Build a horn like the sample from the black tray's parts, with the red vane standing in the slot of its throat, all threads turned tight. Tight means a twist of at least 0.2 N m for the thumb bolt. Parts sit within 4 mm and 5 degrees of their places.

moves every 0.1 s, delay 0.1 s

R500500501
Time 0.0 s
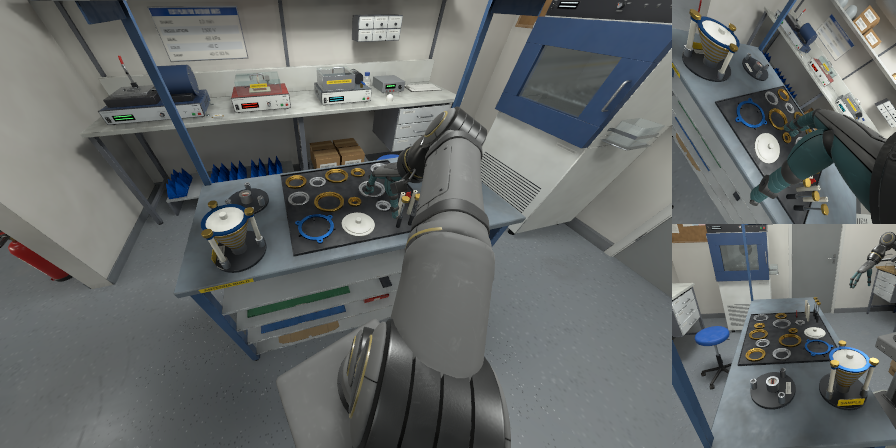C545 R524583348500600500452500588081t513490603i518589604m503590605e512551256

R500497501
R500490501e500491500
R500481501e500482500
R500473501e500474500
R500469501e500472501
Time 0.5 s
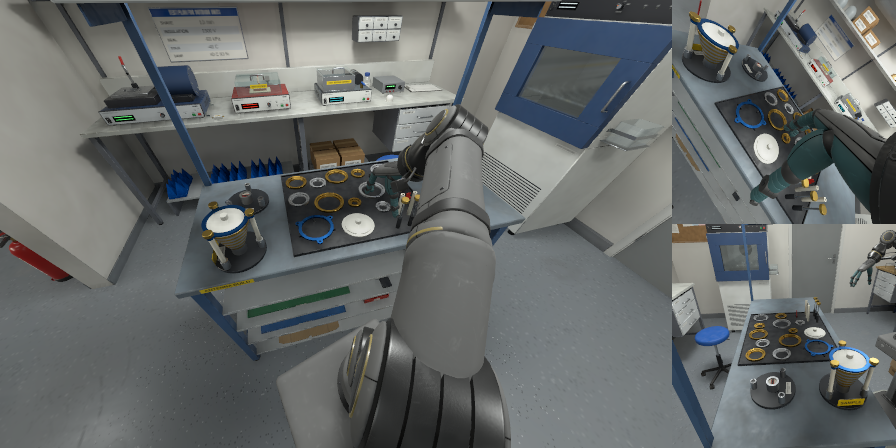C545 R524582348500600500452500588081t513490603i518589604m503590605e512551256

R500470501e500472501
R500476501e500473500
R500486501e500480499
hold
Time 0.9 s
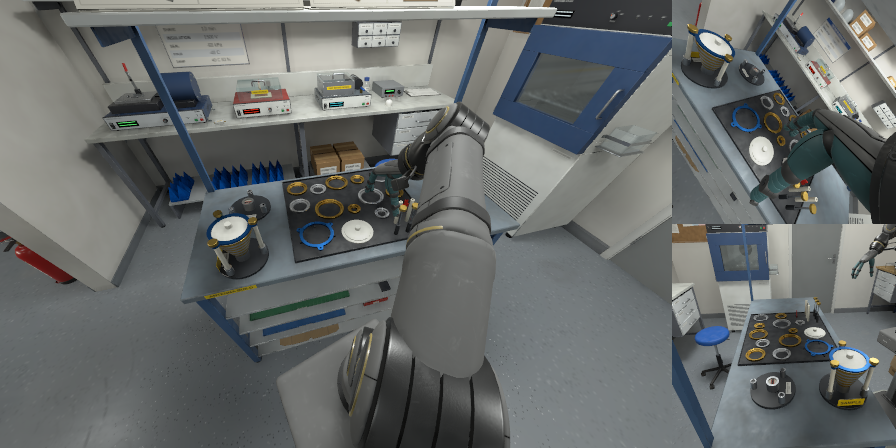C545 R524581348500600500452500588081t513490603i518589604m503590605e512551256

hold
hold
hold
B507498495
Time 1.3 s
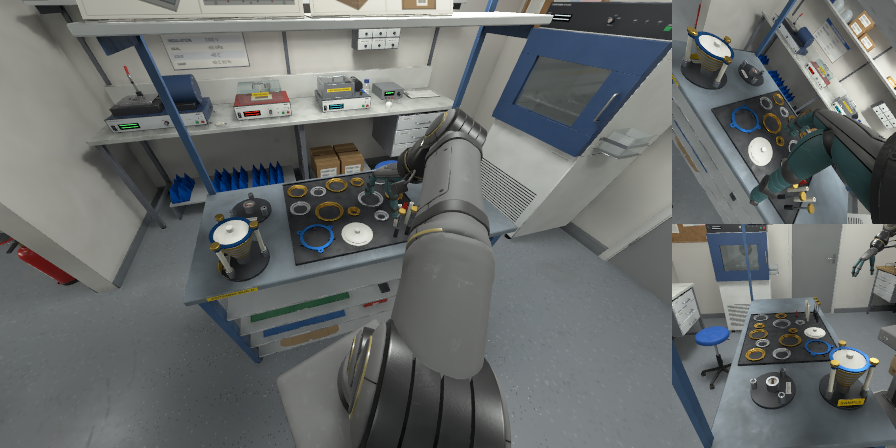C545 R524583348500600500452500588081t513490603i518589604m503590605e512551255

B519494484
R499500504 B534489472
B547485461
B556482454
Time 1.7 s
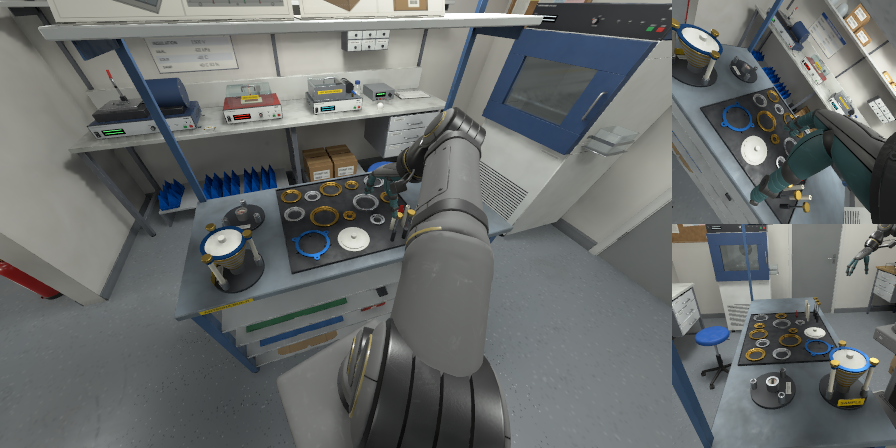C545 R524583349500600500452500588081t513490603i518589604m503590605e513551254

B560480450
B559480450
B555482454
B547485461
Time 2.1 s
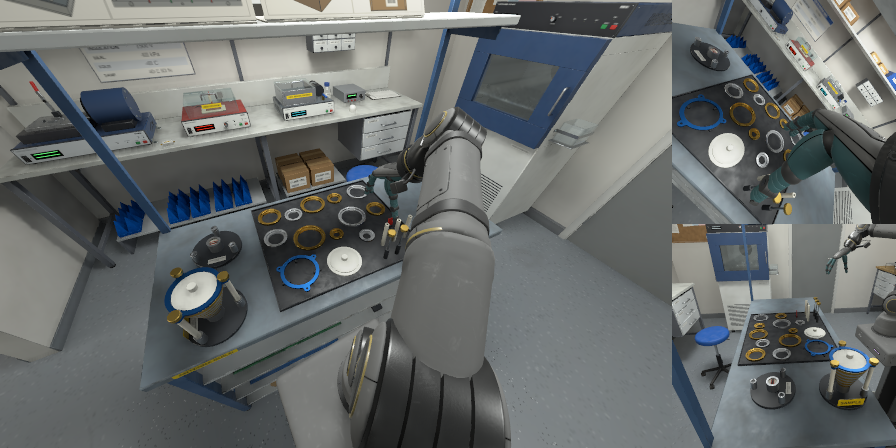C545 R524583348500600500452500588081t513490603i518589604m503590605e513551252

B535489471
B519494483
hold
hold
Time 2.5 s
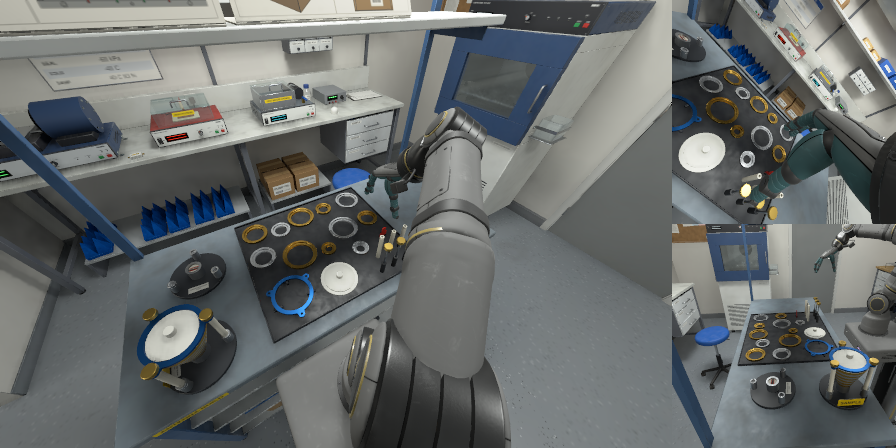C545 R524583348500600500452500588081t513490603i518589604m503590605e512551254

hold
hold
hold
Rm500499500
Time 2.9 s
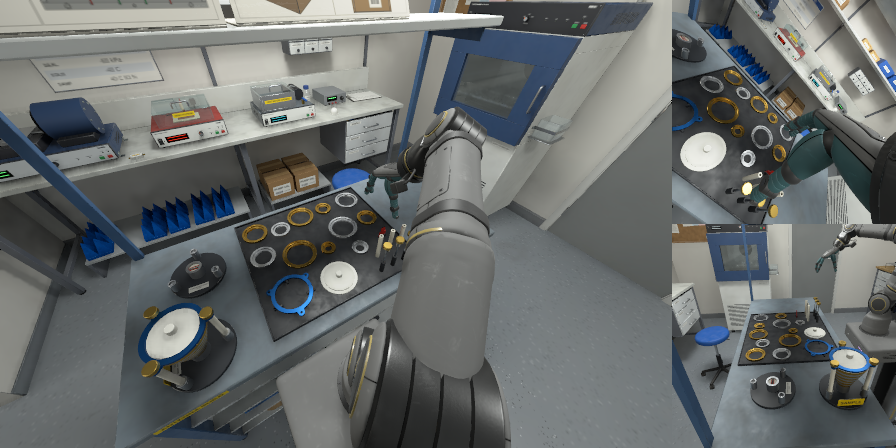C545 R524583348500600500452500588081t513490603i518589604m503590605e512551256

Ri498500500m500487500
Ri497500500m500460488
Ri496500500m501453471
Ri497500500m502464460
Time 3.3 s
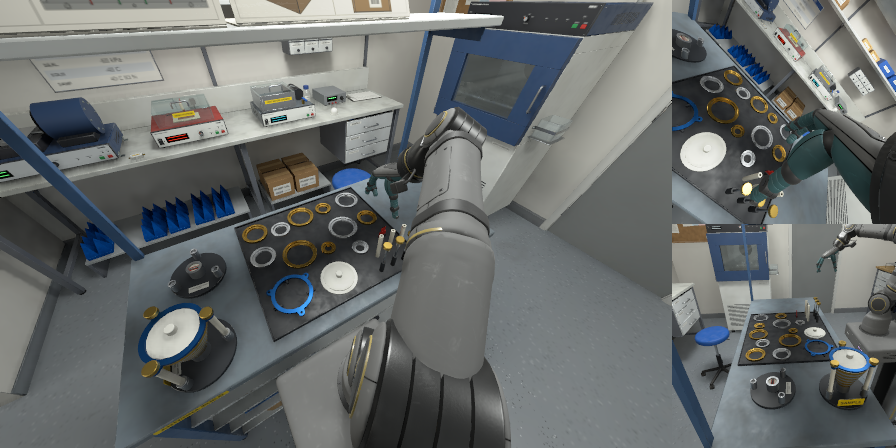C545 R524583348500600500452500588073t513490603i516589604m503562601e512551256

Rm502484469
Ri499500500
Rm500499494
hold
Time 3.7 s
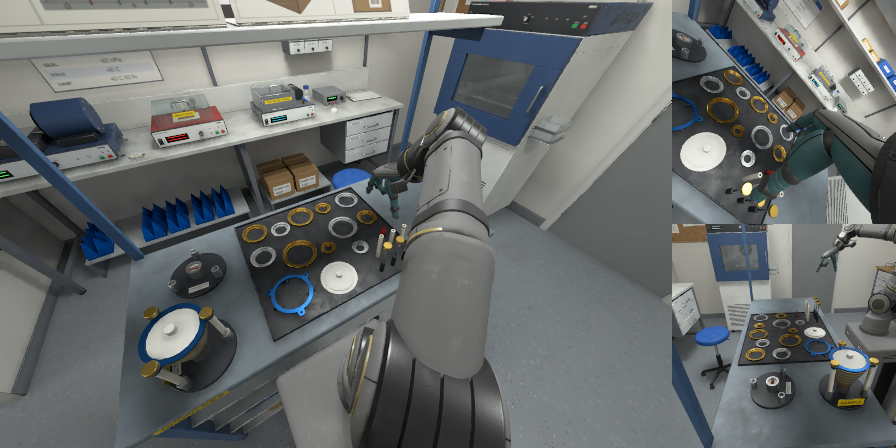C545 R524583348500600500452500588061t513490603i513589604m505537564e512551256

R502505505t500505501i500495501
R505513513t500511501i500489501
R509525523t500512501i500489501
R512536533500501500500t500513500i500488500
R515544539t500512500i500487500
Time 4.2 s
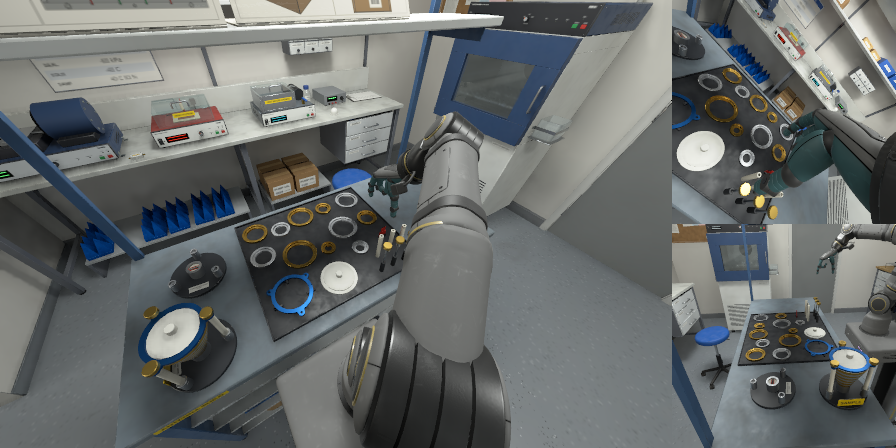C545 R526586352500600500452500588046t513499605i513579605m505537562e513550258

R516547542t500512500i500487500
R517548543500501500500t500513500i500488500
R517549543t500511500i500488500
R517549542t500508500i500495500
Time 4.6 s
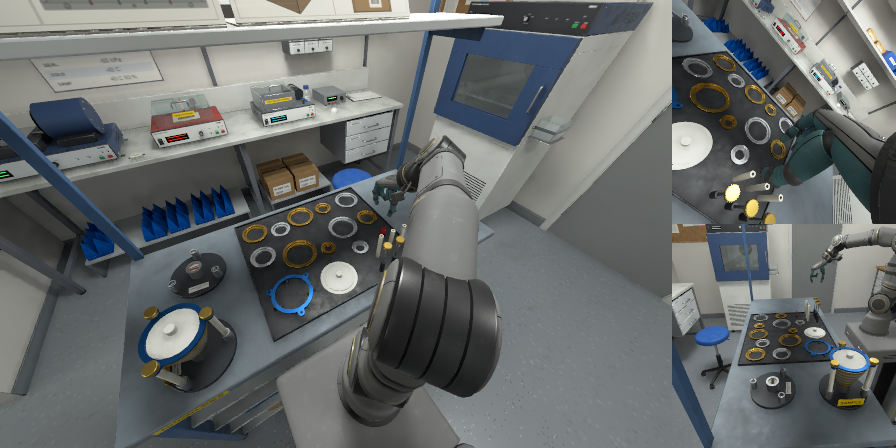C545 R531601364500600500452500588025t513513605i513564605m505537562e517548270

R516549542501501500500t500502500i500495500
R516549542t500503500
R517549542501502499500t500502499i500497499
R517550542t501513497i501487497m500500498
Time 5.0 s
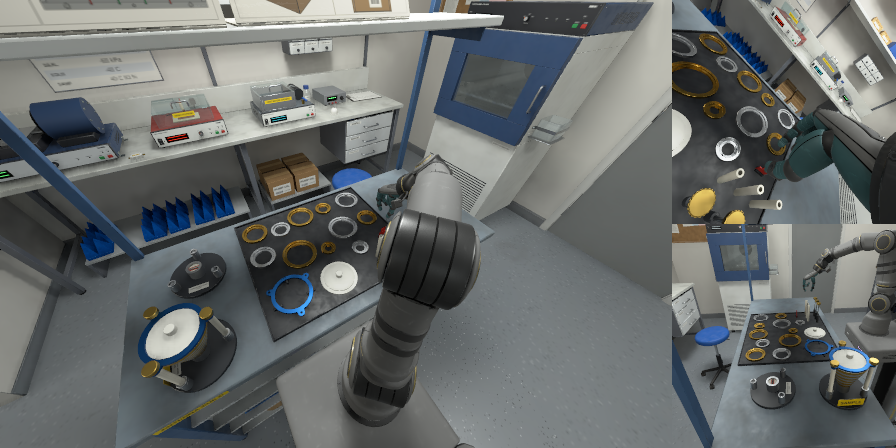C545 R536617378499600500453500588014t513520605i513557605m505537562e521549287

R517550541t500501500i500499500m500500501
R515551539501501500500t501508498i501493498m500500499
R514551536t499496501i499506501m500500501
R511548528
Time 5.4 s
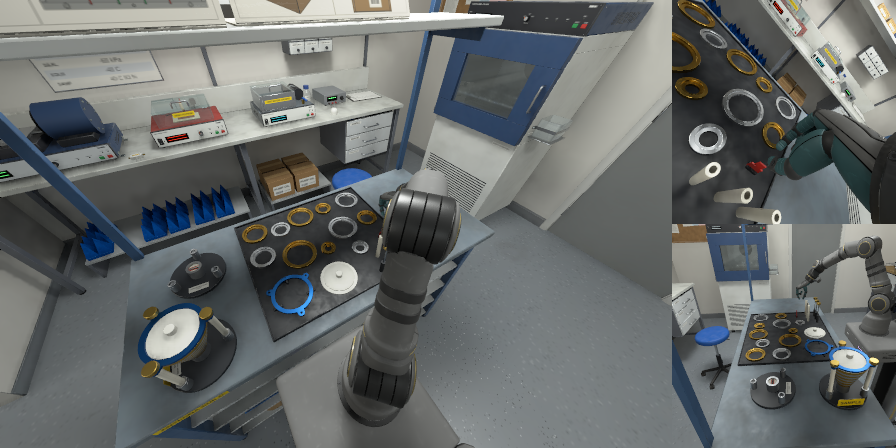C545 R542634391500600500454500589005t513526604i514551604m505537562e526556304

R507542517
R503531507
hold
hold
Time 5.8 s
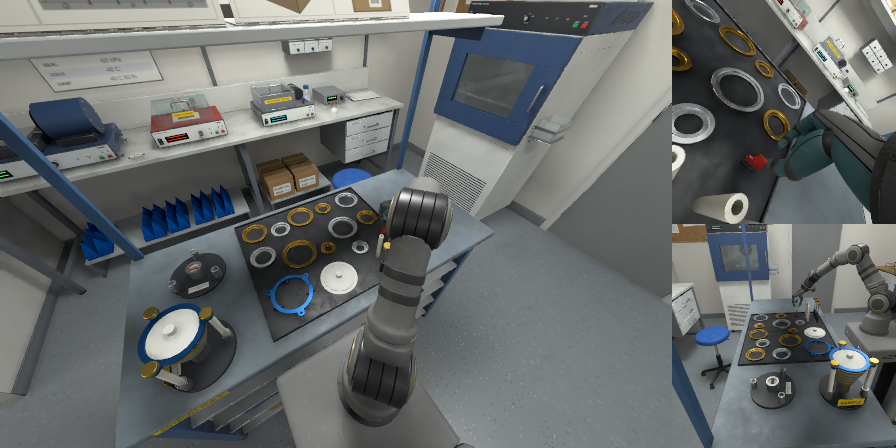C545 R545648398500600500455500589010t513523604i513555605m505537562e531563314

R499501501
hold
hold
hold
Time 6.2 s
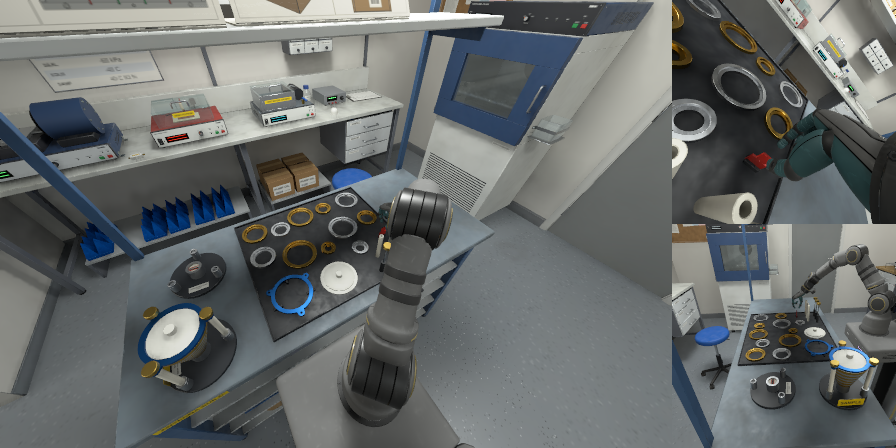C545 R545650398500600500455500589010t513523604i513555605m505537562e531564315

hold
R501507500499500500500
R501514500499499500500
R501519500
R501518500
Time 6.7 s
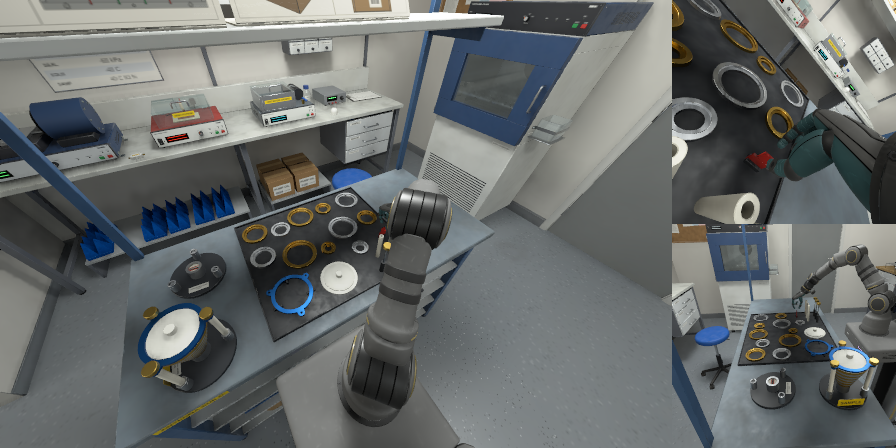C545 R545652398500600500455500589010t513523604i513555605m505537562e531564315

R500512500
hold
hold
hold
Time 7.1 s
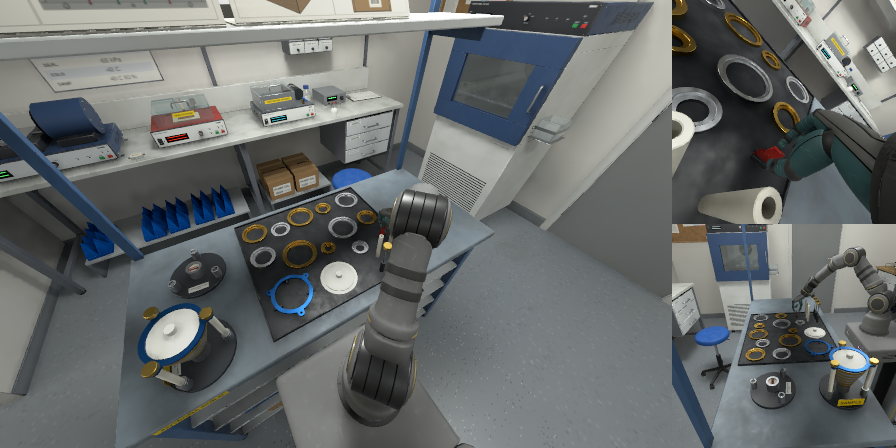C545 R545657398500600500454500589010t513523604i513555605m505537562e533566317

R500500500t500502500i500499500
Rt500505500i500497500
hold
Rt500504500i500497500
Rt500504500i500497500
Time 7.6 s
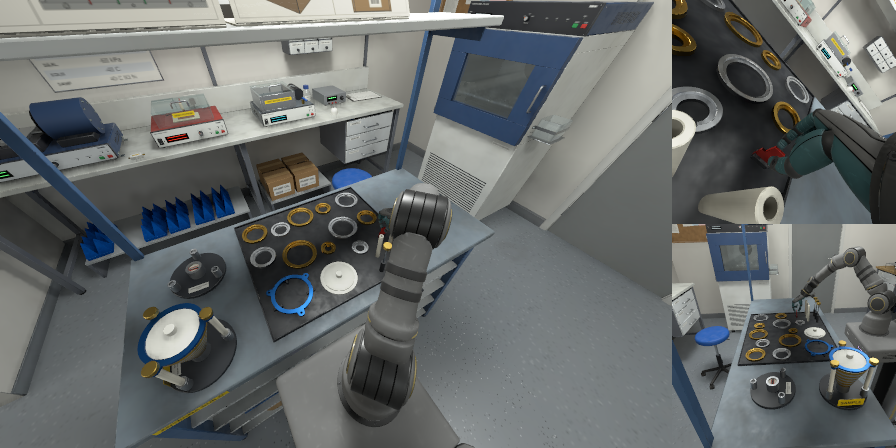C545 R545657398500600500454500589005t513527604i513553605m505537562e533566317

Ri500497500
Rt500504500i500496500
Rt500504500i500496500
Rt500504500i501496500
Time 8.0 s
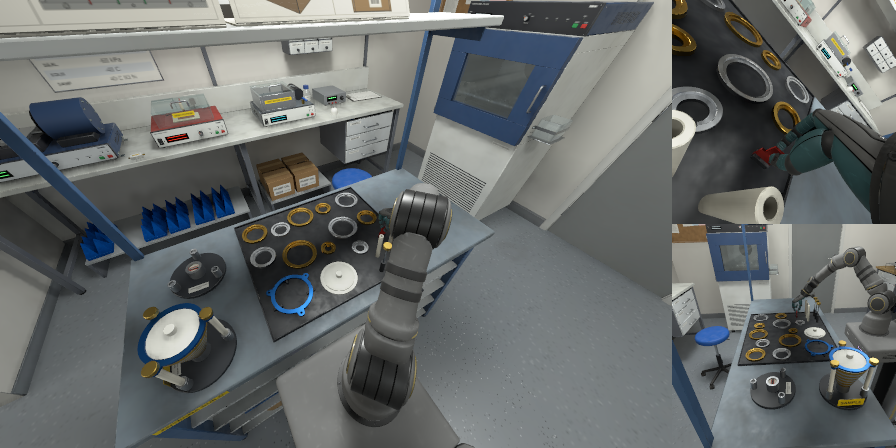C545 R545657398500600500454500589000t513531604i513549605m505537562e533566317

Rt500504500i501496500
Rt500504500i501496500
Rt500502499i500498499
Rt501506497i501494497m500500499
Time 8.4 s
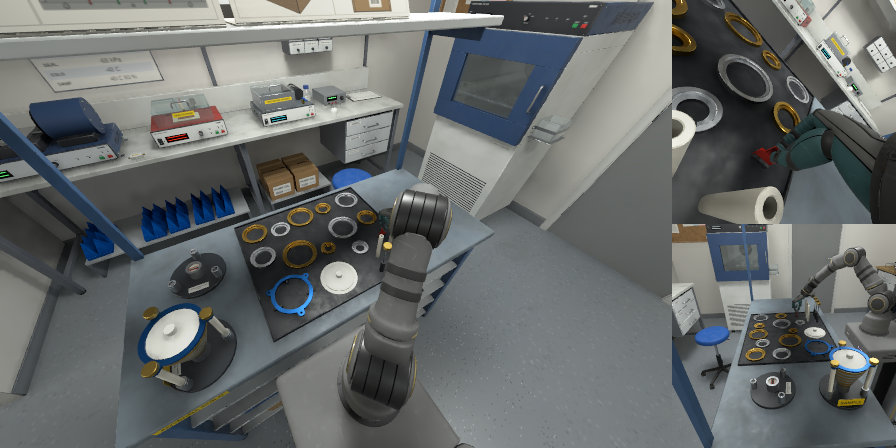C545 R545657398500600500454500589000t513534605i514547606m505537562e533566317

Rt501510496i501490496m500500497
R500499500
R500491500m500500497
R500483500m500500497
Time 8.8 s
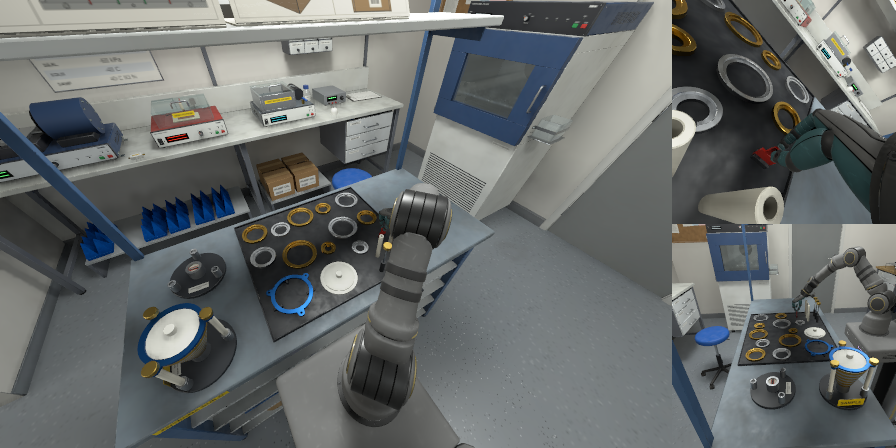C545 R545657398500600500454500589000t513534604i514546605m505537560e533566317

R499476501
R499476501m500500497
R499483500
R500491500
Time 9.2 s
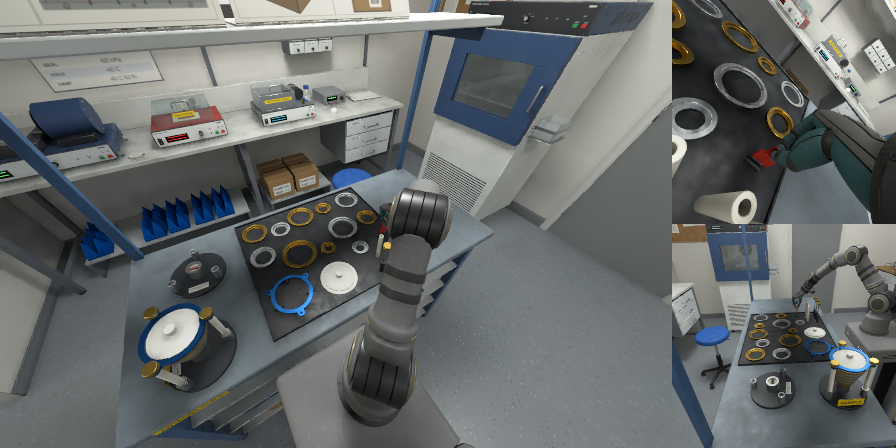C545 R545650398500600500454500589000t513534604i514545605m505537556e531564315

Rm500500498
hold
hold
R491494498m500501498
R480489495500500501500
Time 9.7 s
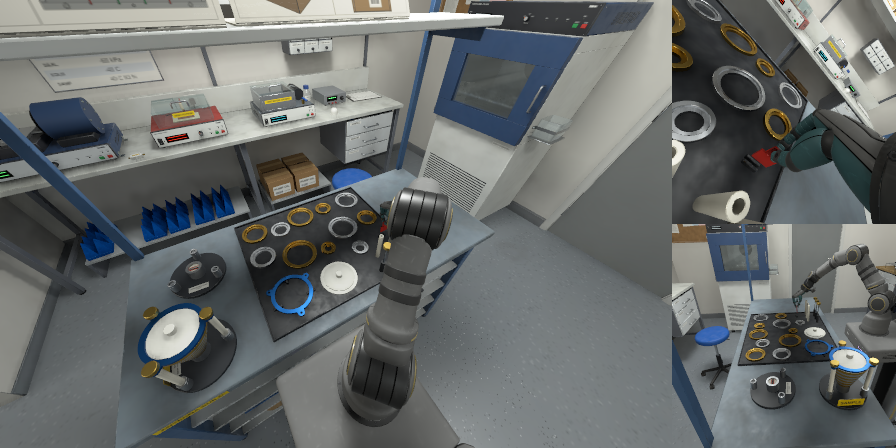C545 R545648398500600500454500589000t513534604i514545605m505537554e531563314

R461488490499500501500
R447492486499500502500
R437495483498500502500
R433496482499500503500
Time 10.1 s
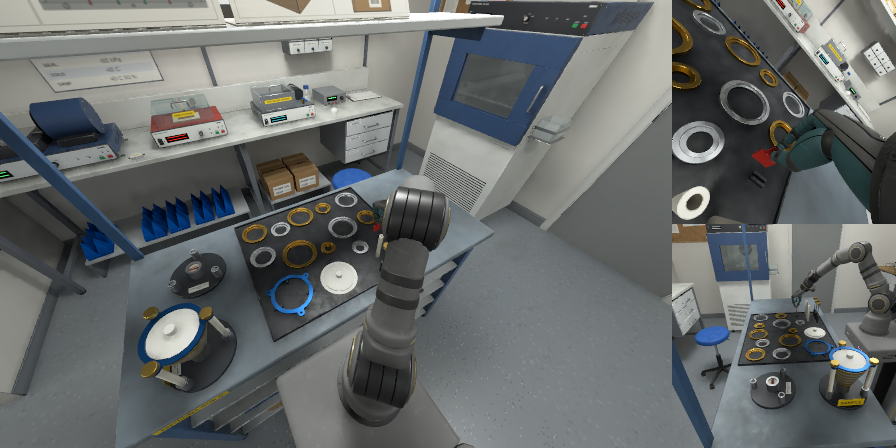C545 R535645395499600499454500589000t513534604i514545605m505538553e527560310

R433496482499501503500
R433496482499501503500
R433496482498500503500
R433496482498500503500
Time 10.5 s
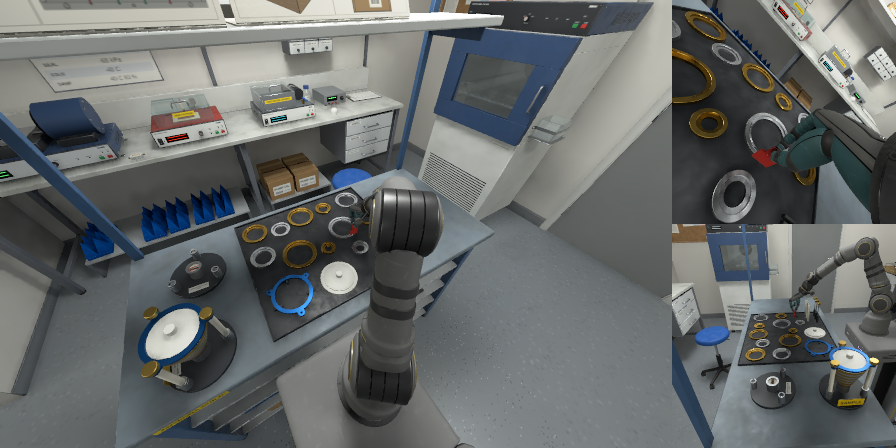C545 R513644390496600498455500589000t513534604i514545605m505538553e520555304

R432496482498500503500
R433496482
R433497482499500503500
R433497482499500503500
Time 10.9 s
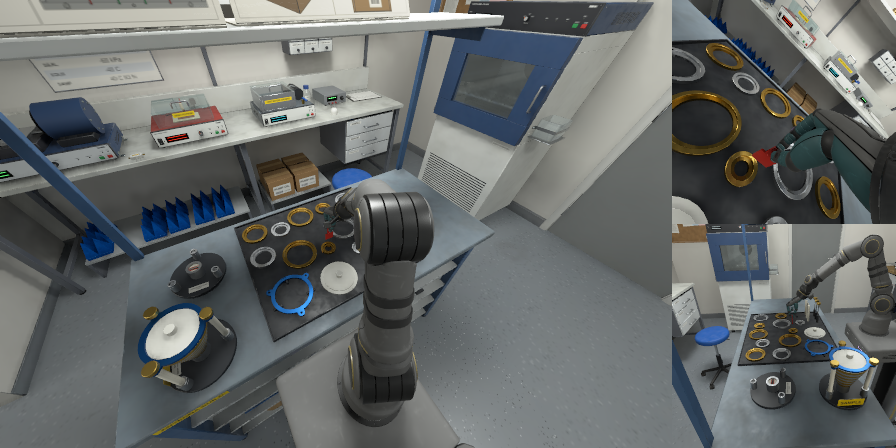C545 R491643384493600496455500589000t513534604i514545605m505538553e515553299

R433496482499501503500
R433496482499501503500
R433496482499501503500
R433496483499501503500
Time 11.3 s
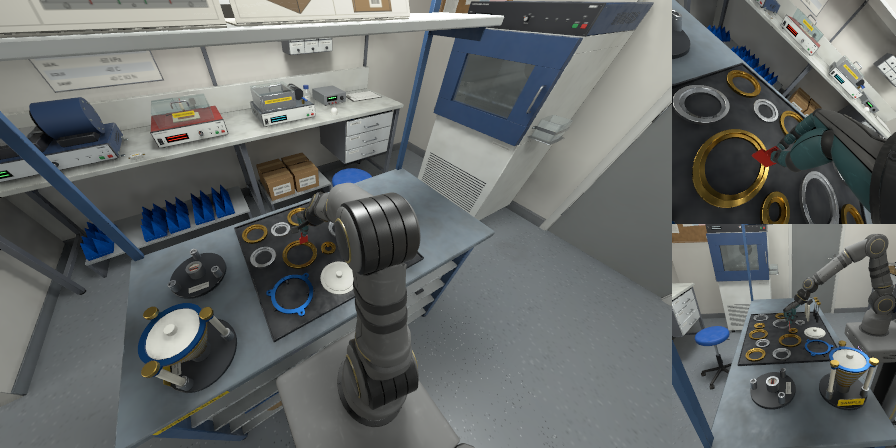C545 R468642378490599495455500590000t513534604i514545605m505538553e509552296

R433496482499500503500
R433496482499501503500
R433496482499501503500
R433496482499501503500
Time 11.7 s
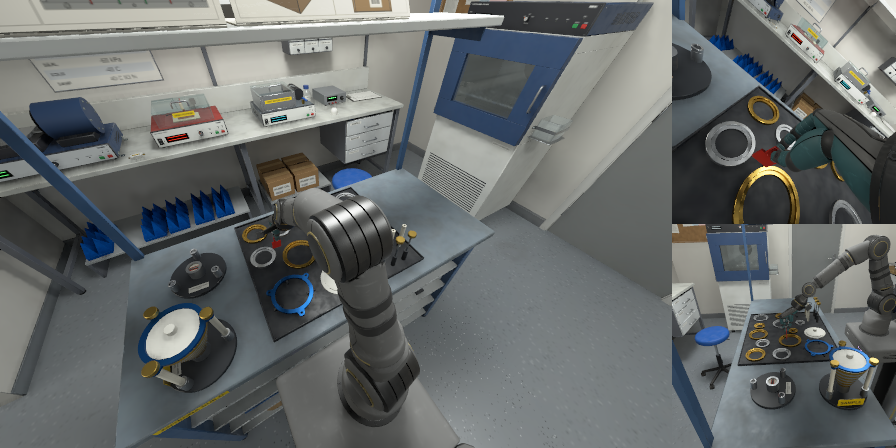C545 R446641372487599494456499590000t513534604i514545605m505538553e500554295

R433496482499500503500
R433496482499500503500
R433496482499501503500
R433496482499501503500
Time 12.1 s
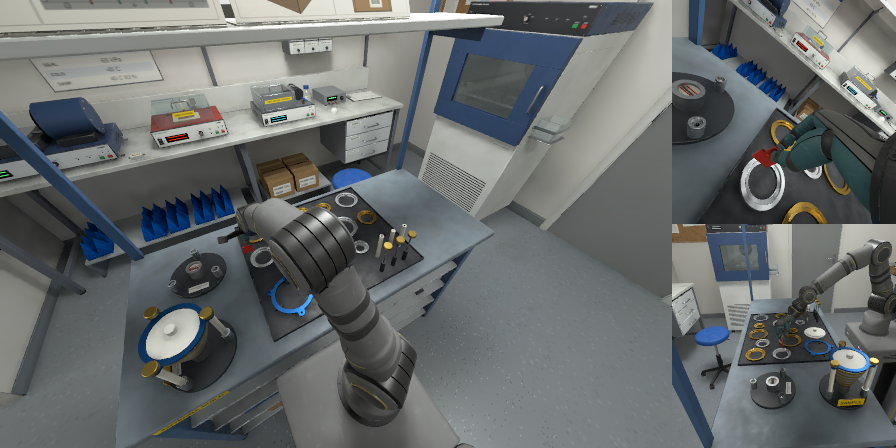C545 R424639367484598493456499590000t513534604i514545605m505538553e489558294

R433496482499501503500
R434496482499500503500
R434496482499500503500
R437498483499500503500
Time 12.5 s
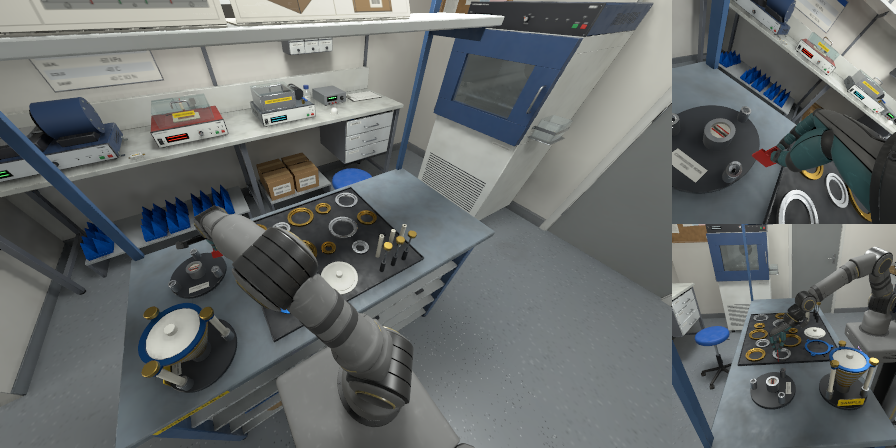C545 R401638361481598492457499591000t513534604i514545605m505538553e477565292

R452507487
R469515492
R486515497500500502500
R495509499
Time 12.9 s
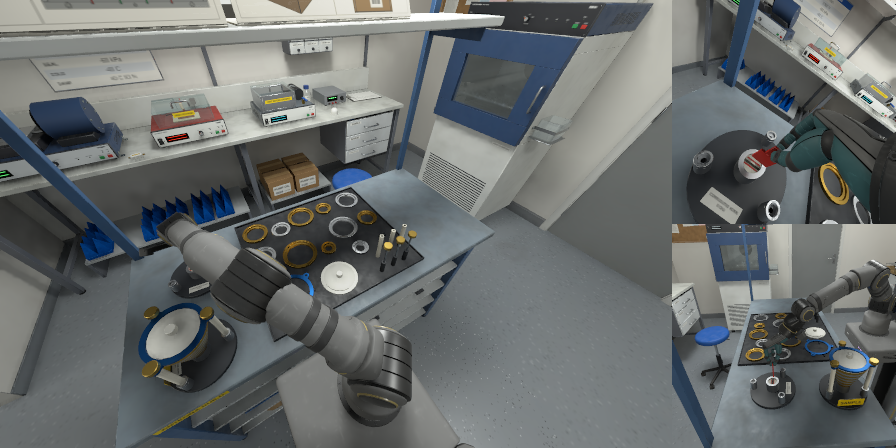C545 R384640356480597491458499591000t513534604i514545605m505538553e467575291

hold
hold
hold
hold
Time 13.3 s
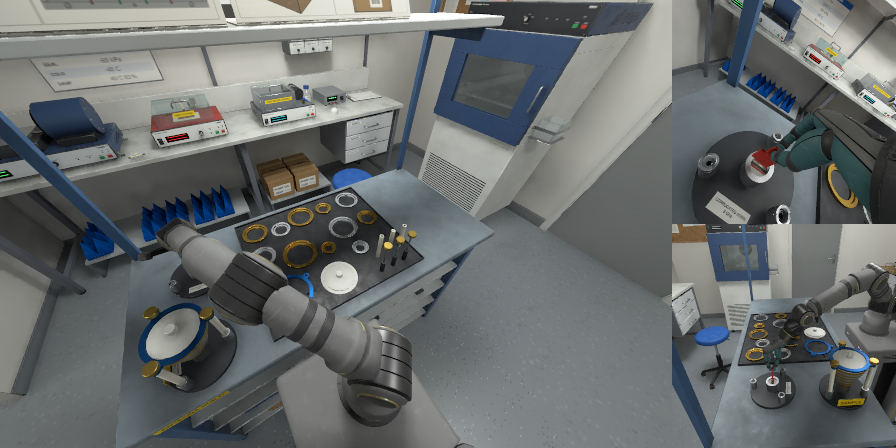C545 R382642356478597491458499591000t513534604i514545605m505538553e466576292

hold
hold
R502498501
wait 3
R501499501
hold
hold
R502504502499502500500
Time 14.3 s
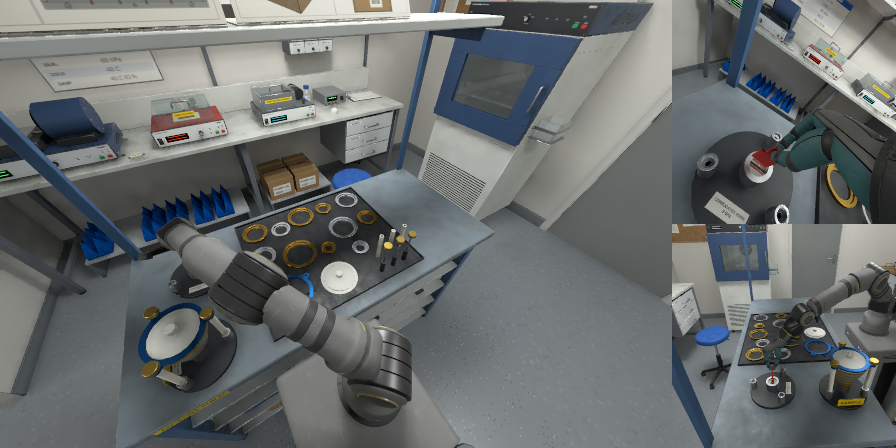C545 R382642356478597491458499591000t513534604i514545605m505538553e466576292

R503508504499504500500
R503510504
R502508502500503500500
R501506501
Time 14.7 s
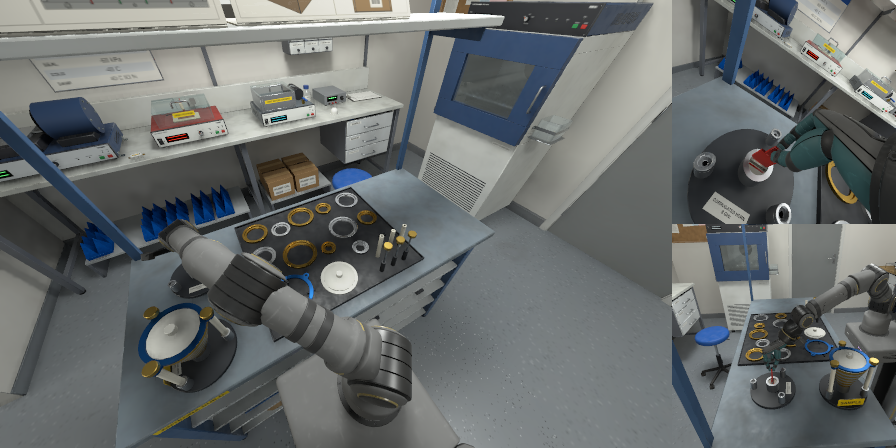C545 R383644357478597491461499592000t513534604i514545605m505538553e466577292

R501504500
R502502501
R503501502
R504500502
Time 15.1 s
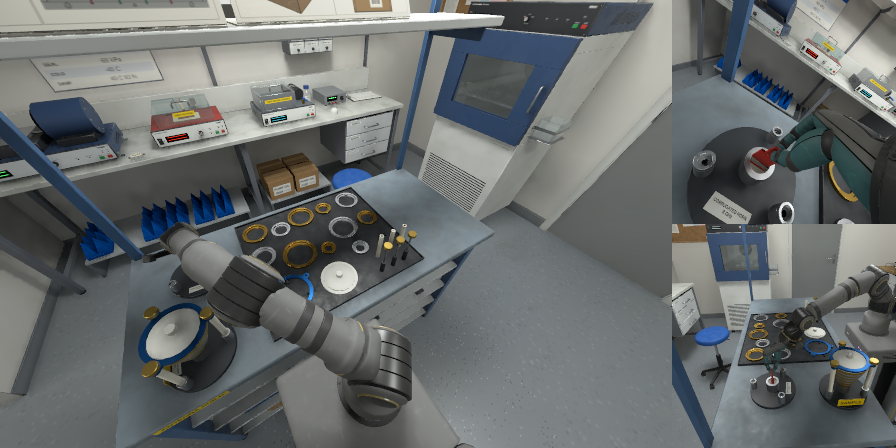C545 R383646357478597492461499592000t513534604i514545605m505538553e465578291

R504500502
R502500501501500497500
R499501500502500494500
R496502498504500491500
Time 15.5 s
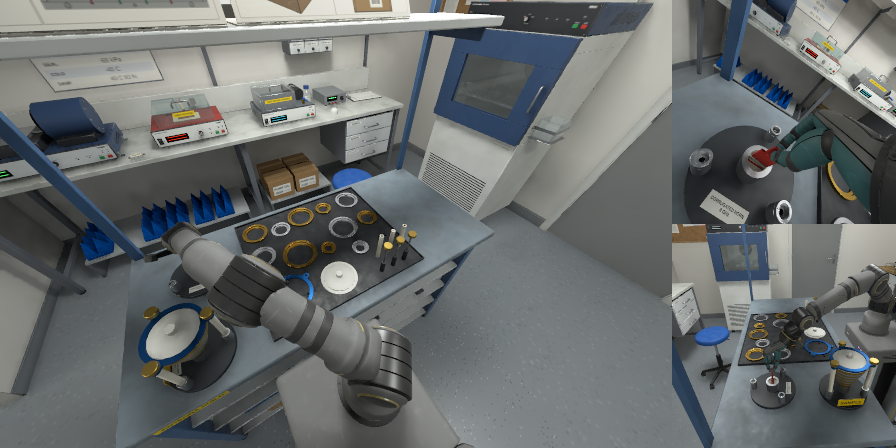C545 R384646357479597492461499592000t513534604i514545605m505538553e465577291

R494502497505500489500
R493503496506500488500
R494503497506500489500
R496503498504500492500
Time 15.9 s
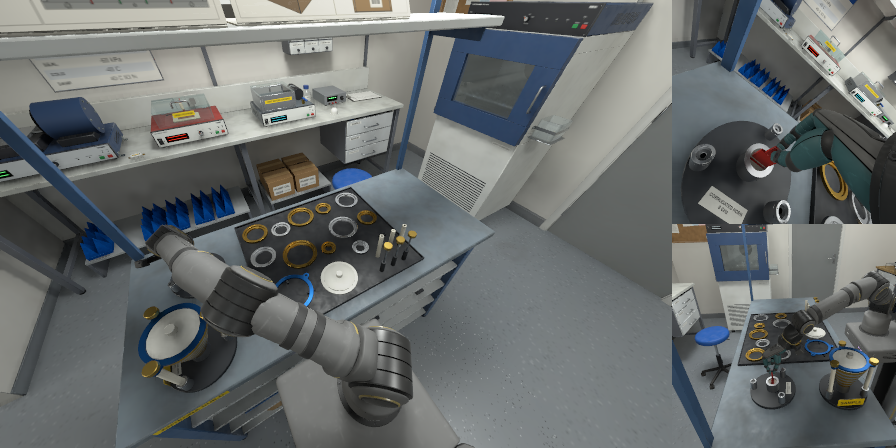C545 R382647356492600497461499592000t513534604i514545605m505538553e462582290

R498503499
R500502501
hold
R501500501
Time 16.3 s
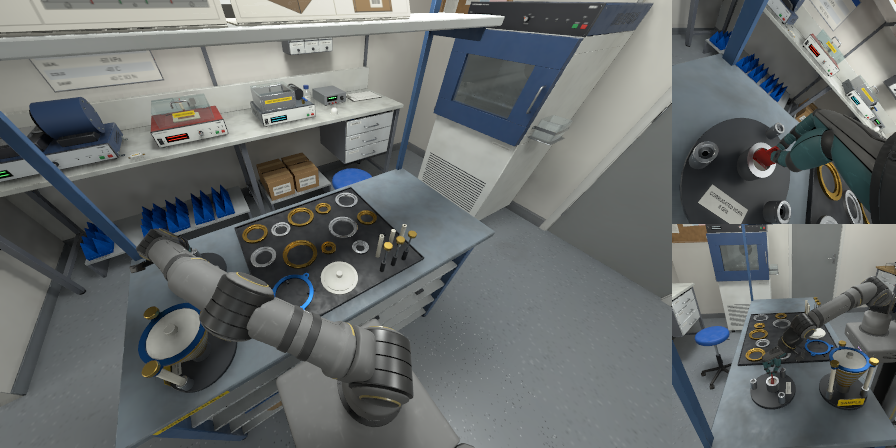C545 R381648356497600500461499592000t513534604i514545605m505538553e459587290

hold
hold
R501505500
R501511500
R501516500
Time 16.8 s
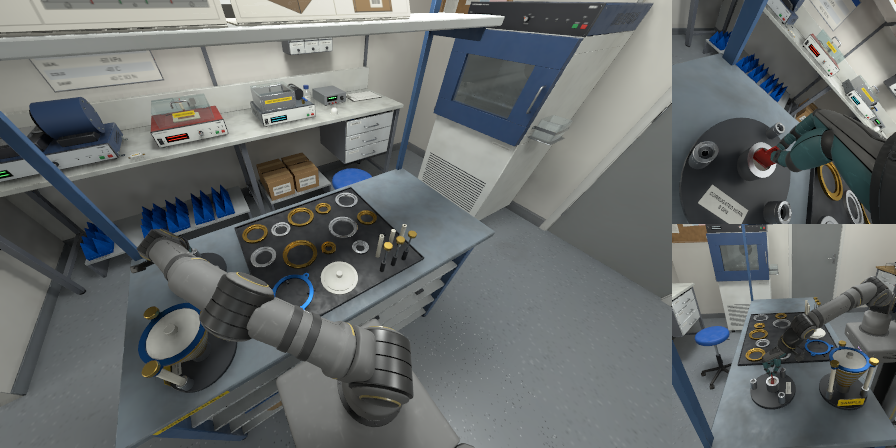C545 R381649356497600500461499592000t513534604i514545605m505538553e459587290

R501517500
R501512501
Rt501507497i501493497
Rt500502499i500498499
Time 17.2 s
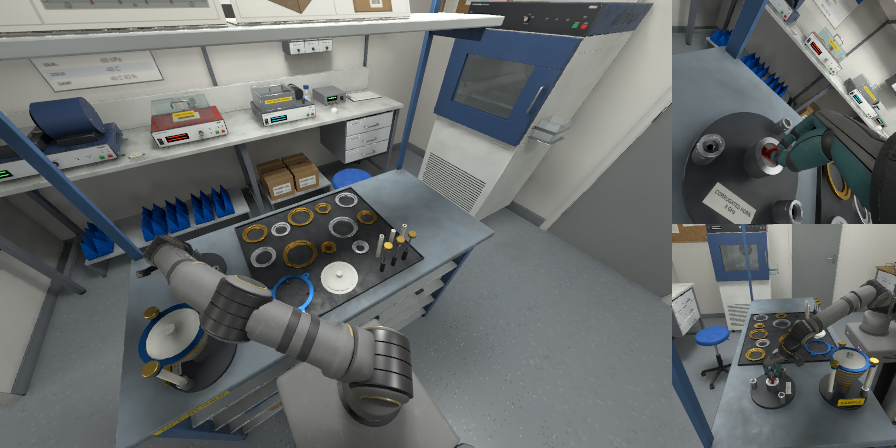C545 R381654356497600500461499592000t513534604i514545605m505538553e459589290

Rt500499500i500501500
Rt500499500i500501500
Rt500498500i500502500
Rt500498500i500502500
Rt500494500i499506500m500500501
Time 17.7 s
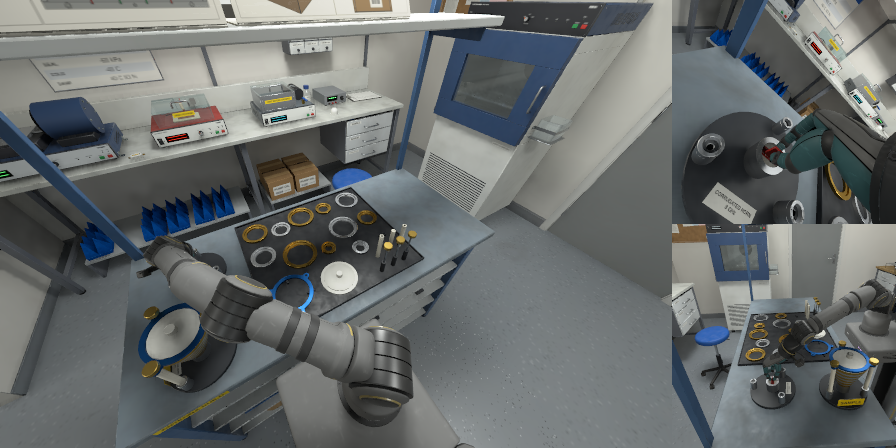C545 R381654356497600500461499592000t513532604i514547605m505538553e458589290

Rt500492500i499507500m500501503
Ri499506500m500499504
Rm500498506
Rt500498500i500502500m500499504
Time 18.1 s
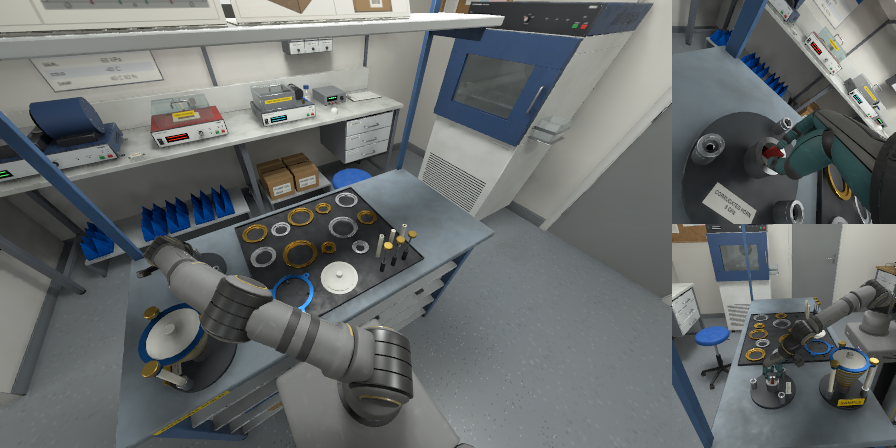C545 R381654356497600500461499592009t512525604i513554605m505538556e458589290

Rm500501503
Rm500500502
Rm500500502
hold
Rm500500502
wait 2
R501491500
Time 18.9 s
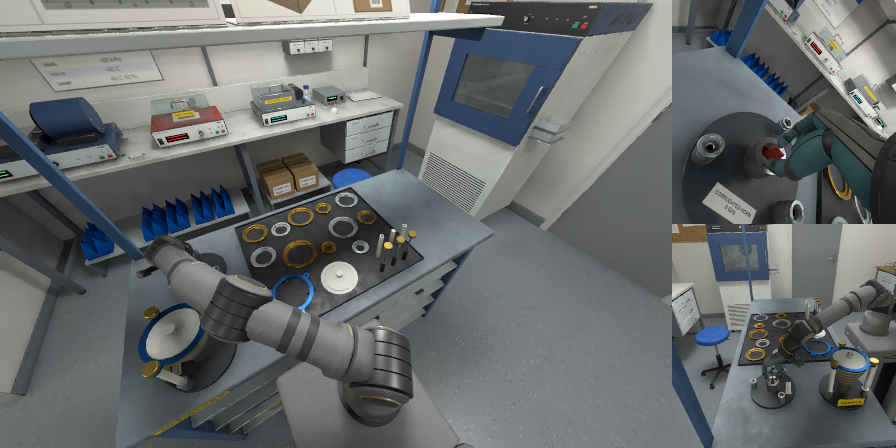C545 R381654356497600500461499592010t513524604i513556605m505537562e458589290

R501483500
R501477500
R501477501
R501484501
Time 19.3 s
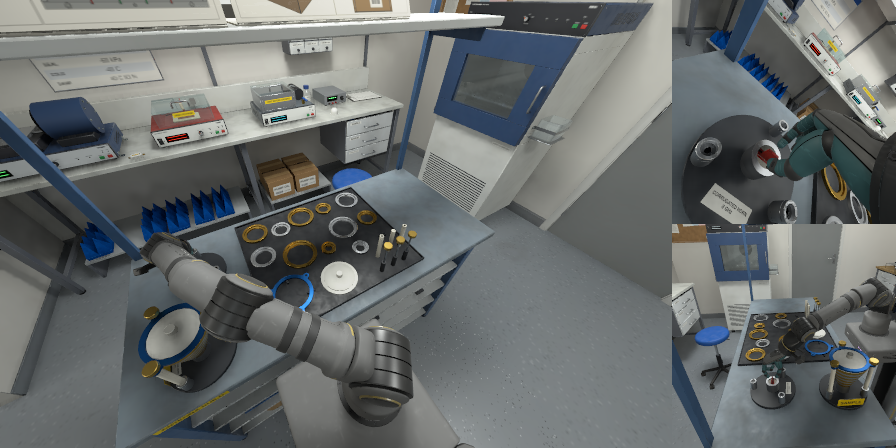C545 R381650356497600500461499592010t513524604i513556605m505537562e459587290

hold
hold
hold
hold
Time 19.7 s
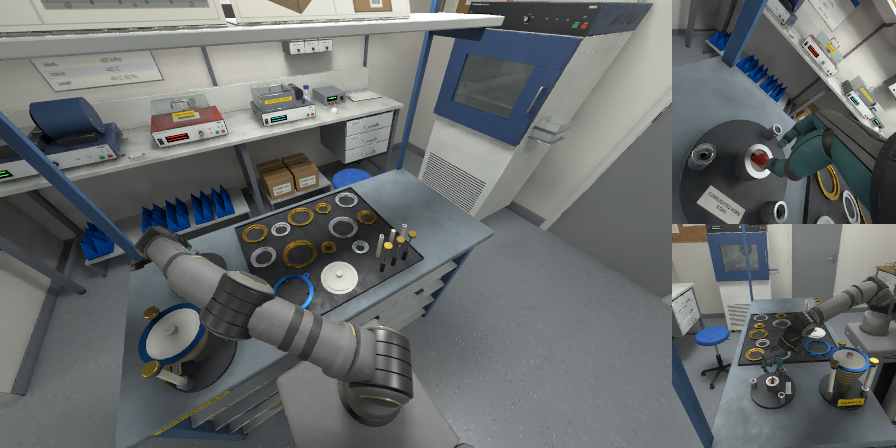C545 R381646356497600500461499592010t513524604i513556605m505537562e460586290

Rt500498501i500502501m500500501
Rt500491502i500510502m499500509
Rt500480502i500521501m498512529
Rt500472499i503527499m498531539
Rt500474497i502521498m499549532
Ri504514497m500537515
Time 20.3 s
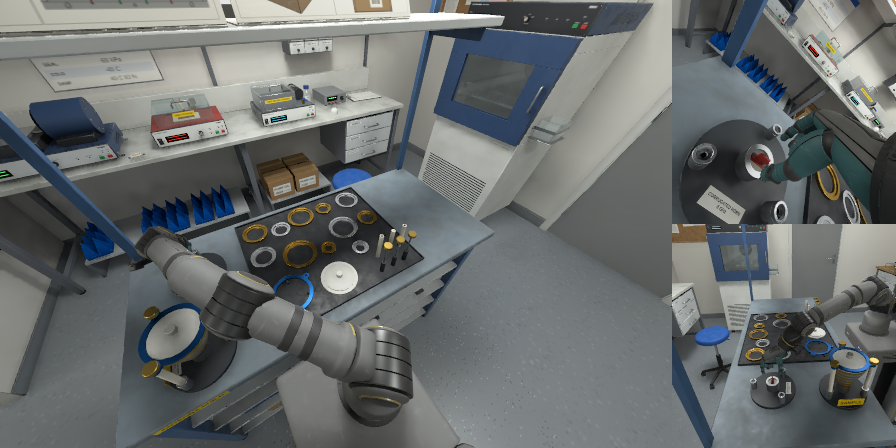C545 R381646356497600500461499592042t512506606i513576607m504546590e460586290

Rm500526503
hold
hold
hold
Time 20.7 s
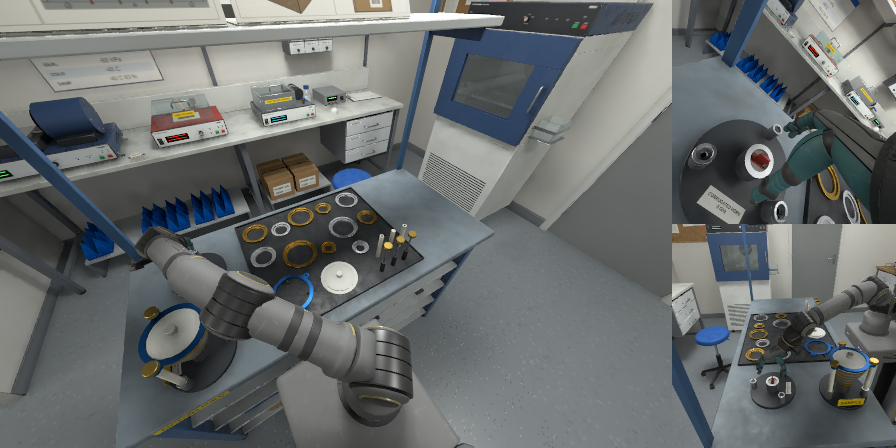C545 R381646356497600500461499592081t512490603i517587605m503587606e460586290

hold
R513500503t500509501i501496500m500495499
R528501507i501496500m500489499
R546502512t500508501i500497500m500490500
R558503514500501499500t500505500
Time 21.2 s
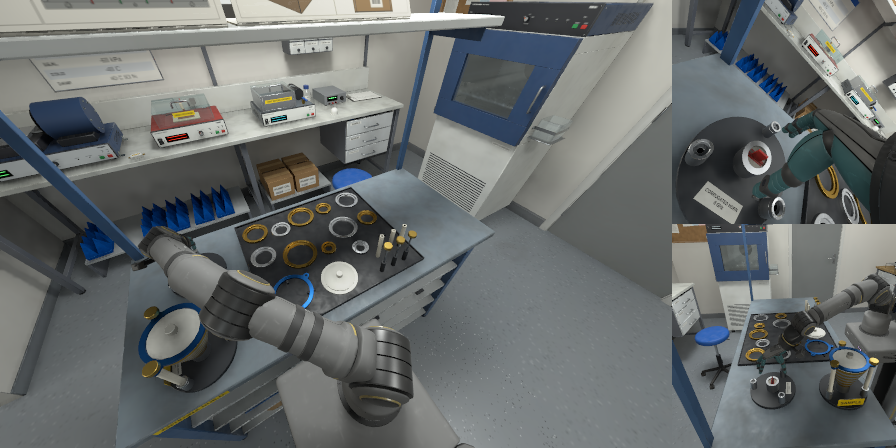C545 R384646357497600500461499592074t513496604i518582606m503584605e461583289

R565504515
R568505516i500504498
R569505516500501499500t500504501m500498500
R570505517t500499500i501506498m501500500
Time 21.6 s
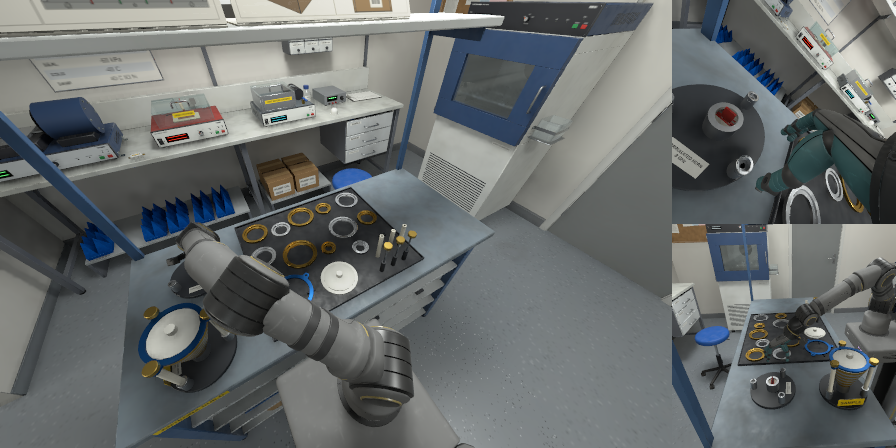C545 R404648361497600500462499592065t513501604i517579607m503578605e469571287

R569505516500502499500t500499500i501503498m500501500
R569504517m500501500
R569505516499502499500i500502499
R569504517i500503498
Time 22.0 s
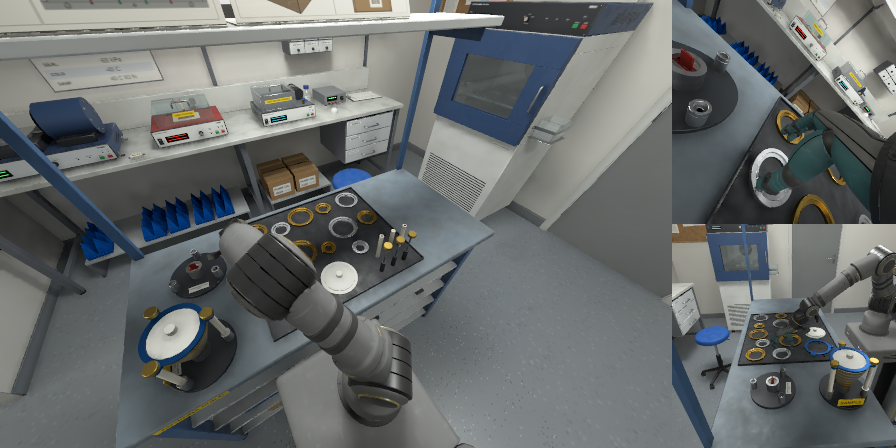C545 R427649366498600500463499593066t513501605i518580607m503578605e479562289

R568505517499501499500i500503498
R568504517500501499500t500502500i500507498
R568504517500502499500t500506500i500504499m500498500
R568504516t500510501i500501500m500496500
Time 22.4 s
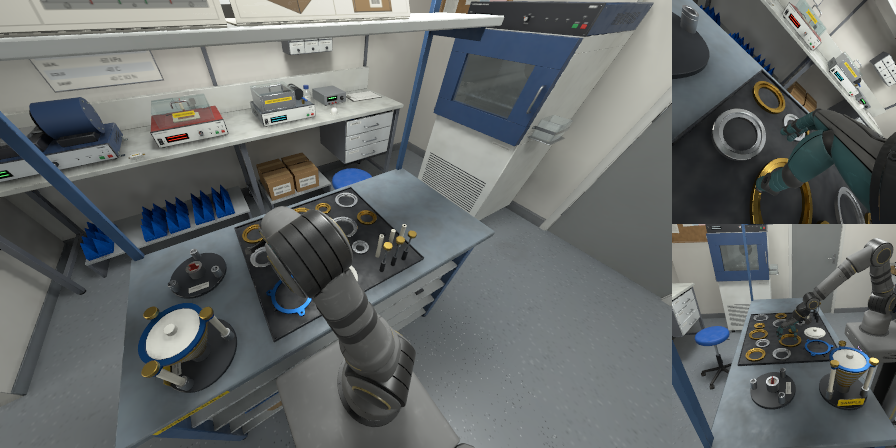C545 R449651371498600500465500593066t513501605i518580607m503578605e491556293

R568504517t501510501i500497501
R568505517500501499500t500495500i500501499m500502500
R569504518m500503500
R567505516500502499500i500502498
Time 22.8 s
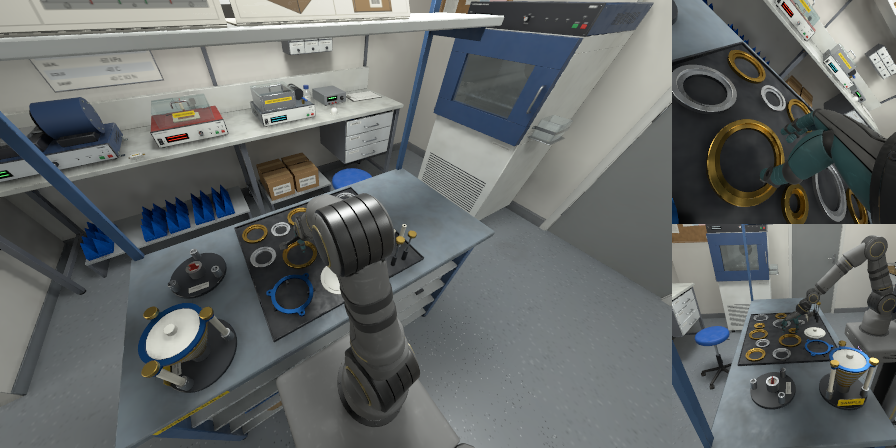C545 R471653376499600500466500594056t513509605i518580607m503575605e505554298

R553510513i500499499
R536515509i500497500
R518514505t500503500i500499500m500499500
R508508503t500508500i500497501m500497500
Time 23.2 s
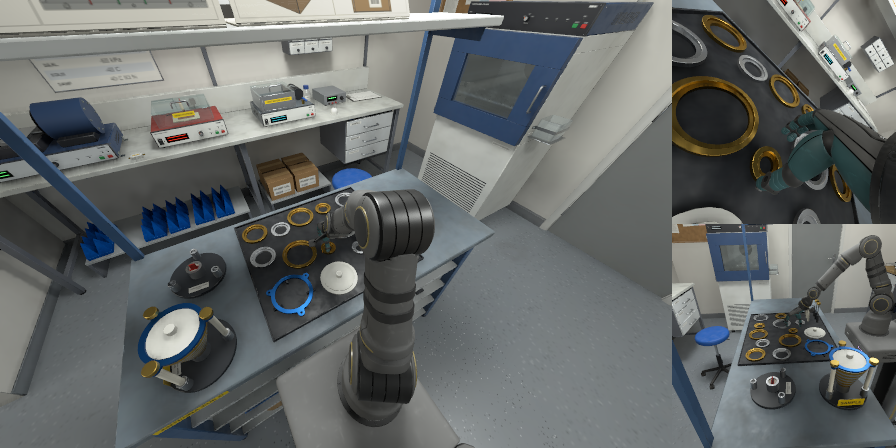C545 R489656380500600500467500594065t512501605i518580605m503578605e517554303

Rt501511500i500495501m500496500
Rt500497500i500499500m500501500
Ri500501499
hold
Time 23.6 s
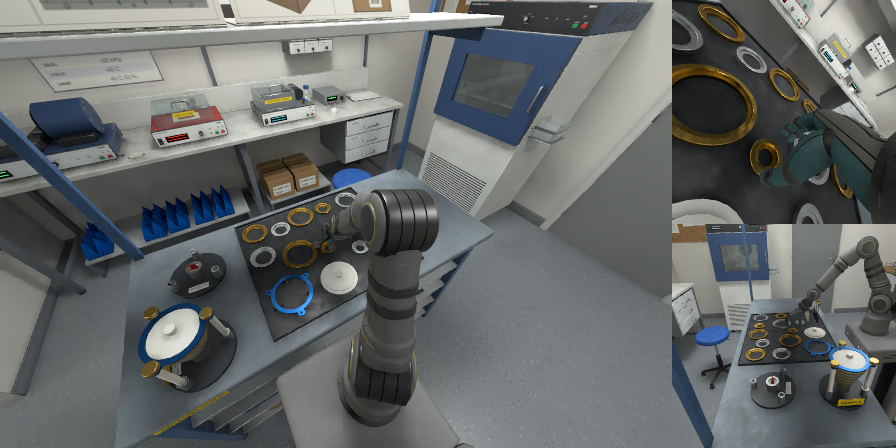C545 R491658381500600500467500595055t513508605i518576606m503575605e519555305

hold
hold
R500501500
hold
hold
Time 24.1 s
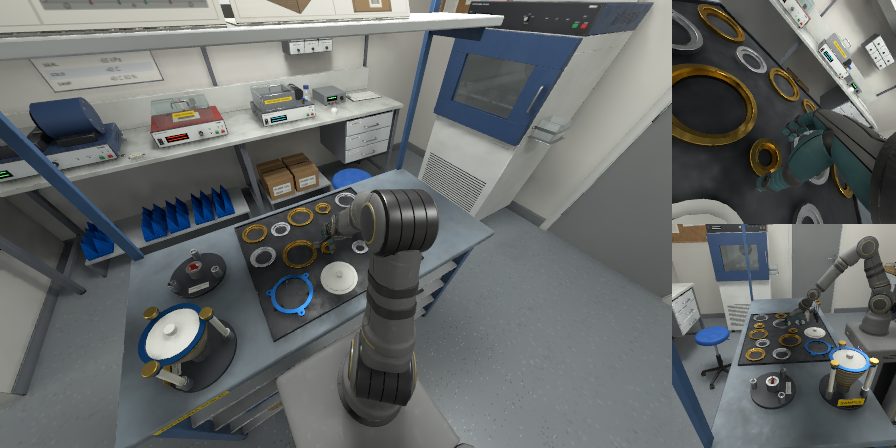C545 R491658381500600500467500595064t512501605i518578605m503578605e519555304

hold
hold
R499509502
R499518504
R499523504
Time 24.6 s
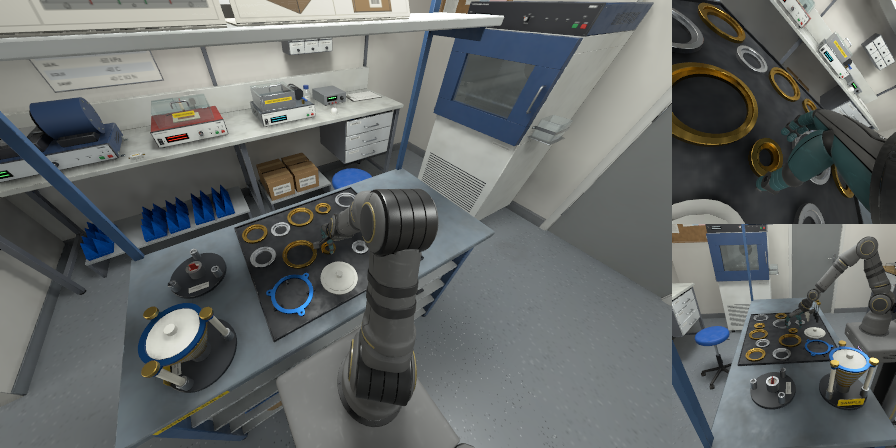C545 R491659381500600500467500595064t512501605i518578605m503578605e519555305

R500521503
R500514501
hold
hold
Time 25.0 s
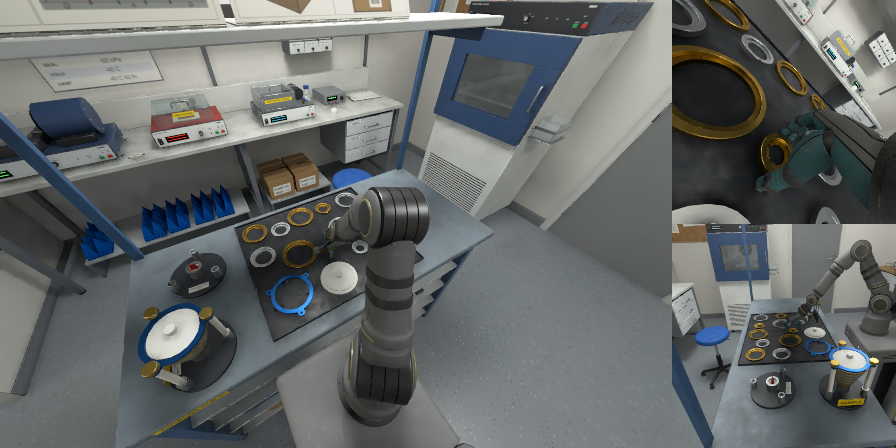C545 R491666382500600500467500594064t512501605i518578605m503578605e519559310

hold
Rt500501500i500497500m500497500
Rt500506500i500491500m500492500
Rt500510500i500489500m500489500
Rt500510500i500495500m500495500
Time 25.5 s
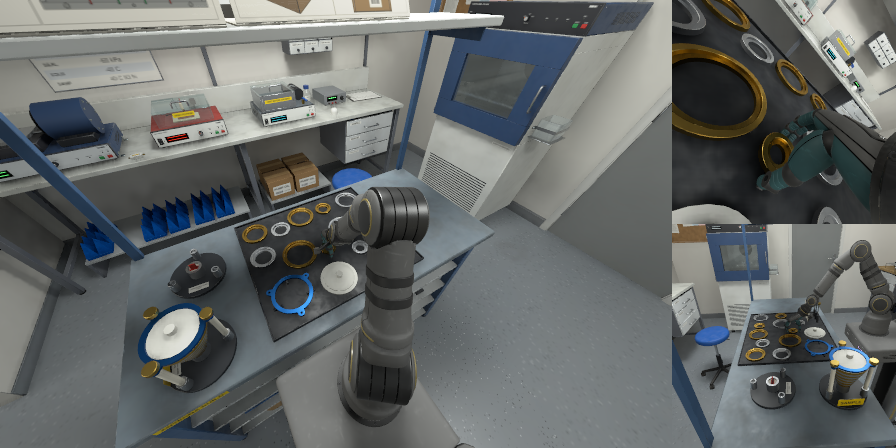C545 R491666382500600500467500595056t513504605i518573605m503573605e519559311

Rt500499500m500495500
Rt501508500i500493500m500497500
Rt501520498i500485499m500493499
Rt502531495i500480497m500491498
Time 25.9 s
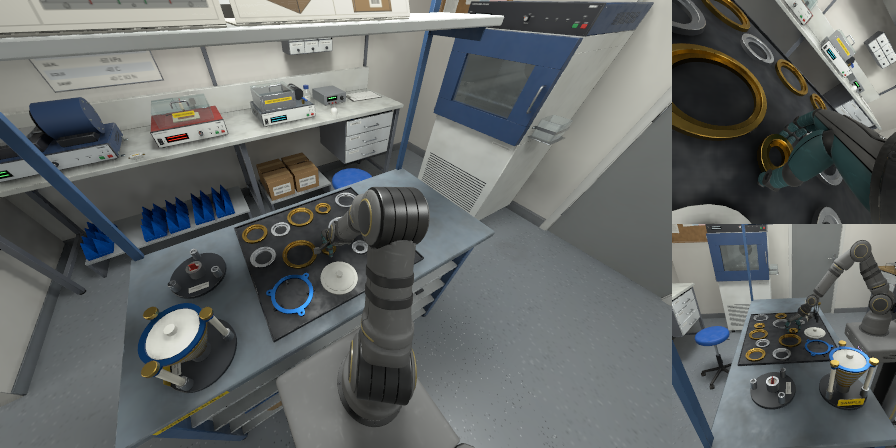C545 R491666382500600500467500595050t513506605i518569605m503569606e519559311

R500499501i499482497
R500491501t502531493i499480495m500488497
R500483501
R500476500
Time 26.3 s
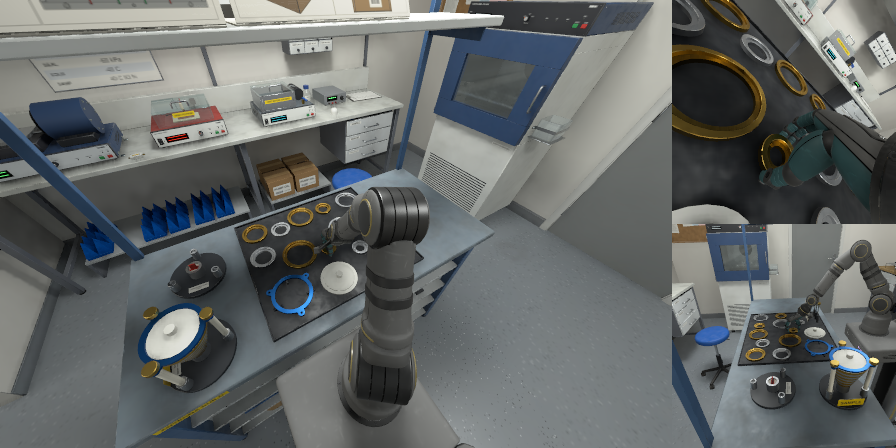C545 R491665382500600500467500595047t513508605i518568605m503568605e519559310

R500476500i499480496
R500482500t502529494i499482497m501489498
Rt501526495i499483497m501490498
Rt501523497i499485498m501491499
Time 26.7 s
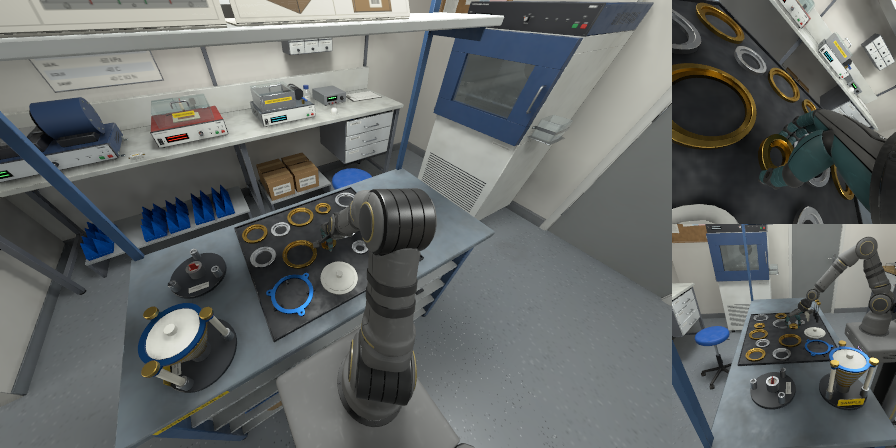C545 R491658382500600500467500595047t513508605i519567605m503568605e518556305

Rt501520497i499487498m501492498
Rt500518498i499488499m501493499
Rt500517498i499489499
R495497499500499500500t500518498i498488499
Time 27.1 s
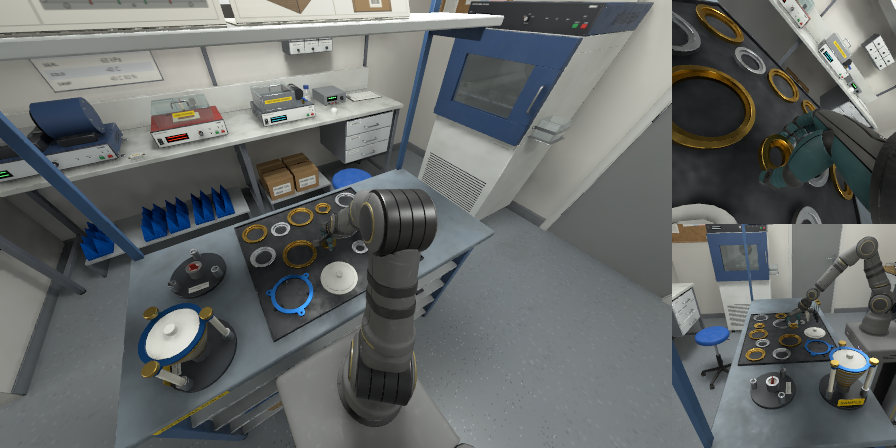C545 R491657382500600500467500595048t513507605i519568605m503568605e518555305

R486491497500498500500t501521497i498487498m501492498
R470487493500496500500t501523497i499485498
R452487489500494500500t502526496i499483497m501490498
R439490485500492500500t502527495
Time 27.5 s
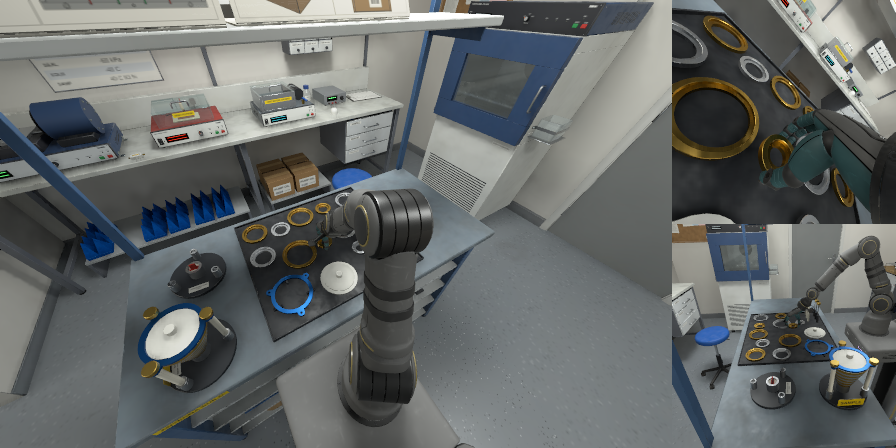C545 R486655381500600500465500594048t513507605i518568606m503568605e516555303

R432491483500491500500t501526496
R430492482500490500500t501525496i499484497m501491498
R430492482500490500500
R430492483500490500500t501523496i499485497
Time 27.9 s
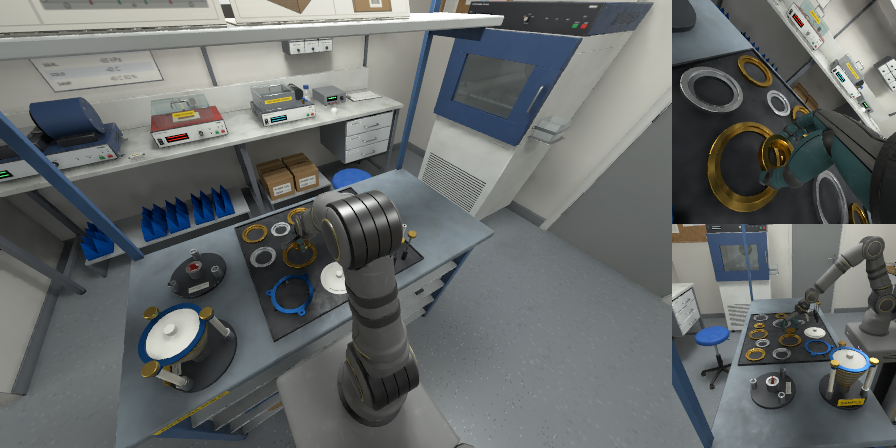C545 R464652376500600500456500590048t512507605i518567605m503568605e506554300

R430492482500490500500
R430492482500490501500
R430492482500491501500t501523497i499487498m500492499
R430492482500491501500t501522497m500493499
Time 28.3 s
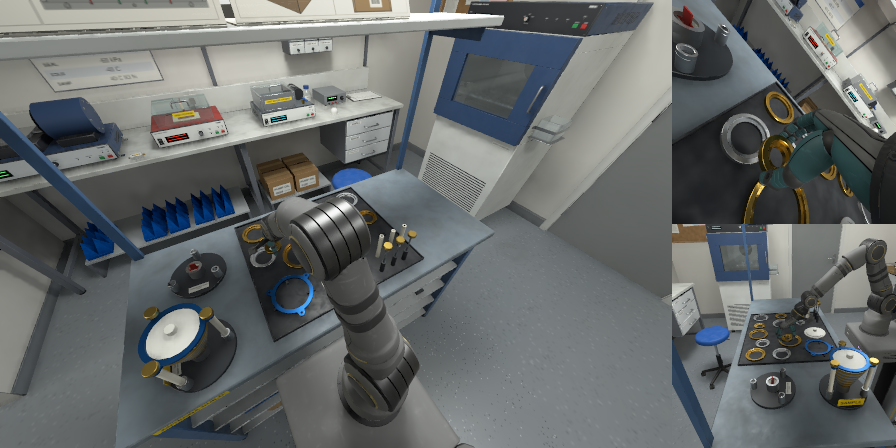C545 R441649370500600500446500584048t512507604i518567605m504568605e496556298

R430492483500491500500
R430492483500490500500t501521497
R431492483500490501500
R431492482500490501500t501520498
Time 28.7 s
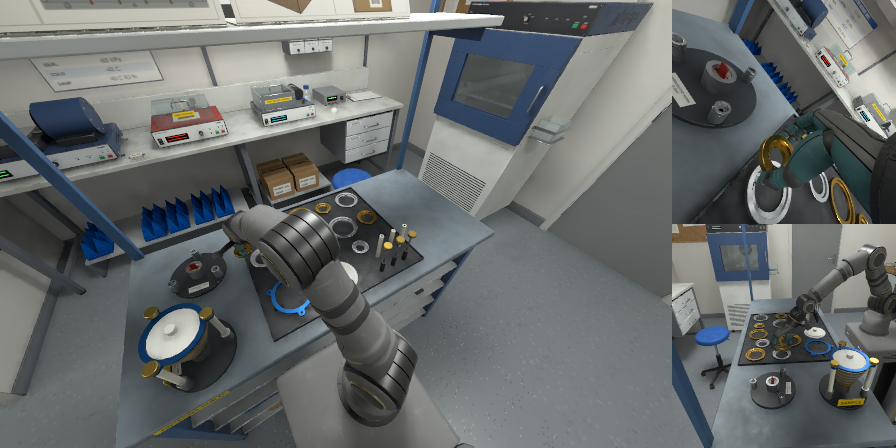C545 R417647365500600500437501578048t512507604i517567605m503568605e486561297

R431492482500490501500i500488498
R431492482500491501500t501521497
R432492483500491501500t501522497i499487498
R441498485500492501500t502526496i499485497m501492498
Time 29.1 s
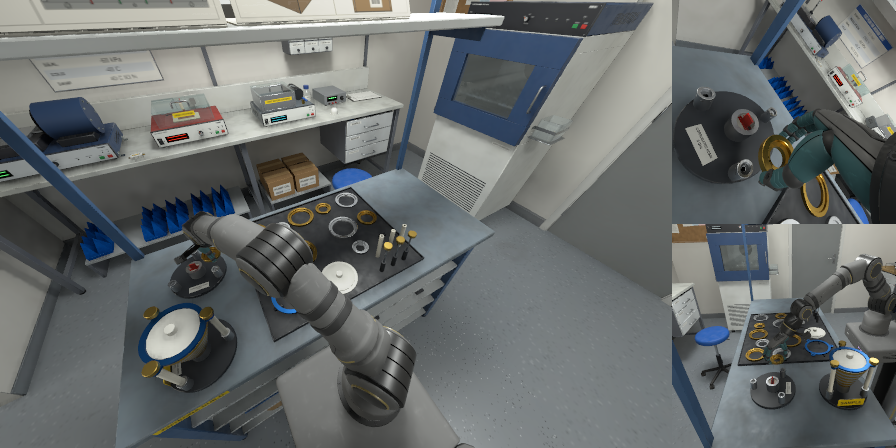C545 R394644359500600499429501571048t512507604i518567605m503568605e476569299

R457507489501494501500m501491498
R475513494501496501500
hold
hold
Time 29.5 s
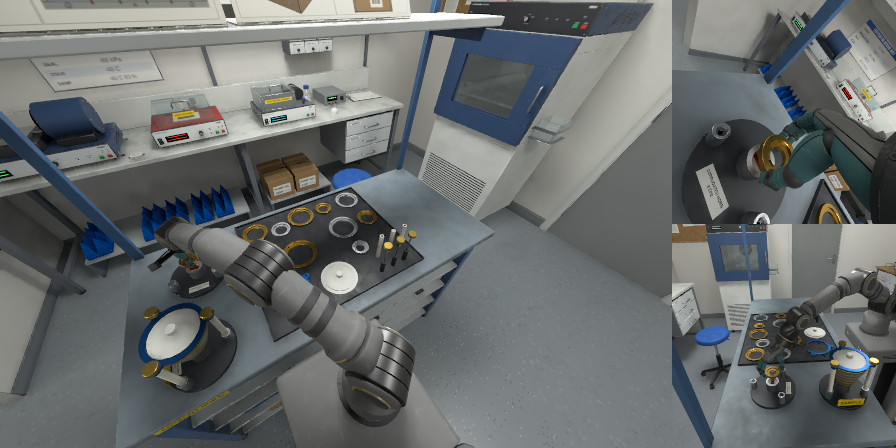C545 R380647355500600500425500566048t512507604i518567605m504568605e467580300

hold
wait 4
R502498501
hold
hold
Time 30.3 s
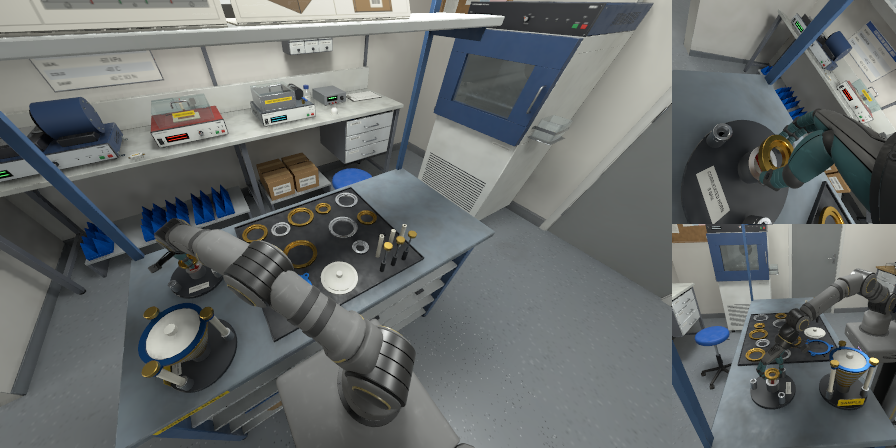C545 R380647355499600500424499565048t512507604i518567605m504568605e467581300

R501499501
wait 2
R500505500503500497500
R500511500506500494500
R500517499508500492500
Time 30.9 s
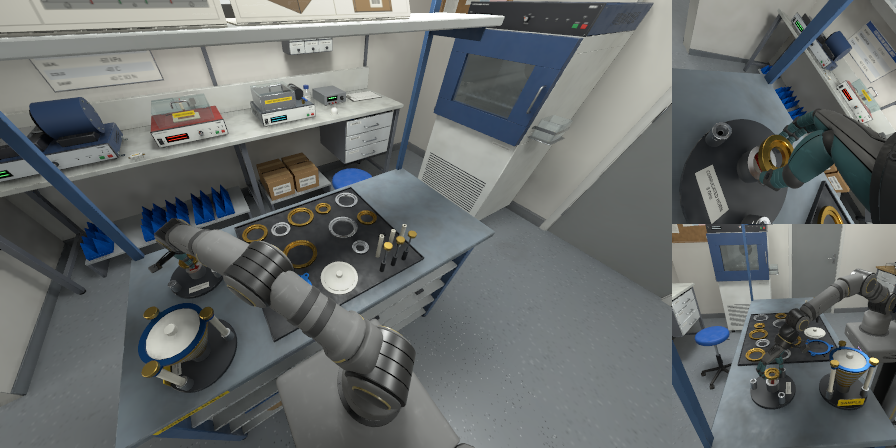C545 R380648356501600502424500565048t512507604i518567605m504568605e466581300

R500517499508500493500
R500513500506500495500
R501508501
R501505501
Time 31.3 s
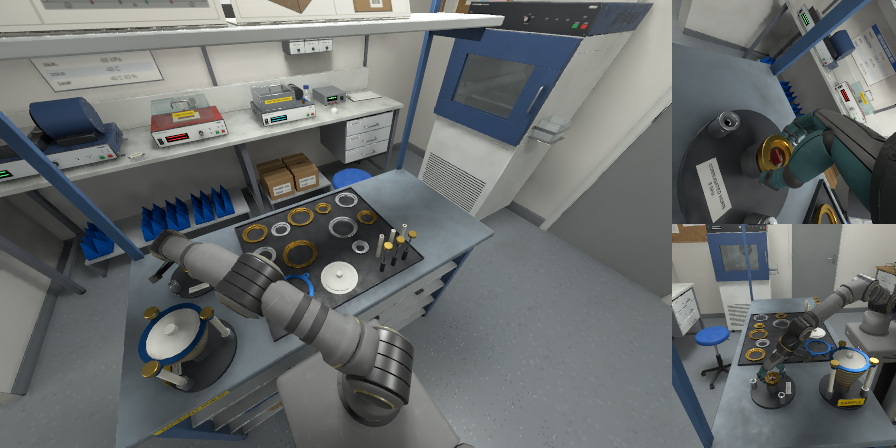C545 R380653355509599510424500565048t512507604i518567605m504568605e463585297

hold
R500501499
hold
R500500499
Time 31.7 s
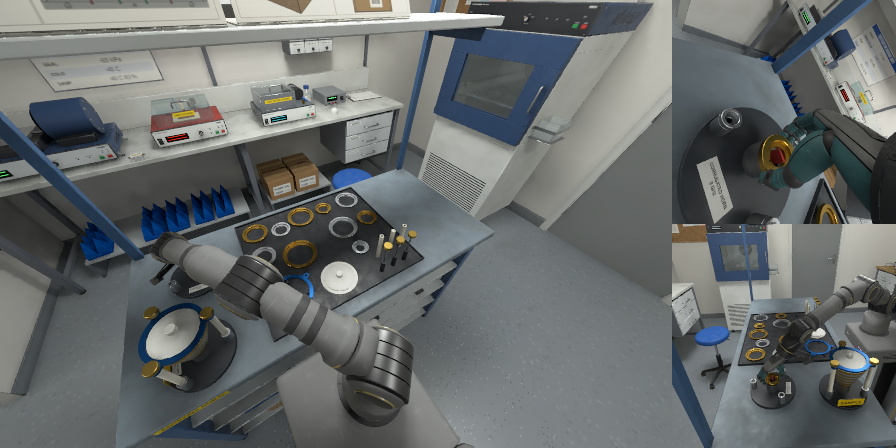C545 R380654355509599510424500565048t512507604i518567605m504568605e462586297

R500500499499500501500
R500500500497500503500
R501500501495500505500
R502501502493500506500
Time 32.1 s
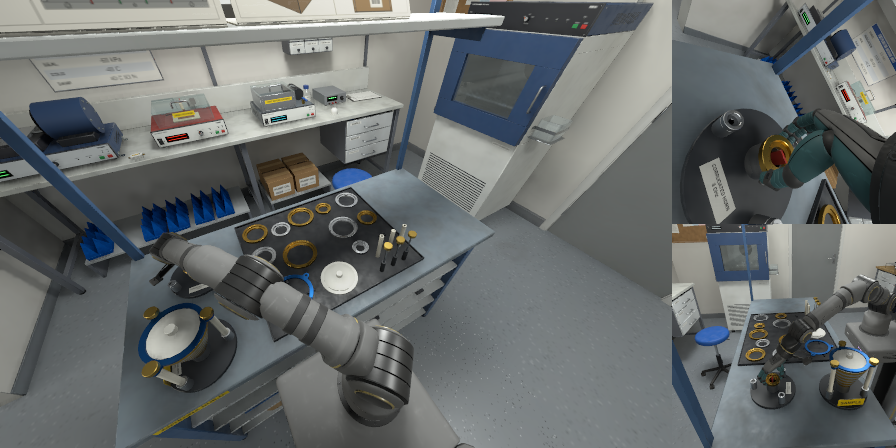C545 R379655355508599509424500565048t512507604i518567605m504568605e462586297

R503502502493500506500
R502501502494500505500
R502501501495500504500t502525497
hold
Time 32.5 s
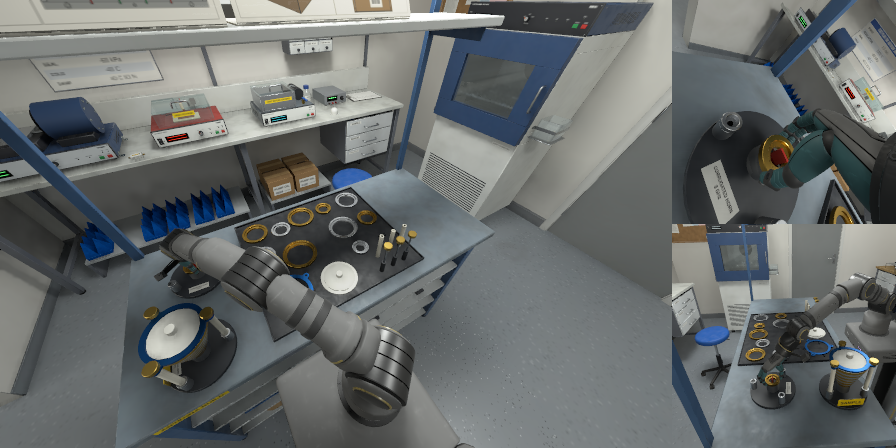C545 R380655355501600502424500565048t512507604i518567605m504568605e464584300

Rt502518499i499489499m500494499
Rt501506500i500496500m500498500
Rt500499500i500501500m500501500
Rt500499500i500501500m500501500
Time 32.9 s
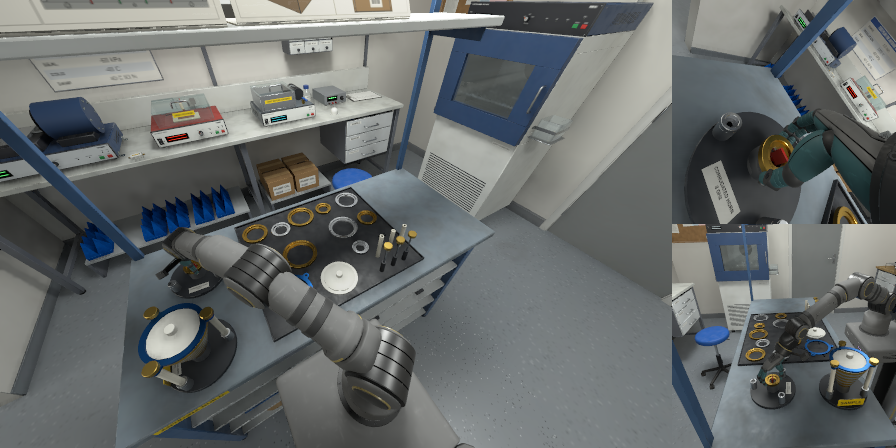C545 R380655355500600500424500565049t513506605i518568605m503569605e465584301

Rt500498500i500501500m500502500
Rt500498500i500502500m500502500
Rt500495500i500507500m500506500
Rt500495500i500509500m500508500
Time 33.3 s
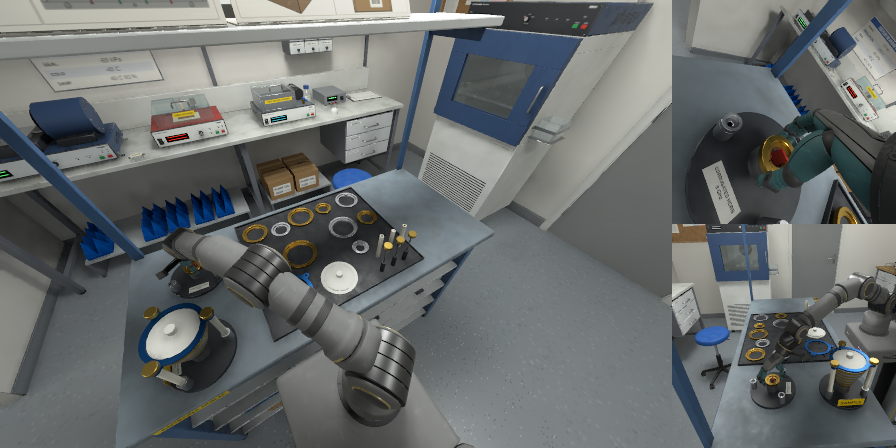C545 R380655355500600500424500565054t512504605i518570605m503571605e465584301

Rt500497500i500507500
hold
hold
hold
R503488501
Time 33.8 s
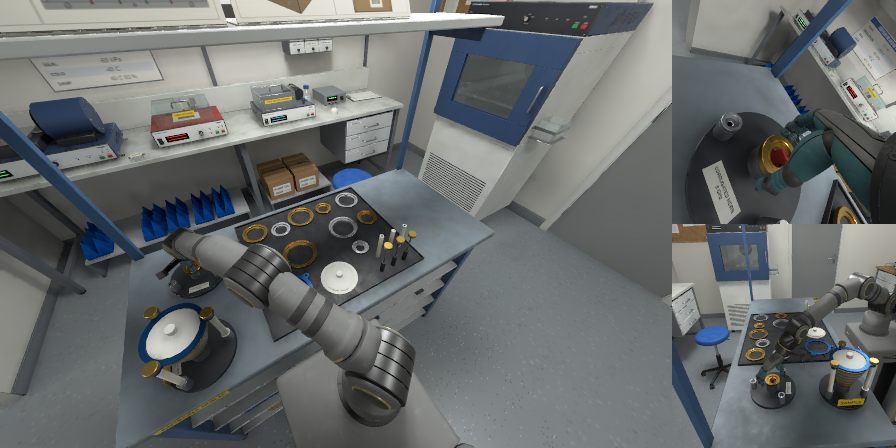C545 R380655355500600500424500565066t512500605i518578605m503578605e465584301

R508478502500501500500t500497500i500503500m500503500
R524476506500505500500
R542484509500509500500i500503500e518466487
R558493512500513500500
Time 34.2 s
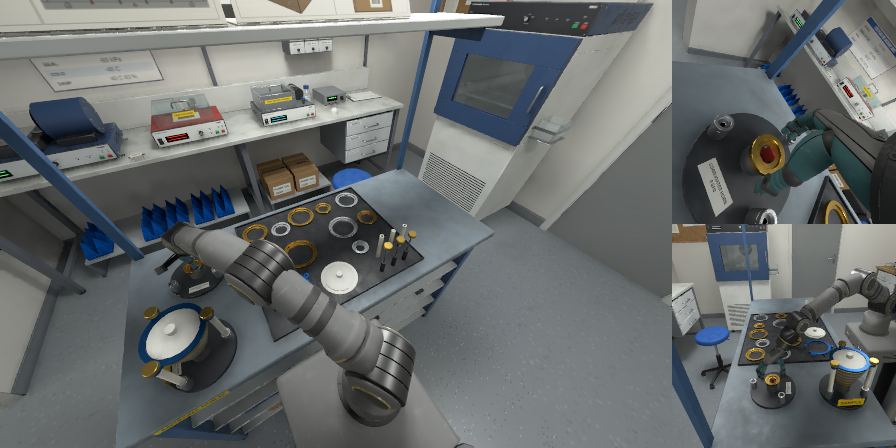C545 R384650356500600500426500567071t512497605i518581605m503581605e467580301

R566498513500514500500
R570501514500515499500
R571502514500515499500
R572503514500515499500
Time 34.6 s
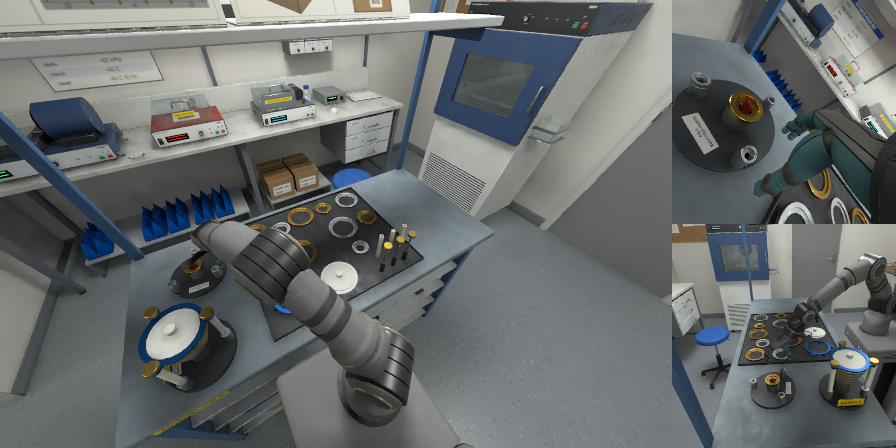C545 R405649360499600500438500578072t512497605i518582605m503581605e475568296

R571503514500515499500
R571503515499515499500
R571503514499515499500
R571503514500515500500
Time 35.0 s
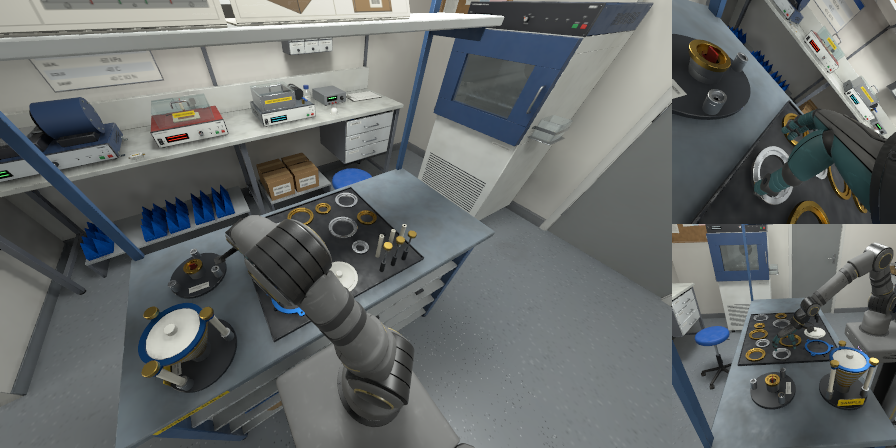C545 R428650364500600500452500588072t512497605i518582605m503581605e483560292

R571503514500515500500
R571502514500515500500
R571502515500515499500
R570503514500515499500
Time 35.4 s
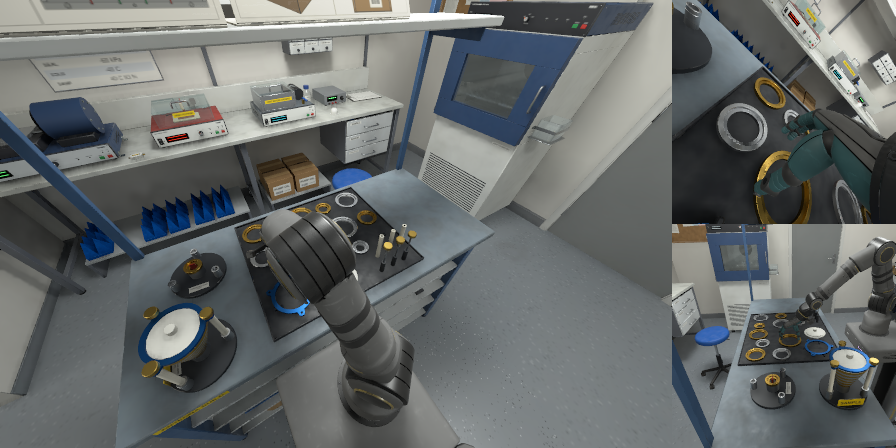C545 R451651369499600500467500595072t512497605i518582605m503581605e490556290

R570503514500515499500
R570503514499515499500
R571503515499515499500
R571503515500515500500
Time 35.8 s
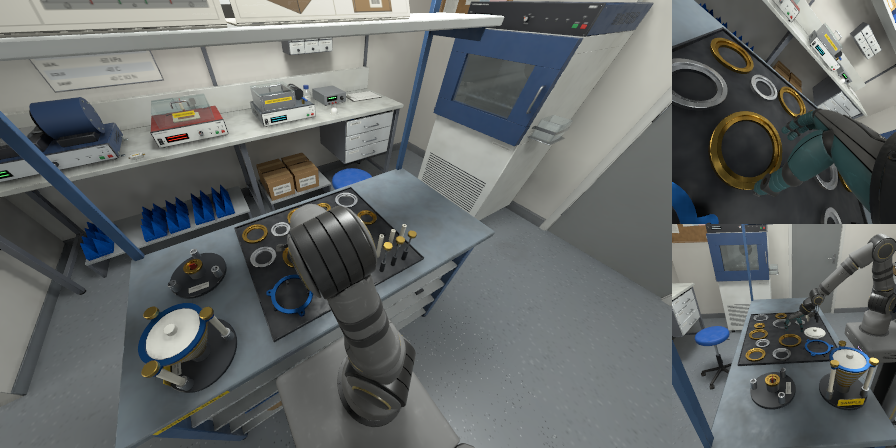C545 R474652373500600500484500599072t512497605i518582605m503581605e496553291

R570503515500515500500
R570503514500515500500
R570503514500515499500
R570503515500515499500
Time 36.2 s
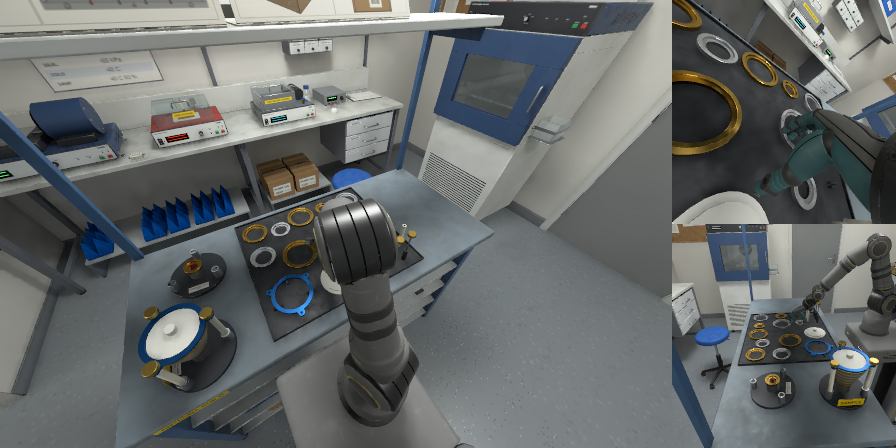C545 R497653377500600500501500600072t512497605i518582605m503581605e503552294

R568503514500514499500
R554509511500512500500
R538515507500508500500
R519514504
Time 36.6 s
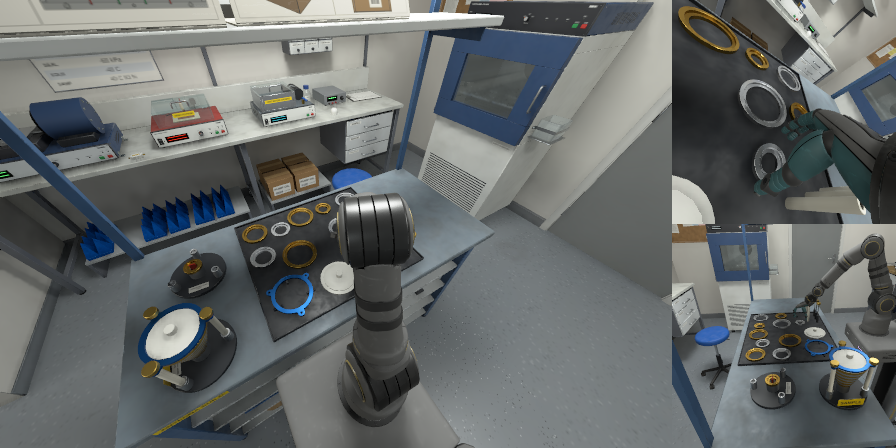C545 R518655381500600500517500599072t512497605i518582605m503581605e509553298

hold
R502503501
hold
hold
hold
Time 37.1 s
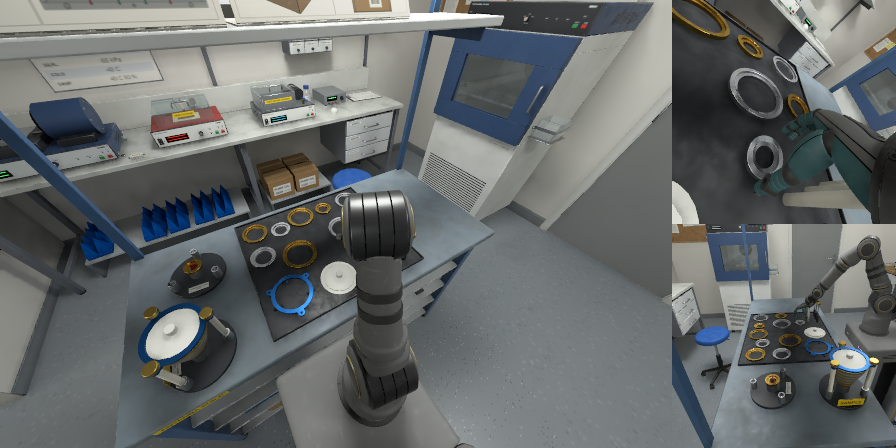C545 R521658381500600500519500598072t512497605i518582605m503581605e511554302

hold
hold
R499500500
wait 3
R501509502
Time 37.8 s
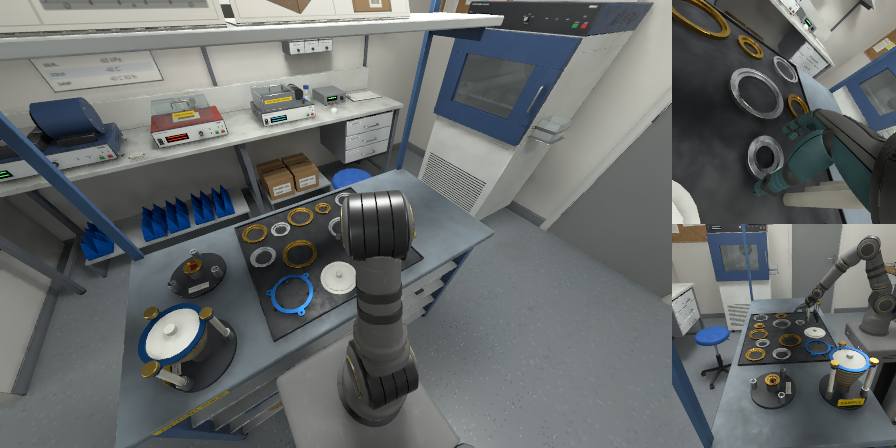C545 R521658381500600500519500598072t512497605i518582605m503581605e511554302

R501518504
R501524504500501500500
R500522503
R500515502
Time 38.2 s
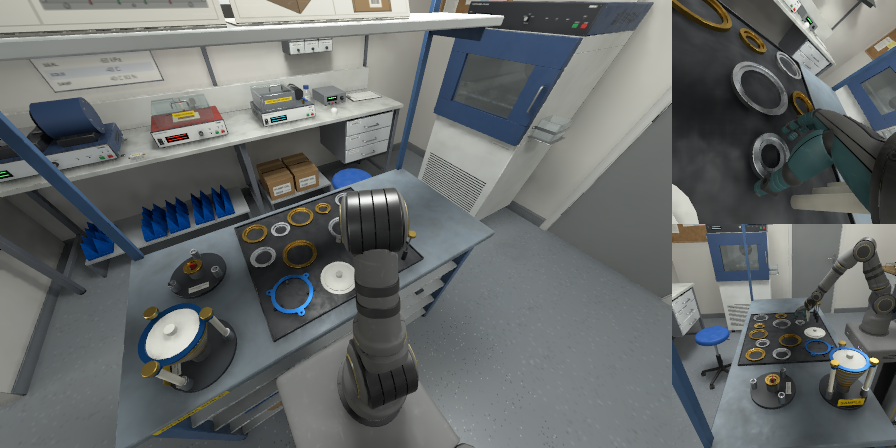C545 R521663382500600500519500598072t512497605i518582605m503581605e511556305

hold
hold
R500500500
Rt501502500i500498500m500497500
Rt501508500i500492500m500492500
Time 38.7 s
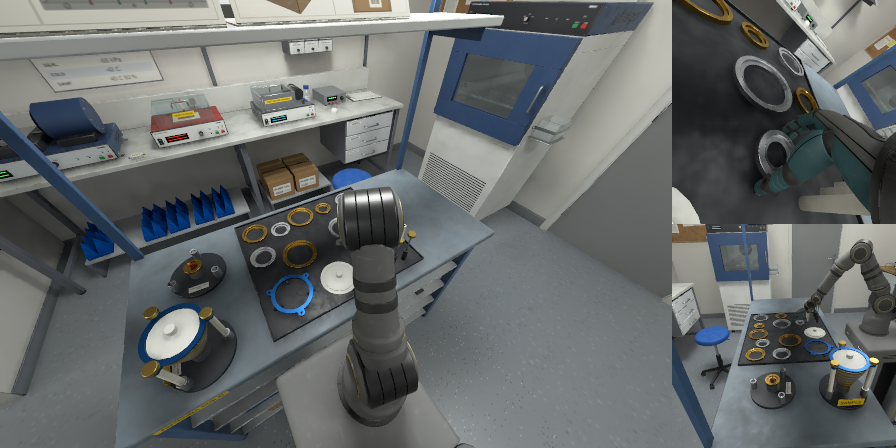C545 R521666383500600500520500598072t512497605i518582605m503581605e510558308

Rt500511500i500488500m500489500
Rt500503500i499500500m501500500
Rt500507500i500496500m500498500
Rt501519499i500489500m500495499
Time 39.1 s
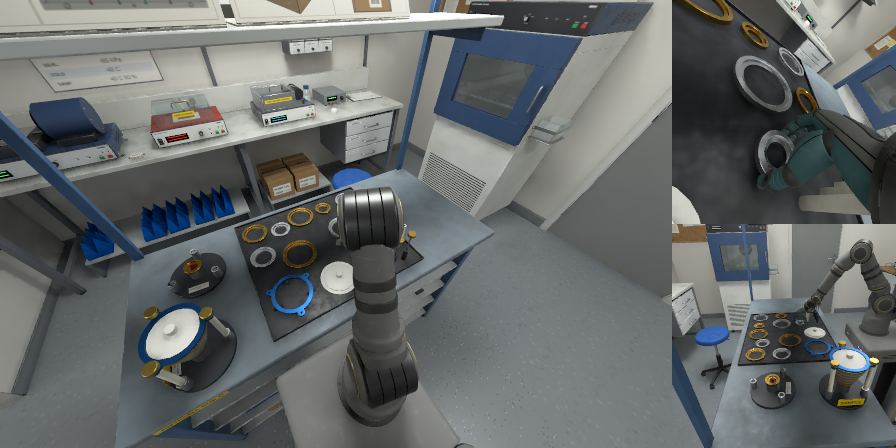C545 R521666382500600500519500598060t513503605i518576606m504575605e510558308

Rt502529496i500480498m500490498
Rt502528496m500490499
R500498501t502530494i499479497m501487498
R500491501
R500483501
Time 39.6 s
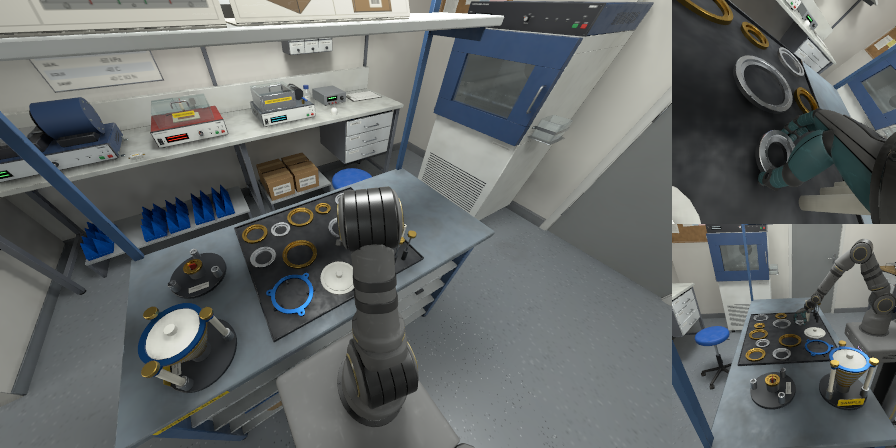C545 R521666382500600500519500598055t513506605i518573605m503573605e510558308

R500477500i499480498
R500476500t501529495i499481498m500489499
R500483500t501527496i499483499m500490499
R500490500t501525497i499484499m500491499
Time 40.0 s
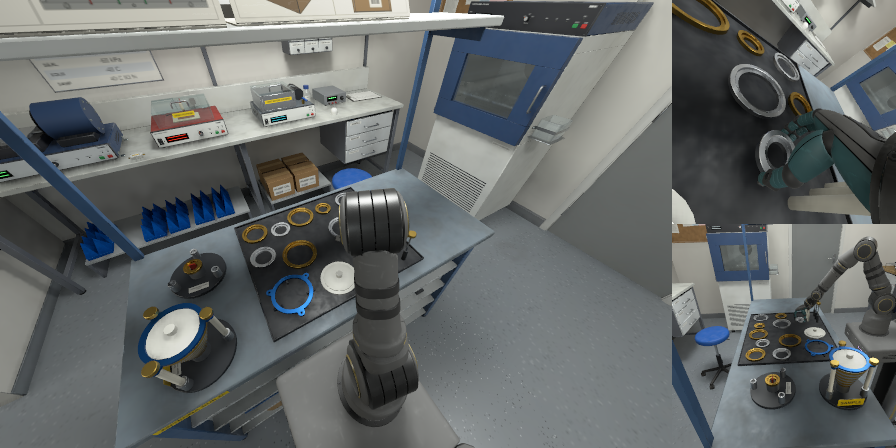C545 R521660383500600500519500598054t513506605i519573605m503573605e510555304

Rt501524497i499485499
Rt501523497m501491499
hold
Rt501524497
R495497500500499500500
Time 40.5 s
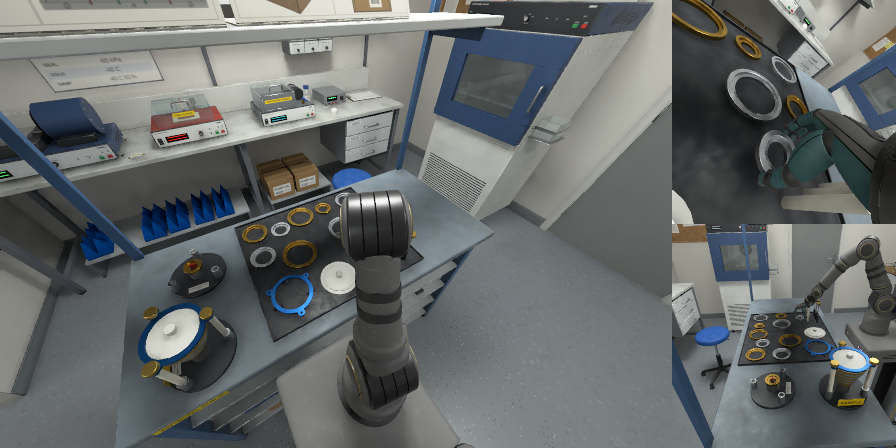C545 R521657382500600500519500598055t513506605i518573605m503573605e511554302

R487492498500497500500
R471488495500494500500
R455488491500490500500
R441491488500487500500
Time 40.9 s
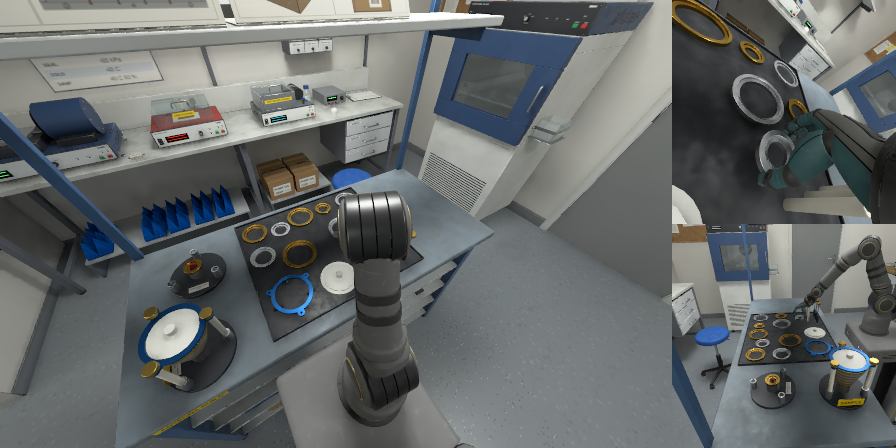C545 R518656382500600500517500599055t513506605i518573605m504573605e509554300

R435492487500486500500
R432493486500485500500
R432493486500486500500
R432493486500485500500t501525497i498484499
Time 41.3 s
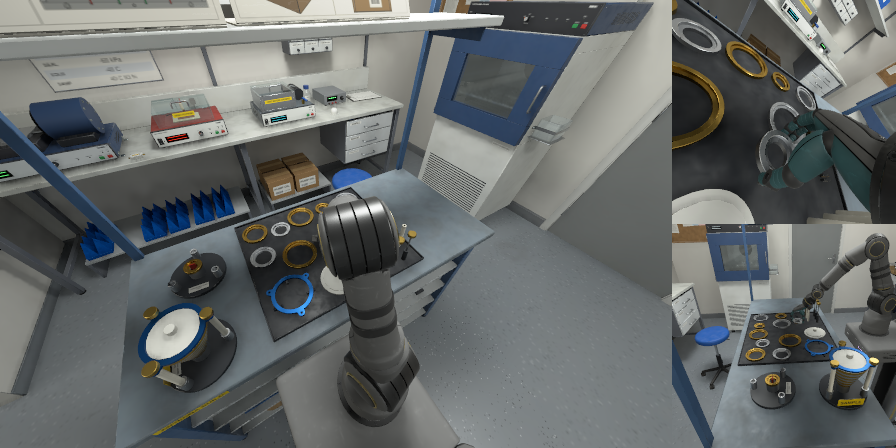C545 R498653378500600500502500600055t513506605i518573605m504573605e503553294

R432493486500485500500
R432493486500485500500
R432493486500486500500t501526496i499483498m501490498
R432493486500486500500t501527496i499482498
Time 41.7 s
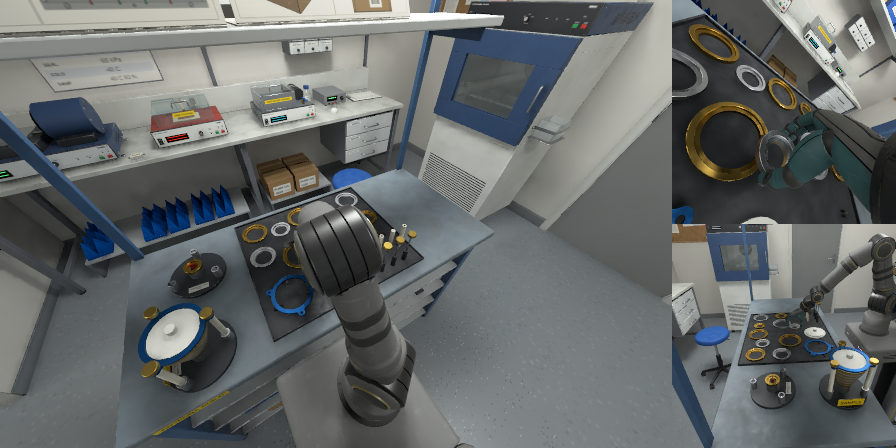C545 R475650374501600500485500599055t513506605i518573605m503573605e497553290

R433493486500485500500t501528495
R433493486500485500500t501527496
R433493487500485501500
R433492487500486501500
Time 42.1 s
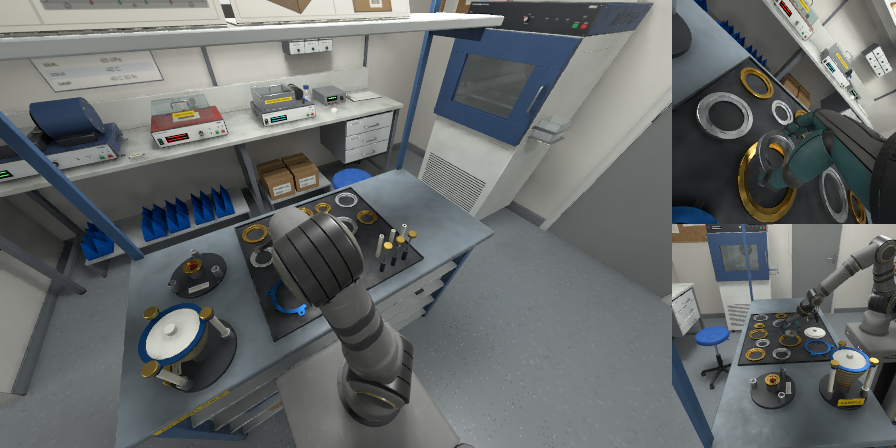C545 R453648369501600501469500595055t513506605i518573605m504573605e492555289

R433493486500486501500
R433493486500486500500t501526497i499484499
R433493486500485500500
R433493487500485500500
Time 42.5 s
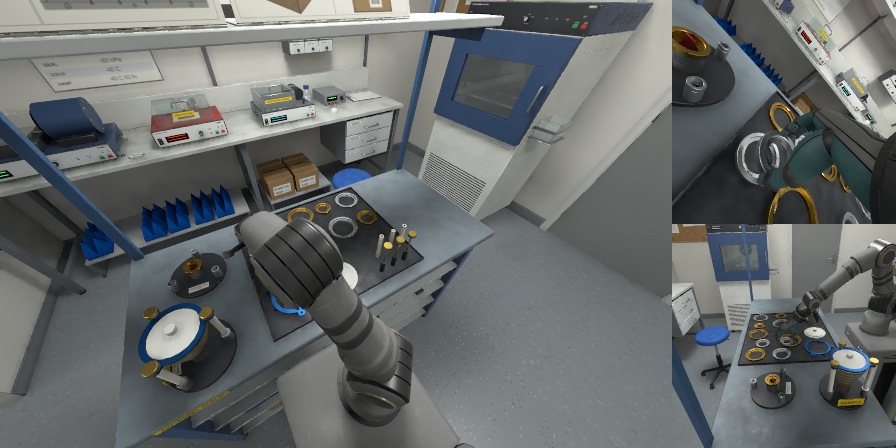C545 R431646365501600501454500589055t513505605i518573605m504573605e485558290

R433492487500485501500t501527496i499483498
R433492487500485501500t501529495i499482498
R433493486500485501500t501531495i499481498m501489499
R434493487500486501500
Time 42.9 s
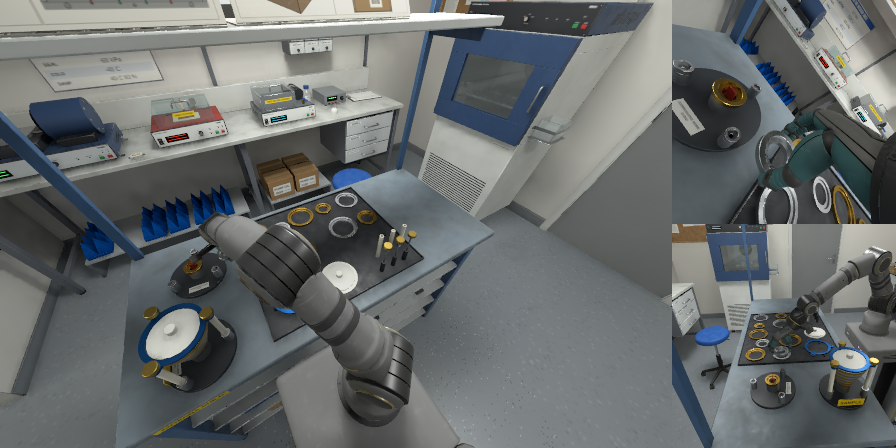C545 R408644361501600501439500580055t513505605i518573605m504573605e478564293

R434493487500486501500
R444498489500488501500t502530495
R460508492501491501500
R478513495
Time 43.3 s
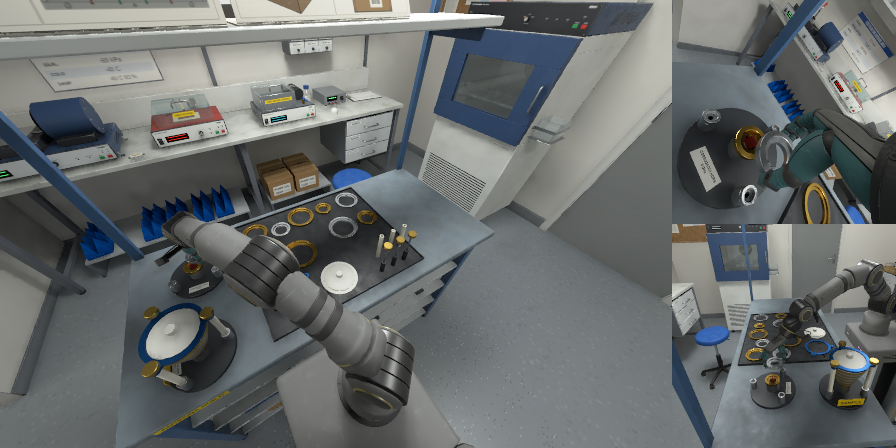C545 R386642357501600501428500569055t513505605i518573605m504573605e470575297

R490510498
R497504500500499501500
hold
hold
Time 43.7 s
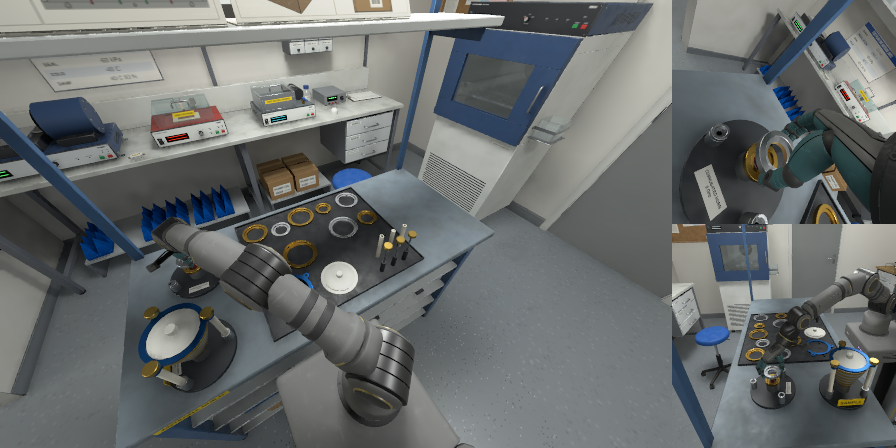C545 R380646355501600502425499566055t513505605i518573605m504573605e466580298

hold
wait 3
R502498501
hold
hold
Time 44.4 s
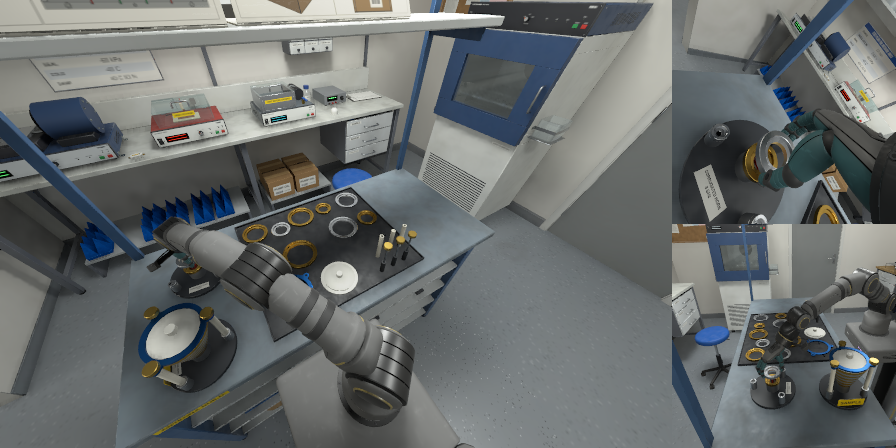C545 R380645355500600502424499565055t513505605i518573605m504573605e466580299

hold
Rt502529495i499482498m500490498
hold
R501501500
R501506500496500499500
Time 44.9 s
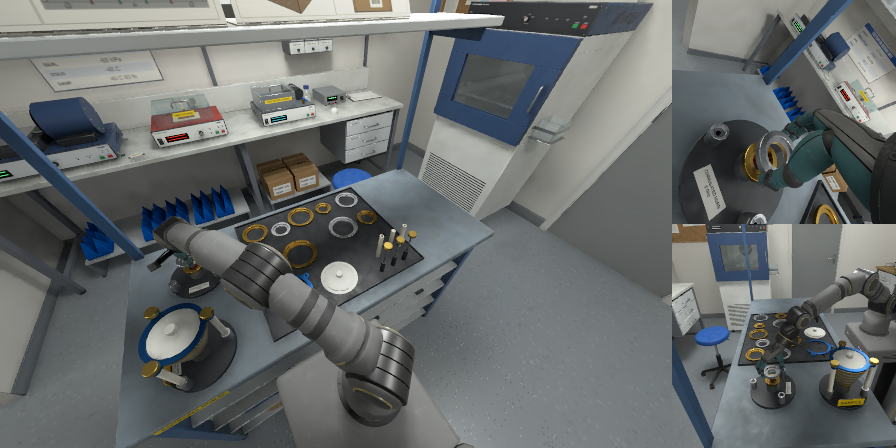C545 R381645356500600502424499565055t513506605i518573605m503573605e467580299

R501511500493500499500t502527496
R500515501490500499500i499483498
R500515501490500500500t502526496
R501512501493500500500i499484499m501491499
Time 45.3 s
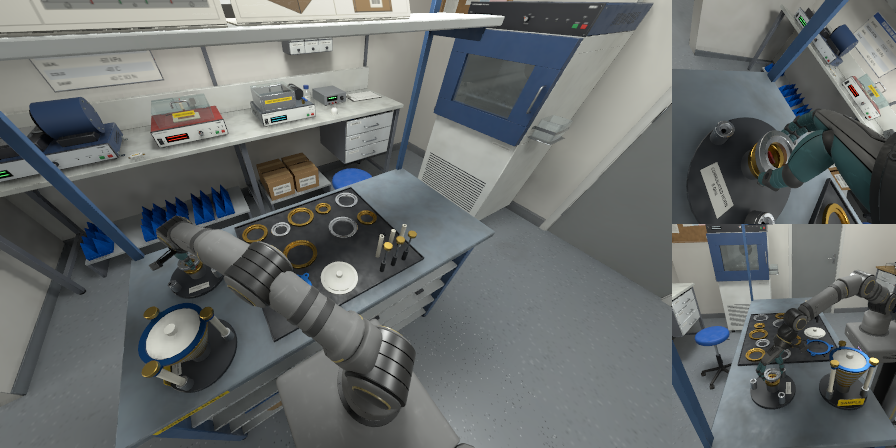C545 R380649355501600494424505565055t513505605i518573605m503573605e466582301

R501508501
R501504501t500525497
R501503501
hold
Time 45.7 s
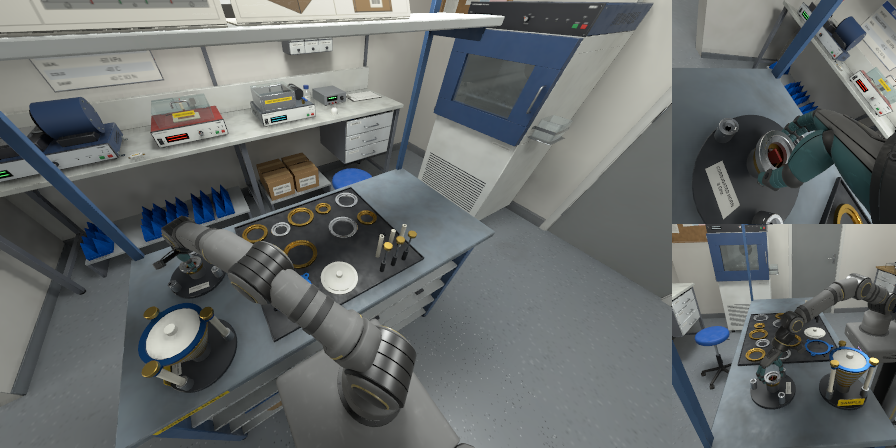C545 R380652355501599490424508565055t513506605i518573605m503573605e466585304

R501500502t501526496i499483498
R501500502t501528495i499482498m501490498
R501499503501500500500
R501500501503500500500
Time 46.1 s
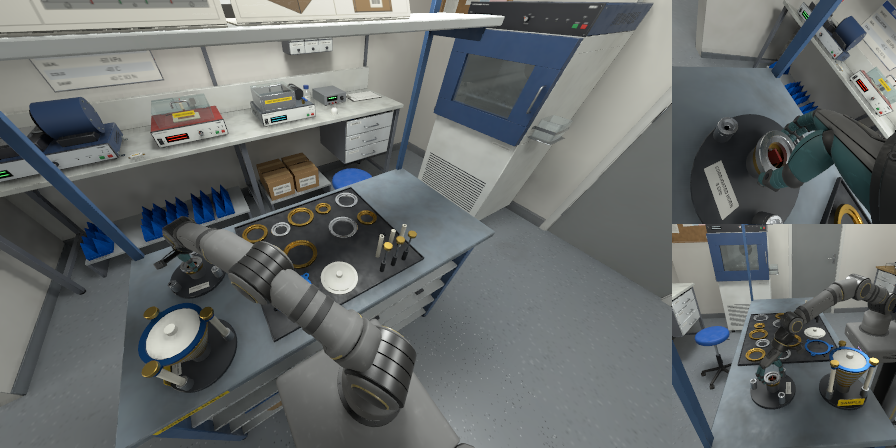C545 R380652356501599490424508565055t513505605i518573605m503573605e466586304

R501500500506500500500
R501501499507500500500t501526497i499483499
R501502498508500500500
R501502499507500501500t501524497i499485499m501491499
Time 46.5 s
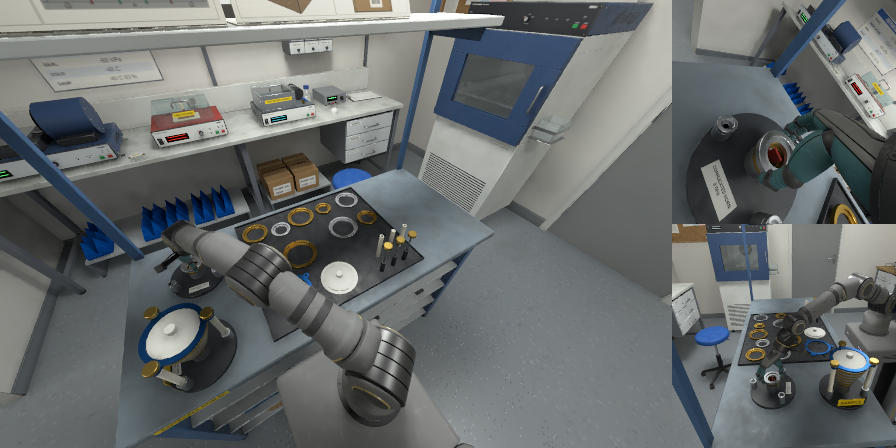C545 R380653356501600496424504565055t513505604i518573605m504573605e465585302

R501501499
R501500499503500500500t501527496i499484498
R501500500t501521498i499487499m501493499
Rt500507500i500496500m500497500
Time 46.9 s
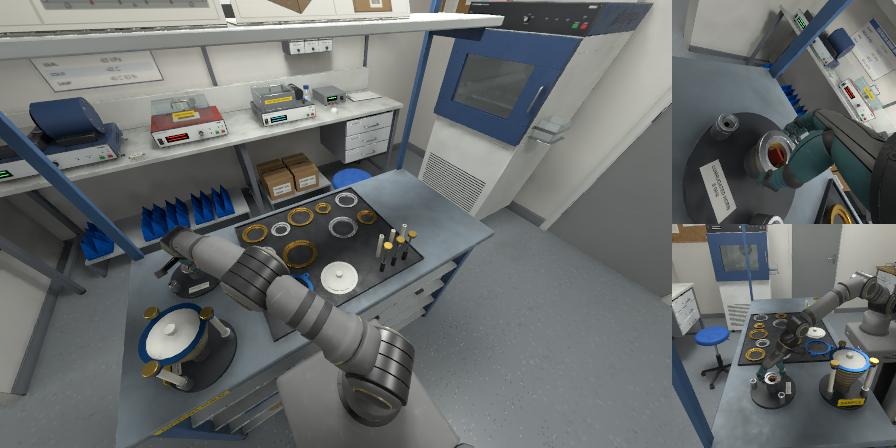C545 R380653355501600501424500566055t513505604i518573605m504573605e465583300

Rt500499500i500501500m500501500
Rt500499500i500501500m500501500
Rt500498500i500502500m500502500
Rt500498500i500502500m500502500
Rt500494500i500506500m500505500
Rt500494500i500507500m500507500
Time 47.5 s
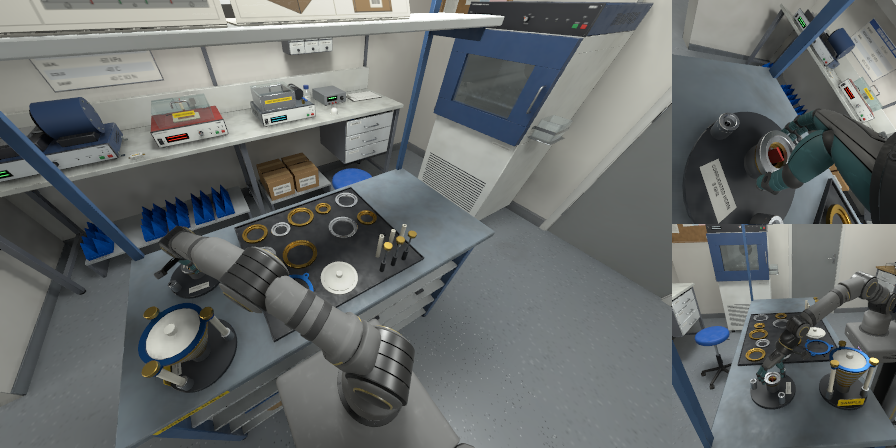C545 R380654355501600502424500565062t513502604i518576605m504576605e465583299

Rt500496500i500504500
Rm500503500
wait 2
R502488502
R506479505t500498500i500503500m500503500
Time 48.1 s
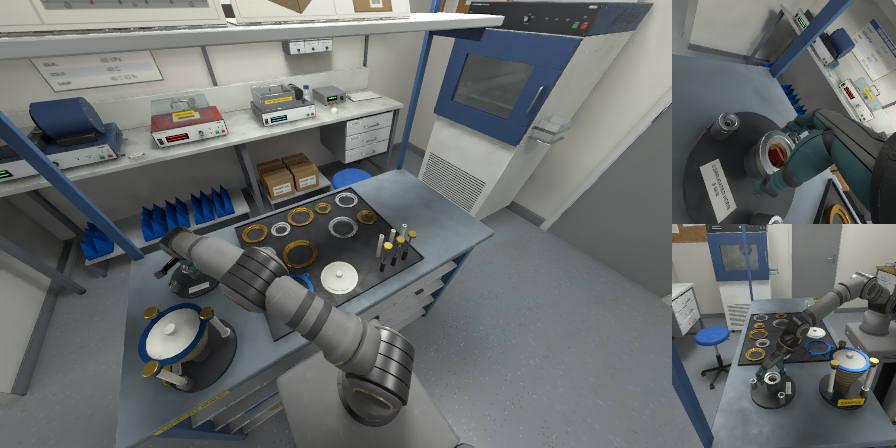C545 R380654355501600502424500565072t513496604i518581605m503582605e465583299

R519477515500503501500t500497500i500504500
R534485527500507501500m500503500
R547495538499510500500
R554500543499511500500
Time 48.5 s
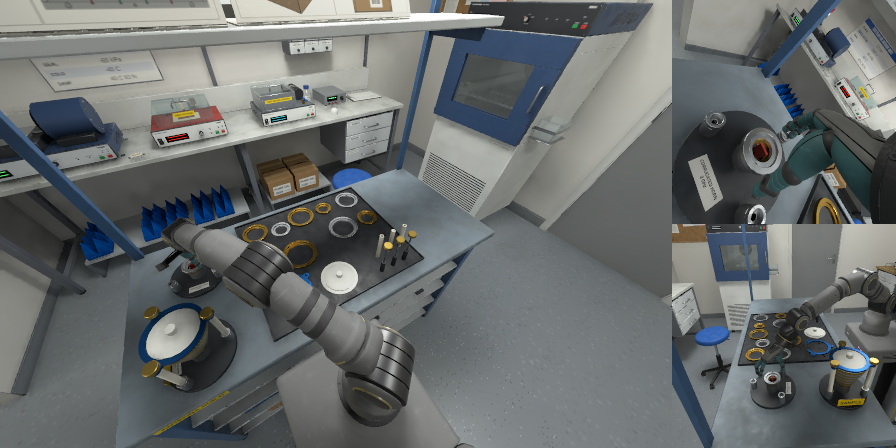C545 R385648359501600502426499567079t513494604i518585605m503584605e468579300

R556503545499511500500
R557503545500510500500
R557504545500511500500
R557503545500511500500
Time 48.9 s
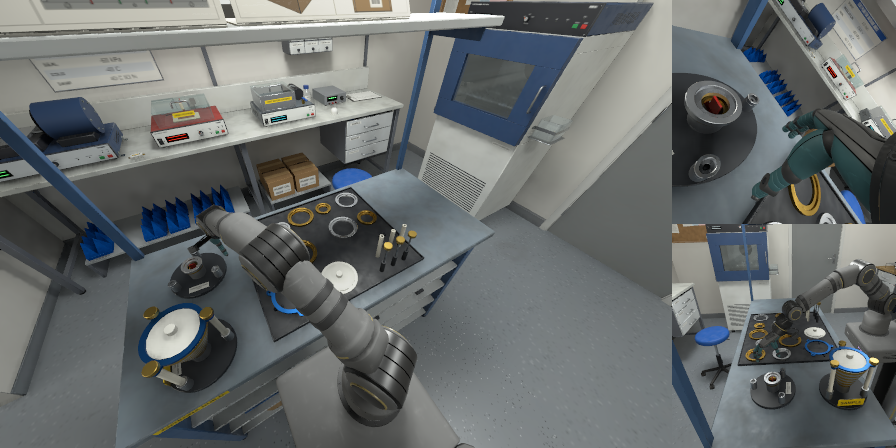C545 R403648373501600501435500576079t513493604i518585605m503585605e475573304

R557504545500511500500
R556503545500511500500
R556504545500511500500
R556504545500511500500
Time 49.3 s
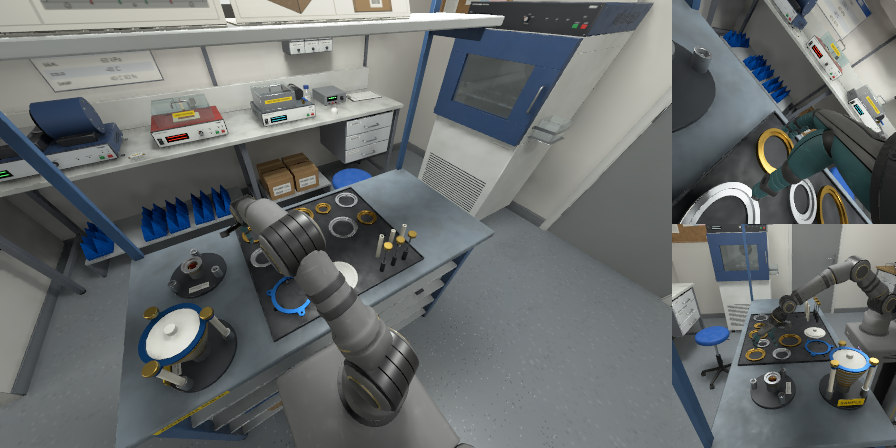C545 R421650388501600501445500584079t513493604i518585605m503585605e481571309

R557504545500511500500
R557504545500511500500
R557504545500511500500
R556504545500510500500
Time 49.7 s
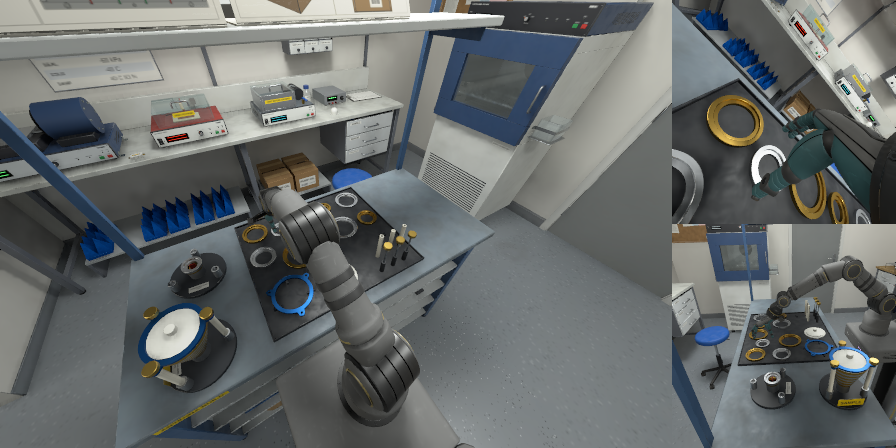C545 R440651402501600500456500590079t513493604i518585605m503585605e487573316

R556504545500510500500
R556504545500511500500
R556504545500511500500
R556504545500511500500
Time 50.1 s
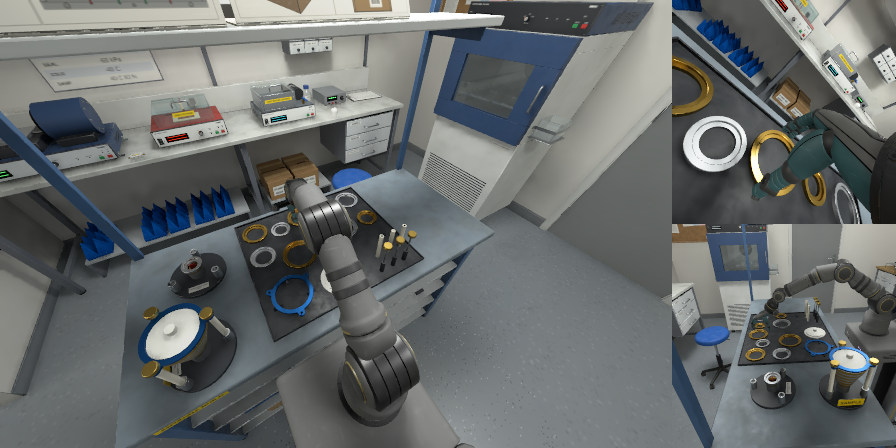C545 R459652417501600500467500594079t513493604i518585605m503585605e494577324

R556504545500511500500
R554505543500510500500
R543510534500508500500
R530515523500506500500
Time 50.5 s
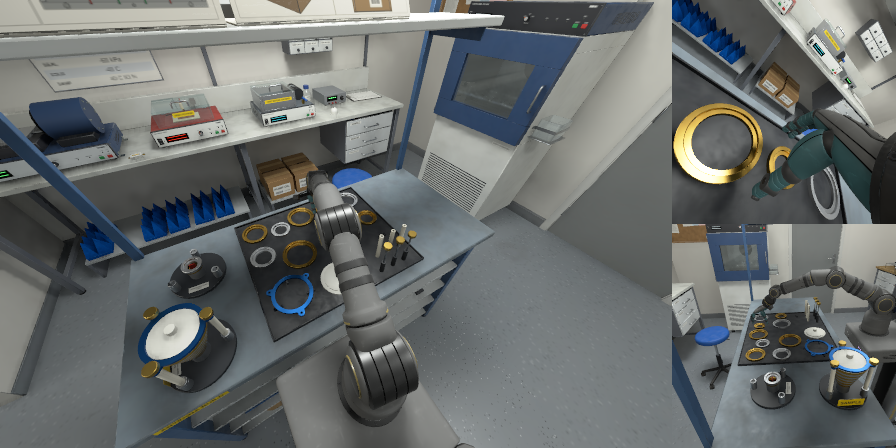C545 R477654431501600499479501598079t513493604i518585605m503585605e500587332

R515513511
hold
R501502501
hold
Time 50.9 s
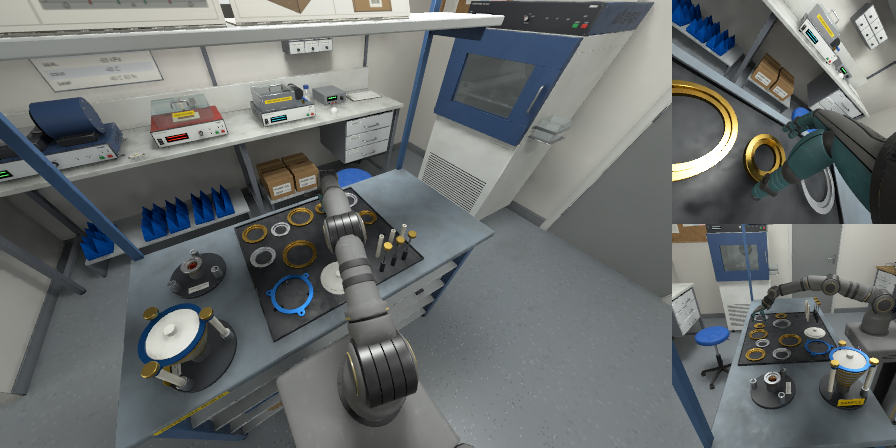C545 R485658437500600499484501599079t513493604i518585605m503585605e503595336

R500500500
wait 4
R499500499
hold
hold
hold
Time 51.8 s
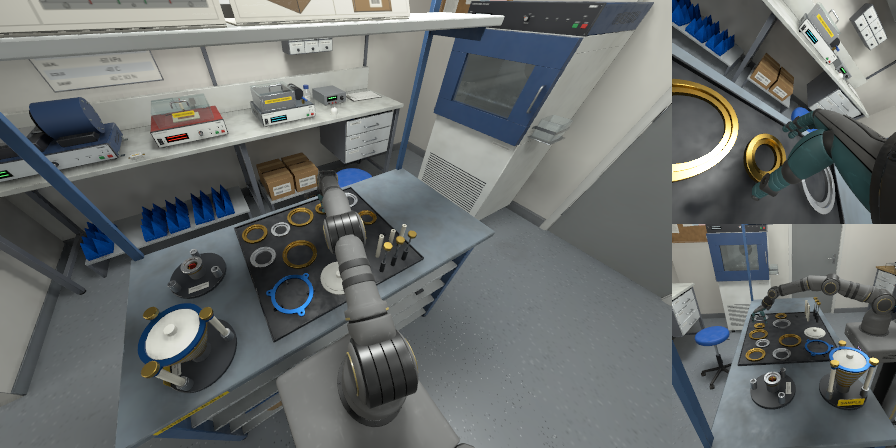C545 R484658437500600499484501599079t513493604i518585605m503585605e503595336

hold
R501508502501500501500
R502517504
R502522505
R501521503
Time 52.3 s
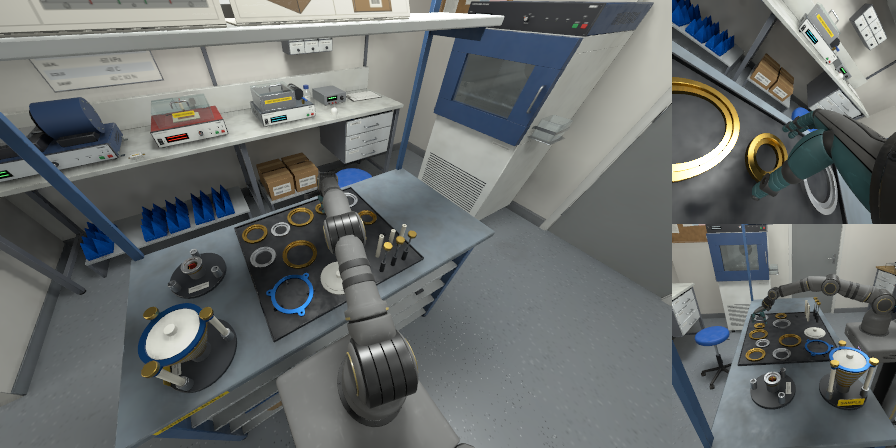C545 R484660437500600500484500599079t513493604i518585605m503585605e503596336

R501513502
R501507500
hold
R500500500
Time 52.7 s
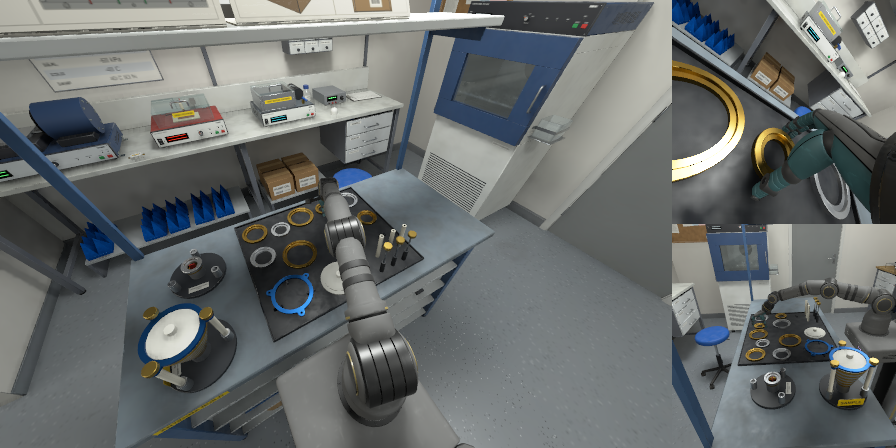C545 R485666438500600500484500599079t513493604i518585605m503585605e503601337

hold
Rt500503500i500498500m500497500
Rt500509500i500492500m500492500
Rt500511500i500489500m500489500
Rt500504501i500499500m500499500
Rt500513501i500493501m500497500
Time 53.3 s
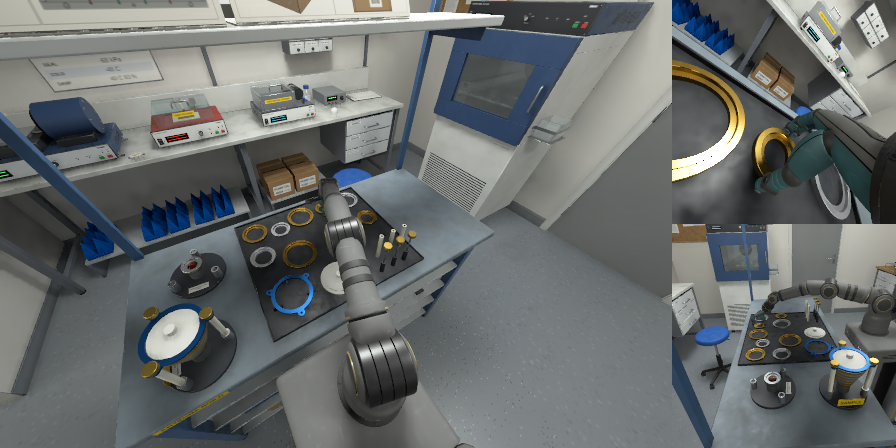C545 R485666438500600500484500599065t513500605i518578606m503578605e503601337

Rt501526499i499486501m500494500
R500498500t501531497i499480500m500489499
R500491500t502529497
R500483500i499480499m501489499
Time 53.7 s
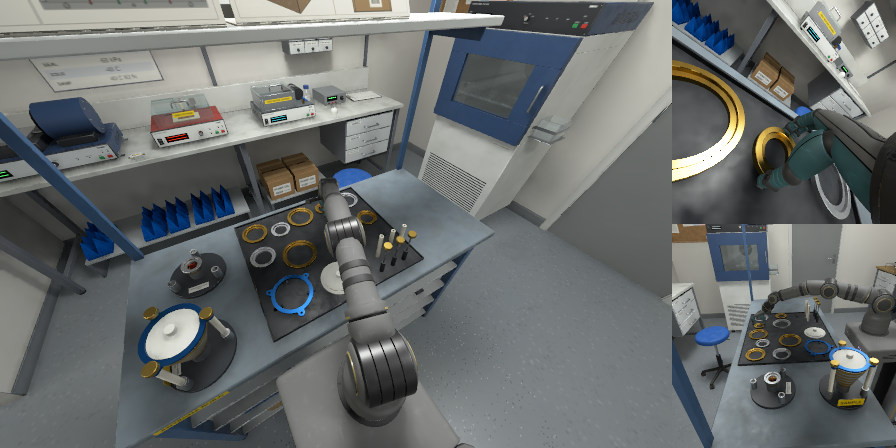C545 R485666438500600500484500599062t513504605i518578606m503579605e503601337

R500476500
R500475500
R501482500
hold
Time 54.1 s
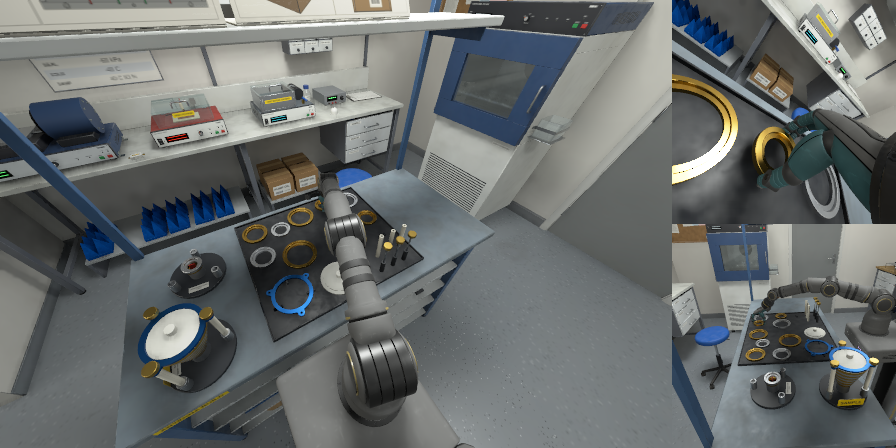C545 R485660438500600500484500599062t513504605i518577606m503578605e503598337

hold
R500499500
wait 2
R493494494500499500500
R484488487500497500500
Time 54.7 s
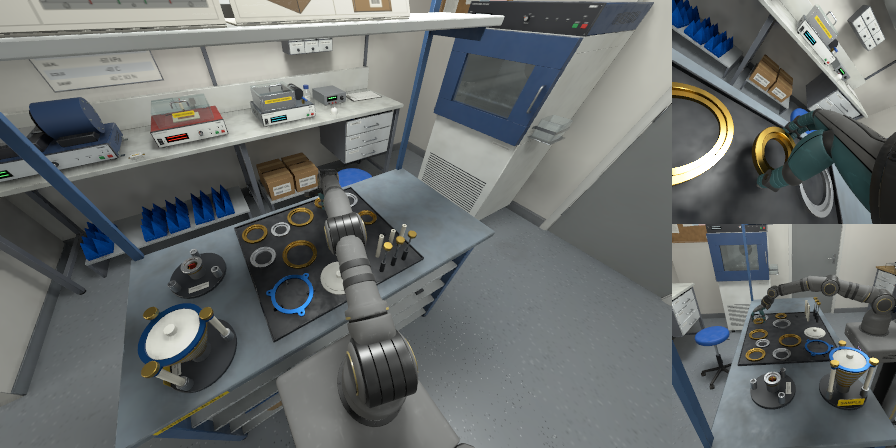C545 R485657438500600500484500599062t513504605i518577606m503578605e504597336

R470485475500495500500
R458487465500494500500
R450489458500493500500
R447490456500492500500
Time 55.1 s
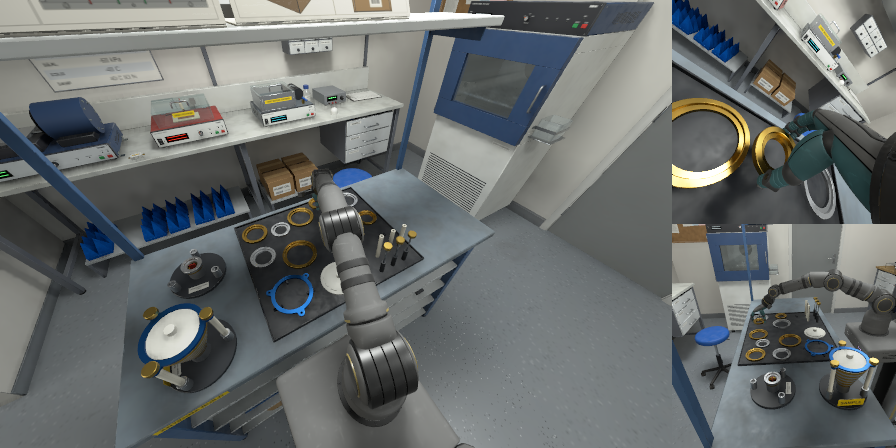C545 R477654432500600500480500598062t513504605i518577606m503578605e500588332

R447491456500492500500
R447491456500492500500
R447491456500492500500
R447491456499492500500
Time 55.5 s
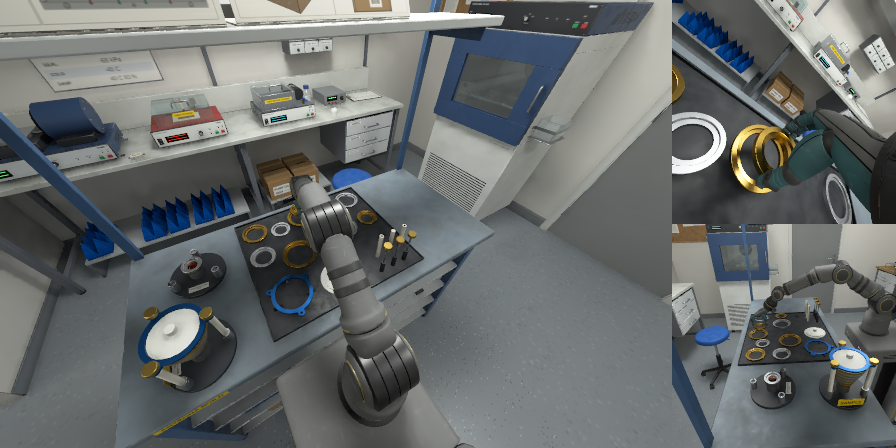C545 R459651418500600501471499596062t513504605i518577606m503578605e493577323

R447491456499492500500
R447491456499492500500
R447491456500492500500
R447491456500492500500
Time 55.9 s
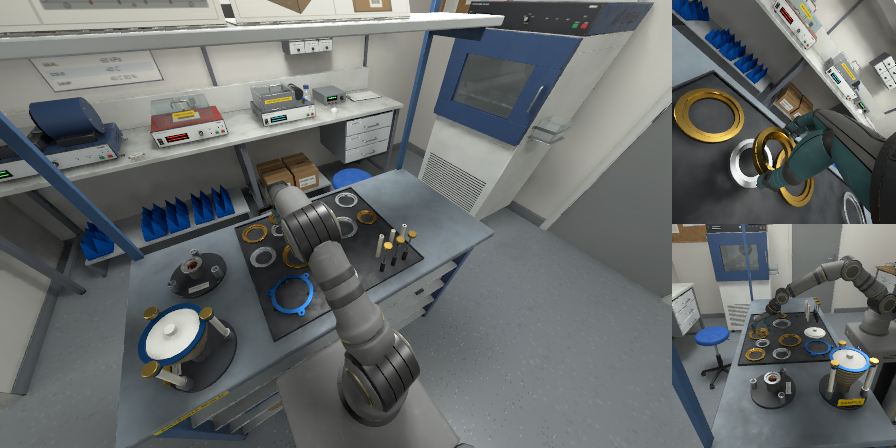C545 R441648404500600501463499593062t513504605i518577606m503578605e487572315

R448491456500492500500
R447491456499492500500
R447490456499492500500
R447490457499493500500
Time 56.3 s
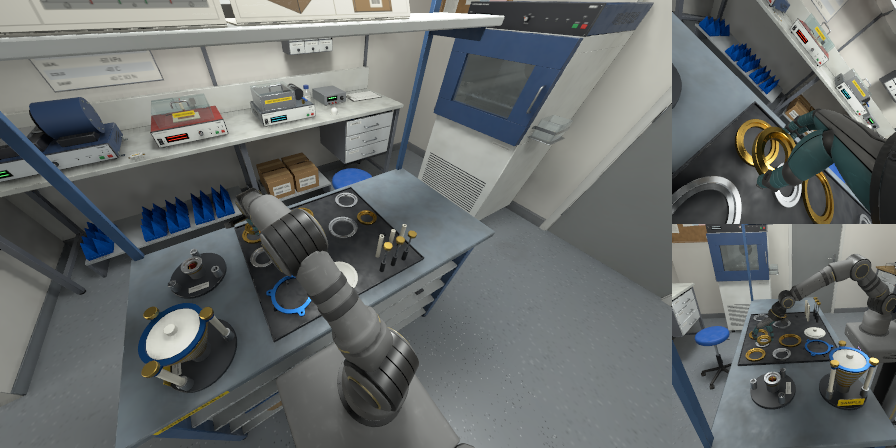C545 R424645389500600501454499589061t513504605i518577606m503578605e481570307

R447491457500492500500e480505478
R447491457500492500500
R447491456500492500500
R447490456500492500500
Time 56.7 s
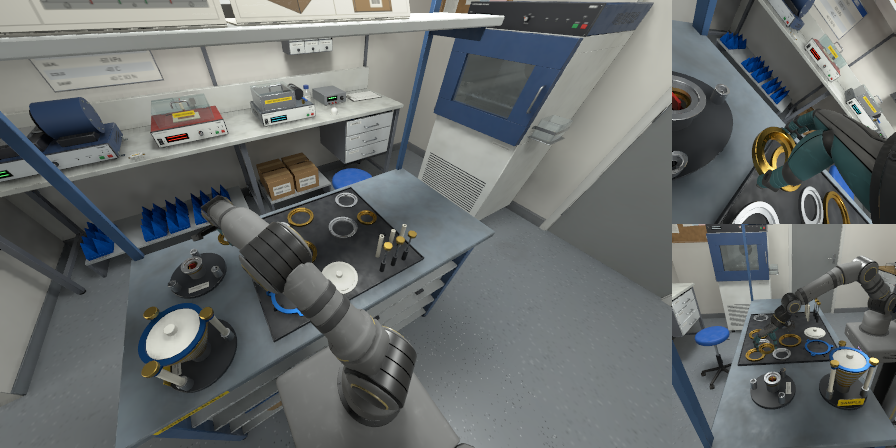C545 R406642375500600500447500585061t513504605i518577606m503578605e474572301

R448491457500492501500
R450492459500493501500
R462502468500494501500
R475511479
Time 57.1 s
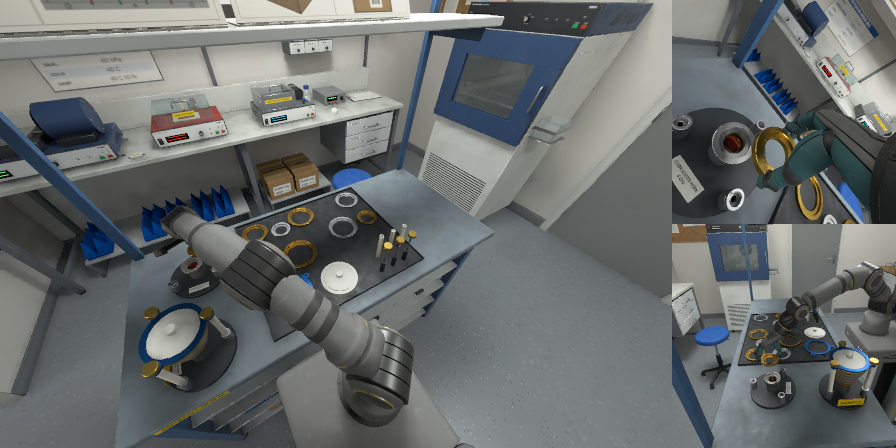C545 R388640361500600500439500580061t513504605i518577606m503578605e468576296

R489513490
hold
hold
hold
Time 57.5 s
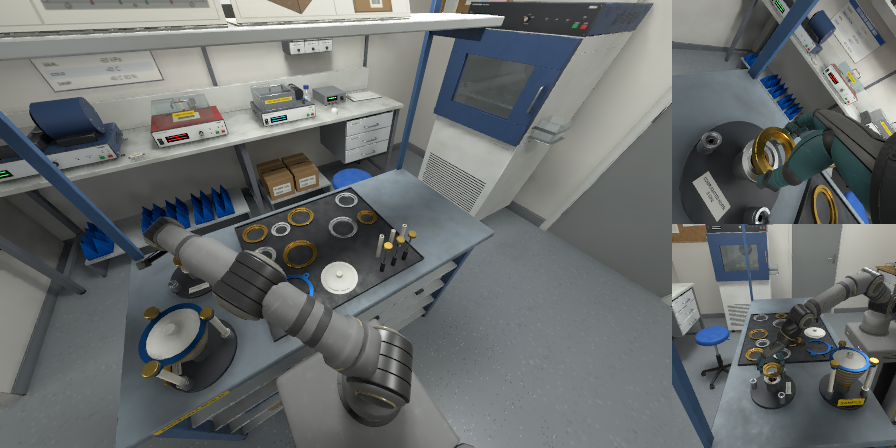C545 R381643355500600500437500578061t513504605i518577606m503578605e465580295

hold
hold
hold
R501499501
hold
R501499502
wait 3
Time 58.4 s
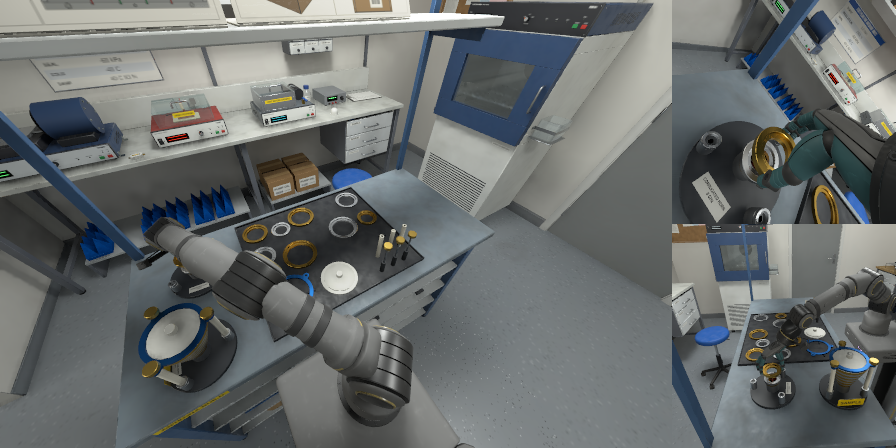C545 R381643356499600500437499578061t513504605i518577606m503578605e465580295

R501505500497500498500
R501511500493500497500
R501515500491500496500
R501515501491500496500
R501511501
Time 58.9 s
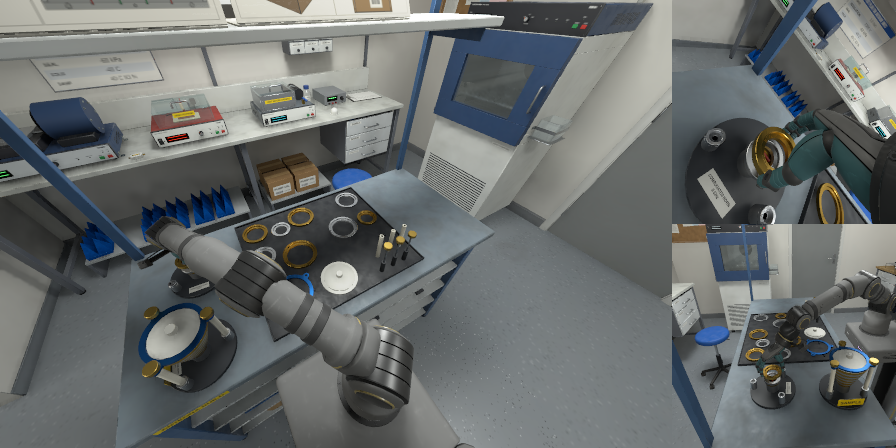C545 R381646355502600495437505578061t513504605i518577606m503578605e464583297

R501508500
R502504501499500500500
R502503501
R501501502
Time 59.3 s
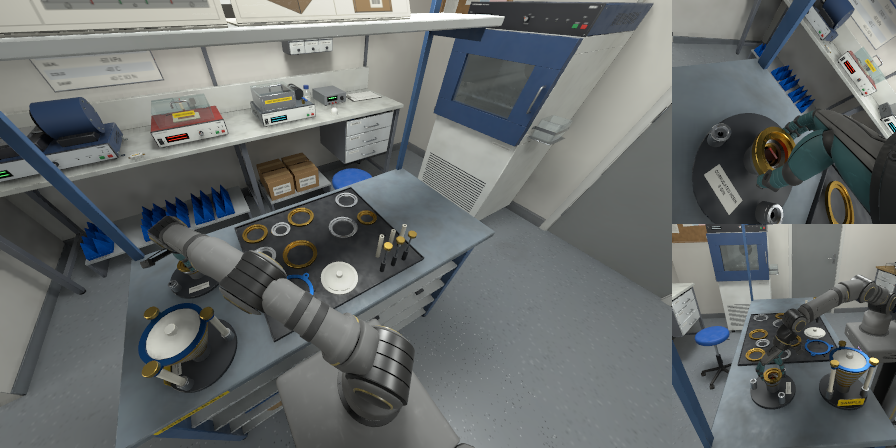C545 R381649355505599490437511577061t513504605i518577606m503578605e463586300

R500500502
R500500502
R500500502
R500500501502500501500
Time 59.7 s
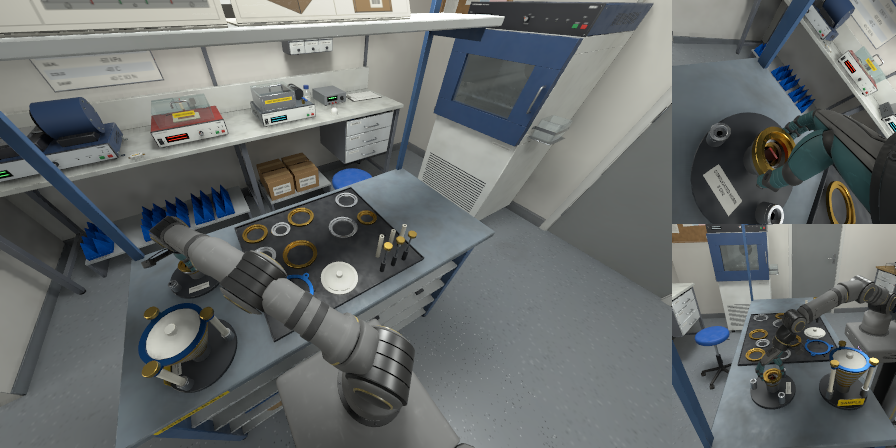C545 R381650356504599490437511577061t513504605i518577606m503578605e463587300

R501500500505500503500
R501501499506500504500
R502501499507500504500
R502501499505500503500
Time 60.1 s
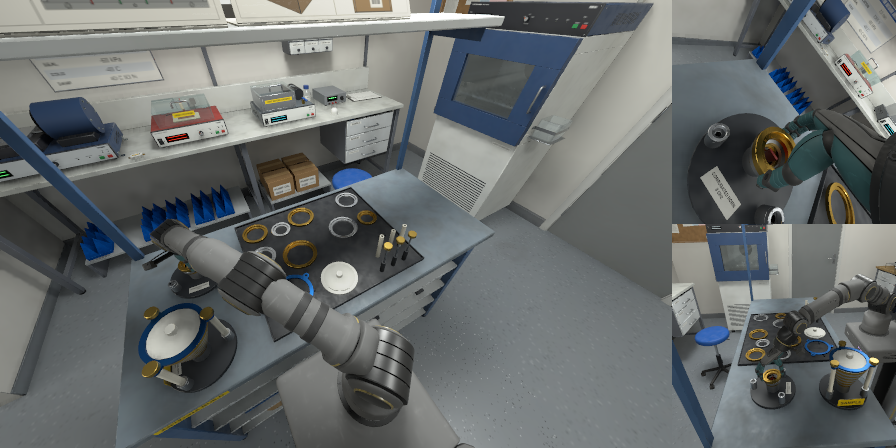C545 R381650356502600494437507577061t513504605i518577606m503578605e463585299

R502501499504500502500
hold
Rt501521498i499485500m500492500
Rt500507500i500495500m500497500
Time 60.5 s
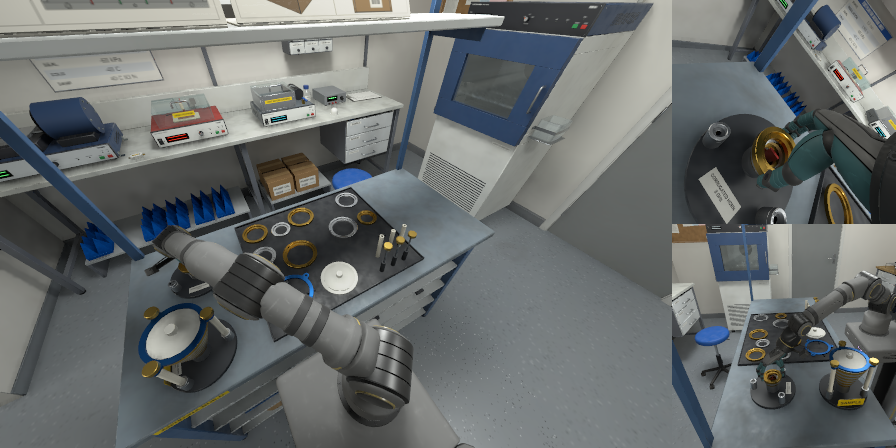C545 R381651355500600499437501577061t513504605i518577606m503578605e463583296

Rt500499500i500501500m500501500
Ri500502500m500502500
Rt500499500i500502500m500502500
Rt500499501i500502500m500503500
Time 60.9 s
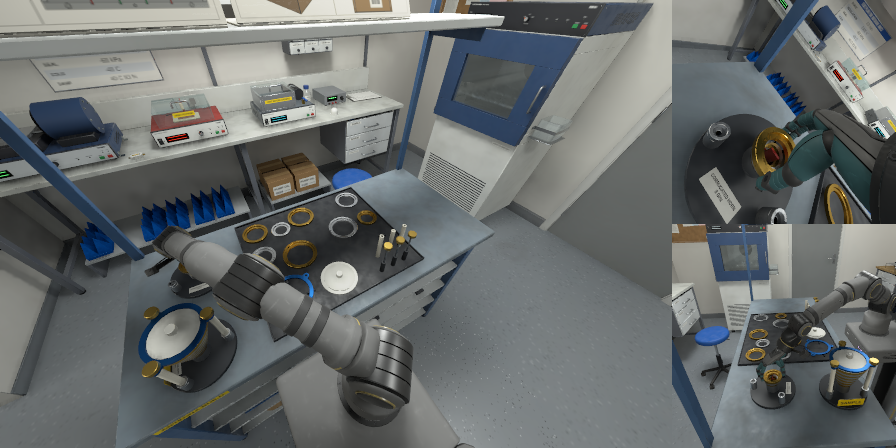C545 R381651355500600499437501577066t513501605i518579606m503579605e463583296

Rt500497500i500503500m500504500
Rt500497500i500503500m500504500
Rt500496499i500503500m500503500
Rt500496499
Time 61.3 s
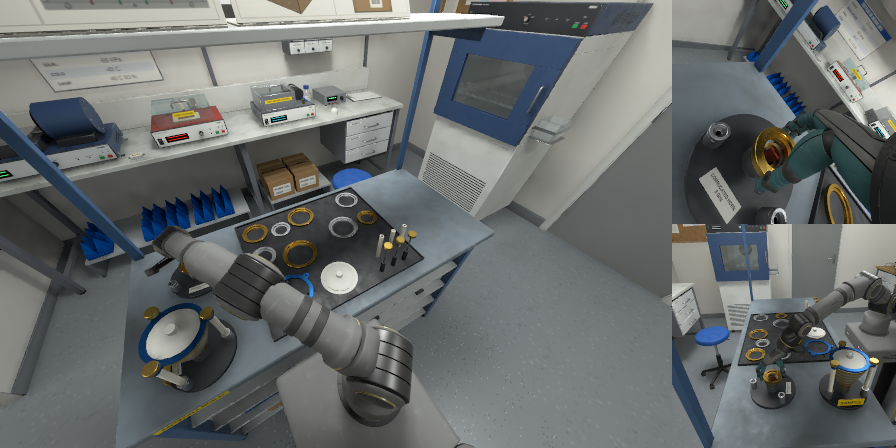C545 R381651355500600499437501577072t512499605i518583606m503583605e463583296

hold
Rt500498500
hold
Rt500499500i499501500
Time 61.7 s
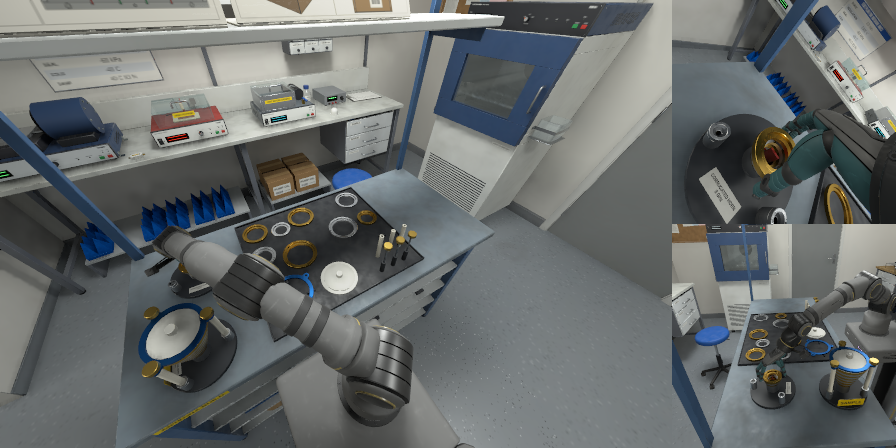C545 R381651355500600499437501577078t512494605i518584606m503585605e463583296

hold
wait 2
R502489502
R506480504t500497499i500503499m500504500
R517479514
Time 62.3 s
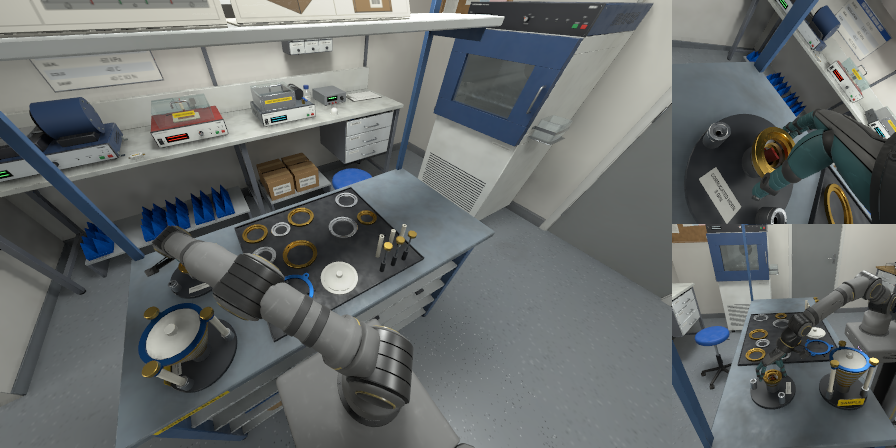C545 R381651355500600499437501577079t512494604i517586605m503585605e464582296

R531487525
R542498535
R549504540
R552507543
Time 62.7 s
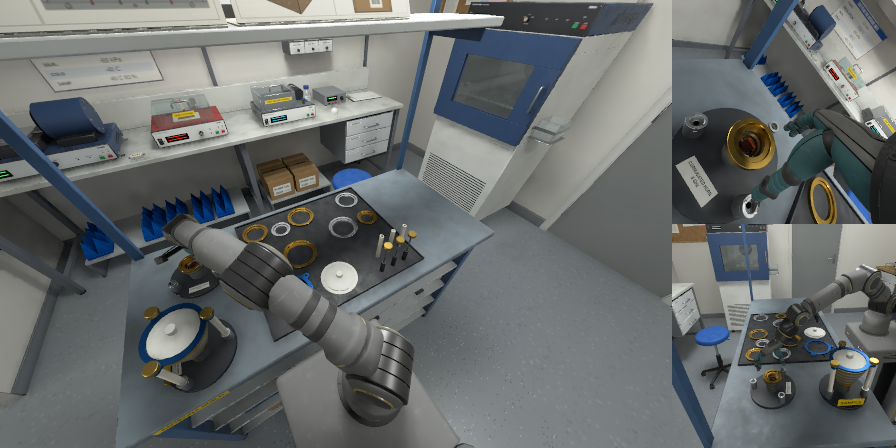C545 R389646362499600499437501577081t512491604i517588605m503588605e468577298

R553508543
R553508544
R553508543501500499500
R553508543
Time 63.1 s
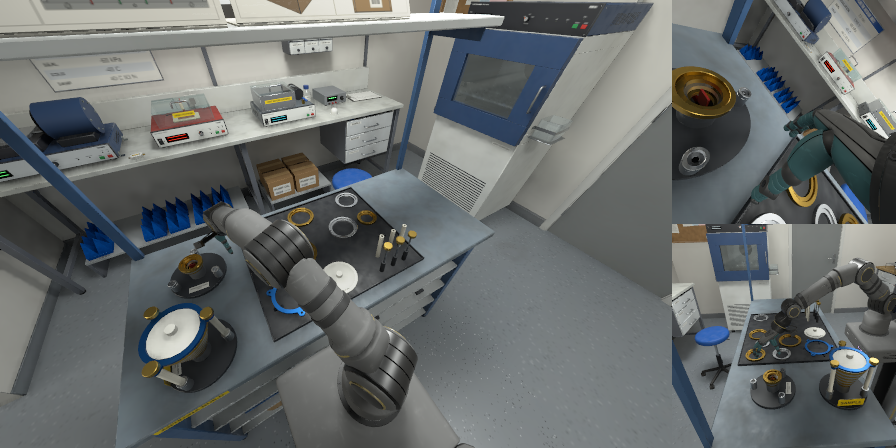C545 R406648376499600499437501577081t512491604i517588604m503588605e476573306

R552508543
R552508544
R552508544
R552508543
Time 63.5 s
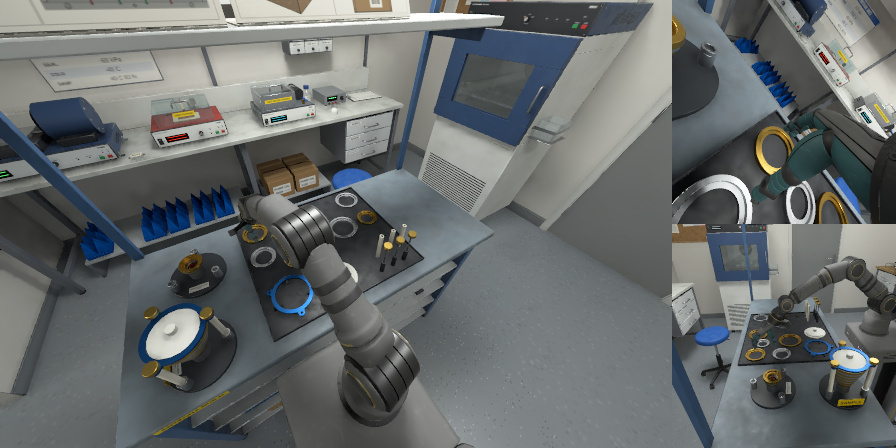C545 R423651389500600500437501577081t512491604i517588604m503589605e485572314

R550509541
R540514531
R527517521
R513514510
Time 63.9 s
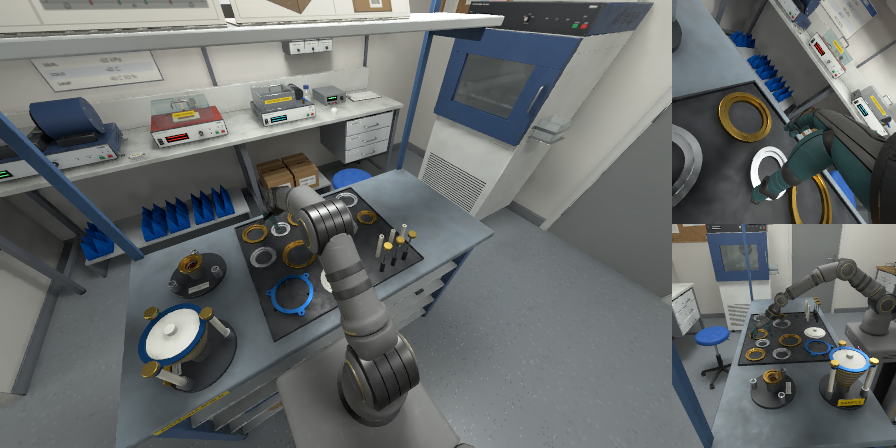C545 R440654403500600500437501577081t512491604i517588604m503589605e494575322

hold
hold
hold
hold
R500500500
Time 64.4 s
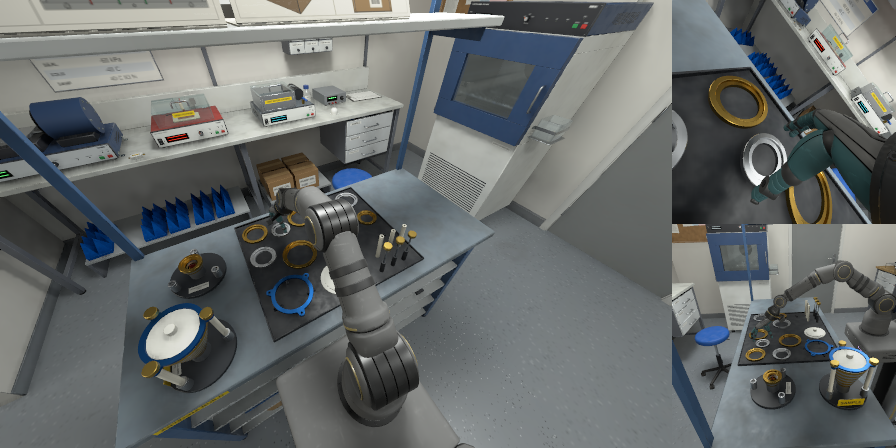C545 R443658405500600500437501577081t512491604i517588604m503589605e496577325

hold
R499501500
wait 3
R502509501
R502517503501500501500
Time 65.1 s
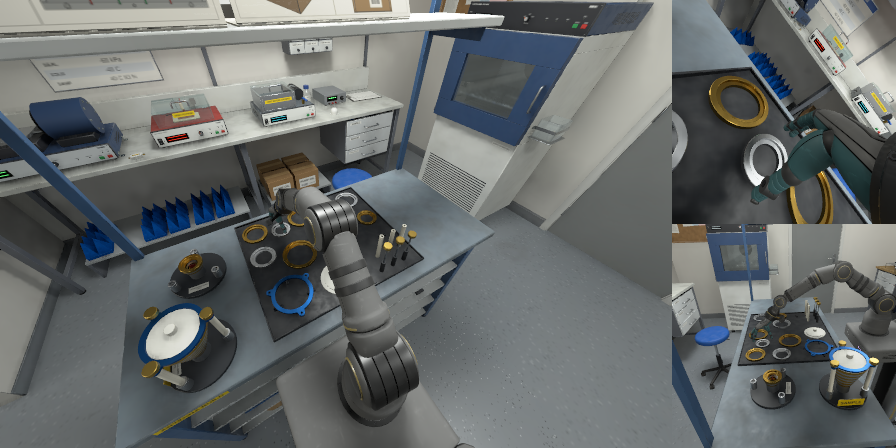C545 R442658405500600500437501577081t512491604i517588604m503589605e495578325

R502523503
R501521503
R501514501500500500500
hold
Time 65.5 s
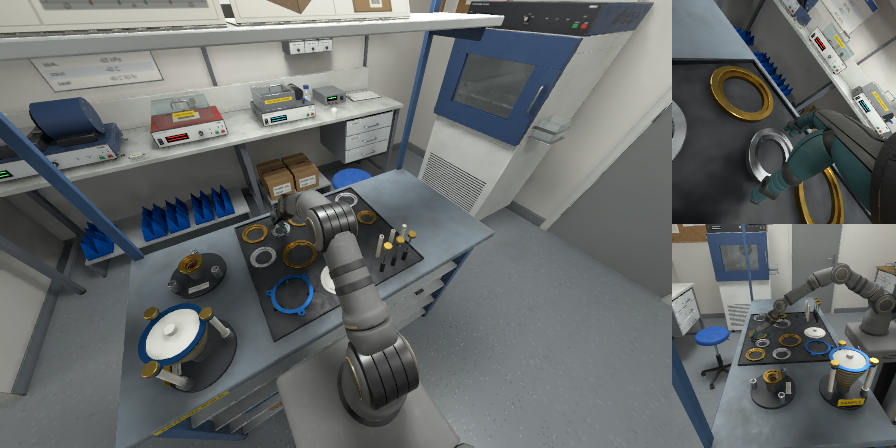C545 R443664406500600500437499578081t512491604i517588604m503589605e496581327

hold
hold
Rt501508501i500495501m500495500
Ri500489501m500489500
Rt500507501m500489500
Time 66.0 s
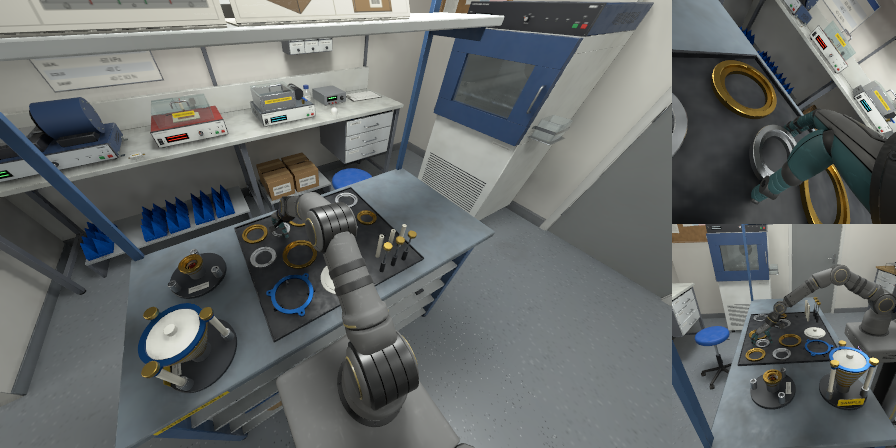C545 R443666406500600500437500578081t512492604i517587605m503588605e496582328

Rt500500501i500504499m500495500
Rt500508501i500502500m501500500
Rt501521501i500492502m501497500
Rt501533499i500481502m500491500
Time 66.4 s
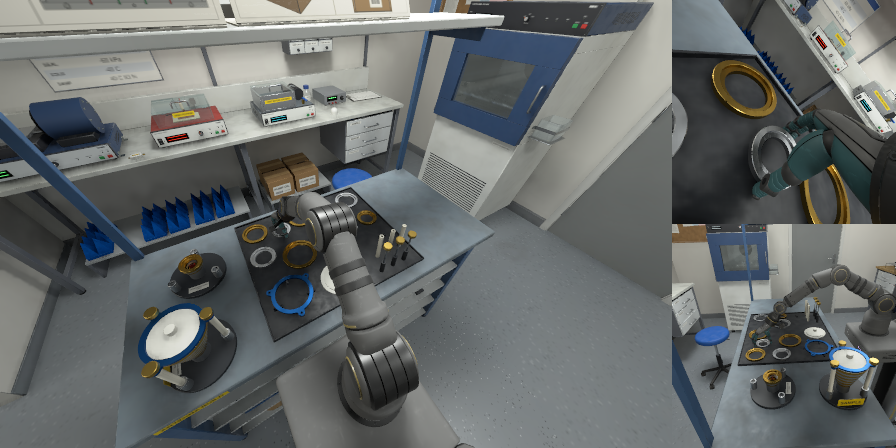C545 R443666406500600500437500578075t513495605i517585605m503581605e495582327

Rt501532498i500479502m500487500
R500495500m500486499
R500487500
R500479500
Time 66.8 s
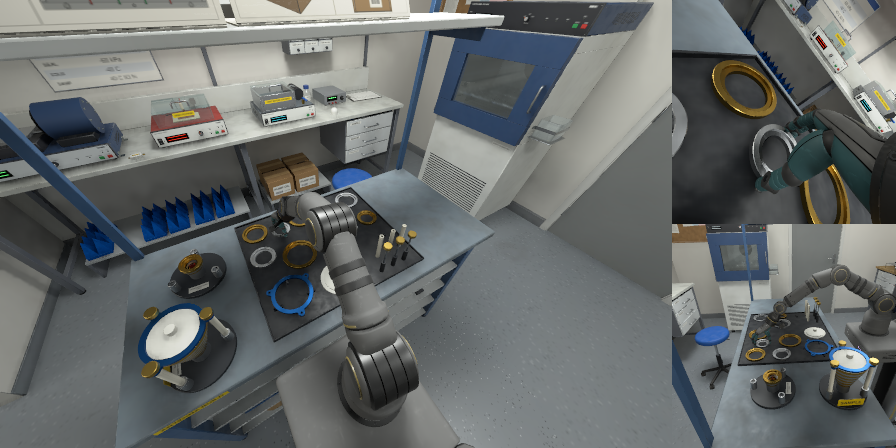C545 R443666406500600500437500578069t513500605i518582606m503582605e495581327

R500475500
R500478500
R501486500
hold
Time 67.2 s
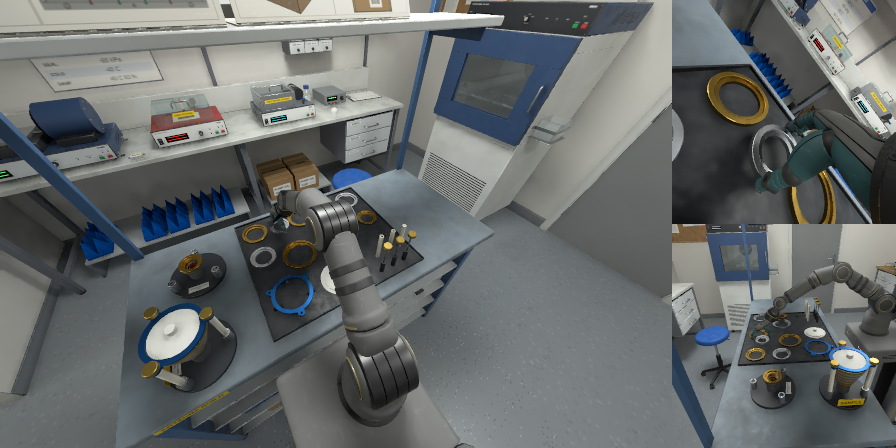C545 R443659406500600500437500578069t513500605i518582606m503581605e496578326

hold
hold
hold
R494493495
R486486489
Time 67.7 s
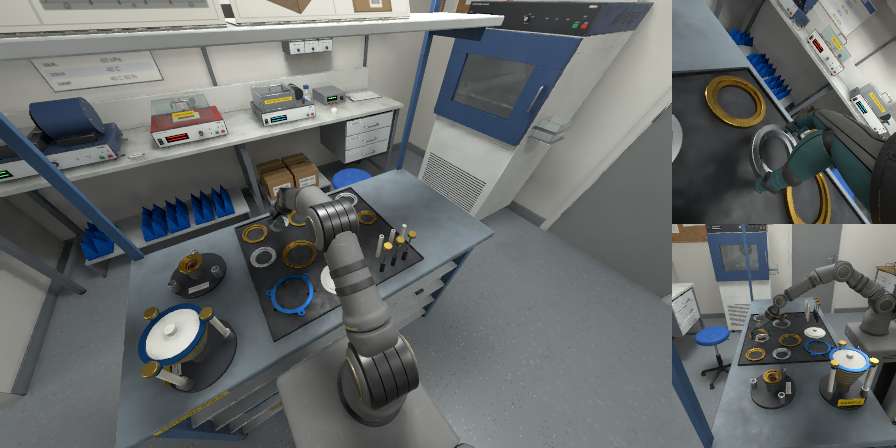C545 R443658406500600500437500578069t513500605i518582606m503581605e496578325

R473482478
R463482469
R455484462
R452484459
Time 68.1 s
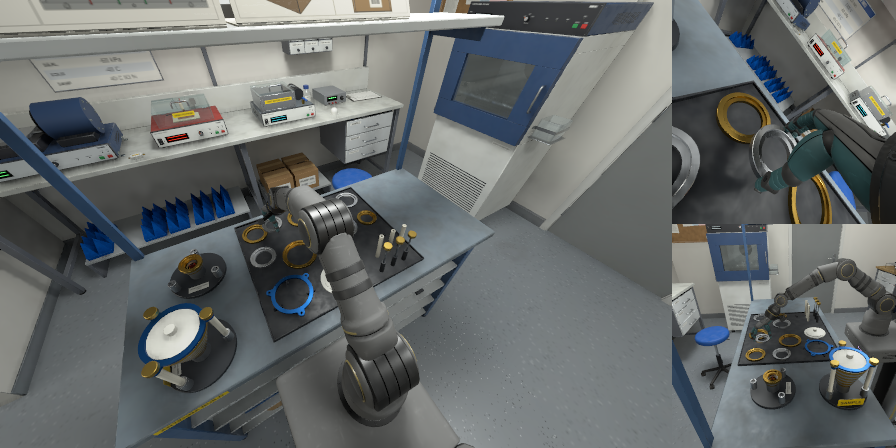C545 R436653400500600500437500578069t513500605i518582606m503581605e492574321

R451484458499500501500
R452484458
R452484459
R451484459
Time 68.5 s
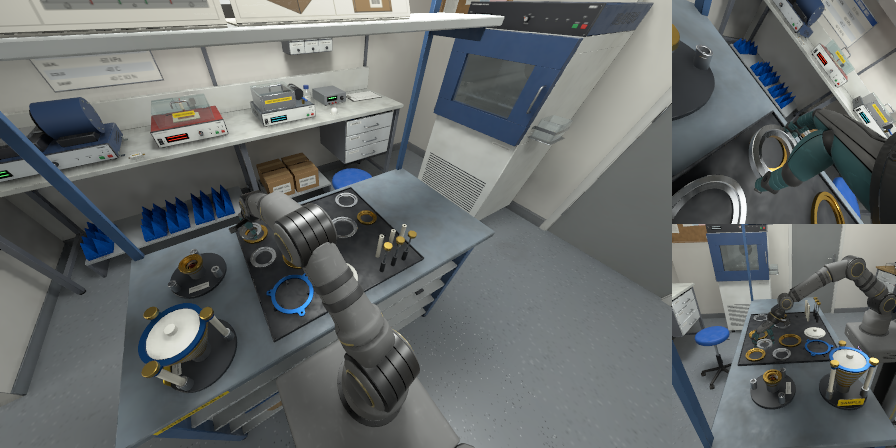C545 R420648387499600500437500578069t513500605i518582606m503581605e484571312

R451485459
R451485458
R452485459
R452484459499500501500
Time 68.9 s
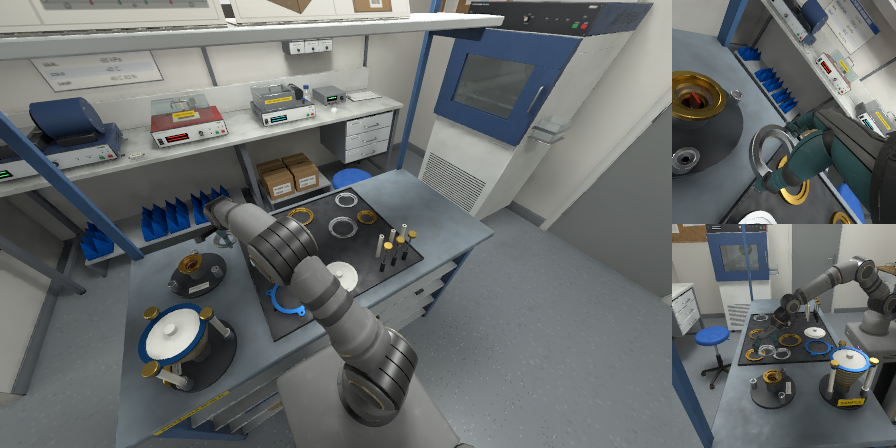C545 R403643374499600499437500578069t513500605i518582606m503581605e476571304

R452484460
R455487461
R465497470
R478508481
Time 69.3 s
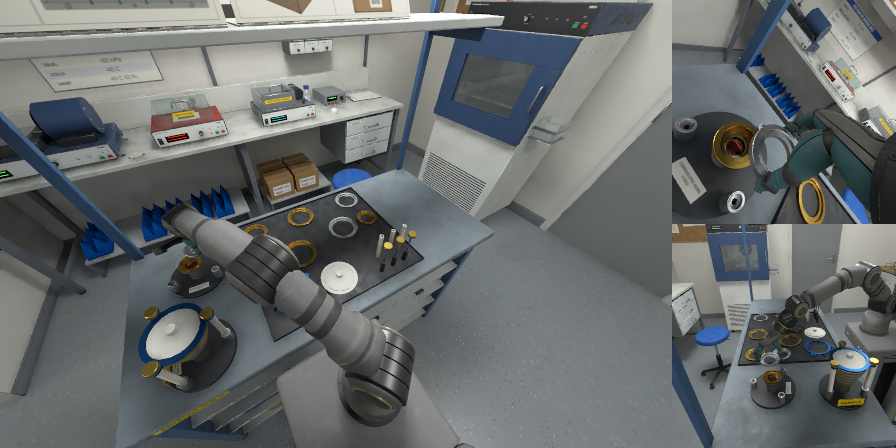C545 R387638360498600499437500578069t513500605i518582606m503581605e469575298

R490511491
hold
Rt502530498i498481501m501487500
hold
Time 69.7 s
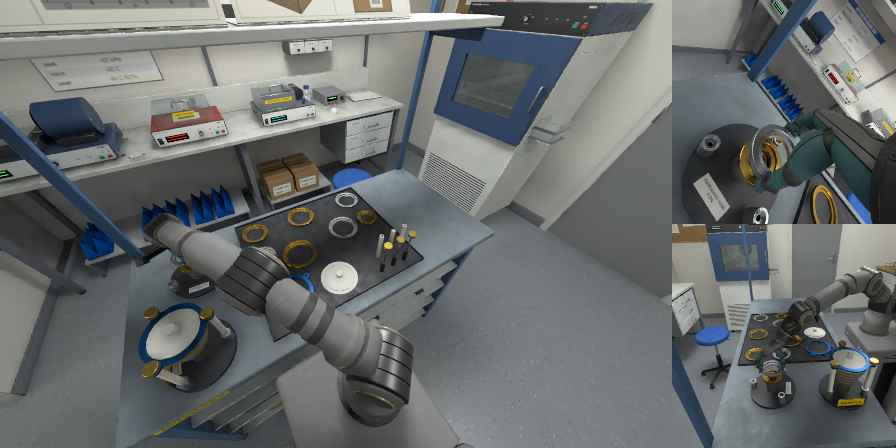C545 R381641355498600499437500578069t513500605i518582606m503581605e466579296

hold
hold
hold
R502499501
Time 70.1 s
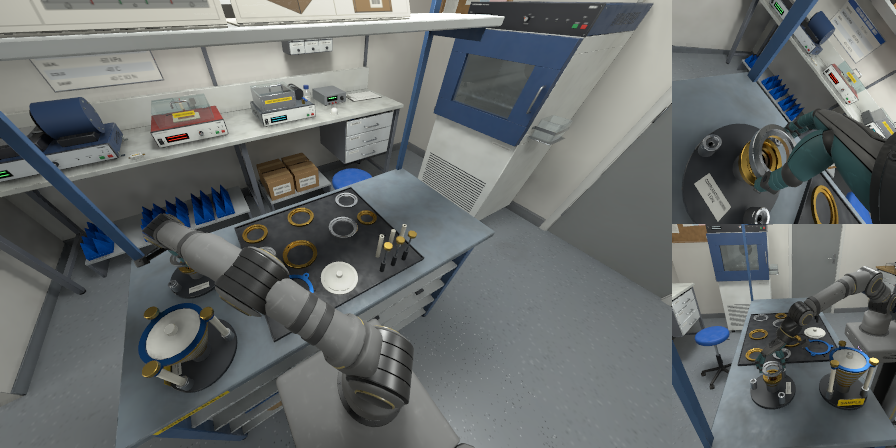C545 R381641355498600499437500578069t514499605i517581606m503581606e466579296

hold
hold
R502499501
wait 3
R500505501498500499500
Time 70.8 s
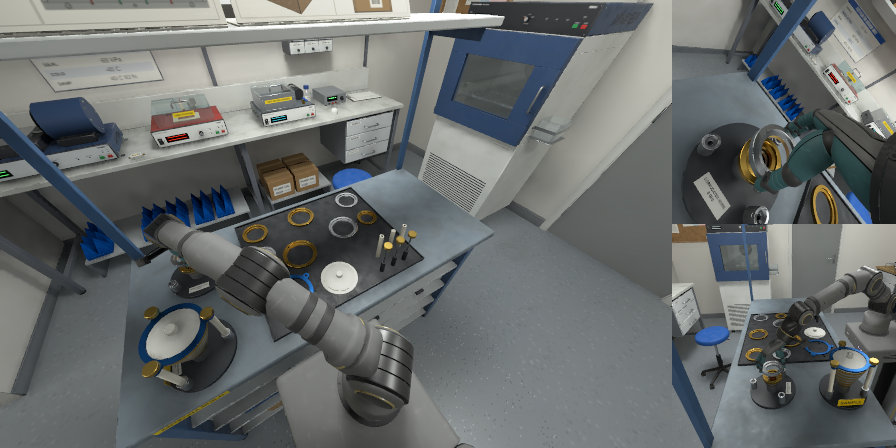C545 R382641355498600499437500578069t514499605i517581606m503581606e466579296

R500511501496500497500
R500516502495500496500
R500516502495500496500
R500512501497500497500
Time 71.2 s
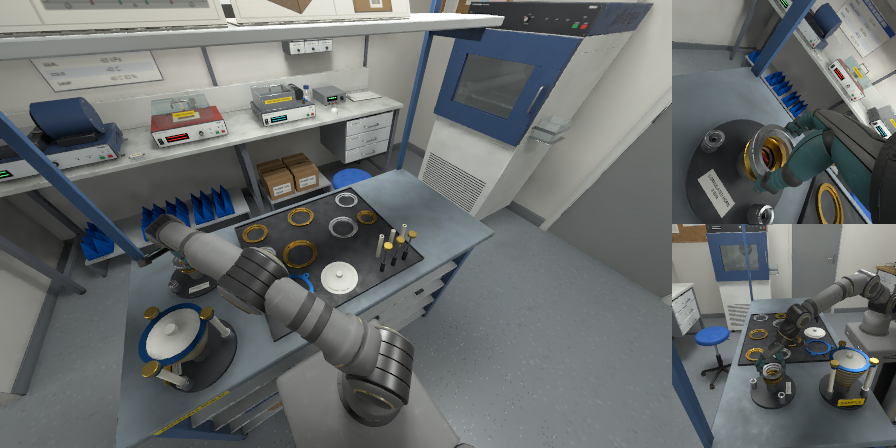C545 R381644355501600495437505578069t514499605i517581606m503581606e465581298

R500508501t500531498
R501504501
R501502501
R501501501
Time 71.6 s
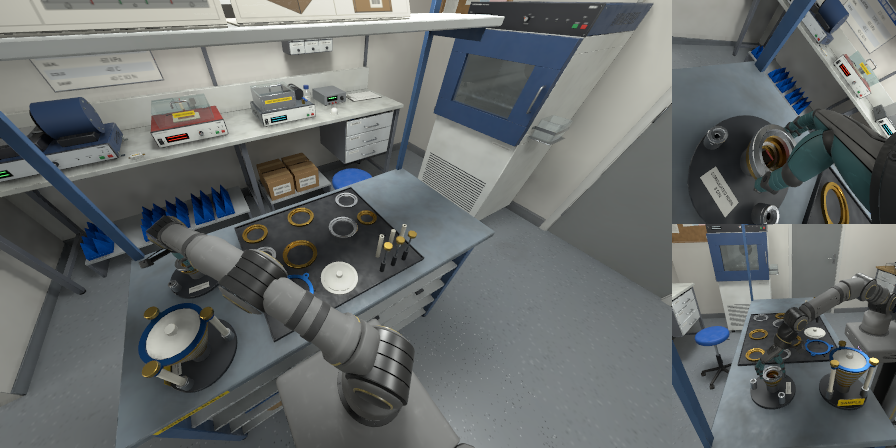C545 R381647356503600493437508577069t513499605i517581606m503581606e464585299

R500501502
hold
R500500503
R501499502502500501500
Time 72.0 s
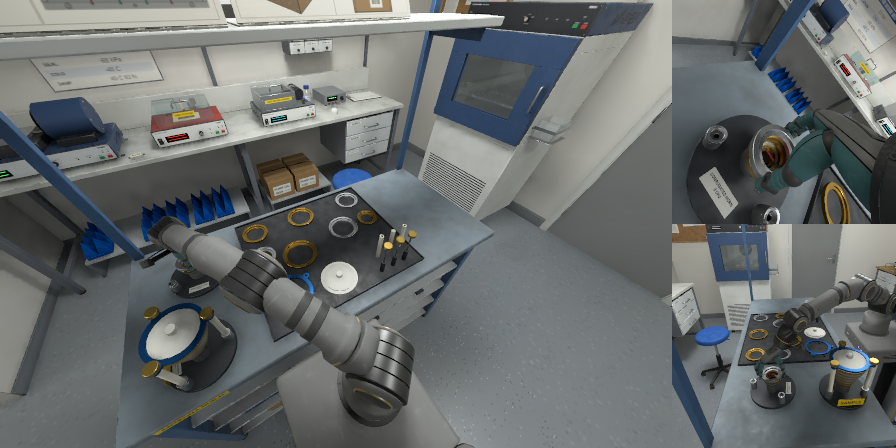C545 R381648356504600493437508577069t513499605i517581606m503581606e464585300

R501500501504500502500
R502501499506499503500
R502501499506500503500
R502501499505500502500
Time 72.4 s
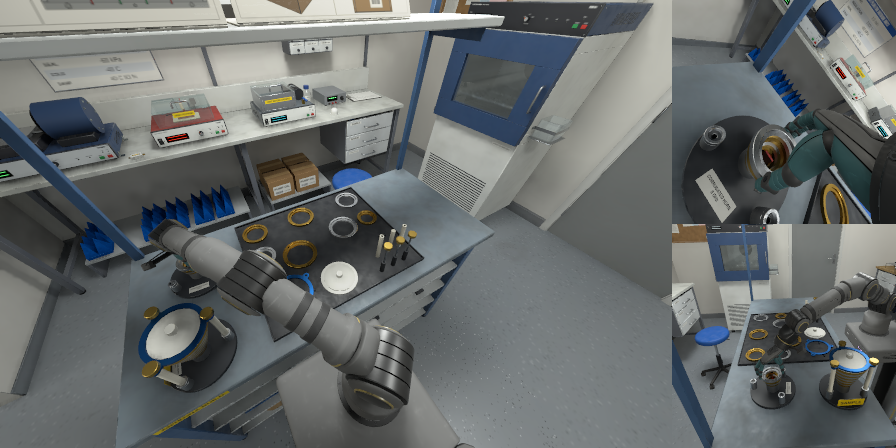C545 R381649356502600497437503577069t513499605i517581606m503581606e464584298

R501501499504500501500
hold
Rt500523500i500486502m500491500
Rt500508501i500495501m500497500
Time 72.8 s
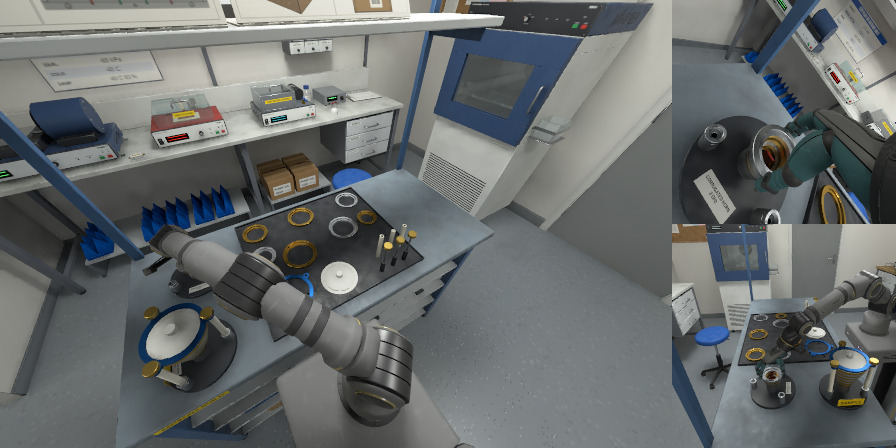C545 R381649356500600502437499577069t513499605i517581606m503581606e464582296

Rt500499500i500501500m500501500
Rt500499500m500501500
Rt500499500i500502500m500502500
Rt500499500i500502500m500502500
Rt500496499i500503499m500505500
Rt500495499i500504499m500505500
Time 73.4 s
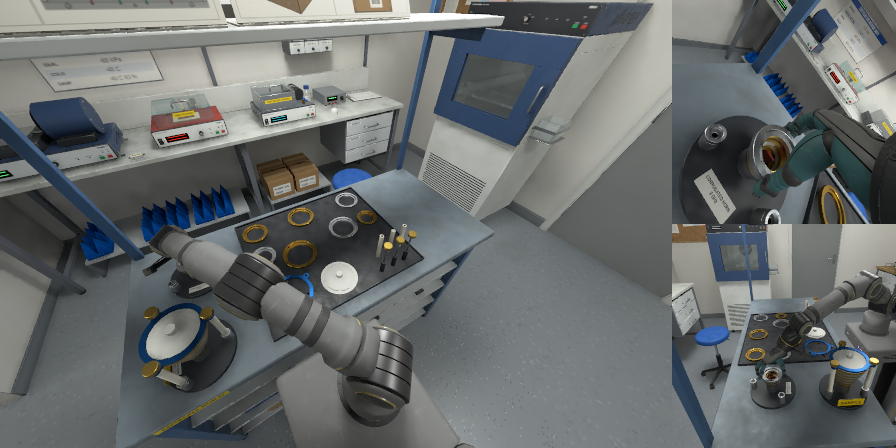C545 R381649356500600502437499577077t513495604i517585605m503584606e464582296

hold
Ri500504499
Ri500502499
hold
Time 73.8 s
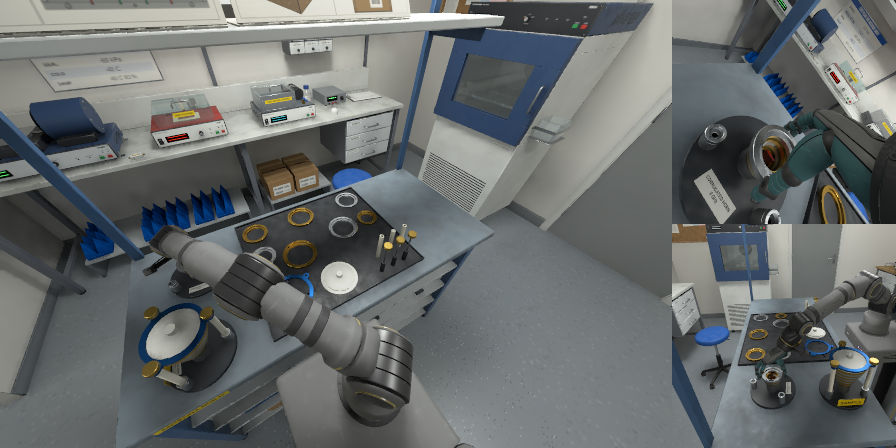C545 R381649356500600502437499577081t512491603i517588604m503588606e464582296

hold
hold
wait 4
R501491501
R501483501
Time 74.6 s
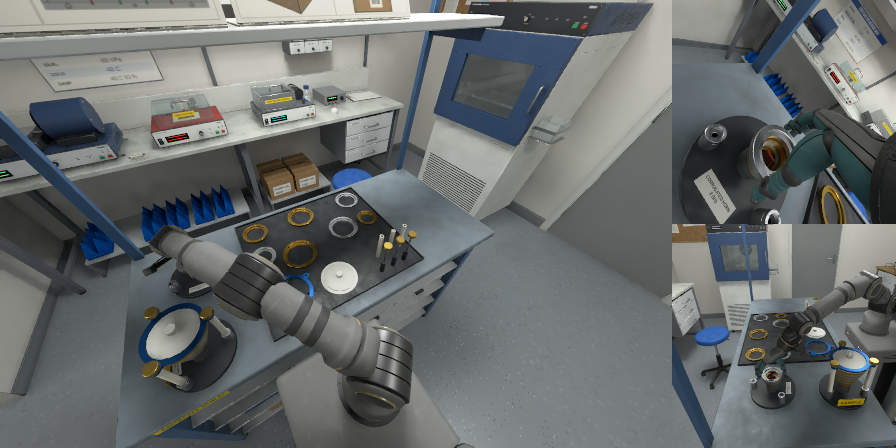C545 R381649356500600502437499577081t512491603i518589604m503588606e464582296

R501476501
R501477501
R501484500
hold
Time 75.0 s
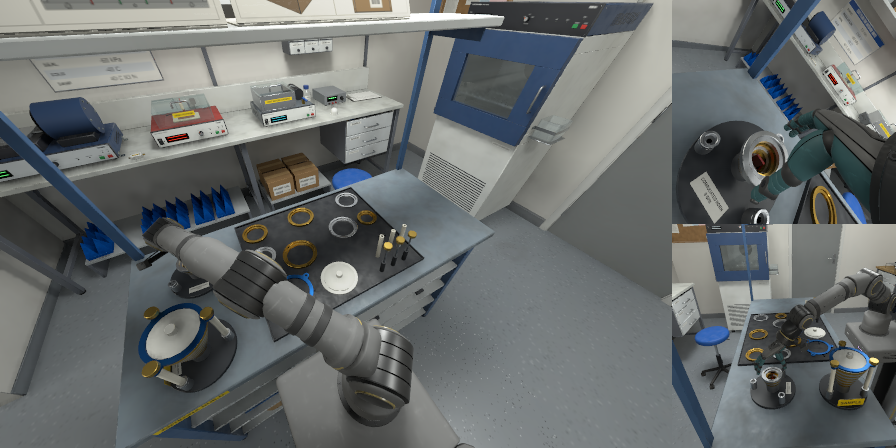C545 R381642356500600502437499577081t512491603i518589604m503588606e465580296

hold
R501499501
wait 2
Rm500499500
Ri499500500m500485499
Rt500499500i497500500m501462488
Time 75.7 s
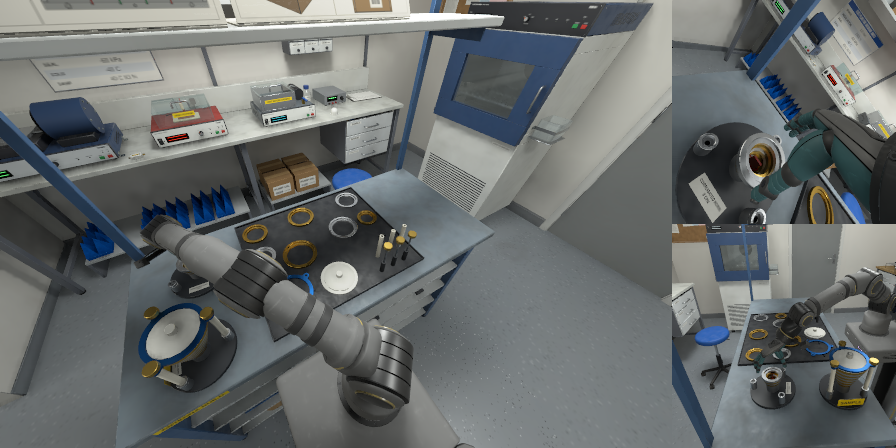C545 R381641356500600502437499577081t512491603i518589604m503588606e465580296

Ri496500500m502453467
Rm502466461
Ri498500500m501485469
hold
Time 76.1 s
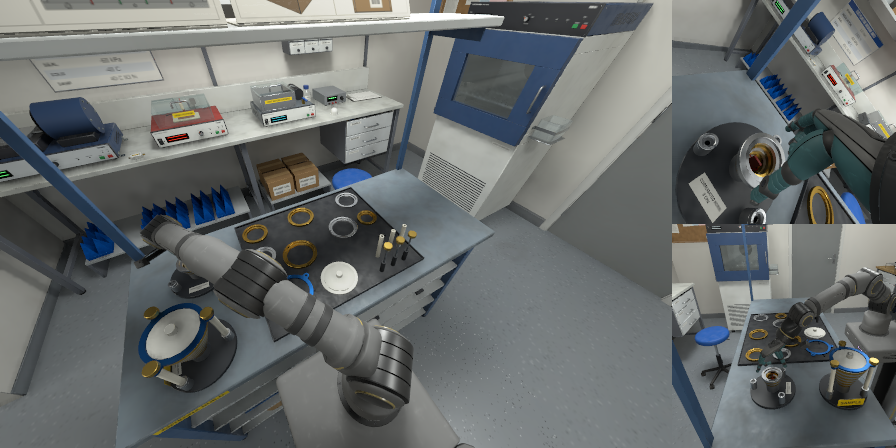C545 R381641356500600502437499577062t512490603i514589604m504540577e465580296

Rm500499495
hold
R508500503t500505501i499495501
R520501509500501500500t500511501i499489501
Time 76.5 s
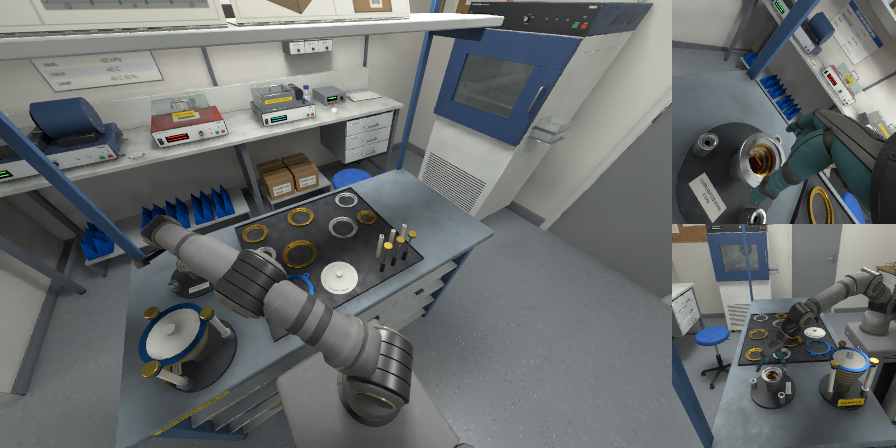C545 R381641356500600502437499577061t512490603i513589604m505537563e465580296

R536502517500503500500t500512501i500489501
R551503524500504500500t500512500i500488500
R561504527500504500500t500511500i500487500
R566505529499504500500t500512500i500487500
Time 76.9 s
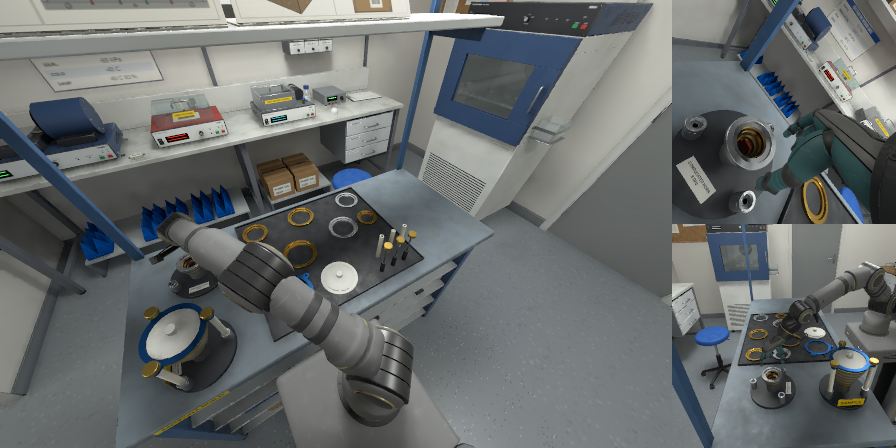C545 R390642360500600502439499579042t513502605i513576605m505537563e469574296

R567505529499504500500t500513500i500488500
R567505530499505500500t500511500i500488500
R567505531500505500500t500508500i500495500
R567505530500505500500i500495500
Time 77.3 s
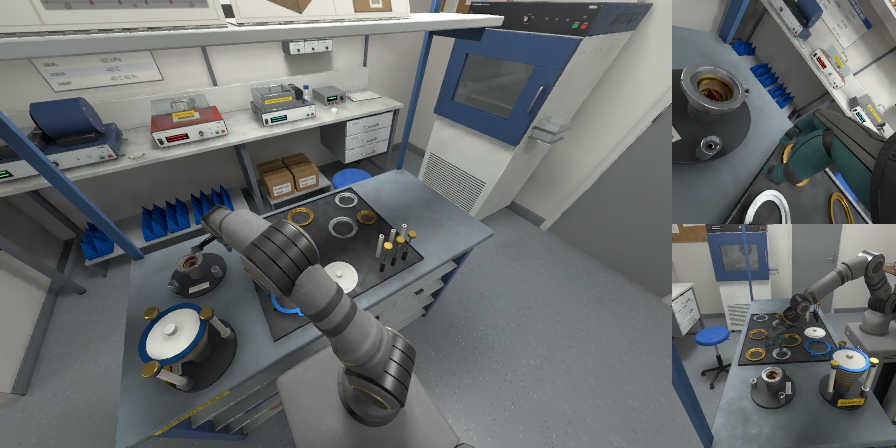C545 R412644369500600501442499582020t513516605i512561605m505537562e480565298

R566506530500504499500t500503500i500497500
R566505530500504499500t500500499i500499500
R566505531500504500500t500508498i501492498m500500499
R567505531500505500500t500502500i500499500m501500500
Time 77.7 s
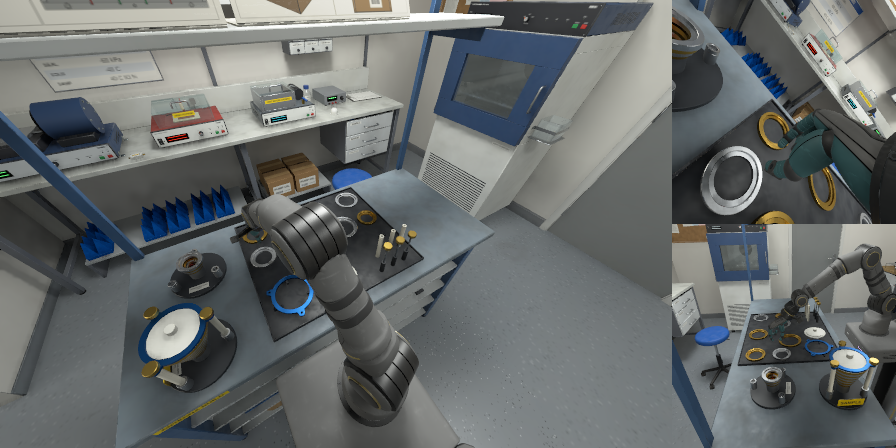C545 R433646379500600501447499585013t513521605i513557605m505537562e490561302

R567505530499505500500t501505499i501495499m500500499
R566505530499505500500t501511497i501489497m500500498
R566505530499504500500t500499501i500502501m500500501
R566506530500504500500i499505501m500500501
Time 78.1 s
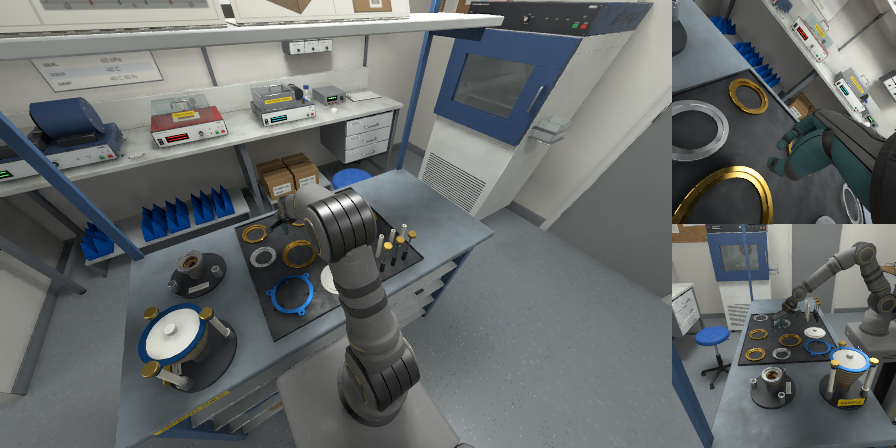C545 R455647388500600501451500587004t513527603i514550604m505537561e500559307

R567506530500504500500i499508502
R567505530500505500500
R567505530500505500500
R566505530500505500500
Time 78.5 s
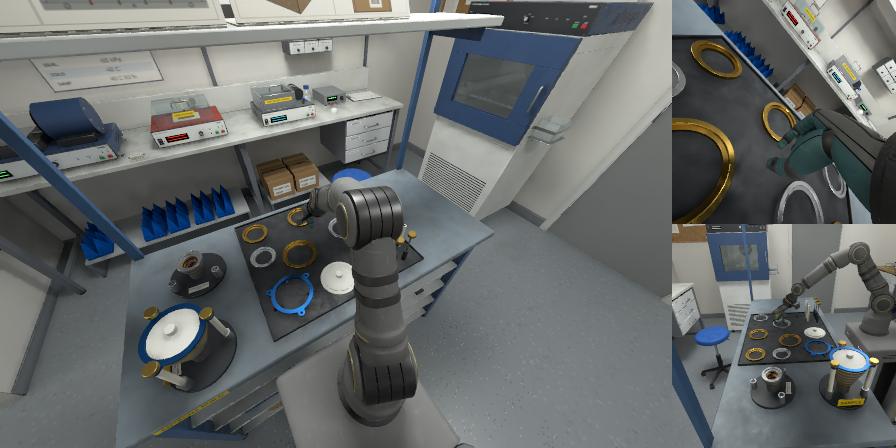C545 R477649398500600500455500589009t513524605i513555605m505537562e512561313

R566506530500504500500e527514516
R566506531500504500500e526516516
R566506530500504500500e526518516
R567505530500505500500e527520517
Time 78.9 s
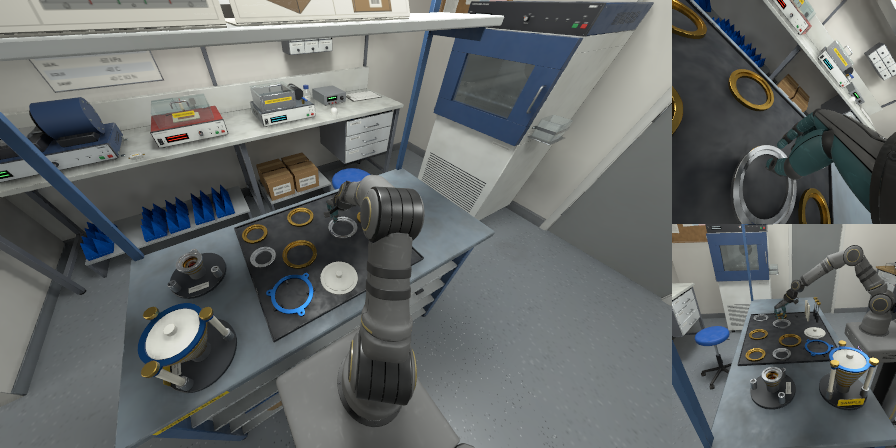C545 R499651408500600500460500592010t513523605i513555605m505537562e521565318

R567505530500505500500e527523517
R566505530500505500500
R557509526500504500500
R543515519
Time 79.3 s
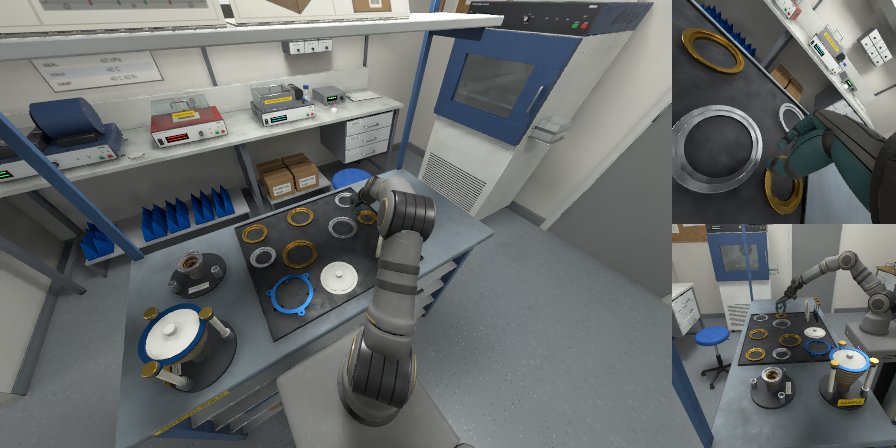C545 R521653417500600500465500594010t513523605i513555605m505537562e530572324

R525516511
R512511505500501499500
hold
hold
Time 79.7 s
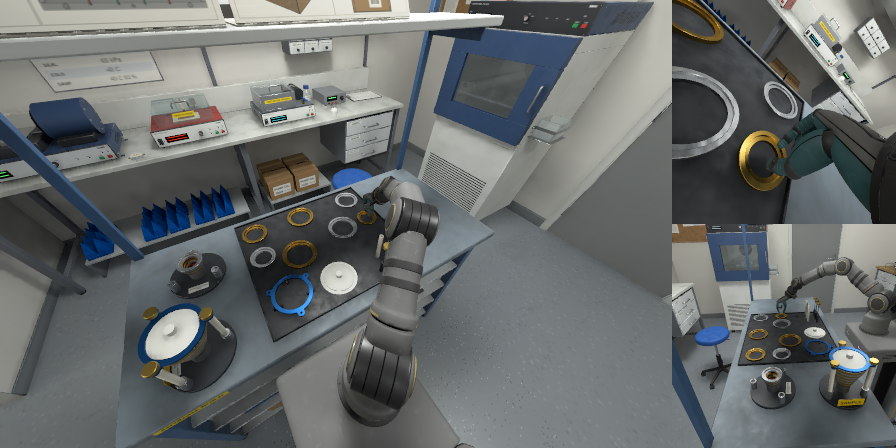C545 R532658422500600499467500594010t513523605i513555605m505537562e535579327

R499500500
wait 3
R499500500
R498500500
hold
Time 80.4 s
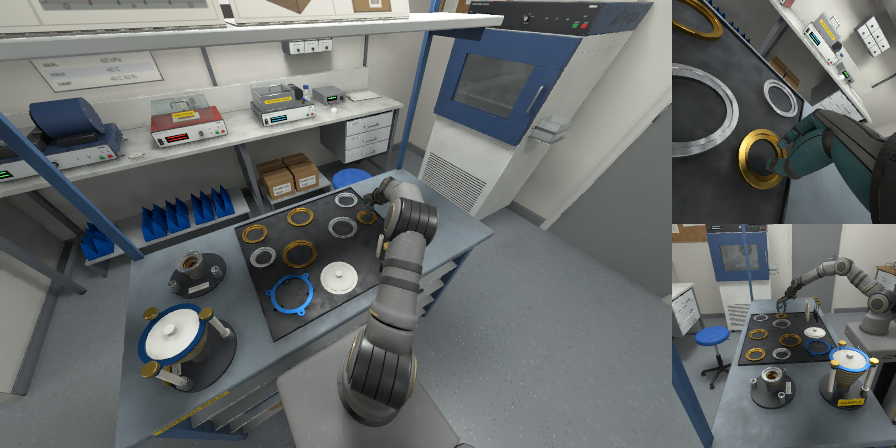C545 R533658422501600499467501595010t513523605i513555605m505537562e535579328

hold
hold
R500509502501500501500
R501518503
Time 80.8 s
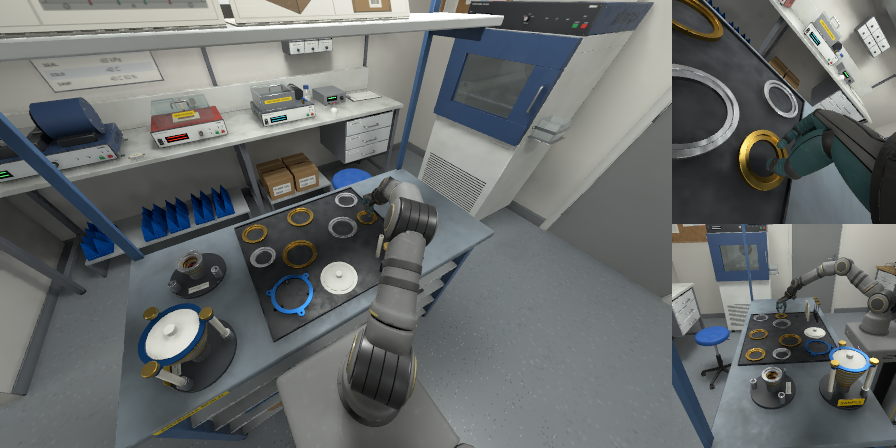C545 R532658422501600499467501595010t513523605i513555605m505537562e534579328

R501524503
R501522503
R500515501
Rt500498500i500502500
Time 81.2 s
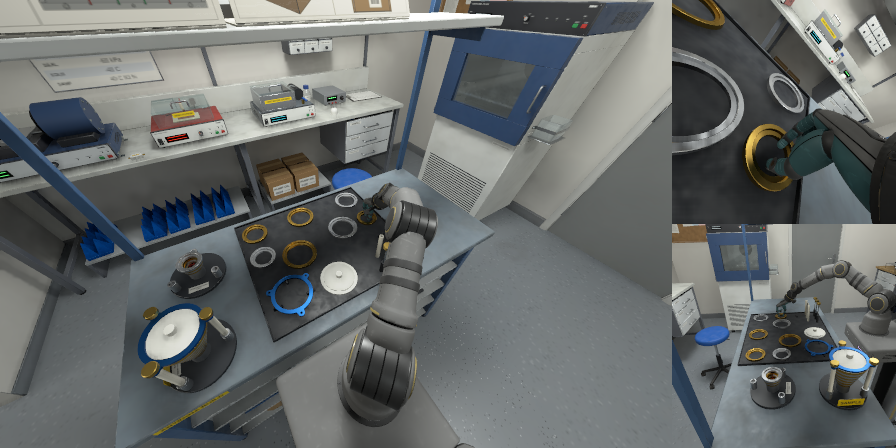C545 R532665423500600500467500595010t513523605i513555605m505537562e536583329

Rt500493500i500507500
Rt500486500i500513500
Rt500478499i500516500
Rt501473498i500519500
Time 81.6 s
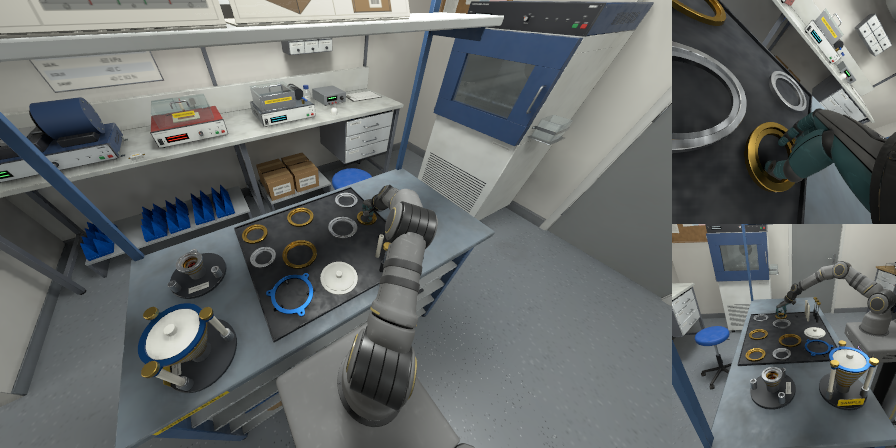C545 R532666423500600500467500595016t513520604i513560605m505537562e536584330

Rt500470497i499523499
Rt500468497i499528499
Rt501466496i499532498
Rt501464494i499537496
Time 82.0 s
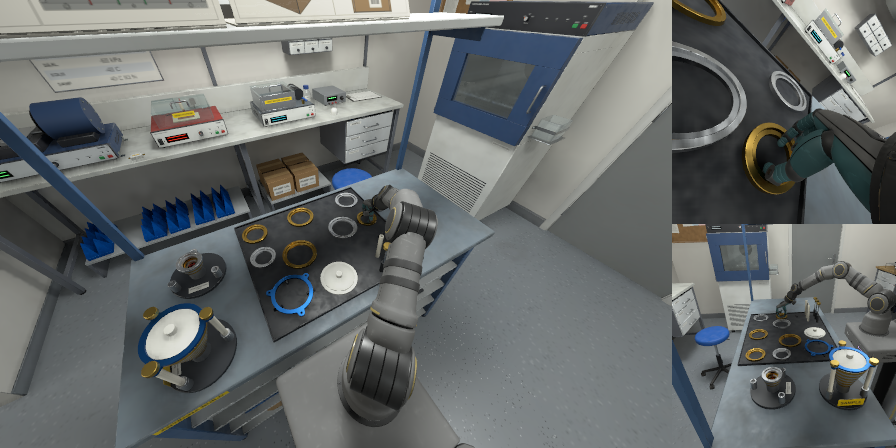C545 R532666423500600500467500595018t514517604i514557605m505537562e536584330

Rt501461493i498541494
Rt501459492i498544492
Rt500459492i498548490
Rt501459491i498551487
Rt501460491i498552486
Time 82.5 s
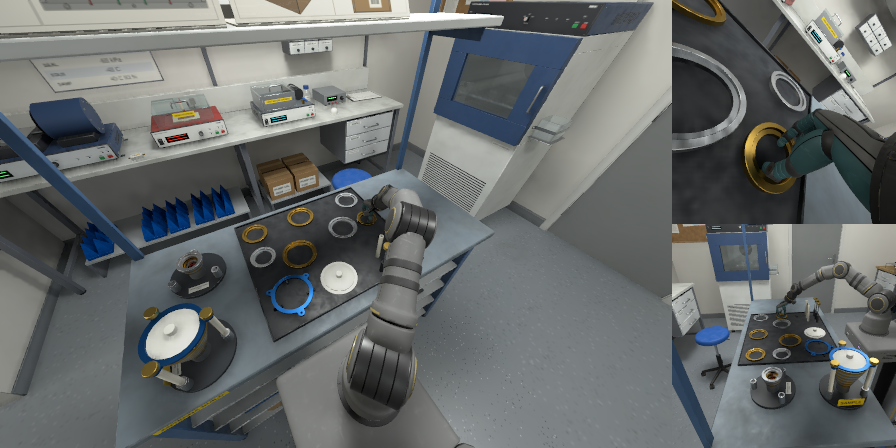C545 R532666423500600500467500595017t515518606i514558606m505537562e536584330

Rt501460492i498550485
Rt500460493
Rt501461493
Rt500462494i498546485
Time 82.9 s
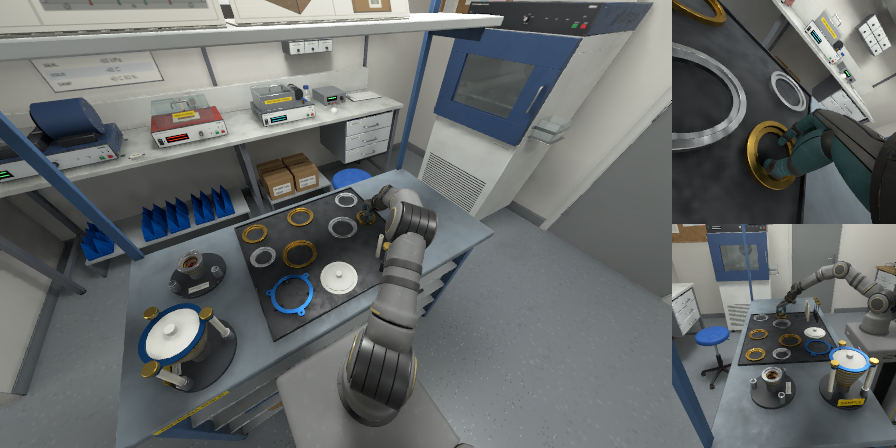C545 R532666423500600500467499595015t515522605i514562608m505537562e536584330

Rt500463494i498545485
Rt497464495i497543486
Rt500464495i498541486
Rt500465497i498540487
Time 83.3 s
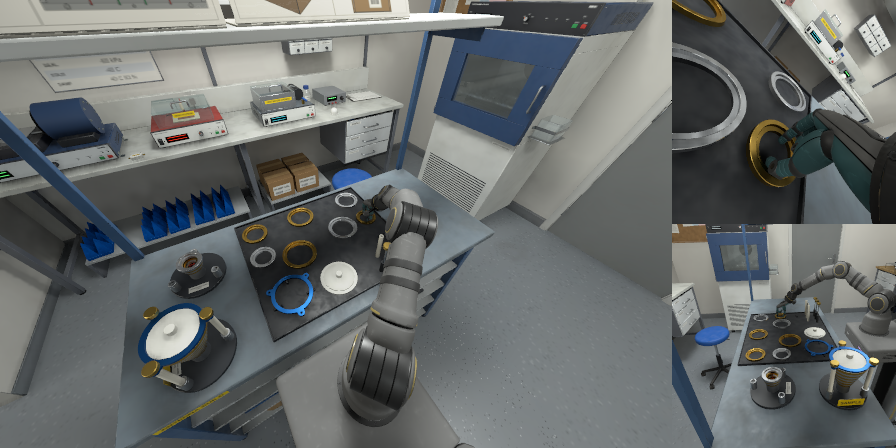C545 R532666423499600501467499595014t515524603i513565608m505537562e536584330

Rt501465497i498538487
Rt499466498i498536488
Rt498476502i499523496
Rt498484503i500512499m500500498
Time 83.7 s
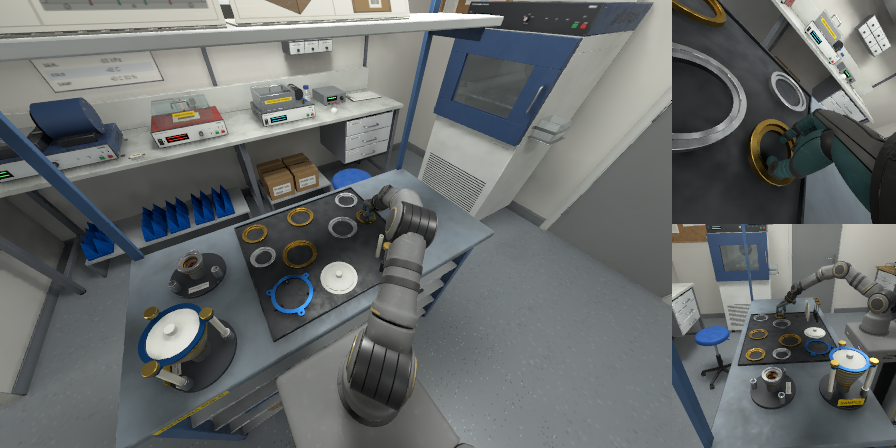C545 R532666423499600501467499595014t515525602i513566608m505537562e536584330

Rt498489503i500503499m500500497
R500501501t499486502i500505499
Rt499484501i500505498m500500497
R500500500t499484501i499509499
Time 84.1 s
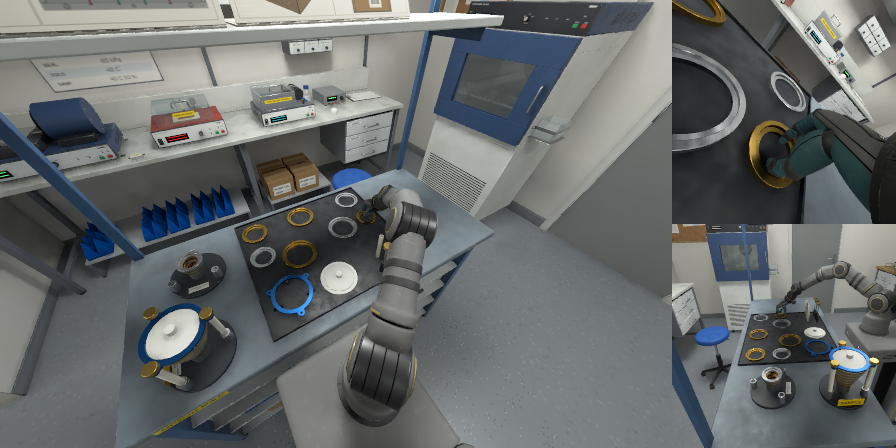C545 R532666423499600501467499595014t513523604i513563607m505537560e536584330

R500499500t499484500i499512499m500500497
Rt499484500i499514499m500500499
R500497500
R500490500t499484500i499516500m500500502
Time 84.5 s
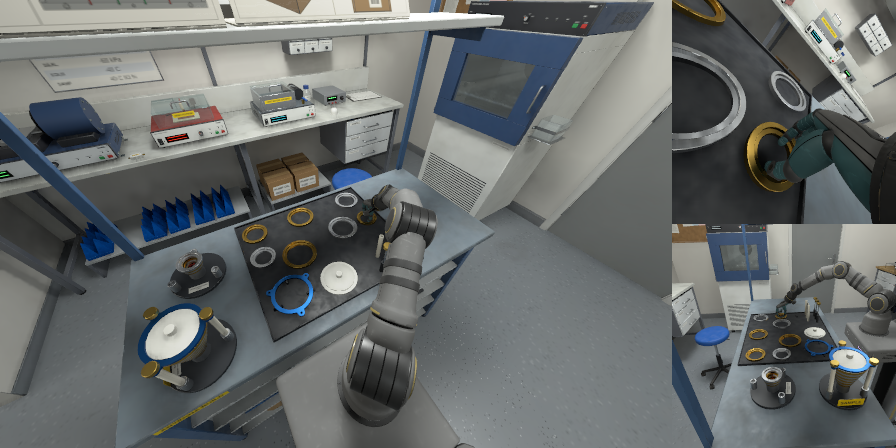C545 R532666423500600500467500595016t513519604i514560605m505537557e536584330

R500483500
R500478500t500483501i499517501m500500502
R499478500m500500502
R500484500
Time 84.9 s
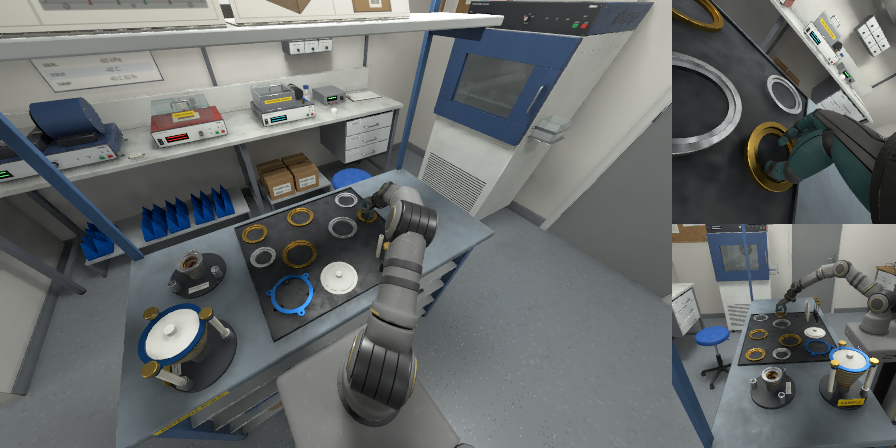C545 R533662423500600500467500595016t513520604i514560605m505537559e536582329

R500491500
Rm500500501
hold
hold
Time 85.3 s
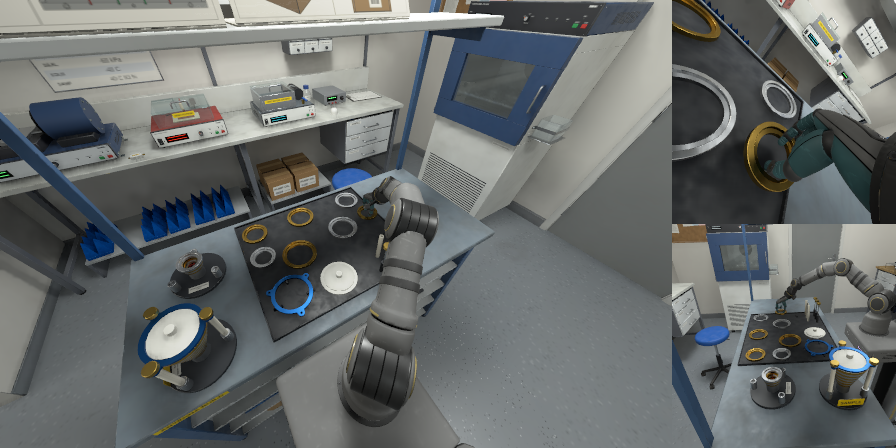C545 R532658423500600500467500595016t514520605i514560606m505537560e535580328

R490493496500499500500
R479488490500498500500
R460485482500496500500
R446487476500495500500
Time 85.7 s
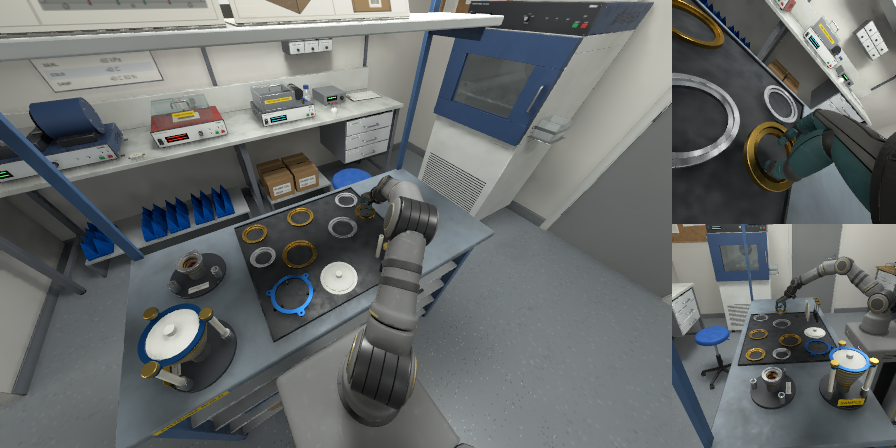C545 R529656422500600500466499594016t514520605i514560606m505537561e534578327

R436489472500493500500
R434490470500493500500
R433490469499493500500
R433490469499493500500
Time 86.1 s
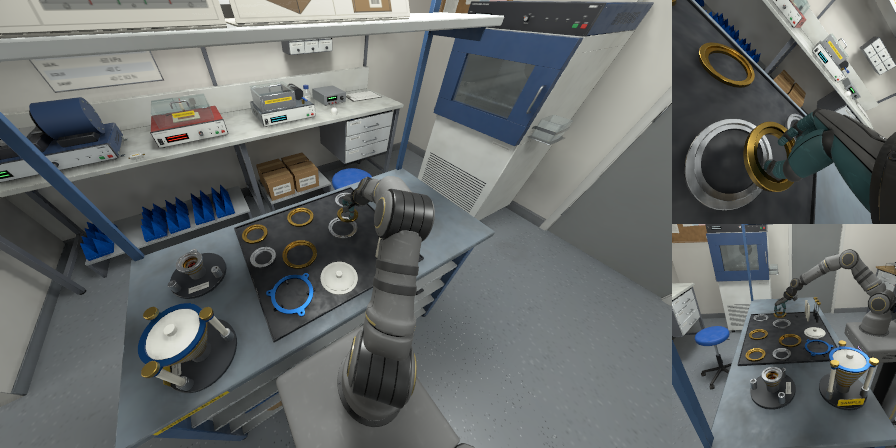C545 R509652413500600501460499591016t514520605i514560606m505537561e528569322

R433490469499493500500
R434490470500493500500
R434490470500494500500
R433490470500493500500
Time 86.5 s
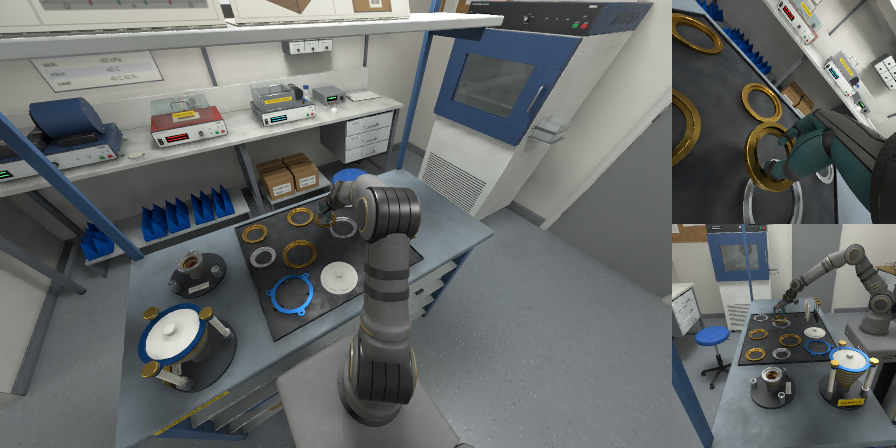C545 R487649403500600500453500588016t514520605i514560606m505537561e519563316

R433490470500493500500
R433490470500493500500
R434490470500494500500
R434490469499494500500
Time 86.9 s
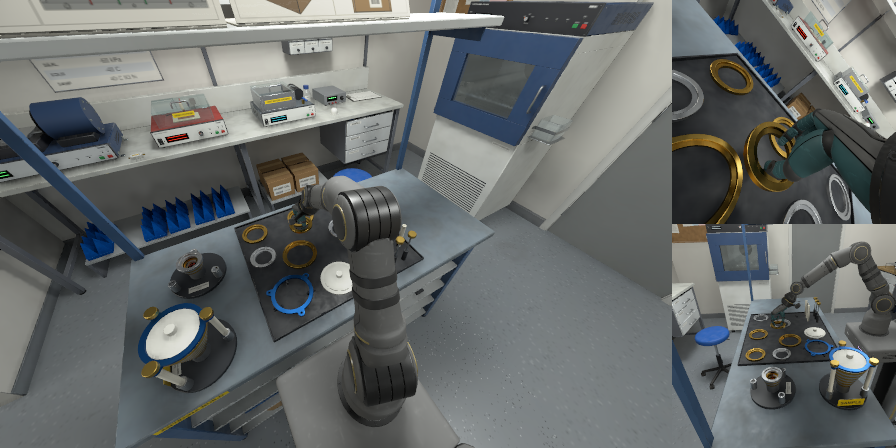C545 R464646393500600501446500584016t514520605i514560606m505537561e509560311

R434490469500493500500
R434490470500493500500
R434490470500493500500
R434490470500493500500
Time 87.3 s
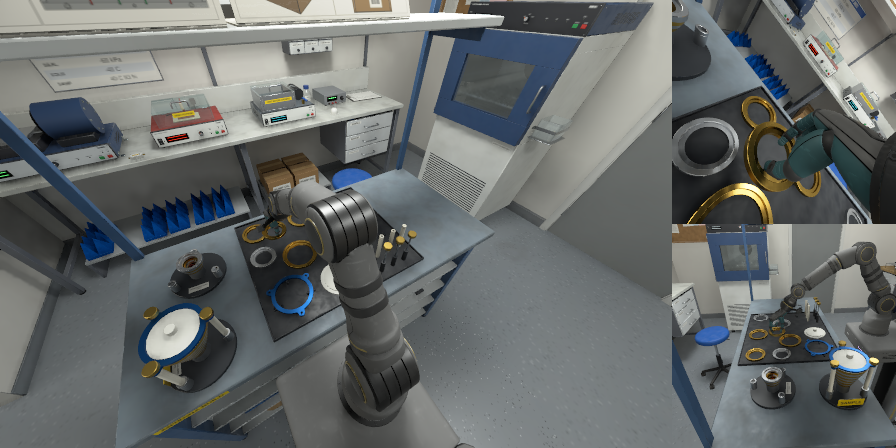C545 R442643384500600500440500580016t514520605i514560606m505537561e499559307

R434490470500493500500
R433490470500493500500
R433490470500494500500
R434490470500494500500
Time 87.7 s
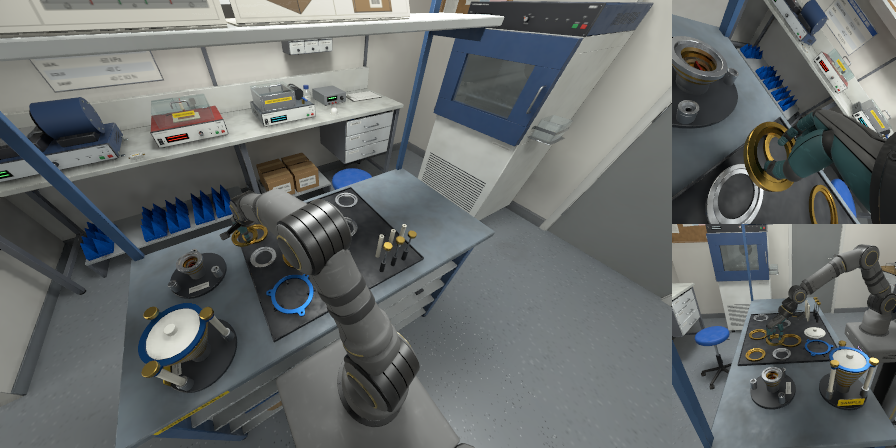C545 R420639374501600500434500575016t514520605i514560606m505537561e490561303

R434490470500493500500
R435490470500493500500
R434490470500493501500
R437492471500494501500
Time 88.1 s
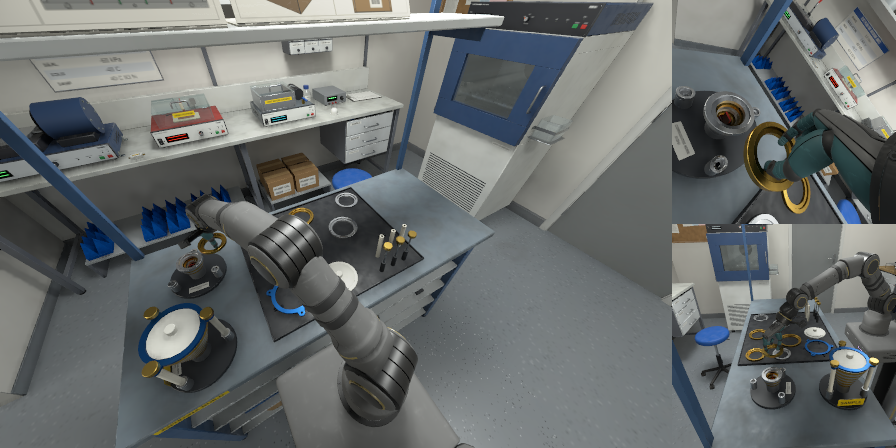C545 R398636364501600500428501570016t514520605i514560606m505537561e479567301

R450501477500495501500
R467510484
R484512493500498500500
R494507497
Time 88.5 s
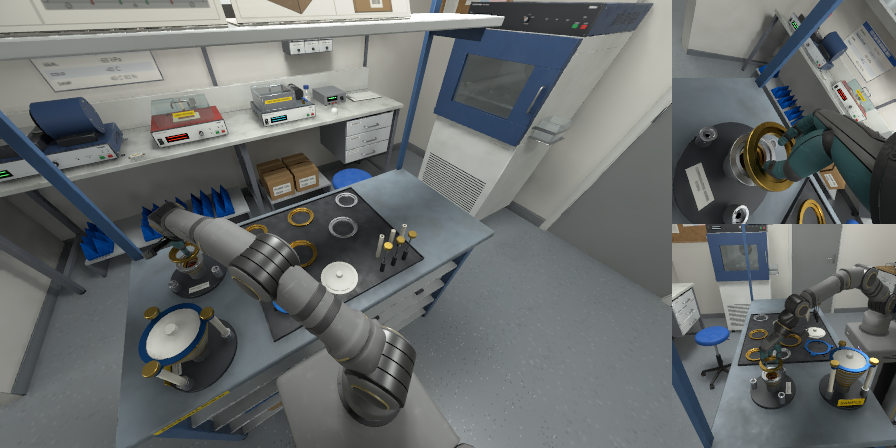C545 R382637357501600500425501566016t514520605i514560606m505537561e470577301

hold
hold
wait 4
R502498502
R503498502
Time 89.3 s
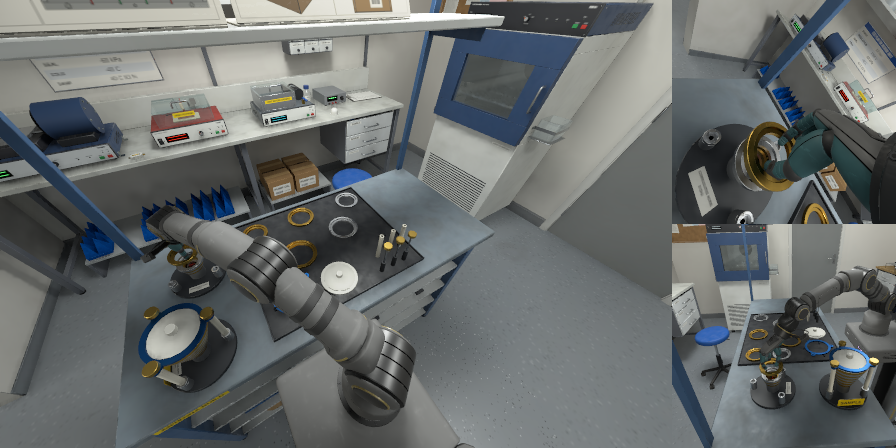C545 R381638356501600500424501565016t514520605i514560606m505537561e468579301

hold
hold
hold
R501506500501500498500
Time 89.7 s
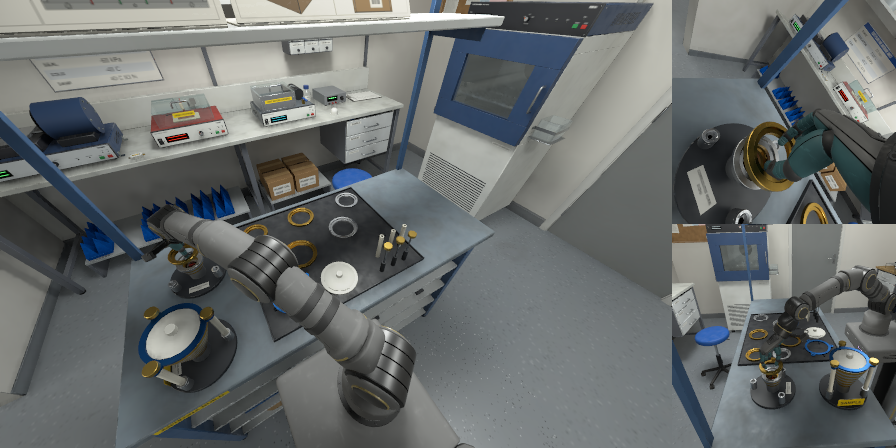C545 R381638357501600500424501565016t514520605i514560606m505537561e469578301

R501512500501500495500
R501517499501500493500
R500516499501500493500
R501513499501500495500
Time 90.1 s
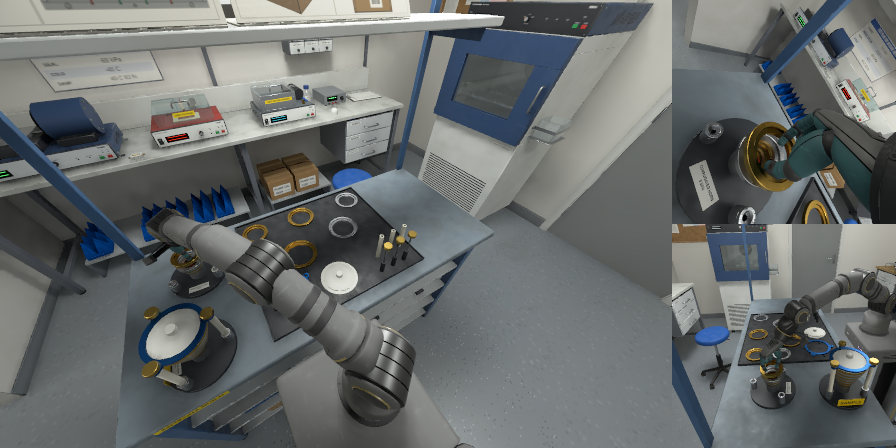C545 R382642356506600501425504565016t514520605i514560606m505537561e467580301

R501509500
R501504501500500499500
R501502501
R500501501
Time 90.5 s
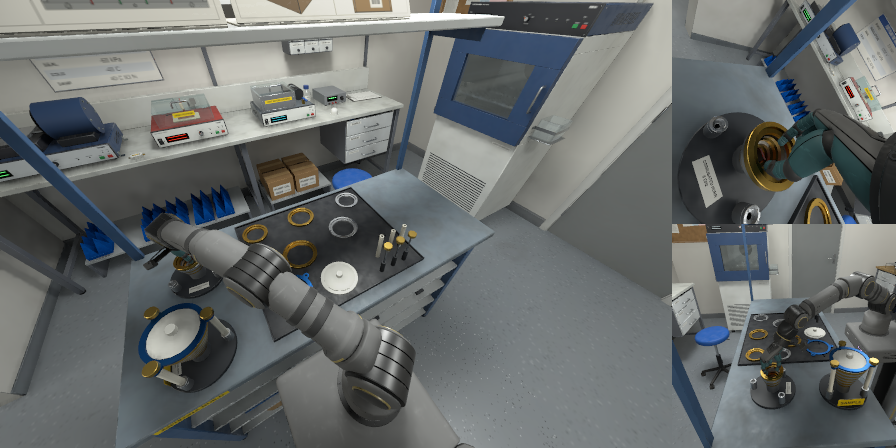C545 R382645356510599502425506566016t514520605i514560606m505537561e465583301

hold
R499500500
R499499500500500501500
R500500500500500503500
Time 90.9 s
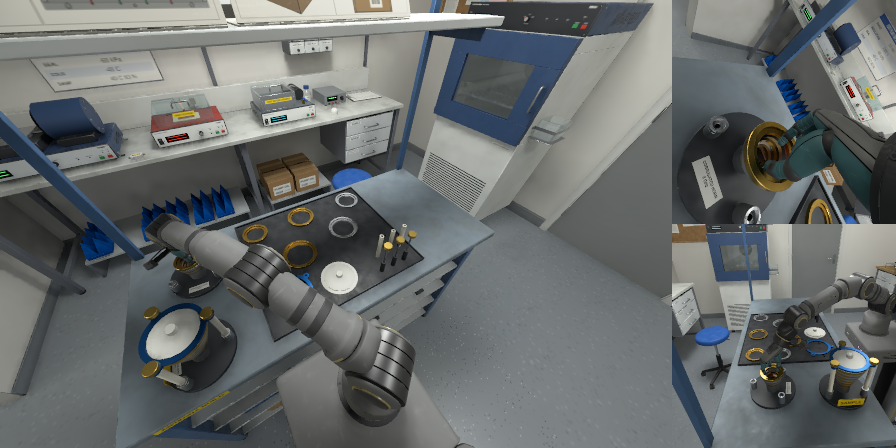C545 R381646356510599502425506565016t514520605i514560606m505537561e465584301

R501500500500500505500
R502501500500500506500
R502501500499500506500
R502501501499500505500
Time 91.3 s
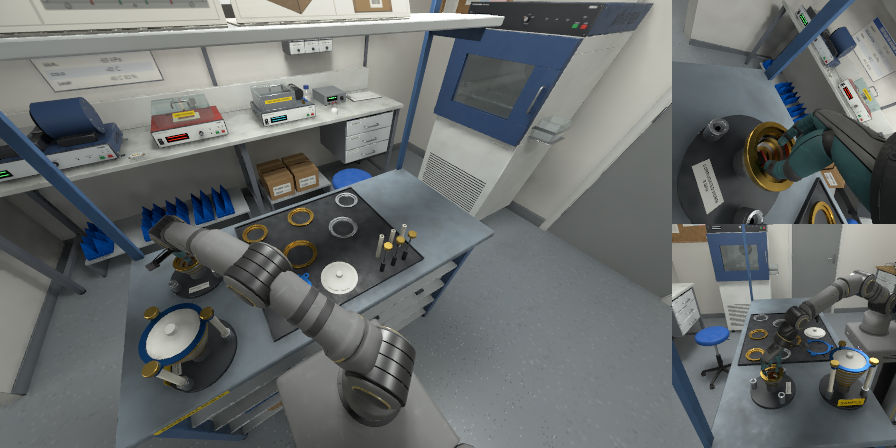C545 R381646356505600502424503565016t514520605i514560606m505537561e466582301

R502501501
R502501501500500502500
hold
hold
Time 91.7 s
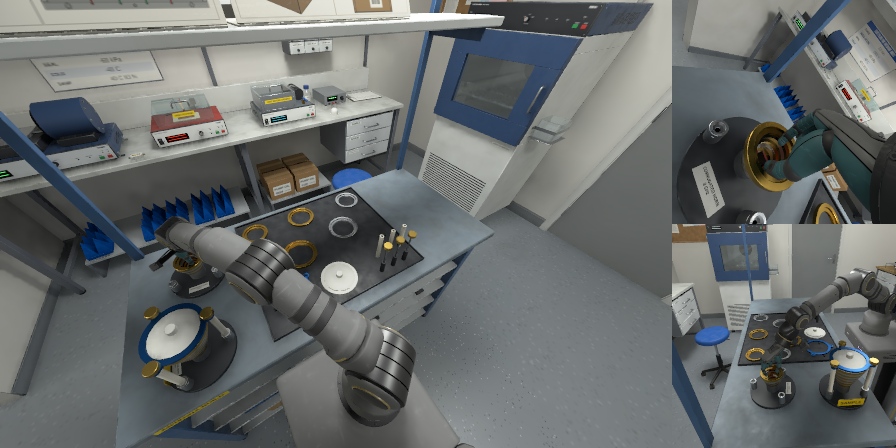C545 R381646356501600501424500565016t514520605i514560606m505537561e467580301

hold
Rt499482500m500500501
Rt499483500
Rt499484500i499515500m500500501
Rt499485500m500500501
Rt499483500
Rt499481499i499519499
Rt498478499i498522498
Rt498475499i498524498
Rt499472499i498527498
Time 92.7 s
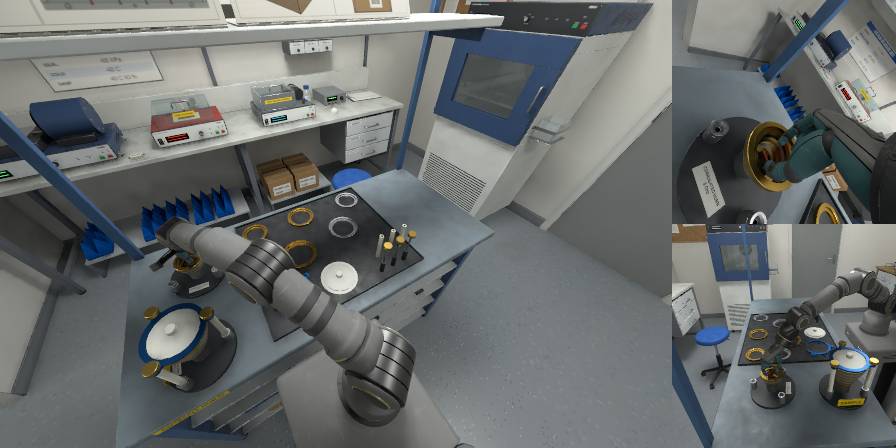C545 R381647356501600501424500565016t514519603i514560605m505536562e467580301

Rt499469498i498530497
Rt499466497i498533496
Rt499464495i498536495
Rt499461494i498539494
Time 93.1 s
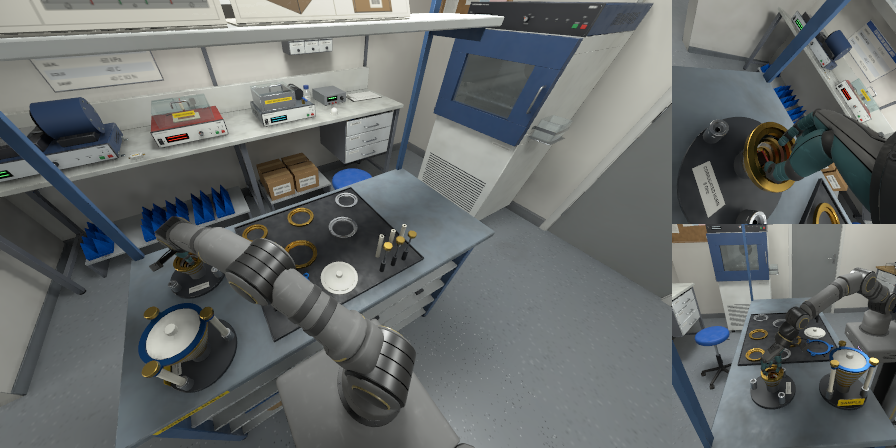C545 R381646356501600501424500565017t513519604i514559604m505536562e467580301

Rt499459493i498542493
Rt501460493i498545491
Rt501462493i498546489
Rt501463494i498546489
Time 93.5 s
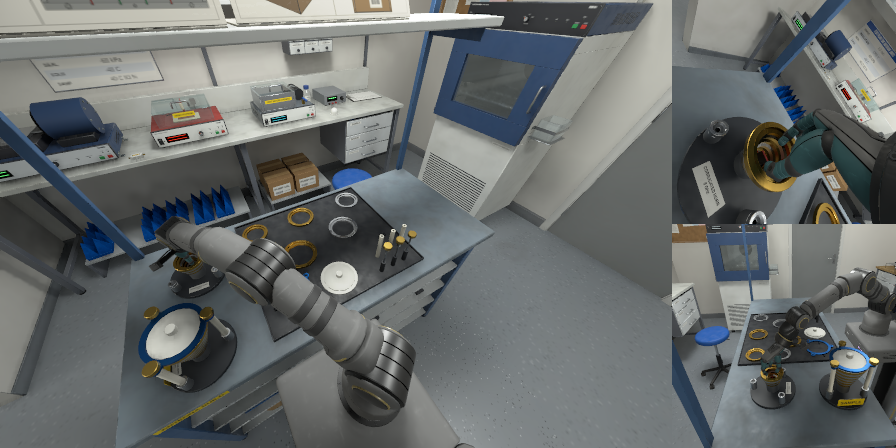C545 R381646356501600501424500565016t513520605i514560605m505536562e467580301

Rt502464494
Rt501466495
Rt501467496i498545488
Rt500468497
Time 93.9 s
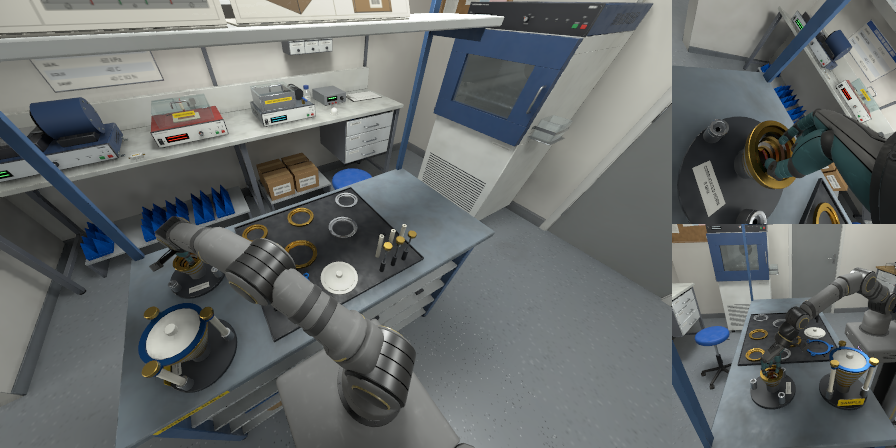C545 R381647356501600501424500565015t515522604i514563606m505536562e467580301

Rt500469497
hold
Rt500468498
hold
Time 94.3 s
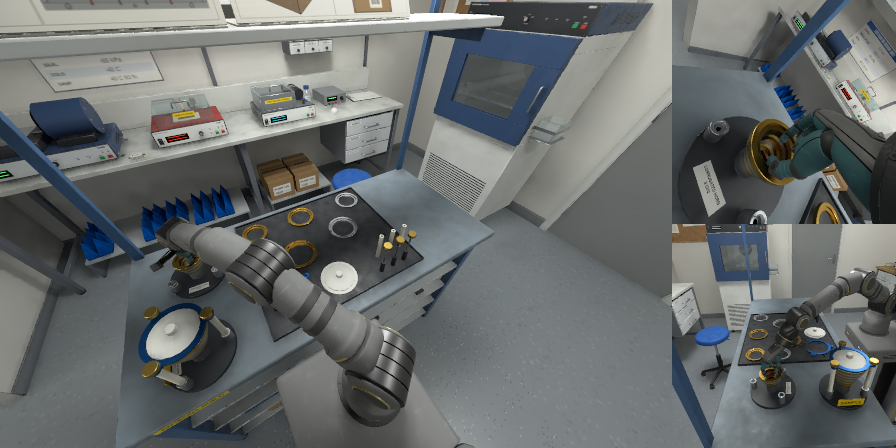C545 R381647356501600501424500565013t515525602i513566606m505536562e467580301

hold
Rt496468499
hold
Rt500467500
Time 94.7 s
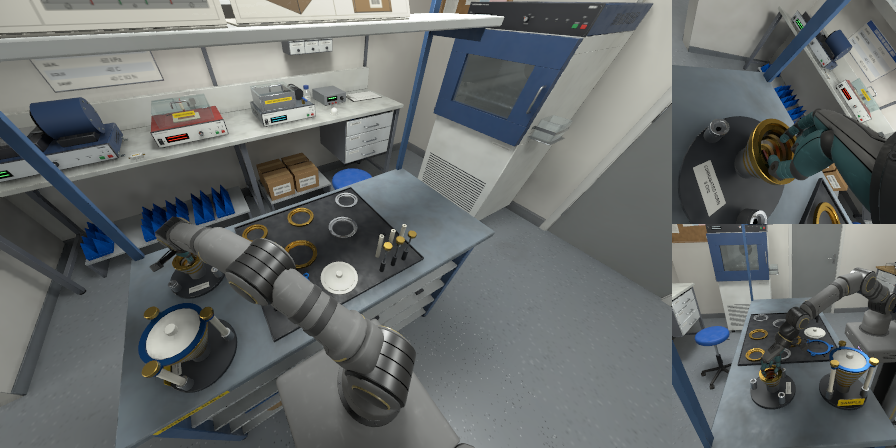C545 R381647356501600501424500565013t514526601i513567606m505536562e467580301

Rt501468500
Rt500467500
Rt500468500
Rt500467500
Rt497468500
Rt500468500
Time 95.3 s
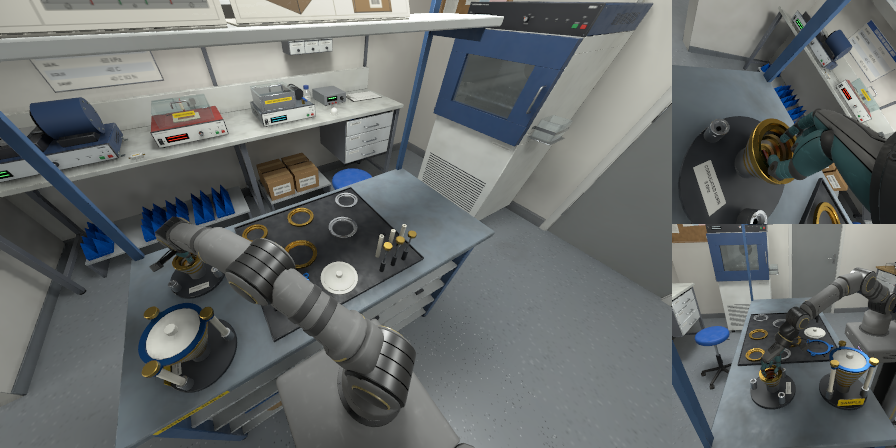C545 R381647356501600501424500565013t515526601i513567606m505536562e467580301

Rt499468500
Rt501467500
Rt502468500
Rt501468500
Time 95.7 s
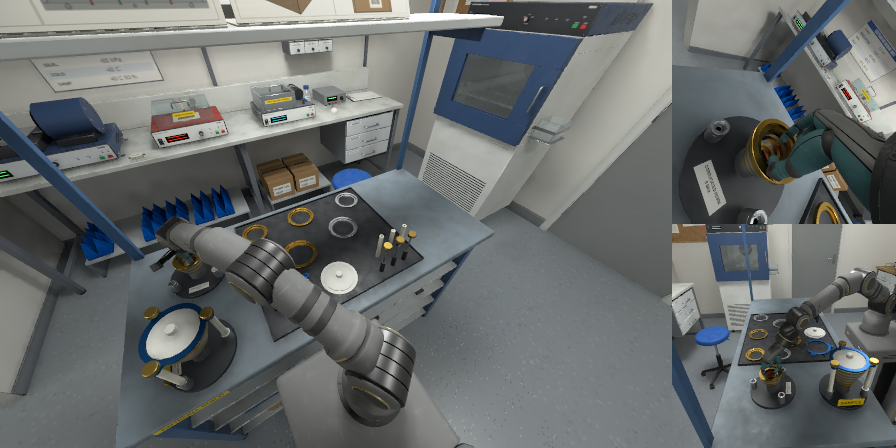C545 R381647356501600501424500565014t515525601i513567606m505536562e467580301

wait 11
Rt501471500i499537490
Ri498537490
Rt498477503i498519498
Rt497482504i499502499
Rt498491504i501491498m500500498
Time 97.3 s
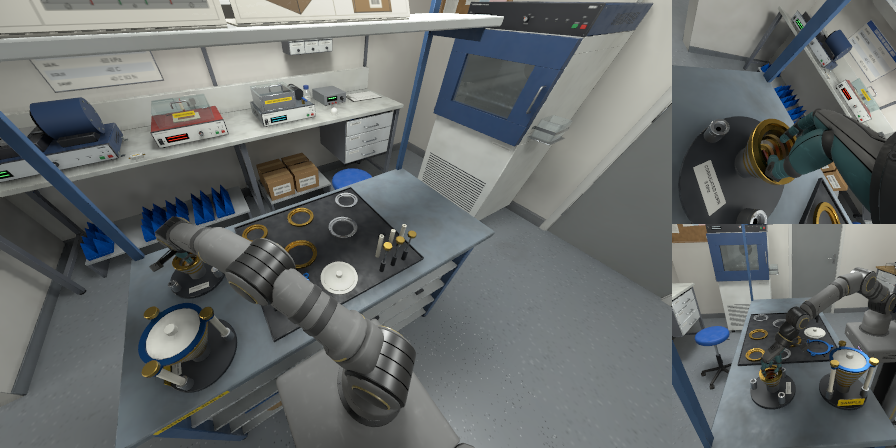C545 R381647356501600501424500565014t515525601i513566606m505536562e467580301

R501500501t499500501i501488497m500500497
Rt499500500i500495499
Rt500507498i501491498m500500497
Rt499493501i499509502m500500502
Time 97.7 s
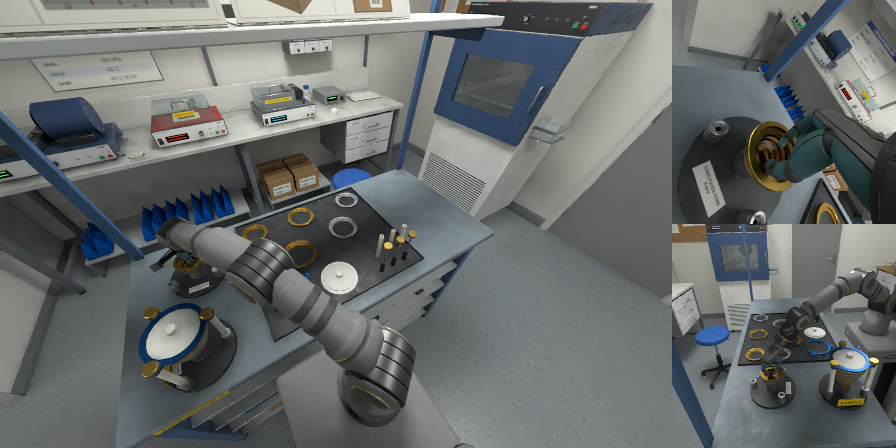C545 R381647356501600501424500565012t513522603i514555604m505536559e467580301

Rm500500502
hold
Rt500494501m500500502
Rt500493501i499506500
Rt500496501i499504500
Rt500503501i500497501
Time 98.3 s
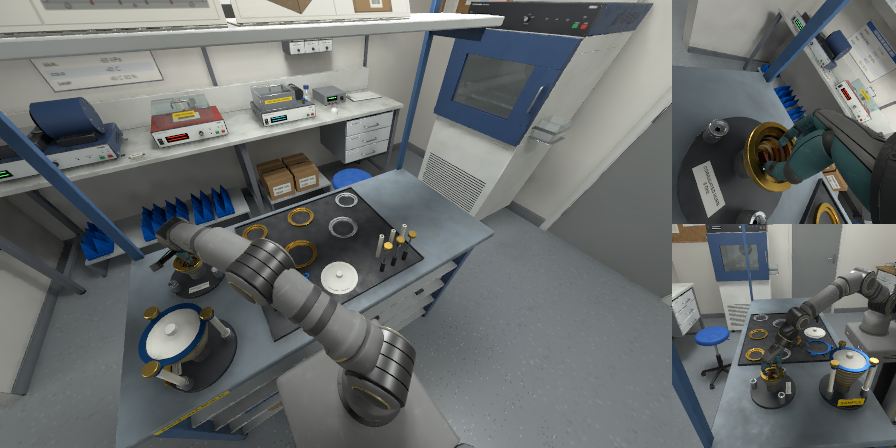C545 R381647356501600501424500565016t513519604i513559605m505536562e467580301

Ri500497501
Rt500504500i500496500
Rt501509498i501491498
Rt502521493i503480493m500500498
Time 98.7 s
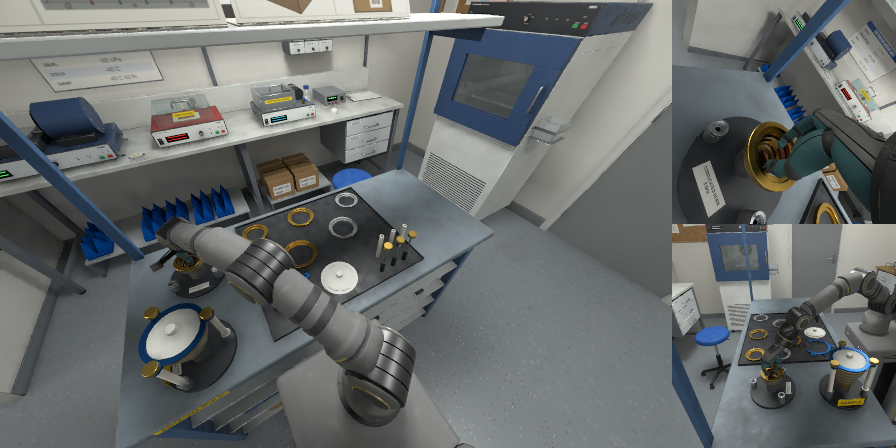C545 R381647356501600501424500565011t513523605i513556605m505536562e467580301

Rt500504499i500496499m500501500
Rt500508498i501493498m500500498
Rt499490503i498510503m500500501
hold
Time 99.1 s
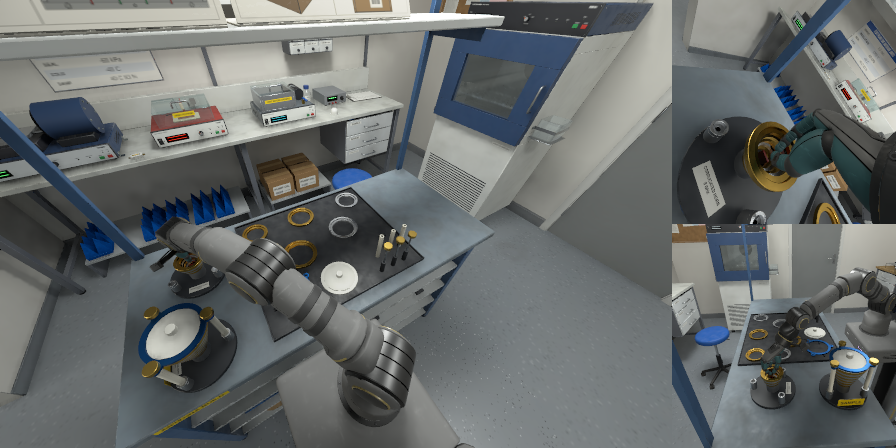C545 R381647356501600501424500565000t514533602i515545603m505537561e467580301

Rt499491502
hold
hold
R502488501
R505478502t500497500i500503500
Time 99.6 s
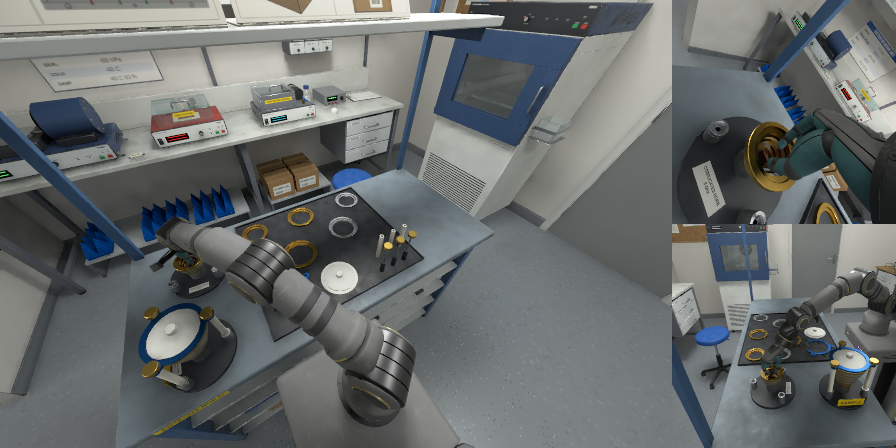C545 R381647356501600501424500565008t513524604i513554605m505537562e467580301

R518475506t500495500i500505500
R533481510
R549493515
R559503518
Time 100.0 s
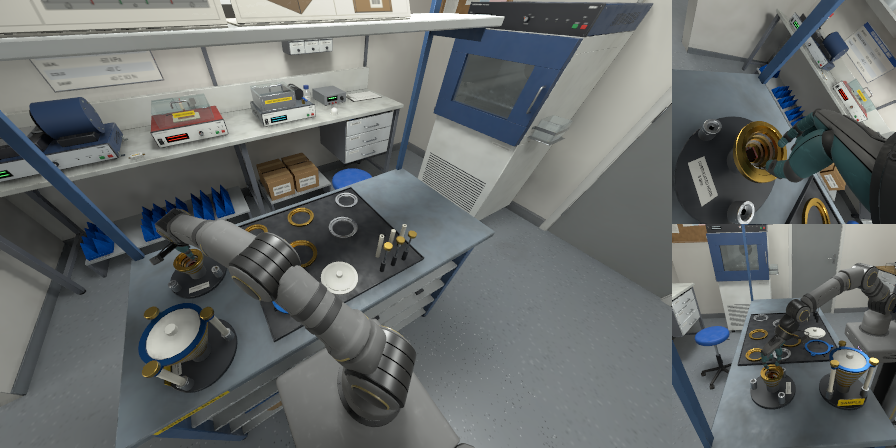C545 R386640358501600501424500565014t513520604i513558605m505537562e471575301

R564513519499500500500
R564519520
R563523519
R562524519499500500500
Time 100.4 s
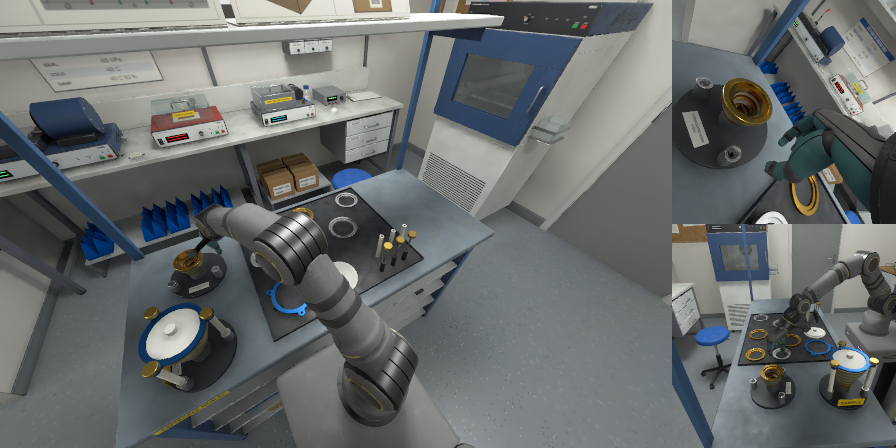C545 R405643363500600501424500565016t513519604i513559605m505537562e483565302

R562525519
R559525519499500501500
R546527514
R529526509
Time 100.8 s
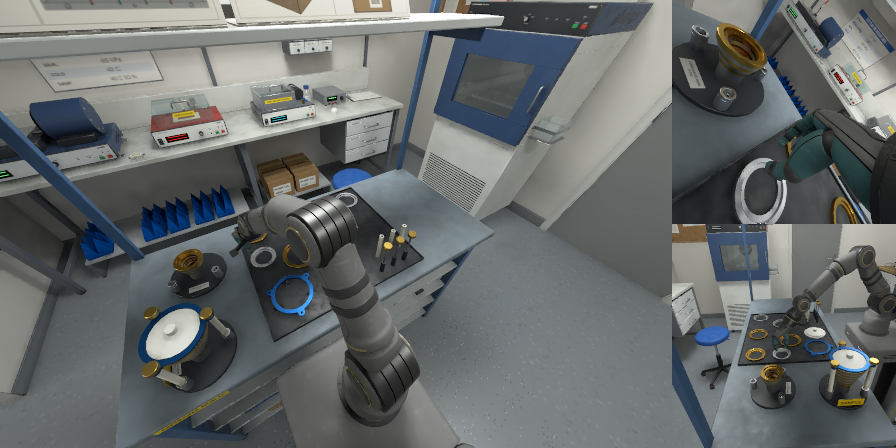C545 R425651369500600500424500565016t513519604i513559605m505537562e494562308

R514520504
hold
hold
hold
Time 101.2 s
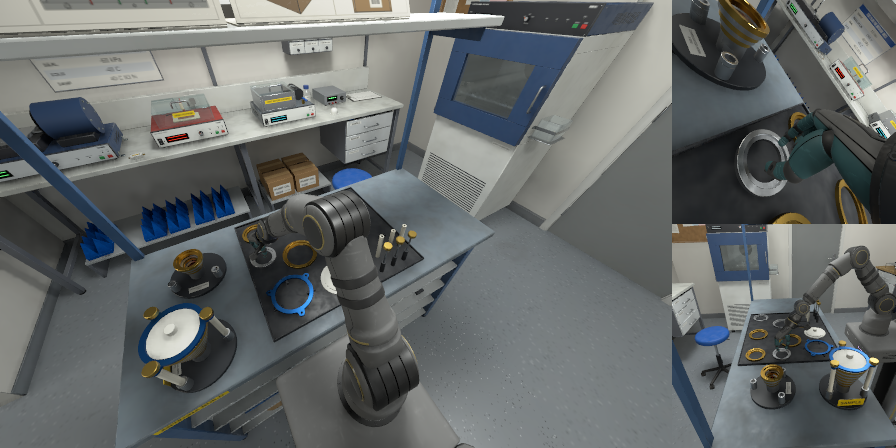C545 R433658371500600500424500565016t513519604i513559605m505537562e498563312

hold
hold
hold
R500500500
hold
hold
R500500501
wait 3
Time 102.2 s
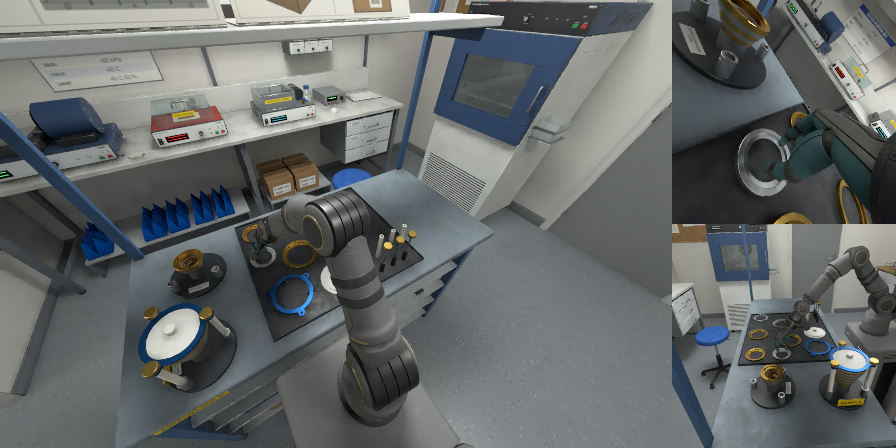C545 R433659371500600500424500565016t513519604i513559605m505537562e498564312

R501508502
R501517504
R501523504
R501521503
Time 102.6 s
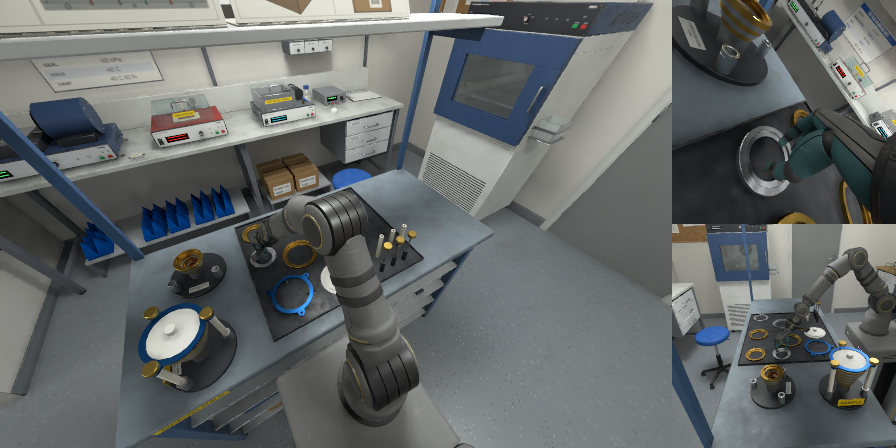C545 R433662372500600500424500565016t513519604i513559605m505537562e497565314

R501514501
hold
hold
R501501500500500499500
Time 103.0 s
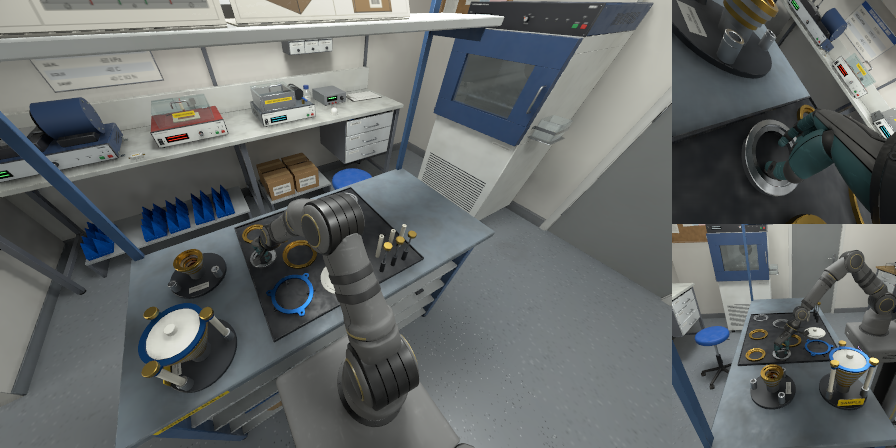C545 R433666373499600500424500565016t513519604i513559605m505537562e496567316

Rt500501500
Rt500505499i500496499m500500499
Rt501509499i501492499m500500497
Rt501509498i501491498
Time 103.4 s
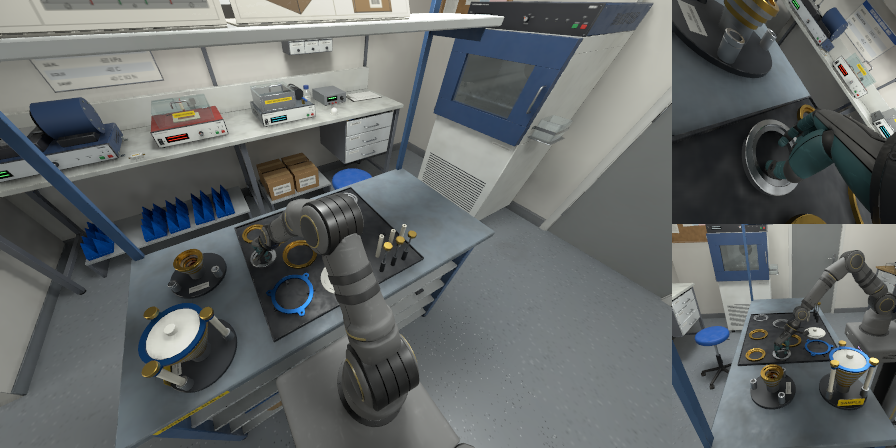C545 R433666373500600500424500565013t513522604i513558605m505537562e496567316

R500500500500500500500m500500497
Rt500501500i500499500m500500499
Rt499493501i499507501m500500501
Rt499485502i499514502
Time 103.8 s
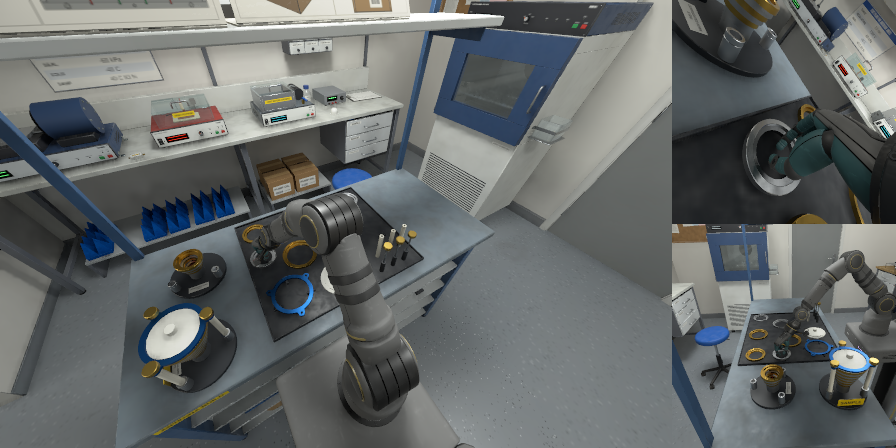C545 R433667372500600500424500565003t514528603i514551603m506537559e496567316

Rt499484502i499515502m500500502
Rt500486501i499514501m500500502
Ri499510500m500500502
Rt500492500i499510500
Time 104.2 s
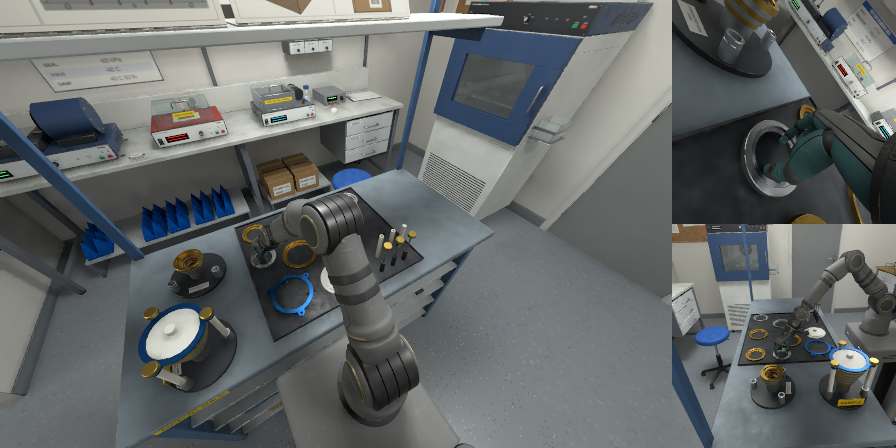C545 R433666372500600500424500565021t513516604i513562605m506536561e496567316

Rt500491500i499511500
Rt500490500i500512500
Rt500489500
Rt499487500i499513500
Rt500486501i499514500
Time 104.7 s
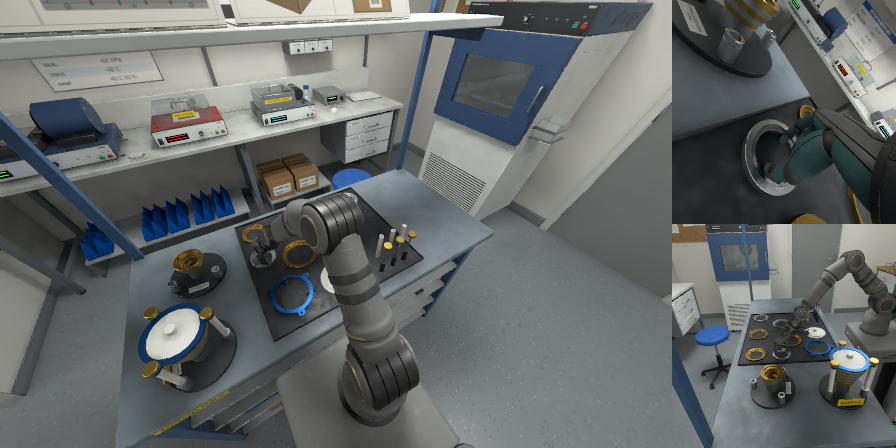C545 R433666372500600500424500565021t513517604i513564605m506536562e496567316

Rt500485500
Rt500484500i499515499
Rt500483500i499516499
Rt499482500i499517499
Rt499481500
Rt499480500i499519499
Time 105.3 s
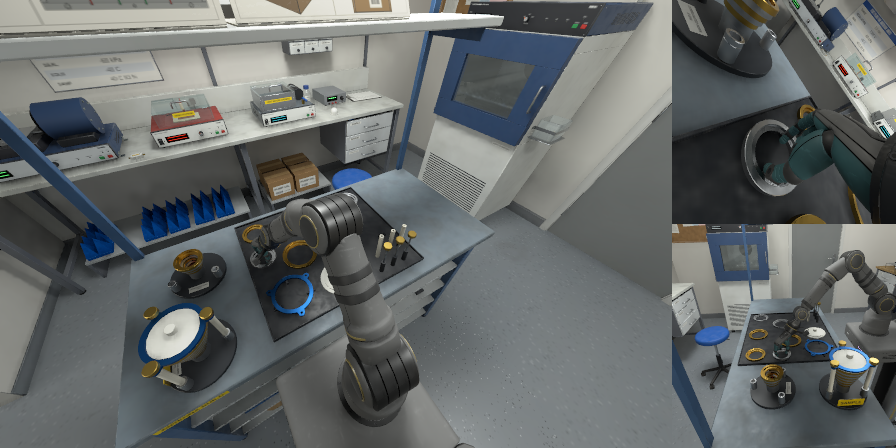C545 R433666372500600500424500565021t513516604i513563605m506536562e496567316

Rt499479499
Rt499478499i498520499
Rt499477499i498521499
Rt499476498i498522498
Rt499473497i498525497
Rt499469496i498529496
R501502500t499468496i498531496
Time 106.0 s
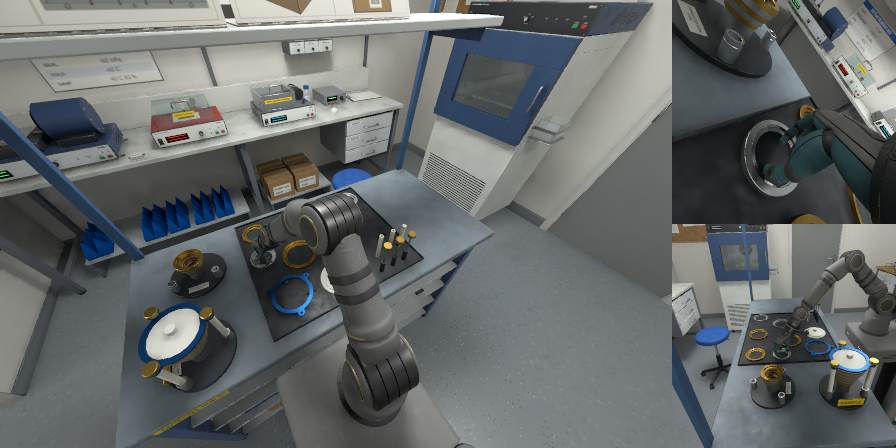C545 R433666372500600500424500565021t513516604i513563605m506536562e496567316

Ri499532495
Rt500467495i499534494
Rt500469495i499535493
Rt501471495i499537492
Rt501473496i498538491
Rt503475497i499538491
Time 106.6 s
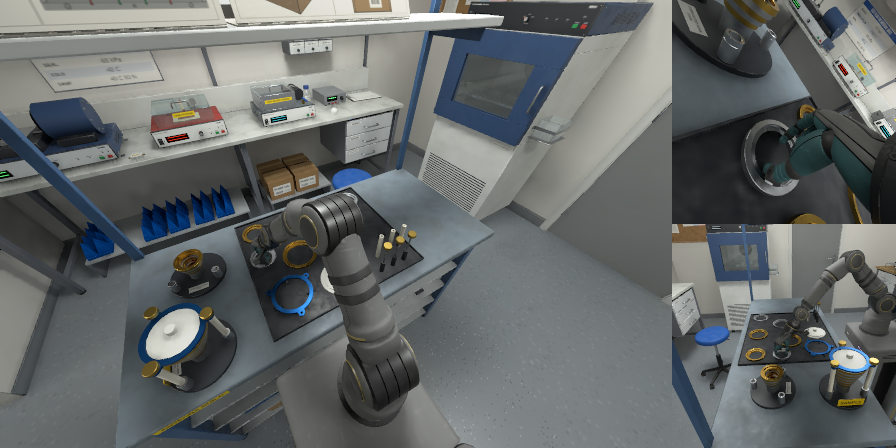C545 R433666372501600500424501565021t513517604i513564606m506536562e495567316

R500502501t503476497
Rt502473497i499540489
R500503501
Ri499538488
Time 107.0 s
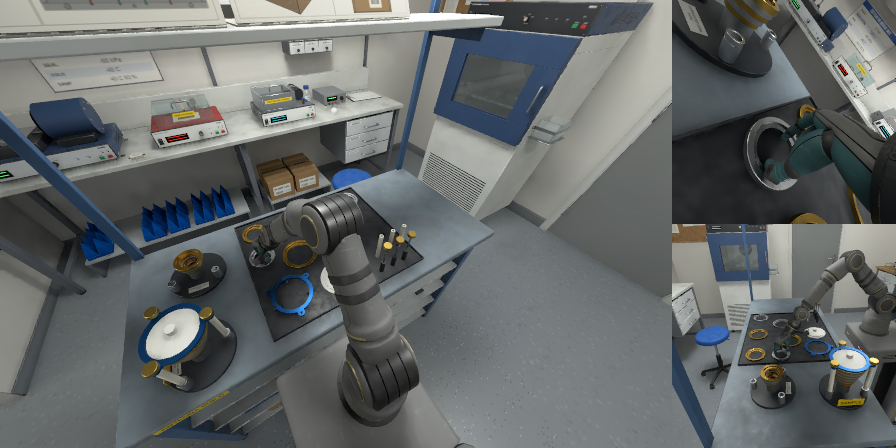C545 R433666372500600500424500565019t516521602i513569606m506536562e496567316

hold
hold
R500494501t501469499
R500485501
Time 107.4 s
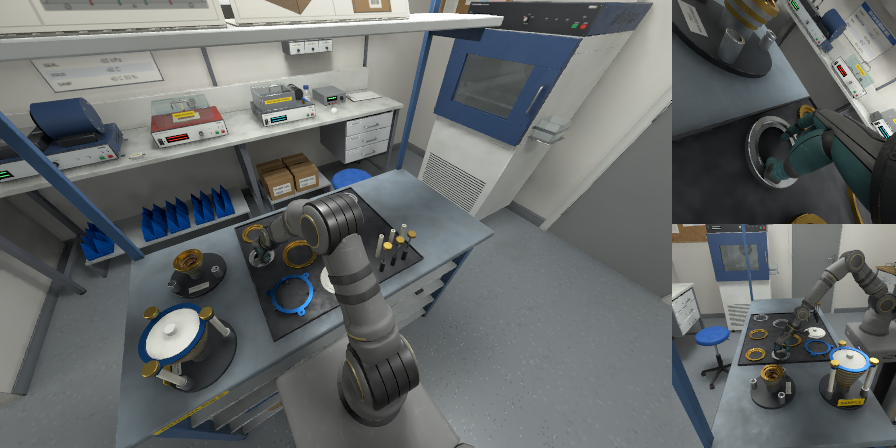C545 R433666373500600501424499565019t515522601i513570606m506536562e496567316

R500476501i498536488
R500474500
R501481500
hold
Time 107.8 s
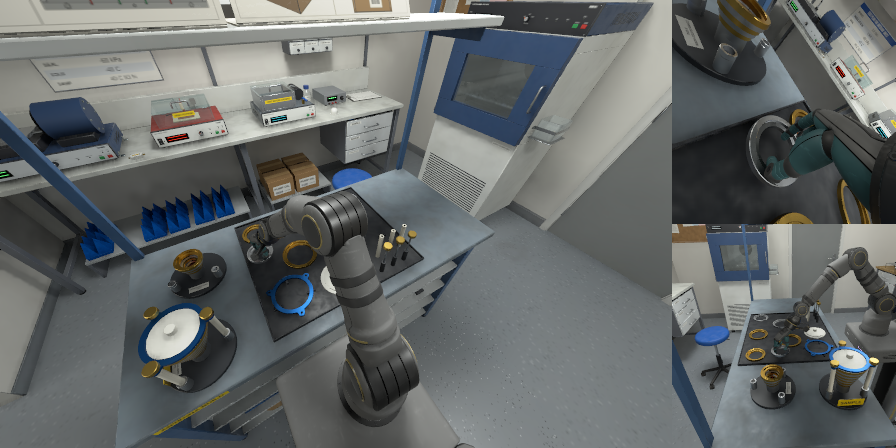C545 R433660372500600500424500565018t516523601i513572606m506536562e497565313

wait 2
R500499500
Ri498534488
R497495499
R492487497
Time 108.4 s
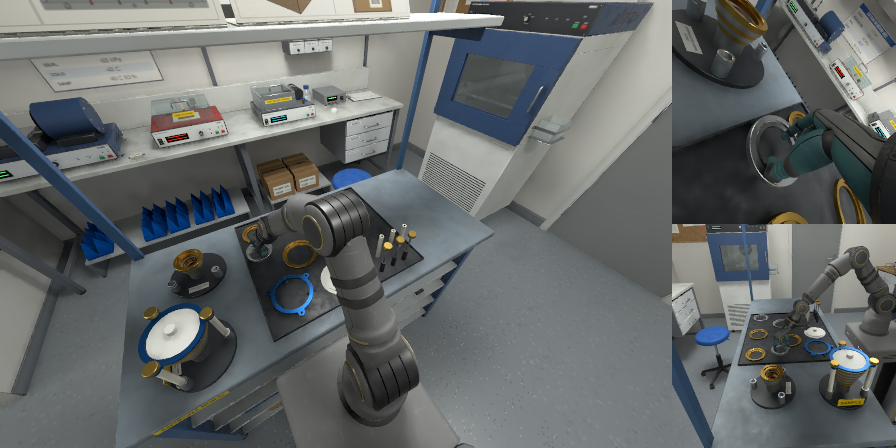C545 R433658372500600500424500565018t516523601i513572606m506536562e498564312

R480479493
R466473488
R455472484501500499500t501468499i499534488
R448471482
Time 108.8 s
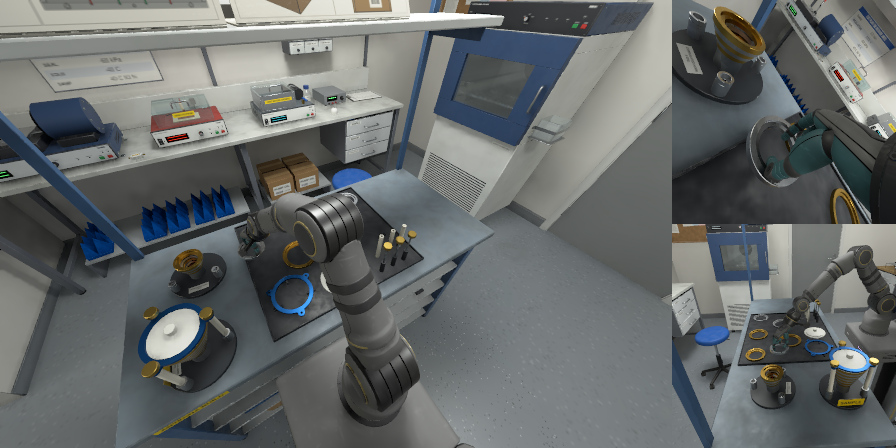C545 R426652370500600500424500565018t516523601i513572606m506536562e495562309

R446471480t500469499
R446472480
R446473480
R445474480501500500500
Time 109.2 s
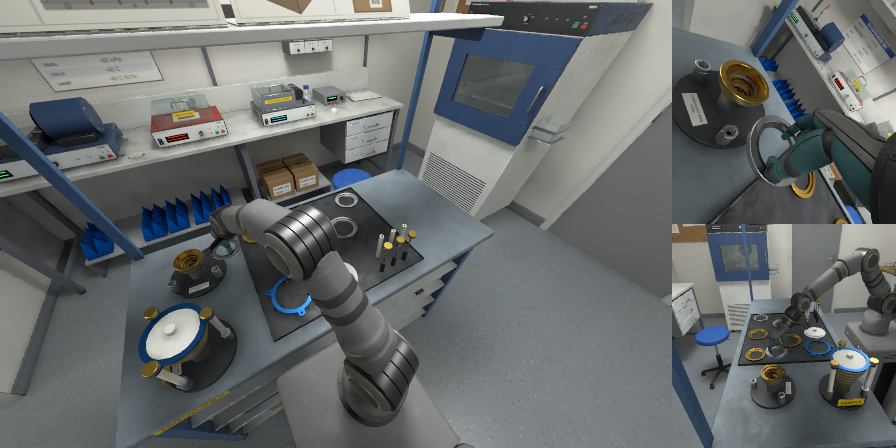C545 R408642364501600501424500565018t515523600i513572605m506536562e485564303

R445475480
R445477480
R454486483501500500500i498534488
R467500488i498535488
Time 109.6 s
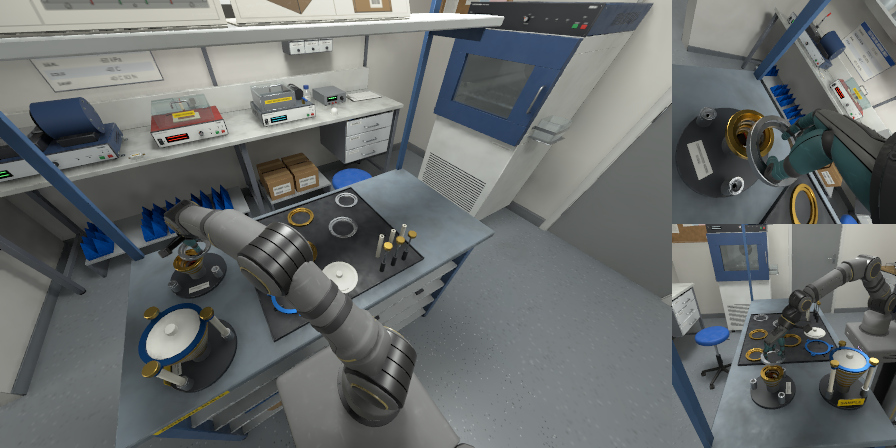C545 R389635357502600502424500566018t515524600i513572605m506536562e476569300

R483509494
R494509498
R499504500t500468500
hold
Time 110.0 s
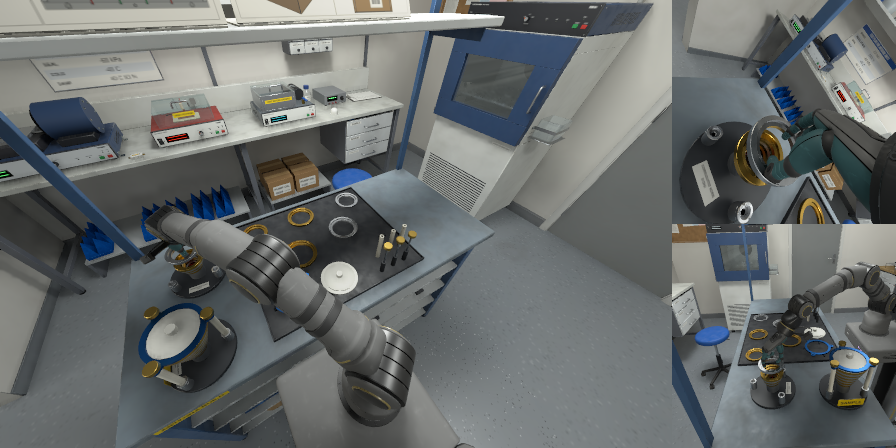C545 R383637355502600502424500566018t515524600i513573606m506536562e470575299

hold
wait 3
R502498501
hold
hold
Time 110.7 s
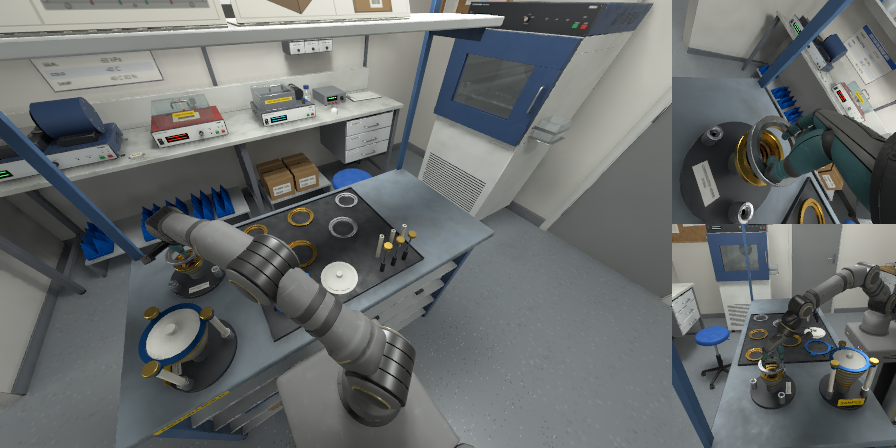C545 R383637355502600502424500565018t515524600i513573606m506536562e470575299

R501499501
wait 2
R501505500498500498500
R501511500497500495500
R501516500496500494500
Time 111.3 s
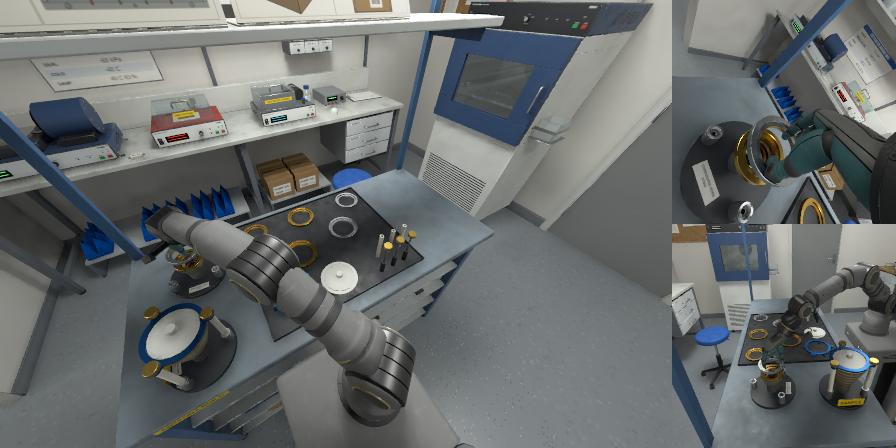C545 R383637355503600501424501565018t515524600i513573606m506536562e470575299

R501516500496500494500
R500512500497500496500
R500508500
R501505500
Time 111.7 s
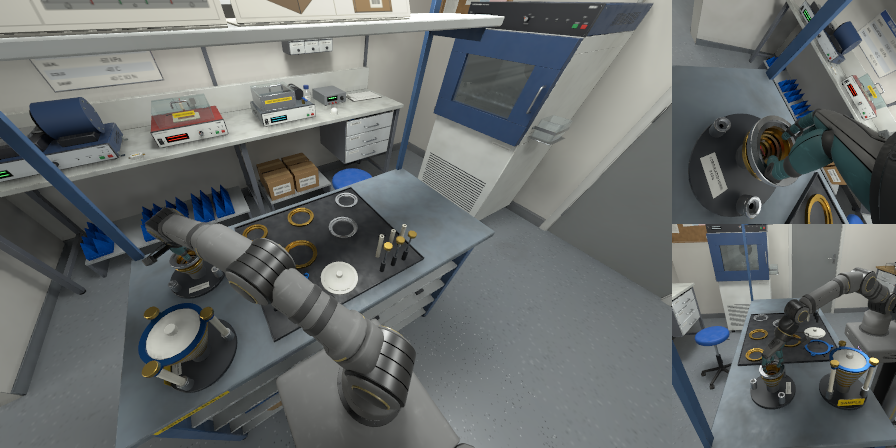C545 R383642355509600497425509565018t515524600i513573606m506536562e468580301

R501502500
R500501501
hold
R499500502
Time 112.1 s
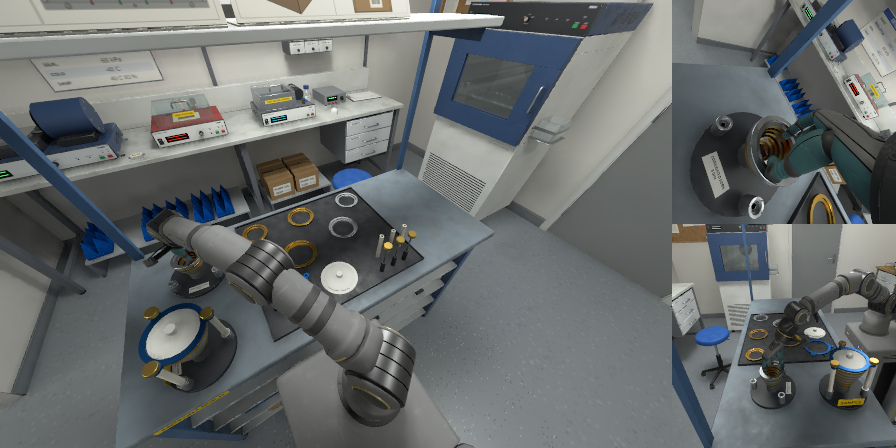C545 R383643355509600497425509565018t515524600i513573606m506536562e467581301

R499500501
R500500501501500502500
R501501500502500503500
R502501500503500505500
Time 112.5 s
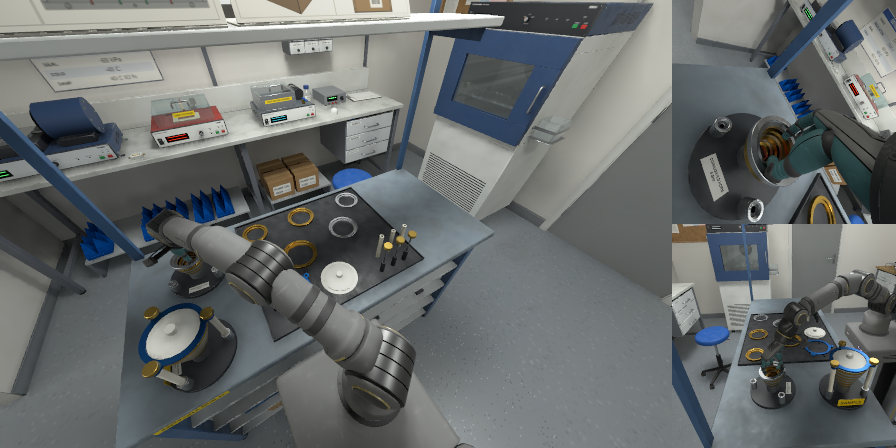C545 R383644355509600498425508565018t515524600i513573606m506536562e467582302

R502502500503500505500
R502502500502500504500
R502502500
R502501500501500501500
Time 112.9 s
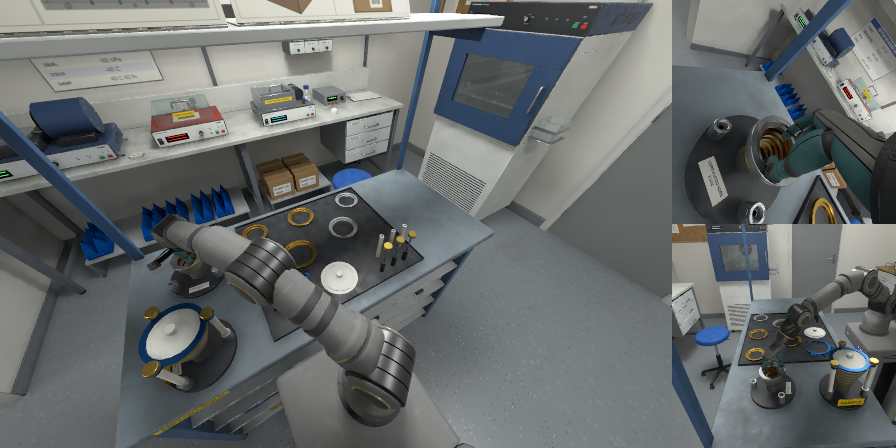C545 R383644355504600501424502565018t515524600i513573606m506536562e468579300

Rt499476503i499517497
R500500501t498486505i500498500
R500500502t498495504i501486499m500500498
R499501503t499508499i502476495m500500497
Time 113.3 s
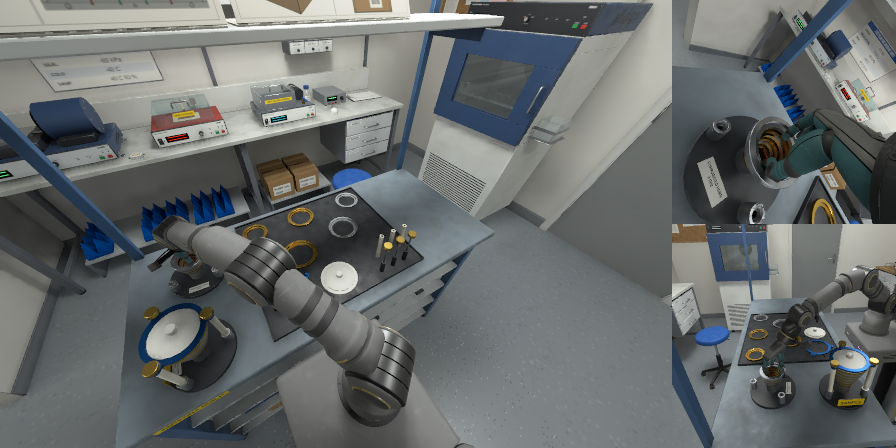C545 R383644355503600502424501565019t515521603i513569606m506536562e468578300

R499501503t501520494i503473492
R498500503t501521493i502478493m500500497
R498499503t499489502i498512503m500500502
R498499503i497518506
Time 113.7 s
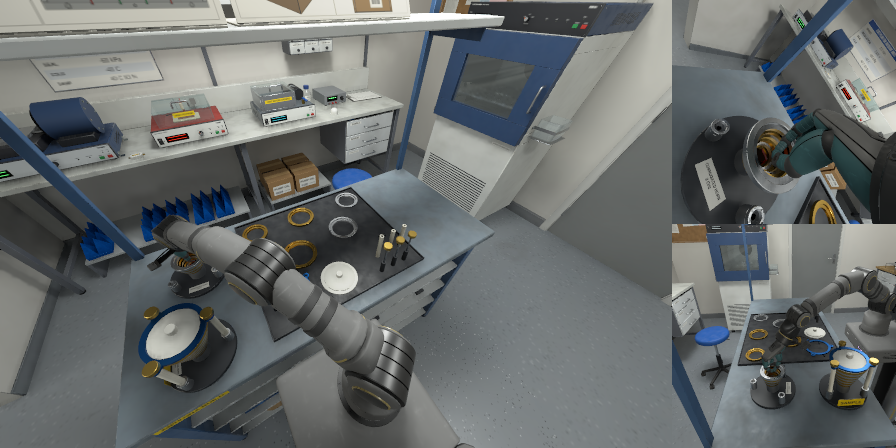C545 R382645356503600501424501565000t514535600i515544600m506537559e468579300

Rm500499503
Rm500500502
R500499501
Rt500502501i500497500
hold
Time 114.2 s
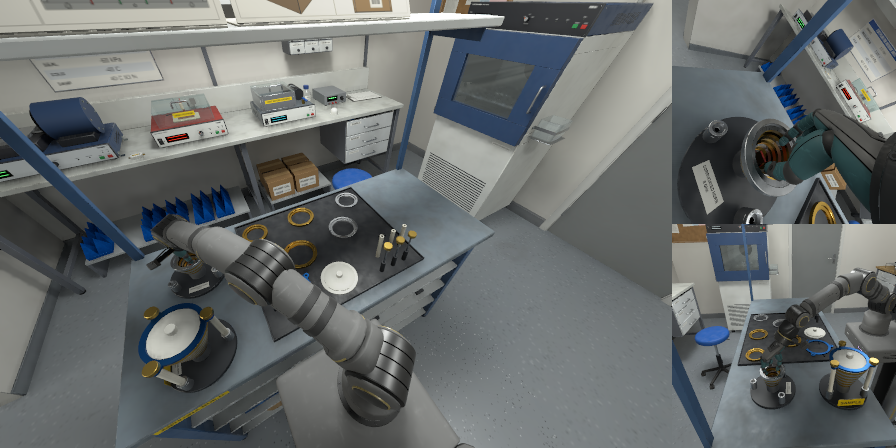C545 R381645356503600501424502565018t513518604i512561606m506536562e467580301

hold
hold
hold
R501491501
R501483501
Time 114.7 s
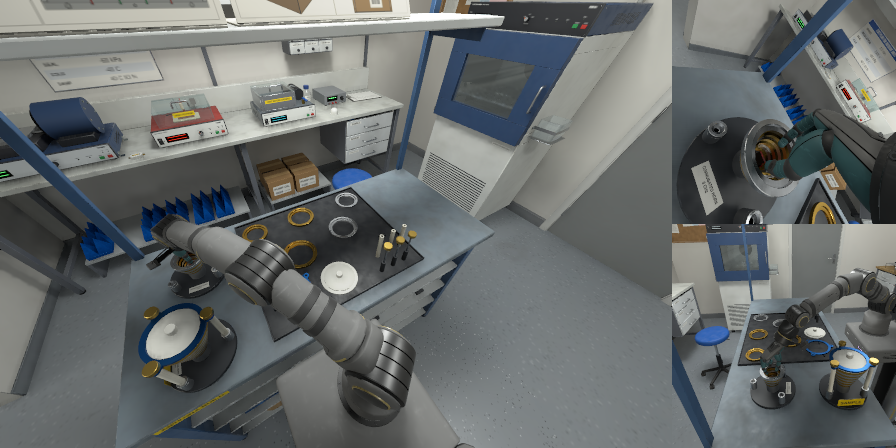C545 R381645356503600501424501565014t513520605i513558606m506536562e467580301

R501476501
R501477500
R501484500
hold
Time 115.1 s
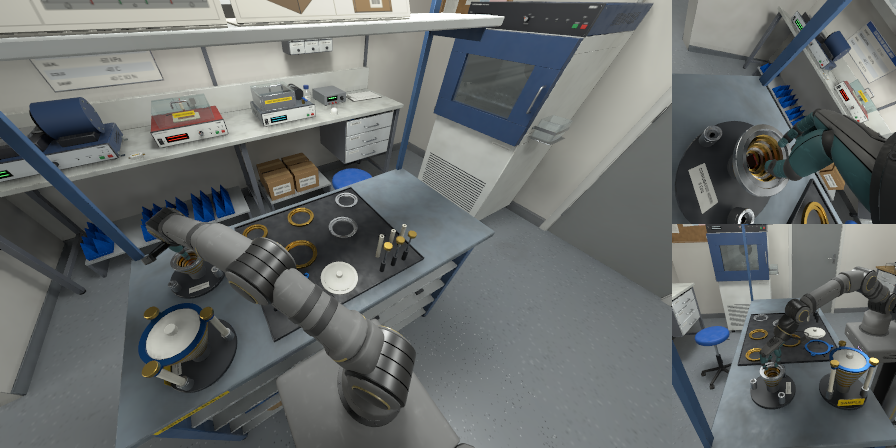C545 R381639356503600501424501565014t513520605i513558606m506536562e468579301

hold
hold
hold
Rt499498500i500503500
Rt499487501i500517499m499503509
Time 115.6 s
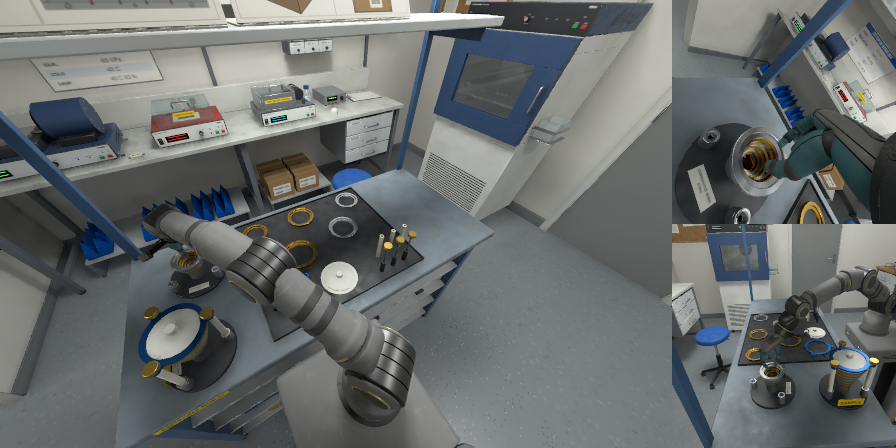C545 R381637356503600501424501565014t513520605i513558606m506536562e468579301

Rt498468497i501535494m497523529
Rt500458490i503543487m497555533
Rt500463486i505535486m499567519
Rt501476486i504521489m500550502
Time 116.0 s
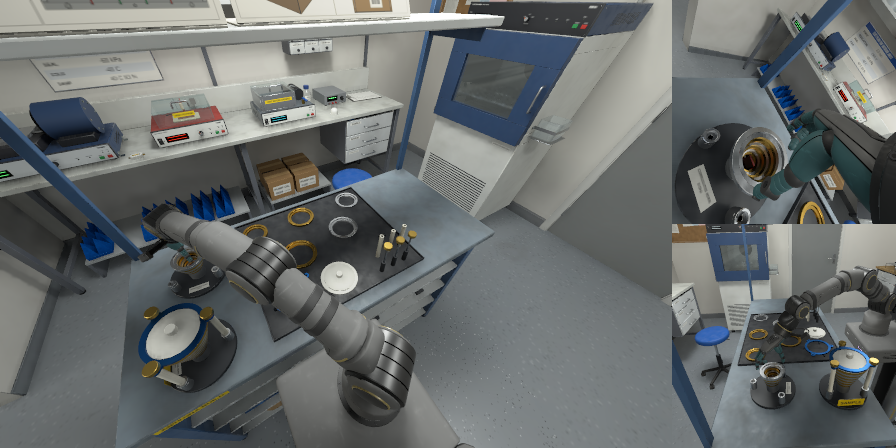C545 R381637356503600501424501565081t512486601i514596598m502569597e468579301

Ri503509494m501524494
Rm501511495
Rt500498498
R505501505t500505505i500493506m500497504
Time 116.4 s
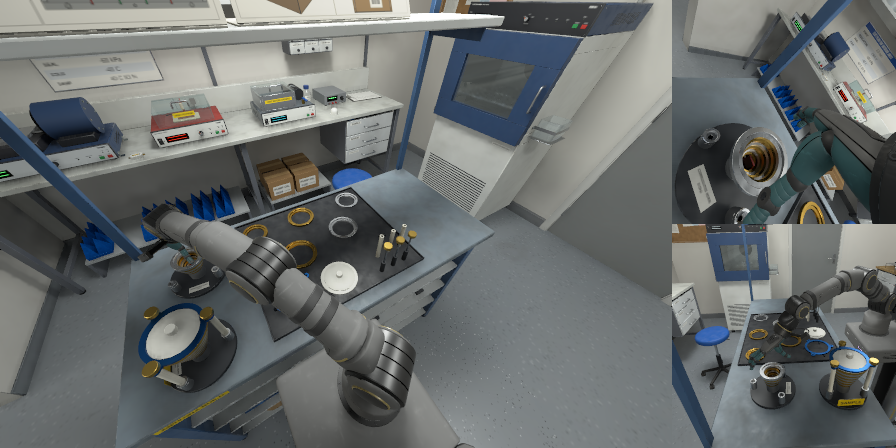C545 R381637356503600501424501565081t513470590i518610590m504608592e468579301

R511504513t500510508i500489509m500491507
R521509525500500501500t500507506i500498501m500499500
R529513536t500509504i500494502m500497500
R536517543499500501500t500499498i500496502m500496503
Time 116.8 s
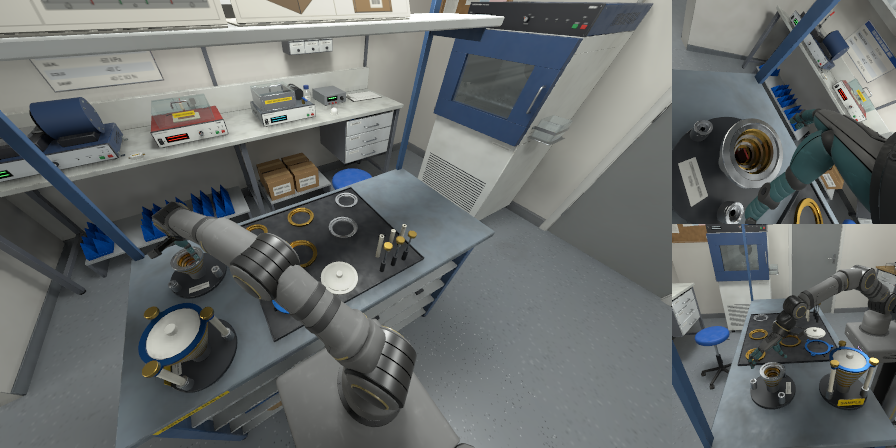C545 R385639361503600502424501565081t513477597i518603595m504604595e470578302

R539518546499500501500t500498498i500496503m500497503
R540519547t500498499m500497503
R539519547i500499501m500498502
R539519548500500501500t500502502
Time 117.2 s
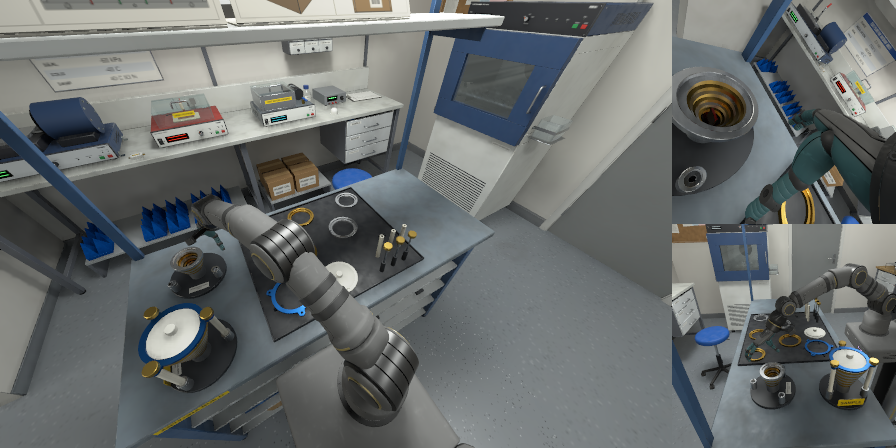C545 R397645375502600501424501565081t513477596i518599598m504601598e475577310

R539519547t500503502m500499500
R539519547t500510504i500492503m500495501
R539519547500500501500t500500501i500500501m500499500
R534520540t500502501i500499501m500499501
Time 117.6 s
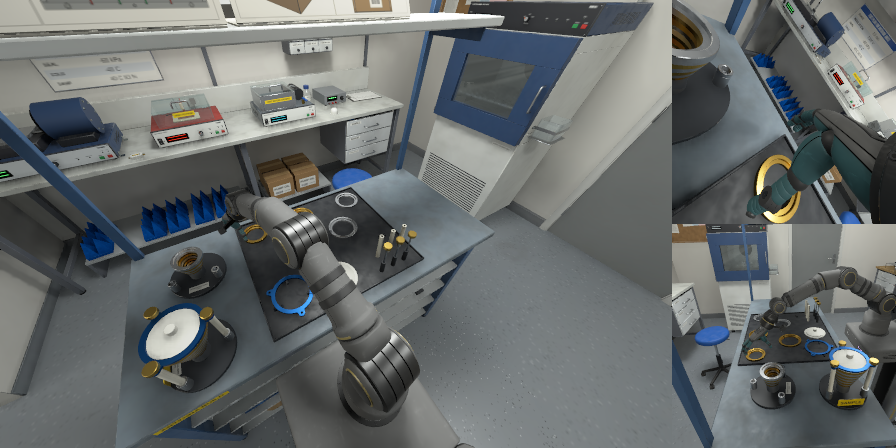C545 R410651391501600501424500565081t513483599i518595600m504597600e481581319

R524521528t500497499i500504499m500502500
R513519515500500501500i500502499
Rt500498499
R502505502
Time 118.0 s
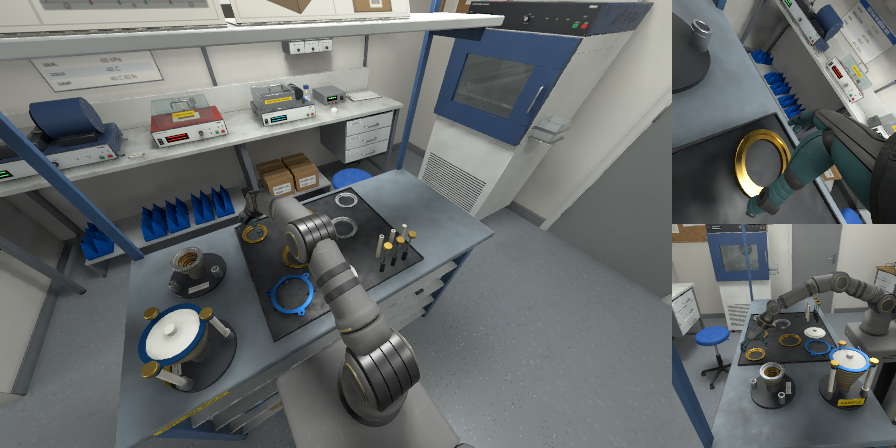C545 R418658400500600500424500565081t513481599i518599599m504599600e485587325

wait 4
R500500500
hold
hold
hold
R501508501499501500500
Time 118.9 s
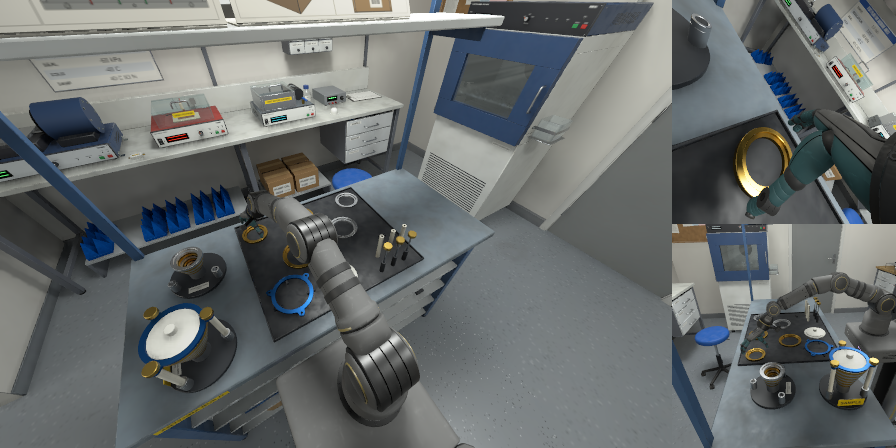C545 R418659400500600500424500565081t513480598i518599599m504599600e486588326

R501517503
R501523503
R501522502
R501514501
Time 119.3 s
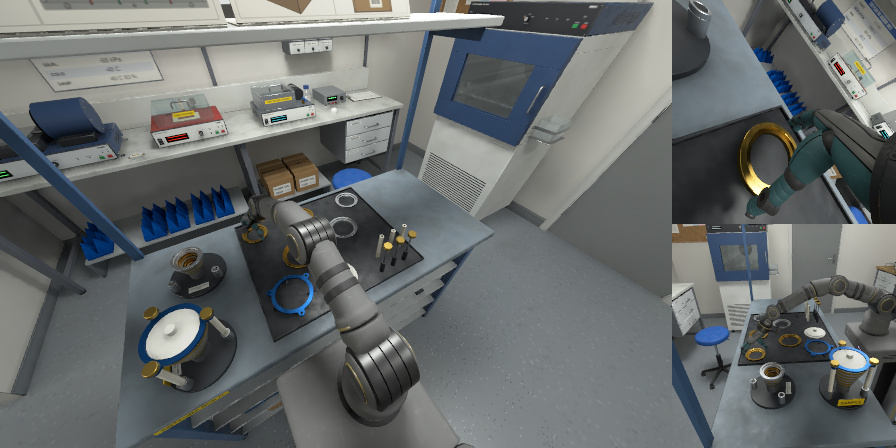C545 R418664401500600499425500566081t513480598i518599599m504599600e485591327

hold
hold
hold
Rt500503502i500497502m500498502
Rt500503501i500495502m500499500
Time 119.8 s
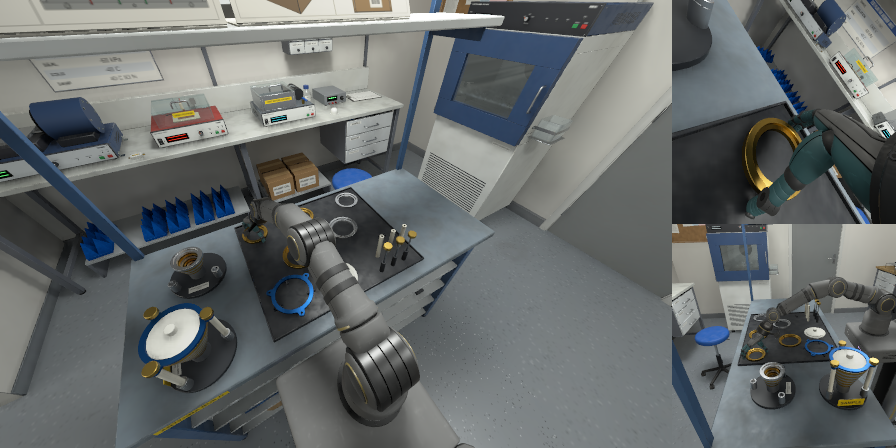C545 R418667401500600500425500566081t513480598i518599599m504599600e485593328

Rt500502501i500497501m500498501
Rt500502500i500497501
Rt500505502i500495502m500497501
Rt500501501i500499501m500498502
Rt500501500m500499500
Rt500505502i500497501m500498501
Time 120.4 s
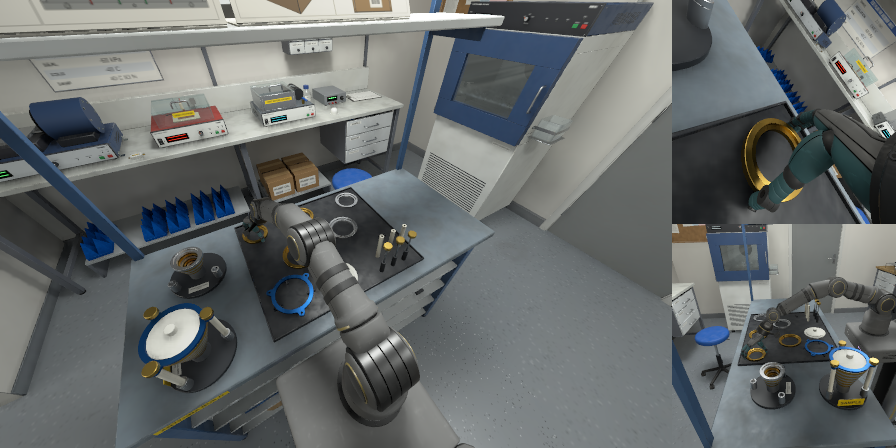C545 R418667401500600500425500566081t513484600i518594601m504595602e485593328

Rt500509503i500494502m500497500
hold
Rt500509502i500493502m500496501
Rt501509502
hold
Ri499492503
R500499500i499491503m500496501
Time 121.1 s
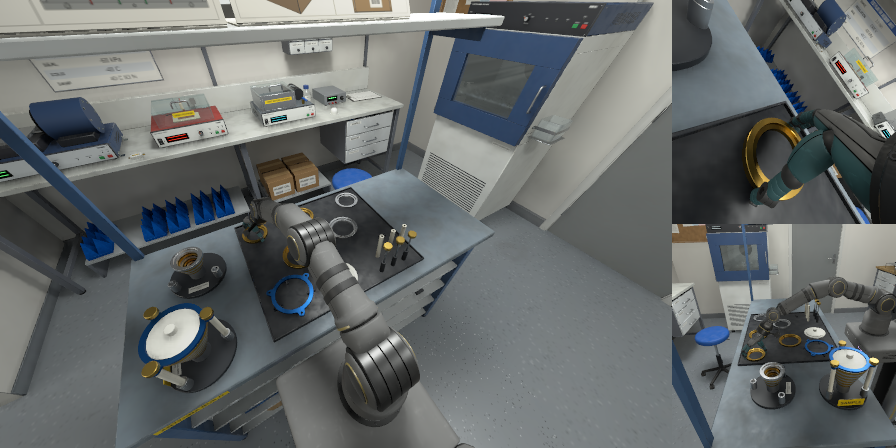C545 R418667401500600500425500566081t513488602i518593601m504593603e485593328

R500492500
R500483500
R501476500t499507501
R501475500
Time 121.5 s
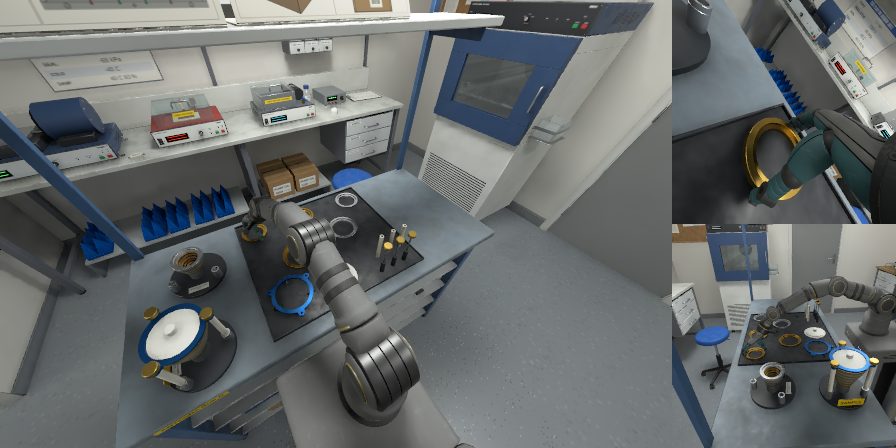C545 R418664401500600499425500566081t514488602i518593602m504593603e485592327

R501481500
hold
Rt498506501
hold
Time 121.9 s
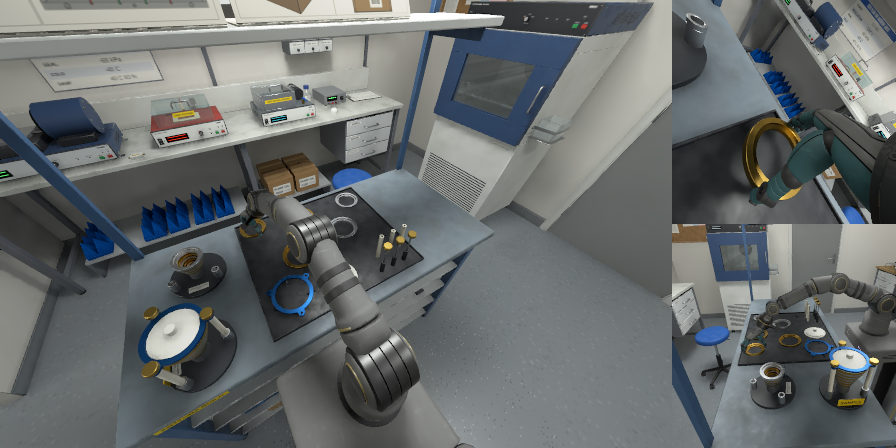C545 R418658401500600500425500566081t513489602i518593602m504593603e486589326

hold
R496490495
R491480488
R480470474
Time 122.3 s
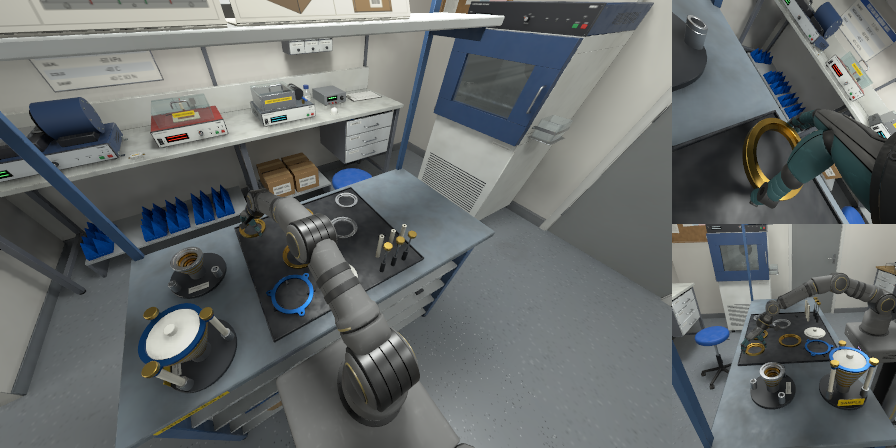C545 R417657400500600500425500566081t512489602i518593602m504593603e485588326

R471467462
R465467454
R462467451
R462468451500500499500
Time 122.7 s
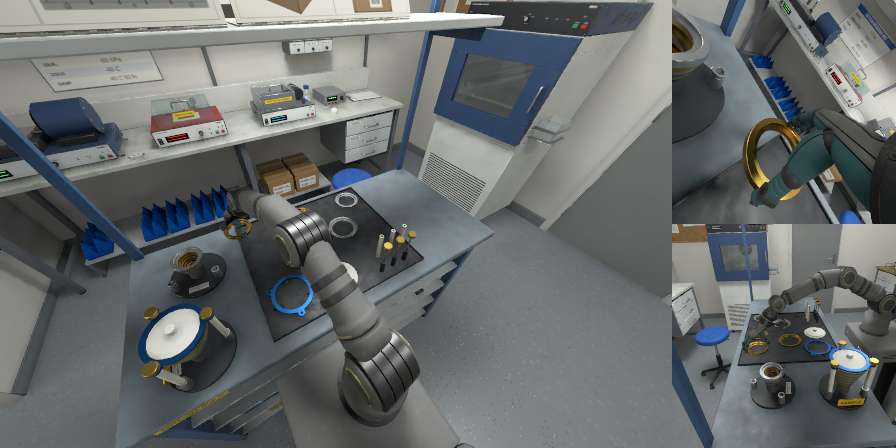C545 R408647388500600500425500566081t512489602i518593602m504593603e482581319

R462469450
R461470449
R460472449
R460474449500499500500
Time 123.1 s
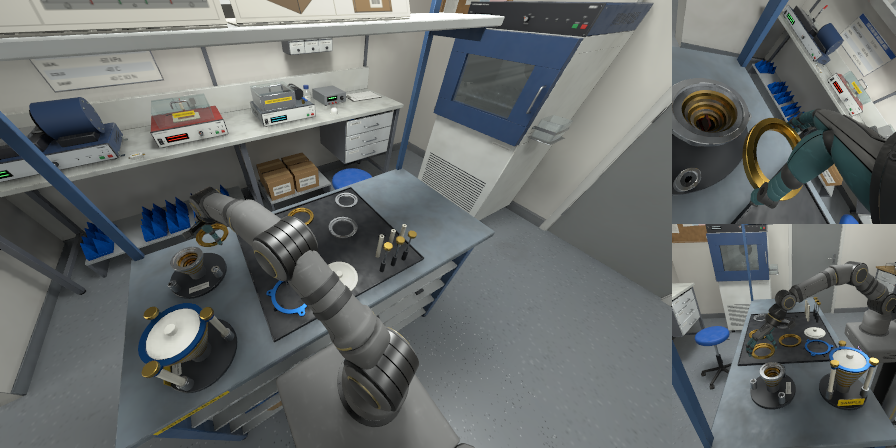C545 R395637372501600500425501566081t512489602i518593602m504593603e477576309

R462479451
R470493461
R481507475
R491512488500500500500
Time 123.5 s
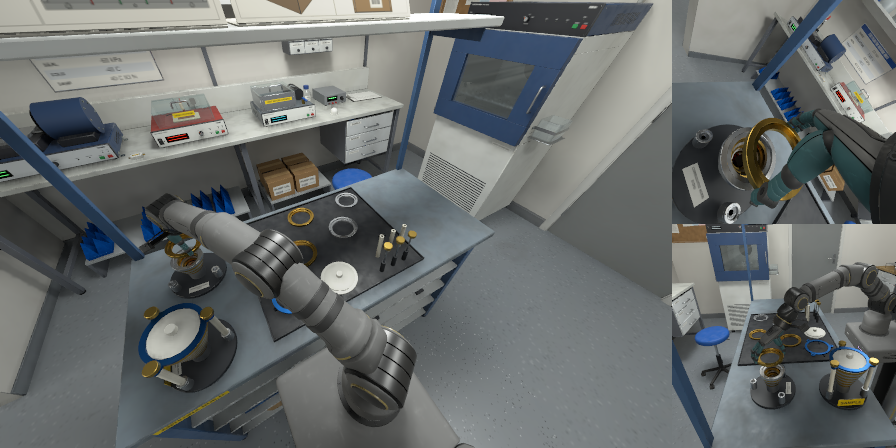C545 R383632357501600500424501565081t512489602i518593602m504593603e471576302

hold
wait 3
Rt499505501i499490503
hold
R502499501
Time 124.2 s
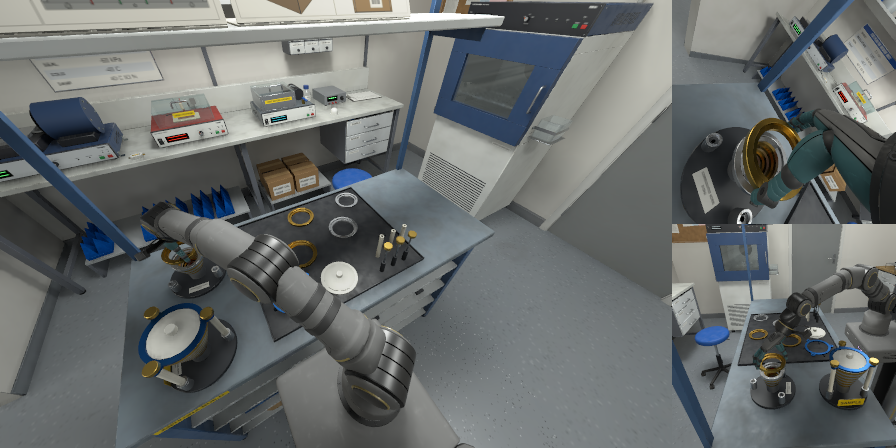C545 R381635355501600500424501565081t512488602i518593602m504593603e469577300

hold
hold
hold
R501505501499500499500
R501511501497500497500
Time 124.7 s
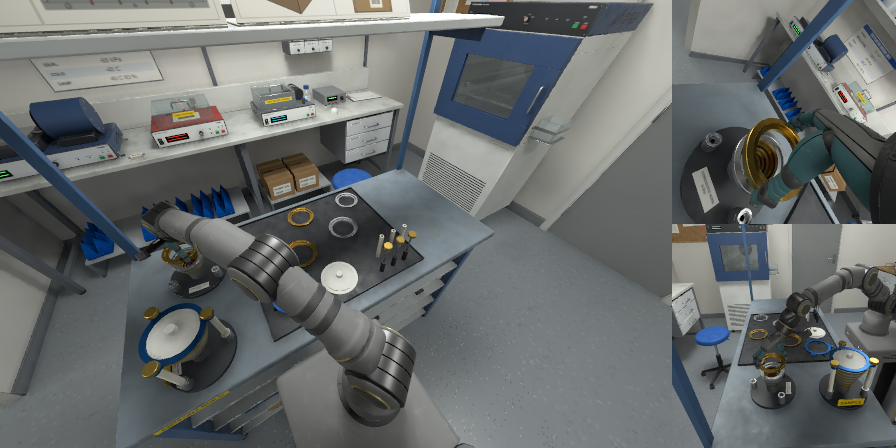C545 R381635355501600500424501565081t512488602i518593602m503593603e470577300

R501516501496500496500
R501516501496500496500
R501513501
R501509500
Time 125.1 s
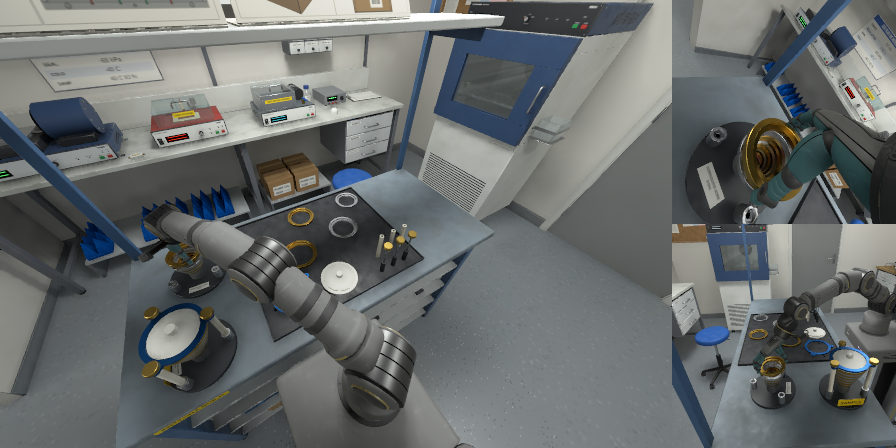C545 R381640355505600496424506565081t512488602i518593602m503593603e468580302

R500504500
R500502500
R500501501
R500500502
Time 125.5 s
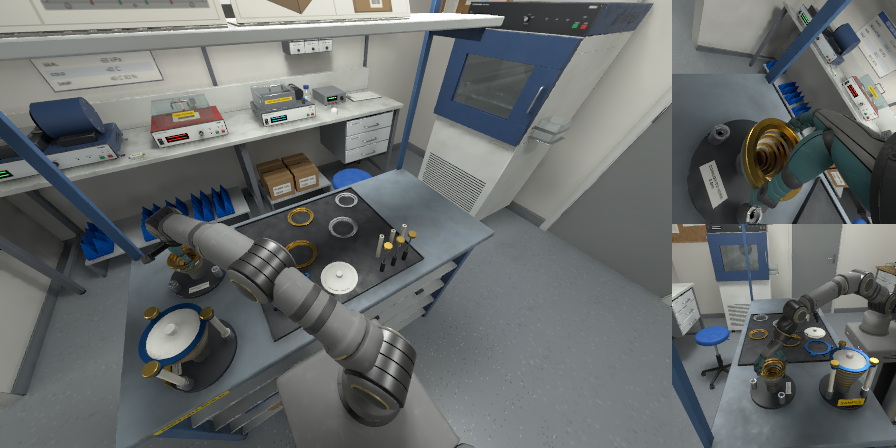C545 R381641355506600496424507565081t512488602i518593602m503593603e467582303

R500500502
R500500502
R500500501501500501500
R501500501503500503500
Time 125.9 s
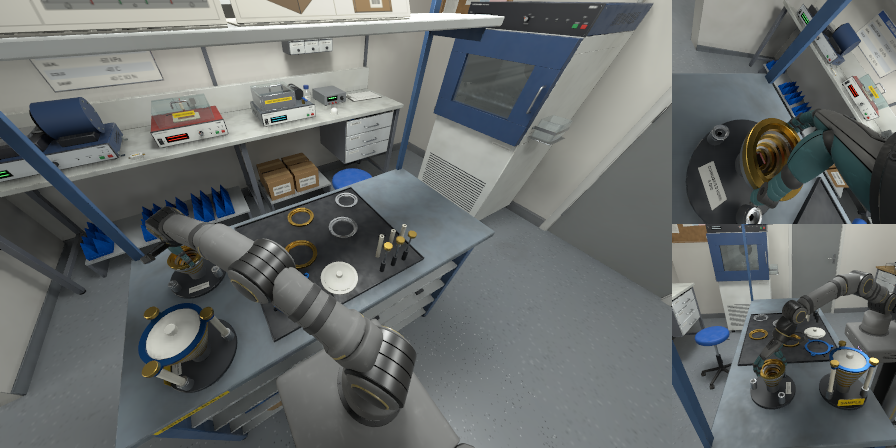C545 R381642355506600496424507565081t512488602i518593602m503593603e467582303

R501500500504500504500
R502501500504500504500
R502501500
R502501500502500502500
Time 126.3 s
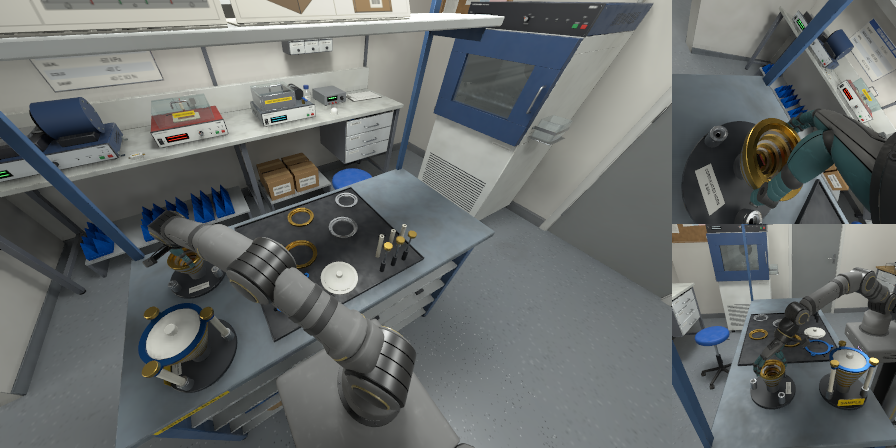C545 R381642355502600500424501565081t512488602i518593602m503593603e468580301

hold
R501500500t500504501i500492503
Rt500501500i500497501m500499500
Rt500499500i500501500m500501500
Rt500499499i500501499m500502499
Rt500498499i500502499m500502499
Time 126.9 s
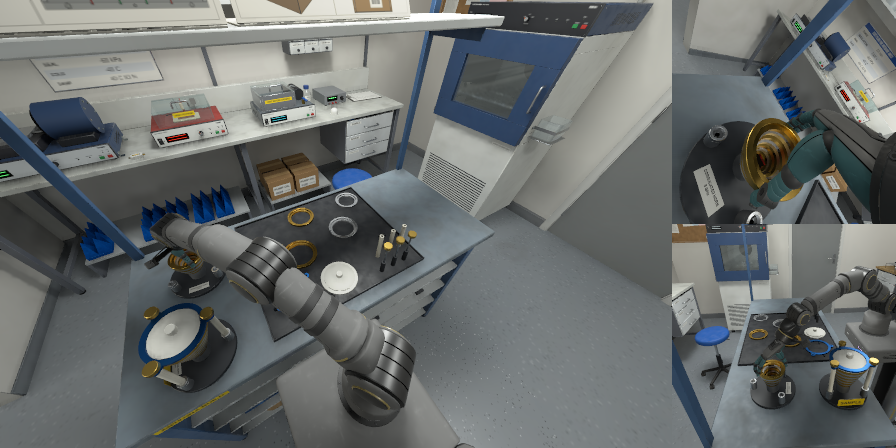C545 R381643355501600501424500565081t512486601i518594601m503594602e468579301

Rt498498499i500502498m500503498
Rt499497499i500503498m500503498
Rt500497499
Rt501497498m500502499
Rm500502499
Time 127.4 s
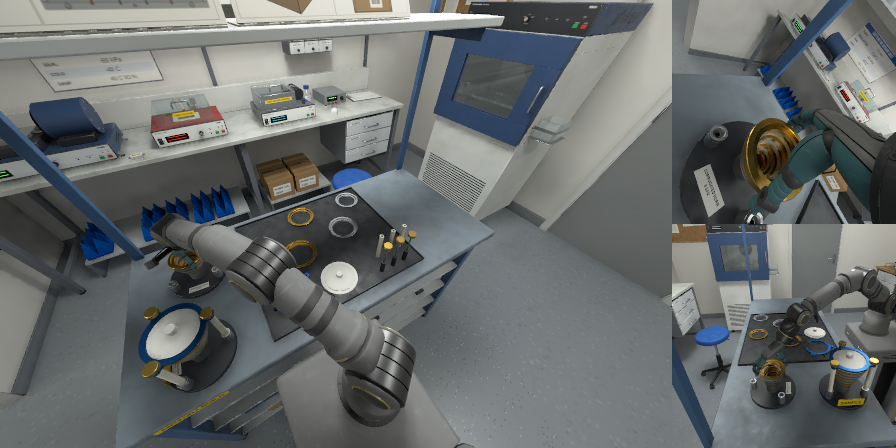C545 R381643355501600501424500565081t512483600i518597599m503597600e468579301

Rt501498499i500501500
hold
hold
R503488502t499496497i500504497m500504498
R507479506500501500500
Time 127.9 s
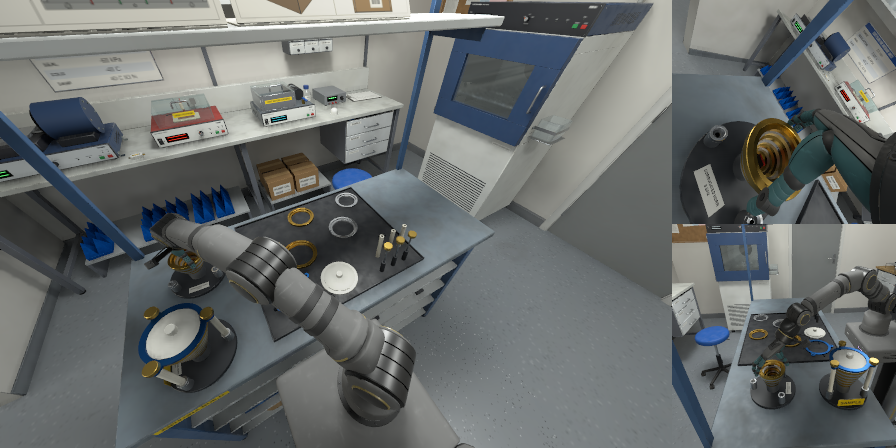C545 R381643355501600501424500565081t513480598i518598599m503599599e468579301

R519481518500504500500
R533493531500507500500t501499499
R545505542500509500500
R551512547500509500500
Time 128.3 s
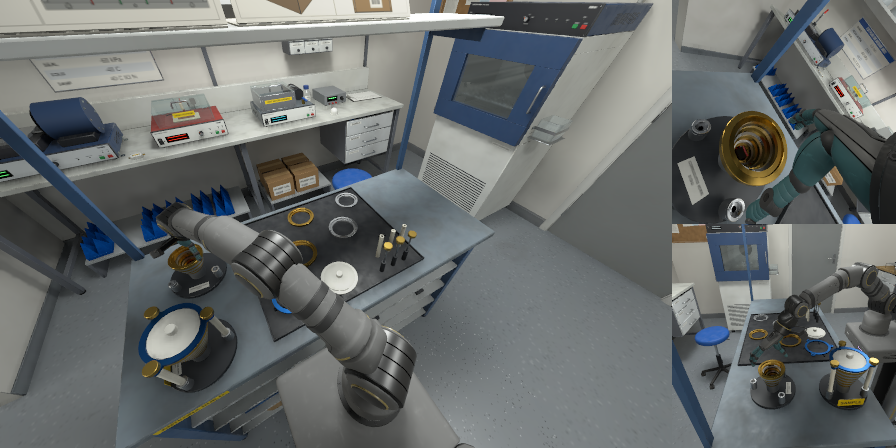C545 R387638361501600501427500569081t512477596i518602596m503603598e471576302

R553514549500509500500
R553515549500510500500
R553515549499510500500
R553515549499510500500
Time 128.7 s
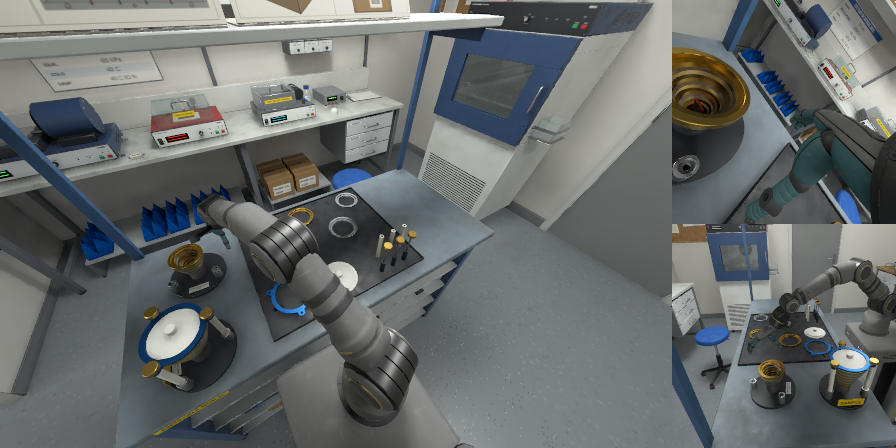C545 R404643377501600501435500576081t513477596i518602596m503603598e477572306

R553515549500510500500
R553515549500510500500
R553515549500510500500
R553515549500510500500
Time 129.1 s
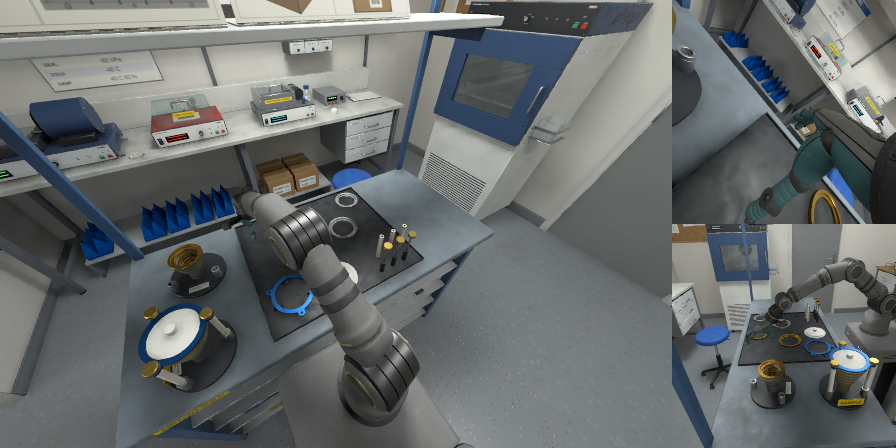C545 R422648393501600500444500583081t513477596i518602596m503603598e483573313

R553515550500510500500
R553515549500510500500
R552515548500509501500
R550514546500509501500
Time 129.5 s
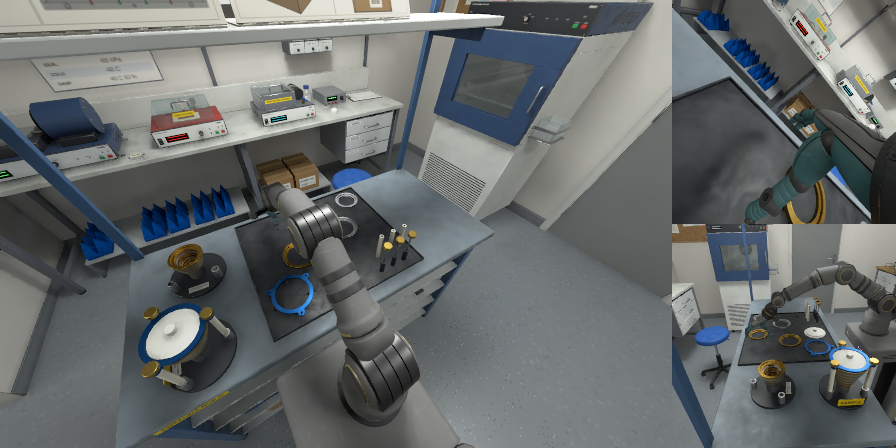C545 R439653409500600500454500589081t513477596i518602596m503603598e488578321

R548513544501509500500
R545512541501509500500
R539511536501508500500
R532509529500506500500
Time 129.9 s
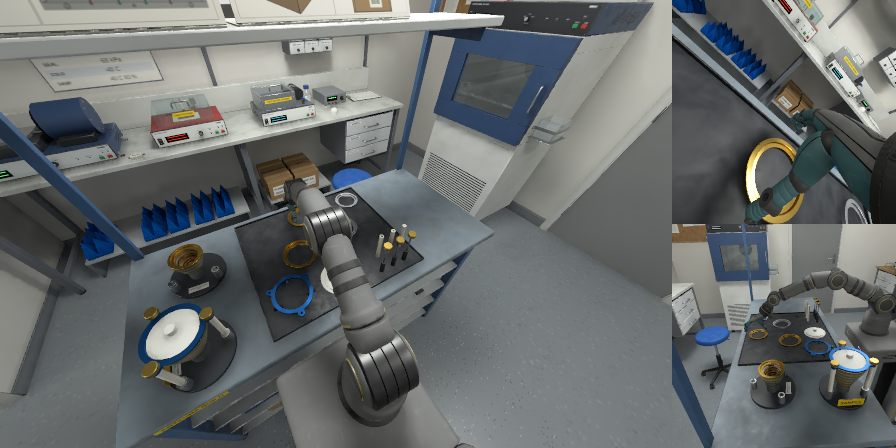C545 R455658423500600500463500593081t513477596i518602596m503603598e494586329

R521506519
hold
hold
hold
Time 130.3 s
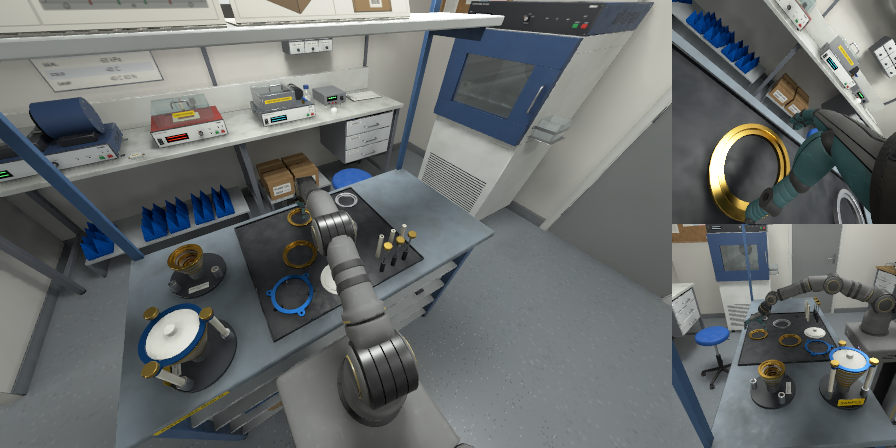C545 R462660429500600500467500594081t513477596i518602596m503603598e497592333

hold
hold
hold
R499500500
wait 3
B500499500
B499493500
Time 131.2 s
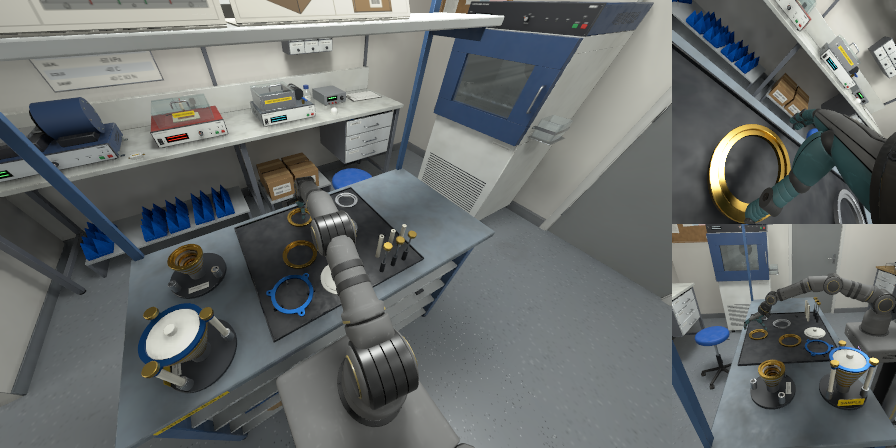C545 R461660429500600500467500594081t513477596i518602596m503603598e497593333

B498480500
R502499500 B497465500
B496452500
B496443500
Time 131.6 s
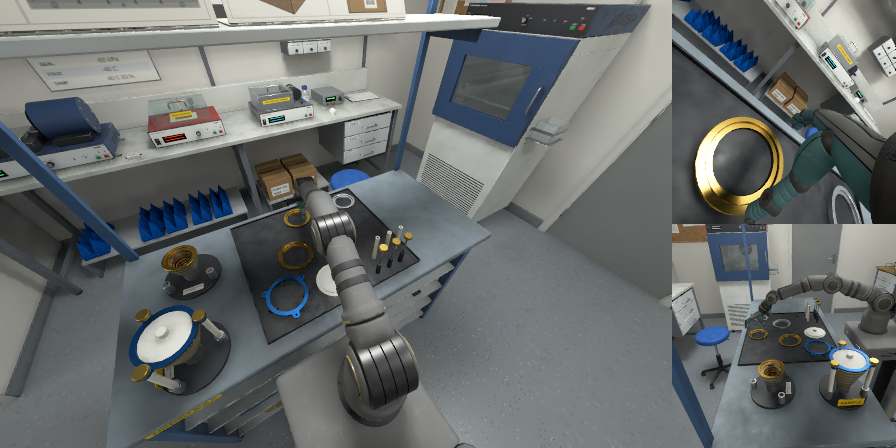C545 R462660429500600500467500594081t513477596i518602596m503603598e498593334

B495437500
B495434499
B494436499
B495441500
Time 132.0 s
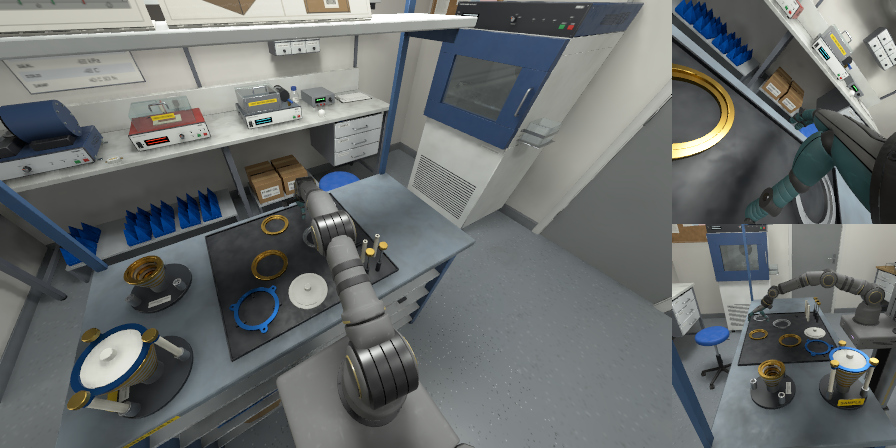C545 R461660429500600500467500594081t513477596i518602596m503603598e497592333

B496450500
B497462500
B498477500
hold
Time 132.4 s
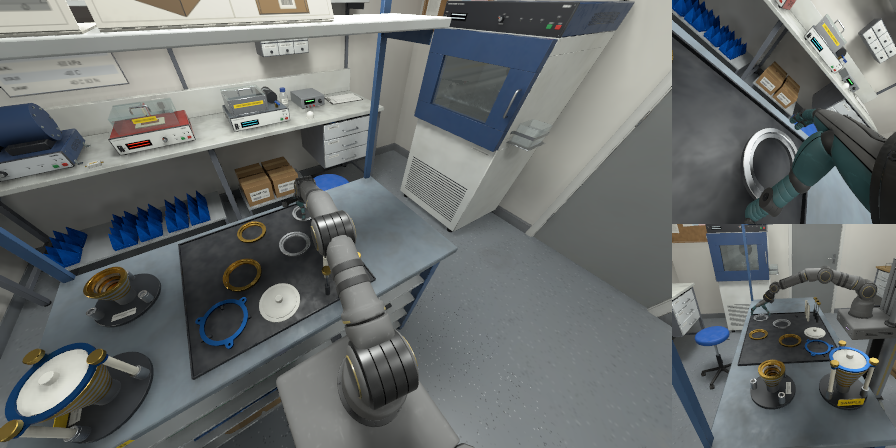C545 R461660429500600500467500594081t513477596i518602596m503603598e496593333

hold
hold
hold
hold
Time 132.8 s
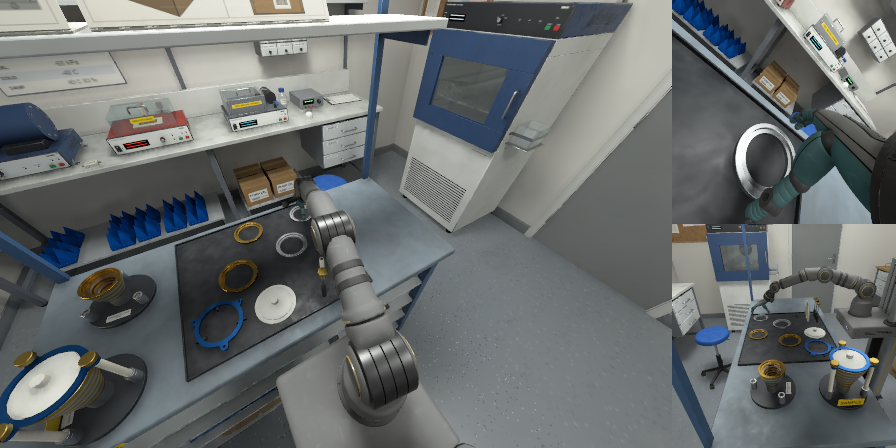C545 R461660429500600500467500594081t513477596i518602596m503603598e497592333

R502508503
R502516505
R502523505
R501521504
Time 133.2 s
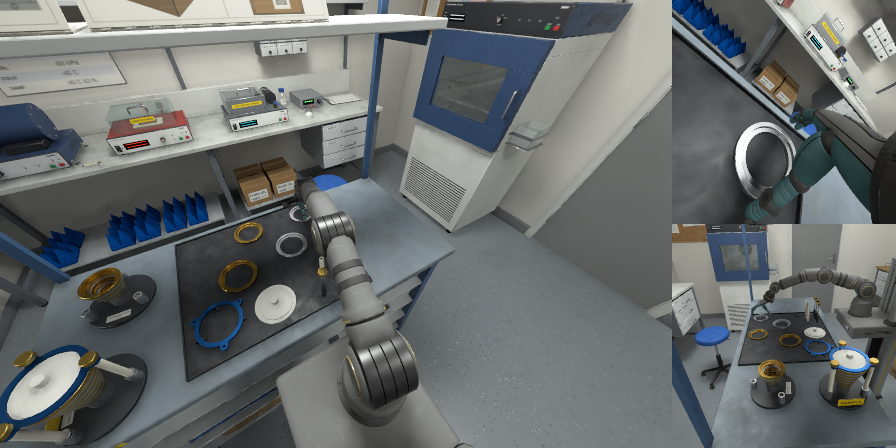C545 R462662429500600500467500594081t513477596i518602596m503603598e497594334

R501515501
hold
hold
hold
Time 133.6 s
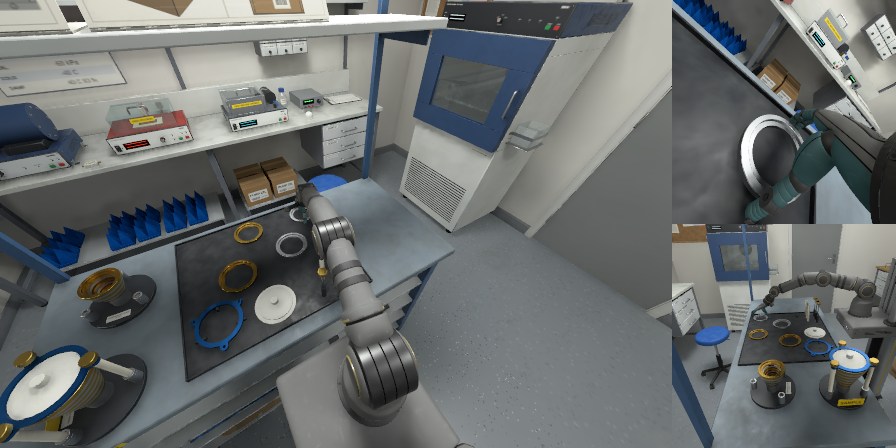C545 R462667430500600500467500594081t513477596i518602596m503603598e497598335

hold
Rt500502501i500499500m500499500
Rt500504503i500497502m500498501
Rt500502502i500498502m500497502
Rt500501501i499500500m500499500
Rt500505502i500497501m500498501
Rt500500499i500499501m500500501
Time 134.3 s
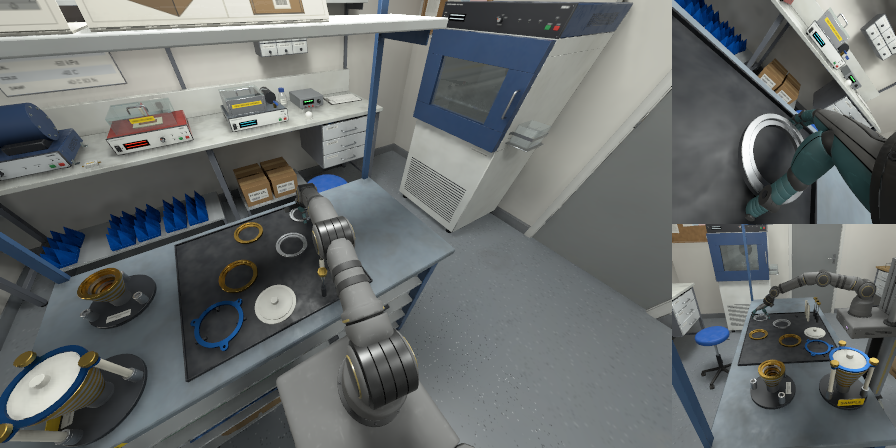C545 R462668430500600500467500594081t513480598i518600597m503600599e497598335

Rt500502500i500496502m500498501
Rt500504502i500494503m500497501
Rt500508503i500492503m500495501
Rt500508504m500497501
Rt501508503i500494503m500497501
Rm500498501
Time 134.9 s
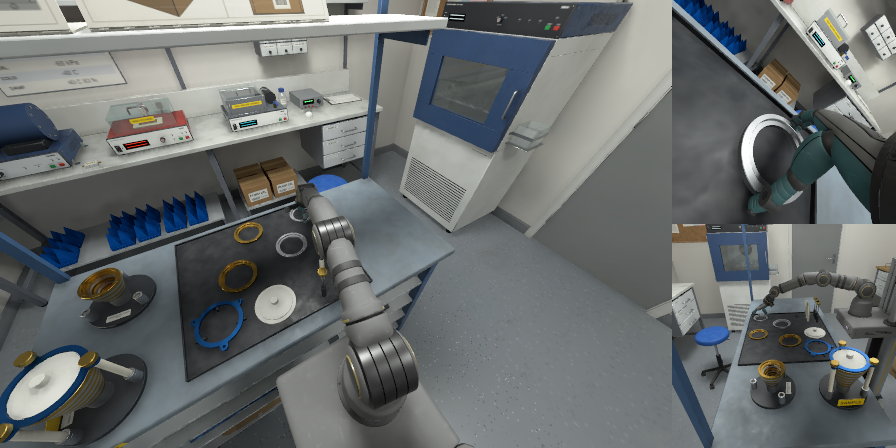C545 R462667430500600500467500594081t512483599i518596599m503596600e497598335

Ri499493503
Rt500508503i499492503m500497501
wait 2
R500495500
R500487500
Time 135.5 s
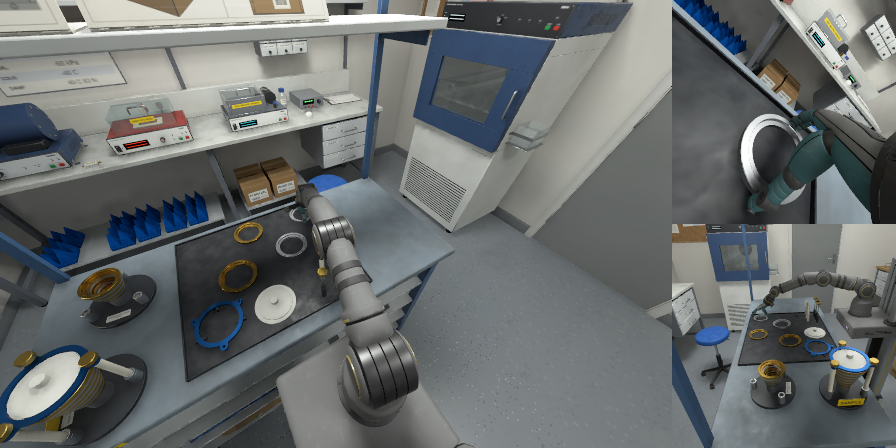C545 R462667430500600500467500594081t513483599i518596600m503596601e497598335

R500479500
R500474500
R501478500
R501486500
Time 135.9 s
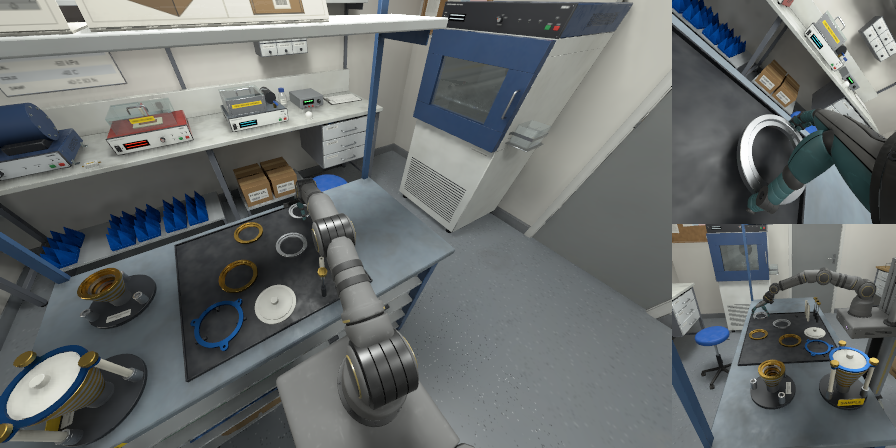C545 R462661430500600500467500594081t513483600i518596600m503596601e497596334

hold
R500498500
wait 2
R500494500
R501490500
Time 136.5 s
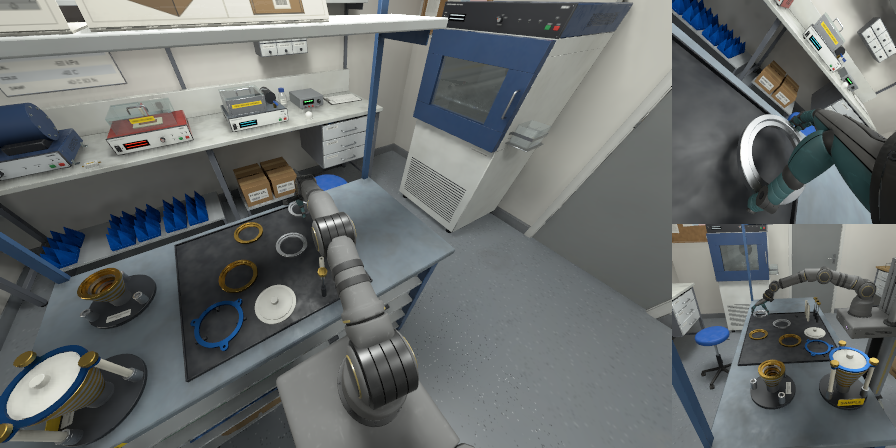C545 R462659430500600500467500594081t513483600i518596600m503596601e497594334

R501490500
R501494500
hold
hold
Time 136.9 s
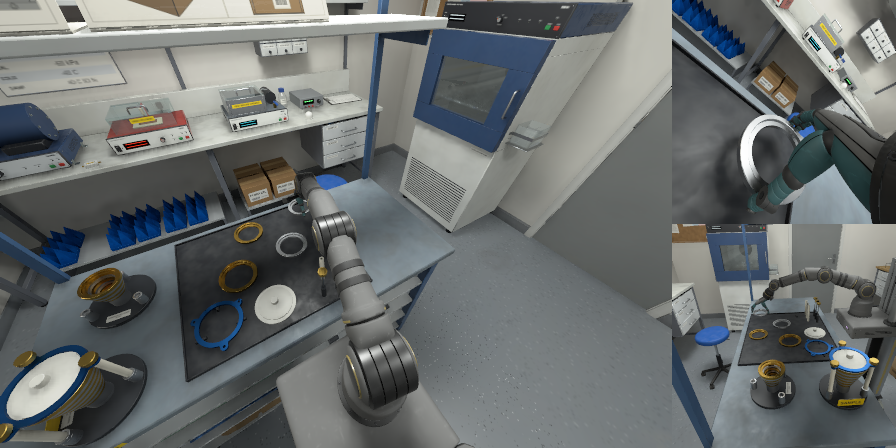C545 R462657430500600500467500594081t513483600i518596600m503596601e497593333

Rt499508503m501497502
R500499500
B500502500
B500508500
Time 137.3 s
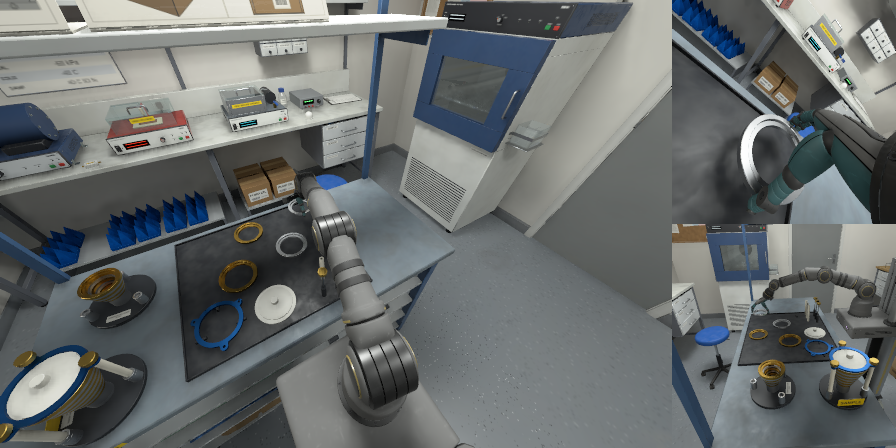C545 R462657430500600500467500594081t512483599i518596600m504595602e497593333

B500516500
B501525500
B501534500
B501542500
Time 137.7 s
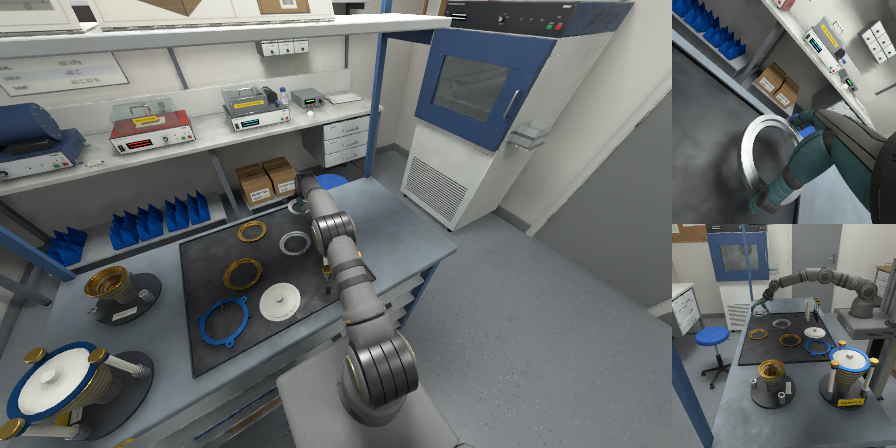C545 R462657430500600500467500594081t512482599i518596600m504595602e496593333

B501549500
B502555500
B502562500
Rt502509503m499498500 B502567500
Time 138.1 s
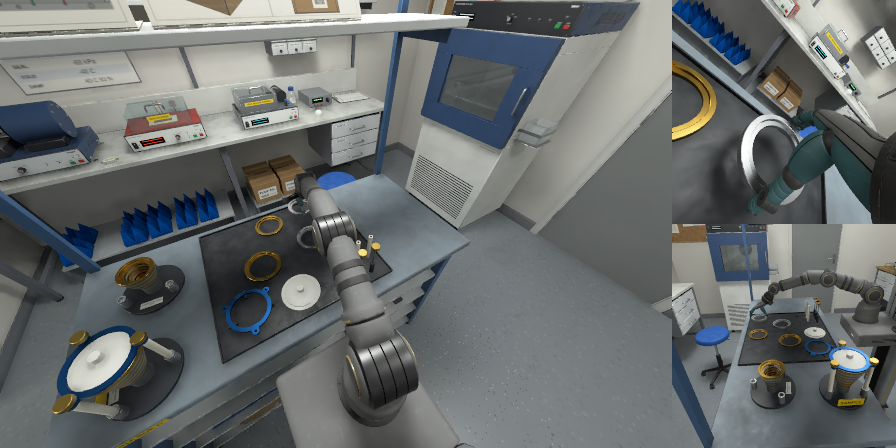C545 R462657430500600500467500594081t512482599i518596600m504595602e497593333

B502571500
B502573500
B502576500
B502577500
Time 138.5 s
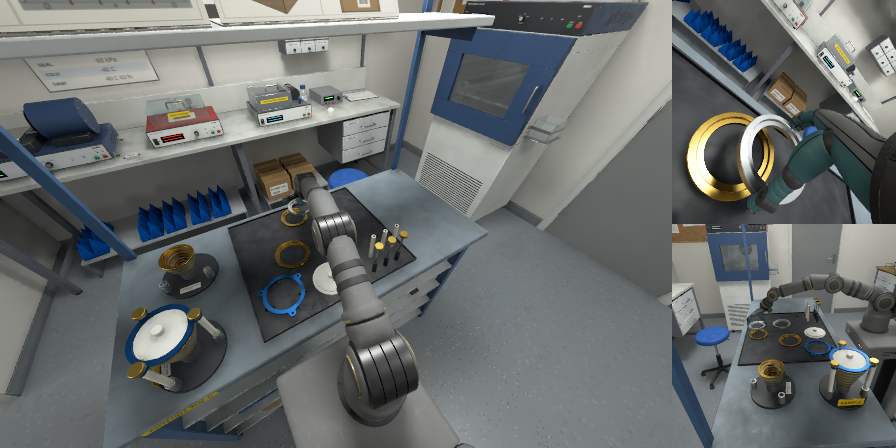C545 R462657430500600500467500594081t513483600i518596600m503595602e497593333

B502577500
Rt499508503i500493503 B502575500
B502573500
B502569500
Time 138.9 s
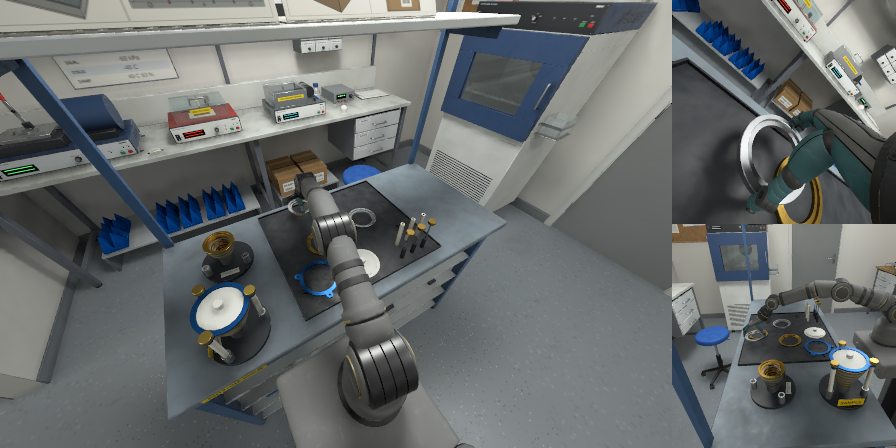C545 R462656430500600500467500594081t514483600i518596600m503595602e497593334

B502565500
B502560500
B502554500
B501547500
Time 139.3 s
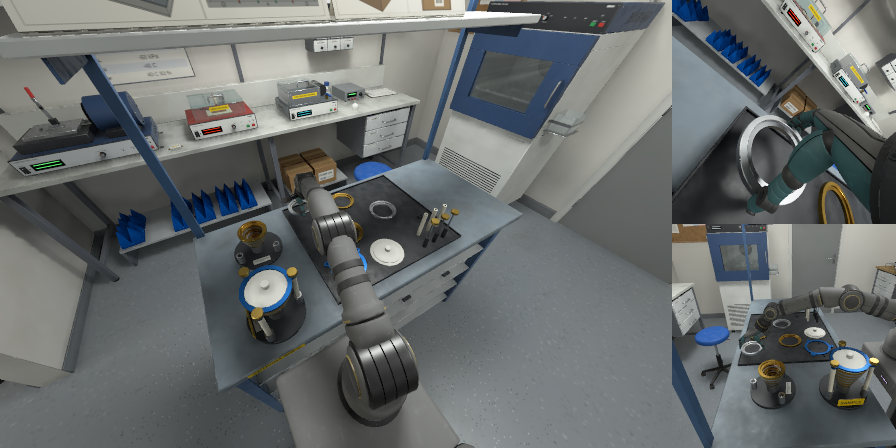C545 R462656430500600500467500594081t513482599i518596600m503595602e497593334

B501539500
B501531500
B501522500
B500514500
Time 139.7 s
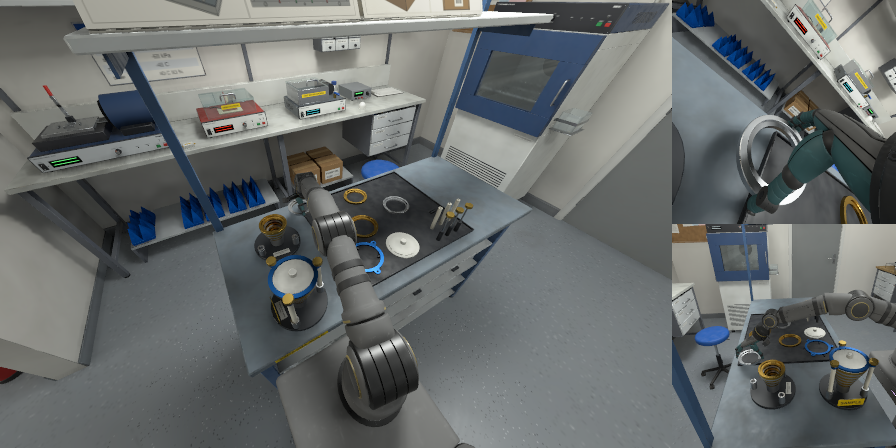C545 R462656430500600500467500594081t513482599i518596600m503595602e497593334

hold
hold
hold
Rt499509503m501498501
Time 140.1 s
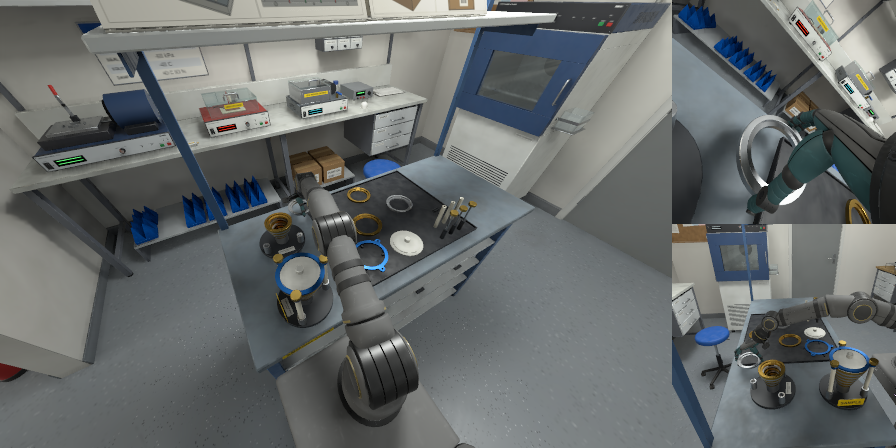C545 R462656430500600500467500594081t513482599i518596600m503595602e497593334

hold
hold
hold
R500487498
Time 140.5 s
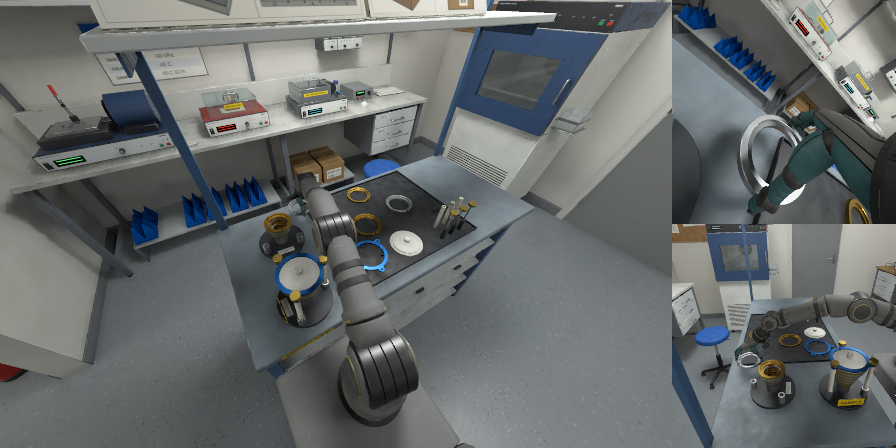C545 R462656430500600500467500594081t512483599i518596600m504595602e497593333

R498475494
R494460483
R489453471500500501500
R485449460t501509503
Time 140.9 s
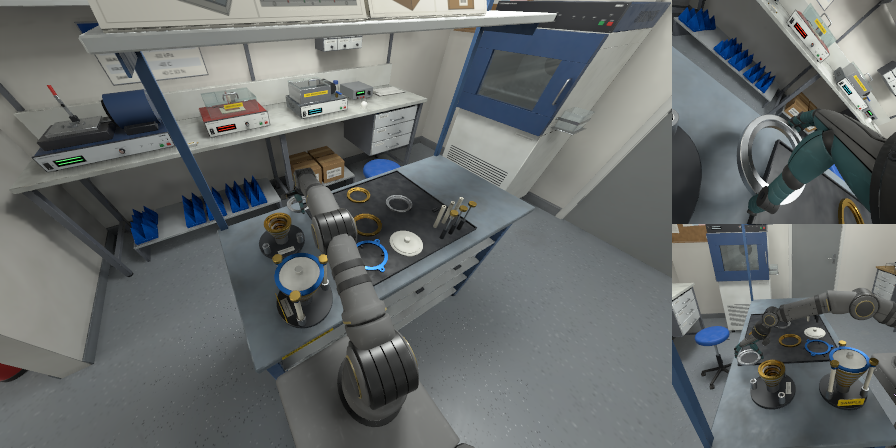C545 R461650428500600500467500594081t512483600i518596600m504595602e497589331

R483449454
R480455448500500501500
R478464443499500502500
R477475438
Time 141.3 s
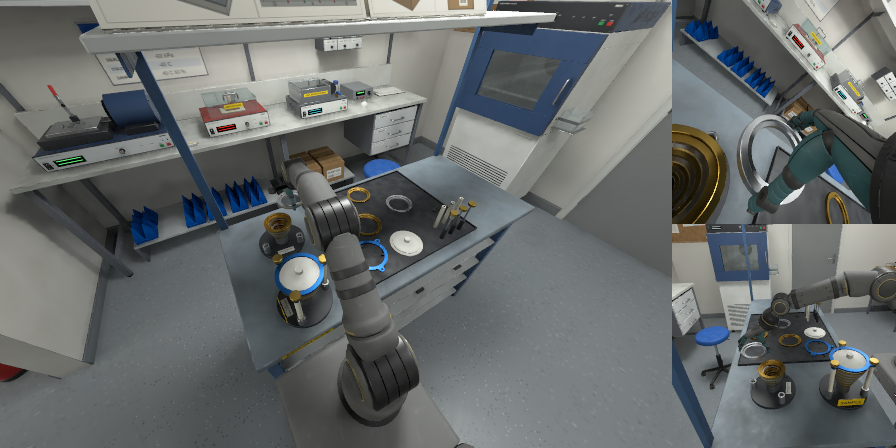C545 R455634415499600501467499594081t512483600i518596600m504596602e496571320

R477486439499500502500
R483503454
R490517473
R496519489
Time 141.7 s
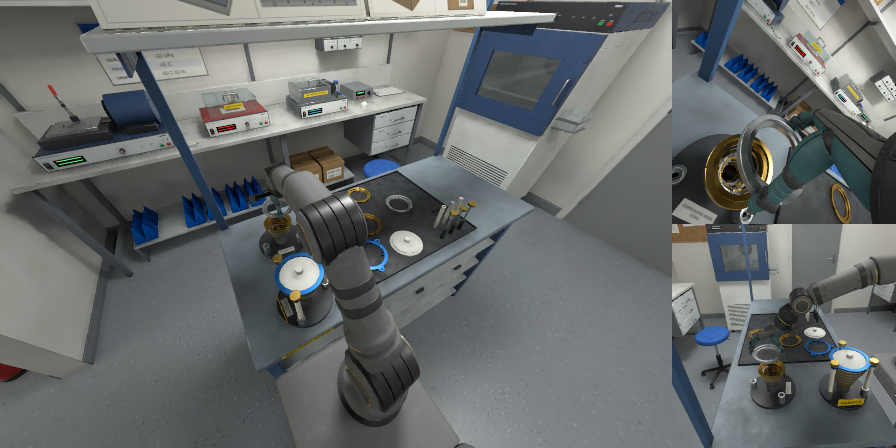C545 R448628396497600501467498594081t513483600i518596600m504596602e496560305

R499512497
hold
hold
hold
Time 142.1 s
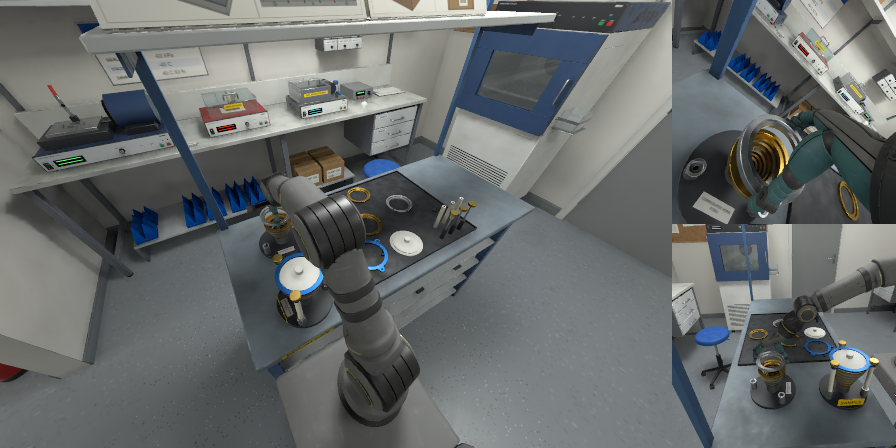C545 R447633393497600500467499595081t513483600i518596600m504596602e495559304

hold
hold
Rt502508503i499493503
R501499501
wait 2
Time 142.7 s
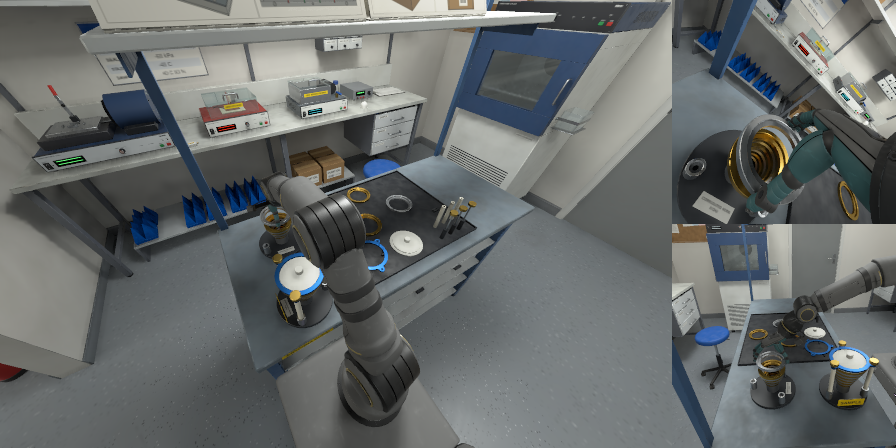C545 R447633393497600500467499595081t514482600i518596601m504595602e495560305

Rt499509503i499493502m500498500
hold
hold
R500506501501500497500
R500511501501500495500
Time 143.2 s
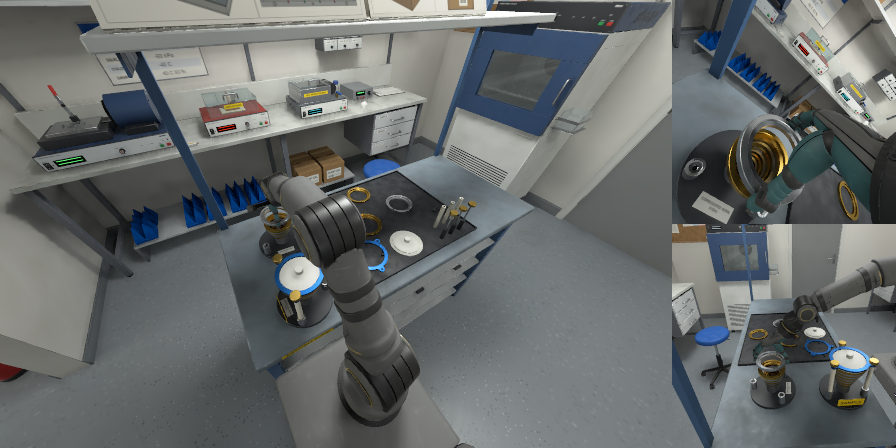C545 R447633393497600500467499595081t513483600i517596600m503595602e495560305

R500515501501500493500
R500515500501500493500
R501512500
R500509500
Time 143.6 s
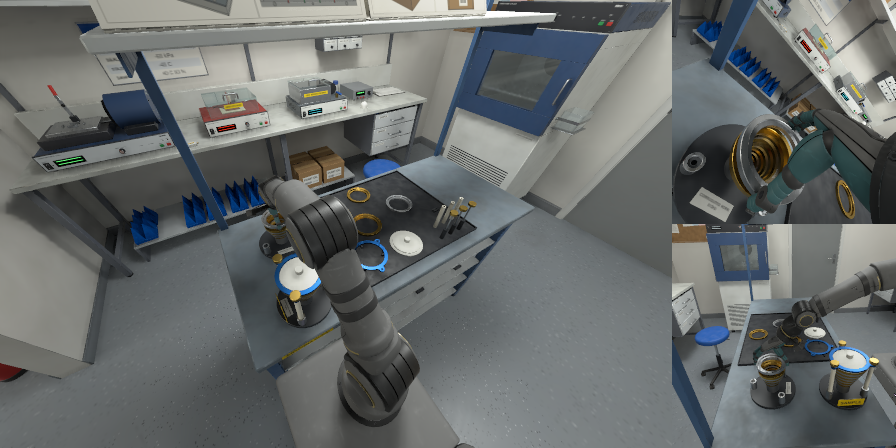C545 R447637393503600501467500595081t513483600i517596600m503595602e492561305

R501505501500500499500
hold
R500501500
R499500500
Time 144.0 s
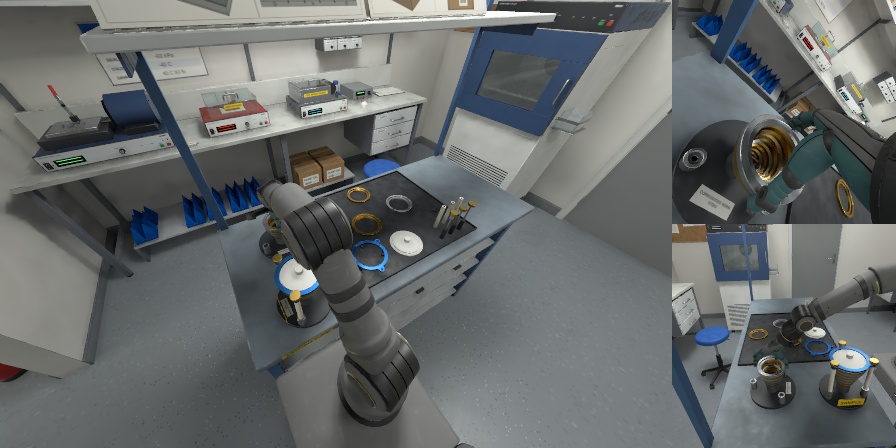C545 R447640393506600501467501594081t513483600i517596600m503595602e491562305

R498500500t499509503i500493503
R498500500
R499501500500500502500
R500501500500500503500
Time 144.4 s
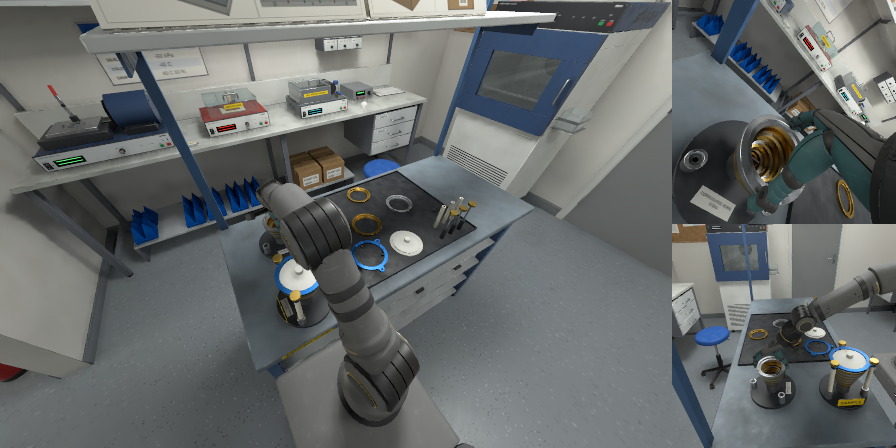C545 R446640393506600501467501594081t513483600i518596600m503595602e490562306

R501502501500500505500
R502501501500500505500
R502502501500500504500
R502501500500500503500
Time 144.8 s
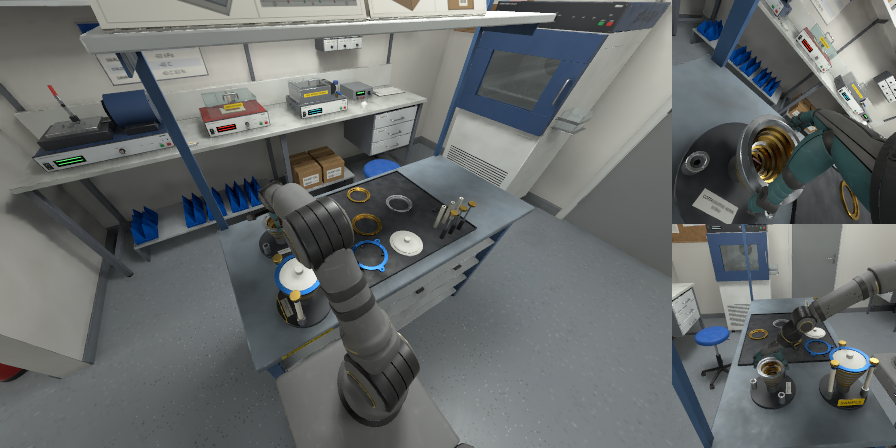C545 R446641393501600501467499594081t512483600i518596600m503595602e492562306

R501501500
Rt499506502i500494502
Rt500502501i500498501m500499500
Rt500499500i500501500m500501500
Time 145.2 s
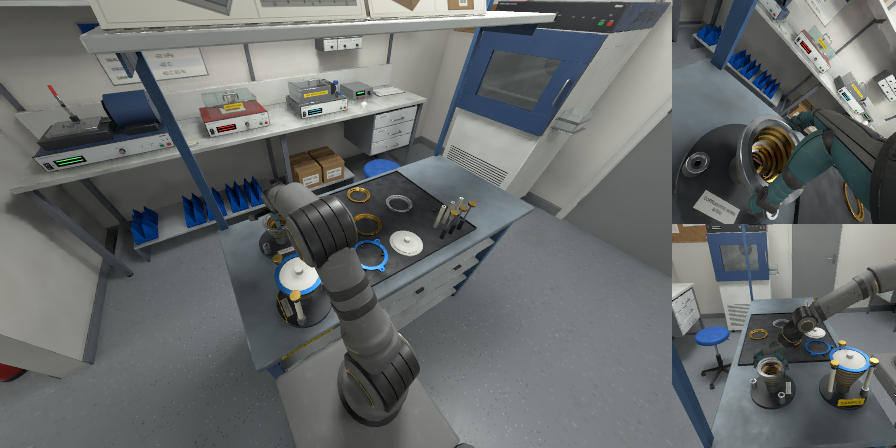C545 R447641393499600501467498594081t512481599i518598600m503596601e492562306

Rt500499499i500501499m500501499
Rt498498499i500501499m500502499
Rt502497498i500502498m500503498
Rt500495497i500505496m500505496
Rt498496497i500504497
Rt499498498m500503498
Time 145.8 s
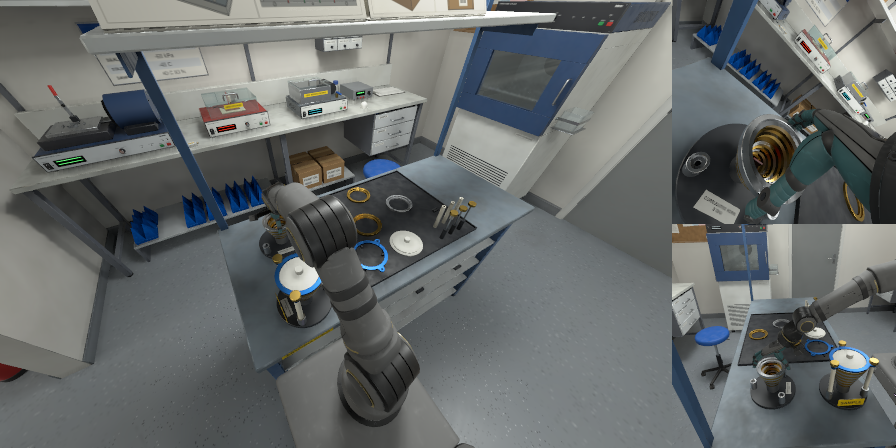C545 R447641393499600501467498594081t513477597i518601597m503600598e492562306

hold
Rt502500500m500501500
Rt501500500
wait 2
R501492500
R501483500
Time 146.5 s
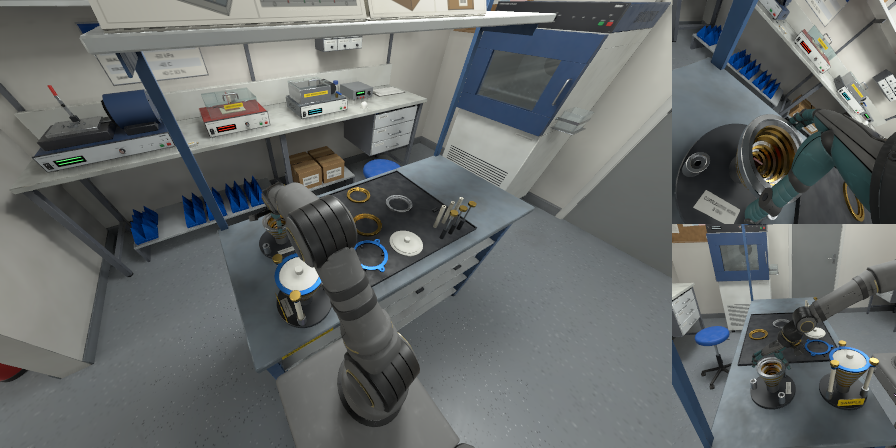C545 R447641393499600501467498594081t513476596i518602596m503603597e492562306

R500477501
R500477501
R500484501
hold
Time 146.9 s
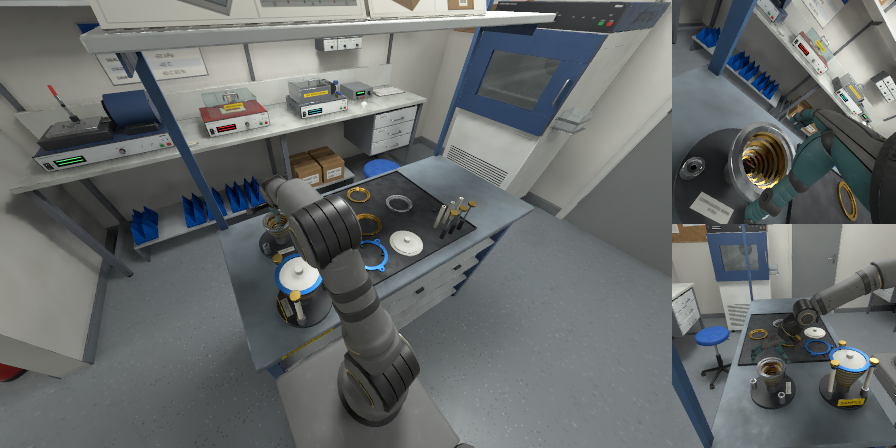C545 R447634393499600502467498595081t513476596i518602596m503603597e494560305

hold
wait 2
Ri499499501m500499500
Rt500503502i498496503m500487502
Rt500507505i496492506m500454495
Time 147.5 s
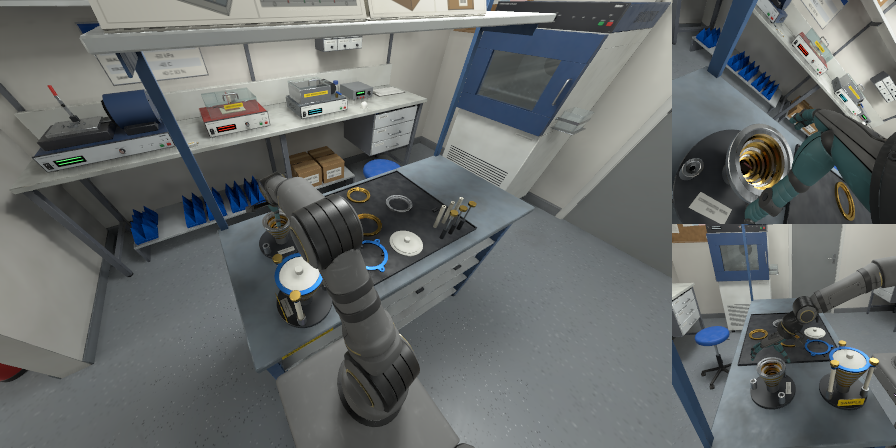C545 R447633393499600501467498595081t513476596i518602596m503602597e494560304

Rt499511507i496489507m501441478
Rt501510506i497490505m502452467
Rt502507503
Rt500504501i499497501
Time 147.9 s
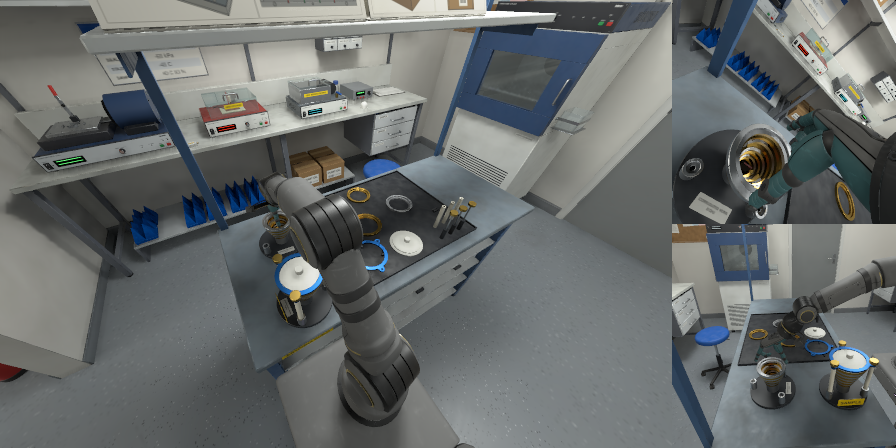C545 R447633393499600501467498595066t513487602i514591603m505541574e494560304

Rm500498494
Rm500499495
hold
R503499500t500505502i500492502
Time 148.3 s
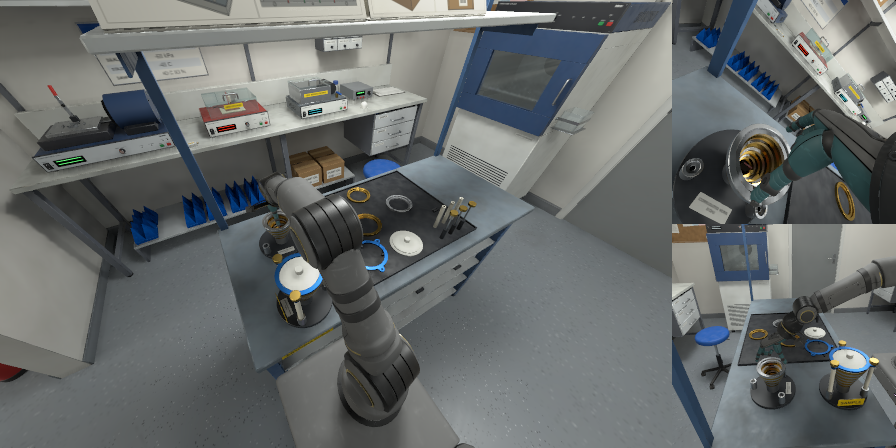C545 R447633393499600501467498594061t512489603i513589604m505537564e494560304

R515499502500501500500t501510502i500487502
R530499504500503500500t501513501i500484501
R549499506500506500500t500511500i500488500
R563498508500508500500t500509499i500489499
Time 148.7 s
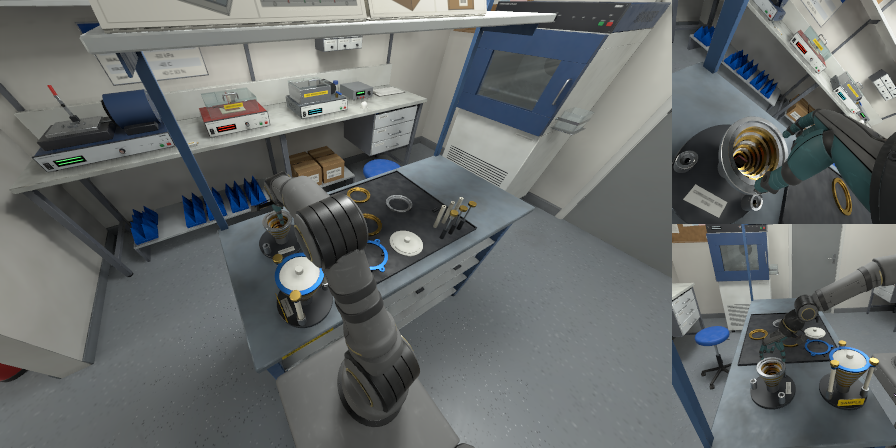C545 R452633394499600502469498595042t513501605i513574606m505537562e496559304

R571498508500510500500t500511500i500488500
R573498509500510500500t500512500i500490500
R574499509499510499500t500511500i500495500
R574499509499509499500t500499500
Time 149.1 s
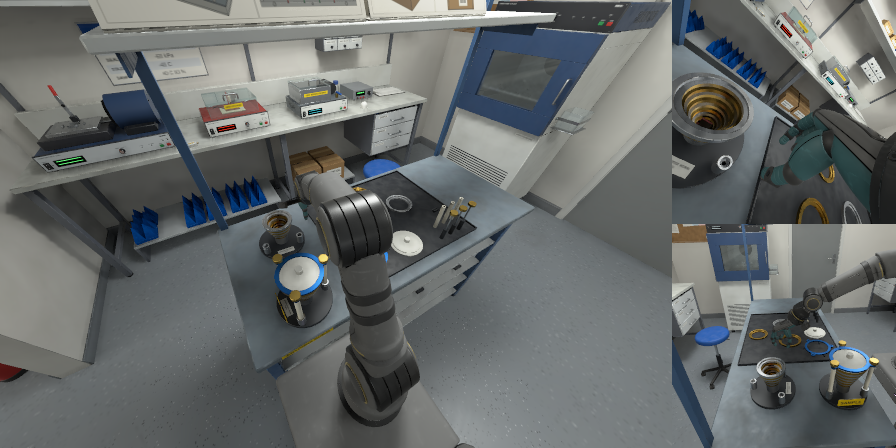C545 R474633396499600502479498598023t513513605i513562605m505537562e503555302

R574499509499509499500t500503499i500494499m500500499
R573498509500509500500t500502500i500498500m501500500
R573498509500510500500i500498500m501500500
R573498509500510500500t500507499i500495499m500500499
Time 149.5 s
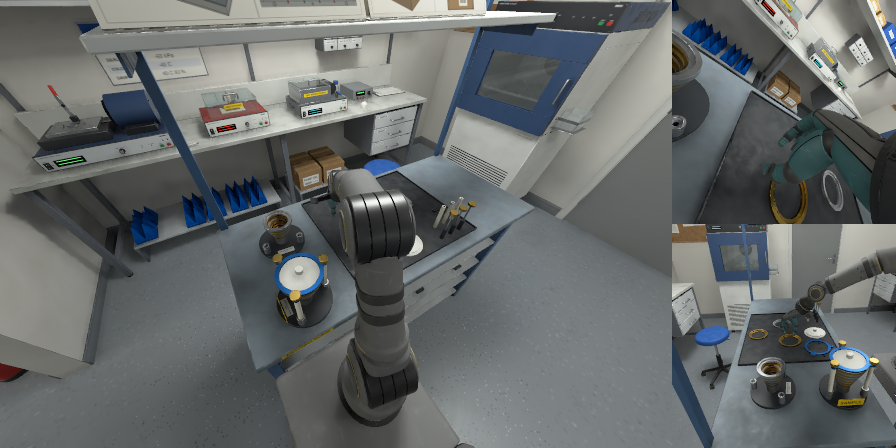C545 R499632399499600501489499599018t513517604i513558605m506536562e511554301

R574499509500510499500t500501500i500501500m499500500
R574499509500509499500t500501500
R574499509499509499500m500500501
R573498509499509500500
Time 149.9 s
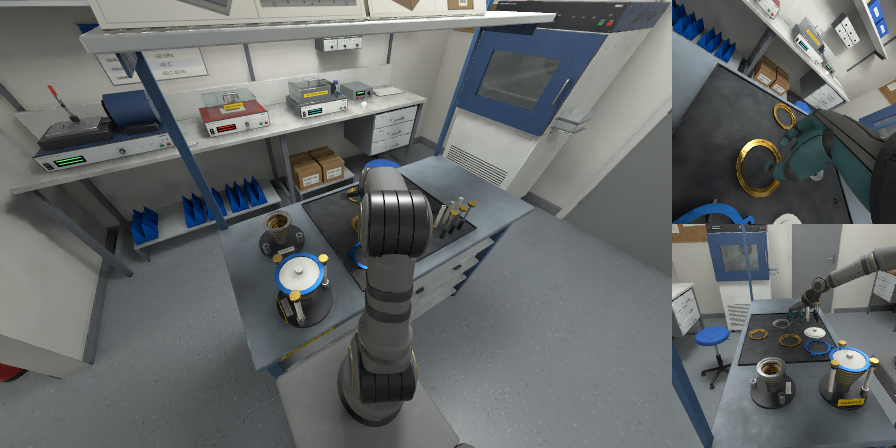C545 R523632401500600501500499600016t513519604i513559605m505536562e517554303

R573499509500510500500
R573499509500510500500
R573499509500510499500
R573499509500509499500
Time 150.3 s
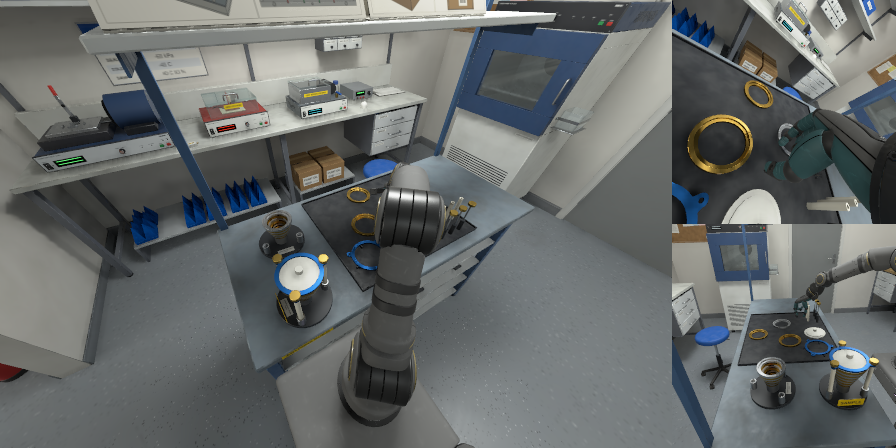C545 R547631404500600501511499599016t513519604i513559605m505536562e523557307

R573498509500509500500
R574498508500510500500
R573498508500510500500
R573499508500510499500
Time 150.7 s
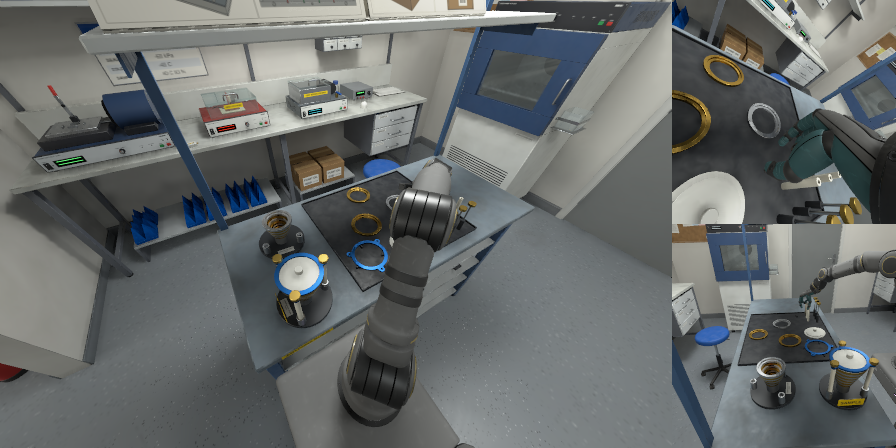C545 R571631406500600500522500598016t513519604i513560605m505536562e532563313

R573499509500509499500
R570500509500509499500
R556506507500507500500
R538512505501505500500
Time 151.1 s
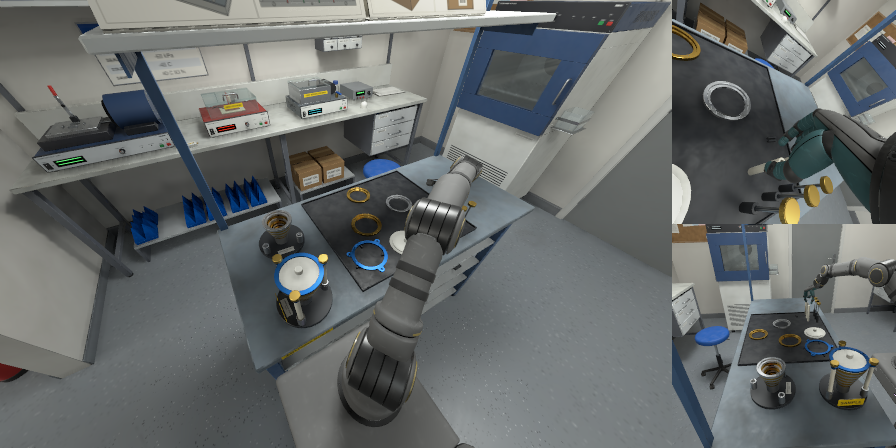C545 R595631409500600499532501595016t513519604i513560605m505536562e542573320

R520512503
hold
hold
hold
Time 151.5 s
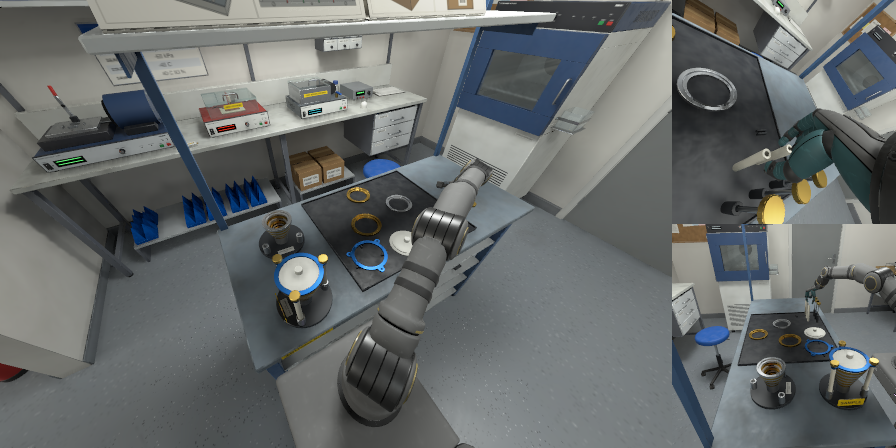C545 R603634410500600500535500594016t513519604i513560605m505536562e548582323

hold
hold
hold
R498499500
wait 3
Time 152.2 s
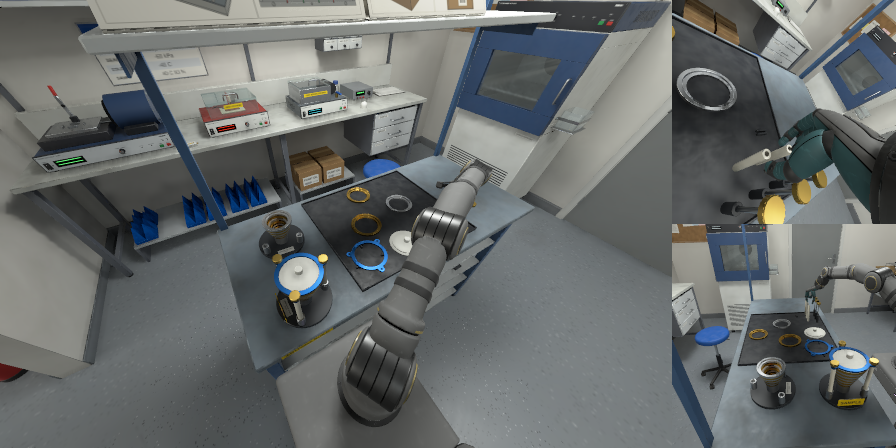C545 R602634410500600500535500594016t513519604i513560605m505536562e548581323

hold
R499507502
R499514503499501500500
R499518504
R500517503
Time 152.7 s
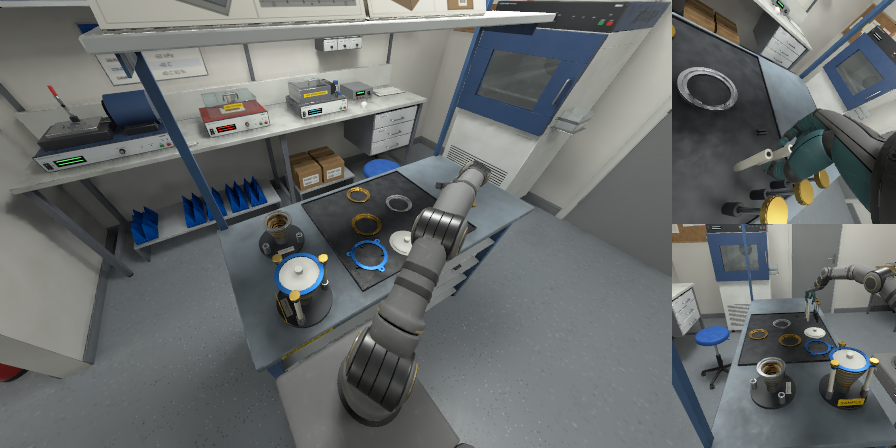C545 R602636410500600500535500594016t513519604i513560605m505536562e548582323

R500516502
R499515501
R499510500
R499505500
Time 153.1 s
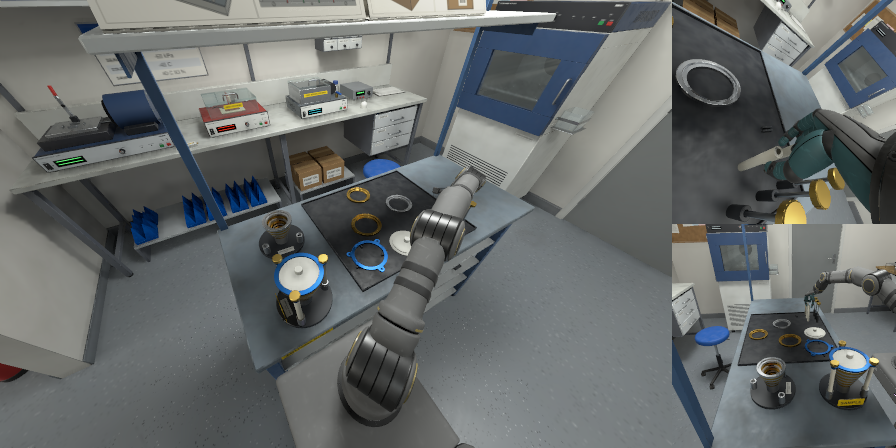C545 R602642411500600499536501593016t513519604i513560605m505536562e548584324

hold
hold
Rt500503500i500499500
Rt500505500i500497500
Rt500505500
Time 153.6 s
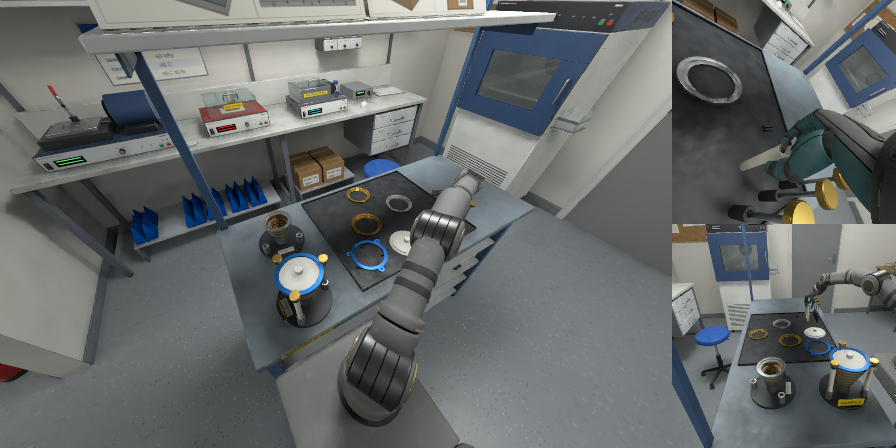C545 R602643411500600500536500593015t513520604i513559605m505536562e548584324

Rt500505500i500497500
Rt500504500i500497500
Rt500504500i500497500
Rt500504500i500497500
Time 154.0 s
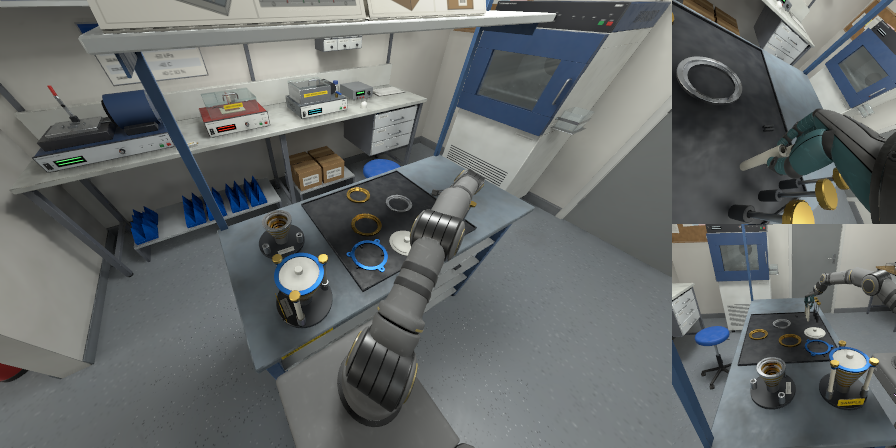C545 R602643411500600500536500593007t513526604i513556605m505536562e548584324

Rt500504500i500496500
Rt500504500
Rt500501500i500499500
Rt500505498i500496498m500500499
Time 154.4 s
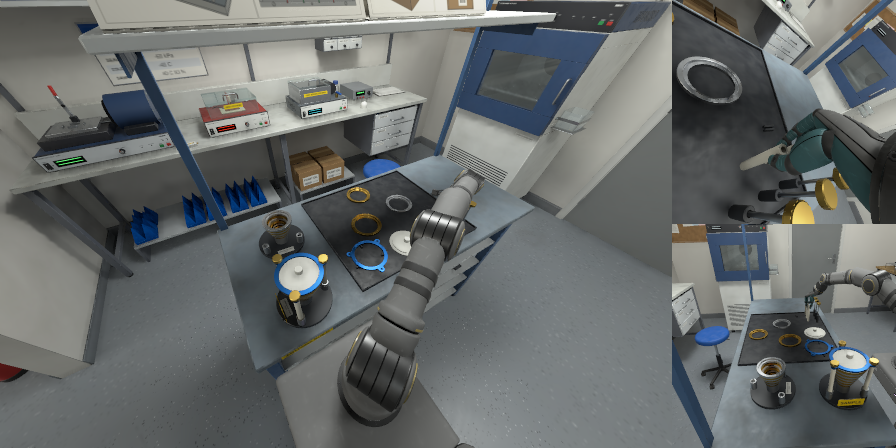C545 R602643411500600500536500593004t513529605i513553605m505536562e548584324

Rt500509496i501492497m500500497
R499498500t500510496i501491497
R499491500t501509497m500500497
R500482500m500500497
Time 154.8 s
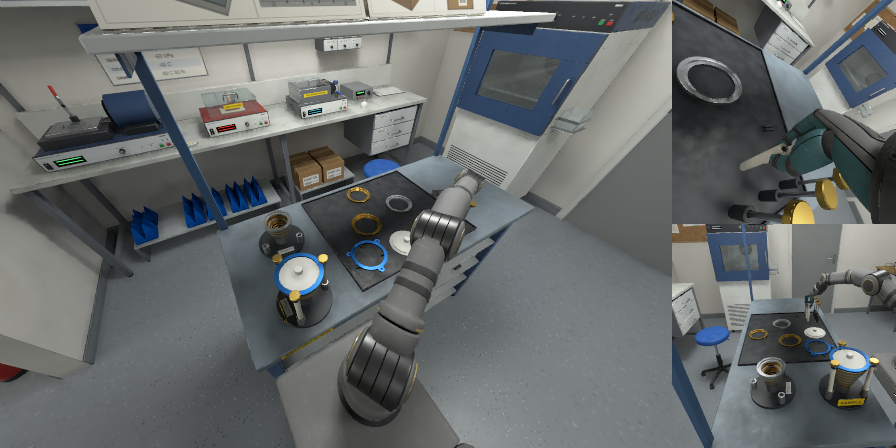C545 R602643411500600500536500593002t512530604i513552605m506537560e548584324

R500476500
R500476500m500500497
R499482500
hold
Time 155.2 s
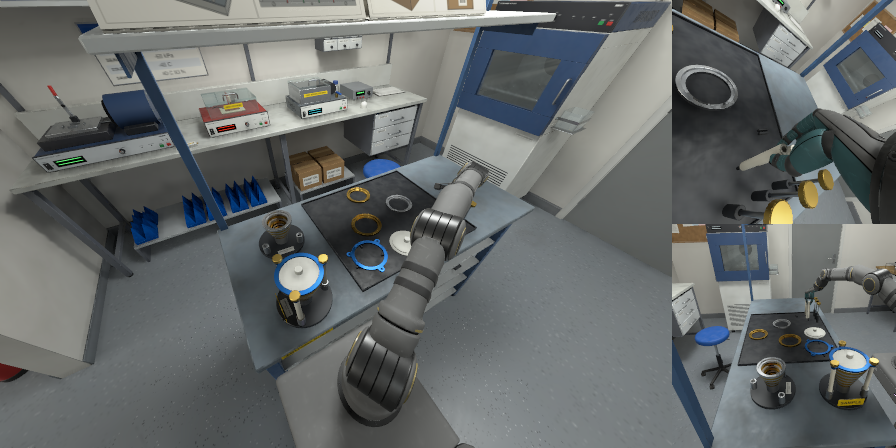C545 R602636411500600500536500593002t513530604i513552605m506537556e548583324

Rm500500498
hold
hold
R490495504500499499500m500501498
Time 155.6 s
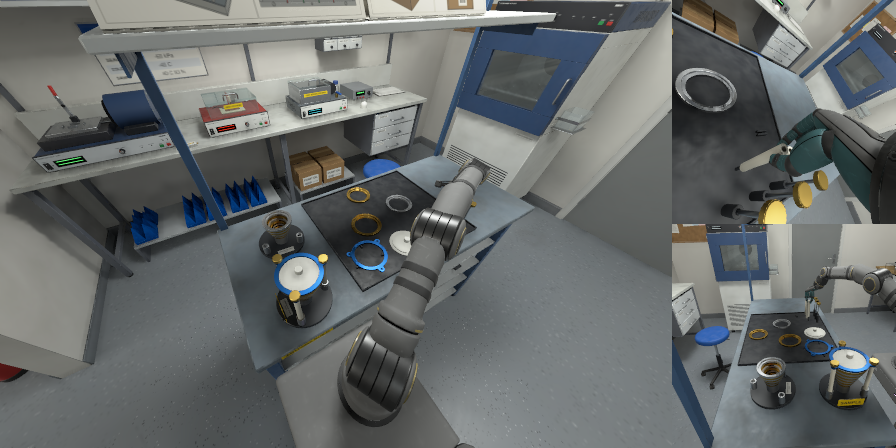C545 R602634411500600500536500593002t513530604i513552605m506537554e548583323

R479490509
R460489516500498498500
R446491521500497498500
R435495524500496498500
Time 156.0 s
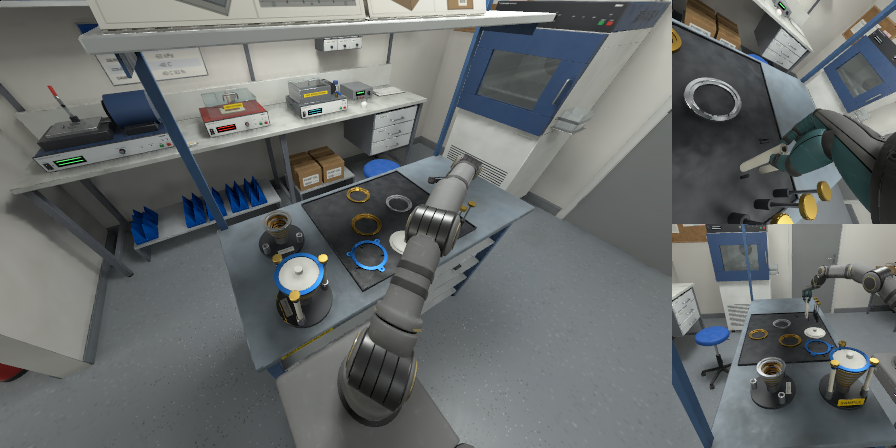C545 R595632414501600500535500594002t513530604i513552605m506538553e545581324

R431496524500496498500
R430497522501496498500
R429497520501496498500
R429497518501495498500
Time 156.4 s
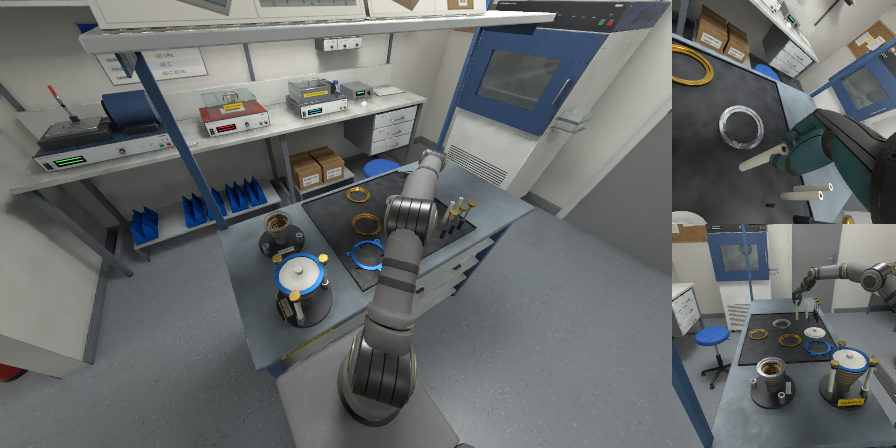C545 R573631422504600500530499595002t513530604i513552605m506538553e533576326

R428496515500495498500
R428497513500495498500
R428496511500496498500
R428497508500496498500
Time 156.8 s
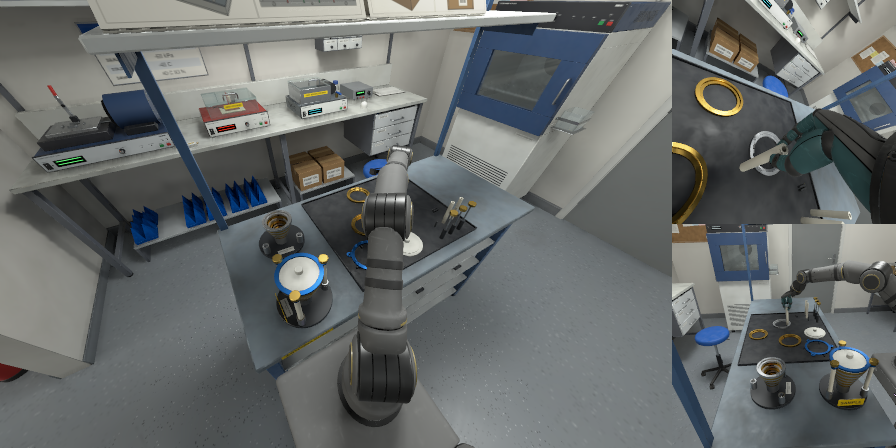C545 R549630427506600501525498597002t513530604i513552605m506538553e522574326

R427496506501496498500
R427497503501496498500
R427497500501495498500
R428497497500495498500
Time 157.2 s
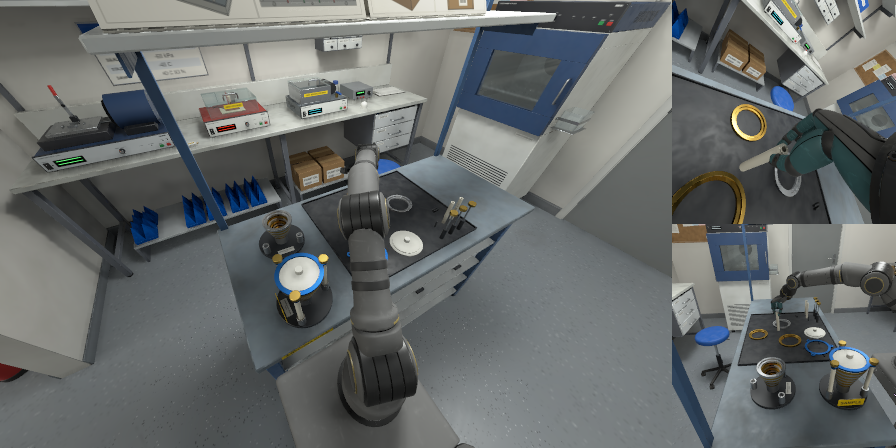C545 R526629430509600502521496598002t513530604i513552605m506538553e511573325

R427497495500495498500
R428496493500496498500
R428497491501496498500
R429496487501496498500
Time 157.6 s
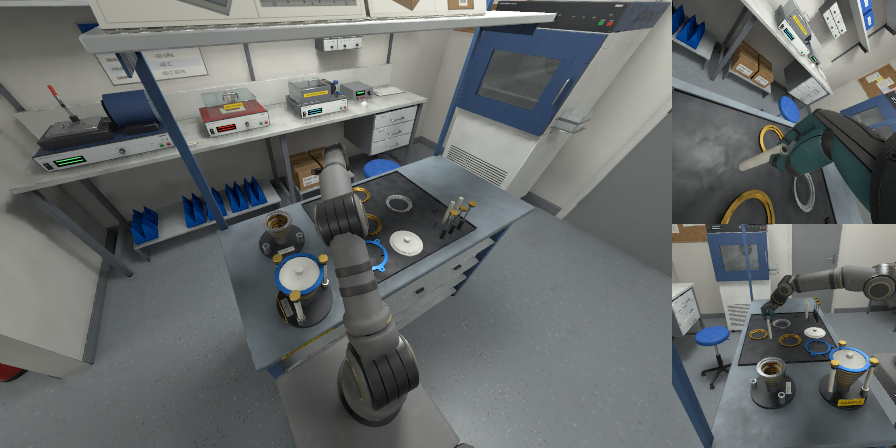C545 R502628428511599503515496599002t513530604i513552605m506538553e501573323

R429497485501496498500
R429497482501496498500
R430497481501496498500
R431497479501495498500
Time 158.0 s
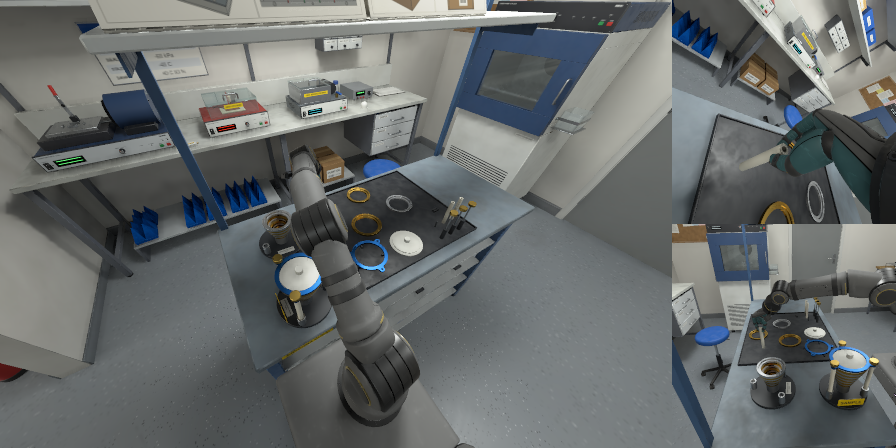C545 R478627424513599505511494599002t513530604i513552605m506538553e491574319

R432497477500495498500
R433497475500496498500
R433497473500496498500
R434497471501496498500
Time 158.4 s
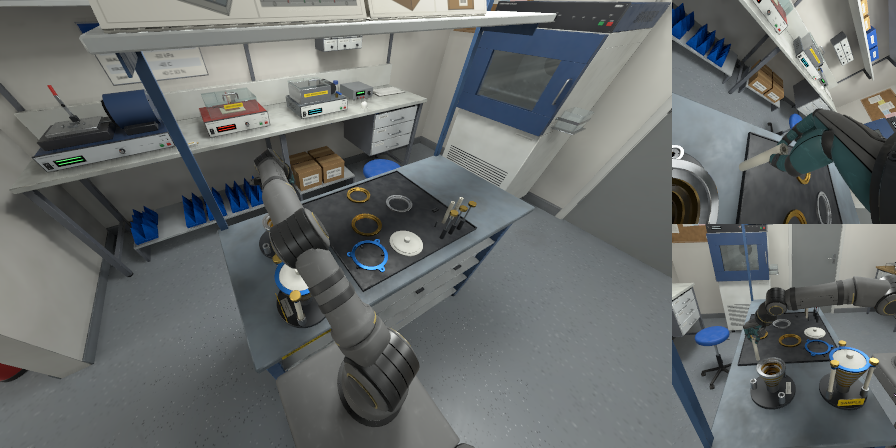C545 R455626416516599506505493600002t513530604i513552605m506538553e482577316

R437498470501496499500
R451506476501497499500
R468514484
R485514492
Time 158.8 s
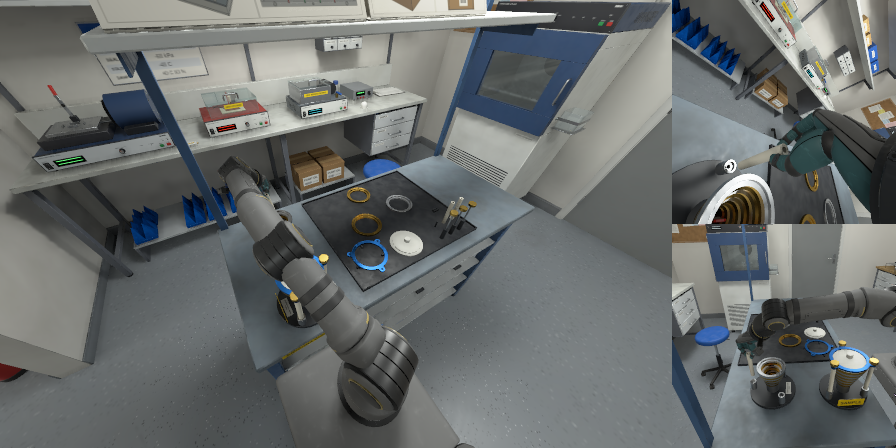C545 R436626408517598508501492600002t513530604i513552605m506538553e475581313

R495509497
hold
hold
hold
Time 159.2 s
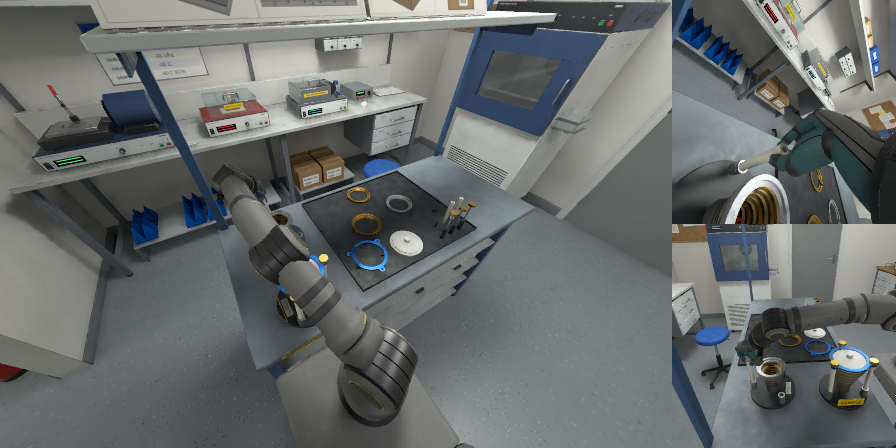C545 R433630406517598508501492600002t513530604i513552605m506538553e473583312

hold
hold
hold
R502499501
hold
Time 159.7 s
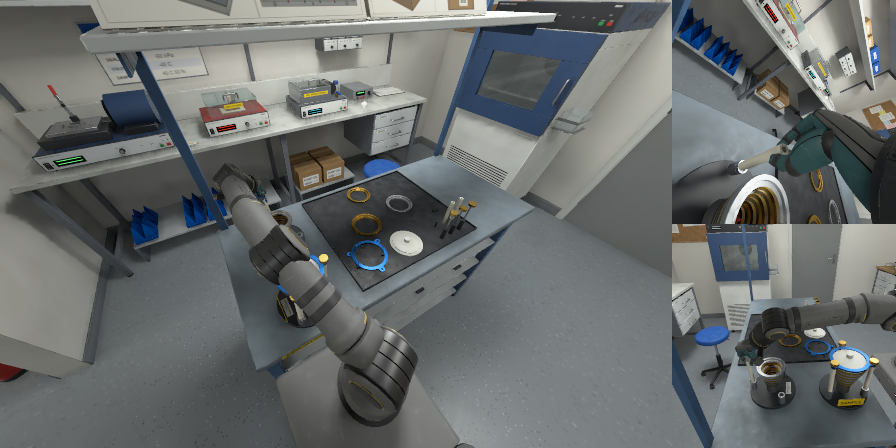C545 R433630406517598508501492600002t513530604i513552605m506538553e473583312

Rt502508498
hold
R501500500
hold
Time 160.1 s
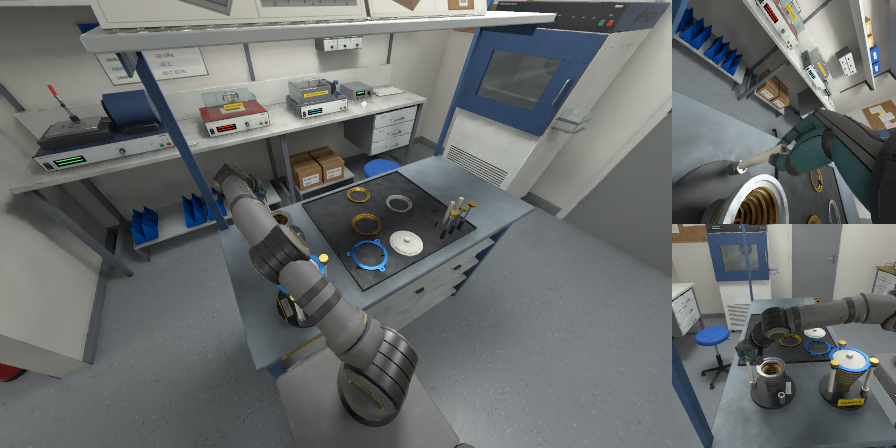C545 R434629406517598508501492600002t513530604i513552605m506538553e473583312

R502500500
R505503502
R509506504
R509507505
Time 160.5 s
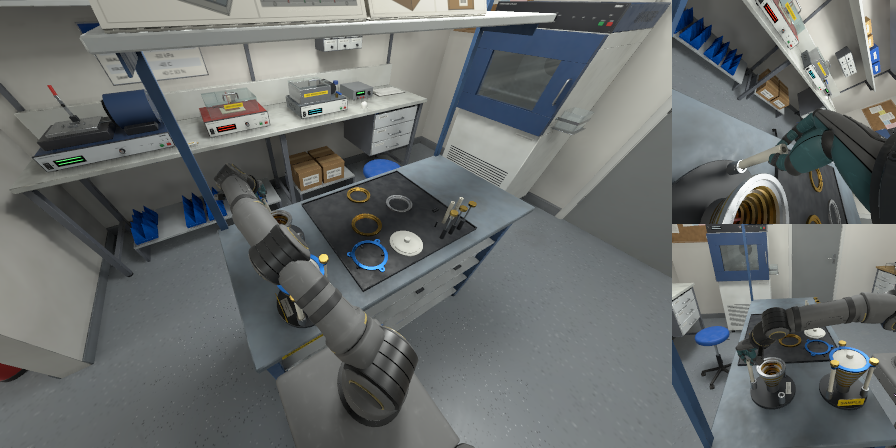C545 R434630407517598508501492600002t513530604i513552605m506538553e473583312

R506505503
R502503501
R500502500
R499501500
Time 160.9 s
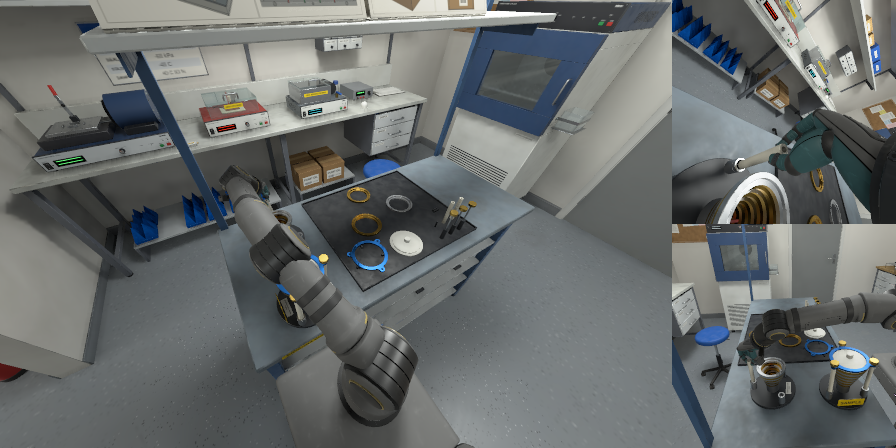C545 R436632407517598508501492600002t513530604i513552605m506538553e473582312

R499501499
R498500499
hold
R500500500499500501500
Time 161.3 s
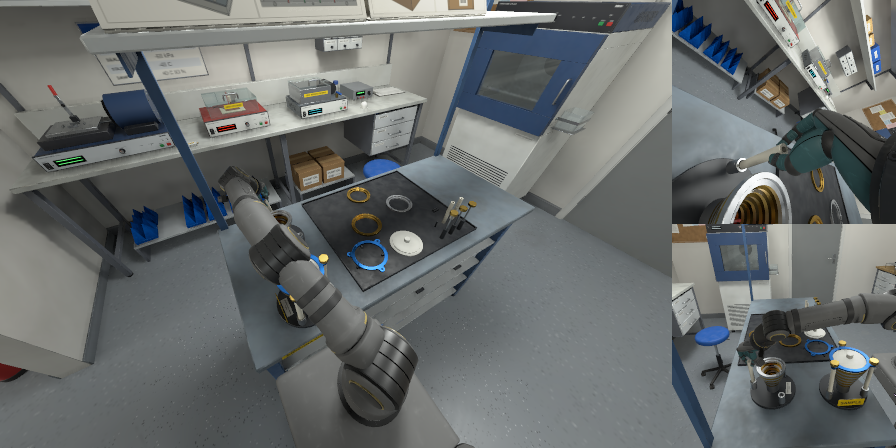C545 R435632407517598508501492600002t513530604i513552605m506538553e473583312

R503501501498500503500
R505500502498500505500
R506500503497500506500
R507500503497500506500
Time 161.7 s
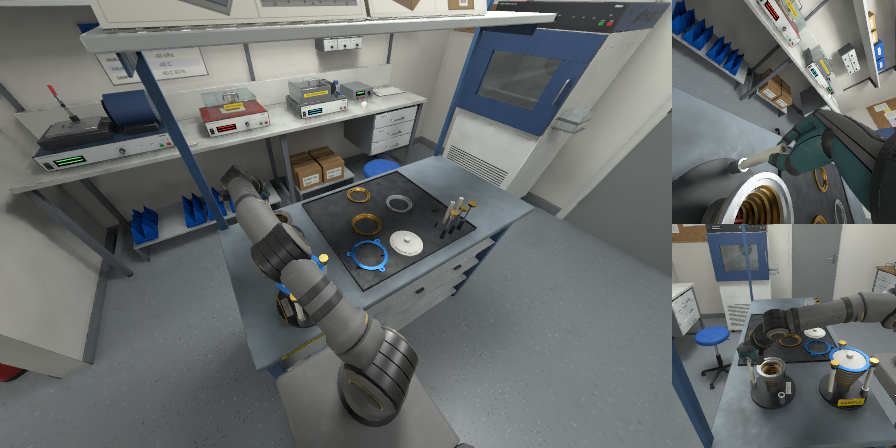C545 R436633407514599506501494600002t513530604i513552605m506538553e474582312

R508500504497500506500
R508501504498500505500
R507501503498500505500
R506502503
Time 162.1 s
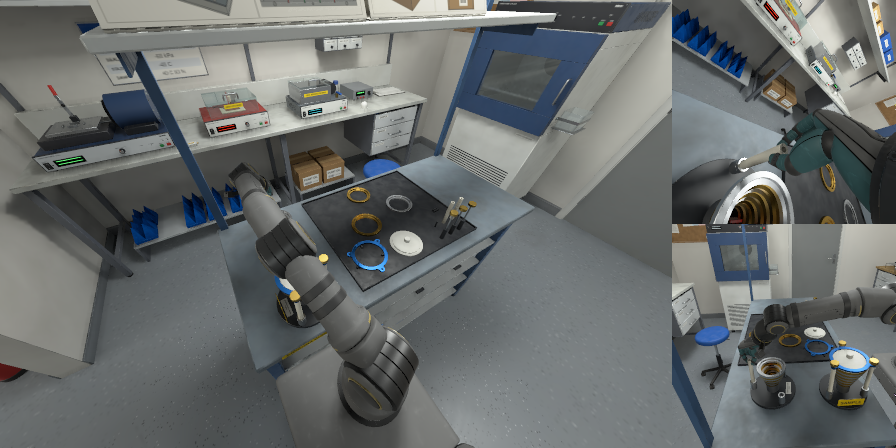C545 R438633408508600503501497600002t513530604i513552605m506538553e476580313

R504502502499500503500
R503502501
hold
hold
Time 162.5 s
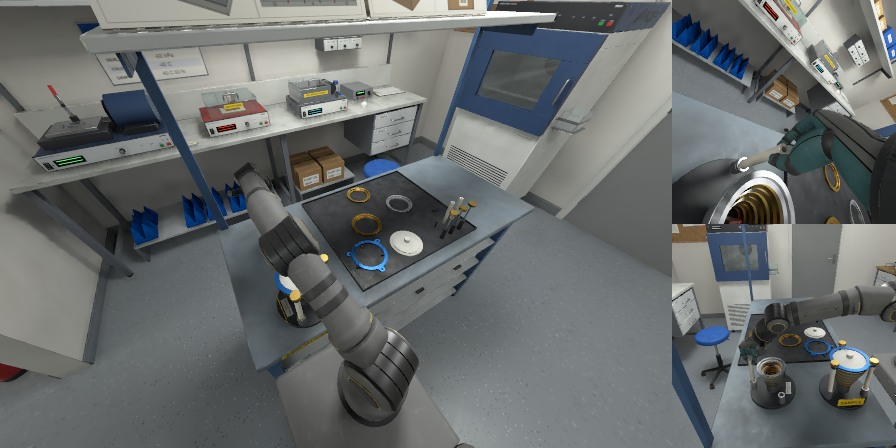C545 R439634409505600502502498600002t513530604i513552605m506538553e477579313

hold
Rt501507498i501493498
Rt500502499i500498499
Rt500499500i500501500
Rt500499500i500501500
Rt500498500i500502500
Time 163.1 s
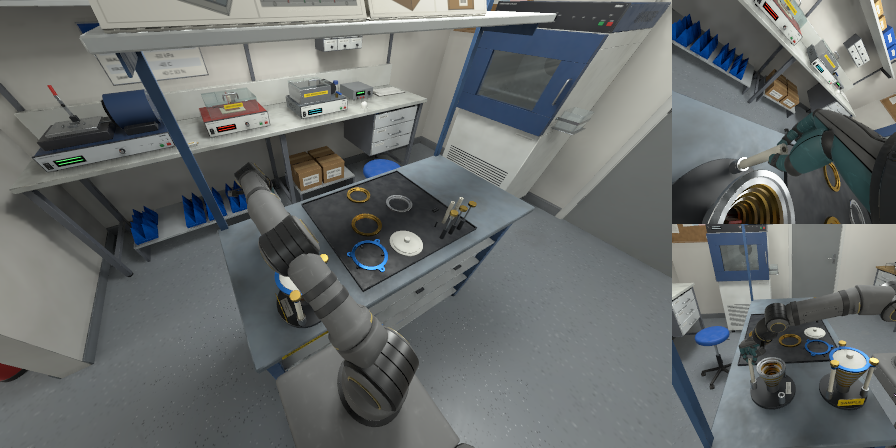C545 R439634409504600502502498600004t513529604i513553605m506538553e477579313

Rt500498500i500502500
Rt500493500i500506500m500500501
Rt500492500m500499505
Ri500503500m500498506
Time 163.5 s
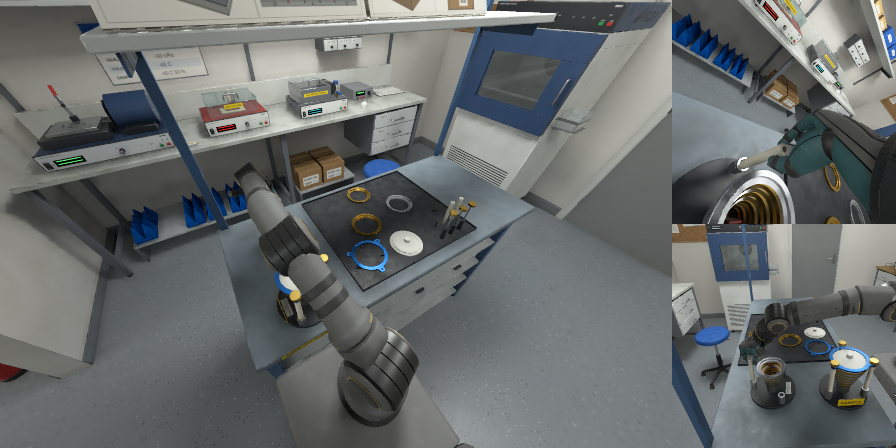C545 R439634409504600502502498600008t513526604i513556605m506538553e477579313

Rt500496500m500499506
Rm500500505
hold
hold
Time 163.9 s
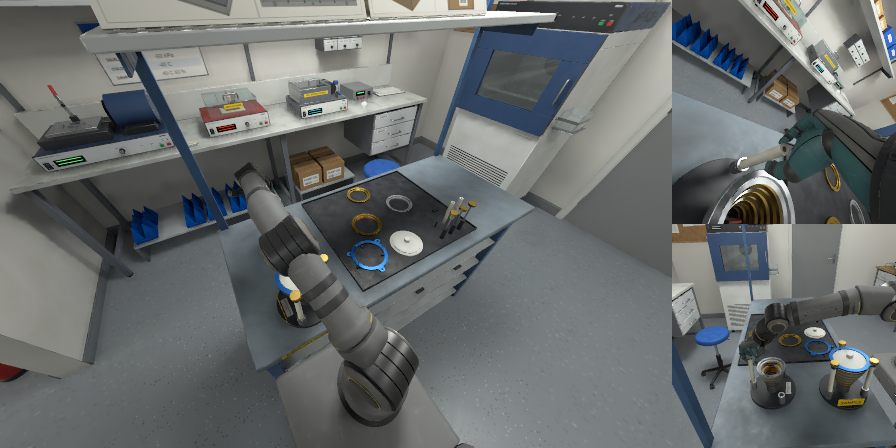C545 R439634409505600502502498600015t513520604i513559605m506536560e477579313

R501488500m500500501
R505477500
R520473498
R538478495499501500500
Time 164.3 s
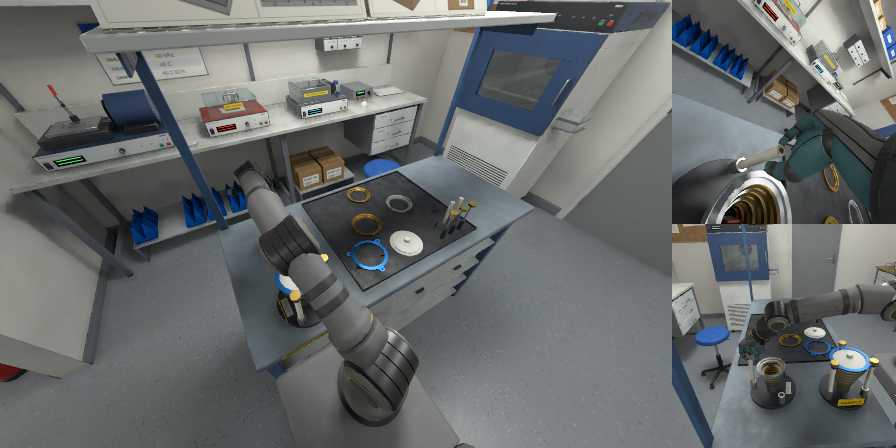C545 R439631409504600502502498600016t513519604i513559605m506536562e478578313

R556489492499502500500
R566496491499503501500
R571501490500503501500e526468479
R573503490500503501500e527472481
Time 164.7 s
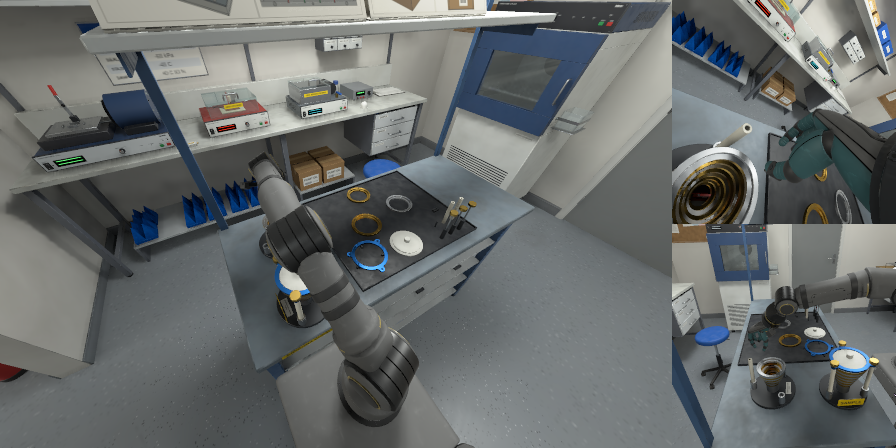C545 R454626407504600502503498600016t513519604i513559605m506536562e485568308

R573505489500503500500e528476484
R573505490499504500500
R573505490
R572505490499503501500
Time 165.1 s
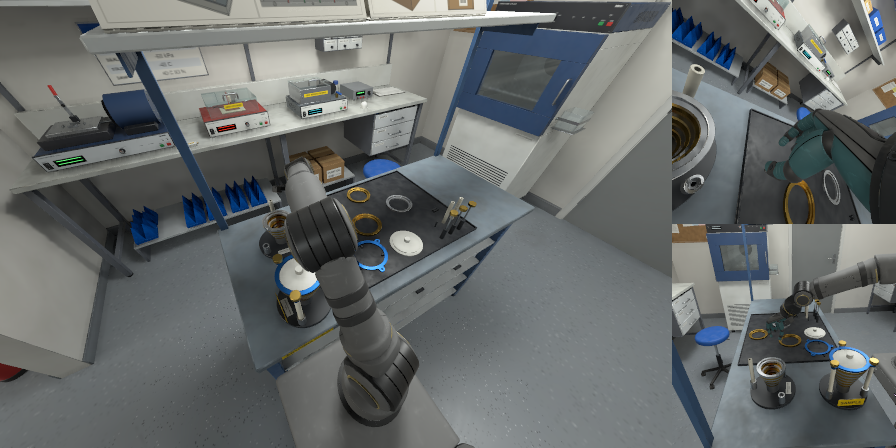C545 R478627403503600502507498600016t513519604i513559605m506536562e494559302

R572505490499503501500
R573505490499503501500
R573504490500503500500
R573505490500503500500
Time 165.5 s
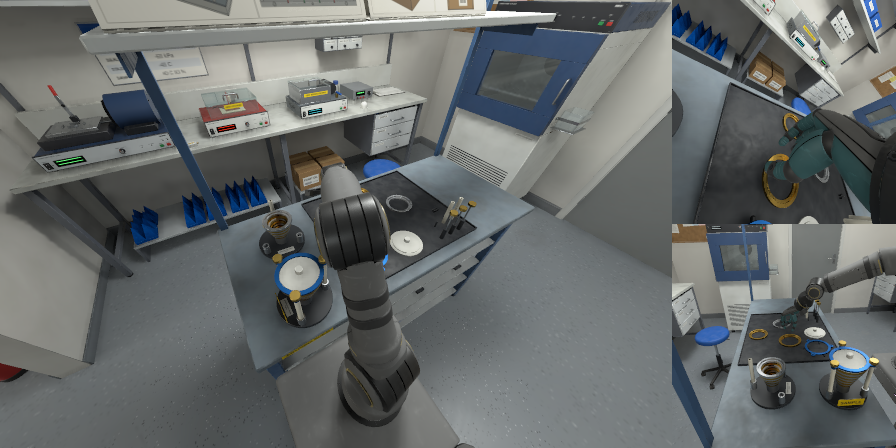C545 R501629399502600501510499599016t513519604i513559605m506536562e504554299

R572505490500504500500
R572505490499503501500
R570505490499503501500
R567504491500503501500
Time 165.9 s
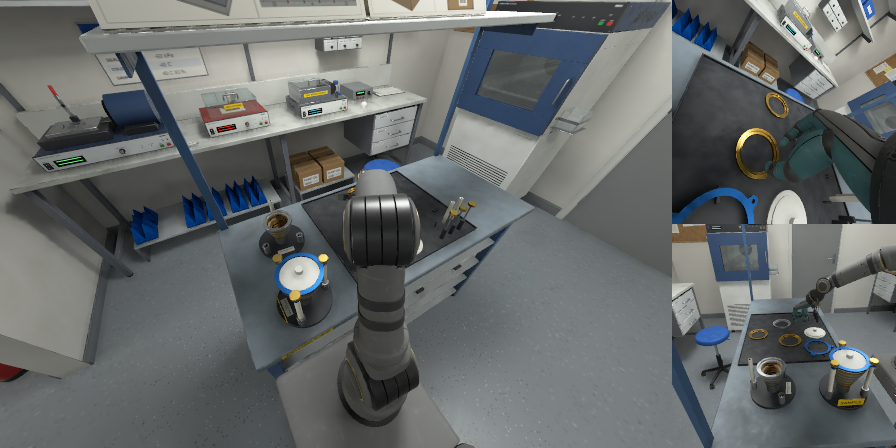C545 R525631396501600501514499599016t513519604i513559605m506536562e512553298

R563504492500503500500
R559505492500503500500
R552504493
R544504494
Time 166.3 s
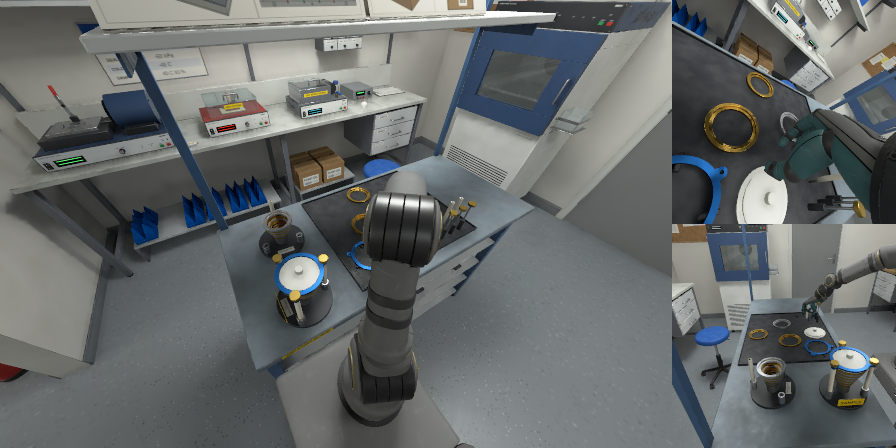C545 R546632392500600500517500599016t513519604i513559605m506536562e519553299

R528502496500501500500
R514501498
hold
hold
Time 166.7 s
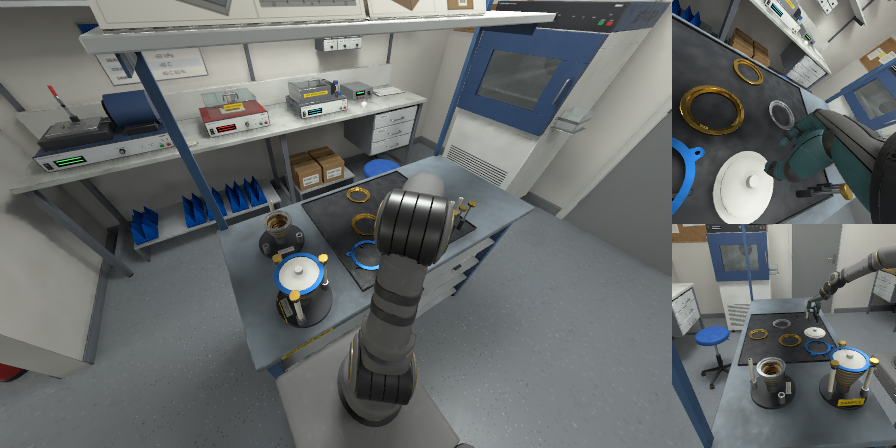C545 R558633390500600500519500598016t513519604i513559605m506536562e523554301

R500500501
hold
B500497500
B499488500
B498474500
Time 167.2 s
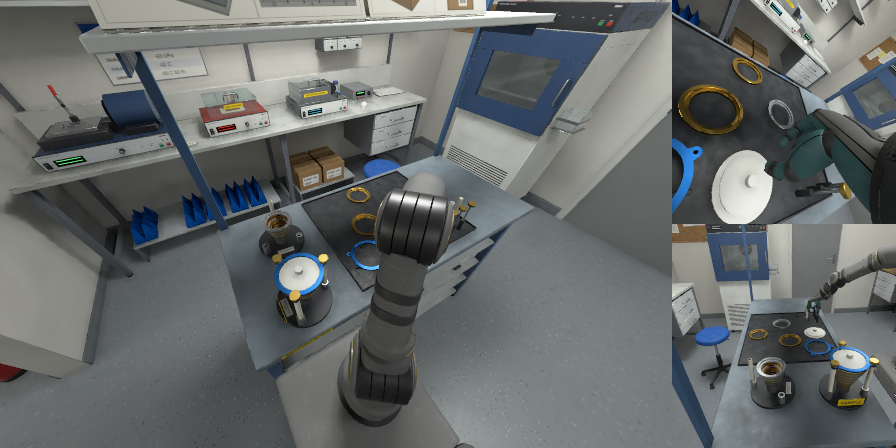C545 R558633390500600500519500598016t513519604i513559605m506536562e523554301

B498460500
B497449500
B496440500
B496435500
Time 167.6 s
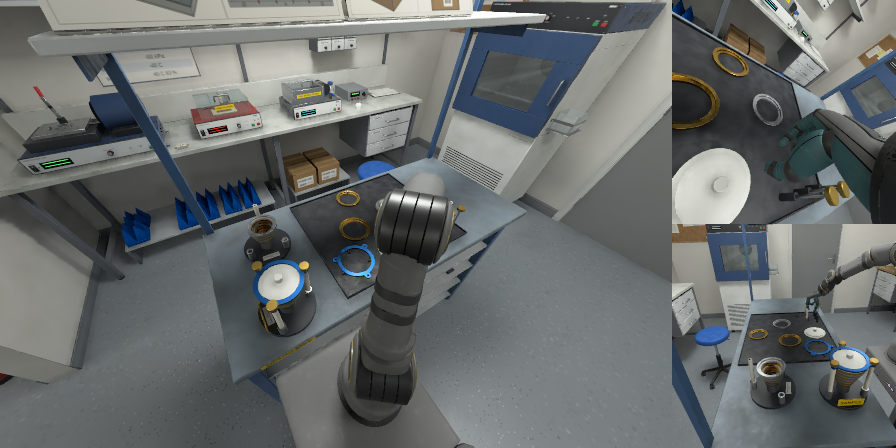C545 R558633390500600500519500598016t513519604i513559605m506536562e521554300

B496432500
B496434500
B496438500
B497447500
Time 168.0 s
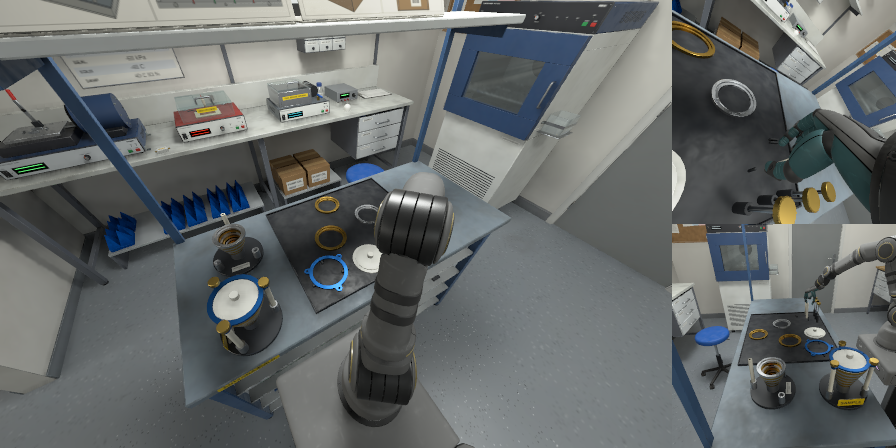C545 R558633390500600500519500598016t513519604i513559605m506536562e520554299

B498457500
B498469500
B499483500
hold
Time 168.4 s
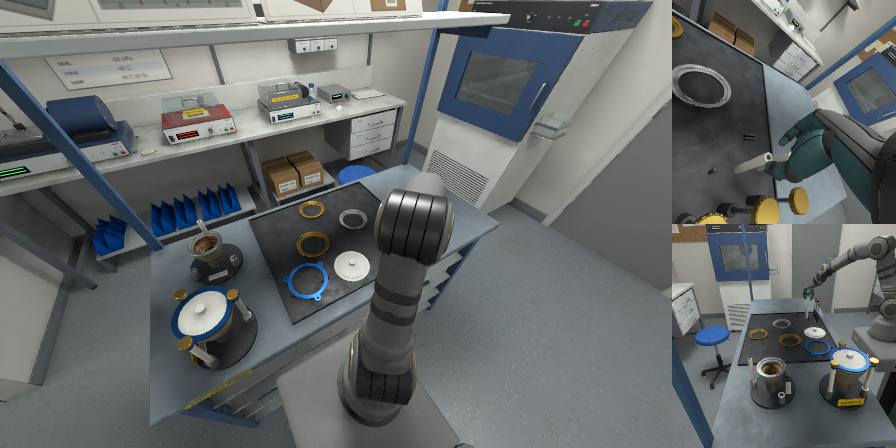C545 R558633390500600500519500598016t513519604i513559605m506536562e521554300

hold
hold
hold
R501501501
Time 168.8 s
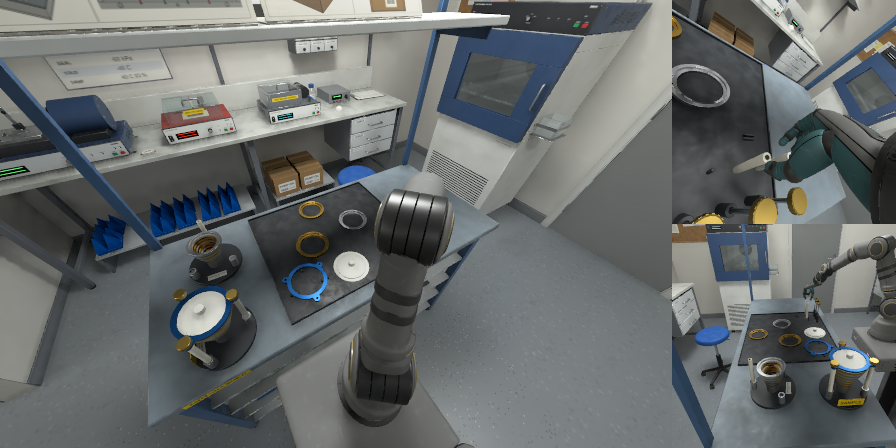C545 R558633390500600500519500598016t513519604i513559605m506536562e523554301

R501508501
R502516502
R502521502
R502520502
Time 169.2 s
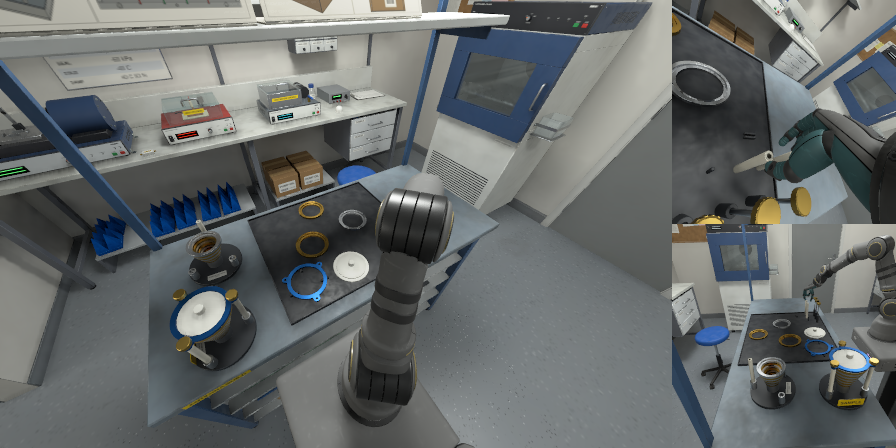C545 R559636391500600500519500598016t513519604i513559605m506536562e523554302

R501518502
R500516501
R500511501
R500506500
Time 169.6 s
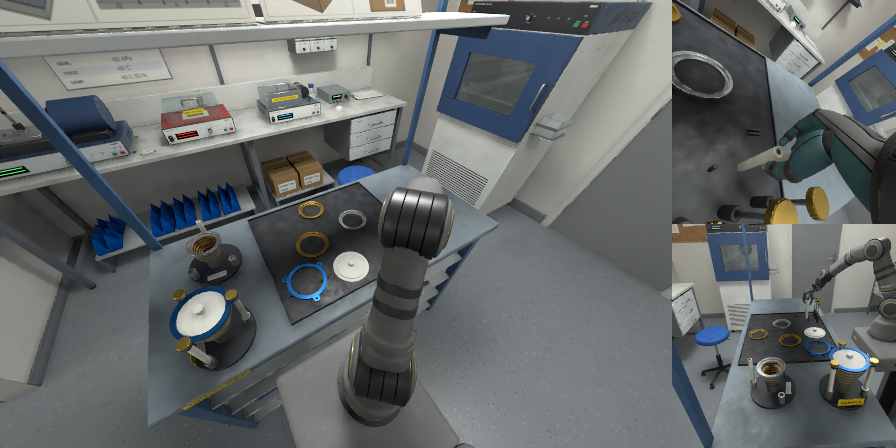C545 R559642391500600500519500598016t513519604i513559605m506536562e525556305

hold
R500500500
hold
Rt500502500
Rt500504500i500497500
Rt500504500
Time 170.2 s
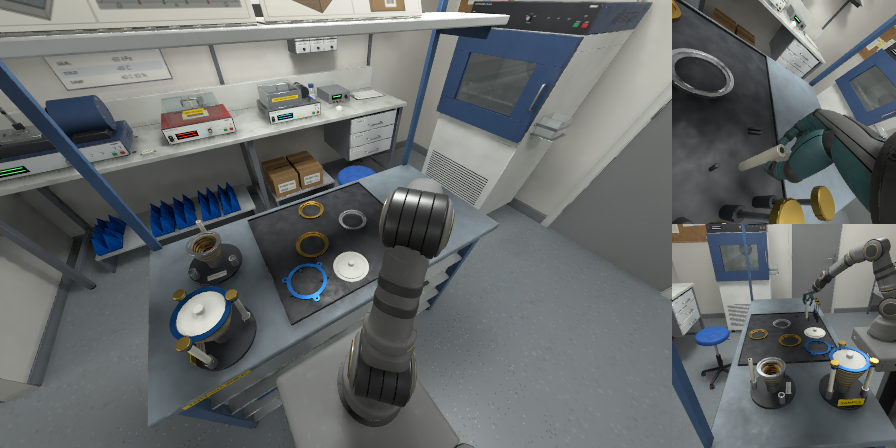C545 R559643391500600500519500598015t513520604i513559605m506536562e525556305

Rt500504500
Rt500504500i500497500
hold
Rt500503500i500497500
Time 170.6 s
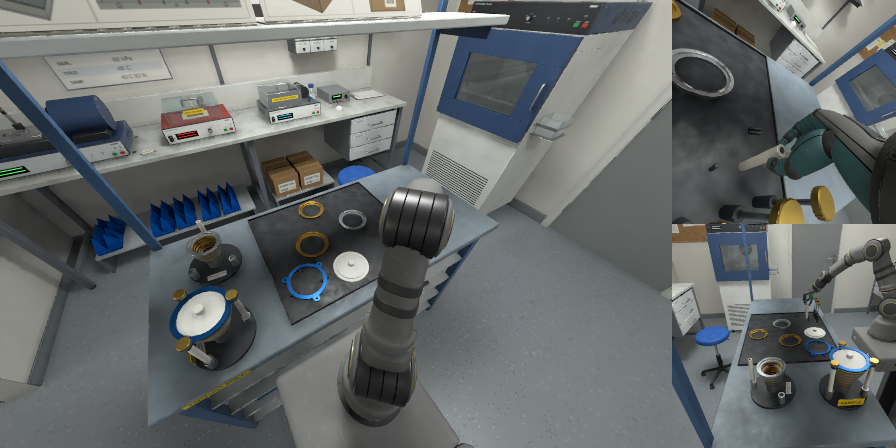C545 R559643391500600500519500598008t513525604i513556605m506536562e525556305

Rt500503500i500497500
Rt500503500
Rt499503500i500497500
Rt499504500
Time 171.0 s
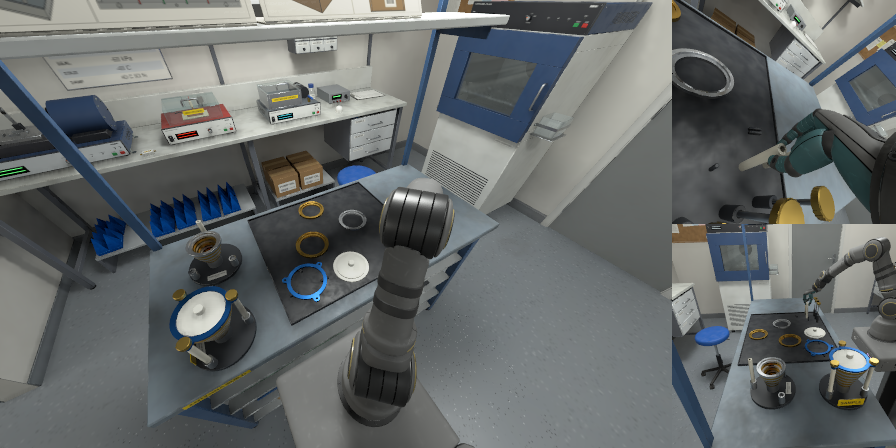C545 R559643391500600500519500598004t513528604i513553605m506536562e525556305

Rt500502499i500499499
Rt501505498i501496499m500500498
Rt501503499i501497499m500500497
R500499500t501504499i501495499
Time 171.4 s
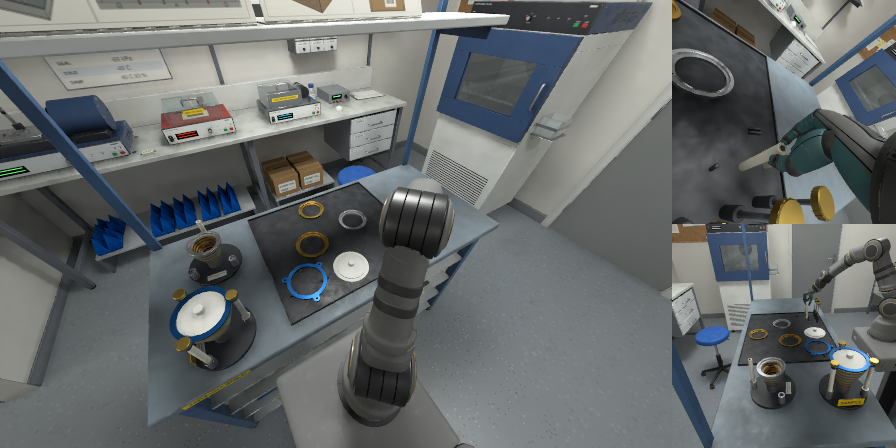C545 R559643391500600500519500598003t513529604i513553605m506536561e525556305

R500491500m500500497
R500483500t500504499
R499476501i500497499m500500498
R499476501
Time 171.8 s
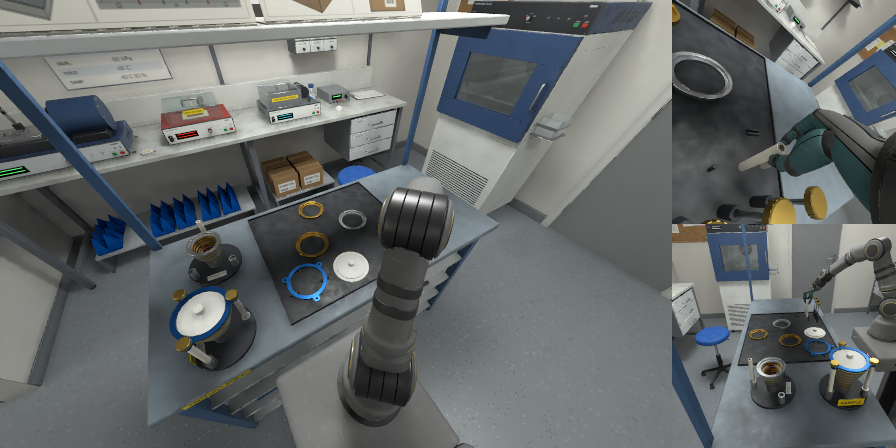C545 R559640391500600500519500598002t513529604i513552605m506536558e525556304

R500483501
R500491500
hold
hold
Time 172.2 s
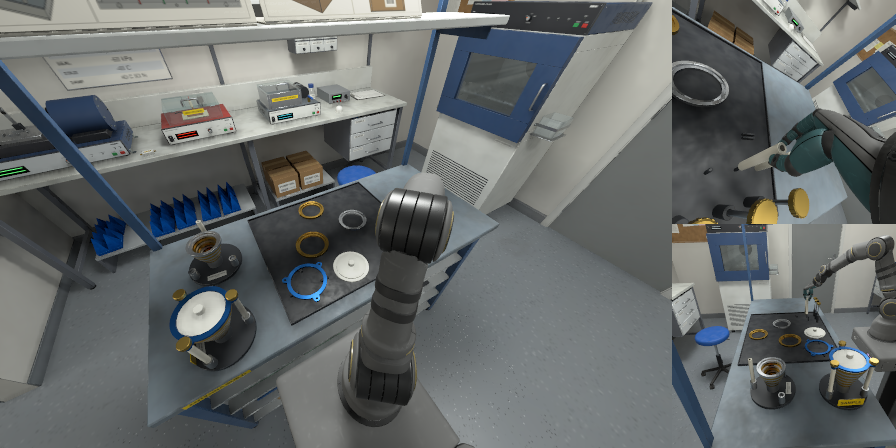C545 R559635391500600500519500598002t513529604i513552605m506536557e523555302

hold
hold
hold
R499500500
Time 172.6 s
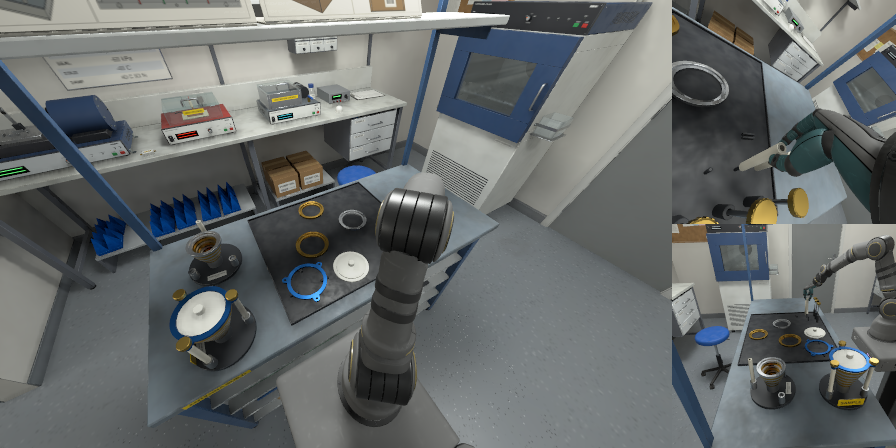C545 R559635391500600500519500598002t513529604i513553605m506536557e523554302

R498500500
hold
R499500501
hold
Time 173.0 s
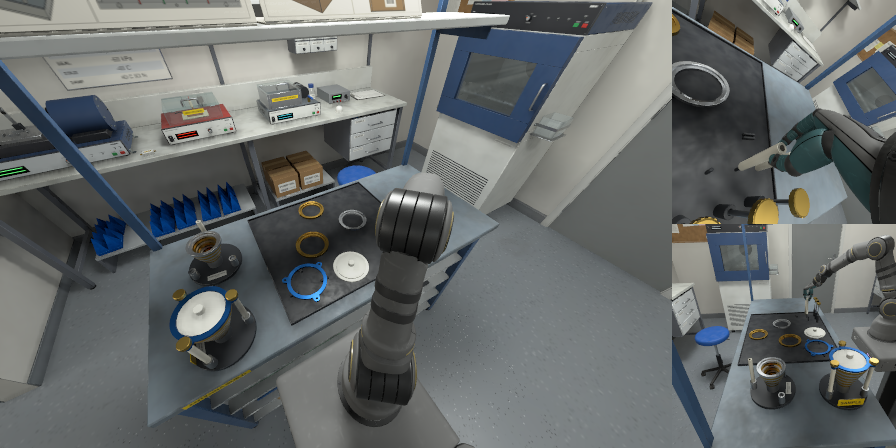C545 R559635391500600500519500598002t513529604i513553605m506536557e523554302

hold
hold
R490493500500498500500
R478487499500496500500
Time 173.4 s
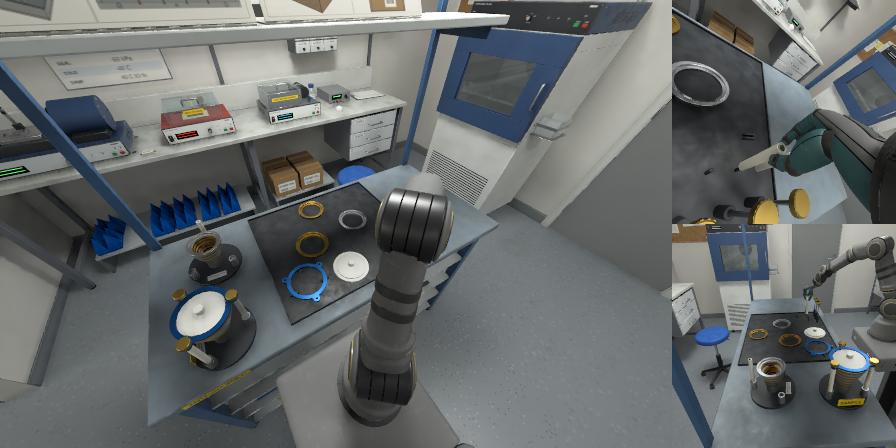C545 R559635391500600500519500598002t513529604i513553605m506536557e523554302

R458484499500494499500
R442486498500492498500
R431488498500490498500
R427490497500489498500
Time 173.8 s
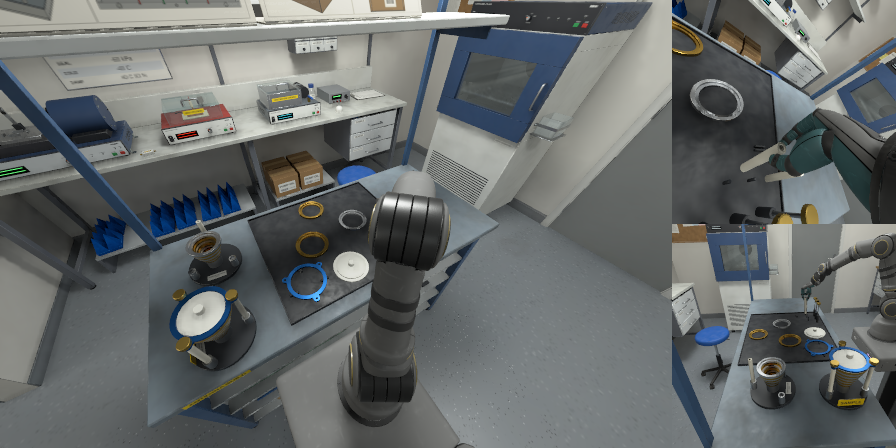C545 R545630391502600501512499599002t513529604i513553605m506536557e520552298

R427490496500488498500t501505499i500496499m500501499
R426490495500488498500i501494499
R426490493501488498500t501507498m500500498
R426491492501489498500t501507498i501492498m500500498
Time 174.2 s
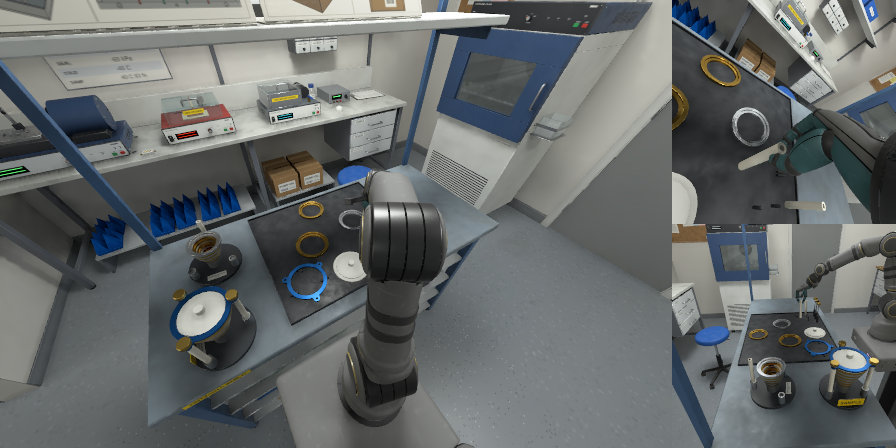C545 R521627390504600501499499600002t513530604i513552605m506537556e516550292

R427490491501489498500t501509497i501491497m500500498
R427490490501489498500
R428489489501488498500i501493498m500501498
R428490488501488498500i501492497
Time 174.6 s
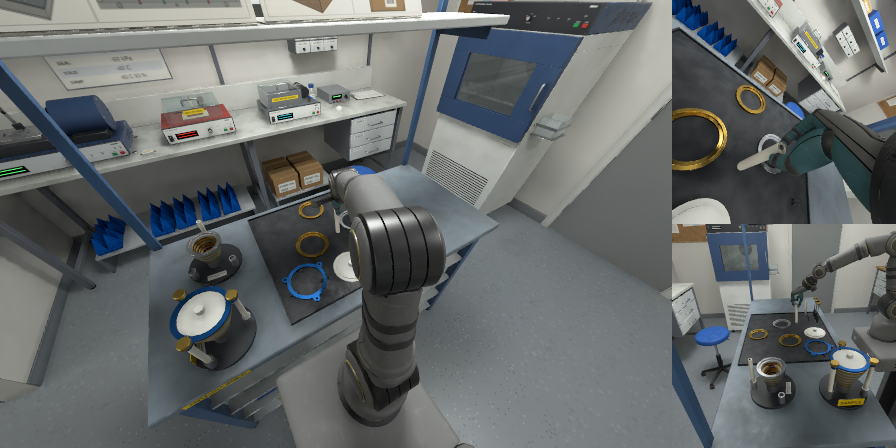C545 R497624387507600503486498599001t513530604i513551605m506537554e513550288

R428490487501488498500
R428491486501488498500t501508498i501493498
R428490484501488499500t501507498
R429490483501488499500t500503499i500497499m500500501
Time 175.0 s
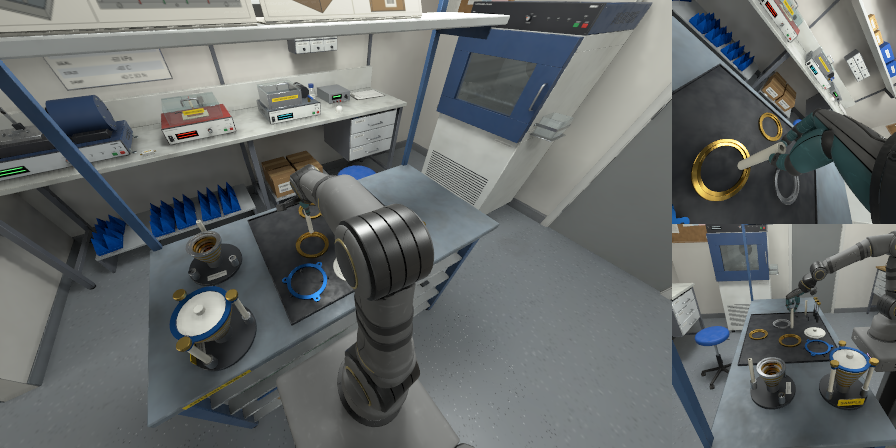C545 R473620383509599506472497596002t514530604i513552605m506538552e510550288

R429490482501488499500m499499502
R430490481501488498500
R430490479502488498500m500499502
R431489478502488498500m500500502
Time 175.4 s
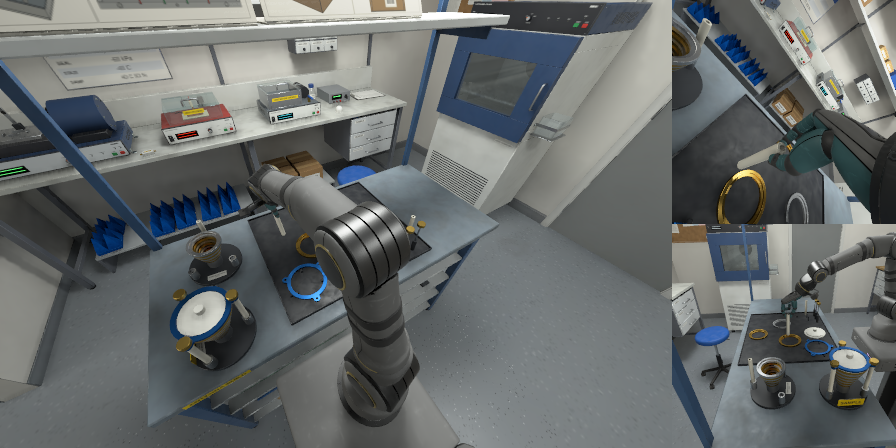C545 R449617377510599508459497591002t513530604i513552605m505537554e505551290

R431489477502488499500
R432489476502488499500
R432490474502488499500
R433489473502488499500
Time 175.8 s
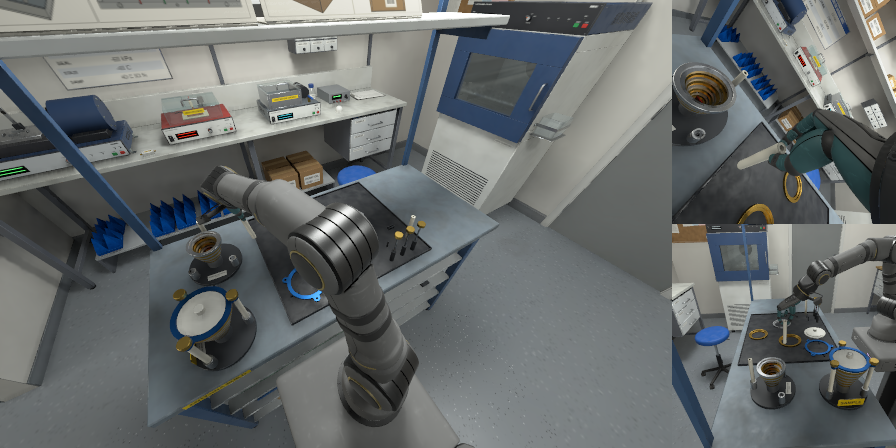C545 R427613370511599512447496585002t513530604i513552605m505537556e497554292

R433490472502487499500
R433491471502487499500
R434494470502487499500
R435498469502488499500
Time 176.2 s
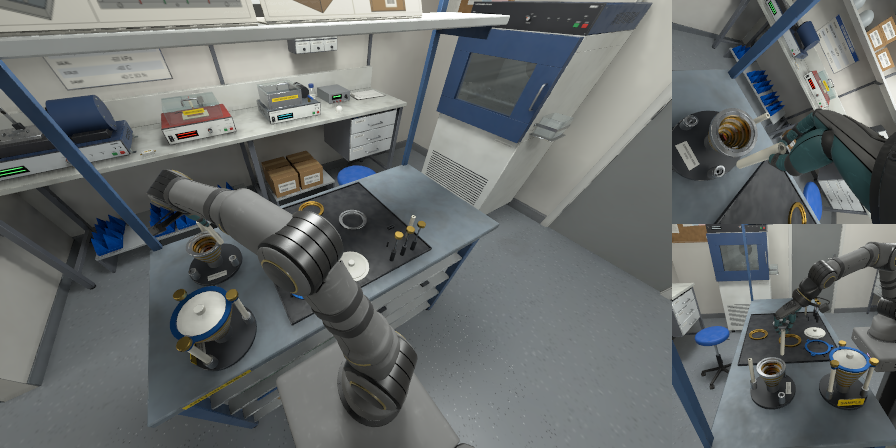C545 R404610361511598515436495576002t513530604i513552605m505537556e487559294

R438506469502488500500
R443516470502488500500
R457531477502491500500
R472543485t501505499i501495499
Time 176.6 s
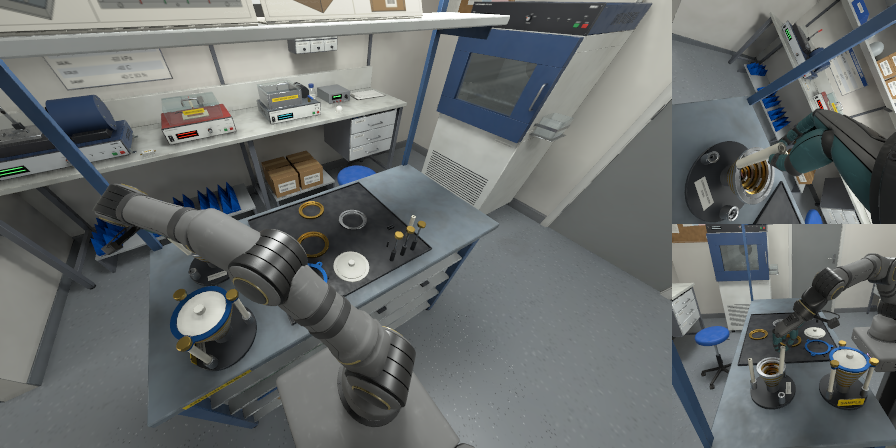C545 R383613351510598519426494567002t513530604i513552605m505537556e474569296

R487547493t500504499i500496499
R496542498
R500528500
hold
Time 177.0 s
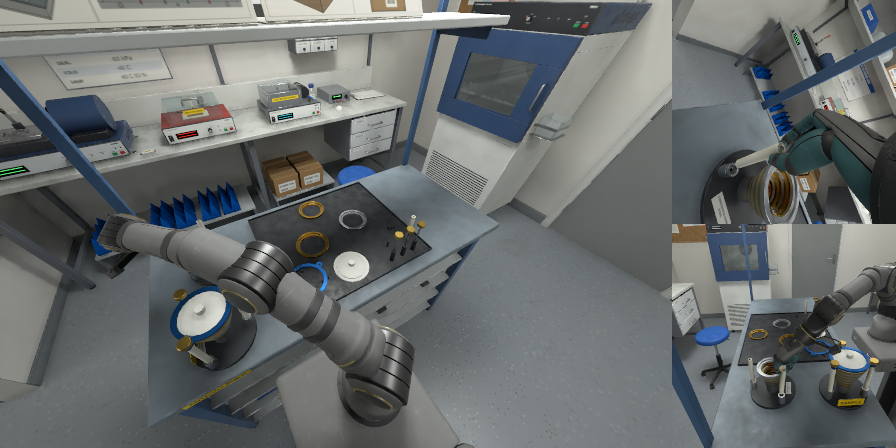C545 R378628348509598520424494565002t513530604i513552605m505537556e469575295

hold
hold
hold
hold
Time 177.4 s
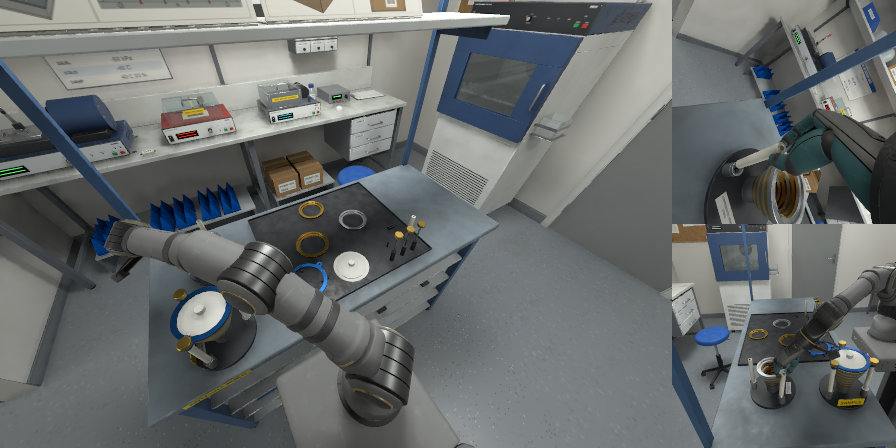C545 R378630348509598520424494565002t513530604i513552605m505537556e468575295

hold
R502499501
hold
hold
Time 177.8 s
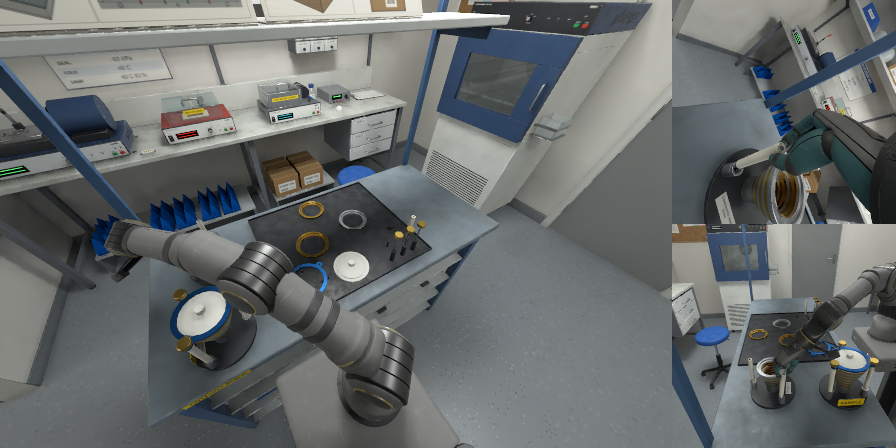C545 R378630348509598520424494565002t513530604i513552605m505537556e468575295

hold
hold
R505501502
R507503504
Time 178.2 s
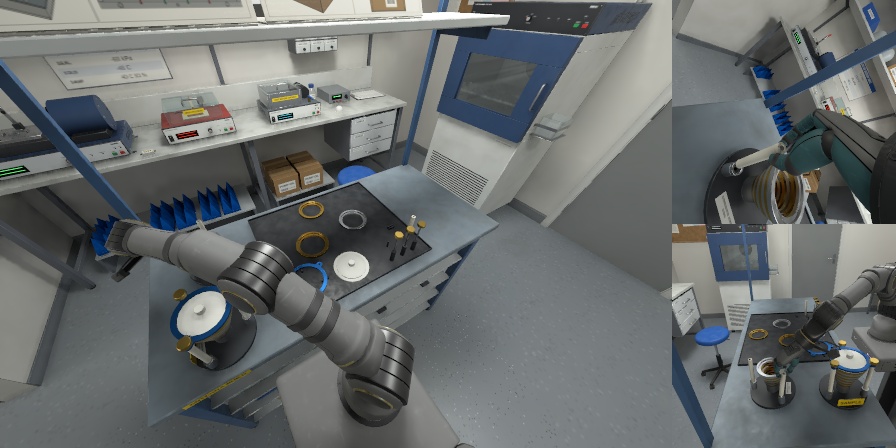C545 R378630348509598520424494565002t513530604i513552605m505537556e468575295

R508504505
R505504503
R502503501
hold
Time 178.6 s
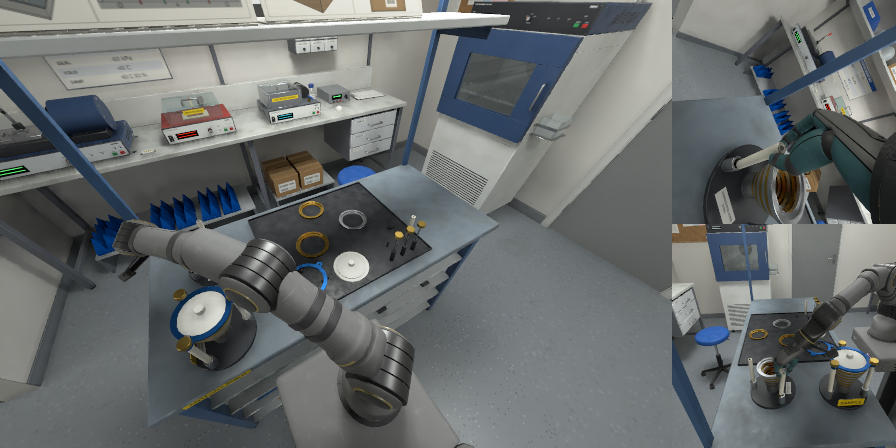C545 R380631349509598520424494565002t513530604i513552605m505537556e469574295

R500500499
R500500498
R499500498
hold
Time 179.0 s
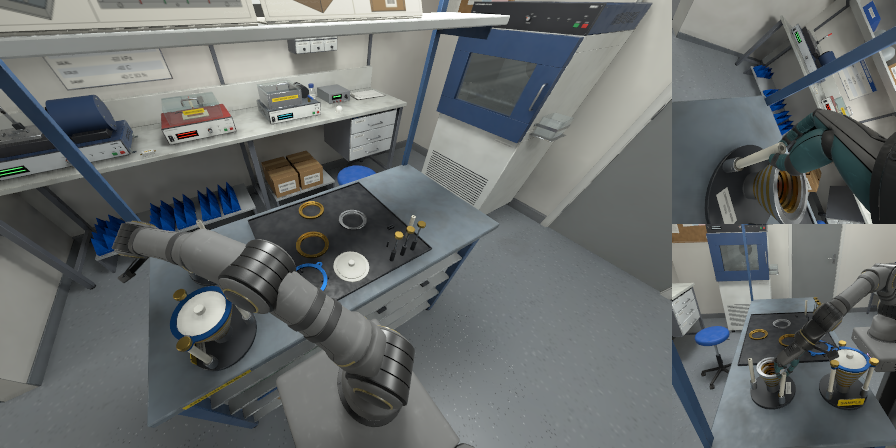C545 R380632349509598520424494565002t513530604i513552605m505537556e469574295

R501500501498500501500
R502500503497500502500
R504500505495500503500
R504500507494500504500
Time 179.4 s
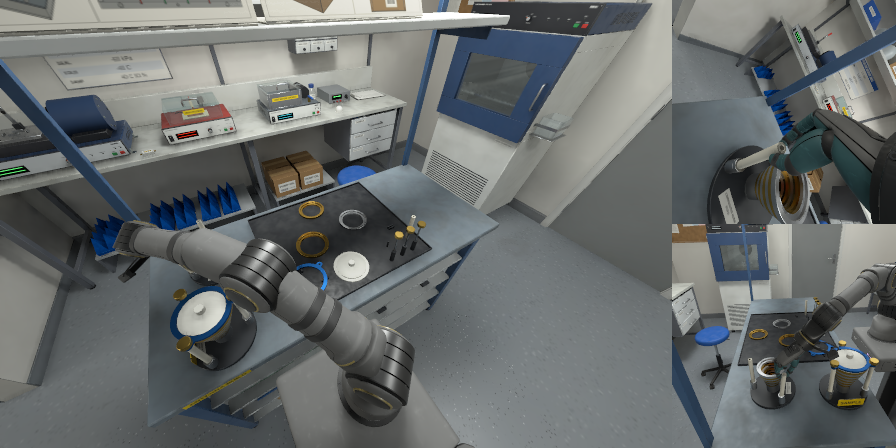C545 R380632349508598518424494565002t513530604i513552605m505537556e469574295

R505500508493500504500
R505500508493499504500
R506501508493500504500
R505501507494500503500
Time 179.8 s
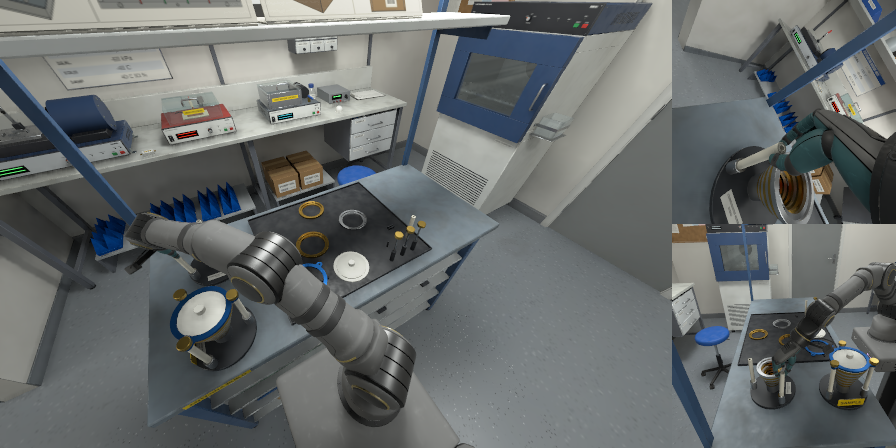C545 R381632351504599511424496565002t513530604i513552605m505537556e471573298

R504502506
R503502505498500501500
R502502503499500501500
hold
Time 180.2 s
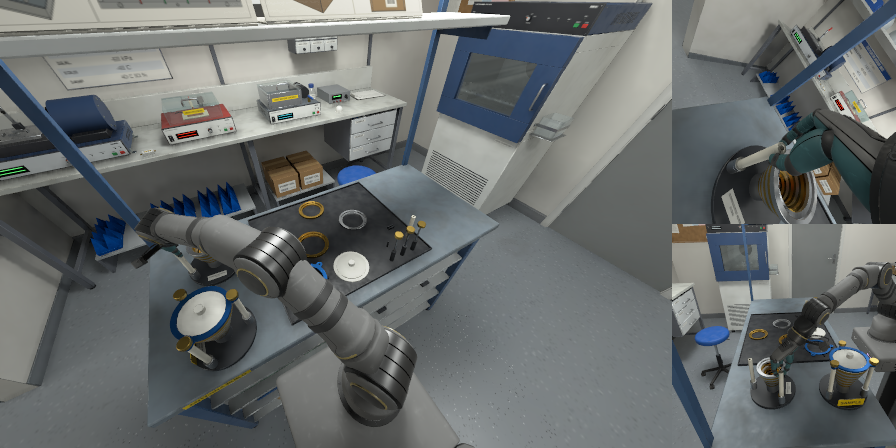C545 R382633352501600506424497565002t513530604i513552605m505537556e473573301

hold
hold
Rt500503499i501497499
Rt500501500i500499500
Rt500499500i500501500
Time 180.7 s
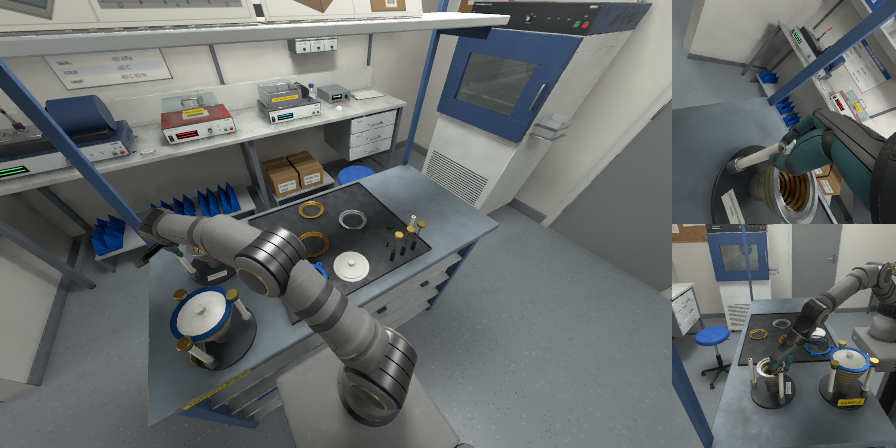C545 R382633352501600506424497565002t513530604i513552605m505537556e473573301

Rt500499500i500501500
Rt500498500i500502500
Rt500497500i500503500
Rt500492500i500506500m500500501
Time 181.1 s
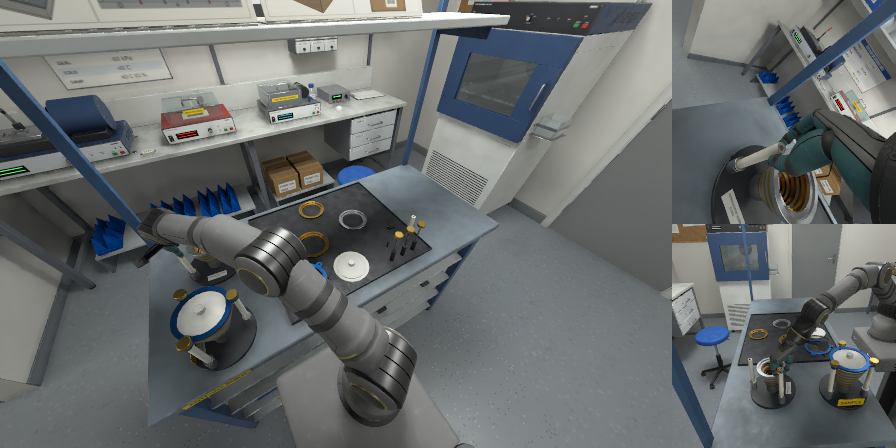C545 R382633352501600506424497565005t513528604i513554605m505537556e473573301

Rt500492500m500500502
Ri500502500m500501503
Ri500501500m500500505
hold
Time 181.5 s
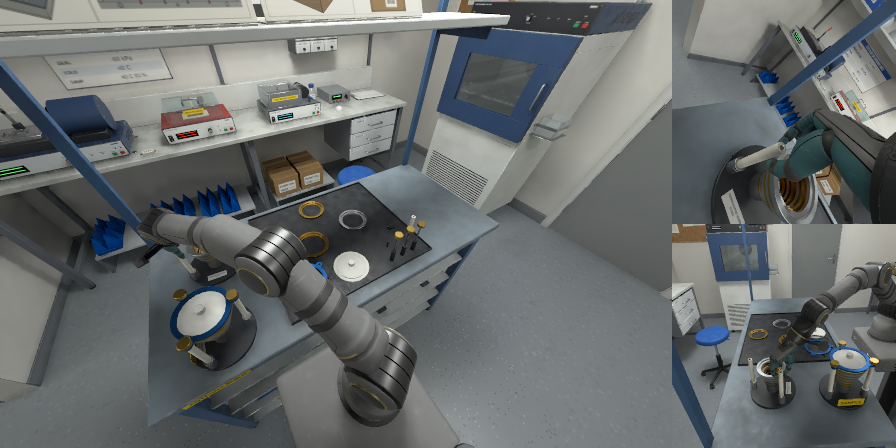C545 R382633352501600506424497565015t513521604i513559605m505537558e473573301

Rt500499500m500499503
hold
hold
R502487501
R505477503
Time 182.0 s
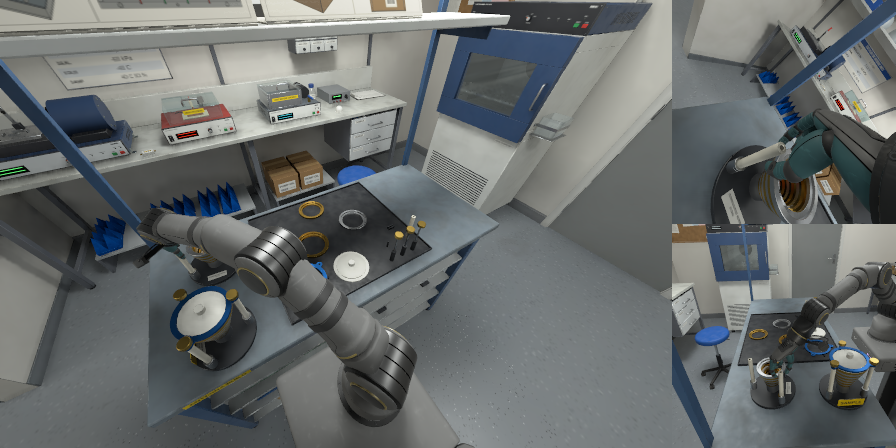C545 R382633352501600506424497565016t513519604i513560605m505537562e473573301

R519473510500503500500
R535478518499507500500
R551488525499511500500
R561494530499513500500
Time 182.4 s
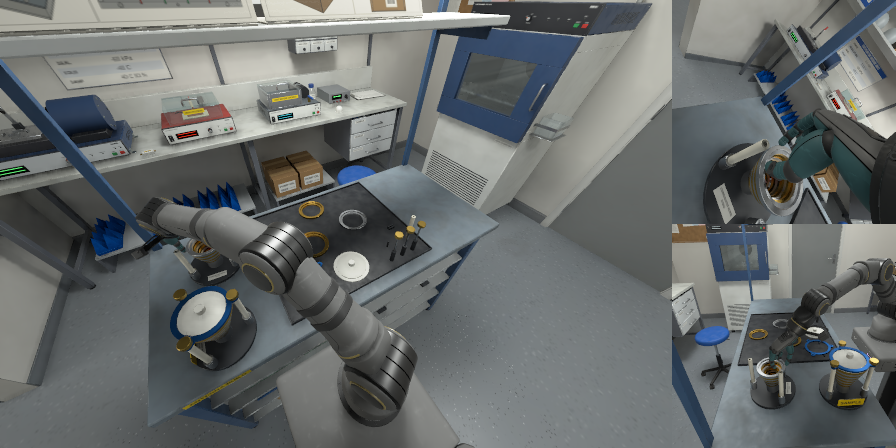C545 R387626355501600506426497567016t513519604i513560605m505537562e477569301

R566499531499513500500
R567501531499513500500
R568502530499514500500
R568502529499514500500
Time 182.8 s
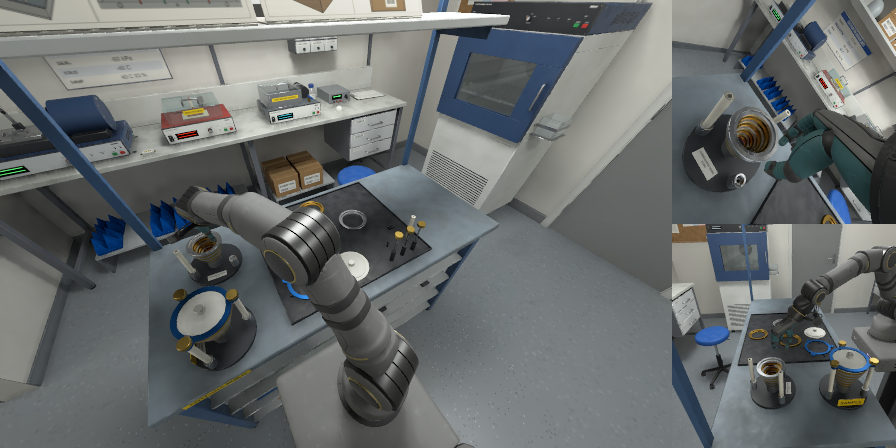C545 R407625364501600505437497577016t513519604i513560605m505537562e487561299

R569502528499514500500
R569502527499513500500
R569502526500513500500
R569502524500514500500
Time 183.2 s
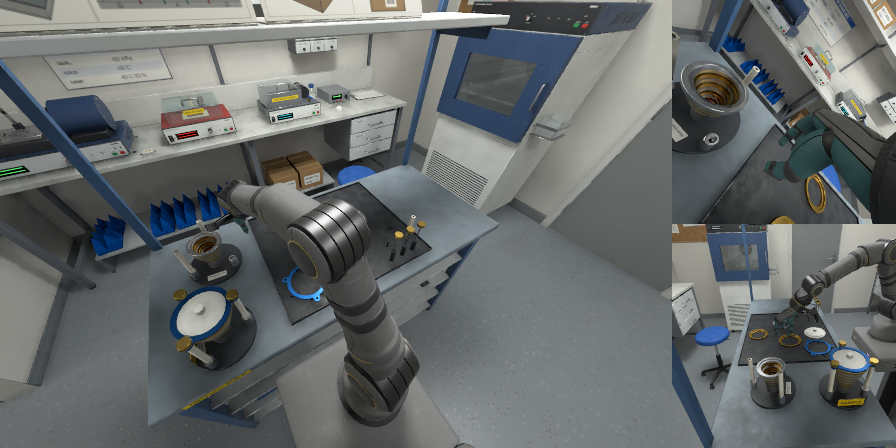C545 R429626373501600504449497586016t513519604i513560605m505537562e496555297

R570502523500514500500
R570502522499514500500
R571503521499513500500
R571502520499513500500
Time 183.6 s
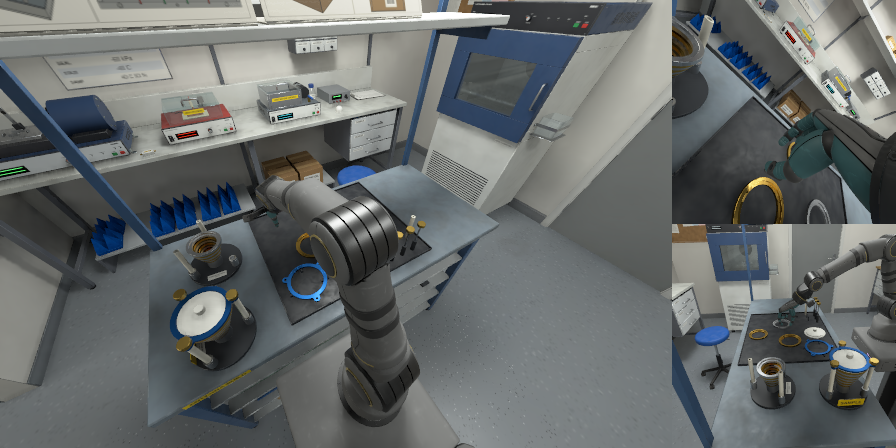C545 R452627380501600503463497593016t513519604i513560605m505537562e504552294

R572502519499514500500
R572502517499514500500
R572502516499514500500
R572502515500513500500
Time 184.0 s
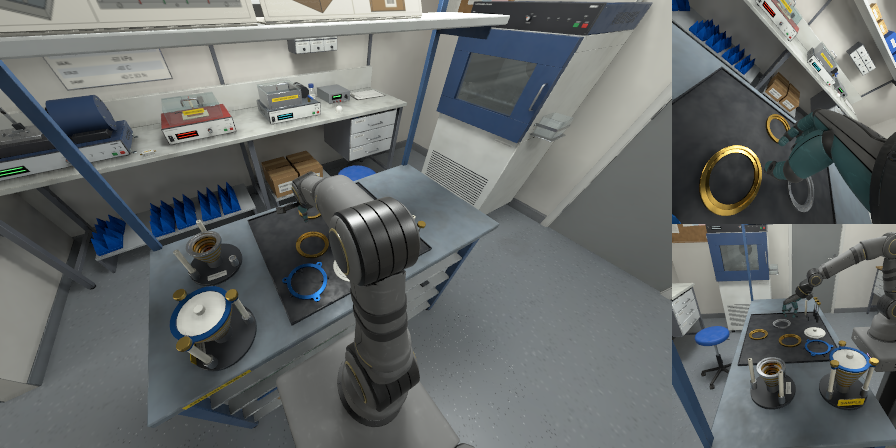C545 R476628386501600502478498598016t513519604i513560605m505537562e509551293

R572502514500513500500
R572502513500513500500
R572502512499513500500
R573502511499513500500
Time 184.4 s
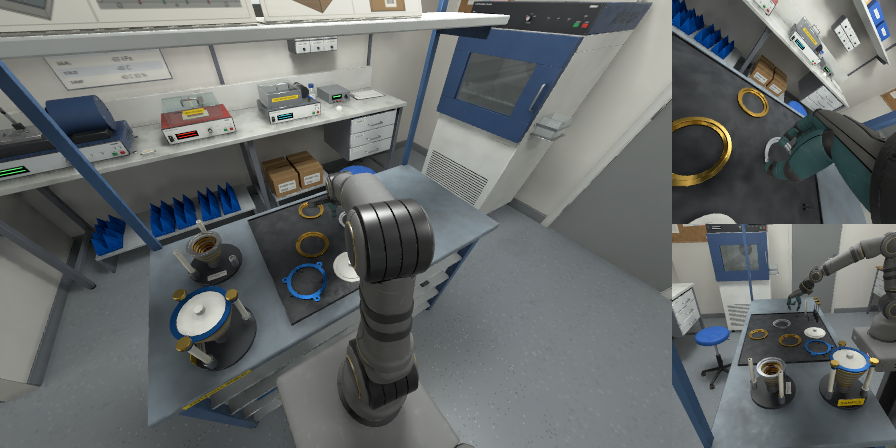C545 R500628391501600502493498600016t513519604i513560605m505537562e513551293

R573502510499513500500
R573503509500513500500
R573502507500513500500
R573502506500513500500
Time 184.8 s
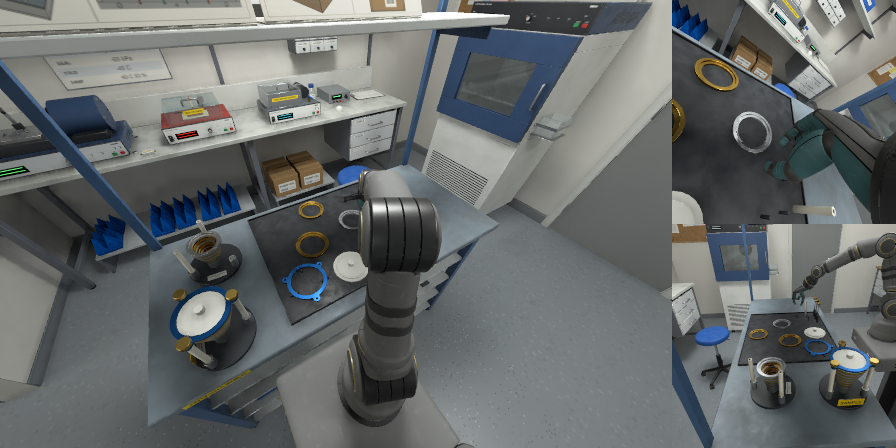C545 R524629394501600500508499600016t513519604i513560605m505537562e516551296

R573502505500513500500
R573502505500513500500
R573502504500513500500
R570504502500512501500
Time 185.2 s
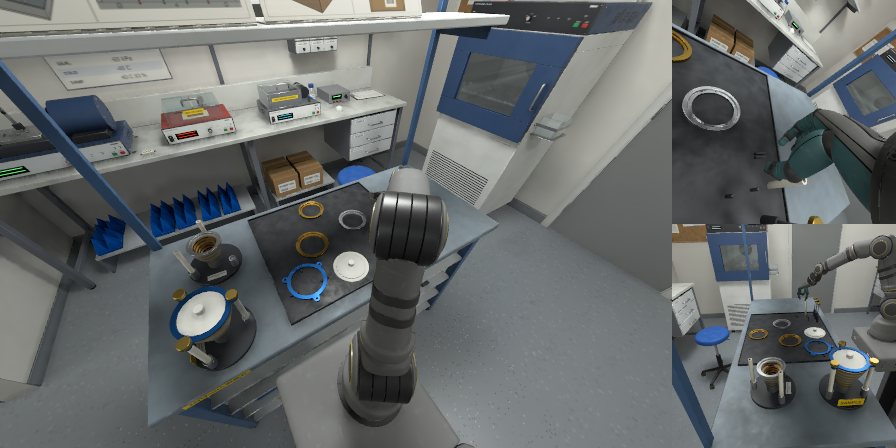C545 R548630395500600500523500597016t513519604i513560605m505537562e521553300

R556510501500510501500
R538515501500507500500
R519514501
hold
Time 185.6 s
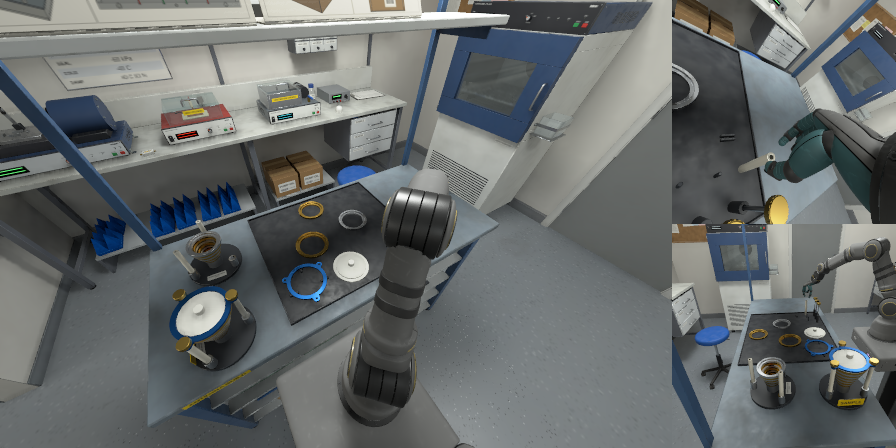C545 R567633395499600500534500594016t513519604i513560605m505537562e527557306

hold
hold
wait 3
R498501500
hold
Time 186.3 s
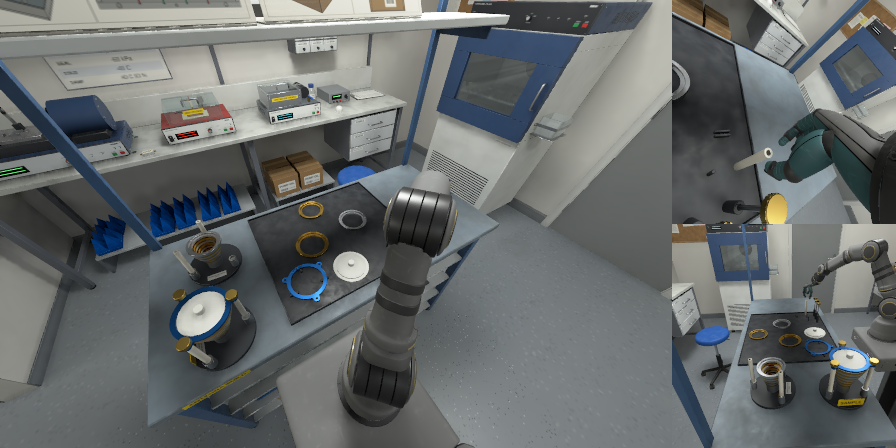C545 R569635395500600500535500593016t513519604i513560605m505537562e527558307

hold
hold
hold
R501505503
R501511505
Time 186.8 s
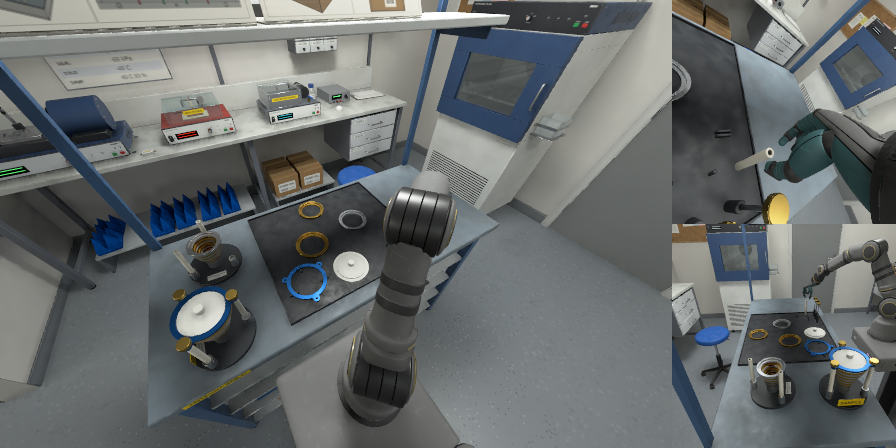C545 R569635395500600500535500594016t513519604i513560605m505537562e527557307

R501516506
R501517504
R500515502
R500514501
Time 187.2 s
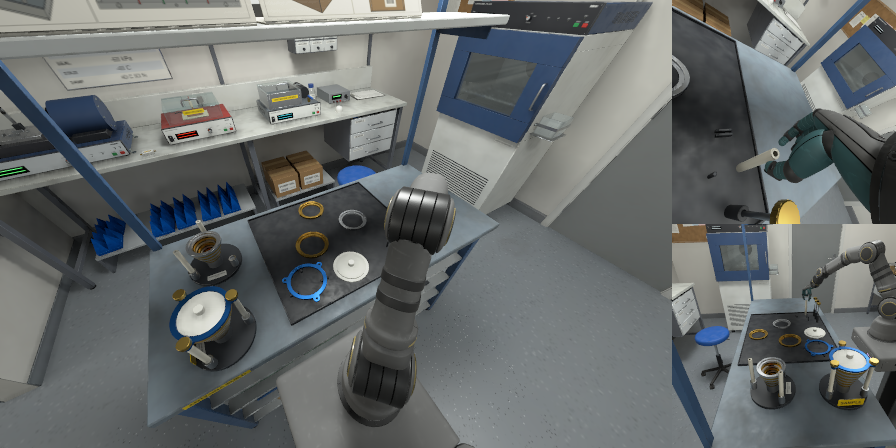C545 R570640397500600500535500593016t513519604i513560605m505537562e528559309

R500509501
R500505500
hold
hold
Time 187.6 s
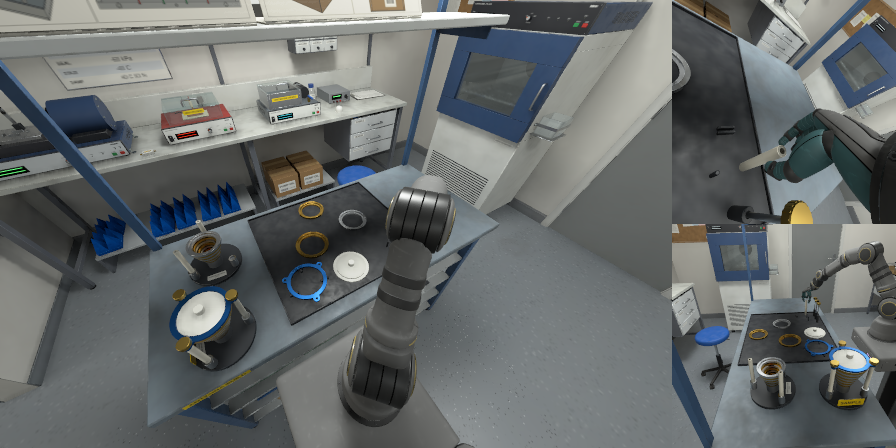C545 R570643397500600500535500594016t513519604i513560605m505537562e529560310

hold
Rt500505500i500497500
hold
Ri500497500
Rt500504500i500497500
Rt500503500i500497500
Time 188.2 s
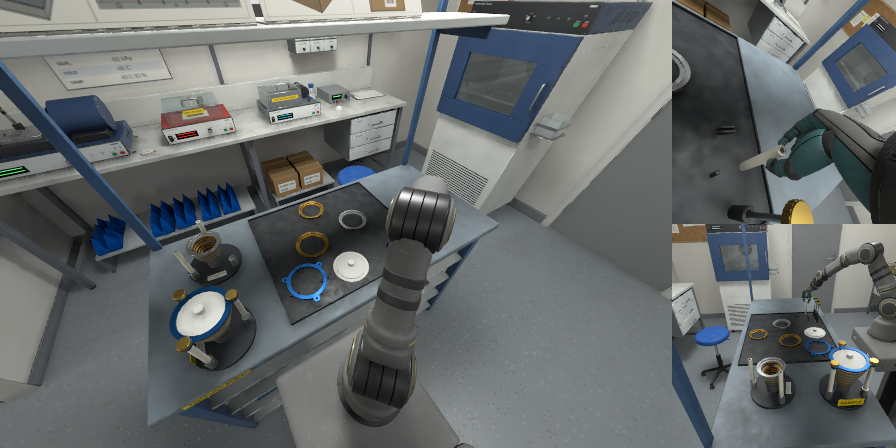C545 R570643397500600500535500594009t513524604i513557605m505537562e529560310

Rt500503500i500497500
Rt500504500i500496500
hold
Rt500504500i500496500
Rt500502499i500499499
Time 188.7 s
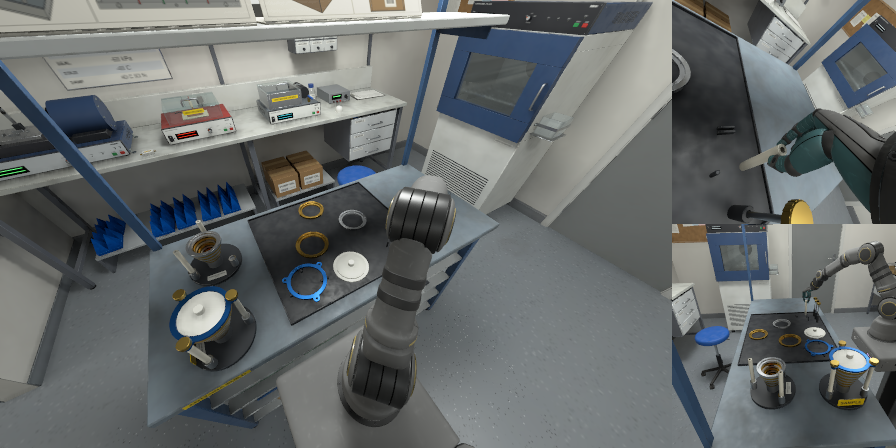C545 R570643397500600500535500594004t513528605i513553605m505537562e529560310

Rt500505498i500495498m500500499
Rt500509497i501491497m500500497
R499496501t501510497
R499487501m500500497
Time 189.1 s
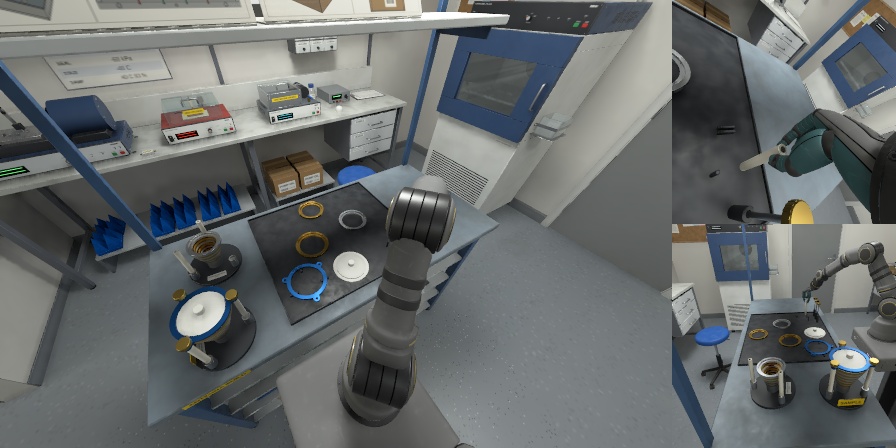C545 R570643397500600500535500594002t513529604i513552605m505537560e529560310

R500479501i501491497m500500497
R500475500
R500479500m500500497
R500487500
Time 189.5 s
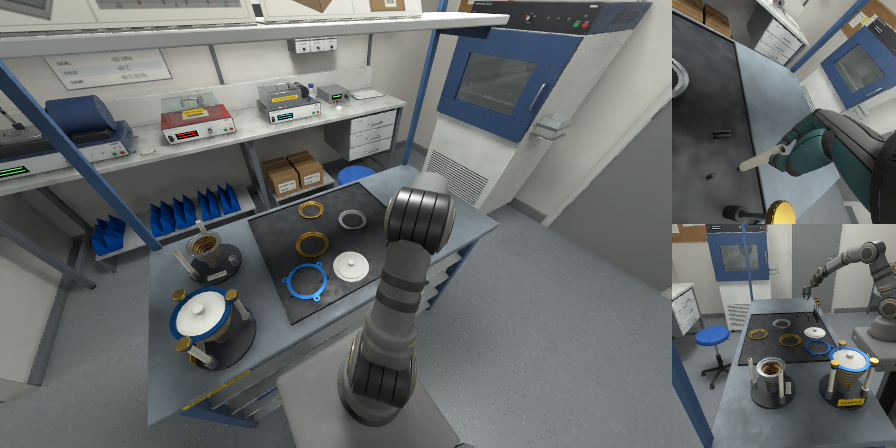C545 R570637397500600500535500594002t513529604i513552605m505537557e528559309

R500494500
Rm500500498
hold
hold
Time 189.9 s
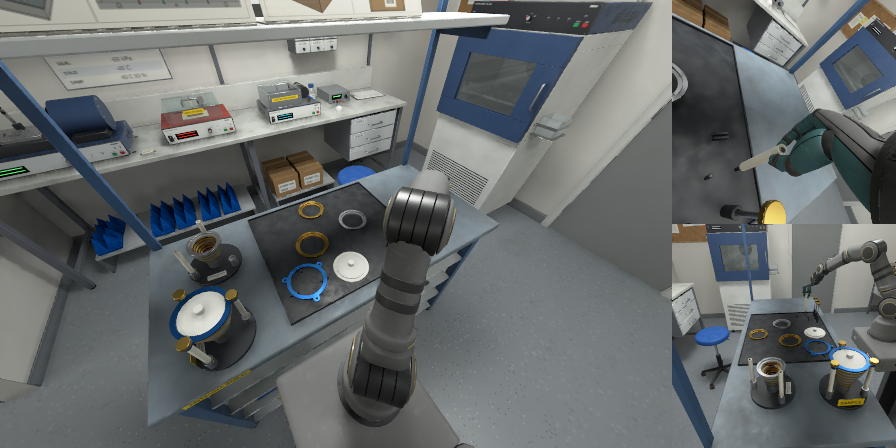C545 R570634397500600500535500594002t513529604i513552605m506537555e528558308

R490495498500498500500m500501498
R479490496501497501500
R460489492502494501500
R446491488502491501500
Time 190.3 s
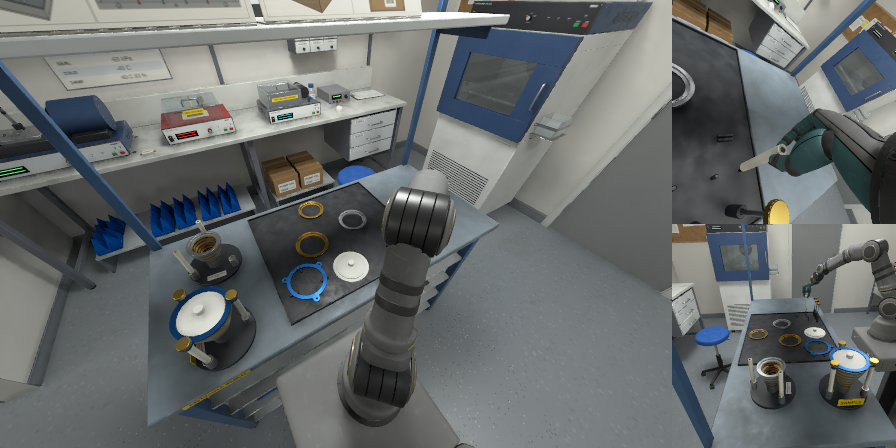C545 R566633396500600501533500594002t513529604i513552605m506538553e527557306

R436495485502489501500
R432496484502489502500
R431497484502489502500
R432497485502489502500
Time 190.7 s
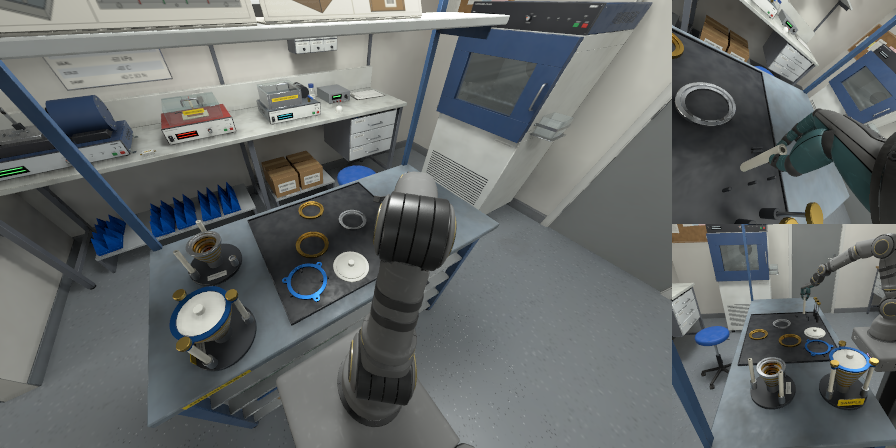C545 R545631392498600503522497597003t513529604i513552605m506538552e522552298

R432497485501489502500
R432497485501489502500
R431496485501489502500
R432496485502489502500
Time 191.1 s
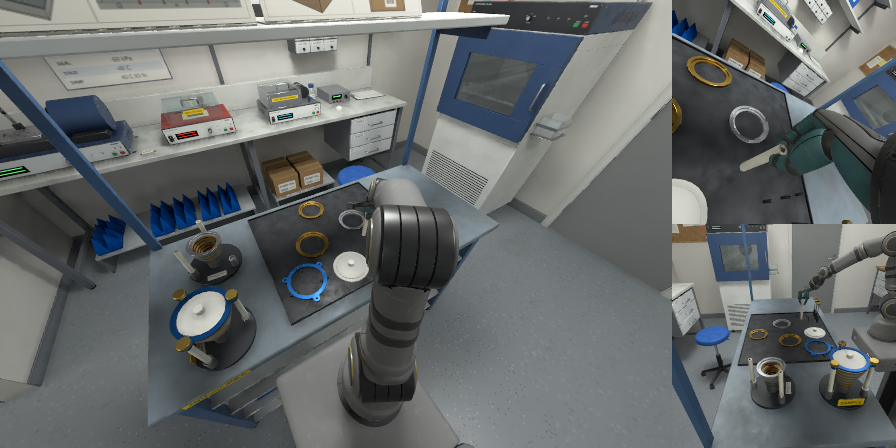C545 R523630387496600505510495599003t513529604i513552605m506538552e518550290

R431496485502488503500
R432497485502489503500
R432497485501489503500
R432497485501489502500
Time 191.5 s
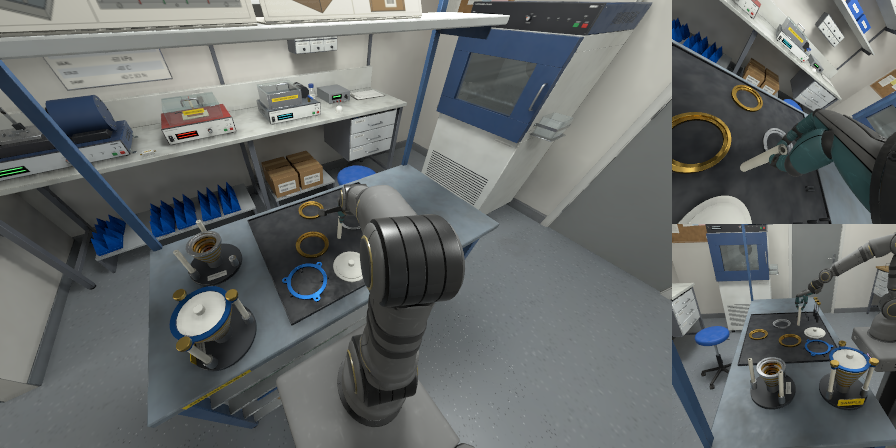C545 R500629382492599507498493600003t513529604i513552605m506538552e516549284

R432497485501489502500
R431497485501488502500
R431497485501489503500
R432497485501489503500
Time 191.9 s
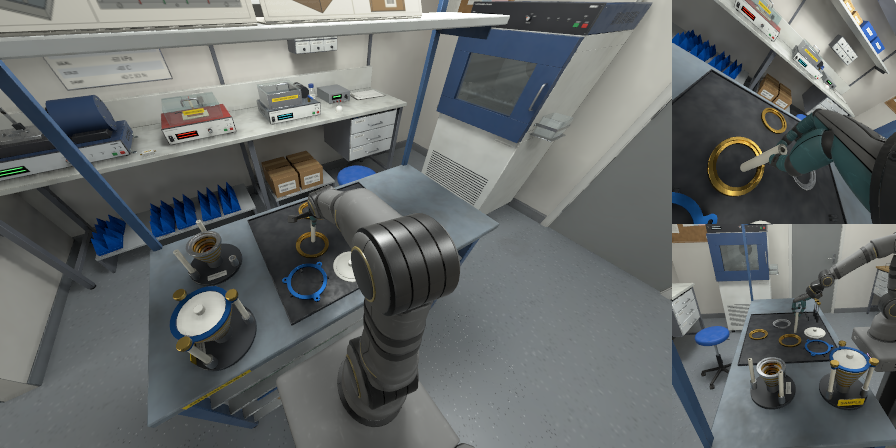C545 R478628378490599507485492598003t513529604i513552605m506538552e514549283

R432497485502489503500
R432497485502489503500
R432496485501488503500
R432497485501488503500
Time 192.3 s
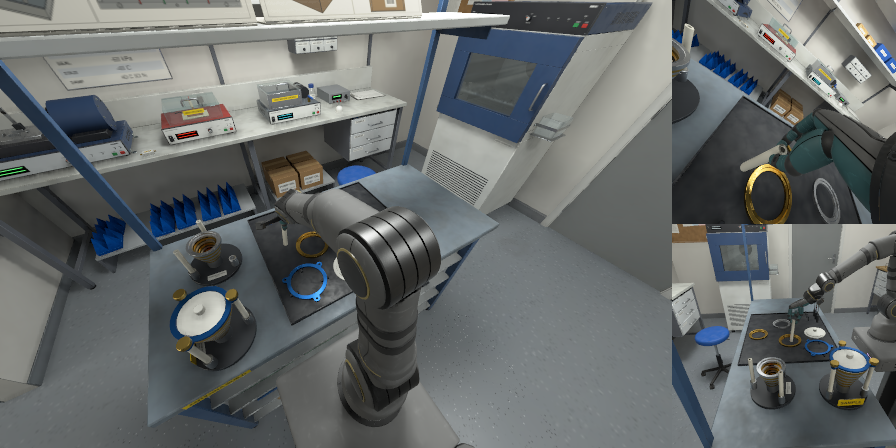C545 R455627373486599507473489596003t513529604i513552605m506538552e511549286

R432497485501489503500
R432497485501489503500
R433497485501489503500
R436498486501489503500
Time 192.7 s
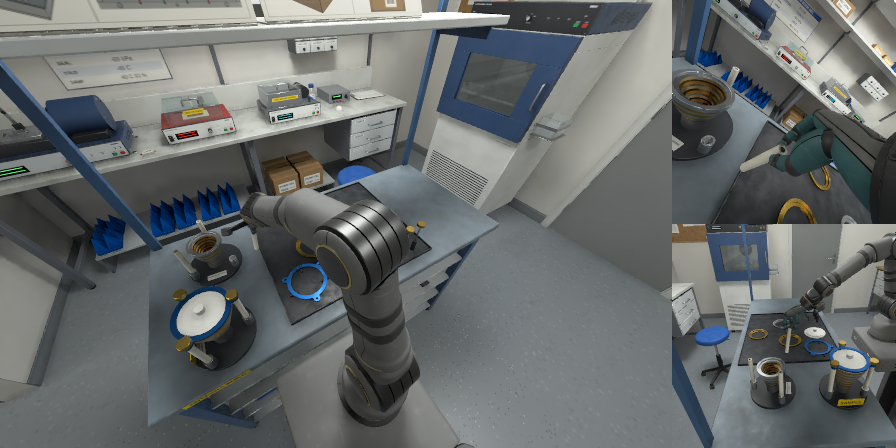C545 R432626368482598506461487591003t513529604i513552605m506538552e505551291

R450506489500492503500
R467514493500494502500
R485514497
hold
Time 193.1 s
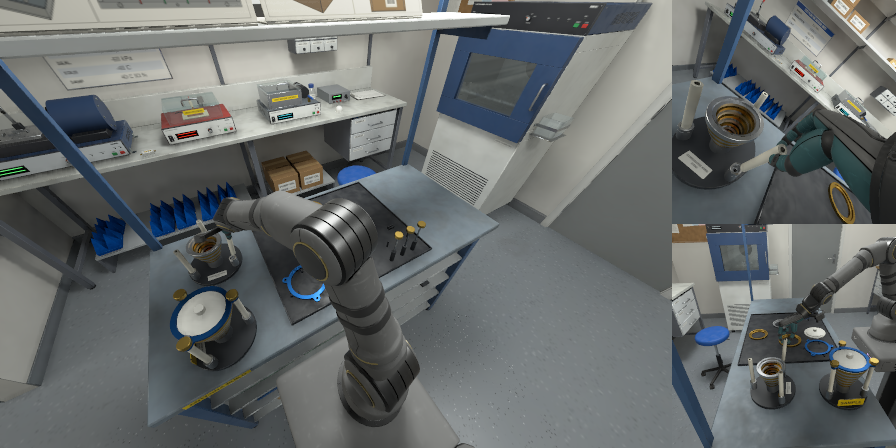C545 R416628364480598505453486587003t513529604i513552605m506538552e497555295

hold
R501500501
hold
hold
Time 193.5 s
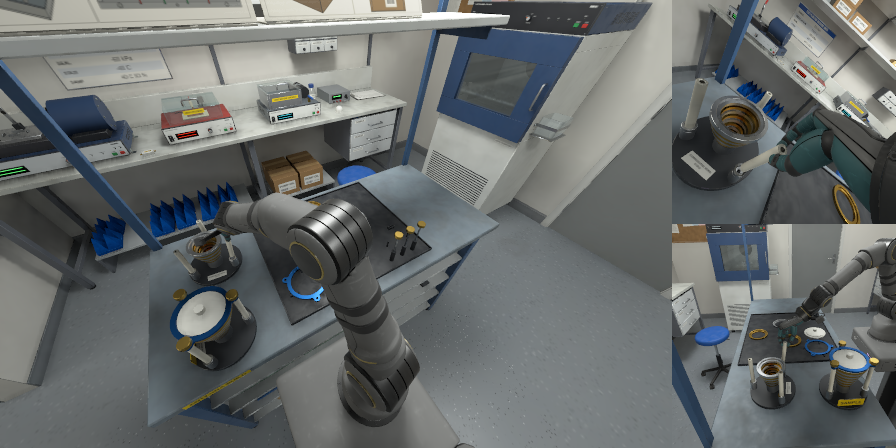C545 R415629364479598505453486587003t513529604i513552605m506538552e496555296

hold
hold
R502499501
hold
hold
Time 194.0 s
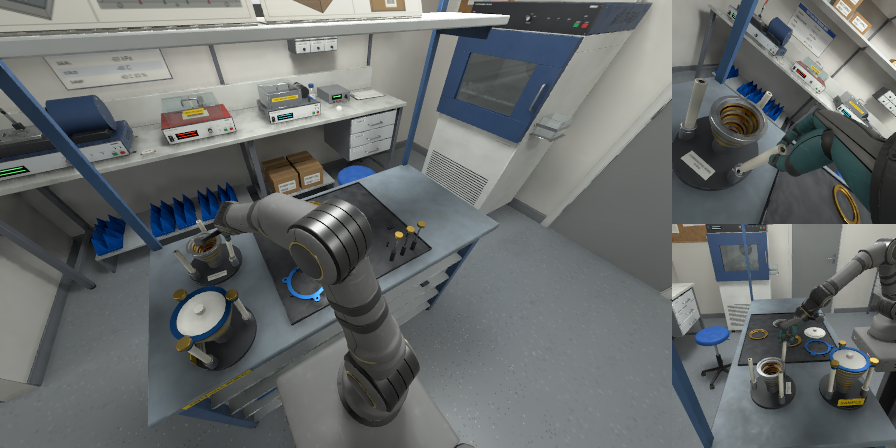C545 R415629364479598505453486587003t513529604i513552605m506538552e496555296

hold
hold
R498504499
R496507498
R496509498
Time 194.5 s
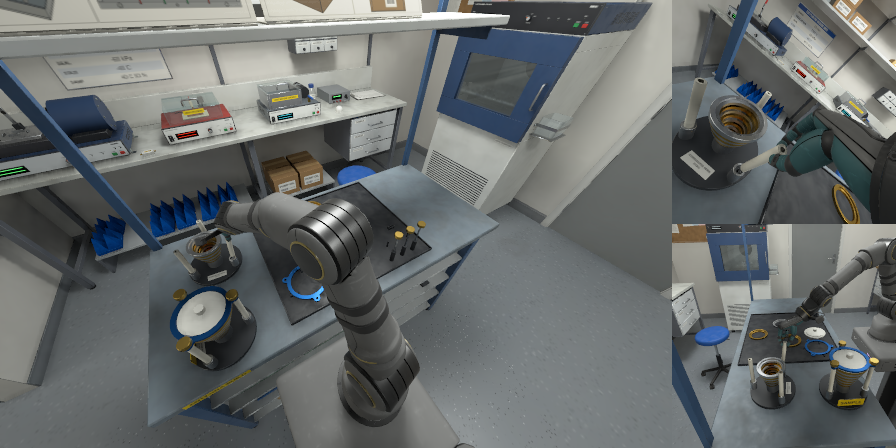C545 R415629364479598505453486587003t513529604i513552605m506538552e496555296

R497506499
R500504501
hold
R502501500
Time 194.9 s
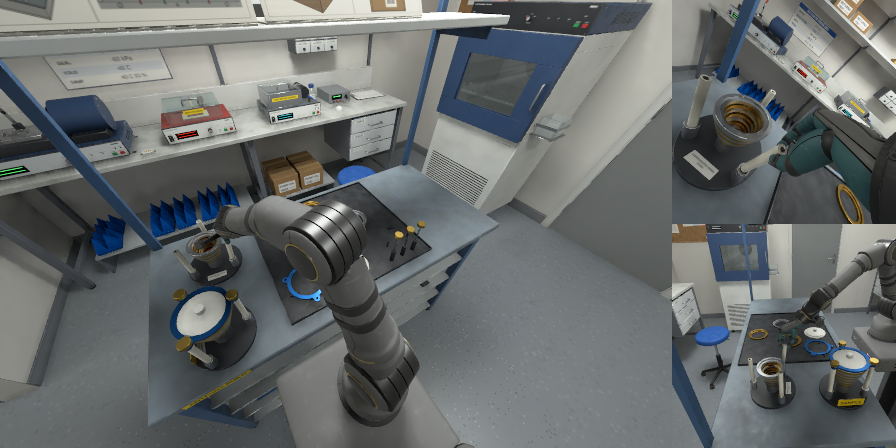C545 R414632364479598505453486587003t513529604i513552605m506538552e494556296

R503500500
R504500500
R503500500
R501500501500500498500t502510497i501492498
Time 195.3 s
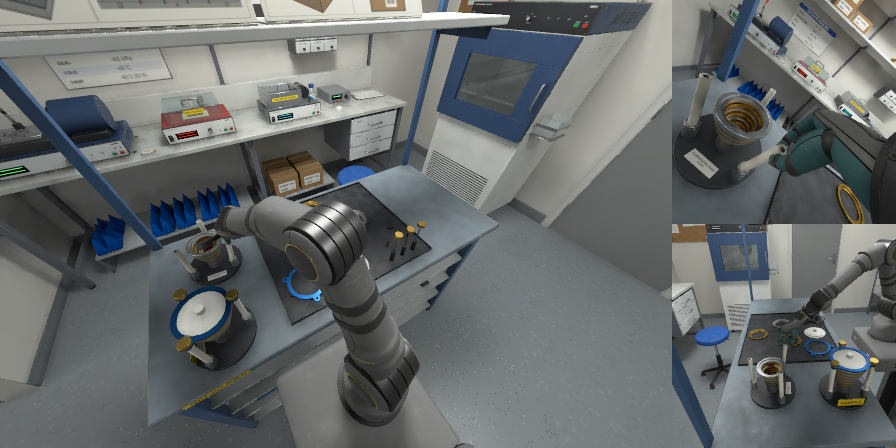C545 R415632364479598505453486587003t513529604i513551605m506538552e494556296

R498500501499500496500
R494500502499500494500
R493500502498500493500
R492500503498500492500
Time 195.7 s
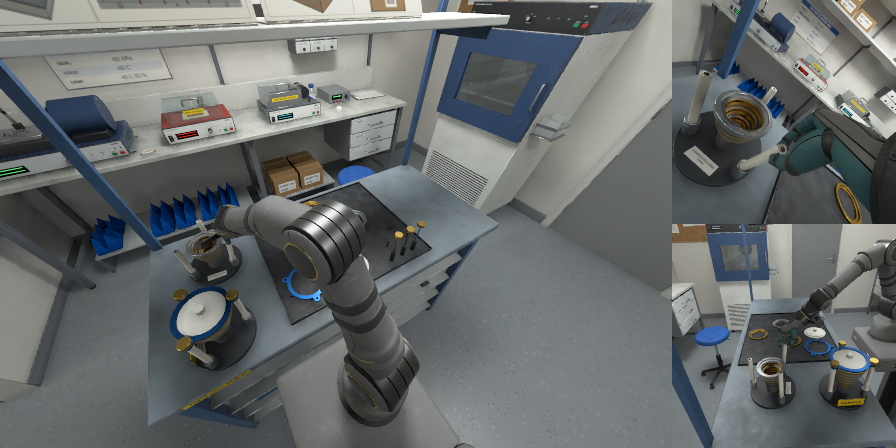C545 R414632364483598504452488587002t513530604i513552605m506538552e494557297

R491500503498500492500
R492501503498500492500
R492502502498500493500
R494503501
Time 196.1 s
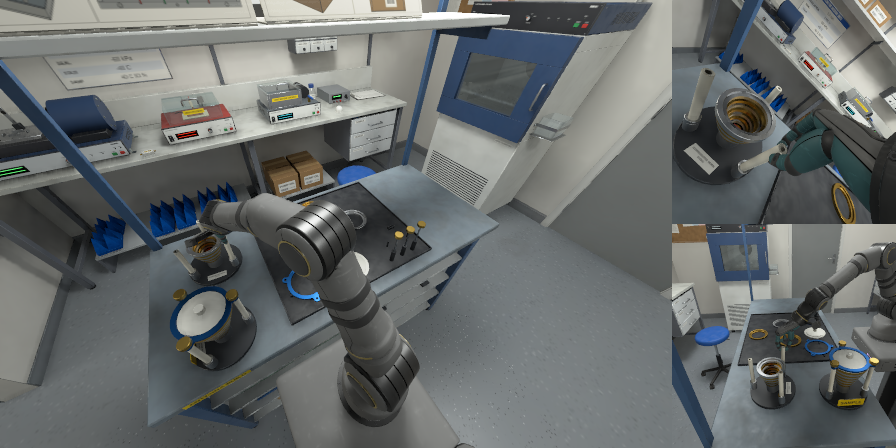C545 R412633365492600502452494587002t513530604i513552605m506538552e491559300

R496502502499500497500
hold
R500500501
hold
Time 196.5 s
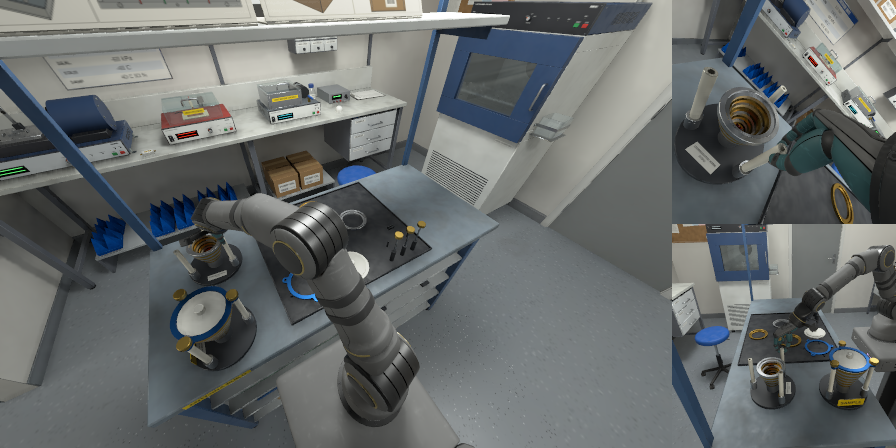C545 R410633365496600500451498587002t513530604i513552605m506538552e488561302

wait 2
Rt501506498i501493498
Rt500502499i500498499
Rt500499500i500501500
Rt500499500i500502500
Rt500498500i500502500
Rt500498500i500502500
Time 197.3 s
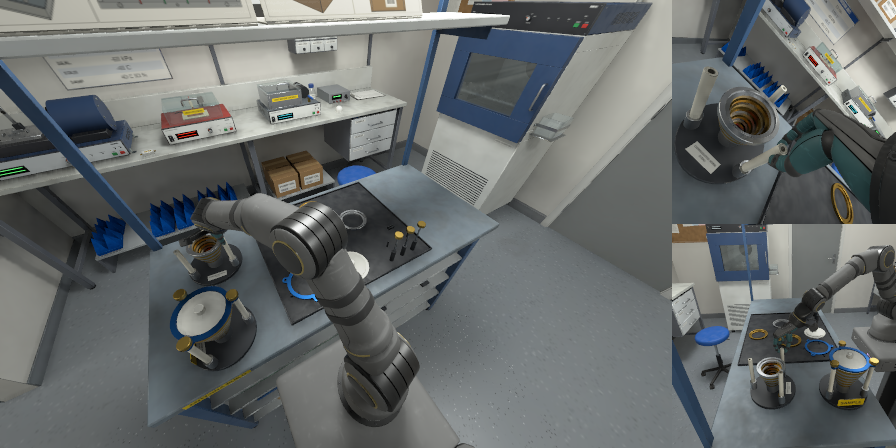C545 R410633365496600500451498587005t513528604i513554605m506538552e488561302

Rt500493500i500505500m500500502
Rt500492500m500499505
hold
Rm500500505
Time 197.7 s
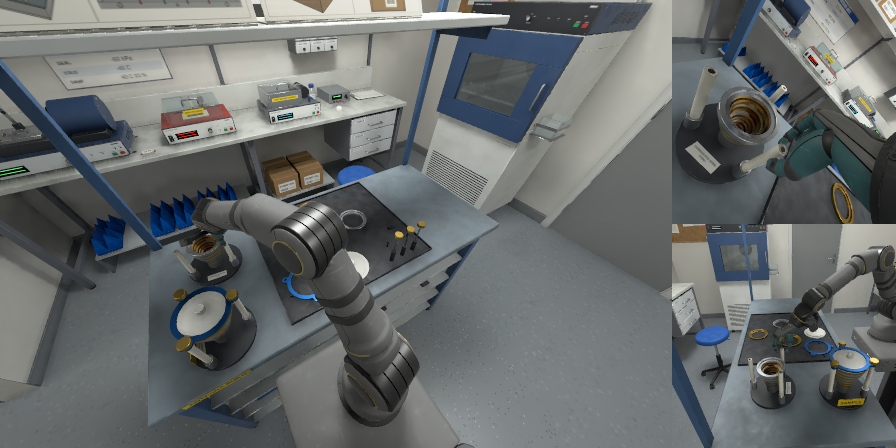C545 R410634365496600500451498587013t513522604i513559605m506537555e488561302

Rm500500505
Rm500500505
Rm500500502
Rm500500502
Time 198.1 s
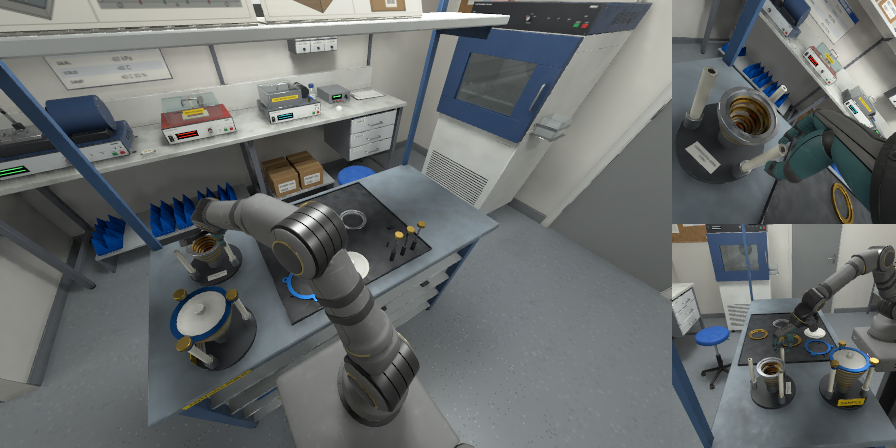C545 R410634365496600500451498587016t513520604i513559605m506537561e488561302

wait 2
R501488501
R504478504t500496500i500503500
R514478516500502500500t500490500i500509500
R526489530500504500500t500490500i500509500
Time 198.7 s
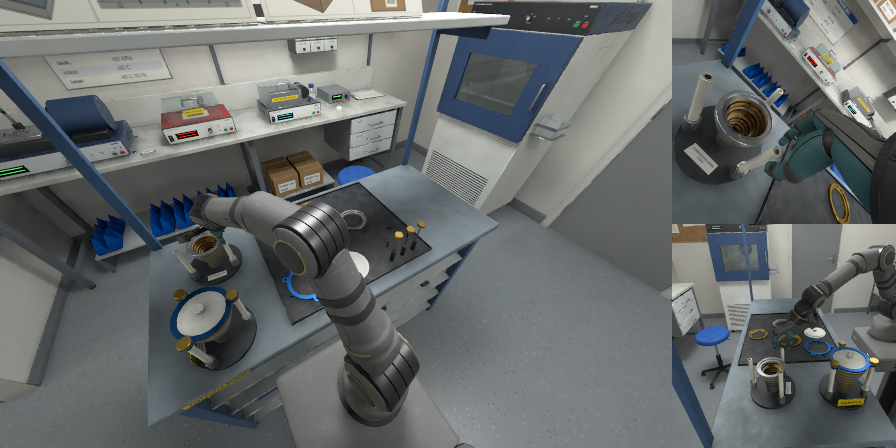C545 R411630365496600500451498587018t513518604i513561605m506537563e489561301

R537504543500506499500i500507500
R543513550500507499500
R546519553500508499500
R546521554500508500500e511511525
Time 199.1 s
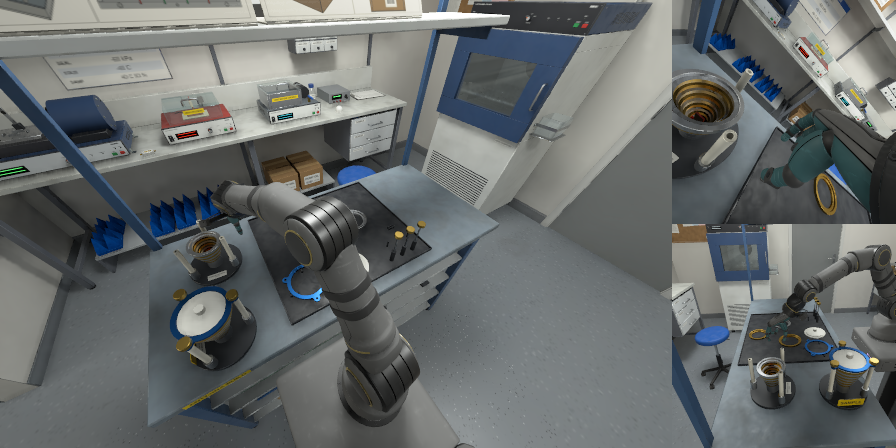C545 R422630379497600500457499590031t513510604i513569605m506537563e492561305

R546522554500508500500
R546522554500507499500
R547522553500507499500
R547522553500507499500
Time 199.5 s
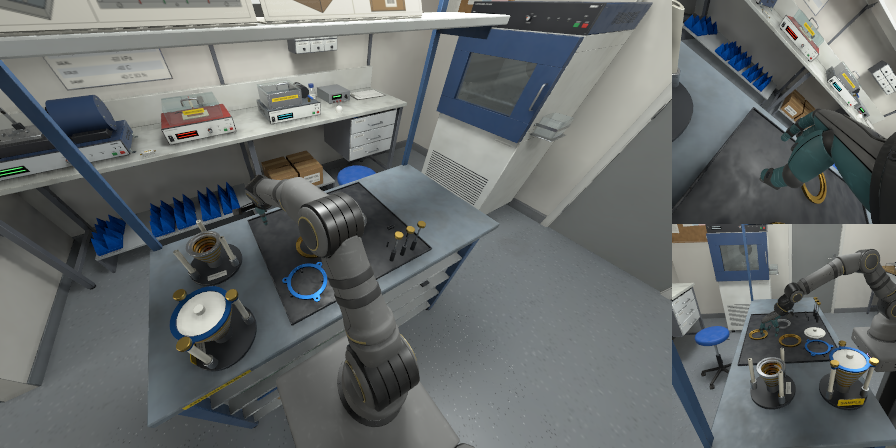C545 R437638396498600500465499594031t513509604i513569605m506537563e496565313

R547521553500508499500
R546521553501508499500
R546521553501508499500
R546522553500507500500
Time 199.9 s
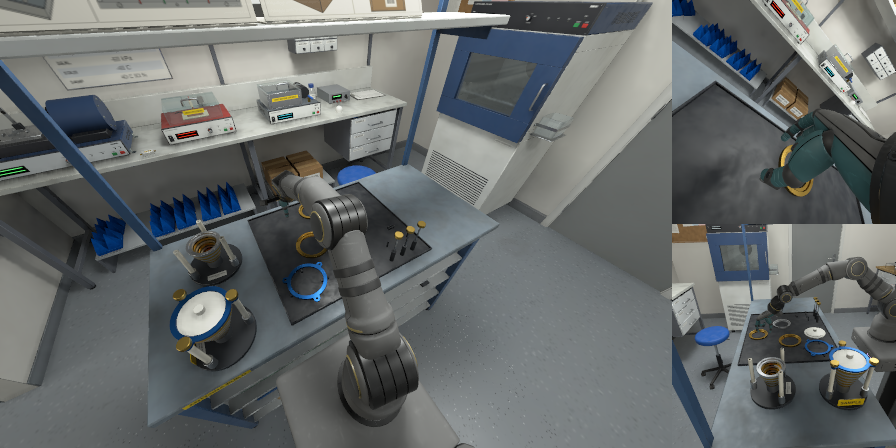C545 R453645413499600500474500596031t513509604i513569605m506537563e499573322

R546522553500507500500
R544522551500507500500
R535524540501506499500
R523525526
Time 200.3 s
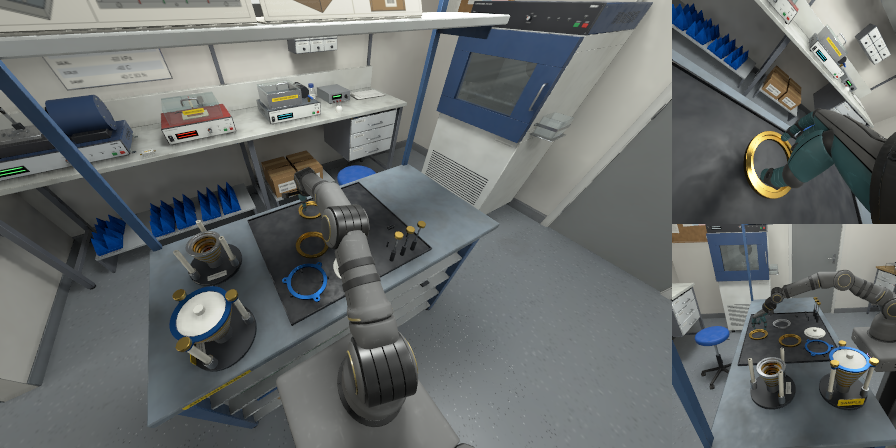C545 R468652430500600500481500598031t513509604i513569605m506537563e503586332

R512519513
hold
hold
hold
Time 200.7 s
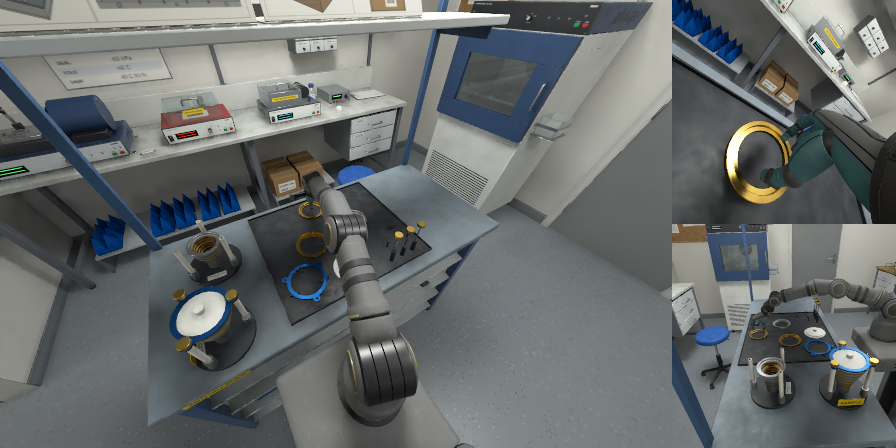C545 R472658435500600500484500599031t513509604i513569605m506537563e503597336

hold
hold
hold
R499499500
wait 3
R500509501499501500500
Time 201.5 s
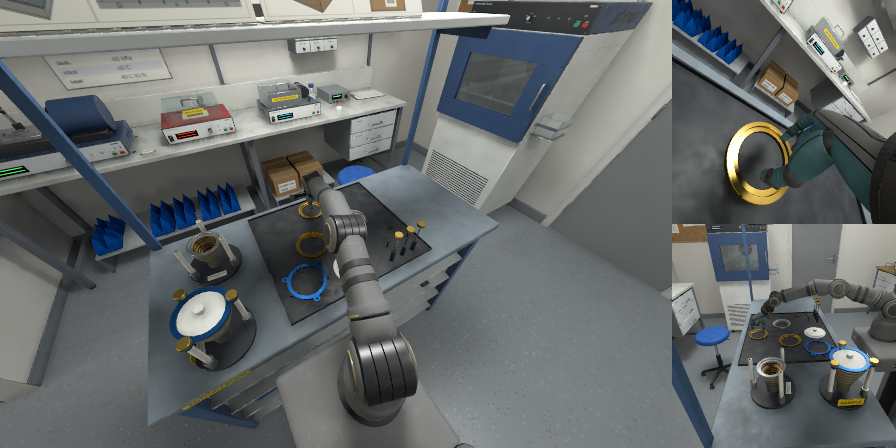C545 R472658435500600501484500599031t513509604i513569605m506537563e503597336

R501518502
R501524503
R501522502
R501514501
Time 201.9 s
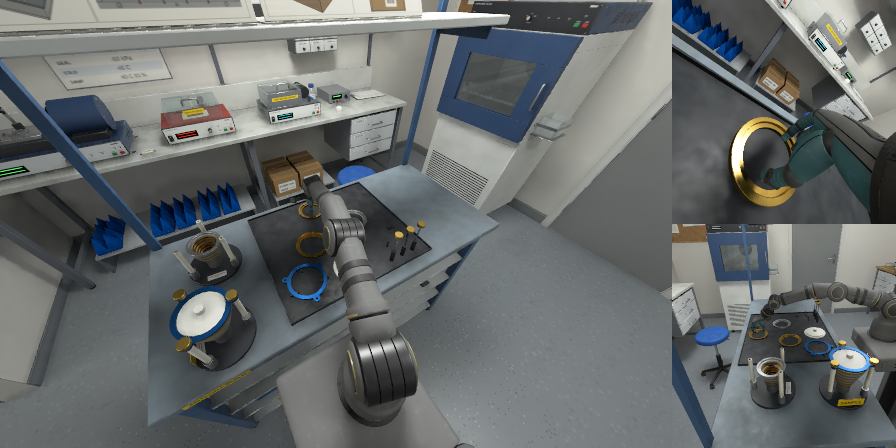C545 R472664436500600500484501599031t513509604i513569605m506537563e503600337

Rt500498500i500502500
Rt500492500i500508500
Rt500487500i500513500
Rt500486500i500515499
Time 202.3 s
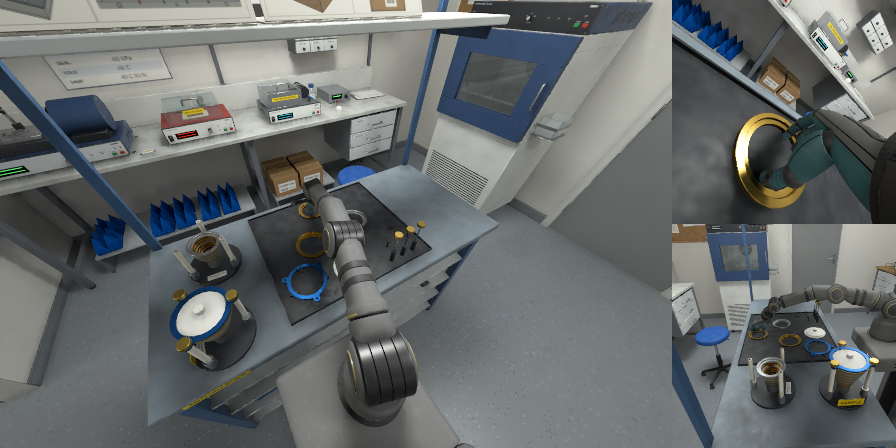C545 R472666436500600500484500599037t513506604i513574605m506537563e502603337

Rt500482498i500517497
Rt500479496i500521495
R500501500t501475494i501524493
Rt501473492i501525492
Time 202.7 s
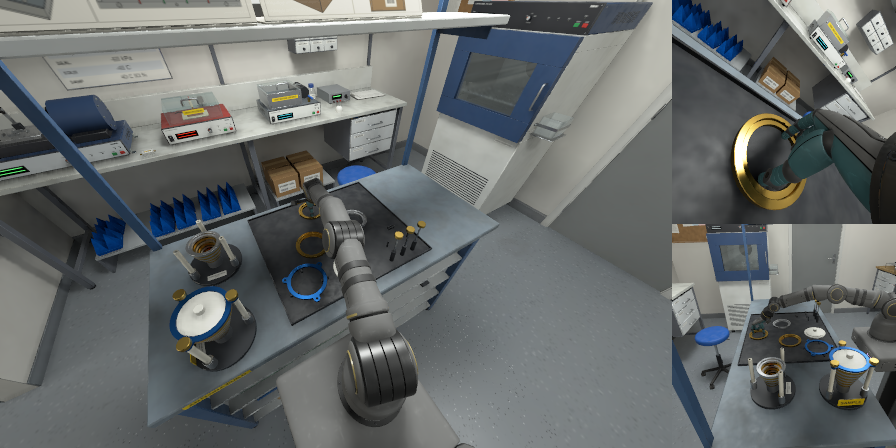C545 R472666436500600500485501599037t512506606i513574607m506537563e502603338

Rt502470489i501526490
Rt502469489i501528489
Rt502468488i501530487
Rt502467488i501533486
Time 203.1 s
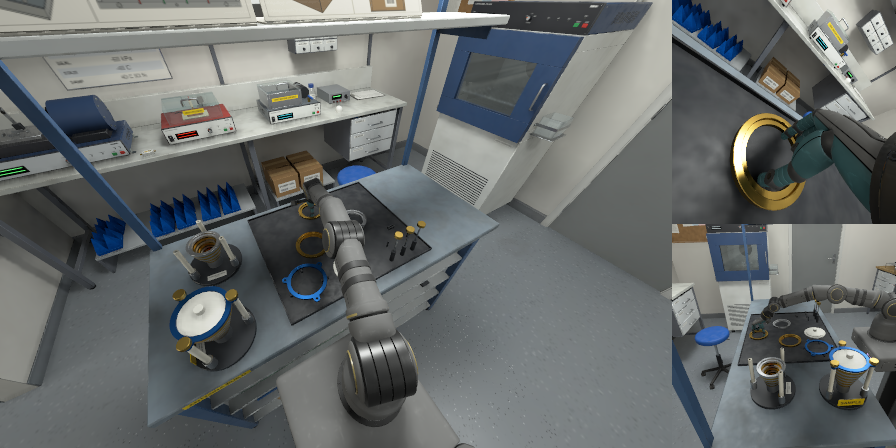C545 R472666436500600500485500599038t513505606i513574608m506537563e502603338

Rt501466486i500535484
Rt503464485i501537483
Rt503462483i501539481
Rt503460481i501541479
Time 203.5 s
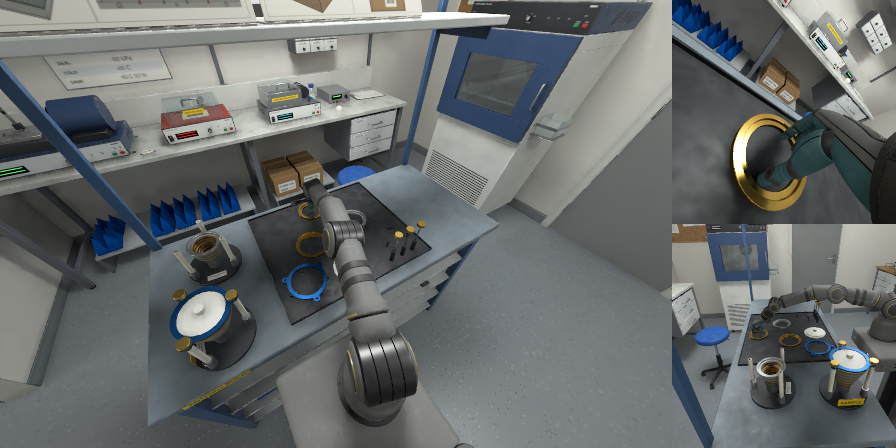C545 R472666436500600500485500599038t513504607i513573608m506537563e502603338

Rt504458479i501543477
Rt502456478i501544476
Rt501455477i501544476
Ri501544476
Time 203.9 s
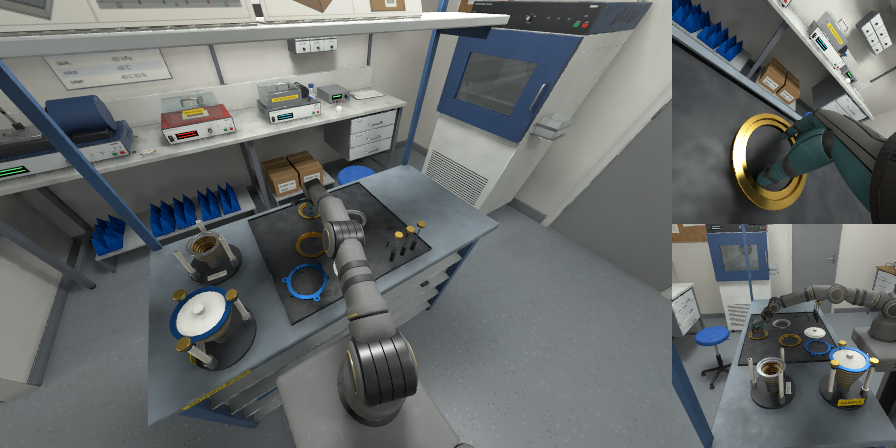C545 R472666436500600500485500599038t513504607i513573608m506537563e502603337

Rt501456478
Rt502457478
Rt503457479
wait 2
Rt504458480
Ri502545476
Ri502545476
Ri502544476
Rt504458481
Rt505459481
hold
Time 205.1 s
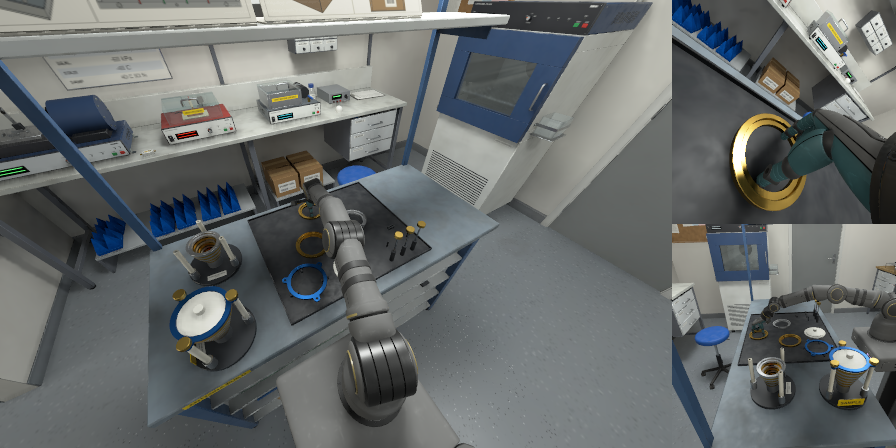C545 R472666436500600500485500599038t513504607i513573608m506537563e502603338

Ri501544476
Ri501545476
Ri501545476
Ri501545476
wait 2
Ri500545476
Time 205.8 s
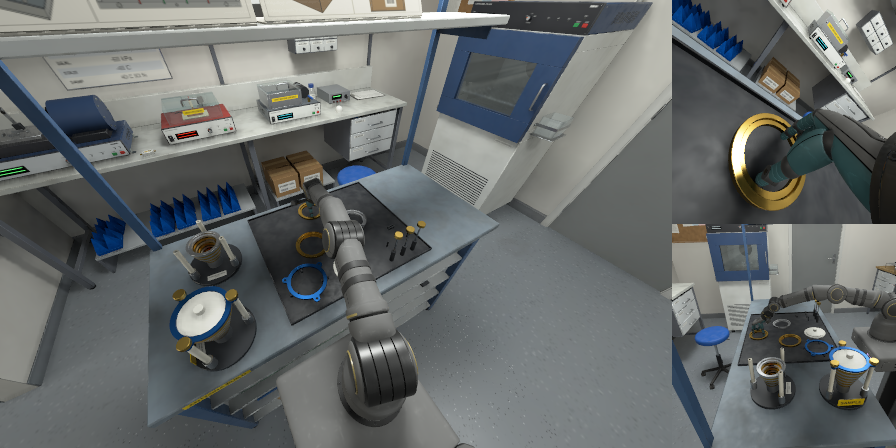C545 R472666436500600500485501599038t514504607i514573608m506537563e502603338

Rt504459481i500545476
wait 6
Rt503459482
hold
hold
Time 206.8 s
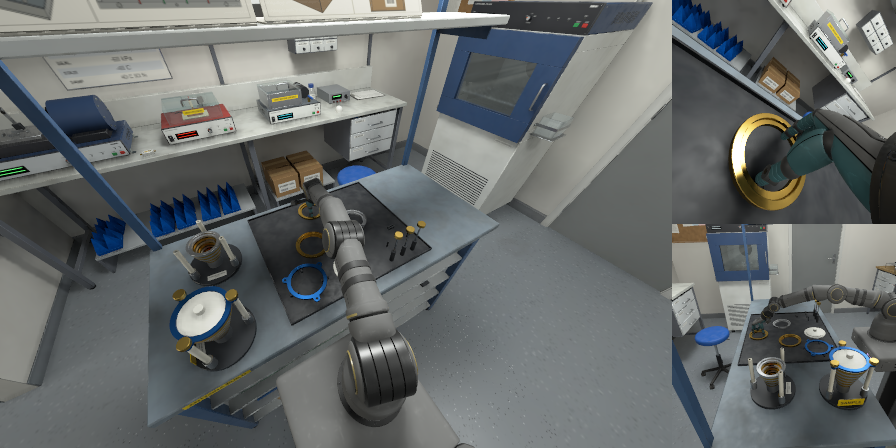C545 R472666436500600500484500599038t515504606i513573608m506537563e502603338

Ri500544476
Rt503458482i500544476
Rt503458481i500544476
R500501501t503457481i500544476
R500500501t503457480
Rt503456479
R501499501i501545476
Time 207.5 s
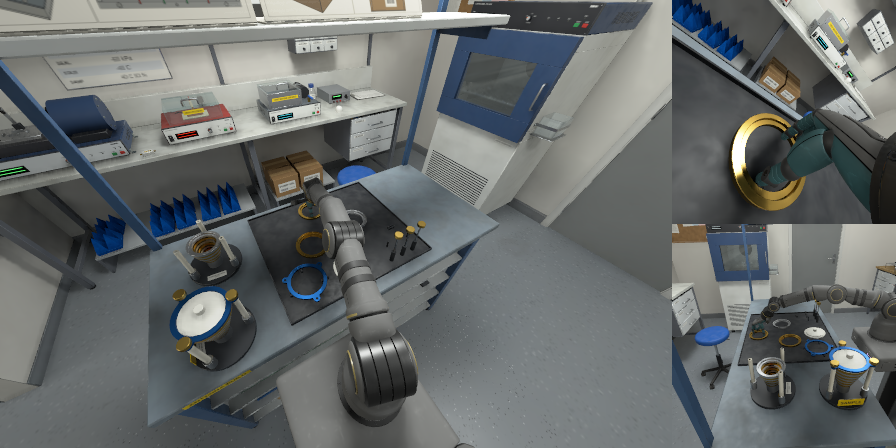C545 R472666436500600499485501599038t514504606i513573608m506537563e502603338

R501497500i501545476
R501490500i501545476
R500483500i501545476
R500478500i501545476
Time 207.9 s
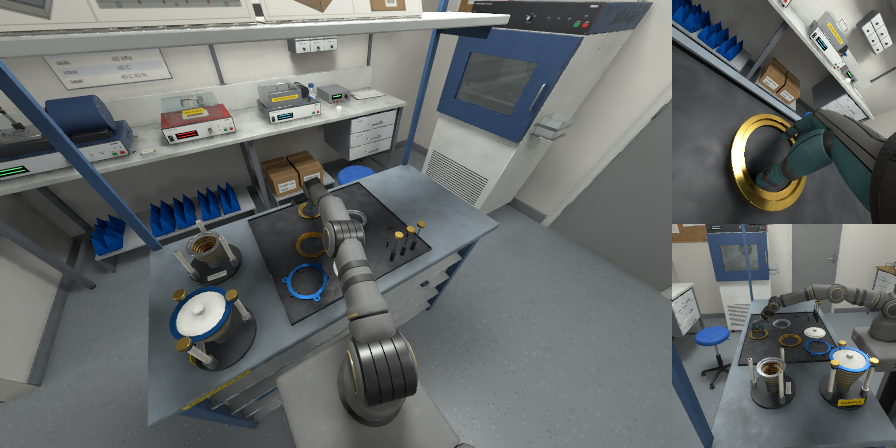C545 R472665436500600500485500599038t514503606i513572608m506537563e502602337

R500477500i501545476
R500484500t504456478i501545476
R500491500i501545476
Ri501545476
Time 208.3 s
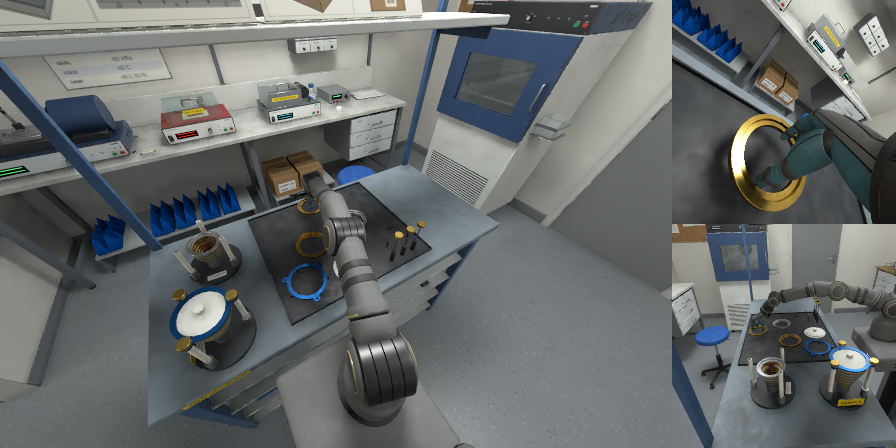C545 R472658436500600500484500599039t514503606i513572608m506537563e503599337

hold
Rt504456477
hold
Rt503456477i501546476
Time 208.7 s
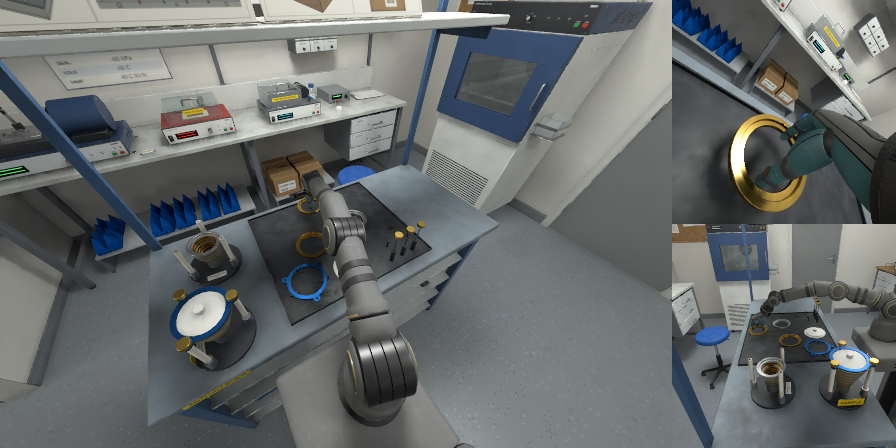C545 R472658436500600500484500599039t514502606i513571608m506537563e503599337

hold
Rt503457477i501547476
R500498499t504458477
R496492496500499501500
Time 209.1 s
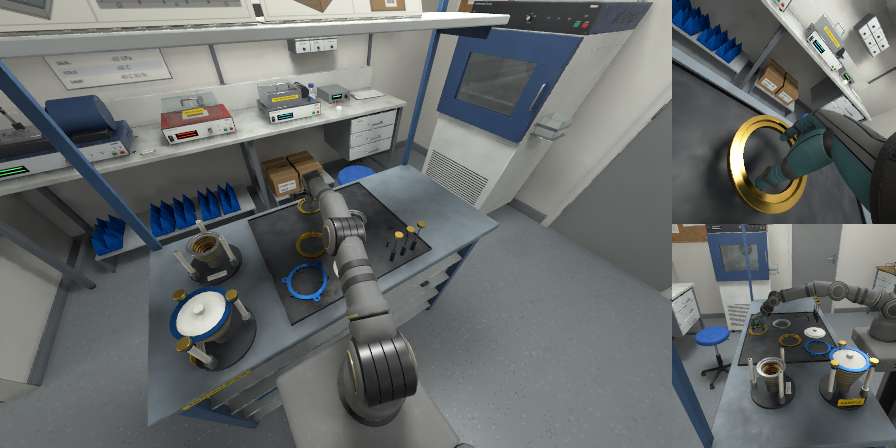C545 R472658436500600500484500599040t514501606i513570608m506537563e503599337

R490483491500497501500
R478476480500494501500t504458478
R465473469500491500500t505458478i501547476
R455473461500489500500i501547476
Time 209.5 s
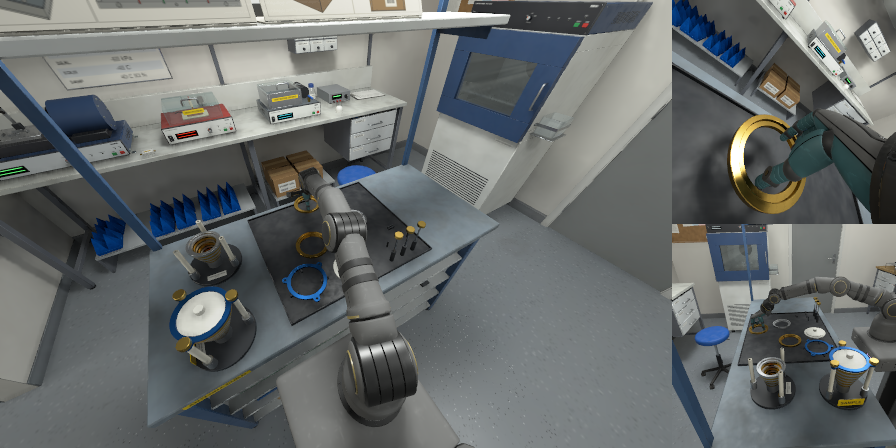C545 R468653432499600500481500598040t514501606i513570608m506537563e503594335

R451474457500488500500t504459479i501547476
R450474456500487501500t504459479i501547476e495468480
R450474456500487501500i501547476
R450474456499487501500i501547476
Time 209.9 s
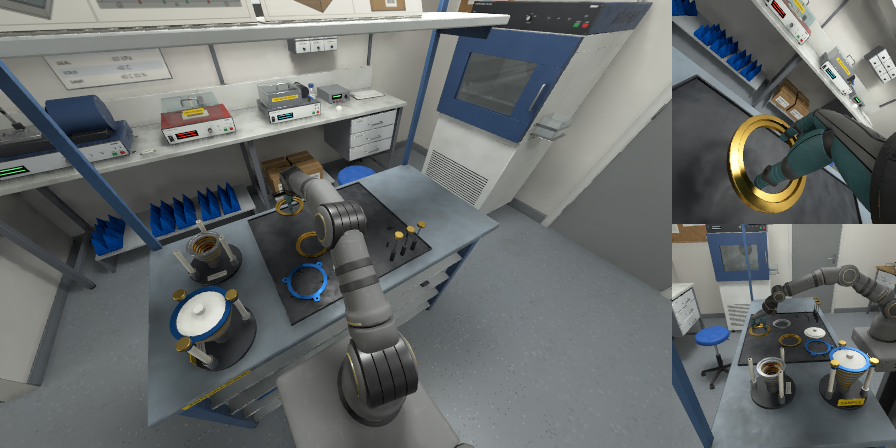C545 R452644419499600500467500595039t515502606i514571608m506537563e500581329

R450474456499487501500i501547476
R450474457499487501500t504460480i501547476
R450473457500487501500i501547476
R451474457500488500500i501547476
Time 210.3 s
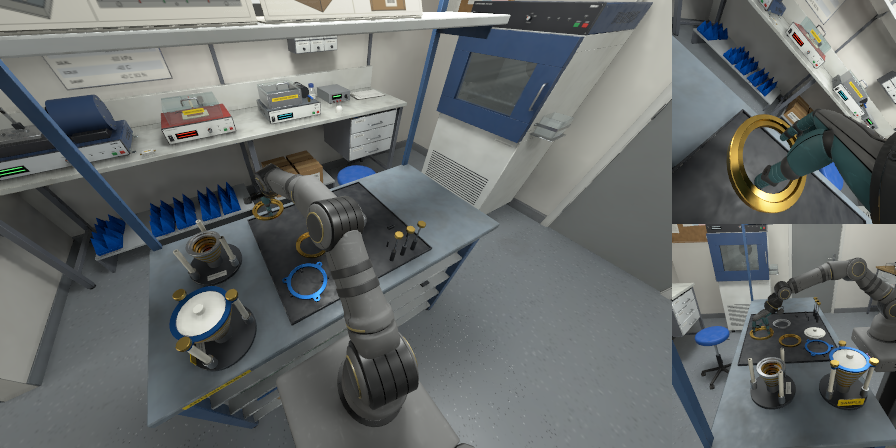C545 R435636405498600500454500589039t515502606i514571608m506537563e497574323

R450474456500488500500
R450476456499487501500t503461481
R449478456499487501500
R449482456499486501500i500547476
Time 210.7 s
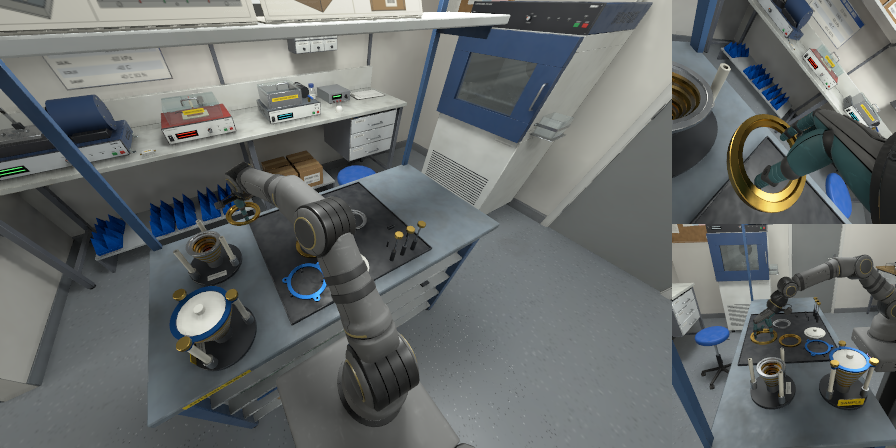C545 R418628390498600499442499581039t515502606i514571608m506537563e493570317

R448486455500487501500
R448493455500486501500
R448498455500487501500t503461481
R460509465499489500500
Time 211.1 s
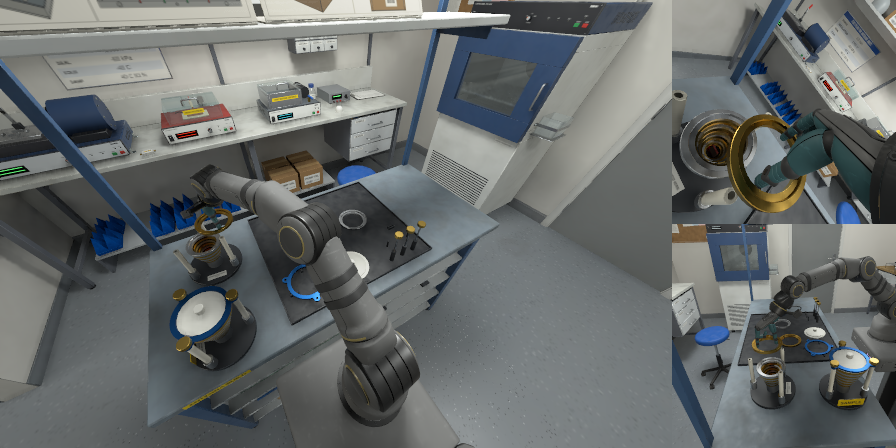C545 R400624376497600499430499571039t515502606i513571608m506537563e487571314

R474518477t502461481
R489519490
R496512497500499501500t501461481
hold
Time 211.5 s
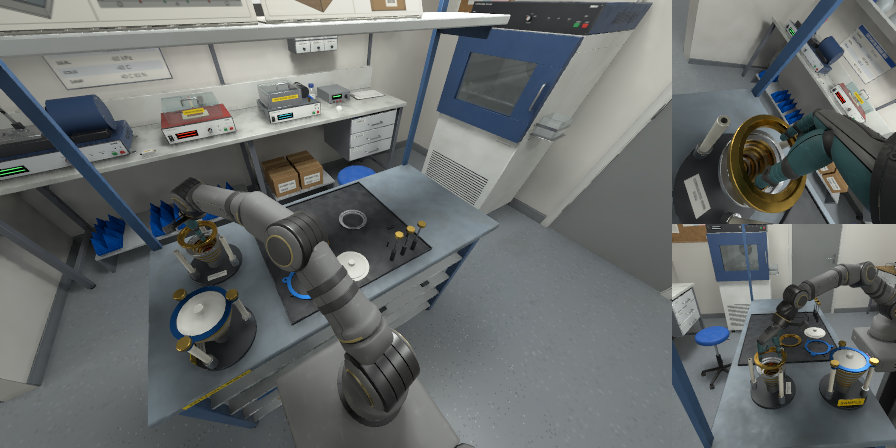C545 R391629368498600498425500566039t514502606i513571608m506537563e481575313

R501500500t502462482
Rt502462482
hold
Rt502462482i501546476
Rt502462482i501546476
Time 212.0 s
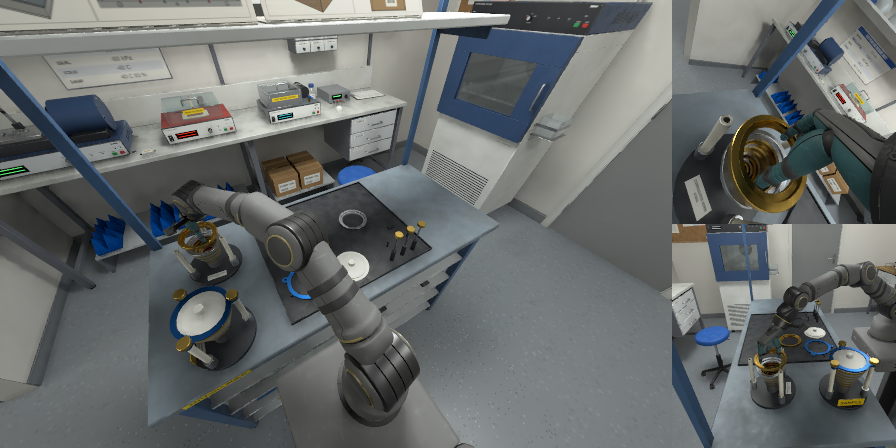C545 R391629368497600498424499565039t513502606i513571608m506537563e481575313

Ri501546476
R502499501t502463482i501546476
Ri501546476
Ri501546476
hold
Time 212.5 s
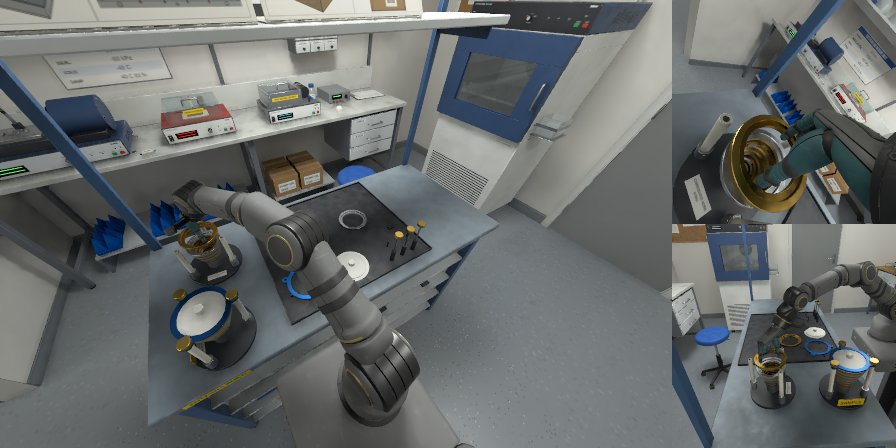C545 R391629368497600498424499565039t513503607i513572608m506537563e481575313

hold
hold
Rt503462483i501545476
Rt504462483i501545476
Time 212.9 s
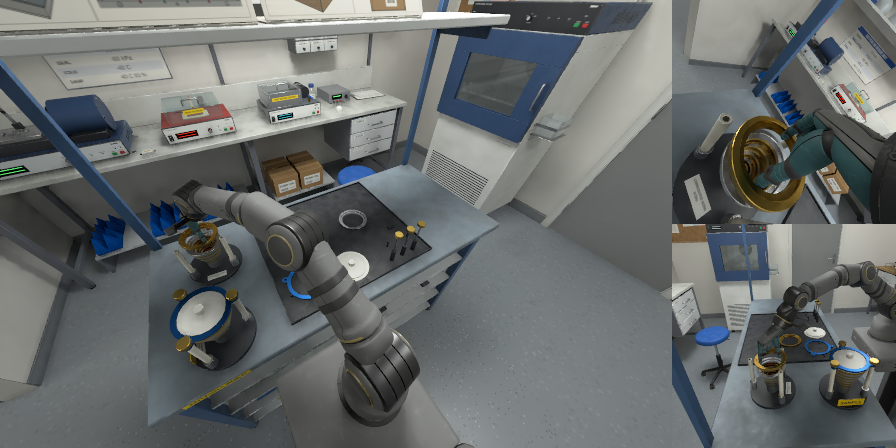C545 R391629368497600498424499565042t513501606i513575607m506537563e481575313

R501499501
Ri501538477
hold
hold
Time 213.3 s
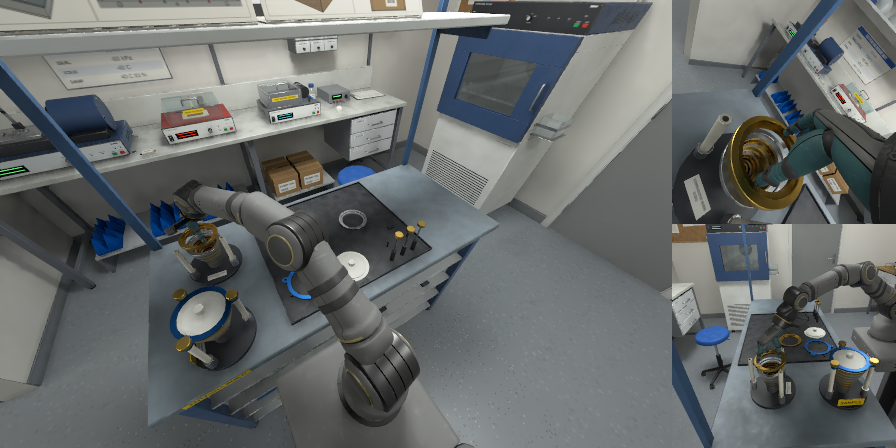C545 R391629368497600498424499565043t515503607i513581606m506537563e481575313

hold
Rt503461482
Rt502461482
Rt502461481
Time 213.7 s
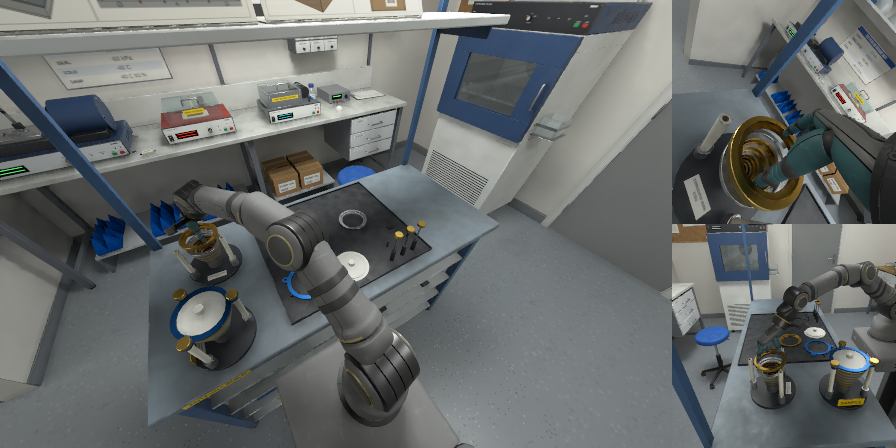C545 R391629368497600498424499565043t514503606i513580606m506537563e481575313

hold
Ri501538477
Ri501538477
Rt504462482i501538477
Rt503462482i501538477
Ri501538477
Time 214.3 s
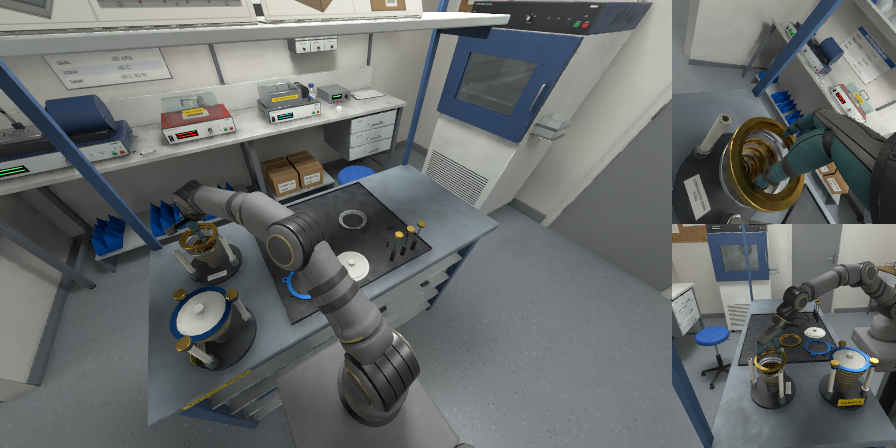C545 R391629368497600498424499565043t513502606i513580606m506537563e481575313

Ri501538477
Ri501537477
R501502500502500500500
R501507500504500499500t502462482
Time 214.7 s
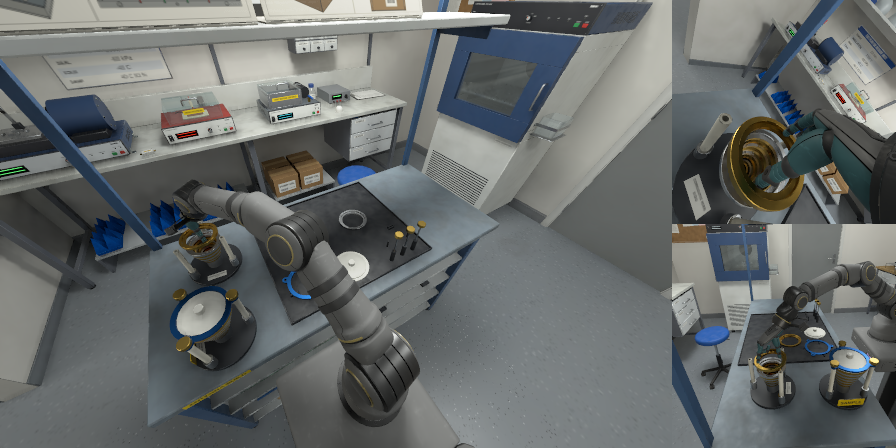C545 R391629368497600498424499565043t514503607i513580606m506537563e481575313

R501512499506500498500
R501514499507500498500
R502513499506500498500
R502510500504500499500t502462482i501537477
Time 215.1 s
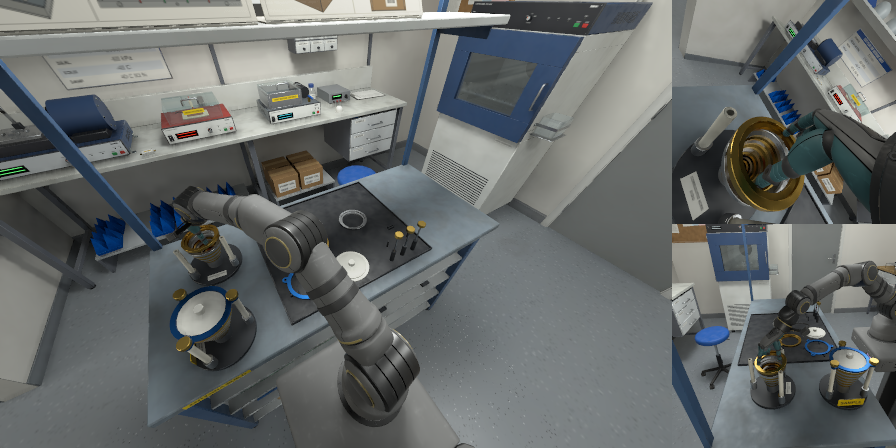C545 R392633368499600504424497565043t514503607i513580606m506537563e481574312

R501506500
R501503501
R501502500
R500501499
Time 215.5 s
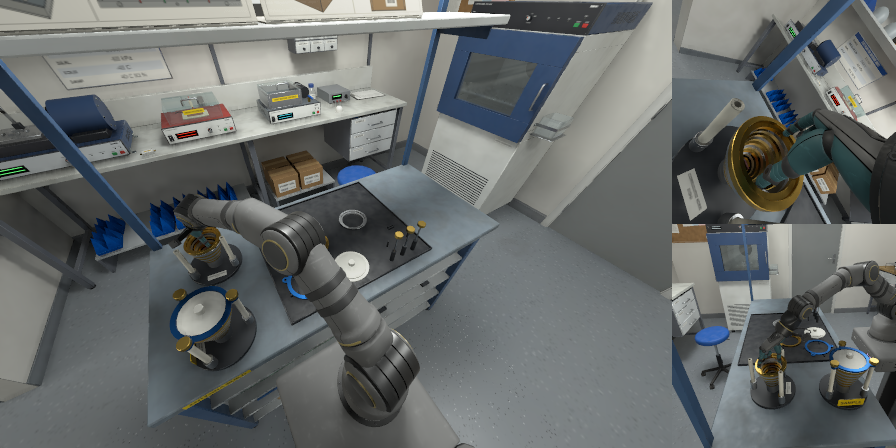C545 R392635368500600507424495565043t513503606i513580606m506537563e480574311

hold
R499500498
R500501499499500500500t502463482
R500501499498500501500
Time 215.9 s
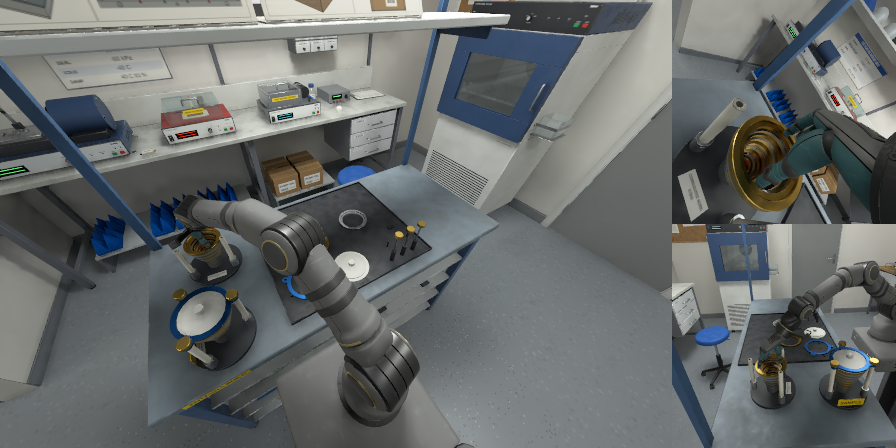C545 R391636368500600507424495565043t513503606i513580606m506537563e480574311

R501502500497500502500
R502502501496500502500
R502503501496500502500t503463483
R502503501t504462483
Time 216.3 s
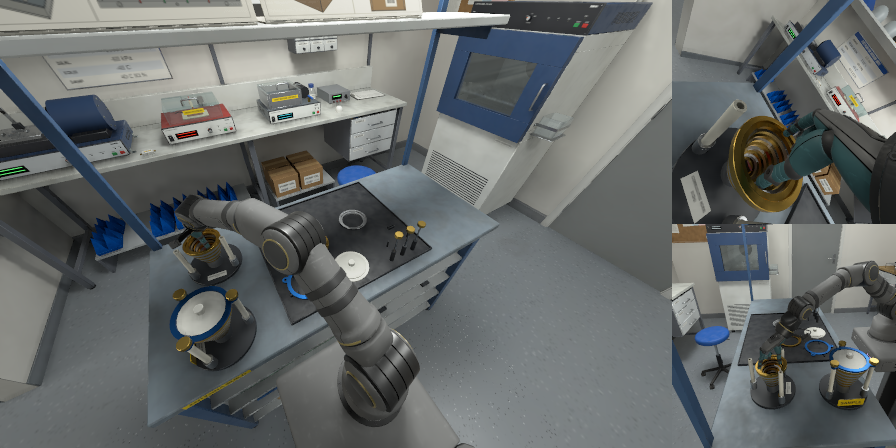C545 R391636368498600505424495565043t513503606i513580606m506537563e480574311

hold
R501503501i502537478
R501503501499500500500
Rt504463484i502534480
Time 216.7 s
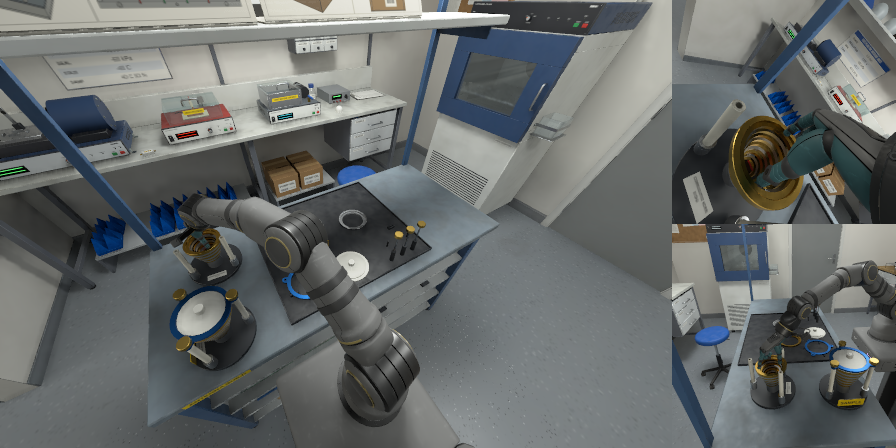C545 R391636368496600503424495565042t513504607i513581606m506537563e481574312

Ri502534480
Ri502534481
Ri502533481
Rt501478493i500518493
R502503500t500492498i500501500m500500499
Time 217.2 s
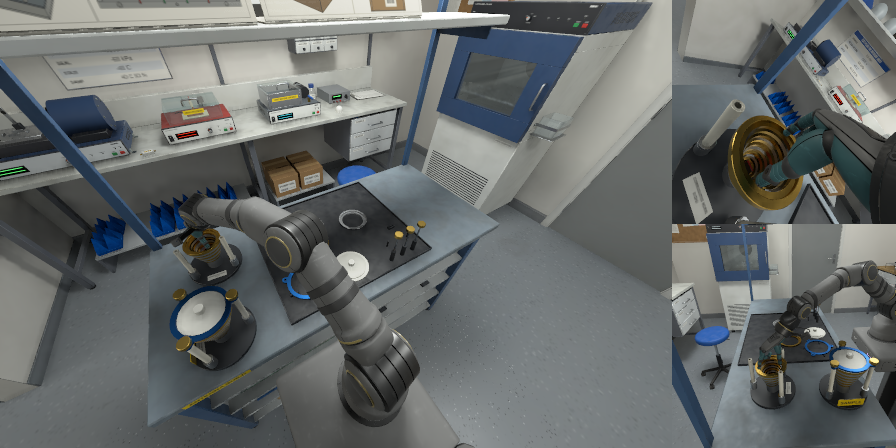C545 R391636368496600503424495565043t514504607i513581606m506537563e481574312

Rt499502500i500490501m500500497
Rt500512501i501481501
Rt500522500i501474499m500500497
Rm500500497
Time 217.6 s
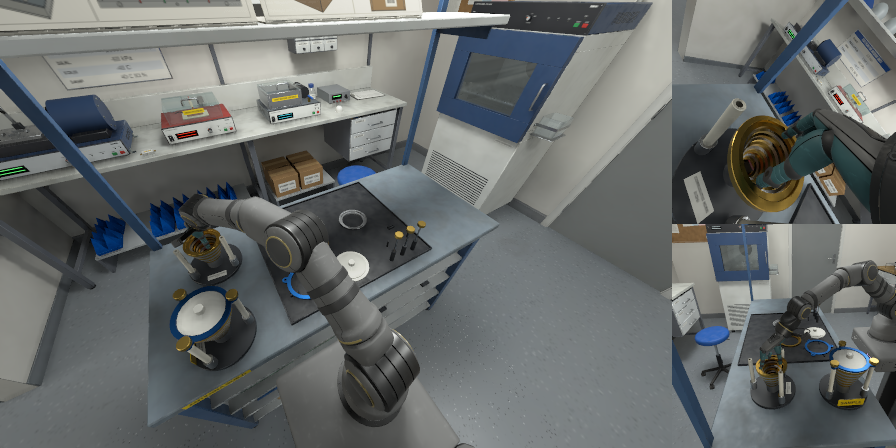C545 R391636368496600503424495565037t513505607i513573608m506537560e481574312

Rt500508499i501487498
R503504499t500506499i502484497m500500497
Rt499486498i500505497m500500505
R503504498t499480498i500511497m500500505
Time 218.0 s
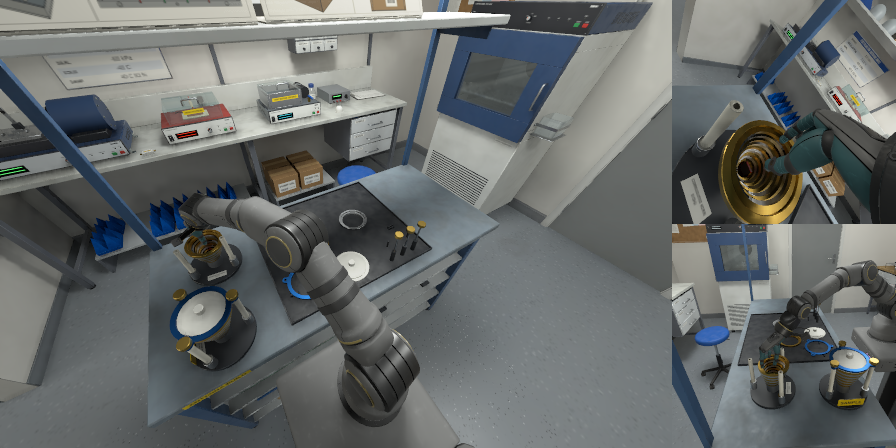C545 R391636368495600503425494565016t514523606i513566607m506537557e481574312

Rt499478498i500516497
Ri500513498
Ri500510498
Ri500507499
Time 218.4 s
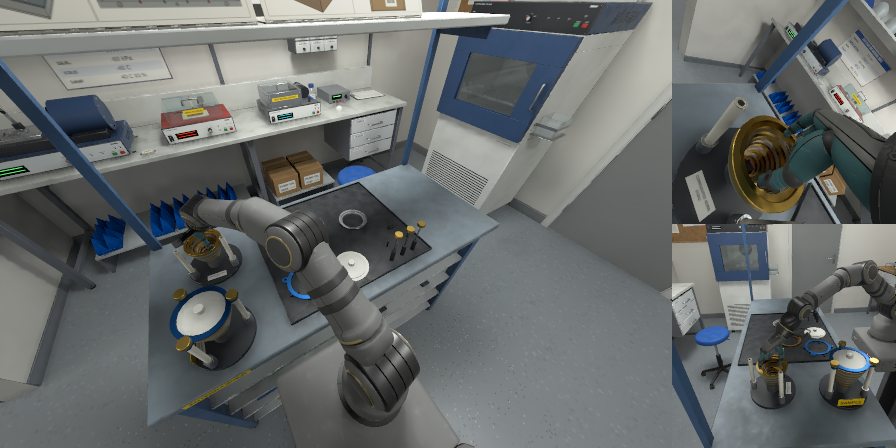C545 R392637367496600503424495565042t512503605i513579604m506537562e481574312

Rt500495500i500506499
Rt500494500
Rt500493500i500505500
Rt500492499
Rt500498500i500495501
Rt501509500i501484500m500500499
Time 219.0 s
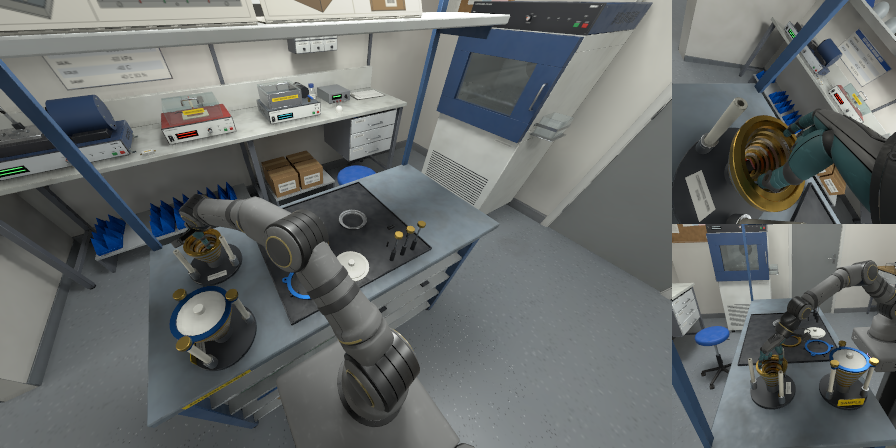C545 R392637367496600502424496565042t512504605i513580605m506537562e481574312

Rt502521498i502473498m500500497
Rt502529496i503468495
Rt500492499i500505500m500500501
Ri499510499
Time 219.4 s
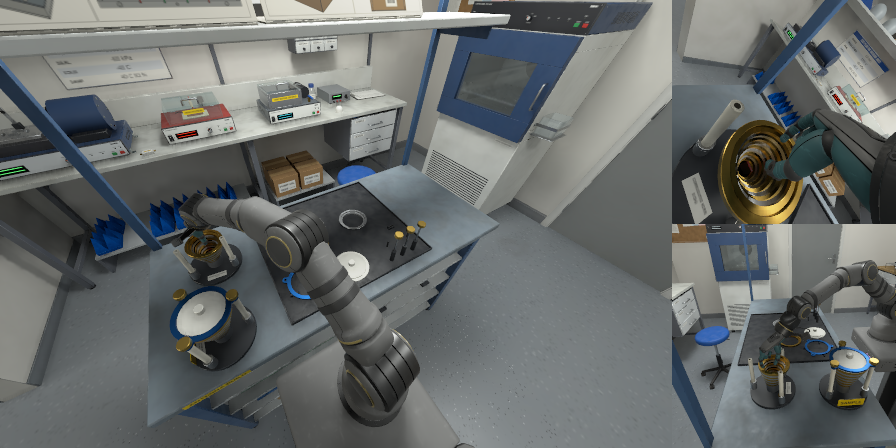C545 R391636368495600503425494565014t514524604i513566606m506537560e481574312

Ri499512499
R502501500i499507499
Ri500505500
hold
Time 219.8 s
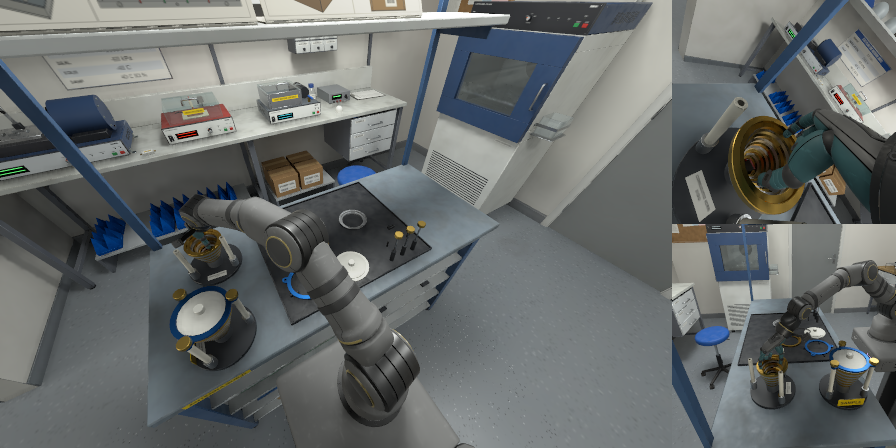C545 R392637367496600502424495565041t513504605i512578605m506537562e481574312

Ri501501500
Rt499504500i500497500
Rt499505500i500494500
Rt500504500i500493500
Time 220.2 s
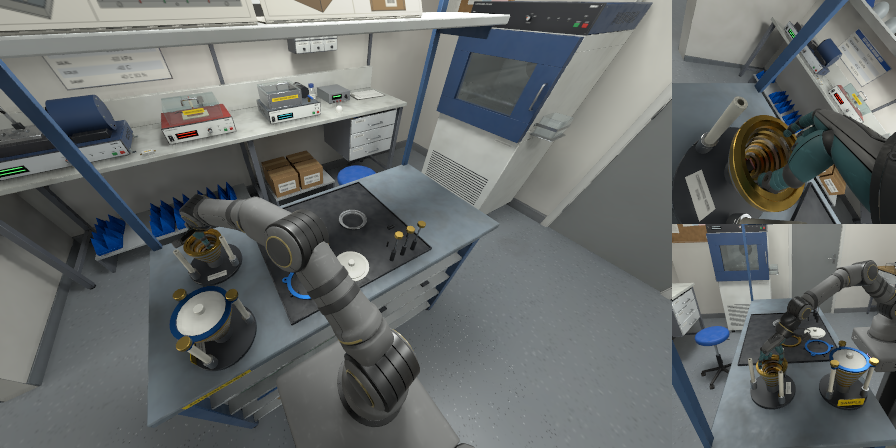C545 R392637367496600502424496565040t513505604i513578605m506537562e481574312

Rt500503500i500493500
Rt500502500i500493501
R501500500t501513499i501483500m500500499
Rt502527495i503470495m500500497
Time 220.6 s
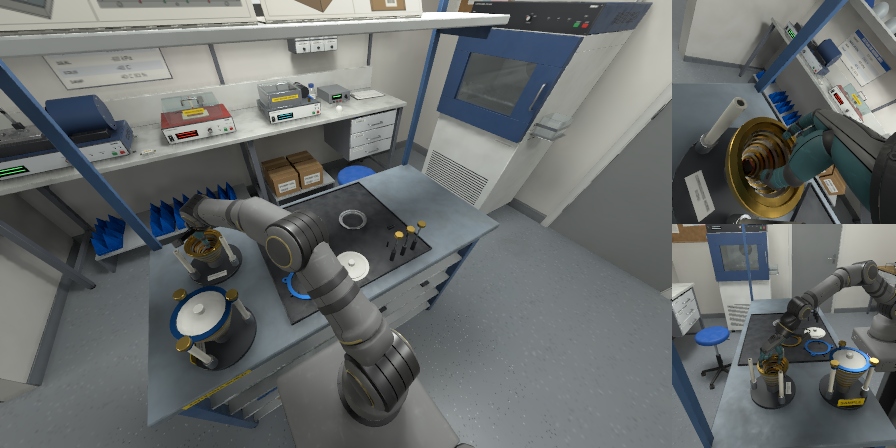C545 R392637367496600503424495565033t512509604i512573605m506537562e481574312

Rt503533491i504463490
Rt499491501i501500500m500500502
Ri501504500
Ri502505500
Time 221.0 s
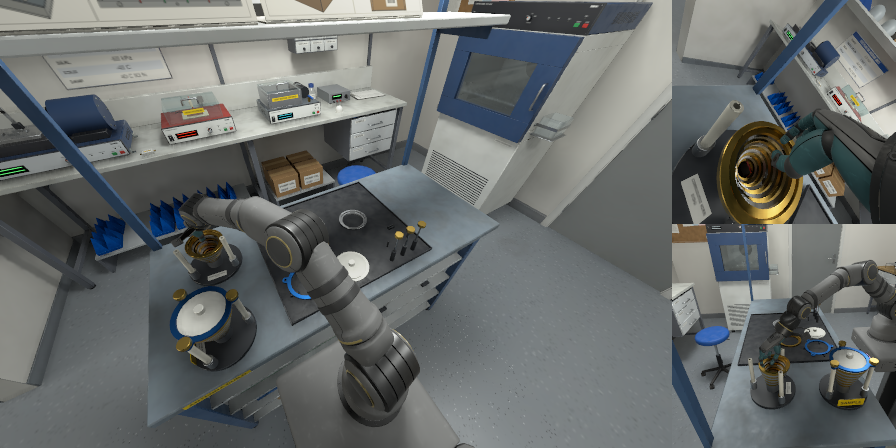C545 R392636368495600503424494565012t513527602i512568605m506537561e481573312

Rt500489501
Ri501497500
Ri500496500
Ri500495500
R501499500i500494500
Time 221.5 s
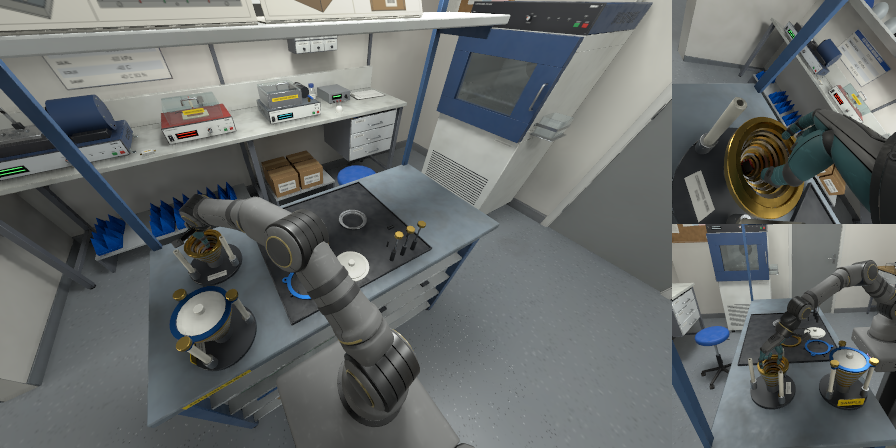C545 R392637367496600503425495565032t513510605i513573605m506537563e481574312

R501497501500500500500i500493500
R502495500i500492500
R503493499499500499500
R504495497498500497500i501493500
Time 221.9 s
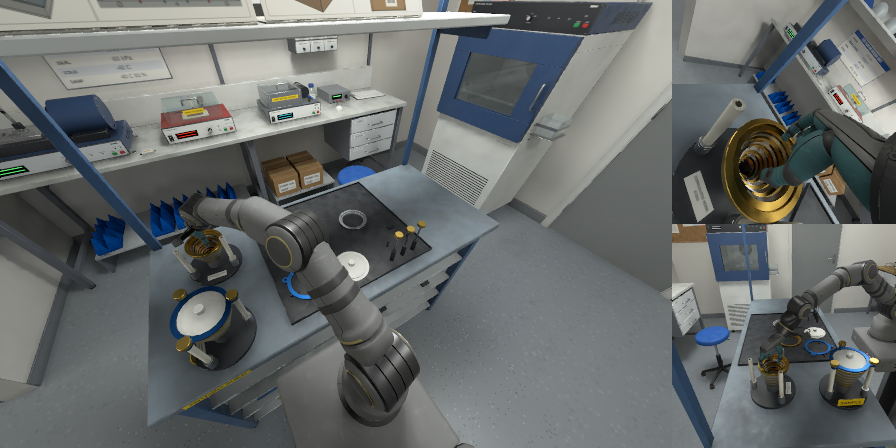C545 R392636367496600503425495565031t513510605i512570605m506537563e481573312

R504499496497500496500
R504504496
R503509497
R503511498i501492500
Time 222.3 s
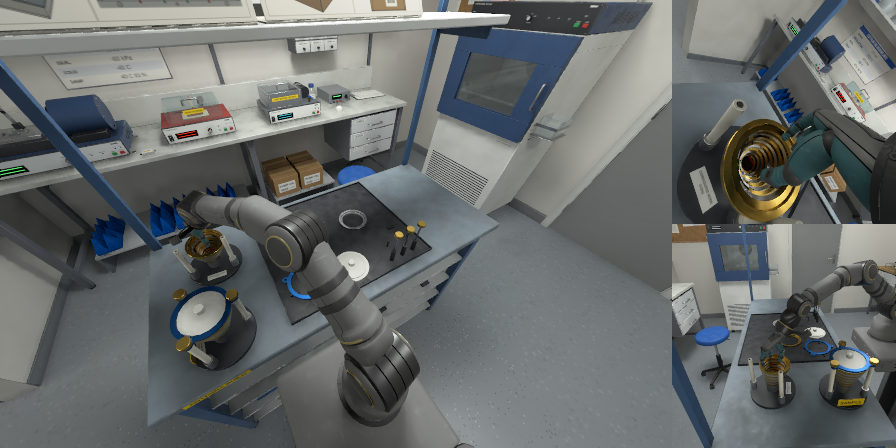C545 R393635366499600501425499566032t513510605i512572605m506537563e481573312

Ri501489500
Ri501487500
Ri502484500
Ri502482500
Ri502481499
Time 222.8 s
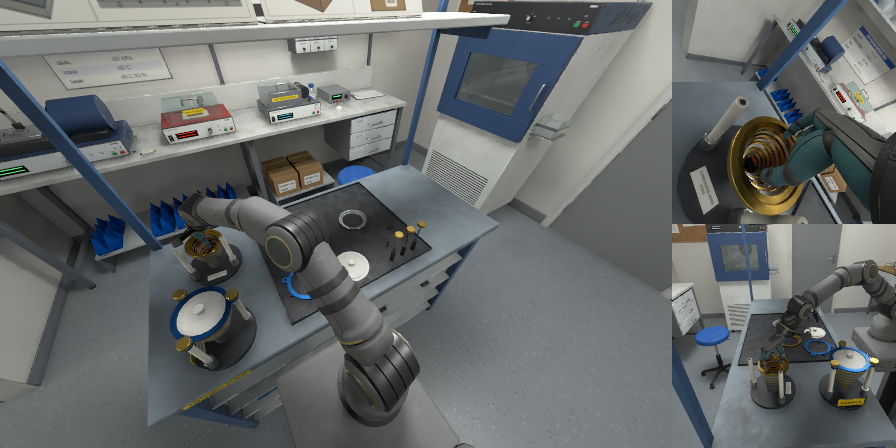C545 R393637366498600501425498566034t513510605i512576605m506537563e481573312

Ri502480499
Ri502479499
Ri502478498
Ri502488500
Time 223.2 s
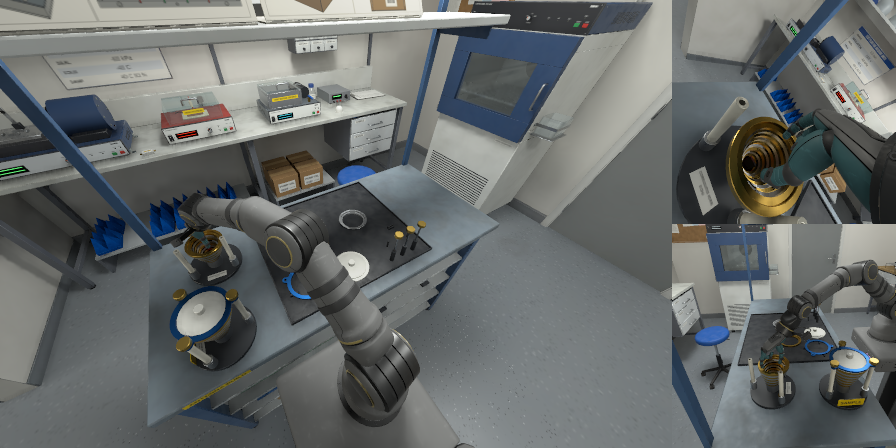C545 R393636367498600501425498566033t513510605i512574605m506537563e481573312

Rt500506499i501490500m500500499
R503506498t501518497i502480498m500500497
Rt502529493i503467495
Rt502525493i503465494m500500497
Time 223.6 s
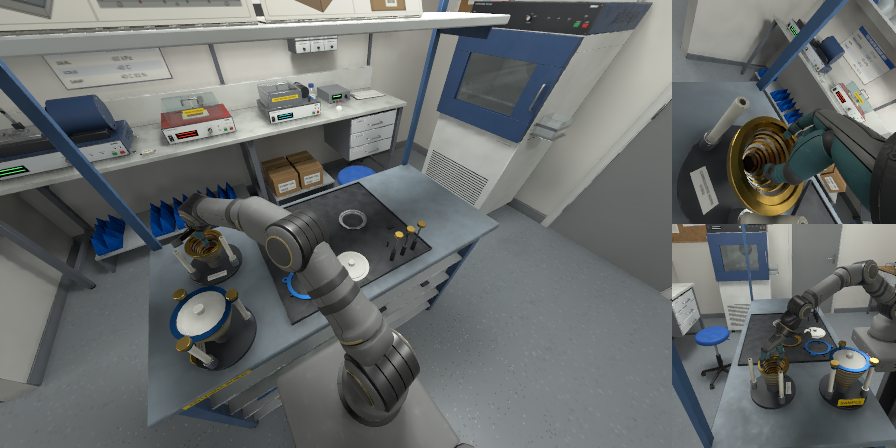C545 R393636367498600501425498566023t513520603i512575605m506537561e481573312

Rt499485502i501494500m500500502
hold
hold
Ri502491501
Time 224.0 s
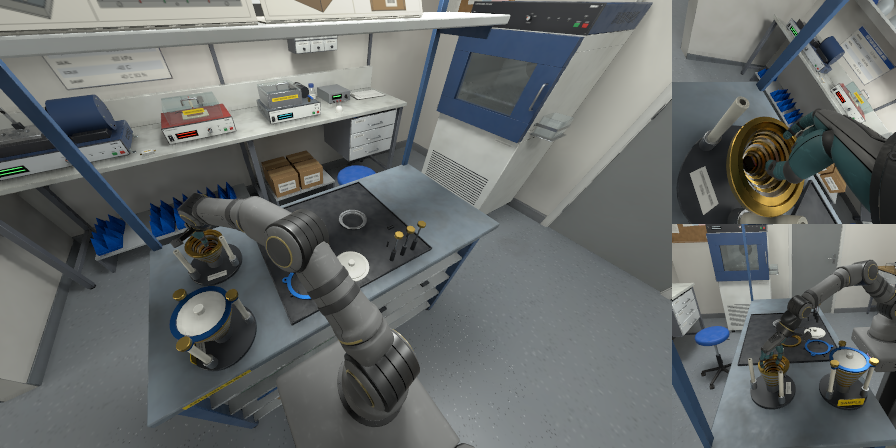C545 R393637366498600501424498566027t513516604i512576604m506537562e481573312

Ri502487501
Ri502485501
Ri502483500
Ri502481500
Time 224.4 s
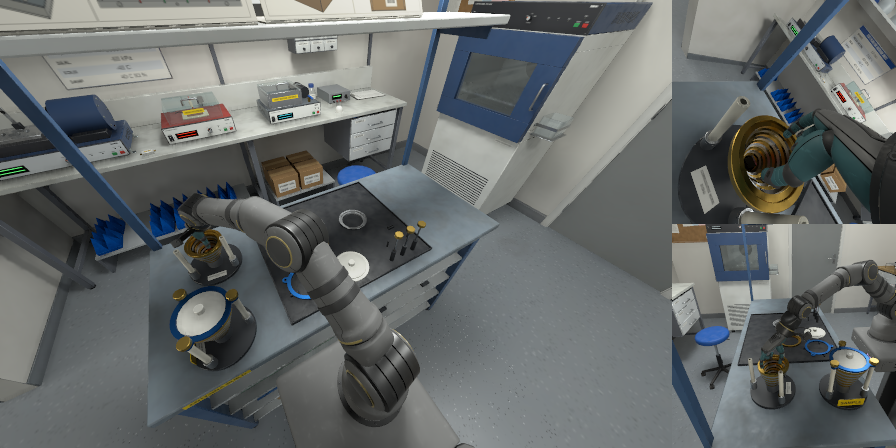C545 R393637366499600501425498566034t512510604i512577605m506537562e481573312

Ri502480500
Ri502479499
Ri502478499
Ri502477498
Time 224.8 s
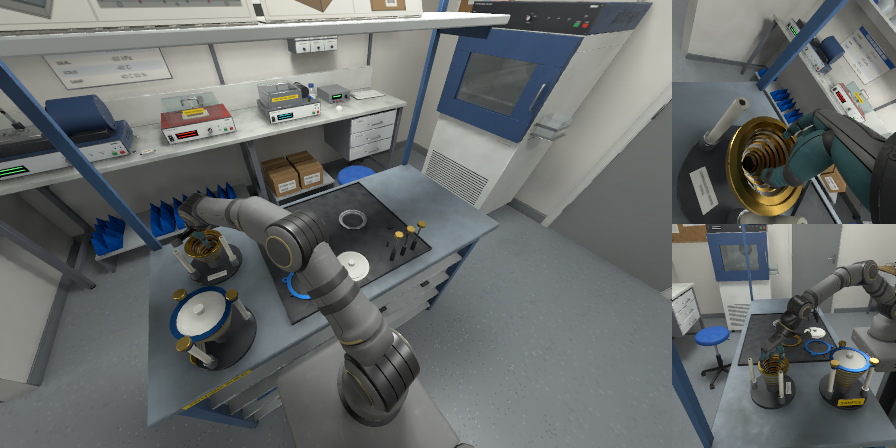C545 R393636366498600501425498566033t512510604i512575605m506537562e481573312

R502506499i502477498
Ri502476497
R503507498
R504507497i502477497
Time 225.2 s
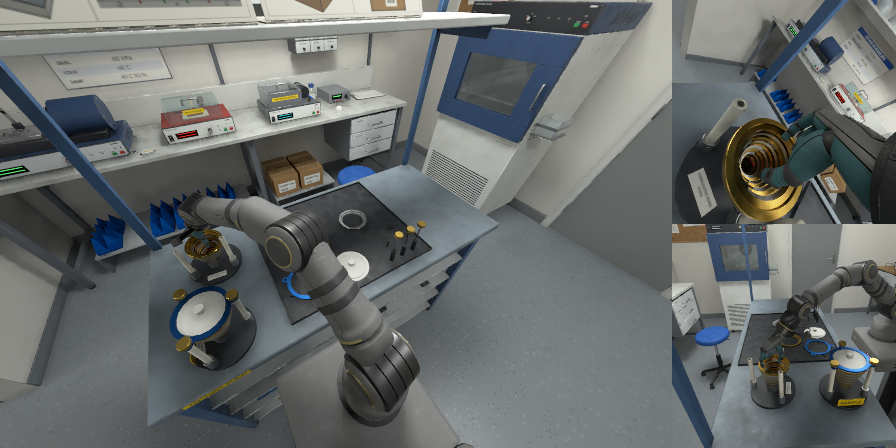C545 R392636367498600501425497566031t512510604i512571605m506537562e481574312

Ri503477497
hold
Ri503476497
Ri503476496
Ri503476496
Ri503476496
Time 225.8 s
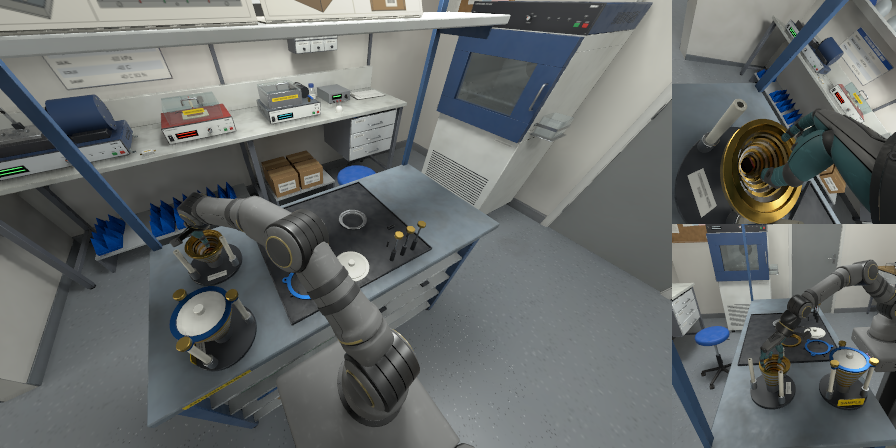C545 R392636367498600502425497566030t512510604i512570605m506537562e481573312

R504508498
R503508499i503475496
R502508499
R501509499
R501509499i503476495
R501508499i503477495
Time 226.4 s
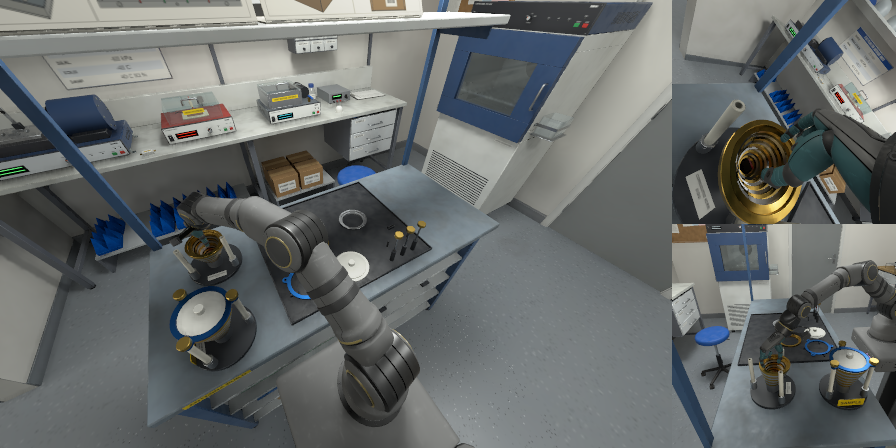C545 R392636367498600502425497566029t512510604i513568606m506537562e481574312

R504508498
R507508495
R508507494
Ri502478495
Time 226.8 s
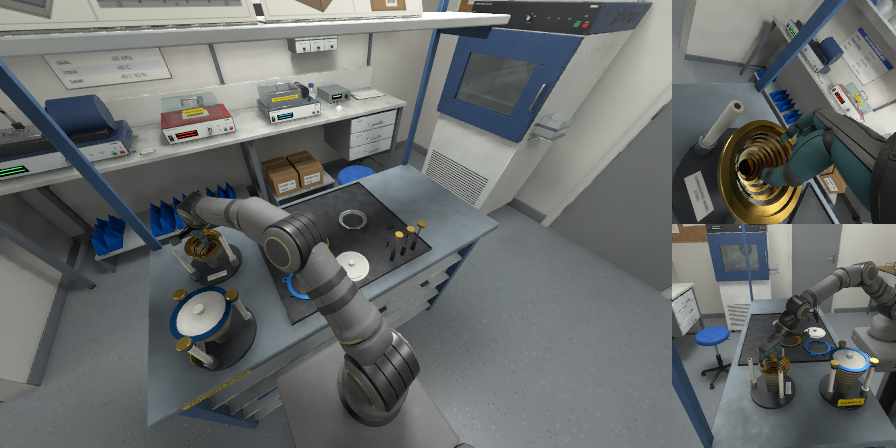C545 R392636367498600502425497566029t512510604i513567606m506537562e481574312

hold
R505509497
Ri503477495
hold
hold
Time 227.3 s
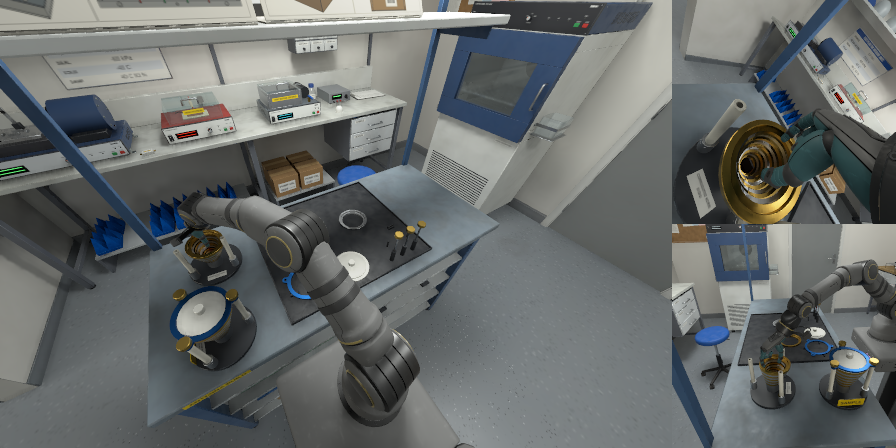C545 R392636367497600502425497566030t512510604i513569605m506537562e481573312

R503509498
hold
R502509499
R502508499
R501508499
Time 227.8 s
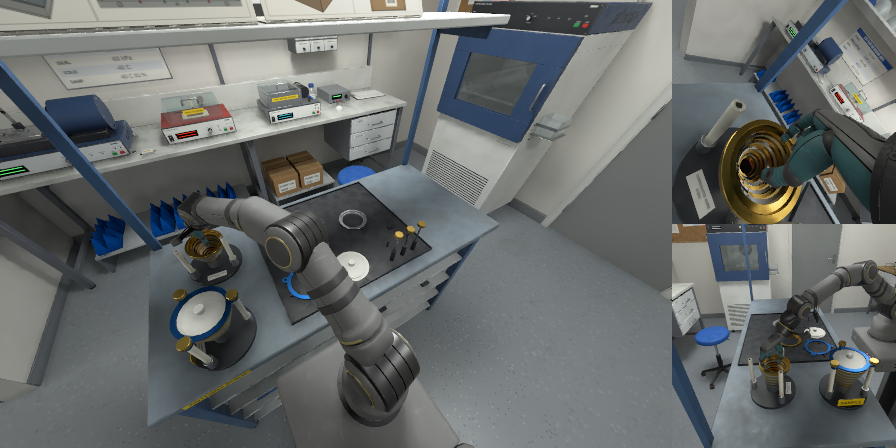C545 R392636367498600502425497566029t512510604i513568605m506537562e481574312

Ri503477495
R501508499
R502507498
R506507496
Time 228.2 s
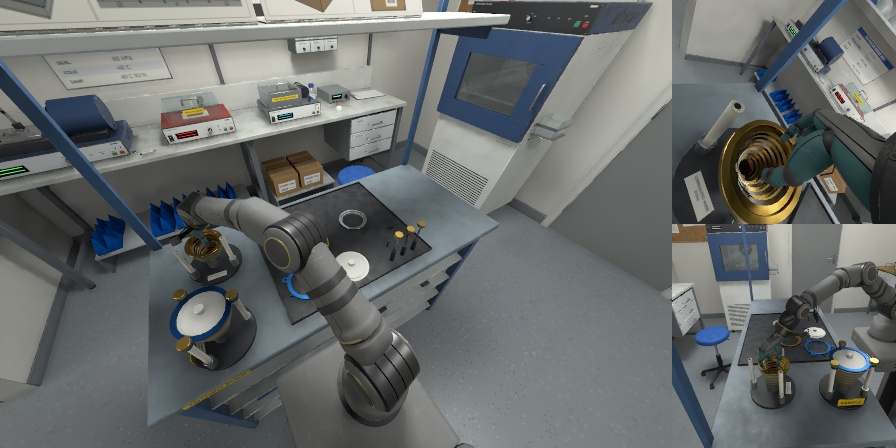C545 R391636368498600502425497566029t512510604i513567605m506537562e480575312

R509507494
R509507494i502478495
hold
hold
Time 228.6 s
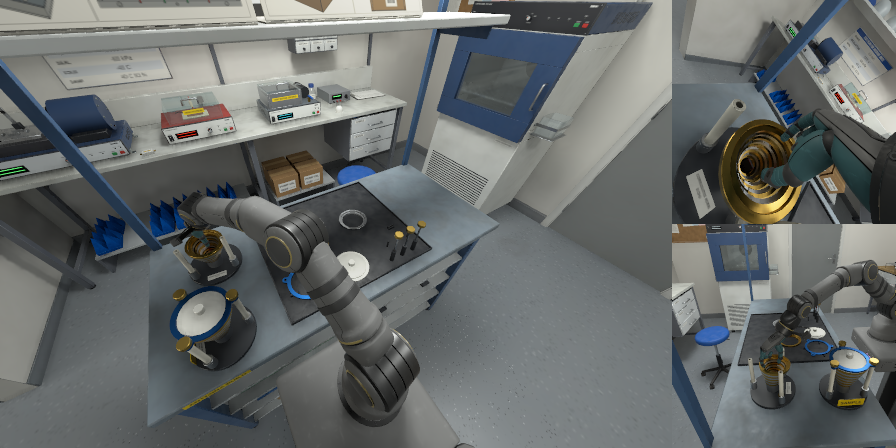C545 R392636367497600502425497566030t512510604i513569605m506537562e481573312

hold
R504507498
R502506499
R501505500i502476495
R500504500
R501503500
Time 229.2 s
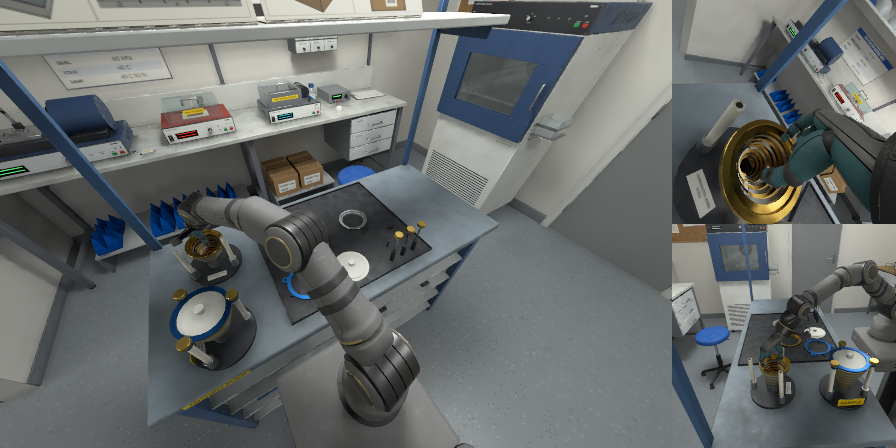C545 R392636367498600502425497566029t512510604i513568605m506537562e481574312

R501502500
R501502500
R500501500
R500500501
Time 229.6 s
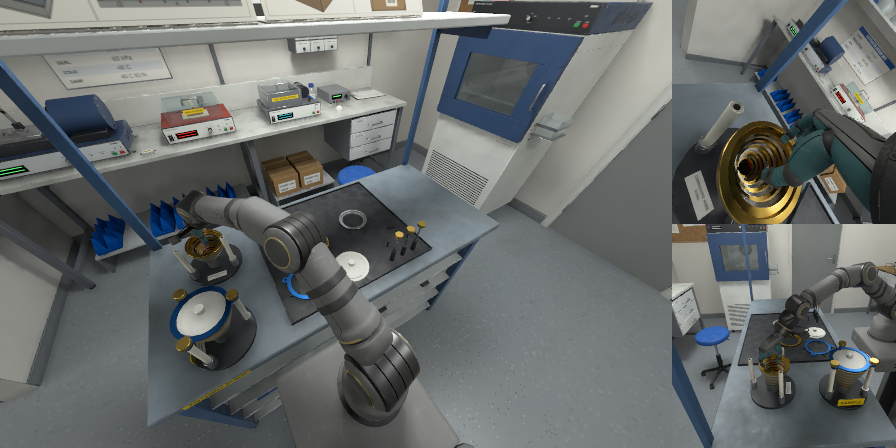C545 R391636368498600501424498566028t512510604i512565605m506537562e480575312

R500500501i503481496
Ri503484496
Ri500508502
Ri498518504
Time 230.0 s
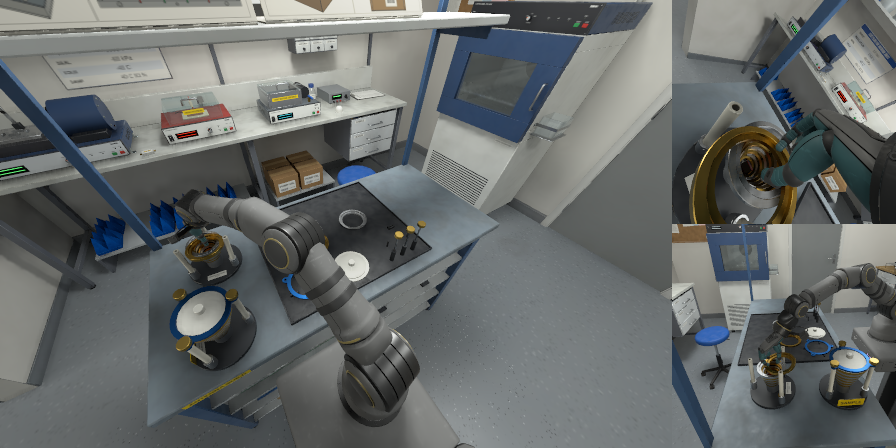C545 R391636368500600500424500566019t512510604i515547601m506537562e479576313

Ri498520503
Ri498516501
Ri499512500
Ri499508500
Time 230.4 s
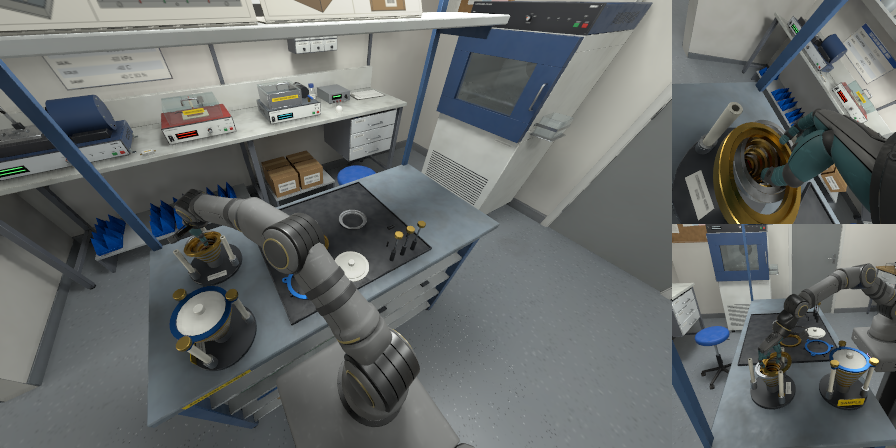C545 R391636368500600500424500565028t513510604i513565605m506537562e479576313

Ri499505500
hold
hold
Ri500501500
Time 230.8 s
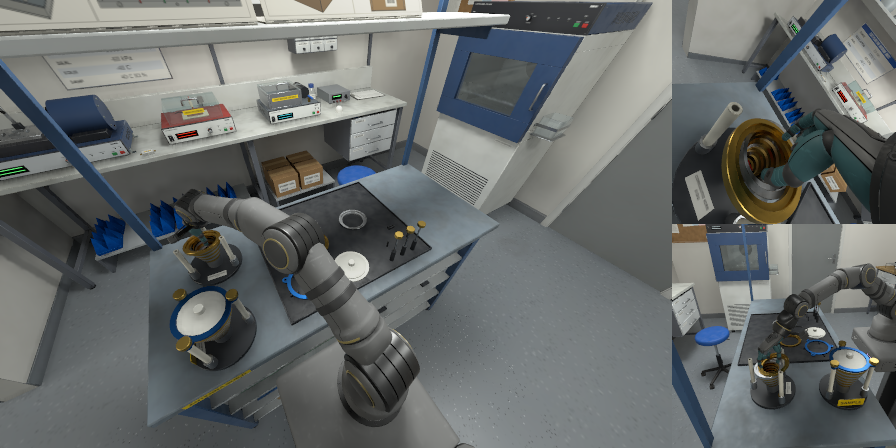C545 R391636368500600500424500566031t512510604i512571605m506537562e479576313

Ri500500501
R501497500
R501492500499500499500i500499500
R502490499496500496500i501499500
R503491498491500493500i501498500
R504494497489500491500
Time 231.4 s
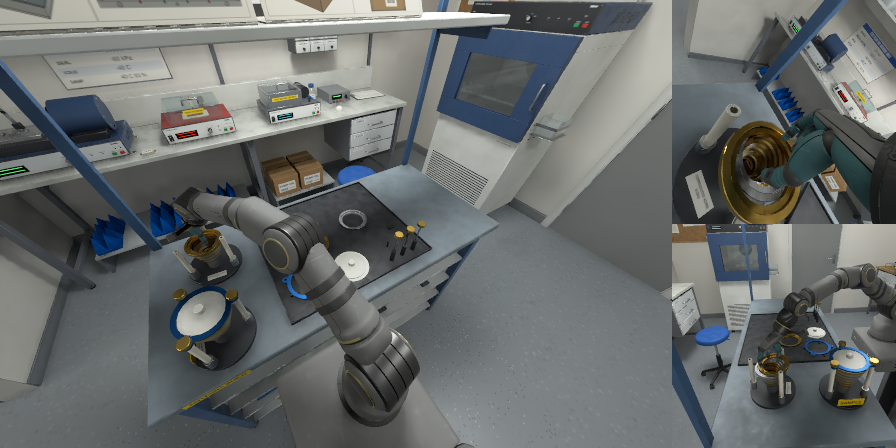C545 R391634368501600499424501565031t512510604i512570606m506537562e479577313

R504497497489500491500i500498500
R503498498492500494500
hold
R502499500498500499500
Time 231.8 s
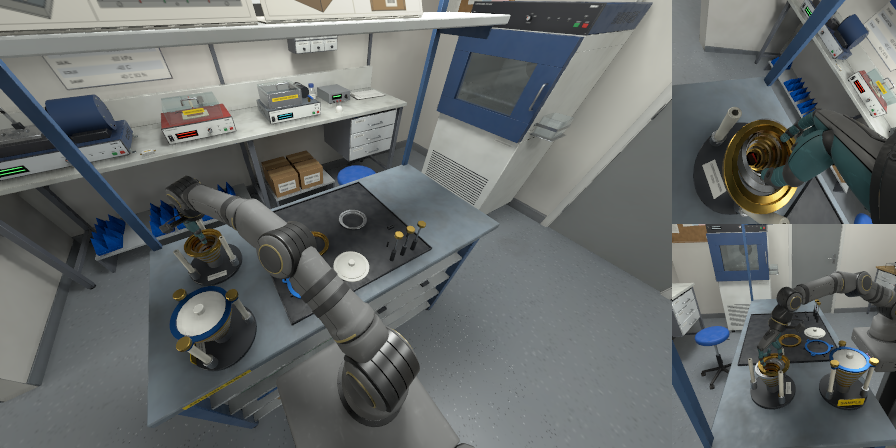C545 R392632366510599487425516564030t512510604i513568606m506537562e475584315

hold
hold
hold
R501500500503500502500t500504500i500496500
R501501500506500505500
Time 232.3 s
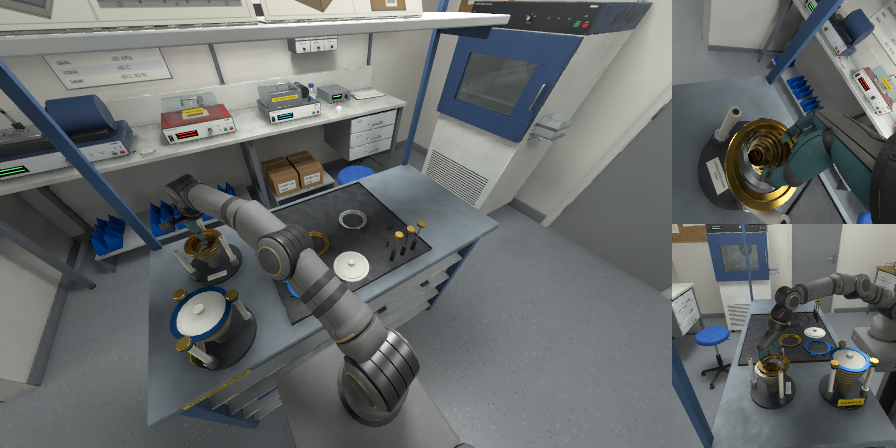C545 R393632366511598485425518564030t512510604i513568606m506537562e474585315

R502502499510500508500t501517498i501484497m500500498
R503503499511500509500t500502500i500498500m499500500
R503505499509500508500t500499500i500502500
R502507499506499505500
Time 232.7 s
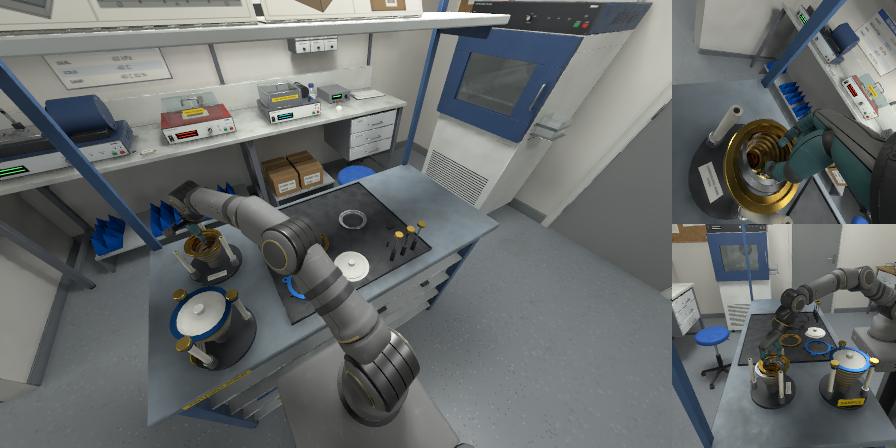C545 R393633366505600494425507565014t513520604i513557604m505537561e479577313

R502509500503500503500m500500501
R501510500
R501508500
hold
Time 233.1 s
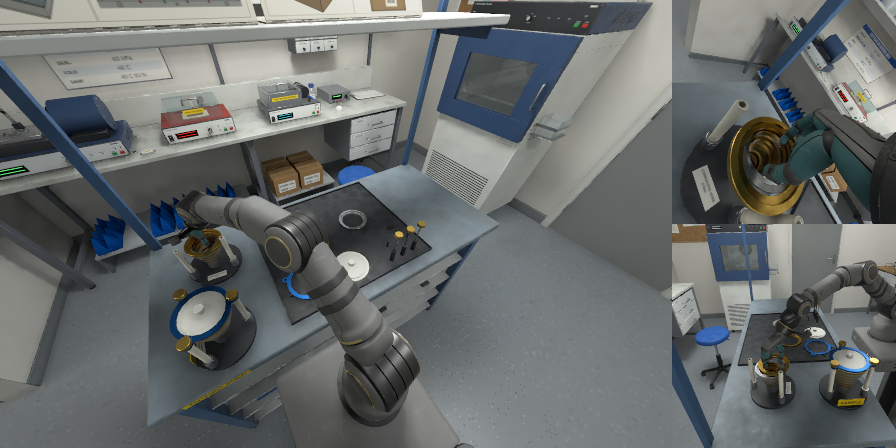C545 R393636366500600500424500565023t513515604i513564605m505537562e481574312

hold
hold
hold
R499500502
R498500503
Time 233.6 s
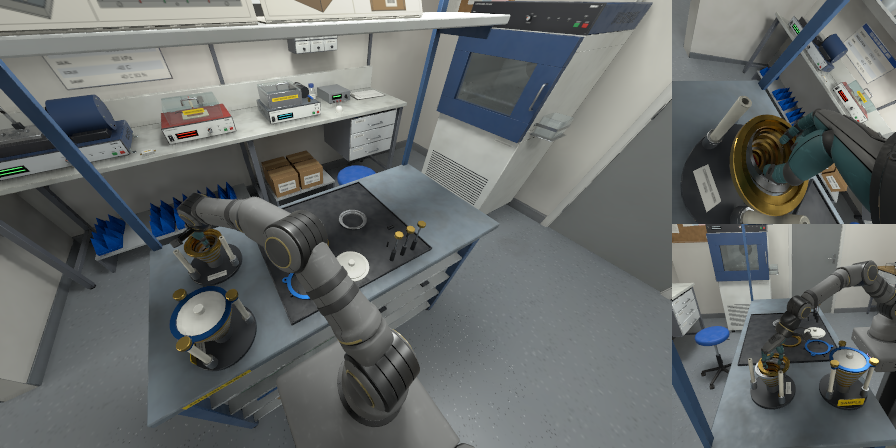C545 R393637366500600500424500565023t513515604i513564605m505537563e481574312

R497500504
R497499504
R497499503
R497499503
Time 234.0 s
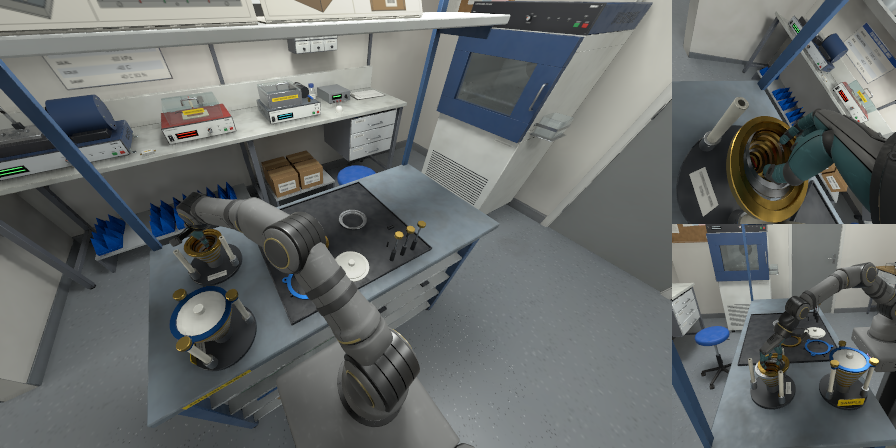C545 R392637367500600500424500565023t513515604i513564605m505537563e480575313

R497500503
R497500503
R497500503
R497500503
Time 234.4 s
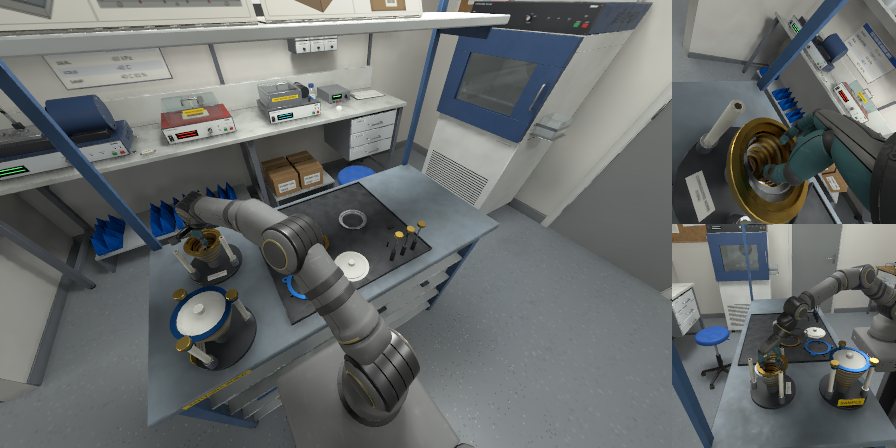C545 R390637368500600500424500565022t513515604i513563605m505537563e479577313

R498500503
R498499503
R498499503
R497499503i499502500
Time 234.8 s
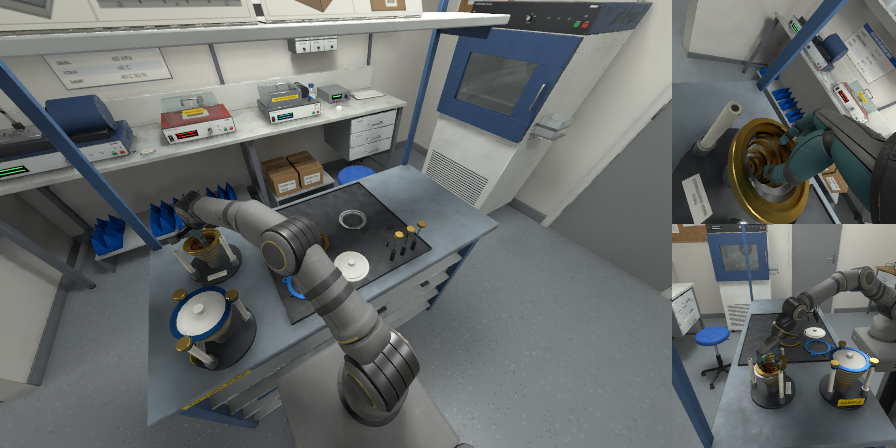C545 R390637369500600500424500565022t513515604i513562605m505537563e478578314

hold
R499500502i499503500
hold
hold
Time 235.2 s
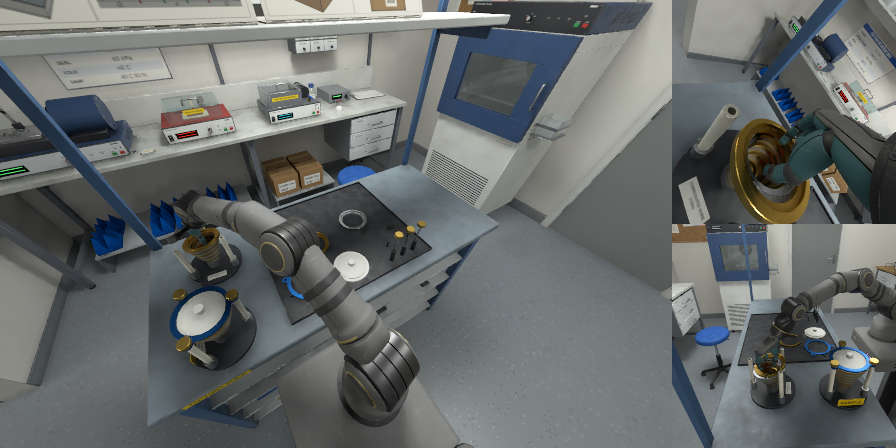C545 R389637369500600500424500565022t513515604i512563605m505537563e477580314

hold
R501500500i500502501
R502499499
R503499499
R504499499
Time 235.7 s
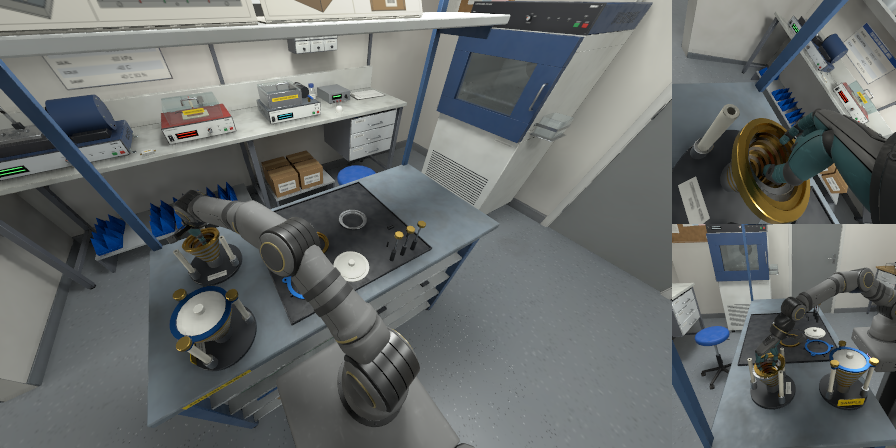C545 R389637369500600500424500565023t513515604i512564606m505537563e477580314

R504500499
R503500498
R503500498
R503499498
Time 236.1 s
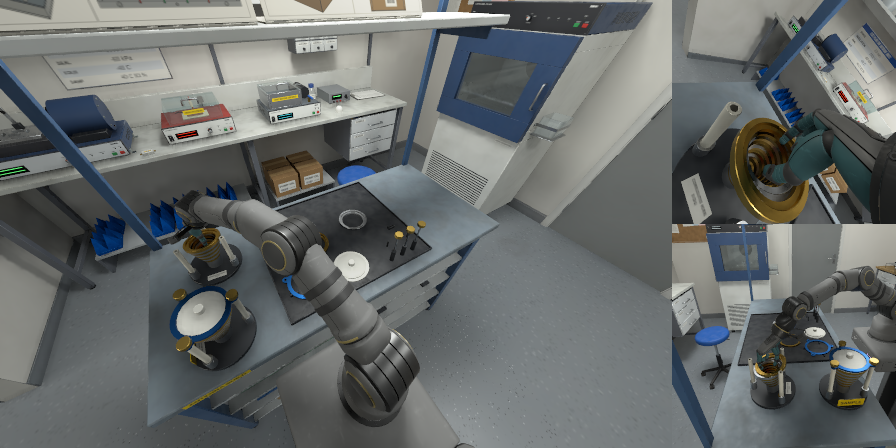C545 R390637369500600500424500565023t513515604i512564606m505537563e478578314

Ri501501499
R503499498
hold
R503499498i500501500
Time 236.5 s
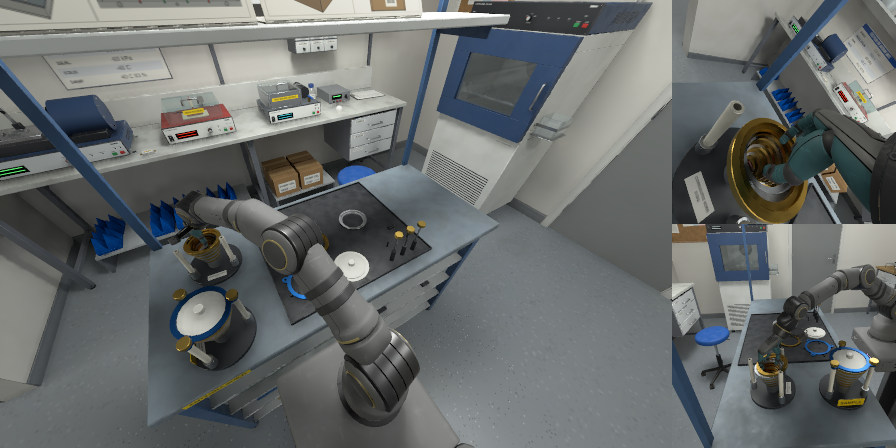C545 R391637368500600500424500565023t513515604i513564605m505537563e479577313

R503499498
R503499498
R503499499i499499500
hold
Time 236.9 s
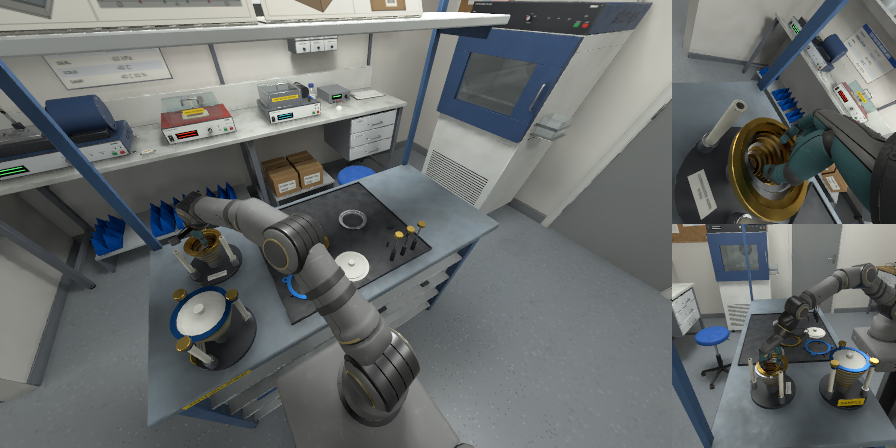C545 R391637367500600500424500565023t513515604i513565605m505537563e480576313

Ri500499500
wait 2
R502499500498500498500t500494500i500506500
R503499499497500496500
R504499499496500494500
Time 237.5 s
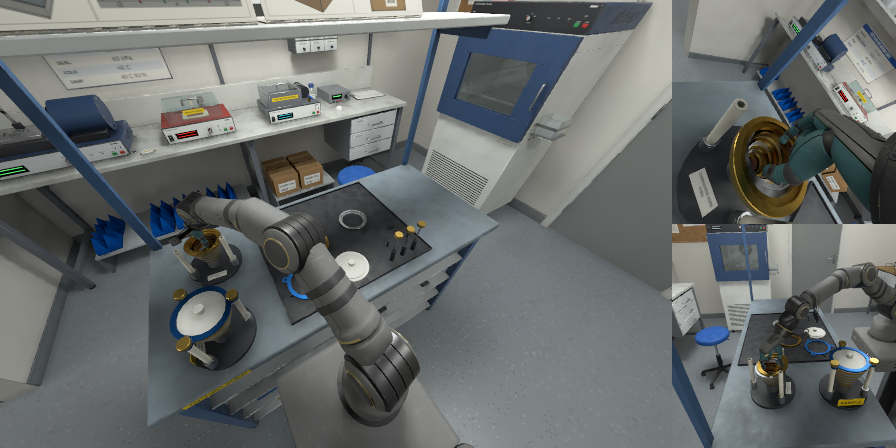C545 R392637367500600500424500565024t513514604i513565605m505537563e480576313

R503499499496500494500
R503499499
Rt500498500i500502500
Rt500495500i500504500
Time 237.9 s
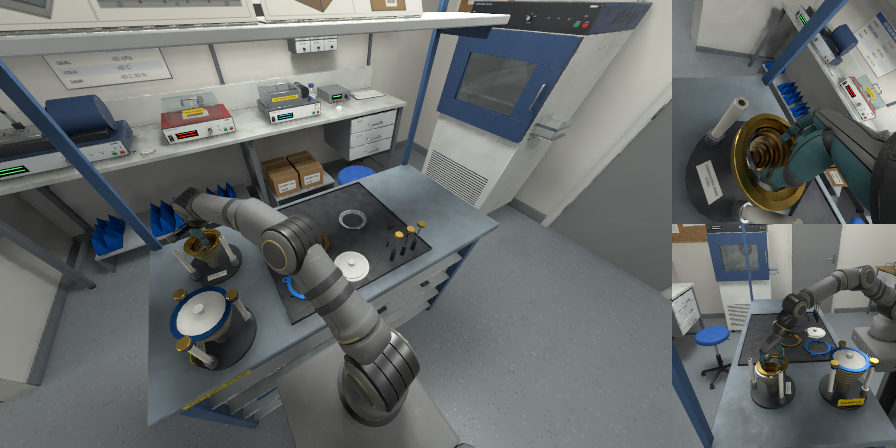C545 R393637366506600495425508565032t512509604i513570605m505537563e478578313

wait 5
Ri500501500
hold
Rt501498500
Rt501497500i500503500
Rt501494500i500506500
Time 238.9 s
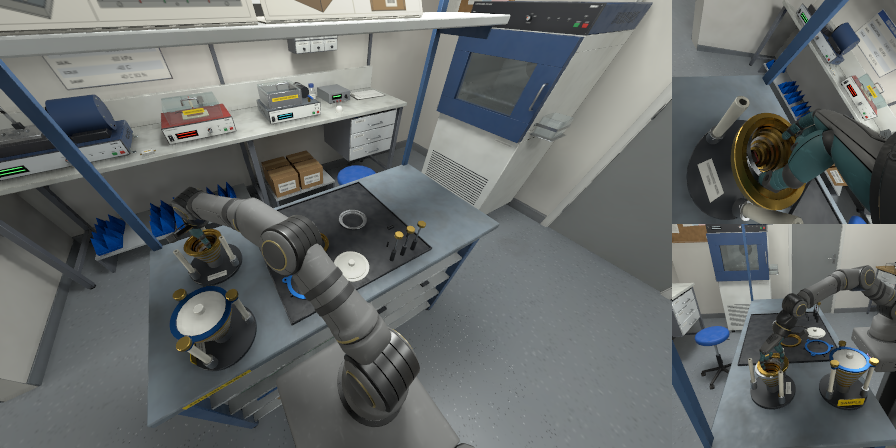C545 R393637366507600495425508565037t513505604i513573605m505537563e478578313

hold
Rt500493500i500507500
Rt500492500i500508500
Rt500491499i500508499
Rt501490499i500509499
Rt500494500i500508499
Rt500502500i500499500m500500499
Rt500508500i500494500m500500497
Rt501514498i501487499
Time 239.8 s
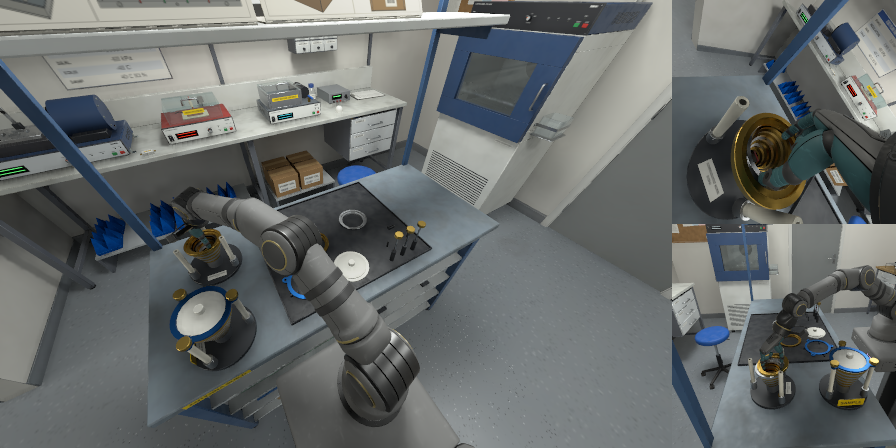C545 R393637366507600495425508565036t513506605i513573606m505537562e478578314

Rt501513499i501487499m500500497
Rt500489499i500509499m500500502
hold
hold
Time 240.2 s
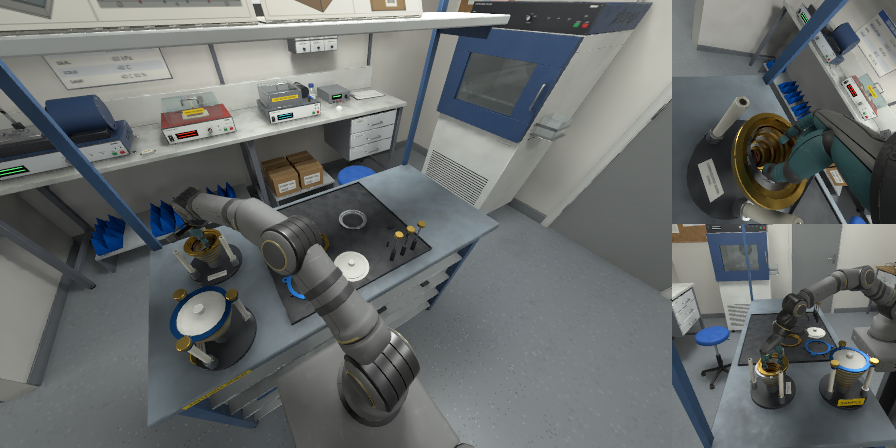C545 R393637366507600495425508565028t513512605i513568606m505537561e478578313

Rm500500501
Ri500504500
Rt500495500i500505499
Rt499494500i499506499
Rt500492500i499508499
Rt500491499i499509499
Rt500490499i499510499
Rt500489499i499511499
Rt500487498i500512498
Rt500486498i500513498
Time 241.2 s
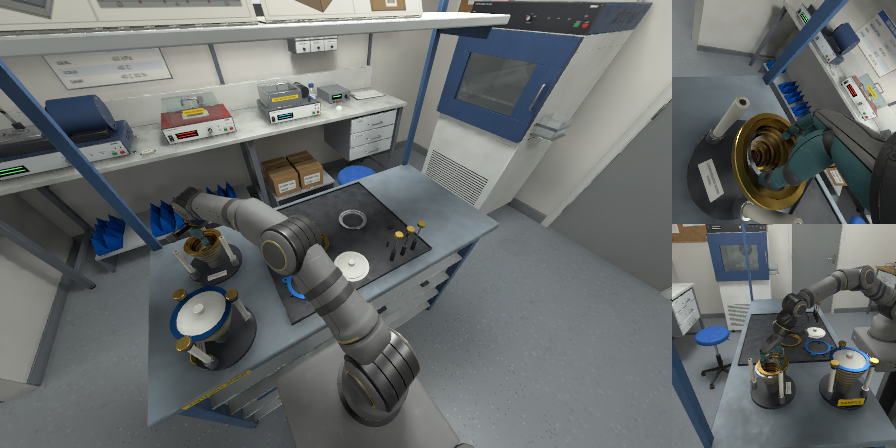C545 R393637366507600495425508565037t512506605i512574606m505537562e478578313

Rt500485497i500514497
Rt501484497i500515497
Rt501483497i500516496
Rt501482497
Rt500482497i499518496
Rt500481496i499520495
Rt501480496i500521495
Rt501474493i500527493
Rt501472493i500529492
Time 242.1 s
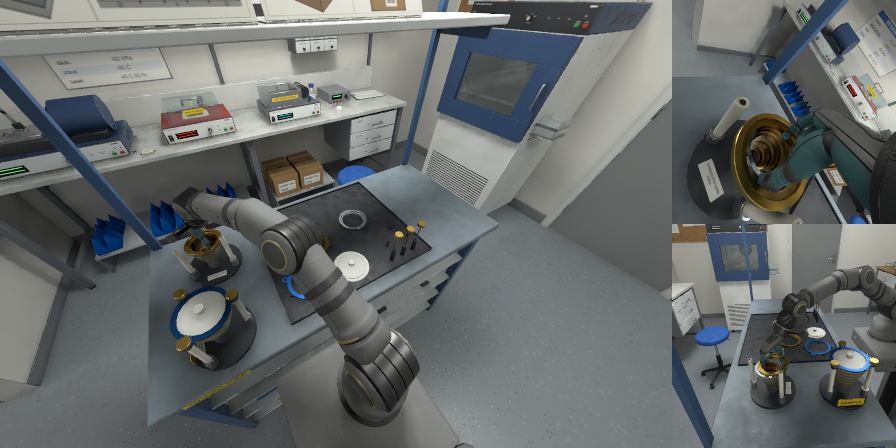C545 R393637366507600495425508565038t512505605i513573606m505537562e478578313

Rt502471491i500530490
Rt502469491i500532488
Rt502467490i500532487
Rt502466489i500534486
Rt503465488i501535484
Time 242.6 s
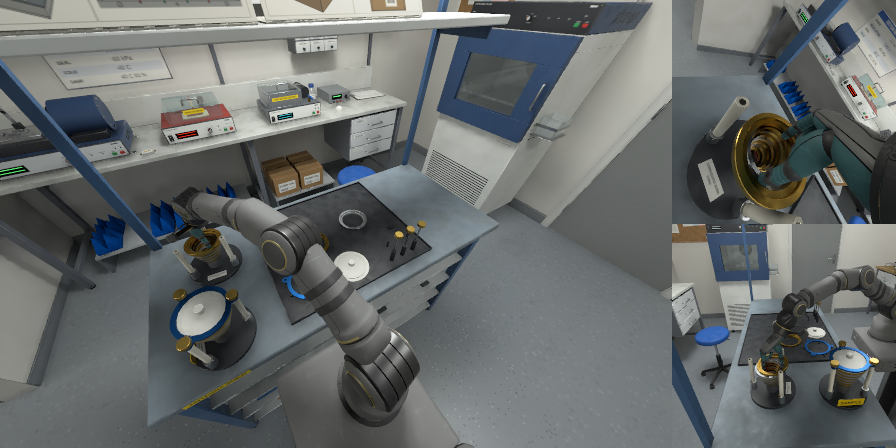C545 R393637366507600495425508565037t512507606i513575607m505537562e478578314

Rt503464488i501536484
Ri501537483
Ri501538481
Rt503463487i501539481
hold
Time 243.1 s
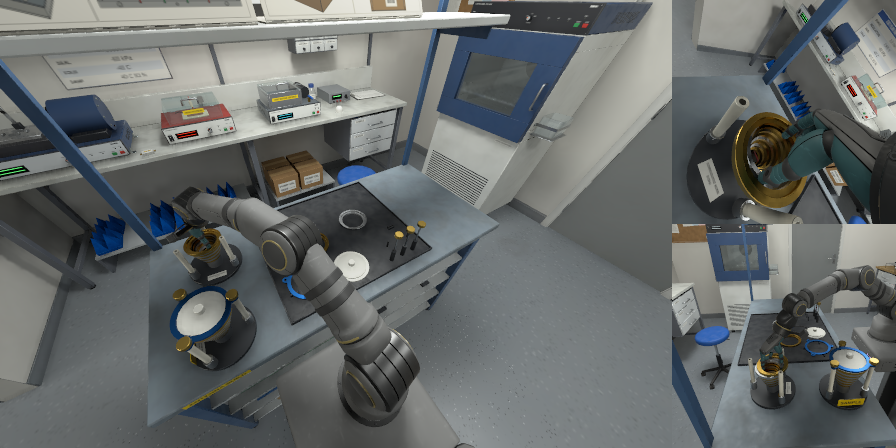C545 R393637366507600495425508565036t513507606i513576607m505537562e478578314

R500500501
R500501501t504460487
hold
hold
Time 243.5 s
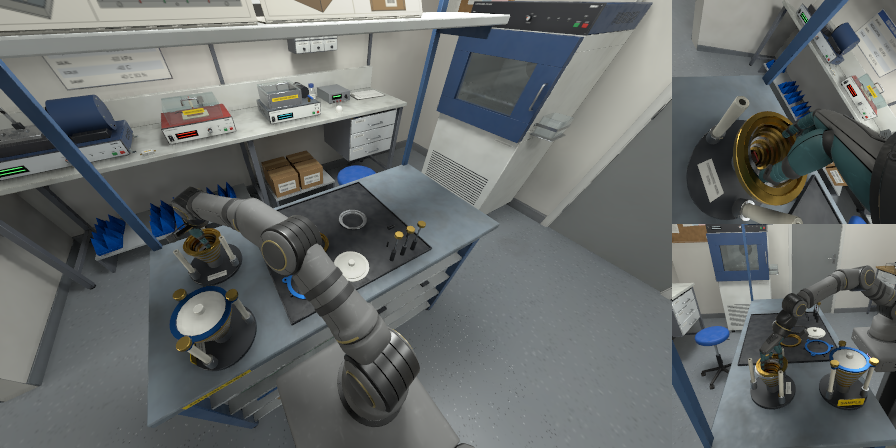C545 R393637366507600495425508565036t513509607i513578607m505537562e478578314

R500497501t504459486
R500494501t503458486i500536481
R500491501501500502500
R500489501502500503500t502457485
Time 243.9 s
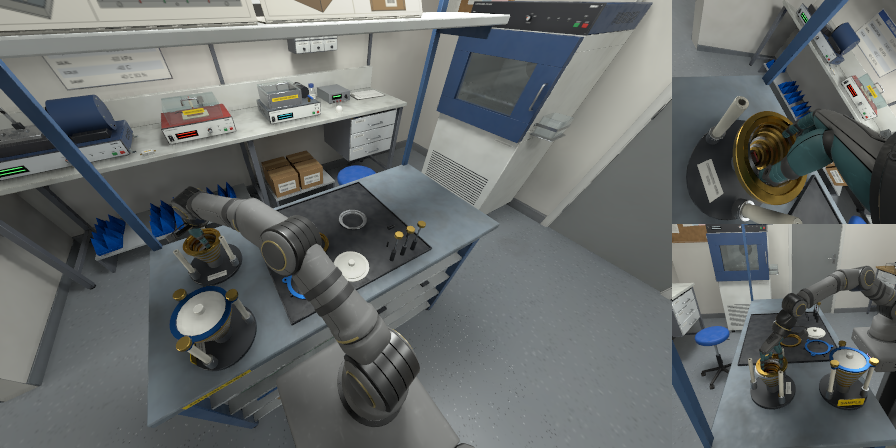C545 R393636366507600495425509565035t514509606i513578607m505537562e478578314

R500488501503500505500t502457485
R499489502504500506500t502456484
hold
R501496501502500503500t504456483
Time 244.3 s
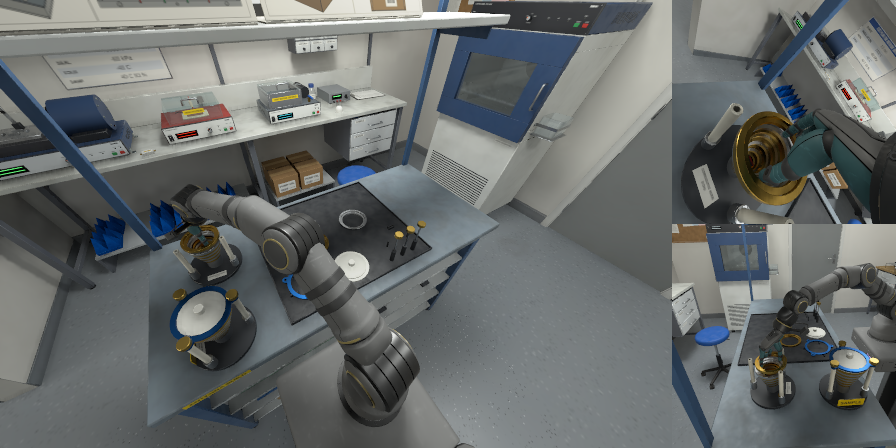C545 R392633367502600498424503565036t513509606i513577607m505537562e480576313

Rt504456483
Rt505456482
Ri501538481
hold
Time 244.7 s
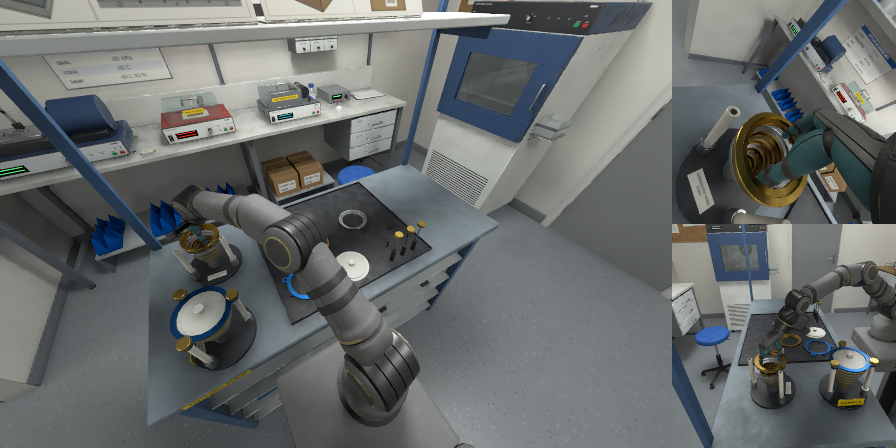C545 R392632367500600500424500565036t514507607i513576607m505537562e481574312

Rt504455481
Rt503455481
R501498500
hold
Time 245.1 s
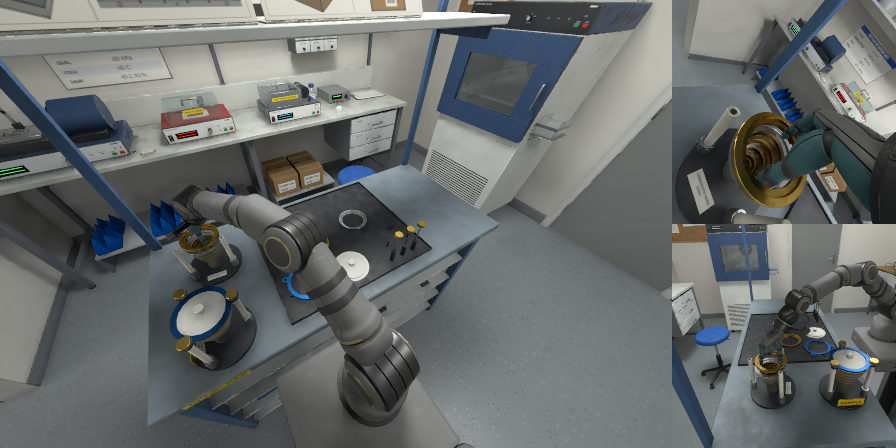C545 R392632367500600500424500565037t514507607i513575607m505537562e481574312

hold
hold
R501500501
R500502502501500502500
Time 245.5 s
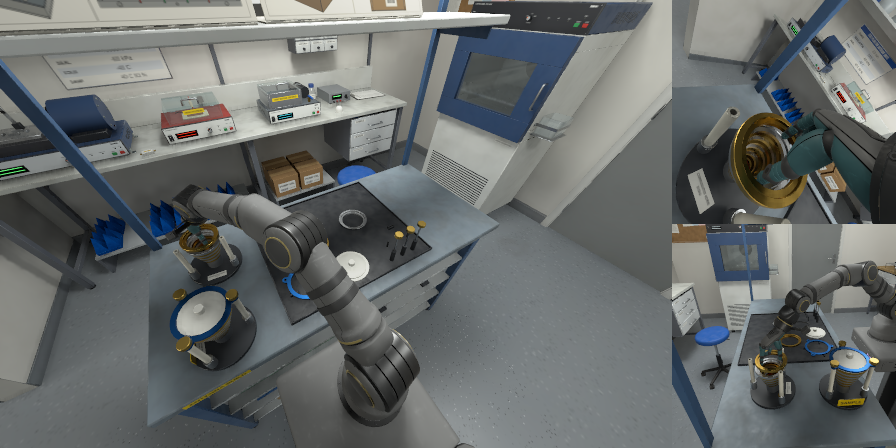C545 R392632367500600500424500565037t514506607i513575607m505537562e481574312

R499506503502500503500t504458482
R498508503502500504500
R498509503502500504500
R498507503t503459483
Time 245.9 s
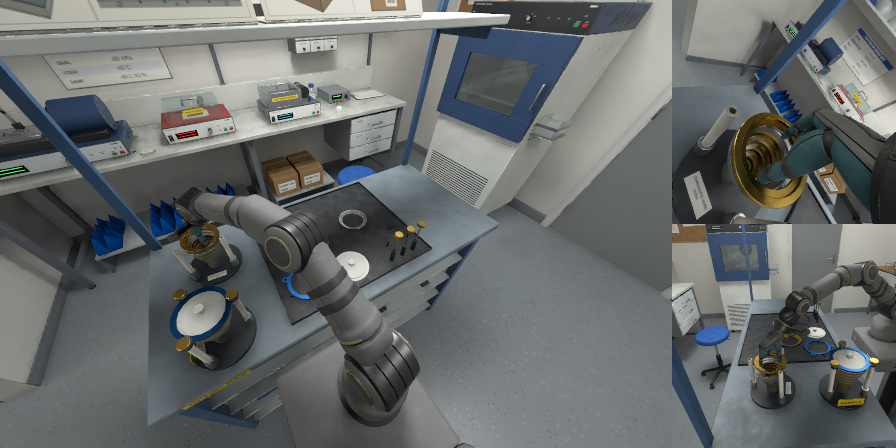C545 R392634368497600501424497565037t514506607i513575607m505537562e481574312

R500506502501500502500
R500504501t502460483
R501502500
Rt501460484
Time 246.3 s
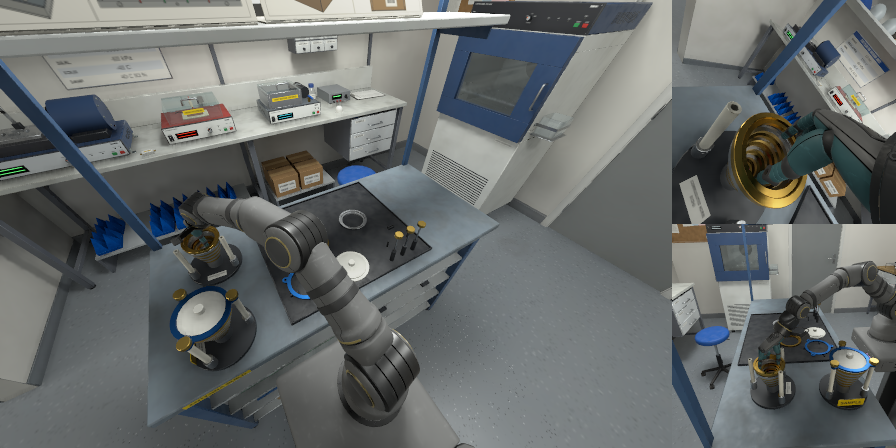C545 R391636368495600503424494565037t514506607i513575607m505537562e481574312

R502500499
Rt501461484i500539481
R503500499
R502500499499500499500t502462485
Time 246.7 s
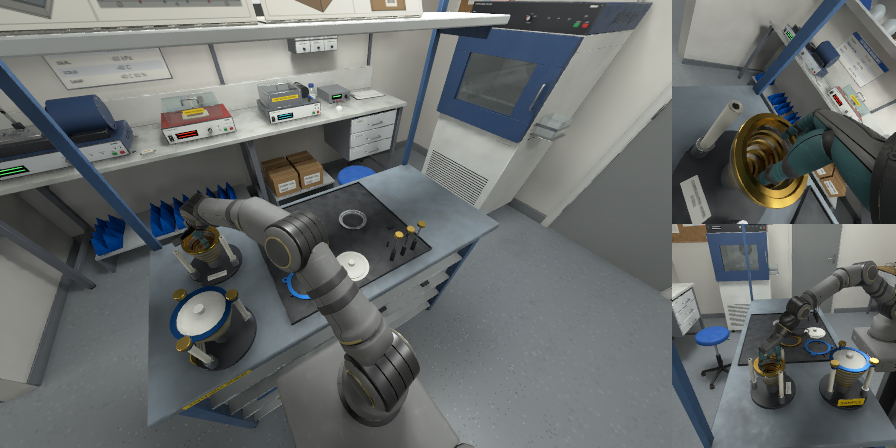C545 R391636368494600503424494565037t512506607i513575607m505537562e481574312

R502501500498500498500
R501501501497500497500t502463485
R500501501497500497500
R500501501497500497500t501463485
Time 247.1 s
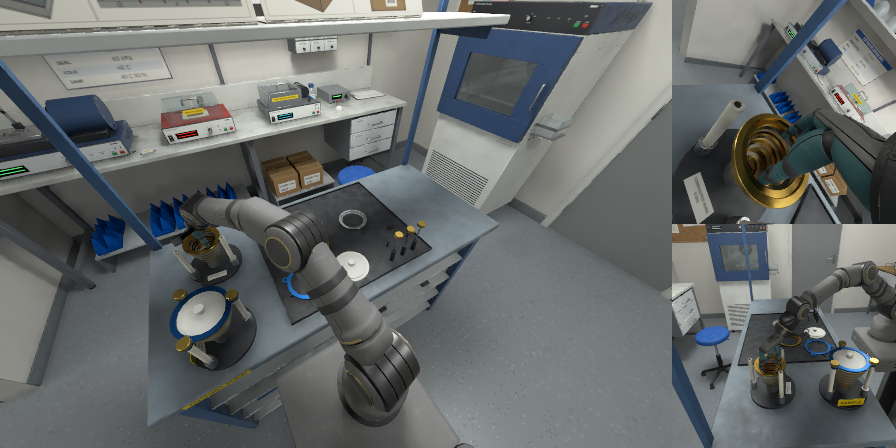C545 R391637368496600501424497565037t512507607i513575607m505537562e481575313

Rt501464485i501539481
Rt501464486
Rt502464486
hold
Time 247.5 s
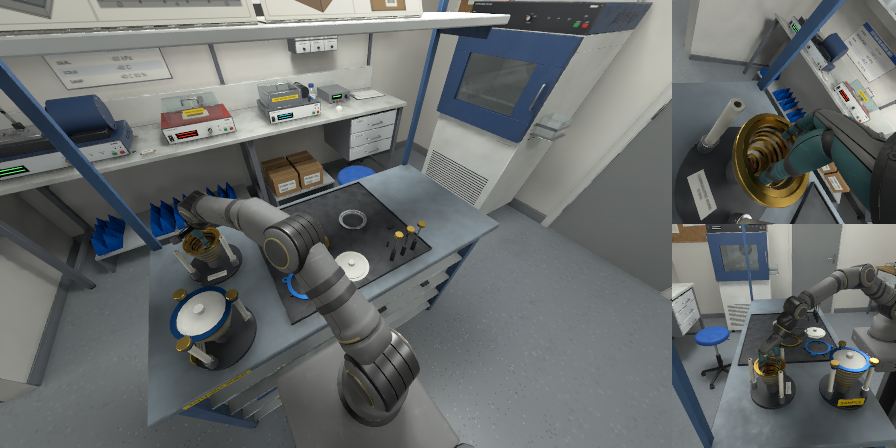C545 R391637368499600498424500565037t511507607i513576607m505537562e480577313

Rt503464486
Rt504464486
hold
Rt504465487i502537482
R501499500
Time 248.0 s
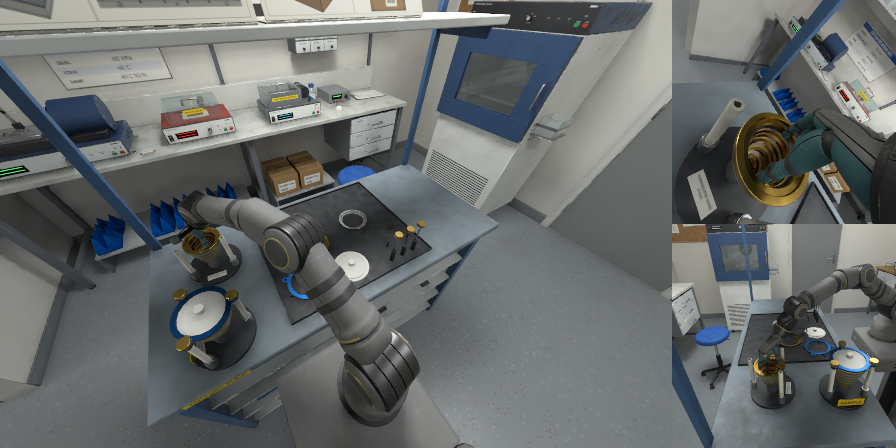C545 R391637368499600498424500565036t512508607i513577607m505537562e480577313

R500499499t504465487
Rt504465487
R500499499
Rt504465487i500536481
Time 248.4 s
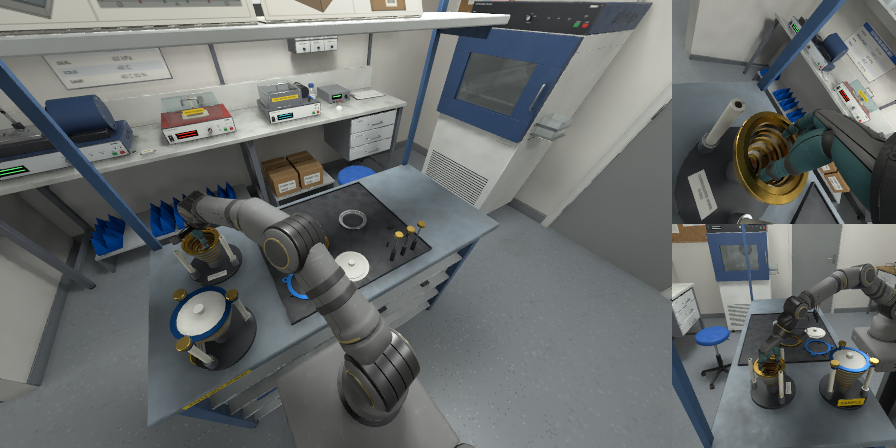C545 R391637368499600498424500565036t514509607i514578607m505537562e480576313

hold
Rt504465488
hold
Rt505464488
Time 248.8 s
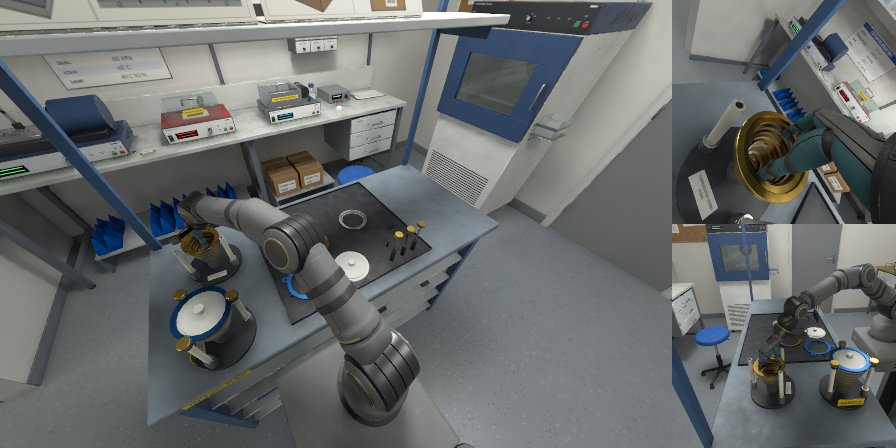C545 R391637367499600498424500565035t514510607i513579606m505537562e479576313

Rt505465488
R501500500
R502500499t500479496i500511497
R503500499t498489498i500499500m500500498
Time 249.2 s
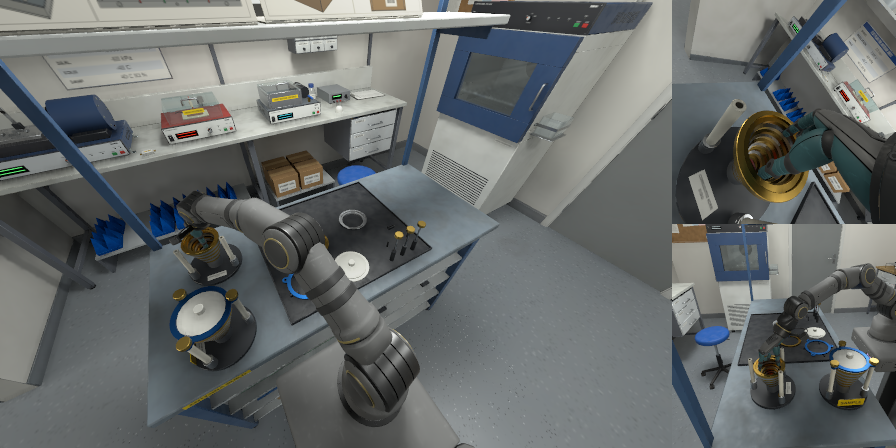C545 R391637367499600498424500565035t515511608i513579606m505537562e480576313

R503500499t498493499i500494501m500500497
R503500499t499497499i500494500
R504500499t499498500i500498500m500500497
R504499498t499488497i500510498m500500503
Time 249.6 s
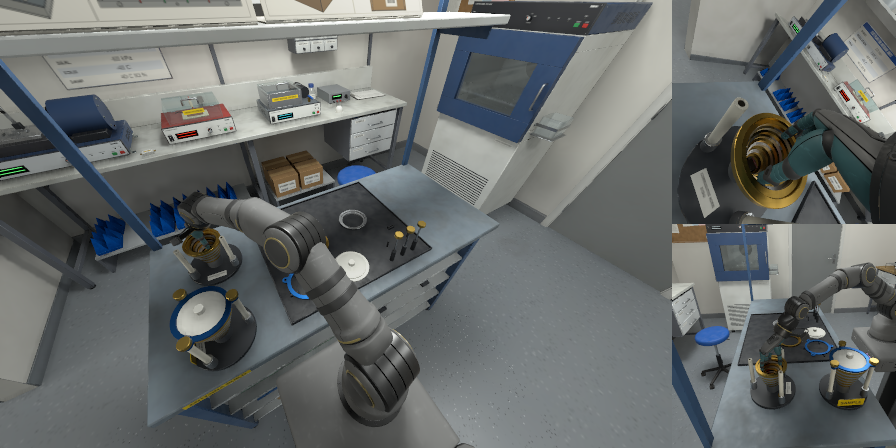C545 R392638367499600498424500565036t513506607i513573607m505537560e480576313

R504499498t499485497
R504499498t500484496i500510498
Rt500482496i500512498m500500501
R503499499t500480495i499514497
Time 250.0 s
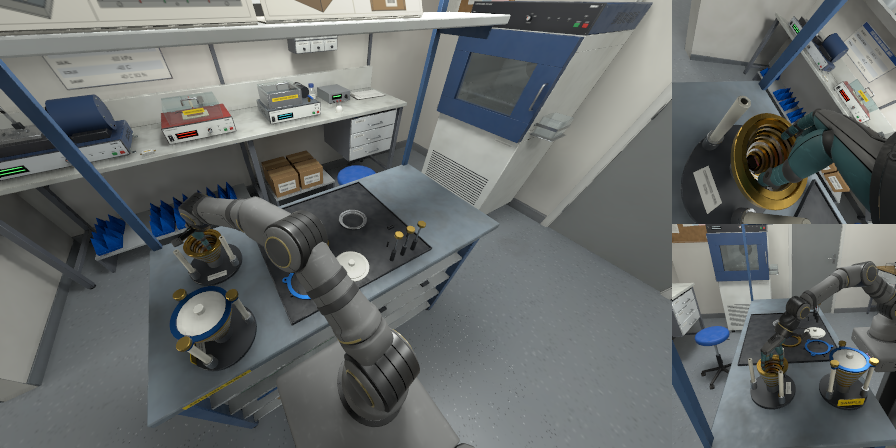C545 R393638366499600498424500565037t512505606i513573607m505537562e481574313

Rt500479495i499517496
Rt500477494i499519495
Rt501476494i500522495
Rt501475493i500524494
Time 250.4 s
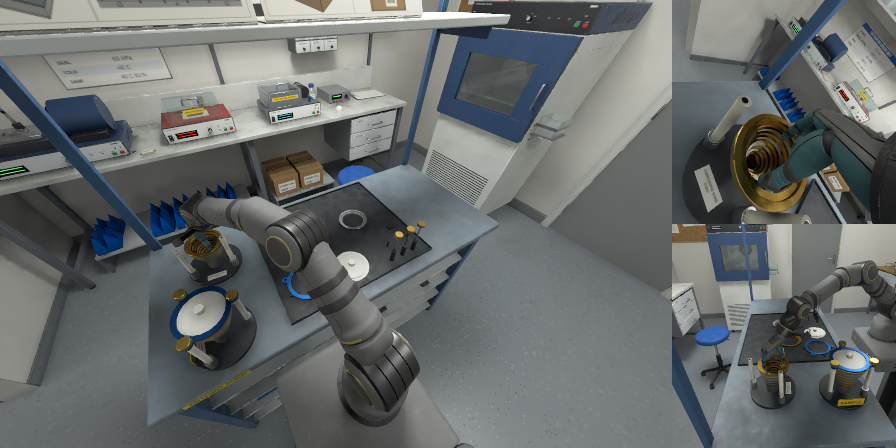C545 R393638366499600499424500565038t512504606i513573607m505537562e481574312

Rt501473492i500526492
R501500501t501471491i500527491
R500500501t501469490i500529490
R499500502t502468489i500531489
R498499502i500533489
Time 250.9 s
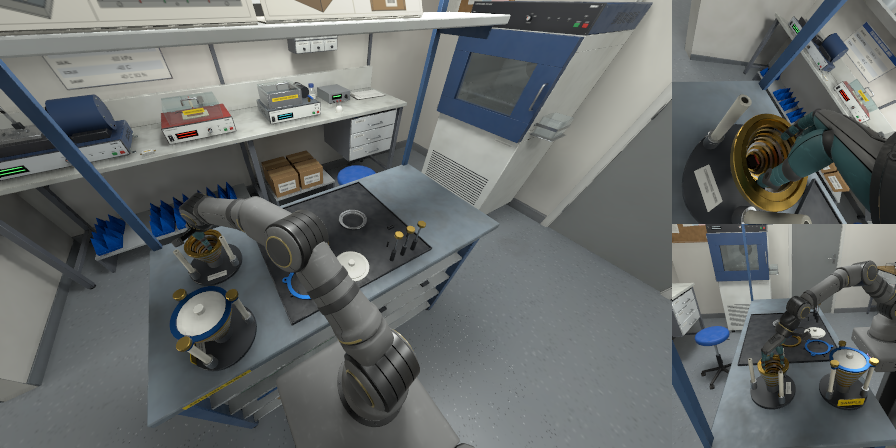C545 R393638366499600498424500565038t512504606i513573606m505537562e481574312

R498499503t503468489i501535488
R498499503i501536487
Ri501536486
Ri500536485
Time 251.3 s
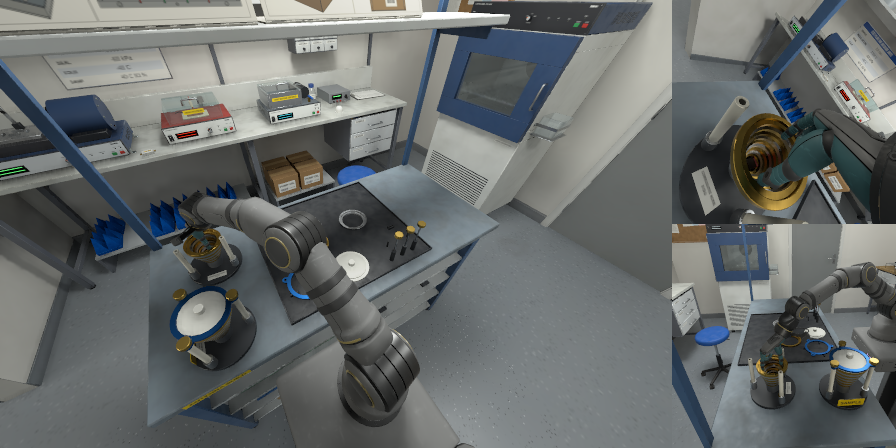C545 R392638367499600498424500565037t513505606i513573607m505537562e480575313

R500499501t503467489i500537484
Ri500538483
Rt504466488i501539481
Ri501539481
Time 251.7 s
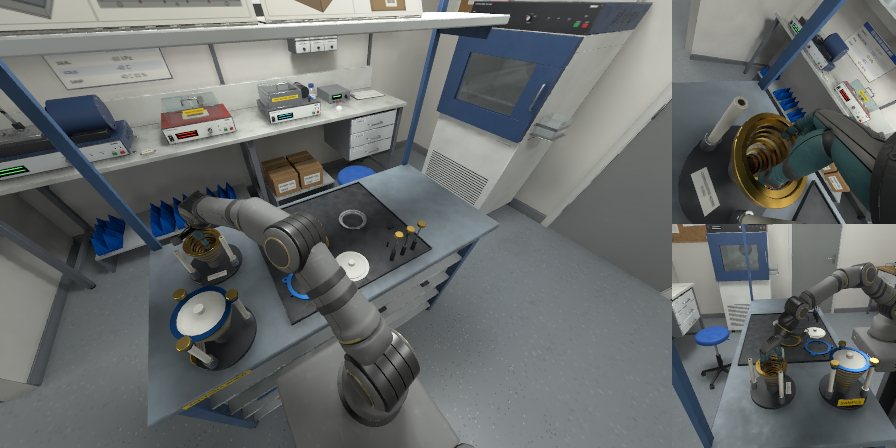C545 R392638367499600498424500565037t513507606i513575607m505537562e480576313

Rt502479495i500522493
Rt500492498i500505499
Rt500509499i500485500m500500498
Rt501526496i502469497m500500497
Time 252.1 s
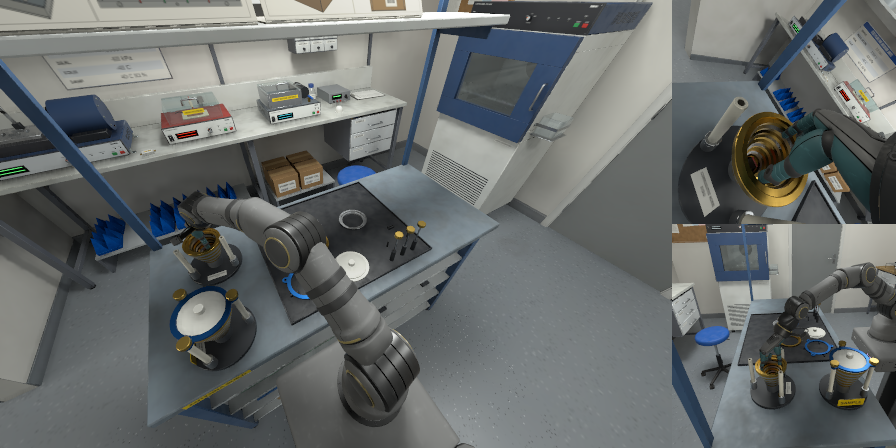C545 R392638367499600498424500565036t514507607i513576607m505537562e480576313

Rt501532495i502466494
Rt499491499i499508498m500500502
Rt499481500i498522500
Rt499474500i498528500m500500502
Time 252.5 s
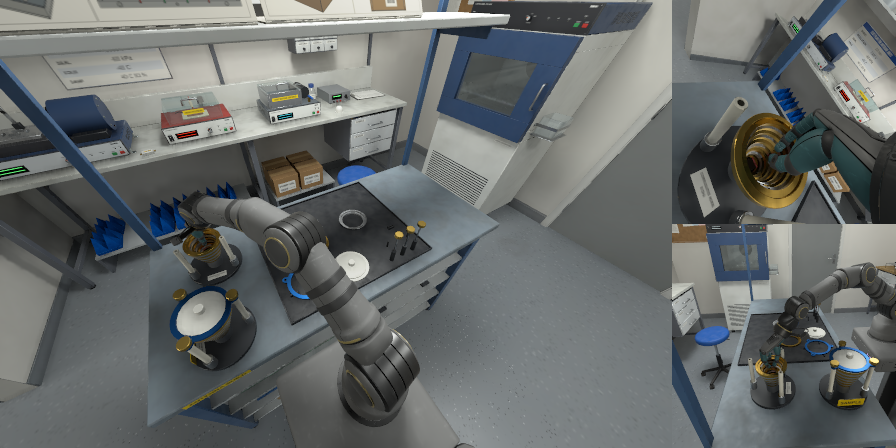C545 R392638367499600498424500565010t513523605i514555606m505537561e480576313

Ri500514499
hold
hold
Rt500497500i500502500
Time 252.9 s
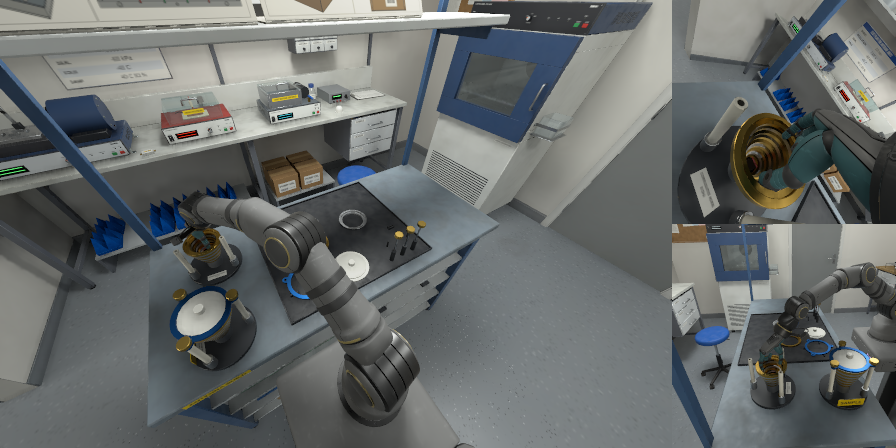C545 R392638367499600498424500565037t513506604i513574605m505537562e480576313

Rt500496500i500503500
Rt500504500i500498500
Rt500505500i500496500
hold
Ri500496500
Rt501514499i501486499m500500499
Rt500501500i500498500m500499500
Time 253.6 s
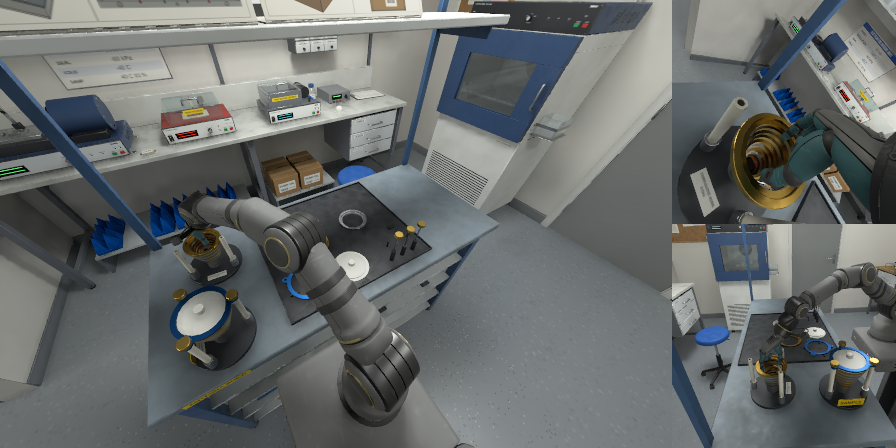C545 R392638367499600498424500565031t513510604i513570606m505537562e480576313

Rm500500501
Rt499494500i499506500m500500501
hold
hold
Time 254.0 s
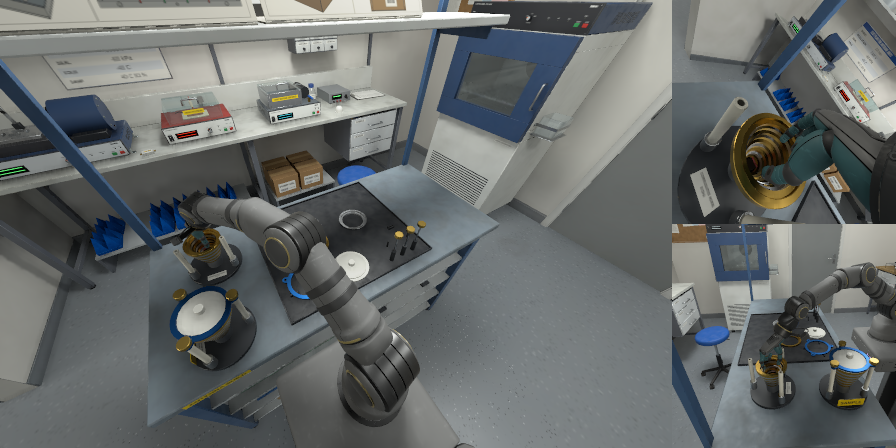C545 R392638367499600498424500565027t513512604i513567606m505537563e480576313

hold
R501487500
R503475501t500497500i500502500
R510465504500501500500t500495500i500505500
R521464509500502500500
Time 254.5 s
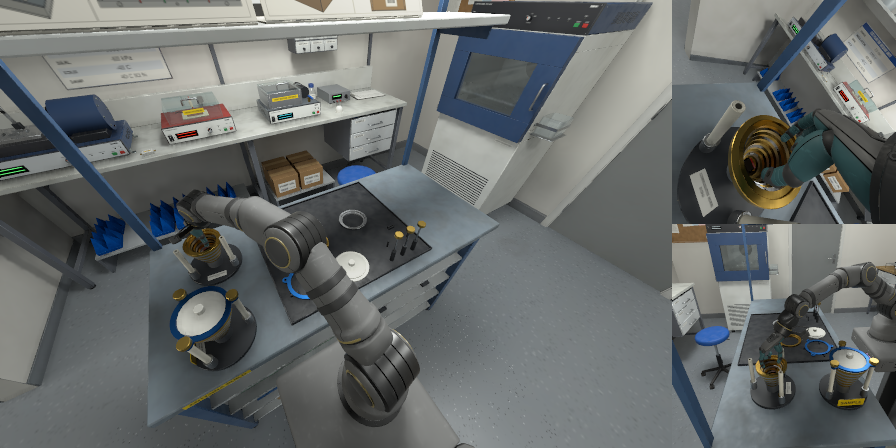C545 R392635367499600498424500565030t513510604i513568605m505537563e481575313

R538471516500504500500
R552481523500506500500
R562494527500508500500
R566504528500508500500
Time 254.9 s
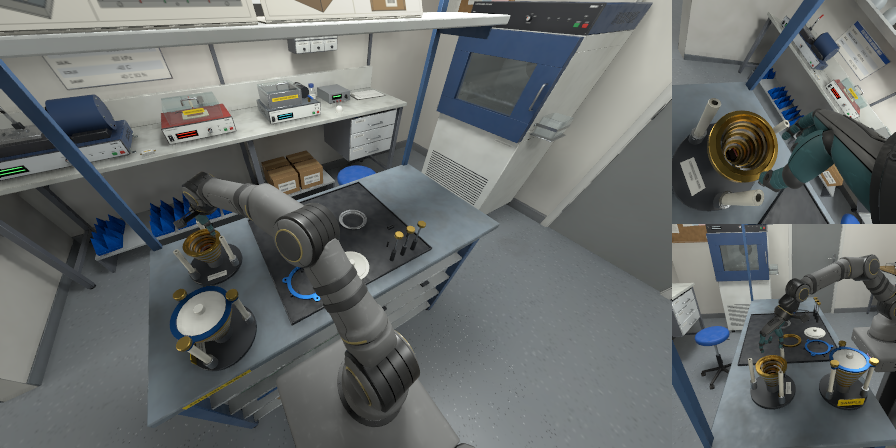C545 R402625371499600499427500568036t512506604i513573605m505537563e488568312

R566512528500508499500
R566516528500508499500
R566518528500508499500
R566518528500508500500
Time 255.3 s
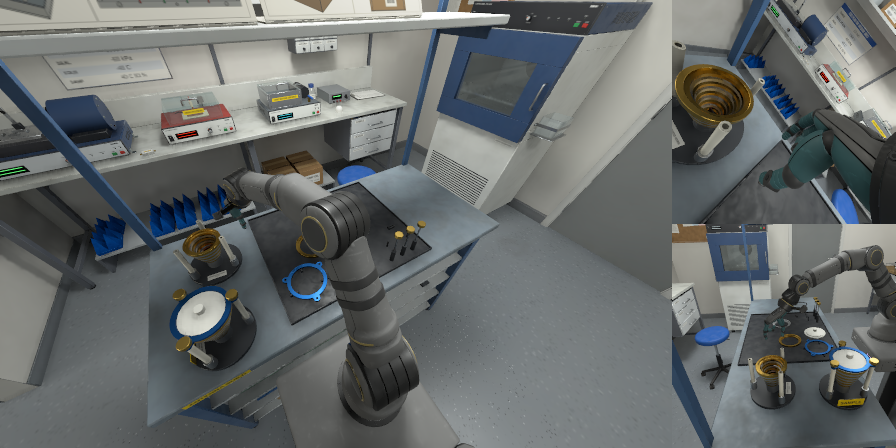C545 R423627380499600499433500575036t512506604i513573605m505537563e498562310

R566518528500508500500
R565518528500508499500
R565518528500508499500
R565518528500508499500
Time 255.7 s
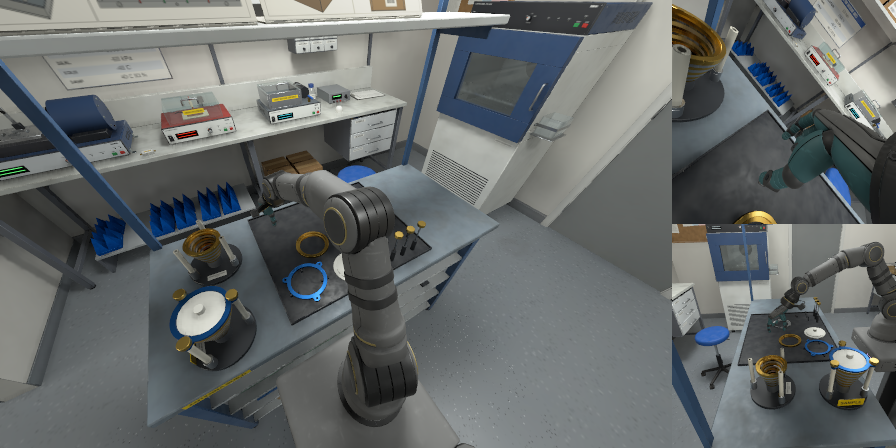C545 R445633389499600499441500580036t512506604i513573605m505537563e507560311

R566517528500508500500
R566517528500508500500
R566517528500508500500
R565518528500508499500
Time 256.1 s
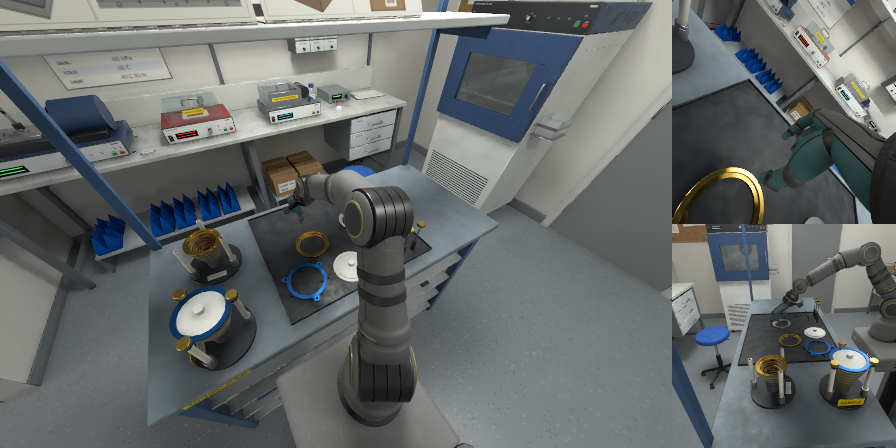C545 R466639398499600499448500585036t512506604i513573605m505537563e515561313

R565518528500508499500
R565517528501507499500
R565517529501508500500
R565517528501508500500e530520515
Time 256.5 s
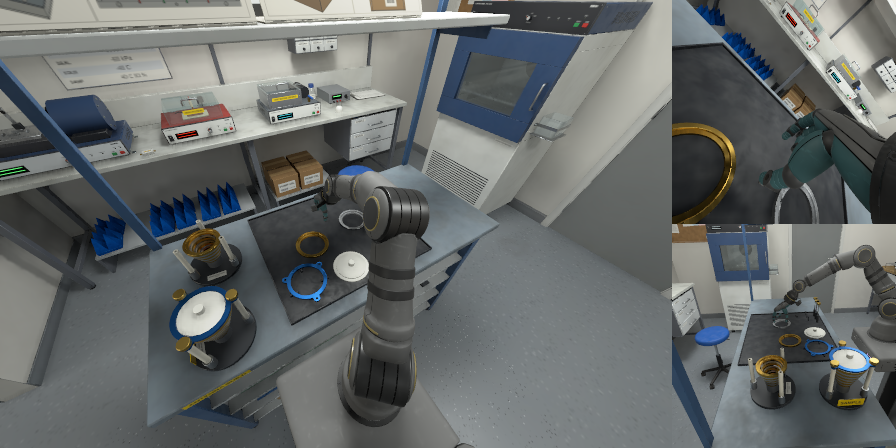C545 R488645407500600499456500590036t512506604i513573605m505537563e523564317

R565517528500508500500
R562518526500507499500
R548523520500506499500
R530526513
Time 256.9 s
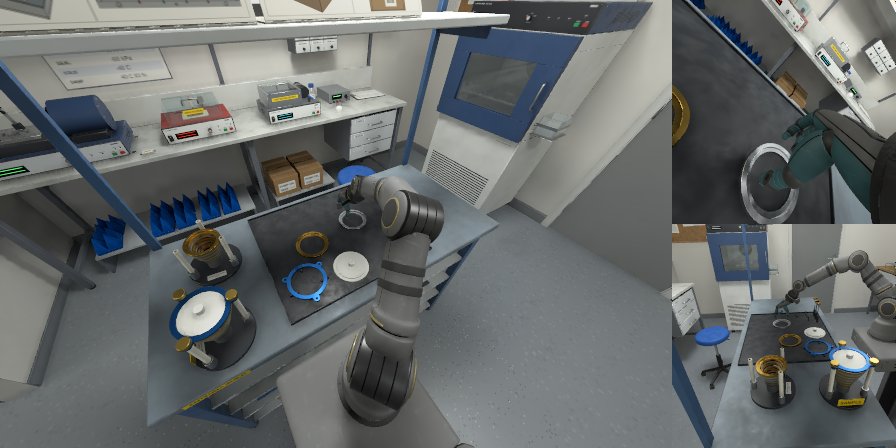C545 R509651416500600500464500593036t512506604i513573605m505537563e533571322

R514521506
hold
hold
hold
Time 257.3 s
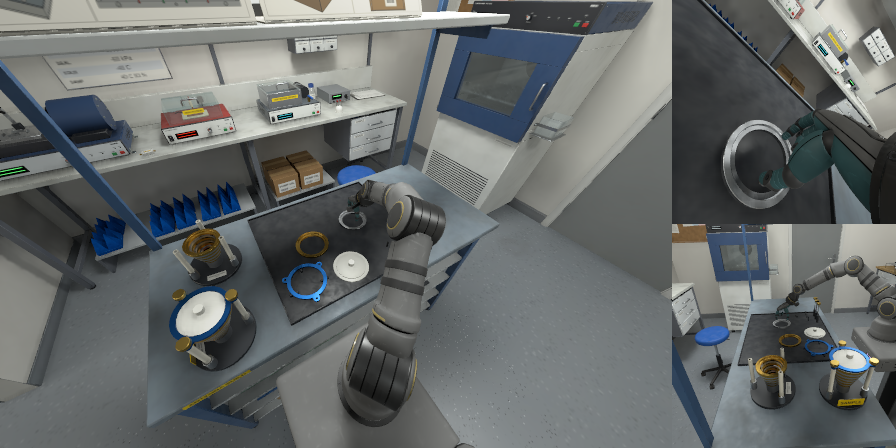C545 R517658419500600500467500594036t512506604i513573605m505537563e536577325

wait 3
R499500500
R498500500
hold
hold
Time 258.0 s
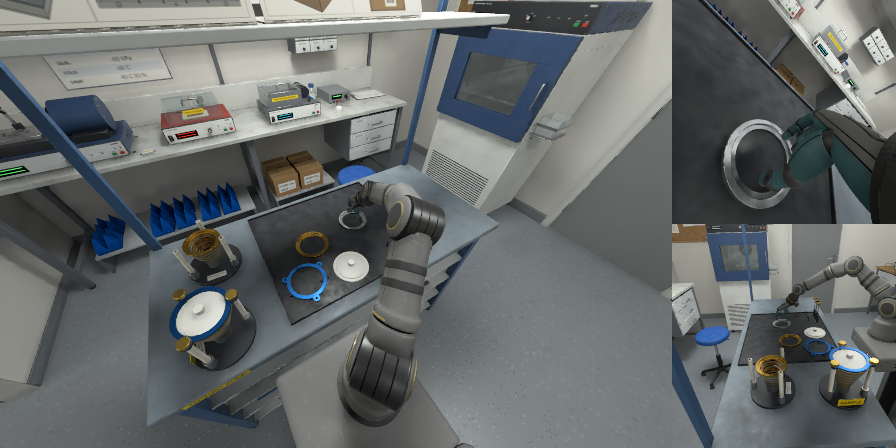C545 R517658419500600500467500594036t512506604i513573605m505537563e536577325

hold
R501509502
R501517503500501501500
R501523504
R500521503
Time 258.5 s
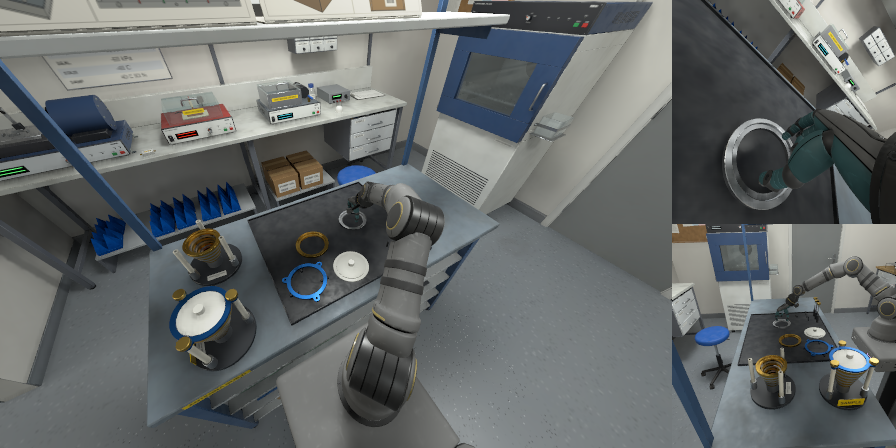C545 R517660419500600500467500594036t512506604i513573605m505537563e536578326

R500514501
R500507500t500498500i500502500
Rt500492500i500508500
Rt500487500i500512500
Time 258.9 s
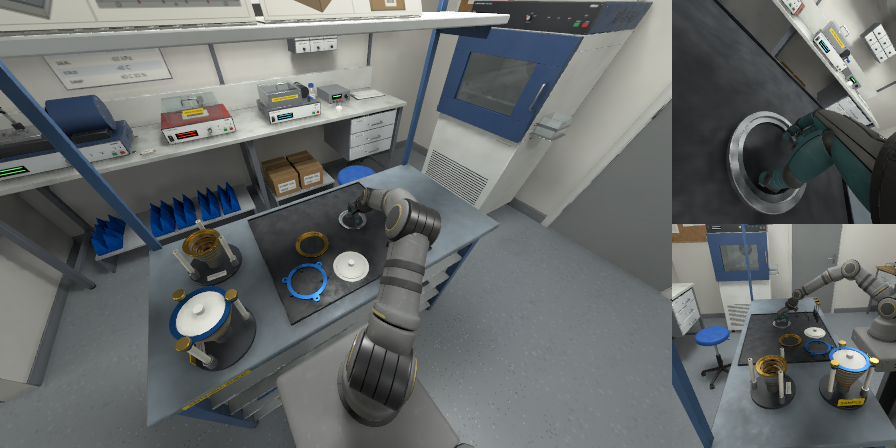C545 R517666420499600500468500595037t512506604i513573605m505537563e536581328

Rt500486499i500513498
Rt500485497i500513497
Rt501483496i501516496
Rt501481494i501518494
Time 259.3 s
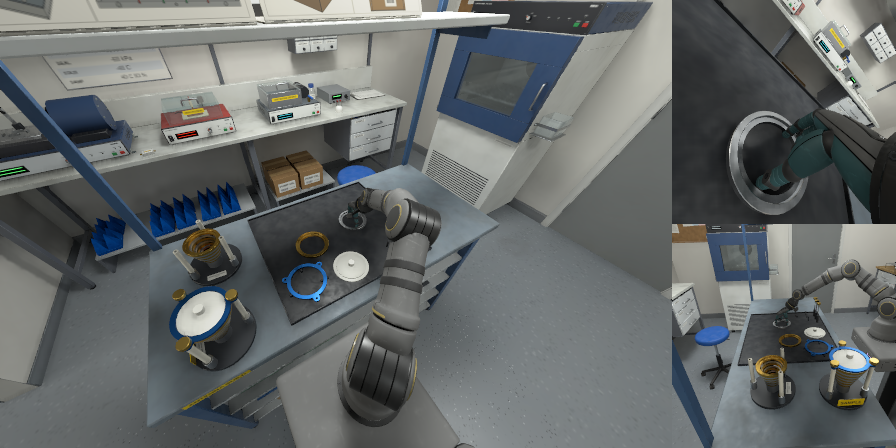C545 R517666420500600500468500595043t513502606i513577607m505537563e536581328

Rt500479493i500520493
Rt500477492i500522492
Rt502475490i500524490
Rt500472489i500526489
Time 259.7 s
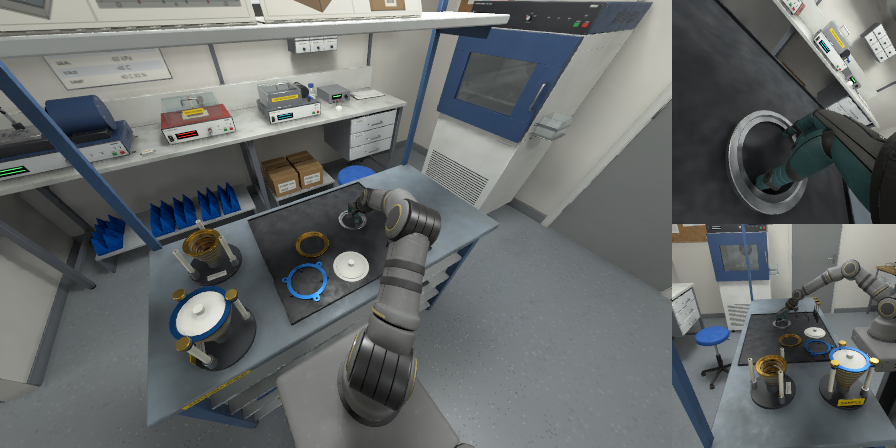C545 R517666420500600500468500595043t513502606i513577607m505537563e536581328

Rt499471488i500528487
Rt498470488i500530486
Rt500468487i499532485
Rt499467485i499534483
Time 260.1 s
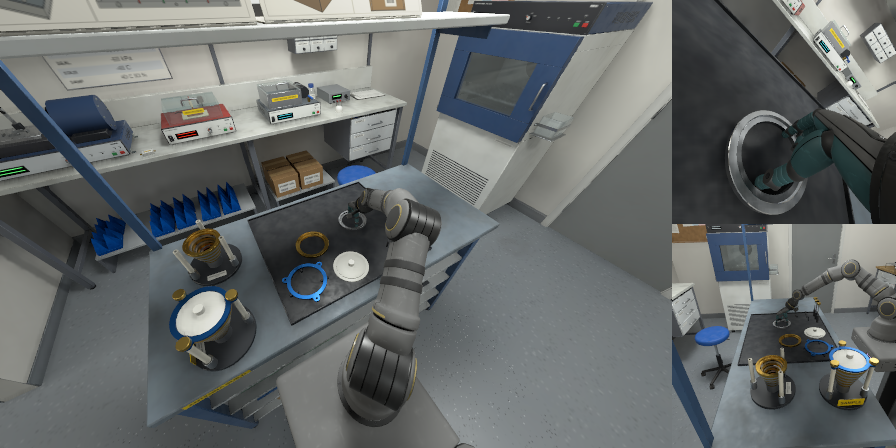C545 R517666420500600500468500595043t514501606i514577607m505537563e536581328

Rt502465484i499536481
Rt501464482i500537480
Rt500462481i500538479
Rt500460479i500539477
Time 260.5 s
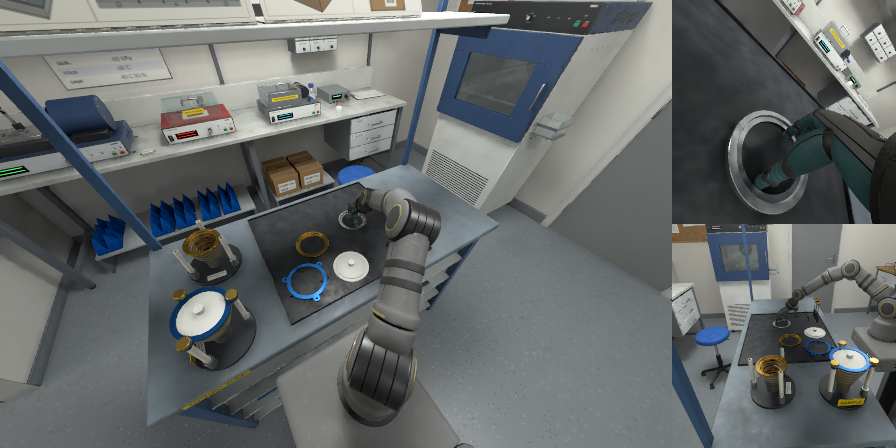C545 R517666420499600500468500595043t514501606i513577607m505537563e536581328

Ri500540476
hold
Rt499459478
Ri500540477
Rt499458478
Rt500459478
Rt500459479
hold
hold
Rt500460480
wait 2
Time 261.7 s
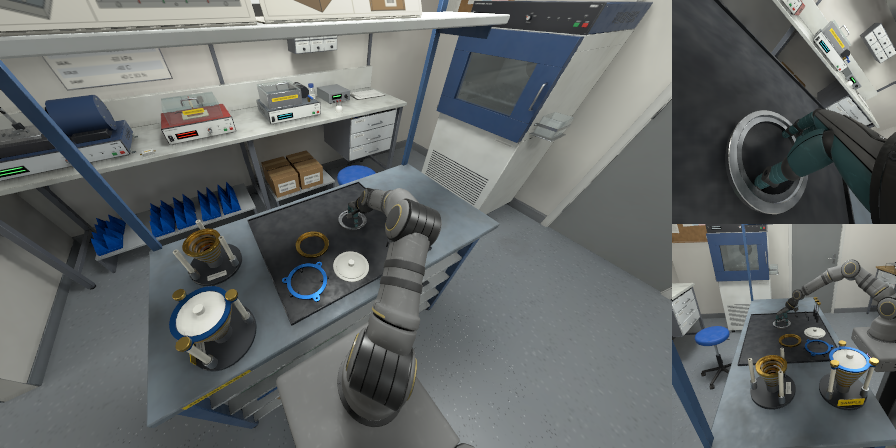C545 R517666420499600500468500595043t514501606i513577607m505537563e536581328

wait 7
Rt500459479
hold
hold
Rt501459479
hold
hold
hold
hold
Rt500459478
hold
Rt500459478
Rt500459478
hold
hold
R500499500
hold
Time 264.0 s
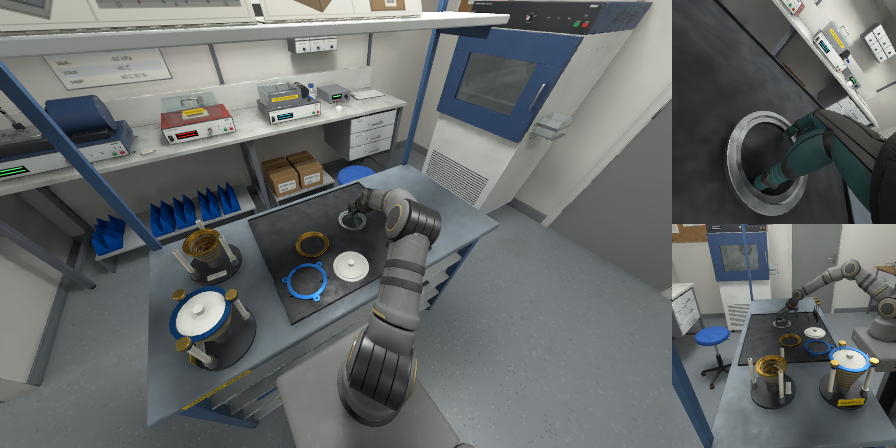C545 R517666420499600500468500595044t514500606i513576607m505537563e536581328

R500498500
Rt499459478
R500496500
R500490500
R499483500t499459477
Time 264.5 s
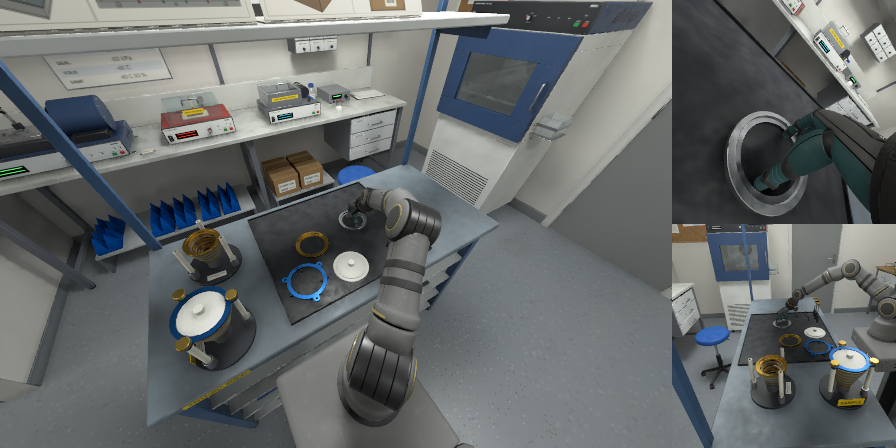C545 R517665420500600500468500595044t514500606i513576607m505537563e536581328

R499478500
R500478500
R500484500
Rt500460478
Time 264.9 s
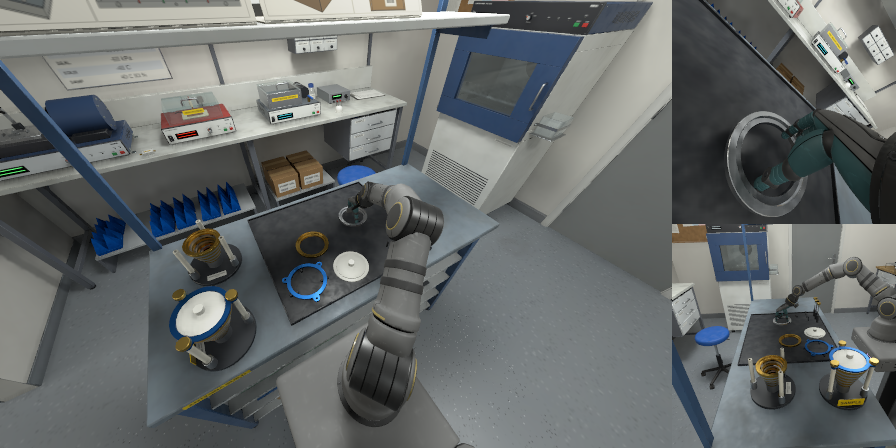C545 R517659420500600500468500595044t514499606i513575607m505537563e536578326

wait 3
Rt500461479
hold
hold
Rt500461480i500542477
Ri500542477
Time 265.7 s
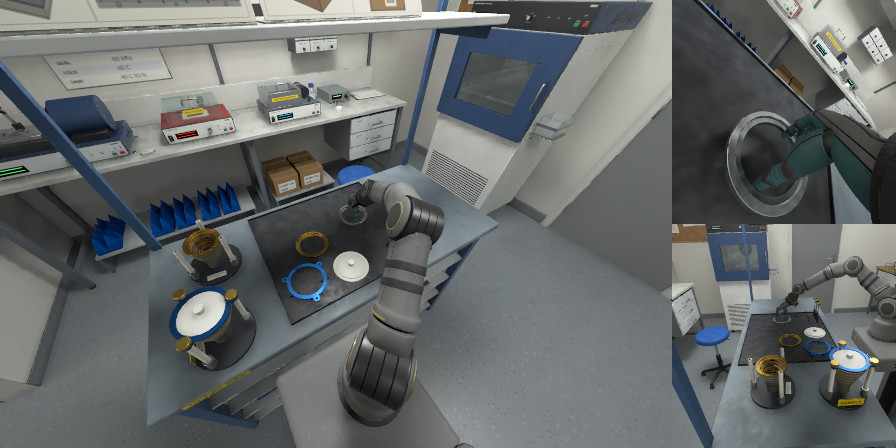C545 R517658420500600500468500595044t514499606i513575607m505537563e535577326

R497496499500499500500t500461480
R489487496500498500500
R476480490500497500500
R458476482500495500500
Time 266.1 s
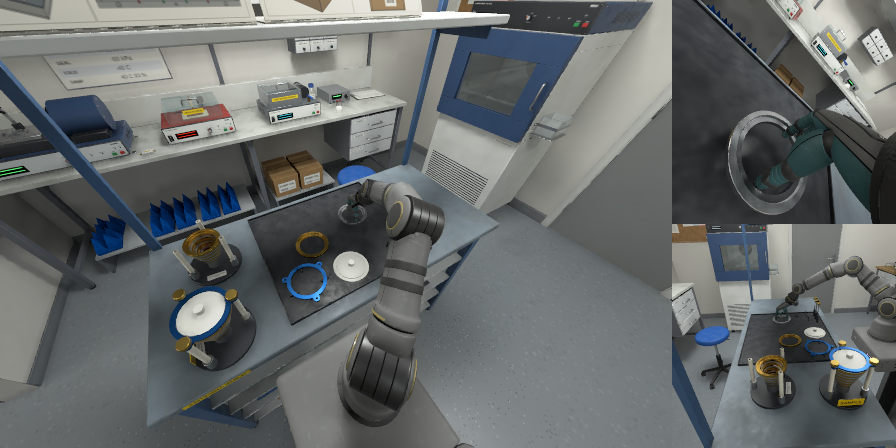C545 R516657420499600500467500594043t514501606i513577607m505537563e535576325

R445477476500494500500
R437478473500492500500
R435479472500492500500
R435479472500492500500
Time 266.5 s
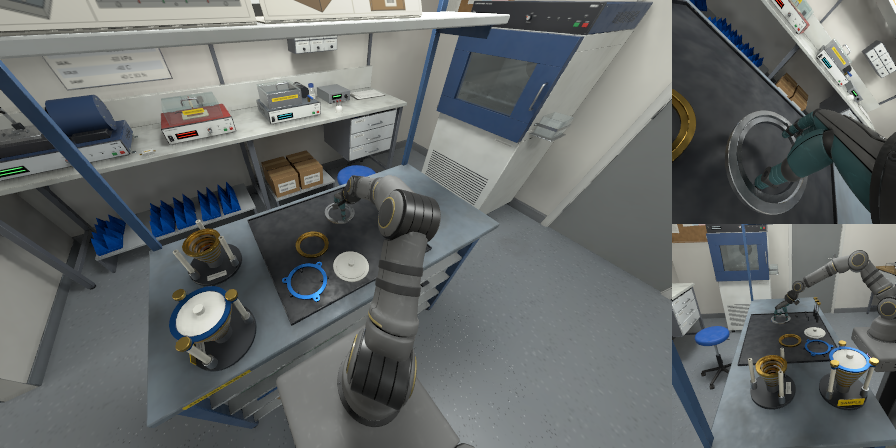C545 R501649413500600500461500592043t514501606i513577607m505537563e529569321

R435479472500492501500
R435479472500492501500i501540477
R435479472500492501500i501540477
R435479472500492500500t501460480i501541477
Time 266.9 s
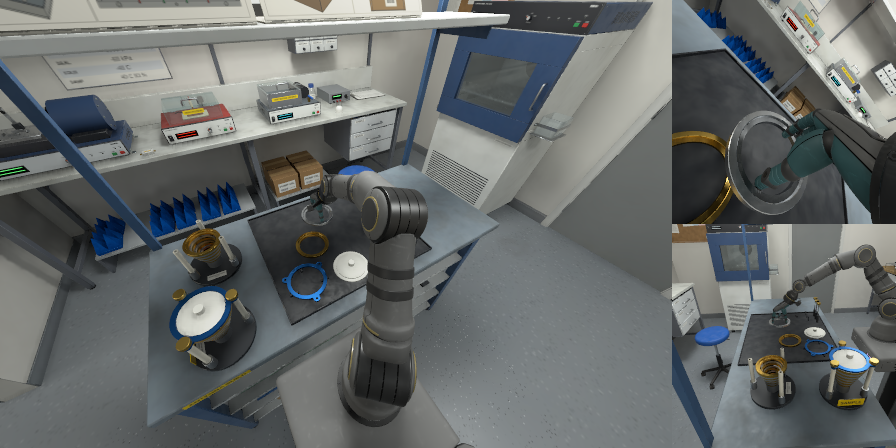C545 R479642404499600501453499588043t514501606i513577607m505537563e520563316

R435478472500492500500i500541477
R436478472500492500500
R436478472500492501500
R436479472500492501500
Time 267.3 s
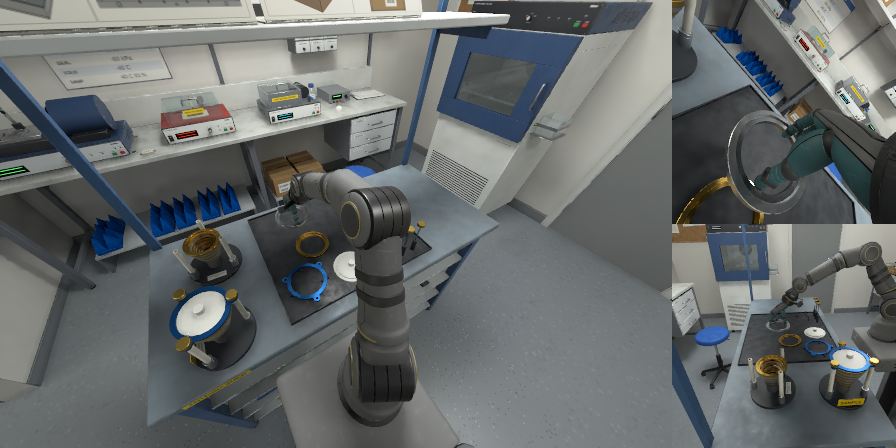C545 R458635395499600501445499584043t515501606i514577607m505537563e512560312

R435479473500492501500i499540476
R435479473500492500500t500459479
R435481472500492500500
R435484472500492500500t499459479
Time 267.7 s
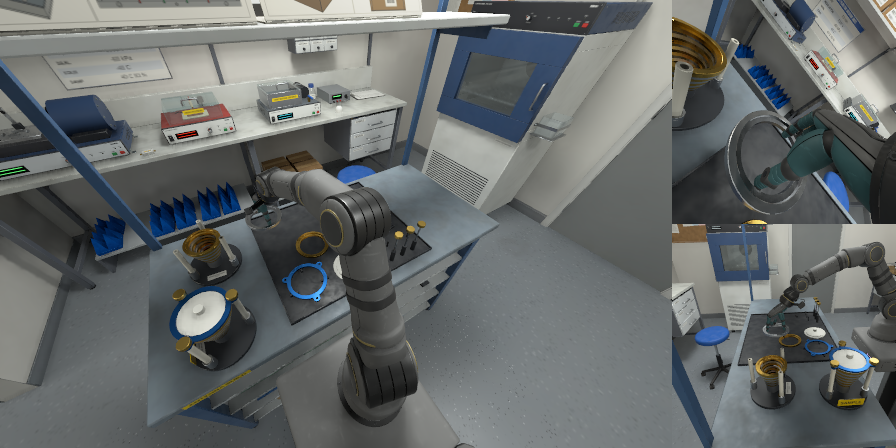C545 R436629386499600501438499578043t515501606i513577607m505537563e504560310

R434487472500492501500
R433489471500492501500
R433491471500492501500t499459478
R434493471500492501500
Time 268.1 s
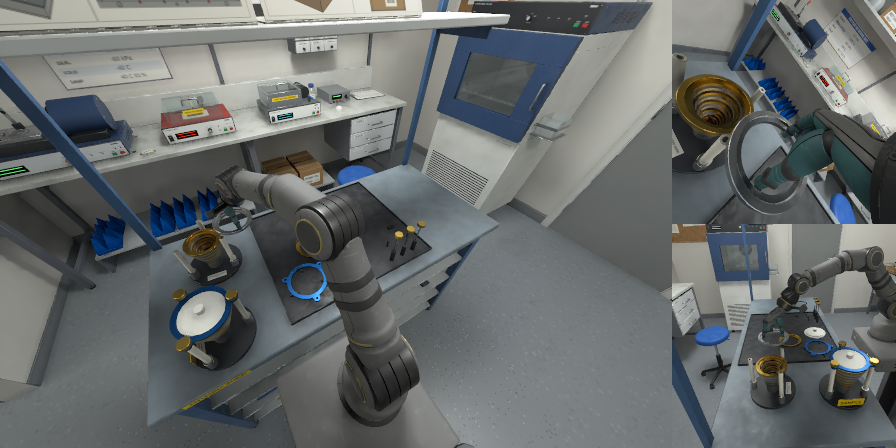C545 R414624377499600500431499572043t514501606i513577607m505537563e494564310

R442500475500493501500
R458511482
R476517490501497500500t501459479
R490514496t501460479
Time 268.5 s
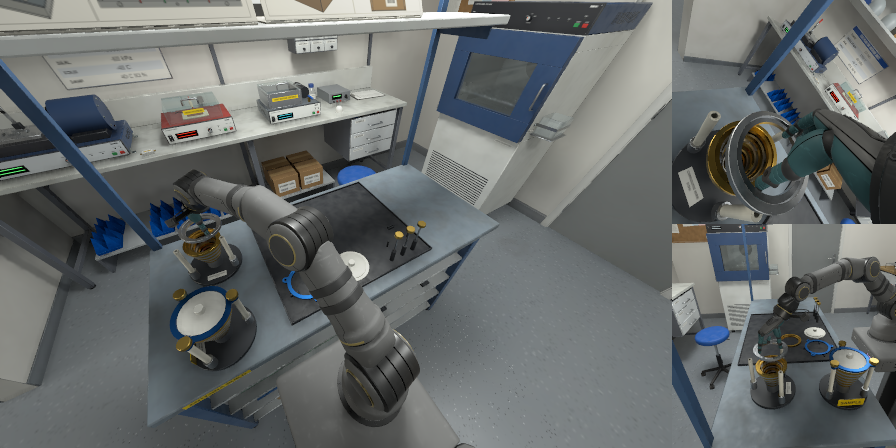C545 R394624369498600500425499566043t513501606i513577607m505537563e482572311

Ri500541477
R500501500500500501500
hold
Rt501460480
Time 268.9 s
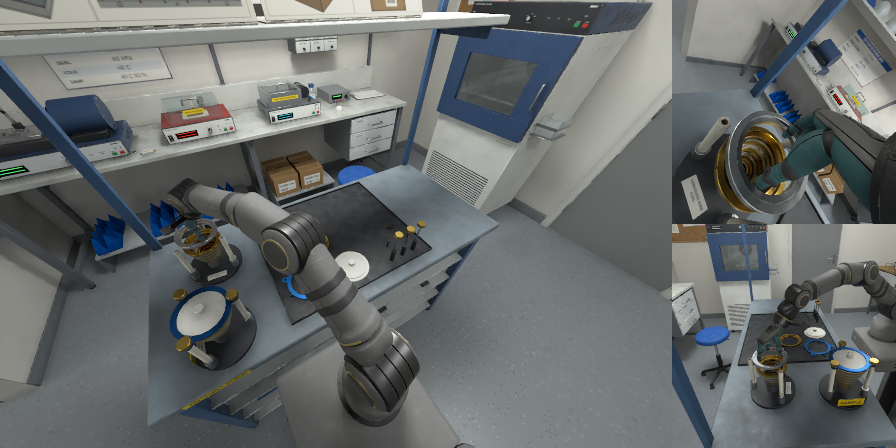C545 R391627368498600501424498565043t514501606i513577607m505537563e480574311

hold
Ri501541477
Rt501461480
hold
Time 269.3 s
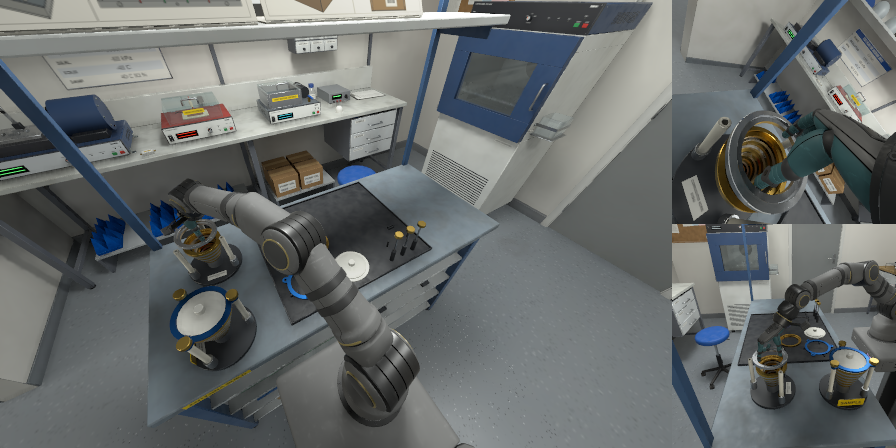C545 R391627368498600501424498566043t515501606i513577607m505537563e480573311

Rt500461481
hold
hold
Rt499461481i499540477
hold
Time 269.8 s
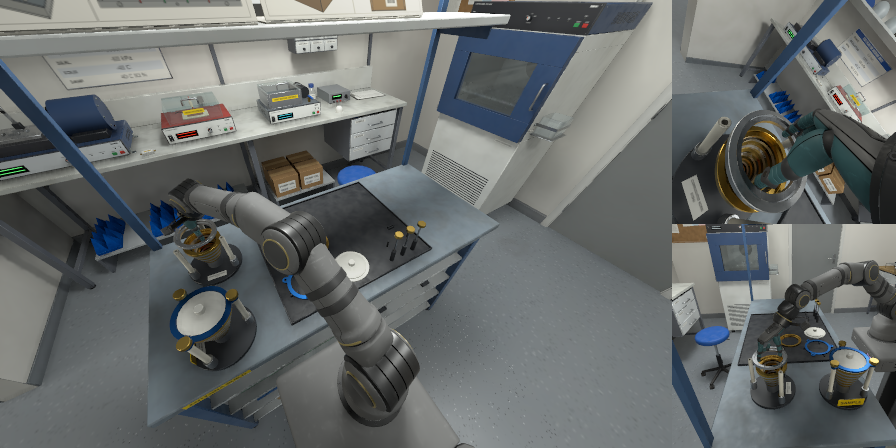C545 R391627368498600501424498566043t515502606i514578607m505537563e480573311

hold
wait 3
R502505500498500500500
R503510500496500501500
R503515500495500501500
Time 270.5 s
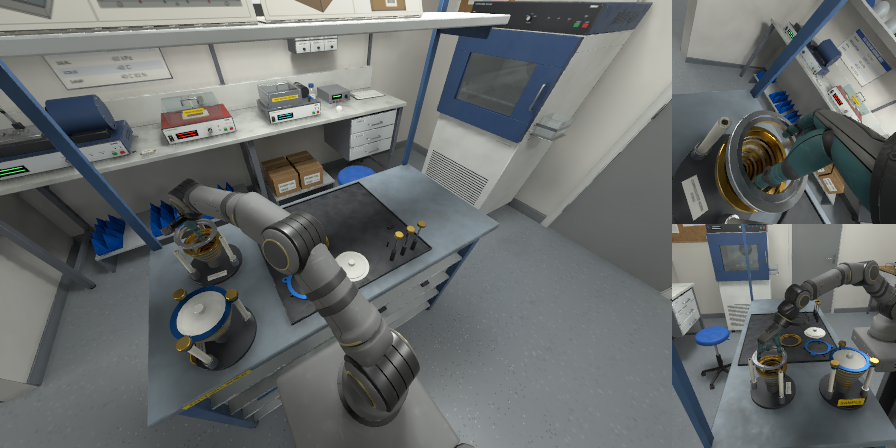C545 R391628368498600500424498566043t514502606i513578607m505537563e480574311

R503515500495500502500
R502513499e503504508
R502509500
R501505500
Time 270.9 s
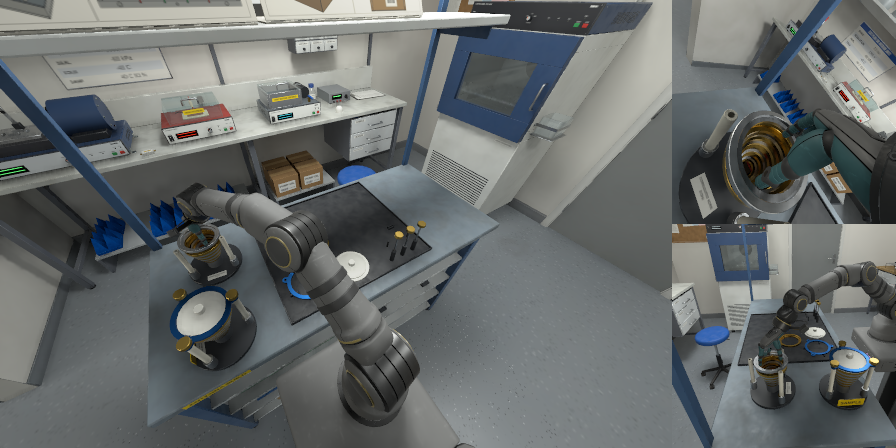C545 R392633367496600495425500566043t514502606i513578607m505537563e481575313

Rt500460480
R501501501
R501500502t500461481
R502500503i500540477
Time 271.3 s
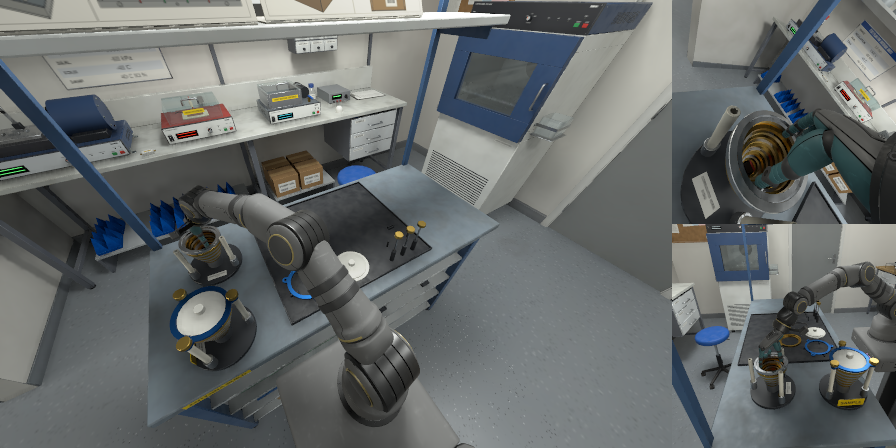C545 R392634367496600495425501566043t514502606i513578607m505537563e482575314

hold
R502500501501500499500
R501500500502500499500
R501501500503499498500i501539477
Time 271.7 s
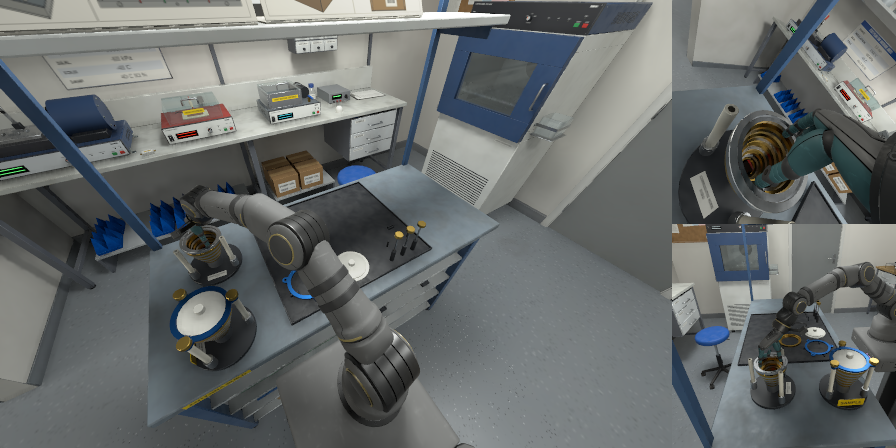C545 R392634368496600495425501566043t514502606i513578607m505537563e482575314

R500501500504500498500i501539477
R500501500i501539477
R500501499503500499500i500539477
Rt500462481i500539477
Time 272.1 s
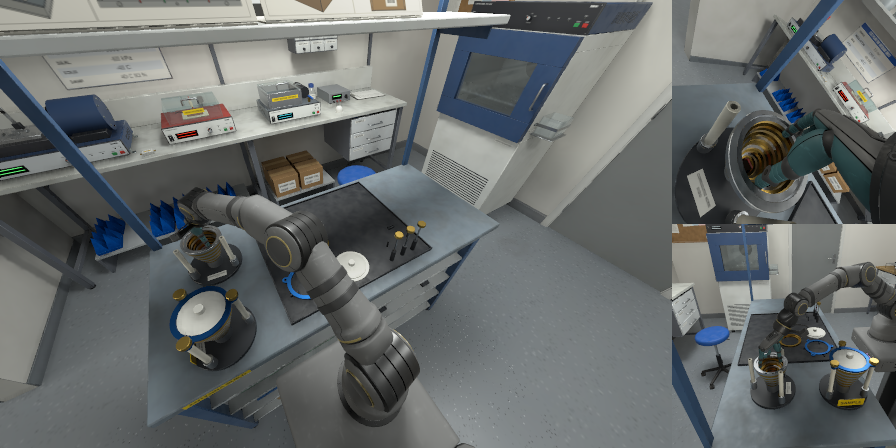C545 R392635368499600499424500566043t514502606i514578607m505537563e481575313

Ri500540477
Rt500462482
hold
Rt500465484i499537479
Rt500465484i499537479
Rt499485496i499513496
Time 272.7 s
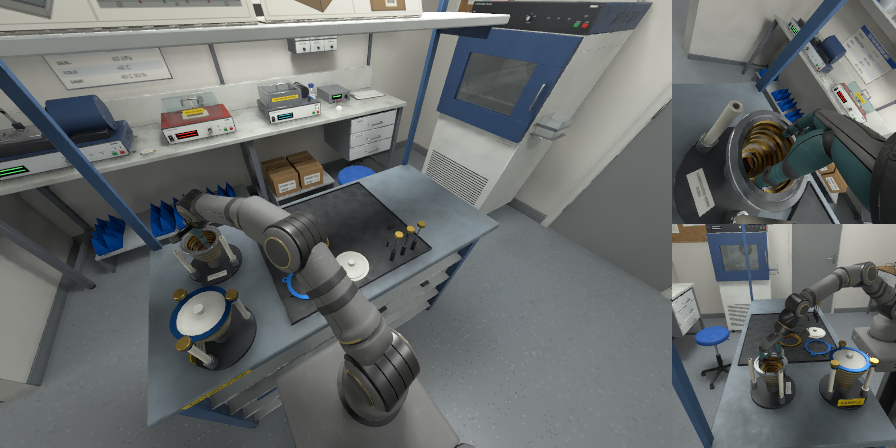C545 R392635368499600500424499565042t514503607i513578607m505537563e480575313

Rt499497499i500499500m500500499
R501500500t499506501i500489501m500500497
Rt500516500i501480500
Rt500525500i501476498m500500497
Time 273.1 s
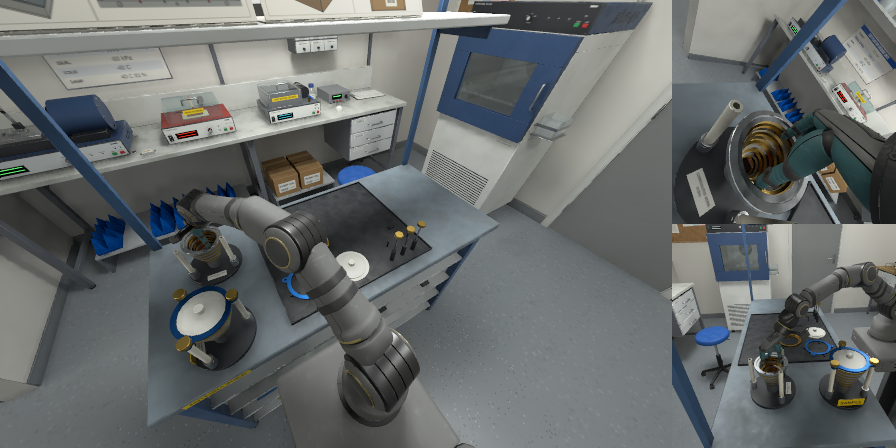C545 R392635367499600500424499565037t513504607i513570608m505537561e480575313

Rt501522498i502482496m500500497
Rt499494497i499513497m500500503
Rt499481498i498523499m500499503
Rt499476499i498526500
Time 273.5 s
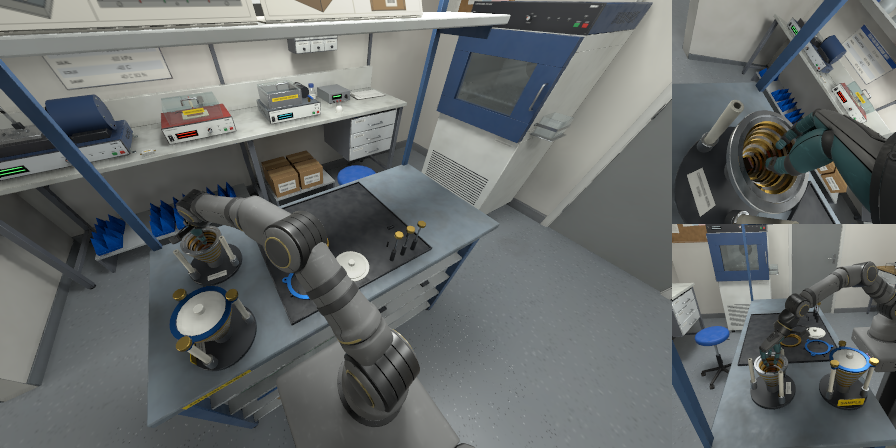C545 R392635367499600500424499565015t513520606i514559606m505536560e481575313

Rt500484499m500500501
hold
R501498500t500501500i500499500
R501489500t500504500i500497500
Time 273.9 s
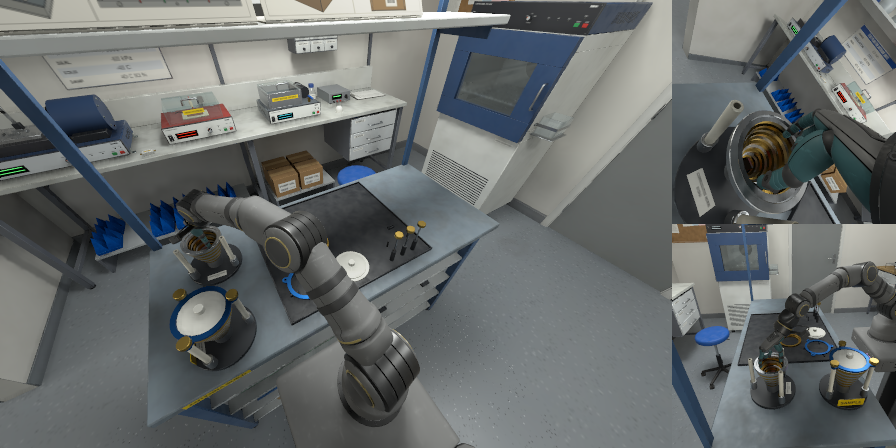C545 R392635367499600500424499565042t513502605i512577606m505536562e481575313

R503477501t500503500i500499500
R513470503500501500500t501512500i501489501m500500498
R526471506t500497500i500501500m500501500
R544480510500502500500m500500501
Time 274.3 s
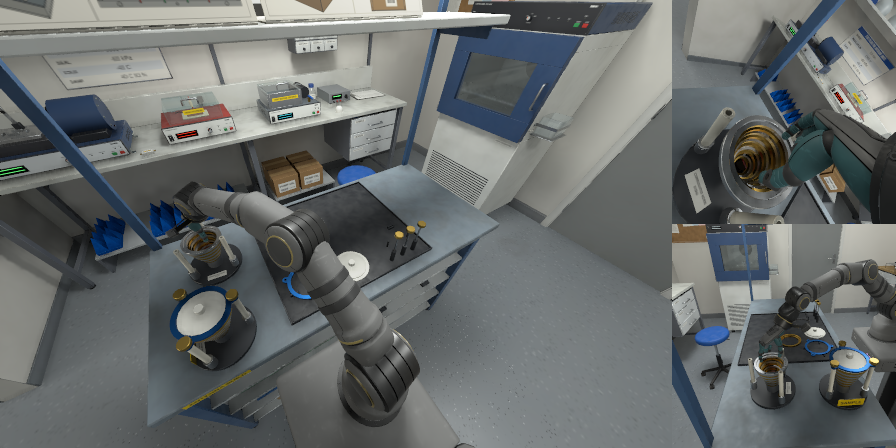C545 R394629368499600500425499566032t513509605i513571606m505536561e482573312

R558490514500503500500i500506499
R566503516500504500500
R569512516500505499500
R568521515499504499500
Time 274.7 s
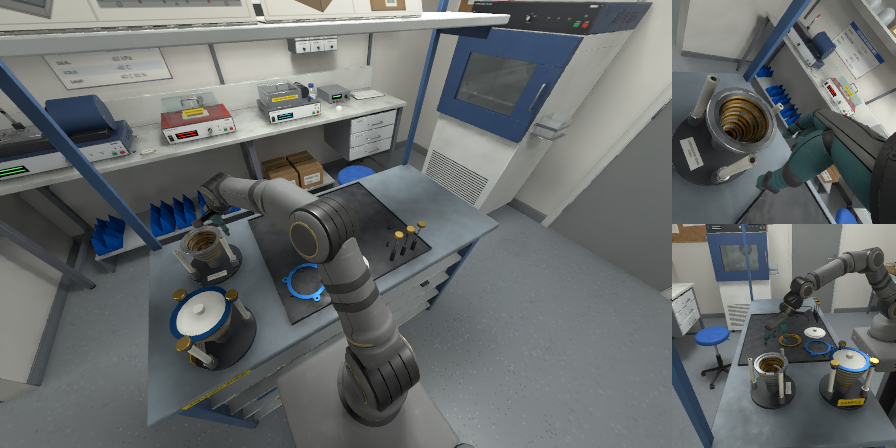C545 R412626372498600501427498568041t513502605i513576606m505536563e493564310

R566525515499504499500
R565528515499504499500
R565529515500504499500
R565529515500504500500
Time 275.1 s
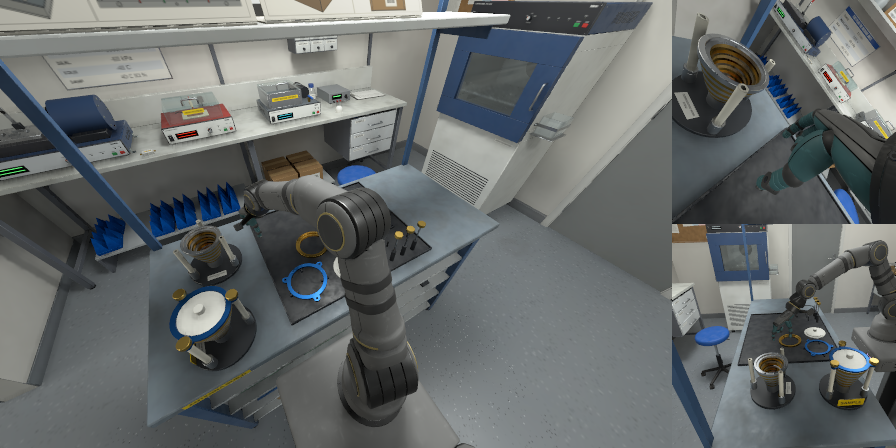C545 R434634377499600500430499572042t513502605i513576605m505536563e504558307

R565528515500504500500
R565528515500504500500
R565528515500504499500
R565528515499504499500
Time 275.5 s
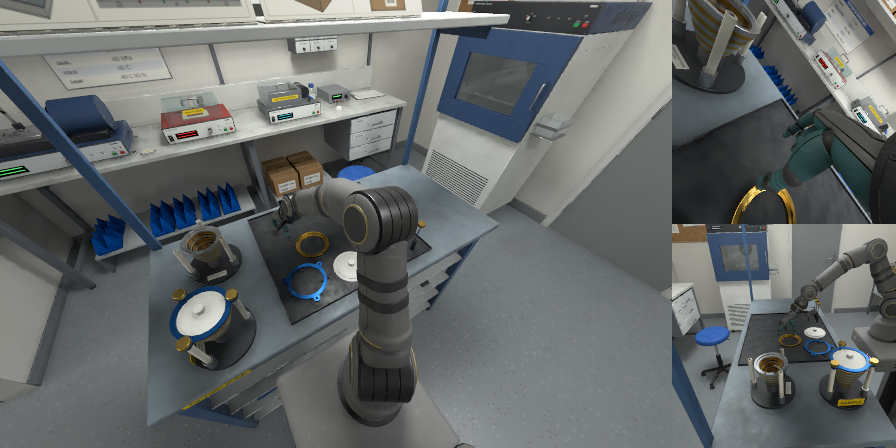C545 R455644381499600500433499575042t513502605i513576605m505536563e513557308

R563528514499504499500
R549530511
R531531507500502500500
R514524504
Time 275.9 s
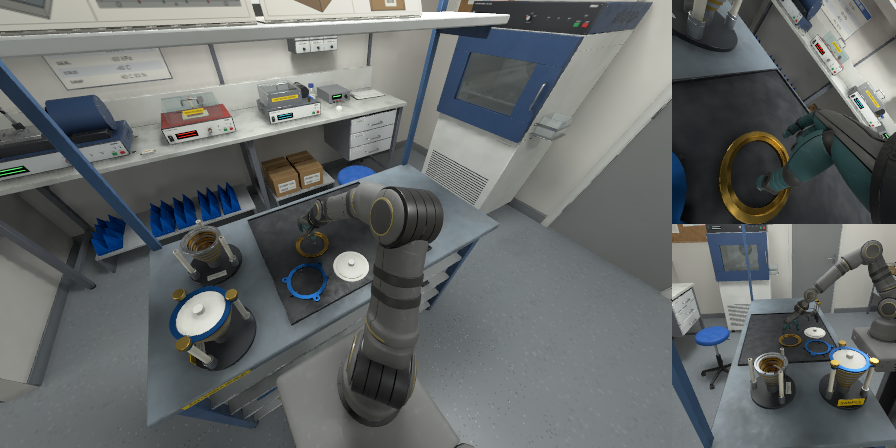C545 R474653385500600500436500577042t513502605i513576605m505536563e524560311

hold
hold
hold
hold
R500509502
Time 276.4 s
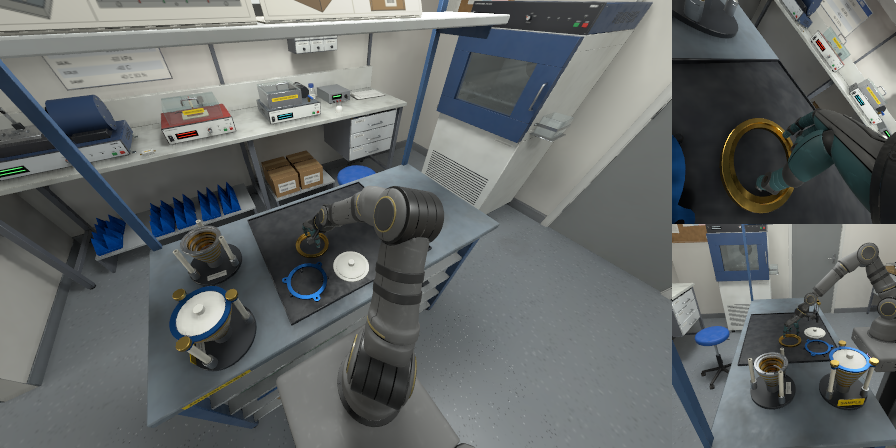C545 R476658386500600500437500578042t513502605i513576605m505536563e526562314

R500517504
R500523504
R500521504
R500514502
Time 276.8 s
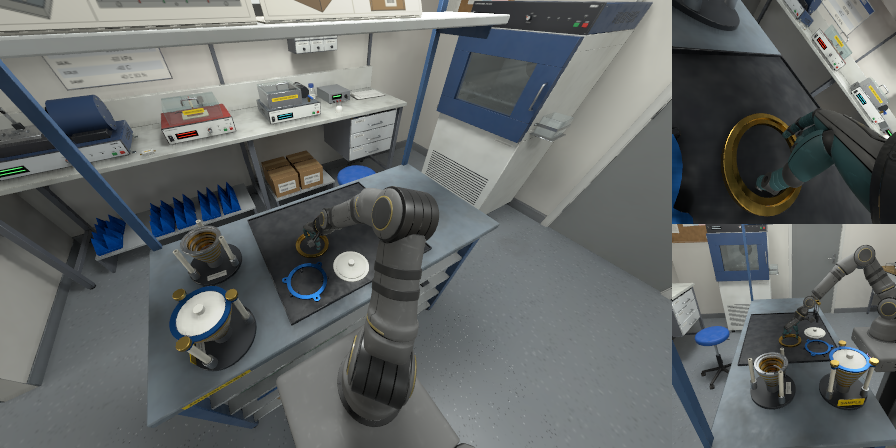C545 R476663387500600500437500578042t513502605i513576605m505536563e526564317

Rt500496500i500504500
Rt500491499i500509499
Rt500488498i500512498
R500500500
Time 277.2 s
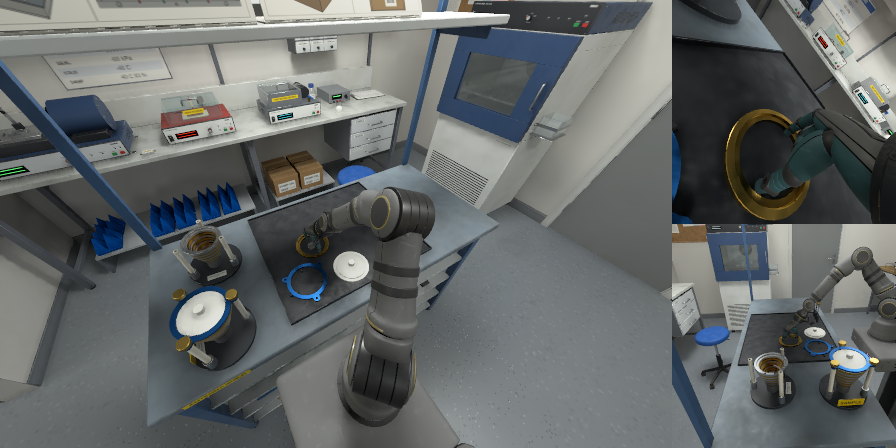C545 R476666387500600500437500578048t513498605i513581605m505536563e526566319

Rt500489498i500510498
Rt500488497i500511497
Rt500486496i500513496
Rt500485495i500514495
Rt500483494i500516494
Rt500482493i500517493
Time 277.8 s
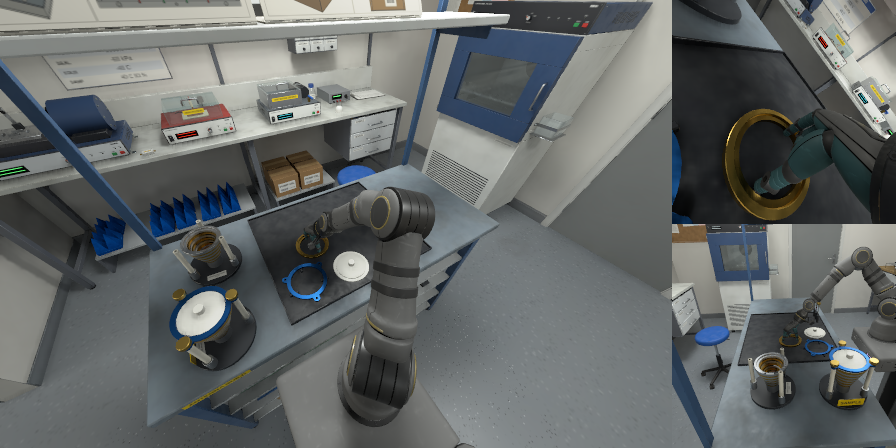C545 R476666387500600500437500578048t513498605i513581606m505536563e525566319

Rt500481493i500519493
Rt501481493i500519493
Rt502481493i500518493
hold
Ri500518494
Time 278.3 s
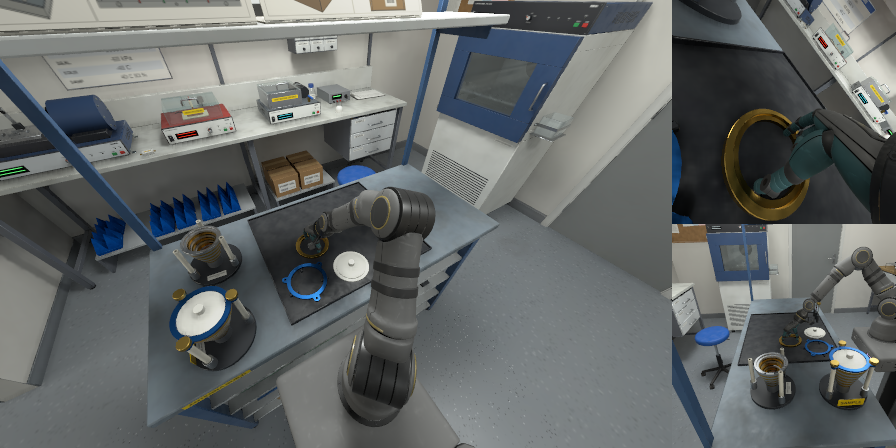C545 R476666387500600500437500578048t514497604i513580605m505536563e526566319

Rt500481493i500515496
Rt499481493i500514497
Rt498481493i499513497
Rt499481494i499512498
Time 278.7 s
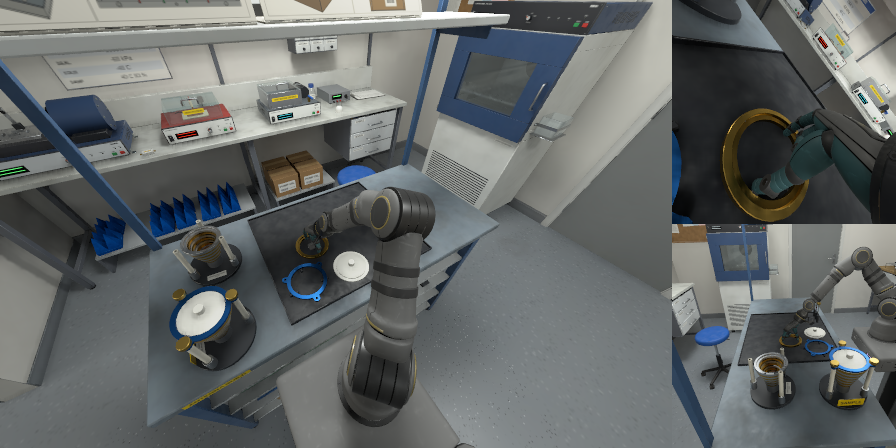C545 R476666387500600500437500578049t515496604i514579605m505536563e526566319

Rt500482493i499513497
hold
Rt502483492
Rt500483493
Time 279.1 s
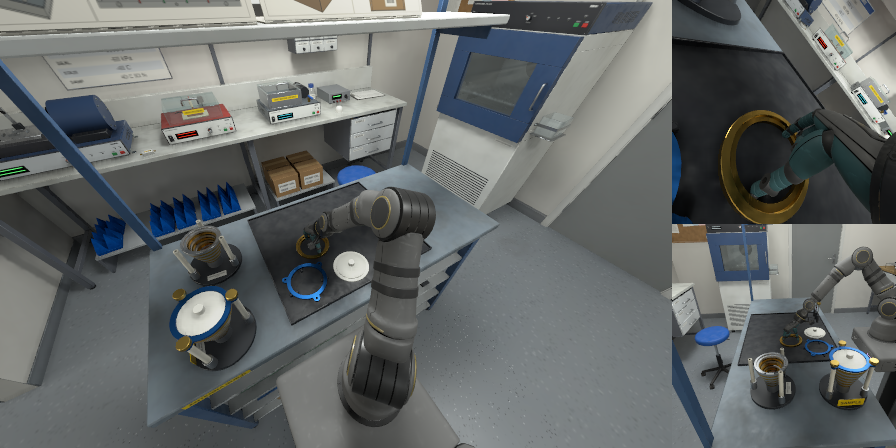C545 R476666387499600500437499578050t515493604i513576606m505536563e526566319

Rt498483493
Rt499483493i499516496
hold
hold
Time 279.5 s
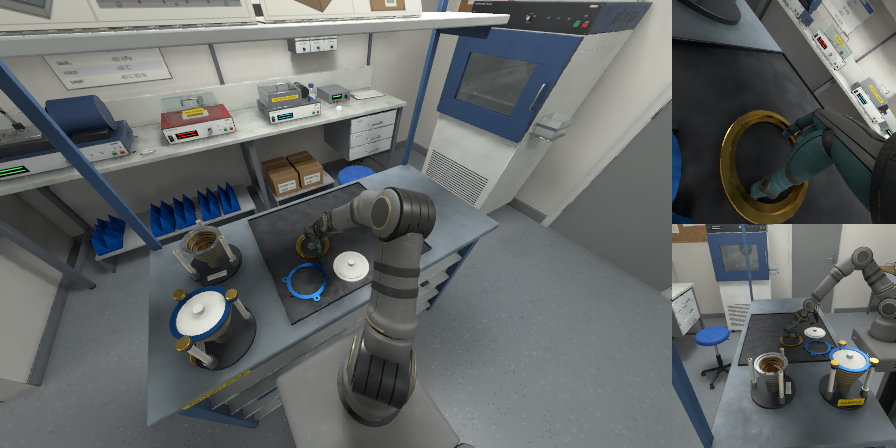C545 R476666387499600500437499578050t515493604i513576606m505536563e526566319

Rt499483493
Rt500483493
hold
Rt500484493i500516495
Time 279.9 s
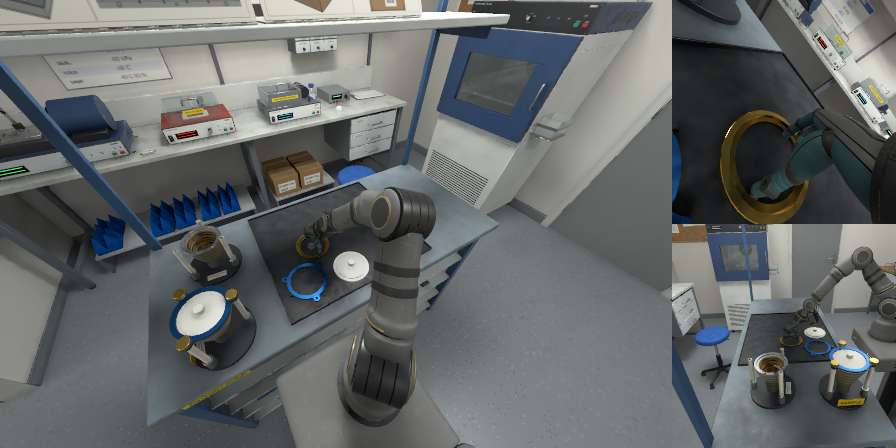C545 R476666387499600500437499578050t515493604i513576606m505536563e526566319

hold
Rt500484494
Rt499485494i500516496
Rt501485494i500515497
Rt501485494
Rt500485495i500514498
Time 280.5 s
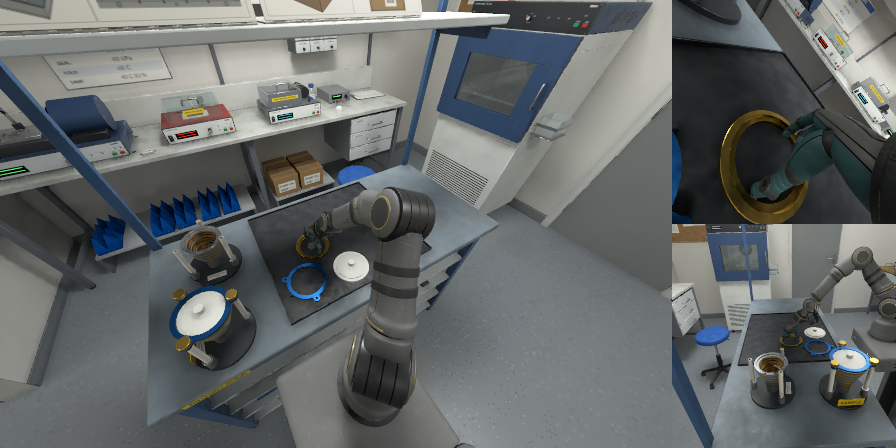C545 R476666387500600500437500578050t515493603i514577605m505536563e526566319

Rt500485495i500513498
Rt502486495i500512498
Rt501486494i499512497
Ri499513497
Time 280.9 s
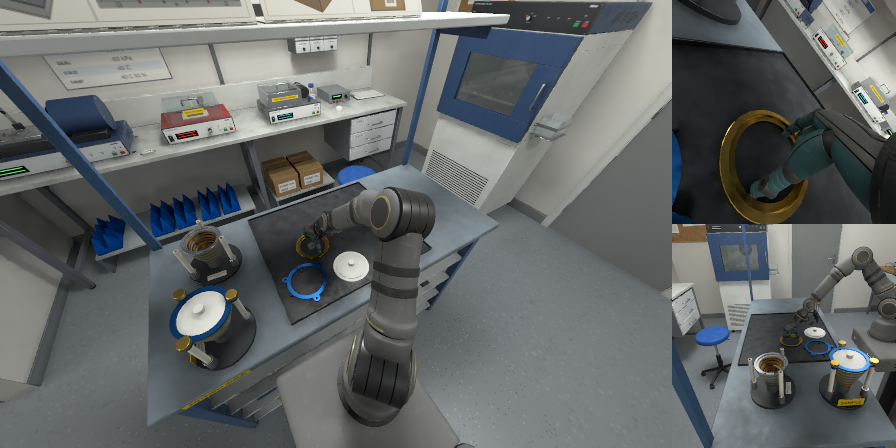C545 R476666387500600500437500578050t515493604i514576606m505536563e525566319

Rt500485494
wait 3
Rt501485494i499514496
hold
hold
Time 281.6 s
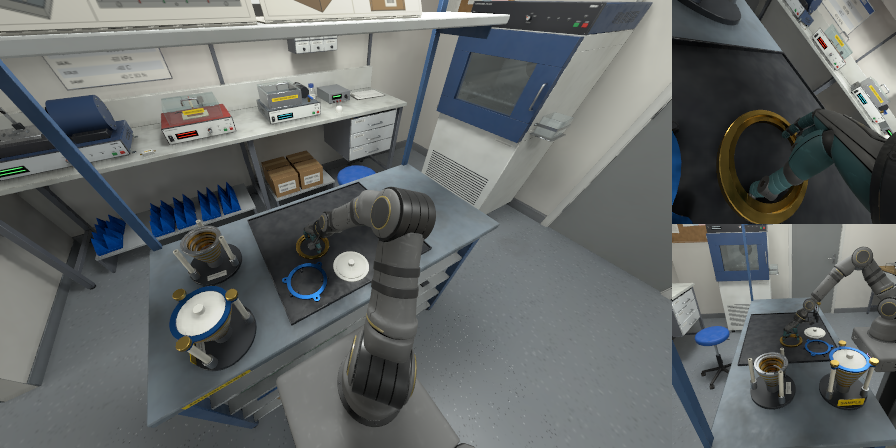C545 R476666387499600500437499578051t516493603i513576606m505536563e526566319

hold
Rt500485494i500514497
hold
Rt499485494i500513497
R500500500
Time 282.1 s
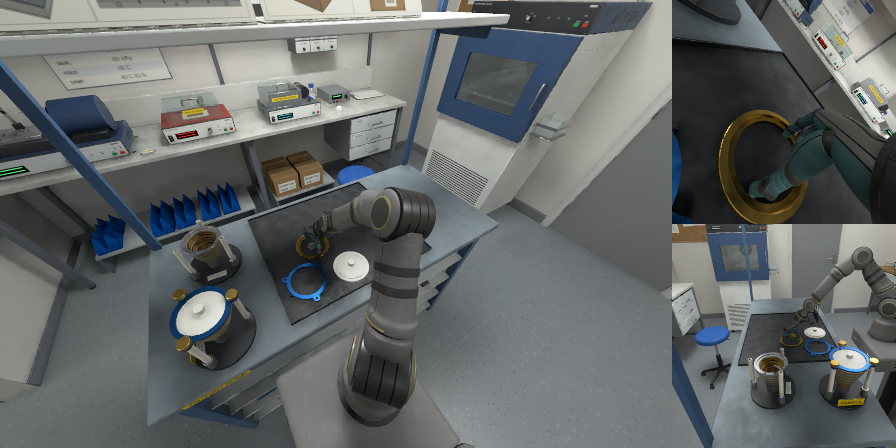C545 R476666387499600500437499578051t517492603i513576606m505536563e526566319

hold
R500499500t499486495i500512498
Ri499512498
R500497500
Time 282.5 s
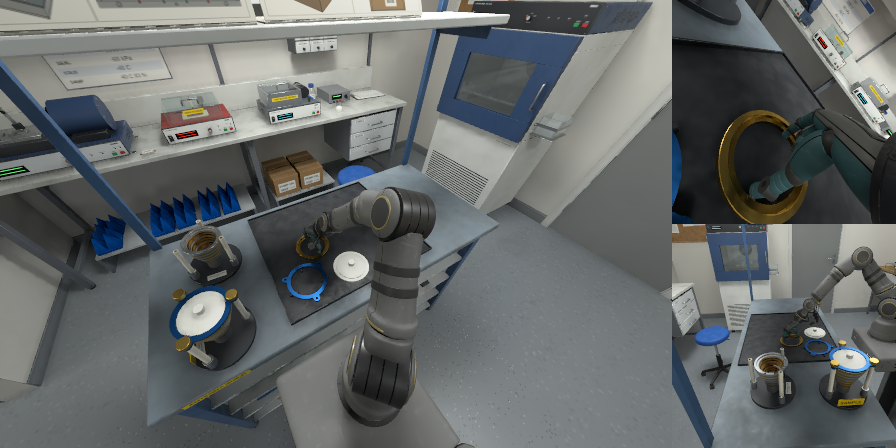C545 R476666387500600500437500578051t516492603i514575606m505536563e526566319

R500490501t501486494
R500483501
R501479500i500513498
R500479500t500500501i500507498
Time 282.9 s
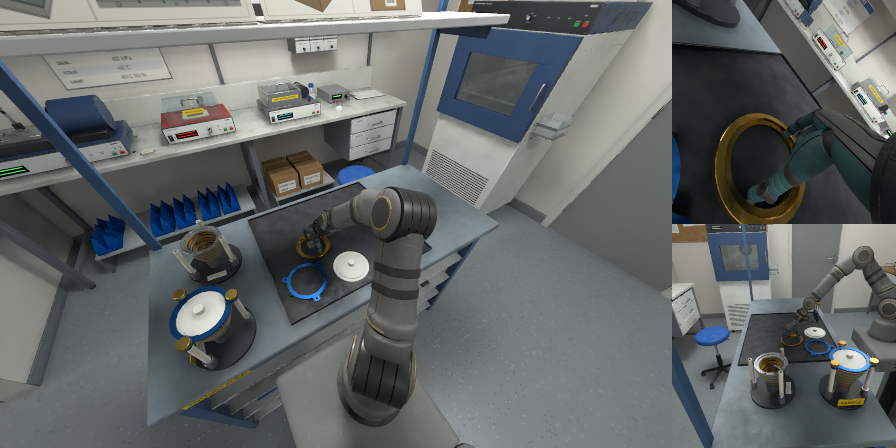C545 R476663387500600500437500578063t516484600i513582605m505536563e526565318

R500485500t499508505i500503500
Rt499509505
Rt497507503
R500499500
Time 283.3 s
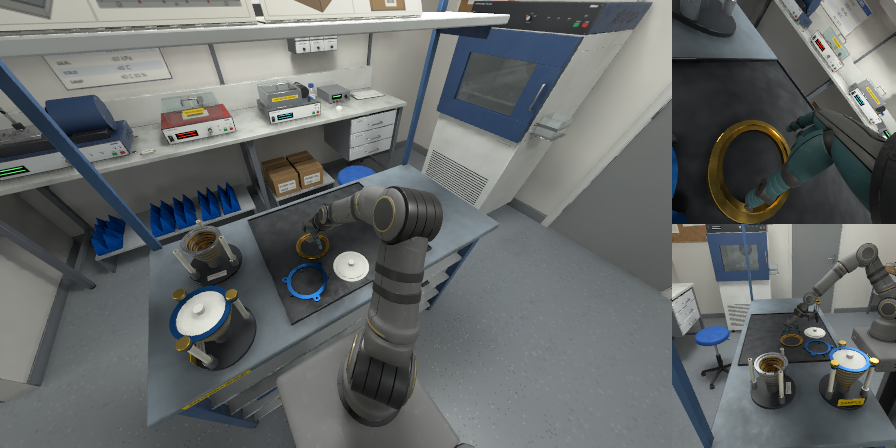C545 R476658387500600500437500578065t516486602i513590603m505536563e526563315

hold
Rt499501500
Rt499505501i500495501
Rt499511501i500489501
Rt500509501i500492501
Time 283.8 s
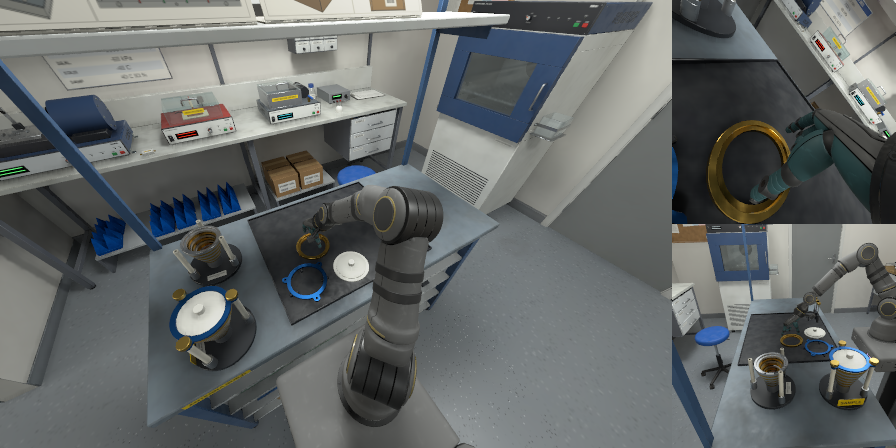C545 R476657387500600500437500578056t513492604i513586605m505536563e526562315

Rt500506500i500494500
Rt500501500
Rt500508501i500490501m500500499
Rt500502500i500498500
hold
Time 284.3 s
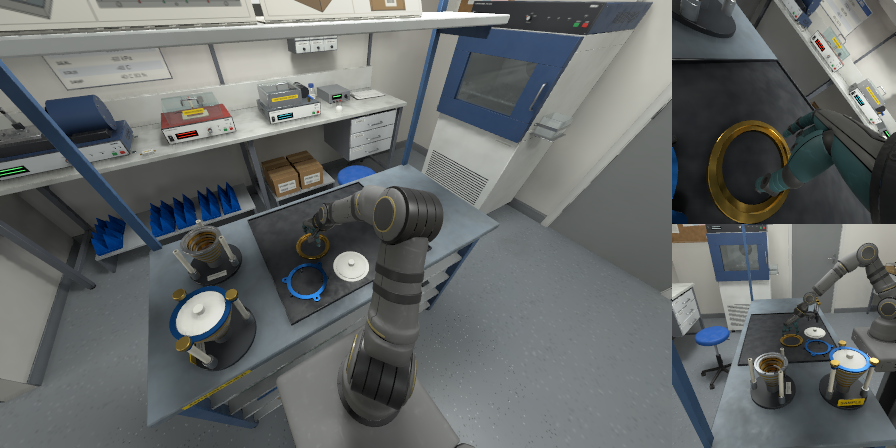C545 R476657387500600500437500578043t513501605i513576605m505536563e526562315

hold
Ri500502500m500500501
hold
hold
R501509497
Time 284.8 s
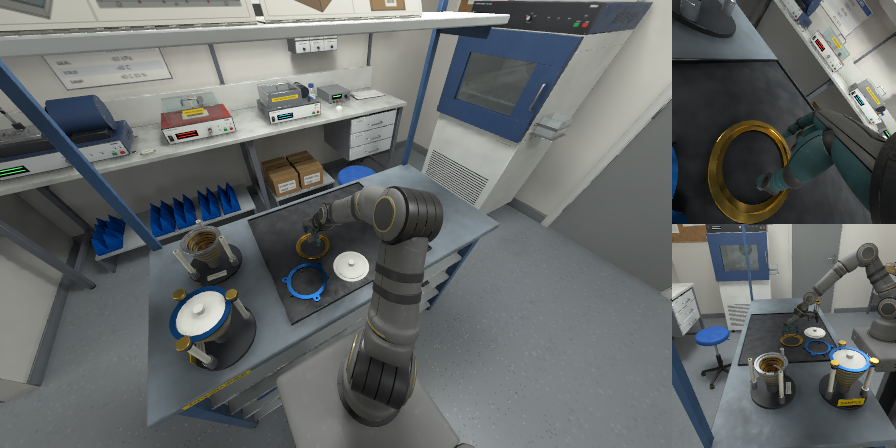C545 R476657387500600500437500578042t513502604i513577605m505536563e526562315

R502519495
R503525494500499499500
R502523496
R501515498
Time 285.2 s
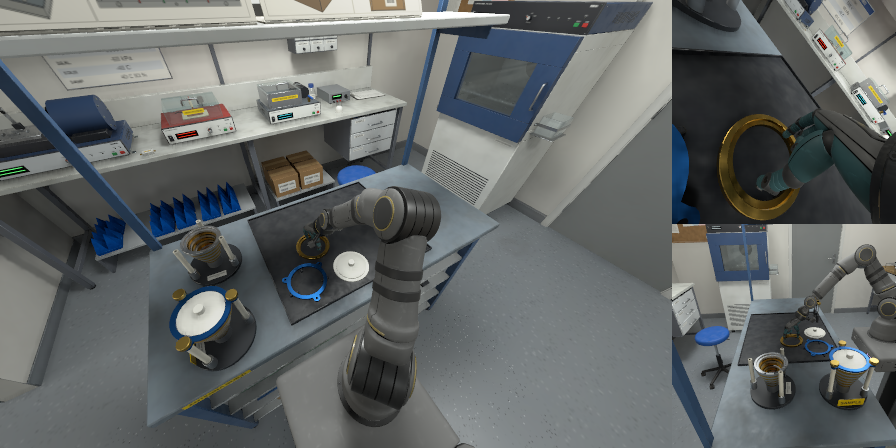C545 R477663385500600500437500577042t513502604i513577605m505536563e526564316

Rt500497500i500503500
Rt500492500i500508500
Rt500488499i500512499
hold
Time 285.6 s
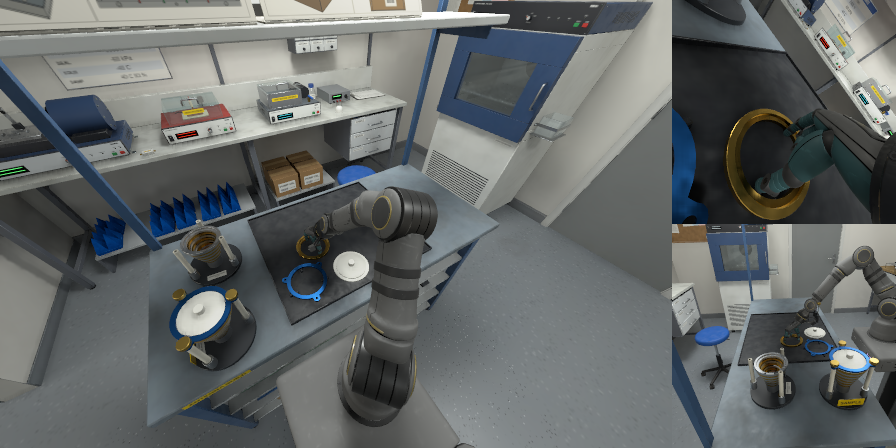C545 R477666385501600500436500577048t513498605i513581606m505536563e526565318

Rt500489497i500509497
Rt500487496i500511496
Rt500486496i500513496
Rt500485495i500515495
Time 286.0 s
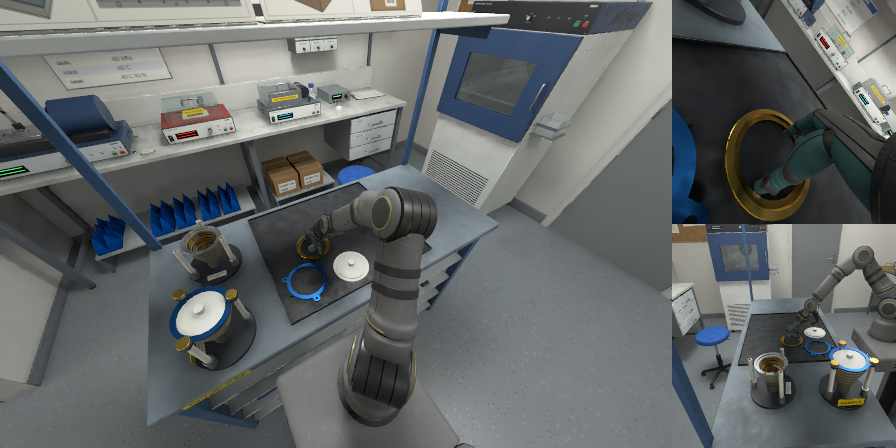C545 R477666385501600500436500577048t513497605i513580606m505536563e526565318

Rt500484494i500517494
Rt500483493i500519493
Rt500481493i500520492
Rt498481493i500521491
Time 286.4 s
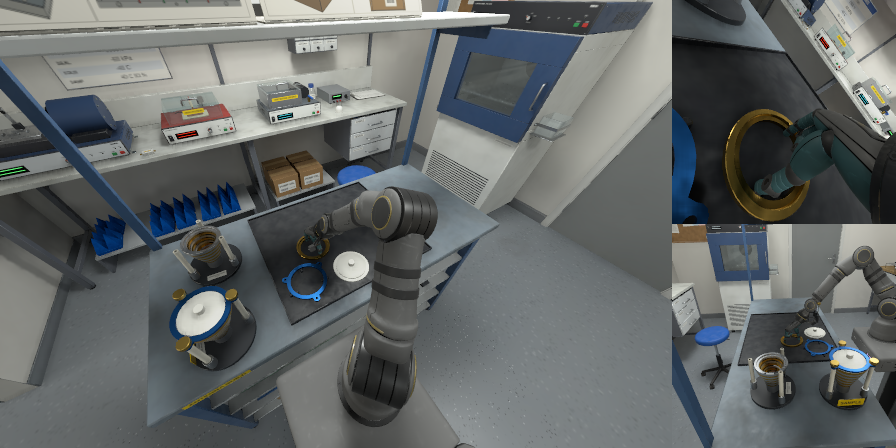C545 R477666385501600500436500577048t513497604i513580606m505536563e526565318

Rt499480493i501523491
Rt501479492i501524489
Ri500525488
Ri500526488
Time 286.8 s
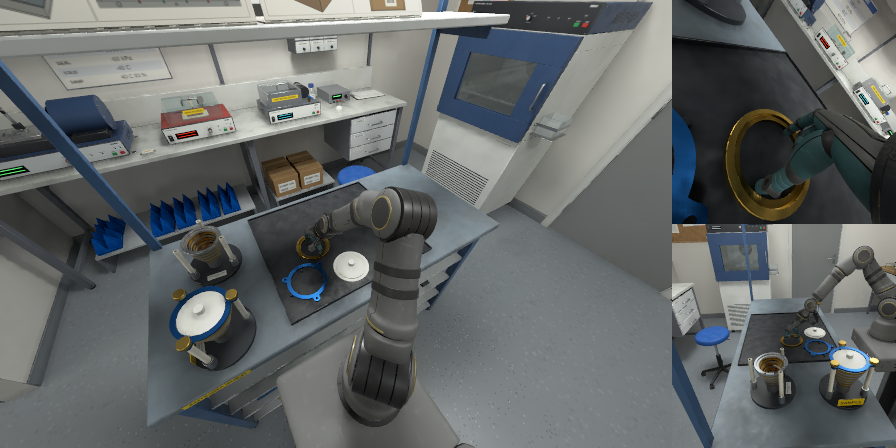C545 R477666385501600500436501577048t512498605i514581605m505536563e526565318

Rt499479492i500527487
Rt502476491
Rt498477491i500525488
Rt501475490i500522491
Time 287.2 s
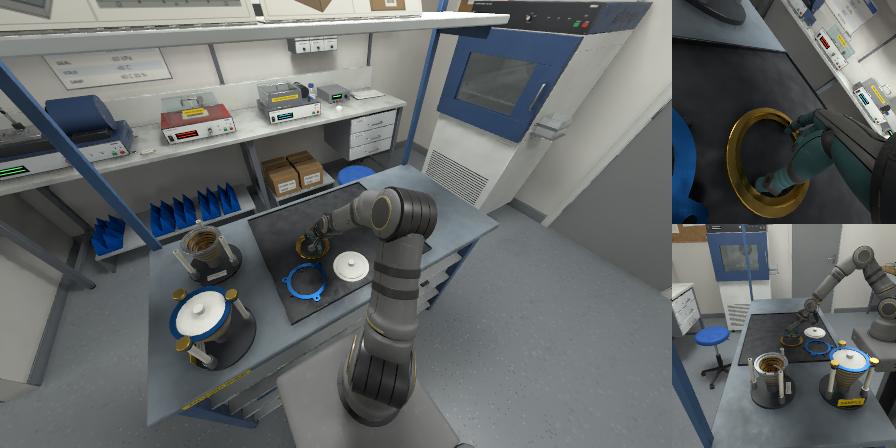C545 R477666385501600500436501577048t514499605i514583604m505536563e526565318

Rt496475490i499521493
Rt498474489i500519494
R501502500t501473489i499517495
hold
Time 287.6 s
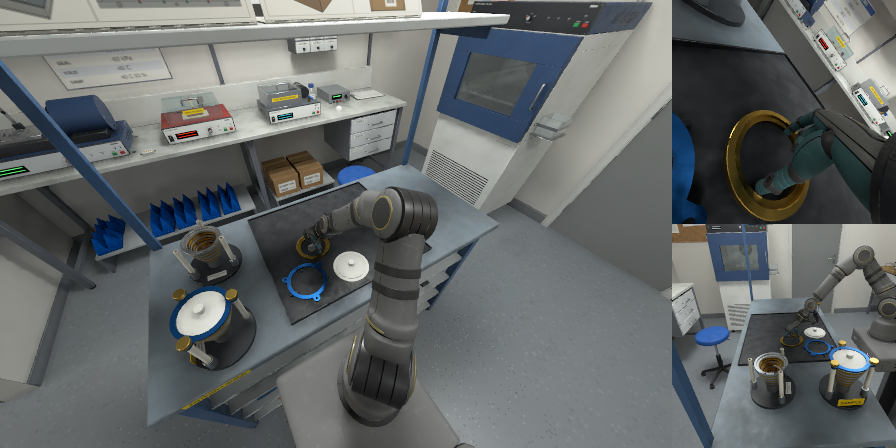C545 R477665385500600501436500577049t511497605i513581605m505536563e526565318

Rt502473487i500517494
Rt502473487i500517495
Rt501472486i500517495
Ri500516496
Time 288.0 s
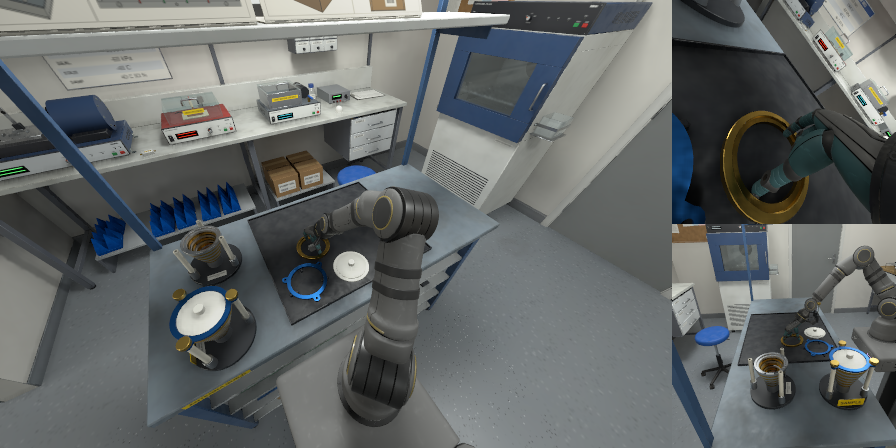C545 R477665385500600501436499577050t514494605i513578605m505536563e526565318

Rt500473486i500515496
hold
Ri500515497
Rt499475487i500514498
hold
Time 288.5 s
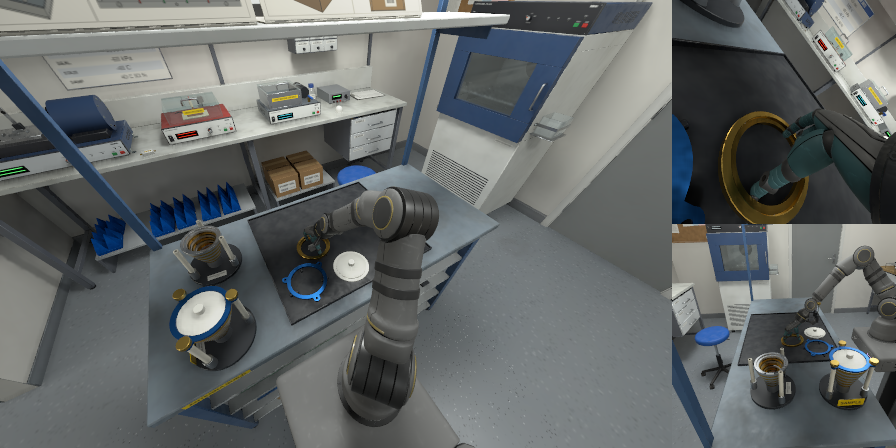C545 R477665385500600501436499577051t514493604i513576605m505536563e526565318

Ri500516495
Ri500517495
Ri500520494
Rt500478488
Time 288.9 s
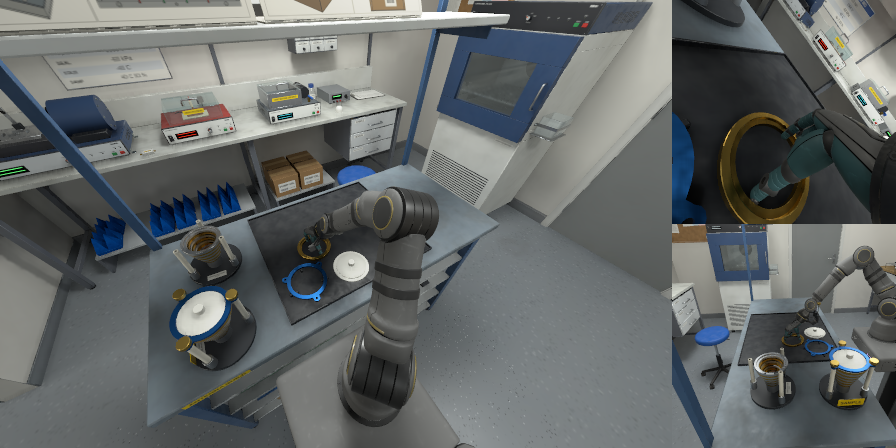C545 R477665385500600501436499577052t513490604i513573606m505536563e526565318

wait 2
Rt500478489
hold
Rt500479489
hold
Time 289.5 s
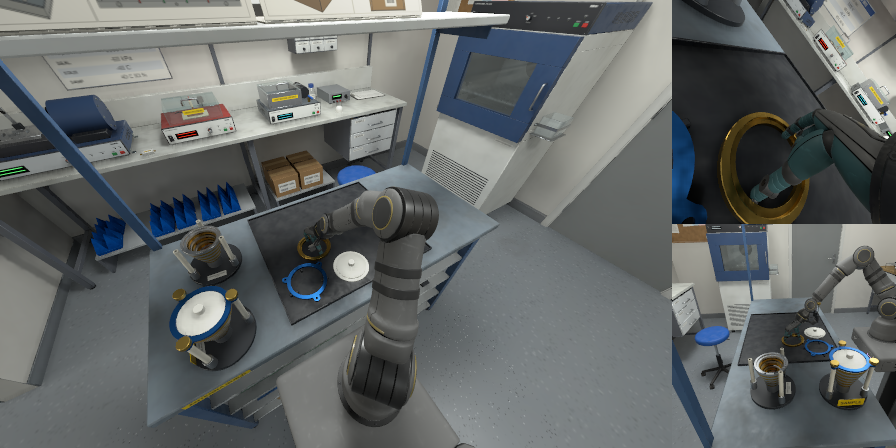C545 R477665385500600501436499577052t513491604i513574605m505536563e526565318

Ri500519496
Rt501478489
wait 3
Rt500478489i500518496
hold
Rt500478488
hold
R501501500t500478488
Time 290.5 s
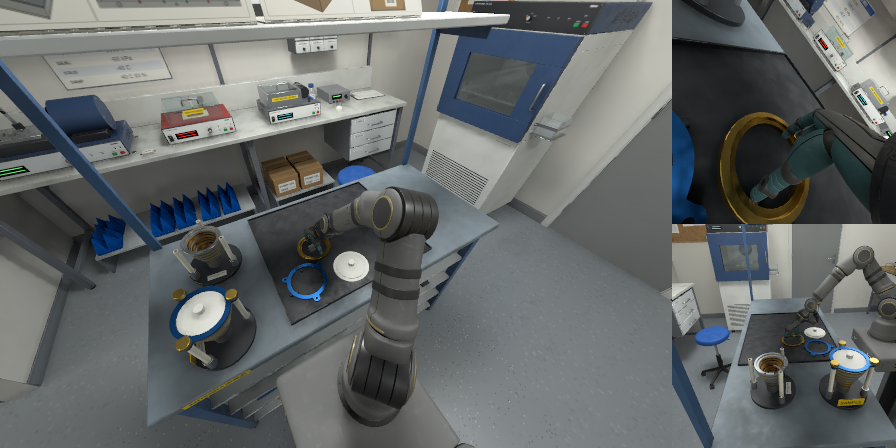C545 R477665385500600501436499577052t513490604i514574605m505536563e526565318

Ri499518497
R501500500
hold
R501498500i499518496
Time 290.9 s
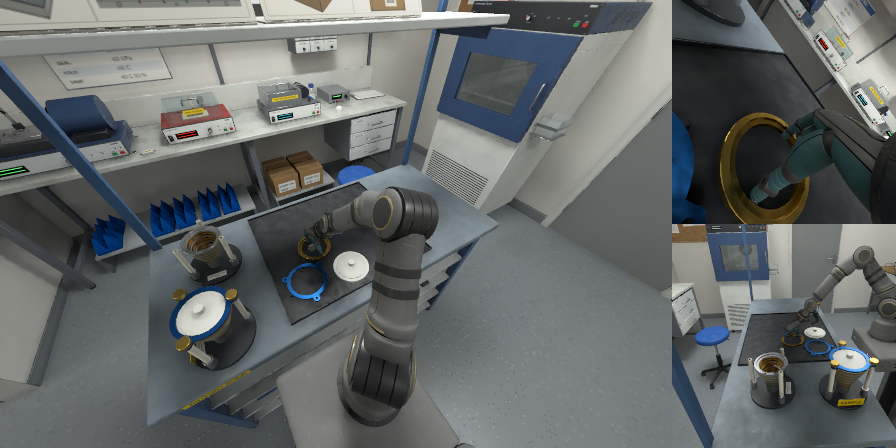C545 R477665385500600501436500577052t513490603i513573606m505536563e526565318

R501492500t500479489i500519496
R501484500t500480489i500520495
R500479500t500481490i500521495
R500478500t500488493
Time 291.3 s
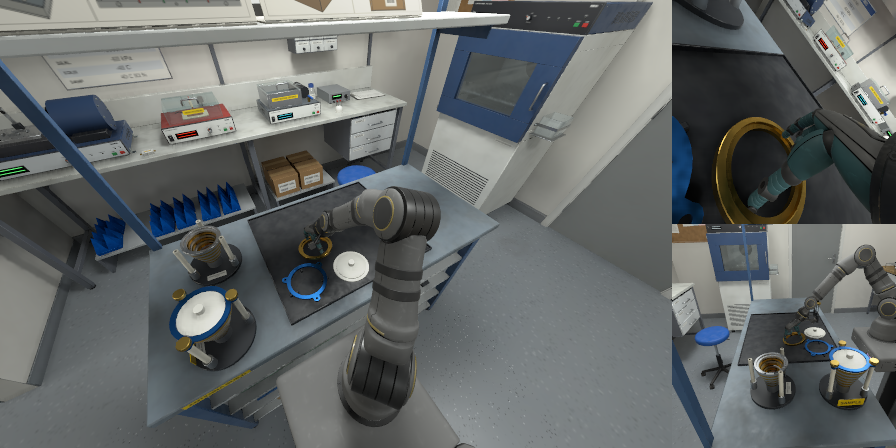C545 R477662385500600500436500577067t513479599i513582605m505536563e526564317

R500484500t500508505i500503500
Rt500515508i500498502
Rt500515507
Ri500497501
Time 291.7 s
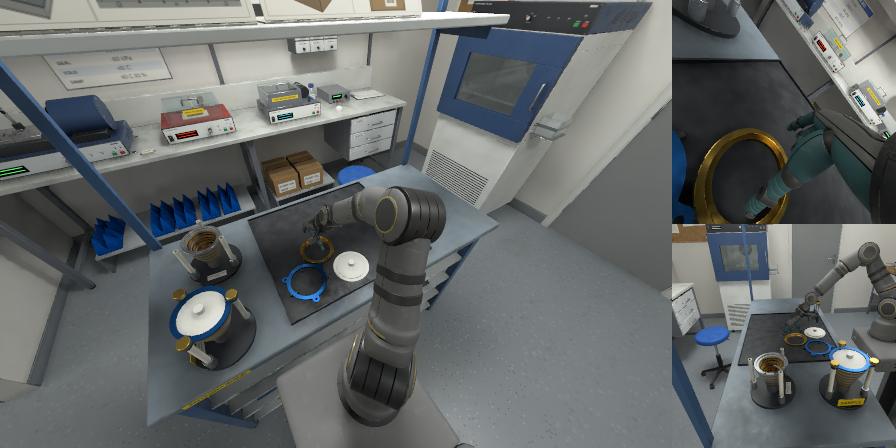C545 R477657385501600500436500577068t513483601i513591603m505536563e526562314

hold
hold
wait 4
Rt500503501i500497501
Rt500509502i500490502
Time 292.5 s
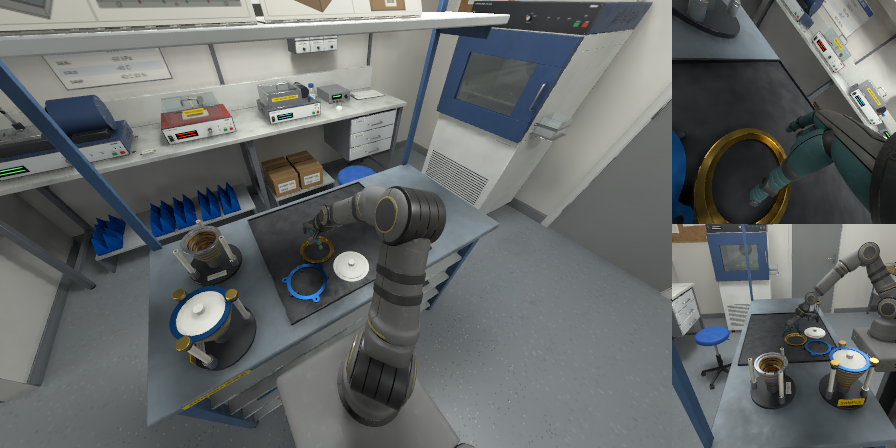C545 R477657385501600500436500577061t513489603i513589604m505536563e526562313

Rt500513501
Rt500510501i500493501
Rt500502500i500496500
hold
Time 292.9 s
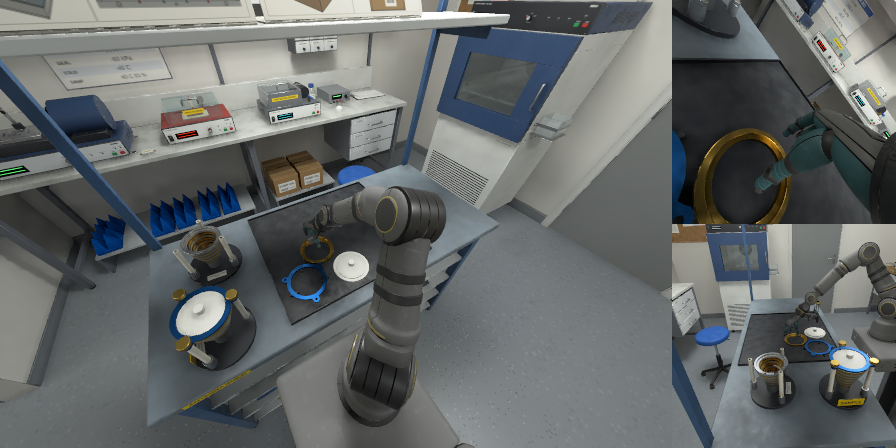C545 R477657385501600500436500577043t513502606i513579606m505536563e526562314

Rt500497498
Rt500502500
Rt500504500i500496500m500500499
Rt500501500i499500500
Rt500503500i500497500
Rt499500500i500502500
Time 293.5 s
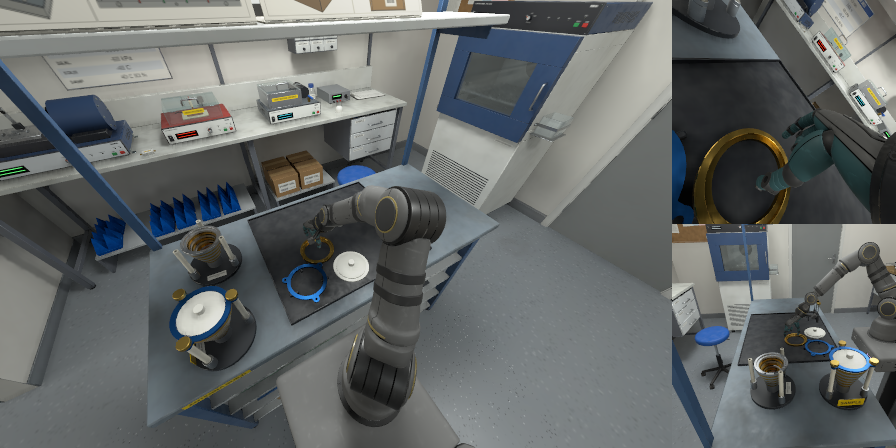C545 R477657385501600500436500577041t512502605i513576606m505536562e526562314

hold
Rm500500501
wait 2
R506495494t501500500
R511492489
R513496486500501501500
R511505488
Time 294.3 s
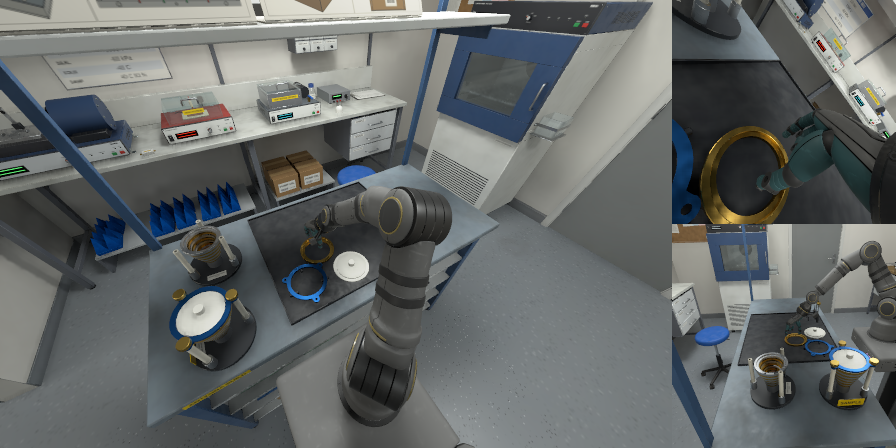C545 R479656383501600500436500577042t513502605i513577606m505536563e527561312

R507508493
R503506497
hold
hold
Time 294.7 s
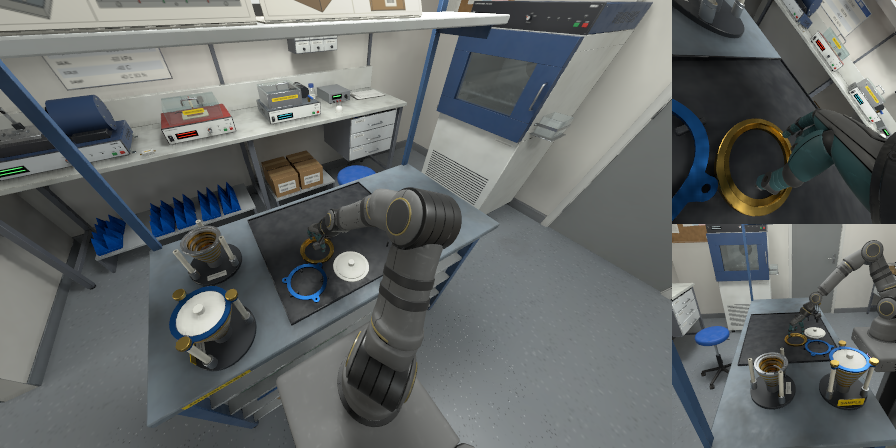C545 R481658380500600500437500578042t513502605i513577606m505536563e530560310

hold
R500509501
R501518501
R500524501
R501522501
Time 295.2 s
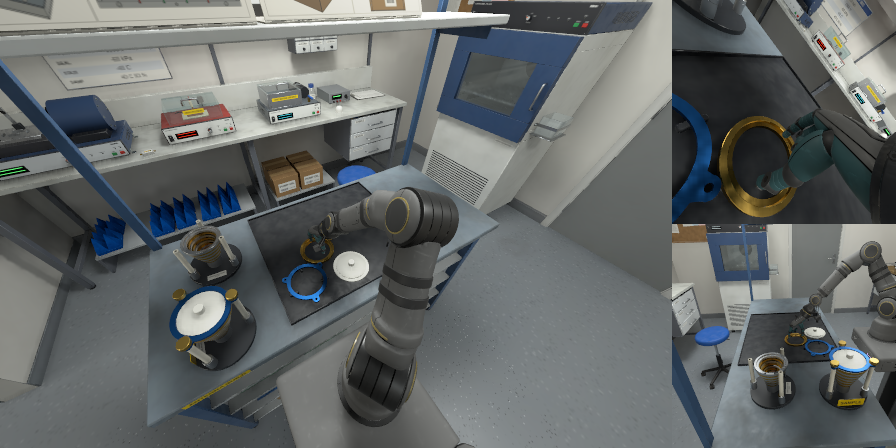C545 R481661380500600500437500578042t513502605i513577606m505536563e530561312

R500514500
Rt500496500i500504500
R500502500t500490499i500510499
Rt500488498i500512498
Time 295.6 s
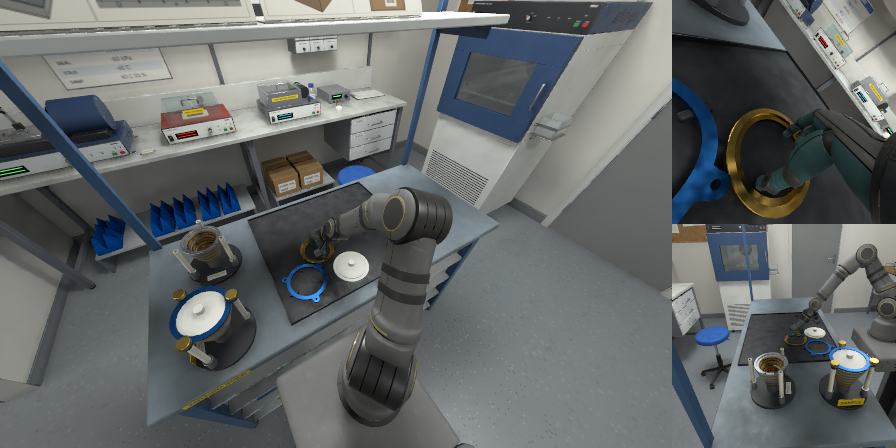C545 R482666380500600500437500578045t513500605i513579606m505536563e530564315

Rt500490498
Rt500489497i500510497
Rt500487496i500511496
Rt500486496i500513496
Rt501485496i500515495
Rt501485495i500516494
Rt501484494i500518493
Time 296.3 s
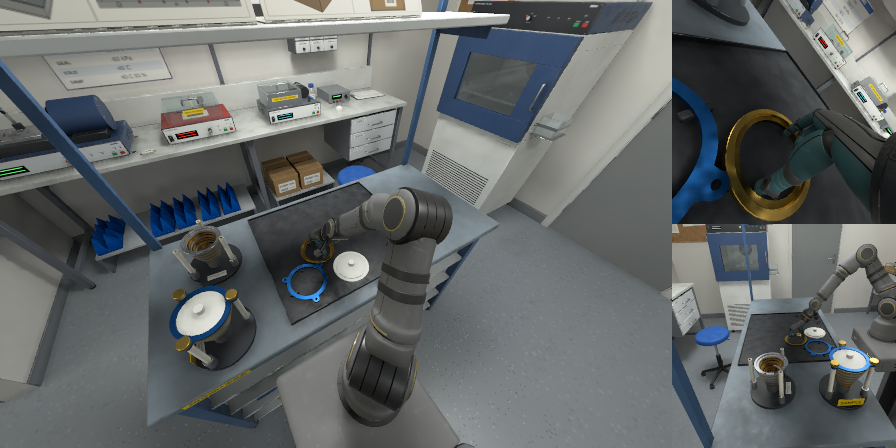C545 R481666380500600500437500578048t512497605i513580606m505536563e530564315

Rt501483494i500519492
Rt502483495i500520492
Rt501483495i500519493
Rt502483494i500518494
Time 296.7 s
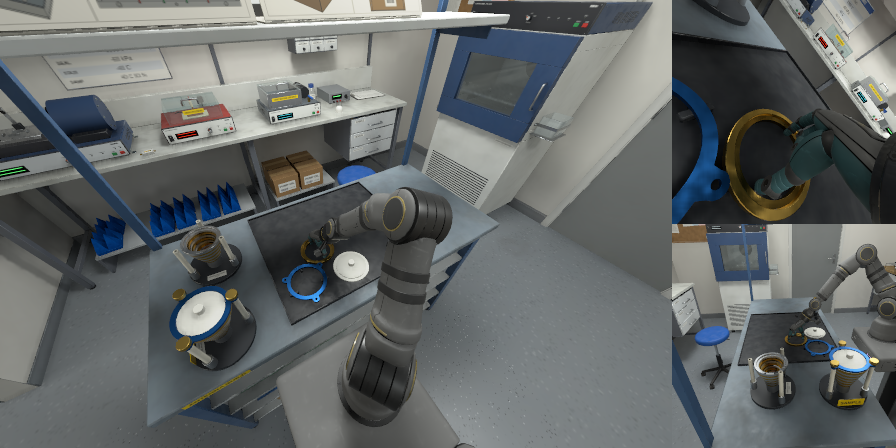C545 R482666380500600500437500578048t513497604i513580605m505536563e530564315

Rt503482494i500516495
Rt503482494i500515496
Rt503482494i500514496
Rt503482494i500514496
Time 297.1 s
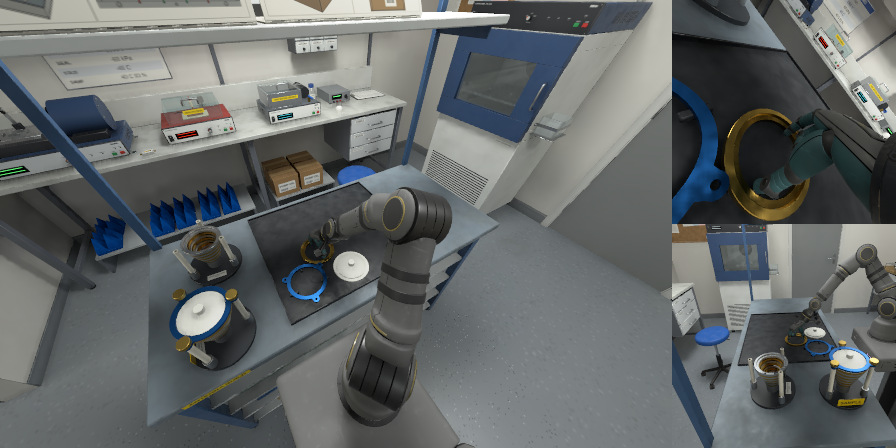C545 R481666380500600500437500578048t515497604i513580605m505536563e530564315

Rt503482494i500514496
Ri500513497
Rt501483494
Ri500513497
Ri500513497
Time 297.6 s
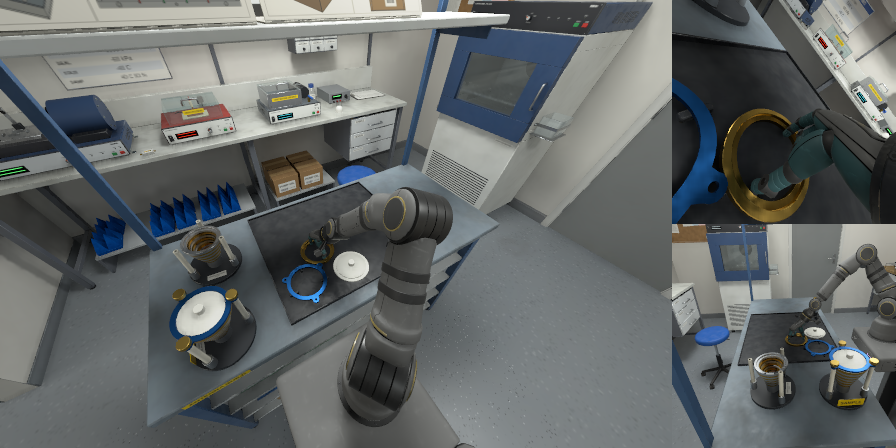C545 R481666381500600500437499578049t516495604i513578605m505536563e530564315

Ri500512497
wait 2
Ri500512497
hold
Rt501486495i500512498
hold
Rt501487496i500511498
Ri500512497
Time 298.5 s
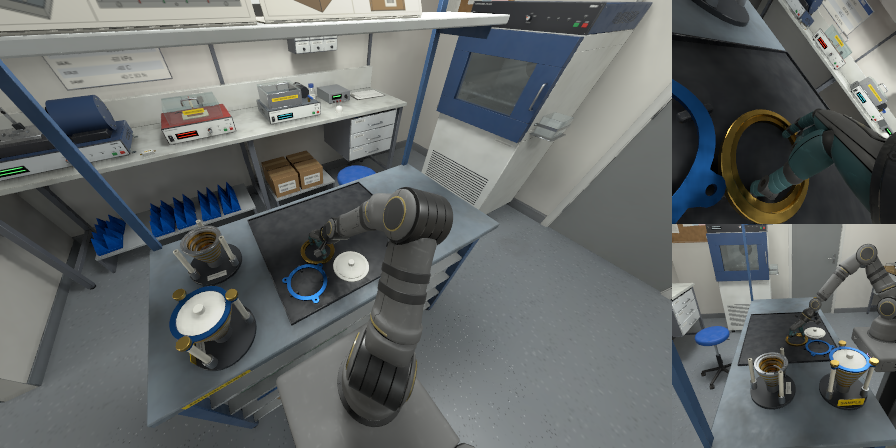C545 R481666381499600501437499578050t516494604i513577606m505536563e530564315

Rt501488496
hold
Rt500488495
Rt499489496
Rt499488495
Rt500488496
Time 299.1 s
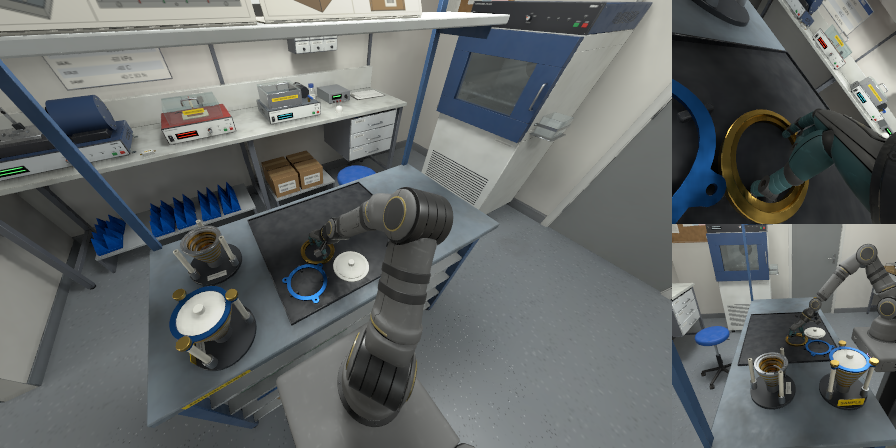C545 R481666381499600500437499578050t515494604i513577606m505536563e530564315

Rt500488496
Rt498489496
Rt500490497
hold
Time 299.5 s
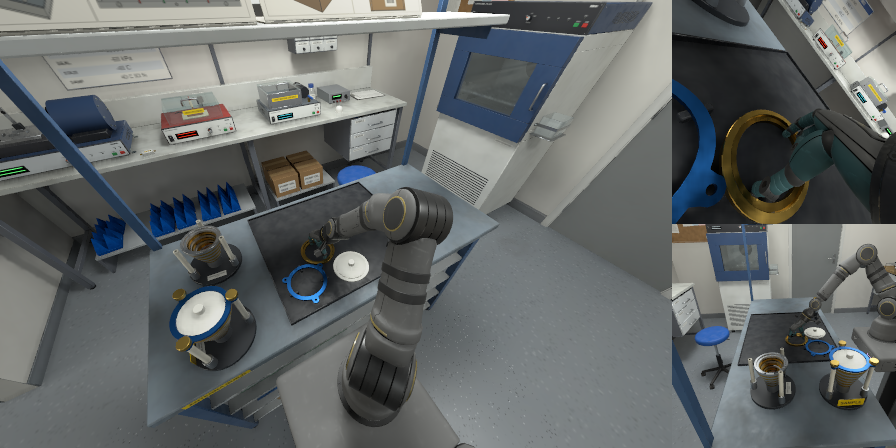C545 R481666380499600500437499578050t514494603i513578606m505536563e530564315

Rt500490497i500510498
Rt501491497i501510498
Rt502491497
Rt501491497i500509498
hold
Ri500508498
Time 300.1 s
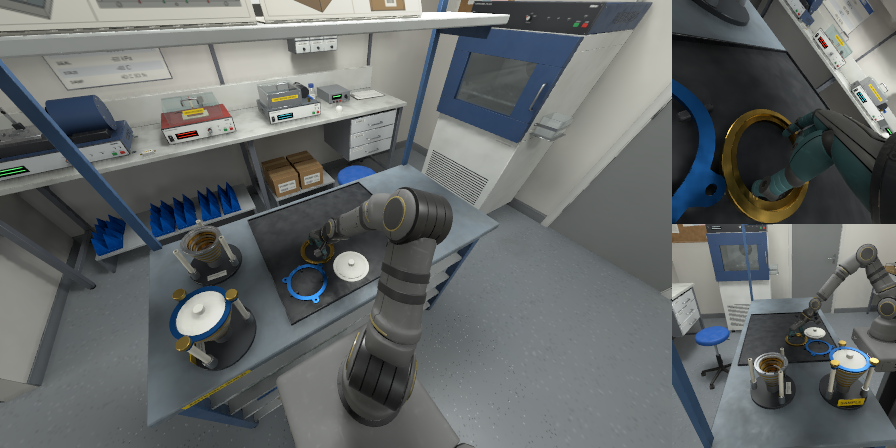C545 R481666381500600500437500578050t515495603i514578606m505536563e530564315

Rt499491498
Rt501491498
Rt499492498i500507499
Rt500492497i500507499
R500500500t501492497
R500499501t502492498i500506499
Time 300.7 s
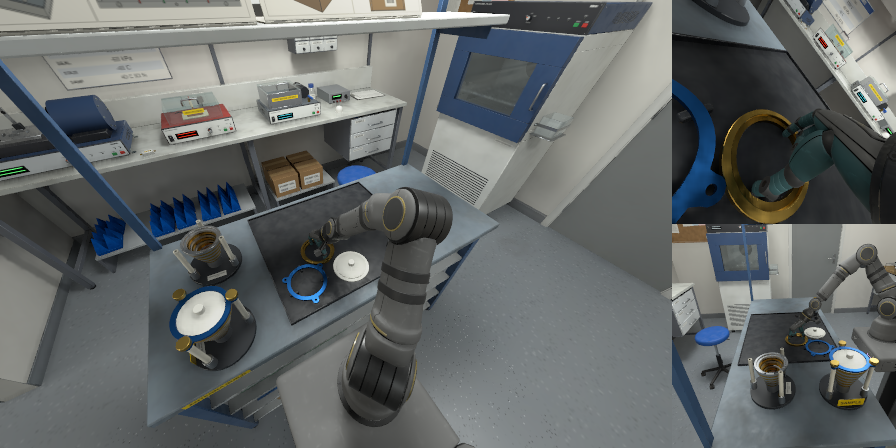C545 R481666381500600500437500578050t514495603i514578606m505536563e530564315

Rt499493498
R500498501t500493499i499506499
R500497500i499506499
R500490500t500494499
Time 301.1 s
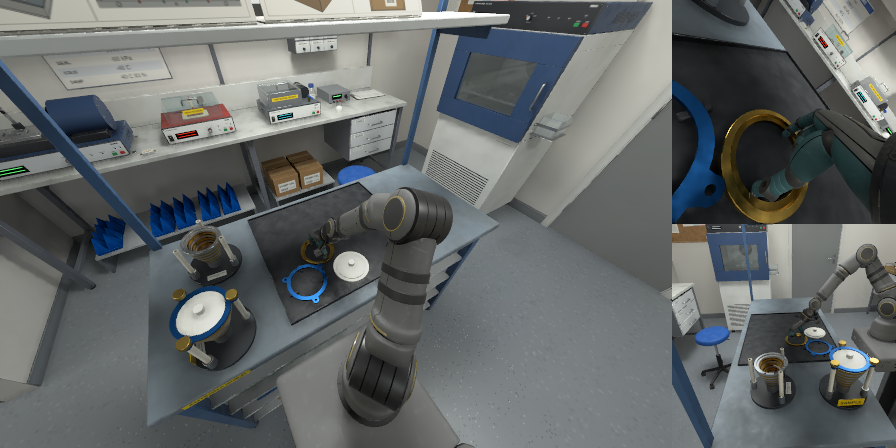C545 R482666381500600500437500578050t515494603i514578606m505536563e530564315

R500483500t502494498
R500478500
R500478500t501495499
R500485500t499499501i500505499
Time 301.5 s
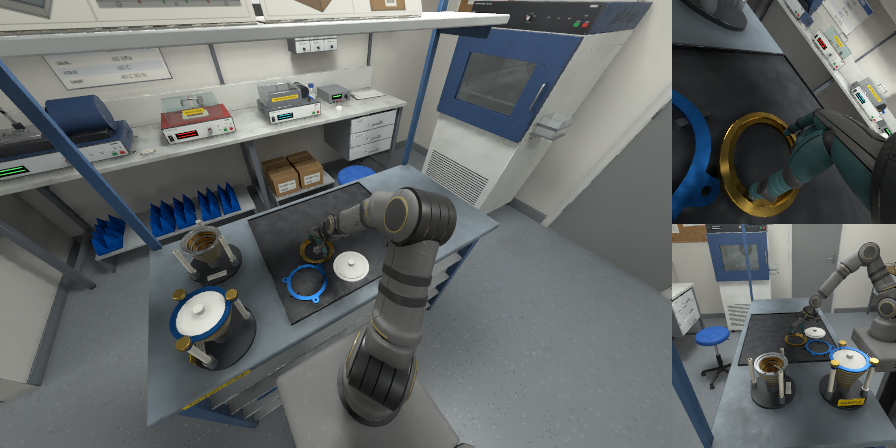C545 R482661380500600500437500578056t516490603i513582605m505536563e530562312

R500492501t497500501i500505499
Rt497501501i500505499
hold
hold
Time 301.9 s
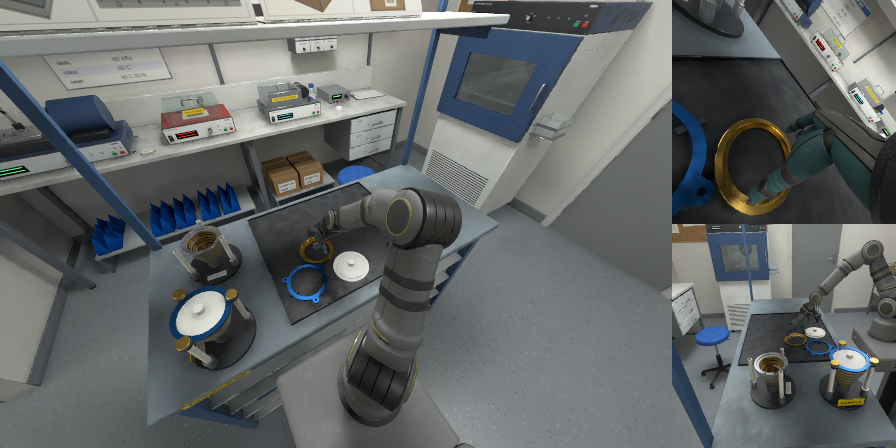C545 R481657380500600500437500578061t514489603i513588604m505536563e530560310

Rt499500500
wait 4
Rt500505501i500495501
Rt500511501i500489501
Rt500508501i500492501
Rt500506500i500493500
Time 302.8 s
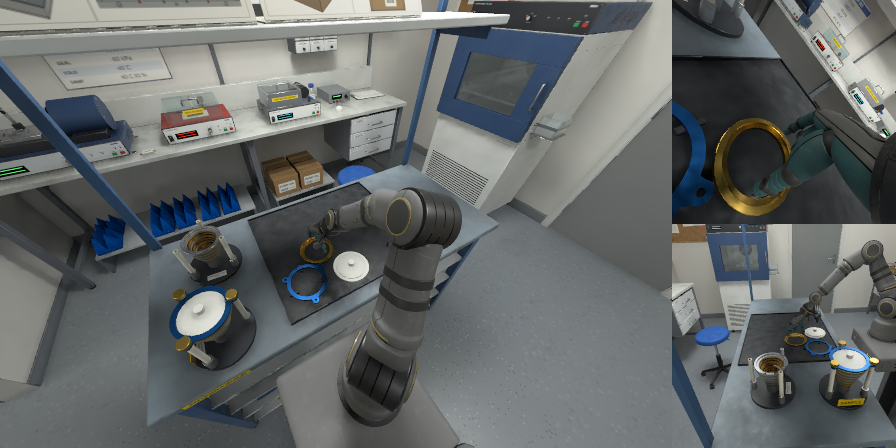C545 R481658381500600500437500578049t513497605i513581605m505536563e530560310

Ri500498500
Rt500507501i500491501m500500499
Rt500502500i500499500
hold
hold
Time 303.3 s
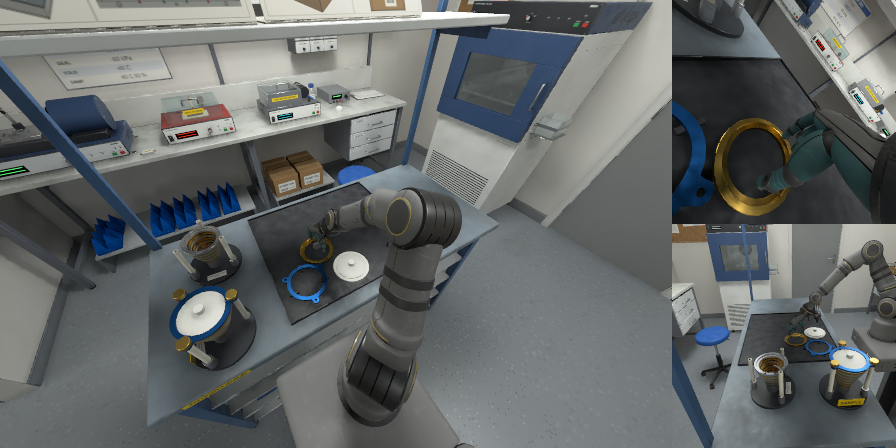C545 R481658381500600500437500578039t513503605i513574606m505536562e530560310

Ri500501500
Rm500500501
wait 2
R500510500500499499500
R500520499
R499525499
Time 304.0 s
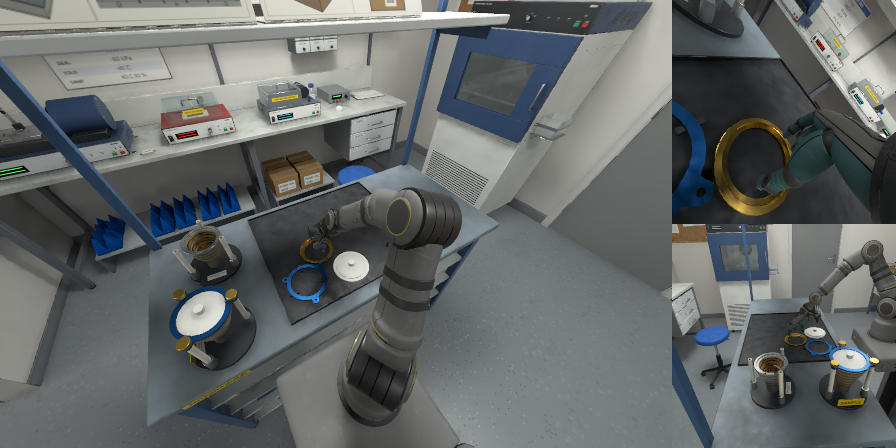C545 R481658381500600500437500578042t513502604i513576605m505536563e530560310

R499523499
R499515500
Rt500497500i500503500
Rt500491500i500509500
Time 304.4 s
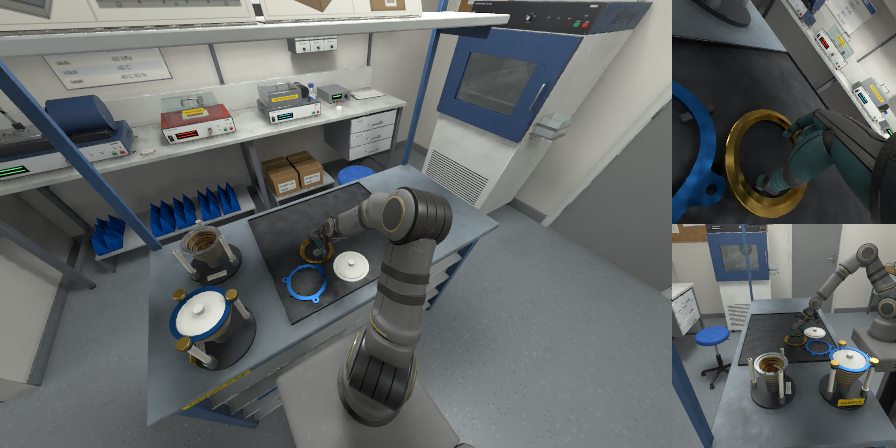C545 R481666380501600500436500577042t513502604i513576605m505536563e529563315

R501500500t500488499i500512499
Ri500510498
Rt500489497i500511496
Rt500488497i500512496
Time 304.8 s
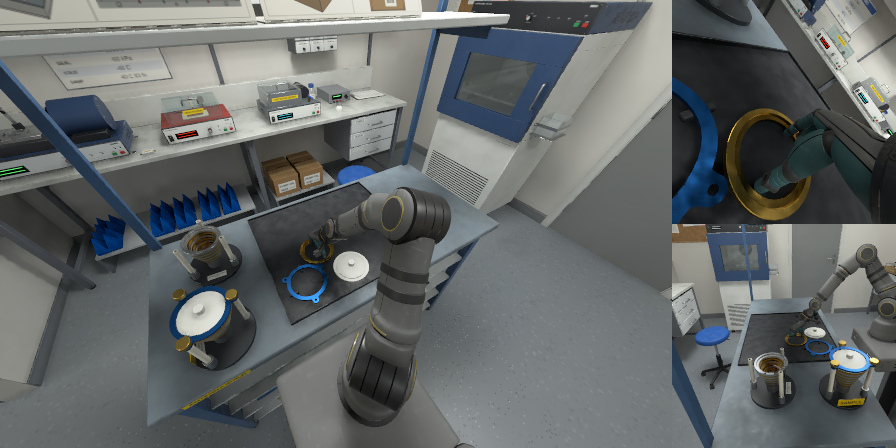C545 R481666380501600500436500577048t513498606i513581606m505536563e529564315

Rt500486496i500514495
Rt501484495i501515494
Rt501483494i501517493
Rt501481494i501518493
Rt501480493i501519492
Rt501478492i501521491
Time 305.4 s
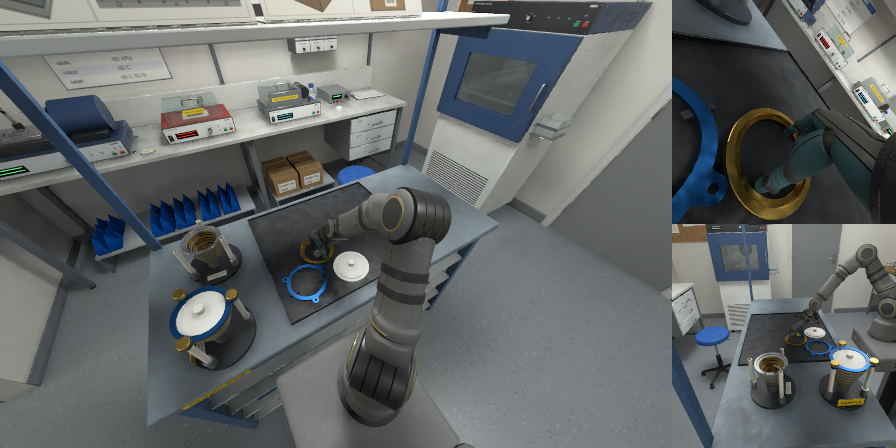C545 R481666380501600500436500577048t513498605i513581606m505536563e529564315

Rt501477491i500522490
Rt501476490i500524489
Rt501475489i500525488
Rt503474488i500527487
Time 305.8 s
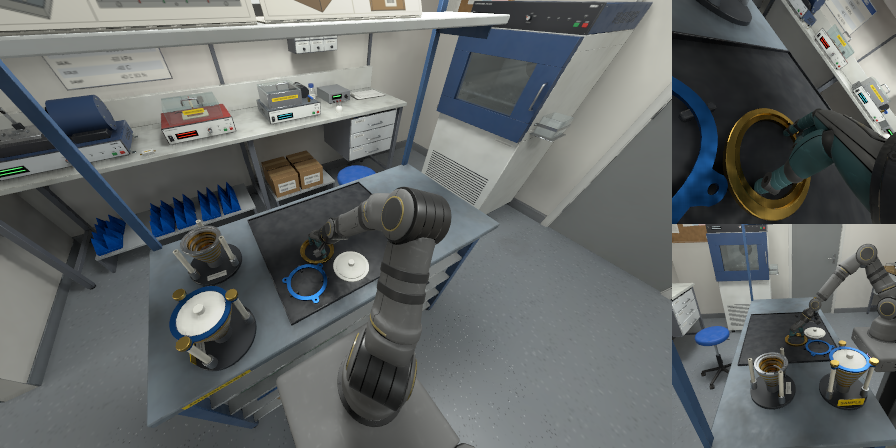C545 R481666380501600500436500577048t512498605i513581606m505536563e529564315

Rt501473488i500528486
R500500500i501530485
Rt501472487i501531484
Rt503470486i501532483
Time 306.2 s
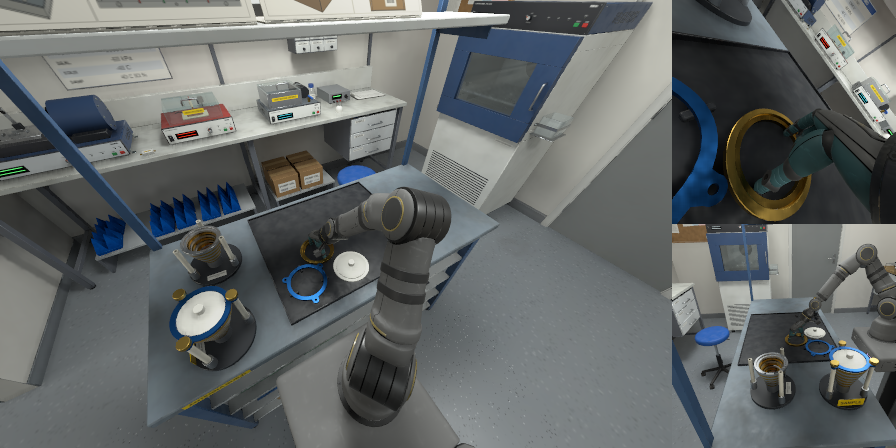C545 R481666380501600500436500577048t512498605i513581606m505536563e529564315

Rt503469484i501533481
Rt503467483i502533480
Rt502465482i501534479
Rt502463481i501534479
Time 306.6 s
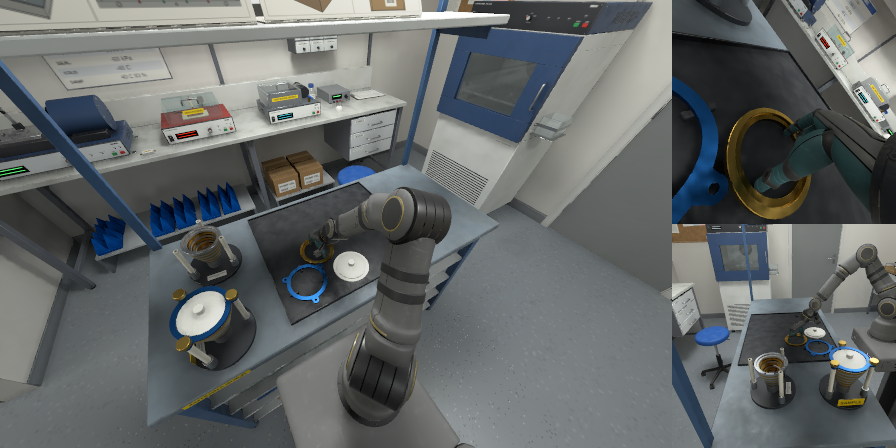C545 R481666380501600500436500577048t513499606i513582606m505536563e529564315

Rt502462480i501535478
Rt503462480
Rt503461479i502535478
Ri502536478
hold
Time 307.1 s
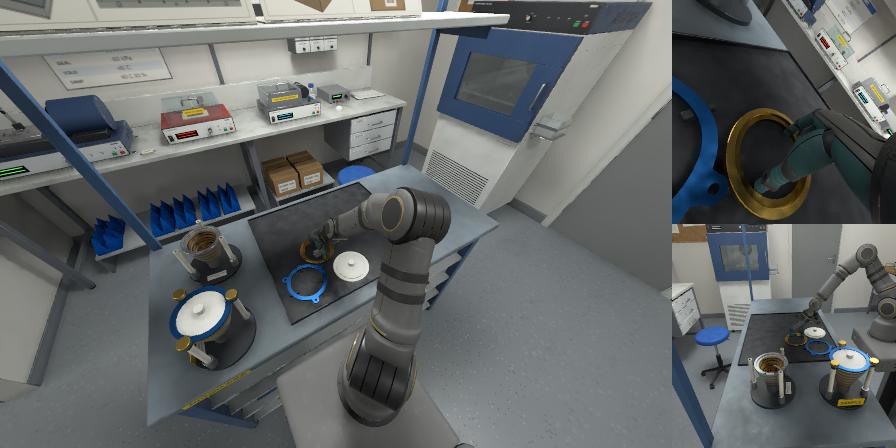C545 R481666380501600500436500577048t513498606i513581606m505536563e529564315

hold
Rt504462479
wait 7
Rt504462479
hold
hold
hold
hold
Ri501537477
Ri501537477
Ri501537477
Ri501537477
Ri501537477
Ri501537477
Ri501537477
Rt503462478i501537477
Ri501537477
R500499500i501537477
Ri501537477
R500498500t503462479i501537478
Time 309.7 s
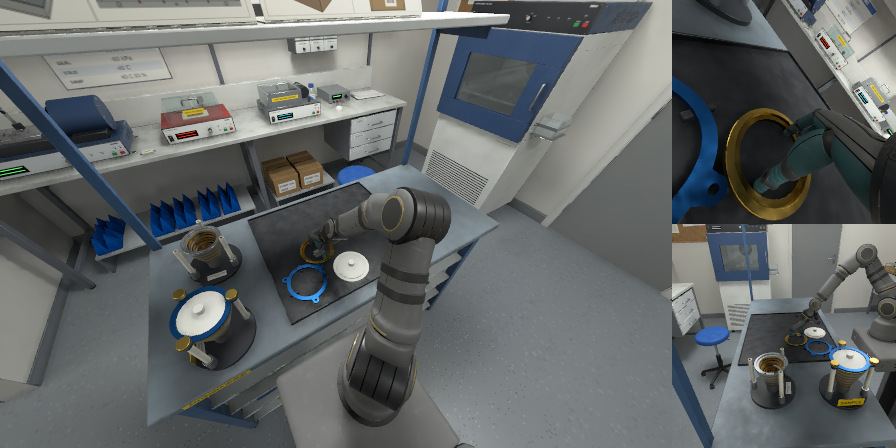C545 R481666380501600500436500577048t513498605i513581606m505536563e529564315

Rt502462479
R500496501
R500490501t503462480
R500483501
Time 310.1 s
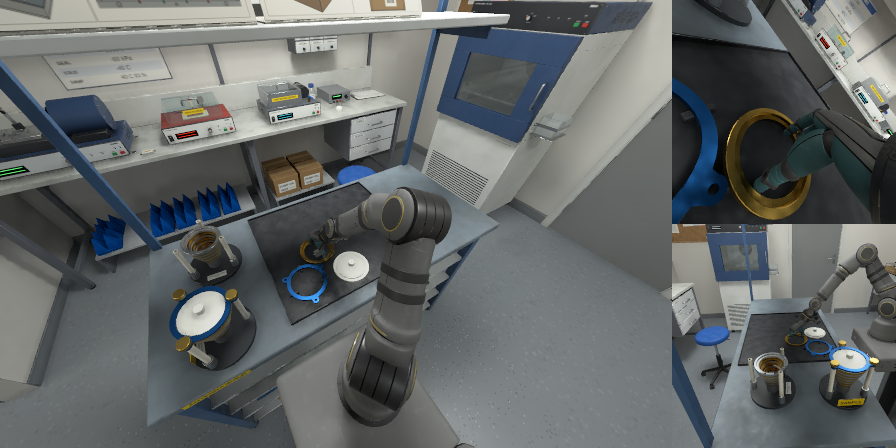C545 R481666380501600500436500577048t513498606i513581606m505536563e529563315

R500478500
R500478500t503462480
R500485500i502536478
R500492500i502536478
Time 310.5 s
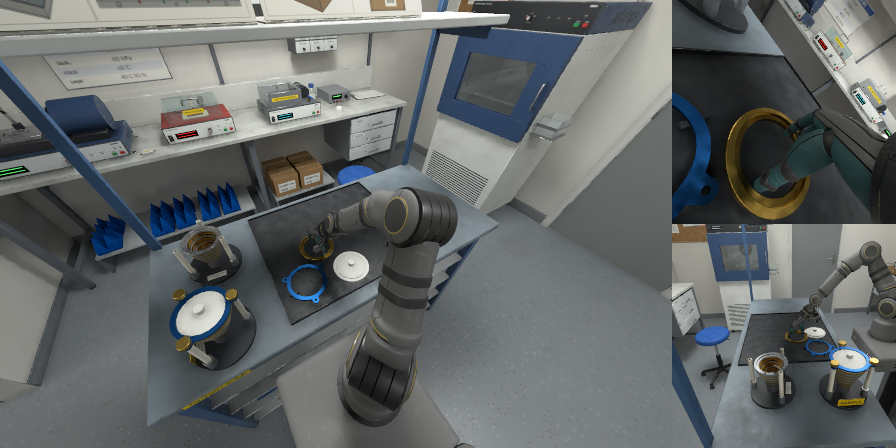C545 R481660380501600500436500577048t514498606i513581606m505536563e530561311

Ri502536478
Ri501536478
Ri501536478
Ri501536478
Ri501536478
Ri501536478
Rt503462479i501536477
Ri501536478
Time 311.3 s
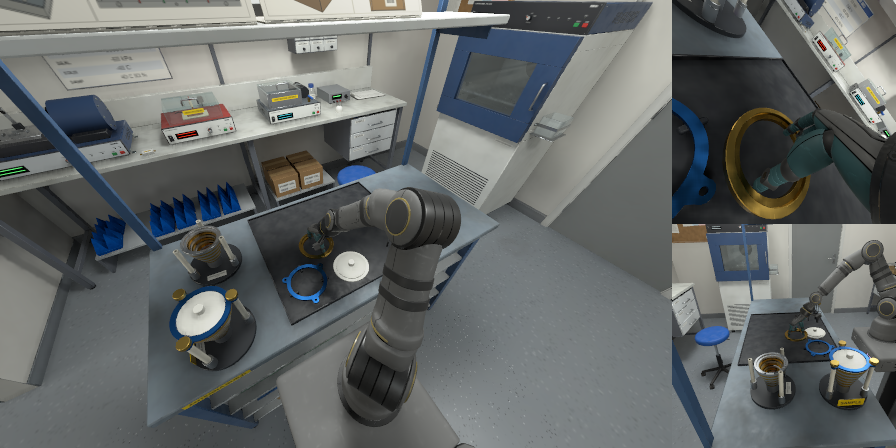C545 R481658380501600500436500577048t514498606i513581606m505536563e530560310

Ri501536478
Rt502463480
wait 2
Ri500536478
R500497501t502464481i500536478
R500493501i500536478
R500490500t502464481i501536478
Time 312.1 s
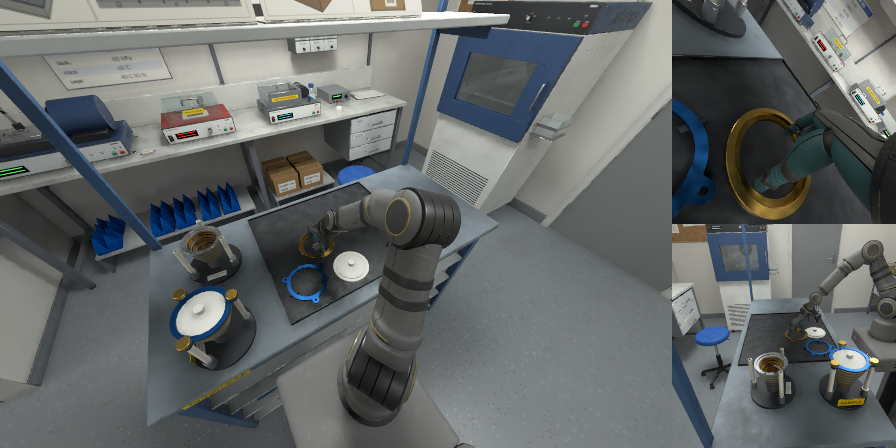C545 R481658380501600500436500577048t513498606i513581606m505536563e530560310

Ri501536478
Rt502465482
hold
R500499501t502465482i502536478
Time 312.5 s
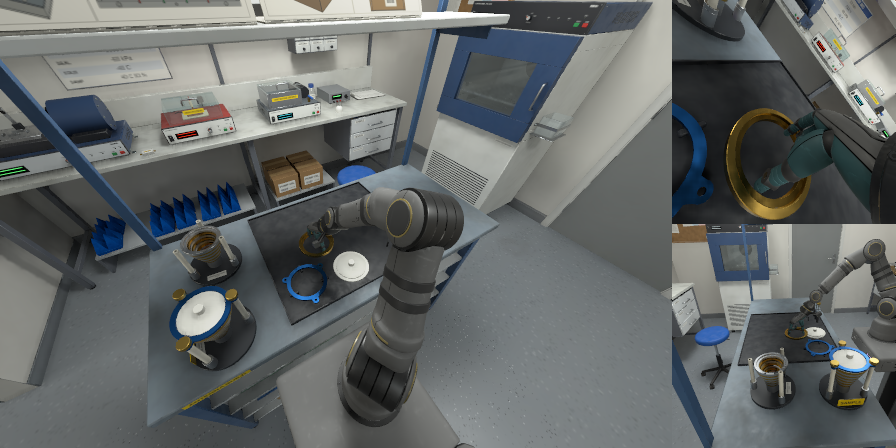C545 R481655380501600500436500577048t513498606i512582606m505536563e530559309

Rt502465482
hold
hold
B501507500
B502520500
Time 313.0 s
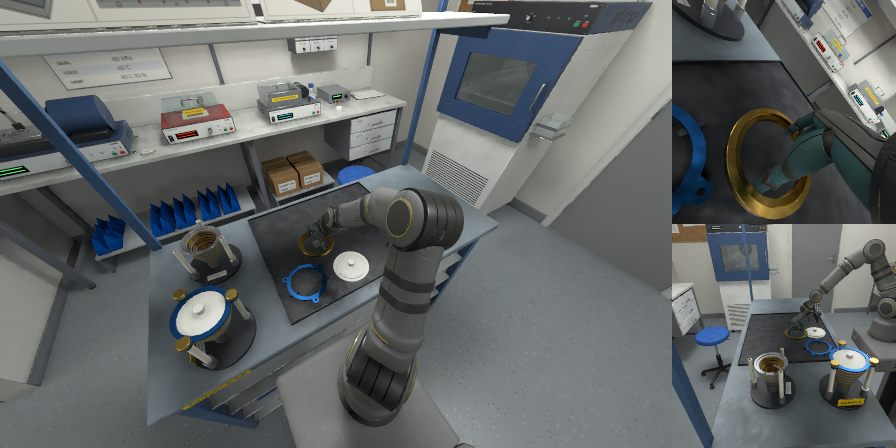C545 R481655380501600500436500577048t512499606i513582606m505536563e530559309

Ri502535478 B503536500
B504549500
Rt503465483 B504558500
B505562500
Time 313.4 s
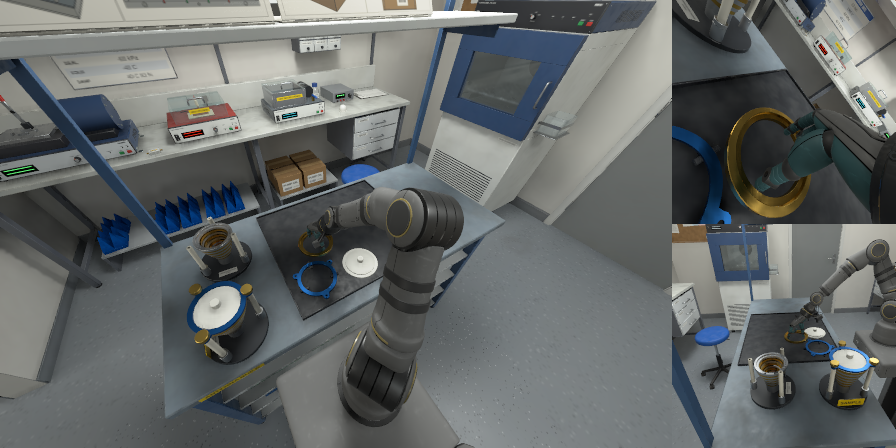C545 R481655380500600500436500577047t513499606i513583606m505536563e529559308

B505562500
Rt503465483i501534478 B505557501
Ri501534478 B504547501
Rt502465483 B503534500
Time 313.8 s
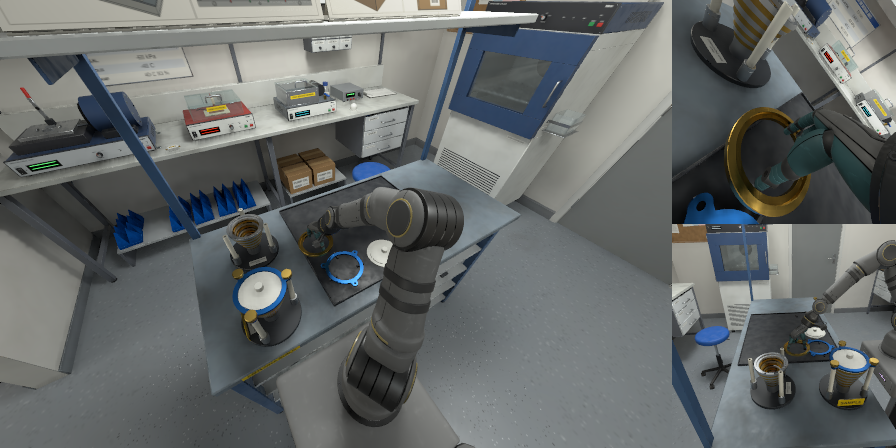C545 R481655380501600500436500577047t514500606i514583606m505536563e530559309

B501519499
Rt501465483i500534478
Ri500534478
Ri500534478
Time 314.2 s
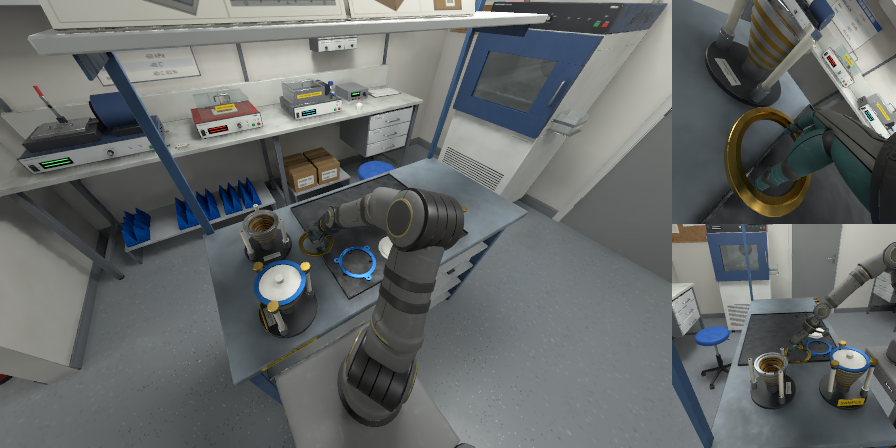C545 R482655380501600500436500577047t513500606i513583605m505536563e531559309

Ri501534478
Ri501534478
hold
hold
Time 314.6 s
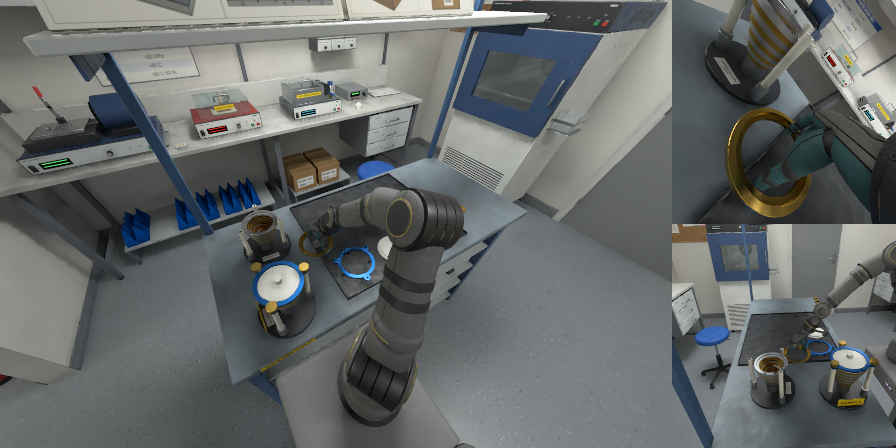C545 R481655380501600500436500577047t513500606i513583605m505536563e530559309

hold
Ri502534478
hold
Ri502534478
Rt502465483
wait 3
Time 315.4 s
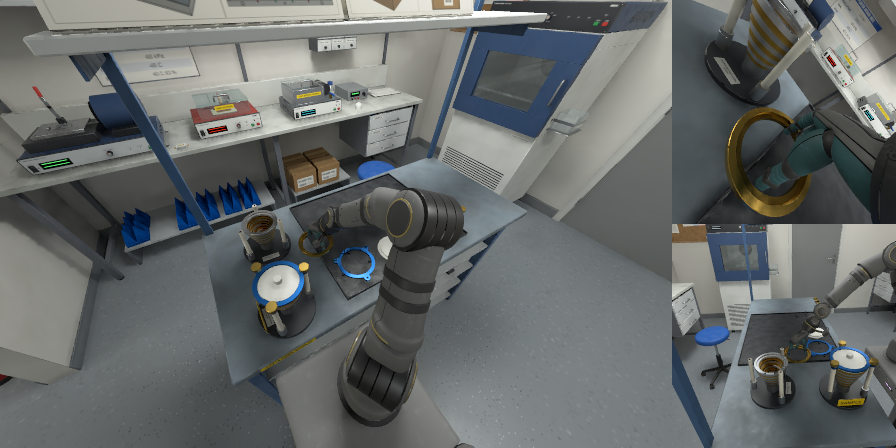C545 R481655380501600500436500577047t513500606i513584605m505536563e530559309

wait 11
Ri501533479
Ri501533479
Ri501533479
Ri501533479
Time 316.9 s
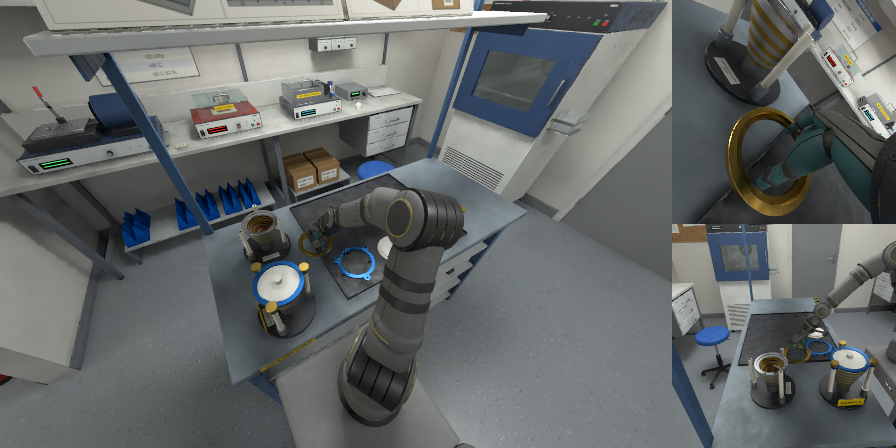C545 R481655380501600500436500577047t513501606i513584605m505536563e530559309

Ri501533479
Ri501533479
Ri501533479
Ri501533479
Ri501533479
Ri501533479
Ri501533479
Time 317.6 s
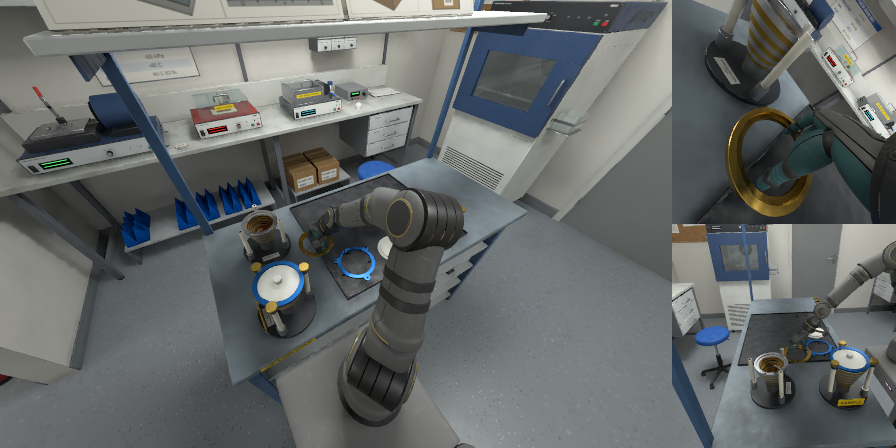C545 R481655380501600500436500577047t512501606i513584605m505536563e530559309

Ri501533479
Ri501533479
R500492500
R500479500
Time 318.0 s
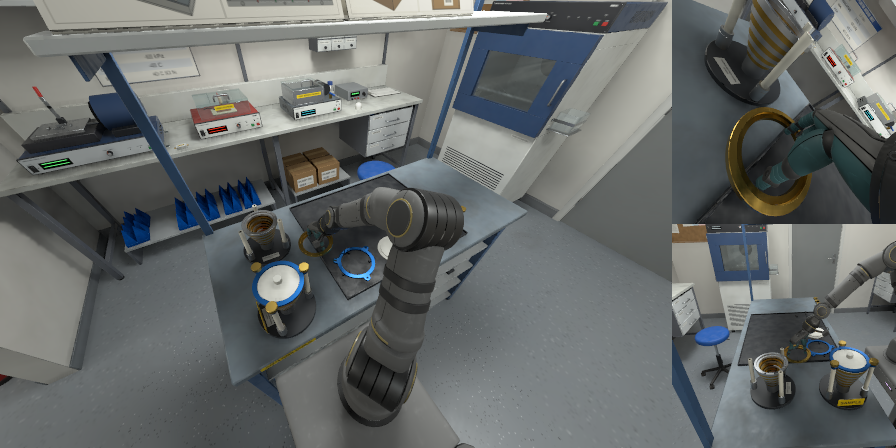C545 R481655380501600500436500577047t512501606i513584605m505536563e530559309

R498462500i501532479
R495447501
R487440502500499500500i502532479
R478439503500498500500
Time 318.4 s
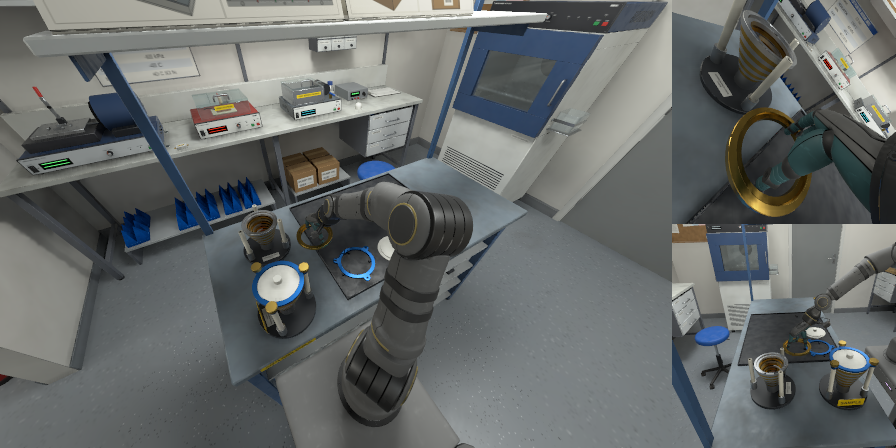C545 R480643380501600500436500577047t512501606i513584605m505536563e529556303

R468442503500496500500
R461445504500495500500t503465483
R456447505500495500500
R454450506500495500500
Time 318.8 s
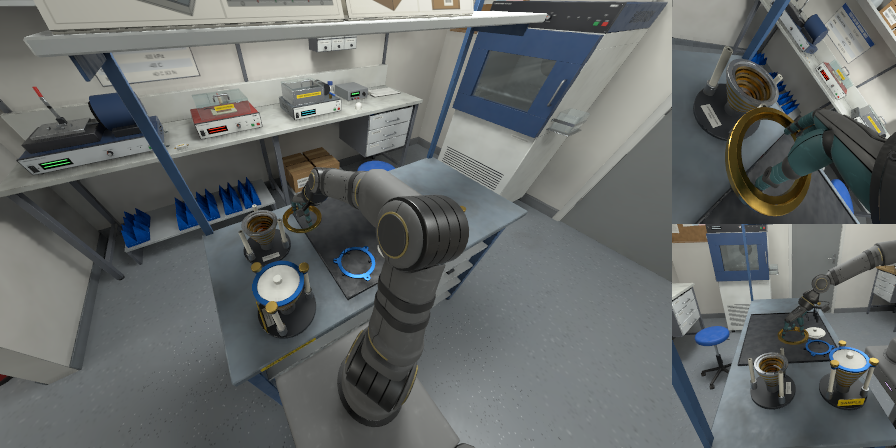C545 R470624381501600500433500574047t513501606i513584605m505536563e524552297

R450457506500495501500
R444468507500494501500t503464483
R439484507500494501500
R436500507500493500500
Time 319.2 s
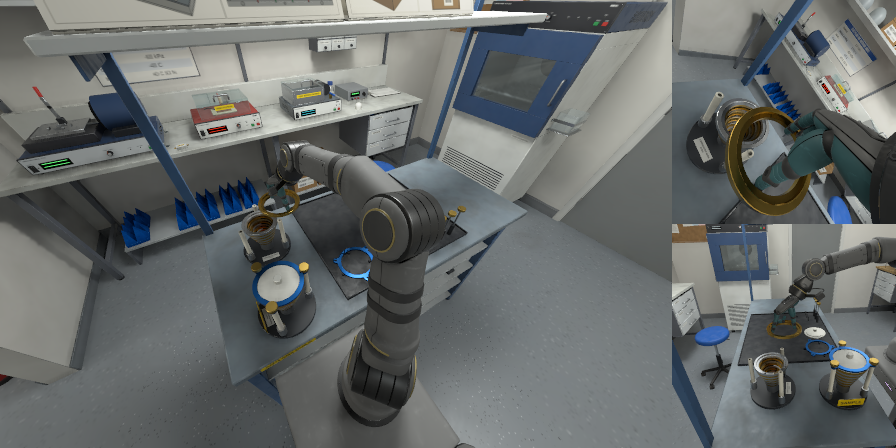C545 R453610384500600500429500570047t513501606i513584605m505536563e519554302

R444517506500494500500
R458532505i501532480
R475540503500498501500i500532480
R489540502i500532480
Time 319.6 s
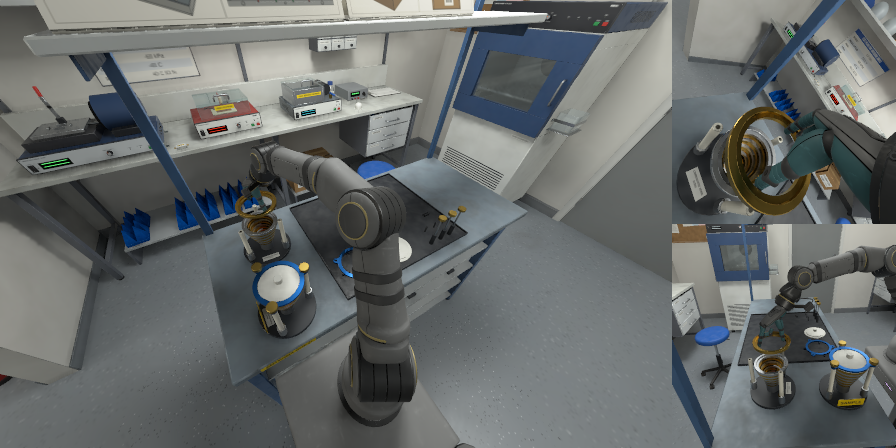C545 R436616386501600500425501566047t514501606i513584605m505536563e511561313

R497530501i500532480
R500517500t502464483
Rt501464483
Ri501532480
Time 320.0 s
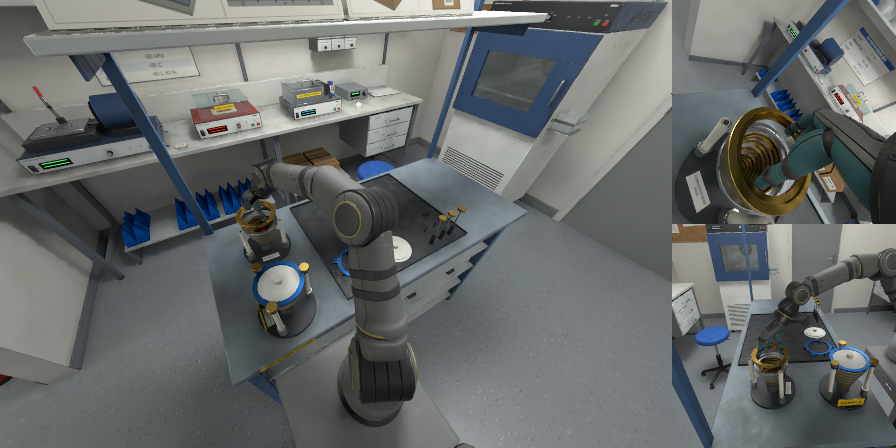C545 R434625386500600500424500565047t513501606i513584605m505536563e510563316

Ri501532480
Ri501532480
Ri501532480
Ri501532480
Ri501532480
hold
Rt501464483
Ri502532480
Rt501464482i502532480
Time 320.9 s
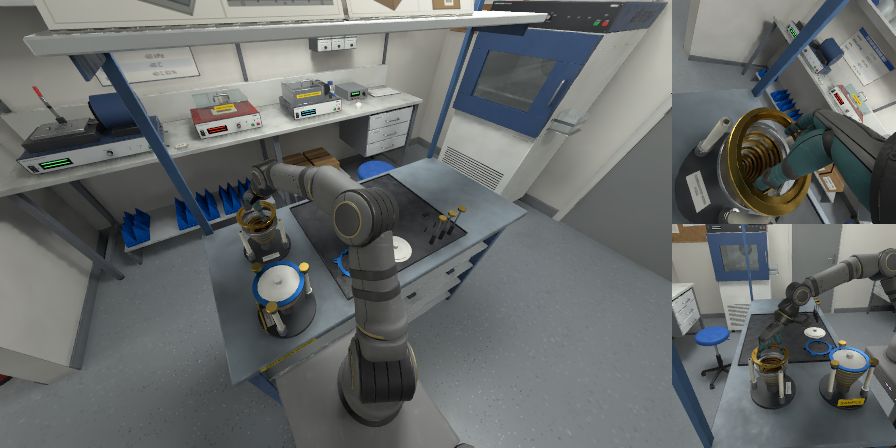C545 R434626386500600500424500565047t513501606i513584605m505536563e510563316

Ri502532480
Rt502464482
hold
Rt503464483
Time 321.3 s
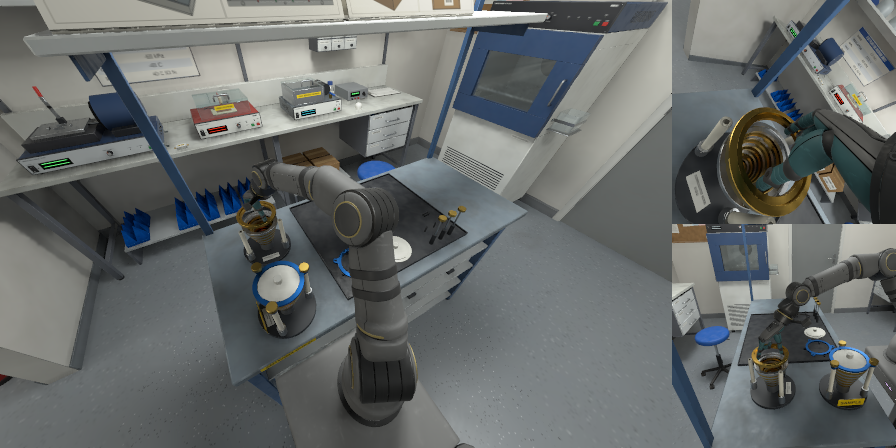C545 R434626386500600500424500565047t512501606i513584605m505536563e510563316

Rt503464483
Rt504464483i501532480
Rt504464483i501532480
Ri501532480
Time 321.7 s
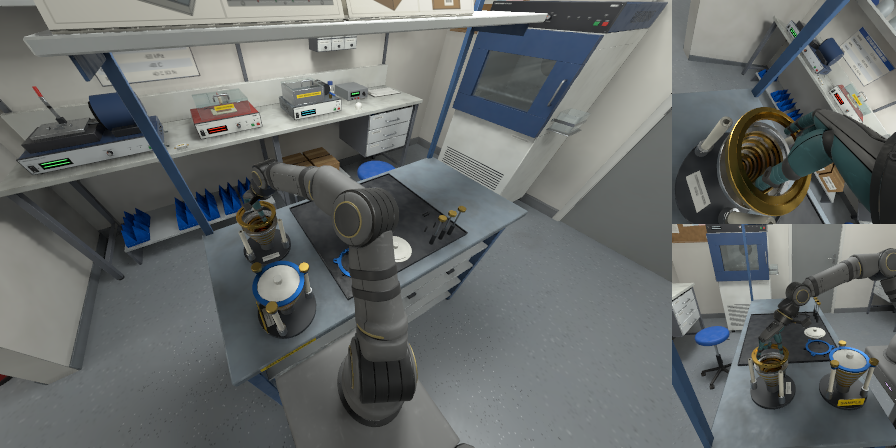C545 R434626386500600500424500565047t513501606i513584605m505536563e510563316

Ri501532480
Ri501532480
Ri501532480
Ri501532480
Ri501532480
Ri501532480
Rt502464483i501532480
R501502500501500499500i501532480
R501507500t501464483
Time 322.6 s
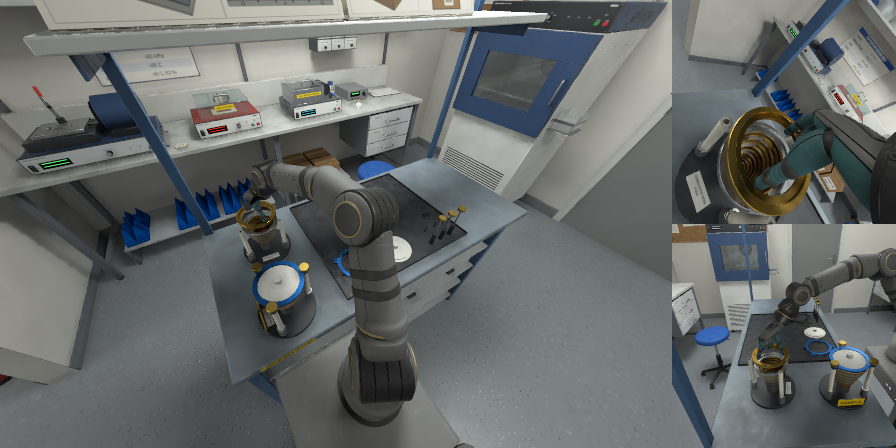C545 R434626386500600500424500565047t514501606i513584605m505536563e510563316

R501510500502500499500i501532480
R501510500
R500508500502500499500t501464483
R500506500i500532480
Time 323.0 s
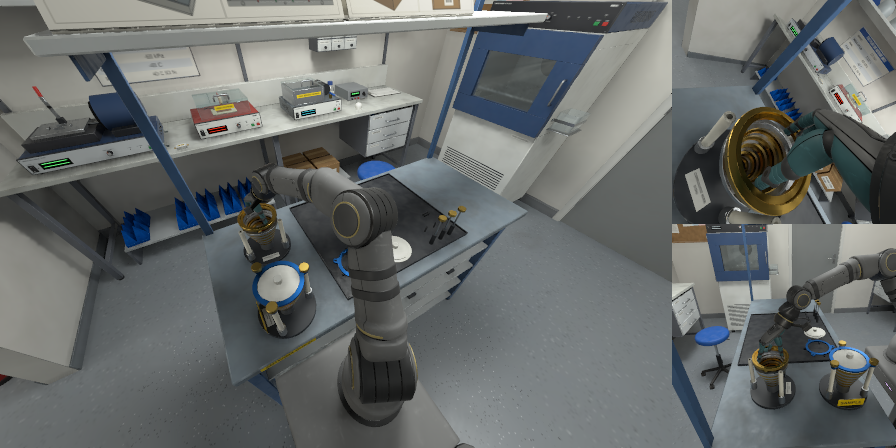C545 R434629386501600502424500565047t513501606i513584605m505536563e509563316

R500505500502500499500t500465483i500532480
R500505499502500500500
R501505500502500500500i501532480
R501504501502500500500t502465483i501532480
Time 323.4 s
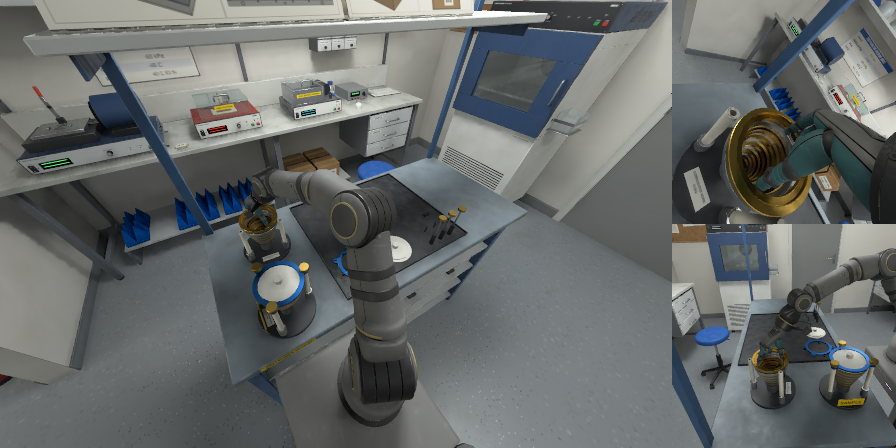C545 R434631386502600504424499565047t512501606i512584605m505536563e509563316

R501503502
R501502501i502532480
R501502500i502532480
R501501499t503465483i502532480
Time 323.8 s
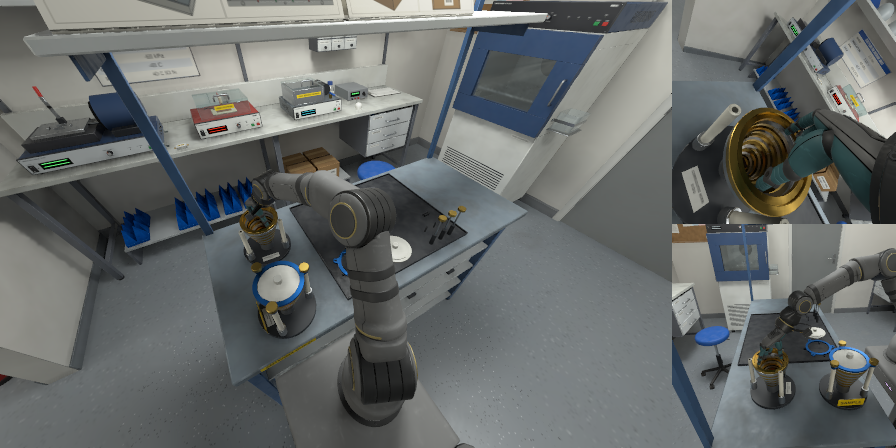C545 R434632386502600505424498565047t512501606i513584605m505536563e508563316

R500500498i502532480
Rt504464483i502532480
R500500499499500500500
R500501500498500500500t504464483
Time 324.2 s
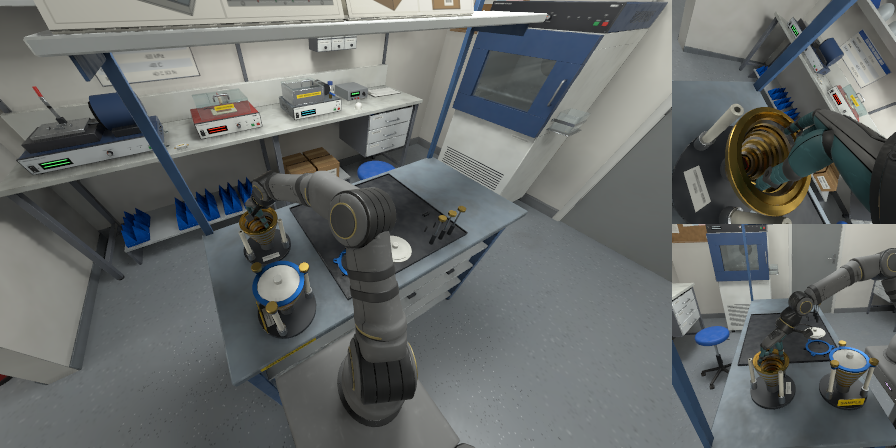C545 R434632386502600505424498565047t513501606i513584605m505536563e508563315

R501502500497500501500i501532480
R501502501496500501500i501532480
Ri501532480
R500501502497500501500i501532480
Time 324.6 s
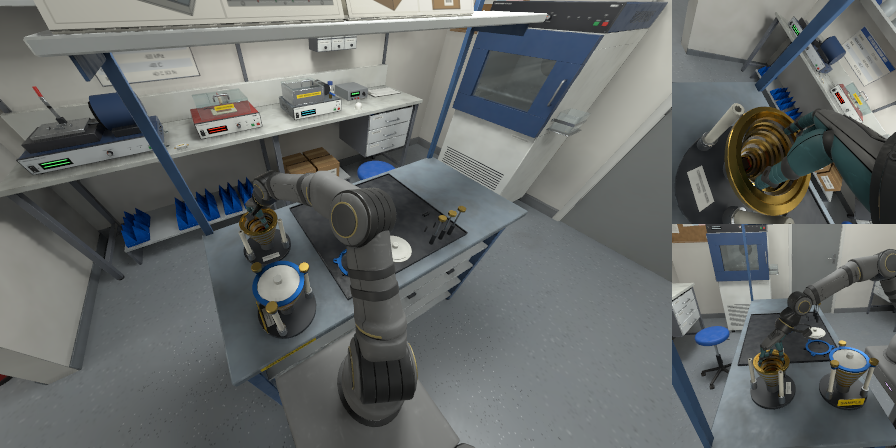C545 R434633385502600502424500565047t514501606i513584605m505536563e509564316

R500501501i501532480
Ri501532480
Ri501532480
Rt501467485i500530483
hold
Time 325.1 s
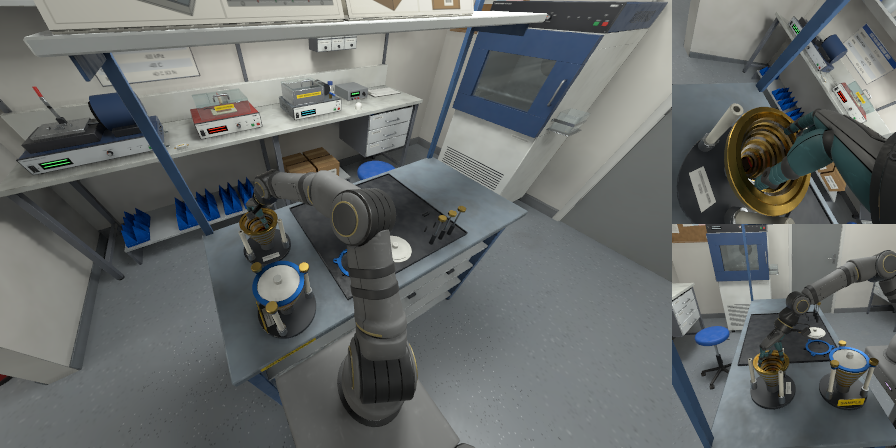C545 R434633386501600500424501565047t514501606i513584605m505536563e509565318

Rt501474489i500523489
R500500501t500492498i500502499m500500499
Rt500504501i500490502m500500498
Rt500513501i501482501m500500497
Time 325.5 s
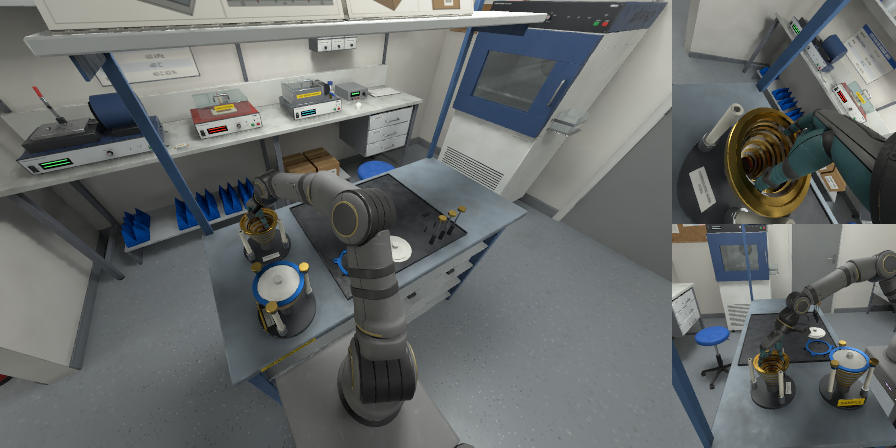C545 R434633386501600500424501565047t513500606i513583606m505536563e509565318

Rt500523501i501474500m500500497
Rt500518500i501483498m500500497
Rt500487498i499513498m500500499
Rt500487498i499516499m500500502
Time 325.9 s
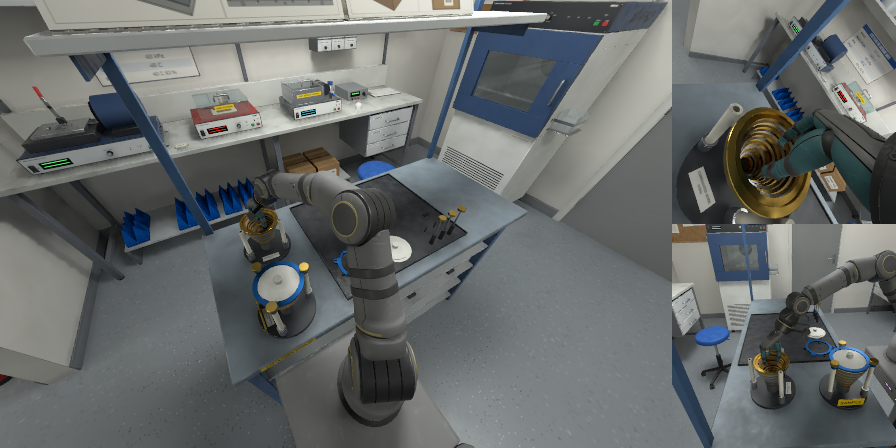C545 R434633386501600500424501565018t513517607i514558607m505536559e509565318

Rt500484498i499518499m500500504
hold
hold
Rt500500499i500498500
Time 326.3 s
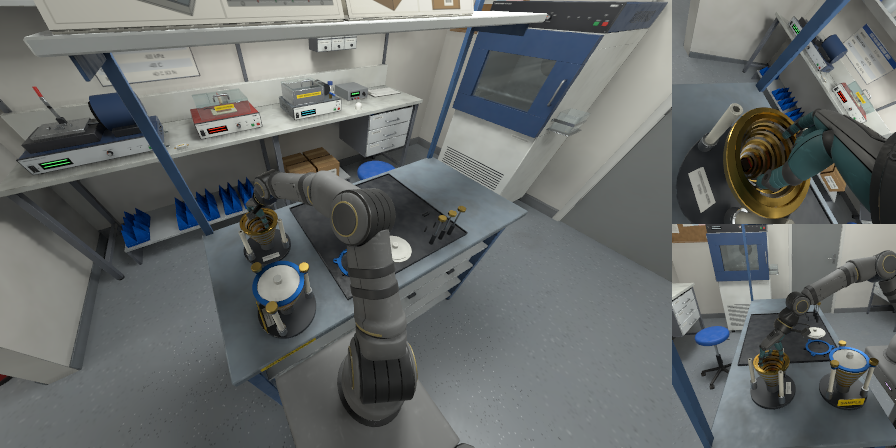C545 R434633386501600500424501565042t513502605i513577606m505536562e509565318

Rt500502500
Rt499501500i500499500
Rt500508500i501492500m500500499
Rt500501500i500499500m500501500
Rt500506500i500493500m500500499
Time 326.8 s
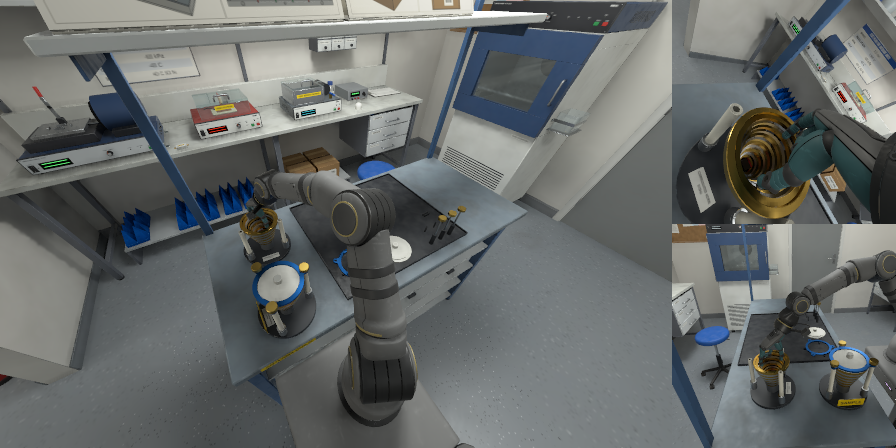C545 R434633386501600500424501565037t513505605i513573606m505536562e509565318

Rt500498500i500504500m500500501
hold
hold
hold
hold
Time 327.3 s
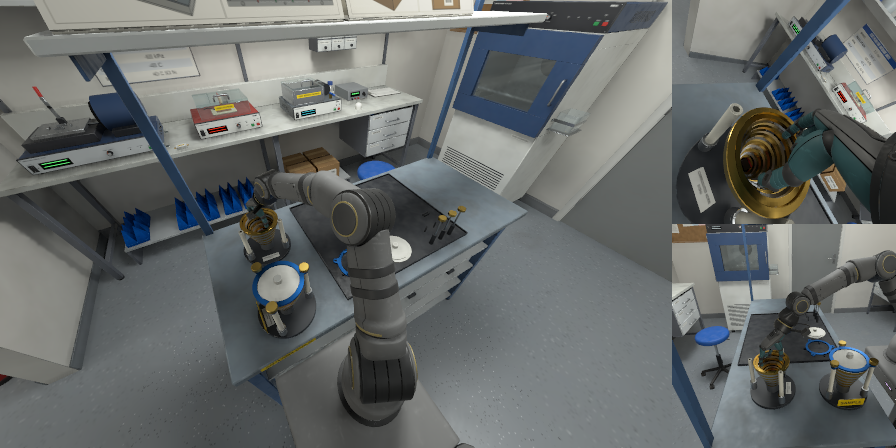C545 R434633386501600500424501565040t513504605i513576606m505536563e509565318

R501488500
R504478500i500499500
R517473500500503500500t500506500i500493500e512490490
R533477500500507500500t500510500i500490500
R550484499500511500500i500490500
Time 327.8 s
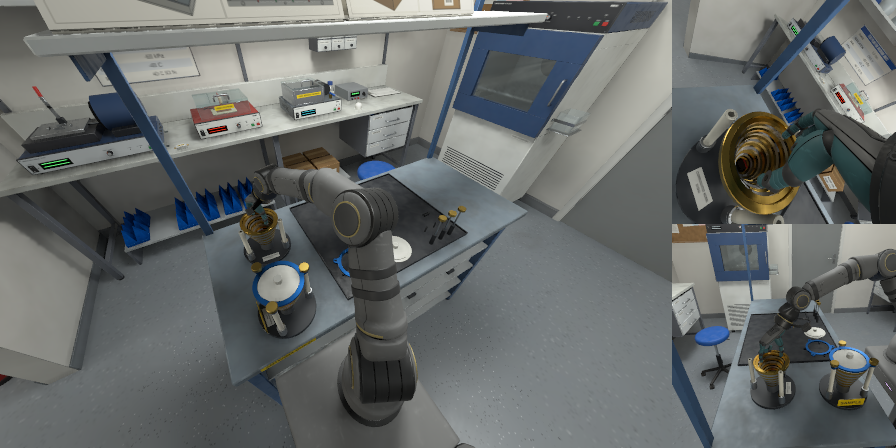C545 R435628386501600500424500566038t513504605i513574606m505536563e510563316

R561491498500512500500t500507500i500497500
R567499497500513500500t500501500i500497500
R568505497499514500500t500502500
R568510498499514500500t500501499i500495499m500500499
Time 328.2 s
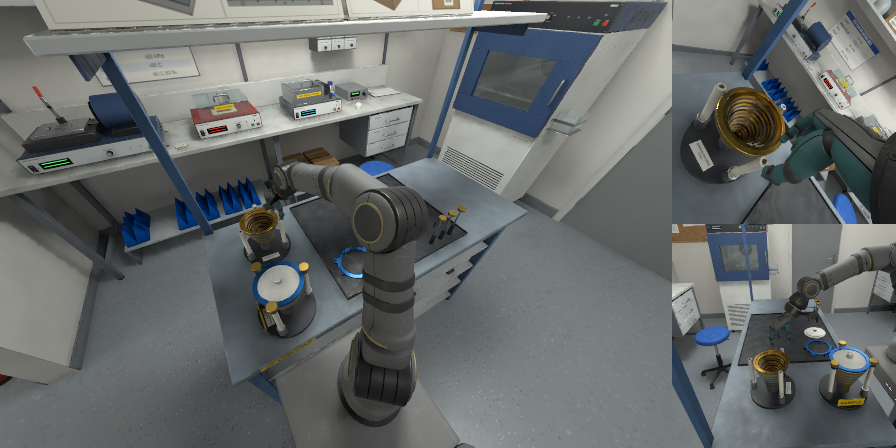C545 R453624385500600501433500575025t513514605i513566606m505536563e518556307

R567513498499514499500t500508498i500490498m500500498
R567516498500514499500t500501500i499500500m500500499
R567517498500514500500
R567518498500514500500i500505501m500500501
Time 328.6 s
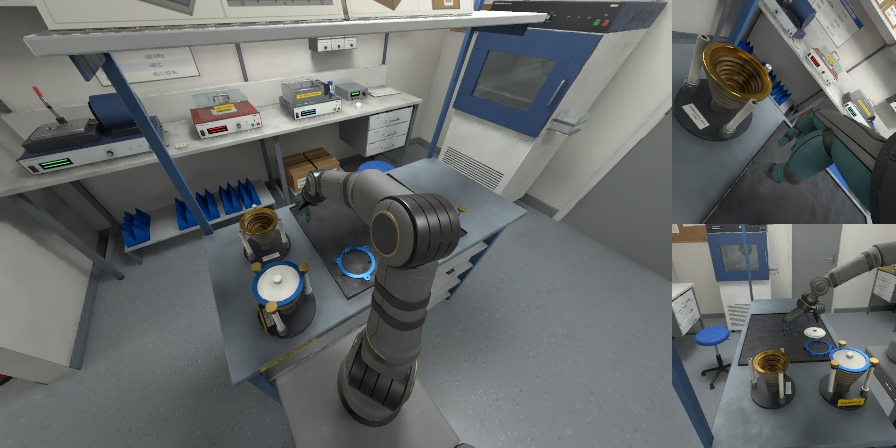C545 R475628384500600500446500584017t513518604i513559605m505536561e522552297

R566518498500514500500i500502500
R566519498500514499500
R566518498500514500500
R566518498500514500500
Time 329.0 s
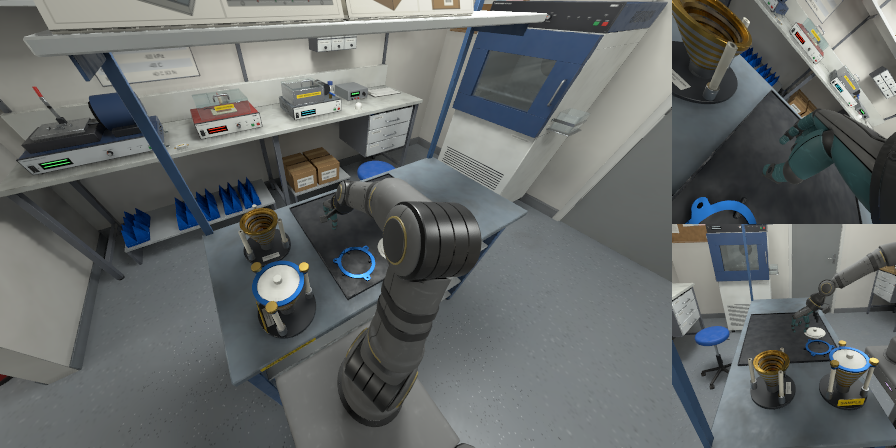C545 R497634383500600500460500592022t513515605i513563605m505536562e525551292

R566518497500514500500e519502497
R566518497500514500500
R566518497499514500500
R566518498499514500500
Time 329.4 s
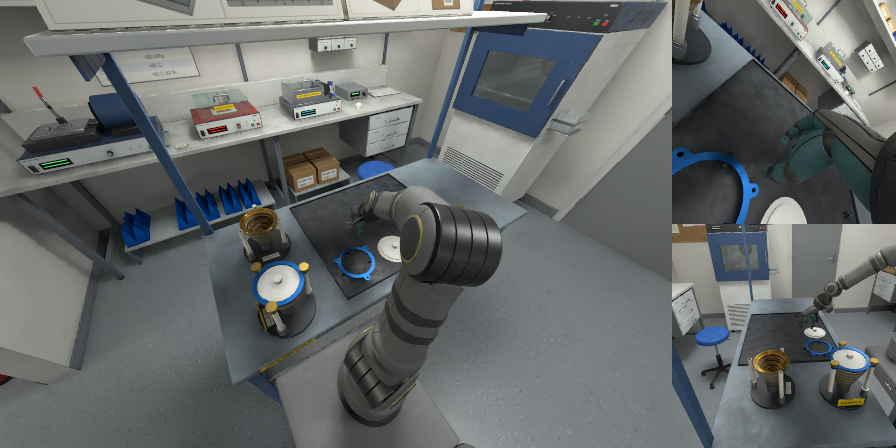C545 R519640382500600500476500597022t513515605i513564605m505536562e530552291

R566518498500513499500
R566518498500514499500
R563518498500513499500
R548521498500510500500
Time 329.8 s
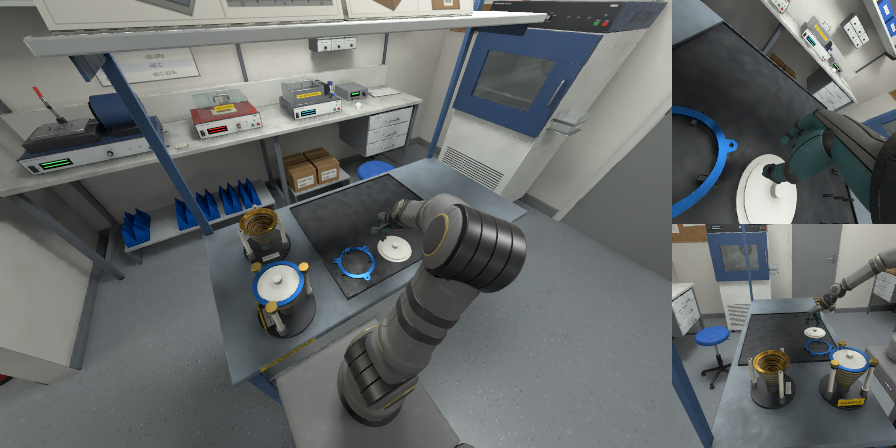C545 R541646381500600500491500600022t513515605i513564605m505536562e538554292

R530523499500506500500
R514519499500503500500
hold
hold
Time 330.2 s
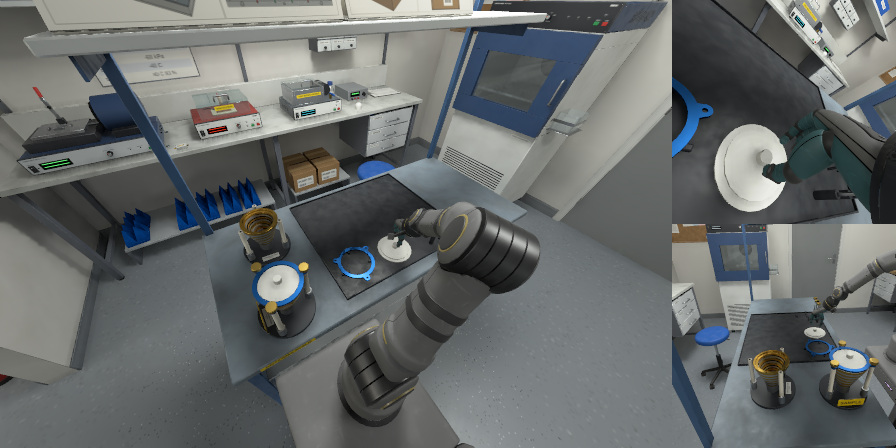C545 R554653380499600500500500600022t513515605i513564605m505536562e545558294

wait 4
R499500501
hold
R499500501
hold
hold
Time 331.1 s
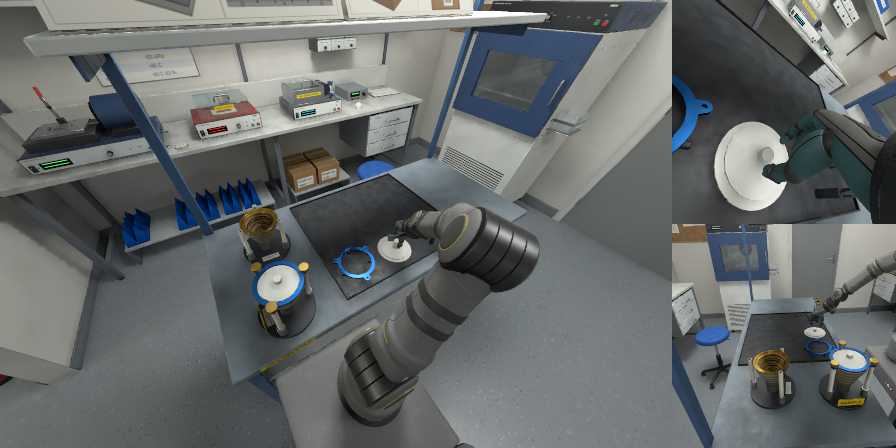C545 R554654380500600500501500600022t513515605i513564605m505536562e545558294

R499508503
R498515504500500499500
R498521504
R499520503
R500514501
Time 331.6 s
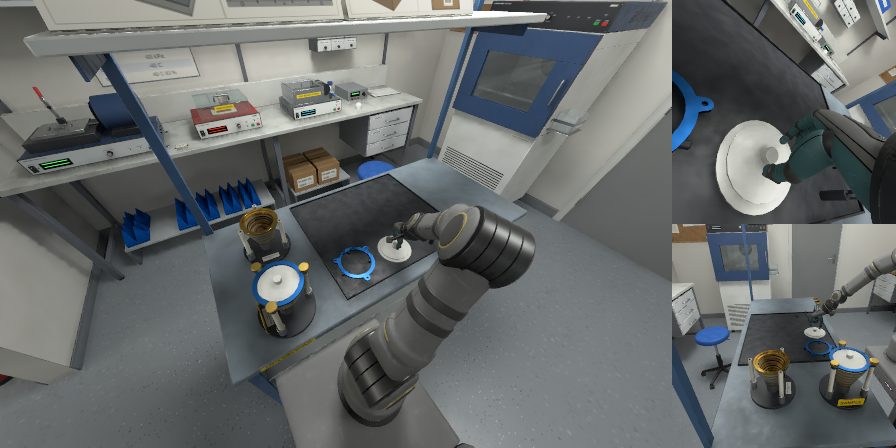C545 R554658381500600500501500600022t513515605i513564605m505536562e546559297

hold
hold
hold
Rt500504500i500497500
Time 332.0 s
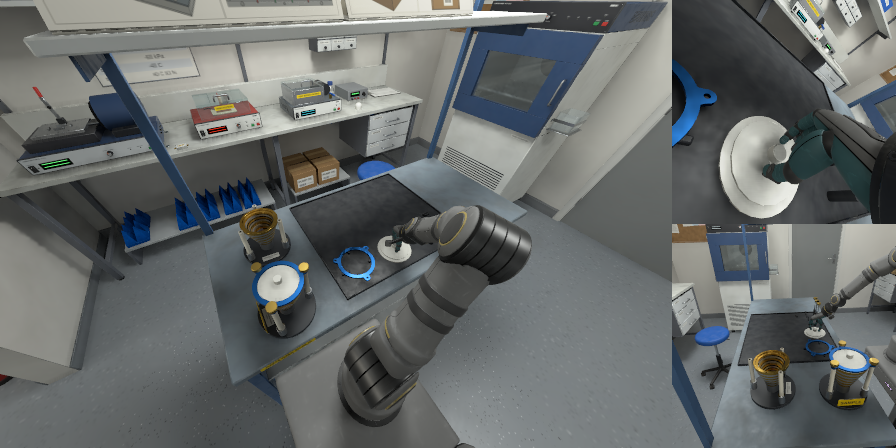C545 R554662381501600500501500600022t513515605i513564605m505536562e548561299

Rt500510500i500491500
Rt500513500i500488500
Rt500505500i500494500
Rt501506498i501494498m500500499
Rt501511496i502489496m500500497
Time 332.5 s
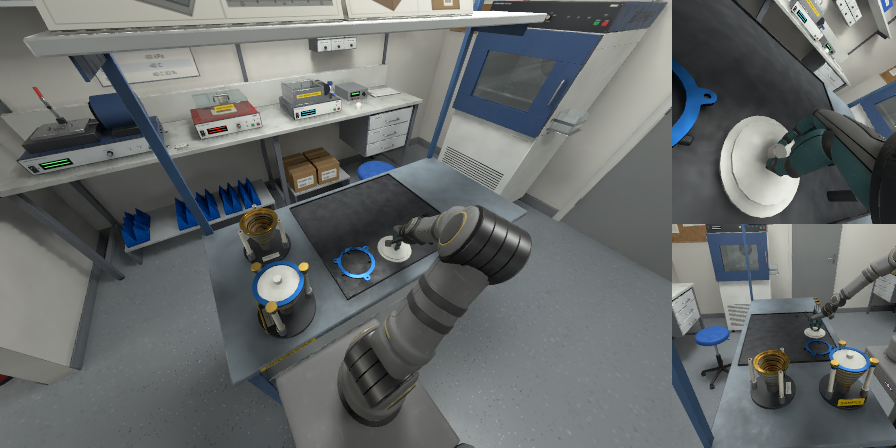C545 R554662381501600500501500600009t513524605i513555606m505536562e548561299

R499498500t501517494i502485494
R499491500t501516495i502486495m500500497
R499482500m500500497
R500477501
R500475501m500500497
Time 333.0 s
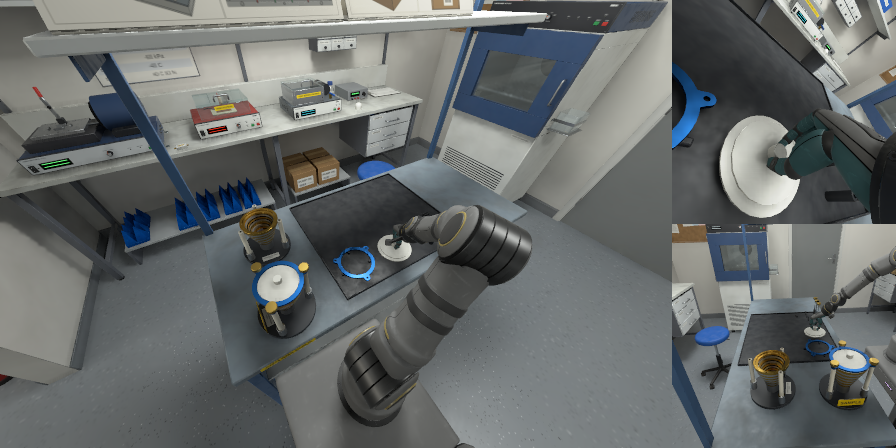C545 R553660381501600500501500600007t513525604i513554605m505537558e547560298

R500482501
hold
Rm500500498
hold
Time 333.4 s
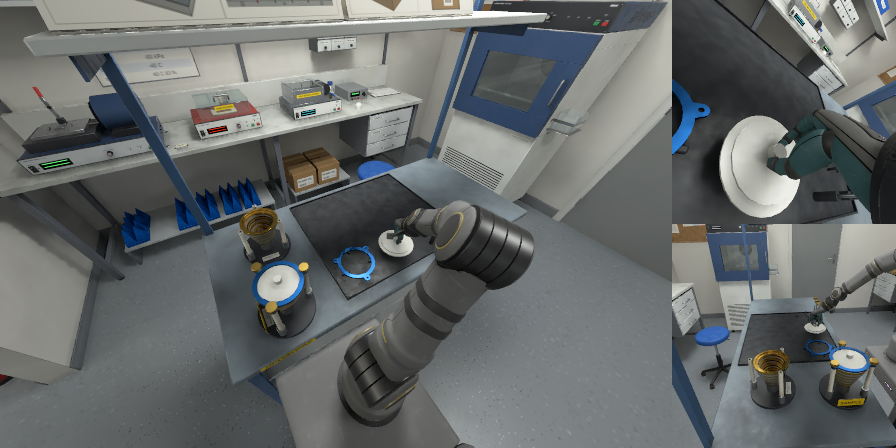C545 R554653381501600500501500600007t513525604i513554605m505537556e544557295

hold
R491491503m500501498
R480483507
R462477513500499500500
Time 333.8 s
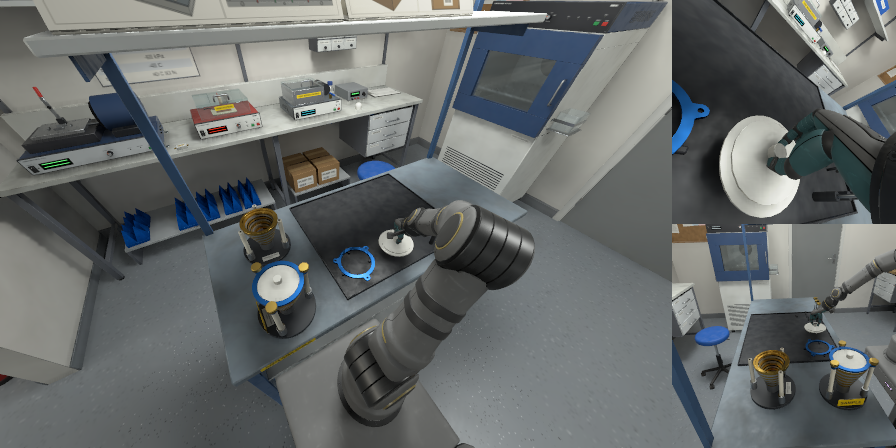C545 R553653381501600500501500600008t513525604i513554605m505537554e543557295

R447477517500498500500
R437477520500497500500
R433477520500497500500
R432476519500497500500
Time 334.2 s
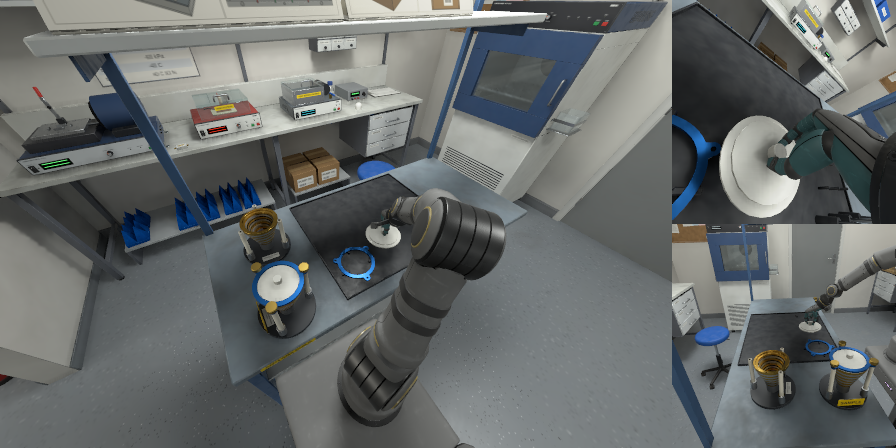C545 R539646386501600500499500600008t513525604i513554605m505538553e533554296

R432476517500497500500
R431476514
R431476512500497500500
R431475509
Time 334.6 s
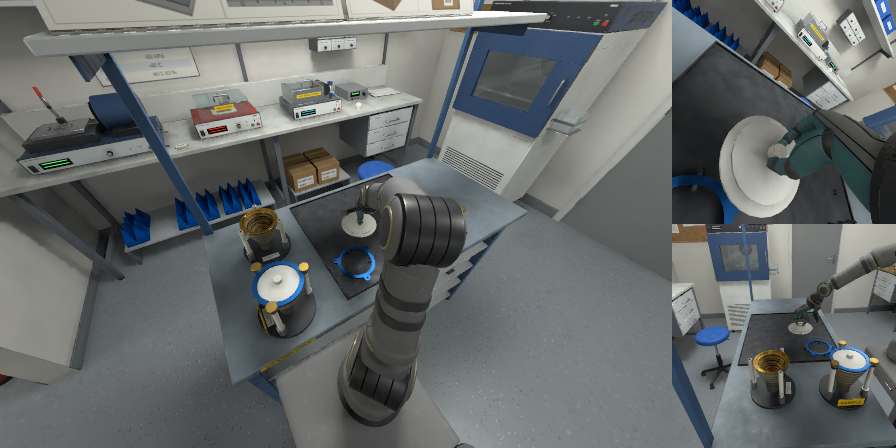C545 R517638392501600500496500600008t513525604i513554605m505538553e523553298

R431475507501497501500
R431475504501497501500
R431475502500497501500
R430474500500497500500
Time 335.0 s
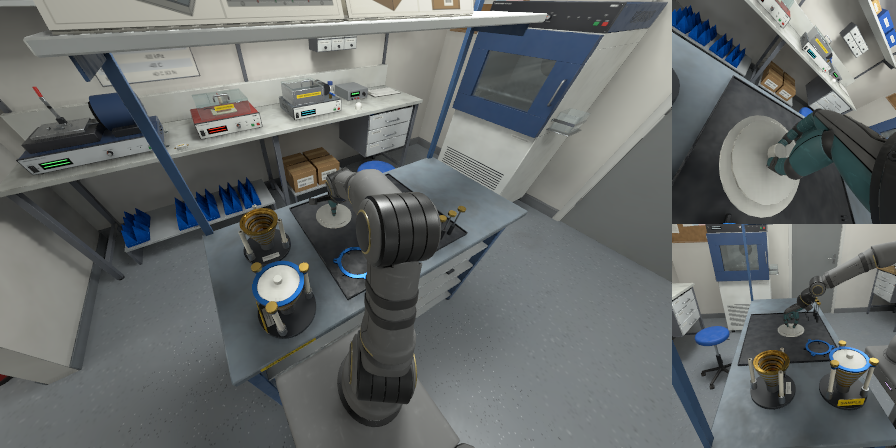C545 R494630395500600500493500600008t513525604i513554605m505538553e516553299

R430475497500497500500
R430477494500497500500
R431480491500497500500
R431482488500497501500e481508511
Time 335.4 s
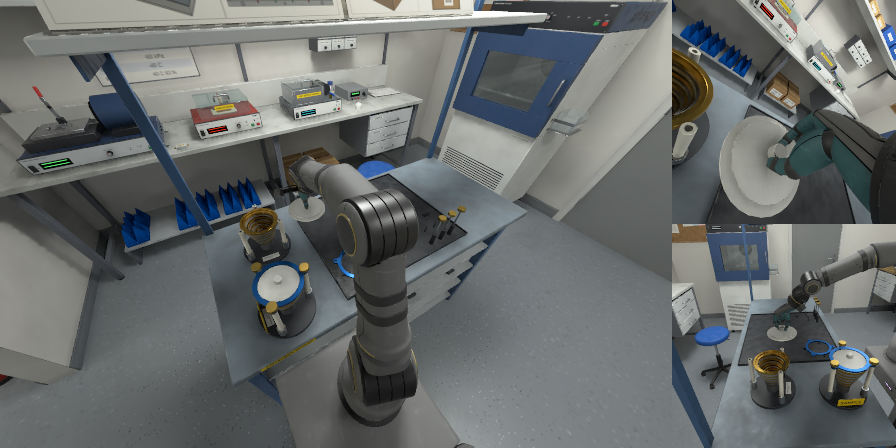C545 R471622395501600500489500599008t513525604i513554605m505538553e510554301

R431484485500497501500e480510511
R431485482500496501500
R435488480
R449499483500497500500
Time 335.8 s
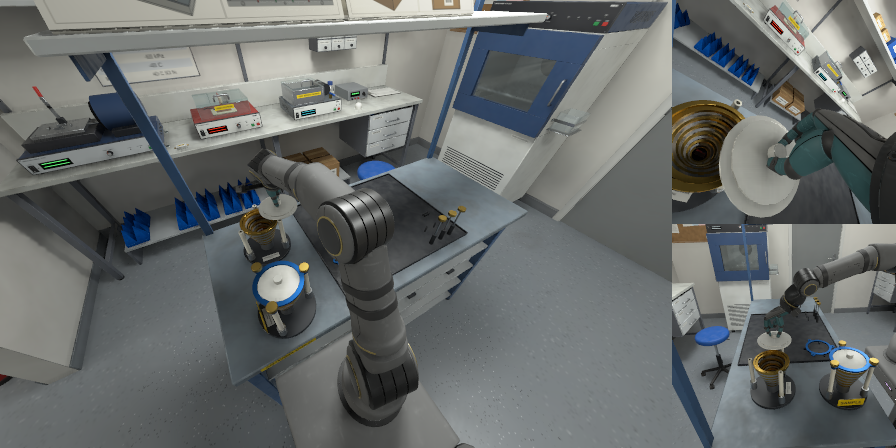C545 R448616390500600500486500599008t513525604i513554605m505538553e503557304

R466509488
R484512495
R494508498
hold
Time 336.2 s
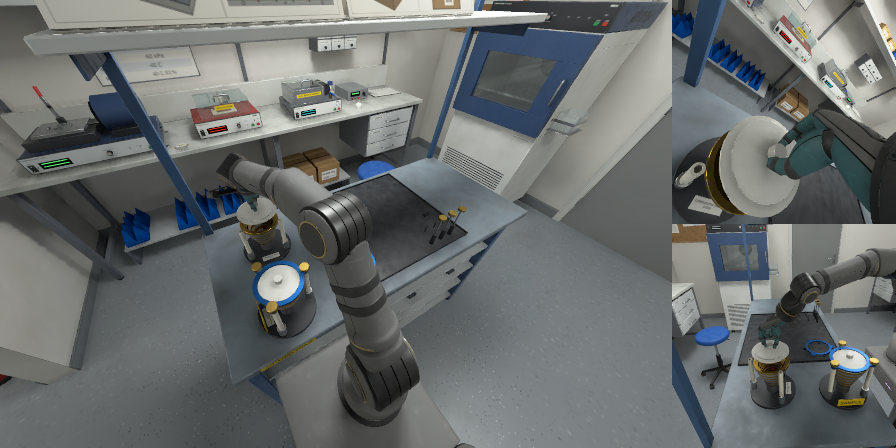C545 R434617386500600500483500599008t513525604i513554605m505538553e497560306

hold
hold
hold
hold
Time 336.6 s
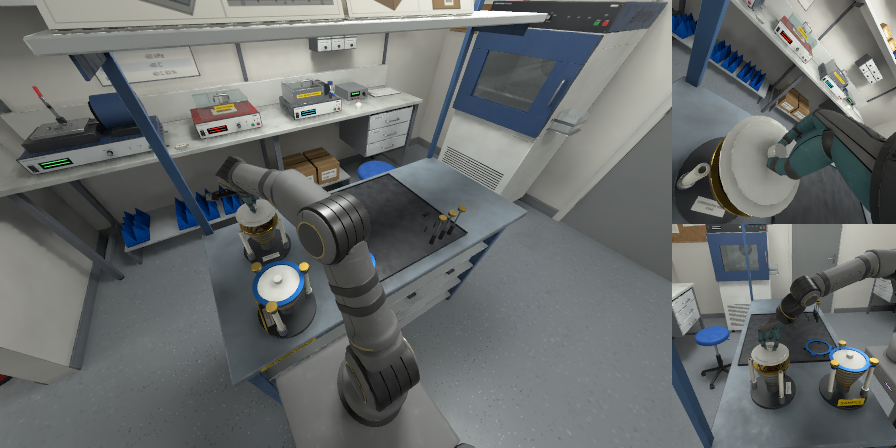C545 R433618386500600500483500599008t513525604i513554605m505538553e497560307

hold
R502499500
hold
hold
hold
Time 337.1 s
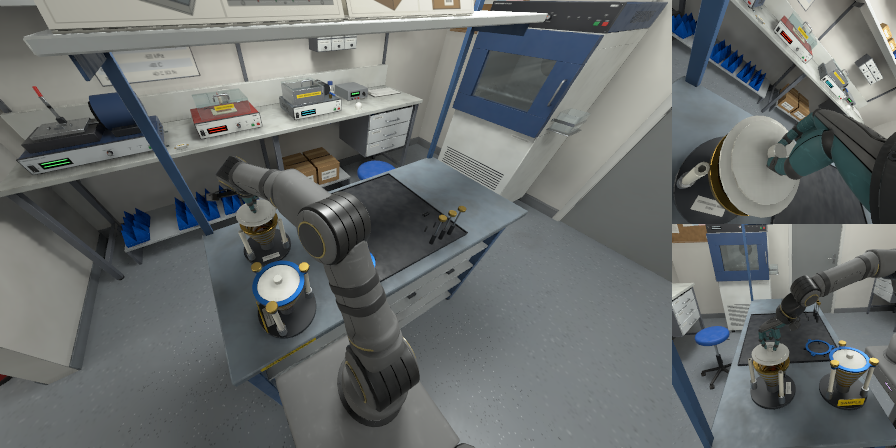C545 R434618386500600500483500599008t513525604i513554605m505538553e497560306

hold
R501505501499500499500
R501511501498500498500
R500515500496500497500
R500515500496500497500
R500512500
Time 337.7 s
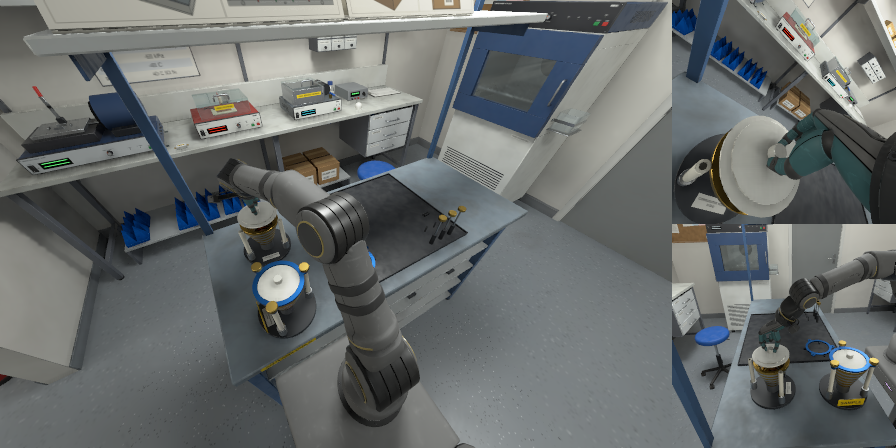C545 R434621386502600498483502599008t513525604i513554605m505538553e496561308

R501509500
hold
R501502500
R500501501
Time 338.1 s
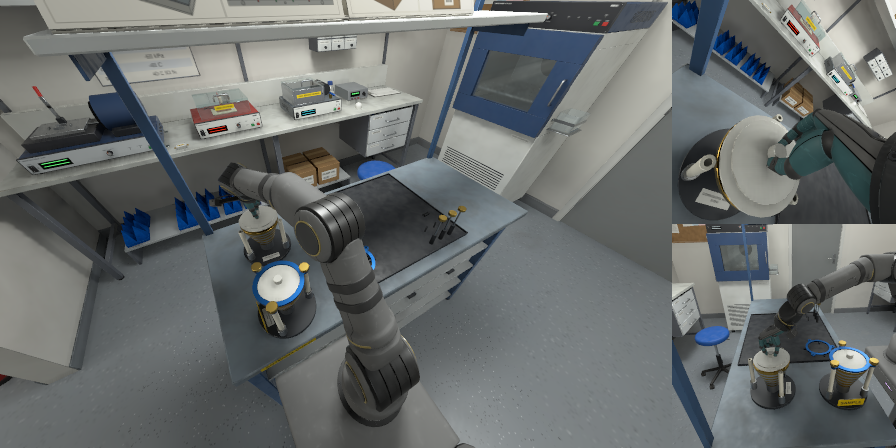C545 R434625385504600496483505598008t513525604i513554605m505538553e495562309

R499500502
R499500502
R499500502
R500500501501500501500
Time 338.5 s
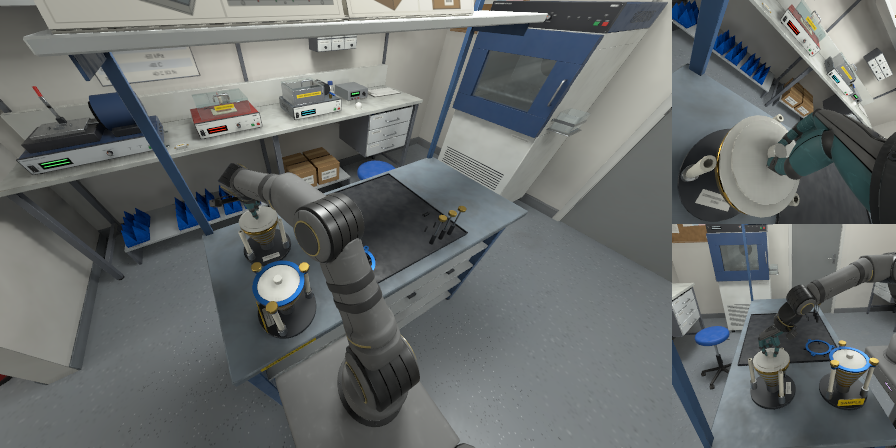C545 R434625386504600496483505598008t513525604i513554605m505538553e495563309

R501501501502500502500
R501501500503500502500
R502502500503500502500
R501501500503500502500
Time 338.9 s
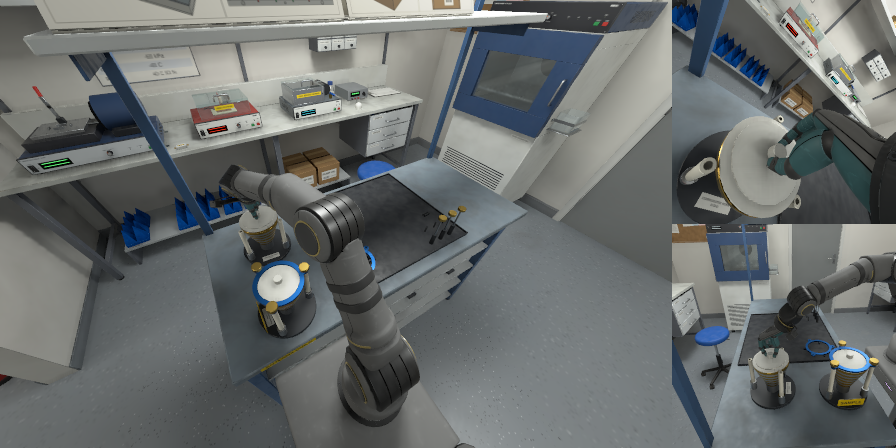C545 R433626386502600497483503599008t513525604i513554605m505538553e495562309

R501501500
R501500500
Rt501512496i501490497
R501500500t500504499i500496499
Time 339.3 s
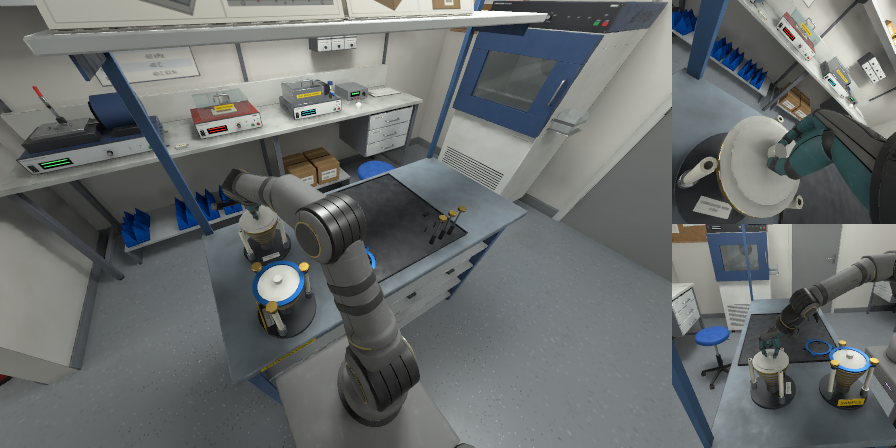C545 R433626386500600500483500599008t513525604i513554605m505538553e496561308

Rt500499500i500501500
Rt500499500i500501500
Rt500498500i500502500
Rt500498500i500502500
Rt500493500i500506500m500500502
Rt500492500i500506500m500499505
Rt500494500m500498506
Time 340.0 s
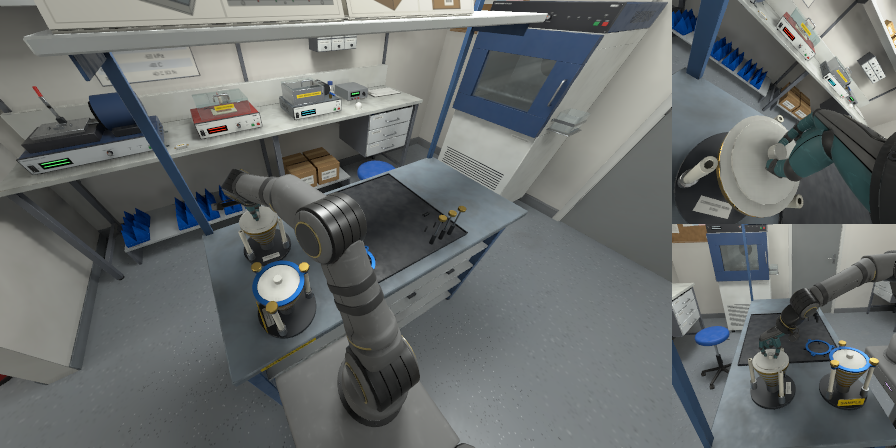C545 R434626386500600500483500599014t513521604i512558605m505538553e496561308

Rm500499506
Ri500501500m500500505
hold
hold
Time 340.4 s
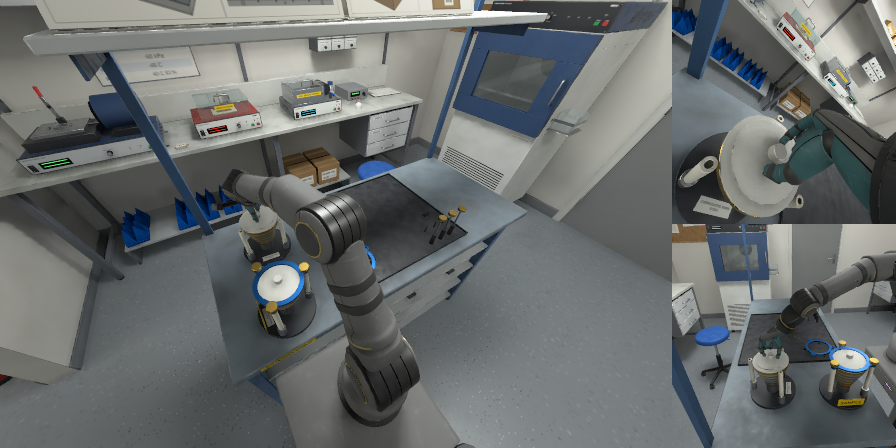C545 R434626386500600500483500599021t513516604i512563605m505536560e496561308

hold
R502488500m500500501
R506477500500499500500t500502500i500499500
R521477500500495500500t501505500i501496500
R539486499500489500500t500501500i500499500
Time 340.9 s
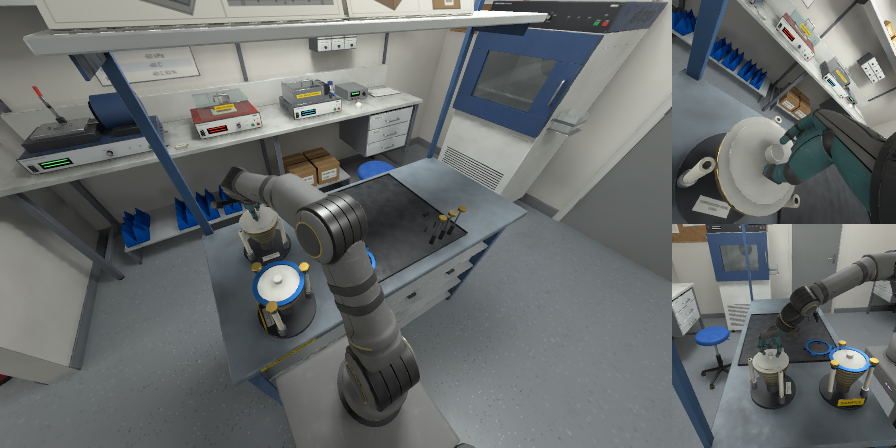C545 R434624386501600500483500599021t513516604i512563605m505536562e496561307

R557501498500485500500t500505500i500496500
R566511497500482500500t500499500i500501500
R570519497500481500500
R570523497500481500500
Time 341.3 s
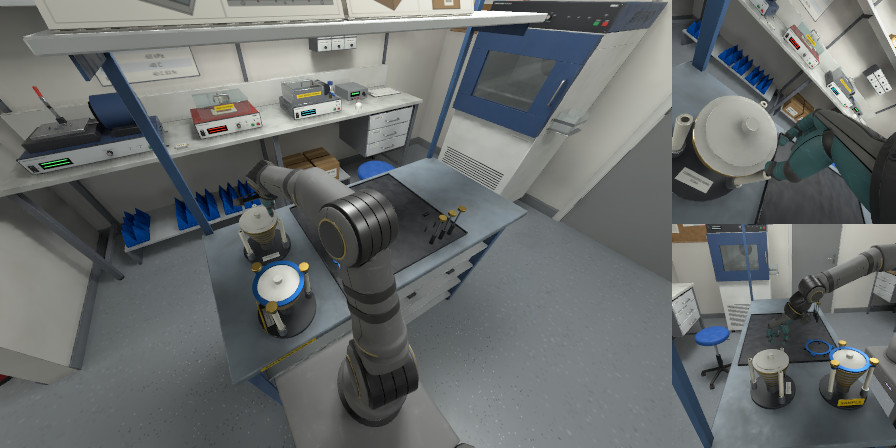C545 R449622385500600500469500595016t513520604i513560605m505536562e506555301

R570526498500481500500
R570527498500482500500t500499500
R570528498500482500500e539502503
R570528498500482500500e544506506
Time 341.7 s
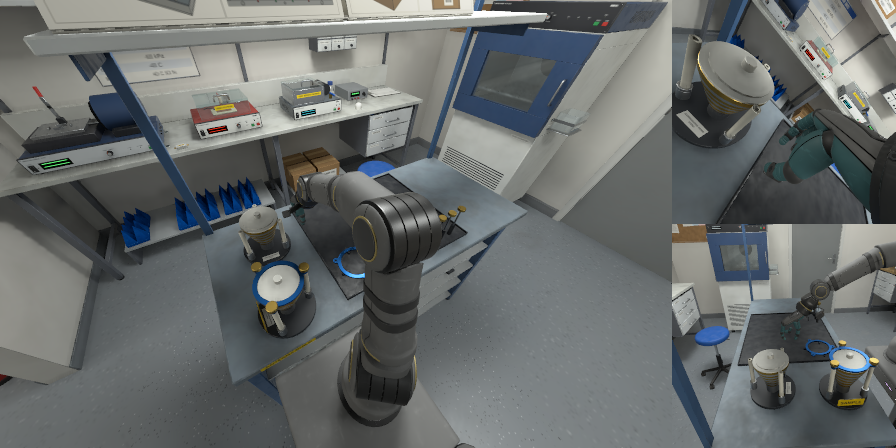C545 R472630384500600500450500586019t513517604i513562605m505536562e517552297

R570528498500481500500
R570527498500481500500
R569528498500481500500
R569528497500481500500
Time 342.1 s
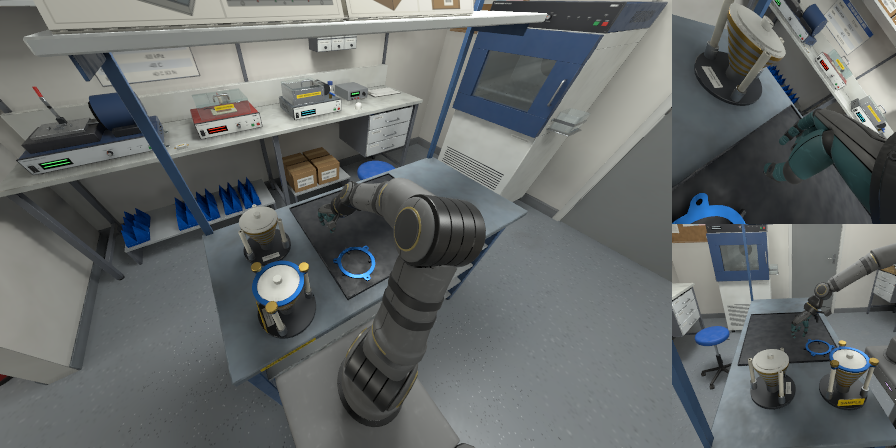C545 R494639382500600500433500574019t513517604i513562605m505536562e532555299

R569528497500481500500
R567528497500482500500
R552529498500486499500
R535529499500491499500
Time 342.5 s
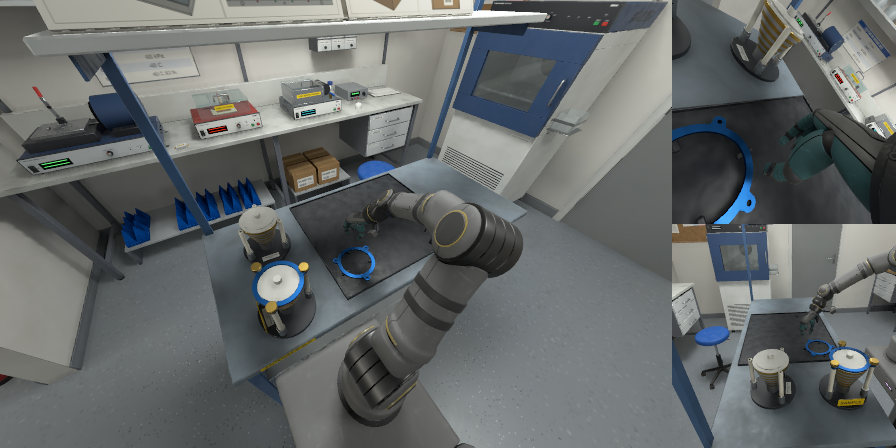C545 R517649381499600500418499558019t513517604i513562605m505536562e548563301

R517522500
R506512500
hold
hold
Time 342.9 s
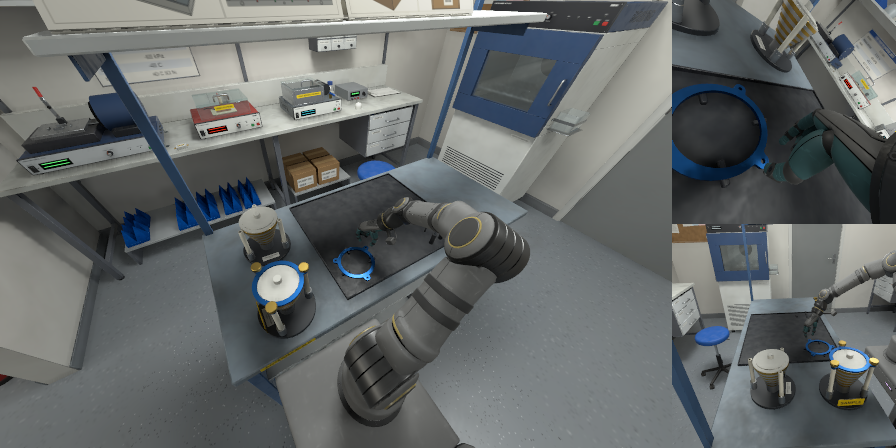C545 R526656380500600500414500551019t513517604i513562605m505536562e555568303

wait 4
R499499501
hold
hold
R501509500500502500500
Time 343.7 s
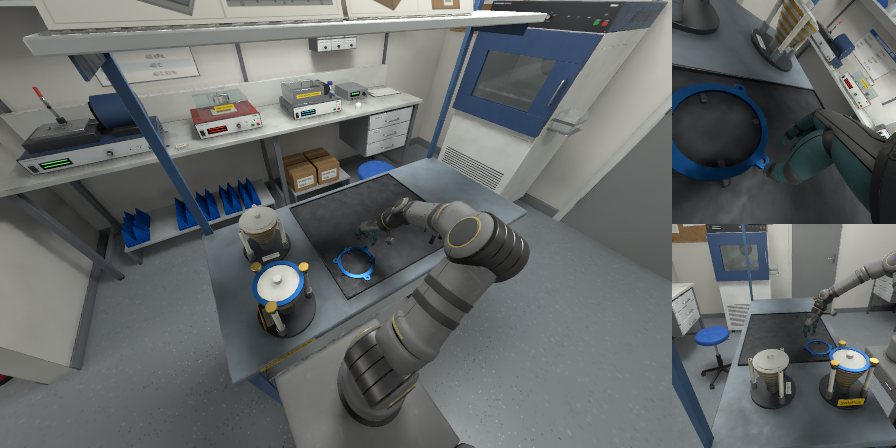C545 R526656381500600500414500551019t513517604i513562605m505536562e554568303

R502518499499504500500
R502524499499504500500
R502522499500503500500
hold
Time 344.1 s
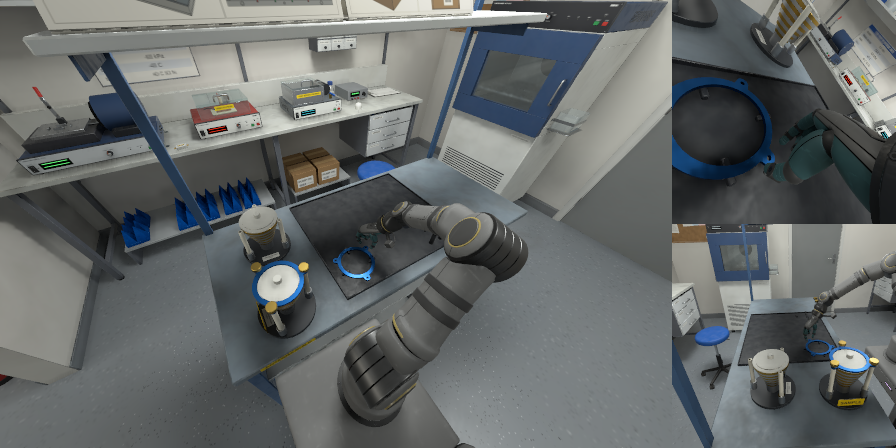C545 R526661380500600500416500554019t513517604i513562605m505536562e555570305

R500507500
hold
hold
hold
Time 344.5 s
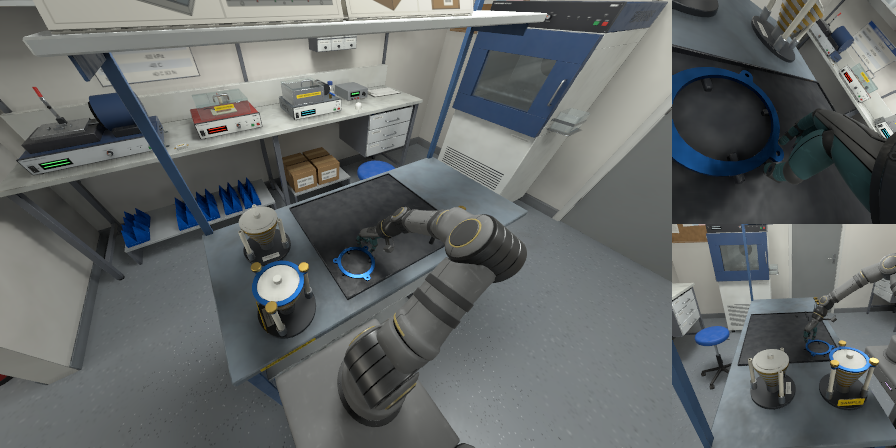C545 R526664380500600500416500555019t513517604i513562605m505536562e557572305

Rt500503500i500499500
Rt500508500i500493500
Rt500512500i500489500
Rt500510500i500489500
Rt500503499i500498499
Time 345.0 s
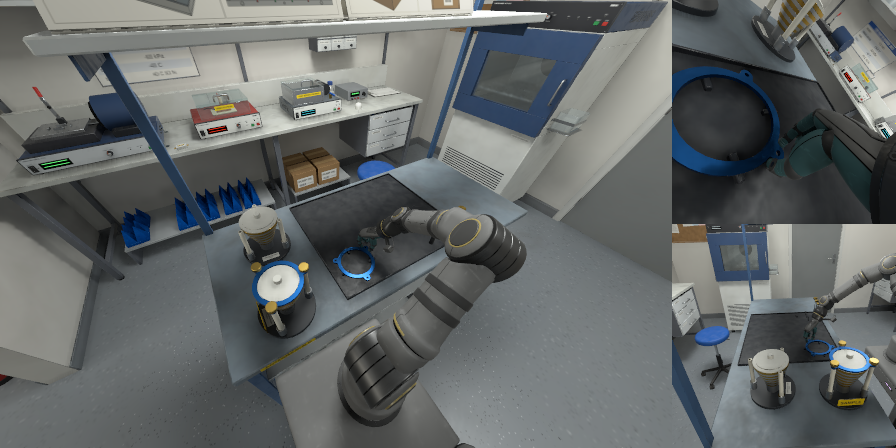C545 R526664380500600500416500555008t513525605i513555605m505536562e557572305

Rt501510496i502491496m500500498
Rt502520492i503482492m500500497
Rt503524490i504477490
R499498500m500500497
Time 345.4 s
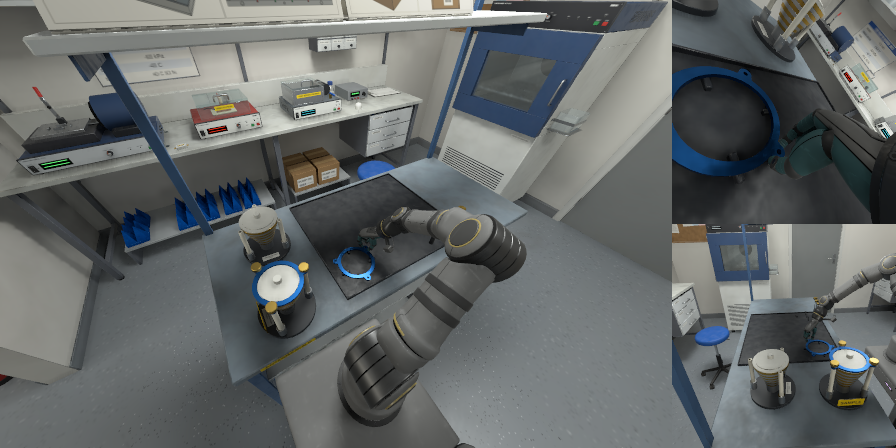C545 R526664380500600500416500555005t513527604i513553604m505536560e557572305

R499489498m500500497
R497477497t502523490
R496466494m500500497
R494460491
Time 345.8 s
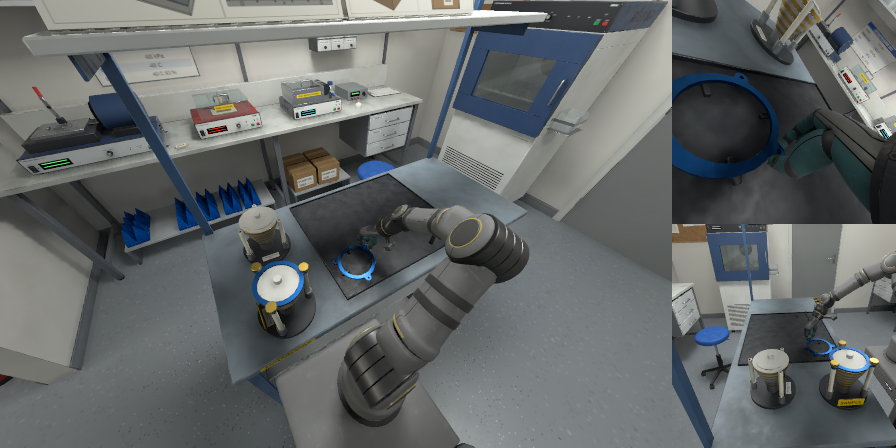C545 R526660380500600500416500555004t513528604i513553604m506536557e556570304

R491459487
R489460484m500500498
R487462481
R485464478
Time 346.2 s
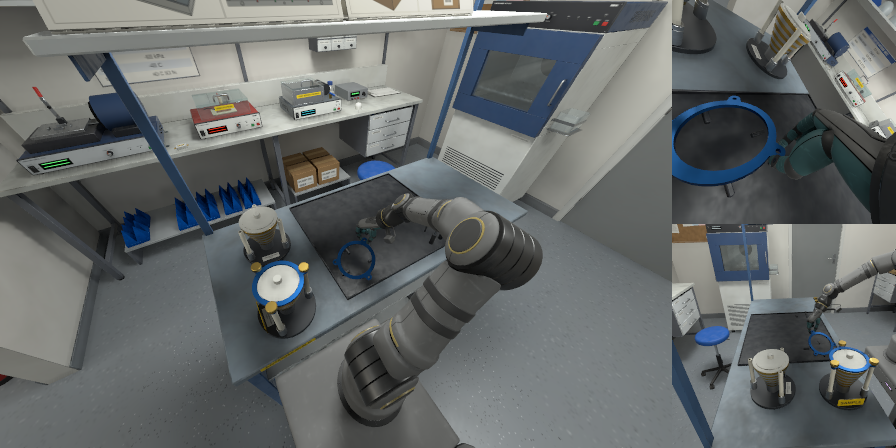C545 R523647375500600501417500555004t513528604i513553604m506537555e550562297

R483467474i504477490m500501499
R482471472
R483478474499500501500
R485484477
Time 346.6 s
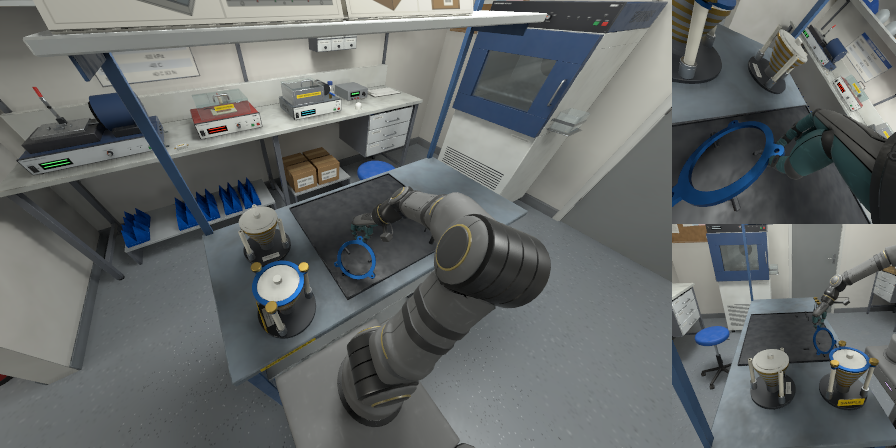C545 R518636367500600501417500555004t512528603i515553604m506537553e540554287

R486488480e468489482
R488488482e483494480
R490483485t507522491m500500499e502499478
R494481490
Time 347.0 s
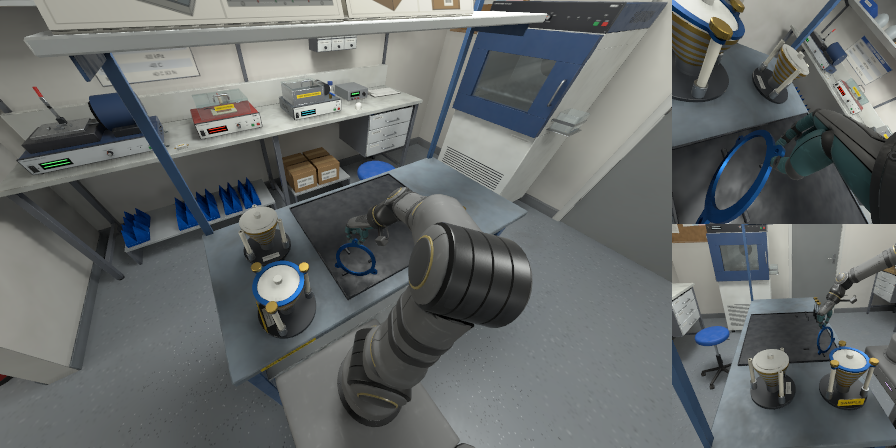C545 R513632360500600500417500555004t510528603i516552604m506538553e529549280

hold
hold
hold
R500499501
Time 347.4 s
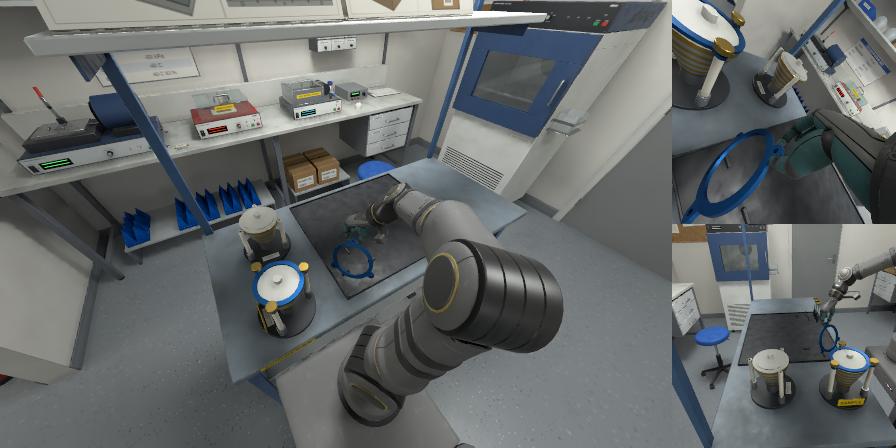C545 R512628358500600500417500555004t512528604i515552604m506537552e532550275

Rt506523490
R500497501
R500487501e509502494
R500474501e517505489
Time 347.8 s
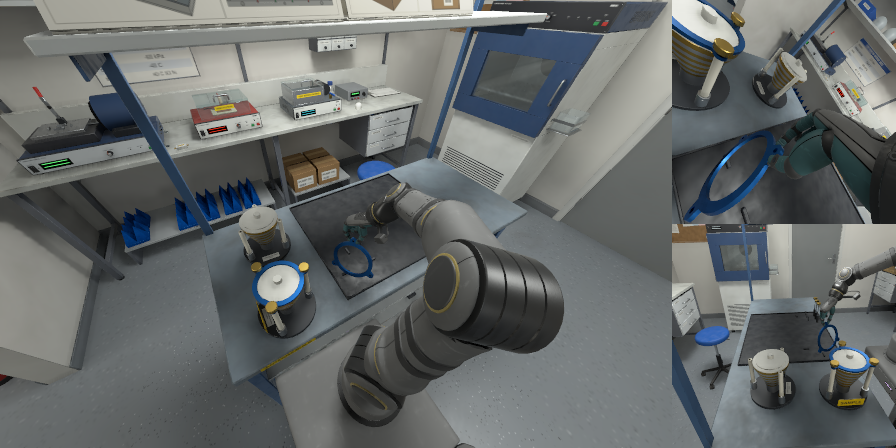C545 R512627358499600500417500555005t514528604i515552604m506537552e532550275

R500457500e525508484
R500444500e528510484
R500436500e529511488
R500433501e527512495
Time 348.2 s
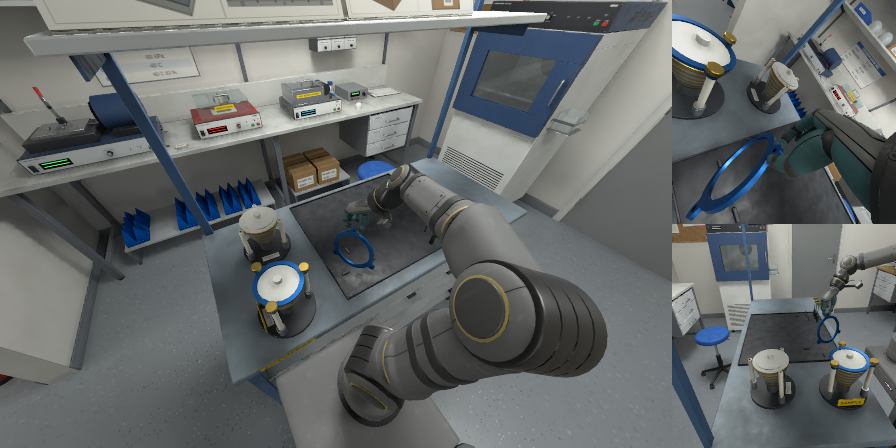C545 R512613358499600500416499555005t515527604i515552604m506537552e538552271

R500433501e520509501
R500435501
R500444501
R500456500
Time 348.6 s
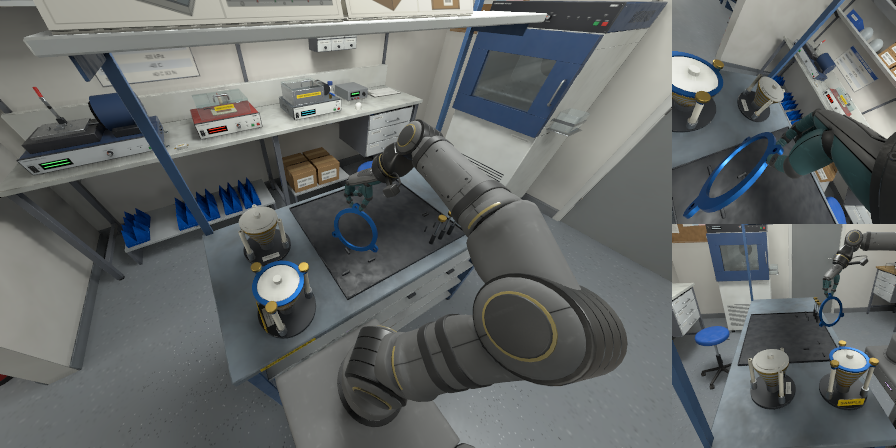C545 R512591358500600500417499555005t515527604i515552604m506537552e545555270

R499474500
hold
hold
hold
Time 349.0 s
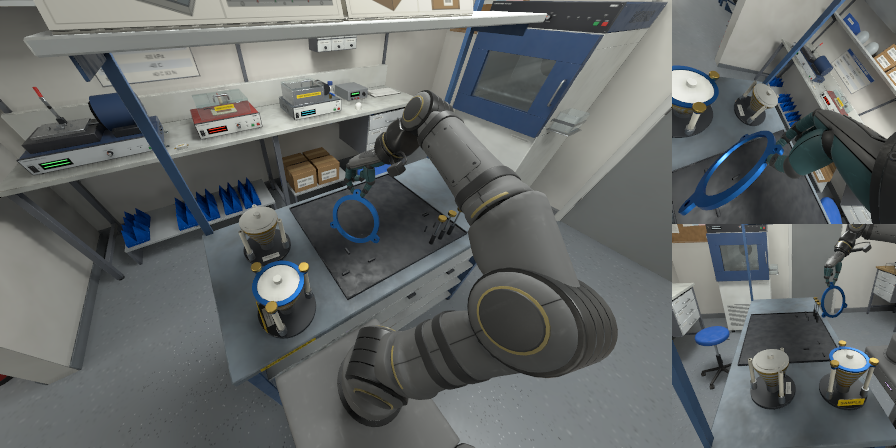C545 R512582358500600500417500555005t515527604i515552604m506537552e545554271

R500500501
hold
hold
hold
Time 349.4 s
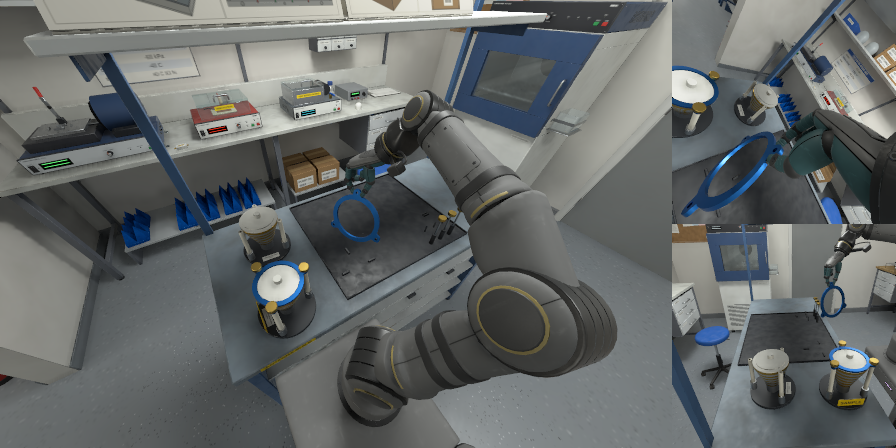C545 R512582358499600500417499555005t515527604i515552604m506537552e545554271

R500500502
hold
hold
R500500501
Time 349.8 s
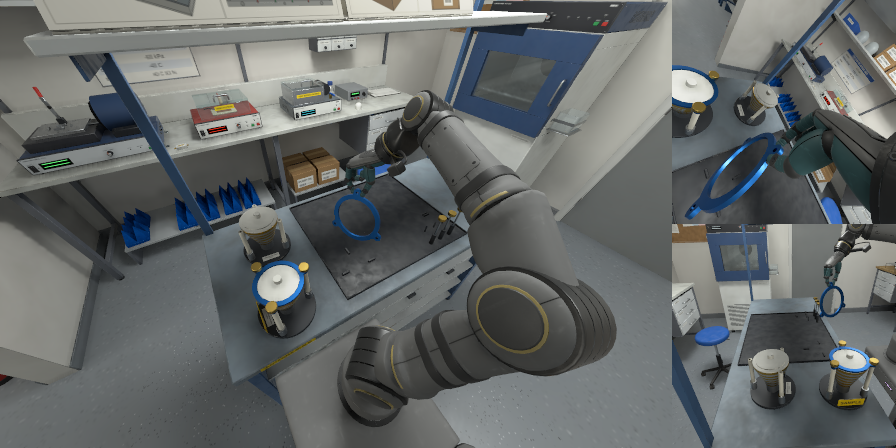C545 R512583358499600500417500555005t515527604i515552604m506537552e545554271

hold
hold
B500504500
B500516500
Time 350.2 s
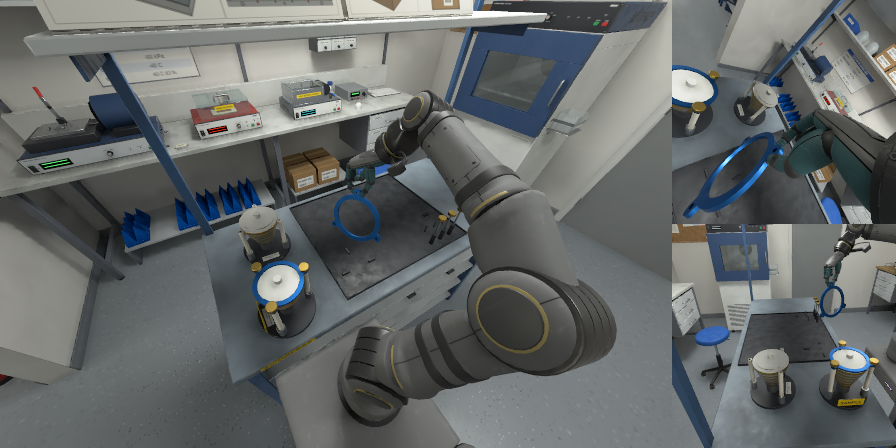C545 R512583358499600500417499555005t515527604i515552604m506537552e545554271

B501533500
B501547500
R495499498500500499500 B501554500
B501553500
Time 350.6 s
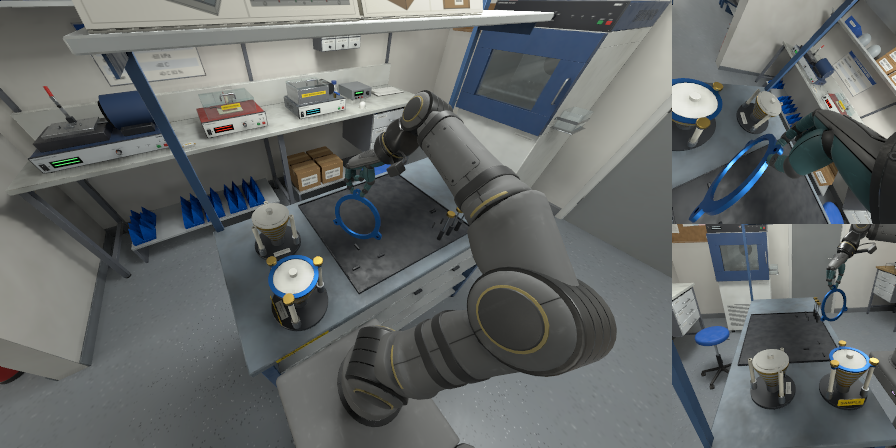C545 R512583358499600500416499555005t515527604i515552604m506537552e547554272

R501500501 B501545500
B501529500
B500512500
hold
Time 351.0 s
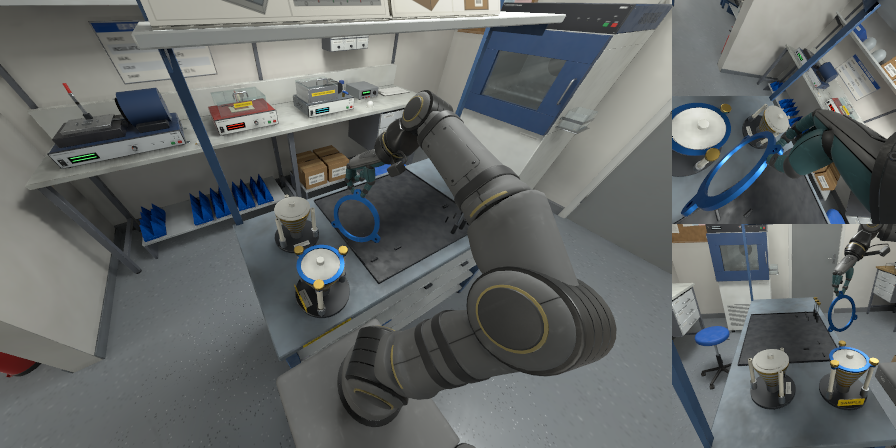C545 R513582359500600500417500555005t515527604i515552604m506537552e546554272

hold
hold
hold
hold
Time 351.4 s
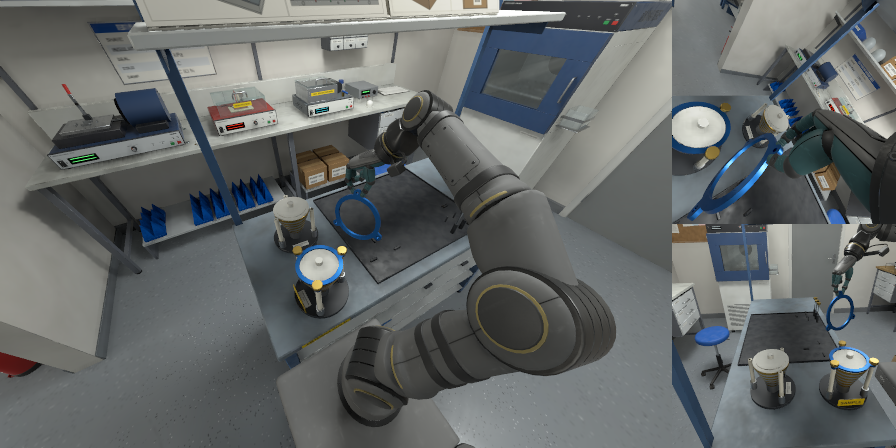C545 R512583358500600500417500555005t515527604i515552604m506537552e544554271

hold
R492500513500503500500
R482500526500507500500
R471500542500512500500
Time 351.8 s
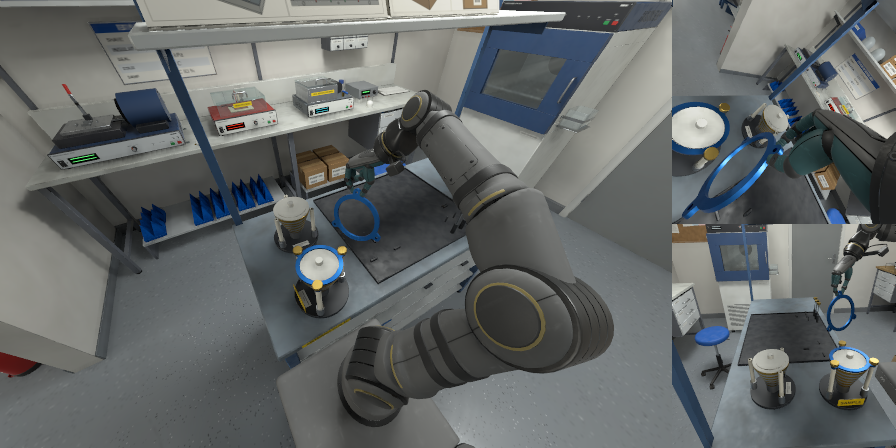C545 R511583360500600500417500556005t515527604i515552604m506537552e544554272

R464501550499514500500e449486534
R465500549500514500500e452490534
R468498544501513500500e472498533
R473497539502512500500e497506533
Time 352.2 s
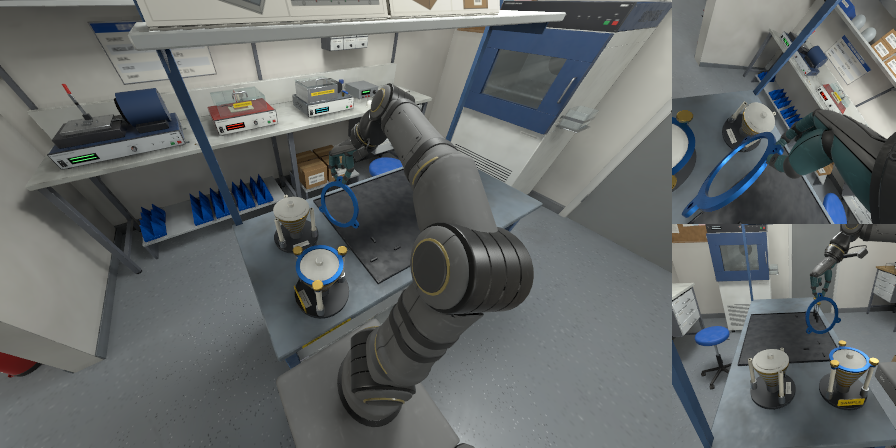C545 R501583375500600498426501568005t515527604i515552604m506537552e531550282

R472498541501513500500e507512540
R465500548501516500500
R457501552500520500500
R452502554500523500500
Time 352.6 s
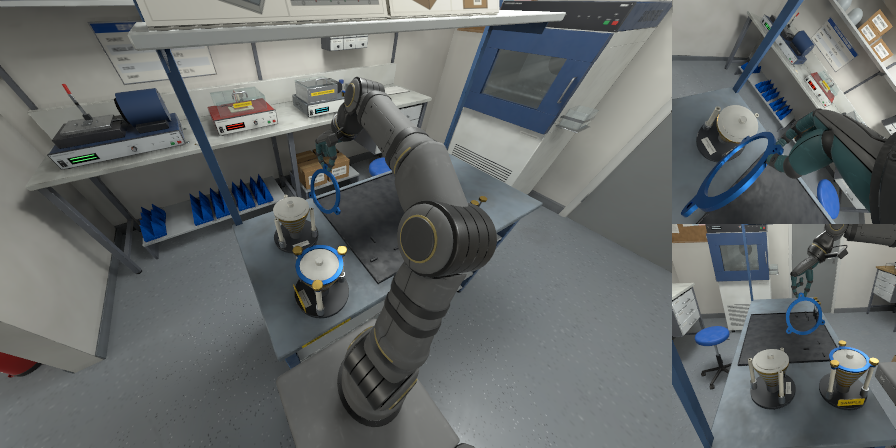C545 R491582389500600499438500578005t515527604i515552604m506537552e530553295

R451503548501525500500
R454503538501526499500
R459503526501526499500
R464502514501526500500
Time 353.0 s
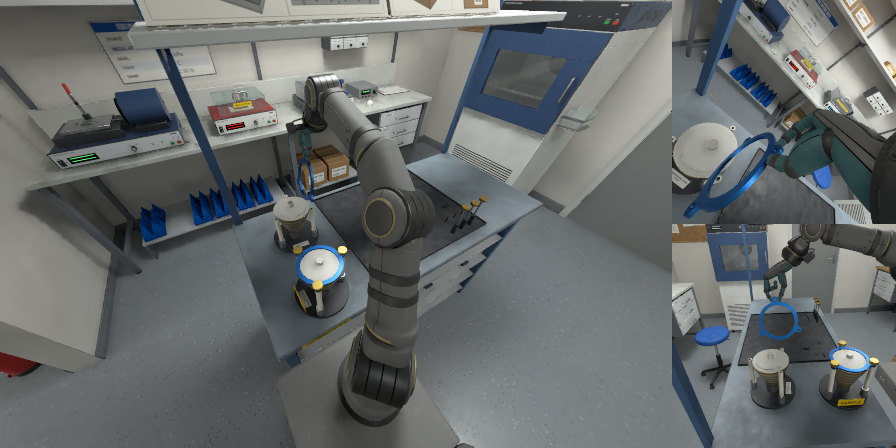C545 R476583403500600499461501592005t515527604i515552604m506537552e521560312

R469503505501525500500
R471504499501525500500
R472505495501525500500
R472506493500525500500
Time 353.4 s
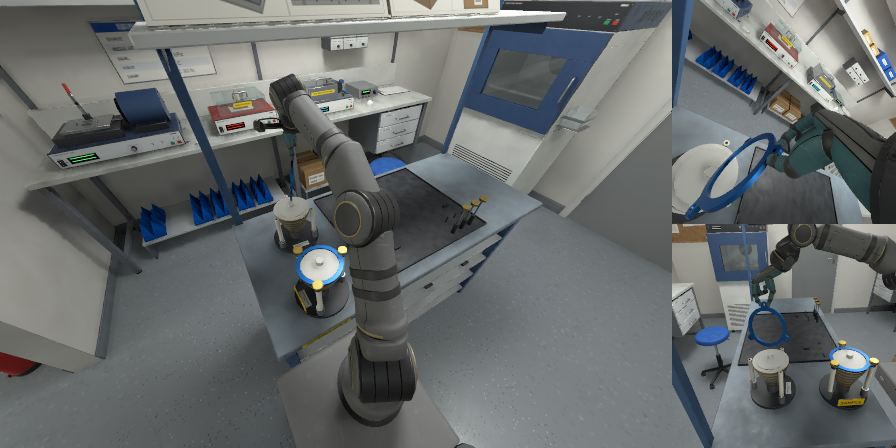C545 R465584406500600500489500599005t515527604i515552604m506537552e510564316

R472508491500525500500
R473510491500525500500t502523490i502478490
R476515495500521499500
R480521501500514500500
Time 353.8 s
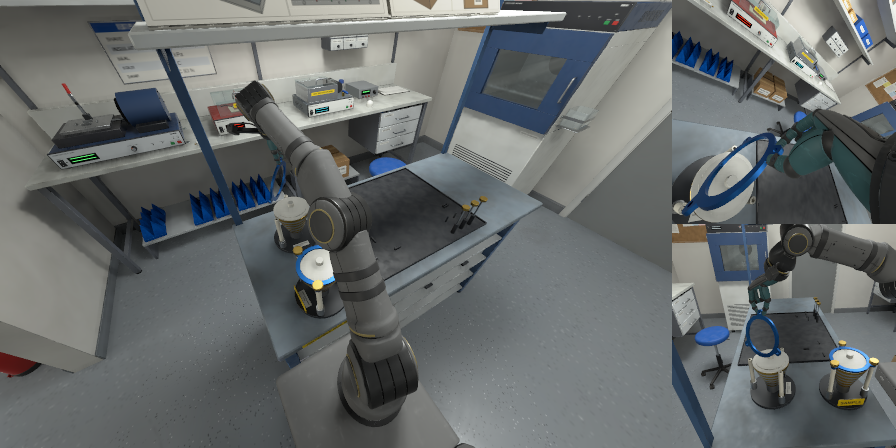C545 R456587403500600500518500598005t515527604i514552604m506537552e499567317

R486521505
R493514505500502500500
R497506503
Rt500523490
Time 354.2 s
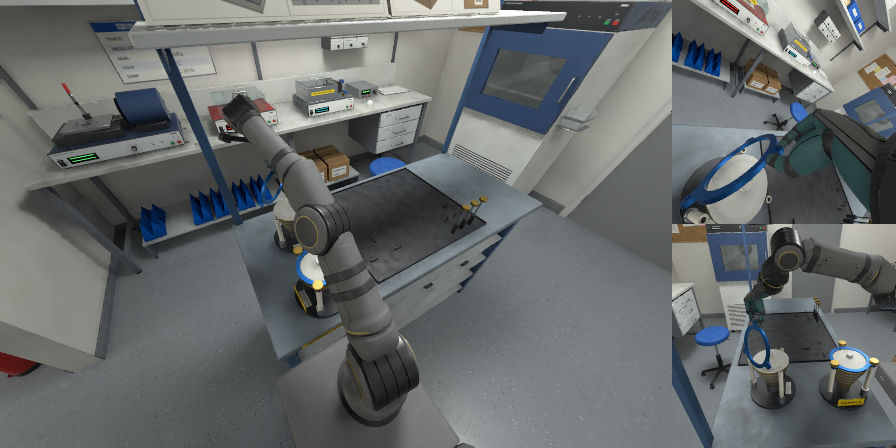C545 R452593404500600500526500596005t516527604i513552604m506537552e493573319

hold
R501499500
hold
R500501498500497500500
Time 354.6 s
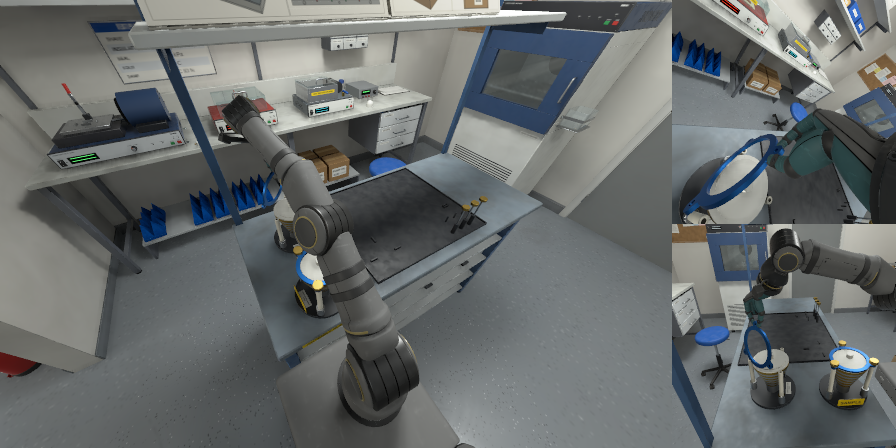C545 R451593404500600500526500596005t515528604i513552604m506537552e492573320

R501504495500494500500
R504508494
R511511494
R521512495
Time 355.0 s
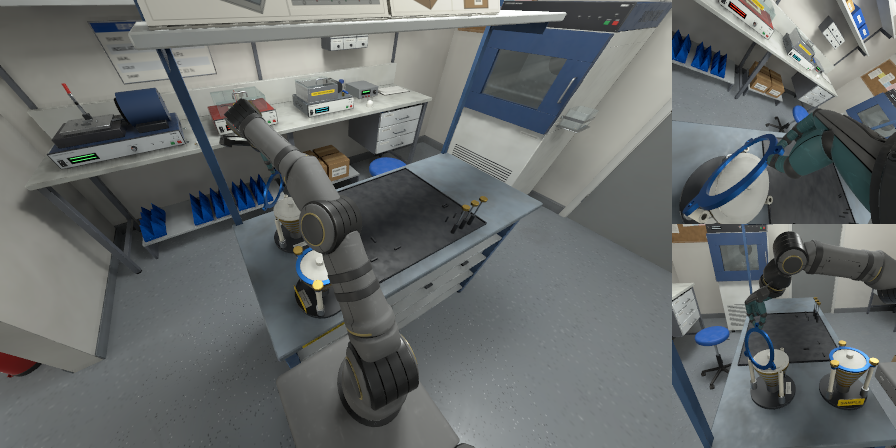C545 R452595403500600500521500598005t514528604i513552604m506537552e496569318

R531514494
R537516493
R538520493
R535525494e525484483
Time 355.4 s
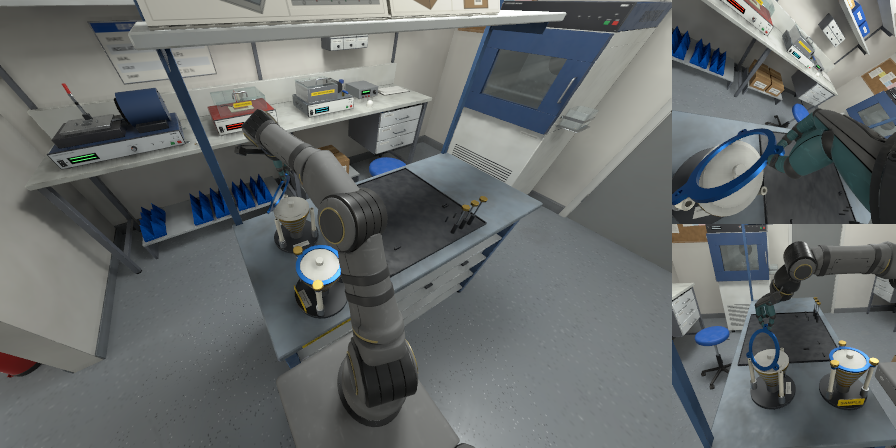C545 R461600401500600500521500598005t514528604i513552604m506537552e504562313

R531529494
R526530495
R521528495
R514520497t501523490
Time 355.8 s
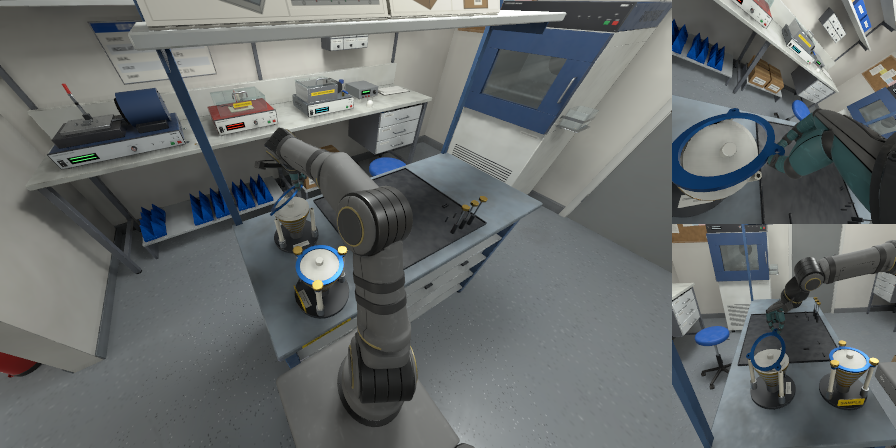C545 R471609399500600500521500598005t514528604i513552604m506537552e511557307

hold
hold
hold
hold
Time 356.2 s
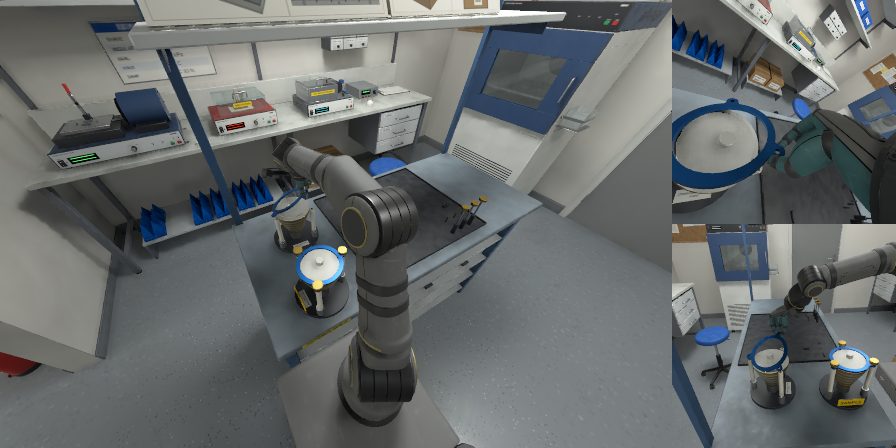C545 R474613398500600500521500598005t513528604i513552604m506537552e512556306

R501505500500499500500
R503512499
R504517499
R504518500500499500500
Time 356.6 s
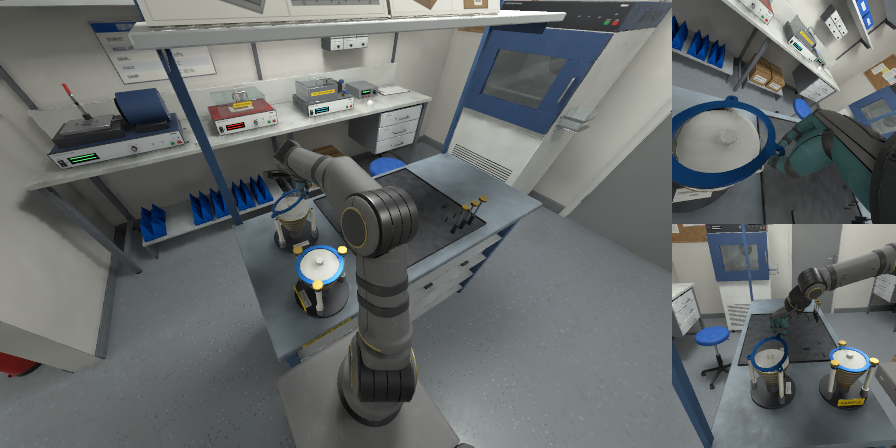C545 R474615398500600500520500598005t513528604i513552604m506537552e513556306

R505518500
R507516500
R506511500
hold
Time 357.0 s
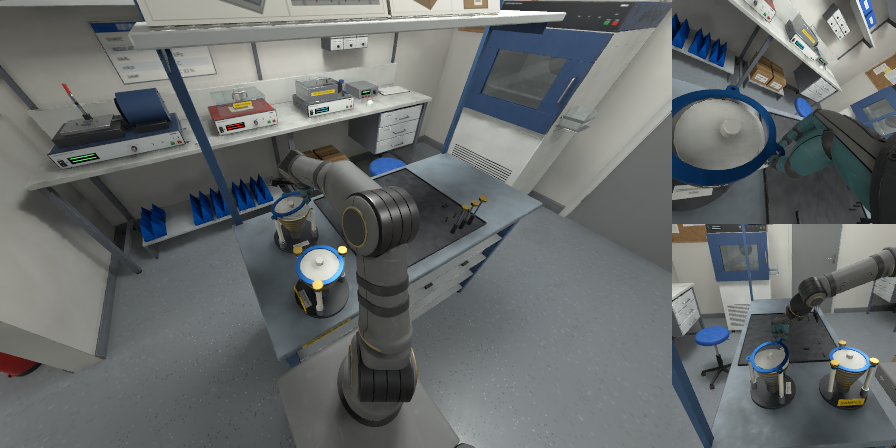C545 R476621398500600500520500598005t513528604i513552604m506537552e513556306

R502501500
hold
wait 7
R499500500500501500500
R498500500
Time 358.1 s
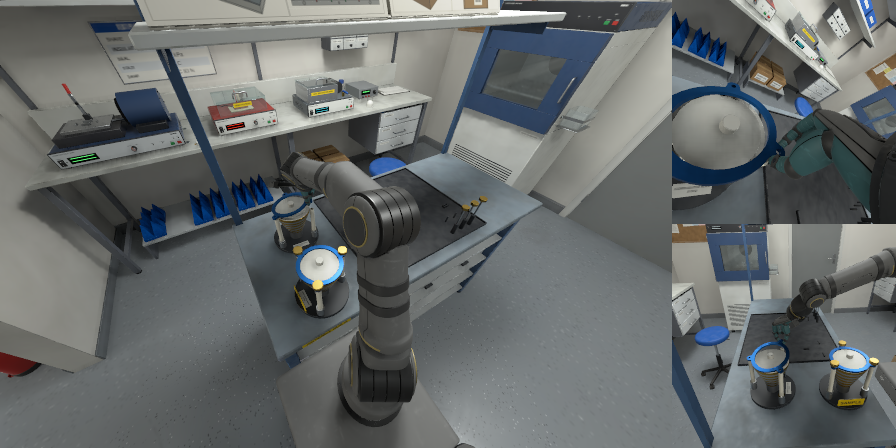C545 R476622397500600500520500598005t513528604i513552604m506537552e513556306

R500500500
R502500500
hold
hold
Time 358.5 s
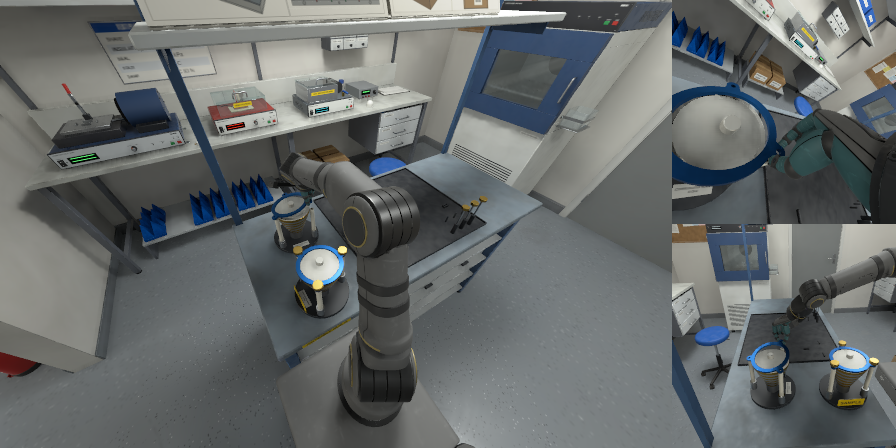C545 R476622397500600500521500598005t513528604i513552604m506537552e513556306

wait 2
R499499501
R498500502
R499500502500501500500
R501500501
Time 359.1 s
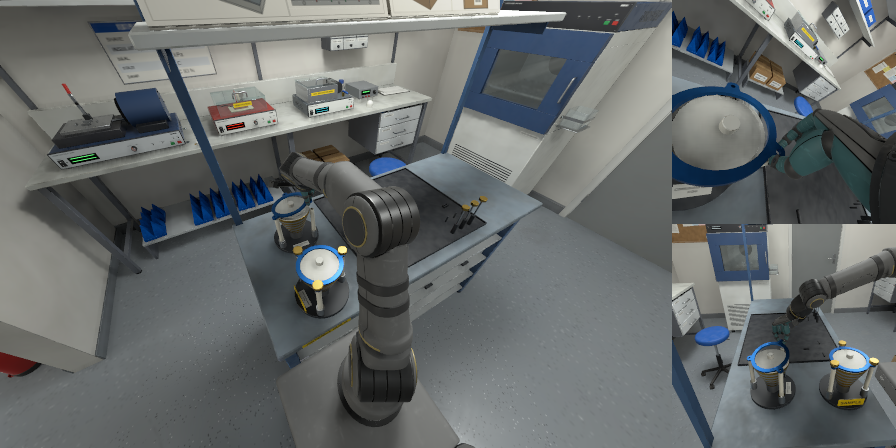C545 R476622398500600500521500598005t513528604i513552604m506537552e513556306

hold
hold
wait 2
R502504500
R503509500
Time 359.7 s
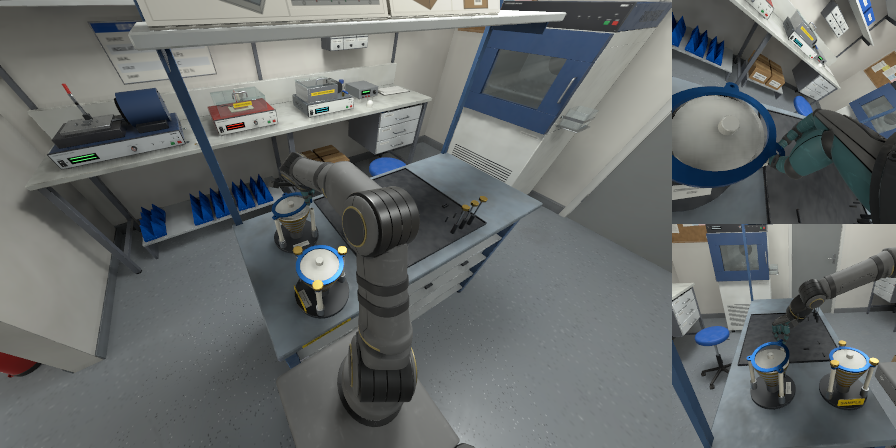C545 R477622398500600500521500598005t513528604i513552604m506537552e513556306

R503514500
R503515500
R502514500
R501512500
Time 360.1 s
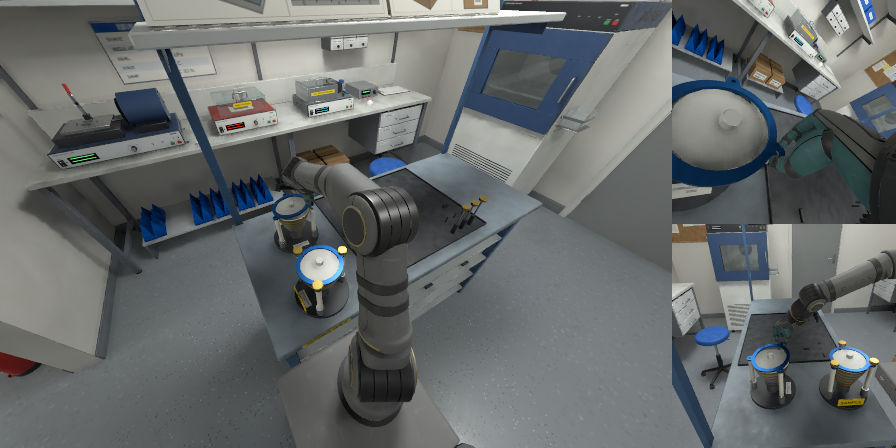C545 R477625398500600500522500598005t513528604i513552604m506537552e513556306

R500509500
R500506500
hold
R501501500
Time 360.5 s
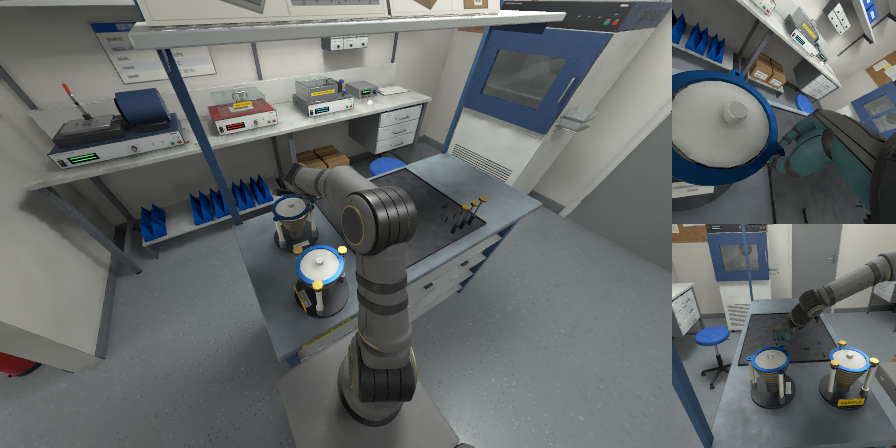C545 R477629397500600500521500598005t513528604i513552604m506537552e513557307

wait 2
Rt501518493i503483493
Rt500506498i501494498
R500500501t500499500i500501500
Rt500499500i500501500
Rt500498500i500501500
Rt500498500i500502500
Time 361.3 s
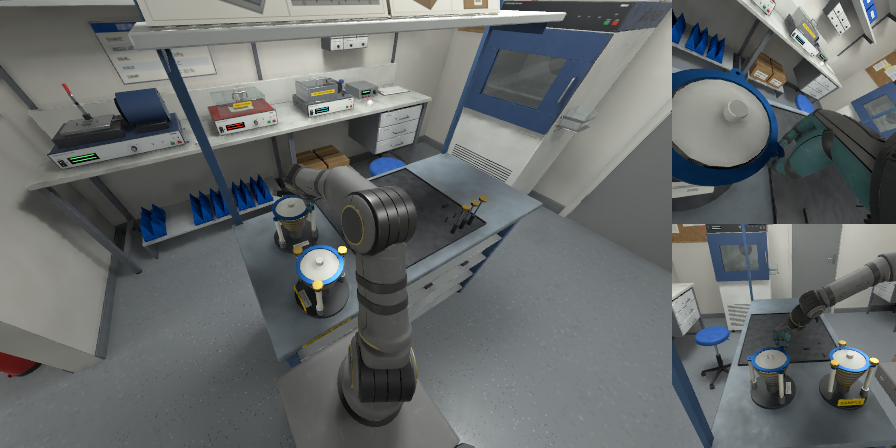C545 R478629398500600500521500598008t512525604i513555605m506537552e513557307

Rt500493500i500506500m500500502
Rt501492500i500507500m500499505
Ri500505501m500498506
Ri500502501m500499506
Rm500500505
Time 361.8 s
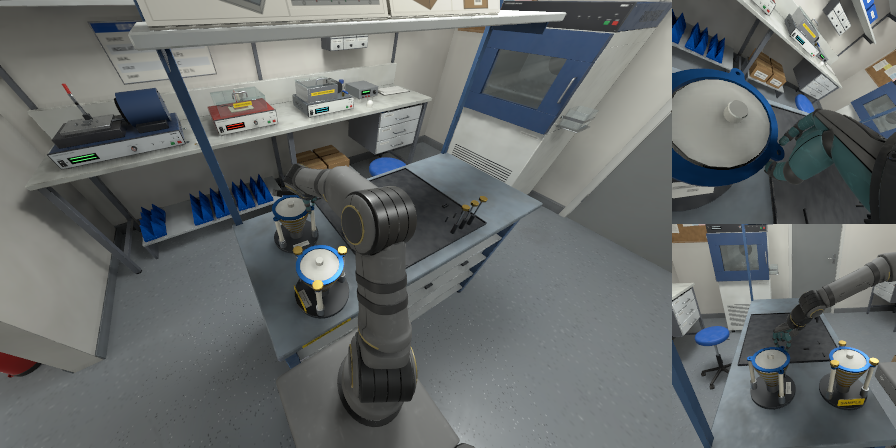C545 R477629398500600500521500598018t513518604i513561605m506536557e513557307

Rt500500501
hold
Rm500501501
hold
hold
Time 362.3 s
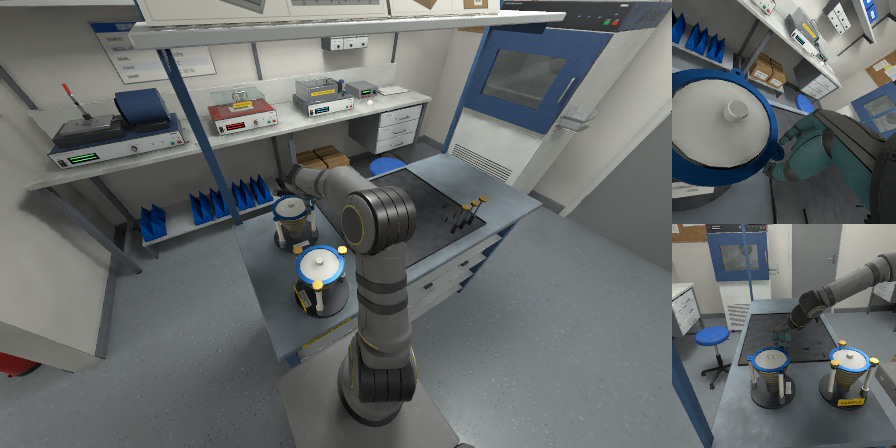C545 R477629398500600500521500598019t513517605i513562606m506537562e513557307

R501491500
R501483500
R500477500
R500478500
R500485500
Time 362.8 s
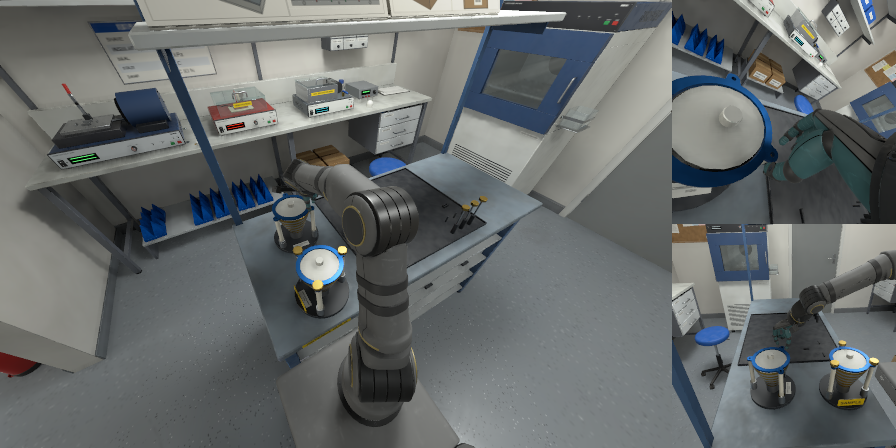C545 R478625398500600500522500598019t513517605i513562606m506537562e513556306

hold
R500497500
hold
hold
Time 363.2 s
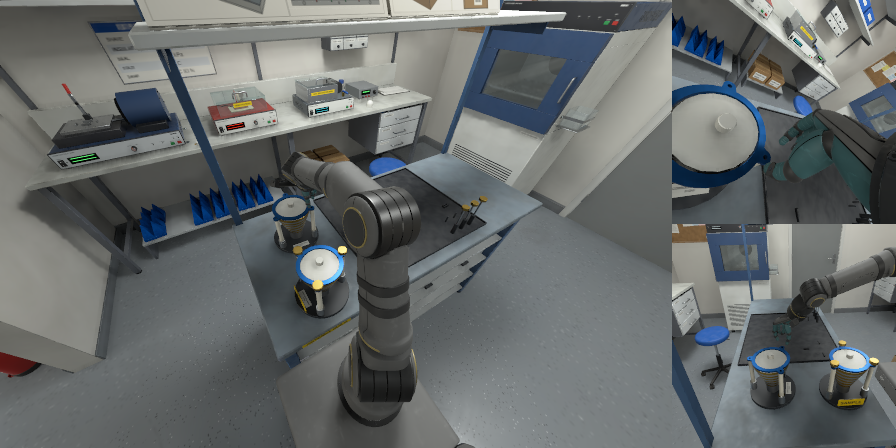C545 R478621397500600500521500598019t513517605i513562606m506537562e513556305

hold
Rt500499500i500501500m499500501
Rt500493501i501508501m499500510
Rt500484501i503517501m498507527
Rt500477499i505520500m499531539
Rt500479497i505517498m500551532
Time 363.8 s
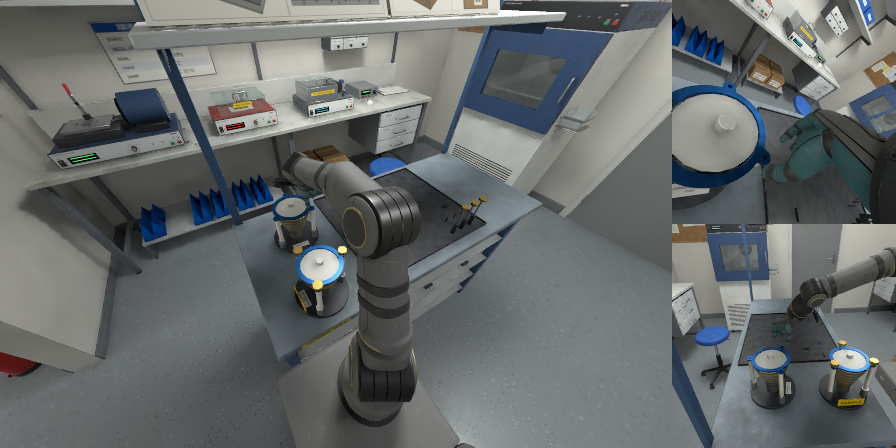C545 R478621397500600500521500598030t513511606i514570607m505537573e513556305

Ri505512497m501540516
Ri503507498m502527502
Rm501511499
hold
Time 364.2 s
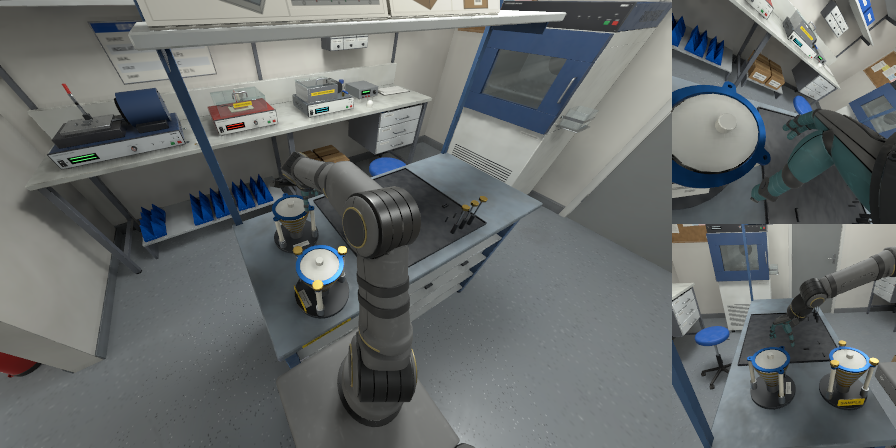C545 R478621397500600500521500598081t513491603i520588604m505584605e513556305

Rt500499500
R503500501t500508501i500493501m500496500
R514500501t500515501i500488501m500490500
R529500502501501500500t500517501i500485501m500487500
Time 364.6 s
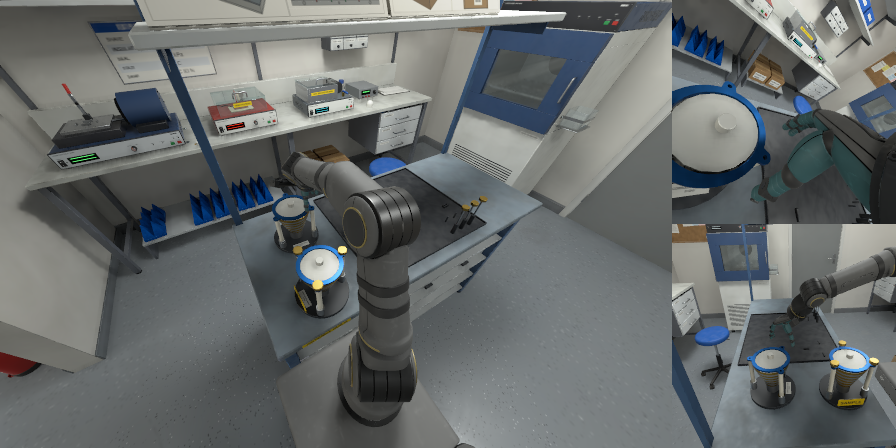C545 R478621397500600500521500598080t513494604i520585605m505587605e513556305

R547501502t500514500i500487500m500487500
R560501503502502500500t500506500i500488500m500487500
R568501503502502499500t500505500i500495500m500489500
R572501503503502499500t500504500i500495500m500495500
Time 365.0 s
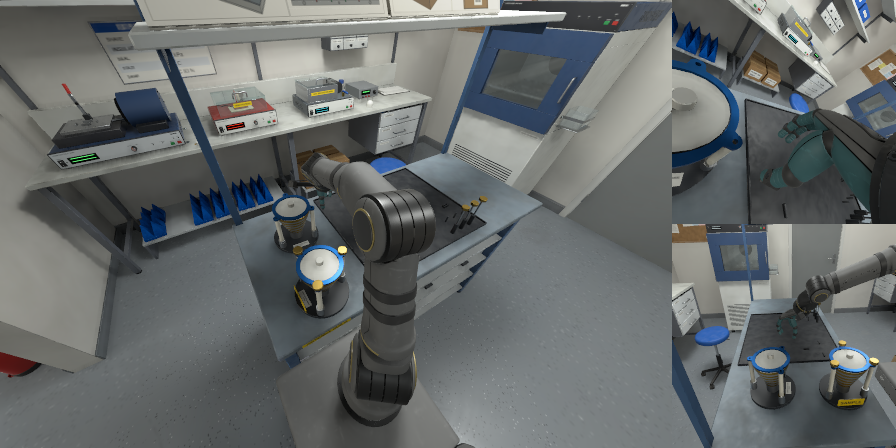C545 R493622398500600502523498597048t513509604i520569605m505571605e516554301

R572501503502502499500t500502500i500499500m501500500
R572501503502502500500t500508500i500495500m500498500
R571501503502502499500t500501500i500499500
R571501503502502499500t500506500i500497500m500497500e519500496
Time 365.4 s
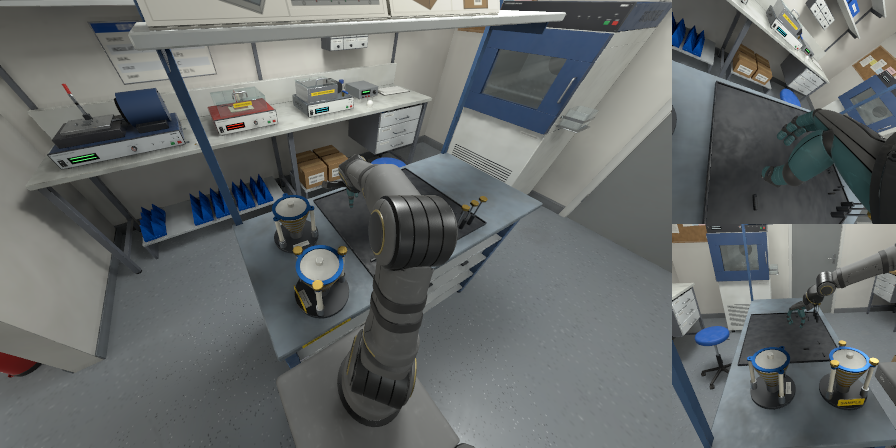C545 R516622399501600504525496597039t513514604i520565605m505567605e520552297

R571501503502502499500t500498500i500501500m500499500
R572501503502503499500
R571501503503502499500
R571501503503502499500
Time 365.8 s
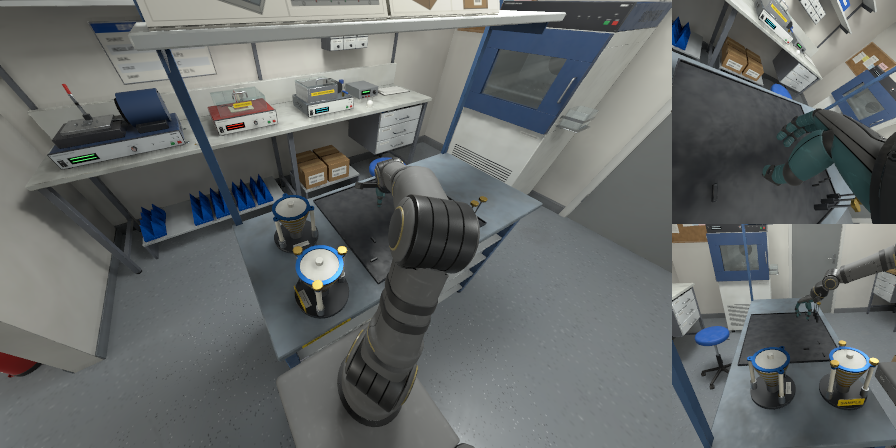C545 R540623399502600506527493596039t513514604i520565605m505565605e527553296

R571501503503502499500
R571501503
R572501503502503499500
R571501503502503499500
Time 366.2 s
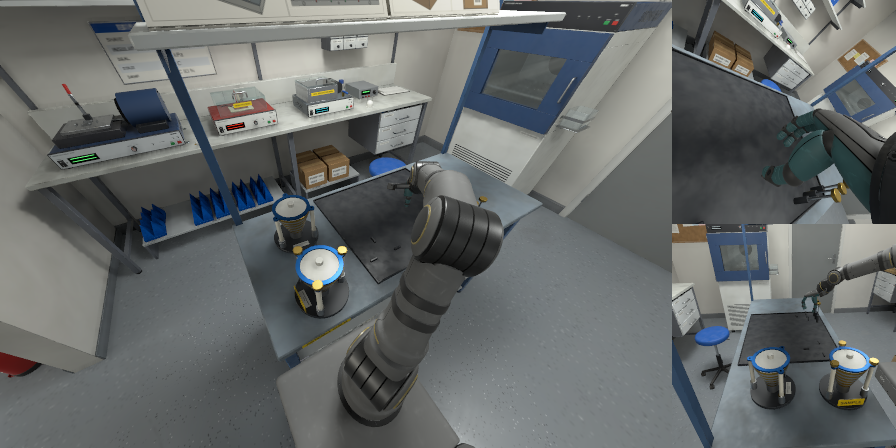C545 R563623400503600509529490595040t513513604i520565605m505565605e535555298

R571501503503503499500
R571501502
R571501502503502499500e540528505
R571501503503502499500e539532507
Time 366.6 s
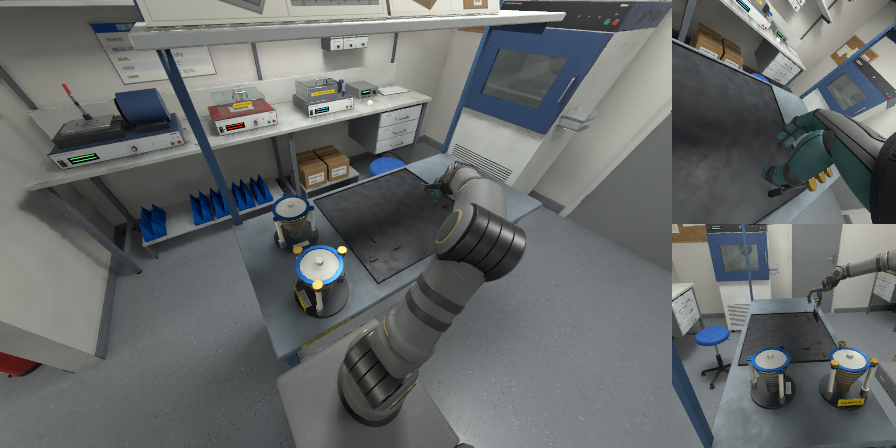C545 R587623401504599512532488594040t513513604i520565605m505565605e547561300

R571501503503502499500
R568502503502502499500
R553509502502502499500
R536514501
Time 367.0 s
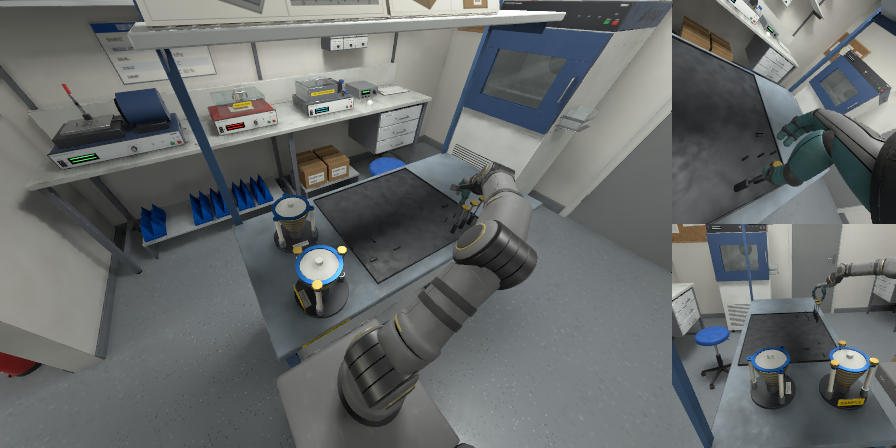C545 R610624401504599514533485593040t513513604i520565605m505565605e559572303

R518513501
hold
hold
hold
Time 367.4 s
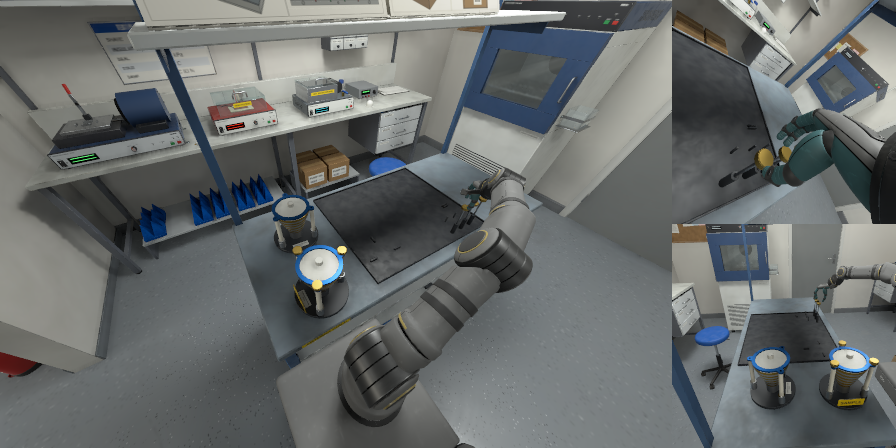C545 R617628401505599515534484593040t513513604i520565605m505565605e563579305

hold
hold
hold
R498499500
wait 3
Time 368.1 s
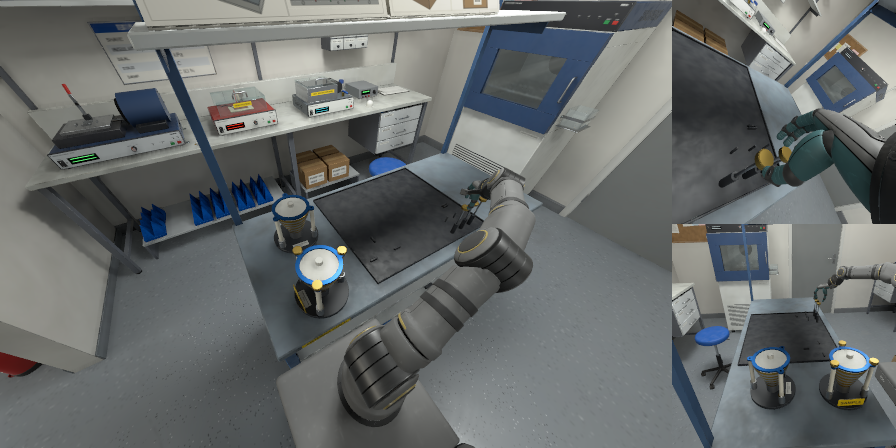C545 R617628401505599515534484593040t513513604i520565605m505565605e563579305

hold
R499507502
R500515502
R500520502
R500519501
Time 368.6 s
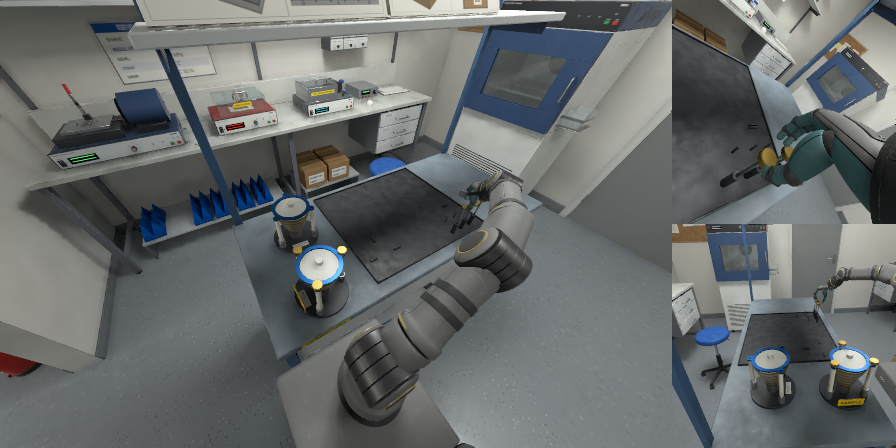C545 R617630402505599515534484593040t513513604i520565605m505565605e564580305

R499512501
hold
R499501500
hold
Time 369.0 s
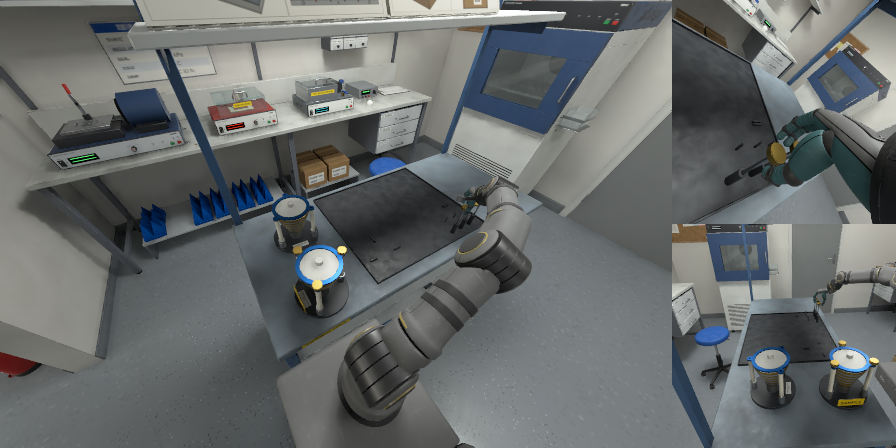C545 R617634402505599515534484593040t513513604i520565605m505565605e564581306

Rt500506500i500494500m500495500
Rt500511500i500489500m500489500
Rt500511500i500488500m500489500
Rt500511500i500494500m500490500
Rt500499500i500499500m501500500
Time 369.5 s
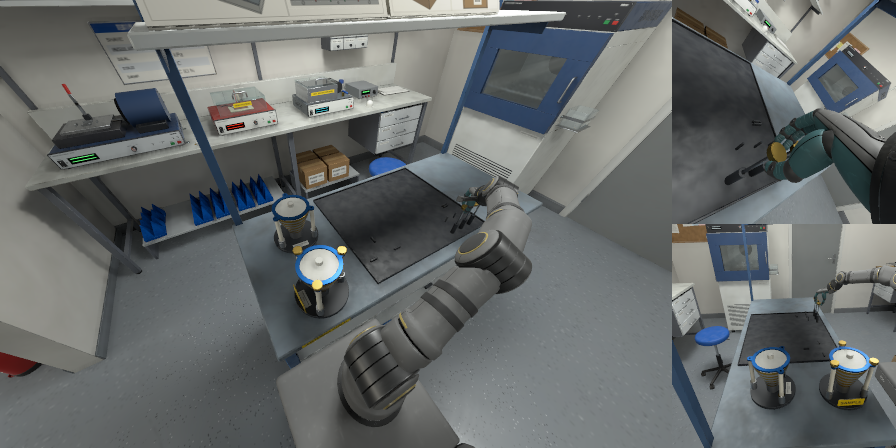C545 R617634402505599515534484593023t513521604i520557606m505557605e564581306

Rt501504499i499498499m500499499
Rt501509497i499495498m500496498
Rt501513496i499493498m499494497
R499495501
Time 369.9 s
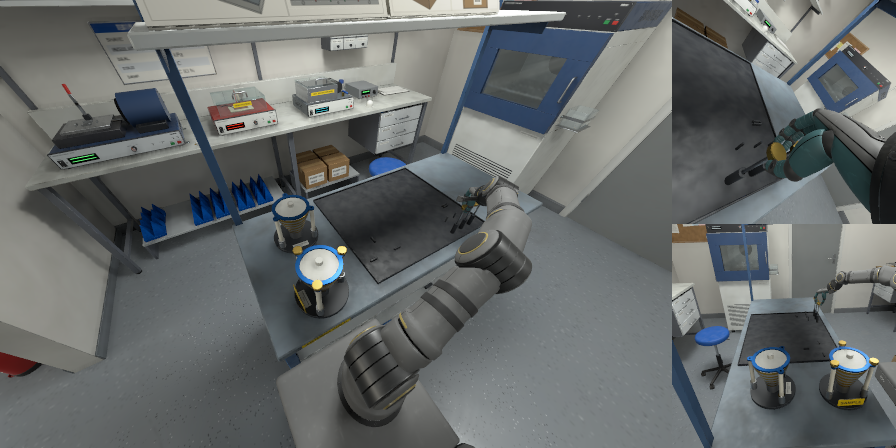C545 R617634402505599515534484593022t513521604i520556605m506556605e564581306

R499485501t501513497i499492498m500493498
R499475501m500494498
R500468500
R499468500
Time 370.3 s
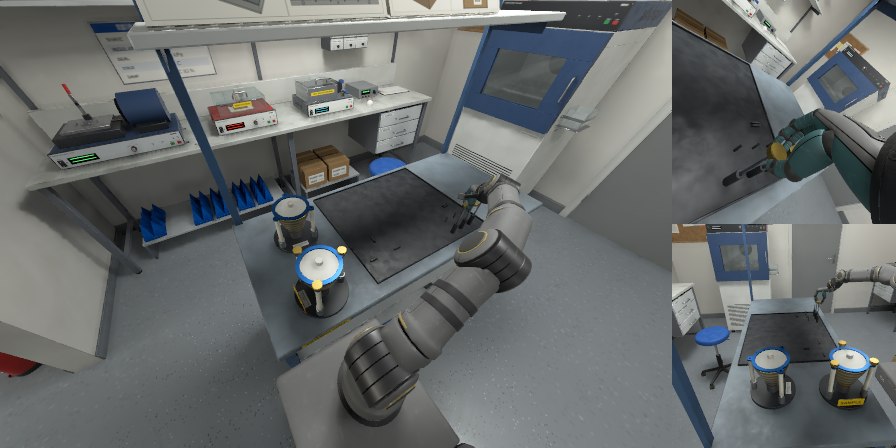C545 R617631402505599515534484593020t513522604i520555605m505555605e564580306

R499468500
R499475501
hold
R500494500
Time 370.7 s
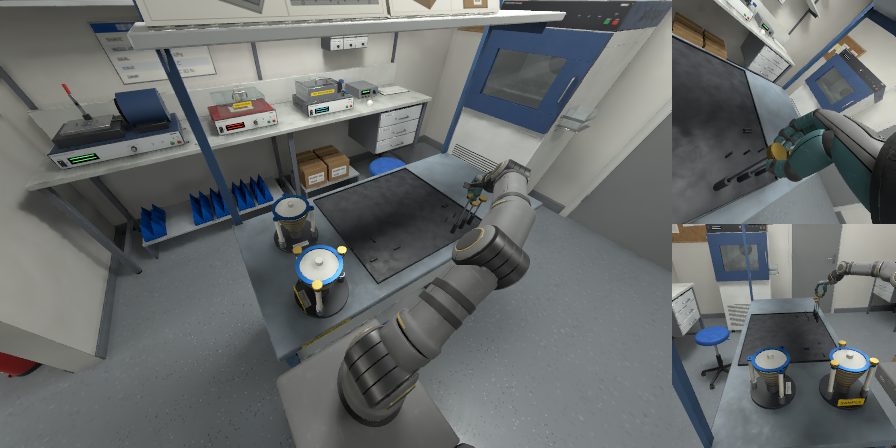C545 R617621402505599515534484593020t513522604i520555605m505555605e562578306

hold
hold
R499499500
R498498501
R491493506500499500500
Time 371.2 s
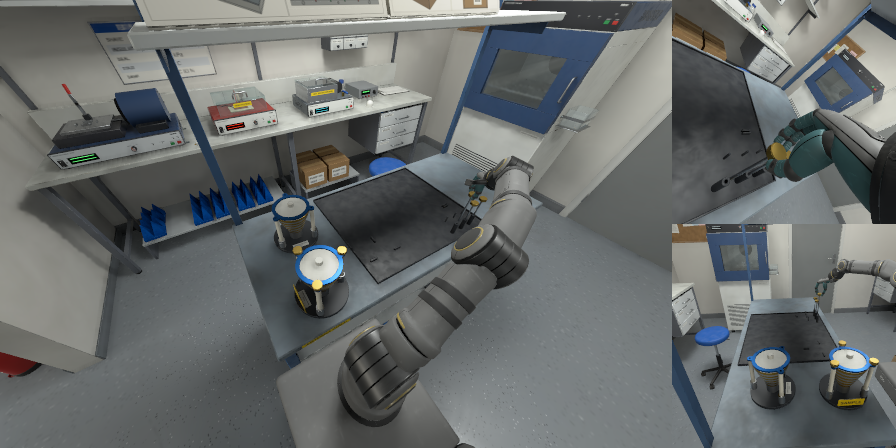C545 R617619402505599515534484593020t513522604i520555605m505555605e562578306

R480487513500498500500
R464484523500496500500
R451484531500494500500
R442486536500492500500
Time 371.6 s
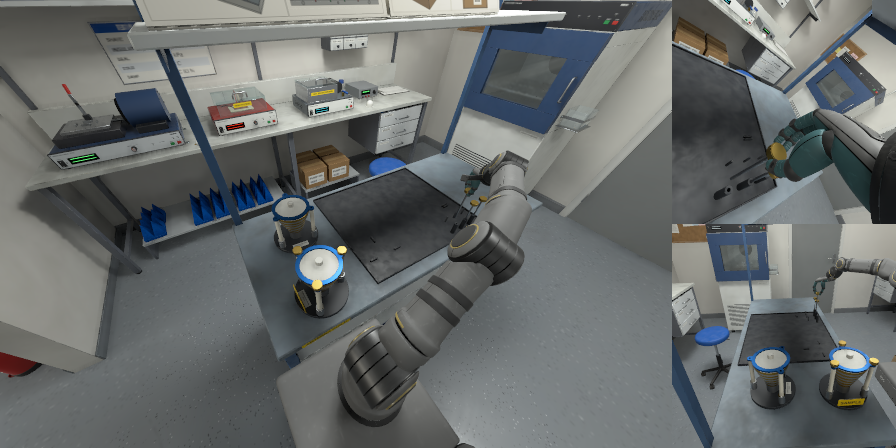C545 R612616405505599515533484593020t513522604i520555605m505555605e560577308

R438487536500492500500
R436487534499492500500
R435486532500492500500
R433486530500491500500
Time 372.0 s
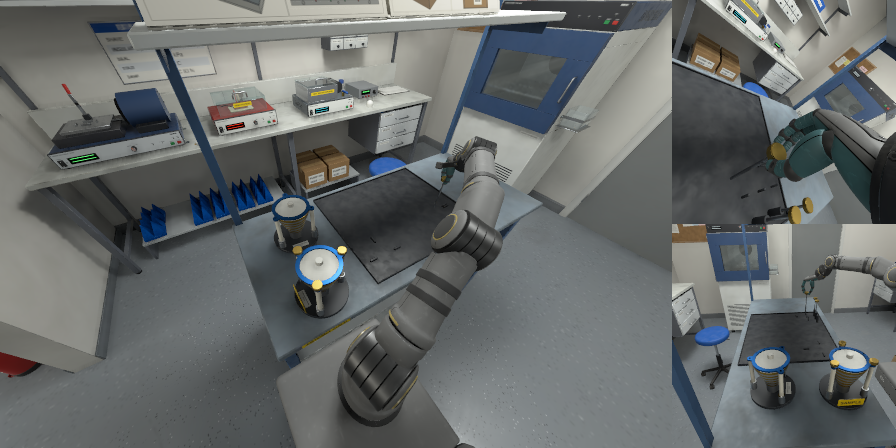C545 R593612417504599515524484596020t513522604i520555605m505555605e553576314

R432486527500491501500
R431486523500491501500
R431486520500491501500
R430487516500491500500
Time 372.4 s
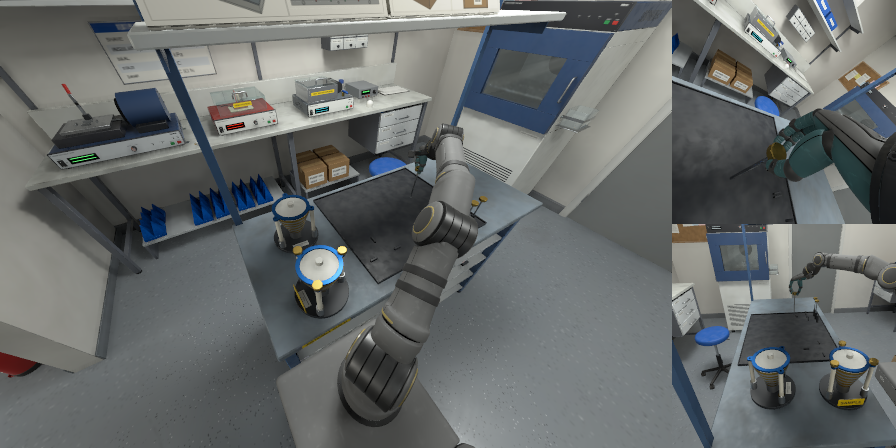C545 R571608426502599515515485598020t513522604i520555605m505555605e545575319

R429487513499491500500
R429486510499491500500e477496506
R429485507499491500500e478497505
R428486504500491501500
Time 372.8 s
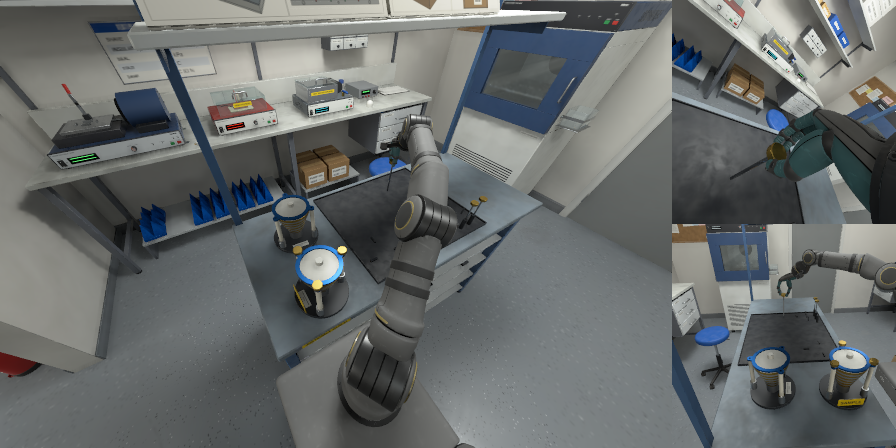C545 R548603432500599515505485599020t513522604i520555605m505555605e537574322

R428486501500491501500
R428486498500492501500
R428486495500492500500
R428486492500491500500
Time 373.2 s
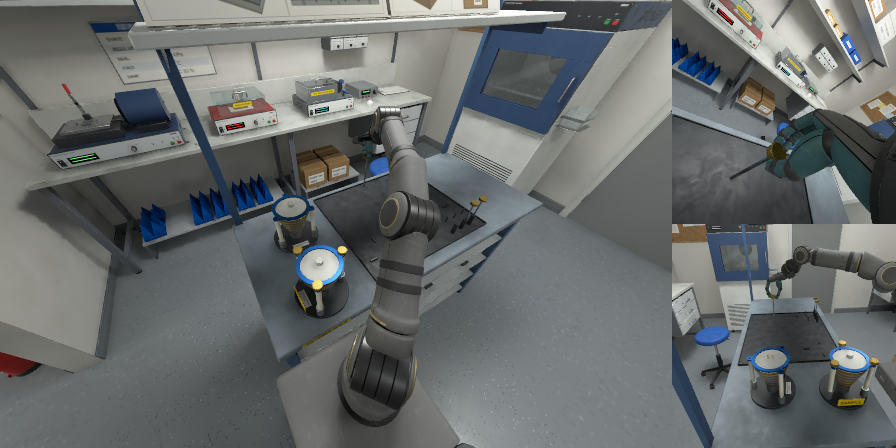C545 R524599433498599514495486599020t513522604i520555605m505555605e530572324

R429487490499491500500
R430486487499491500500
R431487484499492501500
R431486481500492501500
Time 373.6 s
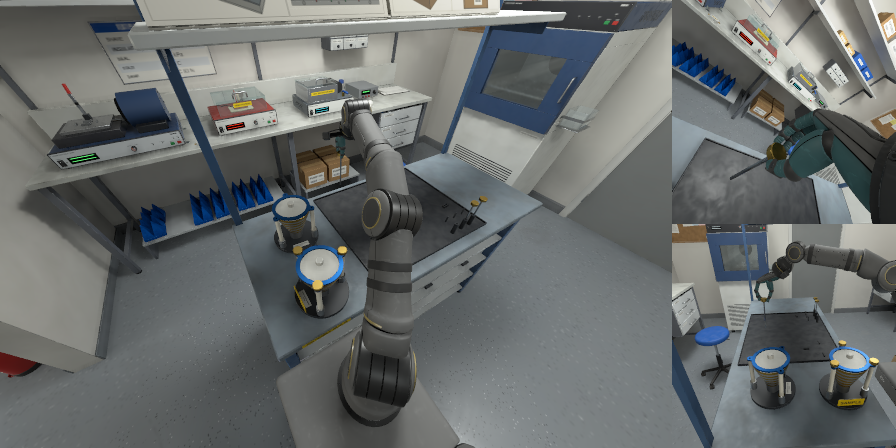C545 R501595430497599513485486598020t513522604i520555605m505555605e522570323

R431487479500492501500
R431487477500491500500
R432488477499491500500
R433487476499492500500
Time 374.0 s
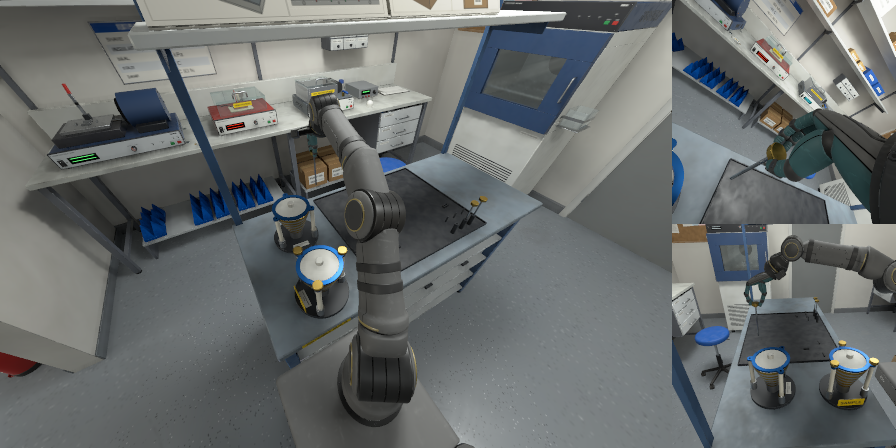C545 R478591424495599513476486596020t513522604i520555605m505555605e514568322

R436489478499493500500
R448499486500494500500
R464510495500496500500
R482512501
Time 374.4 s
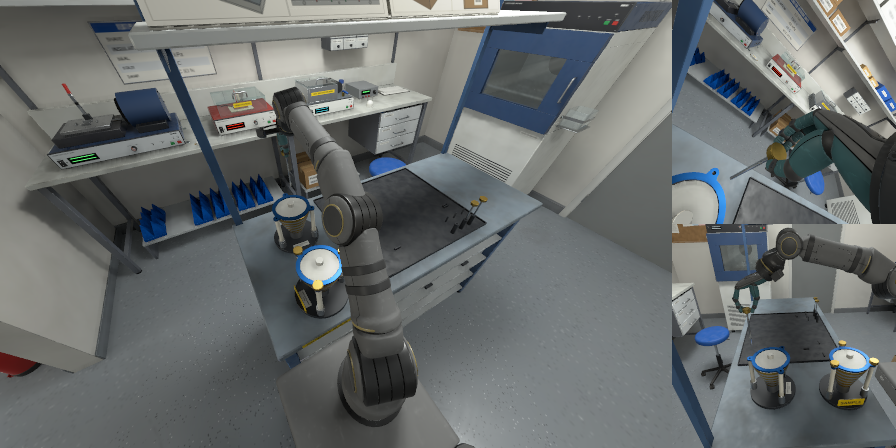C545 R456587417495599512468487594020t513522604i520555605m505555605e504570322

R493508502
hold
hold
hold
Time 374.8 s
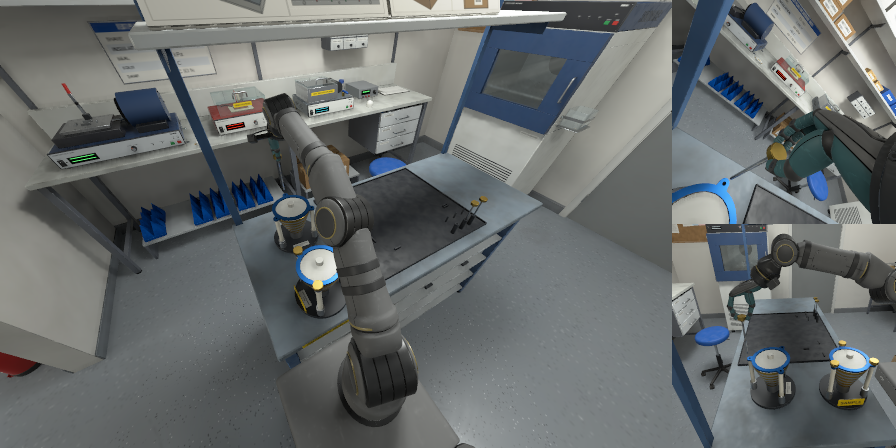C545 R452591417494599512467487593020t513522604i520555605m505555605e502572323

hold
hold
R501499500
R502499500
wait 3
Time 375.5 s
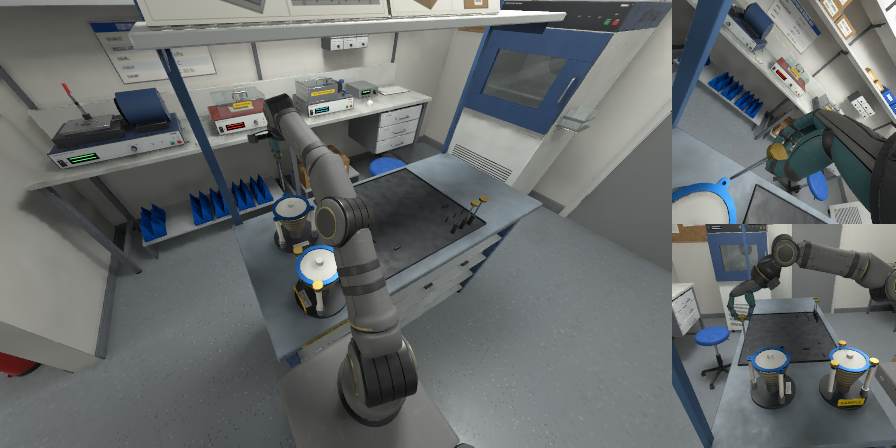C545 R452591417494599511467487593020t513522604i520555605m505555605e502572323

R501500500
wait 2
R501499496503500501500e513488493
R503501491506500502500t500514496i499494499m500495499e522475482
R506502484511500504500e529462467
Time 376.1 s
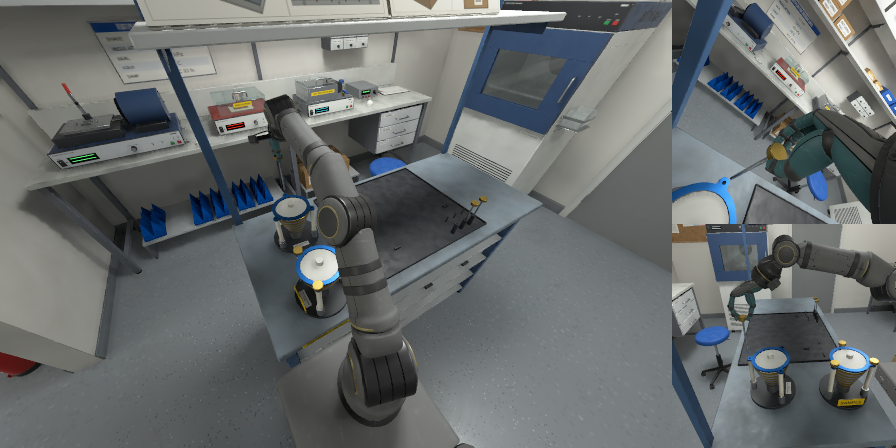C545 R452591417494599513467486593020t513522604i520555605m505555605e503571322

R508505478514500505500e526460456
R508506475516500506500e520463451
R509508475516500506500
R508507479513500505500
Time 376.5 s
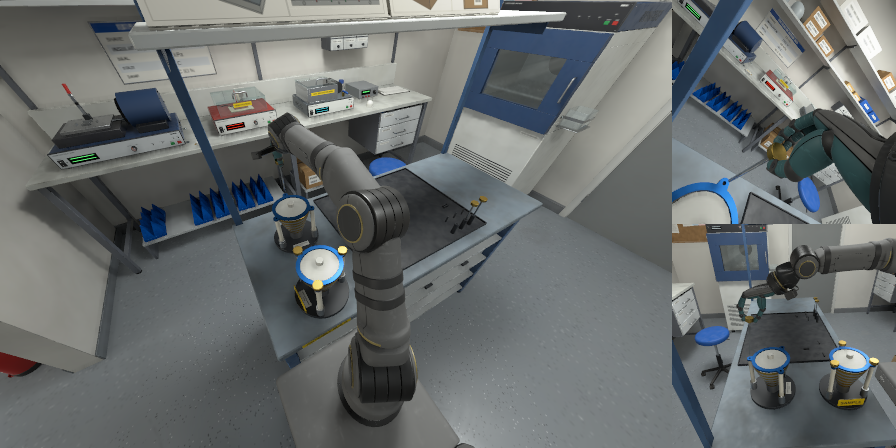C545 R454592411489595529468469590020t512522604i520555606m505556606e511559310

R506506484510500504500
R503504490t503513497i499493498
hold
hold
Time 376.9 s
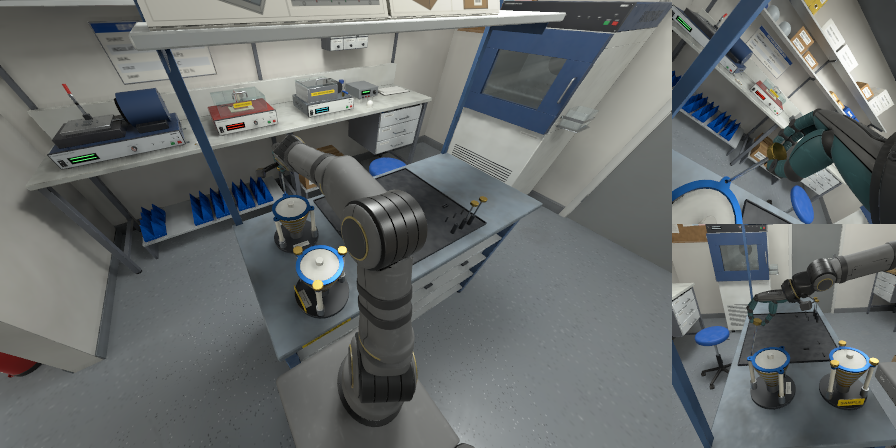C545 R456594406485591539470458585020t512522604i520555606m505555606e512553299

hold
hold
hold
R500503503
R500507506
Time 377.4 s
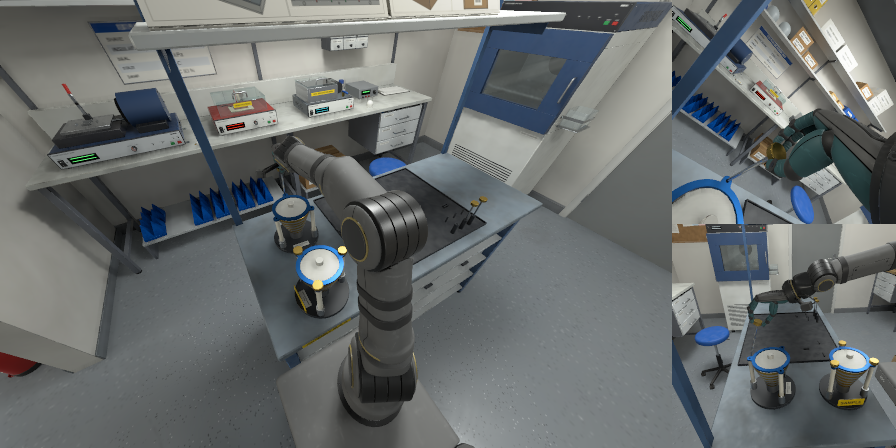C545 R456594405485591539470458585020t513522604i520555606m505555606e512553298

R500508506
R500507504
hold
hold
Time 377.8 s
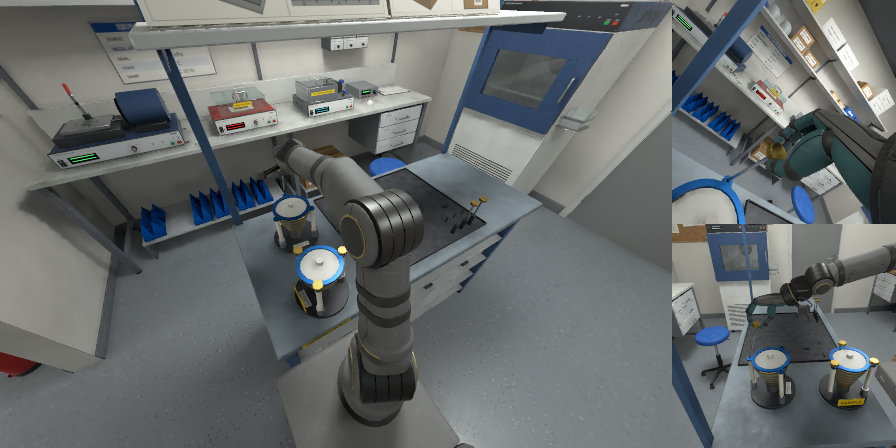C545 R455596407485591539469458585020t513522604i520555606m505555606e512553300

R500501500
R500501499
R501501498
hold
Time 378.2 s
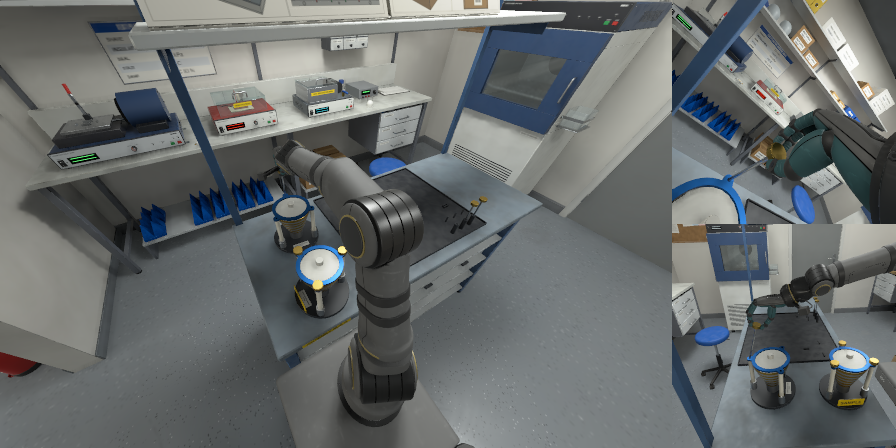C545 R455597407485591539469458585020t513522604i520555606m505555606e512553300

R500499501498500499500
R498498505496500498500
R496498510493500497500
R496497512491500497500
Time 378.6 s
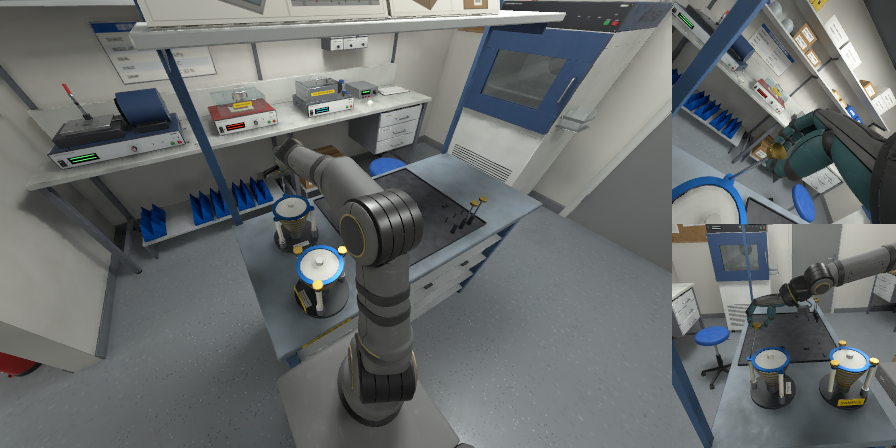C545 R455597407486592537469461586020t513522604i520555606m505555606e512554301

R495497514490500496500
R495497514490500496500
R494498515490500496500
R494499515490500496500t501513496m500494497
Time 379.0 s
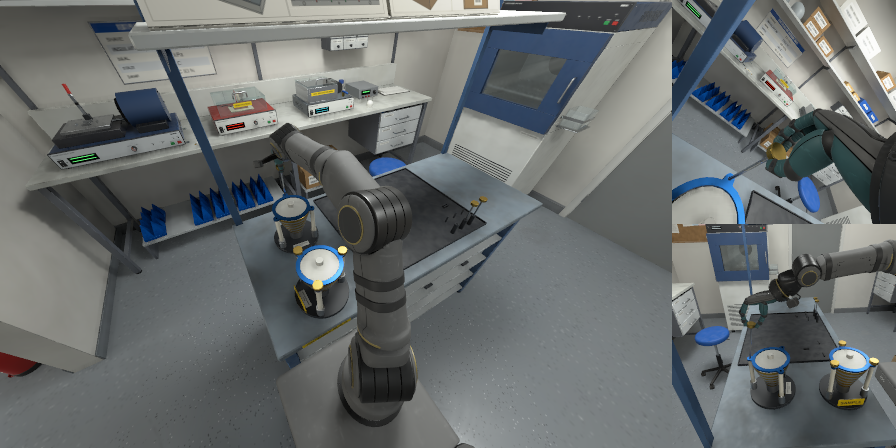C545 R454596411490596526468472590020t513522604i520555606m505555606e511558309

R493499513491500495500
R492499510494500493500
R489500504498500491500
R486501498502500489500
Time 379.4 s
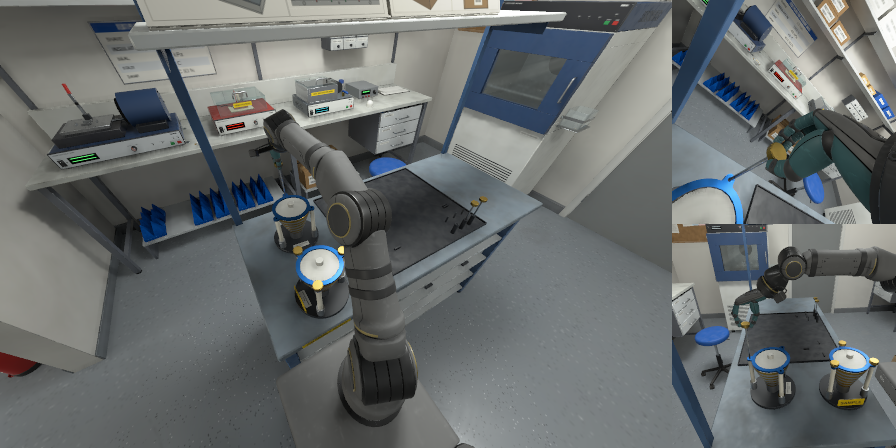C545 R451596415496598517466483593020t513522604i520555606m506555605e507565317

R484502494504500488500
R485502493505500488500
R489502495504500491500
R496502498502500496500
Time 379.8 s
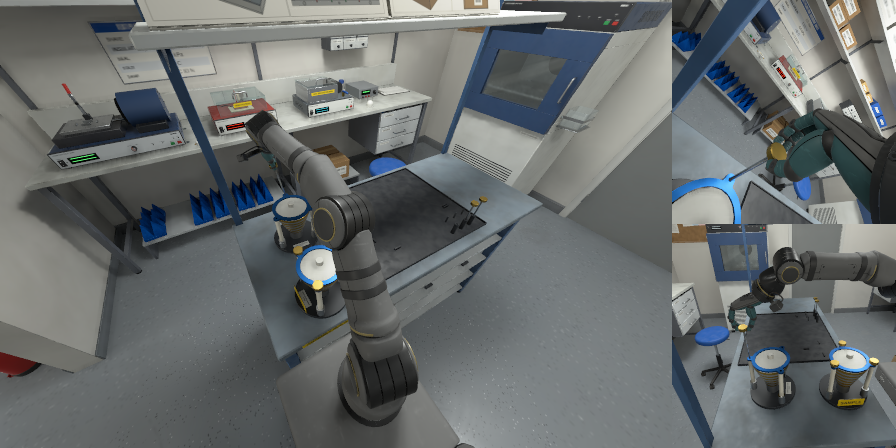C545 R447597414509597521464484592020t513522604i520555606m506555605e501568318

R505501502499500503500
R513500505496500509500
R519500508494500513500
R520501508494500515500
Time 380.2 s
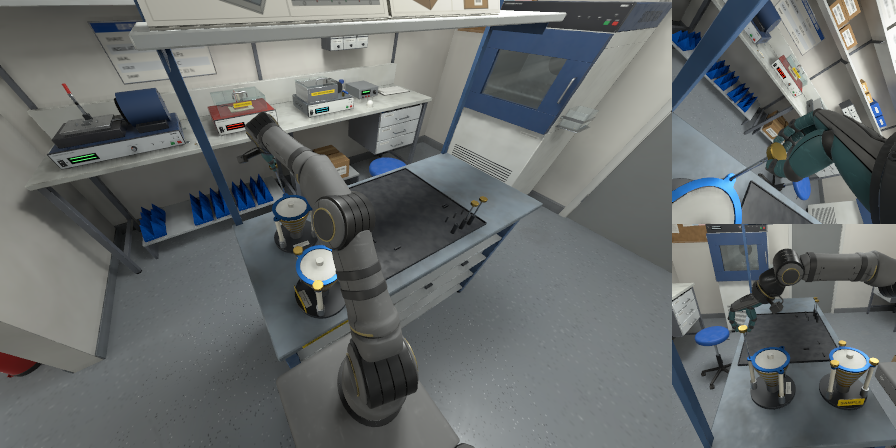C545 R448598414506598519464484592020t513522604i520555606m506555605e501567318

R515500506496500511500
hold
R502499501499500502500
hold
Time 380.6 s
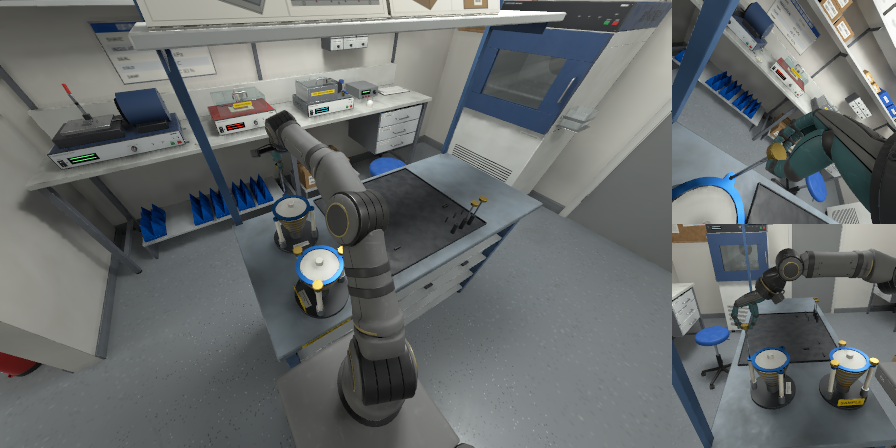C545 R452598416495599515466484593020t513522604i520555606m506555605e507567319

hold
hold
R501511500
R501522500
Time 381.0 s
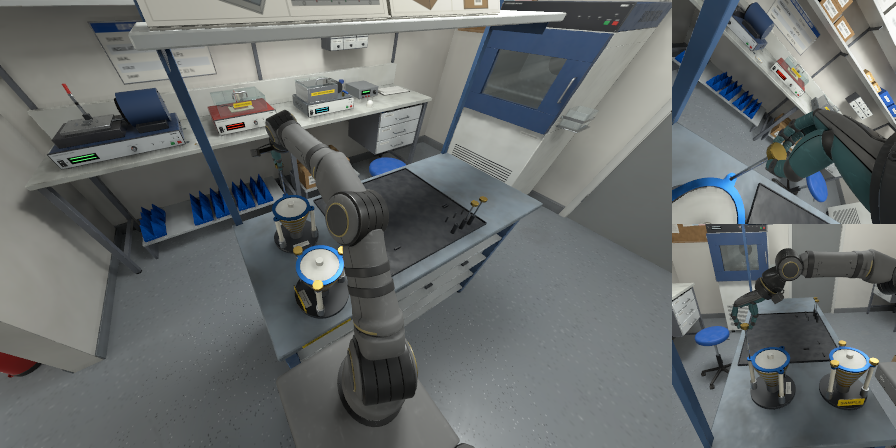C545 R452598416494599515466484593020t513522604i520555606m506555605e507567319

R501533500
R500538500
R501540500
R501541500e503503504
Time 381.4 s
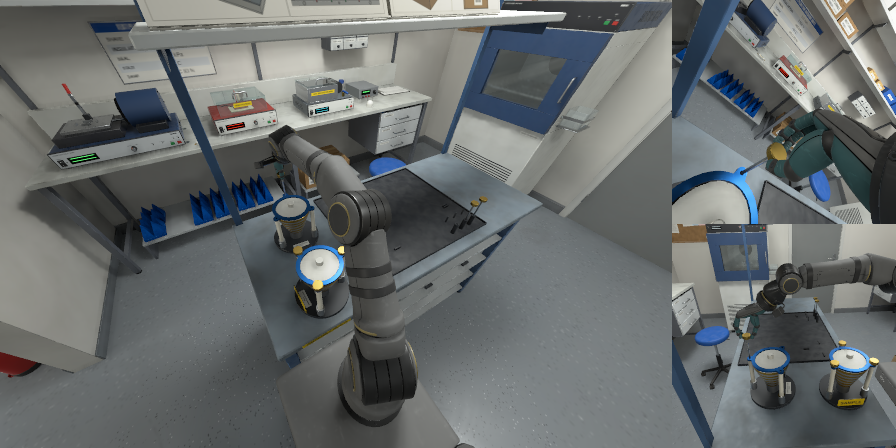C545 R452608416495599515466484593020t513522604i520555606m506555605e508566319

R501539500
R500536501
R500528500
R500520500
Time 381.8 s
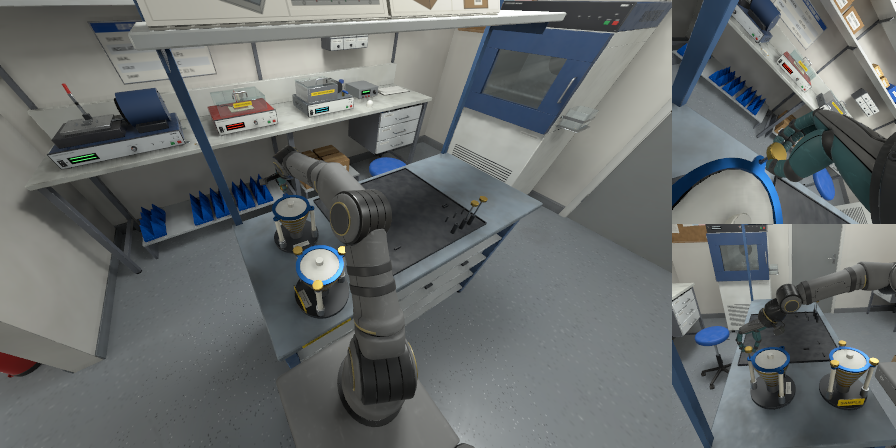C545 R452621416494599515466484593020t513522604i520555606m506555605e508567320

R500511500
hold
hold
hold
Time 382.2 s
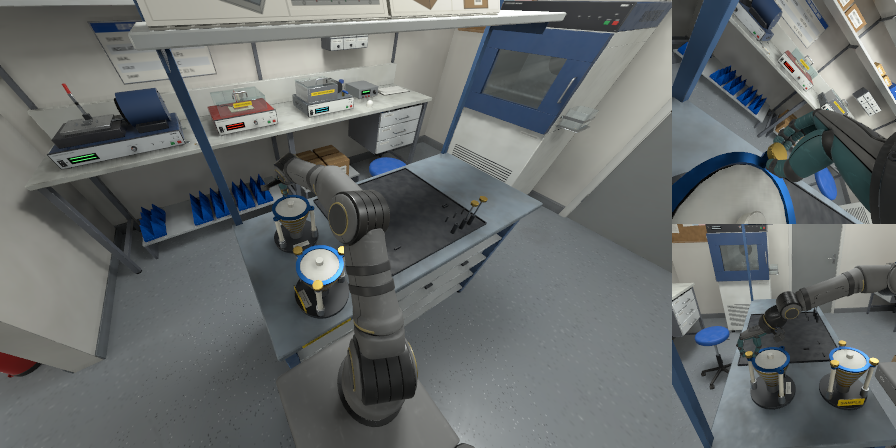C545 R452625416494599515466484593020t513523604i520555606m506556605e508568321

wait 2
R501501500t502510498i499495499m500495499
Rt501503499i500498499m500498499
Rt500499500i500501500m500501500
Rt500499500i500501500m500501500
R500500500t500498500i500502500m500502500
R500500500t500497500i500502500m500502500
Rt500494500i500507500m500506500
Rt500493501i499509500m500507500
Ri499507500
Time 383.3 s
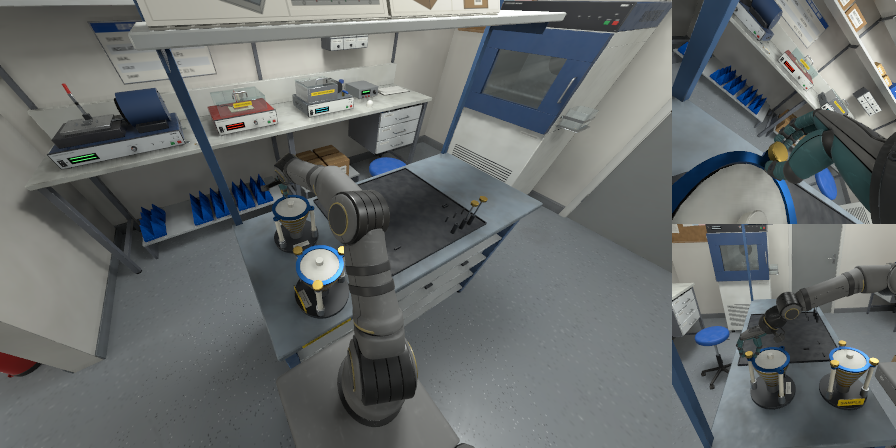C545 R452625416495599515466484593028t513519604i521559606m506560605e508568321

Rt500497500
hold
hold
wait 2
R502488500
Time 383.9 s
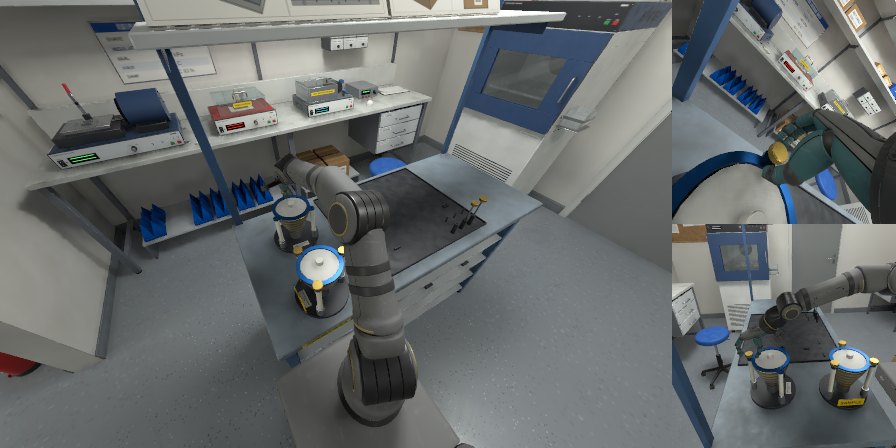C545 R452625416495599515466484593040t513513604i520566606m506565605e508568321

R507479499
R524477497499502500500
R543486495499505500500
R559495493498507500500
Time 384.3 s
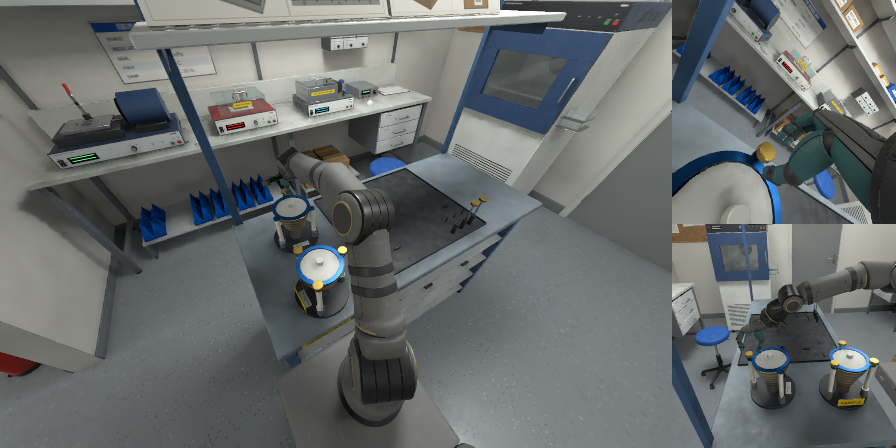C545 R456620415495599514467485593040t513513604i520566606m506565605e509566319

R567501492498508499500
R570504491497508499500
R571504491498507499500
R571505491497507499500
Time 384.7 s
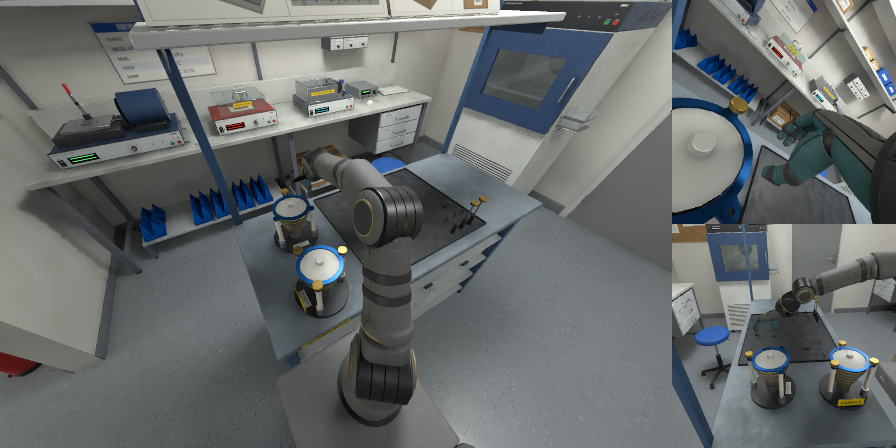C545 R477620412496599513475487596040t513513604i520566606m506565605e517560312

R571504491498507499500
R571505491497508499500
R571504491498508499500e524495485
R571504492497508499500e524497487
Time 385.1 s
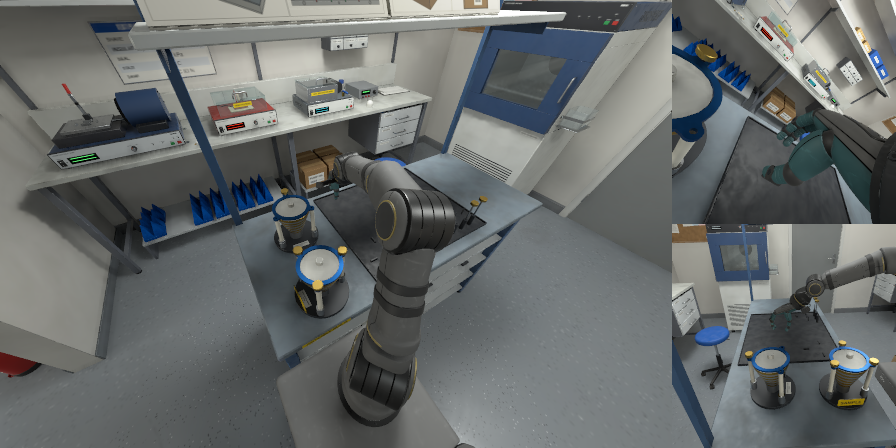C545 R501622409498599511483489598040t513513604i520566606m506565605e525557306

R571505492497507500500e523499488
R571505491497507500500e521501489
R570505491498507500500e521502490
R571504491498508499500e522503492
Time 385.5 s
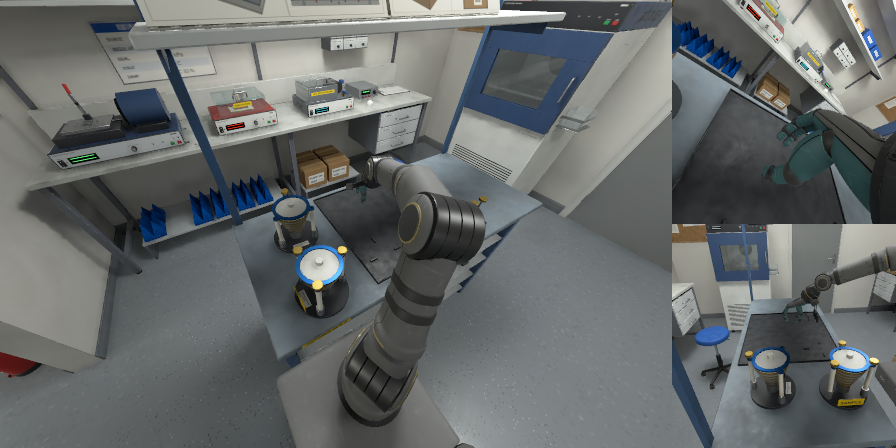C545 R524623406499600508492492599040t513513604i520566606m506565605e532556302

R571504492498508499500
R571504492497508499500
R570505491497508500500
R570505491498507500500
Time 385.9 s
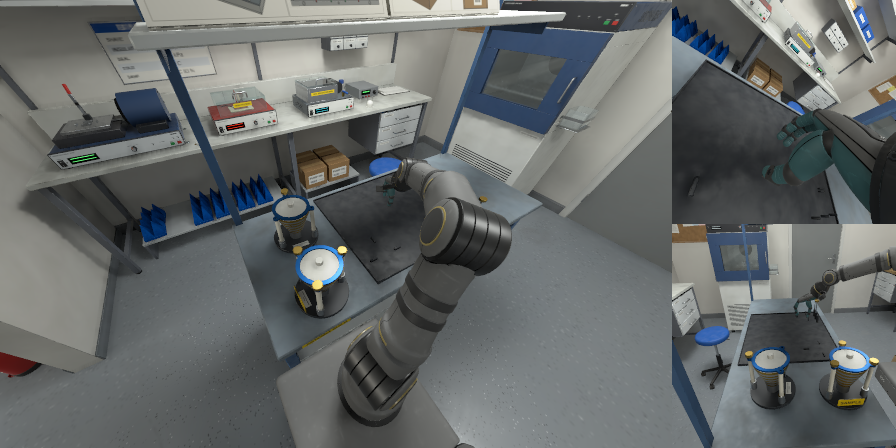C545 R547625402500600505501495600040t513513604i520566606m506565605e540557299

R570505491498507500500
R569504492498507500500
R567504492498508500500
R564505492498507500500
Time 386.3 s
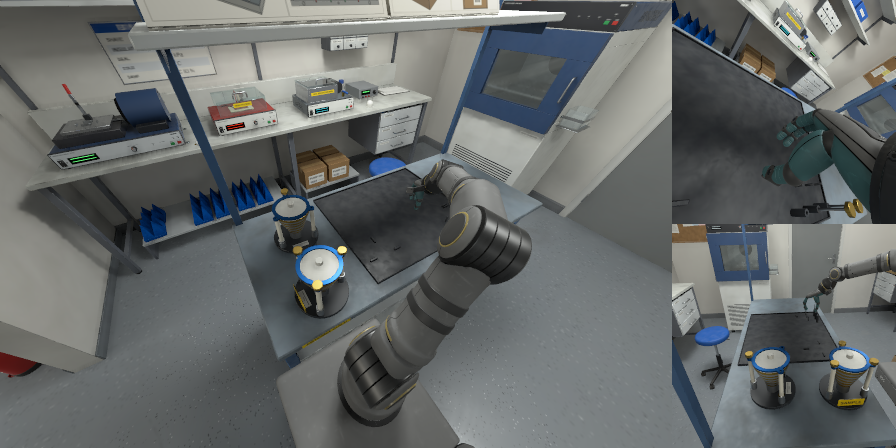C545 R570626399500600503509497600040t513513604i520566606m506565605e547561299

R560504493498507500500
R552504494498505500500
R542503495498505499500
R526502497
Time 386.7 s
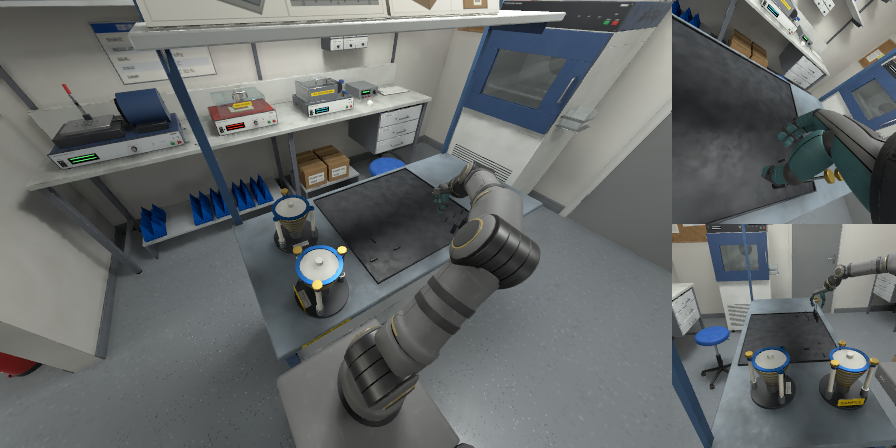C545 R590628396499600501516500599040t513513604i520566606m506565605e554567300

R513500498
hold
hold
hold
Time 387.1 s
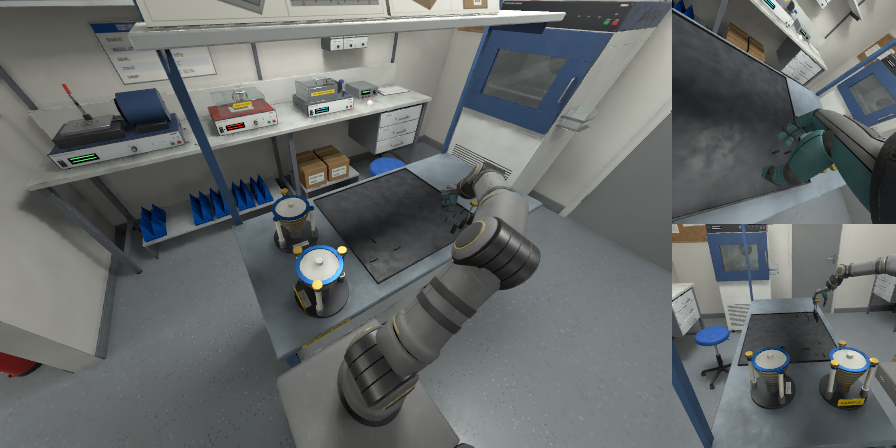C545 R595628395500600500518500598040t513513604i520566606m506565605e557569301

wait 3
R497500501
hold
hold
R499500501
hold
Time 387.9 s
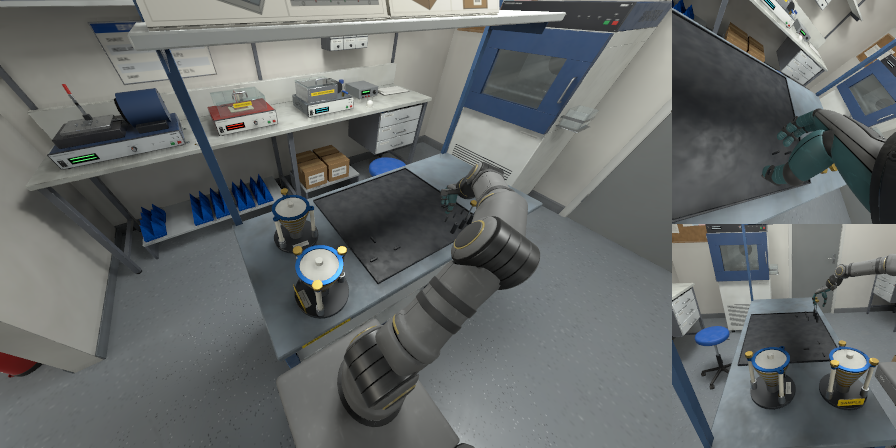C545 R594628396500600500518500598040t513513604i520566606m506565605e556568301

hold
B500499500
B499491500
B497477500
B494460500
R503501502500500501500 B492448500
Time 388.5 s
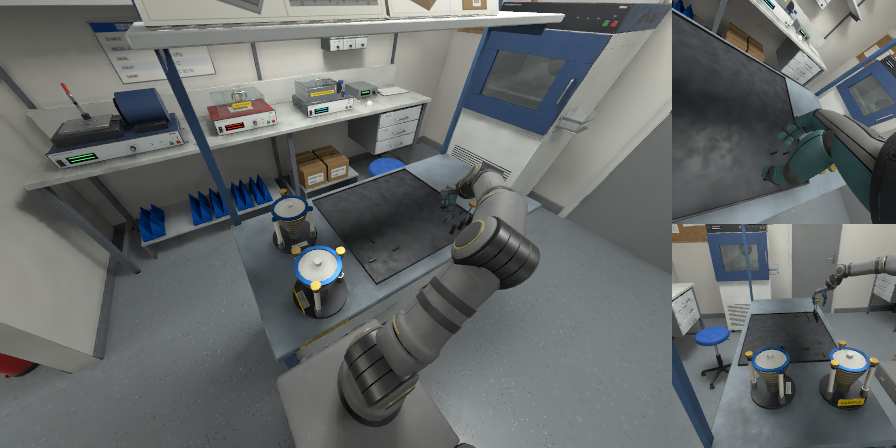C545 R595627396501600500518500598040t513513604i520566606m506565605e558568302

B491442500
B492444500
B493451500
B495464500
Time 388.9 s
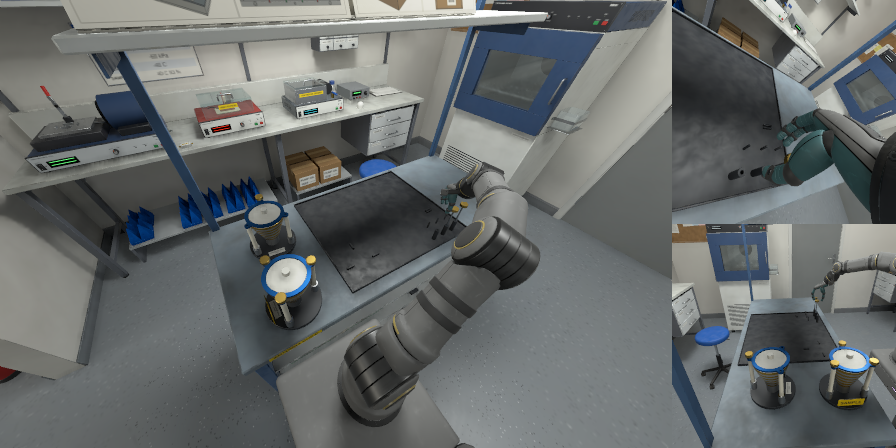C545 R594628396500600500518500598040t513513604i520566606m506565605e556569301

B497481500
R497499499
hold
hold
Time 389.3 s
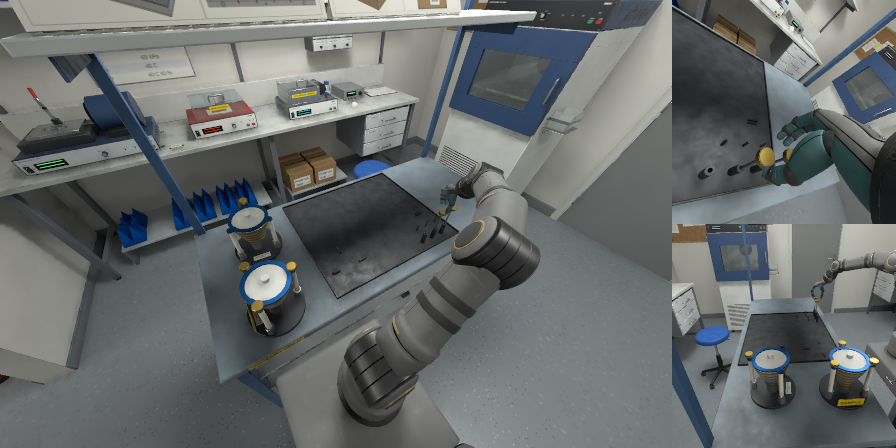C545 R594628395500600500518500598040t513513604i520566606m506565605e555568300

hold
hold
hold
R500506501
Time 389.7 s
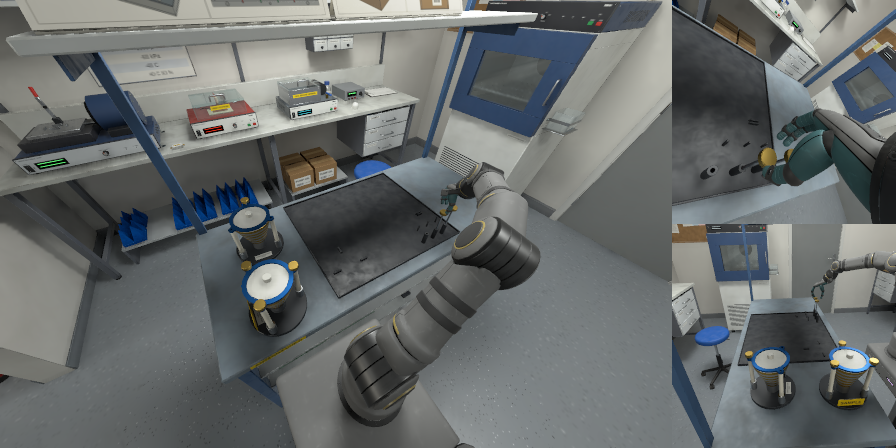C545 R594628396500600500518500598040t513513604i520566606m506565605e556569301

R501513501
R502518501
R501517501
R500512500
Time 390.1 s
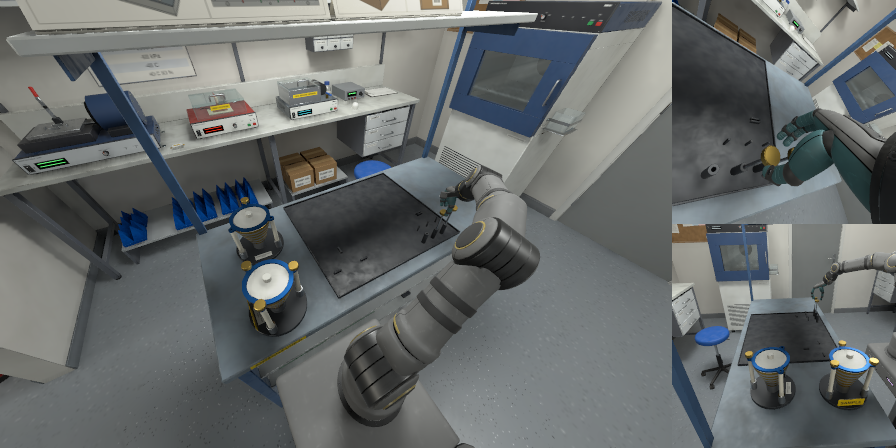C545 R595631396500600500518500598040t513513604i520566606m506565605e557570301

hold
hold
hold
hold
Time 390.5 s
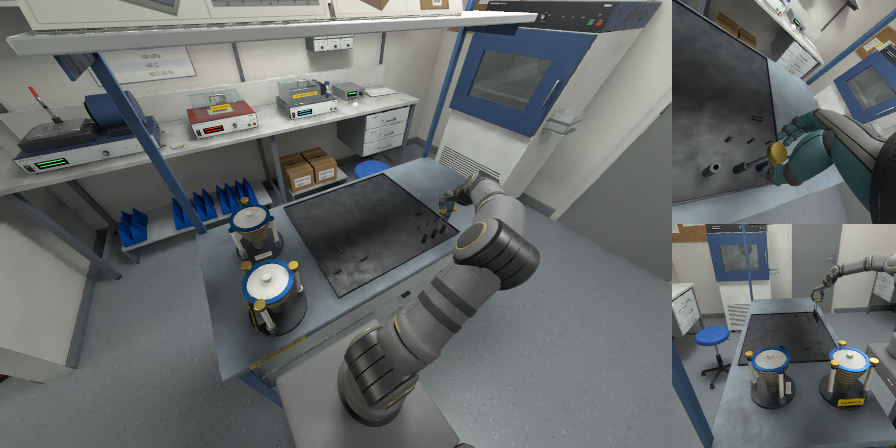C545 R595635396500600500518500598040t513513604i520566606m506565605e558570302

Rt500506500i500493500m500494500
Rt500512500i500488500m500488500
Rt500512500i500487500m500488500
Rt500510500i500493499m500494499
Rt500501499i500497499m500499499
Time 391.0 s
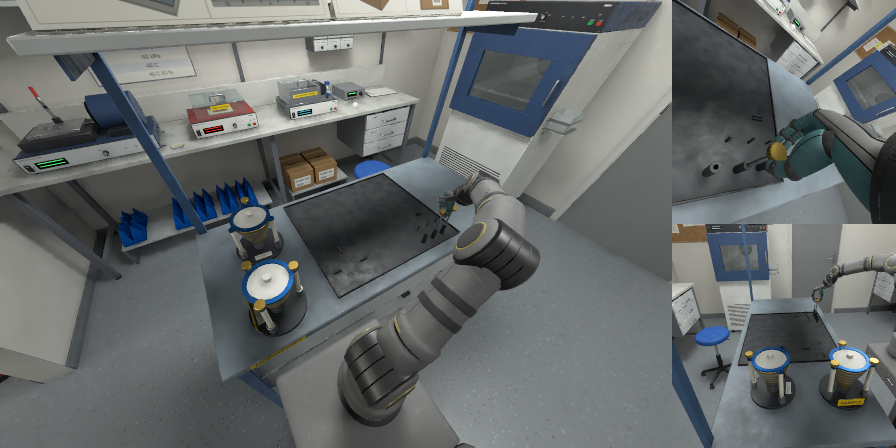C545 R595634396500600500518500598022t513521605i520556606m506556606e558570302

Rt501506498i499496498m499497498
Rt501512496i499493498m499494497
Rt502514496
R500494501i499493498m500494498
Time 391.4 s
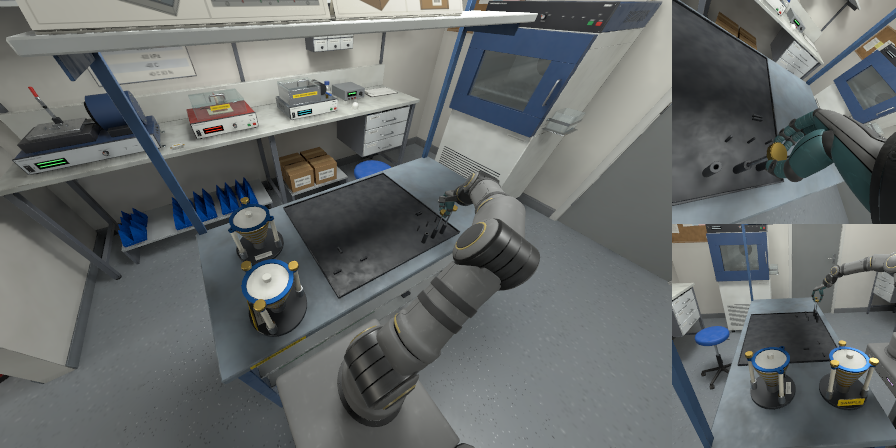C545 R595635396500600500518500598021t512522604i520555605m505556605e558570302

R500485501
R500475501i499492498
R499469500
R499467500
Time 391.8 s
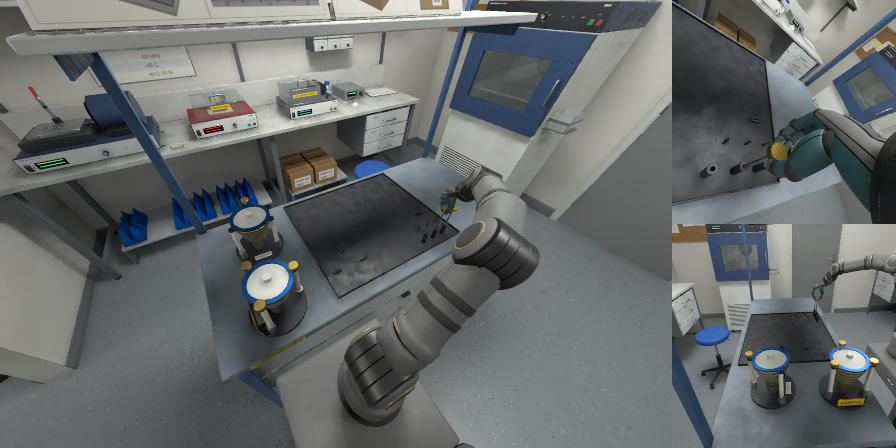C545 R595630396500600500518500598020t513522604i520555605m505556605e557570301

R499468500
R499475500
hold
hold
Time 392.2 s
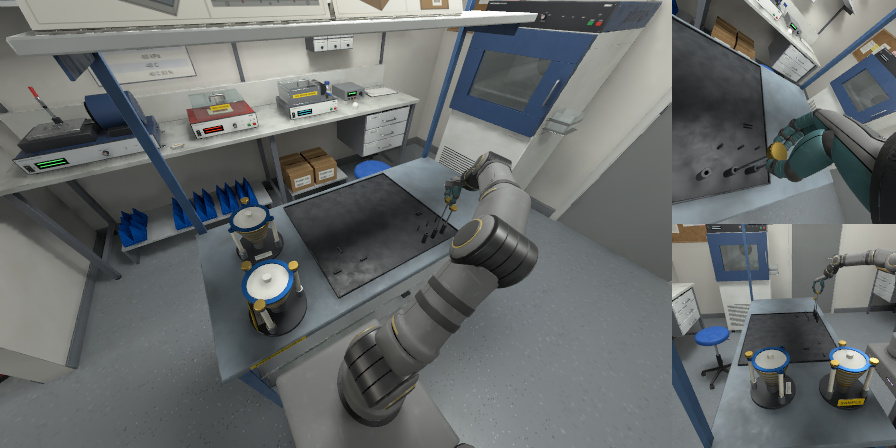C545 R595620396500600500518500598020t513522604i521555605m505555605e555568301

hold
hold
R491493506500499499500
R480487512500498499500
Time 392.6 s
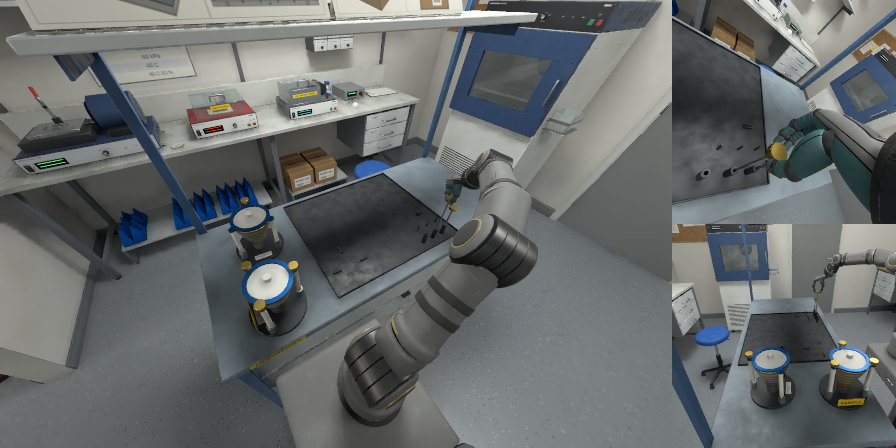C545 R595620396500600500518500598020t513522604i521555605m505555605e555568301

R462483521500496500500
R449486528500495500500
R439488532500494500500
R435488533500493500500
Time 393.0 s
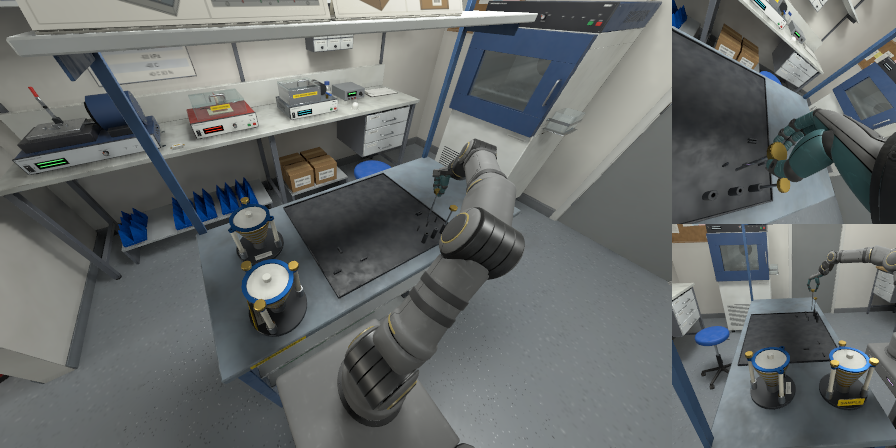C545 R583615403500600500514500599020t513522604i521555605m505555605e552566304

R433488530500493500500
R432488528500493500500
R431488525500493501500
R431488523500493501500
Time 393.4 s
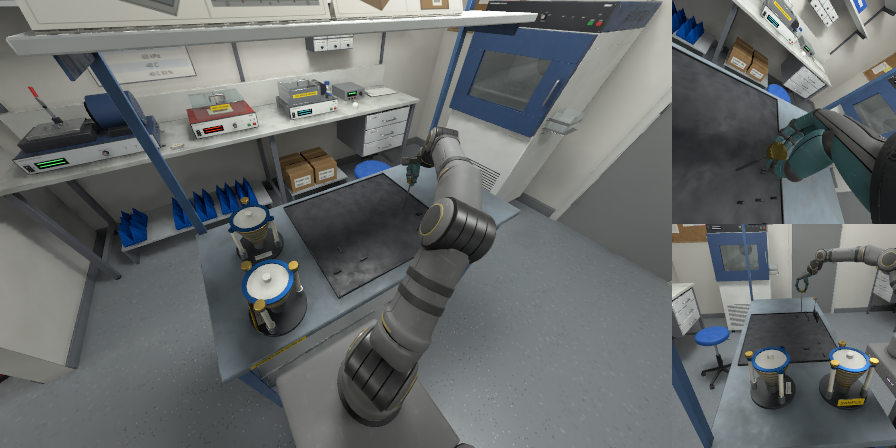C545 R562611413500600500506500600020t513522604i521555605m505555605e545566310

R430488520500492501500
R429488517500492500500
R428487513501492500500e479502512
R428487510500492500500e479502511
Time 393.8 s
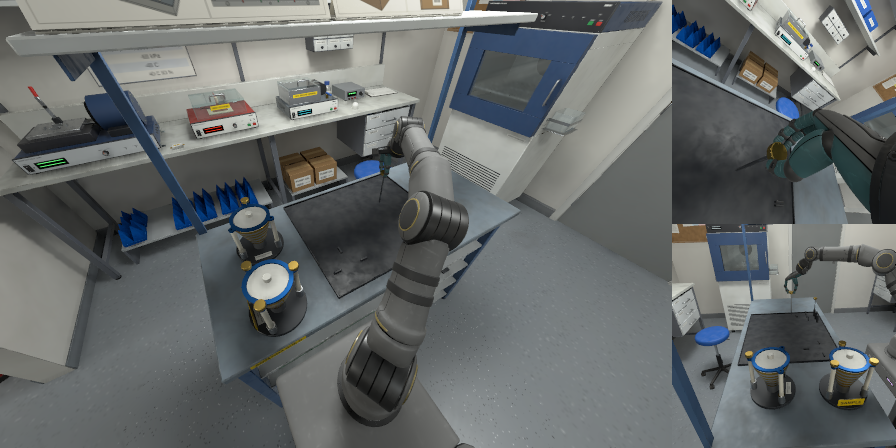C545 R539607420500600500497500600020t513522604i521555605m505555605e537566315

R428487506500492500500e478502510
R428487503500492500500
R427487499500492501500
R428487495500492501500
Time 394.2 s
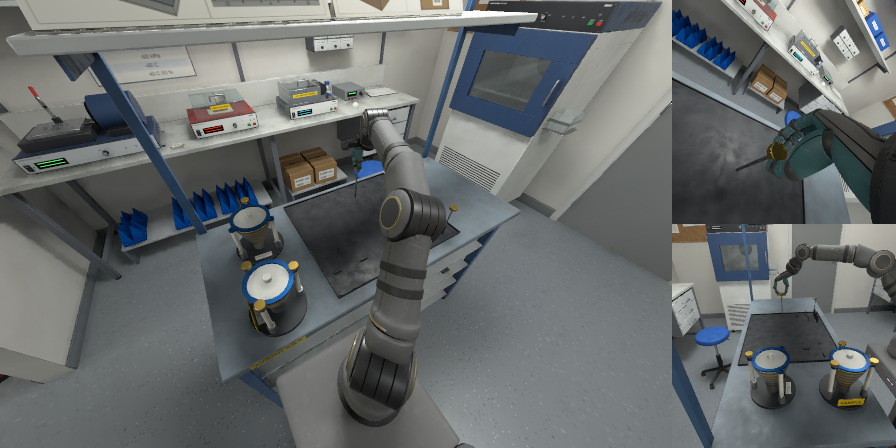C545 R515603422500600500488500599020t513522604i521555605m505555605e530567319

R428487491500492501500
R429487487500492500500
R430487483500492500500
R431486480500492500500
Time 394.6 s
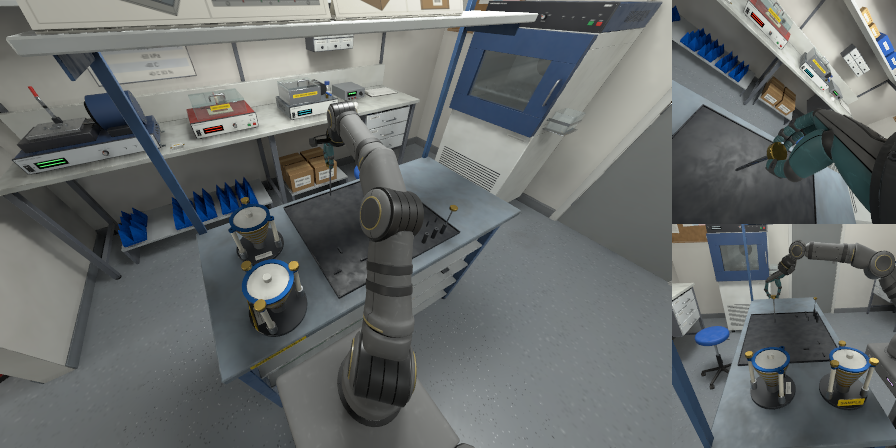C545 R491599419500600500479500598020t513522604i521555605m505555605e521567320

R432487476500492501500
R433487473500492501500
R435488470500492500500
R436487467500493500500
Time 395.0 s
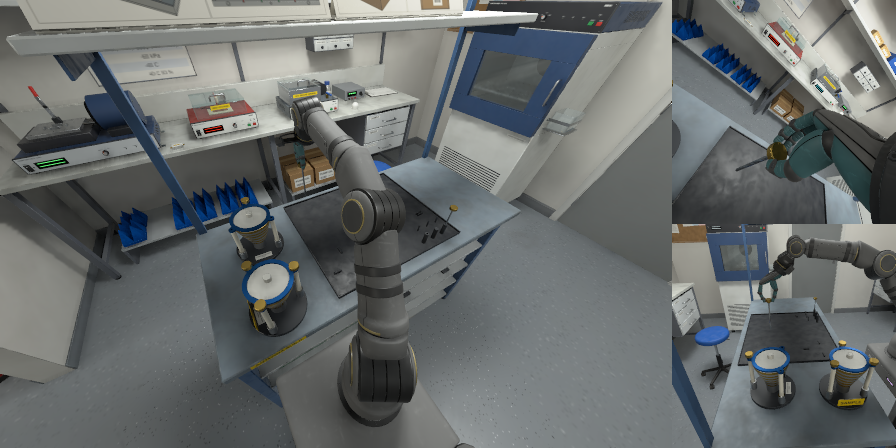C545 R469595412499600500470500596020t513522604i521555605m505555605e513565319

R438487464500493500500
R439487461500493501500
R441488459500493501500e481497491
R442489457499493500500e481499491
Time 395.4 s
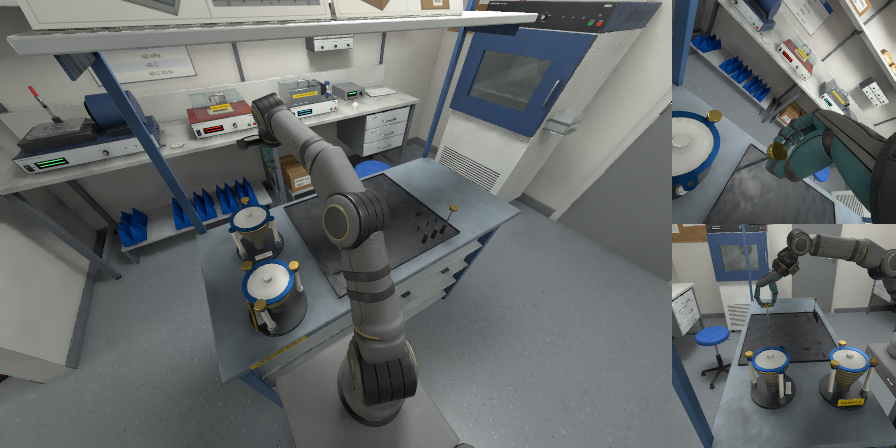C545 R448591400499600500463500593020t513522604i521555605m505555605e506564316

R444490455499493500500e481499491
R445491453500493500500e479499489
R447492451500493501500e480499487
R450494452500494500500e480500488
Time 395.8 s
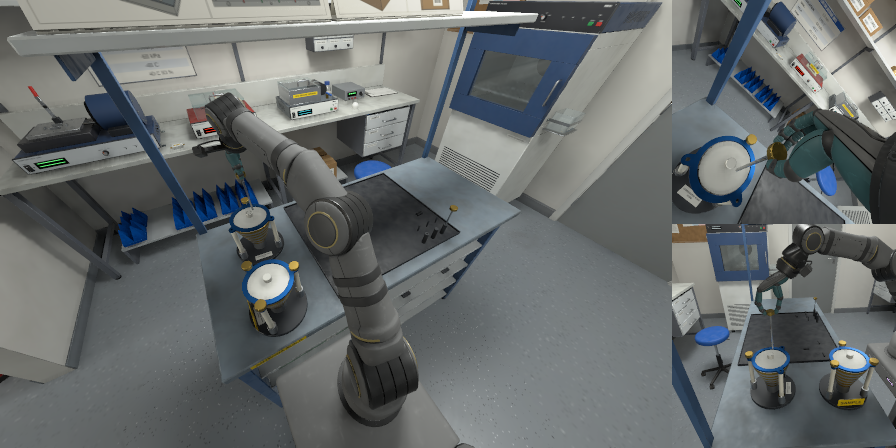C545 R429588385499600499456500590020t513522604i521555605m505555605e499563312

R462504462500495500500e487499491
R475514475e494497493
R489515488
R496509496499499501500
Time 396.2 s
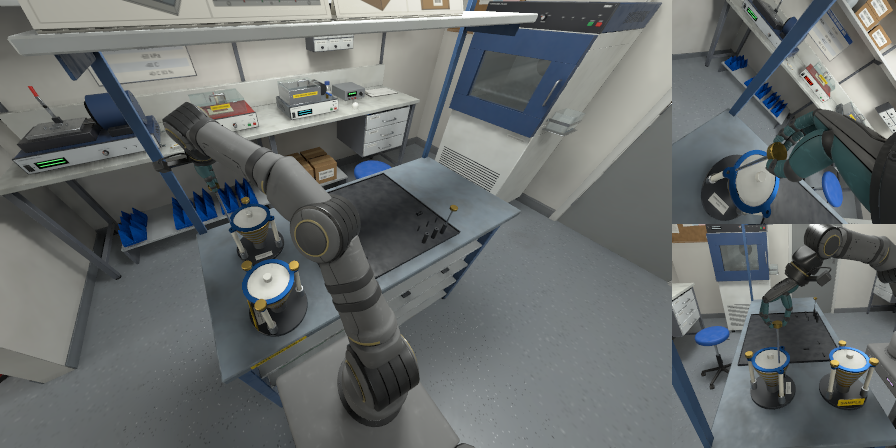C545 R416590373500600500451500587020t513522604i521555605m505555605e494563309

hold
hold
R501499501500500500500
hold
R502499499502500501500
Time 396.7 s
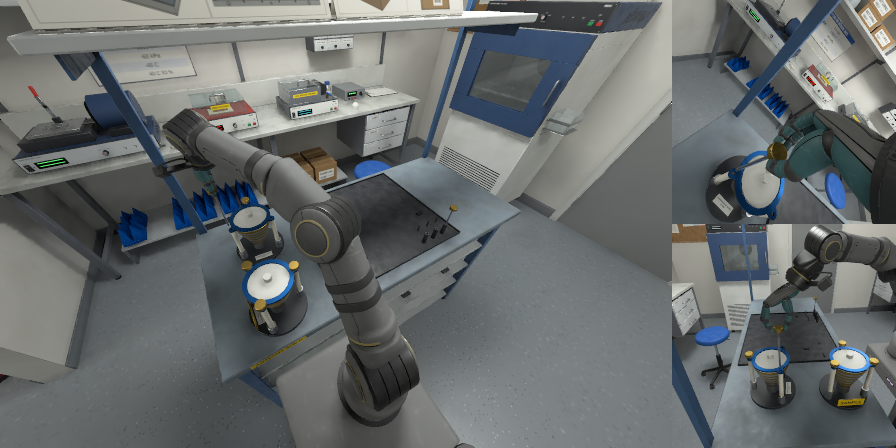C545 R415591373499600499450500587020t513522604i521555605m505555605e494562309

R504500495505500502500i498491498m500495499
R508501490508500504500
R511503484512500507500
R513505481514500508500
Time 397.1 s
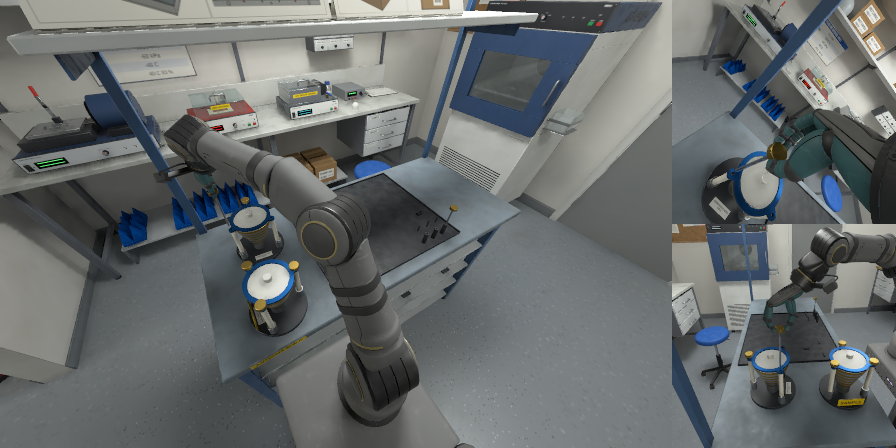C545 R416591371497600505450494587020t513522604i520555606m505556605e497559306

R514506479515500509500
R513505481514500508500
R511504484511500507500
R508503490508500504500
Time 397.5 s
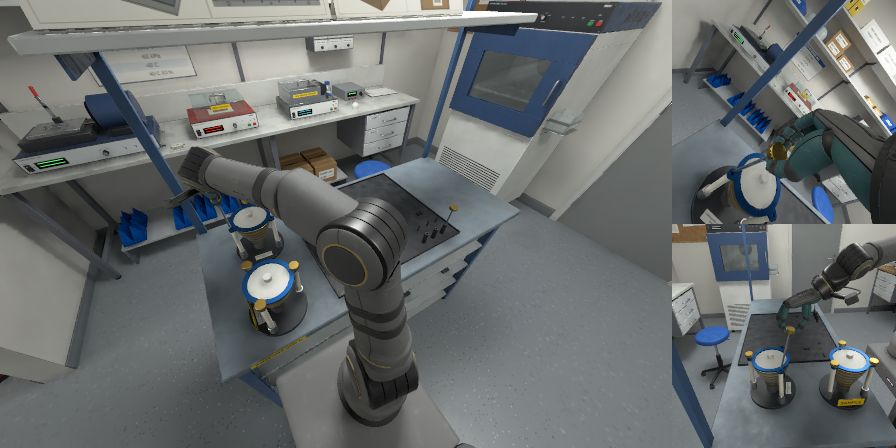C545 R420593365487597522452475584020t513522604i520555606m505555605e506551292

R505502495504500502500
hold
hold
hold
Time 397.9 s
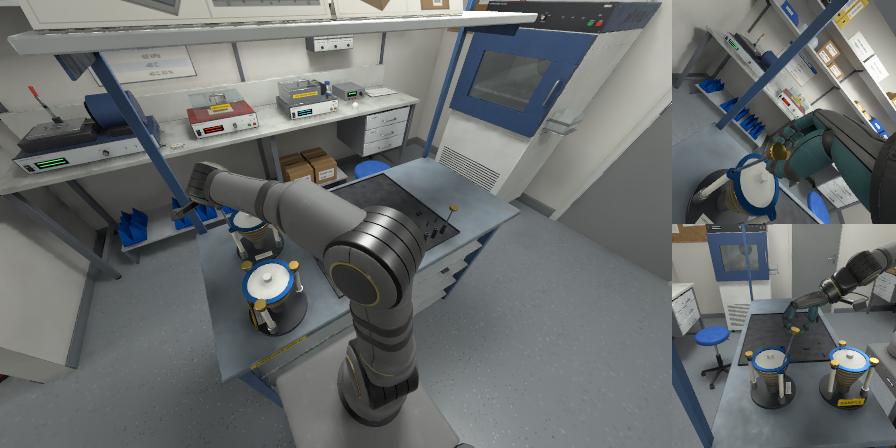C545 R421594363484595527453469583020t513522604i520555606m505555605e508550286

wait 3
R502500500
hold
hold
R501499501
hold
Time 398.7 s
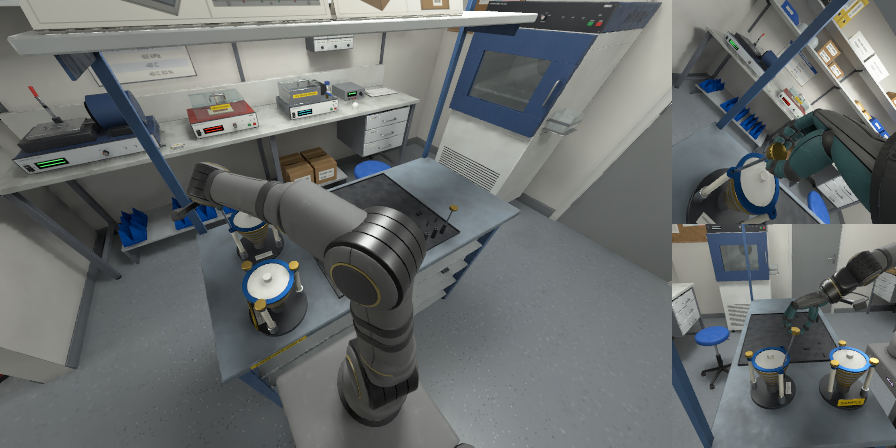C545 R422594363484595527453469583020t513522604i520555606m505555605e508550286

hold
R498504503
R497509505
R497510505
hold
R500503501
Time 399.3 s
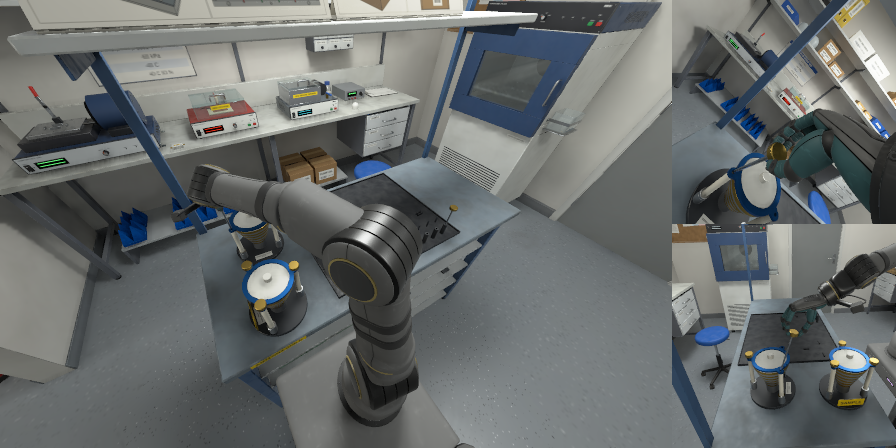C545 R421596364485595527453469583020t513522604i520555606m505555605e507550287

hold
R501501500
R501501500
R501501499
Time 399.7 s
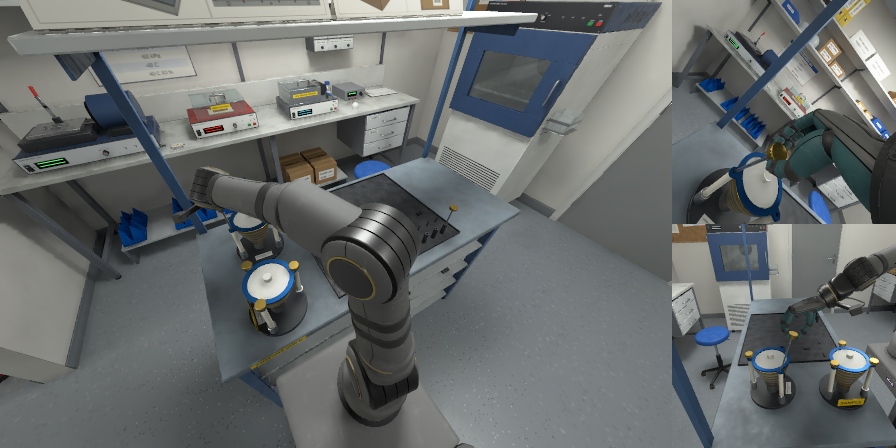C545 R421597364484595527453469583020t513522604i520555606m505555605e507550287

hold
R500499502498500499500
R498498505496500498500
R496497510493500496500
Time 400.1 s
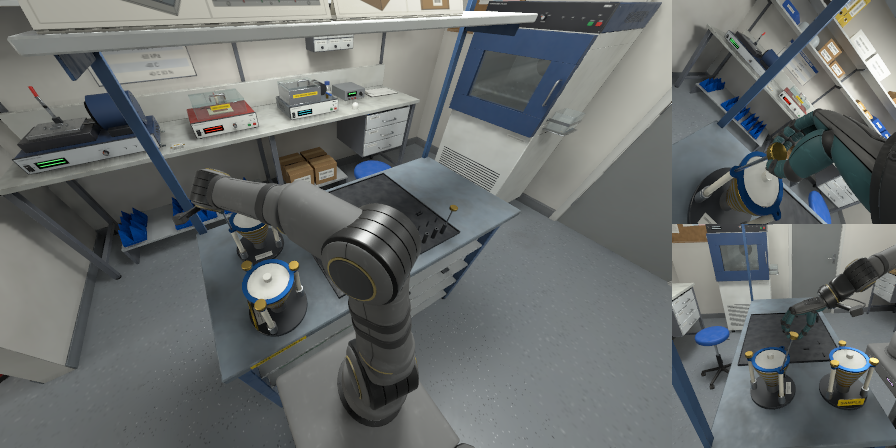C545 R421597364485595526453469583020t513522604i520555606m505555605e507550287

R494498512491500495500
R493497514490500494500
R492498514490500494500
R491498514490500494500
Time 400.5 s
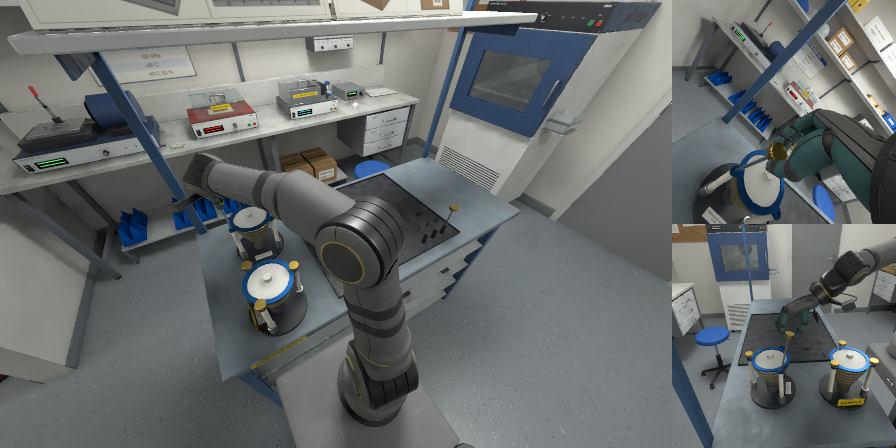C545 R419597367490598518452479585020t513522604i520555606m505555605e505552294

R492499514490500494500
R491499513491500493500
R490499510494500492500
R488500504498500491500
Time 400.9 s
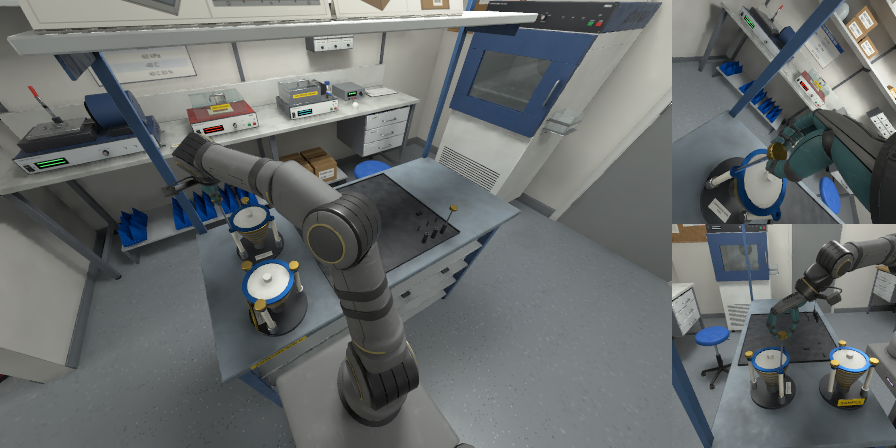C545 R417596371497600506450493587020t513522604i520555606m505555605e499558304

R486501499502501489500
R485502495504500488500
R485502494505500488500
R490503496504500491500
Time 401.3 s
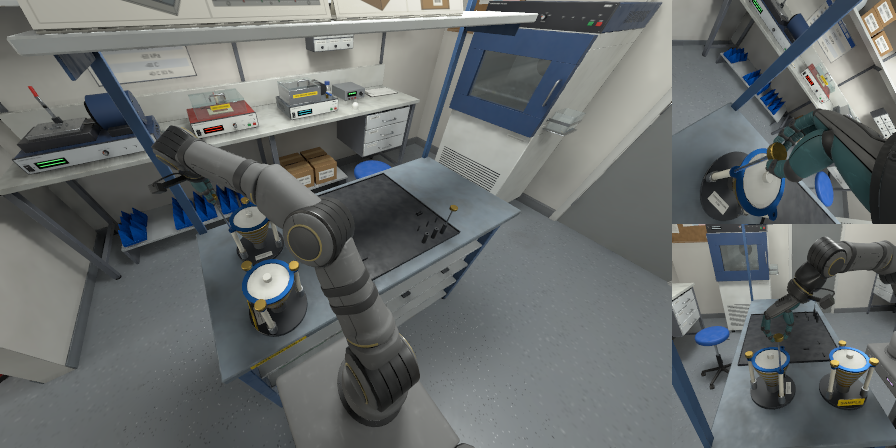C545 R412597371509599506450499587020t513522604i520555606m505555605e490564308

R496503498502500496500
R505501503499500503500
R513499505496500509500
R519499508495500513500
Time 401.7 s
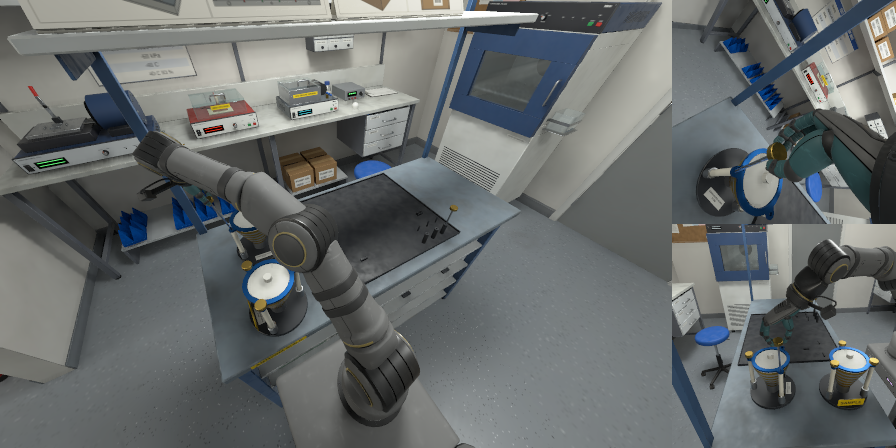C545 R410598370515598508450500587020t513522604i520555606m505555605e486566308

R520500507494500515500
R515500505496500511500
R509500503
hold
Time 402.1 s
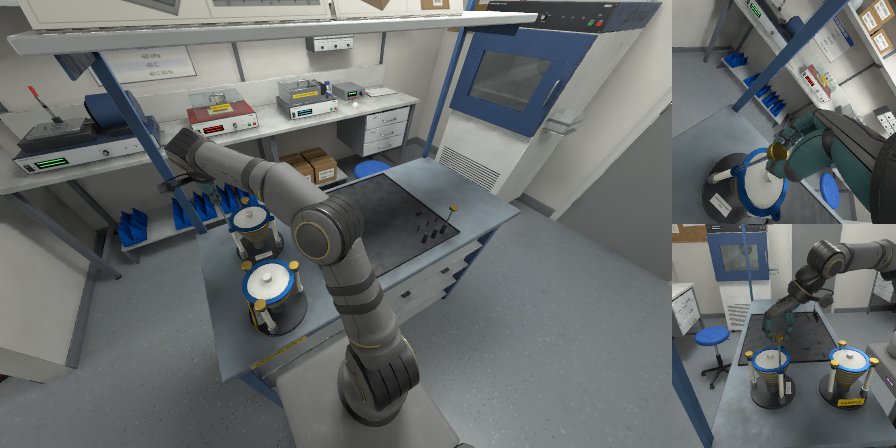C545 R415598372501600503450498587020t513522604i520555606m505555605e496561307

R501500501
hold
hold
R501510501
R501522501
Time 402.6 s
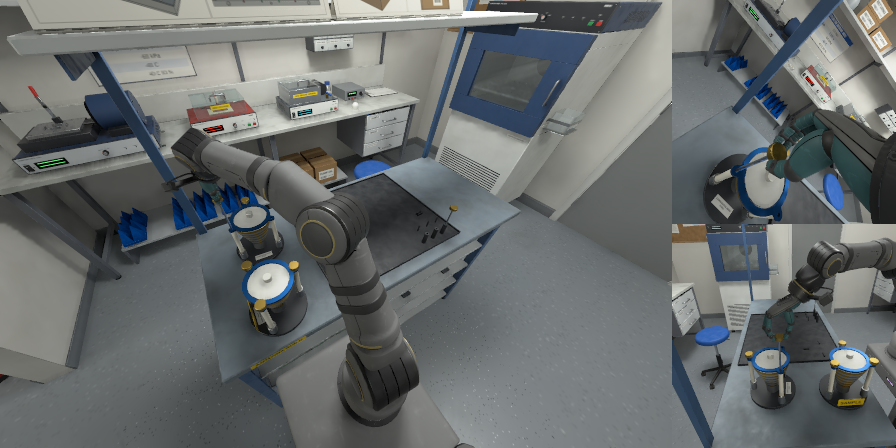C545 R416598372499600502450498587020t513522604i520555606m505555605e497560307

R501533501
R500538500
R500539500e502502505
R500540500
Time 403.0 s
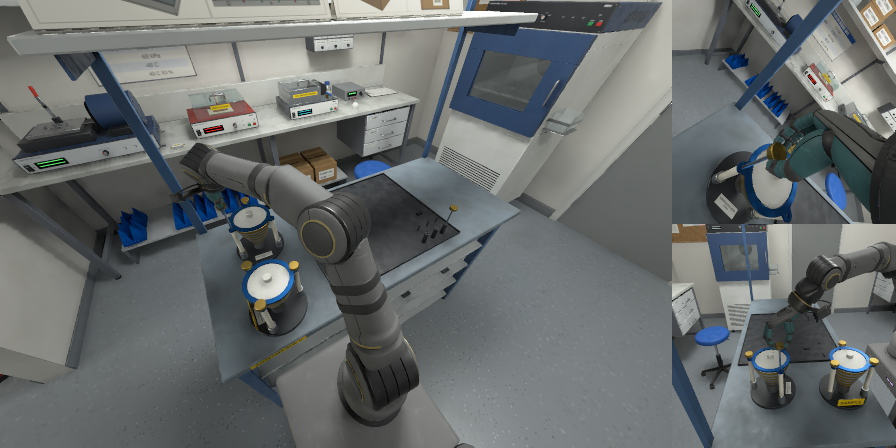C545 R416607373499600502450498587020t513522604i520555606m505555605e497560307

R501539501
R501536500
R501528500
R501519500
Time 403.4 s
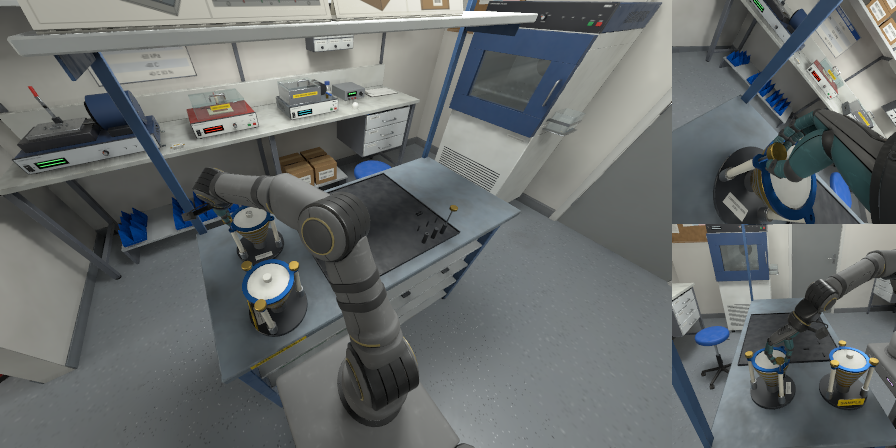C545 R416620373499600502450498587020t513522604i520555606m505555605e497561309

R500510500
hold
hold
hold
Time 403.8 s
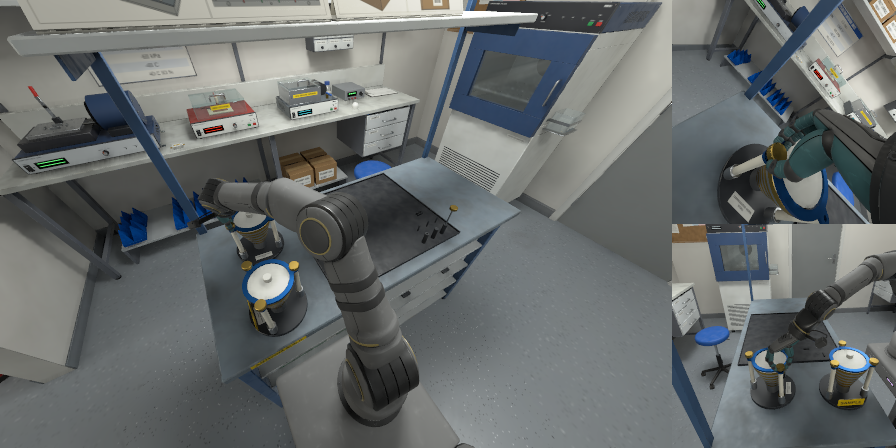C545 R416625373499600502450497587020t513522604i520555606m505555605e497562309

Rt501510498i499493498m500496499
Rt500503499i500498499m500499499
Rt500499500i500501500m500501500
Rt500499500i500501500
Rt500499500i500502500m500502500
Rt500498500i500503500m500503500
Rt500494500i500507500m500507500
Rt501491500i500509500m500508500
R501500500t501494500
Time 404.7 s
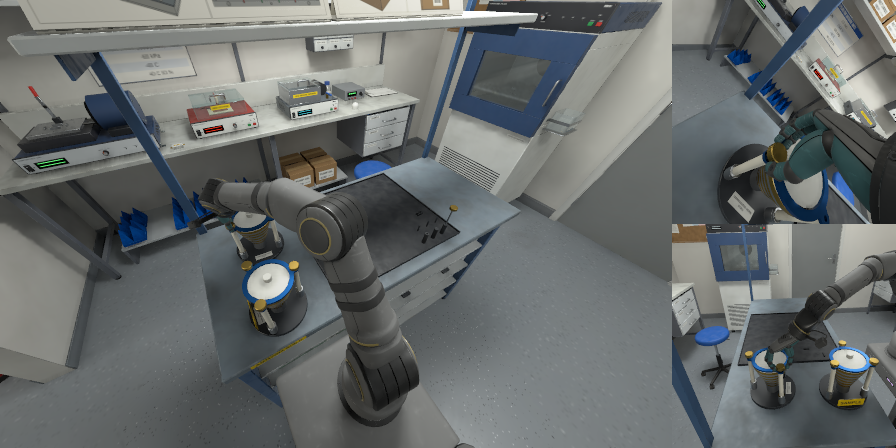C545 R416625373499600502450498587029t512518604i520559606m505560605e497562309

Rt500498500
hold
hold
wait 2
R502488501
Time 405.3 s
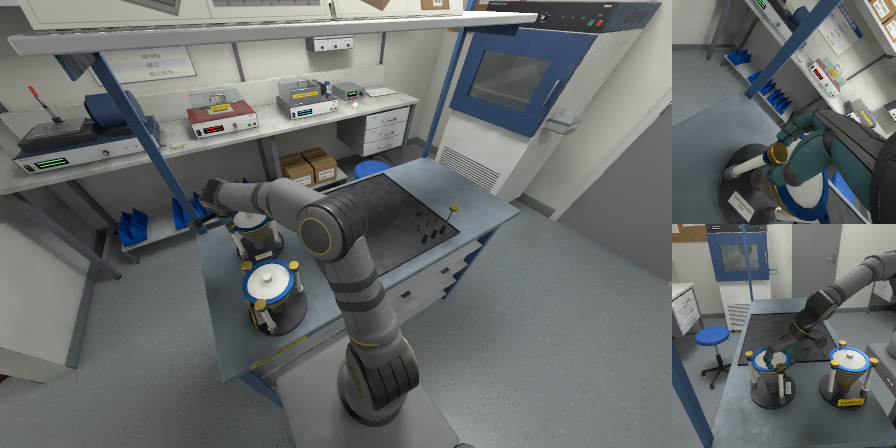C545 R416625372499600502450498587040t512513604i520566606m505566605e497562309

R507479502
R524477505500504500500
R543484507499507500500
R559493510499510500500
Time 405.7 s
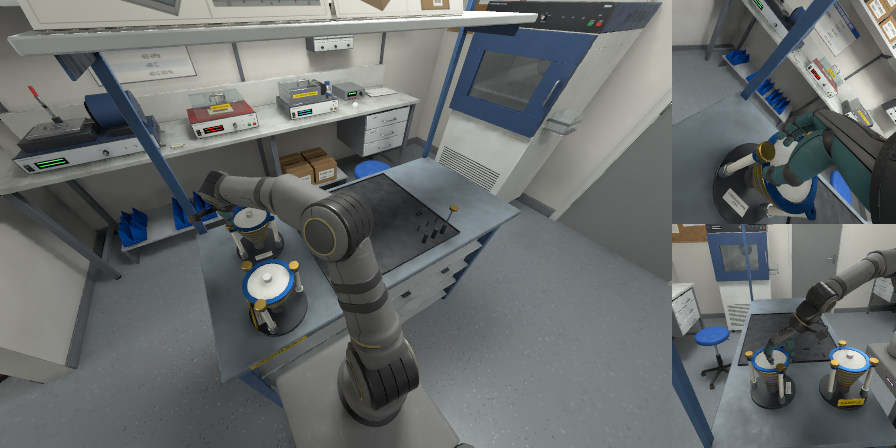C545 R420620373499600502452497588040t512513604i520566606m505566605e498560308

R567498511499511500500
R570501512500511500500
R572502512500511500500
R572502512500511500500
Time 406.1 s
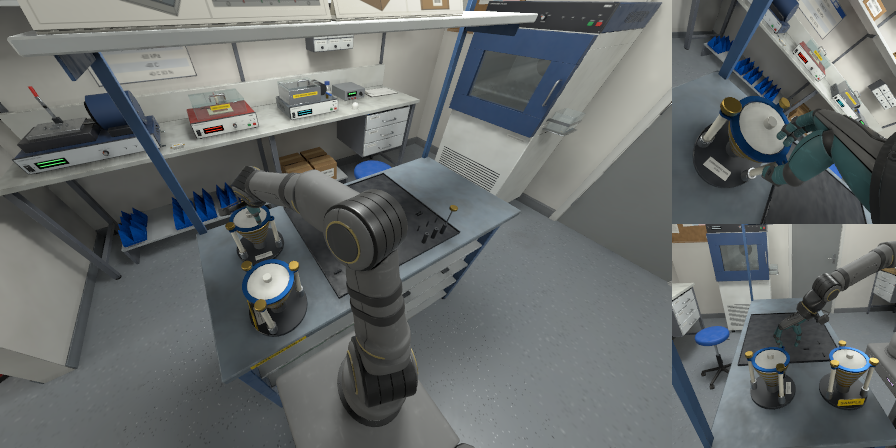C545 R441619376499600502463498593040t512513604i520566606m505566605e507554300

R572502512499512499500
R571502512499512499500
R571502512499512499500
R571502512500511500500
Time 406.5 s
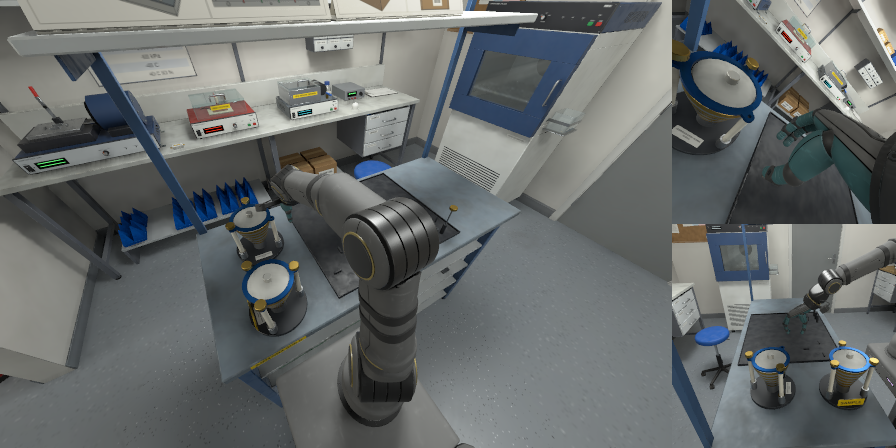C545 R465620380499600502476498597040t512513604i520566606m505566605e513550291

R571502512500511500500
R571501512500511500500
R571502512499511499500
R571502512499511499500
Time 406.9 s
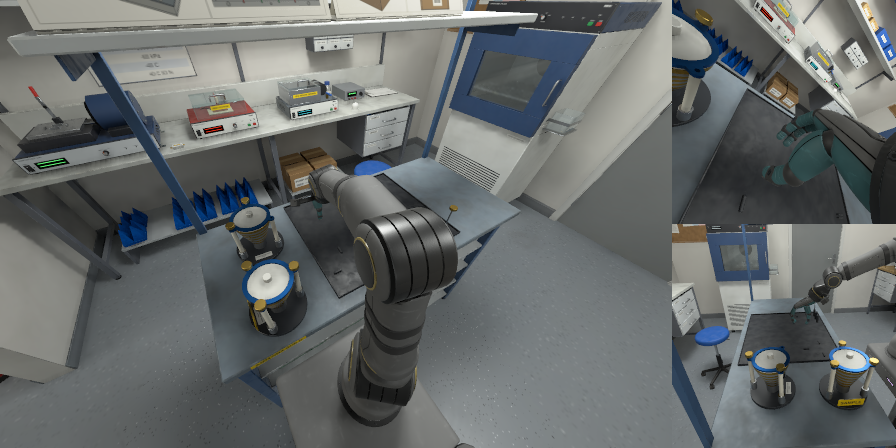C545 R488621383499600502488498599040t512513604i520566606m505566605e515549286

R571502512499511499500
R571502512500512500500
R571502512500512500500
R571502512500511500500
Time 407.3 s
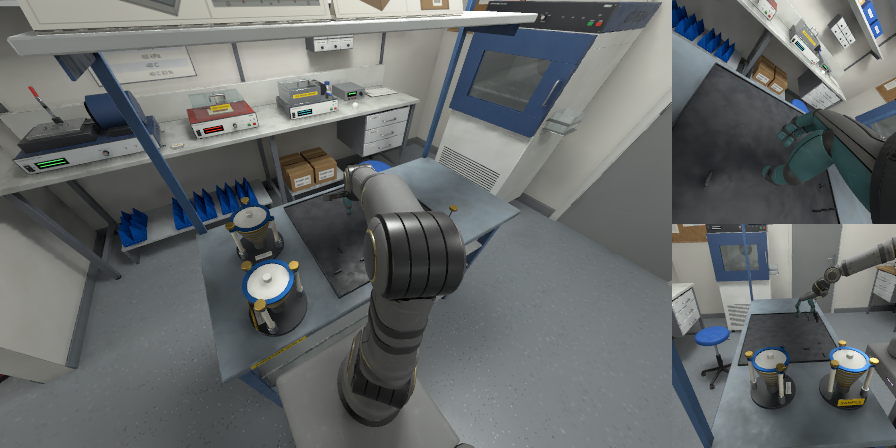C545 R511621387500600501501499600040t512513604i520566606m505566605e517549286

R571502512500511500500
R572502512500511499500
R572502512500512499500e520506516
R571502512500512499500
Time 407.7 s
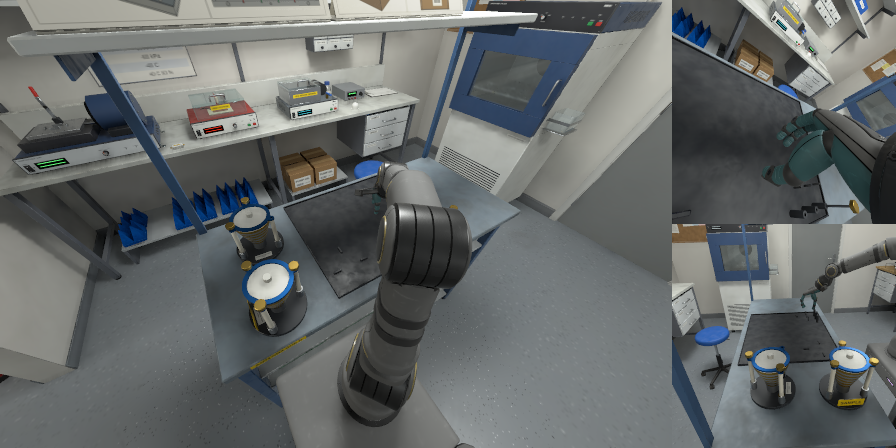C545 R535622391500600501514499599040t512513604i520566606m505566605e521550290

R571502511500512500500
R570502511500511500500
R570502511500511500500
R571502512500511500500
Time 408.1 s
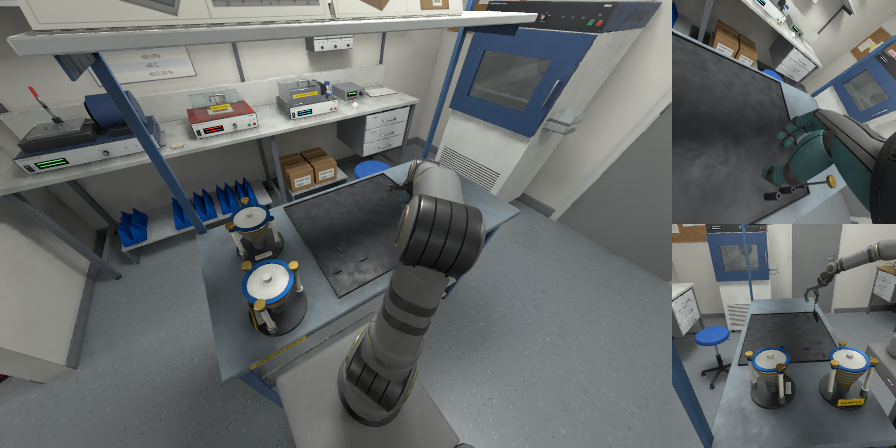C545 R558623394500600500526500596040t512513604i520566606m505566605e529553296

R571502512500511500500
R571502512500511500500
R570502512500511499500
R570502512500511499500
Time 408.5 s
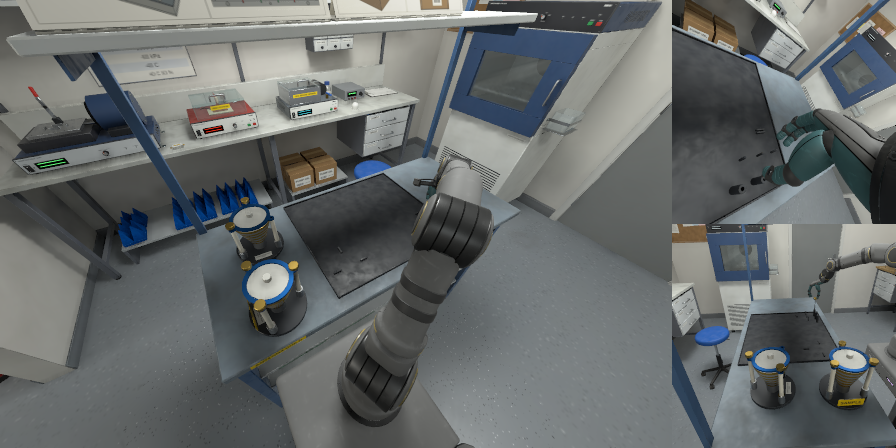C545 R582623397499600500538500592040t512513604i520566606m505566605e538559304

R567504511500511499500
R553509509500509500500
R537514506500506500500
R519512503
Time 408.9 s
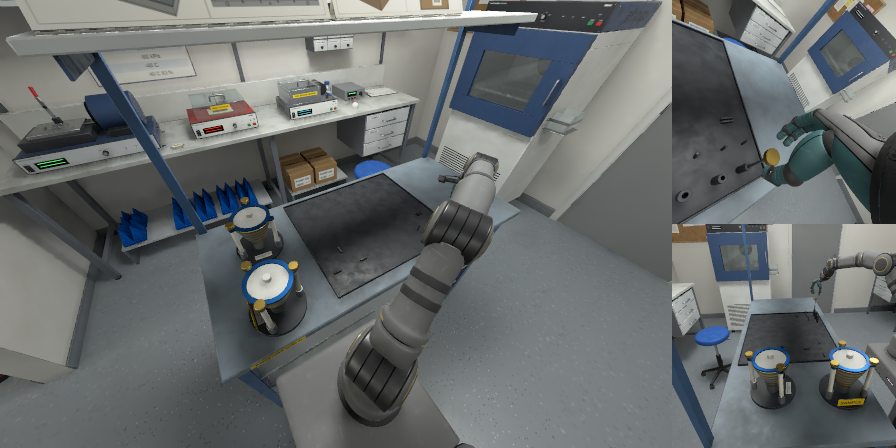C545 R603625400499600500549501587040t512513604i520566606m505566605e547569312

R508507501501502499500
hold
hold
hold
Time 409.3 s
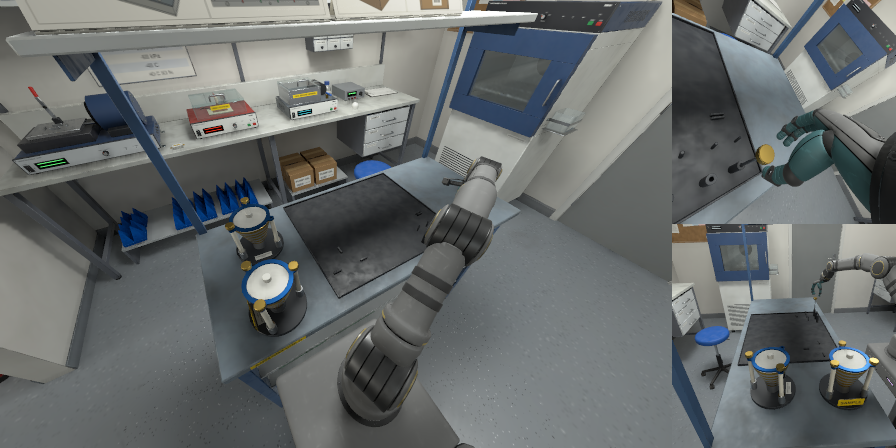C545 R606628401500600500551500586040t512513604i520566606m505566605e550573314

hold
hold
R498499501
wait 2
R498500500
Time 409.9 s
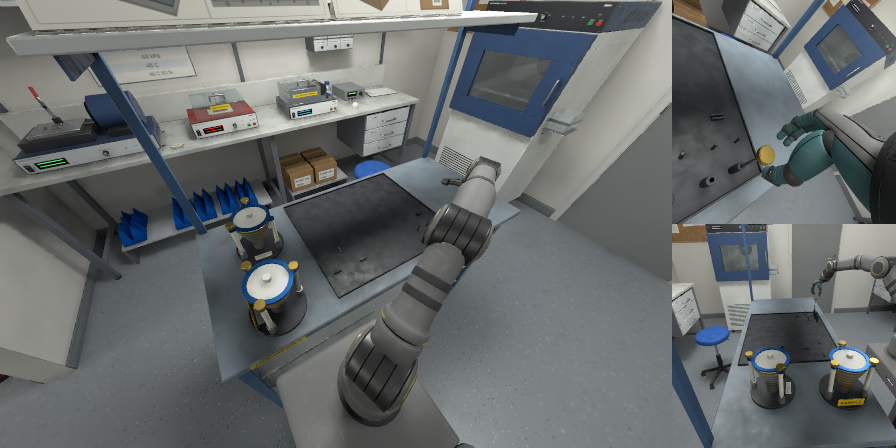C545 R606628401500600500551500586040t512513604i520566606m505566605e549572314

R499500500
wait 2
R500507502499499500500
R500514503
R500519503
R500517502
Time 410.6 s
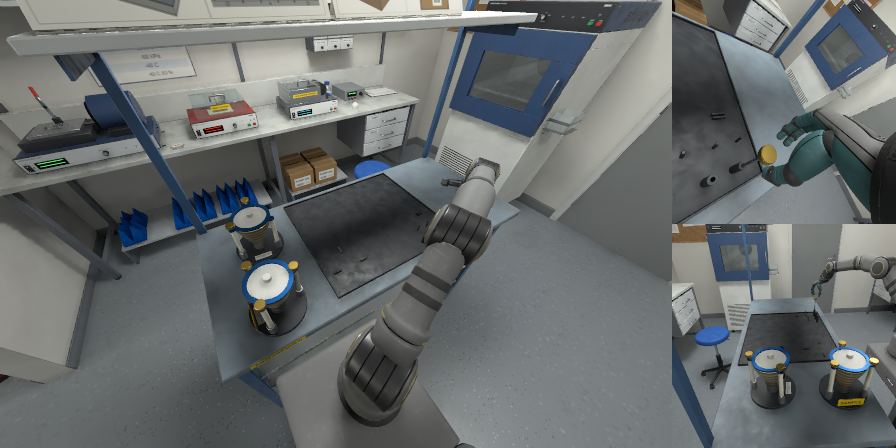C545 R606630401500600500550500586040t512513604i520566606m505566605e550573314

R500511501
hold
hold
hold
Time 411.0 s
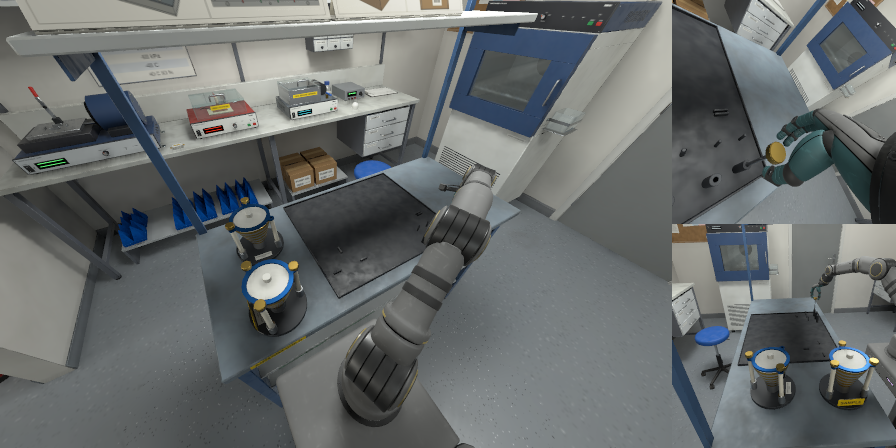C545 R606634402500600500550501587040t512513604i520566606m505566605e550574315

R499500500t500506501i500493500m500494500
Rt500512501i500488500m500488500
Rt500512500i500486500m500488500
Rt500506499i500493499m500494499
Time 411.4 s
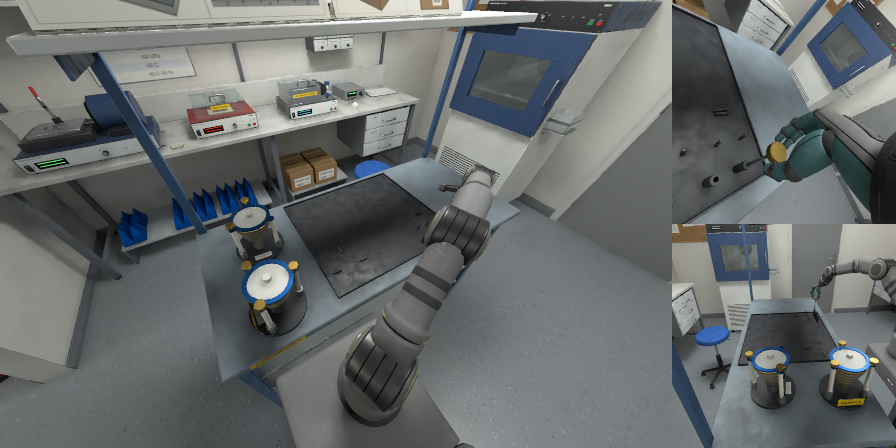C545 R606634402500600500550501587025t512520605i520558606m505558606e550574315

Rm500499499
Rt501508498i499496499m500498499
Rt502513496i499494498m500495498
Rt502516496i498492498m500493498
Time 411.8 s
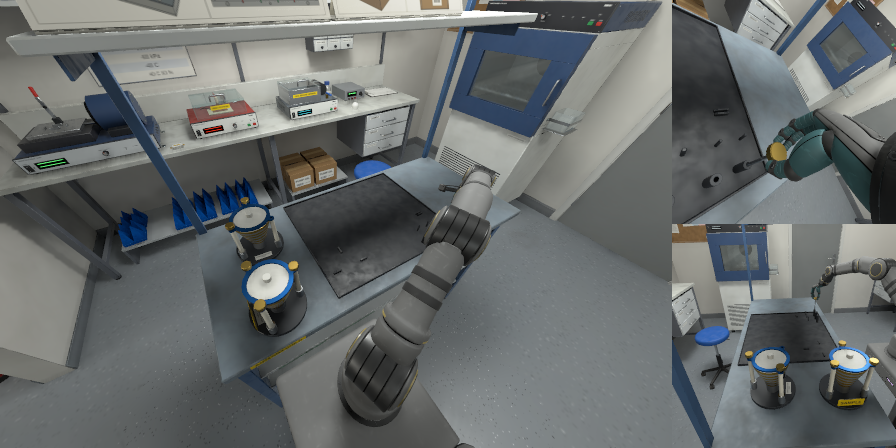C545 R606635402500600500550501587021t512521605i521555606m505556605e550574315

R500494500
R500485500
R499475500i499491498
R499469500t501514496
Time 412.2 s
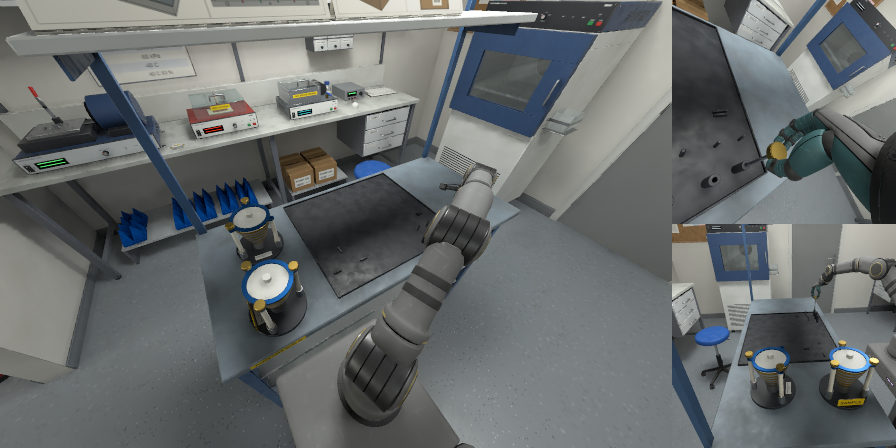C545 R606632402500600500550500587020t513523604i520555606m506555605e550574315

R499467501
R499469500
R499475500
R499485500
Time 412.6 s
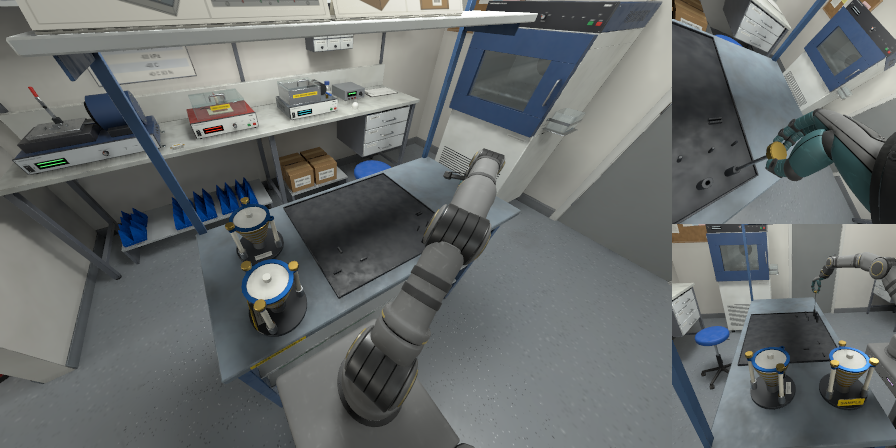C545 R606622402500600500550500587020t513523604i521555606m506555605e549573314

hold
hold
hold
R500494500
R500490500
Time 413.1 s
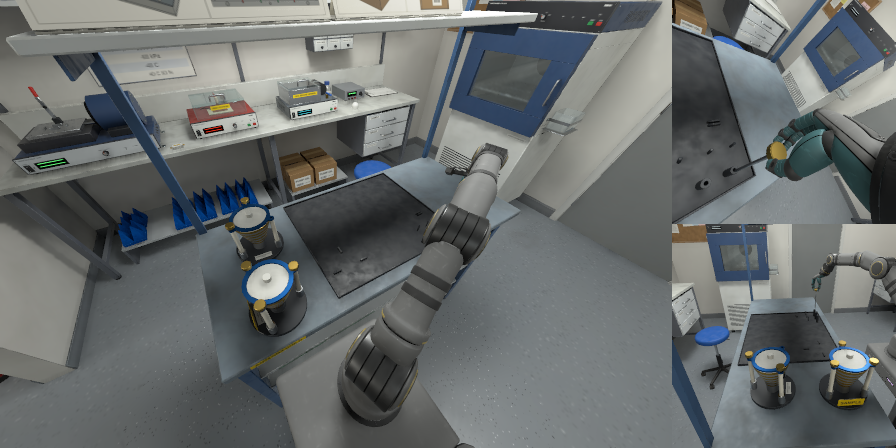C545 R606620402500600499550501587020t513523604i521555606m506555605e549573314

R499490500
hold
hold
hold
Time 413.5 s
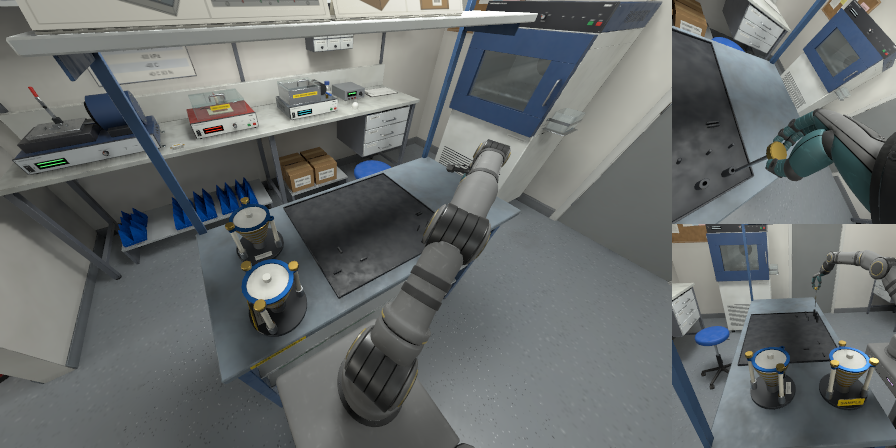C545 R606617402500600500550501587020t513523604i521555606m506555605e549573314

hold
B501504500
B504517500
B508533500
B511545500
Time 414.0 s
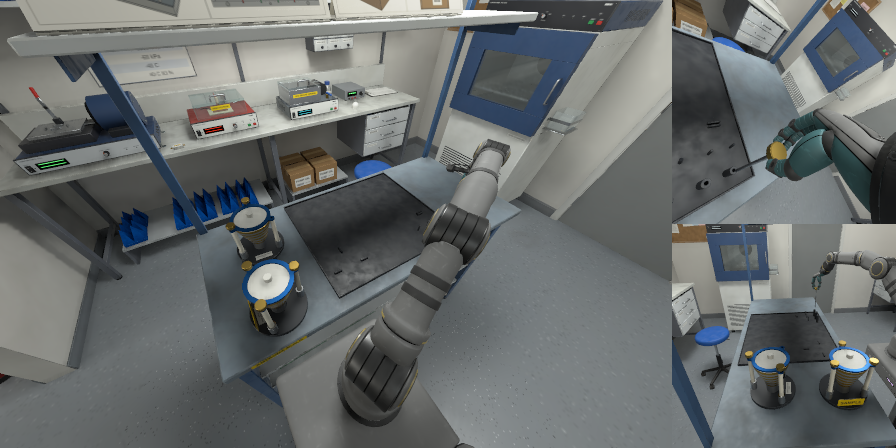C545 R605618402499600499550501587020t513523604i521555606m506555605e548573314

B511548500
B509541500
B506526500
R503500501
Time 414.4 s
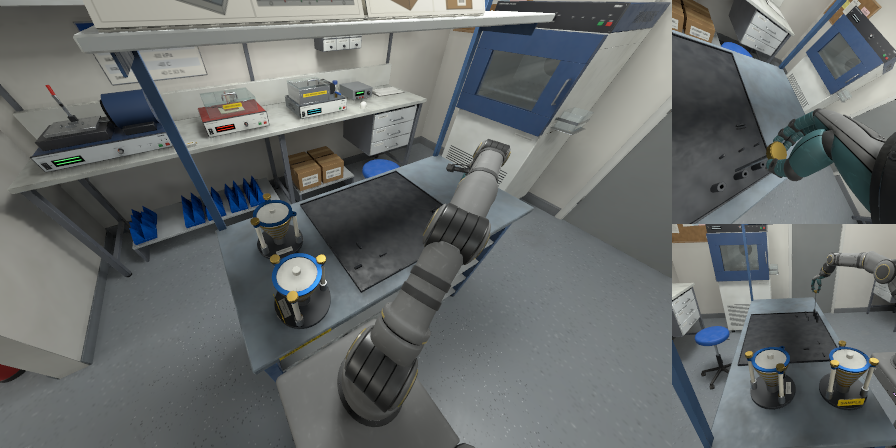C545 R606617402500600500550500587020t513523604i521555606m506555605e550573315

hold
hold
hold
hold
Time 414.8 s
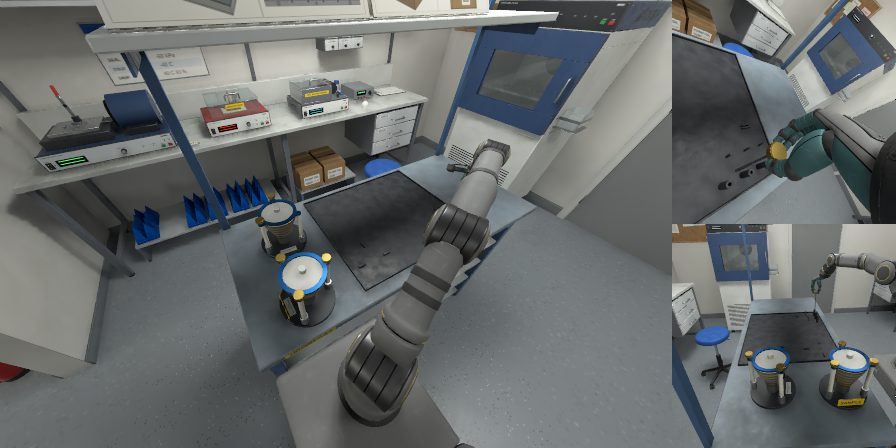C545 R606617402500600499550501587020t513523604i521555606m506555605e549573314

hold
hold
R486496499500497500500
R470493498500494500500
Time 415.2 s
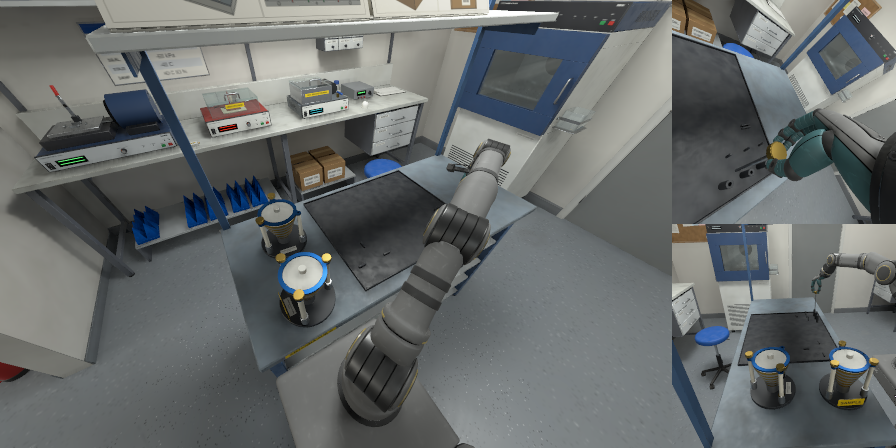C545 R606617402500600499550501587020t513523604i521555606m506555605e549573315

R450488497500490500500
R438486495500487500500
R431484494500485500500
R429484494500484501500
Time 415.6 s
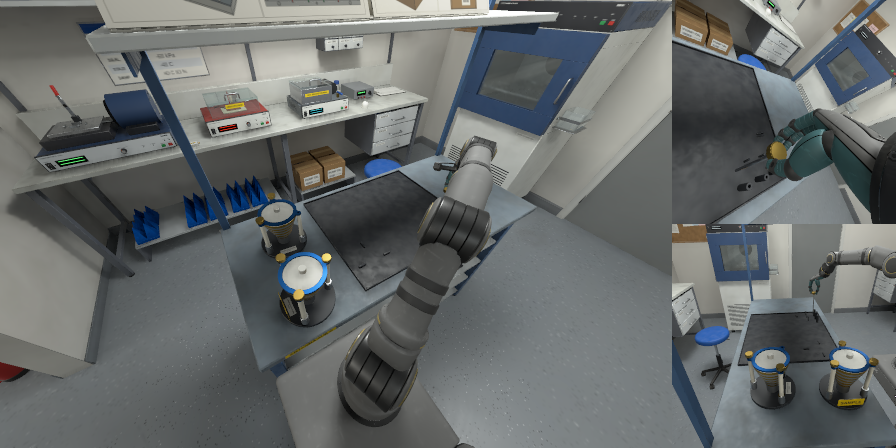C545 R591614401500600500540500592020t513523604i521555606m506555605e543565310

R428484494500484501500
R428484495500485501500
R428484495500485501500
R428483495499485501500
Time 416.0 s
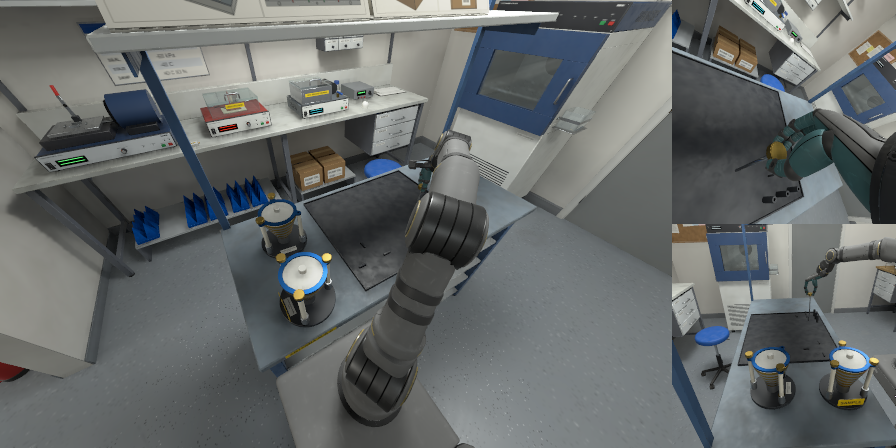C545 R567608399500600500523500597020t513523604i521555606m506555605e534557302

R428484495499484501500
R429484494499484500500
R429484494500484501500
R429484494500485501500
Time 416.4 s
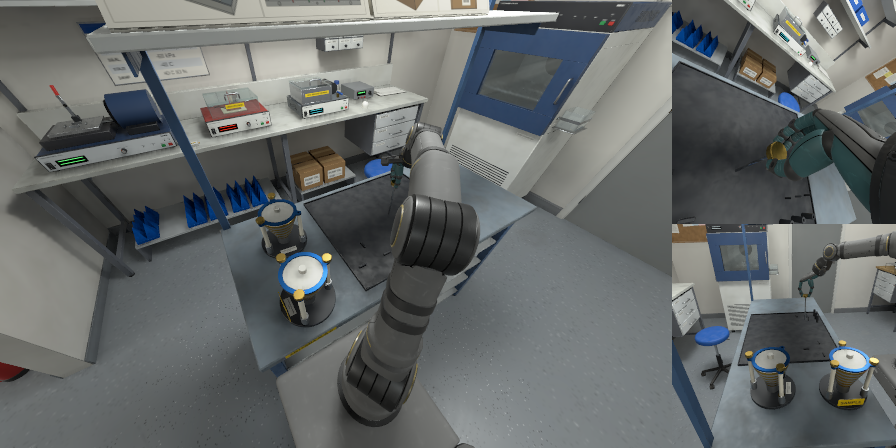C545 R544603398499600500506501600020t513523604i521555606m506555605e527553296

R429484495500485501500
R429484495500485501500
R429484495500485501500
R428484495500485501500
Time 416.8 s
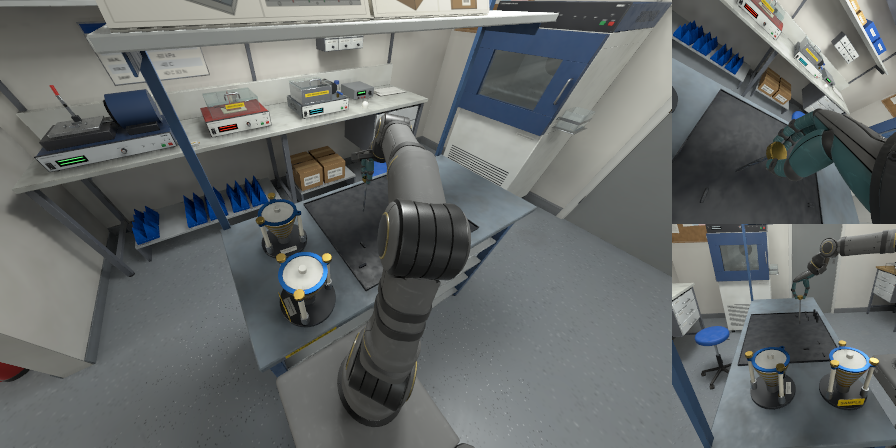C545 R520598396499600500488500599020t513523604i521555606m506555605e522551293

R429483495500485500500
R429483495499484500500
R429484495499484500500
R429484495499484501500
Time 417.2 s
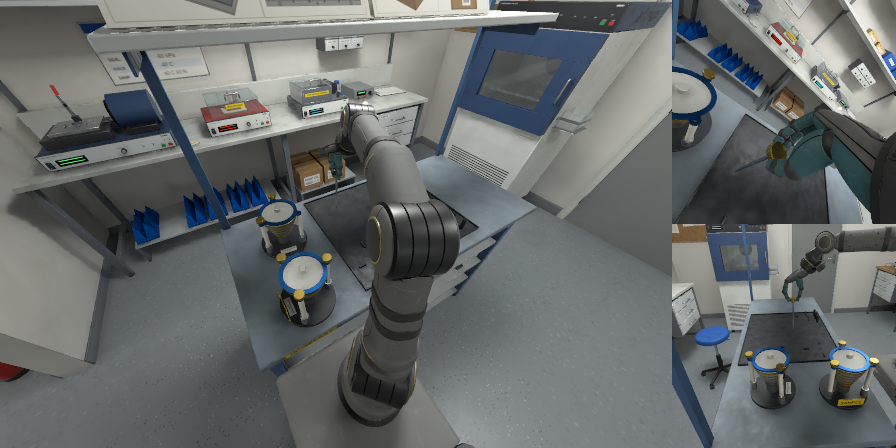C545 R496593394499600499471501596020t513523604i521555606m506555605e519551293

R429485495500485501500
R432486495500486501500
R446497496500488501500
R464508497500492501500
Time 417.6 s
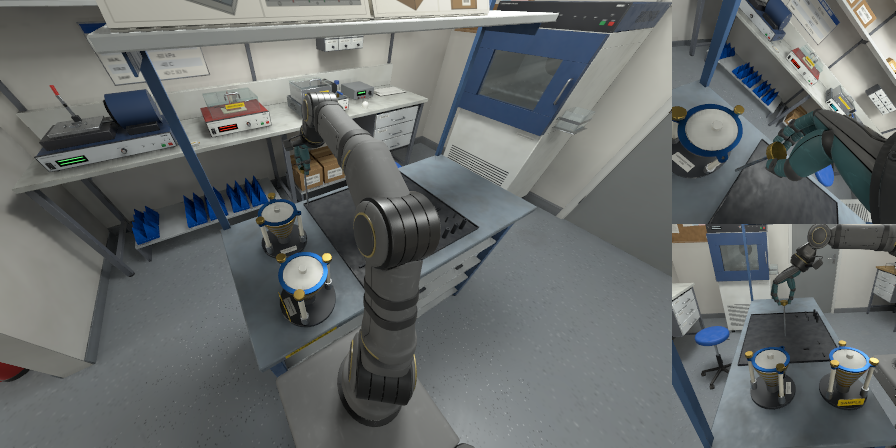C545 R473588393499600498455501589020t513523604i521555606m506555605e516553298

R482511499e501502506
hold
hold
hold
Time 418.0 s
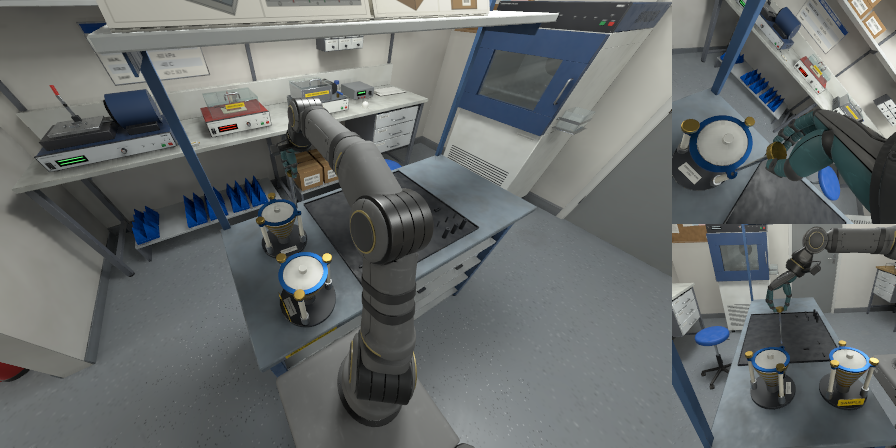C545 R466591392498600498451501587020t513523604i521555606m506555605e515554301

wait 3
R501500500
R502500500
hold
hold
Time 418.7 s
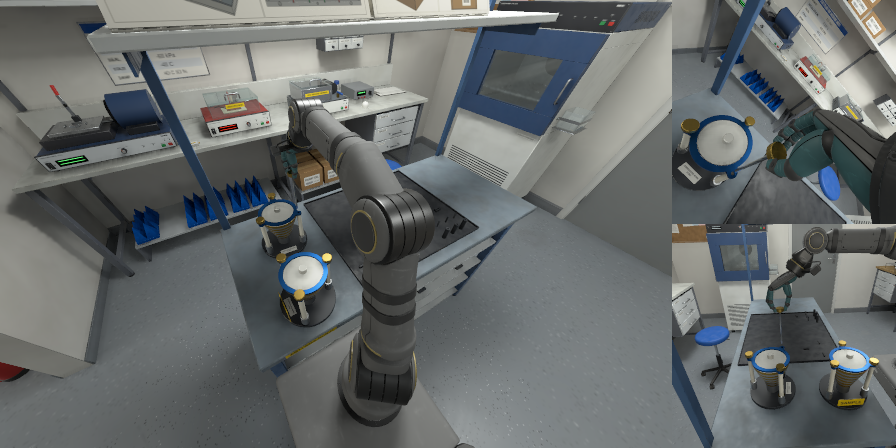C545 R467591392498600498451500587020t513523604i521555606m506555605e516554301

hold
R502500497503499501500t502513497i498491497
R504502492506499503500
R508503486511500506500
R510505481514500508500
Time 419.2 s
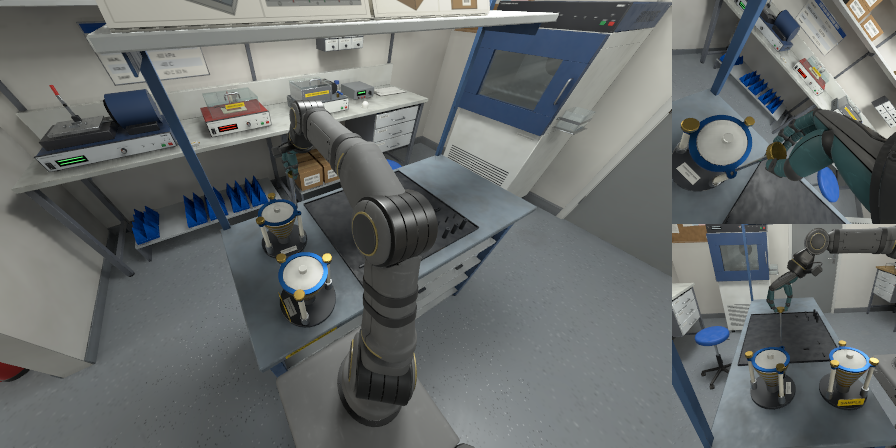C545 R467591392497600501450498587020t513522605i520555606m506554605e516553299

R512506479516501509500
R512507479516501508500
R511506483513501507500
R509505488510501505500
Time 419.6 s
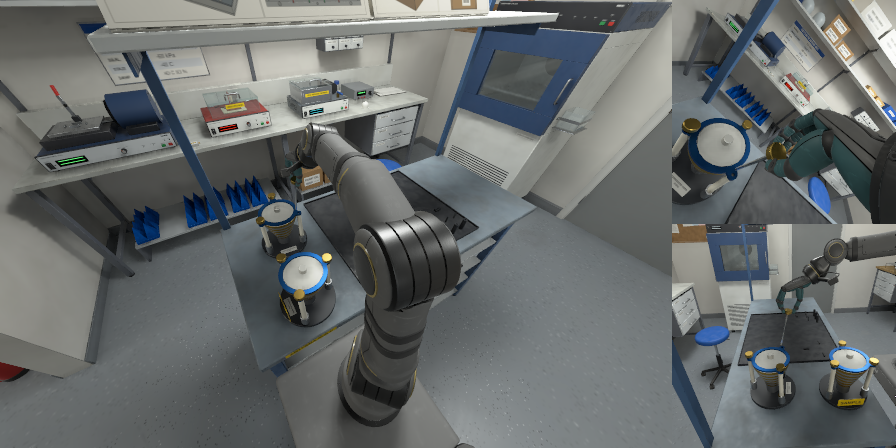C545 R470593386488598518451478585020t513522605i520554606m506554605e514549282

R506503493
Rt500515496
R501500500501500501500
hold
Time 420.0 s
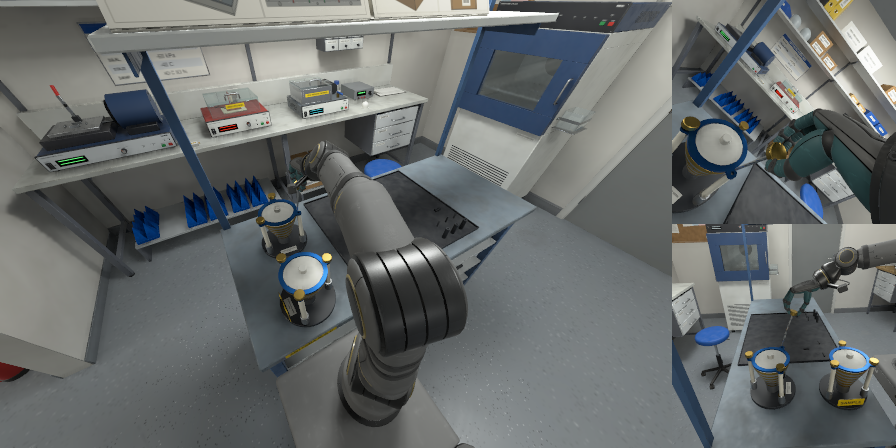C545 R472594382484595527453469583020t513522605i520554606m506554605e512548274

hold
hold
hold
R501505500
R502509500
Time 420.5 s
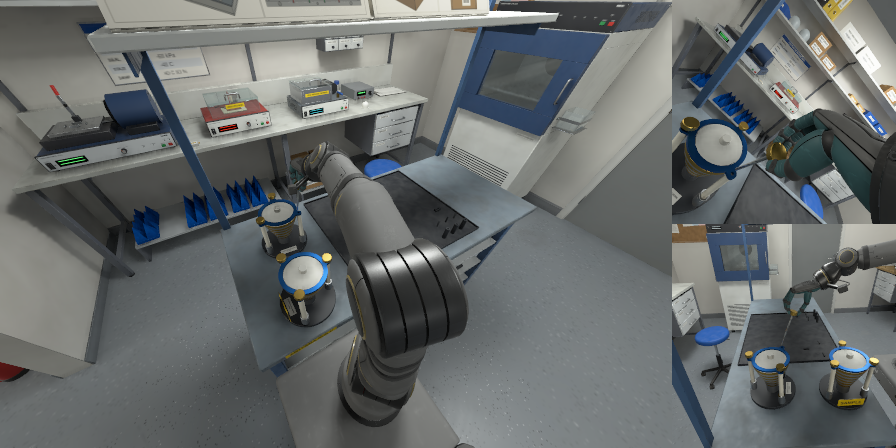C545 R472594383483595527453468582020t512522605i520554606m506554605e512548274

R502510500
R501507501
hold
R500502501
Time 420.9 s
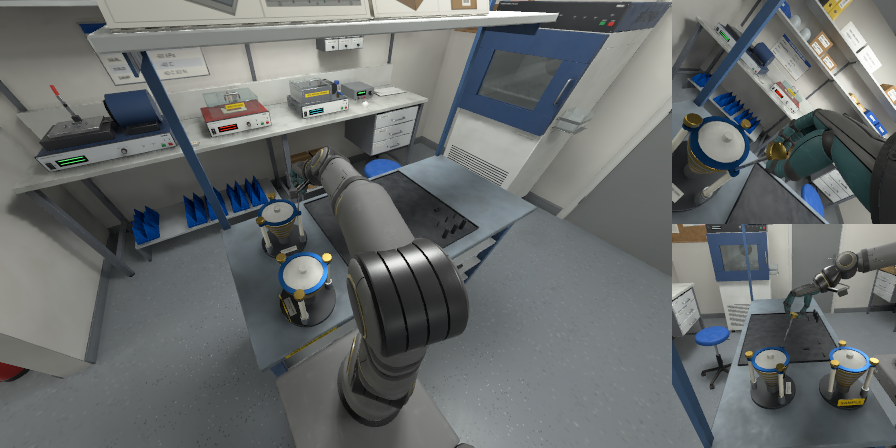C545 R472597382483595527453468582020t512522605i520554606m506554605e512548274

R501501500
Rt502514497
R502500499
hold
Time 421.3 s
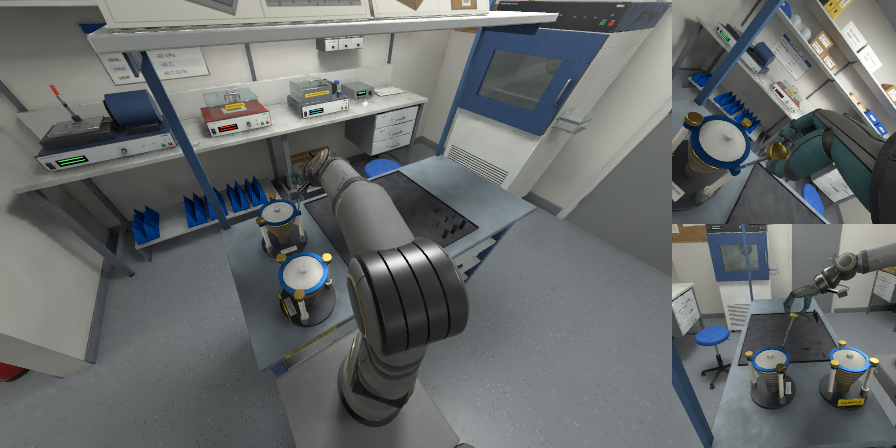C545 R473598382483595527453468582020t512522605i520554606m506554605e512548274

R499500502498500498500
R496499506495500497500
R493498510492500495500
R492497513490500494500
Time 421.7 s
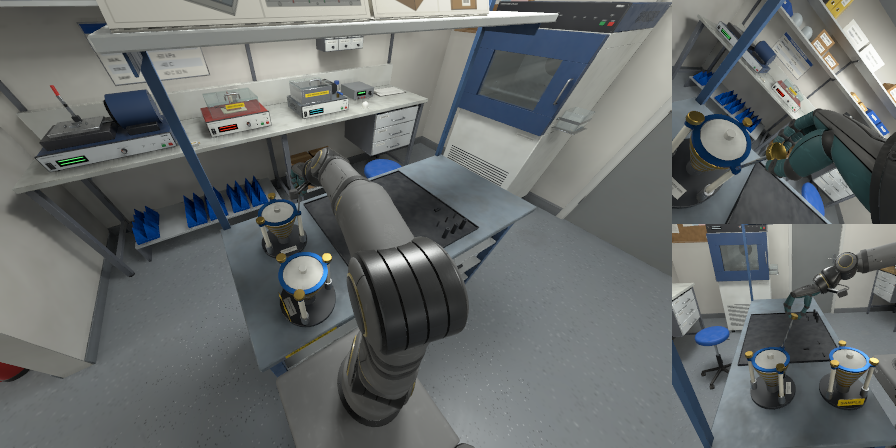C545 R472598383484595525453470583020t513521605i520554606m506554605e512548275

R491497515489500493500
R491497516489500492500
R490497516489500492500
R491498516489500492500
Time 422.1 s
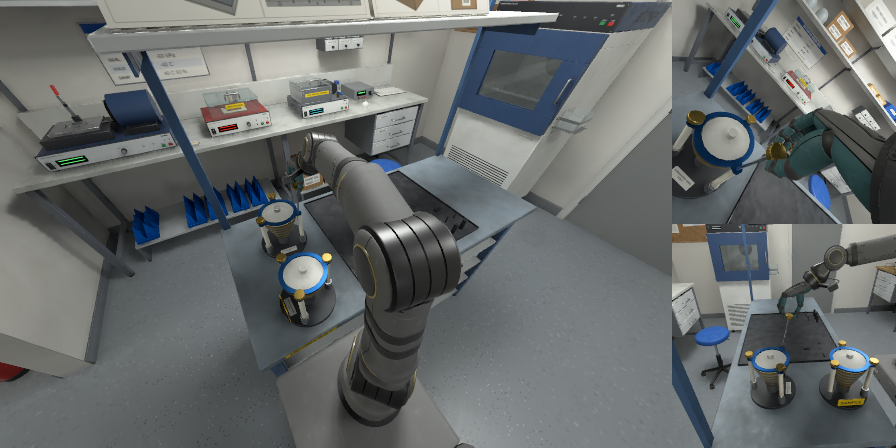C545 R470597386491599513451484586020t513521605i520554606m506554605e515549286

R492499514490500494500
R494500512492500495500
R497500508
R499501504498500498500
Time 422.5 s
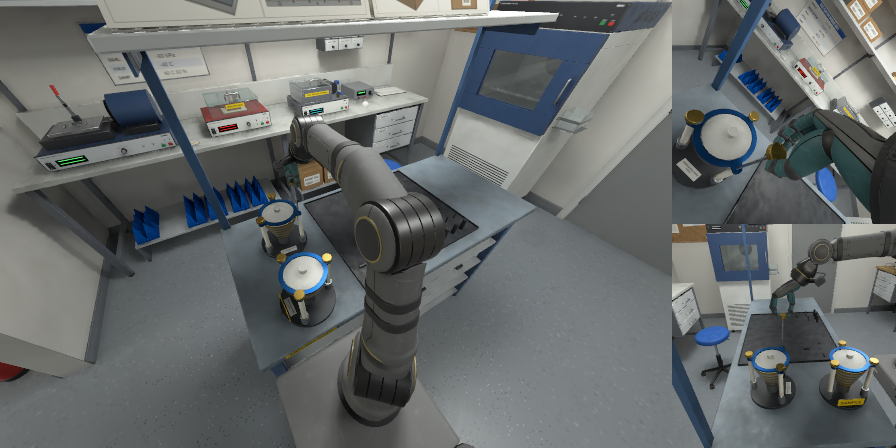C545 R467597391499600502450498587020t513522605i520554606m506554605e516552298

hold
R500502500
R500503500
R500504501
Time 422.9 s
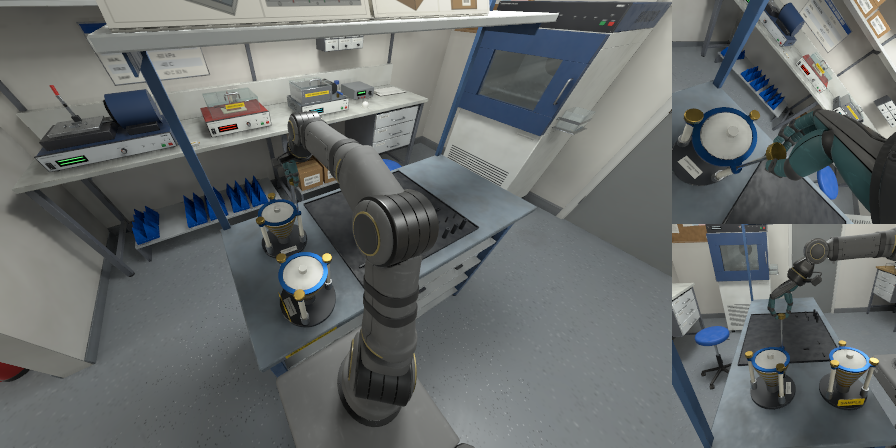C545 R467597392501600500450501587020t513522605i520554606m506554605e516553300

Rt501515496i499493498m499495498
R500501501
hold
hold
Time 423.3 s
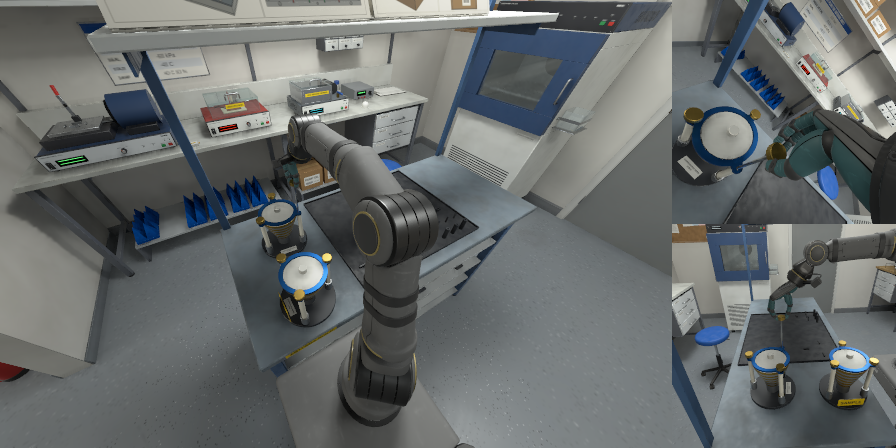C545 R467598392501600500450501587020t513522605i520554606m505554605e516553300

R500510500
R500522500
R500533500
R500538500
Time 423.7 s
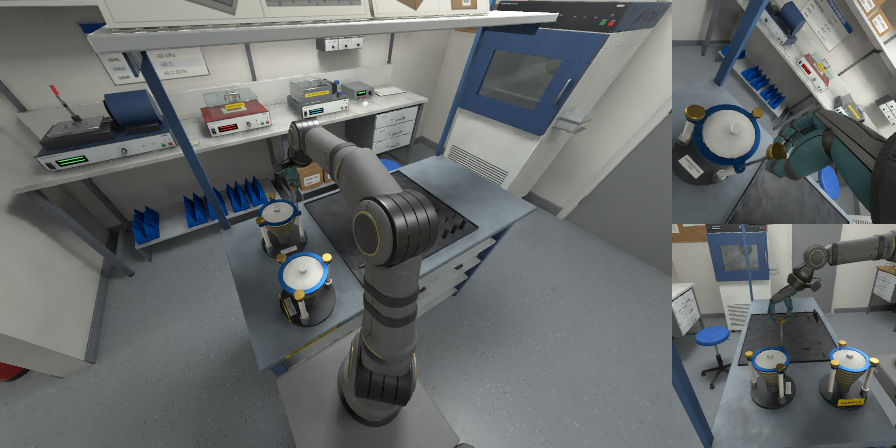C545 R467602392501600500450501587020t513522605i520554606m505554605e516553300

R500540500
R500540500
R500538500
R500535500
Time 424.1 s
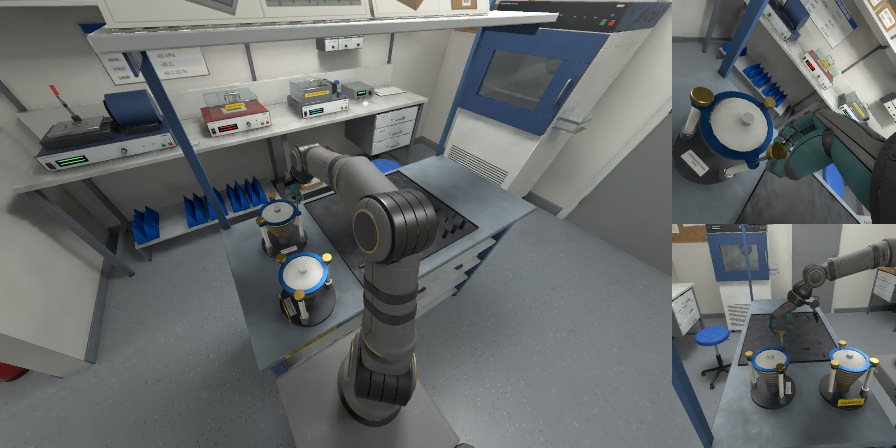C545 R467616392501600500450501587020t512522605i520554606m505554605e516554301

R500528500
R500520500
R500511500
hold
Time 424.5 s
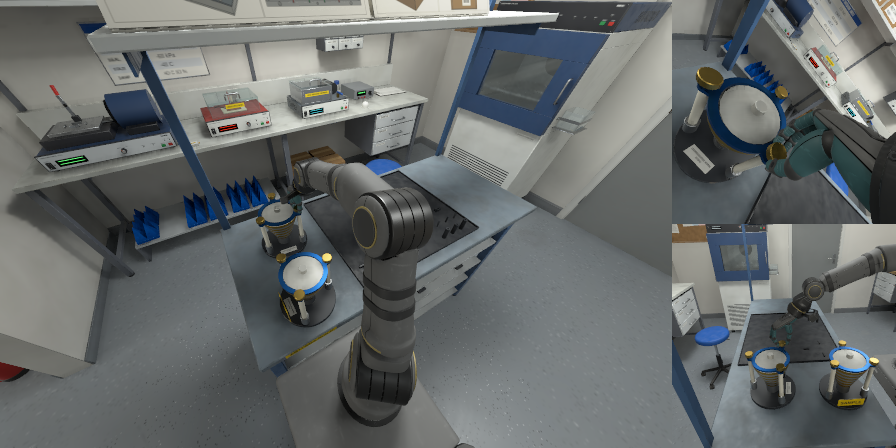C545 R467625391501600500450501587020t512522605i520554606m505555605e516555304

hold
hold
hold
Rt501516495i499491497m500493497
R500500500500502500500t501517495m500492497
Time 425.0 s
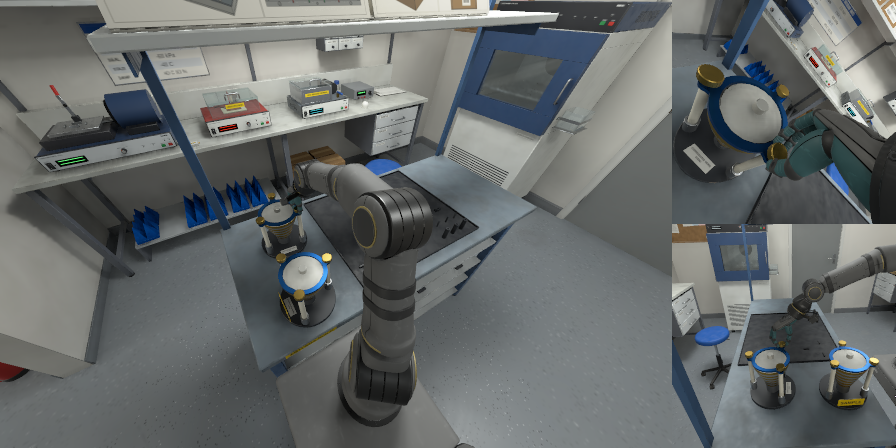C545 R467625391501600500450501587020t512522605i520554606m505555605e516555304

R500500500500512500500
R500500500500525500500t501517495i498491497
R500500500500540499500e477498492
R500500500500551499500
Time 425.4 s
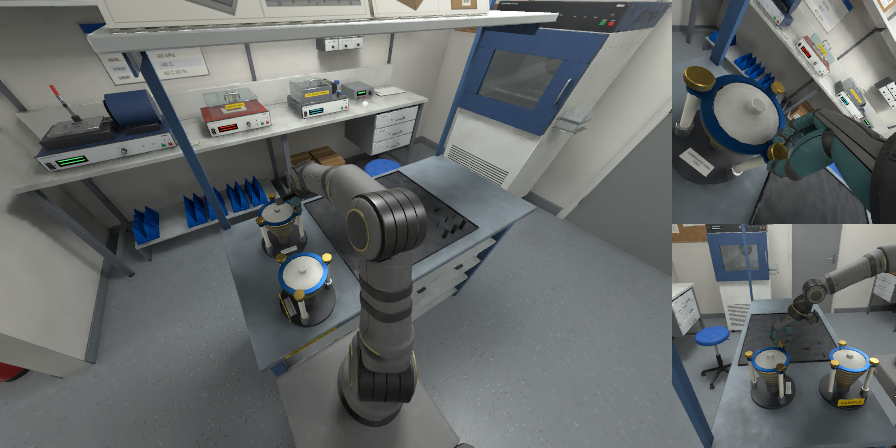C545 R466625391501600499464501593019t511523605i521554605m505555605e514554303

R500500500500559499500
R501500500501562499500t504517495m500491496
R501500500502563499500
R501499500502563499500
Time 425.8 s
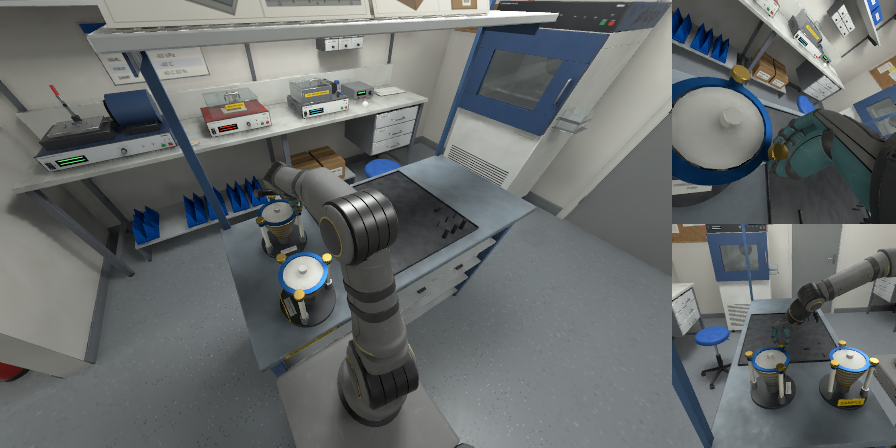C545 R466625391501600498528502596019t511523604i521554605m505556605e505556303

R500499500502563499500
R500500500501561499500t503513497i498493498m500493498
R500500500501554499500t501504499i499498499m500498499
R500500499500544499500t500499500i500501500m500501500
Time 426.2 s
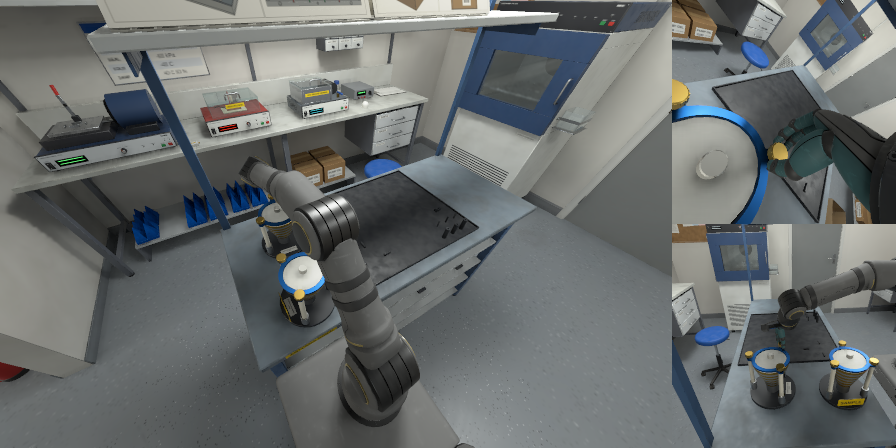C545 R467625392500600500583500555020t511523605i521554605m505556605e494565311

R500500499500529499500t500499500i500501500m500501500
R500500499500513500500t500498500i500501500m500501500
R500500499500491500500t500498500i500502500m500502500
R501500499499473500500t500494500i500506500m500505500
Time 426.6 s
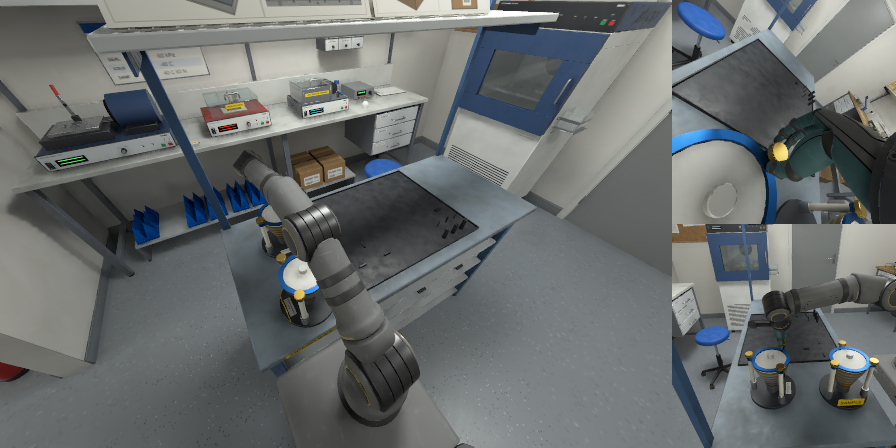C545 R467625391501600500596499526024t511521605i521557606m505558606e487575318

R501499500499454500500t501495500i499506500m500506500
R501499500499441500500m501503500e537457469
R501499500499433501500t501499500i499501500
R501499499499430501500t501500500
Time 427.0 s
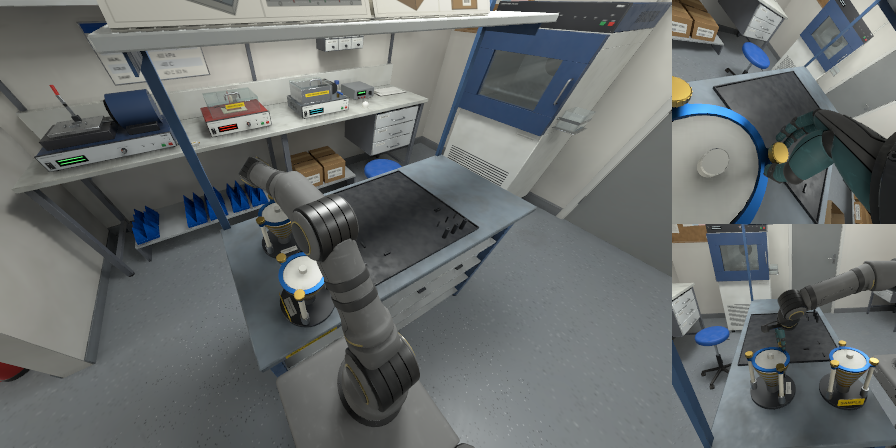C545 R467626392501600499571500570034t512516605i520563606m505563606e493565311

R500499499500429501500m500499500
R500500500500429501500
R500500500500432501500
R501499502500435501500
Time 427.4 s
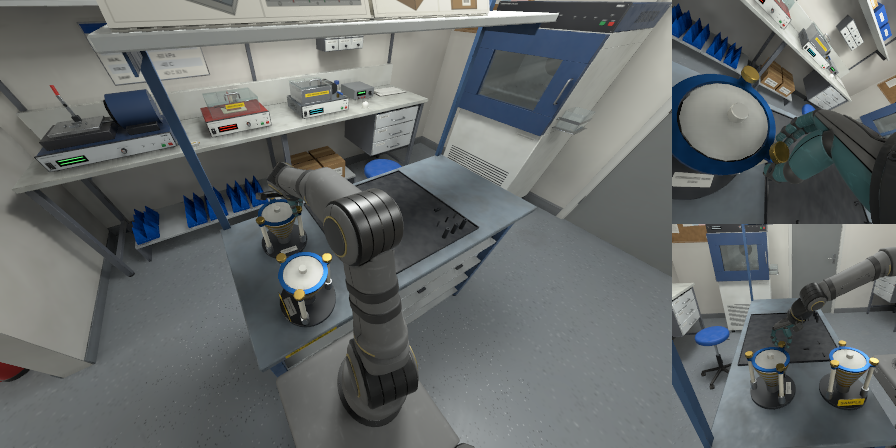C545 R466626391502600498498502600033t512516605i520562606m505562606e506555302

R501499503500436501500
R501499503499434502500
R501498502499431503500e550533546
R500496502498429503500
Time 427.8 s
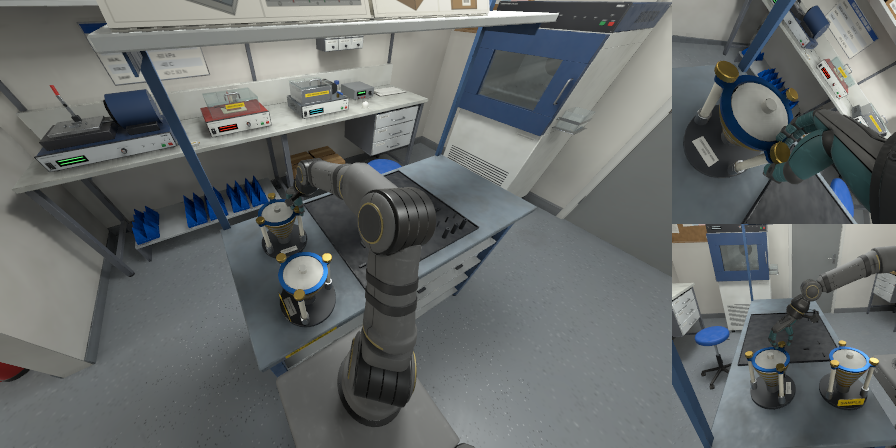C545 R466626391504600499431503572033t512516605i520562606m505562606e519556307

R501496502499429503500
R501497502498429503500t500502500i500498500m500498500
R502500501498435502500t500507500i500493500m500494500
R502501501498444501500t500511500i500494500
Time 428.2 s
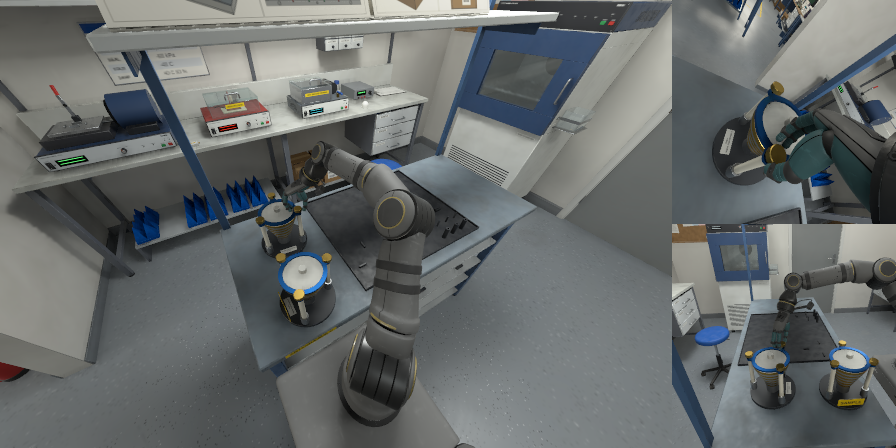C545 R466625391502600500400502500031t512517605i520561606m505561606e529571323

R502502500499462501500t500505500i500494500m500494500
Rt500498500i500494500m500494500
R501501500500502501500t500505498i500496499m500498499
R501500500500521500500t501514496i499495498m500496498
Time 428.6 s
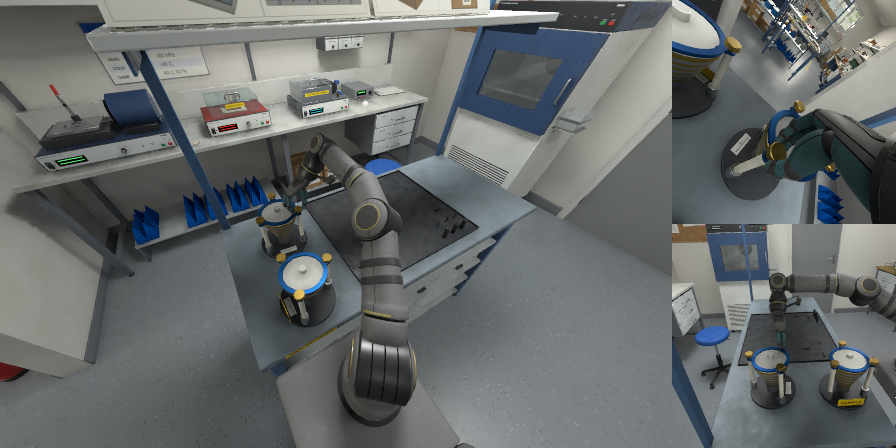C545 R467625391500600500409500459022t513520605i520555606m505555606e520585333

R501499500500541500500t502521494i499493497m500494497
R500499500500556500500t502518494
R500499499500565500500t502515496m500494498
R500500499500569500500
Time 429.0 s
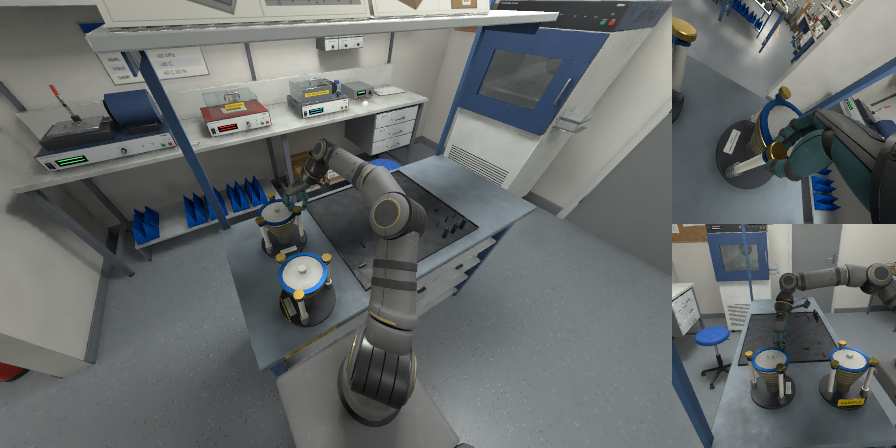C545 R466625392501600500400501503020t512523604i520555605m506555605e528576327

R500501499500571499500t502516495m499493497
R500501499500571499500t503518495i498492498
R500500500501569499500
R500500500501566500500t504517495
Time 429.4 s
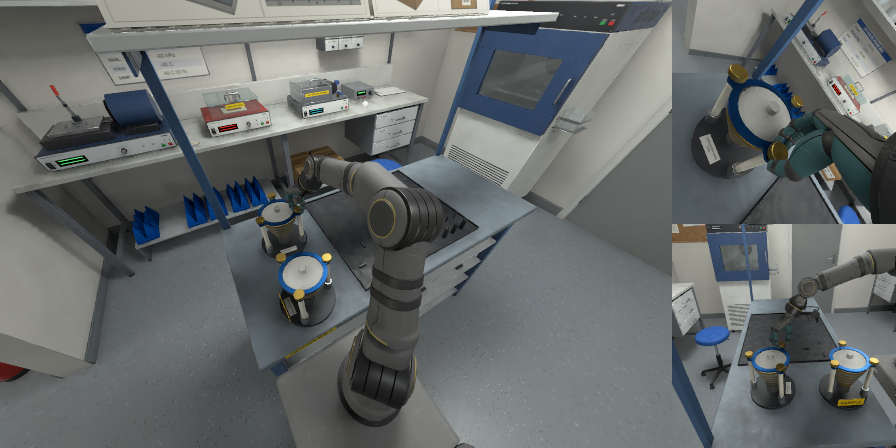C545 R467626392501600498433502574019t511523604i520555605m505555605e523559310

R500500500501565500500
R500499500501566500500
R500499501501569499500e465508506
R500499501502571498500
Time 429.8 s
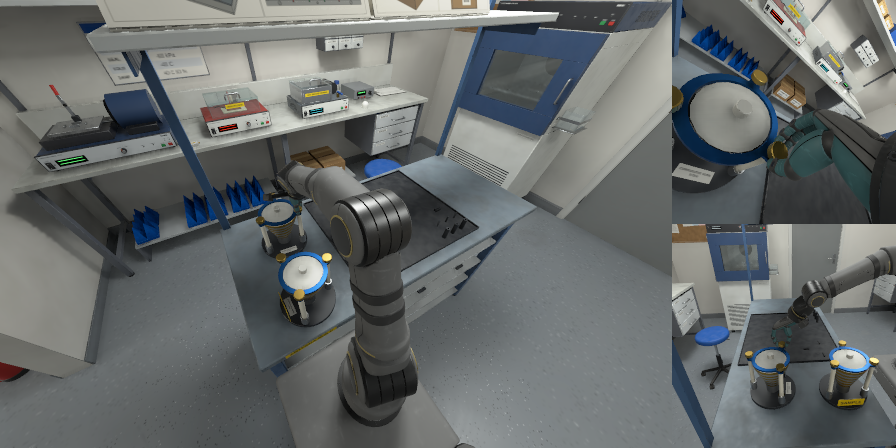C545 R467625391499600498501502600019t513524604i520556606m505556605e509554301

R500499501501572498500
R500499501501572498500
R500499501501567498500t501509498i499494499m500496499
R500500501500559498500t500501500i500499500m500499500
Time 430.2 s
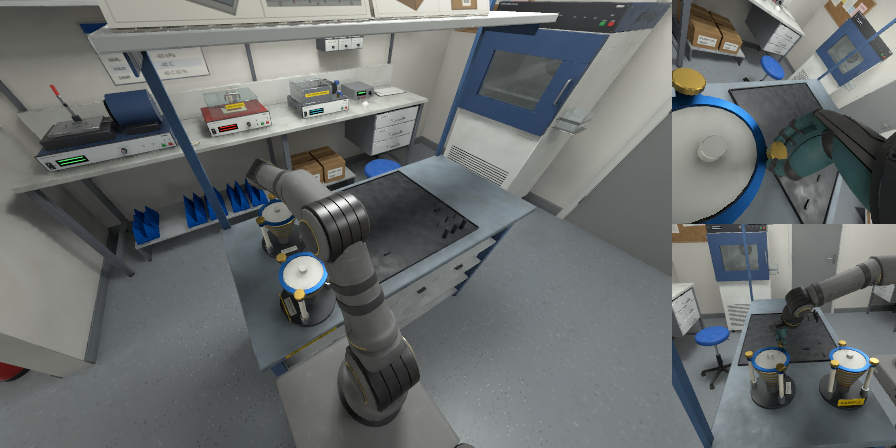C545 R467625392499600499573502568020t513523604i520555605m505555605e497561308

R500500500500544498500t501500500i500501500m500501500
R500500499500526499500t501500500i500503500m500502500
Rt501499500i500503500m500503500
Rt501498500i500503500m500503500
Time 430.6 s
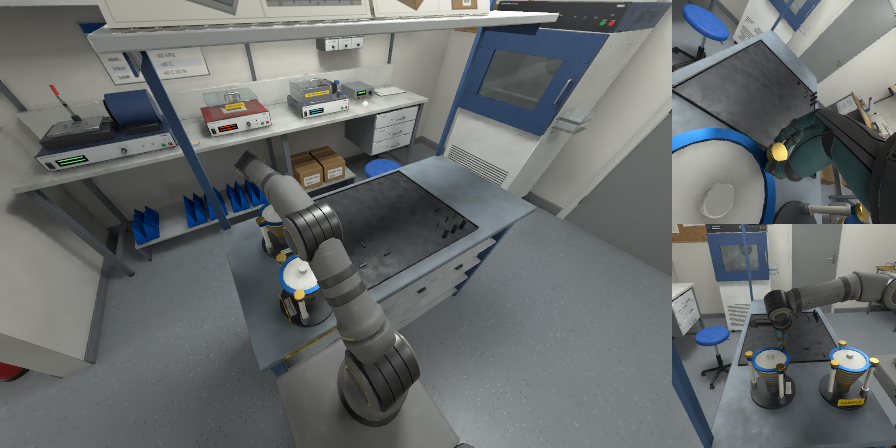C545 R467626391500600500596500527024t512521605i520557606m505557605e488574317

Rt501496500i500505500m500505500
Ri500504500
hold
hold
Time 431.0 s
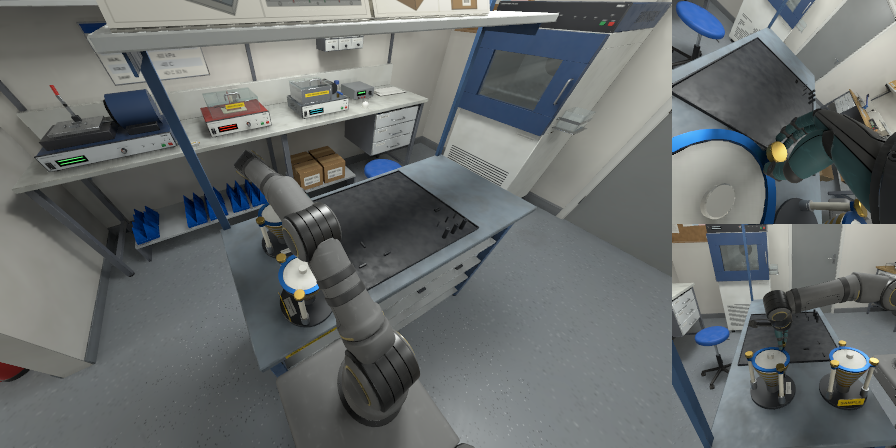C545 R467626391500600500597500526032t513517605i520562606m505562605e487574318

R500500501499487500500
R501499501499472500500
R501499501500453500500
R501499500500441500500
R500499499500433501500e541460467
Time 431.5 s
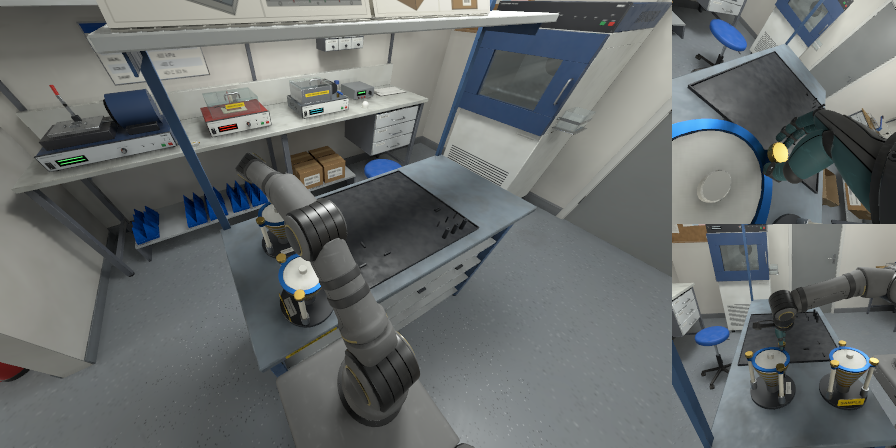C545 R467626392500600499587500549033t513517605i520563606m505562605e491568314

R500499499500430501500
R500499499500430501500m501500500
R500500499500431501500
R501500500500434501500
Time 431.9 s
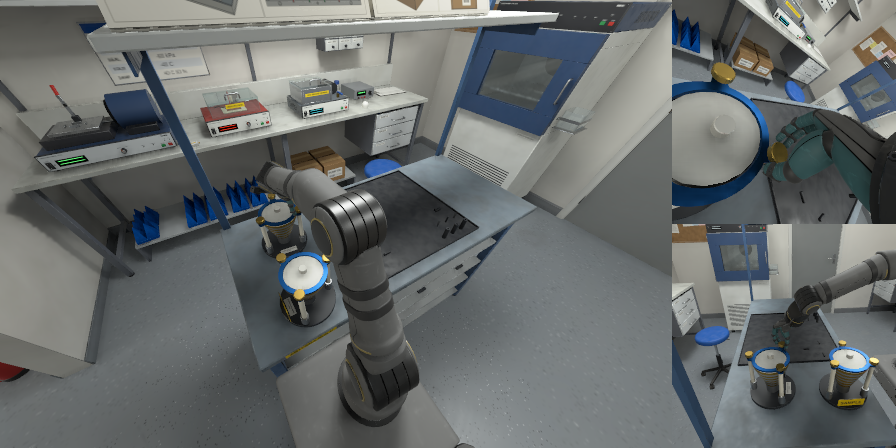C545 R467625392500600499528501596033t513517605i520563606m505562605e503556303

R501500501500436501500
R501499503500436501500
R500499503500434502500e548519534
R500498503500431503500
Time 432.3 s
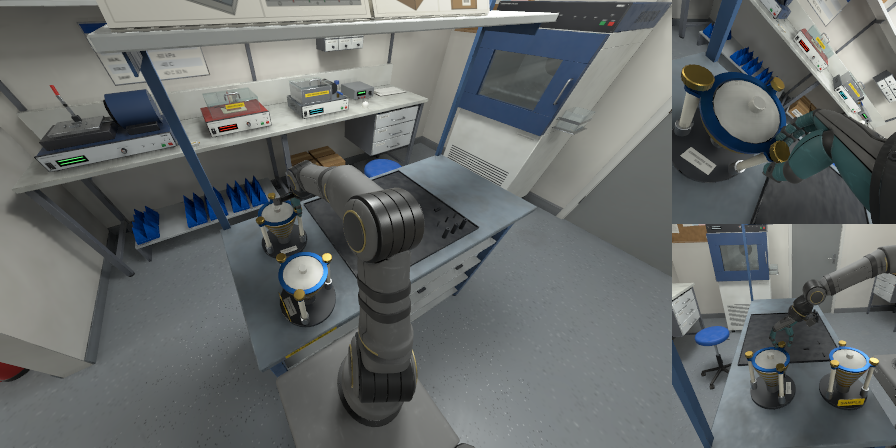C545 R467626391502600499456502590033t513517605i520563606m506562605e514555303

R500496502500430503500
R501495502499429503500
R501497501499429503500t500501500i500498500m500499500
R501500501498434502500t500506500i500494500m500494500
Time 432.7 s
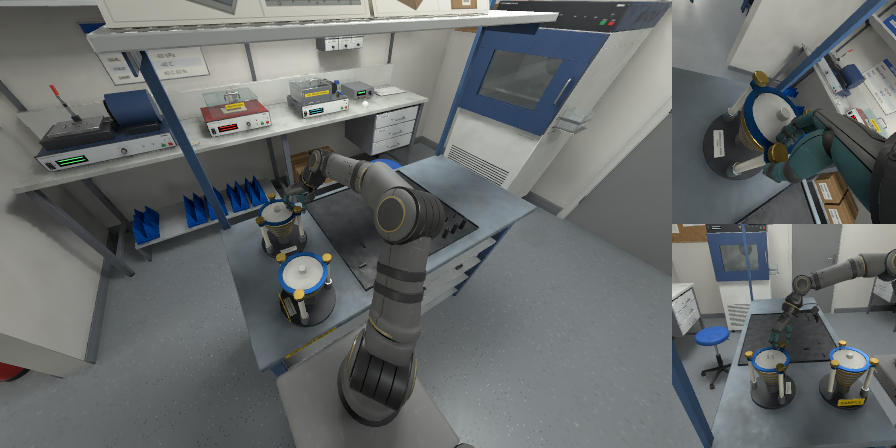C545 R466625391502600500405502532033t513517605i520563606m506562605e528566318

R502501501499443501500i500494500m500489500
R501502500499460500500t500505500i500493500m500495500
R501501500500478500500t499500500i500494500m500495500
R501501499500500500500t500506499i500497499m499498499
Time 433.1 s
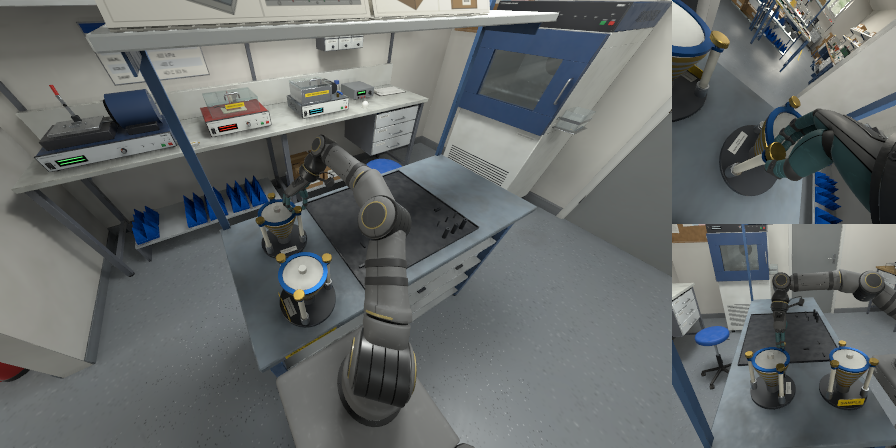C545 R467625392500600500406500465023t513521605i520557606m506556606e522583332

R501500500500519500500t500512497i499495498m499495498
R501500500500539500500t501515496i499495498m499495497
R500500500500555500500t502516495i499493498m500494497
R500499500500565500500t502513496i499494498
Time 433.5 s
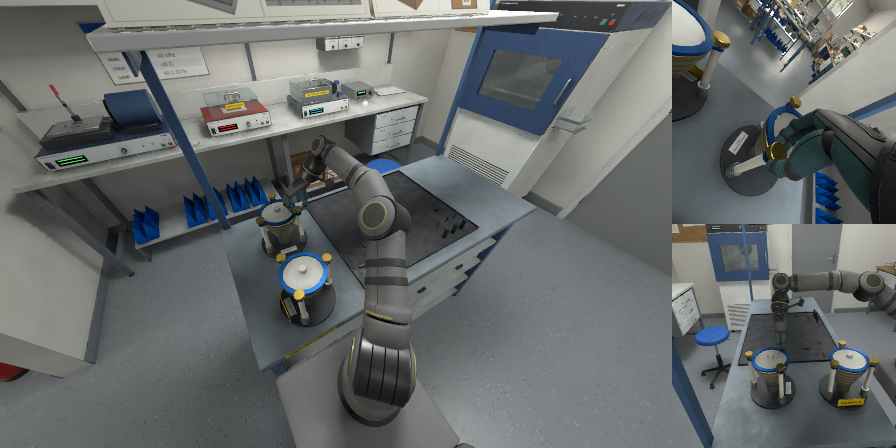C545 R467625392500600500403500476020t512522605i520555605m505555605e524580330

R500500499500570500500t501511497m500495498
R500501499500571500500t502513496
R500501499500571499500t502515496i499494498m500494498
R500500500500569500500t503516495i499493498m500493497
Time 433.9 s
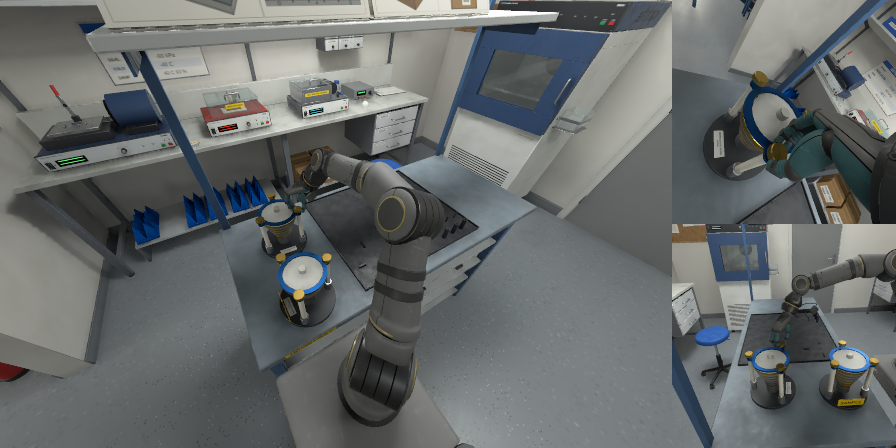C545 R467626391501600499413501549020t512522604i520555605m505555605e526562314

R500500500501566500500t503516495i499492498m500492497
R500499500501564500500
R500499500501566499500
R500499501501569499500e465508505
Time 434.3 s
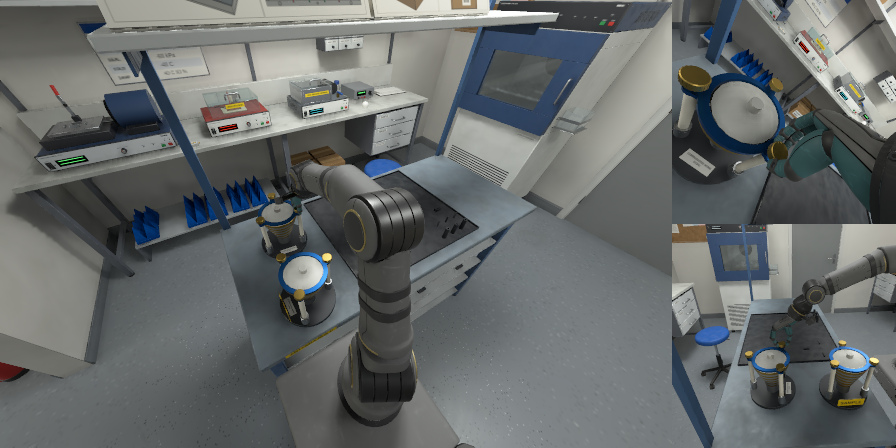C545 R467626391500600498472502596020t512523604i520556605m505556605e512554302

R500499501502571498500
R500499501502572498500
R500499501501571498500
R500499501501568498500t502510498i499495499m500495499
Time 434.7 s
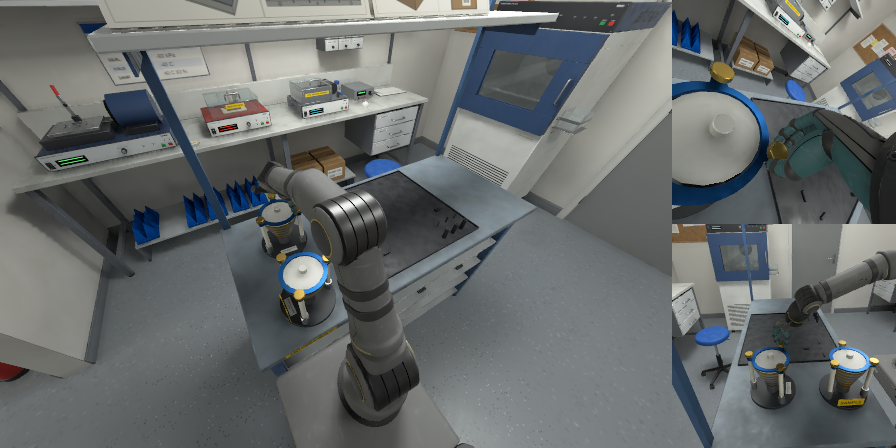C545 R467626392499600499548502588020t513523604i520555605m506555605e500558305

R500499500500560498500t500502500i500499500m500499500
R499499500500546498500t501500500i500502500m500501500
R499500499500528499500t501500500i500503500m500502500
R500500500500508500500t501499500i500503500m500503500
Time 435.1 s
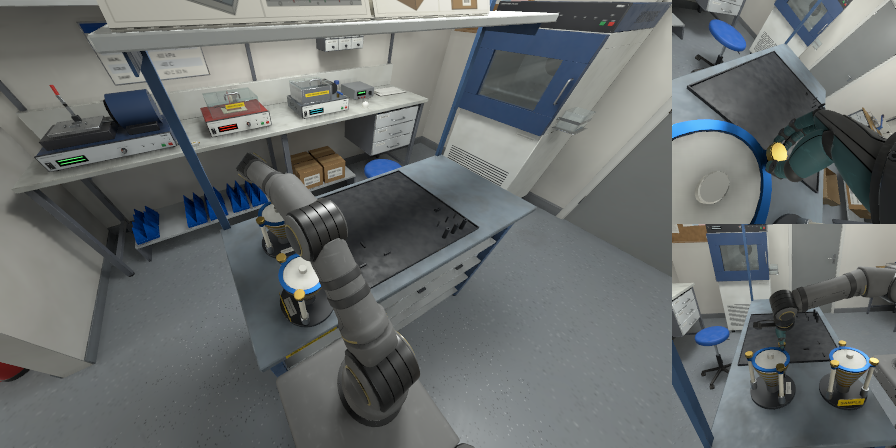C545 R467626392500600500593500536022t512521605i520556605m506556605e489571316

R500500500500486500500t501498500i500503500m500503500
R501499500499467500500t500496499i500504500m500504499
R501499500500449500500m500503500
R501499499500438500500t500498500
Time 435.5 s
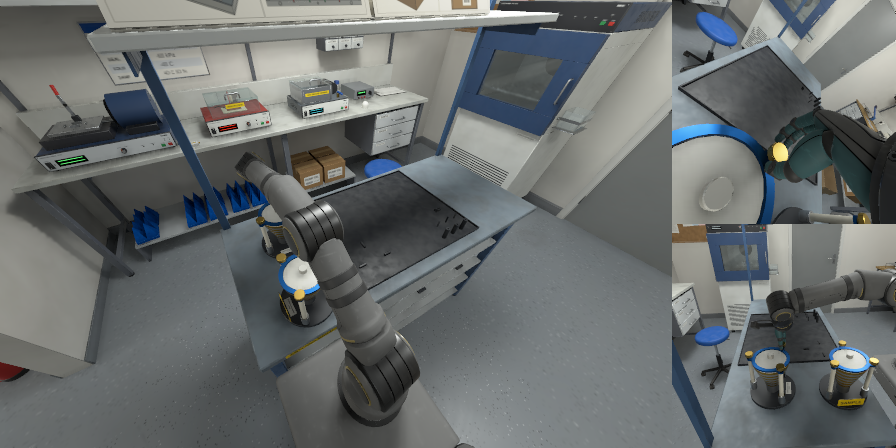C545 R467626392500600500592500540028t513519604i520560605m506560605e489570315

R500499499500432501500
R500500499500430501500m500501500
R500500500500431501500
R500500500500432501500
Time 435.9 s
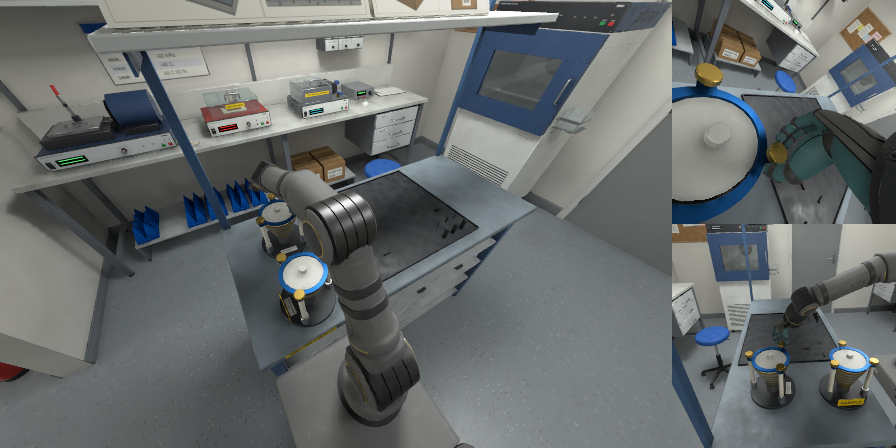C545 R467626392500600499542501591032t513517604i520562605m506562605e500557304

R500500500500435500500e538494500
R501500501500436501500
R501499502500435501500
R500498503500433502500
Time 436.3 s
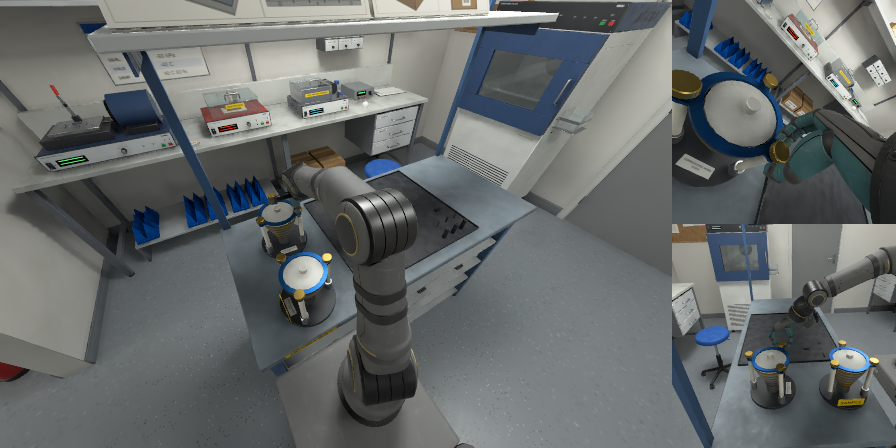C545 R467626391502600498468502595032t513517604i520562605m506562605e512554302

R500497503500430503500
R500496502499429503500
R501496502499429503500
R501498501499430502500t500502500i500498500m500498500
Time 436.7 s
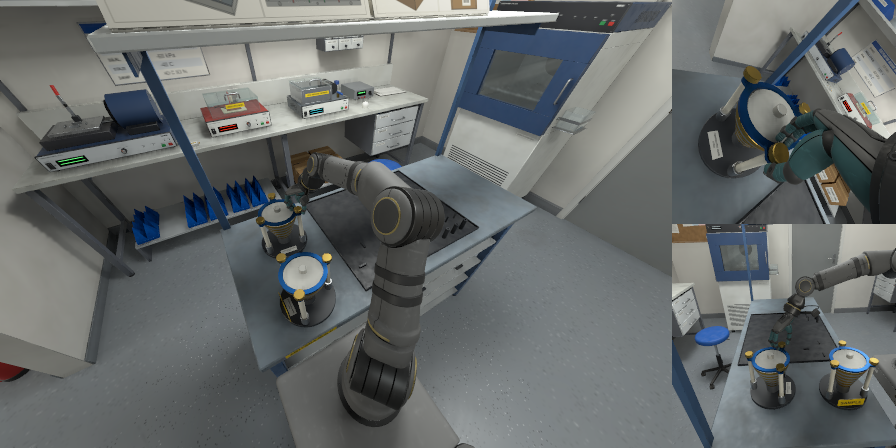C545 R466626391502600500411502545032t513517604i520562605m506562605e526563315

R501500501499437502500t500508500i500492500m500493500
R501501501499447501500t500503500i500499500m500497500
R501502500499465501500t500507499i499497499m500497499
Rt501512497i499495498m499496498
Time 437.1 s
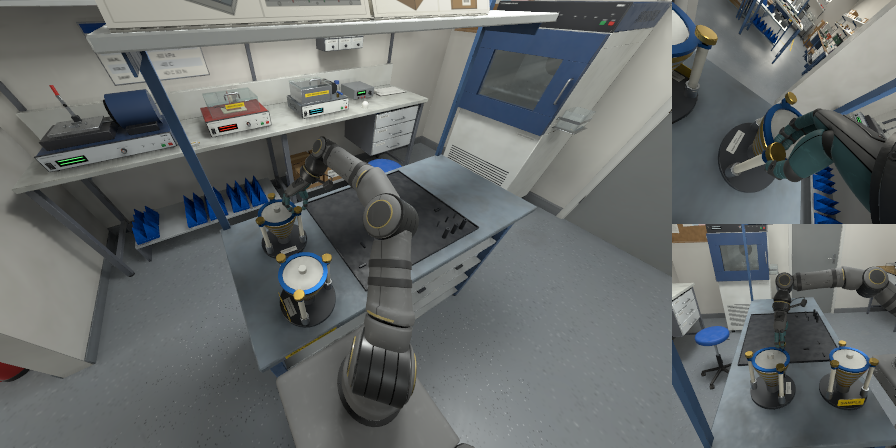C545 R467625392500600500404500473024t513521605i521557605m506558605e524581331

Rt501518495i499491498m499492498
hold
hold
Ri499492498m500494498
Rt502516495
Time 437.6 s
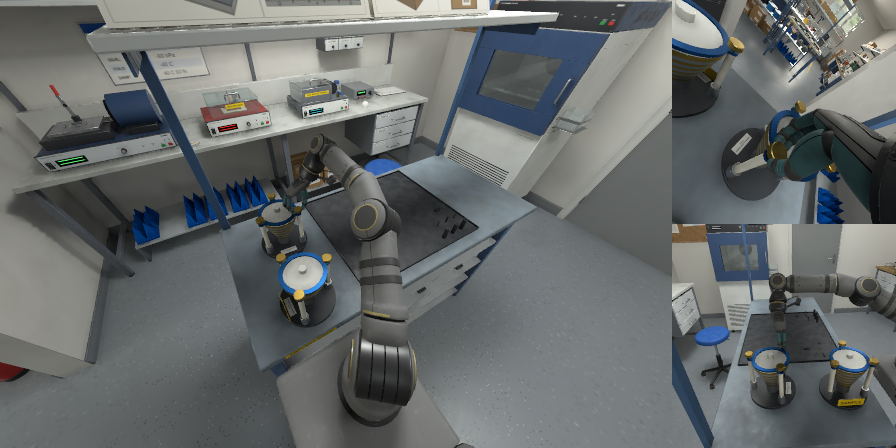C545 R467626391500600500409500458020t512523604i520556605m505556605e519585334

hold
R499500500500506500500
R499500500500519499500
R499500500500535499500
R499500500500552499500
R500500499500563500500
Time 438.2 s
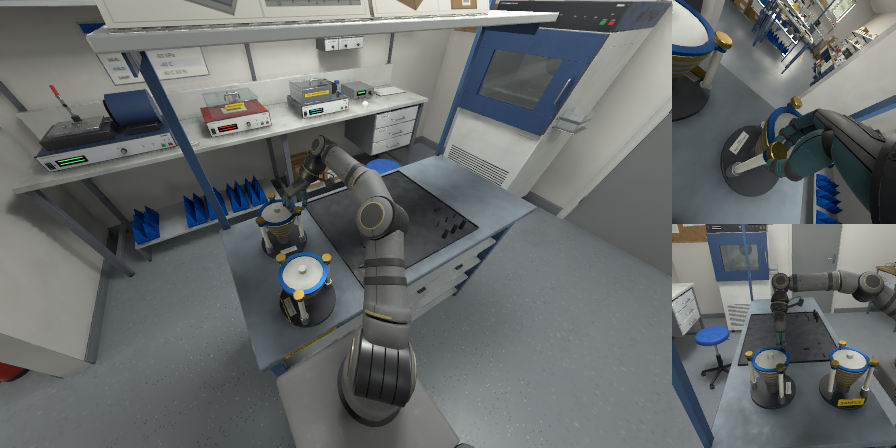C545 R467626392501600500404501474020t512523604i520556605m505556604e523581331

R500500499500569500500
R500501499501571500500
R500502500501571499500
R500501500501570500500
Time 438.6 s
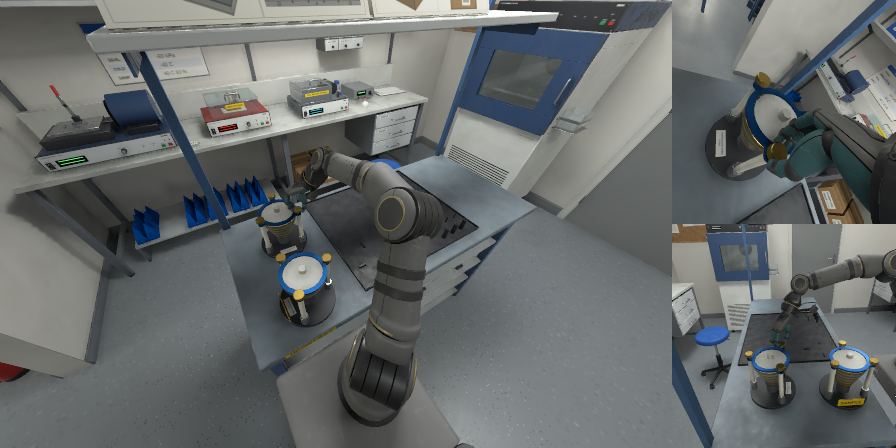C545 R467626391501600499411502546020t512523604i520555605m505556604e526563315

R500501500501566500500
R500500500501564500500
R500500501501565500500
R500500501501568499500
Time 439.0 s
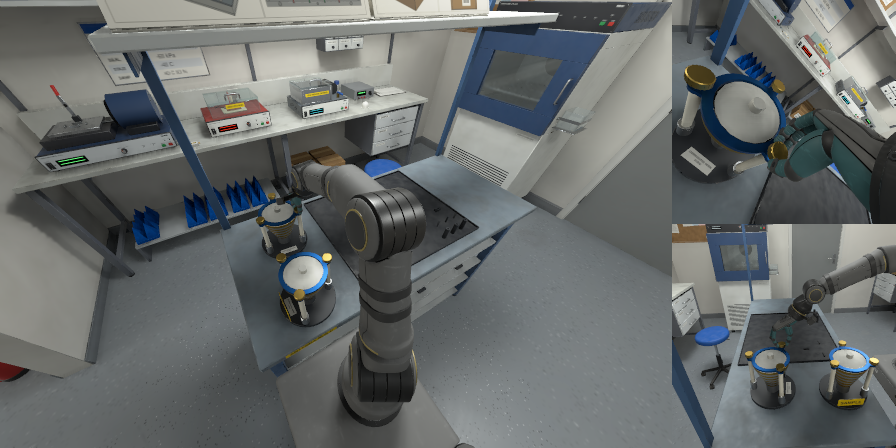C545 R467626391500600498468502595019t511524604i521556605m505556604e512554302

R500500502501571499500
R500500502501572498500e462524525
R500500502501572498500
R501500501501570497500t503511497i499495498m500495498
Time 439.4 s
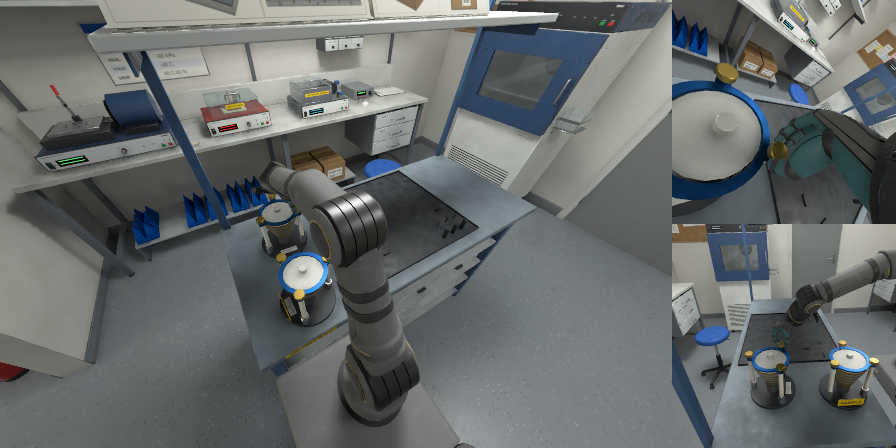C545 R467626392498600499544502590020t512524604i521556605m505556604e500558304

R501500501500562498500t501503500i500499500m500499500
R500500500500550498500t500500499i500501500m500501500
R500500500499531499500t500500499i500502500m500502500
R500500499499512499500t501500499i500503500m500503500
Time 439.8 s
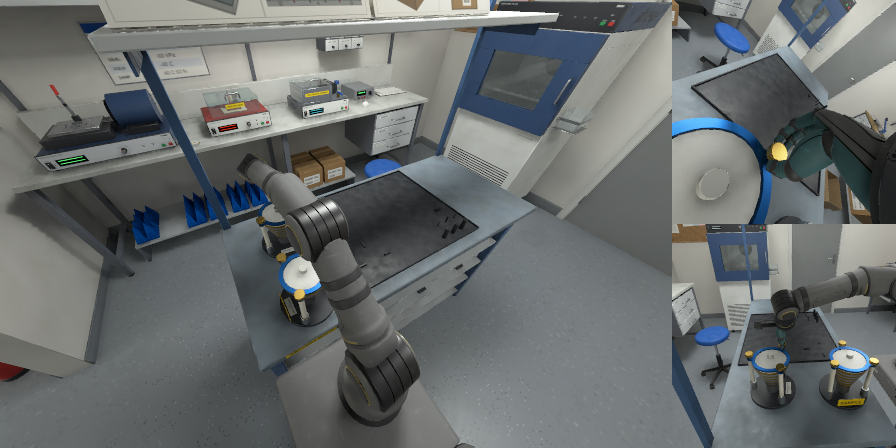C545 R467625392499600500592501538022t511521604i521556605m505556605e489570315

R501500500499490499500t501499500i500503500m500503500
R501500500500472499500t501497500i500504500m500504500
R501499500500453500500i500502500m500502500
R501499500500440500500
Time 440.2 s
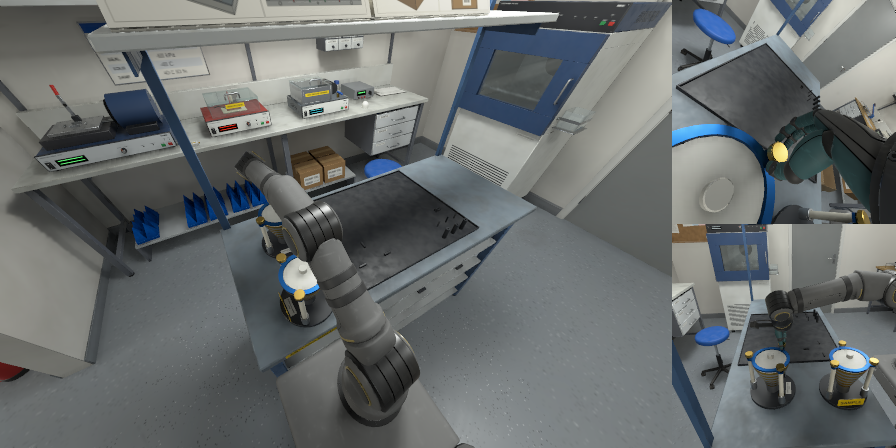C545 R467626392500600499593500538027t512520604i521560605m505560605e488571315

R500499499500432501500t500498500i500501500
R500499499500430501500t500498501
R500500499500430501500m500501501
R500500499500432501500t501499501
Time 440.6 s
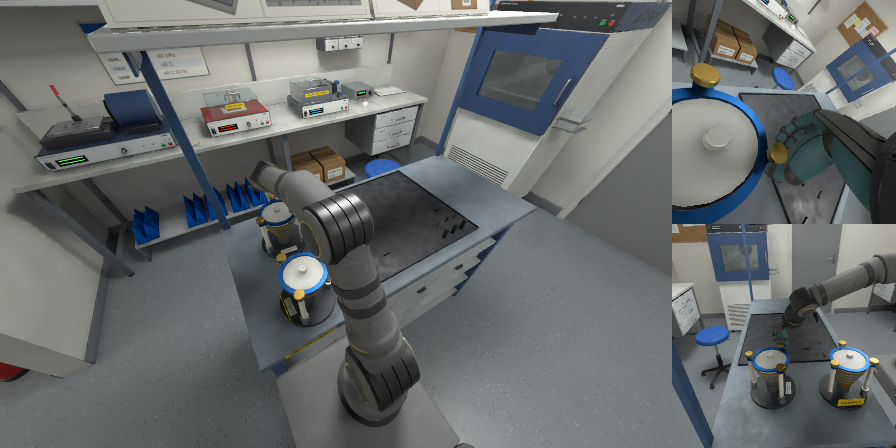C545 R467626392500600499545501589031t512517604i521561605m505561605e499558305

R500500500500434501500
R501499501500436501500i499501501
R501499503500436501500e544508523
R500499503500433502500
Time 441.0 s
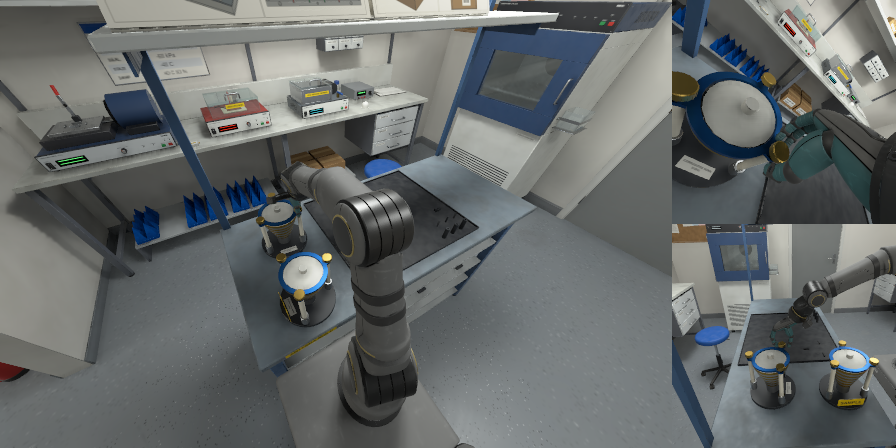C545 R467626391501600498471502596033t513516605i521562605m505562605e511554302

R500498503500431503500
R500496502500429504500
R500496502499429503500
R501497501499429503500t500502500i500497500m500498500
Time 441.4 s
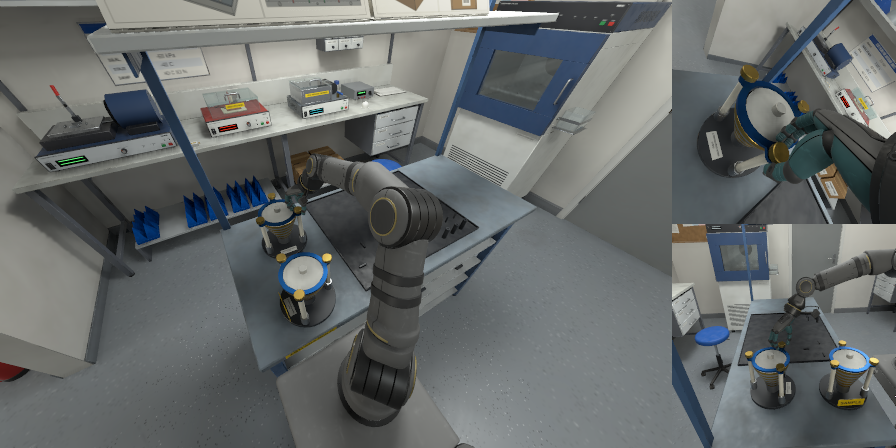C545 R467626391502600500413502549033t513516605i520563606m505562605e525562314

R501500501499435502500t500506500i500493500m500493500
R501501501499444501500m500495500
R501502500499462500500t500505500i500493500m500494500
Rt500500499i500494500m500494500
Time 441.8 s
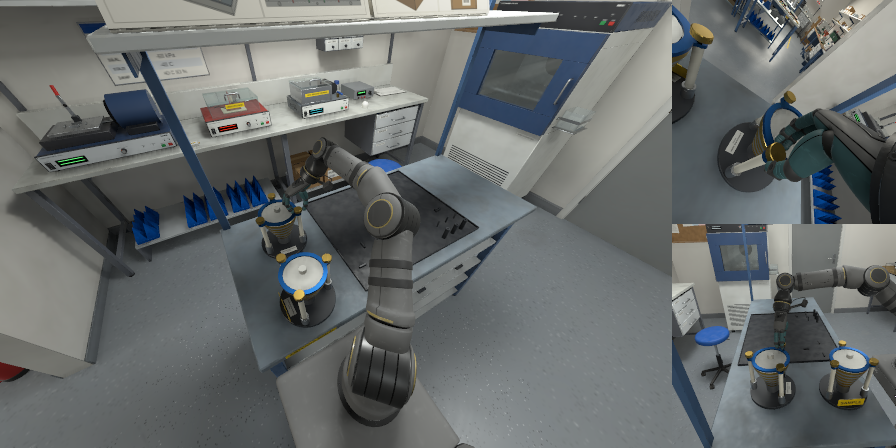C545 R467626392500600500403500475024t513520605i520557606m505557606e524580330

R501501499500502500500t500506499i500496499m500498499
R501500500500521500500t501513497i499494498m500496498
R501499500500541500500t502520494i499492496m500494496
R500499500500556500500t502518495m500493497
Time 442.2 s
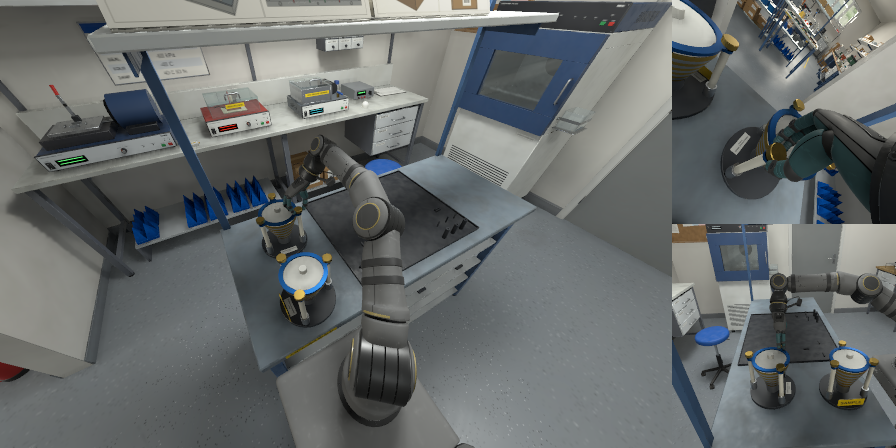C545 R467626391500600500406500466021t512521605i520555606m505555605e522582332

R500500500500566500500t502518495i498489497m500491497
R500500499500570500500
R500501499500571499500
R500501500500571499500
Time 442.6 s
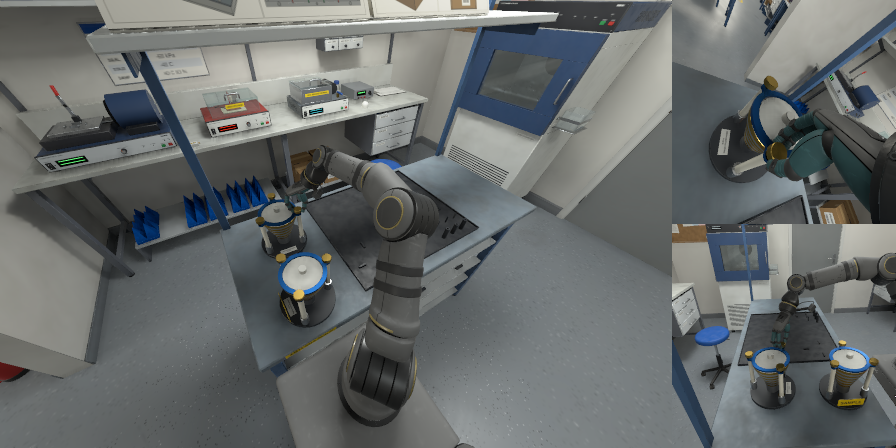C545 R466626392501600499406501533020t512522604i520554605m505555605e527566318

R501501500501568500500
R500500499501565500500
R500500499501564500500t504518494
R500500500501566500500
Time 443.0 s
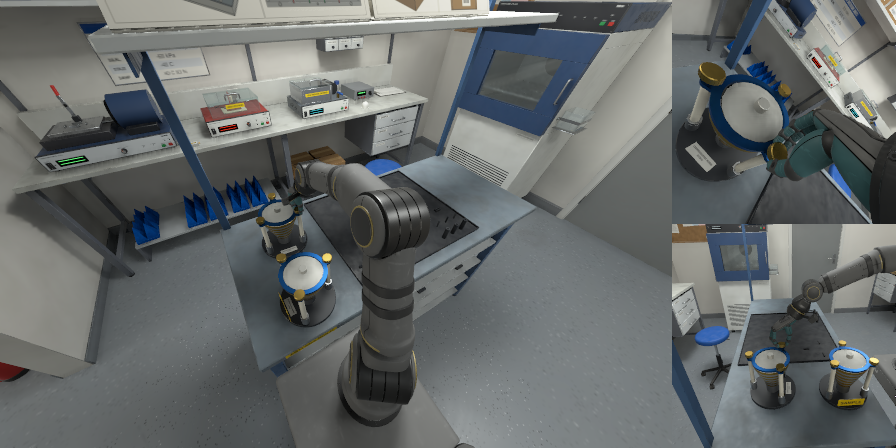C545 R467626392501600499456502590019t512523604i520555606m505555605e514555303

R500500500501569499500
R500500501501571498500e463518517
R500500501501572498500
R500500501501572498500
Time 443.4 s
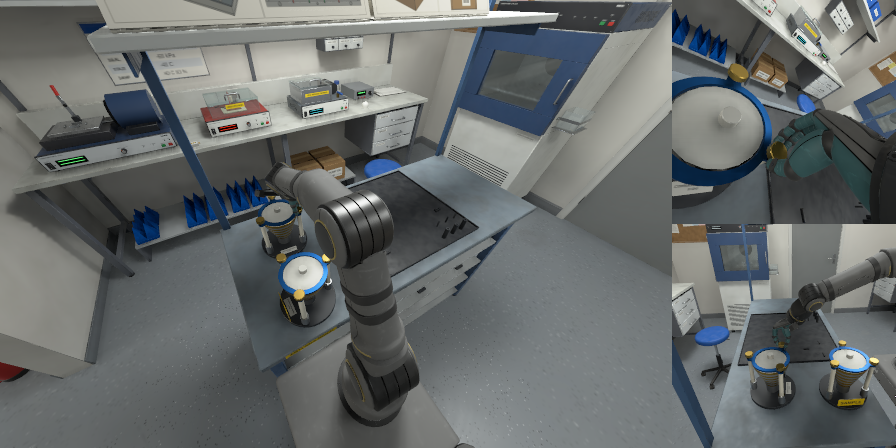C545 R467626392499600498530502595019t513523604i520555606m505555605e502556303

R500500500501568498500t502510497i499494498m500496498
R499500500500559498500t500502500i500501500m500501500
R499500499499544498500t500501500i500502500m500502500
R499500499499526498500t501500500i500502500m500502500
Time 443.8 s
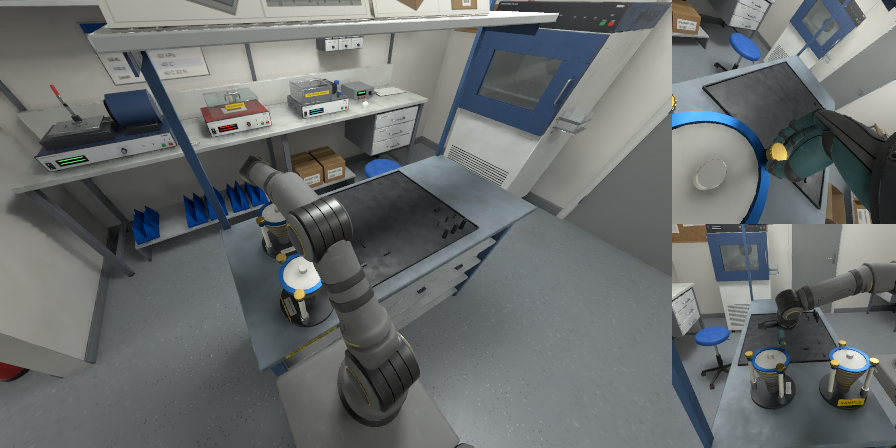C545 R467626392499600500588501547021t512521604i520555606m505555605e490568313

Rt501499500i500503500m500502500
Rt501498500i500503500m500502500
Rt501495500i500506500m500505500
R500499500500500500500t500496500
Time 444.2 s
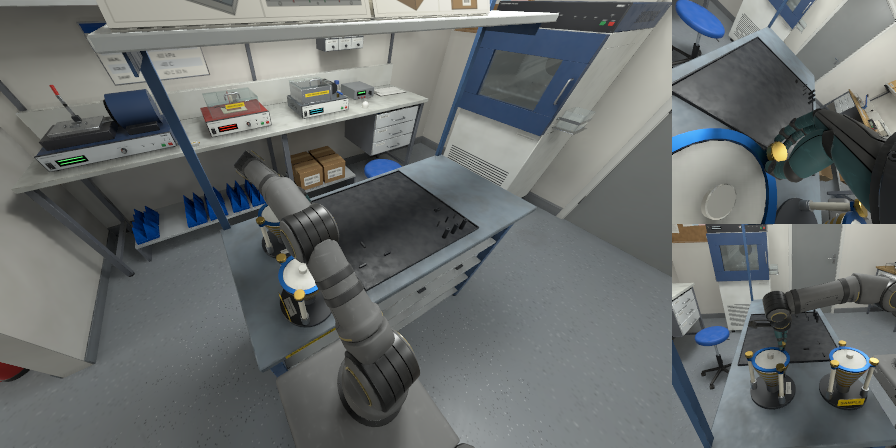C545 R467626391500600499597500525026t513520605i520558606m505558605e486575317

Rt500498500i500503500
hold
R501500501500498500500
R501500501500488500500
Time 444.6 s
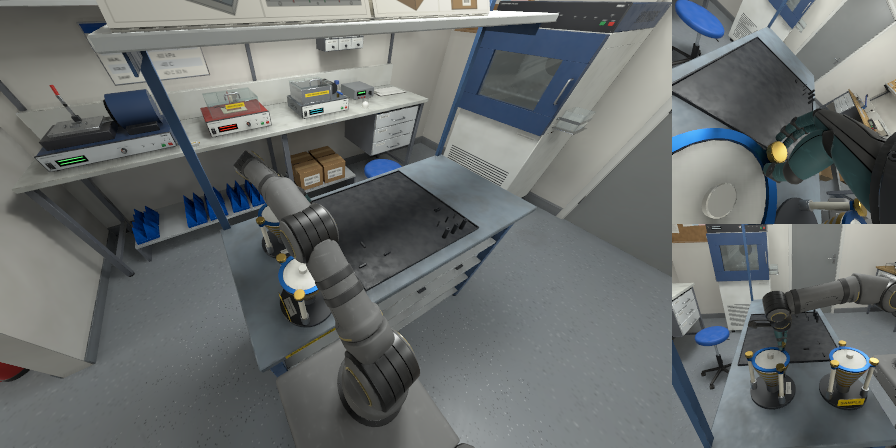C545 R467626391500600500597500525033t513516605i520563606m505562605e486575318

R501500501500474500500
R501499500500456501500
R501499499500442501500
R501499499500433501500
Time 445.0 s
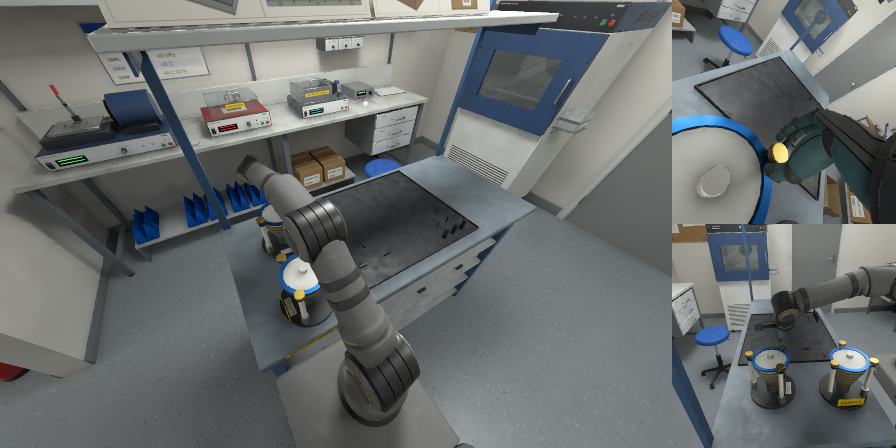C545 R467626392500600499584500554033t513516605i520563606m505562605e489569313

R500499499500430500500
R500500499500430500500
R500500500500431501500
R501500500500434501500
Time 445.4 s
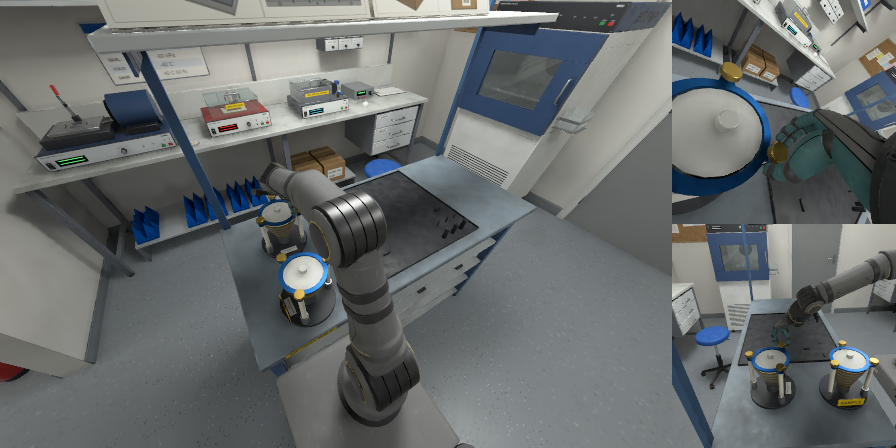C545 R467626391501600499521501598033t513516605i520563606m505562605e501556303

R501499501500436501500e539499508
R501499502500437501500
R500499503500436501500
R500498503500434502500
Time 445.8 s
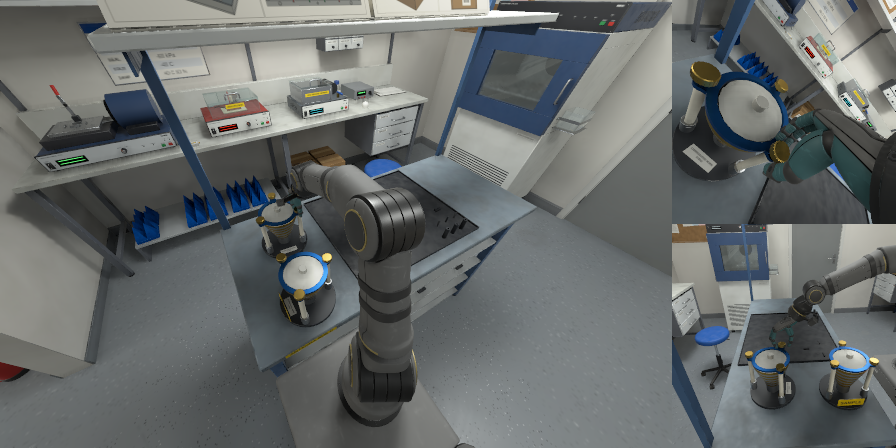C545 R467626391503600499450502586033t513516605i520563606m505562605e513554303

R500497502499431503500
R500497502499429503500
R501497502498429503500
R501499502499433503500t500506500i500493500m500495500
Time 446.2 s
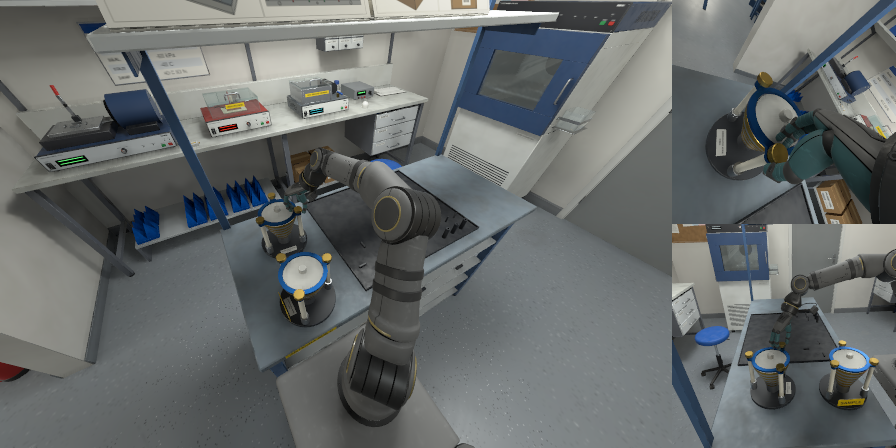C545 R466626391502600500403502526033t513516605i520563606m505562605e526564316

R502501501499442502500m500489500
R501502500499456501500t500506500i500493500m500495500
R501501499499474500500t499500500i500494500m500494500
R501501499499494499500t500505499i499496499m500498499
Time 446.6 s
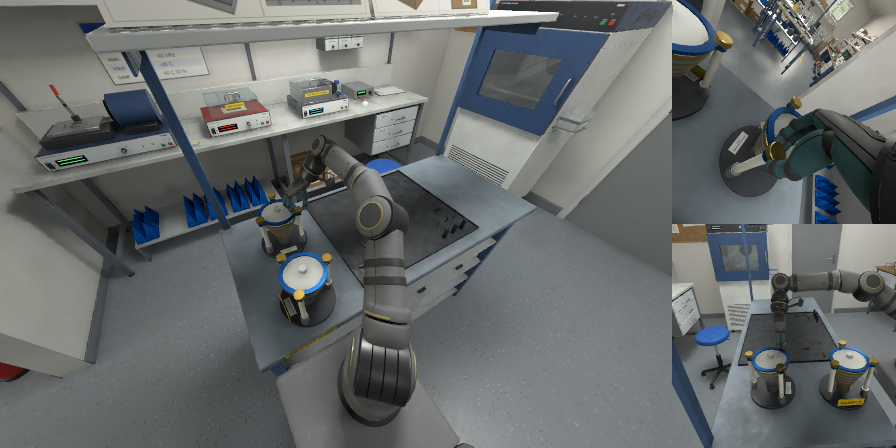C545 R467626392500600500407500463023t513521605i520557606m505556606e522581331

R501500500500516499500t501512497i499494498m500495498
R501500500500535499500t501514496
R501499500500552500500t502514496i499493498m500494497
R500500499500563500500t502515496i498492498m499493497
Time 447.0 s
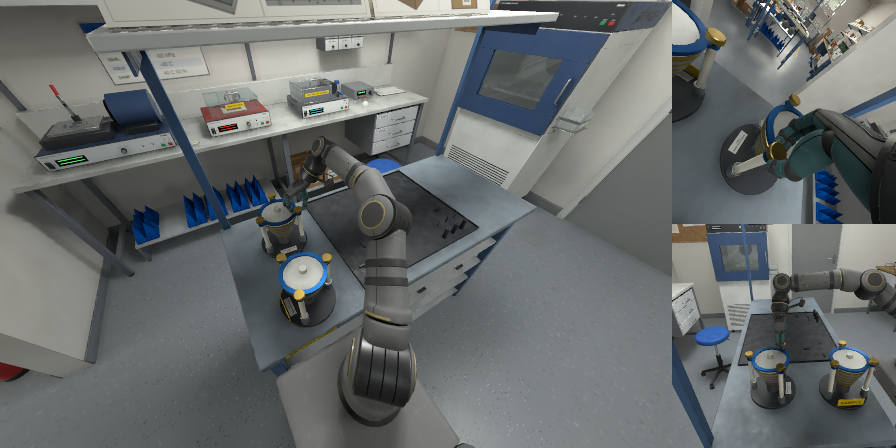C545 R467626392501600500402501480020t512522604i521555606m506555605e523580330

R500500499500569500500t502517495i498491497m499492497
R500501499500571500500
R501501499501572499500m500493497
R501501500501570499500t503517495
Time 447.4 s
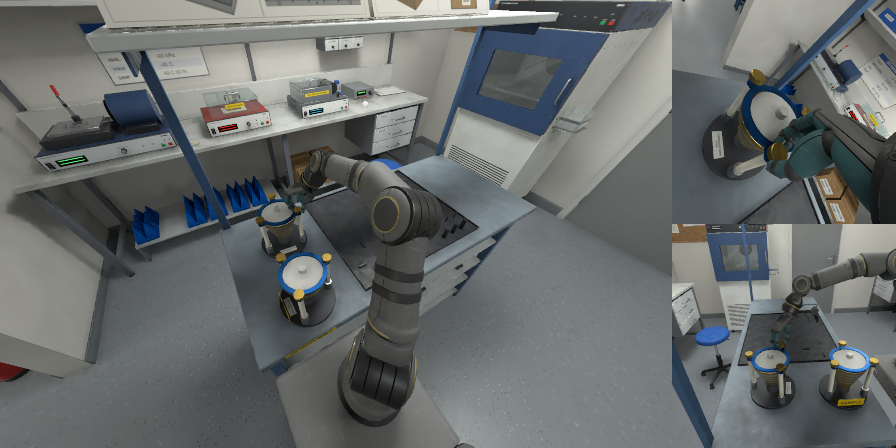C545 R466626392501600499416502554020t512522604i520555605m505555605e525563315

R500500500501567500500
R500500500501565501500
R500499500501566500500
R500499500501569499500
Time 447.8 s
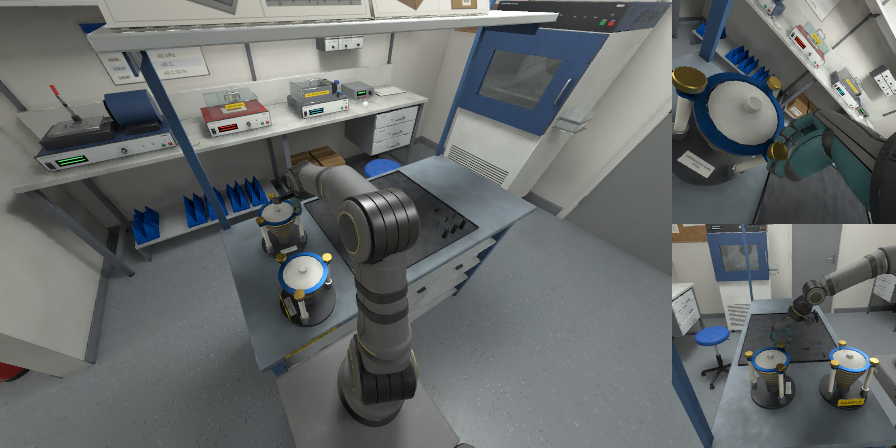C545 R467626392500600498476502597020t512523604i520555605m505555605e511554302

R500499501501571498500
R500499501502572498500e462523523
R500499501502572498500
R500499501501570498500t502511497i499493498m500494498
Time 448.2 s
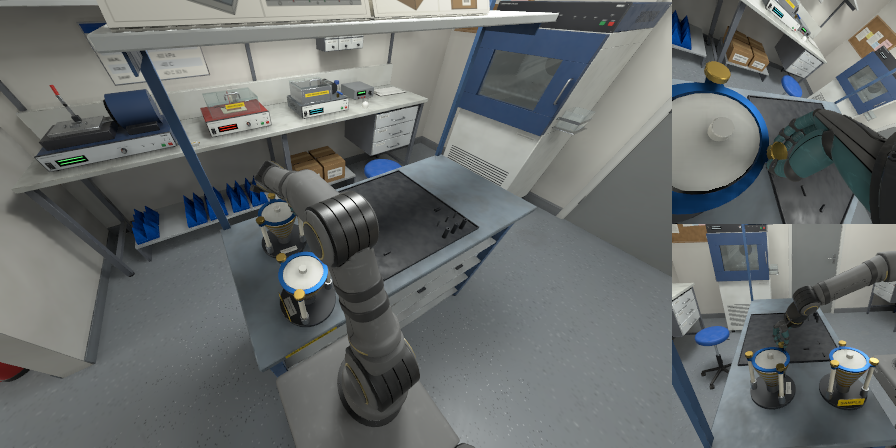C545 R467626392499600499553502585020t512523604i520555605m505555605e499558304

R500499500500562498500t501504500i500498500m500498500
R500500500500550499500t501500500i500501500m500501500
R500500499500531499500t501500500i500502500m500502500
R500500499500512499500t501499500i500503500m500502500
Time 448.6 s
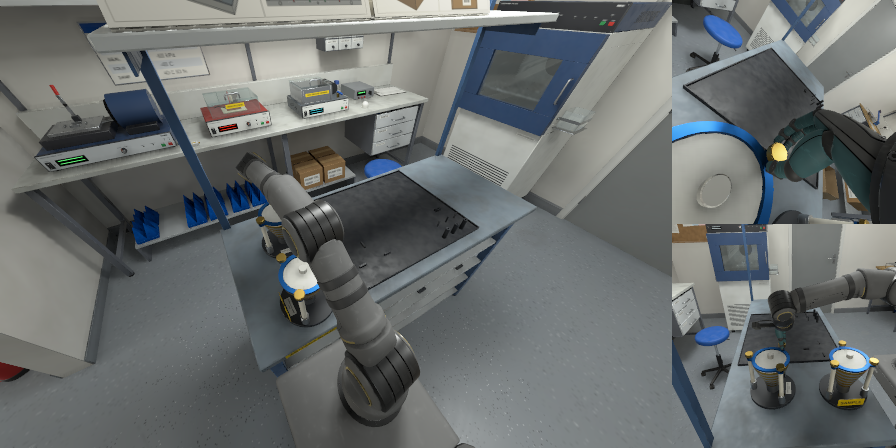C545 R467626392500600500594501533023t511521605i520556605m505556605e488571315

R500500499500490499500t501498500i500503500m500503500
R500499500500472500500t500496500i500505500m500504500
R500499500500453500500
R501499500500440500500t500498500m500503500
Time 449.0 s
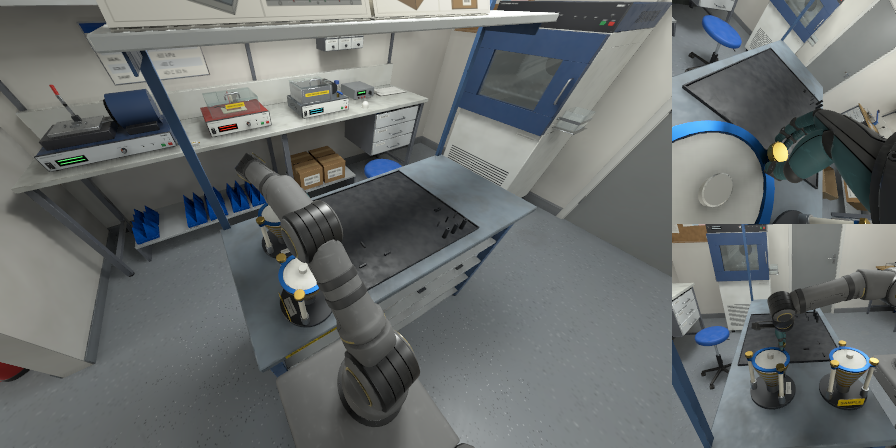C545 R467626392500600500590500543029t512518605i520560605m505560605e488571315

R501499499500432500500
R500499499500430501500
R500500499499431501500
R500500500499432501500
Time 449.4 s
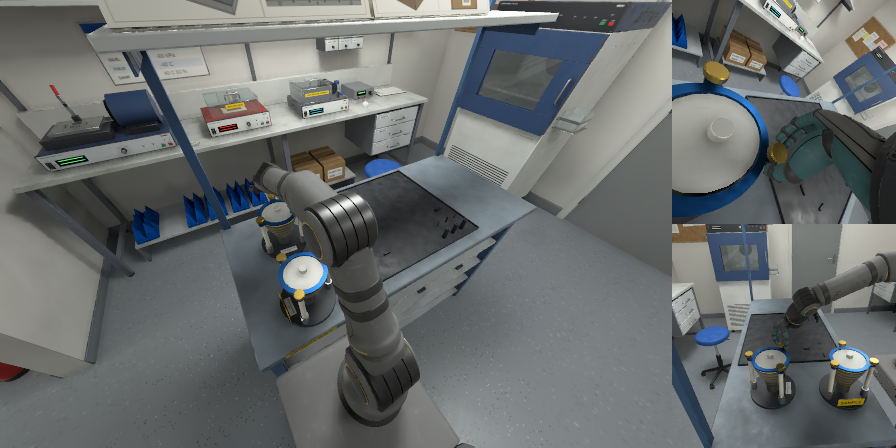C545 R467626392500600499536501593032t512517605i520562605m505562605e499558304

R501500500500434501500
R501499502501436501500
R501499502501437501500e542507521
R500499503500435502500
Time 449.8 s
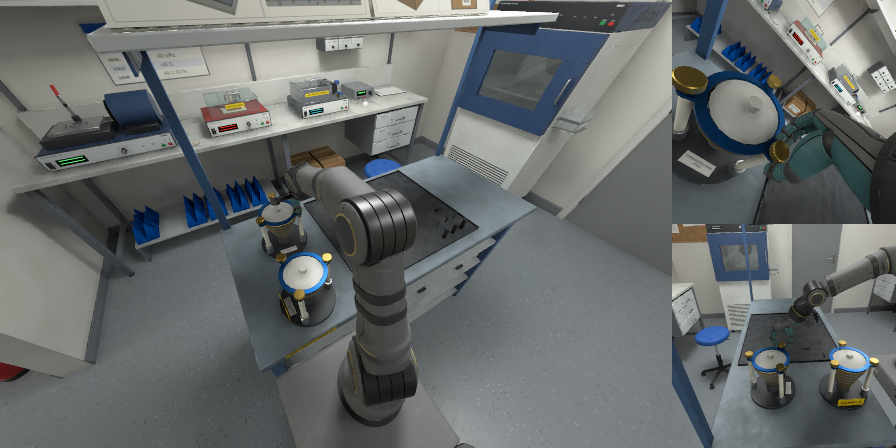C545 R467626391502600499463502593033t512517605i520562605m505562605e510554301

R500498503500433502500
R500496503499430503500
R500496502499429503500
R501497501498429503500t500502500i500499500
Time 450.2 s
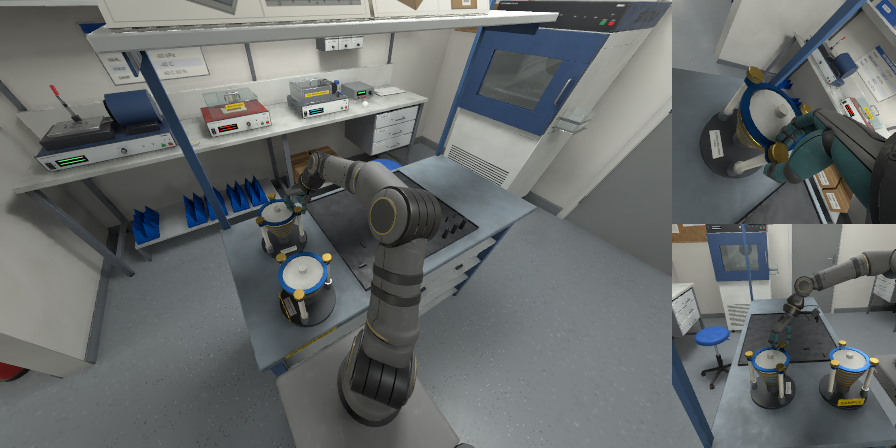C545 R466626391502600500409502541033t512517605i520562605m505562605e524561313

R502500501499435502500t500506500i500494500m500494500
R502501501499444501500i500490500m500489500
R501502500499460501500t500505500i500495500m500495500
R500501500499477500500t501500500i500497500m500495500
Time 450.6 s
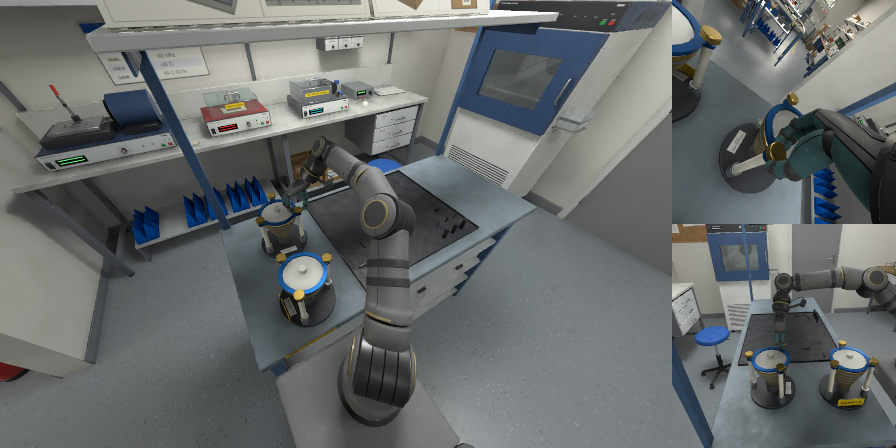C545 R467626392500600500404500471022t512521605i520556606m505556606e524578329

Rt501505499i499497499m500499499
Rt501512497i499494498m500495498
Rt501519494i498491497m500493497
Ri499491497
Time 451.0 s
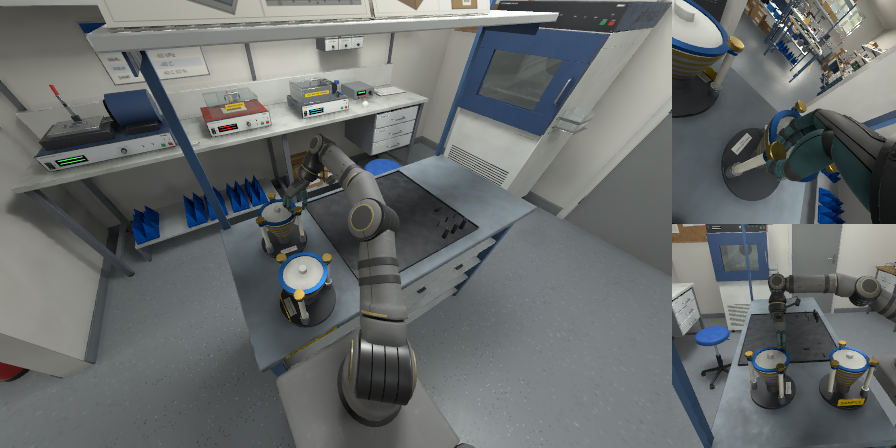C545 R467626392500600499409500458021t513522604i520556605m505555605e518585333

Ri499490497m500492497
hold
R500500499500503500500
R500500499500515500500
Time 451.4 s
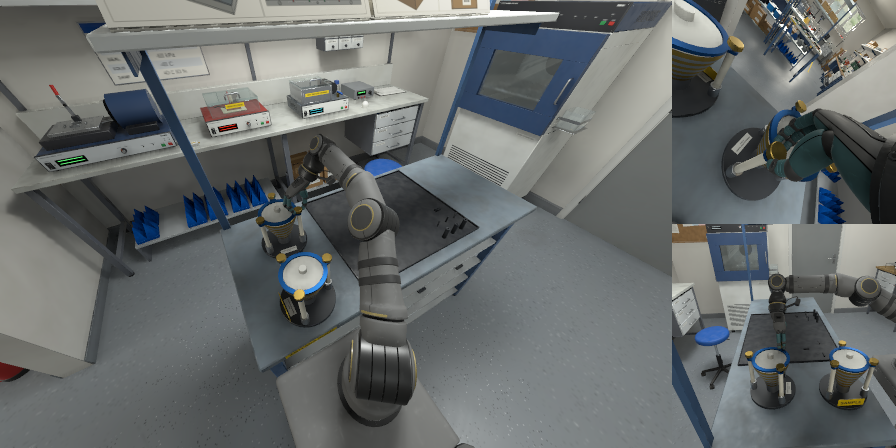C545 R467626392500600499409500458020t512523604i521555605m505555605e518585333

R500500499500530500500
R500499499500548500500
R500499499500560500500t503512497i498494499m500495499
R500500499500568500500t503515496i498493498m500495498
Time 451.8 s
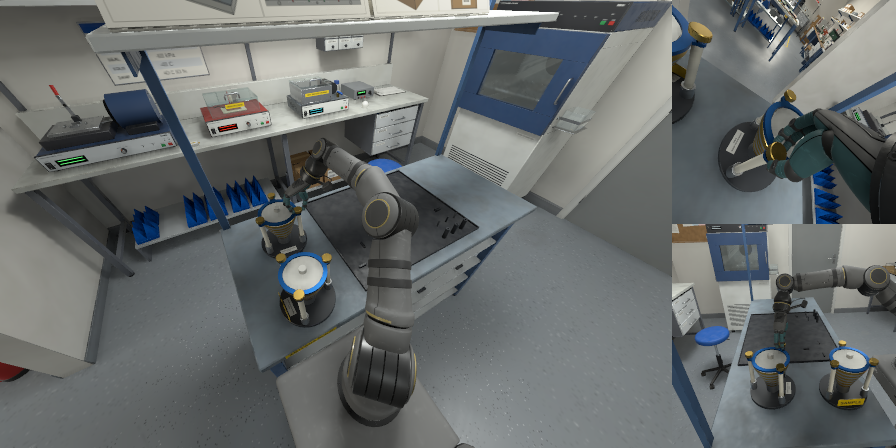C545 R466626392501600499400501492020t511522604i521554605m505554605e524577328

R500500499501570500500t504517496m500494498
R500501499501570499500t504519495i499491498m499493497
R501501500500569499500
R500501500500566500500m500492497
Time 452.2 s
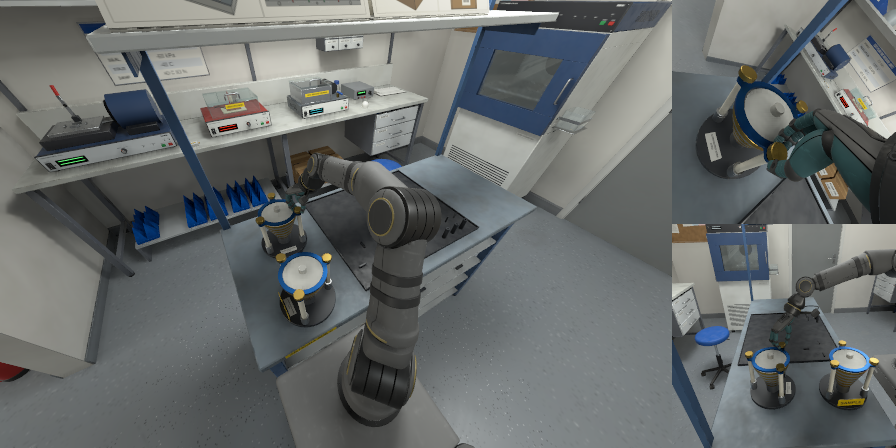C545 R467626392501600499424502565020t511523604i520555605m505555605e523560312

R500500500501564500500t505517495i498491497
R499500500501564500500
R499500500501567499500
R499500501501570499500
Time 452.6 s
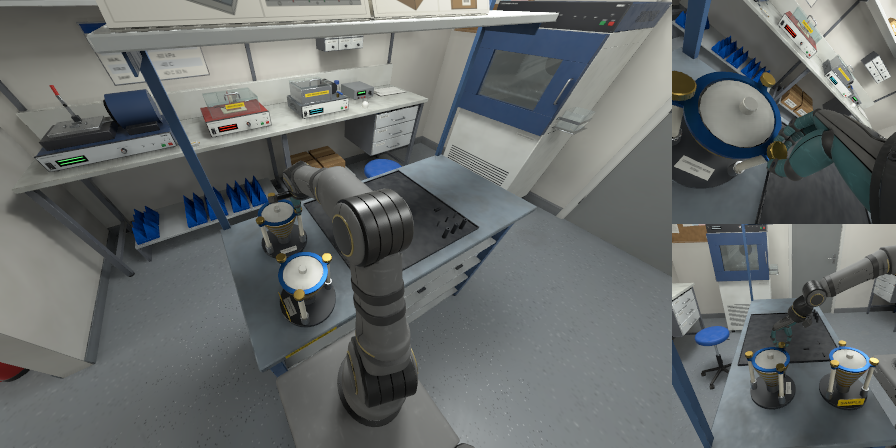C545 R467626391500600498487502599020t512523604i520556605m506555605e509554301

R499500501502572498500
R499500501502572498500
R499500501501571498500t503515495m499493497e460538534
R499500501501565498500t501507498i499496499m500497499
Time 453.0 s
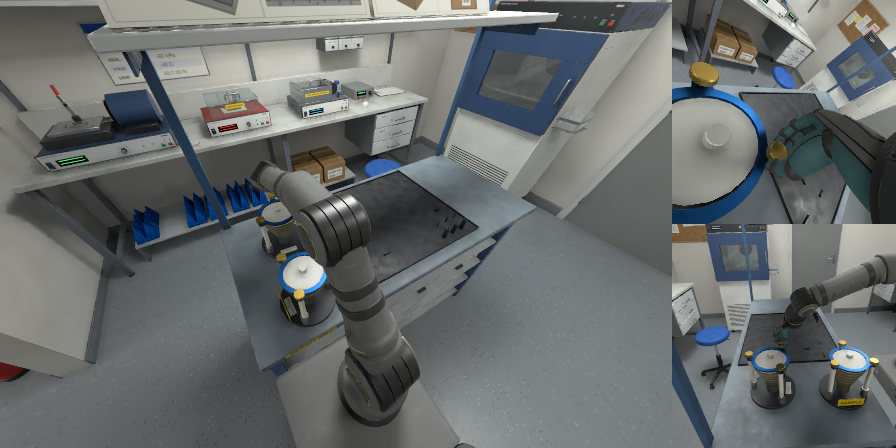C545 R467626392499600499563501578020t512523604i520555605m506555605e497559305

R500500501500556498500t500501500i500501500m500501500
R500500500500539498500t501500500i500502500
Rt501499500i500503500m500502500
R500499499500499500500t501499500i500503500m500502500
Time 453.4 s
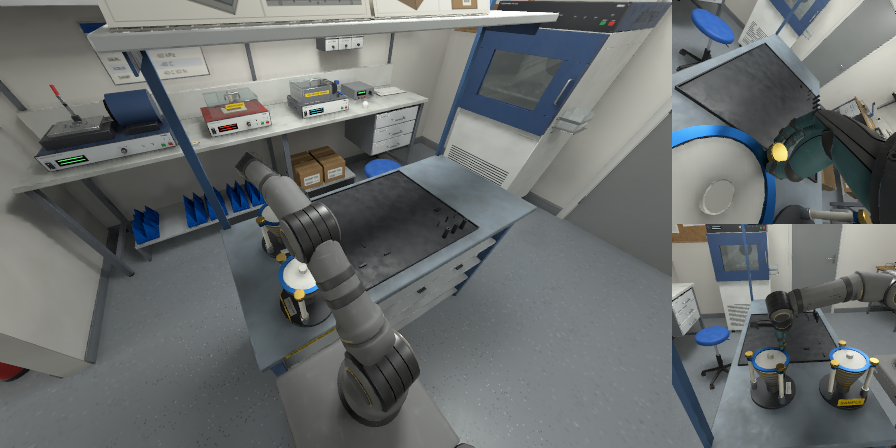C545 R467626392500600500596500529023t511521605i520556605m505556605e487573316

R500499500500479500500t501497500i500504500m500504500
R500499500500459500500t501495500i500504500m500505500
R500499500500444500500t501497500
R500499499500435501500i500502500
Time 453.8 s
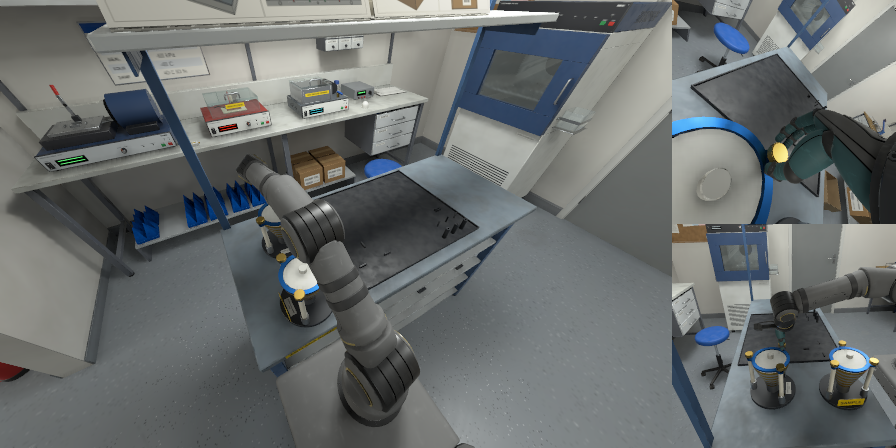C545 R467626392500600500586500551031t512517605i520561605m505561605e488569313

R501499499499430501500
R500500499500430501500
R500500499500431500500
R500500500500434501500
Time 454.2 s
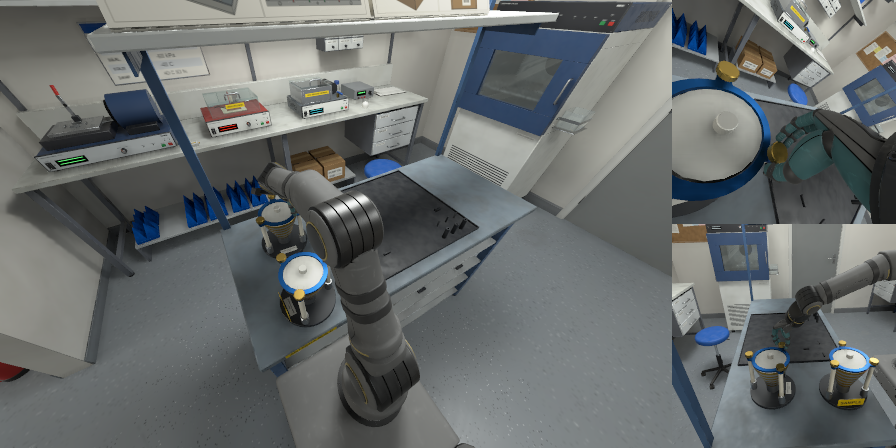C545 R467626392500600499525501597033t513517604i520562605m505562605e500557303

R501499501500437501500
R501499502500439501500
R501499502500437501500e543511527
R500499502500435502500
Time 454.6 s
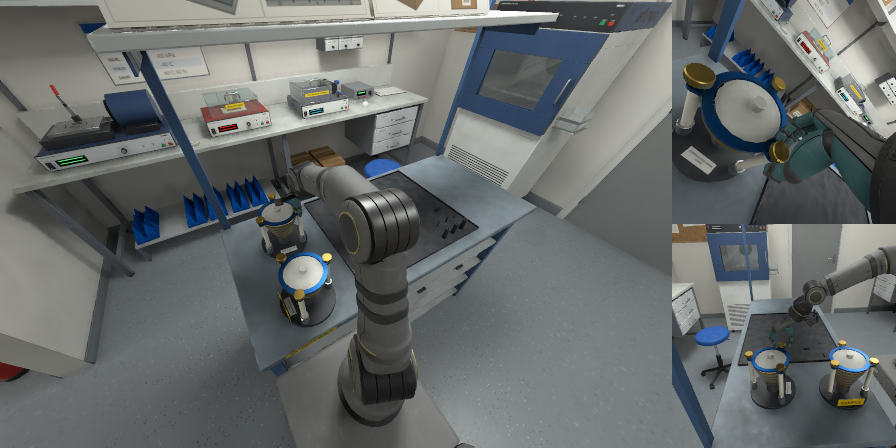C545 R467626391502600499454502589033t513517604i520562605m505562605e511554302

R500497503500432503500
R500496503499430504500
R500497502499429503500
R501499501499431502500t500504500i500497500m500497500
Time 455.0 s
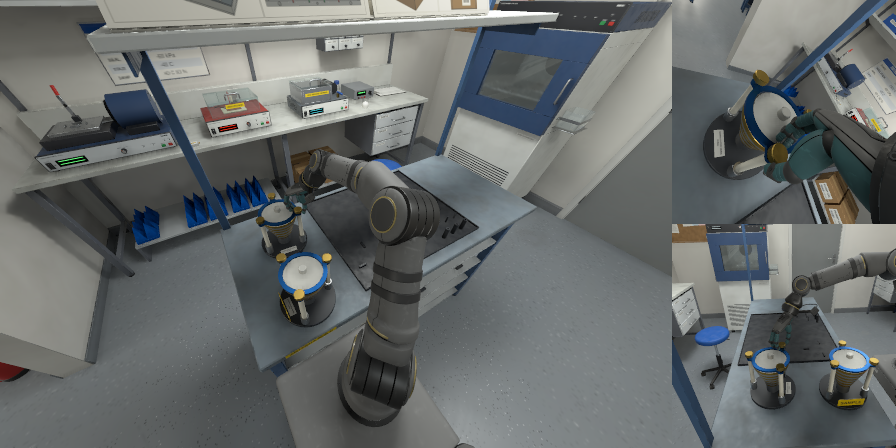C545 R466626391502600500405502532033t513517604i520562605m505562605e524562315

R501500501499439502500t500506500i500491500m500491500
R501501500499451501500i500490500m500490500
R501501500499469500500t500502500i500495500m500495500
R501501500499487500500t500501500i499499500m500500499
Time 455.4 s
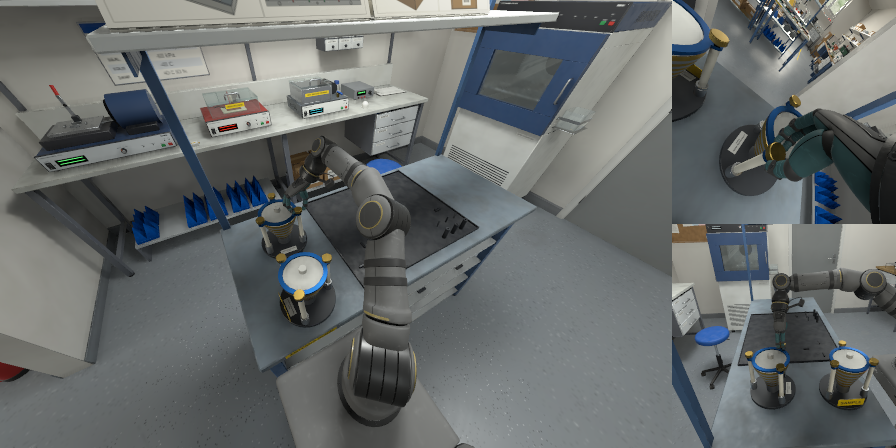C545 R467626391500600500406500466022t513520605i521555606m505555606e522580330

R501501500500510500500t500509498i499497499m500498499
R501500500500529500500t501516496i499493498m500495498
R501500499500548500500t501518494i499491497m500493497
R500500499500560499500t502517495m500493497
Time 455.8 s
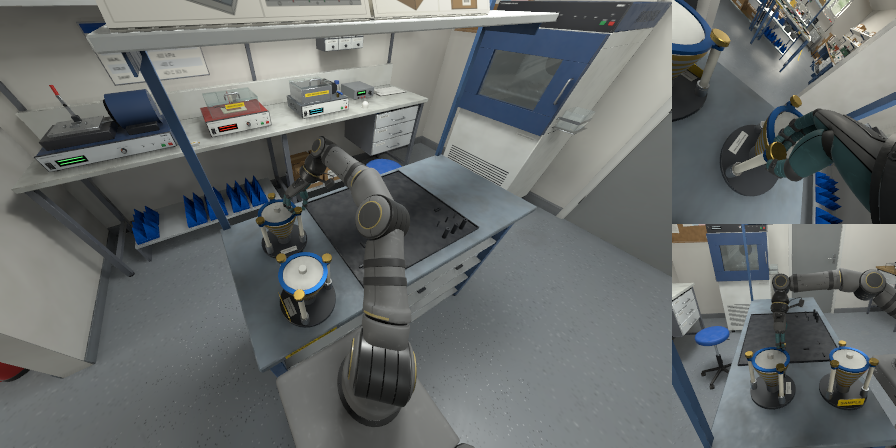C545 R467626392500600500403500476020t512522604i520555606m505555605e521580331

R500500499500568500500t502517495i498490497m499491497
R500500499500570499500
R501501500500570500500t504518495
R501501500500569499500
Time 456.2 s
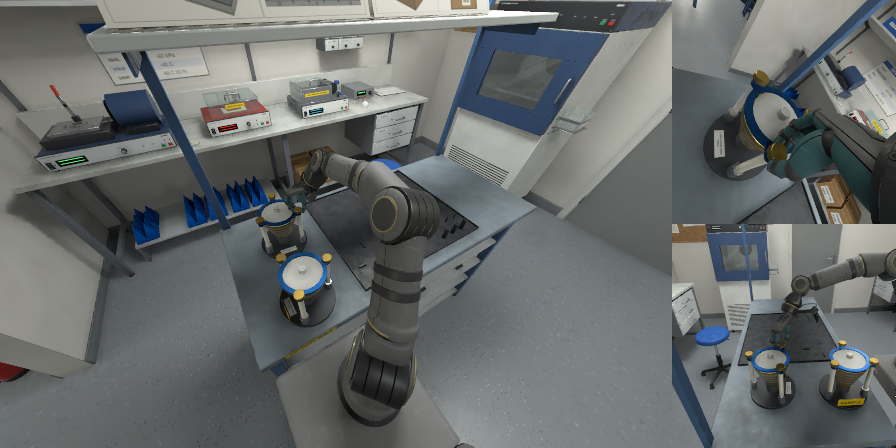C545 R466626392501600499413501549019t511522604i520554605m505554605e525563316

R501501500501566500500
R500500499501564500500
R500500499501564500500
R500500500501567500500
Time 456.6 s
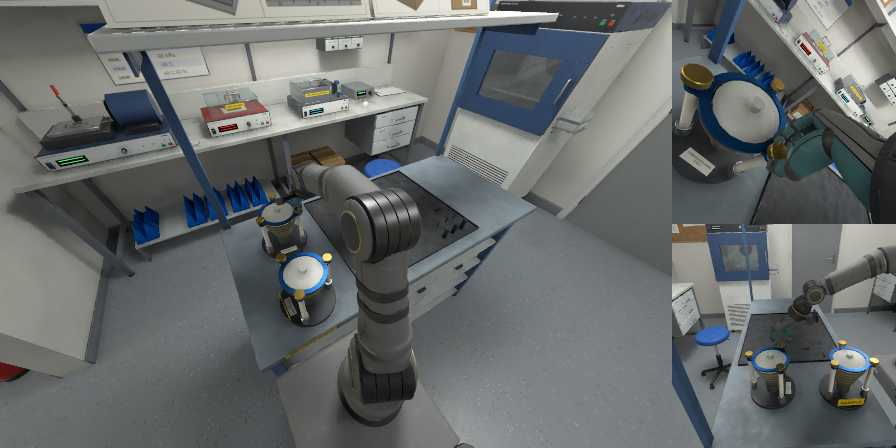C545 R467626392500600498470502595019t512523604i520555605m505555605e512554302

R500500500501570499500
R500500501501572498500
R500500501501572497500e460529528
R500500501501572497500t502515495i499491497m500493497
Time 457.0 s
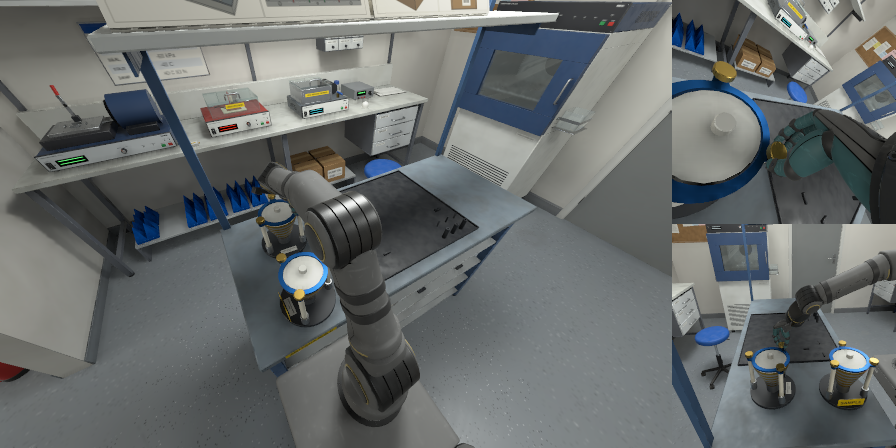C545 R467626392499600499546502589019t513523604i520555605m505554605e500557303

R500500500501565498500t501507498i499496499m500497499
R499500500500556499500t500501500i500501500m500501500
R499500499500538499500t501500500i500502500m500502500
R499500499499521499500t501499500i500503500m500502500
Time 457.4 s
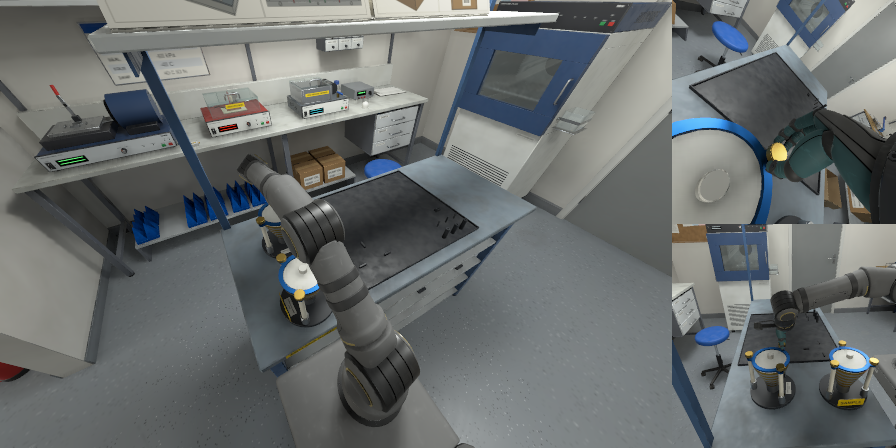C545 R467626392499600500593501537022t512521605i520555605m505555605e488569313

Rt501499500i500503500m500502500
Rt501497500i500504500m500504500
Rt501496500i500505500m500506500
R500500500500500500500t500497500m500504500
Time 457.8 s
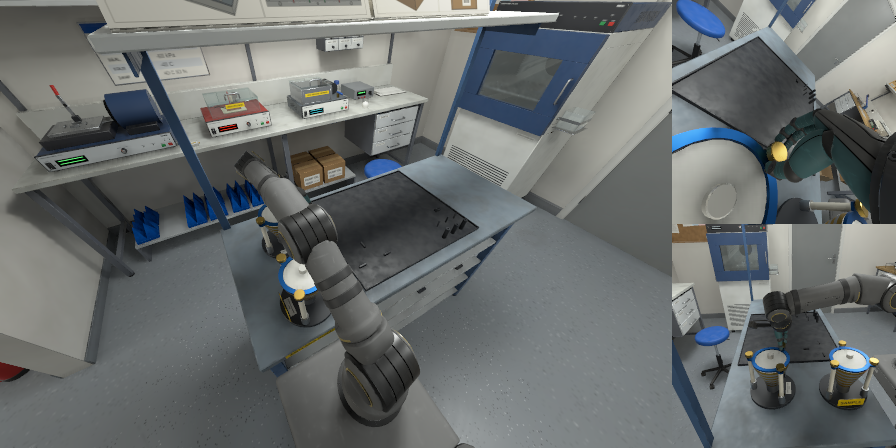C545 R467626391500600499597500526028t513519605i520559605m505559605e485575317

hold
Rm501500500
R501499501500496500500
R501499501500484500500
R501499501500469500500
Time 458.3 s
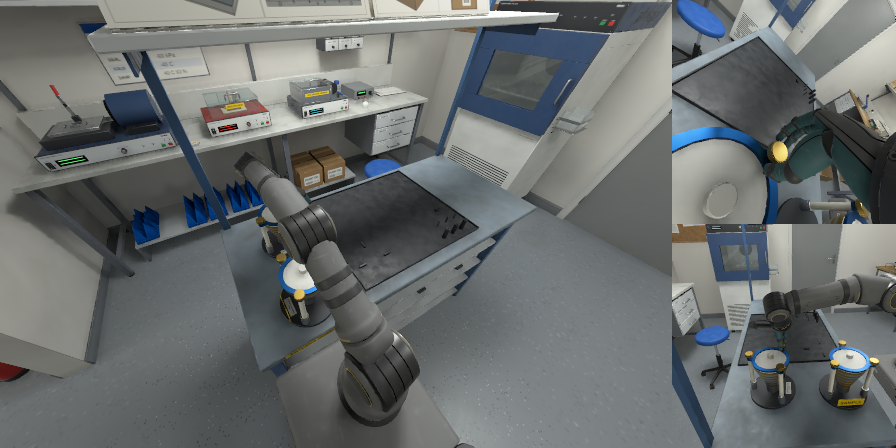C545 R467626391500600499596500526033t513517605i520563605m505562605e485575317

R501499500500451500500
R501499499500439501500
R501499499500432501500
R500499499500430501500
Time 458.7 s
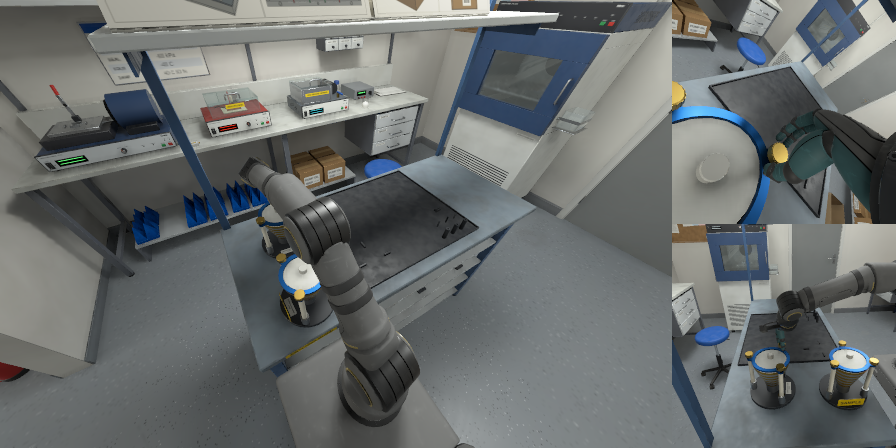C545 R467626392500600499575500566033t513517605i520563605m506562605e492564309

R500500499500431501500
R500500500500432501500
R501500501500435501500
R501499502501438501500
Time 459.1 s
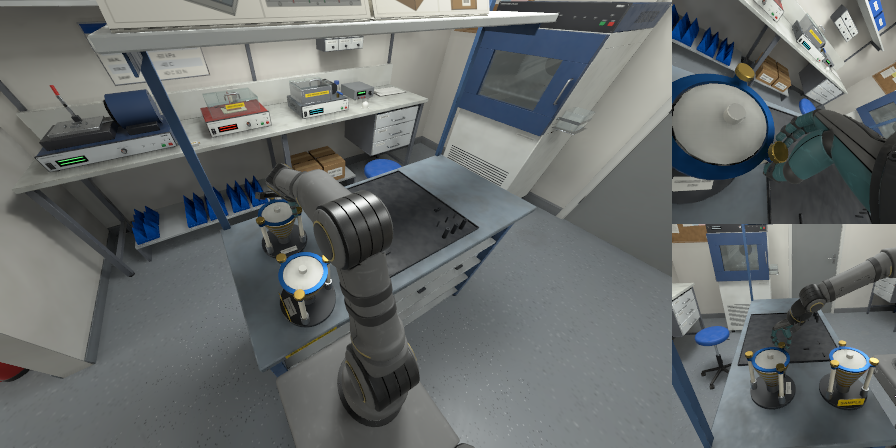C545 R467627391501600498505502600033t513517605i520563605m506562605e504555301

R501499502501439501500
R501499502500437501500e544516532
R500498503500433502500
R500497503499431503500
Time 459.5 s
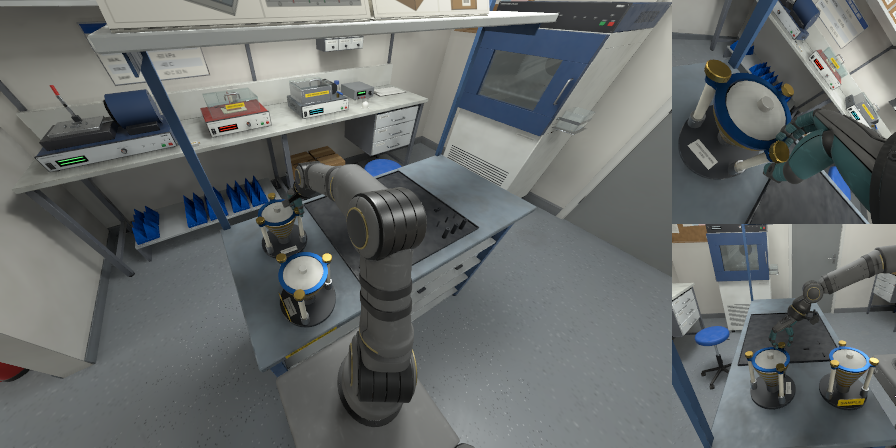C545 R467627391503600499439502579033t513517605i520562605m506562605e516556305

R500496502499429503500
R501497501499429503500t500501500
R502499501499434502500t500506500i500494500m500494500
R502501501499444501500i500489500m500490500
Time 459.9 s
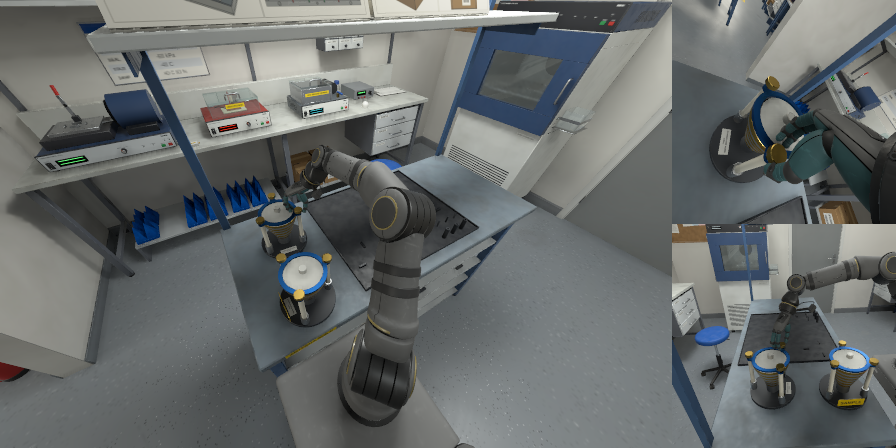C545 R466626391502600500401501512033t513517605i520562605m506562605e526569321

R501502501499460500500t500505500i500492500m500495500
R500502500499478500500t500500499i500494500m500498500
R501501500499499500500t500505499i499498499m500499499
R501501500500520500500t501512497i499496498m499495498
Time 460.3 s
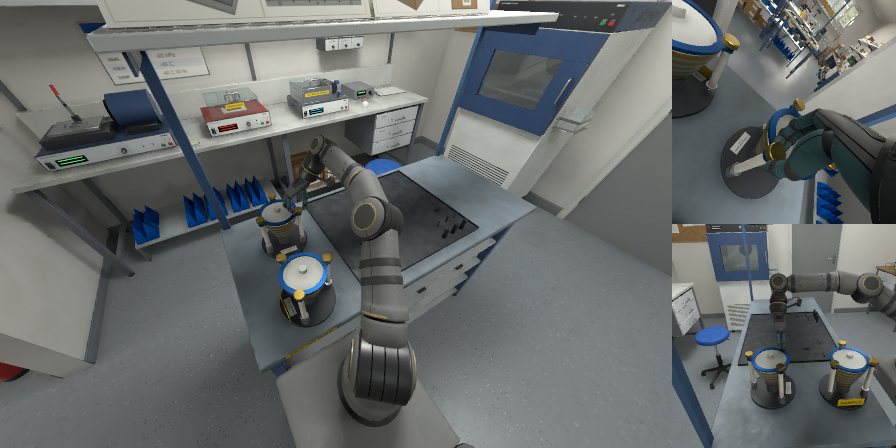C545 R467626392500600500408500460022t513520605i521555606m506556605e519583333

R501500500500539500500t501514497i499495498
R500500499500555500500t501512497
R500500499500565500500t501512497i499494498m500494498
R500500499500569500500
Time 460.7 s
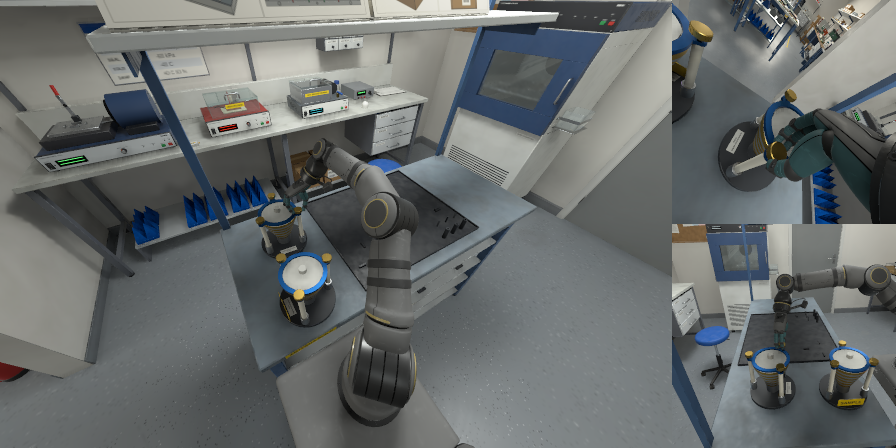C545 R466626392500600500400500492020t513522604i521555605m505555605e525574326

R500501500500570499500t502514496i498494498
R500501500500569499500t503515496i498493499m500493498
R500501500500567500500t504517495i498492498m500492497
R500500500501564500500
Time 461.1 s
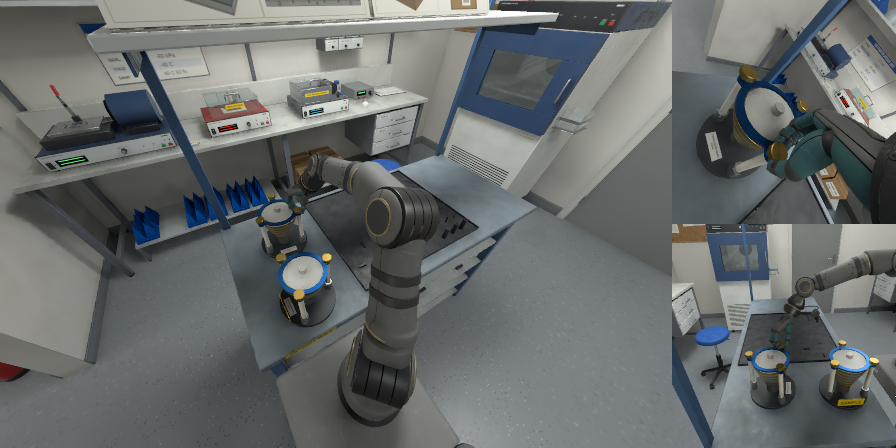C545 R467627392501600499424502565020t512523604i520555605m505555605e520558310

R500500499501562500500
R500500500501562499500
R500500500501565499500
R500500501501568498500
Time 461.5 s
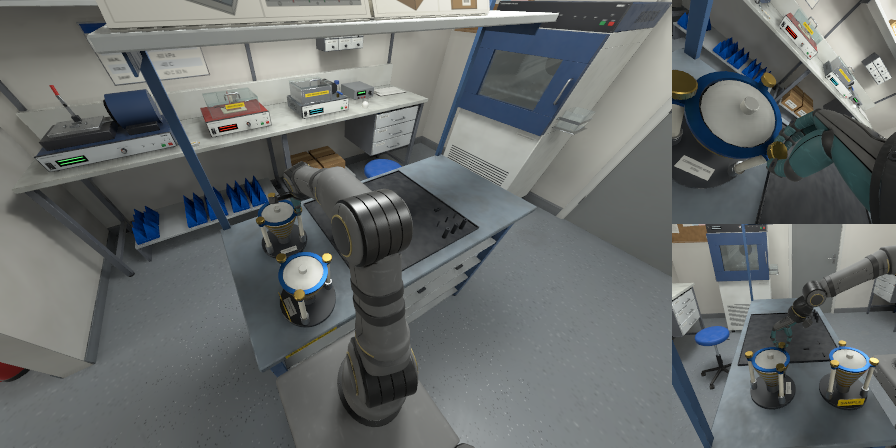C545 R467626391500600498486502599019t513523604i520556605m505555605e508554300

R500499501501570498500
R500499501501571498500
R500500501501570498500t501512497i499493498m500494498
R500500500501563498500t501505499i500498499m500498499
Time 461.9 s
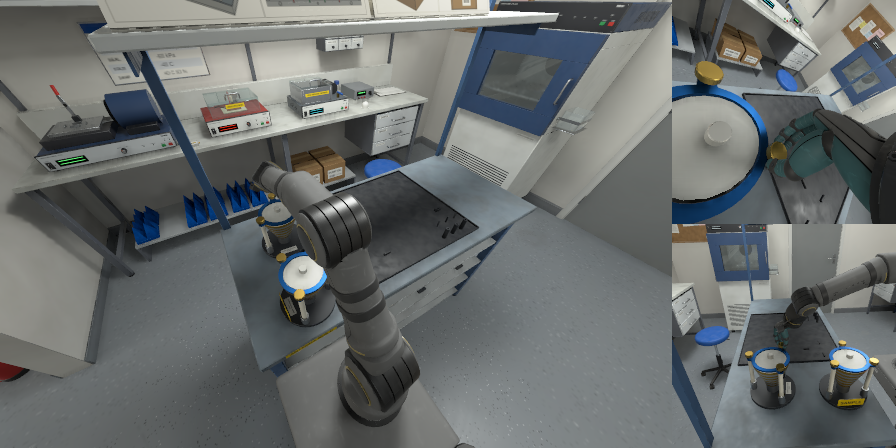C545 R467626392499600499559502581020t513523604i520555605m505555605e495560305

R500500500500552498500t501500500i500501500m500501500
R499500499500533498500t503500500i500503500m500502500
R499500500499515499500t503499500i500503500m500502500
R500500500499495499500t502499500i500503500m500503500
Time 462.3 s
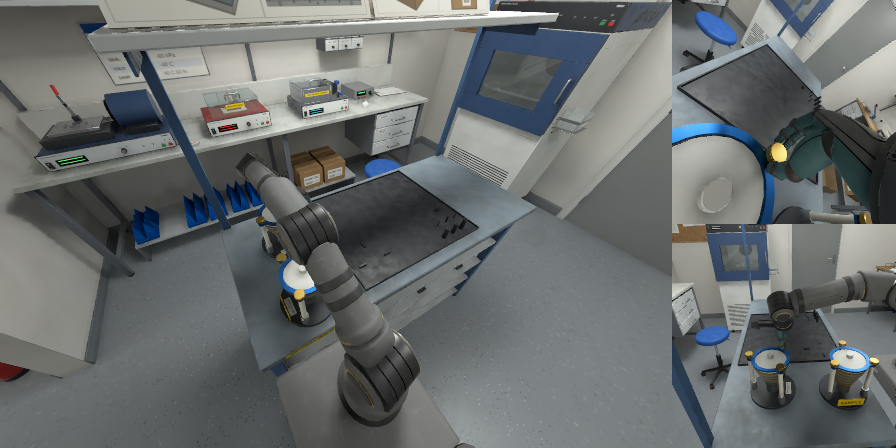C545 R467626392500600500595500530023t511520604i520556605m506556605e485573315

R501500500499479500500t501496500i500505501m500505500e512480488
R500499500500464500500i500504500
R500499500500453501500
R500499499500447501500i500501500
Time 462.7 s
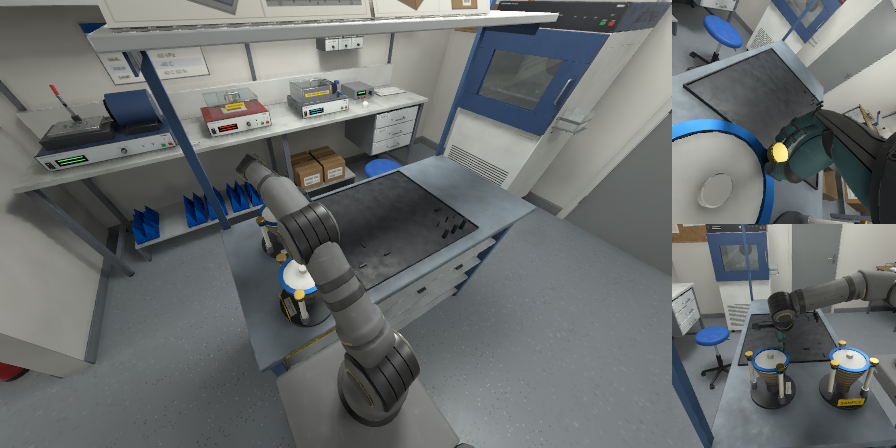C545 R467626392500600499590500544031t513518604i520561605m506561605e487570313

R501499499500444500500
R500499499500443500500
R500499500500445500500
R500499500500451501500
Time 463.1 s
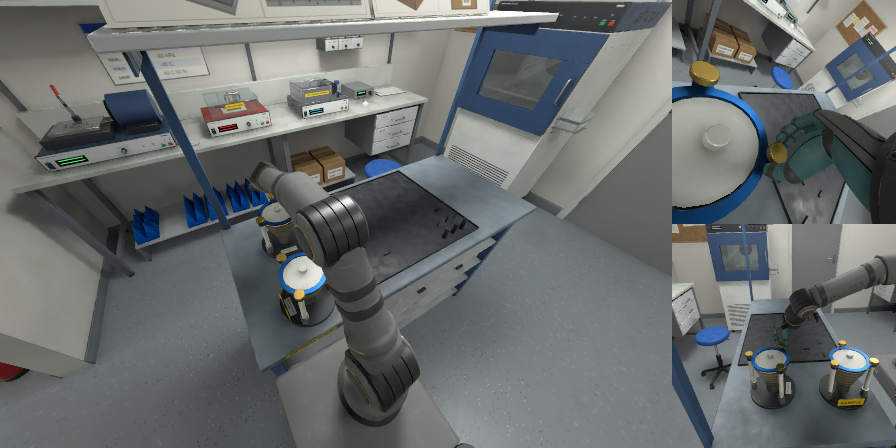C545 R467626392501600499548501588033t513517604i520562605m506562605e497558304

R500499501501460501500
R500500501501474501500
hold
hold
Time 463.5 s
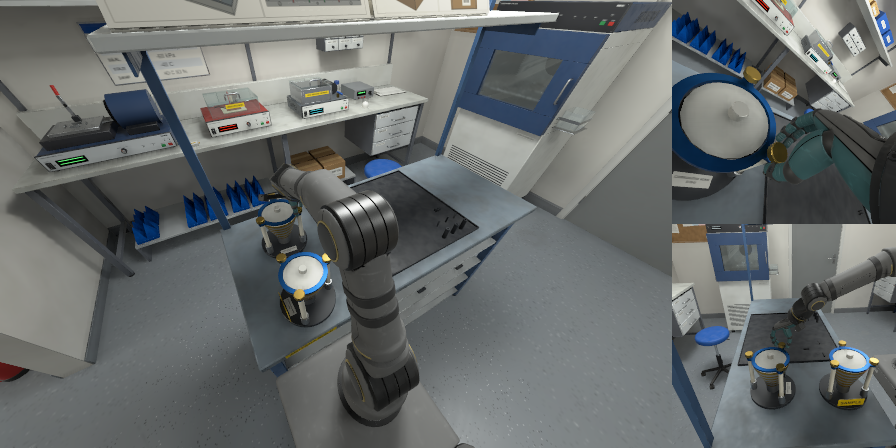C545 R467626392500600500500500600033t513517604i520562605m506562605e505554300

hold
hold
Rt500503500i500497500m500498500
Rt500505500i500495500m500495500
Rt500505500i500494500
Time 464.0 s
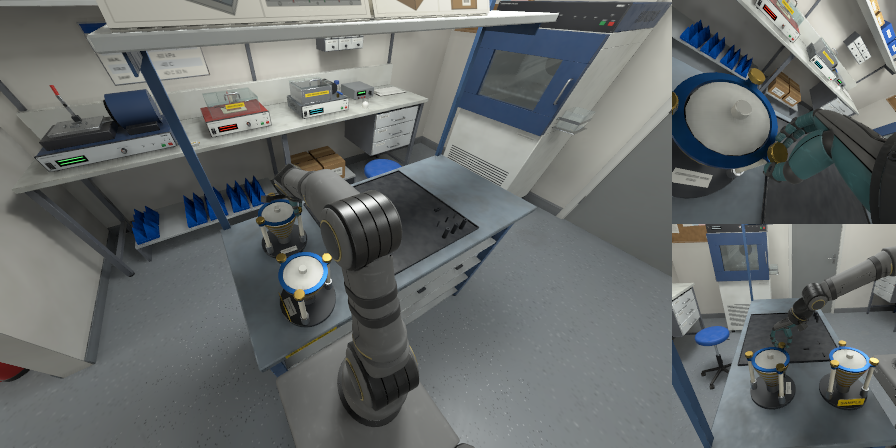C545 R467626392500600500497500600030t513518604i520561605m506561605e505554300

Rt500505500i500494500m500495500
Rt500504500i500494500m500495500
Rt500499500i500499500m500498500
Rt501513497i499493498m499495498
Rt503527490i498487495m499489495
R501500500500503500500t504536483i497482493m499484492
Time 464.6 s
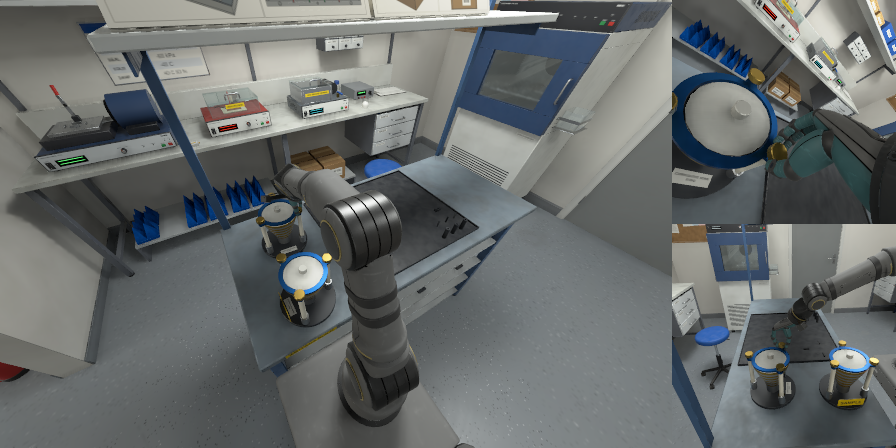C545 R467626392500600500497500600020t513522605i520555606m505556605e505554300

R501500500499517500500
R501500501499534500500t505535483i497481493m499483492
R501500501500548500500
R501500501501551499500
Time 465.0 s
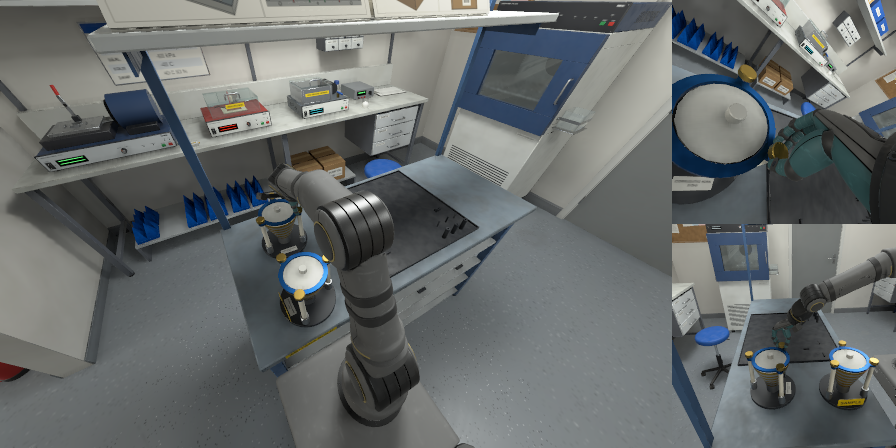C545 R467626391500600499518501598018t511524604i521554605m504556605e503555301

R501499500501538499500
hold
R502499500
R502499500500502500500t512534483
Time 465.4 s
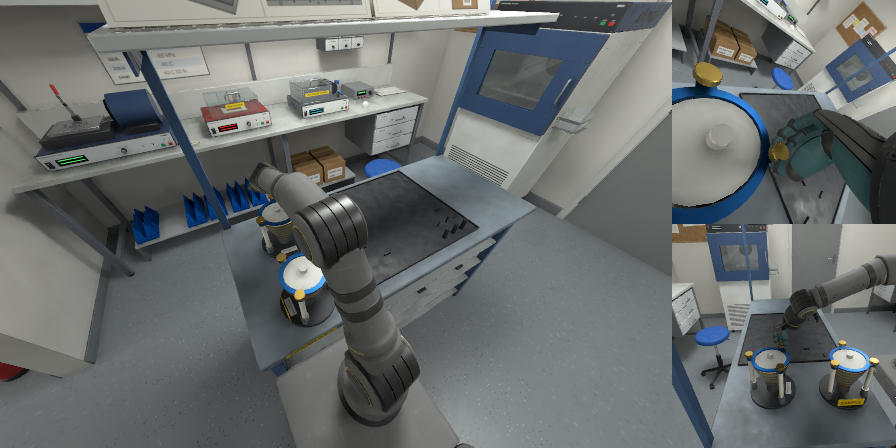C545 R467626391500600500555500584017t507525604i522552605m503555605e496559304

hold
hold
Rt506519494i497491497m501491497
Rt499500500i500499500m500500501
Rt499499500i500501500m500501500
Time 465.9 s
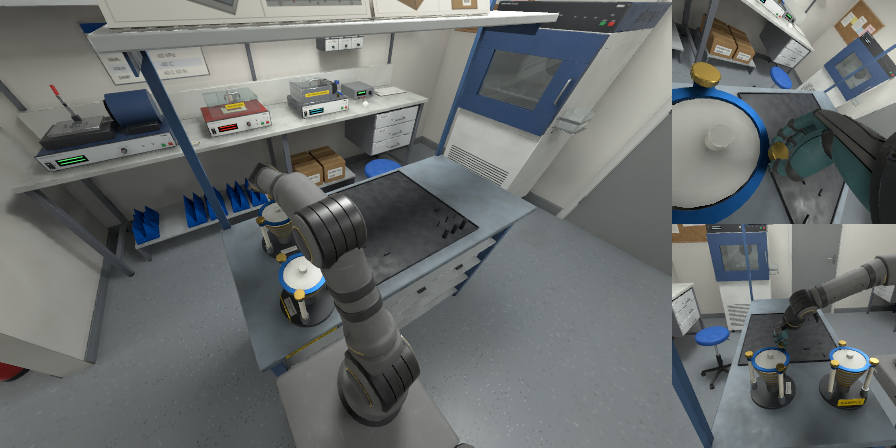C545 R467626391500600500556500583017t509524604i522553605m503555605e495559304

Rt499499500i500501500m500501500
Rt500499499i500502499m500502499
R501500500t500498499i500502499m500503499
Rt502493500i499508500m500507500
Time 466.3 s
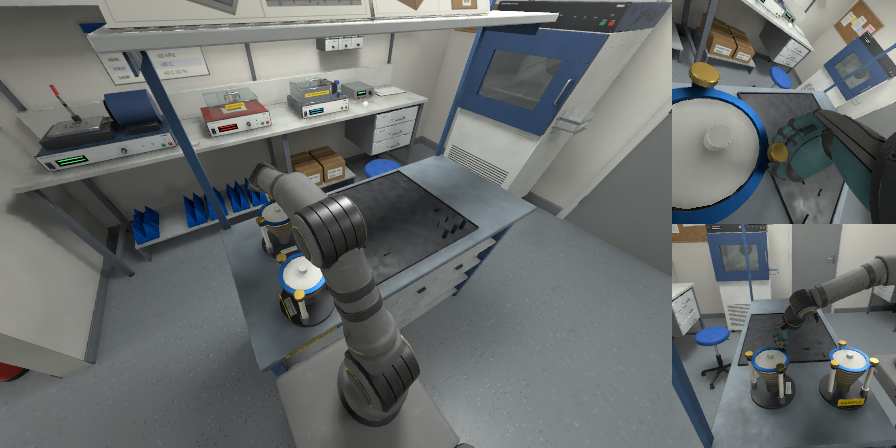C545 R467626392501600500556500583022t508521604i523555605m503557605e495559304

Rt503494500i498508500m501505500
Rt504496501i498505501m502502501
Rt503499500i498501500
Rt502506500i499495500m501496500
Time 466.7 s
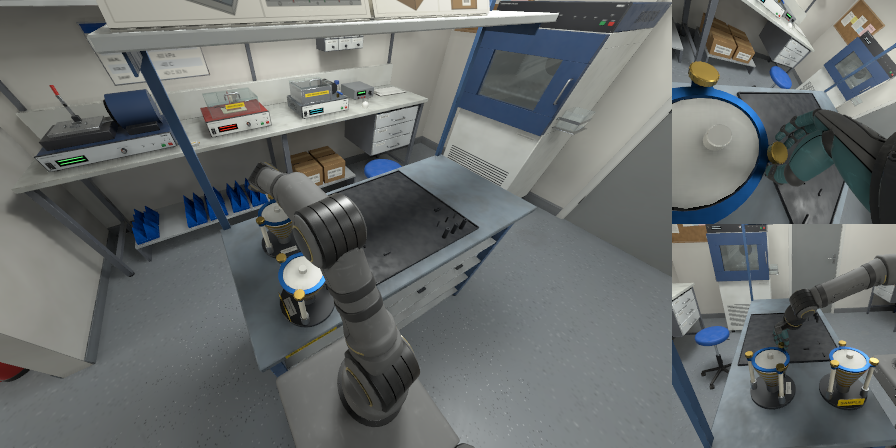C545 R467626392500600500556500583034t510516604i521563605m504563605e495559304

Ri499494500m500495500
Ri500494500m500495500
Rt501503501i500495500m500495500
Rt500503501i500494500m500495500
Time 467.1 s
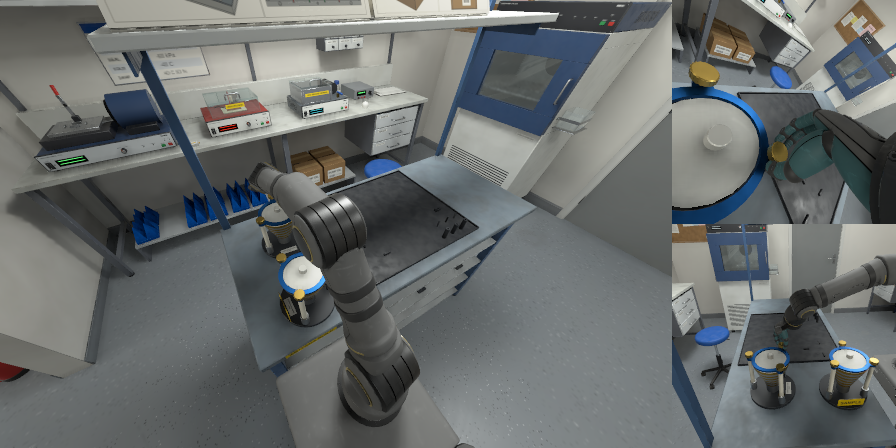C545 R467626391500600500556500583024t512521604i520558606m505558605e495559304

Rt500499500i500498500m500499500
Rt501513496i499493498m500494497
Rt503527489i498487495m500488494
Rt504535484i497482493m499483492
hold
R501499501500509500500t504534484i497480492m499482492
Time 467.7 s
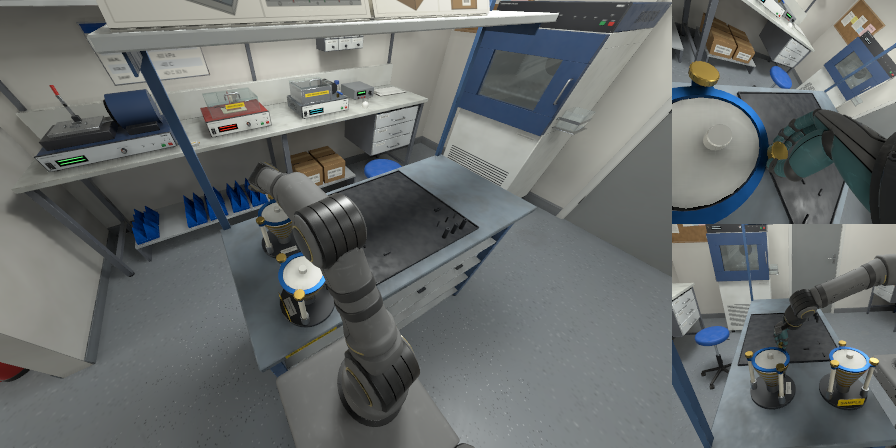C545 R467627391500600500556500583019t513524604i520555605m505555605e495559304

R501499501500526500500m500483492
R501499501500542500500
R500500500500552500500
R501500499500545500500t508534483i495483493
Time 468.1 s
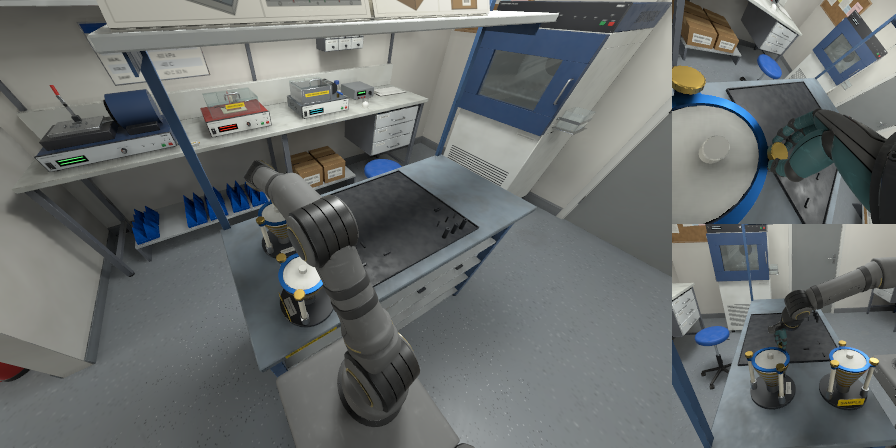C545 R467626392500600500573500569017t509524604i522553605m505554605e492563308

R501500498500529500500
R501499498t514533484m500482492
hold
Rt515533483
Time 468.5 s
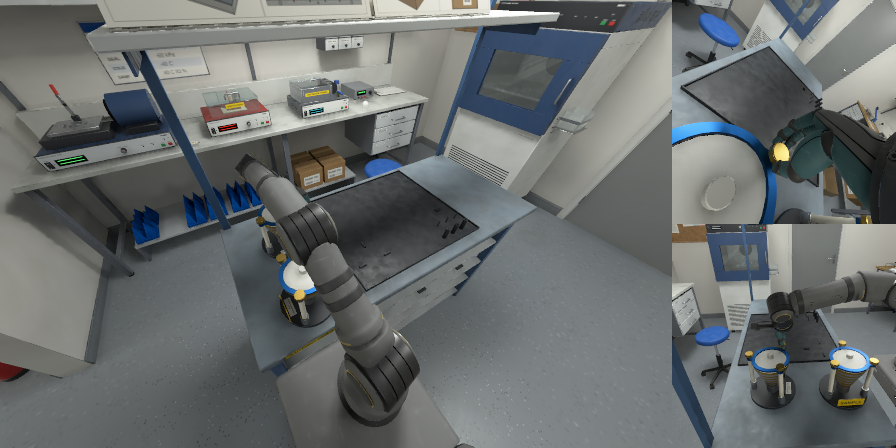C545 R467627392500600500594500535016t505525603i521552605m505555605e486572314

hold
hold
Rt511526490i497487495m497485494
Rt504510498i499495499m499495499
Rt500499500i500501500m501500500
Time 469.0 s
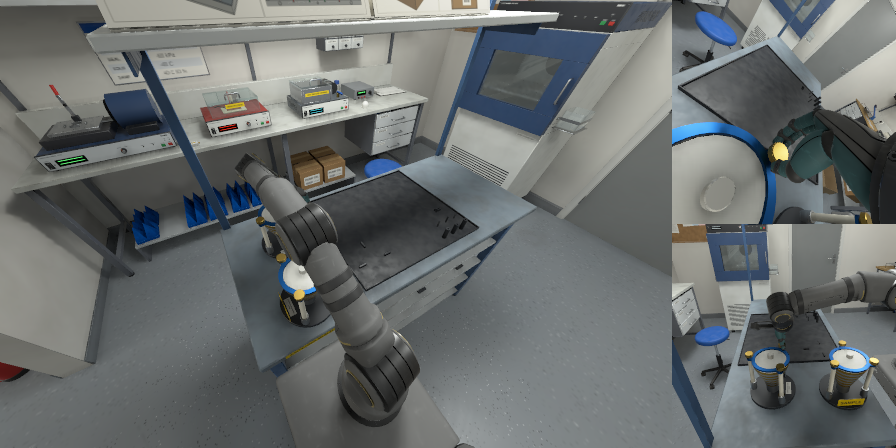C545 R467626392500600500594500534017t507524603i521553605m507556605e485572314

Rt500499500m501501500
Rt500498500i499502500m501501500
Rt500498500i499501500m500502500
Rt501494500i499504500m500505500
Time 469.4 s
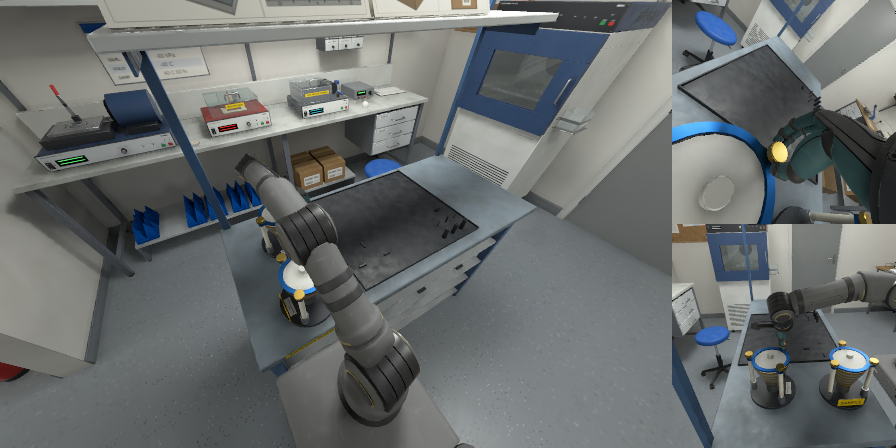C545 R467626391500600500594500534023t506522604i522556606m508558606e485572314

Rt504494500i499507499m499507499
Rt505496500i499507499m498504499
Rt504498501i499503500m498501500
R501500501500498500500t503500501m499499500
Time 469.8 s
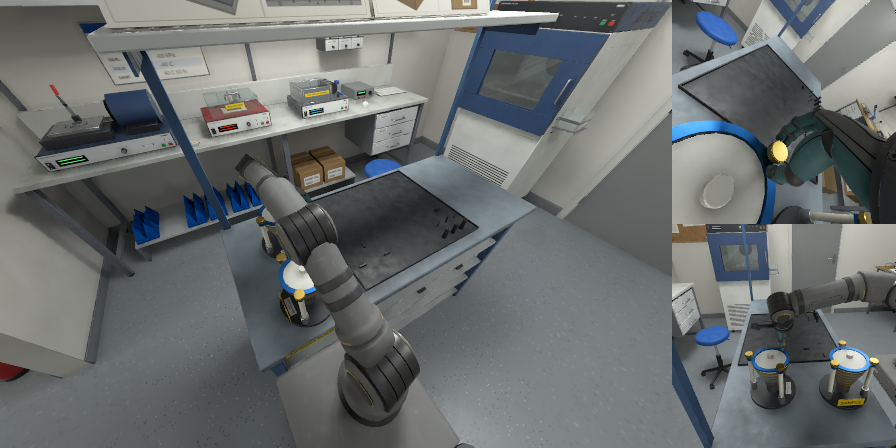C545 R467626391500600500594500534034t510516604i520563605m506564605e485572314

R501500501500487500500e509489494
R501500501500473500500
R501499500500456500500
R500499500500443500500
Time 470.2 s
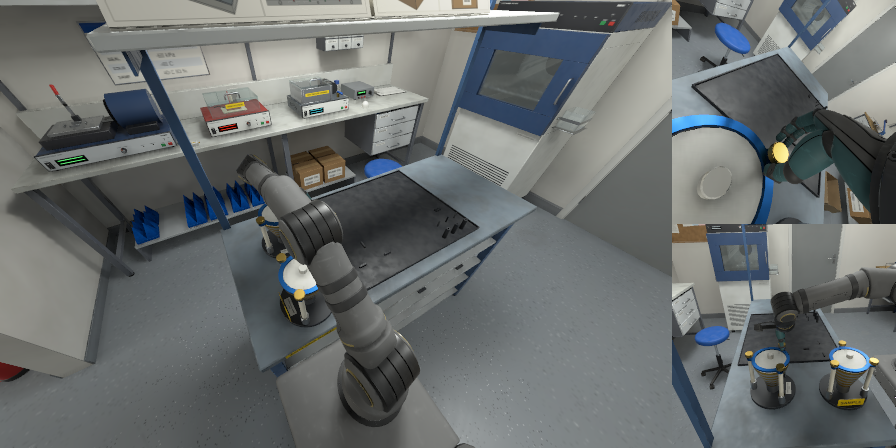C545 R467626392500600500587500550034t512516605i520562605m506563605e488569312

R501499499500435500500
R500499499500433501500
R500499499500440501500
R500499501500451501500
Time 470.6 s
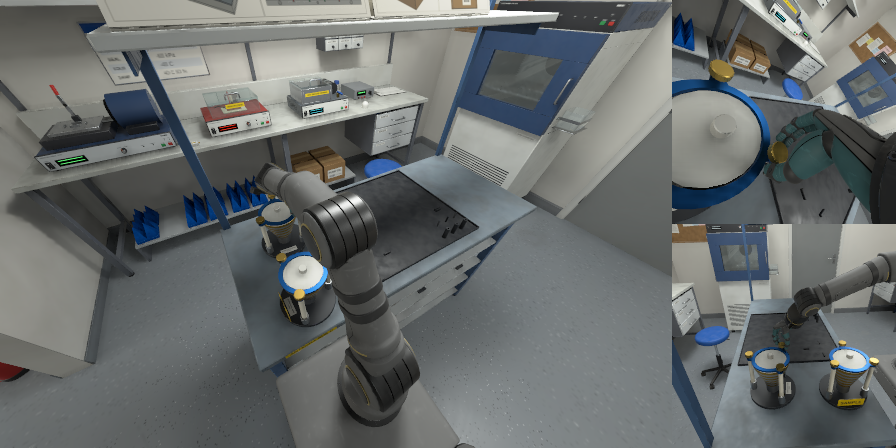C545 R467626391500600499532501595034t512516605i520562605m506563605e499557303

R501499501501468500500
R501499502
hold
hold
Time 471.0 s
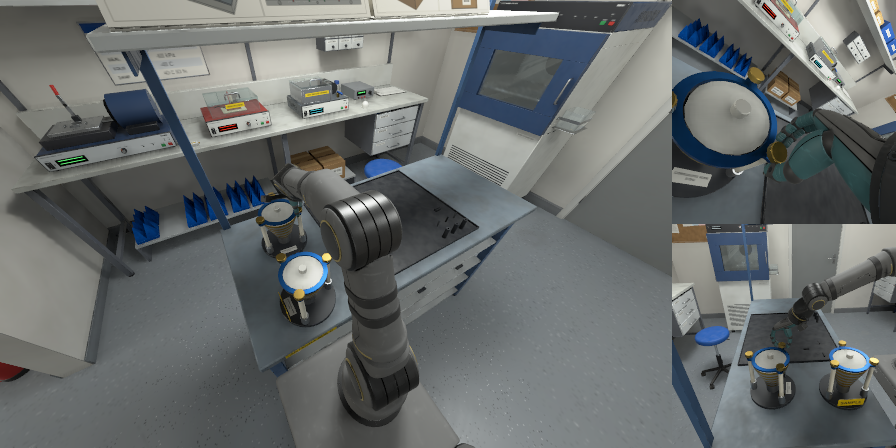C545 R467626392501600500497500600034t512516605i520562605m506563605e505554300

hold
Rt500504500i500497500m500497500
Rt500506500i500495500m500495500
Ri500495500
Rt500505500i500494500m500495500
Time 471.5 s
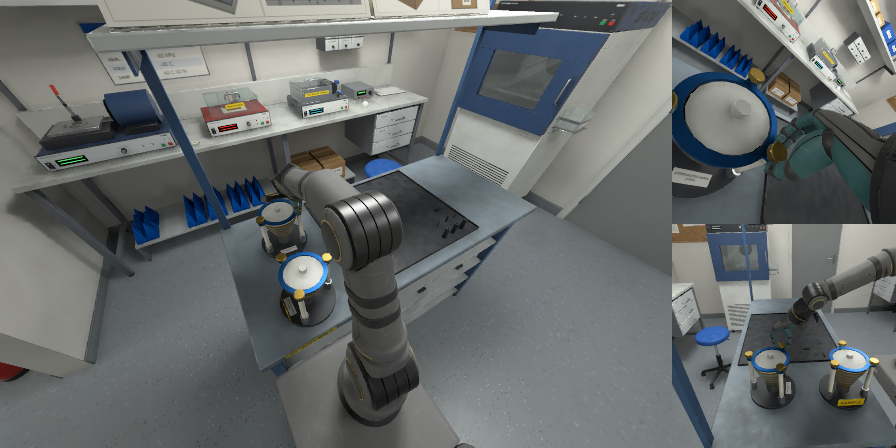C545 R467626392500600500496500600026t512520605i520559605m506559605e506554300

Rt501500500i500494500m500495500
Ri500494500m500495500
Rt501508498i500496499m499497499
Rt502523492i499491496m499492496
Rt503535485i497485494m499486493
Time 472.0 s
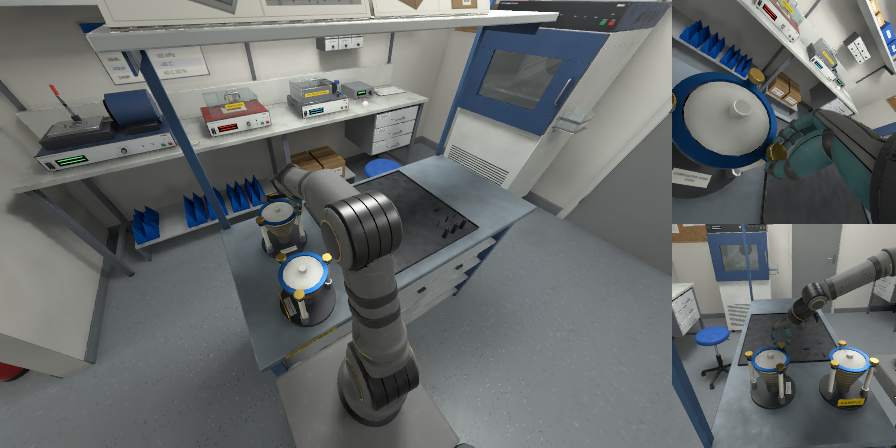C545 R467626392500600500497500600022t513520605i520555606m506555606e506554300

Rt504536483i497482493m499484493
R500499501500503500500m499484493
R500500501499517500500i497481493
R500500501499534500500
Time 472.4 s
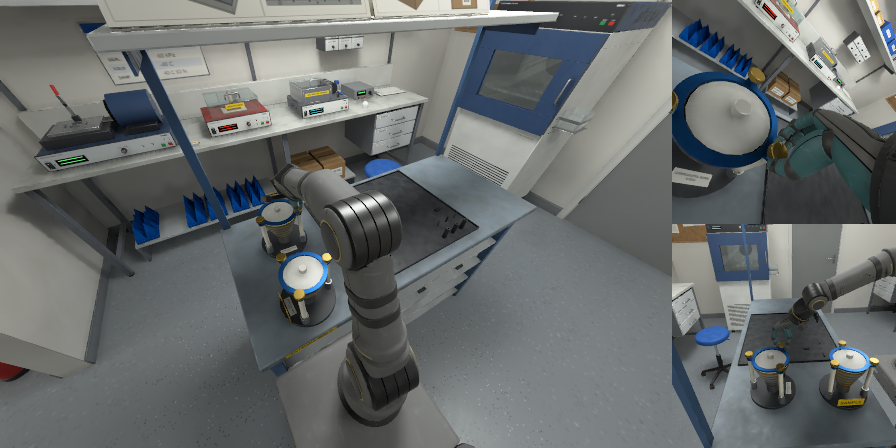C545 R467626392501600500498500600018t512524604i520554605m504554605e505554300

R501500501500548500500t505535483m500484492
R502500500501551499500
R503499500501538499500t511535483i498483493
R503499499500522499500
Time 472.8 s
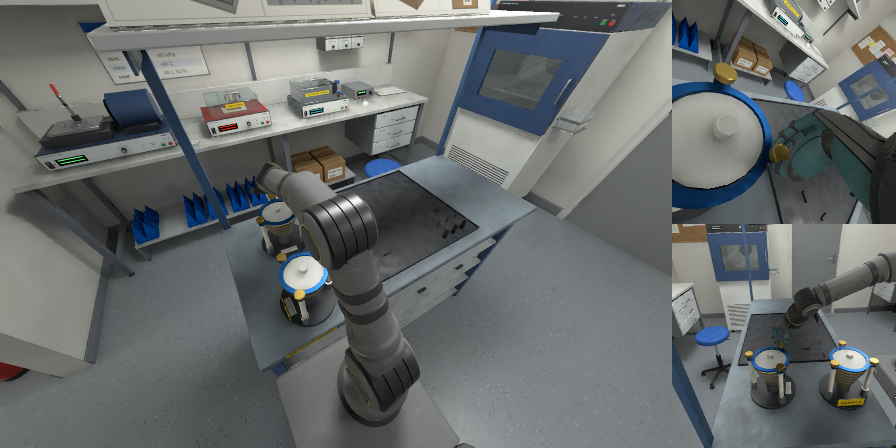C545 R466626392500600500545500589017t505524603i519553605m505556605e499557302

Rt515535483m499481491
hold
Rt517534483
hold
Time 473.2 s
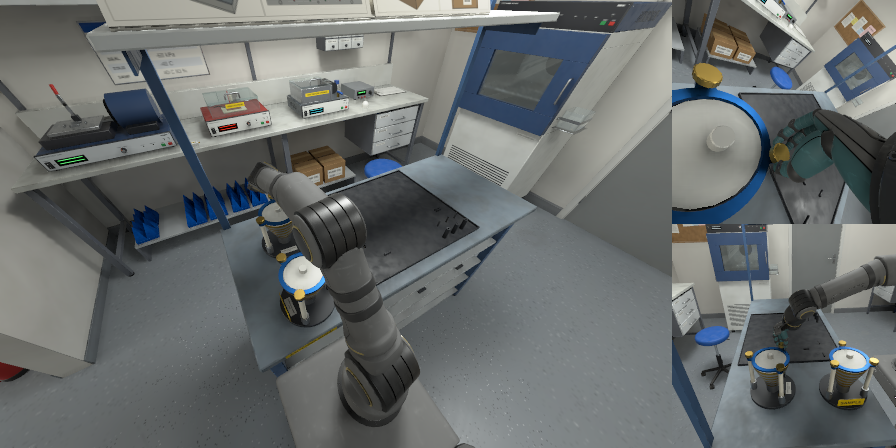C545 R466626392501600500555500583016t504525603i521552605m502555605e496559304

Rt510518494i498492497m502491496
Rt499500500i500499500m501500500
Rt499499500i500501500m500501500
Rt500498500i499501500m499501500
Ri499501500m499502500
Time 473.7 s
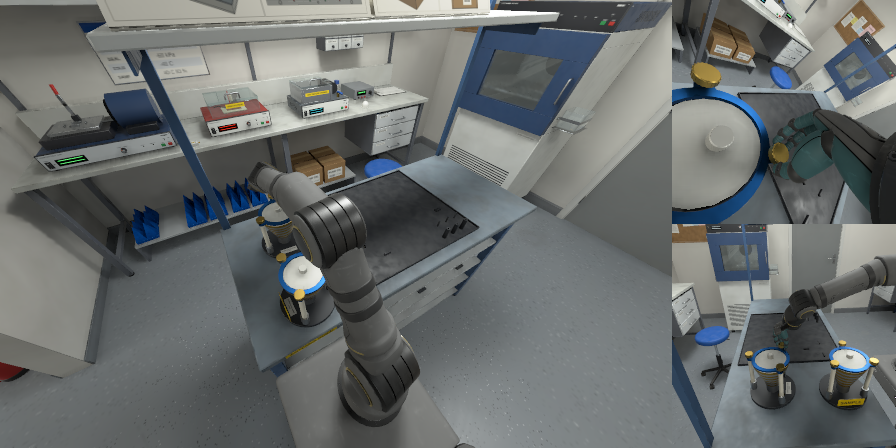C545 R467626392501600500556500583020t503523603i522555605m502557605e495559304

Rt500498500i499502500m500503500
Rt504491500i500508499m501508500
Rt506492501i499509499m502506500
Rt507495501i499507500m502503500
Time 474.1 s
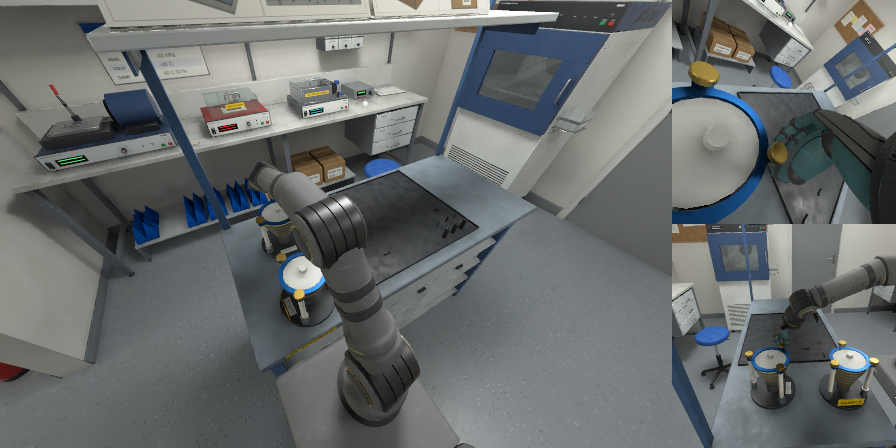C545 R467626391501600499556500583030t505518603i521560605m502562605e495559305

Rt505498501i499502501m502500500
Rt504500501
Rt502500500
Ri500499500m501500500
hold
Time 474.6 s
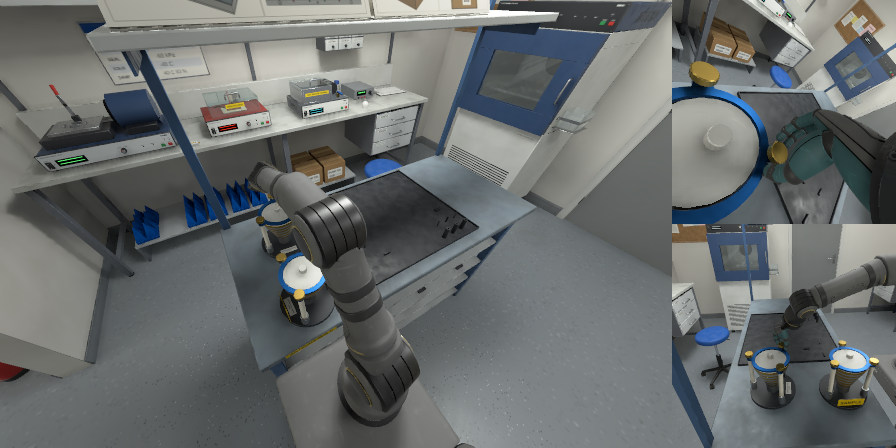C545 R467626391501600499556500583035t512515604i520563606m505563605e495559305

hold
R499489500500499501500
R497479499500496501500
R493477497500484500500
R491484495500470500500
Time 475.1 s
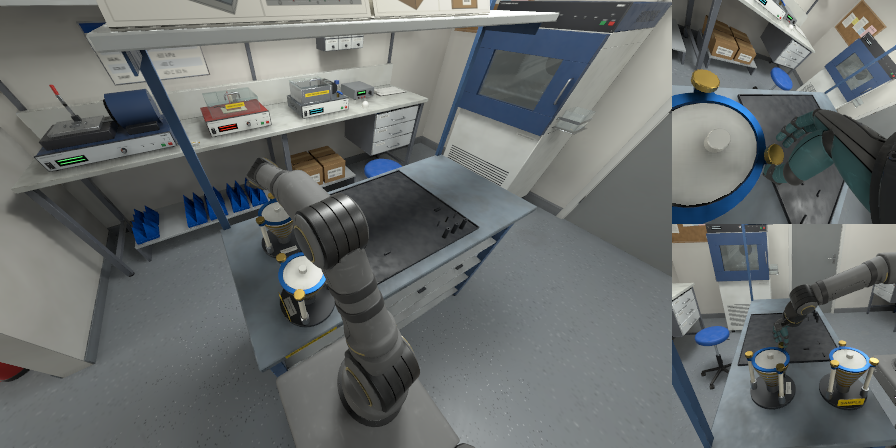C545 R466622391500600500554500584035t512515604i520563606m506563605e496559304

R487492494500457500500
R485495493500451500500
R483497492500448500500
R482497491500448501500
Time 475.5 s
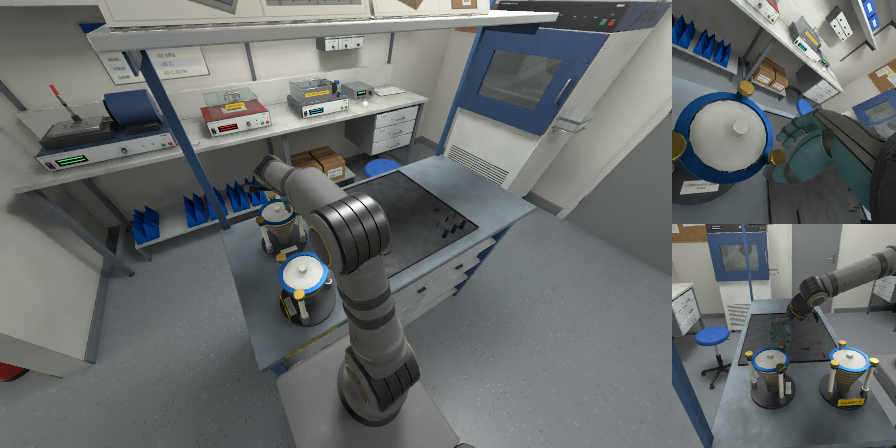C545 R462619389501600499510501599035t512515604i520563606m506563605e502555299

R482497492500448501500
R482497492500448501500
R482498493501448501500e520503517
R482498492500448501500
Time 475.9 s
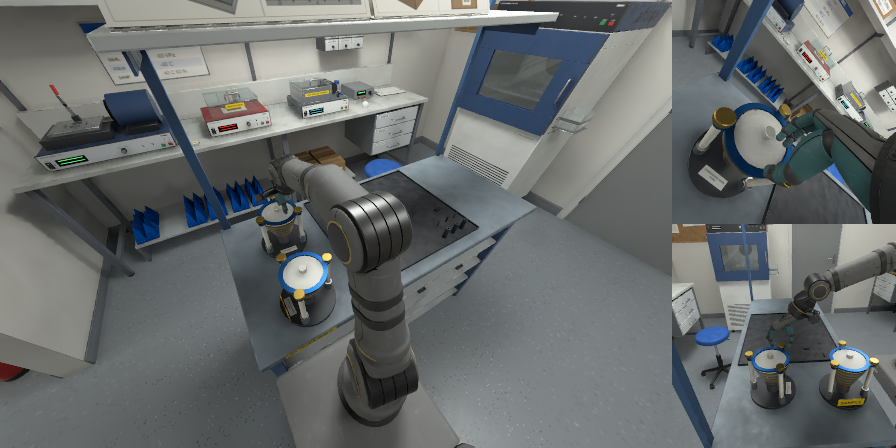C545 R455619386501600499453501588035t512515604i520563606m506563605e508553298

R482497492500448501500
R481497492500447501500
R481497491499447501500
R482498491499447501500
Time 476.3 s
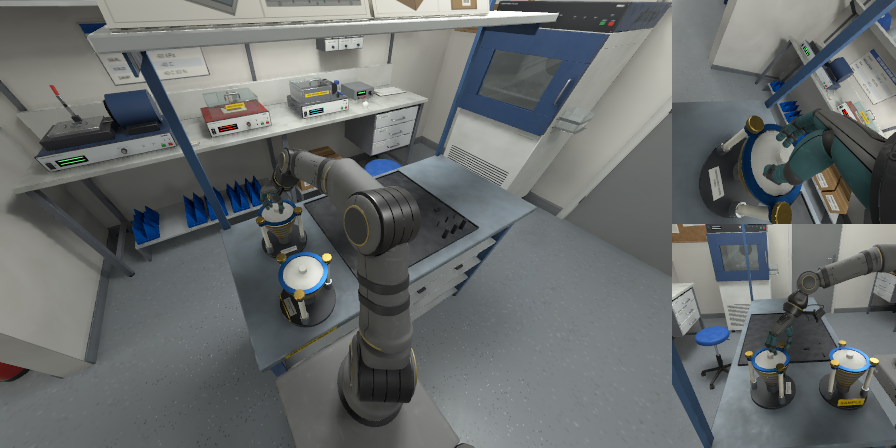C545 R449618384501600500412501547035t512515604i520563606m506563605e513557307

R482498491499447501500
R483498492500448501500
R482498492500448501500
R483499492500450500500
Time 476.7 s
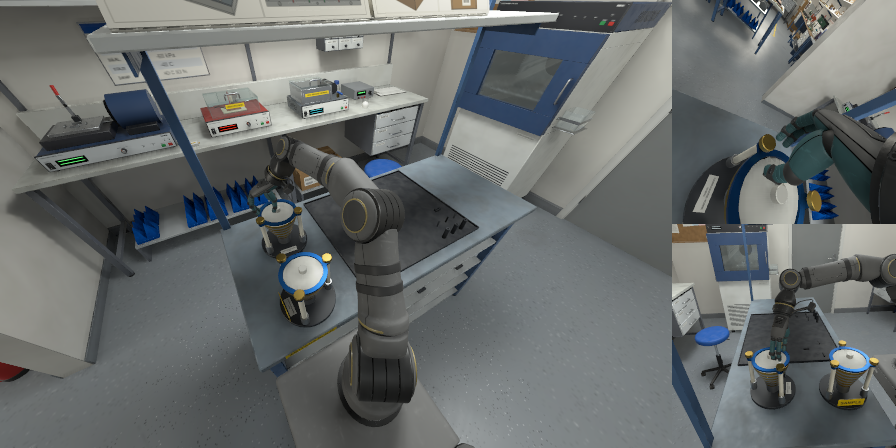C545 R443617380500600500401500489035t512515604i520563606m506563605e513567320

R486503494500459500500
R489507496500470500500
R494506498500483500500
hold
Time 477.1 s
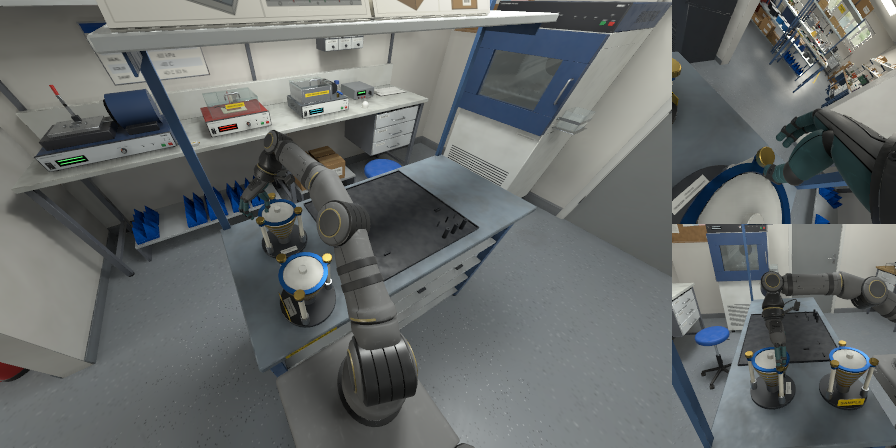C545 R438619379500600500416500446035t512515604i520563606m506563605e502582330

hold
hold
hold
R501506500
R501512500
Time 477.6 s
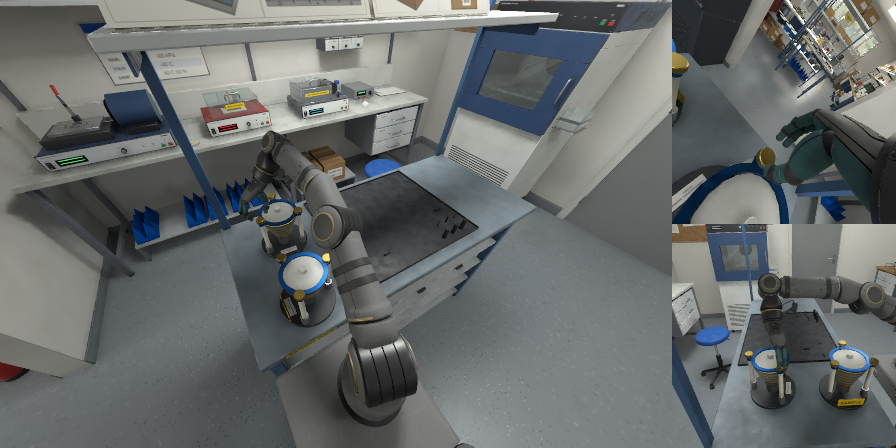C545 R438619378500600500418500443035t512515604i520563606m506563605e498585331

R502517500499500500500
R502517500
R501512500
hold
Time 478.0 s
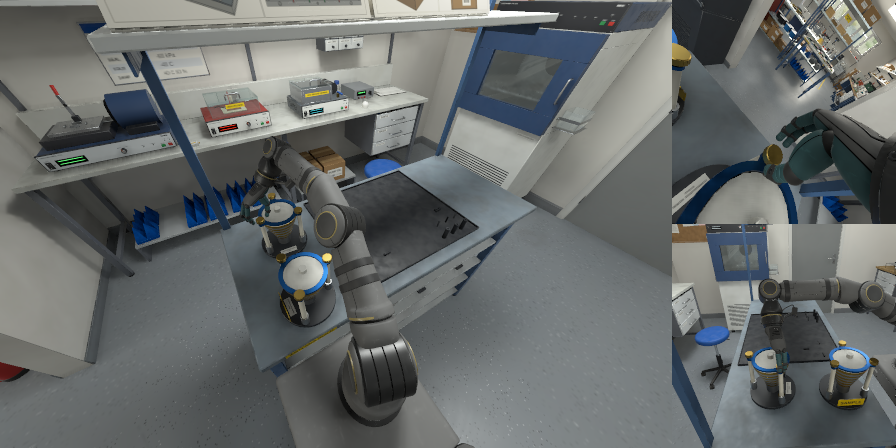C545 R438624378500600500418500443035t512515604i520563606m506563605e500585331

hold
hold
Rt501502500i500497500m500497500
Rt501508500i500491500m500492500
Rt501507500i500493500m500493500
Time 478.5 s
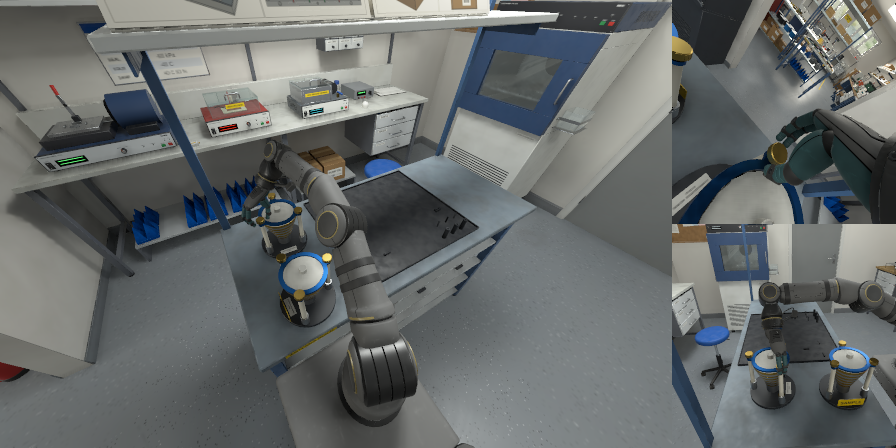C545 R438625378500600499418500443035t512515604i520563606m506563605e501585331

Ri500497499m500498499
Rt500499500i500497500m500498500
Rt500502500i500497500
Rt500509498i499494499m500495499
R501500501t501516496i499492497m499492497
R501500501500503500500t501517495i499491497m499492497
R500499501500514500500t501517495i499490497m499491497
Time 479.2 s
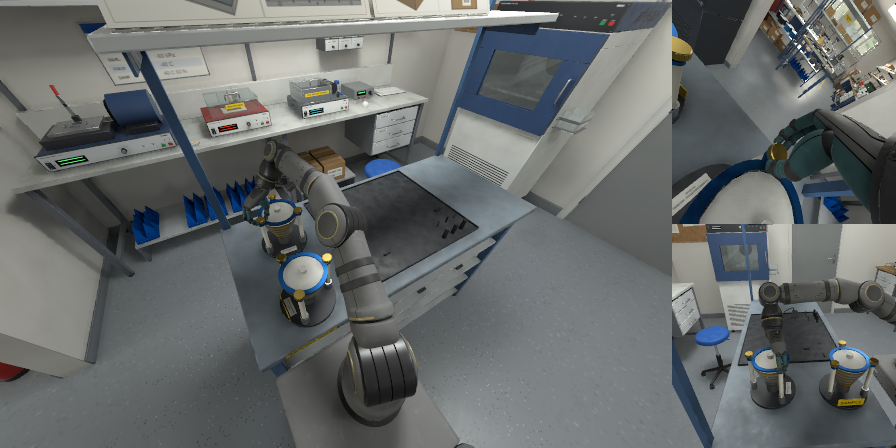C545 R438625378500600499418500443020t513522604i520555605m505556605e501585331

R500499501500528500500
R500499500500545500500m500492497
R501499500500557499500
R501500500500565499500
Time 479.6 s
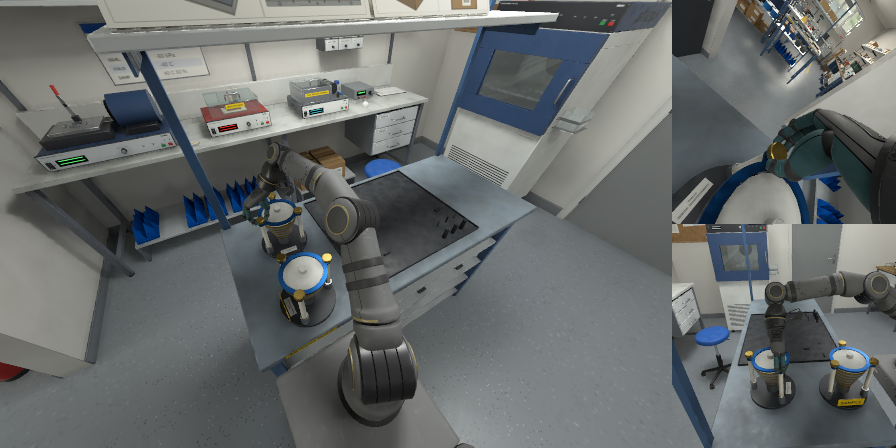C545 R438625378500600499406500465019t513522604i521554605m505554605e507577328

R501500500500568499500
R501501500501569500500
R501501500501569500500
R501500500501567500500
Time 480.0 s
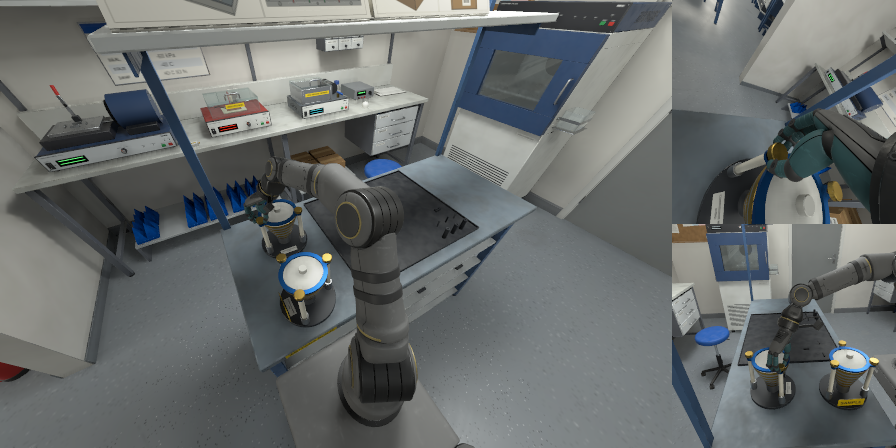C545 R438626378501600499408502538019t512523604i521554605m505555605e510560312

R501500500500565500500
R501500501501565500500
R501500501501567499500t504516495
R501500501502569498500
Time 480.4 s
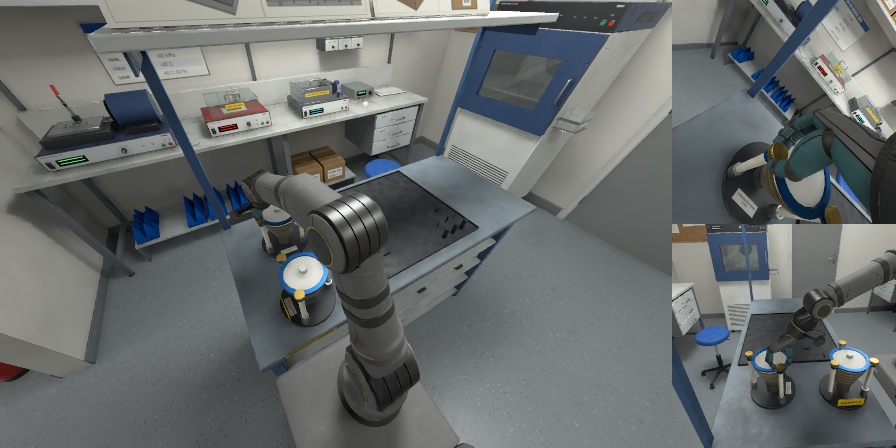C545 R438625378500600498459502591019t511523604i521554605m505555605e500555299

R501499501501570498500
R501499501501570498500
R501499500501569498500t502514496i498492498m500493498
R501500500501562498500t500506498i499497499m500498499
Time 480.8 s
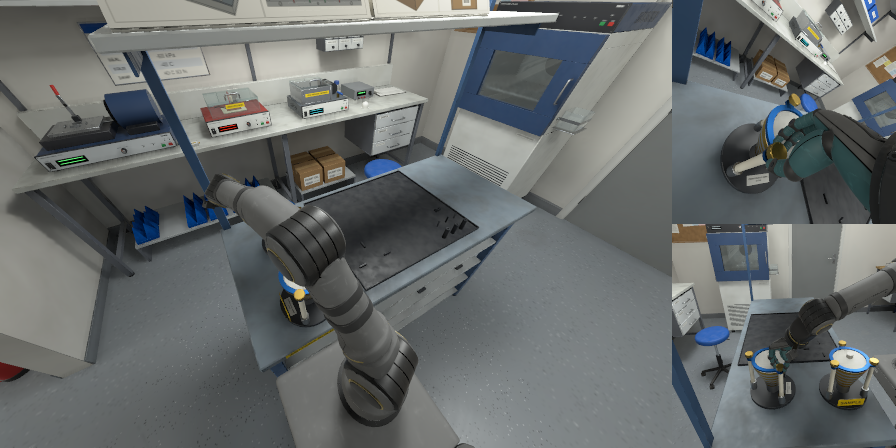C545 R438625379499600498535502594019t513522604i521554605m505554605e486561299

R501500499501552499500t500501500i500501500m500501500
R501500499500535499500t500499500i500502500m500502500
Ri500502500m500502500
R501500500500496500500t501499500i500502500m500502500
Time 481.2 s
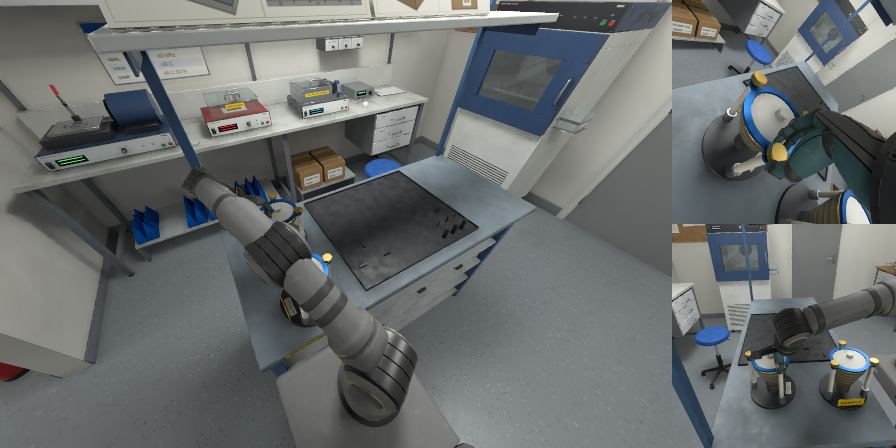C545 R438625379500600500584500555023t512520604i521555605m505556605e474577307

R501500500500477500500t501496500i500505500m500504500
R501499500500458500500t500495500i500506500m500504500e528456478
R501499500500444500500t500497500m500504500
R501499500500436501500i499502500
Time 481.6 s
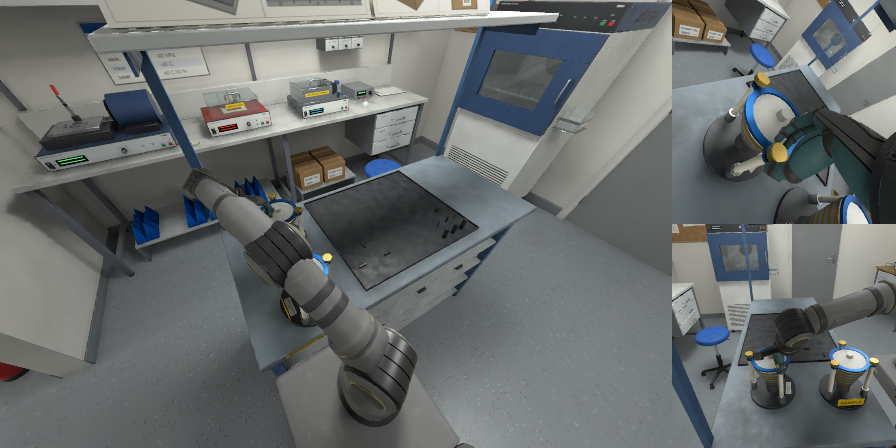C545 R438625379500600500574500567030t513517604i521560605m505560605e476572304

R500499499500432501500
R500499499500431501500
R500500499500431501500
R501500500500433501500
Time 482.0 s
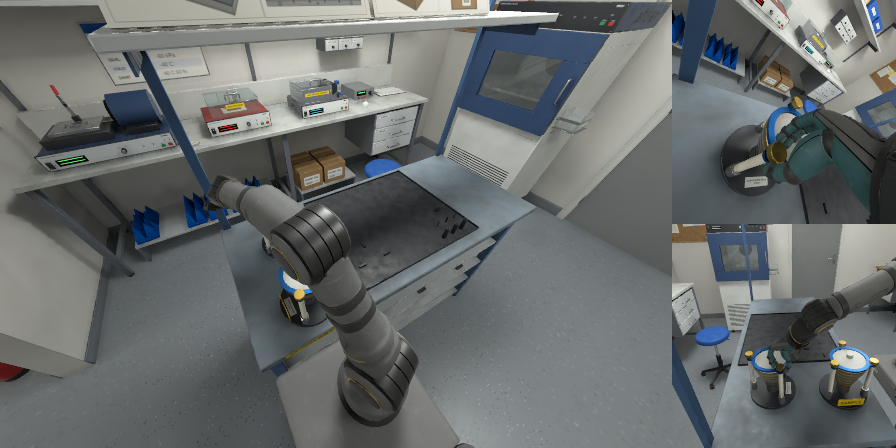C545 R438625379500600499509501600033t513516604i520562605m505562605e491558298

R501500501500435501500
R501499502500436501500
R500498503500434501500
R500497503499432502500
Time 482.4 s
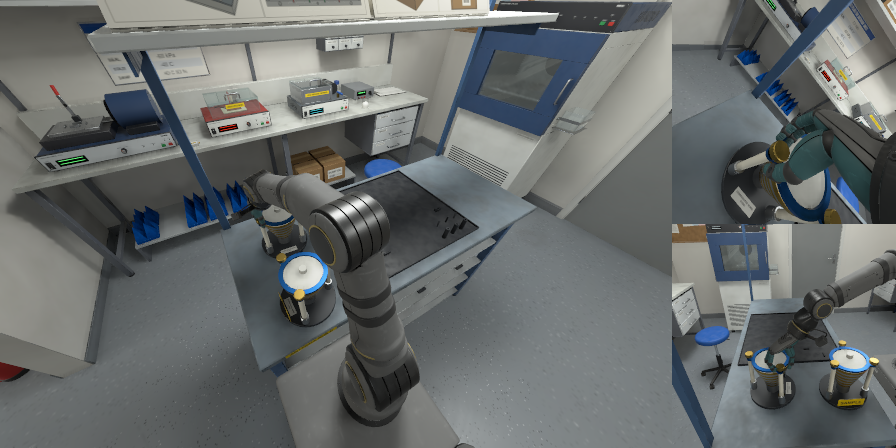C545 R438626378502600499438502579033t513516604i520562605m505562605e503555301

R500497503499431503500
R500497502498430503500
R500498502498430503500t500501500
R501499501499436502500t500507500i500494500m500494500
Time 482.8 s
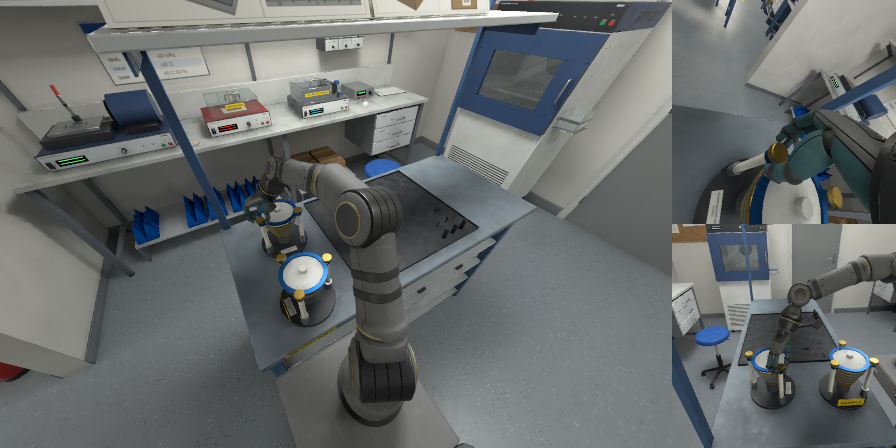C545 R438625378502600500401502513033t513516604i520562605m505562605e511564317

R502500501499445501500t500511500i500489500m500490500
R502501500499462501500t500505500i500498500m500498500
R501501500499478500500t500510498i499497499m500497499
Rt501516495i499494497m500495497
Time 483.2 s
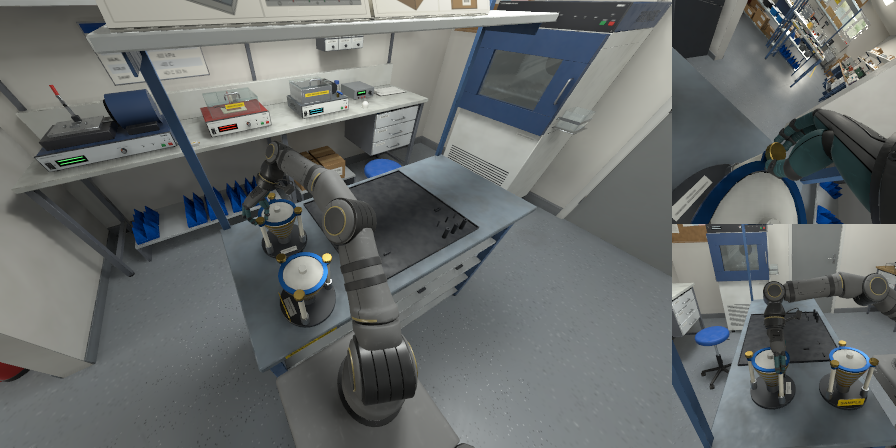C545 R438625378500600500414500449022t513521605i520557606m505556605e503582330

Ri499492498
Rt501516495i499491498m500492497
Ri499491498
hold
hold
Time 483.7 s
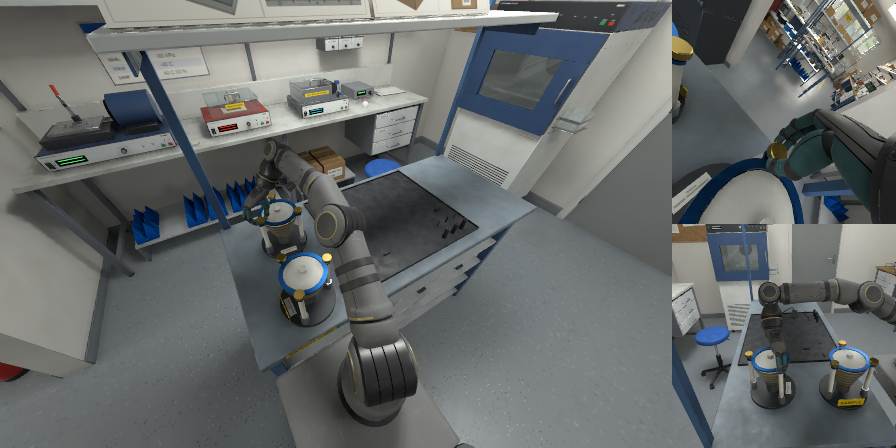C545 R438625379500600499418500443020t513523604i520556605m505556604e500585331

R500500500500513500500
R500500500500528500500
R500500500500546500500
R500500499500558500500
R500500499500566500500
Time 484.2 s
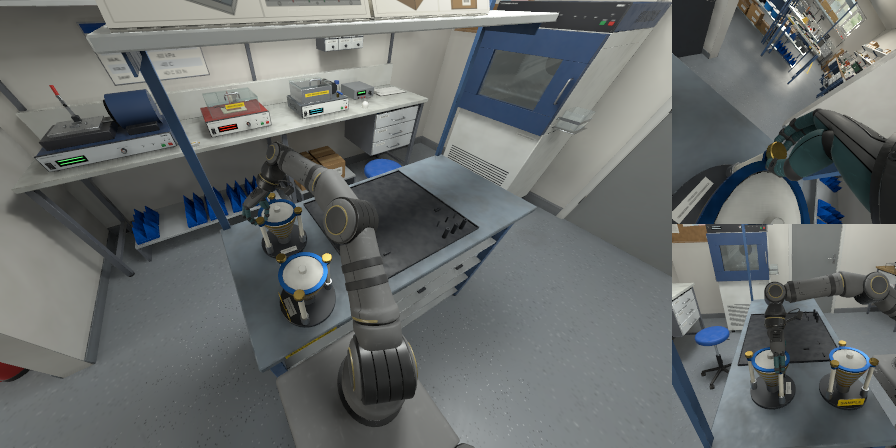C545 R438625379500600499407500464020t513523604i520556605m505556604e507577328

R501501500501568499500
R501501500501569499500
R501501500501569499500
R501501500500567500500
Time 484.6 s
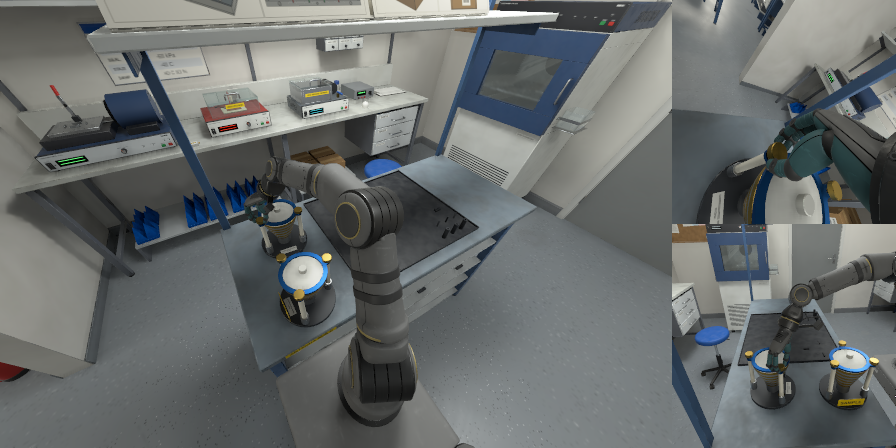C545 R438625379501600499408502538020t513523604i520555605m505556604e510560312

R500501500500565501500
R500500501501565500500
R500500501501567499500
R501500501502569498500
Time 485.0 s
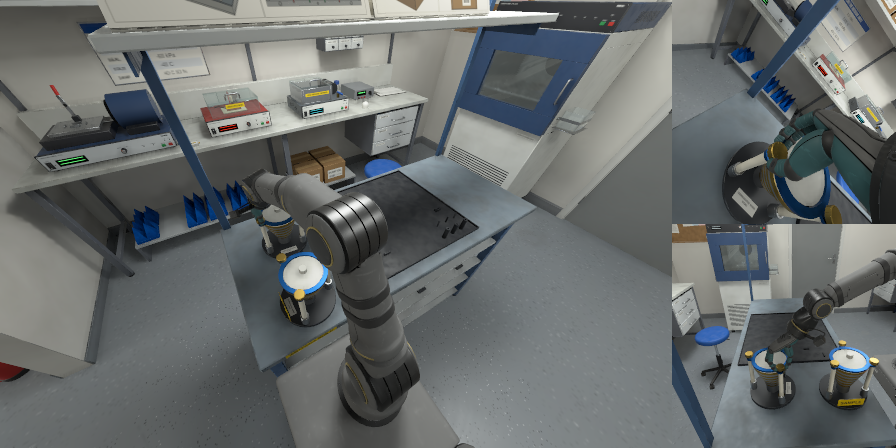C545 R438625378500600498459502591020t513523604i520556605m505556604e500555299

R501500501502569498500
R501500501502570498500
R501500501501569498500t502514496i499493498m500494498
R501500501501563498500t501506498i500497499m500498499
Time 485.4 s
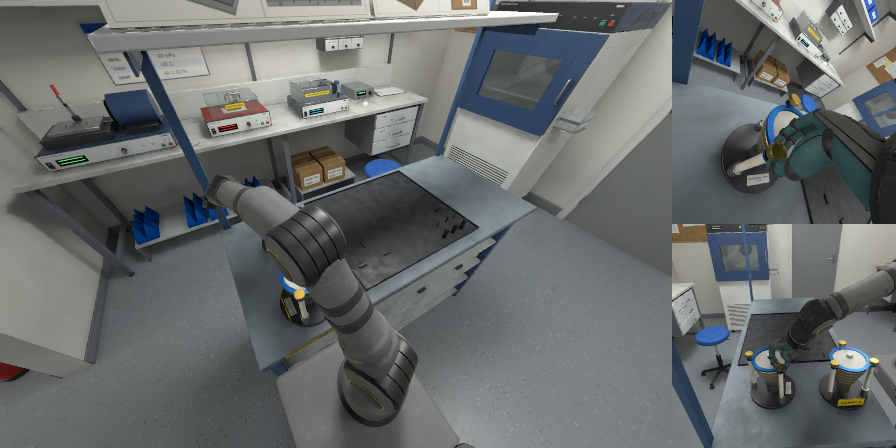C545 R438625379499600499535501594020t513523604i520556605m505556604e486561299

R501500500500553498500t500501500i500501500m500501500
R501500500500535499500t500500499i500502500m500502500
Rt500499500i500503500m500502500
R501500500500496499500t501499500i500503500m500503500
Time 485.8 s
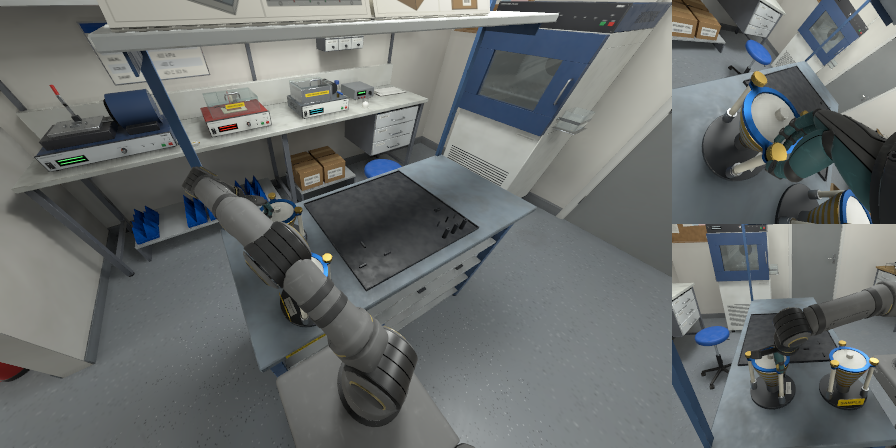C545 R438625379500600500584500555023t512521604i520557605m505557604e474576307

R501500500500478499500t501497500i500504500m500504500
R500499500500459500500m500502500
R501499500499445500500t500497500e538451476
R501499499499435501500i500501500m500501500
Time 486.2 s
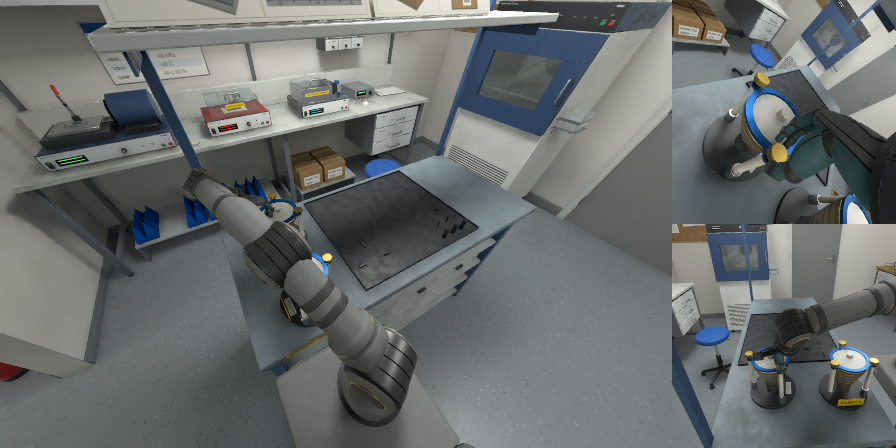C545 R438625379500600500575500566030t513518604i520561605m505561604e476572304

R501500499500431501500
R500500499500431501500m500501501
R500500499500431501500i500501500m500501501
R501500500500433501500
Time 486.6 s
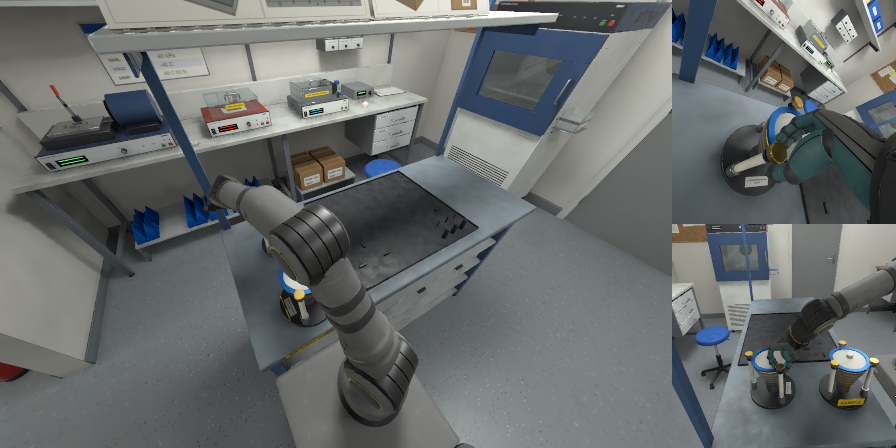C545 R438626378500600499509501600032t513517604i520561605m506561605e491558298

R501499502500435501500
R501499503500436501500
R500499503500436501500
R500498502500434502500
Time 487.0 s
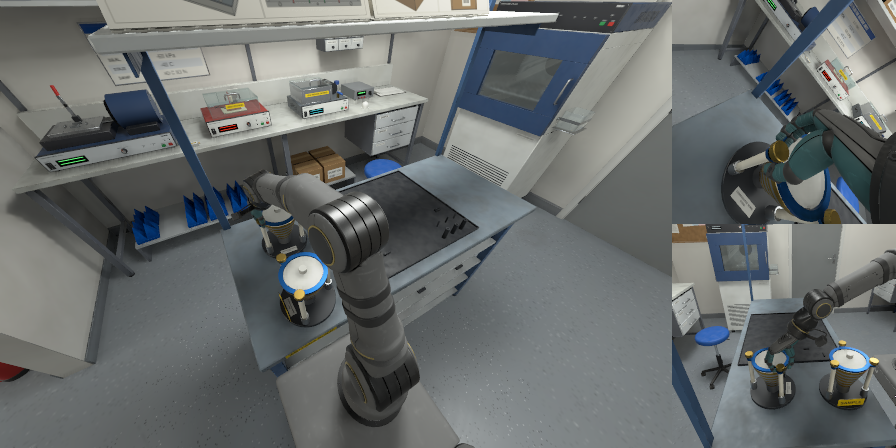C545 R438626378502600499438502579033t513517604i520562605m506562605e503555301

R500497502499433503500
R500497502498431503500
R500498502498431503500
R501499502498435502500t500505500i500495500m500494500
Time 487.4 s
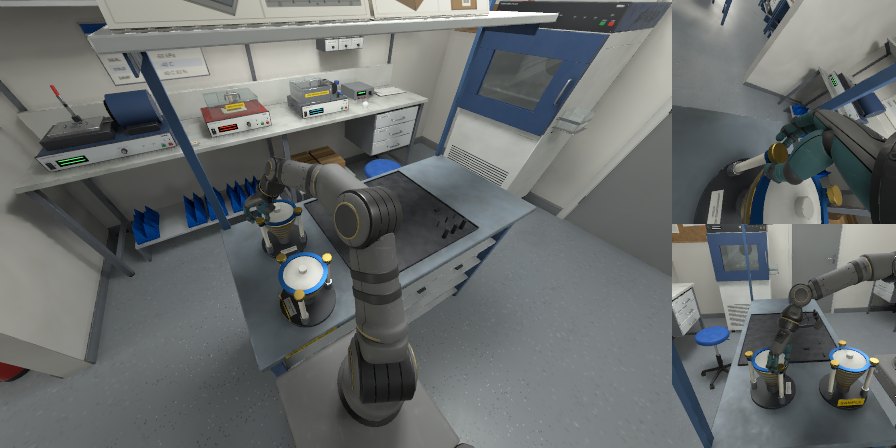C545 R438626378502600501401502515033t513517604i520562605m506562605e510563316

R502500501499444501500t500510500i500490500m500490500
R502501501499459500500t500503500i499499500m500498499
R502502500499477500500t500508498i499498499m500498498
R501501500499497500500t501513496i499496498m500496497
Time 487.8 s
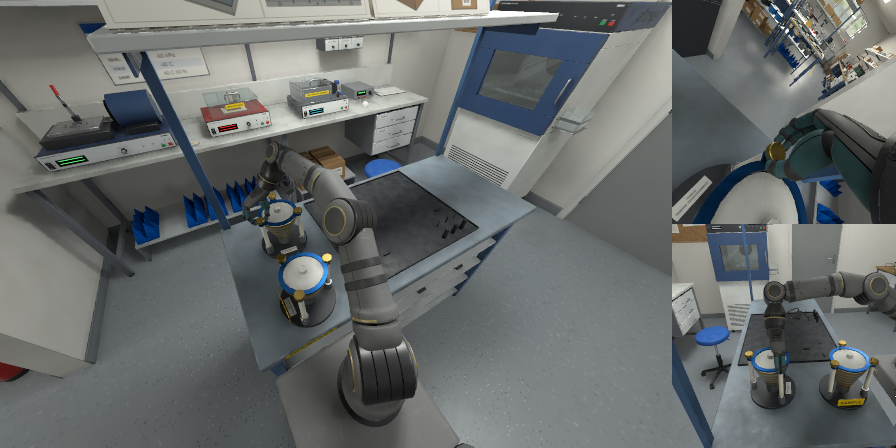C545 R438625379500600500413500450022t513521605i520557605m506556606e503581330

R501500499500517500500t501516496i499494499m500494498
R500499499500536500500t501515496i499493499m499493498
R500500499500552500500m499493498
R500500499500562500500t502516495i499493498m499492498
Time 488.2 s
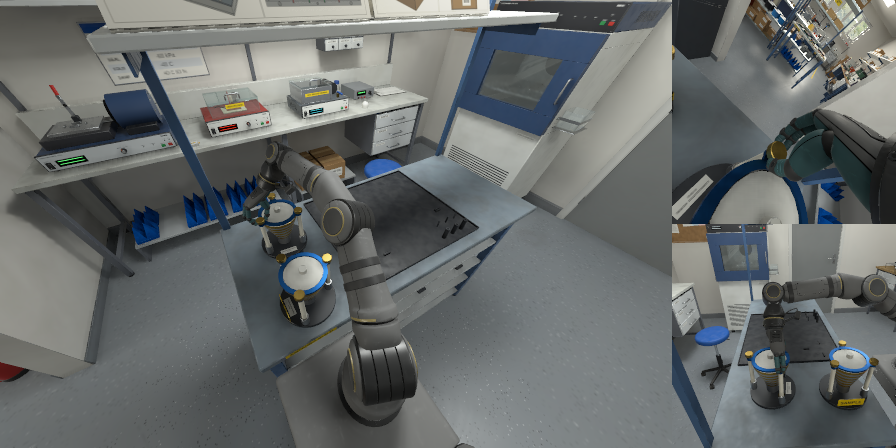C545 R438626379500600500409500458020t513524604i520557605m505556604e505579329

R500500499500568500500m500493498
R500501500500569499500
R501501500500570499500
R500501500500568500500
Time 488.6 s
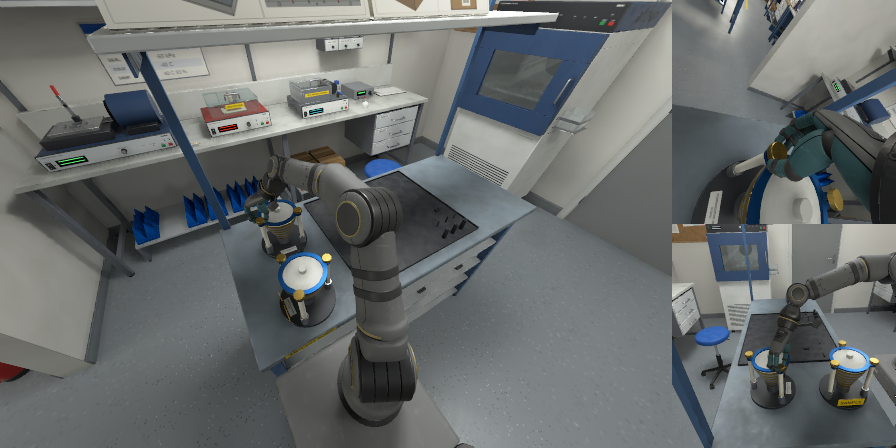C545 R438626379501600499404501529020t512523604i520556605m505555604e510561314

R500501500501566500500
R500500500501565500500
R500500501501566500500
R500500501501568499500
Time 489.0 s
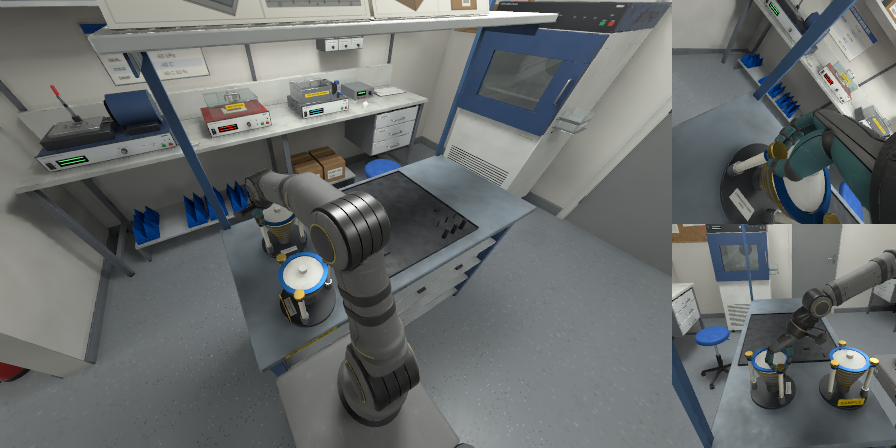C545 R438626378500600498451502587019t512524604i520557605m505556604e500555300

R500500501502569498500
R500500502502570498500
R500500502502570498500
R501500502501567498500t501509498i499496499m500496499
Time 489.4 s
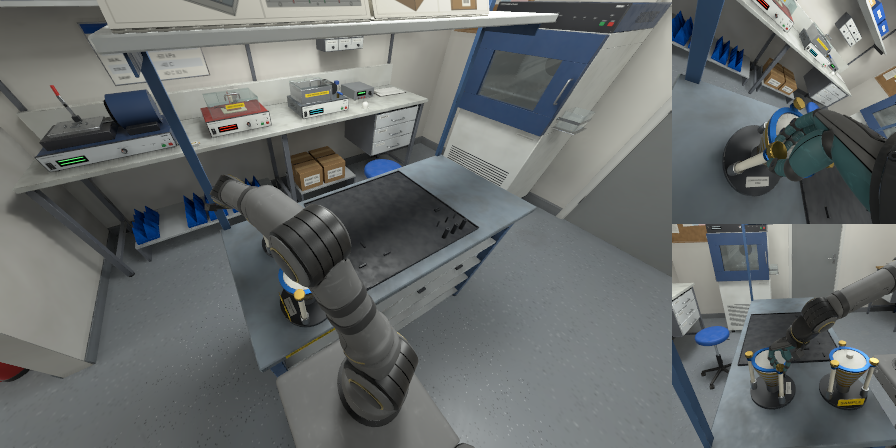C545 R438626379499600498525502597020t513524604i520556605m505556604e487560298

R501500501500558498500t500502500i500499500m500499500
R501500500500545498500t501500500i500502500m500501500
R501500500500527499500t501500499i500503500m500502500
R501500499500513499500t501500499i500503500m500503500
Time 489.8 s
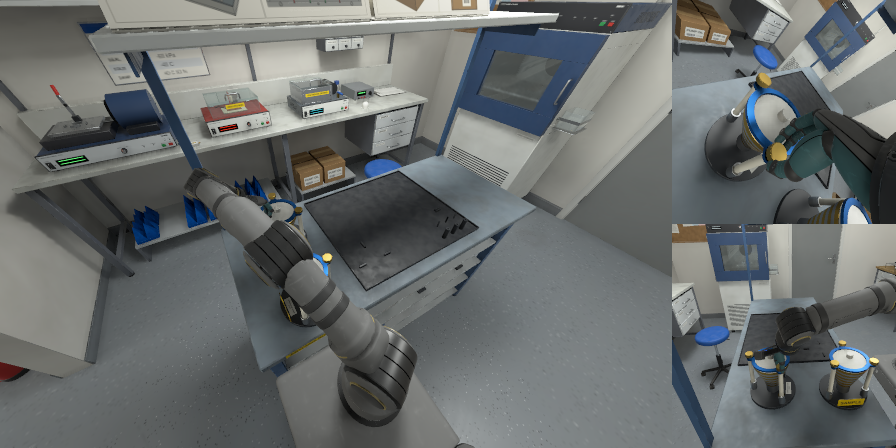C545 R438626379500600499581501559022t511521604i520556605m505556605e474575305

Rt501499500i500503500m500503500
Rt501498500m500503500
Rt501498500i500501500
hold
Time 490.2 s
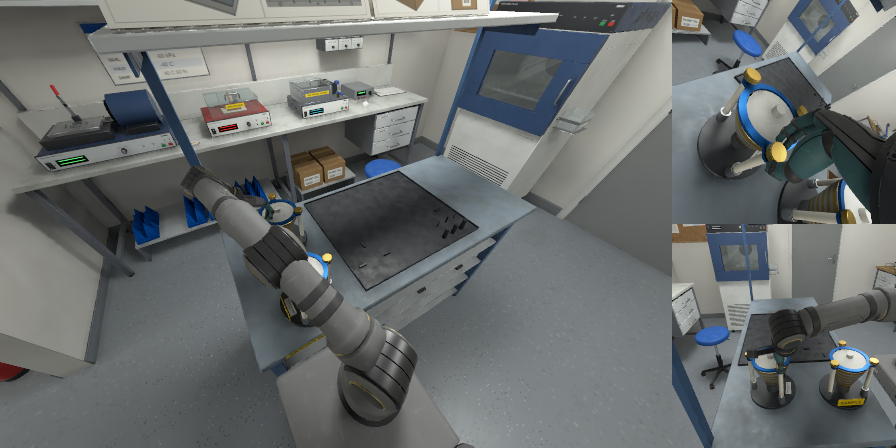C545 R438626378500600500587500549028t512519604i520560605m505560605e472579308

Rt500498500i500501500m500501500
R500500501500499500500m500501500
R500500501500489500500i500501501m500502501
R501500501500476500500i500501501
R501499500500459501500e528456478
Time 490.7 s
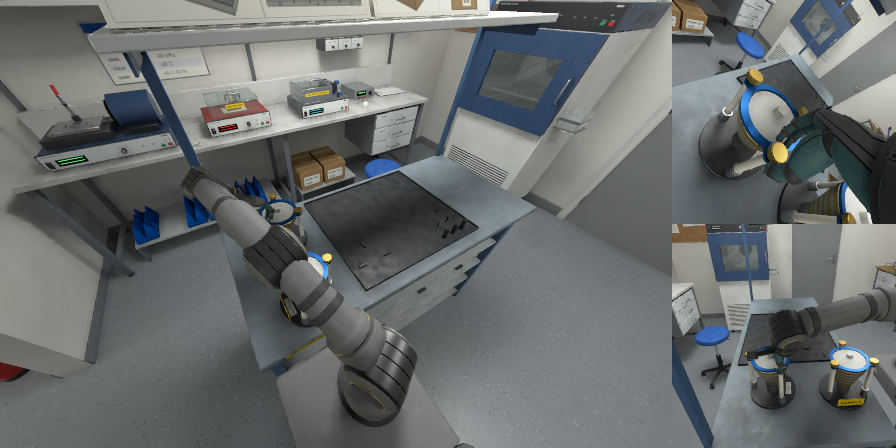C545 R438626379501600500584500554031t513517604i520561605m505562605e473579307

R501499500500445501500
R501499500500436501500t500499501
R501499499500432500500
R501500499500431500500
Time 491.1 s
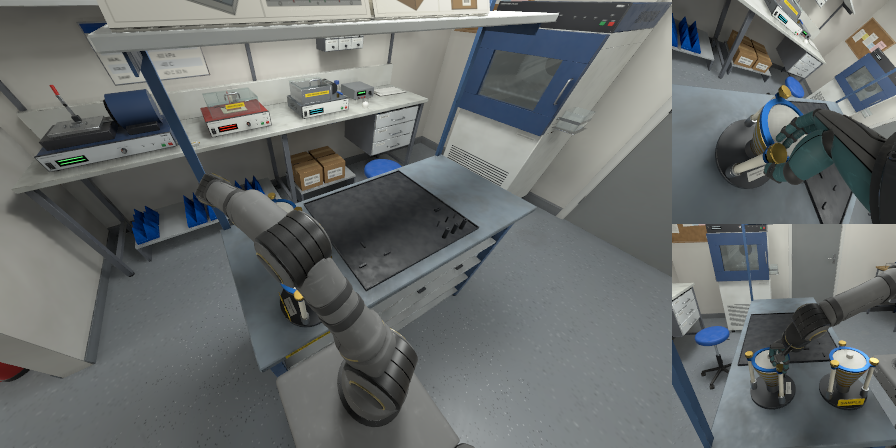C545 R438626379500600499538501593033t512517604i520562606m505562606e483564300

R501500499500431501500
R501500500500433501500
R501499501500435501500
R501499502500436501500
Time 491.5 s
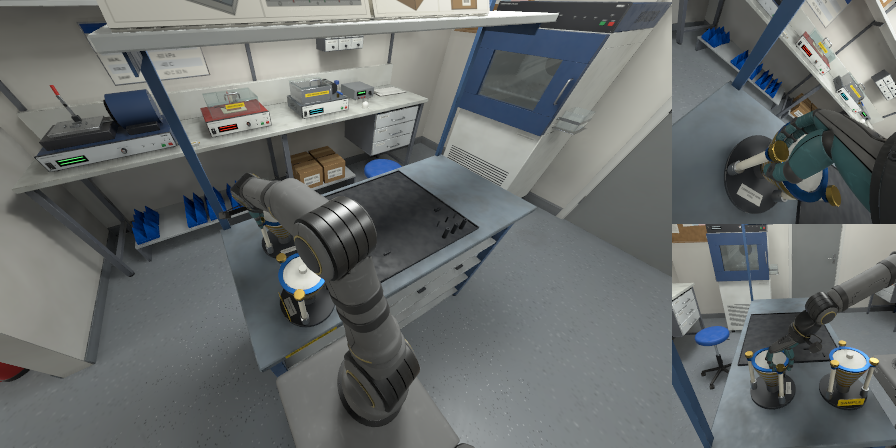C545 R438626378501600499462502592033t512516605i520562606m505562606e497556298

R500498503500436501500
R500498503499434502500
R499497503499432503500
R500497502498431503500
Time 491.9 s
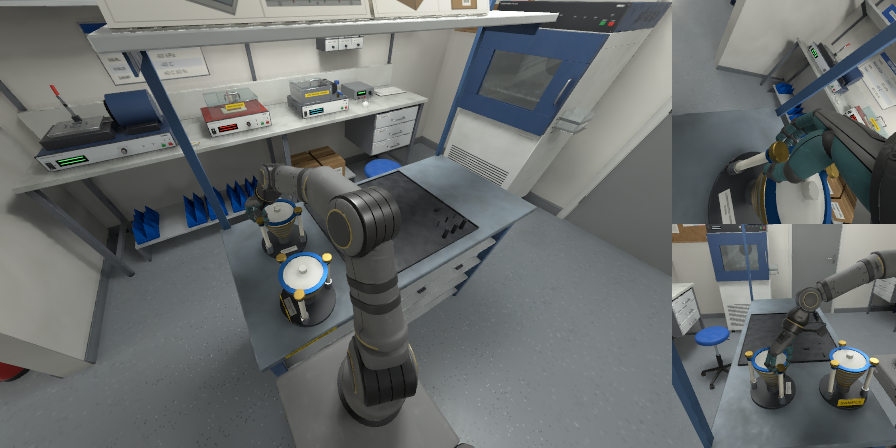C545 R438626378503600500410503543033t512516605i520562606m505562606e507558308

R500498502498431503500
R501499501498436502500t500507500i500494500m500494500
R501501501499444501500
R502501501499459500500t500507500i500494500m500494500
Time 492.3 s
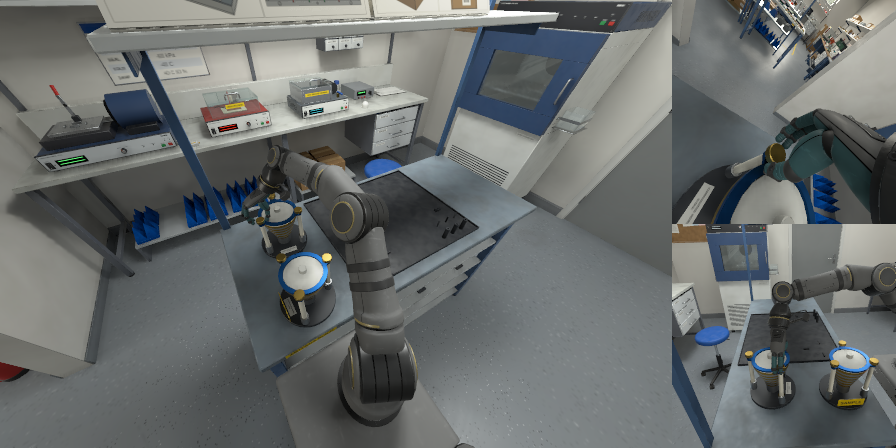C545 R438625378500600500405500468027t512519605i520559606m505560606e508572325

R502502500499476500500t500501500i500494500m500494500
R501501500499497500500t500505499i500497499m500498499
R501501500500517500500t501512497i499494498m500496498
R501500500500536500500t502519494i499492497m500494497
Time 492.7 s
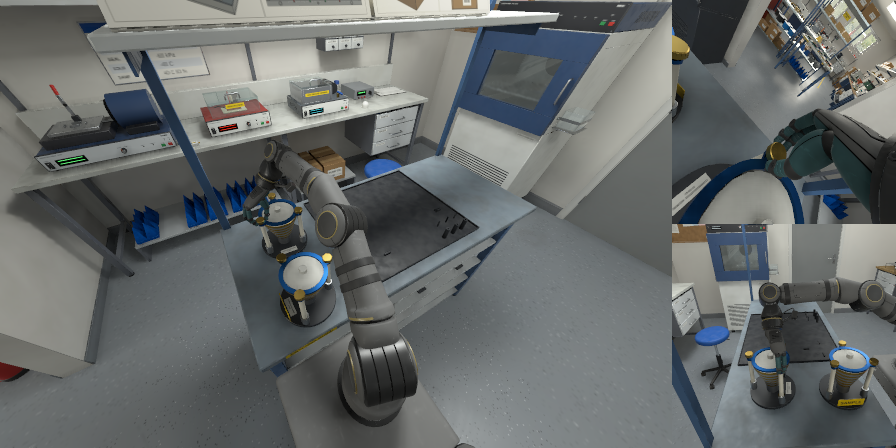C545 R438626378500600499416500446022t513521605i520556606m505555606e501584331

R501500500500552500500t502516495i499493498
R501500499500563500500t501512496i499494498m500495498
R501500499500568499500
R501500499500569499500t502513496i499494498
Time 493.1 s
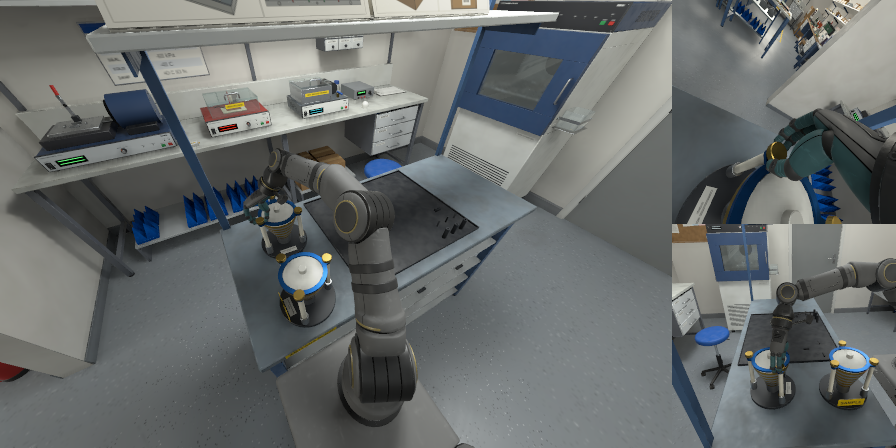C545 R438626378500600500400500500020t512522604i520555605m505555605e510569322

R501500500500569499500t503515496i499493498m500494498
R501500500501568500500t504516495i499492498m500493497
R500500500501566500500t504517495i498491498m500492497
R500500499501565500500
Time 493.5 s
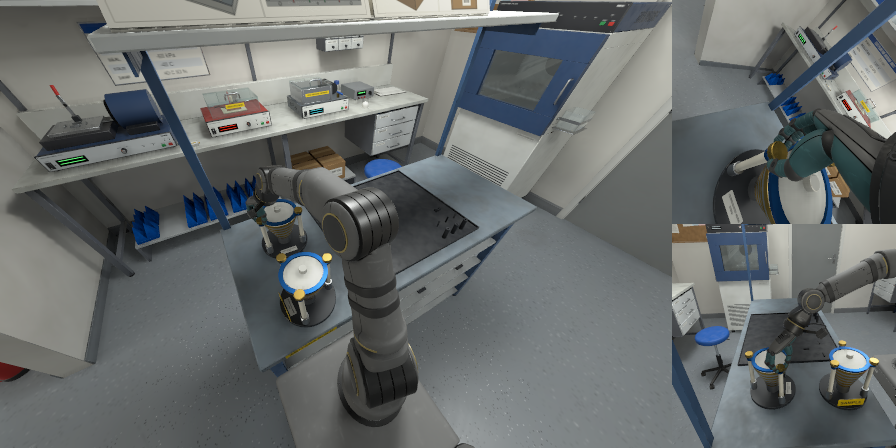C545 R438626379501600499429502571020t512523604i521556605m506556605e506557305

R500499500501566500500
R500499501501567499500
R500499501502569499500
R500499501502570498500
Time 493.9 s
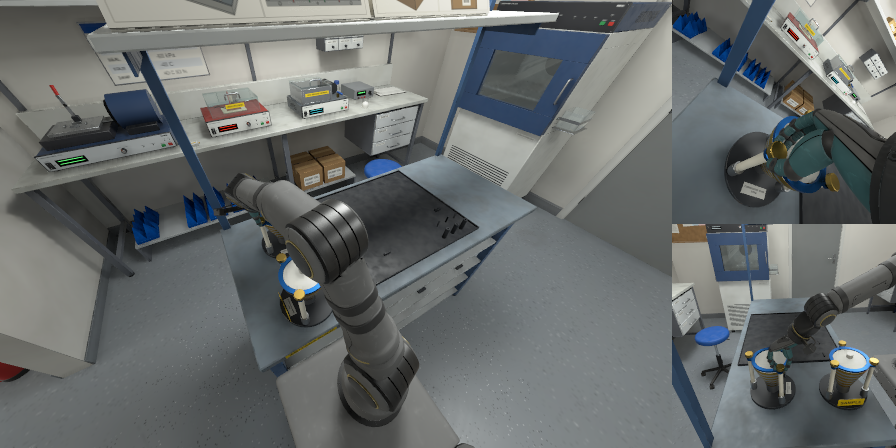C545 R438626378499600498496502600020t513523604i520556605m506555605e495556297

R500499501502570498500
R500499501501566498500t501510498i499494499m500496499
R500499501500558499500t500502500i500499500m500499500
R500500500500545499500t501500500i500502500m500501500
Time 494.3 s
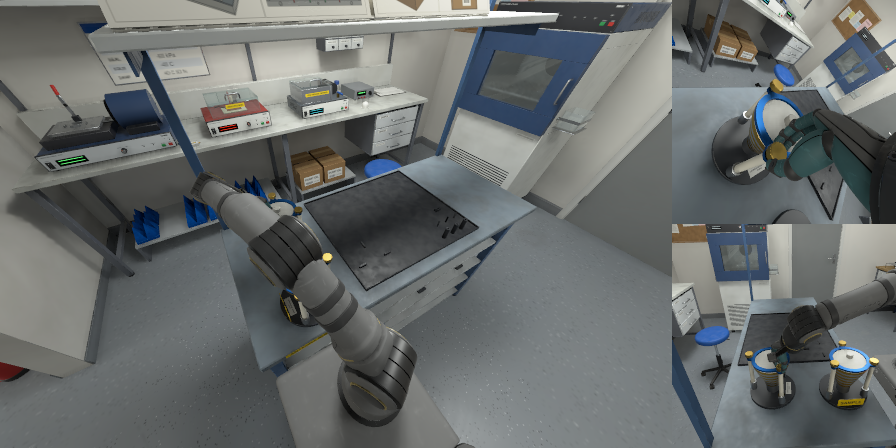C545 R438626379499600500567501574021t513522605i520555606m506555605e480567301

R500500500500527499500t501500500i500503500m500502500
R500500499500507499500t502500500i500503500m500503500
R501500500500487499500t501499500i500503500m500503500
R501499500500468500500t501496499i500504500m500505500
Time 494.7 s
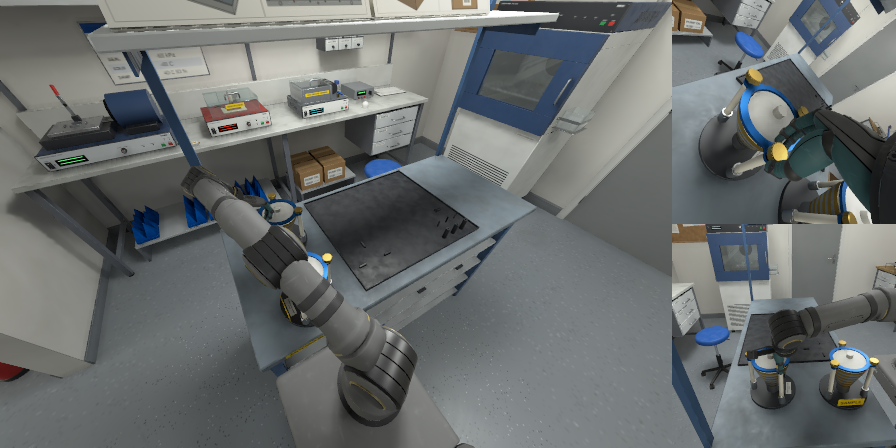C545 R438626379500600500586500552025t513520605i520558606m506558605e473579307

R501499500499451500500t500495499m500504500
R501499500499439500500
R501500499500433500500t499499500
R501500499500431501500
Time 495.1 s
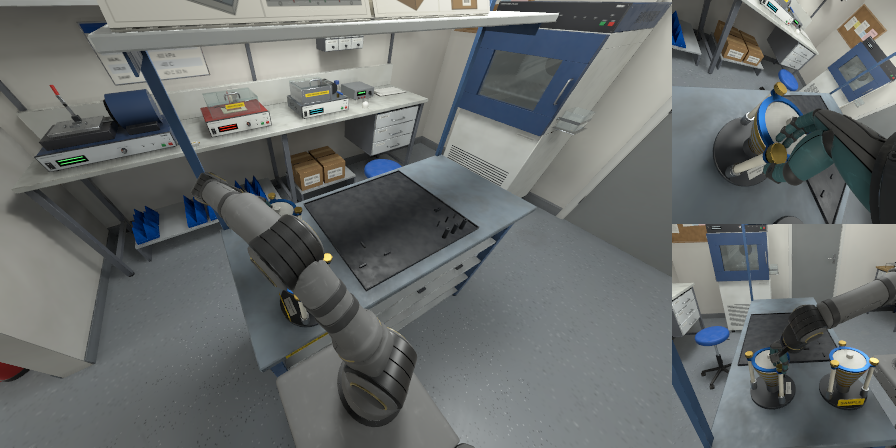C545 R438626379501600499547501588033t513516604i520562606m506562605e480566300

R501500499500431501500
R501500500499432501500
R501500501500434501500
R501499502500436501500
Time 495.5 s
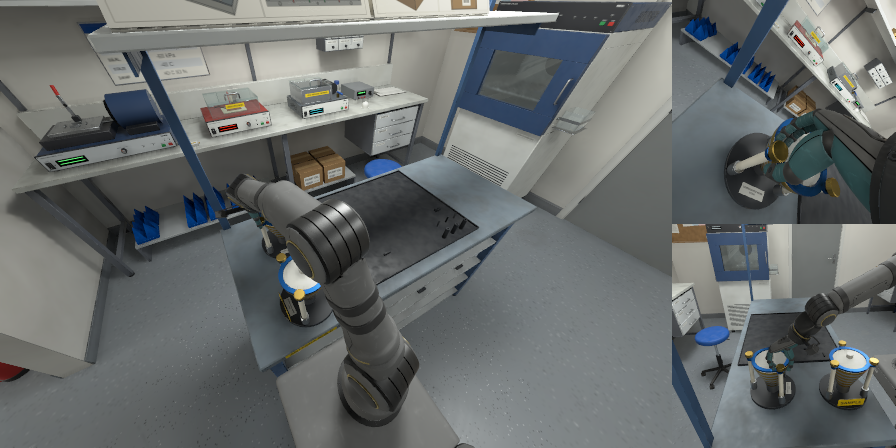C545 R438626378501600498470502595033t513516604i520562606m506562605e495556297

R501499502500436502500
R500498502500435502500e533516544
R499498502499433503500
R499497502499432503500
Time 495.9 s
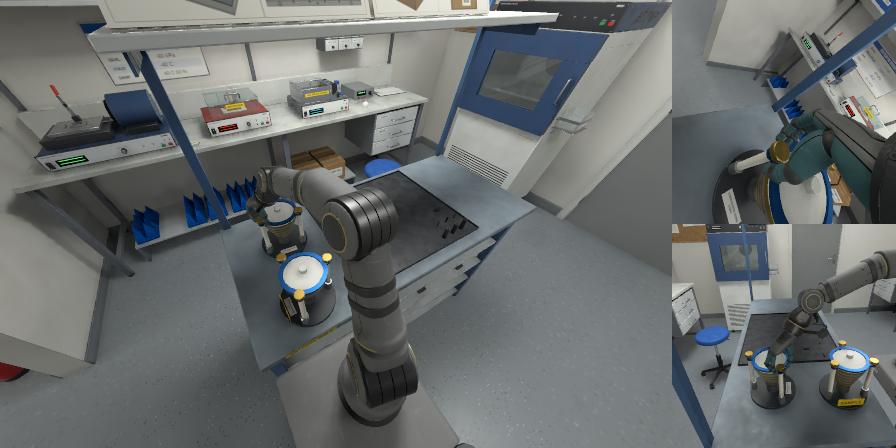C545 R438626378503600500414502551033t513516604i520562606m506562605e506557306

R500497502498431503500
R501498502498432502500t500503500i500496500m500497500
R502499502499440501500t500508500i500494500m500492500
R502501501499451501500t500510500i500494500m500490500
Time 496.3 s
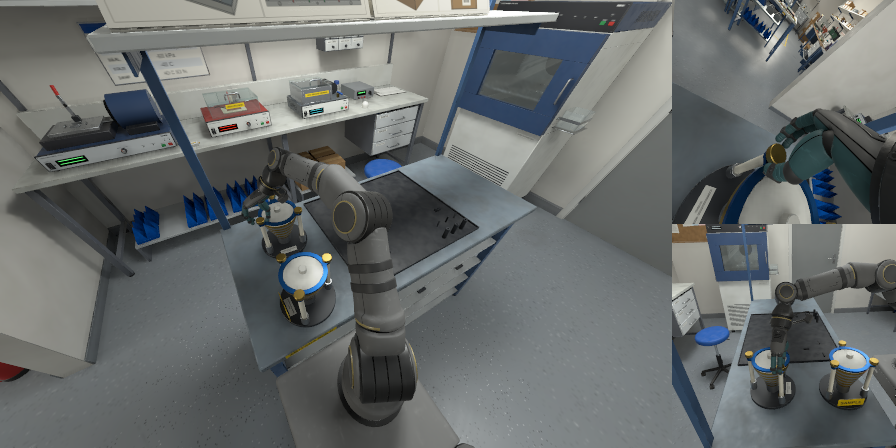C545 R438625378501600500403501476030t513518604i520560606m506561605e509570323

R501501500499468501500t500504500i500494500m500495500
Rt499500500i500498500m500499500
Rt500507498i499496498m500497498
Rt501514496i499493498m499494497
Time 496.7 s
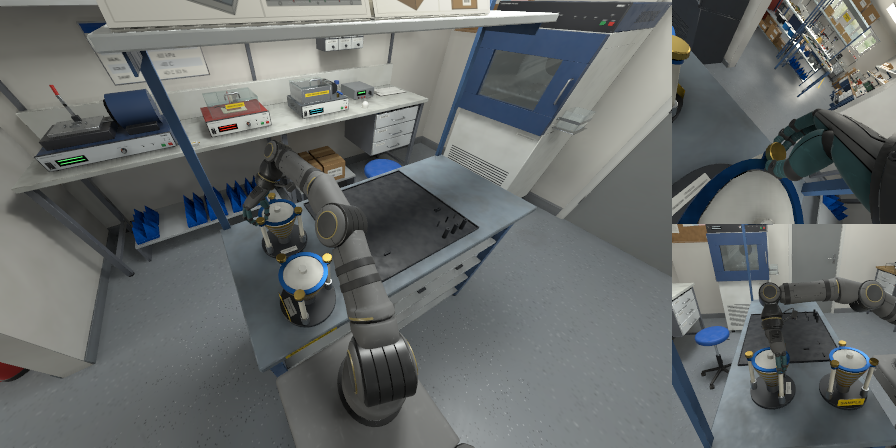C545 R438625378500600499418499443023t513521605i520556606m506556606e501584331

Rt502518494i499492497m499492496
R501500500t501517495i499492498
Rt501514496m500493498
Rt500511497i499493498m500494498
R501500500500507500500
R501500500500520499500m500494498
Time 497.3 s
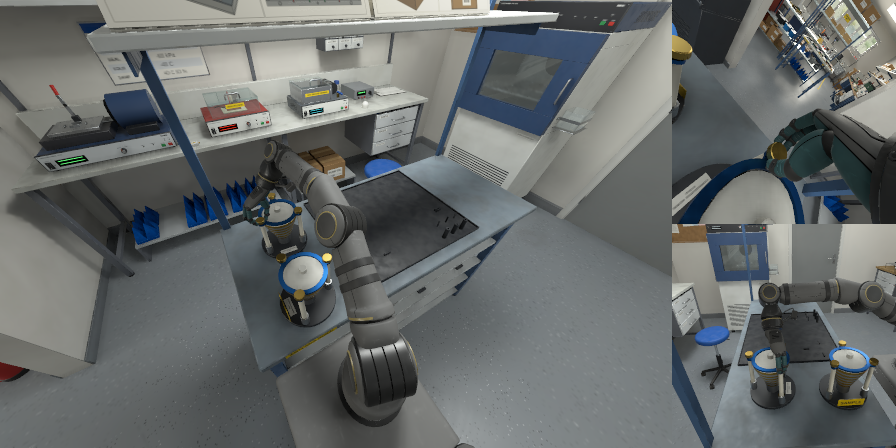C545 R438626378500600499418499443020t513523604i520555605m505555605e500585331

R501500500500536499500
R500500500501552499500
R500500500501562500500t502512497i499494499
R501500500501567500500
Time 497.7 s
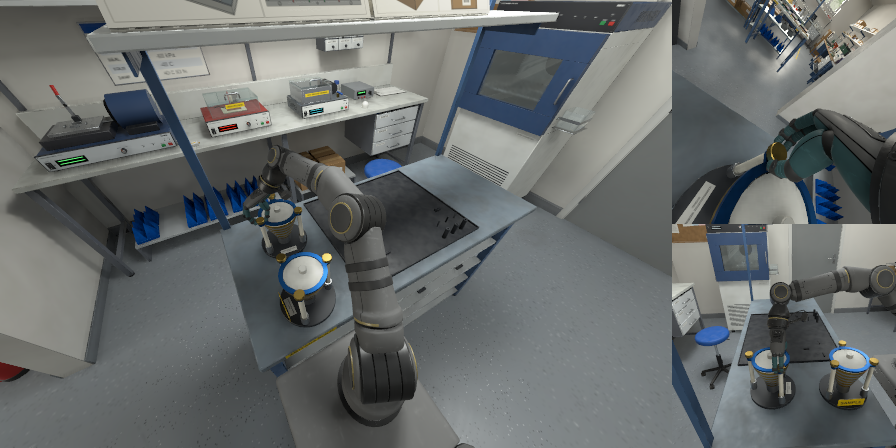C545 R438626378501600499402501481020t512522604i520555605m505555605e508574326

R501501500500569500500t503514497
R501501500500569500500t503515496i499493498m500494498
R501501500500568500500t503517495i499492497m500492497
R501501500501566500500i499491497
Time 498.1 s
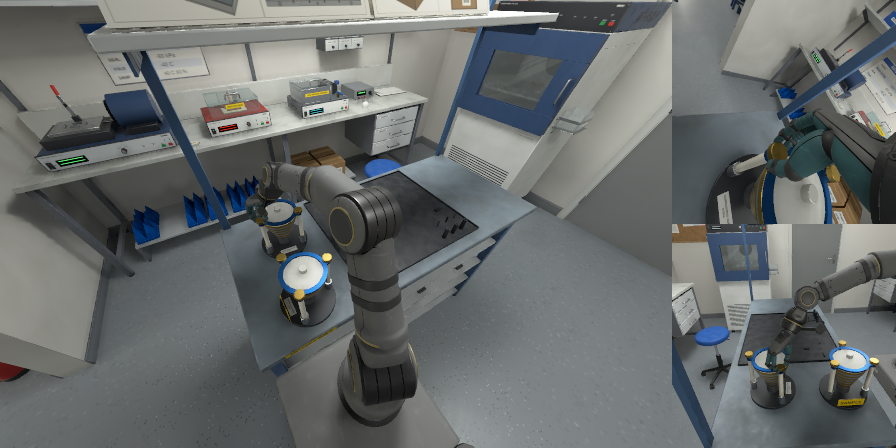C545 R438626379501600499417502556020t512523604i520555605m505555605e508559309

R500500500501565500500
R500500500501565500500
R500500501501567499500
R500500501501569498500
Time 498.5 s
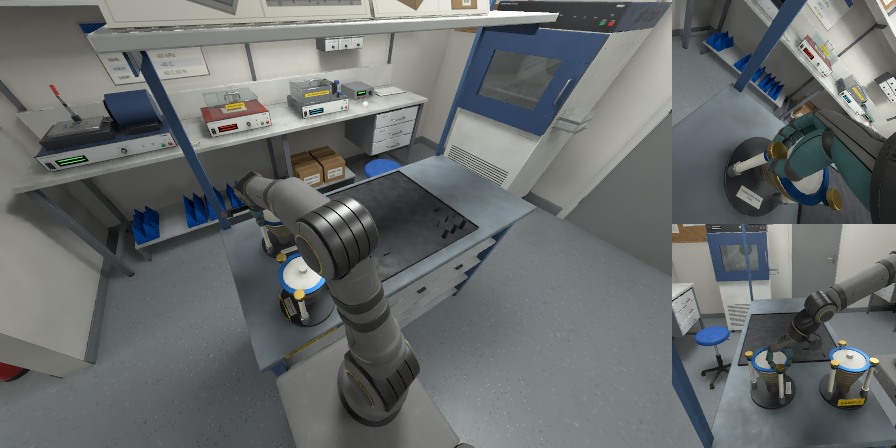C545 R438626378499600498477502597019t512523604i521555605m505555605e498555298

R500500501501570498500
R500500501501570498500
R501500501501566498500t502510498i498495499m500495499
R501500500501558498500t500502500i500499500m500499500
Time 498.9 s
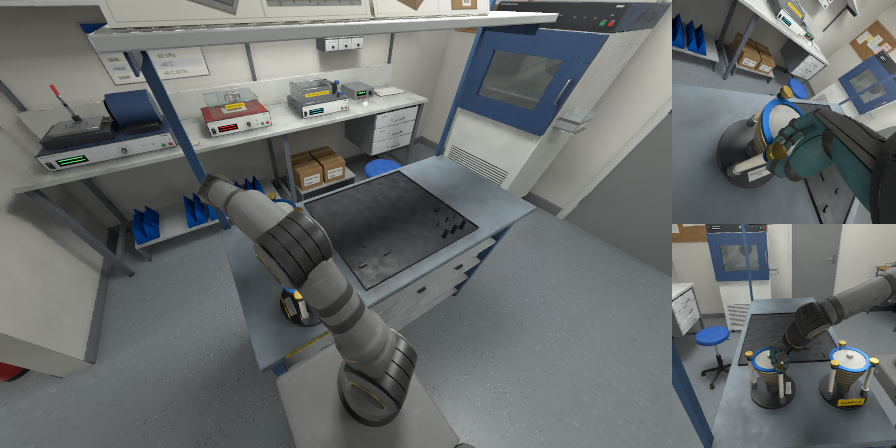C545 R438626379499600499553501585019t512522604i521554605m505555605e483563299

R501500500500545498500t501500500i500502500m500501500
R500500499500527499500t501500500i501502500m500502500
R500501499500507500500t501499500i500503500m500503500
R501500500500486500500i500503500m500503500
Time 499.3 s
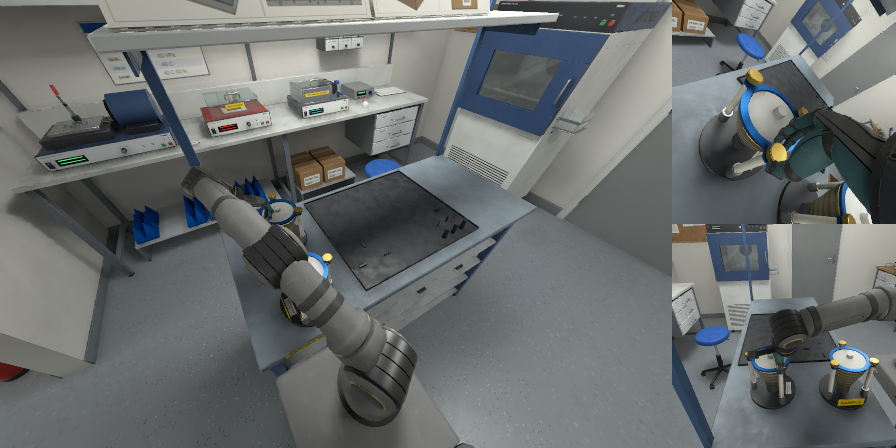C545 R438626378500600500586500551023t512520605i521556605m505557605e473578307

R501500500500468500500t501496500i500505500m500505500
R501499500500451500500i500504500
R500500500500440500500i499503500
R501499499499433500500
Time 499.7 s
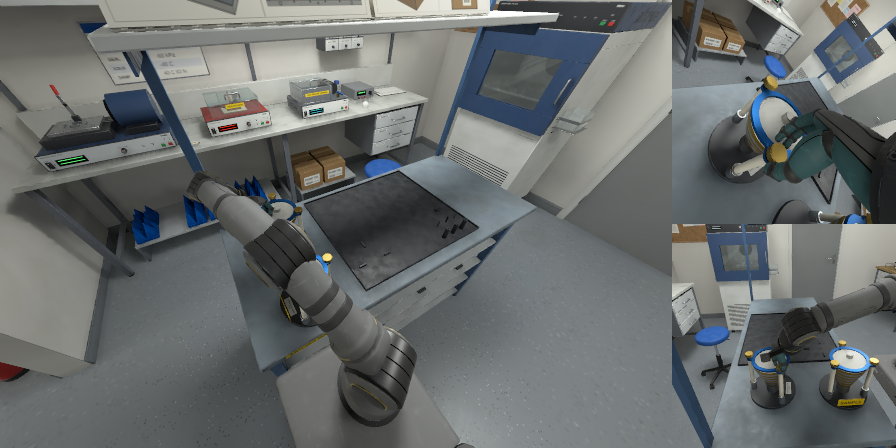C545 R438626379500600500563500578031t513517605i521561605m505561605e477570302

R501500499500431500500
R501500499500431501500
R500500500500432501500
R501499501500434501500
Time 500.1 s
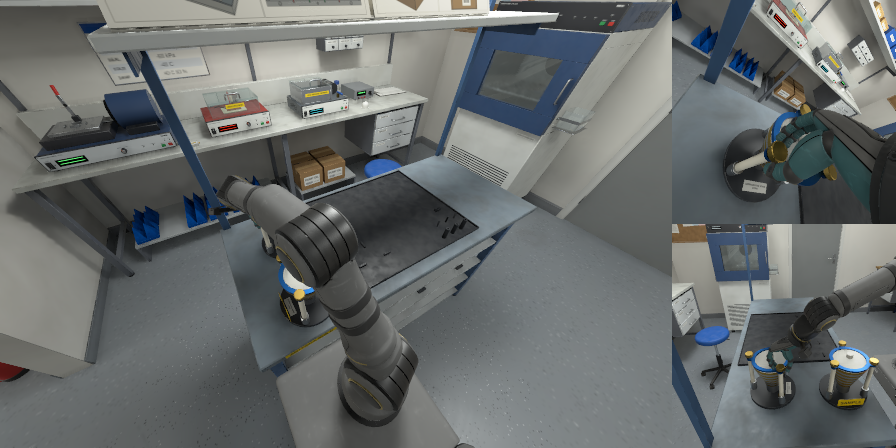C545 R438626378501600499489501599033t513517605i520562605m505562605e491557296

R501499502500436501500
R501499503500436501500
R500498503500435502500
R499498502499433502500e528526551
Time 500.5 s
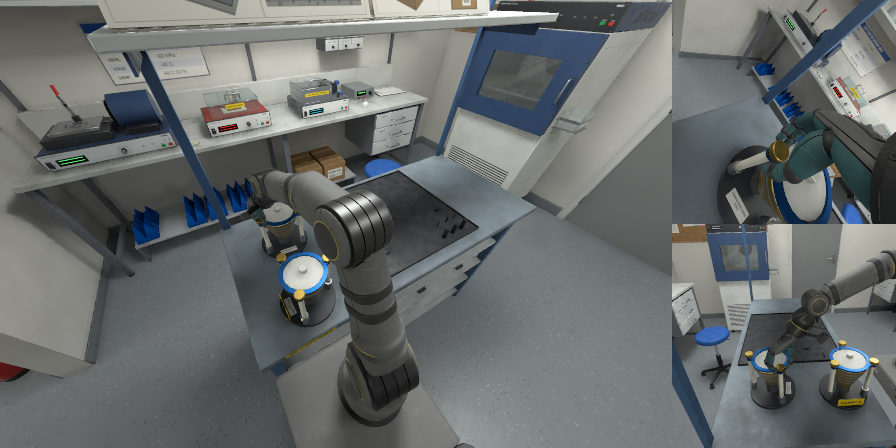C545 R438626378503600500425502567033t513517605i520562605m505562605e503556302

R499497502498432503500
R500497502498431503500
R501498502498432502500t500504500i500498500m500497500
R502500501499439502500t500506500i500492500m500492500
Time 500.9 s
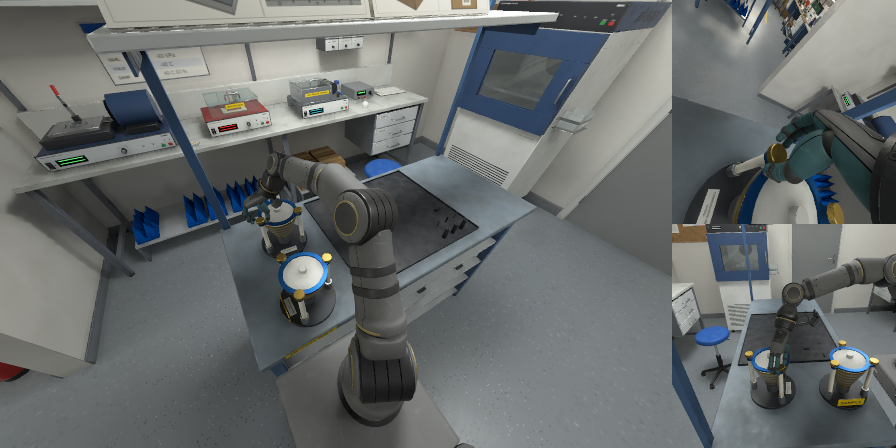C545 R438625378501600500400501495033t513517605i520562605m505562605e510565318

R502501501499450501500t500506500i500490500
R502501500499468500500t500505500i500495500
R501501500499486500500t500502500i500499500m500499500
R501501500500508500500t500508498i499497499m500497499
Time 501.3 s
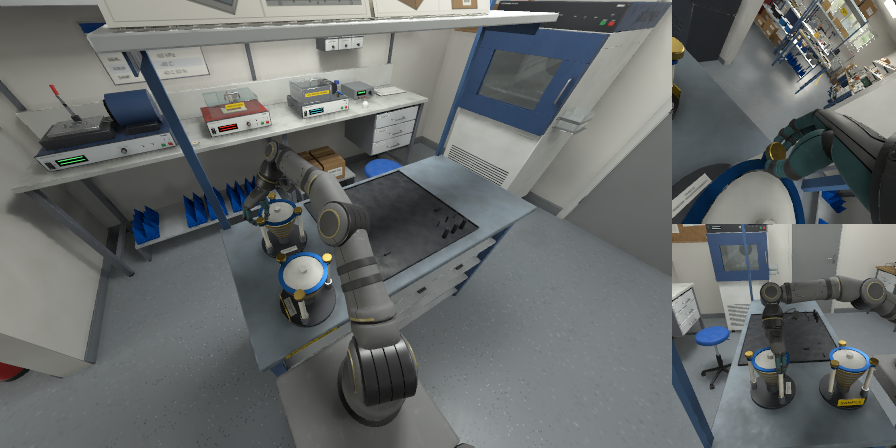C545 R438626378500600500417500445022t513521605i520556606m505555606e502583330

R501500500500527500500t501514496i499493498m500494498
R501500500500545500500t501518494i499491497m500492496
R501500500500558499500
R501500499500565499500t502518494i498490497m499491496
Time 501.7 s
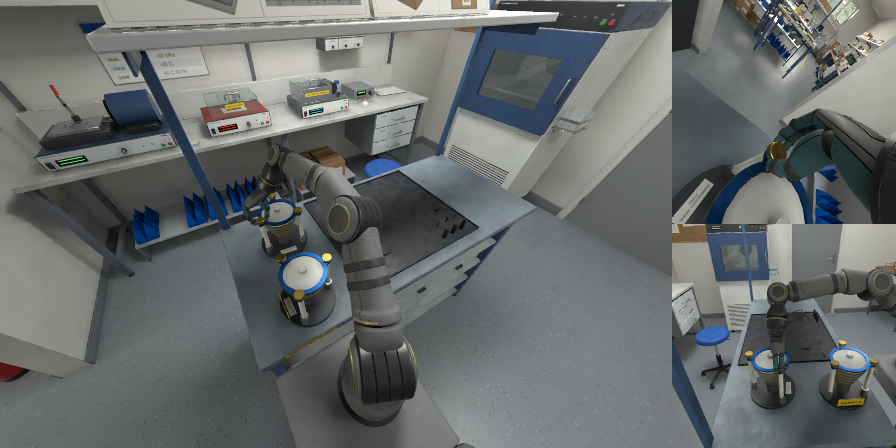C545 R438626379500600500404500472020t513523604i521555605m506555605e507576327

R501500499500568500500m499491497
R501500500500568500500i498491498
R501501500500567500500
R501500500500565500500
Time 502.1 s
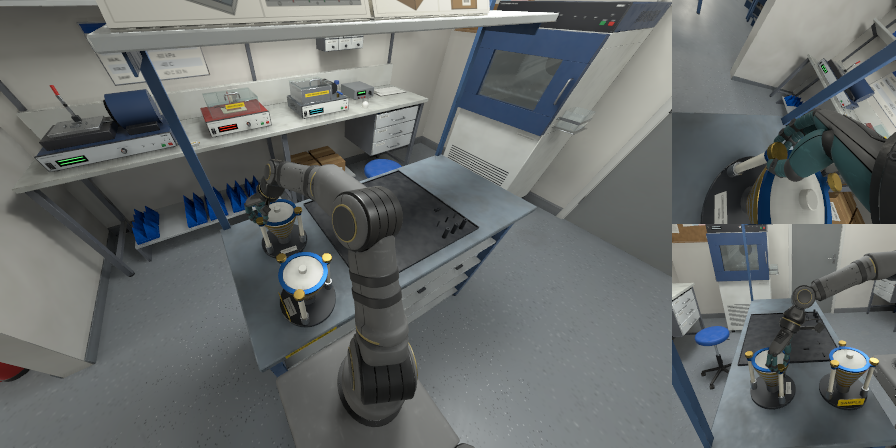C545 R438626379501600499412501547019t512523604i520555605m505555605e509560312

R501500500501564500500
R500500500501565500500
R500500500501567499500
R500500501501569499500
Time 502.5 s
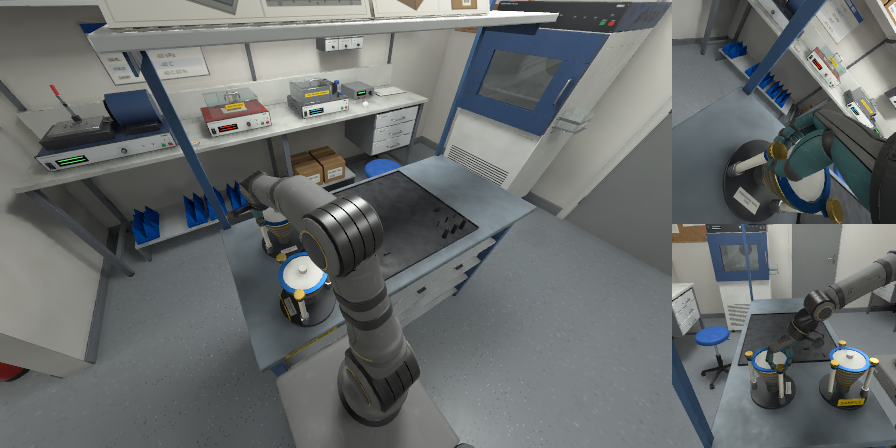C545 R438626378499600498466502594019t513523604i520556606m505555605e499555299

R500500501501569498500
R500500501501570498500
R500500501501569498500t502516495m500492497
R500500500501563498500t501508498i499496499m500497499
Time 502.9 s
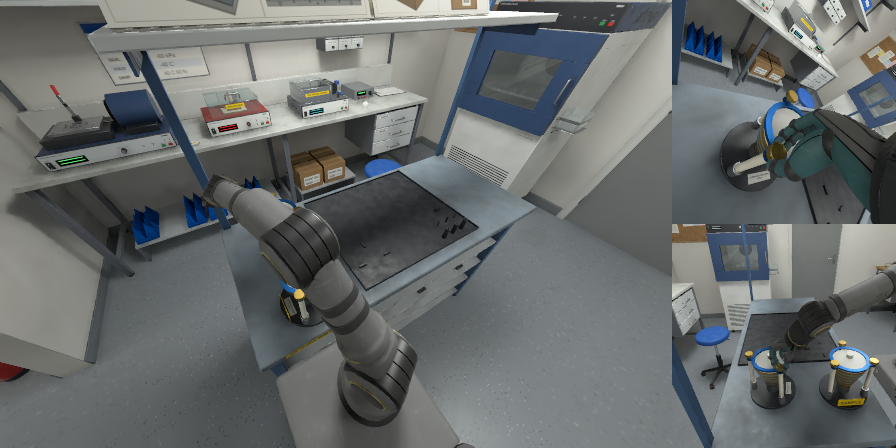C545 R438626379499600499542502591019t513522604i520555605m505554605e486561298

R500500500500554498500t500501500i500501500m500501500
R500500499500538498500t501500500i500502500m500502500
Rt501500500i500503500m500502500
Rt501499500i500503500m500502500
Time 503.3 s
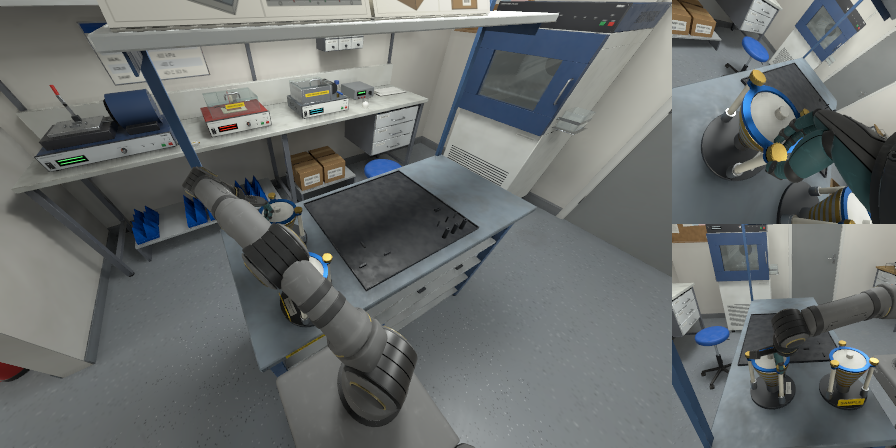C545 R438626379500600500585500553023t512520604i520556606m505556605e473576306

Rt501497500i500504500m500504500
Rt501495500i500505500m500505500
Rt500497500
hold
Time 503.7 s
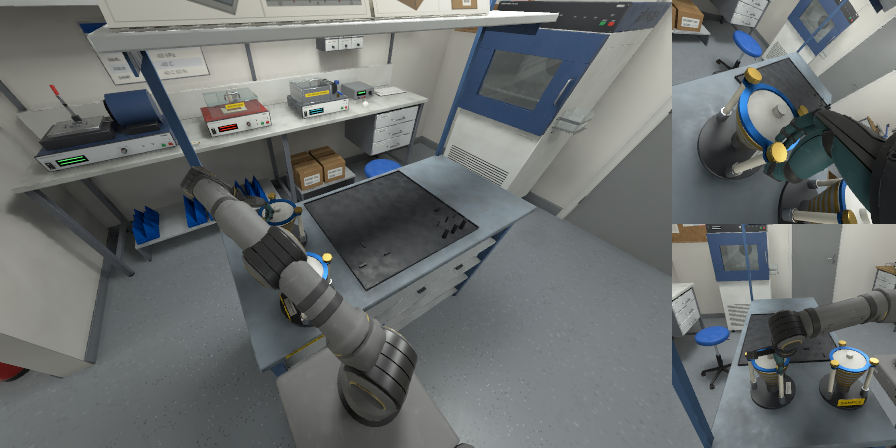C545 R438626378500600500587500550031t513517604i520561606m505561605e472579307

hold
R501499501500487500500
R501499501500473501500
R501499500500454501500
R501499499500442501500
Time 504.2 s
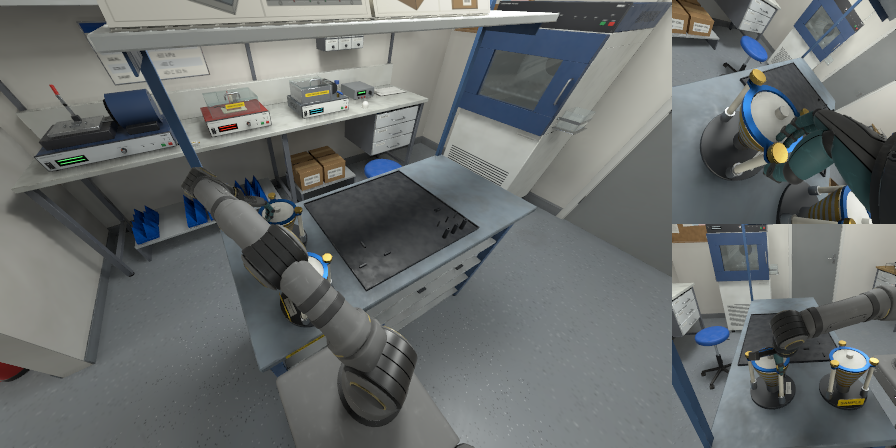C545 R438626379501600500581500559033t513516604i520562606m505562605e474575305

R501500499500435500500
R501500499500432500500
R501500500500431500500
R501500500499431501500
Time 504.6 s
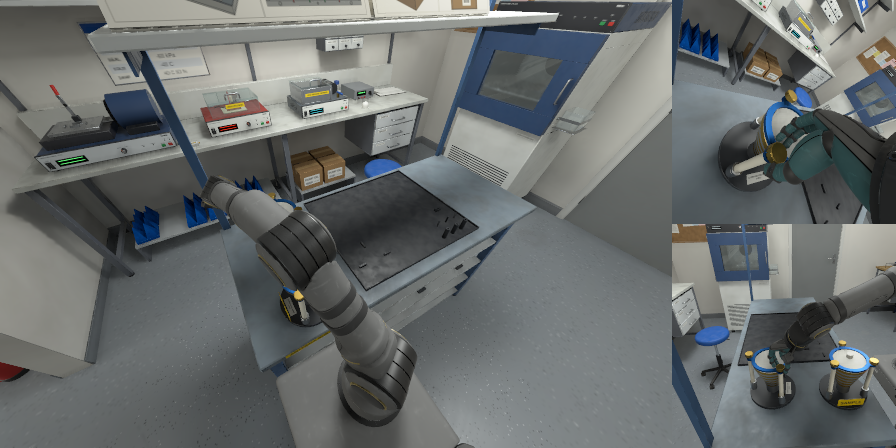C545 R438626379501600499525501597033t513516604i520562606m505562605e486560297

R501499500499433501500
R501499501500435501500
R500499502500436501500
R500498503500436502500
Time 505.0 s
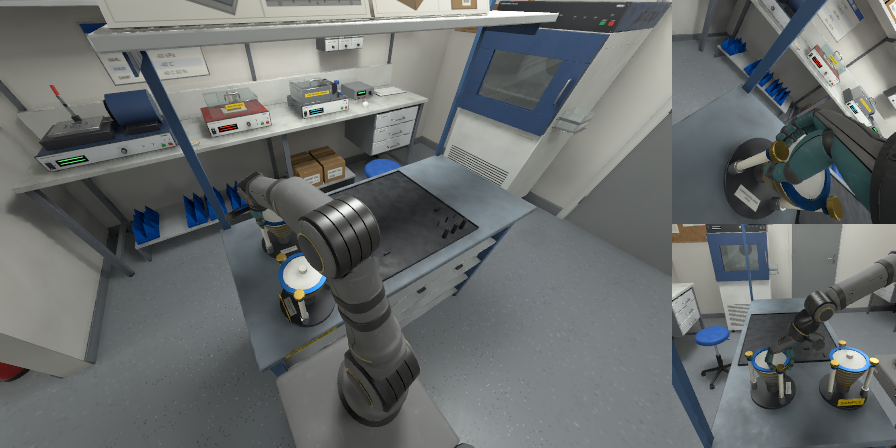C545 R438626378502600498450502587033t513516604i520562606m505562605e500555299

R500498503499434503500
R500497502499432503500e523532554
R500497502499431503500
R500498502498431502500t500502500i500498500m500499500
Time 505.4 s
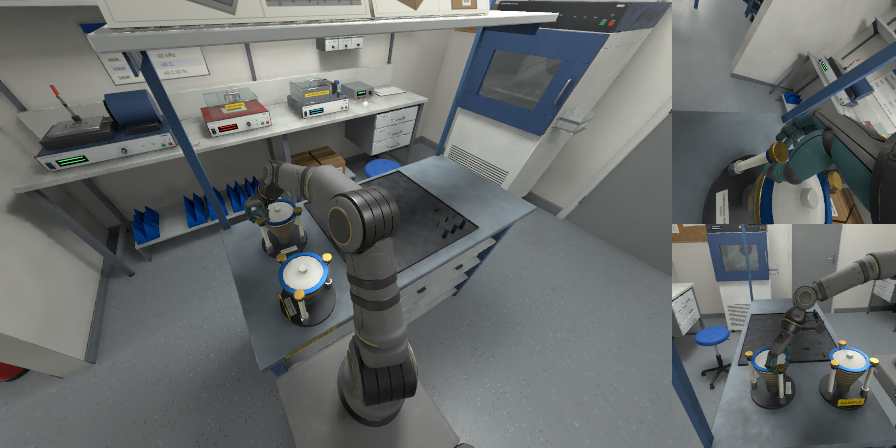C545 R438626378502600500405502530033t513516604i520562606m505562605e508561312

R501499502498437502500t500506500i500494500m500493500
R502501502499446501500m500490500
R502501500499463501500t500505500i500494500m500495500
Rt500499500i500494500m500495500
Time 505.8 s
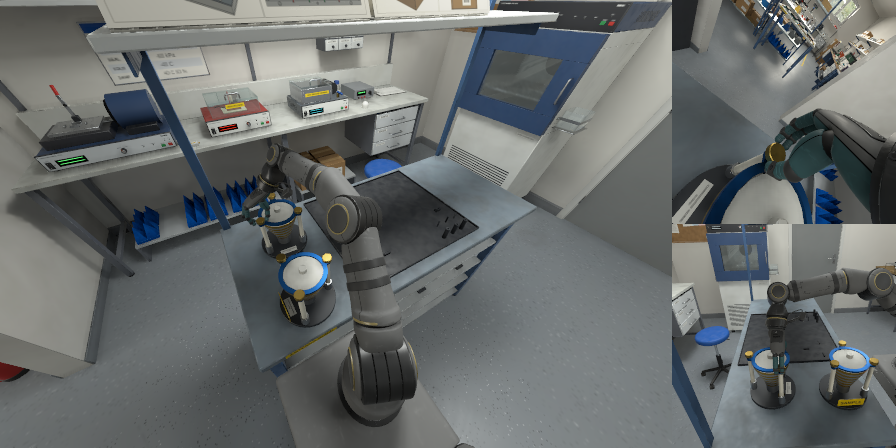C545 R438626378500600500409500458024t513520605i520558606m505557605e505578328

R501501499499502500500t500504499i500497499m500498499
R501501500500521499500t501512497i499495498m500495498
R502500500500540499500t502519494i499493497m500493496
R501500500500555499500t502518495
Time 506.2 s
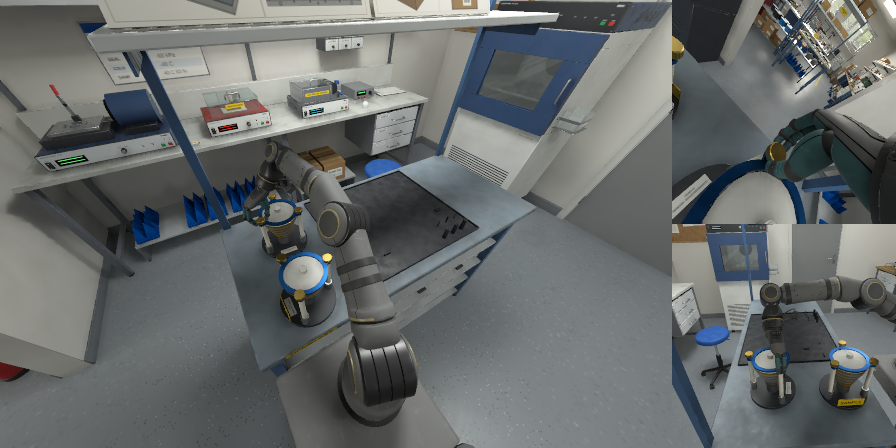C545 R438626378500600500413500450021t512521604i520555605m505555605e503581330

R501500499500564500500i499492498m500492497
R501500499500569500500t503517495
R501500499500569500500
R501501499501568500500
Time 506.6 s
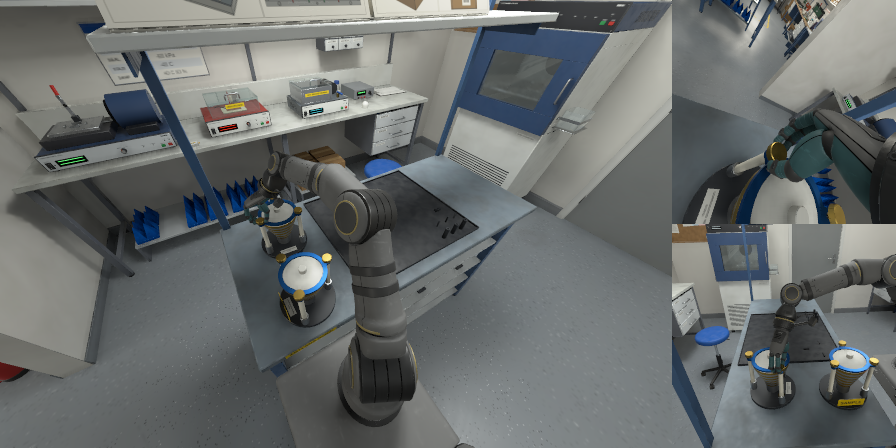C545 R438626379501600499401501513020t511522604i521555605m506555605e510564317

R501500499501567500500
R501500499501565500500
R501500499500565501500
R500500500501567501500t505516496i498491498m499491497
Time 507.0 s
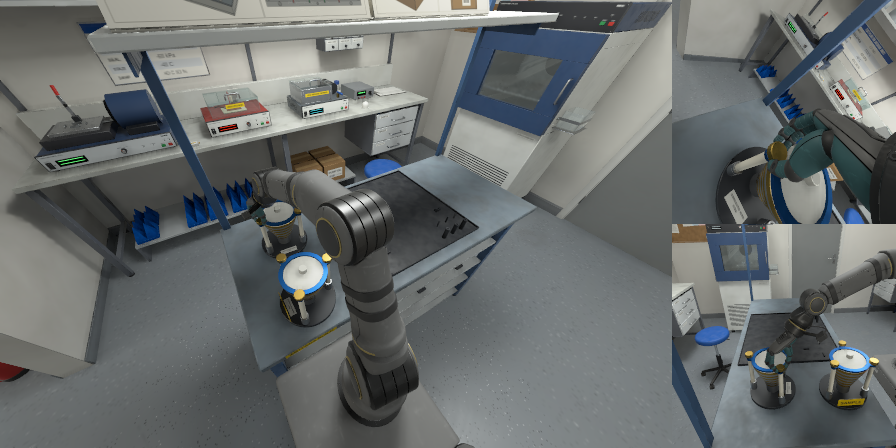C545 R438626379502600499437502578020t511523604i521555605m506555605e502556302

R500500500502569500500
R500499501502570499500
R500499501502570499500
R500500501501570499500
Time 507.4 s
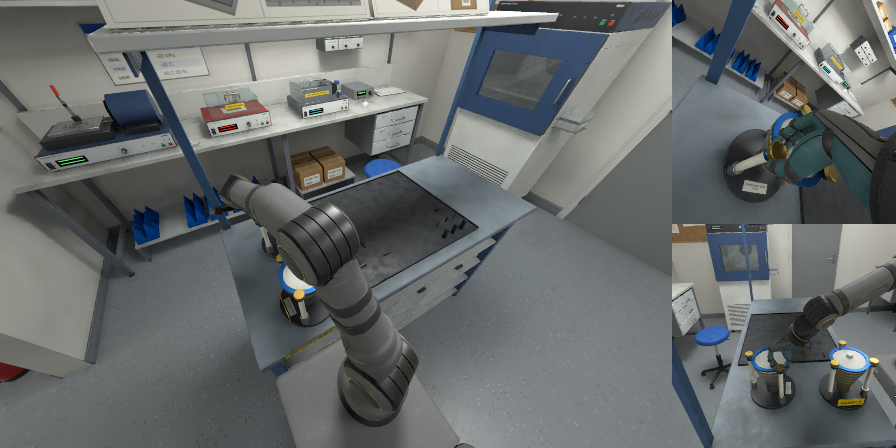C545 R438626379500600498507502600019t512523604i520556606m505554605e490558297

R500500500501566499500t502510498i499495499m500496499
R500500500501558499500t500502500i500501500m500501500
R500500500501544499500t500500499i500502500m500501500
R500500500500526500500t501499500i500502500m500502500
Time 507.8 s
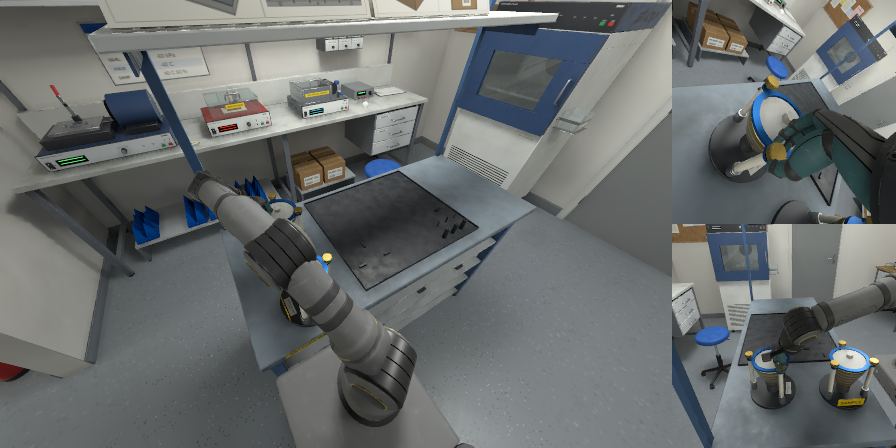C545 R438626379500600499573500568021t512521605i520555606m505555605e476572303

R501500500500506500500t501498500i500502500m500502500
R501500500500485500500t501498500i500503500m500502500
R501499500500467500500t500496500i500505500m500505500
R501499500500450500500t500497500
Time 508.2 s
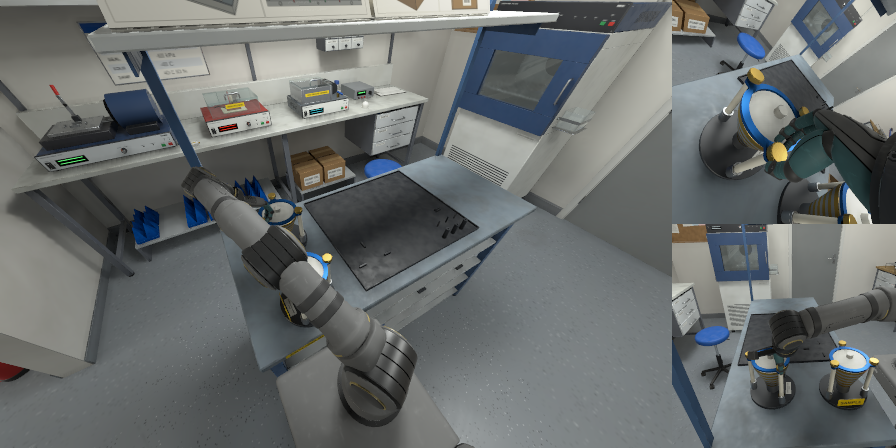C545 R438626379500600500584500555026t513519605i520558606m505557605e473577306

R501499500500439501500
R501500500500433501500m501502500
R501500499500431501500
R501500499500431501500
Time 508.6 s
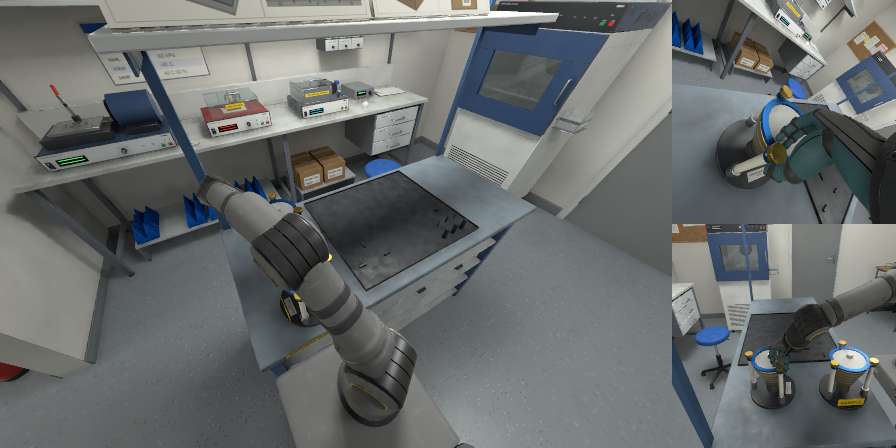C545 R438626379500600499536501593033t512517605i520562606m505562605e484562298

R501500499500432501500
R501499501500434501500
R501499502500436501500
R501498503500436501500
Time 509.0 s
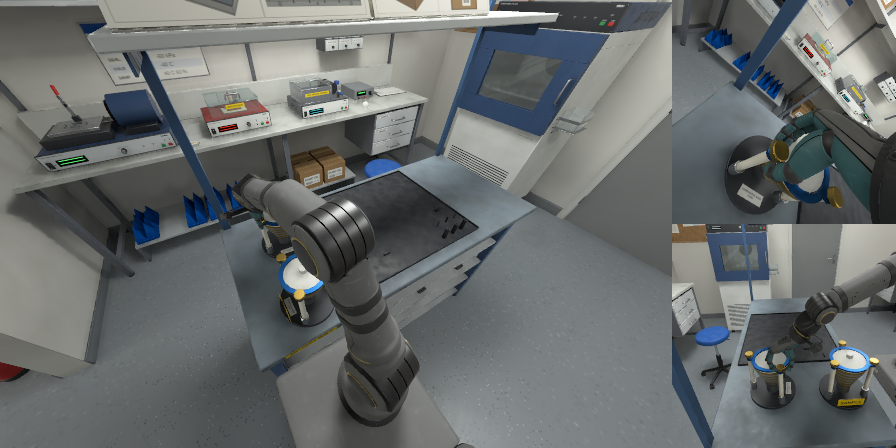C545 R438627378501600499460502592033t512517605i520562606m506562605e498555298

R500498503500435502500
R500498502499433502500
R499497502499432503500
R500497502498431503500
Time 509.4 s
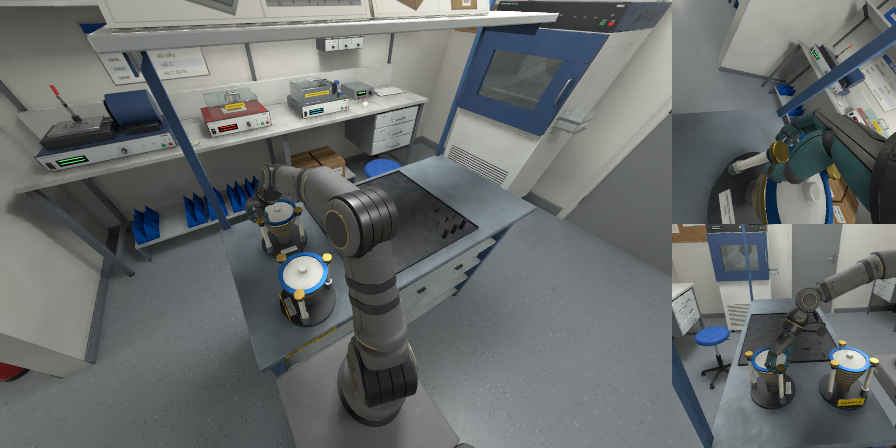C545 R438627378503600500409502541033t512517605i520562606m506562605e507559310

R501498502498432502500t500504500i500495500m500496500
R502500502498440501500t500506500i500494500m500491500
R502501501499452501500i500494500m500494500
R501501500499470501500t500505500i500493500m500494500
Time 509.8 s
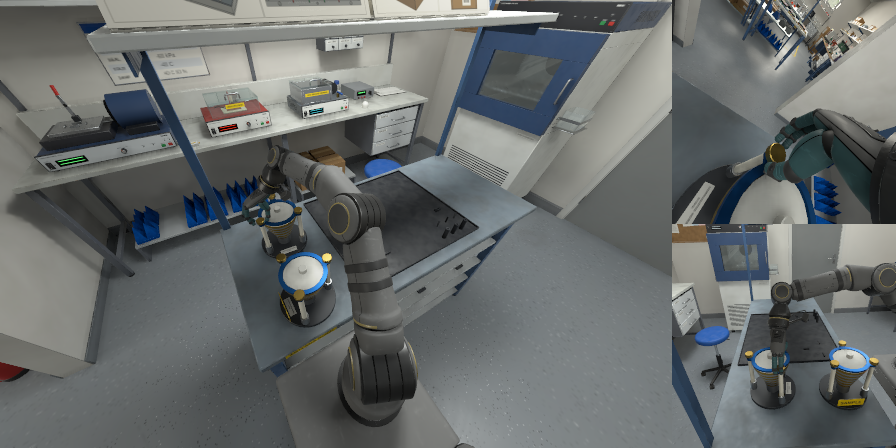C545 R438626378501600500406501466027t512519605i520559606m506559606e506575326

Rt500501499i500498499m500499499
Rt501507498i499496498m499496498
Rt501515496i498493498m499493497
R501500500t501518495i498492498m500492497
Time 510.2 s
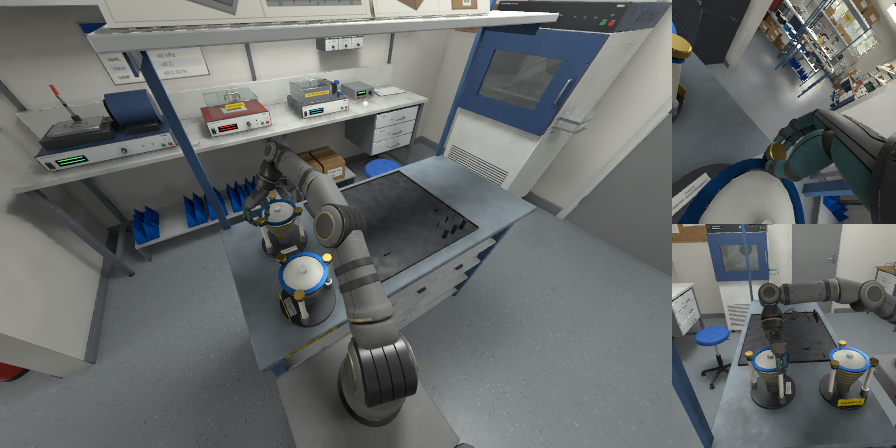C545 R438626378500600499418499443022t513521604i520556605m505555605e500584331

Ri499492498m500492497
Ri499491497m500491497
hold
R501499500500508500500
R501500500500521500500
R501500500500538499500
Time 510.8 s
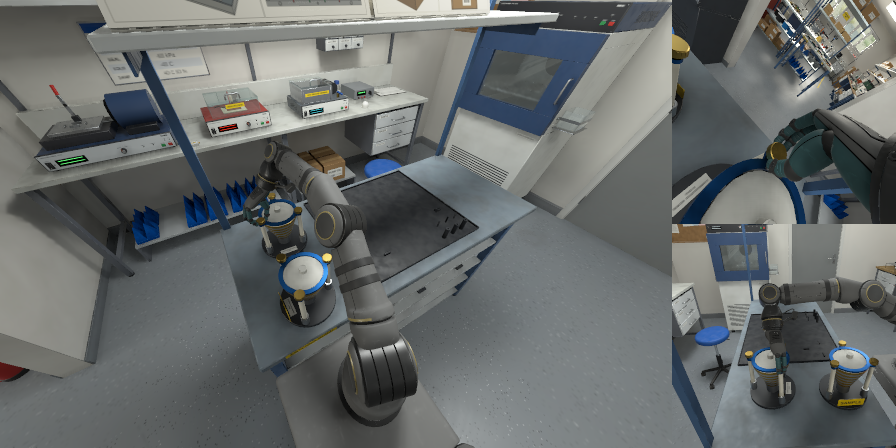C545 R438626378500600499416500446019t512523604i520555605m505554605e500584330

R501500500500553499500
R501500500500563499500
R501500500501568500500
R501500500501568500500
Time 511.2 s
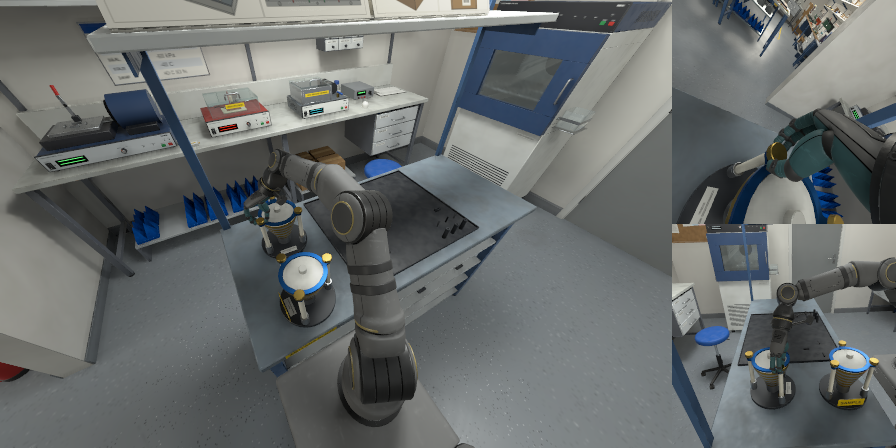C545 R438626378501600499400501502019t512522604i520554605m505554605e509568321

R501501500501567500500
R501501500500566500500
R501501500500564500500
R501500500500564500500
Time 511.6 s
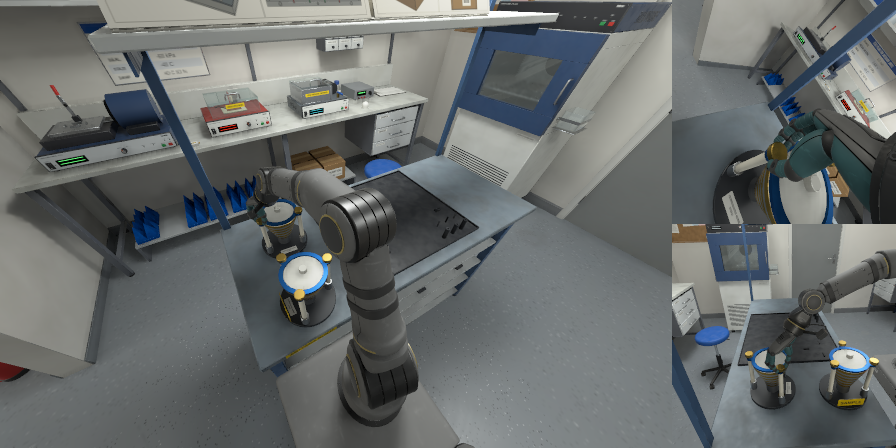C545 R438626379501600499429501571019t512523604i520555605m505555605e505557305

R501500500501565499500
R501500500501568499500
R501500501502569498500
R501500501502570498500
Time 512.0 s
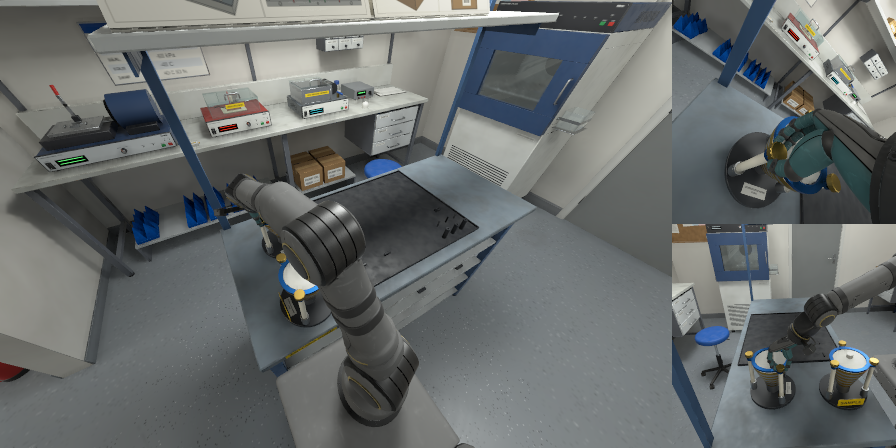C545 R438626379499600498496502600019t512523604i520555605m505555605e494556296

R501500501501570498500
R500500500501567498500t501511497i499495499m500495498
R500500500500558498500t500502500i500499500m500499500
R500500499500544498500t501500500i500502500m500501500
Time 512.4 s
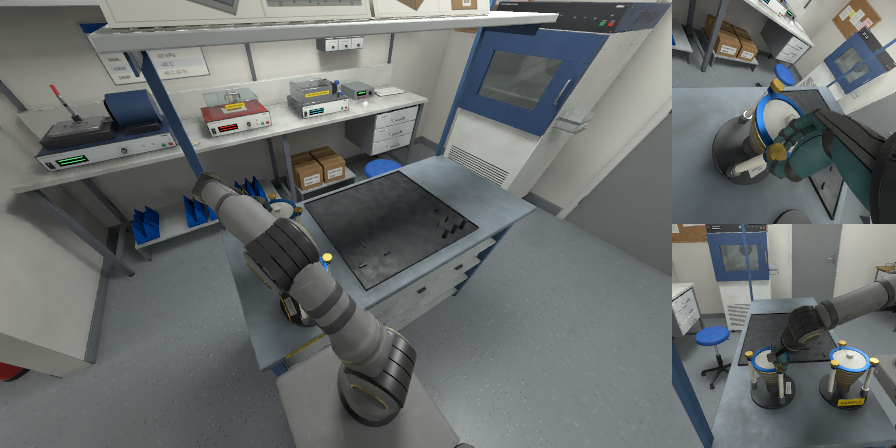C545 R438626379499600500567501574020t512522604i520554605m505554605e479567300

R501500499500527499500t501499500i500502500m500502500
R500500499500507499500t501499500i500503500m500503500
R500500500500487500500t501499500i500503500m500503500
R500500500500468500500t501496500i500505500m500505500e519466482
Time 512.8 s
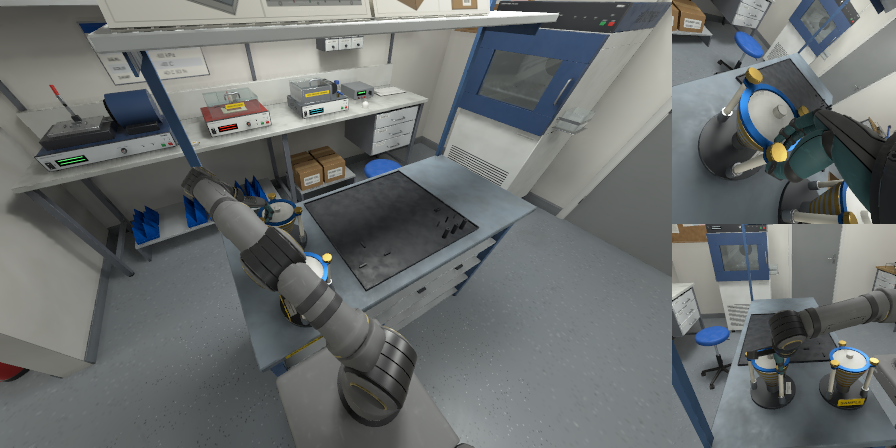C545 R438626379500600500586500552025t512520605i520557605m505557605e472579306

R501499500499451500500
R501499499499439500500t500498500m500503500
R501499499500433500500t500499500
R500500499500431501500
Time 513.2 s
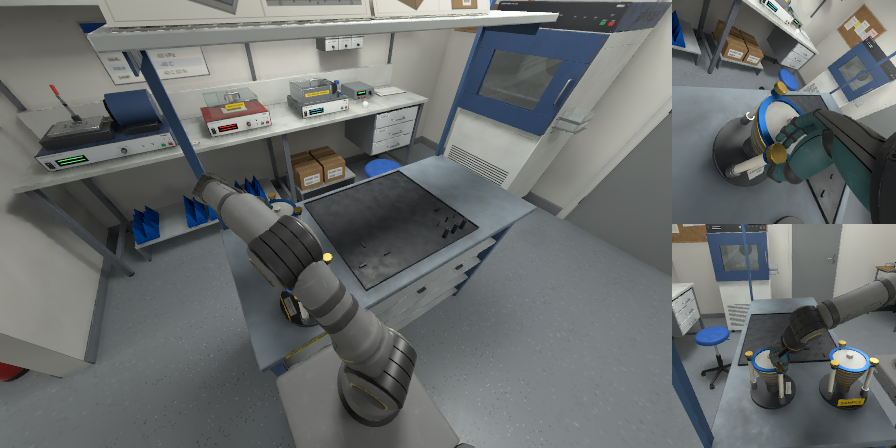C545 R438626379501600499547501588032t512517605i520561605m505562605e480566300

R500500499500431501500
R500500500499432501500
R501500501500435501500
R501499502500438501500
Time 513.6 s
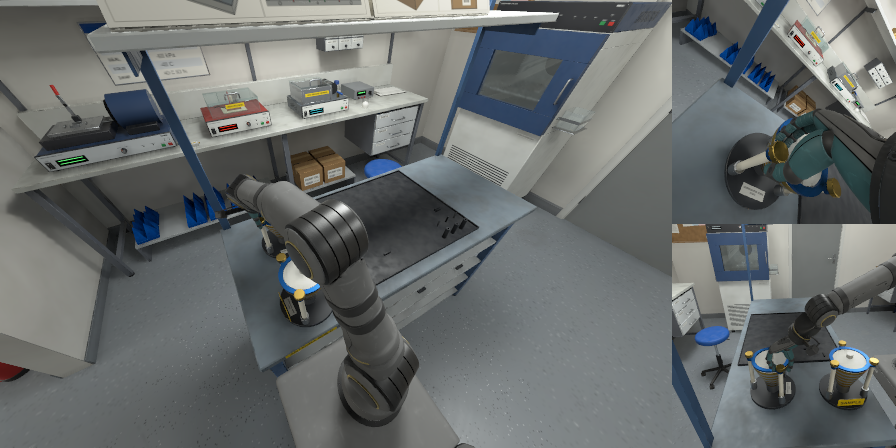C545 R438626378501600498470502595033t512516605i520562605m505562605e494556297

R501499502500438501500
R501498502500436502500
R500498502499434503500
R500497502499432503500
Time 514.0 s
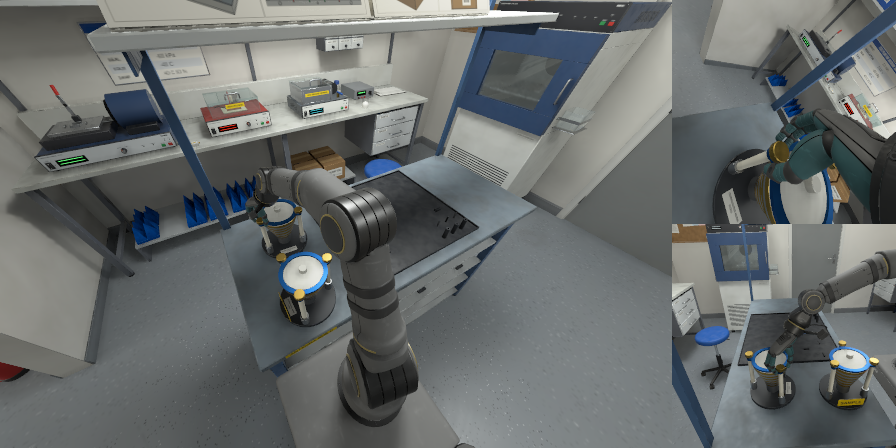C545 R438627378503600500415502553033t512516605i520562605m505562605e505557305

R500498502498431503500
R500499502498431502500t500503500i500498500m500497500
R501500502498439501500t500506500i500493500m500495500
R501500501499449501500i500490500m500495500
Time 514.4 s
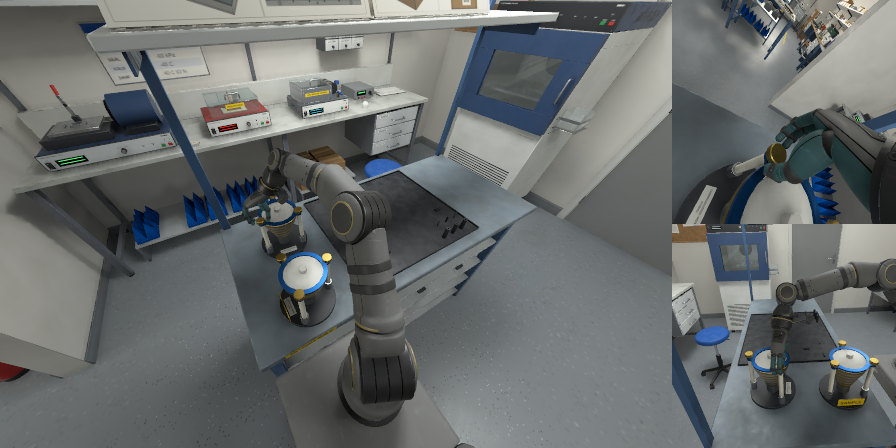C545 R438626378501600500402501478030t512518605i520561605m505560605e508569322

R502501500499467501500t500505500i500495500m500495500
R502501500500484500500t500499500i499500500m500495500
R502501500500505500500t500503499i499497499m500499499
R501500500500523499500t501509497i499493498m500497498
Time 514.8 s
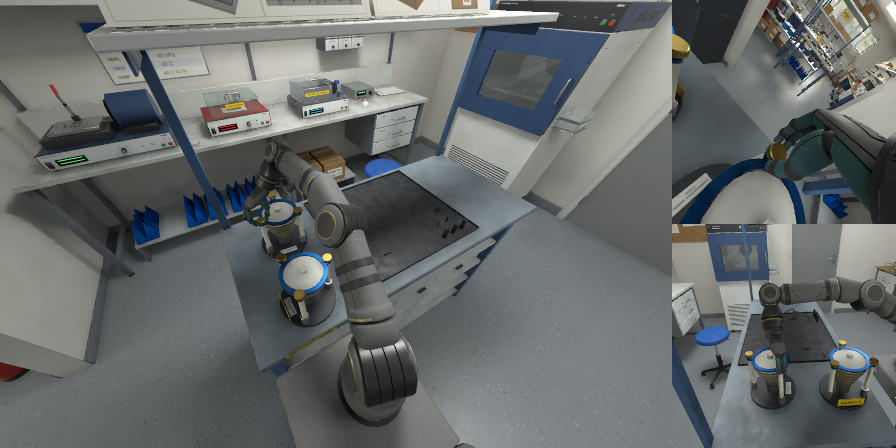C545 R438626378500600500417500444023t513520605i520556606m505556606e501583330

R501500500500541500500t501516495i499490497m500494497
R501500500500554500500t502518495i498490497m500492497
R501500500500562500500t502515496i498492498m500494498
R501500500500565500500t502512498i499493499m499496499
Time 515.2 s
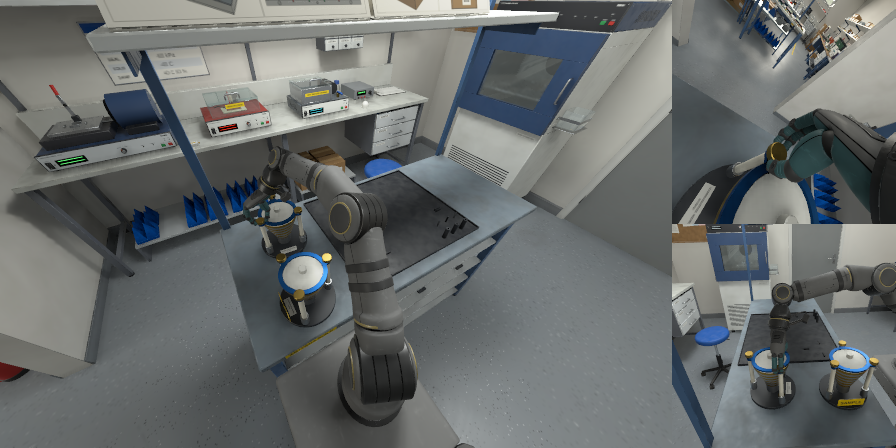C545 R438626378500600500401500486020t512522604i520554605m506555605e508572324

R501500500500566500500t502513496i499492498m499495498
R501501500500566499500t503515496m499494498
R501501500500565499500t503517495i498490497m500493497
R501500500500563500500
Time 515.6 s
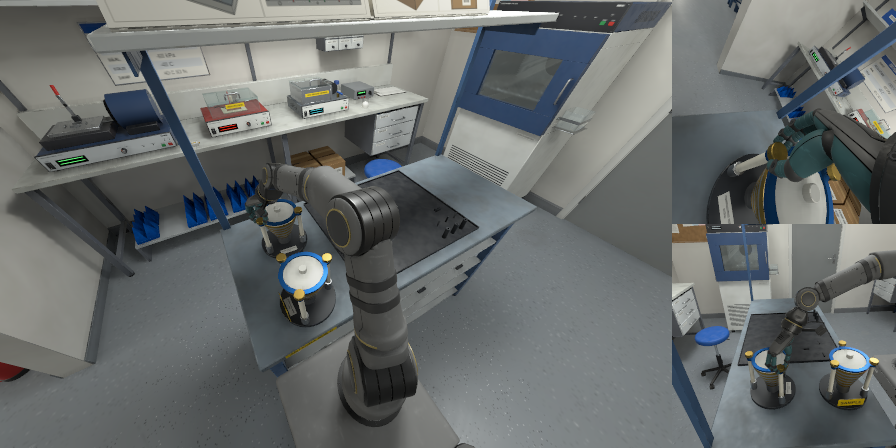C545 R438626379501600499418502557020t512523604i521555605m505555605e507558308

R501500500501563500500
R501500500501564500500
R501500500501565499500
R501499501502566498500t502513496i498491497m500493498
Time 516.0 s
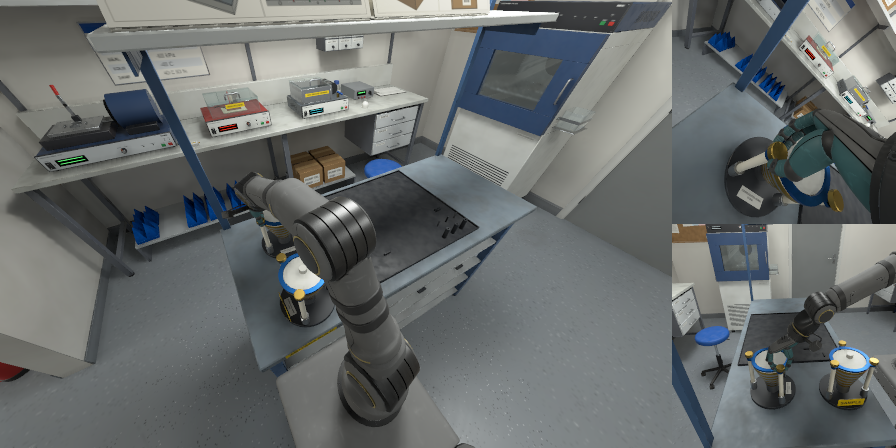C545 R438626378499600498475502597020t512523604i521555606m505556605e497556297

R501499501502560498500t501506499i499496499m500497499
R501499500502551498500t500499500i500501500m500501500
R501499500501534499500
R500500500500518499500t501499500i500502500m500503500
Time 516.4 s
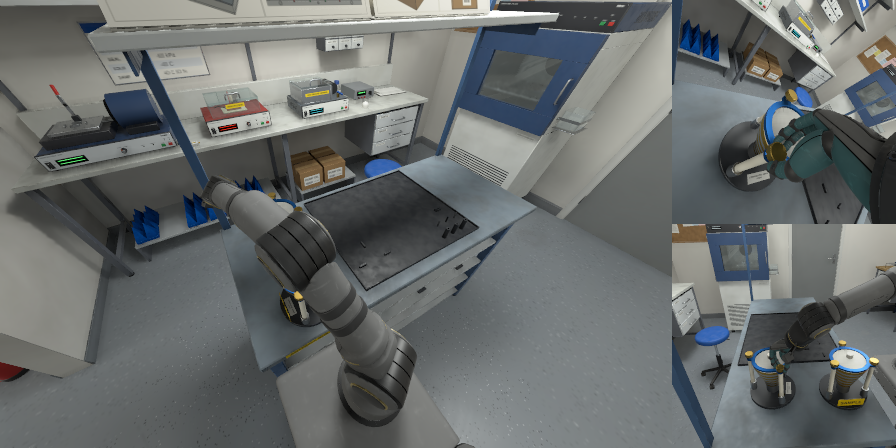C545 R439626379500600500540500592022t511521604i521556606m505556604e484561297

Rt501499500i500502500m500503500
Rt501496500i500505500m500505500
Rt501496500i500506500m500503500
R501499500500500500500i499504500m500502501
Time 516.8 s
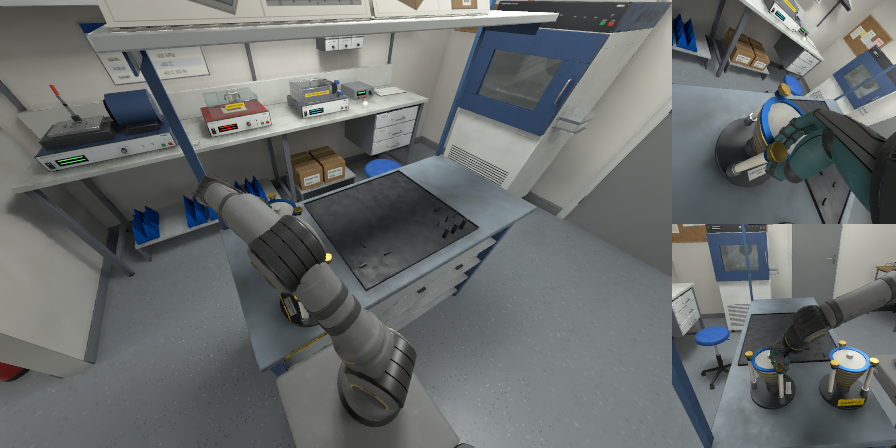C545 R438626378500600499549500587028t512519604i521560606m505560605e481564298

hold
Rm500501500
R501500501500492500500
R501500501500471500500
R501500501500450501500
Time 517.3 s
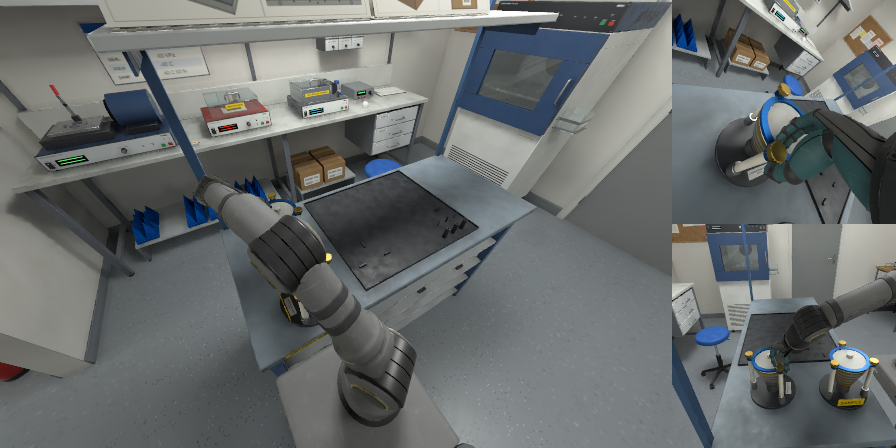C545 R438626378500600499548500588033t512517604i520563606m505562605e481564298

R501499500500435501500
R501499500500439501500
R501498501501458501500
R500499501
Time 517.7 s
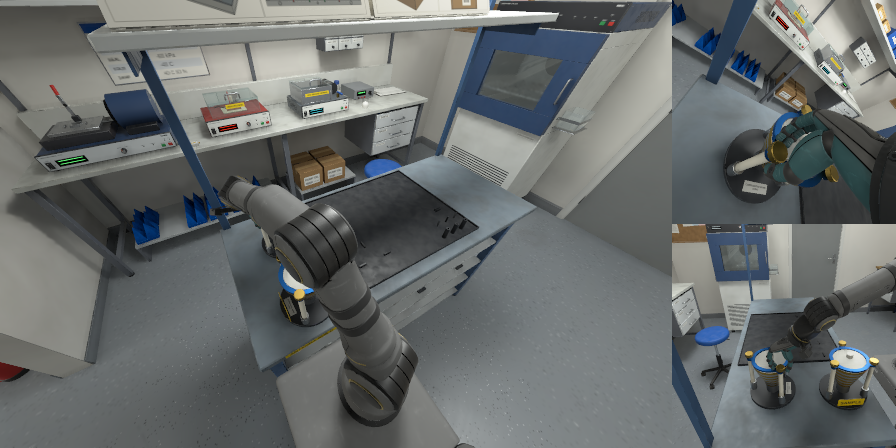C545 R438626378501600499488501599033t512517604i520563606m505562605e493557296

hold
hold
hold
Rt500501500i500497499m500499500
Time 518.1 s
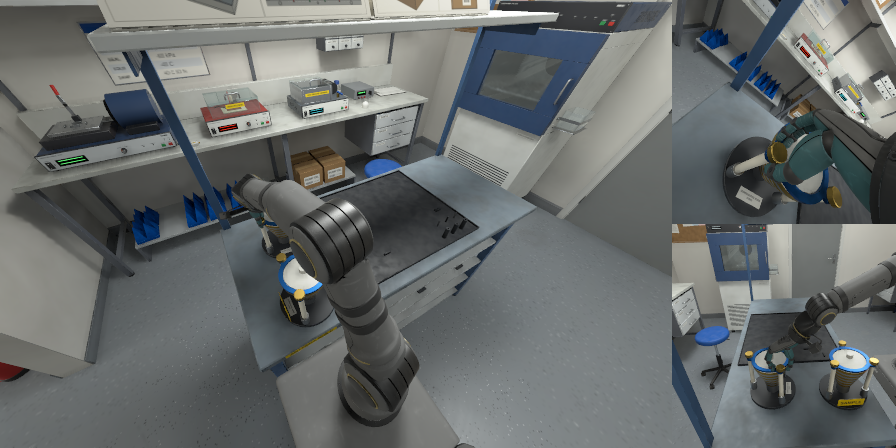C545 R438626379500600500471500596033t512517604i520563606m505562605e496555296

Rt500505500i500494499m500496500
Ri500495500
Ri500496500m500496500
Rt500504500i500496500m500496500
Rt500499500i500498500m500496500
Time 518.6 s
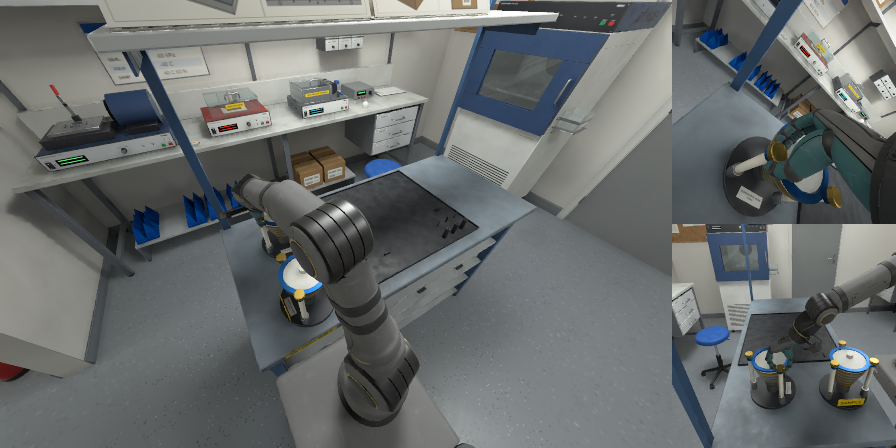C545 R438626379500600500471500596025t512521604i520557605m505558605e496556297

Ri500501500m500496500
Rt501510498i499495499m500496499
Rt503525492i499488497m499490496
Rt504530488i498485495m499487494
R501500500500501500500t503524491i498488496m499489495
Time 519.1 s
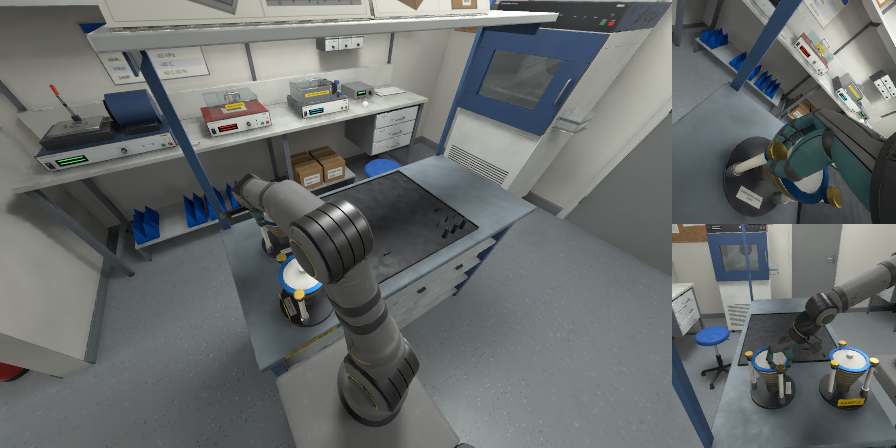C545 R438626379500600500471500596020t512523604i520555605m505555605e496556297

R501500501500514500500t503525490i498486495m500487494
R501500501500531499500t504528489i498484495m500485494
R501500501500546499500t505531486i498483494m500484493
R500499501500552499500t506534484i497481493m499483492
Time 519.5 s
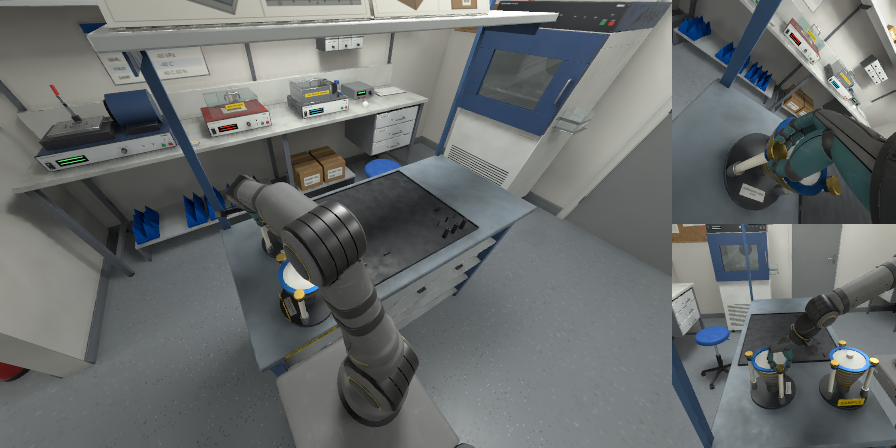C545 R438626379500600499489501599018t510524604i521555605m505555605e494556296

R500499500501541500500t508534484i496482493
R501499500501524500500
Rt511534483
R502499500500503500500
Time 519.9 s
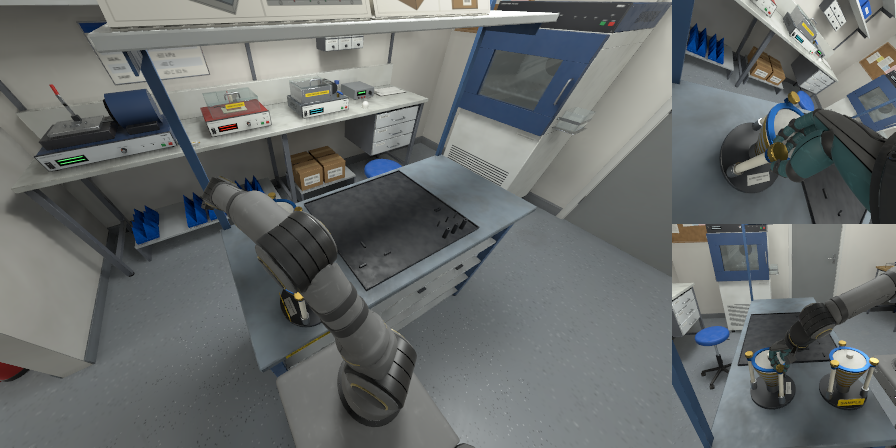C545 R438626378500600500531500595017t507524604i520554605m503554605e485561296

hold
Rt512533484
hold
Rt508522492i498489496m502490496
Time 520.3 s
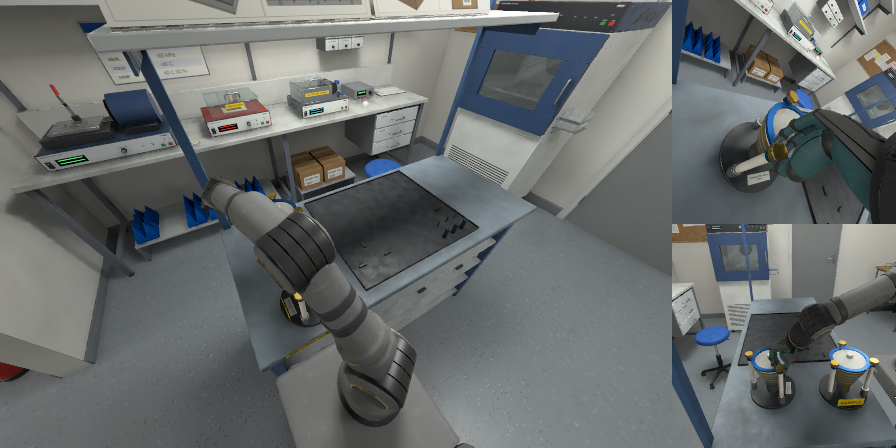C545 R438626378500600500533500595017t508525604i520554605m503554605e484561296

Rt501504499i500498499m500498499
Rt499499500i500501500m500501500
Rt499499500m499501500
R501500501t499499500i499502500m499502500
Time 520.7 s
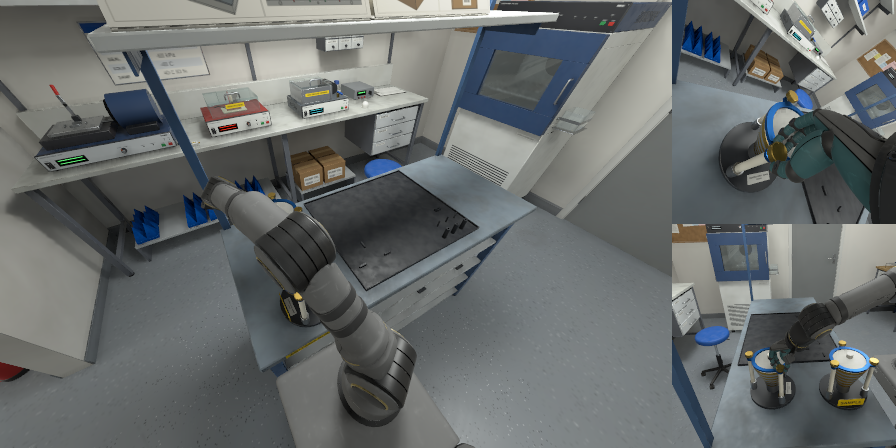C545 R438626378500600500533500595021t507522604i521556605m503556605e484561296

Rt500498500i500502500m499502500
Rt502493500i500507500m500506500
Rt504493500i500506500m502505500
Rt504496500i499503500
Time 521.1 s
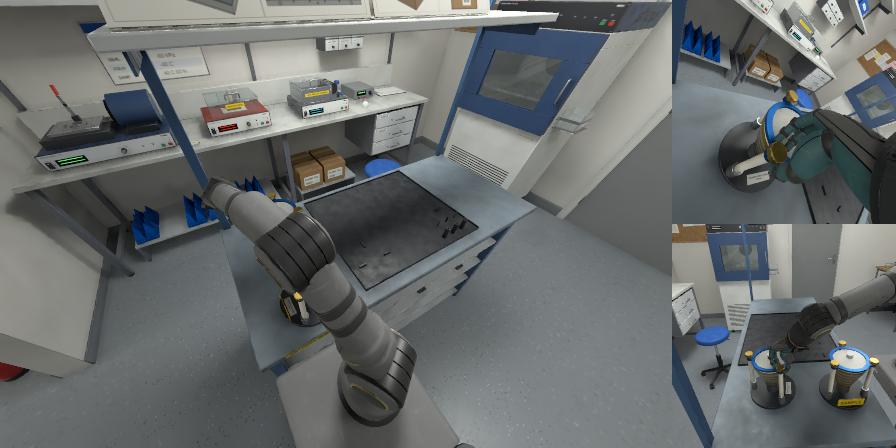C545 R438626379500600500533500594029t508518604i521561605m502560605e484561297

Rt503499500m502501500
Rt503506500i500495500m502496500
Ri500495500
Ri500495500m501496500
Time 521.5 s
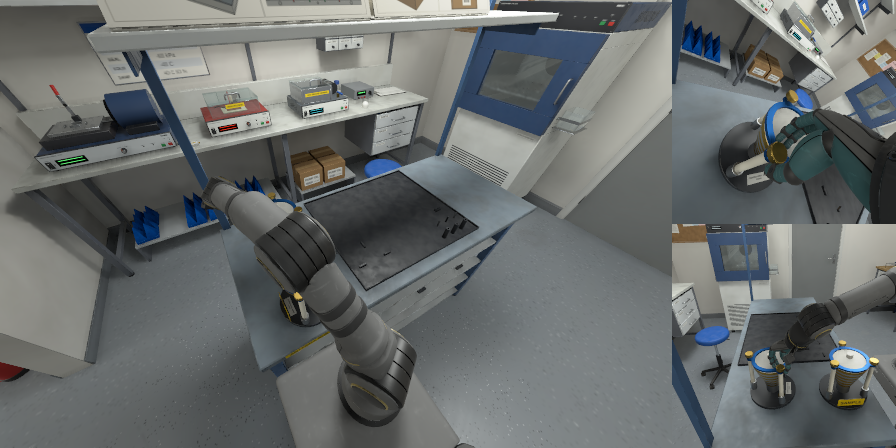C545 R438626379500600500533500594029t512518604i520560605m505560605e484561297

Rt500503500i500495500m500496500
Rt500503500i500495500m500496500
Rt500498500i500499500m500495500
Rt501509498i499495498m500496498
Rt502523492i498489496m499491495
Rt504535485i497483494m499485493
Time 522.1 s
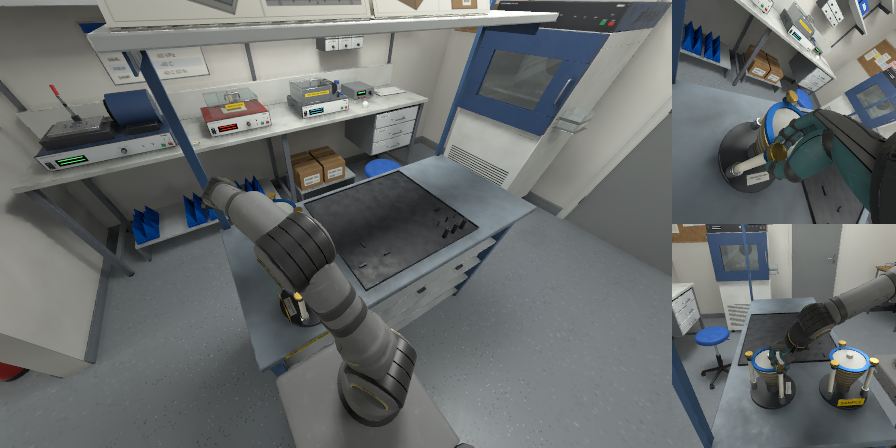C545 R438626379500600500533500594021t513521604i520555605m506555605e484561297

Rt504534485i498483494m499485493
R501499500500506500500t504533484i498482493m499484493
R501499501500522500500i498481493
R501499501500539500500
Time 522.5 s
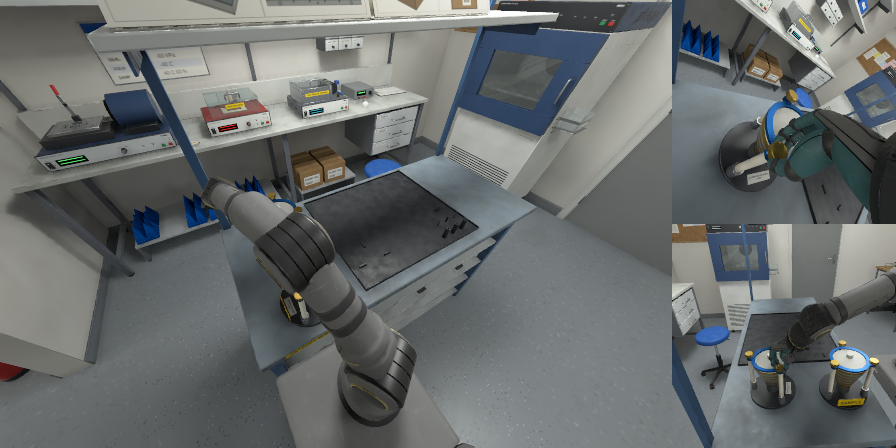C545 R438626378500600500536500593018t512524604i521555605m504555604e484562297

R501499501500550500500i496482493
R501500501500548500500
R502500500500533500500t510532484
hold
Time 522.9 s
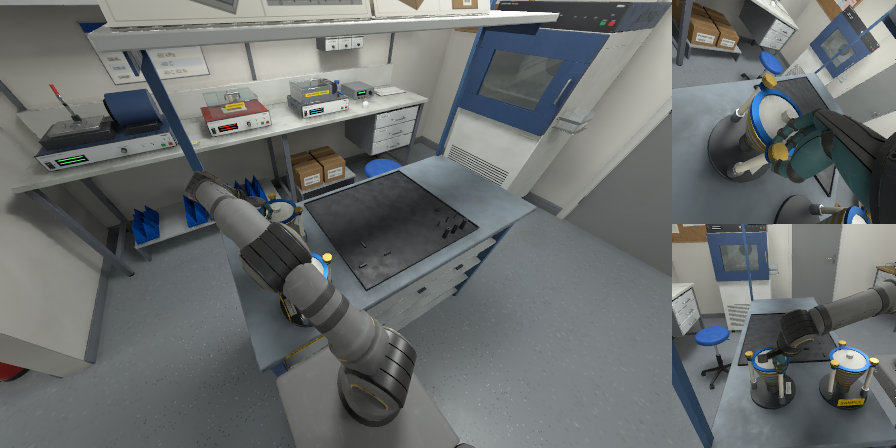C545 R438626379500600500577500564016t506525603i522552605m503554604e475572302

hold
Rt514532484i495483493m501483492
hold
Rt513528488i496485494m501485494
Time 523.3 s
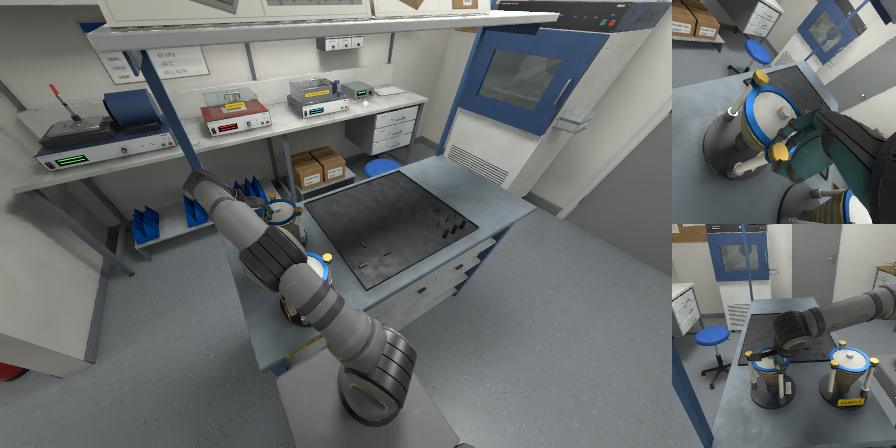C545 R438626378500600500582500558016t506525603i522553605m503554604e473576304

Rt505513497i498493498m501494498
Rt499500500i501500500m499500500
Rt499499500i500501500m499501500
Rt499499500i500502500m499502500
Rt500499500i499502500m500503500
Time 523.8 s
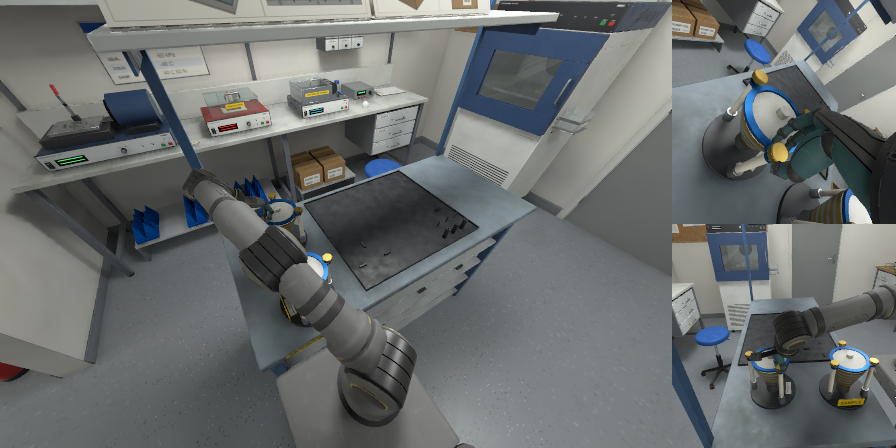C545 R438626378500600500582500557020t506522604i523554605m503555605e473576304

Rt500496499i499504499m500505500
R500499501t504492500i499508500m501507500
Rt505494500i498507500m502505500
Rt505496501
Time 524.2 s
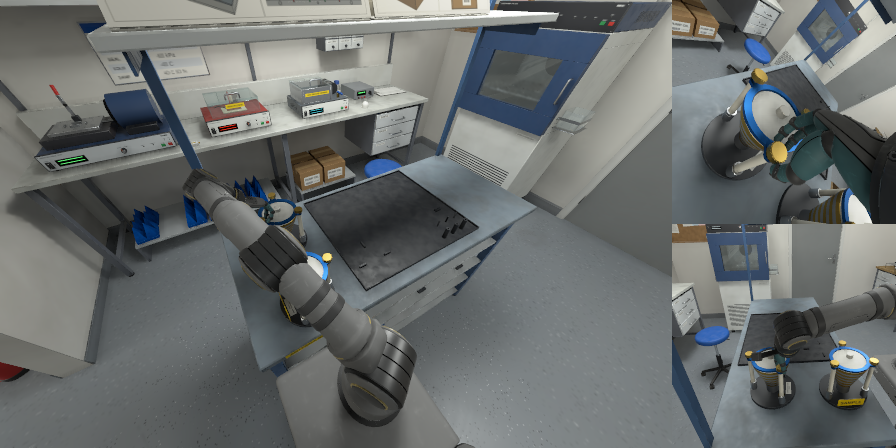C545 R438626378500600500582500557028t507519603i522559605m503560605e473576304

Rt503499501i499501500
R501500500
Rt502501500m501500500
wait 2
R501489502
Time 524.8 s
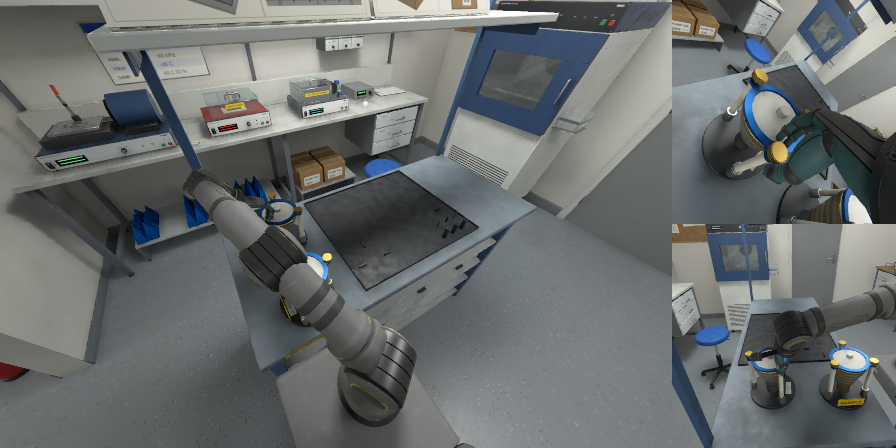C545 R438626378500600500582500558034t513516604i520563605m505563605e473576304

R501479505500498500500
R502477510500488500500
R502483514500475500500
R503490519500463500500
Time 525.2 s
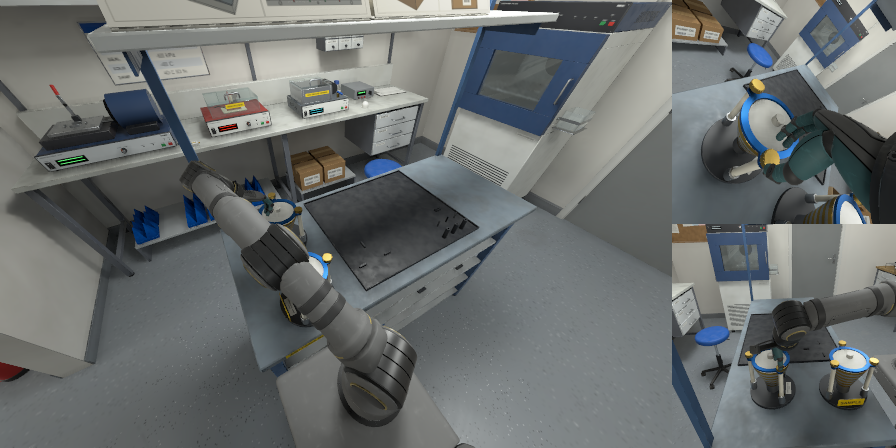C545 R438621380500600500578500563034t513516604i520563605m506563605e473575305

R503494523500457500500
R503496526500454500500
R503497527500454500500
R503497527500453501500
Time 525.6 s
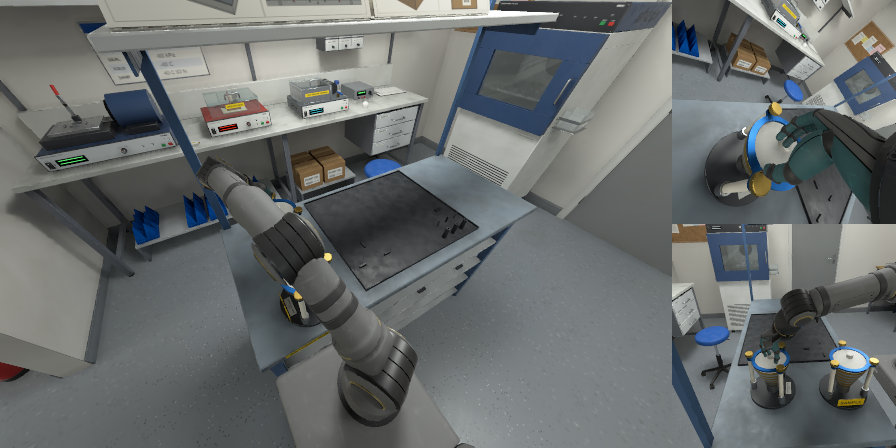C545 R439619388501600499540500592034t513516604i520563605m506563605e480567303

R503497527500453501500
R503497528500453501500
R503497528500453501500
R503497528500453501500
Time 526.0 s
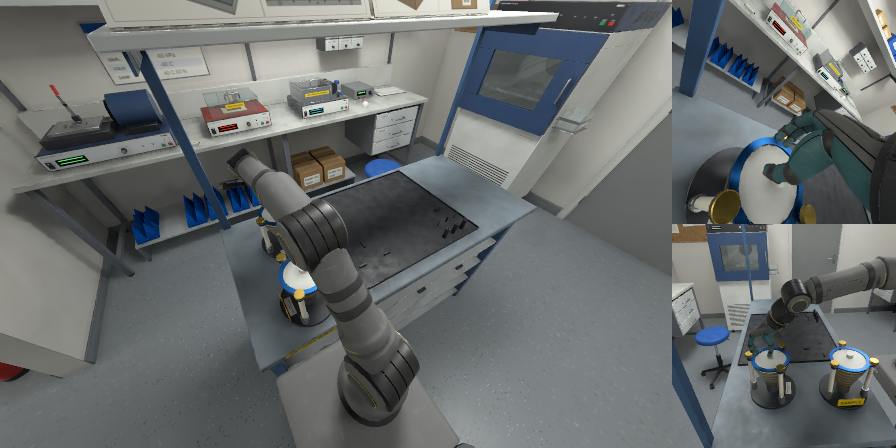C545 R440618396501600499488501599034t513516604i520563605m506563605e489563306

R503497528501453501500
R503497528501454501500
R503497527500455501500
R503501522500464501500
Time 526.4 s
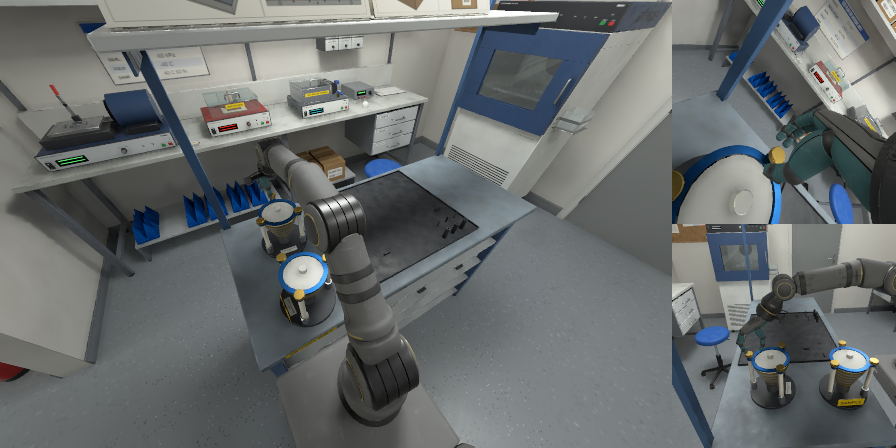C545 R440618405501600500439501579034t513516604i520563605m506563605e497568317

R503505515500474501500
R502506508500485501500
hold
R501501501
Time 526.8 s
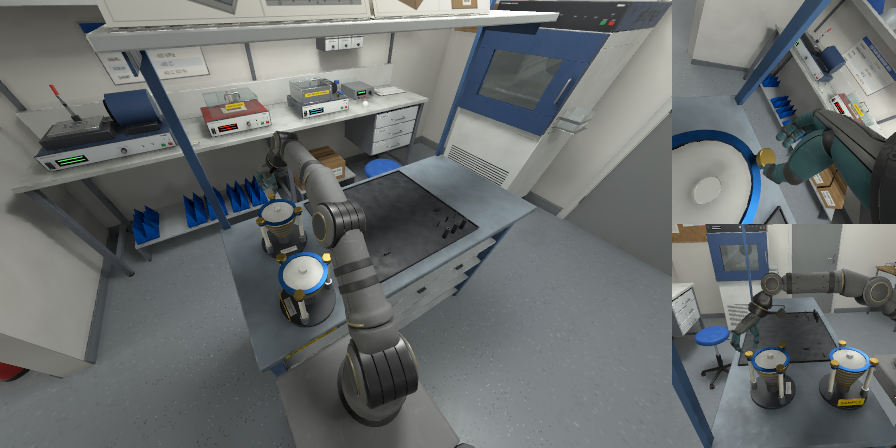C545 R441619410500600500419500558034t513516604i520563605m506563605e499579327

hold
hold
R500505500
R501512500
R501517499
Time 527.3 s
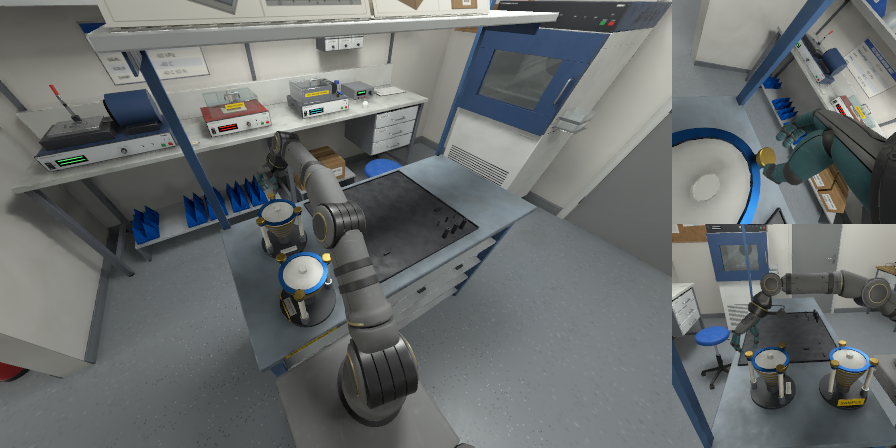C545 R441619410500600500418500557034t513516604i520563605m506563605e499580328

R501517499
R501512499
hold
hold
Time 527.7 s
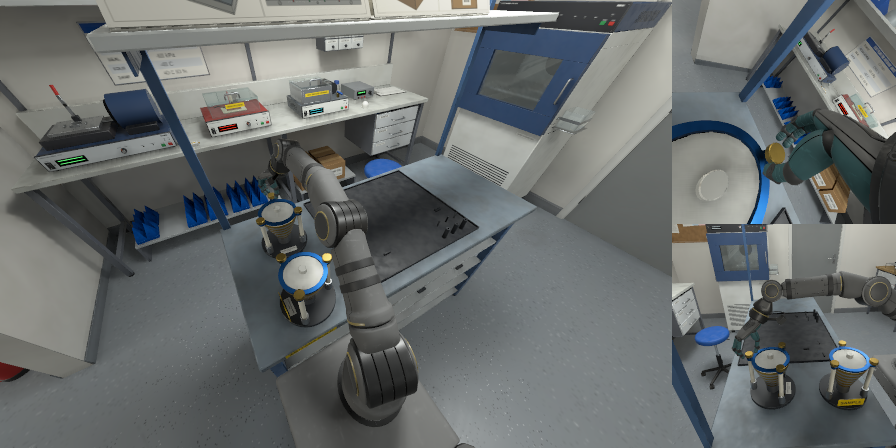C545 R441625410500600500418500558034t513516604i520563605m506563605e500579328

hold
R500499500501500500500t500502500i500498500m500498500
Rt500507500i500492500m500492500
Ri500493500m500494500
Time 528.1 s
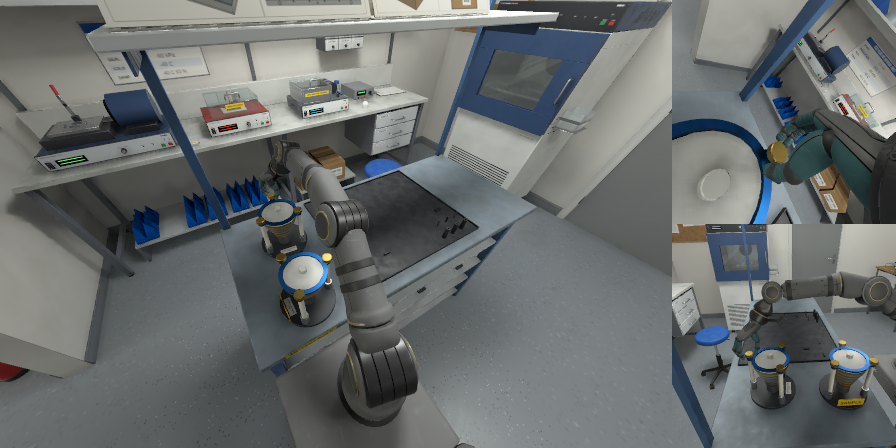C545 R441625410500600500418500558033t513517604i520562605m506562605e501579328

Ri499498500m500498500
R501500500t501510498i499496499m500496499
Rt501516495i499493498m499493497
R500500500500502501500
R500500500500512501500t501516495i499492498m499492497
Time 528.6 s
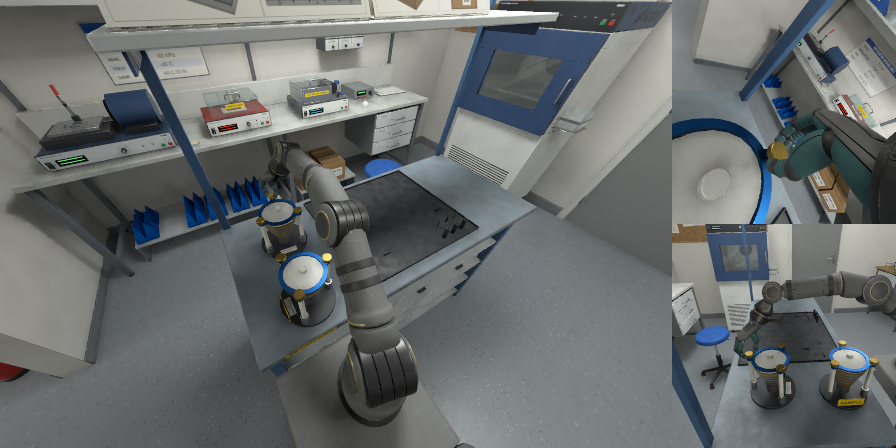C545 R441625410500600500418500558020t513524604i520556605m505557604e501579328

R500499500500525500500
R500500500500540500500m500493498
R500500500499552500500
R500500501500559500500
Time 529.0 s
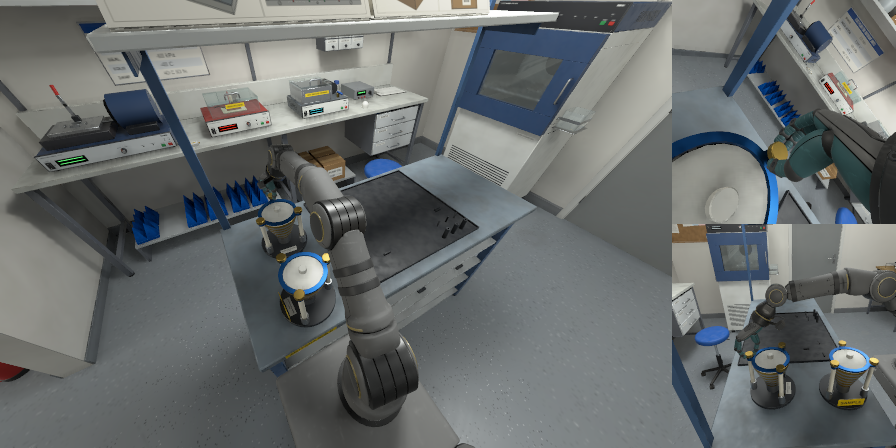C545 R441625410500600500438500579020t512524604i520556605m505556604e499574324

R500500501500561500500t502511497i499495499m500495499
R500499501501555500500t501504499i500498499m500498499
R501499501501545500500t500499500i500501500m500501500
R501499501501529500500t500499500
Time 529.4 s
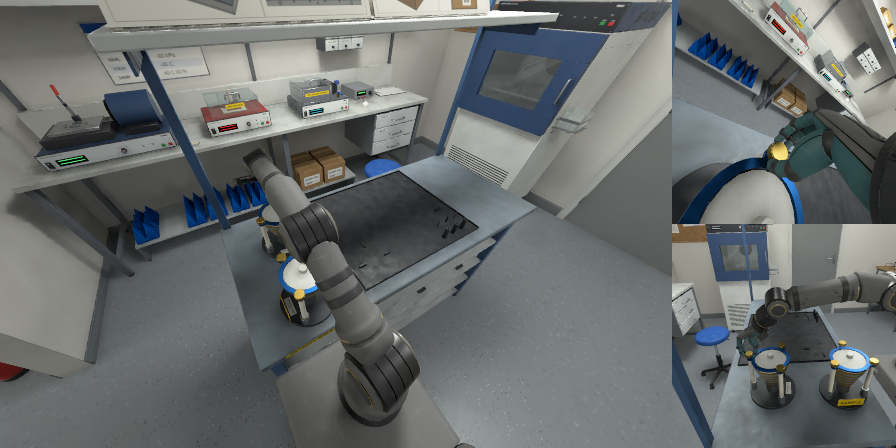C545 R441625410499600500499500600021t512523604i520556605m505556605e486574317

R501500500500513499500t500499500i500502500m500502500
R501500500500493499500t501498500i500503500m500503500
R500500500500477500500t501498500i500503500
R501500500500460500500
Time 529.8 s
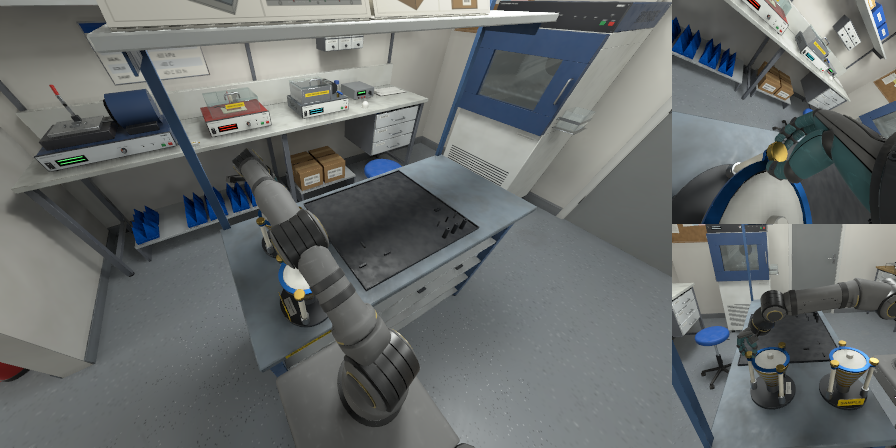C545 R441625410500600500512500599026t512520604i520559605m505559605e482578316

R501499500500448500500t500498500i500502500m500502500
R501499500500441500500t500498500
R501498501501440501500t500502501i500498501m501498501
R501498501501446501500t501504501i500492501m501492501
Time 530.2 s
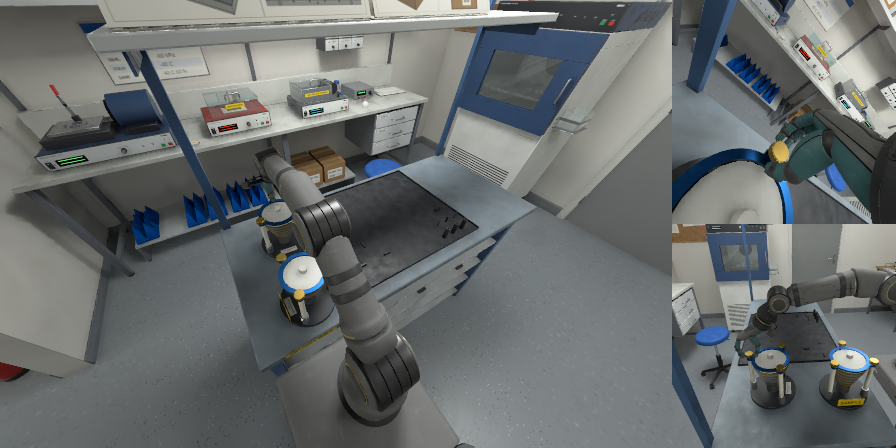C545 R441626410501600499456501590030t512518604i520561605m505561605e492572318

R501497501501455501500i500491500m500493500
R501498501500471501500t500505500m500494500
R501499500500487501500t500502499i499497499m500498499
R501499500500506501500t500509497i499495498m500496498
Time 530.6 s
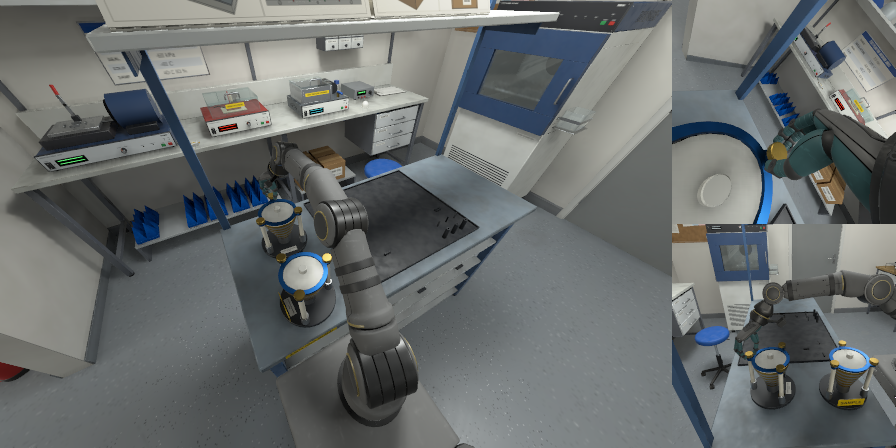C545 R441625410500600501420500560022t513521605i521555606m505555606e500577326

R501499499500523500500t500515496i498492498m500493497
R500499499499540500500t501519494i498490497m499491496
R501499500499552500500
R501499500500559500500
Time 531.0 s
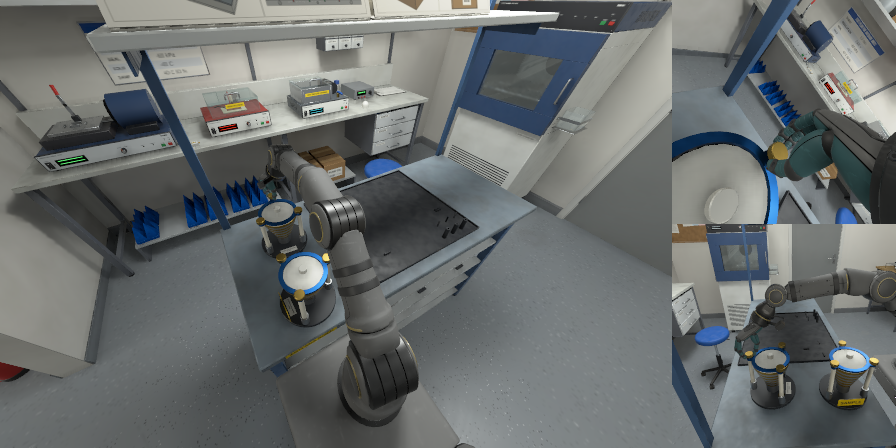C545 R441625410500600500438500579019t512523604i520555605m505555605e498574323

R501499500501560500500t502513497i499493498m500493498
R501499500501555500500t501504499i500497499m500498499
R501499500501546500500t500499500i500501500m500501500
R501499500501530500500t500499500m500501500
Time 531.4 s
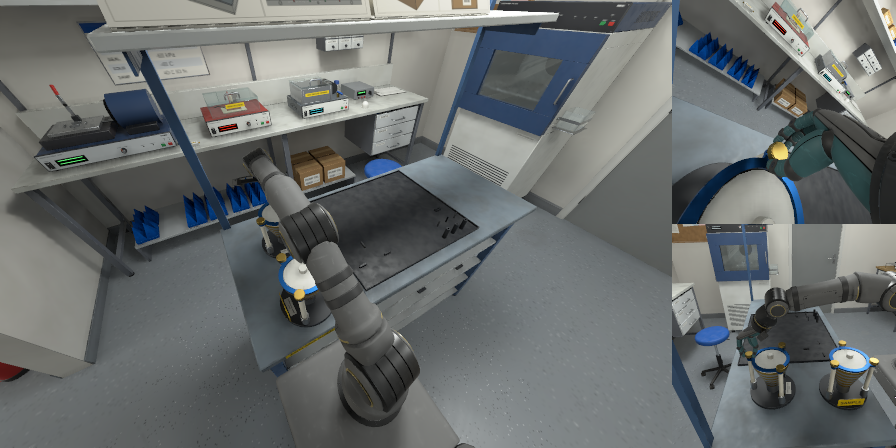C545 R441625410499600499499500600021t512522604i521555606m505556605e486574316

R501499500501513500500t500498500i499502500m500502500
R501499500500493500500t500498500i500502500m500502500
R501499500500476500500t500495500i500506500m500505500e518484501
R501499500500460499500
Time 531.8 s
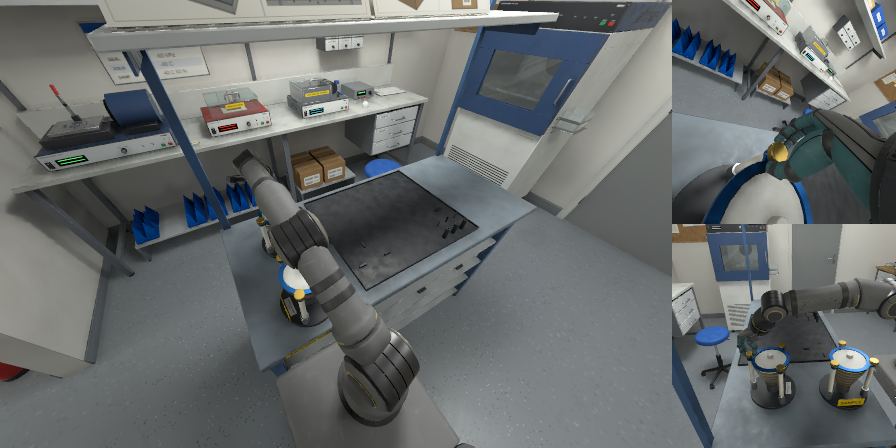C545 R441625410499600500512500599026t512520604i520558606m505558605e482578316

R501499500500448500500t501497500
R500499500500441500500i499501500
R500499501501440501500t501504500i499495500m500497500
R501498501501446501500t500506500i500494500m500492500
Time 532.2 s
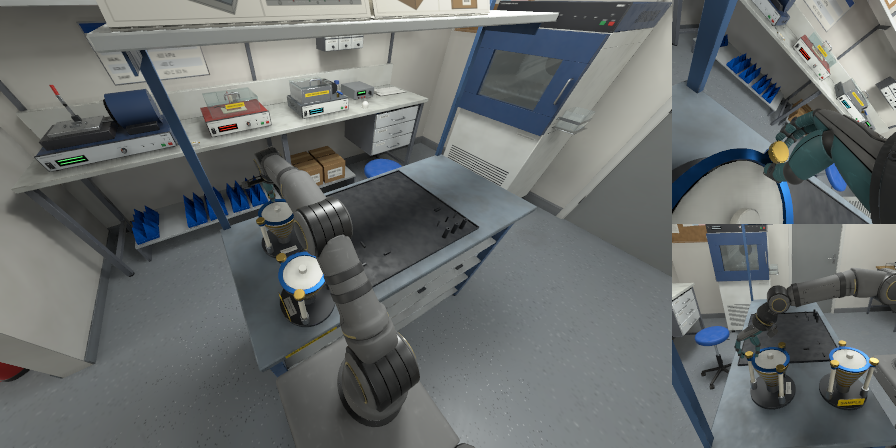C545 R441626410501600499456501590033t512517604i520562606m505562605e492572319

R501497501501455501500t500505500i500494500m500495500
R501498501500471501500t500504500i500493500m500494500
R501499501500487501500t500499500i500496500m500499500
R501500500500506501500t501506499i499496499m500496499
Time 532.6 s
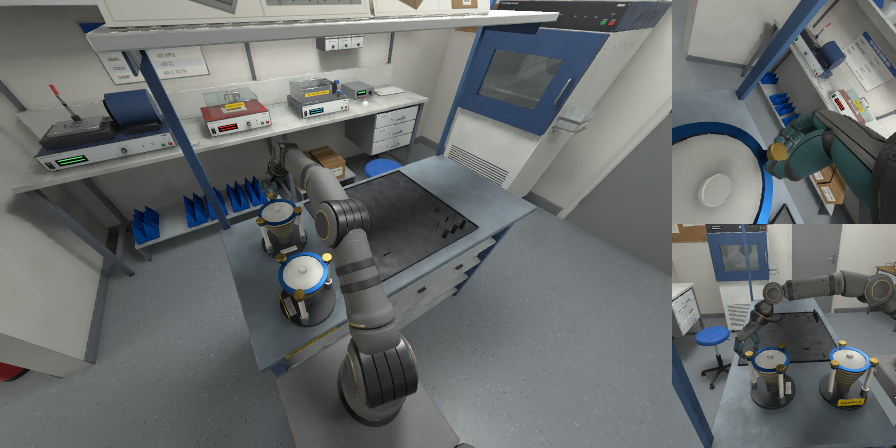C545 R441625410500600501420500560022t513521605i520556606m505556606e501578327

R501500500500523500500t501513496i499494497m500494497
R501500499499540500500t501518495i499492497m500492497
R501500500499552500500m500492497
R501499500500559500500t502517495i498491498m500491497
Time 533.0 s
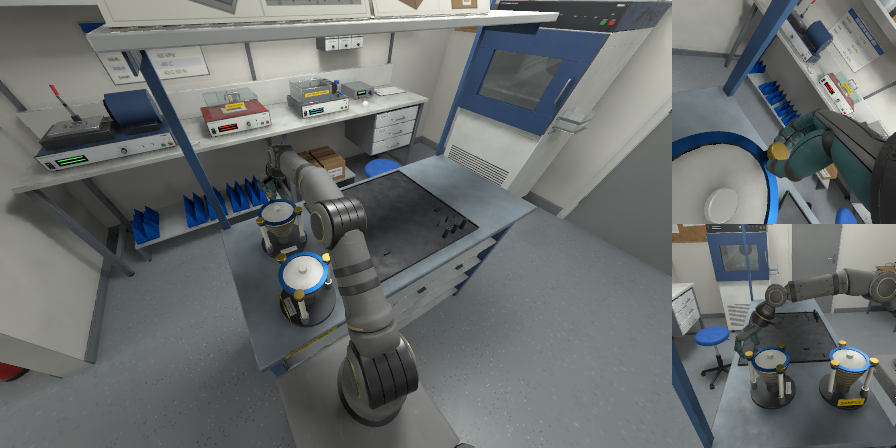C545 R441625410500600500438500579019t512523604i520555605m505555605e499575324

R501499500501561500500t502512496i499493498m500493497
R501499500501555500500t501504499i500498499m500498499
R501499500501546500500t500499500i500500499m500501500
R500499500501529500500t500499500i500501500m500501500
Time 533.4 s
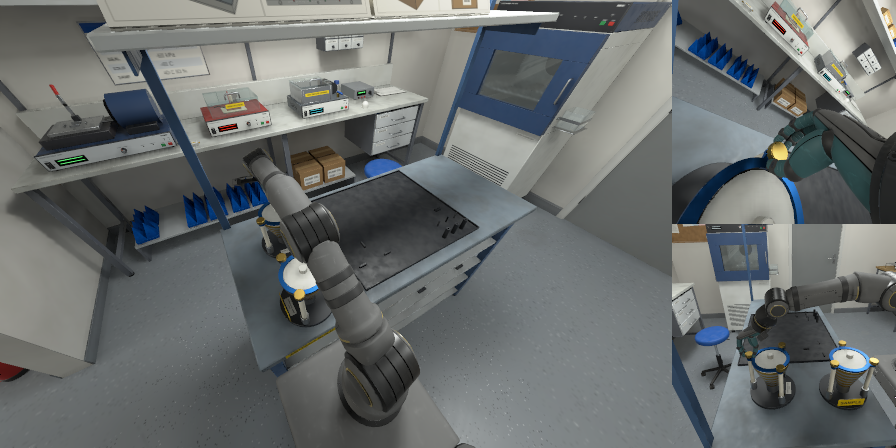C545 R441625410499600500499500600021t512522604i521556605m505556605e487574317

Rt500498500i500502500m500502500
Rt500498500i500503500m500502500
R501499500500501500500t500496500i499505500m500505500
Rt500496500
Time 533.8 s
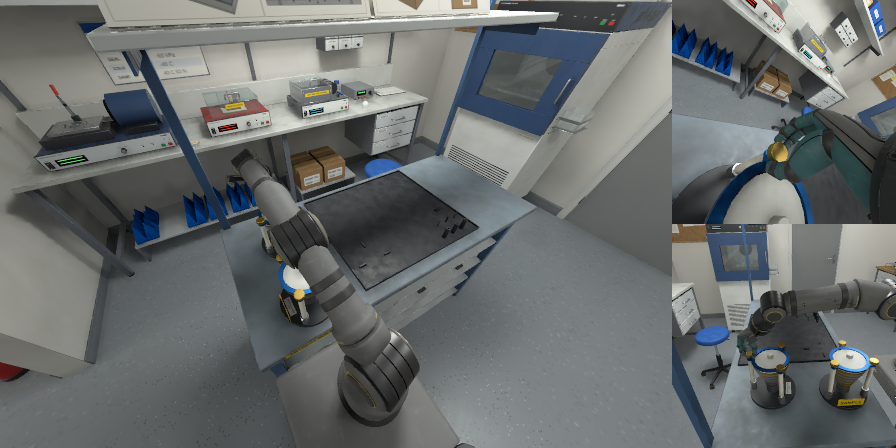C545 R441625410499600501518500598026t512520604i521558605m505558605e481578317

hold
Rt501499500
hold
R501500500500494500500
R501500501500483500500
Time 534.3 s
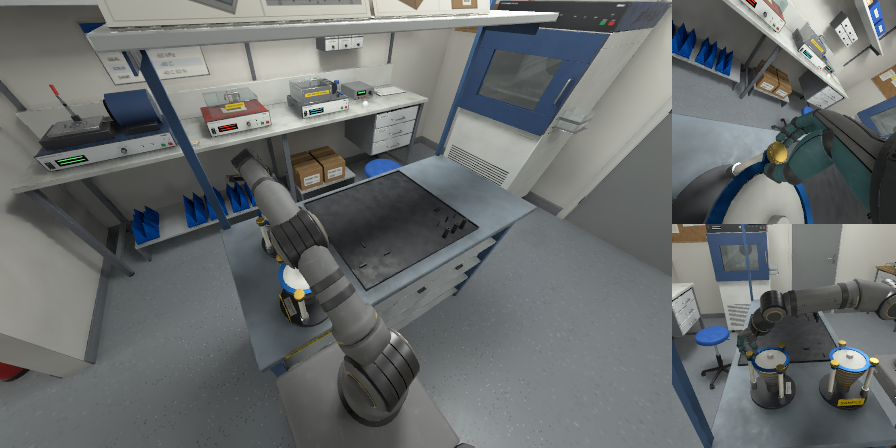C545 R441625410500600500518500598033t513517604i520562605m505562605e481578317

R501500501500468500500
R501500500500453500500
R501499500500444500500
R501499500500439500500
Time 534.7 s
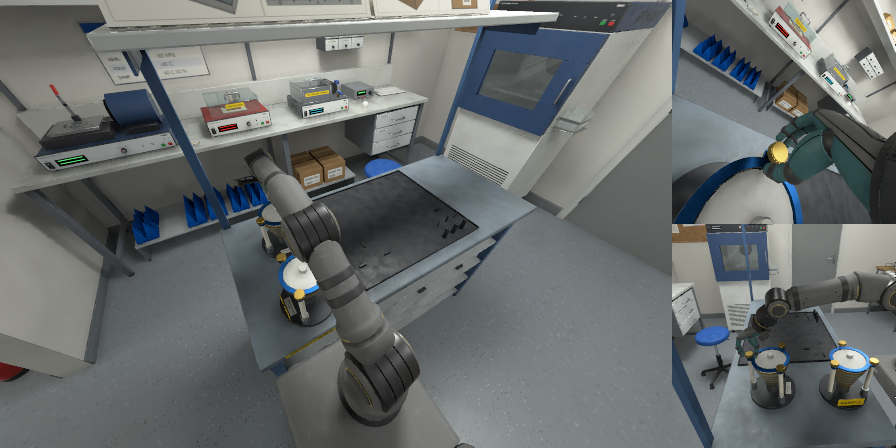C545 R441626410500600500481500598032t513517604i520562605m505562605e487573317

R501498501501442501500t500505500i500495500m500494500
R500498501501450501500t500510500i500490500m500489500
R501498501501463502500t500504500i500498500m500498499
R501499500500479501500t500499500i500499500m500499499
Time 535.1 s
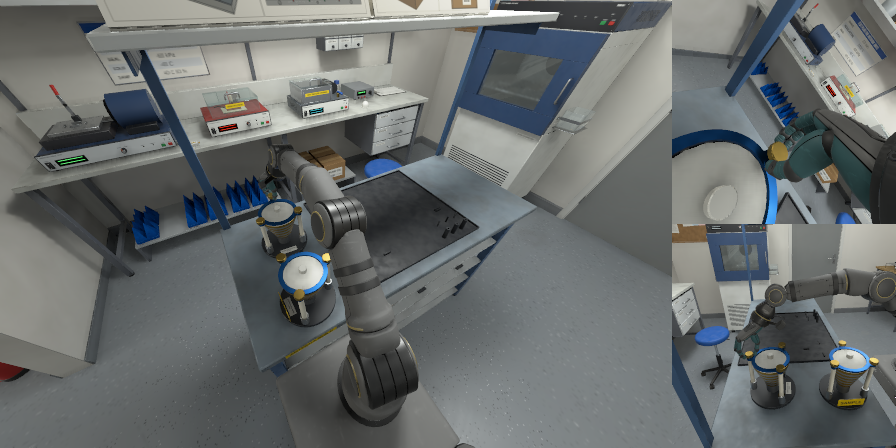C545 R441625410500600501427500568022t513522604i520556605m505556606e499575324

R501499500500497501500t500505499i499498499m500497498
R500499500499515500500t501512497i499493498m500492498
R500500500499532500500t501517495i499491498m500490497
R500500500499546500500
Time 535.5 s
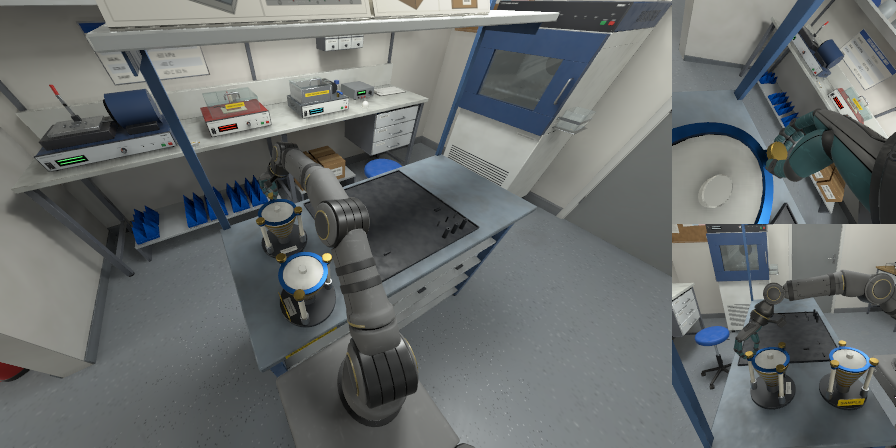C545 R441625410500600500425500566020t513522604i520556605m505555605e501577326

R500500500500556500500t502516495i499492498
R501500500500561500500
R501499500501558500500t501508498i499496499m500496499
R501499500501551500500t500499500i500499500m500499500
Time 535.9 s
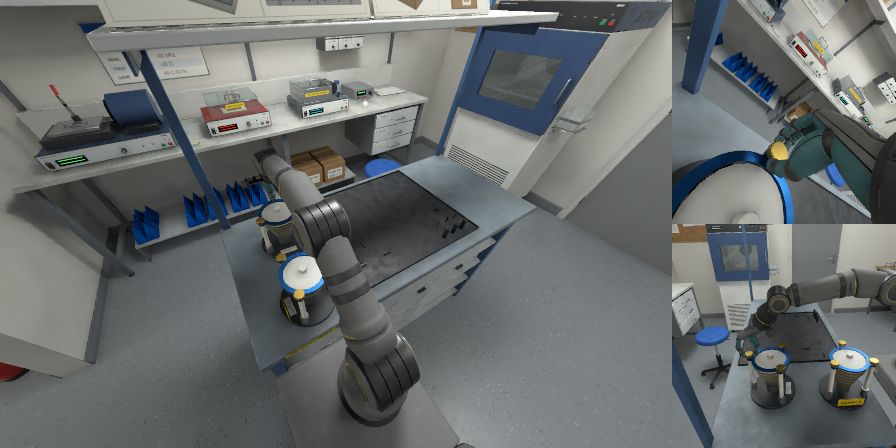C545 R441625410500600499476501597019t513523604i520555605m506555605e491572319

R500499500501538500500i500501500m500501500
Rt500499500i500502500m500502500
R501500500500503499500t500499500i500503500m500502500
R501500500500485499500t500498500i500503500m500503500
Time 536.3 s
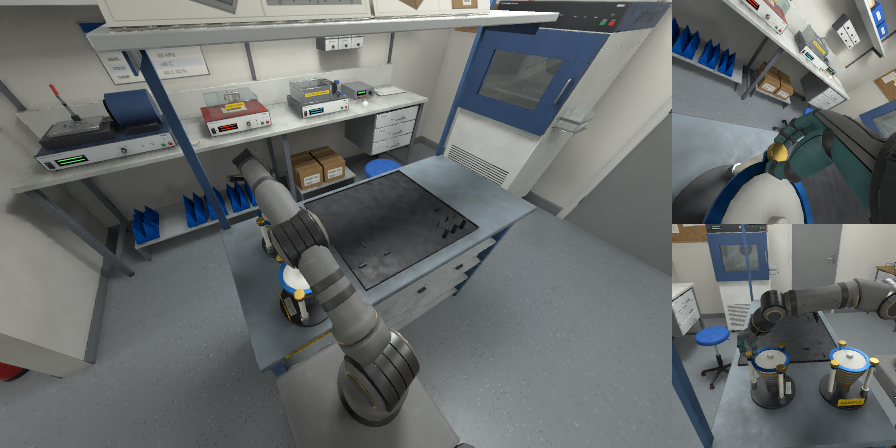C545 R441625410499600500517500599024t512521604i520557605m506557605e482578317

R501500500500468500500t500496500i500503500m500503500
R501500500500454500500t500497500
R501499500500444500500i500502500m500502500
R501498500501439500500t501499500
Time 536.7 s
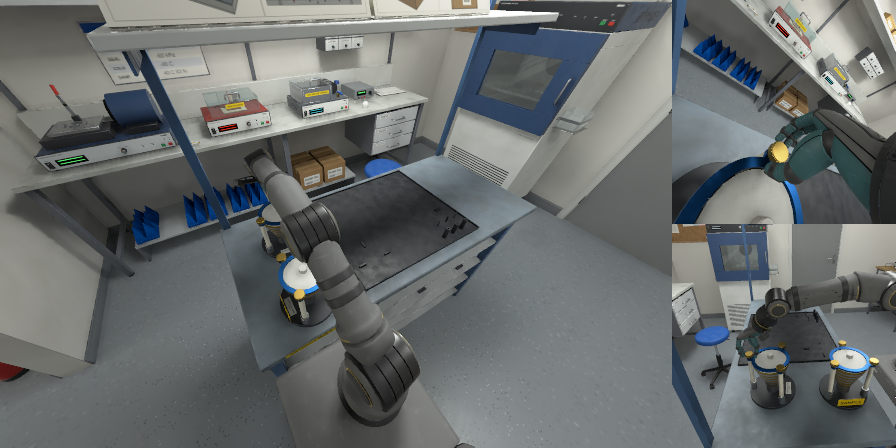C545 R441626410500600500481501598030t512518604i520560605m506560605e487574317

R501498501501442501500t501505500i500495500m500495500
R501497501501449501500
R501498501500463501500
R501499501500478501500t500503500i500495500m500497500
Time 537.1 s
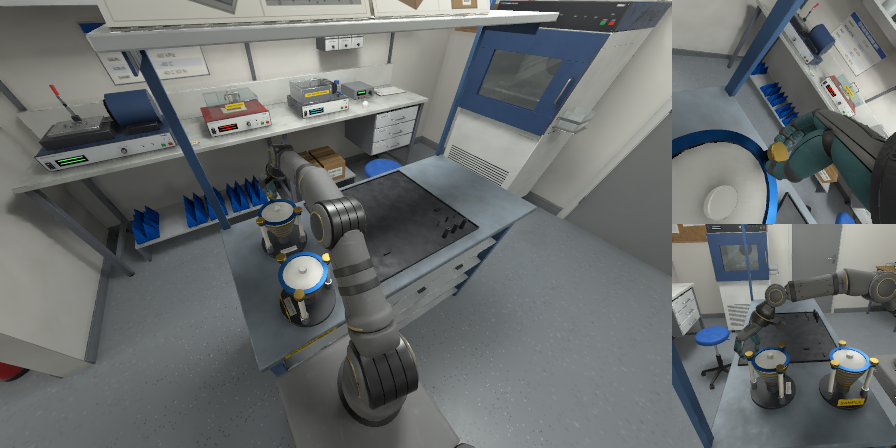C545 R441625410501600501427500568023t513521604i520557605m506557605e499575324

R501500500500497501500t500501500i499498500
R500500500500515501500t500508498i499496499m499496498
R500500499499533500500t501515496i498493498m499493497
R500500500499547500500t501514496i499493498
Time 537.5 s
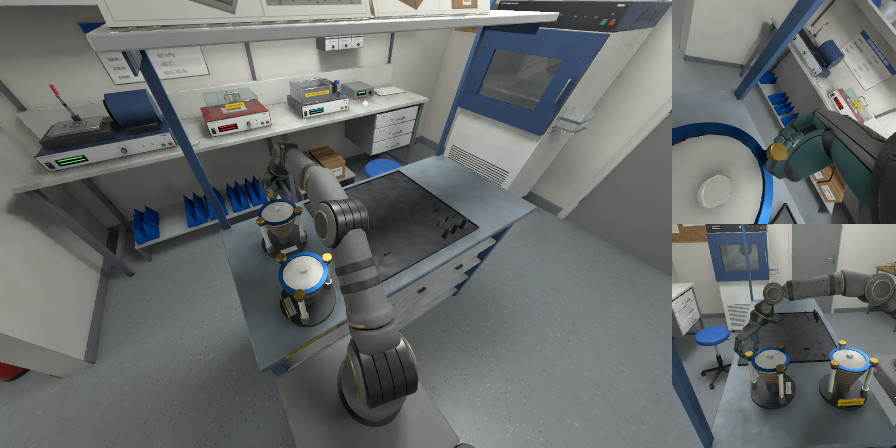C545 R441625410500600501425499566021t512522604i520555605m505556605e500577326

R501500500500556500500t502514496i499492498m500493498
R501499500500560500500t502515495i499491497m500492497
R501499500501558500500t501508498i499496499m500496499
R501499500501551500500t500499500i499500500m499500500
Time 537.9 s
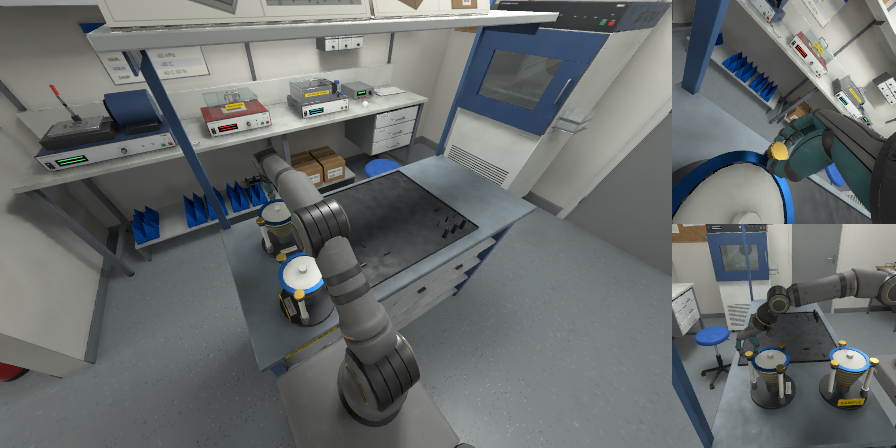C545 R441625410500600499476501597019t512523604i520555605m505556605e491572318

R501499500501538500500t500499500i500501500m500501500
R501499500501522500500t500498500i500502500m500502500
R501499500500503500500t500498500i500502500m500502500
R501500500500485499500t500497500i500503500m500503500
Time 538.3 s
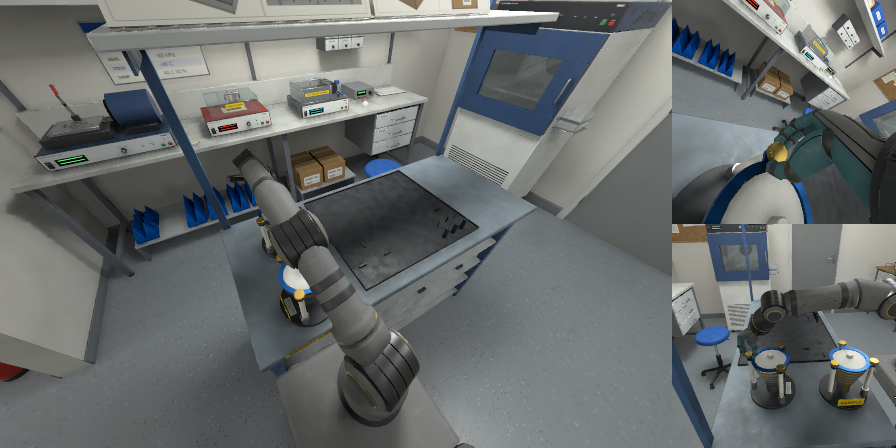C545 R441625410499600500517500599024t512521604i520557606m505557605e482578316

R501500500500468500500t500497500i500503500m500503500
R501500500500453500500i500504500m500503500
R501499500500444500500
R500498501501439500500t501499501
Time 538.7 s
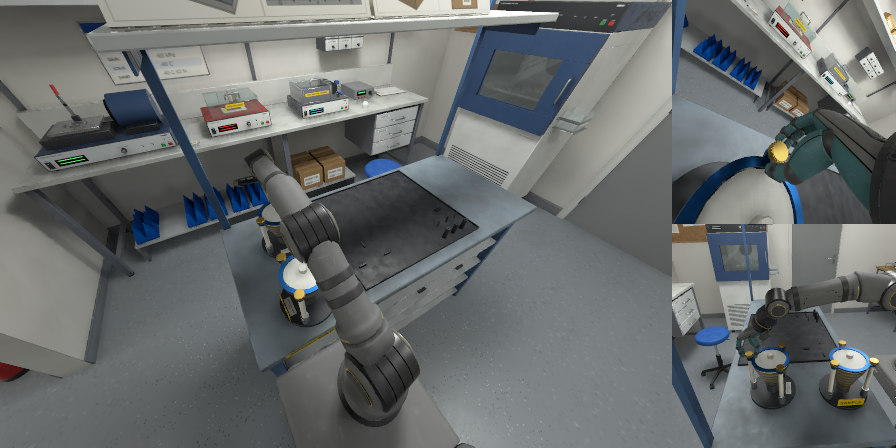C545 R441626410500600499481501598031t512518604i520561606m505561605e487573316

R500498501501442501500t501504501i500494500m500495500
R500498501501449501500t501506501
R501498501500463501500i500494500m500495500
R501498501500479501500t500506500i500494500m500495500
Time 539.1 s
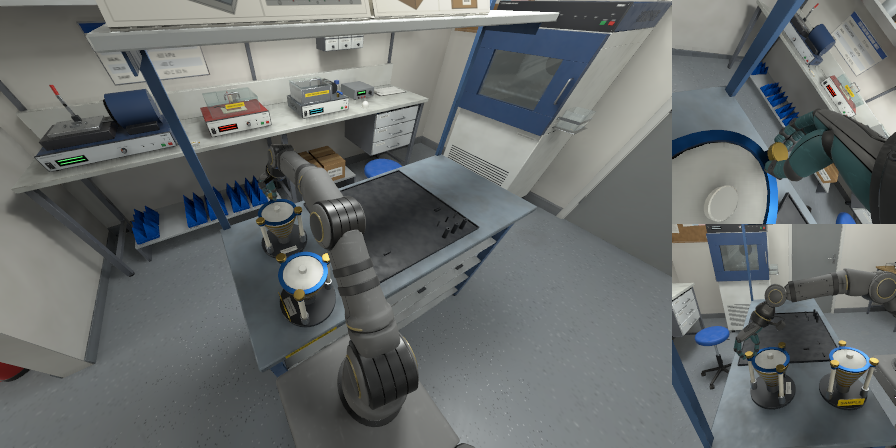C545 R441625410501600500426500568024t513521605i520557606m505557605e498575324

R501499500500497501500t500504499i500498500m500499500
R501500500500515501500t500511497i499495498m500496498
R501500500500532500500t501517494i498492497m500494497
R500500500499547500500t501519494i498491497m500492497
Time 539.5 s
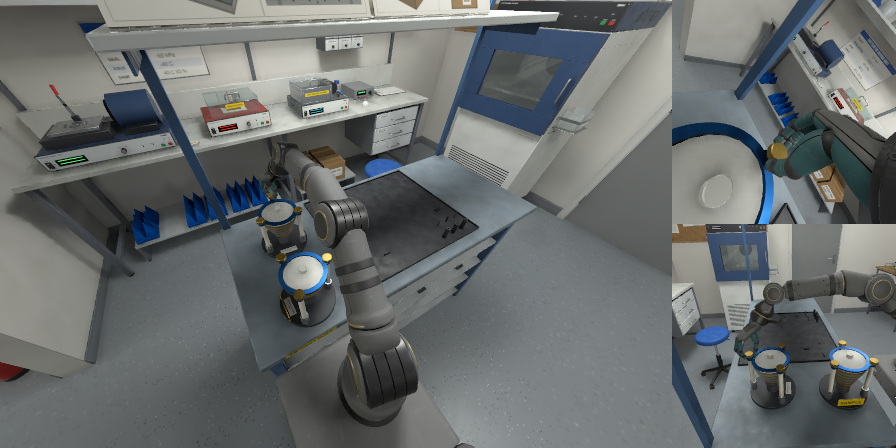C545 R441625410500600500425500566020t513523605i520555606m505556605e500577326

R501500500500556500500i499490497m500491497
R501499501500561500500i499490497
R501499501501558500500t501509498i499495499m500495499
R501499501501551500500t501500500i499500500m499500500
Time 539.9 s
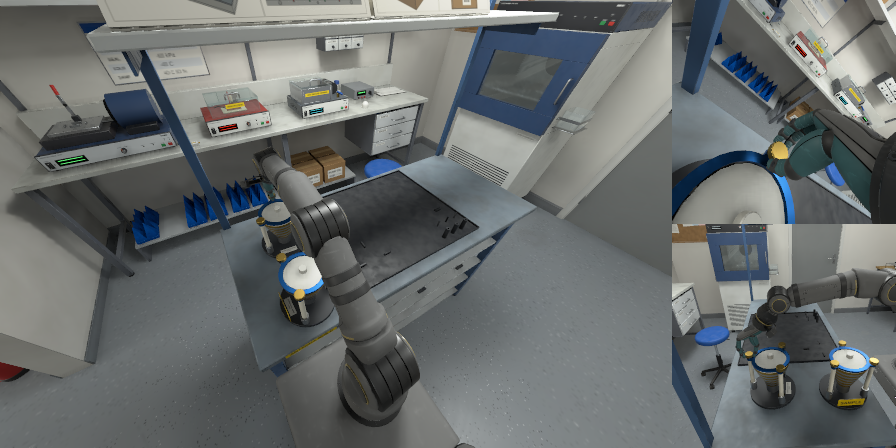C545 R441625410500600499477501597019t512524604i521555605m505556605e491572318

R501499500501537500500t500499500i499501500m500501500
R501499500501522500500t500499500i500502500m500502500
Rt500499500i500502500m500503500
Rt500498500i500503500m500503500
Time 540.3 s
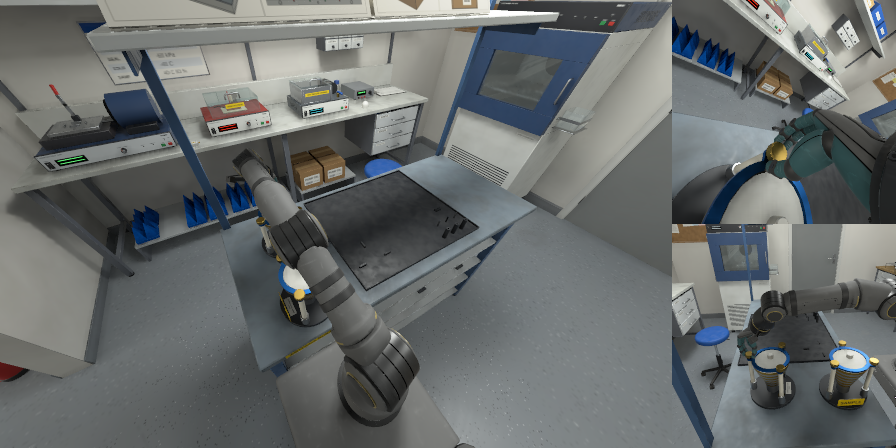C545 R441625410500600500517500599024t512521605i520557606m505557605e481578316

Rt501495500i500505500m500504500
hold
Rt501497500i500502500
hold
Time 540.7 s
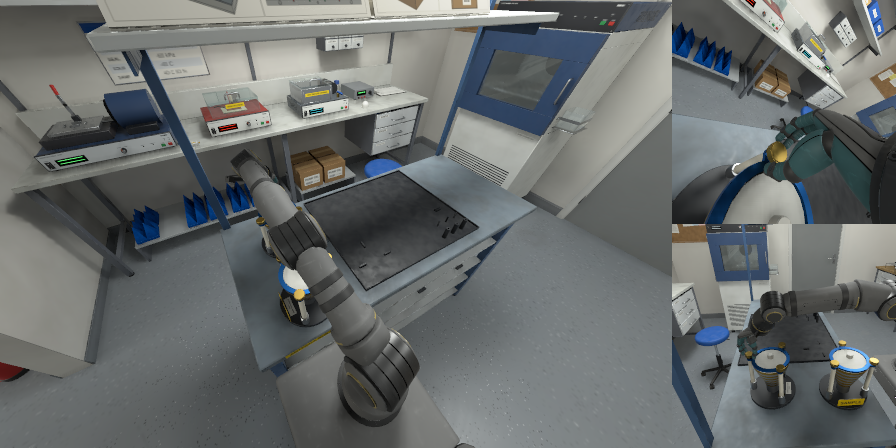C545 R441625410500600501518499598033t513517605i520562606m505562605e481578316

R501500500500498500500
R501500500499488500500
R501499501499475500500
R501499501500459500500e531478504
R501499500500448500500
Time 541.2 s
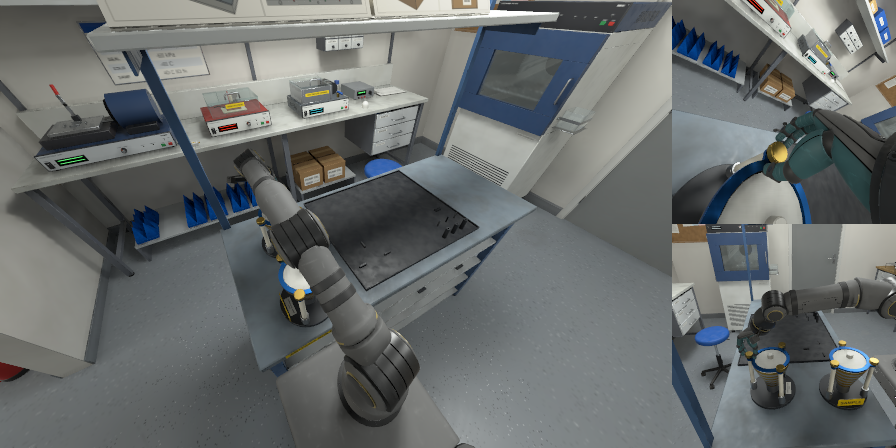C545 R441625410500600500508500600033t513516605i520562606m505562605e483576316

R501499500500441500500
R500498500500440501500t500504500i500496500m500497500
R500498501501446501500t500507500i500494500m500495500
R501498501501455502500i500494500m500495500
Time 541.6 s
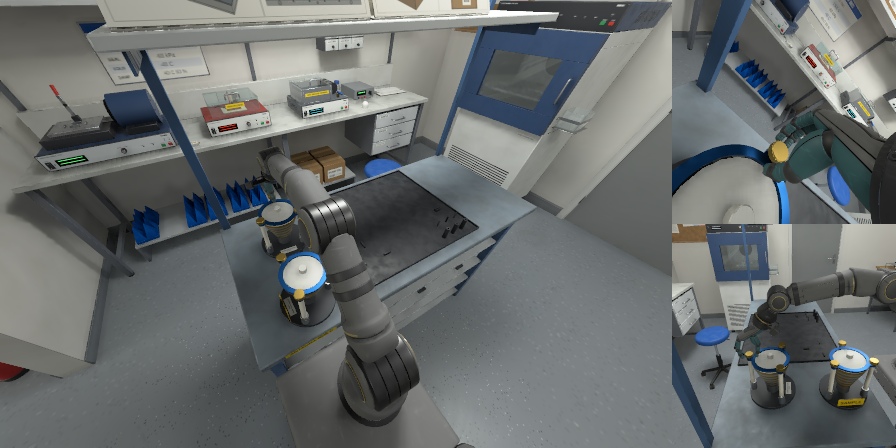C545 R441626410501600500449501586032t513517605i520561606m505561605e495573321

R501498501500471502500t500506500i500494500m500495500
R501499501500487501500t499500500i500495500m500495500
R500499500500507500500t500503499i499497499m500498499
R500500500500523500500t500511497i499495498m500496498
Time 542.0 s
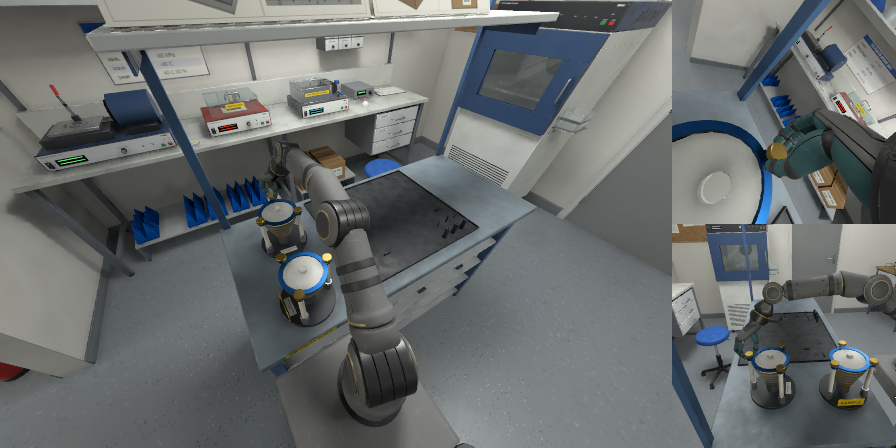C545 R441625410500600500419500559022t513521605i521556606m505556606e501578327

R501500499499540500500t501518494i498492497m500494497
R501500500499552500500t502519494i499491497m500493497
R501499500500559500500
R501499501501560500500t502513496i499493498m500494498
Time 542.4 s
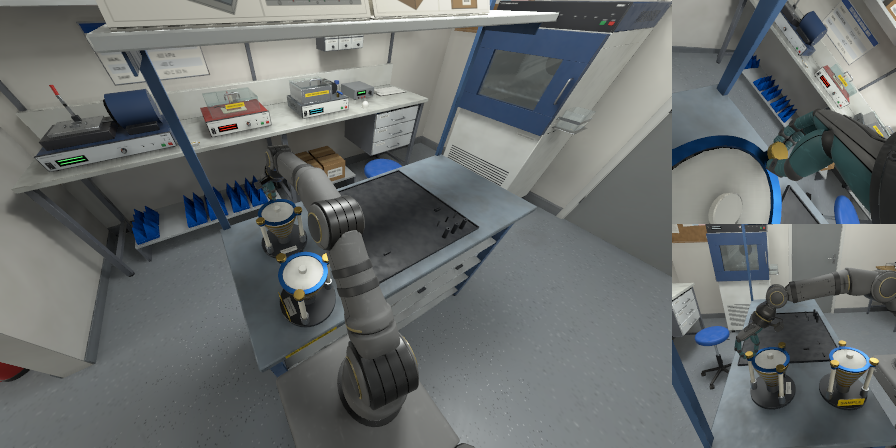C545 R441625410500600499445501583019t512524604i520555605m505556605e496573322

R501499501501555500500t501504499i499498499m500498499
R501499501501545500500t500499500i499501500m500501500
R501499500501530500500t500499500i499501500
R501499500501513500500t500499500i500502500m500502500
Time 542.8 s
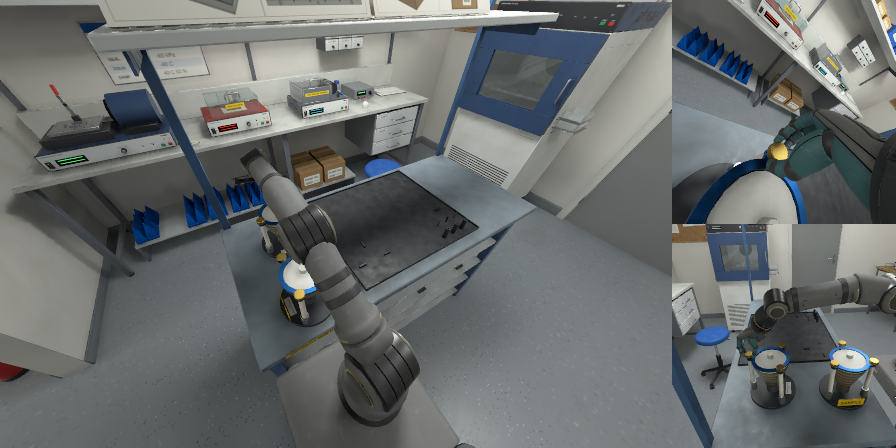C545 R441625410499600500505500600021t512522604i521556605m505556605e484576317

R500499500500493500500t500498500i500503500m500503500
R501499500500476500500t500495500i500506500m500505500
R501500500500460500500i500505500
R501499500500449500500t501497500i500503500
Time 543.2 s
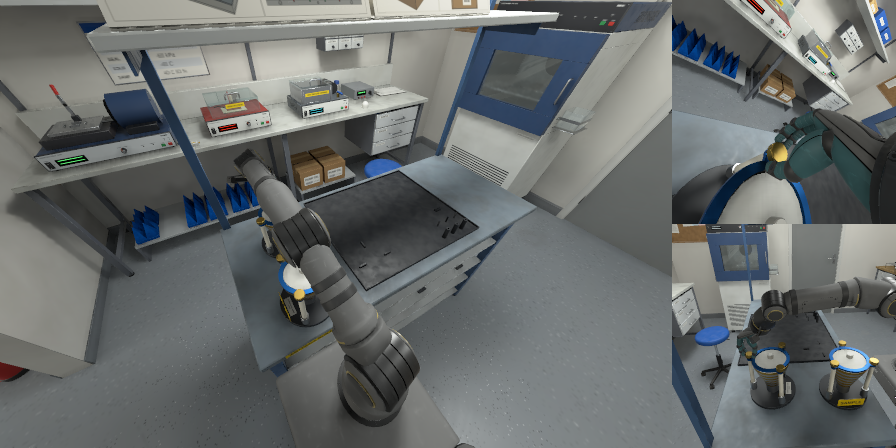C545 R441625410500600500507500600028t512519604i520560605m505560605e483576316

R500499500500441500500
R500498501501440500500t501504500i500497500m500497500
R501498501501445501500t500506500i500491500m500492500
R501498501501455501500i500490500m500490500
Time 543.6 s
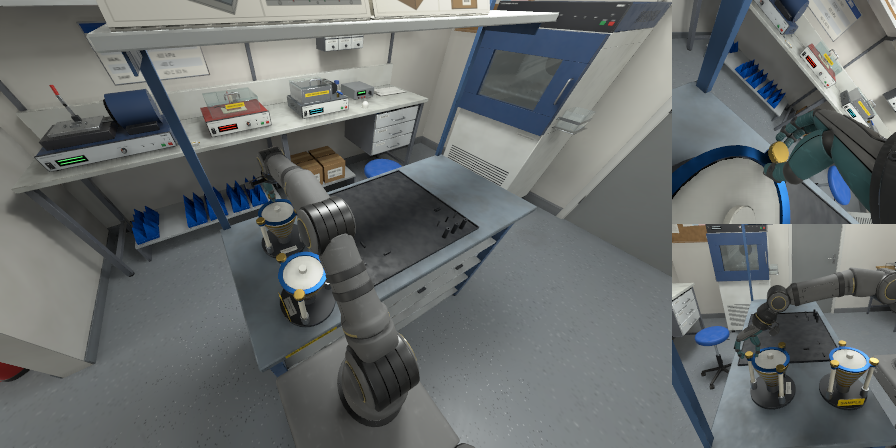C545 R441626410501600499449501586032t513517604i520562605m505562605e495573321

R501498501500471501500t500505500i500494500m500495500
R501499500500487501500t500501500i499499500m500499500
R501499500500507501500t500507498i499496498m500498498
R501499499500523501500t501514496i498493497m500494497
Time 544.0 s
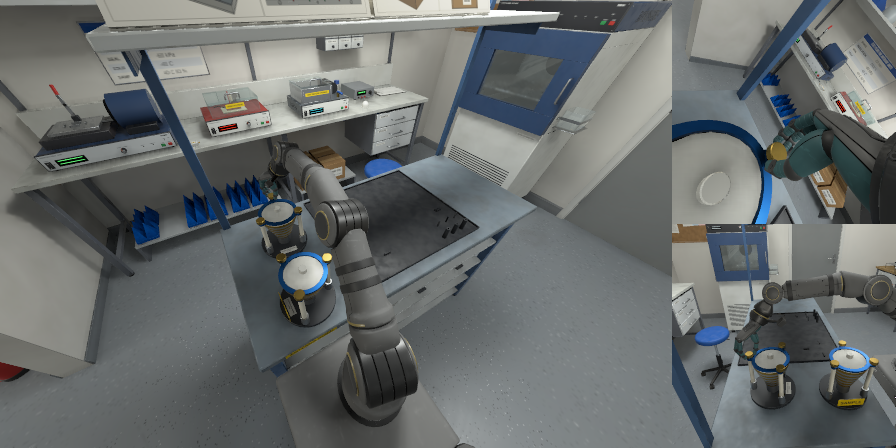C545 R441625410500600500419500559022t513521605i521556606m505556606e501578327

R500500499499540500500t501517495i499490497m500492497
R501499500499551500500
R501499500500559500500t502516495m500492497
R501499500501561500500t502512497i498493498m500493498
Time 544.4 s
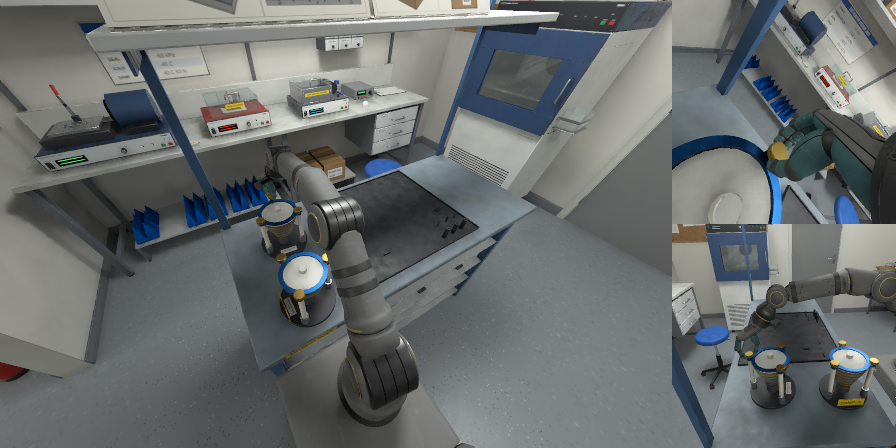C545 R441626410500600499445501583019t512523604i521555605m505556605e496573321

R501499500501555500500t501504499i499498499m500498499
R500499500501546500500t500499500i500501500m500501500
R501499500501529500500t500499500i500501500
R501499500501513500500t500498500i500502500m500502500
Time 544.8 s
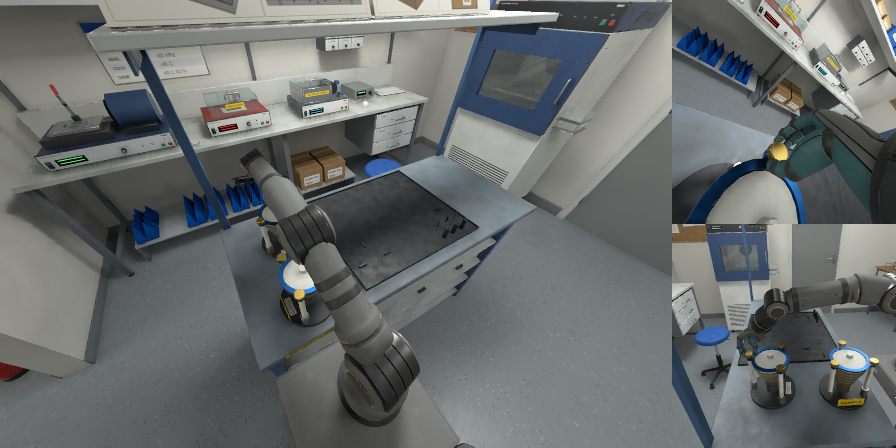C545 R441625410499600500505500600021t512522604i521556605m506556605e484576316

R501499500500493500500t500498500i500502500m500502500
R501499500500477500500t500496500i500504500m500504500
R501500500500460499500
R501499500500448500500t501498500i499503500m500503500
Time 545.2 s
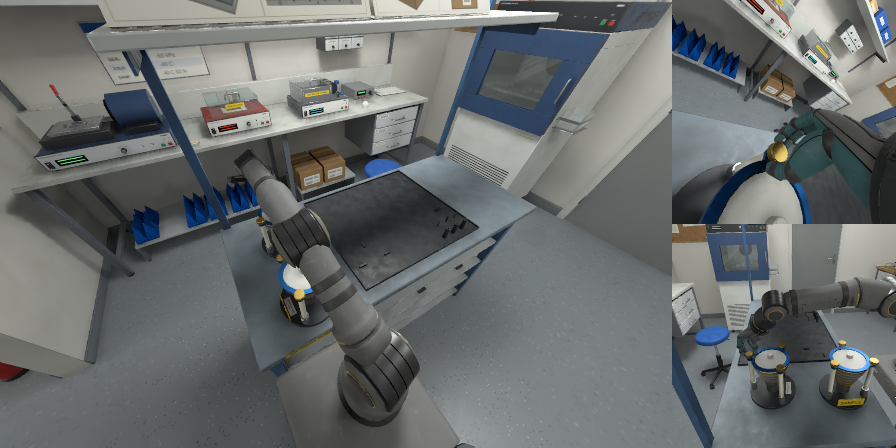C545 R441625410499600500508500600027t512519604i521559605m506559605e483576316

R500499500500441500500t501499500
R500498501501440501500t501503500i499497500m500497500
R501498501501446501500t501505500i500495500m500495500
R501498501501455501500i500495500m500495500
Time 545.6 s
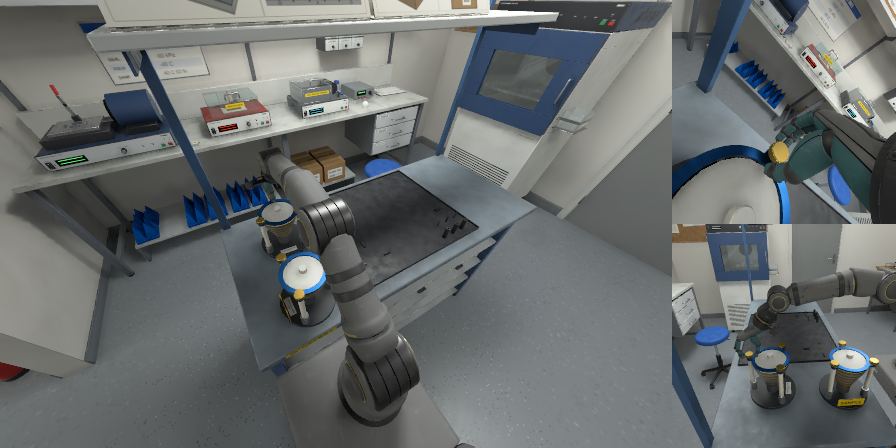C545 R441626410501600500449501586031t512518604i520561605m506561605e495572321

R501498501500470501500t500504500i500495500m500495500
R501499501500487501500t500499500i500495500m500495500
R501499500500507501500t500503499i500498499m500498499
R500500500500524500500t501510498i499496499m499496498
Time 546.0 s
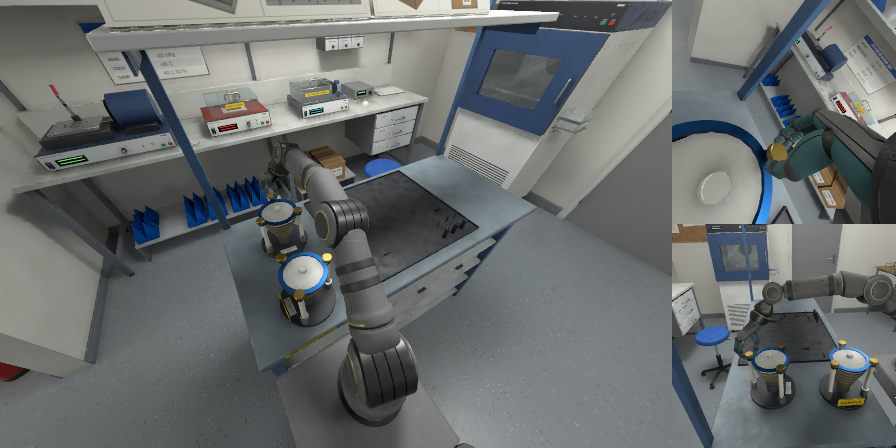C545 R441625410500600500419500559022t513521604i520556606m506556606e501578327

R501500499499540500500t501517495i499494498m499494497
R501500500499551500500t502517495i499493498m499493497
R501499500500558500500t502517495i499491497m500492497
R501499500501560500500t502512497i499493498m500493498
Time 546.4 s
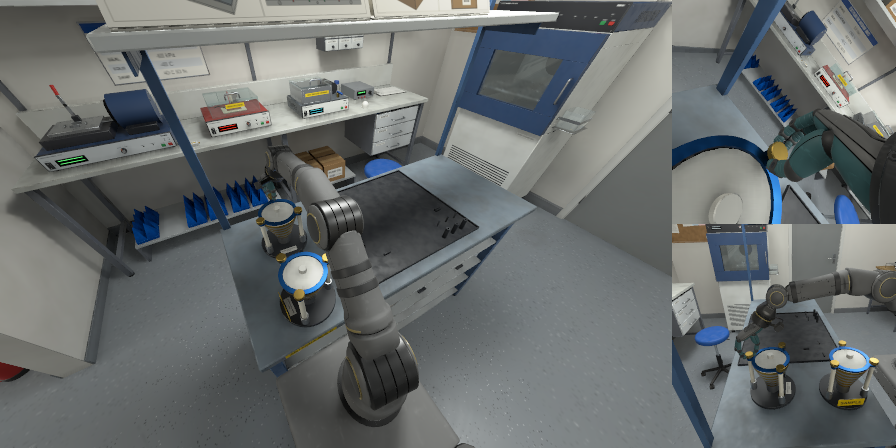C545 R441626410500600499445500584020t512523604i520555605m505556605e496573321

R501499500501555500500t501504499i499498499m500498499
R501499500501546500500t500499500i500501500m500501500
R501499500501530500500t500499500i500501500
Rt500498500i500502500m500502500
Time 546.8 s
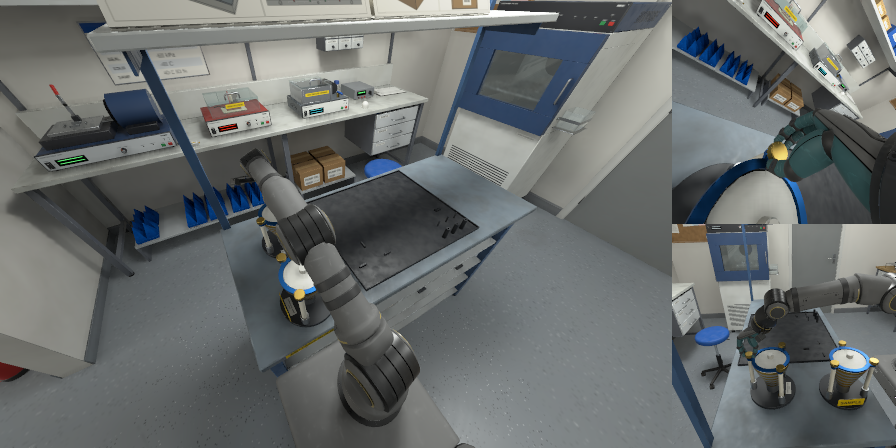C545 R441625410499600500505500600021t513522604i521556605m505557605e484576316

Rt500498500i500502500m500502500
Rt500496500i499504500m500504500
Rt500497500
Ri500503500
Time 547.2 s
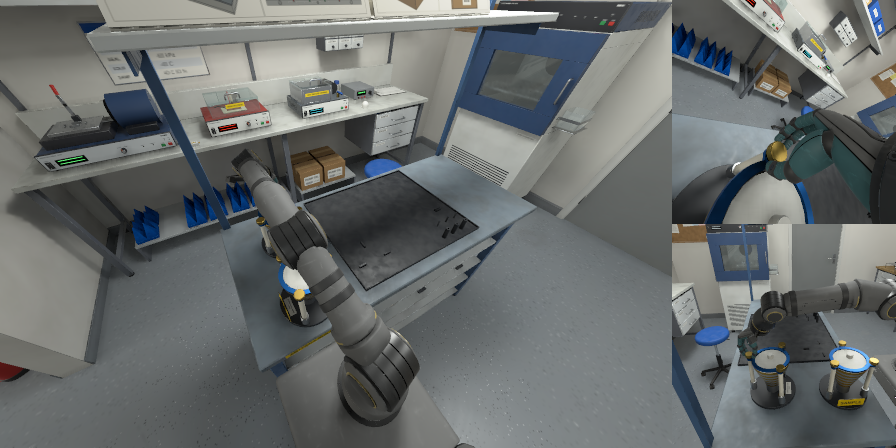C545 R441625410499600501518499598027t512520604i521559605m505559605e481578316

Ri500502500
Rt501499500i500501500m500501500
R500499501500494500500
R500499501500482500500
R501499501500467500500
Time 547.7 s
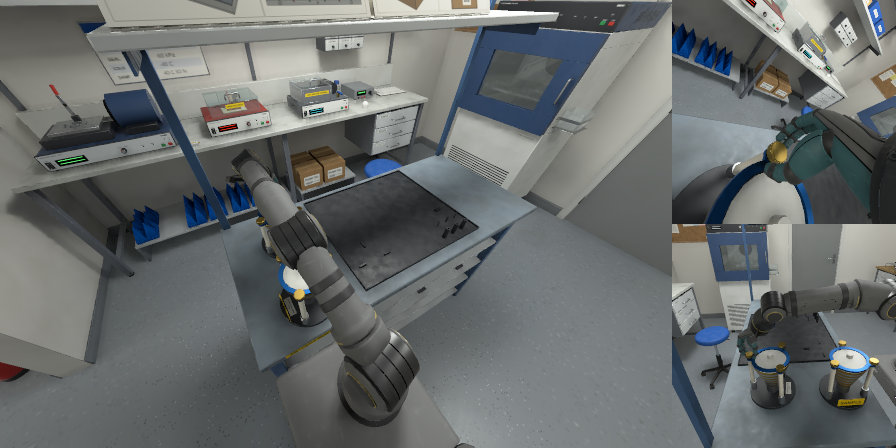C545 R441625410500600501517499599032t513517604i520562605m505562605e481578316

R501500500500453500500
R501500500500444500500
R500499500500440500500
R501498501501443500500t500505500i500495500m500495500
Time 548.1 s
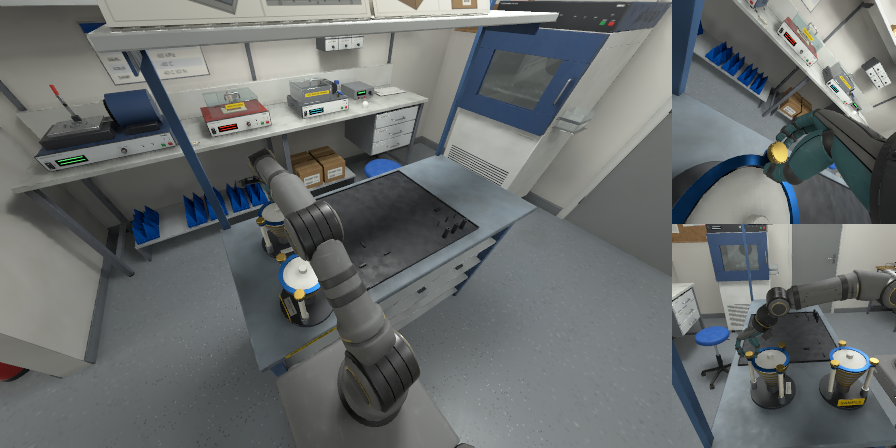C545 R441626410500600500472500596032t513517604i520562605m505562605e490572318

R501497501501450501500t500510500i500489500m500490500
R501498501500463501500t500504500i500498500m500498500
R501499500500478501500t500498500i500499500m500499500
R501500500500497501500t500504499i499497499m500497499
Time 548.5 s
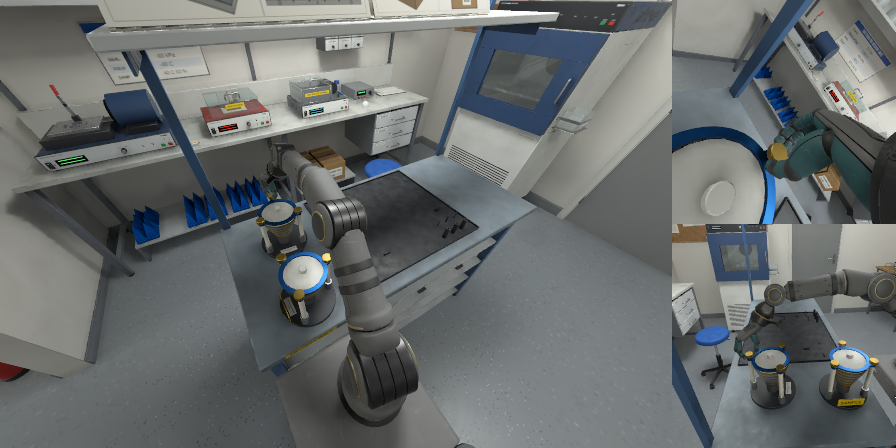C545 R441625410500600501424500565022t513522604i520556606m505556606e500576326

R501500500499515501500t500511497i499493498m500493498
R500500500499532500500t501518495i499490497m500491496
R500500500499546500500m500492497
R501500500500556500500
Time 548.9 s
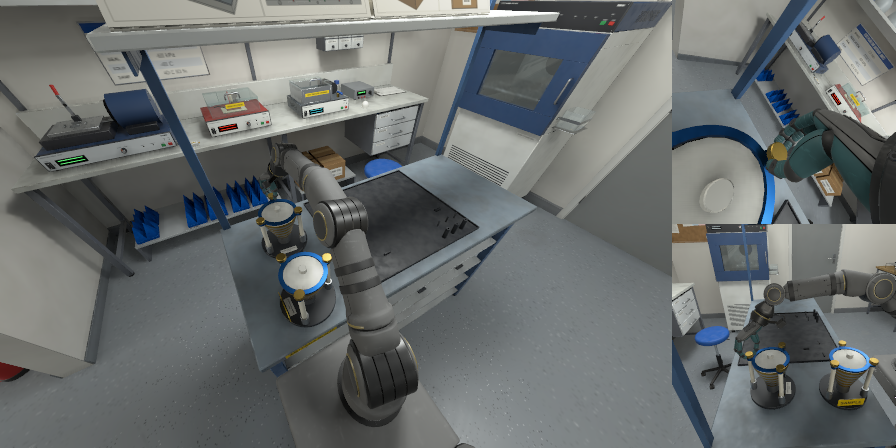C545 R441625410500600500428500570020t512523604i520555605m505555605e499575325

R501500500500561500500
R501499500501558500500t501508498i499496499m500496499
R501499500501551500500t500499500i499500500m500499500
R501499500501538499500t500499500i500501500m500501500
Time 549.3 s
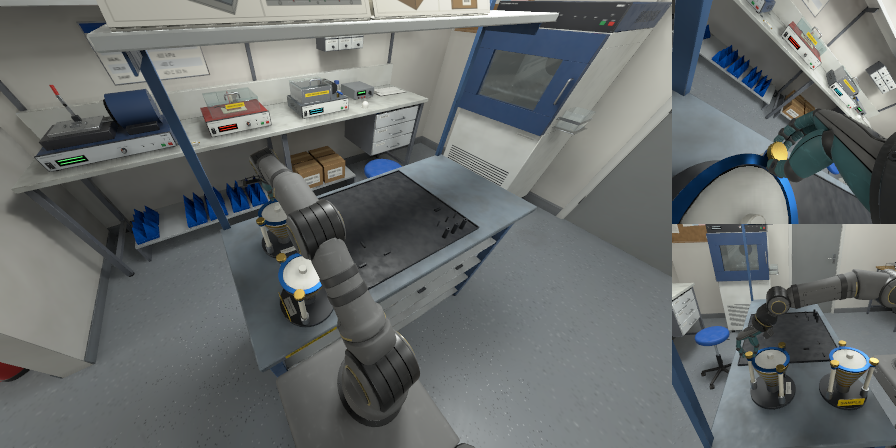C545 R441625410499600499484501599020t512523604i521555605m506556605e488573317

R501499500501522499500t500498500i500501500m500501500
R501500500500503500500t500498500i500502500m500502500
R500500500500485500500t500498500i500503500m500503500
R501500500500468500500t501497500i500503500
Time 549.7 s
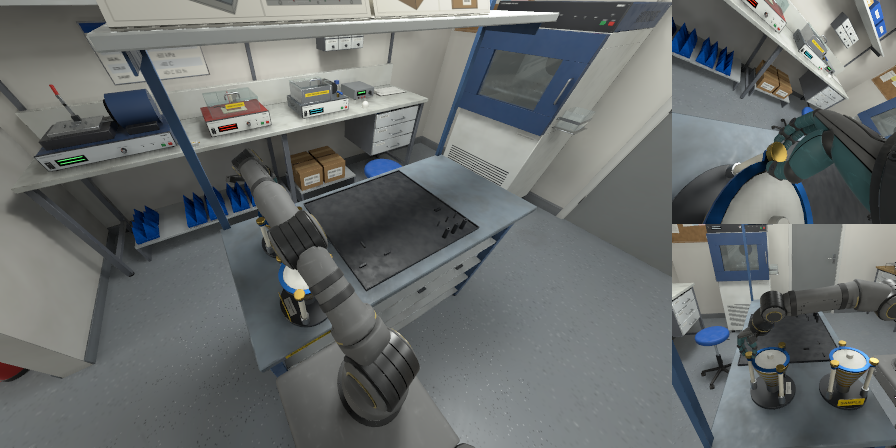C545 R441625410500600500517500599024t512520604i521557605m506557605e481578316

R500500500500453500500t501498500i500503500m500503500
R501499500500444500500
R501498500500439500500t500499500i500502500m500502500
R501498501501442501500t500504500i499496500m500495500
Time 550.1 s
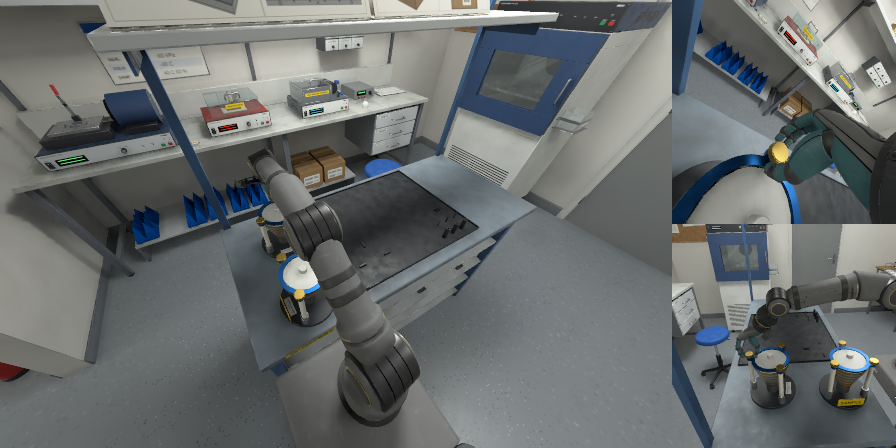C545 R441626410500600499473501596030t512518604i521560605m506561605e490572318

R501498501501449501500t500507500
R501498501501463502500t500509500
R501499501500478501500t500503500i500496500m500497500
R500499500500497501500t500497500i500498500m499500500
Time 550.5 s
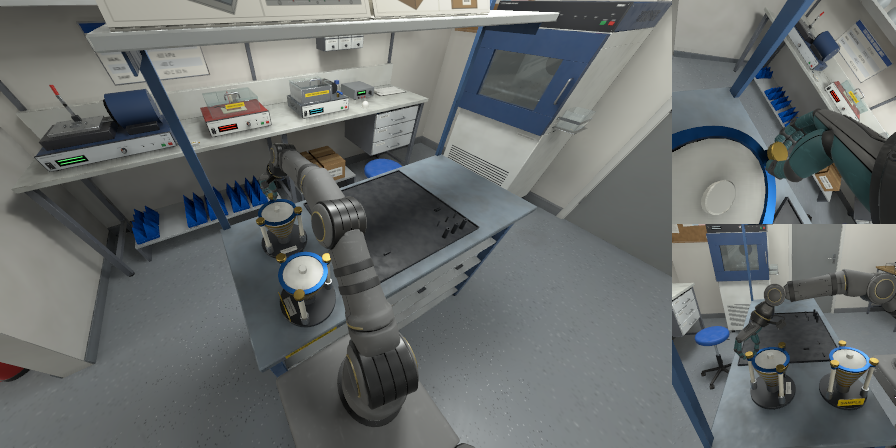C545 R441625410500600501423500564023t513522604i520557605m506557605e500577326

R500500500499515500500t500505499m499496499
R500500500500533500500t501513497i499495499m499494498
R501500500499547500500t502519495i499493498m500491497
R501500500500556500500
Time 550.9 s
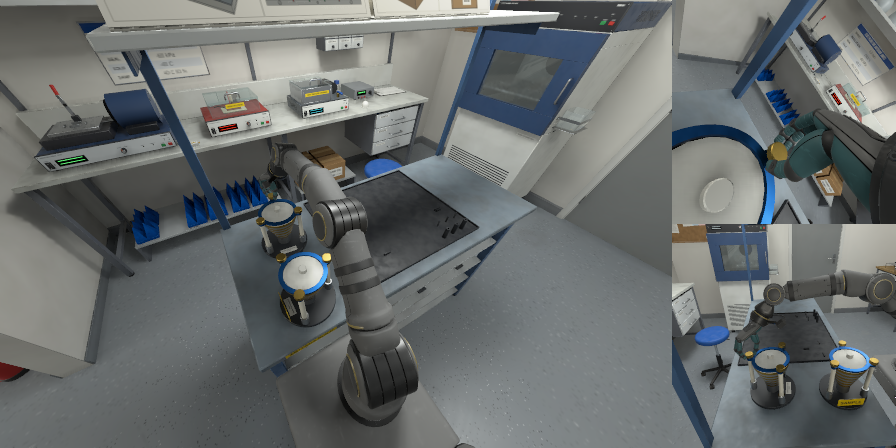C545 R441626410500600500428500570021t512522604i520556605m505556605e499575325

R501499500500560500500t502517495i499492498m500490497
R500499500501558500500t501509498i499496499m500495498
R500499500501551500500t500499500i499500500m499500500
R500499500501538500500t500499500i500501500m500501500
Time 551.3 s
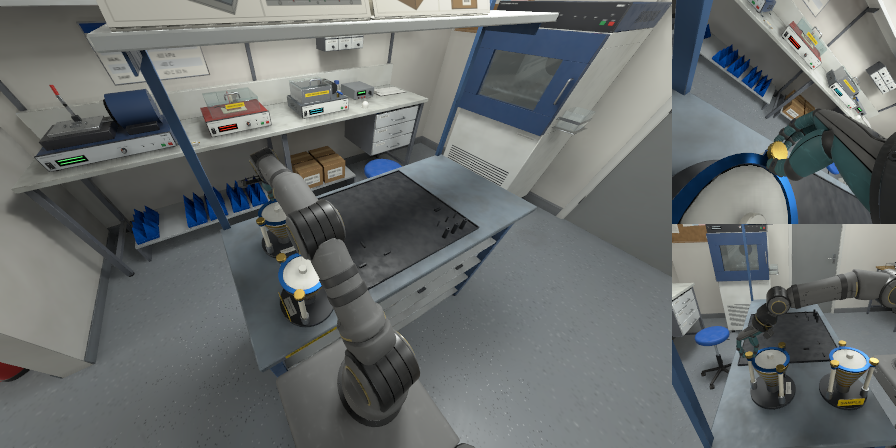C545 R441625410500600499484501599020t512523604i520556605m505556606e487573317

R501499500501522500500t500498500i500502500m500502500
R501499500501503500500t500498500i500502500m500502500
R501500500500485500500t500498500i500503500m500503500
R501500501500468500500t501496500i500504500m500504500
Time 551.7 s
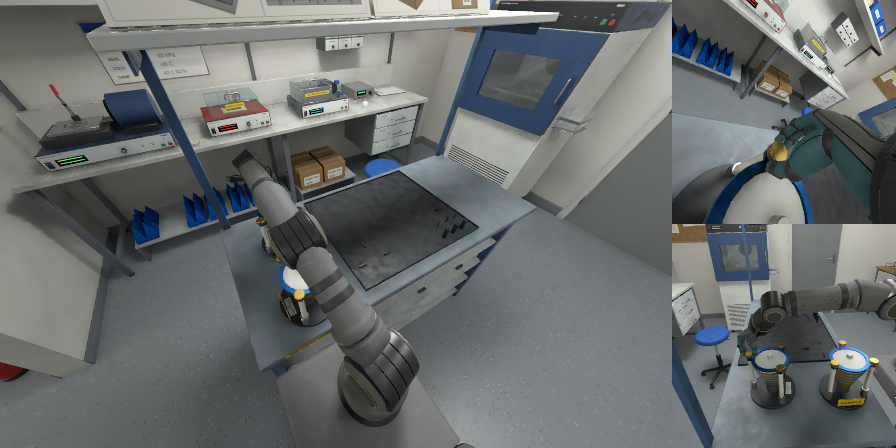C545 R441625410500600500517500599025t512521604i520558605m505558606e481578316

R501500501500453500500
R501499500500444500500
R500498500501439500500
R500498501501442500500t500506500i500494500m500494500
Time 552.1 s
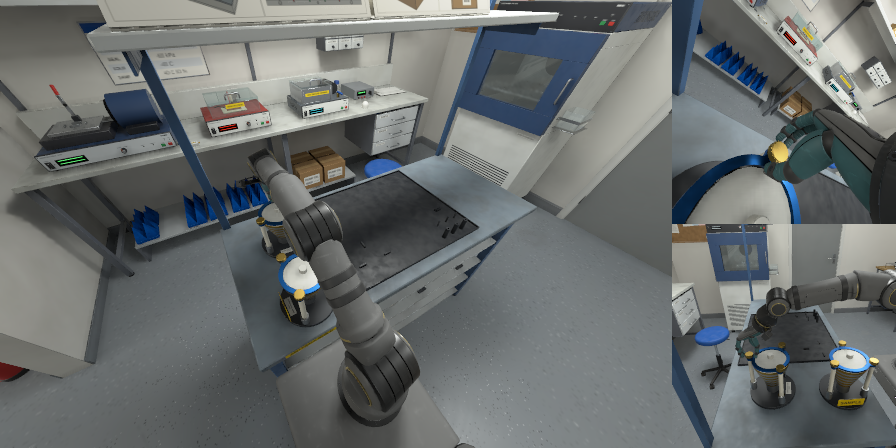C545 R441626410500600500473500596032t513517604i520562605m505562606e490572317

R501498501501449501500t500506500i500489500
R501498501500463501500i500495500m500494500
R501499501500478501500t500499500i500494500m500494500
R501499500500497501500t500506499i499497499m500497499
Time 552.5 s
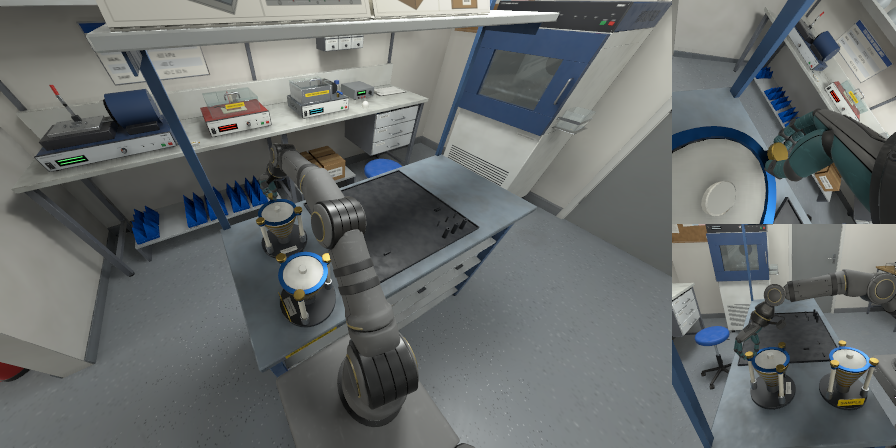C545 R441625410500600501423500564022t513521605i520556606m505557606e500577326

R501500500500515501500t501513497i499494498m500495497
R501500499499533500500t501515496i499494498
R501500500499547500500t501513497
R501499500500556500500t501511497m500495498e469486473
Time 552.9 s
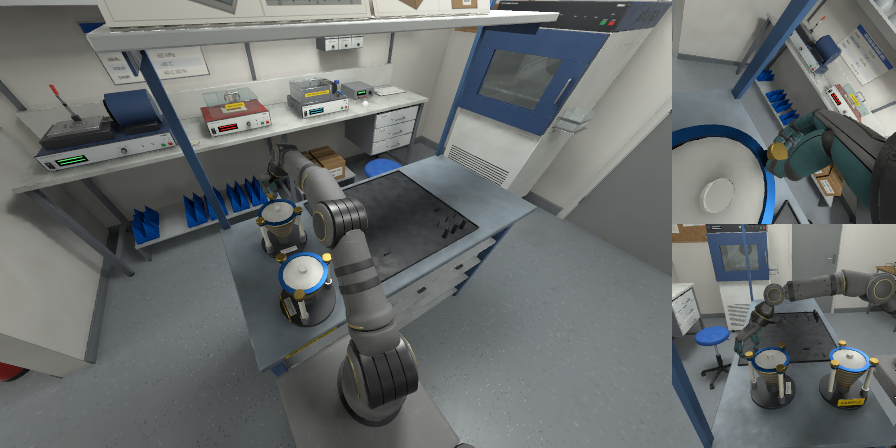C545 R441626410500600500428500570020t512523604i520555605m505556605e499575324

R501499500500560500500t502512497i499493498m500493498
R501499500501558500500t501506499i499496499m500497499
R501499500501551500500t501500500i499500500m499500500
R501499500501538500500t500499500i500501500m500501500
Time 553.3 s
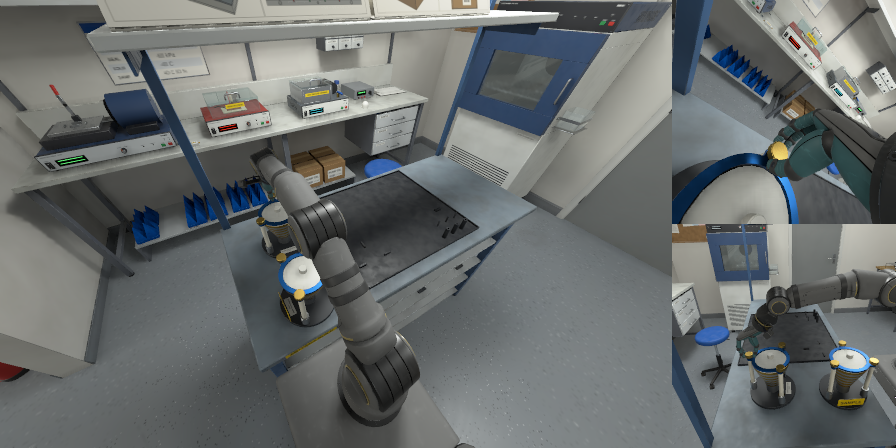C545 R441626410500600499484501599020t512523604i521555606m505556605e488573317

R501499500501522500500t500498500i500502500m500502500
Rt500498500i500502500m500502500
Rt500498500i500503500m500503500
Rt500496500i500505500m500504500
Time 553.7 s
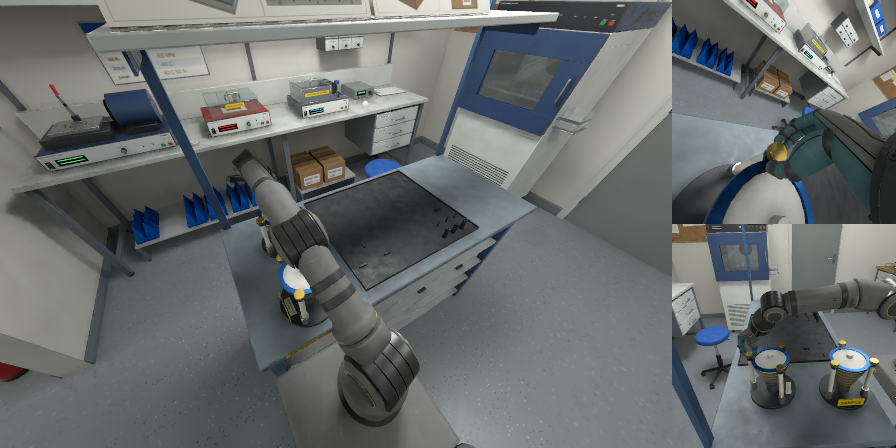C545 R441625410499600500518500598025t512520604i521558606m505558605e482578317

hold
Rt501497500
hold
R500499500500498500500i499500500
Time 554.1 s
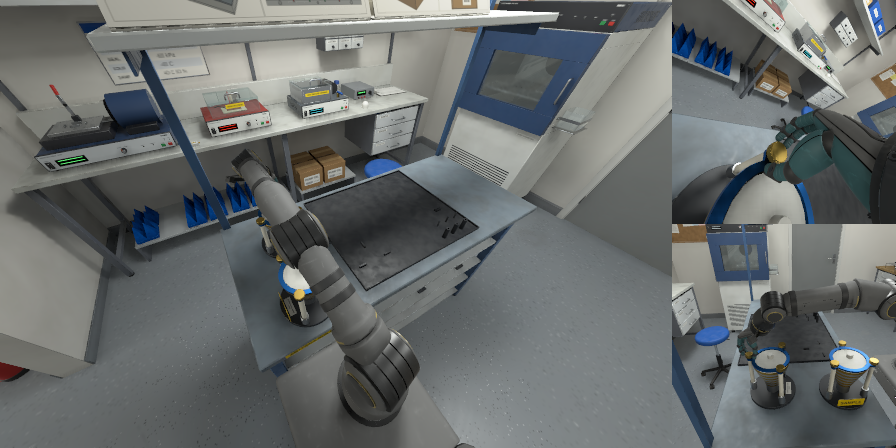C545 R441625410499600501518500598033t512517604i521563606m505562605e482578317

R501500501500488500500
R501500501500475500500
R501500501500460500500
R501499500500449500500
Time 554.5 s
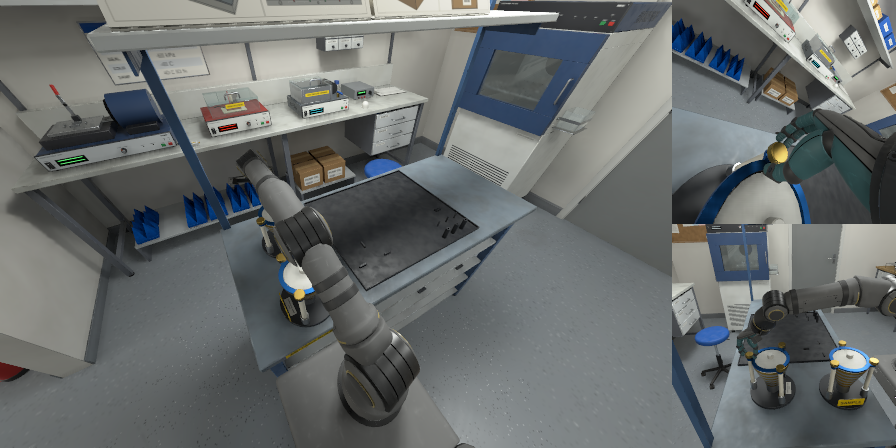C545 R441626410500600500502500600033t513516604i520563606m505562605e483576316

R501499500500442500500
R501498500500440500500t500503500i500496500m500497500
R501498501501445501500t500509500i500494500m500491500
R501498501501455501500t500510500i500494500m500495500
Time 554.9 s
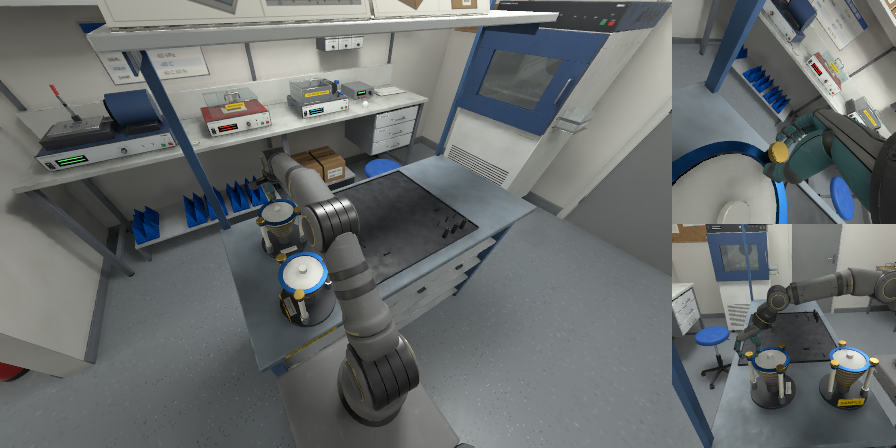C545 R441626410501600500442501581030t513518604i520561606m505561605e495573321

R501498501500471501500t500504500i500493500m500495500
R501499500500487501500t500502499i500497499m500498499
R500499500500506501500t500508497i500495498m500495498
R500500500500523500500t500513496i499494498m500494497
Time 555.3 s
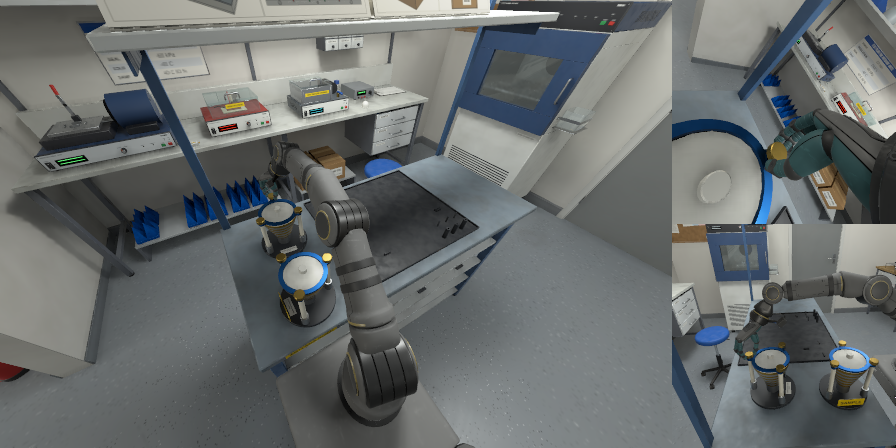C545 R441626410500600500419500559022t513521605i520556606m505556605e501578327

R500500499499540500500
R500499500499552500500m500494498
R501499500500559500500t502514496i499494498m500493498
R501499500501561500500t502511497i499495498m500494498
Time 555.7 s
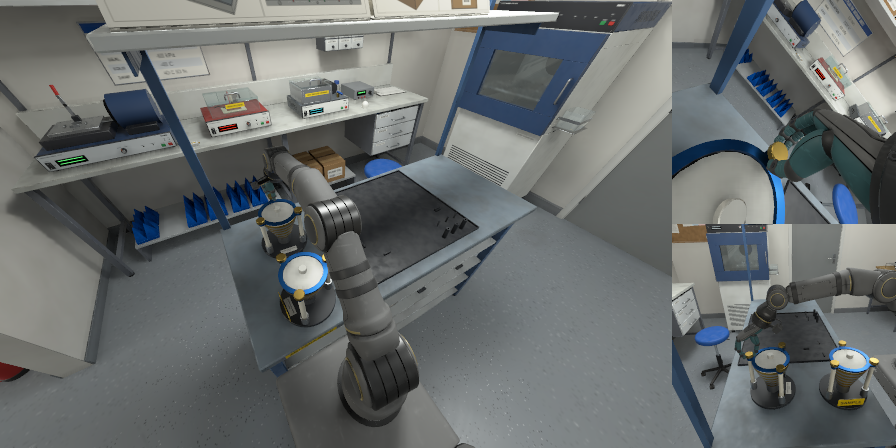C545 R441626410500600499452501588020t512523604i520556605m505556605e496573322

R501499500501555500500t501504499i500498499m500498499
R501498500501546500500t500499500i500501500m500501500
R501498500501529500500t500498500m500501500
R501499500501513500500t500498500i500502500m500502500
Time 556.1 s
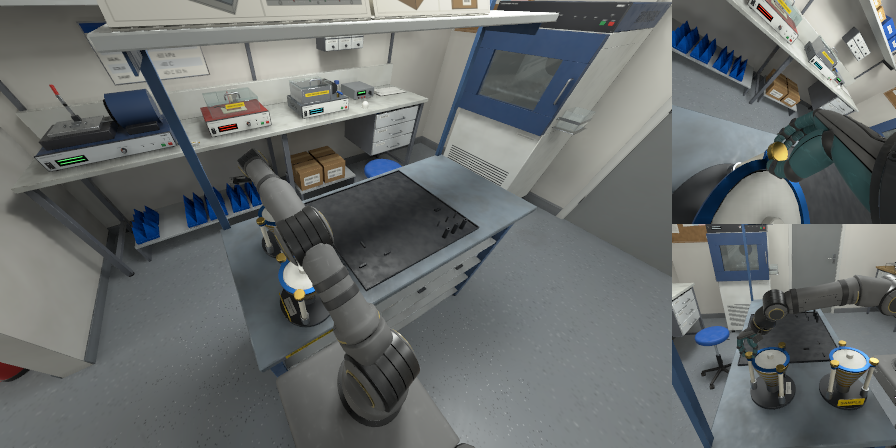C545 R441625410499600500510500599023t512522604i520557605m506557605e484576316

R500499500500493500500t500498500i500502500m500502500
R501500500500477500500t500497500i500504500m500504500
R501500500500460499500i500504500
R501500500500448500500
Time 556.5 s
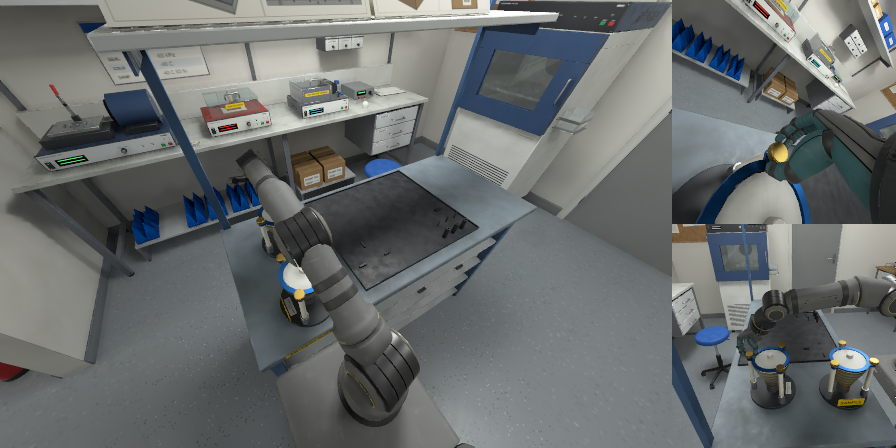C545 R441626410500600500503500600028t512519604i520560605m506560605e483576316

R501499500500441500500t501498500
R501498501501440501500t501503500i500497500m500497500
R501497501501446501500t501504500i500491500m500495500
R501497501501455501500t500509500i500490500m500495500
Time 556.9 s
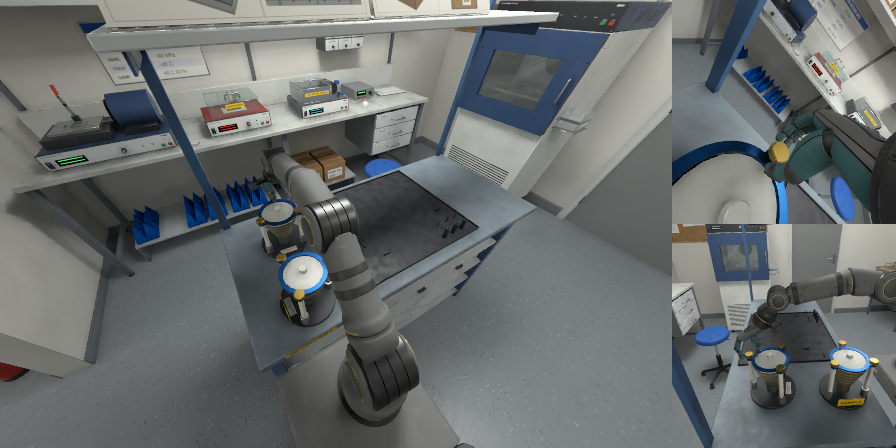C545 R441626410501600500442501581029t512519604i520560605m506560605e495572321

R501498501500471501500t500503500i500495500m500495500
R501499501500487501500t500499500i500499500m500499500
R501500501500506501500t500505499i499496499m500497499
R500500500500523500500t501512497i498493498m500495498
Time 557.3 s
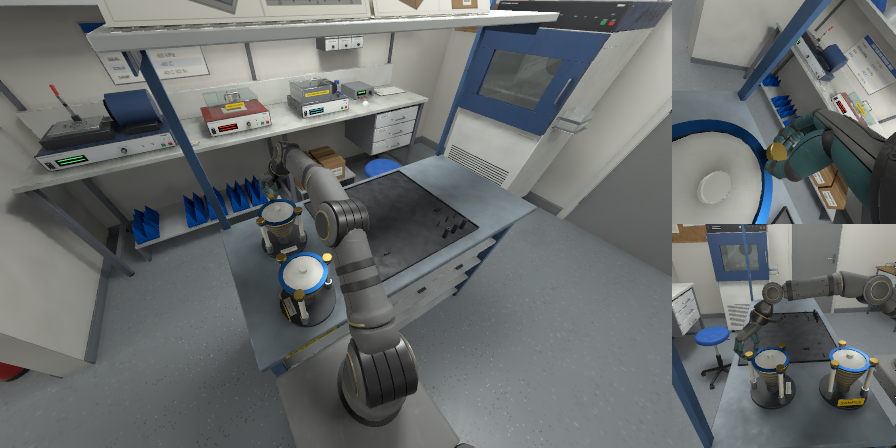C545 R441625410500600500419500559023t513521604i521556606m506557606e501578327

R500500499500540500500t501517495i498491497m499493497
R501500500499552500500t502516495
R501500500500559500500t502517495i499490497m500492497
R501499501500560500500t502512497i499492498m500494498
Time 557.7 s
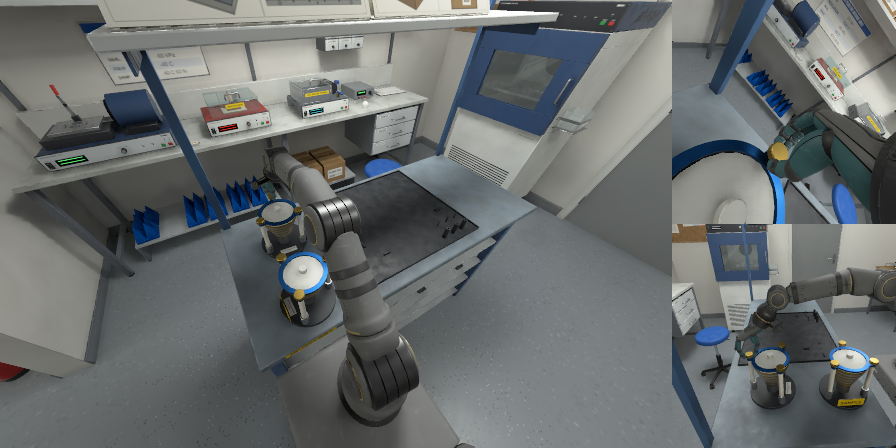C545 R441626410500600499452500588019t512523604i520555605m505556605e496573321

R501499500501555500500t501504499i499497499m500498499
R501499500501545500500t500499500i499500500m500501500
R501499500501530500500t500499500i500501500
R501499500501513500500t500498500i500502500m500502500
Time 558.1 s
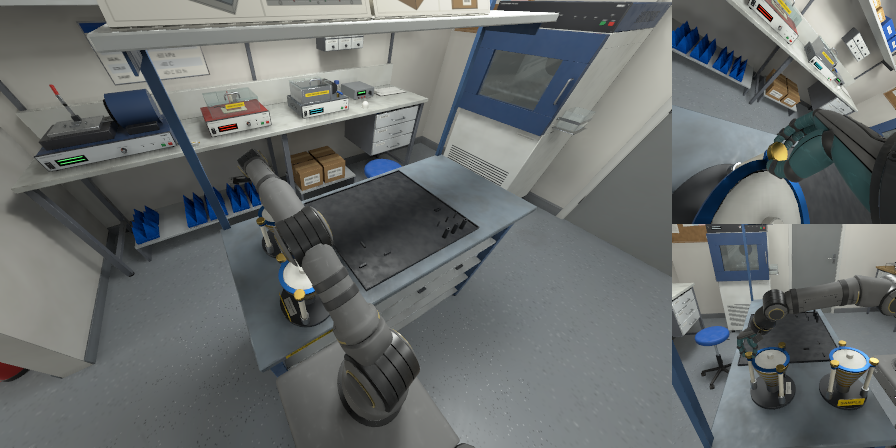C545 R441625410499600500510500600022t512522604i520556605m505557605e484576316

R501499500500493500500t500498500i500502500m500502500
R500499500500476500500t500496500i499504500m500504500
R501500500500460500500t500497500
R501500500500449500500i500504500
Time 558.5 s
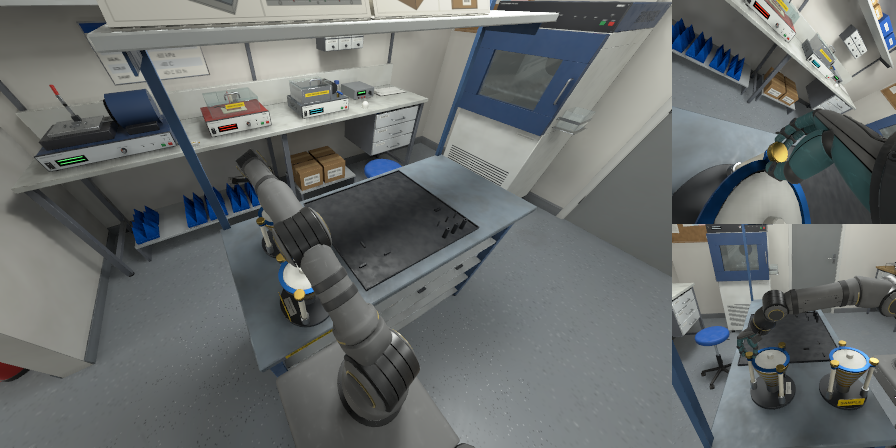C545 R441625410500600500502500600028t512519604i520559606m505560605e483576316

R501499500500441500500t501499500m500501500
R501498501501440500500t501503501i500496500m500498501
R501497501501445501500t501505501i500494500m500493501
R501498501501455501500m500495500
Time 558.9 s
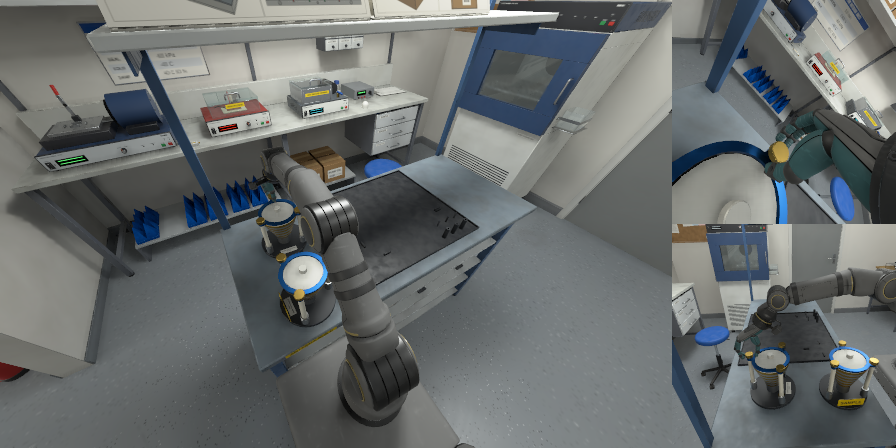C545 R441626410501600500442501581029t512519605i520560606m505560606e495572321

R501498501500471501500t500506500i500494500m500494500
R501499501500487501500t500503500i500499500m500499499
R500499500500507501500t500507498i500496499m500496498
R500500500500523501500t501514496i499493498m500493497
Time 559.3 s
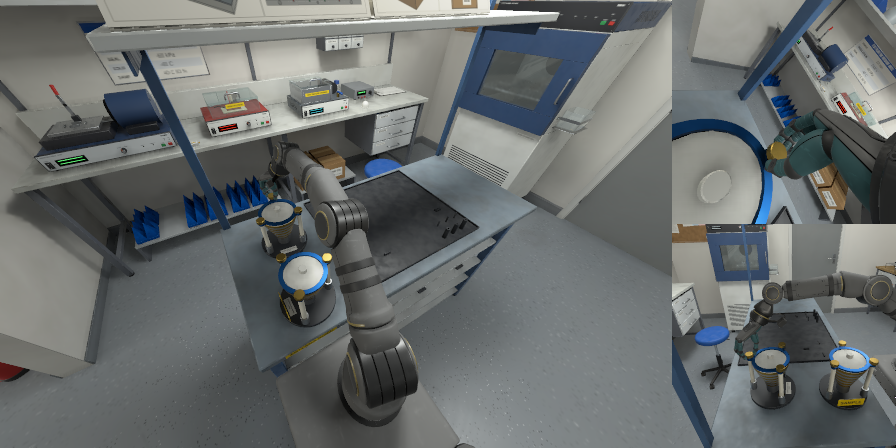C545 R441626410500600501419500559022t513522605i520557606m505556606e500578327

R500500499499540500500t501519494i499491497m500491497
R500500500499552500500
R500500500500559500500i499491497m499490497
R501499500501560500500t502514496i499493498m499492497
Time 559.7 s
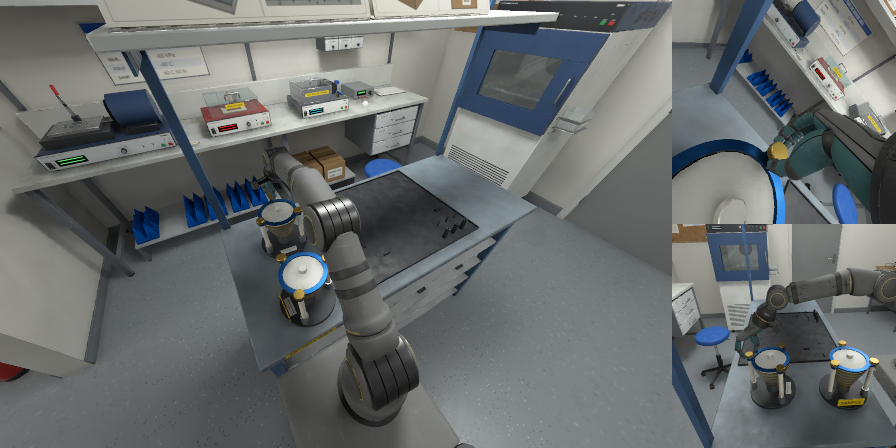C545 R441626410500600499452501588019t512523605i520555605m506556605e496573321

R501499500501555500500t501505499i499498500m500497499
R501499500501545500500t500499500i500501500m501501500
R501499500501530500500t500499500i500502500m501502500
Rt500498500i500502500m500502500
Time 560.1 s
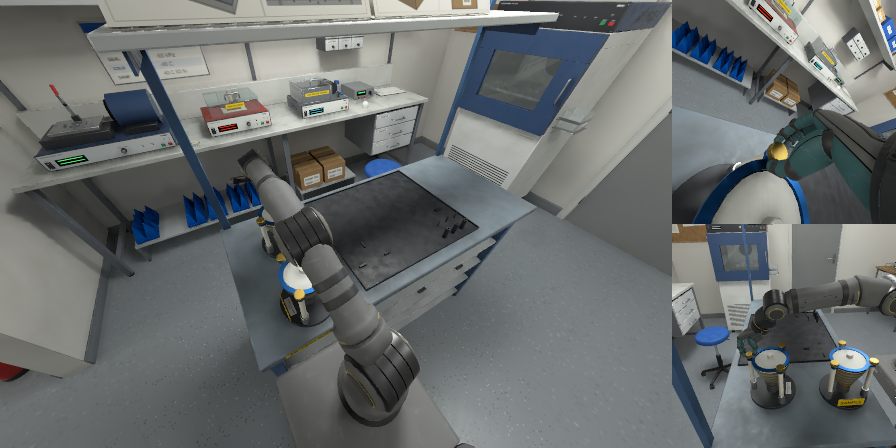C545 R441626410499600500510500600022t511522605i521556605m506557606e484576316

Rt501498500i500502500m500502500
Rt501495500i500505500m500505500
Rm500504500
Ri499503500
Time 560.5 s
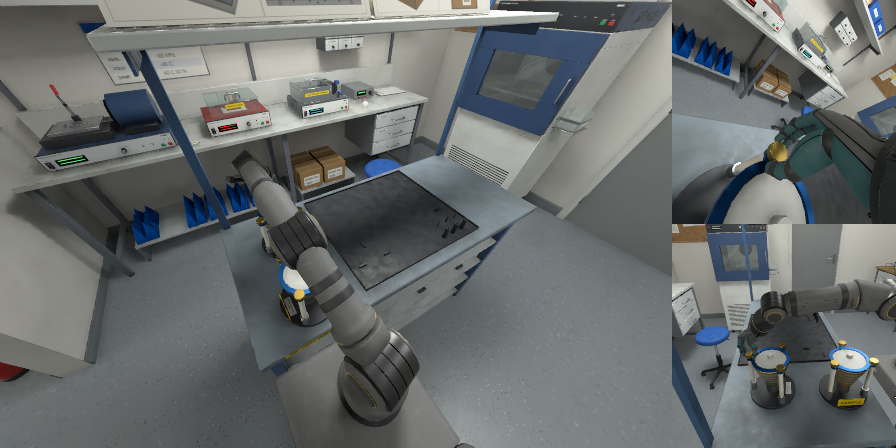C545 R441626410499600501518500598029t512518605i521560605m506561606e481578316

hold
hold
R500499501500488500500
R500499501500475500500t501500500
R501499500500459500500
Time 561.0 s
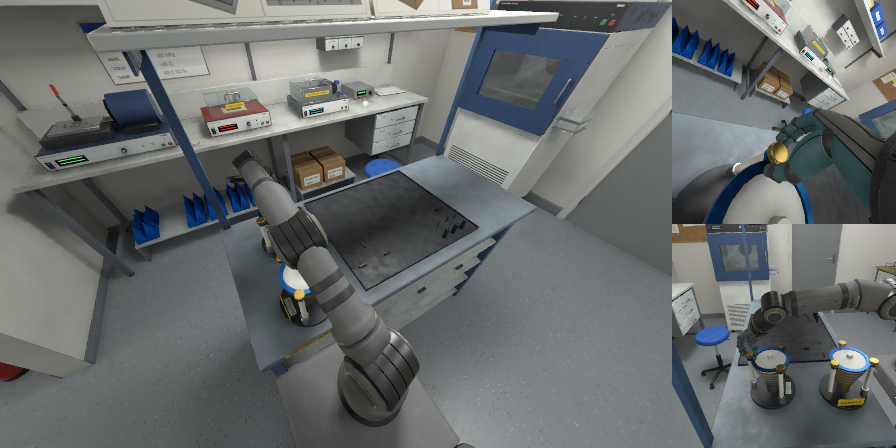C545 R441625410500600501512499599033t512516605i520562605m506562606e481578316

R501500500500448500500
R501499500500441500500
R501499501500440500500t500504500i500497500m499496500
R501498501501446501500t500506500i500491500m499494500
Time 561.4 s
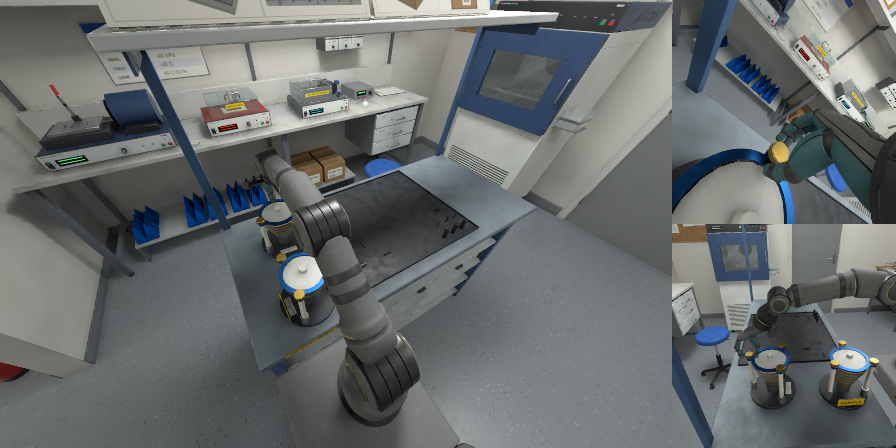C545 R441626410501600500456501590033t513516605i520562605m506562606e491572318

R501498501501455501500i500495500
R501498500500471501500t500505500i500494500m500494500
R501499500500487501500t500501500i500498500
R501499500499507501500t500507498i500495498m500497498
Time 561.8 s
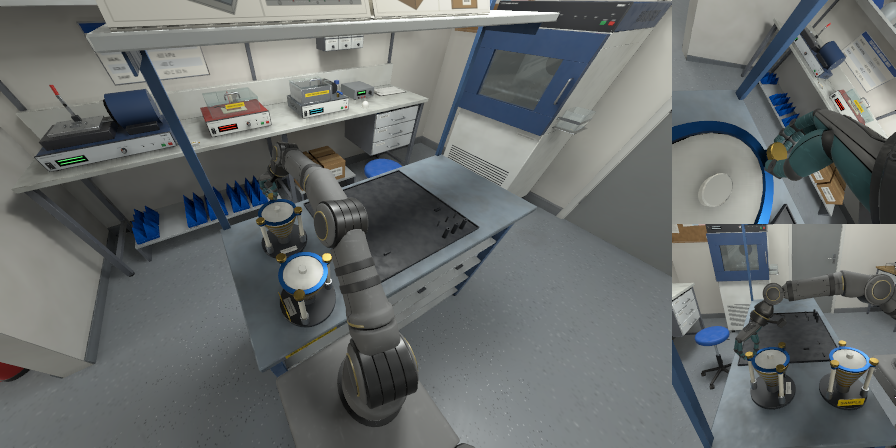C545 R441625410500600501420500560022t513521605i520556606m505556606e500577326

R501500500500523500500t500513496i499492498m500495497
R500500499499540500500t501518494i499491497m500493496
R501500500500552500500
R501499500500559500500i498490497m500491497
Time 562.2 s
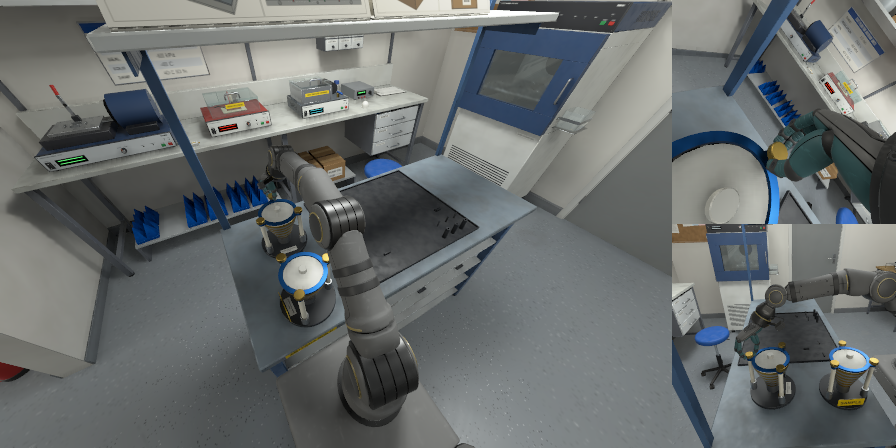C545 R441626410500600500439500579019t512523604i521555605m505556605e498574324

R501499500500560500500t502512497i498493498m500493498
R501499500501555500500t501504499i499497499m500498499
R501499500501545500500t500499500i500501500m500501500
R501499500501529499500t500499500
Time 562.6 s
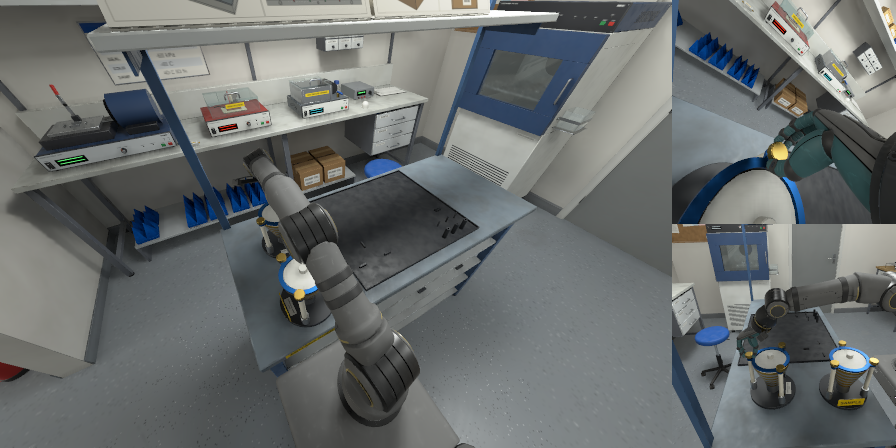C545 R441626410499600500499500600021t512522604i520556605m506556605e486574316

R501499500501513499500t500498500i500502500m500502500
R500499500500494500500t500498500i500502500m500502500
R501499500500477500500t500496500i500506500m500504500
R501499500500460500500i500505500
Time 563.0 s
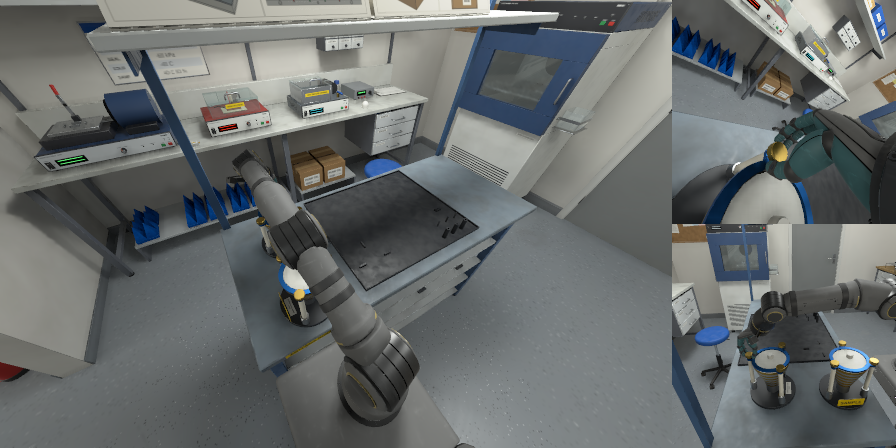C545 R441626410500600500512500599026t512520604i521558605m506559605e481578316

R501500500500448500500i500503500m500503500
R500499500500441500500
R500499501500440501500t501503500i499496500m500497500
R500497501501445501500t501505500i499491500m500491500
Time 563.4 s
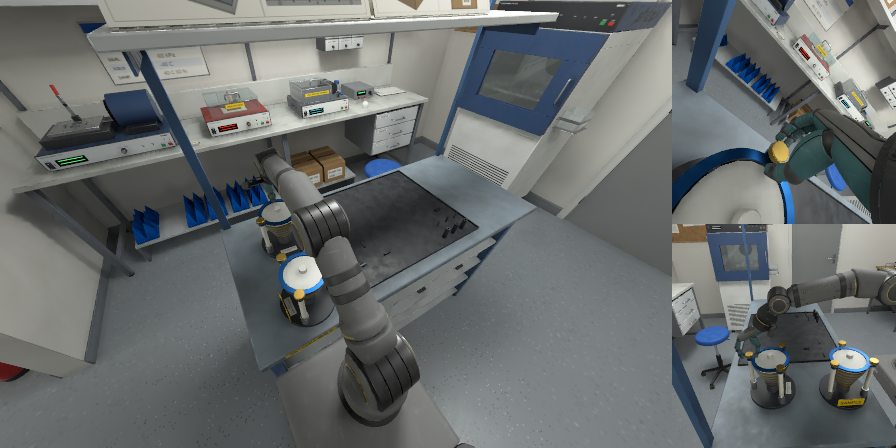C545 R441626410501600499457501590032t512517604i521562605m506562605e491572318

R501497501501455502500i500494500m500493500
R501498501501470501500t500504500i500494500m500495500
R501499500500487501500t500501500i500498499m500499499
R501499500500506500500t500506499i499495499m500496499
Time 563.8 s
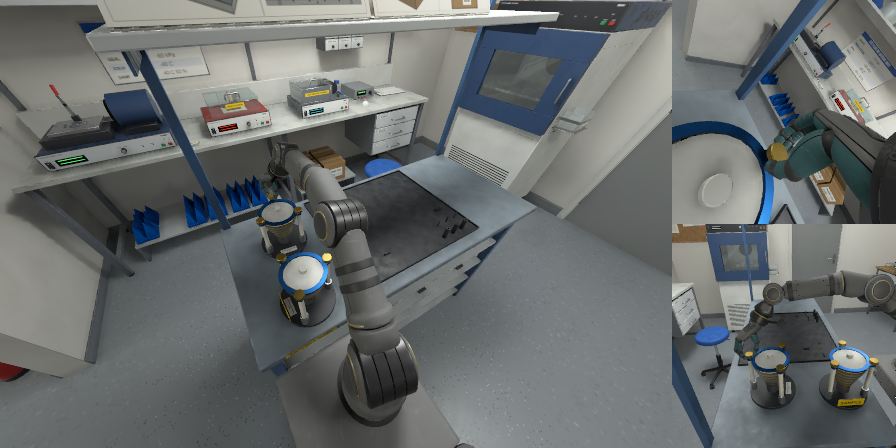C545 R441626410500600501420500560022t513521604i520556606m506556606e500577326

R501500500499524500500t501513496i499493497m499493497
R501500499499540500500t501517495i499491498m499491497
R501500500500552500500t501511497i499494498m500494497
R501499500500559500500m500494498
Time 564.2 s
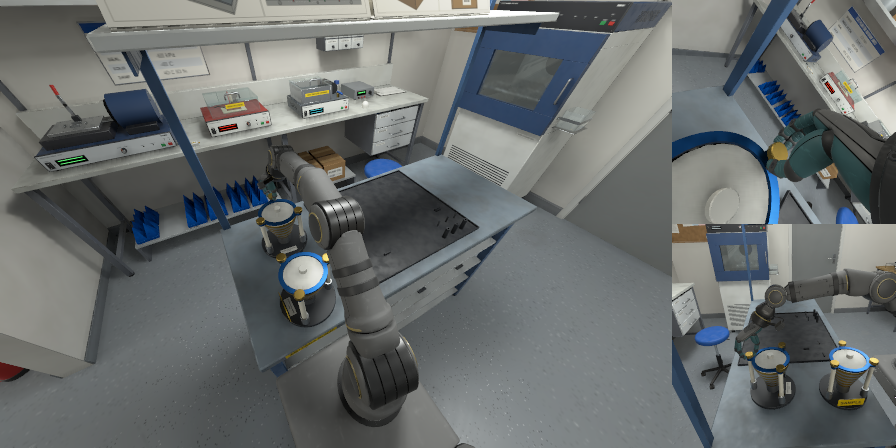C545 R441626410500600500439500579020t512523604i520555605m505555605e498575324

R501499500501561500500t501508498i499495498m500495498
R501499500501555500500t500503500i500498500m500498500
R501499500501545500500t500499500i500500501m499500500
R501499500501529500500t500499500i500501500m500501500
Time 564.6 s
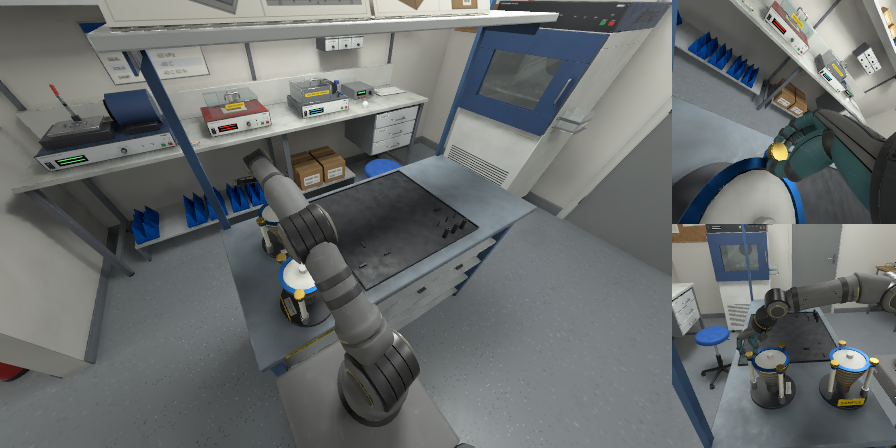C545 R441626410500600500499500600021t512522604i521556605m505556605e486574316

R501499500501513500500t500498500i500502500m500502500
R500499500500493500500t500498500i500502500m500503500
R501499500500477500500t500496500i500504500m500504500
R501500500500460500500i500505500m500504500
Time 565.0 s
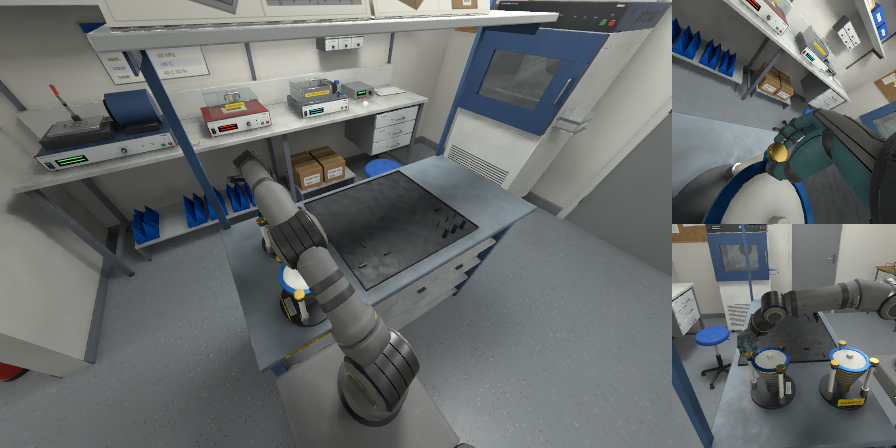C545 R441626410500600500512500599026t512520604i521558606m505559606e481578316

R501500500500448500500t501498500
R500499500500441500500i499502500
R500498501501440500500t501503501i499495500m500496500
R501497501501446501500t500505501i499494500m500494500
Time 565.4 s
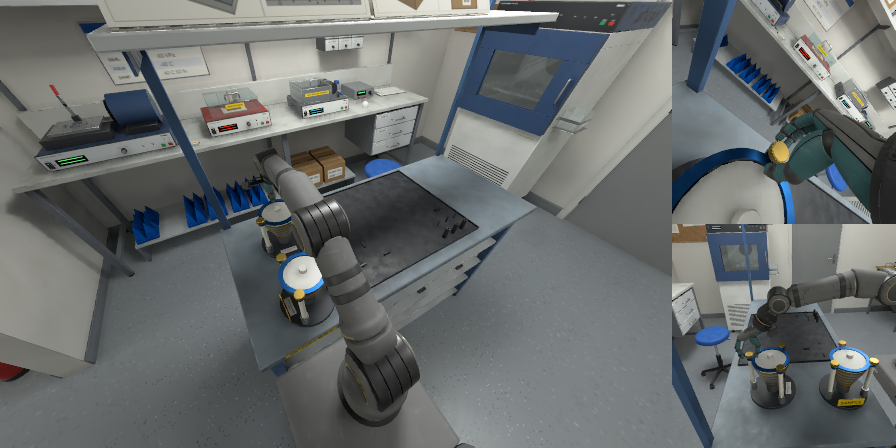C545 R441626410501600499456501590032t512517604i520562606m505562606e491572318

R501498501501455501500t500505500i500494500
R501498501500471501500t500506500i500493500m500494500
R501499500500487501500t500506500i500498500m500499500
R500499500500506501500t500507498i499496498m500497498
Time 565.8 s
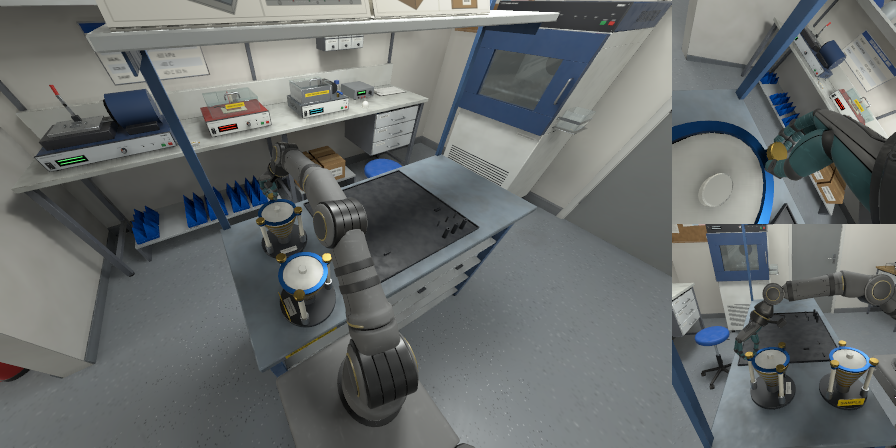C545 R441626410500600501420500560022t513521605i520556606m505556606e500577326

R501500500500523501500t501514496i499494498m500494497
R500500500499540500500t501518494i499490497m500491496
R500500500500552500500t502518494
R500500500500559500500t502518494i498490497m500491497
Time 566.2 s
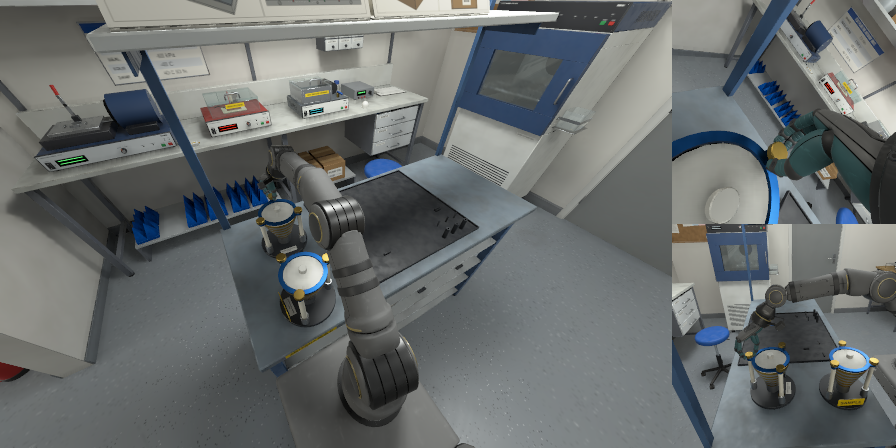C545 R441626410500600500439500579019t512523605i521555605m505556605e498574323

R501499500500560500500t502514496i498493498m500493498
R501499500501555500500t501504499i499498499m500498499
R501499500501545500500t500499500i500501500m500501500
R501499500501529500500t500499500i500501500
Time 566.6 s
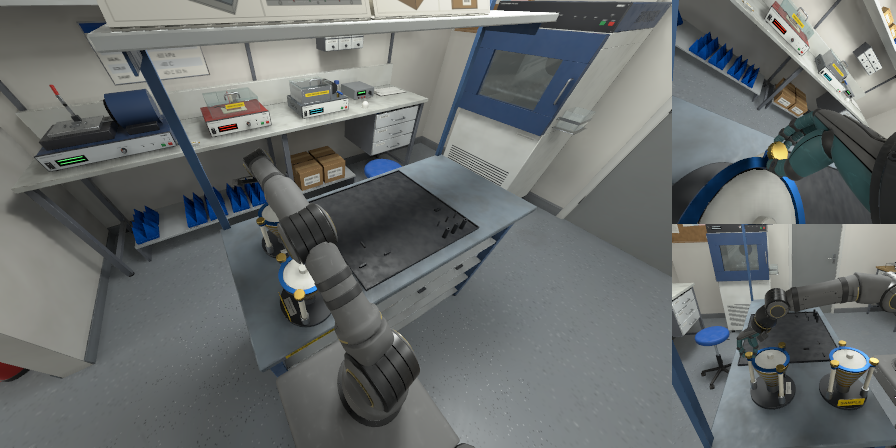C545 R441626410499600499499501600021t512523604i520556605m506556605e486574316

R501499500501515500500t500498500i500502500m500502500
Rt500498500i500502500m500502500
Rt501495500i500506500m500505500
Ri500505500m500504500
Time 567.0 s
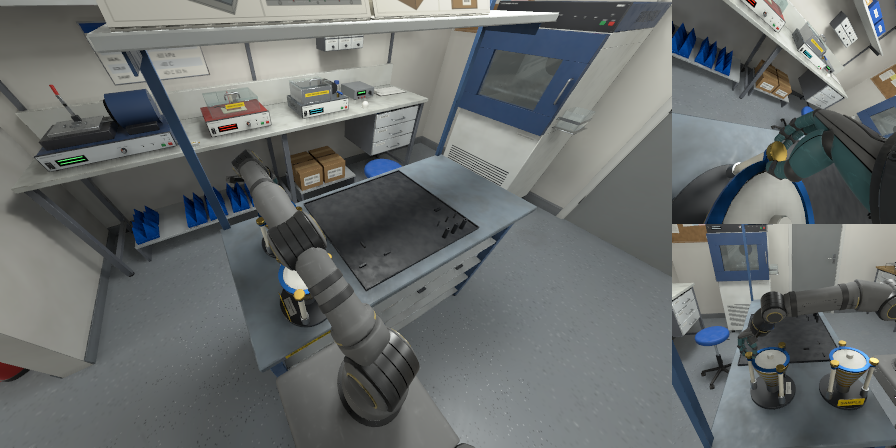C545 R441626410500600501518499598026t512520605i520558605m506559605e481578316

Rt501497500i500503500
hold
hold
R500499501499488500500
R500499501499475500500
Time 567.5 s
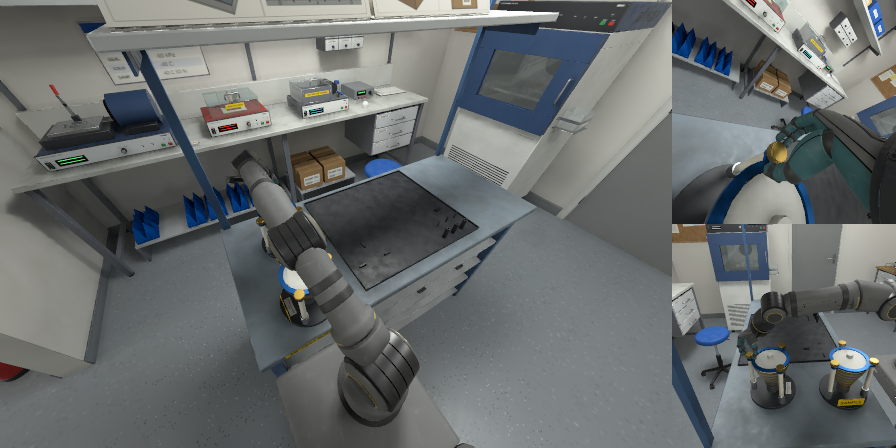C545 R441626410500600501518499598033t513517605i520563606m506562605e481578316

R501500501500459500500
R501500500500448500500
R501499500501441500500
R501498500501440500500t500504500i500496500m500497500
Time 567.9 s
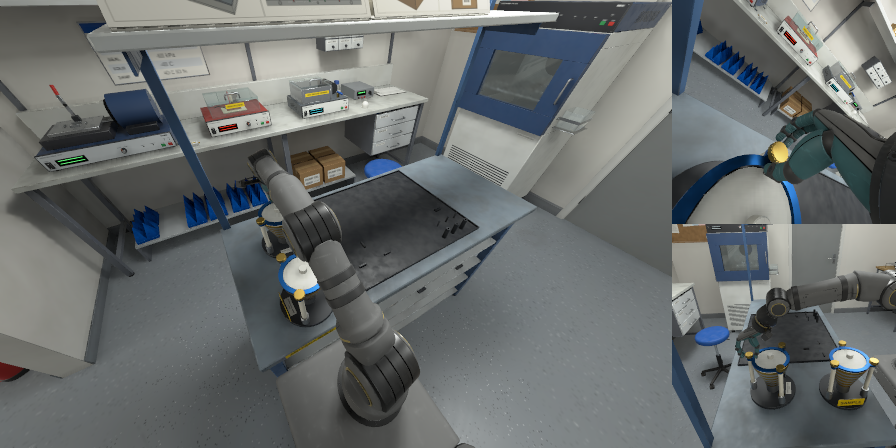C545 R441626410500600500473501596033t513517605i520563606m506562605e487573317

R501498501501446501500t500506500i500491500m500491500
R501498501500455501500i500494500m500492500
R501499501500471501500t500505500i500494500
R501499500500487501500t500503499i499498499m500499499
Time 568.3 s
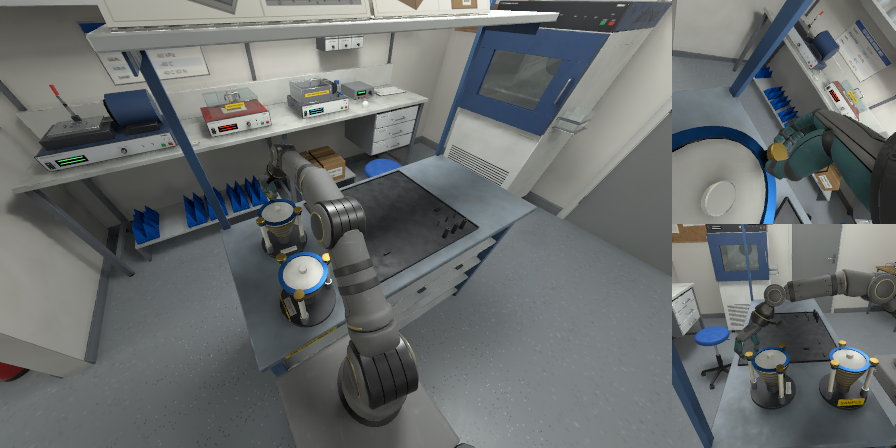C545 R441626410501600501423500564023t513521605i521556606m506556606e499576325

R500499499500506501500t501510497i499495498m499496498
R500500499499523501500t501516495i498492497m499493497
R500500499499540500500t501517495i499491498m499492497
R500499500500552500500t501511497i499494499m500495498
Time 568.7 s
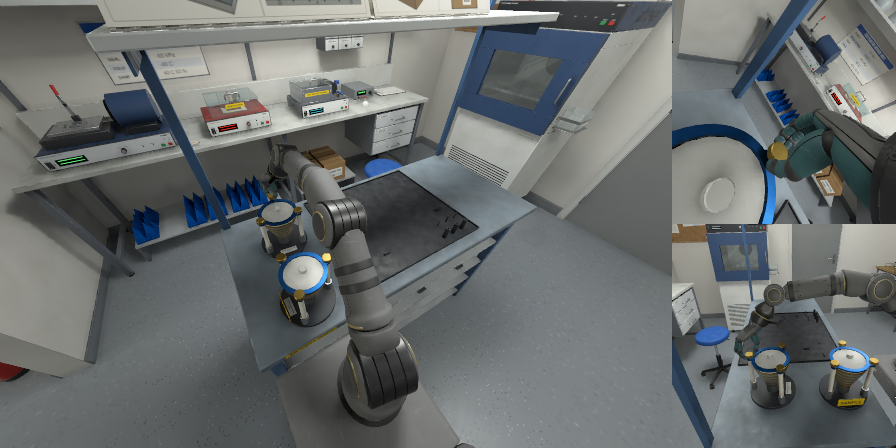C545 R441626410500600500428500570020t512523604i520555605m505555605e499576325

R501499500500559500500t502512497i499493499m500494498e464491474
R501499500500561500500t502510497i499495498m500495498
R501499500501555500500t501503499i500498499m500498499
R501499500501546500500t500499500i500500499m499500500
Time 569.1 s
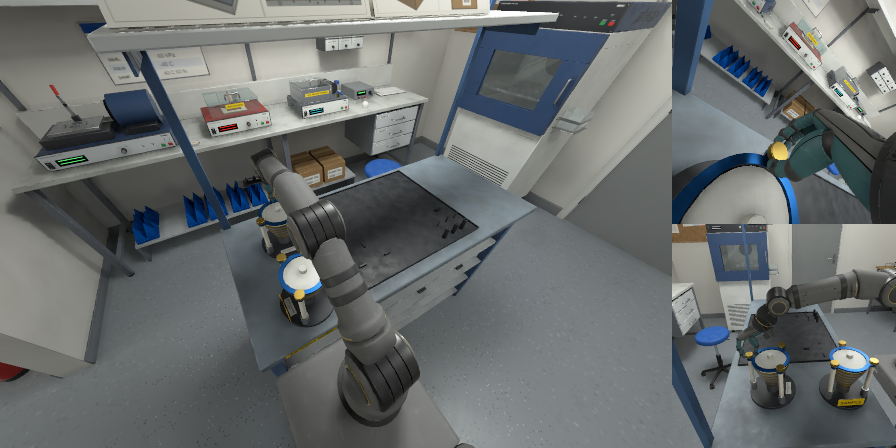C545 R441626410499600499484501599020t512523604i520555605m505556605e489573317

R501498500501530499500t500499500i500501500m500501500
R501499500501513500500t500498500i500502500m500502500
R501499500500493499500t500498500i500502500m500503500
R501499500500476500500t500496500i500504500m500504500
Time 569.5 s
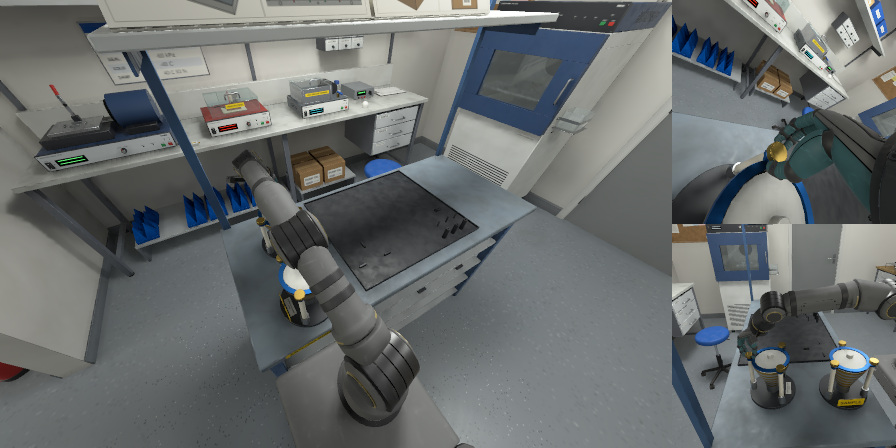C545 R441626410500600500517500599024t512520604i521557605m505558605e481578317

R501500500500460500500i500504500
R501500501500449500500
R501499500501442500500t501499500i499502500m500501500
R500498501501440500500t501503500i499497500m501497500
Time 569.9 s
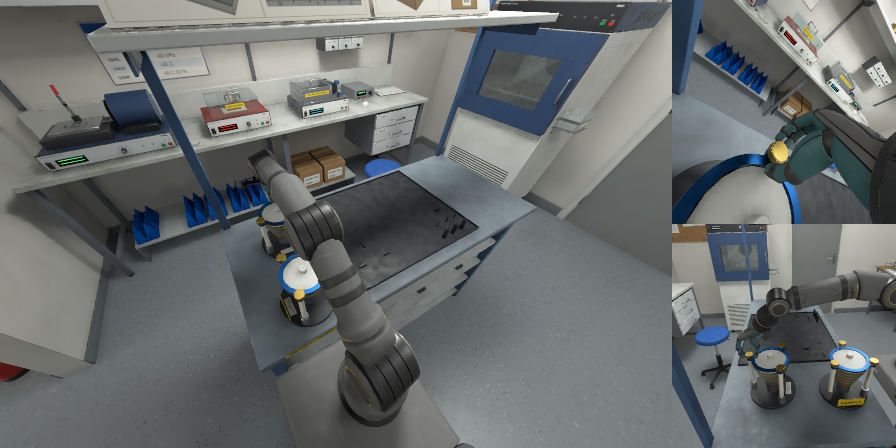C545 R441626410500600499473501596031t511517604i521561605m505561605e488573317

R501497501501445501500t501507500i499491500m501495500
R501497501500455502500t501509500i500490500
R501498501500471502500t500503500i500495500m500495500
R501499500500487501500t500498500i500501500m500495500
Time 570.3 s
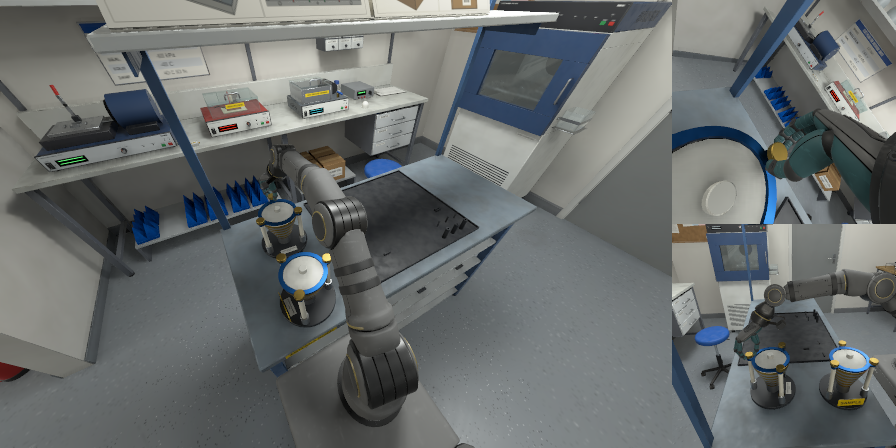C545 R441626410500600500424500564022t513522604i520556606m506557605e499576325

R501500500500506500500t500505499i499496499m500497499
R501500500499523500500t501513497i499492498m500496498
R500500500499540500500
R501500500500552500500m499495498
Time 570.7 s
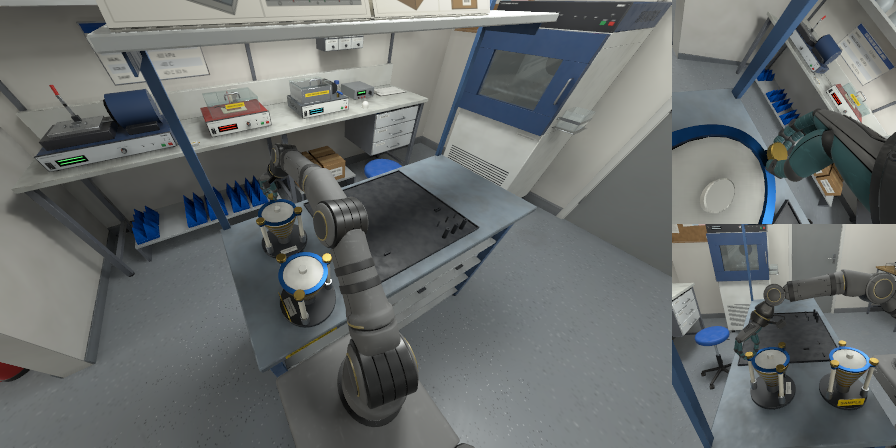C545 R441626410500600500428500570020t512522604i520555606m506556605e500576326

R501500500500559500500t502512497
R501500500501560500500t501510497i499494498m500496498
R501499500501555500500t501503499i500498499m500498499
R501499500501545500500t500499500i500501500m501500500
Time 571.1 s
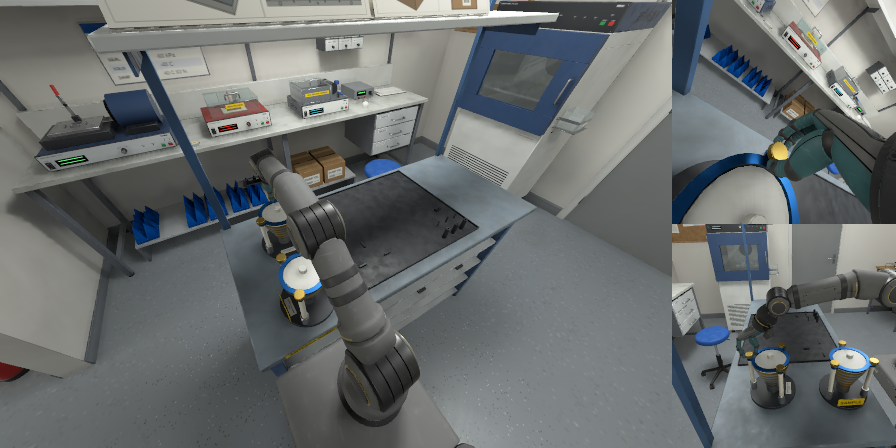C545 R441626410499600499484501599020t512523604i521555605m505556605e489573318

R501499500501529500500t500498500m500501500
R501499500501513500500t500498500i499502500m500502500
R501499500500494500500t500498500i500502500m500503500
R501500500500477499500t501495500i500506500m500505500
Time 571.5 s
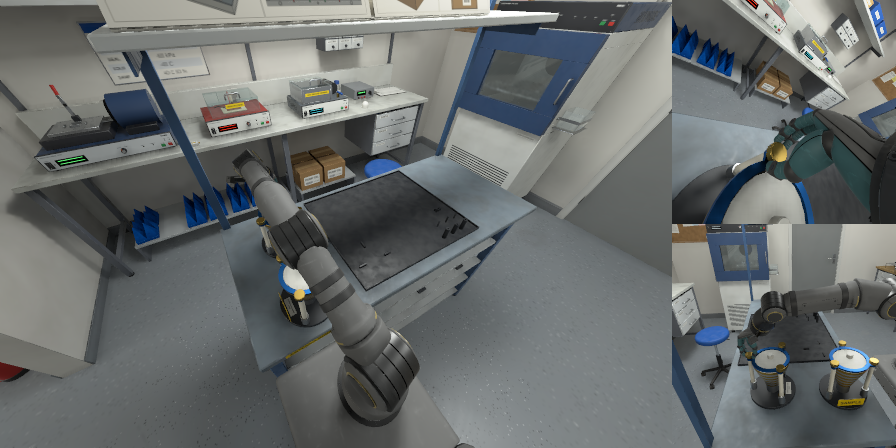C545 R441626410499600501516499599025t512520604i520557606m506558605e481578316

R501500500500460500500t501497500i500505500
R501500500500448500500
R500499500500441500500
R500498501501440500500t500503500i499496500m500497500
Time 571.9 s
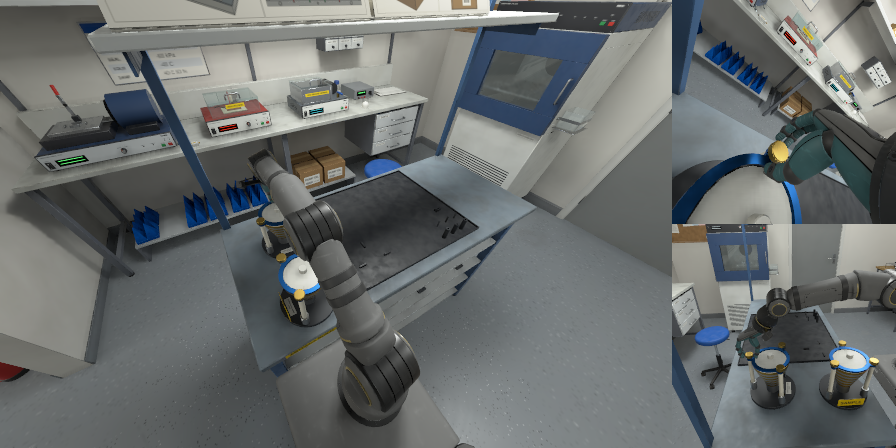C545 R441626410500600500473500596033t513517604i520562606m506562605e488573317

R500497502501445501500t500508500i500494500m500491500
R501497502500455502500t500509500i500494500m500490500
R501498501500471502500t500504500i500494500m500495500
R501499500500487501500t499500500i500498500m500499500
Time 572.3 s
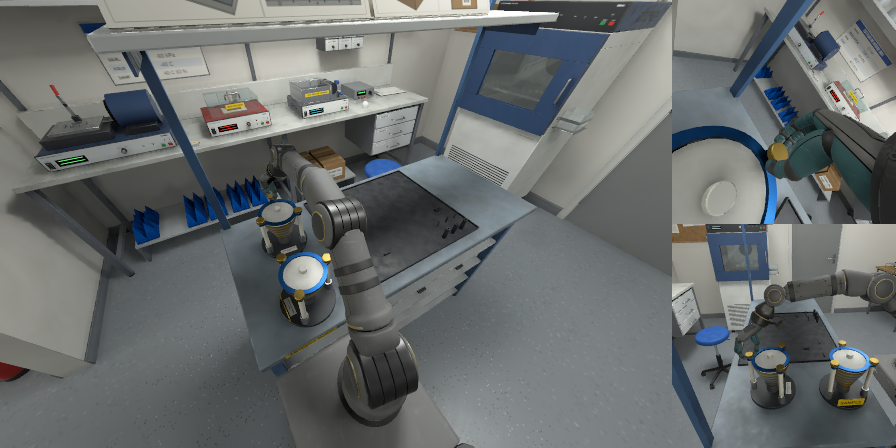C545 R441626410500600500423500564022t513522605i520557606m506556606e499576325

R501499500500507500500t500507498i499496499m499496498
R500500499499523500500t500514496i499494498m499494497
R500500499499540500500t501513497
R501500500500552500500i499494498m500493498
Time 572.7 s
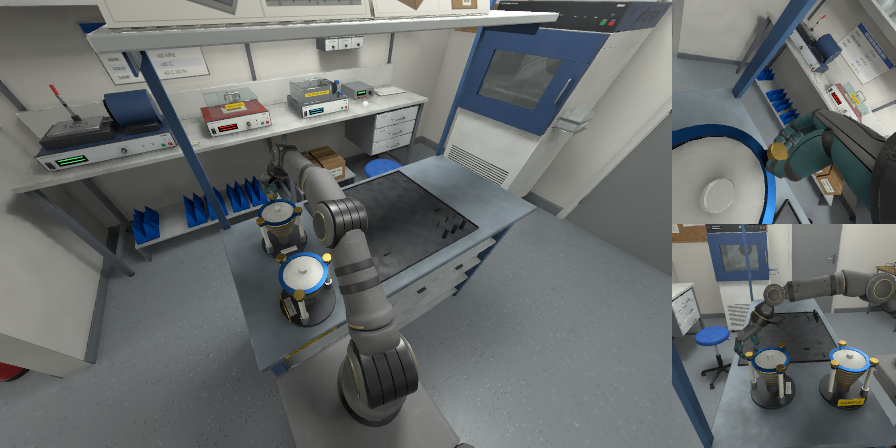C545 R441626410500600500428500570020t512523604i520555605m505555605e500576326

R501499500500559500500t502513496i499493498
R501499500501560500500t502510497i499495498m500494498
R501499500501555500500t500503499i500498500m500498499
R501499500501546500500t500499500i500501500m499500500
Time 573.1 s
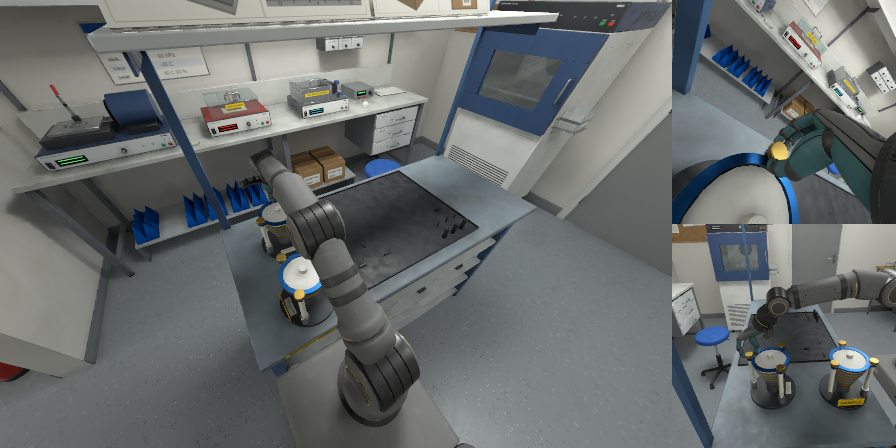C545 R441626410500600499484501599020t512523604i520556605m505556605e489573317

R501499500501530500500t500499500i500501500m500501500
Rt500498500i500502500m500502500
R500499500t500498500i500502500m500503500
Rt500495500i500505500m500505500
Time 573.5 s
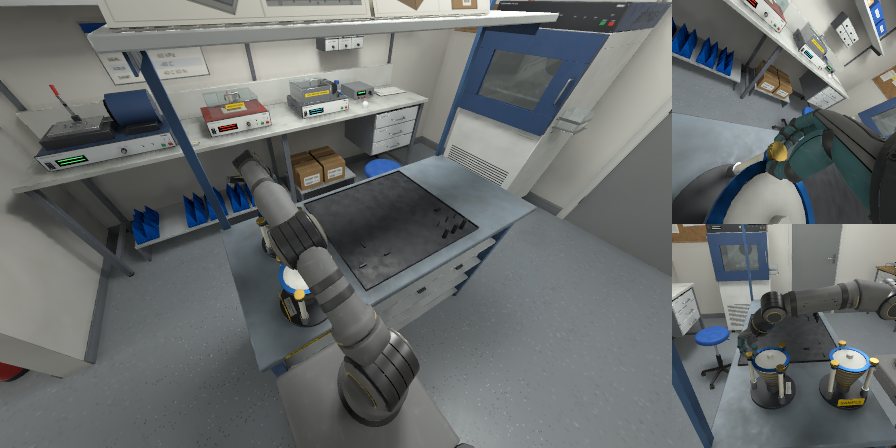C545 R441626410499600500518500598025t512521604i521558605m505558606e481578316

Rt500496500
hold
hold
Rt501500501
R501499501500494500500
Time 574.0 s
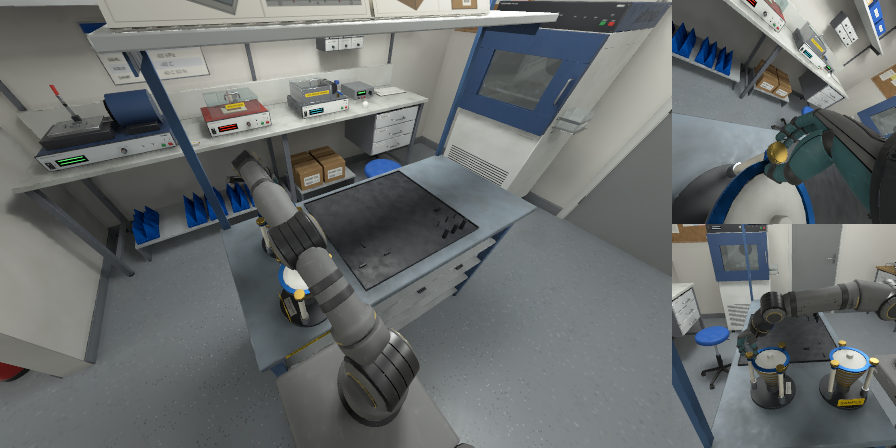C545 R441626410500600500518500598033t512517604i521562605m505562606e481578316

R501499501500483500500t501500500
R501499501500467500500
R501500500500453500500
R501500500500444500500
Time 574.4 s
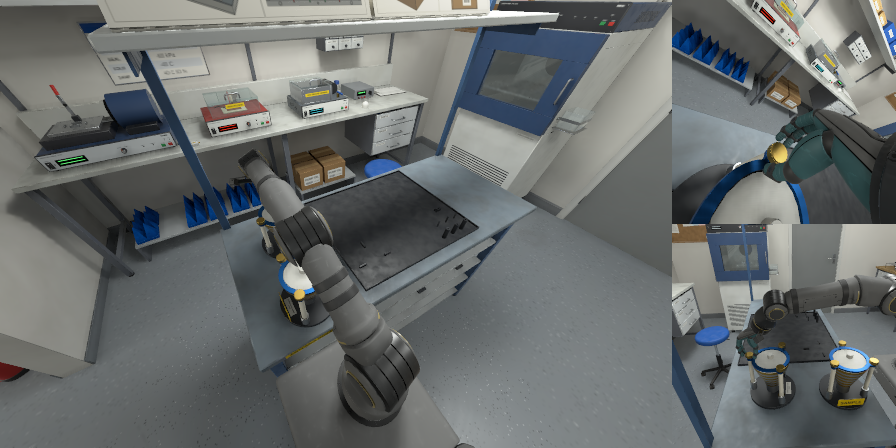C545 R441626410500600500496500600033t513517604i521562605m505562606e484576316

R501499500500440500500
R501498500501442501500t500505500i499494500m500494500
R501498501501449501500t500510500i499489500
R501498501500463501500i500494500m500494500
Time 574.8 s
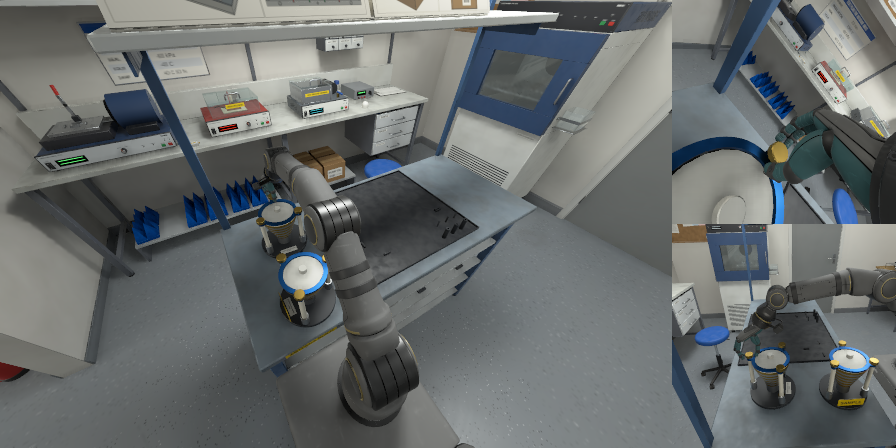C545 R441626410501600500436500577028t513519604i520560606m505560606e496573322

R501499501500479501500t500504500i500496500m500494500
R501500500500497501500t500503499i500497499m500498499
R500500500500515501500t500510497i499493498m500496498
R500500500499532500500t500515495i499491497m500494497
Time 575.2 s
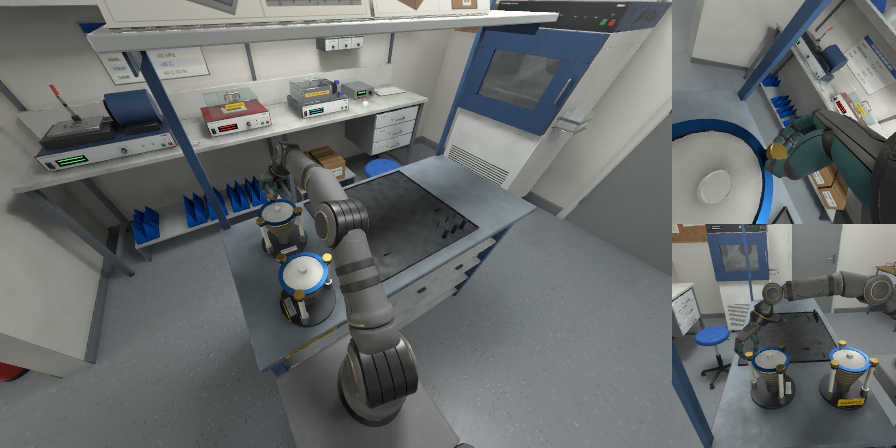C545 R441626410500600501420499560021t513522605i520556606m505556606e500578327

R500500500499547500500
R501500500500556500500t501515496i498491498m500493498
R501499500500560500500t502516495m500492497
R501499500501558500500t501508498i499496499m500496499
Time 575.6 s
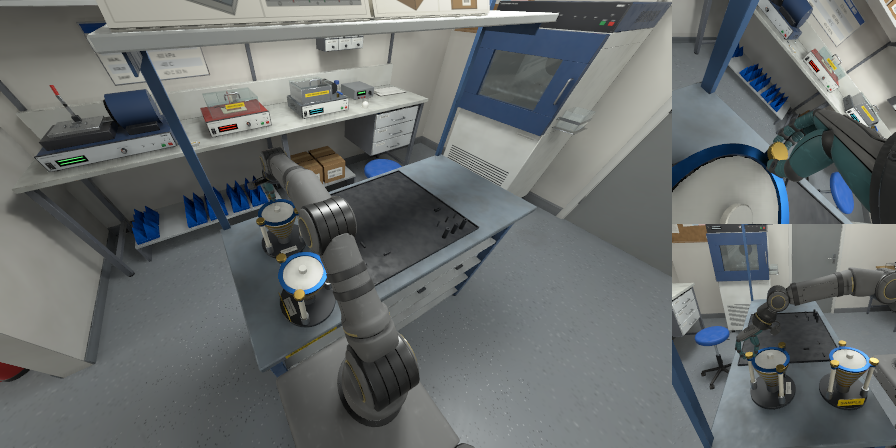C545 R441626410500600499460500592020t512523604i520555605m505556605e494572320

R501499501501551500500t500499500i500500499m500499500
R501499500501538499500t500499500i500501500m500501500
Rt500499500i500501500m500502500
R501499500500503500500t500499500i500502500m500502500
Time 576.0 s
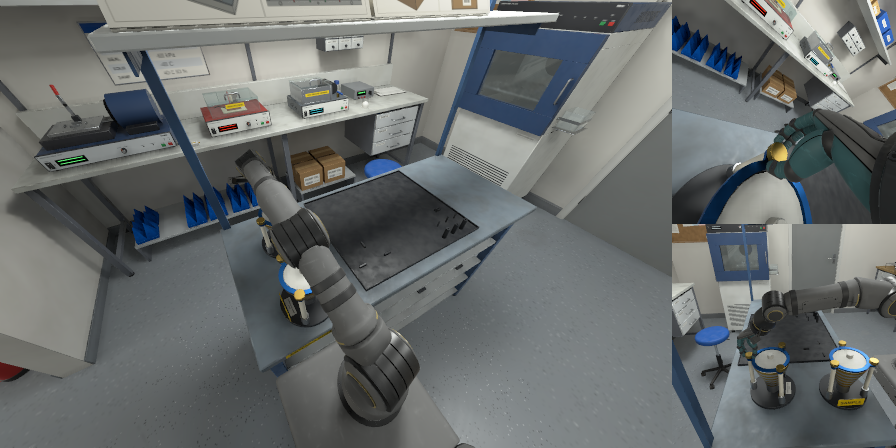C545 R441626410500600500514500599023t512521604i521556606m505557606e482577316

R501500500500485500500t500498500i500502500m500503500
R501500500500468500500t501495500i500506500m500504500
R501500500500453500500t501496500i500505500
R501499500500444500500
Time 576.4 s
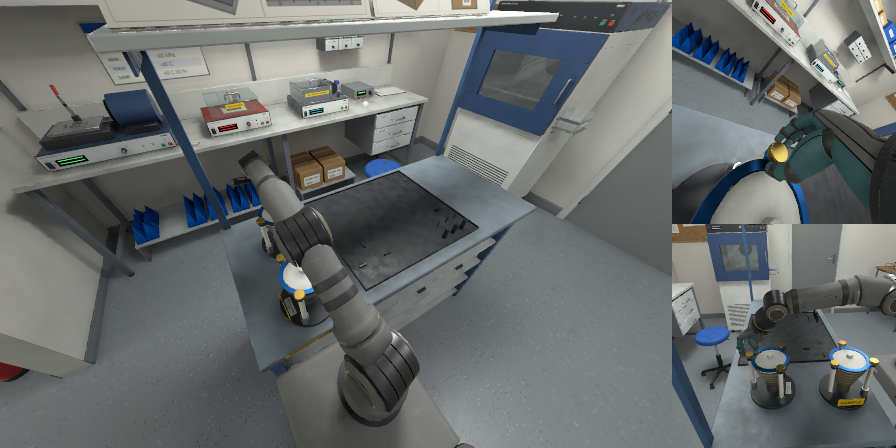C545 R441626410500600500496500600030t512518604i521560606m505561606e483576316

R501498500500440500500i499501500
R500498501501442501500t500506500i499494500m500494500
R500497501501449501500t500508500i500491500
R501498501500462502500i500494499m500494499
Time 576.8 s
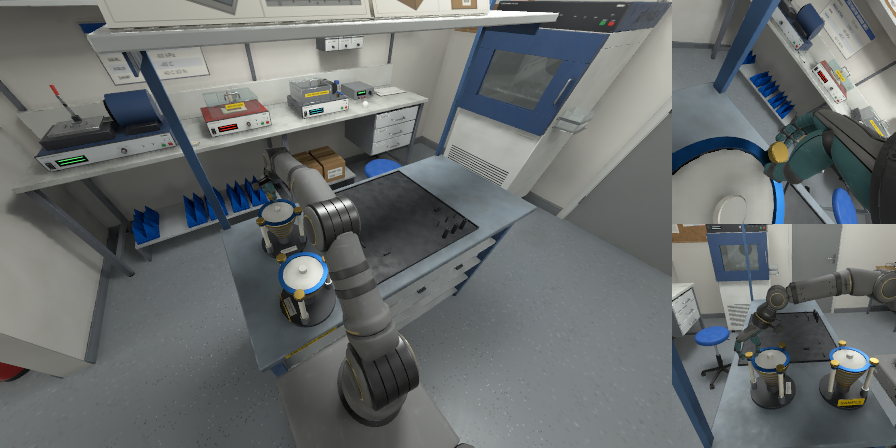C545 R441626410501600500436501577028t512519604i520560606m505559606e496573322

Ri500494499m500494499
R501500501500497501500t501505499i499497499m500496499
R501500500500515500500t501511497i499494499m500494498
R500500500500532500500t501517494i499492497m500492496
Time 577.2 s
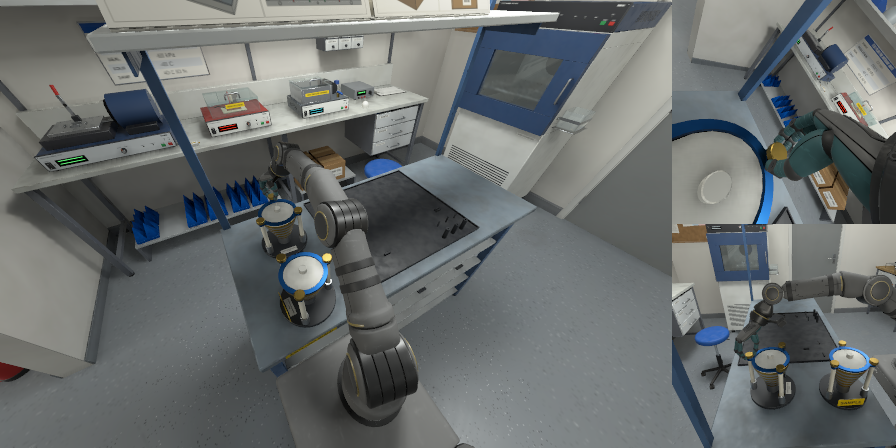C545 R441626410500600500420500560021t513522605i520555605m505556606e500578327

R501500500500547500500i499492498
R501500500500556500500t501517495i498491498m499491497
R501499500500561500500t502517495i498491498
R501499500500558500500t501508498i499495499m500495499
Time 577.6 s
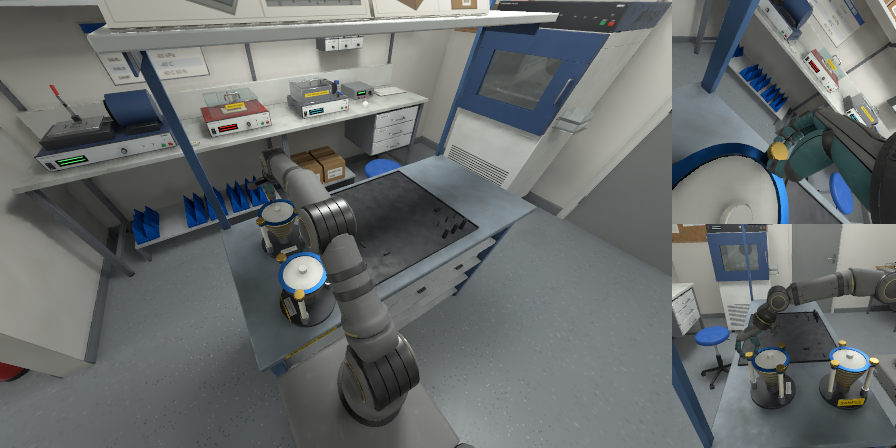C545 R441626410500600500460500592019t512523604i520555605m505556605e494572320

R501499501501551500500t500499500i500500499m501500500
R501499500501537500500t500499500m501501500
R501499500501522500500t500499500i500501500m500502500
R501499500500503500500t500499500i500502500m500502499
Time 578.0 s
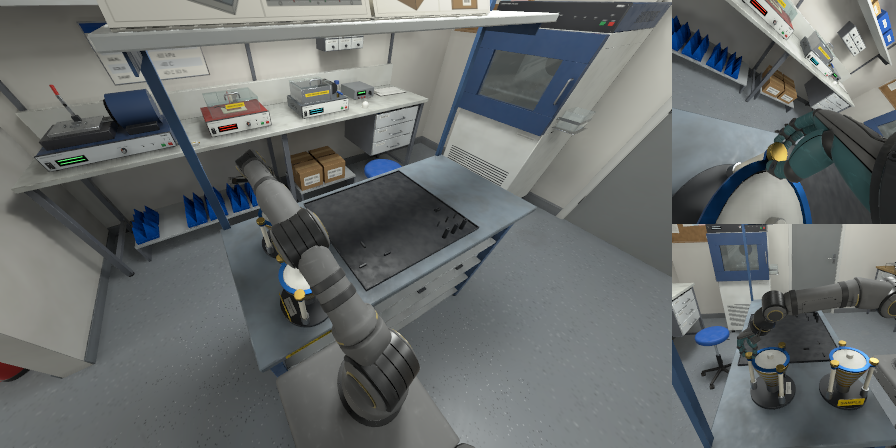C545 R441626410499600500513500599023t512521604i520556605m506557606e482577316

R501500500500485500500t500498500i500503500m500503499
R501500500500468500500t500496500i500504500m500503500
R501500500500453500500m500503500
R501499500500444500500t501498500m500502500
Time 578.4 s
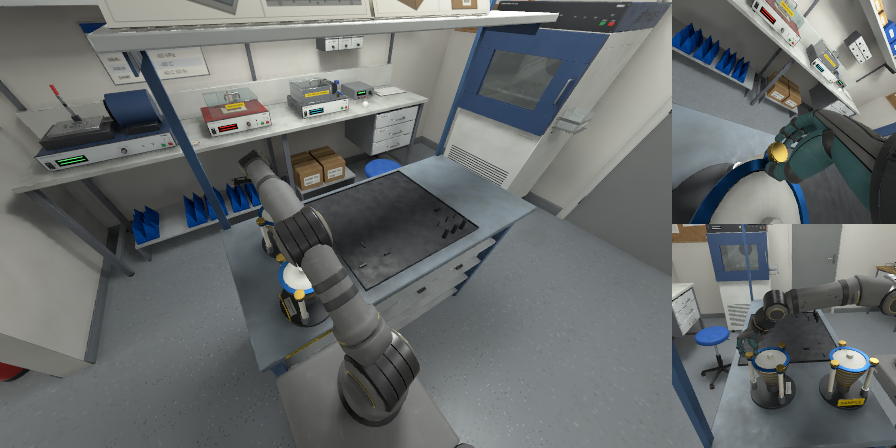C545 R441626410500600500496500600029t512518604i521560605m506560605e483575316

R500498500501439500500t501499500i500502500
R500498501501442501500t501505500i499495500m500495500
R500497501501449501500i499495500m500491500
R501498501500463501500m500495500
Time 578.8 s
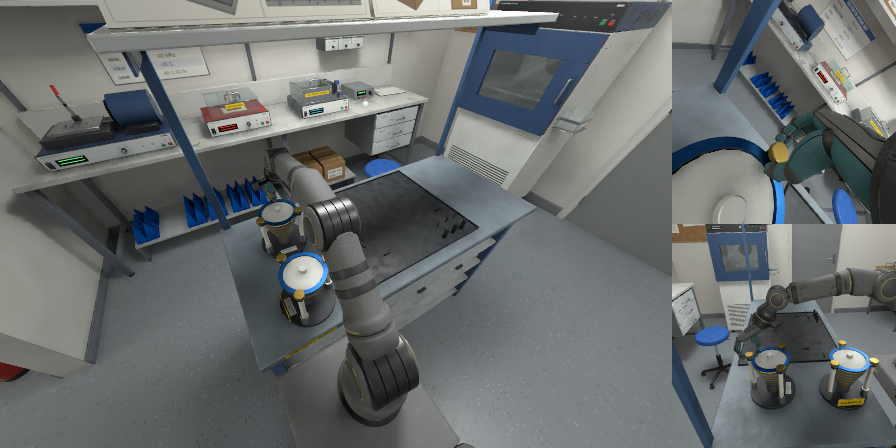C545 R441626410501600500436501577027t513519604i520559605m506559605e496573321

R501499501500479501500t500504500i500495500m499500500
R501499500500497501500t500499500m500501500
R501500500500515501500t500503499i500499499m500497499
R501500500500532500500t501509498i499497499m500494498
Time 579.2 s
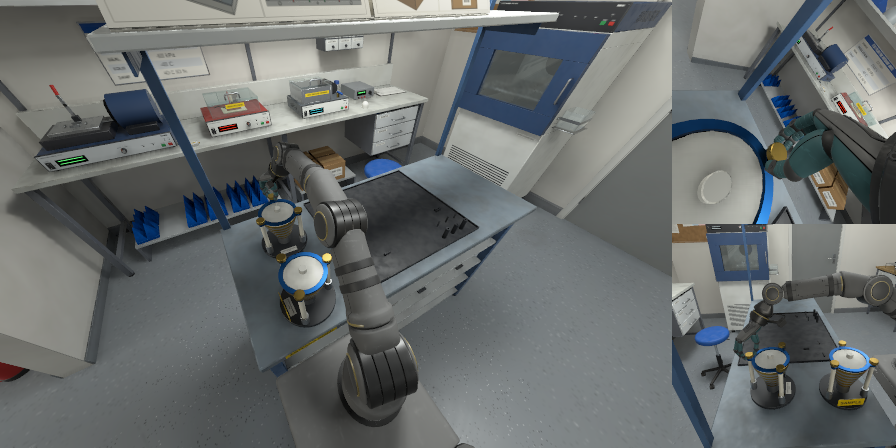C545 R441626410500600501420500560023t513521604i520556606m505557605e500578327

R501500500499547500500
R501500500500556500500t501510498i499495499m500494498
R501499500500561500500t501511497i499494498m500493498
R501499500501558500500t501505499i500497499m500497499
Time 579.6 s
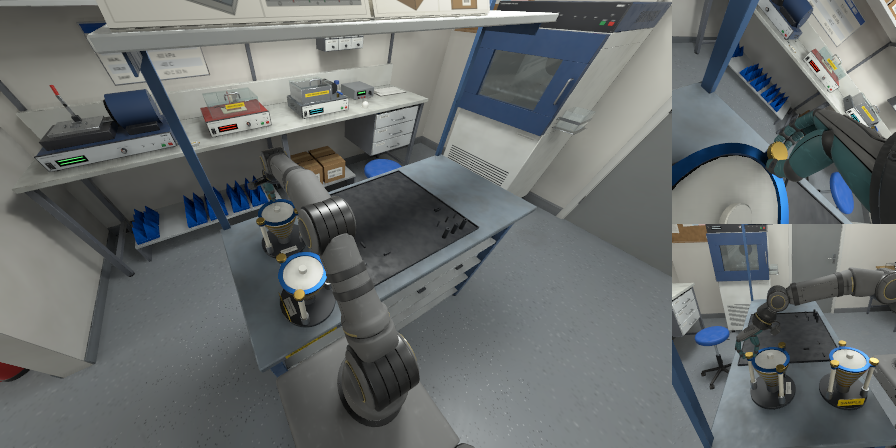C545 R441626410500600499460501592020t513523604i520556605m506556605e494572320

R501499500501551500500t500499500i500501500m499500500
R500499500501537500500m500501500
R500499500501522500500t500498500i500502500m500502500
R500499500t500498500i500502500m500502500
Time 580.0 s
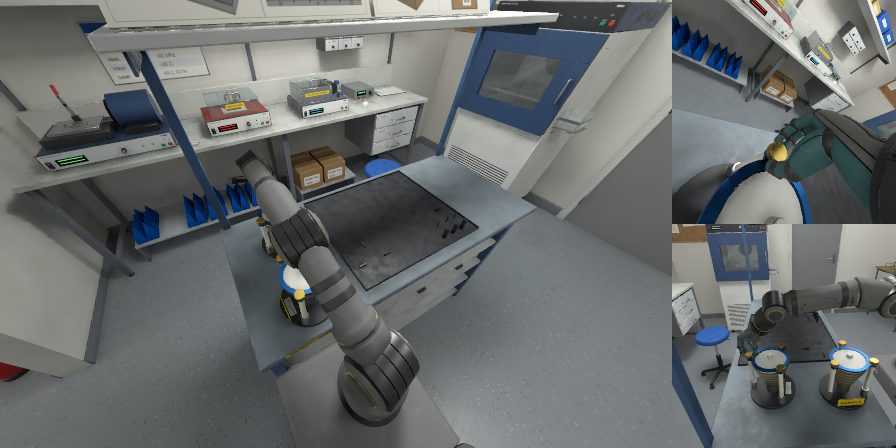C545 R441626410500600500513500599024t512521604i520557605m505557605e482577316

Rt500497500i500503500m500503500
Ri500503500m500503500
Ri500503500m500503500
Rt500498500
hold
R501500500500498500500m500501500
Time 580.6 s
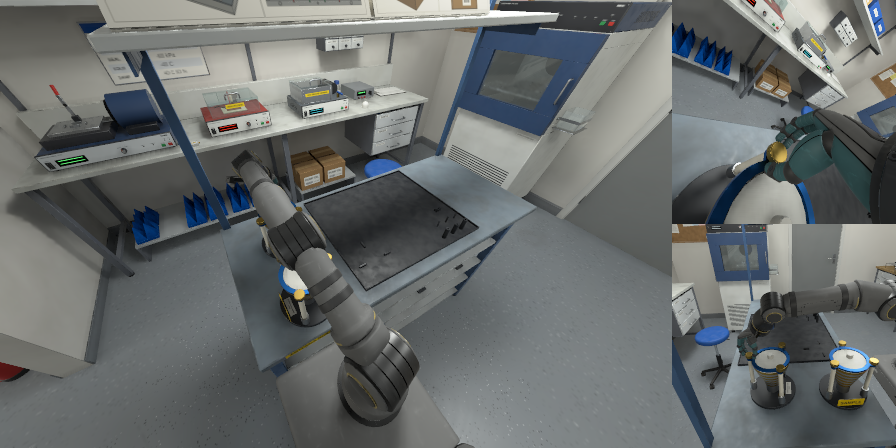C545 R441626410500600501518500598031t512517604i520562605m505561605e480579316

R501500500500488500500
R501500500500475500500
R501499500500460500500
R501499500500448500500
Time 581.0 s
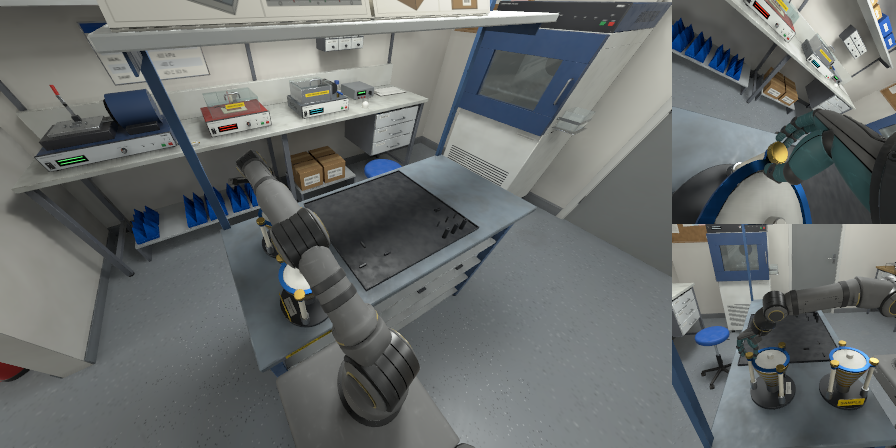C545 R441626410500600500502500600033t512517604i520562605m505562605e482576316

R501499500500441500500
R501498501500440500500t500502500i500497500m500497500
R501497501501446501500t500508500i500492500m500491500
R501498502501455501500t501502500i500499500m500499500
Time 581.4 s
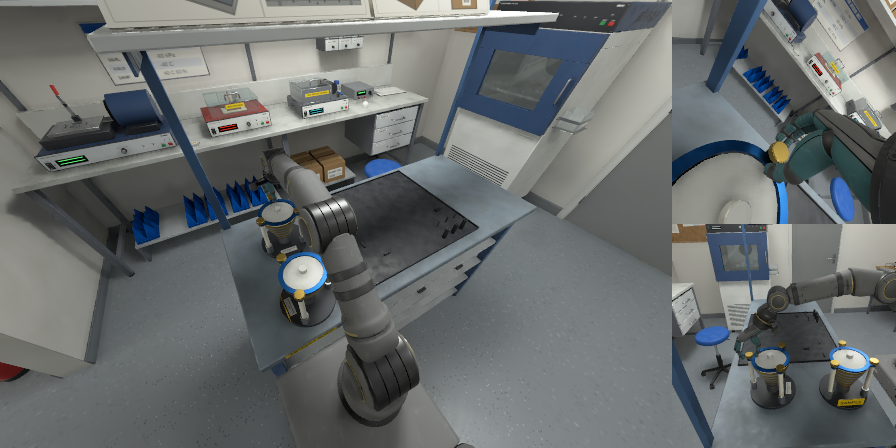C545 R441626410501600500442501581030t512518604i520560605m505561605e494572320

R501499501500471501500t501507499i499497499m500497499
R501499501500487501500t501512497i499495498m500495497
R500499500499507501500t501518495i499491498m500491497
R500500500500523501500
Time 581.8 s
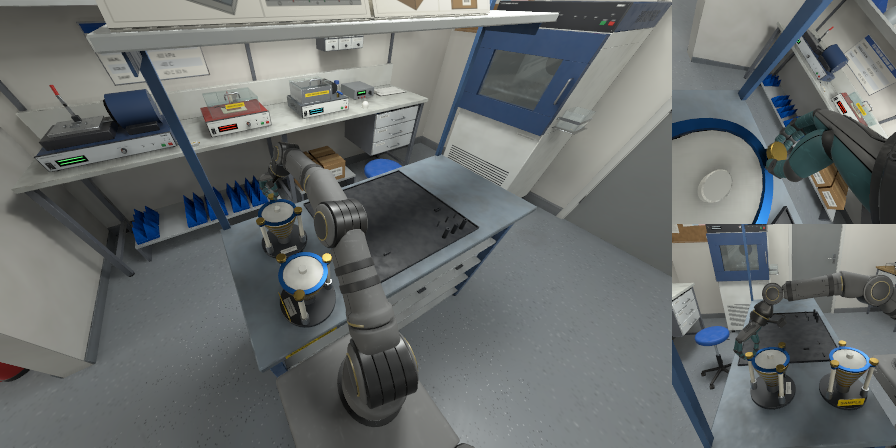C545 R441626410500600501419500559021t513523604i520557605m505556604e500578327

R500500500500540500500
R500500500500552500500
R500500500499559500500t503516495
R500500500500561500500t502512497i499495499m499495499
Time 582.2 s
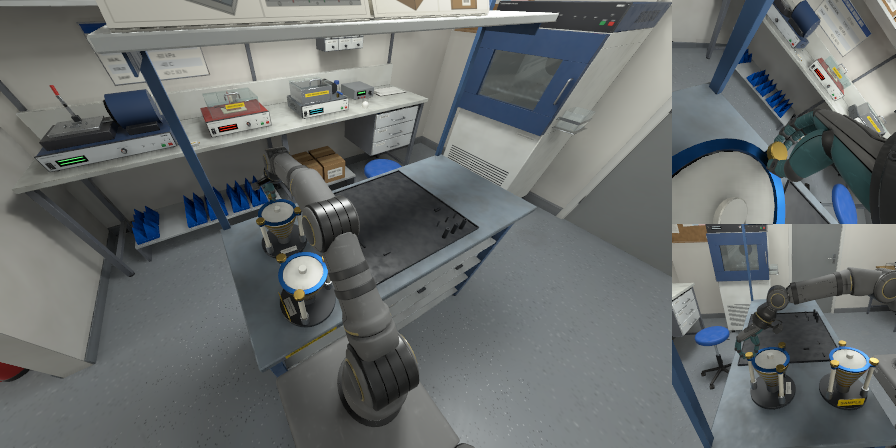C545 R441626410500600500452500588020t512523604i520556605m506556604e495573321

R500499501501555500500t501504499i500498499m500498499
R500499500501545500500t500499500i500501500m500501500
R501499500501529500500t500499500
R501500500501513499500t500499500i500502500m500502500
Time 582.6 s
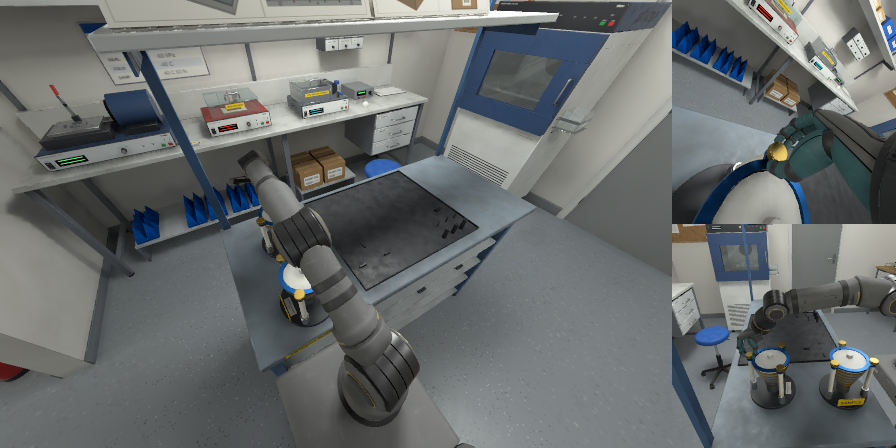C545 R441626410499600500510500600023t512522604i520557605m506557605e483576316

R501500500500494499500t500498500i500503500m500502500
R501500500500477499500t500497500i500503500m500503500
R501500501500460500500
R501500500500448500500t501497500i500502500m500502500
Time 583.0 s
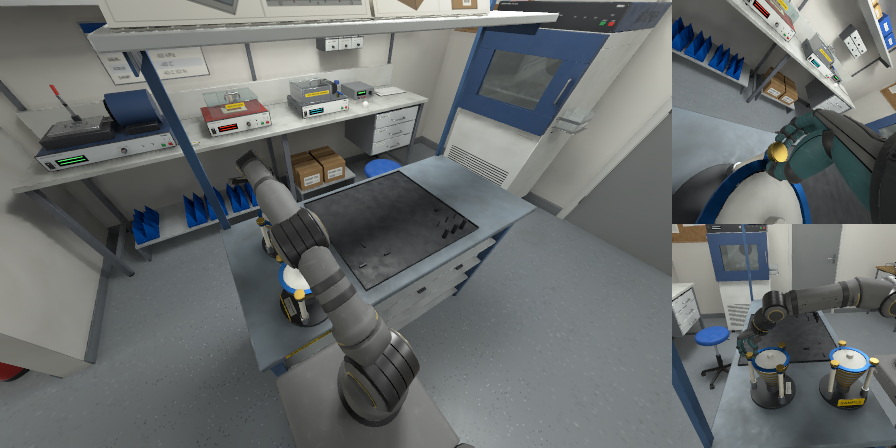C545 R441626410500600500503500600028t511519604i520560605m506560605e482577316

R501499500500441500500
R501498500501440500500t501503500i500498500m500498500
R501497501501446501500i500492501m500492501
R501497502501455502500t500507501i500491501m500491501
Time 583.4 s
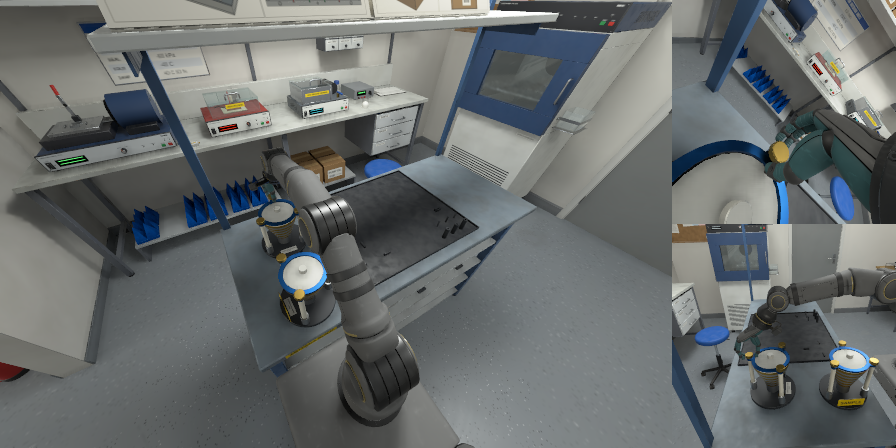C545 R441626410501600500442501582028t512519604i520560605m506560605e494572320

R501498501500470502500t500504500i499499500m500499500
R501499500500486501500t501509498i499499498m499498498
R500499499499506500500t501515495i498496497m499496496
R500500500499524500500t501515495i499494498m500494497
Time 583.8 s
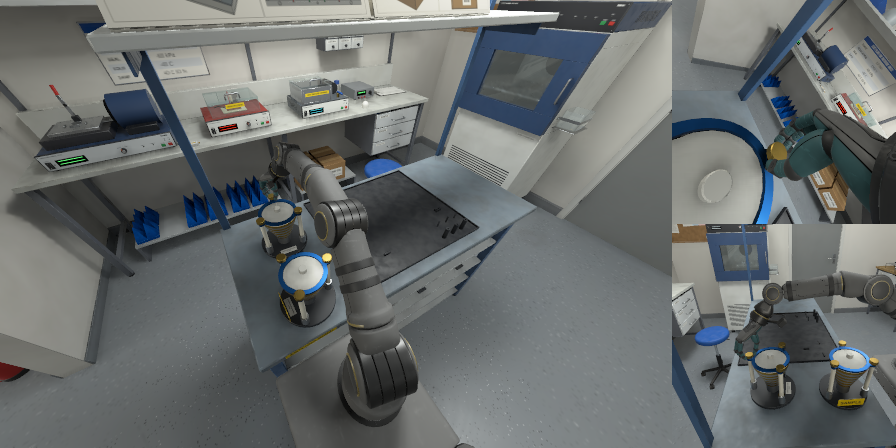C545 R441626410500600501419499559021t513523604i520557605m505557605e500578327

R500500500499541500500t501516495i499491498m500492497
R500499500500552500500
R500499500500559500500
R501499501501561500500t502512497i499494499m500494499
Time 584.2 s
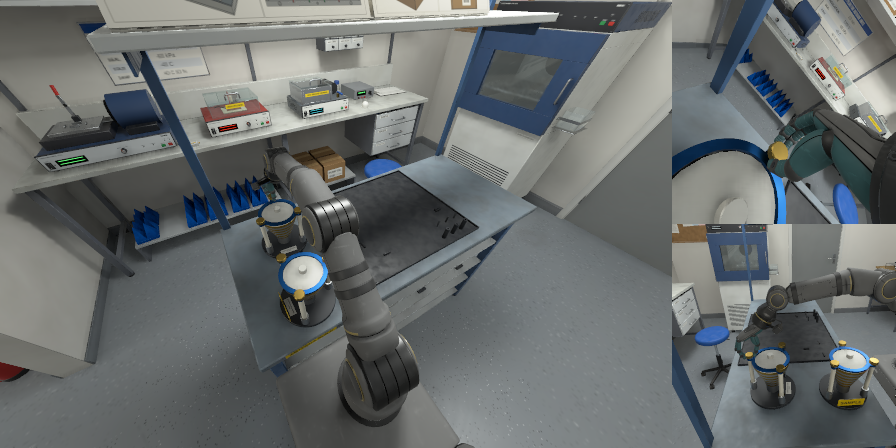C545 R441626410500600499452501588020t512524604i520556605m505556604e495573321

R501499501501555500500t501504499i500498499m500498499
R501499501501546500500t500499500i500501500m500501500
R501499500501529500500t500499500i500502500
R501499500501513499500t500499500i500502500m500502500
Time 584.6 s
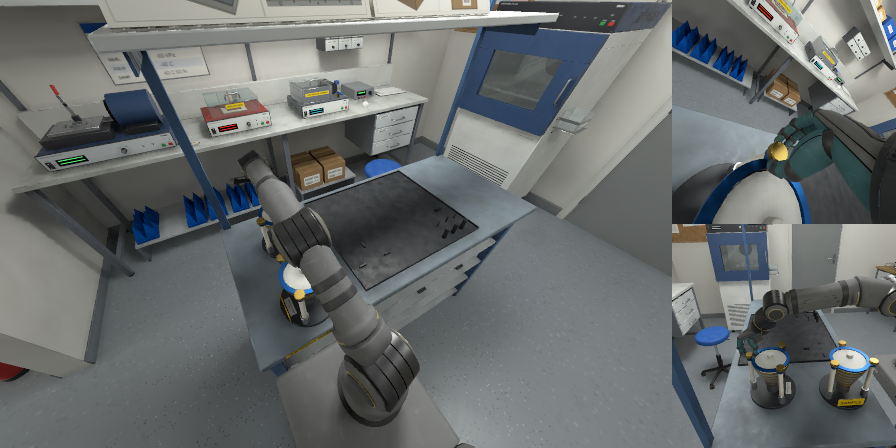C545 R441626410499600500510500600023t512522604i520557605m505557605e483576316

R500499500501493500500t500499500i500503500m500503500
R500499500500477500500t500497500i500503500m500503500
R501500500500460500500i500502500
R501500500500448500500t501498500
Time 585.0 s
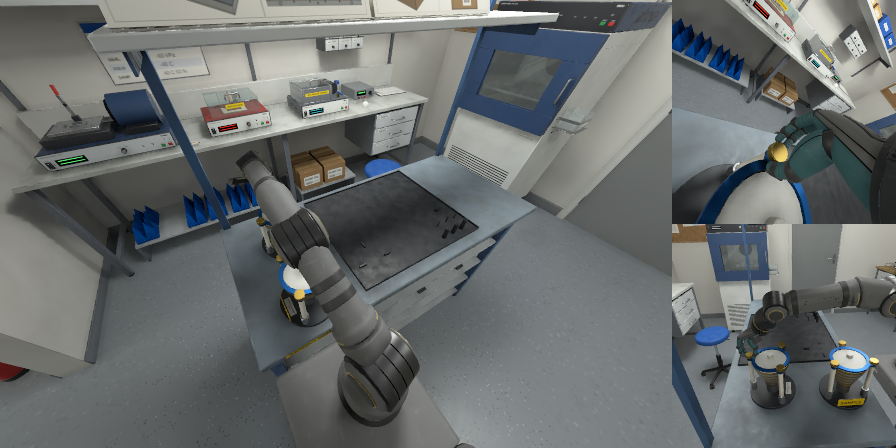C545 R441626410500600500503500600028t511520604i520560605m505560605e482576316

R501499501500441500500t501498500i500501500m500501500
R501498501501440500500t501503500i500498500m500498500
R501497501501446501500t501504500i500493500m500493500
R501497501501455501500i500491500
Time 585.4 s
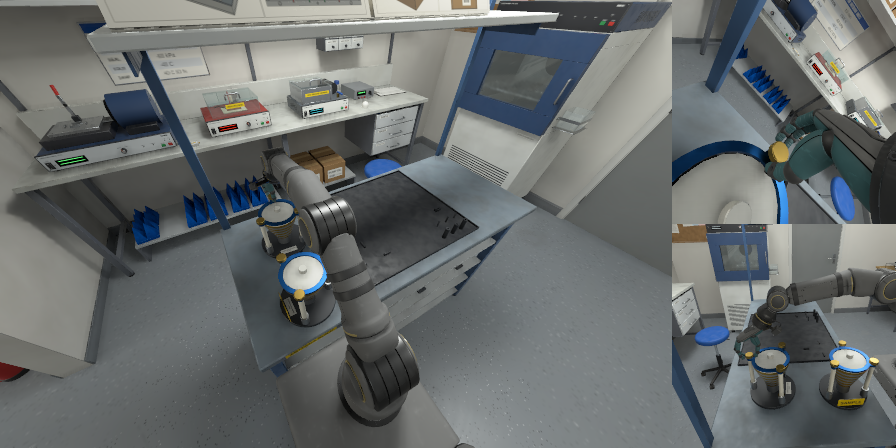C545 R441627410501600500442501582028t512519604i520560605m505560605e494573320

R501498501500470501500t500504500i500496500m500496500
R501499501500487501500t500502500i499500500m500499500
R501499500500507501500t500509498i499498499m500497499
R500500499500524501500t501515496i498493498m500494498
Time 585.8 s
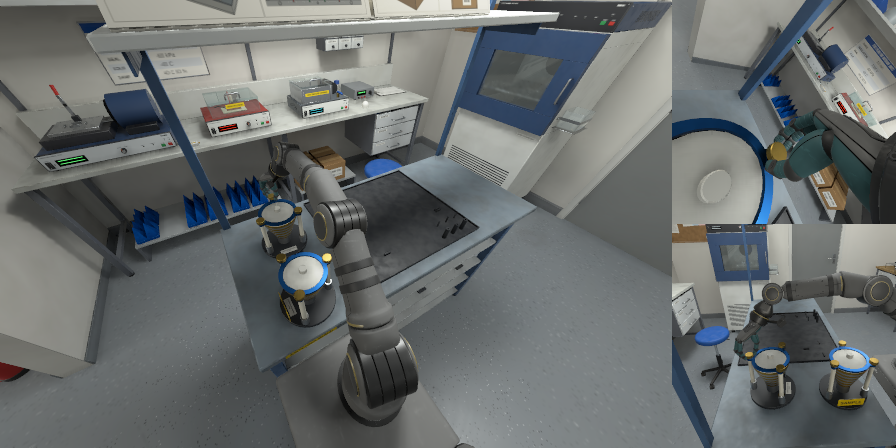C545 R441626410500600500419500559022t513521604i520556605m505556605e500578327

R500500499499540500500t501516495i499492498m500493497
R500500500499551500500t502517495i499491498m499491497
R500500500500559500500
R500499500501560500500t502512497i499493498m500493498
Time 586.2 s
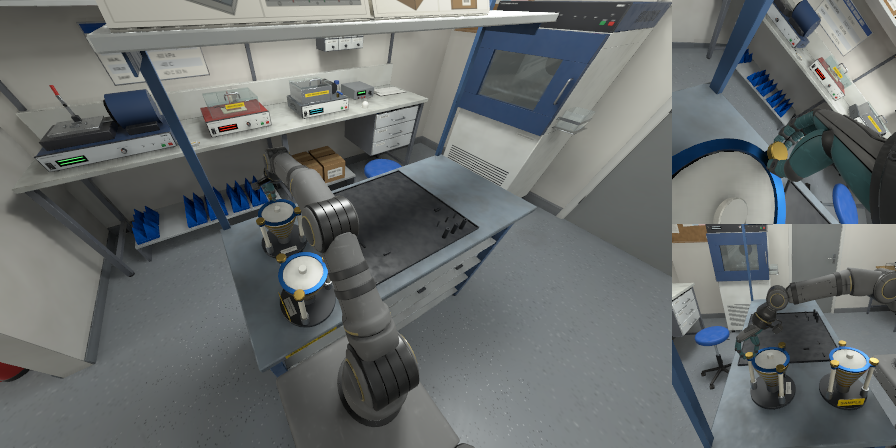C545 R441626410500600499452501588019t512523604i520555605m505556605e495573321

R501499500501555500500t501504499i499498499m500498499
R501499500501546500500t500499500i500501500m501501500
R501499500501530500500t500499500i500502500m500502500
Rt500498500i500502500m500502500
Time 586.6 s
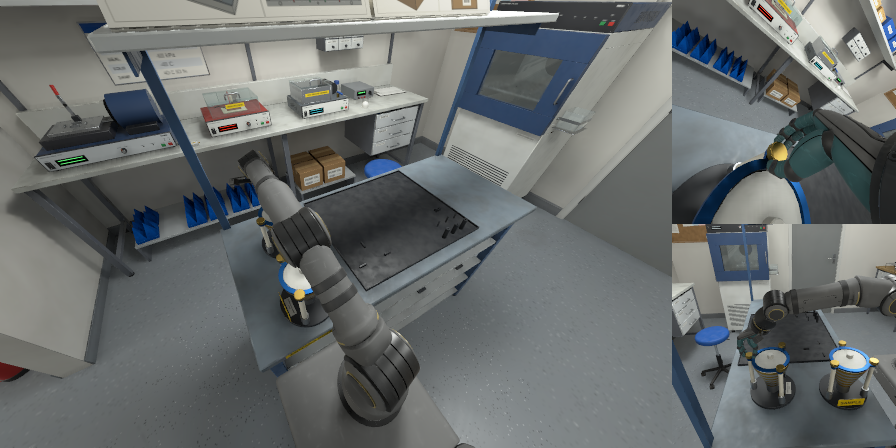C545 R441626410499600500510500600022t512522604i521557605m506557605e483576316

Rt500498500i500503500m500502500
Rt500497500i500504500m500504500
Rm500503500
Rt501498500m500503500
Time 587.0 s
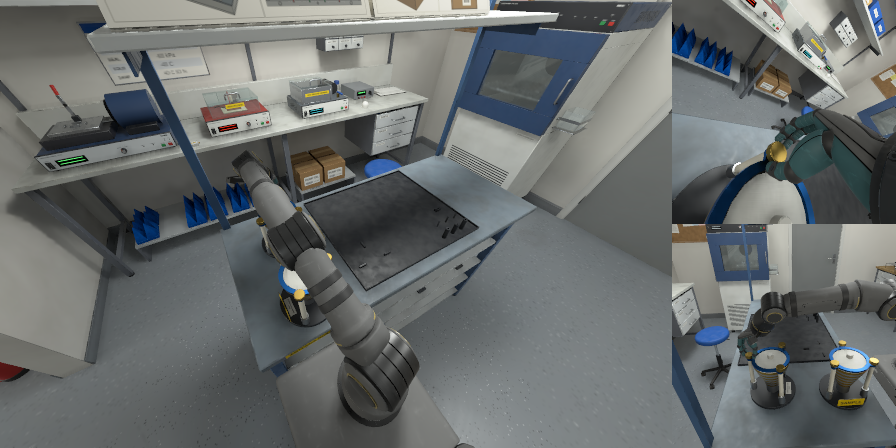C545 R441626410499600501518499598028t511519604i521560605m506560605e480578316

Rt501498500
hold
R500500500500494500500i499501500
R500500501500483500500
R501500501500468500500e525481502
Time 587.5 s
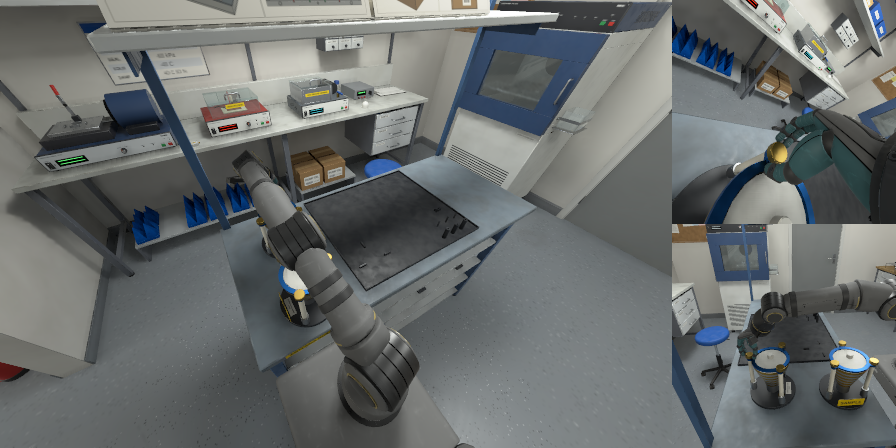C545 R441626410500600501515499599032t512517604i520562605m506562605e480578316

R502499501500454500500
R501499500500444500500
R500498500500439500500
R500498500501442500500t500505500i500495500m500494500
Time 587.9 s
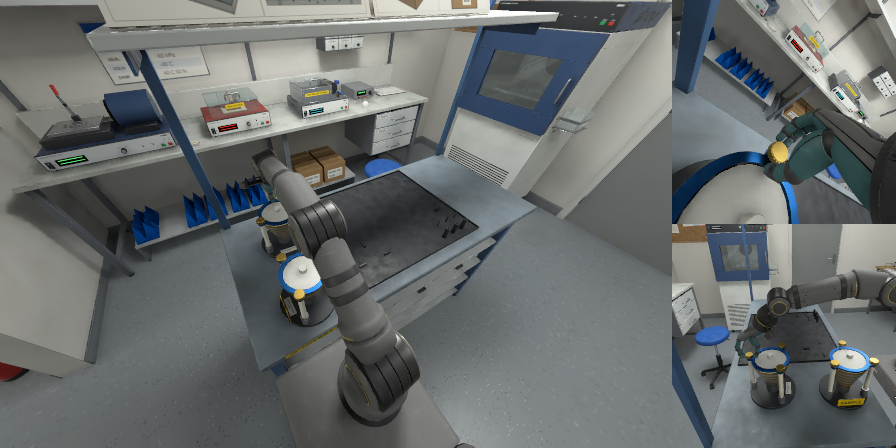C545 R441626410500600500465500594033t512517604i520562605m506562605e490572318

R501497501501449501500t500510500i500489500m500489500
R502498501500463501500t501504500i500498500m500498500
R502499501500478501500t500499500i500499500m500499500
R501500500500497501500t500504499i500497499m500496498
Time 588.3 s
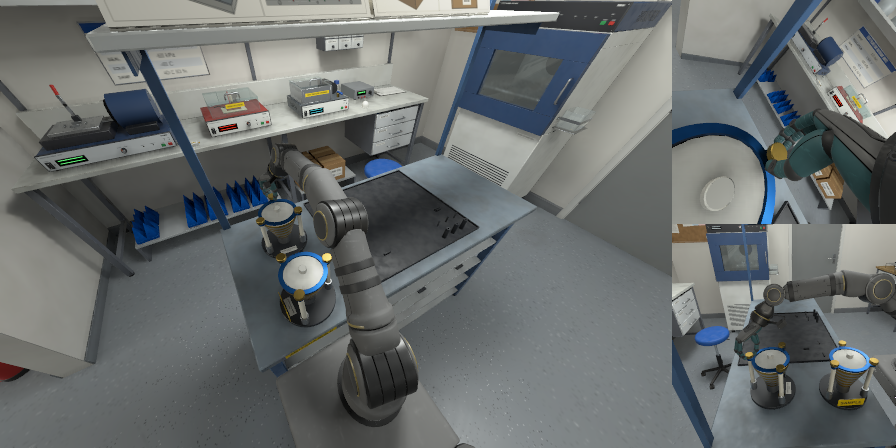C545 R441626410500600500421500562023t513521605i520557606m506557606e500577326

R500500500500515501500t501511497i499492498m499492497
R500500499499533500500t501517495i499490497m499490496
R500500500499547500500t502517495
R501500500500556500500m500492497
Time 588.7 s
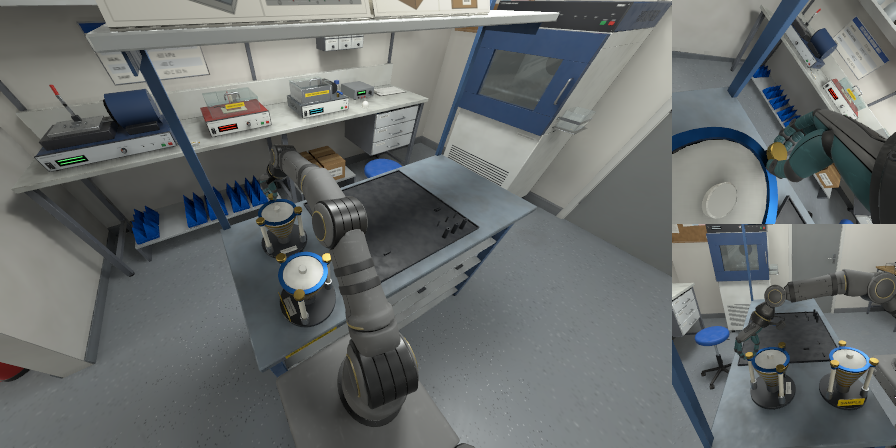C545 R441626410500600500433500574020t512523604i520555605m505555605e499575325

R501499500500561500500
R501499500501558500500t501508498i499496499m500496499
R501499500501551500500t500499500i499500500m499500500
R501499500501538500500i500501500m500501500
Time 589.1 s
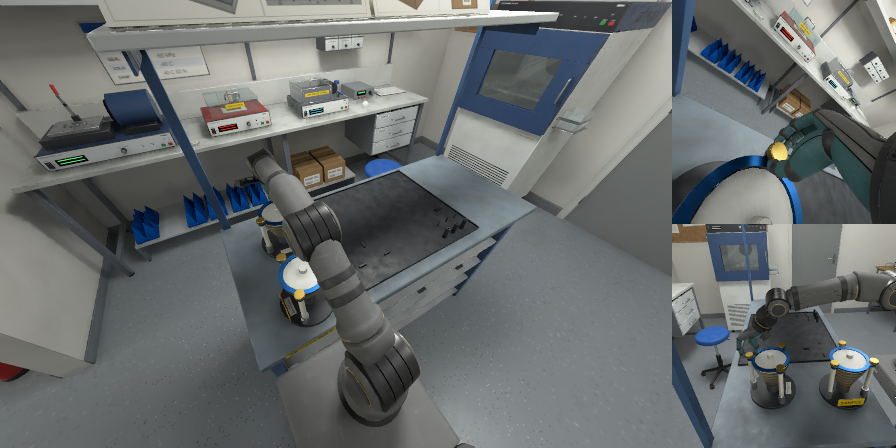C545 R441626410499600499492501600020t512523604i520555605m505555605e488573317

Rt500499500i500501500m500501500
R501499500500503500500t500498500i500502500m500502500
R500500500500485499500t500498500i500503500m500503500
R501499500500468499500t500497500i500503500
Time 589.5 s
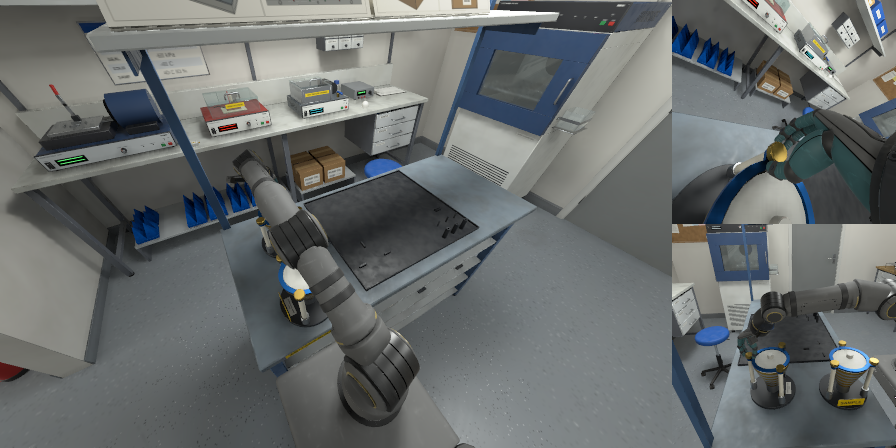C545 R441626410499600500515500599025t511520604i520558605m505558605e481578316

R501500500500453500500i500503500m500503500
R501499500500444500500t501498500m500503500
R500499500501439501500i500502500
R500498501501442501500t501505500i500496500m500495500
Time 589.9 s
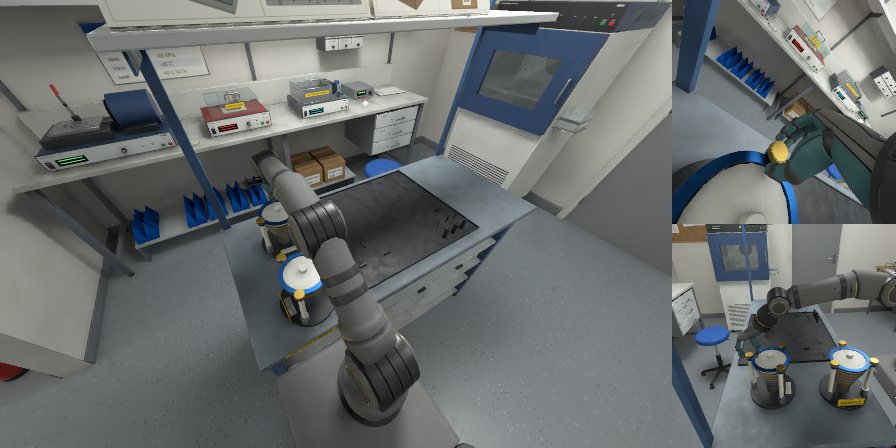C545 R441626410501600499464501593031t512518604i520561605m505561605e490572318

R501498501501449501500t501506500i500493500m500493500
R501498501500463501500t501502500i500497500m500498500
R501499501500479501500t501505499i500498499m500499499
R501499500500497501500t501511498i499497499m500496498
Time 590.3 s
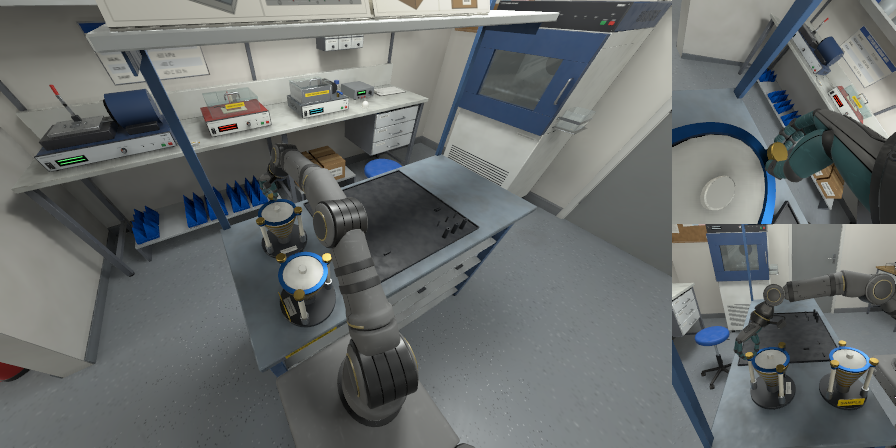C545 R441626410501600500421500561024t513521604i520557605m505557605e500577326

R501500500500515501500t501517495i499493498m500493497
R500499500500532500500t500510498i499496499m500496499
R500500500500547500500t500510498i499495499m500495499
R500500501500556500500t501511497
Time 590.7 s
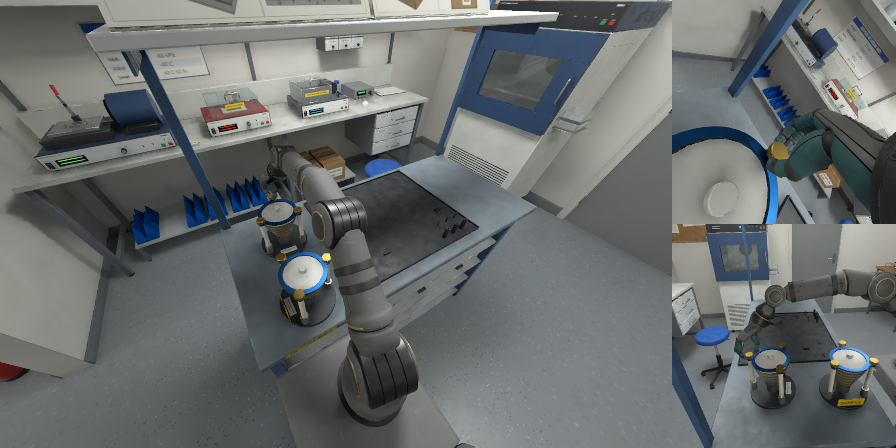C545 R441626410500600500433500574020t513523604i520556605m505556604e499575325

R501500501500561500500t502513496i499494498m500494498
R501499501500558500500t501506498i500497499m500497499
R501499501501551500500t500499500i500500499m500500499
R501499501501537500500t500499500i500501500m500501500
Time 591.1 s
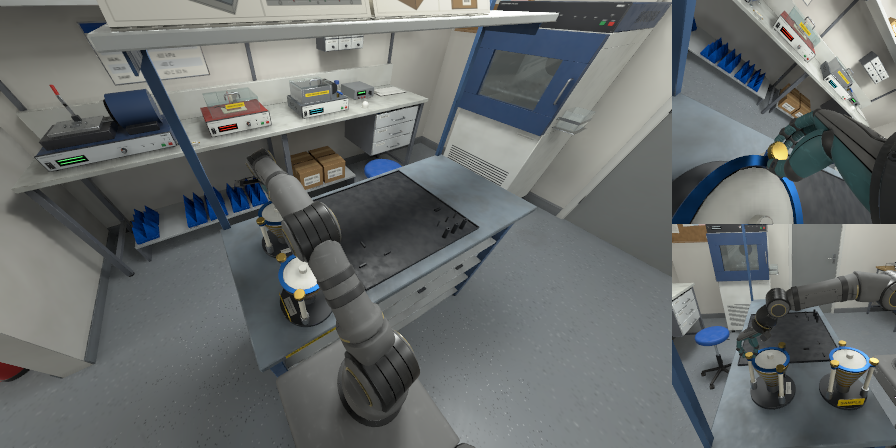C545 R441626410500600499492501600021t512523604i520556605m505557605e487573317

R501499500501522500500t501499500i500502500m500502500
R500499500500503500500t501499500i500502500m500503500
R500500500500485500500t501498500i500503500m500503500
R501500501500468500500t501497500
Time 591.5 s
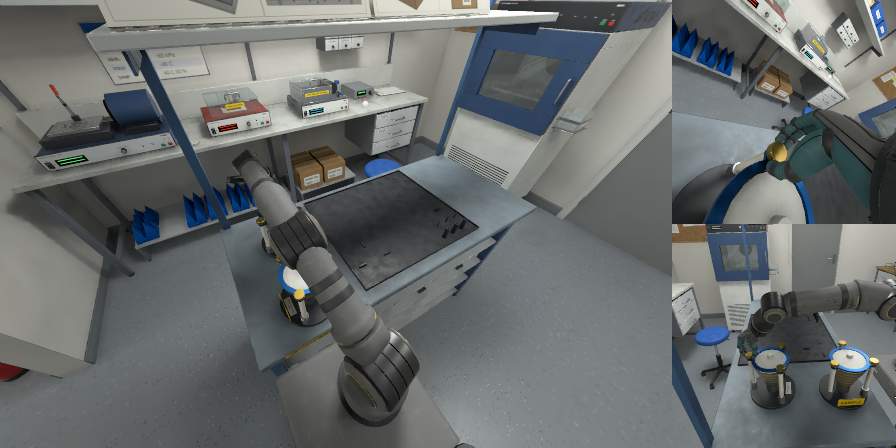C545 R441626410500600500515500599025t512521604i520558604m505559604e481578316

R501500500500453500500
R501500500500444500500m500501500
R500499500501439500500t500498501i500501501
R500498501501442501500t500504501i500497501m500496501
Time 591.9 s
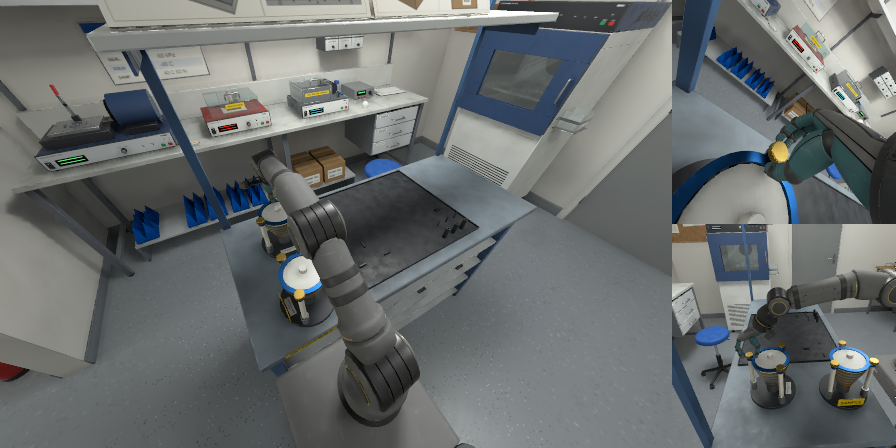C545 R441626410501600499464501593030t512518604i520560604m505561605e489572318

R501497501501449501500i500491501m500491501
R501498501500463502500t500506500i500495500m500496501
R501499501500479501500t500506500i500494500m500497500
R501499500500497501500t500505499i499497499m500497499
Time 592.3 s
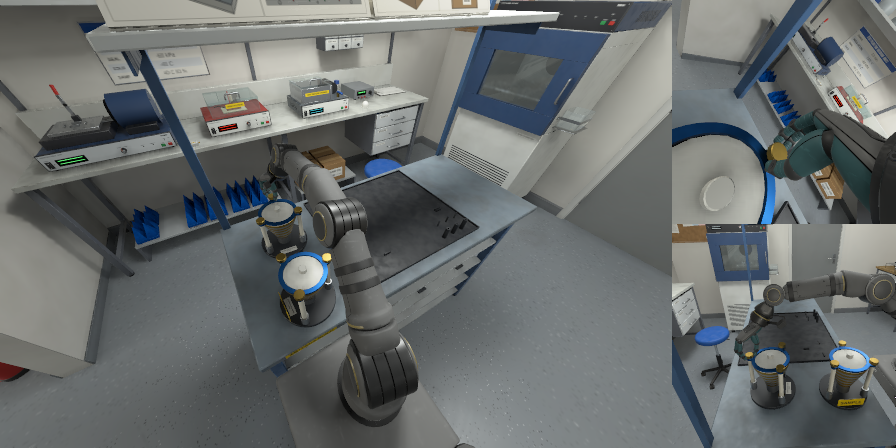C545 R441626410500600500421500561023t513521605i520556606m505556606e500577326

R501499500500515500500t501512496i499494498m500494497
R501500500499532500500t501518494i498491497m500491496
R501500500499547500500t502519494i498490497
R501499500500556500500
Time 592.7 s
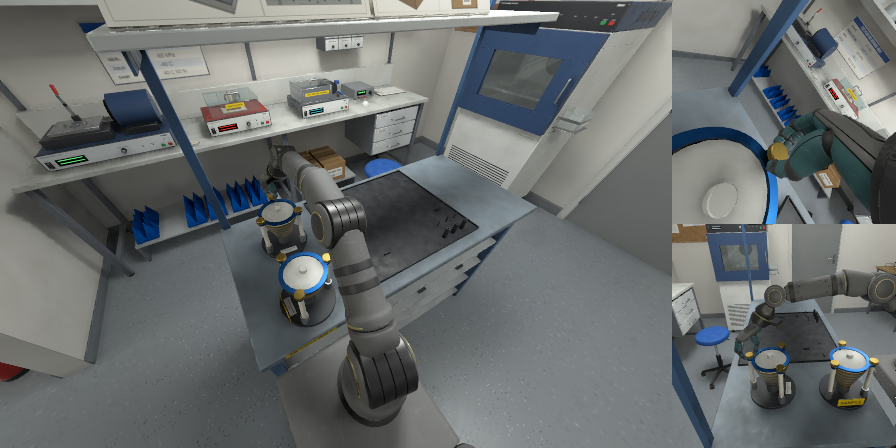C545 R441626410500600500433500574020t511523604i520555605m506556605e499575325

R501499500500561500500m499490496
R501499501501558500500t503509498i499496499m499495498
R501499501501551500500t501500500i500501500m500499500
R501498500501538500500t502499500m500501500
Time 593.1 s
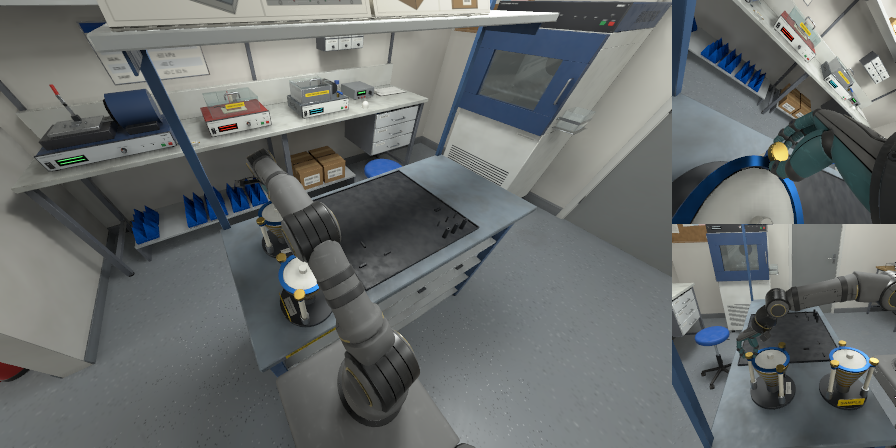C545 R441626410500600499492501600020t508523604i520555605m505556605e487573317

R501499500501522500500t502498500i500502500m500502500
R500499499t502498500i500502500m500503500
Rt501498500i500503500m500503500
Rt502495500i500505500m500505500
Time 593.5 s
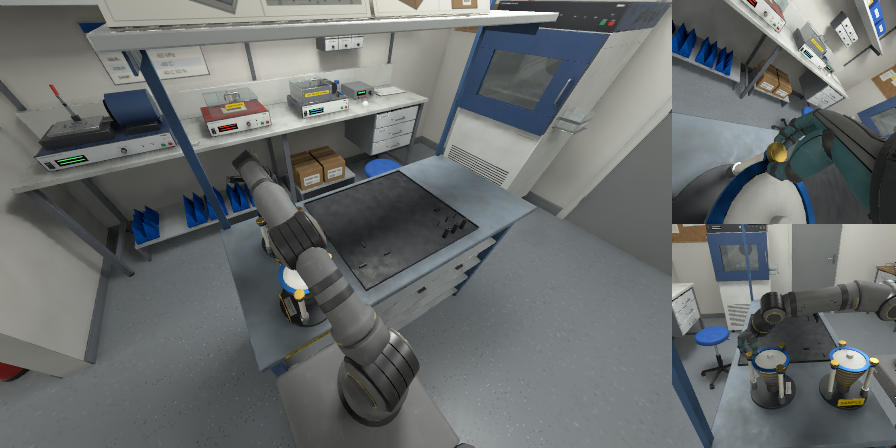C545 R441626410500600500518500598025t510520604i521558606m505558605e481578316

Rt502497500
hold
hold
R501500501500488500500
R501500501500475500500
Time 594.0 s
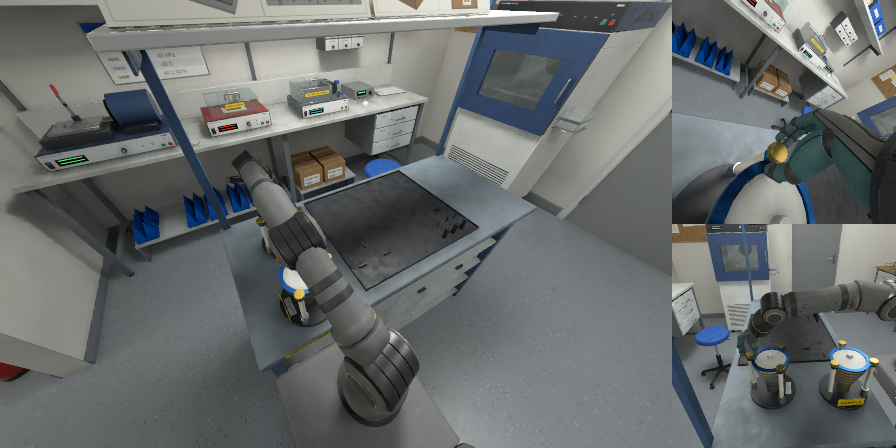C545 R441626410500600501518500598033t512517604i521562606m505563605e481578316

R501500501500459500500
R501499500500448500500
R501499500500441500500
R501498500500440500500t501503500i499496500m500497500
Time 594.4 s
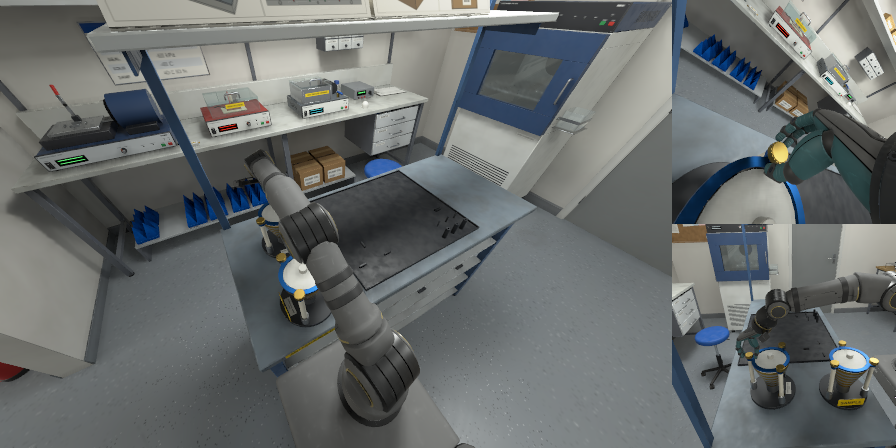C545 R441626410500600500481500598033t512517604i521562606m505563605e488573317

R501498501501446501500t501505500i499494500m500491500
R501498501501455501500i500494500m500490500
R501498501500471501500t500504500i500494500m500494500
R501499500500488501500t500501500i500494499m500500499
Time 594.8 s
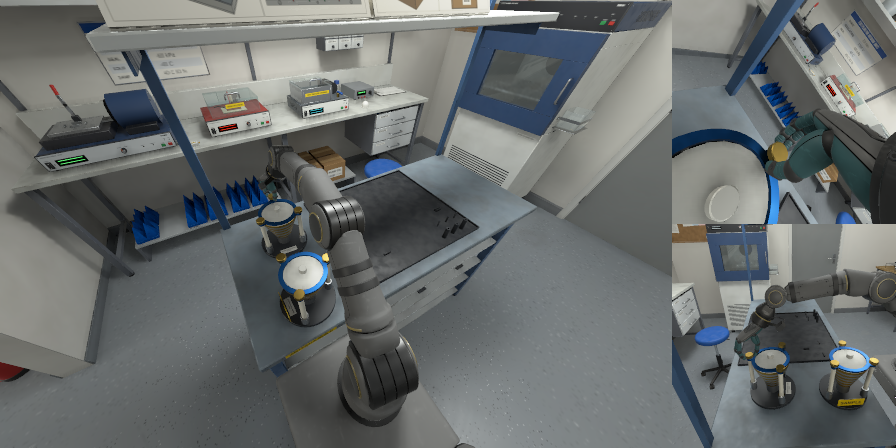C545 R441626410501600501427500568024t513521604i520557606m505557606e499576325

R500499499499512501500t500505499i499496499m500496498
R500500499499533500500t500507499
R500500499499547500500t500502500i500499500m500498500
R501500500500551500500t501499500i500501500m500500501
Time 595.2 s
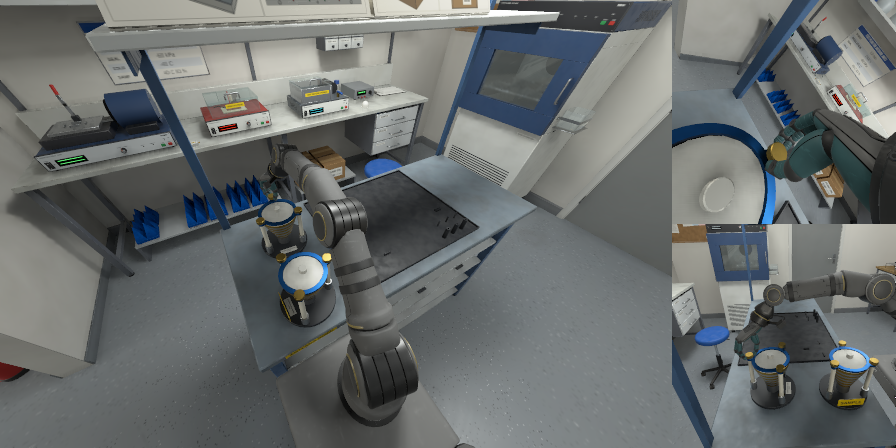C545 R441626410500600500428500569022t512521604i520555606m506556605e499576325

R502499500501538501500t501497500i500502500m500501500
R502498501501519500500t501497500i500503500m500502500
R502499500501491500500t500496500i500503500m500502500
R501499500500468500500t500496500i500506500m500505500
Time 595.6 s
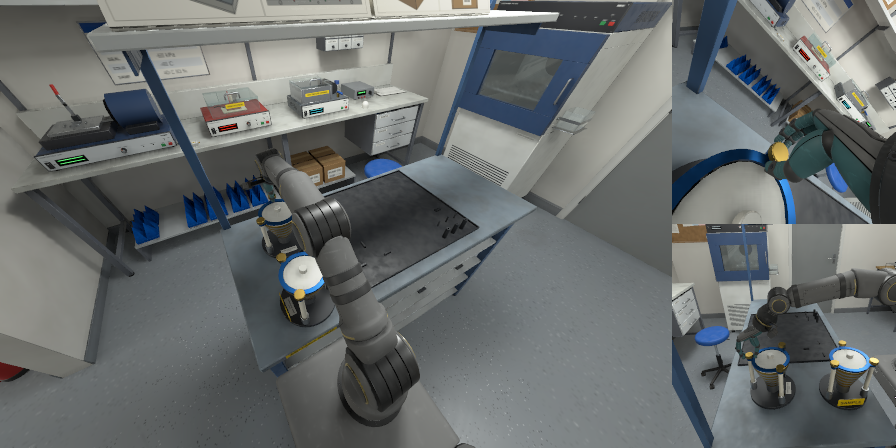C545 R441626410500600500466500594026t513519604i520558606m506558606e491572318

R501500501500453500500t500498500m500504499
R501498501501449500500i500503500
R501498501501462501500
Ri500499500
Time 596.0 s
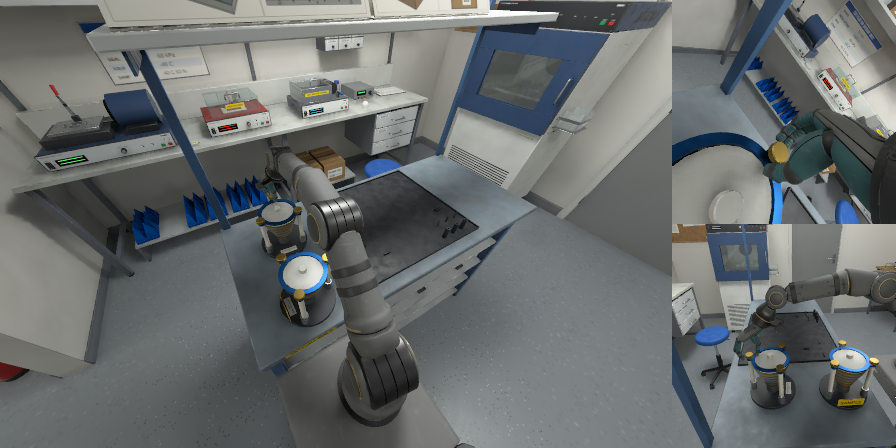C545 R441626410501600500431501572034t512516604i520563606m506562605e498575324

hold
R500500500
hold
hold
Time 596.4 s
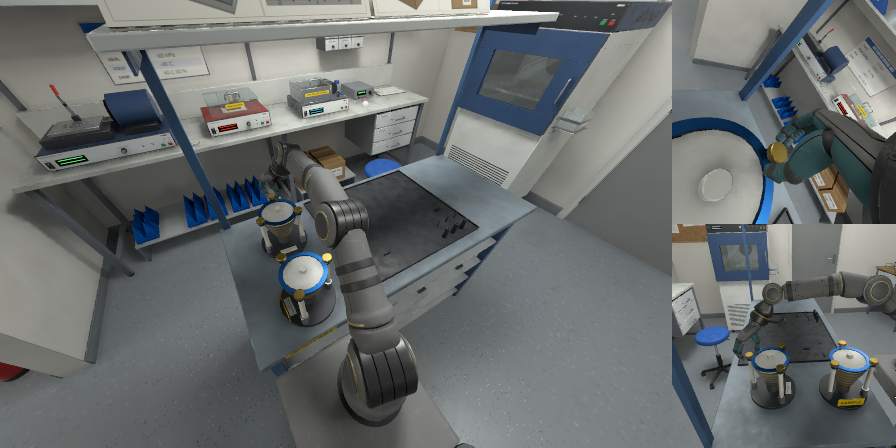C545 R441626410500600501418499558033t512516604i520562606m506563605e501578327

hold
Rt500503500i500496500m500497500
Rt500505500i500494500m500495500
Rt500505500i500493500m500495500
Rt500505500i500493500m500495500
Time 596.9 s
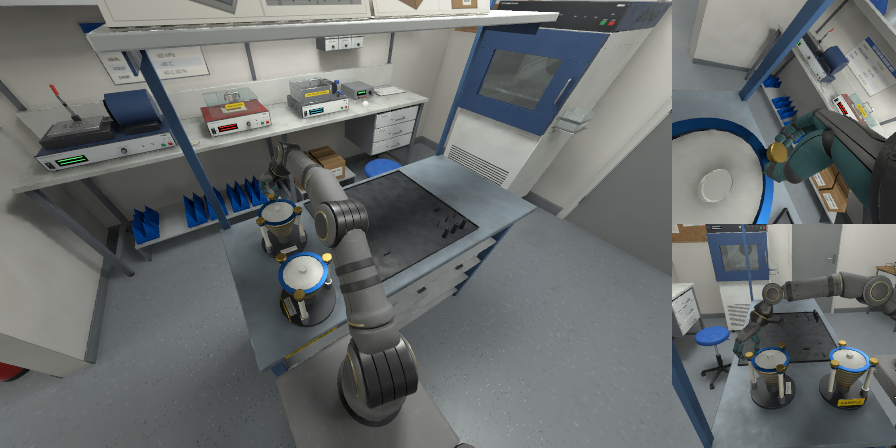C545 R441626410500600500419499558029t513518604i520559606m506560605e500578327

Rt500504500m500495500
Rt500499500i500499499m500495500
Rt501507498i499493498m500497499
Rt502522493i498487496m499491496
Rt504534485i497481493m499485492
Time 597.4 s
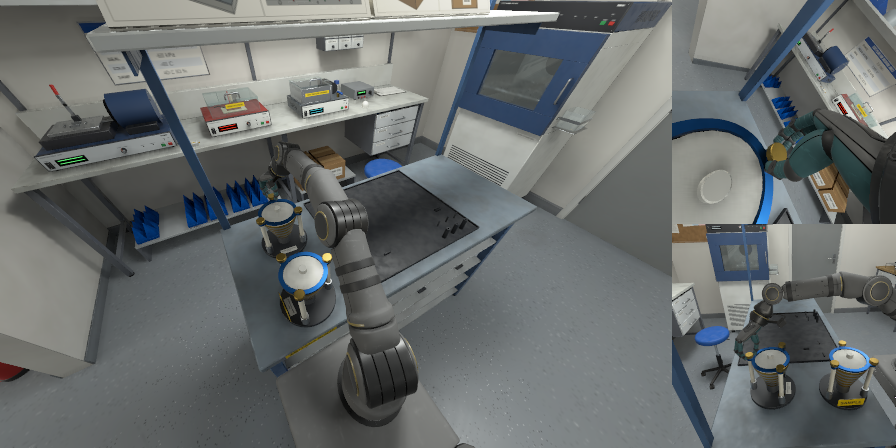C545 R441626410500600501419499558022t512520605i521555606m506556606e500578327

Rt505536483i496480492m499484492
R501499500500503500500t505533485i496481493
R501499500500517500500t504525491i497485495m499488495
R501500500500534500500t505529488i499482494m499487494
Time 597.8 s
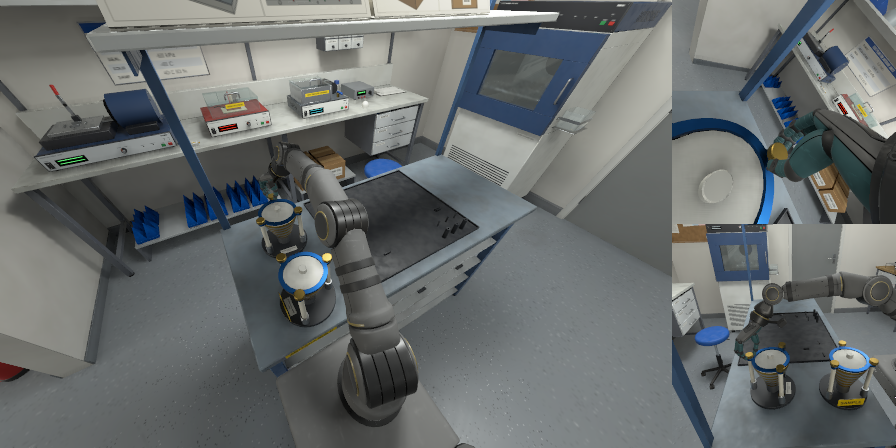C545 R441626410500600500419499558019t511523604i519554606m506555605e500578327

R501500500499548500500t506532485i498481492m499485493
R502500501500551500500t507535483i497481492m499483492
R502499501500538500500m499482491
Rt512534483
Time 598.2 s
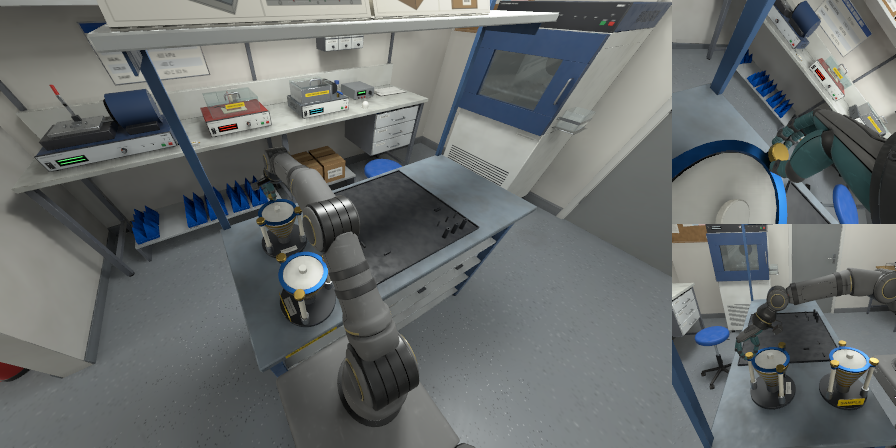C545 R441626410500600500451500587017t507524604i522552605m506556605e494572320

hold
hold
R502499501500501500500t514534483m498481491
hold
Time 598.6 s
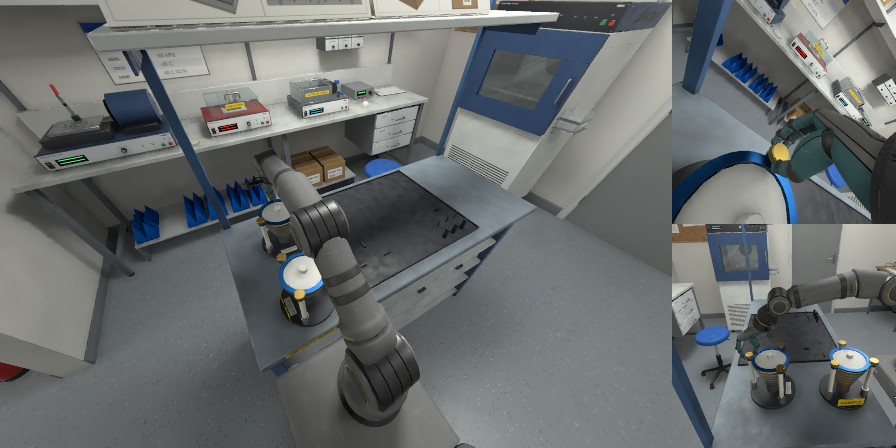C545 R441626410500600500467500595016t506524603i523551605m507556605e491572318

hold
Rt515535482i494482492
Rt508519494i496491497m498490496
Rt499500500i499501500m499500500
Rt499499500i498502500m500501500
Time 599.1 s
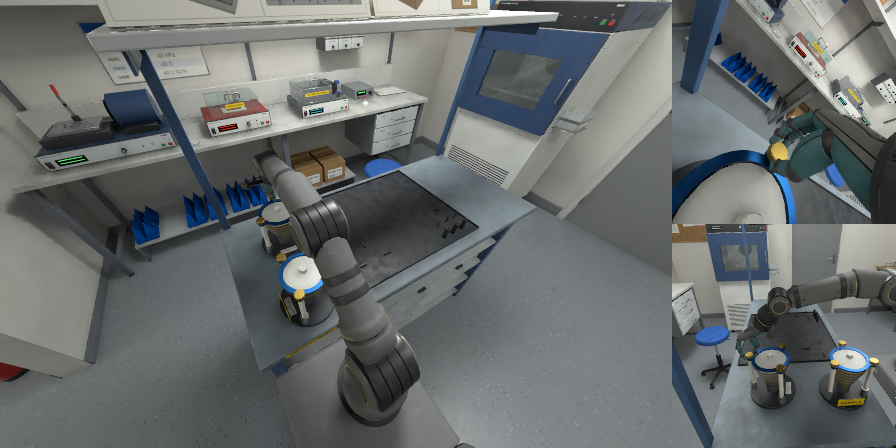C545 R441626410500600500468499595017t508524604i525551605m508556605e491572317

Rt500499500i499501500m500501500
Rt500499500i499501500m500502500
Rt500498500i499502500m500503500
Rt503493500i500510500m500507500
Rt504494500i498511499m499505500
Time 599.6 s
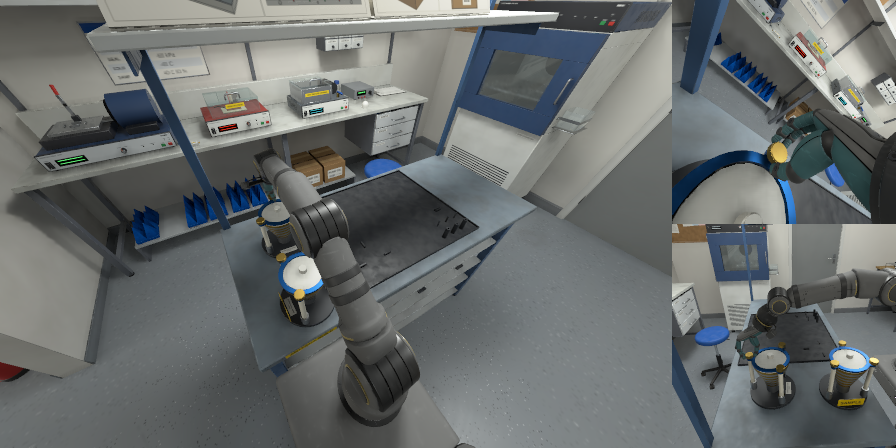C545 R441626410500600500468500595023t506521604i524554605m507559605e491572318

Rt505496501i497507500m498502500
Ri497502500m498499500
R501500500500491500500t502501500i498499500
R501500500500474500500
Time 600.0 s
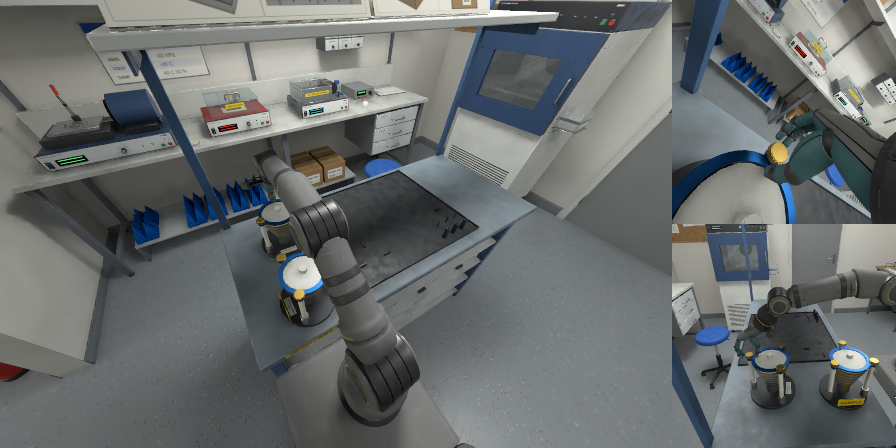C545 R441626410500600500468500595035t511515605i521564605m506563605e491572318

R501500500500458500500t501501500
R501499501500449500500
R501498501500455501500
R501498501500471501500
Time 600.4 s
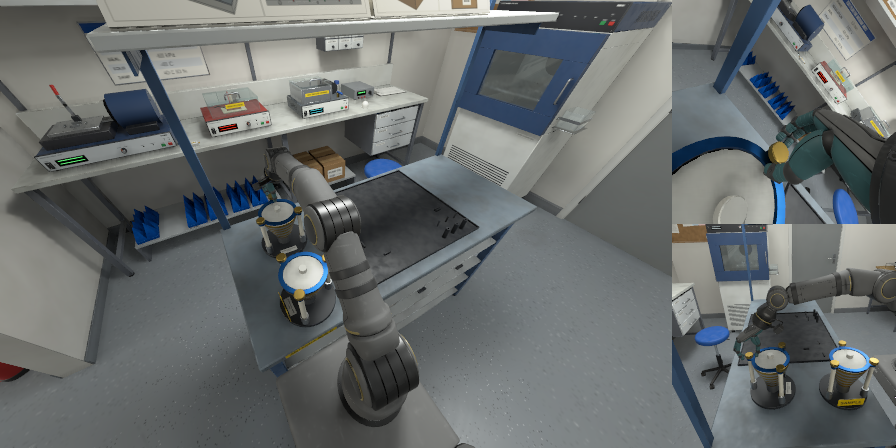C545 R441626410501600500436500577033t512517604i520563605m505562605e497574323

R501499500500486501500
hold
hold
hold
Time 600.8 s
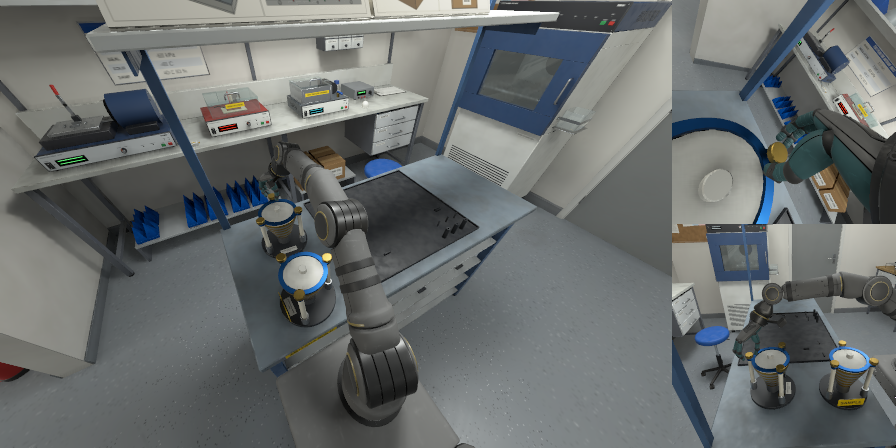C545 R441626410500600500418500558033t512517605i520563605m505562605e500579327

Rt500505500i500496500m500495500
hold
Rt500505500i500496500m500495500
Rt500505500i500496500m500495500
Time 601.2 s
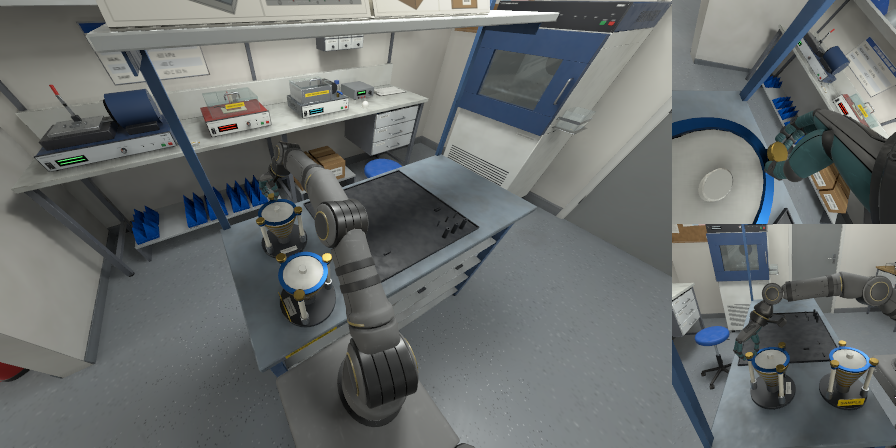C545 R441626410500600500418500558026t513520605i520559605m505558605e500579327

Rt500505500i500496500m500495500
Rt500499500i500496501m500499500
Rt500501499i499500500m500498499
Rt501515496i499495499m500492497
Rt503529489i498488496m499486494
Rt505537482i498483493m499481491
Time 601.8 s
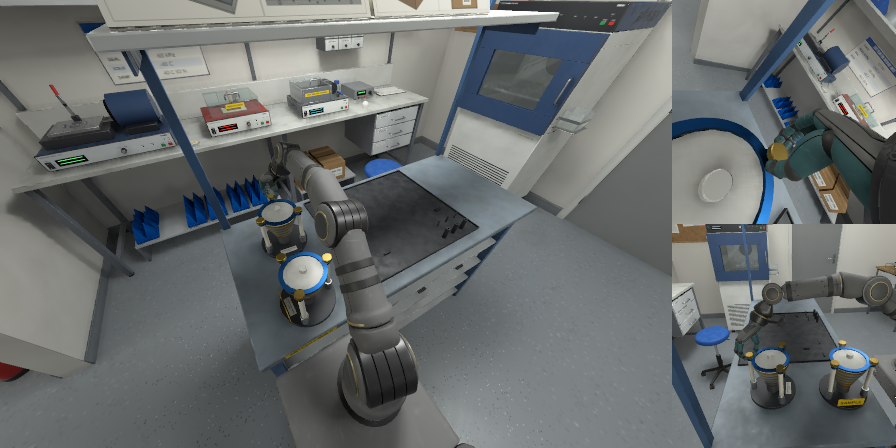C545 R441626410500600500418500558020t513523604i520556605m505556606e500579327

R500499501500510500500
R500499501500526500500t504532485i498484494m499482492
R500500500500542500500t503526490i498489496m499486494
R500500500500552500500t505529487i497488496m500484493
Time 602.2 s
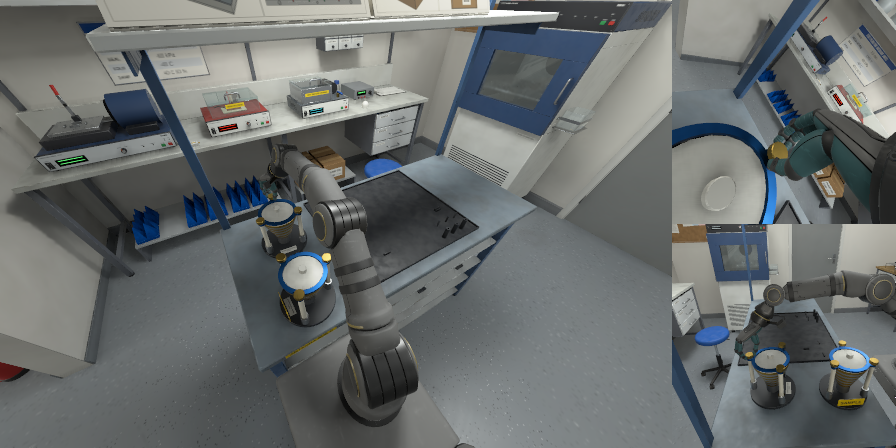C545 R441626410500600500428500569018t510524604i521554605m504555605e499577326

R501499501500546500500t508532485i497486495m500482492
R501499501501530500500t511535482i497485494m500480490
hold
Rt514534483
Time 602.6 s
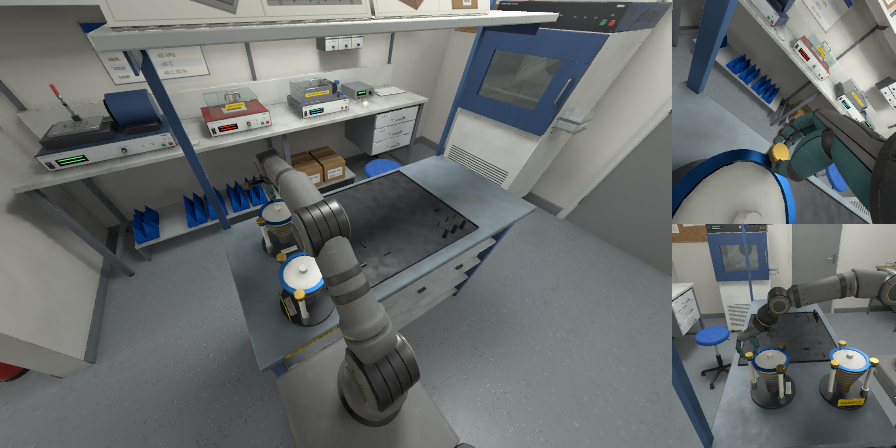C545 R441626410500600500466500594017t506525604i522553604m508556605e492572318

Ri496485494m494479490
Rt514535482
hold
Rt515535481
hold
R500499499t515535482i496484494
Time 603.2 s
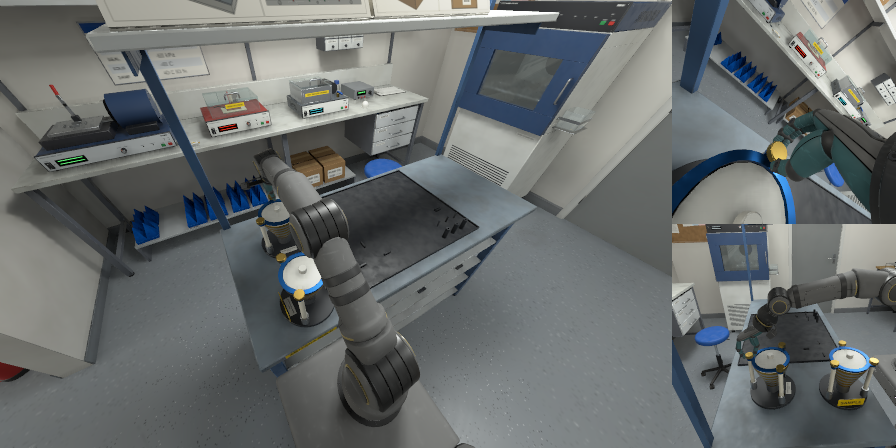C545 R441626410500600501468500595017t508525604i522554605m509556605e490572317

hold
Rt516535481m495478489
hold
hold
Rt515536481i496482493m502486493
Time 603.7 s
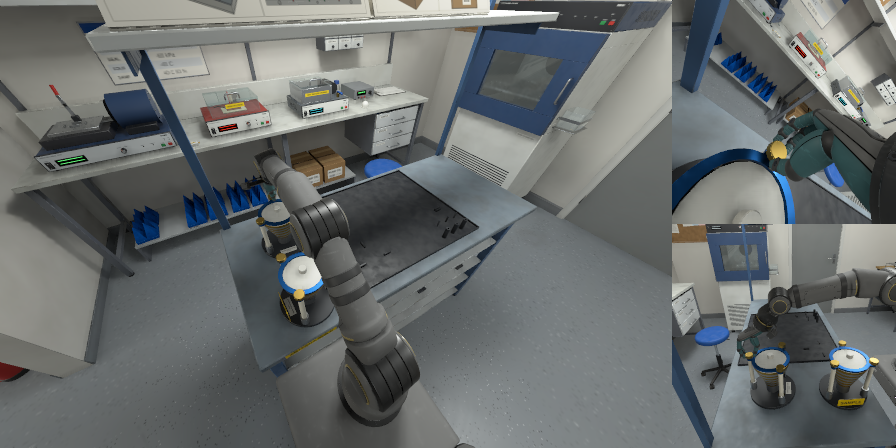C545 R442626410500600501468499595015t510525604i522555605m502551604e490572317

Rt511527488i496485495m503492496
Rt504510498i498495499m501498499
R497499499t498500500i499500500m498500500
Rt499499500i500501500m498501500
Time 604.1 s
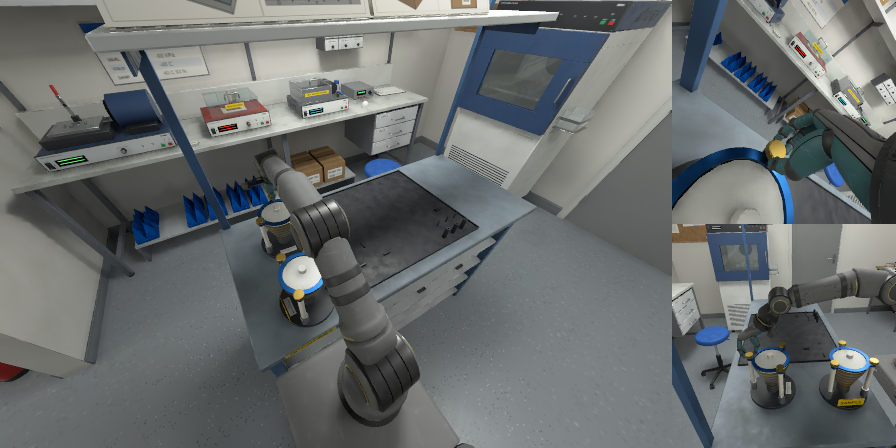C545 R442626410500600501468499595017t511524604i522557605m503551604e491571317

Rt500499500i500501500m499501500
Rt501498500i500502500m500502500
Rt501494500i500505500m500506500
Rt503492500i499506500m502510500
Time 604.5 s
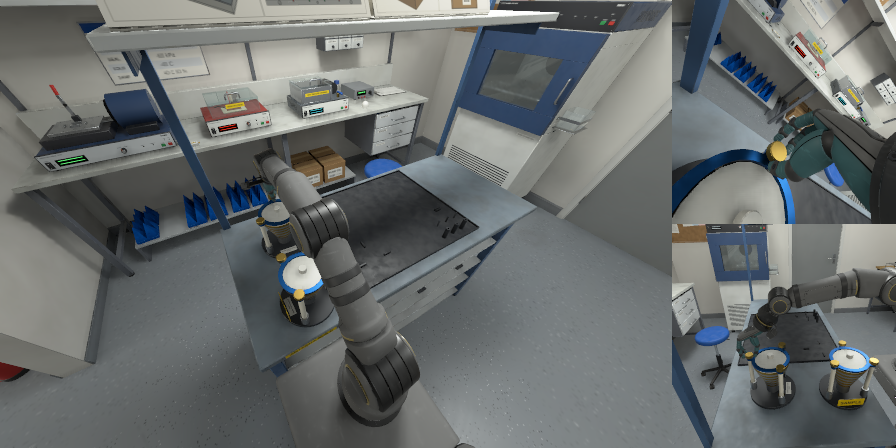C545 R441626410500600501468499595022t510521604i522558605m501554605e491571317

Rt502495500i499503500m502510500
Rt502498500i498500500m503505501
R501499501500497500500i499499500m503500501
R501500500499483500500t501501500
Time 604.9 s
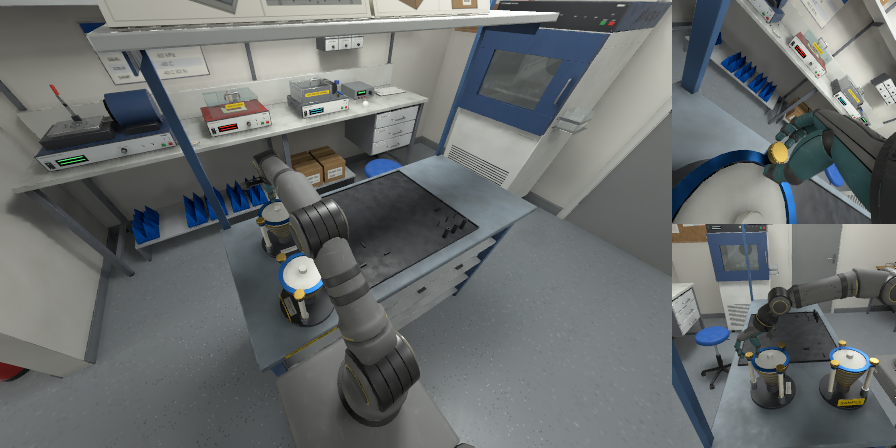C545 R441626410500600501468499595035t512516604i521562606m503564605e491572317

R501500500499466500500
R501500500500452500500
R501498501501449501500
R501498501501462501500
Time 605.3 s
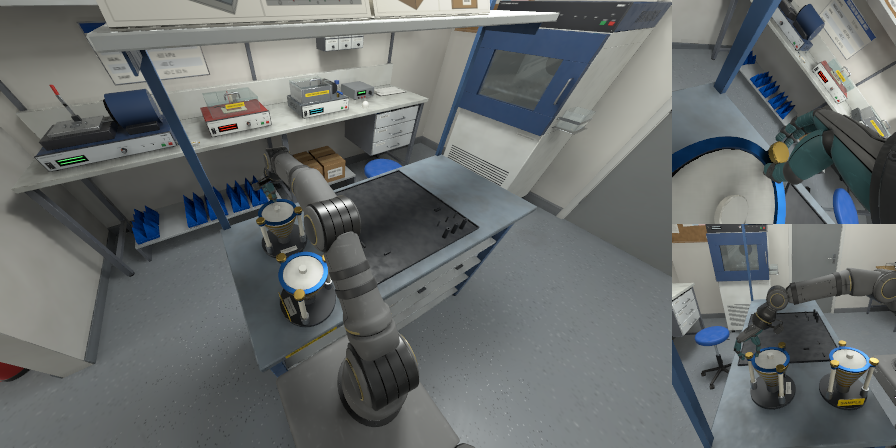C545 R441626409501600500436501577033t513517604i520562606m505562606e496573321

hold
hold
hold
hold
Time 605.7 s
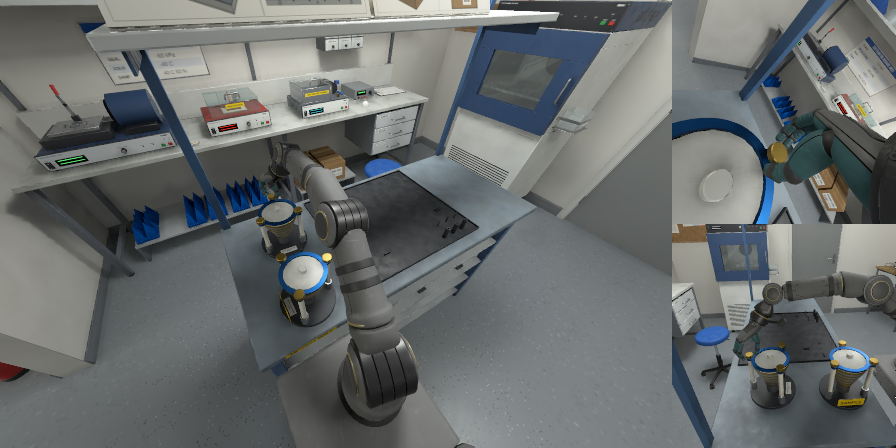C545 R441626410500600501419500558033t513517604i520562606m505562606e500578327

Rt500502500i500496500m500497500
Rt500505500i500494500m500494500
Ri500494500
Rt500504500i500494500m500494500
Rt500504500i500499499m500499499
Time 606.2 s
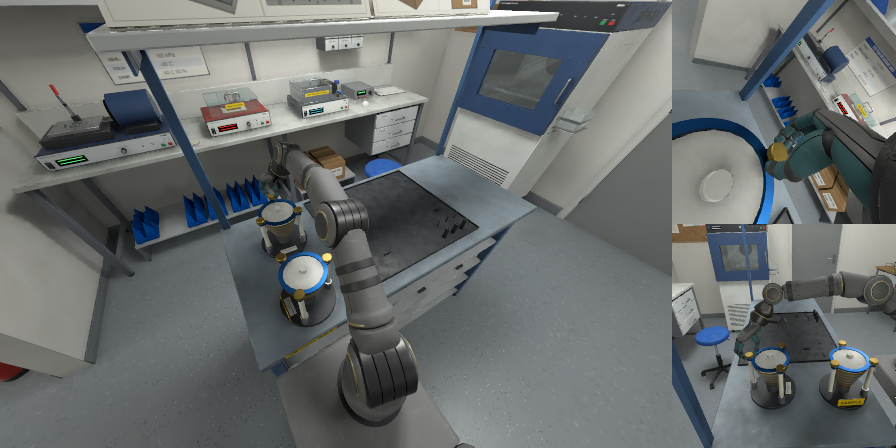C545 R441626410500600501419500558024t513521604i520557606m505557606e500578327

Rt500499500i499498499m500498499
Rt501513497i499492498m500492497
R501499500t503526490i498485495m499485494
R501499500500502500500t504535484i497481493m499481491
R501499500500517500500t504533484
R501500500500534500500t504533484i497482493m500481491
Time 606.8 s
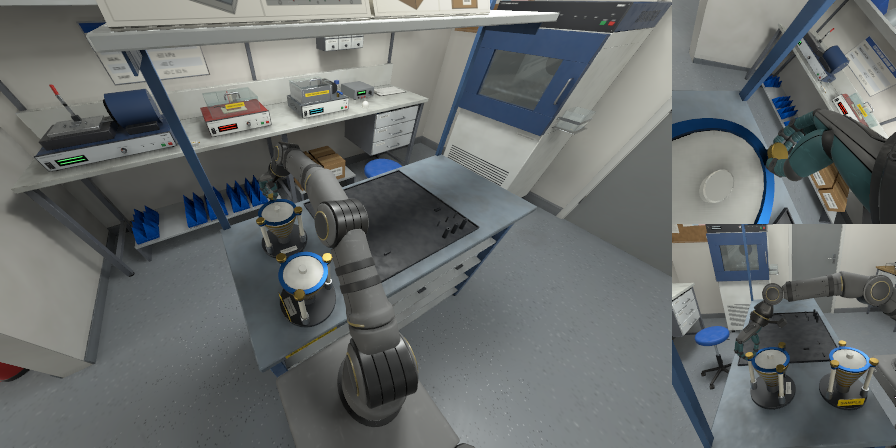C545 R441626409500600500419500558018t513524604i520554605m504555605e501578327

R501500500500548500500t504533484
R501499501500551501500
R502499501500538501500
Rt512533484i496484494
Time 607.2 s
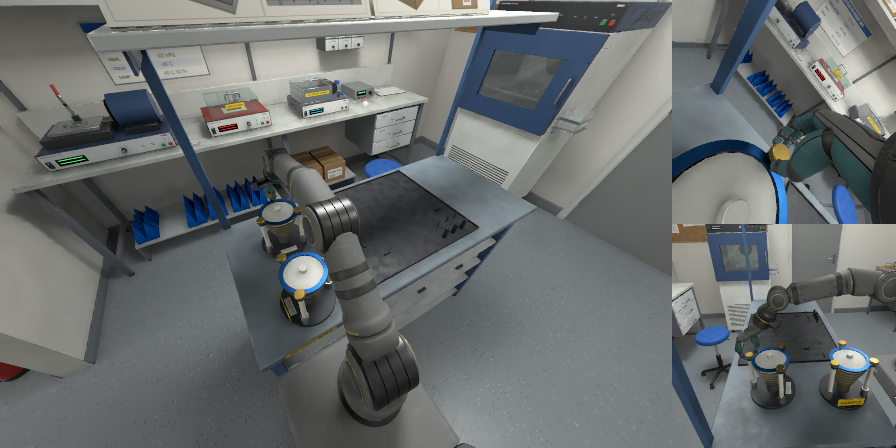C545 R441626409500600500451500587017t506525603i521552605m507557605e494572320

hold
R504499501500503499500t517533484i496487495m497479490
hold
Rt519533483i496486494
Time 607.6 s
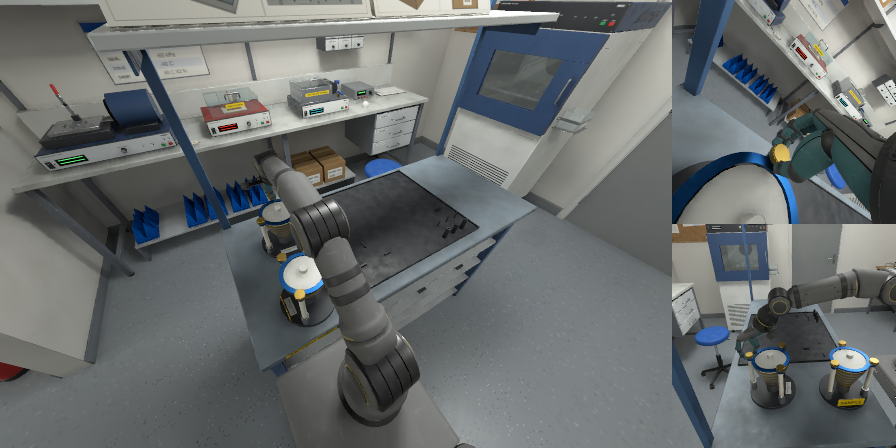C545 R441626409499600501467499594016t503525603i521550605m508557605e491571317

hold
R504499501t511518495i498492498m498488496
Rt499500500i500499500m500499500
Rt499499500i500501500m500501500
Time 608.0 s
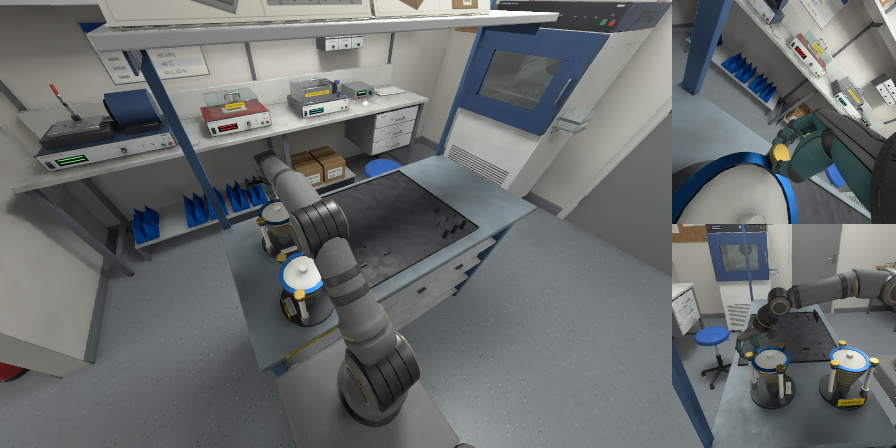C545 R441626409499600501468499595017t505525603i521551605m508557606e491571317

Rt499499499i499501499m500501499
Rt500499499i499501499m500502499
Rt500498500i499501500m500502500
Rt503492501i500507500m499507500
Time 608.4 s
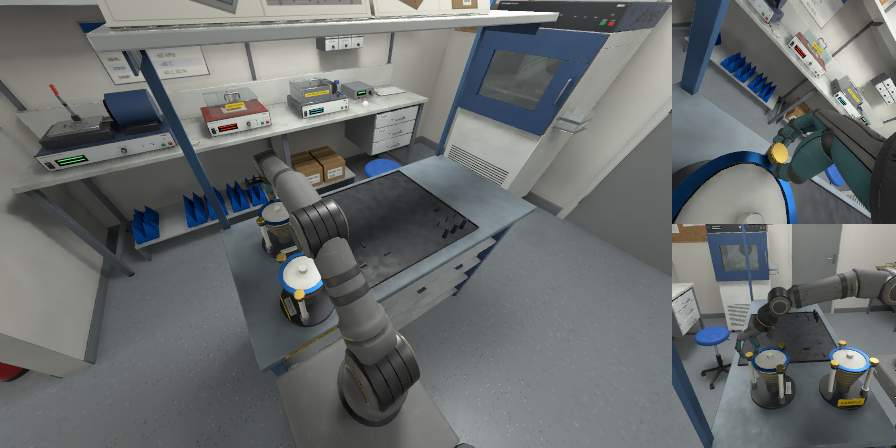C545 R441626410500600501468499595022t504523603i522555605m508559605e491572317

Rt506494501i499508500m498505500
Rt507496501i499508500m498501500
Rt506499501i499503500
R500500500500490500500i499500500m499498500
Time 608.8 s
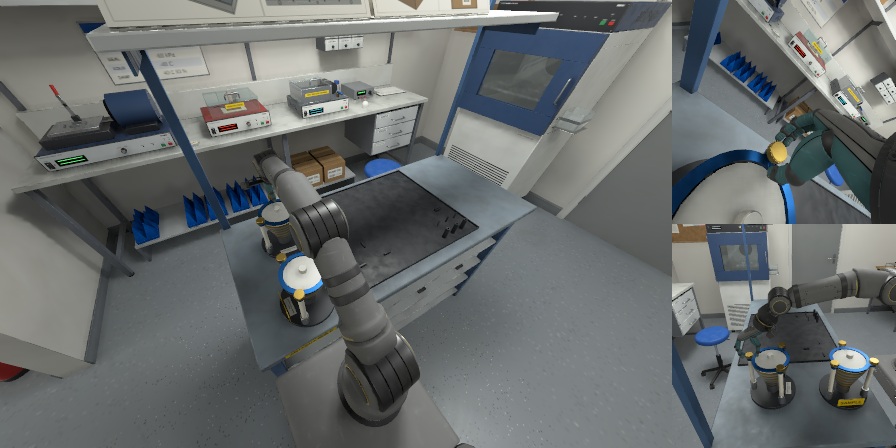C545 R441626410500600500468500595034t509517604i521563605m506564605e490572317

R500500500500473500500
R501500500500458500500i500499500
R501499501500449500500t501500500i500499500
R501498501500455501500
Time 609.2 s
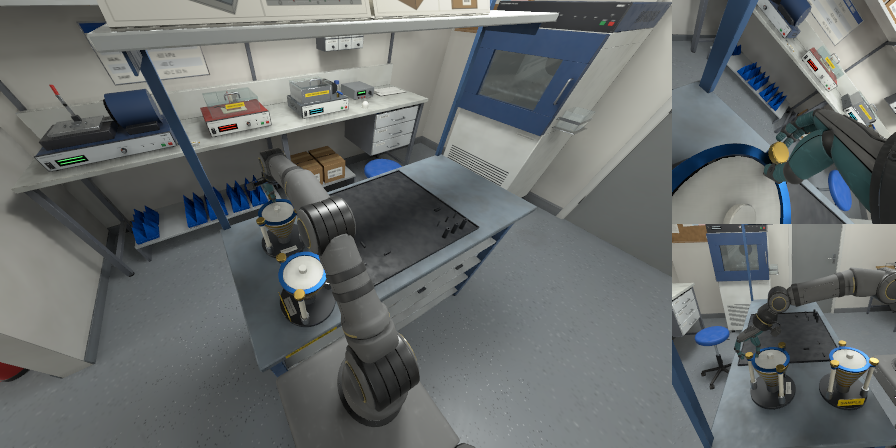C545 R441626409501600500448500585034t512516605i520563605m506562605e495572320

R501498501500471501500
hold
R501499500500496501500
hold
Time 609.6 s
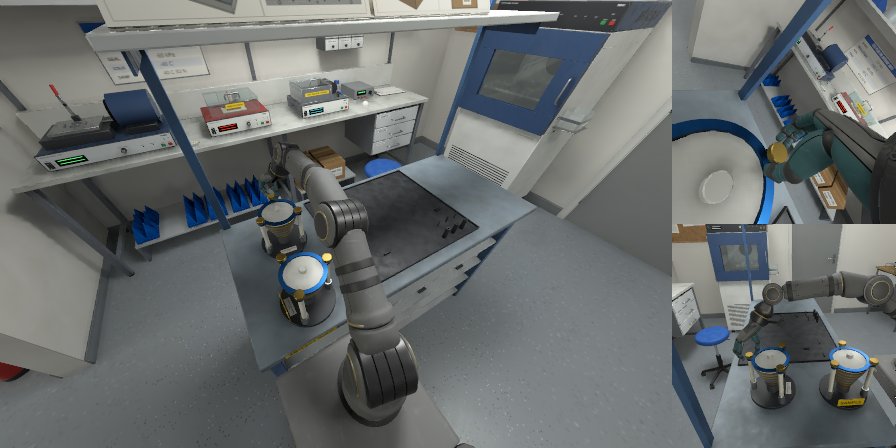C545 R441626410500600500419500559033t513516605i520562605m505562605e500578327

hold
Rt500505500i500495500m500495500
hold
Rt500505500i500495500m500495500
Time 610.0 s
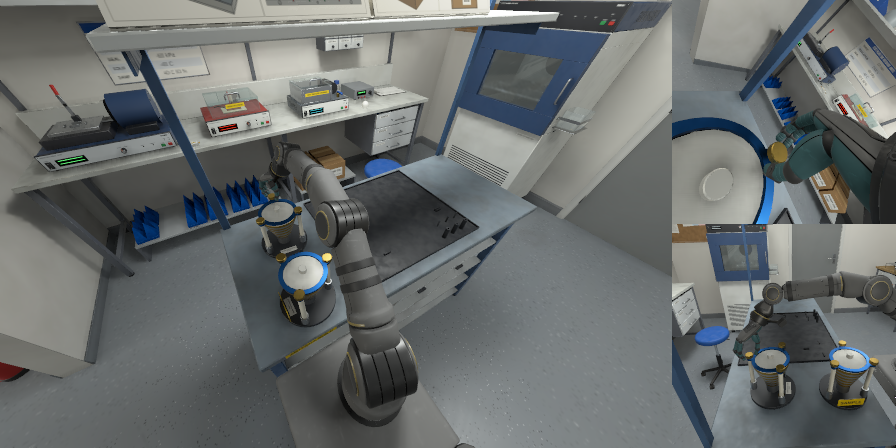C545 R441626410499600500418499558032t513517605i520561605m505561605e501578327

Rt500505500i500495500m500494500
Rt500505500i500495500m500499500
Rt500506498i499497499m500496498
Rt502520493i498491497m499490495
Rt504531486i498485494m499484492
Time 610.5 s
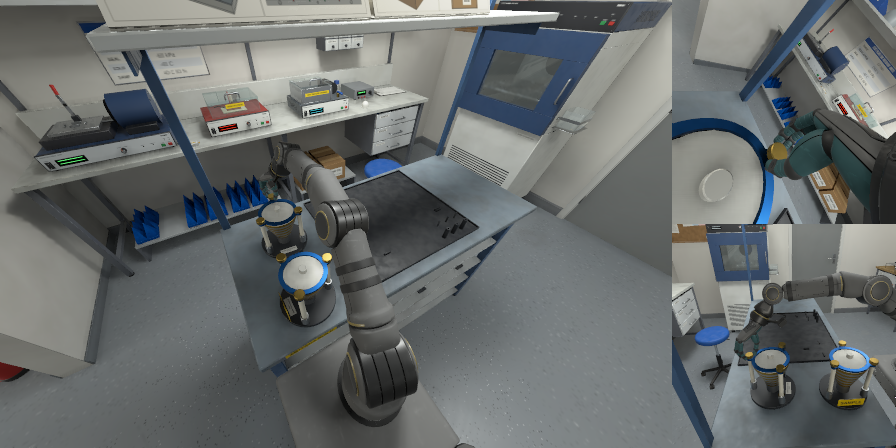C545 R441626410499600500418499558021t513522605i520556605m505557605e501578327

R500499500500509500500t503525491i498488496m499487495
R500499500500526500500t502524491i498488496m500487495
R500500500500542499500
R501500501500552499500t504528488i498487496m500485494
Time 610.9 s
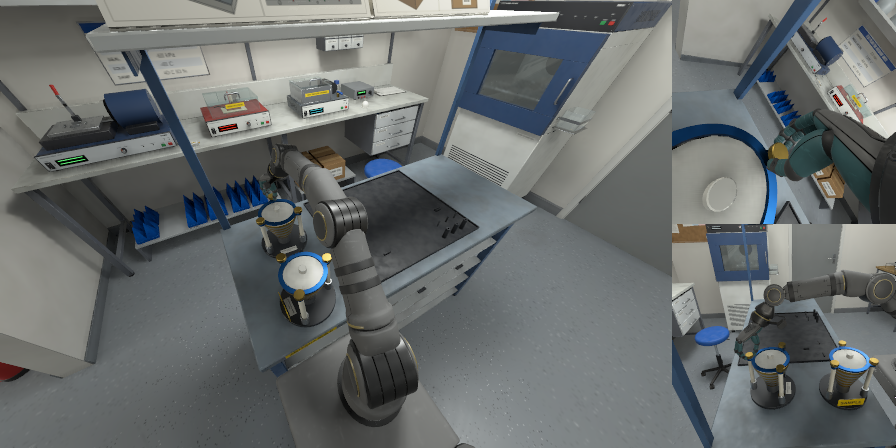C545 R441626409500600500428500569019t511524604i520554605m505556605e500576326

R502499501500545500500t507531486i498485495m499482493
R502499501501530501500t510533484i498484494m498481491
Rt513533484m498480491
R503498501500505500500t516533484
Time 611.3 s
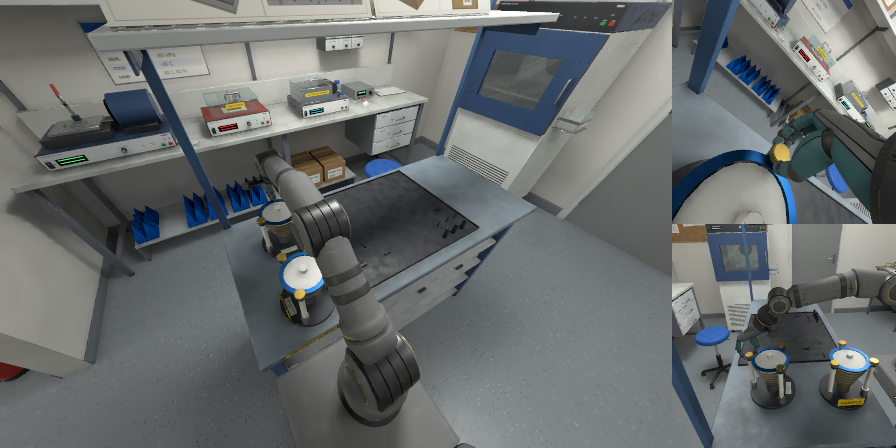C545 R441626409500600500466499594016t504526603i521552604m505557605e492572318

hold
hold
R502499501t517533483i495486494m497479490
Rt514526490i496489496m497484493
Rt505509498i499496499m498494498
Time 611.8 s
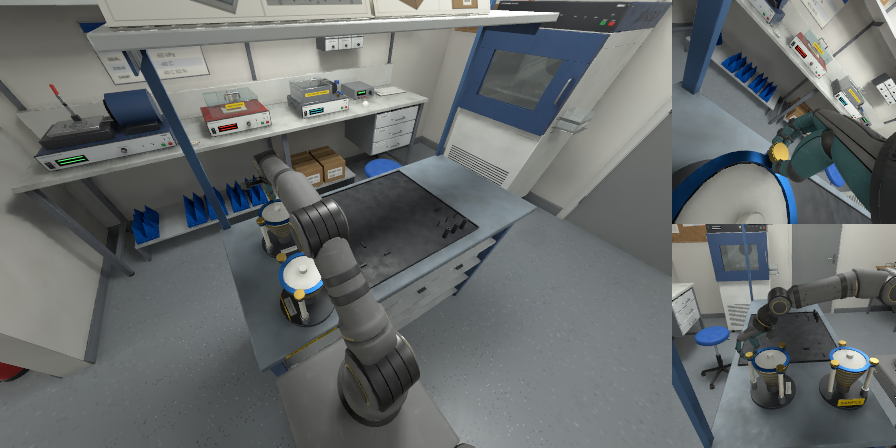C545 R441626410500600500468500595016t505525603i522552604m509557605e491572317

Rt499500500i501500500m499501500
Rt500499500i500501500m501501500
Rt500499500i500502500m501502500
Rt501498500i500502500m500502500
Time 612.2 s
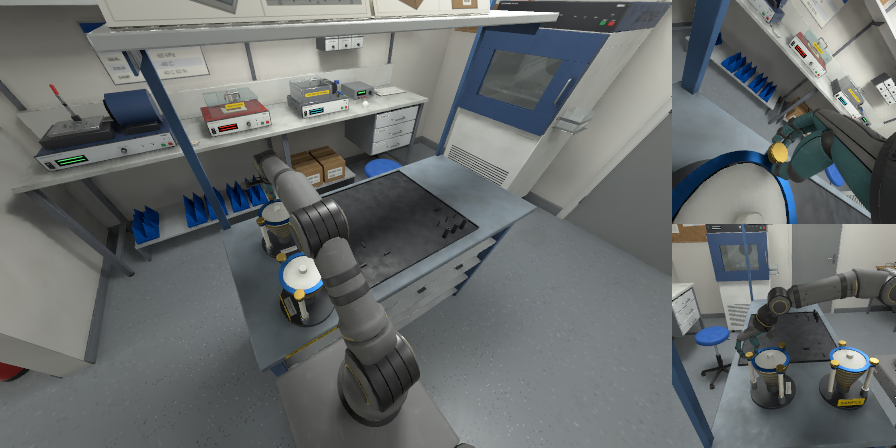C545 R441626410500600500468500595021t504523603i523555605m508559606e491572317

Rt502494500i500505500m500505500
Rt505493501i499508500m499505500
Rt506495501i497507500m498502500
Ri497503500
R500499500500497500500t503499500
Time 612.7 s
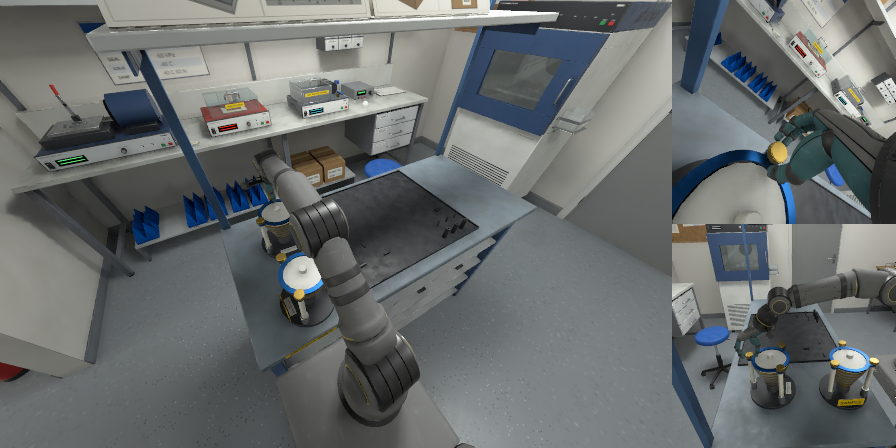C545 R441626410500600500468500595033t509517604i522562605m507564606e491572317

R500500500500482500500t502500500
R501500500500466500500
R501499501500452500500t501500500
R502498501500450501500
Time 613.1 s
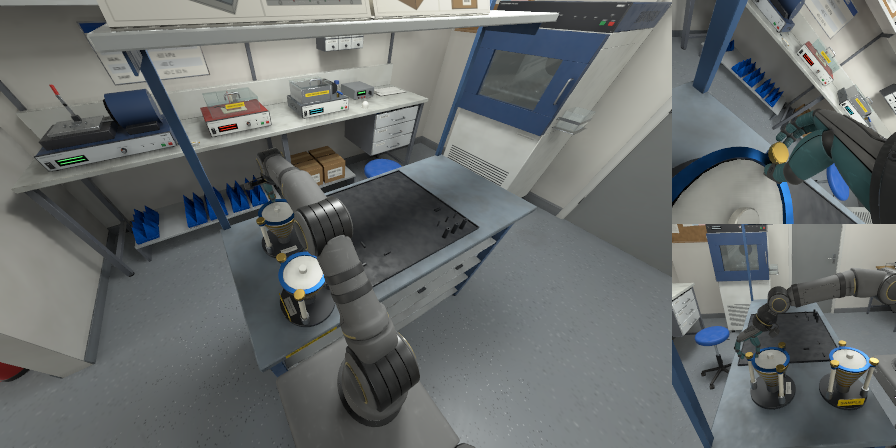C545 R441626410500600500454500589033t512516604i520562605m506563606e494572320

R501498501501462501500
hold
hold
hold
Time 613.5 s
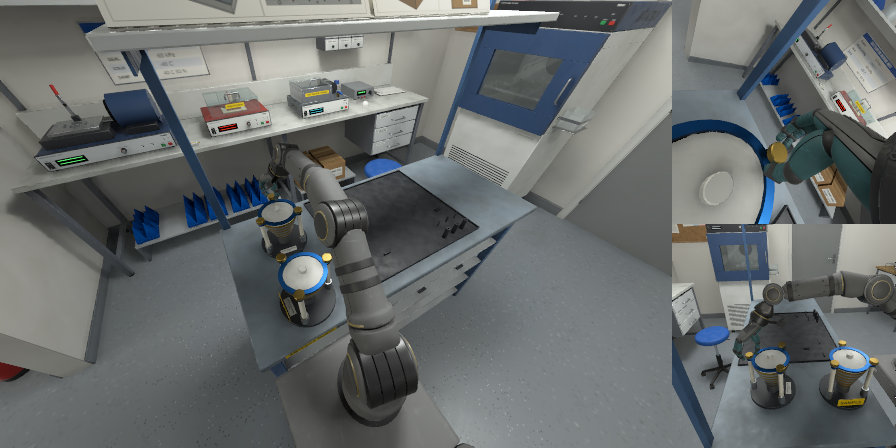C545 R441626410500600501419499559033t512516604i520562605m506563606e500578327

hold
Rt500503500i500498500m500496499
Rt500505500i500496500m500494499
hold
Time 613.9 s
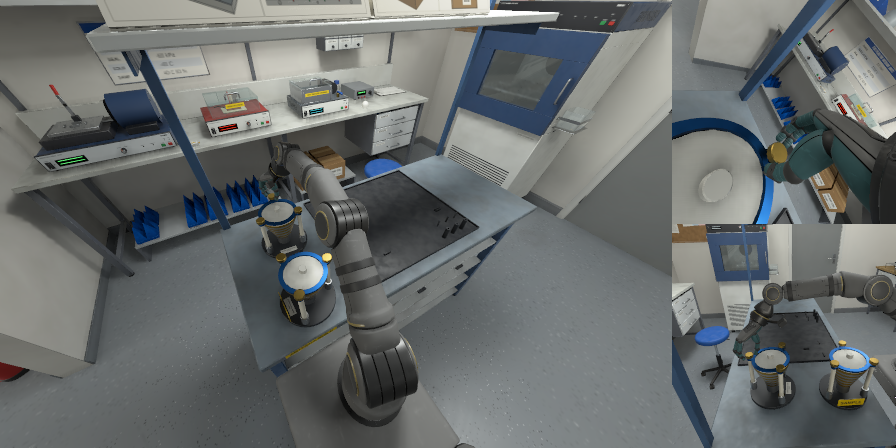C545 R441626410500600501419499558031t512518604i520561605m506561605e501578327

Rt500504500i500496500m500495500
Rt500504500i500496500m500496500
Rt500499500i500496500m500501500
Ri500496500
Rt501513497i499495499m499493498
Rt503525492i498490497m499487496
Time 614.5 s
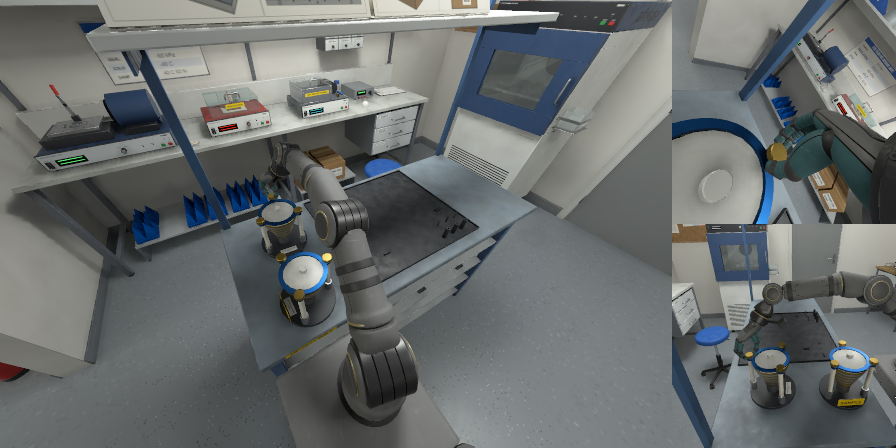C545 R441626410500600501419499558024t512520605i520556605m506558605e501578327

Rt502518494i499493497m499491497
R501499500500503500500t502520493i499491497m500490496
R501500500499517500500t502523492i499490497m500489496
R500500500499534500500t503524491i498489496m499488495
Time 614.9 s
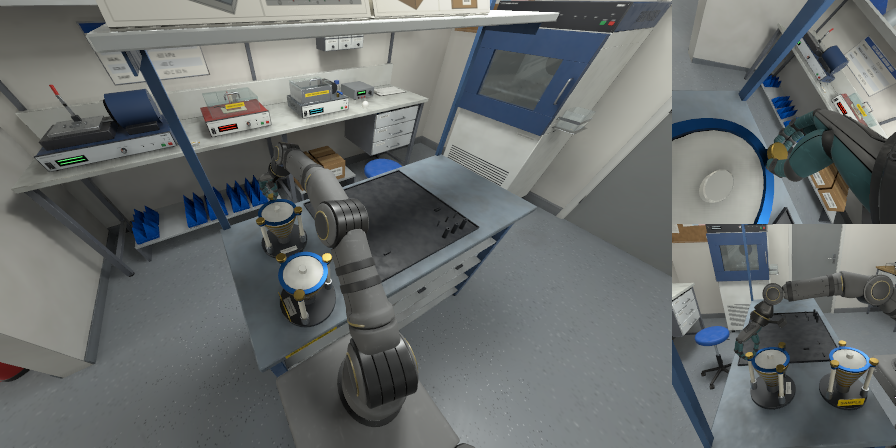C545 R441626410500600501419499559020t513523604i520555605m506556605e501578327

R500500500499548500500t503526490i498488496m499487494
R501500500500551500500m499486494
R502499501501538500500t508528488i498488496m499484493
Rt511531486i497487495m499482492
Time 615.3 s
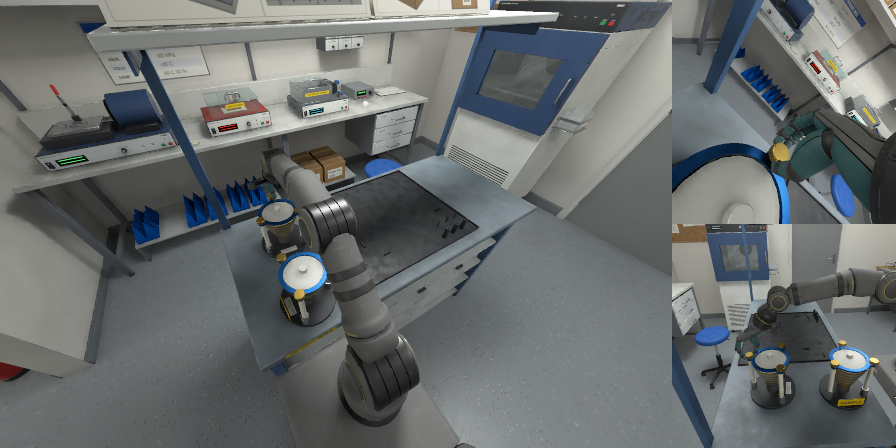C545 R441626409500600500457500590017t506525603i521553604m506557605e494572320

Rt514532485i497487495m499480491
Rt515532485
Rt516532485
hold
Rt509517495i498493498m497490496
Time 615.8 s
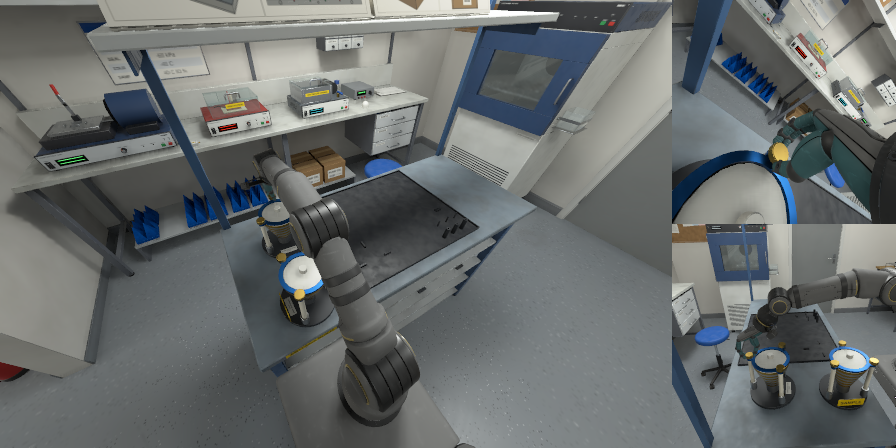C545 R441626410500600501467499595017t505525603i522553604m509557605e491572317

Rt499500500i499500500m499500500
Rt499499500i500501500m500501500
Rt500499500i500501500m501501500
Rt501498500i500501500m500501500
Rt500498500i500502500m500502500
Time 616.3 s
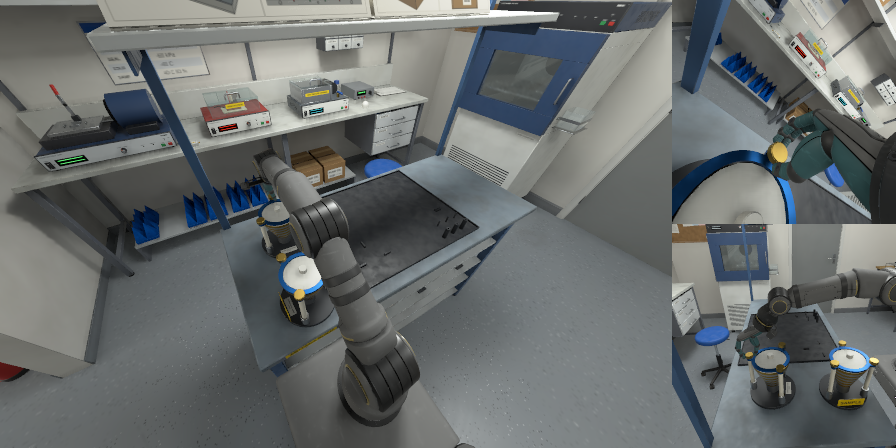C545 R441626410500600501468499595021t504523603i522555605m509559605e491572317

Rt503493500i499506500m499506500
Rt505494501i498508500m498504500
Rt506496501i498506500m497501500
Rt505498501i498502501
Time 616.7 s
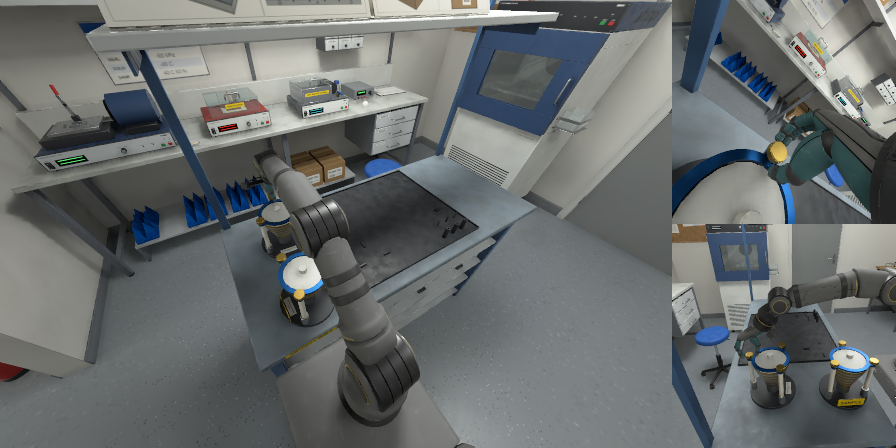C545 R441626410500600501468500595033t508517604i521562605m507563605e491572317

R500500500500491500500
R500500500499474500500t502500500i500499500
R500500500500458500500
R501499501500449501500
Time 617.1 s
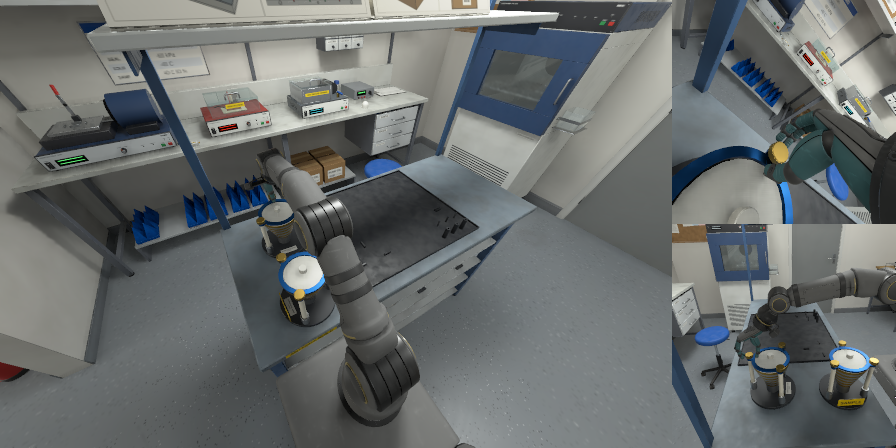C545 R441626410501600500454501589033t512516604i520563605m506562605e492572319

R501497501501455501500
R502498501500471501500
hold
R501499500500496501500
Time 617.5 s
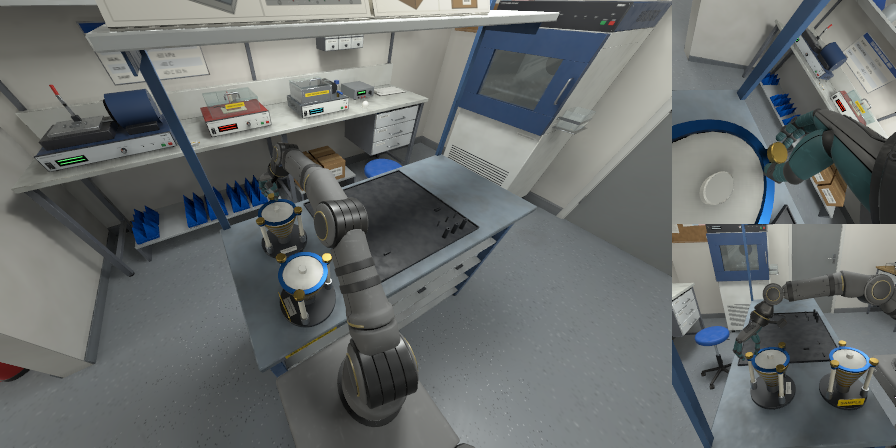C545 R441626410500600501419500559033t512517604i520562605m506562605e500577326

hold
hold
Rt501505500i500495500m500495500
R500500500
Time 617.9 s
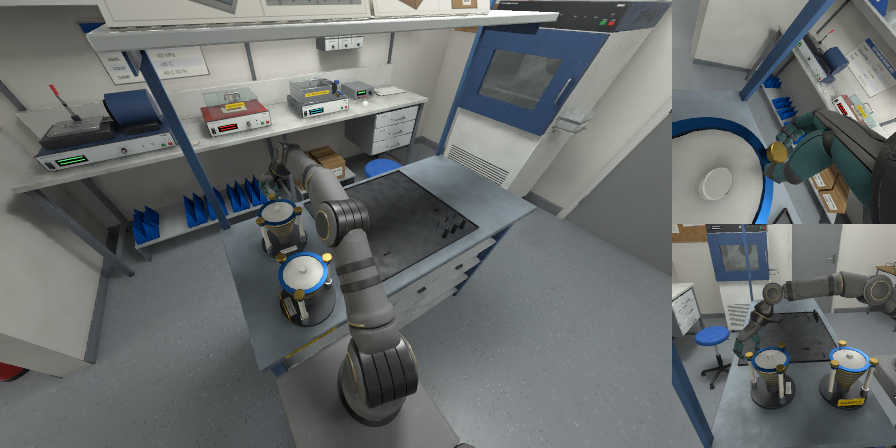C545 R441626410499600501418499558033t512517604i520562605m506562605e501578327

Rm500495500
Rt500504500i500495500m500494500
Rt500504500m500499500
Rt500499500i500495500
Rt501512497i499495499m499493497
Rt503526490i498489496m499485494
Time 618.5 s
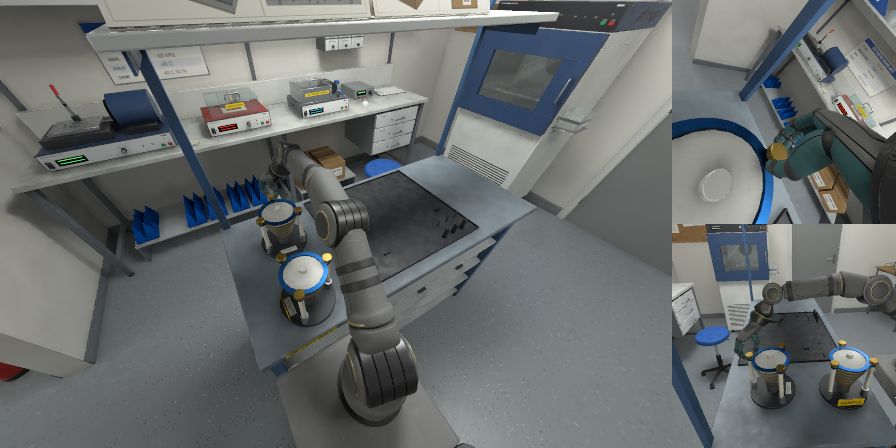C545 R441626410499600501418499558023t513521605i521556606m506557606e501578327

Rt503528489i497487496m499485494
Rt503524491i498489496m499487495
R500499500500510500500t502525490i498488496m499486494
R500500500499526500500t502525491
R500500500499542499500t502526490i498487496m500485494
R501500501499551500500t505530487i498486495m500483493
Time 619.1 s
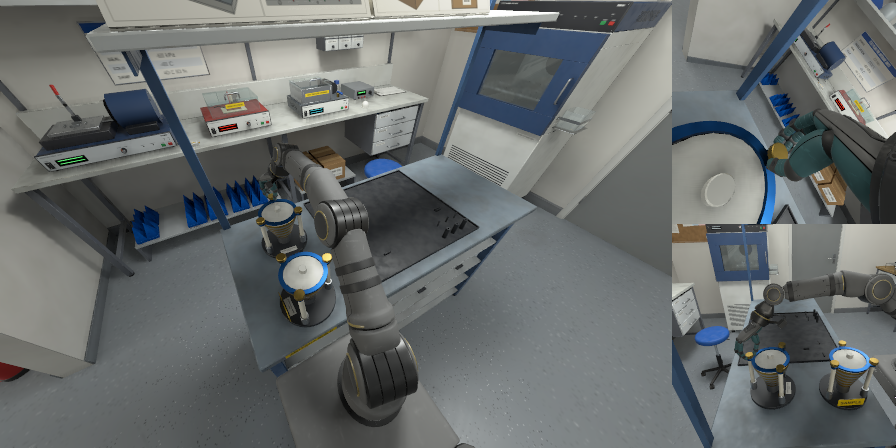C545 R441626409500600500424500565019t512524604i520554605m504556605e500576325

R502500501500545500500t508533484i497485494m500481491
R502499501501530500500t511534484i497485494m500480491
Rt513533484m500479490
Rt515533484
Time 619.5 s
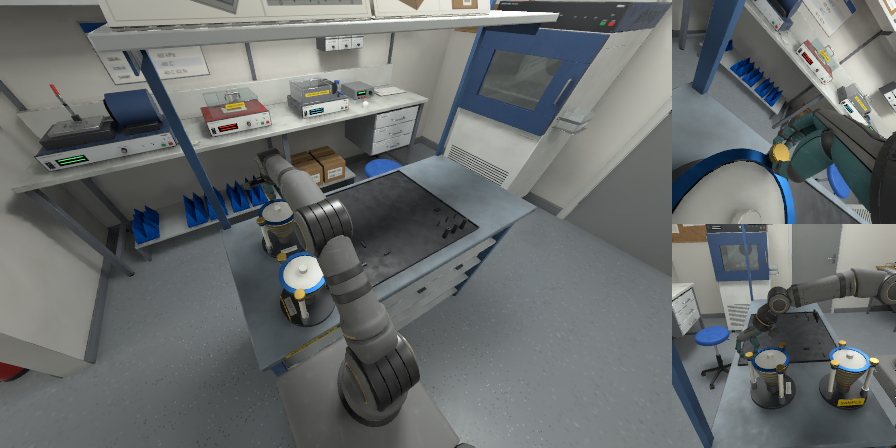C545 R441626409500600500464500593016t504525603i521552604m504556606e492572318

hold
hold
Rt513525490i496489496m502484493
Rt504509498i498496499m501495498
Rt500499500i500501500m500501500
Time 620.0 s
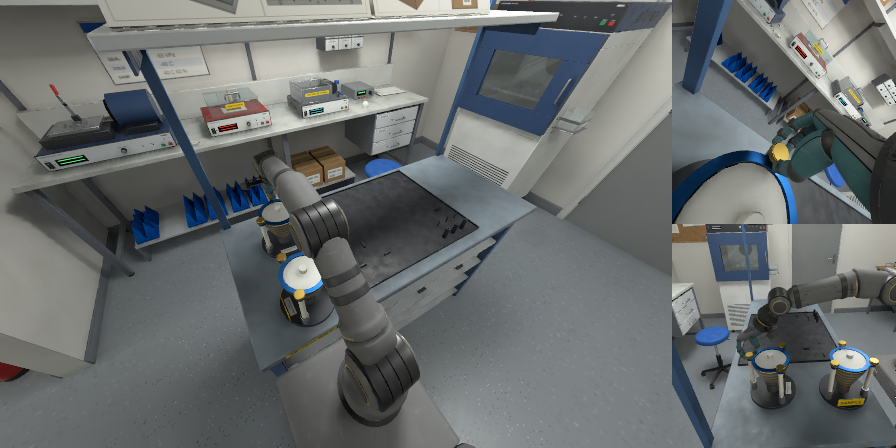C545 R441626409500600500468500595015t505526603i522552605m502555605e491572317

Rt500499500m500502500
Rt500498500i500501500m500502500
Rt500498500i500501500m500502500
Rt501494500i500505500m500505500
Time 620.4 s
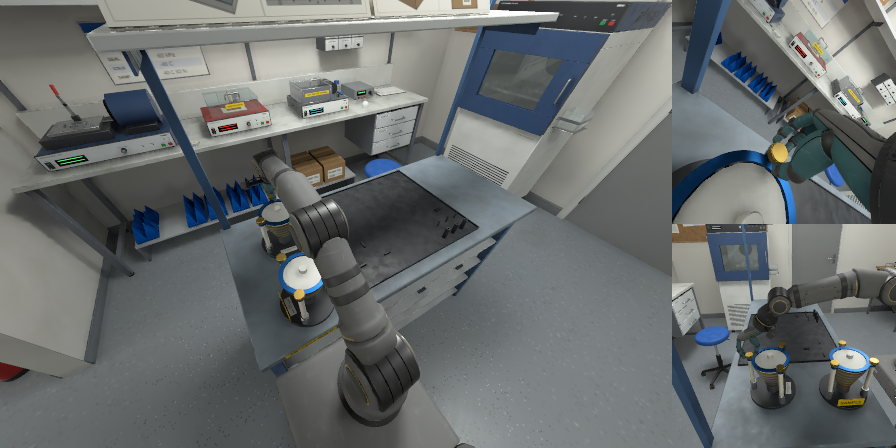C545 R441626410500600500468500595021t505523603i523555605m502557606e491572317

Rt505493501i499508500m502505500
Rt506495501i498508500m503503500
Rt506498501i498503500
R500500500500497501500
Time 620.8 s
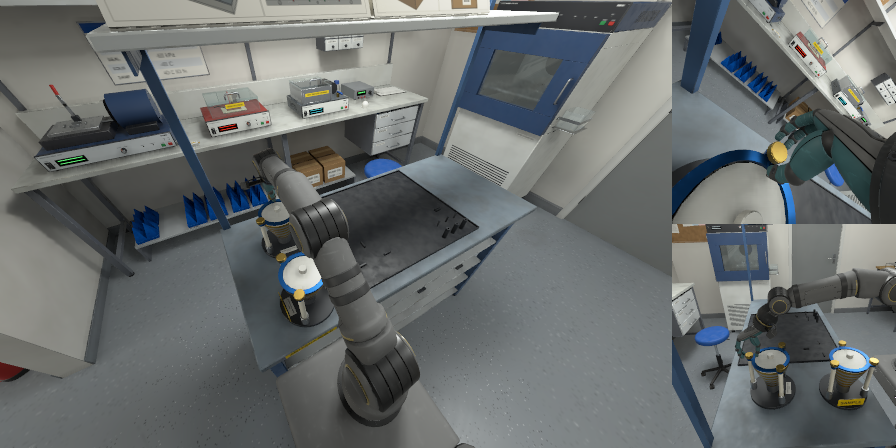C545 R441626410500600500468500595033t509517604i521563605m504562606e491572317

R501500500500483500500i499499500
R501500500500466500500t501500500m501500500
R501500501500452500500t501500500
R501499501500449501500
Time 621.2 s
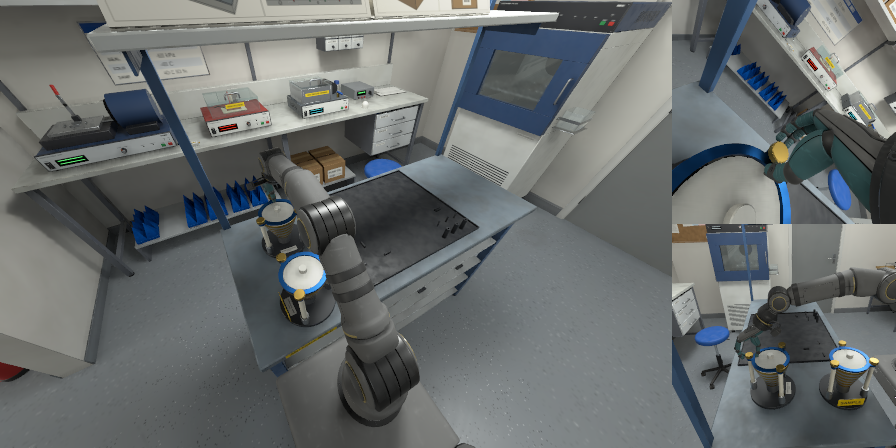C545 R441626409501600500448500586033t512517604i520562605m505562606e494572319

R501498501500462501500
hold
hold
hold
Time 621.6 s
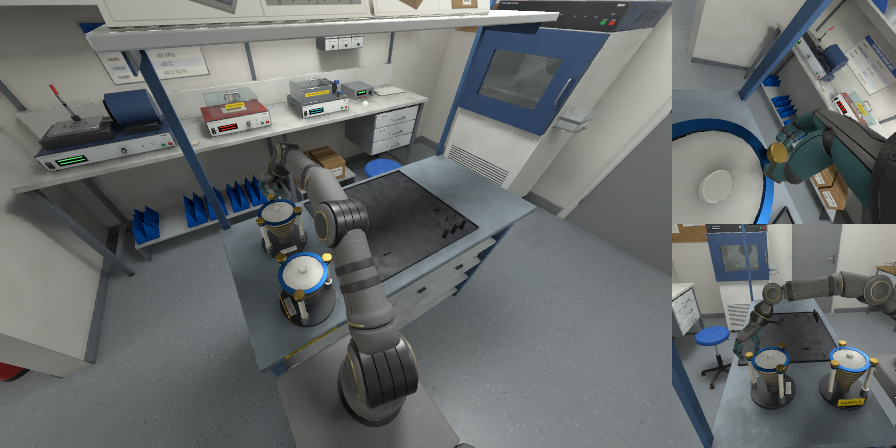C545 R441626410500600500419500558033t512517604i520562605m505562606e500578327

hold
R501499501t500503500i500498500m500496500
Rt500505500i500496500m500494500
Ri500496500
Rt500504500i500496500m500494499
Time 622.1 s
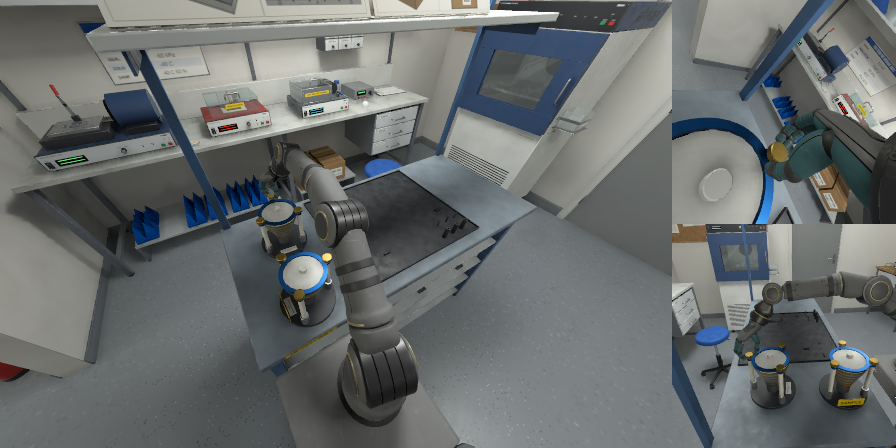C545 R441626410500600500419500558026t512520604i520560605m505558606e500578327

Rt500504500i500496500m500499499
Rt500499500i500496500
Rt500501500i500501500m500498500
Rt501514496i499494498m500491497
Rt503525491i498489496m499487495
Rt503526490i498487496m499486494
R500499500500503500500m499486494
R500500500500517500500t504528488i498486496m499484493
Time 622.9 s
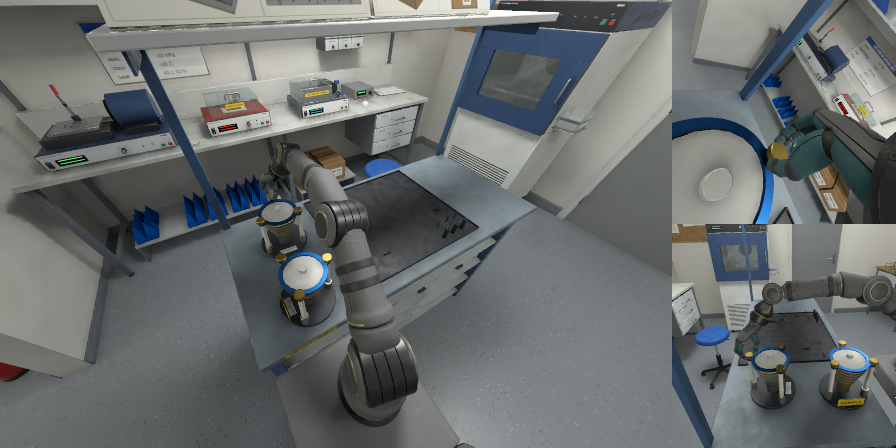C545 R441626410500600500419500558019t512524604i520556605m505556605e500578327

R500500500500534500500t505531486i498485495m499483492
R500500499500548500500t506534483i498484494m500482491
R500500500500551500500
R500499500500538500500t510533484
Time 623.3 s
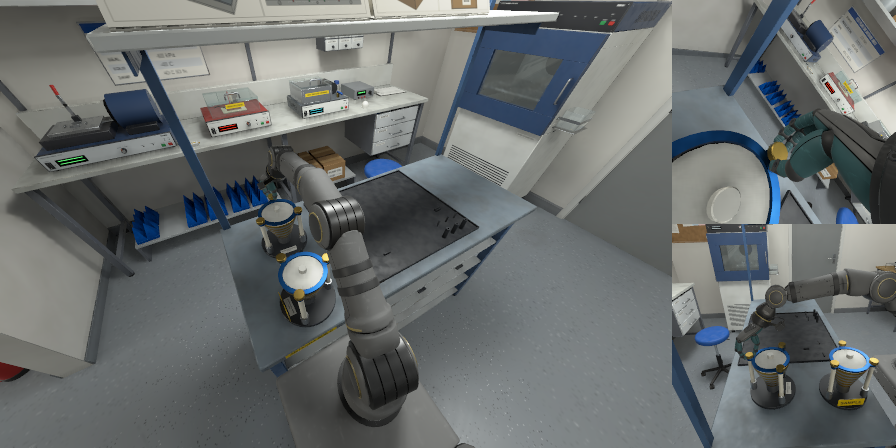C545 R441626410500600500439500579018t508525604i521555605m504555605e497573322

R501499500501521500500m498480491
Rt514532484i496486495
hold
R501499500500501500500t516533484m494479490
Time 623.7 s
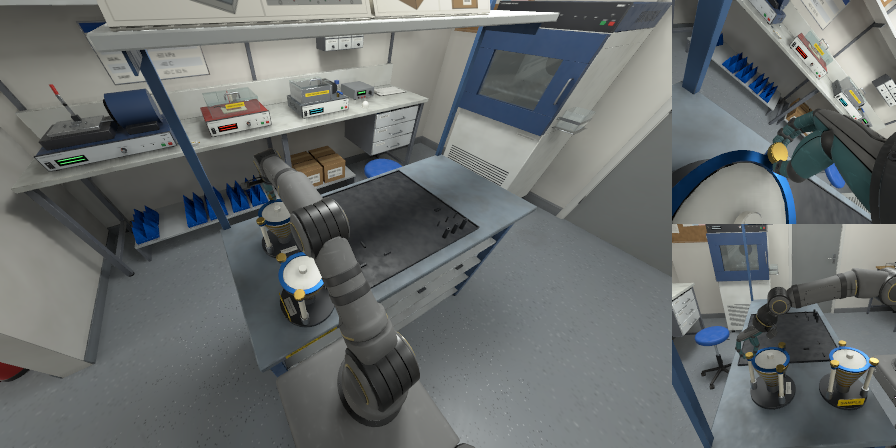C545 R441626410500600500467499595016t505525603i522553604m510556605e491572317

hold
Rt517533483
hold
Rt510518495i498493498m496488496
Rt499500500i500499500m501500500
Rt500499500i500501500m501501500
Rt500499500i500502500m501501500
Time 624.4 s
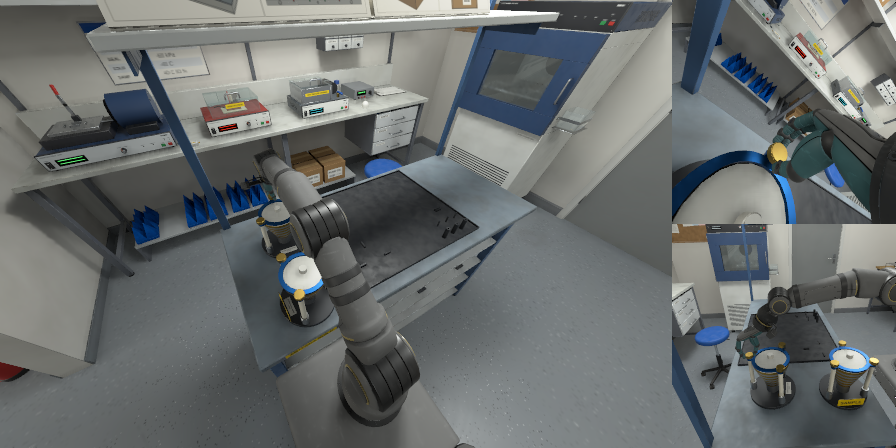C545 R441626410500600501468499595019t504524603i522554605m510557606e491572317

Rt501499500i500502500m501501500
Rt501498500i500502500m501502500
Rt504491500i500508500m499506499
Rt506493501i499509500m497506499
Rt506496501i498505500m495503500
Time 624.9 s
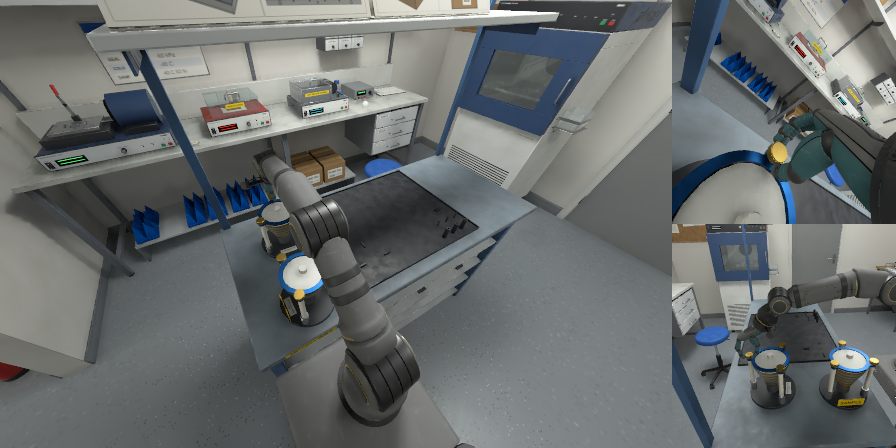C545 R441626410500600500468499595026t505521604i522558605m511561605e491572317

Ri498500500m496499500
R501500500500490500500t503500500
R501500500500474500500
R501500500500458500500t501500500
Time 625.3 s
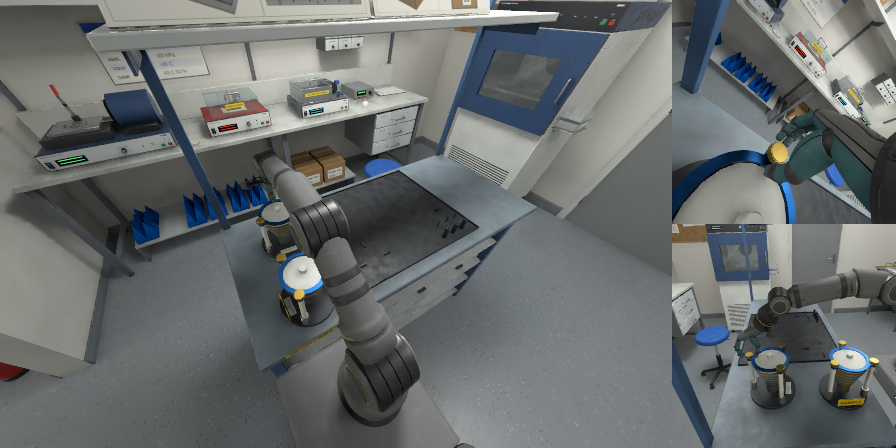C545 R441626410500600500467500594034t511516604i520563605m506563605e491572318

R501499501500449500500
R501498501500455501500
R501498501500471501500
hold
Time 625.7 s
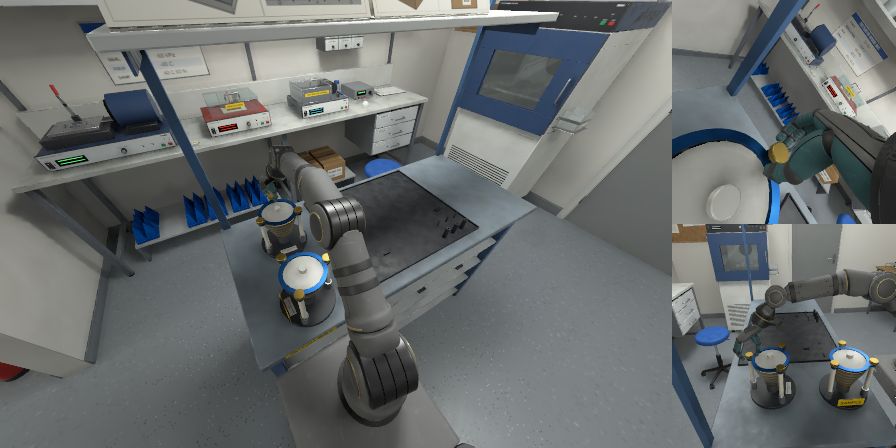C545 R441626410501600500426500567033t512516604i520562605m506562605e499576325

R501499500
R501500500500499500500
hold
Rt500505500i500496500m499496500
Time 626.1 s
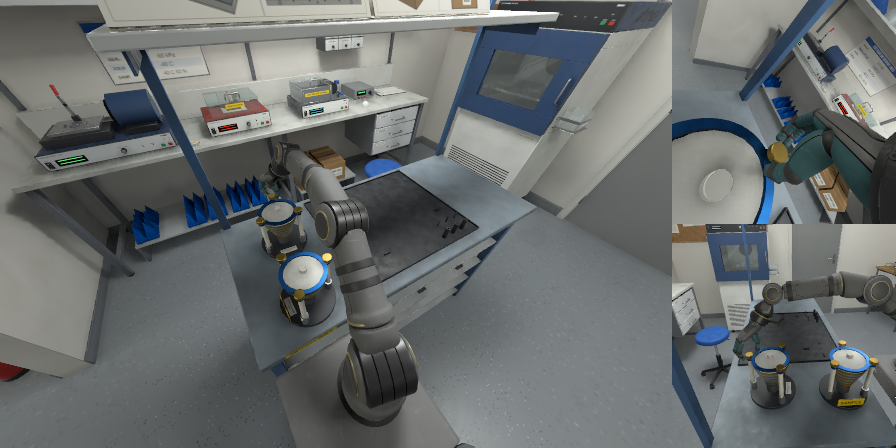C545 R441626410500600500419500558033t512516604i520562605m506562605e501578327

hold
Ri500496500m500496500
Rt500504500i500496500m500496500
Rt500504500i500496500m500496500
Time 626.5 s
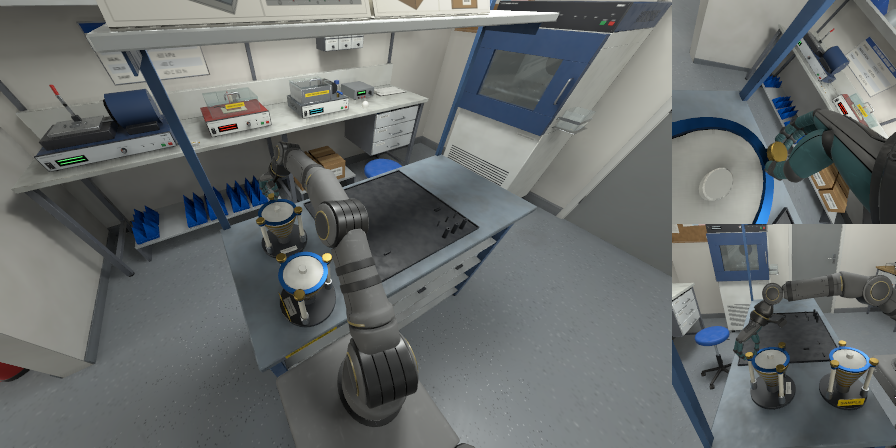C545 R441626410500600500418500558025t512521604i520558605m505558605e501578327

Rt500504500i500496500m500498500
Rt501506498i499498499m500497499
Rt502520493i498491497m500491496
Rt504532486i498485495m499485493
Rt504533484i498483494m499483492
R500499500500509500500t505533484i497483494
R499499500500526500500t505533484i497483494m499483493
R499500500500542500500
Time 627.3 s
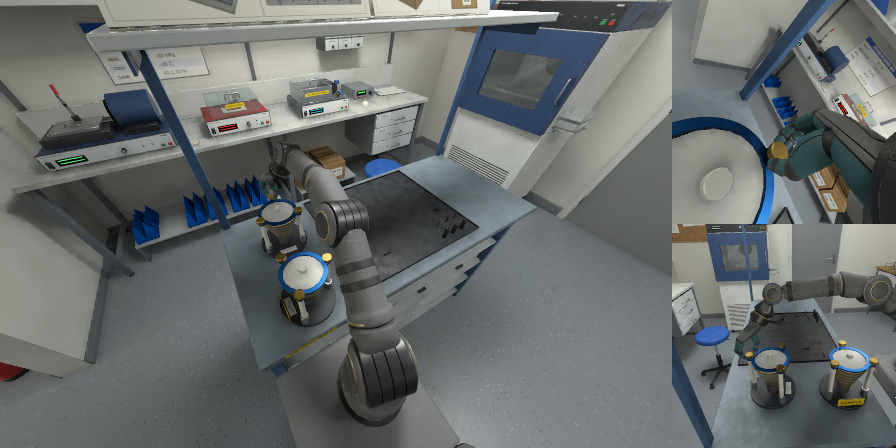C545 R441626410500600500419500559018t512525604i521555605m505556604e500578327

R500500500500552500500
R501499501500546501500
R502499502500530500500t512533484m501482492
hold
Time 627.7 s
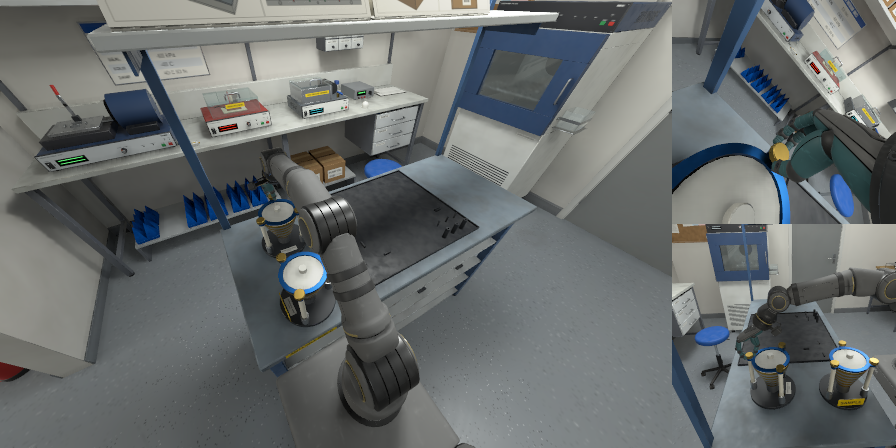C545 R441626409500600500457500590016t505525603i521553604m503556605e493572319

Rt516533484i496487495
hold
Rt517533483i496486494
Rt514526490i497489496m501486494
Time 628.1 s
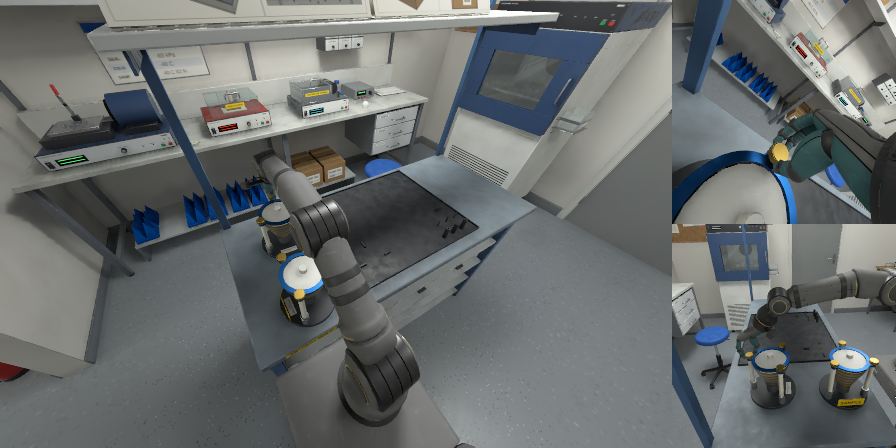C545 R441626410500600500468500595016t505526603i521553605m503555605e491572318

Rt505509498i499496499m501495498
Rt499499500i500499500m500501500
Ri500501500m499501500
Rt500499500i500501500m499502500
R501499500500500500500t501498500i500502500m500502500
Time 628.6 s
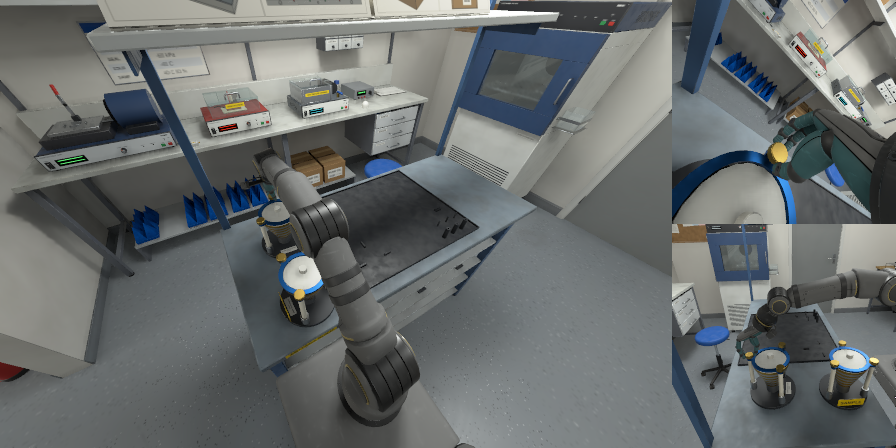C545 R441626410500600500468500595020t503523603i522555605m503557605e491572318

Rt502493500i499505500m500506500
Rt505491501i499508500m501506500
Rt506494501i499507500m502504500
Rt506497501i499503500
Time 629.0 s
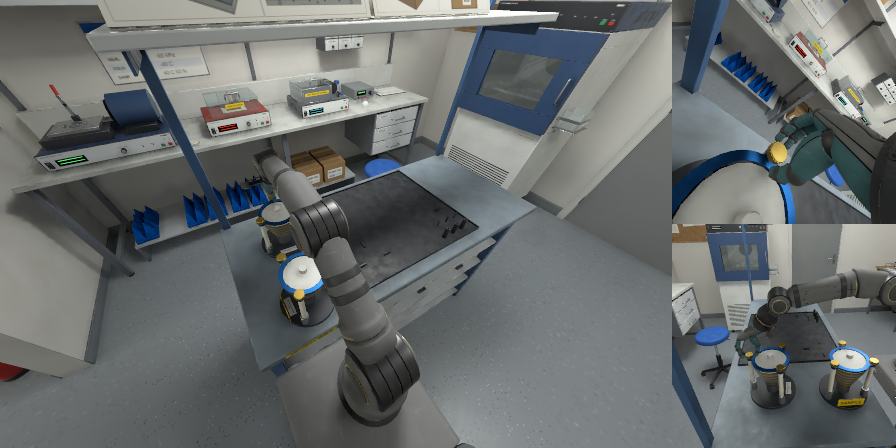C545 R441626410500600500468500595033t507517604i521562605m504563605e491572318

hold
Rt503500500
R501500500
hold
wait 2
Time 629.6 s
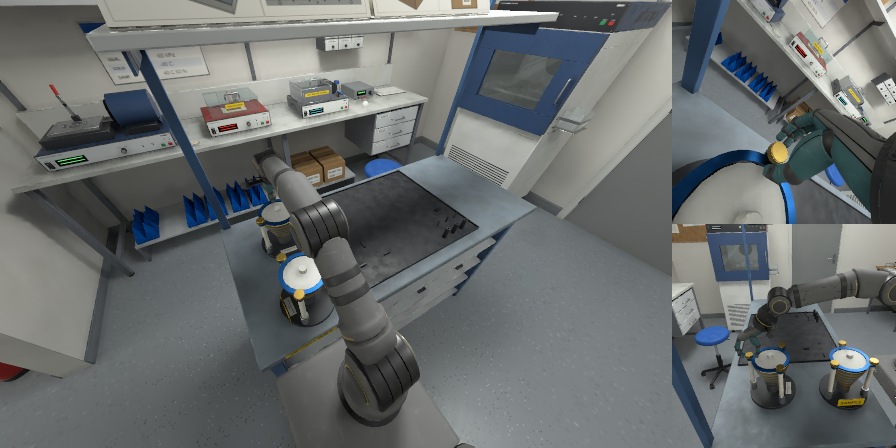C545 R441626410500600500468500595035t513515604i520563605m505563605e491572318

R500490500
R501480500
R502468497500498500500
R505462493500496500500
R508459487500491500500
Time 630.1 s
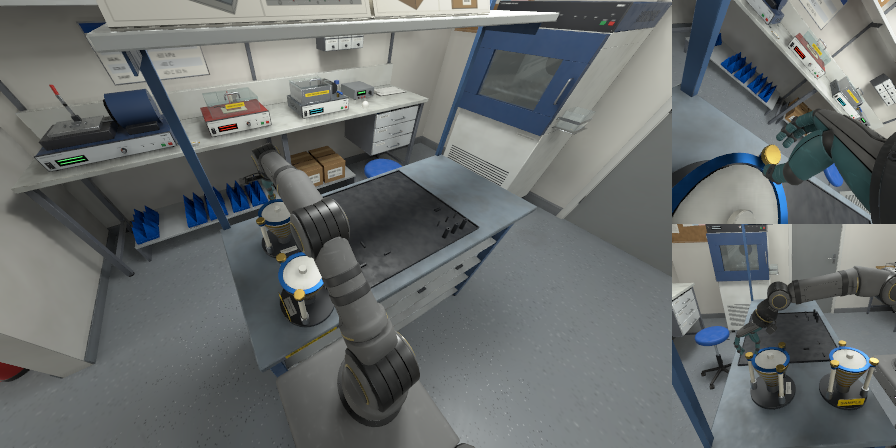C545 R441621409500600500468500595035t513515604i520563605m505563605e491571317

R511460482500487500500
R512467482500487500500
R510475484500489500500
R506486490500493500500
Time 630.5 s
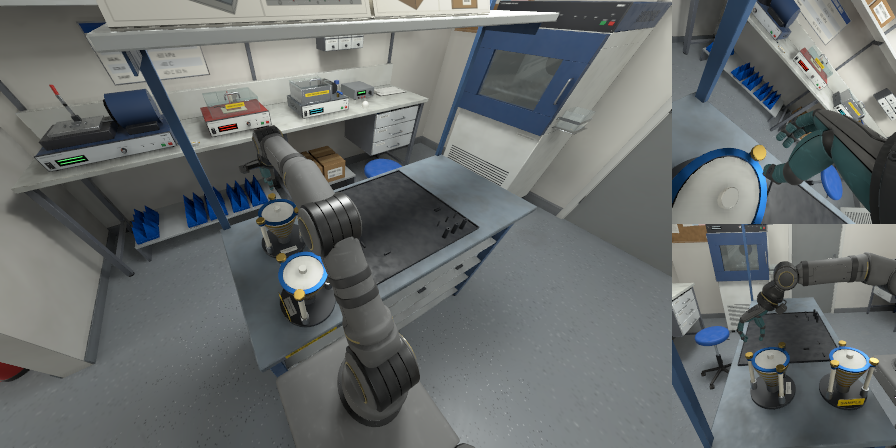C545 R444608405500600501457500590035t513515604i520563605m505563605e496565313

hold
hold
hold
hold
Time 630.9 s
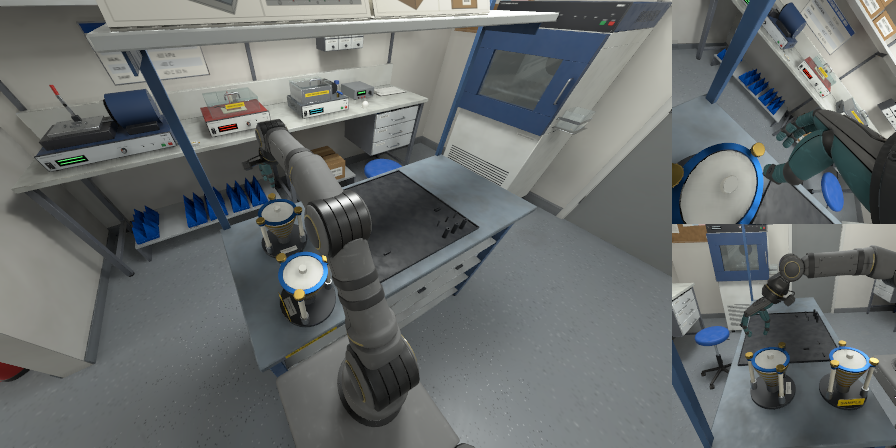C545 R446605402500600501451499587035t513515604i520563605m505563605e498563311

hold
hold
R501500501
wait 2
R497506507500492500500
R493514514500484500500
R489525521499476500500
R487532523499473500500
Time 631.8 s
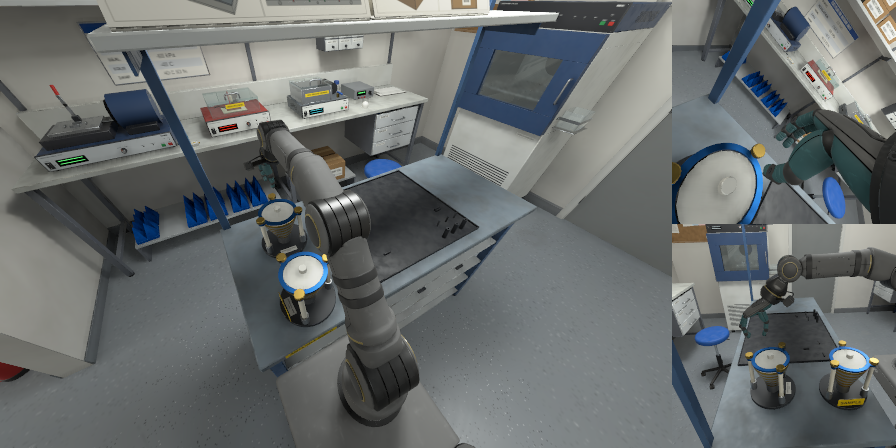C545 R445606404500600501445500584035t513515604i520563605m505563605e498565314

R491534517500480501500
R495532510500489501500
R499521504
hold
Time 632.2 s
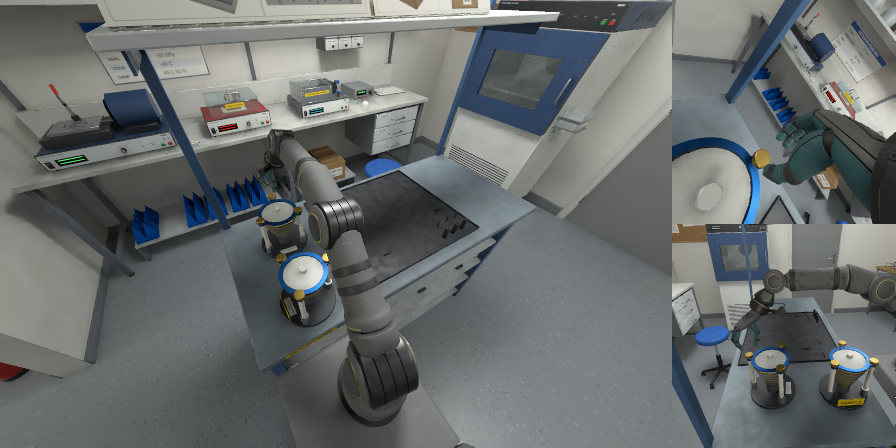C545 R441617409500600500427500568035t513515604i520563605m505563605e498575324

hold
hold
hold
R501506500
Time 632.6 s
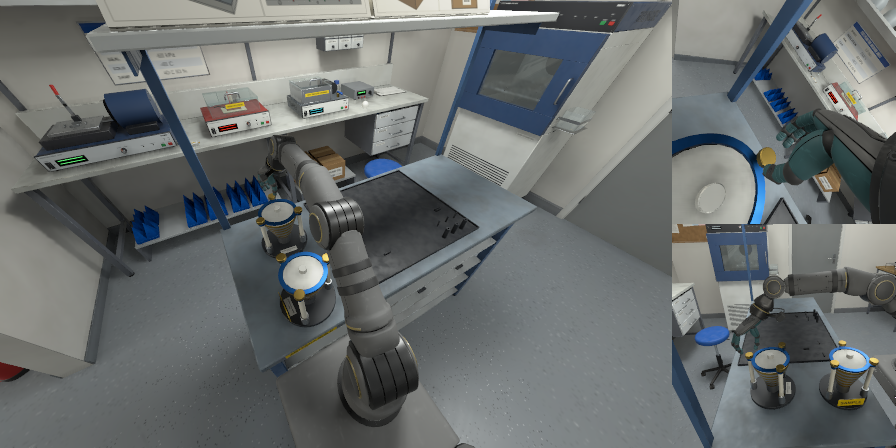C545 R441620410500600500426500568035t513515604i520563605m505563605e498576325

R501512500
R501517500
R501517500
R501512500
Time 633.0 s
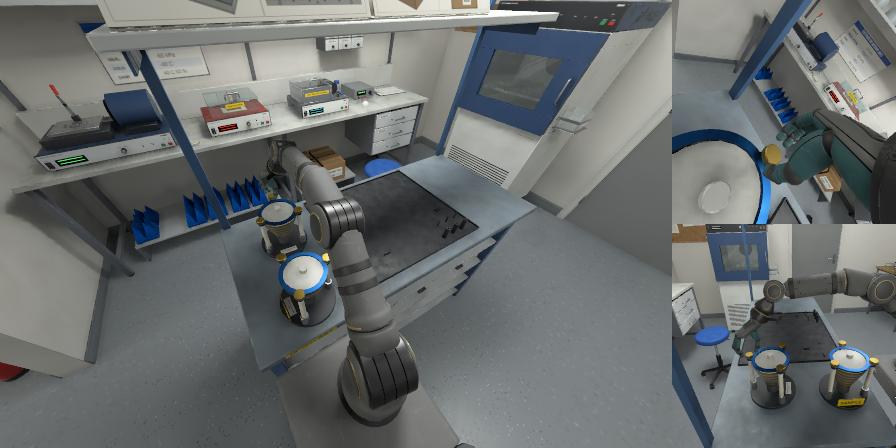C545 R441624410500600500427500568035t513515604i520563605m505563605e498576325

hold
R500501500
Rt500502500i500497500m500497500
Rt500505500i500495500m500495500
Rm500495500
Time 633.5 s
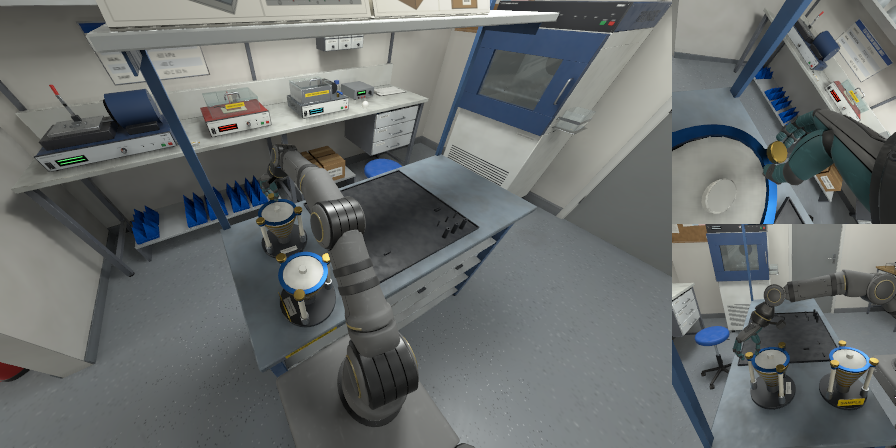C545 R441626410500600500427500568035t513516604i520563605m505563605e499576325

Rt500504500i500495500m500495500
Rt500504500i500495500m500495500
Rt500504500i500495500m500495500
Rt500504500i500501500m500501500
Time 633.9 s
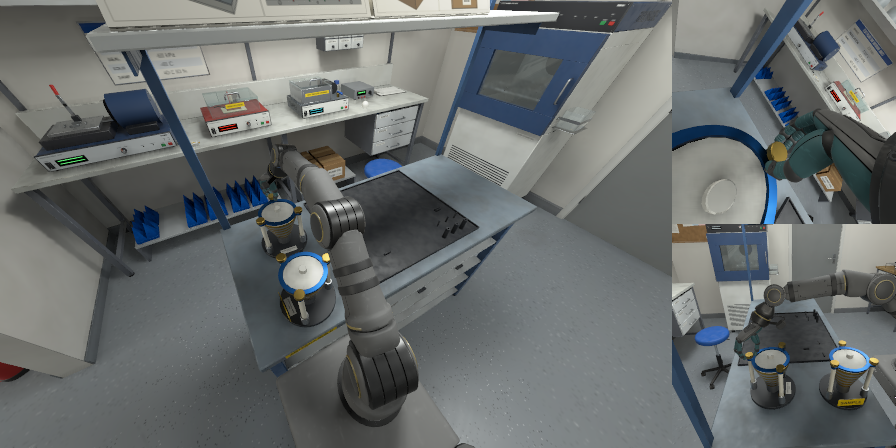C545 R441626410500600500427500568024t513521604i520557605m505557605e499576325

Rt500506498i499497499m500496498
Rt502520493i498489496m500490495
Rt504531486i498482494m499483492
R500499500501503500500t504533484i498481493m499482492
R500500500500518499500
R500500500500536499500t502527489i497486495m500487495
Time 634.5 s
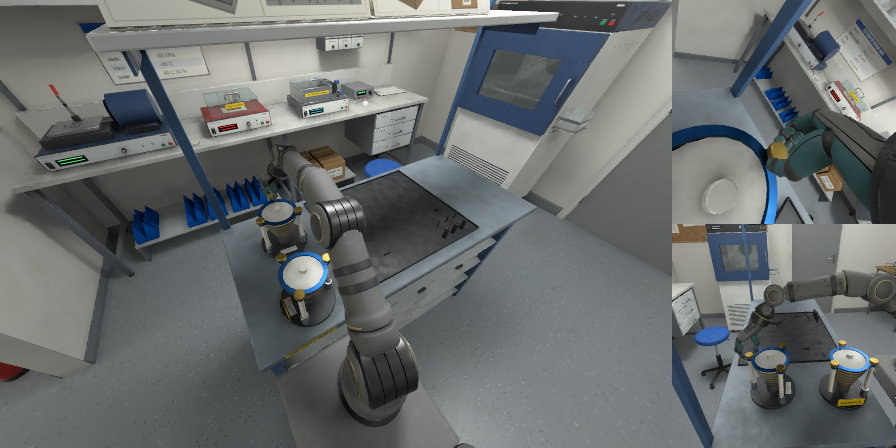C545 R441626410500600500427500568018t513524604i521555605m504555604e499576325

R500500500500550500500t502523491i497488496m500488495
R501499500501553500500t505526489i496486495m500486494
R502499501501540501500t509529487i497485495m500483493
R502498501501523500500t512532485i496484494m500480491
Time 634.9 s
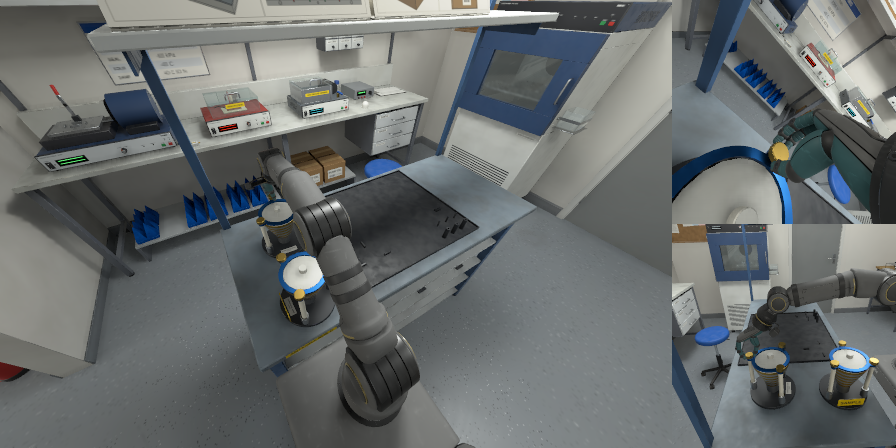C545 R441626410500600500464501593017t506525603i521553604m505556605e490572318

Rt515531485
Rt516532485
R502499500t517532485
hold
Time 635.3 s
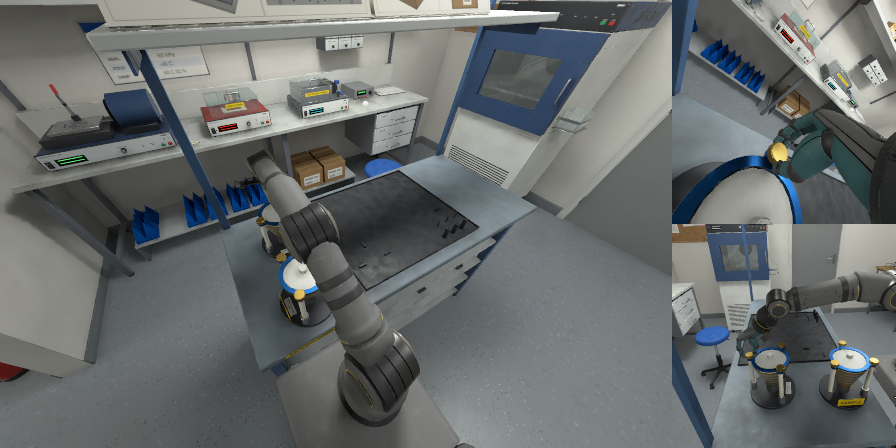C545 R441626410500600501483500599017t505525603i520553605m508555605e486573315

Rt509518494i498491497m498490496
Rt499500500i500499500m499500500
Rt499499500i500501500m500501500
Rt500499500i500501500m500501500
Rt501498500i500502500m500501500
Rt501497500i500502500m500502500
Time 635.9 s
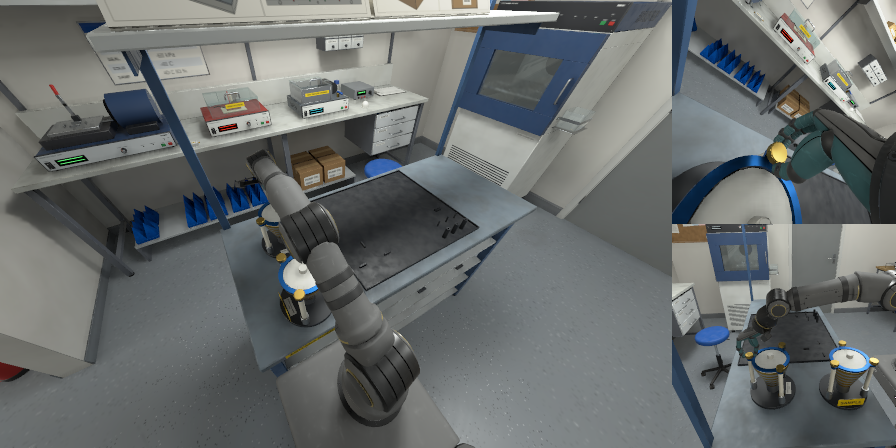C545 R441626410500600501484500599021t504523603i521556605m508557605e486573316

Rt504492500i499508499m499507499
Rt505493501i499508500m499508499
Rt506495501i499505500m498504500
hold
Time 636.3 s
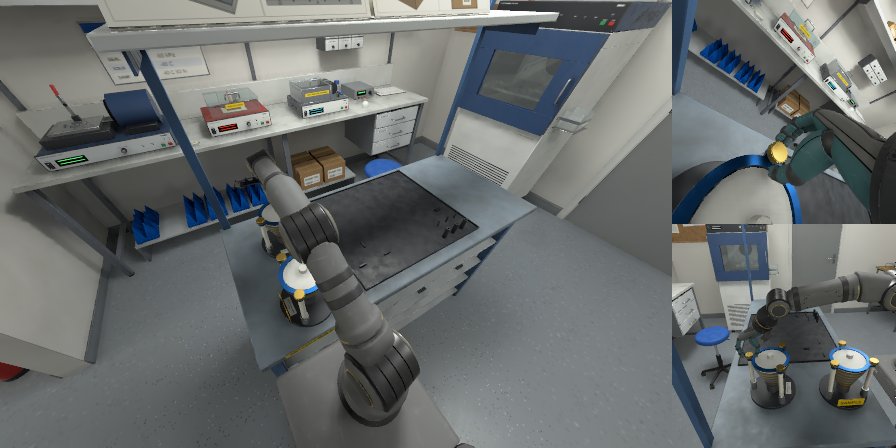C545 R441626410500600500484500599033t508517604i520562605m507563605e486573316

Rt503500500i500499500
Rm499499500
hold
hold
R501500500499482500500
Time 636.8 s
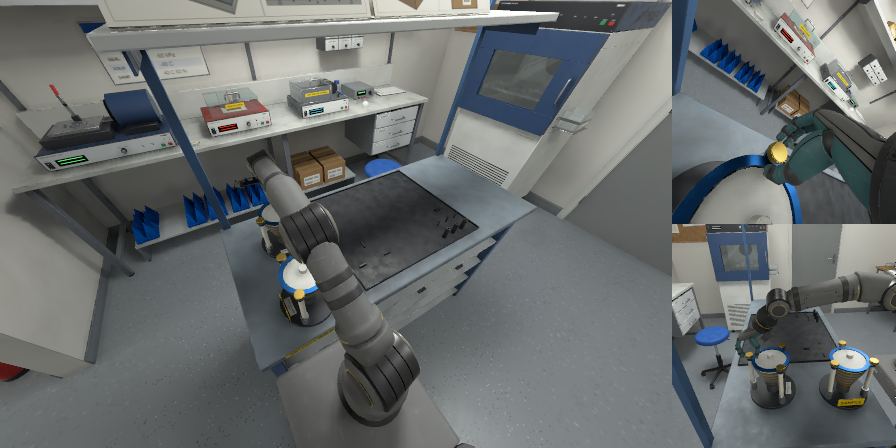C545 R441626410500600500484500599035t512515604i520563605m505564605e486573316

R501500500499463500500
R502500501500448500500
R501499501500446501500
R499498500501460501500
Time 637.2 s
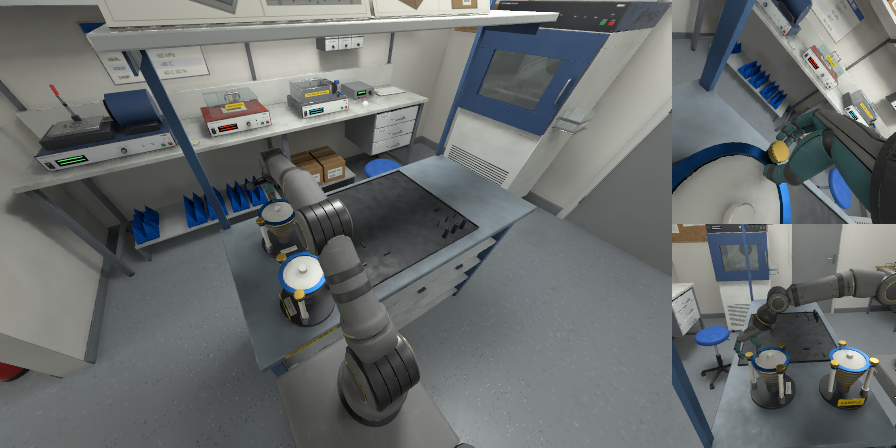C545 R441627410501600500447501585035t512516604i520563605m505564605e492572319

R498498498
R498498498500492501500
hold
hold
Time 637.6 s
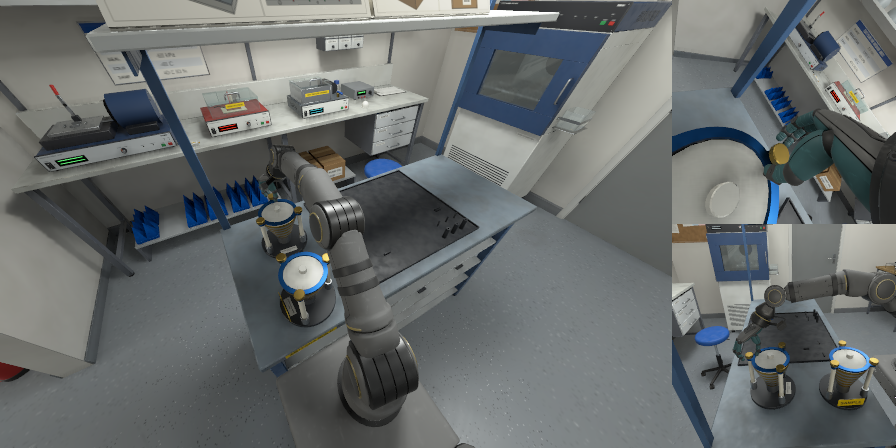C545 R441626409500600500426500568035t512516604i520563605m505564605e498575324

R501500500t500502500i500498500m500497500
Rt500504500i500495500m500495500
Rm500495500
Rt500504500i500496500m500495500
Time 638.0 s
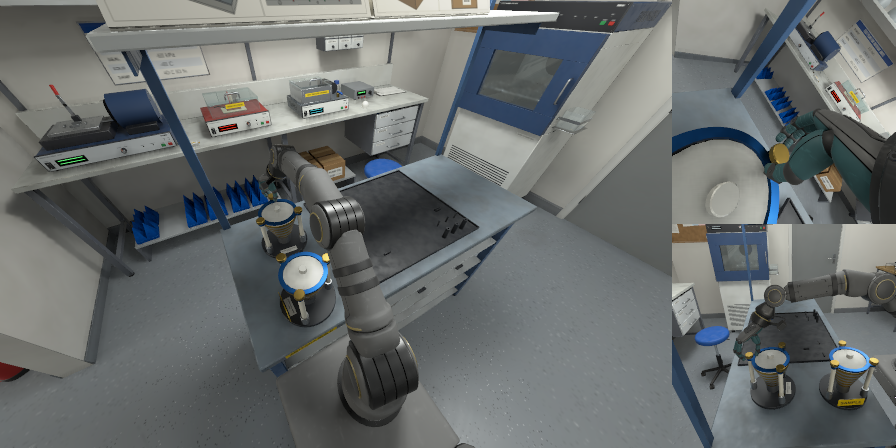C545 R441626409500600500426500568030t512518604i520560605m505560605e498575324

Rt500503500i500496500m500495500
Rt500503500i500496500m500499500
Rt500503500i500496500m500500499
Rt500503500i500496500
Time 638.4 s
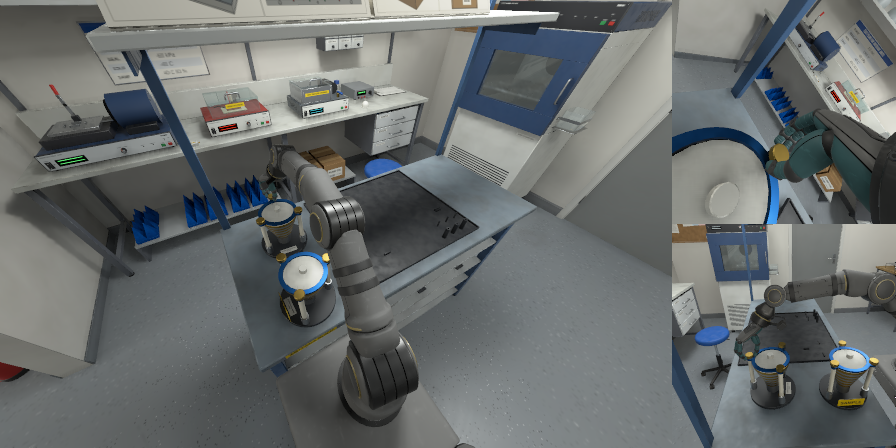C545 R441626409500600500426500568023t512521604i520555605m505558606e498575324

Rt500501500i500501500
Rt501510498i499495499m500494499
Rt502521493i498489496m499488496
Rt504530487i498484494m499483494
R501499500500501500500m499484493
R501499501500508500500t503530487i498485494m500483493
R500499501500515500500
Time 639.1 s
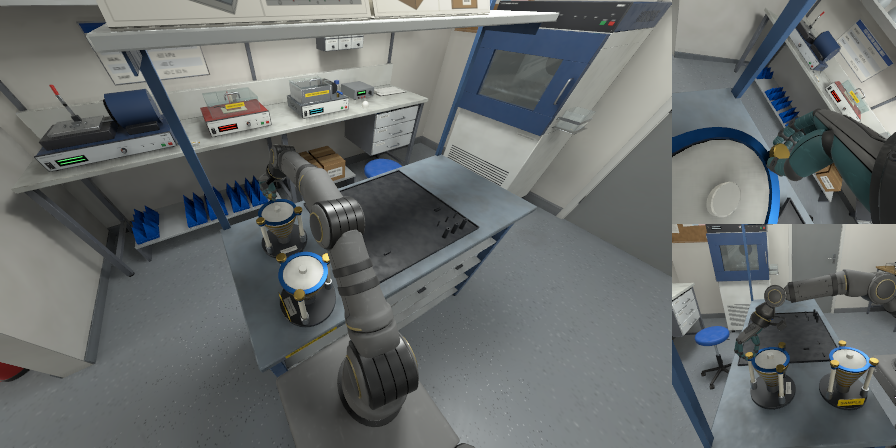C545 R441626409500600500427500568017t513525604i521552605m505557605e498575324

R500499501500521500500t504532484i497484494m499482492
R500500501500524500500t505533484m498481492
R500499501500525500500
R501499502501524500500t508533483
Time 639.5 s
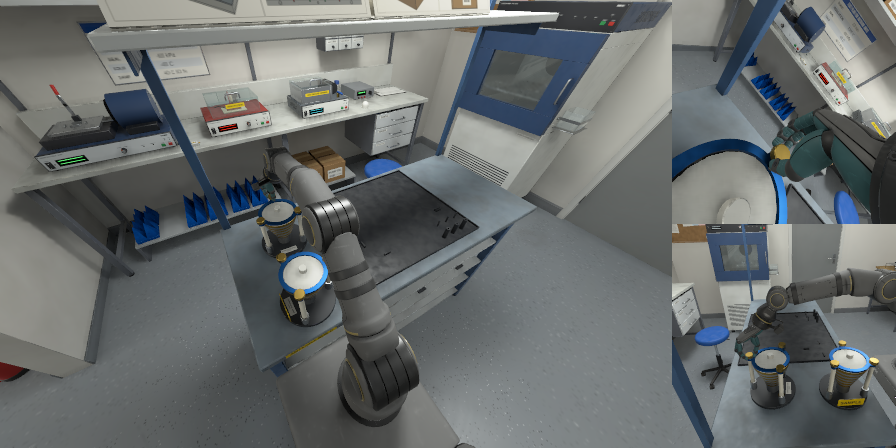C545 R440626409500600500444500583016t509524604i521550604m504557605e496573321

R502499502501517500500
hold
Rt513533484i496488495m501480491
R502499502
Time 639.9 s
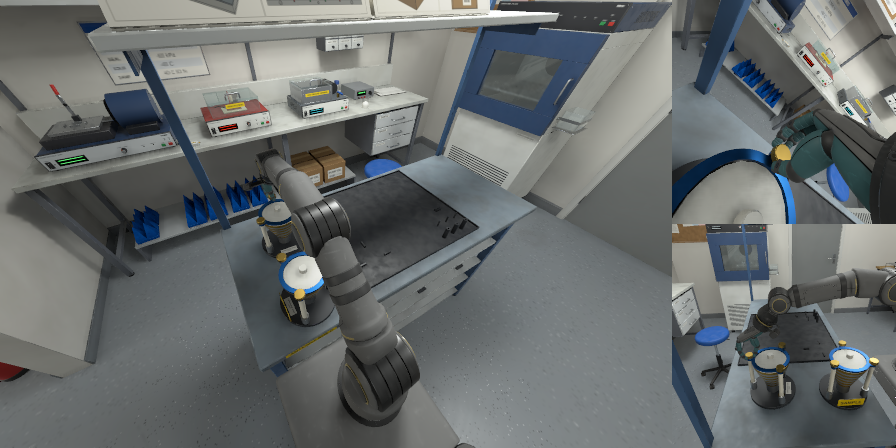C545 R440626409500600500459500591015t506525603i521549604m504557606e492572318

hold
hold
R502500502499509500500t514534483i497487494m498479490
R503500503499516500500
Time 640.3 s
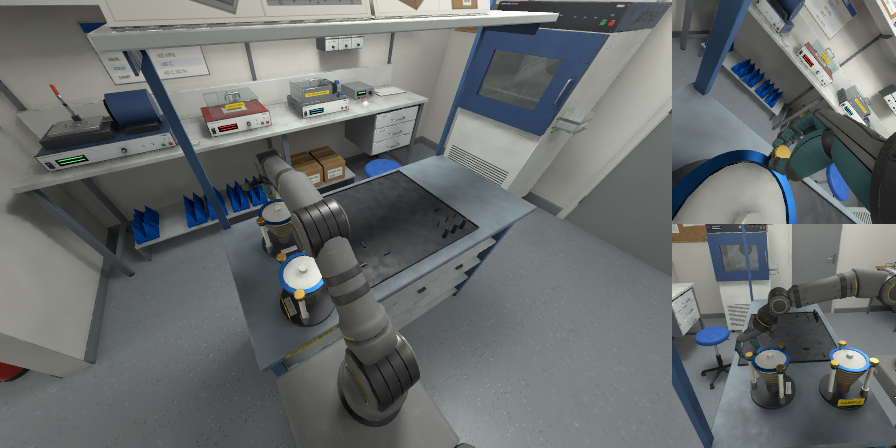C545 R440626409500600501460500592015t512526604i520549604m506557606e491572318

R503500503500523500500t505532483i497486494m498476489
R504499500500523500500t497518490i498487495m499480491
R504499498500517499500t496515492
Ri498485494m501482492
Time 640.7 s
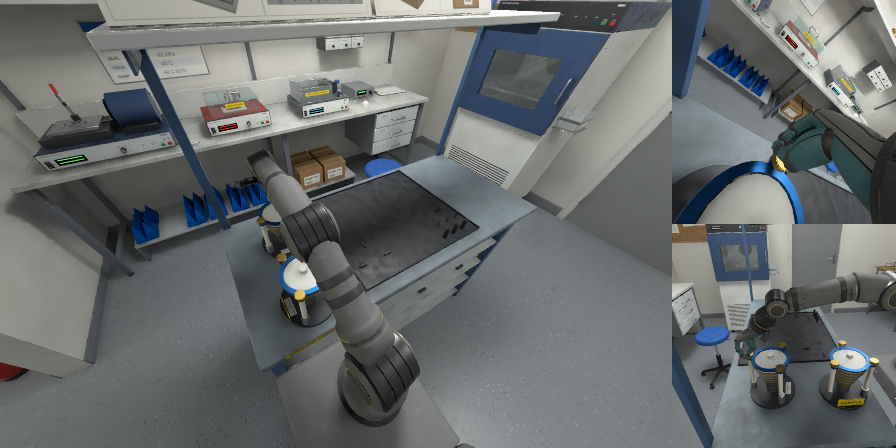C545 R440626410499600501482499598000t520543598i520548604m502551604e487573316

R505500498499504499500t498515491i496484493
R505501497t497514492i497484493m502487494
Rt497512494i500484494m497488495
Rt497510495i500486494
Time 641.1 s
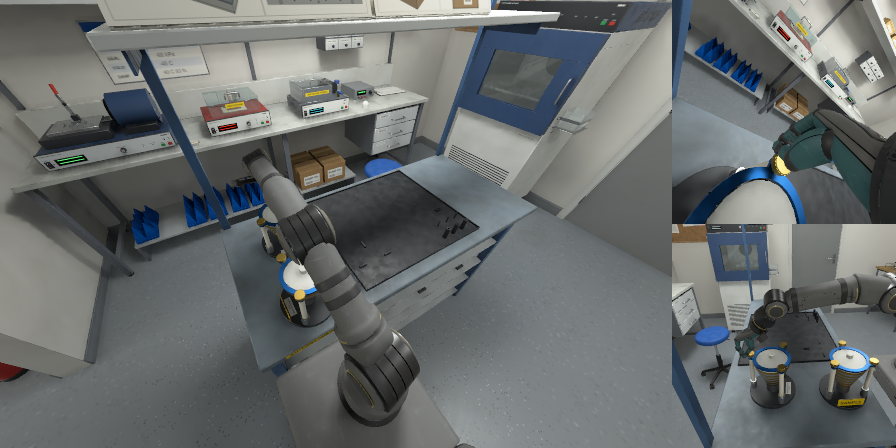C545 R440626410500600501487499599000t520544598i518548605m507548603e485574316

Rt496508497i499486495m498489496
Rt496505497i501487495m499490496
R504501497t495497501i500494497m500495498
Rt493485505i500503499m501503500
R504500497t493478506i500508500m500508501
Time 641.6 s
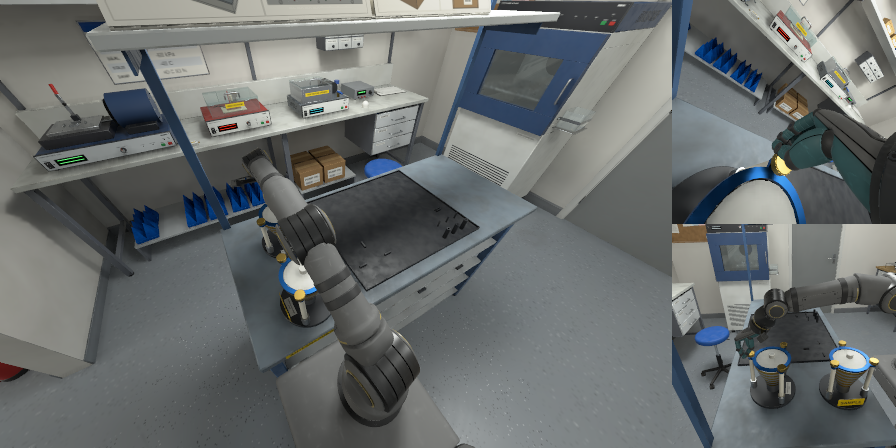C545 R440625410500600501487499599000t520544599i520548605m505549605e485574315

Rt492478506i500505500m500506501
Rt490470504i500508500m500508499
R505499499t489471500i500509500m500509498
Rt494481499m500509498
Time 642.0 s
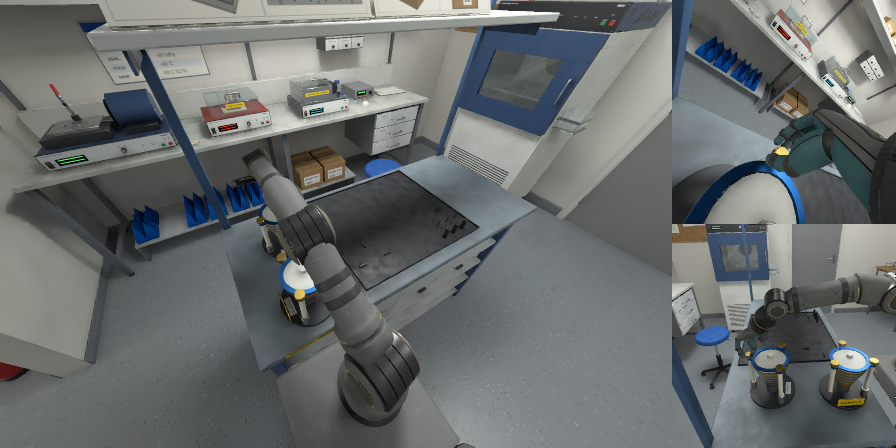C545 R440625410500600500487500599022t515523605i520556605m506559606e485574316

Rt500497500m500504500
Rt503506501m500500501
Rt503508501m500497501
hold
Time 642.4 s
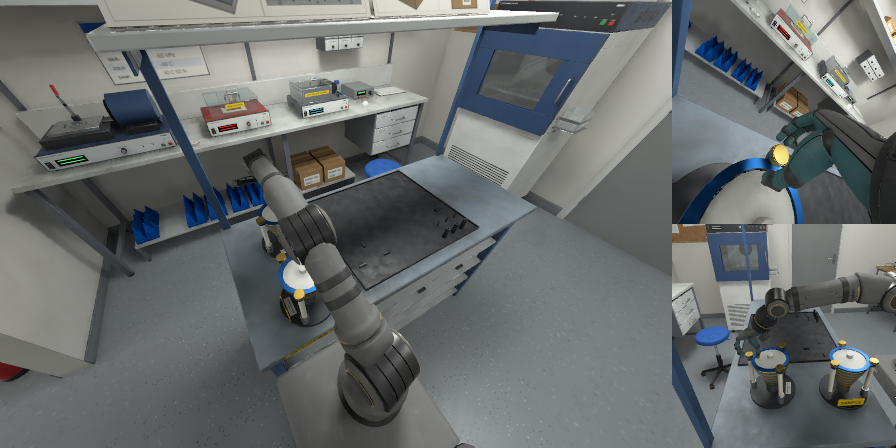C545 R440625410500600500487500599042t511510604i520563605m506566605e485574316

Rt501503500
hold
hold
hold
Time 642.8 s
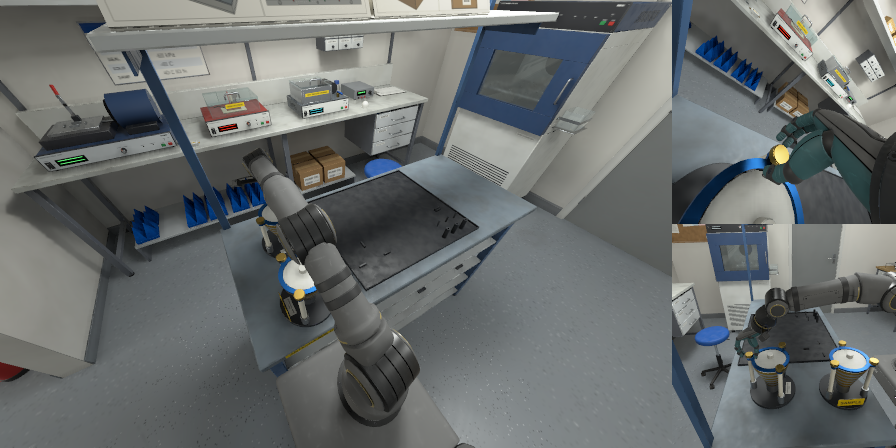C545 R440625410500600500487500599036t512515605i520563605m506563605e485574316

R502502501500492500500
R503504502500486500500t500503500i500497500m500497500
R503503502500486500500t500505500i500495500m500495500
Rt500505500m500495500
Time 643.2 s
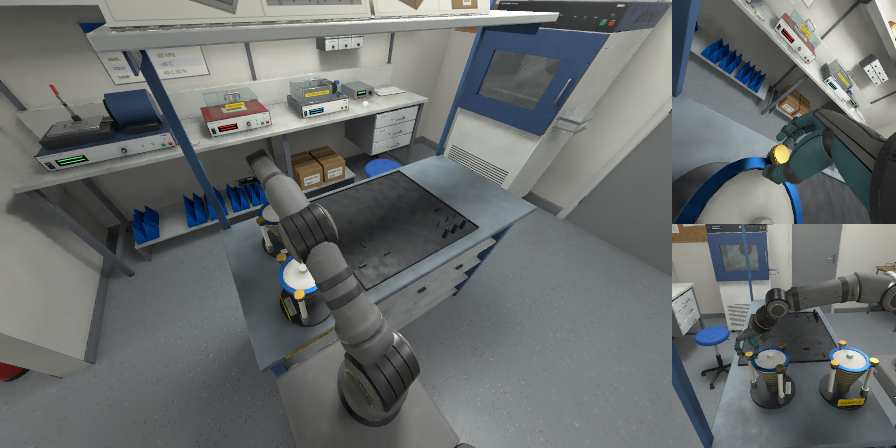C545 R441626410501600500481500598035t512515605i520563605m506563605e487573316

Rt500505500i500495500m500495500
Rt500505500i500495500m500495500
R501500500t500505500i500495500m500495500
Rt500501500i500495500m500500499
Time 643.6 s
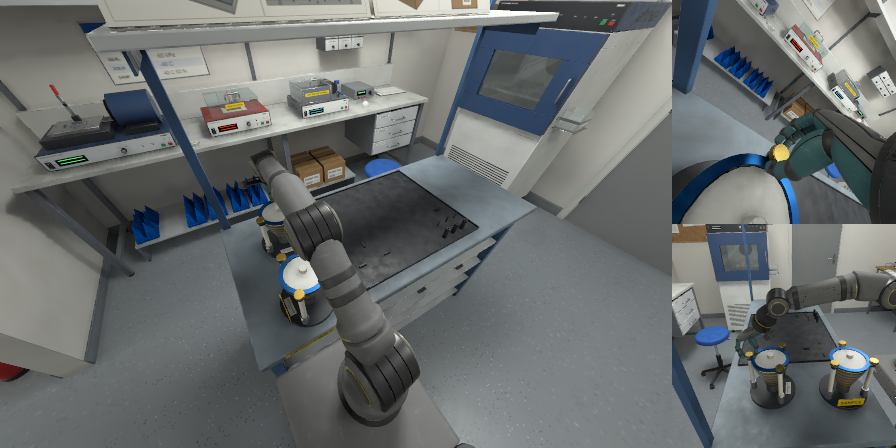C545 R441626410500600500474500596023t512521605i520557605m506557606e488573317

Ri500495500m500500499
Rt501515496i499494498m499492497
Rt503526491i498490496m499486495
R501500500500501500500t503528489i498488495m499485494
R501500500500508500500
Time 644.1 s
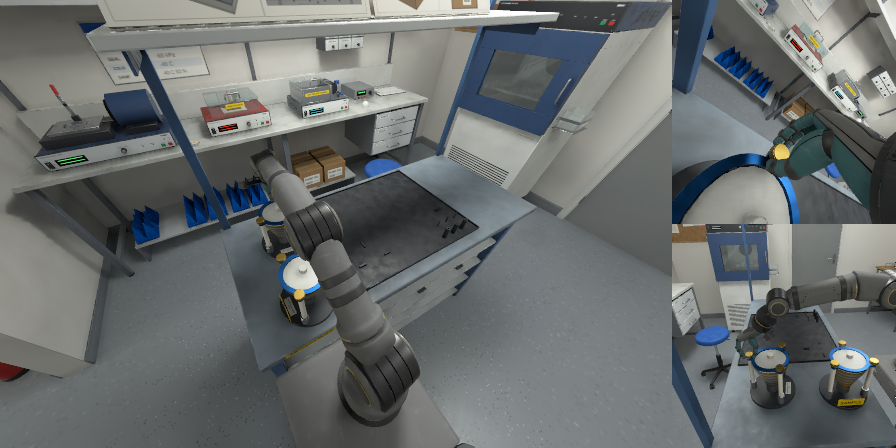C545 R441626410500600500474500596019t513523605i520553605m505556605e488573317

R501499501500515500500t503530487i498487495m500484493
R501499501500521500500t504532485i497486494m499482492
R501499501500524500500t506535482i497484493m499480491
R501499501501525500500i497485494
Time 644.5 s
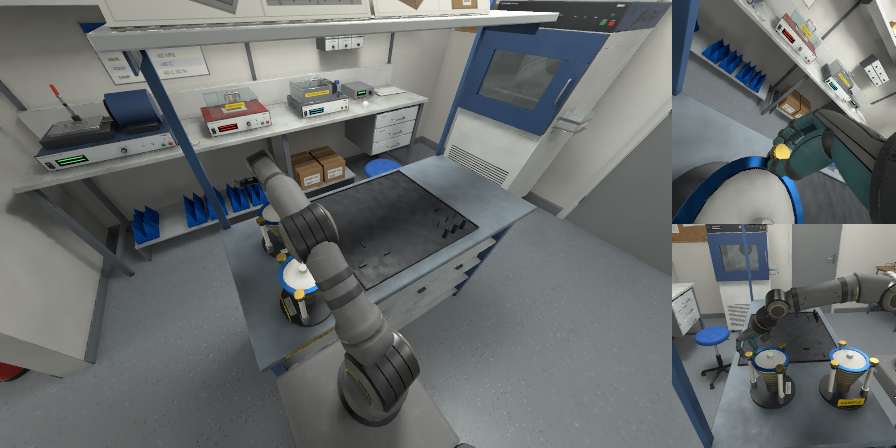C545 R441626410500600500486500599018t510524604i520552605m506557605e486574316

R502499501501524500500
R502499501501517500500
R504499501500510500500
R504499501t509534483m497478490
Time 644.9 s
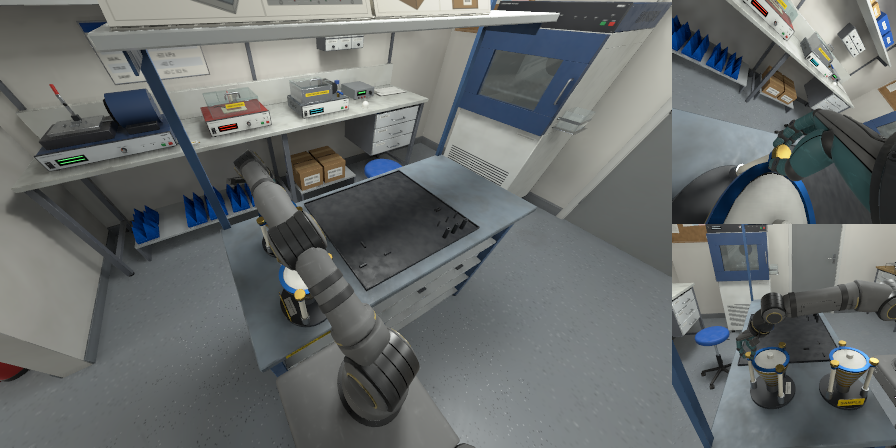C545 R440626410500600501512499599016t510525604i520550604m507557606e481579316

hold
hold
hold
Rt505519494i499493498m505489496
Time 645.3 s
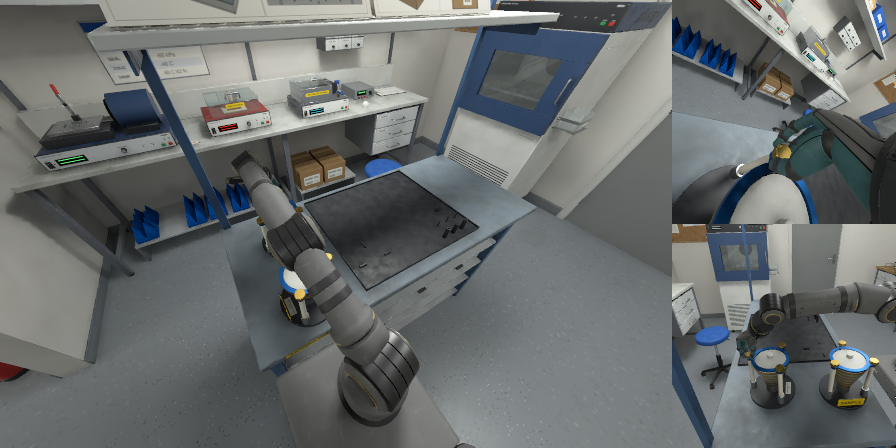C545 R440626410500600500515500599015t510525604i520550604m498556605e480580316

Rt499500500i499500500m500499500
Rt500499500i500501500m499501500
Rt500499500i499501500m498501500
Rt500499499i500501499m499502499
Rt500498500i500502500m499503500
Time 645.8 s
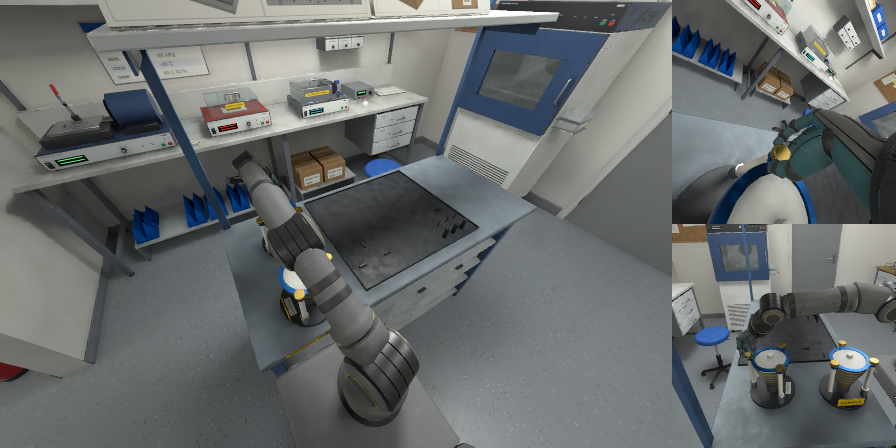C545 R441626410500600501515499599020t510522604i520553605m498557605e480580316

Rt501492500i500509500m502509500
Rt502492500i500511500m505507500
Rt502495500i500509500m505503500
Rt501499500i500503500m505499500
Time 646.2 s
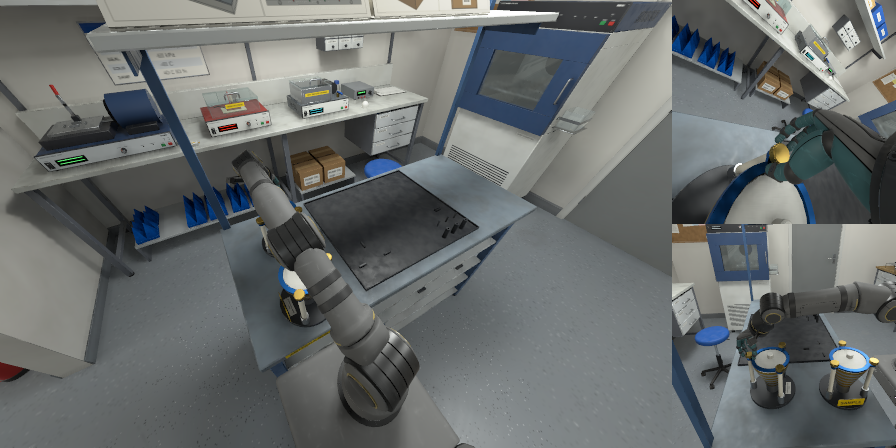C545 R441626410500600500515499599033t511516604i520560605m499564605e480579316

hold
Rm502499500
Rm501500500
Rm501500500
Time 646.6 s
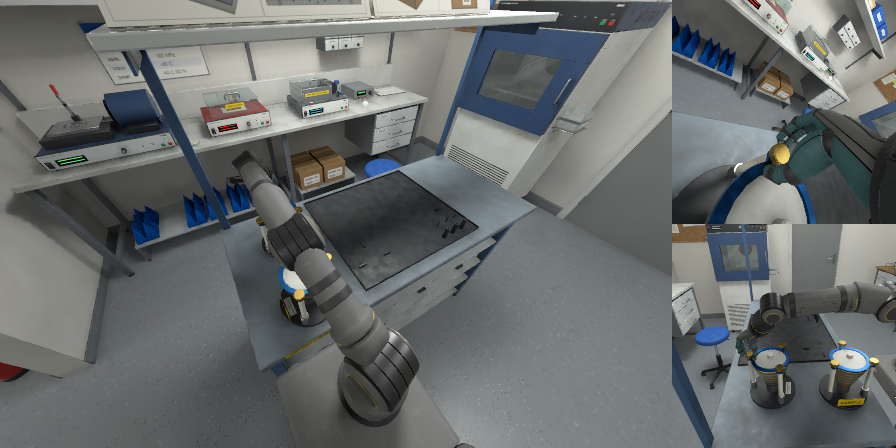C545 R441626410500600500515500599036t512515604i520563605m505563605e480579316

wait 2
R501488500
R501477500500499500500
R502467498500496500500
R504467495500492500500
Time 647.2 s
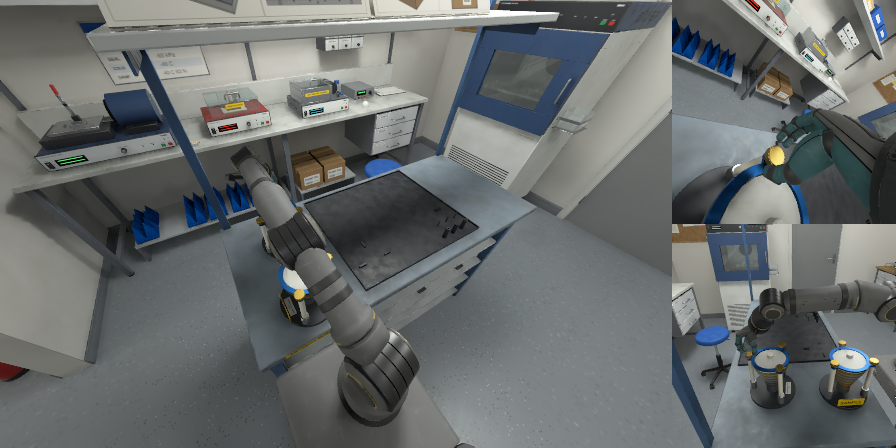C545 R441622410501600500515499599036t512515604i520563605m505563605e480579317

R506471493500487500500
R506476491500482500500
R507480490500479500500
R507482489500478500500
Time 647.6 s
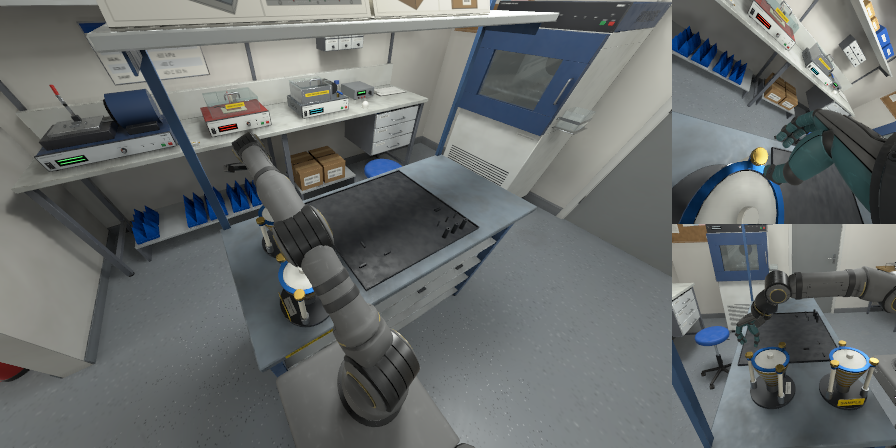C545 R442613408500600501499499600036t512515604i520563605m505563605e484574314

R507482489500479500500
R507483489500479500500
R506485491500482500500
R505489493499486500500
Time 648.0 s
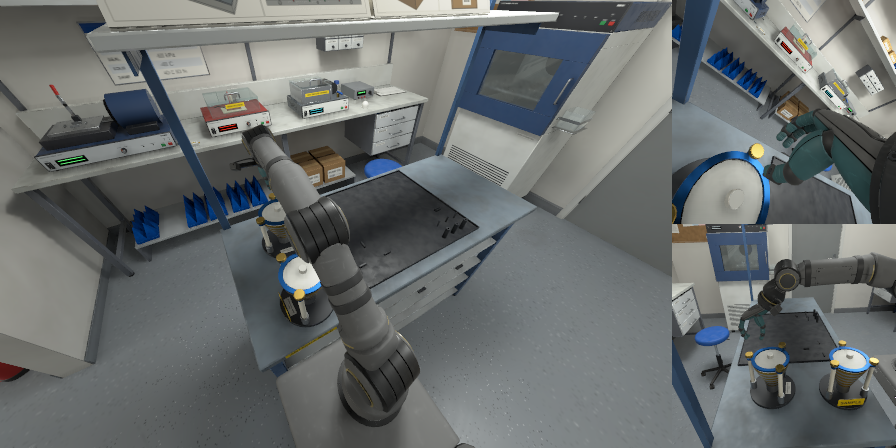C545 R444607404501600501475499597036t512515604i520563605m505563605e490566311

R503493496499492501500
hold
hold
R500500500500500500500
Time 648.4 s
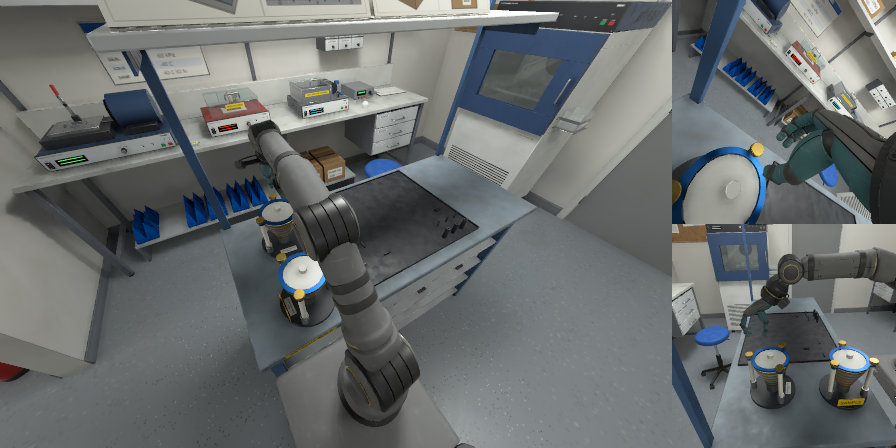C545 R445605403500600500466500594036t512515604i520563605m505563605e494564310

hold
hold
hold
hold
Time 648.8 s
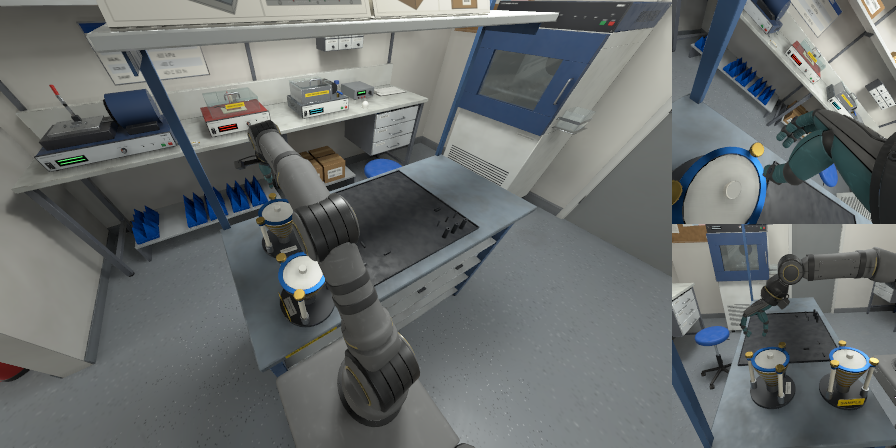C545 R445605403500600500466500594036t512515604i520563605m505563605e494564310

R501499501
hold
hold
hold
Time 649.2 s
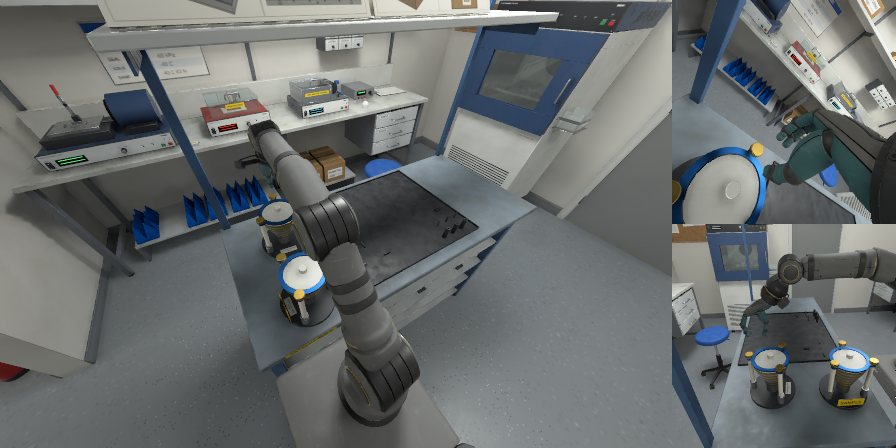C545 R445605403500600500466500594036t512515604i520563605m505563605e494564310

hold
hold
hold
hold
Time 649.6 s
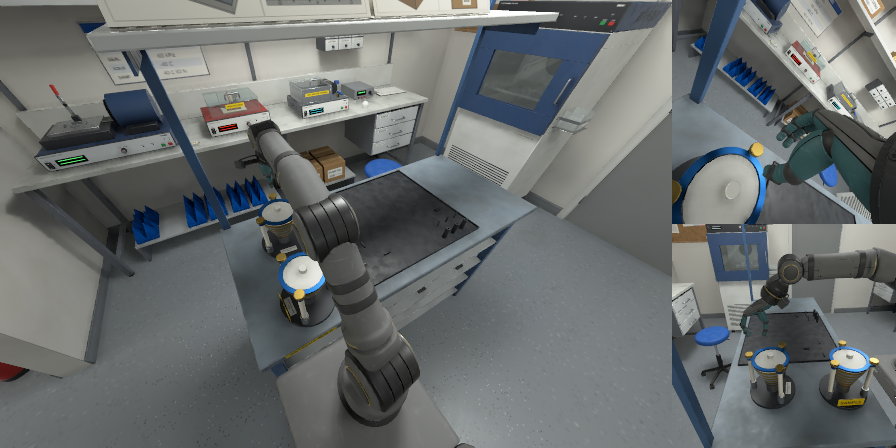C545 R445605403500600500466500594036t512515604i520563605m505563605e494564310

done
